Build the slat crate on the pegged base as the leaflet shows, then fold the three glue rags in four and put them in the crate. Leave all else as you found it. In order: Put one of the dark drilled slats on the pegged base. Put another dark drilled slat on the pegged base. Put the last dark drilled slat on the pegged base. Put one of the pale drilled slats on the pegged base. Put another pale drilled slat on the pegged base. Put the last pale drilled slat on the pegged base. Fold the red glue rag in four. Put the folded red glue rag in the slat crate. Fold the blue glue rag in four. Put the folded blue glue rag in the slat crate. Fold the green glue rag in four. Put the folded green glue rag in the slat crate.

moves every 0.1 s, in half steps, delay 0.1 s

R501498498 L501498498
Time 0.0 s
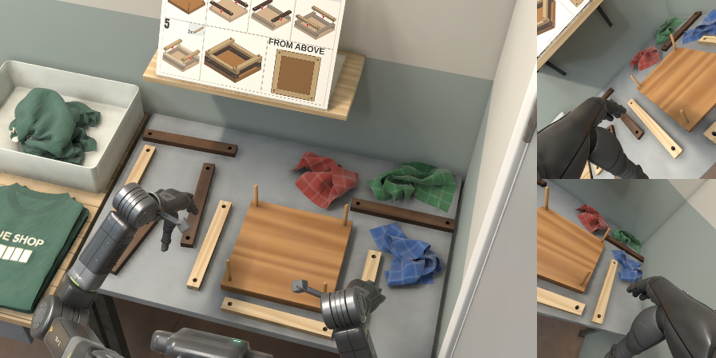C551 R544877464500600500548500588096t515488623i521606624m504606625r487607622l472604602e557884393 L448870516500600500452500412096t515512623i521394624m504394625r487393622l472396602e391870456

B502503502
B508510507
B516521514
L496502505 B524532521
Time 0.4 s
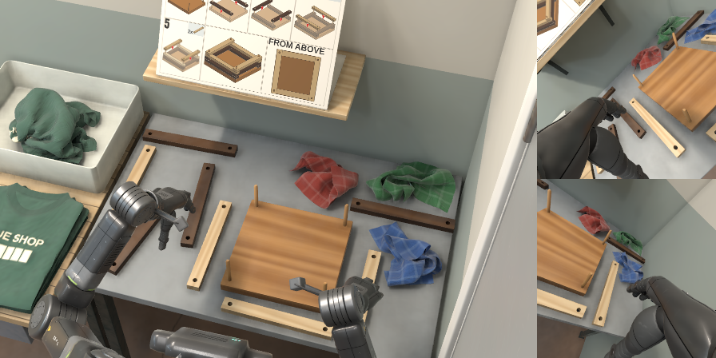C551 R542876467500600500547500588096t515488623i521606624m504606625r487607622l472604602e556884396 L446869517500600500453500412096t515512623i521394624m504394625r487393622l472396602e389870457

R495502509 B531541526
B535546530
B538550532
B538552533
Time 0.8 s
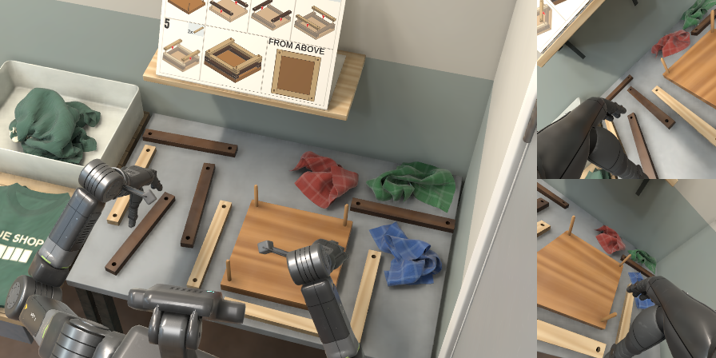C551 R523877493500600500540500592096t515488623i521606624m504606625r487607622l472604602e545884420 L424870536500600500460500408096t515512623i521394624m504394625r487393622l472396602e374870468

B538551533
B534547531
B530540526
B525533521
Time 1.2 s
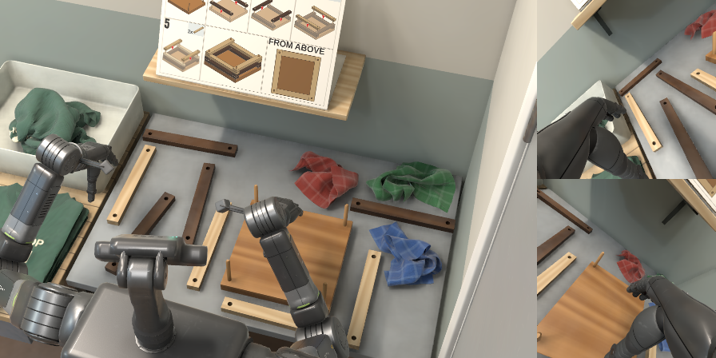C551 R503877518500600499532500595096t515488623i521606624m504606625r487607622l472604602e528884450 L400870553500600499468500405096t515512623i521394624m504394625r487393622l472396602e354870482

B518523515
B509512509
hold
hold
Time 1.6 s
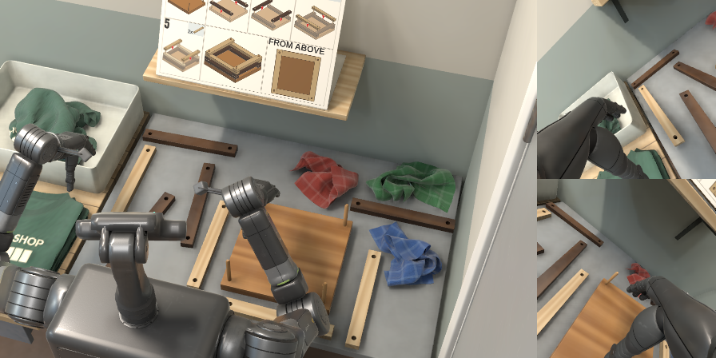C551 R490877531500600499527500596096t515488623i521606624m504606625r487607622l472604602e519884464 L385870561500600499473500404096t515512623i521394624m504394625r487393622l472396602e343870488

hold
hold
L496502505
hold
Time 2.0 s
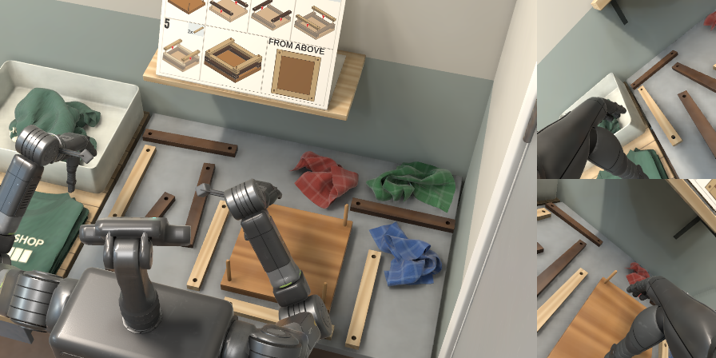C551 R491877530500600500527500596096t515488623i521606624m504606625r487607622l472604602e519884464 L386870560500600500473500404096t515512623i521394624m504394625r487393622l472396602e343870488

hold
hold
R503498497 B501500500
B509501500
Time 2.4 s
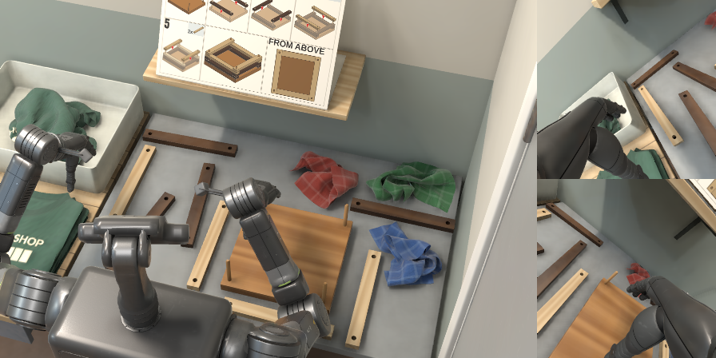C551 R490877530500600500527500596096t515488623i521606624m504606625r487607622l472604602e519884465 L386870560500600500473500404096t515512623i521394624m504394625r487393622l472396602e343870488

B523502500
L501502506 B537503500
B543504500
B541504500
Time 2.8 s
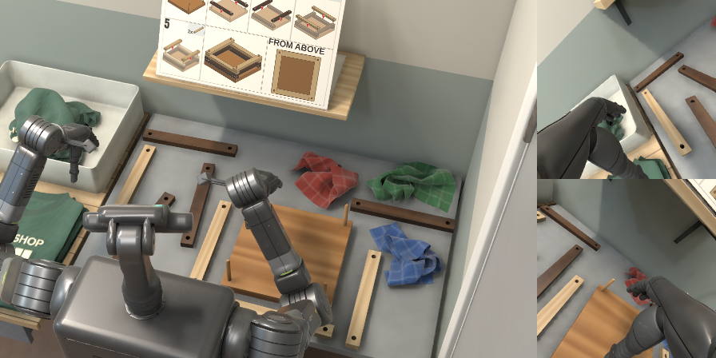C551 R492876540500600500527500596096t515488623i521606624m504606625r487607622l472604602e520884473 L387870570500600500473500404096t515512623i521394624m504394625r487393622l472396602e345870496

B529503500
B513501500
hold
hold
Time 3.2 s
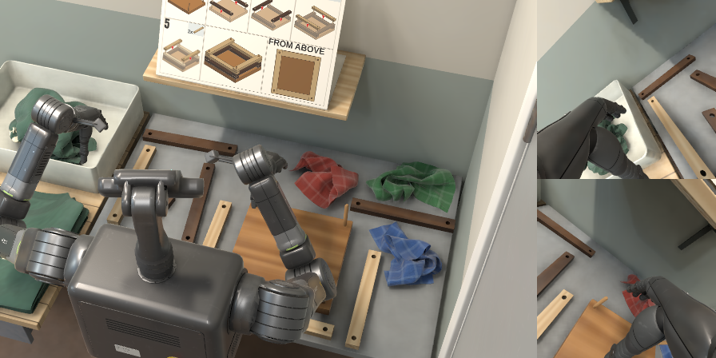C551 R494877553500600499527501596096t515488623i521606624m504606625r487607622l472604602e523884486 L390870582500600499473499404096t515512623i521394624m504394625r487393622l472396602e347870509

hold
hold
hold
hold
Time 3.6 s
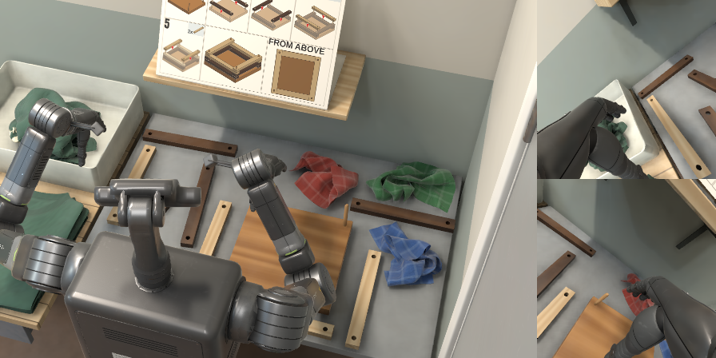C551 R494877551500600500527500596096t515488623i521606624m504606625r487607622l472604602e522884485 L389870580500600500473500404096t515512623i521394624m504394625r487393622l472396602e347870508

hold
hold
R514498496t500502501i500498501m500497500r500498500l500498501e521494499 L508502499t500498501i500502501m500502500r500503500l500502501
R531500497t500506502i500497501m500498500r500495500l500497502e545488495 L517512504t500494502i500503501r500505500l500503502
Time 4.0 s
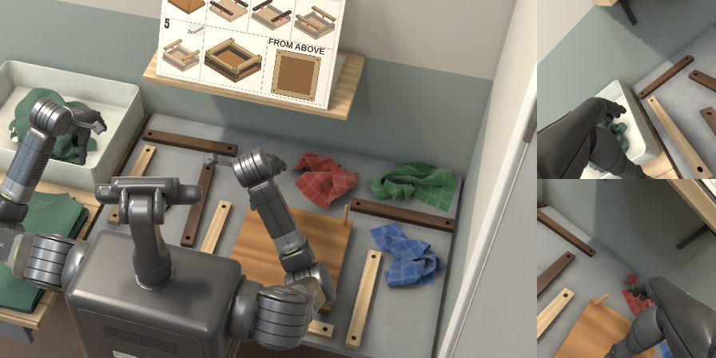C551 R494877551500600500527500596096t515488623i521606624m504606625r487607622l472604602e523884485 L390870581500600500473500404096t515512623i521394624m504394625r487393622l472396602e347870509

R558500498t500501501i500498501m500498500r500498500l500499500e574482488 L535524510t500499500i500502500m500502500r500502500l500501500
R578502496t500505501i500494501m500495500r500495500l500499501e577484477 L548534513500498500500t500495501i500505501m500505500r500505500l500501501
R589502494i500495500l500497502e571490469 L556540517i500504500m500505500l500503502
R595502494t500505500i500498500m500495500r500495500l500496502 L557542518t500495500i500506500m500505500r500505500l500504502
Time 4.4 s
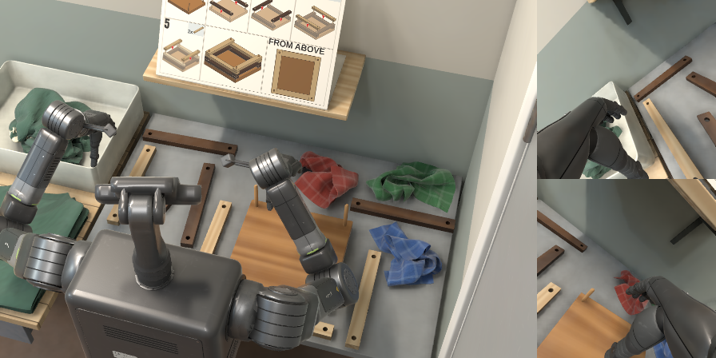C551 R504877551500600500527500596095t515492624i521601626m504603625r488603622l472601604e535882483 L395875582500600500473500404096t515509624i521398625m504397625r488398622l472399604e350873510

R595502494t500504500i500503498m500495500r500496500 L557544518502498501500t500497500m500505500r500503500
R596502495t500504500i500502498m500495500r500495500l500496502 L557544518i500504500m500505500r500505500l500503502
R597502494i500499498m500499500r500498500l500499500 L559544516503498500500m500504500
R597502494t500510501i500502500m500498500r500498500 L559544516501498498500t500499500i500505500r500505500l500503501
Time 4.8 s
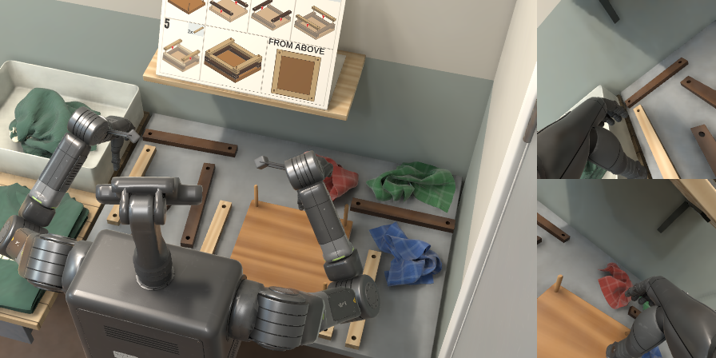C551 R524878550500600500527500596082t515498625i521596627m504595625r488595622l472595607e545881475 L408885587500600500474500403083t515503625i521405625m504405625r488405622l472404607e358877512

R597502494t500501500i500503499m500498500r500498500l500498501 L559544516t500485502i500512501m500506500r500503500
R599502495t500502499i500497499m500495500r500495500l500497501 L558542521500498500500t500496500i500503500m500505500r500503500l500503501
R597502494t500500499i500494499m500495500r500495500 L553542527t500501499m500503500
R596502495t500503499i500495498m500495500r500495500l500496501 L551540533t500505498i500498499m500502500r500503500l500502501
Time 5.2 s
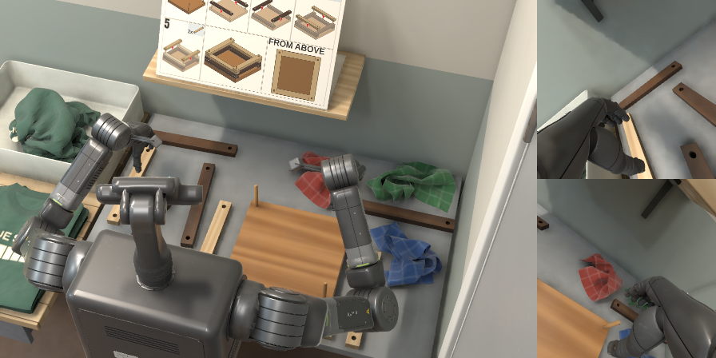C551 R541879549500600500527500596077t515502625i521596627m504593625r488593622l473592608e554879468 L418893590500600500475500403068t515494626i521414626m504410625r488408622l472407608e366881514

R595502497t500505500i500493499m500495500r500495500 L546540539t500500499
R592506500t500506500i500496500m500495500r500495500l500497500 L543536545t500497500i500502500m500503500r500503500l500502501
R589516507i500495500m500495500r500496500l500498500 L540536550t500495500
R580526518t500506500m500499500r500496500l500497500 L538532548t500493500i500505500r500502500l500503501
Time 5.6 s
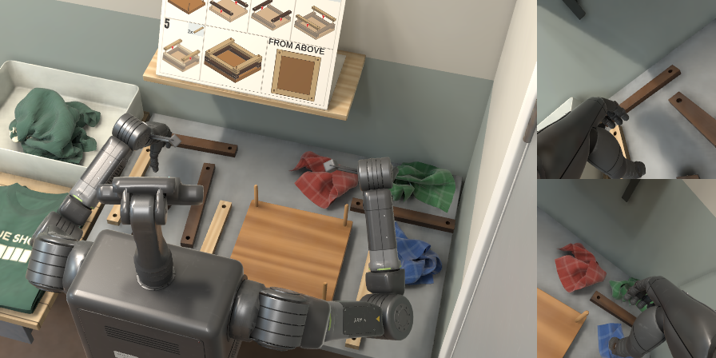C551 R562880549500600500527500596063t515508624i521587625m504586625r488585622l473587609e560876462 L428902599500600499476499403070t515497625i521412625m504412625r488412622l472409609e375882518

R574536529t501517499i500490500m500496500 L535526549t500483500i500511500m500504500r500502500
R568542537t500503500i500497500m500496500r500497500l500497500 L532520549t500498500i500502500m500503500r500503500l501503500
R561548539t500503500i500498500m500497500 L528510551t500497500i500501500m500503500r500502500
R551550536t499495500i501500500m500498500r500498500 L524504550t500504500i500497500r500502500l500502499
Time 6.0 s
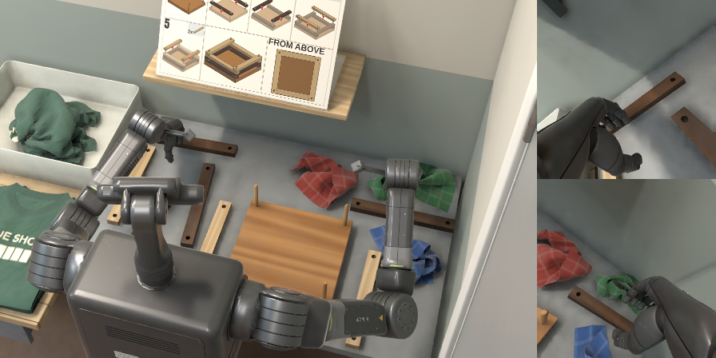C551 R575887554500600499527501596047t516519624i521580625m504582625r488582622l473584609e562874462 L435907608500600499476499403053t515486625i521420625m504416625r488414622l472413610e385879523

R534552528i500499500 L521500550
R522552520t500498500i501500500m499500500l500499500 L522500549t500501500i500500501r500502500
R513552516i500499500m500499500 L522500549i500501500m500501500
R508548512 L521498545i500501500
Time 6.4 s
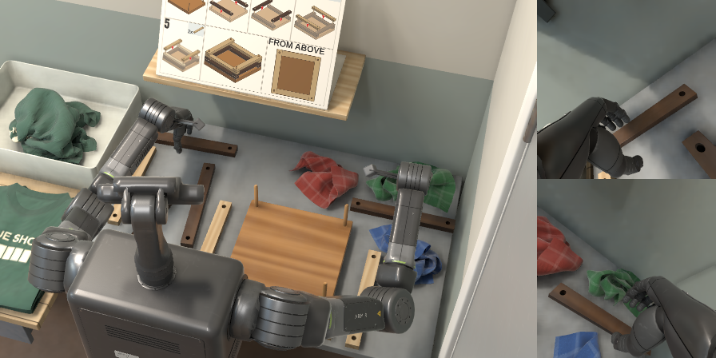C551 R584897560500600500527501596051t515515624i521580625m504580625r488580622l473582609e561874465 L440908618500600499476499403057t515489625i521417625m504417625r488416622l472415609e393873528

R504538508 L515498535
R502526504 L508498522
R500510503 L502498510
hold
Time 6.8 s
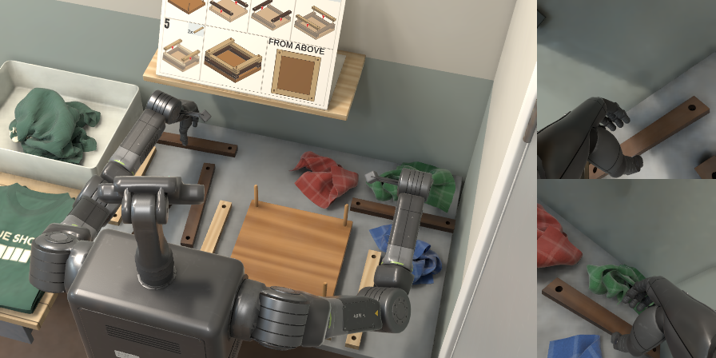C551 R586906562500600500527500596050t515514624i521580626m504580625r488580622l473582609e559875466 L443908626500600499476499403056t515489625i521418625m504417625r488417622l472415609e400867533

hold
hold
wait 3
R497494497 L497496497
hold
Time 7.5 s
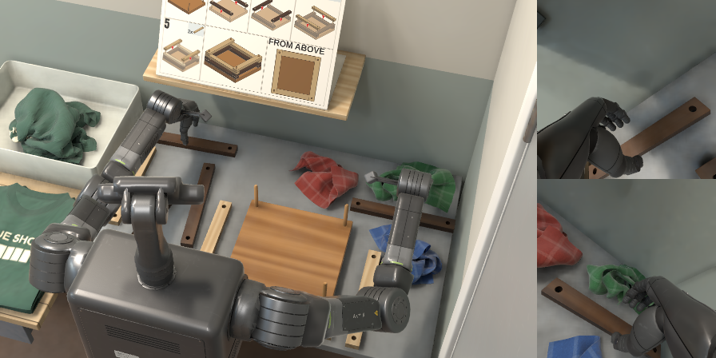C551 R585906562500600500527500596050t515514624i521580626m504580625r488580622l473582609e559875466 L444908626500600500476500403056t515489625i521418625m504417625r488417622l472415609e401866533

R497494497
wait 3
R500500497t500503500i500498500m500499500r500499500l500499500 L498500499t500499500i500501500r500501500l500502500
R503506497t500507500i500496500m500498500r500498500 L498506499t500493500i500504500m500502500r500503500l500503500
R505516497t500502500i500499500m500499500l500499500 L498512499t500499500i500501500m500501500
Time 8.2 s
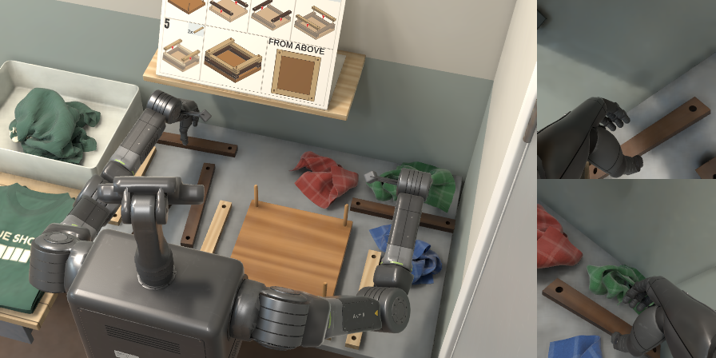C551 R585906562500600500527500596049t515515624i521579626m504579625r488580622l473582609e559875466 L443908626500600500476500403056t515489625i521418625m504417625r488417622l472415609e401867533

R507522498t500506500i500496500m500497500r500498500l500499500 L500518497500498500500t500492499i500505500m500503500
R507526498t500498500i500500499m500499500 L500522497t500501500i500501500
R507526498i500501500 L500524497t500501500r500501500l500501500
R505524497t500496500i500502500 L498520499
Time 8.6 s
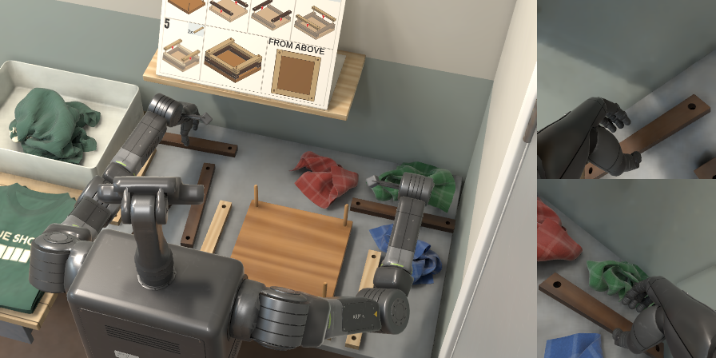C551 R587909562500600500527500596041t515520624i521576626m504577625r488578622l473580609e559876465 L444911626500600500476500403047t515483624i521422626m504420625r488420622l472418609e402867533

R503520497t500498500l500499500 L498516499t500501500m500501500
R500516497i500499500 L498514499
R498516499 L498512499
R497514500 L498512499
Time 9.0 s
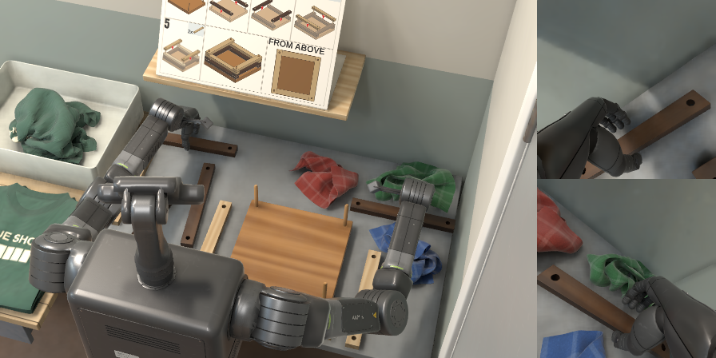C551 R588915562500600500527500596046t515517624i521577625m504577625r488578622l473580609e558877465 L444916626500600500477500403049t515485625i521422626m504421625r488421622l472419609e402868532

R497514500 L498510499
R498510499 L500508497
hold
R498500499 L497502497
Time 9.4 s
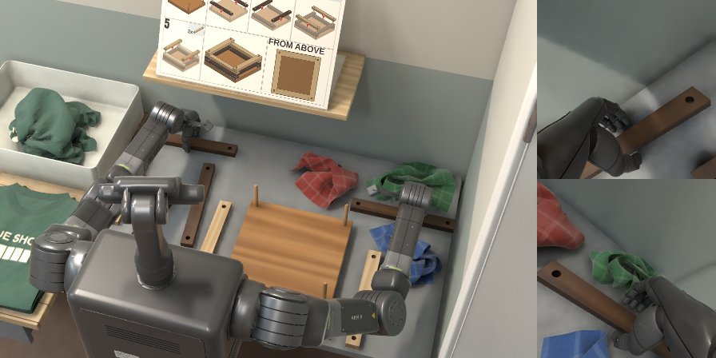C551 R588918562500600500527500596045t515517624i521576625m504577625r488578622l473579609e557878465 L444918626500600500477500403049t515485625i521422626m504421625r488421622l472419609e403868532

hold
Ri500501500 Lt500499500
R498500499500500500500
hold
Rt500505500i500495500m500495500r500495500l500495500 Lt500495500i500505500m500505500r500505500l500507500
Ri500495500
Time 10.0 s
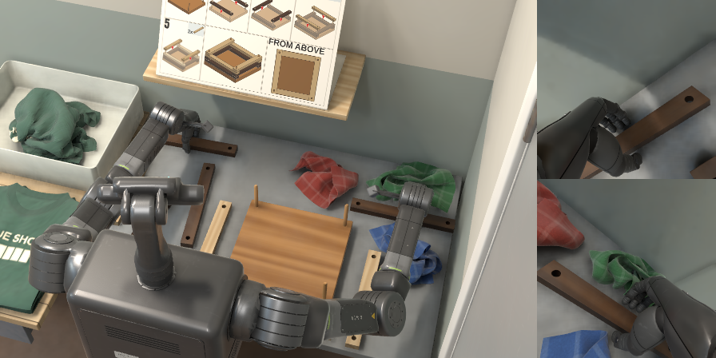C551 R588918562500600500527500596045t515516624i521577625m504577625r488578622l473579609e557878465 L444918626500600500477500403049t515485625i521421625m504421625r488421622l472419609e403868532

Rm500495500r500495500l500495500 Lt500495500i500505500m500505500r500505500l500507500
Rt500504500i500495500m500495500r500495500l500495500 L498502499t500495500i500505500m500505500r500505500l500506500
Rt500504500m500495500r500495500l500495500 Lt500495500i500506500m500505500r500505500l500506500
Rt500504500i500495500m500495500r500495500l500495500 Lt500495500i500506500m500505500r500505500l500505500
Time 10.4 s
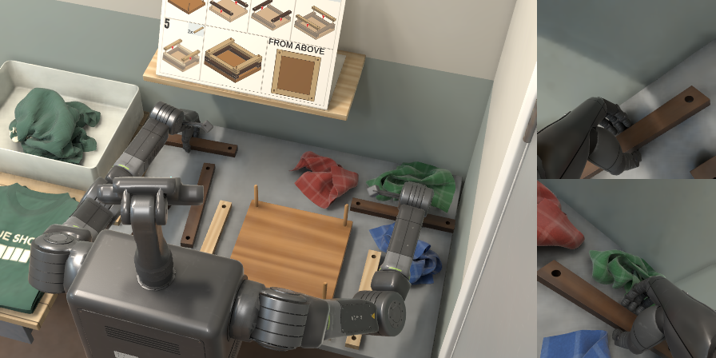C551 R588918562500600500527500596037t515520624i521572625m504571625r488571622l473573609e557878465 L444918626500600500477500403040t515482625i521427626m504428625r488427622l472427609e403868532

Rt500505500i500495500m500495500r500495500l500495500 Lt500494500i500506500m500505500r500505500l500505500
R498500499t500501500i500495500m500495500r500495500l500495500 Lt500493500i500506500m500505500r500505500l500505500
Ri500495500m500498500r500495500l500495500 Lt500493499i500506500m500505500r500505500l501505500
Ri500495500m500501500r500499500l500495500 Lt500496499i500502500m500501500r500506500
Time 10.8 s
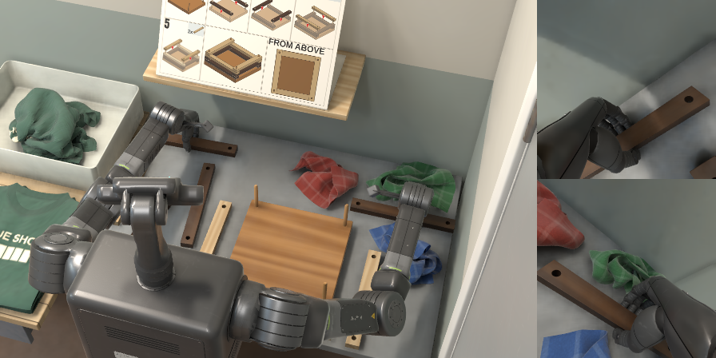C551 R588918562500600500527500596030t515521625i521566625m504566625r488566622l472567609e557878465 L444918626500600500477500403031t515479625i521433626m504433625r488433622l472433609e403868532

Rt501516497i500494498m500497499r500498499 Lt501482496i500507498m500503499
Rt502530491i499488495m500493497r500497499 Lt502468490i500513495m500506497r500504499
Rt504540485i499483493m500490496r500495498 Lt504460484i499519493m500509496r500506498
Rt503537486i499482493m500490496 Li499519493
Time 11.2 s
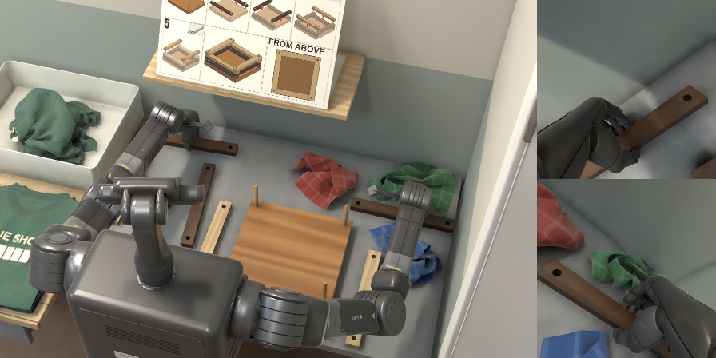C551 R588918562500600500527500596027t515522624i521564625m504564625r488564622l472562609e557878465 L444918626500600500477500403027t516477625i521435626m504435625r488436622l473437609e403868532

Ri499480493m500489496l500499500 Lt503462485i499521492m500511496l500502500
Rt503536486
Rm501489496
hold
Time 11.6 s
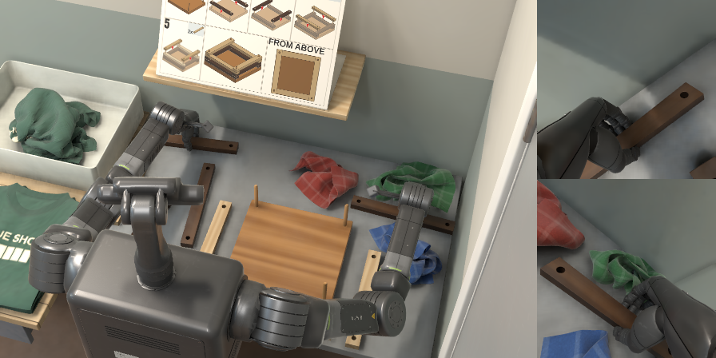C551 R588918562500600500527500596026t516524624i520564625m503564625r487564621l472561609e557878465 L444918626500600500476500403026t517476625i521435625m504436625r487437622l473439609e403868532

hold
L497496497
L498490496
Rt501536486 L497480495t501462485r501506498
L499468492
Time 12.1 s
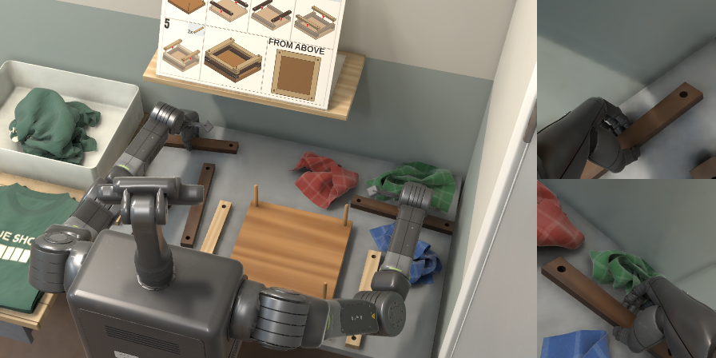C551 R588918562500600500527500596026t516524624i520565625m504564625r487563621l472561609e557878465 L444918626500600500477500403026t517476625i521435626m504436625r487437622l473439609e403868532

L498462483
L498462473500502500500
L499466456500506500500
L502468437500510500500
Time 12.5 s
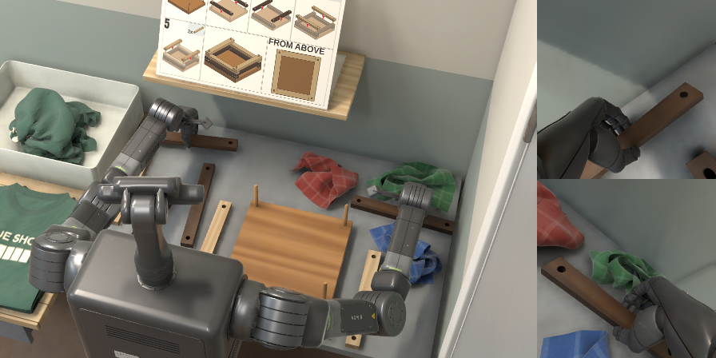C551 R588918562500600500527500596026t516524624i520565625m504564625r487563621l472561609e557878465 L444912623500600500476500403026t517476625i521435625m504436625r488437622l473439609e400870531

L503470423500510500500t500462485
L504468418500510500500
Rt500536487 L507466418500510500500e462526474
L513460420498508499500
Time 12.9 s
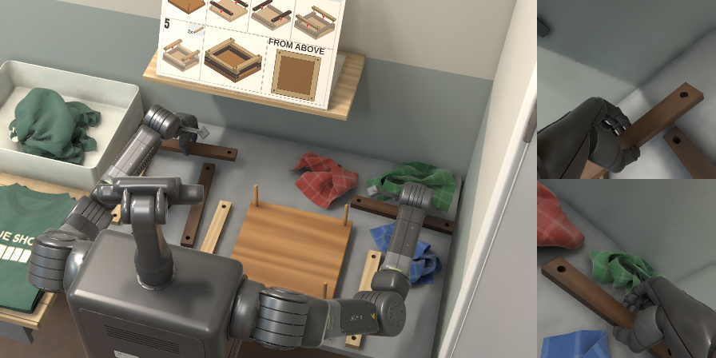C551 R588918562500600500527500596026t516524624i520565625m504564625r487563621l472561609e557878465 L444906610500600501470501405026t516476625i521435625m504436625r488437622l473439609e392878525

L520452424498506499500
L528444427
L532438431
L538438430t499462485
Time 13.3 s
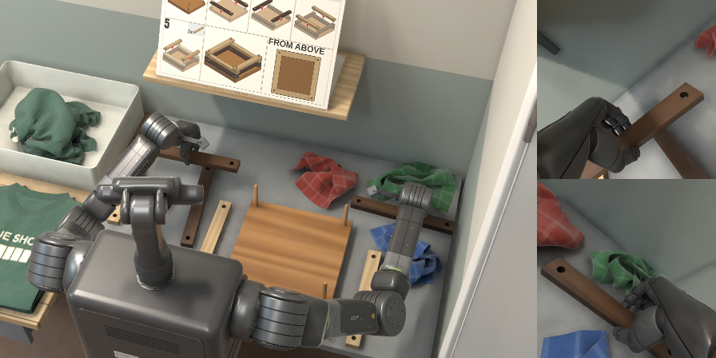C551 R588918562500600500527500596026t516524624i520565625m504564625r487564621l472561609e557878465 L448898595500600501466501406026t516476625i521435625m504436625r488437622l473439609e388881521

L547446435
L559458442
Rt499536486 L574476452
L588488458e546480519
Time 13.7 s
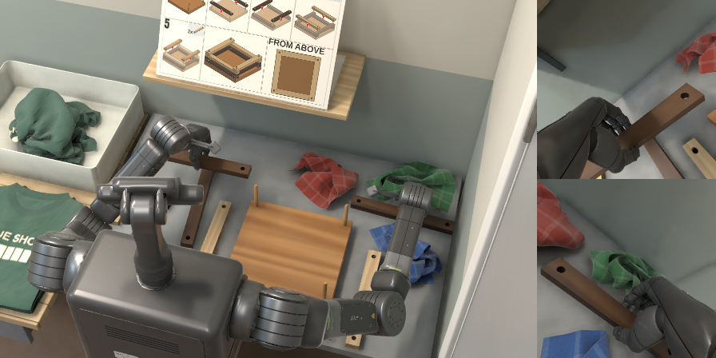C551 R588918562500600500527500596026t516524624i520565625m504564625r487564621l472561609e557878465 L457888582500600501466501406026t515476625i521435625m504436625r487436622l473439609e393881522

L595498461e535462533
L596498464e529450541
L596500464e540450537
L596500464e557462522
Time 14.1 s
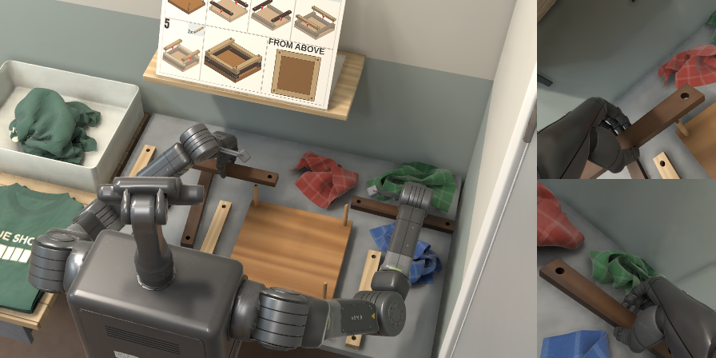C551 R588918562500600500527500596026t515524624i520564625m504564625r487564621l472561609e557878465 L475887575500600501466500406026t515476625i521435625m504435625r487436622l473439609e401876527

L596500464
L597498462
L594498463e583482489
L590498464e570464499
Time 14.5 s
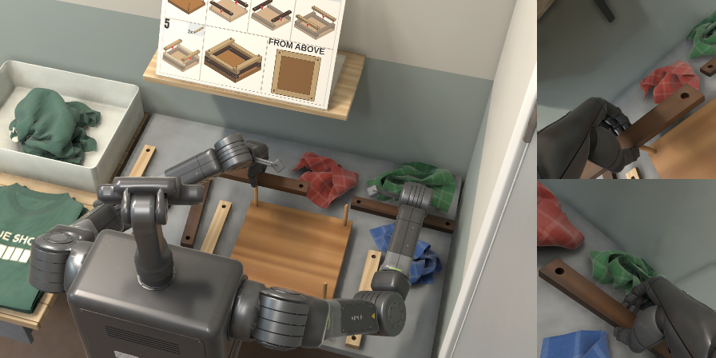C551 R588918562500600500527500596026t515524624i520564625m504564625r487564621l472561609e557878465 L494887567500600500466500406026t515476625i521435625m504435625r487436622l473439609e414870529

L582500468e558452508
L572498474e550446512
L560500479t499463485r501507497e545452508
L549498483e537458504
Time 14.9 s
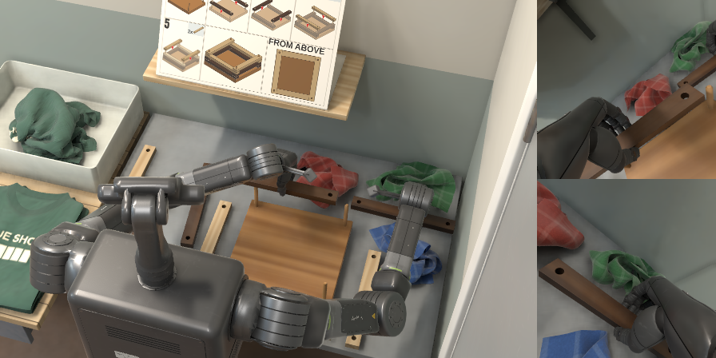C551 R588918562500600500527500596026t515524624i520564625m504564625r487564621l472561609e557878465 L509887562500600500466500406026t515476625i521435625m504435625r487436622l473439609e427862529

L533498488e527470501
L522498492e520478501
Lr500506498e510488500
hold
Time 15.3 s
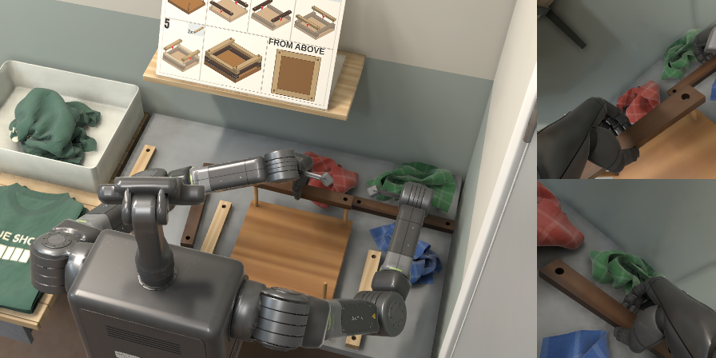C551 R588918562500600500527500596026t515524624i520564625m504564625r487564621l472561609e557878465 L519888559500600500466500406026t515476625i521435625m504435625r488436622l473439609e432855530

hold
hold
hold
L498500499500498500500
L498504499e502492504
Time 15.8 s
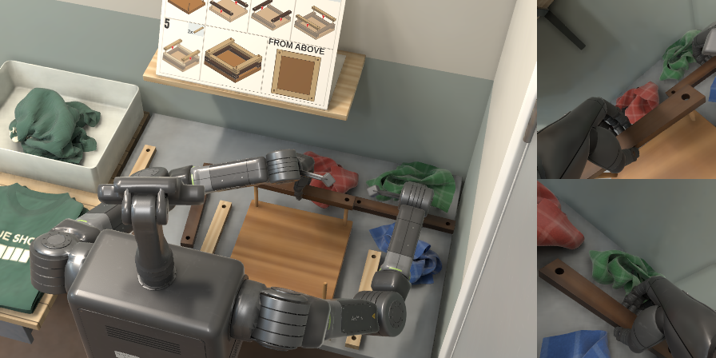C551 R588918562500600500527500596026t515524624i520564625m504564625r487564621l472561609e557878465 L520888559500600500466500406026t515476625i520435625m504435625r487436622l473439609e433855530

L498506499501496498500e501488506
L496504499501496498500e498488506
L497500497501496498500e500494503
hold
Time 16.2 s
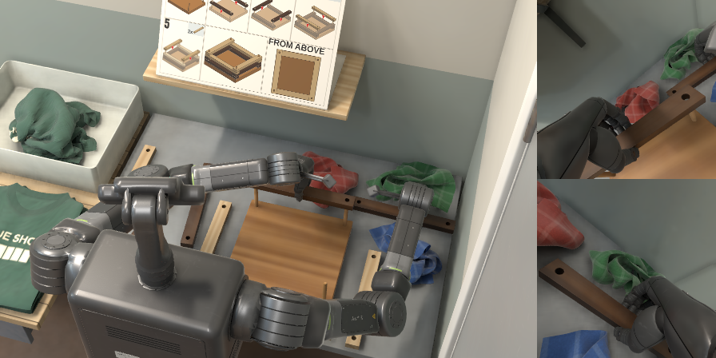C551 R588918562500600500527500596026t515524624i520564625m504564625r487564621l472561609e557878465 L520889559500600501468501405026t515476625i520435625m504435625r487436622l473439609e432853531

hold
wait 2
L498498499
L498500499e500488503
L500502497e501484506
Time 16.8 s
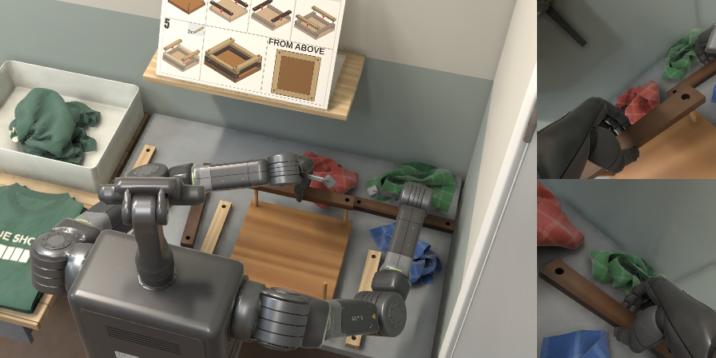C551 R588918562500600500527500596026t515524624i520564625m504564625r487564621l472561609e557878465 L520889559501600501469501405026t515476625i520435625m504435625r487436622l473439609e432853531

L500504500e501484506
L498506499e502490504
Rm500488495 L497506500e499488504
L497508497500502500500e499490504
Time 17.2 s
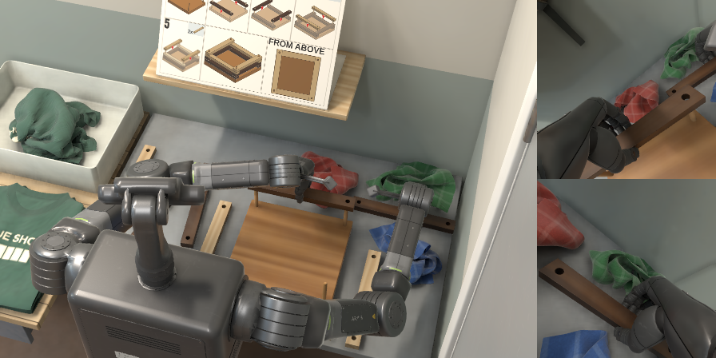C551 R588918562500600500527500596026t515524624i520564625m504564625r487564621l472561609e557878465 L520891559501600501469501405026t515476625i520435625m504435625r487436622l473439609e432850532

L498510499e500490503
L498512499e502492501
L498514499e502492501
L497514497e502494501
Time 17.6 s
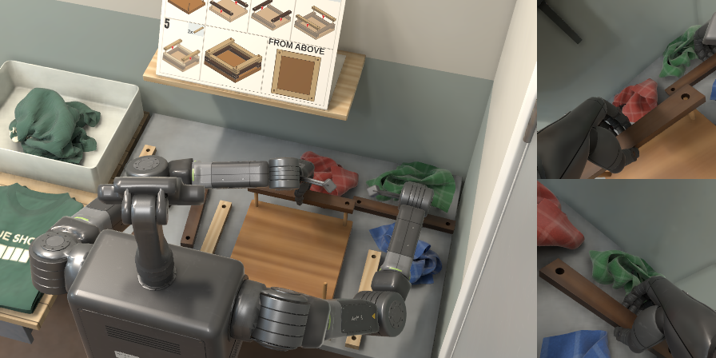C551 R588918562500600500527500596026t514524624i520564625m503564625r487564621l472561609e557878465 L520893559500600501469501405026t515476625i520435625m503435625r487436622l473439609e432849533

L498512499e503492503
hold
hold
hold
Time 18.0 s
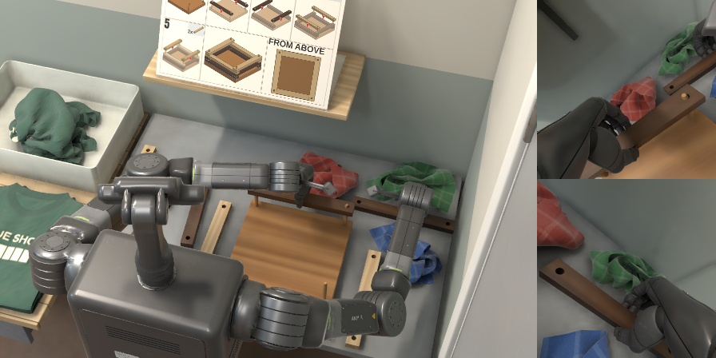C551 R588918562500600500527500596026t514524624i520564625m503564625r487564621l472561609e557878465 L520896559500600501469501405026t515476625i520435625m503435625r487436622l473439609e432847533

L498500499
L497506497
L496514499502500501500
L496522499
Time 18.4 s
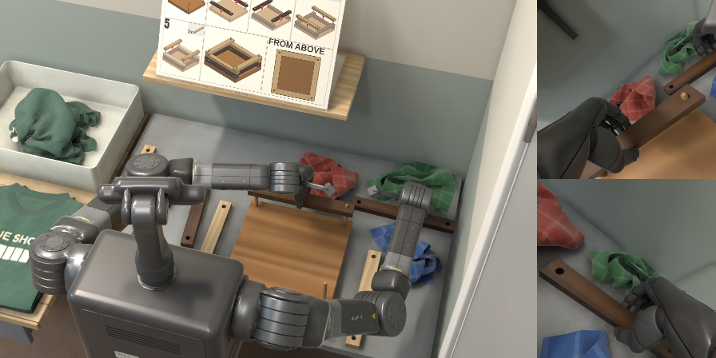C551 R588918562500600500527500596026t514524624i520564625m503564625r487564621l472561609e557878465 L520897559501600501469501405026t515476625i520435625m503435625r487436622l473439609e432848533

L498526499
L498528499
L498528499
L497530497
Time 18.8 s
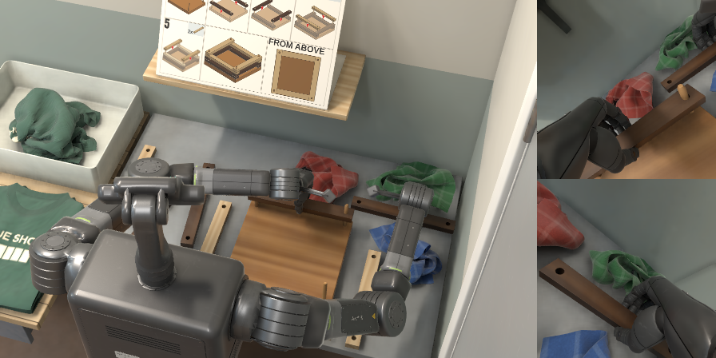C551 R588918562500600500527500596026t514524624i520564625m503564625r487564621l472561609e557878465 L520902559500600502469502405026t515476625i520435625m503435625r487436622l473439609e432850532

L497530497
L498528499
L498522499t499463486m501511495r501507497
L498516499
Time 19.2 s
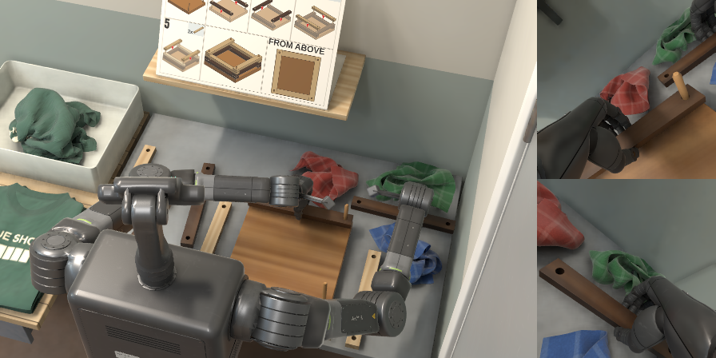C551 R588918562500600500527500596026t514524624i520564625m503564625r487564621l472561609e557878465 L520909559500600502469502405026t515476625i520435625m503435625r487436622l473439609e432854531

L498512499
L498508499
L497506497
L497506497
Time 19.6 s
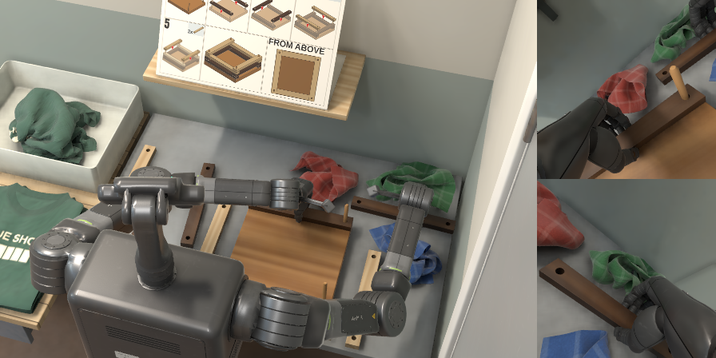C551 R588918562500600500527500596026t514524624i520565625m503564625r487564621l472561609e557878465 L520911559500600502469502405026t514476625i520435625m504435625r487436621l473439609e432855530

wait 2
L496508499
L497510497
L497512497500500503500
L497514497
L496516499
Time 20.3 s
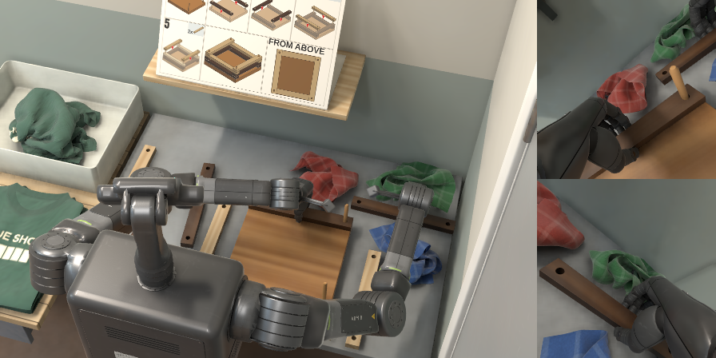C551 R588918562500600500527500596026t514524624i520565625m503564625r487564621l472561609e557878465 L520911559500600501469501405026t514476625i520435625m504435625r487436621l473439609e433855530

L496518499502500501500
hold
Lt505462484m501510496r501504499
Rt500535487r501496499
hold
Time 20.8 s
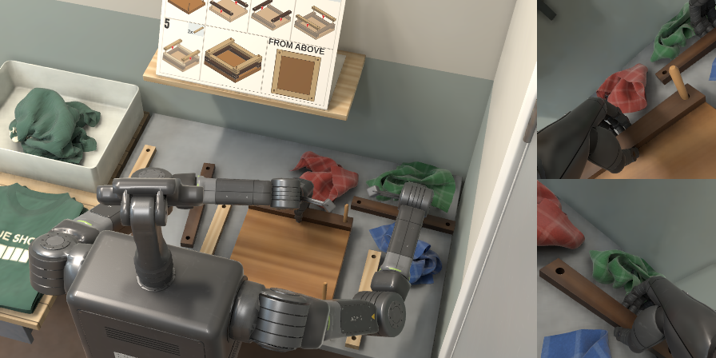C551 R588918562500600500527500596026t514524624i520565625m503564625r487564621l472561609e557878465 L520911559499600501469501405026t514476624i520435625m504435625r487436621l473439609e433855530

hold
L497514497
L497512497
L497508497e500498500
L498504499e499496502
L498500499501500498500e499498502
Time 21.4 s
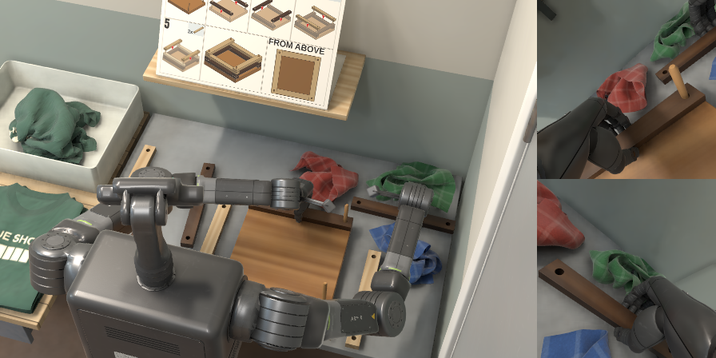C551 R588918562500600500527500596026t514524624i520564625m503564625r488564622l472561609e557878465 L520911559499600501469501405026t515476624i521435625m504435625r488435622l473439609e433855530

L498496499e499500502
L496494499
L497492500
L498492499
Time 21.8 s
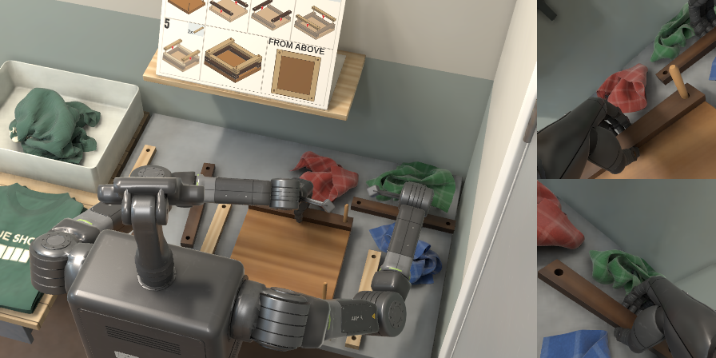C551 R588918562500600500527500596026t514523624i520564625m503564625r488564622l472561609e557878465 L520911559499600501469501405026t516476624i521435625m504435625r488435622l473439609e432854530

L498494499
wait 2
L498498499
L498500499t502462485
L498502499
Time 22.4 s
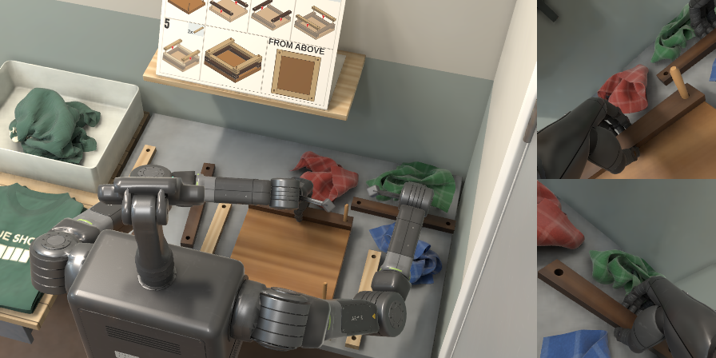C551 R588918562500600500527500596026t514523624i520564625m503564625r488564622l472561609e557878465 L520910559499600502469502405026t516476624i521435625m504435625r488435622l473439609e432854530

L498504499
hold
Rm502487494
hold
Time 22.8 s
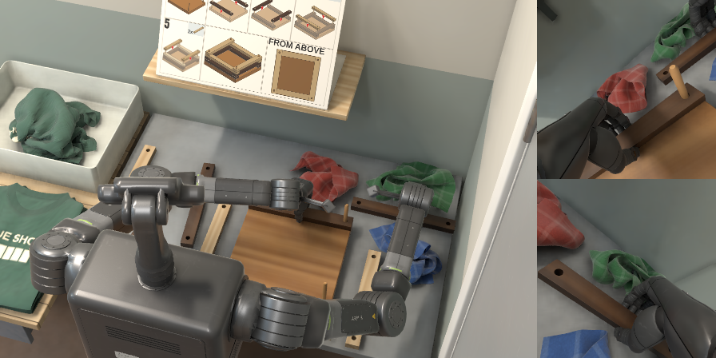C551 R588918562500600500527500596026t514523624i520564625m503564625r488564622l472561609e557878465 L520911559499600502469502405026t516476624i521435625m504435625r488435622l473439609e432854530

hold
Lt500480495i500511497m500505498r500502499
Lt500501500i500501500m500501500r500501500
Li500499500m500499500r500499500l500499500
Lt500501500i500498500m500498500r500498500l500498500
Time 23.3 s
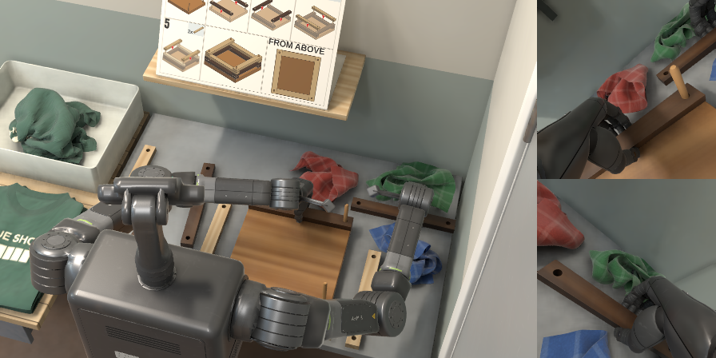C551 R588918562500600500527500596026t514523624i520564625m505564625r488565622l472561609e557878465 L520911559499600502469501405028t516477624i521434626m504434626r488435622l473439609e432854530

Lt500501500i500498500m500498500r500497500l500497500
Lt500502500i500498500m500497500r500497500l500496500
Lt500507500i500493500m500492500r500492500l500487500
Lt499513500i500488500m500487500r500489500l500484500
Lt499513500m500490500r500489500
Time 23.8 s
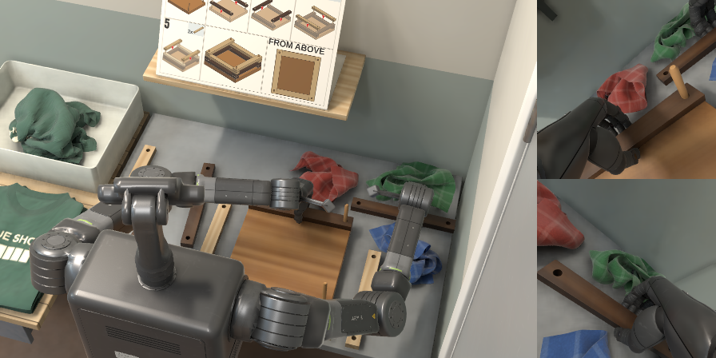C551 R588918562500600500527500596026t514523624i520564625m505564625r488565622l472561609e557878465 L520911559499600502469501405034t516479624i521430626m504429626r488430622l473433609e433854530

Lt499511500l500493500
Rt502536487i500481493r500495499 Ll500495500
Lt500503500
Lt500501500
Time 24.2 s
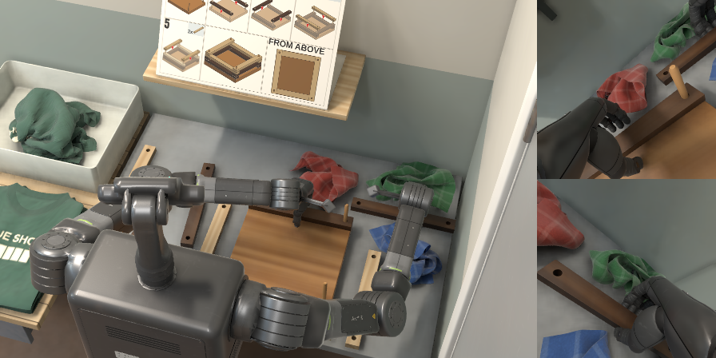C551 R588918562500600500527500596026t514523624i521564625m505564625r488565622l472561609e557878465 L520911559499600502469501405056t515491624i521420626m504420626r488419622l472419609e433854530

Lt500499500
hold
Lt500498500
Lt500497500
L497498500
R498496499 L497492500t500496501
R498492499 L497482500t500495501
R498486499 L498464499t500497500
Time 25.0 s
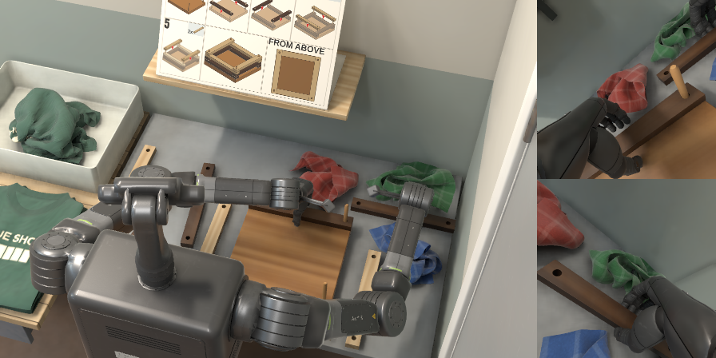C551 R588918562500600500527500596026t514523624i521564625m505564625r488565622l472561609e557878465 L520911559499600502469501405053t515488625i521420626m504420626r488419622l473417609e432854530

R497478500 L494448498t500499500
R496472499 L484438497498504499500
R497470497 L470438499498508499500e466470527
R498472499 L450438498498516499500
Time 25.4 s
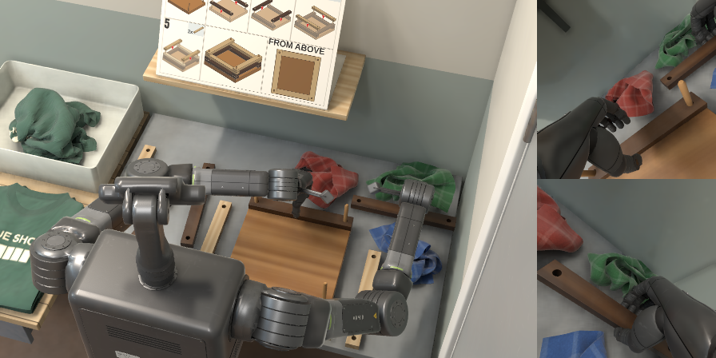C551 R588915562500600500527500596026t514523624i521564625m505564625r488565622l472561609e558877465 L519902559500600502468501405052t515486625i521420626m504420626r488419622l473417609e431851533

R497472500t503536487r500494498 L434438499500522500500
R496472499 L424442498498526499500
R495470496 L420446500498528499500
R494470495 L419458499497530500500
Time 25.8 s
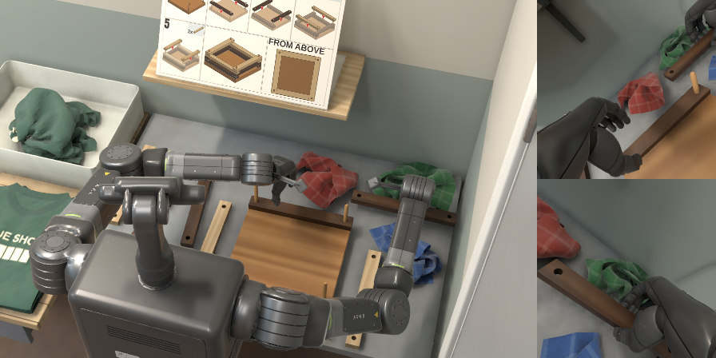C551 R588910562500600500527500596026t515523624i521564625m505564625r487564622l472561609e559876465 L506890559501600501454501411052t515486625i521420626m504420626r488419622l473417609e416846539

R492470494 L419474499499532502500e405484513
R489468494 L420486500500534500500e400488507
R488466493 L419494502500536500500e400490500
R485466493 L418498501498538499500
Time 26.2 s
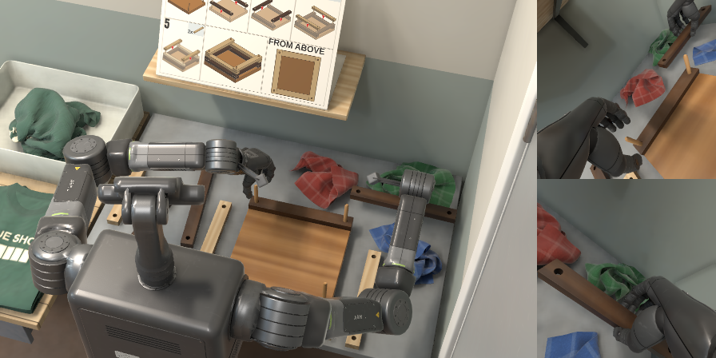C551 R586905561500600500527500596026t515523624i521564625m505564625r487564622l472561609e560875465 L490885559501600501435501424052t515486625i521420626m504420626r488419622l473417609e397843542

R485466490 L418500501499538502500
R485466490 L416500502500538500500
R486466492 L419498502500536500500
R486468492 L419498502500536500500
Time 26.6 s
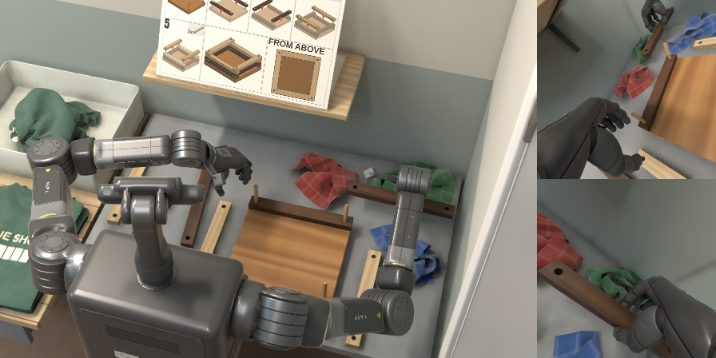C551 R584899560500600500527500596026t515523624i521564625m505564625r487564622l472561609e561875464 L477885560500600501420501440052t515486625i521420626m504420626r488419622l473417609e378842540

R486468492 L419500502500536500500
R485468490500498500500 L419500502500536500500
R488470490500496500500 L419502502500536500500
R487474487500494500500 L425504501500538500500
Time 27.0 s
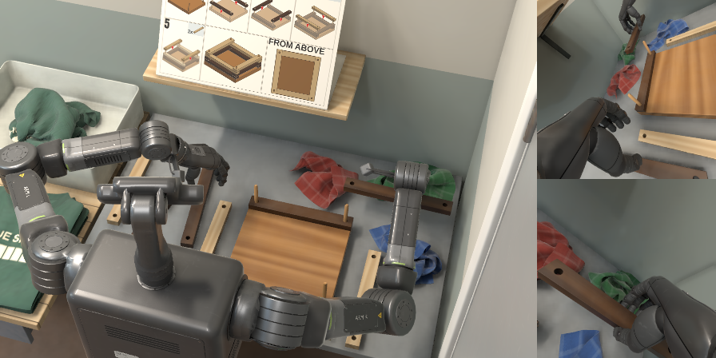C551 R581893558500600500527500596026t515523624i521564625m505564625r487564622l472561609e562874464 L459885560501600501407501464052t515486625i521420626m504420626r488419622l473417609e361841535

R486480486500492500500 L431510503499538502500t500501500
R485484483500490500500 L439516505499538502500
R487486484500488500500 L443520503500538500500e475500483
R487484484500488500500 L446522503500536500500
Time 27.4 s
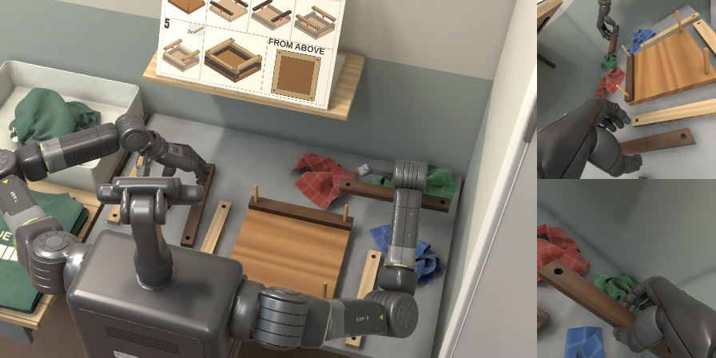C551 R579890556500600500522500598026t515523624i521564625m505564625r487564622l472561609e563874462 L447887561500600500401500486052t515487625i521420626m504420626r488419622l473417609e352840529

R487484484500488500500 L446522503500536500500m500499500r500499500
R487484482500488500500 L446522503500538500500
R488486483499488502500m499488495 L446522503500538500500
R487484484500488500500 L446522503502538501500
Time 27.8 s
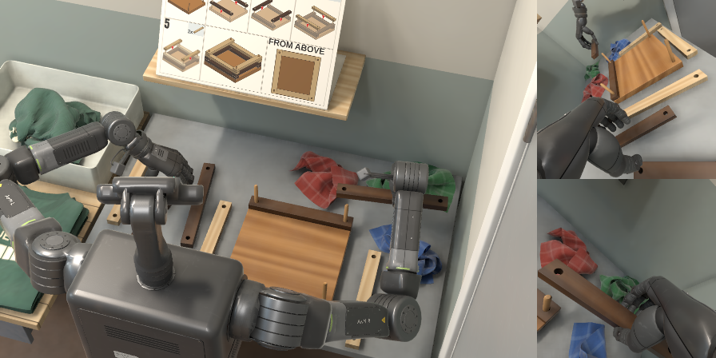C551 R576887553500600500513500599026t515523624i521564625m505564625r487564622l472561609e564873460 L436893562501600500401501514053t515487625i521420626m504419626r488418622l473417609e348841526

R487484484500488500500 L446524503502538501500i500499500l500499500
R488484483500490500500 L448522502502536501500
R488486483499490502500 L452520502500532500500
R490490487500492500500 L463514501500526500500
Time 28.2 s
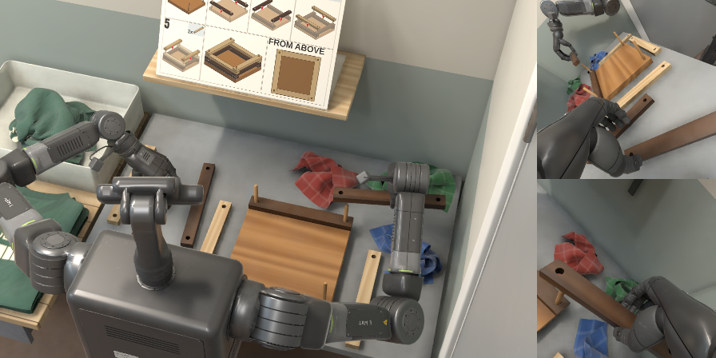C551 R574884550500600500506500600026t515523624i521564625m503564625r487563621l472561609e565873458 L425897563501600500407501538053t515487625i521419626m504419626r488418622l472416609e347843525

R493492492500494500500 L476508501500518500500
L487504500
R500496497
hold
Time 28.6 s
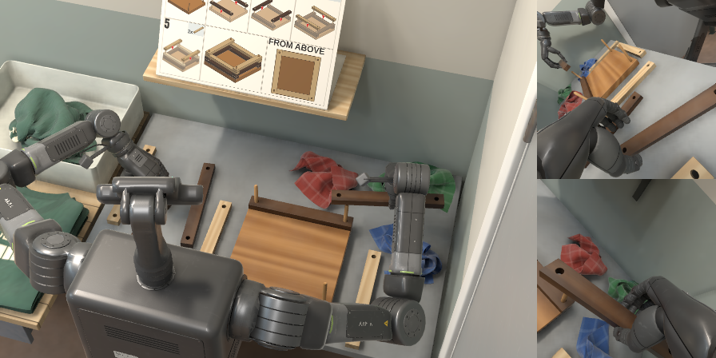C551 R573883549500600500502500600026t515523624i521564625m503564625r487563621l472561609e566873457 L421899564501600500412501547053t515487625i521419626m504419626r488418622l472416609e347844525

L500498497
hold
hold
Rt501536486
R500498497
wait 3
B496500500
B484500500
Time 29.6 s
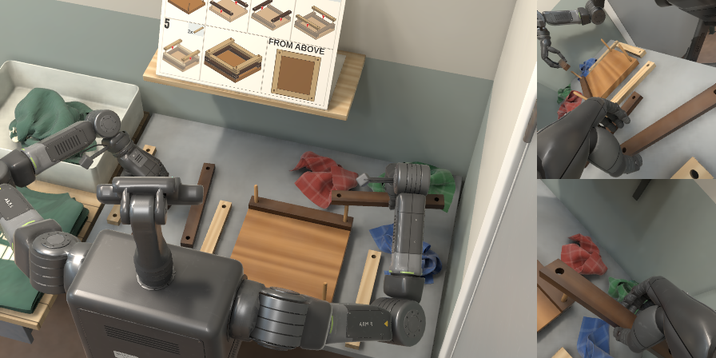C551 R573884548500600500502500600026t515523624i521564625m503564625r487563621l472561609e566873457 L421899564501600500412501547053t515487625i521419626m504419626r488418622l472416609e347844525

B470500500
B463500500
R497490488 B467500500
B481500500
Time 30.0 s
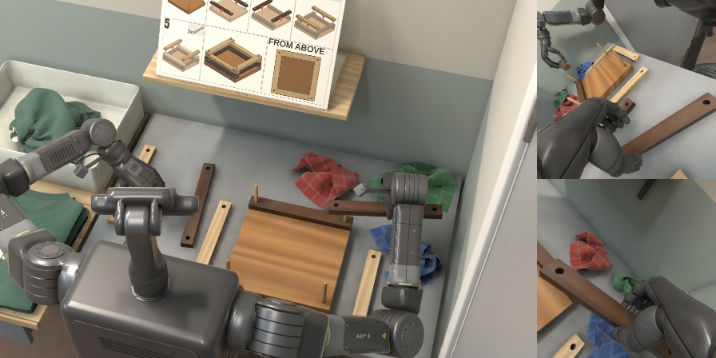C551 R570884539500600500502500600026t515523624i521564625m503564625r487563621l472561609e563873447 L418899554501600500412501547053t515487625i521419626m504419626r488418622l472416609e343844514

Rt500536486r501495499
hold
hold
hold
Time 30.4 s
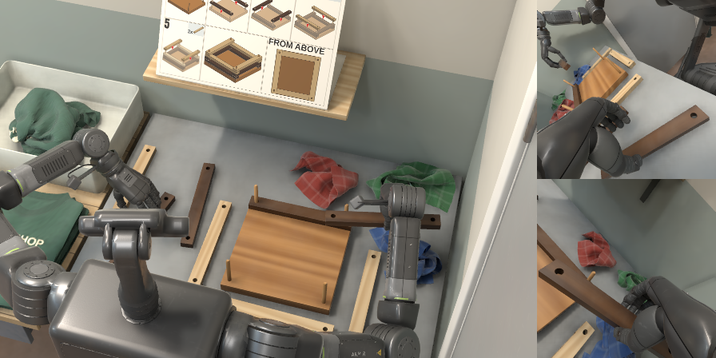C551 R569884534500600500502500600026t515523624i521564625m503564625r487564622l472561609e561873443 L417900549501600500412501547053t515487625i521419626m504419626r488418622l472416609e343844510

hold
hold
hold
hold
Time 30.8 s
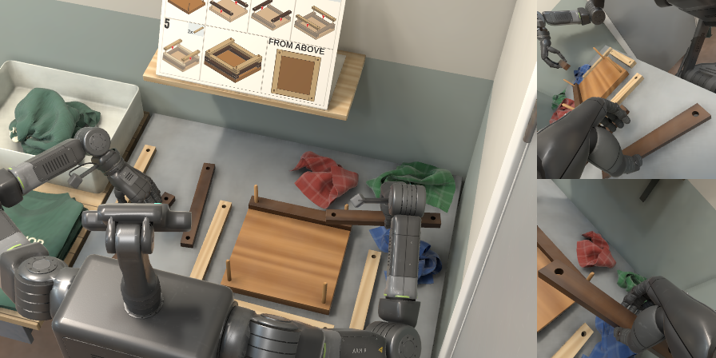C551 R569883534500600500502500600026t515523624i521564625m503564625r488564622l472561609e562873443 L417899549501600500412500547053t515487625i521419626m504419626r488418622l472416609e343844510

hold
hold
L500504497i500501500m500501500l500501500
L499512494i500500499r500501500
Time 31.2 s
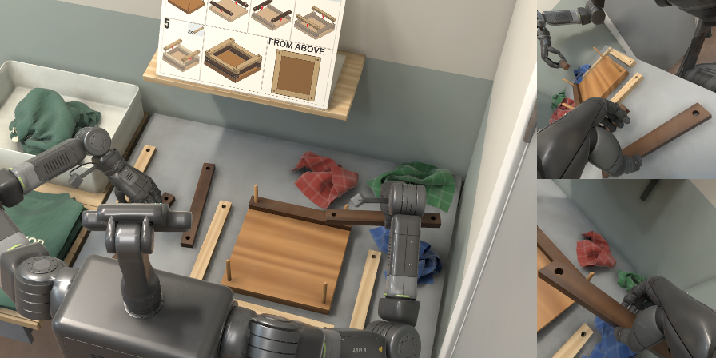C551 R569884534500600500502500600026t515523624i521564625m503564625r488564622l472561609e562873443 L417900549501600500412501547053t515487625i521419626m504419626r488418622l472416609e343844510

L499526494t500495499i500502499m500502499l500501500
L499536494t500498500i500501500m500501500r500502500l500501500
L499542494t500497500i500502500m500502500l500501500
L501542493500502500500t500501500i500500501m499500500l500501500
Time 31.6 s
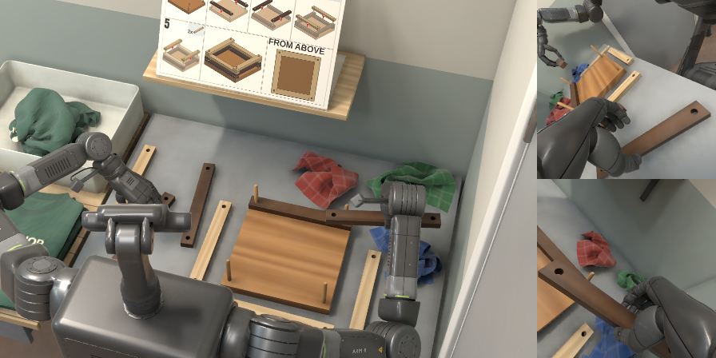C551 R569884534500600500502500600026t515523624i521564625m503564625r488564622l472561609e562873443 L417904549501600500412501547049t515484624i521420625m504420625r488419622l472417609e343846510

L501538493i500501500m500501500r500501500l500501500
L501534496t500499500l500501500
L500526497502500501500t500499500l500501500
L500522497r500501500
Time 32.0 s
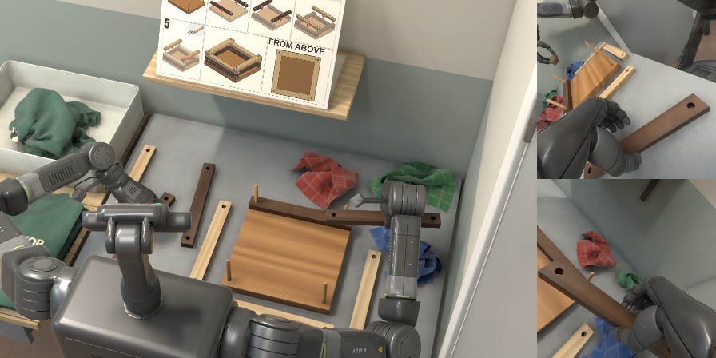C551 R569884534500600500502500600026t515523624i521564625m503564625r488564622l472561609e562873443 L417911548500600500412501548049t515485624i521421626m504421625r488421622l472418609e344849510

L498518499m500501500
L498516499
L498510499
L500506497
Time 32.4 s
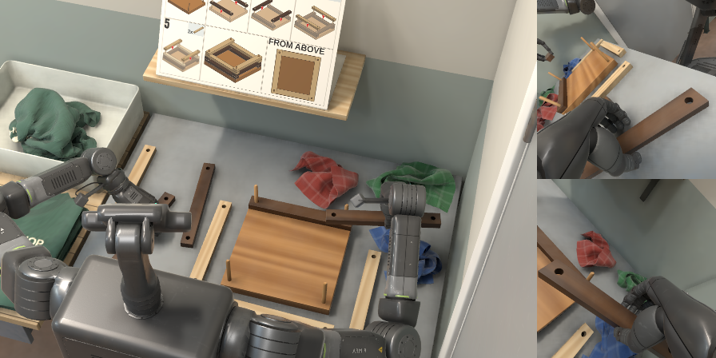C551 R569884534500600500502500600026t515523624i521564625m503564625r488564622l472561609e562873443 L417917548500600500412500548047t515484624i521422625m504422625r488421622l472419609e345851510

hold
hold
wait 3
Lt500495500i500505500m500505500r500505500l500506500
hold
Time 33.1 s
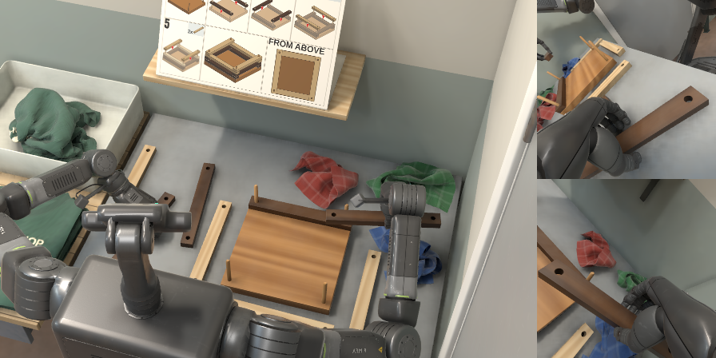C551 R569884534500600500502500600026t515523624i521564625m503564625r488564622l472561609e562873443 L417918548500600500412500548047t515484624i521422625m504422625r488421622l472419609e345851509

Li500505500m500505500r500505500l500506500
Lt500496500i500505500m500505500r500506500l500506500
Lt500496500i500505500m500505500r500506500l500505500
Lt500496500i500505500m500505500r500506500l500505500
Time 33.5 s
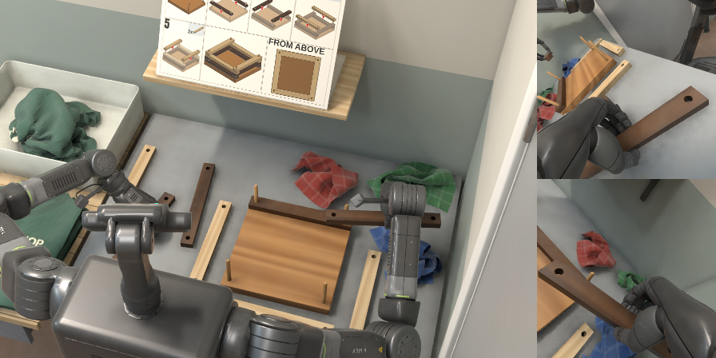C551 R569884534500600500502500600026t515523624i521564625m503564625r488564622l472561609e562873443 L417918548500600500412500548036t515479624i521428625m504429625r488428622l472427609e345851509

Lt500501500i500505500m500505500r500506500l500505500
Li500505500m500501500r500506500l500505500
Lt500498500i500501500r500501499l500504500
Lt501482496i500505498m500503498r500502499
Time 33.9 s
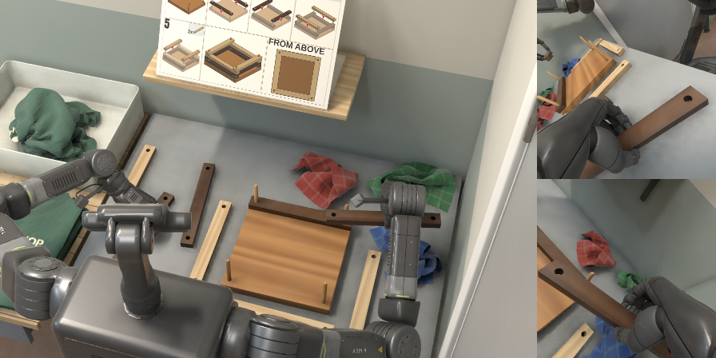C551 R569884534500600500502500600026t515523624i521564625m503564625r488564622l472561609e562873443 L417918548500600500412500548030t515479625i521434626m504434626r488435622l472433609e345851509

Rt500536487i499480492m502488495r501494498 Lt503468490i500511496m500507497r500503499
Lt504462485i499518494m500510496
Lt503465486r500505498
Lt502465486i499520493m500511496r501506498l500501500
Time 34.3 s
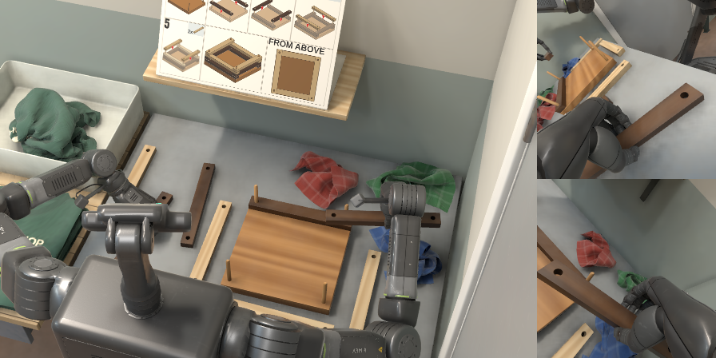C551 R569884534500600500502500600026t515523624i521564625m504564625r488564622l472561609e562873443 L417918548500600500412500548026t516474624i521433625m504433625r487434622l472436609e345851509

Li500521493
L500498500r501505499
hold
hold
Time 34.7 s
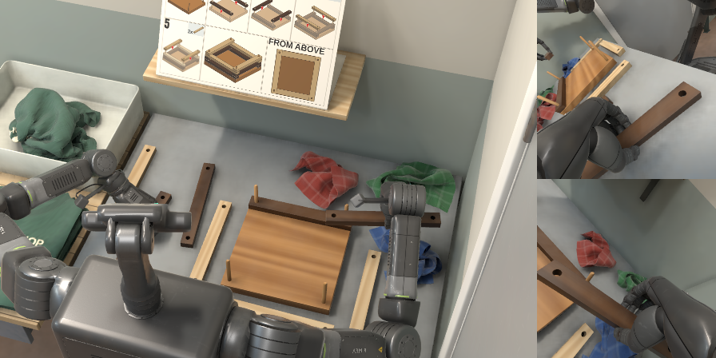C551 R569884534500600500502500600026t514523624i521564625m504564625r488564622l472561609e562873443 L417918548500600500412500548026t517474624i521433625m503434625r488435622l472437609e345851509

L498492499
L498486499
L498474499t500466486
L500466497
L503456497500498500500e492478501
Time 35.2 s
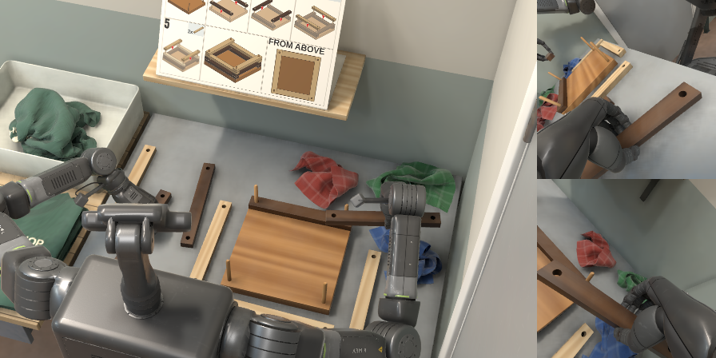C551 R569884534500600500502500600026t514523624i521564625m504564625r488564622l472561609e562873443 L417916548500600500412500548026t517474624i521433625m503434625r488435622l472437609e345851509

Rt502536487i499481493m500489496r500494498 L504452495500494500500e489476501
L508442493500488500500e486474499
L511436493500482500500
L516428493500476500500
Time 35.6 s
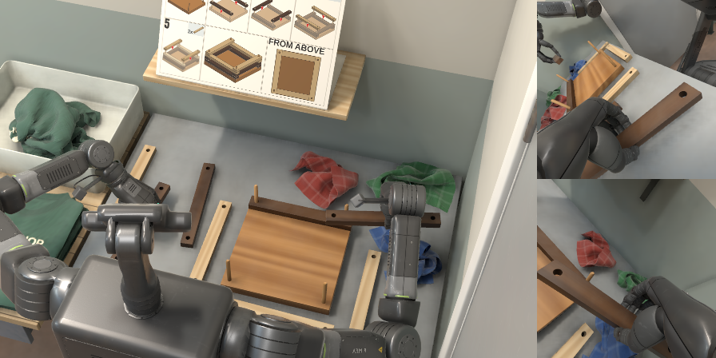C551 R569884534500600500502500600026t515523624i521564625m504564625r488564622l472561609e562873443 L418907547500600500410500544026t516474624i521433625m503434625r488435622l472437609e343846509

L517430488498474499500
L524436486498472499500
L531446484500470500500
L542462480500466500500t499466486r500506498
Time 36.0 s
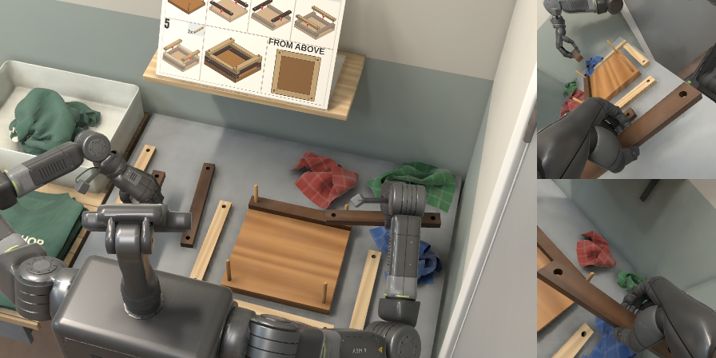C551 R569884534500600500502500600026t515523624i521564625m504564625r488564622l472561609e562873443 L421894546500600499404500529026t516474624i521433625m503434625r488435622l472437609e339842508

L548476475500464500500
L554484471500462500500
L554484471501462498500e508490509
L557486471501462498500e513490513
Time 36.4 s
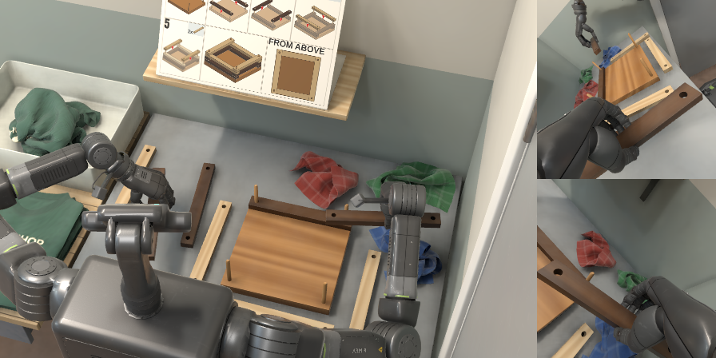C551 R569884534500600500502500600026t515523624i521564625m504564625r488564622l472561609e562873443 L430888541500600500400500505026t516474624i521433625m503434625r487435622l472437609e339840508

L555486470500462500500
L557486471498462499500
L555488473498462499500
L557488471500462500500
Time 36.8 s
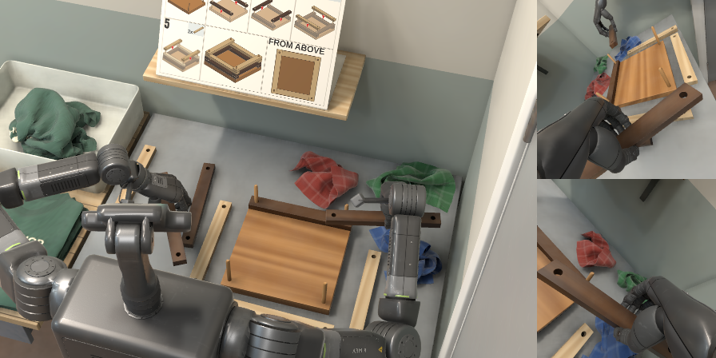C551 R569884534500600500502500600026t515523624i521564625m504564625r488564622l472561609e562872443 L440886537500600500401500483026t516474624i521433625m503434625r487435622l472437609e343839511

L556488468500460500500
L559490465501460498500
L561494462501460498500t498466487
L567498459500462500500
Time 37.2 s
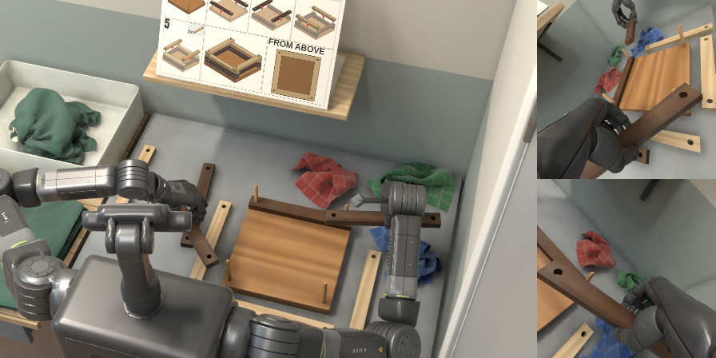C551 R569884534500600500502500600026t515523624i521564625m504564625r488564622l472561609e562873443 L453884530500600500411500455026t516474624i521433625m503434625r487435622l472437609e352841517

L568498457500462500500e598520538
L566500456500462500500e606516534
L565500457500462500500
L565500457498462499500
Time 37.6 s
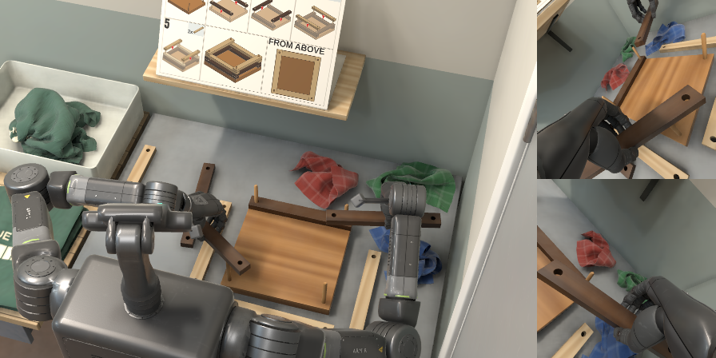C551 R569884534500600500502500600026t515523624i521564625m504564625r488564622l472561609e562873443 L466885523500600500425500434026t514475624i521434625m503434625r487434622l472437609e370846524

L566500456500462500500
L566500456500462500500
L566500456500462500500t501465486i499519493e626512493
L564500459500464500500e619488493
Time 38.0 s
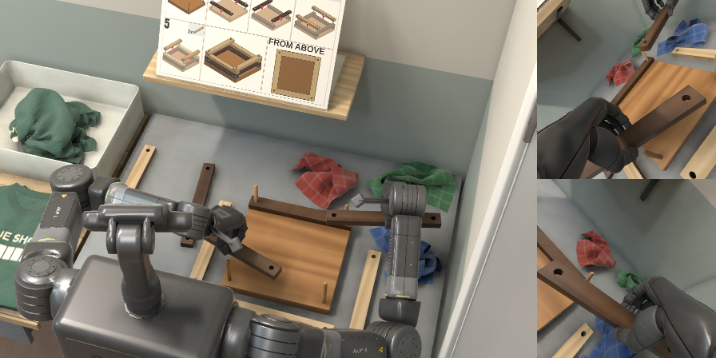C551 R569884534500600500502500600026t515523624i521564625m504564625r488564622l472561609e562873443 L479885514500600500444500417026t514475624i521434625m503434625r487434622l472437609e394850526

L563500460500468500500e609464492
L560500466500476500500e597450491
L558500469500484500500e584448488
L553502476e568464485
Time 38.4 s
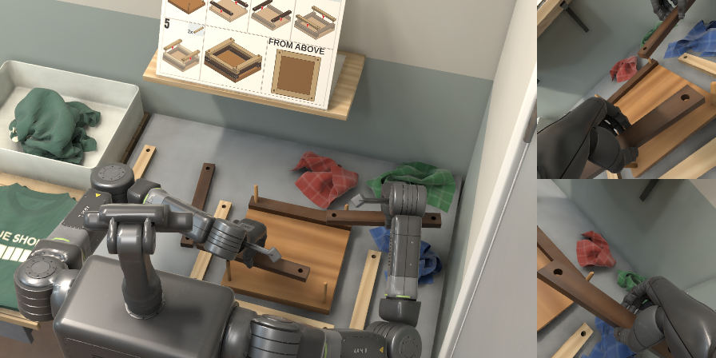C551 R569884534500600500502500600026t515523624i521564625m504564625r488564622l472561609e562873443 L492886507500600500464500407026t514475624i520434625m503434625r487434622l472437609e415845524

L549502480e555484483
L537502486
L524498489501500498500
hold
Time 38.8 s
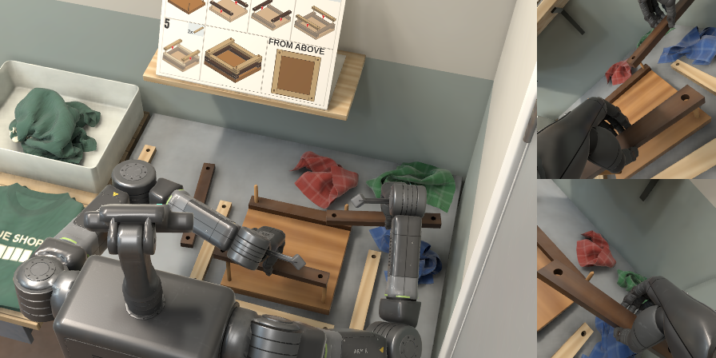C551 R569884534500600500502500600026t515523624i521564625m504564625r488564622l472561609e562873443 L502887503499600500467499406026t514475624i520434625m503434625r487434622l472437609e426841521

hold
hold
Rt503536487m501489495
L498498499
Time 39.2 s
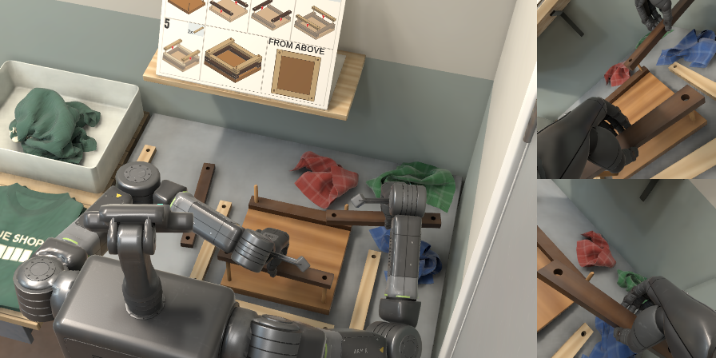C551 R569884534500600500502500600026t515523624i521564625m504564625r488564622l472561609e562873443 L504887502500600500467500406026t514475624i520434625m503434625r487434622l472437609e428841521

hold
L498502499500498500500
L498506499498496499500
L500508497498496499500
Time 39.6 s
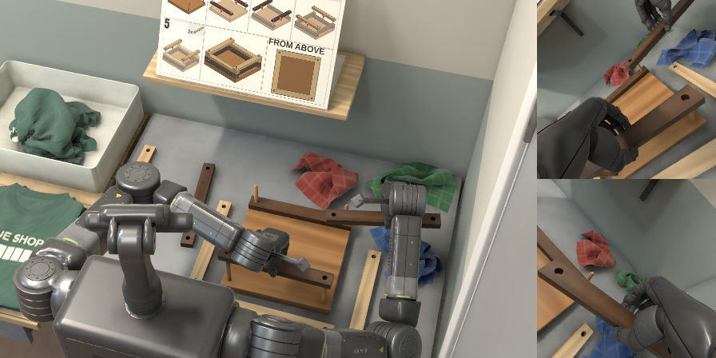C551 R569884534500600500502500600026t516523625i521564625m505564625r488563622l472561609e562873443 L504887502500600500467500406026t514475624i520434625m503434625r487434622l472437609e428841521

L500508497501496498500
L498508499
L498508499
L498506499
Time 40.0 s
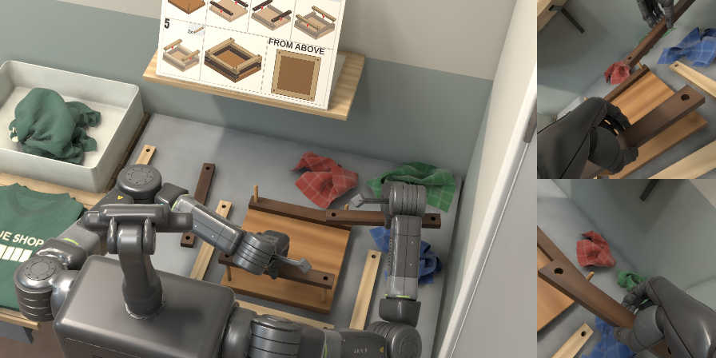C551 R569884534500600500502500600026t516523625i521564625m505564625r488563622l472561609e562873443 L504889502501600500470500405026t514475624i520434625m503434625r487434622l472437609e429842520

L498506499
L497508497
L497512497
L497514500
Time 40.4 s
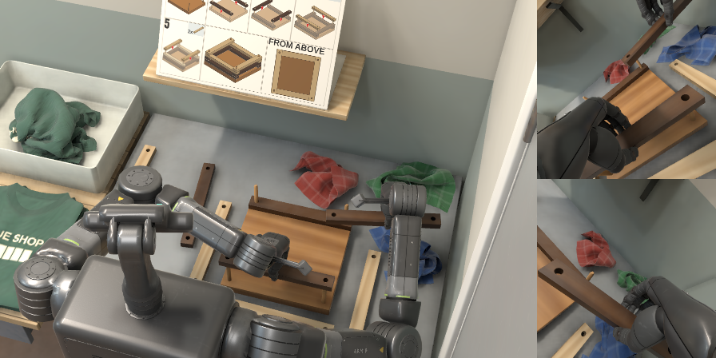C551 R569884534500600500502500600026t516523625i521564625m505564625r488563622l472561609e562873443 L504891502501600500470500405026t514475624i520434625m503434625r487434622l472437609e428843520

L497514500
L498514499
L497510497
hold
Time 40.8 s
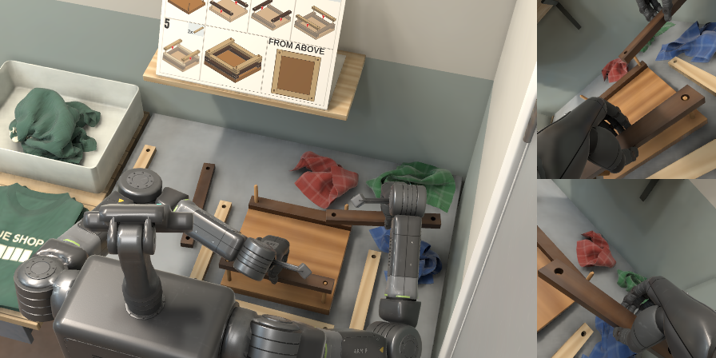C551 R569884534500600500502500600026t516523625i521564625m505564625r488563622l472561609e562873443 L504894502501600500470500405026t514475624i520434625m503434625r487434622l472437609e428845519

hold
hold
L498502499
L498510499
Rt501537487 L498518499
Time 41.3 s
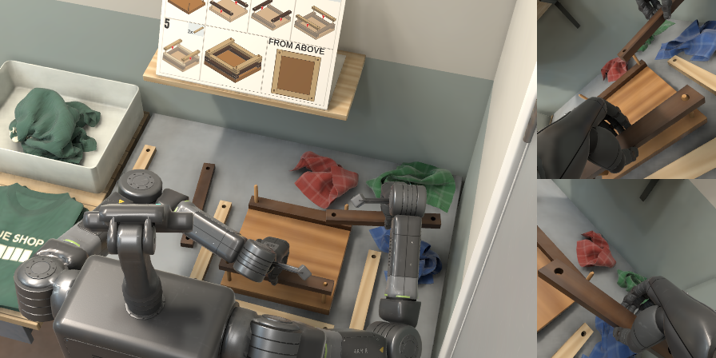C551 R569884534500600500502500600026t516523625i521564625m505564625r488563622l472561609e562873443 L504895502501600500470500405026t514475624i520434625m503434625r487434622l472437609e428846519

L497524497
L497526497e493532492
L497528497e493538489
L497526500e493538489
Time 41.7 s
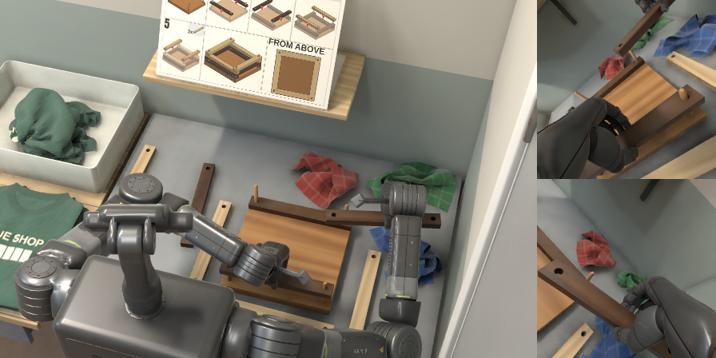C551 R569884534500600500502500600026t515523625i521564625m505564625r488563622l472561609e562873443 L504899502501600500470500405026t514475624i520434625m503434625r487435622l472437609e428849518

L497528500e493532489
L497528497e493532489
L497526497e494530488
L497522497e494530488
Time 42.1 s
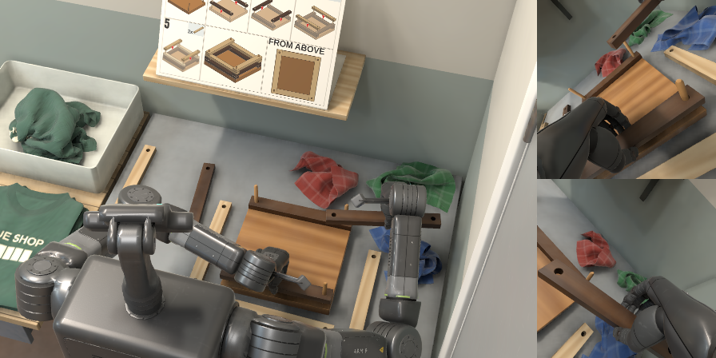C551 R569884534500600500502500600026t515523625i521564625m505564625r488563622l472561609e562873443 L504906502501600500470500405026t514475624i520434625m503434625r487435622l472437609e426856516

L498516499e494528488
L498512499t502465486i501519493m501510497e496524489
L498508499e496520492
L497506497
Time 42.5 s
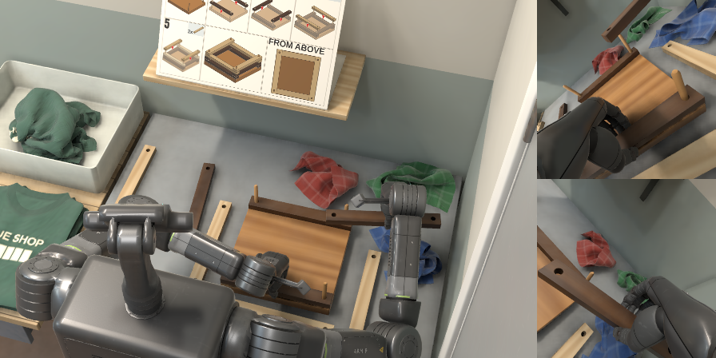C551 R569884534500600500502500600026t515523625i521564625m505564625r488563622l472561609e562873443 L504910502501600500470500405026t514475624i520434625m503434625r487435622l472437609e425862514

L497504497
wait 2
L498500499t501473491i499514495m501508497r501505499
L498498499t500490498i500505499m500503499r500502500
L497498497498500499500t500501500i500499500m500499500r500499500l500499500
Lt500501500i500499500r500499500l500498500
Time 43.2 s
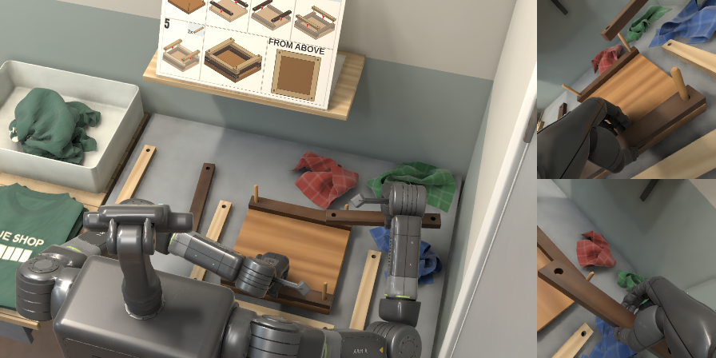C551 R569884534500600500502500600026t515523625i521564625m505564625r488563622l472561609e562873443 L504911502501600500470500405027t515476624i521434625m504434625r487434622l472437609e425863513

Lt500501500i500498500m500498500r500498500l500497500
Lt500502500i500498500m500498500r500497500l500497500
Lt500505500i500495500m500494500r500493500l500493500
Lt500509500i500489500m500490500r500489500l500486500
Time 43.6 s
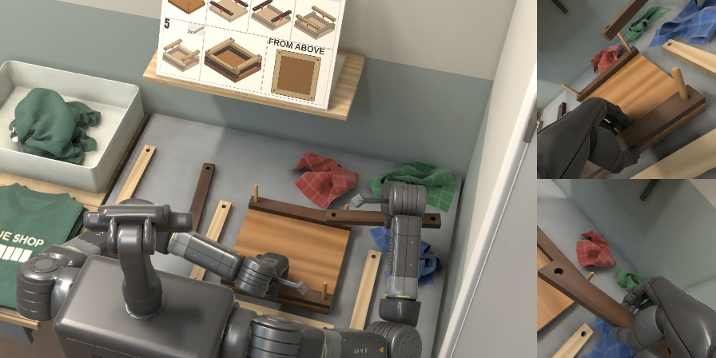C551 R569884534500600500502500600026t515523625i521564625m505564625r488563622l472561609e562873443 L504911502501600500470500405032t515478625i521431625m504431625r487432622l472434609e424863513

Lm500491500r500490499l500486500
Lt500504500i500495500l501492500
Li500499500l501497500
hold
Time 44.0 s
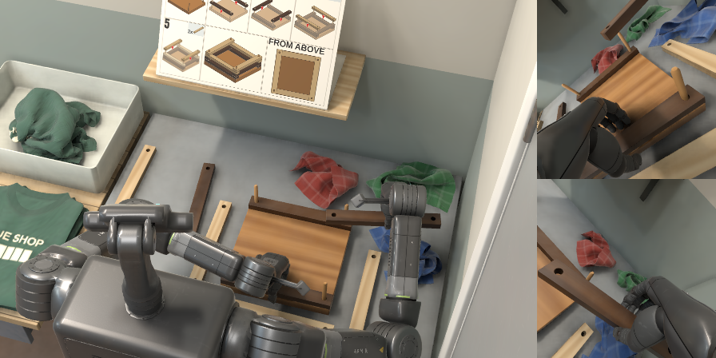C551 R569884534500600500502500600026t515523625i521564625m505564625r488563622l472561609e562873443 L504911502501600500470500405050t515486625i521421625m504421625r487420621l472419609e424863513

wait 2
L498490499
L498480499
L498464499
L497454500
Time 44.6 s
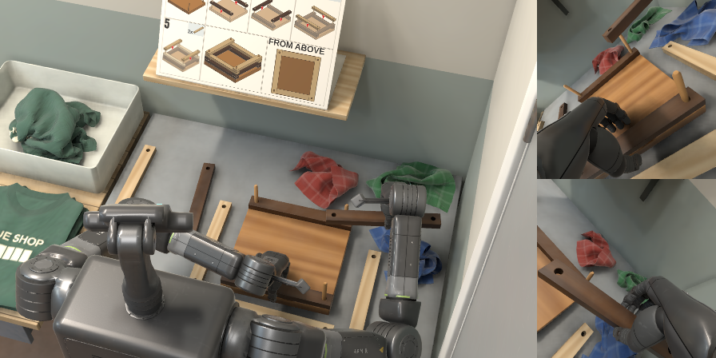C551 R569884534500600500502500600026t515523625i521564625m505564625r488563622l472561609e562873443 L504909502501600499470500405050t515486625i521421625m504421625r487420621l473418609e424863514

L495442503500504500500
L489438507500506500500e498464519
R493496497500496500500 L481434518502514501500e482440535
R488496496500488500500 L472430526502520501500e466430542
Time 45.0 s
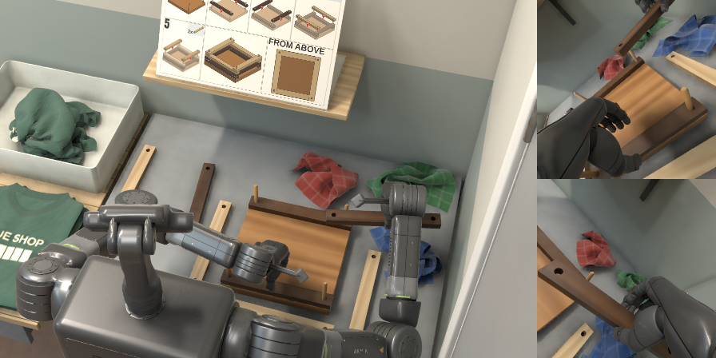C551 R569884534500600500502500600026t515523625i521564625m505564625r488563622l472561609e562873443 L503898503501600499467500406050t515486625i521421625m504421625r487420621l473418609e424859516

R479496494500478500500 L463436537500526500500e445440543
R472496490500472500500 L458446543499530502500
R466496488500466500500t500537486m500490496r501494498 L450464552499532502500
R465496490500462500500 L448478556500534500500
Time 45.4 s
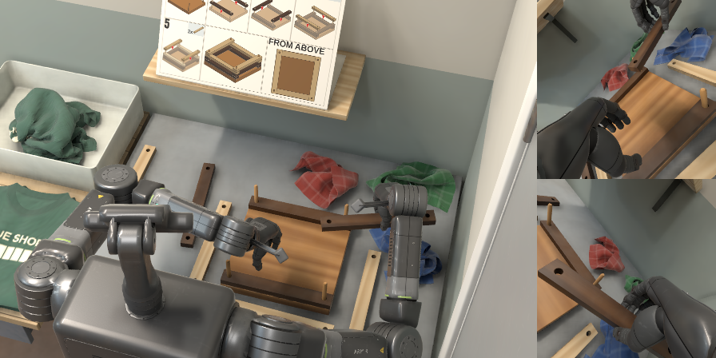C551 R565884533500600500487500599026t515523625i521564625m505564625r488563622l472561609e562873443 L496886511500600500450500413050t515486625i521421625m504421625r487420621l473418609e415847524

R465496490500462500500 L445494559500534500500e396500514
R463496488500462500500 L444498563500534500500
R464496487500462500500 L443500562500534500500
R464498487500462500500 L443498562501534498500
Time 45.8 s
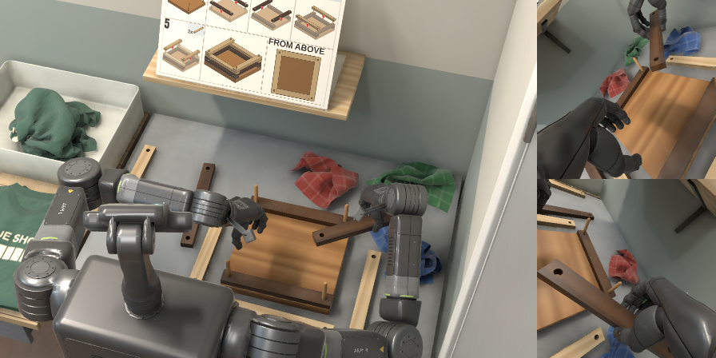C551 R560884531500600500465500594026t515523625i521564625m504564625r488563622l472561609e562872443 L487885521500600499434499425050t515486625i521421625m504421625r487420621l473418609e395845528

R466498488500462500500 L443500562501534498500
R468500489500462500500 L446500561500534500500
R469500491500462500500 L446500561500536500500
R471502492499462502500 L446500561500536500500
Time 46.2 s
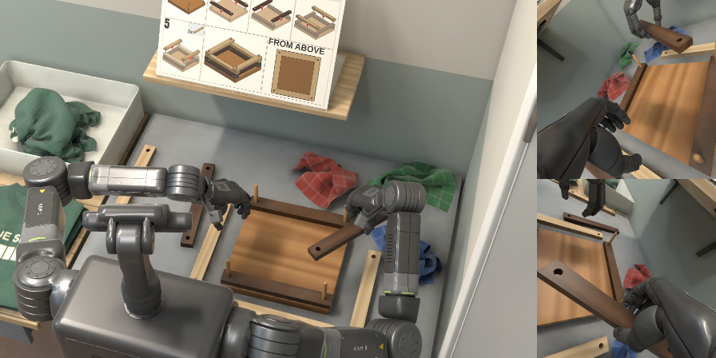C551 R553884529501600500439500579026t515523625i521564625m504564625r488563622l472561609e562872444 L476885535500600500417500445050t515486625i521421625m504421625r487420621l473418609e378843527

R472502490499462502500 L446502561501534498500
R472502490500462500500 L447506560501534498500
R472502490498462499500 L454518558500534500500
R472502490498462499500 L459528557500536500500
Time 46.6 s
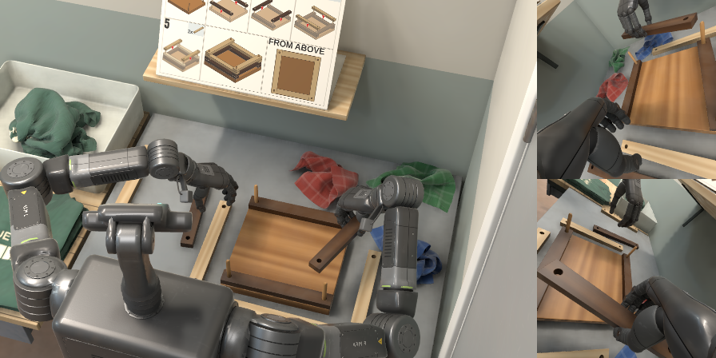C551 R547885527500600500421500561026t515523625i521564625m504564625r488563622l472561609e561871447 L465887547500600500406500466050t515486625i521421625m504421625r487420621l473418609e366841524

R473502492498462499500 L466538555500536500500
R472502490500462500500e499488517 L467544553500536500500
R473502492499464502500e506482512 L469546552500536500500
R476502491499468502500e510476510 L469546552501536498500
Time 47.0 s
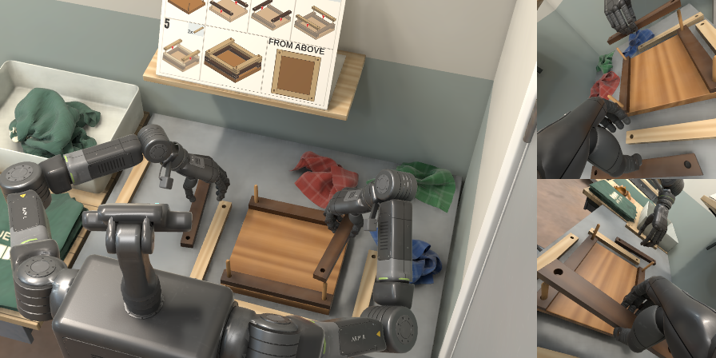C551 R542886526501600499408501538026t515523625i521564625m504564625r488563622l472561609e560869451 L459895558500600499401500489050t515486625i521421625m504421625r487420621l473418609e365844523

R481504492498476499500e509480508 L473544550503534500500
R487504494498482499500e506486505 L474542546503530500500
L478532537502524501500
R497500497 L486520524500518500500
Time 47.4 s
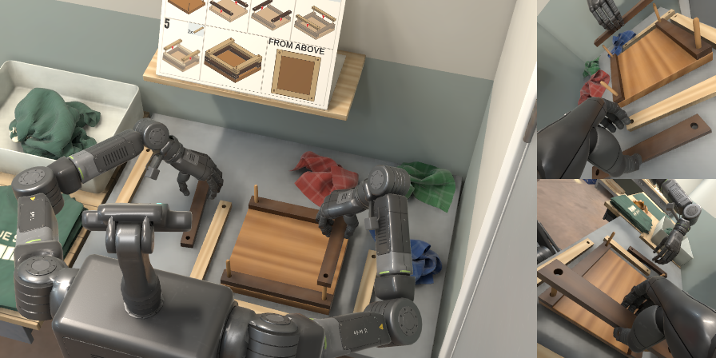C551 R539887525502600498403502523026t515523625i521564625m504564625r488563622l472561609e562866452 L454903568500600499401501511050t515486625i521421625m504421625r487420621l473418609e371848524

L493508512
hold
hold
hold
hold
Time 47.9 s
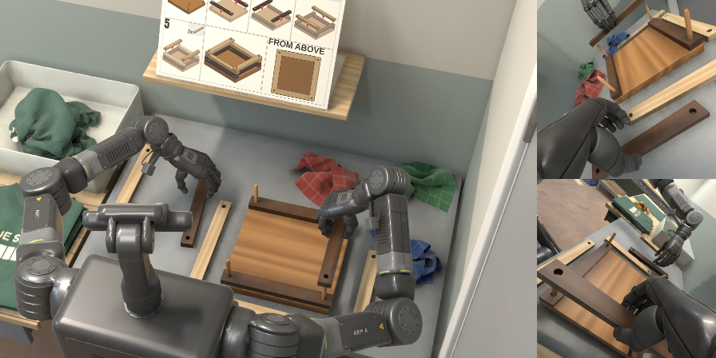C551 R539887525501600498403502523026t515523625i521564625m504564625r488563622l472561609e562866452 L453905571500600499401500517050t515486625i521421625m504421625r487420621l473418609e375850524

R500500497502500501500
R500504497
R500506497502502501500
R500504497502502501500
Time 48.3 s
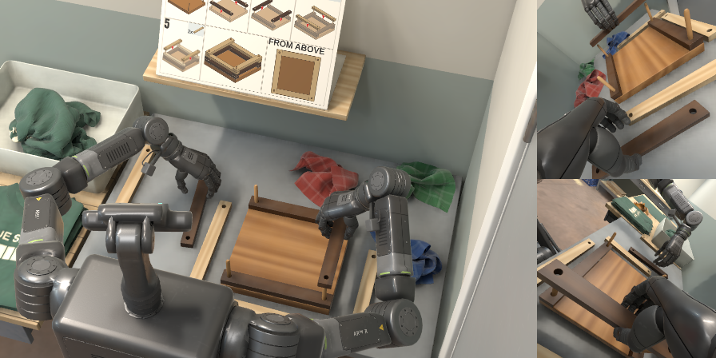C551 R539888525501600499403501523026t515523625i521564625m504564625r488563622l472561609e562866452 L453905571500600499401500517050t515486625i521421625m504421625r487420621l473418609e375850524

R500504497
R498506499t502537486
R498508499
R498508499
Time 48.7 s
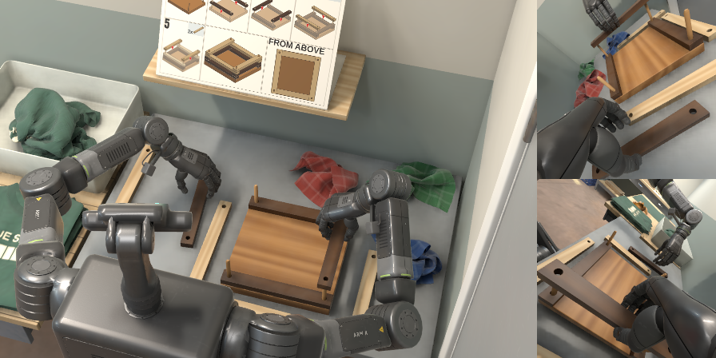C551 R539890525500600499403500524026t515523625i521564625m504564625r488563622l472561609e562867451 L453905571500600499401500516050t515486625i521421625m504421625r487420621l473418609e375850524

R498508499
R498510499
R497512497
R497514497
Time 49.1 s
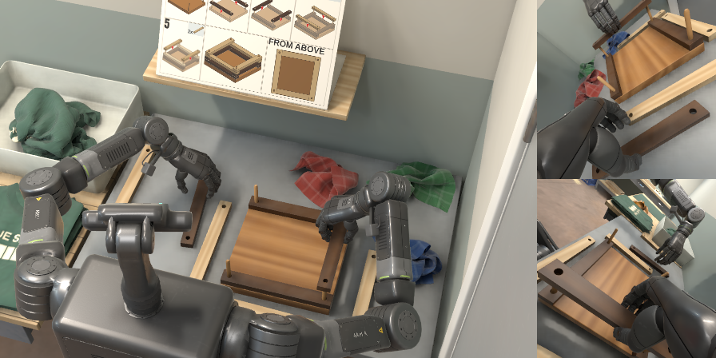C551 R539892525500600499403500524026t515523625i521564625m504564625r488563622l472561609e562867451 L453905571500600499401500516050t515486625i521421625m504421625r487420621l473418609e375850524

R498514499
R498512499
hold
hold
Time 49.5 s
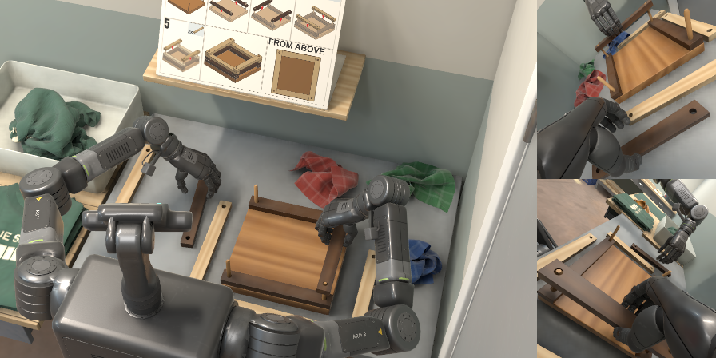C551 R539895525500600499403500524026t515523625i521564625m504564625r488563622l472561609e561869450 L453905571500600499401500516050t515486625i521421625m504421625r487420621l473418609e375850524

hold
R500504497
R500510497
R498520499
R498526499
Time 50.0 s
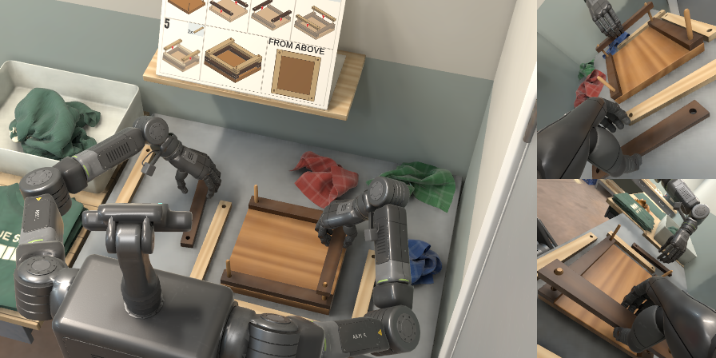C551 R539897525500600499403500524026t515523625i521564625m504564625r488563622l472561609e561869449 L453905571500600499401500516050t515486625i521421625m504421625r487420621l473418609e375850524

R498530499
R500528497
R498524499
R498520499503500500500
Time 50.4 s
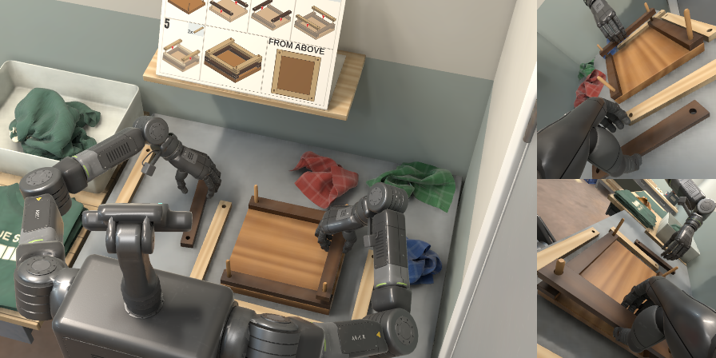C551 R539903525500600499403500524026t515523625i521564625m504564625r488563622l472561609e560871449 L453905571500600499401500516050t515486625i521421625m504421625r487420621l473418609e375850524

R498514499
R500512497
R498506499
R498506499
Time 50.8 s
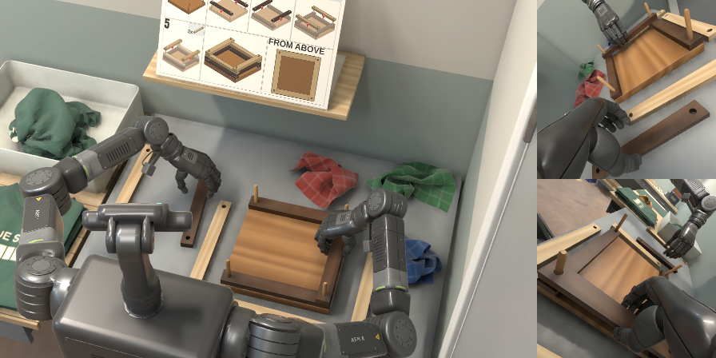C551 R539906525500600500403500524026t515523625i521564625m504564625r488563622l472561609e560872448 L453905571500600499401500516050t515486625i521421625m504421625r487420621l473418609e375850524

hold
hold
L498504499t500499500i500501500r500501500l500501500
L500512497i500501500r500502500
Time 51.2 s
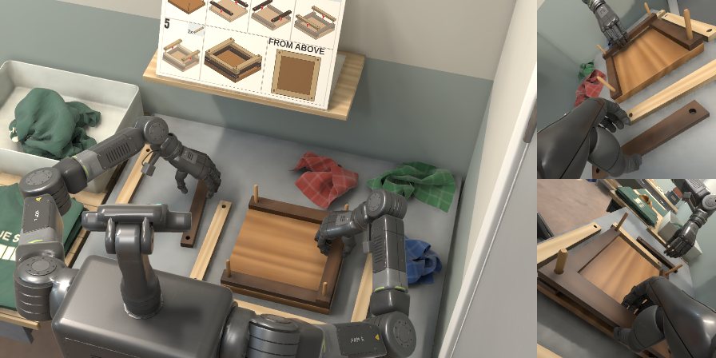C551 R539907525500600500403500524026t515523625i521564625m504564625r488563622l472561609e560872448 L452905571500600499401500516050t515486625i521421625m504421625r487420621l473418609e375850524

L500522497503500500500t501494500i500502500m500501500
L501528498t500499500i500501500
L500530500
L501530498
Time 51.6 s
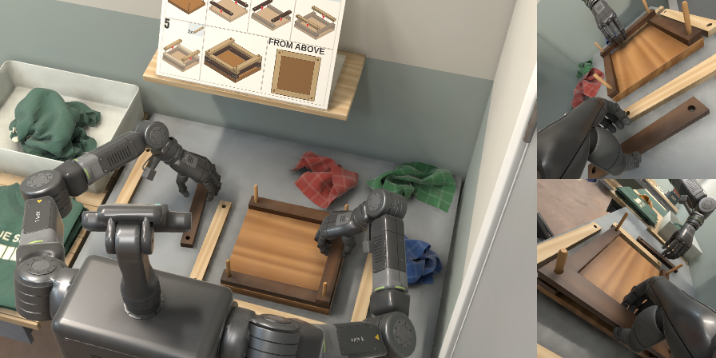C551 R539907525500600500403500524026t515523625i521564625m504564625r488563622l472561609e560872448 L453909571500600500401500516046t515483625i521422625m504421625r487421621l473419609e376852524

L498526499
L498520499
L498516499
L498514499
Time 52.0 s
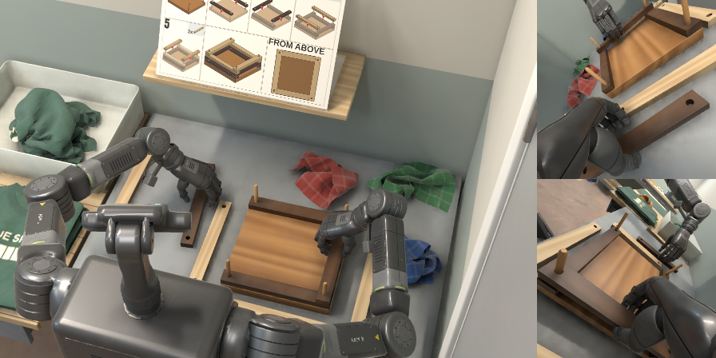C551 R539907525500600500403500524026t515523625i521564625m504564625r488563622l472561609e560872448 L453915571500600500401500516047t515484625i521422625m504422625r487422621l473419609e377854523

L498510499
L500506500
L501502498
hold
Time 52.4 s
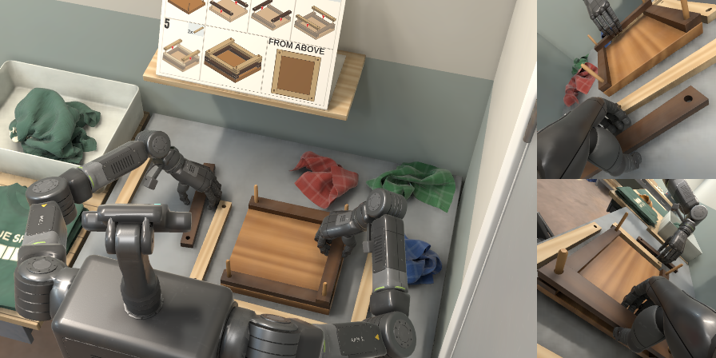C551 R539907525500600500403500524026t515523625i521564625m504564625r488563622l472561609e560872448 L453918571500600500401500516047t515484625i521422625m504422625r487422621l473419609e378856523

hold
hold
Lt500495500i500505500m500505500r500505500l500505500
hold
Lt500495500i500505500m500505500r500505500l500505500
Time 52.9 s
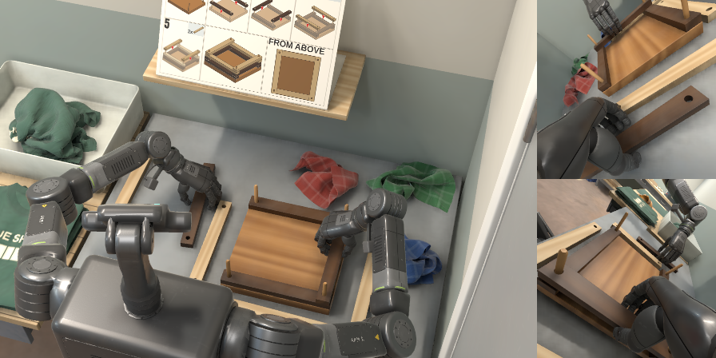C551 R539907525500600500403500524026t515523625i521564625m504564625r488563622l472561609e560872448 L453918571500600500401500516042t515482625i521425625m504424625r487424621l473422609e378856523

Lt500496500i500505500m500505500r500505500l500505500
Lt500496500i500505500m500505500r500504500l500505500
Lt500496500i500505500m500505500r500504500l500505500
Lt500500499i500505500m500505500r500504500l500505500
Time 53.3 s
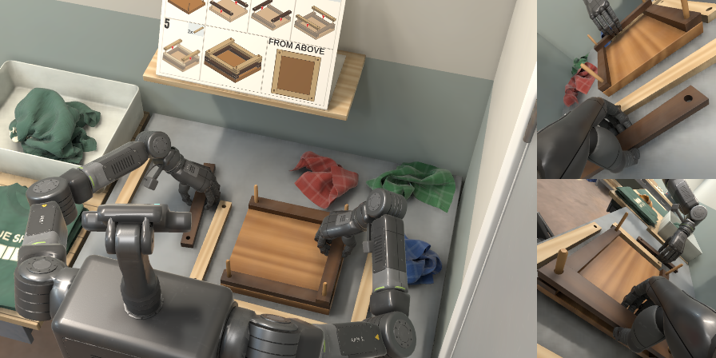C551 R539907525500600500403500524026t515523625i521564625m504564625r488563622l472561609e560872448 L453918571500600500401500516031t515477625i521431625m504431625r487430621l472428609e378856523

Lt500501500i500501500m500505500r500504500l500505500
Lt501491498i500503499m500501499r500506500l500505500
Lt502475494i500510497m500503498
Lt503464487i499516494m500506497r501503499
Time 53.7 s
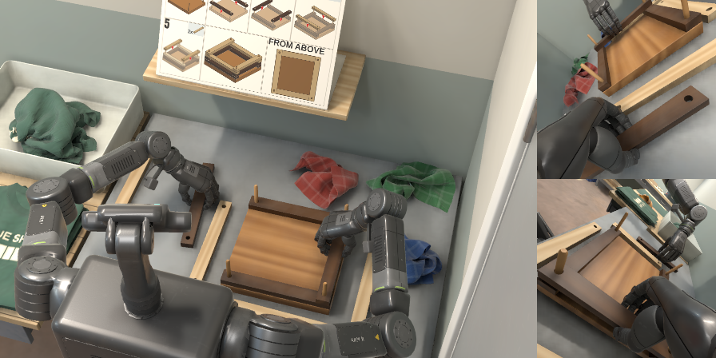C551 R539907525500600500403500524026t515523625i521564625m504564625r488563622l472561609e560872448 L453918571500600500401500516029t515477624i521434625m504433625r487435622l472434609e378856523

Lt503463486i499519494m501509497r501506498
Li499521493m501510497l500501500
Lr501506498
hold
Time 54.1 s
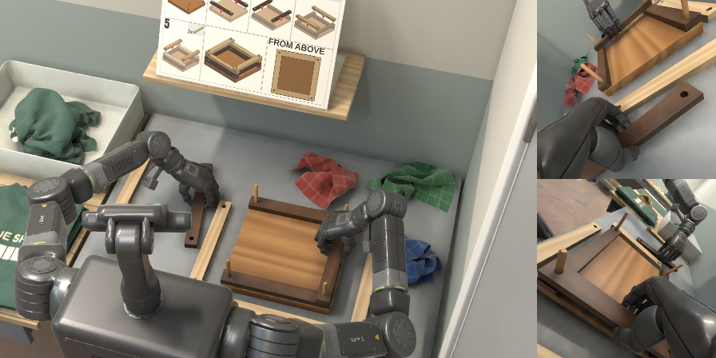C551 R539907525500600500403500524026t515523625i521564625m504564625r488563622l472561609e560872448 L453918571500600500401500517026t516474624i521433625m504433625r487434622l472436609e378856523

hold
R498500499t501528491i499486495m500493497r500496498
R498498499t500510498i500495499m500497499r500498500
Rt500499500i500501500m500501500r500501500l500501500
Rt500499500i500501500m500501500r500501500l500502500
Rt500499500i500502500m500502500r500502500l500503500
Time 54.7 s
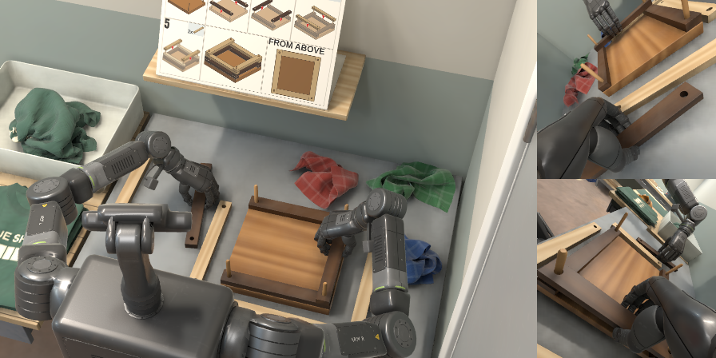C551 R539907525500600500403500524029t516521625i521565625m504565625r488564622l472561609e560872448 L453918571500600500401500516026t517474624i521433625m504434625r488435621l472436609e378856523

Rt500499500i500502500m500502500r500503500l500503500
Rt500496500i500506500m500506500r500507500l500507500 Lt501465486r500505499
Rt500493499i500510500m500511500r500511500l500513501
Rt500495500i500509500r500510500l500513500
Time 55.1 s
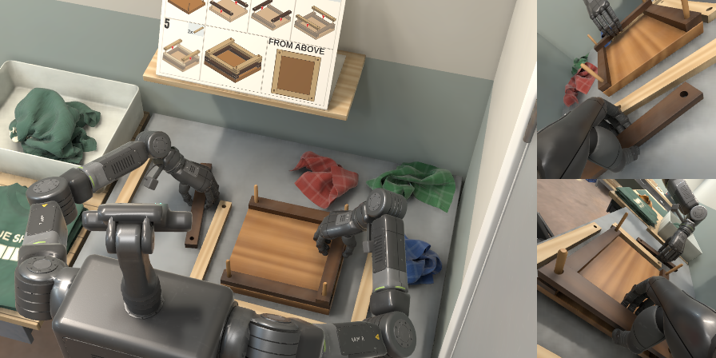C551 R539907525500600500403500524037t515518625i521570625m504570625r488570622l472567609e560872448 L453918571500600500401500516026t517474624i521433625m504434625r488435621l472436609e378856523

Rt500499500l500510499
hold
hold
R500490497 L498494499
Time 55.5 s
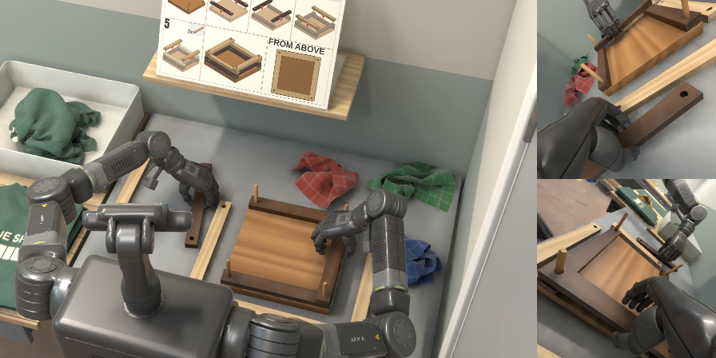C551 R539907525500600500403500524047t515515625i521577625m504577625r488578622l472579609e560872448 L453918571500600500401500516026t516474624i521433625m504434625r487435622l472436609e378856523

R498480499 L498490499t500465486r501506498e499488504
R494462498 L498480499
R487450497500498500500 L498472499
R468446495500494500500 L500466497
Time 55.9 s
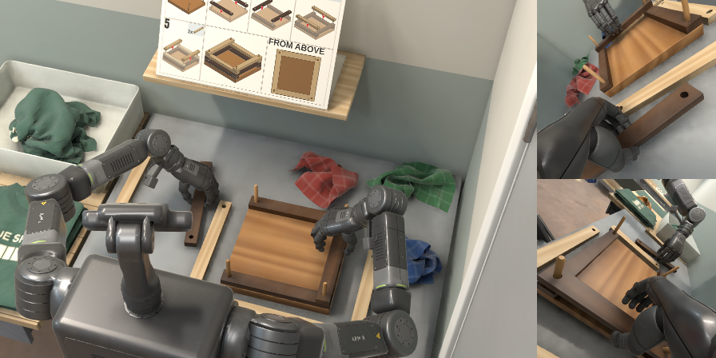C551 R538902525500600500403500524047t515516625i521577625m504577625r488578622l472580609e560871448 L453916571500600500401500517026t516474624i521433625m504434625r488435622l472436609e377854523

R450448496500488500500t500501500 L498464499
R431452493500482500500 L500462497500502500500
R426458490500478500500i500499500m500499500r500499500l500499500 L501464493
R435470482499472502500e494490523 L507460488500504500500
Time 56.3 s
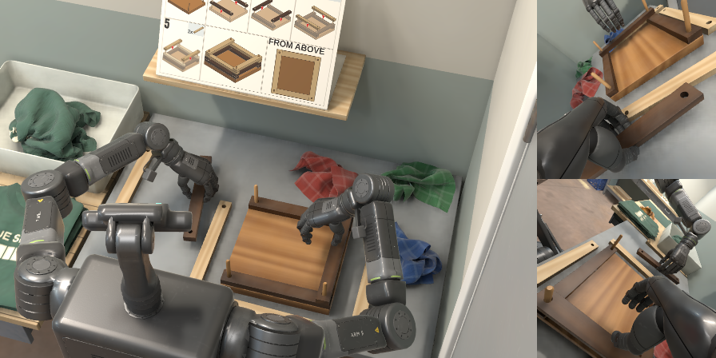C551 R528893524500600500401500515046t515516625i521577625m504577625r488578622l472580609e559870452 L453909571500600500401500517026t516474624i521433625m504434625r488435622l472436609e376851524

R454480474499468502500t500501500e507480513 L511456483500506500500
R469488468500466500500e515474507 L513454480500508500500
R475492464500464500500i500499500r500499500e515474504 L515454478500510500500
R479494462500462500500m500499500e515474504 L516454477500510500500
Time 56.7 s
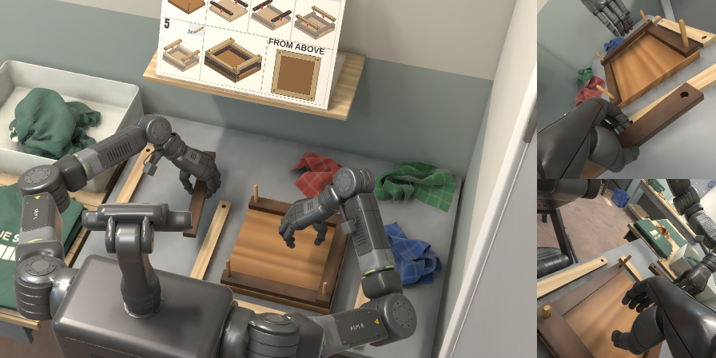C551 R520889519500600500400500493044t516517625i521576625m504576625r488577622l472579609e560867455 L455901568500600500402500521026t516474624i521433625m504434625r488435622l472436609e375848525

R479494462499462502500t500501500l500499500e513474506 L516454477500510500500t499465486
R480494464499464502500e513474506 L516454477500508500500
R478494464500464500500i500499500r500499500e511474509 L516454477500508500500
R478494464500462500500t499501500m500499500l501499500e508474509 L517462475500508500500
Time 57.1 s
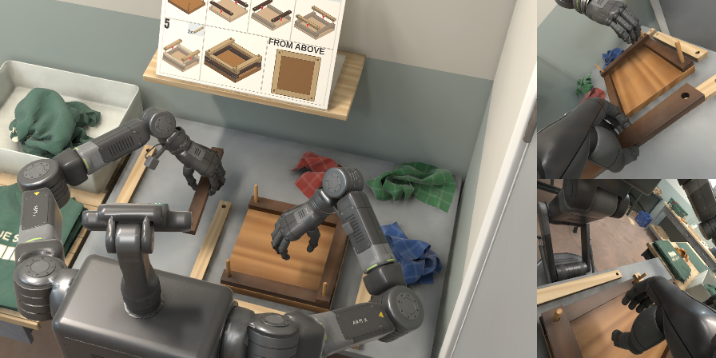C551 R515888512500600500405500468043t516518625i521575625m504576625r488576622l472578609e563862455 L458893563500600500404500527026t515474624i521433625m504434625r488434622l472436609e375845526

R479494462500462500500m499500500e508474509 L520468472500506500500
R479494462500462500500t500501500m500499500e507474511 L526478467
R479494462500462500500t500501500e506476512 L530488463
R479496462499462502500e503478512 L531492461
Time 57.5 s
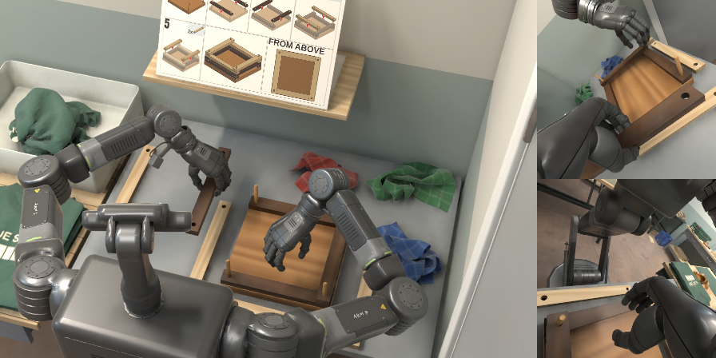C551 R511888505500600500417500445041t515519625i521575625m504575625r488576622l473577609e565857457 L463888558500600500405500530026t515474624i521433625m504434625r488434622l472436609e376842526

R482500462499462502500t500501500i500499500r499499500l500499500e504476511 L531496461
R484506462500464500500e505474509 L531496461
R486510460500464500500r500499500e504476508 L533496459
R486512460500462500500e502480510 L533494459
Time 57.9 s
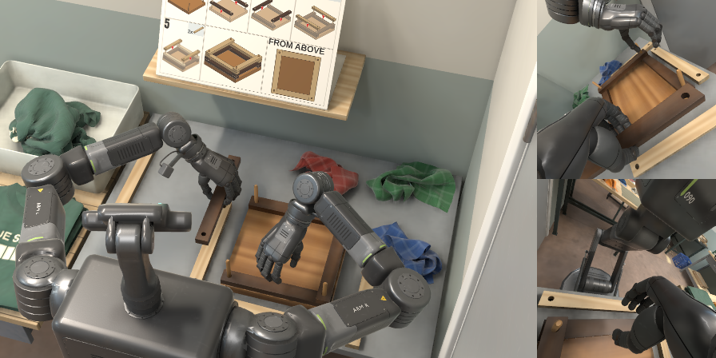C551 R508889498500600500433500425040t515519625i521574625m504574625r487575622l473577609e566852459 L469887551500600500405500530026t515474624i521433625m504434625r488434622l472436609e378842527

R488514460500462500500e500484510 L533494459
R488516460500462500500e498490509 L531498461
R488516460500464500500e499488507 L530496465
R488522464500468500500e497490510 L528498468
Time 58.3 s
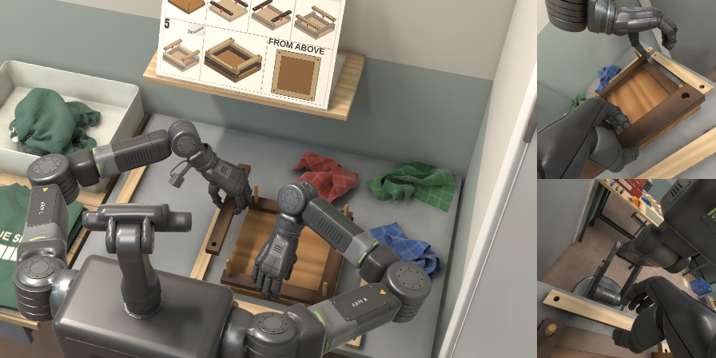C551 R506891492500600500452500412040t515519625i521574625m504574625r488575622l473577609e566848460 L475887544500600501405500531026t515474624i521433625m504434625r488434622l472436609e381842527

R491526470500472500500e497498507 L526500474
R493536479500482500500 L523502480
R494542488500490500500 L521502483
R497538495 L517500485
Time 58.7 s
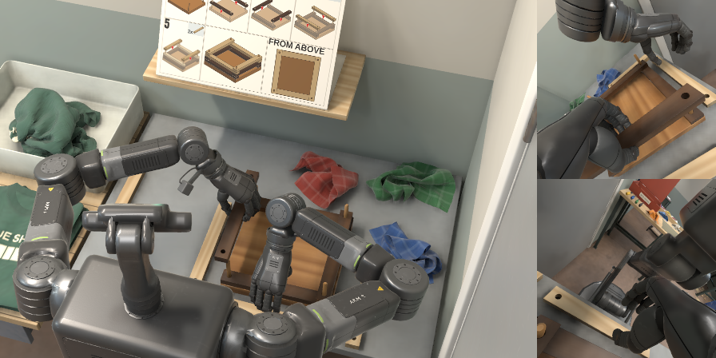C551 R504898486500600500470500405040t515519625i521574625m504574625r488575622l473577609e566848461 L481887539500600500405500530026t515474624i521433625m504434625r488434622l472436609e384843528

R500526497 L510500490
R500512497
L500498497
hold
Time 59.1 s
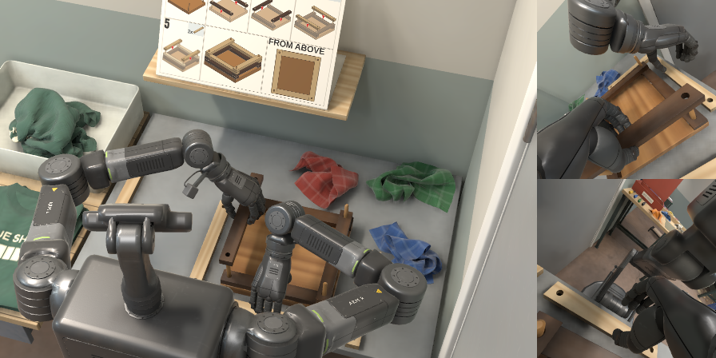C551 R504903485500600500471500404040t515519625i521574625m504574625r488575622l473577609e565851461 L483888537500600500405500530026t515474624i521433625m504434625r488434622l472436609e386843528

hold
L498498499
L498500499500502497500
L498504499
L496504499
L497504500
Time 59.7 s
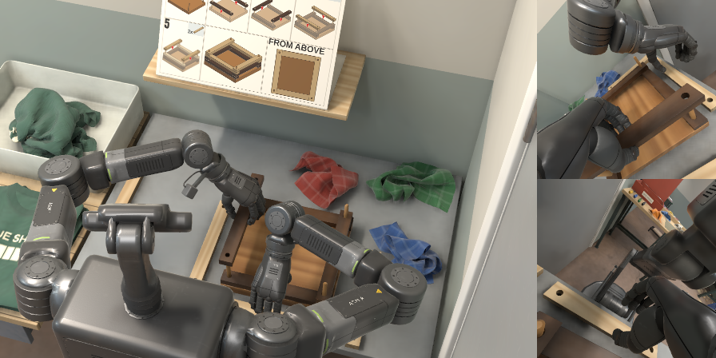C551 R504903485500600500471500404040t515519625i521574625m504574625r488575622l473577609e565851461 L483888537501600500405501531026t515474624i521433625m504434625r488434622l472436609e386844528

L498506499
L498508499
L500508497
L498508499
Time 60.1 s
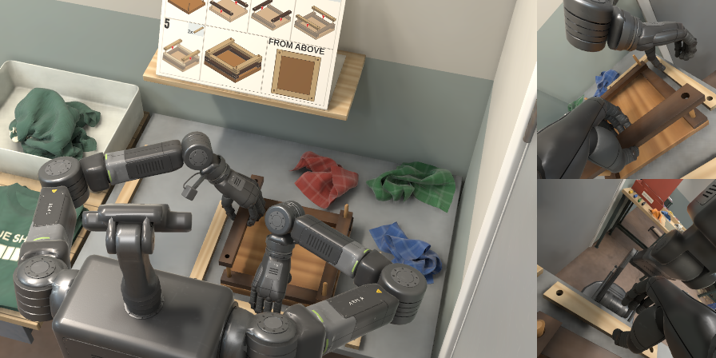C551 R504903485500600500471500404040t515519625i521574625m504574625r488575622l473577609e565851461 L483890537501600500405501531026t515474624i521433625m504434625r488434622l472436609e386845528

L500510497
L497512497
L497514497
L498514499
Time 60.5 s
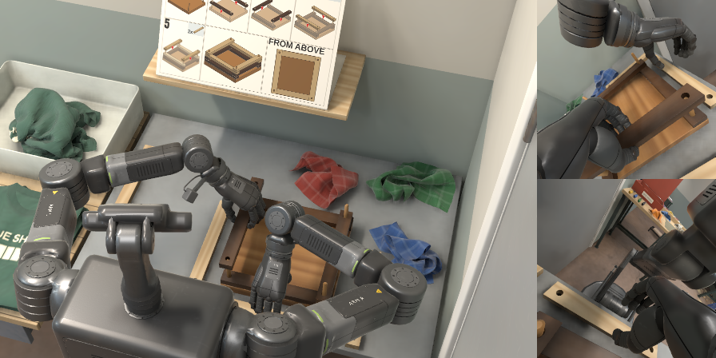C551 R504903485500600500471500404040t515519625i521574625m504574625r488575622l473577609e565851461 L483892537501600500405501531026t515474624i521433625m504434625r488434622l472436609e386846527

L498512499e498500499
L500506497
L498500499
hold
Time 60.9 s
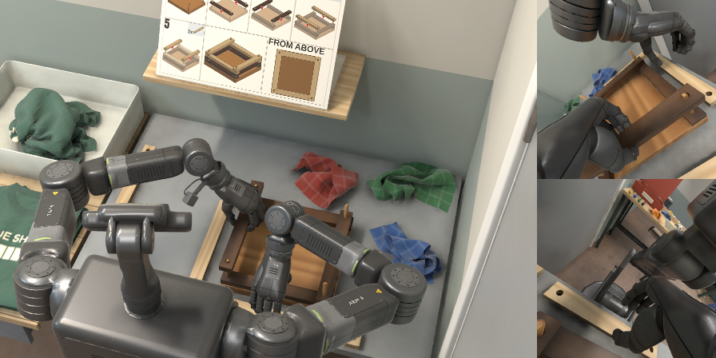C551 R504903485500600500471500404040t515519625i521574625m504574625r488575622l473577609e565851461 L483895537501600500405501531026t515474624i521433625m504434625r488434622l472436609e386846527

hold
L498502499
L498510499
L498520499
L498526499
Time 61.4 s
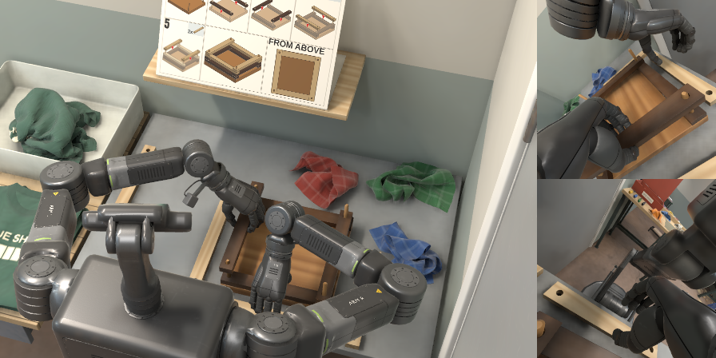C551 R504903485500600500471500404040t515519625i521574625m504574625r488575622l473577609e565851461 L483897537501600500405501531026t515474624i521433625m504434625r488434622l472436609e386847527

L498530499
L498530499
L498526499
L498520499
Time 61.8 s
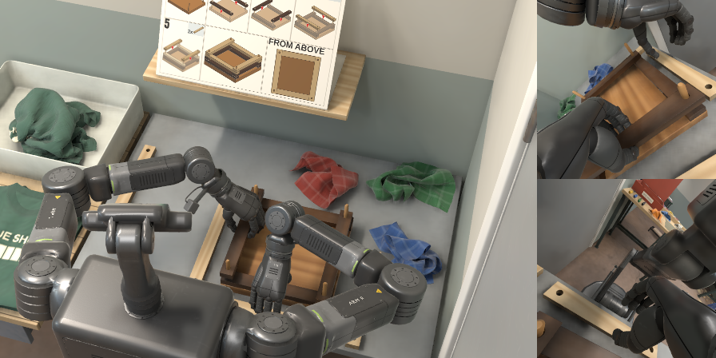C551 R504903485500600500471500404040t515519625i521574625m504574625r488575622l473577609e565851461 L483902537501600500405501531026t515474624i521433625m504434625r488434622l472436609e386850526

L500514500
L498512499
L498508499
L498504499
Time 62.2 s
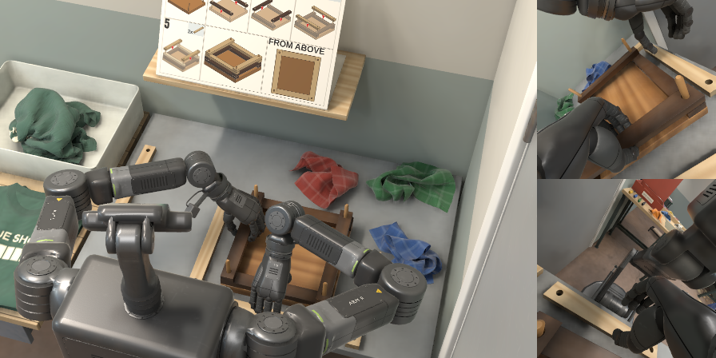C551 R504903485500600500471500404040t515519625i521574625m504574625r488575622l473577609e565851461 L483906537501600500405501531026t515474624i521433625m504434625r488434622l472436609e387852525

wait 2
L497500497t499482495i500510497m500505498r500504499
L497498497t499500500i500501500m500501500r500501500
Lt500501500i500499500m500499500r500499500l500499500
L498498499t500501500i500498500m500498500r500498500l500498500
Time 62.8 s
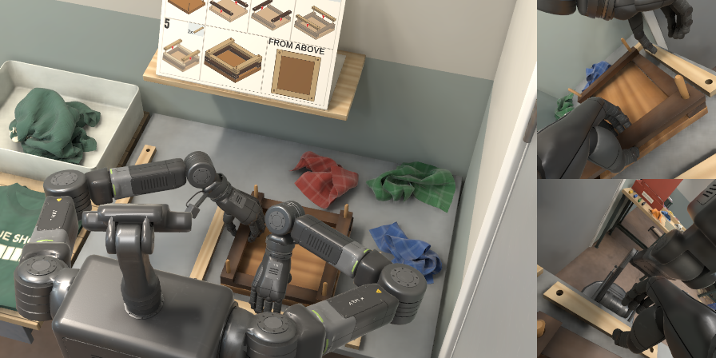C551 R504903485500600500471500404040t515519625i521574625m504574625r488575622l473577609e565851461 L483906537501600500405501531028t515477625i521433625m504433625r487434622l472436609e387852525

Lt500501500i500498500m500497500r500497500l500497500
Lt500502500i500497500m500497500r500497500l500496500
Lt500507500i500492500m500492500r500492500l500488500
Lr500492500l500488500
Lt500504500i500496500
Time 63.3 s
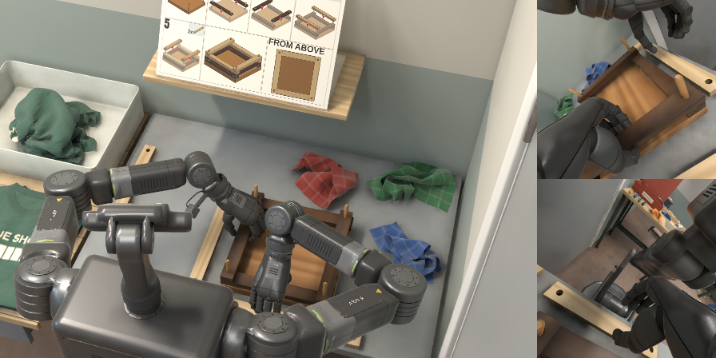C551 R504903485500600500471500404040t515519625i521574625m504574625r488575622l473577609e565851461 L483906537501600500405501531037t515480625i521428626m504428626r487429622l472430609e387852525

hold
Lt500499500
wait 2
R498502499 L498492499
R498506499 L498484499
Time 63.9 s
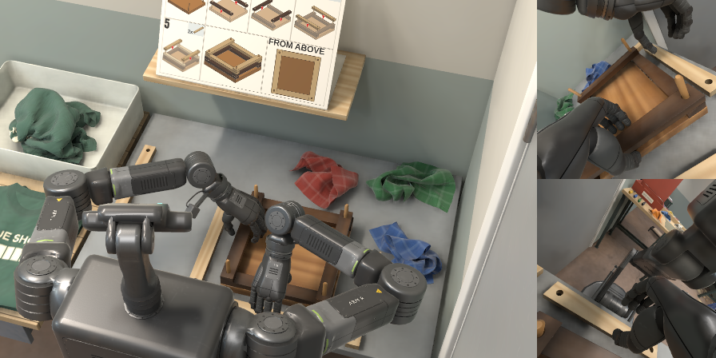C551 R504903485500600500471500404040t515519625i521574625m504574625r488575622l473577609e565851461 L483906537501600500405501531044t515483625i521424626m504423626r487423622l472421609e387852525

R498512499 L496472499
R498516499 L491466498
R497520500 L477468500500498500500
R497520500 L460476502e463482501
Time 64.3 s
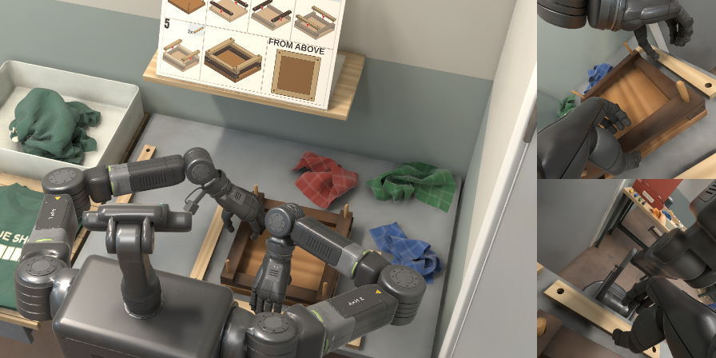C551 R504905485500600500471500404040t515519625i521574625m504574625r488575622l473577609e565852461 L483903537501600500405501531044t515483625i521424626m504423626r487423622l472421609e386851526

R498520499 L442486502500496500500
R498518499498500499500 L431492503500496500500m500501500
R497516497 L426498502499496502500
R498512499500498500500 L431502503499496502500
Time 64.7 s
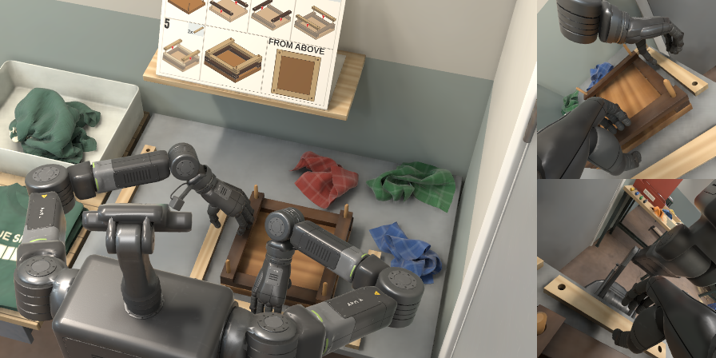C551 R504910485500600500471500404040t515519625i521574625m504574625r488575622l473577609e564854460 L473899538501600500404501529044t515483625i521424626m504424626r487423622l472421609e376848525

R500512497 L448514502
R501510498 L464524500500498500500
R498510499 L483538499
R500510500 L493544499
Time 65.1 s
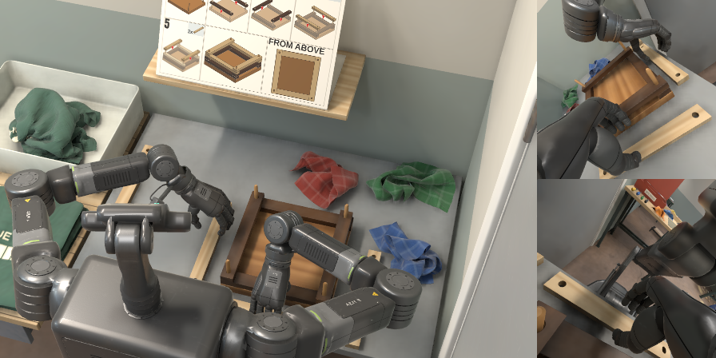C551 R504912485500600500472500404040t515519625i521574625m504574625r488575622l473577609e563855460 L462901539501600500404501527044t515483625i521424626m504424625r487423622l472421609e367849522

R498510499 L500548500
R500510497 L501544498
R500510497 L501538498e507512498
R500510497 L500530497
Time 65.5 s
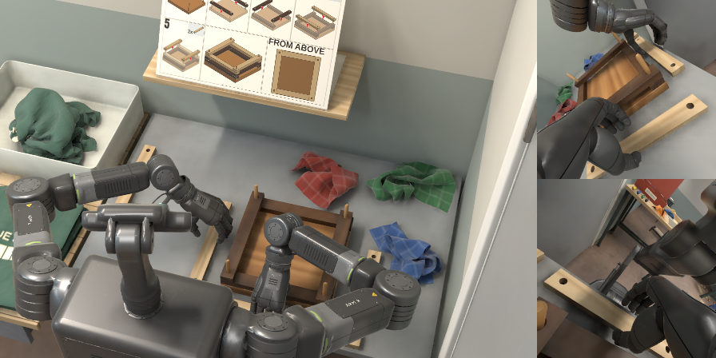C551 R504915485500600500472500404040t515519625i521574625m504574625r488575622l473577609e563856460 L461911539500600500404501527044t515483625i521424626m504424625r487423622l472421609e367853521

R498510499 L498524499
R498508499 L498520499
R500506500 L498514499
R500504500 L500508497
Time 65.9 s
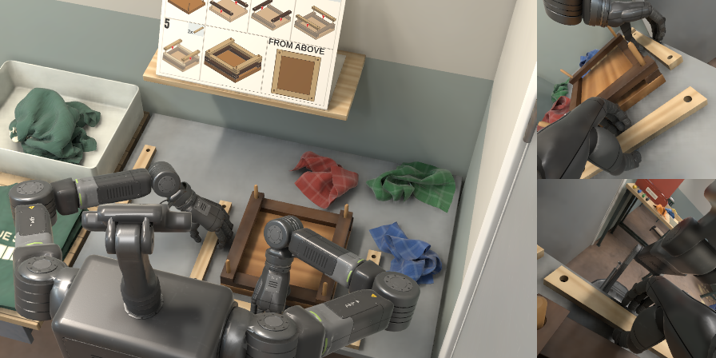C551 R504917485500600500472500404040t515519625i521574625m504574625r488575622l473577609e562857460 L461916539501600500404501527044t515483625i521424626m504424625r487423622l472421609e368855520

hold
hold
hold
Rt500505500i500495500m500495500r500495500l500494500 Lt500494500i500506500m500505500r500505500l500505500
hold
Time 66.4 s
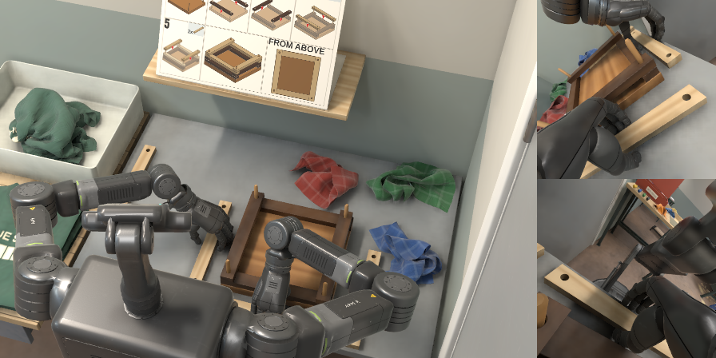C551 R504918485500600500472500404039t515520625i521574625m504574625r488574622l473576609e562857460 L461918539500600500404500527043t515483625i521424626m504424625r487423622l472421609e368856520

R500498497t500505500i500495500m500495500r500494500l500495500 Lt500495500i500506500m500505500r500505500l500505500
Rt500505500i500495500m500495500r500494500l500495500 Lt500495500i500506500m500505500r500506500l500505500
Rt500500499i500499500m500495500r500494500l500495500 Lt500495500i500506500m500505500r500506500l501505500
Rt500502500i500499500m500499500r500499500l500495500 Lt500498500i500501500m500506500r500506500l501505500
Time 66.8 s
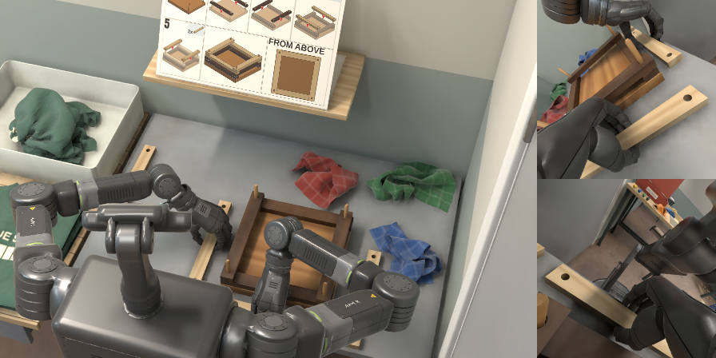C551 R504918485500600500472500404029t515524625i521568626m504568626r488567622l473569609e562857460 L461918539501600500404501527030t515476625i521432626m504431626r487431622l472429609e368856520

Rt501517496i499493498m500498499r500497499 Lt500492498i500504499m500502499r500506500l500506500
Rt502531490i499486496m500495498r500496499 Lt502477493i500511497m500504498r500503499
Rt504538484i499480493m500491496r500494498 Lt503465486i499518494m500507496r501505498
Rt503536485 Lt503463485i499520493m500509496r501506498
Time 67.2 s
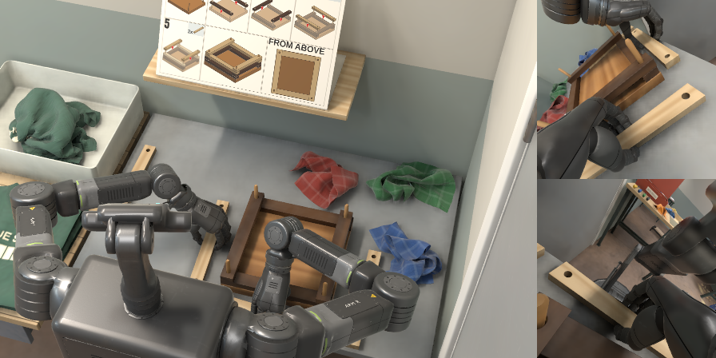C551 R504918485500600500472500404026t516526624i521568626m504568625r487567622l473565609e562857460 L461918539500600500404500527027t516475624i521433626m504433625r487434622l472435609e368856520

Ri500478492m500489496l500499500 Li499521492m501510496r501506498l500502500
Li500522493
Rt501535485
Lt501465485r500505499
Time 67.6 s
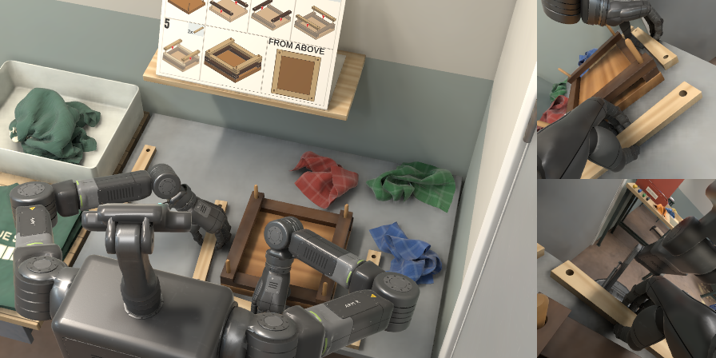C551 R504918485500600500472500404026t517527624i521568625m503567625r487566622l473564609e562857460 L461918539501600500404501527026t517473624i521432626m504433625r488434622l472437609e368856520

hold
hold
R498494499
R498488499
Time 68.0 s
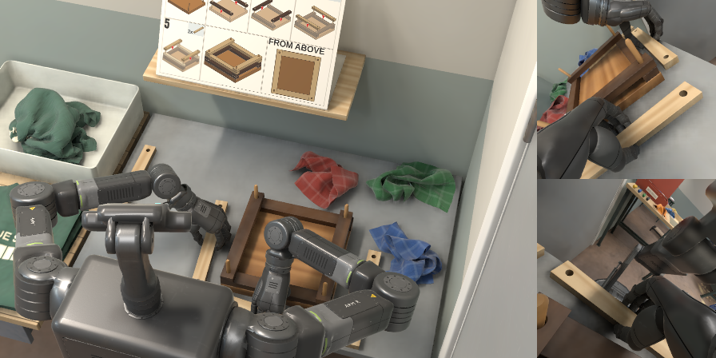C551 R504918485500600500472500404026t517527624i521568625m503567625r487566622l473564609e562857460 L461918539501600500404501527026t517473624i521432626m505433625r487434622l472437609e368856520

R498478499
R501472498
R500464500
R498460499
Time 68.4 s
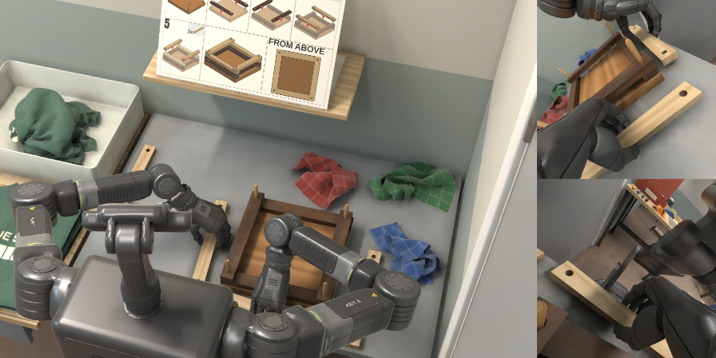C551 R504914485500600500472500404026t517527624i521568625m503567625r487566622l473564609e563856460 L461918539501600500404501527026t517473624i521432626m505433625r487434622l472437609e368856520

R496450499500498500500t500535485m501490496 Lt500465486i499522492r501506498
R494442501500496500500e502472514
R493436505500494500500e501462521
R492432507500492500500e502448527
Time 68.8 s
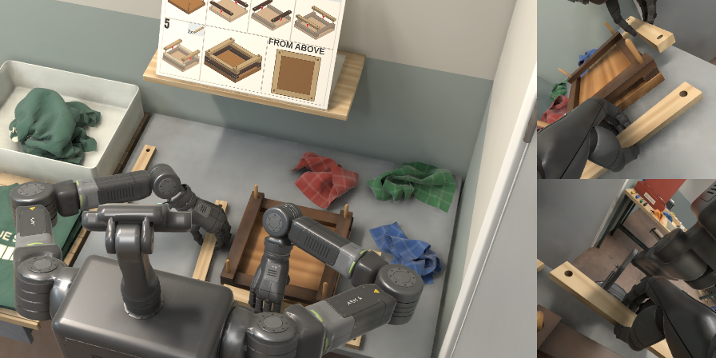C551 R503904486500600500473500404026t516527624i522567625m504567625r487566622l473564609e564853461 L461918539500600500404500527026t517473624i521432626m505433625r488434622l472437609e368856520

R491432508e500450526
R489434514500496500500e497448526
R491444521e492452527
R494454526e491458524
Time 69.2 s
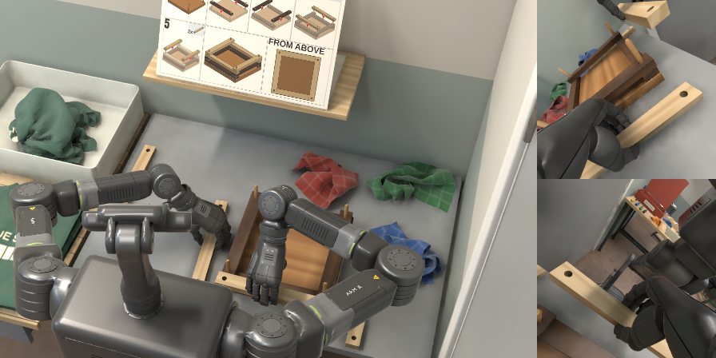C551 R502891488500600500477500403026t516527624i522567625m504567625r487566622l473564609e564843466 L461918539501600500404501527026t517474624i521433626m505433625r488434622l472437609e368856520

R501470534
R506484541e485478522 Lt499465486m500510497
R509494543e485476522
R510500542e488476518
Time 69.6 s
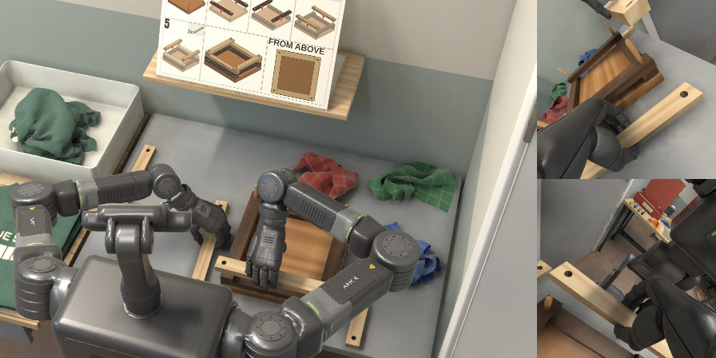C551 R502886496500600499477499403026t516527624i522567625m504567625r487566622l473564609e561837471 L461918539501600500404501527026t516474624i521433626m504433625r488434622l472437609e368856520

R506502531e489492514
R505502519t499535486i499479493r501494498
R501502508
hold
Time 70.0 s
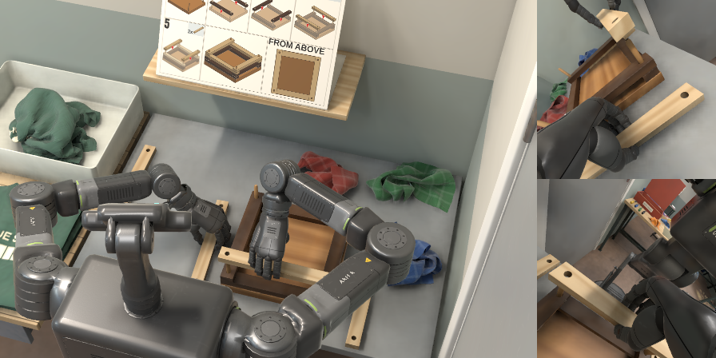C551 R503887501500600499477499403026t516526624i522567625m504567625r487566622l473564609e559834474 L461918539501600500404501527026t516474624i521433626m504433625r488434622l472437609e368856520

hold
hold
R500500497
R500502497
R498504499498502499500
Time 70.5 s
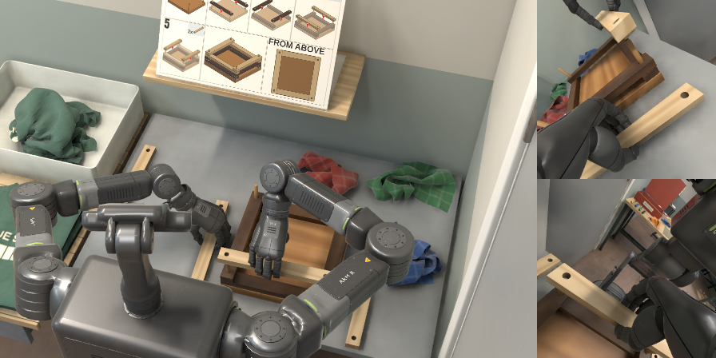C551 R503887502500600500477500403026t515526624i522567625m504567625r488567622l473564609e559834474 L461918539501600500404501527026t516474624i521433626m504433625r488434622l472437609e368856520

R500504500
R500506500
R500508497
R500508497501500498500
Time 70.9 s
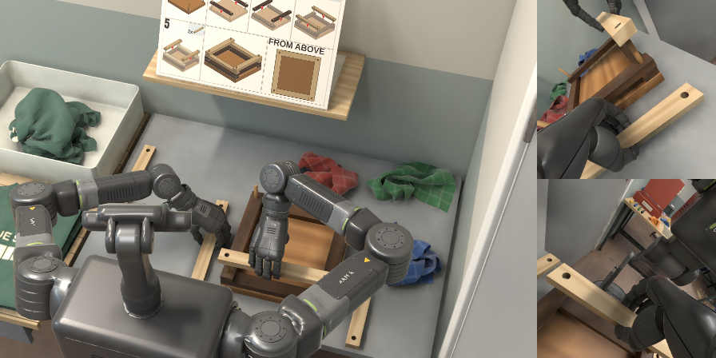C551 R503889502500600499476499403026t515526624i522567625m504567625r488567622l473564609e559835474 L461918539501600500404501527026t516474624i521433626m504433625r488434622l472437609e368856520

R500508497
R498508499t501536485r501494498
R498510499
R500512497
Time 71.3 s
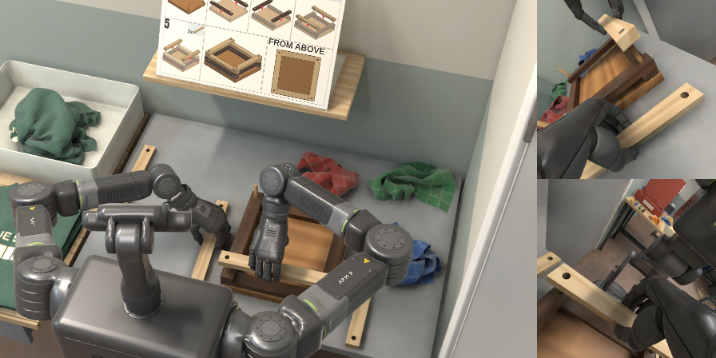C551 R503891502501600499476500403026t515526624i522567625m504567625r488567622l473564609e559836474 L461918539501600500404501527026t516474624i521433626m504433625r488434622l472437609e368856520

R500516497
R501514498
R500512500
R498506499
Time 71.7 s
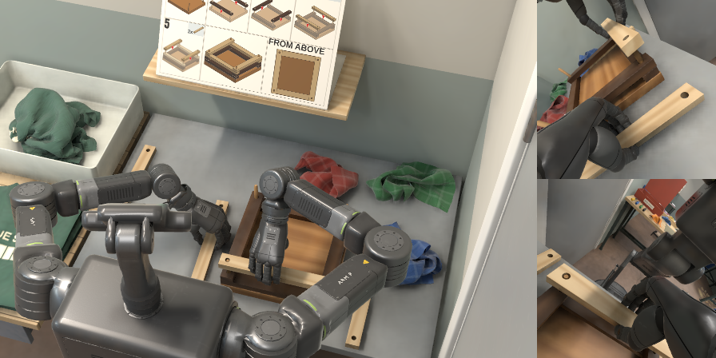C551 R503894502501600499476499403026t515526624i522567625m504567625r488567622l473564609e558838474 L461918539501600500404501527026t516474624i521433626m504433625r488434622l472437609e368856520

hold
R500498497
hold
hold
R500504497
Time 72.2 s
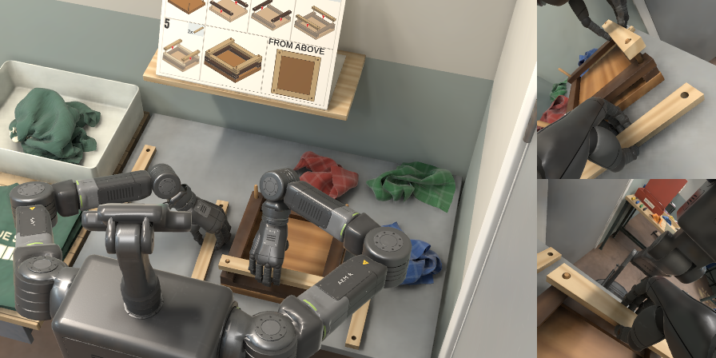C551 R503895502501600499476500403026t515526624i522567625m504567625r488567622l473564609e558838474 L461918539501600500404501527026t516474624i521433626m504433625r488434622l472437609e368856520

R500510497
R500518497499500502500
R501522498
R501520498
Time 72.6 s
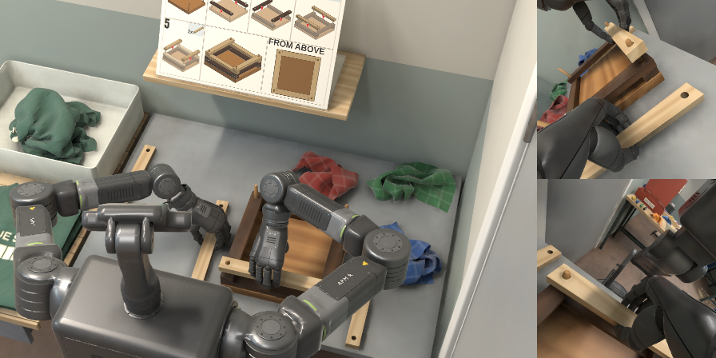C551 R503898502500600499476499403026t515526624i522567625m504567625r488567622l473564609e558839474 L461918539501600500404501527026t516474624i521433626m504433625r488434622l472437609e368856520

R500516497t502536485i498479493r500495498
R498512499
R498510499
R498508499
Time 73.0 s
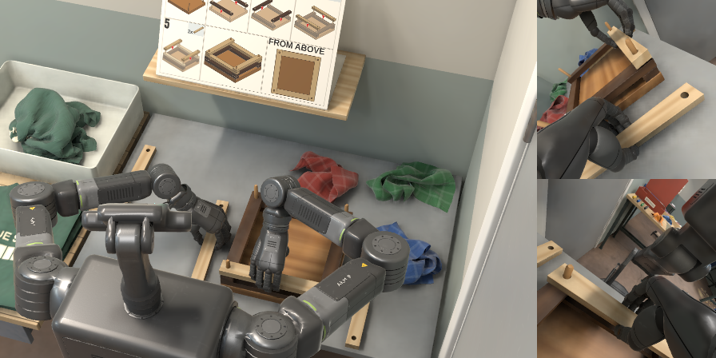C551 R504901502500600499476499403026t515526624i520567625m504567625r488567621l473564609e558841474 L461918539501600500404501527026t516474624i521433626m504433625r488434622l472437609e368856520

R500504497
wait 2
Rt501519494i500489497m500495498r500498499
R500498497t501500500i500499500m500499500r500499500
Rt500499500i500501500m500501500r500501500l500501500e500490503 Lt499465486
Rt500499500i500502500m500502500r500502500l500502500
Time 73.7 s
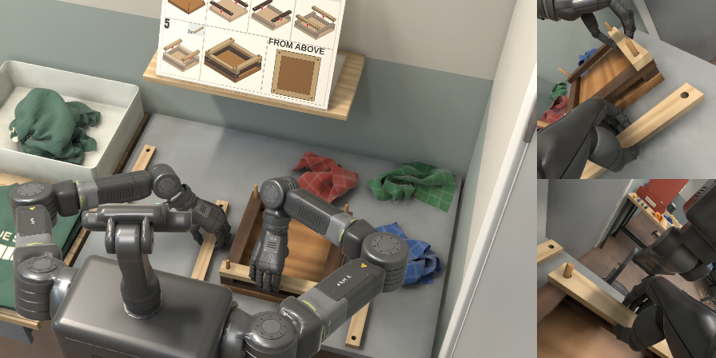C551 R503902502500600499476499403027t515525624i520568625m504568625r487567621l473564609e558842474 L461918539501600500404501527026t516474624i521433626m504433625r488434622l472437609e368856520

Rt500499500i500502500m500503500r500503500l500503500
Rt500498500i500503500m500503500r500503500l500504500
Rt500492500i500508500m500508500r500508500l500512500
Rr500508500l500512500
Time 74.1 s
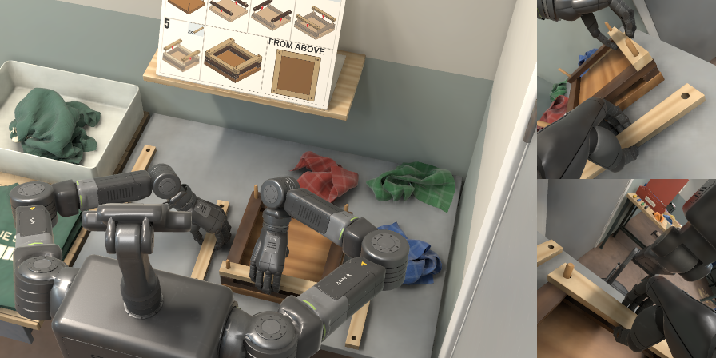C551 R503902502500600499476499403032t515523625i520570626m504570625r487570621l473566609e558841474 L461918539501600500404501527026t515474624i521433625m504433625r487434622l472437609e368856520

Ri501505500l500509500
Rt500498500i501501500r500502500l500504500
hold
hold
Rt500501500
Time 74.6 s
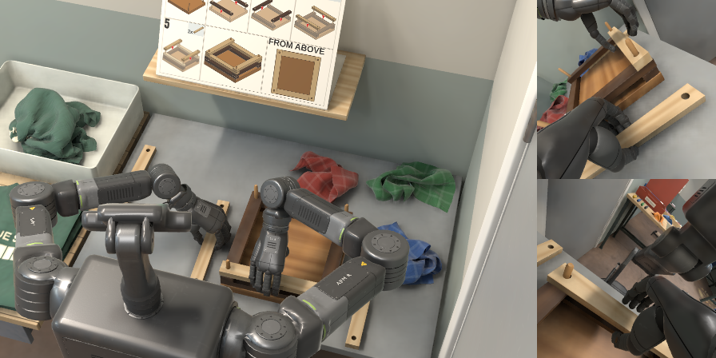C551 R503902501500600499476499403046t515516625i521577626m504578625r487578621l472580609e558841474 L461918539501600500404501527026t515474624i521433625m504433625r487434622l472437609e368856520

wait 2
R498490499
R498480499
R500466500500502500500
R503454500500504500500
R506446505500512500500
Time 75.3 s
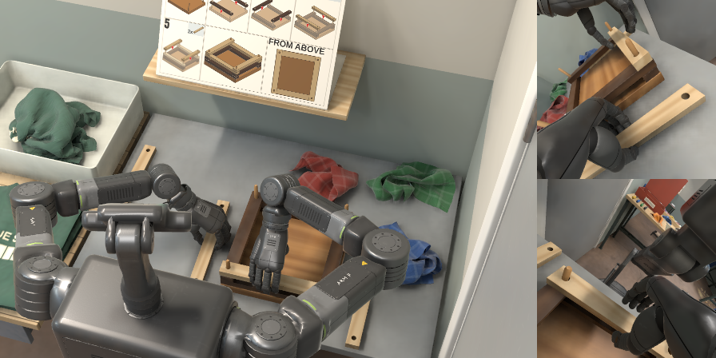C551 R503899502500600499476499403046t515516625i521577626m504578625r487578621l472580609e558839474 L461918539501600500404501527026t515474624i521433625m504433625r487434622l472437609e368856520

R508442509502520501500
R511450512503522500500
R509460508503518500500
R506476505500512500500
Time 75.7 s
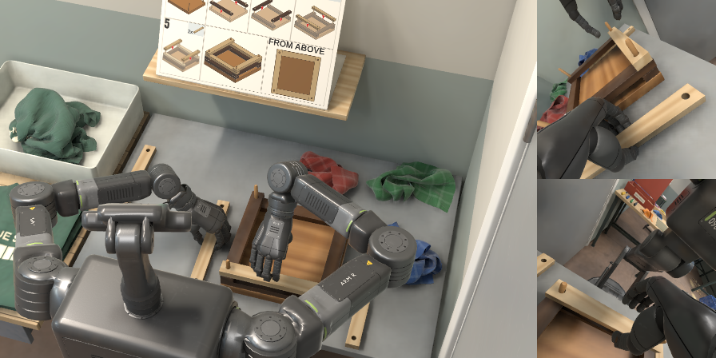C551 R505888503500600500465500406046t515516625i521577626m504578625r487578621l472580609e560835472 L461918539501600500404501527026t515474624i521433625m504433625r487434622l472437609e368856520

hold
hold
hold
hold
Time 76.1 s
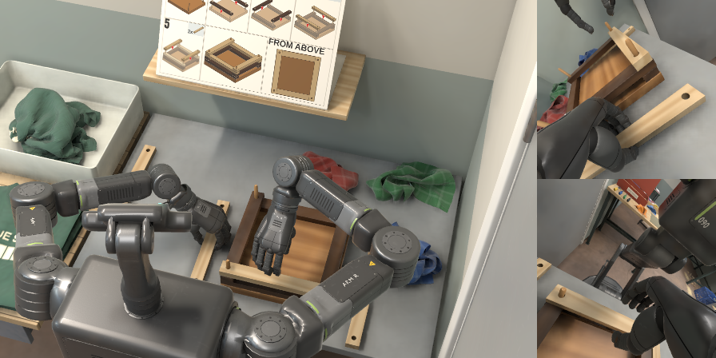C551 R506886504500600500460499408046t515516625i521577626m504578625r487578621l472580609e561834472 L461918539501600500404501527026t515474624i521433625m504433625r487434622l472437609e368856520

hold
R497500500503504497500
R496502505507510495500e500512497
R496502512508518493500e501518496
R496502517511528493500e501530493
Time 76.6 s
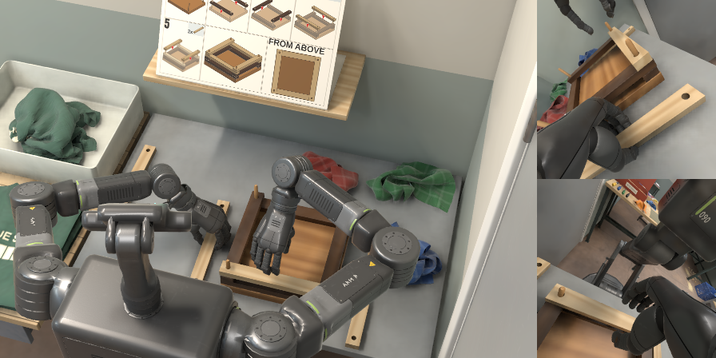C551 R505886505502600502457503410046t515516625i521577626m504578625r487578621l472580609e561834471 L461918539501600500404501527026t515474624i521433625m504433625r487434622l472437609e368856520

R497502523513536490500e500538490
R499502527516544487500e501546486
R502502530517554488500e501550483
R507500533519564489500e500554477
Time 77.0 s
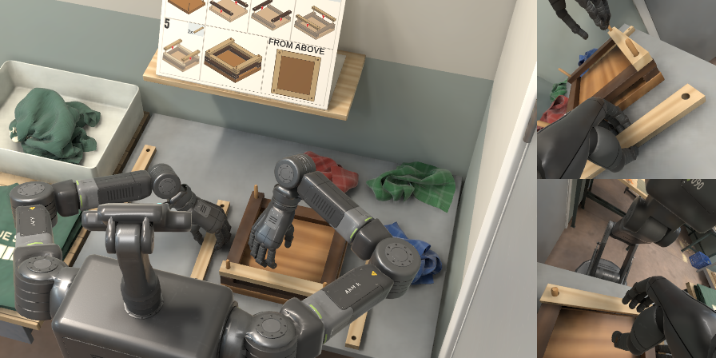C551 R505887511511599509436514425046t515516625i521577626m504578625r487578621l472580609e561841470 L461918539501600500404501527026t515474624i521433625m504433625r487434622l472437609e368856520

R514498537518574491500e501556473
R524496540515584494500e499560469 Lt501465486i500521493r501507497
R534496540514592498500e499562463
R547494540514598501500e498562458
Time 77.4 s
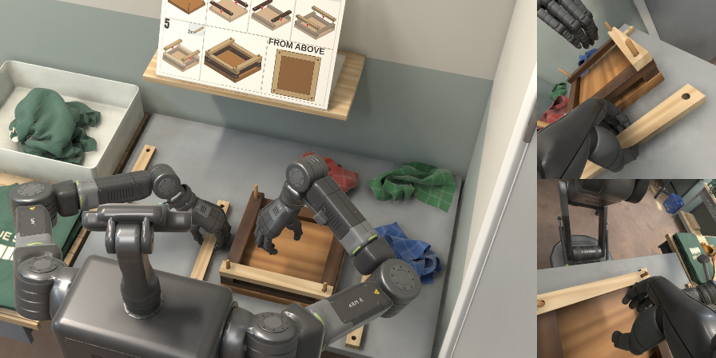C551 R509887518521597511408524468046t515516625i521577626m504578625r487578621l472580609e561852465 L461918539501600500404501527026t515474624i522433625m504433625r488433622l472437609e368856520

R558494536512602504500e499560453 Lr500506498
R570494531509604508500e498556452
R581494527510608510500e497552449
R592494520508608512500e497548446
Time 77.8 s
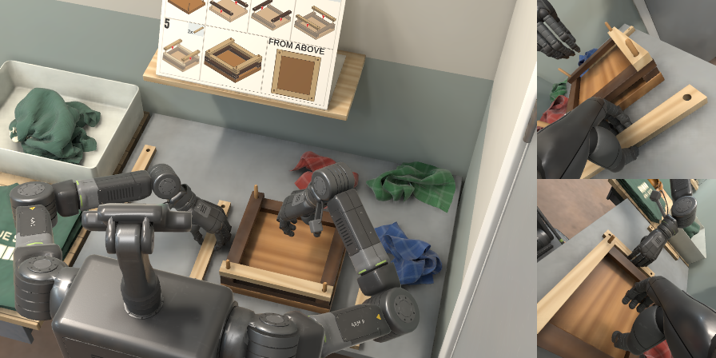C551 R522886525523597502409520536046t515516625i521577626m504578625r487578621l472580609e561864456 L461918539501600500404501527026t515474624i522433625m504433625r487433621l472437609e368856520

R599496510509604515500e497544446
R601496502509598515500e496540448
R602498494510592513500e496534451
R596496489508582512500e497528456
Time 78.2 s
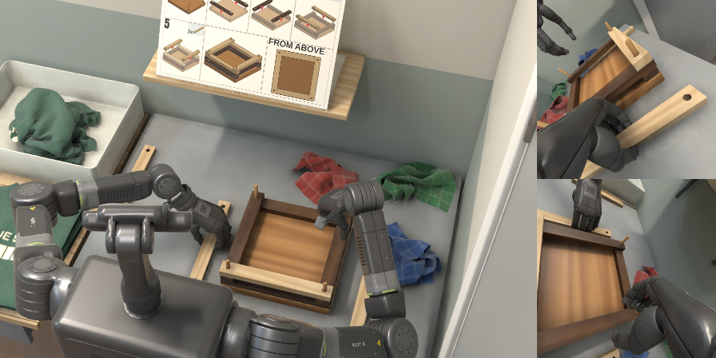C551 R538885527513599495446511584046t515516625i521577626m504578625r487578621l472580609e560873445 L461918539501600500404501527026t515474624i522433625m504433625r487433621l472437609e368856520

R588496486510572510500e497522462
R577496484508560509500e496518466 Lt502465486
R561496485508548506500e497512472
R544494487505534504500e498508480
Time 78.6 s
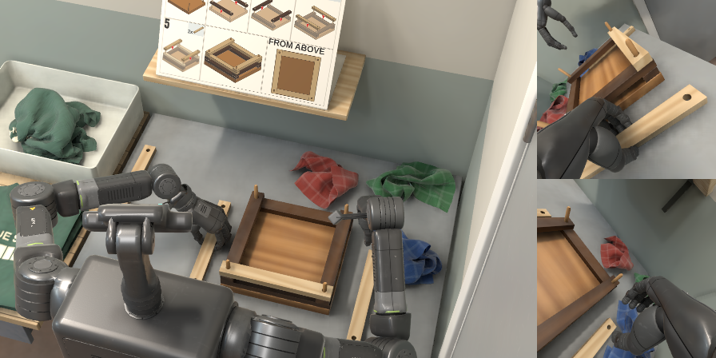C551 R558885525502600498498502600046t515516625i521577626m504578625r487578621l472580609e560878437 L461917539500600500404500527026t515474624i522433625m504433625r487433621l472437609e368856520

R526496490503522503500 L498500499
hold
R500498497
hold
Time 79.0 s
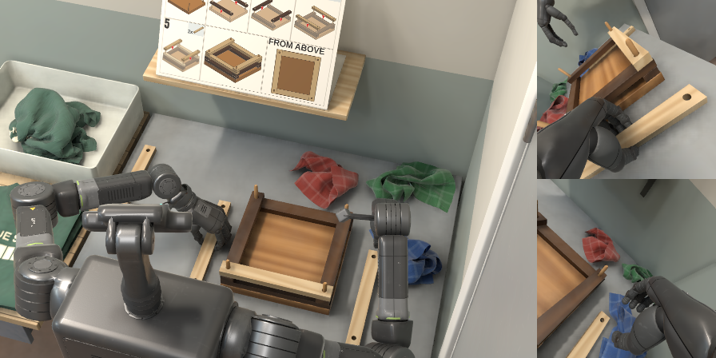C551 R563885523500600500511500599046t515516625i521577626m504578625r487578621l472580609e559879434 L461918539501600500404501527026t515474624i522433625m504433625r487433621l472437609e368856520

hold
hold
R498496499
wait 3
L498494499t503465486i498521493
L498486499
L498476499
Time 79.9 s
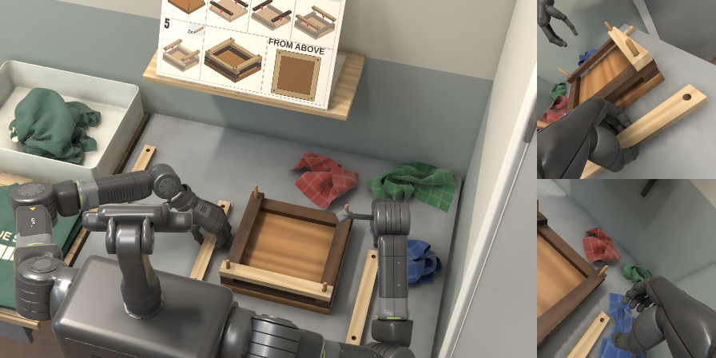C551 R563885523500600500511500599046t515516625i521577626m504578625r487578621l472580609e559879434 L461918539500600500404500527026t515474624i522433625m504433625r487433621l472437609e368856520

L498466499
L498460499
R497498497 L498456499
L497450500500498500500
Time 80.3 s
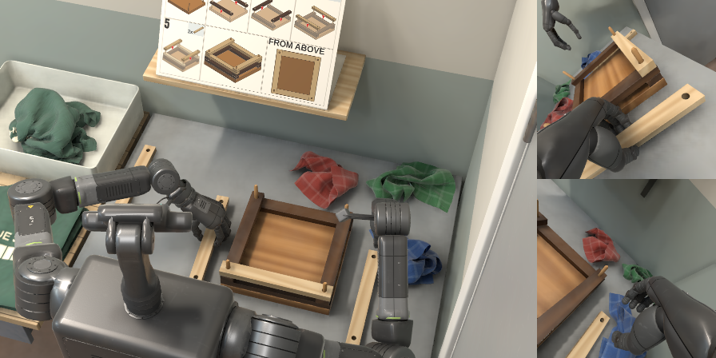C551 R562885523500600500511500599046t515516625i521577626m504578625r487578621l472580609e559879434 L461912539500600500404500527026t516474624i521433626m504433625r487434621l472437609e367854521

L496444502
L493436505500496500500
L492430507500496500500e491462508
L494430508500494500500
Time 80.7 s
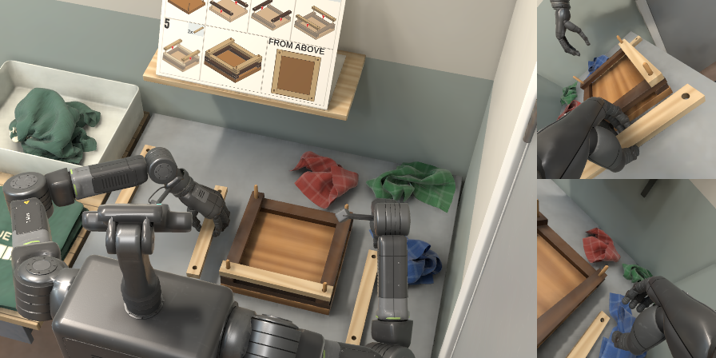C551 R562885523500600500511500599046t515516625i521577626m504578625r487578621l472580609e559879434 L461902540500600500403500526026t516474624i521433626m504433625r487434621l472437609e366849522

L497434507499492502500
L507450511499484502500
L520464513500478500500
L530478514500470500500
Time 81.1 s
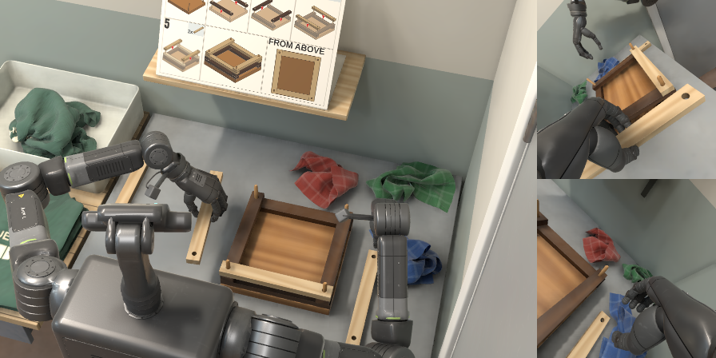C551 R562885523500600500511500599046t515516625i521577626m504578625r487578621l472580609e559879434 L461890542500600500402500519026t516474624i521433626m504433625r487434621l472437609e365843523

L537486514501466498500
L540490514501464498500
L540492514502464501500
L540490517502464501500
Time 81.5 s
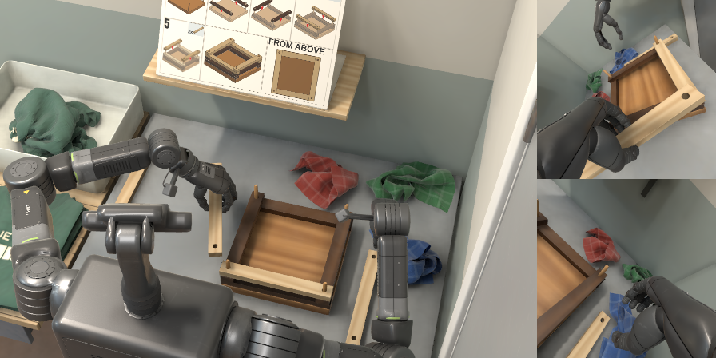C551 R562885523500600500511500599046t515516625i521577626m504578625r487578621l472580609e559879434 L468887545500600500400500498026t516474624i521433626m504433625r487434621l472437609e369841525

L540490517500464500500
L539492516501464498500e537488512
L539492516501464498500
L540492514501464498500
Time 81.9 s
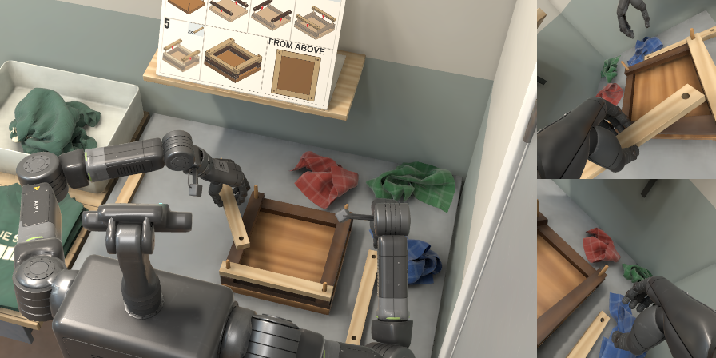C551 R562885523500600500511500599046t515516625i521577626m504578625r487578621l472580609e559879434 L475886548499600500403499476026t516474624i521433626m504433625r487434621l472437609e376839527

L541494513500462500500
L544498509500462500500
L545498511501464498500
L545498511501464498500
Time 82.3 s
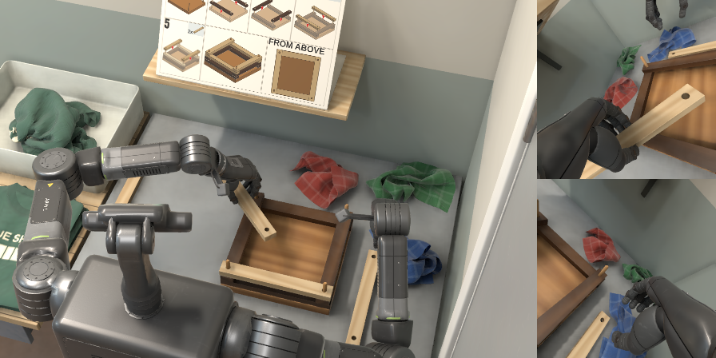C551 R562885523500600500511500599046t515516625i521577626m504578625r487578621l472580609e559879434 L484885551500600500413500450026t516474624i521433626m504433625r487434621l472437609e385838529

L544498509500464500500
L544498509500462500500
L544500509501462498500
L544500509503464500500e568494495
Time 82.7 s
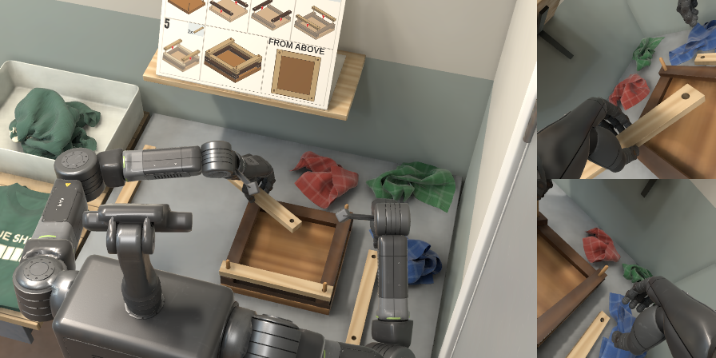C551 R562885523500600500511500599046t515516625i521577626m504578625r487578621l472580609e559879434 L494885553500600500428500430026t516474624i521433626m504433625r487434621l472437609e397839529

L544500509502464501500
L545498511500464500500
L545498508501464498500
L544498509501466498500
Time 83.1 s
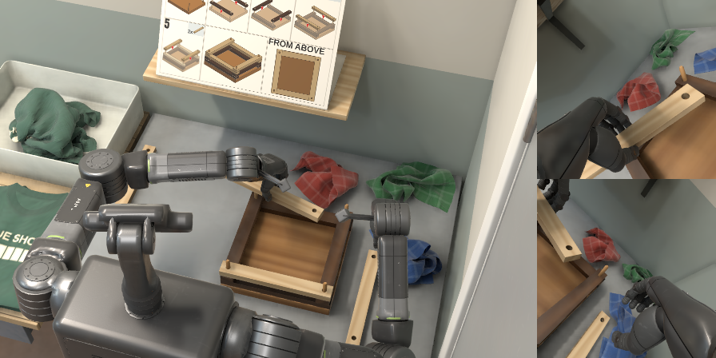C551 R562885523500600500511500599046t515516625i521577626m504578625r487578621l472580609e559879434 L503886556499600500448500415026t516474624i521433626m504433625r487434621l472437609e410838527

L542498508501468498500
L541500510500472500500
L539502506502480501500
L535502505
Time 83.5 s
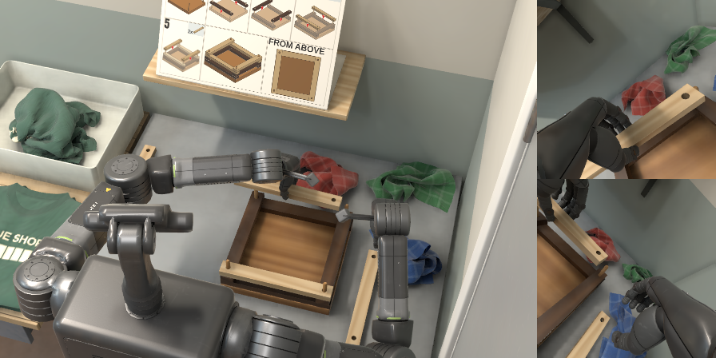C551 R562885523500600500511500599046t515516625i521577626m504578625r487578621l472580609e559879434 L512886557500600500468500405026t516474624i521433626m504433625r487434621l472437609e424838523

L530502501
L520500501501500498500
L513500500
hold
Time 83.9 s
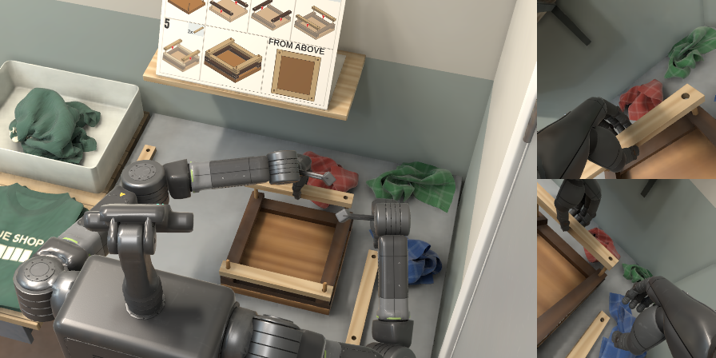C551 R562885523500600500511500599046t515516625i521577626m504578625r487578621l472580609e559879434 L518887558499600501472501404026t516474624i521433626m504433625r487434621l472437609e433838519

L501498498
hold
hold
Lt501465486i499522492m500510496r501505499
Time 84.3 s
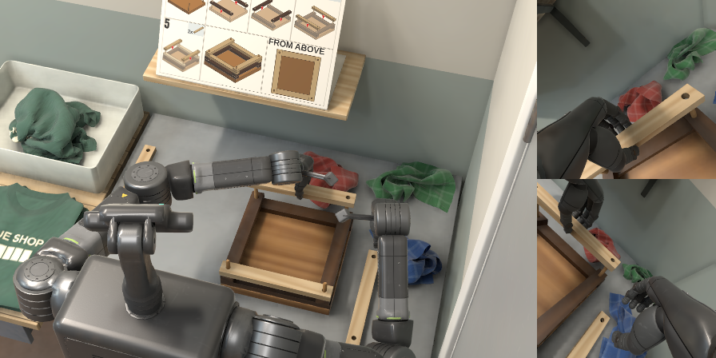C551 R562885523500600500511500599046t515516625i521577626m504578625r487578621l472580609e559879434 L519887558500600501472501404026t516474624i521433626m504433625r487434621l472437609e434838518

L497498497
L497500497498502499500
L497502497498504496500
L497504497498506496500
L497504497
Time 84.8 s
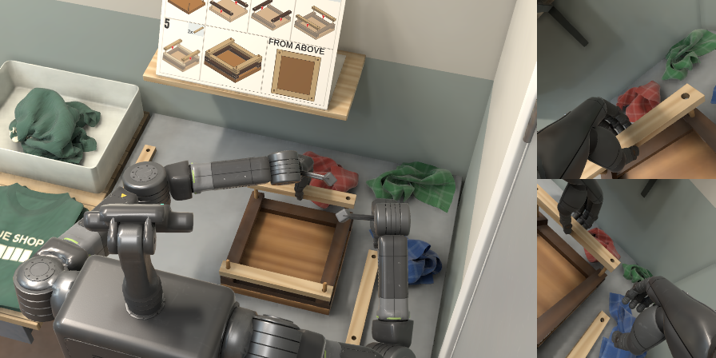C551 R562885523500600500511500599046t515516625i521577626m504578625r487578621l472580609e559879434 L519888558501600500470500405026t516474624i521433626m504433625r488434622l472437609e433838519

L496506499498502499500
L497506497
L496506499
L498506499
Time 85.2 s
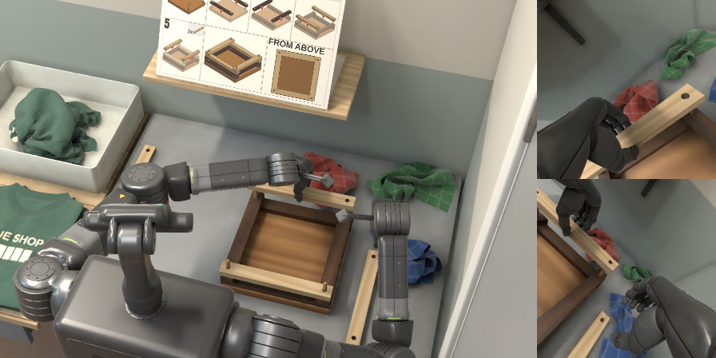C551 R562885523500600500511500599046t515516625i521577626m504578625r487578621l472580609e559879434 L519890558502600499469500405026t516474624i521433626m504433625r488434622l472437609e432840519

L497508500
L498512499
L497514497
L497514497e504502498
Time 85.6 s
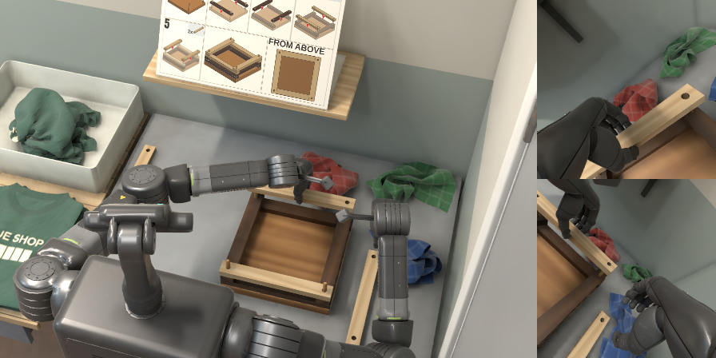C551 R562885523500600500511500599046t515516625i521577626m504578625r487578621l472580609e559879434 L519892558502600499469500405026t516474624i521433626m504433625r488434622l472437609e432841519

L497512497
L498508499
hold
hold
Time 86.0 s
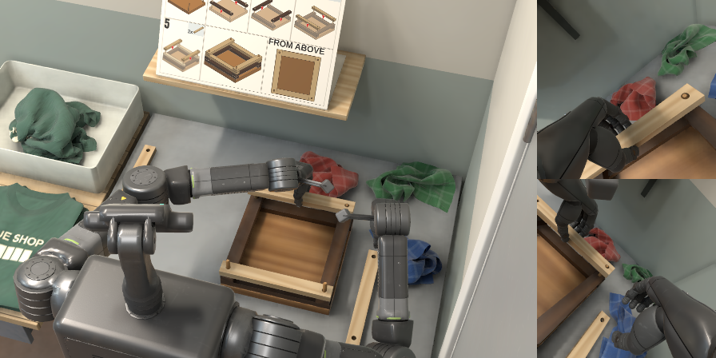C551 R562885523500600500511500599046t515516625i521577626m504578625r487578621l472580609e559879434 L519895558502600499469500405026t516474624i521433626m504433625r488434622l472437609e432842518

L497498497
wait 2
L497502497
L497508497
L498518499
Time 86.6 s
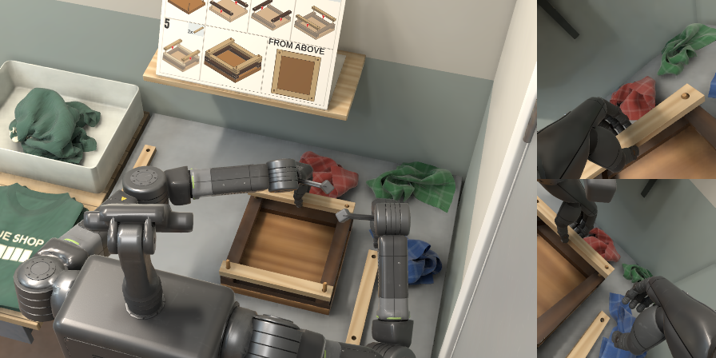C551 R562885523500600500511500599046t515516625i521577626m504578625r487578621l472580609e559879434 L519895558502600499469500405026t516474624i521433626m504433625r488434622l472437609e432842518

L498522499
L498520499
L497514497
L497510497
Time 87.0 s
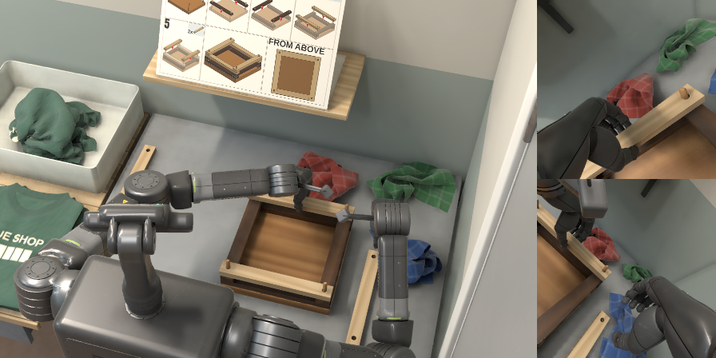C551 R562885523500600500511500599046t515516625i521577626m504578625r487578621l472580609e559879434 L519900558502600499469500405026t516474624i521433626m504433625r488434622l472437609e433844517

L498510499
L498508499
hold
L497502497
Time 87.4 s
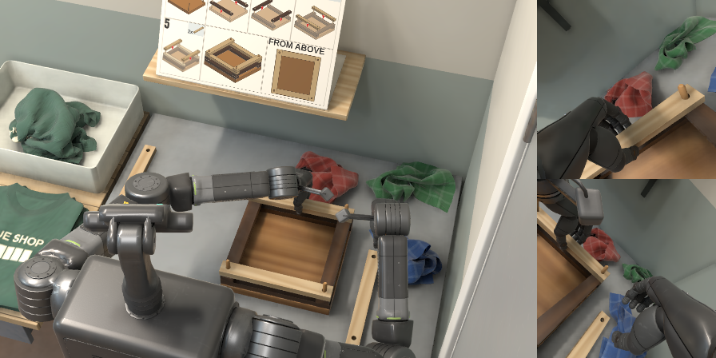C551 R562885523500600500511500599046t515516625i521577626m504578625r487578621l472580609e559879434 L519902558502600499469500405026t515474624i521433625m504433625r488434622l472437609e433845517

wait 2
L497502497500500500500
hold
Lt500481495i500511497m501505498r500502499
L498500499t500501500i500501500m500501500r500501500
L498498499i500499500m500499500r500499500l500499500
Lt500501500i500498500m500498500r500498500l500498500
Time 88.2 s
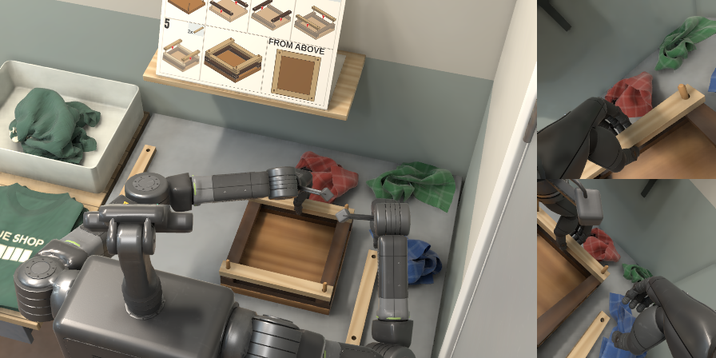C551 R562885523500600500511500599046t515516625i521577626m504578625r487578621l472580609e559879434 L519902558502600500469500405027t516475625i521433626m504433625r488433621l472437609e433845517

L497498497t500501500i500498500m500498500r500497500l500497500
Lt500502500i500498500m500497500r500497500l500496500
Lt500508500i500493500m500492500r500492500l500489500
Li500492500m500492500r500492500l500487500
Li500494500m500495500l501489500
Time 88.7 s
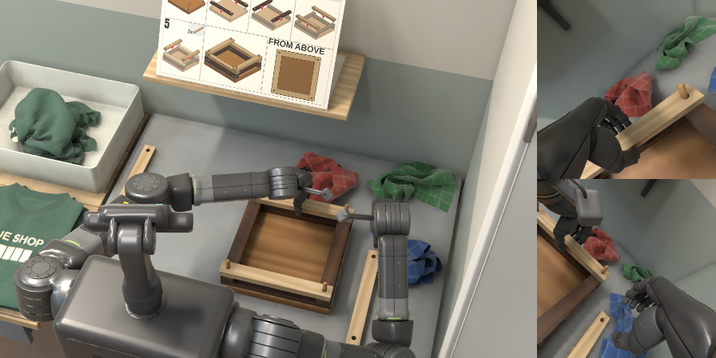C551 R562885523500600500511500599046t515516625i521577626m504578625r487578621l472580609e559879434 L519902558502600499469500405036t515479625i521428626m504428625r488428622l472431609e433845517

Lt500501500
Lr500499500
hold
hold
L498490499
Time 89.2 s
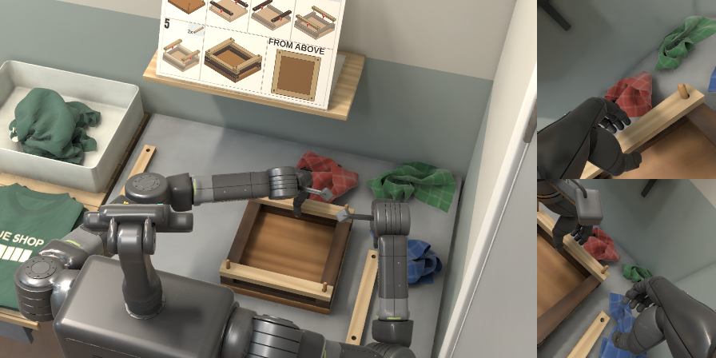C551 R562885523500600500511500599046t515516625i521577626m504578625r487578621l472580609e559879434 L519902558502600499469500405046t515484625i521422626m504423625r488422622l473420610e433845517

L497482497
L496468499
L491456498502502501500
L477448500502506501500
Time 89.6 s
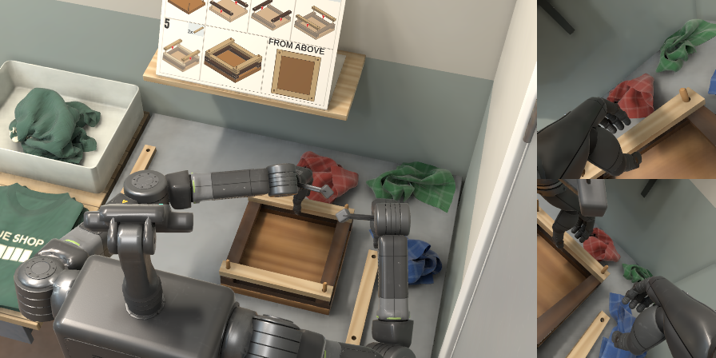C551 R562885523500600500511500599046t515516625i521577626m504578625r487578621l472580609e559879434 L519899558502600500469500405046t515484625i521422626m504423625r488422622l473420610e432844518

L460448499502512501500t500501500m500499500r500499500l500499500e453472529
L440450501499518502500
L428454501500524503500t500502500i500498500m500498500r500498500l500498500
L421468503499530502500m500498500r500498500
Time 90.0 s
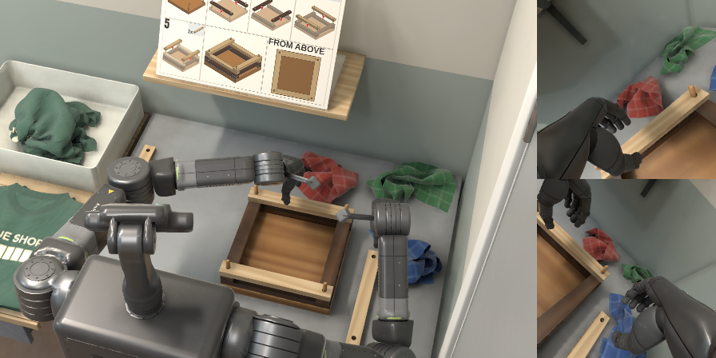C551 R562885523500600500511500599046t515516625i521577626m504578625r487578621l472580609e559879434 L513889558501600500462501408047t515484625i521422626m504422625r488422622l473420610e424839523

L421480503500532500500t500502500m500498500r500498500l500498500
L421492506500534500500t500502500i500498500m500498500r500498500l500498500
L425496507500536500500t500502500m500498500r500498500l500498500e410498513
L425500507499538502500t500502500i500498500m500498500r500498500l500498500e413496507
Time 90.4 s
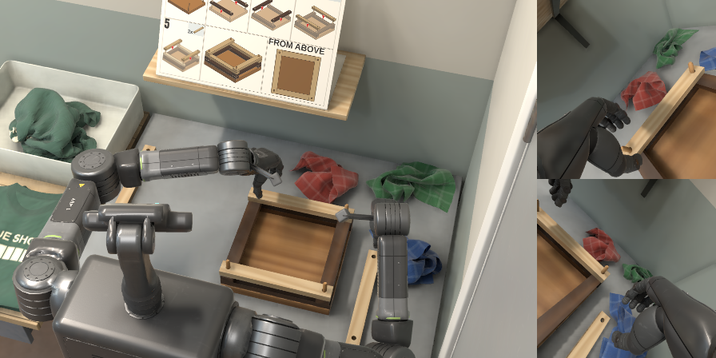C551 R562885523500600500511500599046t515516625i521577626m504578625r487578621l472580609e559879434 L496885560500600501441501419052t515487625i521420626m504420625r488419622l473417610e404839528

L424498508499538502500t500502500i500498500m500498500r500498500e416496502
L424498508500536500500t500503500i500497500m500498500r500497500l500498500e418500496
L424500508500536500500m500498500e421500493
L425500507500536500500t500503500i500497500m500497500r500498500l500498500
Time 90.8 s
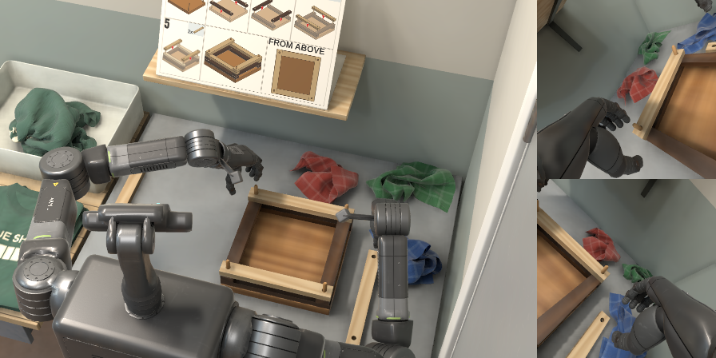C551 R562885523500600500511500599046t515516625i521577626m504578625r487578621l472580609e559879434 L482885562500600501423500436057t515489625i521417626m504417625r488416622l472414610e387838529

L424500508498536499500t500503500m500497500r500498500l500498500
L424498508498536499500i500498500r500498500l500498500
L424498508500538500500t500503500i500497500m500497500r500497500l500498499
L424500508500538500500m500498500
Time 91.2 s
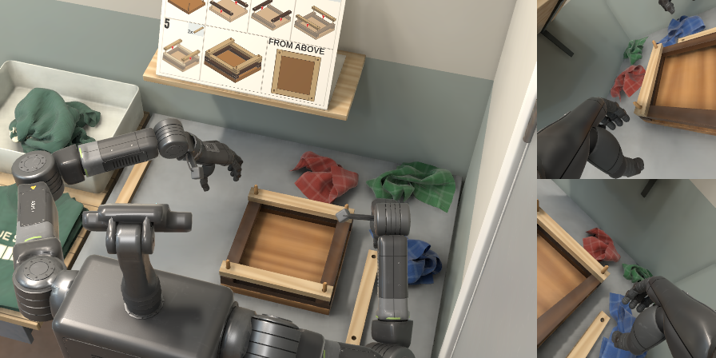C551 R562885523500600500511500599046t515516625i521577626m504578625r487578621l472580609e559879434 L467885563501600500410501457063t515492625i521414626m504414625r488414622l472411609e373839527

L423506510500538500500t500502500i500498500m500498500r500497500l500498499
L419510512500536500500
L416516515502536501500t500502500i500498500m500498500r500498500l499495498
L412522517502536501500
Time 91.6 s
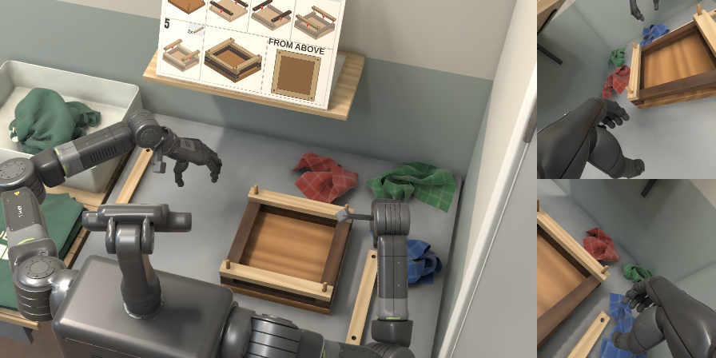C551 R562885523500600500511500599046t515516625i521577626m504578625r487578621l472580609e559879434 L452887566501600500402501481067t515494625i521412626m504412625r488411622l473413610e363840523

L411526518500538500500t500503500i500498500m500497500r500498500l499494498e473508486
L410528520499538502500m500498500
L411526521499538502500i500498500r500498500
L414526518500536500500r500499500l500497499
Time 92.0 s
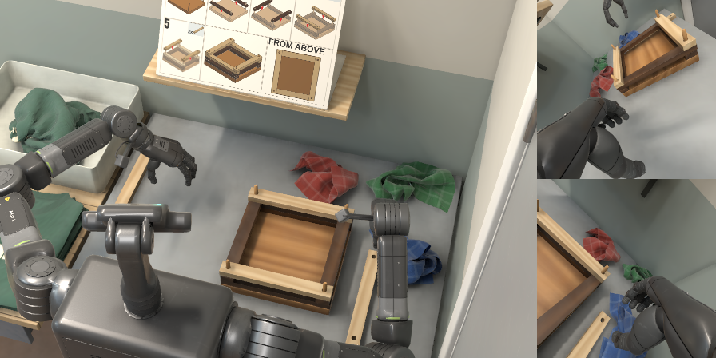C551 R562885523500600500511500599046t515516625i521577626m504578625r487578621l472580609e559879434 L435892570500600500400500506072t515497625i521410626m504409625r487409622l472409609e357842520

L421524516500532500500
L437518511502526501500
L458512507502518501500
L479504504
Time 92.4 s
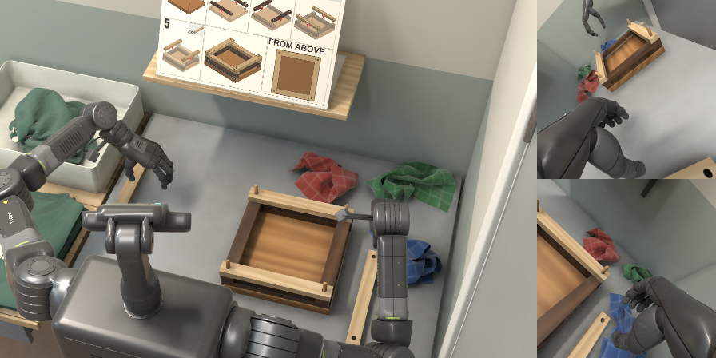C551 R562885523500600500511500599046t515516625i521577626m504578625r487578621l472580609e559879434 L421897573500600500403500526073t515497625i521409626m504409625r487408622l472407608e356844519

hold
hold
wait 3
L501498498
hold
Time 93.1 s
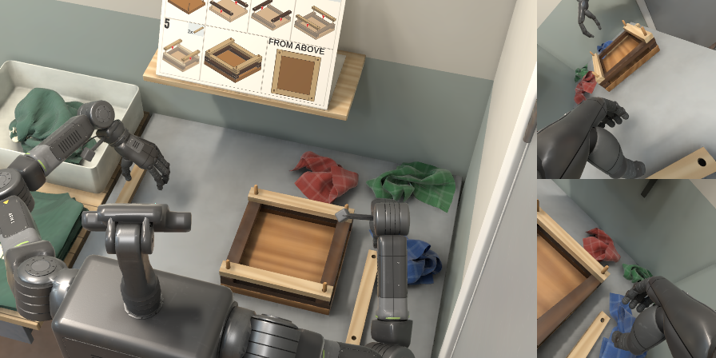C551 R562885523500600500511500599046t515516625i521577626m504578625r487578621l472580609e559879434 L419897573500600500404500528073t515497625i521409626m504409625r487408622l472407608e356844519

hold
hold
B503503500
B511512500
B521523500
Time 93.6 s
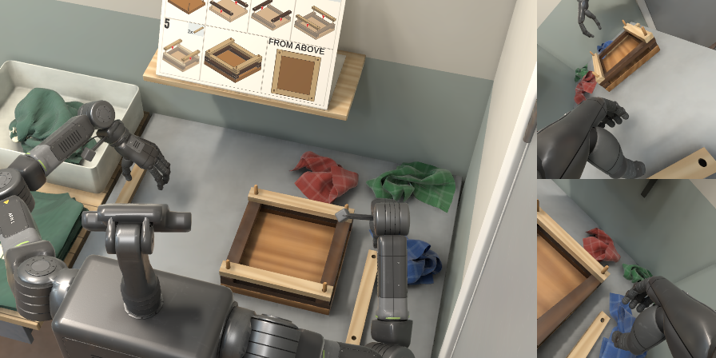C551 R562885523500600500511500599046t515516625i521577626m504578625r487578621l472580609e559879435 L419897574500600500404500528073t515497625i521409626m504409625r487408622l472407608e356844519

B527530500
B525528500
B516518500
hold
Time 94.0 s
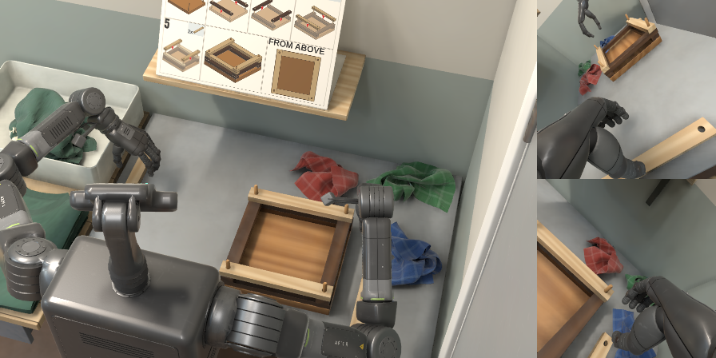C551 R553885537500600500511500599046t515516625i521577626m504578625r487578621l472580609e551879447 L411898587500600500404500528073t515497625i521409626m504409625r487408622l472407608e348845531

hold
hold
hold
L494506508
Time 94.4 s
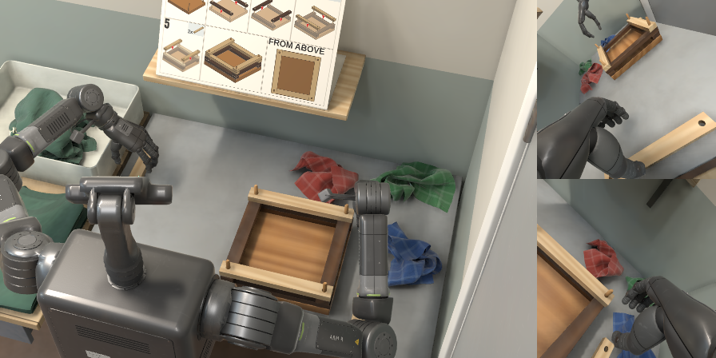C551 R554885536500600500511500599046t515516625i521577626m504578625r487578621l472580609e551879448 L411896587500600501404500528074t515497625i521409626m504409625r487408622l472407608e347844533

hold
hold
hold
hold
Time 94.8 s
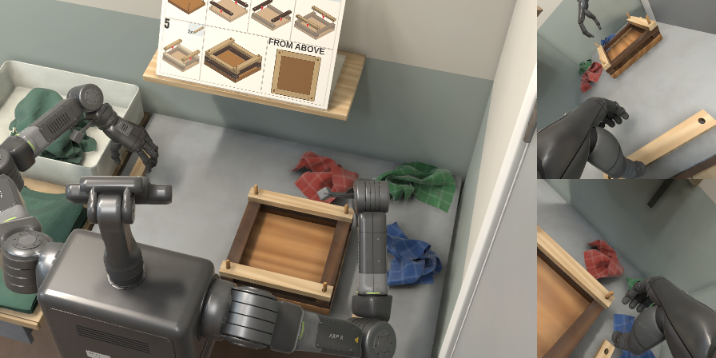C551 R553885538500600500511500599046t515516625i521577626m504578625r487578621l472580609e550879449 L410898588500600500404500528074t515497625i521409626m504409625r487408622l472407608e347845533

hold
hold
R499498494500496500500 L500502500
R500498490500488500500 L498504499
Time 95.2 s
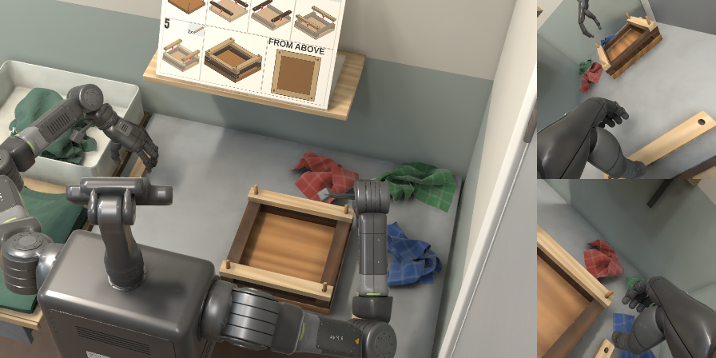C551 R553885537500600500511500599046t515516625i521577626m504578625r487578621l472580609e550879448 L411897588500600500404500528074t515497625i521409626m504409625r487408622l472407608e347844533

R503500480500480500500 L500508497
R506502474500472500500 L498510496
R505504468500466500500 L500514497
R503504467500462500500 L500516497
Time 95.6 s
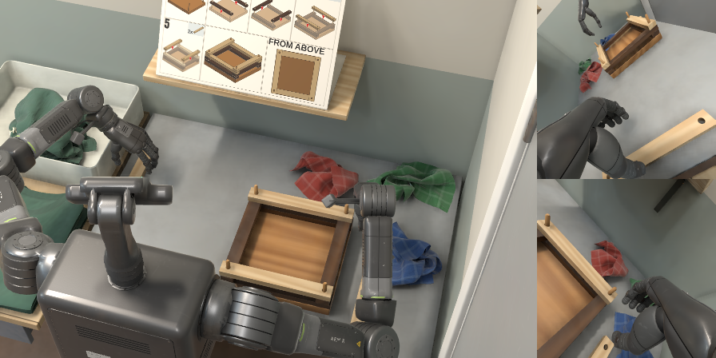C551 R554885534500600500499500600046t515516625i521577626m504578625r487578621l472580609e552878445 L410899588500600500404500528074t515497625i521409626m504409625r487408622l472407608e348845533

R505504465500462500500 L500518497
R506502467500462500500 L497518497
R506502467500464500500 L497516497
R503504467500464500500 L498516499
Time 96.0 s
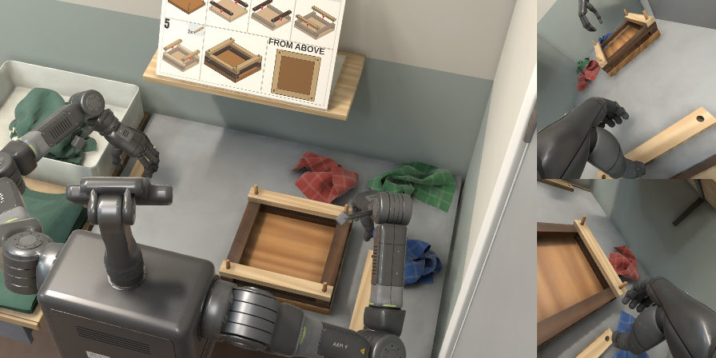C551 R555886528500600500474500596046t515516625i521577626m504578625r487578621l472580609e554876440 L410903587500600500404500528074t515497625i521409626m504409625r487408622l472407608e348847533

R502506466500462500500 L500516497
R502510466500462500500 L500516497
R503512464500462500500 L498516496
R503516464500464500500 L497516497
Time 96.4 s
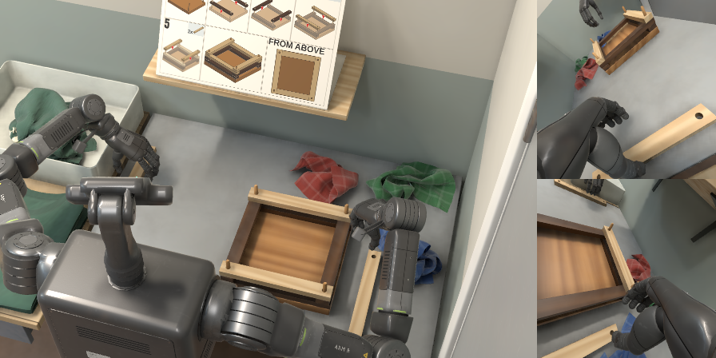C551 R556888523500600500453500588046t515516625i521577626m504578625r487578621l472580609e556875436 L410906587500600500404500528074t515497625i521409626m504409625r487408622l472407608e349849533

R500516464500464500500 L497516497
R499518463500462500500 L498516499
R500518464499462502500 L500516497
R500518464499464502500 L500512497500498500500
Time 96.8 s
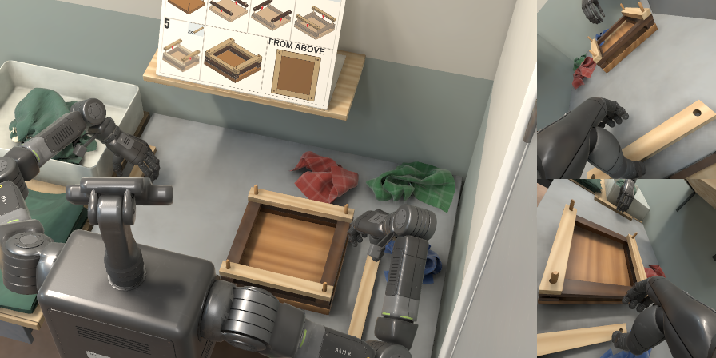C551 R556892515500600500430500571046t515516625i521577626m504578625r487578621l472580609e557874432 L410910587500600500404500528074t515497625i521409626m504409625r487408622l472407608e349850532

R500518464500464500500 L498510499
R499520463500462500500e508490486 L498508499
R499528463500462500500e513482480 L498508499
R498538460498464499500e508486478 L498508499
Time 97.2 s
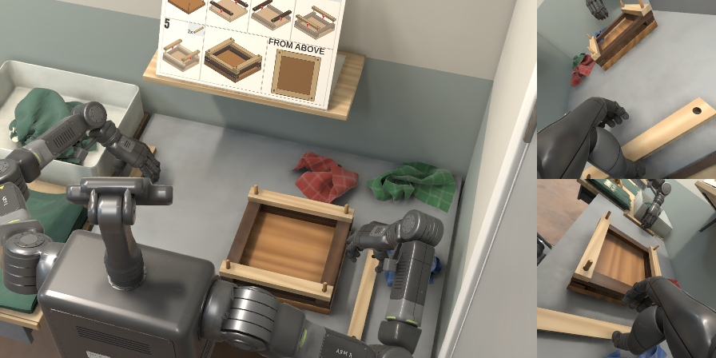C551 R556896508500600501414500551046t515516625i521577626m504578625r487578621l472580609e558873430 L410913587500600500404500527074t515497625i521409626m504409625r487408622l472407608e350851532

R498550460500468500500e499496479 L498508499
R499556463500474500500e492508481 L500508497
R497558475500482500500 L498508499
R498552486 L498506499
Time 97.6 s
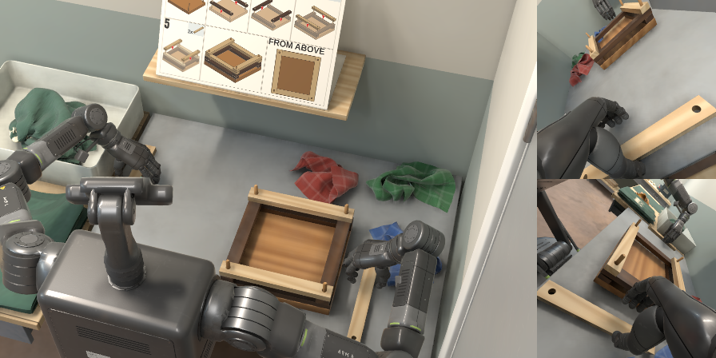C551 R556904502500600500406500533046t515516625i521577626m504578625r487578621l472580609e558871426 L410914587500600500404500527074t515497625i521409626m504409625r487408622l472407608e350852532

R499540494 L498506499
R500532497 L500508500
R498524499500498500500 L500508500
R497520500 L498506499
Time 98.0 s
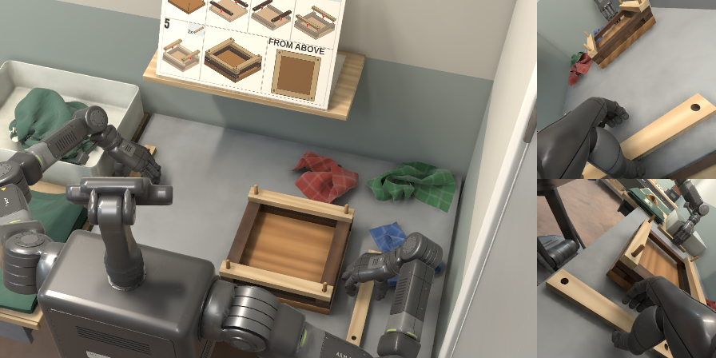C551 R556914499500600500404500528046t515516625i521577626m504578625r487578621l472580609e556874425 L410916587500600500404500527074t515497625i521409626m504409625r487408622l472407608e351853532

R499512502 L498504499
R500508500 L498502499
hold
hold
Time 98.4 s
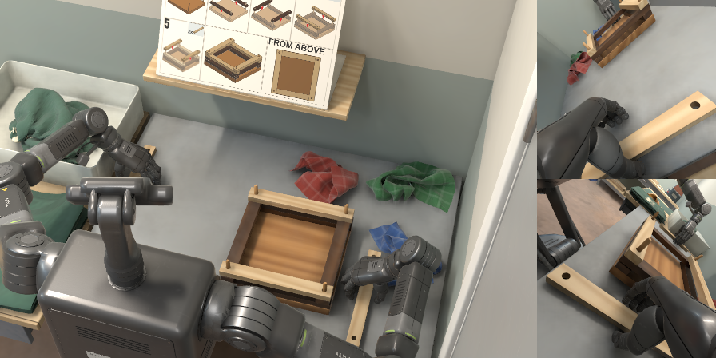C551 R556918499500600500404500527046t515516625i521577626m504578625r487578621l472580609e556875425 L410918587500600500404500527074t515497625i521409626m504409625r487408622l472407608e351854532

hold
Rt500503500i500497500m500497500r500498500l500497500 Lt500499500i500501500m500503500r500503500l500503501
Rt500505500i500494500m500495500r500495500l500494500 Lt500497500i500503500m500505500r500505500l500505501
Rt500505500i500494500m500495500 Lm500505500r500505500
Rt500505500i500494500m500495500r500495500l500494500 Lt500497500i500503500m500505500r500505500l500506500
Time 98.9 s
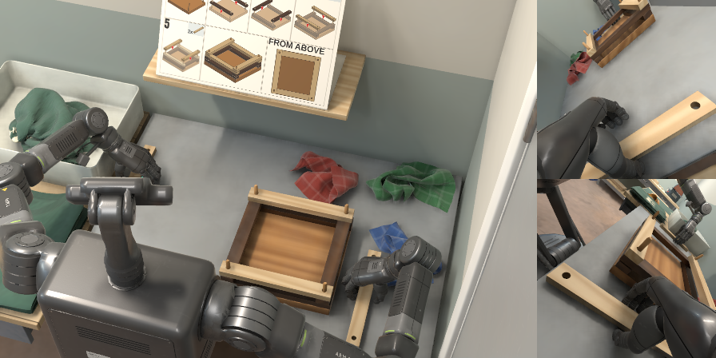C551 R556918499500600500404500527039t515520625i521573626m504574625r487575621l472575609e556875425 L410918587500600500404500527069t515496625i521410626m504413625r488412622l473411609e351854532

Rt500505500i500494500m500495500r500495500l500495500 Lt500497500i500503500m500505500r500505500l500506500
R498498499t500504500i500494500m500495500r500495500l500495500 Lm500505500r500505500l500506500
Rt500505500m500495500r500495500l500495500 Lt500497500i500503500m500505500r500505500l500506500
Rt500500499i500499499m500495500r500495500l500495500 Lt500497500i500503500m500505500r500505500l500506500
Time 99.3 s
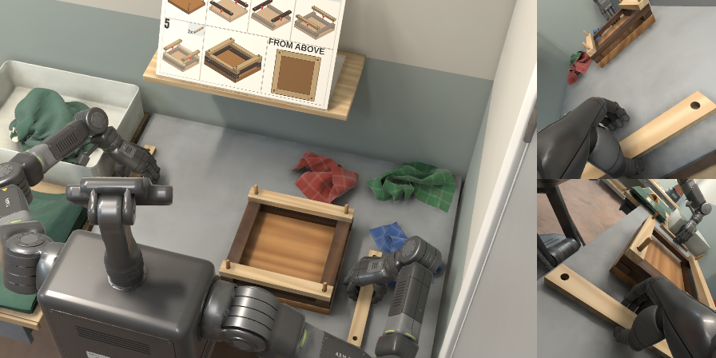C551 R556918499500600500404500527030t515523625i521568626m504568625r487569621l472569609e556875425 L410918587500600500404500527062t515493625i521414626m504419625r488418622l473418609e351854532

Rt501509498i500494498m500499499r500493500l500495500 Lt500497500i500503500m500505500r500505500l500506500
Rt502523493i499488496m500496498r500498500 Lt500497500i500503500m500505500r500505500l500506500
Rt504536487i499482495m501494497r500496499 Lt500496500i500504500m500505500r500505500l500506500
Rt504538485i499480494m501492497r501495498 Lt500496500i500504500m500505500r500505500l500505500
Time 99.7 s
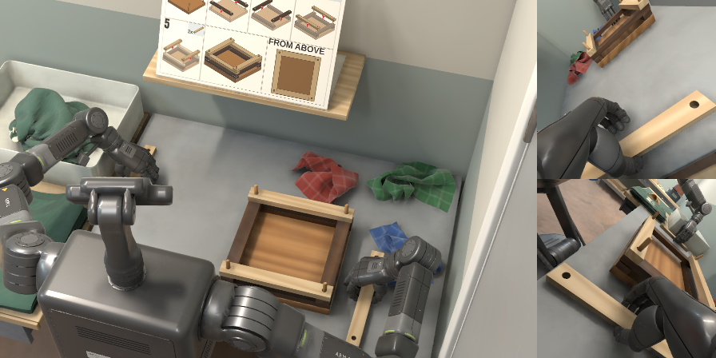C551 R556918499500600500404500527027t515524624i521566625m504567625r487566622l472564609e556875425 L410918587500600500404500527053t515490625i521417626m504425625r488424622l472426609e351854532

Rt503536486i499479493 Lt500495500i500505500m500505500r500505500l500505500
Rm500491497 Lt500495500i500505500m500505500r500505500l500505500
Lt500494500i500506500m500505500r500505500l500505500
Lt500494500i500506500m500505500r500505500l500505500
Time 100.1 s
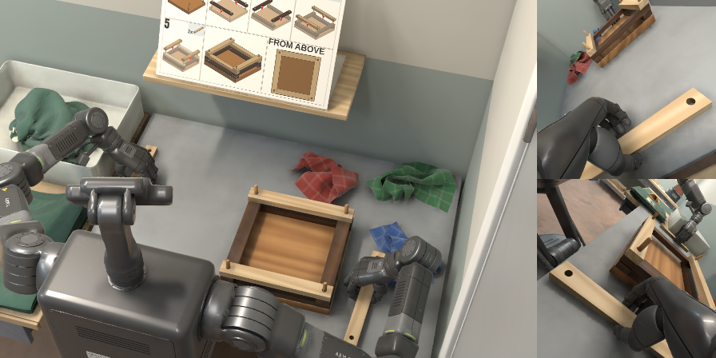C551 R556918499500600500404500527026t516526624i520567626m504567625r488566622l472563609e556875425 L410918587500600500404500527042t515484625i521424626m504431625r488431622l472433609e351854532

Lt500494500i500507500m500505500r500505500l500505500
Lt500493500i500507500m500505500r500505500l500505500
Lt500498500i500507500m500501500r500505500l500505500
Li500507499r500501500l500505500
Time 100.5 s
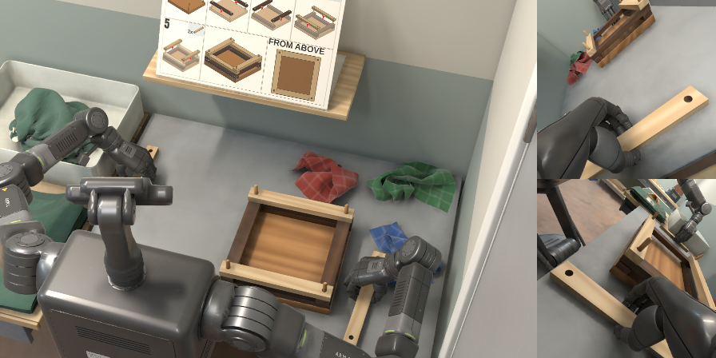C551 R556918499500600500404500527026t516526624i520567626m504566625r488565622l472563609e556875425 L410918587500600500404500527031t515480625i521432626m504436626r488436622l472439609e351854532

Li500507499m500500499l500505500
Lt499495499i500502499m500501499r500501499
Rt501535486 Lt501481496i500507498m500505499r500502499l501497500
Lt502468490i499513495m501508497r500504499
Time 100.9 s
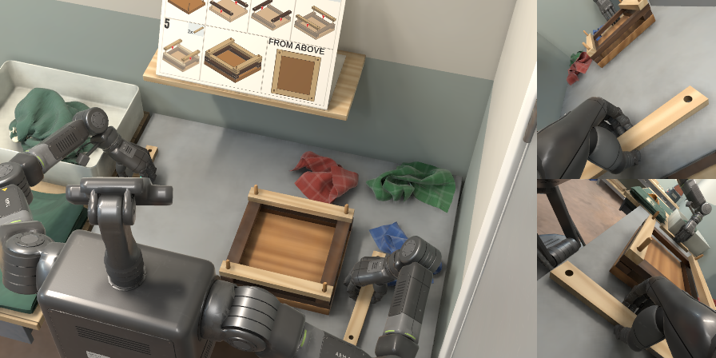C551 R556918499500600500404500527026t516526624i520567626m504566625r488565622l472563609e556875425 L410918587500600500404500527029t515480625i521436625m504436625r487437622l472445609e351854532

Lt504460485i499520493m501511496r501505498
hold
Li499521492m500512495
hold
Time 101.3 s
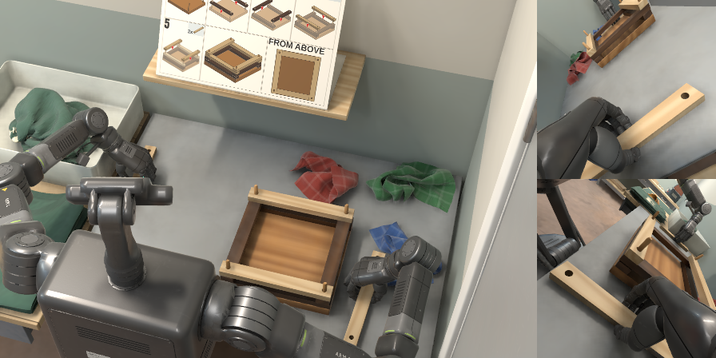C551 R556918499500600500404500527026t516526624i520567626m504566625r488565622l472563609e556875425 L410918587500600500404500527026t517477624i521436626m504436625r488437621l473440609e351854532

hold
hold
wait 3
R500500500t500535486 Lt501463486r500504499
hold
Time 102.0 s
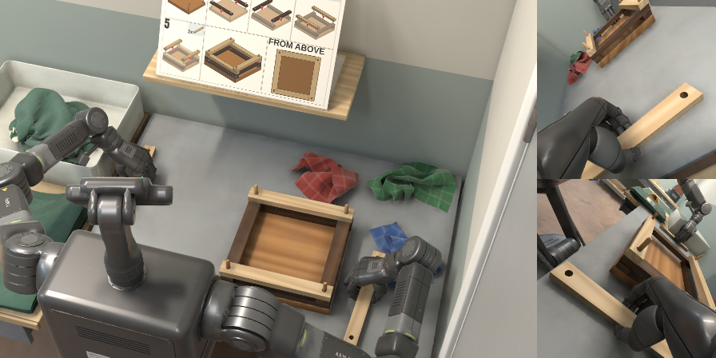C551 R556918499500600500404500527026t516526624i520567626m504566625r488565622l472563609e556875425 L410918587500600500404500527026t517477624i521436626m504436625r488437621l473440609e351854532

hold
R498494499 L500494500
R498490499 L501488498
R498482499 L504478498
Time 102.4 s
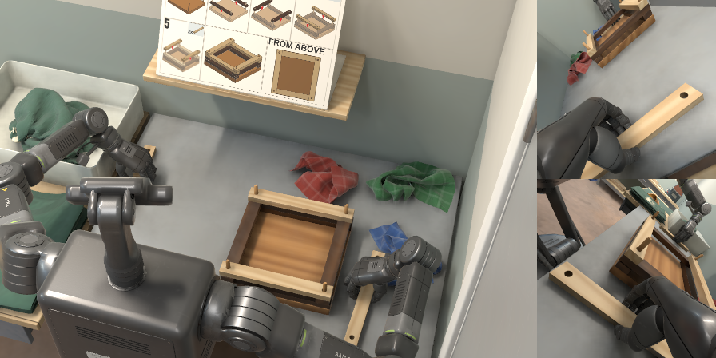C551 R556917499500600500404500527026t515526624i520567626m504567625r488566622l472563609e556875425 L410917587500600500404500527026t516477624i521436626m504436625r488437621l473440609e351854532

R500476500 L505470497
R499468502 L509462492
R499466504 L516458487500502500500e490478502
R497462510 L530454475
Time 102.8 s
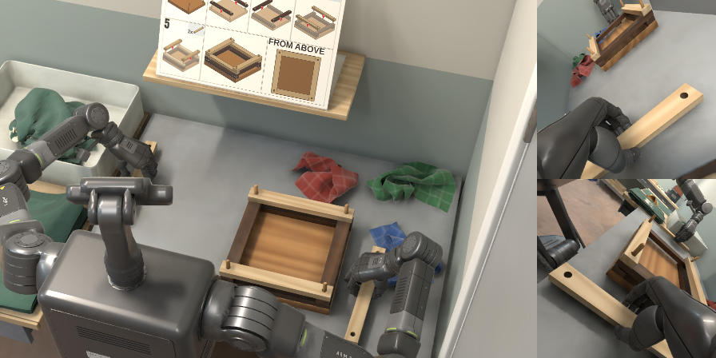C551 R556913500500600500404500527026t515526624i520567626m504567625r488566622l472563609e557874425 L412912586500600500404500527026t516477624i521436626m504436625r488437621l473440609e350852532

R495458519500498500500 L544450464500502500500
R493456525e516482525 L556448455500504500500
R494454526500498500500e520472526 L560446451
R496454527500498500500e519472528 L564448449498504499500
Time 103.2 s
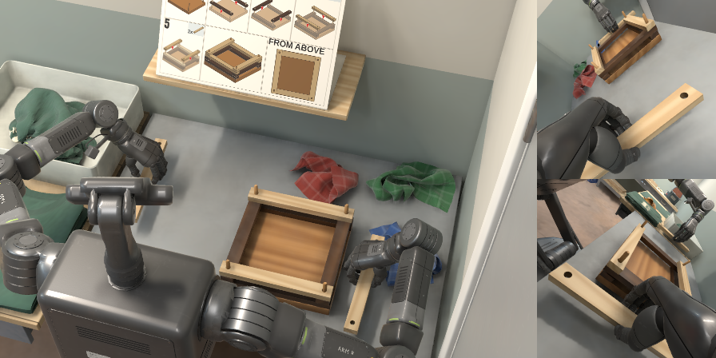C551 R555905504500600500403500526026t515526624i520567626m504567625r488566622l472563609e559871429 L421902579500600501404499529026t516477624i521436626m504436625r488437621l473440609e348848532

R495452529e517472529 L565452447
R493454528500498500500e517472529 L569462445
R493454528500496500500e513476531 L573468444t500463486
R490458525t500535486i500479493r500494498e507484533 L578474442
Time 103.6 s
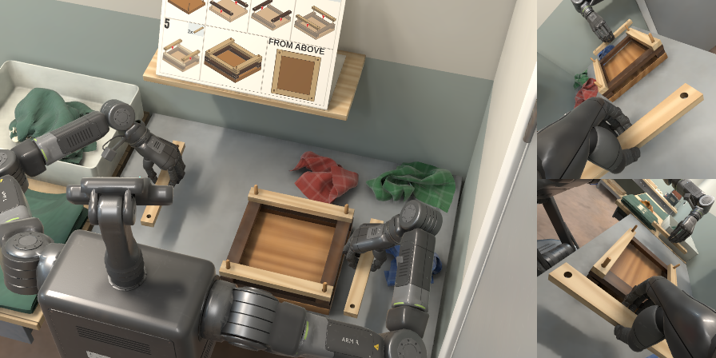C551 R555897510500600500403500524026t515526624i520567626m504567625r488566622l472563609e562866434 L434894569500600500405500530026t516477624i521436626m504436625r488437621l473440609e350846534

R487462526e505484529 L578474442
R484468526e507480523 L579476440
R483472525e505484522 L578476442
R480474522 L578478442
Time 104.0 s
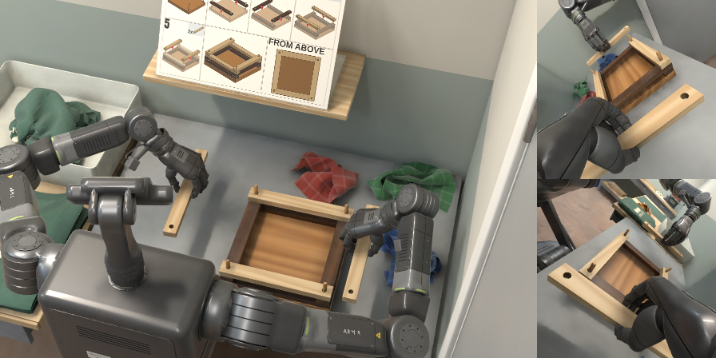C551 R553890515500600499403500523026t514526624i520567626m504567625r487566622l472563609e564862440 L450890558500600500405500530026t516477624i521436626m503436625r488437621l473440609e356845537

R477476520 L576478443
R473480517 L575484445e556492517
R469488513 L571486449
R466494511 L568492457
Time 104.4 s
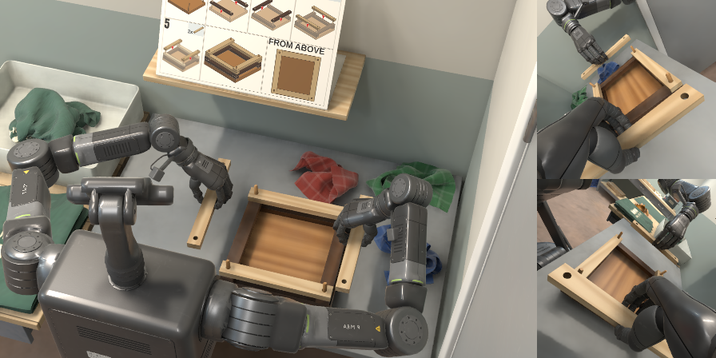C551 R549887519500600500403500523026t514526624i520567626m504567625r487566622l472563609e564861445 L464887548500600500405500530026t516477624i521436626m503436625r488437621l473440609e366844540

R461498510 L565498460
R463500508 L562502465
R464500507 L556502468
R473500504 L543502475t500463486m501513494
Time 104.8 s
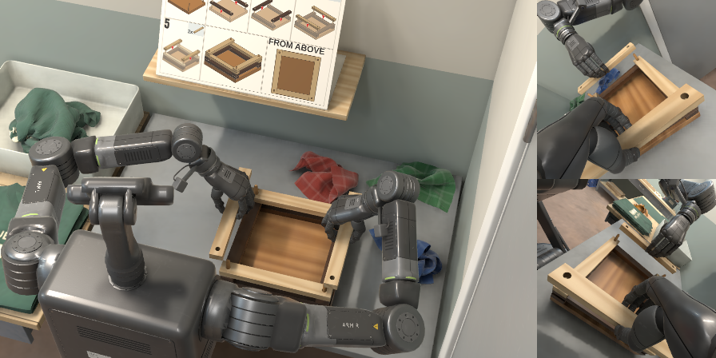C551 R542887521500600500403500523026t514526624i520567626m504567625r487566622l472563609e562863447 L478887539500600500405500530026t516477624i521436626m503436625r488437621l473440609e378844542

R480502502 L527500483
L512500492
R493500499 L503500497
hold
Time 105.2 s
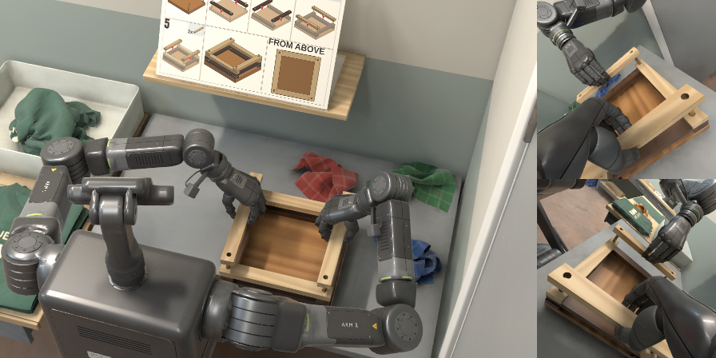C551 R539887522500600500403500523026t514526624i520567626m504567625r487566622l472563609e561864448 L484887537500600500405500530026t516477624i521436625m504436625r488437622l473440609e384844542

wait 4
L496498499
L494498498
hold
hold
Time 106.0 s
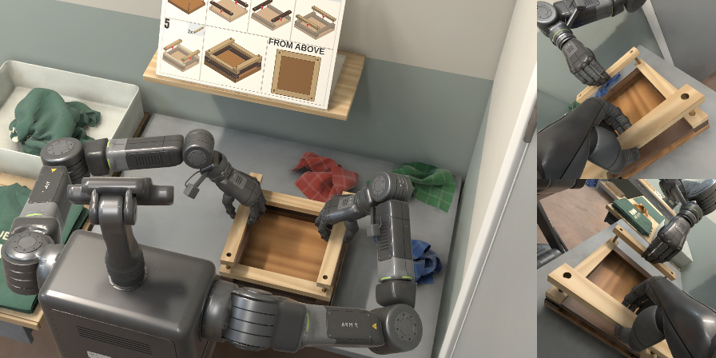C551 R539888522500600500403500523026t514526624i520567626m504567625r487566622l472563609e561864448 L484887537500600500405500530026t516477624i521436625m504436625r488437622l473440609e384845542

hold
R498498499 L497498500500502500500
R498500499500500503500 L497500500
R498502499 L497502500500504500500
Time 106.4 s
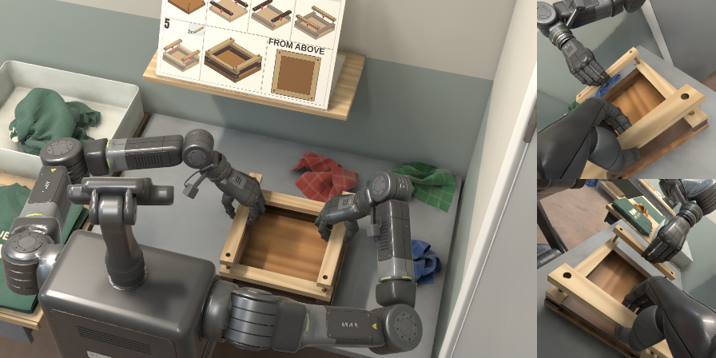C551 R539888522500600500403500523026t514526624i520567626m504567625r487566622l472563609e561864448 L483888537500600500405500531026t516477624i521436625m504436625r488437622l473440609e384845542

R498502499499498504500 L497504500
R498502499 L497504500500504500500
R498504499 L497504500
R498506499 L498504499
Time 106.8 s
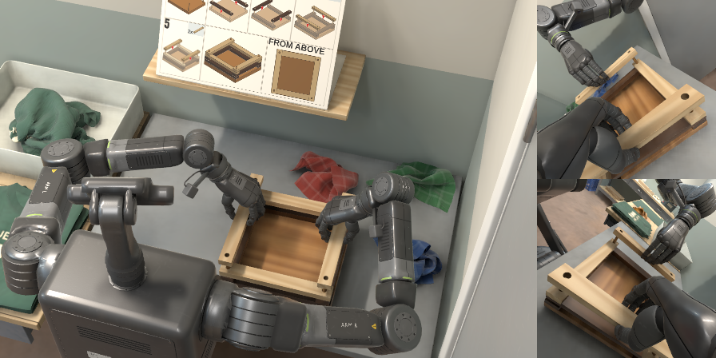C551 R539889522497600499403497523026t514526624i520567626m504567625r487566622l472563609e561865448 L483889537500600500406500533026t516477624i521436625m504436625r488437622l473440609e384845542

R497506497 L498506499
R497504497 L498506499
R498506499t500534487i500479493r501493497 L497506497
R498506499 L497506497
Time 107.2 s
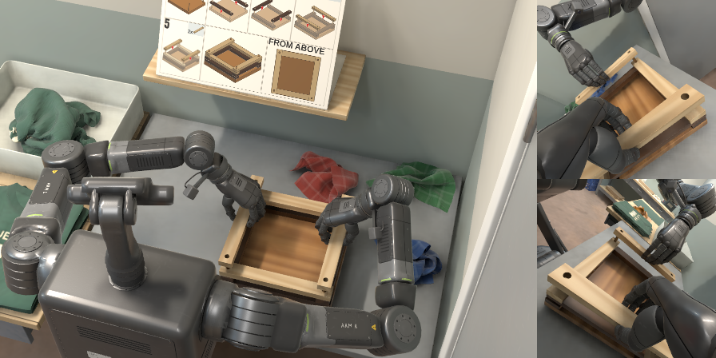C551 R539890522497600499403497523026t514526624i521567626m504567625r487566622l472563609e561865448 L483890537500600499406500533026t516477624i521436625m504436625r488437622l473440609e384846542

R498508499 L497508497e500498500
R497510497 L497512500
R497512497 L497512500
R497512497 L498512499
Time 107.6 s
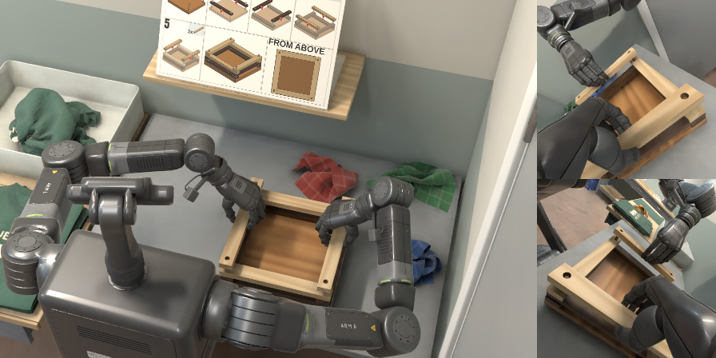C551 R539892522497600499403497523026t515526624i522567626m504567625r487566621l472563609e560866447 L483892537500600500406500533026t516477624i521436625m504436625r488437622l473440609e384846542

R498508499 L498508499
R498504499 L497504497
hold
hold
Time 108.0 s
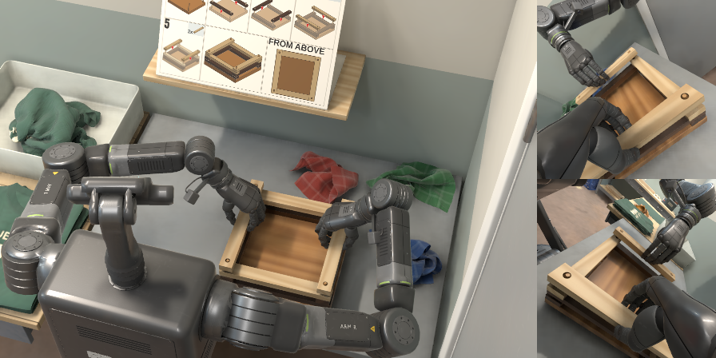C551 R539895522497600499403497523026t515526624i522567626m504567625r487566621l472563609e560867447 L483894537500600500406500533026t516477624i521436625m504436625r488437622l473440609e384848541

hold
R498500499 L497500500
R498502499 L497502500
R498504499 L498506499
R498506499 L498508499
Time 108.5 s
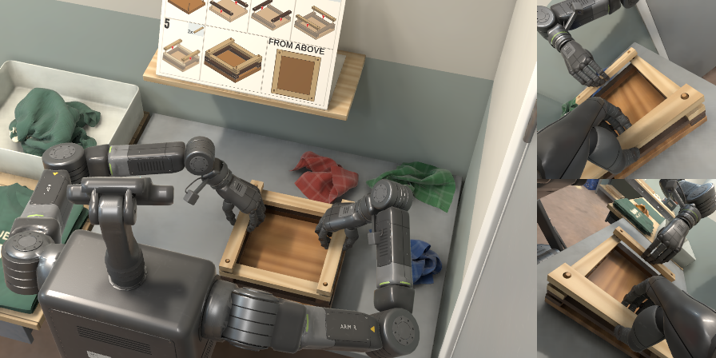C551 R539895522497600499403497523026t515526624i522567626m504567625r487566621l472563609e560867447 L483895537500600500406500533026t516477624i521436625m504436625r488437622l473440609e384848541

R498508499 L498508499
R497508497 L498506499
R497508497 L498506499
R497506497 L497508497
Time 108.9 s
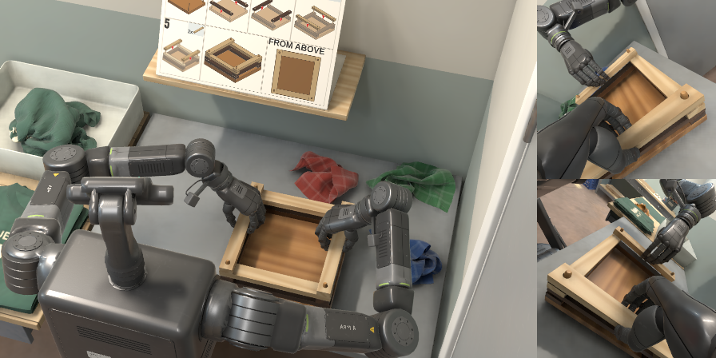C551 R539897522497600499403498523026t515526624i522567626m504567625r487566621l472563609e560867446 L483897537500600499406500533026t516477624i521436625m504436625r488437622l473440609e384849541

R498506499 L497506497
R498508499 L497508497
hold
hold
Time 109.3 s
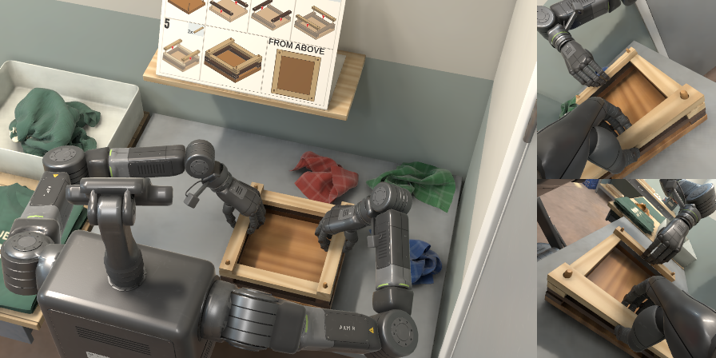C551 R539897522497600500403498523026t515526624i522567626m504567625r487566621l472563609e560867446 L483897537500600500406500533026t515477624i521436625m504437625r488437621l473440609e384849541

R498504499t500518495i500489497m500496498r500497499 L498504499t499481495i500511497m501507497r500502499
R498498499t500501500i500499500m500499500r500499500 L498500499t500499500i500500501m500501500r500500501
Rt500499500i500501500m500501500r500501500l500501500 L497498497t500501500i500499500m500499500r500499500l500499500
Rt500499500i500501500m500502500r500502500l500502500 Lt500501500i500498500m500498500r500498500l500498500
Rt500499500i500502500m500502500r500502500l500503500 L496498499t500501500i500498500m500498500r500497499l500497500
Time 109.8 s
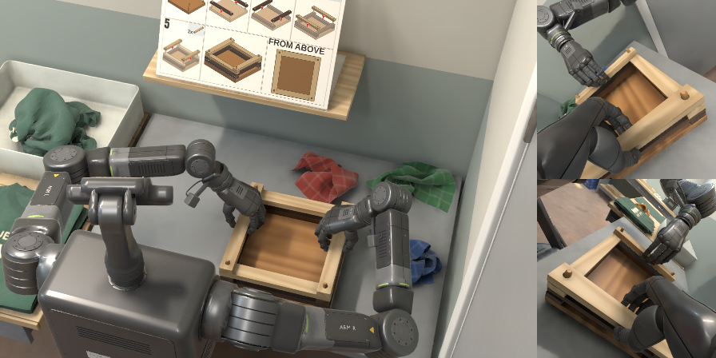C551 R539897522497600499403498523029t515524624i522568626m504568625r487567621l472564609e560867446 L483897537500600500406500533029t516479625i521435626m504436625r487436622l473440609e384849541

Rt500498500i500502500m500503500r500503500l500504500 Lt500502500i500497500m500497500r500497500l500496500
Rt500492499i500508499m500508500r500508500l500512500 Lt500505499i500492499m500492500r500490500l500490500
Rt500491500i499509499m500509500r500510500l500514500 Lt499507499i500489499m500488500r500488500l500487501
R496496499t500494500m500506500 L498498499t499504500r500490500l500487500
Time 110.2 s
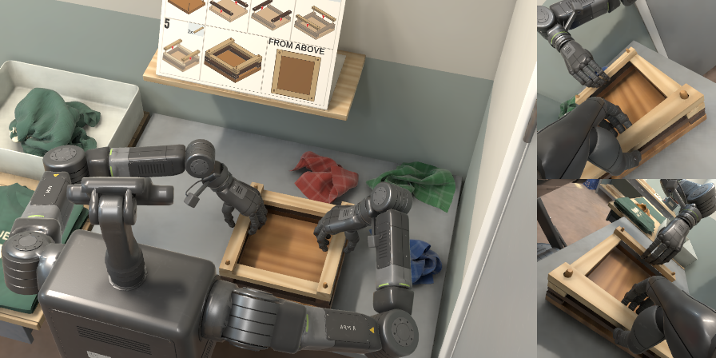C551 R539898522497600499403498523040t515519624i522574626m504574625r487573621l472573609e560867446 L483897537500600500406500533039t516483624i521428625m504429625r487429622l473432609e384849541

Ll500490500
R496496499 Lt500499500r500498500
Lt500499500
Ri500499500
hold
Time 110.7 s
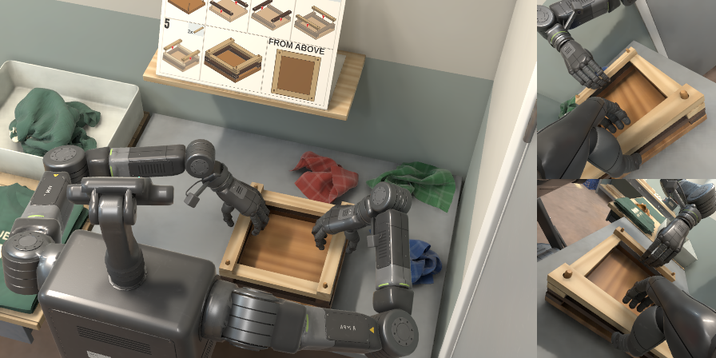C551 R539897522497600499403497523048t515515624i521578625m504578625r487579621l472580609e560867446 L483897537500600500406500533048t515485624i521422625m504422625r487421621l473419610e384849541

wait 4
R498490499 L498492499
R497482500t500501500 L498484499
R497470500 L497472497
R496462505500502500500r500499500l500499500 L496466499
R492460519500510500500t500505500i500498500m500499500 L486462502500496500500
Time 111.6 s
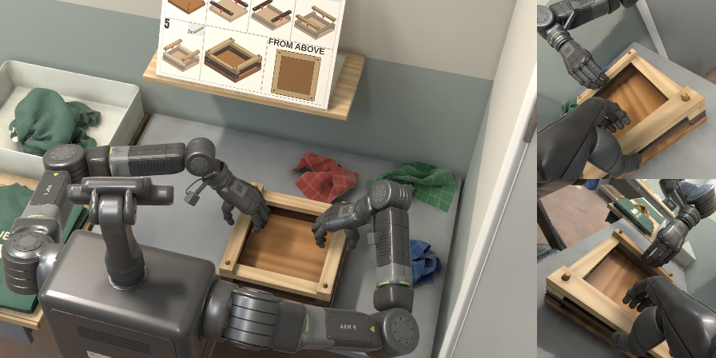C551 R539895522497600499403497523048t515515624i521578625m504578625r487579621l472580609e560867447 L483896537500600500406500533048t515485624i521422625m504422625r487421621l473419610e384848541

R486466537501518498500t500502500m500498500r500498500 L475464503500494500500
R478476557501526498500t500504500i500498500 L454470509500488500500
R474482571500532497500t500499500 L436476513500482500500e432482499
R472488583500536497500 L421480516500478500500e417482495
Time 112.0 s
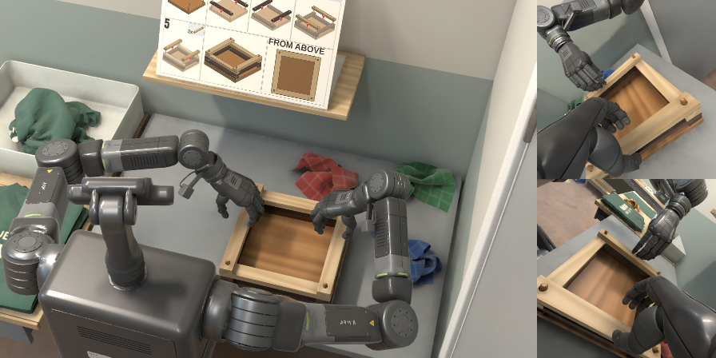C551 R537889527498600500405498530044t515518624i521576625m504577625r487577621l472580609e559866452 L480889538500600500405500531048t515485624i521422625m504422625r487421621l473419610e380845542

R471494587501536496500 L416482515500478500500e412484488
R473502588503534497500 L415482516500476500500e414486482
R474508590501532498500 L415482516500476500500
R474514590500530500500 L415484516500476500500
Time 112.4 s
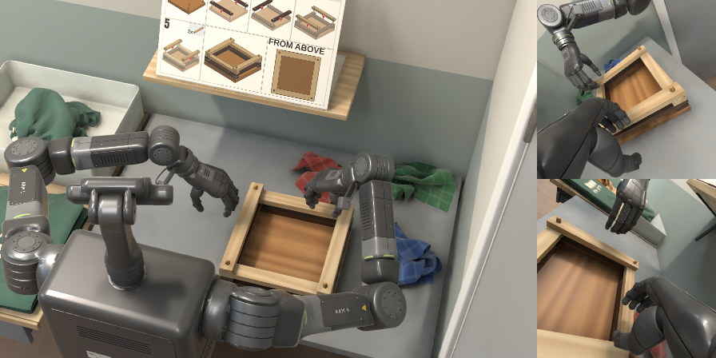C551 R532888546499600500416500554044t515517624i521576625m504576625r487577621l472580609e554866464 L464885541500600500401500514048t515485624i521422625m504422625r487421621l473419610e363842540

R476518591501530498500 L415486516500478500500
R476522588503526500500 L415490519500478500500
R479528583503522500500 L415492519500478500500
R484534572501516498500 L415494519500476500500
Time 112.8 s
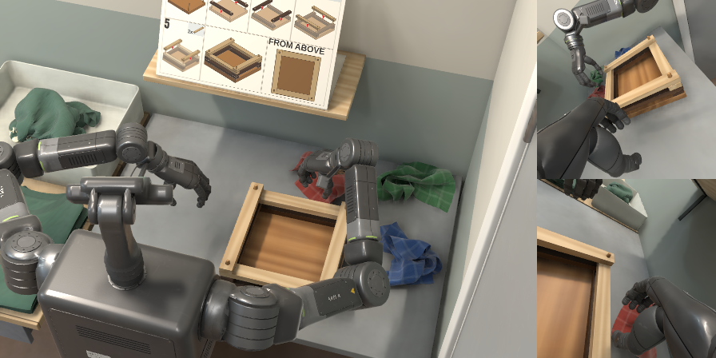C551 R528891561499600499427500568044t515517624i521576625m504576625r487577621l472580609e547866476 L449883545501600500400501501048t515485624i521422625m504422625r487421621l473419610e346840534

R488540562501512498500t500501500r500499500l500499500 L417496521500476500500t500501500i500499500m500499500r500499500l500499500
R492544555501508498500 L416496522499476502500
R494542549t501500500l500499500 L417496521499478502500e441480452
R496536540t500504500i500498500m500499500 L420496520500478500500e446478452
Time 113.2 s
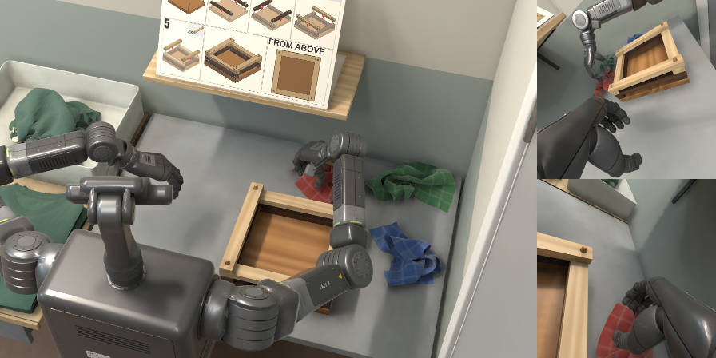C551 R525899577499600500435500576043t515518624i521576625m504576625r487576621l472579609e539865485 L431882550501600500402501482050t515486624i521421625m504421625r487421621l473419610e332838525

R497530533t500500501i500501500m501500500 L427496518502480501500
R498520524t499500500i501500500m500499500 L443496513500484500500
R500512516t500499500 L463496508500490500500
R502506507i500499500 L482496503
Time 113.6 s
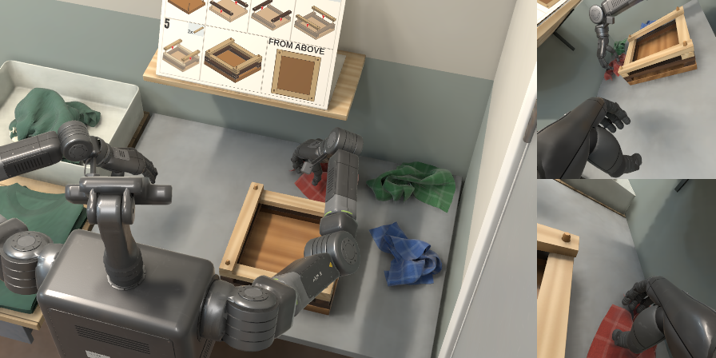C551 R524905584500600500435500576042t515519625i521576625m504576625r487576621l472579609e533862492 L416881554501600500405501469050t515486624i521421625m504421625r487420621l473419610e322834515

hold
hold
hold
hold
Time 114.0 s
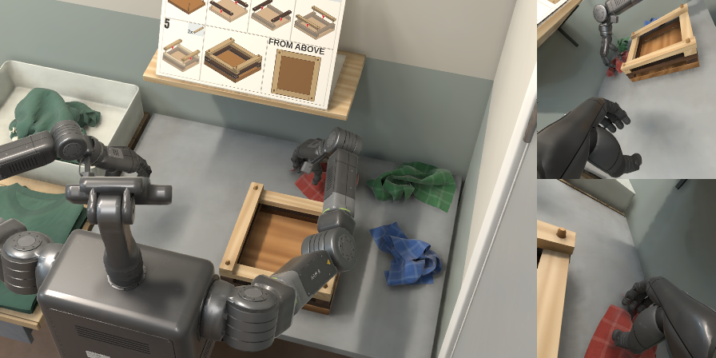C551 R524906585500600500435500576042t515518625i521575625m504575625r487576621l472578609e532861493 L414881555501600500405501468050t515486624i521421625m504421625r487420621l473419610e321834514

hold
R503498497 L503498497
L504498498
hold
L503498497
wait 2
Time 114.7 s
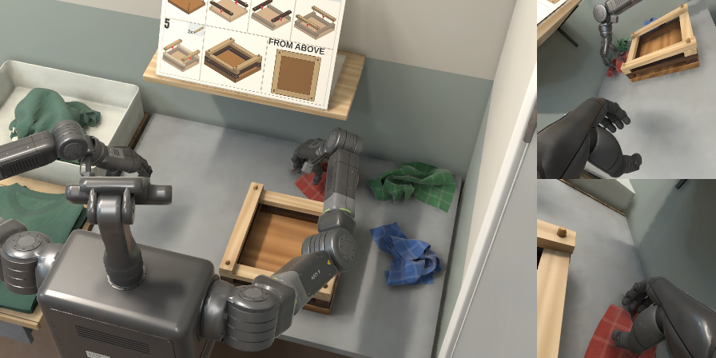C551 R524906585500600500435500576042t515518625i521575625m504575625r487576621l472578609e532862493 L414881555501600500405501468050t515486624i521421625m504421625r487420621l473419610e321834514

R501504498500502500500
R501510498
R501520498
R501526498
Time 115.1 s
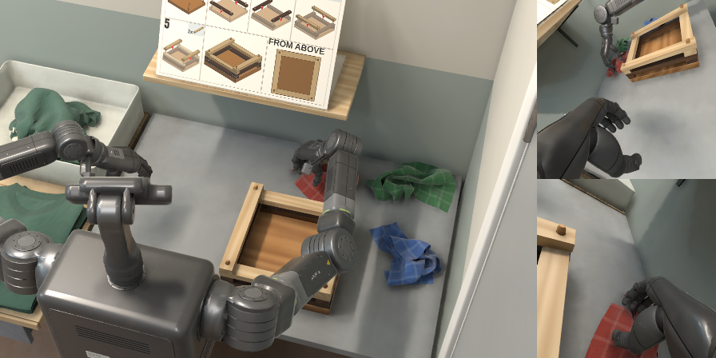C551 R524908585500600500436500577042t515518625i521575625m504575625r487576621l472578609e532862493 L414881554501600500405501468050t515486624i521421625m504421625r487420621l473419610e321834514

R500530497
R501530496
R503524497
R501520498
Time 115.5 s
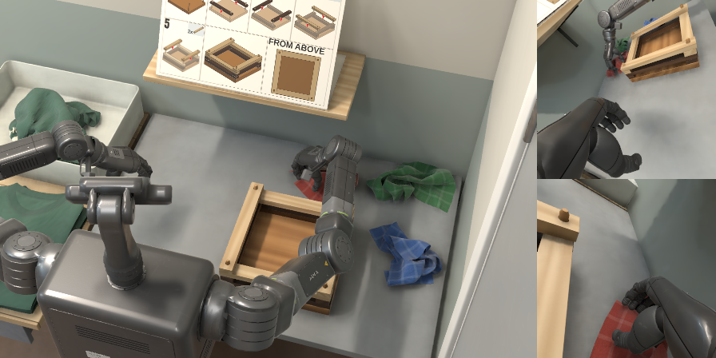C551 R524914585500600500436500577042t515518625i521575625m504575625r487576621l472578609e531863493 L414881554501600500405501468050t515486624i521421625m504421625r487420621l473419610e321834514

R501514498
R500512497
R500508497
R500506497
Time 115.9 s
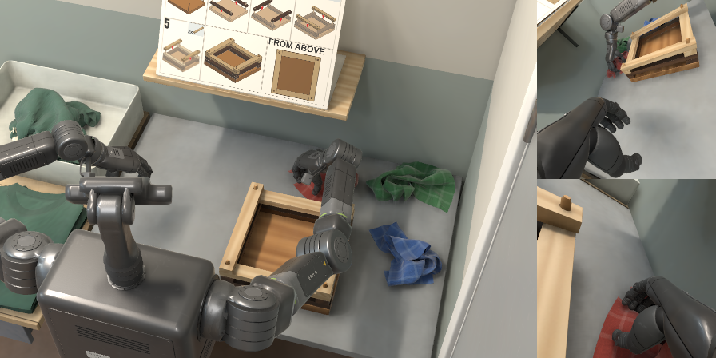C551 R525917585500600500436500577042t515518625i521575625m504575625r487576621l472578609e529864493 L414881554501600500405501468050t515486624i521421625m504421625r487420621l473419610e321834514

R501502498
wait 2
Rt500503500i500498500m500498500r500498500l500497500
Rt500506499m500499500r500494500l500494500
Rt501514497i500494499m500497499l501494500
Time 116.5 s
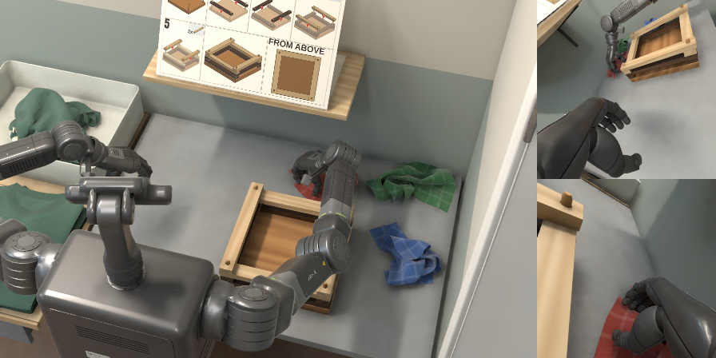C551 R524918585500600500436500577041t515519625i521574625m504575625r487576621l472578609e529864493 L414881554501600500405501468050t515486624i521421625m504421625r487420621l473419610e321834514

Rt502520495i500490498m500495499r500495500l501495500
Rt501519495i500490498m500494499r500497500l500497500
Rt501515496i500491498m500493499r500496500l500497500
Rt501510497i500493499m500494499r500496500l500496500
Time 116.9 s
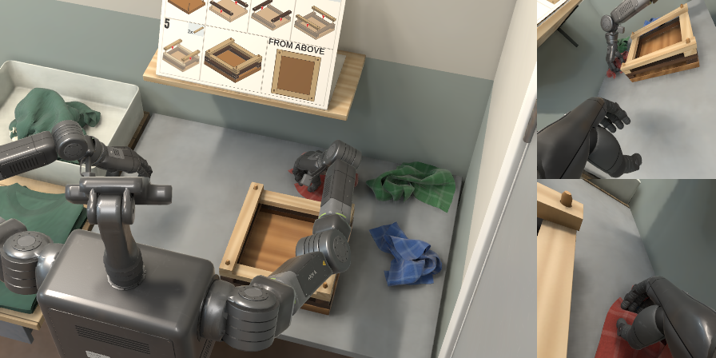C551 R524918585500600500436500577014t517538620i521565623m504569624r487569621l473571609e529864493 L414881554501600500405501468050t515486624i521421625m504421625r487420621l473419610e321834514

Rt500504500m500495500r500495500l500495500
Rt500502500i500496500m500496500r500495500l500495500
Rm500497500r500496500l500495500
Rt500504499i499494499m500496500r500496500l500496500
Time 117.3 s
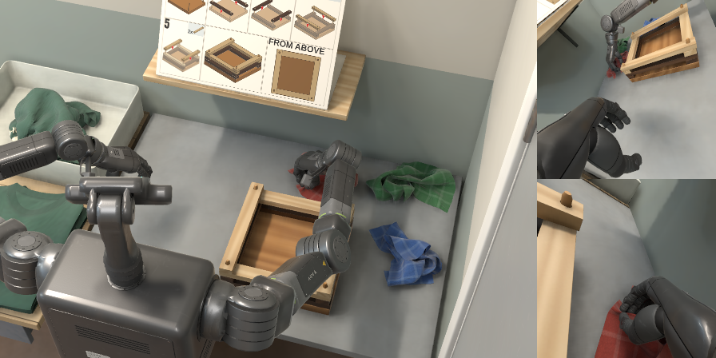C551 R524918585500600500436500577001t517545619i521560623m504563624r487563621l472566609e529864493 L414881554501600500405501468050t515486624i521421625m504421625r487420621l473419610e321834514

Rt500505499r500497500l500497500
Rt500509497i499492498m501496499r500497500l500497500
Rt501514494i500489496m501495498r500497500
Rt502517492i500486495m500494498l500497500
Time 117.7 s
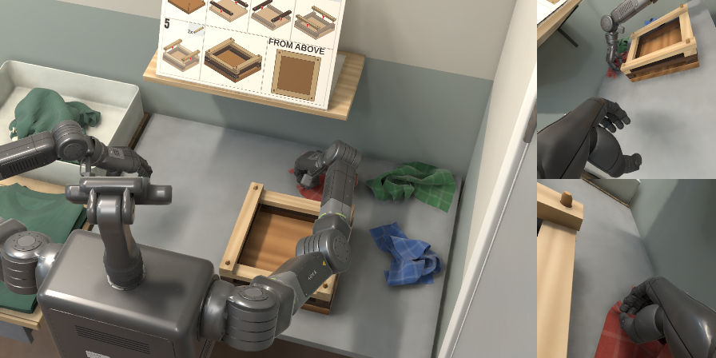C551 R524918585500600500436500577000t516545620i520560624m504559624r487559621l472561609e529864493 L414881554501600500405501468050t515486624i521421625m504421625r487420621l473419610e321834514

Rt502520490i500484494m500494498r500498500
Rt503520489i499483494m500494498r500498500
Rt503521489i499482494m500493498r500498500l500498500
Ri498482493r500498500
Rt504522488i498482493m501492497r500498500l500498500
Rt504523488i498482493m501492497r500497500l500497500
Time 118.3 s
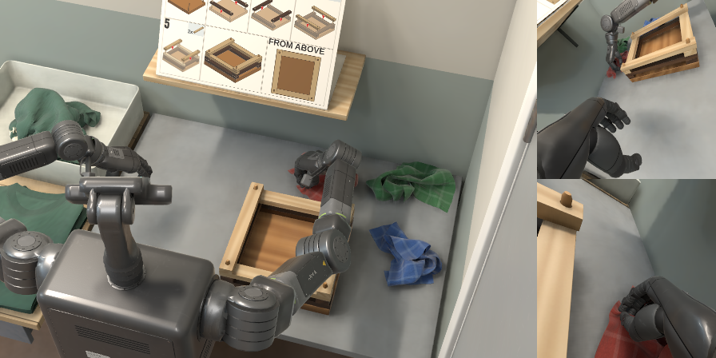C551 R524918585500600500436500577000t515548620i521558625m503556624r487555621l472557609e529864493 L414881554501600500405501468050t515486624i521421625m504421625r487420621l473419610e321834514

Ri499481492m501492497
Rt504523487i498481492m500491496
Rt504523487i496481492r500499500l500499500
Rm501490496r500499500
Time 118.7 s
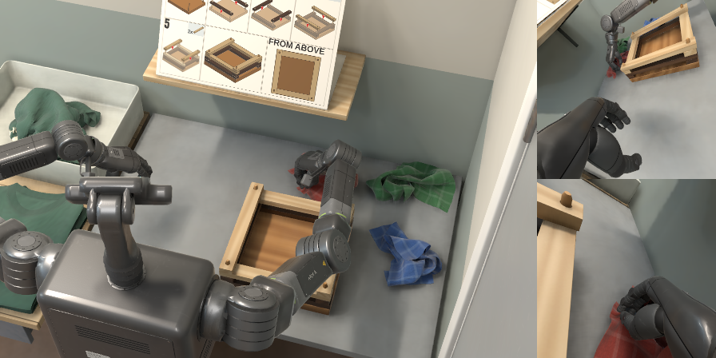C551 R524918585500600500436500577000t516549620i524556625m504557625r487552622l472554609e529864493 L414881554501600500405501468050t515486624i521421625m504421625r487420621l473419610e321834514

hold
Rt505523487r500499500l501499500
R500494497i500480491m501490495
R500490497
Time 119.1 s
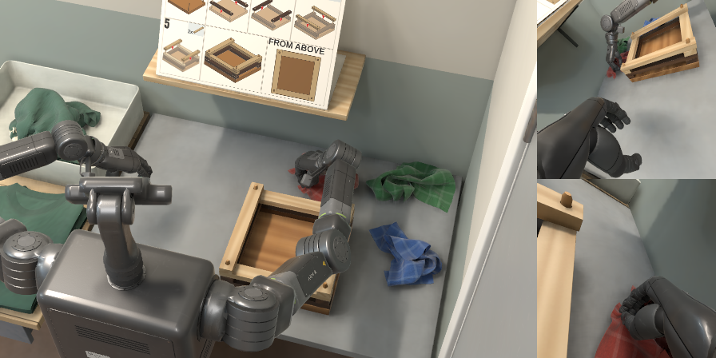C551 R524918585500600500436500577000t513549620i520557625m504556625r487551622l472553609e529864493 L414881554501600500405501468050t515486624i521421625m504421625r487420621l473419610e321834514

R498484499
R497480497
R496478499
R496480499m500489495
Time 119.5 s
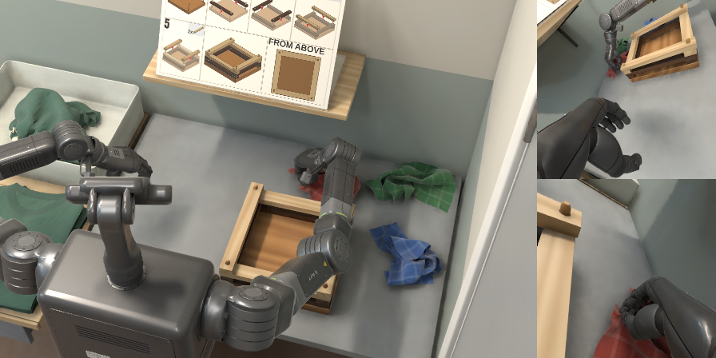C551 R524916585500600500436500577000t513549620i519557625m504557625r487551622l473553609e530864493 L414881554501600500405501468050t515486624i521421625m504421625r487420621l473419610e321834514

R494480498
R491476498
R487476500
R483474502
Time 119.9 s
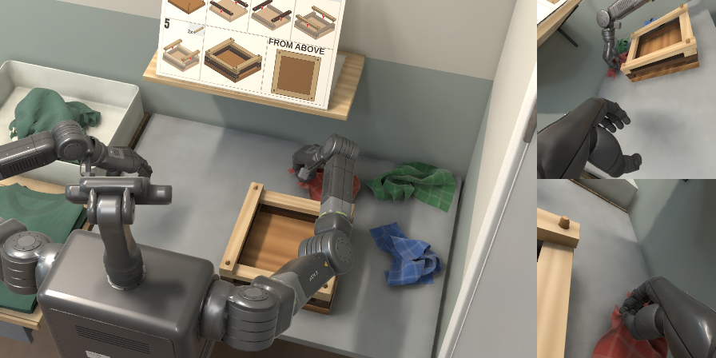C551 R522911585500600500436500577000t513549620i519557625m503557626r487551622l473553609e530864493 L414881554501600500405501468050t515486624i521421625m504421625r487420621l473419610e321834514

R482474501
R483476499
R488480498
R493486499
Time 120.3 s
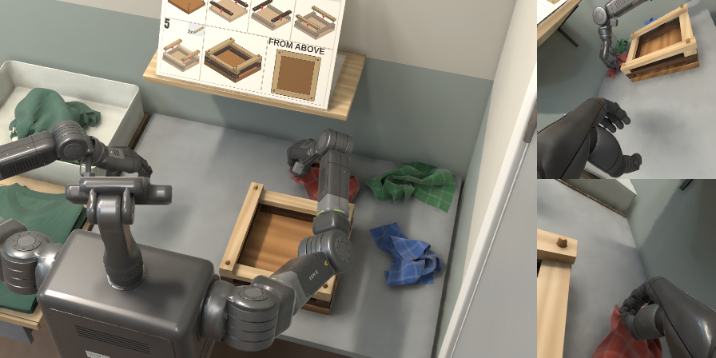C551 R519907586500600500436500577000t513549620i519557625m503557626r487551622l473553609e530863493 L414881554501600500405501468050t515486624i521421625m504421625r487420621l473419610e321834514

hold
R498496499
hold
hold
R491496498502504501500
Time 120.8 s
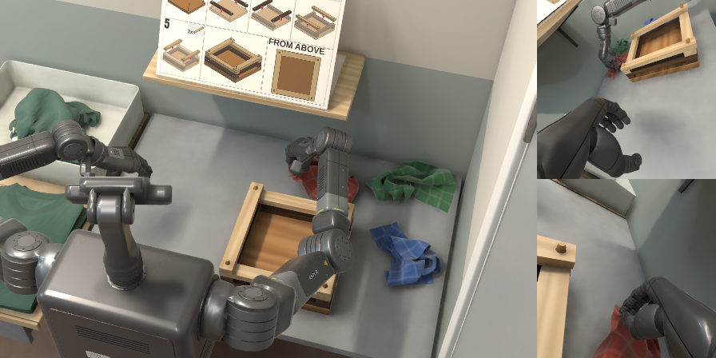C551 R518906586500600500436500577000t513549620i519557625m503557626r487551622l473553609e530863493 L414881554501600500405501468050t515486624i521421625m504421625r487420621l473419610e321834514

R478492498502508501500
R460490499500514500500
R445486502500520500500
R432484505500524500500
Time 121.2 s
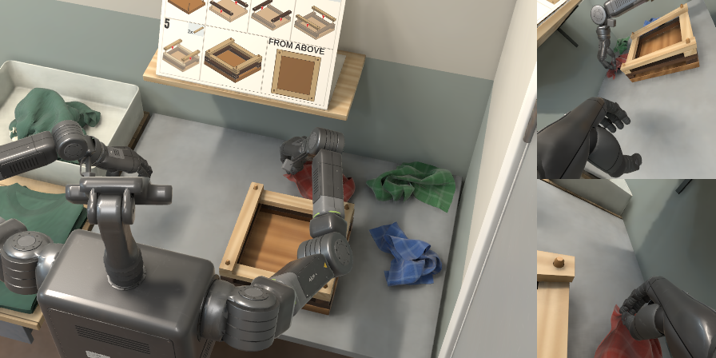C551 R514905586500600500440500580000t513549620i519557625m503557626r487551622l473553609e530865492 L414881554501600500405501468050t515486624i521421625m504421625r487420621l473419610e321834514

R428484504500526500500
R428482504500526500500r500499500
R429482502500526500500
R429476499502524501500e478506508
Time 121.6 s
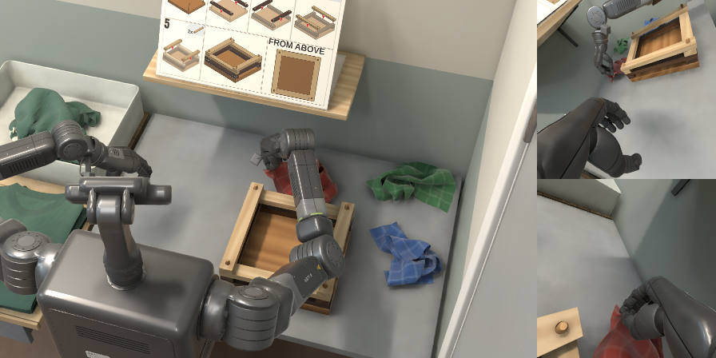C551 R499902588500600500456500590000t513549620i519557625m503557626r487551622l473553609e526868492 L414881554501600500405501468050t515486624i521421625m504421625r487420621l473419610e321834514

R433470495504522501500t506524487
R440456485507516503500
R446446477512512504500l500499500
R451438471513508506500
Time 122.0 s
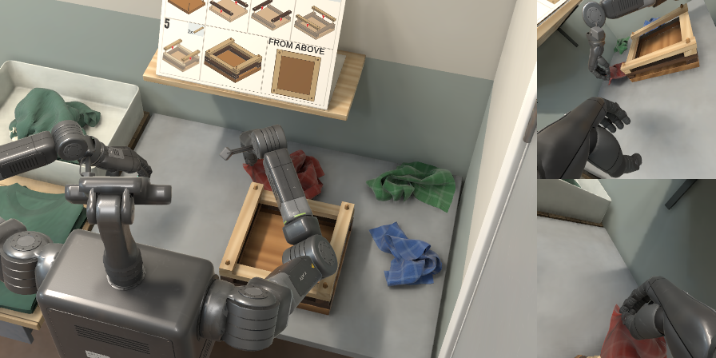C551 R486895587499600504468496595000t513549620i519558626m503557626r487550622l473553609e522870493 L414881555501600500405501468050t515486624i521421625m504421625r487420621l473419610e321834514

R451436468515508504500
R451434468515506504500e508494499
R451434468515506504500e510488503
R455432467516504505500e509492502
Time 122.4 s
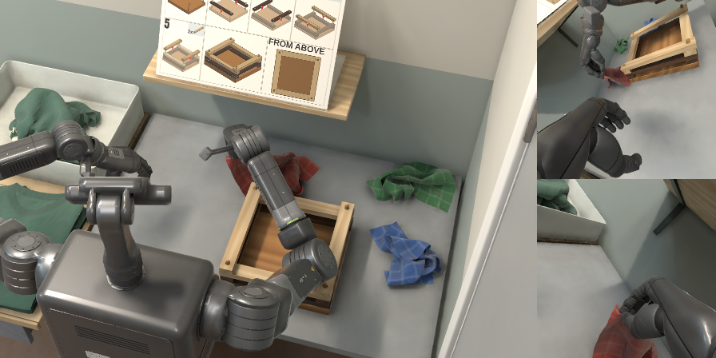C551 R476883582497599514473486595000t513549621i519558626m503557626r487550622l473552609e522872492 L414881554501600500405501468050t515486624i521421625m504421625r487420621l473419610e321834514

R459432462518502507500i501479491
R467430458519500508500
R475428454522498508500
R481428454524496509500
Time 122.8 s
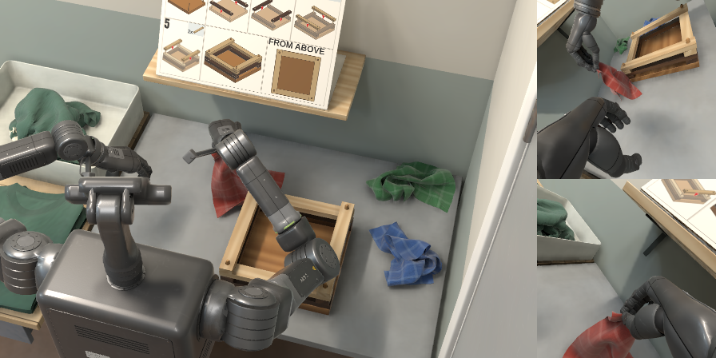C551 R468870575493596526475473593000t512549621i517558626m503557626r487550622l473552609e523871491 L414881554501600500405501468050t515486624i521421625m504421625r487420621l473419610e321834514

R482426452525494507500
R482426452525494507500 L501498498
R482428452525494507500t507524486
R483430453527494508500
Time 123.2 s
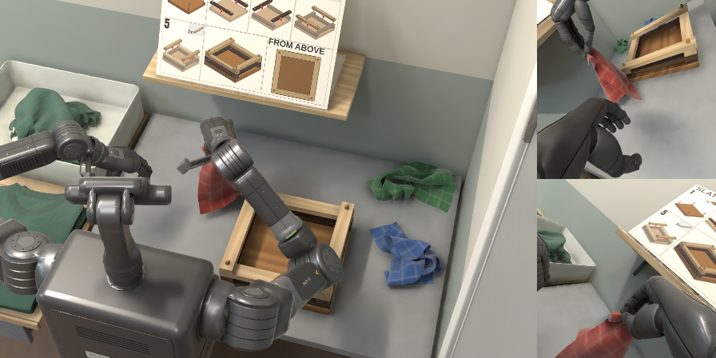C551 R464857568488591540474458587000t512549621i517558626m503557626r487550622l473552609e525873489 L414881554501600500405501468050t515486624i521421625m504421625r487420621l473419610e321834514

R483430453524494509500
R487432459522494508500
R490434464519492508500
R494440469518492507500
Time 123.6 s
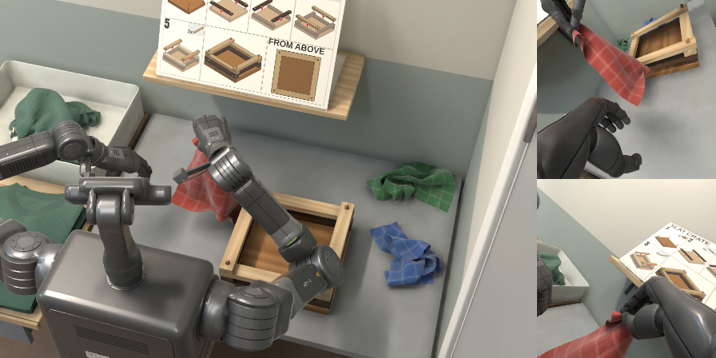C551 R460843560481582554473443578000t512549621i517558626m503557626r487550622l473552609e526873489 L414881554501600500405501468050t515486624i521421625m504421625r487420621l473419610e321834514

R497442472515492507500
R498446473515492507500
R497450475513492506500
R498460480512494504500
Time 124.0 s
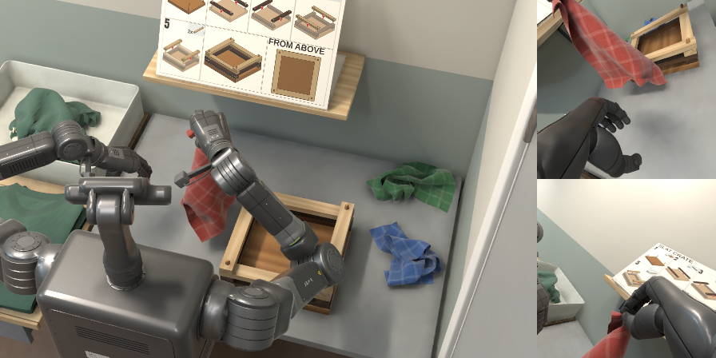C551 R459831554474574562472433568000t512549621i517558626m503557626r487550622l473552609e526872489 L414881555501600500405501468050t515486624i521421625m504421625r487420621l473419610e321834514

R498470486507496503500
hold
hold
hold
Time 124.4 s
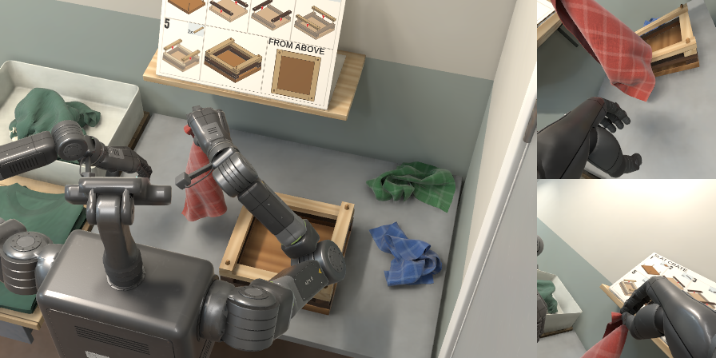C551 R458826552471571564471429565000t512549621i517558626m503557626r487550622l473552609e527870490 L414881554501600500405501468050t515486624i521421625m504421625r487420621l473419610e321834514

hold
hold
hold
R504498498
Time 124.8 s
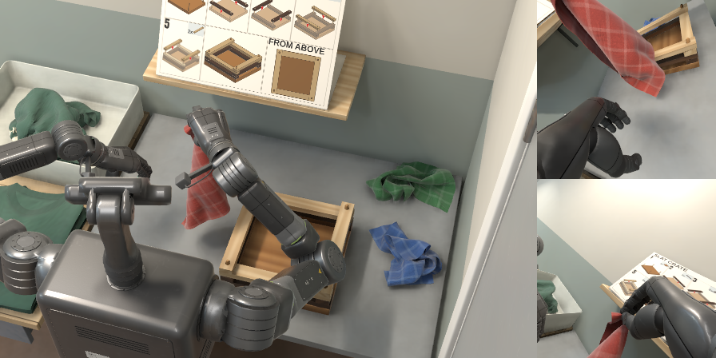C551 R458826552471571564472429565000t512549621i517558626m503557626r487550622l473552609e527870490 L414881555501600500405501468050t515486624i521421625m504421625r487420621l473419610e321834514

hold
hold
hold
hold
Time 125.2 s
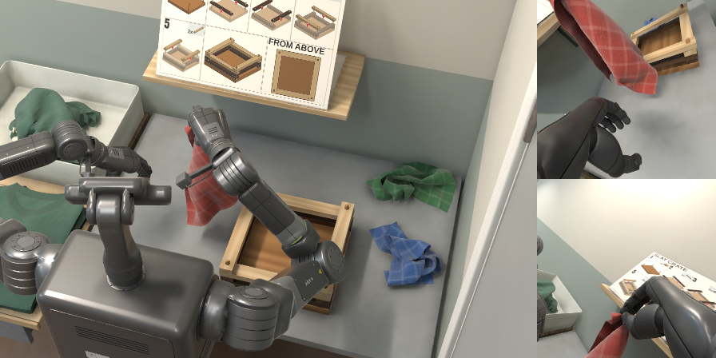C551 R458826552471571564472429565000t512549621i517558626m503557626r487550622l473552609e527870490 L414881555501600500405501468050t515486624i521421625m504421625r487420621l473419610e321834514

hold
hold
hold
hold
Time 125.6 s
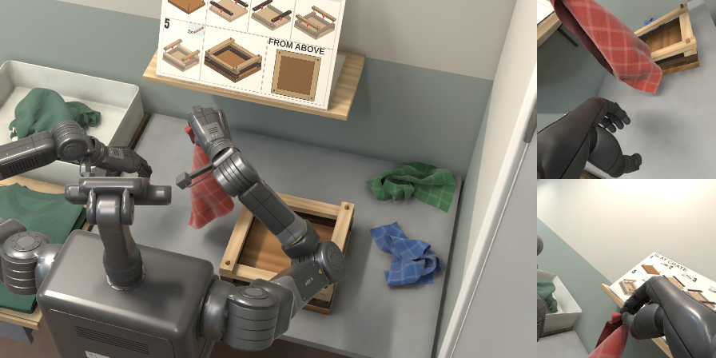C551 R458826552471571564472429565000t512549621i517558626m503557626r487550622l473552609e527870490 L414881555501600500405501468050t515486624i521421625m504421625r487420621l473419610e321834514

hold
hold
hold
hold
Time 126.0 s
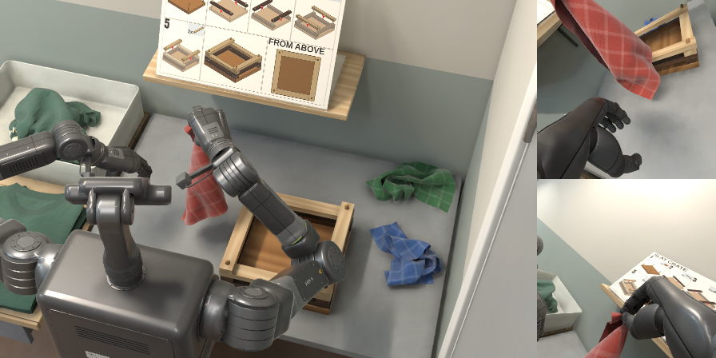C551 R458826552471571564472429565000t512549621i517558626m503557626r487550622l473552609e527870490 L414881555501600500405501468050t515486624i521421625m504421625r487420621l473419610e321834514

hold
hold
hold
hold
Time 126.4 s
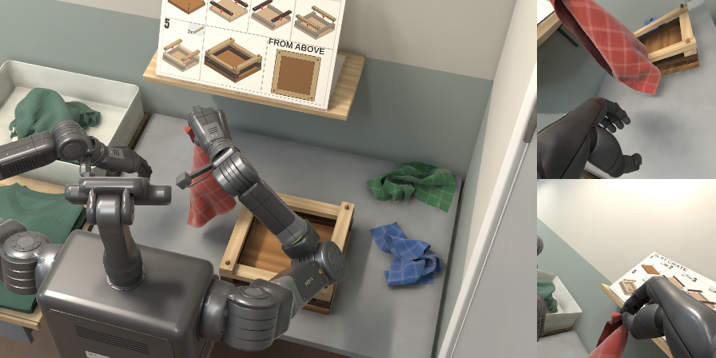C551 R458826552471571564472429565000t512549621i517558626m503557626r487550622l473552609e527870490 L414881555501600500405501468050t515486624i521421625m504421625r487420621l473419610e321834514

hold
hold
hold
hold
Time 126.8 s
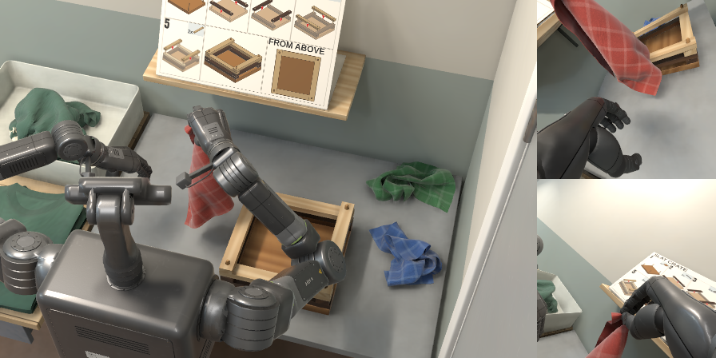C551 R458826552471571564472429565000t512549621i517558626m503557626r487550622l473552609e527870490 L414881555501600500405501468050t515486624i521421625m504421625r487420621l473419610e321834514

hold
hold
hold
hold
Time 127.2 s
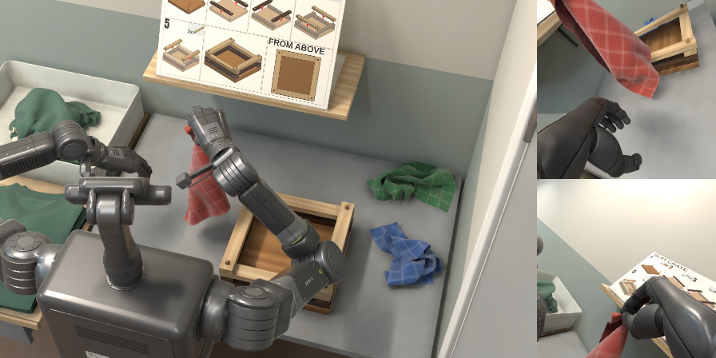C551 R458826552471571564472429565000t512549621i517558626m503557626r487550622l473552609e527870490 L414881555501600500405501468050t515486624i521421625m504421625r487420621l473419610e321834514

hold
hold
hold
hold
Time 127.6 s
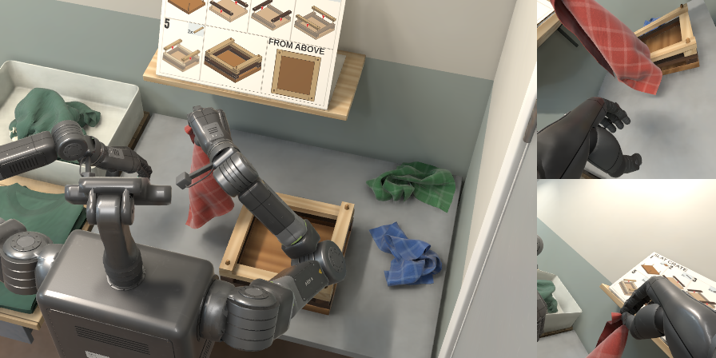C551 R458826552471571564472429565000t512549621i517558626m503557626r487550622l473552609e527870490 L414881555501600500405501468050t515486624i521421625m504421625r487420621l473419610e321834514

hold
hold
hold
hold
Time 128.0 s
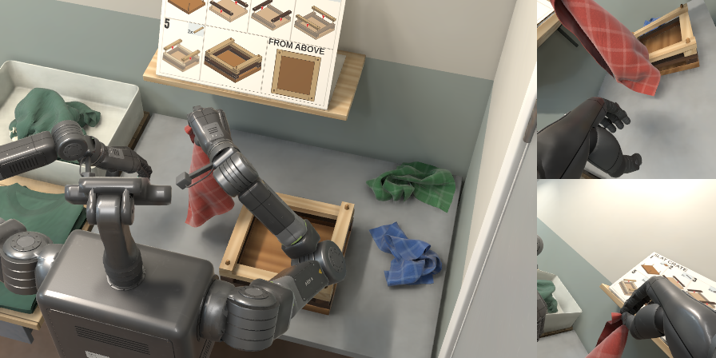C551 R458826552471571564472429565000t512549621i517558626m503557626r487550622l473552609e527870490 L414881555501600500405501468050t515486624i521421625m504421625r487420621l473419610e321834514

hold
hold
hold
hold
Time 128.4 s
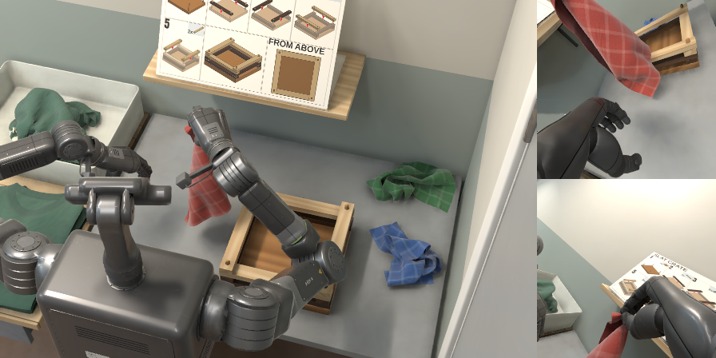C551 R458826552471571564472429565000t512549621i517558626m503557626r487550622l473552609e527870490 L414881555501600500405501468050t515486624i521421625m504421625r487420621l473419610e321834514

hold
hold
hold
hold
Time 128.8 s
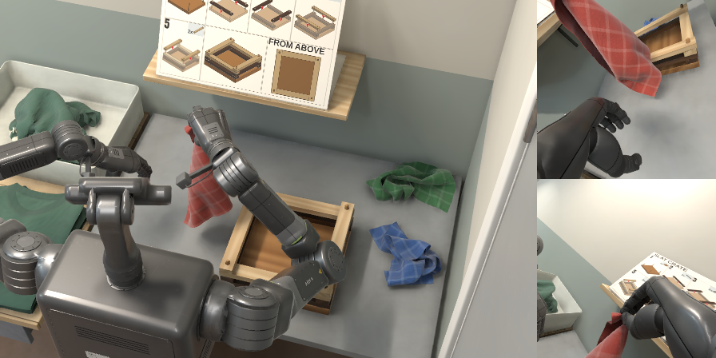C551 R458826552471571564472429565000t512549621i517558626m503557626r487550622l473552609e527870490 L414881555501600500405501468050t515486624i521421625m504421625r487420621l473419610e321834514

hold
hold
hold
hold
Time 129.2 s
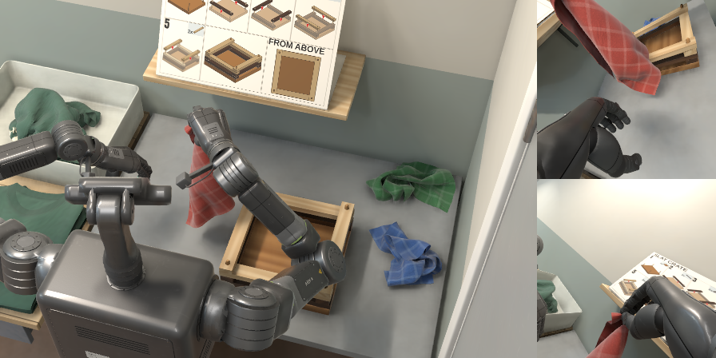C551 R458826552471571564472429565000t512549621i517558626m503557626r487550622l473552609e527870490 L414881555501600500405501468050t515486624i521421625m504421625r487420621l473419610e321834514

hold
hold
hold
hold
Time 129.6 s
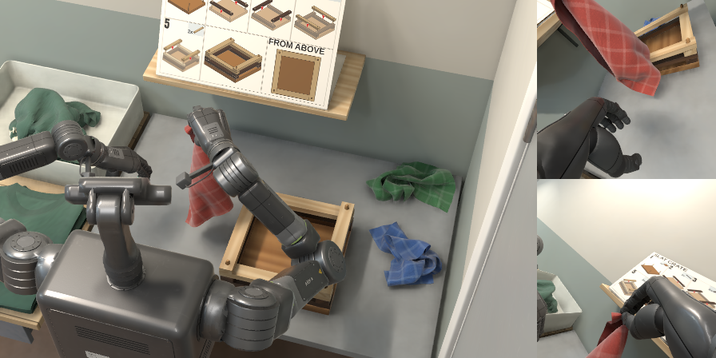C551 R458826552471571564472429565000t512549621i517558626m503557626r487550622l473552609e527870490 L414881555501600500405501468050t515486624i521421625m504421625r487420621l473419610e321834514

hold
hold
hold
hold
hold
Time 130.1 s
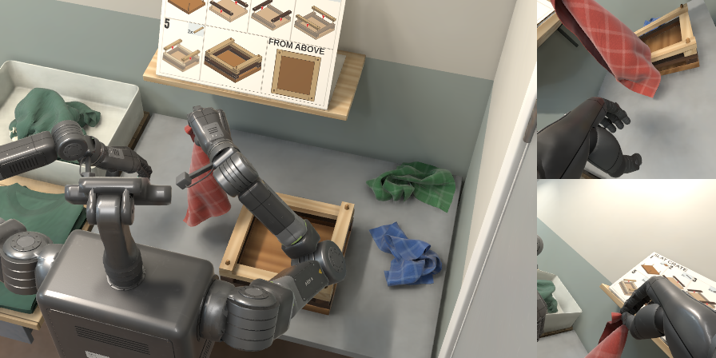C551 R458826552471571564472429565000t512549621i517558626m503557626r487550622l473552609e527870490 L414881555501600500405501468050t515486624i521421625m504421625r487420621l473419610e321834514

hold
hold
hold
hold
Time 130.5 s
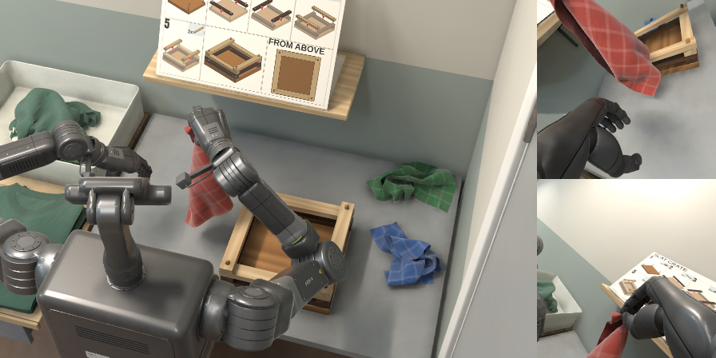C551 R458826552471571564472429565000t512549621i517558626m503557626r487550622l473552609e527870490 L414881555501600500405501468050t515486624i521421625m504421625r487420621l473419610e321834514

hold
hold
hold
hold
hold
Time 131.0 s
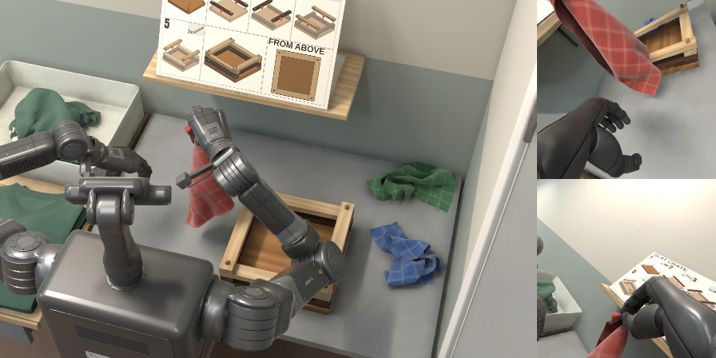C551 R458826552471571564472429565000t512549621i517558626m503557626r487550622l473552609e527870490 L414881555501600500405501468050t515486624i521421625m504421625r487420621l473419610e321834514

hold
hold
hold
hold
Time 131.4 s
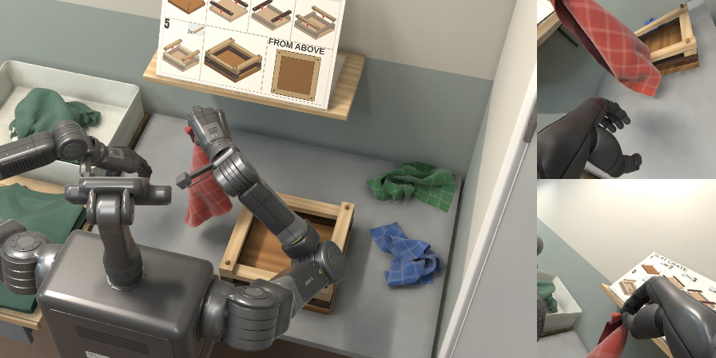C551 R458826552471571564472429565000t512549621i517558626m503557626r487550622l473552609e527870490 L414881555501600500405501468050t515486624i521421625m504421625r487420621l473419610e321834514

hold
hold
hold
hold
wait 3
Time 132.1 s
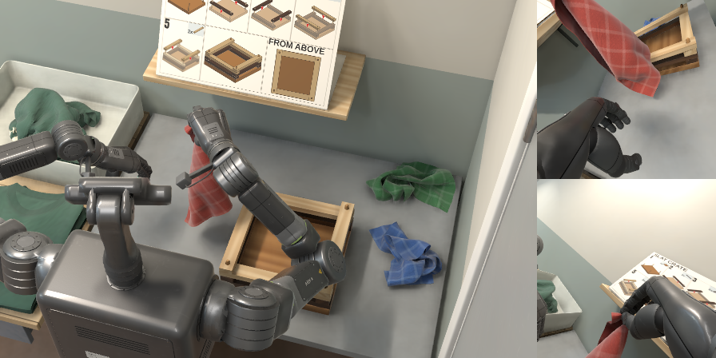C551 R458826552471571564472429565000t512549621i517558626m503557626r487550622l473552609e527870490 L414881555501600500405501468050t515486624i521421625m504421625r487420621l473419610e321834514

hold
hold
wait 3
L504498501497496497500t500499500i500501500m500501500r500501500
L506498505494494495500t500496500r500502500l500502500
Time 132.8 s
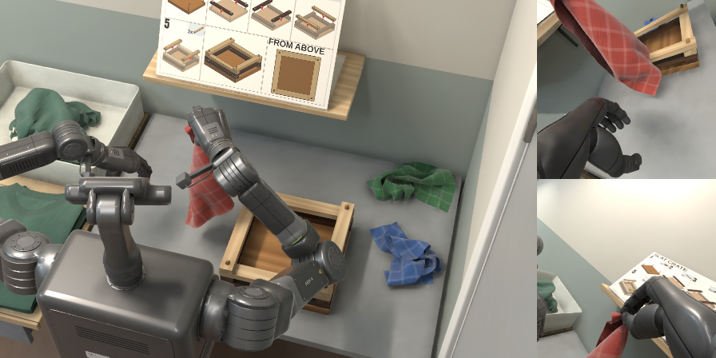C551 R458826552471571564472429565000t512549621i517558626m503557626r487550622l473552609e527870490 L414881555501600500405501468050t515486624i521421625m504421625r487420621l473419610e321834514

L510496510488490490500t501490499i500505500m500503500
L513496516481488485500t500499500i500500501m500501500r500502500l500503500
L516496518477484481500t500495500i500503500m500502500r500502500
L518496519477482481500t500502500i500502500m500502500r500502500l500500499
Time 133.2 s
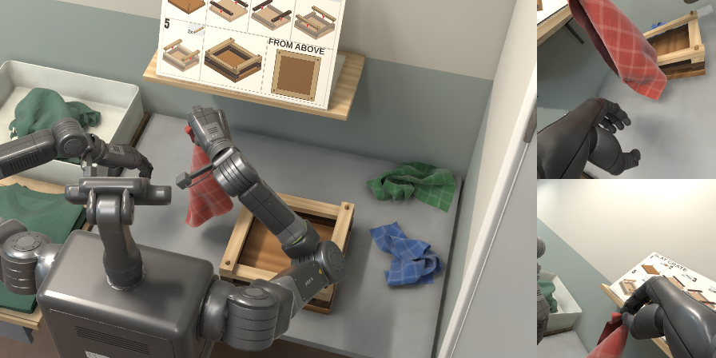C551 R458826552471571564472429565000t512549621i517558626m503557626r487550622l473552609e527870490 L416881556507599492408504462041t515480624i521424625m504423625r487422621l473421610e322835515

L516496518475482480500t500498500m500501500r500502500l500501500
L516496518475482480500t500493499i500504500m500502500r500502500l500502500
L516496518475482480500t499500500i500501500m500501500r500502500
L516498518477482481500t500496500i500503500m500502500r500502500l500503500
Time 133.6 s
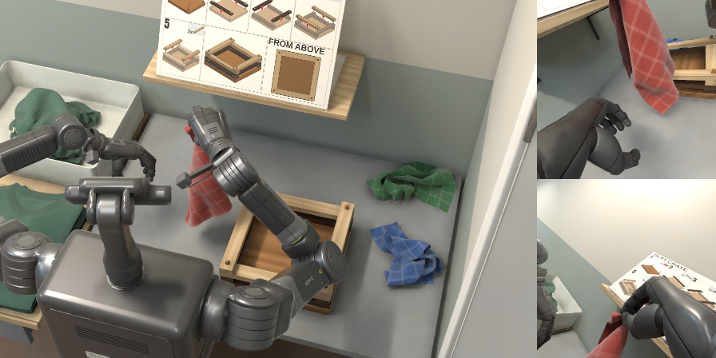C551 R458826552471571564472429565000t512549621i517558626m503557626r487550622l473552609e527870490 L419881560522595477414508450038t515478624i521426625m504424625r487425621l472422609e323837516

L516498518478482480500t500503501i500501500m500502500r500502500
L516498518478482480500t500501500i500502500m500503500r500502500l500502500
L516498518475482480500t500499500m500501500r500502500
L516498518475484480500t501493499i500504500m500501500r500502500l500502500
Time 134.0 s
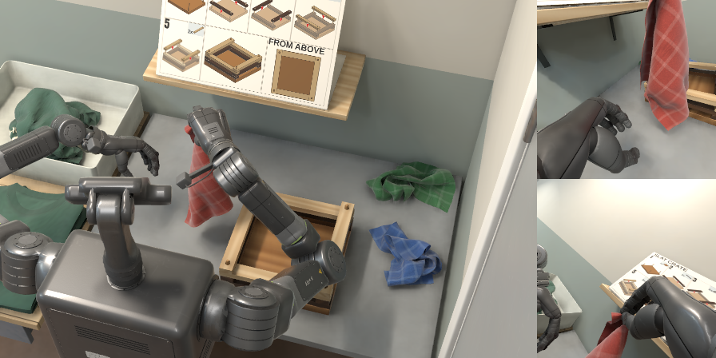C551 R458826552471571564472429565000t512549621i517558626m503557626r487550622l473552609e527870490 L423880563538586466422510438035t515478624i521428625m504427625r487427621l472425609e325840517

L516498518475484480500t500499500i500501500
L517498517477482481500t500495499i500503499m500503499r500502500l500502500
L517498517477482481500t499502500i501500500m500502500e507512503
L519500515478482480500t500499500i500501500m501500500l500502500e507514503
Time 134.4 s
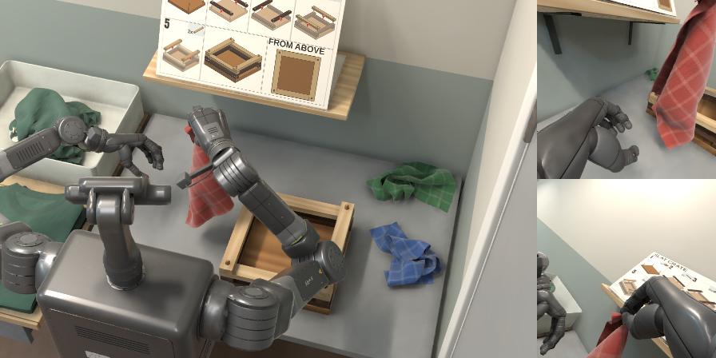C551 R458826552471571564472429565000t512549621i517558626m503557626r487550622l473552609e527870490 L427880567553574457431508428029t515474624i521431625m504429625r487429621l472427609e327844518

L524500514480484477500t500495499i500503500m500501500r500501500l500501500e510520503
L530500514482484475500t500502500i500499500m500499500l500501500
L537500512483484473500t500498500i500501500m500502500
L541502510484484472500t500503501i500499500r500501500l500501500
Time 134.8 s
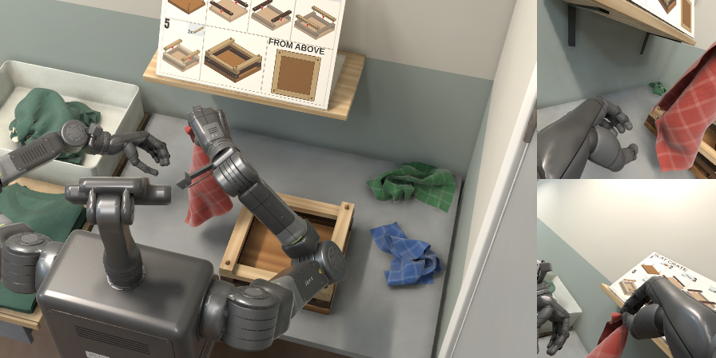C551 R458826552471571564472429565000t512549621i517558626m503557626r487550622l473552609e527870490 L432879570568558455440507420025t515471623i521433625m504430625r487431621l472429609e329847519

L542502508485482470500t500499500i500501500m499500500
L541502510485482470500t501494499i500504500m500501500
L542502508487484472500t500501500i500499500m500499500
L543502507488486473500t500497500i500501500m500502500e533564488
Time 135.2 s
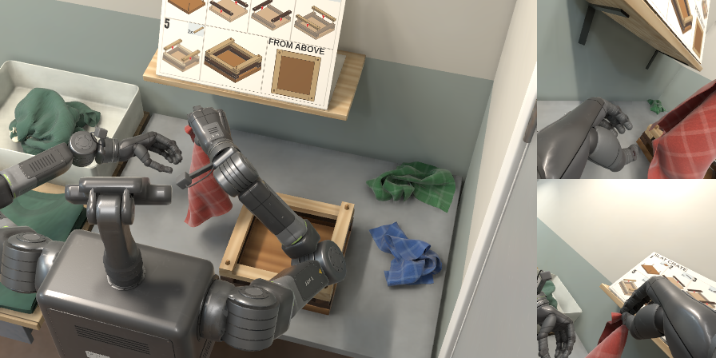C551 R458826552471571564472429565000t512549621i517558626m503557626r487550622l473552609e527870490 L440879573582538458452509413024t515471624i521434625m504431625r487432621l472430609e333856518

L543502504490488477500t499504501i500498500e533558488
L538502500493490484500e529542493
L532500495496494492500e518522499
L523498493
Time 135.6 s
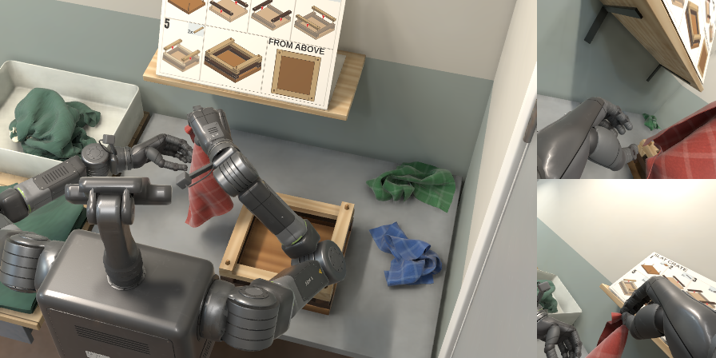C551 R458826552471571564472429565000t512549621i517558626m503557626r487550622l473552609e527870490 L448880574590522463460509409025t515472624i521433625m504432625r487432621l472430609e339867517

L513498493
hold
hold
hold
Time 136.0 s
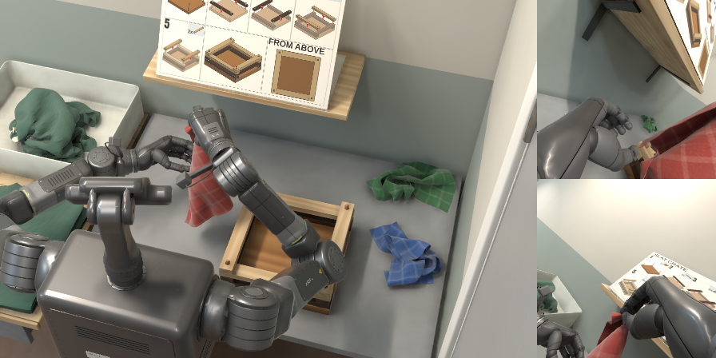C551 R458826552471571564472429565000t512549621i517558626m503557626r487550622l473552609e527870490 L451880574591521464461509408026t515473624i521433625m504432625r487432621l472430609e341868517

L507498495r500501500l500501500
L513498493i500499500m500499500
L524498489i500501500m500501500
L531498487
L537498483
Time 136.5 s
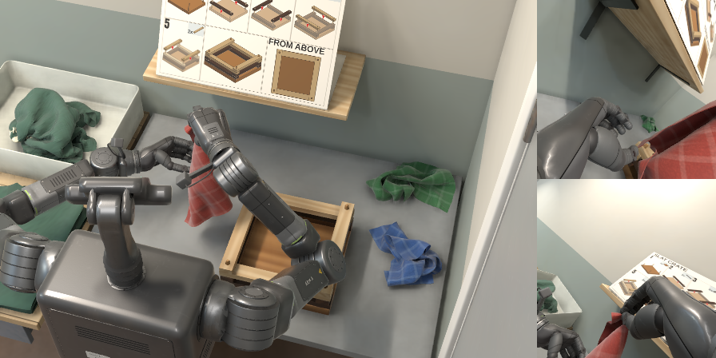C551 R458826552471571564472429565000t512549621i517558626m503557626r487550622l473552609e527870490 L453880573591521464461509408026t515473624i521432625m504432625r488433621l472430609e341868518

L537498483t500499500
L537498483t501496499i500501500
L534500483t500499500
L528498487
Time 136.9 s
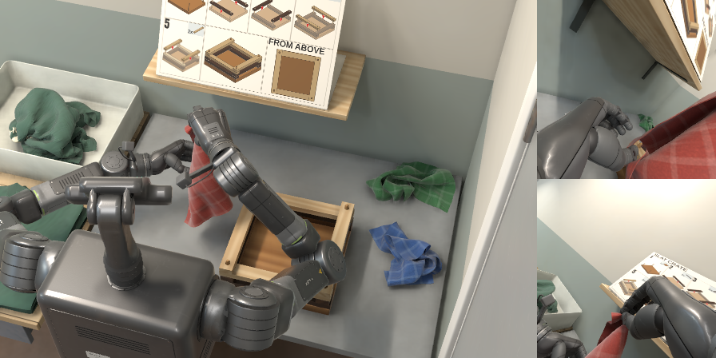C551 R458826552471571564472429565000t512549621i517558626m503557626r487550622l473552609e527870490 L460880570591521464461509408025t515473624i521433625m504433625r488433621l472430609e345869520

L522498489
L512498494i500499500
hold
hold
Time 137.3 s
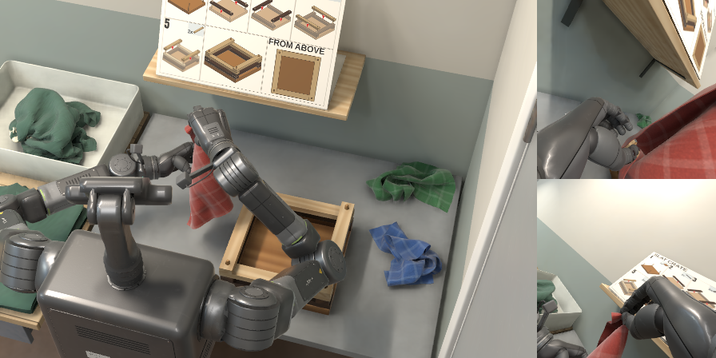C551 R458826552471571564472429565000t512549621i517558626m503557626r487550622l473552609e527870490 L465880568591521464461509408024t515472624i521434625m504433625r488433621l472430609e347869521

R500498497
hold
Lt500497500i500503500m500503500r500503500l500504500
Lt501494499i500502500m500501500r500505500l500505500
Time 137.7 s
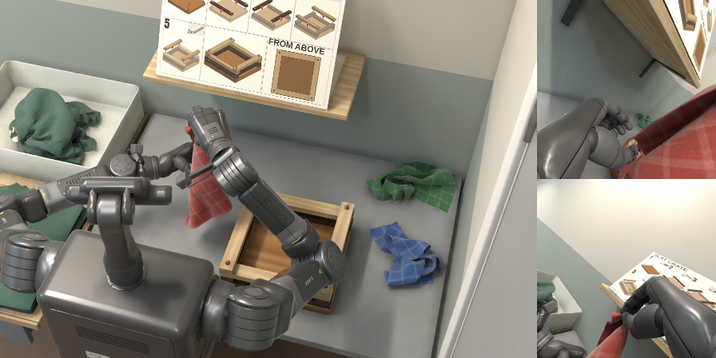C551 R458826552471571564472429565000t512549621i517558626m503557626r487550622l473552609e527870490 L465880568591521464461509408024t515472624i521433625m504433625r488433621l472430609e347869521

Lt500499500i500500501r500501500l501502500
Lt500497499i500501500m500501500r500503500l501503500
Lt501490497i500506498m500503499r500504500l500504500
Lt500498501i500505500m500503501r500503500l500503500
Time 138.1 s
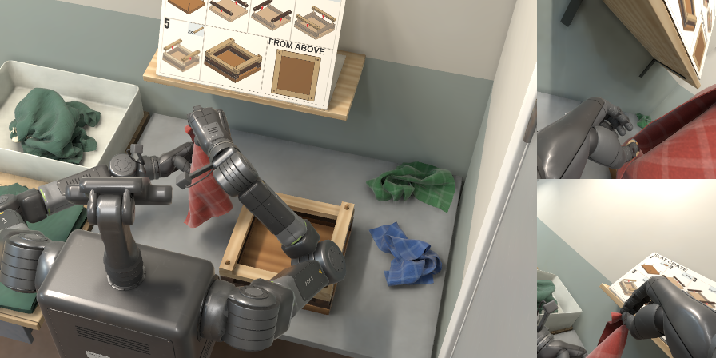C551 R458826552471571564472429565000t512549621i517558626m503557626r487550622l473552609e527870490 L465880569591521464461509408018t515468624i521435625m504435625r487437621l473435609e347869521

Lt500499500i500502500m500501500r500503500l500502500
Lt501488496i499508498m500504499r500503500l500502500
Lt500502500i499500500m500501500r500501500l500500499
Lt500493498i500504499m500503499r500503500l500503500
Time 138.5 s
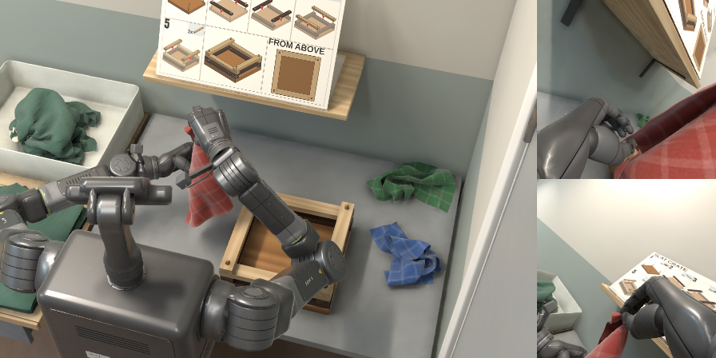C551 R458826552471571564472429565000t512549621i517558626m503557626r487550622l473552609e527870490 L465880569591521464461509408003t516459622i521443624m504439624r487441621l472439609e347869521

Lt501486494i500508497m500505498
Lt503472486i500516494m501508497
Lt503477488r500502500l500502500
Lt503480490i499514495l500502500
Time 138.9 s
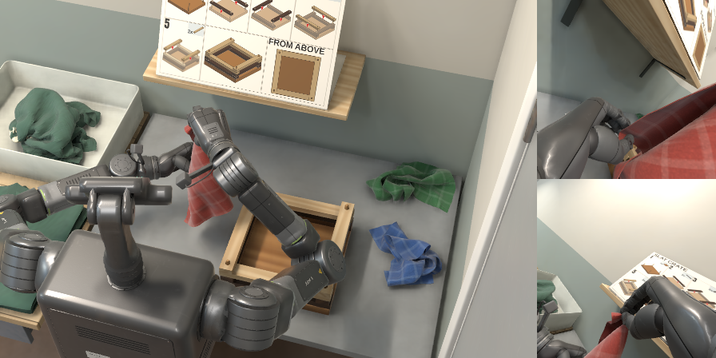C551 R458826552471571564472429565000t512549621i517558626m503557626r487550622l473552609e527870490 L465880569591521464461509408000t516455621i521443624m504444623r487443621l472441609e347869521

Lt503478488i498516493m500505498r500502500l500502500
Lt503477488i497517493m500506498r500502500l500502500
Lt503476487r500502500l500502500
Li498518492m500506498r500502500
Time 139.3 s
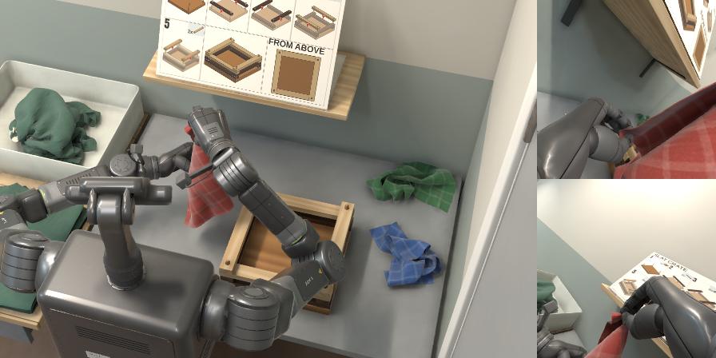C551 R458826552471571564472429565000t512549621i517558626m503557626r487550622l473552609e527870490 L465880569591521464461509408000t516454621i522443625m504445623r487445622l472443609e347869521

Li500519492m500506498l500502500
hold
Lt504476487m501507497r500501500
Li497519492
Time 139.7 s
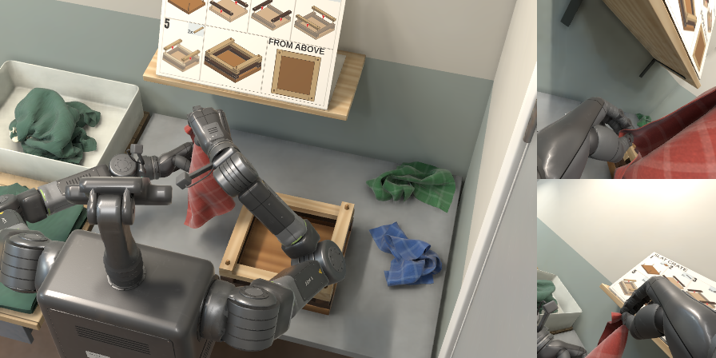C551 R458826552471571564472429565000t512549621i517558626m503557626r487550622l473552609e527870490 L465880569591521464461509408000t516453621i523443625m504445624r487447622l472446609e347869521

hold
Lt503476486m500507497r500501500l501501500
Lt503476486
Li494518492m500507497
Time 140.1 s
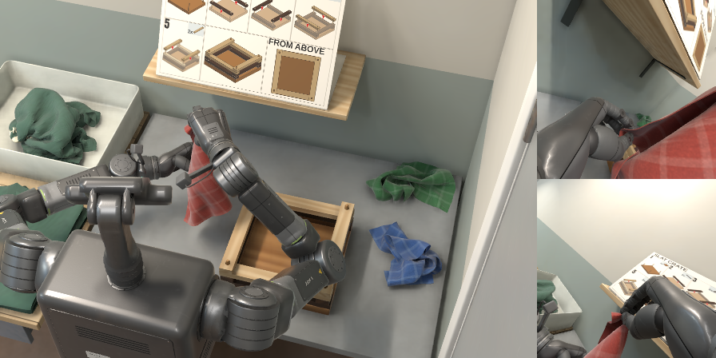C551 R458826552471571564472429565000t512549621i517558626m503557626r487550622l473552609e527870490 L465880569591521464461509408000t517452621i526445625m504446624r487448622l472446609e347869521

Lr500501500l500501500
Lm501507497
Lt503476487
Li492516493
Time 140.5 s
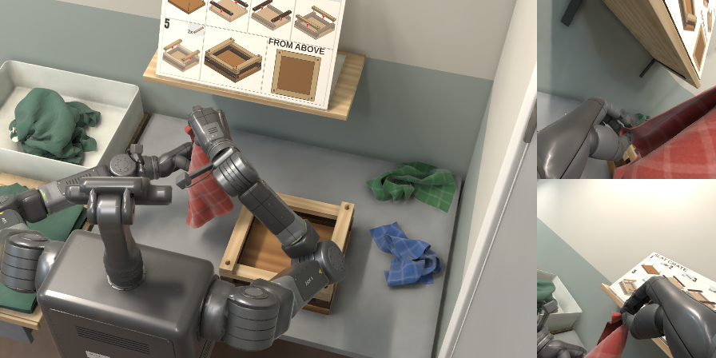C551 R458826552471571564472429565000t512549621i517558626m503557626r487550622l473552609e527870490 L465880569591521464461509408000t517452620i528446625m504446624r487449622l473448609e347869521

hold
Lt503476486i492518492m500508496r500501500
Ll500501500
hold
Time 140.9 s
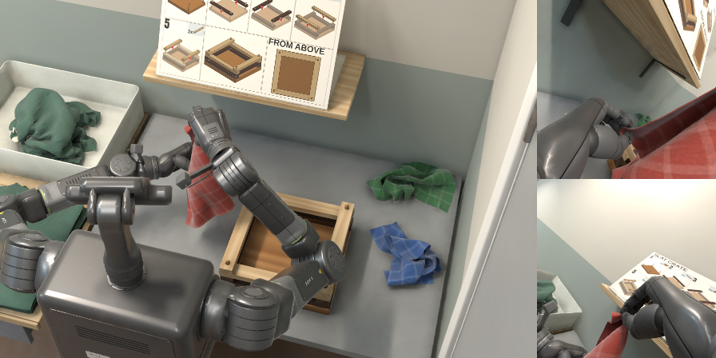C551 R458826552471571564472429565000t512549621i517558626m503557626r487550622l473552609e527870490 L465880569591521464461509408000t516451621i526445625m504446624r487450622l473448609e347869521

hold
hold
hold
hold
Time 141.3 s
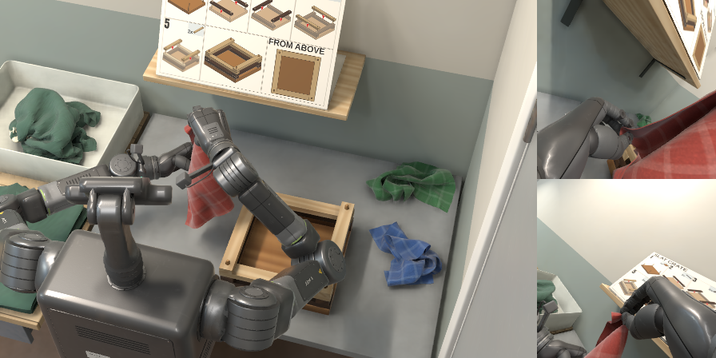C551 R458826552471571564472429565000t512549621i517558626m503557626r487550622l473552609e527870490 L465880569591521464461509408000t516451621i526445625m504446624r487450622l472449609e347869521

hold
hold
hold
L497496497500500503500
R503498500500502500500 L492494501504502508500
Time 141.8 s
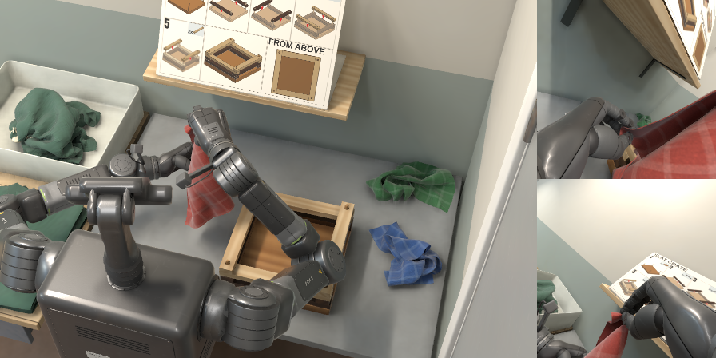C551 R458826552471571564472429565000t512549621i517558626m503557626r487550622l473552609e527870490 L465880569591521464461509408000t516451621i526445625m504446624r487450622l472449609e347869521

R504500501500506500500 L483490505505504517500
R505500504500508500500 L477490507507508523500
R505502504498508499500 L471488510509508527500
R505502504498508499500 L468488511507508529500e480414528
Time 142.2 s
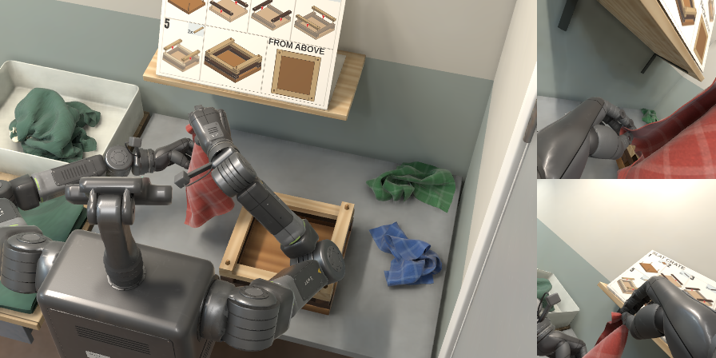C551 R459827553473571565474430566000t512549621i517558626m503557626r487550622l473552609e526870491 L461879570586532462457507410000t516451621i526445625m504446624r487450622l472449609e344860525

R505500504498510499500 L468488511507508529500e486414524
R506500505500510500500 L468488511509508530500e489422520
R506500505500510500500 L471488510509508530500e493432515
R506502505498510499500 L471488510509508530500e497440513
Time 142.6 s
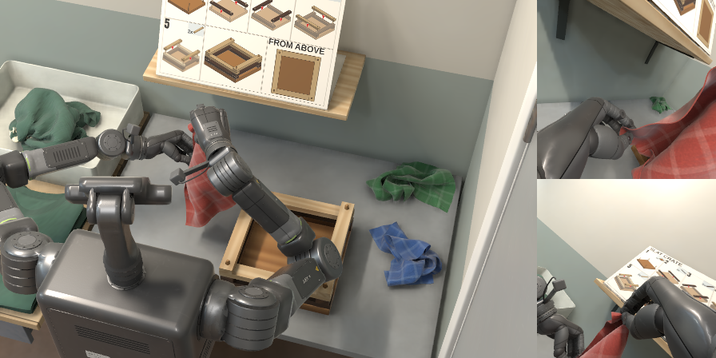C551 R460827555478572566478430568000t512549621i517558626m503557626r487550622l473552609e525870492 L454878572576551460452503413000t516451621i526445625m504446624r487450622l472449609e341844529

R506500505498510499500 L471486510509510530500e500444510
R506500505498508499500 L471488510509510530500
R506502505498508499500 L470486509510508529500
R508504506497510500500 L470484509513506528500
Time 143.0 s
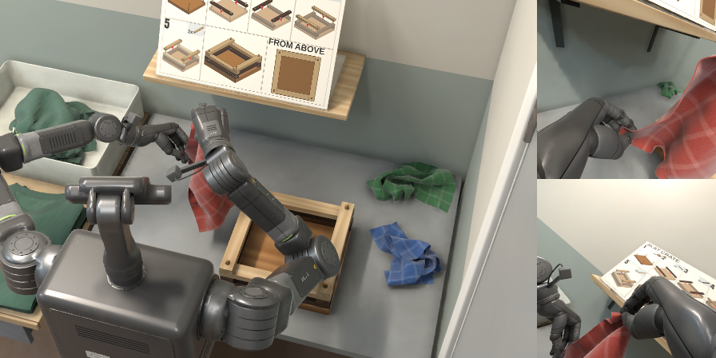C551 R461828556482573566481431570000t512549621i517558626m503557626r487550622l473552609e523870493 L448877575562567459446498416000t516451621i526445625m504446624r487450622l472449609e340833531

R508506506497510500500e503492505 L467478509518502525500
R508508509497510500500e512486504 L464474510522500520500
R510510510496512499500e516484505 L463470508525500520500
R510510510496512499500e509484505 L463468508526498518500
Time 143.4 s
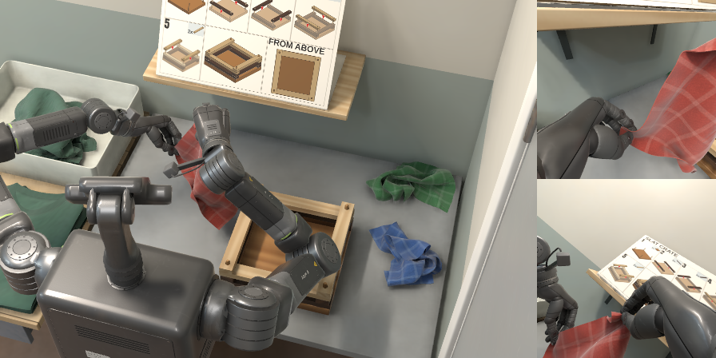C551 R462830558486574566486433573000t512549621i517558626m503557626r487550622l473552609e524868493 L441874577551579466445499416000t516450621i526445625m504446624r487450622l472449609e338825531

R508510512496510499500e503490505 L464466507527498517500
R510512513496510499500 L463468508527498517500
R510512513496512499500 L463470508529498518500
R511512512496512499500 L463468508529498518500
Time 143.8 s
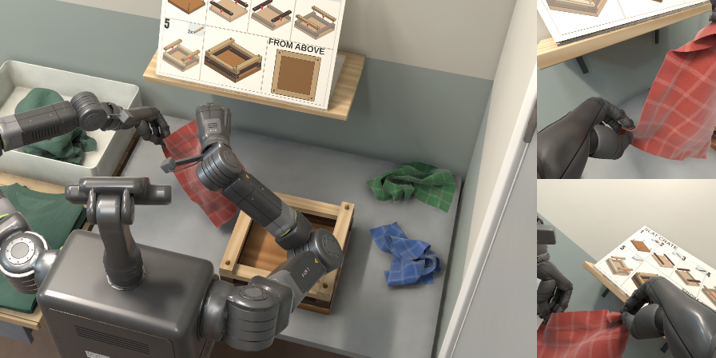C551 R464833561492576564491436576000t512549621i517558626m503557626r487550622l473552609e525866494 L432868580540590484446509416000t516450621i526445625m504446624r487450622l472449609e334819527

R510512510496512499500m502489495 L464468507527498517500
R510514510494510501500 L467470507526496516500e484480482
R508516512494510501500e497496503 L473472504526494513500
R508520512493510499500e505490504 L478472502524492509500
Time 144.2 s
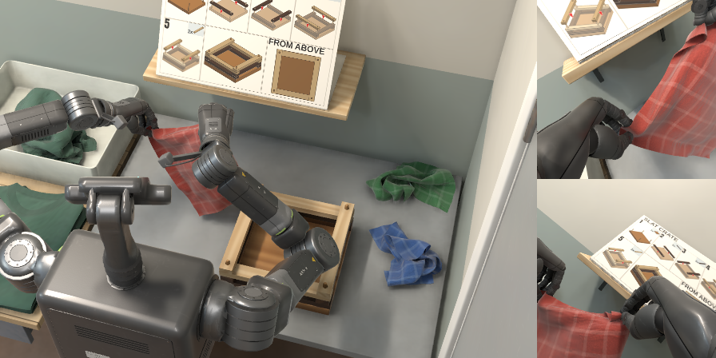C551 R466835564497579562497438579000t513549621i517558626m504557626r487550622l473552609e523866495 L424863583530595503447519418000t516450621i526445625m504446624r487450622l472449609e329816523

R508524512493510499500e511484506 L482474501522490505500
R508524512493510499500e506488505 L484472500523488500500
R508524512492510501500e499498502 L487474500523488500500
R508524512492510501500e492502501 L488474498523488500500
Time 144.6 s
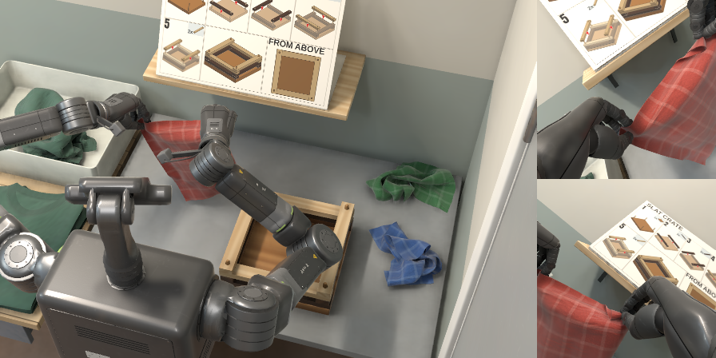C551 R467841567501582558502442582000t513549621i517558626m504557626r487550622l473552609e524864496 L421858584527594519452531418000t517450621i526445625m504446624r487450622l472449609e326815520

R508526512492510501500 L487474500522488502500
R508526512493510499500 L487476500522488502500
R507524511493510499500 L487476500520488501500
R508522509494510501500 L488478498520490501500
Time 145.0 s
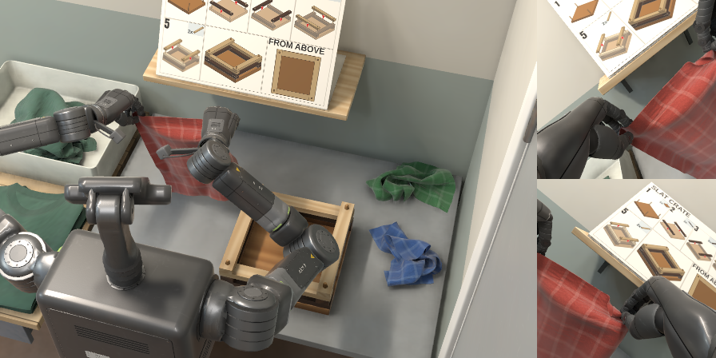C551 R469846569505585553508447584000t513549620i517558626m504557626r487550622l473552609e523865496 L418853586524590535458542420000t517450621i526445626m504446624r487450622l472449609e324816517

R508518506494508501500 L491480498516492500500
R507512503 L493486499512494502500
R504504501m501488494
hold
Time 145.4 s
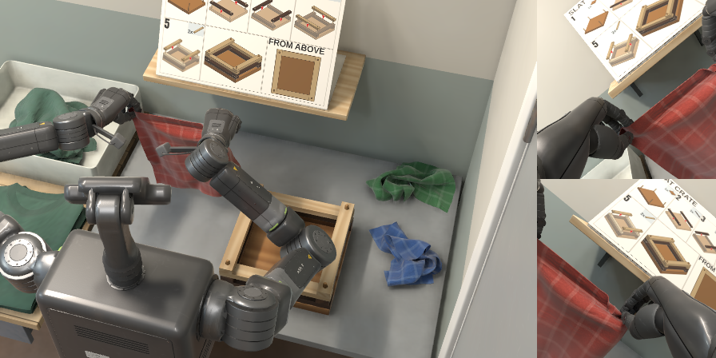C551 R469850571506587550512450586000t513549620i518558626m504557626r487550622l473552609e521866496 L416850586522587545462550422000t517450621i526445626m504446624r487450622l472449609e322817516

hold
L498498499500500500500
hold
hold
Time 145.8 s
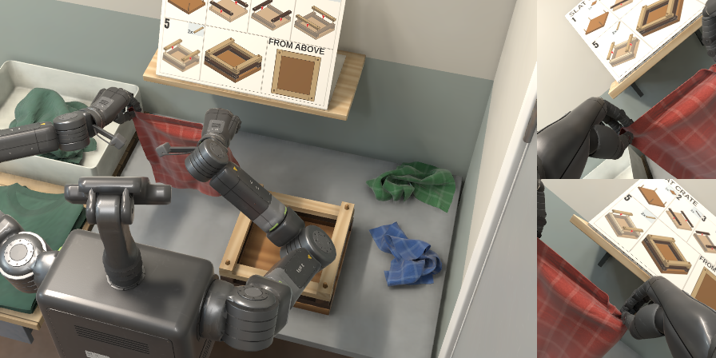C551 R469850571506587550512450586000t513549620i517558626m504557626r487550622l473552609e521866496 L416850586522586545462550422000t517450621i526445626m504446624r487450622l472449609e322818516

hold
hold
hold
hold
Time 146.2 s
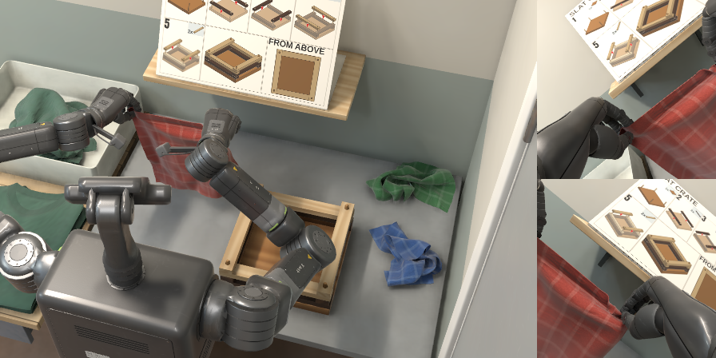C551 R469850571506586550512450586000t513549620i517558626m504557626r487550622l473552609e521866496 L416850586522586545462551422000t517450621i526445626m504446624r487450622l472449609e322818516

hold
hold
hold
hold
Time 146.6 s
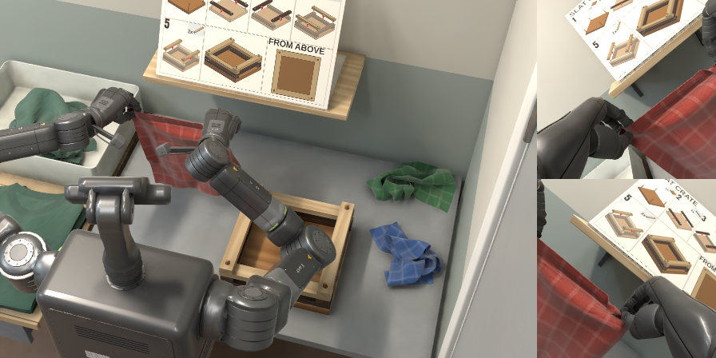C551 R469850571506586550512450586000t513549620i517558626m504557626r487550622l473552609e521866496 L416850586522586545462551422000t517450621i526445626m504446624r487450622l472449609e322818516

hold
hold
hold
hold
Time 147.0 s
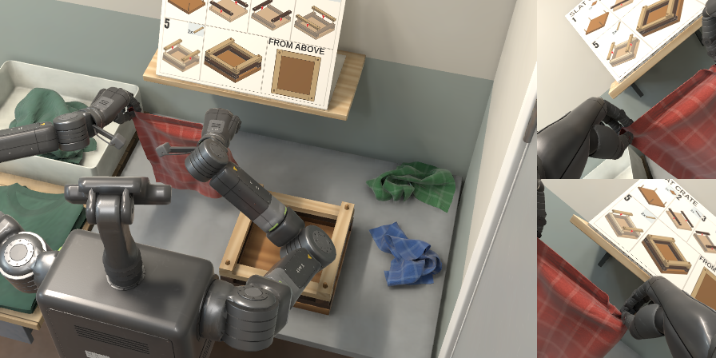C551 R469850571506586550512450586000t513549620i517558626m504557626r487550622l473552609e521866496 L416850586522586545462551422000t517450621i526445626m504446624r487450622l472449609e322818516

hold
hold
hold
hold
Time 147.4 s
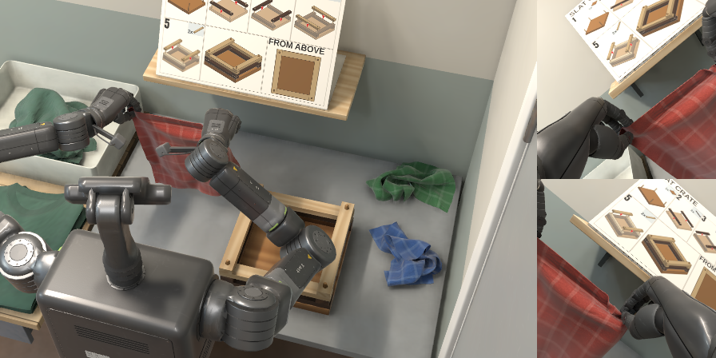C551 R469850571506586550512450586000t513549620i517558626m504557626r487550622l473552609e521866496 L416850586522586545462551422000t517450621i526445626m504446624r487450622l472449609e322818516

hold
hold
hold
hold
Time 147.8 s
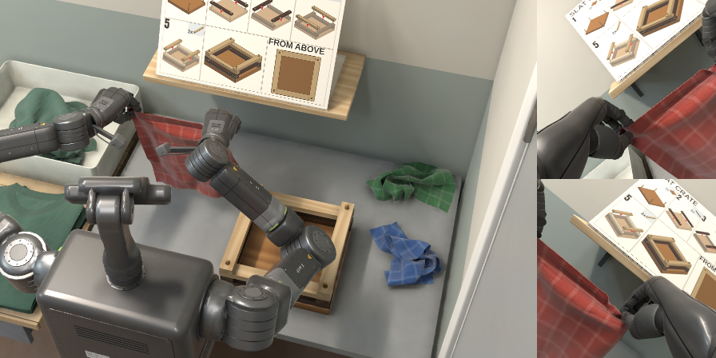C551 R469850571506586550512450586000t513549620i517558626m504557626r487550622l473552609e521866496 L416850586522586545462551422000t517450621i526445626m504446624r487450622l472449609e322818516

hold
hold
hold
hold
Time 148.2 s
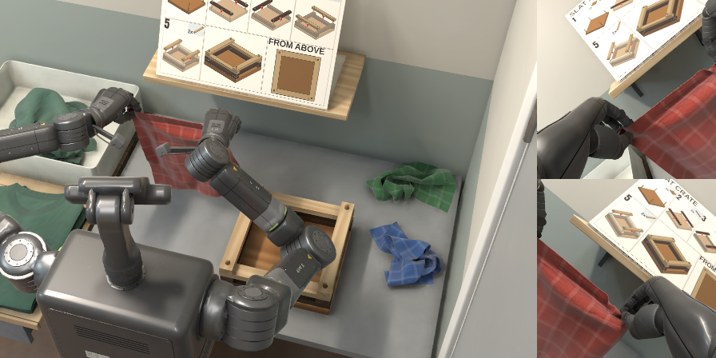C551 R469850571506586550512450586000t513549620i517558626m504557626r487550622l473552609e521866496 L416850586522586545462551422000t517450621i526445626m504446624r487450622l472449609e322818516

hold
hold
hold
hold
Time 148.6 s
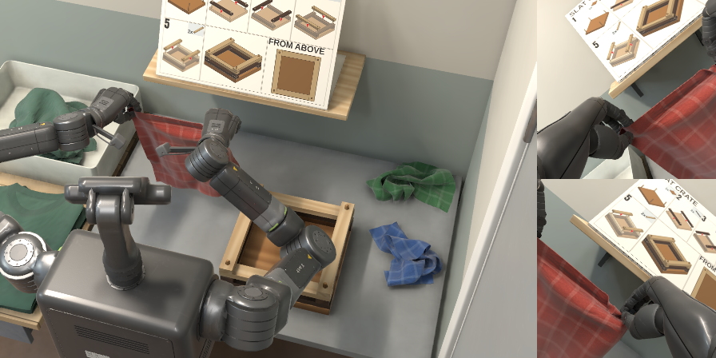C551 R469850571506586550512450586000t513549620i517558626m504557626r487550622l473552609e521866496 L416850586522586545462551422000t517450621i526445626m504446624r487450622l472449609e322818516

hold
hold
hold
hold
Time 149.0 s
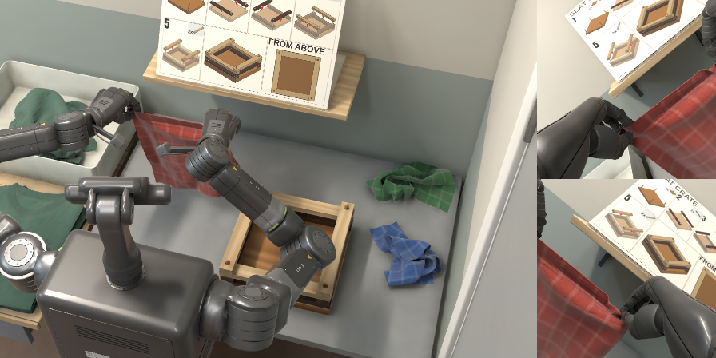C551 R469850571506586550512450586000t513549620i517558626m504557626r487550622l473552609e521866496 L416850586522586545462551422000t517450621i526445626m504446624r487450622l472449609e322818516

hold
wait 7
R504498498 L497498500
R503500500 L496496502
R500504503498502499500 L495496503499500502500
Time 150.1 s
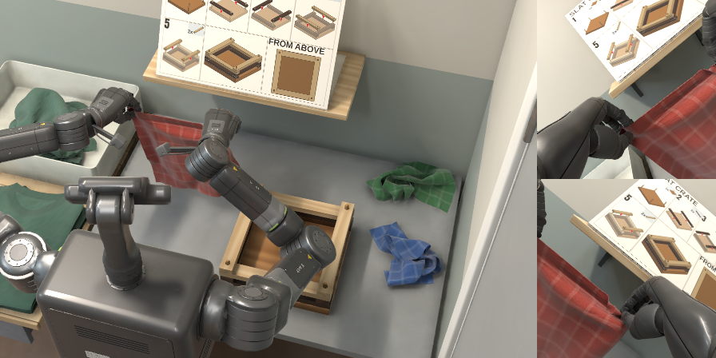C551 R469850571506586550512450586000t513549620i517558626m504557626r487550622l473552609e521866496 L416850586522586545462551422000t517450621i526445626m504446624r487450622l472449609e322818516

R498506506 L495494506
R495508509497502500500 L494492508497500500500
R495510509 L494490511497500500500
R494512511497500500500 L494490511496500502500
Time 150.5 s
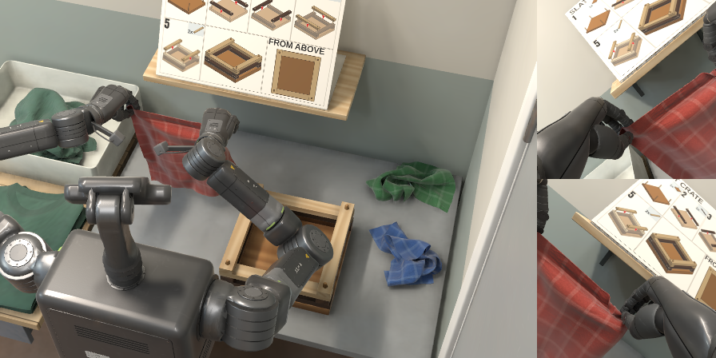C551 R468852573507587548513451586000t513549620i517558626m504557626r487550622l473552609e520866496 L415849588522587544462549422000t517450621i526445626m504446624r487450622l472449609e322817516

R494512511 L494490511
R492510509 L492490509
R495510506498500499500 L494492508499500502500
R496506505 L495494506
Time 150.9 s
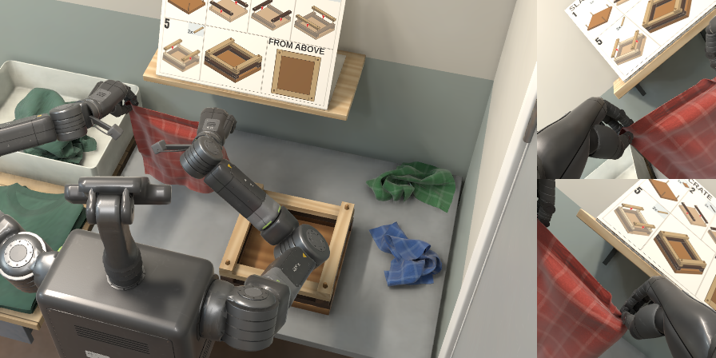C551 R466855576506588547512452587000t513549620i517558626m504557626r487550622l473552609e518867497 L414848590522588543462548421000t517450621i526445626m504446624r487450622l472449609e323816516

R500504503
L500496500
hold
hold
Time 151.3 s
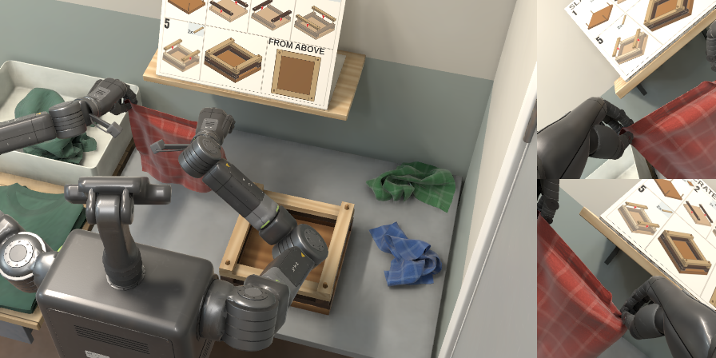C551 R465856576507588547512453587000t513549620i517558626m504557626r487550622l473552609e517867497 L414848591521588543462548421000t517450621i526445626m504446624r487450622l472449609e323816516

hold
R502502494499500502500 L498500496
R500506490 L498504490499500502500
R499512482497500500500 L495512483
R499518476 L495518478496500502500
R497522475496500499500 L493524474
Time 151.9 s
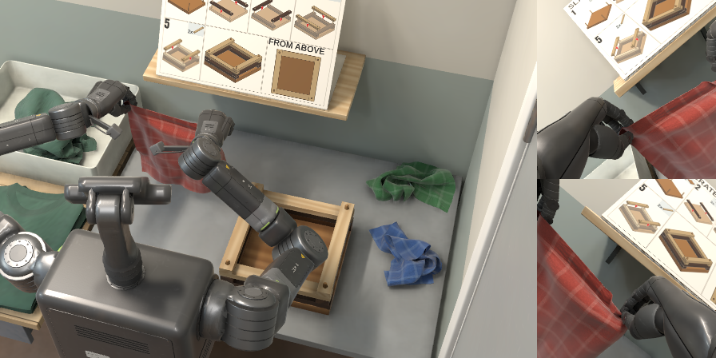C551 R465857576506588546512453587000t513549620i517558626m504557626r487550622l473552609e517868497 L413848590521588542461547421000t517450621i526445626m504446624r487450622l472449609e322817516

R498524473 L493524471496500502500
R497526472496502499500e505512491 L493526471496500502500
R497526472497502500500 L493526471496500502500
R497526472494500501500 L493526471496500502500
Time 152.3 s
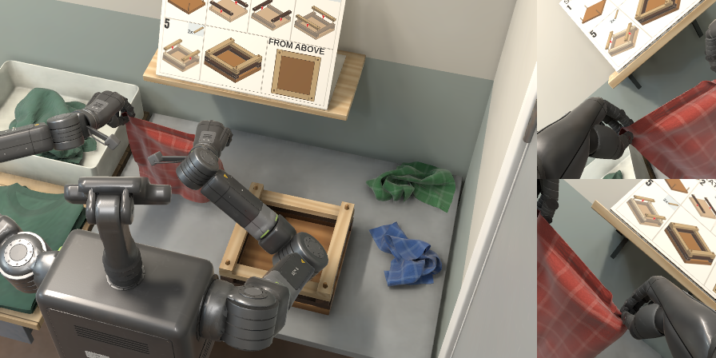C551 R463862570506590544512455589000t513549620i517558626m504557626r487550622l473552609e517871494 L412854584520589540461545420000t517450621i526445626m504446624r487450622l472449609e320819514

R497526469494500501500 L494526469495500503500
R495528468492500501500 L491528467492500504500
R493528467492500501500 L490528464491500505500
R495528465489500501500 L490528461491500505500
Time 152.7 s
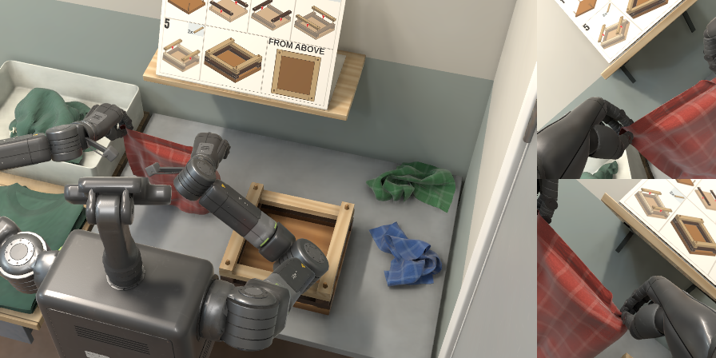C551 R462867566505591542513458590000t513549620i517558626m504557626r487550622l473552609e517874492 L411859580518591538460542418000t517450621i526445626m504446624r487450622l472449609e318820511

R493528464489500501500 L490528461491500505500
R493528464489500501500 L490530461489500504500
R493528464489500501500 L490530461488500506500
R493528464487500500500 L490530461488500506500e493500489
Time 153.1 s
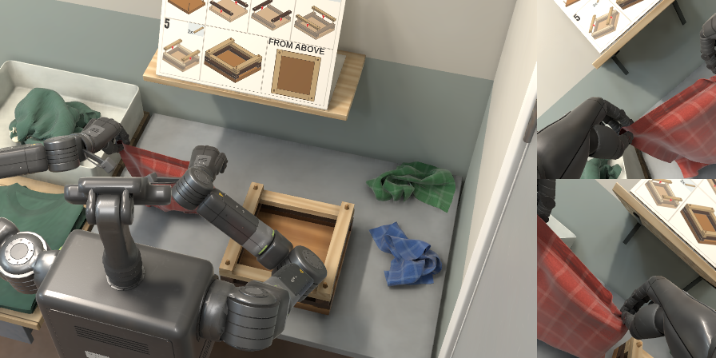C551 R460873558504594535513465593000t513549620i517558626m504557626r487550622l473552609e516878489 L408865572516594532459535416000t517450621i526445626m504446624r487450622l472449609e316822509

R493528464487500500500 L490528461488500506500e492498488
R493528464486500502500 L492528463488500506500
R495530465486500502500 L492530463487500507500
R495530465483500502500e496510489 L492532463485500509500
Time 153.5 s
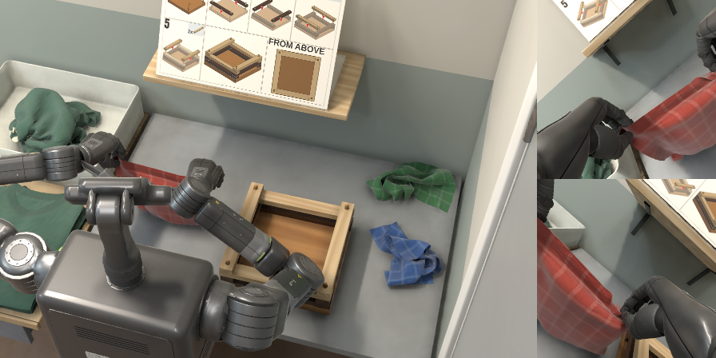C551 R458879552503596527514473595000t513550620i517558626m504557626r487550622l473552609e515881487 L406871564512596525459528413000t517450621i526445626m504446624r487450622l472449609e315822507

R495528465483500502500 L492532463484500507500
R493528467483500502500 L492530463484502507500
R493528467483500502500 L490530464484502507500
R493528467483500502500 L490530464485500509500
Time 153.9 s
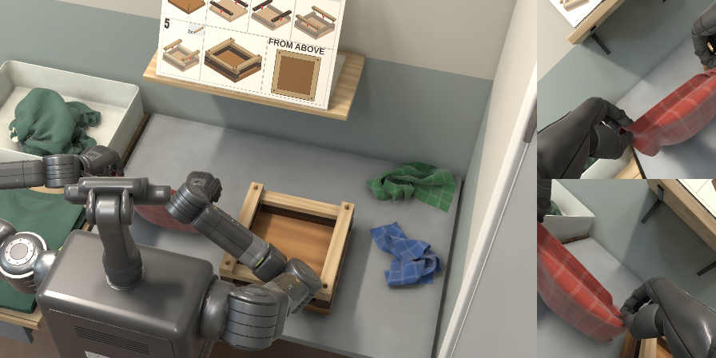C551 R456885545502599517514483598000t513550620i517558626m504557626r487550622l473552609e513883485 L404878557508598515457517411000t517450621i526445626m504446624r487450622l472449609e315822506

R494526469486500502500 L492528468487500507500
R496520476489500501500 L496522473488500506500
R498512483492500501500 L497514482
R500506490 L499508489
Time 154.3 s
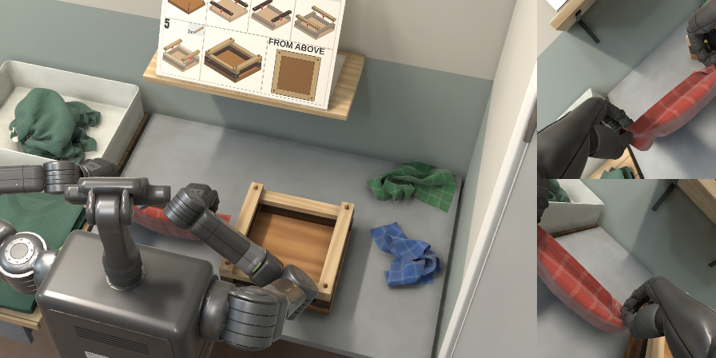C551 R455890540501600508514492599000t513550620i517558626m504557626r487550622l473552609e512886483 L402883551504600508457509410000t517450621i526445626m504446624r487450622l472449609e314823506

hold
hold
hold
hold
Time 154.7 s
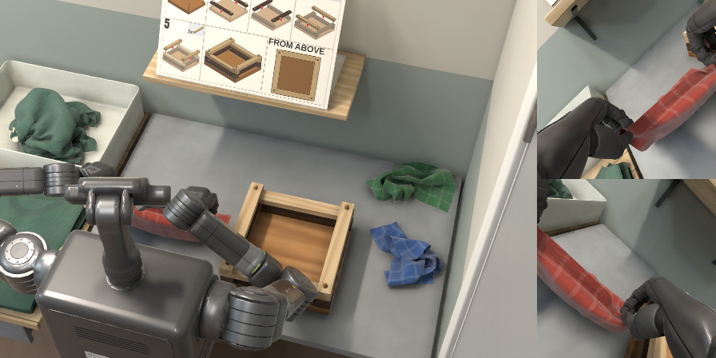C551 R454891538500600505514495599000t513550620i517558626m504557626r487550622l473552609e511886482 L402884549503600506457507410000t517450621i526445626m504446624r487450622l472449609e314823506

hold
L501498498499502502500 B494500500
B481500500
B466501500
L497494488500500500500 B458501500
B459500500
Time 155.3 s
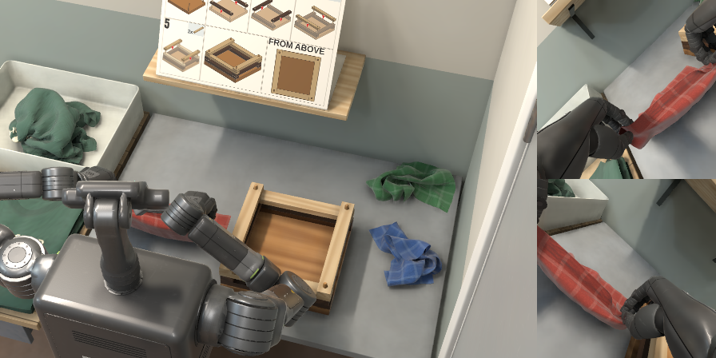C551 R453892533500600505515495599000t513550620i517558626m504557626r487550622l473552609e509886476 L400885544502600505456505410000t517450621i526445626m504446624r487450622l472449609e312823499

B469500500
B485500500
hold
hold
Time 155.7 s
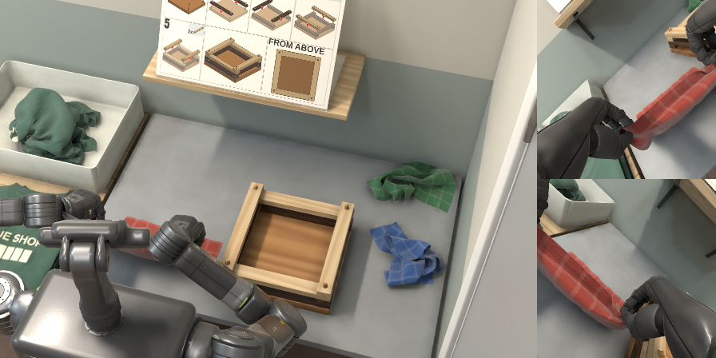C551 R448890516500600506514494599000t513550620i517558626m504557626r487550622l473552609e505886463 L395883528503600506457507410000t517450621i526445626m504446624r487450622l472449609e308823486

hold
hold
hold
hold
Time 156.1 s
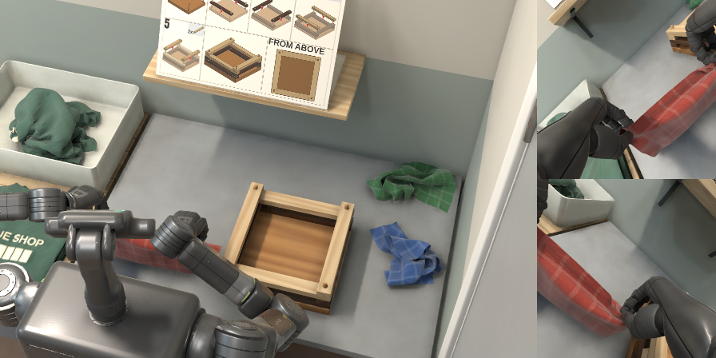C551 R449891520500600505514495599000t513550620i517558626m504557626r487550622l473552609e506886464 L397885531503600505457505410000t517450621i526445626m504446624r487450622l472449609e309823487

hold
hold
hold
hold
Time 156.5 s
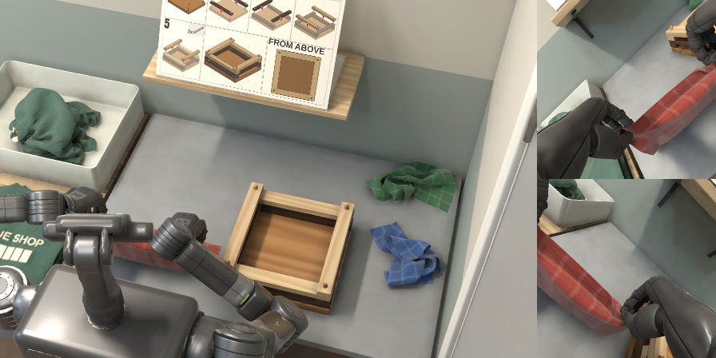C551 R448891519500600506514494599000t513550620i517558626m504557626r487550622l473552609e506886463 L396884530503600505457506410000t517450621i526445626m504446624r487450622l472449609e309823487

R501502498 L502502501
R503506500 L505506504
R504512501497500500500 L507514511499500502500
R509518502 L509520515496500502500
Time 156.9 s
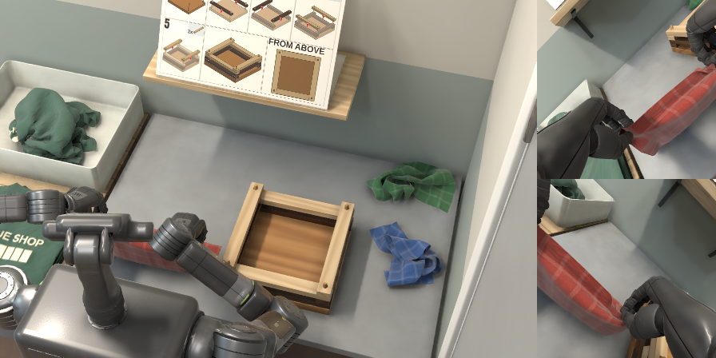C551 R448892519500600505514495599000t513550620i517558626m504557626r487550622l473552609e506886463 L396885531503600505457506410000t517450621i526445626m504446624r487450622l472449609e309823487

R507522503497500500500 L509526520
R507524503497498500500 L509526520496500502500
R507524503496498499500 L509526520
R509522505 L511526522497500503500
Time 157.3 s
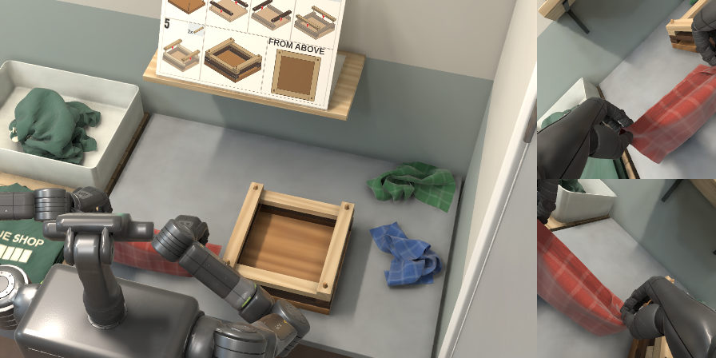C551 R449896520500600503514497599000t513550620i517558626m504557626r487550622l473552609e507888461 L398890534502600503457503410000t517450621i526445626m504446624r487450622l472449609e312824491

R511522509496500499500 L511526524497500503500
R510520513 L512524527496500502500
R510520516496500502500t506523487 L513522528496500502500
R510518516496500502500 L512522530496500502500
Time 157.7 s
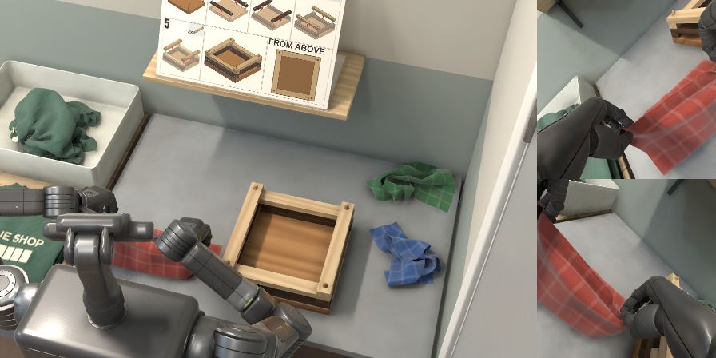C551 R451900521500600501514499599000t513550620i517558626m504557626r487550622l473552609e508888460 L400895539500600501457501410000t517450621i526445626m504446624r487450622l472449609e316825496

R512518514494500501500 L513522528496500502500
R512518514494500501500i502478490 L512522527496500502500
R509516515494500501500 L510522526496500502500
R507514513 L510522523496500502500e525498523
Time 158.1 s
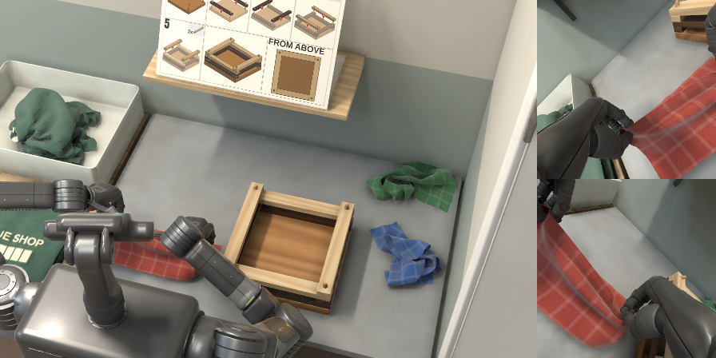C551 R452904524500600498514502599000t514550620i518559626m504557626r487550622l473552609e508888460 L402899544499600498457498410000t517450621i526445626m504446624r487450622l472449609e320826501

R507512513497500500500i495480491 L509522520496500502500e524498522
R508512512496500502500 L509520518497500503500
R508512512494500501500 L509520518496500502500
R508510512i501478491 L507518516496500502500
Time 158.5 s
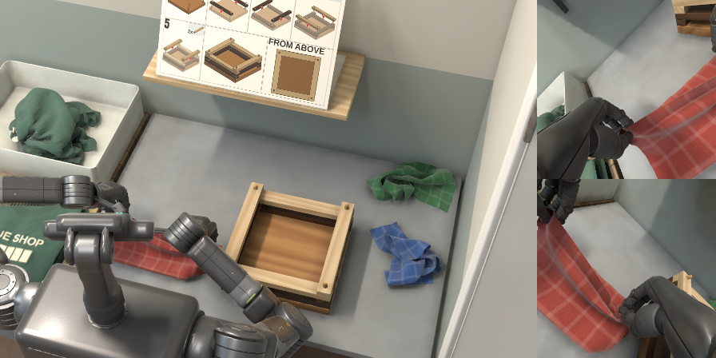C551 R453908527499600494514506599000t514553619i519558626m503556625r487550622l473552609e508888460 L404905549498600495457494410000t517450621i526445626m504446624r487450622l472449609e325826506

R505508509497500500500 L504514514497500503500
R506504505i502477490 L502510507
R504500501r500499500 L500502503499500502500
hold
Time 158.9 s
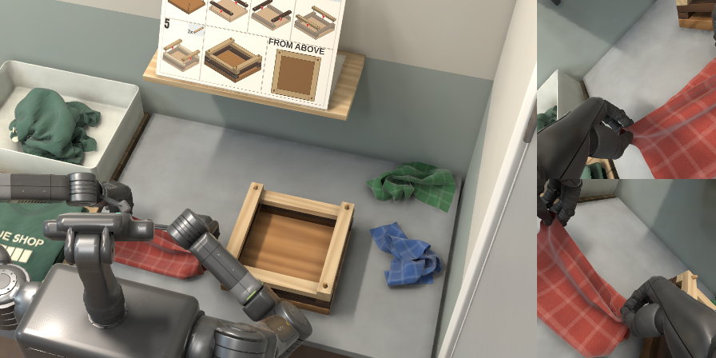C551 R454910529498600492514509599000t514553619i517559626m503556626r487550622l473552609e508888461 L405908552496600492457492410000t517450621i526445626m504446624r487450622l472449609e328827508

hold
hold
R501502498498500499500 L500502500
R503506500 L500508500499500502500
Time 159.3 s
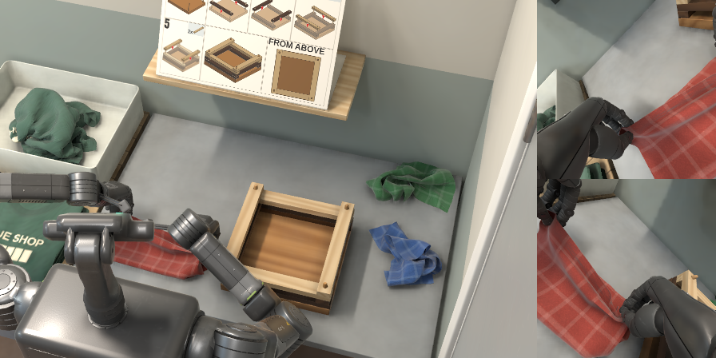C551 R454910529498600492514509599000t515553619i519559626m503556626r487549622l473552609e508888461 L405908552496600492457491410000t517450621i526445626m504446624r487450622l472449609e328827508

R503512500497500500500 L499516502
R504516501494500501500 L497520503496500502500
R503518503 L499524504496500502500
R503516503494498501500 L499522504496500502500
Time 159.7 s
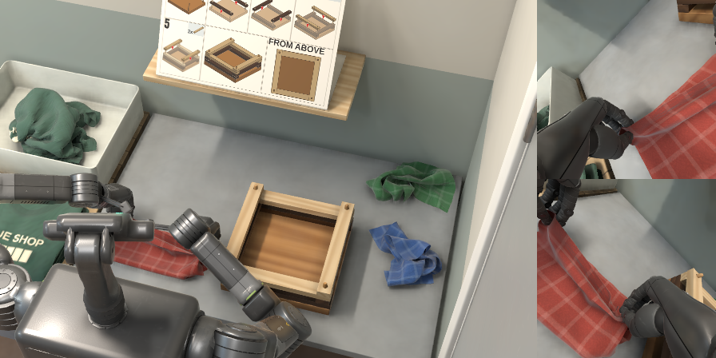C551 R454913530498599489514512598000t515553619i519559626m503556626r487549622l473552609e507888460 L405912553495599490457489411000t517450621i526445626m504446624r487450622l472449609e329828509

R504514501 L499518502497500503500
R503508500497500500500 L499514502497500503500
R504504498
hold
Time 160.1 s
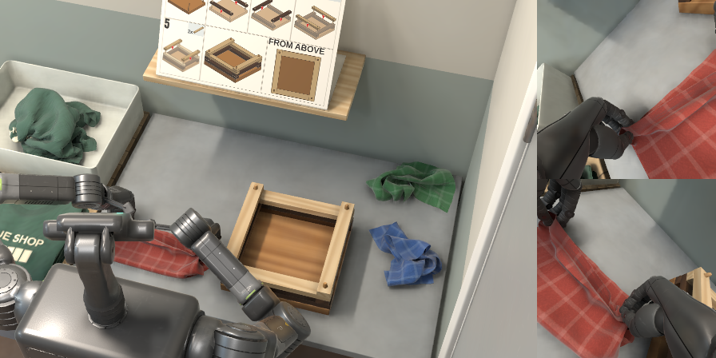C551 R454915530498599486514514598000t515553619i519559626m503556626r487549622l473552609e507888460 L405916554494599487457486411000t517450621i526445626m504446624r487450622l472449609e331830510

hold
hold
Rt503517490i501479491m501490495r500501500 Lt502480489i493517492m500507497r500499500l500499500
Rt502504498i501486495m501495497r500505500l499504500 Lt500493497i494510496m500502499r500496500l500496500
Rt499489504i500496498m501501499r500508500l500506500 Lt500509503i497501499m500497501r500492500l500493500
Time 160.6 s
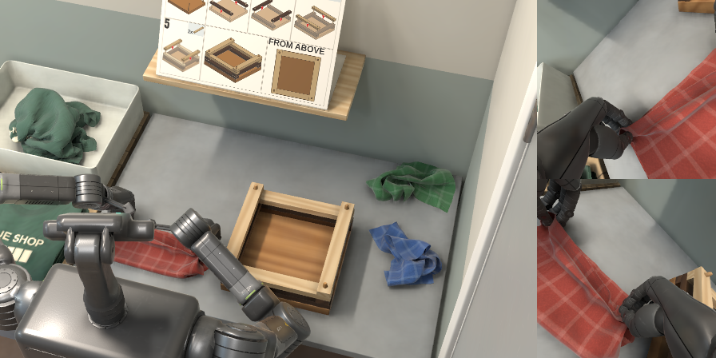C551 R454915530498599486514514598000t517552620i522558626m504554625r487550622l473552609e507888460 L405916554494599487457486411000t515449620i521443626m503446624r487450622l472448609e331830511

Rt497483505i498500499m500505500r500508500l500507500 Lt501516504i501498499m501495501r500492500l500495500
Rt497480505m500505500l500506500 Lt501518505l500494500
Rt497484503m500504500 Lt500515503
Rt499495501m500501500 Lt500504500r500499500
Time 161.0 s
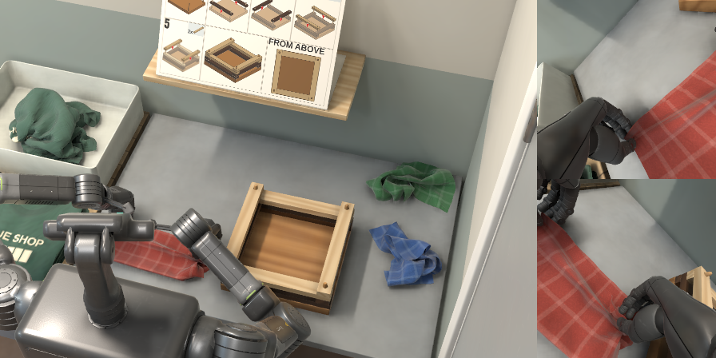C551 R455916530498599486514514598008t515535624i521558625m504559625r487558621l472560609e507888460 L405916554494599487457486411008t515465624i521442625m504441625r487442621l472441609e331830510

Rt500501500 Lt500499500
Rt500499499i500505500m500503500r500505500l500504500 Lt500501500i500496501m500496500r500495500l500495500
Lt500502500
Ll500497500
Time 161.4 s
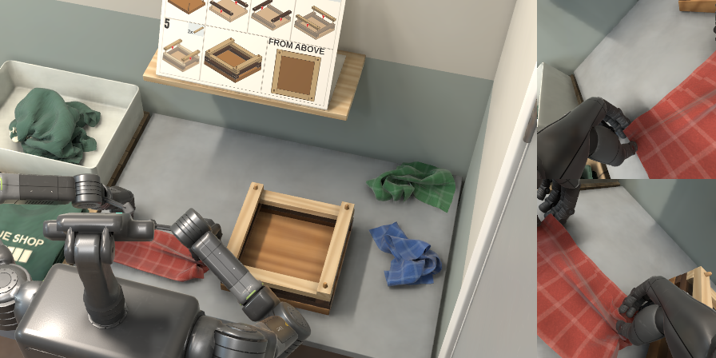C551 R455915530498599486514514598011t515533625i521559625m504560625r487560621l472562609e507888460 L405916554494599488457486411012t515467625i521440625m504440625r487440621l472438609e331830510

Rt500499500 Lr500499500
Rt500495500i500504500m500505500r500504500l500505500 Lt500504500i500496500m500496500r500496500l500496500
Lt500505500i500495500m500496500
Lt500504500
hold
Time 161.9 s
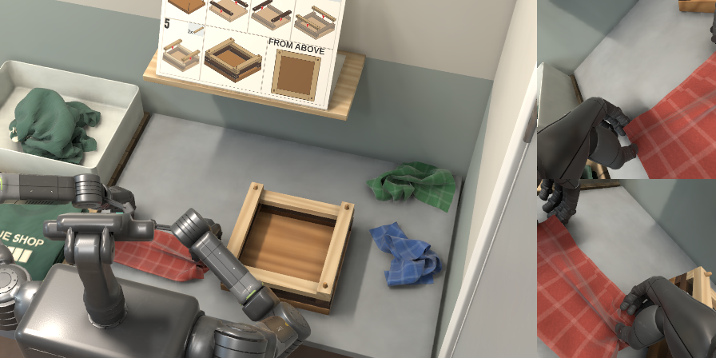C551 R455915530498599486514514598023t515528624i521566625m504566625r487566622l472568609e507888460 L405916554494599488457486411022t515472625i521435626m504434625r487434621l472432609e331830510

hold
hold
Rt500496500i500505500m500504500r500505500l500504500 Lt500504500i500496500m500495500r500495500l500495500
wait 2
Lm500499500r500499500
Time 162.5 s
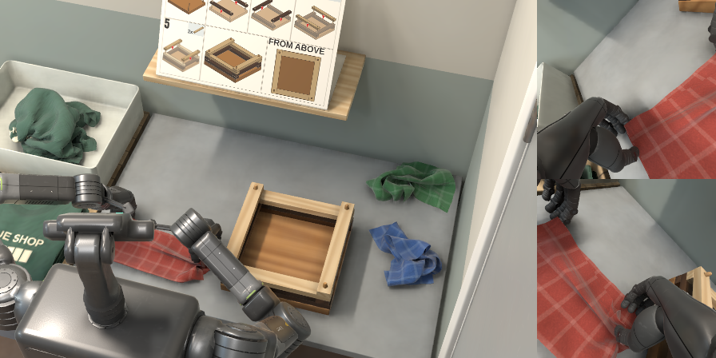C551 R455915530498599486514514598029t514525624i521569625m504569625r487570622l472572609e507888460 L405916554494599488457486411030t515475625i522431626m504431625r487430622l472428609e331830510

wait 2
R501496498t501497501i500502500m500502500r500502500l500503500 L500494500t500502500i499498500m500498500r500498500l500498500
R503490503 L500488503
R505480507t500496500i500503500m500504500r500503500l500504500 L502480507t500504500i500496500m500497500r500497500l500496500
R508472512 L502474510
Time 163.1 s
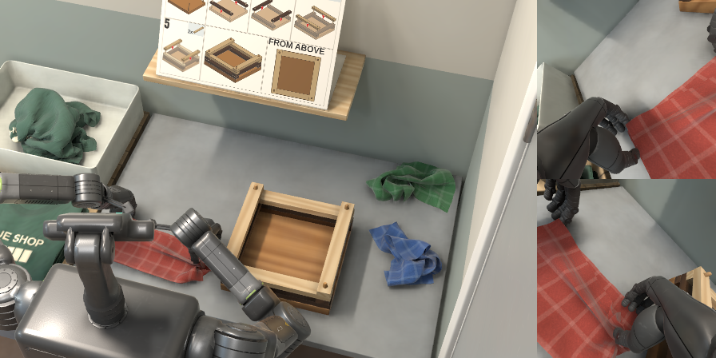C551 R455915531498599486514514598037t515521625i521573625m504572625r487573622l472576609e507888461 L405915554494599488457486411036t515478624i521427626m504427625r487426622l472425609e331830510

R508464512503500500500e507482521 L503464512501500498500m500498500
R507454511506500499500 L501454511505500497500r500499500
R507442508511500499500e517474521 L501444506511500496500e482478488
R505434504516500500500e525468523 L500436500515500494500e477478481
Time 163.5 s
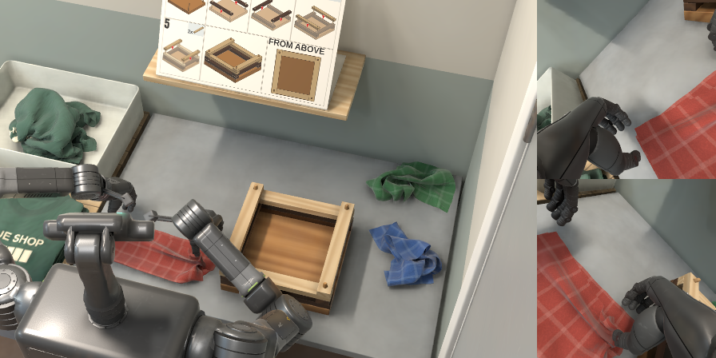C551 R456909533498599488514512598042t515518624i521575625m504575625r487575622l472578609e508885464 L405909557495599489457488411042t515481624i521424626m504425625r487425622l472422609e330827510

R503436503517498498500e524470522 L503438497516500493500e475482480
R502446501514500498500e518474519 L503450497513500493500
R503464500510500498500e513480513 L503468497508500496500
Re509486508 L501482498
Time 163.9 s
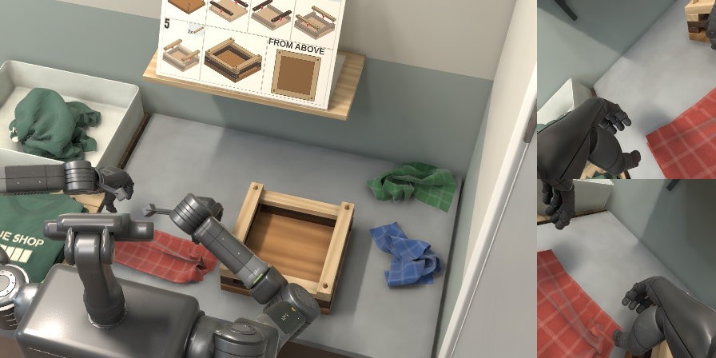C551 R456898535499600497513503599042t515518624i521575625m504575625r487575622l472578609e512880468 L405899557499600498456497410042t515481624i521424626m504424625r487424622l472422609e326824506

R501494498
hold
hold
hold
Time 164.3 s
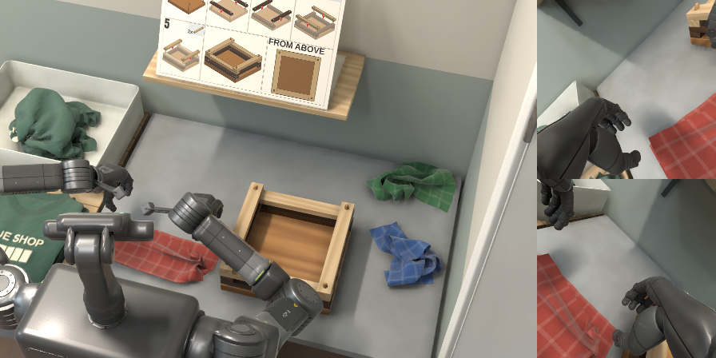C551 R457895535500600500514500599042t515518624i521575625m504575625r487575622l472578609e513878469 L405896557500600500457500410042t515481624i521424626m504424625r487424622l472422609e325823506

hold
R501498496
hold
R500498497
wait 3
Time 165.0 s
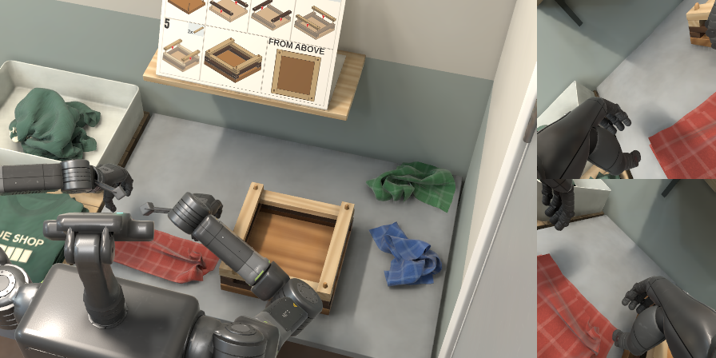C551 R456895535500600500514500599042t515518624i521575625m504575625r487575622l472578609e513878469 L405896557500600500457500410042t515481624i521424626m504424625r487424622l472422609e325823506

R501502496t500503500i500498500m500498500r500498500l500497500 L502504494500506500500t500498500i500502500m500502500r500502500l500502500
R498508493500502500500t501506500i500497500m500499500r500495500l500495500 L505512491500510500500t500494499i500504499r500504500l500504500
R498514490500504500500t501517497i500491498m500496499 L506524487500518500500t500498500m500502500r500502500l500501500
R494518488502506501500t500503500i500496500m500496500r500496500l500497500 L507532482500522500500t500495499i500503499r500504500l500504500
R494520488t500501501i500496501m500496501r500496500l500496500 L507536482500524500500t501486497i499508499m500504499
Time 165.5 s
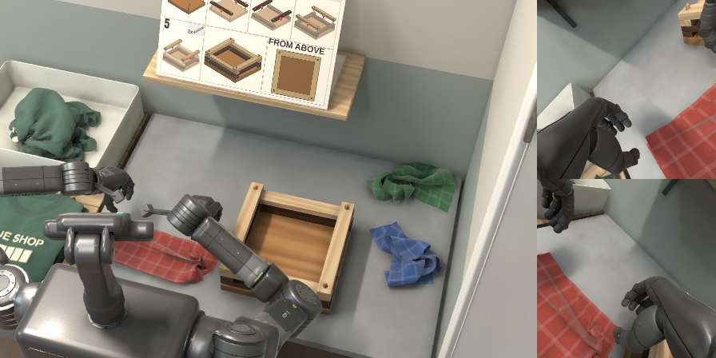C551 R456896534500600500514500599036t515522624i521572625m504574625r487572622l472574609e513879468 L406898556500600500453500412036t515478624i521427625m504426625r487427622l472425609e325824506

R494522488500504500500t499499502i500498501m500496501r500495500l500495500 L508536481500526500500t500497500i500503501m500505500r500505500l500504500
R494522488500504500500i500496500m500495500l500495500 L508534481500526500500t500500501i500502501m500505500r500503500l500503500
R494522488500506500500t500503499i500496499m500498499 L508534481501524498500t500501501m500501500
R496522489t501510497i500493498m500497499 L505534484501520498500t501490498i500505498m500502499
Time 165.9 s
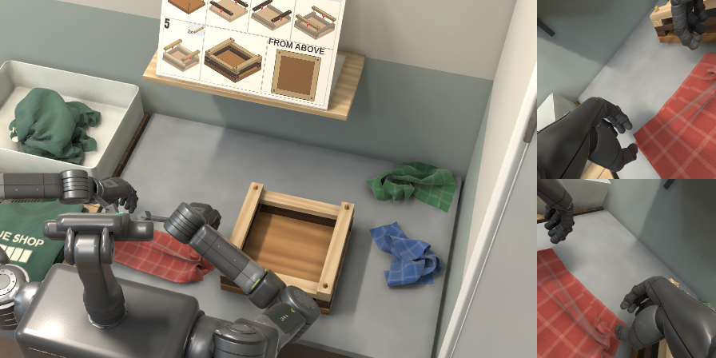C551 R455901532500600500517500598026t515527625i521567626m504569626r487567622l472569609e512881466 L407905553500600500438500421024t515471623i521432625m504430625r487431622l472428609e325827506

R498524490500504500500t500501500i500499500m500498500 L504532488500516500500t500501500i500501500m500501500
R501524496t500501500i500500501m500499500 L503530493
R501524498t500505499i500498500m500499500 L504526495i500498501
R501520498t500497500i500501500m500499500 L501522496t500503501
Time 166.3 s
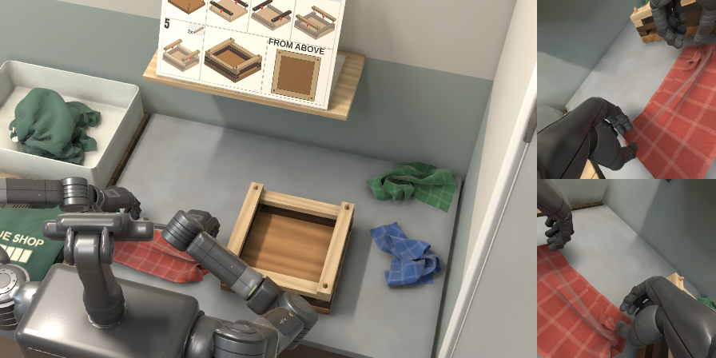C551 R454906531500600500520500598017t515532624i521563625m504565625r487565622l472567609e511884464 L408913551500600500428500430023t515471624i521434625m504432625r487432622l472430609e326829506

R501514498t500496501 L501514498
R501508498 L500506500
hold
hold
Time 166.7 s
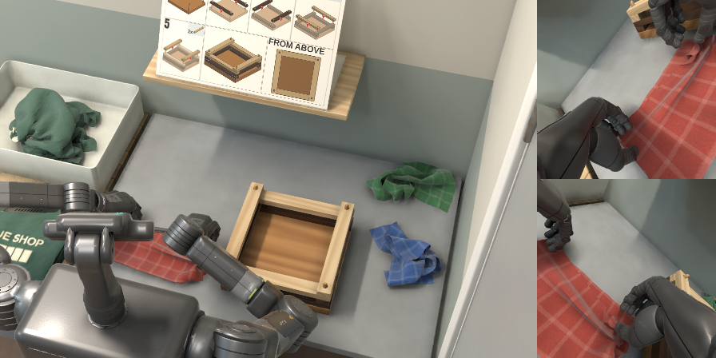C551 R454910531500600500521500598019t515530624i521564625m504564625r487565622l472567609e511885463 L408917551500600500428500430026t515474624i521433625m504433625r487432622l472430609e327831507

hold
R501502496
R500506497 L501498498
R500514497 L503500497
R500518497
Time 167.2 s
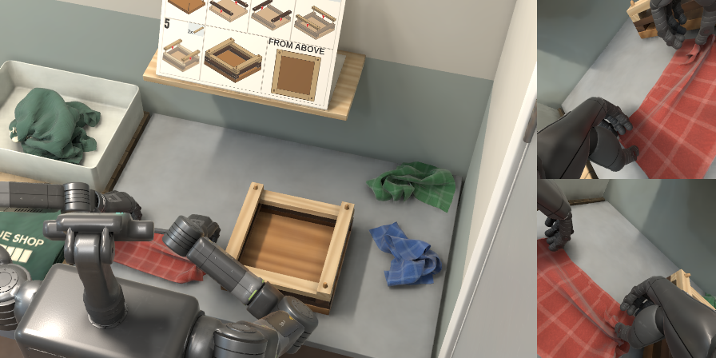C551 R454910531500600500521500598020t515529624i521564625m504564625r487565622l472567609e511885462 L408917551500600500428500430026t515474624i521433625m504433625r487432622l472430609e327831507

R498522496 L501500498
R498520496 L501500498
R500518497
R500512497 L501500498
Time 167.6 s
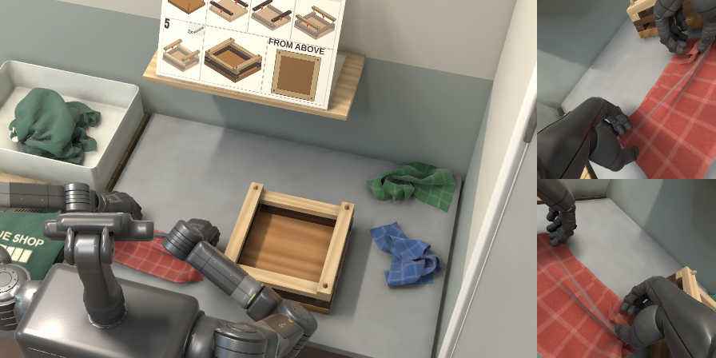C551 R453915531500600500521500598020t515529624i521564625m504564625r487565622l472567609e510887461 L408917551500600500428500430026t515474624i521433625m504433625r487432622l472430609e327831507

hold
hold
Li500499500
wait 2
Rt500501500r500495500l501496500
Rt500507498i500497499m500499499r500494500l501494500
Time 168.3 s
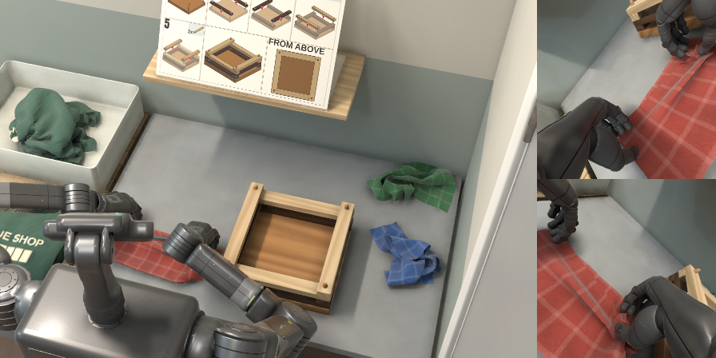C551 R453917530500600500521500598020t515529624i521564625m504564625r487565622l472567609e510887460 L408918551500600500428500430026t515474625i521433625m504433625r487432622l472430609e327832507

Rt500502500i500498500m500498500r500498500l500498500
Rt500504499i500498500m500499500r500498500l500498500 Li500499500
Rt501511497i500495499m500498500
Rt500499501i500500501m500499501r500501500l500501500 Lm499500501
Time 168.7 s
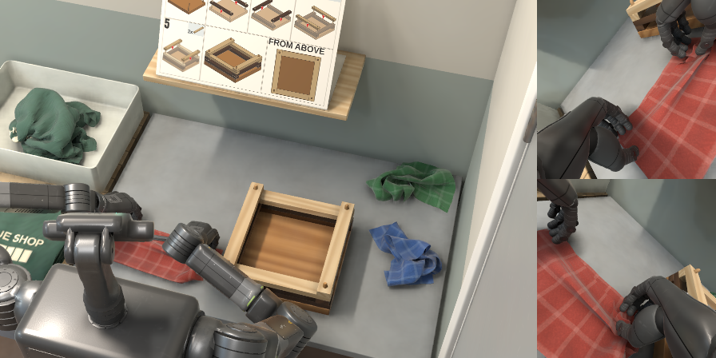C551 R453916530500600500521500598015t515533624i521562625m504563625r487561622l472563609e510887460 L408918551500600500428500430026t515474625i521433625m504433625r487432622l472430609e327832507

Rt500500501i500499500m500499500r500497500l500498500
Rt501510497i500493498m500496499l500496500
Rt503525490i499485495m500492497r500495500l500495500 Lm500499500
Rt502519492i499489496m500494498
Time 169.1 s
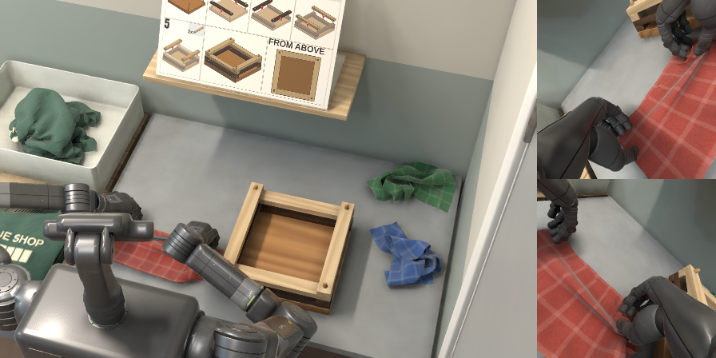C551 R453916530500600500521500598007t516538623i521558625m504561625r487558622l472560609e510887460 L408918551500600500428500430026t515474625i521433625m503433626r487432622l472430609e327832507

Rt502519491i499488495m500495498r500497500l500498500
Rt503517492i500488496l500498500 Lt500499499
Rt504524488i500484494m501495498
Rt504525486i500483493m501494498r500499500
Rt504526486i499482492m501493498r500498500l500498500
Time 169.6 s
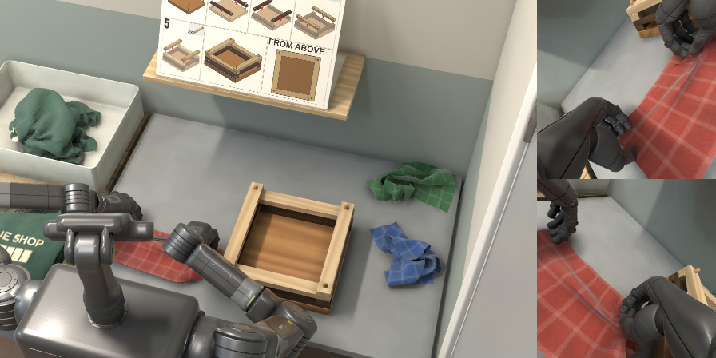C551 R453916530500600500521500598000t515544622i521557625m504556623r487554622l472556609e510887460 L408918551500600500428500430026t515473624i521432625m504433625r487432622l472430609e327832507

Lt500501500r500502500l501502500
Rm500492497 Lt500497500i500502500m500501500r500506500l501506500
Ri495483493m500491496r500499500l500499500 Lt501492499i500504499m500503499r500505500
Rt504524487 Lt501491498i500505499
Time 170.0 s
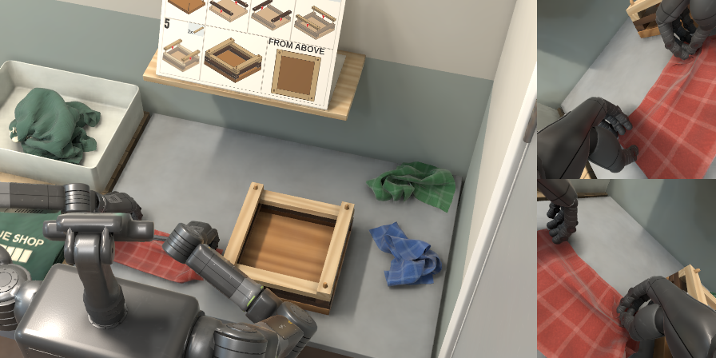C551 R453916530500600500521500598000t516547621i525555624m505557625r487553622l472554609e510887460 L408918551500600500428500430025t515473624i521433625m504433625r487434622l473432609e327832507

Rr500499500 Lt500495499r500502500l500502500
Ri497482492m500491496r500499500l500499500 Lm500501500r500502500l500502500
Rt505524486i497481492r500498500 Lt499501500
R504496498m501490496l500498500 Lt500503501i500499501r500502500l500502500
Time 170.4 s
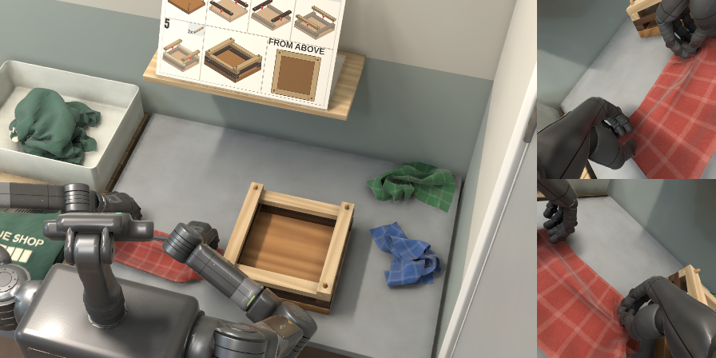C551 R453916530500600500520500598000t515548621i525555625m504556625r487552622l472554609e510887460 L408918551500600500428500430014t516466622i521437624m504435624r487438622l473436609e327832507

R504490498t505524486i493485493
R506480499i495484492e505490509 Lt500503502m500500501
R506472499m500489495e507488513 Lm500501501r500501500l500501500
R508466499t505524486 Le503496503
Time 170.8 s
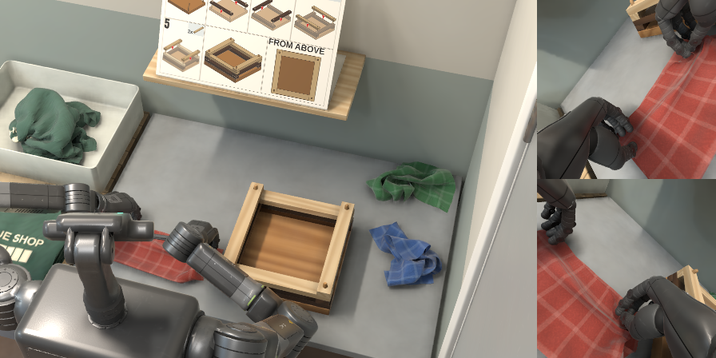C551 R453915530500600500521500598000t515549621i526552624m505557625r487550622l472552609e511886460 L408918551500600500428500430017t516468624i521437625m504436625r487440622l473438609e327832507

R510466500 Li500501500m500502500r500502500l500502500
R510466500i496483492
R513468500 Lr500502500l500502500
R514470498 Lt500499500m500501500
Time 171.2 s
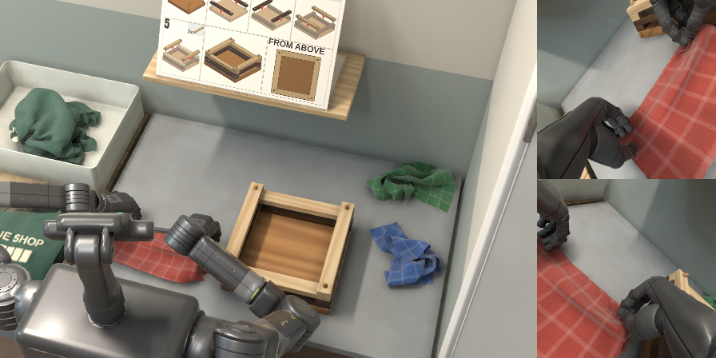C551 R455909531500600500520500598000t513549620i523552625m503557625r487550622l472552609e512884463 L408918551500600500428500430017t515469624i521438625m504437625r487442622l473440609e327831507

R511476499
R507484498
Lm500501500r500501500
Ll500501500
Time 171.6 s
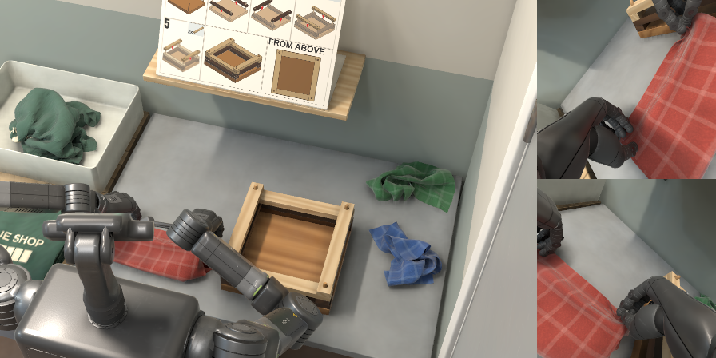C551 R457905531500600500520500598000t513549621i524552625m503557625r487550622l472552609e513883464 L408918551500600500428500430015t516468624i521438625m504438625r487443622l473441609e327831507

hold
Li500501500
hold
Lt499501500i500499500m500499500r500497500l500497500
Lt499504500i500496500m500495500r500492500l500493500
L500498497t499506500i500494500m500493500r500491500l500493500
Lt500506500i500494500m500494500r500490500l501492500
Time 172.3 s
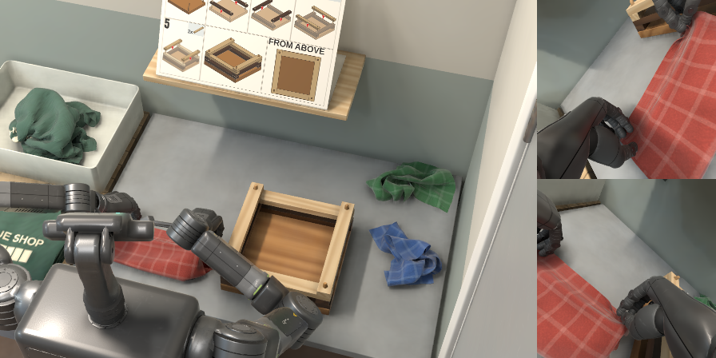C551 R457904531500600500521500598000t513549621i524552625m503557625r487550622l472552609e513883464 L408918551500600500428500430015t516468624i521438625m504439625r487442622l472441609e327831507

Lt500506500i500495501m500495501r500494500l500493500
hold
hold
Lt500502500i500497500m500497500r500499500l500498500
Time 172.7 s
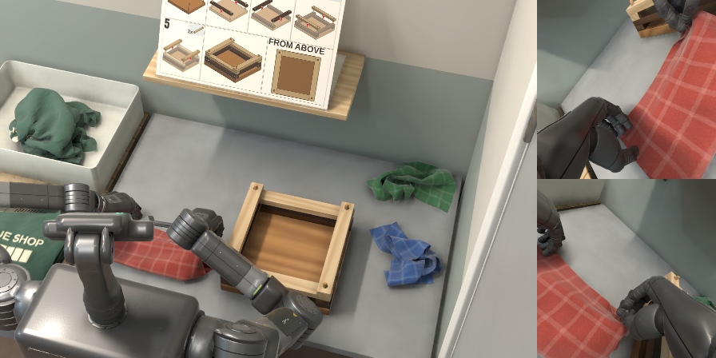C551 R457904531500600500521500598000t513549621i524552625m503557625r487550622l472552609e513883464 L408918551500600500428500430029t515475624i521431626m504431625r487431622l473430609e327831507

Lt500501500
L501496498t500499500r500499500
L503488500t500499500i500499500
L502482501t500497500i500501500r500504500l500504500
R501494498 L502472504498500496500t500493499i500505499m500502500
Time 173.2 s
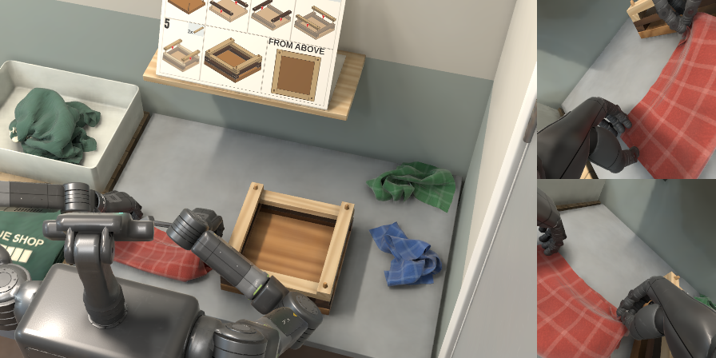C551 R457904531500600500521500598000t513549621i524552625m503557625r487550622l472552609e513883464 L408917551500600500428500430032t515475624i521429625m504429625r487430622l472428609e327831507

R500488500500498500500 L501462506497500495500t501491498i500506499m500503499r500504500l500504500
R495478503503496500500 L501452508497500495500t500503500i500500501m500502500r500497500l500497500
R493470505506494499500 L501448508494500495500i500498501
R491460508506494499500 L500446513492500494500e498464499
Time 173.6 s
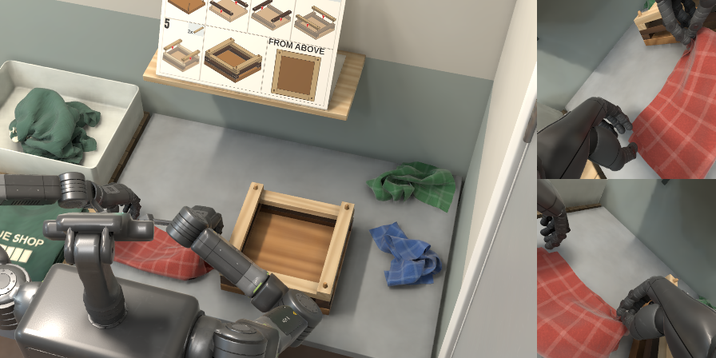C551 R456902532500600501519499598000t513549621i524552625m503557625r487550622l472552609e513882465 L408909552503600497428500430025t515471623i521432626m504431625r487433622l472430610e326827506

R491456508506494499500 L500448516489500491500
R487452510506494499500 L502448517487500487500
R487452510507492501500 L503452518484498485500
R488450511508492499500 L502452522482498481500
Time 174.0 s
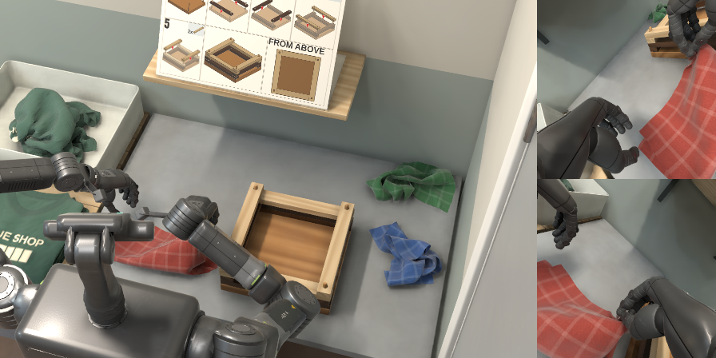C551 R454893534501600505515495599000t513549621i524552625m503557625r487550622l472552609e512879468 L408900555510599490429500430030t515476624i521431626m504431625r487430622l472428609e325821506

R492450509510492500500 L504454524479498478500
R494446511513490500500 L506454525478498477500
R494442513516490500500e509474518 L506454525478498477500
R496440515518488499500 L507458523478498477500
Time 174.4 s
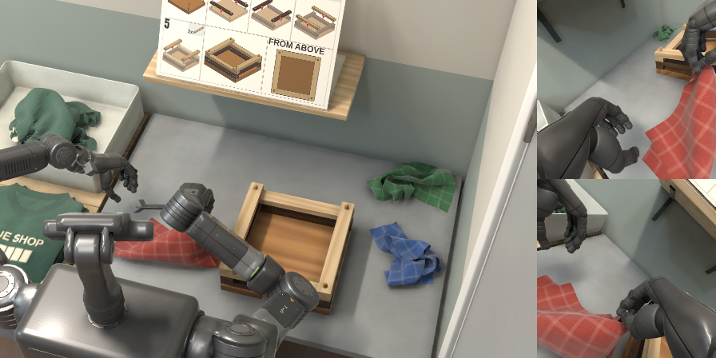C551 R452883537500599512508488599000t513549621i524552625m503557625r487550622l472552609e511876472 L409891560524594476430500429030t515476624i521431626m504431625r487430622l472428609e324822505

R499440514518488499500 L508462522479496478500t500499500
R500438516520488501500 L508468519479496478500
R502436517522488502500t506524486 L509474518481496479500
R502438517522488502500 L510482513482496481500
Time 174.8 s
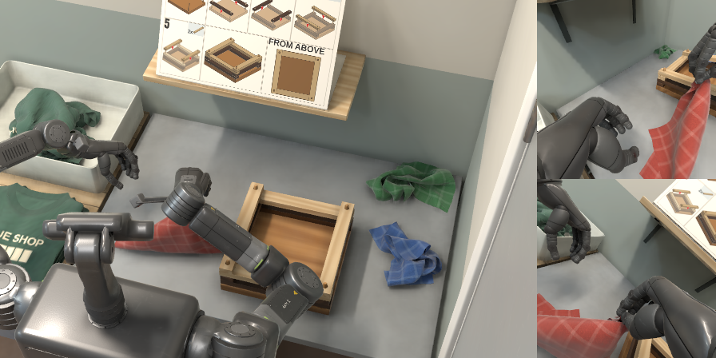C551 R451872541499597525500475597000t513549620i524552625m503557625r487550622l472552609e513871475 L411884564538585464431500428029t515475624i521431626m504431625r487430622l472428609e326826507

R500438516520488501500 L513486513482496481500m500501500r500501500l500501500
R500440513520488501500 L513488513484496482500
R502442514520488501500 L513490513484496482500
R506448512519488502500 L511490512485496483500
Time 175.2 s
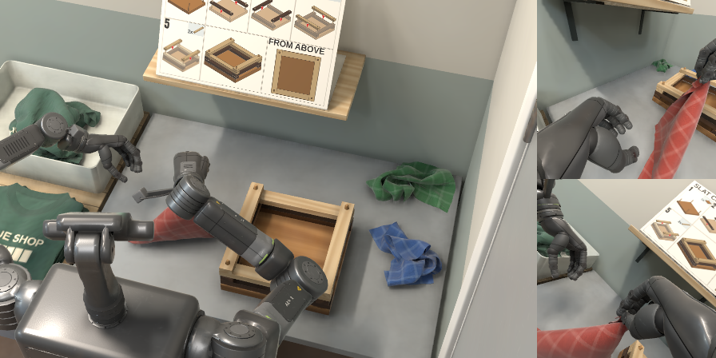C551 R451860545496593538493462592000t513549620i524552625m503557625r487550622l472552609e516867476 L413881567549575455433500426028t515475624i521431626m504432625r487431622l472429609e329830509

R508450509516488503500 L509492508487496484500
R509454508516488503500e522482502 L506492505492498488500e509524502
R508456506513490503500 L506494502493498492500e506522502
R509460505513490503500
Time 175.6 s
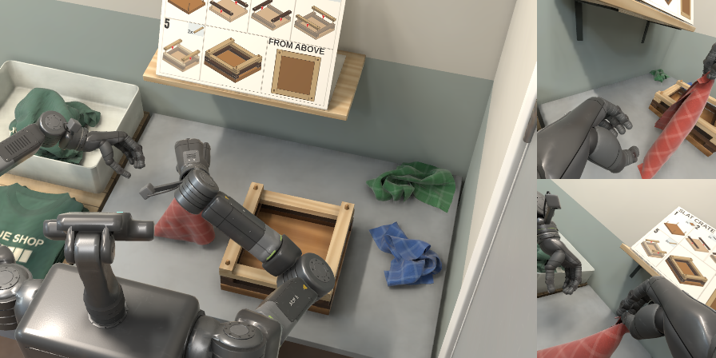C551 R452850548492588547486452587000t513549620i524552625m503557625r487550622l472552609e519864476 L415880569557566451434500425028t515475624i521431626m504432625r487431622l472429609e331834510

R509458505513488503500
R511458506515488504500r500499500
R511458506515488504500
R509460505513490503500t505519489
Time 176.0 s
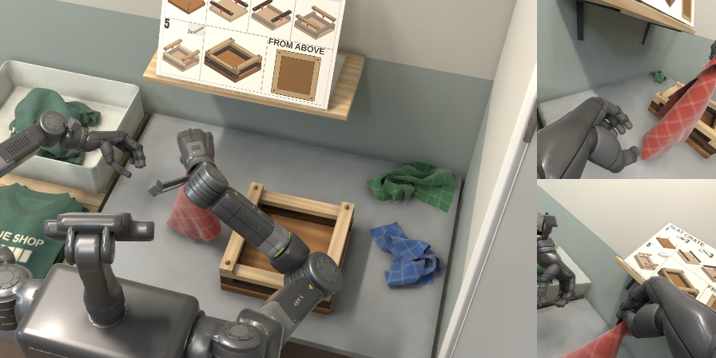C551 R453843550486583554481444581000t514553619i523547623m503557625r487549622l472552609e523862476 L415879569558564450435500424028t515475624i521431626m504432625r487431622l472429609e332835510

R509460505512490504500i497489494
R509462505510490503500
R509464502510490503500
R507466501510490503500t505519488
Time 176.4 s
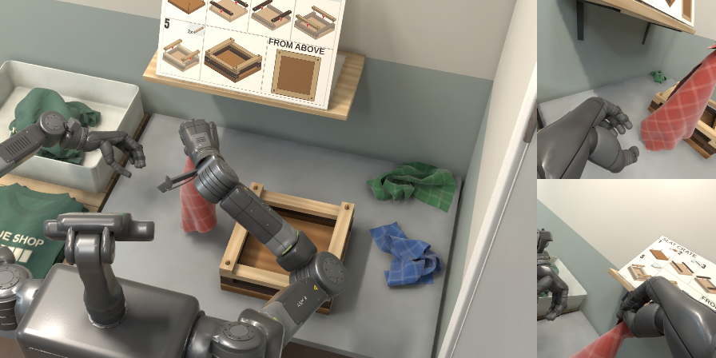C551 R455835551481578559476438575000t514553619i523547623m503557626r487549622l472552609e526860475 L415879569558564450435500424028t515475624i521431626m504432625r487431622l472429609e332835510

R507466501509490505500
R507466501509492505500
R507466501510492503500
R506470499509492502500
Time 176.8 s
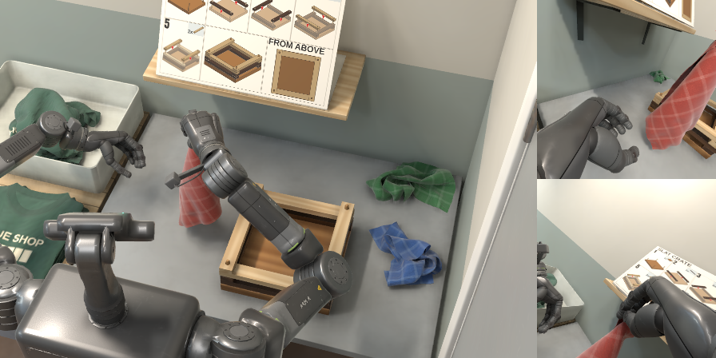C551 R455829552475574562473433569000t514553619i522547623m503557626r487549622l472552609e528859475 L415879569558564450435500424028t515475624i521431626m504432625r487431622l472429609e332835510

R506474499506492502500
R504480498505494504500
R504486498
R503492500
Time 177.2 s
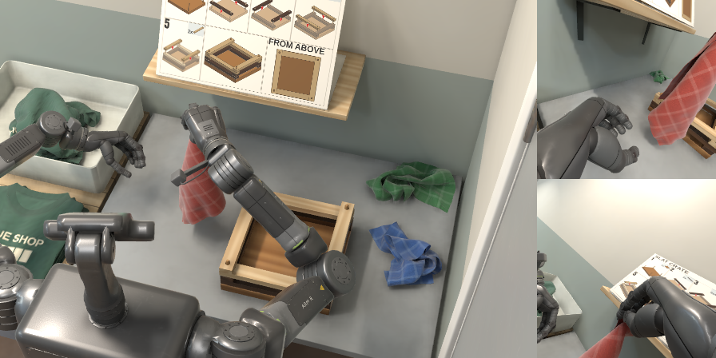C551 R456825553471571564471430565000t514553619i522547623m503557626r487549622l472552609e529857474 L415879569558564450435500424028t515475624i521431626m504432625r487431622l472429609e332835510

hold
hold
R501498496
hold
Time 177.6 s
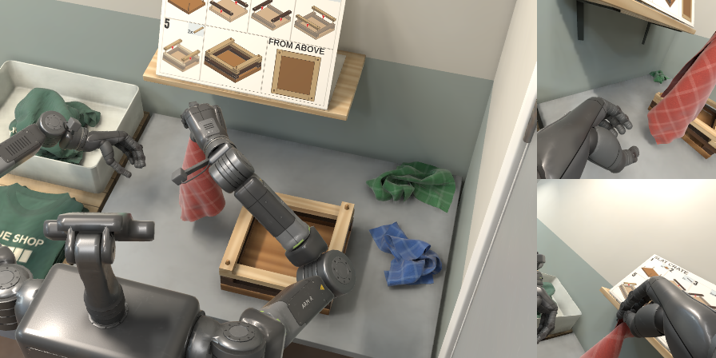C551 R456824553471571564471429565000t514553619i522547623m503557626r487549622l472552609e529857474 L415879569558564450435500424028t515475624i521431626m504432625r487431622l472429609e332835510

hold
hold
hold
hold
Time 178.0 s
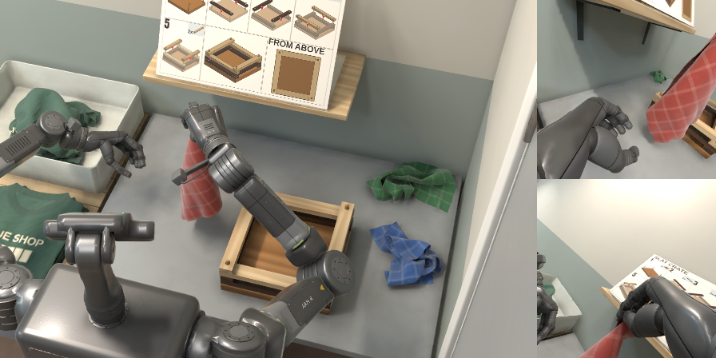C551 R456824553471571564471429565000t514553619i522547623m503557626r487549622l472552609e529857474 L415879569558564450435500424028t515475624i521431626m504432625r487431622l472429609e332835510

hold
hold
hold
hold
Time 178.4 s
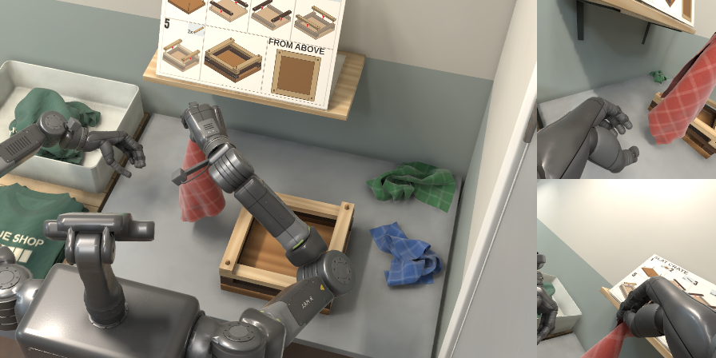C551 R456824553471571564471429565000t514553619i522547623m503557626r487549622l472552609e529857474 L415879569558564450435500424028t515475624i521431626m504432625r487431622l472429609e332835510

hold
hold
hold
hold
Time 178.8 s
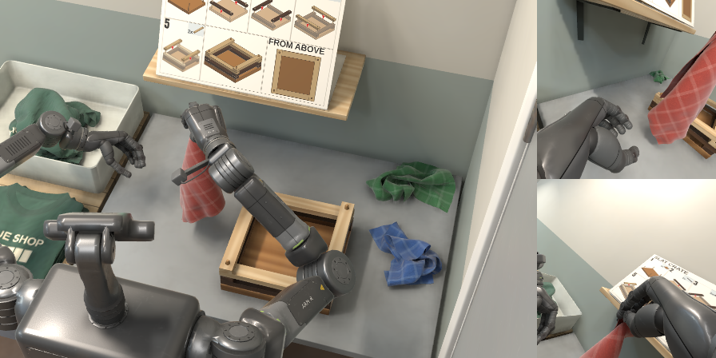C551 R456824553471571564471429565000t514553619i522547623m503557626r487549622l472552609e529857474 L415879569558564450435500424028t515475624i521431626m504432625r487431622l472429609e332835510

hold
hold
hold
hold
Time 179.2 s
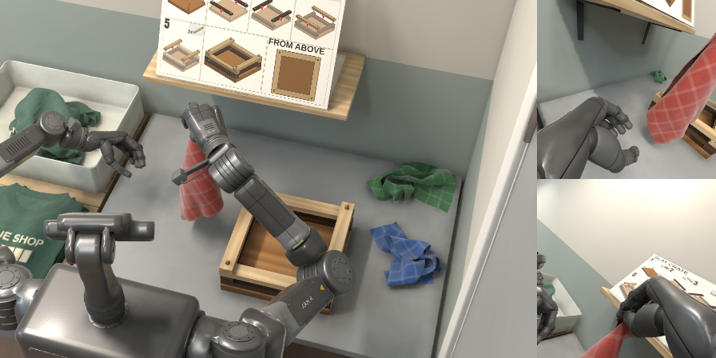C551 R456824553471571564471429565000t514553619i522547623m503557626r487549622l472552609e529857474 L415879569558564450435500424028t515475624i521431626m504432625r487431622l472429609e332835510

hold
hold
hold
hold
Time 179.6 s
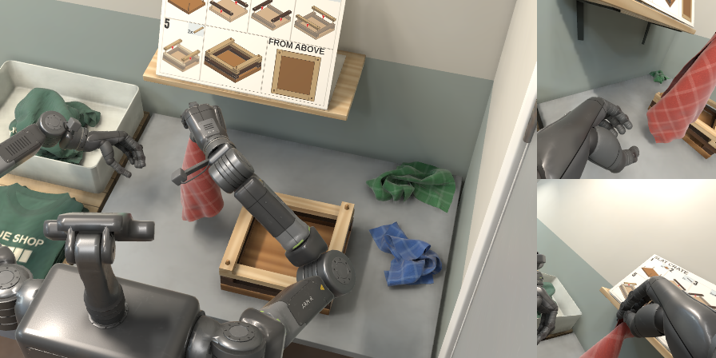C551 R456824553471571564471429565000t514553619i522547623m503557626r487549622l472552609e529857474 L415879569558564450435500424028t515475624i521431626m504432625r487431622l472429609e332835510

hold
hold
hold
hold
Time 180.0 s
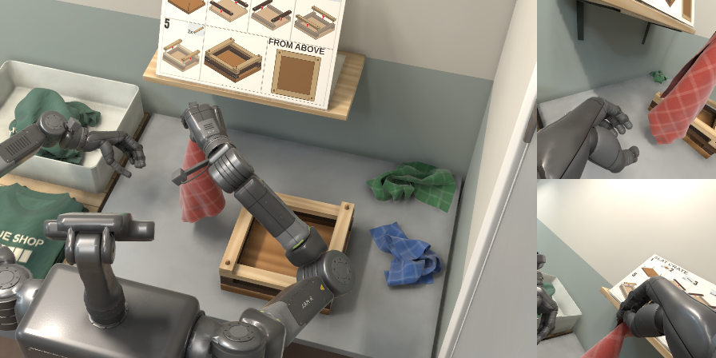C551 R456824553471571564471429565000t514553619i522547623m503557626r487549622l472552609e529857474 L415879569558564450435500424028t515475624i521431626m504432625r487431622l472429609e332835510

L514496501498500496500i500501499
L528496507495498491500t500499500m500501500l500501500e521528509
L551496513490498484500t500497500i500503500e540546517
L569498519485496477500t500499500i500501500r500501500e555560518
L583496521483496473500t500497500m500501500e569564519
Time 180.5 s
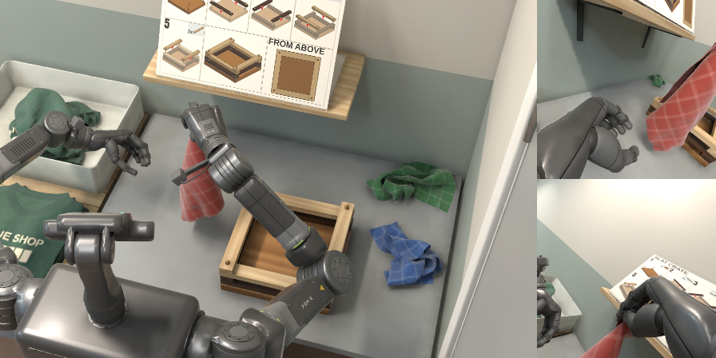C551 R456824553471571564471429565000t514553619i522547623m503557626r487549622l472552609e529857474 L420879571562559448435501424026t515474624i521433625m504433625r487431622l472430610e335840512

L589496517483494471500t500492498i500503499m500503499r500502500l500501500e576568517
L591494509483496471500t499500500i500500501m500501500r500501500e578566511
L590498500483498471500t500497500i500502500m500501500e577564506
L583498492484500475500t500504501i500499500m500499500e571554501
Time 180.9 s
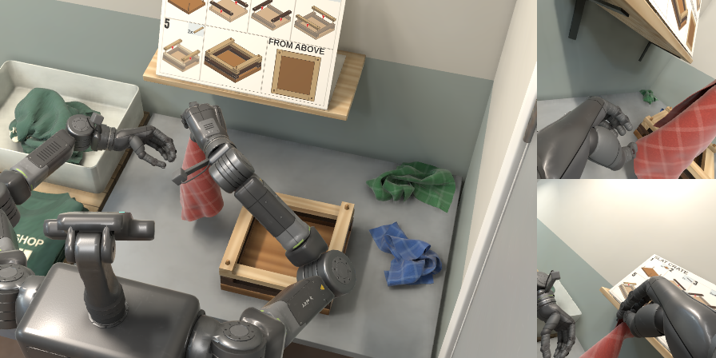C551 R456824553471571564471429565000t514553619i522547623m503557626r487549622l472552609e529857474 L437878574573540444438503422019t515469623i521435625m504435625r487433622l472431610e349852515

L571498488488500480500m500499500e558544498
L547496489e537528496
L527498491498498496500e521518496
L512496494
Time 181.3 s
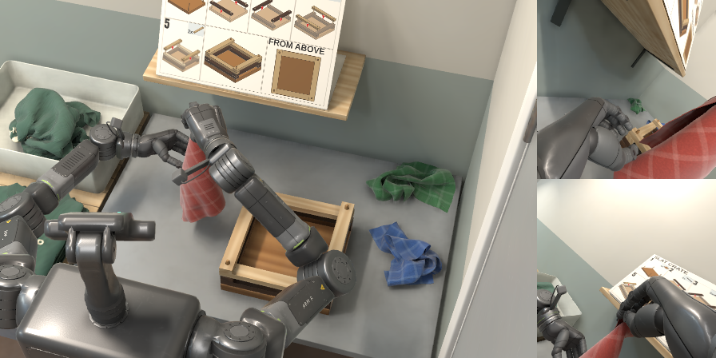C551 R456824553471571564472429565000t514553619i522547623m503557626r487549622l472552609e529857474 L451877572577525441438505422023t515472624i521434625m504434625r487433622l472431610e361861515

hold
hold
hold
hold
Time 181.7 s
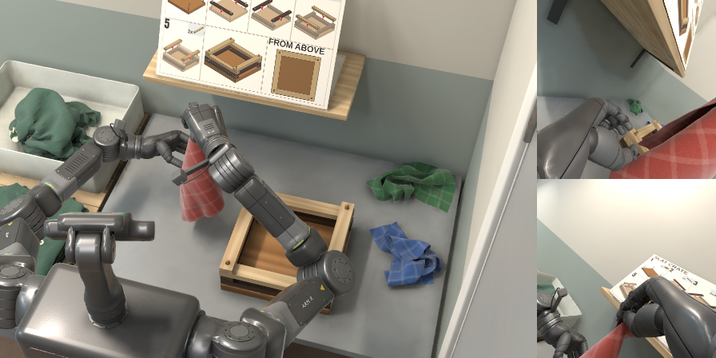C551 R456824553471571564471429565000t514553619i522547623m503557626r487549622l472552609e529857474 L453877572578524442439505421024t515472624i521434625m504433625r487433622l472431610e362862514

hold
L505496494i500499500
L512496489t500495499i500501500m500501500l500501500
L521498481t500500501i500501500
L526500477t500498500r500501500
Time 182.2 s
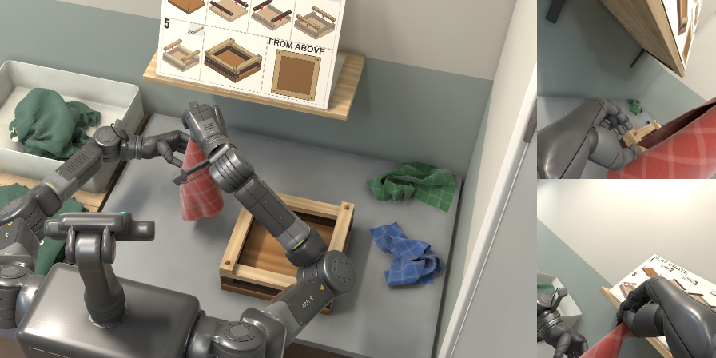C551 R456824553471571564471429565000t514553619i522547623m503557626r487549622l472552609e529857474 L454877571577524442439505421023t515472624i521434625m504434625r487433622l472431610e362862514

L528500474t500502500
L528500474t500501500
L530498475
L530498475
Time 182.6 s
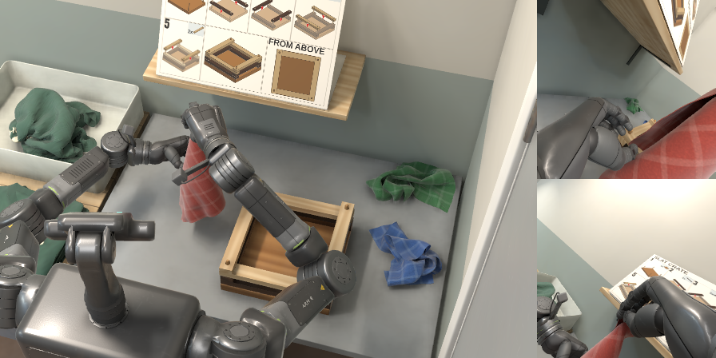C551 R456824553471571564471429565000t514553619i522547623m503557626r487549622l472552609e529857474 L458878568577524442439505421021t515471624i521435625m504434625r487434622l472432610e361864513

L525498479
L517500483
hold
hold
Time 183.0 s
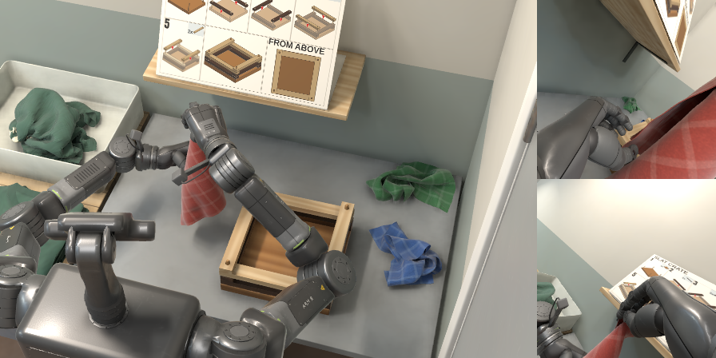C551 R456824553471571564471429565000t514553619i522547623m503557626r487549622l472552609e529857474 L464878563578524442439505421022t515472624i521435625m504434625r487434622l472432610e362866513

L501498498
hold
hold
Lt500497500i500502500m500502500r500503500l500503500
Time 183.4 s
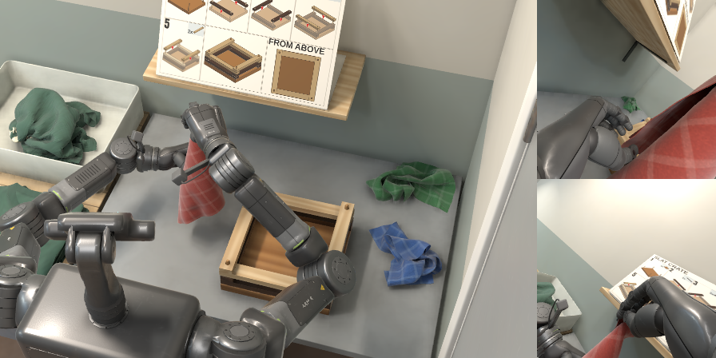C551 R456824553471571564471429565000t514553619i522547623m503557626r487549622l472552609e529857474 L464878563578524442439505421022t515472624i521435625m504434625r487434622l472432610e362866513

Lt500496499i500501500m500501500r500505500l500505500
Lt501486496i500506498m500503499
Lt500499500i500499500m500499500r500501500l501502500
Lt501493498i500503499m500502499r500502500l501502500
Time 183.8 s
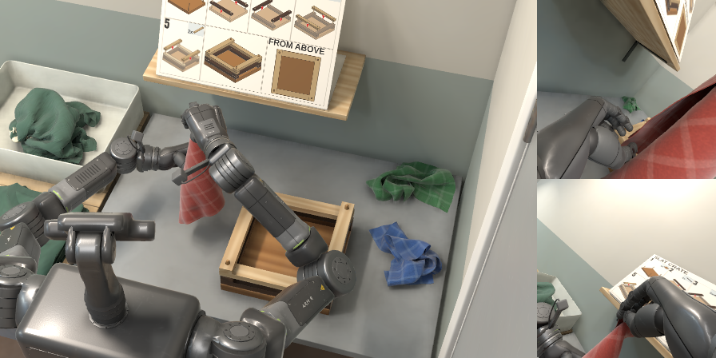C551 R456824553471571564471429565000t514553619i522547623m503557626r487549622l472552609e529857474 L464878563578524442439505421015t515466623i521437624m504436625r487438622l472436610e362866513

Lt500506502i500498501m500501501r500498500l500498500
Lt500500501m500500501r500501500l500501500
Lt501493499i500503500m500501500r500501500
Lt500500501i500503501m500503500
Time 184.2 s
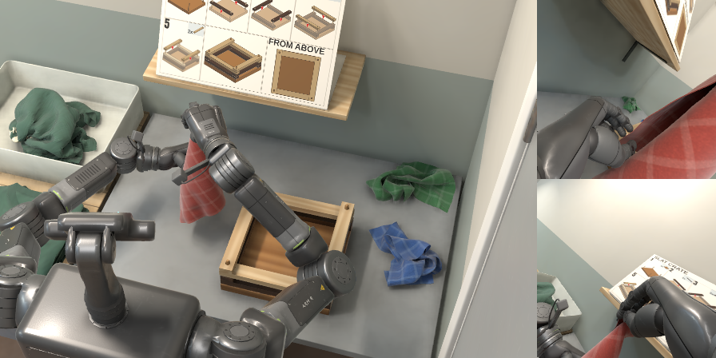C551 R456824553471571564471429565000t514553619i522547623m503557626r487549622l472552609e529857474 L464878563578524442439505421014t515466624i521437625m504437625r487438622l472436610e362866513

hold
Lt499500500i500499500m500501500r500503500l500503500
Lt500491497i500503498m500502499r500504500l500504500
Lt501488496i500504498m500503499
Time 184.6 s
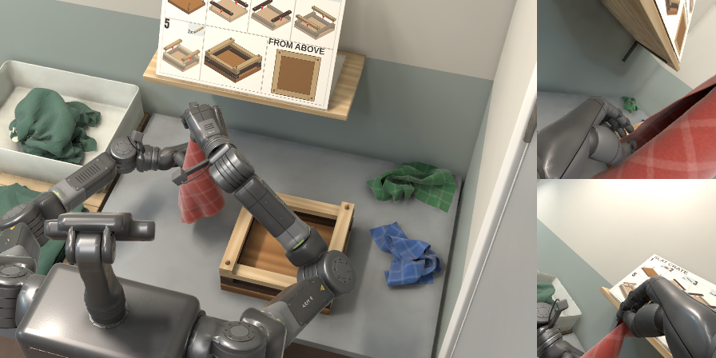C551 R456824553471571564471429565000t514553619i522547623m503557626r487549622l472552609e529857474 L464878563578524442439505421010t515464624i521440625m504440625r487440622l472438610e362866513

Lt502484494i499508498m500505499r500502500
Lt499507503i500500502m500502501r500499500l500499500
Lt499508503i500497501m500498501r500499500l500500499
Lt501496499i500503499m500501500r500502500l500502500
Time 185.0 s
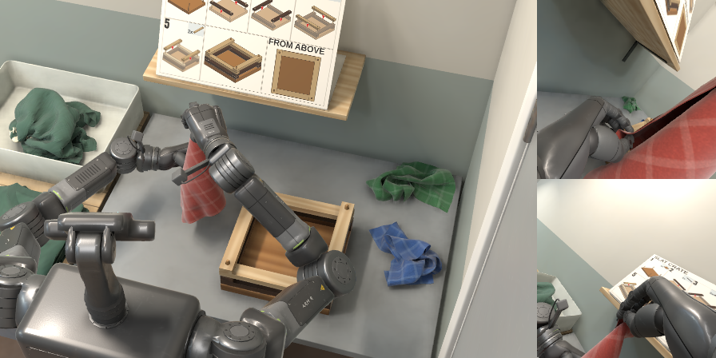C551 R456824553471571564471429565000t514553619i522547623m503557626r487549622l472552609e529857474 L464878563578524442439505421000t516455621i521442624m504443624r487444622l472442610e362866513

Lt502483493i500509496m500505498r500504500l500504500
Lt500500501i500502501m500503501r500503500l500503500
Lt499507502i500497501m500503501r500505500l500506500
Lt499506502m500504501r500505500l500505500
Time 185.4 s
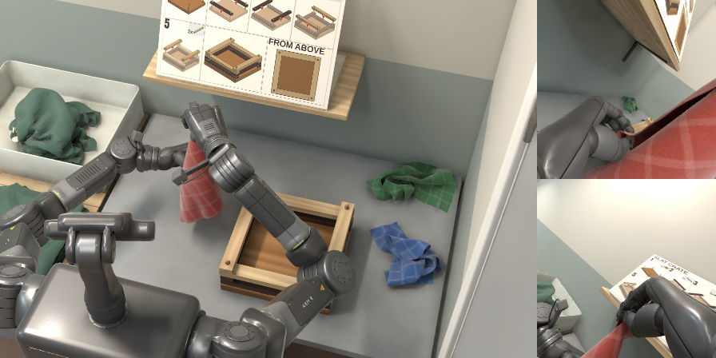C551 R456824553471571564471429565000t514553619i522547623m503557626r487549622l472552609e529857474 L464878563578524442439505421000t516456623i521443625m504445625r487446622l472444609e362866513

Lm500506500r500505500l500505500
Lm500506500r500504500
Lt500498500i500501500m500501500r500499500l501499500
Lt502484494i500509497m501503497r500499500
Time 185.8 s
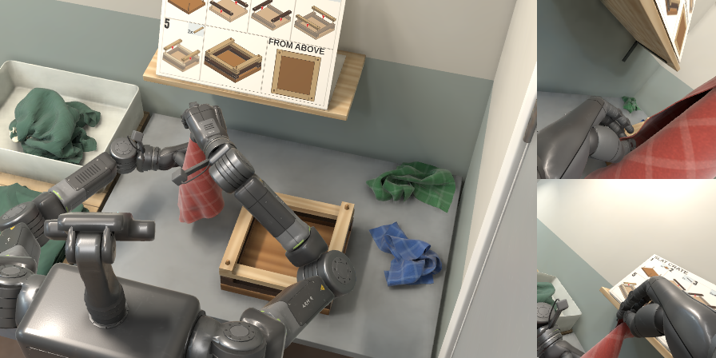C551 R456824553471571564471429565000t514553619i522547623m503557626r487549622l472552609e529857474 L464878563578524442439505421002t515462625i521440625m504450626r487452622l472450609e362866513

Lt504471487i499516494m501507495l500499500
Lt505466481i499518492m501510494
Lt504468482i499516493r500501500
Lt503470483
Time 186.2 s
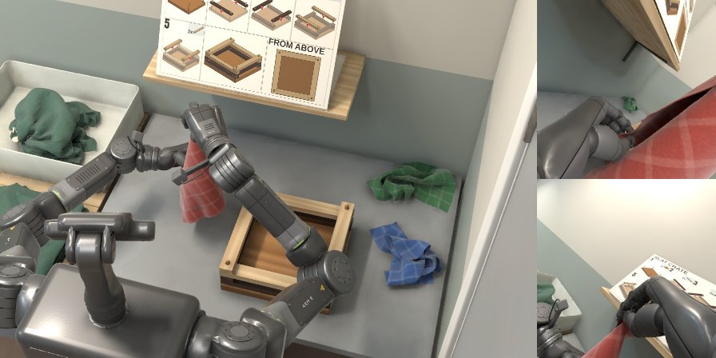C551 R456824553471571564471429565000t514553619i522547623m503557626r487549622l472552609e529857474 L464878563578524442439505421000t516456623i521444624m504450625r487451622l472449609e362866513

hold
hold
Lt502474485
hold
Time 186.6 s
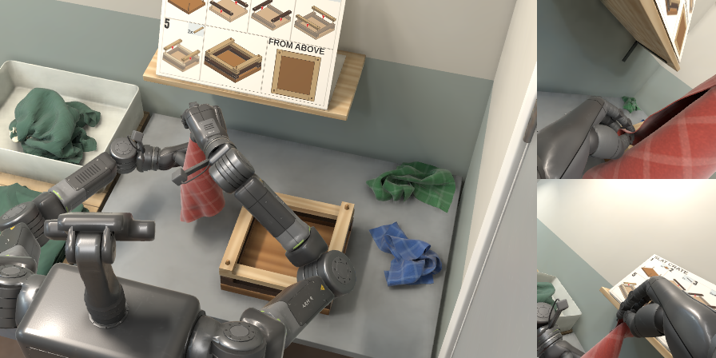C551 R456824553471571564471429565000t514553619i522547623m503557626r487549622l472552609e529857474 L464878563578524442439505421000t518451621i523443625m505454623r487451622l472449609e362866513

hold
hold
hold
hold
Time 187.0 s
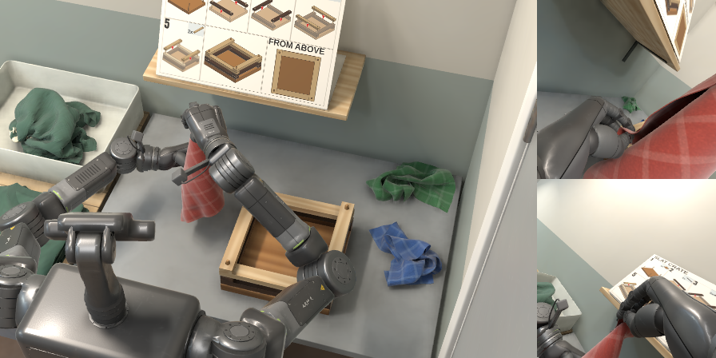C551 R456824553471571564471429565000t514553619i522547623m503557626r487549622l472552609e529857474 L464878563578524442439505421000t518450621i523441625m505454623r487452622l472449609e362866513

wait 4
L496496499500500503500
R501498498501502498500 L492494501503500505500
R504500498500504500500 L483490505507500511500
R506500499498506499500 L477488510510498516500
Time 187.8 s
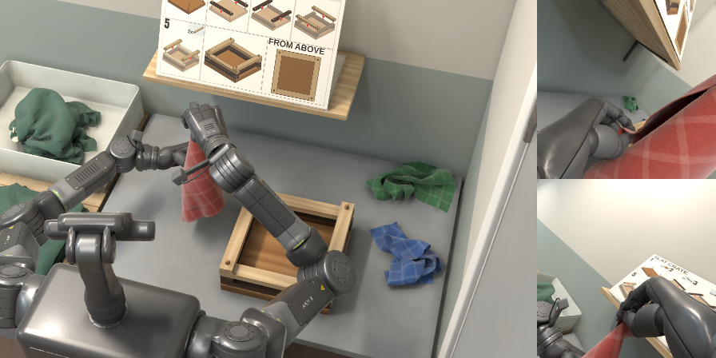C551 R456824553471571565472429565000t514553619i522547623m503557626r487549622l472552609e529857474 L463878563577526442439505421000t518450621i523441625m505454623r487452622l472449609e361865513

R507500501498508499500 L470484515512498520500
R506500502498510499500 L467484515514498524500e469452513
R506502502497510500500 L465482515516498525500e469448513
R506502502497510500500 L465482515516498525500
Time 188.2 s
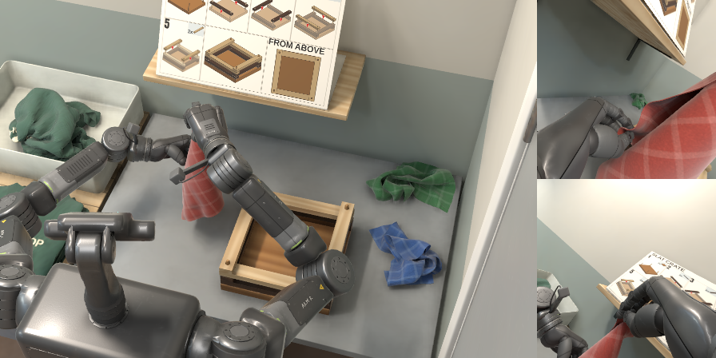C551 R458824553475572565474430567000t514553619i522547623m503557626r487549622l472552609e529857475 L458876566574540445439503421000t518449621i523441625m505454623r487452622l472449609e356858515

R509502502498510499500 L465482515516498525500
R509502502498512499500 L466482514516498525500
R510502500498512499500 L466482514516498525500
R507502501498510499500 L466482514517498524500
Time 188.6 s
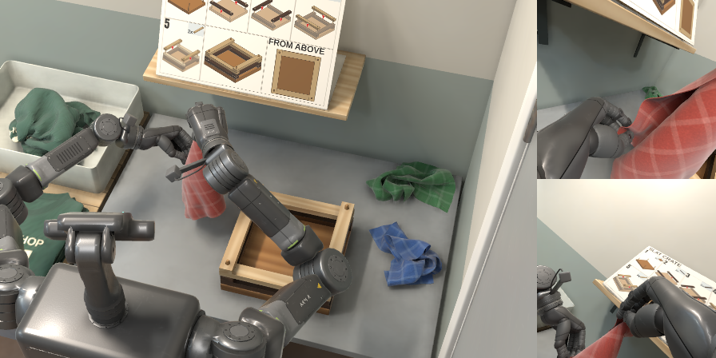C551 R459825554480573566479431570000t514553619i522547623m503557626r487549622l472552609e527857476 L451874570566557451440501420000t519449621i523441626m505455622r487452622l472449609e351849517

R507502501496508499500 L466480514517496524500t501478486m500504498
R509506502494508501500 L464478512520496523500
R510510503492508504500 L463472508521496522500
R513516503489506504500 L459466506525496520500
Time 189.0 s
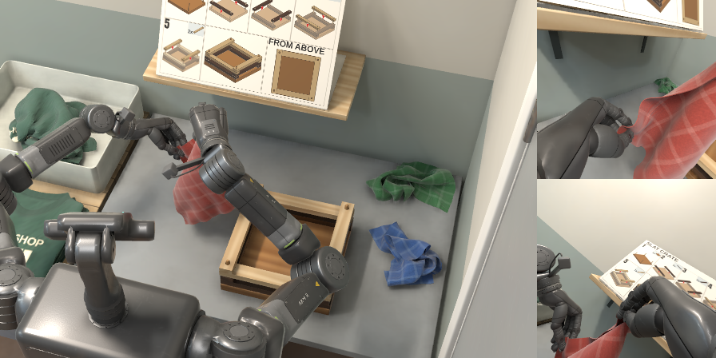C551 R461826555484575565483433573000t514553619i522547623m503557626r487549622l472552609e526857476 L443871573557572460442501419000t519448620i523440626m505457621r487452622l472449609e347841517

R513518503487504507500 L458460502526494518500i496521491e460454489
R513520503487504507500e504498498 L458458502529494518500t501479487
R513522503485504509500 L459456500530494517500
R515520504484504507500 L457458499530496517500
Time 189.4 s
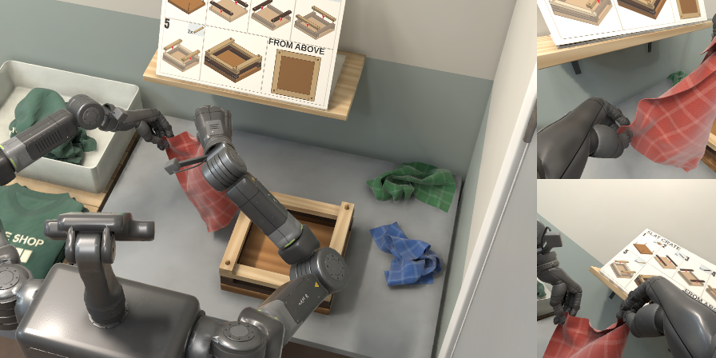C551 R462830556483578560488438578000t514553619i522547623m503557626r487549622l472552609e526858476 L436866575549583474444507418000t517448620i521439626m505458621r487452622l472449609e339833515

R515522504484502507500 L457458499530494517500
R512522504485502509500 L459458500527494517500
R512524504484502510500 L463456498529494515500
R512524504484502513500 L470458496527494514500
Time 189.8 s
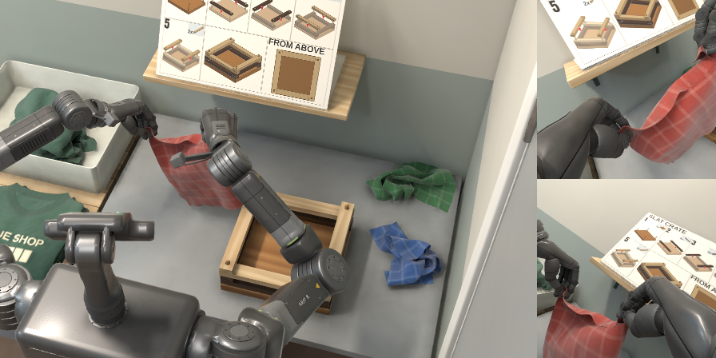C551 R465836557480584550493447585000t514554619i522547623m503557626r487549622l472552609e526858476 L425857577538592496446519418000t517448620i518438626m505458621r487452622l472449609e332827511

R510528503485500516500 L479456491524494512500
R509532502485498522500 L490454487521494509500
R507534503484498526500 L501452483519494505500
R506534502486496527500 L508452481517492504500
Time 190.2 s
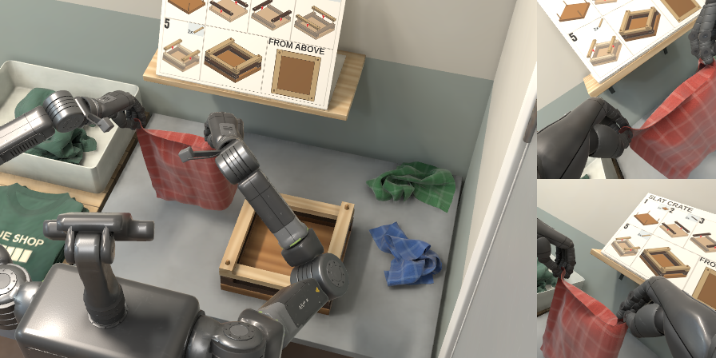C551 R466842558470586541499456590000t514554619i522547623m503557626r487549622l472552609e526861474 L420849577531594514448529420000t517448620i518438626m505458621r487452622l472449609e328824508

R503536503485496529500 L509454479517492504500
R503538503485496529500 L508452481519492502500
R503538503485496529500 L509452479519494502500
R503536503485496529500 L509454479516494503500
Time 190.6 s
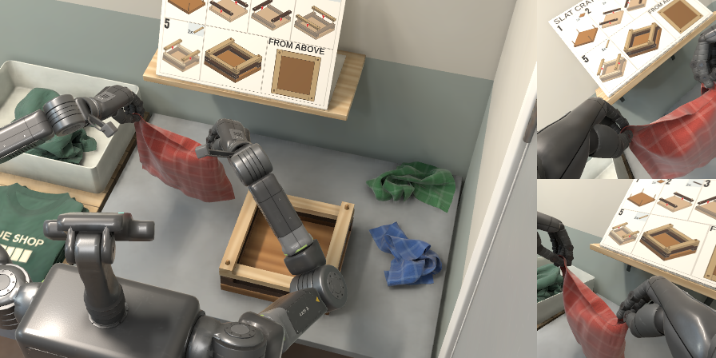C551 R466849559453583531504467594000t514554619i522547623m503557626r487549622l472552609e526867471 L421840574528592527451538421000t517448620i518438626m505458621r487452622l472449609e327821507

R502536504486496530500 L512456479516494503500e506480502
R500534503487496528500 L513458480514494501500
R496528502490496525500 L518464478513496500500
R492528501490498525500 L522470479511496499500
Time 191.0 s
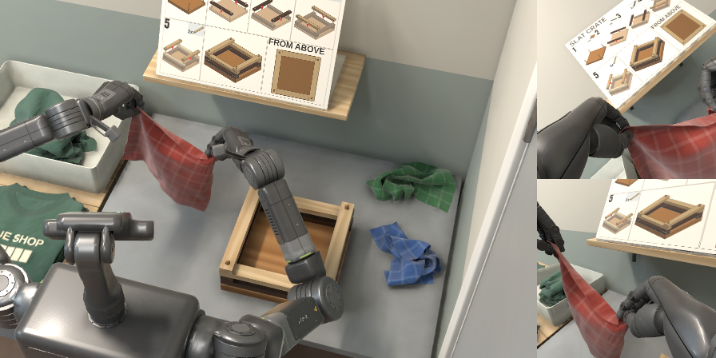C551 R466856559437574522507477597000t514554619i522547623m503557626r487549622l472552609e524872467 L423832571525589538454545424000t517448620i518438626m505458621r487452622l472449609e327818507

R486522502493498525500 L526472480510498498500
R486520502494498523500 L528474481508500496500
R484518500495498522500 L529478480507500495500
R483518499495500522500 L530478478507500495500
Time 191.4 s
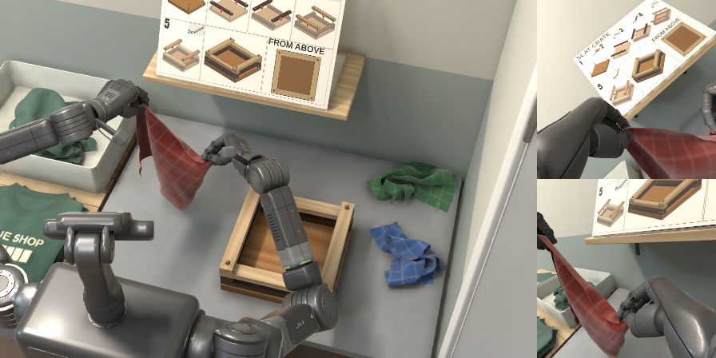C551 R463861560425564517508483598000t514554619i522547623m503557626r487549622l472552609e521876465 L427826568526586544456551426000t517448620i518438626m505458621r487452622l472449609e329817509

R483518499495500522500 L529478480508500496500
R483518502494500523500 L529476480508500496500
R483520502494498523500 L529478480508500496500
R483518502495498522500 L529478480507500495500
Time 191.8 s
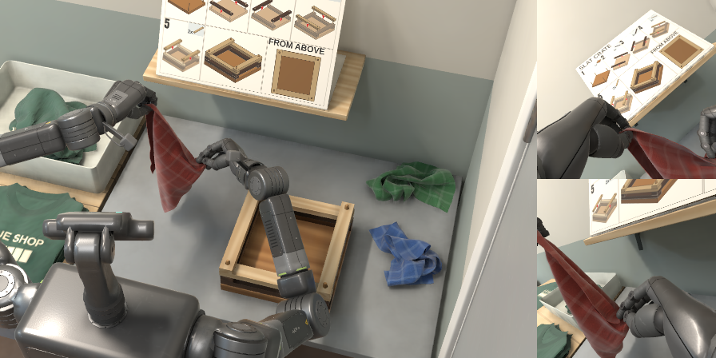C551 R459864560416552515510488599000t514554619i522547623m503557626r487549622l472552609e517881463 L433823564529583548457556429000t517448620i518438626m505458621r487452622l472449609e333817511

R486518499495498519500e491516495 L526480480507500495500
R487514500495500516500e498512496 L522480482507500495500e512490507
R491514498496500512500t505518489e507506495 L516484487
R494506498498500509500e508498496 L512486492504500498500
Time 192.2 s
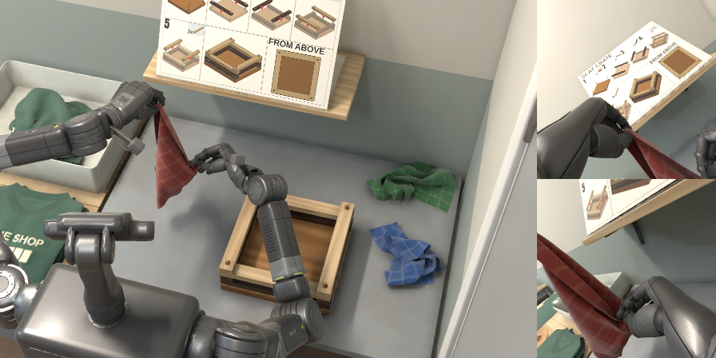C551 R455867561409541512510493599000t514554618i522547623m503557626r487549622l472552609e515884462 L438819561531580551459560431000t517448620i518438626m505458621r487452622l472449609e336816513

L505490494503500500500
hold
R501504498
hold
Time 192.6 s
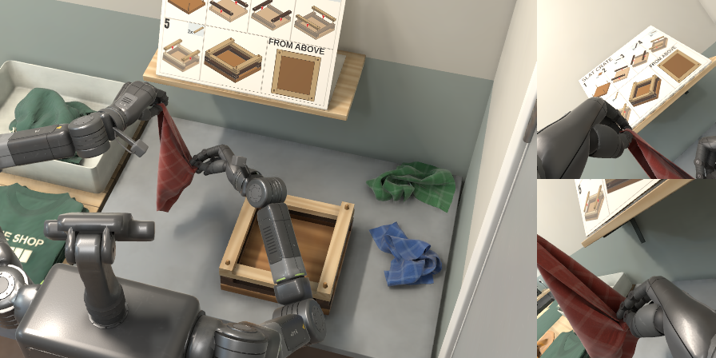C551 R454868561408537512510494599000t514554618i523547623m503557626r487549622l472552609e516883461 L439818560531579553459561432000t517448620i518439626m505459621r487452622l472449609e337815514

hold
hold
hold
R501502496t504514492i497491495m502490495r500501500l500501500
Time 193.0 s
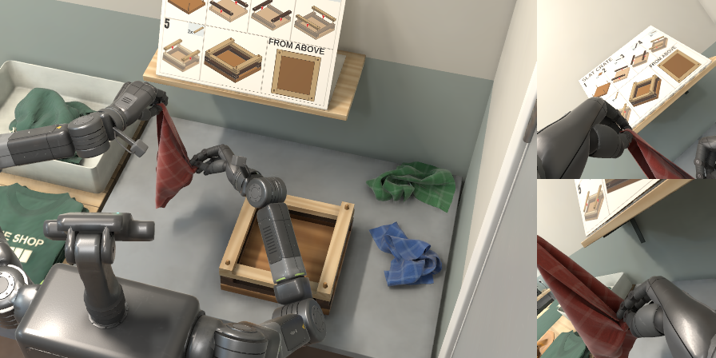C551 R454868561408537512510494599000t514554618i523548623m503557626r487549622l472552609e516883461 L439818560531579553459561432000t517448620i518439626m505459621r487452622l472449609e337815514

R500500497t502498500i498501499m502497497r500507500l499506500
R500500497t501486505i499506502m501499499r500508500l500506500
R500498497t501476506i500514502m501506499r500512500l501512500
R500498497t502476507i500512503m501501500r500505500l501505500
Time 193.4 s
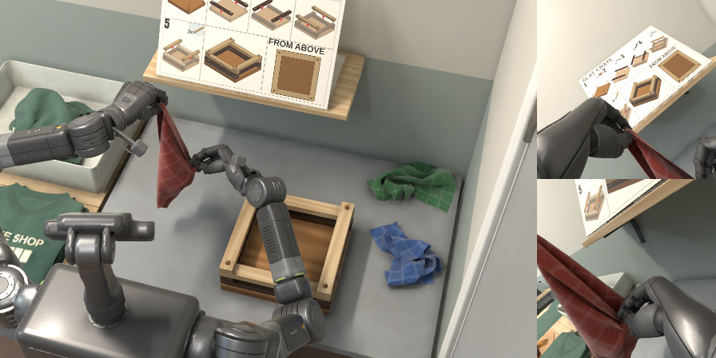C551 R454867561408537512510494599000t514554618i521549623m503558625r487553622l472555609e516883462 L439818560531579553459561432000t517448620i518438626m505458621r487452622l472449609e337815514

R501496498t504469506i500520503m501506499r500507500l500507500
R503492497t502489502i500507501m501502500r500502500l500502500 L503500497
R508494496t500495500i500506500m500506500r500507500l500507500
R518498494500500503500t499502499i500500499m500502500r501504500l500504500
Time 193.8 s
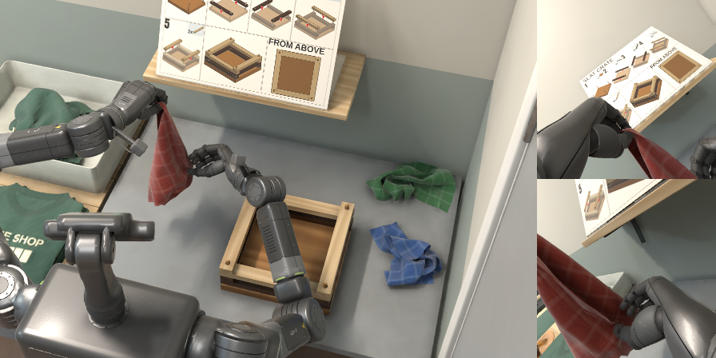C551 R454867561408537511510495599025t516525625i521566626m504564625r487563622l472565609e516883462 L439817560531579553460562432000t517448620i518438626m505458621r487452622l472449609e337814514

R530502491t500500499i500501500m500503500r501505500l500505500
R541504487501502506500m500502500r500502500
R547504486t500499500
R547506486501502506500i500501500r500501500
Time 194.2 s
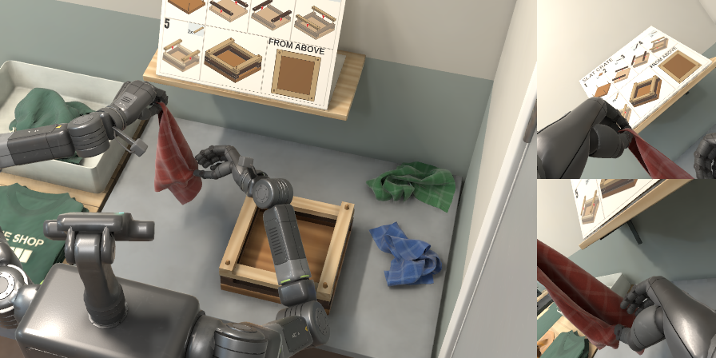C551 R459867560407536512511495599026t515526624i521567625m504567625r488568622l472570609e518884459 L439818560531579553460561432000t517448620i518438626m505458621r487452622l472449609e337814514

R546506488501502506500
R543508488501502506500
R537504492502502504500
R527502491500502503500
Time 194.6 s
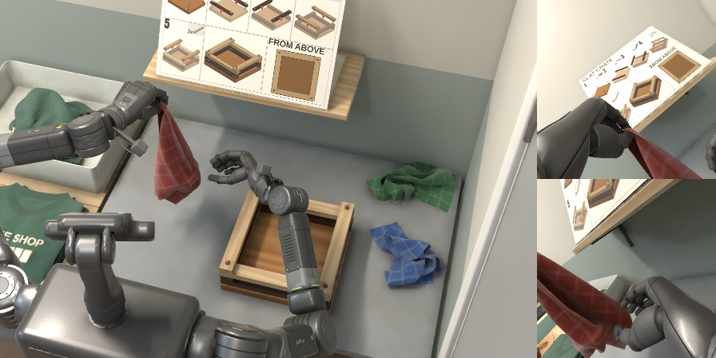C551 R468869558406532514513495599028t515525624i521568626m504568625r488569622l472570609e522885455 L439818560531579553460561432000t517448620i518438626m505458621r487452622l472449609e337814514

R515500494
hold
hold
hold
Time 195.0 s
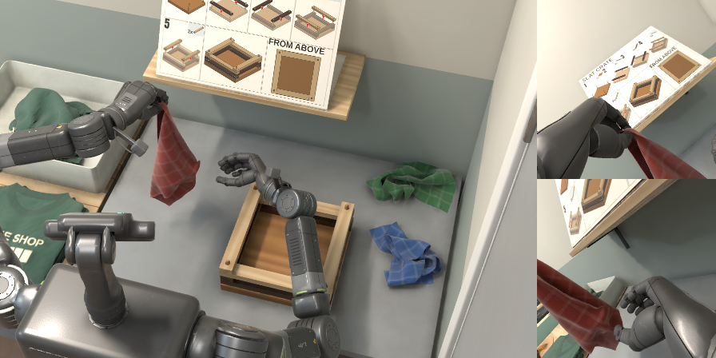C551 R472870557406531514514495599028t515525624i521568626m504568625r488569622l472570609e523886453 L439818560531579553460561432000t517448620i518438626m505458621r487452622l472449609e337814514

hold
hold
hold
hold
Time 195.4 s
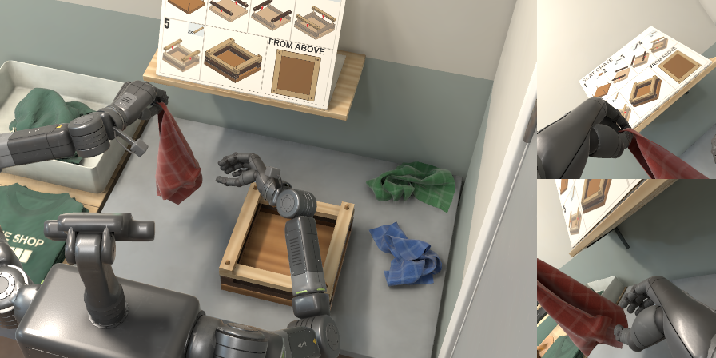C551 R472870557406531514514495599028t515525624i521568626m504568625r488569622l472570609e523885453 L439818560531579553460561432000t517448620i518438626m505458621r487452622l472449609e337814514

hold
hold
hold
hold
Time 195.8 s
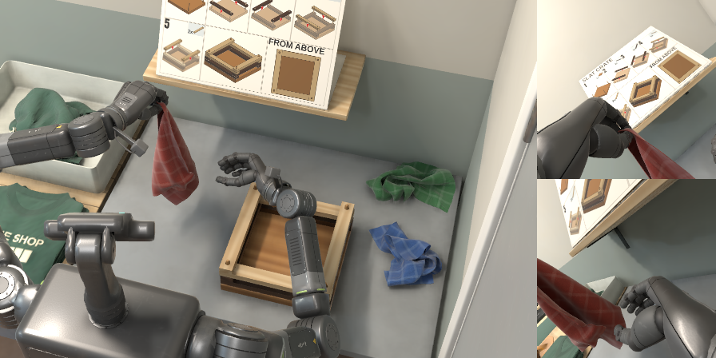C551 R472870557406531514514495599028t515525624i521568626m504568625r488569622l472570609e523885453 L439818560531579553460561432000t517448620i518438626m505458621r487452622l472449609e337814514

hold
hold
hold
hold
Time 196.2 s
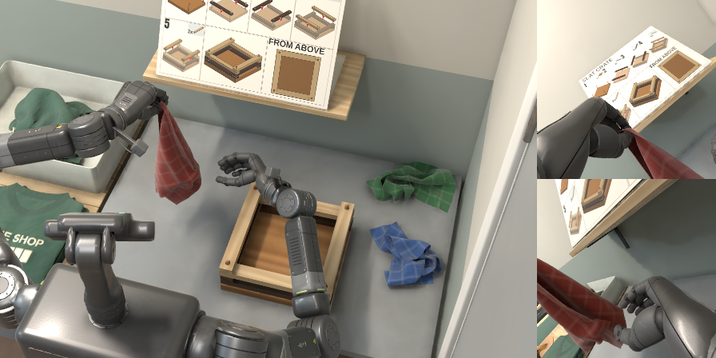C551 R472870557406531514514495599028t515525624i521568626m504568625r488569622l472570609e523885453 L439818560531579553460561432000t517448620i518438626m505458621r487452622l472449609e337814514

hold
hold
hold
hold
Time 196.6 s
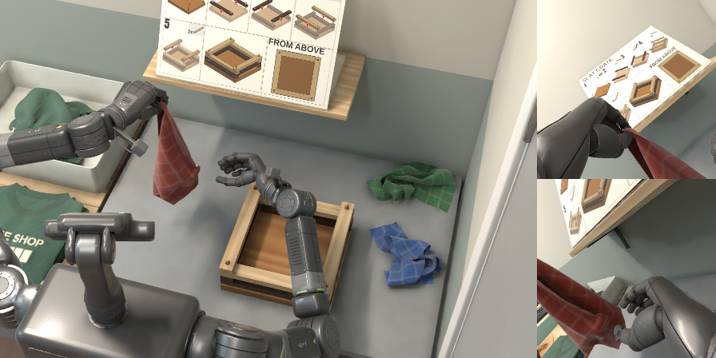C551 R471870557406531514513495599028t515525624i521568626m504568625r488569622l472570609e523885453 L439818560531579553460561432000t517448620i518438626m505458621r487452622l472449609e337814514

hold
hold
hold
hold
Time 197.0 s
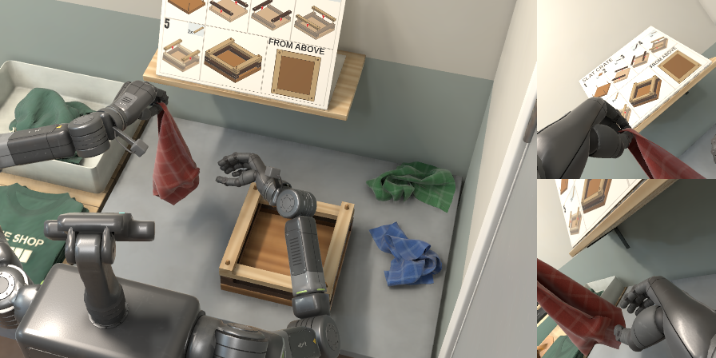C551 R472870557406531514514495599028t515525624i521568626m504568625r488569622l472570609e523885453 L439818560531579553460561432000t517448620i518438626m505458621r487452622l472449609e337814514

hold
hold
hold
hold
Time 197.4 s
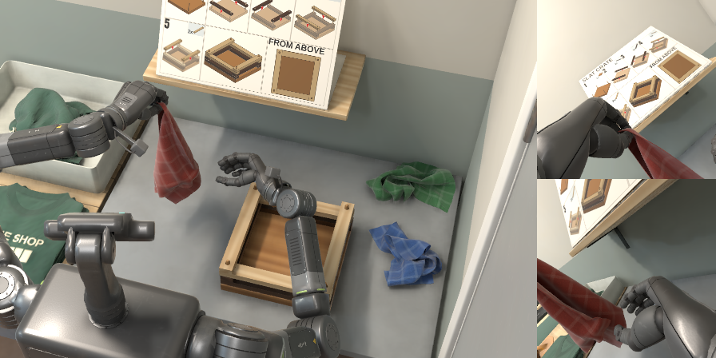C551 R472870557406531514514495599028t515525624i521568626m504568625r488569622l472570609e523885453 L439818560531579553460561432000t517448620i518438626m505458621r487452622l472449609e337814514

hold
hold
hold
hold
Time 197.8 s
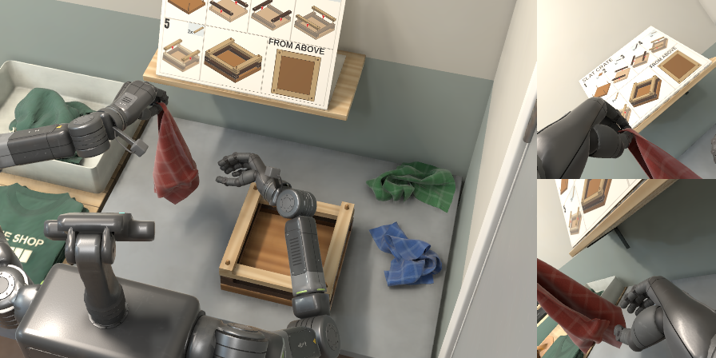C551 R472870557406531514514495599028t515525624i521568626m504568625r488569622l472570609e523885453 L439818560531579553460561432000t517448620i518438626m505458621r487452622l472449609e337814514

hold
hold
hold
hold
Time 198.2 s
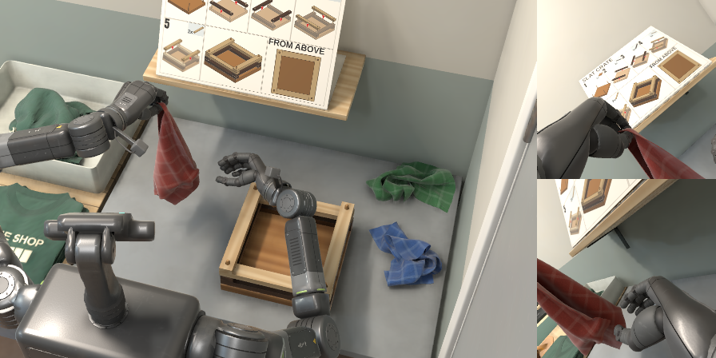C551 R472870557406531514514495599028t515525624i521568626m504568625r488569622l472570609e523885453 L439818560531579553460561432000t517448620i518438626m505458621r487452622l472449609e337814514

hold
hold
hold
R501498498500498500500 L500498497500502500500
R501498498500496500500m500501500l500501500 L500498497500504500500
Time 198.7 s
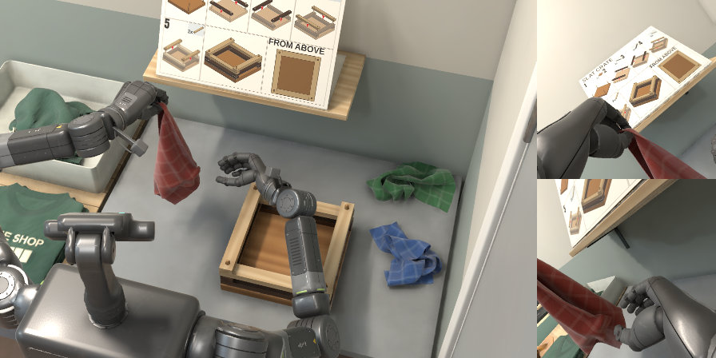C551 R472870557406531514514495599028t515525624i521568626m504568625r488569622l472570609e523885453 L439818560531579553460561432000t517448620i518438626m505458621r487452622l472449609e337814514

R498498499500494500500 L498498499500508500500
R498498499500490500500 L498496499500512500500
R497500500499486502500 L498496499501516498500
R499500502500482503500t500499500 L498498499501518498500
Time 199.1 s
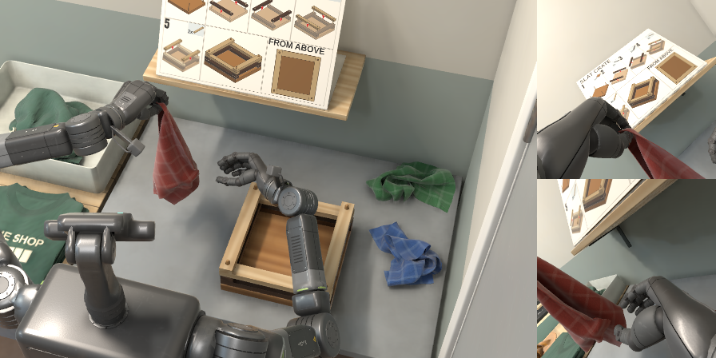C551 R471870557406531511510495599028t515525624i521568626m504569625r488569622l472571609e523885455 L439818560534579551456561434000t517448620i518438626m505458621r487452622l472449609e336815513

R499500502500480503500 L498498499500522500500
R497498500500478500500 L498498499500524500500
R497498500500476500500 L498498499500526500500
R498498499499476502500i500501500r500501500 L498498499500526500500
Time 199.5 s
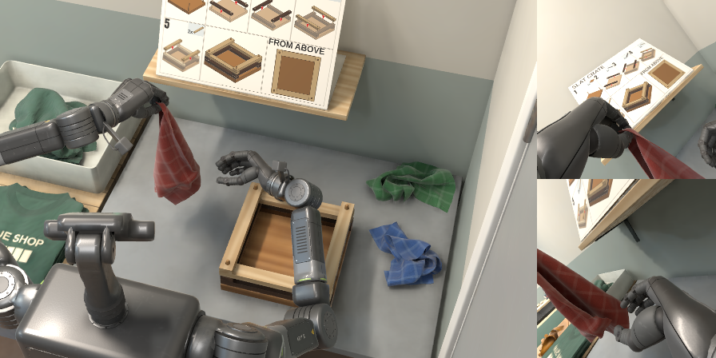C551 R471870557405530498496496600029t515525624i521568626m504569625r488569622l472571609e522882459 L439818560541579546447561441000t517448620i518438626m505458621r487452622l472449609e332816510

R498498499499476502500 L498498499500526500500
R497498500499476502500 L498496499500526500500
R497500500499476502500 L498498499500526500500
R496500502499478502500 L500498500500526500500
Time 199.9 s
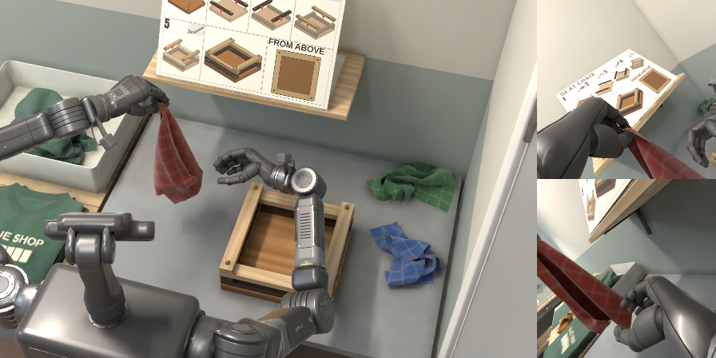C551 R470870557406529482480496598030t515525624i521569626m504569625r488570622l472571609e520877466 L439818560548579538438561451000t517448620i518438626m505458621r487452622l472449609e329817508

R497500500500480500500 L500498500500524500500
R497500500500480500500 L500496500500522500500
R498498499500482500500 L500498497500518500500
R498498499500486500500 L501498496501514498500
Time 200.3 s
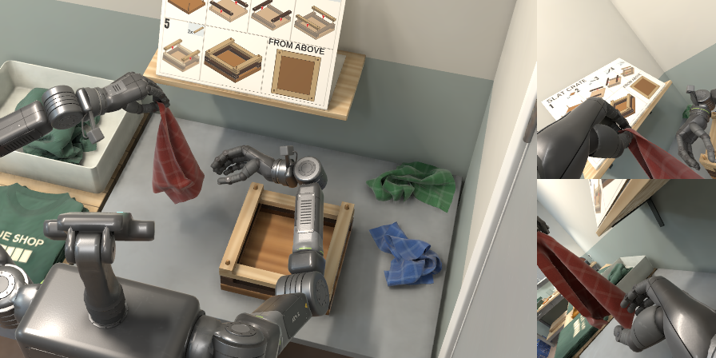C551 R470871557409528468466497594030t515525624i521569626m504569625r488570622l472571609e517871473 L439818561554579530431561462000t517448620i518438626m505458621r487452622l472449609e328817508

R500498497500492500500 L503498497501510498500
R501498498500494500500 L503496497500508500500
hold
hold
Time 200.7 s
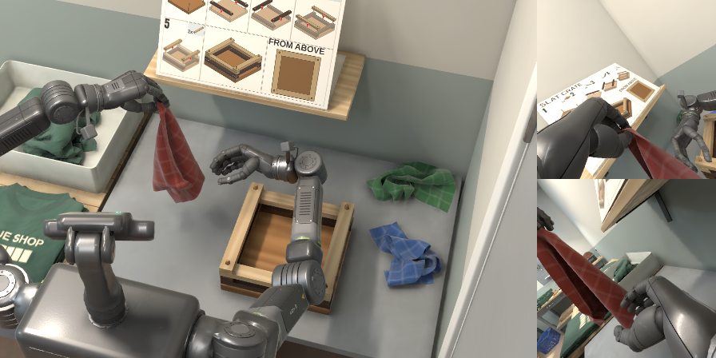C551 R469871557412528462460497592030t515525624i521569626m504569625r488570622l472571609e515867477 L439818561556579526429562467000t517448620i518438626m505458621r487452622l472449609e328819508

R501498496
hold
hold
hold
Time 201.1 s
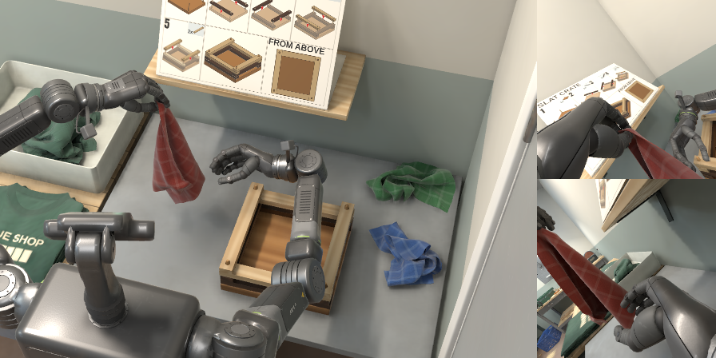C551 R469871557412528461459497591030t515525624i521569626m504569625r488570622l472571609e515866477 L439818560556579525428561468000t517448620i518438626m505458621r487452622l472449609e328819508

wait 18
R497498495500506500500t500501500i500499500m500499500r500499500
R493498489500512500500t500502500i500498500m500498500r500498500l500499500
R487500482500518500500t500504499i500497499
R485498477502522501500t500501500i500498500m500498500r500498500l500498500
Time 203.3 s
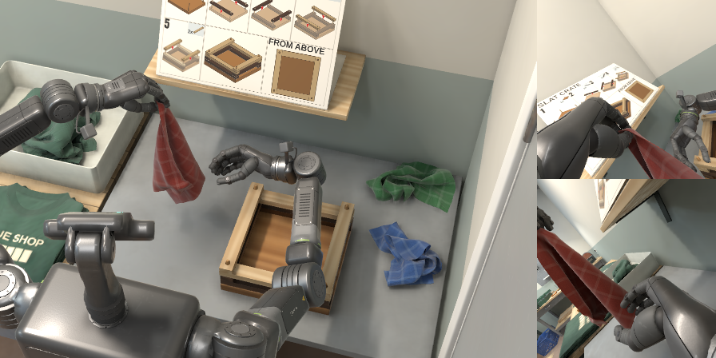C551 R469871557411528464462497592028t515525624i521568626m504568625r488569622l472571609e516869475 L439818561556579525428561468000t517448620i518438626m505458621r487452622l472449609e328819508

R480498474500524503500t500502500i500498500m500499500
R480498474500524500500t501507499i499496499m500498499
R475498477500520500500t500500501i500499500m500499500
R473498483502516501500i500501500m499500500e505526468
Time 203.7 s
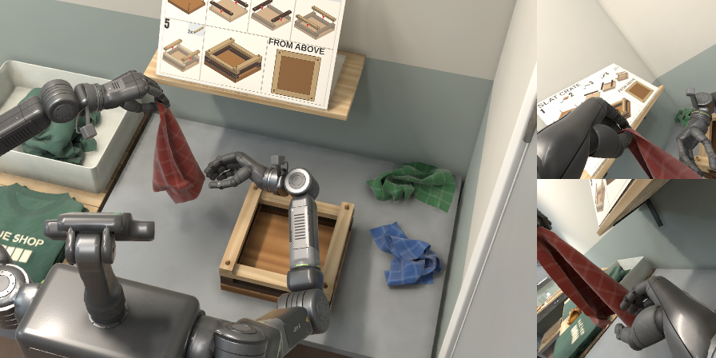C551 R465871553406528479477497597022t515529624i521565625m504566625r488567622l472569609e518880464 L439818560556579525428561468000t517448620i518438626m505458621r487452622l472449609e328819508

R467500487m500501501 Le498492499
R465500490t500499500m500501500
R463500491
R463498491
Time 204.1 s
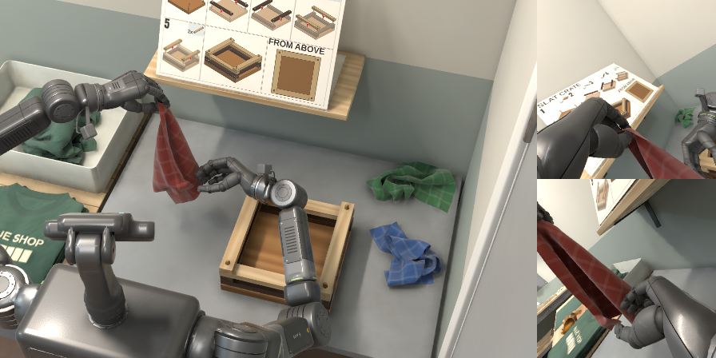C551 R458871551405528486484496599024t515527625i521566625m504566625r488567622l472569609e518884460 L439818560556579525428561468000t517448620i518438626m505458621r487452622l472449609e328818508

R463498491500500500500
R466498491
R472500493
R479500494
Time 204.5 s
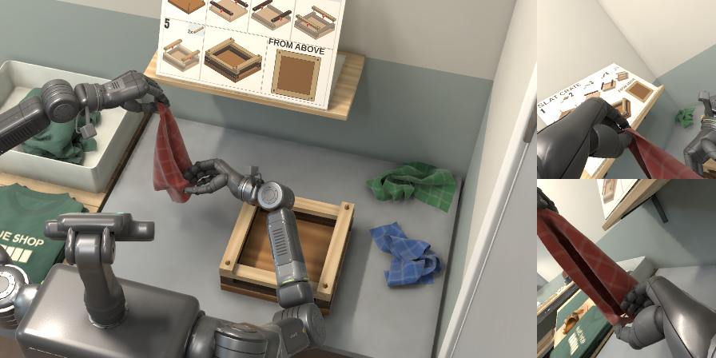C551 R451871550405528485484496599024t515528624i521566625m504567625r488567622l472569609e515885460 L439818560556579525428561468000t517448620i518438626m505458621r487452622l472449609e328818508

R488498496
hold
hold
hold
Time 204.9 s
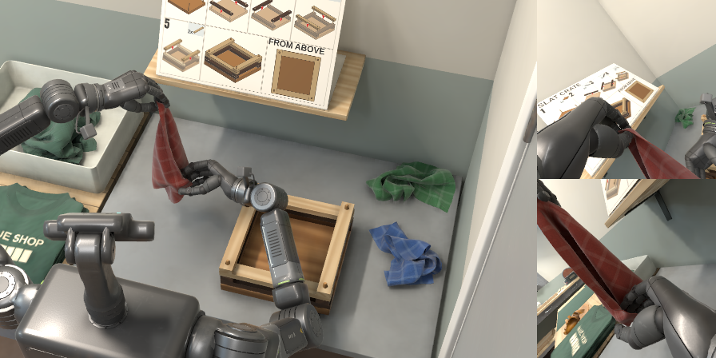C551 R448871549405528485484496599024t515528624i521566625m504567625r488567622l472569609e514886460 L439818560556579525428561468000t517448620i518438626m505458621r487452622l472449609e328818508

hold
hold
hold
hold
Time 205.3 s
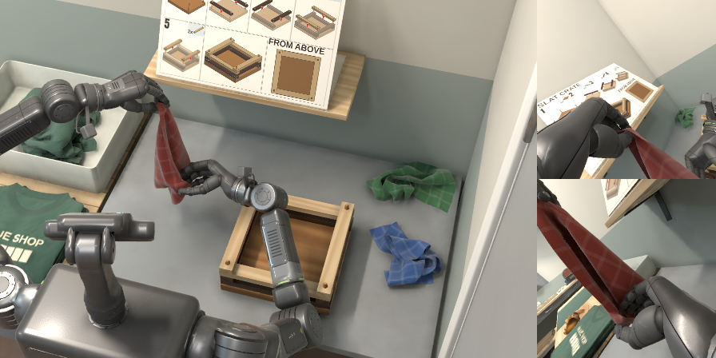C551 R448871549405528485484496599024t515528624i521566625m504567625r488567622l472569609e514886460 L439818560556579525428561468000t517448620i518438626m505458621r487452622l472449609e328818508

hold
hold
hold
hold
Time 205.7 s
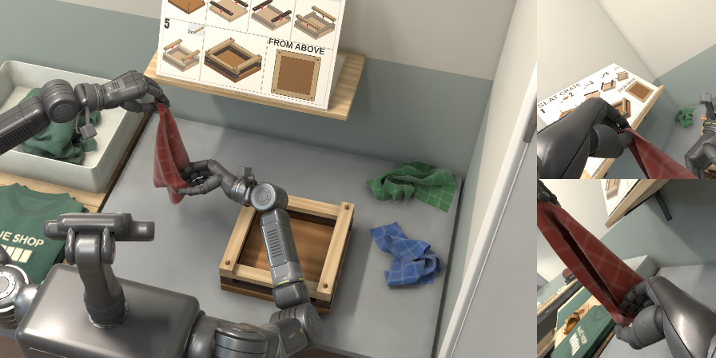C551 R448871549405528485484496599024t515528624i521566625m504567625r488567622l472569609e514886460 L439818560556579525428561468000t517448620i518438626m505458621r487452622l472449609e328818508

hold
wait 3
R505500497t500503500i500499500m500498500r500498500l500497500
R508500499t500505500i500496500m500495500r500495500l500494500
R508500499t500505500r500495500
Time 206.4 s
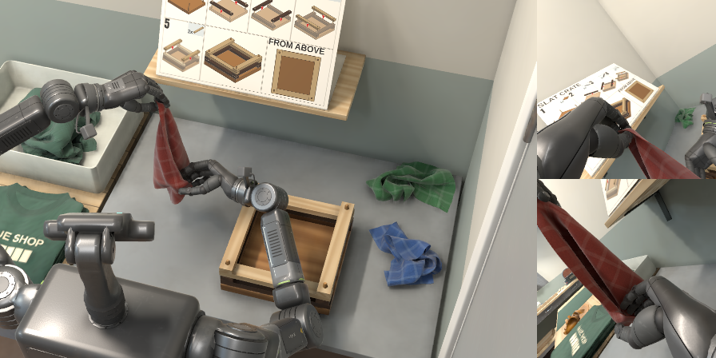C551 R448871549405528485484496599022t515529624i521565625m504566625r488566622l472568609e514886460 L439818560556579525428561468000t517448620i518438626m505458621r487452622l472449609e328818508

Rt500505500i500496500m500495500r500495500l500495500
Rt500501500m500499500r500496500
Rt500505498i500498499m500499499r500495500l500496500
Rt501511497i500495499m500497499r500495500l501496500
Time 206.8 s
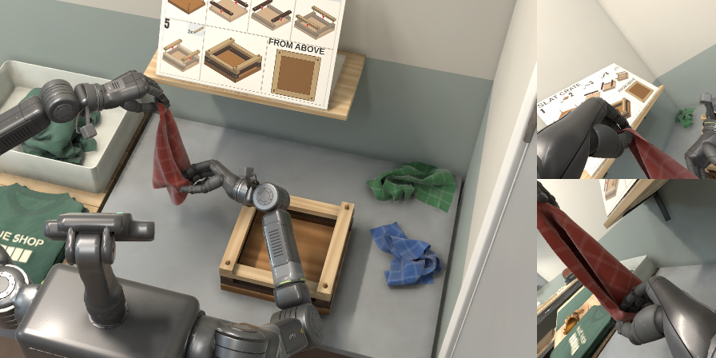C551 R449872549405528485484496599012t515534624i521561625m504561625r488560622l472562609e515886460 L439818560556579525428561468000t517448620i518438626m505458621r487452622l472449609e328818508

Rt501514495i500494498m500496499
Rt501510497
Ri499497499l500499500
hold
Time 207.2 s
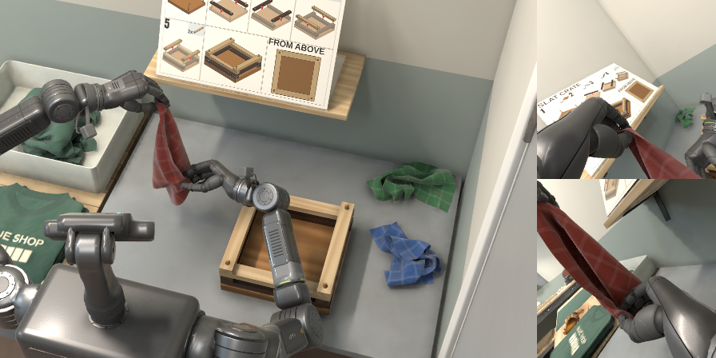C551 R449872549405528485484496599000t516544621i521557624m504558624r488556622l473558609e515886460 L439818560556579525428561468000t517448620i518438626m505458621r487452622l472449609e328818508

Rt500505498m500498499l500499500
Ri500496499m500498500r500499500
hold
Ri500495499l500499500
Rt501506498
Rr500499500
Rm500498499l500499500
Ri500495498
R504496498
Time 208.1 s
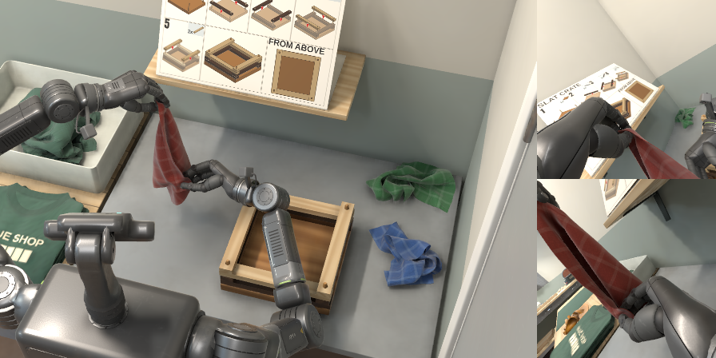C551 R449872549405528485484496599000t516544622i521557625m504556624r488554622l473556609e515886460 L439818560556579525428561468000t517448620i518438626m505458621r487452622l472449609e328818508

R506496499501502496500 L498498499500498500500
R509492502500504490500 L496500502500496500500
R512488504501504486500 L492502507502494501500
R517484508502504481500 L488504511500492503500
R520482511504506475500 L486506514499488502500
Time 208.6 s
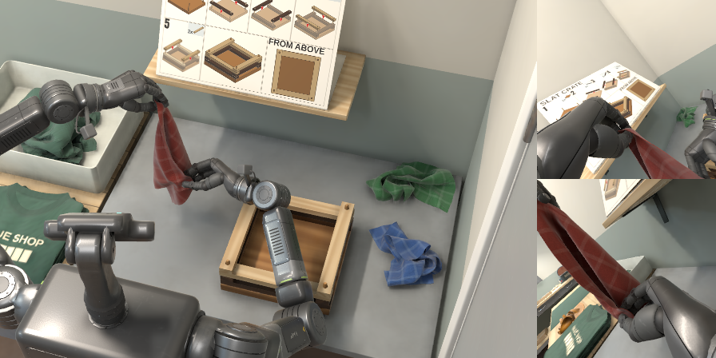C551 R450871550406531487485497599000t516544622i521557624m504556624r488554622l473555609e516884461 L438818561556579526429561466000t517448620i518438626m505458621r487452622l472449609e328818508

R521480512504508473500 L483508517497486503500
R524478514504508470500 L482510519497486503500
R526478513505508468500 L481510521500486503500
R524478514505508468500 L481510521500484503500
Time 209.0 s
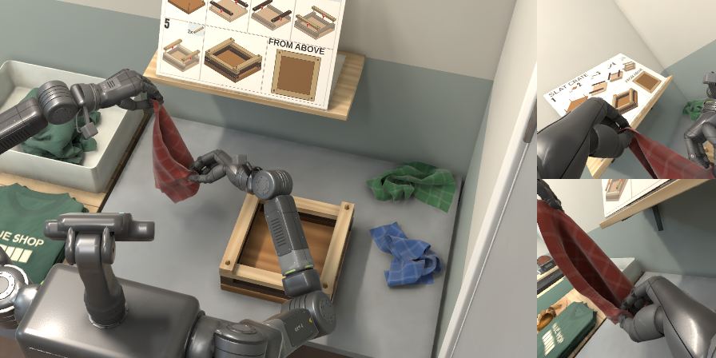C551 R455868553413549492489497599000t516544622i521557624m504556624r488554622l473555609e521878464 L435820565552580530431559459000t517448620i518438626m505458621r487452622l472449609e327817507

R523478513505508468500 L482508519500484503500
R523478513505508468500 L482508519497484503500
R520478513507508469500 L482510519497486503500
R517480514508510471500 L482512519497486503500
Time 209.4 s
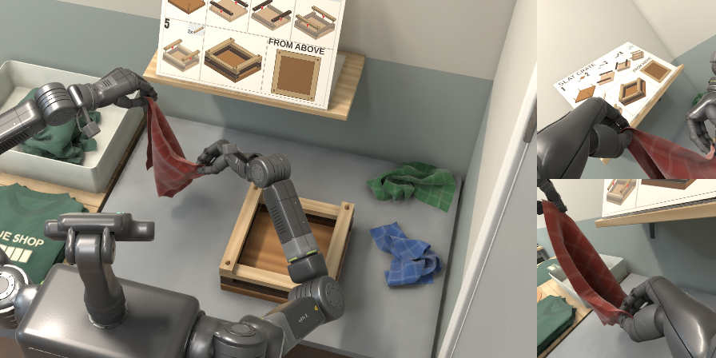C551 R459866556424565498493496600000t516544622i521557624m504556624r488554622l473555609e525871468 L431822570547581534434558453000t517448620i518438626m505458621r487452622l472449609e326817506

R514480514510510472500 L483516517497486503500
R513478513510510472500 L483516517499484502500
R512476514513510472500 L483518517499484502500
R509476515513510472500 L485518516497486503500
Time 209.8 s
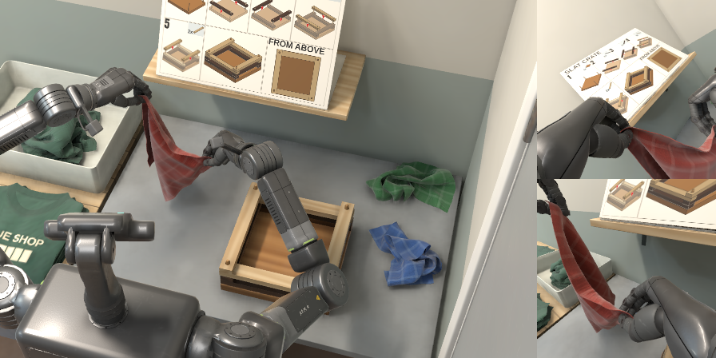C551 R463862560440580507499491600000t516544622i521557624m504556624r488554622l473555609e526865472 L427826575542583537439556444000t517448620i518438626m505458621r487452622l472449609e325818505

R509478515513510472500 L485520516496486505500
R509478515511510473500 L485520516497484503500
R509480515513510474500 L486520517497484503500
R507480513513510474500 L486518517497486503500
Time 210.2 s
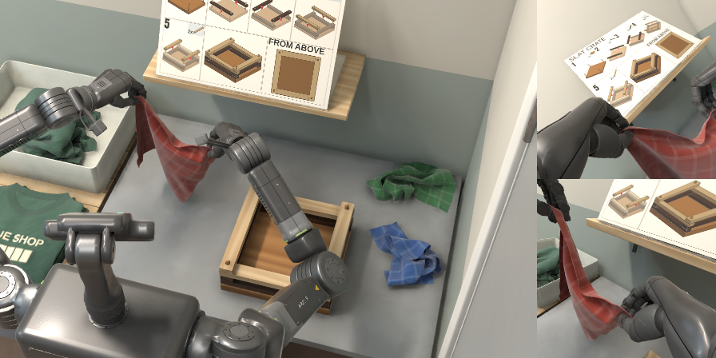C551 R465858564458589517504482598000t516544622i521557624m504556624r488554622l473555609e526859476 L423830578536584539444554437000t517448620i518438626m505458621r487452622l472449609e325819506

R507480513513510474500 L486520517497486503500
R506482512512510476500 L487520516497486503500
R503482512512510479500 L489520514497488503500
R501484511512510482500 L492520514499488502500
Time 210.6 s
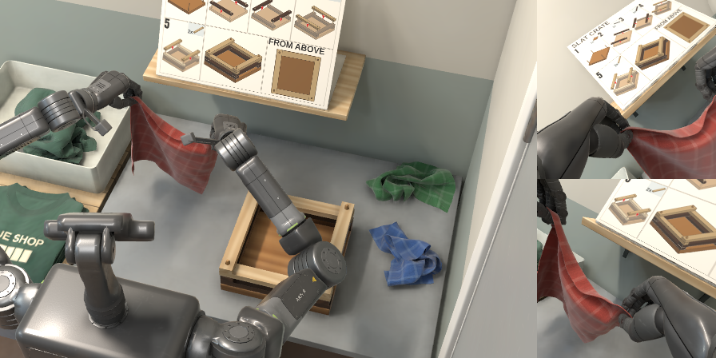C551 R467855568475593527506474596000t516544622i521557624m504556624r488554622l473555609e525855479 L420835582531586541449551431000t517448620i518438626m505458621r487452622l472449609e326820506

R500482513513510484500 L492524514499488502500
R500484513511510486500 L494524513499490502500e506502505
R500486513511510486500 L494522513497490503500
R501486511511508486500 L494522513497490503500
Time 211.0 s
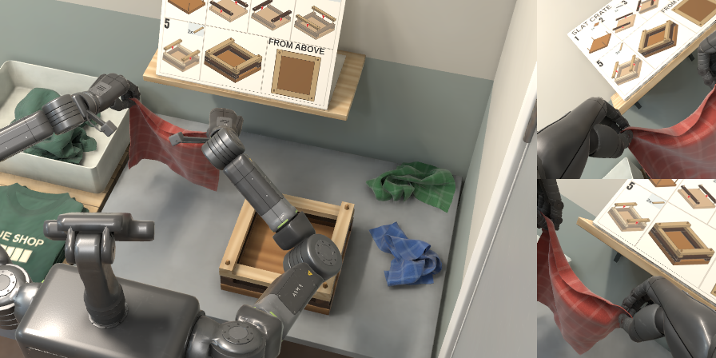C551 R468853570486593535509466594000t516544622i521557624m504556624r488554622l473555609e522852481 L418839585527586542453550427000t517448620i518438626m505458621r487452622l472449609e327822507

R501486511511508486500 L494524513499490502500
R501484511510508488500 L494522513499490502500
R498486509509508489500 L494518511499492502500
R499488507509508489500 L497514507499492502500
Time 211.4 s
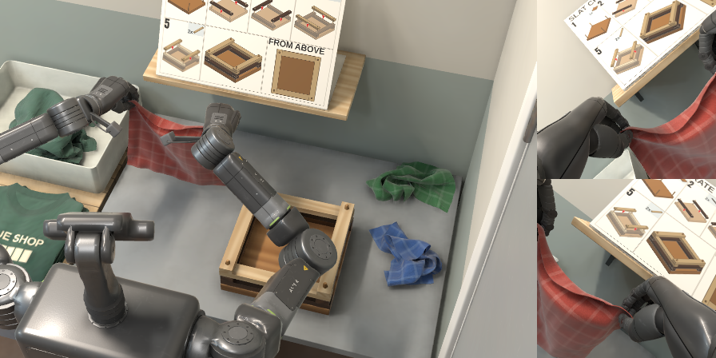C551 R468850574498591543511458590000t516544622i521557624m504556624r488554622l473555609e520851483 L416845589523588542458548423000t517448620i518438626m505458621r487452622l472449609e328823508

R501490506506506492500 L496512505499494502500
R502492504505504494500 L500508503
L500504500
L501500498
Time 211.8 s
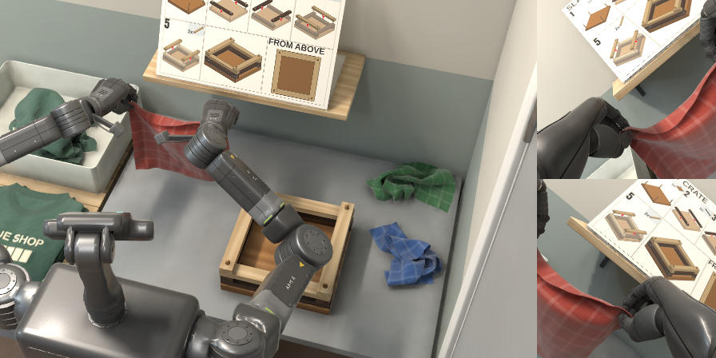C551 R468848576506588546512453588000t516544622i521557624m504556624r488554622l473555609e518849484 L415848591521588542461547421000t517448620i518438626m505458621r487452622l472449609e329824509

L501496498500498500500
hold
L503496497
hold
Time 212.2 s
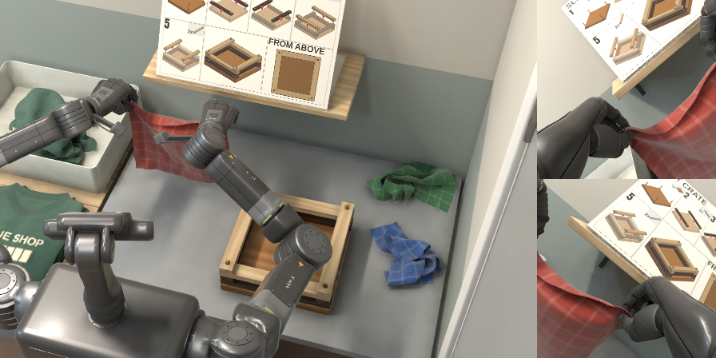C551 R468848576506588547512453587000t516544622i521557624m504556624r488554622l473555609e518849484 L415848591520588542462547420000t517448620i518438626m505458621r487452622l472449609e329824509

hold
hold
hold
hold
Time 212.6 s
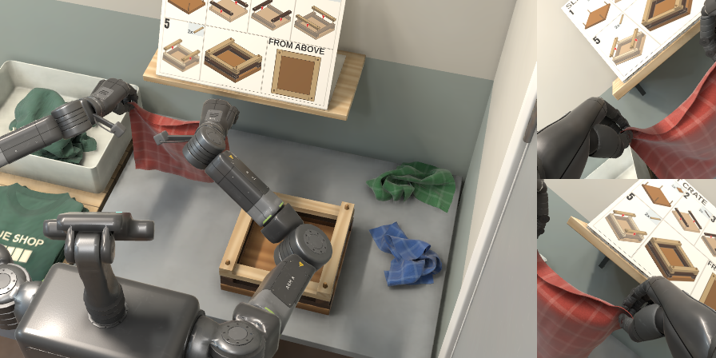C551 R468848576506588547512453587000t516544622i521557624m504556624r488554622l473555609e517849484 L415848591520588542462547420000t517448620i518438626m505458621r487452622l472449609e329824509

hold
hold
hold
hold
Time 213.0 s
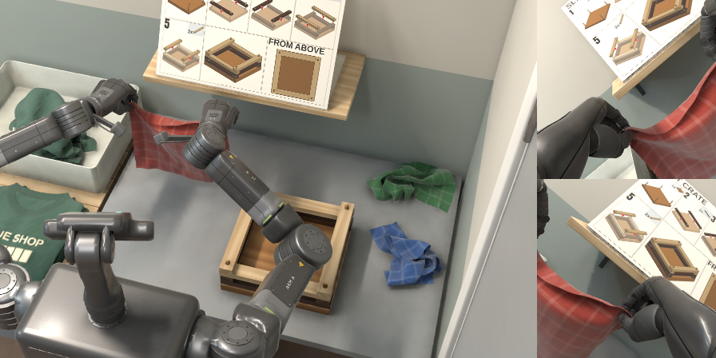C551 R468848576506588547512453587000t516544622i521557624m504556624r488554622l473555609e518849484 L415848591520588542462547420000t517448620i518438626m505458621r487452622l472449609e329824509

hold
hold
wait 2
R501500496 L501500496
R502506494 L501506496
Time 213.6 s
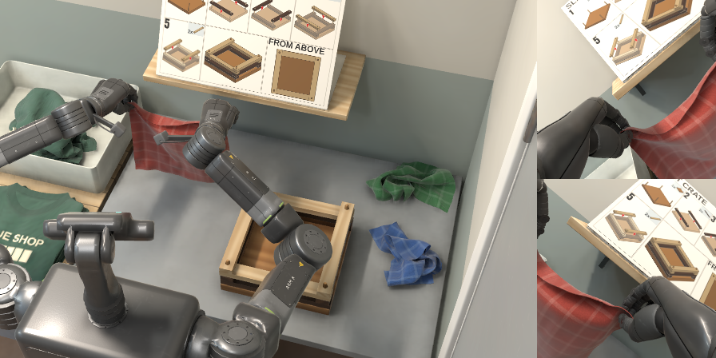C551 R468848576506588547512453587000t516544622i521557624m504556624r488554622l473555609e518849484 L415848591520588542462547420000t517448620i518438626m505458621r487452622l472449609e329824509

R503514493497500500500 L501514493499500502500
R503522490 L499520492
R503528490497500500500e508510493 L499528489497500500500
R503532487497500500500 L499532489496500502500
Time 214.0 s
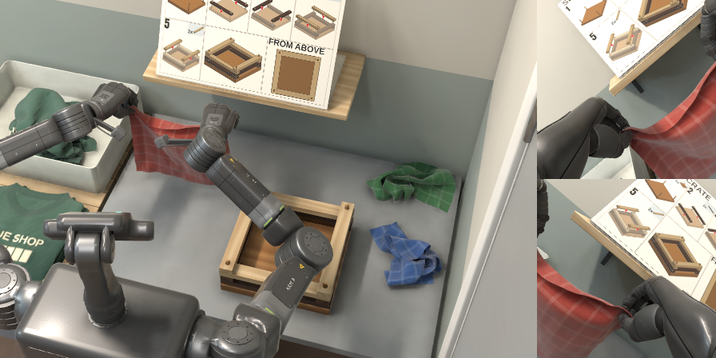C551 R468852575506589545512454588000t516544622i521557624m504556624r488554622l473555609e518851484 L415852590520589542461546420000t517448620i518438626m505458621r487452622l472449609e329825509

R504530483497500500500 L498532483496500502500
R500528477496500502500 L496528479496500502500
R497524469494500501500 L492524468496500502500
R493518461494500501500 L491516460496500502500
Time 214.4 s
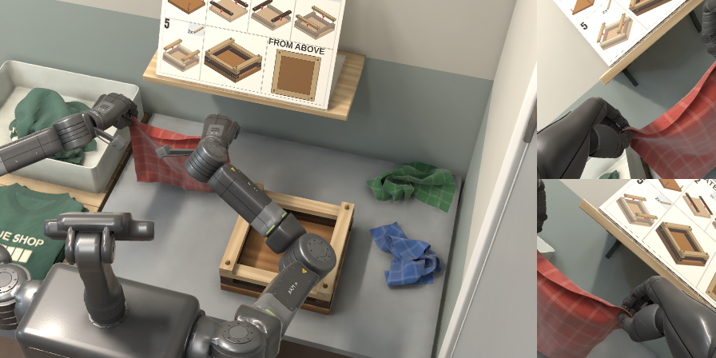C551 R468858572506590543512456589000t516544622i521557624m504556624r488554622l473555609e520854482 L414858587519590539461543419000t517448620i518438626m505458621r487452622l472449609e327828508

R490514451494500501500 L489512453495500503500
R488510447494500501500 L487512449495500503500e479494481
R487512446492500501500 L488512447492500504500
R487512446492500501500 L487512446492500504500
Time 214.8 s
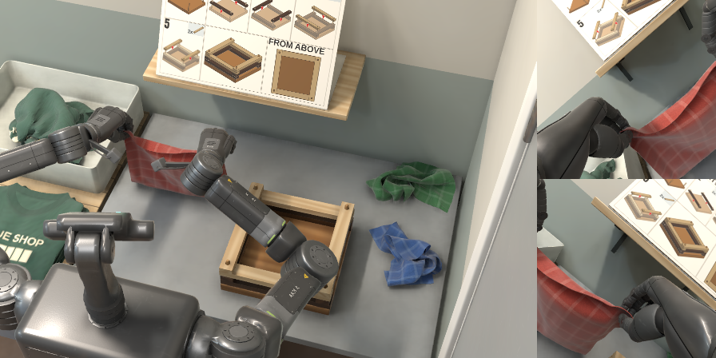C551 R466861562505592540512460591000t516544622i521557624m504556624r488554622l473555609e521857479 L411862578517592536460540418000t517448620i518438626m505458621r487452622l472449609e323828504

R487518446490500502500 L487516446491500505500
R486522448489500501500e502510494 L487520446491500505500
R487524449486500502500 L488524447488500506500
R488526447486500502500 L490528446488500506500
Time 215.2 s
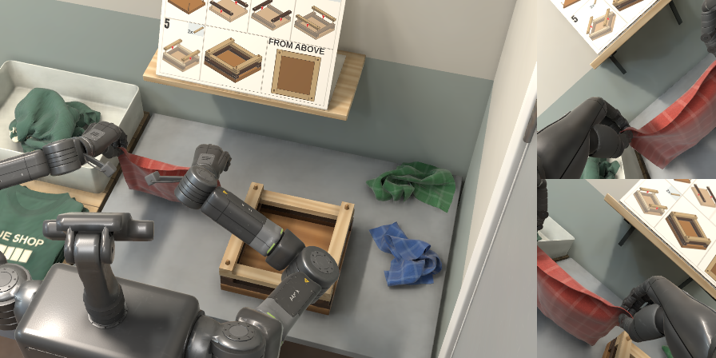C551 R463866552504594533513466593000t516544622i521557624m504556624r488554622l473555609e521860478 L408865568514594530459534415000t517448620i518438626m505458621r487452622l472449609e319828500

R488530447486500502500 L488530447487500507500
R487534446486500502500 L488534447487500507500
R487538449485500503500 L487538449487500507500
R486544450483500502500 L489544450485500506500
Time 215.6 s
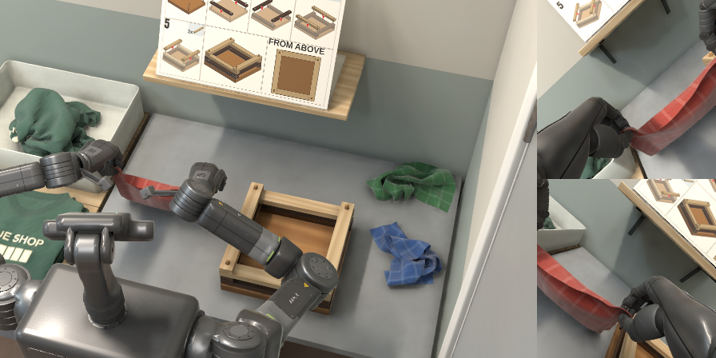C551 R460872542503597524513475596000t516544622i521557624m504556624r488554622l473555609e521863476 L406872557510597522458524413000t517448620i518438626m505458621r487452622l472449609e316828497

R488548452483500502500 L489546450484500507500
R488550452483500502500 L489550453484500507500
R489548456485500503500e497522488 L489548456487500507500
R492540463486500502500 L492540463488500506500e498502496
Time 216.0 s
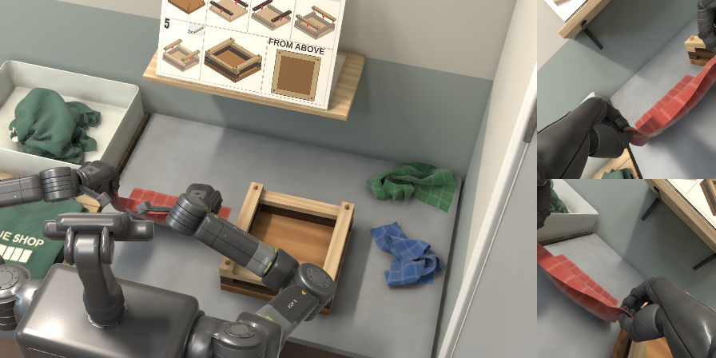C551 R457882532502599513513487598000t516544622i521557624m504556624r488554622l473555609e520869473 L403882548506599512457513411000t517448620i517438626m505458621r487452622l472449609e315830495

R494530472 L495528471491500505500e498498499
R497518482494500501500 L498516483
R500510490 L500510490
hold
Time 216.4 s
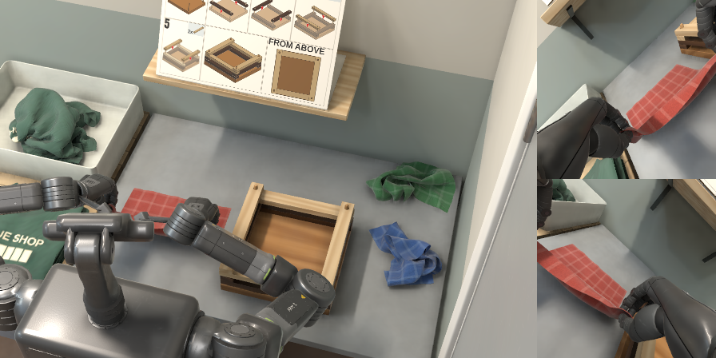C551 R456887528501600508514492599000t516544622i521557624m504556624r488554622l473555609e520872471 L401888543503600507457508410000t517448620i517438626m505458621r487452622l472449609e314830494

hold
L501496498
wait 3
R502498501 L503500503497500500500
R504500508497500500500 L505502507
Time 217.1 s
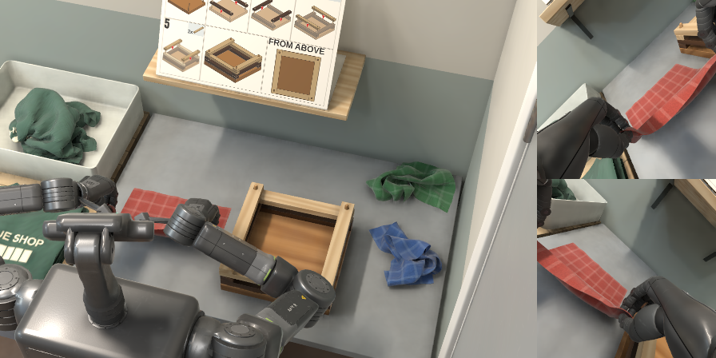C551 R456888527501600507513493599000t516544622i521557624m504556624r488554622l473555609e520872471 L401888543503600507457507410000t517448620i517438626m505458621r487452622l472449609e314831494

R507504516 L506504515496500502500
R510508523494500501500 L508506522
R512510530494500501500 L509508530496500502500
R512510536494500501500 L511510534495500503500
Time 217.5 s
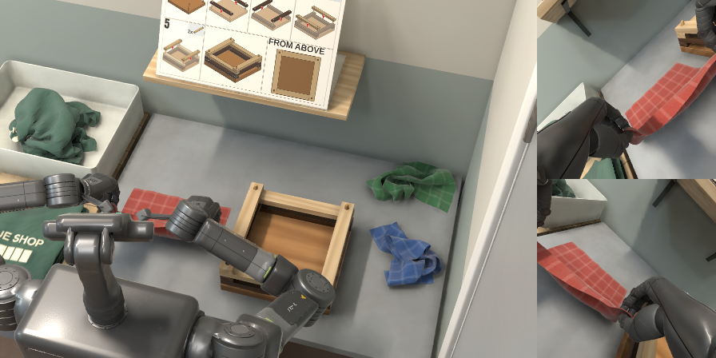C551 R457889530501600505513495599000t516544622i521557624m504556624r488554622l473555609e520871471 L402889545502600504457505410000t517448620i517438626m505458621r487452622l472449609e316831496

R513512538493500502500 L511512537493500505500
R513512541493500502500 L513512538493500505500
R513514541492500501500 L513514538492500504500
R513516541490500502500 L513516541491500505500
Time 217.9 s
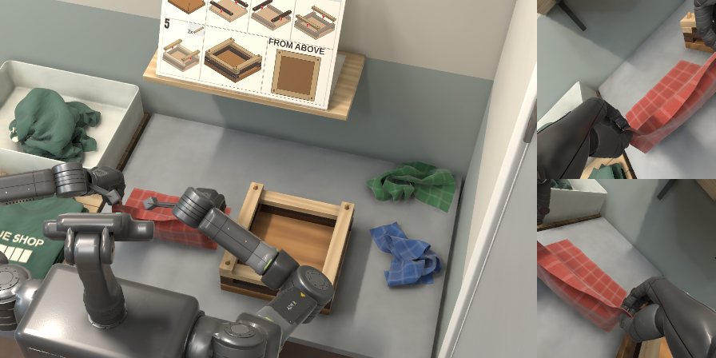C551 R459892536500600501513499599000t516544622i521557624m504556624r488554622l473555609e519870472 L404892552500600501456501410000t517448620i517438626m505458621r487452622l472449609e321832501

R515518542488500503500 L515518542489500504500
R515520545488500503500 L515518542488500506500e538496533
R513520544489500501500 L515520542489500507500
R513522541489500501500 L513522541489500507500
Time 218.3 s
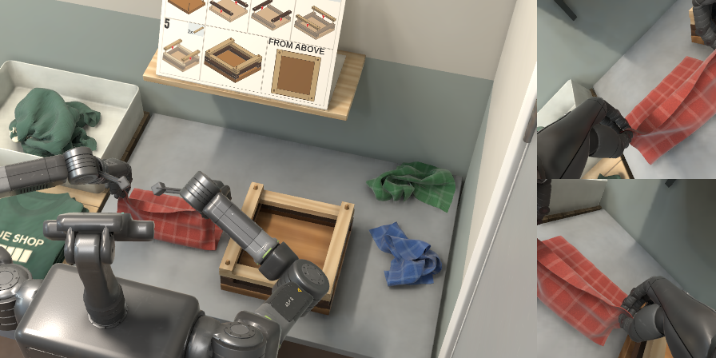C551 R461896546499600491513509599000t516544622i521557624m504556624r488554622l473555609e516868475 L407896561497600492457492410000t517448620i517438626m505458621r487452622l472449609e328833507

R513526538489500501500 L513526538489500507500
R512528536488500503500 L511528534488500506500
R511530534488500503500 L511530532488500506500
R509532530488500503500 L510532529489500504500
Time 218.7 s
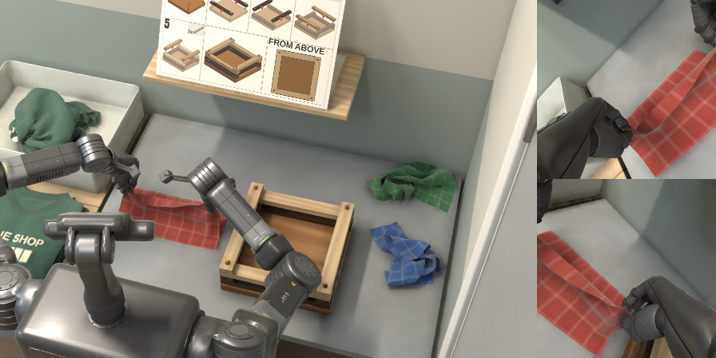C551 R464901554498598483513517598000t516544622i521557624m504556624r488554622l473555609e512866479 L409901569492598484457482411000t517448620i517438626m505458621r487452622l472449609e336834513

R509530527489500501500 L510528526491500505500
R508524522490502500500 L508524522493500505500
R506516515494500501500 L506516515495500503500
R504510508497500500500 L504512508496500502500
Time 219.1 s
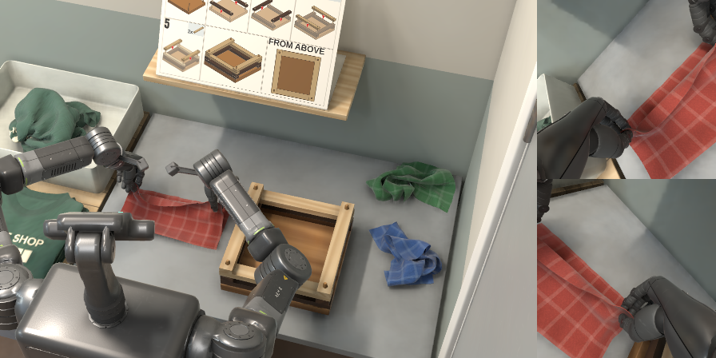C551 R465907560496597474513526596000t516544622i521557624m504556624r488554622l473555609e506864482 L410907574489597477458475413000t517448620i517438626m505458621r487452622l472449609e344836517

R502504504
hold
R503498497500500500500 L501496498
R503498497
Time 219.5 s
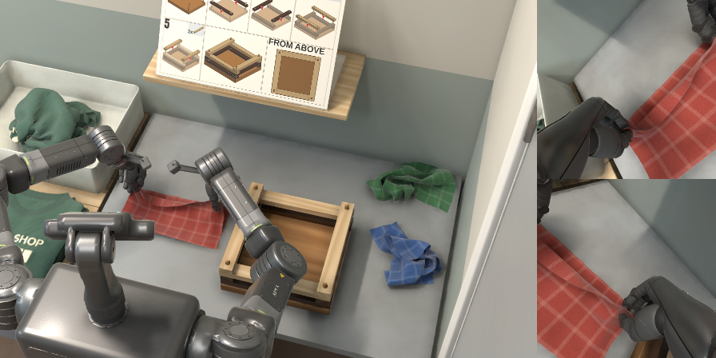C551 R465909561496596473513527595000t516544622i521557624m504556624r488554622l473555609e505863483 L411909575488596475458472414000t517448620i517438626m505458621r487452622l472449609e346837518

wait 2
R501498498499500502500 L500498500495500503500
R503500500497500500500 L502500501489500507500
R503502503494500501500 L503502503482500509500
R503504503492500501500 L502504504477500512500
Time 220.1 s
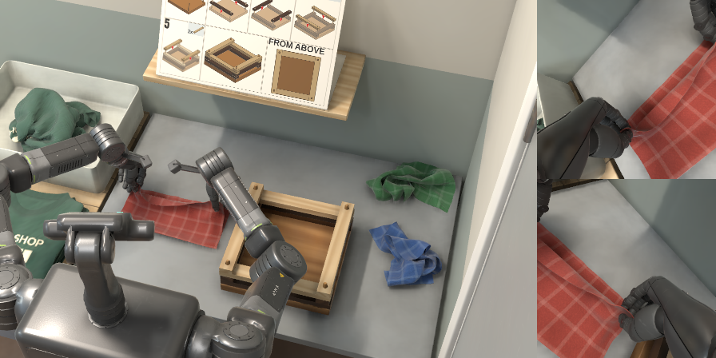C551 R466909561496596472513529595000t516544622i521557624m504556624r488554622l473555609e504863483 L411909576487595472458469415000t517448620i517438626m505458621r487452622l472449609e348837519

R503504503492500501500 L502504504474500513500
R503504503492500501500 L502504504474500513500
R503504503492500501500e487480513 L502504504474500513500
R502504501492500501500 L502504504474500513500
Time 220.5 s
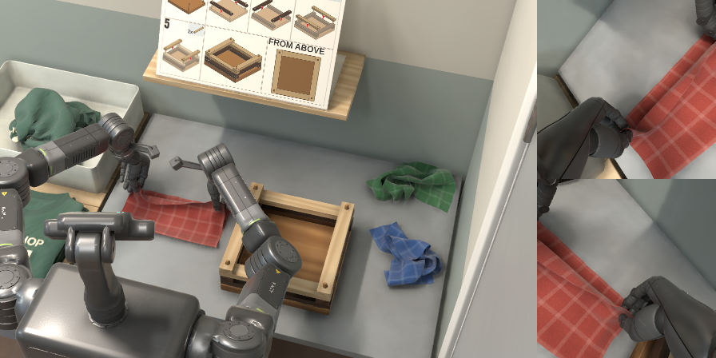C551 R466911562495594466513534593000t516544622i521557624m504556624r488554622l473555609e501861485 L410910576479588457462452421000t517448620i517438626m505458621r487452622l472449609e359838522

R503502503494500501500e490476512 L503504503478500511500
R503502500496500502500e494480511 L503502500484500507500
R503498500e497486507
hold
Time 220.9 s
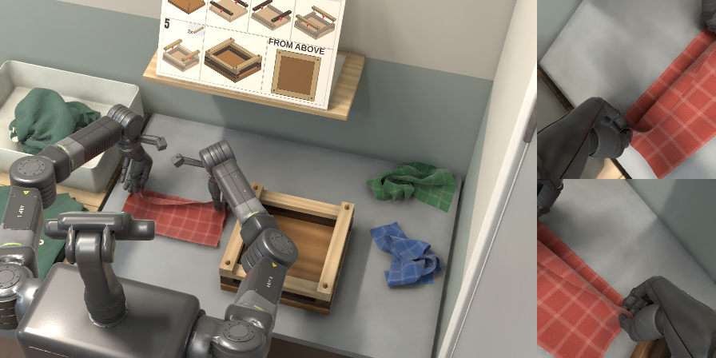C551 R466912563495592462512538591000t516544622i521557624m504556624r488554622l473555609e500857487 L411911577473579444466438429000t517448620i517438626m505458621r487452622l472449609e372840524

hold
hold
L501496498
hold
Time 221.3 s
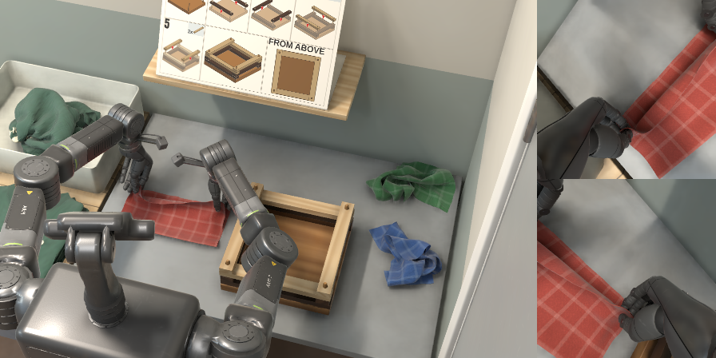C551 R466912563495592462512539591000t516544622i521557624m504556624r488554622l473555609e500856487 L410911577473578443466437430000t517448620i517438626m505458621r487452622l472449609e373840524

hold
Lt502481489i502522492m500501500
Rt500501500i500497499m500499500r500502500l500502500 Lt500492496i502516495m500495502r500496500l500497500
Rt499495502i500500501m500501501r500504500l500504500 Lt498508502i502508498m500488504r500492500l500493500
Rt499492503i500501501m500502501r500505500l500505500 Lt497516504i502504499m500486504r500490500l500493500
Rt499492502r500503500 Lt496518505i502505499m499484505l500494500
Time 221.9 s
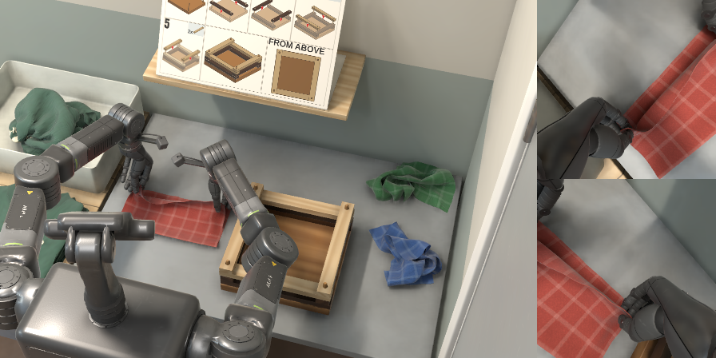C551 R466912563495592462512539591001t516541623i521557625m504557625r488556622l473558609e500856487 L411911577473578443466437430000t518450620i519438626m505454621r487446622l472444609e373840524

Rt500495501 Lt497516504m499485504r500497500l500496500
Rt500495500i500504500m500504500r500504500l500504500 Lt499509501i501498500m500492501r500496500l500495500
Lt500504500i500496500m500497500l500495500
Lt501500499
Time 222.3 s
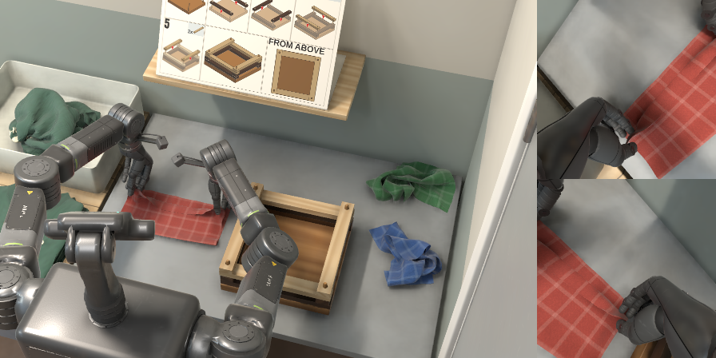C551 R466912563495592462512539591011t515534624i521560625m504560625r488560622l473563609e500856487 L410911577473578443466437430014t514469625i521441625m504438626r487440622l472438609e373840524

hold
Rt500496500i500504500m500504500r500504500l500504500 Lt500503500i500496500m500497500r500496500l500496500
Rt500496500 Li500496500
hold
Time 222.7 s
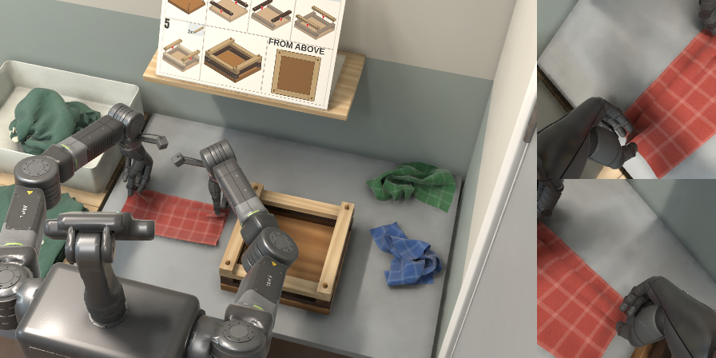C551 R466912563495592462512539591018t515530624i521564625m504563625r488564622l473566610e500856487 L410911577473578443466437430018t515470624i521437625m504436626r487436622l472434609e373840524

hold
Rt500496500i500504500m500504500r500504500l500504500 Lt500504500i500496500m500496500r500496500l500497500
Rt500496500 Li500496500r500496500l500496500
hold
hold
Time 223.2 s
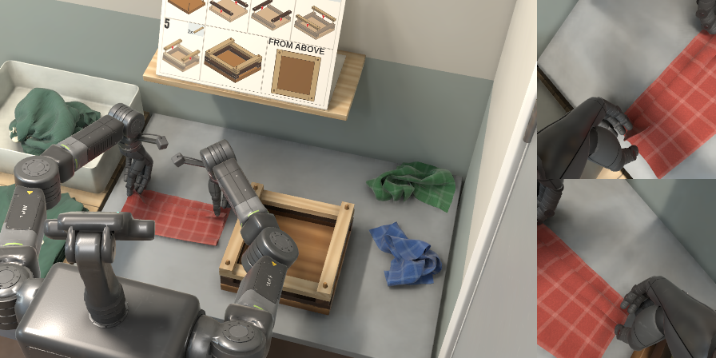C551 R466912563495592462512539591027t515526624i521568625m504568625r488569622l472571610e500856487 L411911577473578443466437430027t514474624i521432625m504432626r487431622l472430609e373840524

R501496498t500498500i500501500m500502500r500501500l500502500 L501496498t501502500i500499500m500498500r500498500l501498500
R504492501504500498500i500501500r500501500 L499492502507500498500i500499500
R505488504508500499500t500498500i500502500m500502500r500502500l500502500 L499488504512500494500t500503500i500498500m500498500r500498500l500498500
R507484508514500498500 L497484510519500492500t500502500
R507478508517500498500 L498478512524500489500
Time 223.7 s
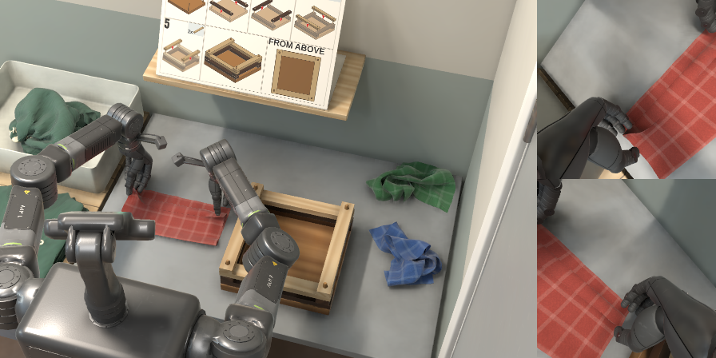C551 R467911564495593464512536592032t514523624i521570625m504571625r488571622l472573610e501856487 L410911578474580446465440428032t515477624i521430625m504429626r487429622l473427609e370839524

R503470505520498498500 L498472509528502487500e437480493
R500462500521496499500 L499466502527504486500
R498454496521492499500 L500458497528504484500
R498446490522490498500 L499452494530506485500
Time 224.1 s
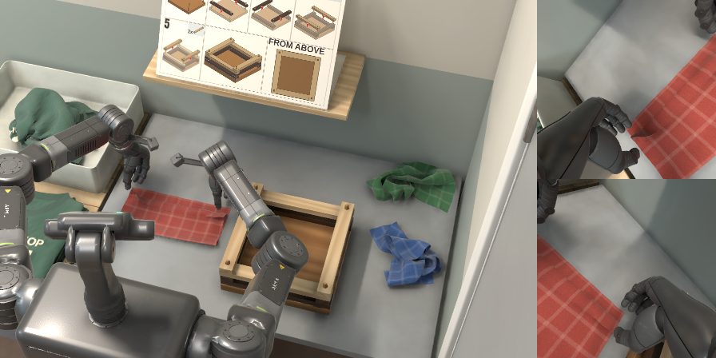C551 R467906566497597476512524596033t514523624i521571625m504571625r488572622l472574610e506858485 L410907581480590461460457419034t515478624i521429625m504429626r487428622l472426609e358836522

R496444489524490499500 L501450493531506484500
R494448488522490498500 L502454491528506484500
R496458492518492499500 L501462493523506488500
R497470495513494500500 L502474494515504491500
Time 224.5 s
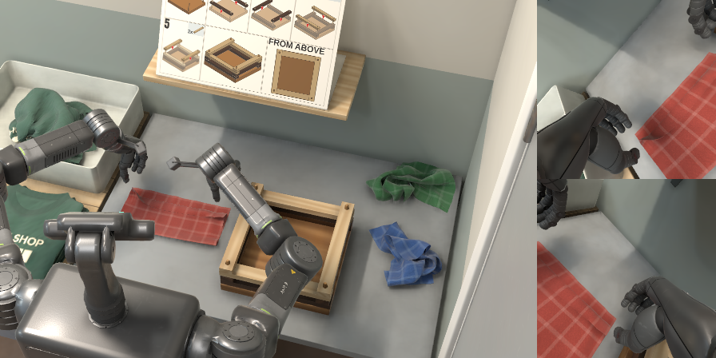C551 R467897565499599489506511599033t514523624i521571625m504571625r488572622l472574610e513858482 L410899581488597479454476415034t515478624i521429625m504429626r487428622l472426609e345833518

R498484496
L501496498
hold
hold
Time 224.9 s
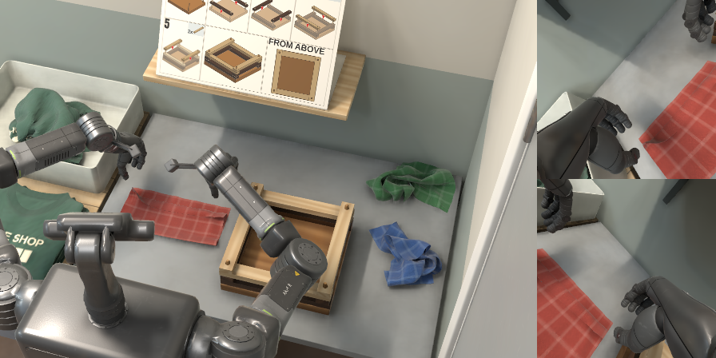C551 R466892564500600497503503600033t514523624i521571625m504571625r488572622l472574610e515858481 L411895580493599488451486414034t515478624i521429625m504429626r487428622l472426609e341832516

R508492493500496500500 L498502493503504500500t500499500i500501500m500501500r500502500l500502500
R512484489500490500500 L494508488504508498500t500495499i500502499m500502499r500503500l500503500
R519476482503484500500 L491518482505512497500t500498500i500502500m500503500l500502500
R523472478503478500500 L491524480507516495500t500496500i500502500m500502500r500503500l500503500
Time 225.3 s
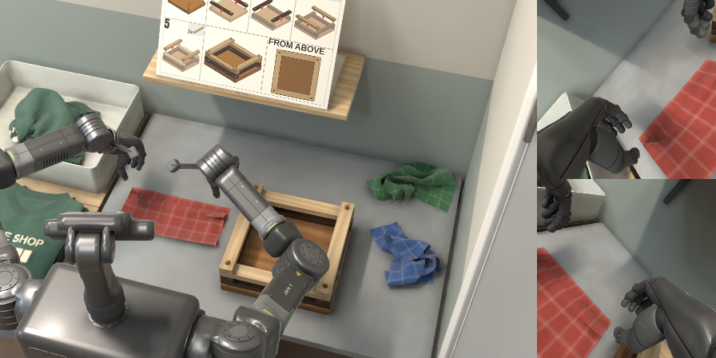C551 R467891564500600496500504600033t514523624i521571625m504571625r488572622l472574610e517858481 L410896580494599489449487415032t515476624i521430625m504430625r487430622l472428609e340833515

R527470476503476500500 L488528480507518495500t501487497i500507499m500504499
R527468476502476501500 L489528478507518495500t500497500i500503500m500503500r500503500l500503500e475508483
R527468476502476501500 L486528479507518495500t500498500m500502500
R527468476502474501500 L488528477508518493500t500494498i500503499m500503499r500502500l500502500
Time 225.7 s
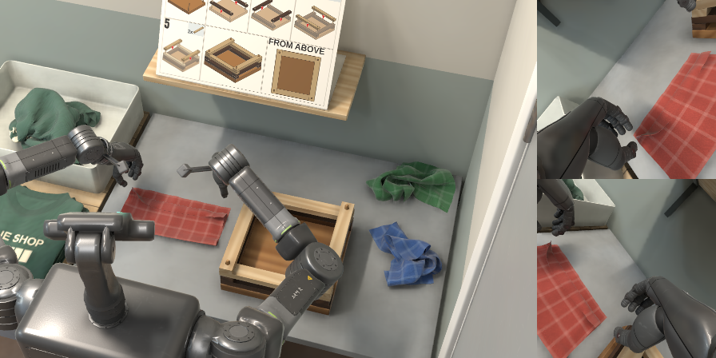C551 R471886560500600498485502599033t514523624i521571625m504571625r488572622l472574610e524857478 L408901577496600494439493421018t516467623i521435625m504434625r487433622l472431609e335835512

R528470474502474501500 L486528479508516493500t500502501i500499500m500501500
R530472473502474501500 L489528481507514495500t500496499i500503499m500502499
R535476472502472501500 L492526488504510498500t499505502i500498501m500500501
R539480470500468500500 L495526493501506498500t500499500i500500501
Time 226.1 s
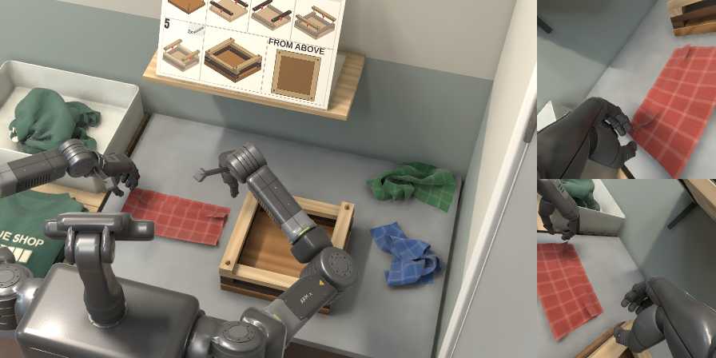C551 R476880555500600500468500595033t514523624i521571625m504571625r488572622l472574610e532855473 L405907573499600499430499428017t515467623i521435624m504436625r487435622l472433609e330837509

R543484468500466500500e541486471 L498524499501504498500t501493498i500503499m500502499
R543484468500464500500 L502524501t500501500i500499500m500501500
R545484469500464500500 L503522500t500505501i500500501m500499500
R542484470500466500500 L503520500t499507502i500499501m500499501
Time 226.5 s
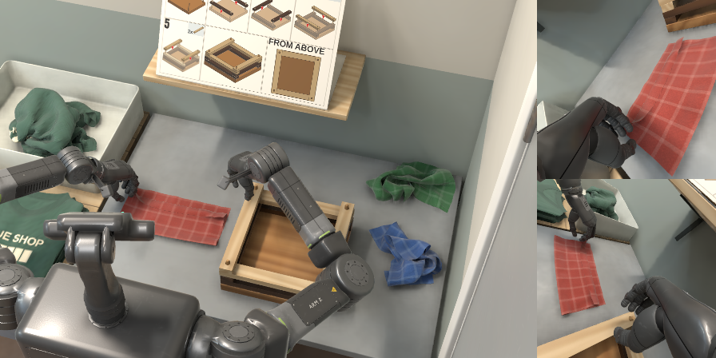C551 R484877550500600500447500585033t514523624i521571625m504571625r488572622l472574610e539853468 L404913573500600500428500431012t516464622i521437624m504437624r487435622l472433609e330840508

R536486475500472500500 L500518500
R528490478499478502500 L500512500
R514494488499488502500 L500506500
hold
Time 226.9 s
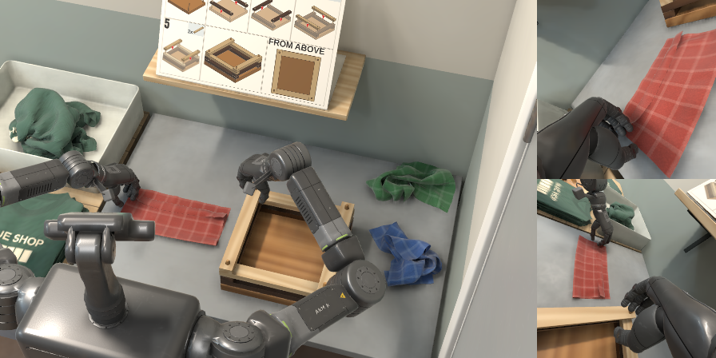C551 R491875545500600500432500573033t514523624i521571625m504571625r488572622l472574610e544852464 L405917573500600500428500431020t515471624i521436625m504436625r487435622l472433609e331842508

hold
hold
R500498497
hold
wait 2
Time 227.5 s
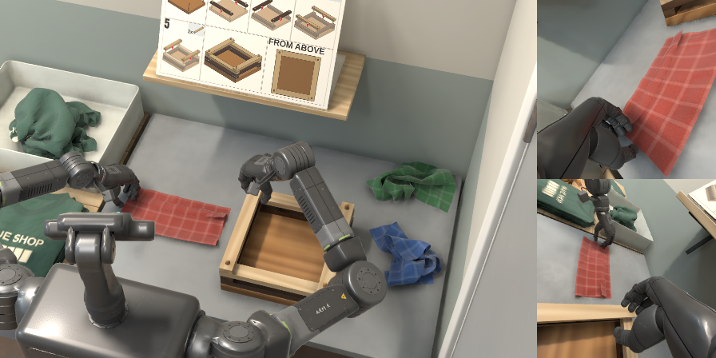C551 R492875544500600500430500572033t514523624i521571625m504571625r488572622l472574610e544852464 L405917573500600500428500431020t515471624i521436625m504436625r487435622l472433609e332842509

hold
L504496498
L510496500
L517496501
L523498500
L526498500
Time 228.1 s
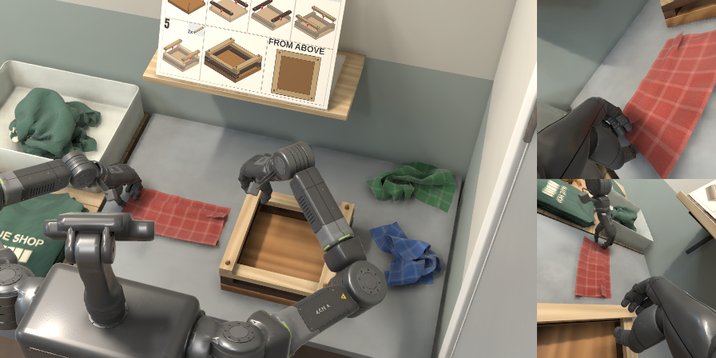C551 R492875544500600500430500572033t514523624i521571625m504571625r488572622l472574610e544852464 L406917574500600500428500431020t515471624i521436625m504436625r487435622l472433609e333842509

L528498500
L528498497
L530498491
L529498490e517498511
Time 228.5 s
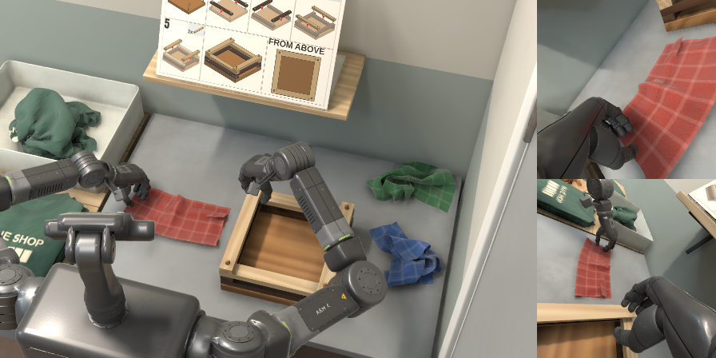C551 R492875544500600500430500572033t514523624i521571625m504571625r488572622l472574610e544852464 L412917574500600500428500431020t515471624i521436625m504436625r487435622l472433609e336843511

L530496491
L530496491
L532498489
L529498490
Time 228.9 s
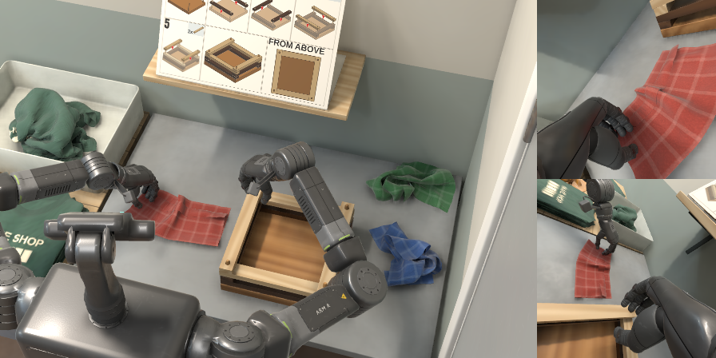C551 R492875544500600500430500572033t514523624i521571625m504571625r488572622l472574610e544852464 L418917572500600500428500431020t515471624i521436625m504436625r487435622l472433609e339843513

L530498491
L530496491
L529498490
L525498492
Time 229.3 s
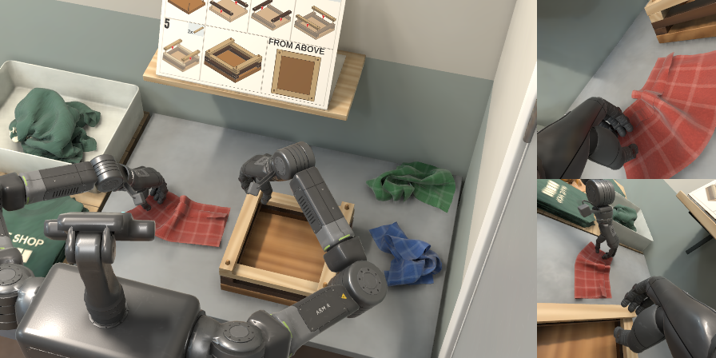C551 R492875544500600500430500572033t514523624i521571625m504571625r488572622l472574610e544852464 L424917571500600500428500431020t515471624i521436625m504436625r487435622l472433609e342844514

L516498493
hold
L503498497
L501498498
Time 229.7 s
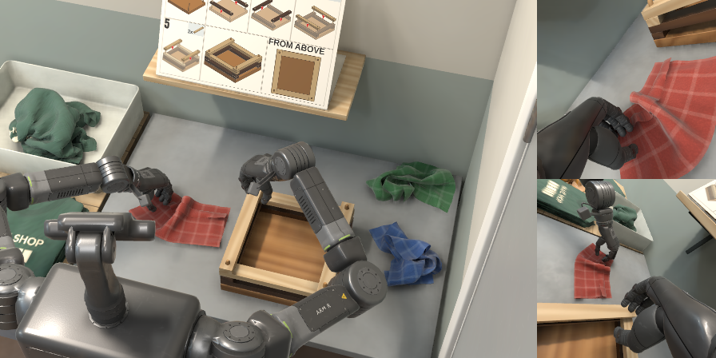C551 R492875544500600500430500572033t514523624i521571625m504571625r488572622l472574610e544852464 L426917570500600500428500431020t515471624i521436625m504436625r487435622l472433609e344845515

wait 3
L497498497500498500500
L493500497500494500500
L488500496500488500500
L484498495500482500500
L479498494500476500500
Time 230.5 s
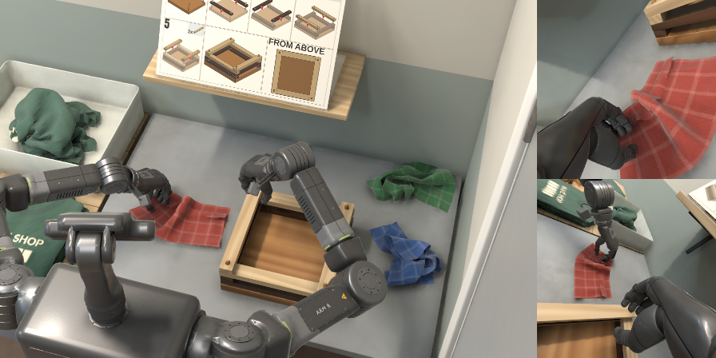C551 R492875544500600500430500572033t514523624i521571625m504571625r488572622l472574610e544852464 L425917570500600500431500428020t515471624i521436625m504436625r487435622l472433609e343845515

L475498496500474500500
L477498494500474500500
L475498493502472501500e488502493
L476498491502472501500
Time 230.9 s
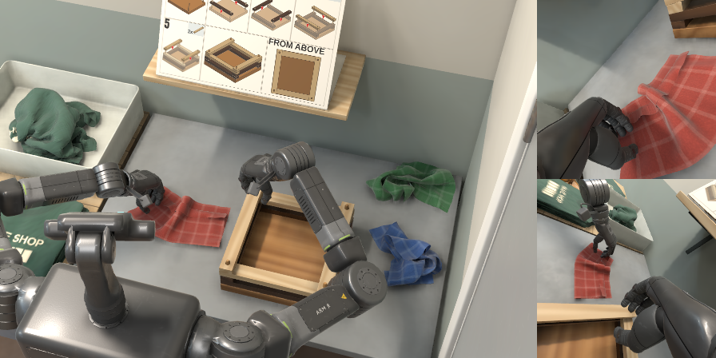C551 R492875544500600500430500572033t514523624i521571625m504571625r488572622l472574610e544852464 L421917569500600500444500417020t515471624i521436625m504436625r487435622l472433609e340847513

L475498490500472500500
L474498487500474500500
L473498489500474500500
L474498487500474500500
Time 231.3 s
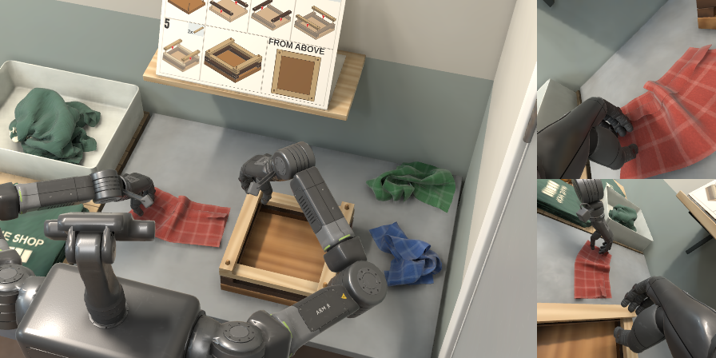C551 R492875544500600500430500572033t514523624i521571625m504571625r488572622l472574610e544852464 L416917567500600500460500408020t515471624i521436625m504436625r487435622l472433609e338847511

L479498491500478500500
L483498492500484500500
L491498495499490502500
hold
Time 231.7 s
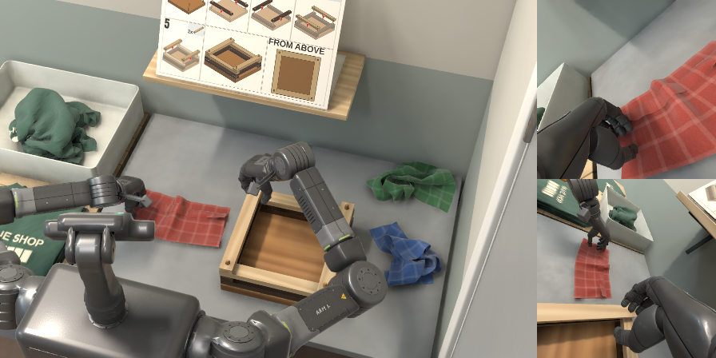C551 R492875544500600500430500572033t514523624i521571625m504571625r488572622l472574610e544852464 L412917566500600500473500404020t515471624i521436625m504436625r487435622l472433609e335848509

hold
hold
R493500502500506500500 L498498499
R485502506500514500500 L497498497500498500500
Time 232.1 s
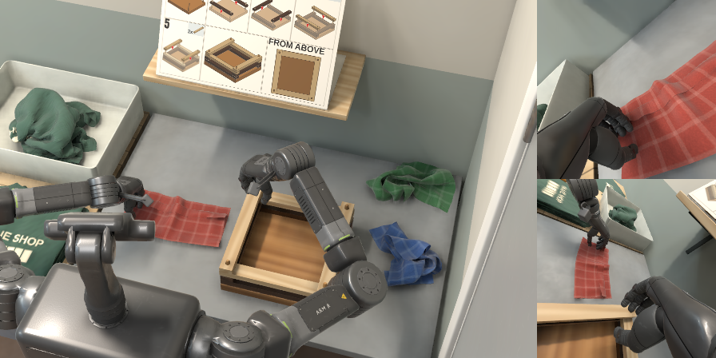C551 R492875544500600500430500572033t514523624i521571625m504571625r488572622l472574610e544852464 L411917566500600500476500403020t515471624i521436625m504436625r487435622l472433609e336848509

R474506513500524500500 L494498498500494500500
R469508516500532500500 L491498498500492500500
R464510520500536500500 L490498500500490500500
R464510520501534498500 L490496500500492500500
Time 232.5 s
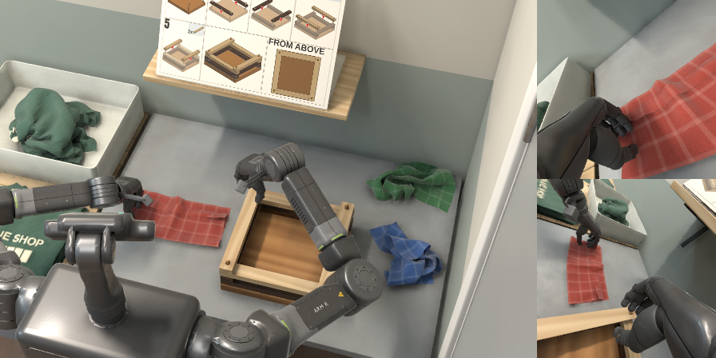C551 R488876547500600500441500581033t514523624i521571625m504571625r488572622l472574610e542852466 L410918566500600500479500402020t515471624i521436625m504436625r487435622l472433609e335849509

R464510520501534498500 L493488499
R465508521503536500500t501501500r500499500l500499500 L494482501
R464510520503536500500t501500500i500499500m500499500 L499474502502504501500
R467514519501534498500t500502500i500498500m500498500r500498500l500498500 L500472500502506501500
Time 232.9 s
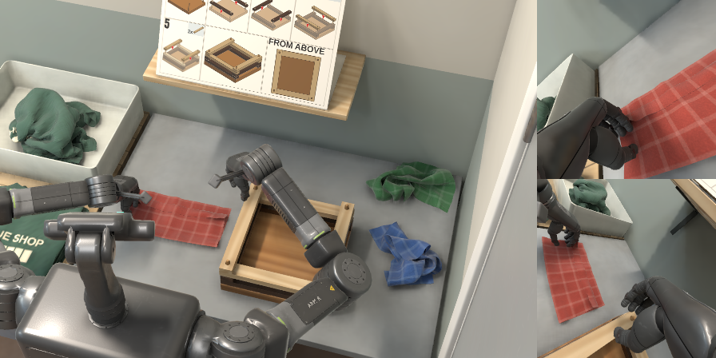C551 R481879551500600500462500593033t515523624i521571625m504571625r488572622l472574610e536854470 L409916566500600499483499401020t515471624i521436625m504436625r487435622l472433609e334848509

R469520519503534497500t500504500m500499500 L502470501500508500500
R471522520505534494500t500501500i500498500m500498500r500498500 L500472503500508500500i500499500m500499500e493480502
R471526520505534491500t500501500m500499500r500498500l500498500 L502474510500510500500
R474526520505534491500t500506499i500496499m500498500r500497500l500497500 L503480512500510500500
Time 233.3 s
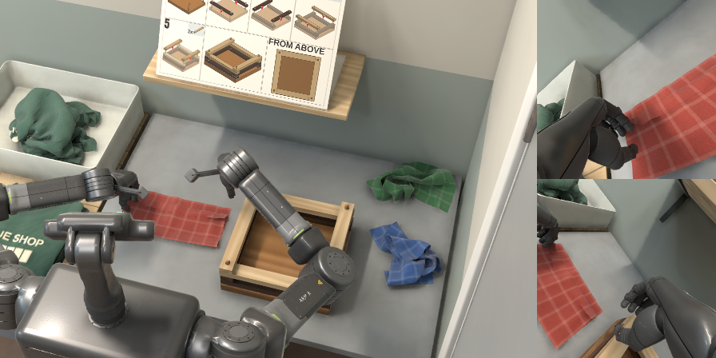C551 R474882556502600501485499599029t515526624i521569625m504570625r488570622l472572610e529856475 L409911567500600500478500402020t515471624i521436625m504436625r487435622l472433609e333845509

R475528521505532491500t500499500i500499500m501500500 L506484518501512498500
R478530518506530492500t500504500i500497500m500499500e454504522 L507486516501512498500
R483534512506524492500t500499500i500500501m500498500 L509486518500512500500
R491536508505518494500t500503500i500499500m500499500 L506486518500512500500
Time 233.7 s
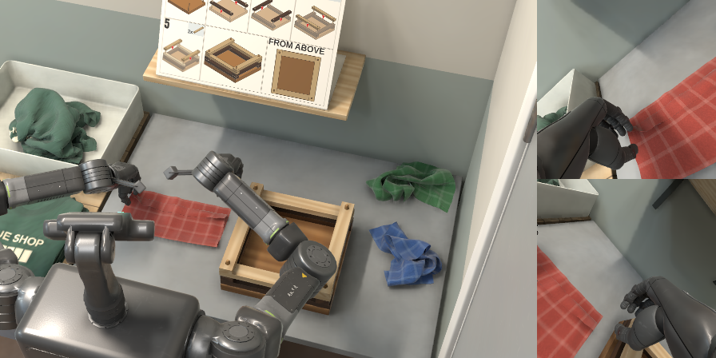C551 R469889560509600503507496600025t515527624i521567625m504568625r488567622l472569610e519858480 L409908570500600500471500404021t515471624i521435625m504435625r487435622l472433609e333843509

R497542503501512496500t500499500m500499500 L506486518500512500500
R502544501501508496500 L506488518500512500500t500501500r500499500l501500500
R501546498501506496500 L508486519500512500500
R503542497503506497500i500501500 L507486516500512500500
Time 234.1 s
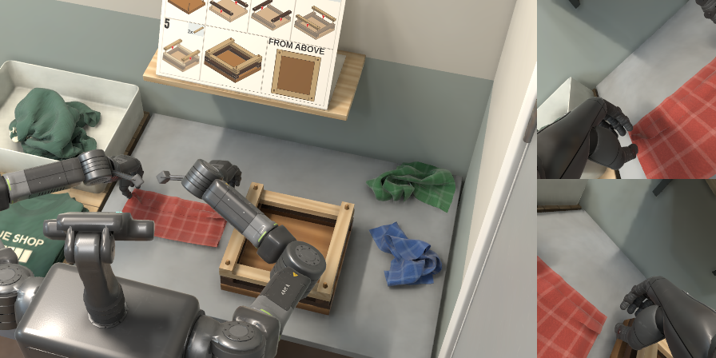C551 R468897562513599504517494598023t515528624i521566625m504567625r488567622l472569610e515861481 L410906574500600500463500407021t515471624i521435625m504435625r487435622l472433609e335842511

R503534497501506498500 L507488513502510501500
R503526497501504498500 L505492509502506501500
R501514498
L500496500
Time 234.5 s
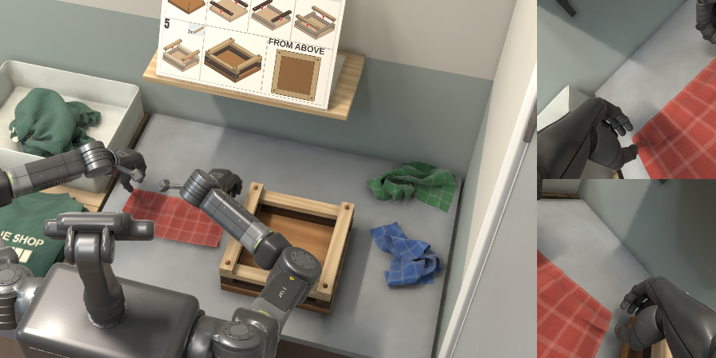C551 R468904562515599504520493598024t515528624i521567625m504567625r488567622l472569610e513864479 L412904577500600500457500410022t515472624i521435625m504435625r487434622l473433609e336841512

hold
hold
hold
R503502497t500498500i500501500m500501500r500502500l500501500 L500504497501498498500t500503500i500497500m500497500r500497500l500497500
R501510496t500497500i500503500m500503500r500503500l500503500 L498512496501494498500t500502500r500498500
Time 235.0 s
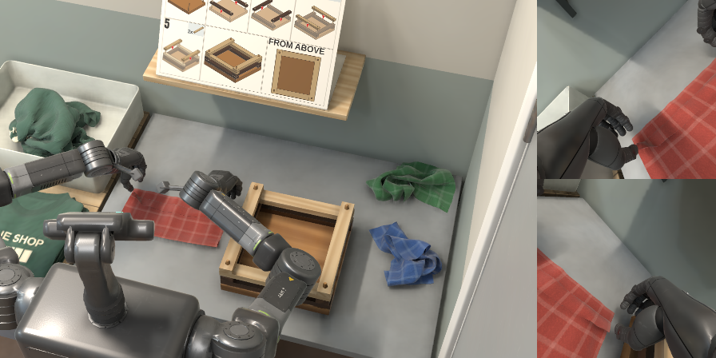C551 R468905562515599504520493598024t515528624i521567625m504567625r488567622l472569610e513864479 L411904578500600500457500410022t515472624i521435625m504435625r487434622l473433609e336841512

R502520494 L494522495503490500500t500505500i500495500m500495500r500495500l500495500
R502526491 L492528494504488498500i500496500
R502526491 L494530495504488498500
R501524493 L495528496504490498500
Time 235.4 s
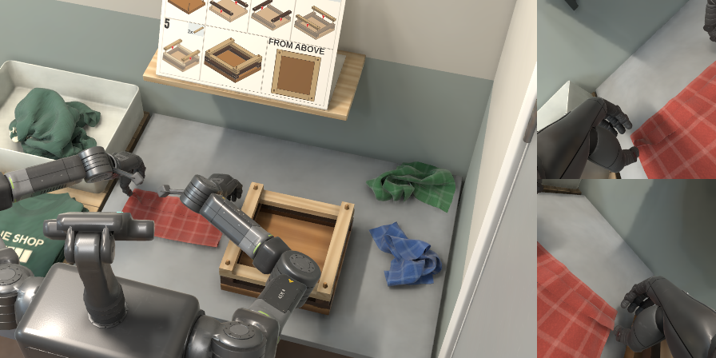C551 R468909561515599504520493598030t515525624i521569625m504570625r488569622l472572610e512866478 L410908577501600502462502408031t515476625i521430625m504430625r487429622l473428609e336843511

R501520496 L498522496
R503520497e500502500 L500520497
R501518498 L501516498
R501516498 L501516498e505502504
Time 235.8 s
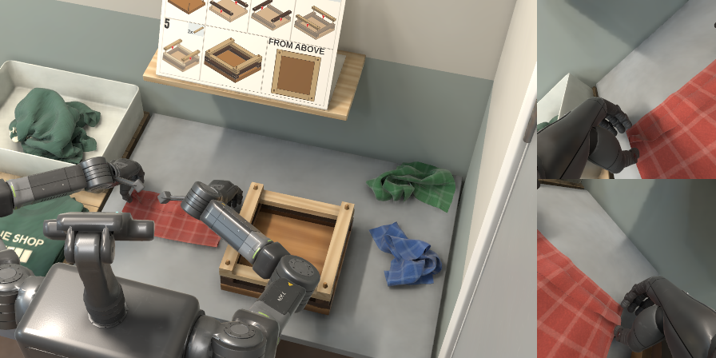C551 R468913561515599504520493598030t515525624i521570625m504570625r488570622l472572610e512868477 L409913577502600503466504406033t515477624i521429625m504430625r487428622l473427609e336846510

R501512498 L500512497
R503510497 L501508498
hold
L503500497
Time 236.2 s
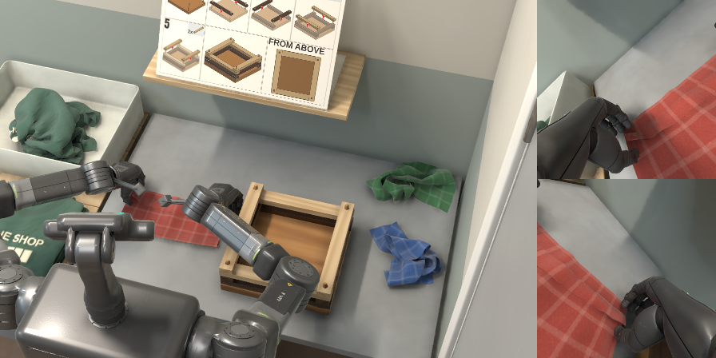C551 R469916561515599504520493598030t515525624i521570625m504570625r488570622l472572610e512869477 L409916577501600503466504406033t515477624i521429625m504430625r487428622l473427609e337847511

hold
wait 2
R500498500t500502500i500498500m500498500r500498500l500498500 L502498501t500498500i500502500m500502500r500503500l500502500
R502498501t500504500m500499500r500495500l500495500 L503498503t501495500r500505500l500504500
R502498504t500501500m500498500r500498500l500498500 L503496505t500497500m500502500r500503500l500501500
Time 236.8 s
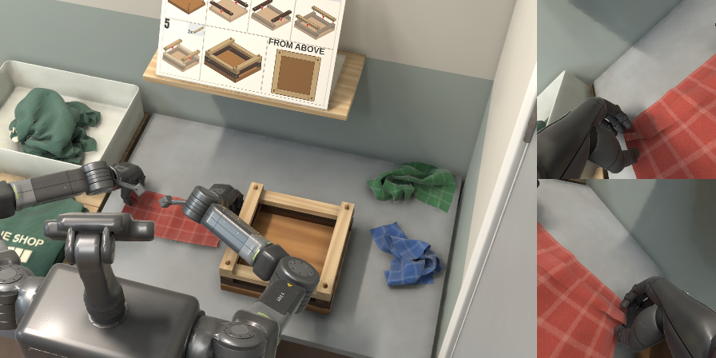C551 R469917561515599504520493598029t515525624i521569625m504569625r488569622l472572610e512869477 L409917577501600503466504406032t515477624i521430625m504430625r487429622l473427609e337847511

R502498504t500504500i500495500m500495500r500496500l500496500 L503496505t500495500i500505500m500505500r500505500l500505500
R502498504 L502496504t500496500m500505500
R503496503i500495500m500495500r500495500l500495500 L502498504t500495500i500505500m500505500r500506500l500505500
R503496503t500503500i500496500m500496500r500497500 L502496504t500496500i500505500m500504500l500504500
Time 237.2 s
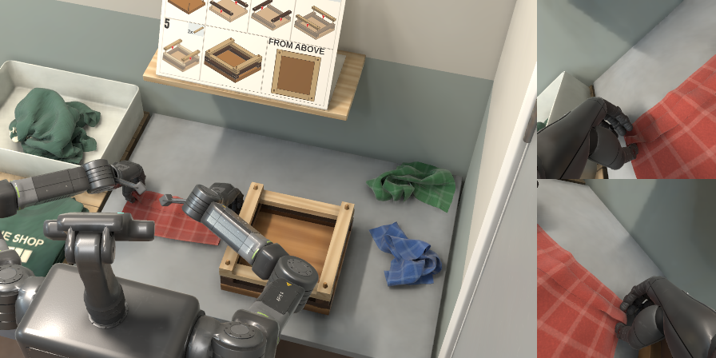C551 R469917562515599504520493598019t515529624i521564625m504564625r488564622l472566610e511869477 L410917579501600503466504406020t515471624i521435625m504436625r487436622l473433609e338847511

R503498503t500501500i500499500m500499500r500495500l500495500 L505496504t500496499i500502500m500502500
Rt501507498i500496499m500499499r500495500l500495500 Lt500499500i500502500m500502500
R503498500t500500501i500499500m499500500r500500499l501500500 Lt500497499i500502499m500501499r500504500l500505500
Rt500503499i500497499m500498499r500497500l501497500 Lt501493498i500504499m500502499r500505500l500505500
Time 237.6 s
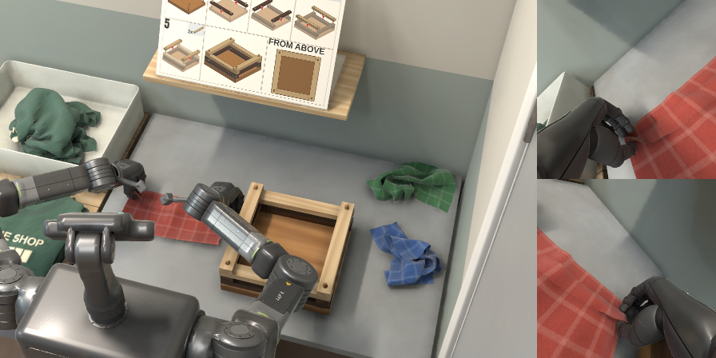C551 R469917563515599504520493598012t516534623i521560625m504561625r488558622l472560610e511868478 L410917579502600503466504406013t515467624i521438625m504439625r487439622l472437609e338847512

Rt500507498i500496499m500497500 Lt500501500i500501500m500501500r500499500l500499500
Rt501511496i500494498m501496499r500496500l500496500 Li500499501m500500501
Rt501508498
Rt500503500i500498500
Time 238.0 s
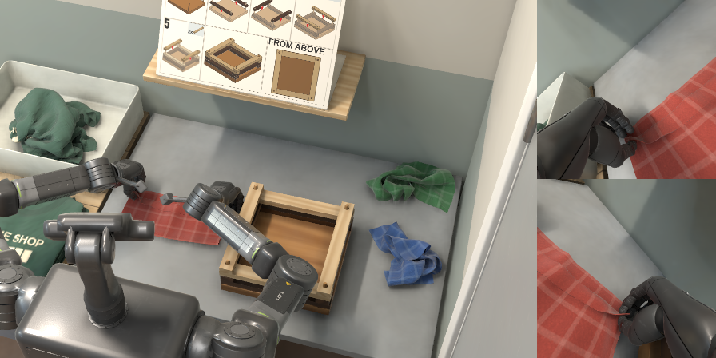C551 R469917563515599504520493598001t516541621i521555624m504558624r488556622l473558610e511868478 L410917579501600503466504406012t515467624i521440625m504440625r487439622l472437609e338847512

Rt500500501i500499500
Rt500498501i500500501m500500501r500499500l500499500
Rt500497501r500498500l500498500
Rt499497501r500498500
Rt499497501m500499500r500498500l500498500 L501498498
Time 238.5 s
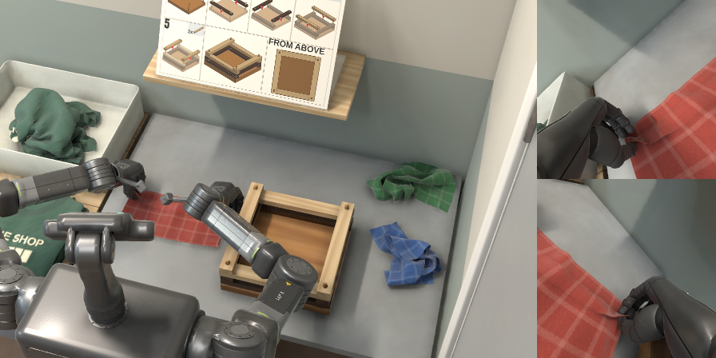C551 R469917563515599504520493598002t516540623i521556625m504558625r488554621l473556610e511868478 L410917579501600503466504406013t515468624i521439626m504439626r487439622l472437609e338847512

hold
Rt500495501i500505500m500503500r500506500l500508500
Rr500509500
Rr500507500
Rr500504500
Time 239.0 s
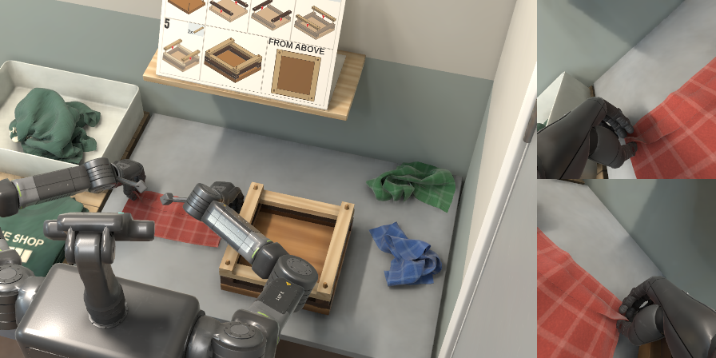C551 R469917563515599504520493598008t515535624i521558625m504559625r488556621l472559610e511868478 L410917580501600503466504406013t515468624i521439626m504439626r487439622l472437609e338847512

Rt500501500r500499500l500499499 Li500502500m500502500r500502500l500502500
R501496498t500502500r500496500l500496499 L501496498t500499500r500505500l500505500
Rt500507499i500498500m500499500l500496500 Lt500494499i500504499m500502499r500507500l500507500
R502496501t500503500m500498500r500498500l500498500 L500494500t500498501i500503500m500503500r500502500l500502500
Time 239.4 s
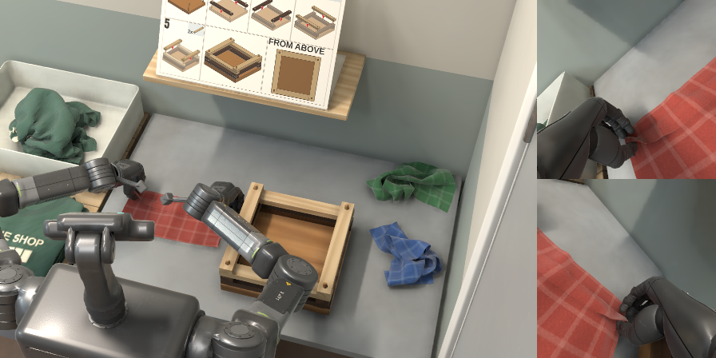C551 R469917563515599504520493598011t515534624i521561625m504560625r488559622l472561609e511868478 L410917580501600503466504406012t515467624i521440626m504441626r487441622l472439610e338847512

R502496501t500502500i500496500m500496500r500498500l500499500 L502492501t500501500i500501500m500501500r500502499l500502500
Rt500502500i500496500m500496500r500495500l500495500 Lt500497499i500503499m500503499r500504500l500504500
R501494498t500503500i500496500m500496500 L503494500t500497500i500504500m500504500r500504500
Rt500503500i500496500m500496500r500495500l500495500 Lt500496500i500504500m500505500r500505500l501506500
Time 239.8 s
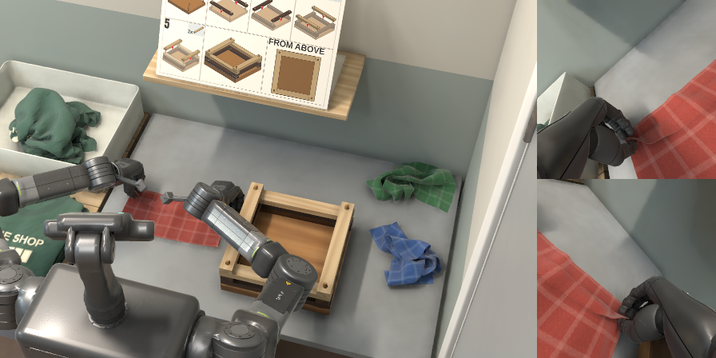C551 R469917563515599504520493598004t515538624i521557625m504557625r488555622l472558609e511868478 L410916580501600503466504406007t515465624i521444625m504443625r487445622l472444610e339847512

Rt500503500i500496500m500496500r500495500l500495500 L501496498t500497501i500504501m500504501r500506500l501506500
Rt500503500i500495500m500495500r500495500l500495500 Lt500496500i500505500m500505500
R501498498t500505500i500494500m500495500 Lt500495500i500506499m500506500
Rt500506500i500493499m500494500 Lt500493500i500506498
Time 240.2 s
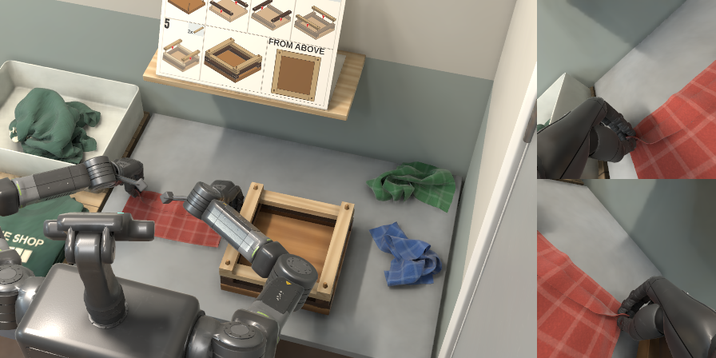C551 R469916563515599504520493598000t515539625i521554626m504553626r488550622l472552609e511868478 L410916580501600503466504406000t515462625i521447626m504448626r487451622l472450610e339847512

Rt500505499i499496499m500498499 L501496498499500502500t500493498m500503498
R502494501496500502500t500512496i499493498m500496498 L500494500495500503500t501487495i499508497m501504497
R505488504490500502500t501518493i498490496m500496497 L502488501489502504500t501481493i498511496m501506497
R505482509485498503500t502519493i499488496 L501484506482504506500t501479493i498511496
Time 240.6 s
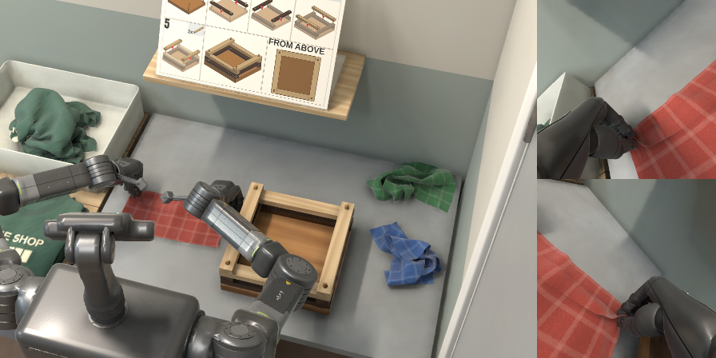C551 R469916563515599504520493598000t515539626i522552626m504549626r488547622l472549609e511868478 L410916580501600503466503406000t515463626i522450626m504451626r487453622l473452610e339846512

R505478509479498504500m500496498 L501480508475504508500
R504478511476498504500 L501480508473504512500
R505484509473498504500 L502486507473506512500
R505494509475496506500 L502494507472506513500
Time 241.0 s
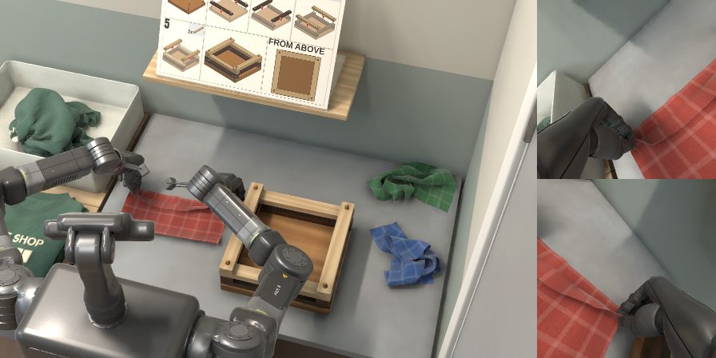C551 R470913565512599490519507598000t515543624i523552626m504548625r488547622l472549609e508863482 L410913581495599487464486408000t515463626i520450625m504452626r487453622l473452610e344843516

R504502508476498504500 L502500507473504512500
R502504507479498504500 L503504505477504510500
R500502503485498503500e471472517 L502502504482504506500
L500500500489502504500
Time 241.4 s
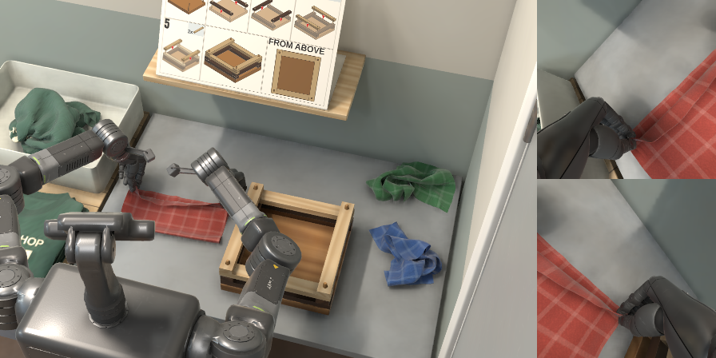C551 R470913567510596474517524596000t515543624i523552626m504548625r488547622l472549609e501858486 L410913582487594470463467413000t515462626i520450625m504452626r487453622l473452610e354842520

R504498498497500500500
hold
R501496498 L501496498502500501500
hold
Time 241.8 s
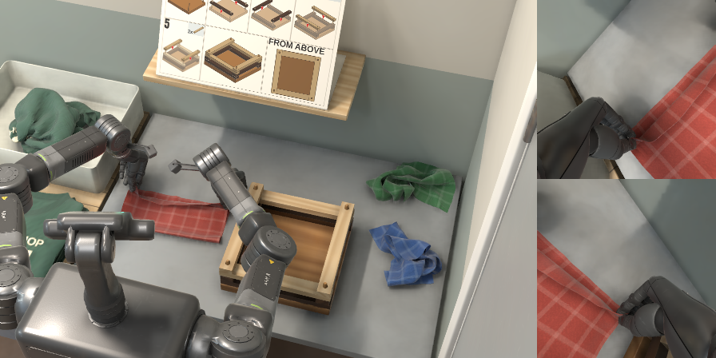C551 R471913567509595470516528595000t515544624i523552626m504548625r488547622l472549609e499856487 L410913582485593465462462415000t515462626i520450625m504452626r487453622l473452610e357842521

hold
hold
R501498496 L498498499
R502498494 L496498502
R503498493 L493498502
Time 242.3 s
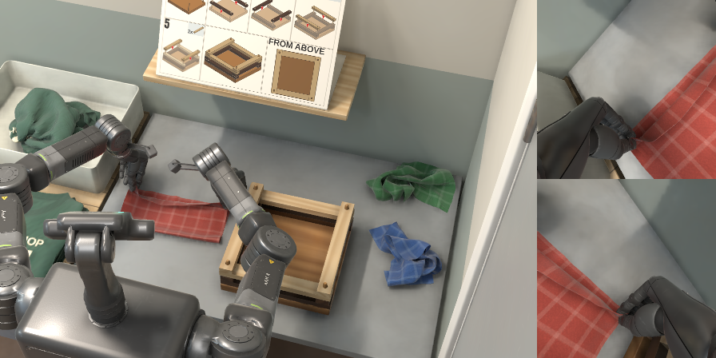C551 R471913567509595470516528595000t515544624i523552626m504548625r488547622l472549609e499856487 L410913583485593466462463415000t515462626i520450625m504452626r487453622l473452610e357842521

R503498493 L494496501
hold
hold
L501498498
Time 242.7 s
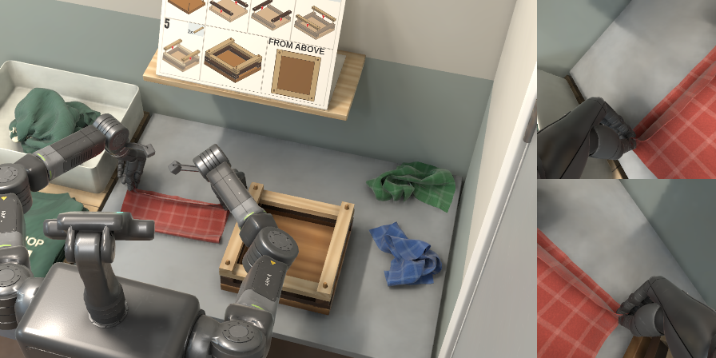C551 R471913566509595471516528595000t515544624i523552626m504548625r488547622l472549609e500856487 L408913583485593466463463415000t514462626i520450625m504452626r487453622l473452610e357842521

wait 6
R501502496 L501500498496500502500
R501506493497500500500 L498504499492500504500
R501510493494500501500 L500508500488500506500
R501508493494500501500e493492505 L500508497488500506500
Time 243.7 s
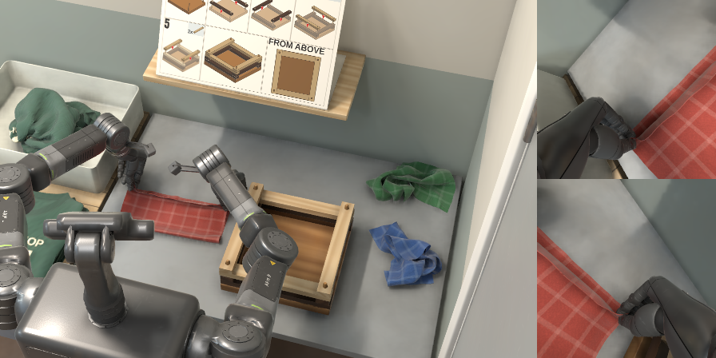C551 R471914566509595470516528594000t515544624i523552626m504548625r488547622l472549609e500856487 L408914584484592463463460416000t514462626i520450625m504452626r487453622l473452610e359843521

R501504496 L501504498
hold
hold
hold
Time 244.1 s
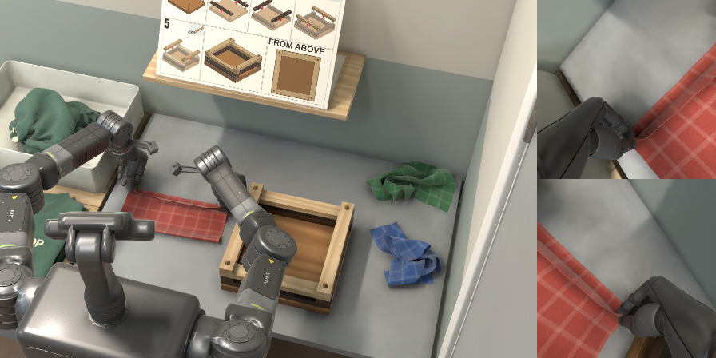C551 R471915565509594467516531594000t515544624i523552626m504548625r488547622l472549609e500856488 L408915584482589458464454419000t514462626i520450625m504452626r487453622l473452610e363843522

Rt502514495i497489496m501497499 Lt502481493i500511496l500499500
R501498498t501510496i498492497m500499499r500502500l500502500e499490504 Lt502485495i500507497m500502498r500498500l499497500
R502496501t501498499i499502499m500507500r500507500l500508500e498486506 L503496500t501496498i500495501m500493500r500493499l499491500
R503496503t501498500i499500499m500504500r500506500l500505500e498486506 Lt501497499i499498500m500494501r500495500l500496499
R503496503t501493500i499509500m500508501r500508500l500508500e495488506 L503494503t501503499i499493499m500491501r500492500l500493500
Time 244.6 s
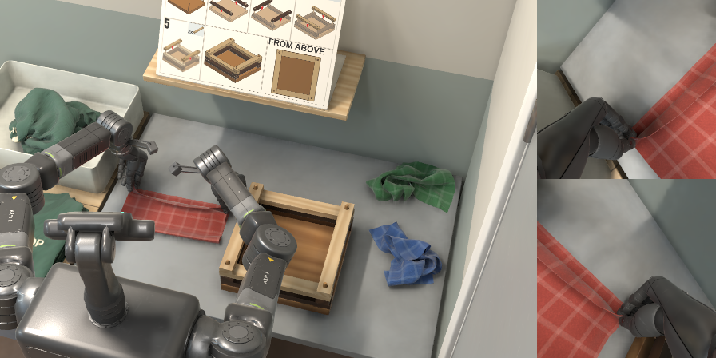C551 R471915565509594468516531594000t514542624i522552626m504550625r488549621l472552609e500854488 L408915584482589458464455419000t514461625i521450625m504453624r487451622l472448610e363843522

R503496503t503497500i500508500m500502500r500503500l500503500e496488505 Lt502499499i500495499r500498500l500498500
R502494504503500500500t503493500i500511498m500506500r500507500l500507500 L502494504503500500500t503505499i500487498m500489500r500493500l500493500
R502494504507500501500t501498500i500502499m500502500r500502500l500502500 L503496505507500498500t502503500i500493499m500492501r500497500l500497500
R504494508511500499500t500494500i500504500m500507500r500507500l500507500 L504494508511500496500t500507500i500492499m500492500r500492500l500493500
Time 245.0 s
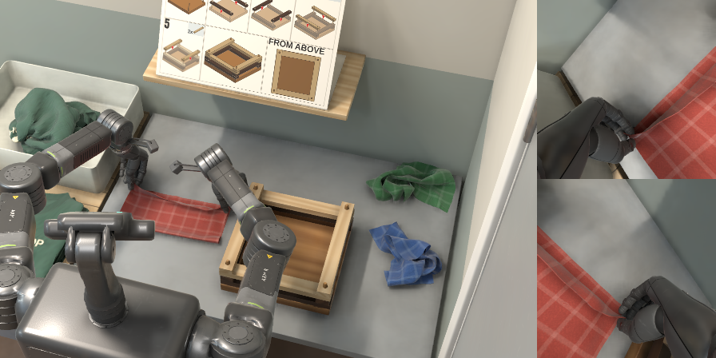C551 R471915566509594468516530594006t515536624i521559625m504556625r488557621l472559609e500852489 L408915585482589459464455418004t515462624i521442625m504443625r487444621l472442609e364843522

R507496511515500497500t499497500i500501500m500504500r500504500l500504500 L504494508512500494500i500498500m500497500l500495500
R506498512517500498500t499495500i500504500m500505500r500505500l500505500 L505494509513500493500t499505500i500498501m500498500r500494500l500494500e486494499
R505496509517500498500r500503500 L504494508515500494500i500500501
R502492507518500499500t500498500m500502500 L506488505516500493500
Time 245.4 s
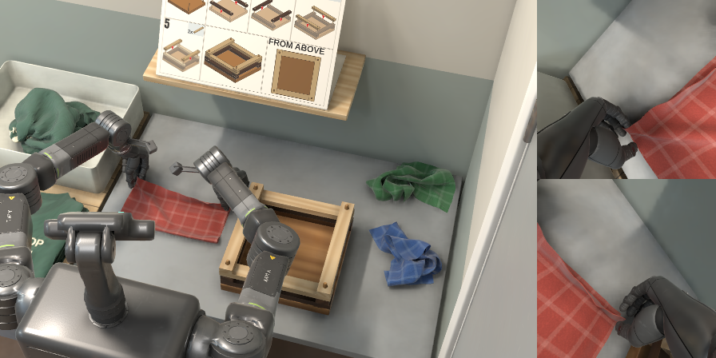C551 R472915569510596475517523596015t515532624i521562625m504562625r488563621l472564609e502853488 L409914587484592465463461416017t515468624i521435624m504436625r487437621l472435609e361843522

R500484503520500498500 L504484501518502494500
R496476499520500501500 L505478497520504491500
R494468495520500501500t500498500i500501500m500502500r500502500l501502500 L503472493522504489500t500502500i500499500m500498500r500499500l501499500
R490462490517496504500 L503464487522506489500
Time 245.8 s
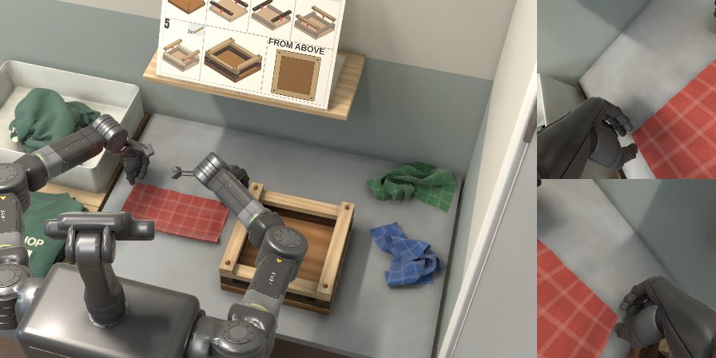C551 R472912571511599489517509598020t515529624i521565625m504564625r488565621l472566609e507854486 L410912589489597477460475412020t515470624i521436625m504436625r487435621l472433609e355842520

R486454486513492506500t500497500i500503500m500503500r500503500l500503500 L502458481519506492500t500503500i500497500m500497500r500497500l500497500
R478444482508484509500 L502450476516506493500
R473436479502478510500t500497500i500503500m500502500r500502500l500503500e528478497 L498444473513506493500t500503500i500497500m500497500r500497500l500497500
R470434476500476510500m500502500r500502500e527474498 L497442472512506494500l500498500
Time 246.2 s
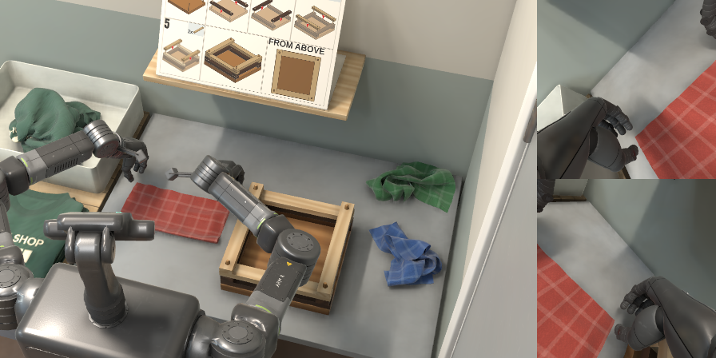C551 R468904569508600499511500599026t515527624i521567625m504567625r488568621l472569609e514854484 L411905586495599491455489411025t515473624i521433625m504433625r487432622l472430609e345839517

R470436476500478510500l500502500e521476499 L497444472511506493500
R475448480500480510500 L497454475509506495500
R484460485499486507500 L498464480507504495500
R492478491499492504500 L502480488
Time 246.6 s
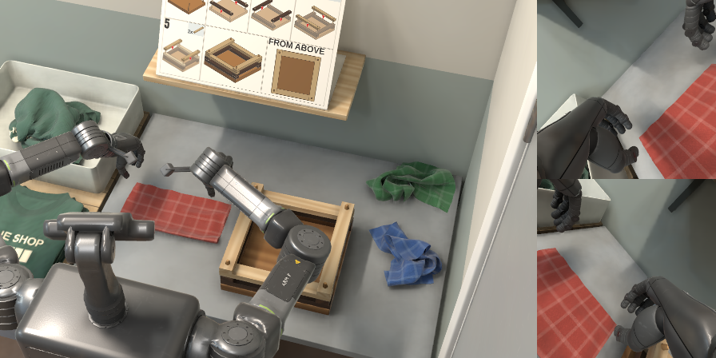C551 R462892565502600500496500600029t515525624i521569625m504569625r488570621l472572609e518850484 L410895582499600499451499413029t515475624i521431625m504431625r487431622l472429609e336836513

L502490494500502500500
hold
hold
hold
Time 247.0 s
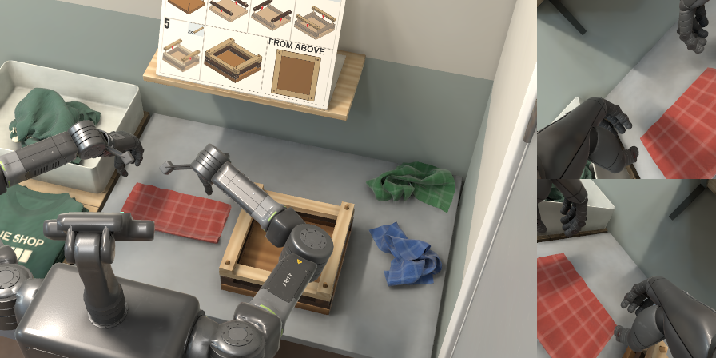C551 R461890565500600500493500600029t515525624i521569625m504569625r488570621l472572609e519849484 L410892580500600500450500413029t515475624i521431625m504431625r487430622l472429609e335835512

R509492495 L504498495500504500500
R521488493500502500500 L505498494500510500500
R536480490500504500500 L508498491500518500500
R543478488500506500500 L510498488500524500500
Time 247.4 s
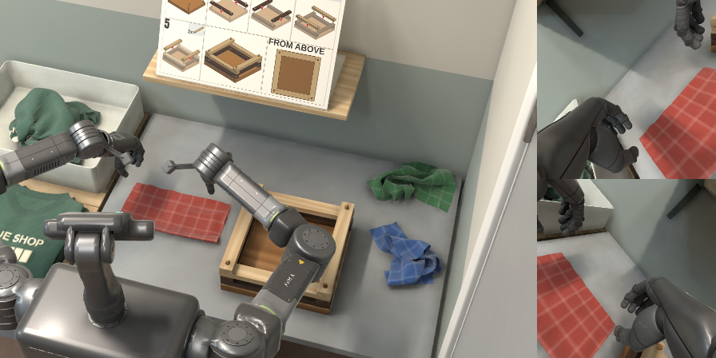C551 R463889564500600500493500600029t515525624i521569625m504569625r488570621l472572609e520849483 L410892580500600500446500416029t515475624i521431625m504431625r487430622l472429609e335835512

R548474488500506500500 L511498486500526500500
R548474488500506500500 L511498486500526500500t500501500i500499500r500499500l500499500
R548474488500506500500 L513498487500528500500
R548476488500506500500 L517502485501530498500m500499500
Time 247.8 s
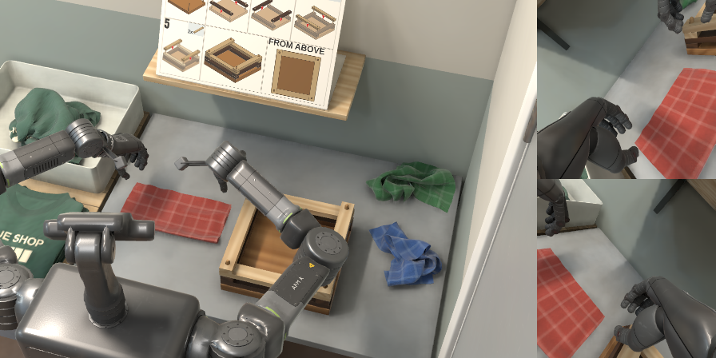C551 R472884562500600500497500600029t515525624i521569625m504569625r488570621l472572609e526847480 L412893578500600500432500426029t514475624i521431625m504431625r487430622l472428609e335836512

R550476489500506500500e534484483 L524504483501532498500e509502505
R556480488500506500500 L525508482500534500500t501501501i500499501m500499500l500499500
R564486487500506500500 L528508481500536500500
R572492486500506500500 L529510480500536500500t500501500i500499500m500499500r500499500
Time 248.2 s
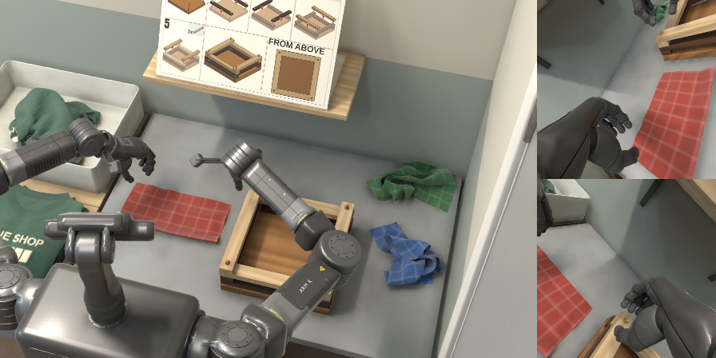C551 R483880560500600500502500600029t515525624i521569625m504569625r488570621l472572609e533845477 L416894575500600500418500443032t515476624i521430626m504430625r487430622l472427609e336836513

R578498486500506500500 L528510481500536500500t500501500
R581498485500508500500t500501500r500499500l500499500 L528510481500536500500m500499500l500499500
R581498485500508500500t501500500 L527512483500536500500
R580498487500506500500 L528510481500536500500t500501500i500499500m500499500r500499500l500499500
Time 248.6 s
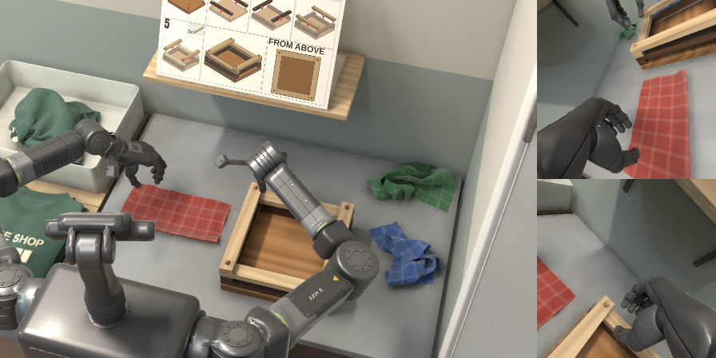C551 R496880558500600500506500600029t515525624i521569625m504569625r488570621l472572609e541845470 L421896572500600500407500462033t515477625i521429625m504429625r487429622l472427609e340839514

R580498487500506500500e534492463 L528508481500536500500
R580498487500506500500i500501500e533490465 L528510481500536500500t500501500l500499500
R580498487500508500500i500499500m500499500 L527510483502534501500
R579500484500508500500i500499500 L527512483500534500500
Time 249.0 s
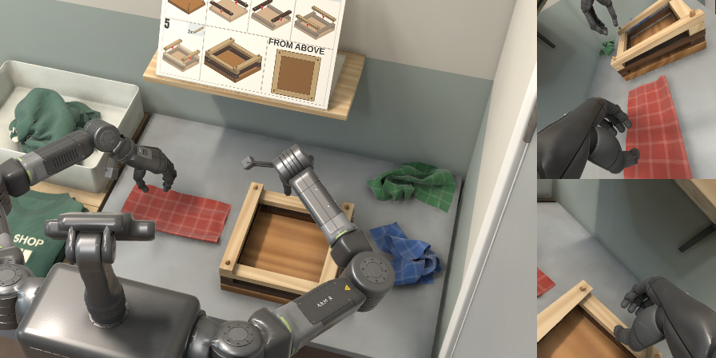C551 R513880555500600500510500599029t515525624i521569625m504569625r488569621l472571609e548843463 L427899568500600500401500489035t515478625i521428625m504428625r487428622l472426609e345842517

R580496487500506500500 L527510483501534498500
R578498486500506500500i500501500 L523514485501530498500
R578498486500506500500t500504499i500499500m500499500 L518520487500526500500e532510508
R578498486500506500500t499500500i500501500m501500500 L516524490498520499500e531510507
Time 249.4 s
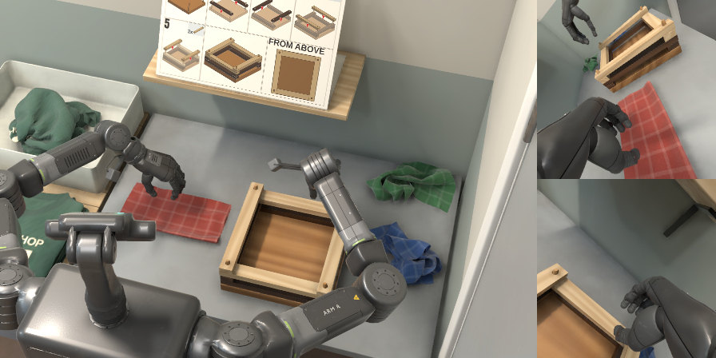C551 R529880553500600500515500599028t515525624i521569625m504568625r488569621l472571609e553843456 L432902566500600500401500511035t515478625i521428625m504428625r487428622l472425609e352845518

R577496487501506498500t500504500i500498500m500499500 L513526493500518497500
R577498487501508498500t500498500i500501500m500501500r500499500l500499500 L512528492500516497500
R577498487500508500500t500503500i500498500m500499500 L510528490500514497500
R580498487500506500500t500499500i500500501m500500501 L509528492500512497500
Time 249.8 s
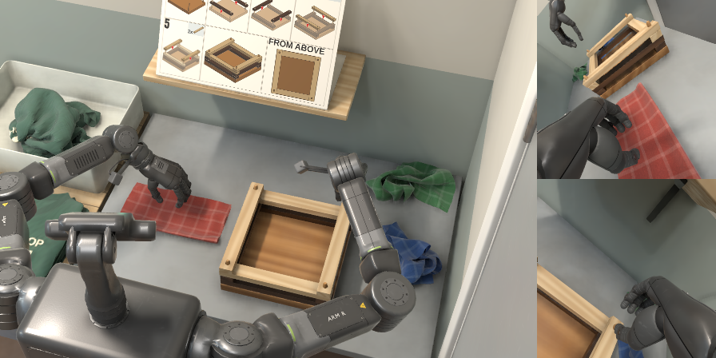C551 R544880551500600500520500598026t515527624i521568625m504568625r488568621l472570609e556842451 L435908564502600499403502523035t515478625i521428625m504428625r487428622l472425609e357848519

R578498486500506500500i500499500m500499500 L505526494
R578498486500506500500e511488483 L503528497500504500500
R575496486500506500500 L498528499
R574494488501506498500 L498526499
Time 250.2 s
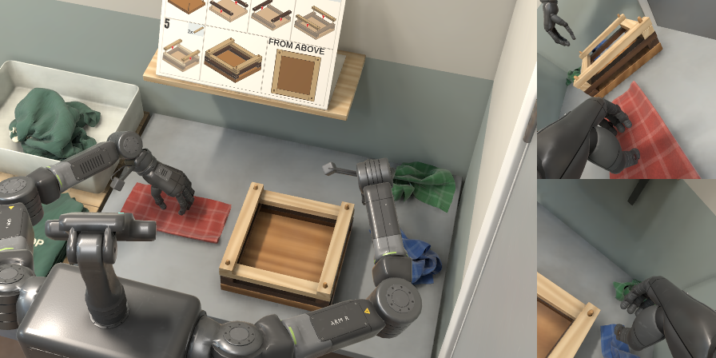C551 R560880548499600500524500597025t515527624i521567625m504567625r488568621l472570609e559841447 L436913563502600499404503527035t515478625i521428625m504428625r487428622l472425609e360851519

R563496489501506498500 L498522499
R546498491 L498516499
R522498495500502500500
R507496498
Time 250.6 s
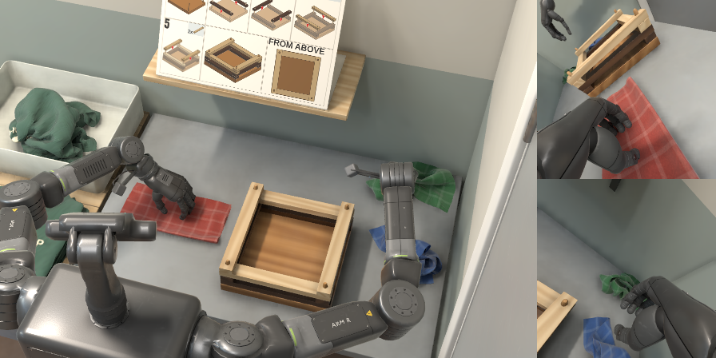C551 R572880546500600500527500596026t515526624i521567625m504567625r488568621l472570609e560840445 L437918563502600499404503527035t515478625i521428625m504428625r487428622l472425609e362853519

R498496499
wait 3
Lt500501500
R494496501
hold
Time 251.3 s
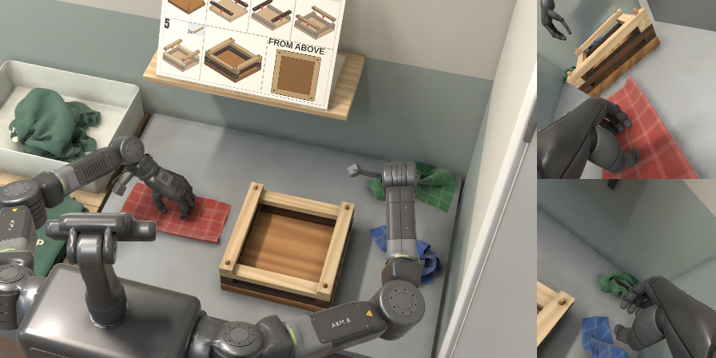C551 R572880546499600500527500596026t515526624i521567625m504567625r488568621l472570609e560840445 L436918563502600499404502527035t515478624i521428625m504428625r487428622l472425609e362853519

hold
hold
Lt500498500i500502500m500502500r501502500l500502500
Lt500493499i500503500r501506500l500506500
Lt501487497i500507499m500504499r500506500
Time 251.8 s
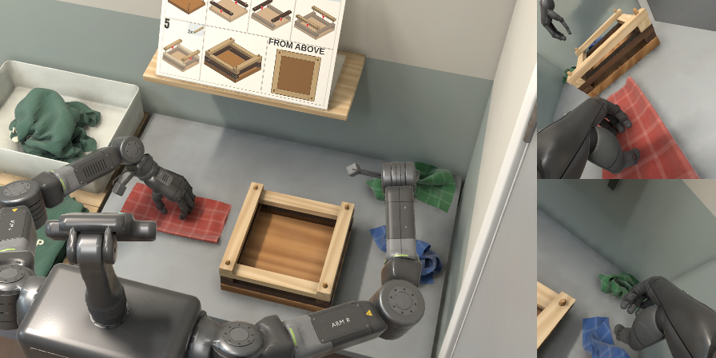C551 R572880546499600500527500596026t515526624i521567625m504567625r488568621l472570609e560840445 L436918563502600499404502527034t515478624i521429625m504429625r488429622l472427609e362853519

Lt501483496i500508498m500505498r500505500l500505500
Lt501487496i500508498m500505498r500503500l500504500
Lt501490497i500506498m500504499r500503500
Lt500499500i500502500m500502500r500503500l501503500
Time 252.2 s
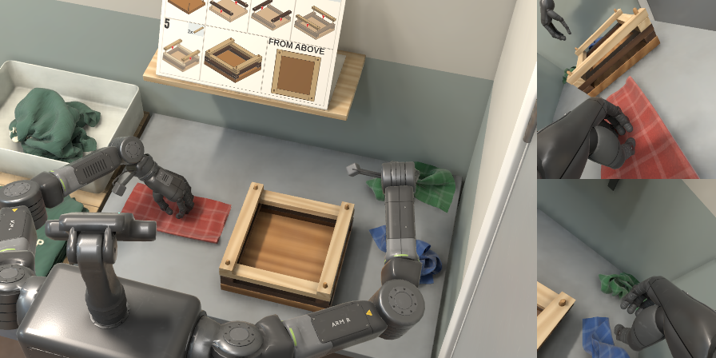C551 R572880547499600500527500596026t515526624i521567625m504567625r488568621l472570609e560840445 L436918563502600499404503527009t516461620i521438623m504434624r488435622l472433609e362854518

Lt499512505i500495503m500499502r500499500l501499500
Lt499510504i500495502m500498501
Lt500498500i500501500m500501500l500498500
Lt499501501i500502500m500502500r500502500l500502500
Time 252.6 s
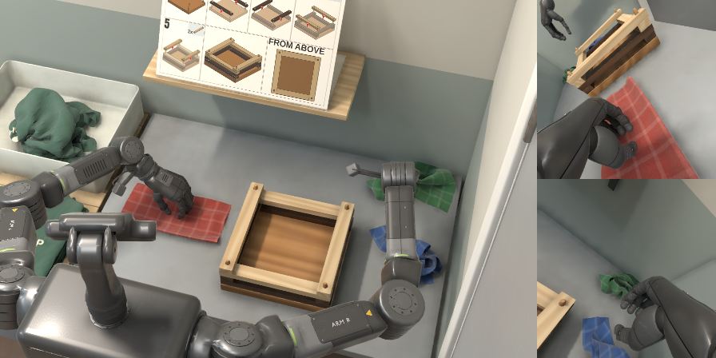C551 R572880546499600500527500596026t515526624i521567625m504567625r488568621l472570609e560840445 L436918563502600499404503527017t516467624i521436625m504434625r488435622l473433609e362854518

Lt499500500i500501500m500500501r500505500l500504500
Lt500494498i500504499m500501500r500505500l500505500
Lt502484495i499508498m500504499r500504500l500504500
Lt502485495i499508498
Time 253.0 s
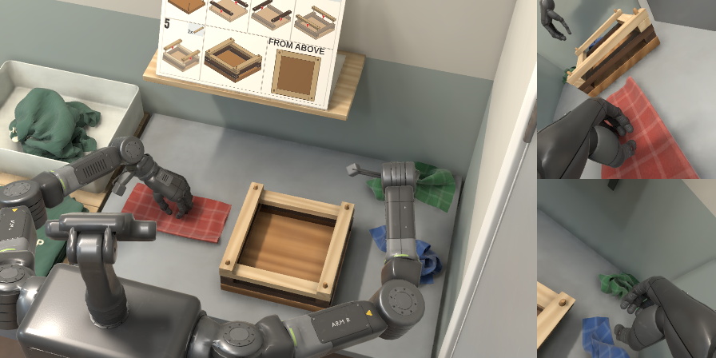C551 R572880546499600500527500596026t515526624i521567625m504567625r488568621l472570609e560840445 L436918563502600499404503527013t515465623i521438625m504435625r488439622l473437609e362854518

Lt501490496
Lt499512504i501497502m500500501r500499500l500499500
Lt499510504i501497501m500499501r500502500l500502500
Lt500502501i500501500m500501500
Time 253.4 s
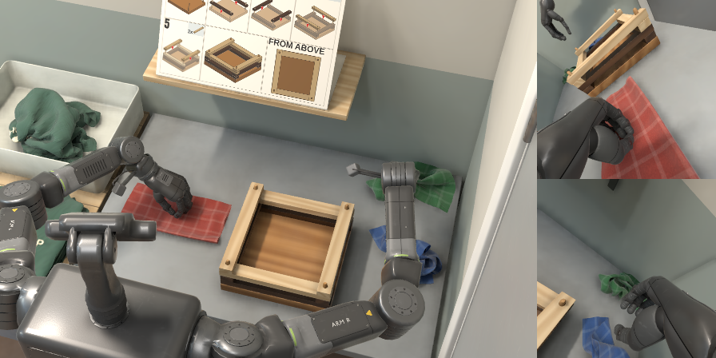C551 R572880546499600500527500596026t515526624i521567625m504567625r488568621l472570609e560840445 L436918563502600499404503527003t516459622i521442625m504439625r488441622l473439609e362854518

Lt499502501i500502500m500504500r500502500l500502500
Lt500499500i500501500m500501500r500502500l500502500
Lt501493498i500504499m500502499r500502500l500502500
Lt502484494i499508497m500503498r500502500l500502500
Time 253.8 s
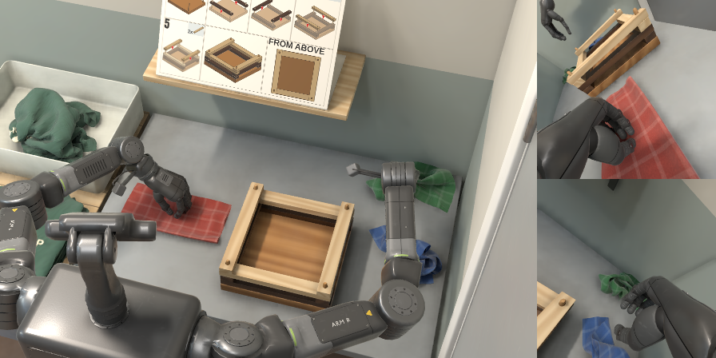C551 R572880546499600500527500596026t515526624i521567625m504567625r488568621l472570609e560840445 L436918563502600499404503527004t515461623i521443625m504441625r488443622l472442609e362854518

Lt502485494
Li500506498r500501500l500501500
Lt499509504i501498501m500498502r500498500l500498500
Lt500508503m500497502r500501500l500501500
Lt501500500i500502499m500500501r500502500l500502500
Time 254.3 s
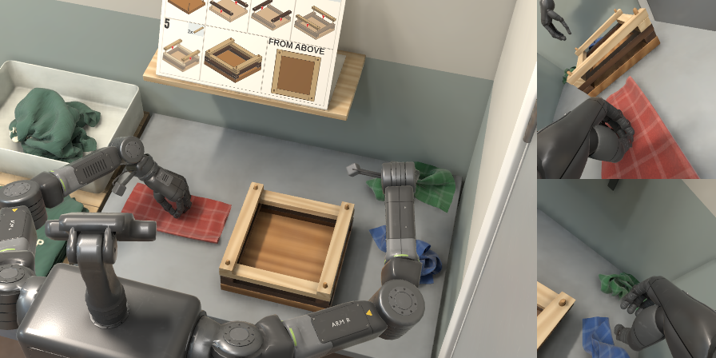C551 R572880546499600500527500596026t515526624i521567625m504567625r488568621l472570609e560840445 L436918563502600499404503527000t515455621i521444625m504443624r488445622l472443609e362854518

Lt500499501i500503500m500503500r500505500l500505500
Li500503501m500504501r500505500l500505500
Lm500504501r500506500l500506500
Lt500497501i500505500m500505500
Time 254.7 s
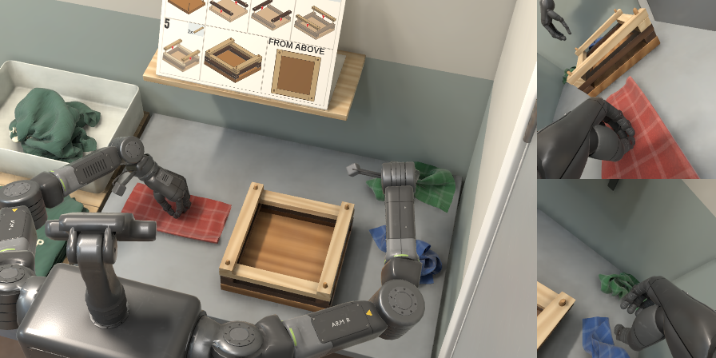C551 R572880546499600500527500596026t515526624i521567625m504567625r488568621l472570609e560840445 L436918563502600499404503527000t515458623i521445625m504444625r488448622l472446609e362854518

Lt500496500i500506499m500506499
Lt500495500i500506499m500506500
Lt500495499i499504499m500501500
Lt501489496i499507497m500502498
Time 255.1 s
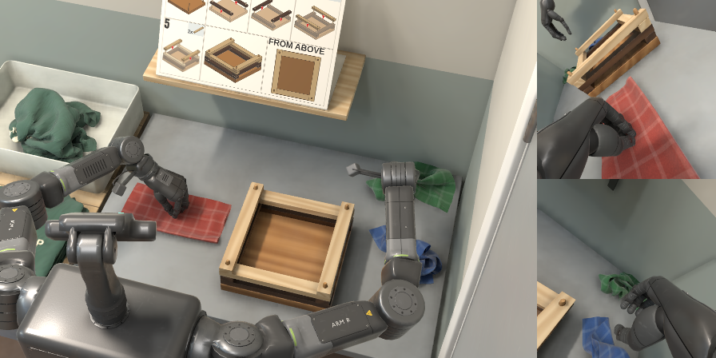C551 R572880546499600500527500596026t515526624i521567625m504567625r488568621l472570609e560840445 L437918563502600499404503527000t515458625i522448626m504450626r488453622l472451609e362853519

Lt502479493i498513495m500506497
Lt502476491i498515494m501507497
Lt503477491
hold
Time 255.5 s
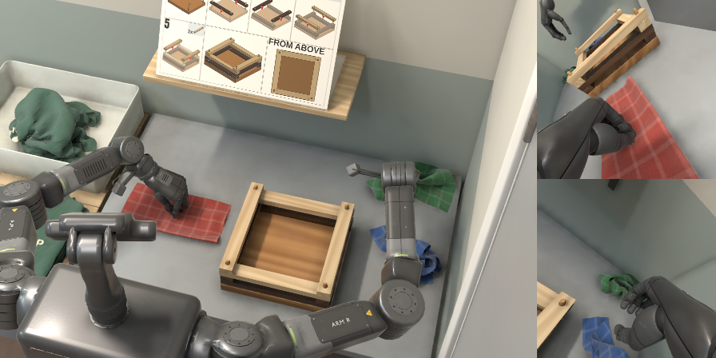C551 R572880547499600500527500596026t515526624i521567625m504567625r488568621l472570609e560840445 L436918563502600499404503527000t514454625i521448626m504451625r488453622l472451609e362853518

hold
hold
hold
L496500499
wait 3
L497498497t503481492i500514494m500505497r500499500l500499500
L497496497t502489495i500510496m500503498l500498500
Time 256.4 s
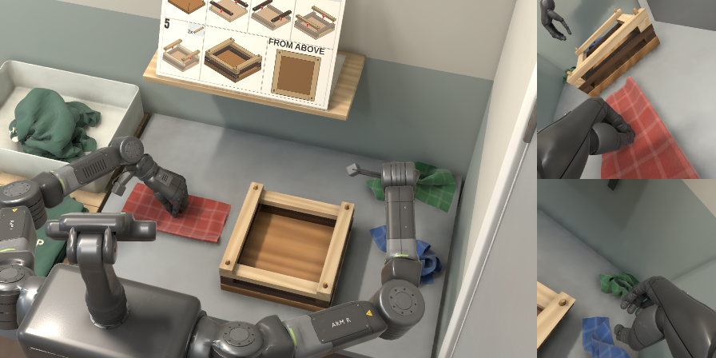C551 R572880546499600500527500596026t515526624i521567625m504567625r488568621l472570609e560840445 L436918563503600499404503527000t514454625i520447626m505451625r488453622l472451609e362854518

L498492499t501504499i500499499m500495500r500493500l500493500
L498492499t501503500i499502499m500499500r500497500l500497500
L498492499t501507500i500495500m500494500r500493500l500494500
Lt501511500i500489501m500489501r500493499l500490500
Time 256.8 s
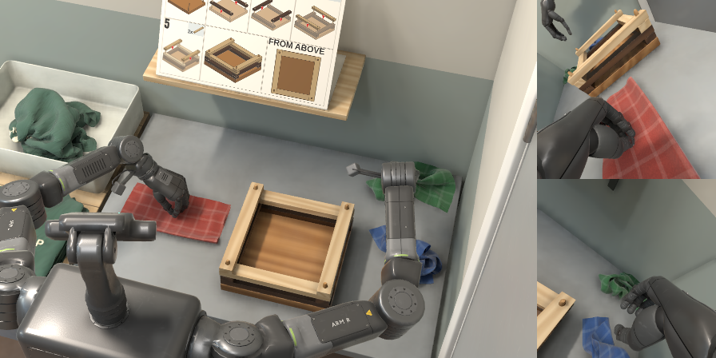C551 R572880547499600500527500596026t515526624i521567625m504567625r488568621l472570609e560840445 L436917563502600499404503527000t514458624i521447626m504448625r488448622l472446609e362853519

Lt501515500i500487501m500488500r500488500l500485500
Lt500512500i500490499m500489500r500491500
Lr500491500
Li500498499r500495500
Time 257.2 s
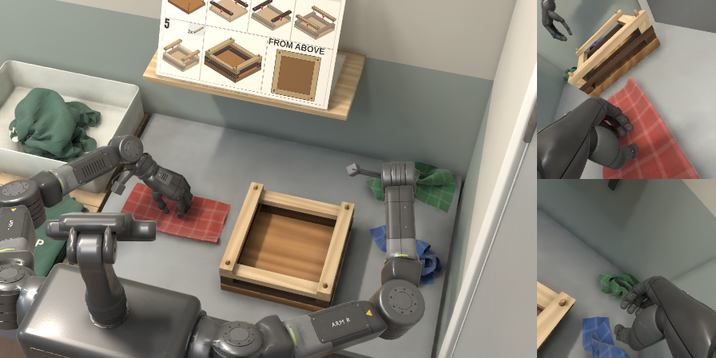C551 R572880547499600500527500596026t515526624i521567625m504567625r488568621l472570609e560840445 L436917563502600499404503527023t515472624i521434626m504435625r488436621l472432609e361853519

L498498499
Lt500502500i500498500m500498500r500498500l501498500
Lt500503500i500497500m500497500r500497500l501497500
hold
hold
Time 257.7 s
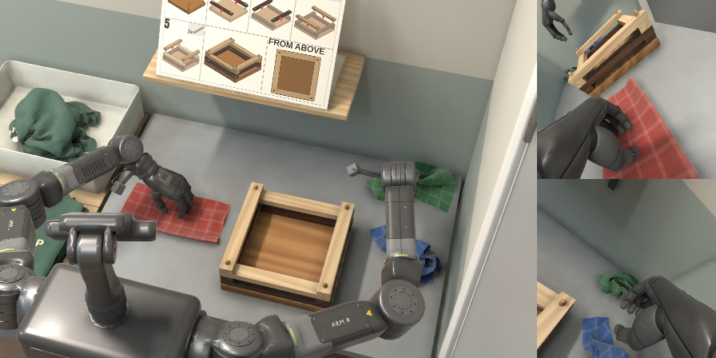C551 R572880546499600500527500596026t515526624i521567625m504567625r488568621l472570609e560840445 L436917563502600499404503527028t515475624i521431625m504431625r488431621l473429609e362853519

Lt500503500i500498500m500498500r500497500l500497500
Lt500503500i500497500m500497500r500497500l500497500
hold
hold
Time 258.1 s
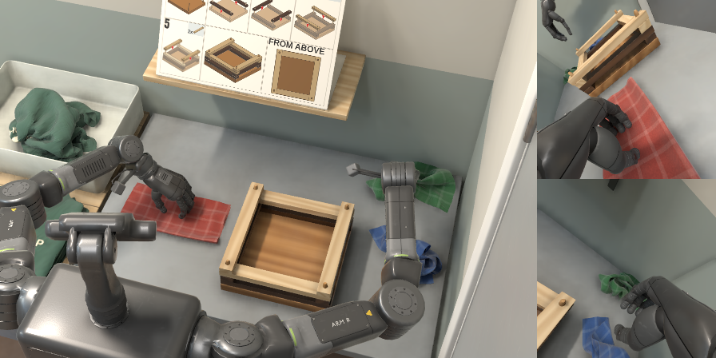C551 R572880546499600500527500596026t515526624i521567625m504567625r488568621l472570609e560840445 L436917563502600499404503527034t515478624i521429625m504429625r488428621l473426609e362853519

hold
L498502499
L498506499
L498508499
L498506499
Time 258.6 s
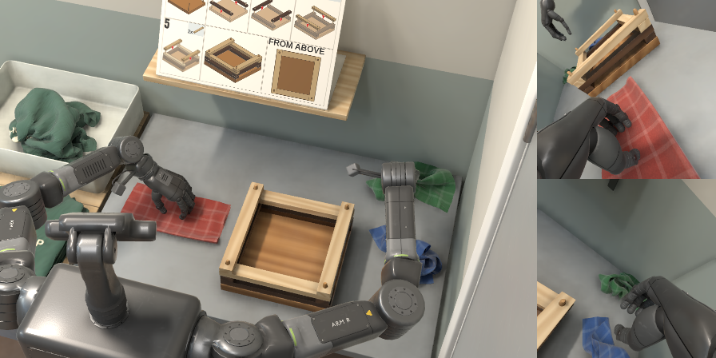C551 R572880546499600500527500596026t515526624i521567625m504567625r488568621l472570609e560840445 L436918563502600499404503527037t515479624i521427625m504427625r488427621l473425609e362853518

hold
hold
Lt500497500i500502500m500502500r500502500l500502500
Lt500495500r500506500l500505500
L497504497t501487498i500506499m500503499
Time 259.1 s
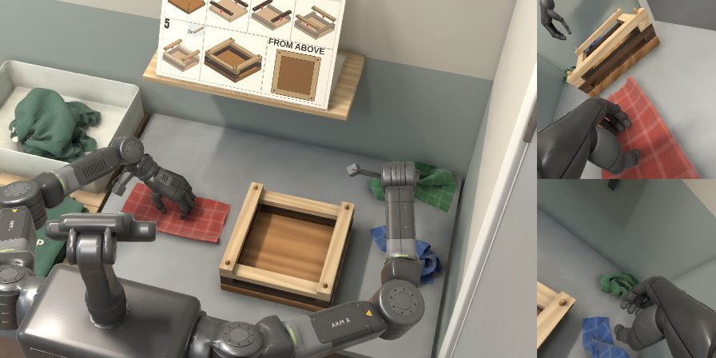C551 R572880546499600500527500596026t515526624i521567625m504567625r488568621l472570609e560840445 L436918564502600499404502527036t515479624i521428625m504428625r488427621l473426609e362854518

Lt501480495i500509498m500505498r500504500l500504500
Lt501482495i500509498m500505498r500503500l500503500
Lt501488496i500507498m500505499r500503500l500503500
Lt500495499i500504499r500503500l500503500
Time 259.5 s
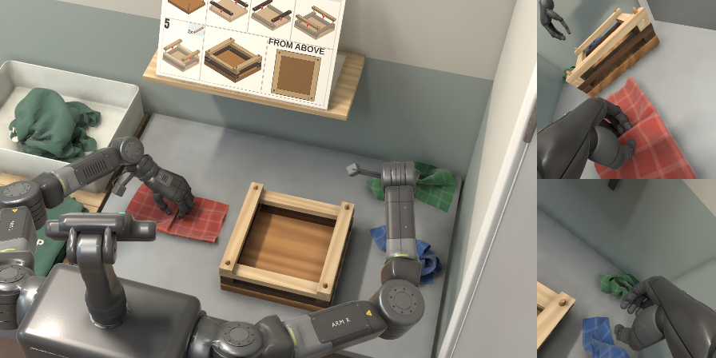C551 R572880547499600500527500596026t515526624i521567625m504567625r488568621l472570609e560840445 L436918563502600499404502528012t516461621i521436624m504433624r488433621l473431609e362854518

Lt500496500i499504500m500503501r500503500l500503500
Lm500503501l500503500
Lt500496499i500504500m500503500r500503500l500503500
Lt501494498i500505499m500504499r500504500l500504500
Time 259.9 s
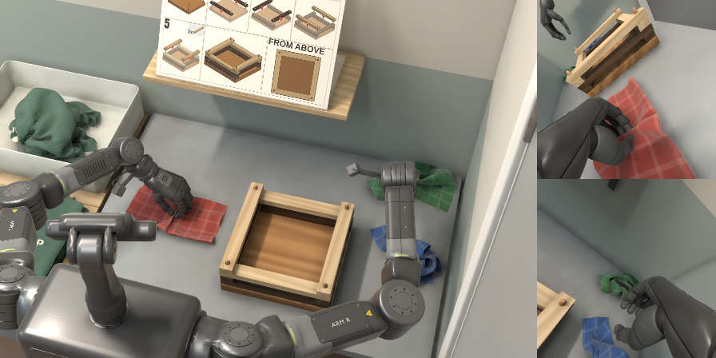C551 R572880546499600500527500596026t515526624i521567625m504567625r488568621l472570609e560840445 L436918563503600499404503527003t516457620i520440623m504437624r488437621l472435609e362854518

Lt500495499r500504500
Lt500497499i500504499m500502500l500503500
Lt500499500i500503500r500502500
Lt500502501i500502500l500502500
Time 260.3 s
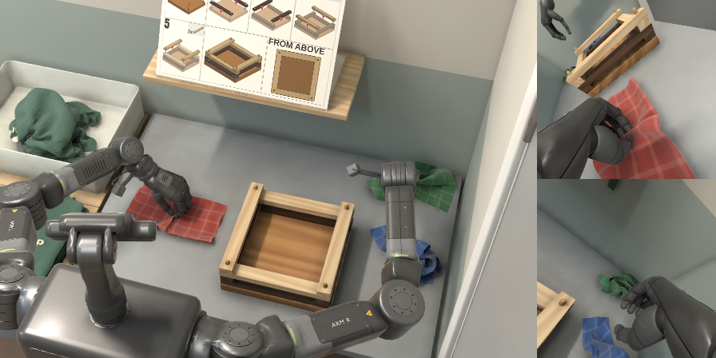C551 R572880546499600500527500596026t515526624i521567625m504567625r488568621l472570609e560840445 L436918563503600499404503527001t516456621i521441624m504440623r488441622l472439609e362854518

Lt499504502i500501501m500500501
Lt499505502r500501500
Li500499500r500502500l500501500
Li500499500m500501500l500502500
Lt500503501
Lt500504501r500501500
Lm500500501
Lt500500501i500501500
Lt500495499i500503500m500501500
Lt501490497i500505499m500503499
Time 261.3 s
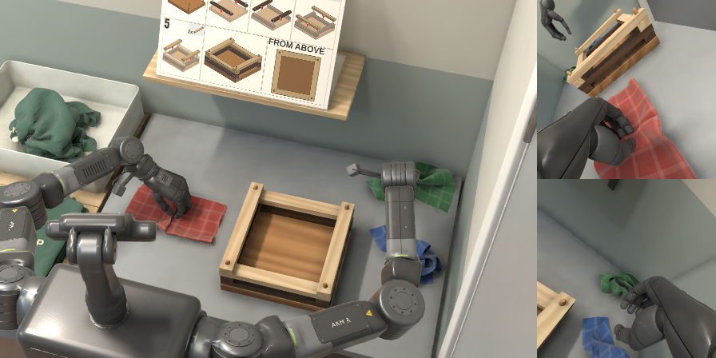C551 R572880546499600500527500596026t515526624i521567625m504567625r488568621l472570609e560840445 L436918563503600499404503527006t516462623i521441625m504441625r488445622l472443609e362854518

Lt501485494i500508497m500505498r500501500l500501500
Li500508497r500502500
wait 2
Li499508497
Lm500505498
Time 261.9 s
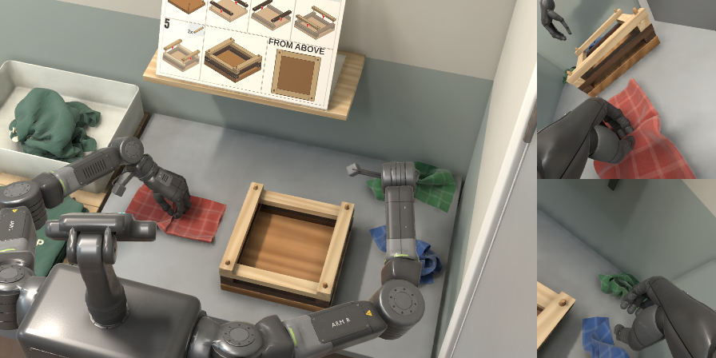C551 R572880546499600500527500596026t515526624i521567625m504567625r488568621l472570609e560840445 L436918563503600499404503527000t515458622i521443624m504443624r488446622l472444609e362854518

Ll500501500
hold
Lt502487495
L497496500
L497486500500500497500
L498474499499500494500i500509497
L498464499499500494500e488484503
L498460496499500494500t501487495e489482504
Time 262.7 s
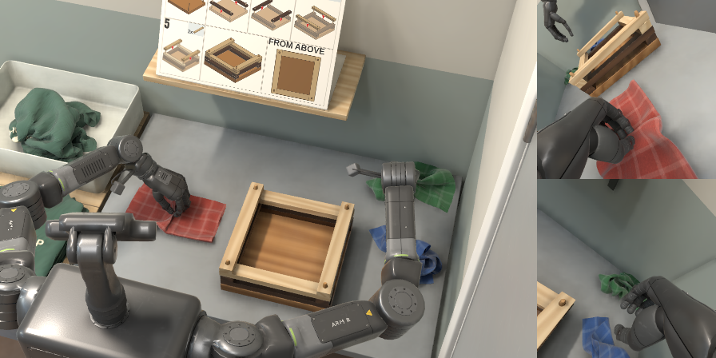C551 R572880547499600500527500596026t515526624i521567625m504567625r488568621l472570609e560840445 L436916564504600499404504527000t516458622i521442625m504443624r488446622l472445609e361853518

L498458499498500493500e490484502
L500460497498500493500r500501500
L498460499498500493500
L498460499498500493500
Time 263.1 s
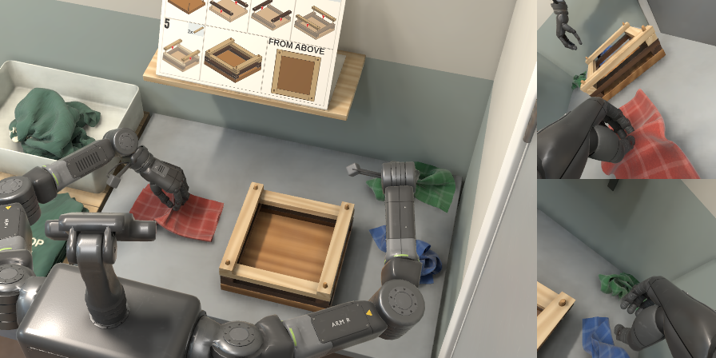C551 R572880546499600500527500596026t515526624i521567625m504567625r488568621l472570609e560840445 L436909563508600498404508527000t516458622i521442625m504443624r488446622l472445609e358850519

L498460499498500493500
L498468499
L498476499498500496500
L498486499
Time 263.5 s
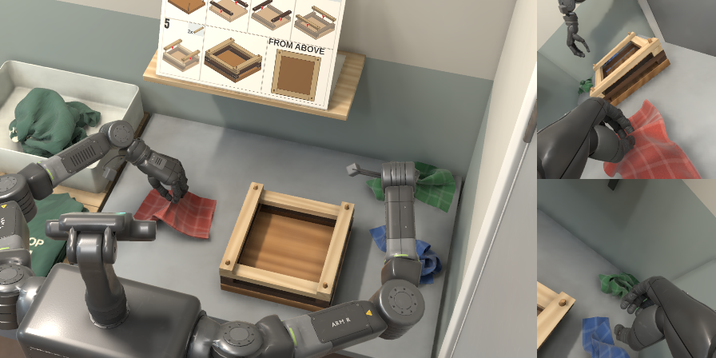C551 R572880546499600500527500596026t515526624i521567625m504567625r488568621l472570609e560840445 L437902563512599497405513527000t516458623i521442625m504443624r488447622l472445609e357849519

hold
hold
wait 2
L498494499
L498488499501500498500
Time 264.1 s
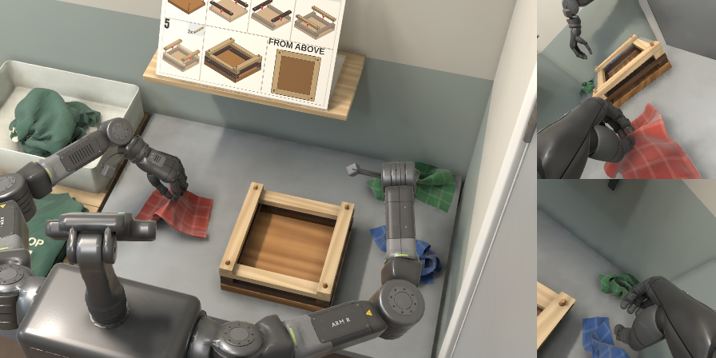C551 R572880547499600500527500596026t515526624i521567625m504567625r488568621l472570609e560840445 L437900563513599496405514527000t516458623i521442625m504443624r488447622l472445609e356848519

L497476497501500496500
L497468497499500494500
L498460496498500493500
L498456496498500493500
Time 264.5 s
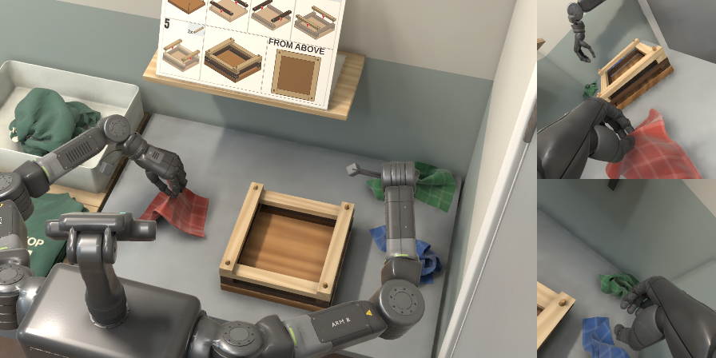C551 R572880547499600500527500596026t515526624i521567625m504567625r488568621l472570609e560840445 L437896563516599496405517527000t516458622i521442625m504443624r488447622l472445609e355847519

L497454497496500492500e492486501
L498454496498500490500t501486495e490482502
L502454494498500490500
L505452491498500490500i499510497l500501500
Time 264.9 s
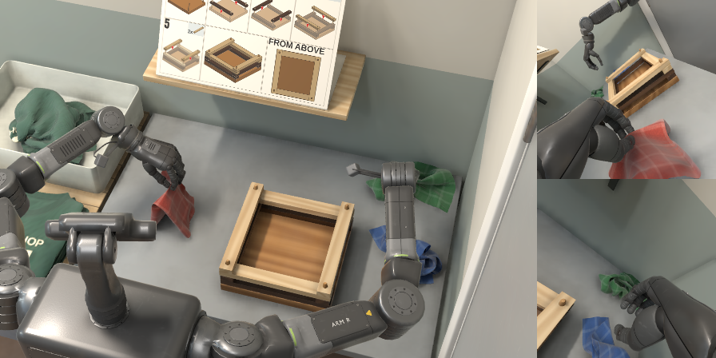C551 R572880547499600500527500596026t515526624i521567625m504567625r488568621l472570609e560840445 L437887563521597494406522527000t516457623i521442625m504443624r488447622l472445609e353845519

L507450488496500489500t501486494m500505499
L511452483497500488500r500501500
L513452480496500486500i499511496l501501500
L515452478496500486500t501485494m501506498
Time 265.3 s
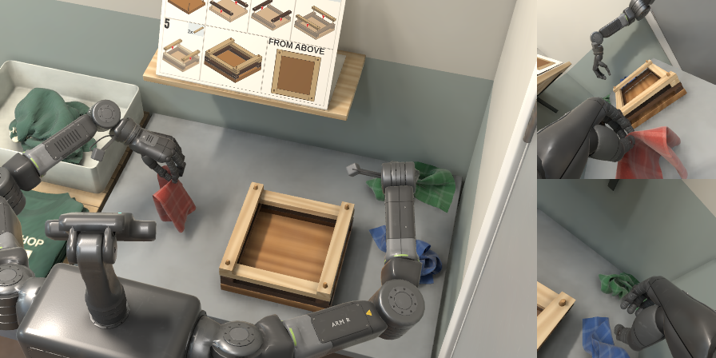C551 R572880547499600500527500596026t515526624i521567625m504567625r488568621l472570609e560840445 L439878560529595492408530526000t516457623i521442625m504444625r488448622l472446609e351843519

L518454478496500486500r500501500
L523458478497500488500i500512496l500501500
L527462476498500490500
L533464475498500490500
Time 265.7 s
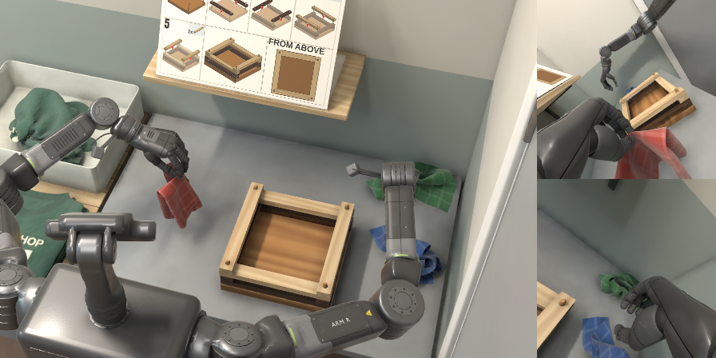C551 R572880546499600500527500596026t515526624i521567625m504567625r488568621l472570609e560840445 L444869556537592489411538525000t516457623i521443625m504444625r488449622l473447609e350843518

L536468475498500490500t501484493e507494503
L536470475498500490500r500501500
L532472477498500490500
L528476478
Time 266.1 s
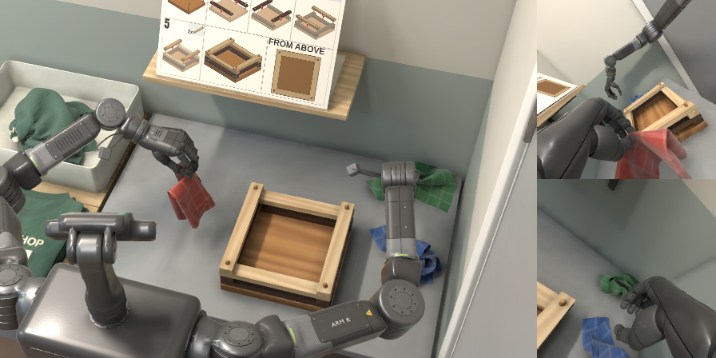C551 R572880547499600500527500596026t515526624i521567625m504567625r488568621l472570609e560839445 L450864552541590488413543525000t516458623i521443626m504444625r488449622l473447609e351842519

L518482484499500494500
L512486489
L505492494
hold
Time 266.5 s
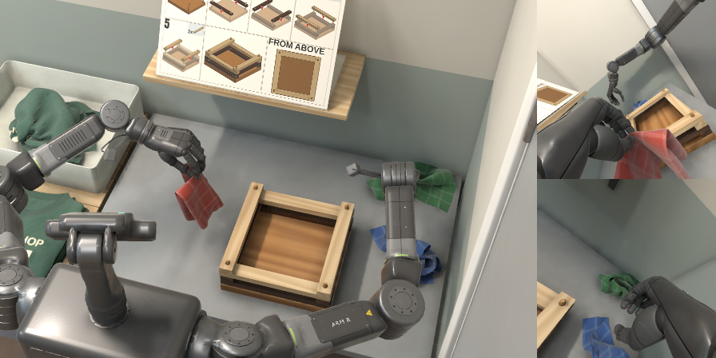C551 R572880546499600500527500596026t515526624i521567625m504567625r488568621l472570609e560840445 L455860549545588487415547524000t516457623i521443626m504444625r488450622l473447609e352843519

hold
hold
hold
hold
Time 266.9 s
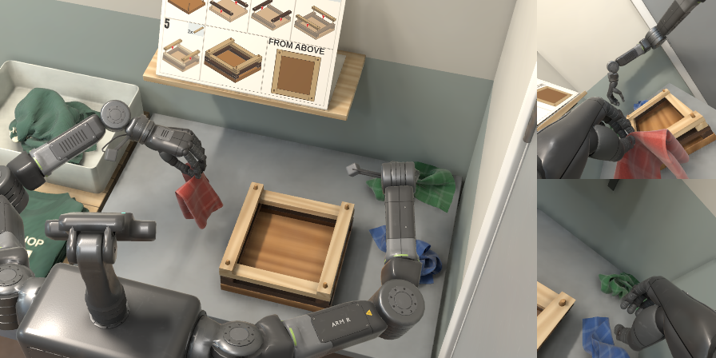C551 R572880547499600500527500596026t515526624i521567625m504567625r488568621l472570609e560840445 L455860549545588487415547524000t516457623i521443626m504444625r488450622l473447609e353842519

hold
hold
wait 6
L498504496
L499512492
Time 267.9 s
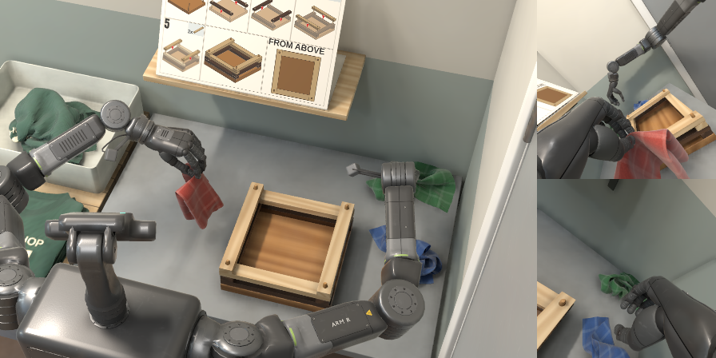C551 R572880546499600500527500596026t515526624i521567625m504567625r488568621l472570609e560840445 L455860549545588487415547524000t516457623i521443626m504444625r488450622l473447609e353842519

L502524488
L504532483
L506542479
L506548477
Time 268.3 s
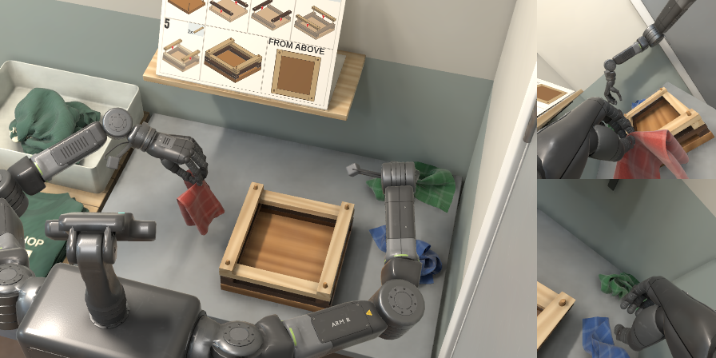C551 R572880546499600500527500596026t515526624i521567625m504567625r488568621l472570609e560840445 L456865546545588487415547524000t516457623i521443626m504444625r488450622l473447609e352845518

L503552480e496522492
L501550480e493520492
L496548486
L492544491
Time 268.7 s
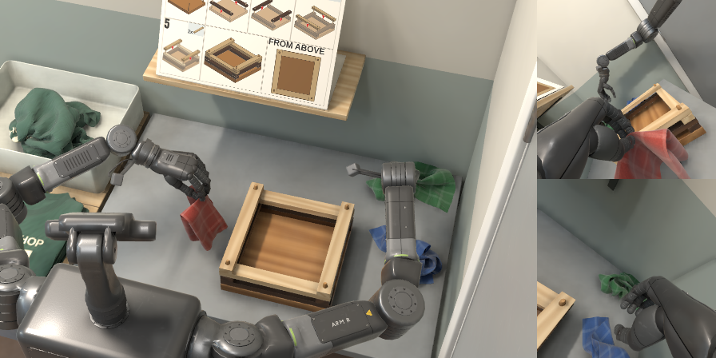C551 R572880546499600500527500596026t515526624i521567625m504567625r488568621l472570609e560840445 L457876543545588487415547524000t516457623i521443626m504444625r488450622l473447609e351849517

L485538496
L478534498
L470526502
L465520505
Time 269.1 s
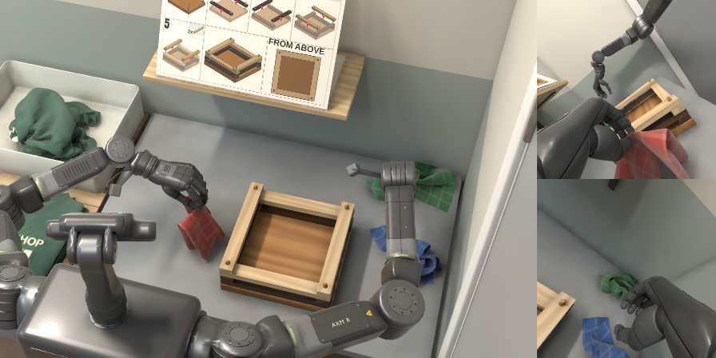C551 R572880547499600500527500596026t515526624i521567625m504567625r488568621l472570609e560840445 L454884542545588487415547524000t516457623i521443626m504444625r488450622l473447609e349854515

L463516508
L460518509
L458516507
L458518507e480500489
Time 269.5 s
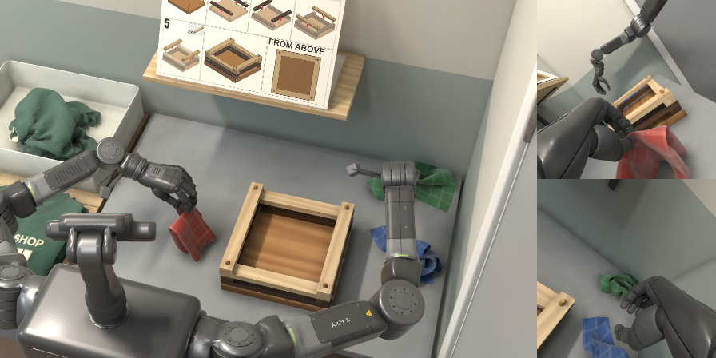C551 R572880546499600500527500596026t515526624i521567625m504567625r488568621l472570609e560840445 L447887544545588488415547524000t516457623i521443626m504444625r488450622l473447609e346856512

L461520507e483498492
L463526508500500503500
L464528507
L465530508500500503500
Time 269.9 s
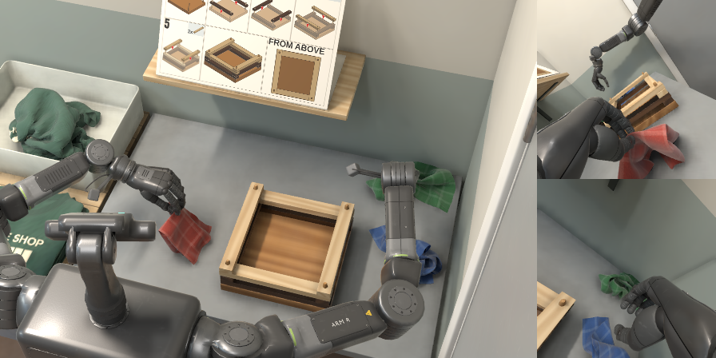C551 R572880546499600500527500596026t515526624i521567625m504567625r488568621l472570609e560840445 L441891546545589488415546524000t516457623i521443626m504444625r488450622l473447609e342856510

L464532510500500503500
L464532510
L464532507500500503500
L467530507500500503500
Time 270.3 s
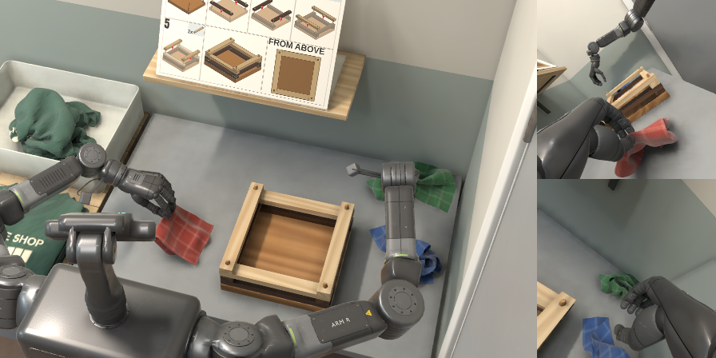C551 R572880547499600500527500596026t515526624i521567625m504567625r488568621l472570609e560840445 L433899548543589488414545524000t516458623i521443626m504444625r488450622l473447609e340858508

L469532506502500504500
L469532506
L469530506502500504500
L469530506
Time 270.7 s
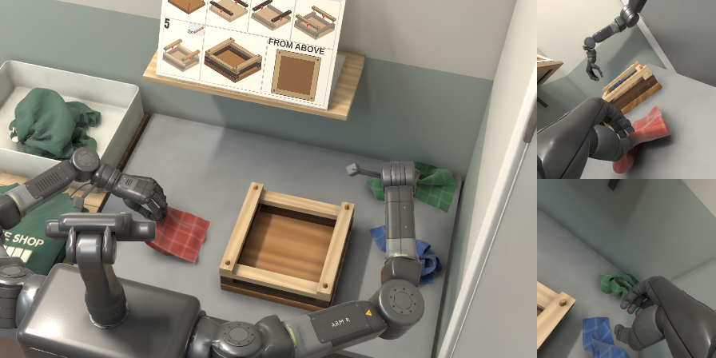C551 R572880547499600500527500596026t515526624i521567625m504567625r488568621l472570609e560840445 L427905549541590488413543525000t516458623i521443626m504444625r488450622l473447609e339859506

L469530506500500503500
L469528506500500503500
L468522508502500504500
L468518508502500504500e496494499
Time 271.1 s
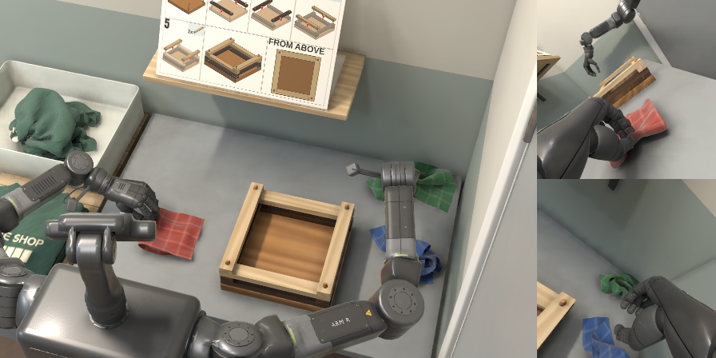C551 R572880547499600500527500596026t515526624i521567625m504567625r488568621l472570609e560840445 L421911551539591489412541525000t516458623i521443626m504444625r488450622l473447609e338861505

L465514508502500504500
L463512508
L465510508500500503500
L472508506500500503500
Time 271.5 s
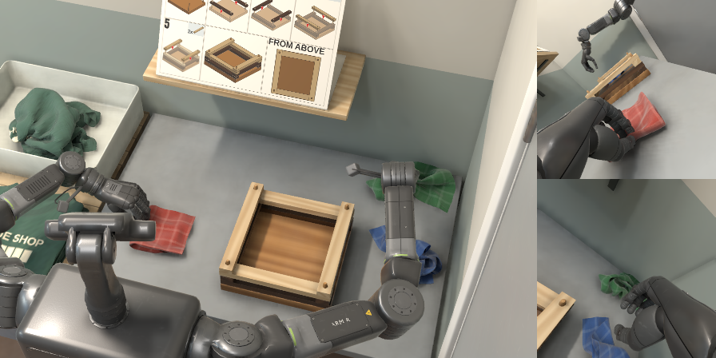C551 R572880546499600500527500596026t515526624i521567625m504567625r488568621l472570609e559839445 L414915553537592490411539525000t516458623i521443626m504444625r488450622l473447609e337860505

L479504504
L486502502
hold
hold
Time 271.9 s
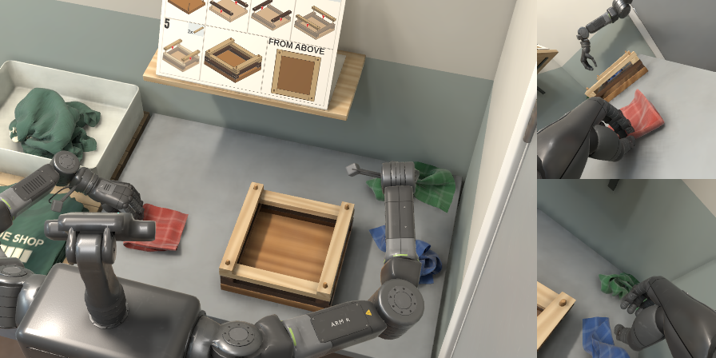C551 R572880547499600500527500596026t515526624i521567625m504567625r488568621l472570609e559840445 L411916554536593490411538525000t516458623i521443626m504444625r488450622l473447609e336860504

hold
R487496497500498500500
R468494498500494500500 Lt500489496i499509497m500504498r500498500l500498500
R443490498500488500500 L498498499t499501499i499502499m500499499r500492500l500494500
R421488496500482500500 Lt499506501i500499500m500498500r500492500l499493500
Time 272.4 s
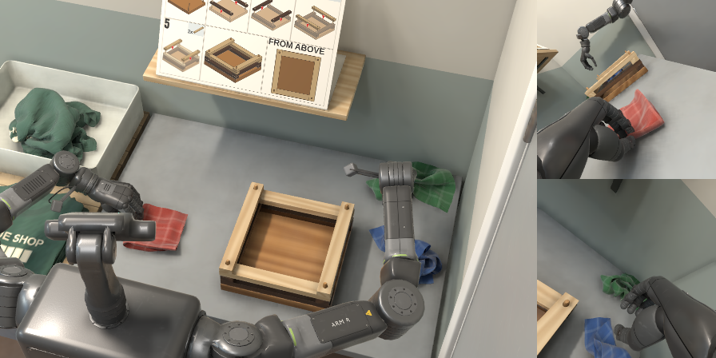C551 R569880546499600500525500597026t515526624i521567625m504567625r488568621l472570609e560840445 L411916554536593490411538525000t516458623i521443626m504444625r488450622l473447609e336860504

R406486496500480500500 Lt499513501i500493500m500492500r500489500l500492500
R403486496500478500500 Lt499509501i500496500m500496500r500496500l500496500
R399484498500478500500 Lt500509500i500493500m500493500r500493500l500492500
R398486496500478500500e494498513 Lt500502500i500498500m500498500r500498500l500496500
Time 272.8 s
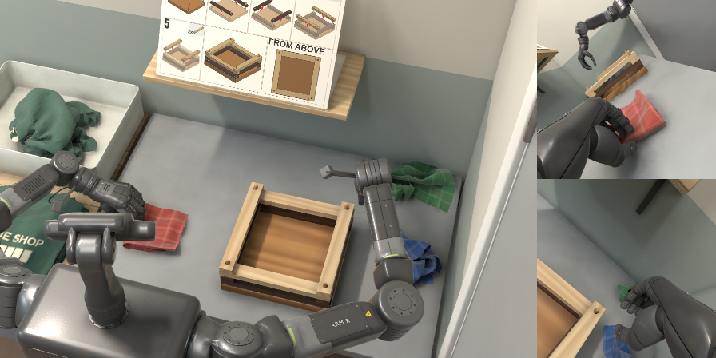C551 R553878546500600500513500599026t515526624i521567625m504567625r488568621l472570609e559840445 L411916554536593490411538525015t515468624i521438625m504438625r488439622l472438609e336860504

R397486494500476500500e493496518 L498494499500500503500t500505500i500494500m500494500r500493500l500493500
R399488491500476500500 L497490500502500504500t500502500i500498500m500498500r500497500l500497500
R400492487502474501500 L496480499502500510500t500504500i500496500m500496500r500495500l500495500
R403494481503472503500 L496472499504500514500
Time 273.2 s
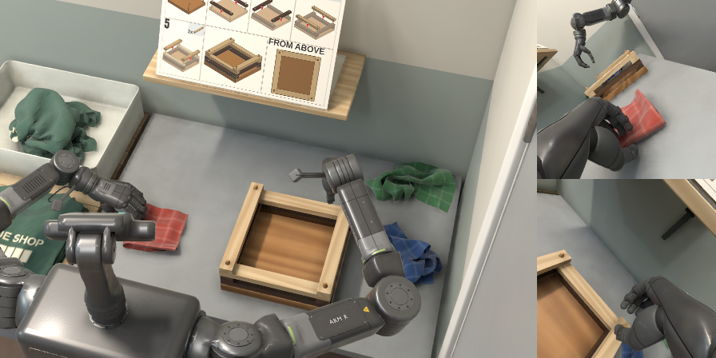C551 R533875546500600500497500600026t515526624i521567625m504567625r488568621l472570609e558840448 L410915554535593490410536525024t515473624i521433625m504433625r487433622l472431609e336860504

R404496476503470503500 L496464499505500517500
R403496474503470503500 L496460499506500518500
R402498475503470503500 L497452500505500517500e490462510
R402498475503470503500 L497448500505500517500
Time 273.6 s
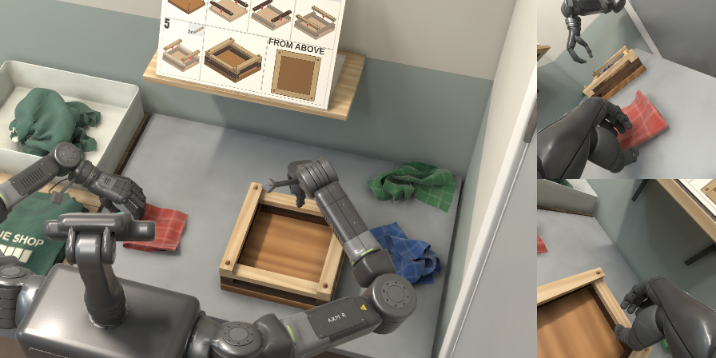C551 R514875542499600502478498597026t515526624i521567625m504567625r488568621l472570609e557842450 L409909554525596493407526526029t515475624i521431625m504431625r487430622l472428609e334855505

R402498475504470501500 L500450500504500514500
R400498474504470501500 L498454499503500512500
R403498474504470501500e482508526 L501464498501500508500
R405498475503470503500m500501500e478506531 L501476498502500504500
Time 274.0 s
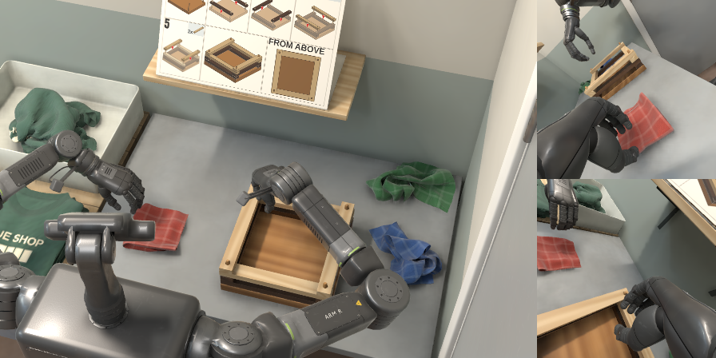C551 R497875538498600504461495592026t515526624i521567625m504567625r488568621l472570609e554844454 L408901555517599496405517527029t515475624i521431625m504431625r487430622l472428609e332848507

R405500475505470504500e477506532
R405502475505470504500t500499500i500501500r500501500l500501500
R412506473503472503500
R417510472503474503500i500501500m500501500
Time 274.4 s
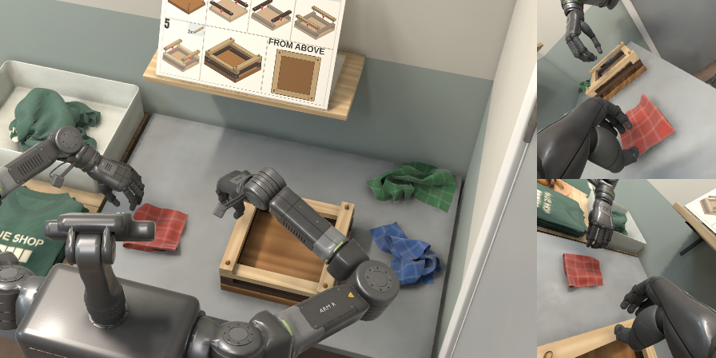C551 R475875533495600507441492580026t515526624i521567625m504568625r488568621l472570609e549846460 L408898555514599496405514527029t515475624i521431625m504431625r487430622l472428609e332847507

R423518471503474503500
R429522474502474504500t500499500i500501500m500501500r500501500l500501500
R430524472502474504500
R430522472502476504500
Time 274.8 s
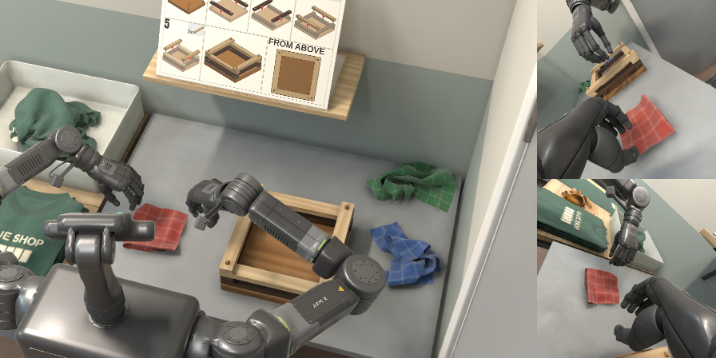C551 R459879529493599507428490568028t515525624i521568625m504569625r488569621l472571609e544850465 L408898555514599496405514527029t515475624i521431625m504431625r487430622l472428609e332847507

R433520472503476503500
R439520474503478503500
R452516480503482503500
R467510487502488504500
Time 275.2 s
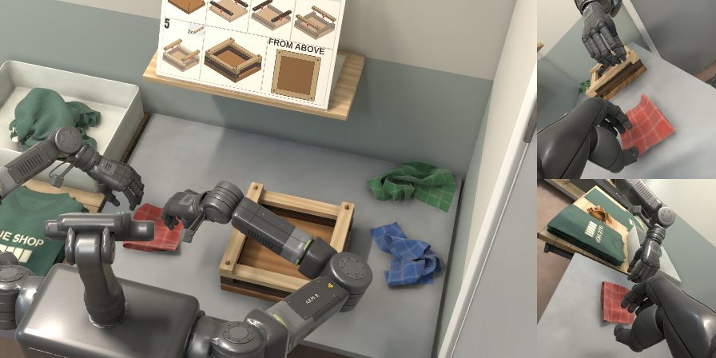C551 R446883524490599507418487555029t515525624i521569625m504569625r488570621l472572609e537854469 L408898555514599496405514527029t515475624i521431625m504431625r487430622l472428609e332847507

R486504492
hold
R501498498500500500500
R501498498
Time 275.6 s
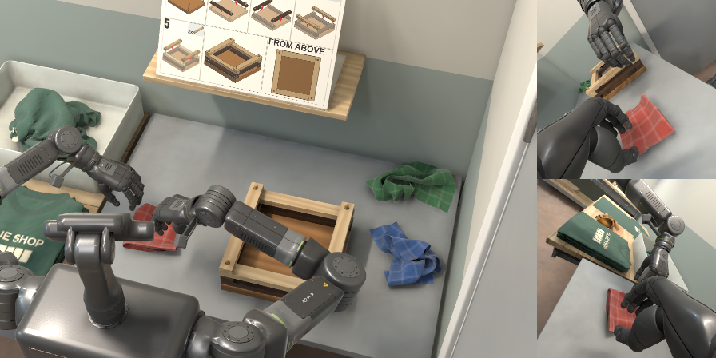C551 R441885522488599507415486551029t515525624i521569625m504569625r488570621l472572609e535856470 L408898555514599496405514527029t515475624i521431625m504431625r487430622l472428609e332847507

hold
hold
R503498497
R505498497 L503496497
hold
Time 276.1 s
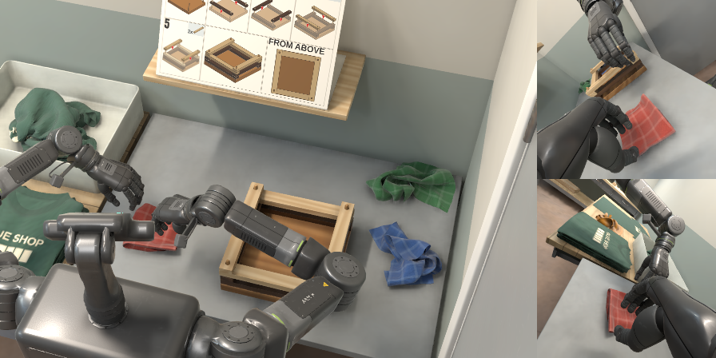C551 R441885522488599507415486551029t515525624i521569625m504569625r488570621l472572609e535855471 L408898555514599496405514527029t515475624i521431625m504431625r487430622l472428609e332847507

R504498498
hold
hold
B504500500
B515499500
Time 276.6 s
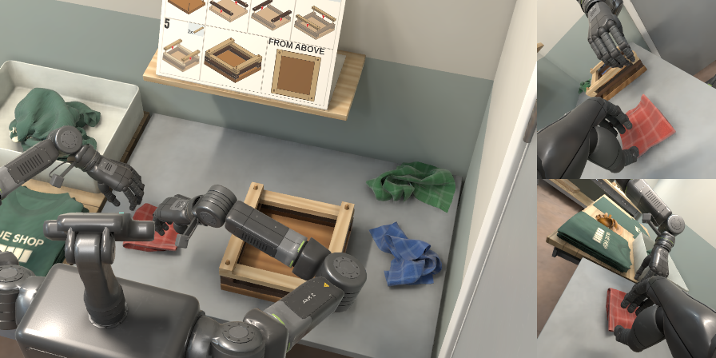C551 R442885522488599507415486551029t515525624i521569625m504569625r488570621l472572609e536855470 L408897555514599496405514527029t515475624i521431625m504431625r487430622l472428609e332847507

L503498500 B528498500
L506502505499500502500 B535498500
B531499500
B518499500
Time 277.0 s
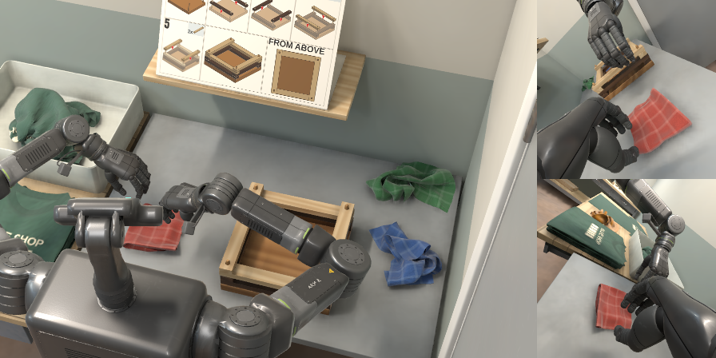C551 R446885533488599507415486551029t515525624i521569625m504569625r488570621l472572609e539855479 L413898566513599496405514527029t515475624i521431625m504431625r487430622l472428609e335847516

hold
hold
hold
hold
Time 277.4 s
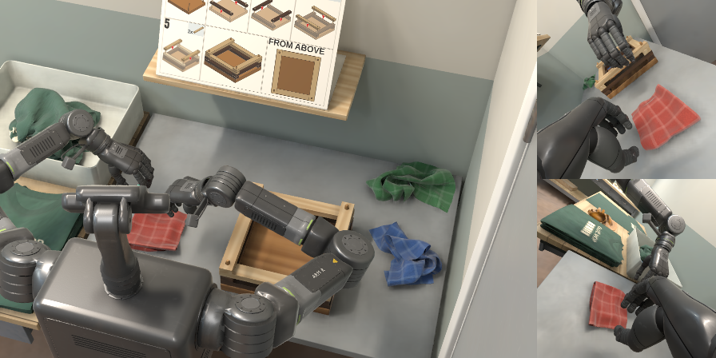C551 R446884534488599508415486551029t515525624i521569625m504569625r488570621l472572609e540855484 L413897567514599497405514527029t515475624i521431625m504431625r487430622l472428609e336847520

hold
hold
hold
hold
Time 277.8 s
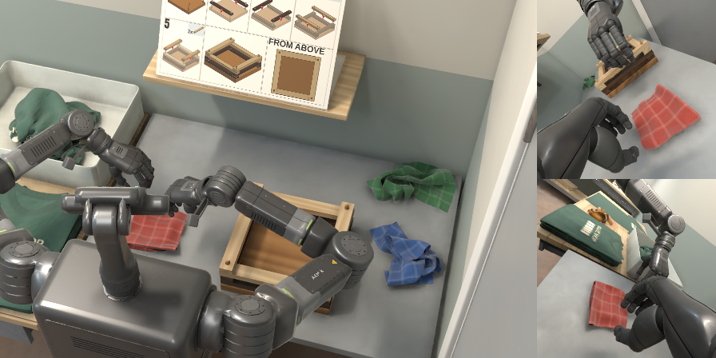C551 R446885536488599507415486551029t515525624i521569625m504569625r488570621l472572609e540855484 L413898569513599496405514527029t515475624i521431625m504431625r487430622l472428609e336847521

hold
hold
R490504500500498500500t500499500i500501500m500501500 L501502498t500501500i500499500m500499500
R475512503498494499500r500501500l500501500 L504506498r500499500
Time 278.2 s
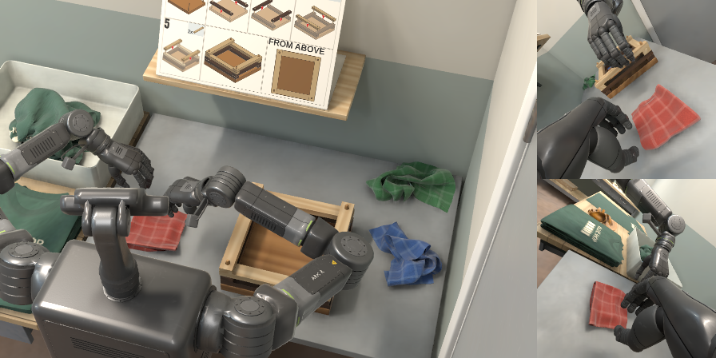C551 R446885535488599507415486551029t515525624i521569625m504569625r488570621l472572609e540855484 L413897568513599496405514527029t515475624i521431625m504431625r487430622l472428609e336847521

R451522504498490496500 L505512497
R434530506499486494500t500499500i500501500m500501500r500501500l500501500 L507516495500500503500t500501500i500499500m500499500l500499500
R420536507499484494500 L507522495
R414540508498482493500l500501500 L507522495t500501500
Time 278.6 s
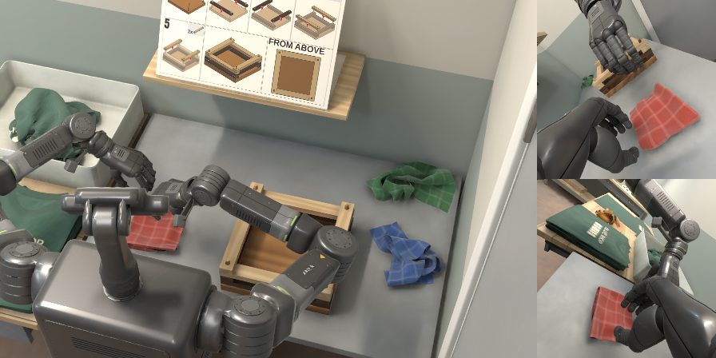C551 R436890537490599505411489544031t515524624i521570625m504570625r487571622l472573609e533857489 L414900568513599496405513527031t515476624i521430625m504430625r487429622l472428609e337848521

R414540508498482493500 L507524495502500501500
R417542508498482493500 L508522493502500504500
R423550507498484493500 L508524493
R433558507498486493500 L508524493
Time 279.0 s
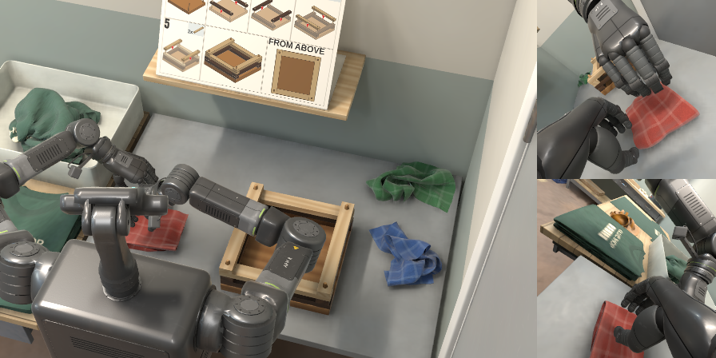C551 R421897539494600502406494535032t515524624i521570625m504571625r487571622l472573609e516859496 L415905567511599497404512527032t514477624i521430625m504430625r487429622l472427609e338850521

R449562506498490493500e435504514 L505530497502500501500
R463562504499494494500e452494512 L505534497
R480556502501498496500e469496506 L503538497
R494546501 L503536497
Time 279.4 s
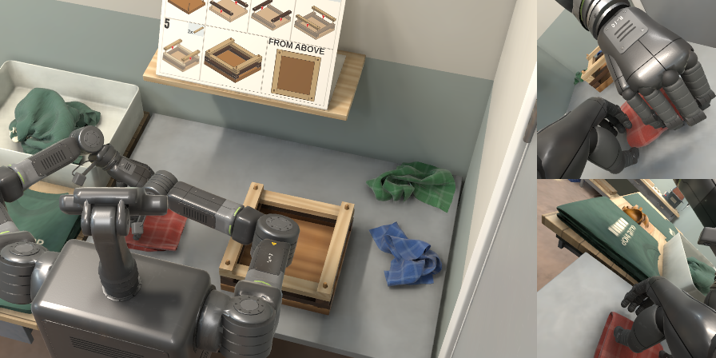C551 R409911540500600500404500527032t515524624i521570625m504571625r487571622l472573609e503860499 L416912567510599497404511527032t514477624i521430625m504430625r487429622l472427609e340852521

R501532498 L503528497
R501520498 L503518497
R500510497 L501508498
hold
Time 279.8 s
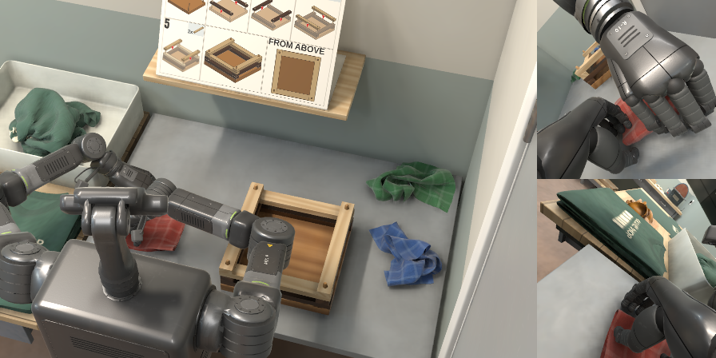C551 R409918541500600500404500527032t515524624i521570625m504571625r487571622l472573609e501862499 L416917567510599497404511527032t515477624i521430625m504430625r487429622l472427609e341855520

Rt500499500
hold
Rt501499501 Lt500501501
Rt501500501i500499500m500498500r500498500l500498500 Lt500500501i500502500m500501500r500502500l500502500
Rt501501500m500499500r500495500l500495500 Lt500499500r500506500l500505500
Rt501506499i500496500m500498500r500494500l500493500 Lt500493499i500504500m500502500r500506500l500506500
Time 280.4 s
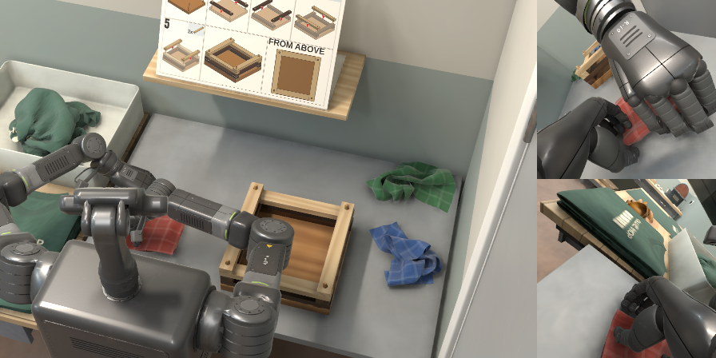C551 R409918541500600500404500527032t515523625i521570625m504570625r487570622l472572609e500862499 L416917567510599497404510527031t515476625i521430625m504430625r487430622l472428609e341855521

Rt500501500i500501500m500499500r500499500l500499500 Lt501488497i500507498m500504499r500505500l501505500
Rt500505499i500498499r500498500l500498500 Lt501487497i500507498
Rt500499500i500499500r500503500l500503500 Lt500504501i500498500m500500501r500496500l500496500
Rt500502500m500499500r500498500l500498500 Lt499506502i500497501m500500501r500498500l500498500
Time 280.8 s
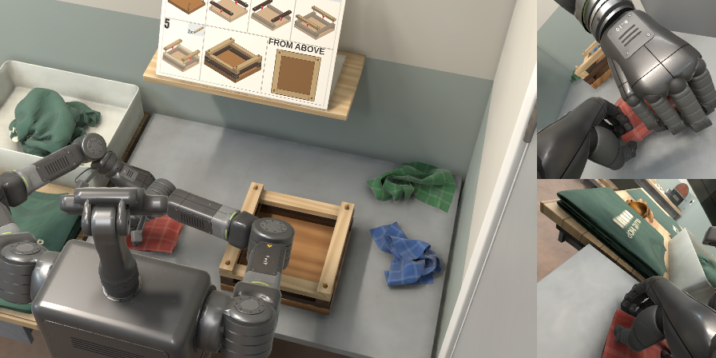C551 R409918541500600500404500527027t515526624i521568625m504568625r487566622l472568609e501862499 L416918567510599497404511527015t516465622i521436624m504434624r487436622l473434609e341855521

Rt500499501i500501501r500499500l501500500 Lt499504501m500499500r500502500l500502500
Ri500501500r500498500l501498500 Lt500495499i500503500m500502499
Rt501505499i500497499m500498499r500497500l500496500 Lt501490497i500506499m500503499r500504500l500504500
Rt500501500i500499500m499500500r500501500l500499500 Lt501489497i500506498
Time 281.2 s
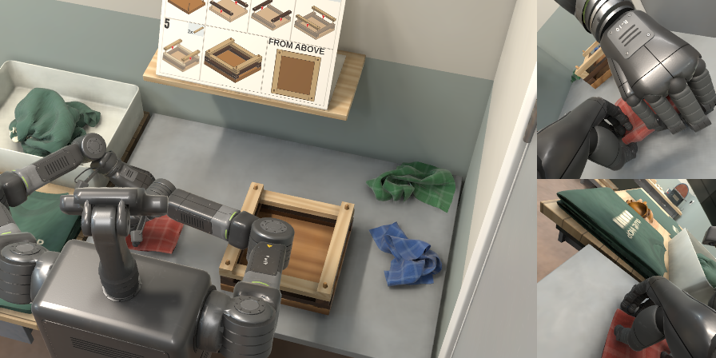C551 R409918541500600500404500527027t515526624i521568625m504568625r487565622l473568609e501862499 L416918567510599497404511527020t515469623i521434625m504433625r487436622l472434610e341855520

Rt500506499i500497500m500499500r500498500l500498500 Li500505499m500502500
Rt501510498i500496499m500498500 Lt500499500i500502500r500501500l500501500
Rt501514496i500493498m501496499r500497500l500498500 Lt499502501i500501500r500501500
Rm500496499r500498500l500498500 Ll500501500
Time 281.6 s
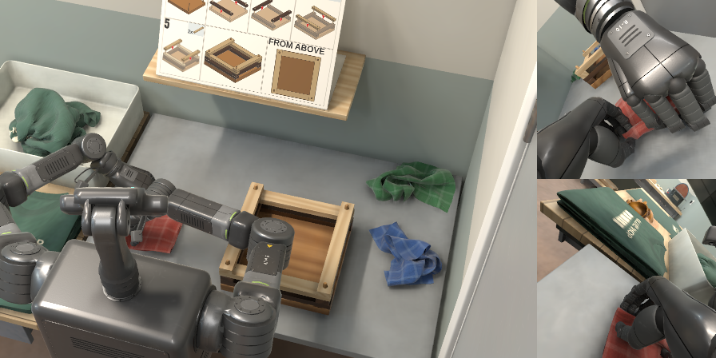C551 R409918541500600500404500527017t515533623i521564624m504566625r487563622l473565609e501862499 L416918567510599497404511527009t516461621i521438624m504436624r487439622l472437609e341855520

Ri500496499r500498500l500498500 Lt500496499i500504499m500502499r500501500l500501500
Rt500503500m500498500r500498500 Lt501494498r500501500
Ri500497500l500499500 Li500504499r500501500l500501500
Rt500503500m500499500r500498500l500499500 Lt500495499m500502500r500501500
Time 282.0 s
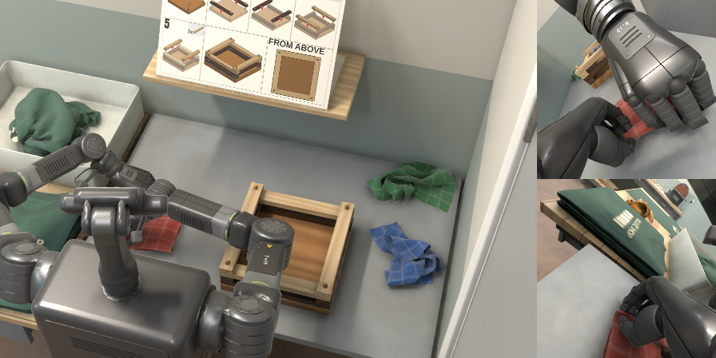C551 R409918541500600500404500527006t516540621i521560624m504562624r487561622l472563609e501862498 L416918567510599497404511527007t516460621i521439624m504437624r487440622l472438609e341855520

Rt500504499i500496499m500498499r500498500l500498500 Lt500496499
Rm500497500r500498500l500497500 Li499504499r500501500l500501500
Ri499496499r500498500 Lt500496499i499505499m500501500r500501500
Rt500504499 Lm500501500l500501500
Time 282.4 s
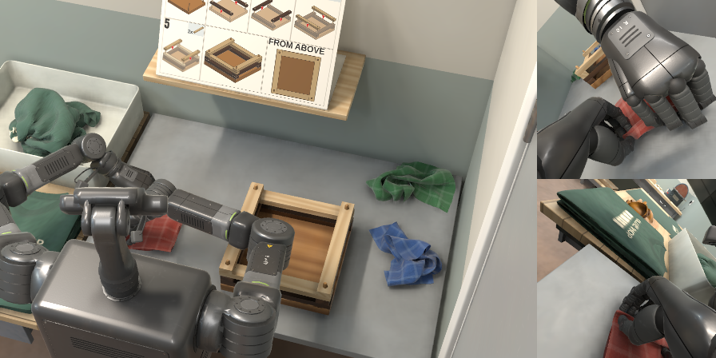C551 R409918541500600500404500527004t516541621i521559624m504561624r487558622l472560609e501862498 L416918567510599497404511527004t516458621i521439624m504439624r487441622l472439609e341855520

Ri500496499 Lr500501500l500501500
Rt500505499i500495499m500498499r500499500l500499500 Li500505499m500502500r500501500l500502500
Lt501496499r500502500
Rt500506498m500497499r500498500l500499500
Ri500494499l500499500 Lt501495499i500506499m500501500
R501498498 Lm500502500r500501500l500501500
R501496498m500497499l500499500 L501496498t500494498i500506498
R501492498t500507498r500499500l500499500 L501494498i500507498m500503500r500502500l500502500
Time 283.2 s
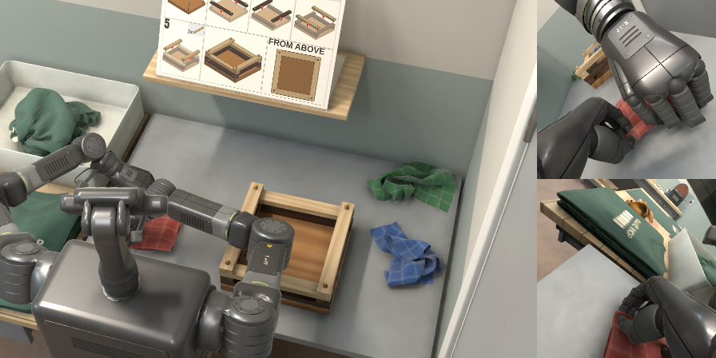C551 R409918541500600500404500527003t516541622i521558625m504559624r487556622l472558609e501862498 L416918567510599497404511527001t516458622i521441625m504441624r488444622l472442609e341855520

R503488497m500497499 L501488498t500493498
R504484498i499495498l500499500 L503482497m500502499
R503480497i499494498m500497499r500498500 L503478497i499507498m500502499r500501500l501501500
R503478497t501507497l500499500 L503478497t501493497r500501500
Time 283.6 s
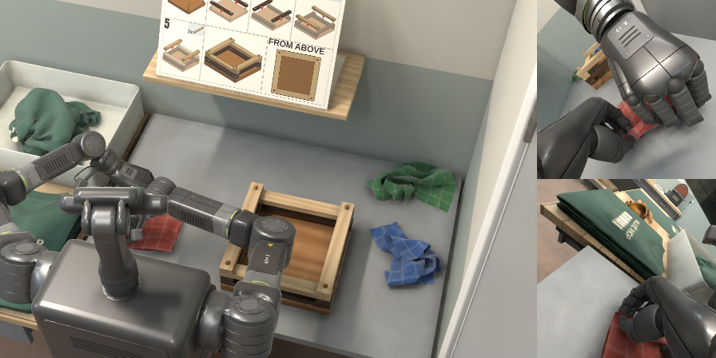C551 R409916541500600500404500527001t516542622i521557625m504559624r487555622l472557609e501861499 L416916567510599497404511527000t516457622i521441625m504443625r488445622l472443609e341855521

R505476497 L505476497l500501500
R508472496m501497499 L508472496i500508497r500501500
R511466496 L511466496
R512462494 L512462494e497480507
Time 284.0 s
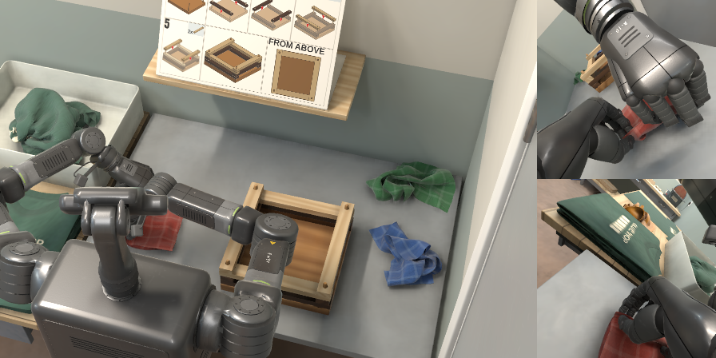C551 R410911540500600500404500527001t515541622i521557625m504558624r487554622l472556609e503860499 L417911566510599497404511527000t516457622i521442625m504443624r488446622l472444609e340853521

R513458493 L515458494
R516458493 L515458494
R518454494 L518454494i499507498
R519454492 L521454493
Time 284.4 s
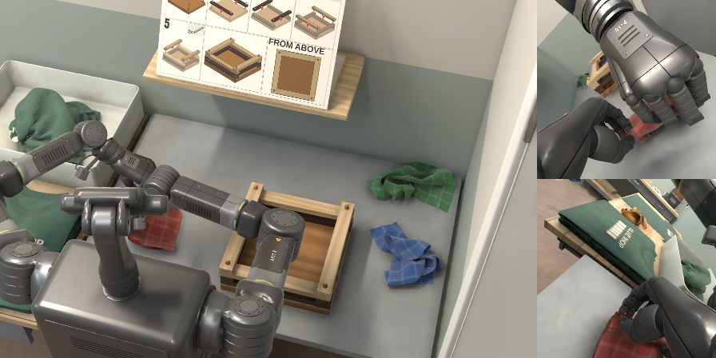C551 R413903540500600501404500527001t515541622i520557625m504558624r487554622l472556609e506857500 L420903566510599497404510527000t516457622i521442625m504443624r488447622l472444609e340849522

R525452492e525472504 L525452492
R529452490 L529450490
R532450489 L532448489
R533448488 L533450488
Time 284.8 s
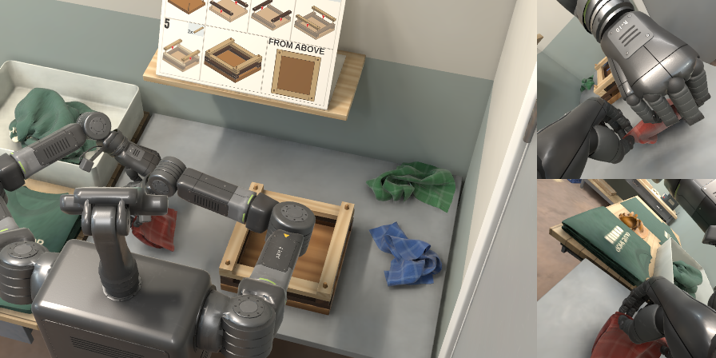C551 R417894538500600501404500527001t515541622i520557625m504558624r487554622l472556609e511852501 L424894564510599497404510527000t516457622i521442625m504443624r488447622l472444609e340847523

R534448489498500499500 L534448489
R534450489 L536450488
R539452490 L537450489500500497500
R540452488498500496500 L540452488498500496500
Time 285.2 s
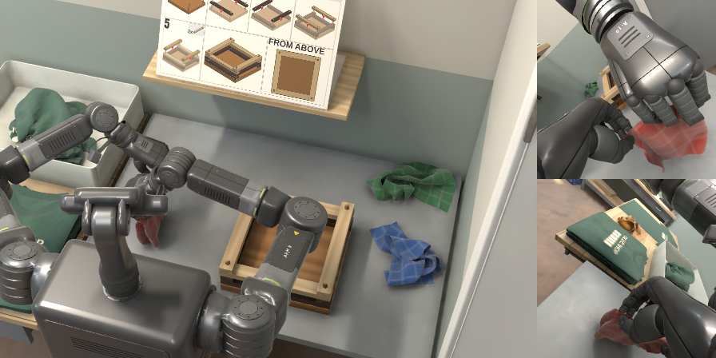C551 R424885536500600500404500527001t515541622i520557625m504558624r487554622l472556609e517847500 L431885563510599497404511527000t516457622i521442625m504443624r488447622l472444609e343844526

R543452488 L544452489498500496500e523484516
R544452487498500496500 L546452488498500496500e525482517
R547454486498500496500 L546454488499500494500e523482516
R548456488498500493500 L550456486499500494500
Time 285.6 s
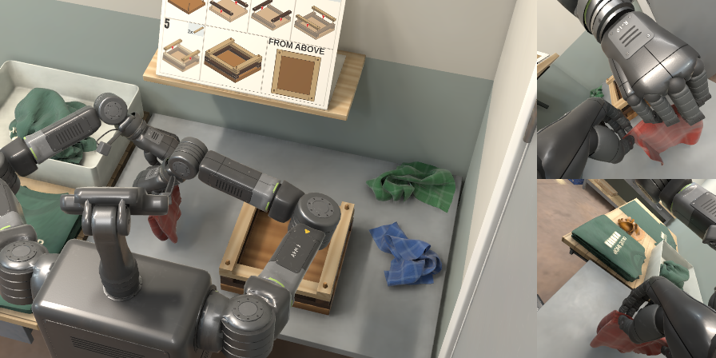C551 R431877535502600499404503527001t515541622i520557625m504558624r487554622l472556609e524842499 L438877561513599496405513527000t516457622i521442625m504443624r488447622l472444609e347841529

R552456486498500493500 L554456484499500494500
R559458484498500493500 L559458484498500493500
R565460483498500493500 L563460482498500493500
R566462481498498490500e542468480 L566462481499500492500
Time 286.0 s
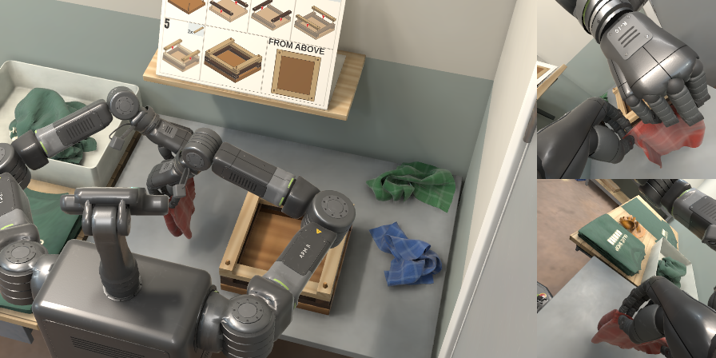C551 R443868532507600498404508528001t515541622i520557625m504558624r487554622l472556609e530837497 L450868558517598495405518527000t516457622i521442625m504443624r488447622l472444609e353838532

R565462483e542468477 L565462483499500492500
R557466484498500493500 L557466484498500493500
R542476485 L544474487498500493500
R526484490498500496500 L526484490
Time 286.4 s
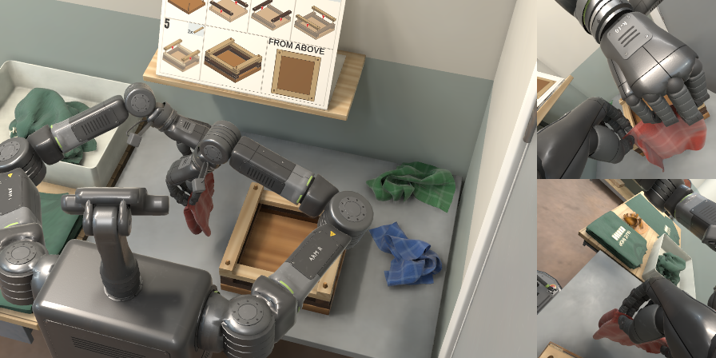C551 R455861529512599497405512527001t515541622i520557625m504558624r487554622l472556609e539831492 L462861555522597494406523527000t516457622i521442625m504443624r488447622l472444609e361837535

L511492496
hold
hold
L500498497
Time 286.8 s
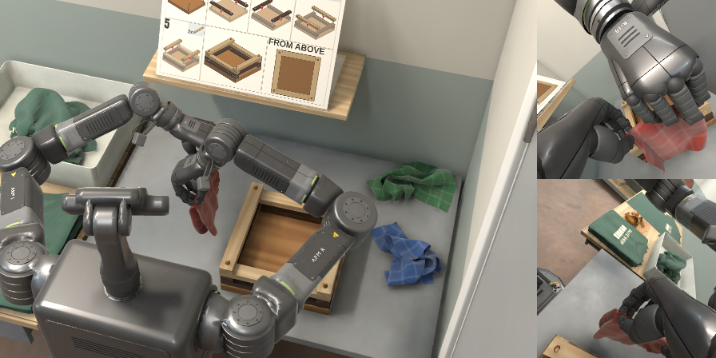C551 R457860528513599496405514527001t515541622i520557625m504558624r487554622l472556609e540830491 L464860554523597493407524527000t516457622i521442625m504443624r488447622l472444609e363837536

hold
hold
hold
hold
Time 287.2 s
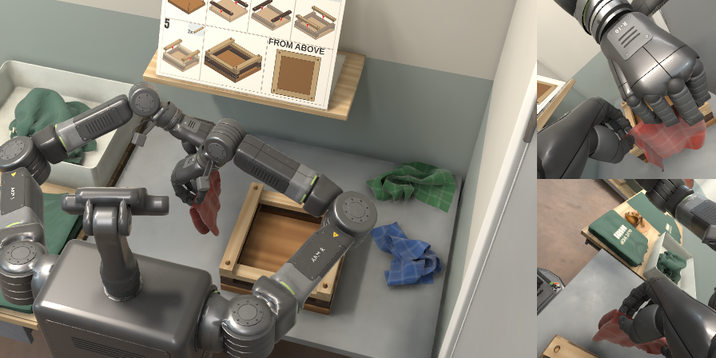C551 R457860528513599496405514527001t515541622i520557625m504558624r487554622l472556609e540830491 L464860554523597493407524527000t516457622i521442625m504443624r488447622l472444609e363837536

hold
hold
hold
hold
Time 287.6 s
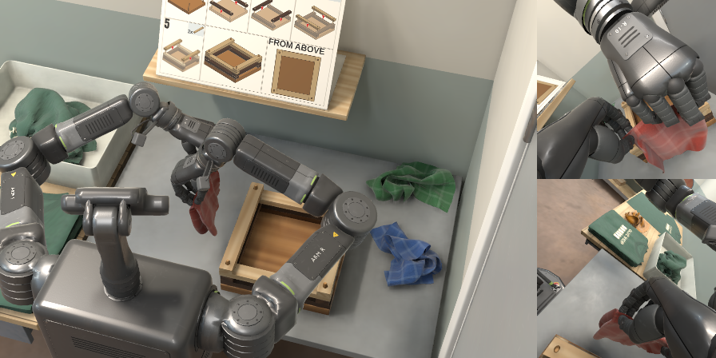C551 R457860528513599496405514527001t515541622i520557625m504558624r487554622l472556609e540830491 L464860554523597493407524527000t516457622i521442625m504443624r488447622l472444609e363837536

hold
hold
hold
hold
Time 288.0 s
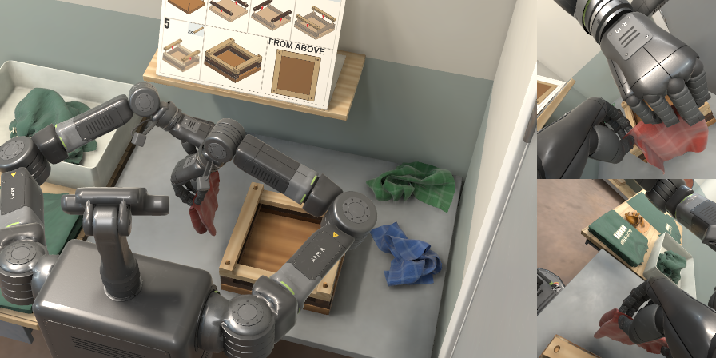C551 R457860528513599496405514527001t515541622i520557625m504558624r487554622l472556609e540830491 L464860554523597493407524527000t516457622i521442625m504443624r488447622l472444609e363837535

hold
hold
hold
hold
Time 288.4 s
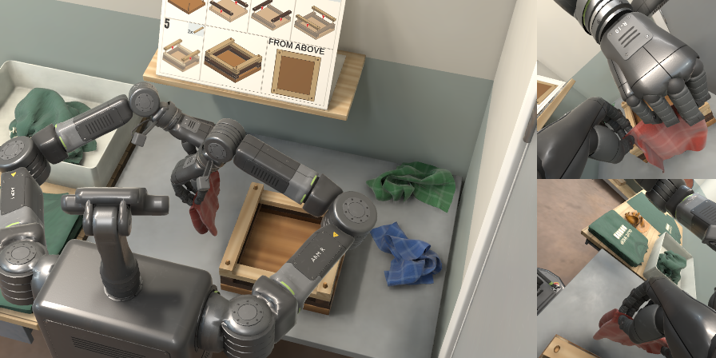C551 R457860528513599496405514527001t515541622i520557625m504558624r487554622l472556609e540830491 L464860554523597493407524527000t516457622i521442625m504443624r488447622l472444609e363837535

hold
R508498496501500498500 L508496496
R518496494500500497500 L518496494500500497500
R533496491499500494500 L532496492499500494500
R544494489498500493500 L543496488498500493500
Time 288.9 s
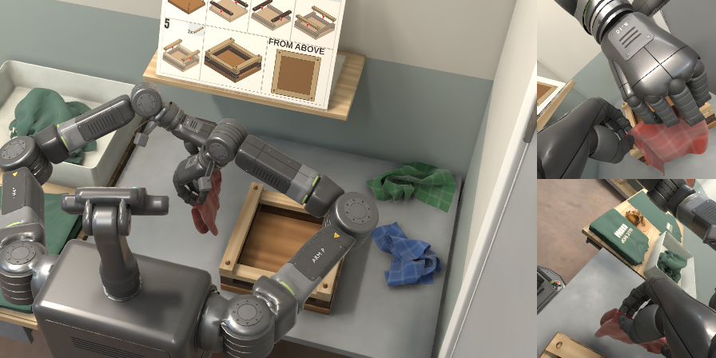C551 R460860528514599496405515527001t515541622i520557625m504558624r487554622l472556609e541830490 L466860554524597493407525527000t516457622i521442625m504443624r488447622l472444609e364837536

R553494488498500490500 L551494487498500490500e533502506
R554494487498500490500 L555494485498500490500
R554494487498500490500 L556494488498500490500
R555494485498500490500 L557494487498500490500
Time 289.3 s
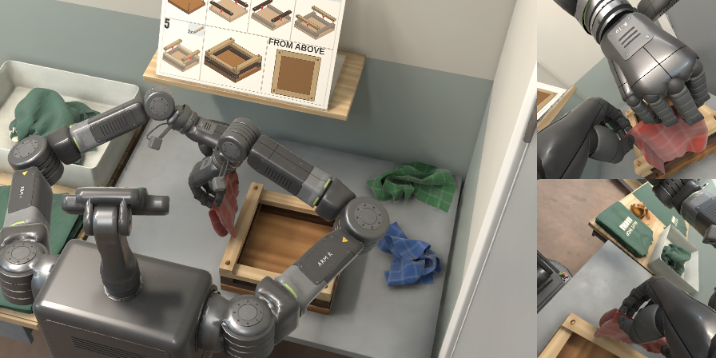C551 R470859526520598494406521527001t515541622i520557625m504558624r487554622l472556609e546829487 L477859552530595491409531526000t516457622i521442625m504443624r488447622l472444609e370838537

R557496487498500490500 L555494485498500490500
R556498488498500490500 L554498487498498490500
R556500488496500489500 L556500488499498489500
R556500488496500489500 L556502488499500489500
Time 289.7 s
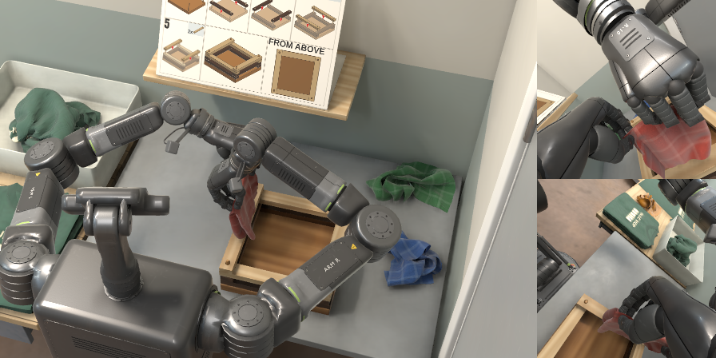C551 R480859524525596493407526526001t515541622i520557625m504558624r487554622l472556609e551828481 L487858550535593490410537525000t516457622i521441625m504443624r488447622l472444609e378840537

R558504488497500488500 L557504487499500489500e544512499
R558506488497500488500 L557506489496500489500e544512497
R556506488497500488500 L558506488496500489500
R556506488498500490500 L557506489497500488500
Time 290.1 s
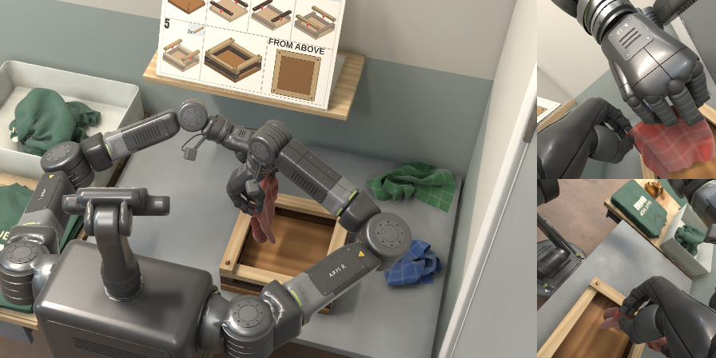C551 R492860521533594491409534526001t515541622i520557625m504558624r487554622l472556609e555827476 L498860548542590488413543525000t516457622i521441625m504443624r488447622l472444609e387843537

R556508488498500490500 L556508488499500489500
R553512488498500490500e522496469 L553512488499500489500
R547518489498500490500 L547518489499498492500
R540524491498500490500 L540526491499498492500
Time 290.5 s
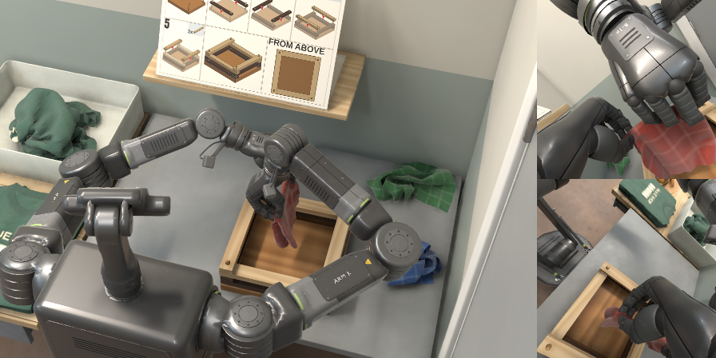C551 R503862519539592489412540525001t515541622i520557625m504558624r487554622l472556609e560827470 L510861545548587486417550524000t516457622i521441625m504443624r488447622l472444609e396847535

R536530493499500492500 L535530492498500493500
R532536492498500493500 L532536492498500493500
R533538491498500493500 L532538492498500493500e533520481
R532538492 L533538491499500494500e535520479
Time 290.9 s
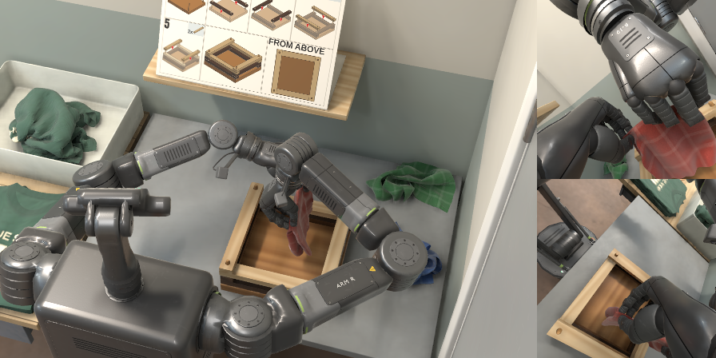C551 R512869518544589487414546524001t515541622i520557625m504558624r487554622l472556609e562829465 L519869544553584485419555523000t516457622i521441625m504443624r488447622l472444609e403852532

R532536492499500494500 L532536492499500494500e535520479
R529536493499500494500 L529534493499500494500e532518482
R522524495499500494500 L522524495e524506489
R512516497 L514514496500500497500e516500493
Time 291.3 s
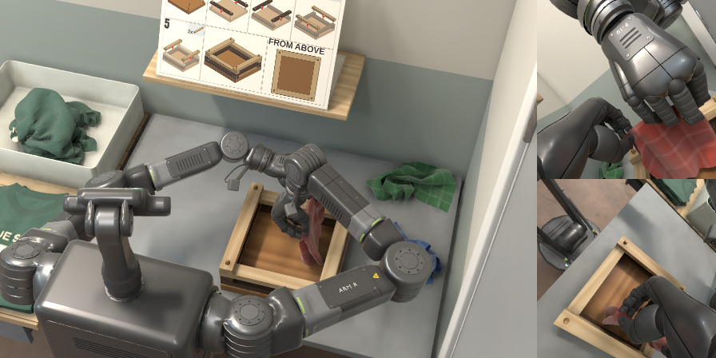C551 R519876516547587486416549524001t515541622i520556625m504557624r487554622l472556609e564831461 L526876542556582484422558522000t516457622i521441625m504443624r488447622l472444609e409856528

R504506498 L505506497e508500496
Le503500497
hold
hold
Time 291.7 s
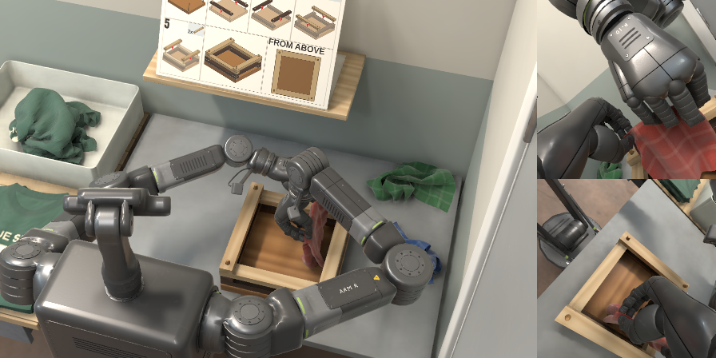C551 R520878516548587486416550524001t515541622i520557625m504557624r487554622l472556609e565832460 L527878542556581484422558522000t516457622i521441625m504443624r488447622l472444609e411856527

hold
hold
L496498499
R496496499 L494496501
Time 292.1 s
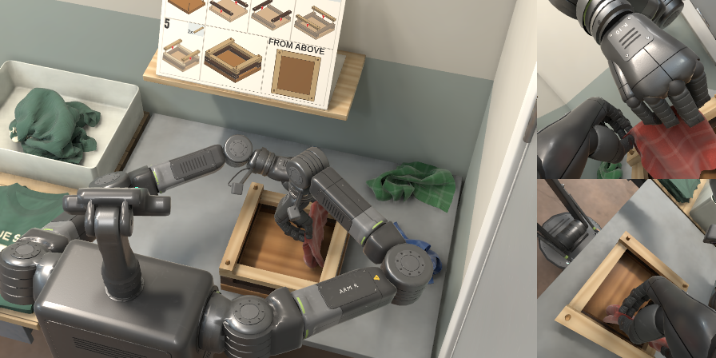C551 R520878516548587486416550524001t515541622i520557625m504557624r487554622l472556609e565832460 L527878542556581484422558522000t516457622i521441625m504443624r488447622l472444609e411856527

hold
hold
R496498499
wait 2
R500500497 L500500497
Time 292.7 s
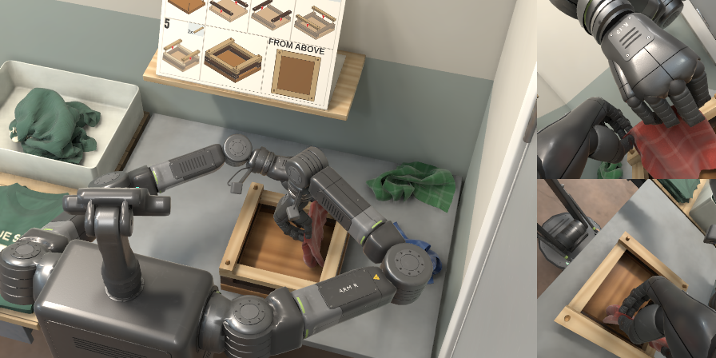C551 R520878516548587486417550524001t515541622i520556625m504557624r487554622l472556609e565832460 L527877542556581484422558522000t516457622i521441625m504443624r488447622l472444609e411856527

R503500497 Le503494503
R505504497 L505504497
R508506496 L508506496e510490500
R509508495 L511508493e512492497
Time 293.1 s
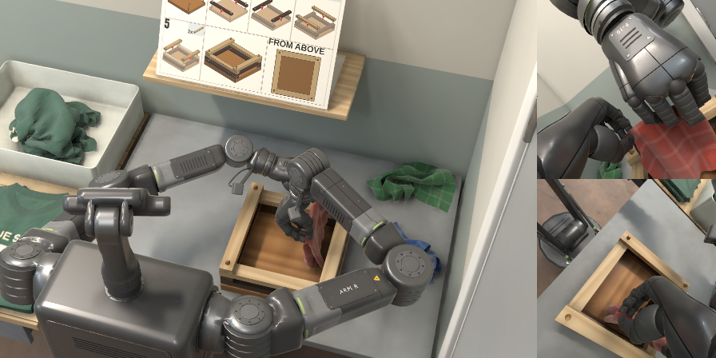C551 R521878516548587486416550524001t515541622i520556625m504557624r487554622l472556609e565832460 L528878542556581484422558522000t516457622i521441625m504443624r488447622l472444609e412855528

R511508493 L509508495e512492497
R507508495 L508508496e514494496
R505508497 L505508497e511496496
R498510499500500503500 L498508499502500501500e504500498
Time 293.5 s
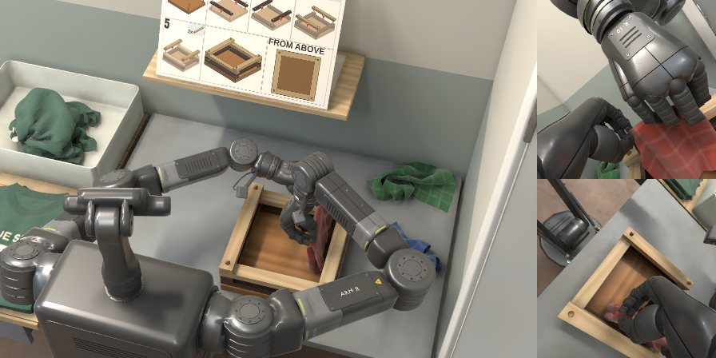C551 R523881515548587487416550524001t515541622i520556625m504557624r487554622l472556609e566833458 L530881541556581484422558522000t516457622i521441625m504443624r488447622l472444609e414854527

R493512499 L491512498500500503500e500506497
R488512498502500504500 L487514500502500504500
R486512499502500504500 L486512499501500506500
R484514500502500507500 L484512500502500507500
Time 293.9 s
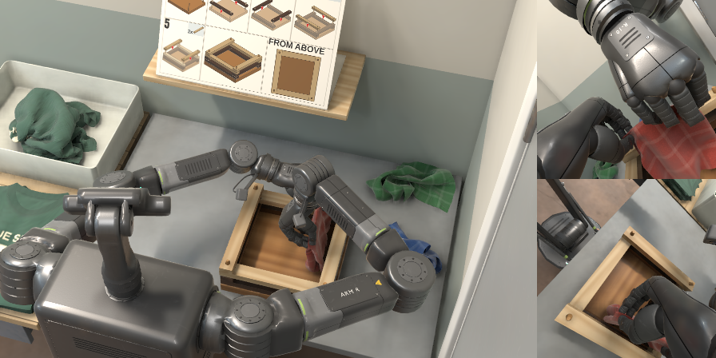C551 R522883515546588487415548524001t515541622i520556625m504557624r487554622l472556609e566834457 L529883542555582485421557523000t516457622i521441625m504443624r488447622l472444609e414854527

R483514499502500507500 L483512499502500507500
R480514499502500510500 L480514499502500510500
R477514500504500511500 L477514500503500512500
R476514501504500514500 L474516500504500514500
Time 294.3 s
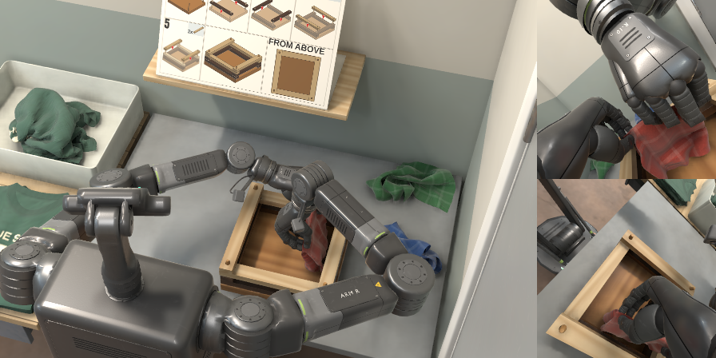C551 R519887516541591488413542525001t515541622i520557625m504557624r487554622l472556609e566836457 L526887542549586486418551523000t516457622i521441625m504443624r488447622l472444609e412854528

R474516500505500517500 L474514500504500514500
R473516499505500517500 L472516500505500517500
R473518499505500517500 L472514500505500517500
R473518499505500517500 L473516499505500517500
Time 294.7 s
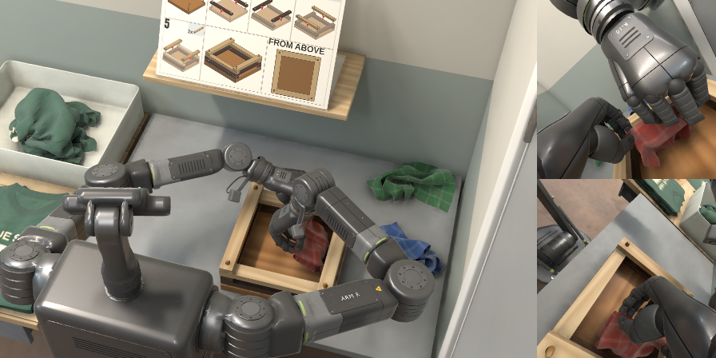C551 R515890516532594491409534526001t515541622i520557625m504558624r487554622l472556609e566838455 L522890542542590488413544525000t516457622i521441625m504443624r488447622l472444609e409851530

R473518499506500518500 L473518499506500518500
R472516500506500518500 L472516500505500519500
R472516500505500519500 L472516500505500519500
R473516499505500519500 L473516499505500519500
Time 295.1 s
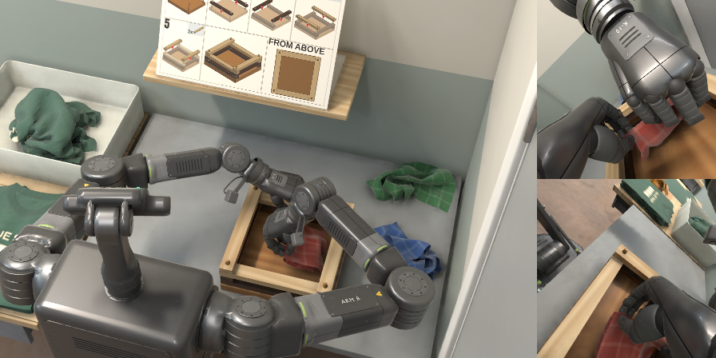C551 R509894516521598494406522527001t515541622i520557625m504558624r487554622l472556609e566841453 L516894542530595491409532526000t516457622i521441625m504443624r488447622l472444609e407848532

R474518500505500519500 L473518499505500519500
R474518500506500518500 L473516499505500519500
R474518500506500518500 L474516500506500518500e501476506
R474518500506500518500 L473516502506500518500e503478505
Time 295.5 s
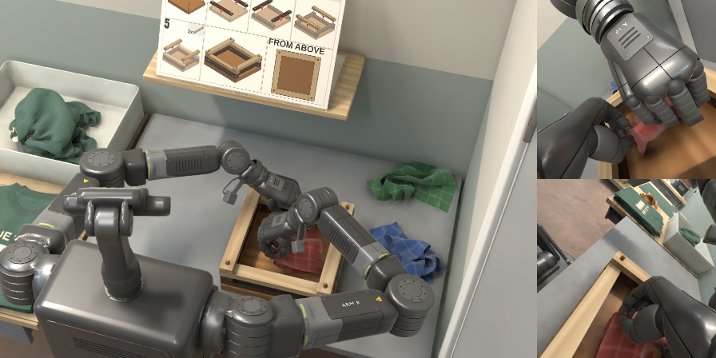C551 R503898517507600498404507527001t515541622i520557625m504558624r487554622l472556609e566845450 L510898543516599495405517527000t516457622i521442625m504443624r488447622l472444609e406844533

R473518499505500519500 L473516502505500517500e503480503
R474516500505500517500 L474516500505500517500
R476514501506500515500 L477514500503500515500
R480512499504500511500 L483512499503500512500
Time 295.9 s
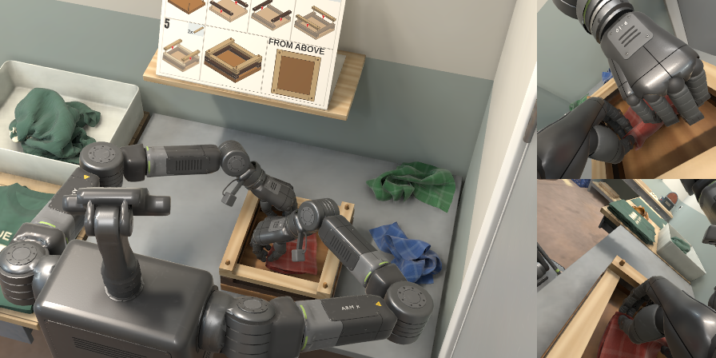C551 R498902517495600501404495527001t515541622i520557625m504558624r487554622l472556609e566848448 L505902543505600499404505527000t516457622i521442625m504443624r488447622l472444609e406840534

R486508499501500508500 L487506500504500508500
hold
R496500499502500501500 L496498499
hold
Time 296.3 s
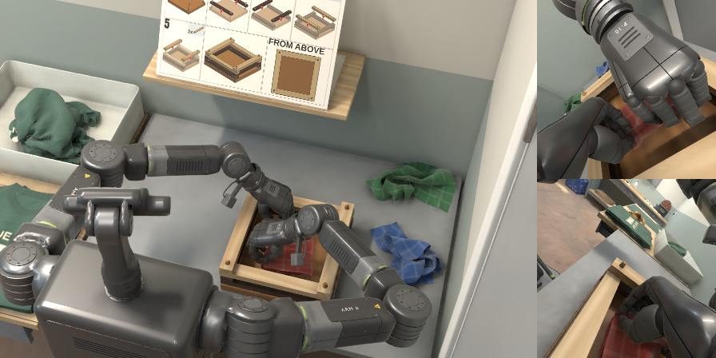C551 R496904517490599502404489527001t515541622i520557625m504558624r487554622l472556609e565850448 L503904544500600501404500527000t516457622i521442625m504443624r488447622l472444609e407838534

hold
hold
R497496497499500502500 L497496497499500502500
R496492499500500503500 L494494498500500503500
R492490501501500506500 L492488501501500506500
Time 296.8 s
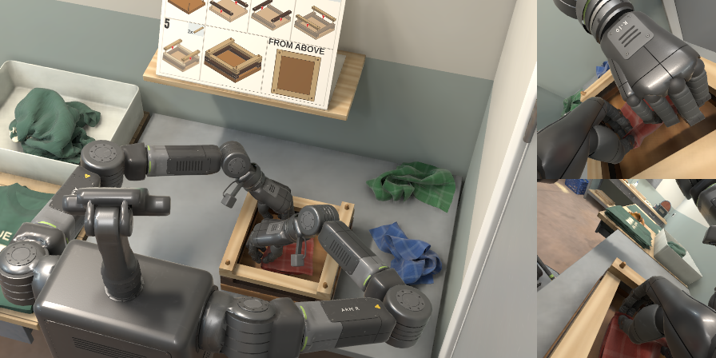C551 R496904517489599503404489527001t515541622i520557625m504558624r487554622l472556609e565850448 L502904544499600500404499527000t516457622i521442625m504443624r488447622l472444609e407838534

R489486501502500507500 L489486501502500507500
R486484502504500508500 L486484502504500508500
R486482502504500508500 L486484502504500508500t501493498
R486484502502500510500 L488484503502500510500t501494498
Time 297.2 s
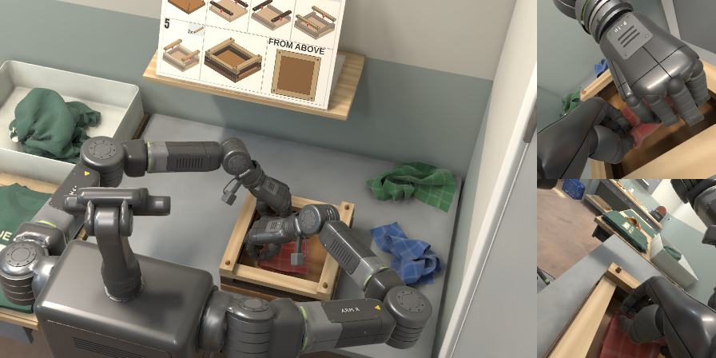C551 R494901518484599505405484527001t515541622i520557625m504558624r487554622l472556609e565851447 L500901544494600502404494527000t516457622i521442625m504444624r488447622l472444609e407836534

R489486501t501507498 L489486501
R492490501502500504500t501504499i500497499m500498500r500501500l500501500 L492488501502500504500t500498499i500505498m500500501r500498500l500499500
R493492499t500496501i500502500m500502500r500506500l500506500 L493490499t500505501i500501499m500498501r500495500l500495500
R494494501t500490502i500505501m500505501r500508499l500507500 L494494498t499511502i500496500m500494501r500492500l500494500
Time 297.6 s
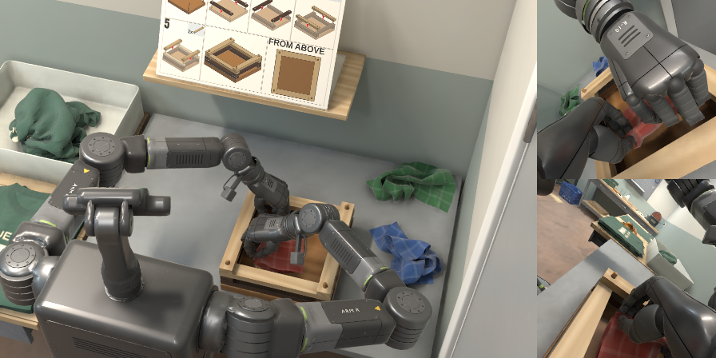C551 R492899519480598506406480526001t515541622i521557625m504558625r487555622l472556609e565851447 L499899545490599503404490527000t516458622i521442625m504443625r488446622l472444609e407833535

R496494499m499504501l500506500 L496494499i500497500m500496500l500494500
Rt500490501i500507500m500506500r500507500l500508500 L496494499t500511501i500493501m500493500r500492500l500493500
R497494497t500496501i500503500m500502500r500503500l500504500 L496494499t500504500i500497500m500498500r500497500l500496500
R497492500t500495500i500505500m500504500r500505500l500505500 L496492499t500505500i500495500m500495500r500495500l501494500
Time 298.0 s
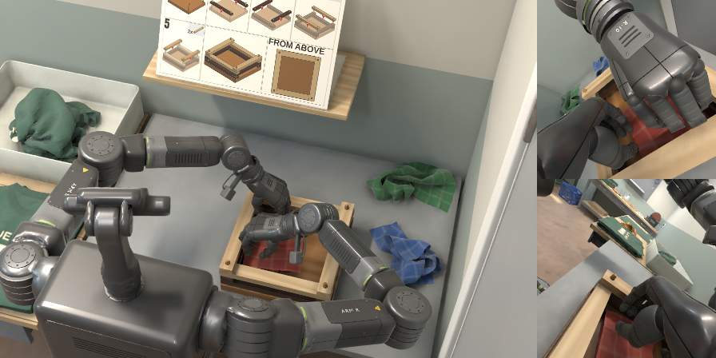C551 R491899519480598506406479526018t515530624i521563625m504564625r487564621l472566609e565851447 L498898545490599503404490527018t515470624i521437625m504437625r488436622l472435609e407832535

R497488500498502499500t500498500i500502500r500503500 L494488501498500499500t500502500i500498500m500498500l501497500
R497480500498502496500t500497500i500503500m500503500r500503500l500503500 L490480502498500496500t500503500i500497500m500497500r500497500l500496500
R497472500498502490500m500502500r500502500 L486472504498500493500t500502500i500498500m500498500r500498500
R496464499497502488500 L483464505499500492500
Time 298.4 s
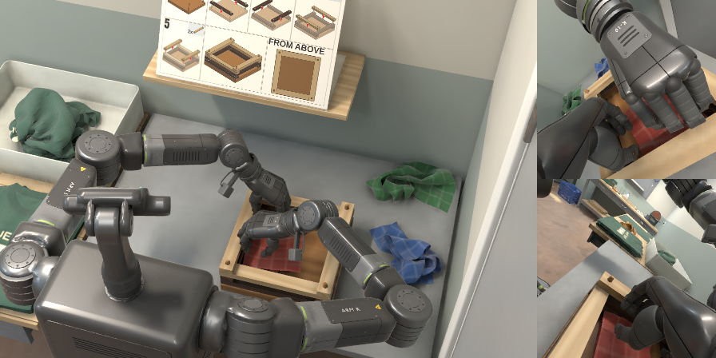C551 R491896519482598505406481527025t515527624i521567625m504567625r487567621l472570609e565850448 L497896545492600502404491527025t515473624i521433625m504433625r487433622l473431609e405832535

R494460501497504488500t500498500i500501500m500501500r500501500l500501500 L483460502498500490500t500501500i500499500m500499500r500499500l500499500e473482509
R497458500496504489500t500499500m500501500e504474514 L482458503498500490500r500499500
R502458501496506489500t500499500i500501500r500501500l500501500e503470515 L478458505498498490500
R503456503494512488500 L471456507498494490500
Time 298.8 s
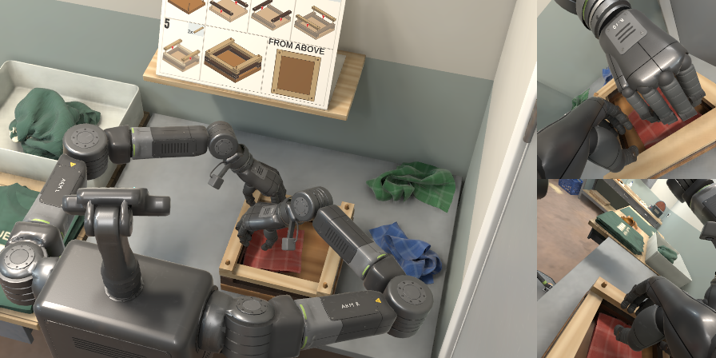C551 R491890519489599503405488530028t515525624i521568625m504568625r487569621l472570609e566846451 L495890546497600501404497527027t515474624i521432625m504432625r487432622l472430609e399829537

R507454503494518488500t500499500m500501500 L460454509496490489500
R509450505496522489500 L450452511497486488500
R512448504496524489500 L446448513497484488500
R512450504496524489500 L446450513497484488500
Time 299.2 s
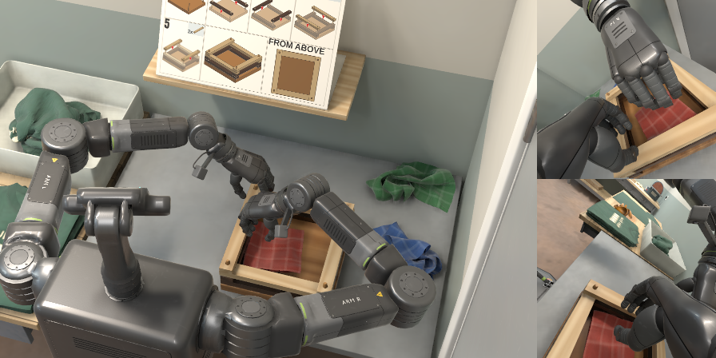C551 R494880520498600501409498542029t515525624i521569625m504569625r487569621l472571609e566841453 L487880548506600499402506520027t515474624i521432625m504432625r487431622l472429609e388826539

R512454504495522491500 L450454511497486488500
R510464503496518492500 L463466508498490490500
R506474502497514495500 L475474506499492494500
L486488502
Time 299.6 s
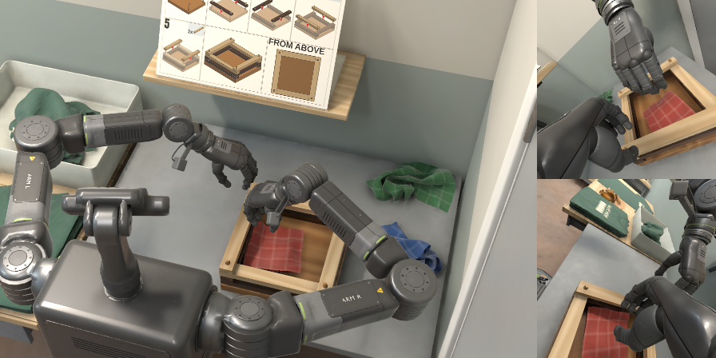C551 R497872521504600497416504554029t515525624i521569625m504569625r487569621l472571609e567836454 L479872551513599499402513511027t515474624i521432625m504432625r487431622l472429609e375823538

R500494500 L493494499
hold
hold
hold
R501498508501504498500t500499500i500501500m500501500r500501500l500502500 L489498501498498499500
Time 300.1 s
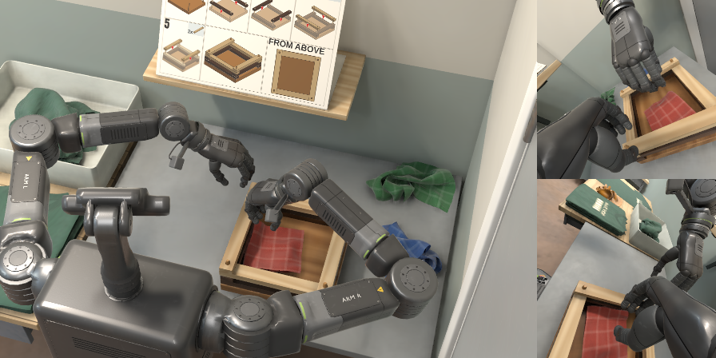C551 R497871521504600497417505556029t515525624i521569625m504569625r487569621l472571609e567835454 L478871551513599499401513510027t515474624i521432625m504432625r487431622l472429609e373823538

R507498521501510498500t500498500i500502500r500502500 L478498505496492499500e480492497
R513498538500520497500m500501500 L457498512492486501500
R519498553500528497500t500498500i500502500m500501500r500502500l500502500 L442498515488480503500r500501500
R523498564501534496500m500501500 L429498518486476502500
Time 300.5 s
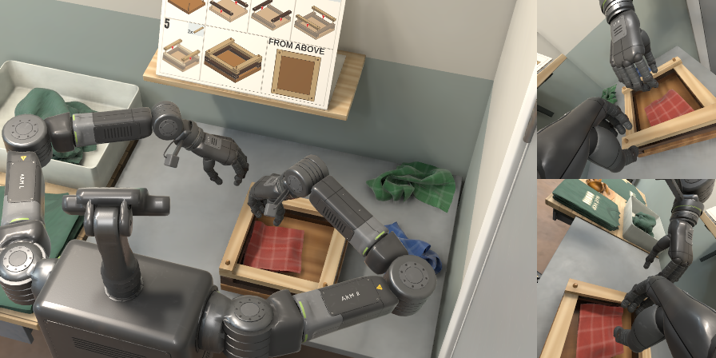C551 R499871525505600497421506561032t515523624i521570625m504570626r487571621l472573609e566835456 L475871552514599497401514505027t515474624i521432625m504432625r487431622l472429609e369821538

R527498568502536494500i500502500m500502500 L425498520485474503500l500501500
R527498568502536494500t500499500r500501500 L424498521485474503500t501496500i500502500m500501500
R527498568501536496500e485490534 L427498521485474503500t500500501i500501500e442494479
R533498565501536496500 L430498521484476500500t500497500i500502500e443494478
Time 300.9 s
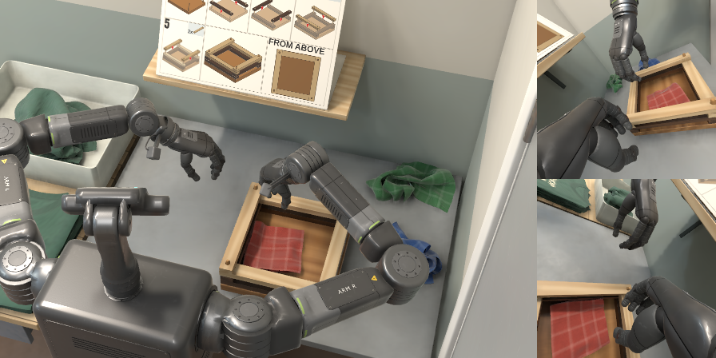C551 R505871540507600495440508580035t515522624i521572625m504572626r487573621l472574609e564835462 L459871557513598488402511484025t515472624i521433625m504432625r487432622l472430609e357822535

R541498558502534494500 L434500519483476499500t500501500i500499500
R557502543501528493500 L439502515481478498500t500501500i500499500
R573506530501522493500 L446506513480480497500
R588508522499520492500 L450504514478480495500
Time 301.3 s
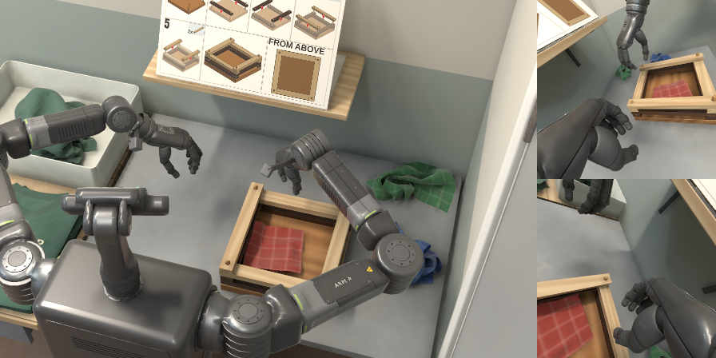C551 R514872550509599493459510590036t515522624i521573625m504572626r487573621l472574609e561833467 L446872560517596479406509468025t515473624i521433625m504433625r487432622l472430609e347821530

R594508517499520492500 L453504514477480494500
R594508514499518492500 L453506514477482494500
R594508511499518492500 L453508514477482494500
R592512507501514493500 L453506514479480494500
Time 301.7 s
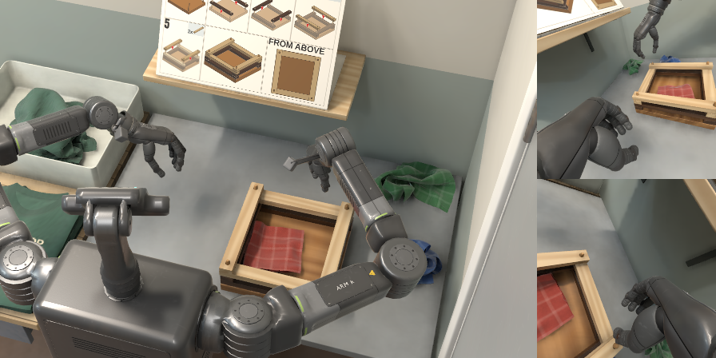C551 R533874554513599491471513595036t515522624i521573625m504572626r487573621l472574609e563833464 L437873563524591466411507455026t515473624i521432625m504433625r487432622l472430609e340825527

R591518499501510496500 L452506512479480494500e474506482
R588526486503506500500 L452508512479480494500
R586530476505502504500 L454508512478482492500
R582538471505498507500 L456510511479482491500
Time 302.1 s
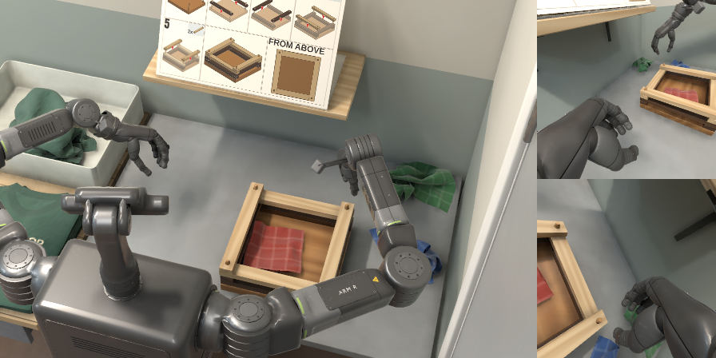C551 R548877554515598490478513597036t515522624i521573625m504572626r487573621l472574609e565834460 L429874565532585459417503444026t515473624i521432625m504433625r487432622l472430609e334827523

R578542470504496508500 L458512510480482489500
R564556472505496509500 L460514509483482486500
R549566478508496512500e508520468 L463514508483482483500
R532578482508496512500 L463514508483482483500
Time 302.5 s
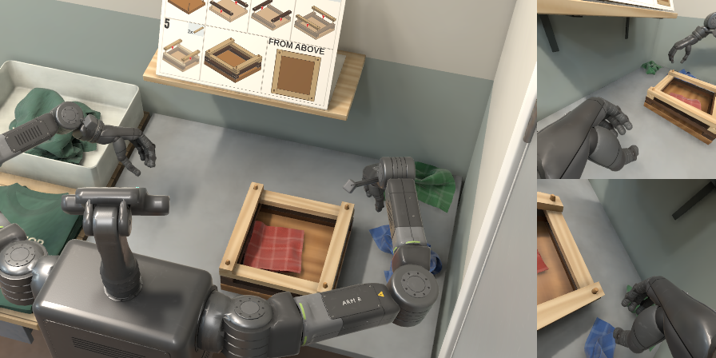C551 R564888548509599494475508596036t515522624i521573625m504572626r487573621l472574609e567837451 L421877567545575452426501433026t515473624i521432625m504433625r487432622l472430609e330830519

R523578485507496513500 L467512507484482485500
R512564489507498511500 L475510506489486488500
R508542493505498507500 L483508502492492494500
R503520497 L492502501495496496500
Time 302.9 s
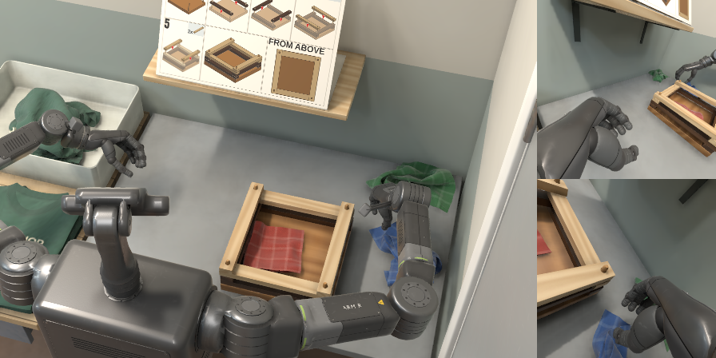C551 R568902546501600499473501596036t515522624i521573625m504572626r487573621l472574609e567843448 L416879569557566450434500425026t515473624i521432625m504433625r487432622l472430609e326834515

R500506497502500501500
R498498499
hold
hold
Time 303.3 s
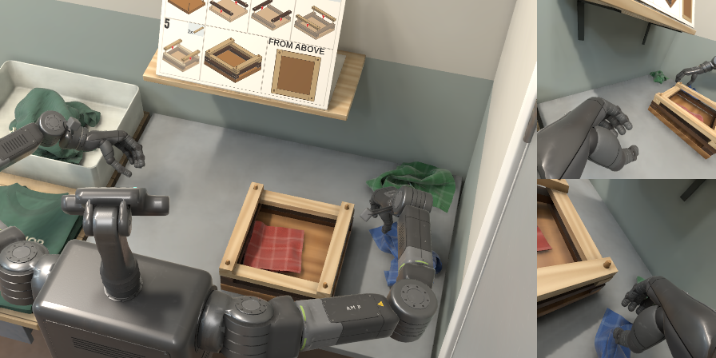C551 R569904546500600500472500596036t515522624i521573625m504572626r487573621l472574609e567844447 L415879569558564450435500424026t515473624i521432625m504433625r487432622l472430609e325835514

hold
hold
L501498498
hold
hold
L500498497
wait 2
R498508499500498500500t500501500i500498500m500499500r500499500l501500500
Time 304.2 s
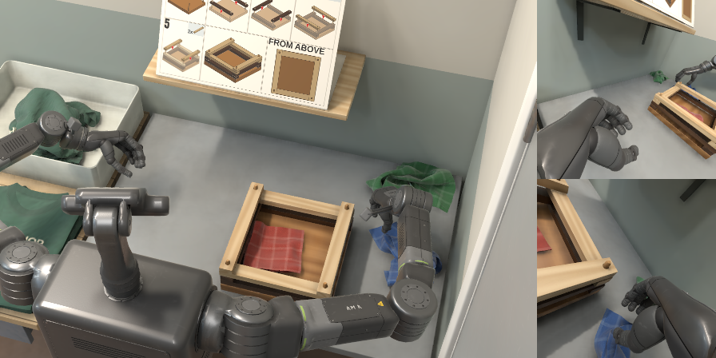C551 R569904546500600500472500596036t515522624i521573625m504572626r487573621l472574609e567844447 L415879569558564450435500424026t515473624i521432625m504433625r487432622l472430609e325835514

R497520497500494500500i500499500r500498500l501499500
R494536498500492500500t501505499i500498499m500498499
R494544498500490500500t500501500i500499500m500499500
R497546497500492500500
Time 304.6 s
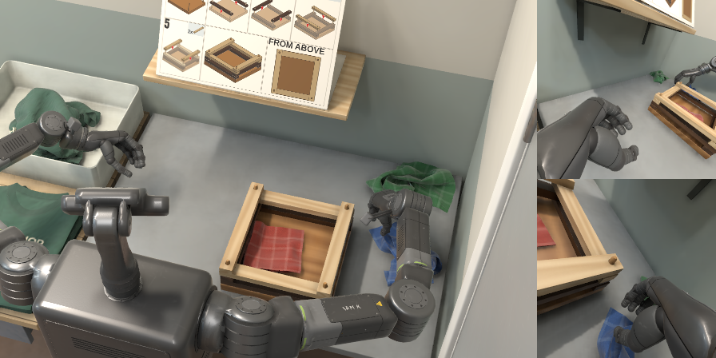C551 R568909546500600500469500595032t515524624i521571625m504571625r487571621l473573609e566846448 L415879569558564450435500424026t515473624i521432625m504433625r487432622l472430609e325835514

R497538497
R500530497500498500500
R498522499
R498516499
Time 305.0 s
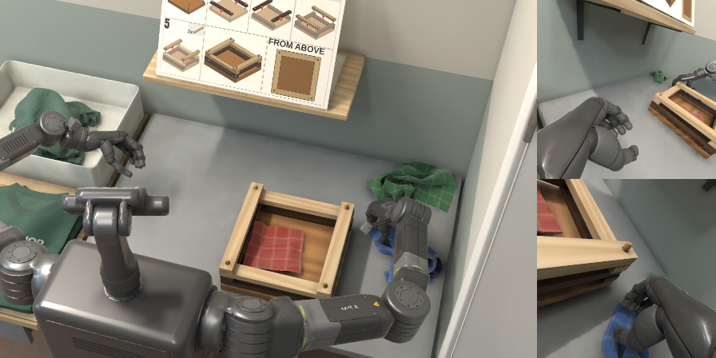C551 R568916546500600500466500594032t515523624i521570625m504571625r487571621l473573609e565850450 L415879569558564450435500424026t515473624i521432625m504433625r487432622l472430609e325835514

R498510499
hold
R500504497
hold
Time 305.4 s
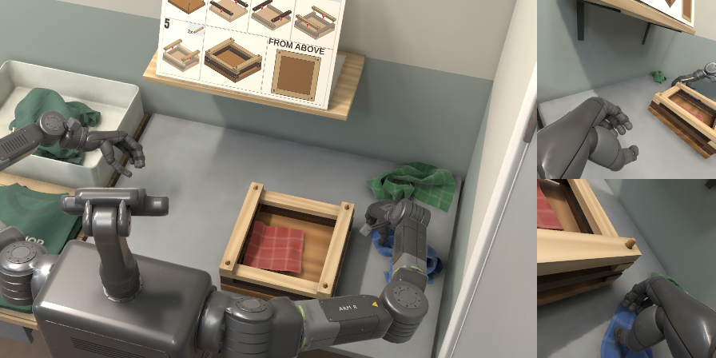C551 R567918546500600500466500594032t515523624i521570625m504570625r487571621l473573609e564851450 L415879569558564450435500424026t515473624i521432625m504433625r487432622l472430609e325835514

Ri501501500
hold
Rt500502500i500499500r500496500l500495500
Rt501507499i500496500m500498500r500494500l500494500
Rt501513497i499493499m500497499
Rt501514497i500492498m500496499r500497500l500497500
Rt501510497m500496499r500497500l500497500
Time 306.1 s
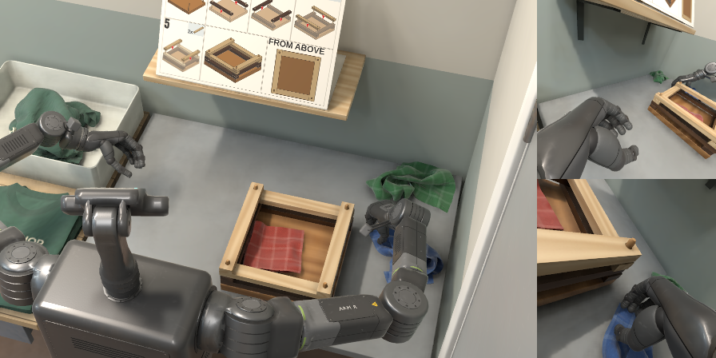C551 R567918546500600500466500594024t515529623i521567625m504569625r487566621l473568609e564851451 L415879569558564450435500424026t515473624i521432625m504433625r487432622l472430609e326835514

Ri500496499m500497500l500497500
Rt500503500i500497500m500497500r500497500l500497500 L500498497
hold
Rt500502500i500498500m500498500r500498500l500498500
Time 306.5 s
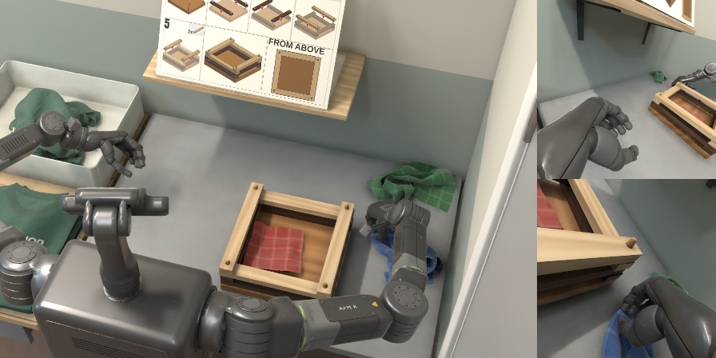C551 R567918546500600500466500594009t516539621i521561624m504564624r487563621l473564609e564851451 L415879569558564450435500424026t515473624i521432625m504433625r487432622l472430609e325835514

Rt500503499i500497499m500497500r500497500l500497500
hold
Rt500502500i500498500
Rt500502500r500499500l500499500
Ri500498500m500499501r500499500l500499500
Rt500503500r500498500l500498500
Rm500498500
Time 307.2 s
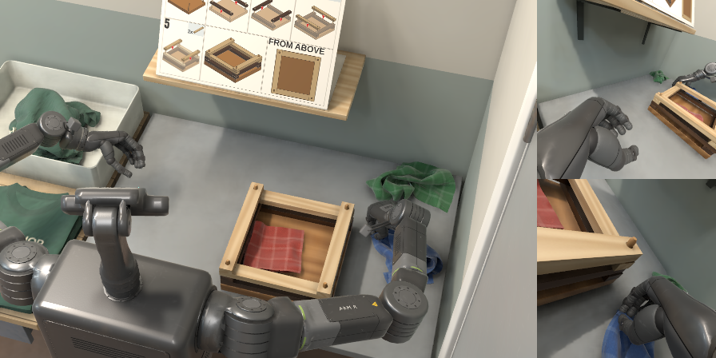C551 R567918546500600500466500594001t516542621i521557623m504559624r487558621l473560609e564851451 L415879569558564450435500424026t515473624i521432625m504433625r487432622l472430609e325835514

Rt500504499i500497500r500498500l500498500
Ri500496499m500498500r500498500
Rl500498500
Rt500504499i499496499
Rm500499500r500499500
Ri500495499
R501500498t501507498i500494499m500498500r500499500l500499500
R501494498501500498500t501508497i500493498r500499500
R500486497501500496500t501509497m500498500r500498500l500498500
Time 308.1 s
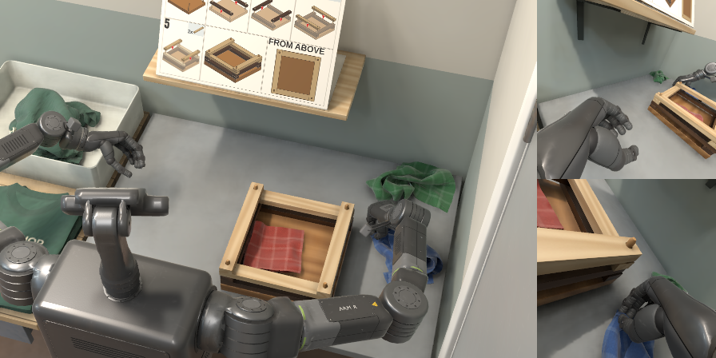C551 R567918546500600500466500594000t516543622i521557625m504556624r487555621l472557609e564851451 L415879569558564450435500424026t515473624i521432625m504433625r487432622l472430609e325835514

R501472496502502494500i499492497m500498499
R501456498503504493500e514470486
R501440498504506488500t501509496m500498499r500499500l500499500
R503430497505508484500m500498500
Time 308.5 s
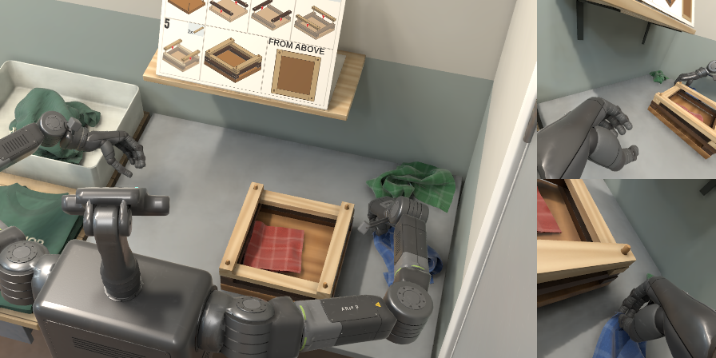C551 R568913545504600502467500594000t516543622i520556625m504555623r487553622l472555609e566848448 L416879569558564450435500424026t515473624i521432625m504433625r487432622l472430609e325835514

R501418496505512481500
R501412496505516478500
R503404497505518478500
R503402497506518479500
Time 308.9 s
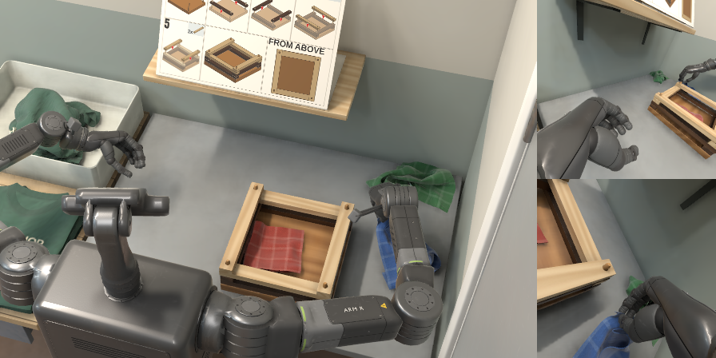C551 R569899545516599504474501597000t516543622i520556625m504554624r487552622l472554609e569841444 L415879569558564450435500424026t515473624i521432625m504433625r487432622l472430609e325835514

R503400497506518479500
R498402496506518479500
R498402496507516482500
R497402495507514485500
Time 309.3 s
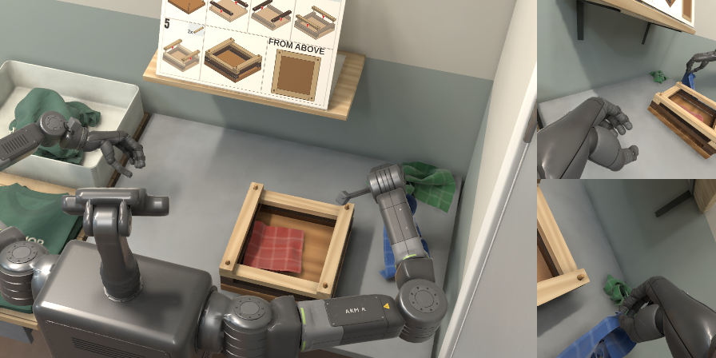C551 R570878545532595505488499599000t516543622i520556625m504554624r487552622l472554609e570835442 L415879569558564450435500424026t515473624i521432625m504433625r487432622l472430609e325835514

R497402495507514488500e502472504
R495404496507514488500e501468508
R495404496507514488500e499472514 Le500496500
R493402497507514488500
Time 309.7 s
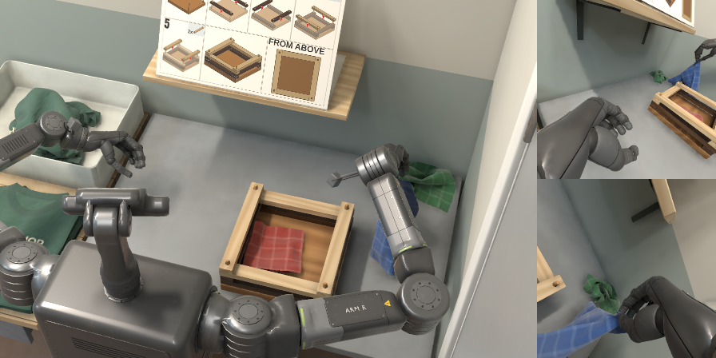C551 R570859544541591506497495600000t516543622i520556625m504554624r487552622l472554609e571830442 L415879569558564450435500424026t515473624i521432625m504433625r487432622l472430609e325835514

R490402497509510489500
R485404496511508493500
R483404496511506496500
R481404495512504497500
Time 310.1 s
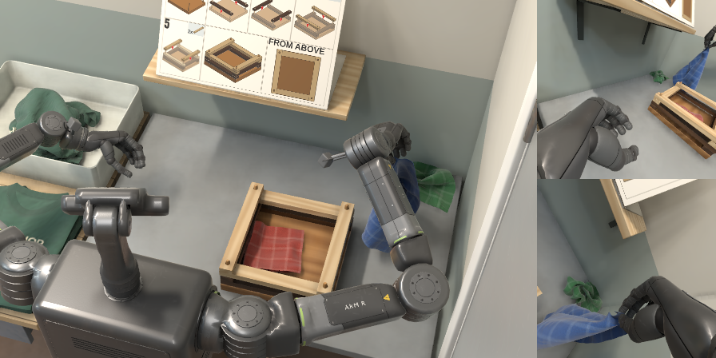C551 R568840544547588509503488599000t516543622i520556625m504554624r487552622l472554609e570825445 L415879569558564450435500424026t515473624i521432625m504433625r487432622l472430609e326834514

R480404497514502498500
R480404497513502500500e495470516
R480408497513502500500e492464519
R481416495511502499500
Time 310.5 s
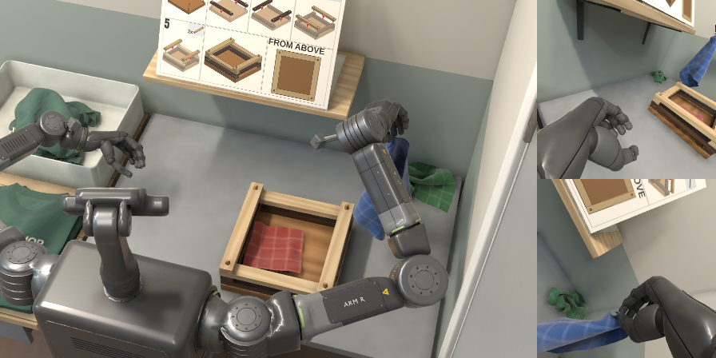C551 R564822544547587515505480598000t516543622i520556625m504554624r487552622l472554609e569820449 L415880569558564450435500424026t515473624i521432625m504433625r487432622l472430609e325835515

R485436496508502499500
R493458497506502499500
R496478499
hold
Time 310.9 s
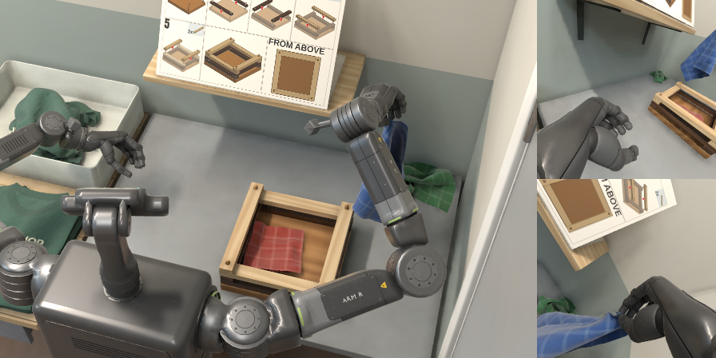C551 R562811544548586519506475597000t516543622i520556625m504554624r487552622l472554609e568815451 L415879569558564450435500424026t515473624i521432625m504433625r487432622l472430609e325835514

hold
hold
hold
hold
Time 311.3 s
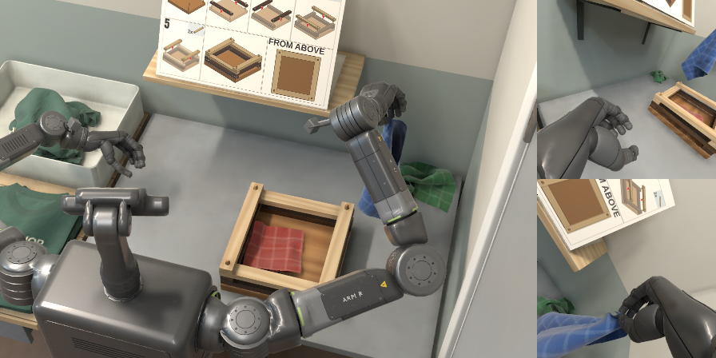C551 R562810544548585519506474596000t516543622i520556625m504554624r487552622l472554609e568815452 L415879569558564450435500424026t515473624i521432625m504433625r487432622l472430609e325835514

R501498496
hold
R501498496
hold
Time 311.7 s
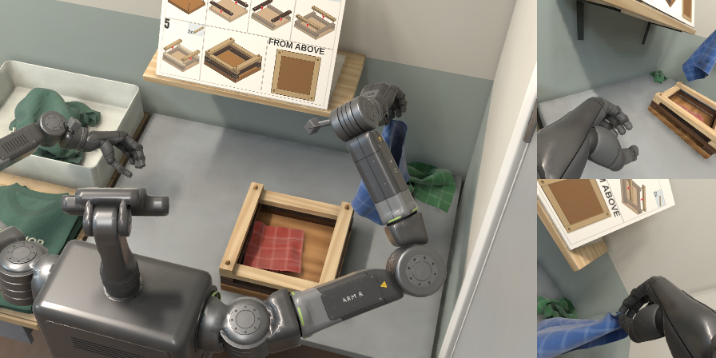C551 R562810544548585519506474596000t516543622i520556625m504554624r487552622l472554609e568815452 L415879569558564450435500424026t515473624i521432625m504433625r487432622l472430609e325835514

hold
hold
hold
hold
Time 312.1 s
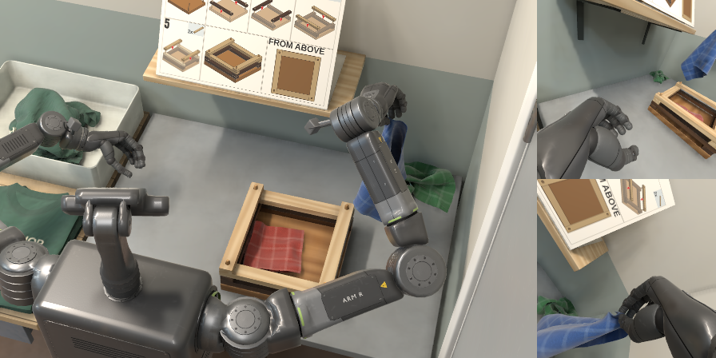C551 R562810544548585519506474596000t516543622i520556625m504554624r487552622l472554609e568815452 L415879569558564450435500424026t515473624i521432625m504433625r487432622l472430609e325835514

hold
hold
hold
hold
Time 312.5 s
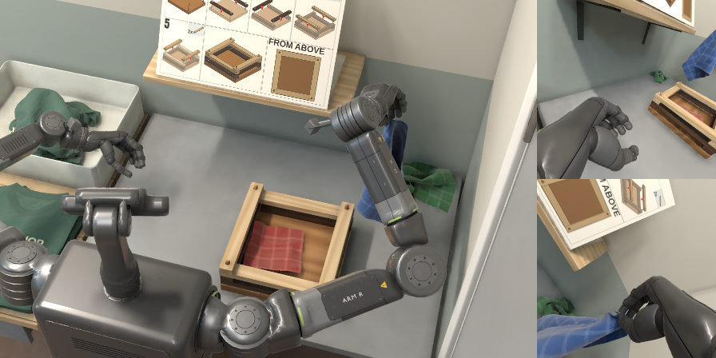C551 R562810544548585519506474596000t516543622i520556625m504554624r487552622l472554609e568815452 L415879569558564450435500424026t515473624i521432625m504433625r487432622l472430609e325835514

hold
hold
hold
hold
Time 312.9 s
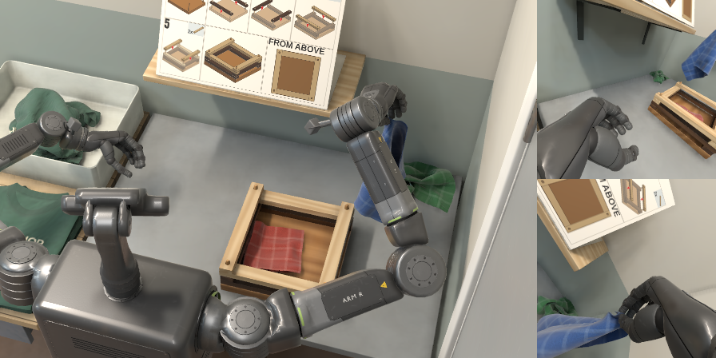C551 R562810544548585519506474596000t516543622i520556625m504554624r487552622l472554609e568815452 L415879569558564450435500424026t515473624i521432625m504433625r487432622l472430609e325835514

hold
hold
hold
hold
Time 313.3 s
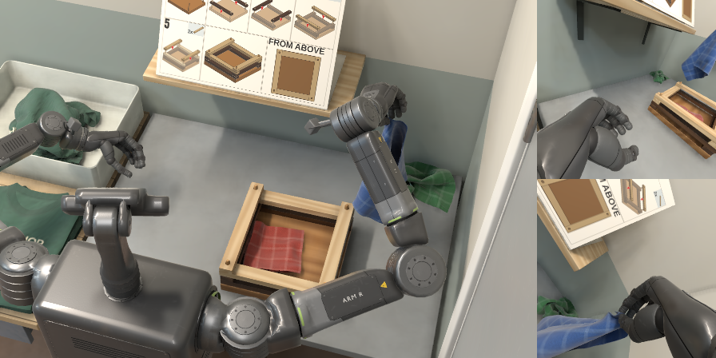C551 R562810544548585519506474596000t516543622i520556625m504554624r487552622l472554609e568815452 L415879569558564450435500424026t515473624i521432625m504433625r487432622l472430609e325835514

hold
hold
hold
hold
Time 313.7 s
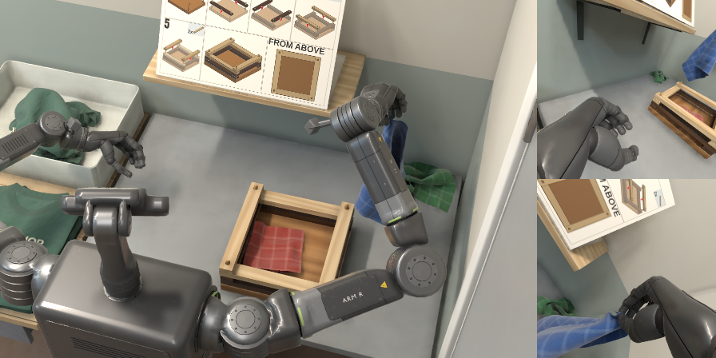C551 R562810544548585519506474596000t516543622i520556625m504554624r487552622l472554609e568815452 L415879569558564450435500424026t515473624i521432625m504433625r487432622l472430609e325835514

hold
hold
hold
hold
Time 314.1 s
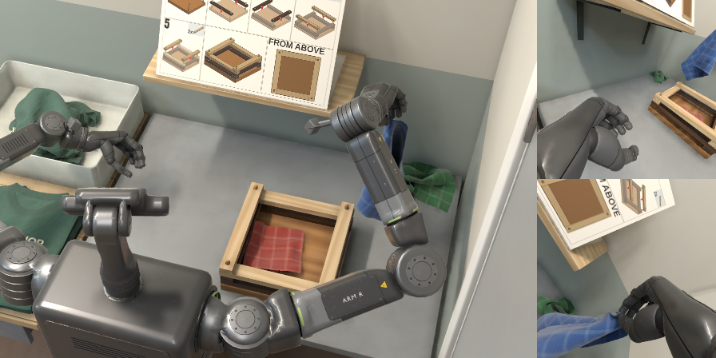C551 R562810544548585519506474596000t516543622i520556625m504554624r487552622l472554609e568815452 L415879569558564450435500424026t515473624i521432625m504433625r487432622l472430609e325835514

hold
hold
hold
hold
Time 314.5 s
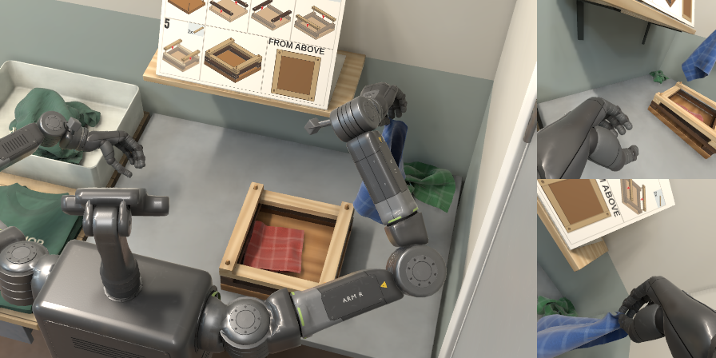C551 R562810544548585519506474596000t516543622i520556625m504554624r487552622l472554609e568815452 L415879569558564450435500424026t515473624i521432625m504433625r487432622l472430609e325835514

hold
hold
hold
hold
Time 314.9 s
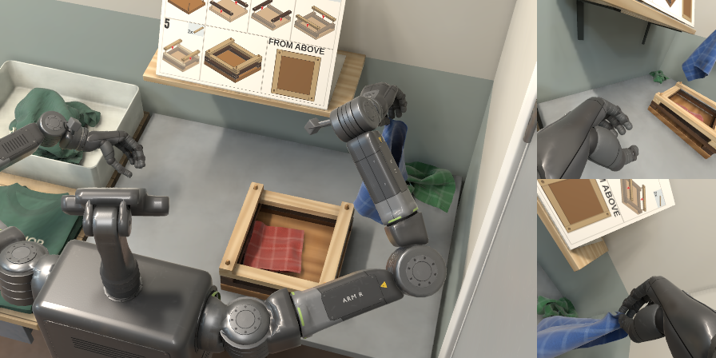C551 R562810544548585519506474596000t516543622i520556625m504554624r487552622l472554609e568815452 L415879569558564450435500424026t515473624i521432625m504433625r487432622l472430609e325835514

hold
hold
hold
hold
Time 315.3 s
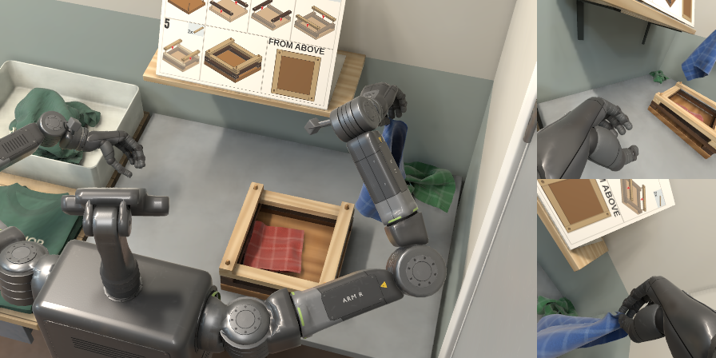C551 R562810544548585519506474596000t516543622i520556625m504554624r487552622l472554609e568815452 L415879569558564450435500424026t515473624i521432625m504433625r487432622l472430609e325835514

hold
hold
hold
hold
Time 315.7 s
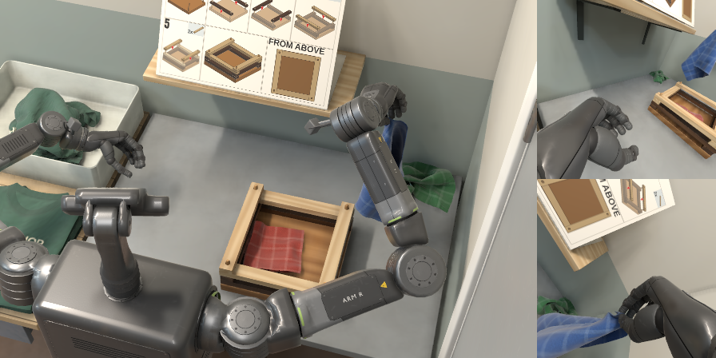C551 R562810544548585519506474596000t516543622i520556625m504554624r487552622l472554609e568815452 L415879569558564450435500424026t515473624i521432625m504433625r487432622l472430609e325835514

hold
hold
hold
hold
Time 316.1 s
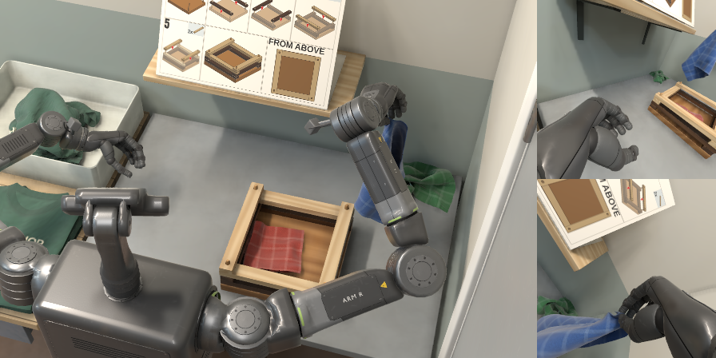C551 R562810544548585519506474596000t516543622i520556625m504554624r487552622l472554609e568815452 L415879569558564450435500424026t515473624i521432625m504433625r487432622l472430609e325835514

hold
hold
hold
hold
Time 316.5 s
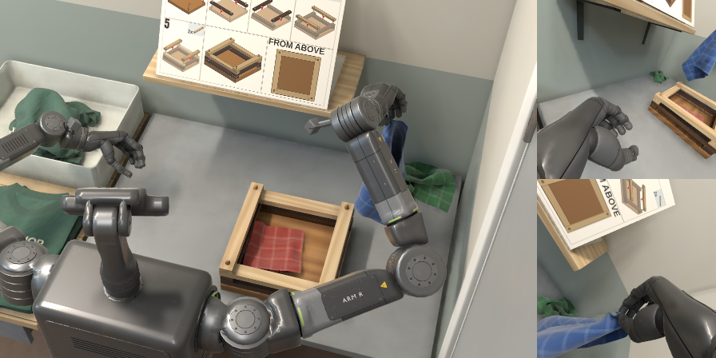C551 R562810544548585519506474596000t516543622i520556625m504554624r487552622l472554609e568815452 L415879569558564450435500424026t515473624i521432625m504433625r487432622l472430609e325835514

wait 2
R491496498
R478494498502498501500
R458490502502496504500
R443486503501494506500
R432484505501492506500
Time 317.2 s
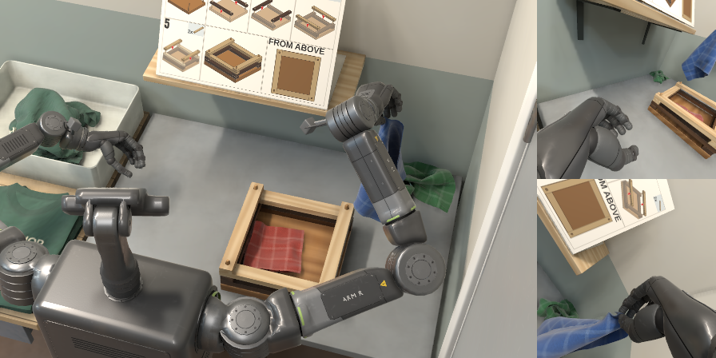C551 R558810544547586520506474596000t516543622i520556625m504554624r487552622l472554609e567815453 L415879569558564450435500424026t515473624i521432625m504433625r487432622l472430609e325835514

R428482504501492506500
R425484504499490507500
R428486504501490508500e485486529
R431490503501488511500e487488523
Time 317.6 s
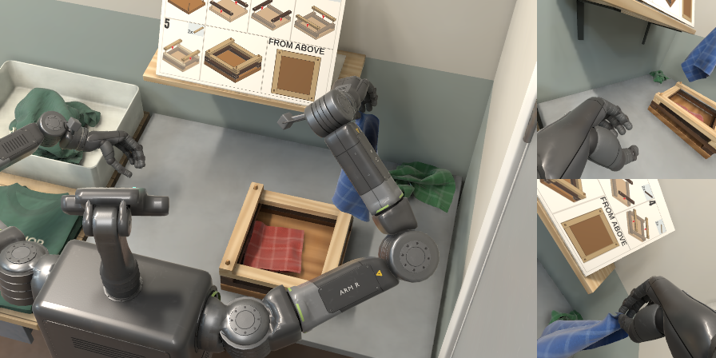C551 R544807546542588523501474597000t516543622i520556625m504554624r487552622l472554609e564813459 L415879569558564450435500424026t515473624i521432625m504433625r487432622l472430609e325835514

R429492502502486514500e488492521
R429496502502486514500e488496521
R428496504503486515500
R429498505503486515500
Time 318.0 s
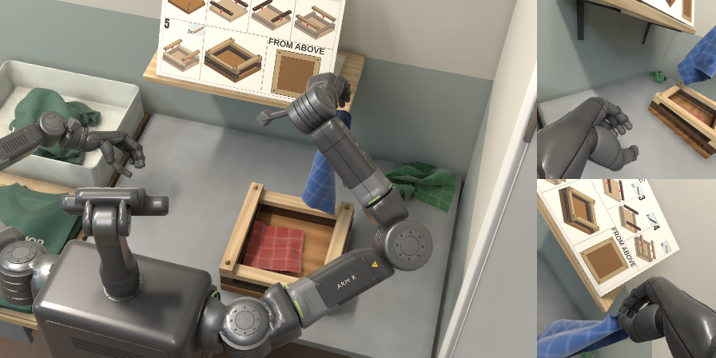C551 R530806547533590527495473596000t516543622i520556625m504554624r487552622l472554609e562811464 L415879569558564450435500424026t515473624i521432625m504433625r487432622l472430609e325834514

R429496505503484515500
R429498502503484515500
R432498502502484517500
R429498502502484517500
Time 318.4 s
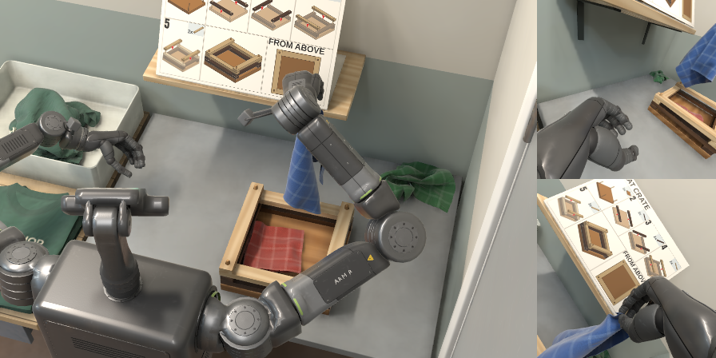C551 R515806549521593532488470595000t516543622i520556625m504554624r487552622l472554609e559811469 L415879569558564450435500424026t515473624i521432625m504433625r487432622l472430609e325835514

R431498503503486515500
R431498503503484515500
R431500503502482517500
R431502503499480520500
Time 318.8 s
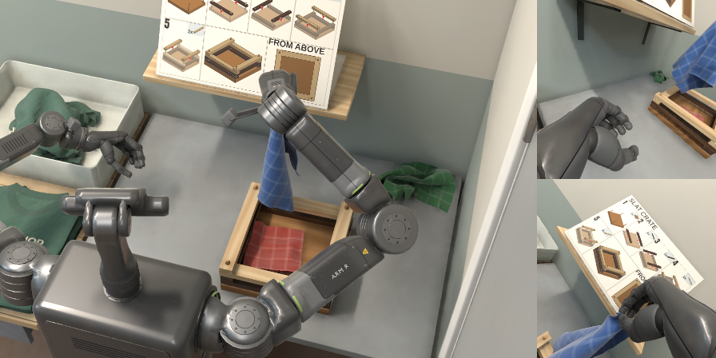C551 R501806550507594535482467593000t516543622i520556625m504554624r487552622l472554609e556813474 L415879569558564450435500424026t515473624i521432625m504433625r487432622l472430609e325835514

R432506502498478522500
R433506500498478522500e488518518
R433508500498476522500e484516520
R433506500498476522500
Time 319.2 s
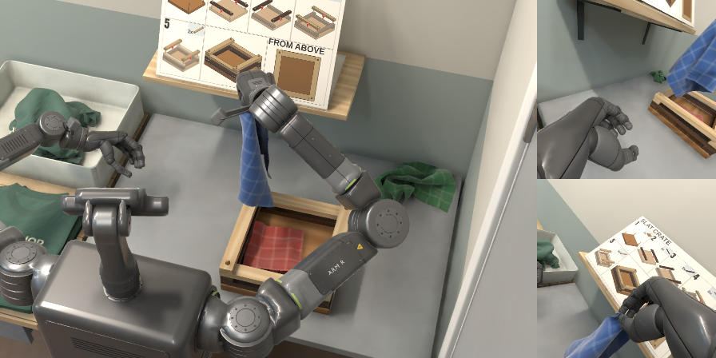C551 R486807551489594533473465590000t516543622i520556625m504554624r487552622l472554609e553816479 L415879569558564450435500424026t515473624i521432625m504433625r487432622l472430609e325835514

R432510502498476522500
R432508502498476522500
R435512501498476522500
R445518502497478520500
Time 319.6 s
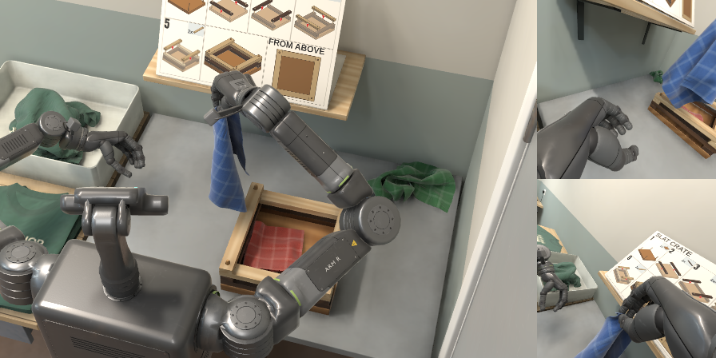C551 R472809552471591529464462585000t516543622i520556625m504554624r487552622l472554609e549821483 L415880569558564450435500424026t515473624i521432625m504433625r487432622l472430609e326834514

R455526502496480517500
R466536501496482515500
R474542500496484515500
R479546501497484513500
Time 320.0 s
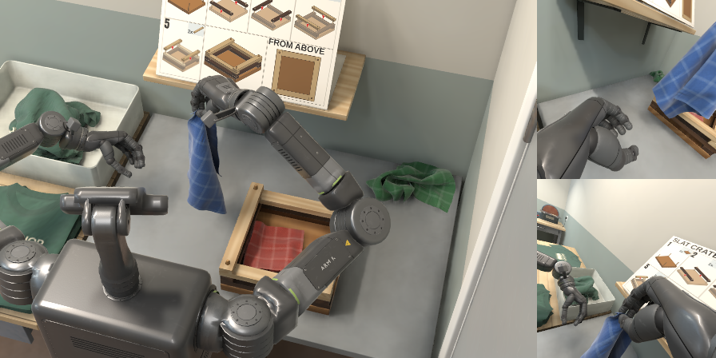C551 R462813553458588522458460581000t515543622i520556625m504554624r487552622l472554609e545828487 L415880569558564450435500424026t515473624i521432625m504433625r487432622l472430609e325834514

R482542501496486512500
R486534502497488507500
R491522498498492506500
R497510497
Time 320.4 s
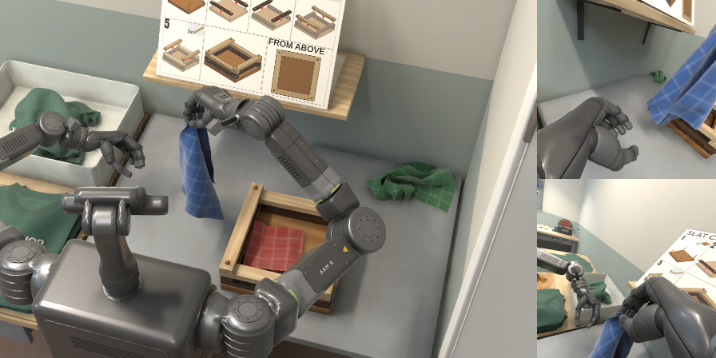C551 R457822553449585514453458578000t515543622i520556625m504554624r487552622l472554609e544837487 L415879569558564450435500424026t515473624i521432625m504433625r487432622l472430609e325834514

hold
hold
hold
hold
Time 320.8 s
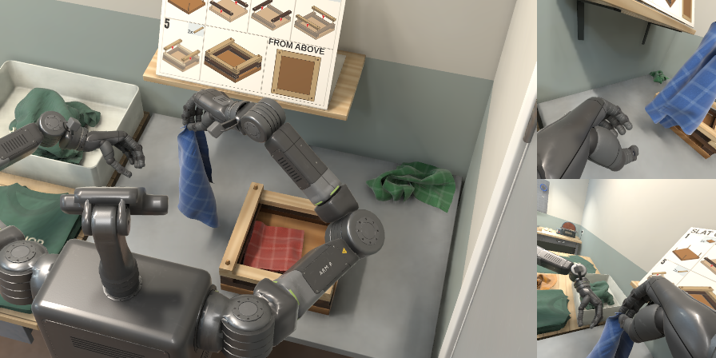C551 R456824553447584513452458577000t515543622i520556625m504554624r487552622l472554609e544838487 L415879569558564450435500424026t515473624i521432625m504433625r487432622l472430609e325834514

R503496497
R504496498
hold
hold
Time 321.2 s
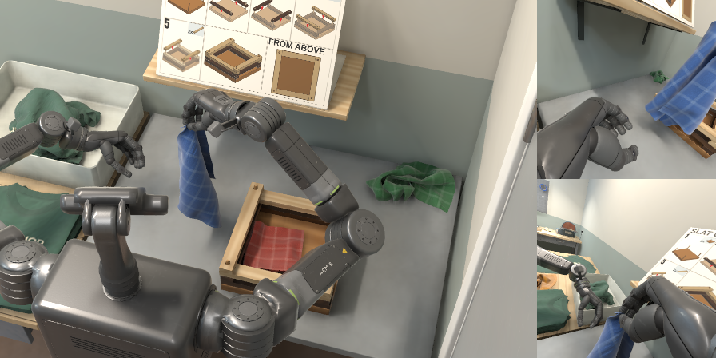C551 R456824553447584513452458577000t515543622i520556625m504554624r487552622l472554609e544838487 L415879569558564450435500424026t515473624i521432625m504433625r487432622l472430609e325834514

hold
hold
hold
hold
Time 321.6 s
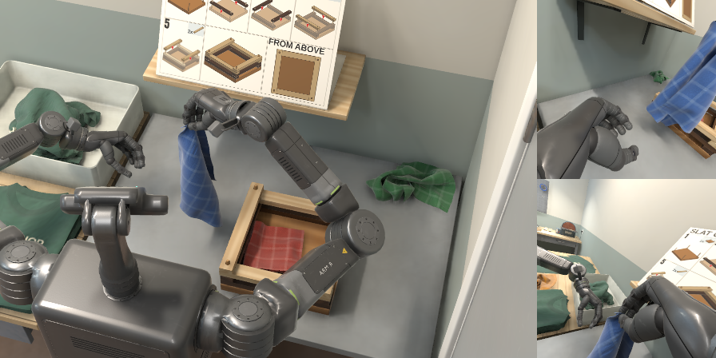C551 R457824553447584513452458577000t515543622i520556625m504554624r487552622l472554609e544838487 L415879569558564450435500424026t515473624i521432625m504433625r487432622l472430609e325834514

hold
hold
hold
hold
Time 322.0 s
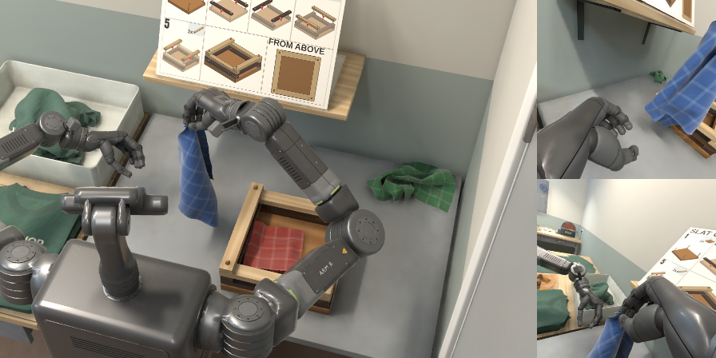C551 R457824553447584513452458577000t515543622i520556625m504554624r487552622l472554609e544838487 L415879569558564450435500424026t515473624i521432625m504433625r487432622l472430609e325834514

hold
hold
hold
hold
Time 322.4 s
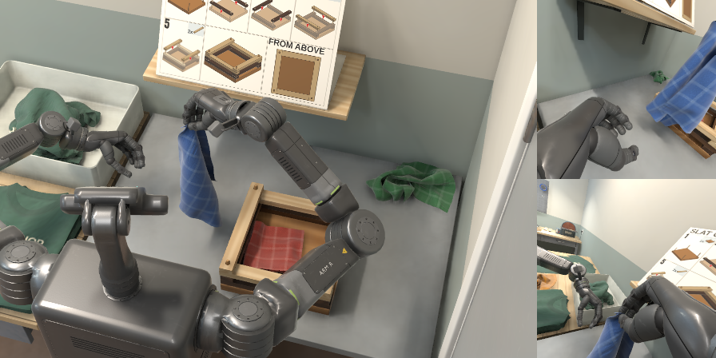C551 R457824553447584513452458577000t515543622i520556625m504554624r487552622l472554609e544838487 L415879569558564450435500424026t515473624i521432625m504433625r487432622l472430609e325834514

hold
hold
hold
hold
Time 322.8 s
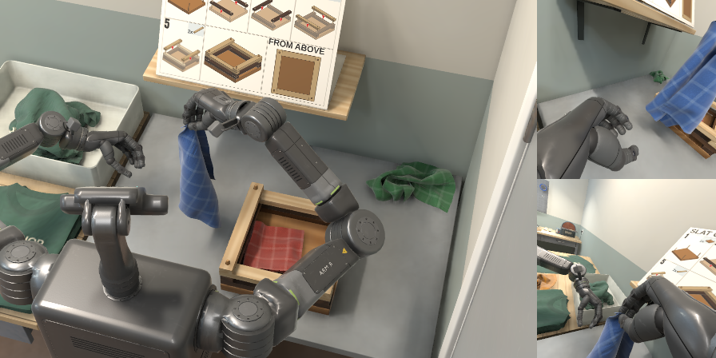C551 R457824553447584513452458577000t515543622i520556625m504554624r487552622l472554609e544838487 L415879569558564450435500424026t515473624i521432625m504433625r487432622l472430609e325834514

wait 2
L507498498498500496500i500501500r500501500
L515498497495498491500t500499500i500502500m500501500l500501500
L528498497488498483500t501495499r500501500
L537496499483496476500t500498500m500501500r500501500l500502500e517538508
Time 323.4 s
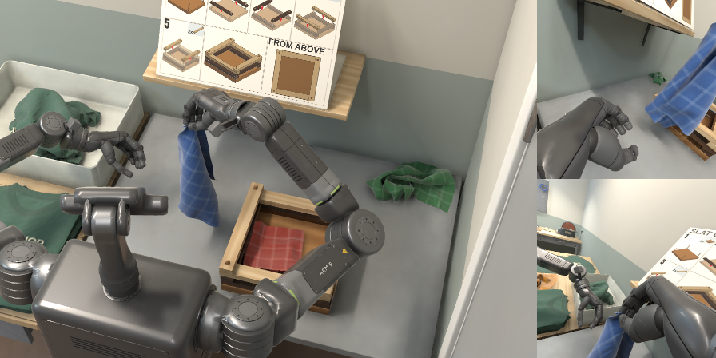C551 R457824553447584513452458577000t515543622i520556625m504554624r487552622l472554609e544838487 L416879569560562449435500424025t515473624i521433625m504433625r487433622l472430609e326835515

L544498497480496474500t500497499i500501500r500501500e521550509
L545498495478494472500t500501500m500501500e522556505
L546498491480496474500e520554501
Re503494500 L542498485485496477500e520552498
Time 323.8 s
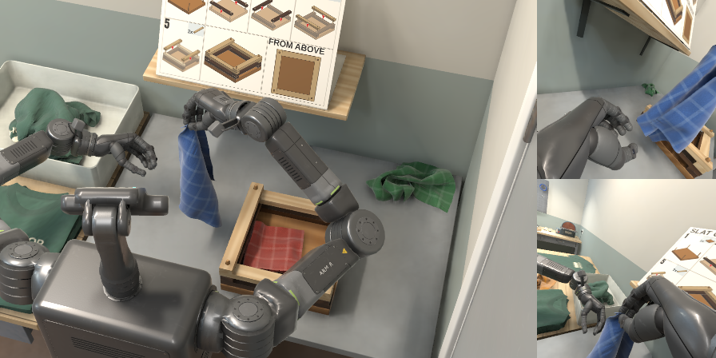C551 R457824553447584513452458577000t515543622i520556625m504554624r487552622l472554609e544838487 L424879569570544444437501422020t515470624i521435625m504434625r488434622l472432609e330844516

L539502480489498481500e517548495
L536502478491498485500e513542493
L534504476492500488500e515542491
L533504478493500489500e515540491
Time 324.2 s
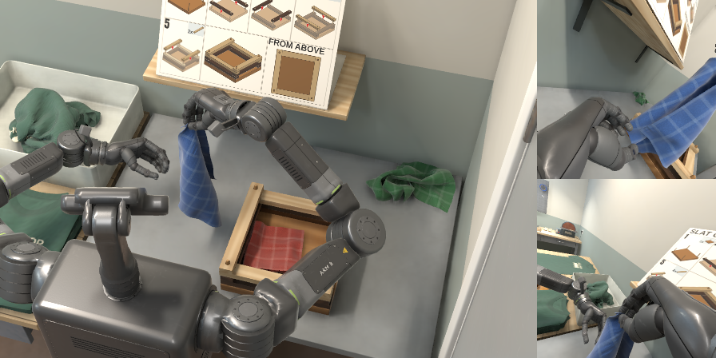C551 R457824553447584513452458577000t515543622i520556625m504554624r487552622l472554609e544837487 L432879566576529442439502421021t515471624i521435625m504435625r488434622l472432609e333853515

L531502481495500491500e515534494
L528502487496500492500e515528497
L524500496e519522502
L520498503e519518505
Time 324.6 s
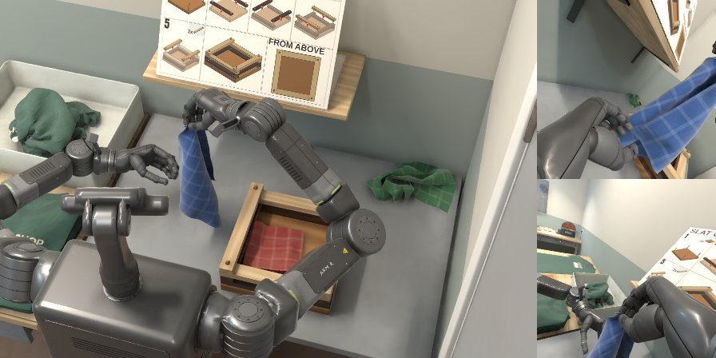C551 R457824553447584513452458577000t515543622i520556625m504554624r487552622l472554609e544838487 L438879562578522441439503421021t515471624i521435625m504435625r488434622l472432609e335860514

L518498507e521514509
L517498508e518512507
L512498507e516512505
L507498503e512512502
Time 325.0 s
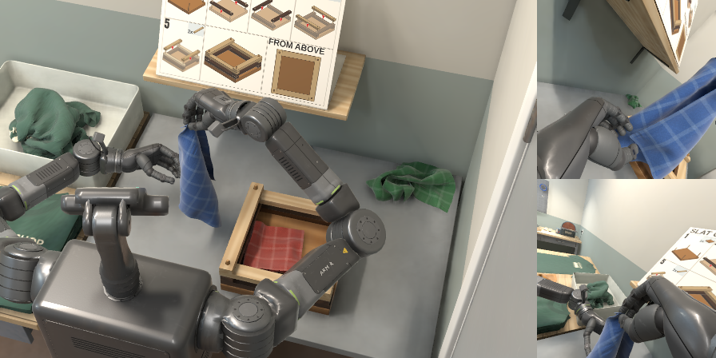C551 R457824553447584513452458577000t515543622i520556625m504554624r487552622l472554609e544837487 L442879564578521441439503421021t515471624i521435625m504435625r488434622l472432609e339863515

L504498501
hold
hold
hold
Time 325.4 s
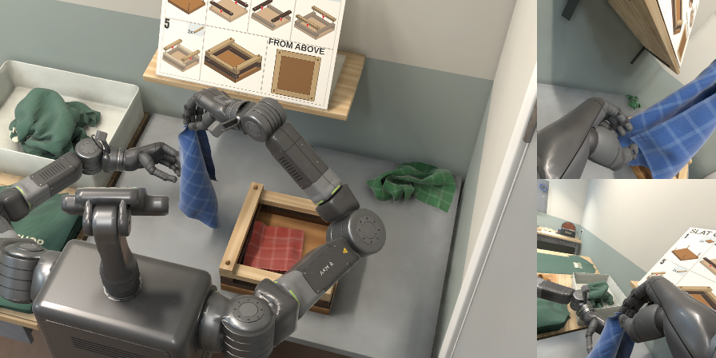C551 R457824553447584513452458577000t515543622i520556625m504554624r487552622l472554609e544837487 L443880565578521441439503421021t515471624i521435625m504435625r488434622l472432609e340864515

hold
hold
hold
hold
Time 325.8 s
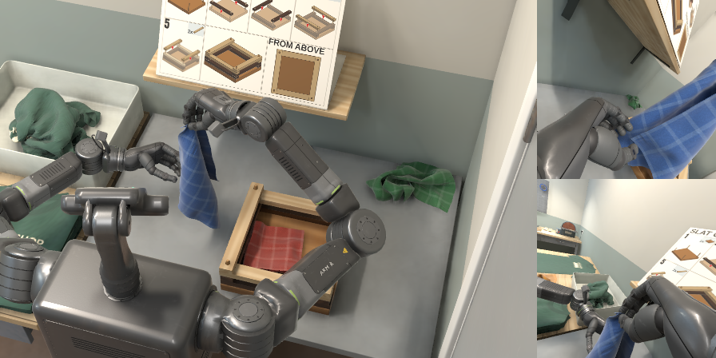C551 R457824553447584513452458577000t515543622i520556625m504554624r487552622l472554609e544837487 L443880565578521441439503421021t515471624i521435625m504435625r488434622l472432609e341864515

hold
L502498494
L506498492
L509500489e507514495
L513500487e508518493
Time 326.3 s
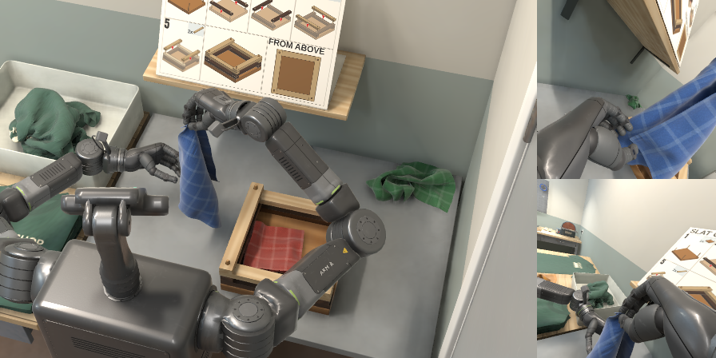C551 R457824553447584513452458577000t515543622i520556625m504554624r487552622l472554609e544838487 L443880564578521441439503421021t515471624i521435625m504435625r488434622l472432609e340864515

L515500484
L514500486
L511500486
L508500491
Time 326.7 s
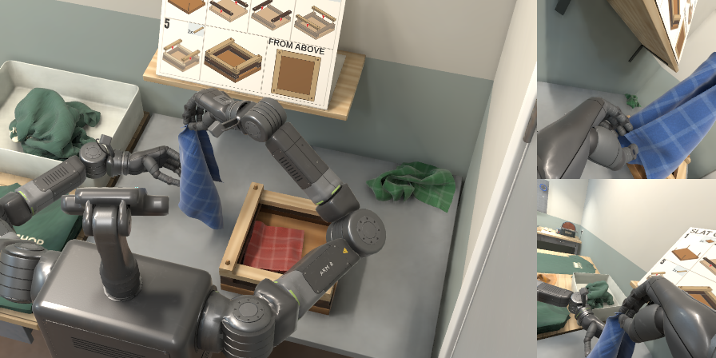C551 R457824553447584513452458577000t515543622i520556625m504554624r487552622l472554609e544838487 L446880562578521441439503421021t515471624i521435625m504435625r488434622l472432609e341867514

hold
hold
hold
hold
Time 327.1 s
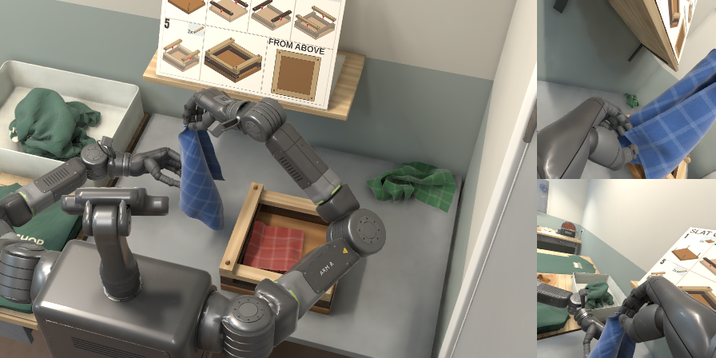C551 R457824553447584513452458577000t515543622i520556625m504554624r487552622l472554609e544838487 L446880561578521441439503421021t515471624i521435625m504435625r488434622l472432609e341867514

Li500501500m500501500r500502500l500503500
Lt500499500m500501500r500506500l500505500
Lt500494499i500503500m500501500l500505500
Lt500498500i500502500m500502500r500501500l501500500
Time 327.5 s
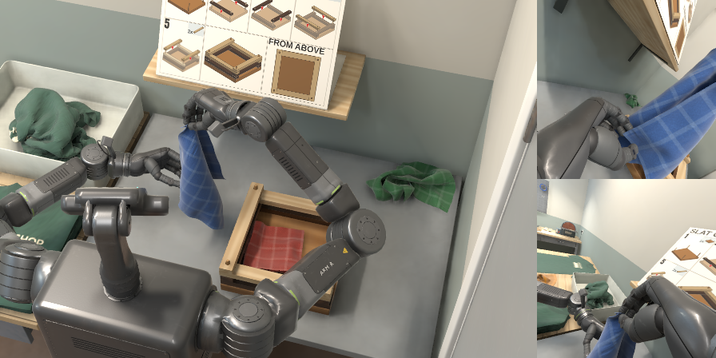C551 R457824553447584513452458577000t515543622i520556625m504554624r487552622l472554609e544838487 L446880561578521441439503421020t515471624i521436625m504436625r487438622l472436610e341867514

Lt500497499i500502499r500502500l501502500
Lt500502501i501500500m500501500r500498500l500498500
Lt500499500i500501500r500502500l500502500
Lt500502501i500499501m500501500r500501500l500501500
Lt500499500m500501500r500503500l500503500
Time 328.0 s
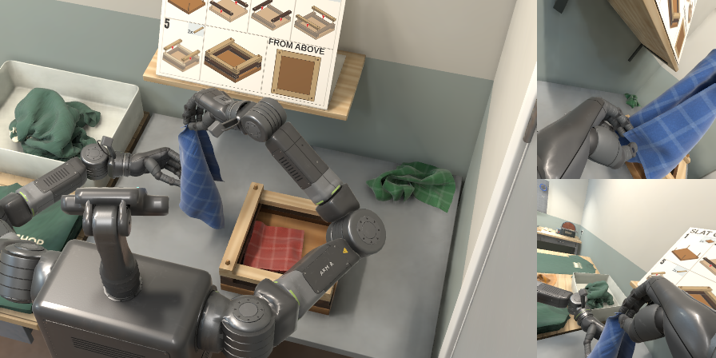C551 R457824553447584513452458577000t515543622i520556625m504554624r487552622l472554609e544838487 L446880561578521441439503421015t515468624i521438625m504437625r487440622l473438610e341867514

Lt500493498i500503499m500502499r500503500l500503500
Lt500498500i500503500m500502500r500499500l500499500
Lt500496499i500503499m500501500r500502500l500502500
Lt500503501i500499500r500498500l500498500
Lt500499500i500501500r500502500l500502500
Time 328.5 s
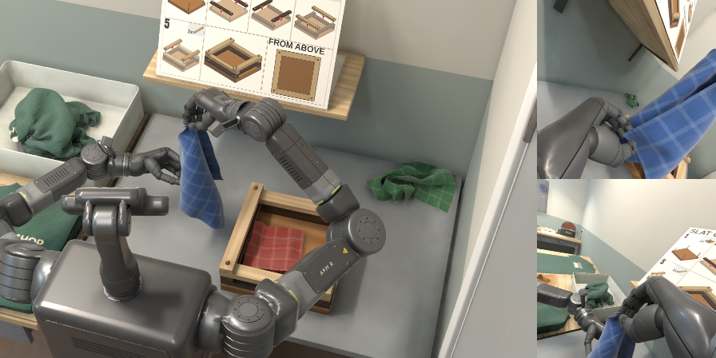C551 R457824553447584513452458577000t515543622i520556625m504554624r487552622l472554609e544838487 L446880561578521441439503421010t515465623i521441625m504439625r487442622l472440610e341867514

Lt501494498i500504499m500502499r500503500l500503500
Lt500499501i500502501m500503501r500501500l500501500
Lt500499500i500499500m500500501r500502500l500502500
Lt499504502i500499501m500500501r500499500l500499500
Lt500501500i500501499m500501499r500501500l500501500
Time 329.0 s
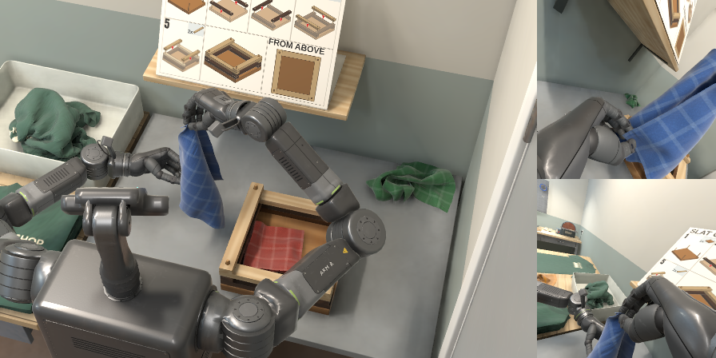C551 R457824553447584513452458577000t515543622i520556625m504554624r487552622l472554609e544838487 L446880561578521441439503421006t516463623i521442625m504441625r487443622l472441610e341867514

Lt500495499i500504499m500503499r500504500l500504500
Lt500497500i500503500m500504500l500505500
Lt500497501i500502501m500504501r500506500l501506500
Lt500498501i500503501m500504500r500506500l501506499
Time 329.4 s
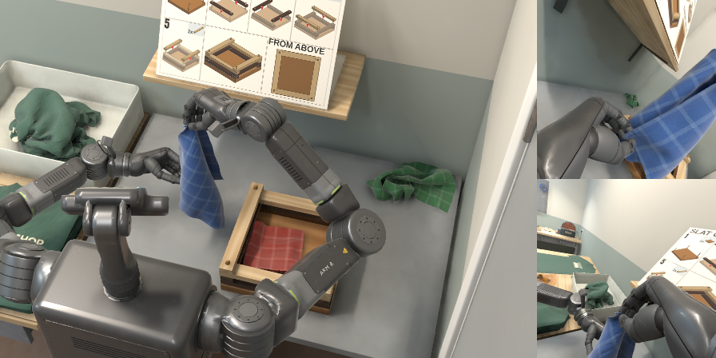C551 R457824553447584513452458577000t515543622i520556625m504554624r487552622l472554609e544838487 L446880561578521441439503421002t515461623i521444625m504443625r487446622l472445610e341867514

Lt500496500i500505500m500506500r500505500
Lt500494500i500506500m500506500
Li500507499m500506500l500501500
Li500505499m500502499
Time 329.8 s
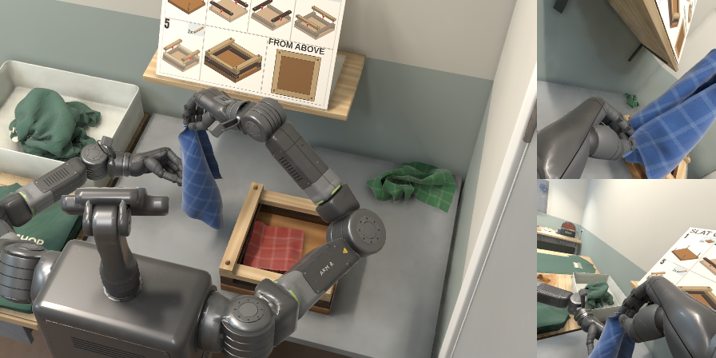C551 R457824553447584513452458577000t515543622i520556625m504554624r487552622l472554609e544838487 L446880561578521441439503421000t515461625i521446626m504448626r487452622l473451609e341867514

Lt501488496i499508497m500505497
Lt501480493i499511496m501507496
Lt502477491i498513495
hold
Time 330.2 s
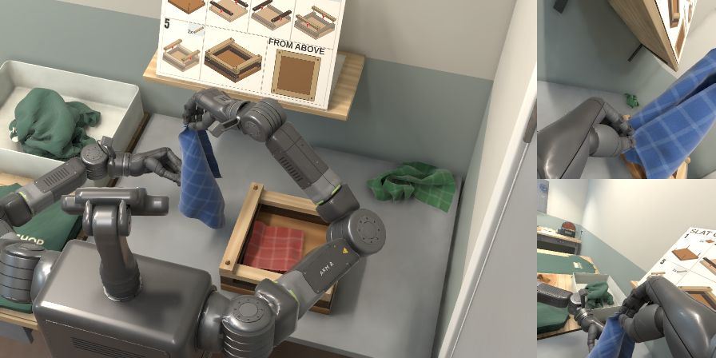C551 R457824553447584513452458577000t515543622i520556625m504554624r487552622l472554609e544838487 L446880561578521441439503421000t515459625i522447626m504451625r487453622l473451609e341867514

hold
hold
hold
hold
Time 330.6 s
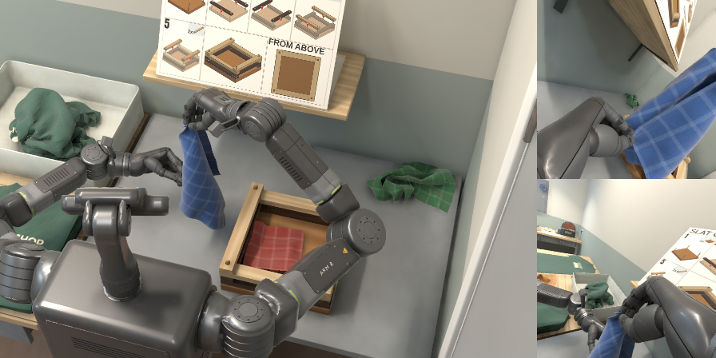C551 R457824553447584513452458577000t515543622i520556625m504554624r487552622l472554609e544838487 L446880561578521441439503421000t514457625i521447626m505454624r487453622l473451609e341867514

hold
hold
hold
hold
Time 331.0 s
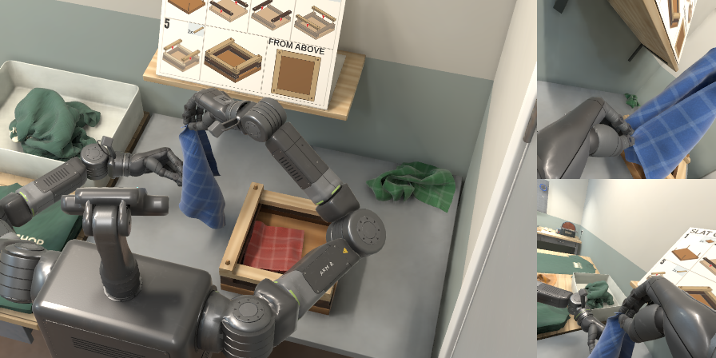C551 R457824553447584513452458577000t515543622i520556625m504554624r487552622l472554609e544838487 L446880561578521441439503421000t514457625i521447626m505454624r487453622l473451609e341867514

hold
hold
hold
hold
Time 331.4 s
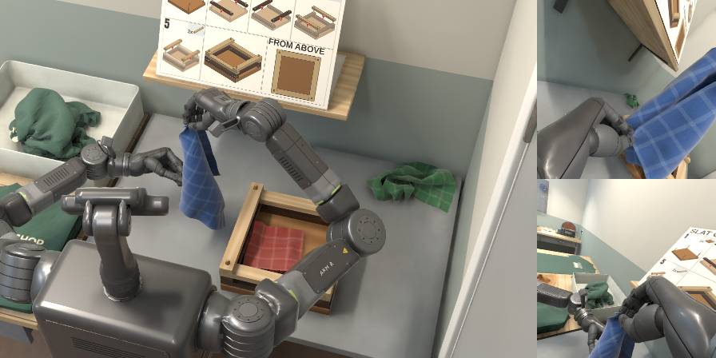C551 R457824553447584513452458577000t515543622i520556625m504554624r487552622l472554609e544838487 L446880561578521441439503421000t514457625i521447626m505454624r487453622l473451609e341867514

hold
L498494499502500501500
R503498497501504498500 L496492499503500505500
R503500497503508500500 L489486501507498511500
R505502497504510498500 L485482503512498514500
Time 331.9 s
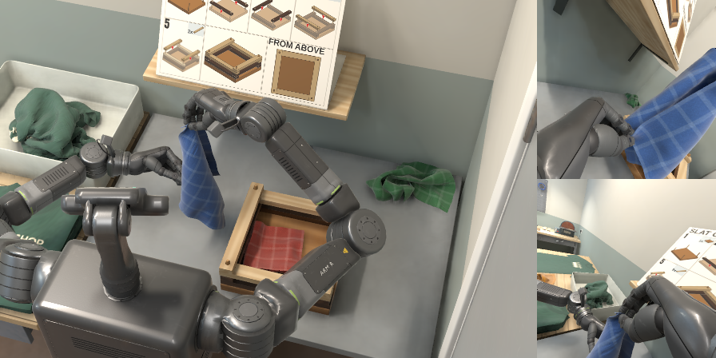C551 R457824553448584514453458577000t515543622i520556625m504554624r487552622l472554609e544837487 L446880561577523441439503421000t514457625i521447626m505454624r487453622l473451609e341866514

R505502497504512498500 L481478505513498516500
R507502498504514498500 L481478505513498518500
R505502497504514498500 L481478505513496518500
R507504498504514498500 L481478505513496518500
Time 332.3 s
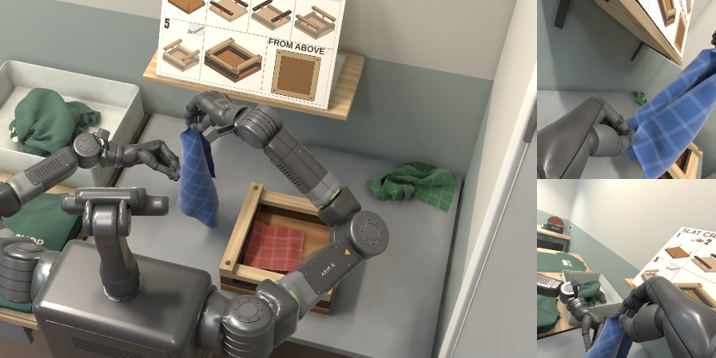C551 R458825554450584521459456580000t515543622i520556625m504554624r487552622l472554609e546837485 L442877563575537445440503420000t514457625i521447627m505454624r487453622l473451609e336860515

R507504498504512498500 L479478504513498518500
R507504498504512498500 L478478505513498518500
R507504498504512498500 L481476505516498518500
R507504498503514500500 L479474507516496518500
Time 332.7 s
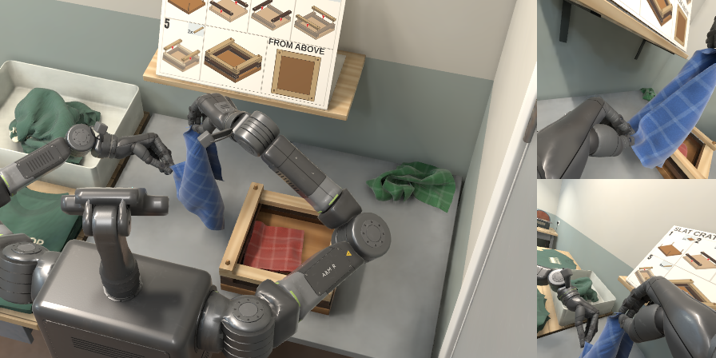C551 R459826554454584527466454582000t515543622i520556625m504554624r487552622l472554609e547838484 L437873564571550450441503419000t514456625i521446627m505454624r487453622l473451609e332852515

R508508499502512501500 L481470505519496518500
R510512500502512501500 L477468507521496519500
R510516500499510502500 L477466507522496518500
R512518502496510502500 L477464507525494517500e479456494
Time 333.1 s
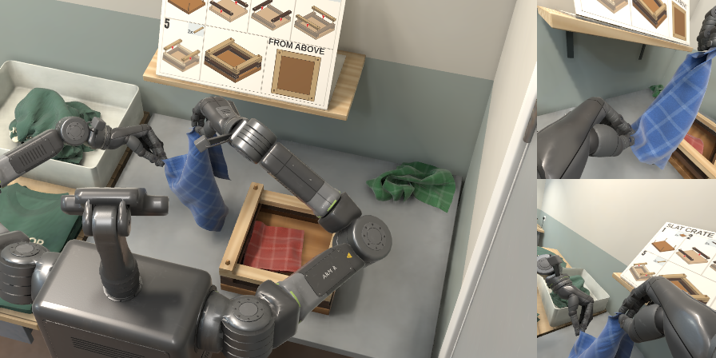C551 R460828555456584532473453584000t515543622i520556625m504554624r487552622l472554609e547839484 L433869566565565460443507418000t514456625i521446627m505454624r487453622l473451609e329845515

R512518502496510502500 L478466505525494517500e481460492
R513518500499510502500 L477464507525494517500
R513518500499510502500 L477464507523494519500
R512520502497510503500 L477464507525494517500
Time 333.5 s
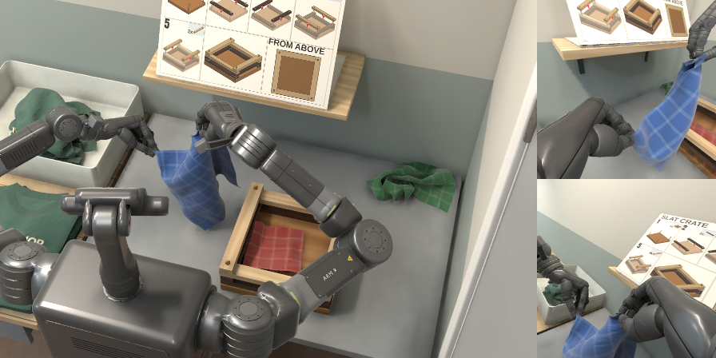C551 R462831555457584533478455587000t515543622i520556625m504554624r487552622l472554609e548841482 L428863568559576472445513418000t514456625i521446627m505454624r487453622l473451609e325838513

R512518502496510502500 L477464507525494517500
R512518502496510502500 L477466507525494517500
R512516502499510502500 L478466505523494519500
R512518502497508503500 L481468505522496518500
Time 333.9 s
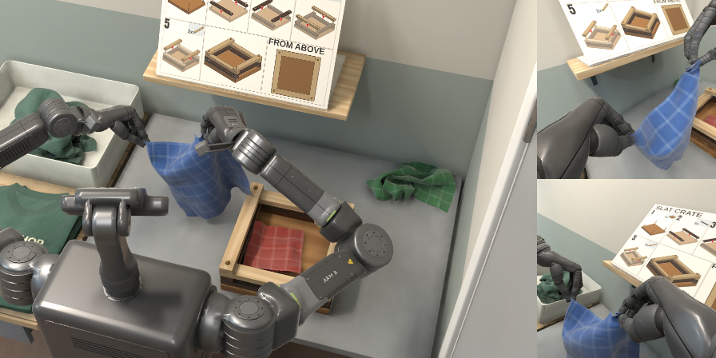C551 R464835556458584534485457589000t515543622i520556625m504554624r487552622l472554609e548844481 L423857571550586488446520418000t514456625i521446627m505454624r487453622l473451609e322833512

R510512500499506502500 L486474504518498512500
R507508501499506502500 L490482502512498507500
R504502498 L496492499506498505500
hold
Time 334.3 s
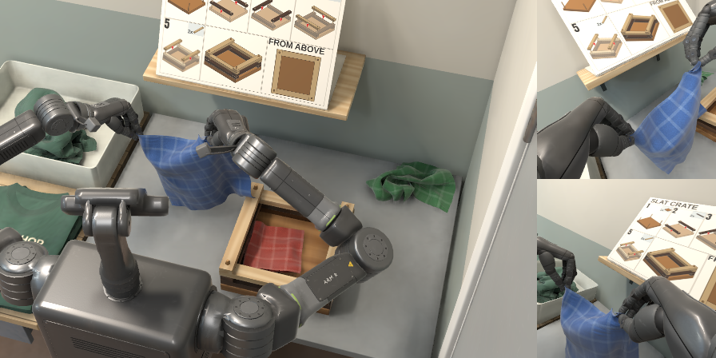C551 R466839557458584535490457590000t515543622i520556625m504554624r487552622l472554609e548846480 L419853573543590501446526420000t514456625i521446627m505454624r487453622l473451609e321831511

L501498496
hold
hold
hold
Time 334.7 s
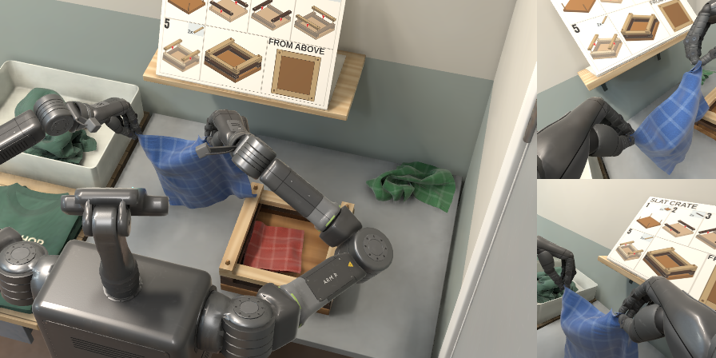C551 R466839557458584535491458590000t515543622i520556625m504554624r487552622l472554609e548846480 L419853573542591501446526420000t514456625i521446627m505454624r487453622l473451609e321831510

hold
L503496497
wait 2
L503498497
hold
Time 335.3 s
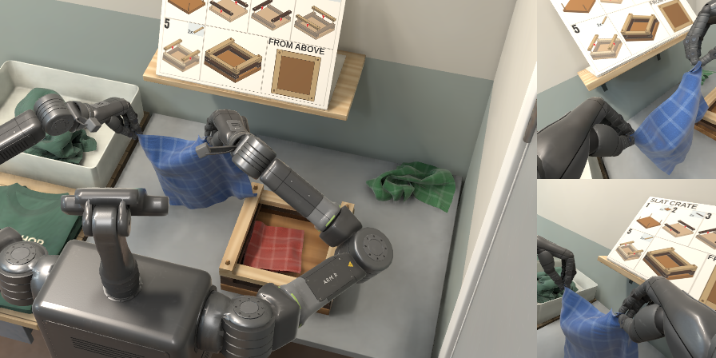C551 R466839557458584535491457590000t515543622i520556625m504554624r487552622l472554609e548846480 L419852573542591501446526420000t514456625i521446627m505454624r487453622l473451609e321831511

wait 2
R501502498497500503500 L502492494503498500500
R501508498495500506500e504502495 L503484493506496502500
R503518500493500512500 L505470491512494504500
R504526501490500515500 L506460489517492508500
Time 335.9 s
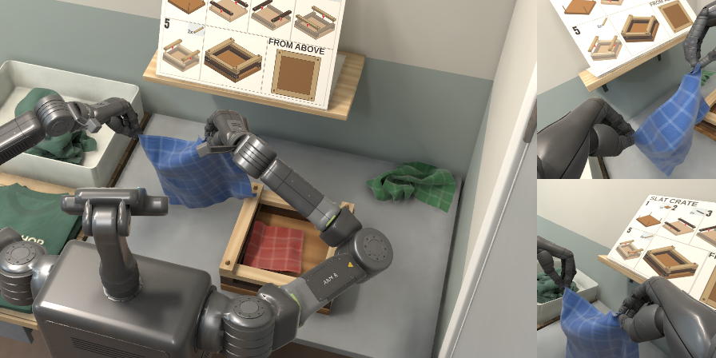C551 R466840557457584534491459591000t515543622i520556625m504554624r487552622l472554609e548846480 L419852572542591503447527420000t514456625i521446627m505454624r487453622l473451609e321830510

R505532504488500518500 L510456488519492508500
R505534504487500520500 L510454488521490509500
R503536505487500523500 L510452488521490509500
R505536504487502523500 L508452486521490509500
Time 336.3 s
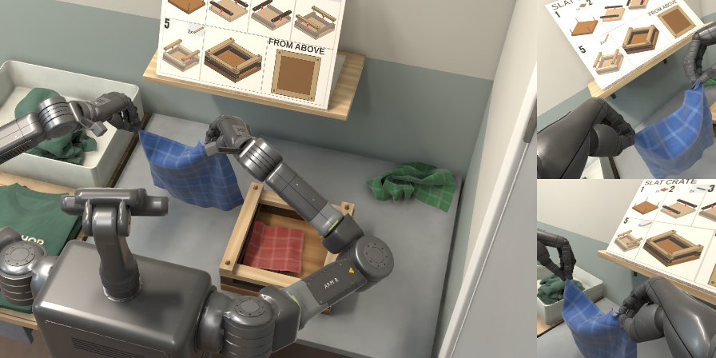C551 R466845558447580528496465594000t515543622i520556625m504554624r487552622l472554609e549851478 L420844571536592516450534420000t514456625i521446627m505454624r487453622l473451609e322828511

R505536504487502523500 L508452486521490509500
R505534504487500520500 L508454486521490509500
R502534504488500521500 L511456486519492508500
R497532503488500521500 L517460485518494507500e517480517
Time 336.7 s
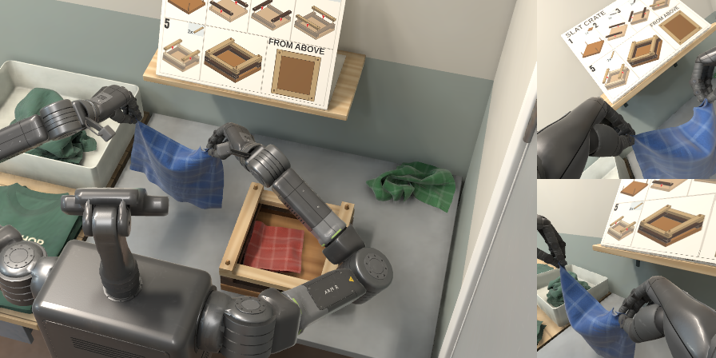C551 R466852559437574522501473596000t515543622i520556625m504554624r487552622l472554609e549857474 L421836570530591530453541422000t514456625i521446627m505454624r487453622l473451609e324826514

R492532501490500522500 L524462483515498504500
R486528502490500522500 L527468483510502500500
R483530499491500524500 L529474480508504496500
R482528501492500522500 L532474479508506496500
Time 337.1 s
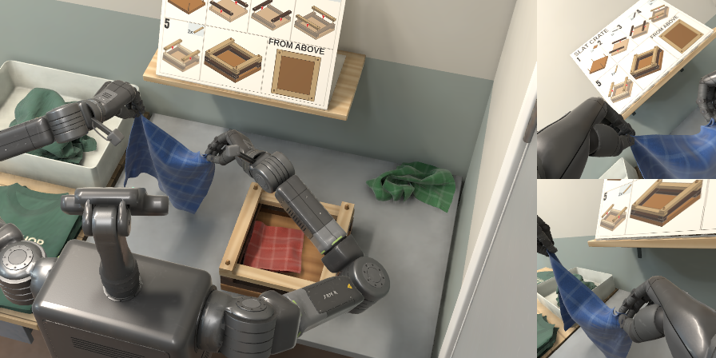C551 R464859560425565515504482598000t515543622i520556625m504554624r487552622l472554609e547862472 L425828568526587541454549426000t514456625i521446627m505454624r487453622l473451609e327823517

R482528501492498522500 L535474479508508496500
R482528501492498522500 L535474479507508495500
R482528501493500525500 L533474478507508495500
R480528499494500523500t501509497i500492498 L532474479507506495500
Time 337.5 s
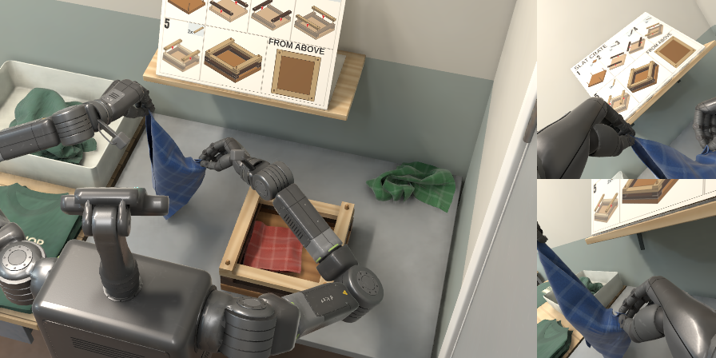C551 R460864560416553511506488599000t515543622i520556625m504554624r487552622l472554609e544868470 L432823564531584544452554431000t514456625i521446627m505454624r487453622l473451609e331822520

R481524498494500521500t501508497i500493498 L531476481505506497500
R483522499493498518500t501507498 L528478484505506497500
R488516498494498513500t501504499i500496498m500501500r500501500l500501500 L520484488
R494510498498500509500t500497501i500500499m500504501r500505500l500505500 L512488492504502498500
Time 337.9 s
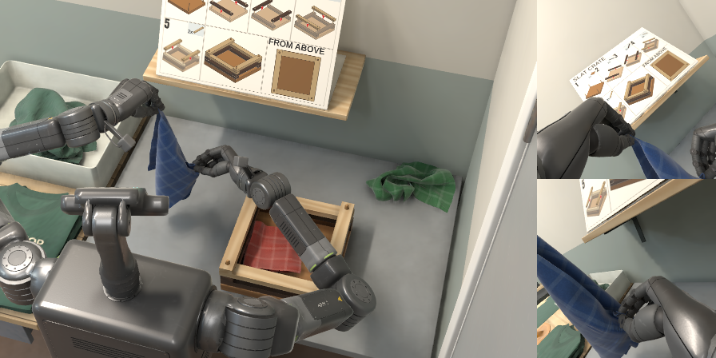C551 R456869560409541509507493600000t515543622i521556625m504554624r487552622l472554609e541873469 L438819561535582546451557435000t514456625i521446627m505454624r487453622l473451609e334821523

R497504497499500504500t500490502i500504500m500506501r500508500l500507500 L505494494
R500500497500500503500l500506500
Rt500490501i500507501m500505500r500507500l500507500
R501498498t500496500i500503500m500503500r500503500l500504500
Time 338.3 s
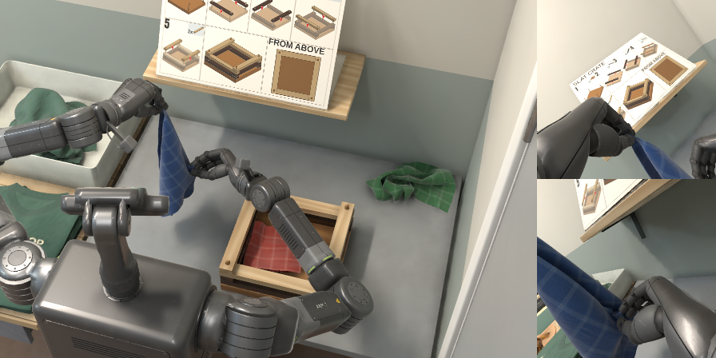C551 R455871560407537508507495600009t515536624i521559625m504559625r487559621l472560609e540875468 L439818560536581547450559436000t514456625i521446627m505454624r487453622l473451609e335821524

Rt500495500i500505500m500505500r500505500l500506500
R501500498t500498500i500502500m500503500r500503500l500503500
R503500497500500503500t500496500i500503500m500503500r500504500l500504500
R504502495i500502500m500502500
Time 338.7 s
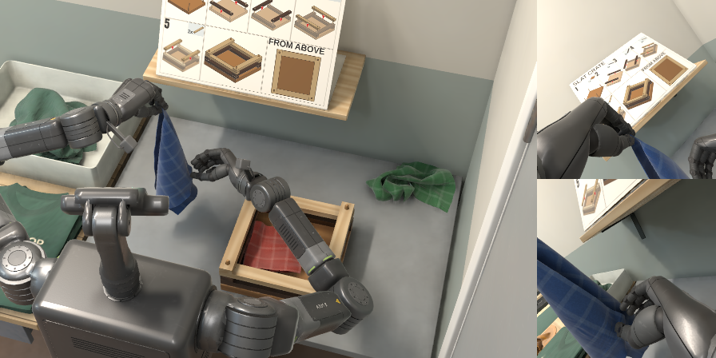C551 R455871561407537508507495600020t515530624i521564625m504564625r487565621l472567609e540875468 L439818560536581547450559436000t514456625i521446627m505454624r487453622l473451609e335821524

R511502493
R518506491499498502500
R523508488e520494485
R527512486499498504500
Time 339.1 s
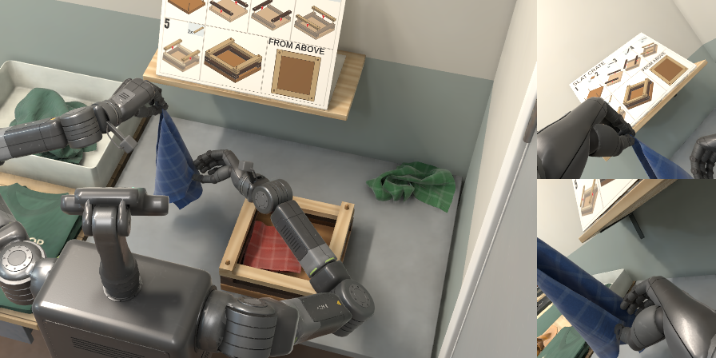C551 R457872560407535508506495600024t515527624i521566625m504566625r487567621l472569609e541875467 L439818560536581547451559436000t514456625i521446627m505454624r487453622l473451609e335821524

R528510484
R530512485499498504500
R528510487
R528512487500498503500
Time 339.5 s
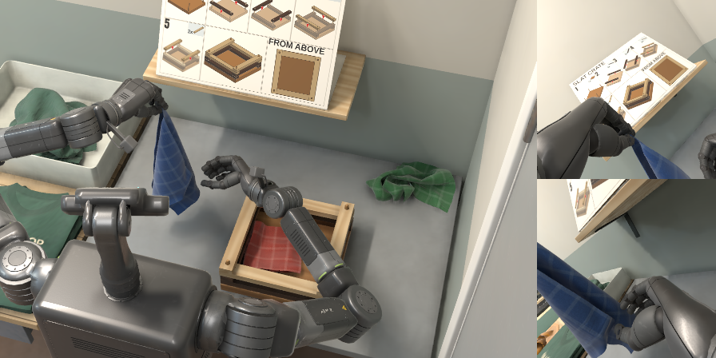C551 R462874558406533507506496600024t515527624i521566625m504566625r487567621l472569609e544875462 L439818560536581547451559436000t514456625i521446627m505454624r487453622l473451609e335821524

R527512488500498503500
R526510487500496503500
R519508489499498502500
R513504493
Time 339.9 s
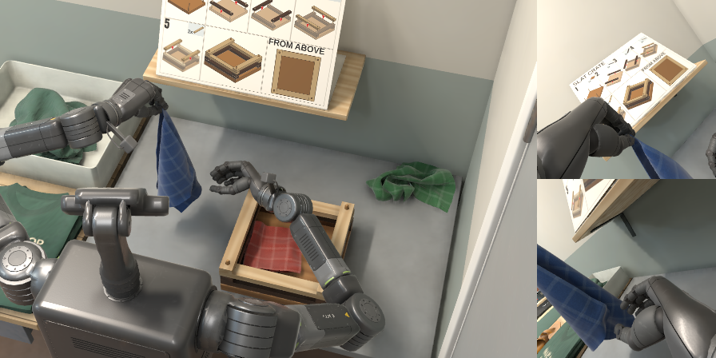C551 R467877556405531505504496600024t515527624i521566625m504566625r487567621l472569609e545876458 L439818560536581547451559436000t514456625i521446627m505454624r487453622l473451609e335821524

hold
hold
R500498497
hold
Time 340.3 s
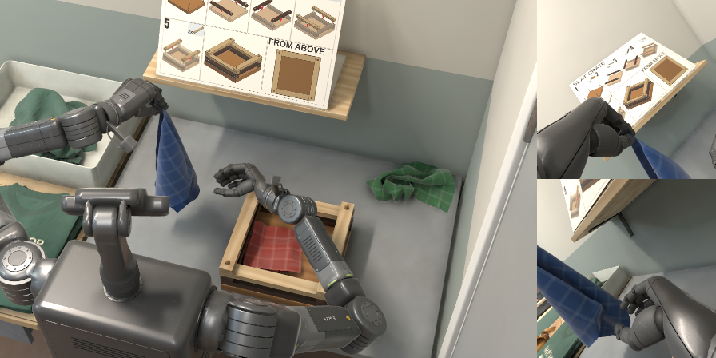C551 R469878555405531505504496600024t515527624i521566625m504566625r487567621l472569609e546877457 L439818560536581547450559436000t514456625i521446627m505454624r487453622l473451609e335821524

hold
hold
hold
R498498499
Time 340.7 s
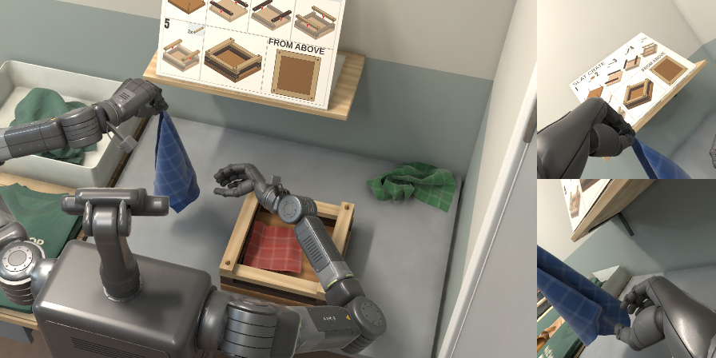C551 R469878554405531505504496600024t515527624i521566625m504566625r487567621l472569609e546877457 L439818560536581547450559436000t514456625i521446627m505454624r487453622l473451609e335821524

hold
hold
hold
hold
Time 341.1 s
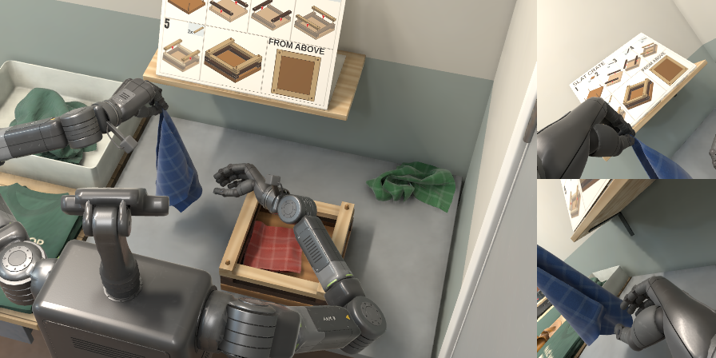C551 R469878555405531504504496600024t515527624i521566625m504566625r487567621l472569609e546877457 L439818560536581547450559436000t514456625i521446627m505454624r487453622l473451609e335821524

hold
hold
hold
hold
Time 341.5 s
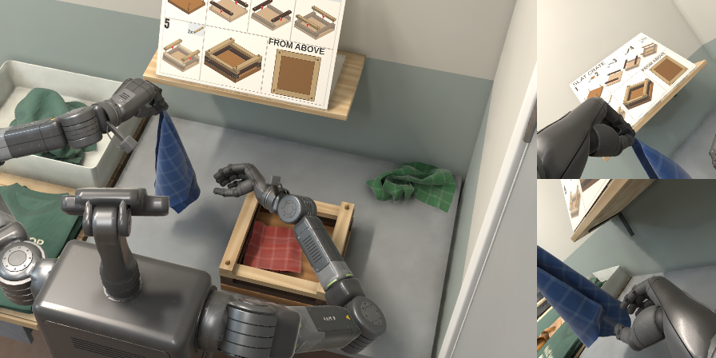C551 R469878555405531505504496600024t515527624i521566625m504566625r487567621l472569609e546877457 L439818560536581547450559436000t514456625i521446627m505454624r487453622l473451609e335821524

hold
hold
hold
hold
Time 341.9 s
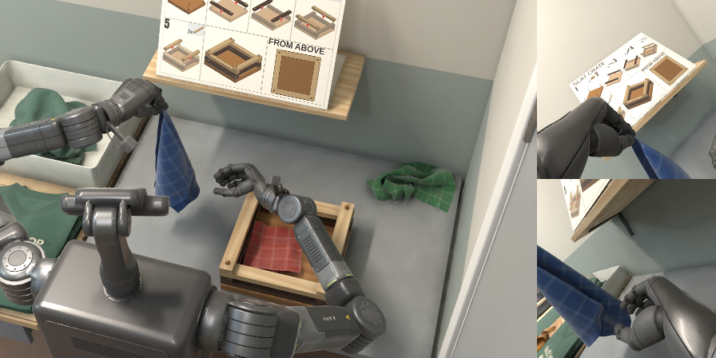C551 R469878555405531505504496600024t515527624i521566625m504566625r487567621l472569609e546877457 L439818560536581547450559436000t514456625i521446627m505454624r487453622l473451609e335821524

hold
hold
hold
hold
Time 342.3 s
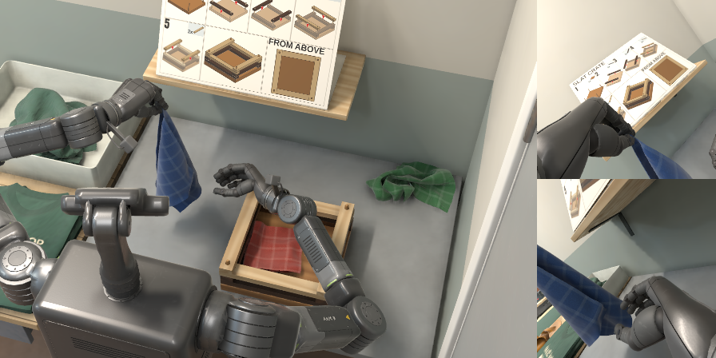C551 R469878555405531505504496600024t515527624i521566625m504566625r487567621l472569609e546877457 L439818560536581547450559436000t514456625i521446627m505454624r487453622l473451609e335821524

hold
hold
hold
hold
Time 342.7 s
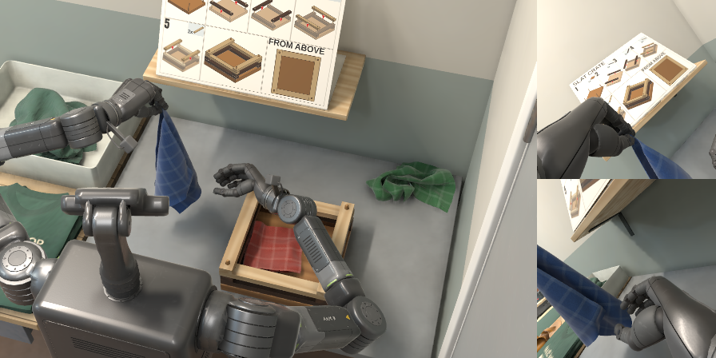C551 R469878555405531505504496600024t515527624i521566625m504566625r487567621l472569609e546877457 L439818560536581547450559436000t514456625i521446627m505454624r487453622l473451609e335821524

hold
hold
hold
hold
R497498500500494500500i500501500
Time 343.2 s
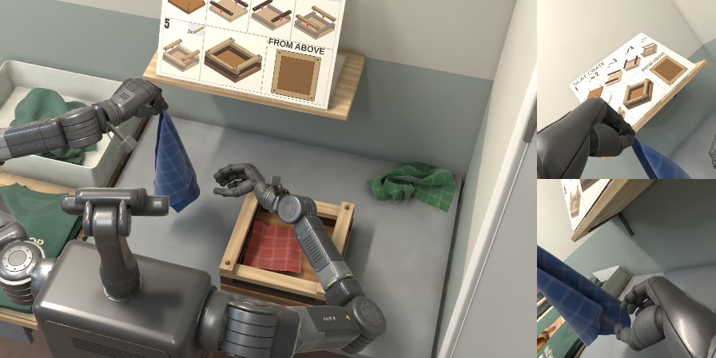C551 R469878555405531504504496600024t515527624i521566625m504566625r487567621l472569609e546877457 L439818560536581547450559436000t514456625i521446627m505454624r487453622l473451609e335821524

R495498506499490502500t500499500m500501500r500501500l500501500
R492496514499482502500
R489494520499476502500t500498500i500501500m500502500r500502500l500502500
R484492523499470502500
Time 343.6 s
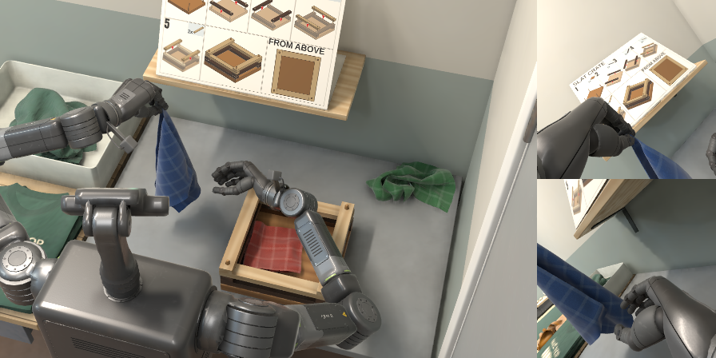C551 R468878556405530496495497600026t515526624i521567625m504567625r487568622l472570609e543877460 L439818560536581547450559436000t514456625i521446627m505454624r487453622l473451609e335821524

R483494525499468502500
R483494525499468502500
R482494522500470500500
R481494518499474502500
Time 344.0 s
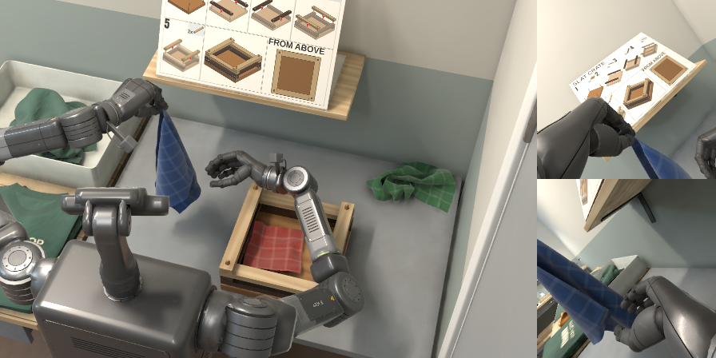C551 R465877560407529475474498597028t515525624i521568625m504569625r487569622l472571609e535876472 L439818560536581547451559436000t514456625i521446627m505454624r487453622l473451609e335821524

R477494515497476500500
R479496514497478500500
R480494512497480500500
R485496509499486502500
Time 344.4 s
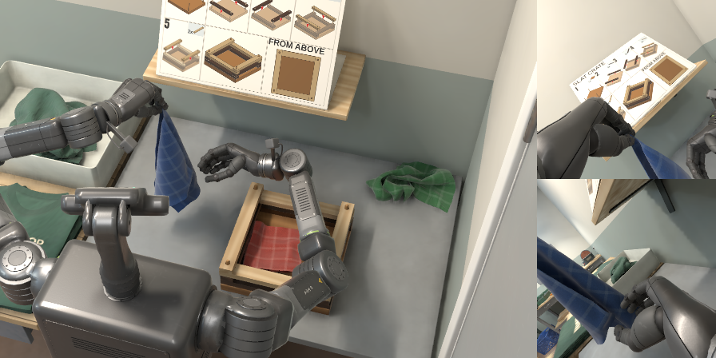C551 R461876563413528460458500591028t515525624i521568625m504569625r487569622l472571609e527871483 L439818560536581547451559436000t514456625i521446627m505454624r487453622l473451609e335821524

R489496504500490500500
hold
hold
R501498498500500500500
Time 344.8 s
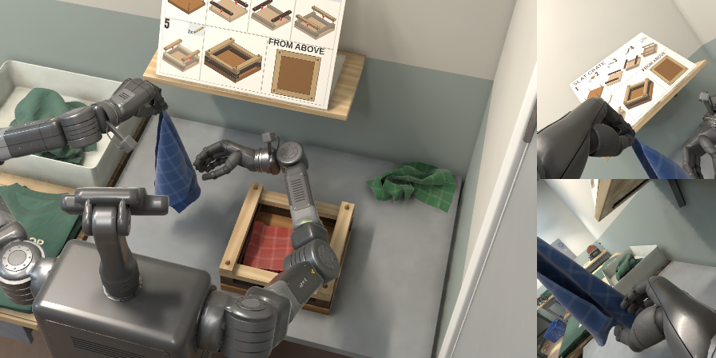C551 R459876564415527455453500588028t515525624i521568625m504569625r487569622l472571609e523868488 L439818560536581547451559436000t514456625i521446627m505454624r487453622l473451609e335821524

hold
hold
hold
R498498493t500502500r500499500l500499500
R495500491t500506499i500497500m500499500
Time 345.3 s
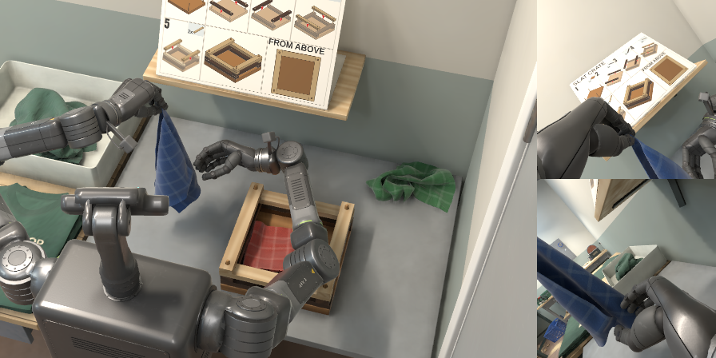C551 R459876564415527455453500588028t515525624i521568625m504569625r487569622l472571609e522868488 L439818560536581547451559436000t514456625i521446627m505454624r487453622l473451609e335821524

R491502485t500501500i500499500
R487504484t500505499i500497499m500498499
R486504486t500498501i500501500m500499500
R485504490
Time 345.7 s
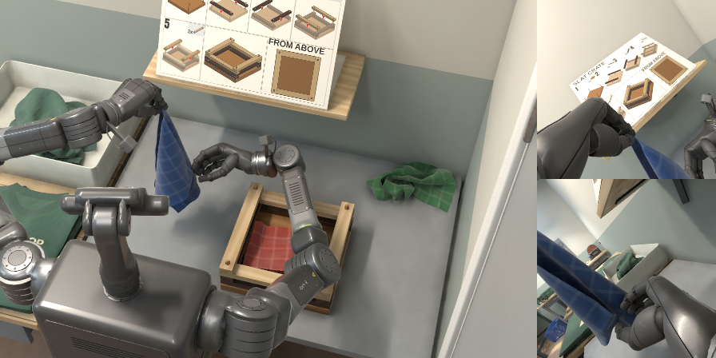C551 R456877562415527455453500588022t515529623i521565625m504567625r487568622l472570609e523870487 L439818560536581547451559436000t514456625i521446627m505454624r487453622l473451609e335821524

R485502496
R483502502
R485502503
R484500500
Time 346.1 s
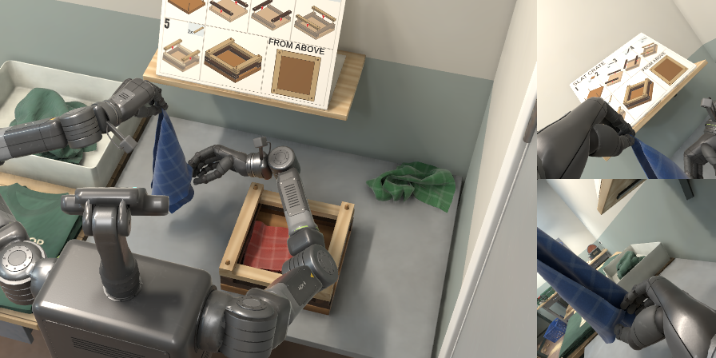C551 R453878562415527455453500588025t515527624i521567625m504567625r487568622l472570609e522871487 L439818560536581547451559436000t514456625i521446627m505454624r487453622l473451609e335821524

R487502494
R486502489
R489502488e505502497
R493500492
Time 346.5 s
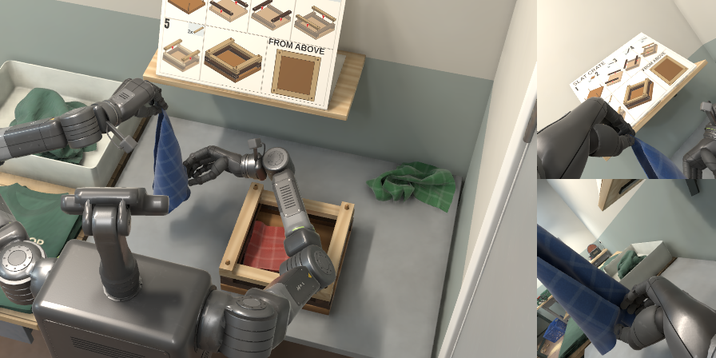C551 R450879561415527455453500588025t515527624i521567625m504567625r487568622l472570609e520871487 L439818560536581547451559436000t514456625i521446627m505454624r487453622l473451609e335821524

R498498496
hold
hold
hold
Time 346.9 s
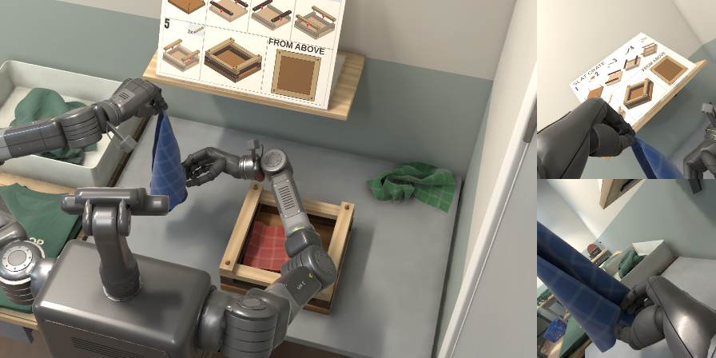C551 R449879561415527455453500588025t515527624i521567625m504567625r487568622l472570609e521871486 L439818560536581547451559436000t514456625i521446627m505454624r487453622l473451609e335821524

hold
hold
R503498497
hold
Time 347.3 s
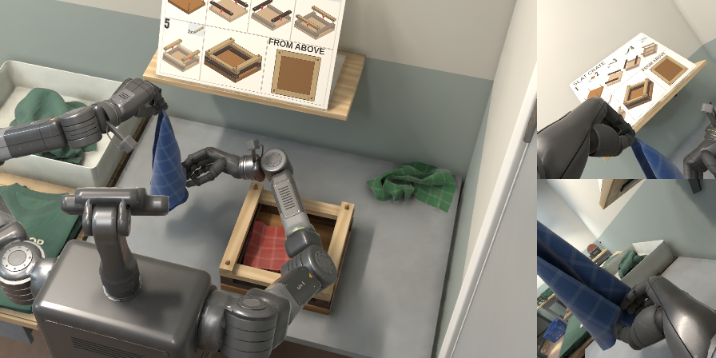C551 R449879561415527455453500588025t515527624i521567625m504567625r487568622l472570609e521871486 L439818560536581547451559436000t514456625i521446627m505454624r487453622l473451609e335821524

hold
hold
hold
hold
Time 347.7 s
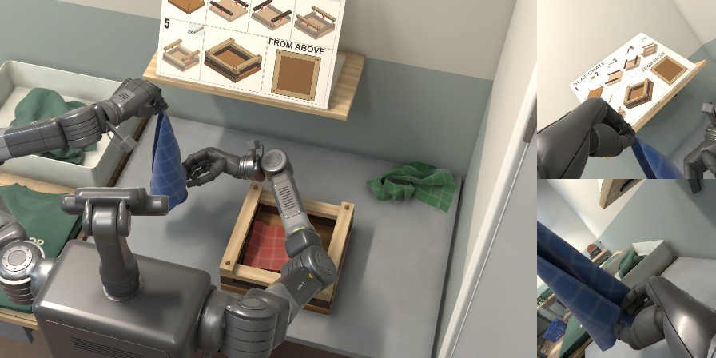C551 R450879561415527455453500588025t515527624i521567625m504567625r487568622l472570609e521871486 L439818560536581547451559436000t514456625i521446627m505454624r487453622l473451609e335821524

hold
hold
hold
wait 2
R506496499
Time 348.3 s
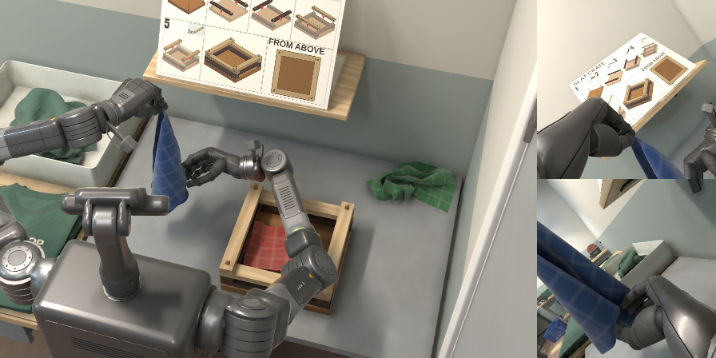C551 R450879561415527455453500588025t515527624i521567625m504567625r487568622l472570609e521871486 L439818560536581547451559436000t514456625i521446627m505454624r487453622l473451609e335821524

R510494500
R516490503
R521488506501500498500
R525486507
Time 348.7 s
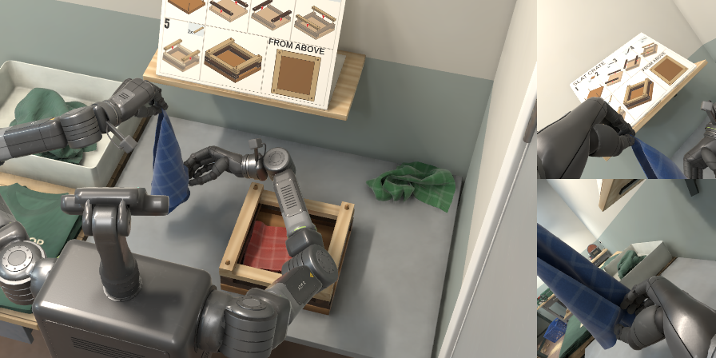C551 R451878562415527455453500588025t515527624i521567625m504567625r487568622l472570609e522871486 L439818560536581547451559436000t514456625i521446627m505454624r487453622l473451609e335821524

R525484507501500498500
R522480505503500497500
R519474502
R514468498503500497500
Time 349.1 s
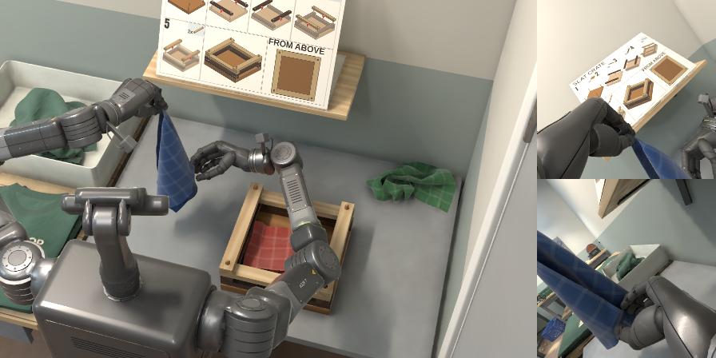C551 R456875563416530455453500588025t515527624i521567625m504567625r487568622l472570609e523868488 L439818560536581547451559436000t514456625i521446627m505454624r487453622l473451609e335821524

R511464496501500496500
R508464496502500494500
R507466495
R505472497503500497500
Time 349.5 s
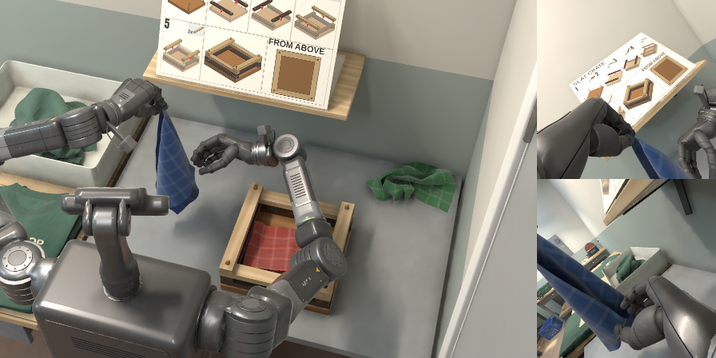C551 R458869563417533455453500588025t515527624i521567625m504567625r487568622l472570609e526866488 L439818560536581547451559436000t514456625i521446627m505454624r487453622l473451609e335821524

R505482497
R503490497
hold
hold
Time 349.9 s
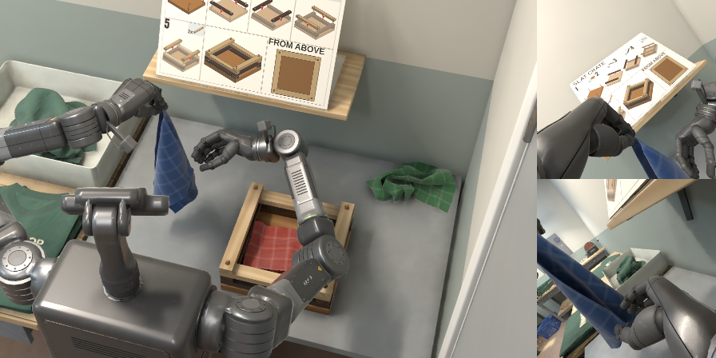C551 R458866563417534456453500588025t515527624i521567625m504567625r487568622l472570609e527864488 L439818560536581547451559436000t514456625i521446627m505454624r487453622l473451609e335821524

hold
hold
hold
hold
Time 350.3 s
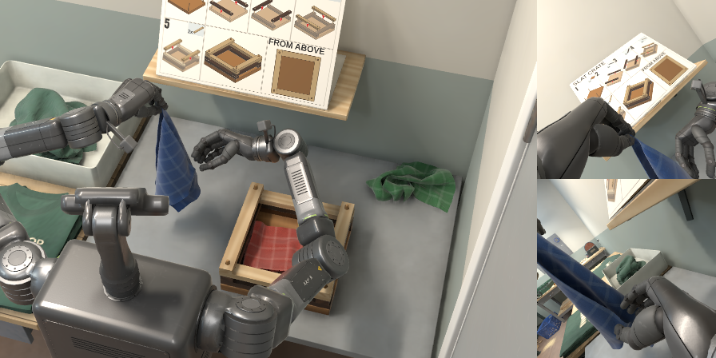C551 R458866563417534456453500588025t515527624i521567625m504567625r487568622l472570609e527864488 L439818560536581547451559436000t514456625i521446627m505454624r487453622l473451609e335821524

hold
hold
hold
hold
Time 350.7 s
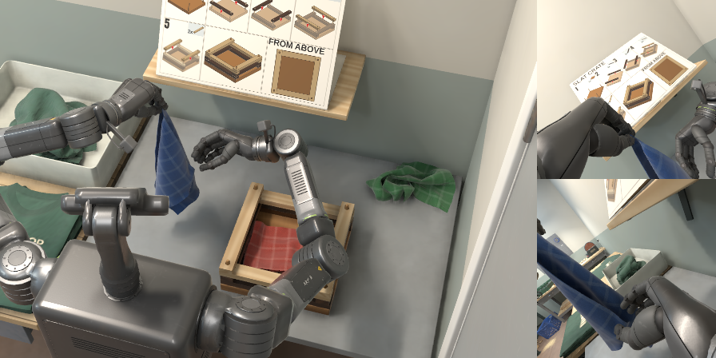C551 R458866563417534456453500588025t515527624i521567625m504567625r487568622l472570609e527864488 L439818560536581547451559436000t514456625i521446627m505454624r487453622l473451609e335821524

hold
hold
hold
hold
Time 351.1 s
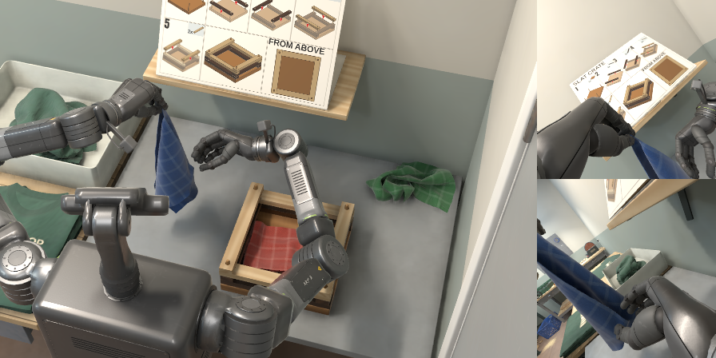C551 R458866563417534456453500588025t515527624i521567625m504567625r487568622l472570609e527864488 L439818560536581547451559436000t514456625i521446627m505454624r487453622l473451609e335821524

hold
hold
hold
hold
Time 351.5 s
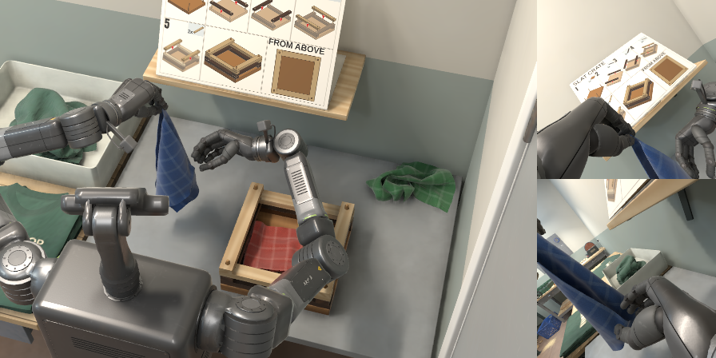C551 R458866563417534456453500588025t515527624i521567625m504567625r487568622l472570609e527864488 L439818560536581547451559436000t514456625i521446627m505454624r487453622l473451609e335821524

hold
hold
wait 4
R498498496
R493500492
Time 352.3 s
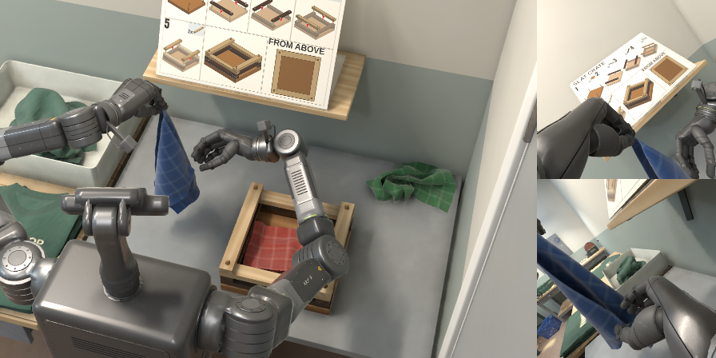C551 R458866563417534456453500588025t515527624i521567625m504567625r487568622l472570609e527864488 L439818560536581547451559436000t514456625i521446627m505454624r487453622l473451609e335821524

R488502490
R484504487r500499500l500499500
R483504486
R483504486t500501500i500498500m500498500r500498500l500498500
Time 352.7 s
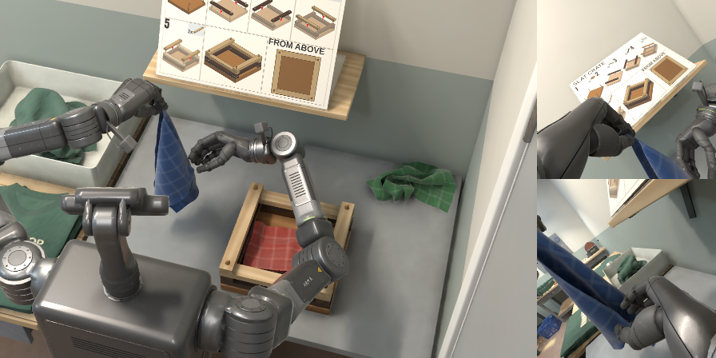C551 R456867562417534456453500588025t515527624i521567625m504567625r487568621l472570609e527865487 L439818560536581547451559436000t514456625i521446627m505454624r487453622l473451609e335821524

R487502487t500504499i500499500m500499500r500495500l500495500
R492502488t500502500m500499500r500498500l500498500
R494502488t500503500r500496500l501496500
R496502486t500506498i500497499m500498499r500497500
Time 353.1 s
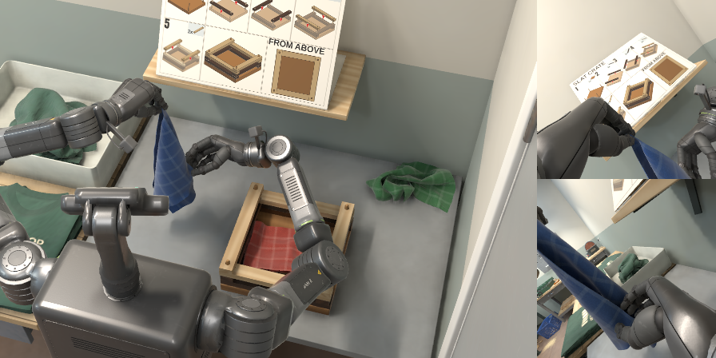C551 R453868560417534456453500588022t515529624i521566625m504566625r487564622l472566609e527867486 L439818560536581547451559436000t514456625i521446627m505454624r487453622l473451609e335821524

R497500488t500499500i500499500m500500501r500499500l500499500
R496500489t500503499i500498500m500499500r500498500l500499500
R498500490t500498501i500501500r500501500l500501500
R498500490r500499500l500498500
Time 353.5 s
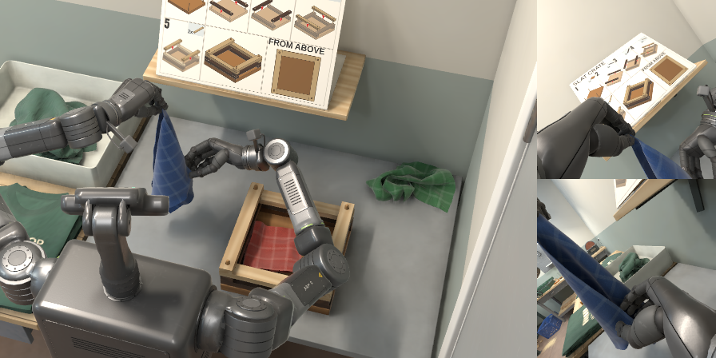C551 R452868558417534456453500588018t515531624i521564625m504565625r487562622l472564609e528868485 L439818560536581547451559436000t514456625i521446627m505454624r487453622l473451609e335821524

R499500492t500504499i500498500m500498500r500498500l500498500
Rt500500501i500500501r500501500l500501500
Rt500500501i500497501m500498501r500501500l500502500
Rt500504500i500499500m500499500r500499500l500498500
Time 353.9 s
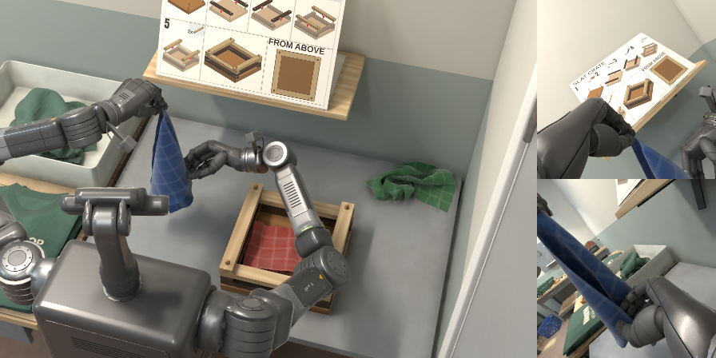C551 R452869557417534456453500588015t515533624i521564625m504563625r487561622l472563609e528869484 L439818560536581547451559436000t514456625i521446627m505454624r487453622l473451609e335821524

Rt500499500i500498500m500499500r500501500l500500499
Rt500499500r500501500l500501500
Rl500502500
hold
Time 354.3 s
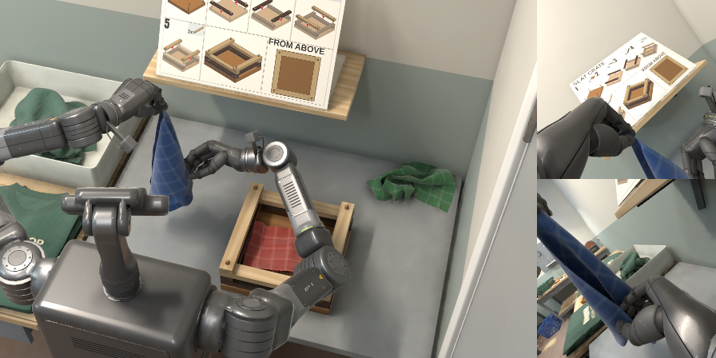C551 R452869557417534456453500588014t515533624i521562626m504562625r487562622l472564609e528869484 L439818560536581547451559436000t514456625i521446627m505454624r487453622l473451609e335821524

hold
hold
hold
hold
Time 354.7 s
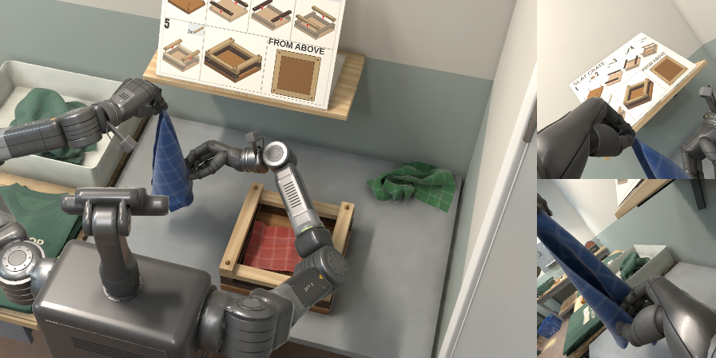C551 R452869557417534456453500588015t515532624i521562626m504562625r487563622l472564609e528869484 L439818560536581547451559436000t514456625i521446627m505454624r487453622l473451609e335821524

hold
hold
Rt500503500i500498500m500499500r500495500l500495500
R501498496t501507498i500496499m500498499r500494500l500494500
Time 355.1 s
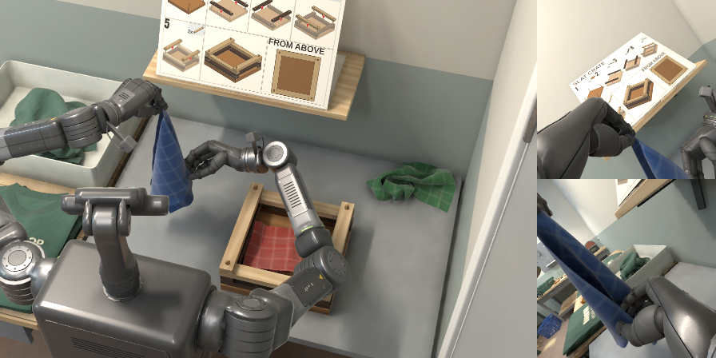C551 R452869557417534456453500588015t515532624i521562626m504562625r487562622l472564609e528869484 L439818560536581547451559436000t514456625i521446627m505454624r487453622l473451609e335821524

Rt500501500i500499500m500499500r500497500l500497500
R501498493t500504499i500497499m500498500r500496500l500497500
Rt499499501i500499501r500499500l500499500
R501500493i500499500m500499500r500497500l500498500
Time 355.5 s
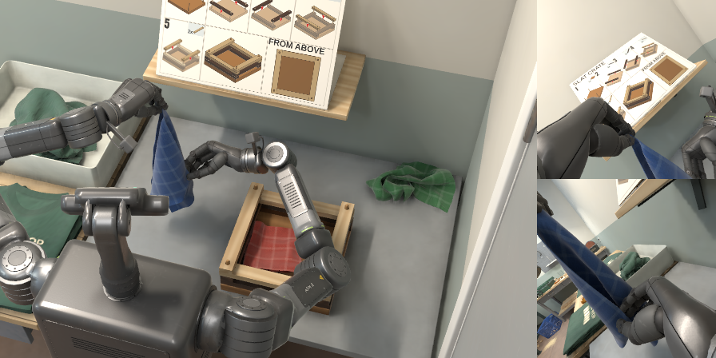C551 R452869556417534456453500588008t515537624i521558625m504560625r487557622l472559609e528869484 L439818560536581547451559436000t514456625i521446627m505454624r487453622l473451609e335821524

Rt501506498i500496499m500498499l500498500
R502502494t500501500i500498500m500500501r501500500l500499500
R504504495t501506498i500496499m500499499r500498500l500498500
R504508495t501510497i500494498m500497499
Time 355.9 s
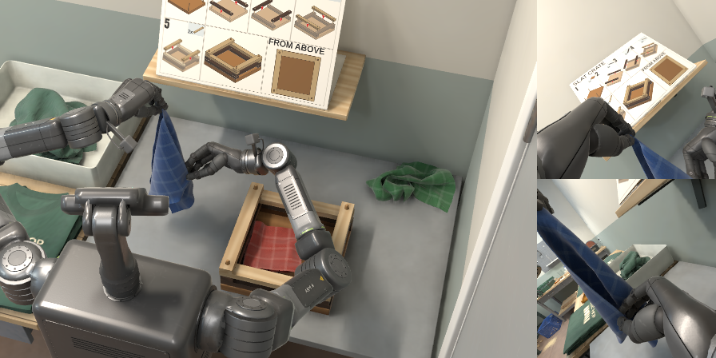C551 R452869555417534456453500588004t515539623i521556625m504559625r488555622l472557609e529870483 L439818560536581547451559436000t514456625i521446627m505454624r487453622l473451609e335821524

R504510495t501514495i499493497m500496498l500498500
R504510495t501511496r500499500
R504510495r500499500
R504508495t501508497i500494498m500499500l501499500
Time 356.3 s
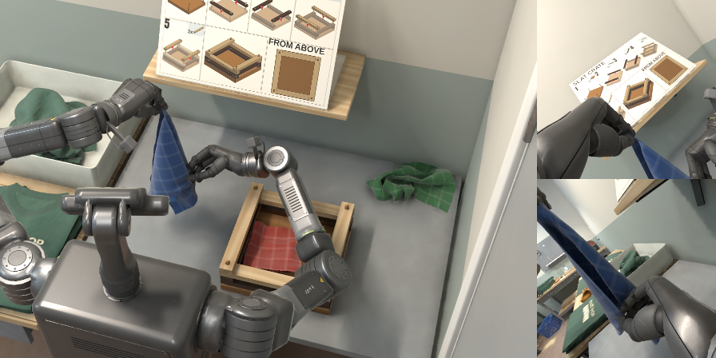C551 R452871555417534456453500588000t516542623i520555625m504556624r487553622l472555609e529871483 L439818560536581547450559436000t514456625i521446627m505454624r487453622l473451609e335821524

Rt501506497i500495498
R503502497t500506498
Rt500505498
Ri500495499
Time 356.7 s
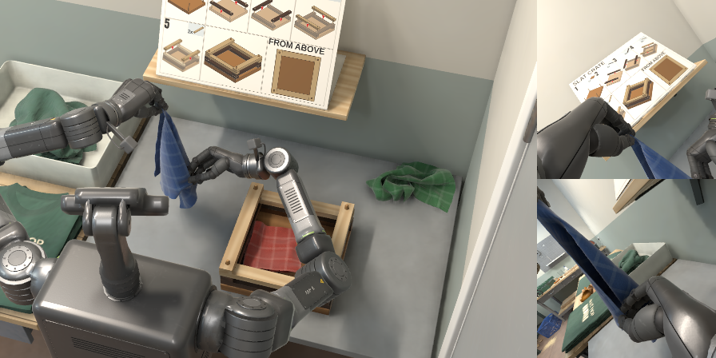C551 R452872555417534456453500588000t516542622i521555625m504556624r487552622l473554609e529871482 L439818560536581547450559436000t514456625i521446627m505454624r487453622l473451609e335821524

hold
hold
Rt500505499
Rt500504499i499496498r500499500
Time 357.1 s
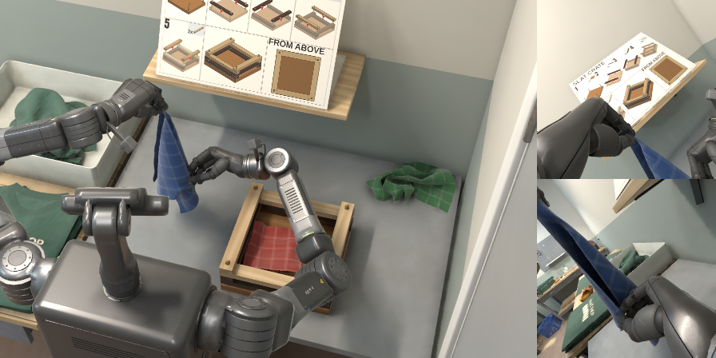C551 R453872555417534456453500588000t516542622i521556625m504556624r487552622l473554609e529871482 L439818560536581547450559436000t514456625i521446627m505454624r487453622l473451609e335821524

Rt499503499m500500501
Rt499502500i500496499l500499500
Rt499501500i500496499
Rt499500500
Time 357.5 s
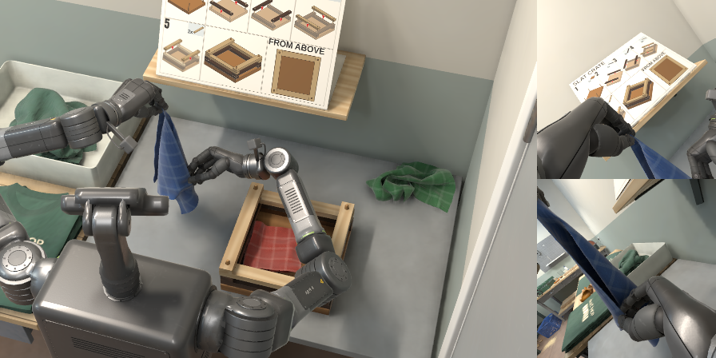C551 R453872555417534456453500588000t516542623i521556625m504556625r487551622l473554609e529871482 L439818560536581547450559436000t514456625i521446627m505454624r487453622l473451609e335821524

Rt500502499r500499500l500499500
Rt500501500
hold
Rt499500500i500498500
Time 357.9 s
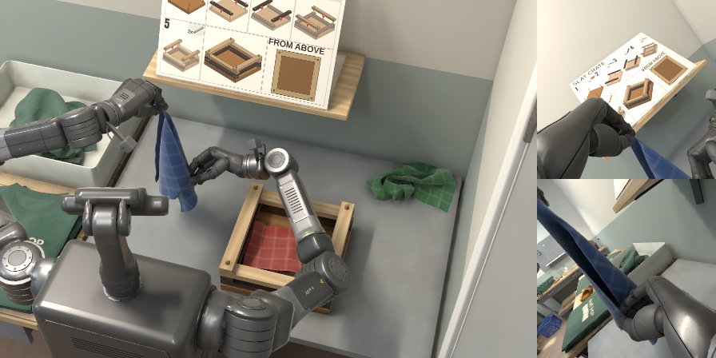C551 R453873555417534456453500588000t516541623i521555625m504556625r487551622l473552609e529871482 L439818560536581547450559436000t514456625i521446627m505454624r487453622l473451609e335821524

hold
hold
hold
Rt500499500
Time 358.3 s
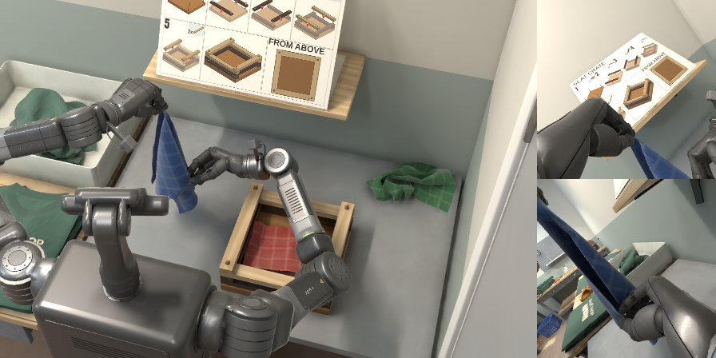C551 R453873555417534456453500588000t515541624i521554625m504556625r487550622l473552609e529871482 L439818560536581547451559436000t514456625i521446627m505454624r487453622l473451609e335821524

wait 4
Rm500501500
hold
hold
Rt500499500i500501500r500502500l500502500
Rt500497501i500504500m500502500r500506500l500506500
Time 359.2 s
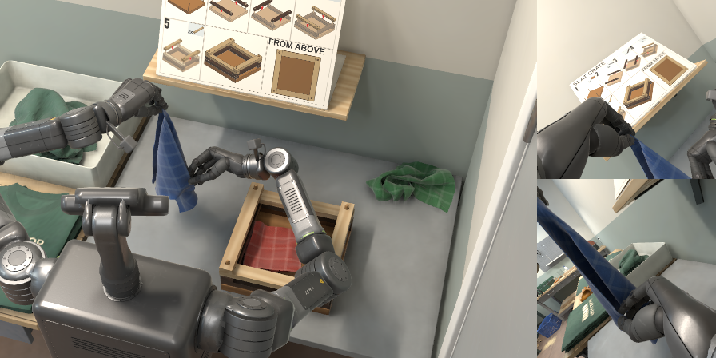C551 R453873555417534456453500588001t515539624i521554625m504557625r487550622l473552609e529871482 L439818560536581547451559436000t514456625i521446627m505454624r487453622l473451609e335821524

Rt500495501i500505500r500508500l500505500
Rm500502500r500507500l500506500
Rl500505500
R501496498t500498500i500502500m500502500r500503500l500505500
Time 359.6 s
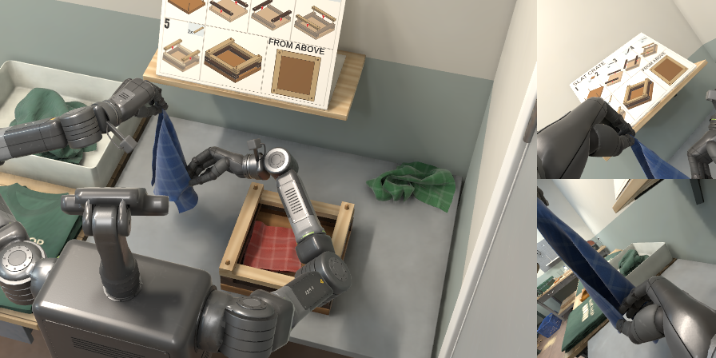C551 R453873555417534456453500588009t515535625i521559625m504559625r487559622l473559609e529871482 L439818560536581547451559436000t514456625i521446627m505454624r487453622l473451609e335821524

Re505492504
hold
R504500498
R504504498
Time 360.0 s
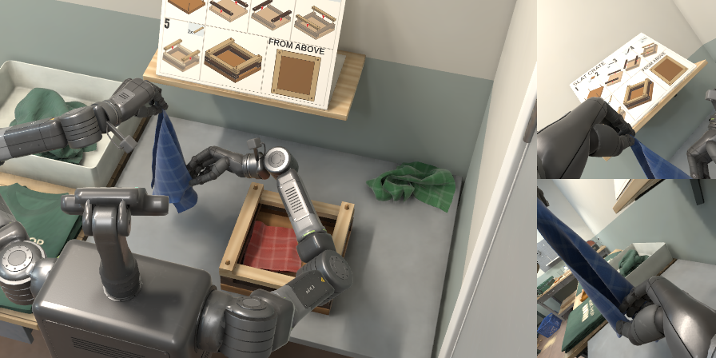C551 R453872555417534456453500588012t515533625i521560625m504560625r487561622l473563609e529870482 L439818560536581547451559436000t514456625i521446627m505454624r487453622l473451609e335821524

R505510497
R504512495
R505512497
R504512498
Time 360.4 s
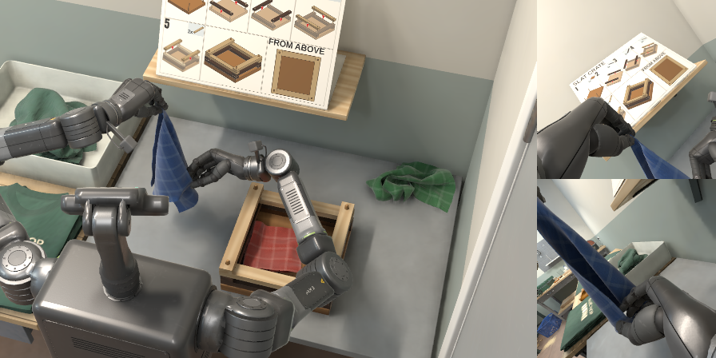C551 R453875555417534456453500588012t515533625i521560625m504560625r487561622l473563609e529871482 L439818560536581547451559436000t514456625i521446627m505454624r487453622l473451609e335821524

R504510498
R503506500
hold
R501500498
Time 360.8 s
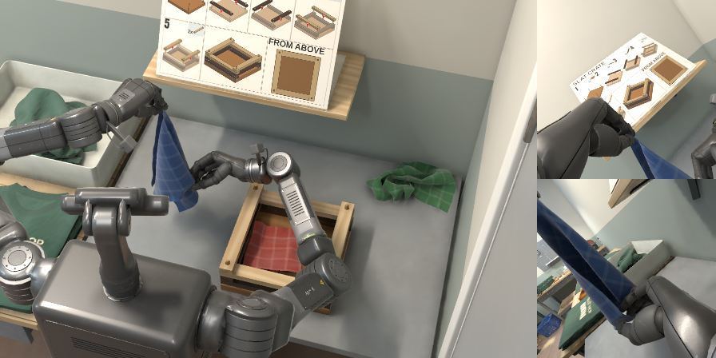C551 R454877555417534456453500588012t515533625i521560625m504560625r487561622l473563609e529872481 L439818560536581547451559436000t514456625i521446627m505454624r487453622l473451609e335821524

hold
hold
hold
hold
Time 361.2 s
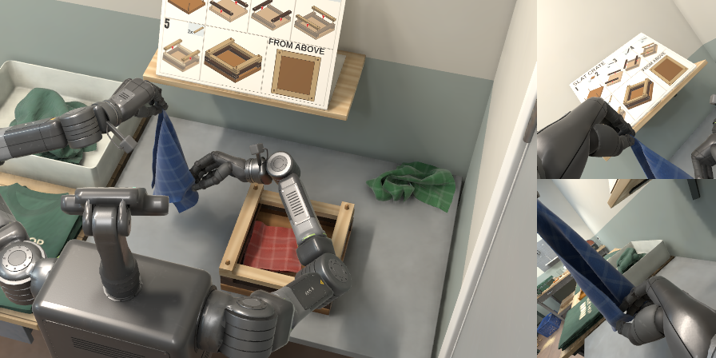C551 R454877555417534456453500588012t515533625i521560625m504560625r487561622l473563609e529872481 L439818560536581547451559436000t514456625i521446627m505454624r487453622l473451609e335821524

hold
R503500497
R503504497
R504508498
R504508501t500501500i500499500m500499500r500498500l500498500
R503506500
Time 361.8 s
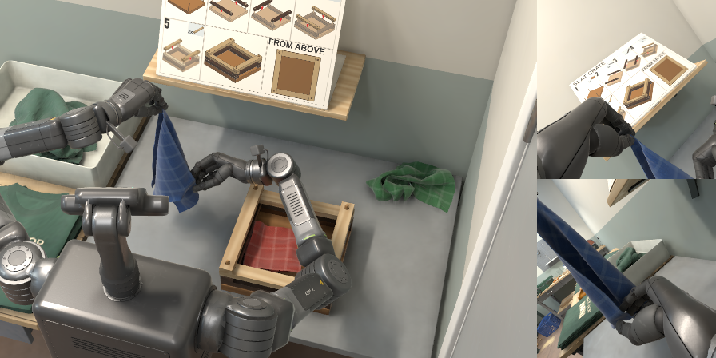C551 R454878555417534456453500588012t515533625i521560625m504560625r487561622l473563609e529872481 L439818560536581547451559436000t514456625i521446627m505454624r487453622l473451609e335821524

R503504500r500499500
Rt500501500i500499500m500499500
hold
hold
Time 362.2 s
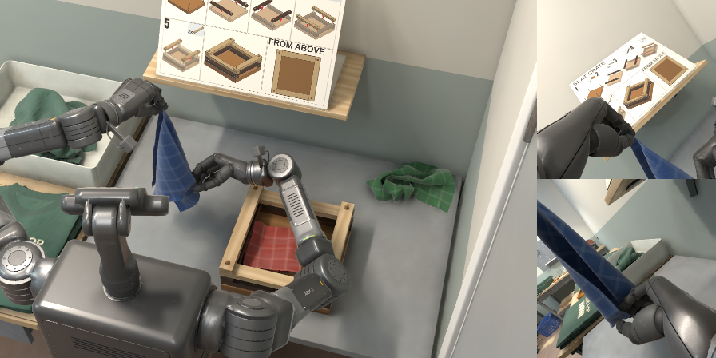C551 R455879555417534456453500588009t515535625i521559625m504559625r487559622l473561609e528872481 L439818560536581547451559436000t514456625i521446627m505454624r487453622l473451609e335821524

Rt500502499r500496500l500496500
Rt501507498i500497499m500499500r500494500l500495500
Rt500505500i500495500m500495500r500495500
Rr500494500l500495500
Rt500501501i500496500m500495500r500494500l500495500
Rt500504500i500495500m500495500r500494500l500495500
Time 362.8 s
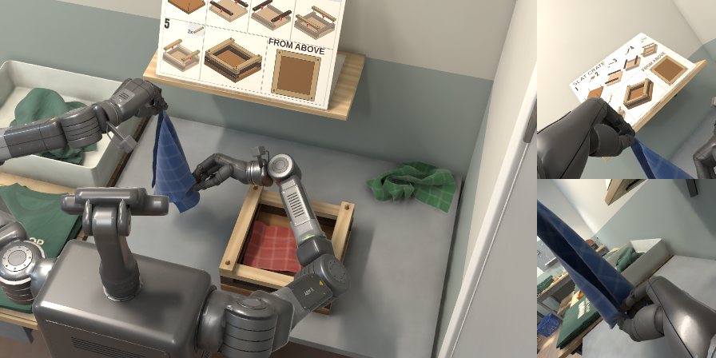C551 R455879555417534456453500588000t515540624i521555625m504555625r487553622l472556609e528872481 L439818560536581547451559436000t514456625i521446627m505454624r487453622l473451609e335821524

Rt500505500i500495500m500495500l500495500
Rt500506500i500494499m500495500
Rt500507499i499493498m500495500
Rt501508497m500498499
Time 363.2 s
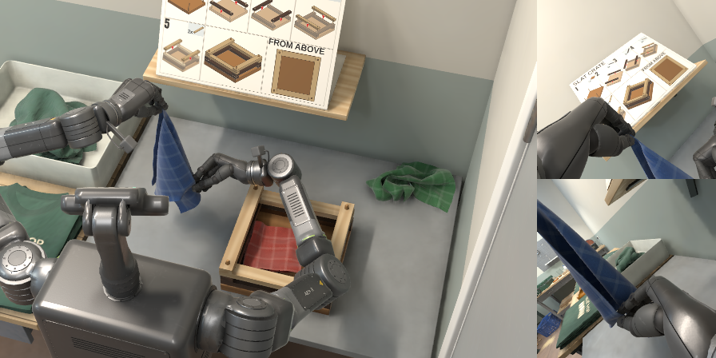C551 R455879555417534456453500588000t515540626i522553626m504550626r487547622l472549610e528872481 L439818560536581547451559436000t514456625i521446627m505454624r487453622l473451609e335821524

Rt502515495i498490497m501496498
Rt502522492i498487495m501495497
Rm501494497
Rt503522492i499487495
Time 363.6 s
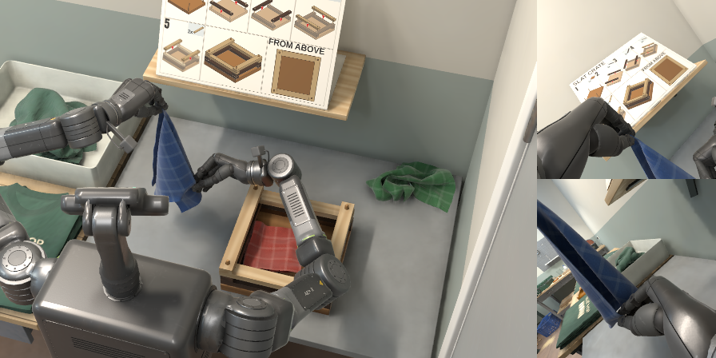C551 R455879555417534456453500588000t514541625i520552626m504549626r487547622l472549609e528872481 L439818560536581547451559436000t514456625i521446627m505454624r487453622l473451609e335821524

hold
hold
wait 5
R504492498505502497500 L497498500
R506486499508504493500 L489500504
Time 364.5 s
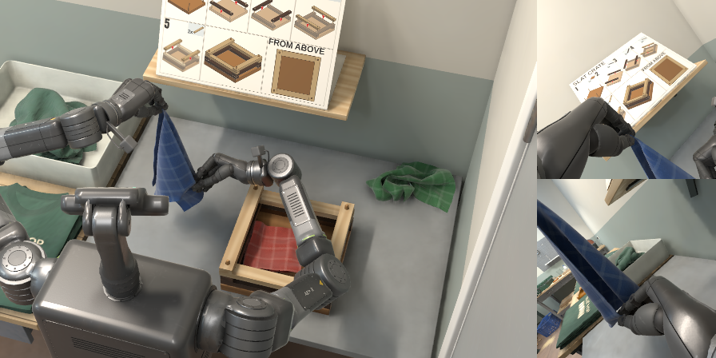C551 R455879555417534456453500588000t514542625i521552626m504549626r487547622l472549609e528872481 L439818560536581547451559436000t514456625i521446627m505454624r487453622l473451609e335821524

R511474499513510487500 L478502511497498500500
R516466500518514481500 L471504517496496502500
R520458501523516478500 L465506521496494502500
R519456502523516478500 L462506521497494503500
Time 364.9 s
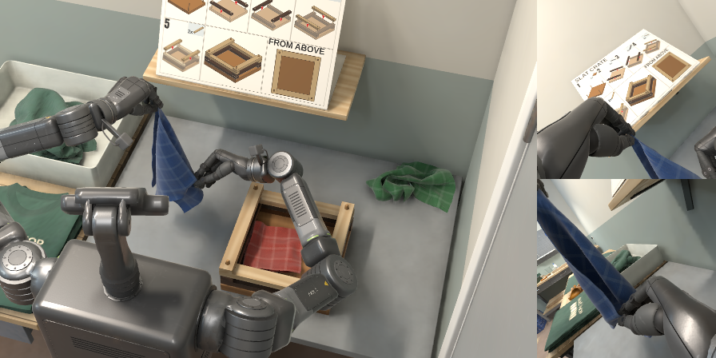C551 R456876556418544464458497591000t514542625i521552626m504549626r487547622l472549609e533870480 L436819563535582546451558435000t514456625i521446627m505454624r487453622l473451609e333822521

R519456502523518478500 L462508521499494502500e475500477
R519456502523518478500 L463508524499494502500
R517458501522518476500 L463508524497494503500
R516462503522518476500 L463510524497494503500
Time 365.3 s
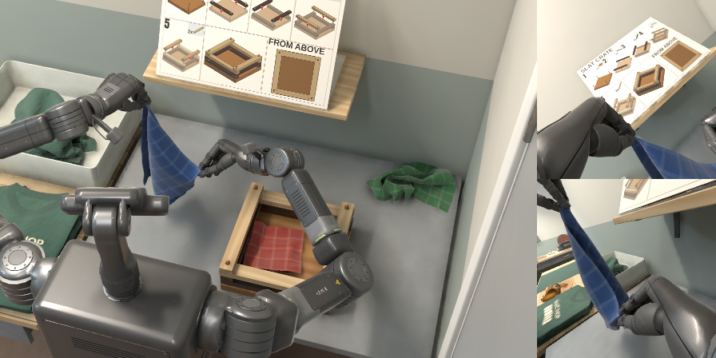C551 R460869558422559479467489594000t514542625i521552626m504549626r487547622l472549609e541864477 L429820567532583546453556432000t514456625i521446627m505454624r487453622l473451609e328822517

R513466506520520475500 L466514524497494503500
R512470510518522474500 L470520525497494503500
R510470510517522475500e515462507 L474524526497492503500
R510472510517524475500 L479530527497492503500
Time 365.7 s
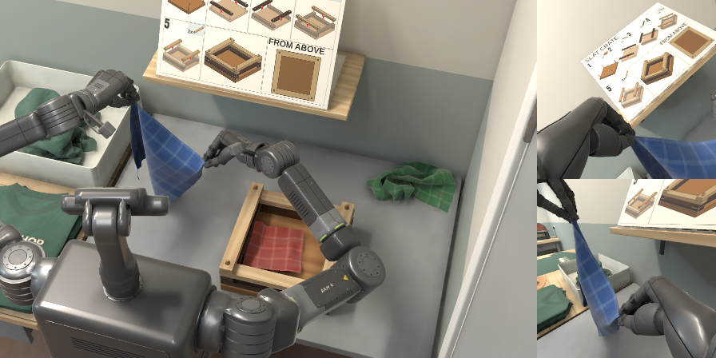C551 R463862560433575500478480595000t514542625i521552626m504549626r487547622l472549609e546858477 L421824573529584546455554429000t514456625i521446627m505454624r487453622l473451609e324824514

R510472510517524475500 L482532526499492504500
R508474512516524474500 L480532525499494504500
R508474512516522474500 L479530527500494503500
R507474511516522474500 L477530528499494502500
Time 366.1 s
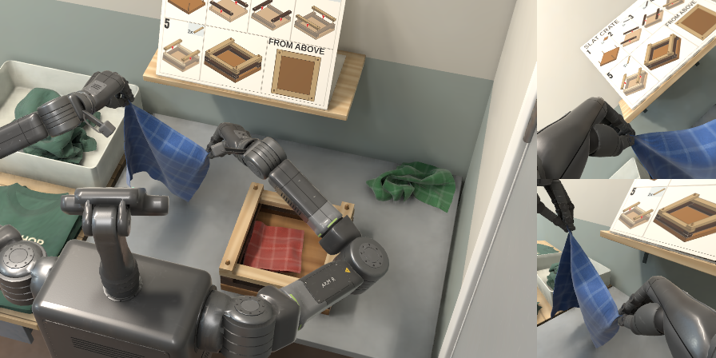C551 R466858563448584518489472595000t514542625i521552626m504549626r487547622l472549609e547852479 L417830579524585546457552426000t514456625i521446627m505454624r487453622l473451609e323826513

R508474512516524474500 L480532525497494503500
R506478515514524473500 L484530523497494503500
R506478518513524472500 L490530522499494504500
R505480517508524471500 L497530520497494503500
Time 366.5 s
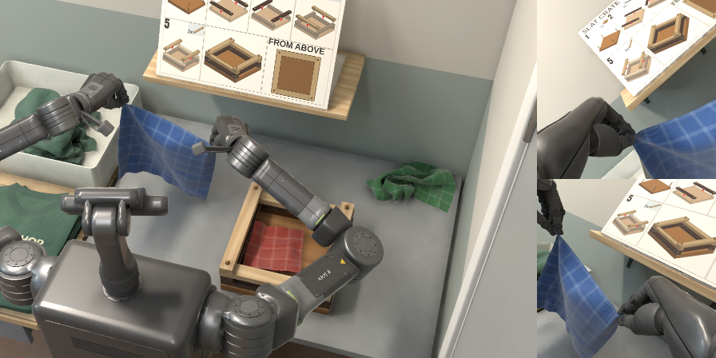C551 R467854566465588532497465594000t514542625i521552626m504549626r487547622l472549609e544849484 L413836584521586546459550424000t514456625i521446627m505454624r487453622l473451609e322828512

R506482518507526472500 L499530517496496505500
R505484519507526472500 L499528517496496505500
R505484519507526472500 L499526517497496503500
R503484518506524474500 L500526516497496503500
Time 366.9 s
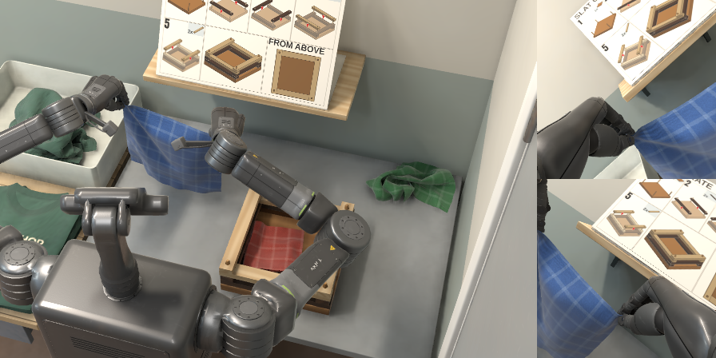C551 R469851571492590542506459591000t514542625i521552626m504548626r487547622l472549609e537844491 L411843589517588544460547421000t514456625i521446627m505454624r487453622l473451609e324829513

R503486512503518480500 L502520510
R502492507503512487500 L501512506499498502500e506498505
R502494501 L502502501e503494503
hold
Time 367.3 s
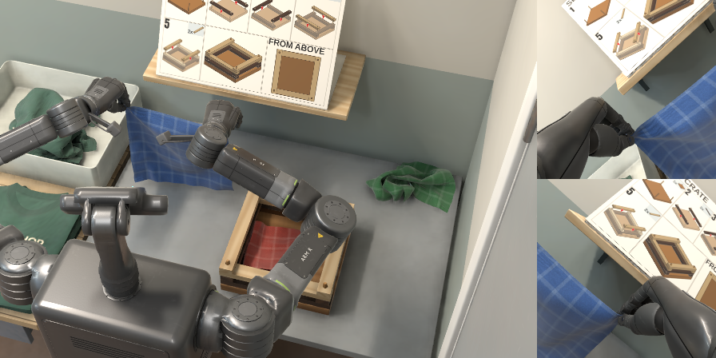C551 R470848575509589544512455589000t514542625i521552626m504548626r487547622l472549609e531840496 L411848591515589543461546420000t514456625i521446627m505454624r487453622l473451609e325831515

L503498497
R503498497
hold
hold
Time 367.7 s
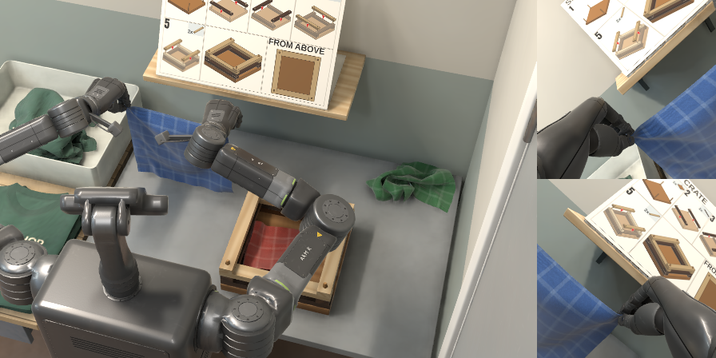C551 R471848575511589544512454588000t514542625i521552626m504548626r487547622l472549609e530840496 L411848592515589543461545420000t514456625i521446627m505454624r487453622l473451609e325830515

hold
hold
hold
hold
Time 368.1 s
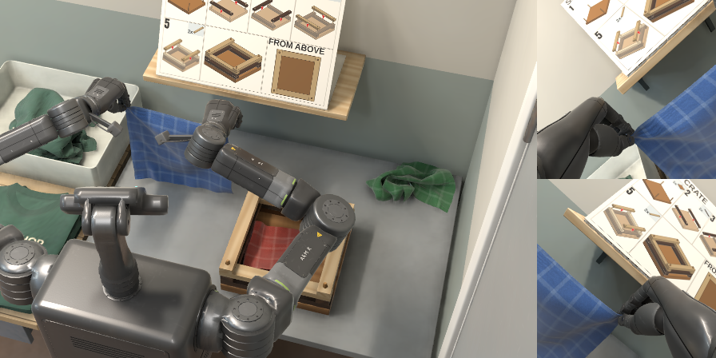C551 R471848575511589544512455588000t514542625i521552626m504548626r487547622l472549609e530840496 L411848592515589543461545420000t514456625i521446627m505454624r487453622l473451609e325830515

hold
hold
hold
hold
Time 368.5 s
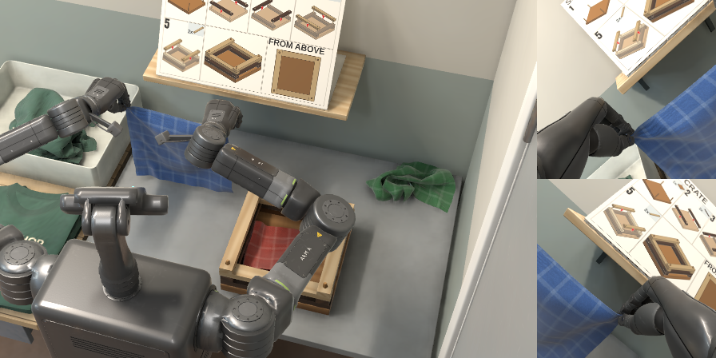C551 R471848575511589544512455588000t514542625i521552626m504548626r487547622l472549609e530840496 L411848592515589543461545420000t514456625i521446627m505454624r487453622l473451609e325830515

hold
hold
hold
hold
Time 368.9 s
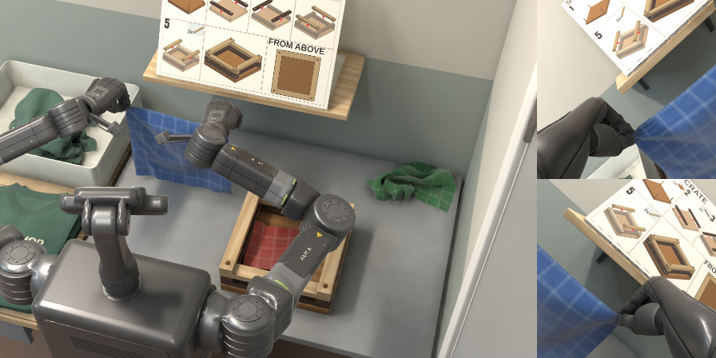C551 R471848575511589544512455588000t514542625i521552626m504548626r487547622l472549609e530840496 L411848592515589543461545420000t514456625i521446627m505454624r487453622l473451609e325830515

hold
hold
R501502496 L501500496
R501508496 L501506496
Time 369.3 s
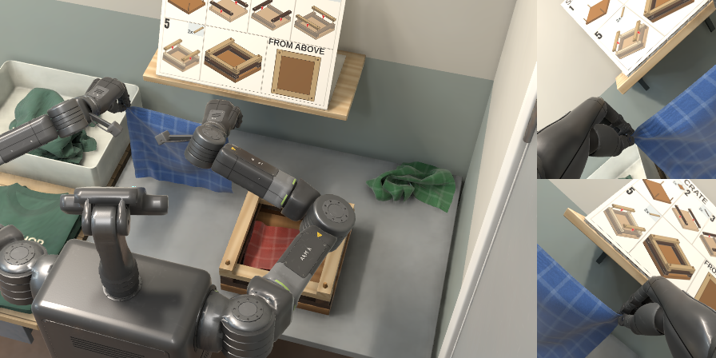C551 R471848575511589544512455588000t514542625i521552626m504548626r487547622l472549609e530840496 L411848592515589543461545420000t514456625i521446627m505454624r487453622l473451609e325830515

R501516496498500499500 L499516494
R501522493e501506498 L498522493499500502500
R499528492e501508498 L499526492
R500530490499500502500 L499528492
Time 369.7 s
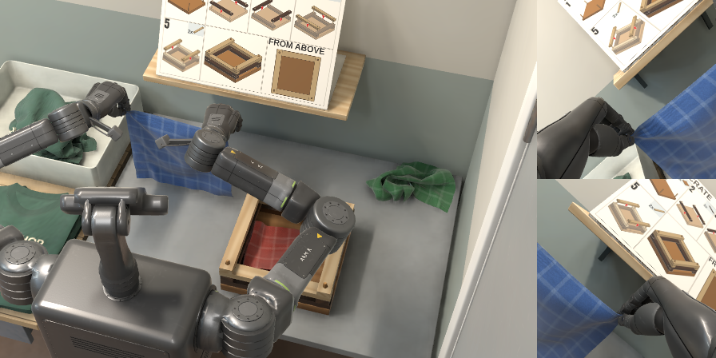C551 R470852574511589544512455589000t514542625i521552626m504548626r487547622l472549609e530841496 L410852591515589543461545420000t514456625i521446627m505454624r487453622l473451609e325831514

R500526487 L497528488497500500500
R497524482497500500500 L495524481
R493520471496500499500 L494518469496500502500
R490514458494500501500 L491514460495500503500
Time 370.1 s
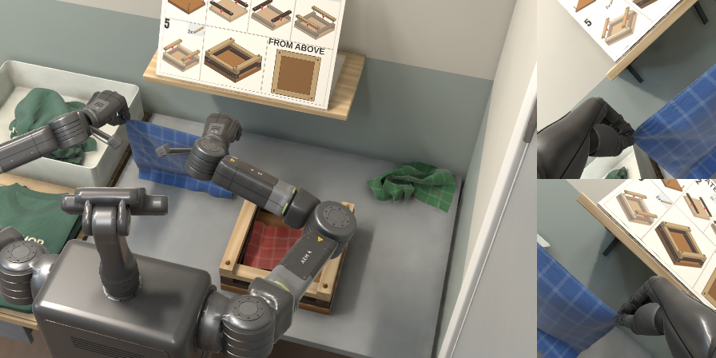C551 R470858572511590542512457589000t514542625i521552626m504548626r487547622l472549609e531844495 L410858589514590541461544419000t514456625i521446627m505454624r487453622l473451609e323833513

R489510453494500501500 L488510454495500503500
R489510450493500502500 L489510450495500503500
R487510449492500501500e497504500 L488510447493500502500
R487512449492500501500e497502500 L488512447492500504500
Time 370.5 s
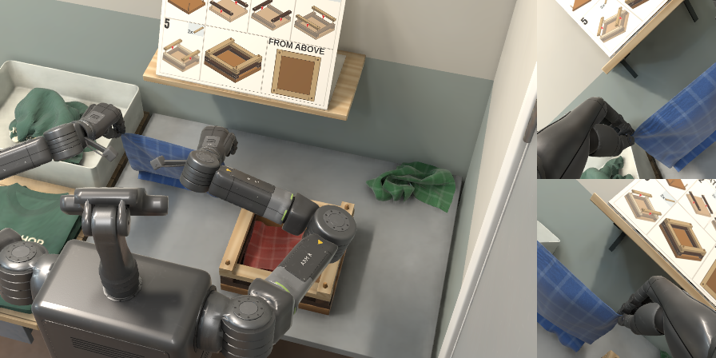C551 R467860563510592539512460591000t514542625i521552626m504548626r487547622l472549609e531846494 L407860580513592538460540418000t514456625i521446627m505454624r487453622l473451609e320833509

R487516449492500501500 L489516450491500505500
R489520450489500501500 L489520450491500505500
R489524450488500503500 L489524450488500506500
R489526450486500502500 L489526450488500506500
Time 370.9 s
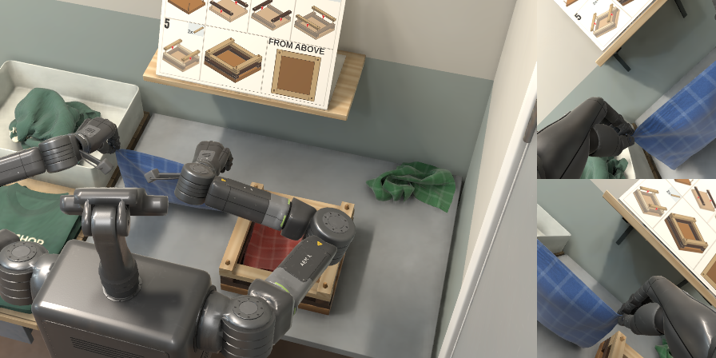C551 R465864554510594534513465593000t514542625i521552626m504549626r487547622l472549609e531848494 L405864571510594534459535416000t514456625i521446627m505454624r487453622l473451609e316832504

R487528449486500502500 L489528450488500506500
R488530452486500502500 L489530450488500506500
R488536452486500502500e491518498 L489534453487500507500
R489542453486500502500e493520497 L491540454485500509500
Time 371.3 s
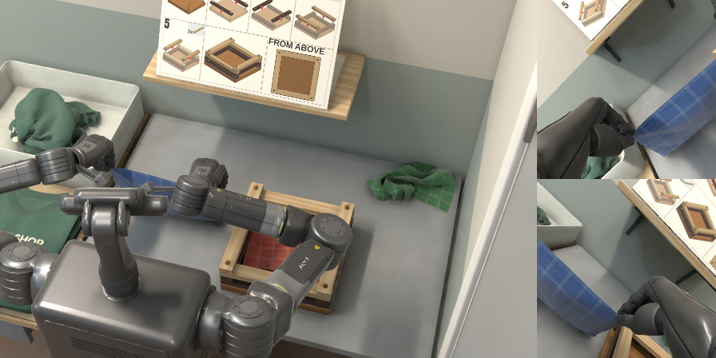C551 R462870544508597524513475596000t514542625i521552626m504549626r487547622l472549609e530852493 L402870560506597525458525413000t514456625i521446627m505454624r487453622l473451609e314831500

R489546456483500502500e491524495 L489546456485500509500
R491548457483500502500e491528492 L489548456485500506500
R490548458483500502500e492528491 L491548457485500506500
R490546461486500502500 L493544461487500507500
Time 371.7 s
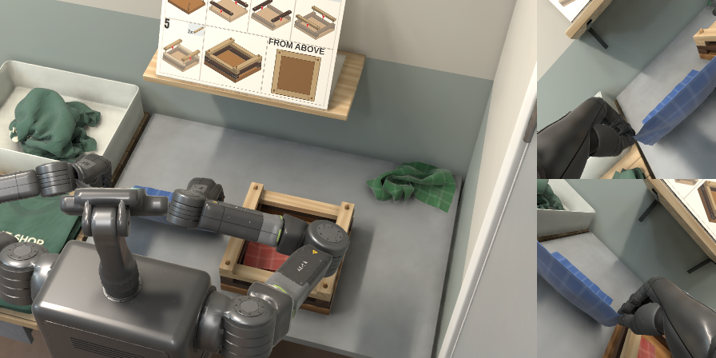C551 R459878536507599515513484598000t514543625i521552626m504549626r487547622l472549609e528856492 L399879553502599516457516411000t514456625i521446627m505454624r487453622l473451609e312832498

R494534469489500501500 L494534469489500507500
R496522479492500501500 L496522479
R499510489 L499510489496500502500
hold
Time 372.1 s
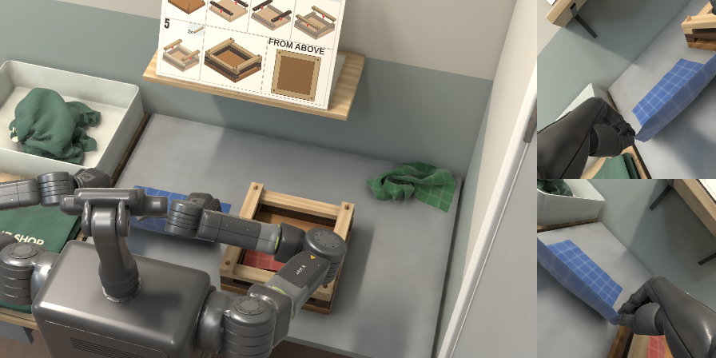C551 R458886529506600506513493599000t514543625i521552626m504549626r487547622l472549609e527861490 L397886546498600509457508410000t514456625i521446627m505454624r487453622l473451609e312833497

hold
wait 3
R502500501 L502498501
hold
hold
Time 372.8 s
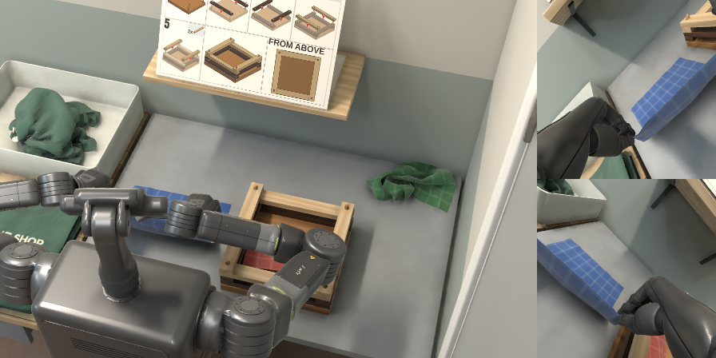C551 R458886529506600506513493599000t514543625i521552626m504549626r487547622l472549609e527861490 L397887546498600508457507410000t514456625i521446627m505454624r487453622l473451609e312833497

R501498498
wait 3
R502500504 L503500503
R505502509499500502500 L505502509
R509506520496502502500 L508506519497500500500
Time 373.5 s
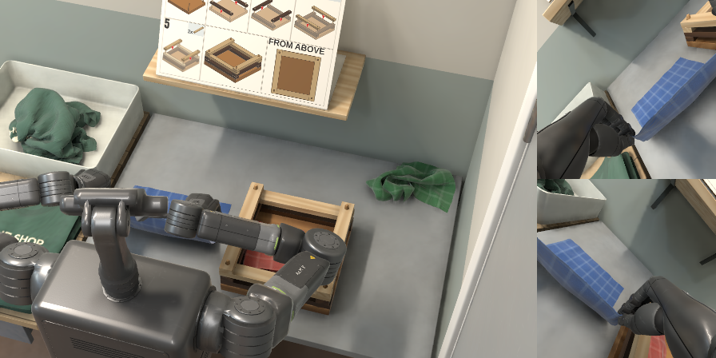C551 R457887530506600506513493599000t514543625i521552626m504549626r487547622l472549609e527861490 L398887546498600508457507410000t514456625i521446627m505454624r487453622l473451609e312833497

R512508527494502501500 L510508526496500502500e515504523
R512510533494500501500 L512510533495500503500e516502528
R512510536494500501500 L512512536495500503500
R514514537493500502500 L514512534493500505500
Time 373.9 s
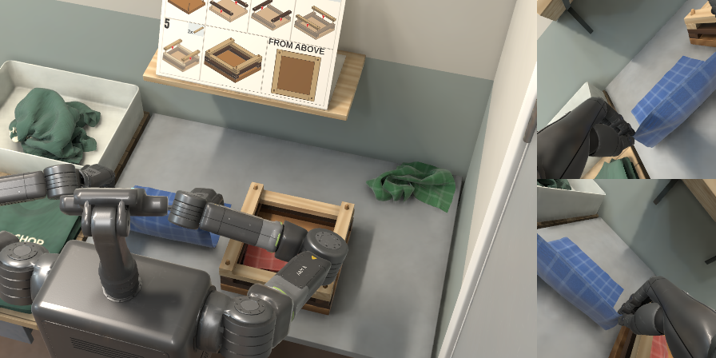C551 R459889535506600502514497599000t514543625i521552626m504549626r487547622l472549609e528861490 L399889552497600505457503410000t514456625i521446627m505454624r487453622l473451609e315834501

R513514538493500502500 L515512535493500505500
R516516541492500501500 L514514540492500504500
R516518544489500501500 L515518542491500505500
R515520545489500501500e497490507 L515520545489500504500
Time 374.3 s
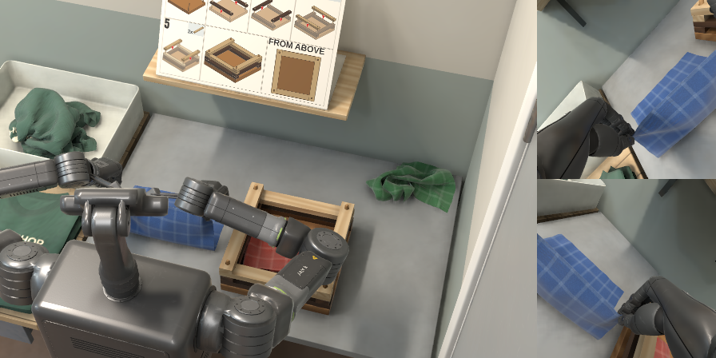C551 R462892543505600496514503599000t514543625i521552626m504549626r487547622l472549609e528860490 L402892559494600500457497410000t514456625i521446627m505454624r487453622l473451609e320836508

R515522545488500503500 L516522544489500504500
R516522544488500503500 L516522544491500505500
R515524542488500503500 L516522541489500507500
R513524538489500501500 L514524537489500507500
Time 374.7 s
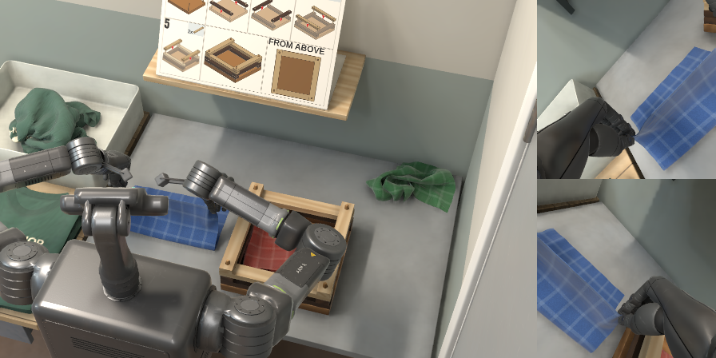C551 R465897552503599487514512598000t514543625i521552626m504549626r487547622l472549609e527859491 L404897568490599492457489411000t514456625i521446627m505454624r487453622l473451609e326838515

R511528534489500501500 L512528533488500506500
R511530532489500501500 L512530530489500507500
R512530530489500501500 L510530529489500507500
R512530527489500501500 L512530527491500505500
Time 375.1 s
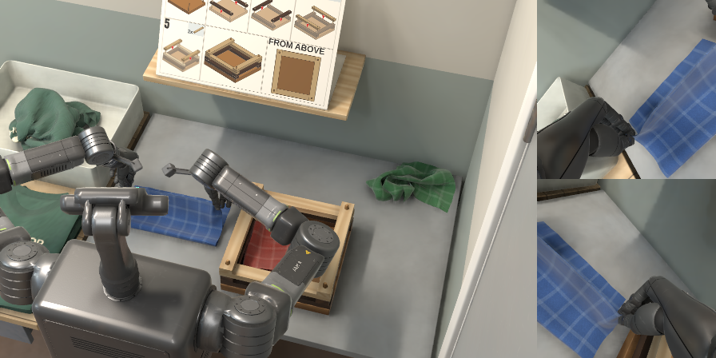C551 R467903559502598479513521597000t514543625i521552626m504549626r487547622l472549609e523859493 L407903575486598484457479412000t514456624i521446627m505454624r487453622l473451609e334841521

R510530526489500501500 L510530526489500504500
R508528525490500502500 L510526523491500505500
R507524521490500502500 L508524519491500505500
R506522518490500502500 L507522516492500504500
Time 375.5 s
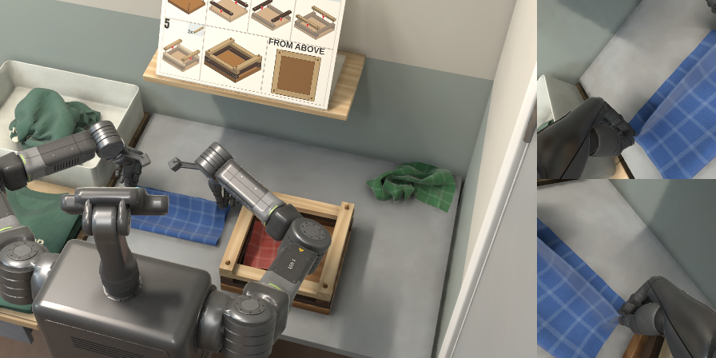C551 R468909564501596471513529595000t514543625i521552626m504549626r487547622l472549609e519859495 L408909580483596477458471414000t514456624i521446627m505454624r487453622l473451609e341843525

R506520515492500501500 L506522515492500504500
R507520513492500501500 L504518514493500505500
R506518512492500501500 L506516512493500505500
R505514509 L505512509495500503500
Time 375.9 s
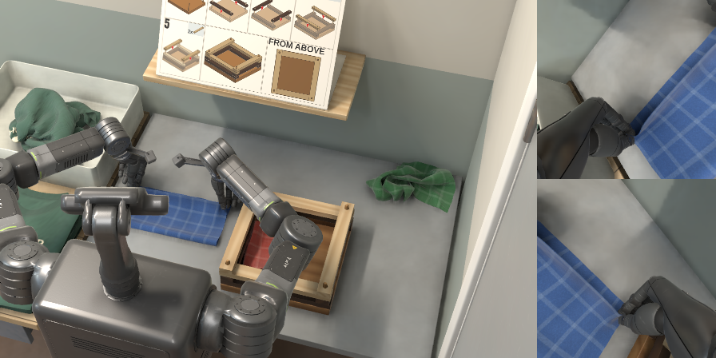C551 R469913567500593465513535593000t514543625i521552626m504549626r487547622l472549609e514859497 L409913583480594471459465416000t514456624i521446627m505454624r487453622l473451609e347845528

R502508507497500500500 L503508505496500502500
L502504501
hold
hold
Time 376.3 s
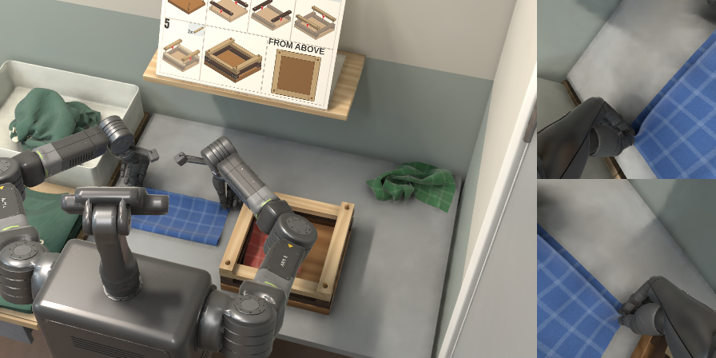C551 R470915569500593462513537592000t514543625i521552626m504549626r487547622l472549609e511859498 L409915584479593469459463417000t514456624i521446627m505454624r487453622l473451609e350846529

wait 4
R501498496 L501496496
hold
R501498496
hold
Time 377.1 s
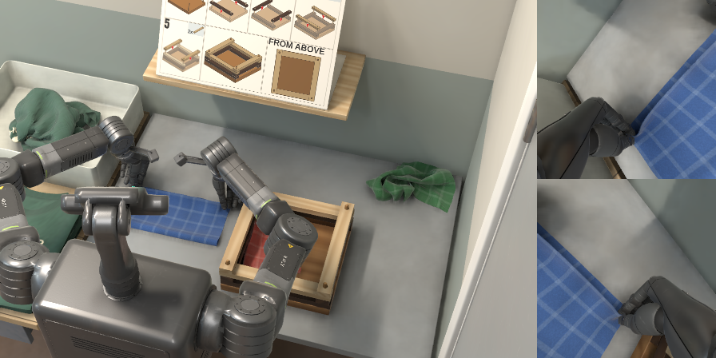C551 R469915568500593463513537592000t514543625i521552626m504549626r487547622l472549609e511859498 L409915584479593469459463416000t514456624i521446627m505454624r487453622l473451609e350846529

hold
R503498503 L502498501
R504500508t503519493m500495497 L502498504t502482493
R504498511t502513495i499491497m500498498r500502500l500503500 L503498505t502488495i500511496m500500499r500498500l500498500e509496505
R502496507t501505498i500495498m500500499r500503500l500504500 L503496505t501496498i500506497m499497500r500496500l500496500e508492506
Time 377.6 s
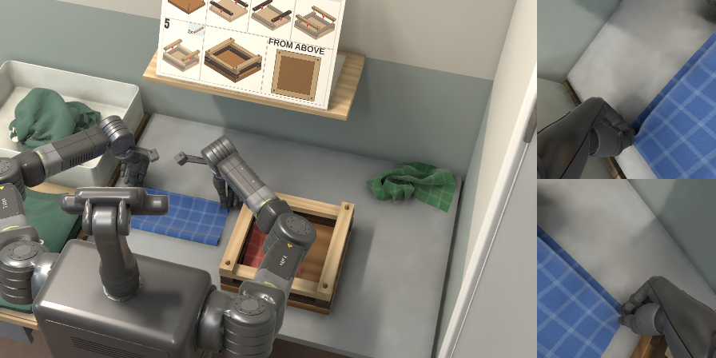C551 R470915569500593462513537592000t514543625i521552626m504549626r487547622l472549609e511859498 L409915585479593469459463417000t514456624i521446627m505454624r487453622l473451609e351847529

R505496504t501494499i500507500m500508499r500508500l499509501 Lt500507500i500495500m499489502r500490500l500490500
R503498503t501491499i500507499m500510499r500512501l500511500 L503496503t500510500i499495498m500489501r500493499
Rt502492499i500509499m500509500r500508500l500508500 Lt501511500m500491501r500492500l500494500
Rt501495500i500505499m500504500l501504499 Lt500506500i500498499r500496500l500496500
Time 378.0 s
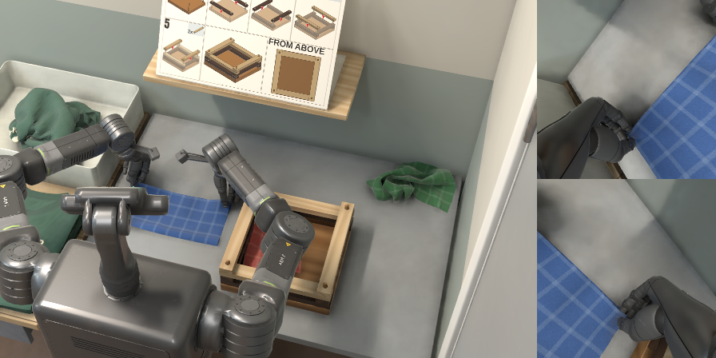C551 R470915571500593462513537592005t515537624i521557625m504557625r487557622l472559610e510858499 L410915586479593469459463416005t515463624i521442625m504443625r487444621l473442609e351845530

Rt500499500i500501500r500501499 Lt500502500
Rm500499500 Lt500499500i500501500
hold
Rt500499500i500501500m500501500r500502500l500502500 Lt500501500i500499500m500498500r500498500l500498500
R503496500m500501500 L502498501
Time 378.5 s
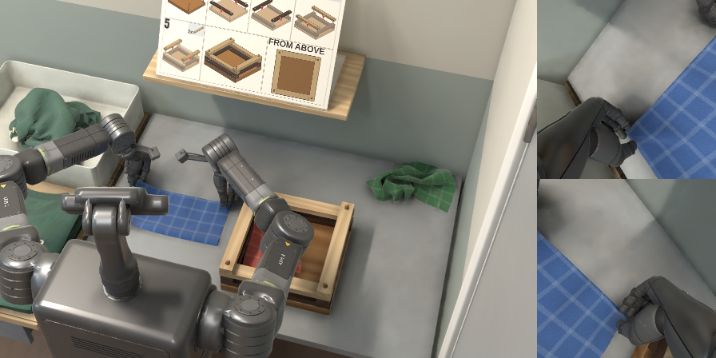C551 R470915571500593463513537592010t515534624i521559625m504559625r487559621l473561609e509858499 L410915586479593469459463416009t515466624i521441625m504441625r487441622l473439609e352845530

R505496504t500497500i500503500m500503500r500503500l500503500 L502496504t500503500i500497500m500497500r500497500l500497500
R504496508502500501500 L504496508503500500500
R504496511503500500500t500497500i500503500m500503500r500503500l500503500 L504494511t500503500i500497500m500497500r500497500l500497500
R504496511504500501500 L506496512504500498500
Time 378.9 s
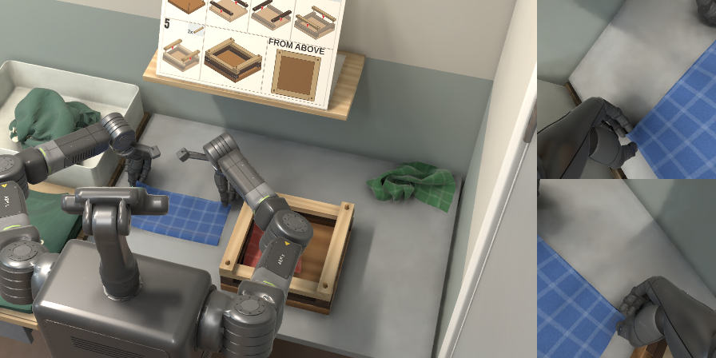C551 R471915572500593463512537592015t515532624i521562625m504562625r487563621l473564609e509857499 L410915587479593470459464416015t515468624i521438625m504438625r487438621l472436609e352845530

R504494511506500499500t500497500i500502500m500502500r500502500l500503500 L507494511t500503500i500497500m500498500r500497500l500497500
R504488508506496499500m500502500 L505490509505504497500
R502482507508492499500t500498500i500502500m500502500r500502500l500502500 L505482507507510495500t500502500i500498500m500498500r500498500l500498500
R499472502510484500500 L505470504508516493500
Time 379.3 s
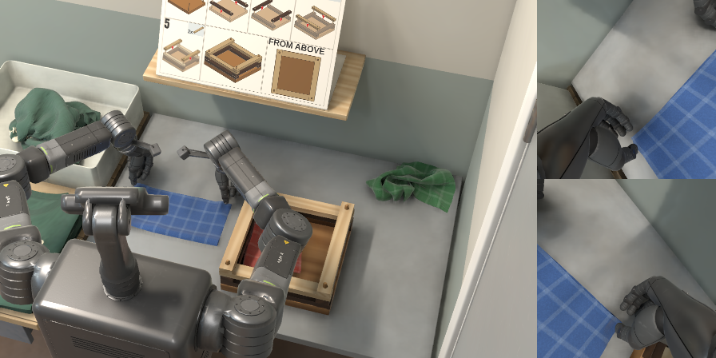C551 R471914575501594465512534593020t515529624i521564625m504564625r487565621l473567609e508857500 L411915590480594471458466416020t515471624i521435625m504436625r487435622l472433609e353846531

R497466497513480500500t500498500i500502500m500502500r500502500l500502500e527488498 L506464502509520492500t500502500i500498500m500498500r500498500l500498500
R495460496513478500500i500502500 L506460502511524493500m500498500
R495462496513478500500t500498500i500502500m500502500r500502500l500502500 L506462499511524493500t500502500i500498500m500498500r500498500l500498500
R492466491512476502500 L507464498510526490500
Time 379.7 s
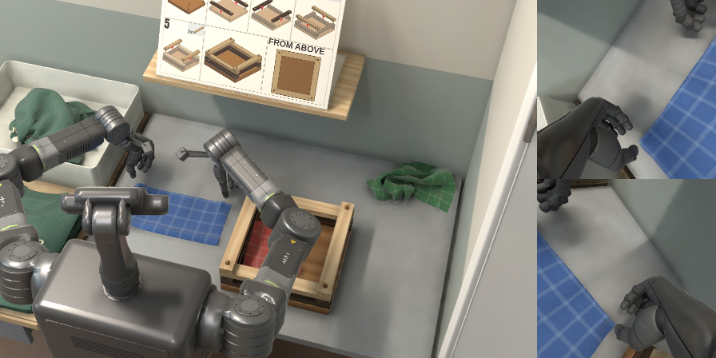C551 R471908575505596474499526597025t515527624i521567625m504567625r487567621l473570609e513855499 L412908591482596481444474421025t515473624i521433625m504433625r487432622l472431609e350844530

R488470486512472504500t500498500i500502500m500502500r500502500l500502500 L508470496509528489500t500502500i500498500m500498500r500498500l500498500
R480476477511468506500 L513476493506532489500
R474482469509466508500t501498500i500502500m500502500r500502500l500502500 L517482488505534491500t500502500i500498500m500498500r500498500l500498500
R470486463509466508500 L521486486503534490500r500499500
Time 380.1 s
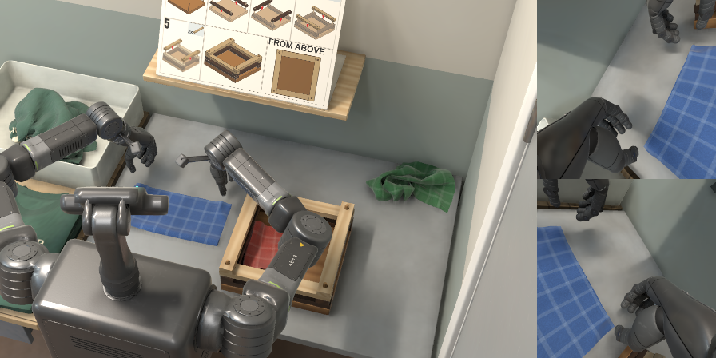C551 R467903573507598483479518596029t514525624i521569625m504569625r487569621l473571609e519855497 L414903591486598489428482433029t515475624i521431625m504431625r487430622l472429609e346843528

R473486463508466506500t500498500i500501500m500502500r500502500 L520486485503534490500t501502500m500499500r500499500l500498500
R472486462509464508500i500501500l500501500 L518486487503534490500i500499500m500499500r500499500l500499500
R472486462508464509500t500498500i500502500l500502500 L518486487503536490500t500502500i500498500m500498500r500498500l500498500
R470488463508466509500m500501500r501501500 L518486487504536488500l500499500
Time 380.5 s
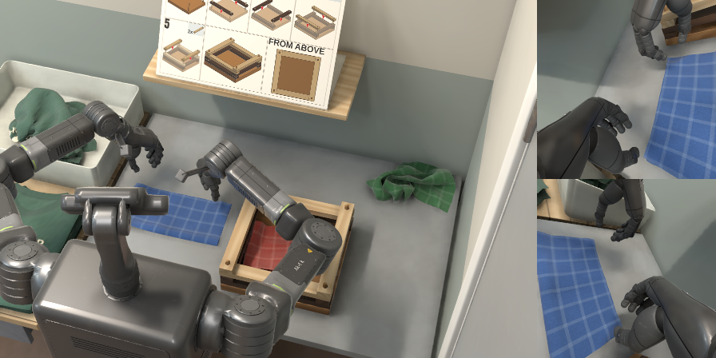C551 R461900566506599491456511589032t515523624i521570625m504571625r487571621l473573609e524857494 L418901589490599494413489451032t515477624i521430625m504430625r487429622l472427609e346844527

R472486465508466506500t500498500m500502500r501502500l500502500 L520486488504536488500t500502500l500498500
R472488465508464506500i500501500m500501500l500501500 L520486488505534491500r500499500e507502503
R470488463507464508500r500501500 L521488486505534491500e511500506
R467496468505464507500 L525494484503534493500
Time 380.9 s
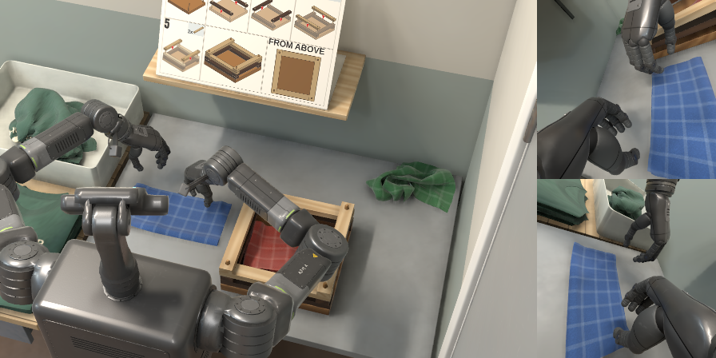C551 R456899561503600497438504578035t515522624i521572625m504572625r488573621l472575609e527859491 L421899587496600498405496471035t515478624i521428625m504428625r487428622l472425609e346845527

R461500472503466505500m500501500 L531502481502534494500i500499500m500499500
R456510478503466503500 L538510479500532497500
R454514481502466501500i500501500l500501500 L540514478500532500500t500501500r500499500
R453516482500464500500 L542516477500532500500
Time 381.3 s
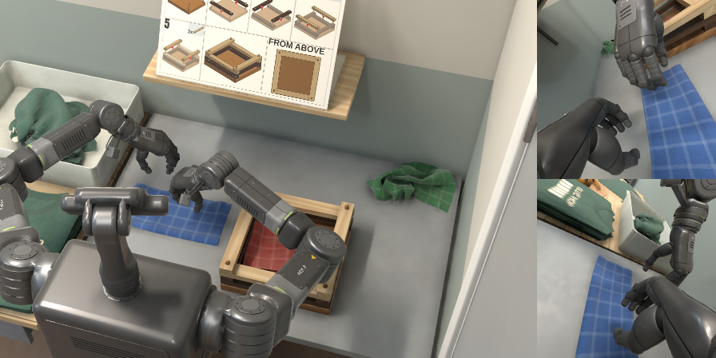C551 R447899555500600500419500559036t515521624i521572625m504573625r488573621l472575609e526861491 L428899584500600500400500496036t515479624i521427625m504427625r487427622l472425609e350847529

R453516482500466500500 L542516477500530500500
R451516481500466500500 L542516477500530500500
R454516481500468500500 L542514480500528500500
R461512484500472500500e469498513 L536510480500524500500
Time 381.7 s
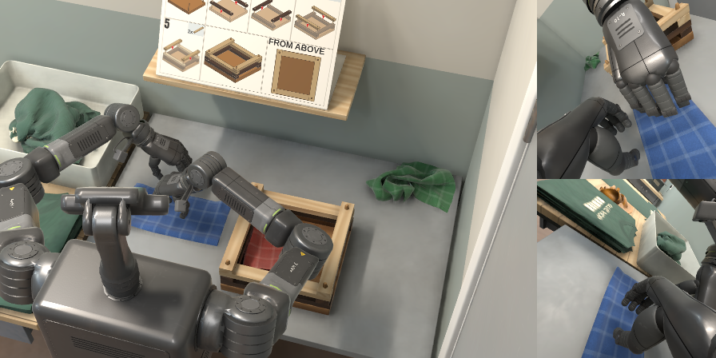C551 R437903552500600500408500539037t515521624i521573625m504573625r488573621l472576609e519862494 L436903580500600500401500517037t515479624i521427625m504427625r487426622l472425609e359850531

R473508489500480500500e477496510 L525508484500518500500
hold
R495498496500496503500 L505500497
L501498498
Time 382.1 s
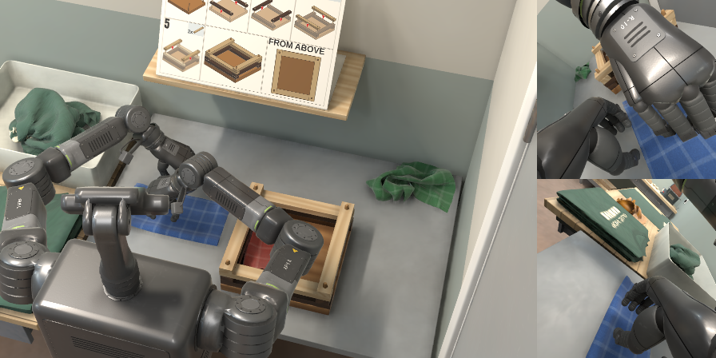C551 R433905551500600500404500527037t515521624i521573625m504573625r488573621l472576609e515861496 L440905578501600500404501527037t515479624i521427625m504427625r487426622l472425609e364851532

R503498497500500500500
hold
Rt500498500i500501500m500501500r500502500l500501500 Lt500501501i500499501m500499500r500499500l500498500
R501506498 L501506496
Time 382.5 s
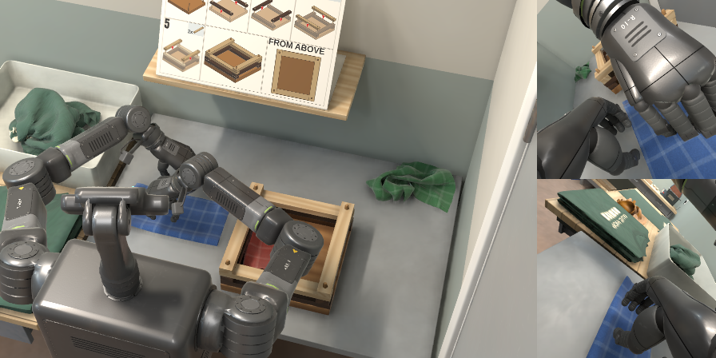C551 R433905551500600500404500527037t515521624i521573625m504573625r488573621l472576609e515862495 L440905578500600500404500527037t515479624i521427625m504427625r487426622l472425609e365851532

R501518498 L501518496t500501500i500499500m500499500
R501536498 L502536494
R503550500 L504548495
R501550498 L504550495
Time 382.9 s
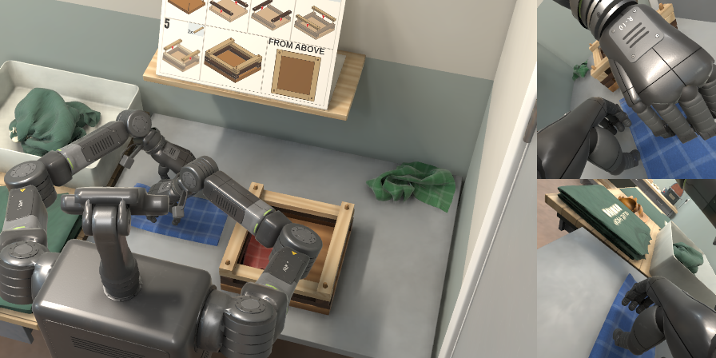C551 R433910551500600500404500527040t515520624i521574625m504574625r488575621l472576609e514863495 L440910577500600500404500527039t515480624i521426625m504426625r487425622l472423609e365853532

R501542498 L503540497
R500526497 L500526497
R503516497 L500514497
R503506497 L501508498
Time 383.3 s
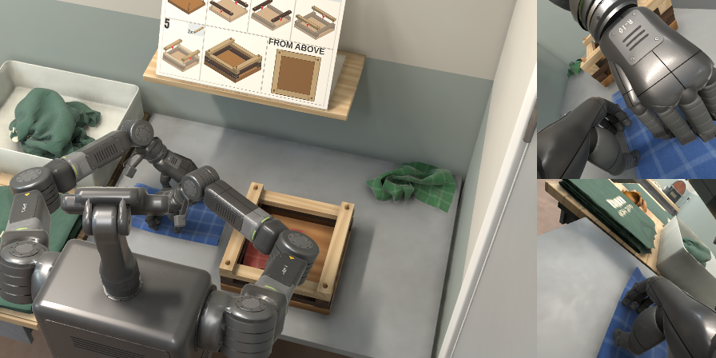C551 R433918551500600500404500527040t515520624i521574625m504574625r488575621l472576609e512867493 L440918577500600500404500527040t515481624i521426625m504426625r487425622l472423609e367857531

R501502498
R501502498
hold
Rt501500501m501501501 Lm501499500
Rt500502501i500498501m501498501r500497500l500498500 Lt500497500i500502500m500502500r500502500l500503500
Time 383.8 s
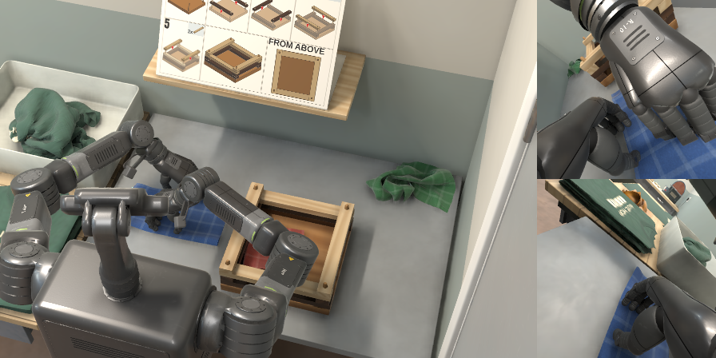C551 R433918551500600500404500527040t515519624i521574625m504574625r488575621l472576609e512867493 L440918577501600500404501527040t515481624i521426625m504426625r487425622l472423609e368857531

Rt501506500i500497500m500499500r500494500l500495500 Lt500495500m500501500r500506500l500506500
Rt501514498i500493499m500496499r500494500l500494500 Lt501489498i499505499m500503499
Rt501517496i500491498m500495499r500495500l500494500 Lt501482496i499509498m500504499r500504500l500504500
Rm500495499r500496500 Lm500505499r500503500l500503500
Rt501509498i500494499m500496500r500496500l500496500 Lt501490498i500506499m500504500r500503500
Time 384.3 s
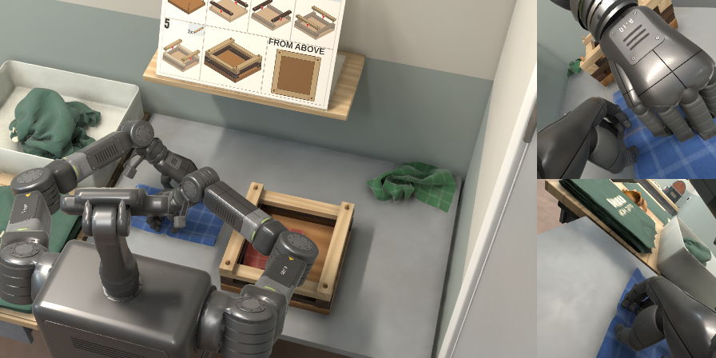C551 R433918551500600500404500527023t515531623i521568625m504570624r488569621l472570609e512867493 L441918577500600500404500527026t516471623i521431624m504429624r487431622l472429609e368857531

Rt500502500i500497500r500496500l500497500 Lt500495499i500504500m500503500r500503500l501503500
Rt500504499i500496499m500497500l500497500 Lt500496500i500505500m500503500r500504500l501504500
Rt500502500i500497500m500497500r500497500l500497500 Lt500496500m500503500
Rt500505499i500496499m500497500l500497500 L500500497t500496499i500505499m500504500r500504500l500504500
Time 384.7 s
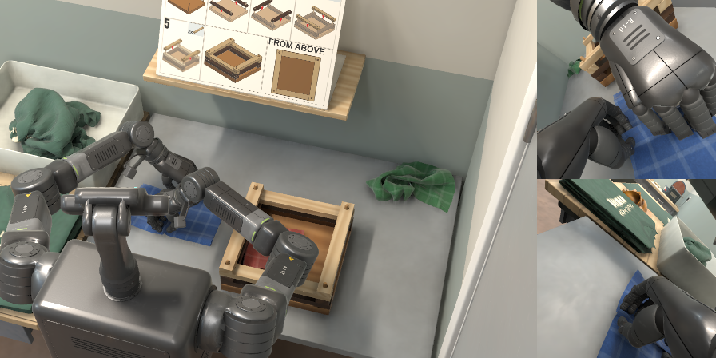C551 R433918551500600500404500527011t516538621i521562624m504566624r488564622l472566609e512867493 L441918577501600500404501527010t516461620i521437624m504434624r487435622l473433609e368857531

Rt500505499i500496500m500497500r500497500 Lt500496499i500504499m500504500r500503500l500504500
Rt500505499i500496499m500497500l500498500 Lt500496499i500505499r500503500
Ri500496499m500497500r500497500l500497500 Lt500496499m500503500r500502500l500502500
Rt501505499i499496499m500497500r500497500 Lr500502500l500502500
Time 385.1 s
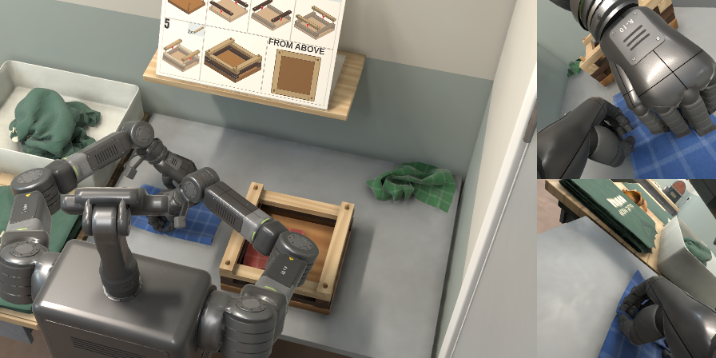C551 R433918551500600500404500527003t516542621i521559624m504562624r488561622l472563609e512868493 L441918577501600500404501527005t516459621i521440623m504438624r487439622l473438609e368857531

Ri499496499l500498500 Lt500495499i500504499m500503500r500502500l500502500
Ri500495499m500497499r500498500l500498500 Li500505499r500502500
Rt501506498m500497500 Lt500495498r500502500l500501500
Ri500494499m500497500r500498500l501498500 Lt500494498i500506499m500503500r500502500l500502500
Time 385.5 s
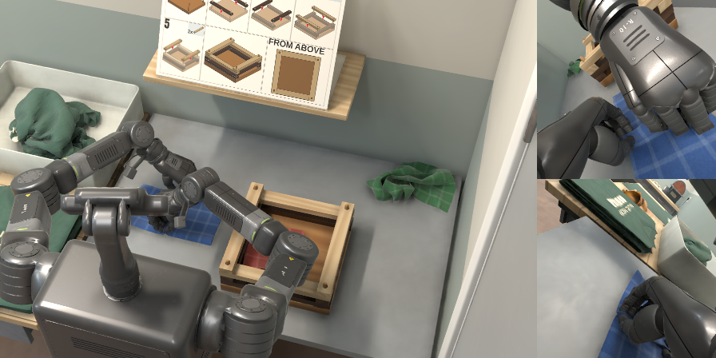C551 R433918551500600500404500527001t516543621i521558624m504560624r488558622l472560609e512867493 L441918577501600500404501527003t516458621i521441624m504440624r487442622l473440609e368857531

Rt501506498
Rt501507497i499494498l500498500 Lt500493498m500503499
Rt501508497i499494498m500497499r500499500 Li500506498m500504499r500502500l500502500
Rr500499500 Lt501492497
Ri500494498
Rr500499500l500499500 Li499507498
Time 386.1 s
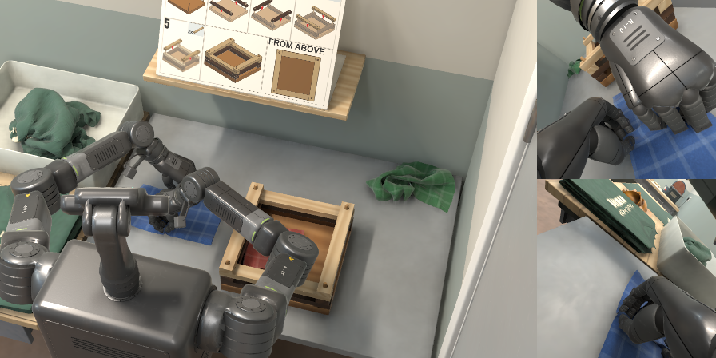C551 R433918551500600500404500527000t516542622i521557624m504557624r488555622l472556609e512867493 L441918577501600500404501527001t516458622i521442624m504442624r487445622l472443609e368857531

Ri500493498
R501498498 L500498497
R501494498 L500496497t500491497r500501500l500501500
R501488498t501509497 L498490499m500503499
R501482498m500497499r500499500 L500484497i500507498e497486507
R500478497 L501478498i500508498r500501500e497484507
R501478496i500493498l500499500 L503476497t501490496m501503499l500501500
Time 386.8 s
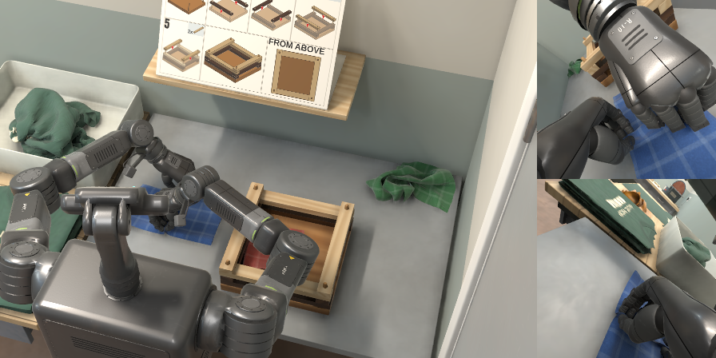C551 R433917551500600500404500527000t516543622i521557625m504557624r488554622l472556609e512867493 L440917577500600500404500527000t516458622i520442625m504443624r487446622l472444609e367856531

R503476497 L500476497
R501474498t501509496 L500474497i500508497r500501500
R501468498i499492497m500497499r500499500 L501468498
R500462497 L501462498
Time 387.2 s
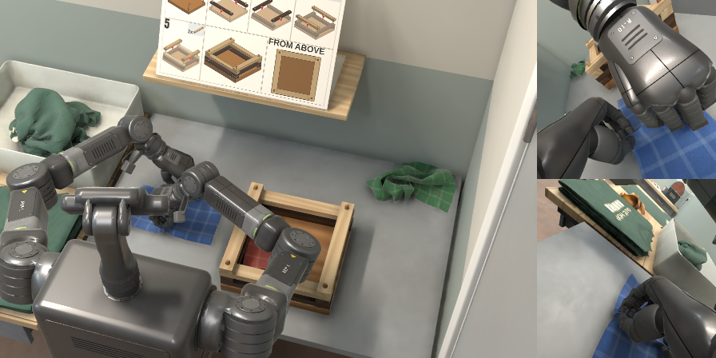C551 R433912551500600500404500527000t516543622i521557625m504556624r488554622l472555609e513865494 L440913577500600500404500527000t516459622i521443625m504444624r487447622l472445609e365854532

R501458498 L501456498m500503499
R501456498t501510497 L503456497
R503456497e507476511 L503456497
R503460497 L500460497
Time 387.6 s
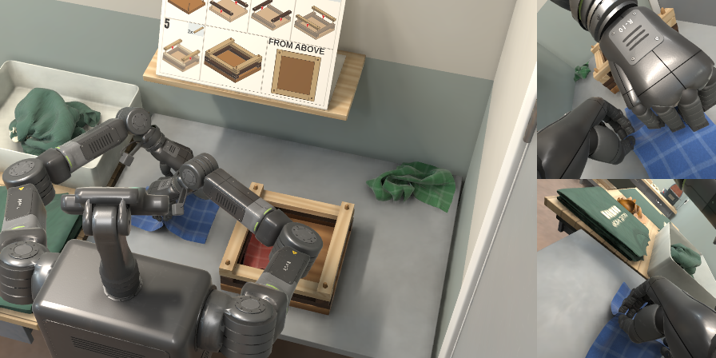C551 R433905551500600500404500527000t516543622i521557625m504556624r488553622l472555609e514862495 L440905577501600500404501527000t516459622i521443625m504444624r487447622l472445609e364851532

R501468498t501510496l500499500 L500468497
R500478497m501497499r500499500 L501478498
L503488497
hold
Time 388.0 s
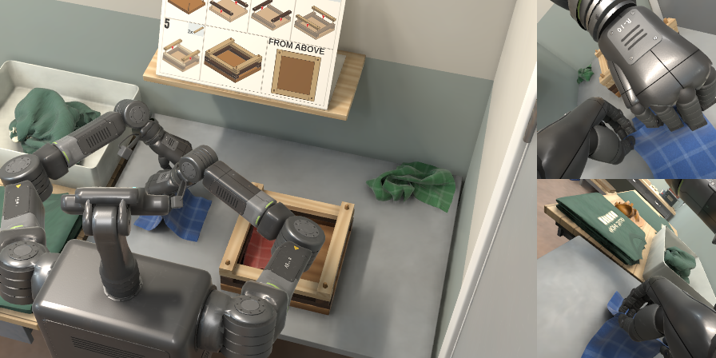C551 R433899551500600500404500527000t516543622i521557625m504556624r488552622l472554609e515859497 L440899577500600500404500527000t516459622i521443625m504444624r487447622l472445609e363848533

hold
R501498498
R500492497 L500492497
R500486497 L498486496
R497476495 L497476495
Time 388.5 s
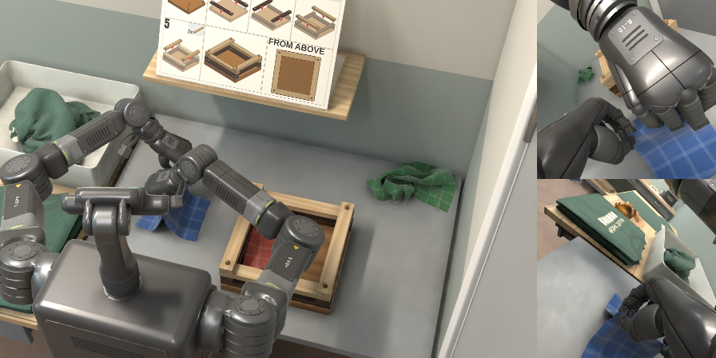C551 R433899551500600500404500527000t516543622i521557625m505555624r488552622l472554609e515859497 L440899577500600500404500527000t516459622i521443625m504444624r487447622l472445609e363848533

R495470493 L497470495
R493464492 L495464493
R495462493 L493462492
R496460492 L493460492
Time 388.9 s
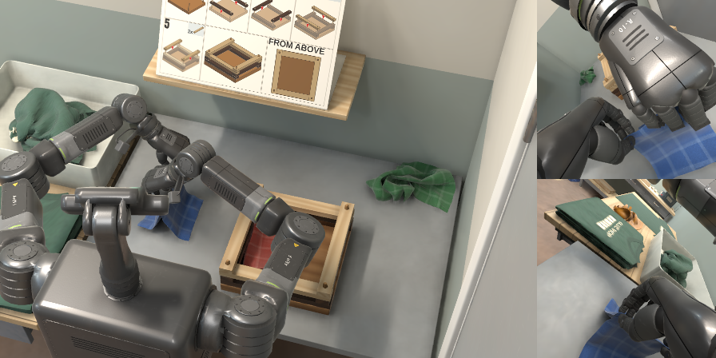C551 R432894550500600500404500527000t516543622i521557625m505555624r488552622l472554609e515857498 L440894577501600500404500527000t516459622i521443625m504444624r487447622l472445609e361846533

R498460490 L498460490e492478504
R500458487 L500458487
R504458485500500497500 L503458484498502499500
R505458484 L505458484
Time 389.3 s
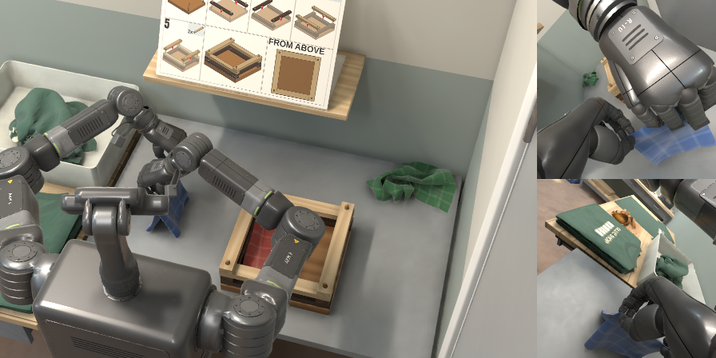C551 R431886549500600500404500527000t516543622i521557625m505555624r488552622l472554609e515853499 L438886575500600500404500527000t517459622i521443625m504444624r487447622l472445609e359842533

R507458482498500496500 L507458482500500497500
R508456481 L508456481500500497500
R512458479498500496500 L512456479498500496500
R519458477 L519456477498500496500
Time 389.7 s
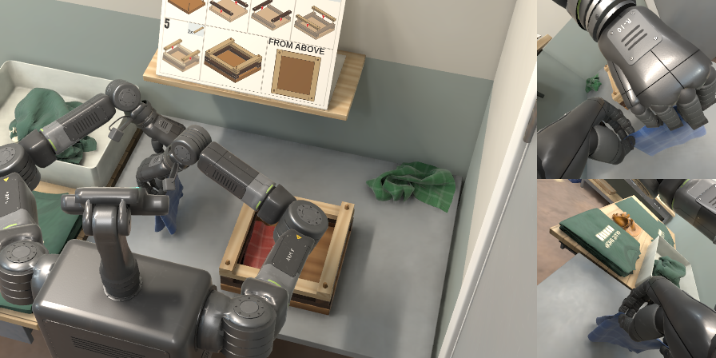C551 R432878546502600499404502527000t516543622i521557625m505555624r488552622l472554609e517849500 L439878572502600500404502527000t517459622i521443625m504444624r487447622l472445609e357840533

R526458474498500496500 L527458476499500494500
R533456472498500496500e528470497 L531458474
R534456473499500494500 L535458472498500496500
R535460472499500494500 L535458472498500496500
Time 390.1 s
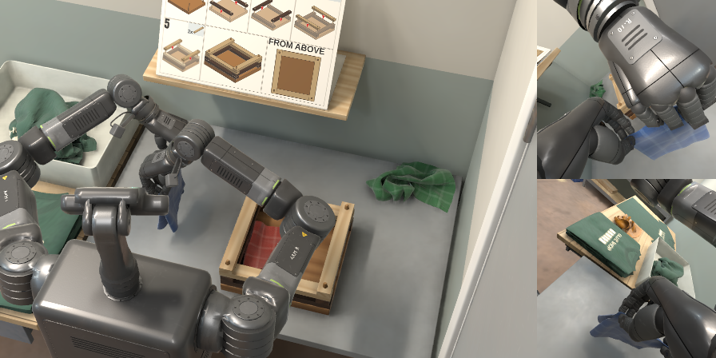C551 R436870541505600498404505527000t516543622i521557625m505555624r488552622l472554609e521845500 L444870568505600499404505527000t517459622i521443625m504444624r487447622l472445609e358838534

R535462472498500496500 L538460472499500494500e515484507
R540466473498500496500 L540466473499500494500e515484507
R541470474498500496500 L541472474499500494500
R544478477498500493500 L543478475498500496500
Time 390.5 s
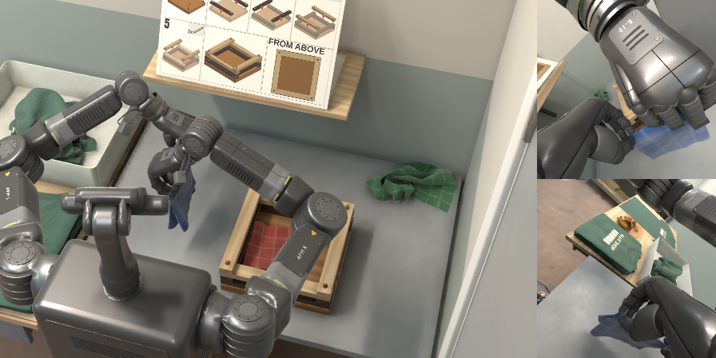C551 R442864537508600498404508527000t516543622i521557625m505555624r488552622l472554609e527840498 L450863563508600498404508527000t517459622i521443625m504444624r487447622l472445609e361835535

R544480477 L544480477498500496500
R543482478498500496500 L543482478498500496500
R540484478498500496500 L540484478499500494500
R531488484 L531486484
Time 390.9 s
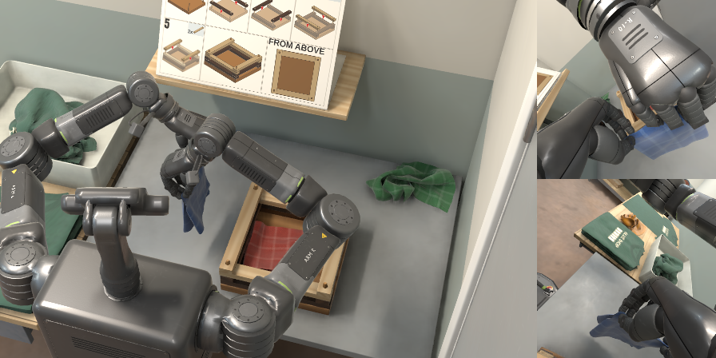C551 R452859532511599497405512527000t516543622i521557625m505555624r488552622l472554609e533838495 L459859558511599497404512527000t517459622i521443625m504444624r487447622l472445609e365834536

R520490488500500497500 L521490486500500497500
R511494493
hold
hold
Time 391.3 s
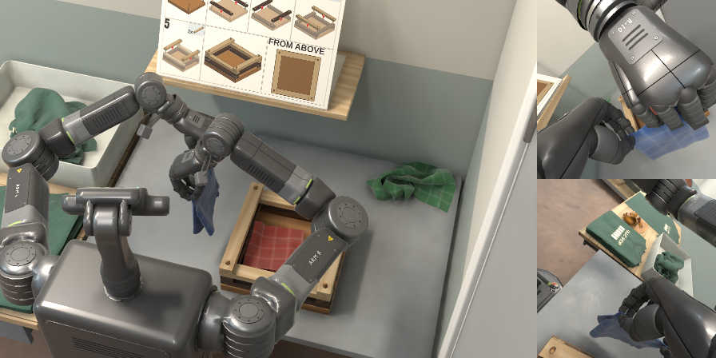C551 R457857530513599496405514527000t516543622i521557625m505555624r488552622l472554609e536837493 L464857556513599496405514527000t517459622i521443625m504444624r487447622l472445609e368834537

hold
hold
hold
hold
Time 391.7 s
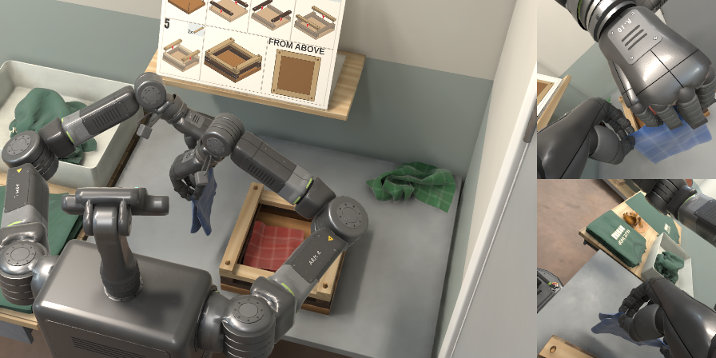C551 R457857530513599496405514527000t516543622i521557625m505555624r488552622l472554609e536837493 L464857556513599496405514527000t517459622i521443625m504444624r487447622l472445609e368834537

hold
hold
hold
hold
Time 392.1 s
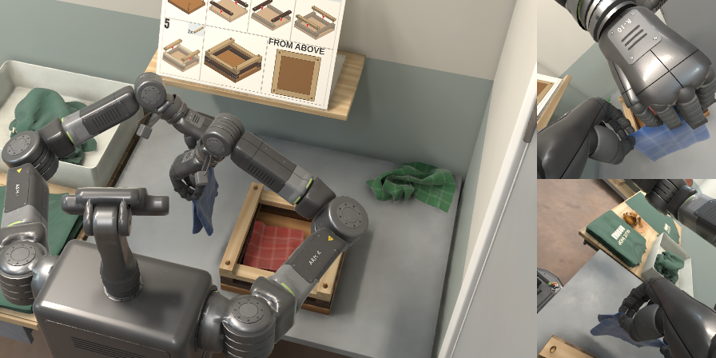C551 R457857530513599496405514527000t516543622i521557625m505555624r488552622l472554609e536837493 L464857556513599496405514527000t517459622i521443625m504444624r487447622l472445609e368834537

hold
hold
hold
hold
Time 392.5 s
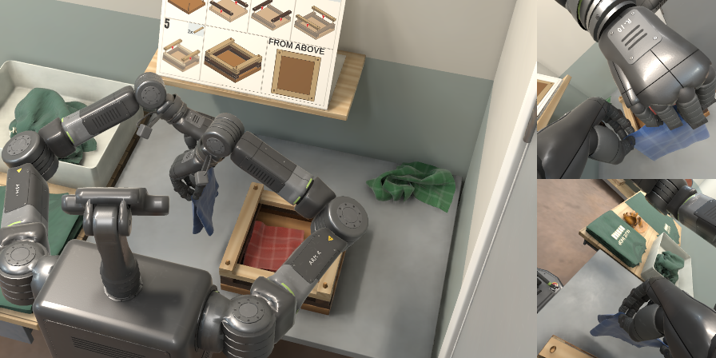C551 R457857530513599496405514527000t516543622i521557625m505555624r488552622l472554609e536837493 L464857556513599496405514527000t517459622i521443625m504444624r487447622l472445609e368834537

hold
hold
R508498496 L509496495
R518498494500500497500 L519496492500500497500
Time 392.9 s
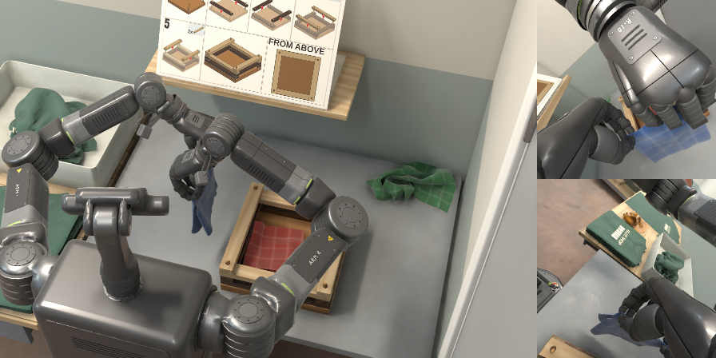C551 R457857530513599496405514527000t516543622i521557625m505555624r488552622l472554609e536837493 L464857556513599496405514527000t517459622i521443625m504444624r487447622l472445609e368834537

R534496489499500494500 L534496489499500494500
R545496485499500492500 L547496486499500492500
R555494483498500490500 L557496484498500490500
R558496482496500489500 L559496484498500490500e540504504
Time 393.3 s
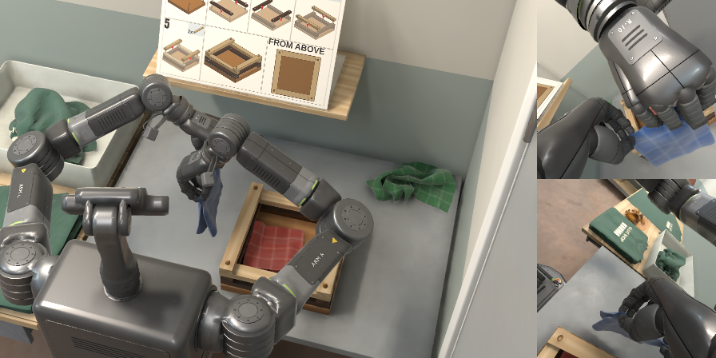C551 R462857528516599496405517527000t516543622i521557625m505555624r488552622l472554609e539836491 L470857555516599496405517527000t517459622i521443625m504444624r487447622l472445609e372835537

R559494484496500489500 L559496484498500490500e539502503
R559496484498500490500 L558494482498500490500
R559496484498500490500 L559496481498500490500
R558498482498500490500 L558498482499500489500
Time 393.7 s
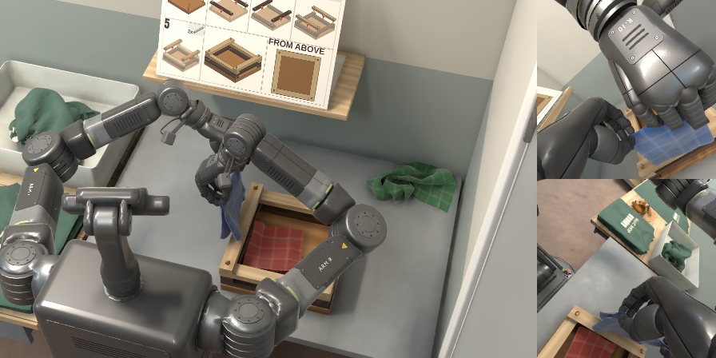C551 R473857526522597494406523527000t516543622i521557625m505555624r488552622l472554609e545835486 L480857552522597494406523527000t517458622i521443625m504444624r487447622l472445609e379836538

R558500482496500489500 L558500482497500488500
R556502481496500489500 L555502483497500488500
R558504482496500489500 L556504481496500489500
R558506482497500488500 L556506481499500489500
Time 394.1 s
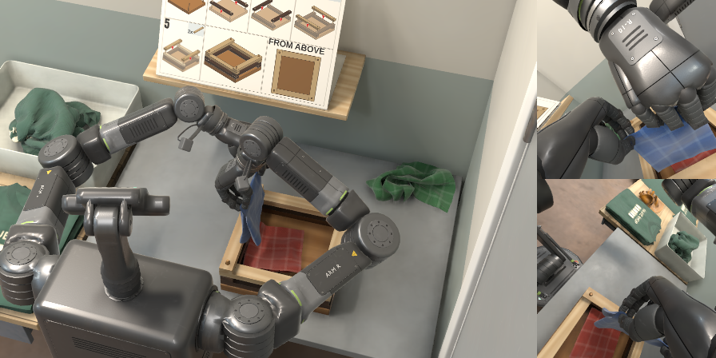C551 R485857522528596492408530526000t516543622i521557625m505555624r488552622l472554609e551834481 L492857549529595492408530526000t517458622i521443625m504444624r487447622l472445609e387839538

R555506483497500488500 L558506482499500489500e541510494
R555508483497500488500 L555508483497498488500
R555508483498500490500 L554508484496498489500
R552512483498500490500e526496464 L549512483498500490500
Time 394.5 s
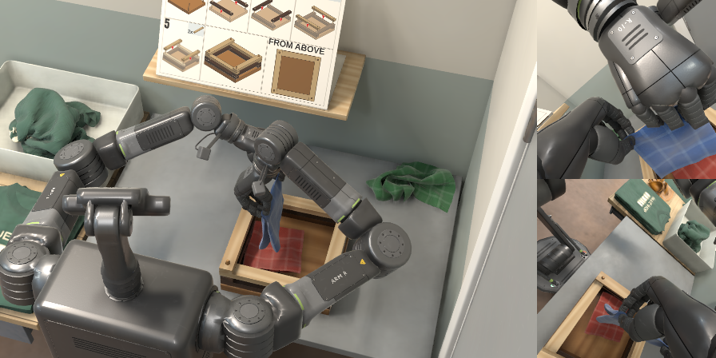C551 R497858519536593490411537526000t516543622i521557625m505555624r488552622l472554609e556834474 L504858545535593490411537526000t517458622i521443625m504444624r487447622l472445609e395841536

R545518485498500490500 L547516483499500492500
R541524487496500492500 L542524485499500492500
R536528488498500493500 L537528489499500492500
R534530489498500493500 L534530489498500493500
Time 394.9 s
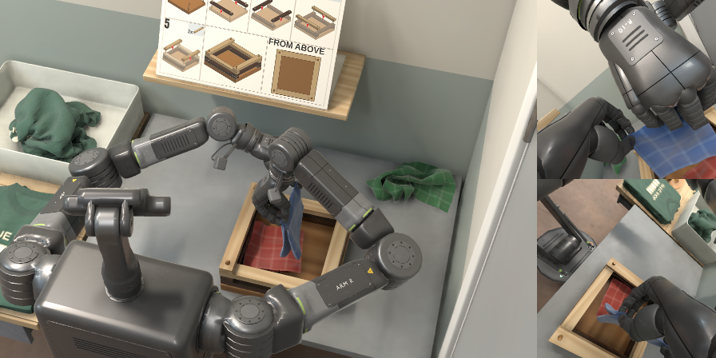C551 R508862516542590488413544525000t516543622i521557625m505555624r488552622l472554609e560834468 L516862542542590488413543525000t517458622i521443625m504444624r487447622l472445609e403845534

R534532489498498493500 L533532488498500493500
R534530489498500493500 L533530488498500493500e531516484
R533530488499500494500 L533530488499500494500e527508486
R529528490499500494500 L532528489499500494500e527500488
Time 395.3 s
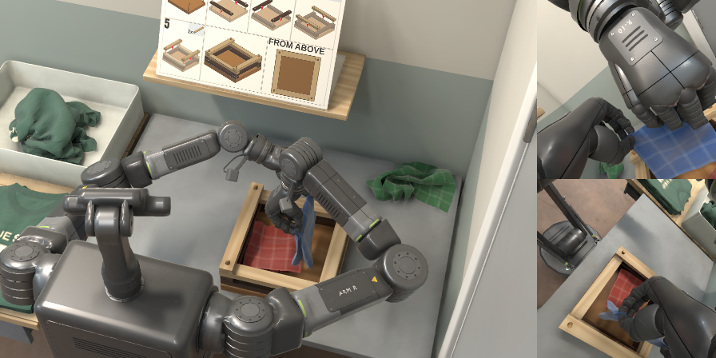C551 R516869514546588486415548524000t516543622i521557625m505555624r488552622l472554609e563836462 L523869540546588487415548524000t517458622i521443625m504444624r487447622l472445609e409850531

R526528490 L525528492e522500492
R521524493500500497500 L521522493499498494500e518498494
R516522493500500497500 L515520494e516506493
R512520494 L513520493e518514487
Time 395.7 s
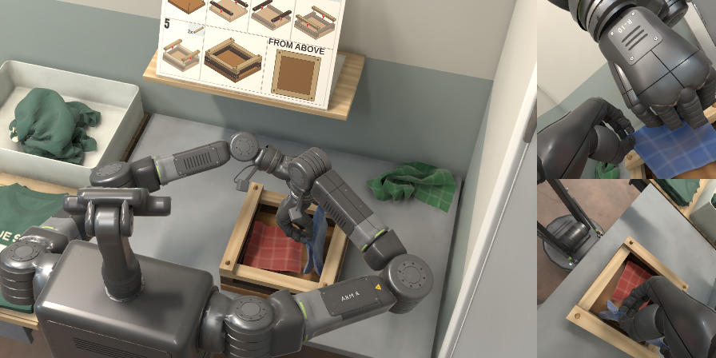C551 R522874512548587486417550524000t516543622i521557625m505555624r488552622l472554609e565837458 L529874538548587486417550524000t517458622i521443625m504444624r487447622l472445609e413850529

R509518495 L511520493
R508516496 L508518496
R500516497 L500514500
R493512499502500501500 L493510499500500503500
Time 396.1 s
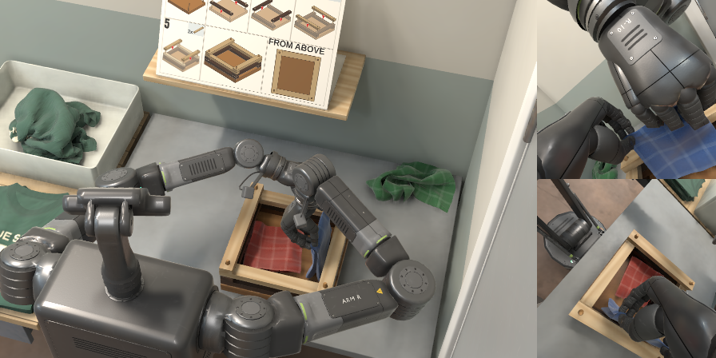C551 R524878511549586486417551523000t516543622i521557625m505555624r488552622l472554609e566838455 L532878538549586486417551523000t517458622i521443625m504444624r487447622l472445609e416852527

R486508502502500504500 L486508502502500504500
R483506502502500504500 L483508502502500504500
R482508503502500504500 L480508502502500504500
R482508503502500507500 L480508502501500506500
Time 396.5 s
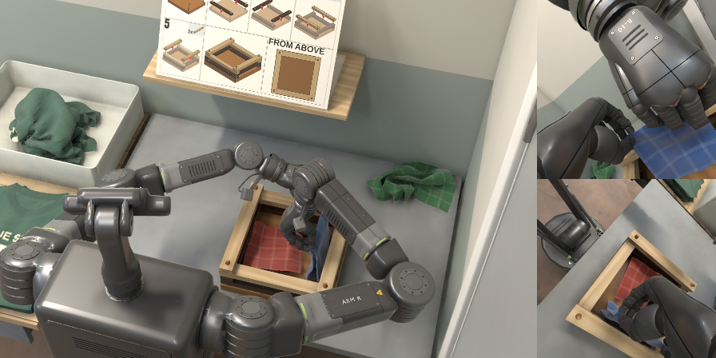C551 R523881512547587487416549524000t516543622i521557625m505555624r488552622l472554609e566840455 L530881538547587487416549524000t517458622i521443625m504444624r487447622l472445609e415853527

R481510505502500510500 L479510504502500510500
R479512504504500511500 L479512504504500511500
R479514504504500511500 L479514504504502514500
R478516502504500514500 L478514505504502514500
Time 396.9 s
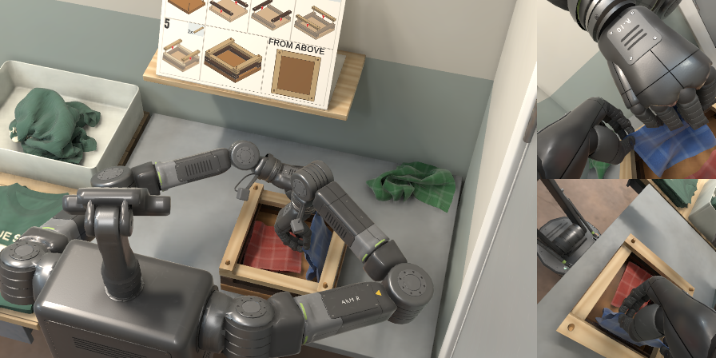C551 R519884513542590488413544524000t516543622i521557625m505555624r488552622l472554609e565842455 L527884539542590489413544524000t517458622i521443625m504444624r487447622l472445609e413852528

R478516505503500515500 L478514505503500515500
R478516502503500515500 L476516504503500515500
R476514504505500517500 L476514504505500517500
R476516504506500518500 L476514504505500517500
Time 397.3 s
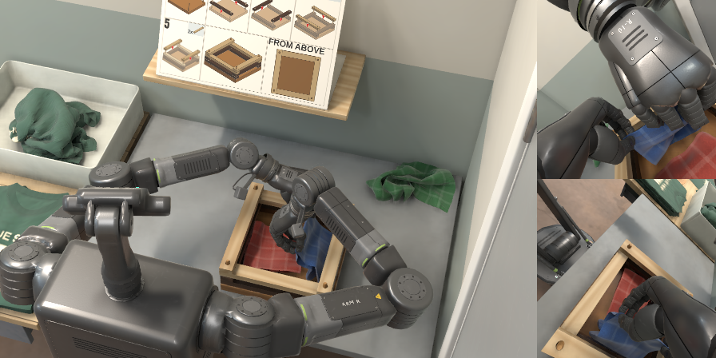C551 R515887514533594490410534525000t516543622i521557625m505555624r488552622l472554609e565844454 L522887540533594490410534526000t517459622i521443625m504444624r487447622l472445609e412850529

R475516506506500518500 L476514504506500518500
R475516506505500519500 L476516504505500519500
R475514506505500519500 L475514506505500519500
R476514504505500519500 L473514504505500519500
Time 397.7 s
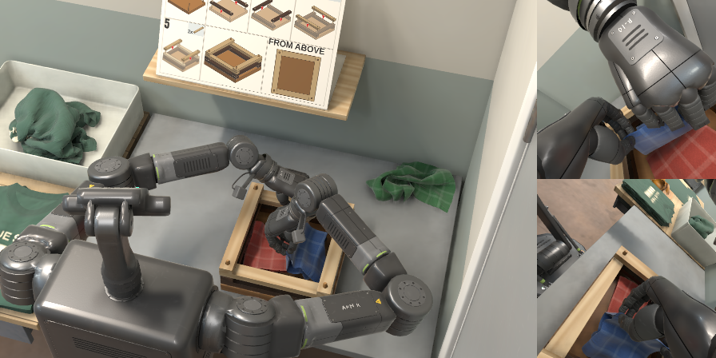C551 R510891515521598494406522526000t516543622i521557625m505555624r488552622l472554609e565847452 L518891541521598494406522527000t517459622i521443625m504444624r487447622l472445609e411847531

R475514506507500521500 L473514504507500521500
R475512506507500521500 L473512504507500521500e506474505
R473512504507500521500 L475510506507500521500
R473510504507500521500 L475510506507500521500
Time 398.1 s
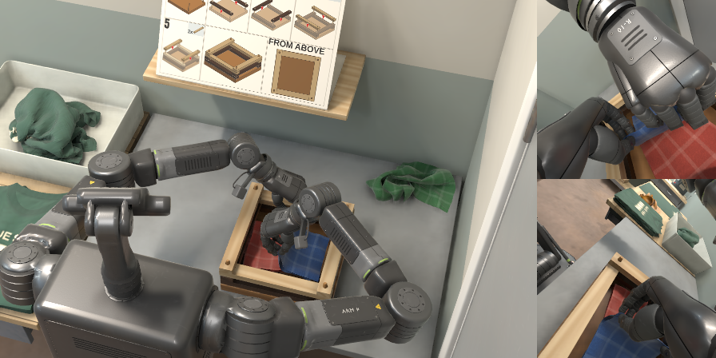C551 R505894517508600497404508527000t516543622i521557625m505555624r488552622l472554609e565850449 L512894543508600498404508527000t516459622i521443625m504444624r487447622l472445609e412843531

R475510506507500521500 L476508504505500519500
R476510504506500518500 L476508504505500519500
R480506502504500514500 L480506502504500514500
R486502502502500510500 L486502502502500510500
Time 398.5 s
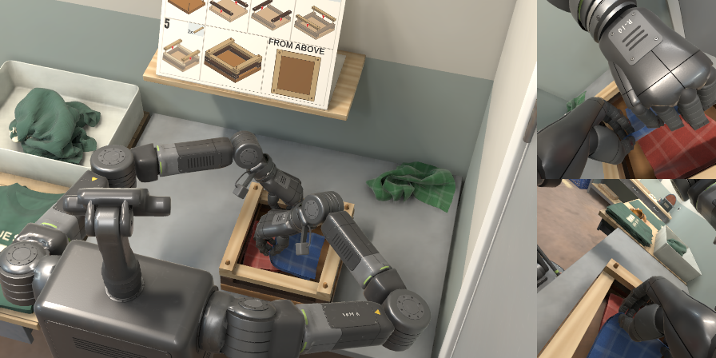C551 R500897518494600502404494527000t516543622i521557625m505555624r488552622l472554609e564854447 L507896544494600501404494527000t516459622i521443625m504444624r487447622l472445609e414839532

R492500501 L492500501
hold
hold
hold
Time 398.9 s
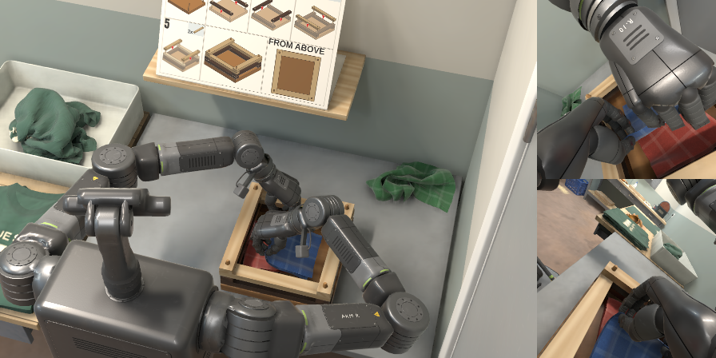C551 R498897519490599503404489527000t516543622i521557625m505555624r488552622l472554609e564855447 L506897545490599503404490527000t516459622i521443625m504444624r487447622l472445609e414838532

hold
hold
R496498499 L496498499
L494498498
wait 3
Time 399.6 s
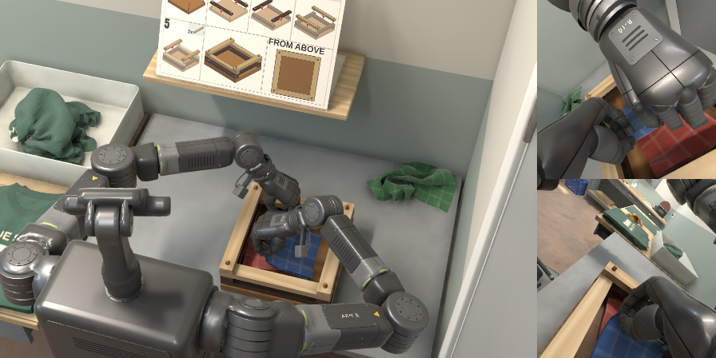C551 R498897519490599503404489527000t516543622i521557625m505555624r488552622l472554609e564855447 L505897545490599503404490527000t516459622i521443625m504445624r487447622l472445609e414839532

hold
Lt500490497
R496498499t500505498i500494498m500499500r500502500l500502500 L497496500502500501500t500492498i499506498m500502500
R496498499502500501500t500497501i500499500m500502501r500506500l500505500 L496496499t500495499i499504499m500501500r500498500l500499500
Rt499491502i500503500m499505501r500508500l500507500 Lt499503501i499500500m500497501r500494500l500495500
R496496499500500503500t499487502i500506500m499508501r500509500l500507500 L496498499500500503500t499510501i500495500m500493500r500490500l500492500
Rt499492501i500503500m500503500r500504500 Lt499507501i500498500m500496500r500494500l500494500
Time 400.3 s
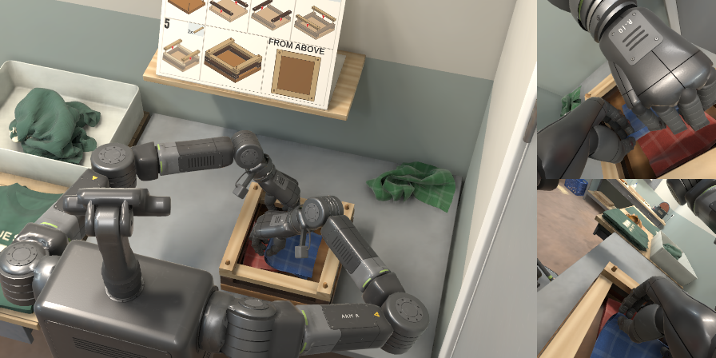C551 R498897519489599503404489527006t515538624i521558625m504559625r488558621l472560609e564855447 L505897545489599503404489527003t516460623i521442625m504443625r487444622l472442609e414838532

R494498501500500503500t500492500i500506500m500506500r500507500l500507500 L496498499t499510501i500493500m500493500r500492500l500492500
Rt500497500i500502500m500502500r500503500l501504500 L496498499502500501500t500504500i500497500m500498500r500497500l500496500
R496494499t500496500i500504500m500504500r500504500l501505500 L493494499t500506500i500495500m500495500r500495500l500494500
R496490499500502500500r500502500 L493488499500500500500t500503500
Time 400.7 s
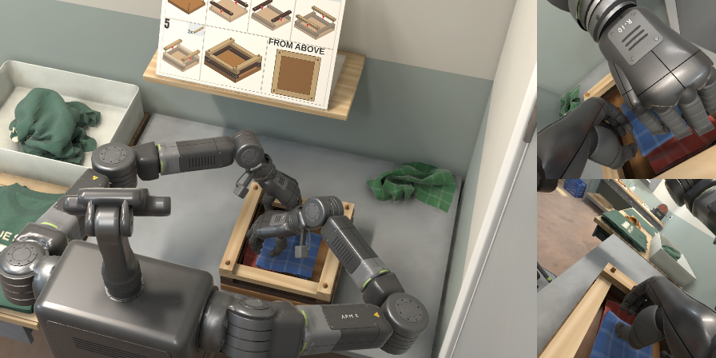C551 R497897519487599503405487527020t515529624i521564625m504564625r488565621l473567609e564856447 L505897545487599504405487527018t515470624i521437625m504436625r487436622l472434609e414838532

R496480499500502497500l500502500 L490480500498500496500
R497470500499502494500 L489470501498500490500
R497462500499502492500e504476514 L485462503497500488500
R496460502498504490500 L482460503497500488500
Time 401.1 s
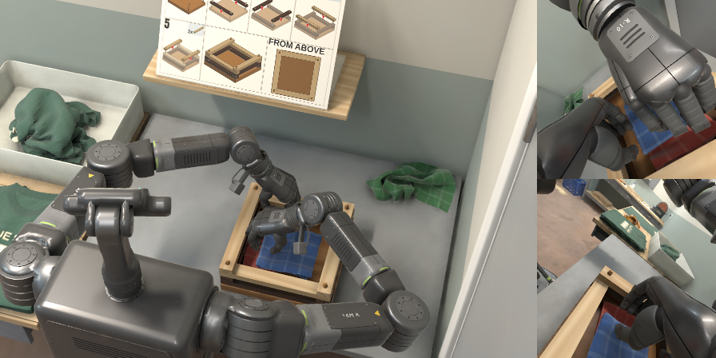C551 R497893519489599503405489528024t515527624i521566625m504566625r488567621l473569609e564854447 L503893545491600503404491527024t515472624i521434625m504433625r487433622l472431609e411837533

R499458502498506490500 L479458504496498489500
R499458502498508490500 L473458504496496489500e456484513
R503456505498512490500 L460456509494492488500
R505454509498516490500 L443456513493486489500
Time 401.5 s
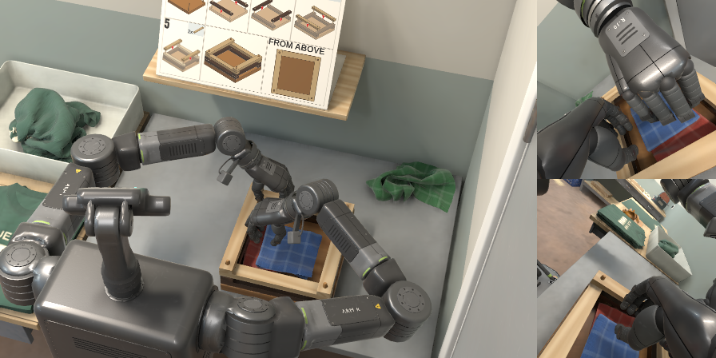C551 R497886519495600502405495531024t515527624i521566625m504566625r488567621l473569609e565850450 L500886546498600500403498526024t515473624i521434625m504433625r487433622l472431609e403835536

R509454515498520490500 L428454516492480491500
R510454516498524490500 L422454517491478492500
R513456516499526489500 L421456519491478492500
R512458514500524490500 L425458517491480492500
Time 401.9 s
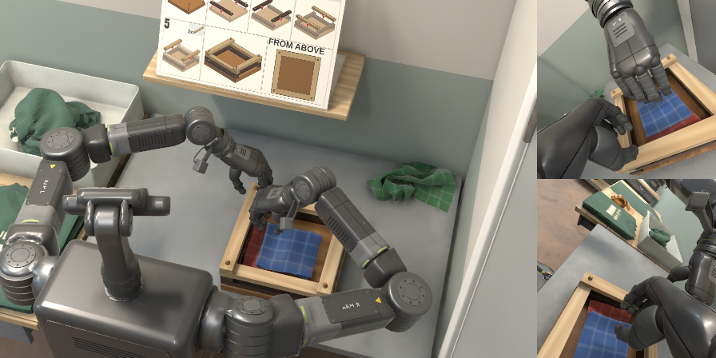C551 R500877523503600500411502546024t515527624i521566625m504566625r488567621l473569609e565846453 L486877550506600495401506512024t515473624i521434625m504433625r487433622l472431609e387833538

R507466511501518493500 L442468512492484494500e436486497
R505476507499512494500 L461476507495488496500e458488497
L482488503e481496498
L493494499e491502498
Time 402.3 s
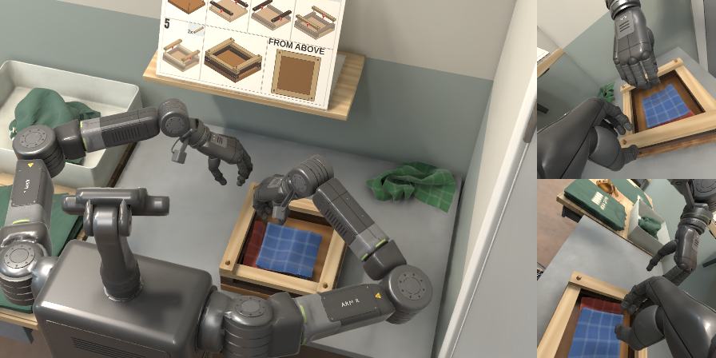C551 R502871525508600499417507555024t515527624i521566625m504566625r488567621l473569609e565842455 L476871552510599492401510502024t515473624i521434625m504433625r487433622l472431609e373830538

R498498499 Le500498500
hold
hold
R503496505500504500500 L489498501498498499500
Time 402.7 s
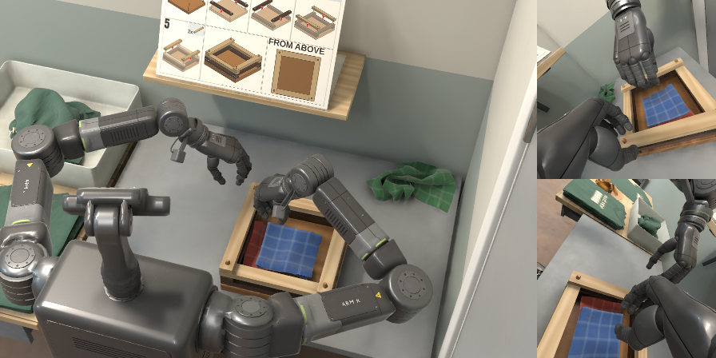C551 R502871525508600499417507556024t515527624i521566625m504566625r488567621l473569609e565842455 L476871552510599492401510501024t515473624i521434625m504433625r487433622l472431609e373830538

R510498513501510498500 L479498504496494499500
R520498526503518497500 L461498510490488500500
R527498537503526497500 L449498513487484500500
R532498546504530495500 L438500514487482500500
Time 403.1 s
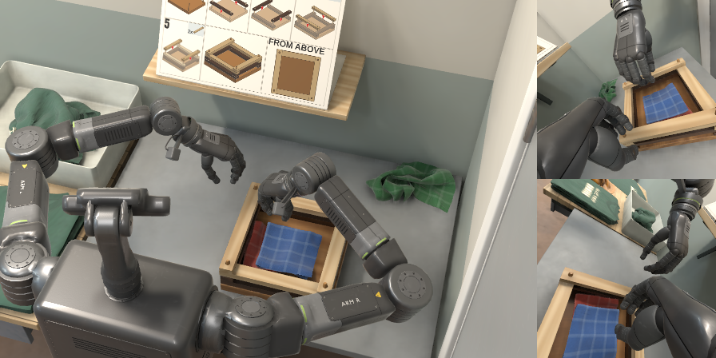C551 R505871528509600499422507562024t515527624i521566625m504566625r488567621l473569609e565842456 L471871554511599488401510496024t515473624i521434625m504433625r487433622l472431609e369831537

R534498548504532495500 L433500516487480500500
R535498549505532494500 L432498517486480499500e444498483
R536496547505534494500 L435498517484480500500
R538498548505534494500 L433498516484480500500
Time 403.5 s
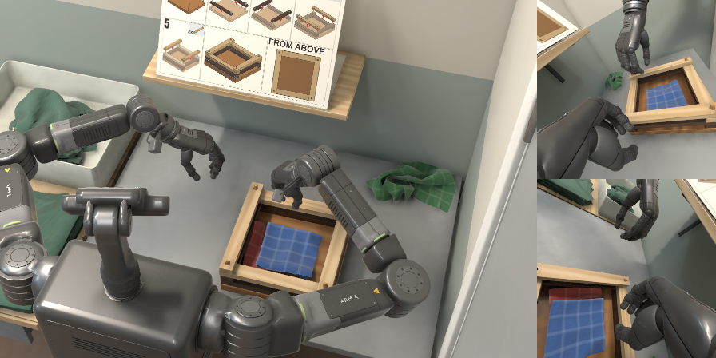C551 R512871538512599499438508578024t515527624i521566625m504566625r488567621l473569609e564842458 L459871557513597480402510482024t515473624i521434625m504433625r487433622l472431609e358832535

R538498548504532495500 L435500514486480502500
R542500547507532495500 L435500517486480499500
R546500542508534493500 L438500517486480499500
R556506535509534492500 L442502515483480496500
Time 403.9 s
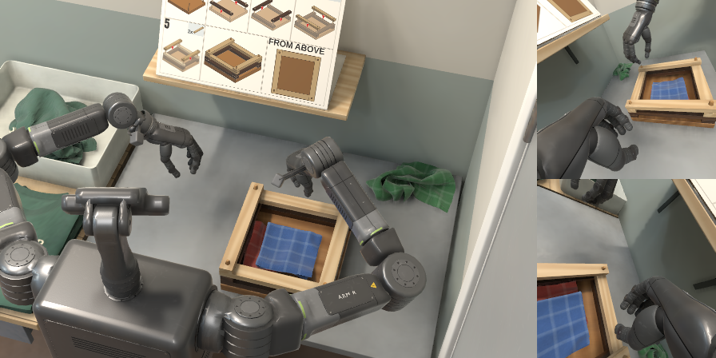C551 R521871548515599499457507590024t515527624i521566625m504566625r488567621l473569609e563841461 L447871560517595473406507467024t515473624i521434625m504433625r487433622l472431609e348832531

R566508530508534491500 L447504512482480493500
R575512524509534489500 L453510511481480492500
R579512523512534489500e506498489 L457510512482482491500e468508479
R581514521512534489500e506500489 L460512512482482491500
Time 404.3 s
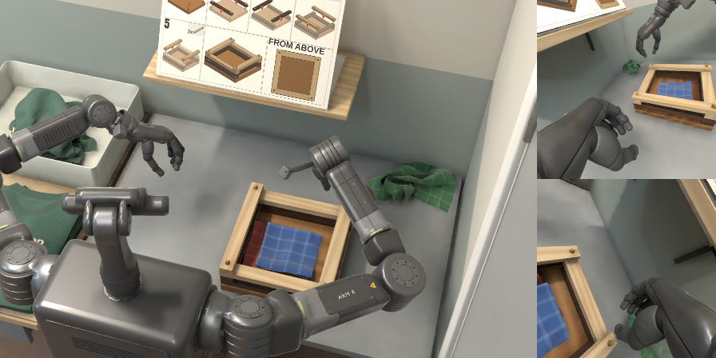C551 R534873554521598500479504598024t515527624i521566625m504566625r488567621l473569609e562841461 L437873563525590464411506454024t515473624i521434625m504433625r487433622l472431609e340834526

R579514523512532489500e503498497 L460510512483482489500
R579516520510532488500e500506497 L460510509482482488500
R580516518512532489500 L458512510482482488500
R581522511510530490500 L458512510480482489500
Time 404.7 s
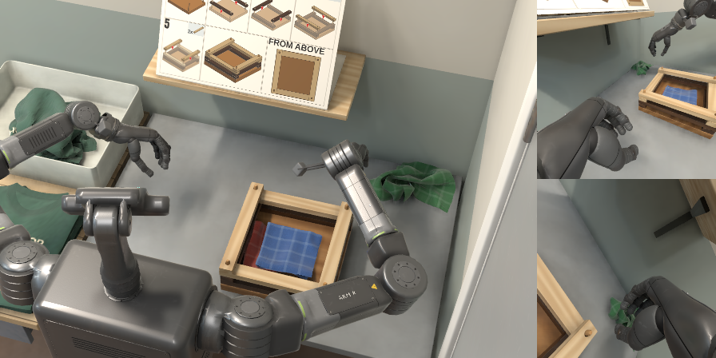C551 R550877558528596502502498600024t515527624i521566625m504566625r488567621l473569609e563841460 L430875565536583457418506443024t515473624i521434625m504433625r487433622l472431609e334836522

R584528504512526492500 L458512510480482489500
R585534496511522493500 L460512509480482489500
R584536491511520493500 L460512509483482489500
R580538490511520493500 L461510507483482489500
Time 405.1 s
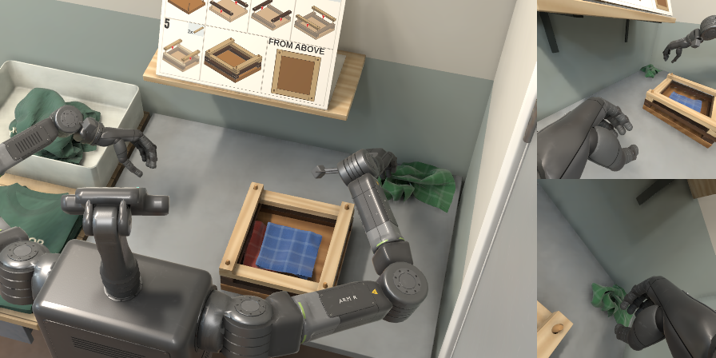C551 R567883559533594503519490598024t515527624i521566625m504566625r488567621l473569609e564844457 L422877567548573452426504432024t515473624i521434625m504433625r487433622l472431609e329839517

R576536492509518495500 L464510507485484490500
R559526494508514496500 L472508506488488493500
R541518494505510497500 L481506505491492495500
R521508496 L489502501494496498500
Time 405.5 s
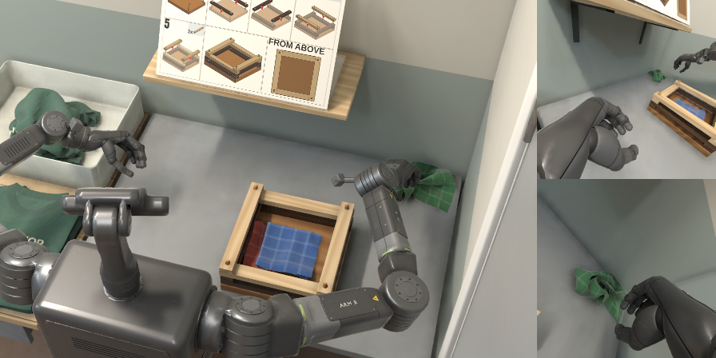C551 R581889558537593505529484594024t515527624i521566625m504566625r488567621l473569609e564847454 L416879569557566450434501425024t515473624i521434625m504433625r487433622l472431609e326840514

R507502498 L496500499
hold
hold
hold
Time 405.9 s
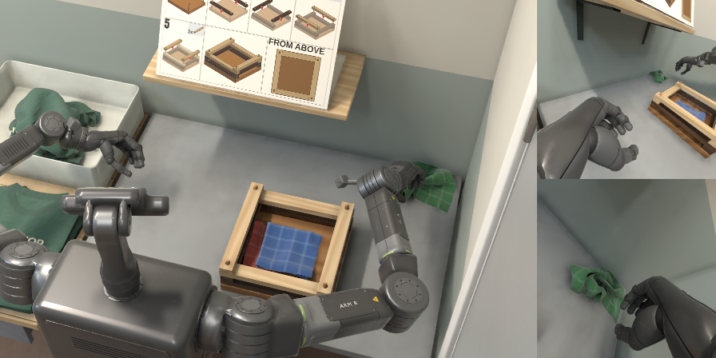C551 R582890558538593505530483594024t515527624i521566625m504566625r488567621l473569609e564848454 L415879569558564450434500425024t515473624i521434625m504433625r487433622l472431609e325841513

hold
L503498497
hold
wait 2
R500500500506498502500i500501500
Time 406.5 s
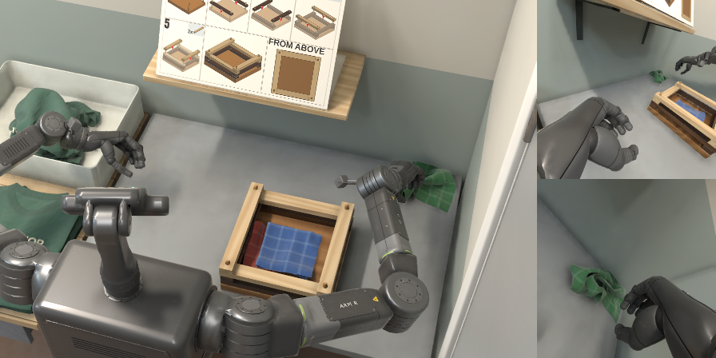C551 R582890558538593505530483594024t515527624i521566625m504566625r488567621l473569609e564848454 L416879569558564450434500425024t515473624i521434625m504433625r487433622l472431609e326841513

R503504503510496503500l500499500
R506510505519492505500t501505499i500499500m500499500e508502478
R508514509525488507500t500501500r500499500
R508518509529486508500t500502500i500499500
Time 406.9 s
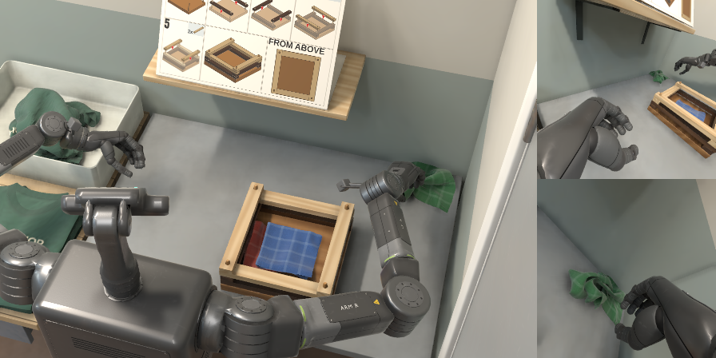C551 R583892559535593514527476593021t515529624i521566625m504566625r488567621l473568609e565848452 L416879569558564450434500425024t515473624i521434625m504433625r487433622l472431609e326841513

R507520513532484508500t501506499i500497500m500498500
R508520512532484508500t500499500i500500501m500500501
R508522512532484511500m500501500
R508524512531482512500i500501500m500501500
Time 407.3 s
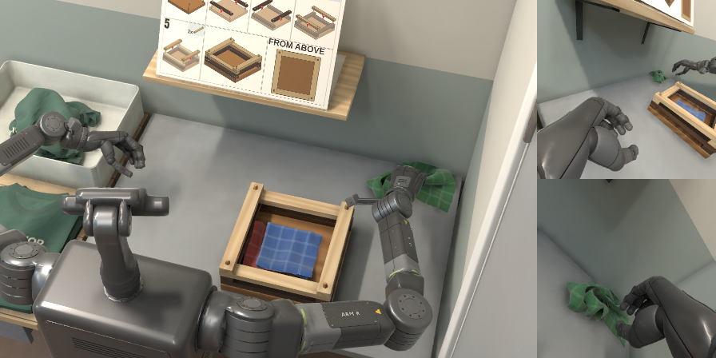C551 R584896563527589536519458589018t515531624i521565626m504565626r488566621l473568609e565851446 L416879569558564450434500425024t515473624i521434625m504433625r487433622l472431609e326841513

R506526512530482511500t500498501
R506524512530482511500
R505522509527482511500
R507516508521486509500
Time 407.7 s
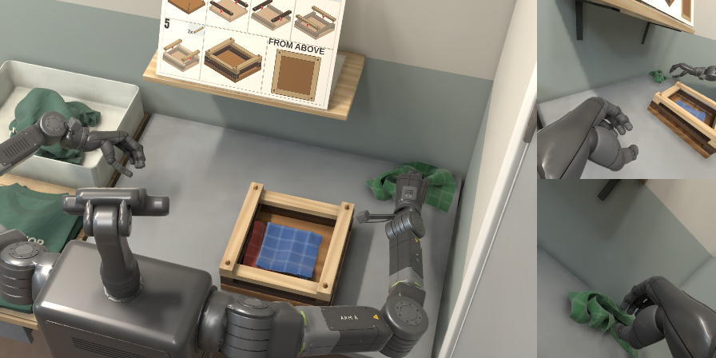C551 R585901566515581556513442581022t515528625i521565625m504565625r488566621l473568609e564856445 L416879569558564450434500425024t515473624i521434625m504433625r487433622l472431609e326841513

R503510505515490504500
R500502503509496502500
hold
hold
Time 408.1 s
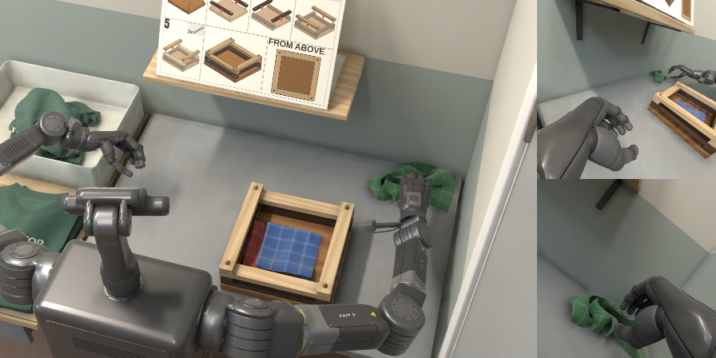C551 R586903568509577564510436576022t515528625i521565625m504565625r488566621l473568609e562858447 L416879569558564450434500425024t515473624i521434625m504433625r487433622l472431609e326841513

hold
R498498499499504502500
R498496499496508505500
R497494497495516509500
R497490497494524511500
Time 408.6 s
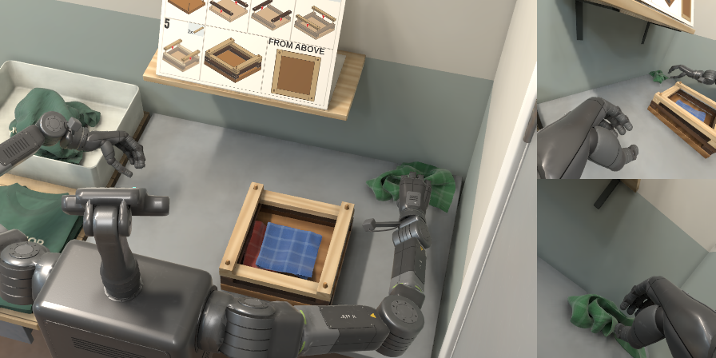C551 R586903568509577563513437576022t515528625i521565625m504565625r488566621l473568609e562859447 L416879569558564450434500425024t515473624i521434625m504433625r487433622l472431609e326841513

R497490497493530512500
R500488497492532514500
R501490498493532515500
R501490498493532515500
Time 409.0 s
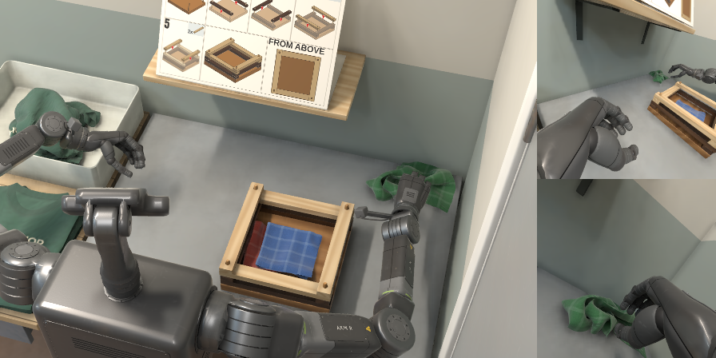C551 R585902567513581557532442575022t515528625i521565625m504565625r488566621l473568609e557868445 L416879569558564450434500425024t515473624i521434625m504433625r487433622l472431609e326841513

R498490499492532514500
R500488497492532514500
R500488497492532514500
R500490497493532515500
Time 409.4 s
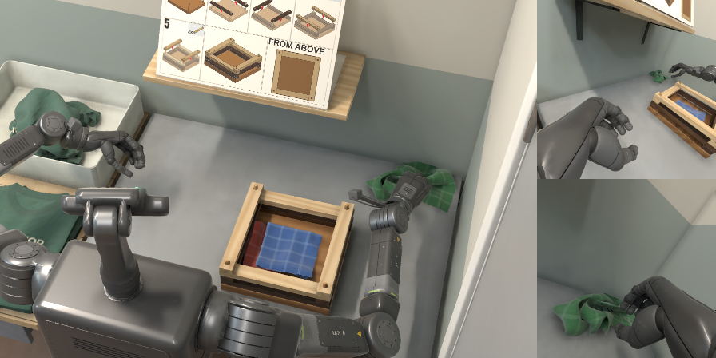C551 R586901567516585550551449570022t515528625i521565625m504565625r488566621l473568609e551875449 L416879569558564450434500425024t515473624i521434625m504433625r487433622l472431609e326841513

R500492500494532513500
R500494500496532515500e481504533
R500498500497530516500
R500500500500530516500
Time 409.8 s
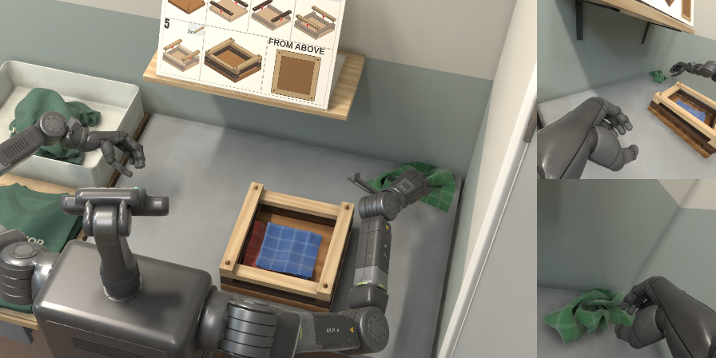C551 R586899567517589542572459557022t515528625i521565625m504565625r488566621l473568609e547877455 L416879569558564450434500425024t515473624i521434625m504433625r487433622l472431609e326841513

R502504501502530517500
R502504501502532517500
R502504501502532517500
R500504500505532517500
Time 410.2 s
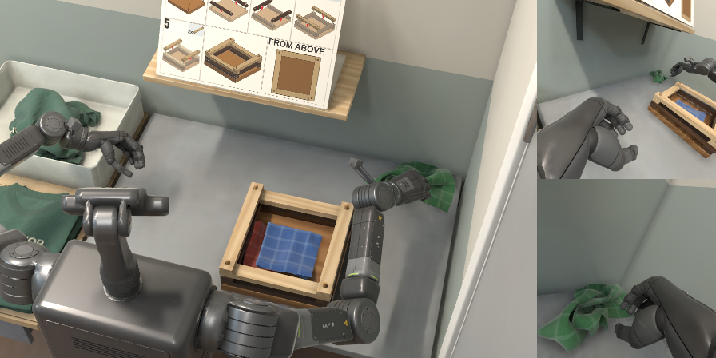C551 R586900567516590540584467543022t515528625i521565625m504565625r488566621l473568609e542878461 L415879569558564450434500425024t515473624i521434625m504433625r487433622l472431609e326841513

R501506498505530517500
R503504500503530515500
R503504500502530517500
R502504501502528514500
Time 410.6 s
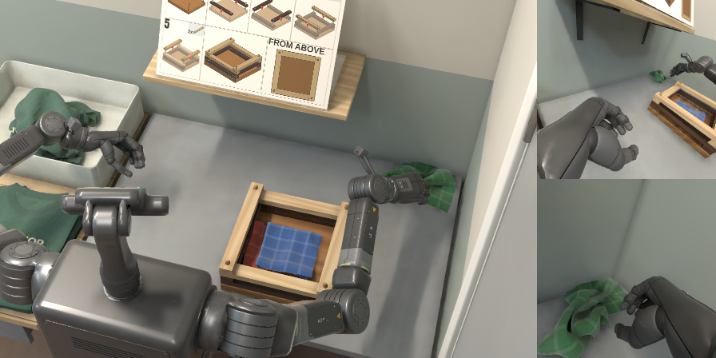C551 R586902567513591539595478520022t515528625i521565625m504565625r488566621l473568609e538878467 L415879569558564450434500425024t515473624i521434625m504433625r487433622l472431609e326841513

R501504498501522511500
R501500498502514507500
hold
hold
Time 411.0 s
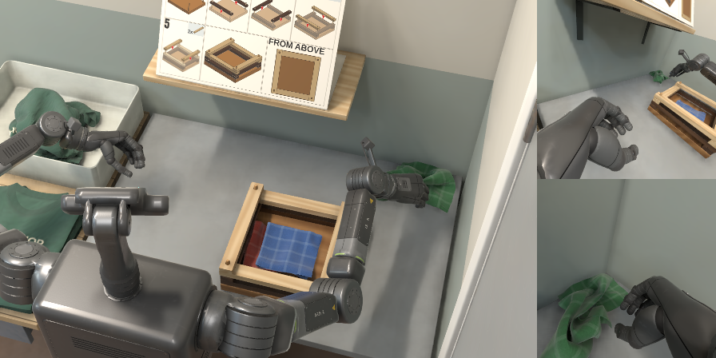C551 R587903567512592538599485506022t515528625i521565625m504565625r488566621l473568609e535876472 L415879569558564450434500425024t515473624i521434625m504433625r487433622l472431609e326841513

hold
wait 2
R504498498
hold
hold
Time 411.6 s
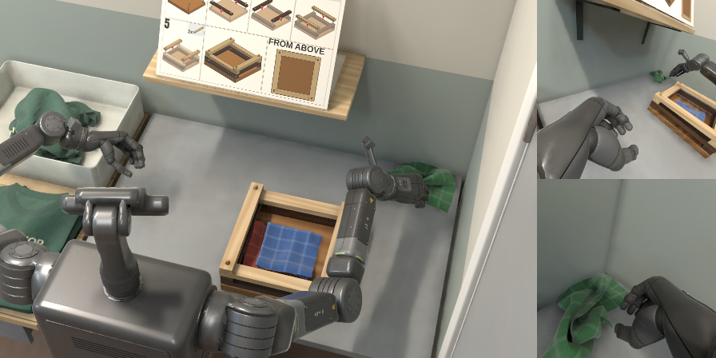C551 R587903568512592538599486504022t515528625i521565625m504565625r488566621l473568609e535876472 L415879569558564450434500425024t515473624i521434625m504433625r487433622l472431609e326841513

hold
R501502498
R502508501
R501516506
R500520510
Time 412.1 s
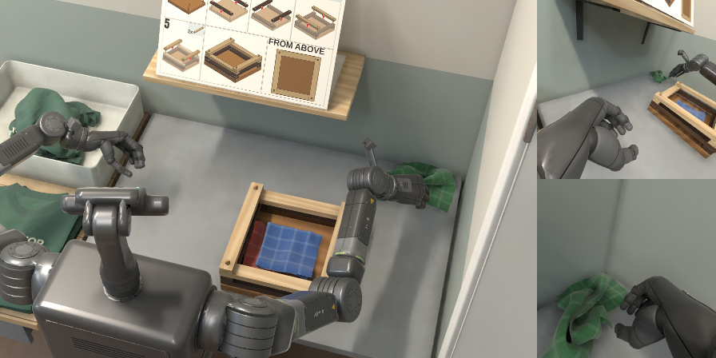C551 R587904568511592538599486504022t515528625i521565625m504565625r488566621l473568609e535876473 L415879569558564450434500425024t515473624i521434625m504433625r487433622l472431609e326841513

R501526511
R501528511
R500528510
R501524508
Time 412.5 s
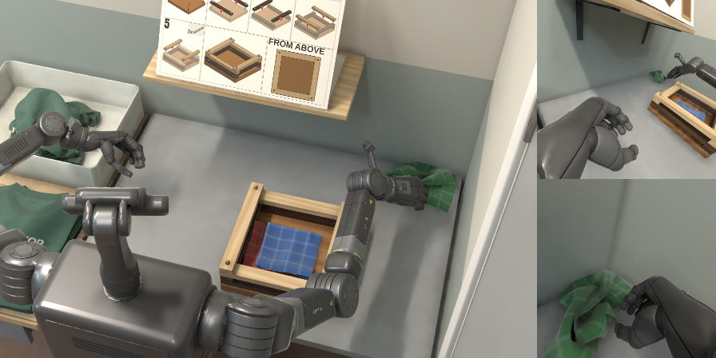C551 R587909570511592538599486504022t515528625i521565625m504565625r488566621l473568609e533875475 L415879569558564450434500425024t515473624i521434625m504433625r487433622l472431609e326841513

R502518507
R503514505
R501514506
R502514504
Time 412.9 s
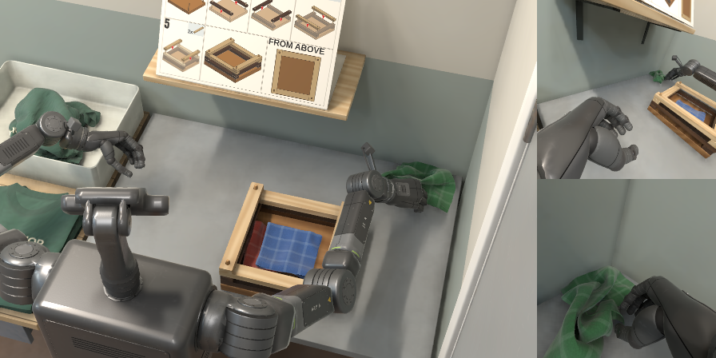C551 R588913572512592538599486504022t515528625i521565625m504565625r488566621l473568609e532874477 L415879569558564450434500425024t515473624i521434625m504433625r487433622l472431609e326841513

R500510503
R503504500
R500500500
hold
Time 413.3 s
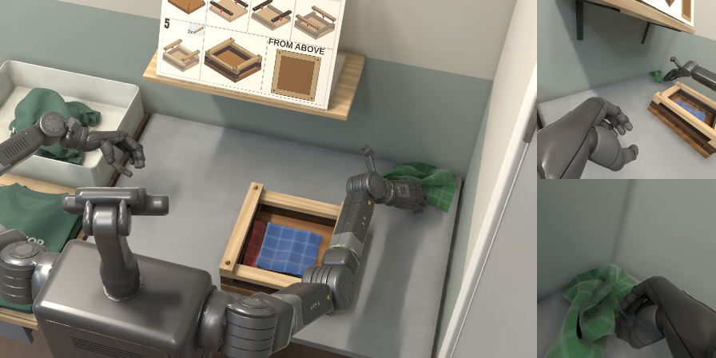C551 R588915573511592538599486504022t515528625i521565625m504565625r488566621l473568609e531873478 L415879569558564450434500425024t515473624i521434625m504433625r487433622l472431609e326841513

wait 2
Rt500502500r500495500l500495500
Rt501509498i500496499m500498499r500494500l500494500
Rt501515496i500493498m500496499
Rt501517495i500491498m500495499l500497500
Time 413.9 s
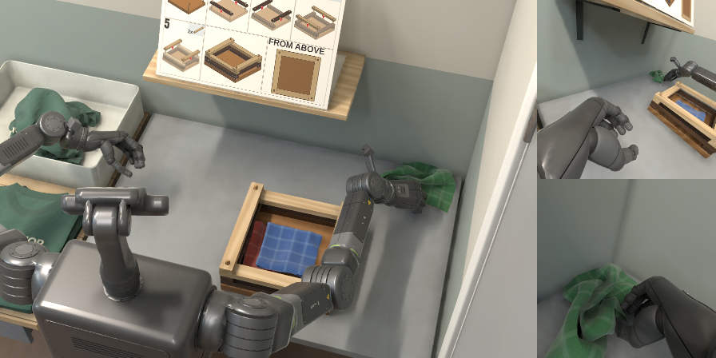C551 R588916573511592538599486504021t515529625i521565625m504565625r488563622l473565609e531873478 L415879569558564450434500425024t515473624i521434625m504433625r487433622l472431609e326841513

Rm500496499r500499500
Ri500496499m500497499r500498500l500498500
Rt501505498i499495498m500497499r500497500l500497500
Rt501505498i499495499
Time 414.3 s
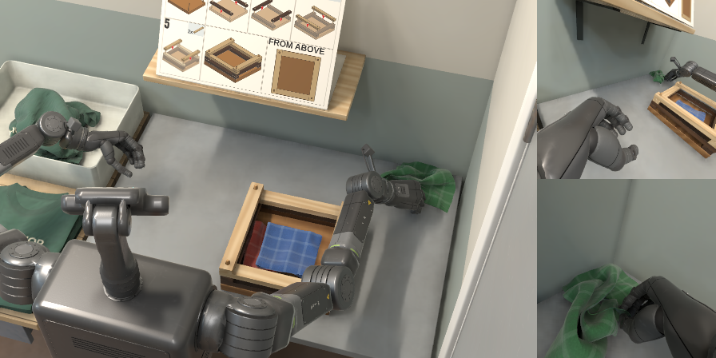C551 R588916573511592538599486504000t516544621i521558624m504560624r488559621l473561609e531873478 L415879569558564450434500425024t515473624i521434625m504433625r487433622l472431609e326841513

hold
Rr500499500
Rt501506498i500494498m500499500r500499500l500499500
hold
Rt501507498m500499500r500499500l500499500
Ri500493498m500499500r500499500l500499500
hold
Rt501507497m500498500r500499500l500499500
R501494496r500499500
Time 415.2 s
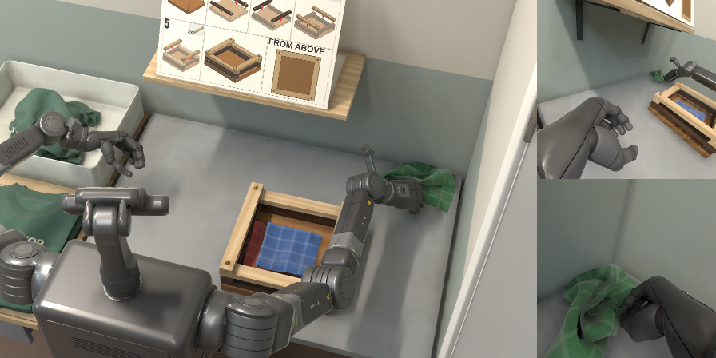C551 R588916573511592538599486504000t516545621i521558625m504557623r488555621l472557609e531873478 L415879569558564450434500425024t515473624i521434625m504433625r487433622l472431609e326841513

R502488494i499492497l500499500
R502478491t501508497r500499500
R503470490
R503466487
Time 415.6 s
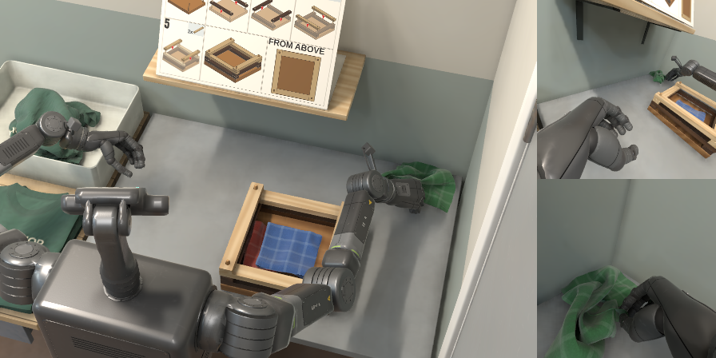C551 R588913572512592538599486504000t515545621i521558625m504556624r488554621l472556609e532874477 L415879569558564450434500425024t515473624i521434625m504433625r487433622l472431609e326841513

R503466487499500502500
R503462484m500498500
R502456481496496499500
R500448477493492499500e525496482
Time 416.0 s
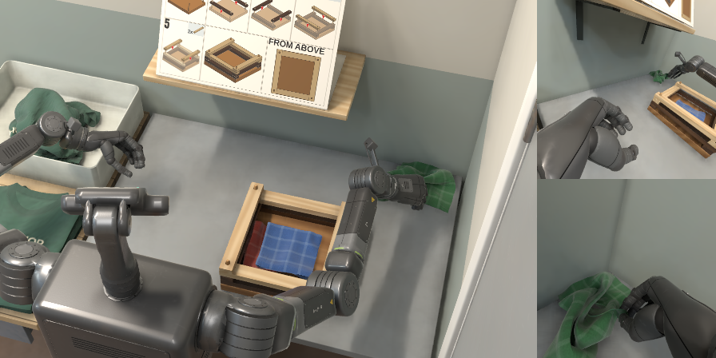C551 R588906570511592538599486504000t515545621i520558625m504556624r488554621l472556609e534874475 L415879569558564450434500425024t515473624i521434625m504433625r487433622l472431609e326841513

R498440473488488498500i500491497r500499500l500499500e528492481
R499434469488484498500
R499432469487482497500
R499432469487482497500
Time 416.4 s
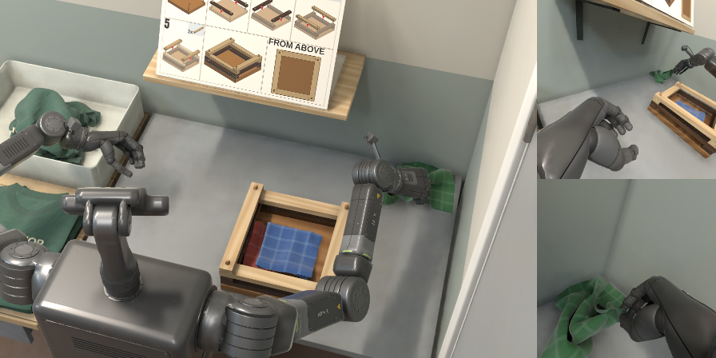C551 R588895564509594532598486514000t515545621i521558625m504555624r488553621l472555609e538874472 L415879569558564450434500425024t515473624i521434625m504433625r487433622l472431609e326841513

R498432470486484499500
R497432469486482499500
R494430469485480496500t501509497
R490428471485478493500
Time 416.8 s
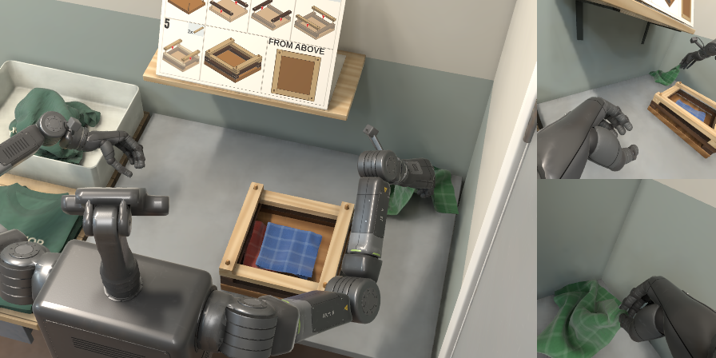C551 R587882558508597524595486527000t515545621i521558625m504555624r488553621l472555609e543870469 L415879569558564450434500425024t515473624i521434625m504433625r487433622l472431609e326841513

R486426473485476490500
R482422475484474487500m500498499l500499500
R478420477484472487500i499490497r500499500
R476420478484470487500e526462500
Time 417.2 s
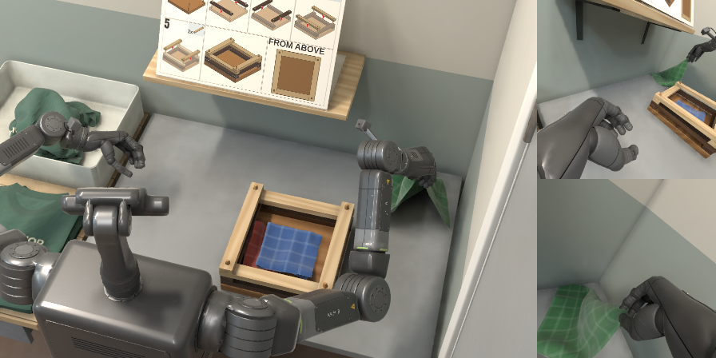C551 R585868553512598515588483544000t515545622i521558625m504555624r488553621l472554609e548866468 L415879569558564450434500425024t515473624i521434625m504433625r487433622l472431609e326841513

R475420477483470486500
R476422476483470486500t501510496
R476420476484470487500m500498499
R476420478484472487500
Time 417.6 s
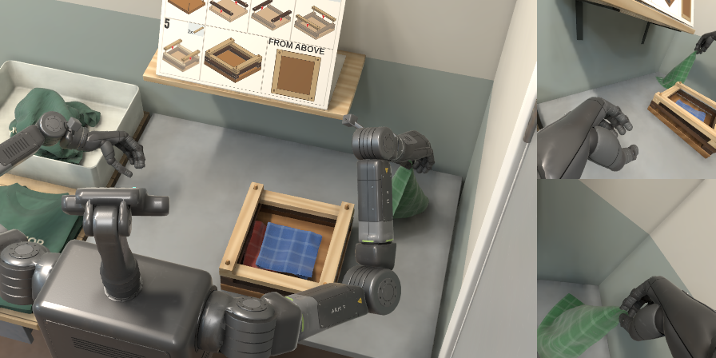C551 R580852549519598507576481563000t515545622i521558625m504555624r488552621l472554609e552859468 L416879569558564450434500425024t515473624i521434625m504433625r487433622l472431609e326841513

R475420480486472486500
R476418486490474487500
R476416488494476488500
R475416493497478488500
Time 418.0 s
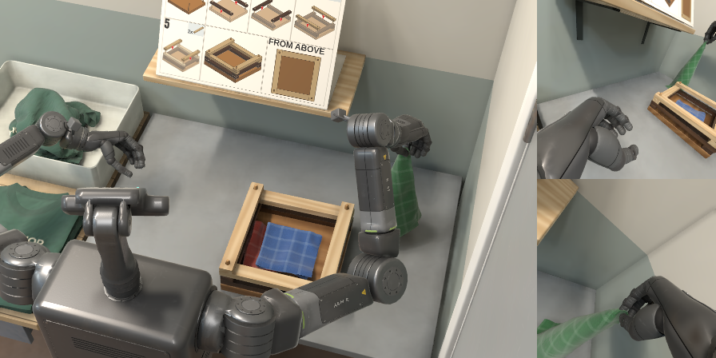C551 R576837546527596502561481577000t515545622i521558625m504555624r488552621l472554609e555851470 L415879569558564450434500425024t515473624i521434625m504433625r487433622l472431609e326841513

R475418493497480488500
R475416493498480486500
R475416493498480486500
R475418493498480486500
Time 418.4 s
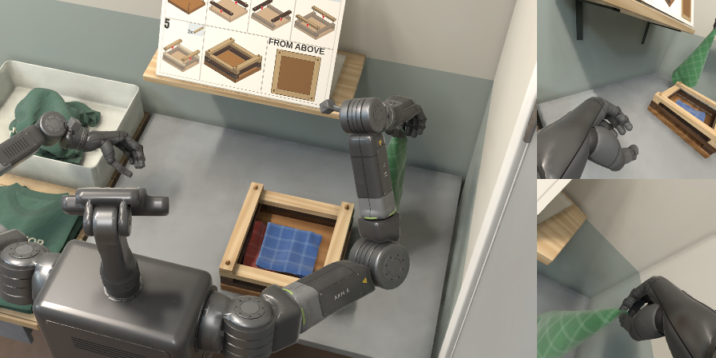C551 R572823545534594505549478584000t515545622i521558625m504555624r488552621l472554609e555842474 L415879569558564450434500425024t515473624i521434625m504433625r487433622l472431609e326841513

R475418493498480486500
R477420494499480489500
R478426495499480489500
R484442495499484492500
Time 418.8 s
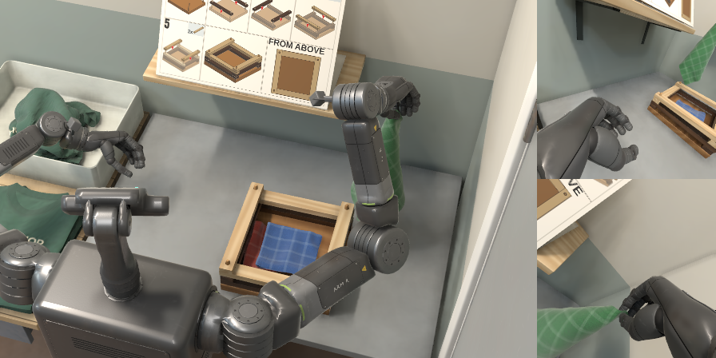C551 R567805544542590509533475591000t515545622i521558625m504555624r488552621l472554609e554832477 L415879569558564450434500425024t515473624i521434625m504433625r487433622l472431609e326841513

R489460494501490493500
R495480496
R497492497501498498500
R500498497
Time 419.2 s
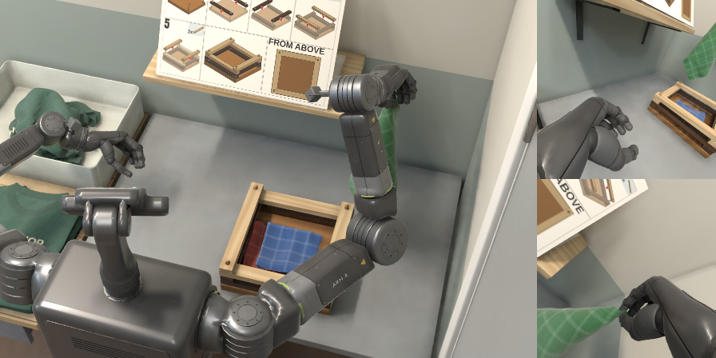C551 R565798544545588512527474593000t515545622i521558625m504555624r488552621l472554609e553827479 L415879569558564450434500425024t515473624i521434625m504433625r487433622l472431609e326841513

hold
hold
hold
hold
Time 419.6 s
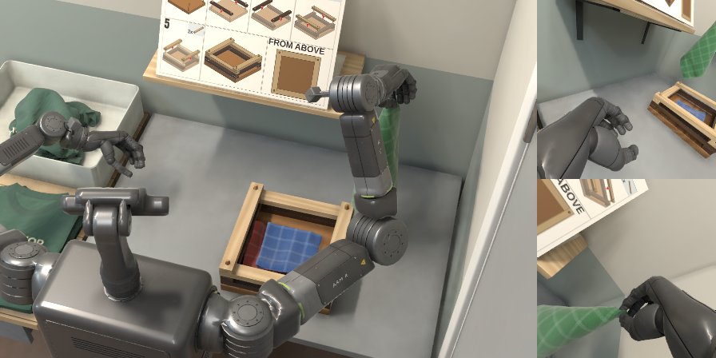C551 R565798544545588512526474593000t515545622i521558625m504555624r488552621l472554609e553827479 L415879569558564450434500425024t515473624i521434625m504433625r487433622l472431609e326841513

hold
hold
hold
hold
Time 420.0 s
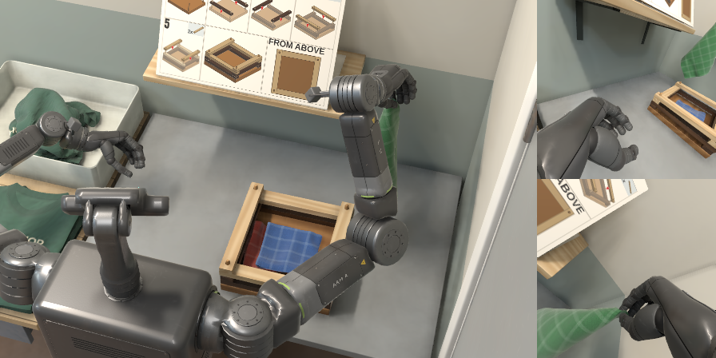C551 R565798544545588512526474593000t515545622i521558625m504555624r488552621l472554609e553827479 L415879569558564450434500425024t515473624i521434625m504433625r487433622l472431609e326841513

hold
hold
hold
hold
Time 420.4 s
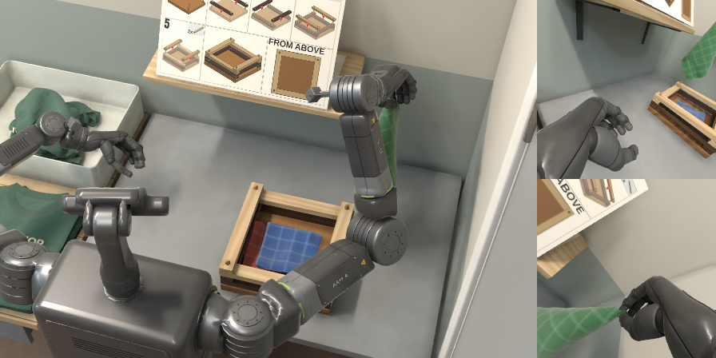C551 R565798544545588512526474593000t515545622i521558625m504555624r488552621l472554609e553827479 L415879569558564450434500425024t515473624i521434625m504433625r487433622l472431609e326841513

hold
hold
hold
hold
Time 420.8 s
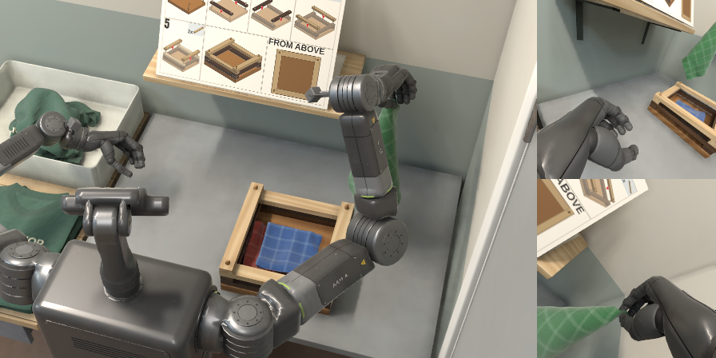C551 R565798544545588512526474593000t515545622i521558625m504555624r488552621l472554609e553827479 L415879569558564450434500425024t515473624i521434625m504433625r487433622l472431609e326841513

hold
hold
hold
hold
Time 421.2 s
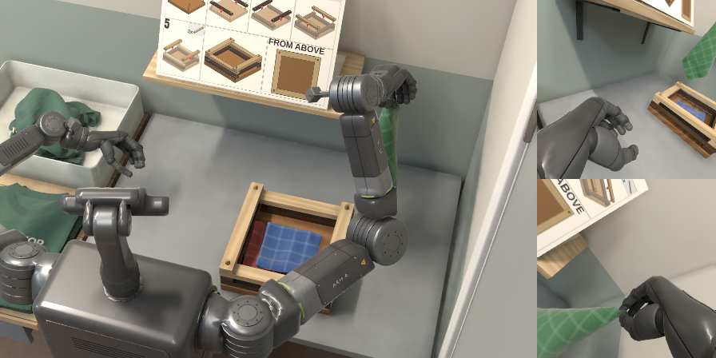C551 R565798544545588512526474593000t515545622i521558625m504555624r488552621l472554609e553827479 L415879569558564450434500425024t515473624i521434625m504433625r487433622l472431609e326841513

hold
hold
hold
hold
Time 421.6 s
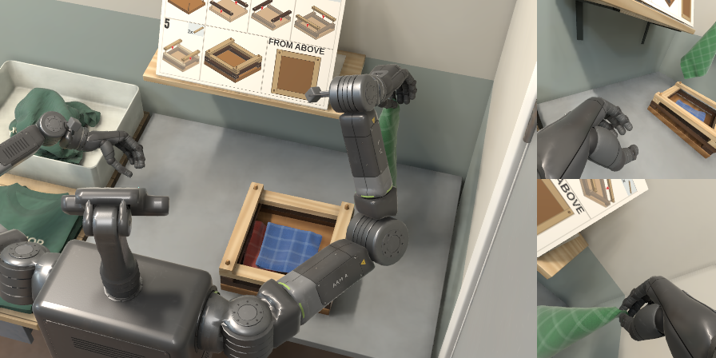C551 R565798544545588512526474593000t515545622i521558625m504555624r488552621l472554609e553827479 L415879569558564450434500425024t515473624i521434625m504433625r487433622l472431609e326841513

hold
hold
hold
hold
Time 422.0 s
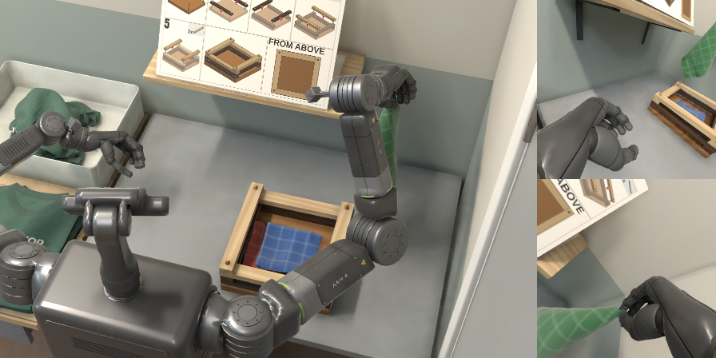C551 R565798544545588512526474593000t515545622i521558625m504555624r488552621l472554609e553827479 L415879569558564450434500425024t515473624i521434625m504433625r487433622l472431609e326841513

hold
hold
hold
hold
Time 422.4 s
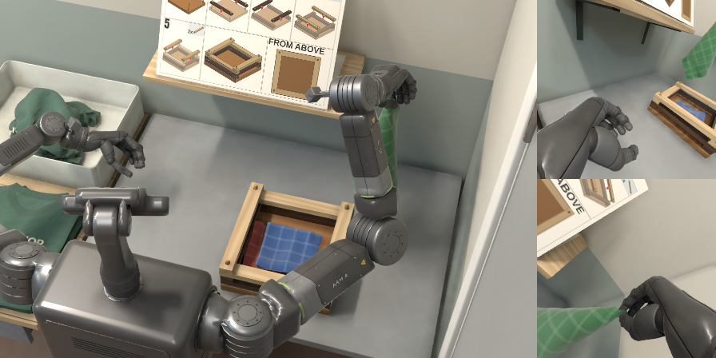C551 R565798544545588512526474593000t515545622i521558625m504555624r488552621l472554609e553827479 L415879569558564450434500425024t515473624i521434625m504433625r487433622l472431609e326841513

hold
hold
hold
hold
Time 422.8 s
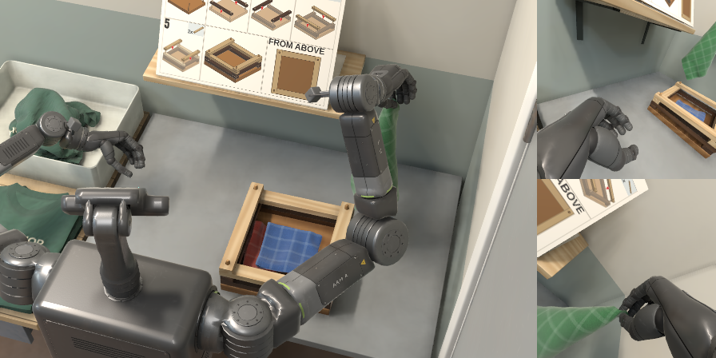C551 R565798544545588512526474593000t515545622i521558625m504555624r488552621l472554609e553827479 L415879569558564450434500425024t515473624i521434625m504433625r487433622l472431609e326841513

hold
hold
hold
hold
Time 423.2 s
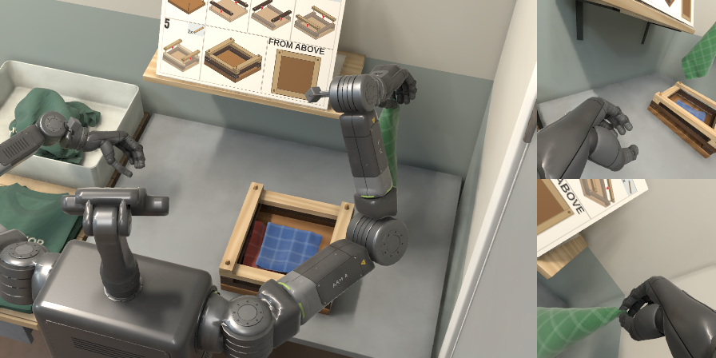C551 R565798544545588512526474593000t515545622i521558625m504555624r488552621l472554609e553827479 L415879569558564450434500425024t515473624i521434625m504433625r487433622l472431609e326841513

hold
hold
hold
hold
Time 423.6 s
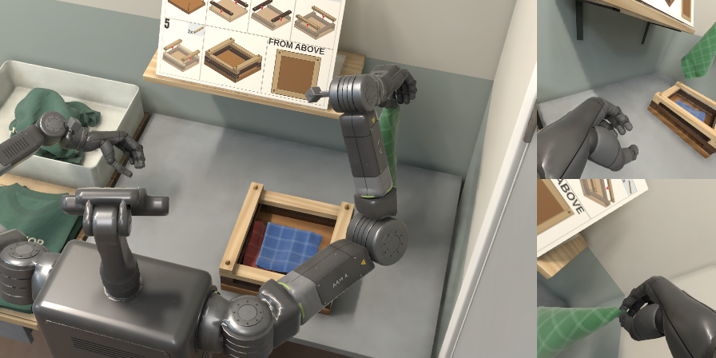C551 R565798544545588512526474593000t515545622i521558625m504555624r488552621l472554609e553827479 L415879569558564450434500425024t515473624i521434625m504433625r487433622l472431609e326841513

hold
hold
hold
hold
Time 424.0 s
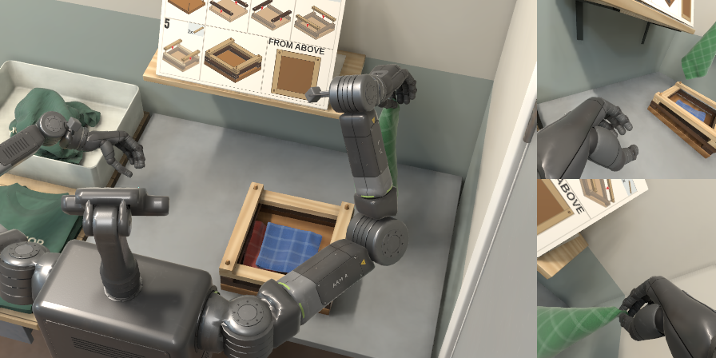C551 R565798544545588512526474593000t515545622i521558625m504555624r488552621l472554609e553827479 L415879569558564450434500425024t515473624i521434625m504433625r487433622l472431609e326841513

hold
hold
hold
hold
R491498498500498497500
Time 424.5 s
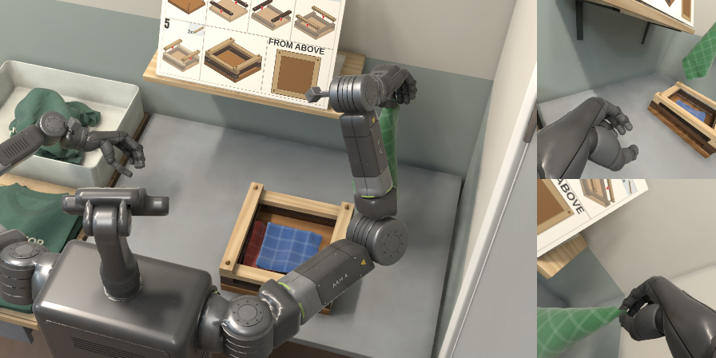C551 R565798544545588512526474593000t515545622i521558625m504555624r488552621l472554609e553827479 L415879569558564450434500425024t515473624i521434625m504433625r487433622l472431609e326841513

R478496498499494494500
R457494499498490490500
R442492499497486488500
R430490501497482485500
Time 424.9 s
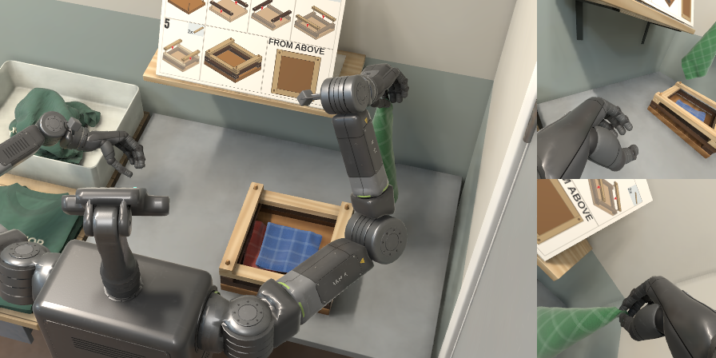C551 R559798544549586513521474594000t515545622i521558625m504555624r488552621l472554609e553827479 L416879569558564450434500425024t515473624i521434625m504433625r487433622l472431609e326841513

R426490500497482482500e485492516
R425490501497482482500e485488516
R426492500495482483500e488480511
R426494500497480485500e499474502
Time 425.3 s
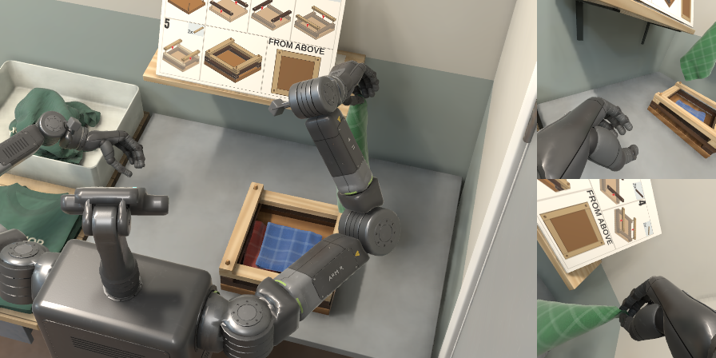C551 R545796545557580518506474597000t515545622i521557625m504555624r488552621l472554609e550826483 L415879569558564450434500425024t515473624i521434625m504433625r487433622l472431609e326841513

R426492500497480485500e503466497
R428496501498480486500e506464492
R428496501498478486500e502462494
R428500501498478486500e501458493
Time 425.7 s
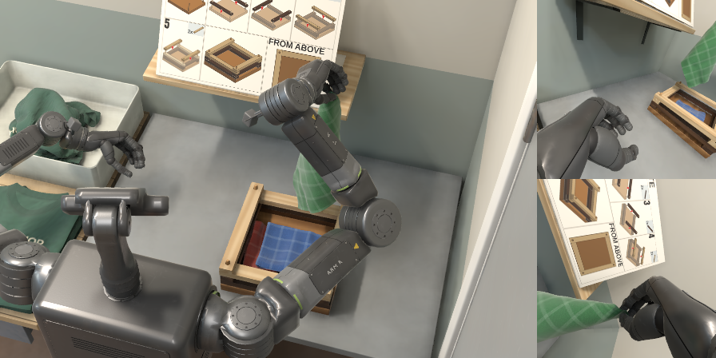C551 R530795546563574524490477597000t515545622i521557625m504555624r488552621l472554609e550819483 L415879569558564450434500425024t515473624i521434625m504433625r487433622l472431609e326841513

R426498502498478486500e498456493 Le502498501
R429500502500480487500e498456493
R429502502500478487500e490468502
R428498501500478487500e479474514
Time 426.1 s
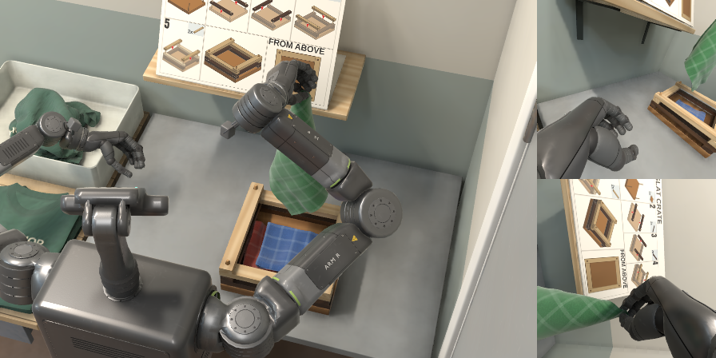C551 R516795548566568533474479594000t515545622i521557625m504555624r488552621l472554609e549811482 L415880569558564450434500425024t515473624i521434625m504433625r487433622l472431609e326841513

R428500501498478486500
R428500501498480486500
R428498501500478484500
R429500502501478486500
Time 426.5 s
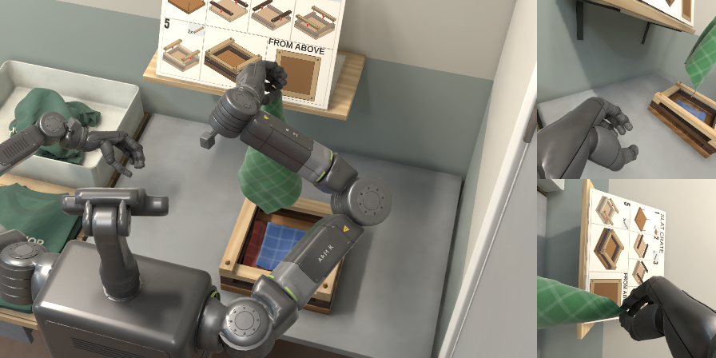C551 R501795549567562542459484590000t515545622i521557625m504555624r488552621l472554609e544807485 L415880569558564450434500425024t515473624i521434625m504433625r487433622l472431609e326841513

R429504502501476486500
R429506502502476488500
R430506501502476488500
R432508502502476488500
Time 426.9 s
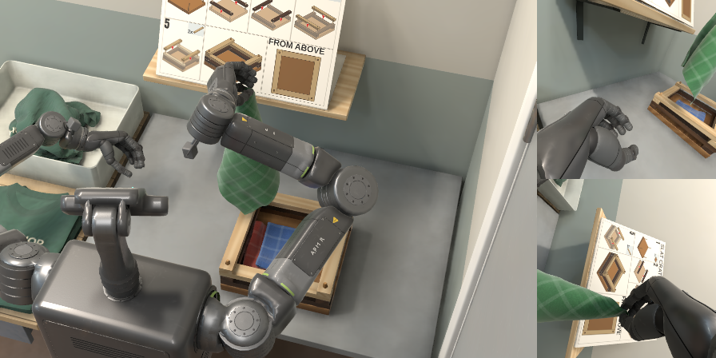C551 R487796550565555553444488582000t515545622i521557625m504555624r488552621l472554609e538806490 L415879569558564450434500425024t515473624i521434625m504433625r487433622l472431609e326841513

R432508502503476487500
R431508503503474487500
R431508503503474487500
R435512501502476488500
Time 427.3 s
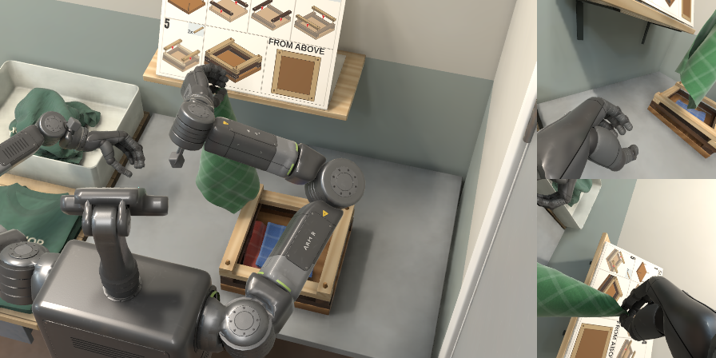C551 R475797552561549562432492573000t515545622i521557625m504555624r488552621l472554609e532806494 L415880569558564450434500425024t515473624i521434625m504433625r487433622l472431609e326841513

R440516501503478490500
R454526499502482491500
R466534498502484494500e492512507
R477542497501488496500
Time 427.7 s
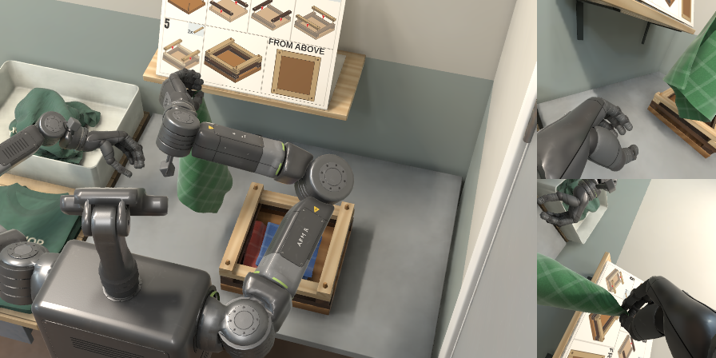C551 R462802553554544572421497561000t515545622i521557625m504555624r488552621l472554609e527807497 L415880569558564450434500425024t515473624i521434625m504433625r487433622l472431609e326841513

R483546496501490496500
R486548499501490496500
R487544497501490496500
R490534497
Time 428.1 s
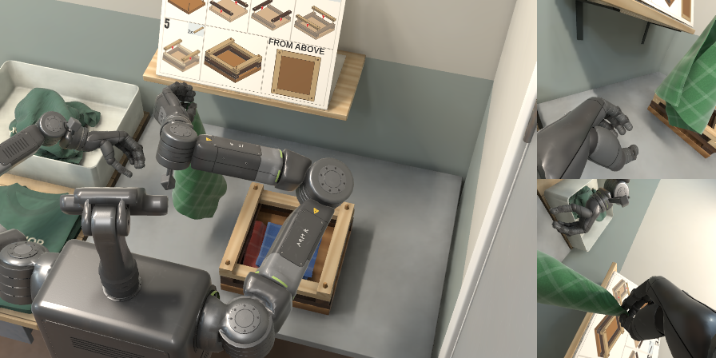C551 R458810553550542576417499556000t515545622i521557625m504555624r488552621l472554609e528811498 L415879569558564450434500425024t515473624i521434625m504433625r487433622l472431609e326841513

R494522498500496500500
R497510497500498500500
hold
hold
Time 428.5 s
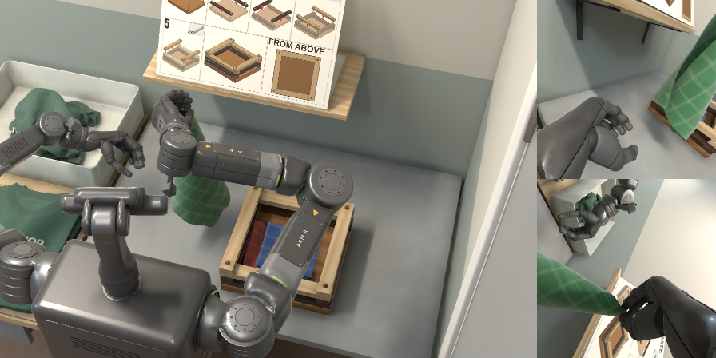C551 R456815553548541578415500553000t515545622i521557625m504555624r488552621l472554609e528815498 L415879569558564450434500425024t515473624i521434625m504433625r487433622l472431609e326841513

hold
hold
hold
hold
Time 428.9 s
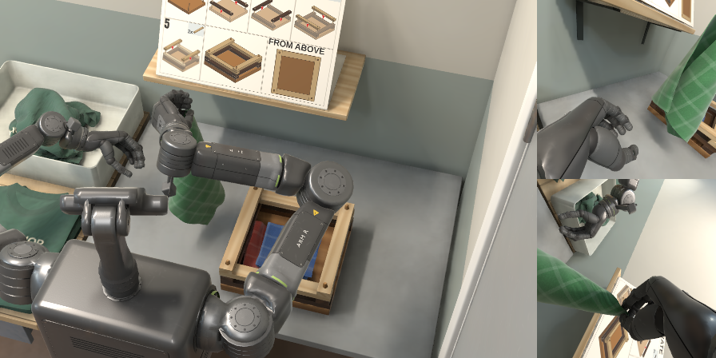C551 R456815553548541577415500553000t515545622i521557625m504555624r488552621l472554609e528815498 L415879569558564450434500425024t515473624i521434625m504433625r487433622l472431609e326841513

hold
hold
hold
hold
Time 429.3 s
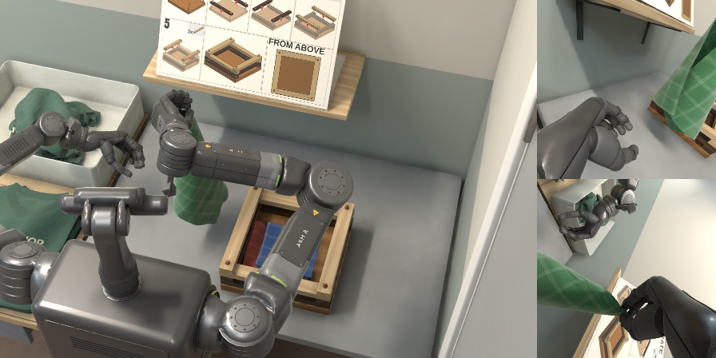C551 R456815553548541577415500553000t515545622i521557625m504555624r488552621l472554609e528815498 L415879569558564450434500425024t515473624i521434625m504433625r487433622l472431609e326841513

hold
hold
hold
hold
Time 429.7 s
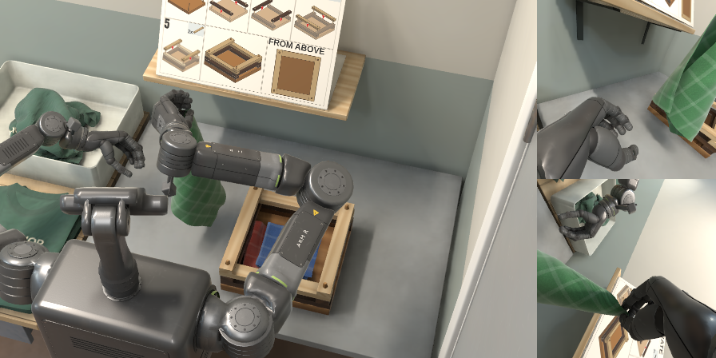C551 R456815553548541577415500553000t515545622i521557625m504555624r488552621l472554609e528815498 L415879569558564450434500425024t515473624i521434625m504433625r487433622l472431609e326841513

hold
hold
hold
hold
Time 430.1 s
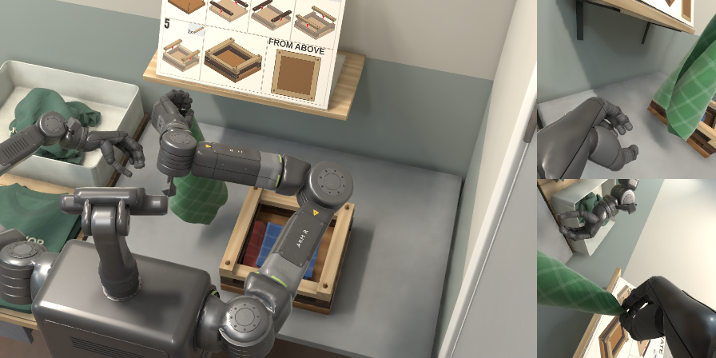C551 R456815553548541577415500553000t515545622i521557625m504555624r488552621l472554609e528815498 L415879569558564450434500425024t515473624i521434625m504433625r487433622l472431609e326841513

hold
hold
hold
hold
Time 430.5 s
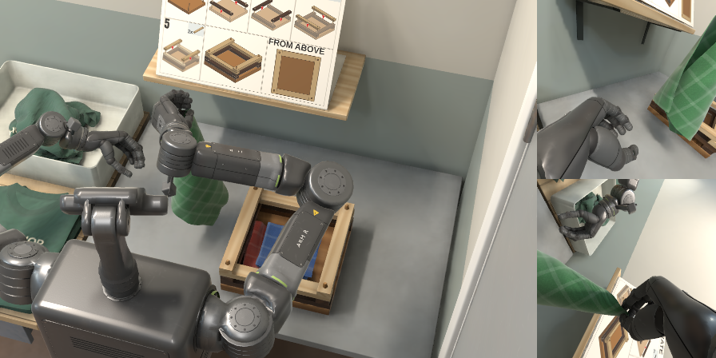C551 R456815553548541577415500553000t515545622i521557625m504555624r488552621l472554609e528815498 L415879569558564450434500425024t515473624i521434625m504433625r487433622l472431609e326841513

hold
hold
hold
hold
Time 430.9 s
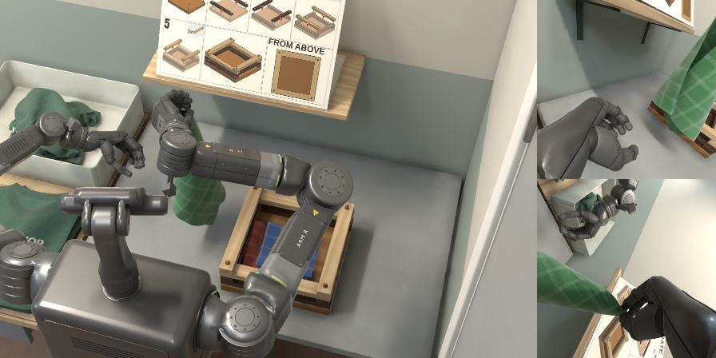C551 R456815553548541577415500553000t515545622i521557625m504555624r488552621l472554609e528815498 L415879569558564450434500425024t515473624i521434625m504433625r487433622l472431609e326841513

hold
hold
hold
hold
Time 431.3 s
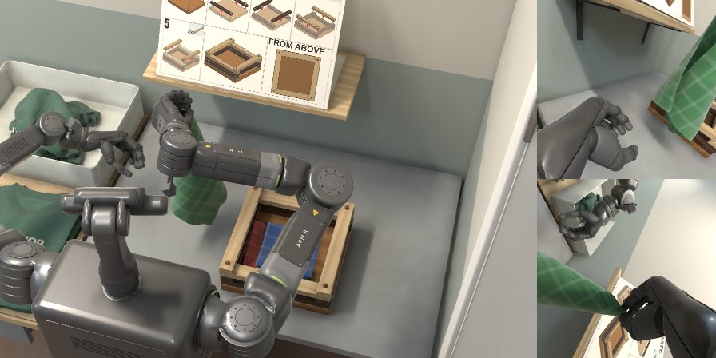C551 R456815553548541577415500553000t515545622i521557625m504555624r488552621l472554609e528815498 L415879569558564450434500425024t515473624i521434625m504433625r487433622l472431609e326841513

hold
hold
hold
hold
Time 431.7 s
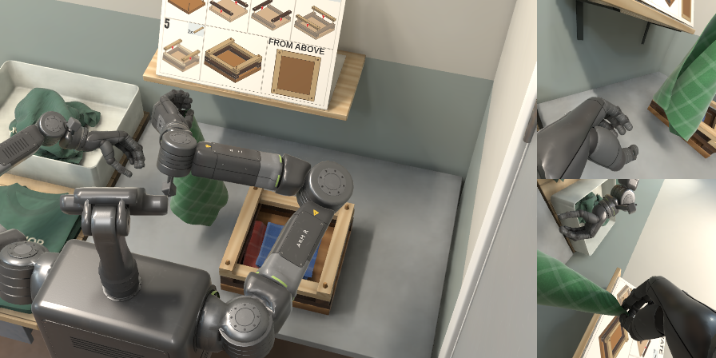C551 R456815553548541577415500553000t515545622i521557625m504555624r488552621l472554609e528815498 L415879569558564450434500425024t515473624i521434625m504433625r487433622l472431609e326841513

hold
hold
hold
hold
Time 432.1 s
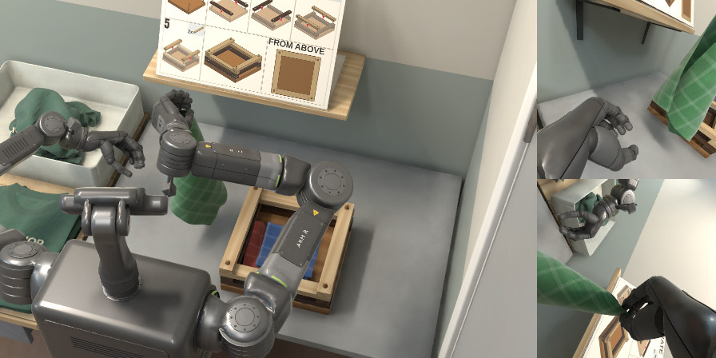C551 R456815553548541577415500553000t515545622i521557625m504555624r488552621l472554609e528815498 L415879569558564450434500425024t515473624i521434625m504433625r487433622l472431609e326841513

hold
hold
hold
hold
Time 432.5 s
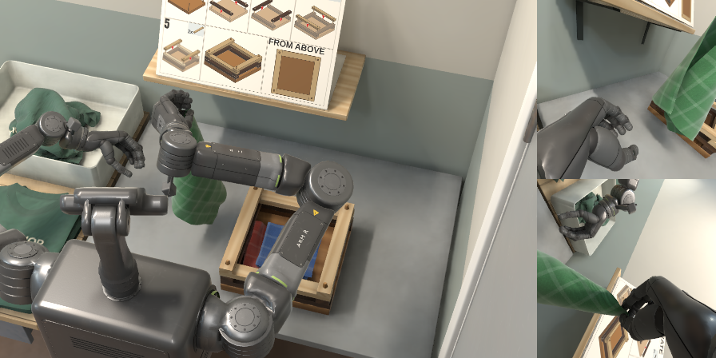C551 R456815553548541577415500553000t515545622i521557625m504555624r488552621l472554609e528815498 L415879569558564450434500425024t515473624i521434625m504433625r487433622l472431609e326841513

hold
hold
hold
hold
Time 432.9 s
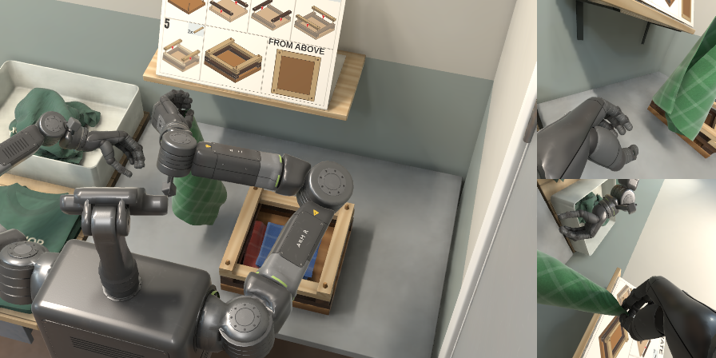C551 R456815553548541577415500553000t515545622i521557625m504555624r488552621l472554609e528815498 L415879569558564450434500425024t515473624i521434625m504433625r487433622l472431609e326841513

hold
hold
hold
hold
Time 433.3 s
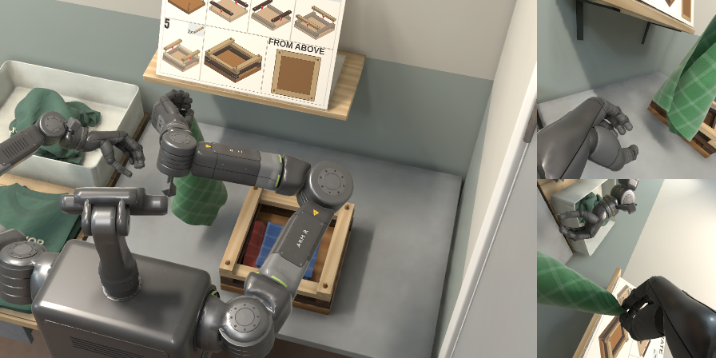C551 R456815553548541577415500553000t515545622i521557625m504555624r488552621l472554609e528815498 L415879569558564450434500425024t515473624i521434625m504433625r487433622l472431609e326841513

hold
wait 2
L504490498498500499500m500501500l500501500
L510480498497502495500t500499500m500499500r500501500
L517462498492504491500m500501500
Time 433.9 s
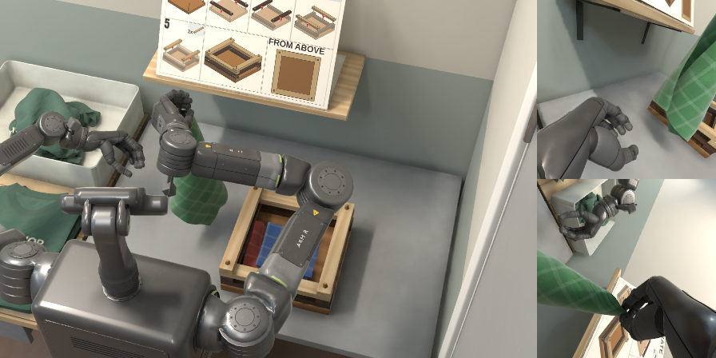C551 R456815553548541577415500553000t515545622i521557625m504555624r488552621l472554609e528815498 L415879569558564449434500425024t515473624i521434625m504433625r487433622l472431609e326841513

L522450498487506487500m500499500
L527440498487506484500t501496499i500502500m500501500e516494518
L529436495485506483500t500501500i500501500
L529438495485506483500t500501500
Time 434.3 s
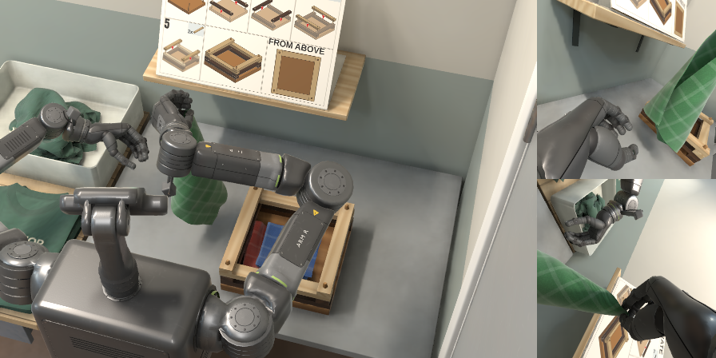C551 R456815553548541577415500553000t515545622i521557625m504555624r488552621l472554609e528815498 L419870569561555443432500427022t515471624i521434625m504433625r487434622l472432609e328840516

L529438495484506485500
L528442494486506486500
L528446494487506487500
L529454493490506490500e522510515
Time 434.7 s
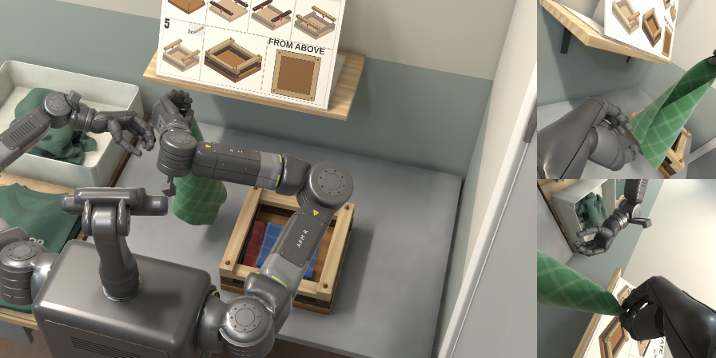C551 R456815553548541577415500553000t515545622i521557625m504555624r488552621l472554609e528815498 L424860568563544436429500429022t515472624i521435625m504434625r487434622l472432609e332840519

L527458491492506491500e521518512
L527462488491506492500e523518513
L527462488491506492500e520512511
L527462488491504492500
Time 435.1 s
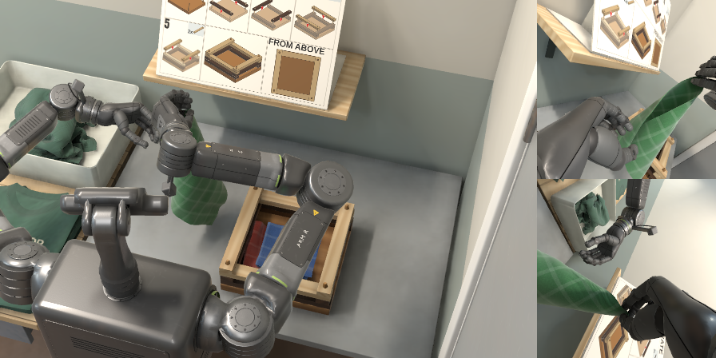C551 R456815553548541577415500553000t515545622i521557625m504555624r488552621l472554609e528815498 L430850567563534430426500433022t515472624i521435625m504434625r487434622l472432609e336842522

L526462490492504491500
L527460488492506491500e524514512
L527460491492506491500e527514514
L529462490491506492500e527516511
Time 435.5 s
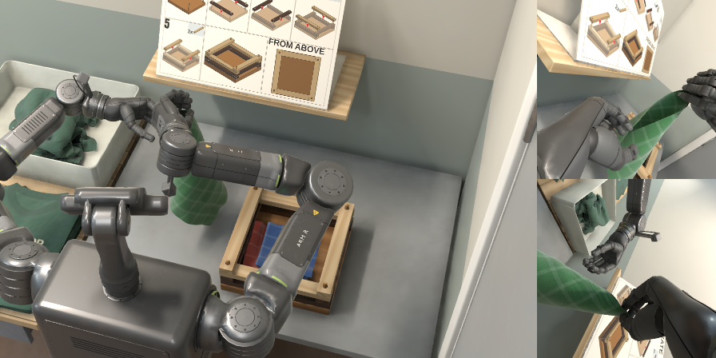C551 R456815553548541577415500553000t515545622i521557625m504555624r488552621l472554609e528815498 L435842565562526426424500435022t515472624i521435625m504434625r487434622l472432609e339844524

L525466492491504492500e522514510
L519474492494504495500e518512507
L513482493495502496500
L507488495
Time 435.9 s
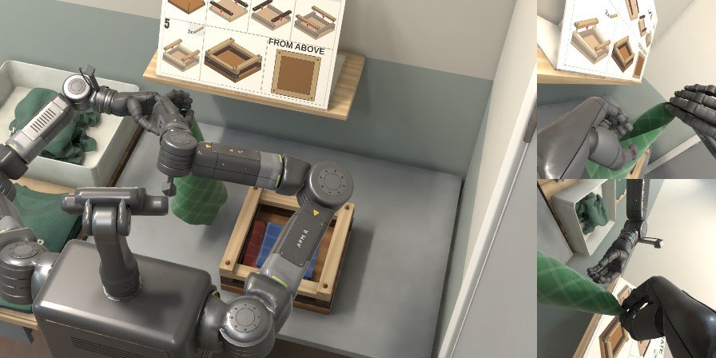C551 R456815553548541577415500553000t515545622i521557625m504555624r488552621l472554609e528815498 L439836563561519423422500438022t515472624i521435625m504434625r487434622l472432609e344846526

hold
hold
hold
L503498497
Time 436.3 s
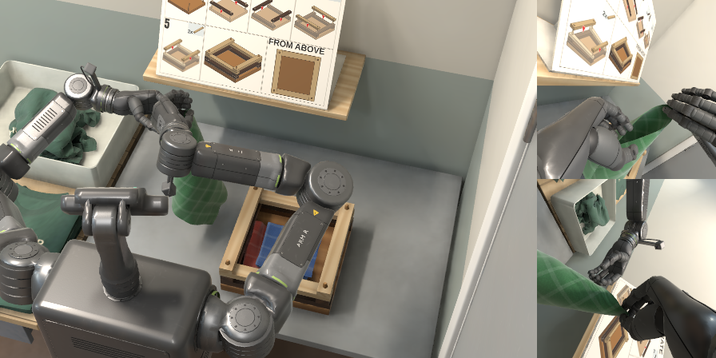C551 R456815553548541577415500553000t515545622i521557625m504555624r488552621l472554609e528815498 L440835563561517423421500438022t515472624i521435625m504434625r487434622l472432609e345846526

L505496494
L509494489
L515492481
L521492473
L524492470
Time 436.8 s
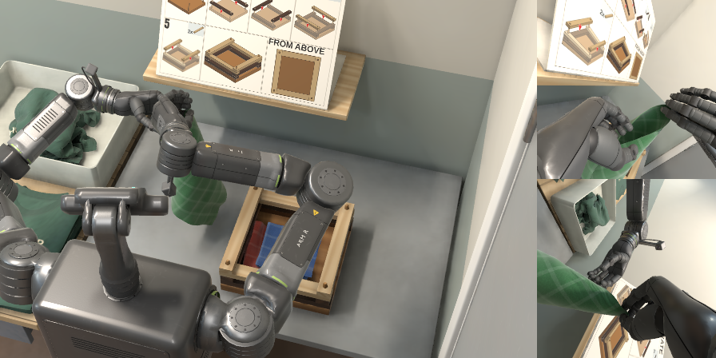C551 R456815553548541577415500553000t515545622i521557625m504555624r488552621l472554609e528815498 L441834562561517423421500438022t515472624i521435625m504434625r487434622l472432609e344846526

L523492472
L520494478
L519498482
L518500484
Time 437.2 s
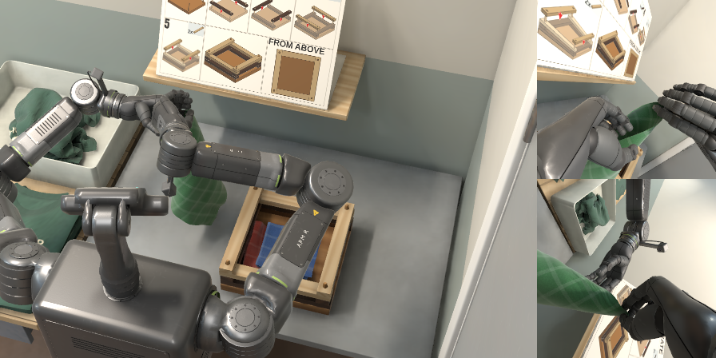C551 R456815553548541577415500553000t515545622i521557625m504555624r488552621l472554609e528815498 L445833557561517423421500438022t515472624i521435625m504434625r487434622l472432609e344847526

L517500485
L514500488
L509500492
hold
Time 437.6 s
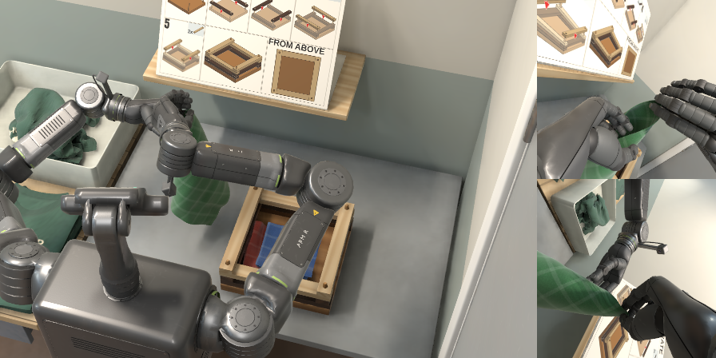C551 R456815553548541577415500553000t515545622i521557625m504555624r488552621l472554609e528815498 L448833555561517423421500438022t515472624i521435625m504434625r487434622l472432609e345847526

L503498497
hold
hold
hold
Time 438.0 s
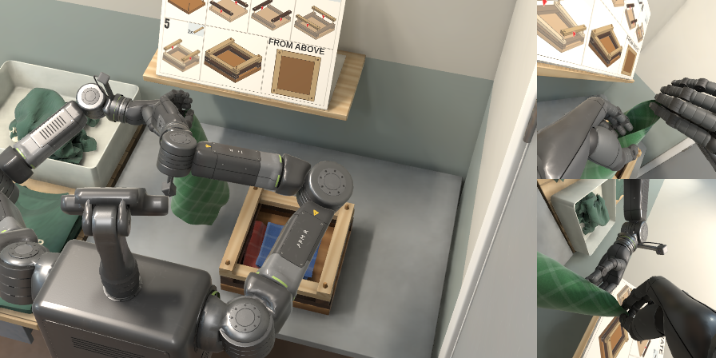C551 R456815553548541577415500553000t515545622i521557625m504555624r488552621l472554609e528815498 L449834554561517423421500438022t515472624i521435625m504434625r487434622l472432609e345848526

hold
L504496495
hold
hold
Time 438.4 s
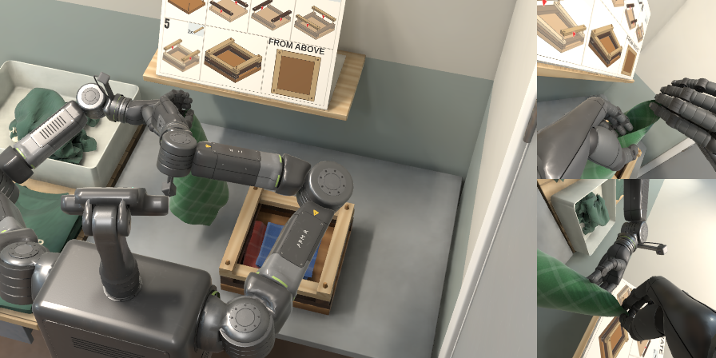C551 R456815553548541577415500553000t515545622i521557625m504555624r488552621l472554609e528815498 L449834554561517423421500438022t515472624i521435625m504434625r487434622l472432609e345848526

hold
hold
hold
hold
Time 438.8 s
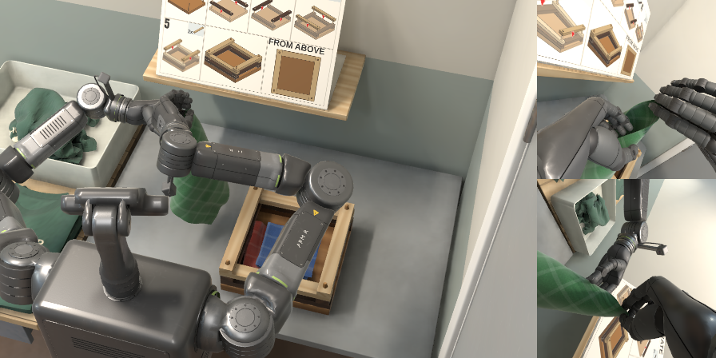C551 R456815553548541577415500553000t515545622i521557625m504555624r488552621l472554609e528815498 L449834554561517423421500438022t515472624i521435625m504434625r487434622l472432609e345848526

hold
hold
hold
hold
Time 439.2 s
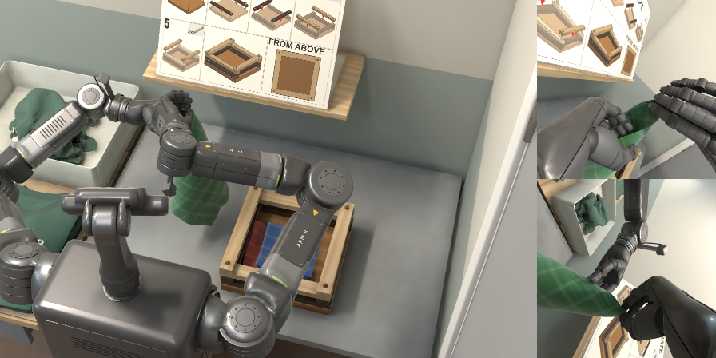C551 R456815553548541577415500553000t515545622i521557625m504555624r488552621l472554609e528815498 L449833554561517423421500438022t515472624i521435625m504434625r487434622l472432609e345848526

hold
hold
hold
hold
hold
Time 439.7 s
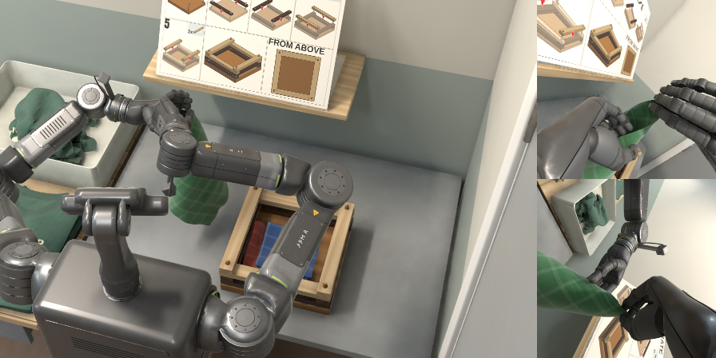C551 R456815553548541577415500553000t515545622i521557625m504555624r488552621l472554609e528815498 L449834554561517423421500438022t515472624i521435625m504434625r487434622l472432609e345848526

hold
hold
hold
hold
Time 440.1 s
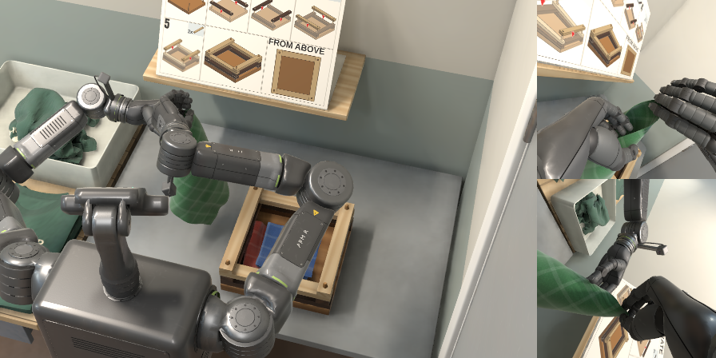C551 R456815553548541577415500553000t515545622i521557625m504555624r488552621l472554609e528815498 L449834554561517423421500438022t515472624i521435625m504434625r487434622l472432609e345848526

Lm500499500r500503500l500503500
Lt500499500i500501500r500505500l500506500
Lm500501500r500501500l501501500
Lm499500500r500503500l501503500
Lt500499500
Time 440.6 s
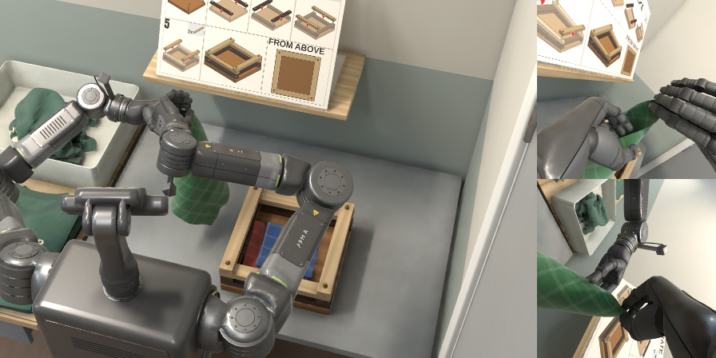C551 R456815553548541577415500553000t515545622i521557625m504555624r488552621l472554609e528815498 L449834554561517423421500438021t515471624i521436625m504434625r487437622l472436609e345848526

hold
Lt500499500
Lm501501500r500501500
Li500501500l500501500
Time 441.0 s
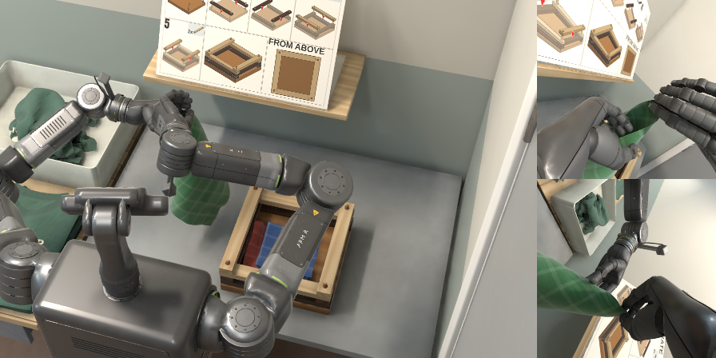C551 R456815553548541577415500553000t515545622i521557625m504555624r488552621l472554609e528815498 L449834554561517423421500438021t515470624i521436625m503434625r487439622l473438609e345848526

Lt500499500
hold
hold
Lt500499500m500501500r500501500
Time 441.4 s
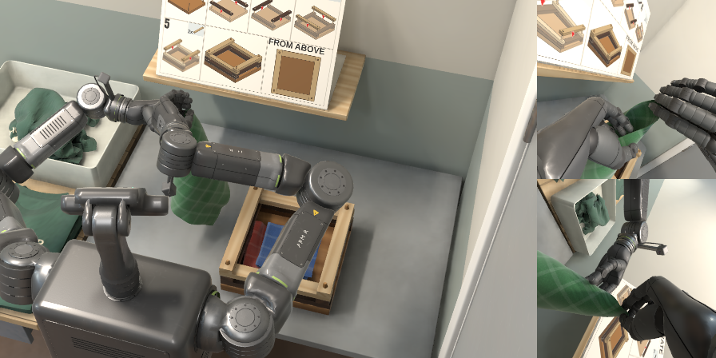C551 R456815553548541577415500553000t515545622i521557625m504555624r488552621l472554609e528815498 L449834554561517423421500438019t515470624i521437625m504435625r487440622l473438609e345848526

Li500501500
Ll500501500
Lt500499500
Lr500501500
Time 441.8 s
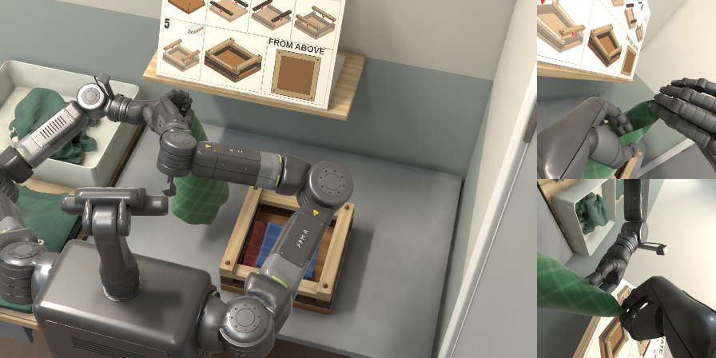C551 R456815553548541577415500553000t515545622i521557625m504555624r488552621l472554609e528815498 L449834554561517423421500438017t515469624i521438625m504435625r487441622l473439609e345848526

Li500501500m500501500
Ll500501500
hold
Lt500499500r500501500
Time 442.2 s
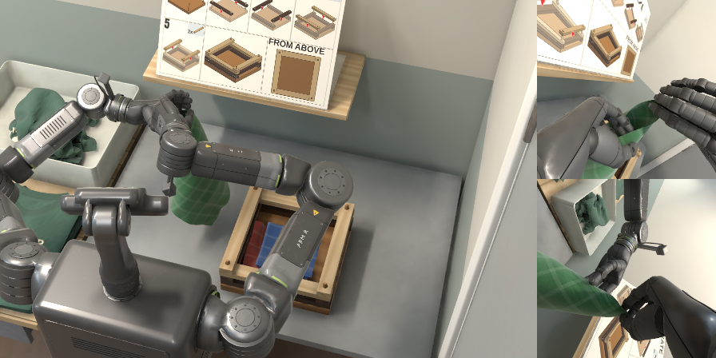C551 R456815553548541577415500553000t515545622i521557625m504555624r488552621l472554609e528815498 L449834554561517423421500438016t515468624i521438625m504436625r487442622l473440609e345848526

hold
Lm500501500
Li500501500l500501500
hold
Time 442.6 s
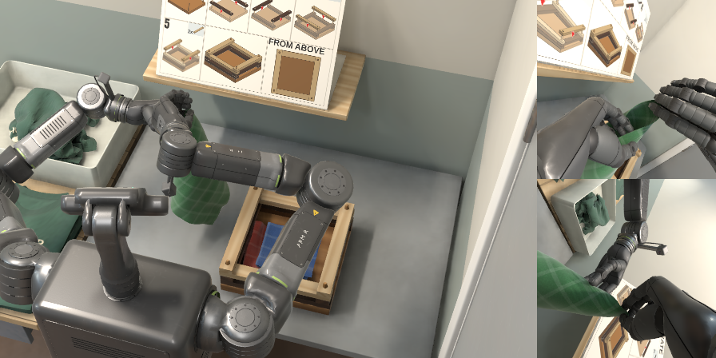C551 R456815553548541577415500553000t515545622i521557625m504555624r488552621l472554609e528815498 L449834554561517423421500438015t516467624i521439625m504436625r487443622l473440609e345848526

Lt500499500
Lr500501500
hold
Li500501500m500501500
Ll500501500
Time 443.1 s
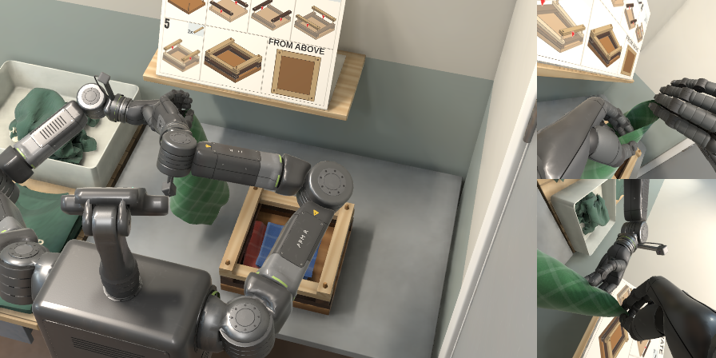C551 R456815553548541577415500553000t515545622i521557625m504555624r488552621l472554609e528815498 L449834554561517423421500438013t516466624i521440625m504437625r487443622l473441609e345848526

hold
Lt500499500
Lr500501500
hold
Li500501500m500501500
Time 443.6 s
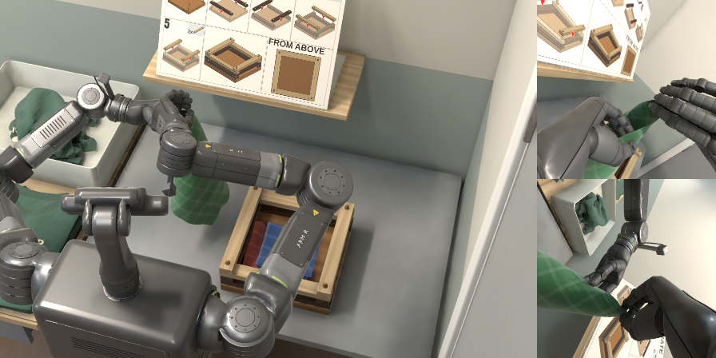C551 R456815553548541577415500553000t515545622i521557625m504555624r488552621l472554609e528815498 L449834554561517423421500438011t516466624i521441625m504438625r487444622l472442609e345848526

hold
Ll500501500
Lt499499500
hold
Lr500501500
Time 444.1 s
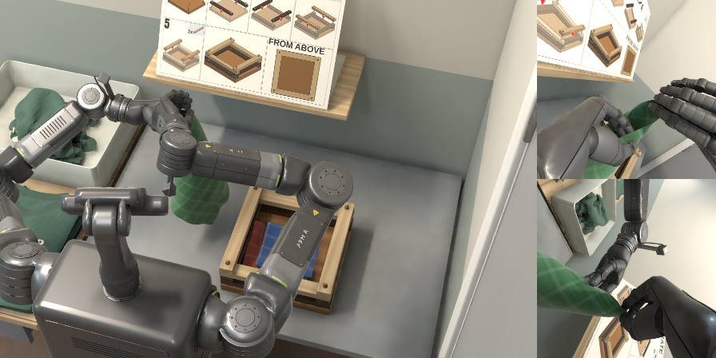C551 R456815553548541577415500553000t515545622i521557625m504555624r488552621l472554609e528815498 L449834554561517423421500438010t516465624i521441625m504439625r487445622l472443609e345848526

Li500501500
Lm500501500
Lt500499500l500501500
hold
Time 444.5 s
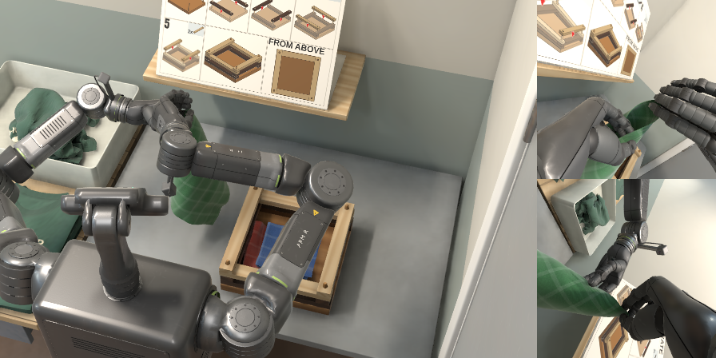C551 R456815553548541577415500553000t515545622i521557625m504555624r488552621l472554609e528815498 L449834554561517423421500438009t515465624i521442625m504439625r487445622l472443609e345848526

Lr500501500
hold
Li500501500
Lt500499500
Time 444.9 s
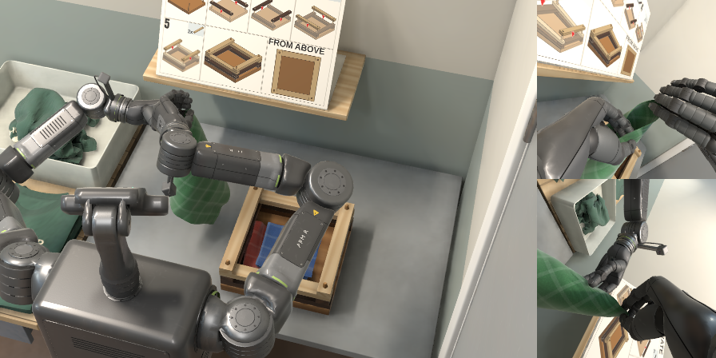C551 R456815553548541577415500553000t515545622i521557625m504555624r488552621l472554609e528815498 L449834554561517423421500438007t515464624i521442625m504440625r487446622l472444609e345848526

Lm500501501l500501500
hold
Lm500501500r500501500
Lt500499500i500501500m500501500l500501500
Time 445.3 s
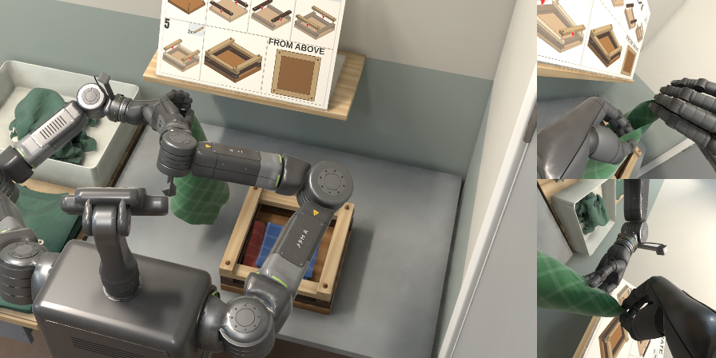C551 R456815553548541577415500553000t515545622i521557625m504555624r488552621l472554609e528815498 L449834554561517423421500438006t515463624i521443625m504441626r487446622l472445609e345848526

hold
Lm500501500r500501500
Lt500499500i500501500l500501500
L498498496502496501500m500501500r500501500
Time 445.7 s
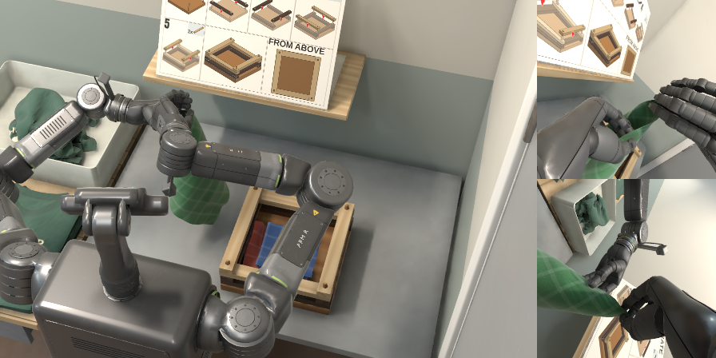C551 R456815553548541577415500553000t515545622i521557625m504555624r488552621l472554609e528815498 L449834554561517423421500438004t515462624i520444625m504442626r487448622l472446609e345848526

L495496496505492504500
L491496495508486506500t500499500i500501500m500501500r500501500
L489496494511482509500l500501500
L488500493510482510500r500501500
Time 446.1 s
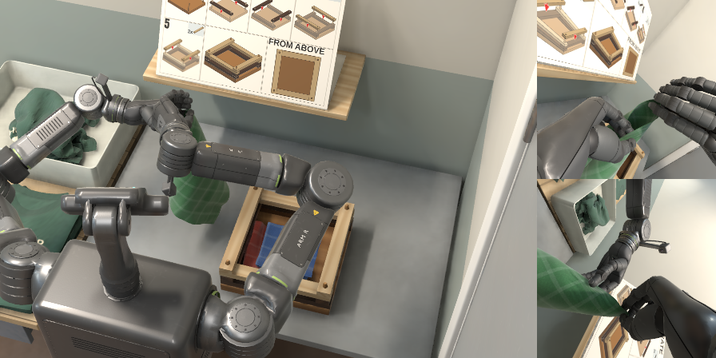C551 R456815553548541577415500553000t515545622i521557625m504555624r488552621l472554609e528815498 L448833554564521426425500434002t515461624i520445625m504443625r487449622l472446609e342846525

L488502493510484510500t500499500i500501500m500501500
L489506494508486509500r500501500
L491506495507488508500l501501500
L491508495507488508500t500498500i500502500m500501500r500501500
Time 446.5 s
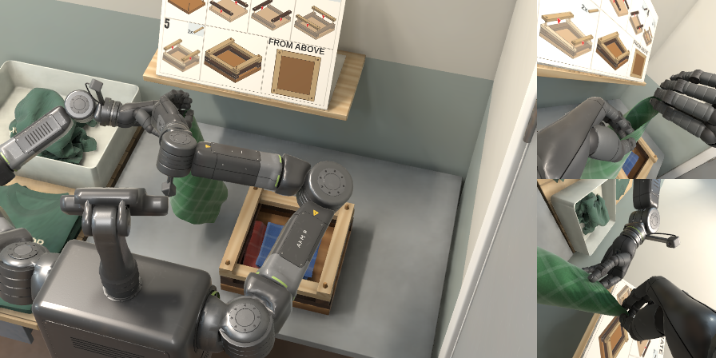C551 R456815553548541578415500553000t515545622i521557625m504555624r488552621l472554609e528815498 L446834554570529434432500427001t515461624i521445625m505443625r487449622l472447609e336843521

L489508494507490508500
L489508494507490508500t500498499r500501500l500501500
L492506494505490507500t500497499i500503499m500502500r500502500l500502500
L494504495503492505500e483482489
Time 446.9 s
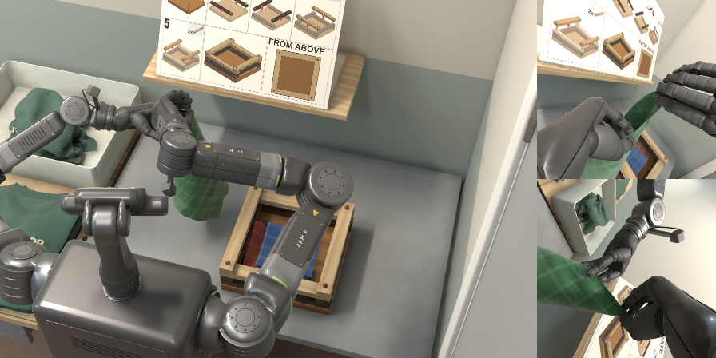C551 R456815553548541577415500553000t515545622i521557625m504555624r488552621l472554609e528815498 L444837554573536442438500421000t516460624i521445626m505444625r487450622l473448609e331841519

L497502495503496505500
L498500496503498503500
hold
hold
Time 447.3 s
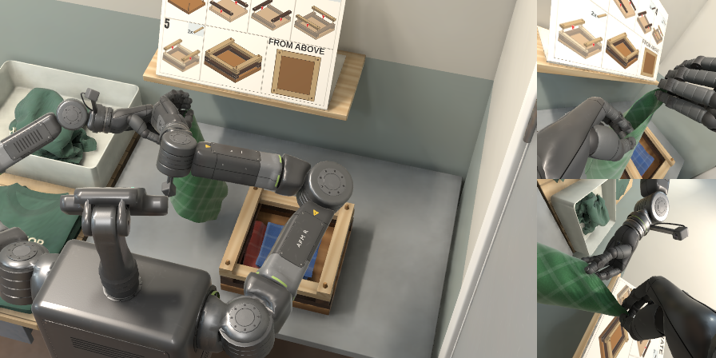C551 R456815553548541577415500553000t515545622i521557625m504555624r488552621l472554609e528815498 L443838553575539446441500419000t516459624i521445626m505446626r487452622l473450609e329838517

hold
hold
hold
hold
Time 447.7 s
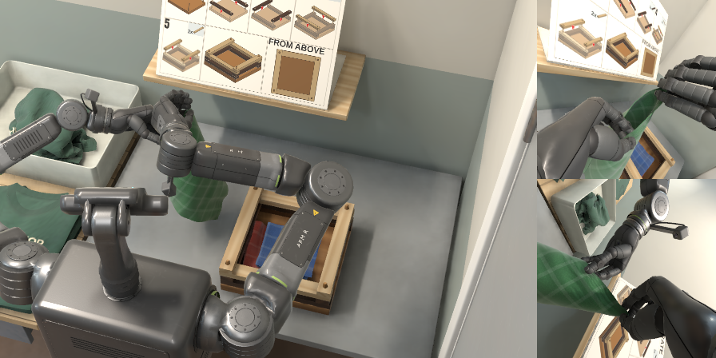C551 R456815553548541577415500553000t515545622i521557625m504555624r488552621l472554609e528815498 L443838553575539446441500419000t516459624i521445626m505446625r487452622l473450609e329838517

hold
hold
hold
hold
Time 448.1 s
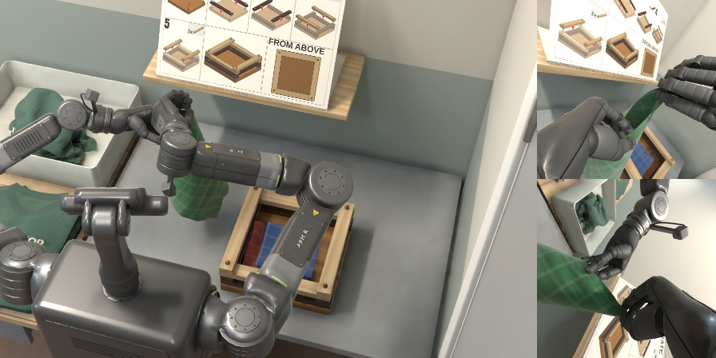C551 R456815553548541577415500553000t515545622i521557625m504555624r488552621l472554609e528815498 L443838553575539446441500419000t516459624i521445626m505446625r487452622l473450609e329838517

hold
hold
hold
L500502497500498500500
L500506497
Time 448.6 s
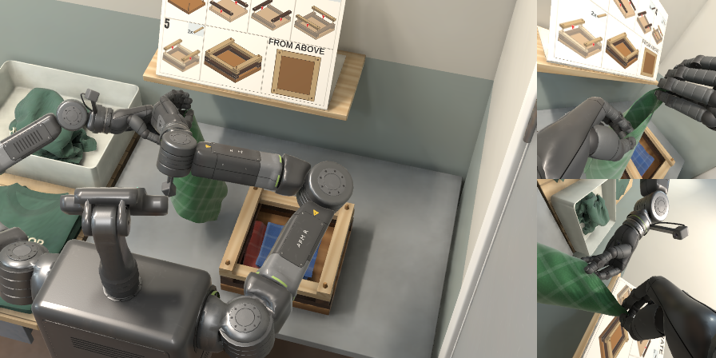C551 R456815553548541577415500553000t515545622i521557625m504555624r488552621l472554609e528815498 L443838553575539446441500419000t516459624i521445626m505446625r487452622l473450609e329838517

L495512496502496501500
Rm501498499 L494516495502494501500
L491518495500494503500
L491520495500494503500
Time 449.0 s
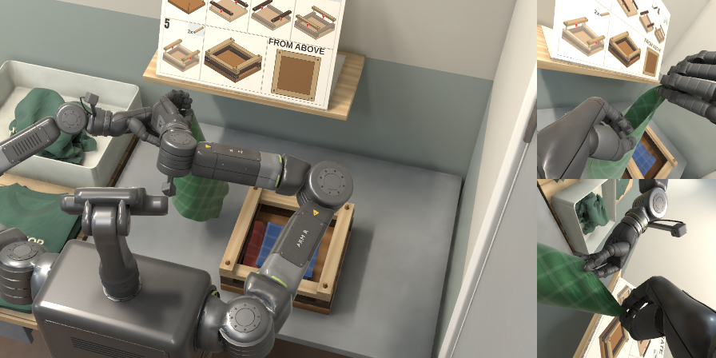C551 R456815553548541577415500553000t515545622i521557625m504555624r488552621l472554609e528815498 L442840553576539448443500418000t517460624i521444626m505446626r487452622l473450609e328838516

L491520495502494501500
L491522495503492503500
L491522495502492504500
L492520494500494503500
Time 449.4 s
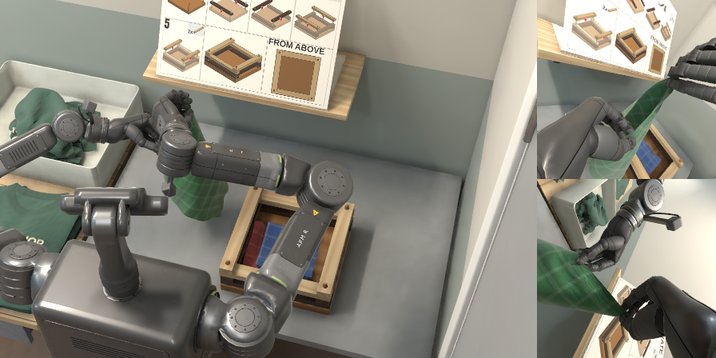C551 R456815553548541577415500553000t515546622i521557625m504555624r488552621l472554609e528815498 L440844553578541452447500415000t516459624i521445626m505446626r487452622l473450609e325838513

L491522495502494501500
L491522495502494501500i500504499
L492520494502492501500
L492520494500492503500
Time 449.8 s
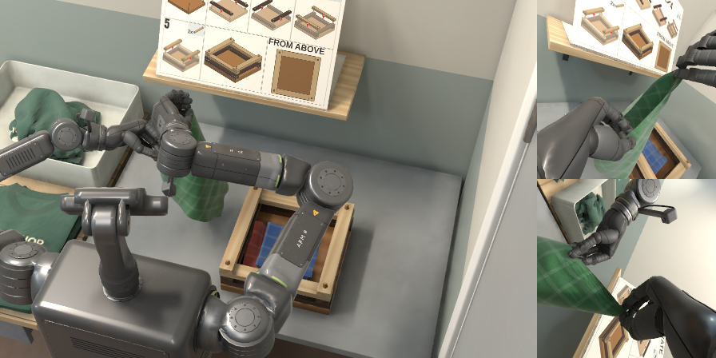C551 R456815553548541577415500553000t515546622i521557625m504555624r488552621l472554609e528815498 L438848553579542456451500413000t516459624i521445626m505446626r487452622l473450609e323838511

L492520494500494503500
L493518497502494501500
L494514498
L497510497502496501500
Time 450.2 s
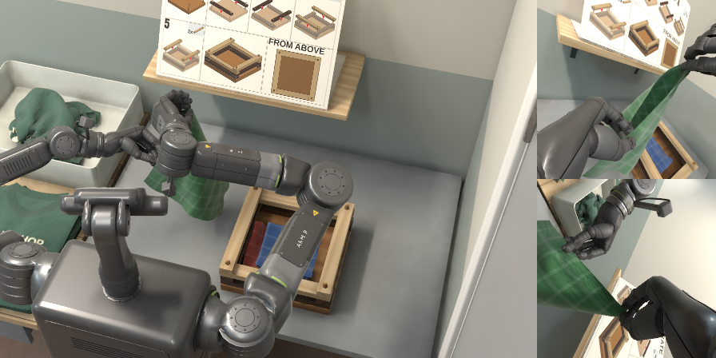C551 R456815553548541577415500553000t516546622i521557625m504555624r488552621l472554609e528815498 L437853552581543459455500411000t516460624i521445626m505446626r487452622l473450609e321838508

hold
L501500496
hold
hold
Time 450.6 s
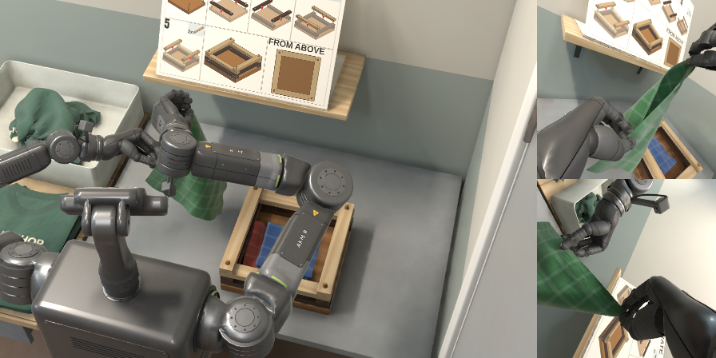C551 R456815553548541577415500553000t515546622i521557625m504555624r488552621l472554609e528815498 L436854552581544461457500410000t516459624i521446626m505446626r487452622l473450609e320838508

hold
hold
hold
hold
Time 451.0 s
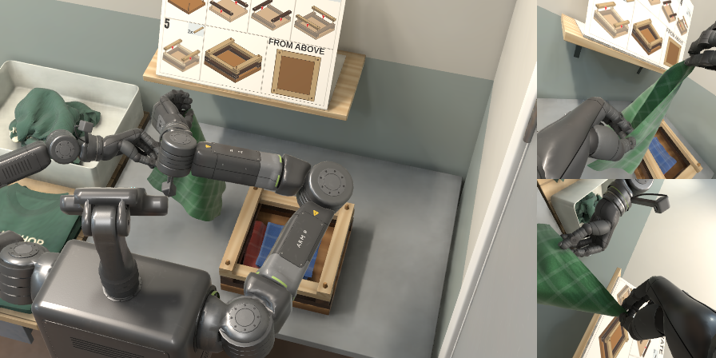C551 R456815553548541577415500553000t515546622i521557625m504555624r488552621l472554609e528815498 L436854552581544461457500410000t516459624i521446626m505446626r487452622l473450609e320838507

hold
hold
hold
hold
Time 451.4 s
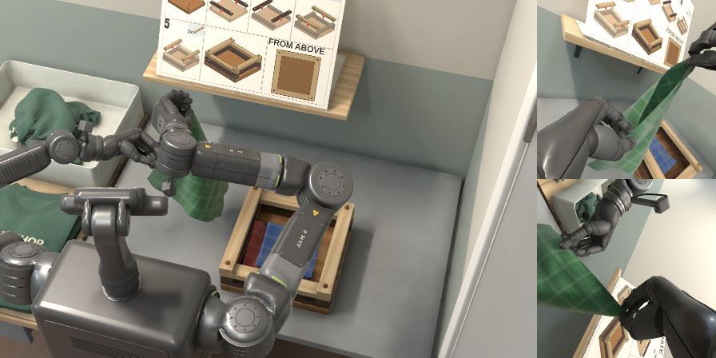C551 R456815553548541577415500553000t515546622i521557625m504555624r488552621l472554609e528815498 L436854552581544461457500410000t516459624i521446626m505446626r487452622l473450609e320838507

hold
hold
hold
hold
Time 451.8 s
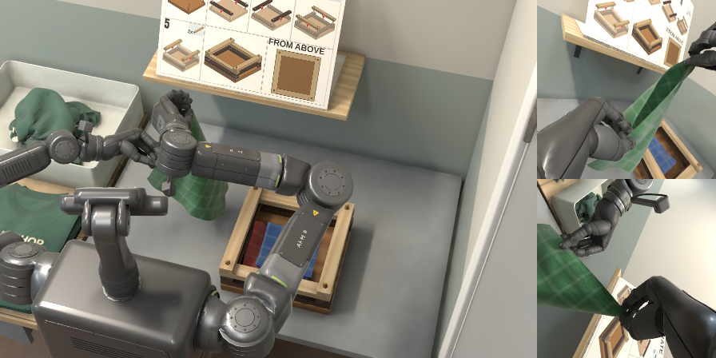C551 R456815553548541577415500553000t515546622i521557625m504555624r488552621l472554609e528815498 L436854552581544461457500410000t516459624i521446626m505446626r487452622l473450609e320838507

hold
hold
hold
hold
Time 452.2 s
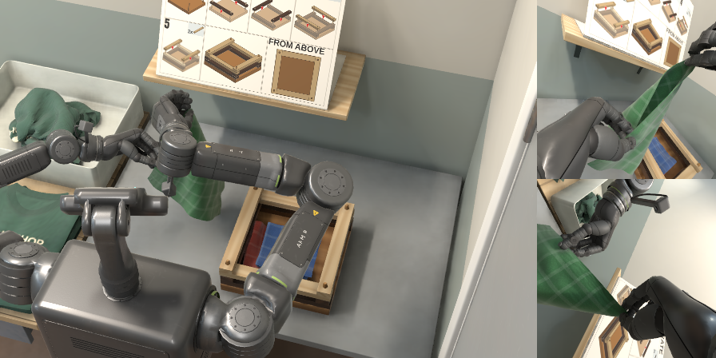C551 R456815553548541577415500553000t515546622i521557625m504555624r488552621l472554609e528815498 L436854552581544461457500410000t516459624i521446626m505446626r487452622l473450609e320838507

hold
hold
hold
hold
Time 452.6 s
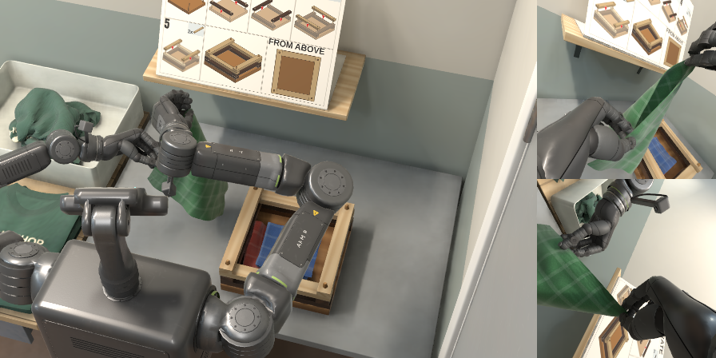C551 R456815553548541577415500553000t515546622i521557625m504555624r488552621l472554609e528815498 L436854552581544461457500410000t516459624i521446626m505446626r487452622l473450609e320838507

hold
hold
hold
hold
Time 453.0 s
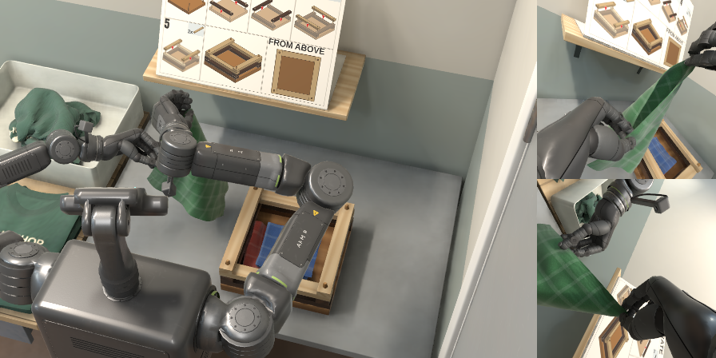C551 R456815553548541577415500553000t515546622i521557625m504555624r488552621l472554609e528815498 L436854552581544461457500410000t516459624i521446626m505446626r487452622l473450609e320838507

hold
hold
hold
hold
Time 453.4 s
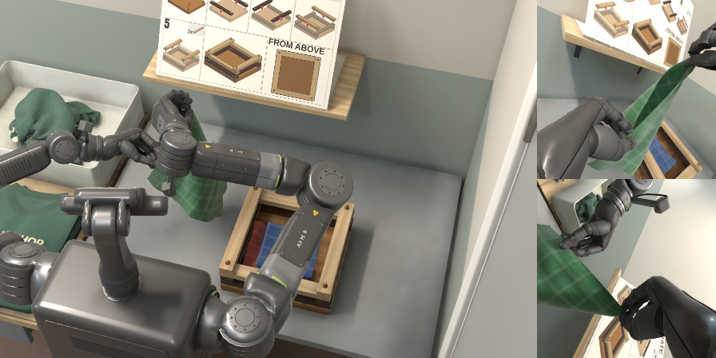C551 R456815553548541577415500553000t515546622i521557625m504555624r488552621l472554609e528815498 L436854552581544461457500410000t516459624i521446626m505446626r487452622l473450609e320838507

hold
hold
hold
hold
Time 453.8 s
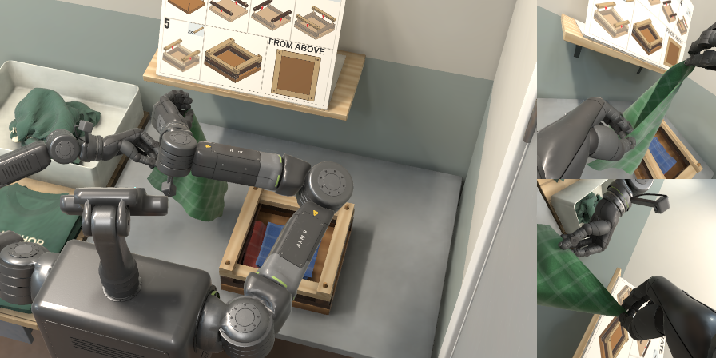C551 R456815553548541577415500553000t515546622i521557625m504555624r488552621l472554609e528815498 L436854552581544461457500410000t516459624i521446626m505446626r487452622l473450609e320838507

hold
hold
hold
hold
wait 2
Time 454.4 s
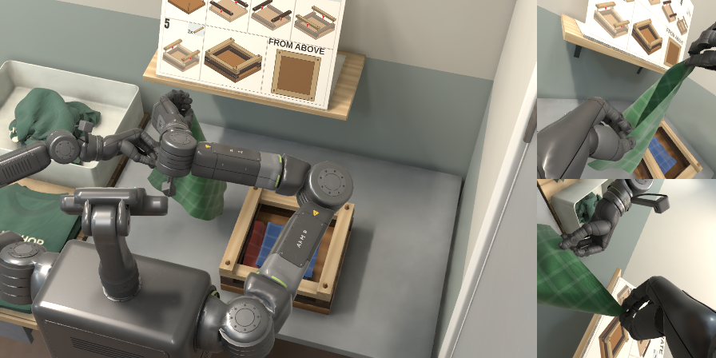C551 R456815553548541577415500553000t515546622i521557625m504555624r488552621l472554609e528815498 L436854552581544461457500410000t516459624i521446626m505446626r487452622l473450609e320838507

hold
L500500497
L500504497
L495510496
L493516497
L490520497499498502500
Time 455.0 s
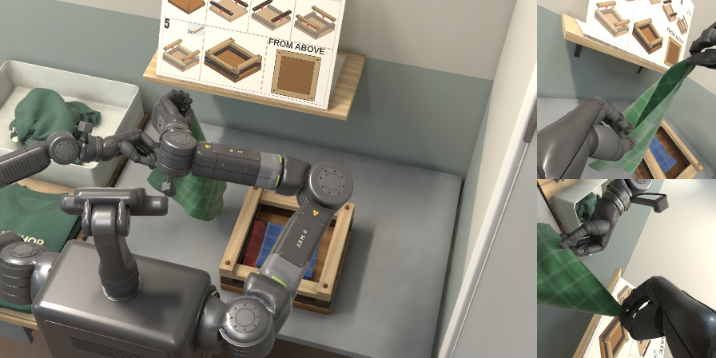C551 R456815553548541577415500553000t516546622i521557625m504555624r488552621l472554609e528815498 L435855552581544461457501410000t516460624i521445626m505446626r487452622l473450609e320838507

R503496497 L490520497
L491520495
L491520495502500501500
L491520495502498501500
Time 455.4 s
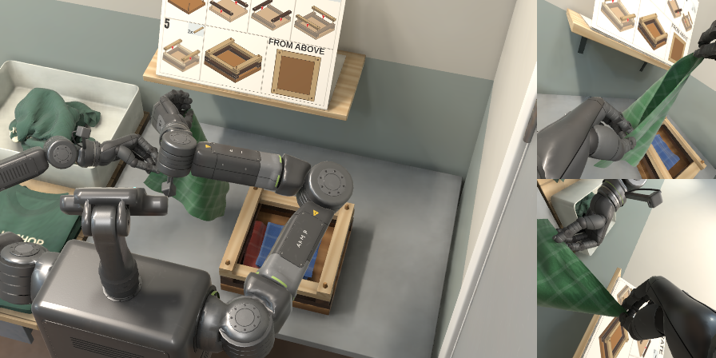C551 R456815553548541577415500553000t516546622i521557625m504555624r488552621l472554609e528815498 L433859552581544461457500410000t516460624i521445626m505446626r487452622l473450609e318839505

L491520495
L491520495
L491522495
L490518497502498501500
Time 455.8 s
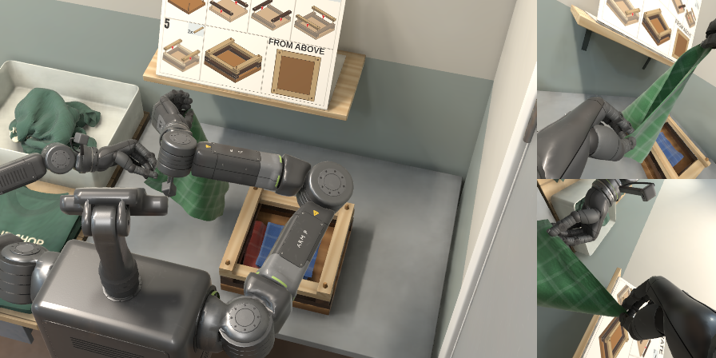C551 R456815553548541578415500553000t516546622i521557625m504555624r488552621l472554609e528815498 L431864552581544462458500409000t516460624i521446626m505446626r487452622l473450609e317840503

L490520497
L491520495
L491520495
L491518495
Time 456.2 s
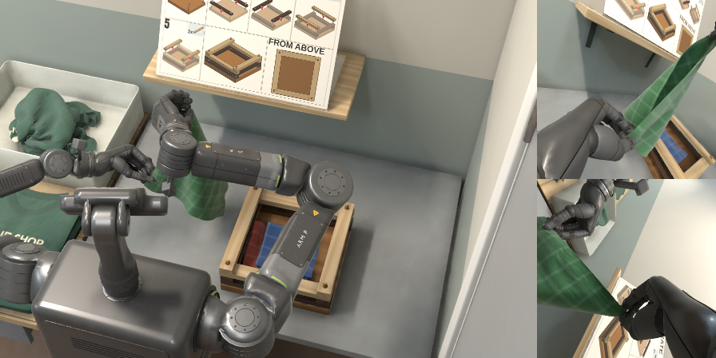C551 R456815553548541577415500553000t516546622i521557625m504555624r488552621l472554609e528815498 L429868551582545463459500409000t516460624i521445626m505446626r487452622l473450609e316841502

L491518495500498503500
L495512496
L497508497
L498506496500500500500
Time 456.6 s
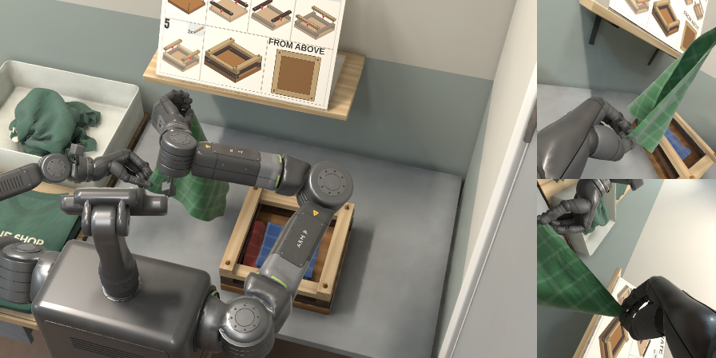C551 R456815553548541577415500553000t516546622i521557625m504555624r488552621l472554609e528815498 L427871551581546464460500408000t516460624i521445626m505446626r487452622l473450609e316841500

L500502497
hold
hold
hold
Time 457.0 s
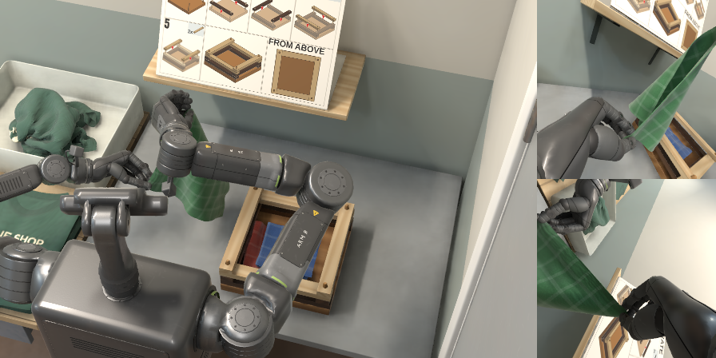C551 R456815553548541577415500553000t516546622i521557625m504555624r488552621l472554609e528815498 L427872551582545464460500408000t516460624i521445626m505446626r487452622l473450609e315842500

hold
hold
hold
hold
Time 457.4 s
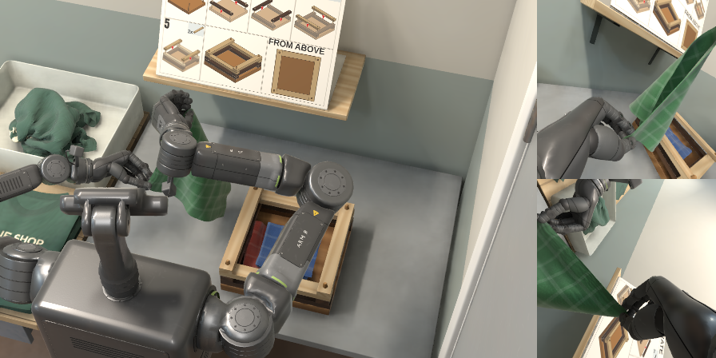C551 R456815553548541577415500553000t516546622i521557625m504555624r488552621l472554609e528815498 L427872551582545464460500408000t516460624i521445626m505446626r487452622l473450609e315842500

hold
hold
hold
hold
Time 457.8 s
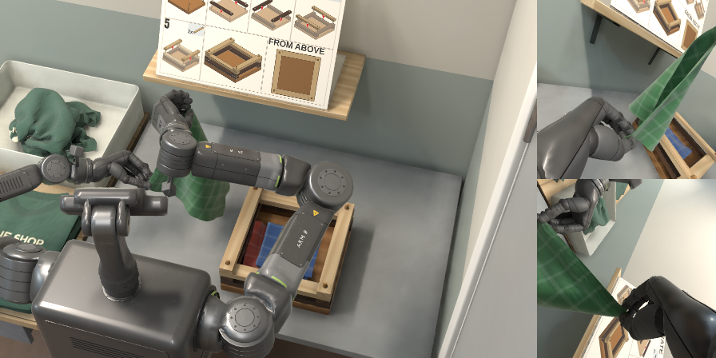C551 R456815553548541577415500553000t516546622i521557625m504555624r488552621l472554609e528815498 L427872551582545464460500408000t516460624i521445626m505446626r487452622l473450609e315842500

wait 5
Lt499496499i499505498m500501499
Lt499491497i499507497m500503498
Lt500485494i499510496m500504498
Lt501483494i499512496m500505498
Lt501483494
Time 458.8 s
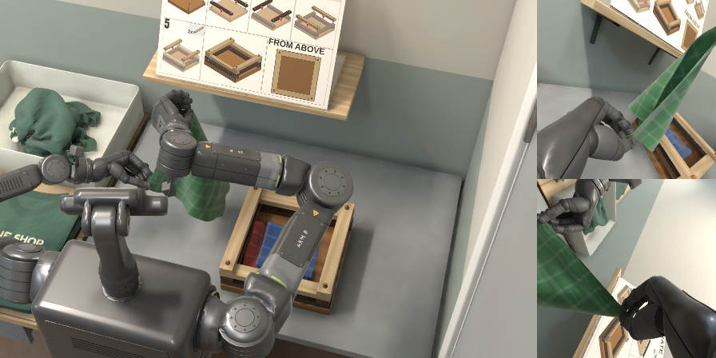C551 R456815553548541577415500553000t516546622i521557625m504555624r488552621l472554609e528815498 L427872551582545464460500408000t516459624i521445626m504446625r487452622l473450609e315842500

hold
Lt501483493i499513495m500505498r500501500l500501500
hold
hold
R503498497500502500500 L498496499502500501500
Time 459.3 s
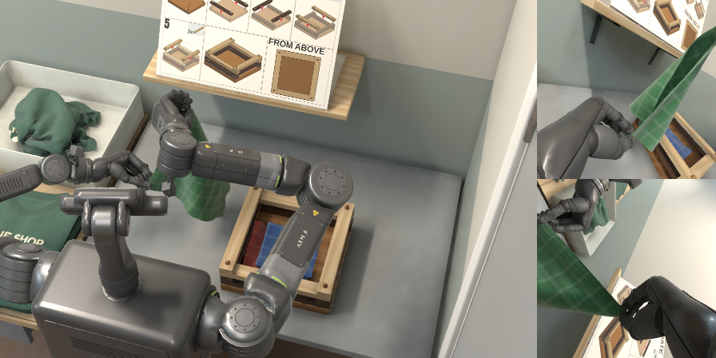C551 R456815553548541577415500553000t516546622i521557625m504555624r488552621l472554609e528815498 L427872551582545464460500408000t516458624i521445627m504447625r487453622l473451609e315842500

R501498498499506502500 L494494498502500504500
R503498500496510505500 L488490498502500507500
R501500498493512505500 L483486499505498509500
R503500500493514505500 L480484499506498512500
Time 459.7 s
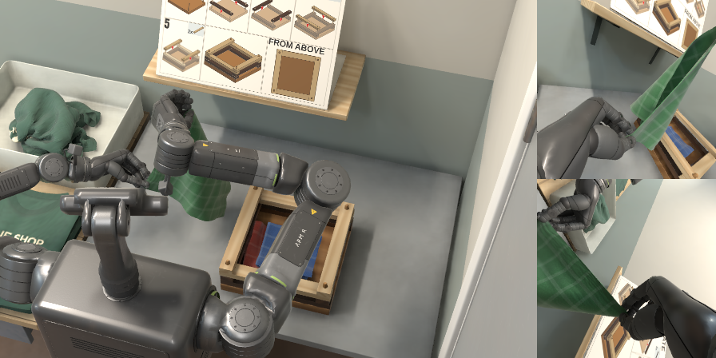C551 R456816554551543575417500556000t516546622i521557625m504555624r488552621l472554609e527814499 L425871551580548465460500408000t516458624i521445626m504447625r487453622l473451609e315841500

R503502500493516505500 L479484501506498512500
R503502500492518507500 L478482502506498512500
R503504503492520509500 L479480504506498512500
R505504504493520512500e481482505 L478478508508498512500
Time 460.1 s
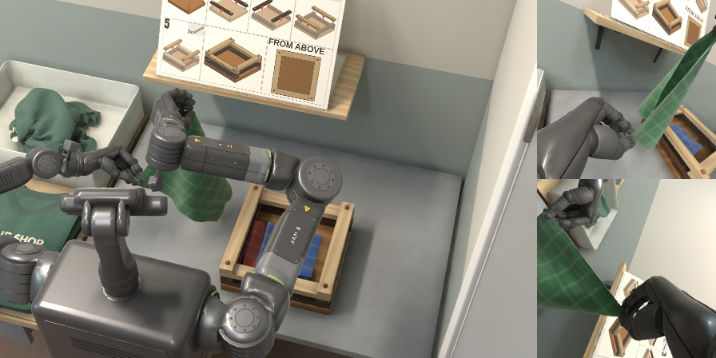C551 R456817554556548567423500564000t516546622i521557625m504555624r488552621l472554609e523813501 L421869552577555468461500408000t516458624i521445626m504447625r487453622l473451609e313836497

R507508503494522513500e487472500 L478478511510498513500e495488493
R510508503495524516500e490464497 L477476512513498513500e493478492
R509510505495526516500e488468498 L479474514513498513500e493480492
R509506505495526519500e487468497 L479474517513498513500
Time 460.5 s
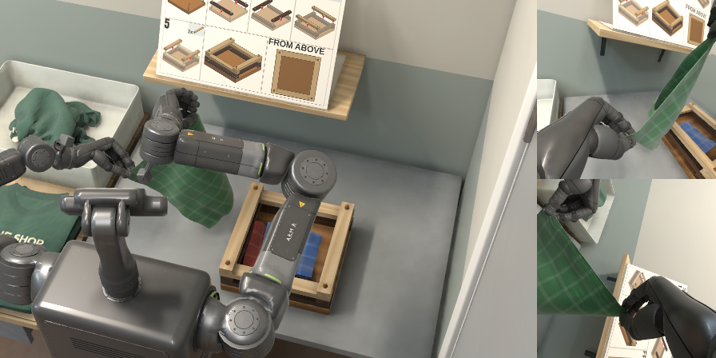C551 R458819554561556556434496575000t516546622i521557625m504555624r488552621l472554609e520809501 L416866554572563472462503407000t516458624i521445626m504448625r487453622l473451609e311833496

R509512505495524519500e487472497 L479478517514498514500
R512514507498524519500e494474495 L481478521514498514500
R514518508499524520500e498482496 L484476523517498514500
R515522510502524522500e497498500 L487478526517498514500
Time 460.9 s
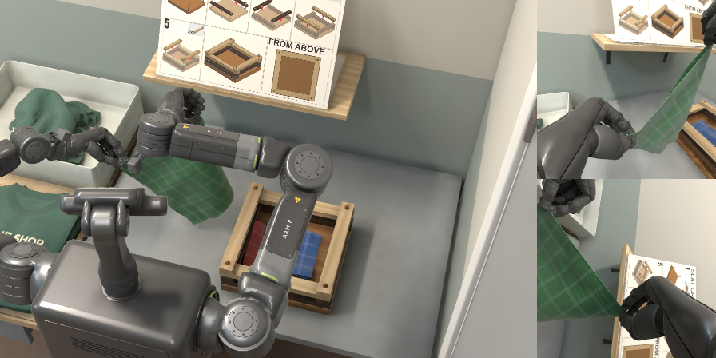C551 R459822556562566543450491586000t516546622i521557625m504555624r488552621l472554609e519804500 L411861559566573481463509407000t516458624i521445626m504448625r487453622l473451609e310831495

R514524511502524522500 L487478526519498515500
R514524511502524522500 L489478527519498515500
R514524511502522522500 L490478528519498515500
R514526514507520523500 L493478531518496512500
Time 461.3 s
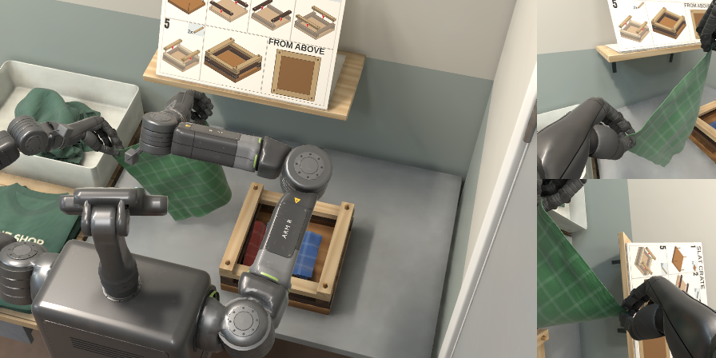C551 R462827558557575534467483593000t516546622i521557625m504555624r488552621l472554609e519805501 L408857565559581491463517409000t516458624i521445626m504448625r487453622l473451609e311830496

R517530517507520523500 L498480532520496513500
R517532517508518522500 L501482534520498513500
R516532518510518523500 L502482535520498516500
R517532521511516522500 L504480537520498513500
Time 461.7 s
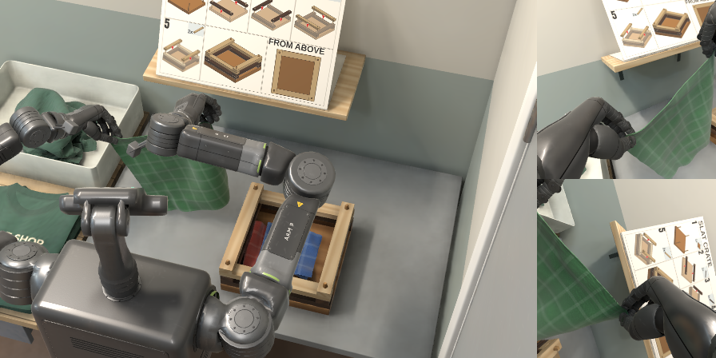C551 R464834561549582531483475595000t516546622i521557625m504555624r488552621l472554609e520811501 L407854573551586503463525411000t517458624i521445627m504448625r487453622l473451609e313830499

R517530521511516522500 L505482535520498513500
R518528522511514519500 L508482535521496512500
R517528524512512517500 L510482536521496512500
R516524525513508516500 L511482537520496511500
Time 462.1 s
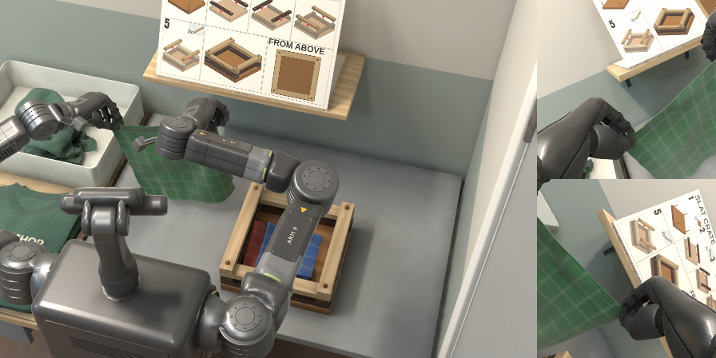C551 R467840566541586532497466594000t516546622i521557625m504555624r488552621l472554609e522818501 L407851581543589516462534414000t517458624i521445627m504448625r487453622l473451609e316831504

R516522525514508514500e511522496 L513482538518496509500
R517522527513508513500 L515482535518496509500
R517520524514506511500 L515484533518496509500t500483493
R512516517511504509500 L511488524515498507500
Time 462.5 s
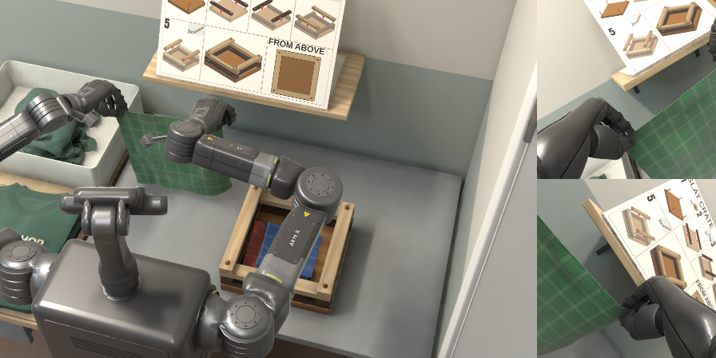C551 R469844572535586537505459591000t516546622i521557625m504555624r488552621l472554609e524823501 L409849588538589526462541417000t517458624i521444627m504448625r487453622l473451609e320832509

R507508511508502506500 L507490516509498505500
R505502504
R503500500 L503496500
hold
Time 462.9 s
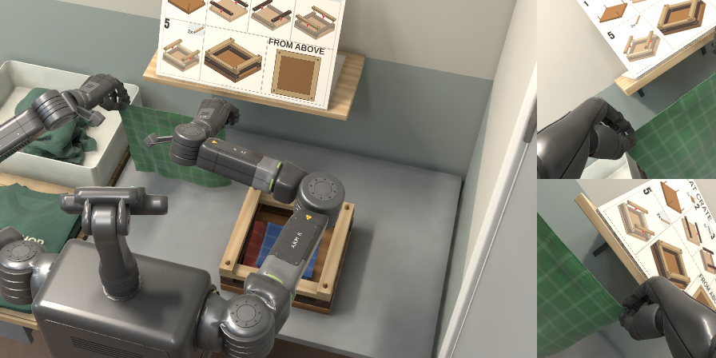C551 R471847575532586541509455589000t516546622i521557625m504555624r488552621l472554609e526826500 L410847593534588533461545420000t517458624i521444627m504448625r487453622l473451609e322833511

hold
hold
hold
hold
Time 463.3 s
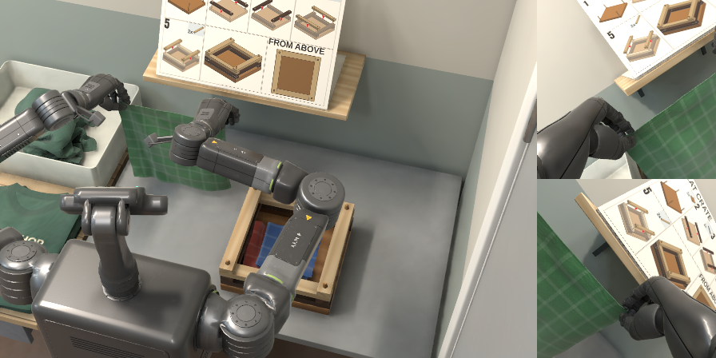C551 R471847575532586541508455589000t516546622i521557625m504555624r488552621l472554609e526827500 L411847593534588533461545420000t517458624i521444627m504448625r487453622l473451609e322833512

hold
hold
hold
hold
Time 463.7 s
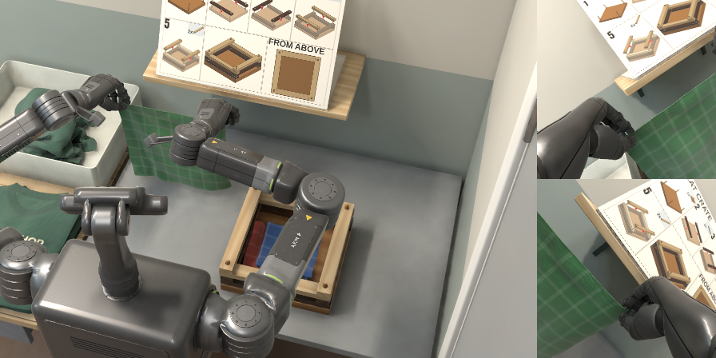C551 R471847575532586541508455589000t516546622i521557625m504555624r488552621l472554609e526827500 L411847592534588533461545420000t517458624i521444627m504448625r487453622l473451609e323833512

hold
hold
hold
hold
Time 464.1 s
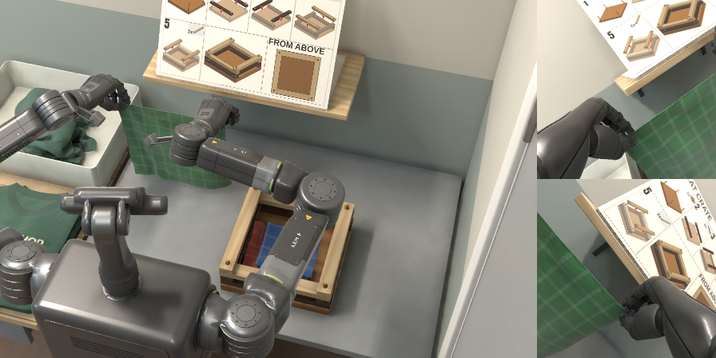C551 R471847575532586541508455589000t516546622i521557625m504555624r488552621l472554609e526827500 L411847592534588533461545420000t517458624i521444627m504448625r487453622l473451609e322833512

hold
hold
hold
hold
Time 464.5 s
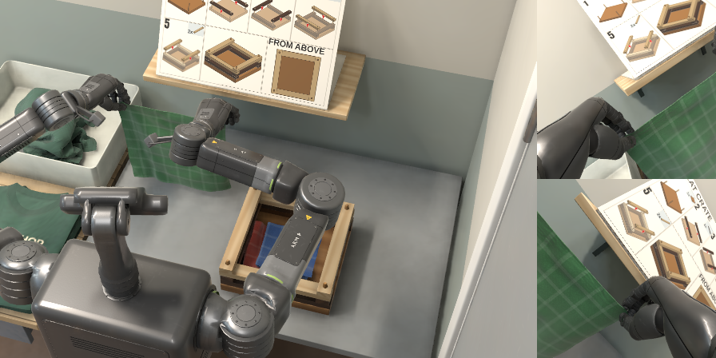C551 R471847575532586541508455589000t516546622i521557625m504555624r488552621l472554609e526827500 L411847592534588533461545420000t517458624i521444627m504448625r487453622l473451609e322833512

hold
hold
hold
hold
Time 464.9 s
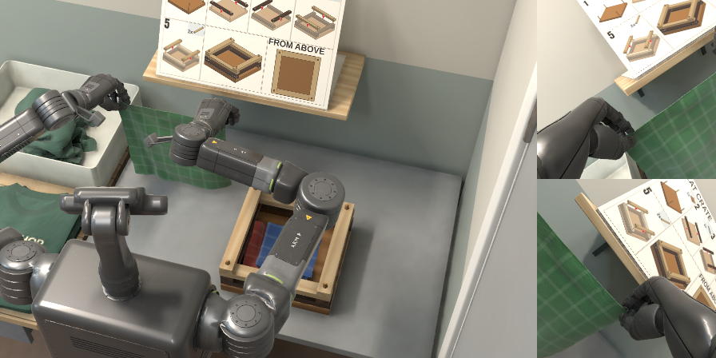C551 R471847575532586541508455589000t516546622i521557625m504555624r488552621l472554609e526827500 L411847592534588533461545420000t517458624i521444627m504448625r487453622l473451609e322833512

hold
hold
hold
hold
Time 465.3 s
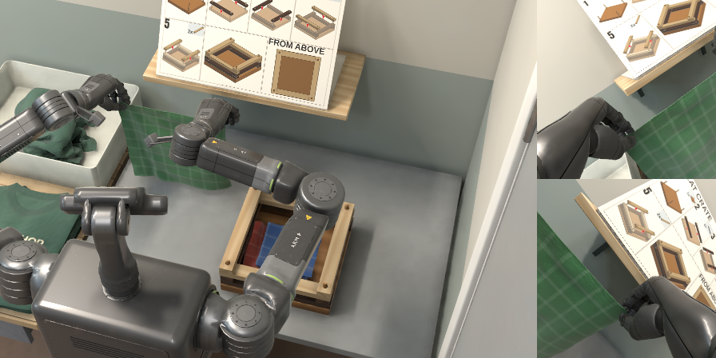C551 R471847575532586541508455589000t516546622i521557625m504555624r488552621l472554609e526827500 L411847592534588533461545420000t517458624i521444627m504448625r487453622l473451609e322833512

hold
L501498498502500501500
R501500496 L501500496
R501506496500500503500 L502504494500498503500
R501514493499500504500 L501512493502498504500
R501518493498498506500 L502518491502496507500
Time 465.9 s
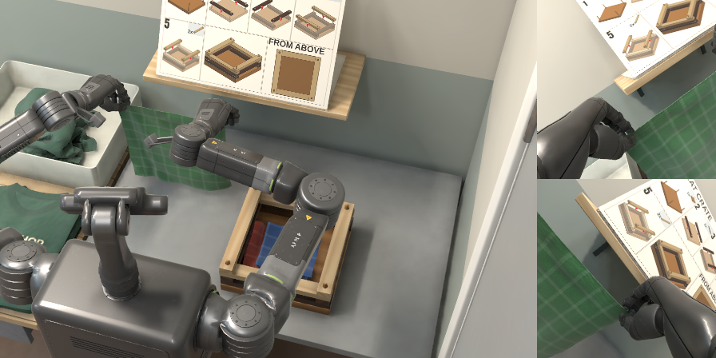C551 R471848575531586541509455589000t516546622i521557625m504555624r488552621l472554609e526827500 L410848592533588534461545420000t517458624i521444627m504448625r487453622l473451609e322833511

R501522493499498507500 L500522490504496508500
R500524490499498507500 L500524487502496510500
R498524486499498504500 L498524483501496508500
R498520480497498503500 L496522479499496507500
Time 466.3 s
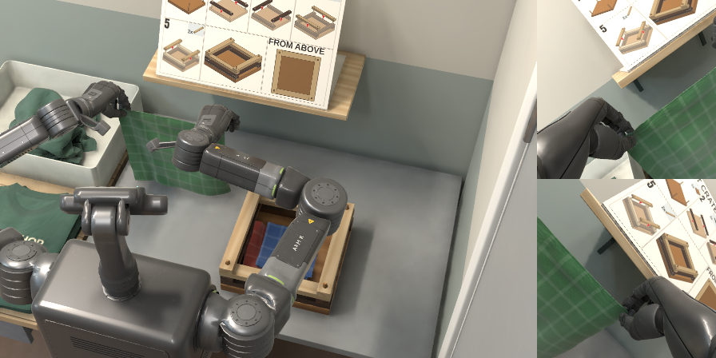C551 R470853574527587540510456589000t516546622i521557625m504555624r488552621l472554609e527830499 L410852591528589536461545419000t517458624i521444627m504448625r487453622l473451609e322834511

R494518469497498503500e508506496 L494518469498498506500
R491514460495498503500 L490514458
R488510452 L489510450496500505500e479490475
R487508449494500501500 L488508447495500503500e476482473
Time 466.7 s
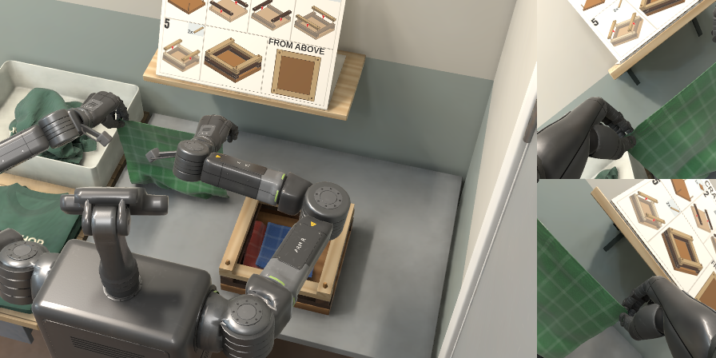C551 R469857569525589539509458590000t516546622i521557625m504555624r488552621l472554609e529832498 L408857586523591535461542418000t517458624i521444627m504448625r487453622l473451609e320835509

R488512447493500499500 L488510447492500504500e476486473
R488516447490500500500 L487514449492500504500
R487516449489500501500 L487516449492500504500
R487520449489500501500 L487520449491500505500
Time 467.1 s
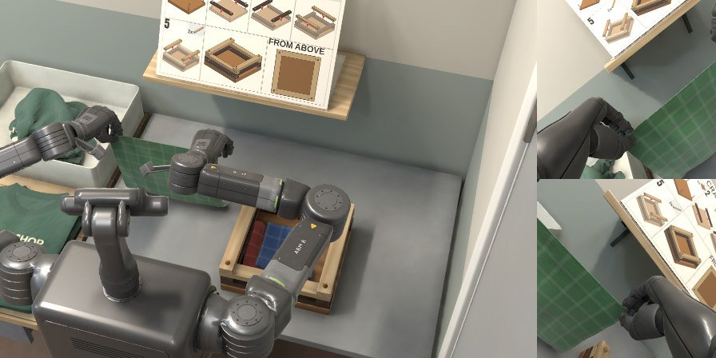C551 R466859559525590535509462592000t516546622i521557625m504555624r488552621l472554609e529834498 L406859576521592532460538417000t517458624i521444627m504448625r487453622l473451609e316832503

R488524447488500503500 L488524447488500506500
R488528447486500502500e492512501 L488526447488500506500
R487528449486502502500e490512502 L489528450488500506500
R486532450487500500500e488516503 L489532450488500506500
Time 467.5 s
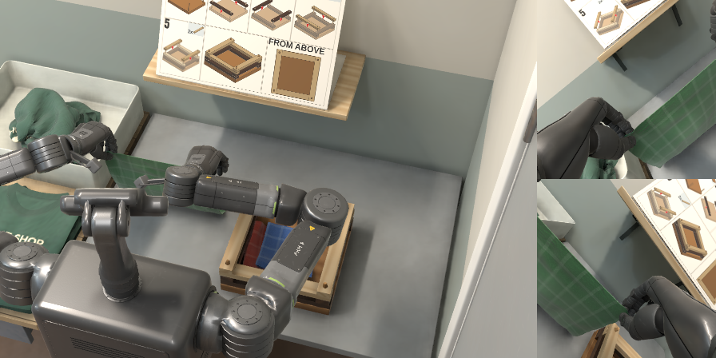C551 R463864549523593527509470595000t516546622i521557625m504555624r488552621l472554609e528837498 L403864566518595525459531414000t517458624i521444627m504448625r487453622l473451609e313831499

R486538450486500502500e490514502 L489538450487500507500
R489542453484500500500e493496505 L490542451487500507500
R489546453483500502500e492480507 L489546453487500507500
R489550456483500502500e494472508 L489550456484500507500
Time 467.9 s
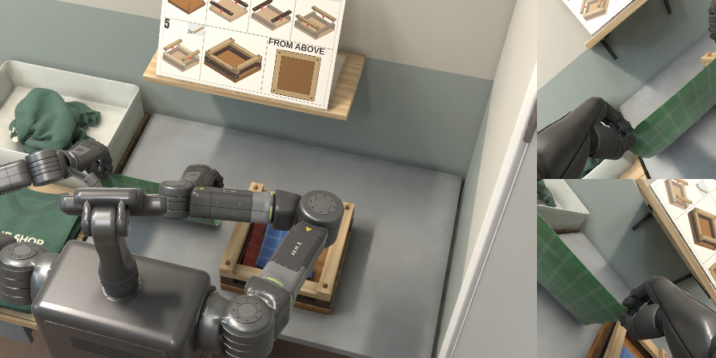C551 R460872539523596518510479597000t516546622i521557625m504555624r488552621l472554609e526839499 L400872556514598517458522412000t517458624i521444627m504448625r487453622l473451609e310830495

R489550456483500502500e489480507 L491550457484500507500
R491548460486500502500e489500504 L491546460487500507500
R492534468489500501500e490512502 L495536468491502505500
R495524478492500501500e496512502 L496524476493502502500
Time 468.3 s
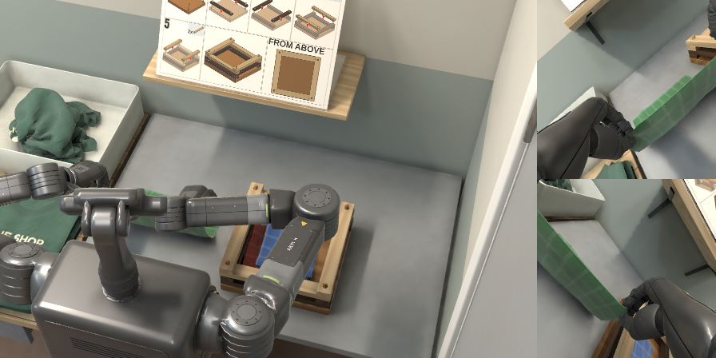C551 R458882530522597508510489599000t516546622i521557625m504555624r488552621l472554609e525836500 L398882547509599507457511410000t517458624i521444627m504448625r487453622l473451609e309830492

R499510489 L499510489496500502500
hold
hold
hold
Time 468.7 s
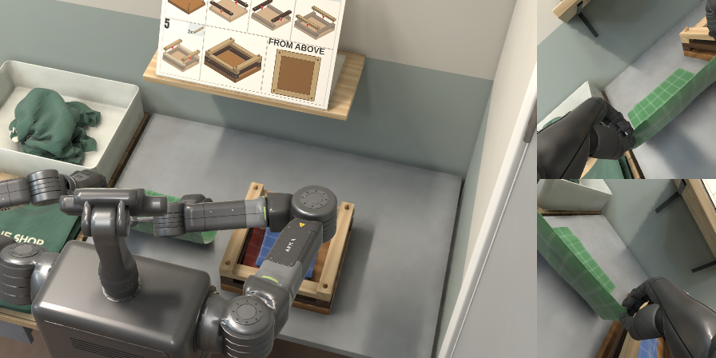C551 R457885527522598505510493599000t516546622i521557625m504555624r488552621l472554609e524837500 L397885544508600504457507410000t517458624i521444627m504448625r487453622l473451609e309831492

hold
hold
R503500500
L502498501
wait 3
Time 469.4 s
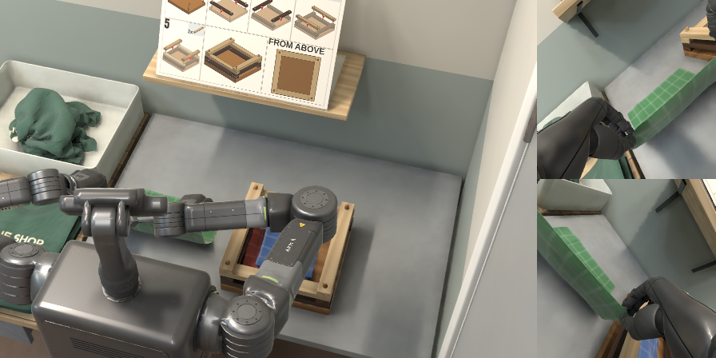C551 R457885528522598505510493599000t516546622i521557625m504555624r488552621l472554609e524837500 L397885545508600504457507410000t517458624i521444627m504448625r487453622l473451609e309831492

R505500504499500502500 L503500503
R505502509 L504502508499500502500
R508506519497500503500 L506506518497500503500
R508510525495500503500 L510508526496500505500
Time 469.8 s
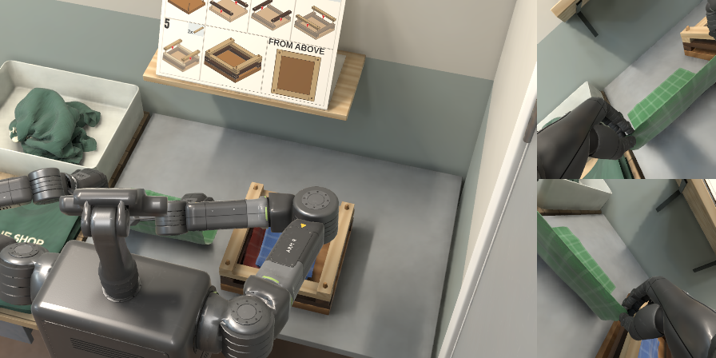C551 R458886528521598504510494599000t516546622i521557625m504555624r488552621l472554609e525837500 L397886545508600504457507410000t517458624i521444627m504448625r487453622l473451609e309831493

R511512532495500503500 L511512532497500507500
R511512534495500503500 L512512533497500507500
R512512536493500505500 L511512534495500506500
R512514536492500504500 L512514536493500505500
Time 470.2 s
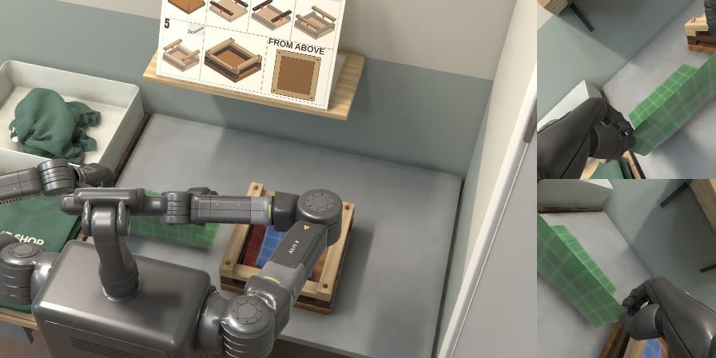C551 R459889535519598500510498599000t516546622i521557625m504555624r488552621l472554609e526838499 L399889552503600501456502410000t517458624i521445627m504448625r487453622l473451609e313834499

R513516538492500504500 L513516538493500505500
R513518541490500502500 L513520541491500505500
R513520544489500501500 L513520544489500507500
R513522544488500503500e492500504 L514522547489500507500
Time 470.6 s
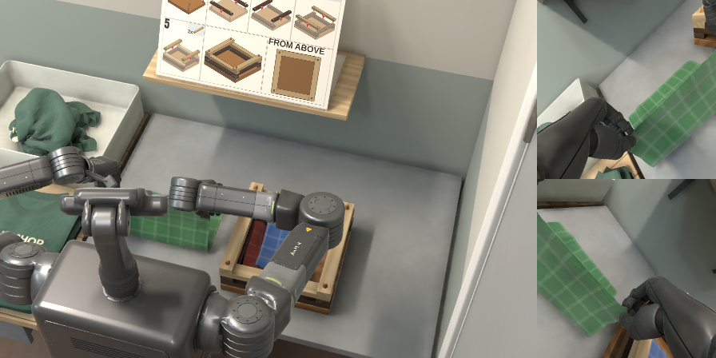C551 R461892543517598493510505599000t516546622i521557625m504555624r488552621l472554609e527840498 L401892560500600495456495410000t517458624i521445627m504449625r487453622l473451609e318838505

R513524544488500503500 L513522544489500507500
R513524541489500501500 L513524541491500505500
R511528537489500501500 L513526538491500505500
R511528534489500501500 L511528534488500506500
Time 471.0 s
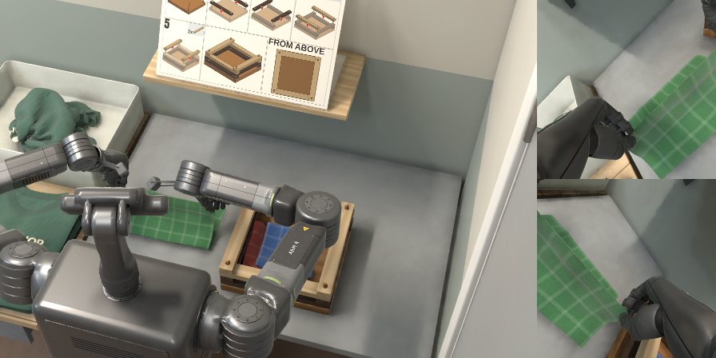C551 R464897552516598485510514599000t516546622i521557625m504555624r488552621l472554609e525840499 L403897569496599487457486411000t517458624i521445627m504449625r487453622l473451609e325841513

R511532532488500503500 L511530532488500506500
R509532530489500501500 L509532530489500507500
R509532527489500501500 L509532527491500505500
R507530526489500501500 L507530526491500505500
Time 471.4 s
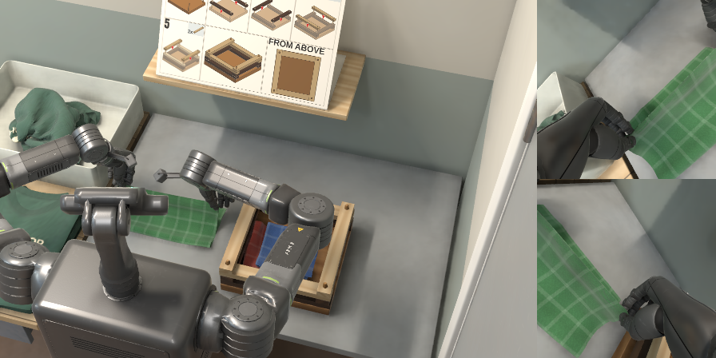C551 R465904558515596476510523597000t515546622i521557625m504555624r488552621l472554609e522843500 L405904575492597479457477413000t517458624i521445627m504449625r487453622l473451609e333844519

R510528523489500501500 L507528523491500505500
R507526521489500501500 L507526521491500505500e534504522
R507524516492500501500 L509524518491500505500
R506522515492500501500 L507520516492500504500
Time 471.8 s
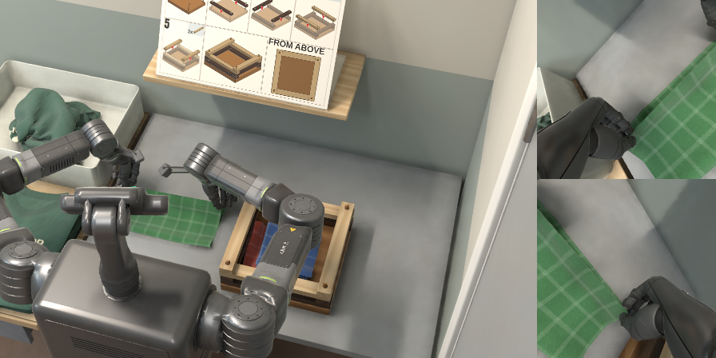C551 R467910563514594468510531595000t515546622i521557625m504555624r488552621l472554609e517845501 L406910580488595472458470414000t517458624i521445626m504449625r487453622l473451609e340846523

R507522513492500501500 L506520512492500504500
R506520512492500501500 L504518511493500505500
R504514508494500501500 L504514508495500503500
R503508505497500500500 L502508507
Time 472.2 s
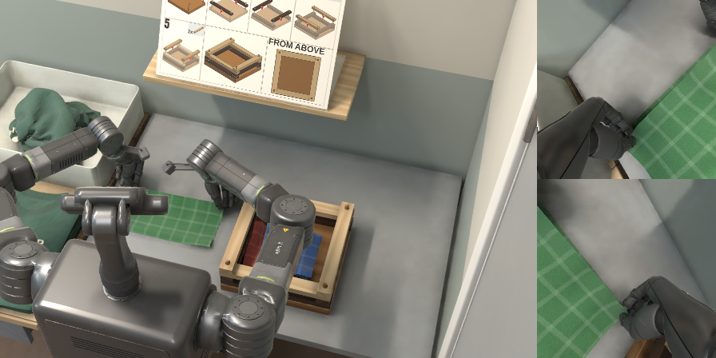C551 R467914565514592463509536593000t515546622i521557625m504555624r488552621l472554609e512847502 L407914582486593467459464416000t517458624i521445626m504449625r487453622l473451609e345848526

R503502503 L502502504499500502500
R503500500500500500500
L501498498
hold
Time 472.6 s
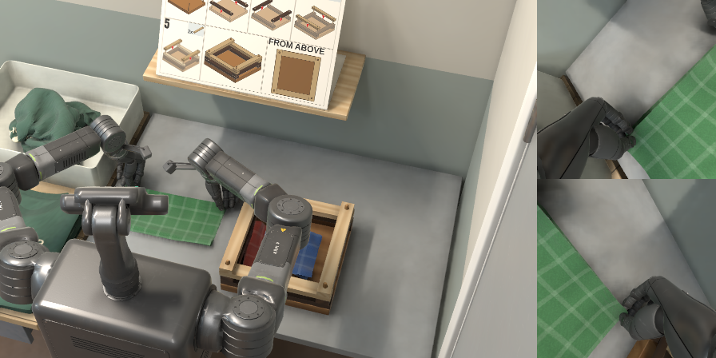C551 R468915566513591462509537592000t515546622i521557625m504555624r488552621l472554609e510848502 L407915583485593465459462417000t517458624i521445626m504449625r487453622l473451609e347848527

hold
Rt501506498i500492497m500498500 Lt500484494i500512496m500503499r500499500l500499500
Rt501504499i500493498 Lt499492497i500507497m500500499r500496500l499496500
Rt501502499i500494498m500499500 Lt498501499i500502498m500497500r500492500l499493500
Rt500501499r500499500l500499500 Lt498504500i499500499m500496500r500492500l500494500
Rt500499500i500495498 Lt498505501m500496501l500494500
Rt500499501i500496499 Lt499504501
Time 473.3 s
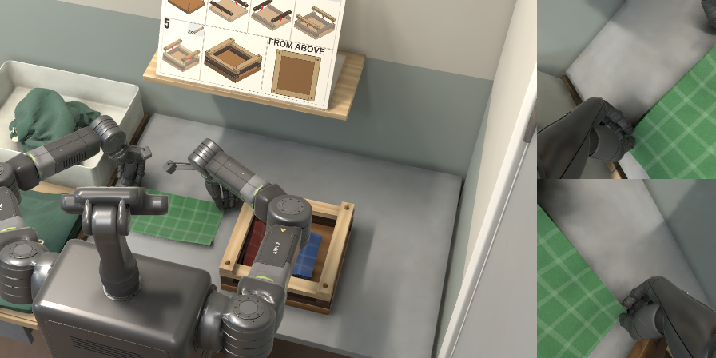C551 R468915566513591462509537592000t516545622i521557625m504555625r488552621l472554609e510848502 L407915583485593465459462417000t516460624i521445626m504446625r487446622l472445609e347848527

Rt500499501 Lt500503500i500498500m500498500r500498500l500496500
Rt500497501i500499500m500501500r500503500l500503500 Lr500498500
Rt500494501i500501500m500502500r500506500l500506500
Rt500494501i500502500r500506500l500506500
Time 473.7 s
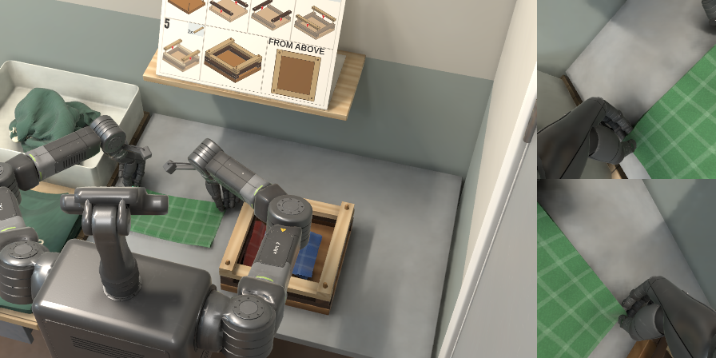C551 R468915566513591462509537592000t515543623i521555625m504555625r488551621l472553609e510848502 L407915583485593465459462417005t515464624i521444625m504443625r487443622l472441609e347848527

Rt500494501i500503500m500503501r500506500l500506500 Lt500501500i500498500m500498500r500498500l500499500
hold
Lm500499500
hold
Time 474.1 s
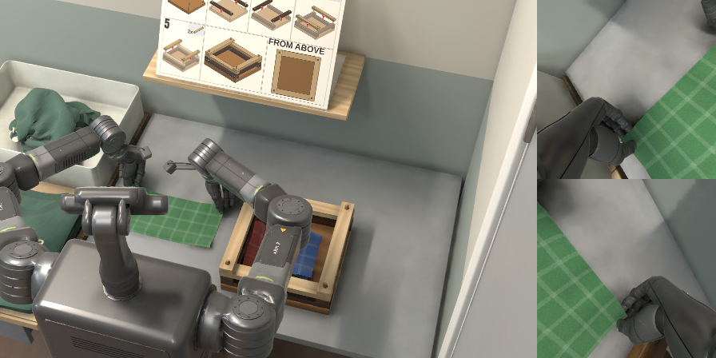C551 R468915566513591462509537592008t515535624i521558625m504558625r488559621l472561609e510848502 L407915583485593465459462417008t515465624i521441625m504441625r487441622l472439609e347848527

hold
hold
L501496498
R501496496
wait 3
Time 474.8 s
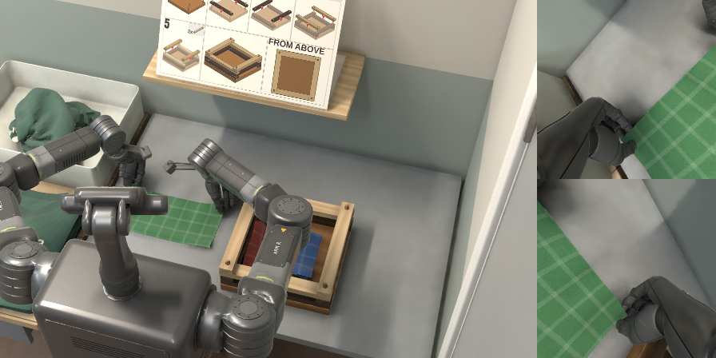C551 R468915566513591462509537592009t515535624i521558625m504559626r488560621l472562609e511848502 L407915583485593465459462417009t515465624i521441626m504441625r487440622l472439609e347848527

R500498500t500498500i500502500m500502500r500501500l500501500 Lt500502500i500499500m500498500r500499500l500498500
R502498501t500497500i500503500m500503500r500502500l500502500 L502496501t500503500i500497500m500497500r500497500l500497500
R502498507i500503500r500503500l500503500 L503496505t500503500l500497500
R505496509t500498500i500503500m500502500 L505496509t500503500m500498500l500497500
R506496512t500498500i500503500m500502500r500503500l500503500 L506496512t500503500i500498500m500498500r500498500
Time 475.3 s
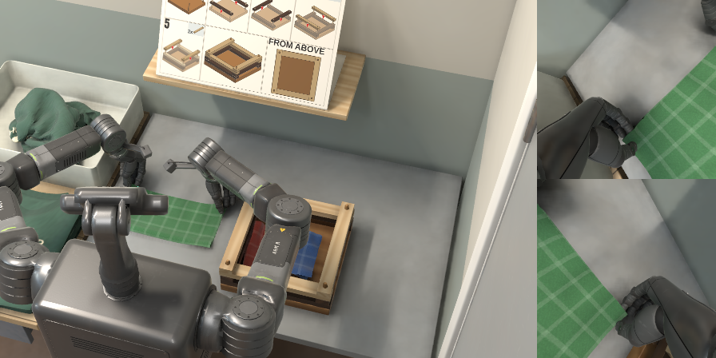C551 R468915567514591462509537592014t515532624i521561625m504562626r488562621l472564609e510848502 L408915584485593465459462417014t515468624i521438625m504438625r487438622l472436609e348848527

R506494512t500498500m500503500 L506494512i500498500m500498500r500497500l501498500
R504492511502498501500t500497500i500503500m500503500r500503500l500503500 L506492512503502500500t500503500i500497500m500497500r500496500l501497500
R502486510504496501500 L505486509504506498500i500497500
R502478507507492503500t500496500i500504500m500504500r500504500l500504500 L507478508508512496500t500504500i500496500m500496500r500497500l500496500
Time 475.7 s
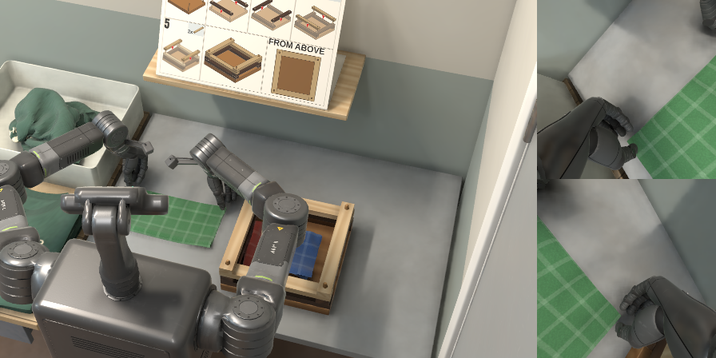C551 R469914570513592462509537593020t515529624i521565625m504565626r488565621l472567609e508847503 L408914587485593466459463417020t515471624i521436625m504435625r487434622l473433609e350848528

R501470506512486504500i500502500m500502500r500502500l500502500e525486497 L505468504512518494500t500502500i500498500m500498500l500498500
R500464503515484507500t500496500i500504500m500504500r500504500l500504500e537482496 L504464501515522494500t500504500i500496500m500496500r500496500l500496500
R499462502518482507500i500502500m500502500r500502500l500502500 L504460501515526494500i500498500m500498500r500498500l500498500
R496462499517482508500t500497500i500503500m500503500r500503500l501503500 L507462501515526494500t500503500i500497500m500497500r500497500l500497500
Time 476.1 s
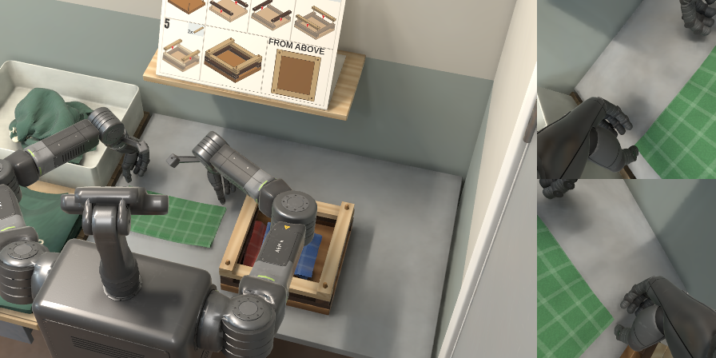C551 R468909572513595471499529596028t515525624i521569625m504568626r488569621l472571609e513845503 L409909589485596476447471420028t515475624i521432625m504432625r487431622l473429609e348847528

R493466497515480507500m500502500 L508466499513528493500t500502500i500498500m500498500l500498500
R487472487511476509500t500498500m500502500r500502500l500502500 L509474495511528493500t501502500i500498500m500498500l500498500
R482480478508472509500t500498500i500502500m500502500r500502500l500502500 L512480492508530491500t501502500i500498500m500498500r500498500l500498500
R477484471508468509500 L516484490506532489500
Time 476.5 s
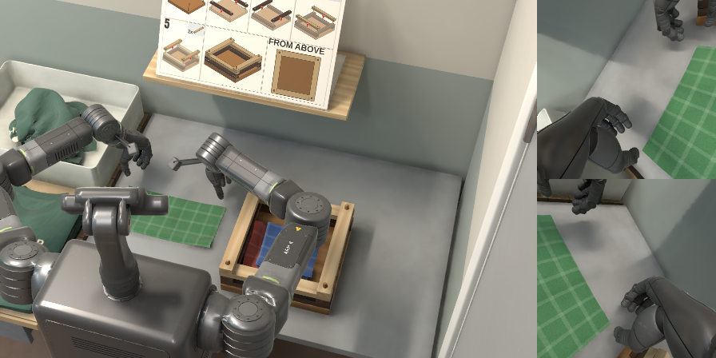C551 R466903571512598482483520597033t514523624i521571625m504571626r488572621l473574609e520843501 L411903589486598487432480430033t515477624i521429626m504429625r487428622l473427609e344845526

R474486469508468509500t501498500 L517486488505534491500t500502500m500498500l500498500
R472486467507468511500m500501500r500501500l500501500 L516486487505532491500i500499500
R472488467507468511500i499501500m500501500r500501500l500501500 L517486488505532491500i500499500r500499500e498498499
R473488466507468511500t500499500l500501500 L518488487505532491500t500501500i500499500
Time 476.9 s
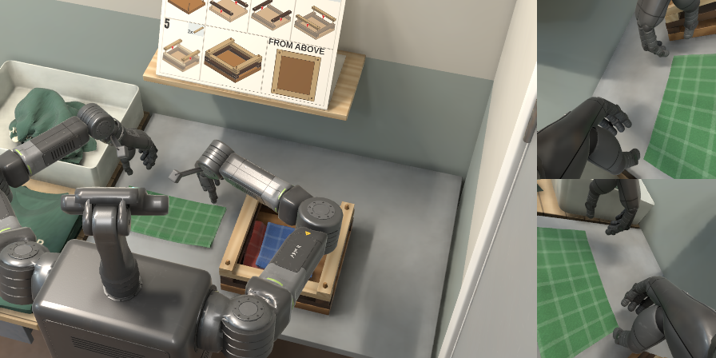C551 R462901566510599489464514592036t515521624i522572625m504572626r488573621l473575609e526844498 L414901588489599492418487444036t515479624i521428626m504427625r487427622l473425609e343846525

R472488465505468509500t500499500i500502500m500501500r500501500l500501500 L517488488505532491500t500501500i500499500m500499500r500499500l500499500
R473488466507468508500t500499500i500501500l500501500 L517486488505534491500i500499500
R472488467508468509500t500499500m500501500r500501500l500501500e513500493 L517488488505534491500t500501500r500499500l500499500
R471490469507468511500 L518488487502532491500
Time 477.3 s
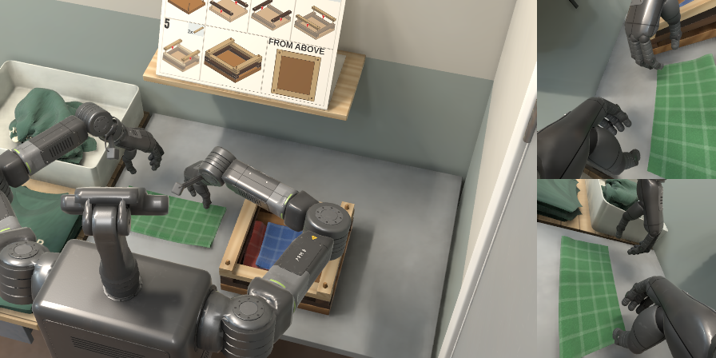C551 R455899560505600496442506581039t515520624i521574625m504574626r488574621l473576609e530845495 L417899586495600498406495466039t515480624i521426626m504426625r487426622l473424609e343846525

R470492471505468509500 L520492485502532491500
R464498474503466505500 L527496483502532494500
R460504476502466504500 L532506482503532497500
R455512479500466503500 L539510480501530498500
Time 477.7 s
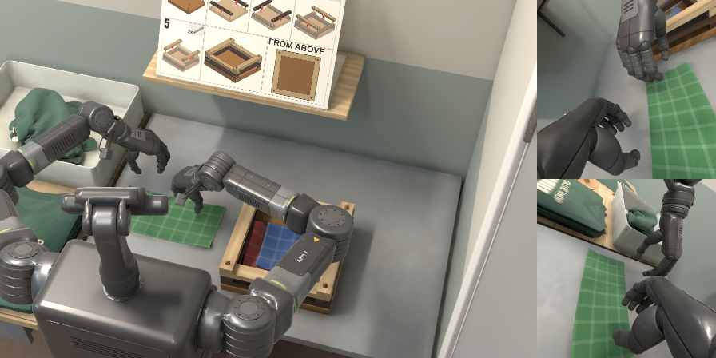C551 R448898555501600500425501566039t515520624i521574625m504574626r488575621l473576609e531846494 L422898583500600500401500487039t515480624i521426626m504426625r487425622l473423609e345848526

R451514481502466501500 L540514478500530500500
R450516483500466500500 L542516477500532500500
R451516481500466500500 L542516477500530500500
R453516482500466500500 L542516477500530500500
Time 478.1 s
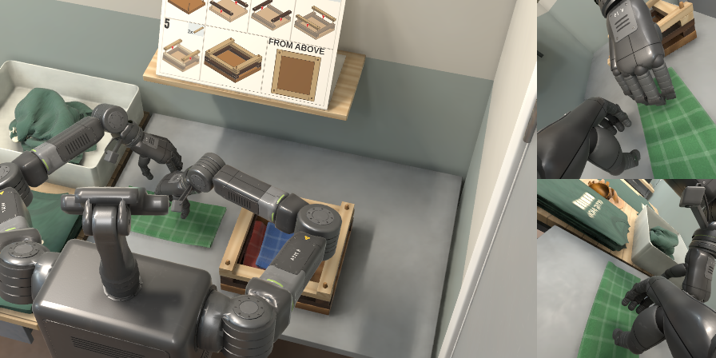C551 R440901552500600500413500550039t515520624i521574625m504574626r488575621l473576609e525848497 L429901580500600500400500506039t515480624i521426626m504426625r487425622l473423609e352850528

R455514482500468500500 L538514479500528500500
R466510488500476500500 L529510483500522500500
R478506490500484500500 L520506488500514500500e522498508
R489500494 L511502493
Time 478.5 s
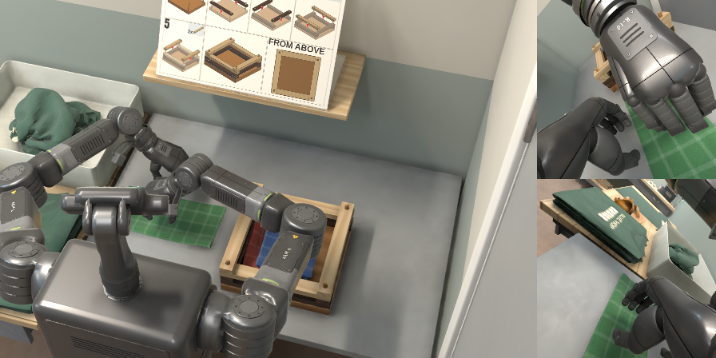C551 R431904549500600500405500530039t515520624i521574625m504574626r488575621l473576609e517851499 L436904576500600500403500524039t515480624i521426626m504426625r487425622l473423609e360853530

L505498497
hold
hold
R501504498 L501504498
R501512498 L501512498
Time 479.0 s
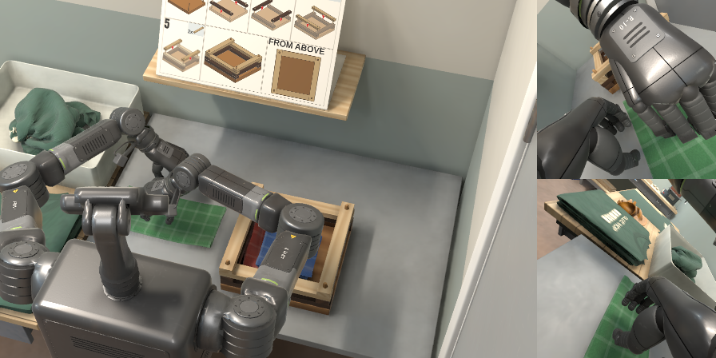C551 R429905549500600500404500528039t515520624i521574625m504574626r488575621l473576609e516851499 L437905576500600500404500527039t515480624i521426626m504426625r487425622l473423609e361852531

R503526497 L501524496
R501534496 L501532496
R501538496e495516496 L501536493
R500534497e494514498 L502534494
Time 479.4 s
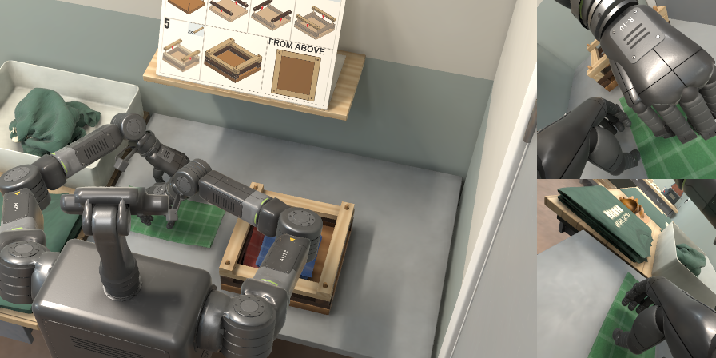C551 R429910549500600500404500528039t515520624i521574625m504574626r488575621l473576609e515854499 L437910575500600500404500527039t515480624i521426626m504426625r487425622l473423609e361854530

R501528498e495512496 L501528496
R501520498 L501520498
R503514497 L501514498
R501510496 L501510496
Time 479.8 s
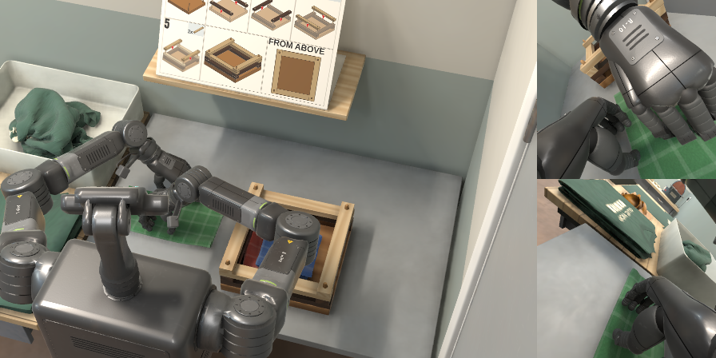C551 R429916549500600500404500528039t515520624i521574625m504574626r488575621l473576609e514856498 L437916575500600500404500527039t515480624i521426626m504426625r487425622l473423609e362857529

R501508498 L501508496
R501508498 L500506497
L501506498
R501502498
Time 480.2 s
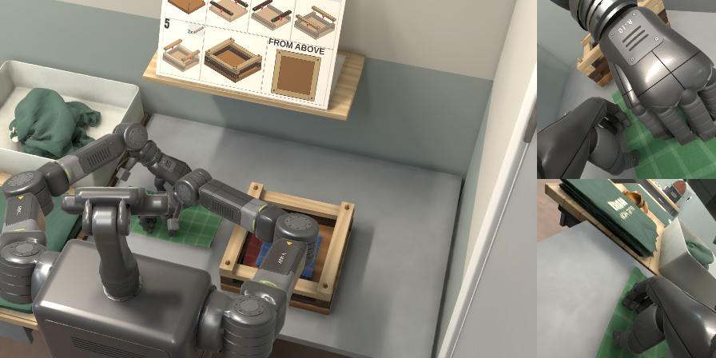C551 R429918549500600500404500528039t515520624i521574625m504574626r488575621l473576609e514857498 L437918575500600500404500527039t515480624i521426626m504426625r487425622l473423609e363858529

R501502498
Rm500501500 Li500499500
Lm501499501
Ri500501500
Lt500501501
Rr500497500l500497500 Lt500500501m500501500r500503500l500503500
Rt500507499i500497500m500499500r500494500l500494500 L500504497t500493499i500504499m500502499r500506500l500506500
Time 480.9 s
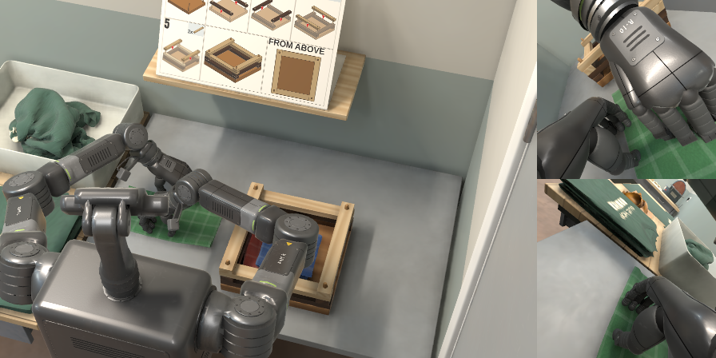C551 R429918549500600500404500528040t515519624i521574625m504574625r488575621l473576609e514858498 L437918575500600500404500527039t515480624i521426625m504426625r487425622l473424609e363858529

Rt501514497i500493499m500497499l500495500 Lt501486497i500508499m500504499r500506500l500506500
Rt501517496i500491498m500496499 Lt501483496i500509498m500505499r500504500
Rt501513497i500492498m500495499r500498500l500498500 Lt501486497i500507499r500503500l500503500
R503500497t501508499m500496500r500497500l500497500 Lt500491498i500506499m500504500r500503500l500503500
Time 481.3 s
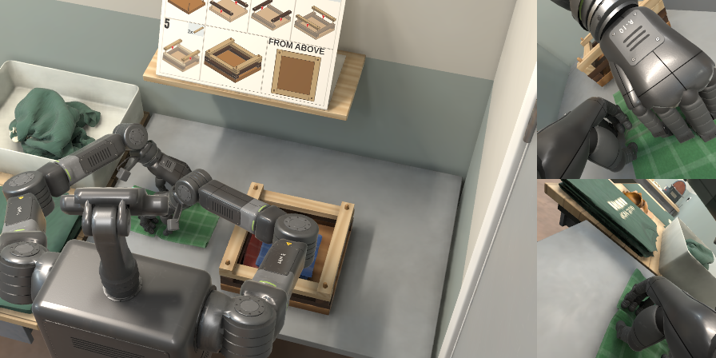C551 R429918549500600500404500528020t516534621i521567624m504571624r488569621l473571609e514858498 L437918575500600500404500527021t516468622i521433624m504431624r487432622l472430609e363858529

Ri500496500m500496500r500497500l500497500 Lt500494499i500505500m500504500r500503500l500503500
Rt500504499i500497500m500497500r500497500l500497500 Lt500495499i500505499m500504499r500503500l500503500
Rt500504499i500496500m500496500r500497500l500496500 Lt500496499i500505499m500504499r500504500l500504500
Rt500504499r500497500 Lt500496499i499505499m500503500
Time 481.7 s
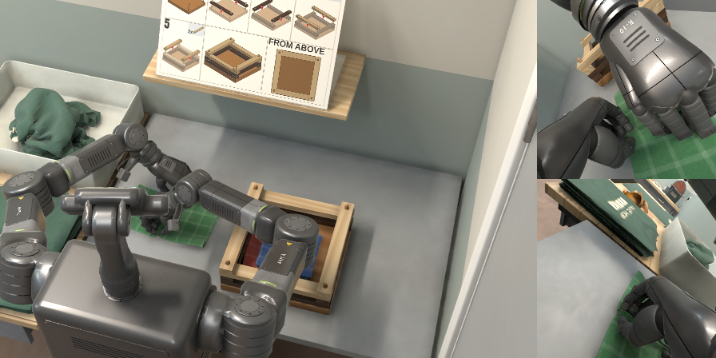C551 R429918549500600500404500528009t516540620i521562623m504566624r488565621l472567609e514858498 L437918575501600500404501527008t517460620i521438624m504435624r487436622l472434609e363858529

Ri500497500m500497500r500497500l500497500 Lr500503500l500503500
Rt500504500i500497500m500497500r500497500l500497500 Lt499496499i500503500m500502500l500502500
Rt500504499i500497499m500497500r500497500 Li500503500m500502500r500502500l500502500
Rt500504499i500496499m500497500r500497500l500498500 Lm500502500r500502500l500502500
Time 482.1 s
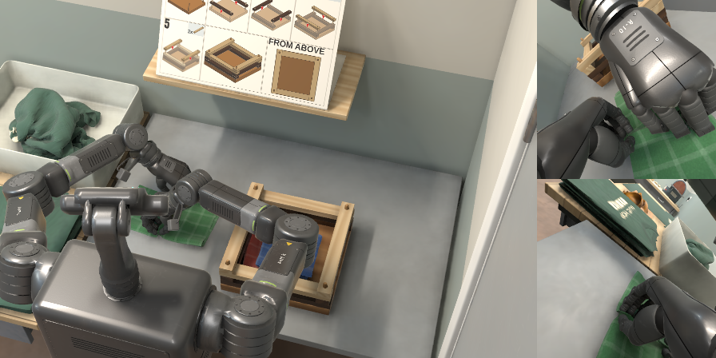C551 R429918549500600500404500528004t516542621i521559624m504562624r488561621l472563609e514858498 L437918575501600500404501527004t517459620i521441623m504438624r487439622l472437609e363858529

Rt500504499m500497500r500497500l500497500 Lt500495499i500504499m500502500r500502500
Ri500496500 Lm500502500r500502500l500502500
Rt501505499m500498500 Lt500494499i500505499m500502500
Rt501506498i500495499m500498500r500498500l500498500 Lm500502500r500502500l500502500
Rt501507498i500495499m500497500r500498500 Lt500494498
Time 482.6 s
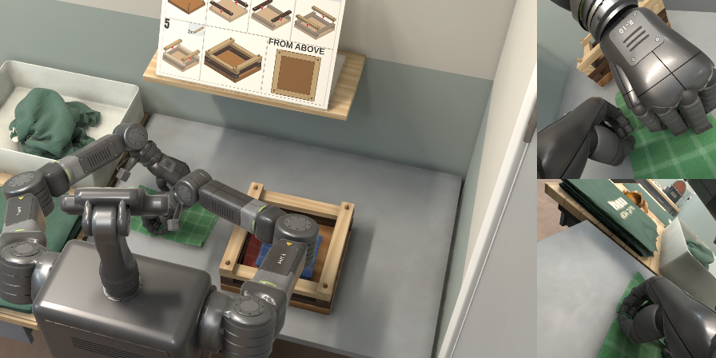C551 R429918549500600500404500528001t516543621i521558624m504560624r488558622l472559609e514858498 L437918575501600500404501527002t517458621i521441624m505441624r487442622l472440609e363858529

Ri500494498r500498500l500498500 Lt500493498i500506499m500502500r500502500l500502500
Rm500497499r500498500 Li500507498
Rt500508497i499494498m500497499r500497500l500498500 Lm500503499
Lt500492497i499507498r500501500l501501500
Lr500501500
Ri500493498
Rm500497499 Lr500501500l500501500
R501496498t501509497 L501500498i500508498
R501494498 L501496498
R501488498i500493498l500499500 L501490498t500491497
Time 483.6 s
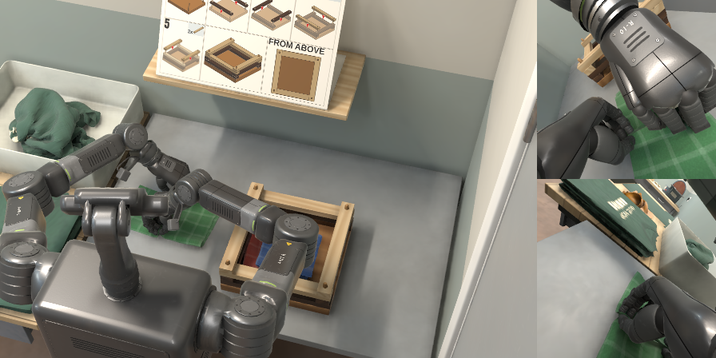C551 R429918549500600500404500528000t516542622i521557624m504557624r488555622l472556609e514858498 L437918575501600500404501527001t517458622i521442625m504443624r487445622l473443609e363858529

R501480498r500498500 L498484499m500503500r500501500
R501476496t501510496m500497499 L500478497i499508497l500501500
R501476496i499492497 L500476497t500490496i499509497m500503499r500501500
R503474497 L503474497m500503499r500501500l500501500
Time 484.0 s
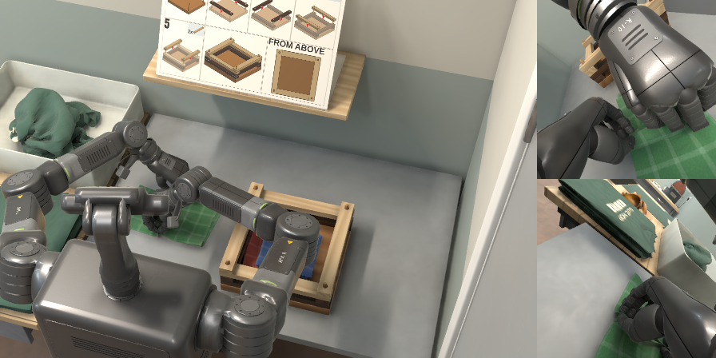C551 R429915549500600500404500528000t516543622i521557625m504557624r488554622l472555609e514856498 L437915575500600500404500527001t517458622i521442625m504443625r487446622l473444609e362857529

R503470500 L501470498l500501500
R501464498m501497499 L501462498
R500458497 L501456498m500503499
R500454497 L503454497t500489496e494476508
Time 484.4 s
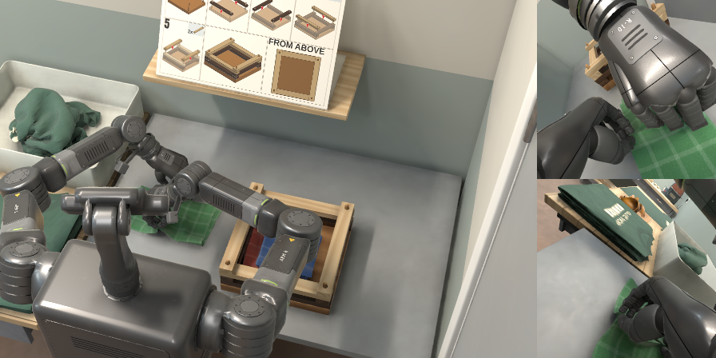C551 R429910549500600500404500528000t516543622i520557625m504556624r488553622l472555609e515854499 L437910575500600500404500527000t517458622i521442625m504444625r487447622l472445609e361855530

R501452498 L500454497r500501500
R500454497e505472507 L500454497
R500454497e505472507 L500454497i500510497l500501500
R498456496e502476507 L498456496
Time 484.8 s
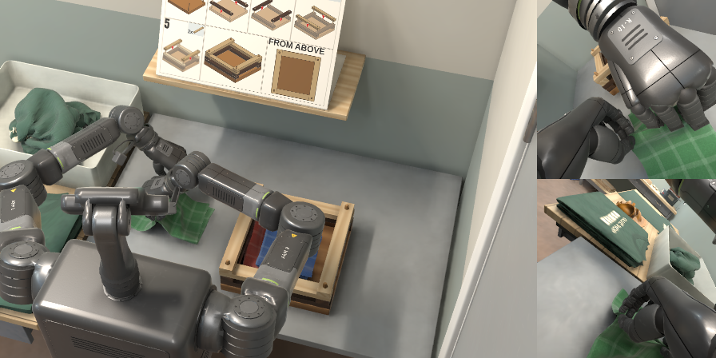C551 R429901549500600500404500528000t516543622i520557625m504556624r488553622l472555609e517849500 L437902575500600500404500527000t516458622i521442625m504444625r487448622l472445609e359851531

R497458495e501480506 L497458495
R495460493e498480506 L494460495t500488496m500504499
R495460493e498480506 L495460493
R495460493e498482506 L495462493r500501500
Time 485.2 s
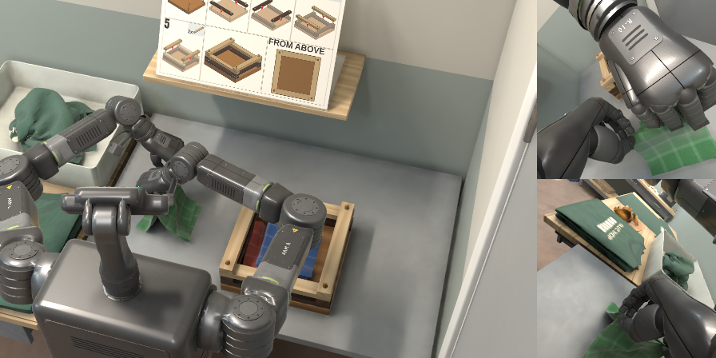C551 R428893548500600500404500528000t516543622i520557625m504556624r488553622l472555609e517845501 L436893575500600500404500527000t517458623i521442626m504444625r487448622l472446609e358847531

R496460492e501480506 L498460493i499511496m500504498l500501500
R500458490 L502458491t500487495
R506458489500500497500 L506458487498502499500r500501500
R508456486 L508456486500502497500
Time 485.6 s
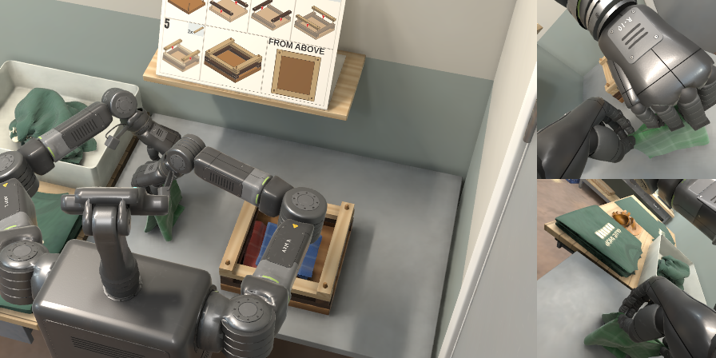C551 R427887547500600500404500528000t516543622i520557625m504556624r488553622l472555609e517841502 L435887574500600500404500527000t517458623i521442626m504445625r487449622l472447609e356844532

R510458485500500497500 L510456485500500497500
R511458483500498497500 L511456483500500497500
R517456483498500496500 L517456483498500496500
R523456480498500496500 L522456482498500496500
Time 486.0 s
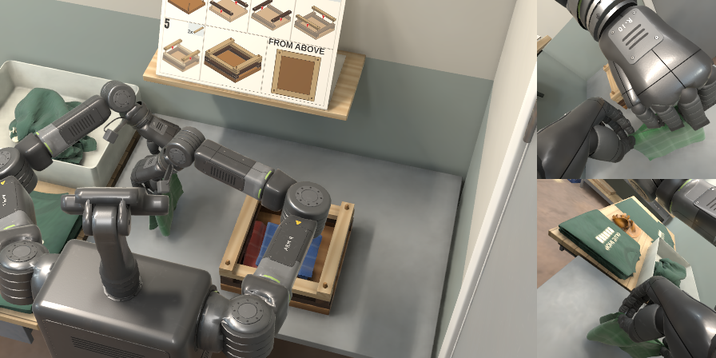C551 R429878545502600500404502527000t516543622i520557625m504556624r488553622l472555609e519836502 L437878571502600499404502527000t516458623i521442626m504445625r487450622l472447609e355842532

R530456478498500496500 L530456478498500496500
R534458476498500496500 L536456475499500494500e512484507
R538458474498500496500 L538458474499500494500e512482507
R540458473499500494500 L540458473499500494500
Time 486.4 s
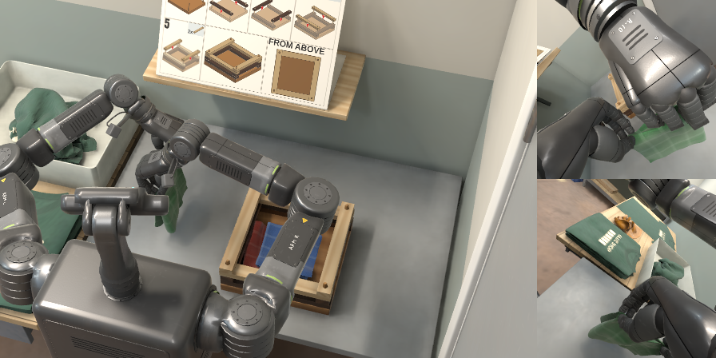C551 R434870541505600498404505527000t516543622i520557625m504556624r488553622l472555609e524831501 L442870567505600498404506527000t516458623i521442626m504445625r487450622l472447609e357840533

R541460474499500494500 L541462474498500496500
R544464477499500494500 L543464475498500496500
R544472477497500495500e531478484 L546472475499500494500
R547476476497500495500e533480481 L547476476499500494500
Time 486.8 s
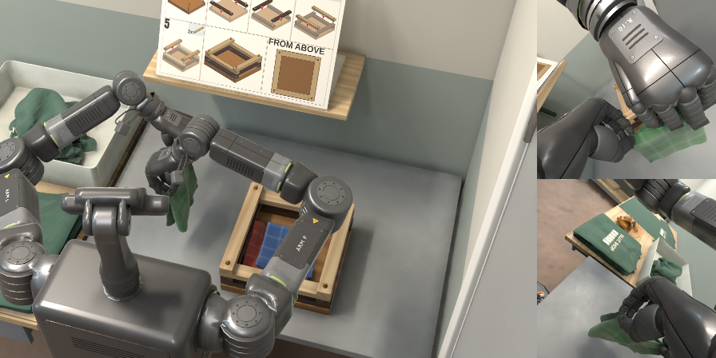C551 R442862537508600498404509527000t516543622i520557625m504556624r488553622l472555609e530827498 L450863563508600497404509527000t516458623i521442626m504445625r487450622l472447609e360837535

R549480478498500496500e536484478 L550478476499500494500
R547480476498500496500 L547480479
R542484480498500496500 L542484480498500496500
R531486484 L531486484
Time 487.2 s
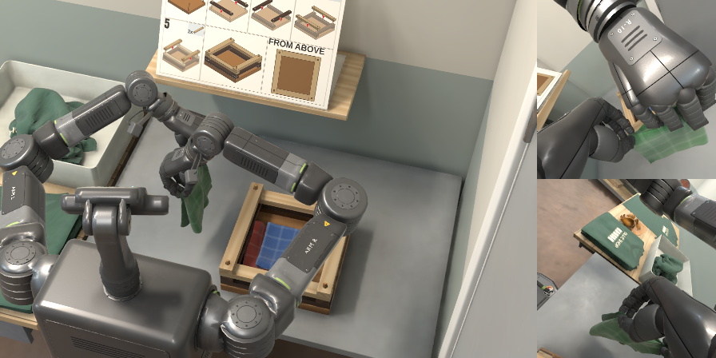C551 R452859532511599497405512527000t516543622i520557625m504556624r488553622l472555609e537823494 L459859559512599497405512527000t516458623i521442626m504445625r487450622l472447609e366836536

R522490489500500497500 L520490488500500497500
hold
hold
hold
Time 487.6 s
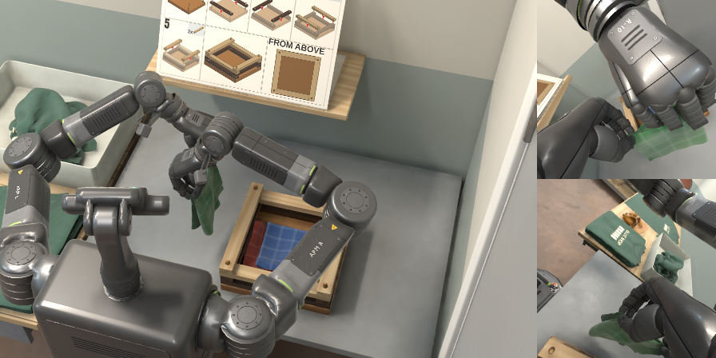C551 R456857530513599496405513527000t516543622i520557625m504556624r488553622l472555609e540823492 L464857556513599496405514527000t516458623i521442626m504445625r487450622l472447609e369835537

hold
hold
hold
hold
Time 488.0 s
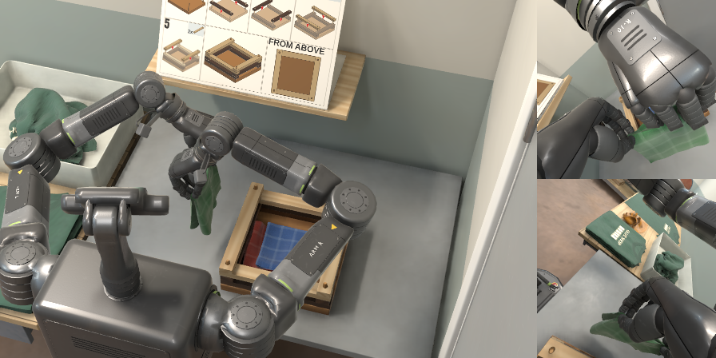C551 R456857530513599496405514527000t516543622i520557625m504556624r488553622l472555609e540823492 L464857556513599496405514527000t516458623i521442626m504445625r487450622l472447609e369836537

hold
R500498497
hold
hold
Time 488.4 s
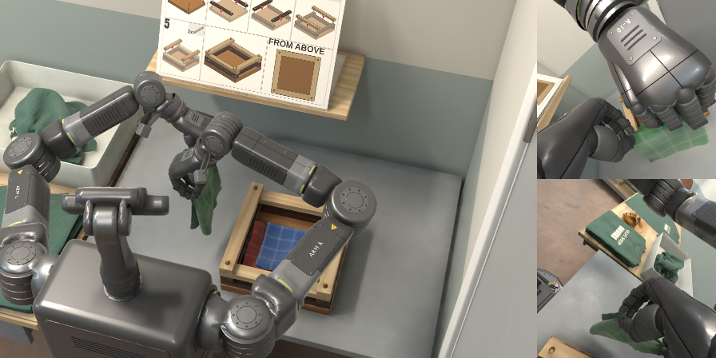C551 R456857530513599496405514527000t516543622i520557625m504556624r488553622l472555609e540822492 L464857556513599496405514527000t516458623i521442626m504445625r487450622l472447609e369836537

hold
hold
hold
R500498497496500502500 L498504496496500502500
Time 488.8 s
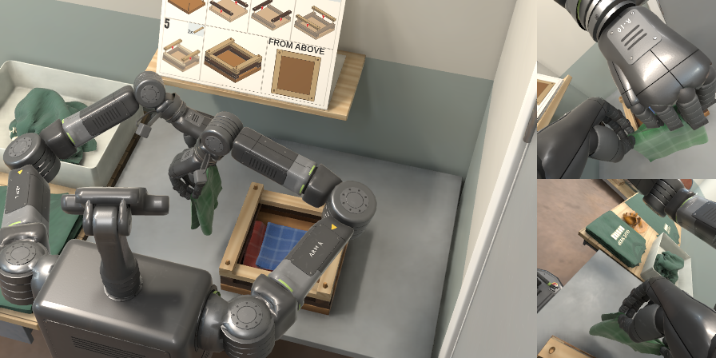C551 R456857530513599496405514527000t516543622i520557625m504556624r488553622l472555609e540822492 L464857556513599496405514527000t516458623i521442626m504445625r487450622l472447609e369836537

R498500496492500504500 L497508495492500504500
R497502495485500506500 L495518491485500506500
R496504492478500508500 L494526488478500508500
R495506491473500512500 L494532485473500512500
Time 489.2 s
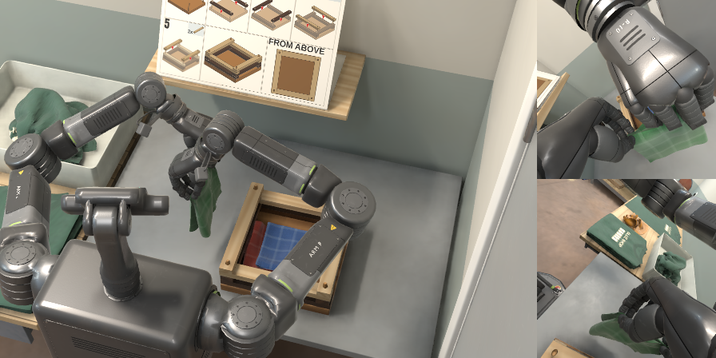C551 R456857530511599491405513527000t516543622i520557625m504556624r488553622l472555609e539824492 L463859555511599491404513526000t516458623i521442626m504445625r487450622l472447609e369836537

R493506489472500513500 L493532484472502513500
R493506489472502513500 L493534484472502513500
R493504489472502513500 L491534482472502513500
R495506491472500513500 L491534482472500513500
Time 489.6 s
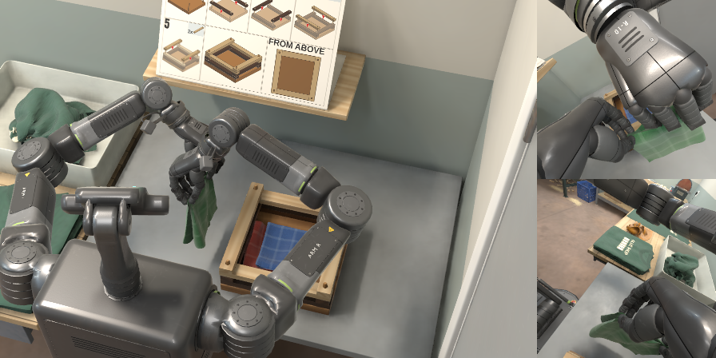C551 R454858527503596473404510525000t516543622i520557625m504556624r488553622l472555609e538828493 L461866552503596473404510525000t516458623i521442626m504445625r487450622l472447609e373840537

R495506491472500513500 L491534482472500513500
R492508491471500510500 L491534480470500512500e512516497
R492508491471500510500 L488532477470500512500
R492508491470498512500e485522506 L486532476471498510500
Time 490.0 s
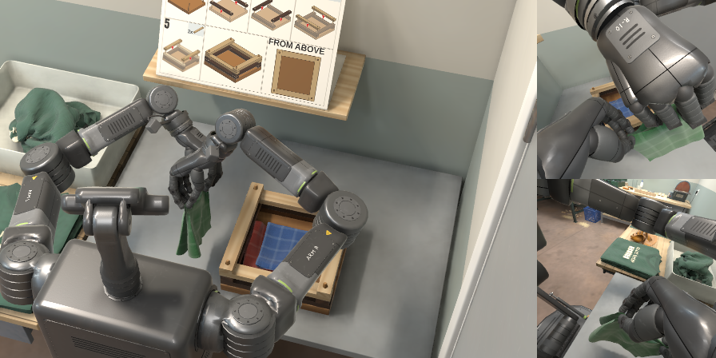C551 R453860525495589454403506524000t516543622i520557625m504556624r488553622l472555609e536834494 L459872548495589454403507524000t516458623i521442626m504445625r487450622l472447609e376843536

R493508489470498512500 L486532473471498510500
R493510489471498510500 L486532473471498510500
R493512489471500510500 L486532473472500513500
R495510491471500510500 L486530473473500512500
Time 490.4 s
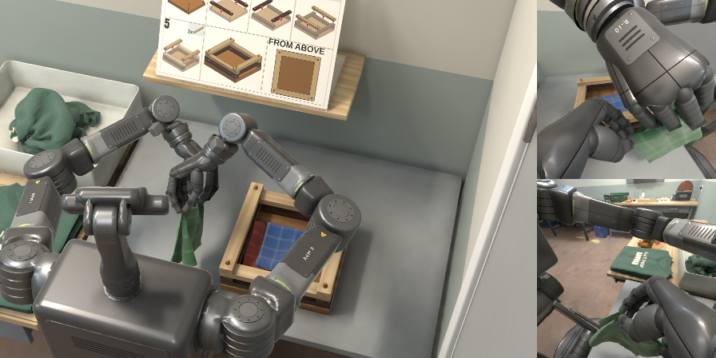C551 R451861523490579439402504522000t516543622i520557625m504556624r488553622l472555609e533839495 L457878544490579439402504522000t516458623i521442626m504445625r487450622l472447609e377848535

R495508491474500510500 L487528474474500510500
R496506492481498508500 L491522480479498507500
R495504493488498506500 L493516487485498506500
R498500496493500502500
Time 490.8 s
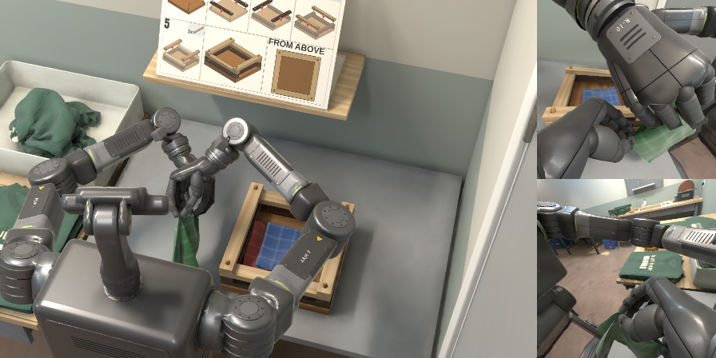C551 R450863521485565426402501521000t516543622i520557625m504556624r488553622l472555609e530844495 L454883539485565426402501521000t516458623i521442626m504445625r487450622l472447609e377853534

hold
hold
hold
hold
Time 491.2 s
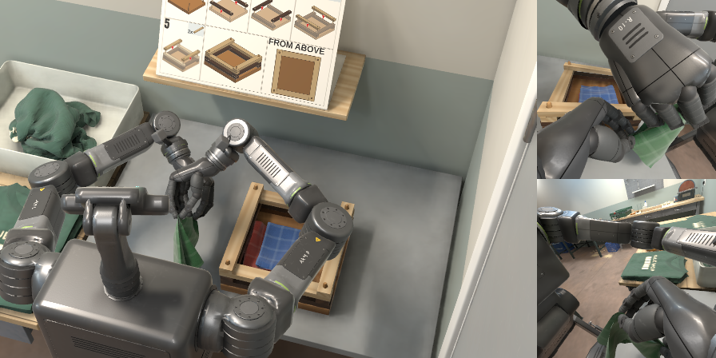C551 R450863521484562423402500521000t516543622i520557625m504556624r488553622l472555609e529845495 L453885537484561423402500520000t516458623i521442626m504445625r487450622l472447609e378854533

hold
L500498497
hold
hold
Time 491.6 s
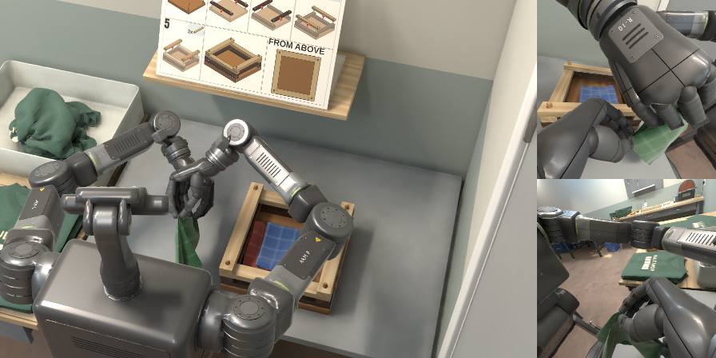C551 R450863521484562423402500521000t516543622i520557625m504556624r488553622l472555609e529845495 L453885537484562423402500520000t516458623i521442626m504445625r487450622l472447609e378854533

hold
hold
hold
hold
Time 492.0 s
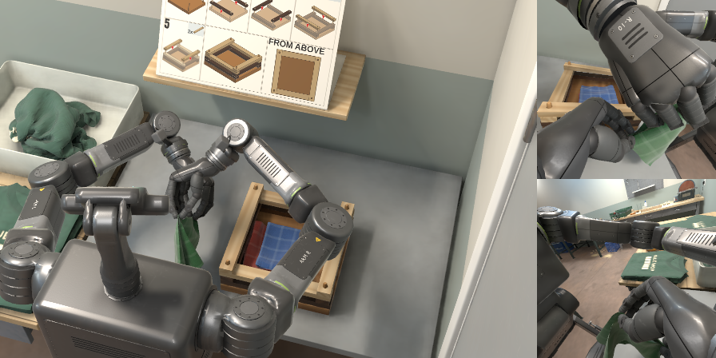C551 R450863521484562423402500521000t516543622i520557625m504556624r488553622l472555609e529845495 L453885537484562423402500520000t516458623i521442626m504445625r487450622l472447609e378854533

hold
hold
hold
L499500494
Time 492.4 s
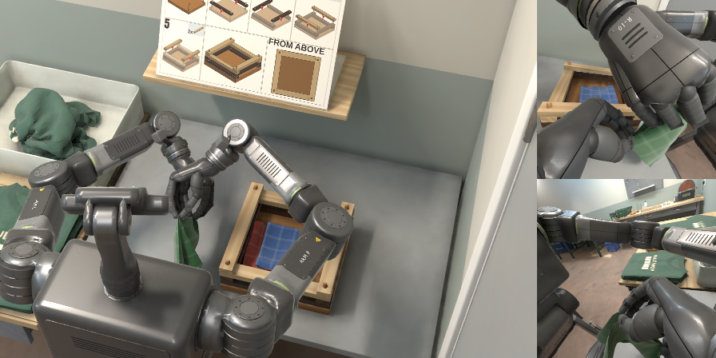C551 R450863521484562423402500521000t516543622i520557625m504556624r488553622l472555609e529845495 L453885537484562423402500520000t516458623i521442626m504445625r487450622l472447609e378854533

L499500492
L498502490
L499500492
hold
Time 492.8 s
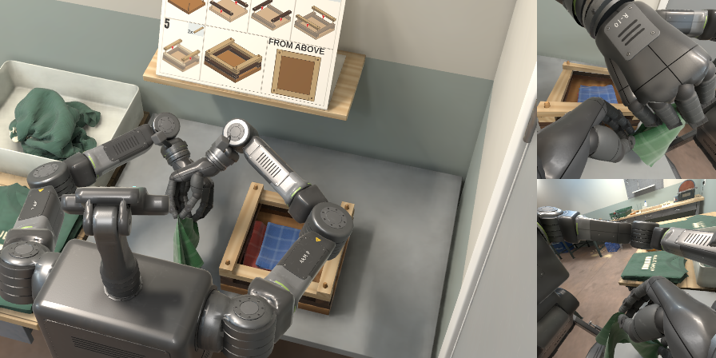C551 R450863521484562423402500521000t516543622i520557625m504556624r488553622l472555609e529845495 L453885536484562423402500520000t516458623i521442626m504445625r487450622l472447609e377855533

hold
L500498497
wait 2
Lt500488495
Lt500493497i500508497m500502499r500498500l500498500
L500498497t499502500i500502499m500498500r500493500l499494500
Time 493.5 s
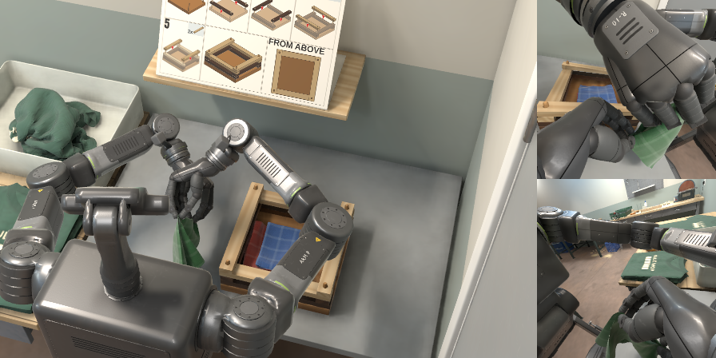C551 R450863521484562423402500521000t516543622i520557625m504556624r488553622l472555609e529845495 L453885536484562423402500520000t516458623i521442626m504445625r487450622l472447609e376855533

Lt499510501i500496499m500494500r500489500l500492500
L500500497t499510501i500495500m500493500r500492500l499492500
Lt499508501r500494500l500494500
Lt500503501m500498501l501496500
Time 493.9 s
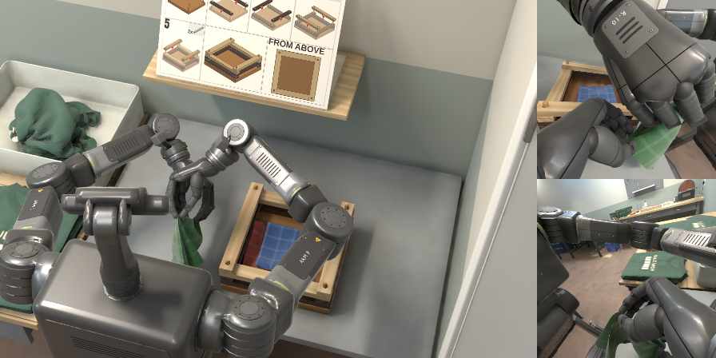C551 R450863521484562423402500521000t516543622i520557625m504556624r488553622l472555609e529845495 L453886536484562423402500520011t515466624i521440625m504440625r487440622l472439609e376855533

L499498494
L499500492m500501500
L499502489
L498502490
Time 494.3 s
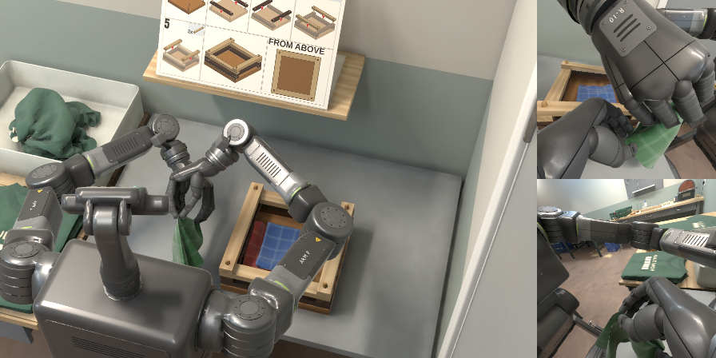C551 R450863521484562423402500521000t516543622i520557625m504556624r488553622l472555609e529845495 L453886535484562423402500520016t515469625i521438625m504438626r487437622l473436609e376855533

L498500490
L499500492
L500500490
L499502492
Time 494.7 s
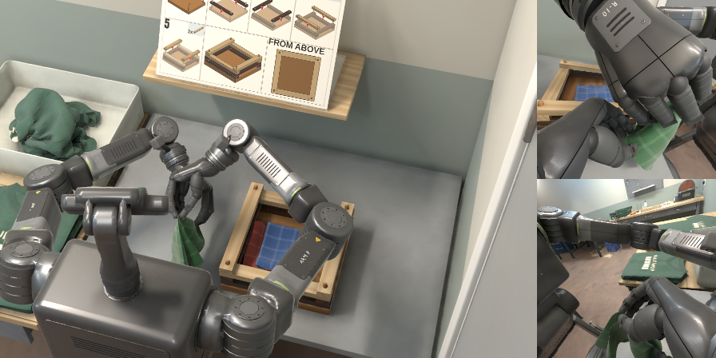C551 R450863521484562423402500521000t516543622i520557625m505556624r488553622l472555609e529845495 L452887534484562423402500520016t515469625i521438625m504438625r487437622l473436609e375856532

hold
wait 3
Lt500502500i500498500m500497500r500498500l500498500
Ll500497500
hold
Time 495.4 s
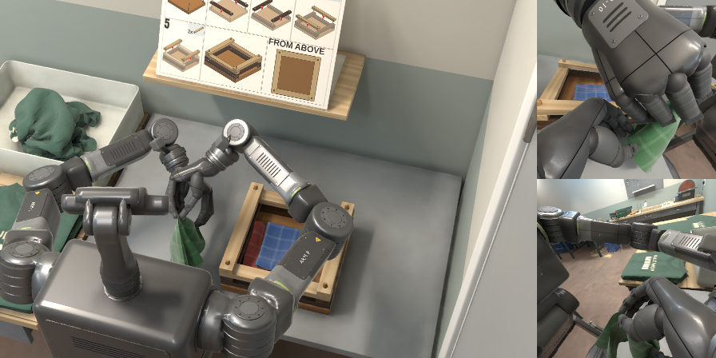C551 R450863521484562423402500521000t516543622i520557625m504556624r488553622l472555609e529845495 L452887533484562423402500520016t515469625i521438625m504438625r487437622l473436609e374856532

hold
Lt500502500i500498500m500498500r500498500l500498500
Lt500503500i500497500m500497500r500497500l500498500
Ll500498500
hold
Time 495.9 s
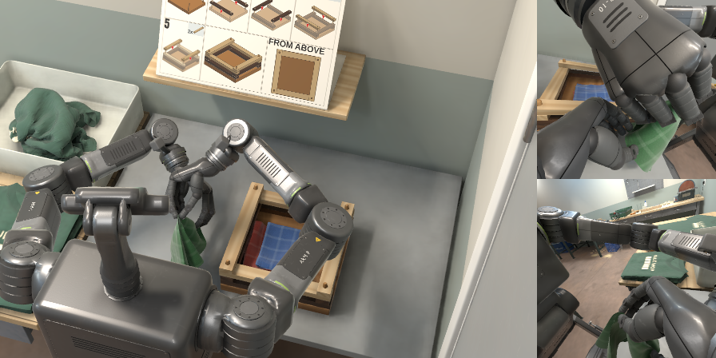C551 R450863521484562423402500521000t516543622i520557625m505556624r488553622l472555609e529845495 L452887533484562423402500520024t515473625i521434625m504433625r487433622l473431609e374856532

Lt500502500i500498500m500499500r500498500l500498500
Lt500503500i500497500m500498500r500497500l500497500
hold
hold
Lt500501500i500499500m501498500r500499500l500498500
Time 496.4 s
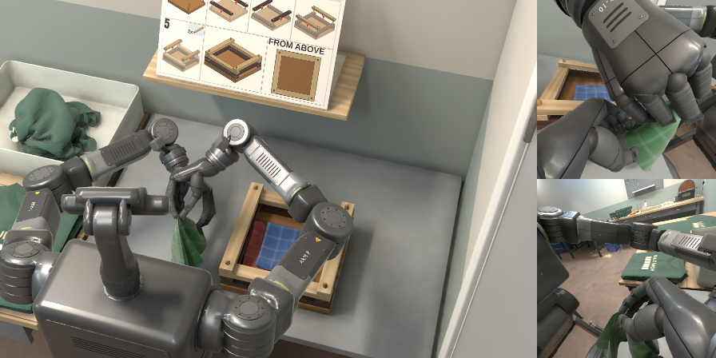C551 R450863521484562423402500521000t516543622i520557625m505556624r488553622l472555609e529845495 L452887533484562423402500520030t515476625i521431625m503431625r487430622l473428609e374856532

Lt500503500i500498500m501497500r500497500l500497500
Li500498500m500497500
hold
hold
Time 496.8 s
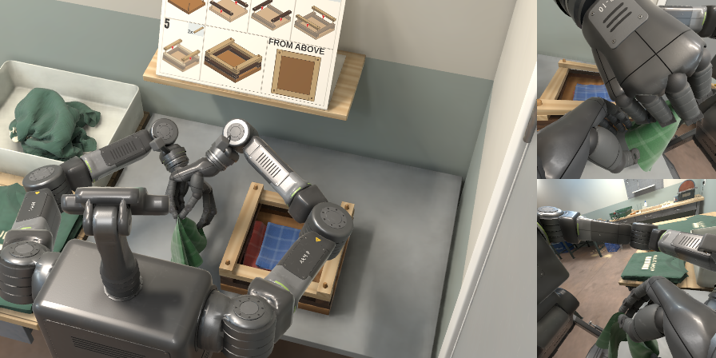C551 R450863521484562423402500521000t516543622i520557625m504556624r488553622l472555609e529845495 L452887533484562423402500520036t515479625i521428625m504428625r487427622l473425609e374856532

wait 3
L503498497t500503500i500497500m500497500r500497500l500497500
Lt500502500i500498500m500498500r500499500l500498500
L503498497t500505500i500494500m500495500r500495500l500495500
L503498497t500501500i500498500m500499500r500499500l500499500
Lt500506500i500494500m500494500r500494500l500494500
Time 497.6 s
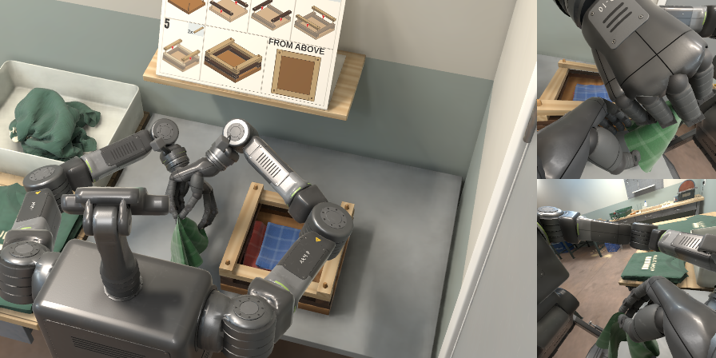C551 R450863521484562423402500521000t516543622i520557625m504556624r488553622l472555609e529845495 L452887533484562423402500520041t515481625i521425625m504425625r487424622l472422609e374856532

L504498498t500502500i500499500m500499500r500499500l500499500
L504498498t501507500i500494500m500494500r501494500l501496500
L505498497t501502500i500499500m500499500r501499500l500499500
Lt500506500i500494500m500494500r500494500l500493500
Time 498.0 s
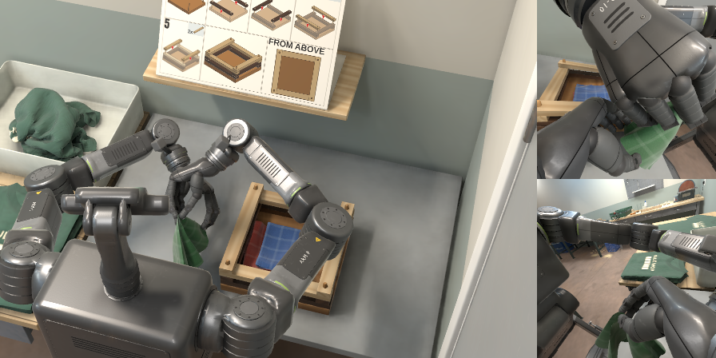C551 R450863521484562423402500521000t516543622i520557625m505556624r488553622l472555609e529845495 L453887533484562423402500520049t514485625i521421626m504421626r487421622l472419609e375856532

Lt500506500i500494500m500494500r500494500l500495500
L502500494
L502502491
L502502488
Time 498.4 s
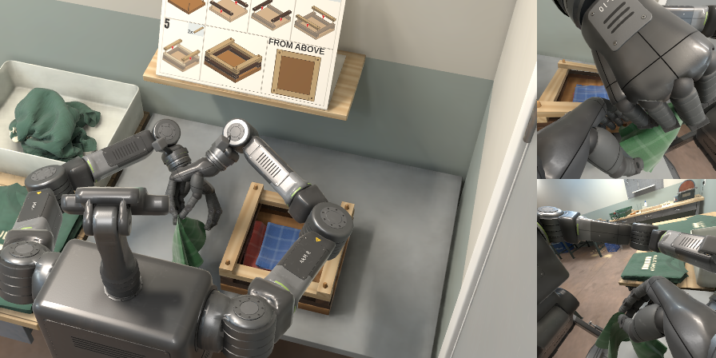C551 R450863521484562423402500521000t516543622i520557625m505556624r488553622l472555609e529845495 L453887533484562423402500520064t515492625i521414626m504414626r488413622l473412609e375856532

L500502487
hold
hold
hold
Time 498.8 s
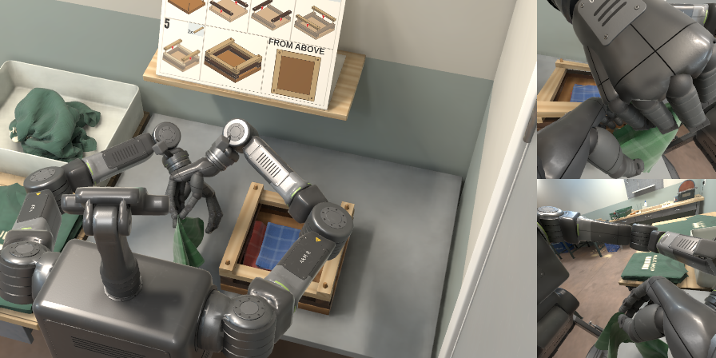C551 R450863521484562423402500521000t516543622i520557625m505556624r488553622l472555609e529845495 L454888531484562423402500520065t515493625i521413626m504413625r488413622l473412609e374857532

hold
hold
hold
hold
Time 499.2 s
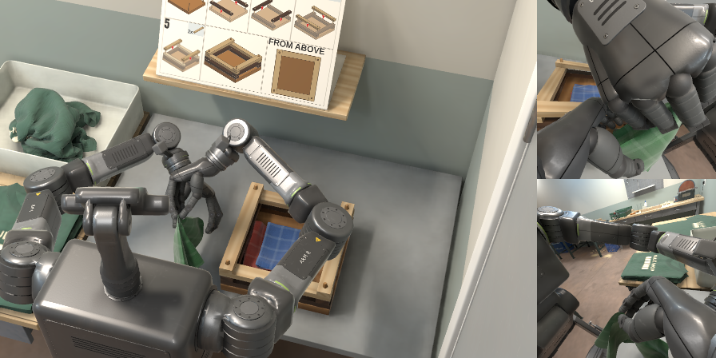C551 R450863521484562423402500521000t516543622i520557625m505556624r488553622l472555609e529845495 L454888531484562423402500520065t515493625i521413626m504413625r488413622l473412609e374857532

hold
hold
L500498500i500501500m500502500r500501500l500501500
Lt500497500i500504500m500505500r500505500l500504500
L500496503
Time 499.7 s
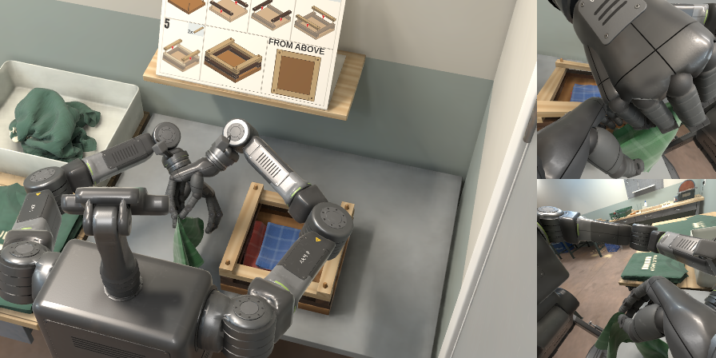C551 R450863521484562423402500521000t516543622i520557625m505556624r488553622l472555609e529845495 L454888531484562423402500520065t515493625i521414626m504414626r488413622l473413609e374857532

Lt500496500i500505500m500505500r500505500l500505500
L500496503t500497500i500505500m500505500r500505500
L502496501t500497500
L500496500t500497500i500505500m500504500r500505500l500503500
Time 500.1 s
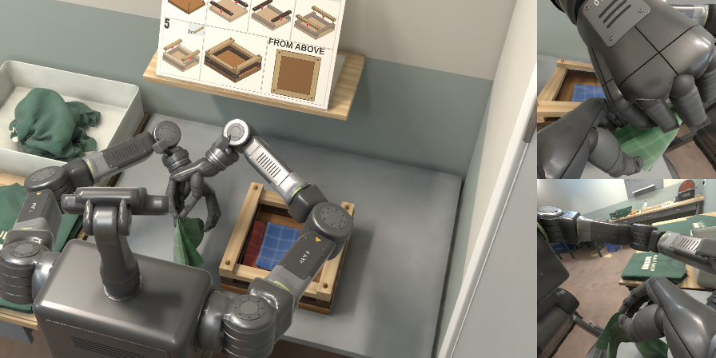C551 R450863521484562423402500521000t516543622i520557625m505556624r488553622l472555609e529845495 L454888532484561423402500520054t515489625i521420626m504421626r488420622l473419609e375857532

Lt500496500e502492504
Lt500496500
Lt500496500m500501500l500501500
Li500503500m500502500r500504500l500505500
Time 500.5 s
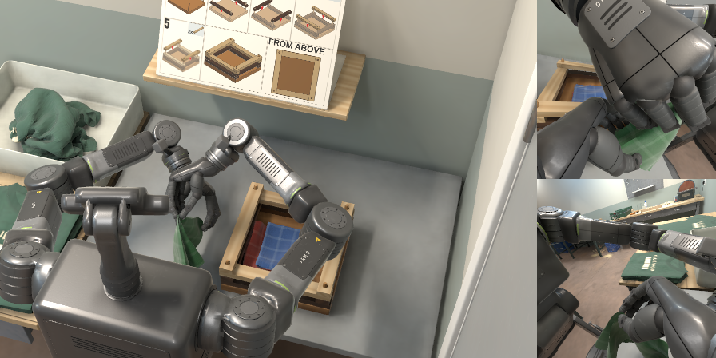C551 R450863521484562423402500521000t516543622i520557625m505556624r488553622l472555609e529845495 L454887532484562423402500520047t515486625i521424626m504424626r488424622l473421609e375856532

Lt500493499i500506499m500504499r500507500l500508500
Lt500496500i500503500m500503500r500502500l500502500
Lt500494499i500502500m500502500r500504500l500504500
Lt500489498i499505499m500503499r500504500l500503500
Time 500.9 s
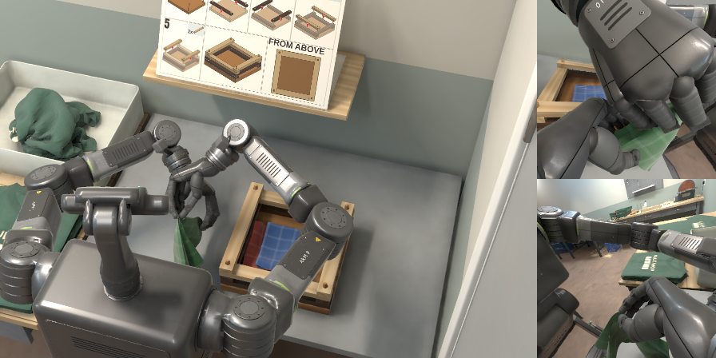C551 R450863521484562423402500521000t516543622i520557625m505556624r488553622l472555609e529845495 L454887532484562423402500520037t515479624i521428625m504427625r488429622l473427609e375856532

Lt501483496i499510498m500506499l500505500
Lt501486497r500503500
Lt501490498i500506499m500505499r500503500l500504500
Lt500494499i500505500m500504500r500504500l500504500
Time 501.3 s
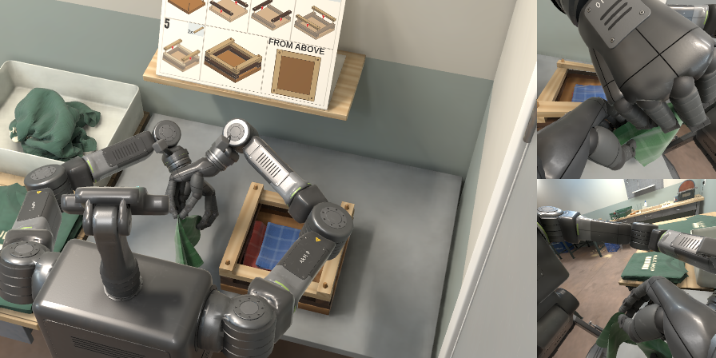C551 R450863521484562423402500521000t516543622i520557625m505556624r488553622l472555609e529845495 L454887532484562423402500520013t516463621i520437624m504433624r488433622l472432609e375856532

Lt500496499m500504499r500504500l500504500
Lt500496500i500504500m500504500r500504500l500504500
Lt500496499i500504499m500504500r500504500l500504500
Lt500496499i500504499m500504500r500504500l500504500
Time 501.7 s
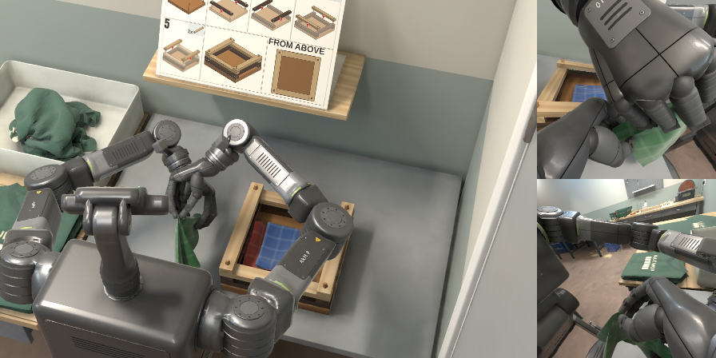C551 R450863521484562423402500521000t516543622i520557625m505556624r488553622l472555609e529845495 L454887532484562423402500520005t516459621i520441624m504437624r488438622l472436609e375856532

Lt500495499i500505499m500504500r500504500l500503500
Ll500503500
Lt500494498i500506498m500503499r500503500
Lt500493497i500507498l500503500
Lm500503499r500502500
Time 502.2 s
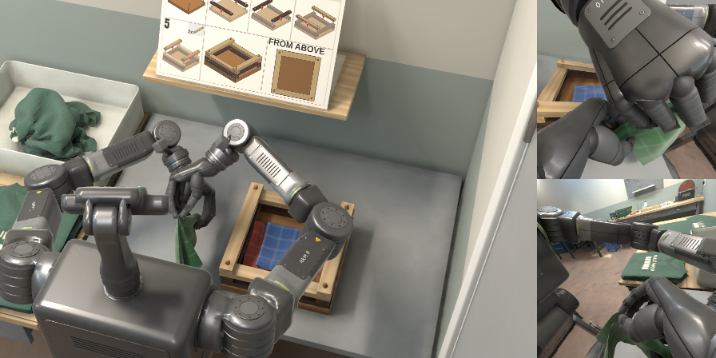C551 R450863521484562423402500521000t516543622i520557625m505556624r488553622l472555609e529845495 L454887532484562423402500520002t516459621i521442624m504442624r488443622l472441609e375856532

Lt500493498
hold
Lt500492498i500507498r500501500
Lt500492497m501503500l500501500
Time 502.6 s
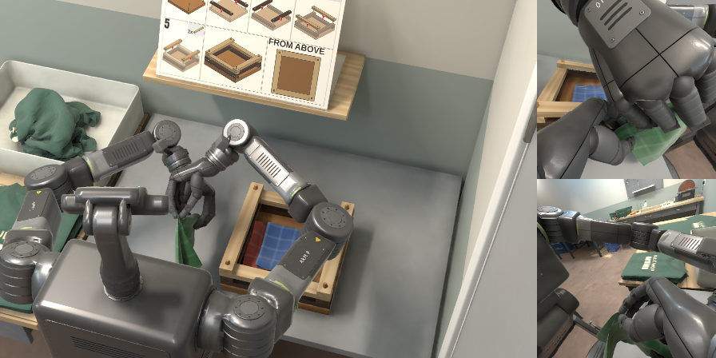C551 R450863521484562423402500521000t516543622i520557625m505556624r488553622l472555609e529845495 L454887532484562423402500520001t516458622i521442624m504443624r488445622l472443609e375856532

Lt500491497i499508498r500501500
Lr500502500
Li499509498m500504499l500501500
Lt500490496i500509497l500502500
Lt501489496i500509497r500501499
Li500509497m500504499r500501500
Lm500504498
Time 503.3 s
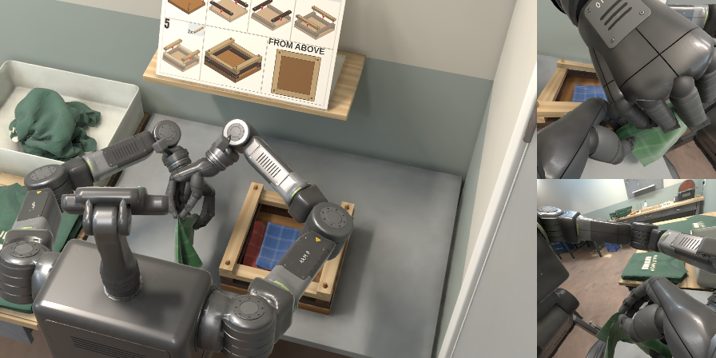C551 R450863521484562423402500521000t516543622i520557625m505556624r488553622l472555609e529845495 L454887532484562423402500520000t516459623i521443625m504444625r488448622l472446609e375856532

Lt500488496r500501500l501501500
Lm500504498
Li499510497
Li499510496r500501500l500501500
Lt500488495
Lt500487495i499510496m501504498
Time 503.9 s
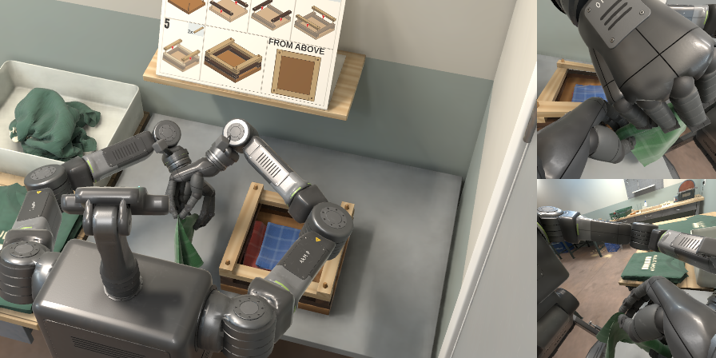C551 R450863521484562423402500521000t516543622i520557625m505556624r488553622l472555609e529845495 L454887532484562423402500520000t517459623i521443626m504445625r488449622l473448609e375856532

R501498498503500500500 L502494501503500500500
R501496498507500498500 L503490505507500498500
R504492501514500496500 L508482512515502494500
R505488504521500493500 L511476519522502492500
R508486506526502490500 L512470523526502490500
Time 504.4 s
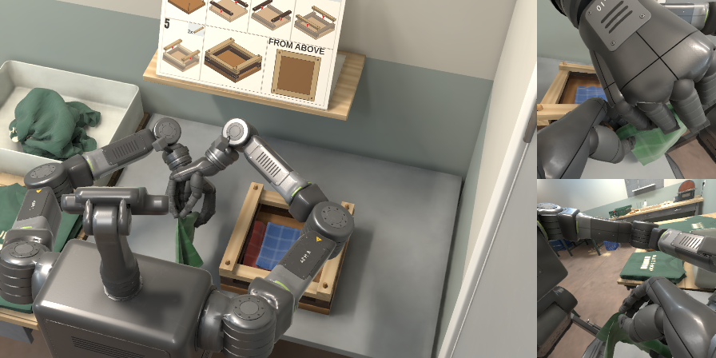C551 R450863521485565426402501521000t516543622i520557625m505556624r488553622l472555609e530844495 L454886533485565426402501521000t517459623i521443626m504445625r488450622l472448609e375855533

R506486505530502488500 L513468526529500490500
R506486505530502488500e517464498 L513470526530500488500
R506486505530500488500e518462497 L514468527530502488500
R508486506530500488500 L514468527530502488500
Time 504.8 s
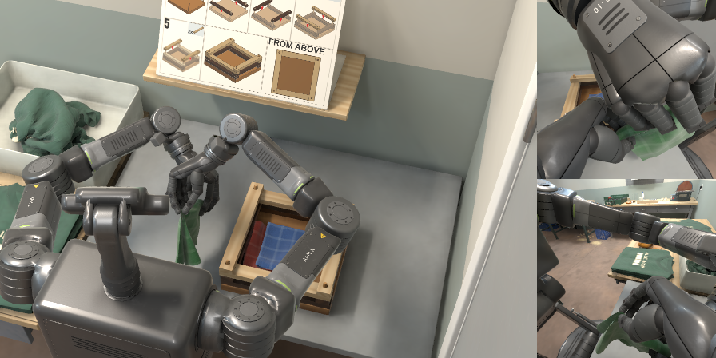C551 R451861523489579439403504522000t516543622i520557625m505556624r488553622l472555609e533839495 L457881539489579439402504522000t517459623i521443626m504445625r488450622l472448609e375850534

R506488505530502488500 L513466526530500488500
R507488503529502490500 L511466524530500488500
R507488503529500490500 L509466520530500488500
R506488505530498488500 L511464519528500487500e486472504
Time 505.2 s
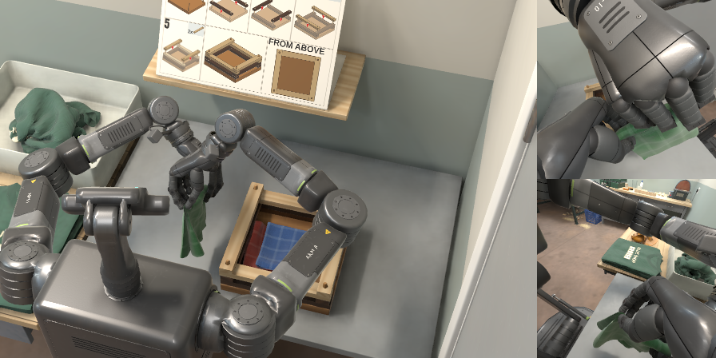C551 R453860526496590456403507524000t516543622i520557625m505556624r488553622l472555609e536832494 L460876545496590456403507524000t517459623i521443626m504445625r488450622l472448609e374846536

R508488506530498488500 L510462516528498487500e485474503
R508490506528500487500 L510462516528498487500
R509490505528500487500 L510464516530500488500
R507490503528500487500 L509466518530500488500
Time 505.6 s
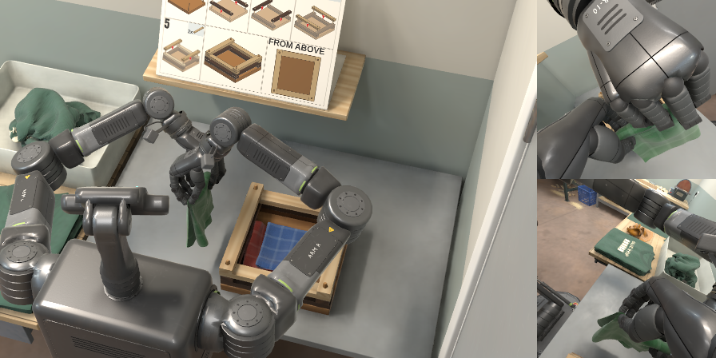C551 R455858528504597475404510525000t516543622i520557625m505556624r488553622l472555609e538827493 L462869550504597475404511525000t517459623i521443626m504445625r488450622l472448609e371841536

R507488503527498488500 L509466515527500488500
R505492504522500492500 L506472512520498491500
R503494503515500494500 L504478508515500494500
R503496500508500496500 L503488505509500495500
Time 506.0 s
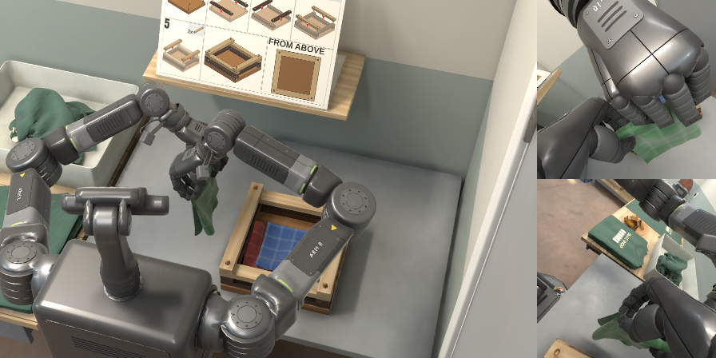C551 R457856530511599492404513527000t516543622i520557625m505556624r488553622l472555609e540823492 L464863554512599492405513527000t517459623i521443626m504445625r488450622l472448609e369839536

L503494500504500498500
hold
hold
hold
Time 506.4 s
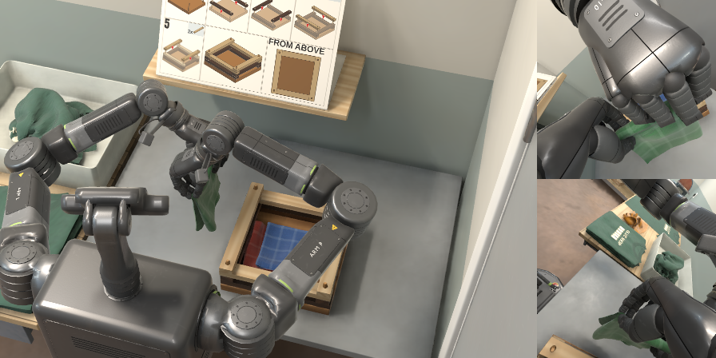C551 R457856530513599496405514527000t516543622i520557625m505556624r488553622l472555609e540822491 L465862555513599496405514527000t517459623i521443626m504445625r488450622l472448609e368838536

hold
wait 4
R509498495500500497500 L509498495498500499500
R523496493498500496500 L523498490497500497500
R546494488495500493500 L545500485495502493500
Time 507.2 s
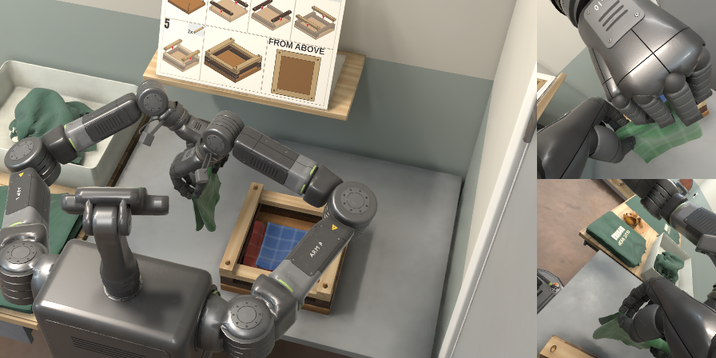C551 R457856530514599495405514527000t516543622i520557625m505556624r488553622l472555609e540822491 L465862555514599496405514527000t517459623i521443626m504445625r488450622l472448609e369838536

R562492483492502494500 L563500482492502491500
R573492482489502491500e535488469 L576500479490502490500e555508505
R579492481489502488500 L580498477490500490500
R577492480489502488500 L577500477490500490500
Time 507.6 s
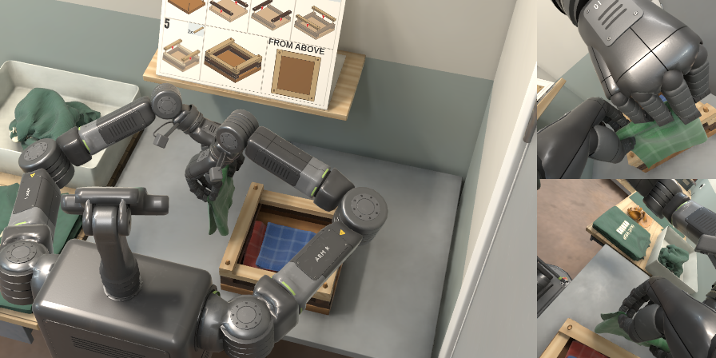C551 R468855527518598490406520527000t516543622i520557625m505556624r488553622l472555609e546821486 L476862552519598490406521527000t517459623i521443626m504445625r488450622l472448609e377840537

R576494479489502488500 L577502477489502488500
R575498480490502487500 L577506477490502487500
R577502480490502487500 L580508477491502485500
R577504480490502487500 L577510477493502487500
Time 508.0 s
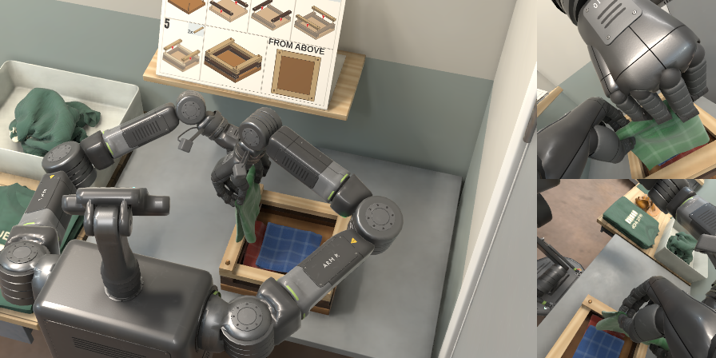C551 R484855523525595483408529526000t516543622i520557625m505556624r488553622l472555609e552820480 L492863547525595483408529526000t517459623i521443626m504445625r488450622l472448609e389843537

R575506480491500485500 L577510477493502487500e562514486
R571508482493500487500 L572512478493500487500
R565512483493502487500e521498471 L567516480493500487500
R558522485493502489500e521498468 L561526482493500489500
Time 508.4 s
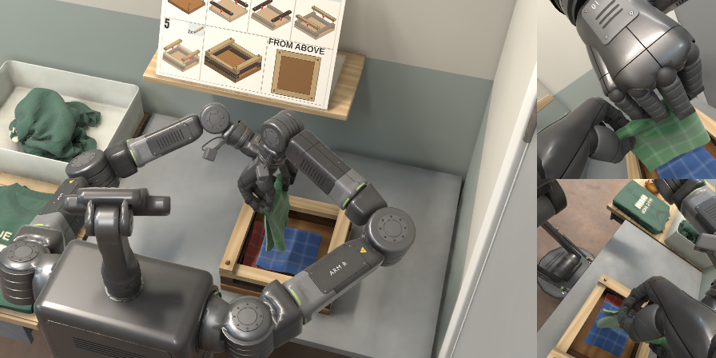C551 R500856519533591477411539525000t516543622i520557625m505555624r488553622l472555609e557820473 L508865543533592477411539526000t517458623i521443626m504445625r488450622l472448609e402846534

R551530484495500491500e518504471 L554534484495502491500
R547536486496500492500e516514474 L548536485498500490500e542512480
R542542485496500492500 L542544485496500492500e537510486
R540538488496500492500 L540538486496500492500e537502486
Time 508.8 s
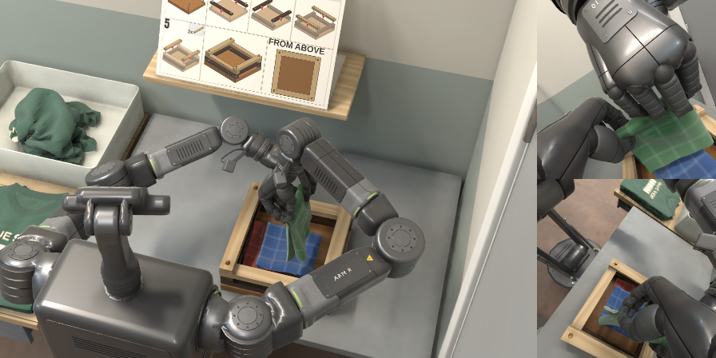C551 R511862516539588474414545524000t516543622i520557625m505555624r488553622l472555609e561821467 L520872539539588473414545524000t517458623i521443626m504445625r488450622l472448609e412850529

R534534489498500493500 L536536488498500493500e537502483
R527530491498502493500 L529532490499500494500e533500485
R522528492 L522528492499500494500e528498487
R515524494500500497500 L515524494e524500489
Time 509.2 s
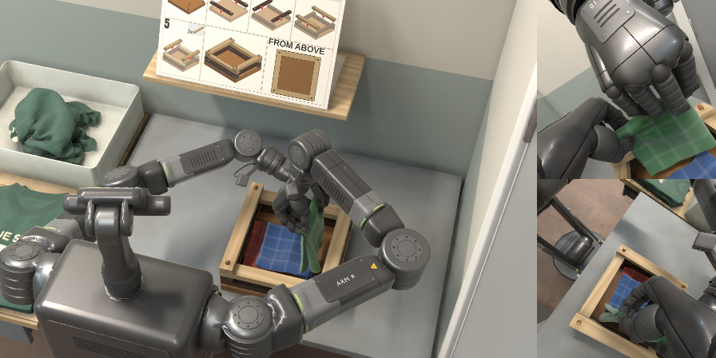C551 R519869514543586471416549523000t516543622i520557625m505555624r488553622l472555609e563824463 L528879537543586472416549524000t517458623i521443626m504445625r488450622l472448609e418850526

R512522494 L512522494e523502488
R509520495 L509522495e520504488
R508518496501500498500 L507518495e519502489
R500516497 L501516498501500498500e511500493
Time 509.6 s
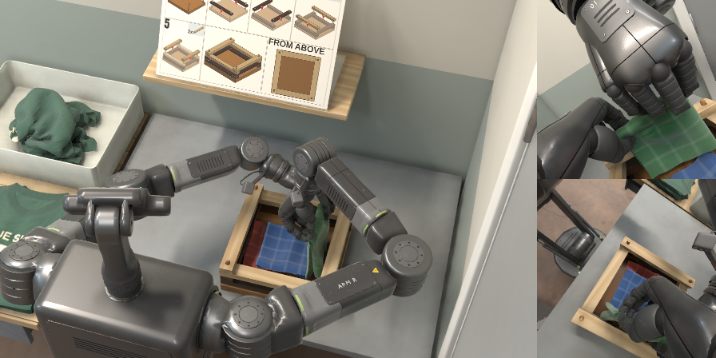C551 R522874513544585471417550523000t516543622i520557625m505555624r488553622l472555609e564826461 L531884536544585471417551523000t517458623i521443626m504445625r488450622l472448609e422851524

R493512499502500501500 L496510499e504498498
R486510502502500504500 L489508501503500500500e497502503
R485508503503502505500 L486506502e493504505
R482508503503502505500 L486508502502502501500
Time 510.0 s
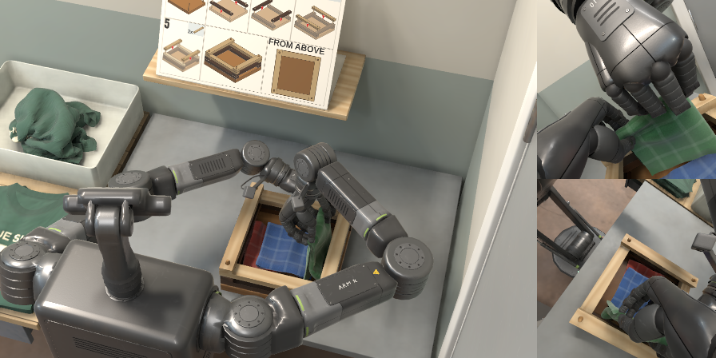C551 R522877513543586472417550524000t516543622i520557625m505555624r488553622l472555609e565827461 L531887536544585472417551524000t517458623i521443626m504445625r488450622l472448609e423851524

R482508503503500505500 L486506502503502503500
R480512502505500507500 L486508502503500505500
R480514502505500509500 L483510502505498507500
R478514502506500512500 L483510502505498507500
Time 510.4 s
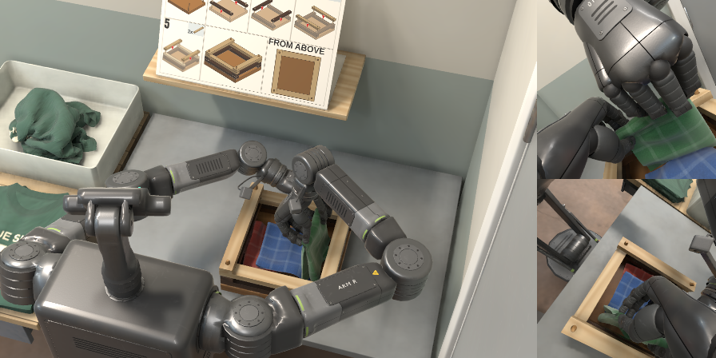C551 R519880515539588474415546525000t516543622i520557625m505555624r488553622l472555609e564829461 L529890537543586473417549525000t517458623i521443626m504445625r488450622l472448609e421851525

R478514502507498513500 L482512501505498507500
R478516502509498515500 L480512502505500509500
R479518504509498515500 L480512502505500509500
R479516504509500515500 L482510503505500509500
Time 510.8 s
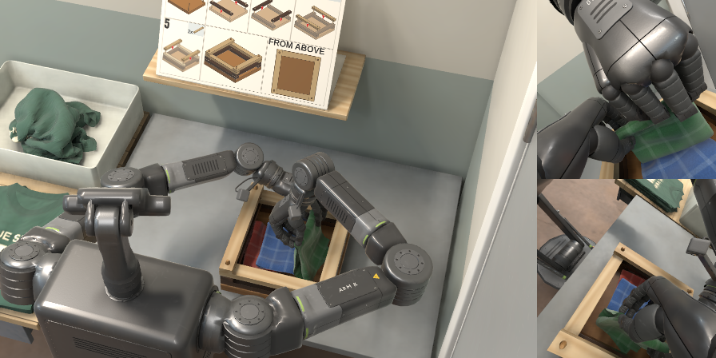C551 R514883515532592478411537527000t516543622i520557625m505555624r488553622l472555609e565832459 L526893538538589477414544526000t517458623i521443626m504445625r488450622l472448609e418851526

R476516504509500515500 L480510502505498509500
R476516504507500516500 L479508504507498511500
R476516504507498516500 L479508504507498511500
R476516504507498516500 L481508505507498511500
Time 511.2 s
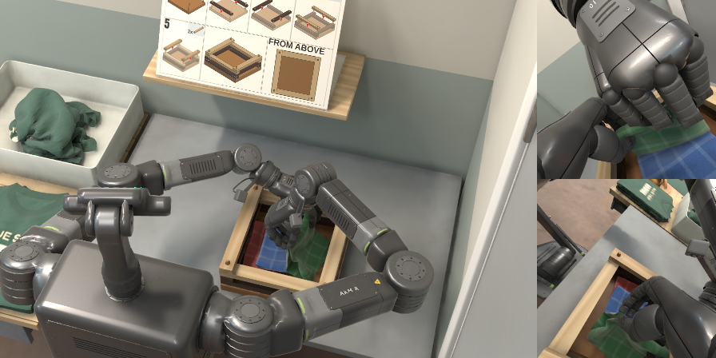C551 R510887517522596484408526528000t516543622i520557625m505555624r488553622l472555609e565835457 L522895539532593480411537527000t517458623i521443626m504445625r488450622l472448609e415849528

R475516503509500518500 L479508504507500511500
R475516503509500518500 L479506504507500511500
R476514504509502518500 L476504504507500511500
R475512506509502518500 L478502505507500511500
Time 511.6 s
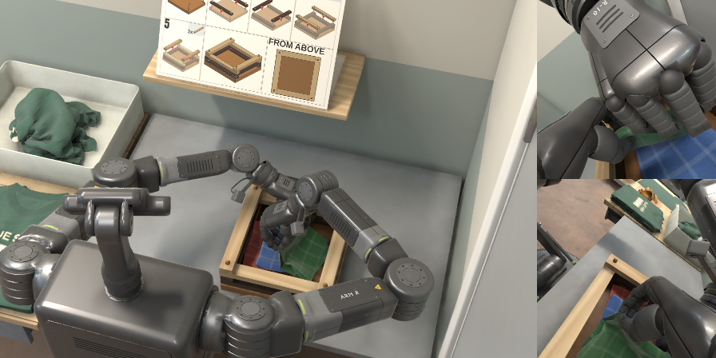C551 R505891518510599489405513529000t516543622i520557625m505555624r488553622l472555609e566838455 L518897540525596485408529528000t517458623i521443626m504445625r488450622l472448609e413847530

R473512504509502518500 L476502504507502511500
R473510504509500518500 L479500504507502511500
R476510504509500515500 L479502504507502511500
R482508503508502512500 L485500503505500509500
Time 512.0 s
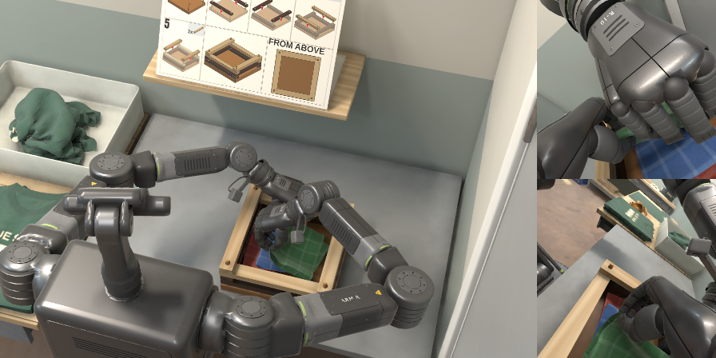C551 R500894520499600495405500530000t516543622i520557625m505555624r488553622l472555609e566842453 L514898541518598489407521530000t517458623i521443626m504445625r488450622l472448609e411844531

R487504500505502509500 L489500501
R493502499 L493498499
Re502494501 L496498499502500501500
hold
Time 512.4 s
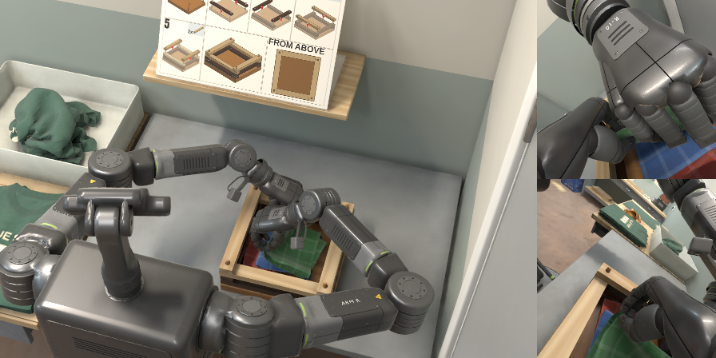C551 R497895520492600499405493531000t516543622i520557625m505555624r488553622l472555609e566844451 L512899542514599492406516530000t517459623i521443626m504445625r488450622l472448609e411842532

hold
hold
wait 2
R494498498 L497496497
hold
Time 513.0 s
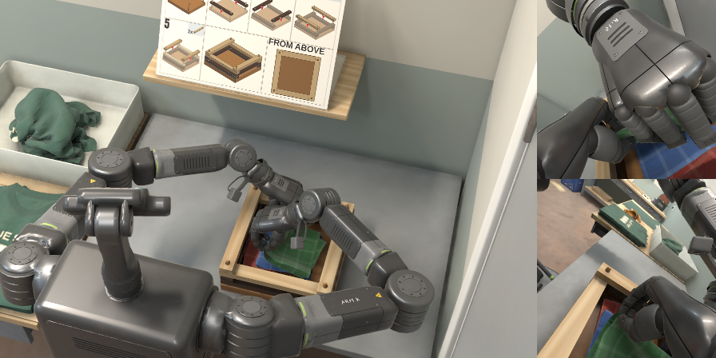C551 R497895520492600499405493531000t516543622i520557625m505555624r488553622l472555609e566843452 L512899542513599492406515530000t517459623i521443626m504445625r488450622l472448609e411842532

hold
hold
R496496499 L496498499
R494496501 L494496501
R492496501 L492496501498500499500
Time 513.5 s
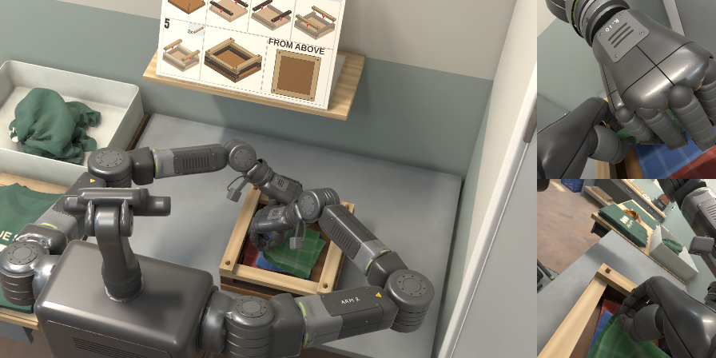C551 R497895520492600499405493531000t516543622i520557625m505555624r488553622l472555609e566843452 L512899542513599492406515530000t517459623i521443626m504445625r488450622l472448609e411842532

R492496501 L490496502500500497500
R489496501500500497500 L489498501
R489496501 L489498501
R487496500 L490496500498500499500
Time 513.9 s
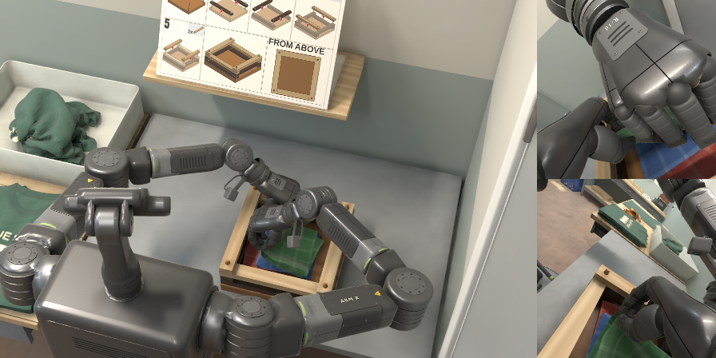C551 R496895521492600499405493531000t516543622i520557625m505555624r488553622l472555609e566843453 L510899543514599492406516530000t517459623i521443626m504445625r488450622l472448609e409842533

R490496500 L489496501
R490498500
R493498499 L493498499
hold
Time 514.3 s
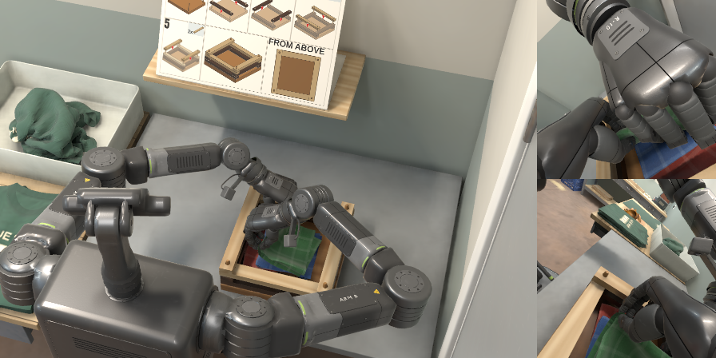C551 R494895521493600499405494531000t516543622i520557625m505555624r488553622l472555609e565843454 L509898543515598491406517530000t517459623i521443626m504445625r488450622l472448609e407843533

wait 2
R498496499
R498496499498500499500t500505498i500495498m499500500r500502500l500501500 Lt500492497i499508497m500502499r500498500l500498500
R498494499t499496501i500501500m500504501r500506500l500506500 L496496499t499503500i500499499m500496500r500492500l500494500
Rt499491502i500503500m500505501r500508500l500507500 Lt498506502i500498500l500491500
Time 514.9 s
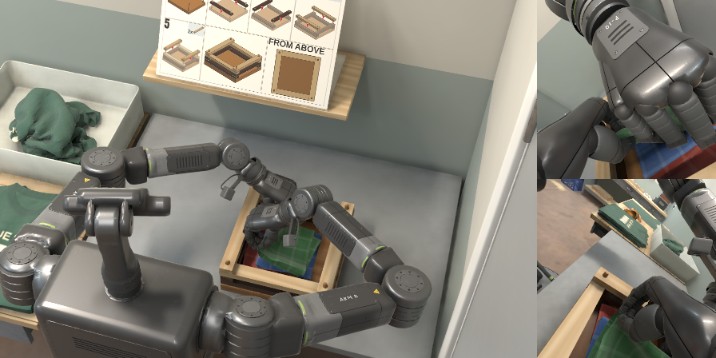C551 R494894521493600498405494531000t516543622i521557625m504555624r488553622l472555609e565843455 L509898543515598491406517530000t517459623i521443626m504445625r488449622l472448609e407843533

R498496499t499485502i500509501m500509501r500511500l500507500 Lt499513502i500492500m500491501r500491499l501491500
R498496499l500508500 Lt499514501i500489500m500490501r500489500l500493500
Rt500494500i500505500 Lt500509500i500492500m500493500l500492500
Rt500498500 Li500497500m500497500l500493500
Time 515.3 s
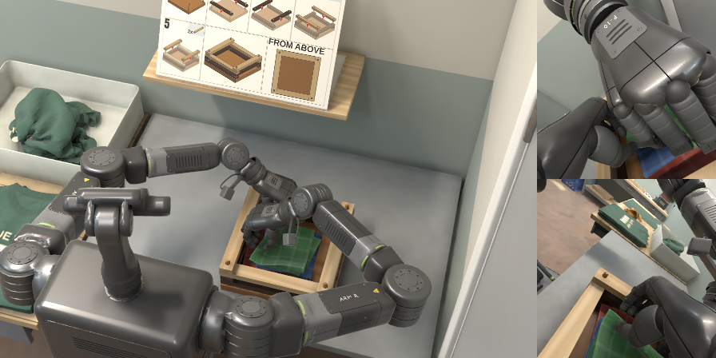C551 R494894521493600498405494531020t515530624i521565625m504564625r488565622l472564609e565843455 L508898543515598491406517530019t515470625i521436625m504436625r488438621l473437609e407843533

Ll500495500
hold
hold
hold
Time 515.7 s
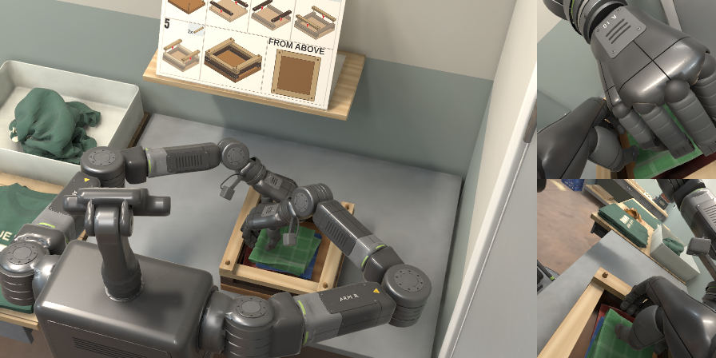C551 R494894521493600498405494531023t515528624i521566625m504565625r488566622l472568609e565843455 L508898543515598491406517530026t515474624i521433625m504433625r488433622l473430609e407843533

hold
R498492499501500498500t500499500i500501500m500501500r500501500l501501500 L496492499t500501500i500499500m500499500r500498500l500499500
R496486499t500498500i500502500m500503500r500503500l501503500 L494484501t500502500i500497500m500497500r500497500l500497500
R496476499 L492474501502498501500t500503500
R493468499500500497500t500497500i500503500m500503500r500503500l500503500 L489466501502498504500r500498500
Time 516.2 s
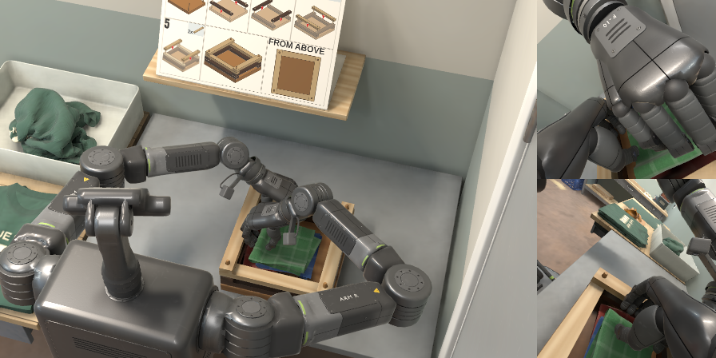C551 R494893521494600498405495531025t515527624i521567625m504567625r488567622l473569609e565842455 L508897543515598491406517530028t515475624i521432625m504431625r488431622l473429609e406842534

R493460499t500497500i500503500m500503500r500503500l500503500 L481458505502496504500t500503500i500497500m500497500r500497500l500497500e486462512
R487456500498502496500t500497500i500503500 L471452505501496506500
R483452499498506493500t500496500i500504500m500503500r500503499l500503500 L454446509499492504500t500504500i500496500m500496500r500496500l500496500
R477446500499508492500m500503500l500503500 L439442512499490504500i500498500m500498500r500498500l500498500
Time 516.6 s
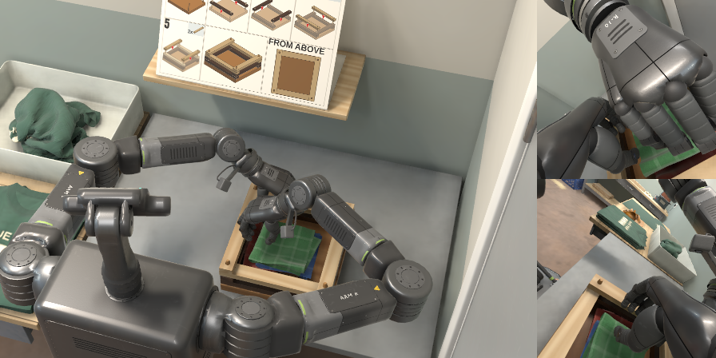C551 R493886521495600498405496531032t515524624i521570625m504570625r488571622l473573609e565840456 L505890544512599493405514528035t515478624i521428625m504428625r488428622l473426609e403836536

R476448498500508490500t500495500i500505500m500505500r500505500l500505500 L428444516499488504500t500506500i500495500m500495500r500495500l500495500
R474454497499510492500t500497500i500502500m500503500r500503500l500503500 L426448515499488504500t500502500i500498500m500498500r500498500l500498500e431456509
R476464491501510493500t500494500i500506500m500506500r500506500l500506500 L429460512497486503500t500506500i500494500m500494500r500494500l500494500e429462505
R476472488501512496500t500497500i500502500m500502500r500502500l500502500 L430470511497484500500t500502500i500498500m500498500r500498500l500498500e425470501
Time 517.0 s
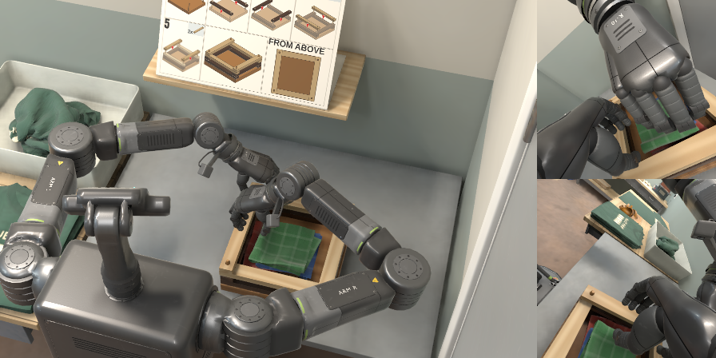C551 R490878521501600497407502536040t515520624i521575625m504575625r488575622l473577609e564835460 L494881547510599493403512522043t515482624i521424625m504424625r488424622l472422609e390827538

R477482484501512496500t500493500i500507500m500507500r500507500l500505500 L431482509497482500500t500507500i500493500m500494500r500493500l501495500
R477484484501512496500t501498500i500502500m500502500r500502500l500502500 L433482510498480499500t500502500i500498500m500499500r500498500l500498500
R478484482501510496500t501493500i500507500m500507500r500507500l500507500 L433484510498480499500t500507500i500494500m500494500r500494500l500493500
R477484484501512498500t500498500i500502500m500501500r500502500l500502500 L431486509498482499500t500502500i500499500m500498500r500499500l500498500
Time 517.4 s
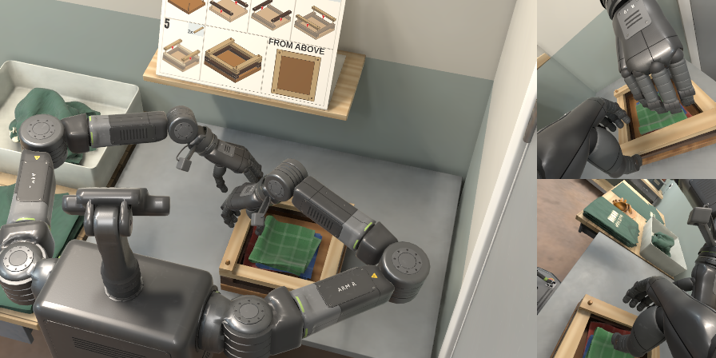C551 R485873519504600498410505544052t515513624i521581625m504581625r487581621l473583609e564833462 L479875550511599493401511509055t515488624i521418625m504419626r488418622l473416609e375822538

R477486484501512498500t500493500i500506500m500506500r500506500l500506499 L431486509498482499500t500507500i500494500m500493500r500493500l501497500e430480485
R477486484501512496500t500498500i500501500m500501500r500501500l500501500e497484510 L434486509498480499500t501502500i500498500m500498500r500498500l500499500
R478486482501512496500t500493500i500506500m500507500r500506500l500505499e496482512 L434486509498480499500t501507500i500493500m500493500r500493500l500494498
R478486482501512496500t500499500i500501500m500502500r500502500l500501500 L434486509498480499500t500502500i500498500m500498500r500498500l500497499
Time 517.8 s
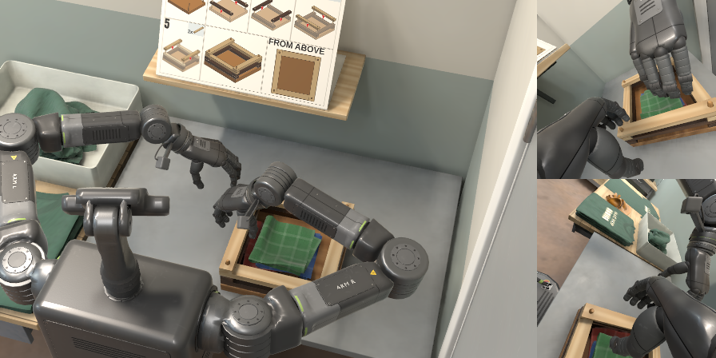C551 R481871517505600498414506550062t515509624i521585625m504585626r487586622l473588609e563830463 L468873552513599494401513497064t515493624i521414625m504414626r488413622l473412609e362819536

R478486482503512497500t500494500i500506500m500506500r500507500l500505498 L431486509498482499500t500507500i500493500m500493500r500493500l500494497
R478486482503510497500t500498500i500502500m500501500r500502500l500501500 L434484509498482499500t500503500i500497500m500497500r500498500l499496499
R478486482500510497500t500493500i500507500m500507500r500506500l500505498 L434486509497480500500t500507500i500493500m500493500r500493500l499493497
R478486482500512497500t500498500i500502500m500502500r500501500l500502500 L435486507497480500500t500503500i500497500m500497500r500497500l499496498
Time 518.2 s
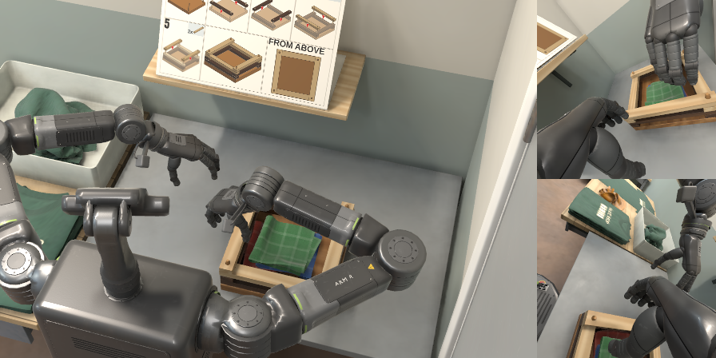C551 R477868513508600499419508558072t515503624i521590625m504590626r487592622l472592608e562828466 L453870554515599495403514482077t515499625i521407626m504407626r488407622l473408608e349817531

R478486482501512496500t500494500i500506500m500506500r500506500l500505498 L434486509498480499500t500507500i500493500m500493500r500492500l500493497e444490468
R480486484503512497500t500498500i500502500m500502500r500502500l500503499 L434486509498482499500t500503500i500497500m500497500r500497500l500497499
R480486484503512497500t500493500i500507500m500507500r500507500l500506497 L437486508500482500500t500507499i500494499m500493500r500493499l500495498
R481488485500510497500t500492499m500509499r500508500l500506497 L441488506500482500500l500497498
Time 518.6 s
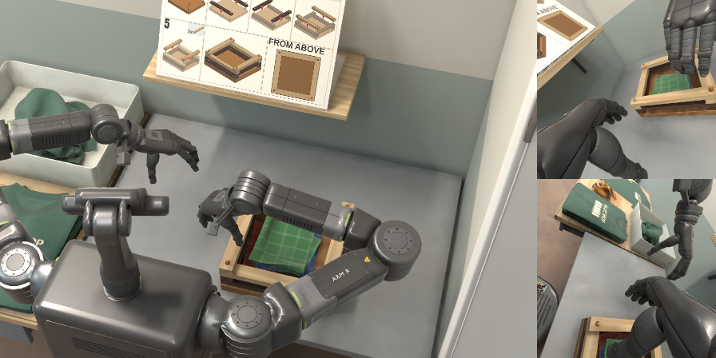C551 R473865510511599498424509564083t515498624i521596625m504596626r487596622l472597606e560825470 L441868556516599495406514469090t515506625i521400626m504401626r487400622l472400605e338815524

R484490487500508497500r500508500 L455490505500486500500
R490492490i500504500m500504500l499504498 L470492502498492499500
L487496500
L496496499499498502500
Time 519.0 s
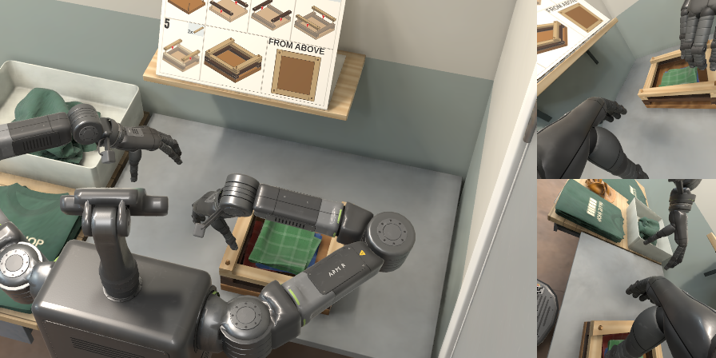C551 R470864508512599498428510569096t515490623i521602625m504604625r487605622l472602603e557823473 L431866558517598497409515460096t515510624i521397625m504396626r487396621l472397603e330816519

hold
hold
hold
hold
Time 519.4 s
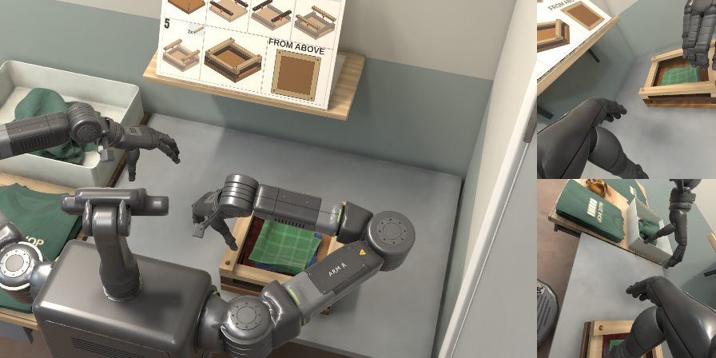C551 R470864508512599498428510568096t515490623i521603625m504605625r487605622l472603603e557823473 L430866558517599496410514459096t515511624i521397625m504396626r487396621l472397603e330816519

L501498498
L504500498
R504500498
hold
R501498498
hold
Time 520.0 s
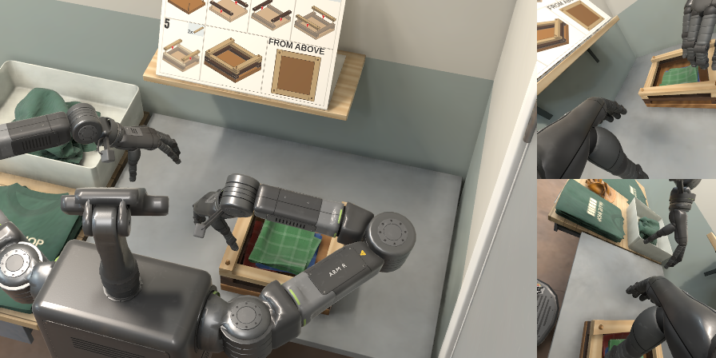C551 R470864508512599498428510569096t515490623i521603625m504605625r487605622l472603603e558823473 L431866558517599496410514459096t515511624i521397625m504396626r487396621l472397603e330816519

hold
hold
hold
hold
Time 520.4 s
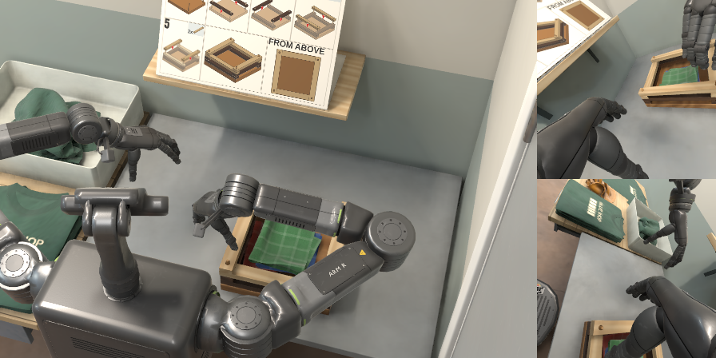C551 R470864508512599498428510568096t515490623i521603625m504605625r487605622l472603603e558823473 L431866558517599496410514459096t515511624i521397625m504396626r487396621l472397603e330816519

hold
hold
hold
hold
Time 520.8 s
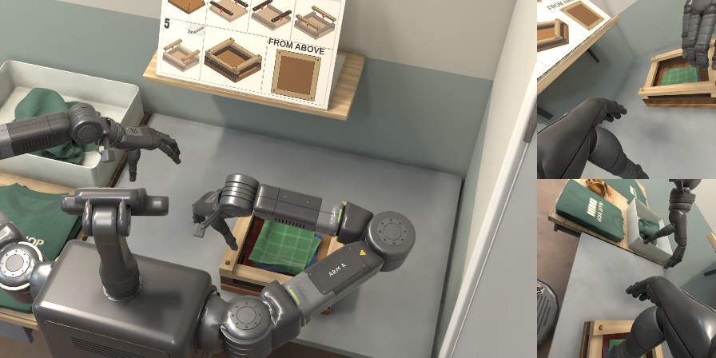C551 R470864508512599498428510568096t515490623i521603625m504605625r487605622l472603603e558823473 L431866558517599496410514459096t515511624i521397625m504396626r487396621l472397603e330816519

done
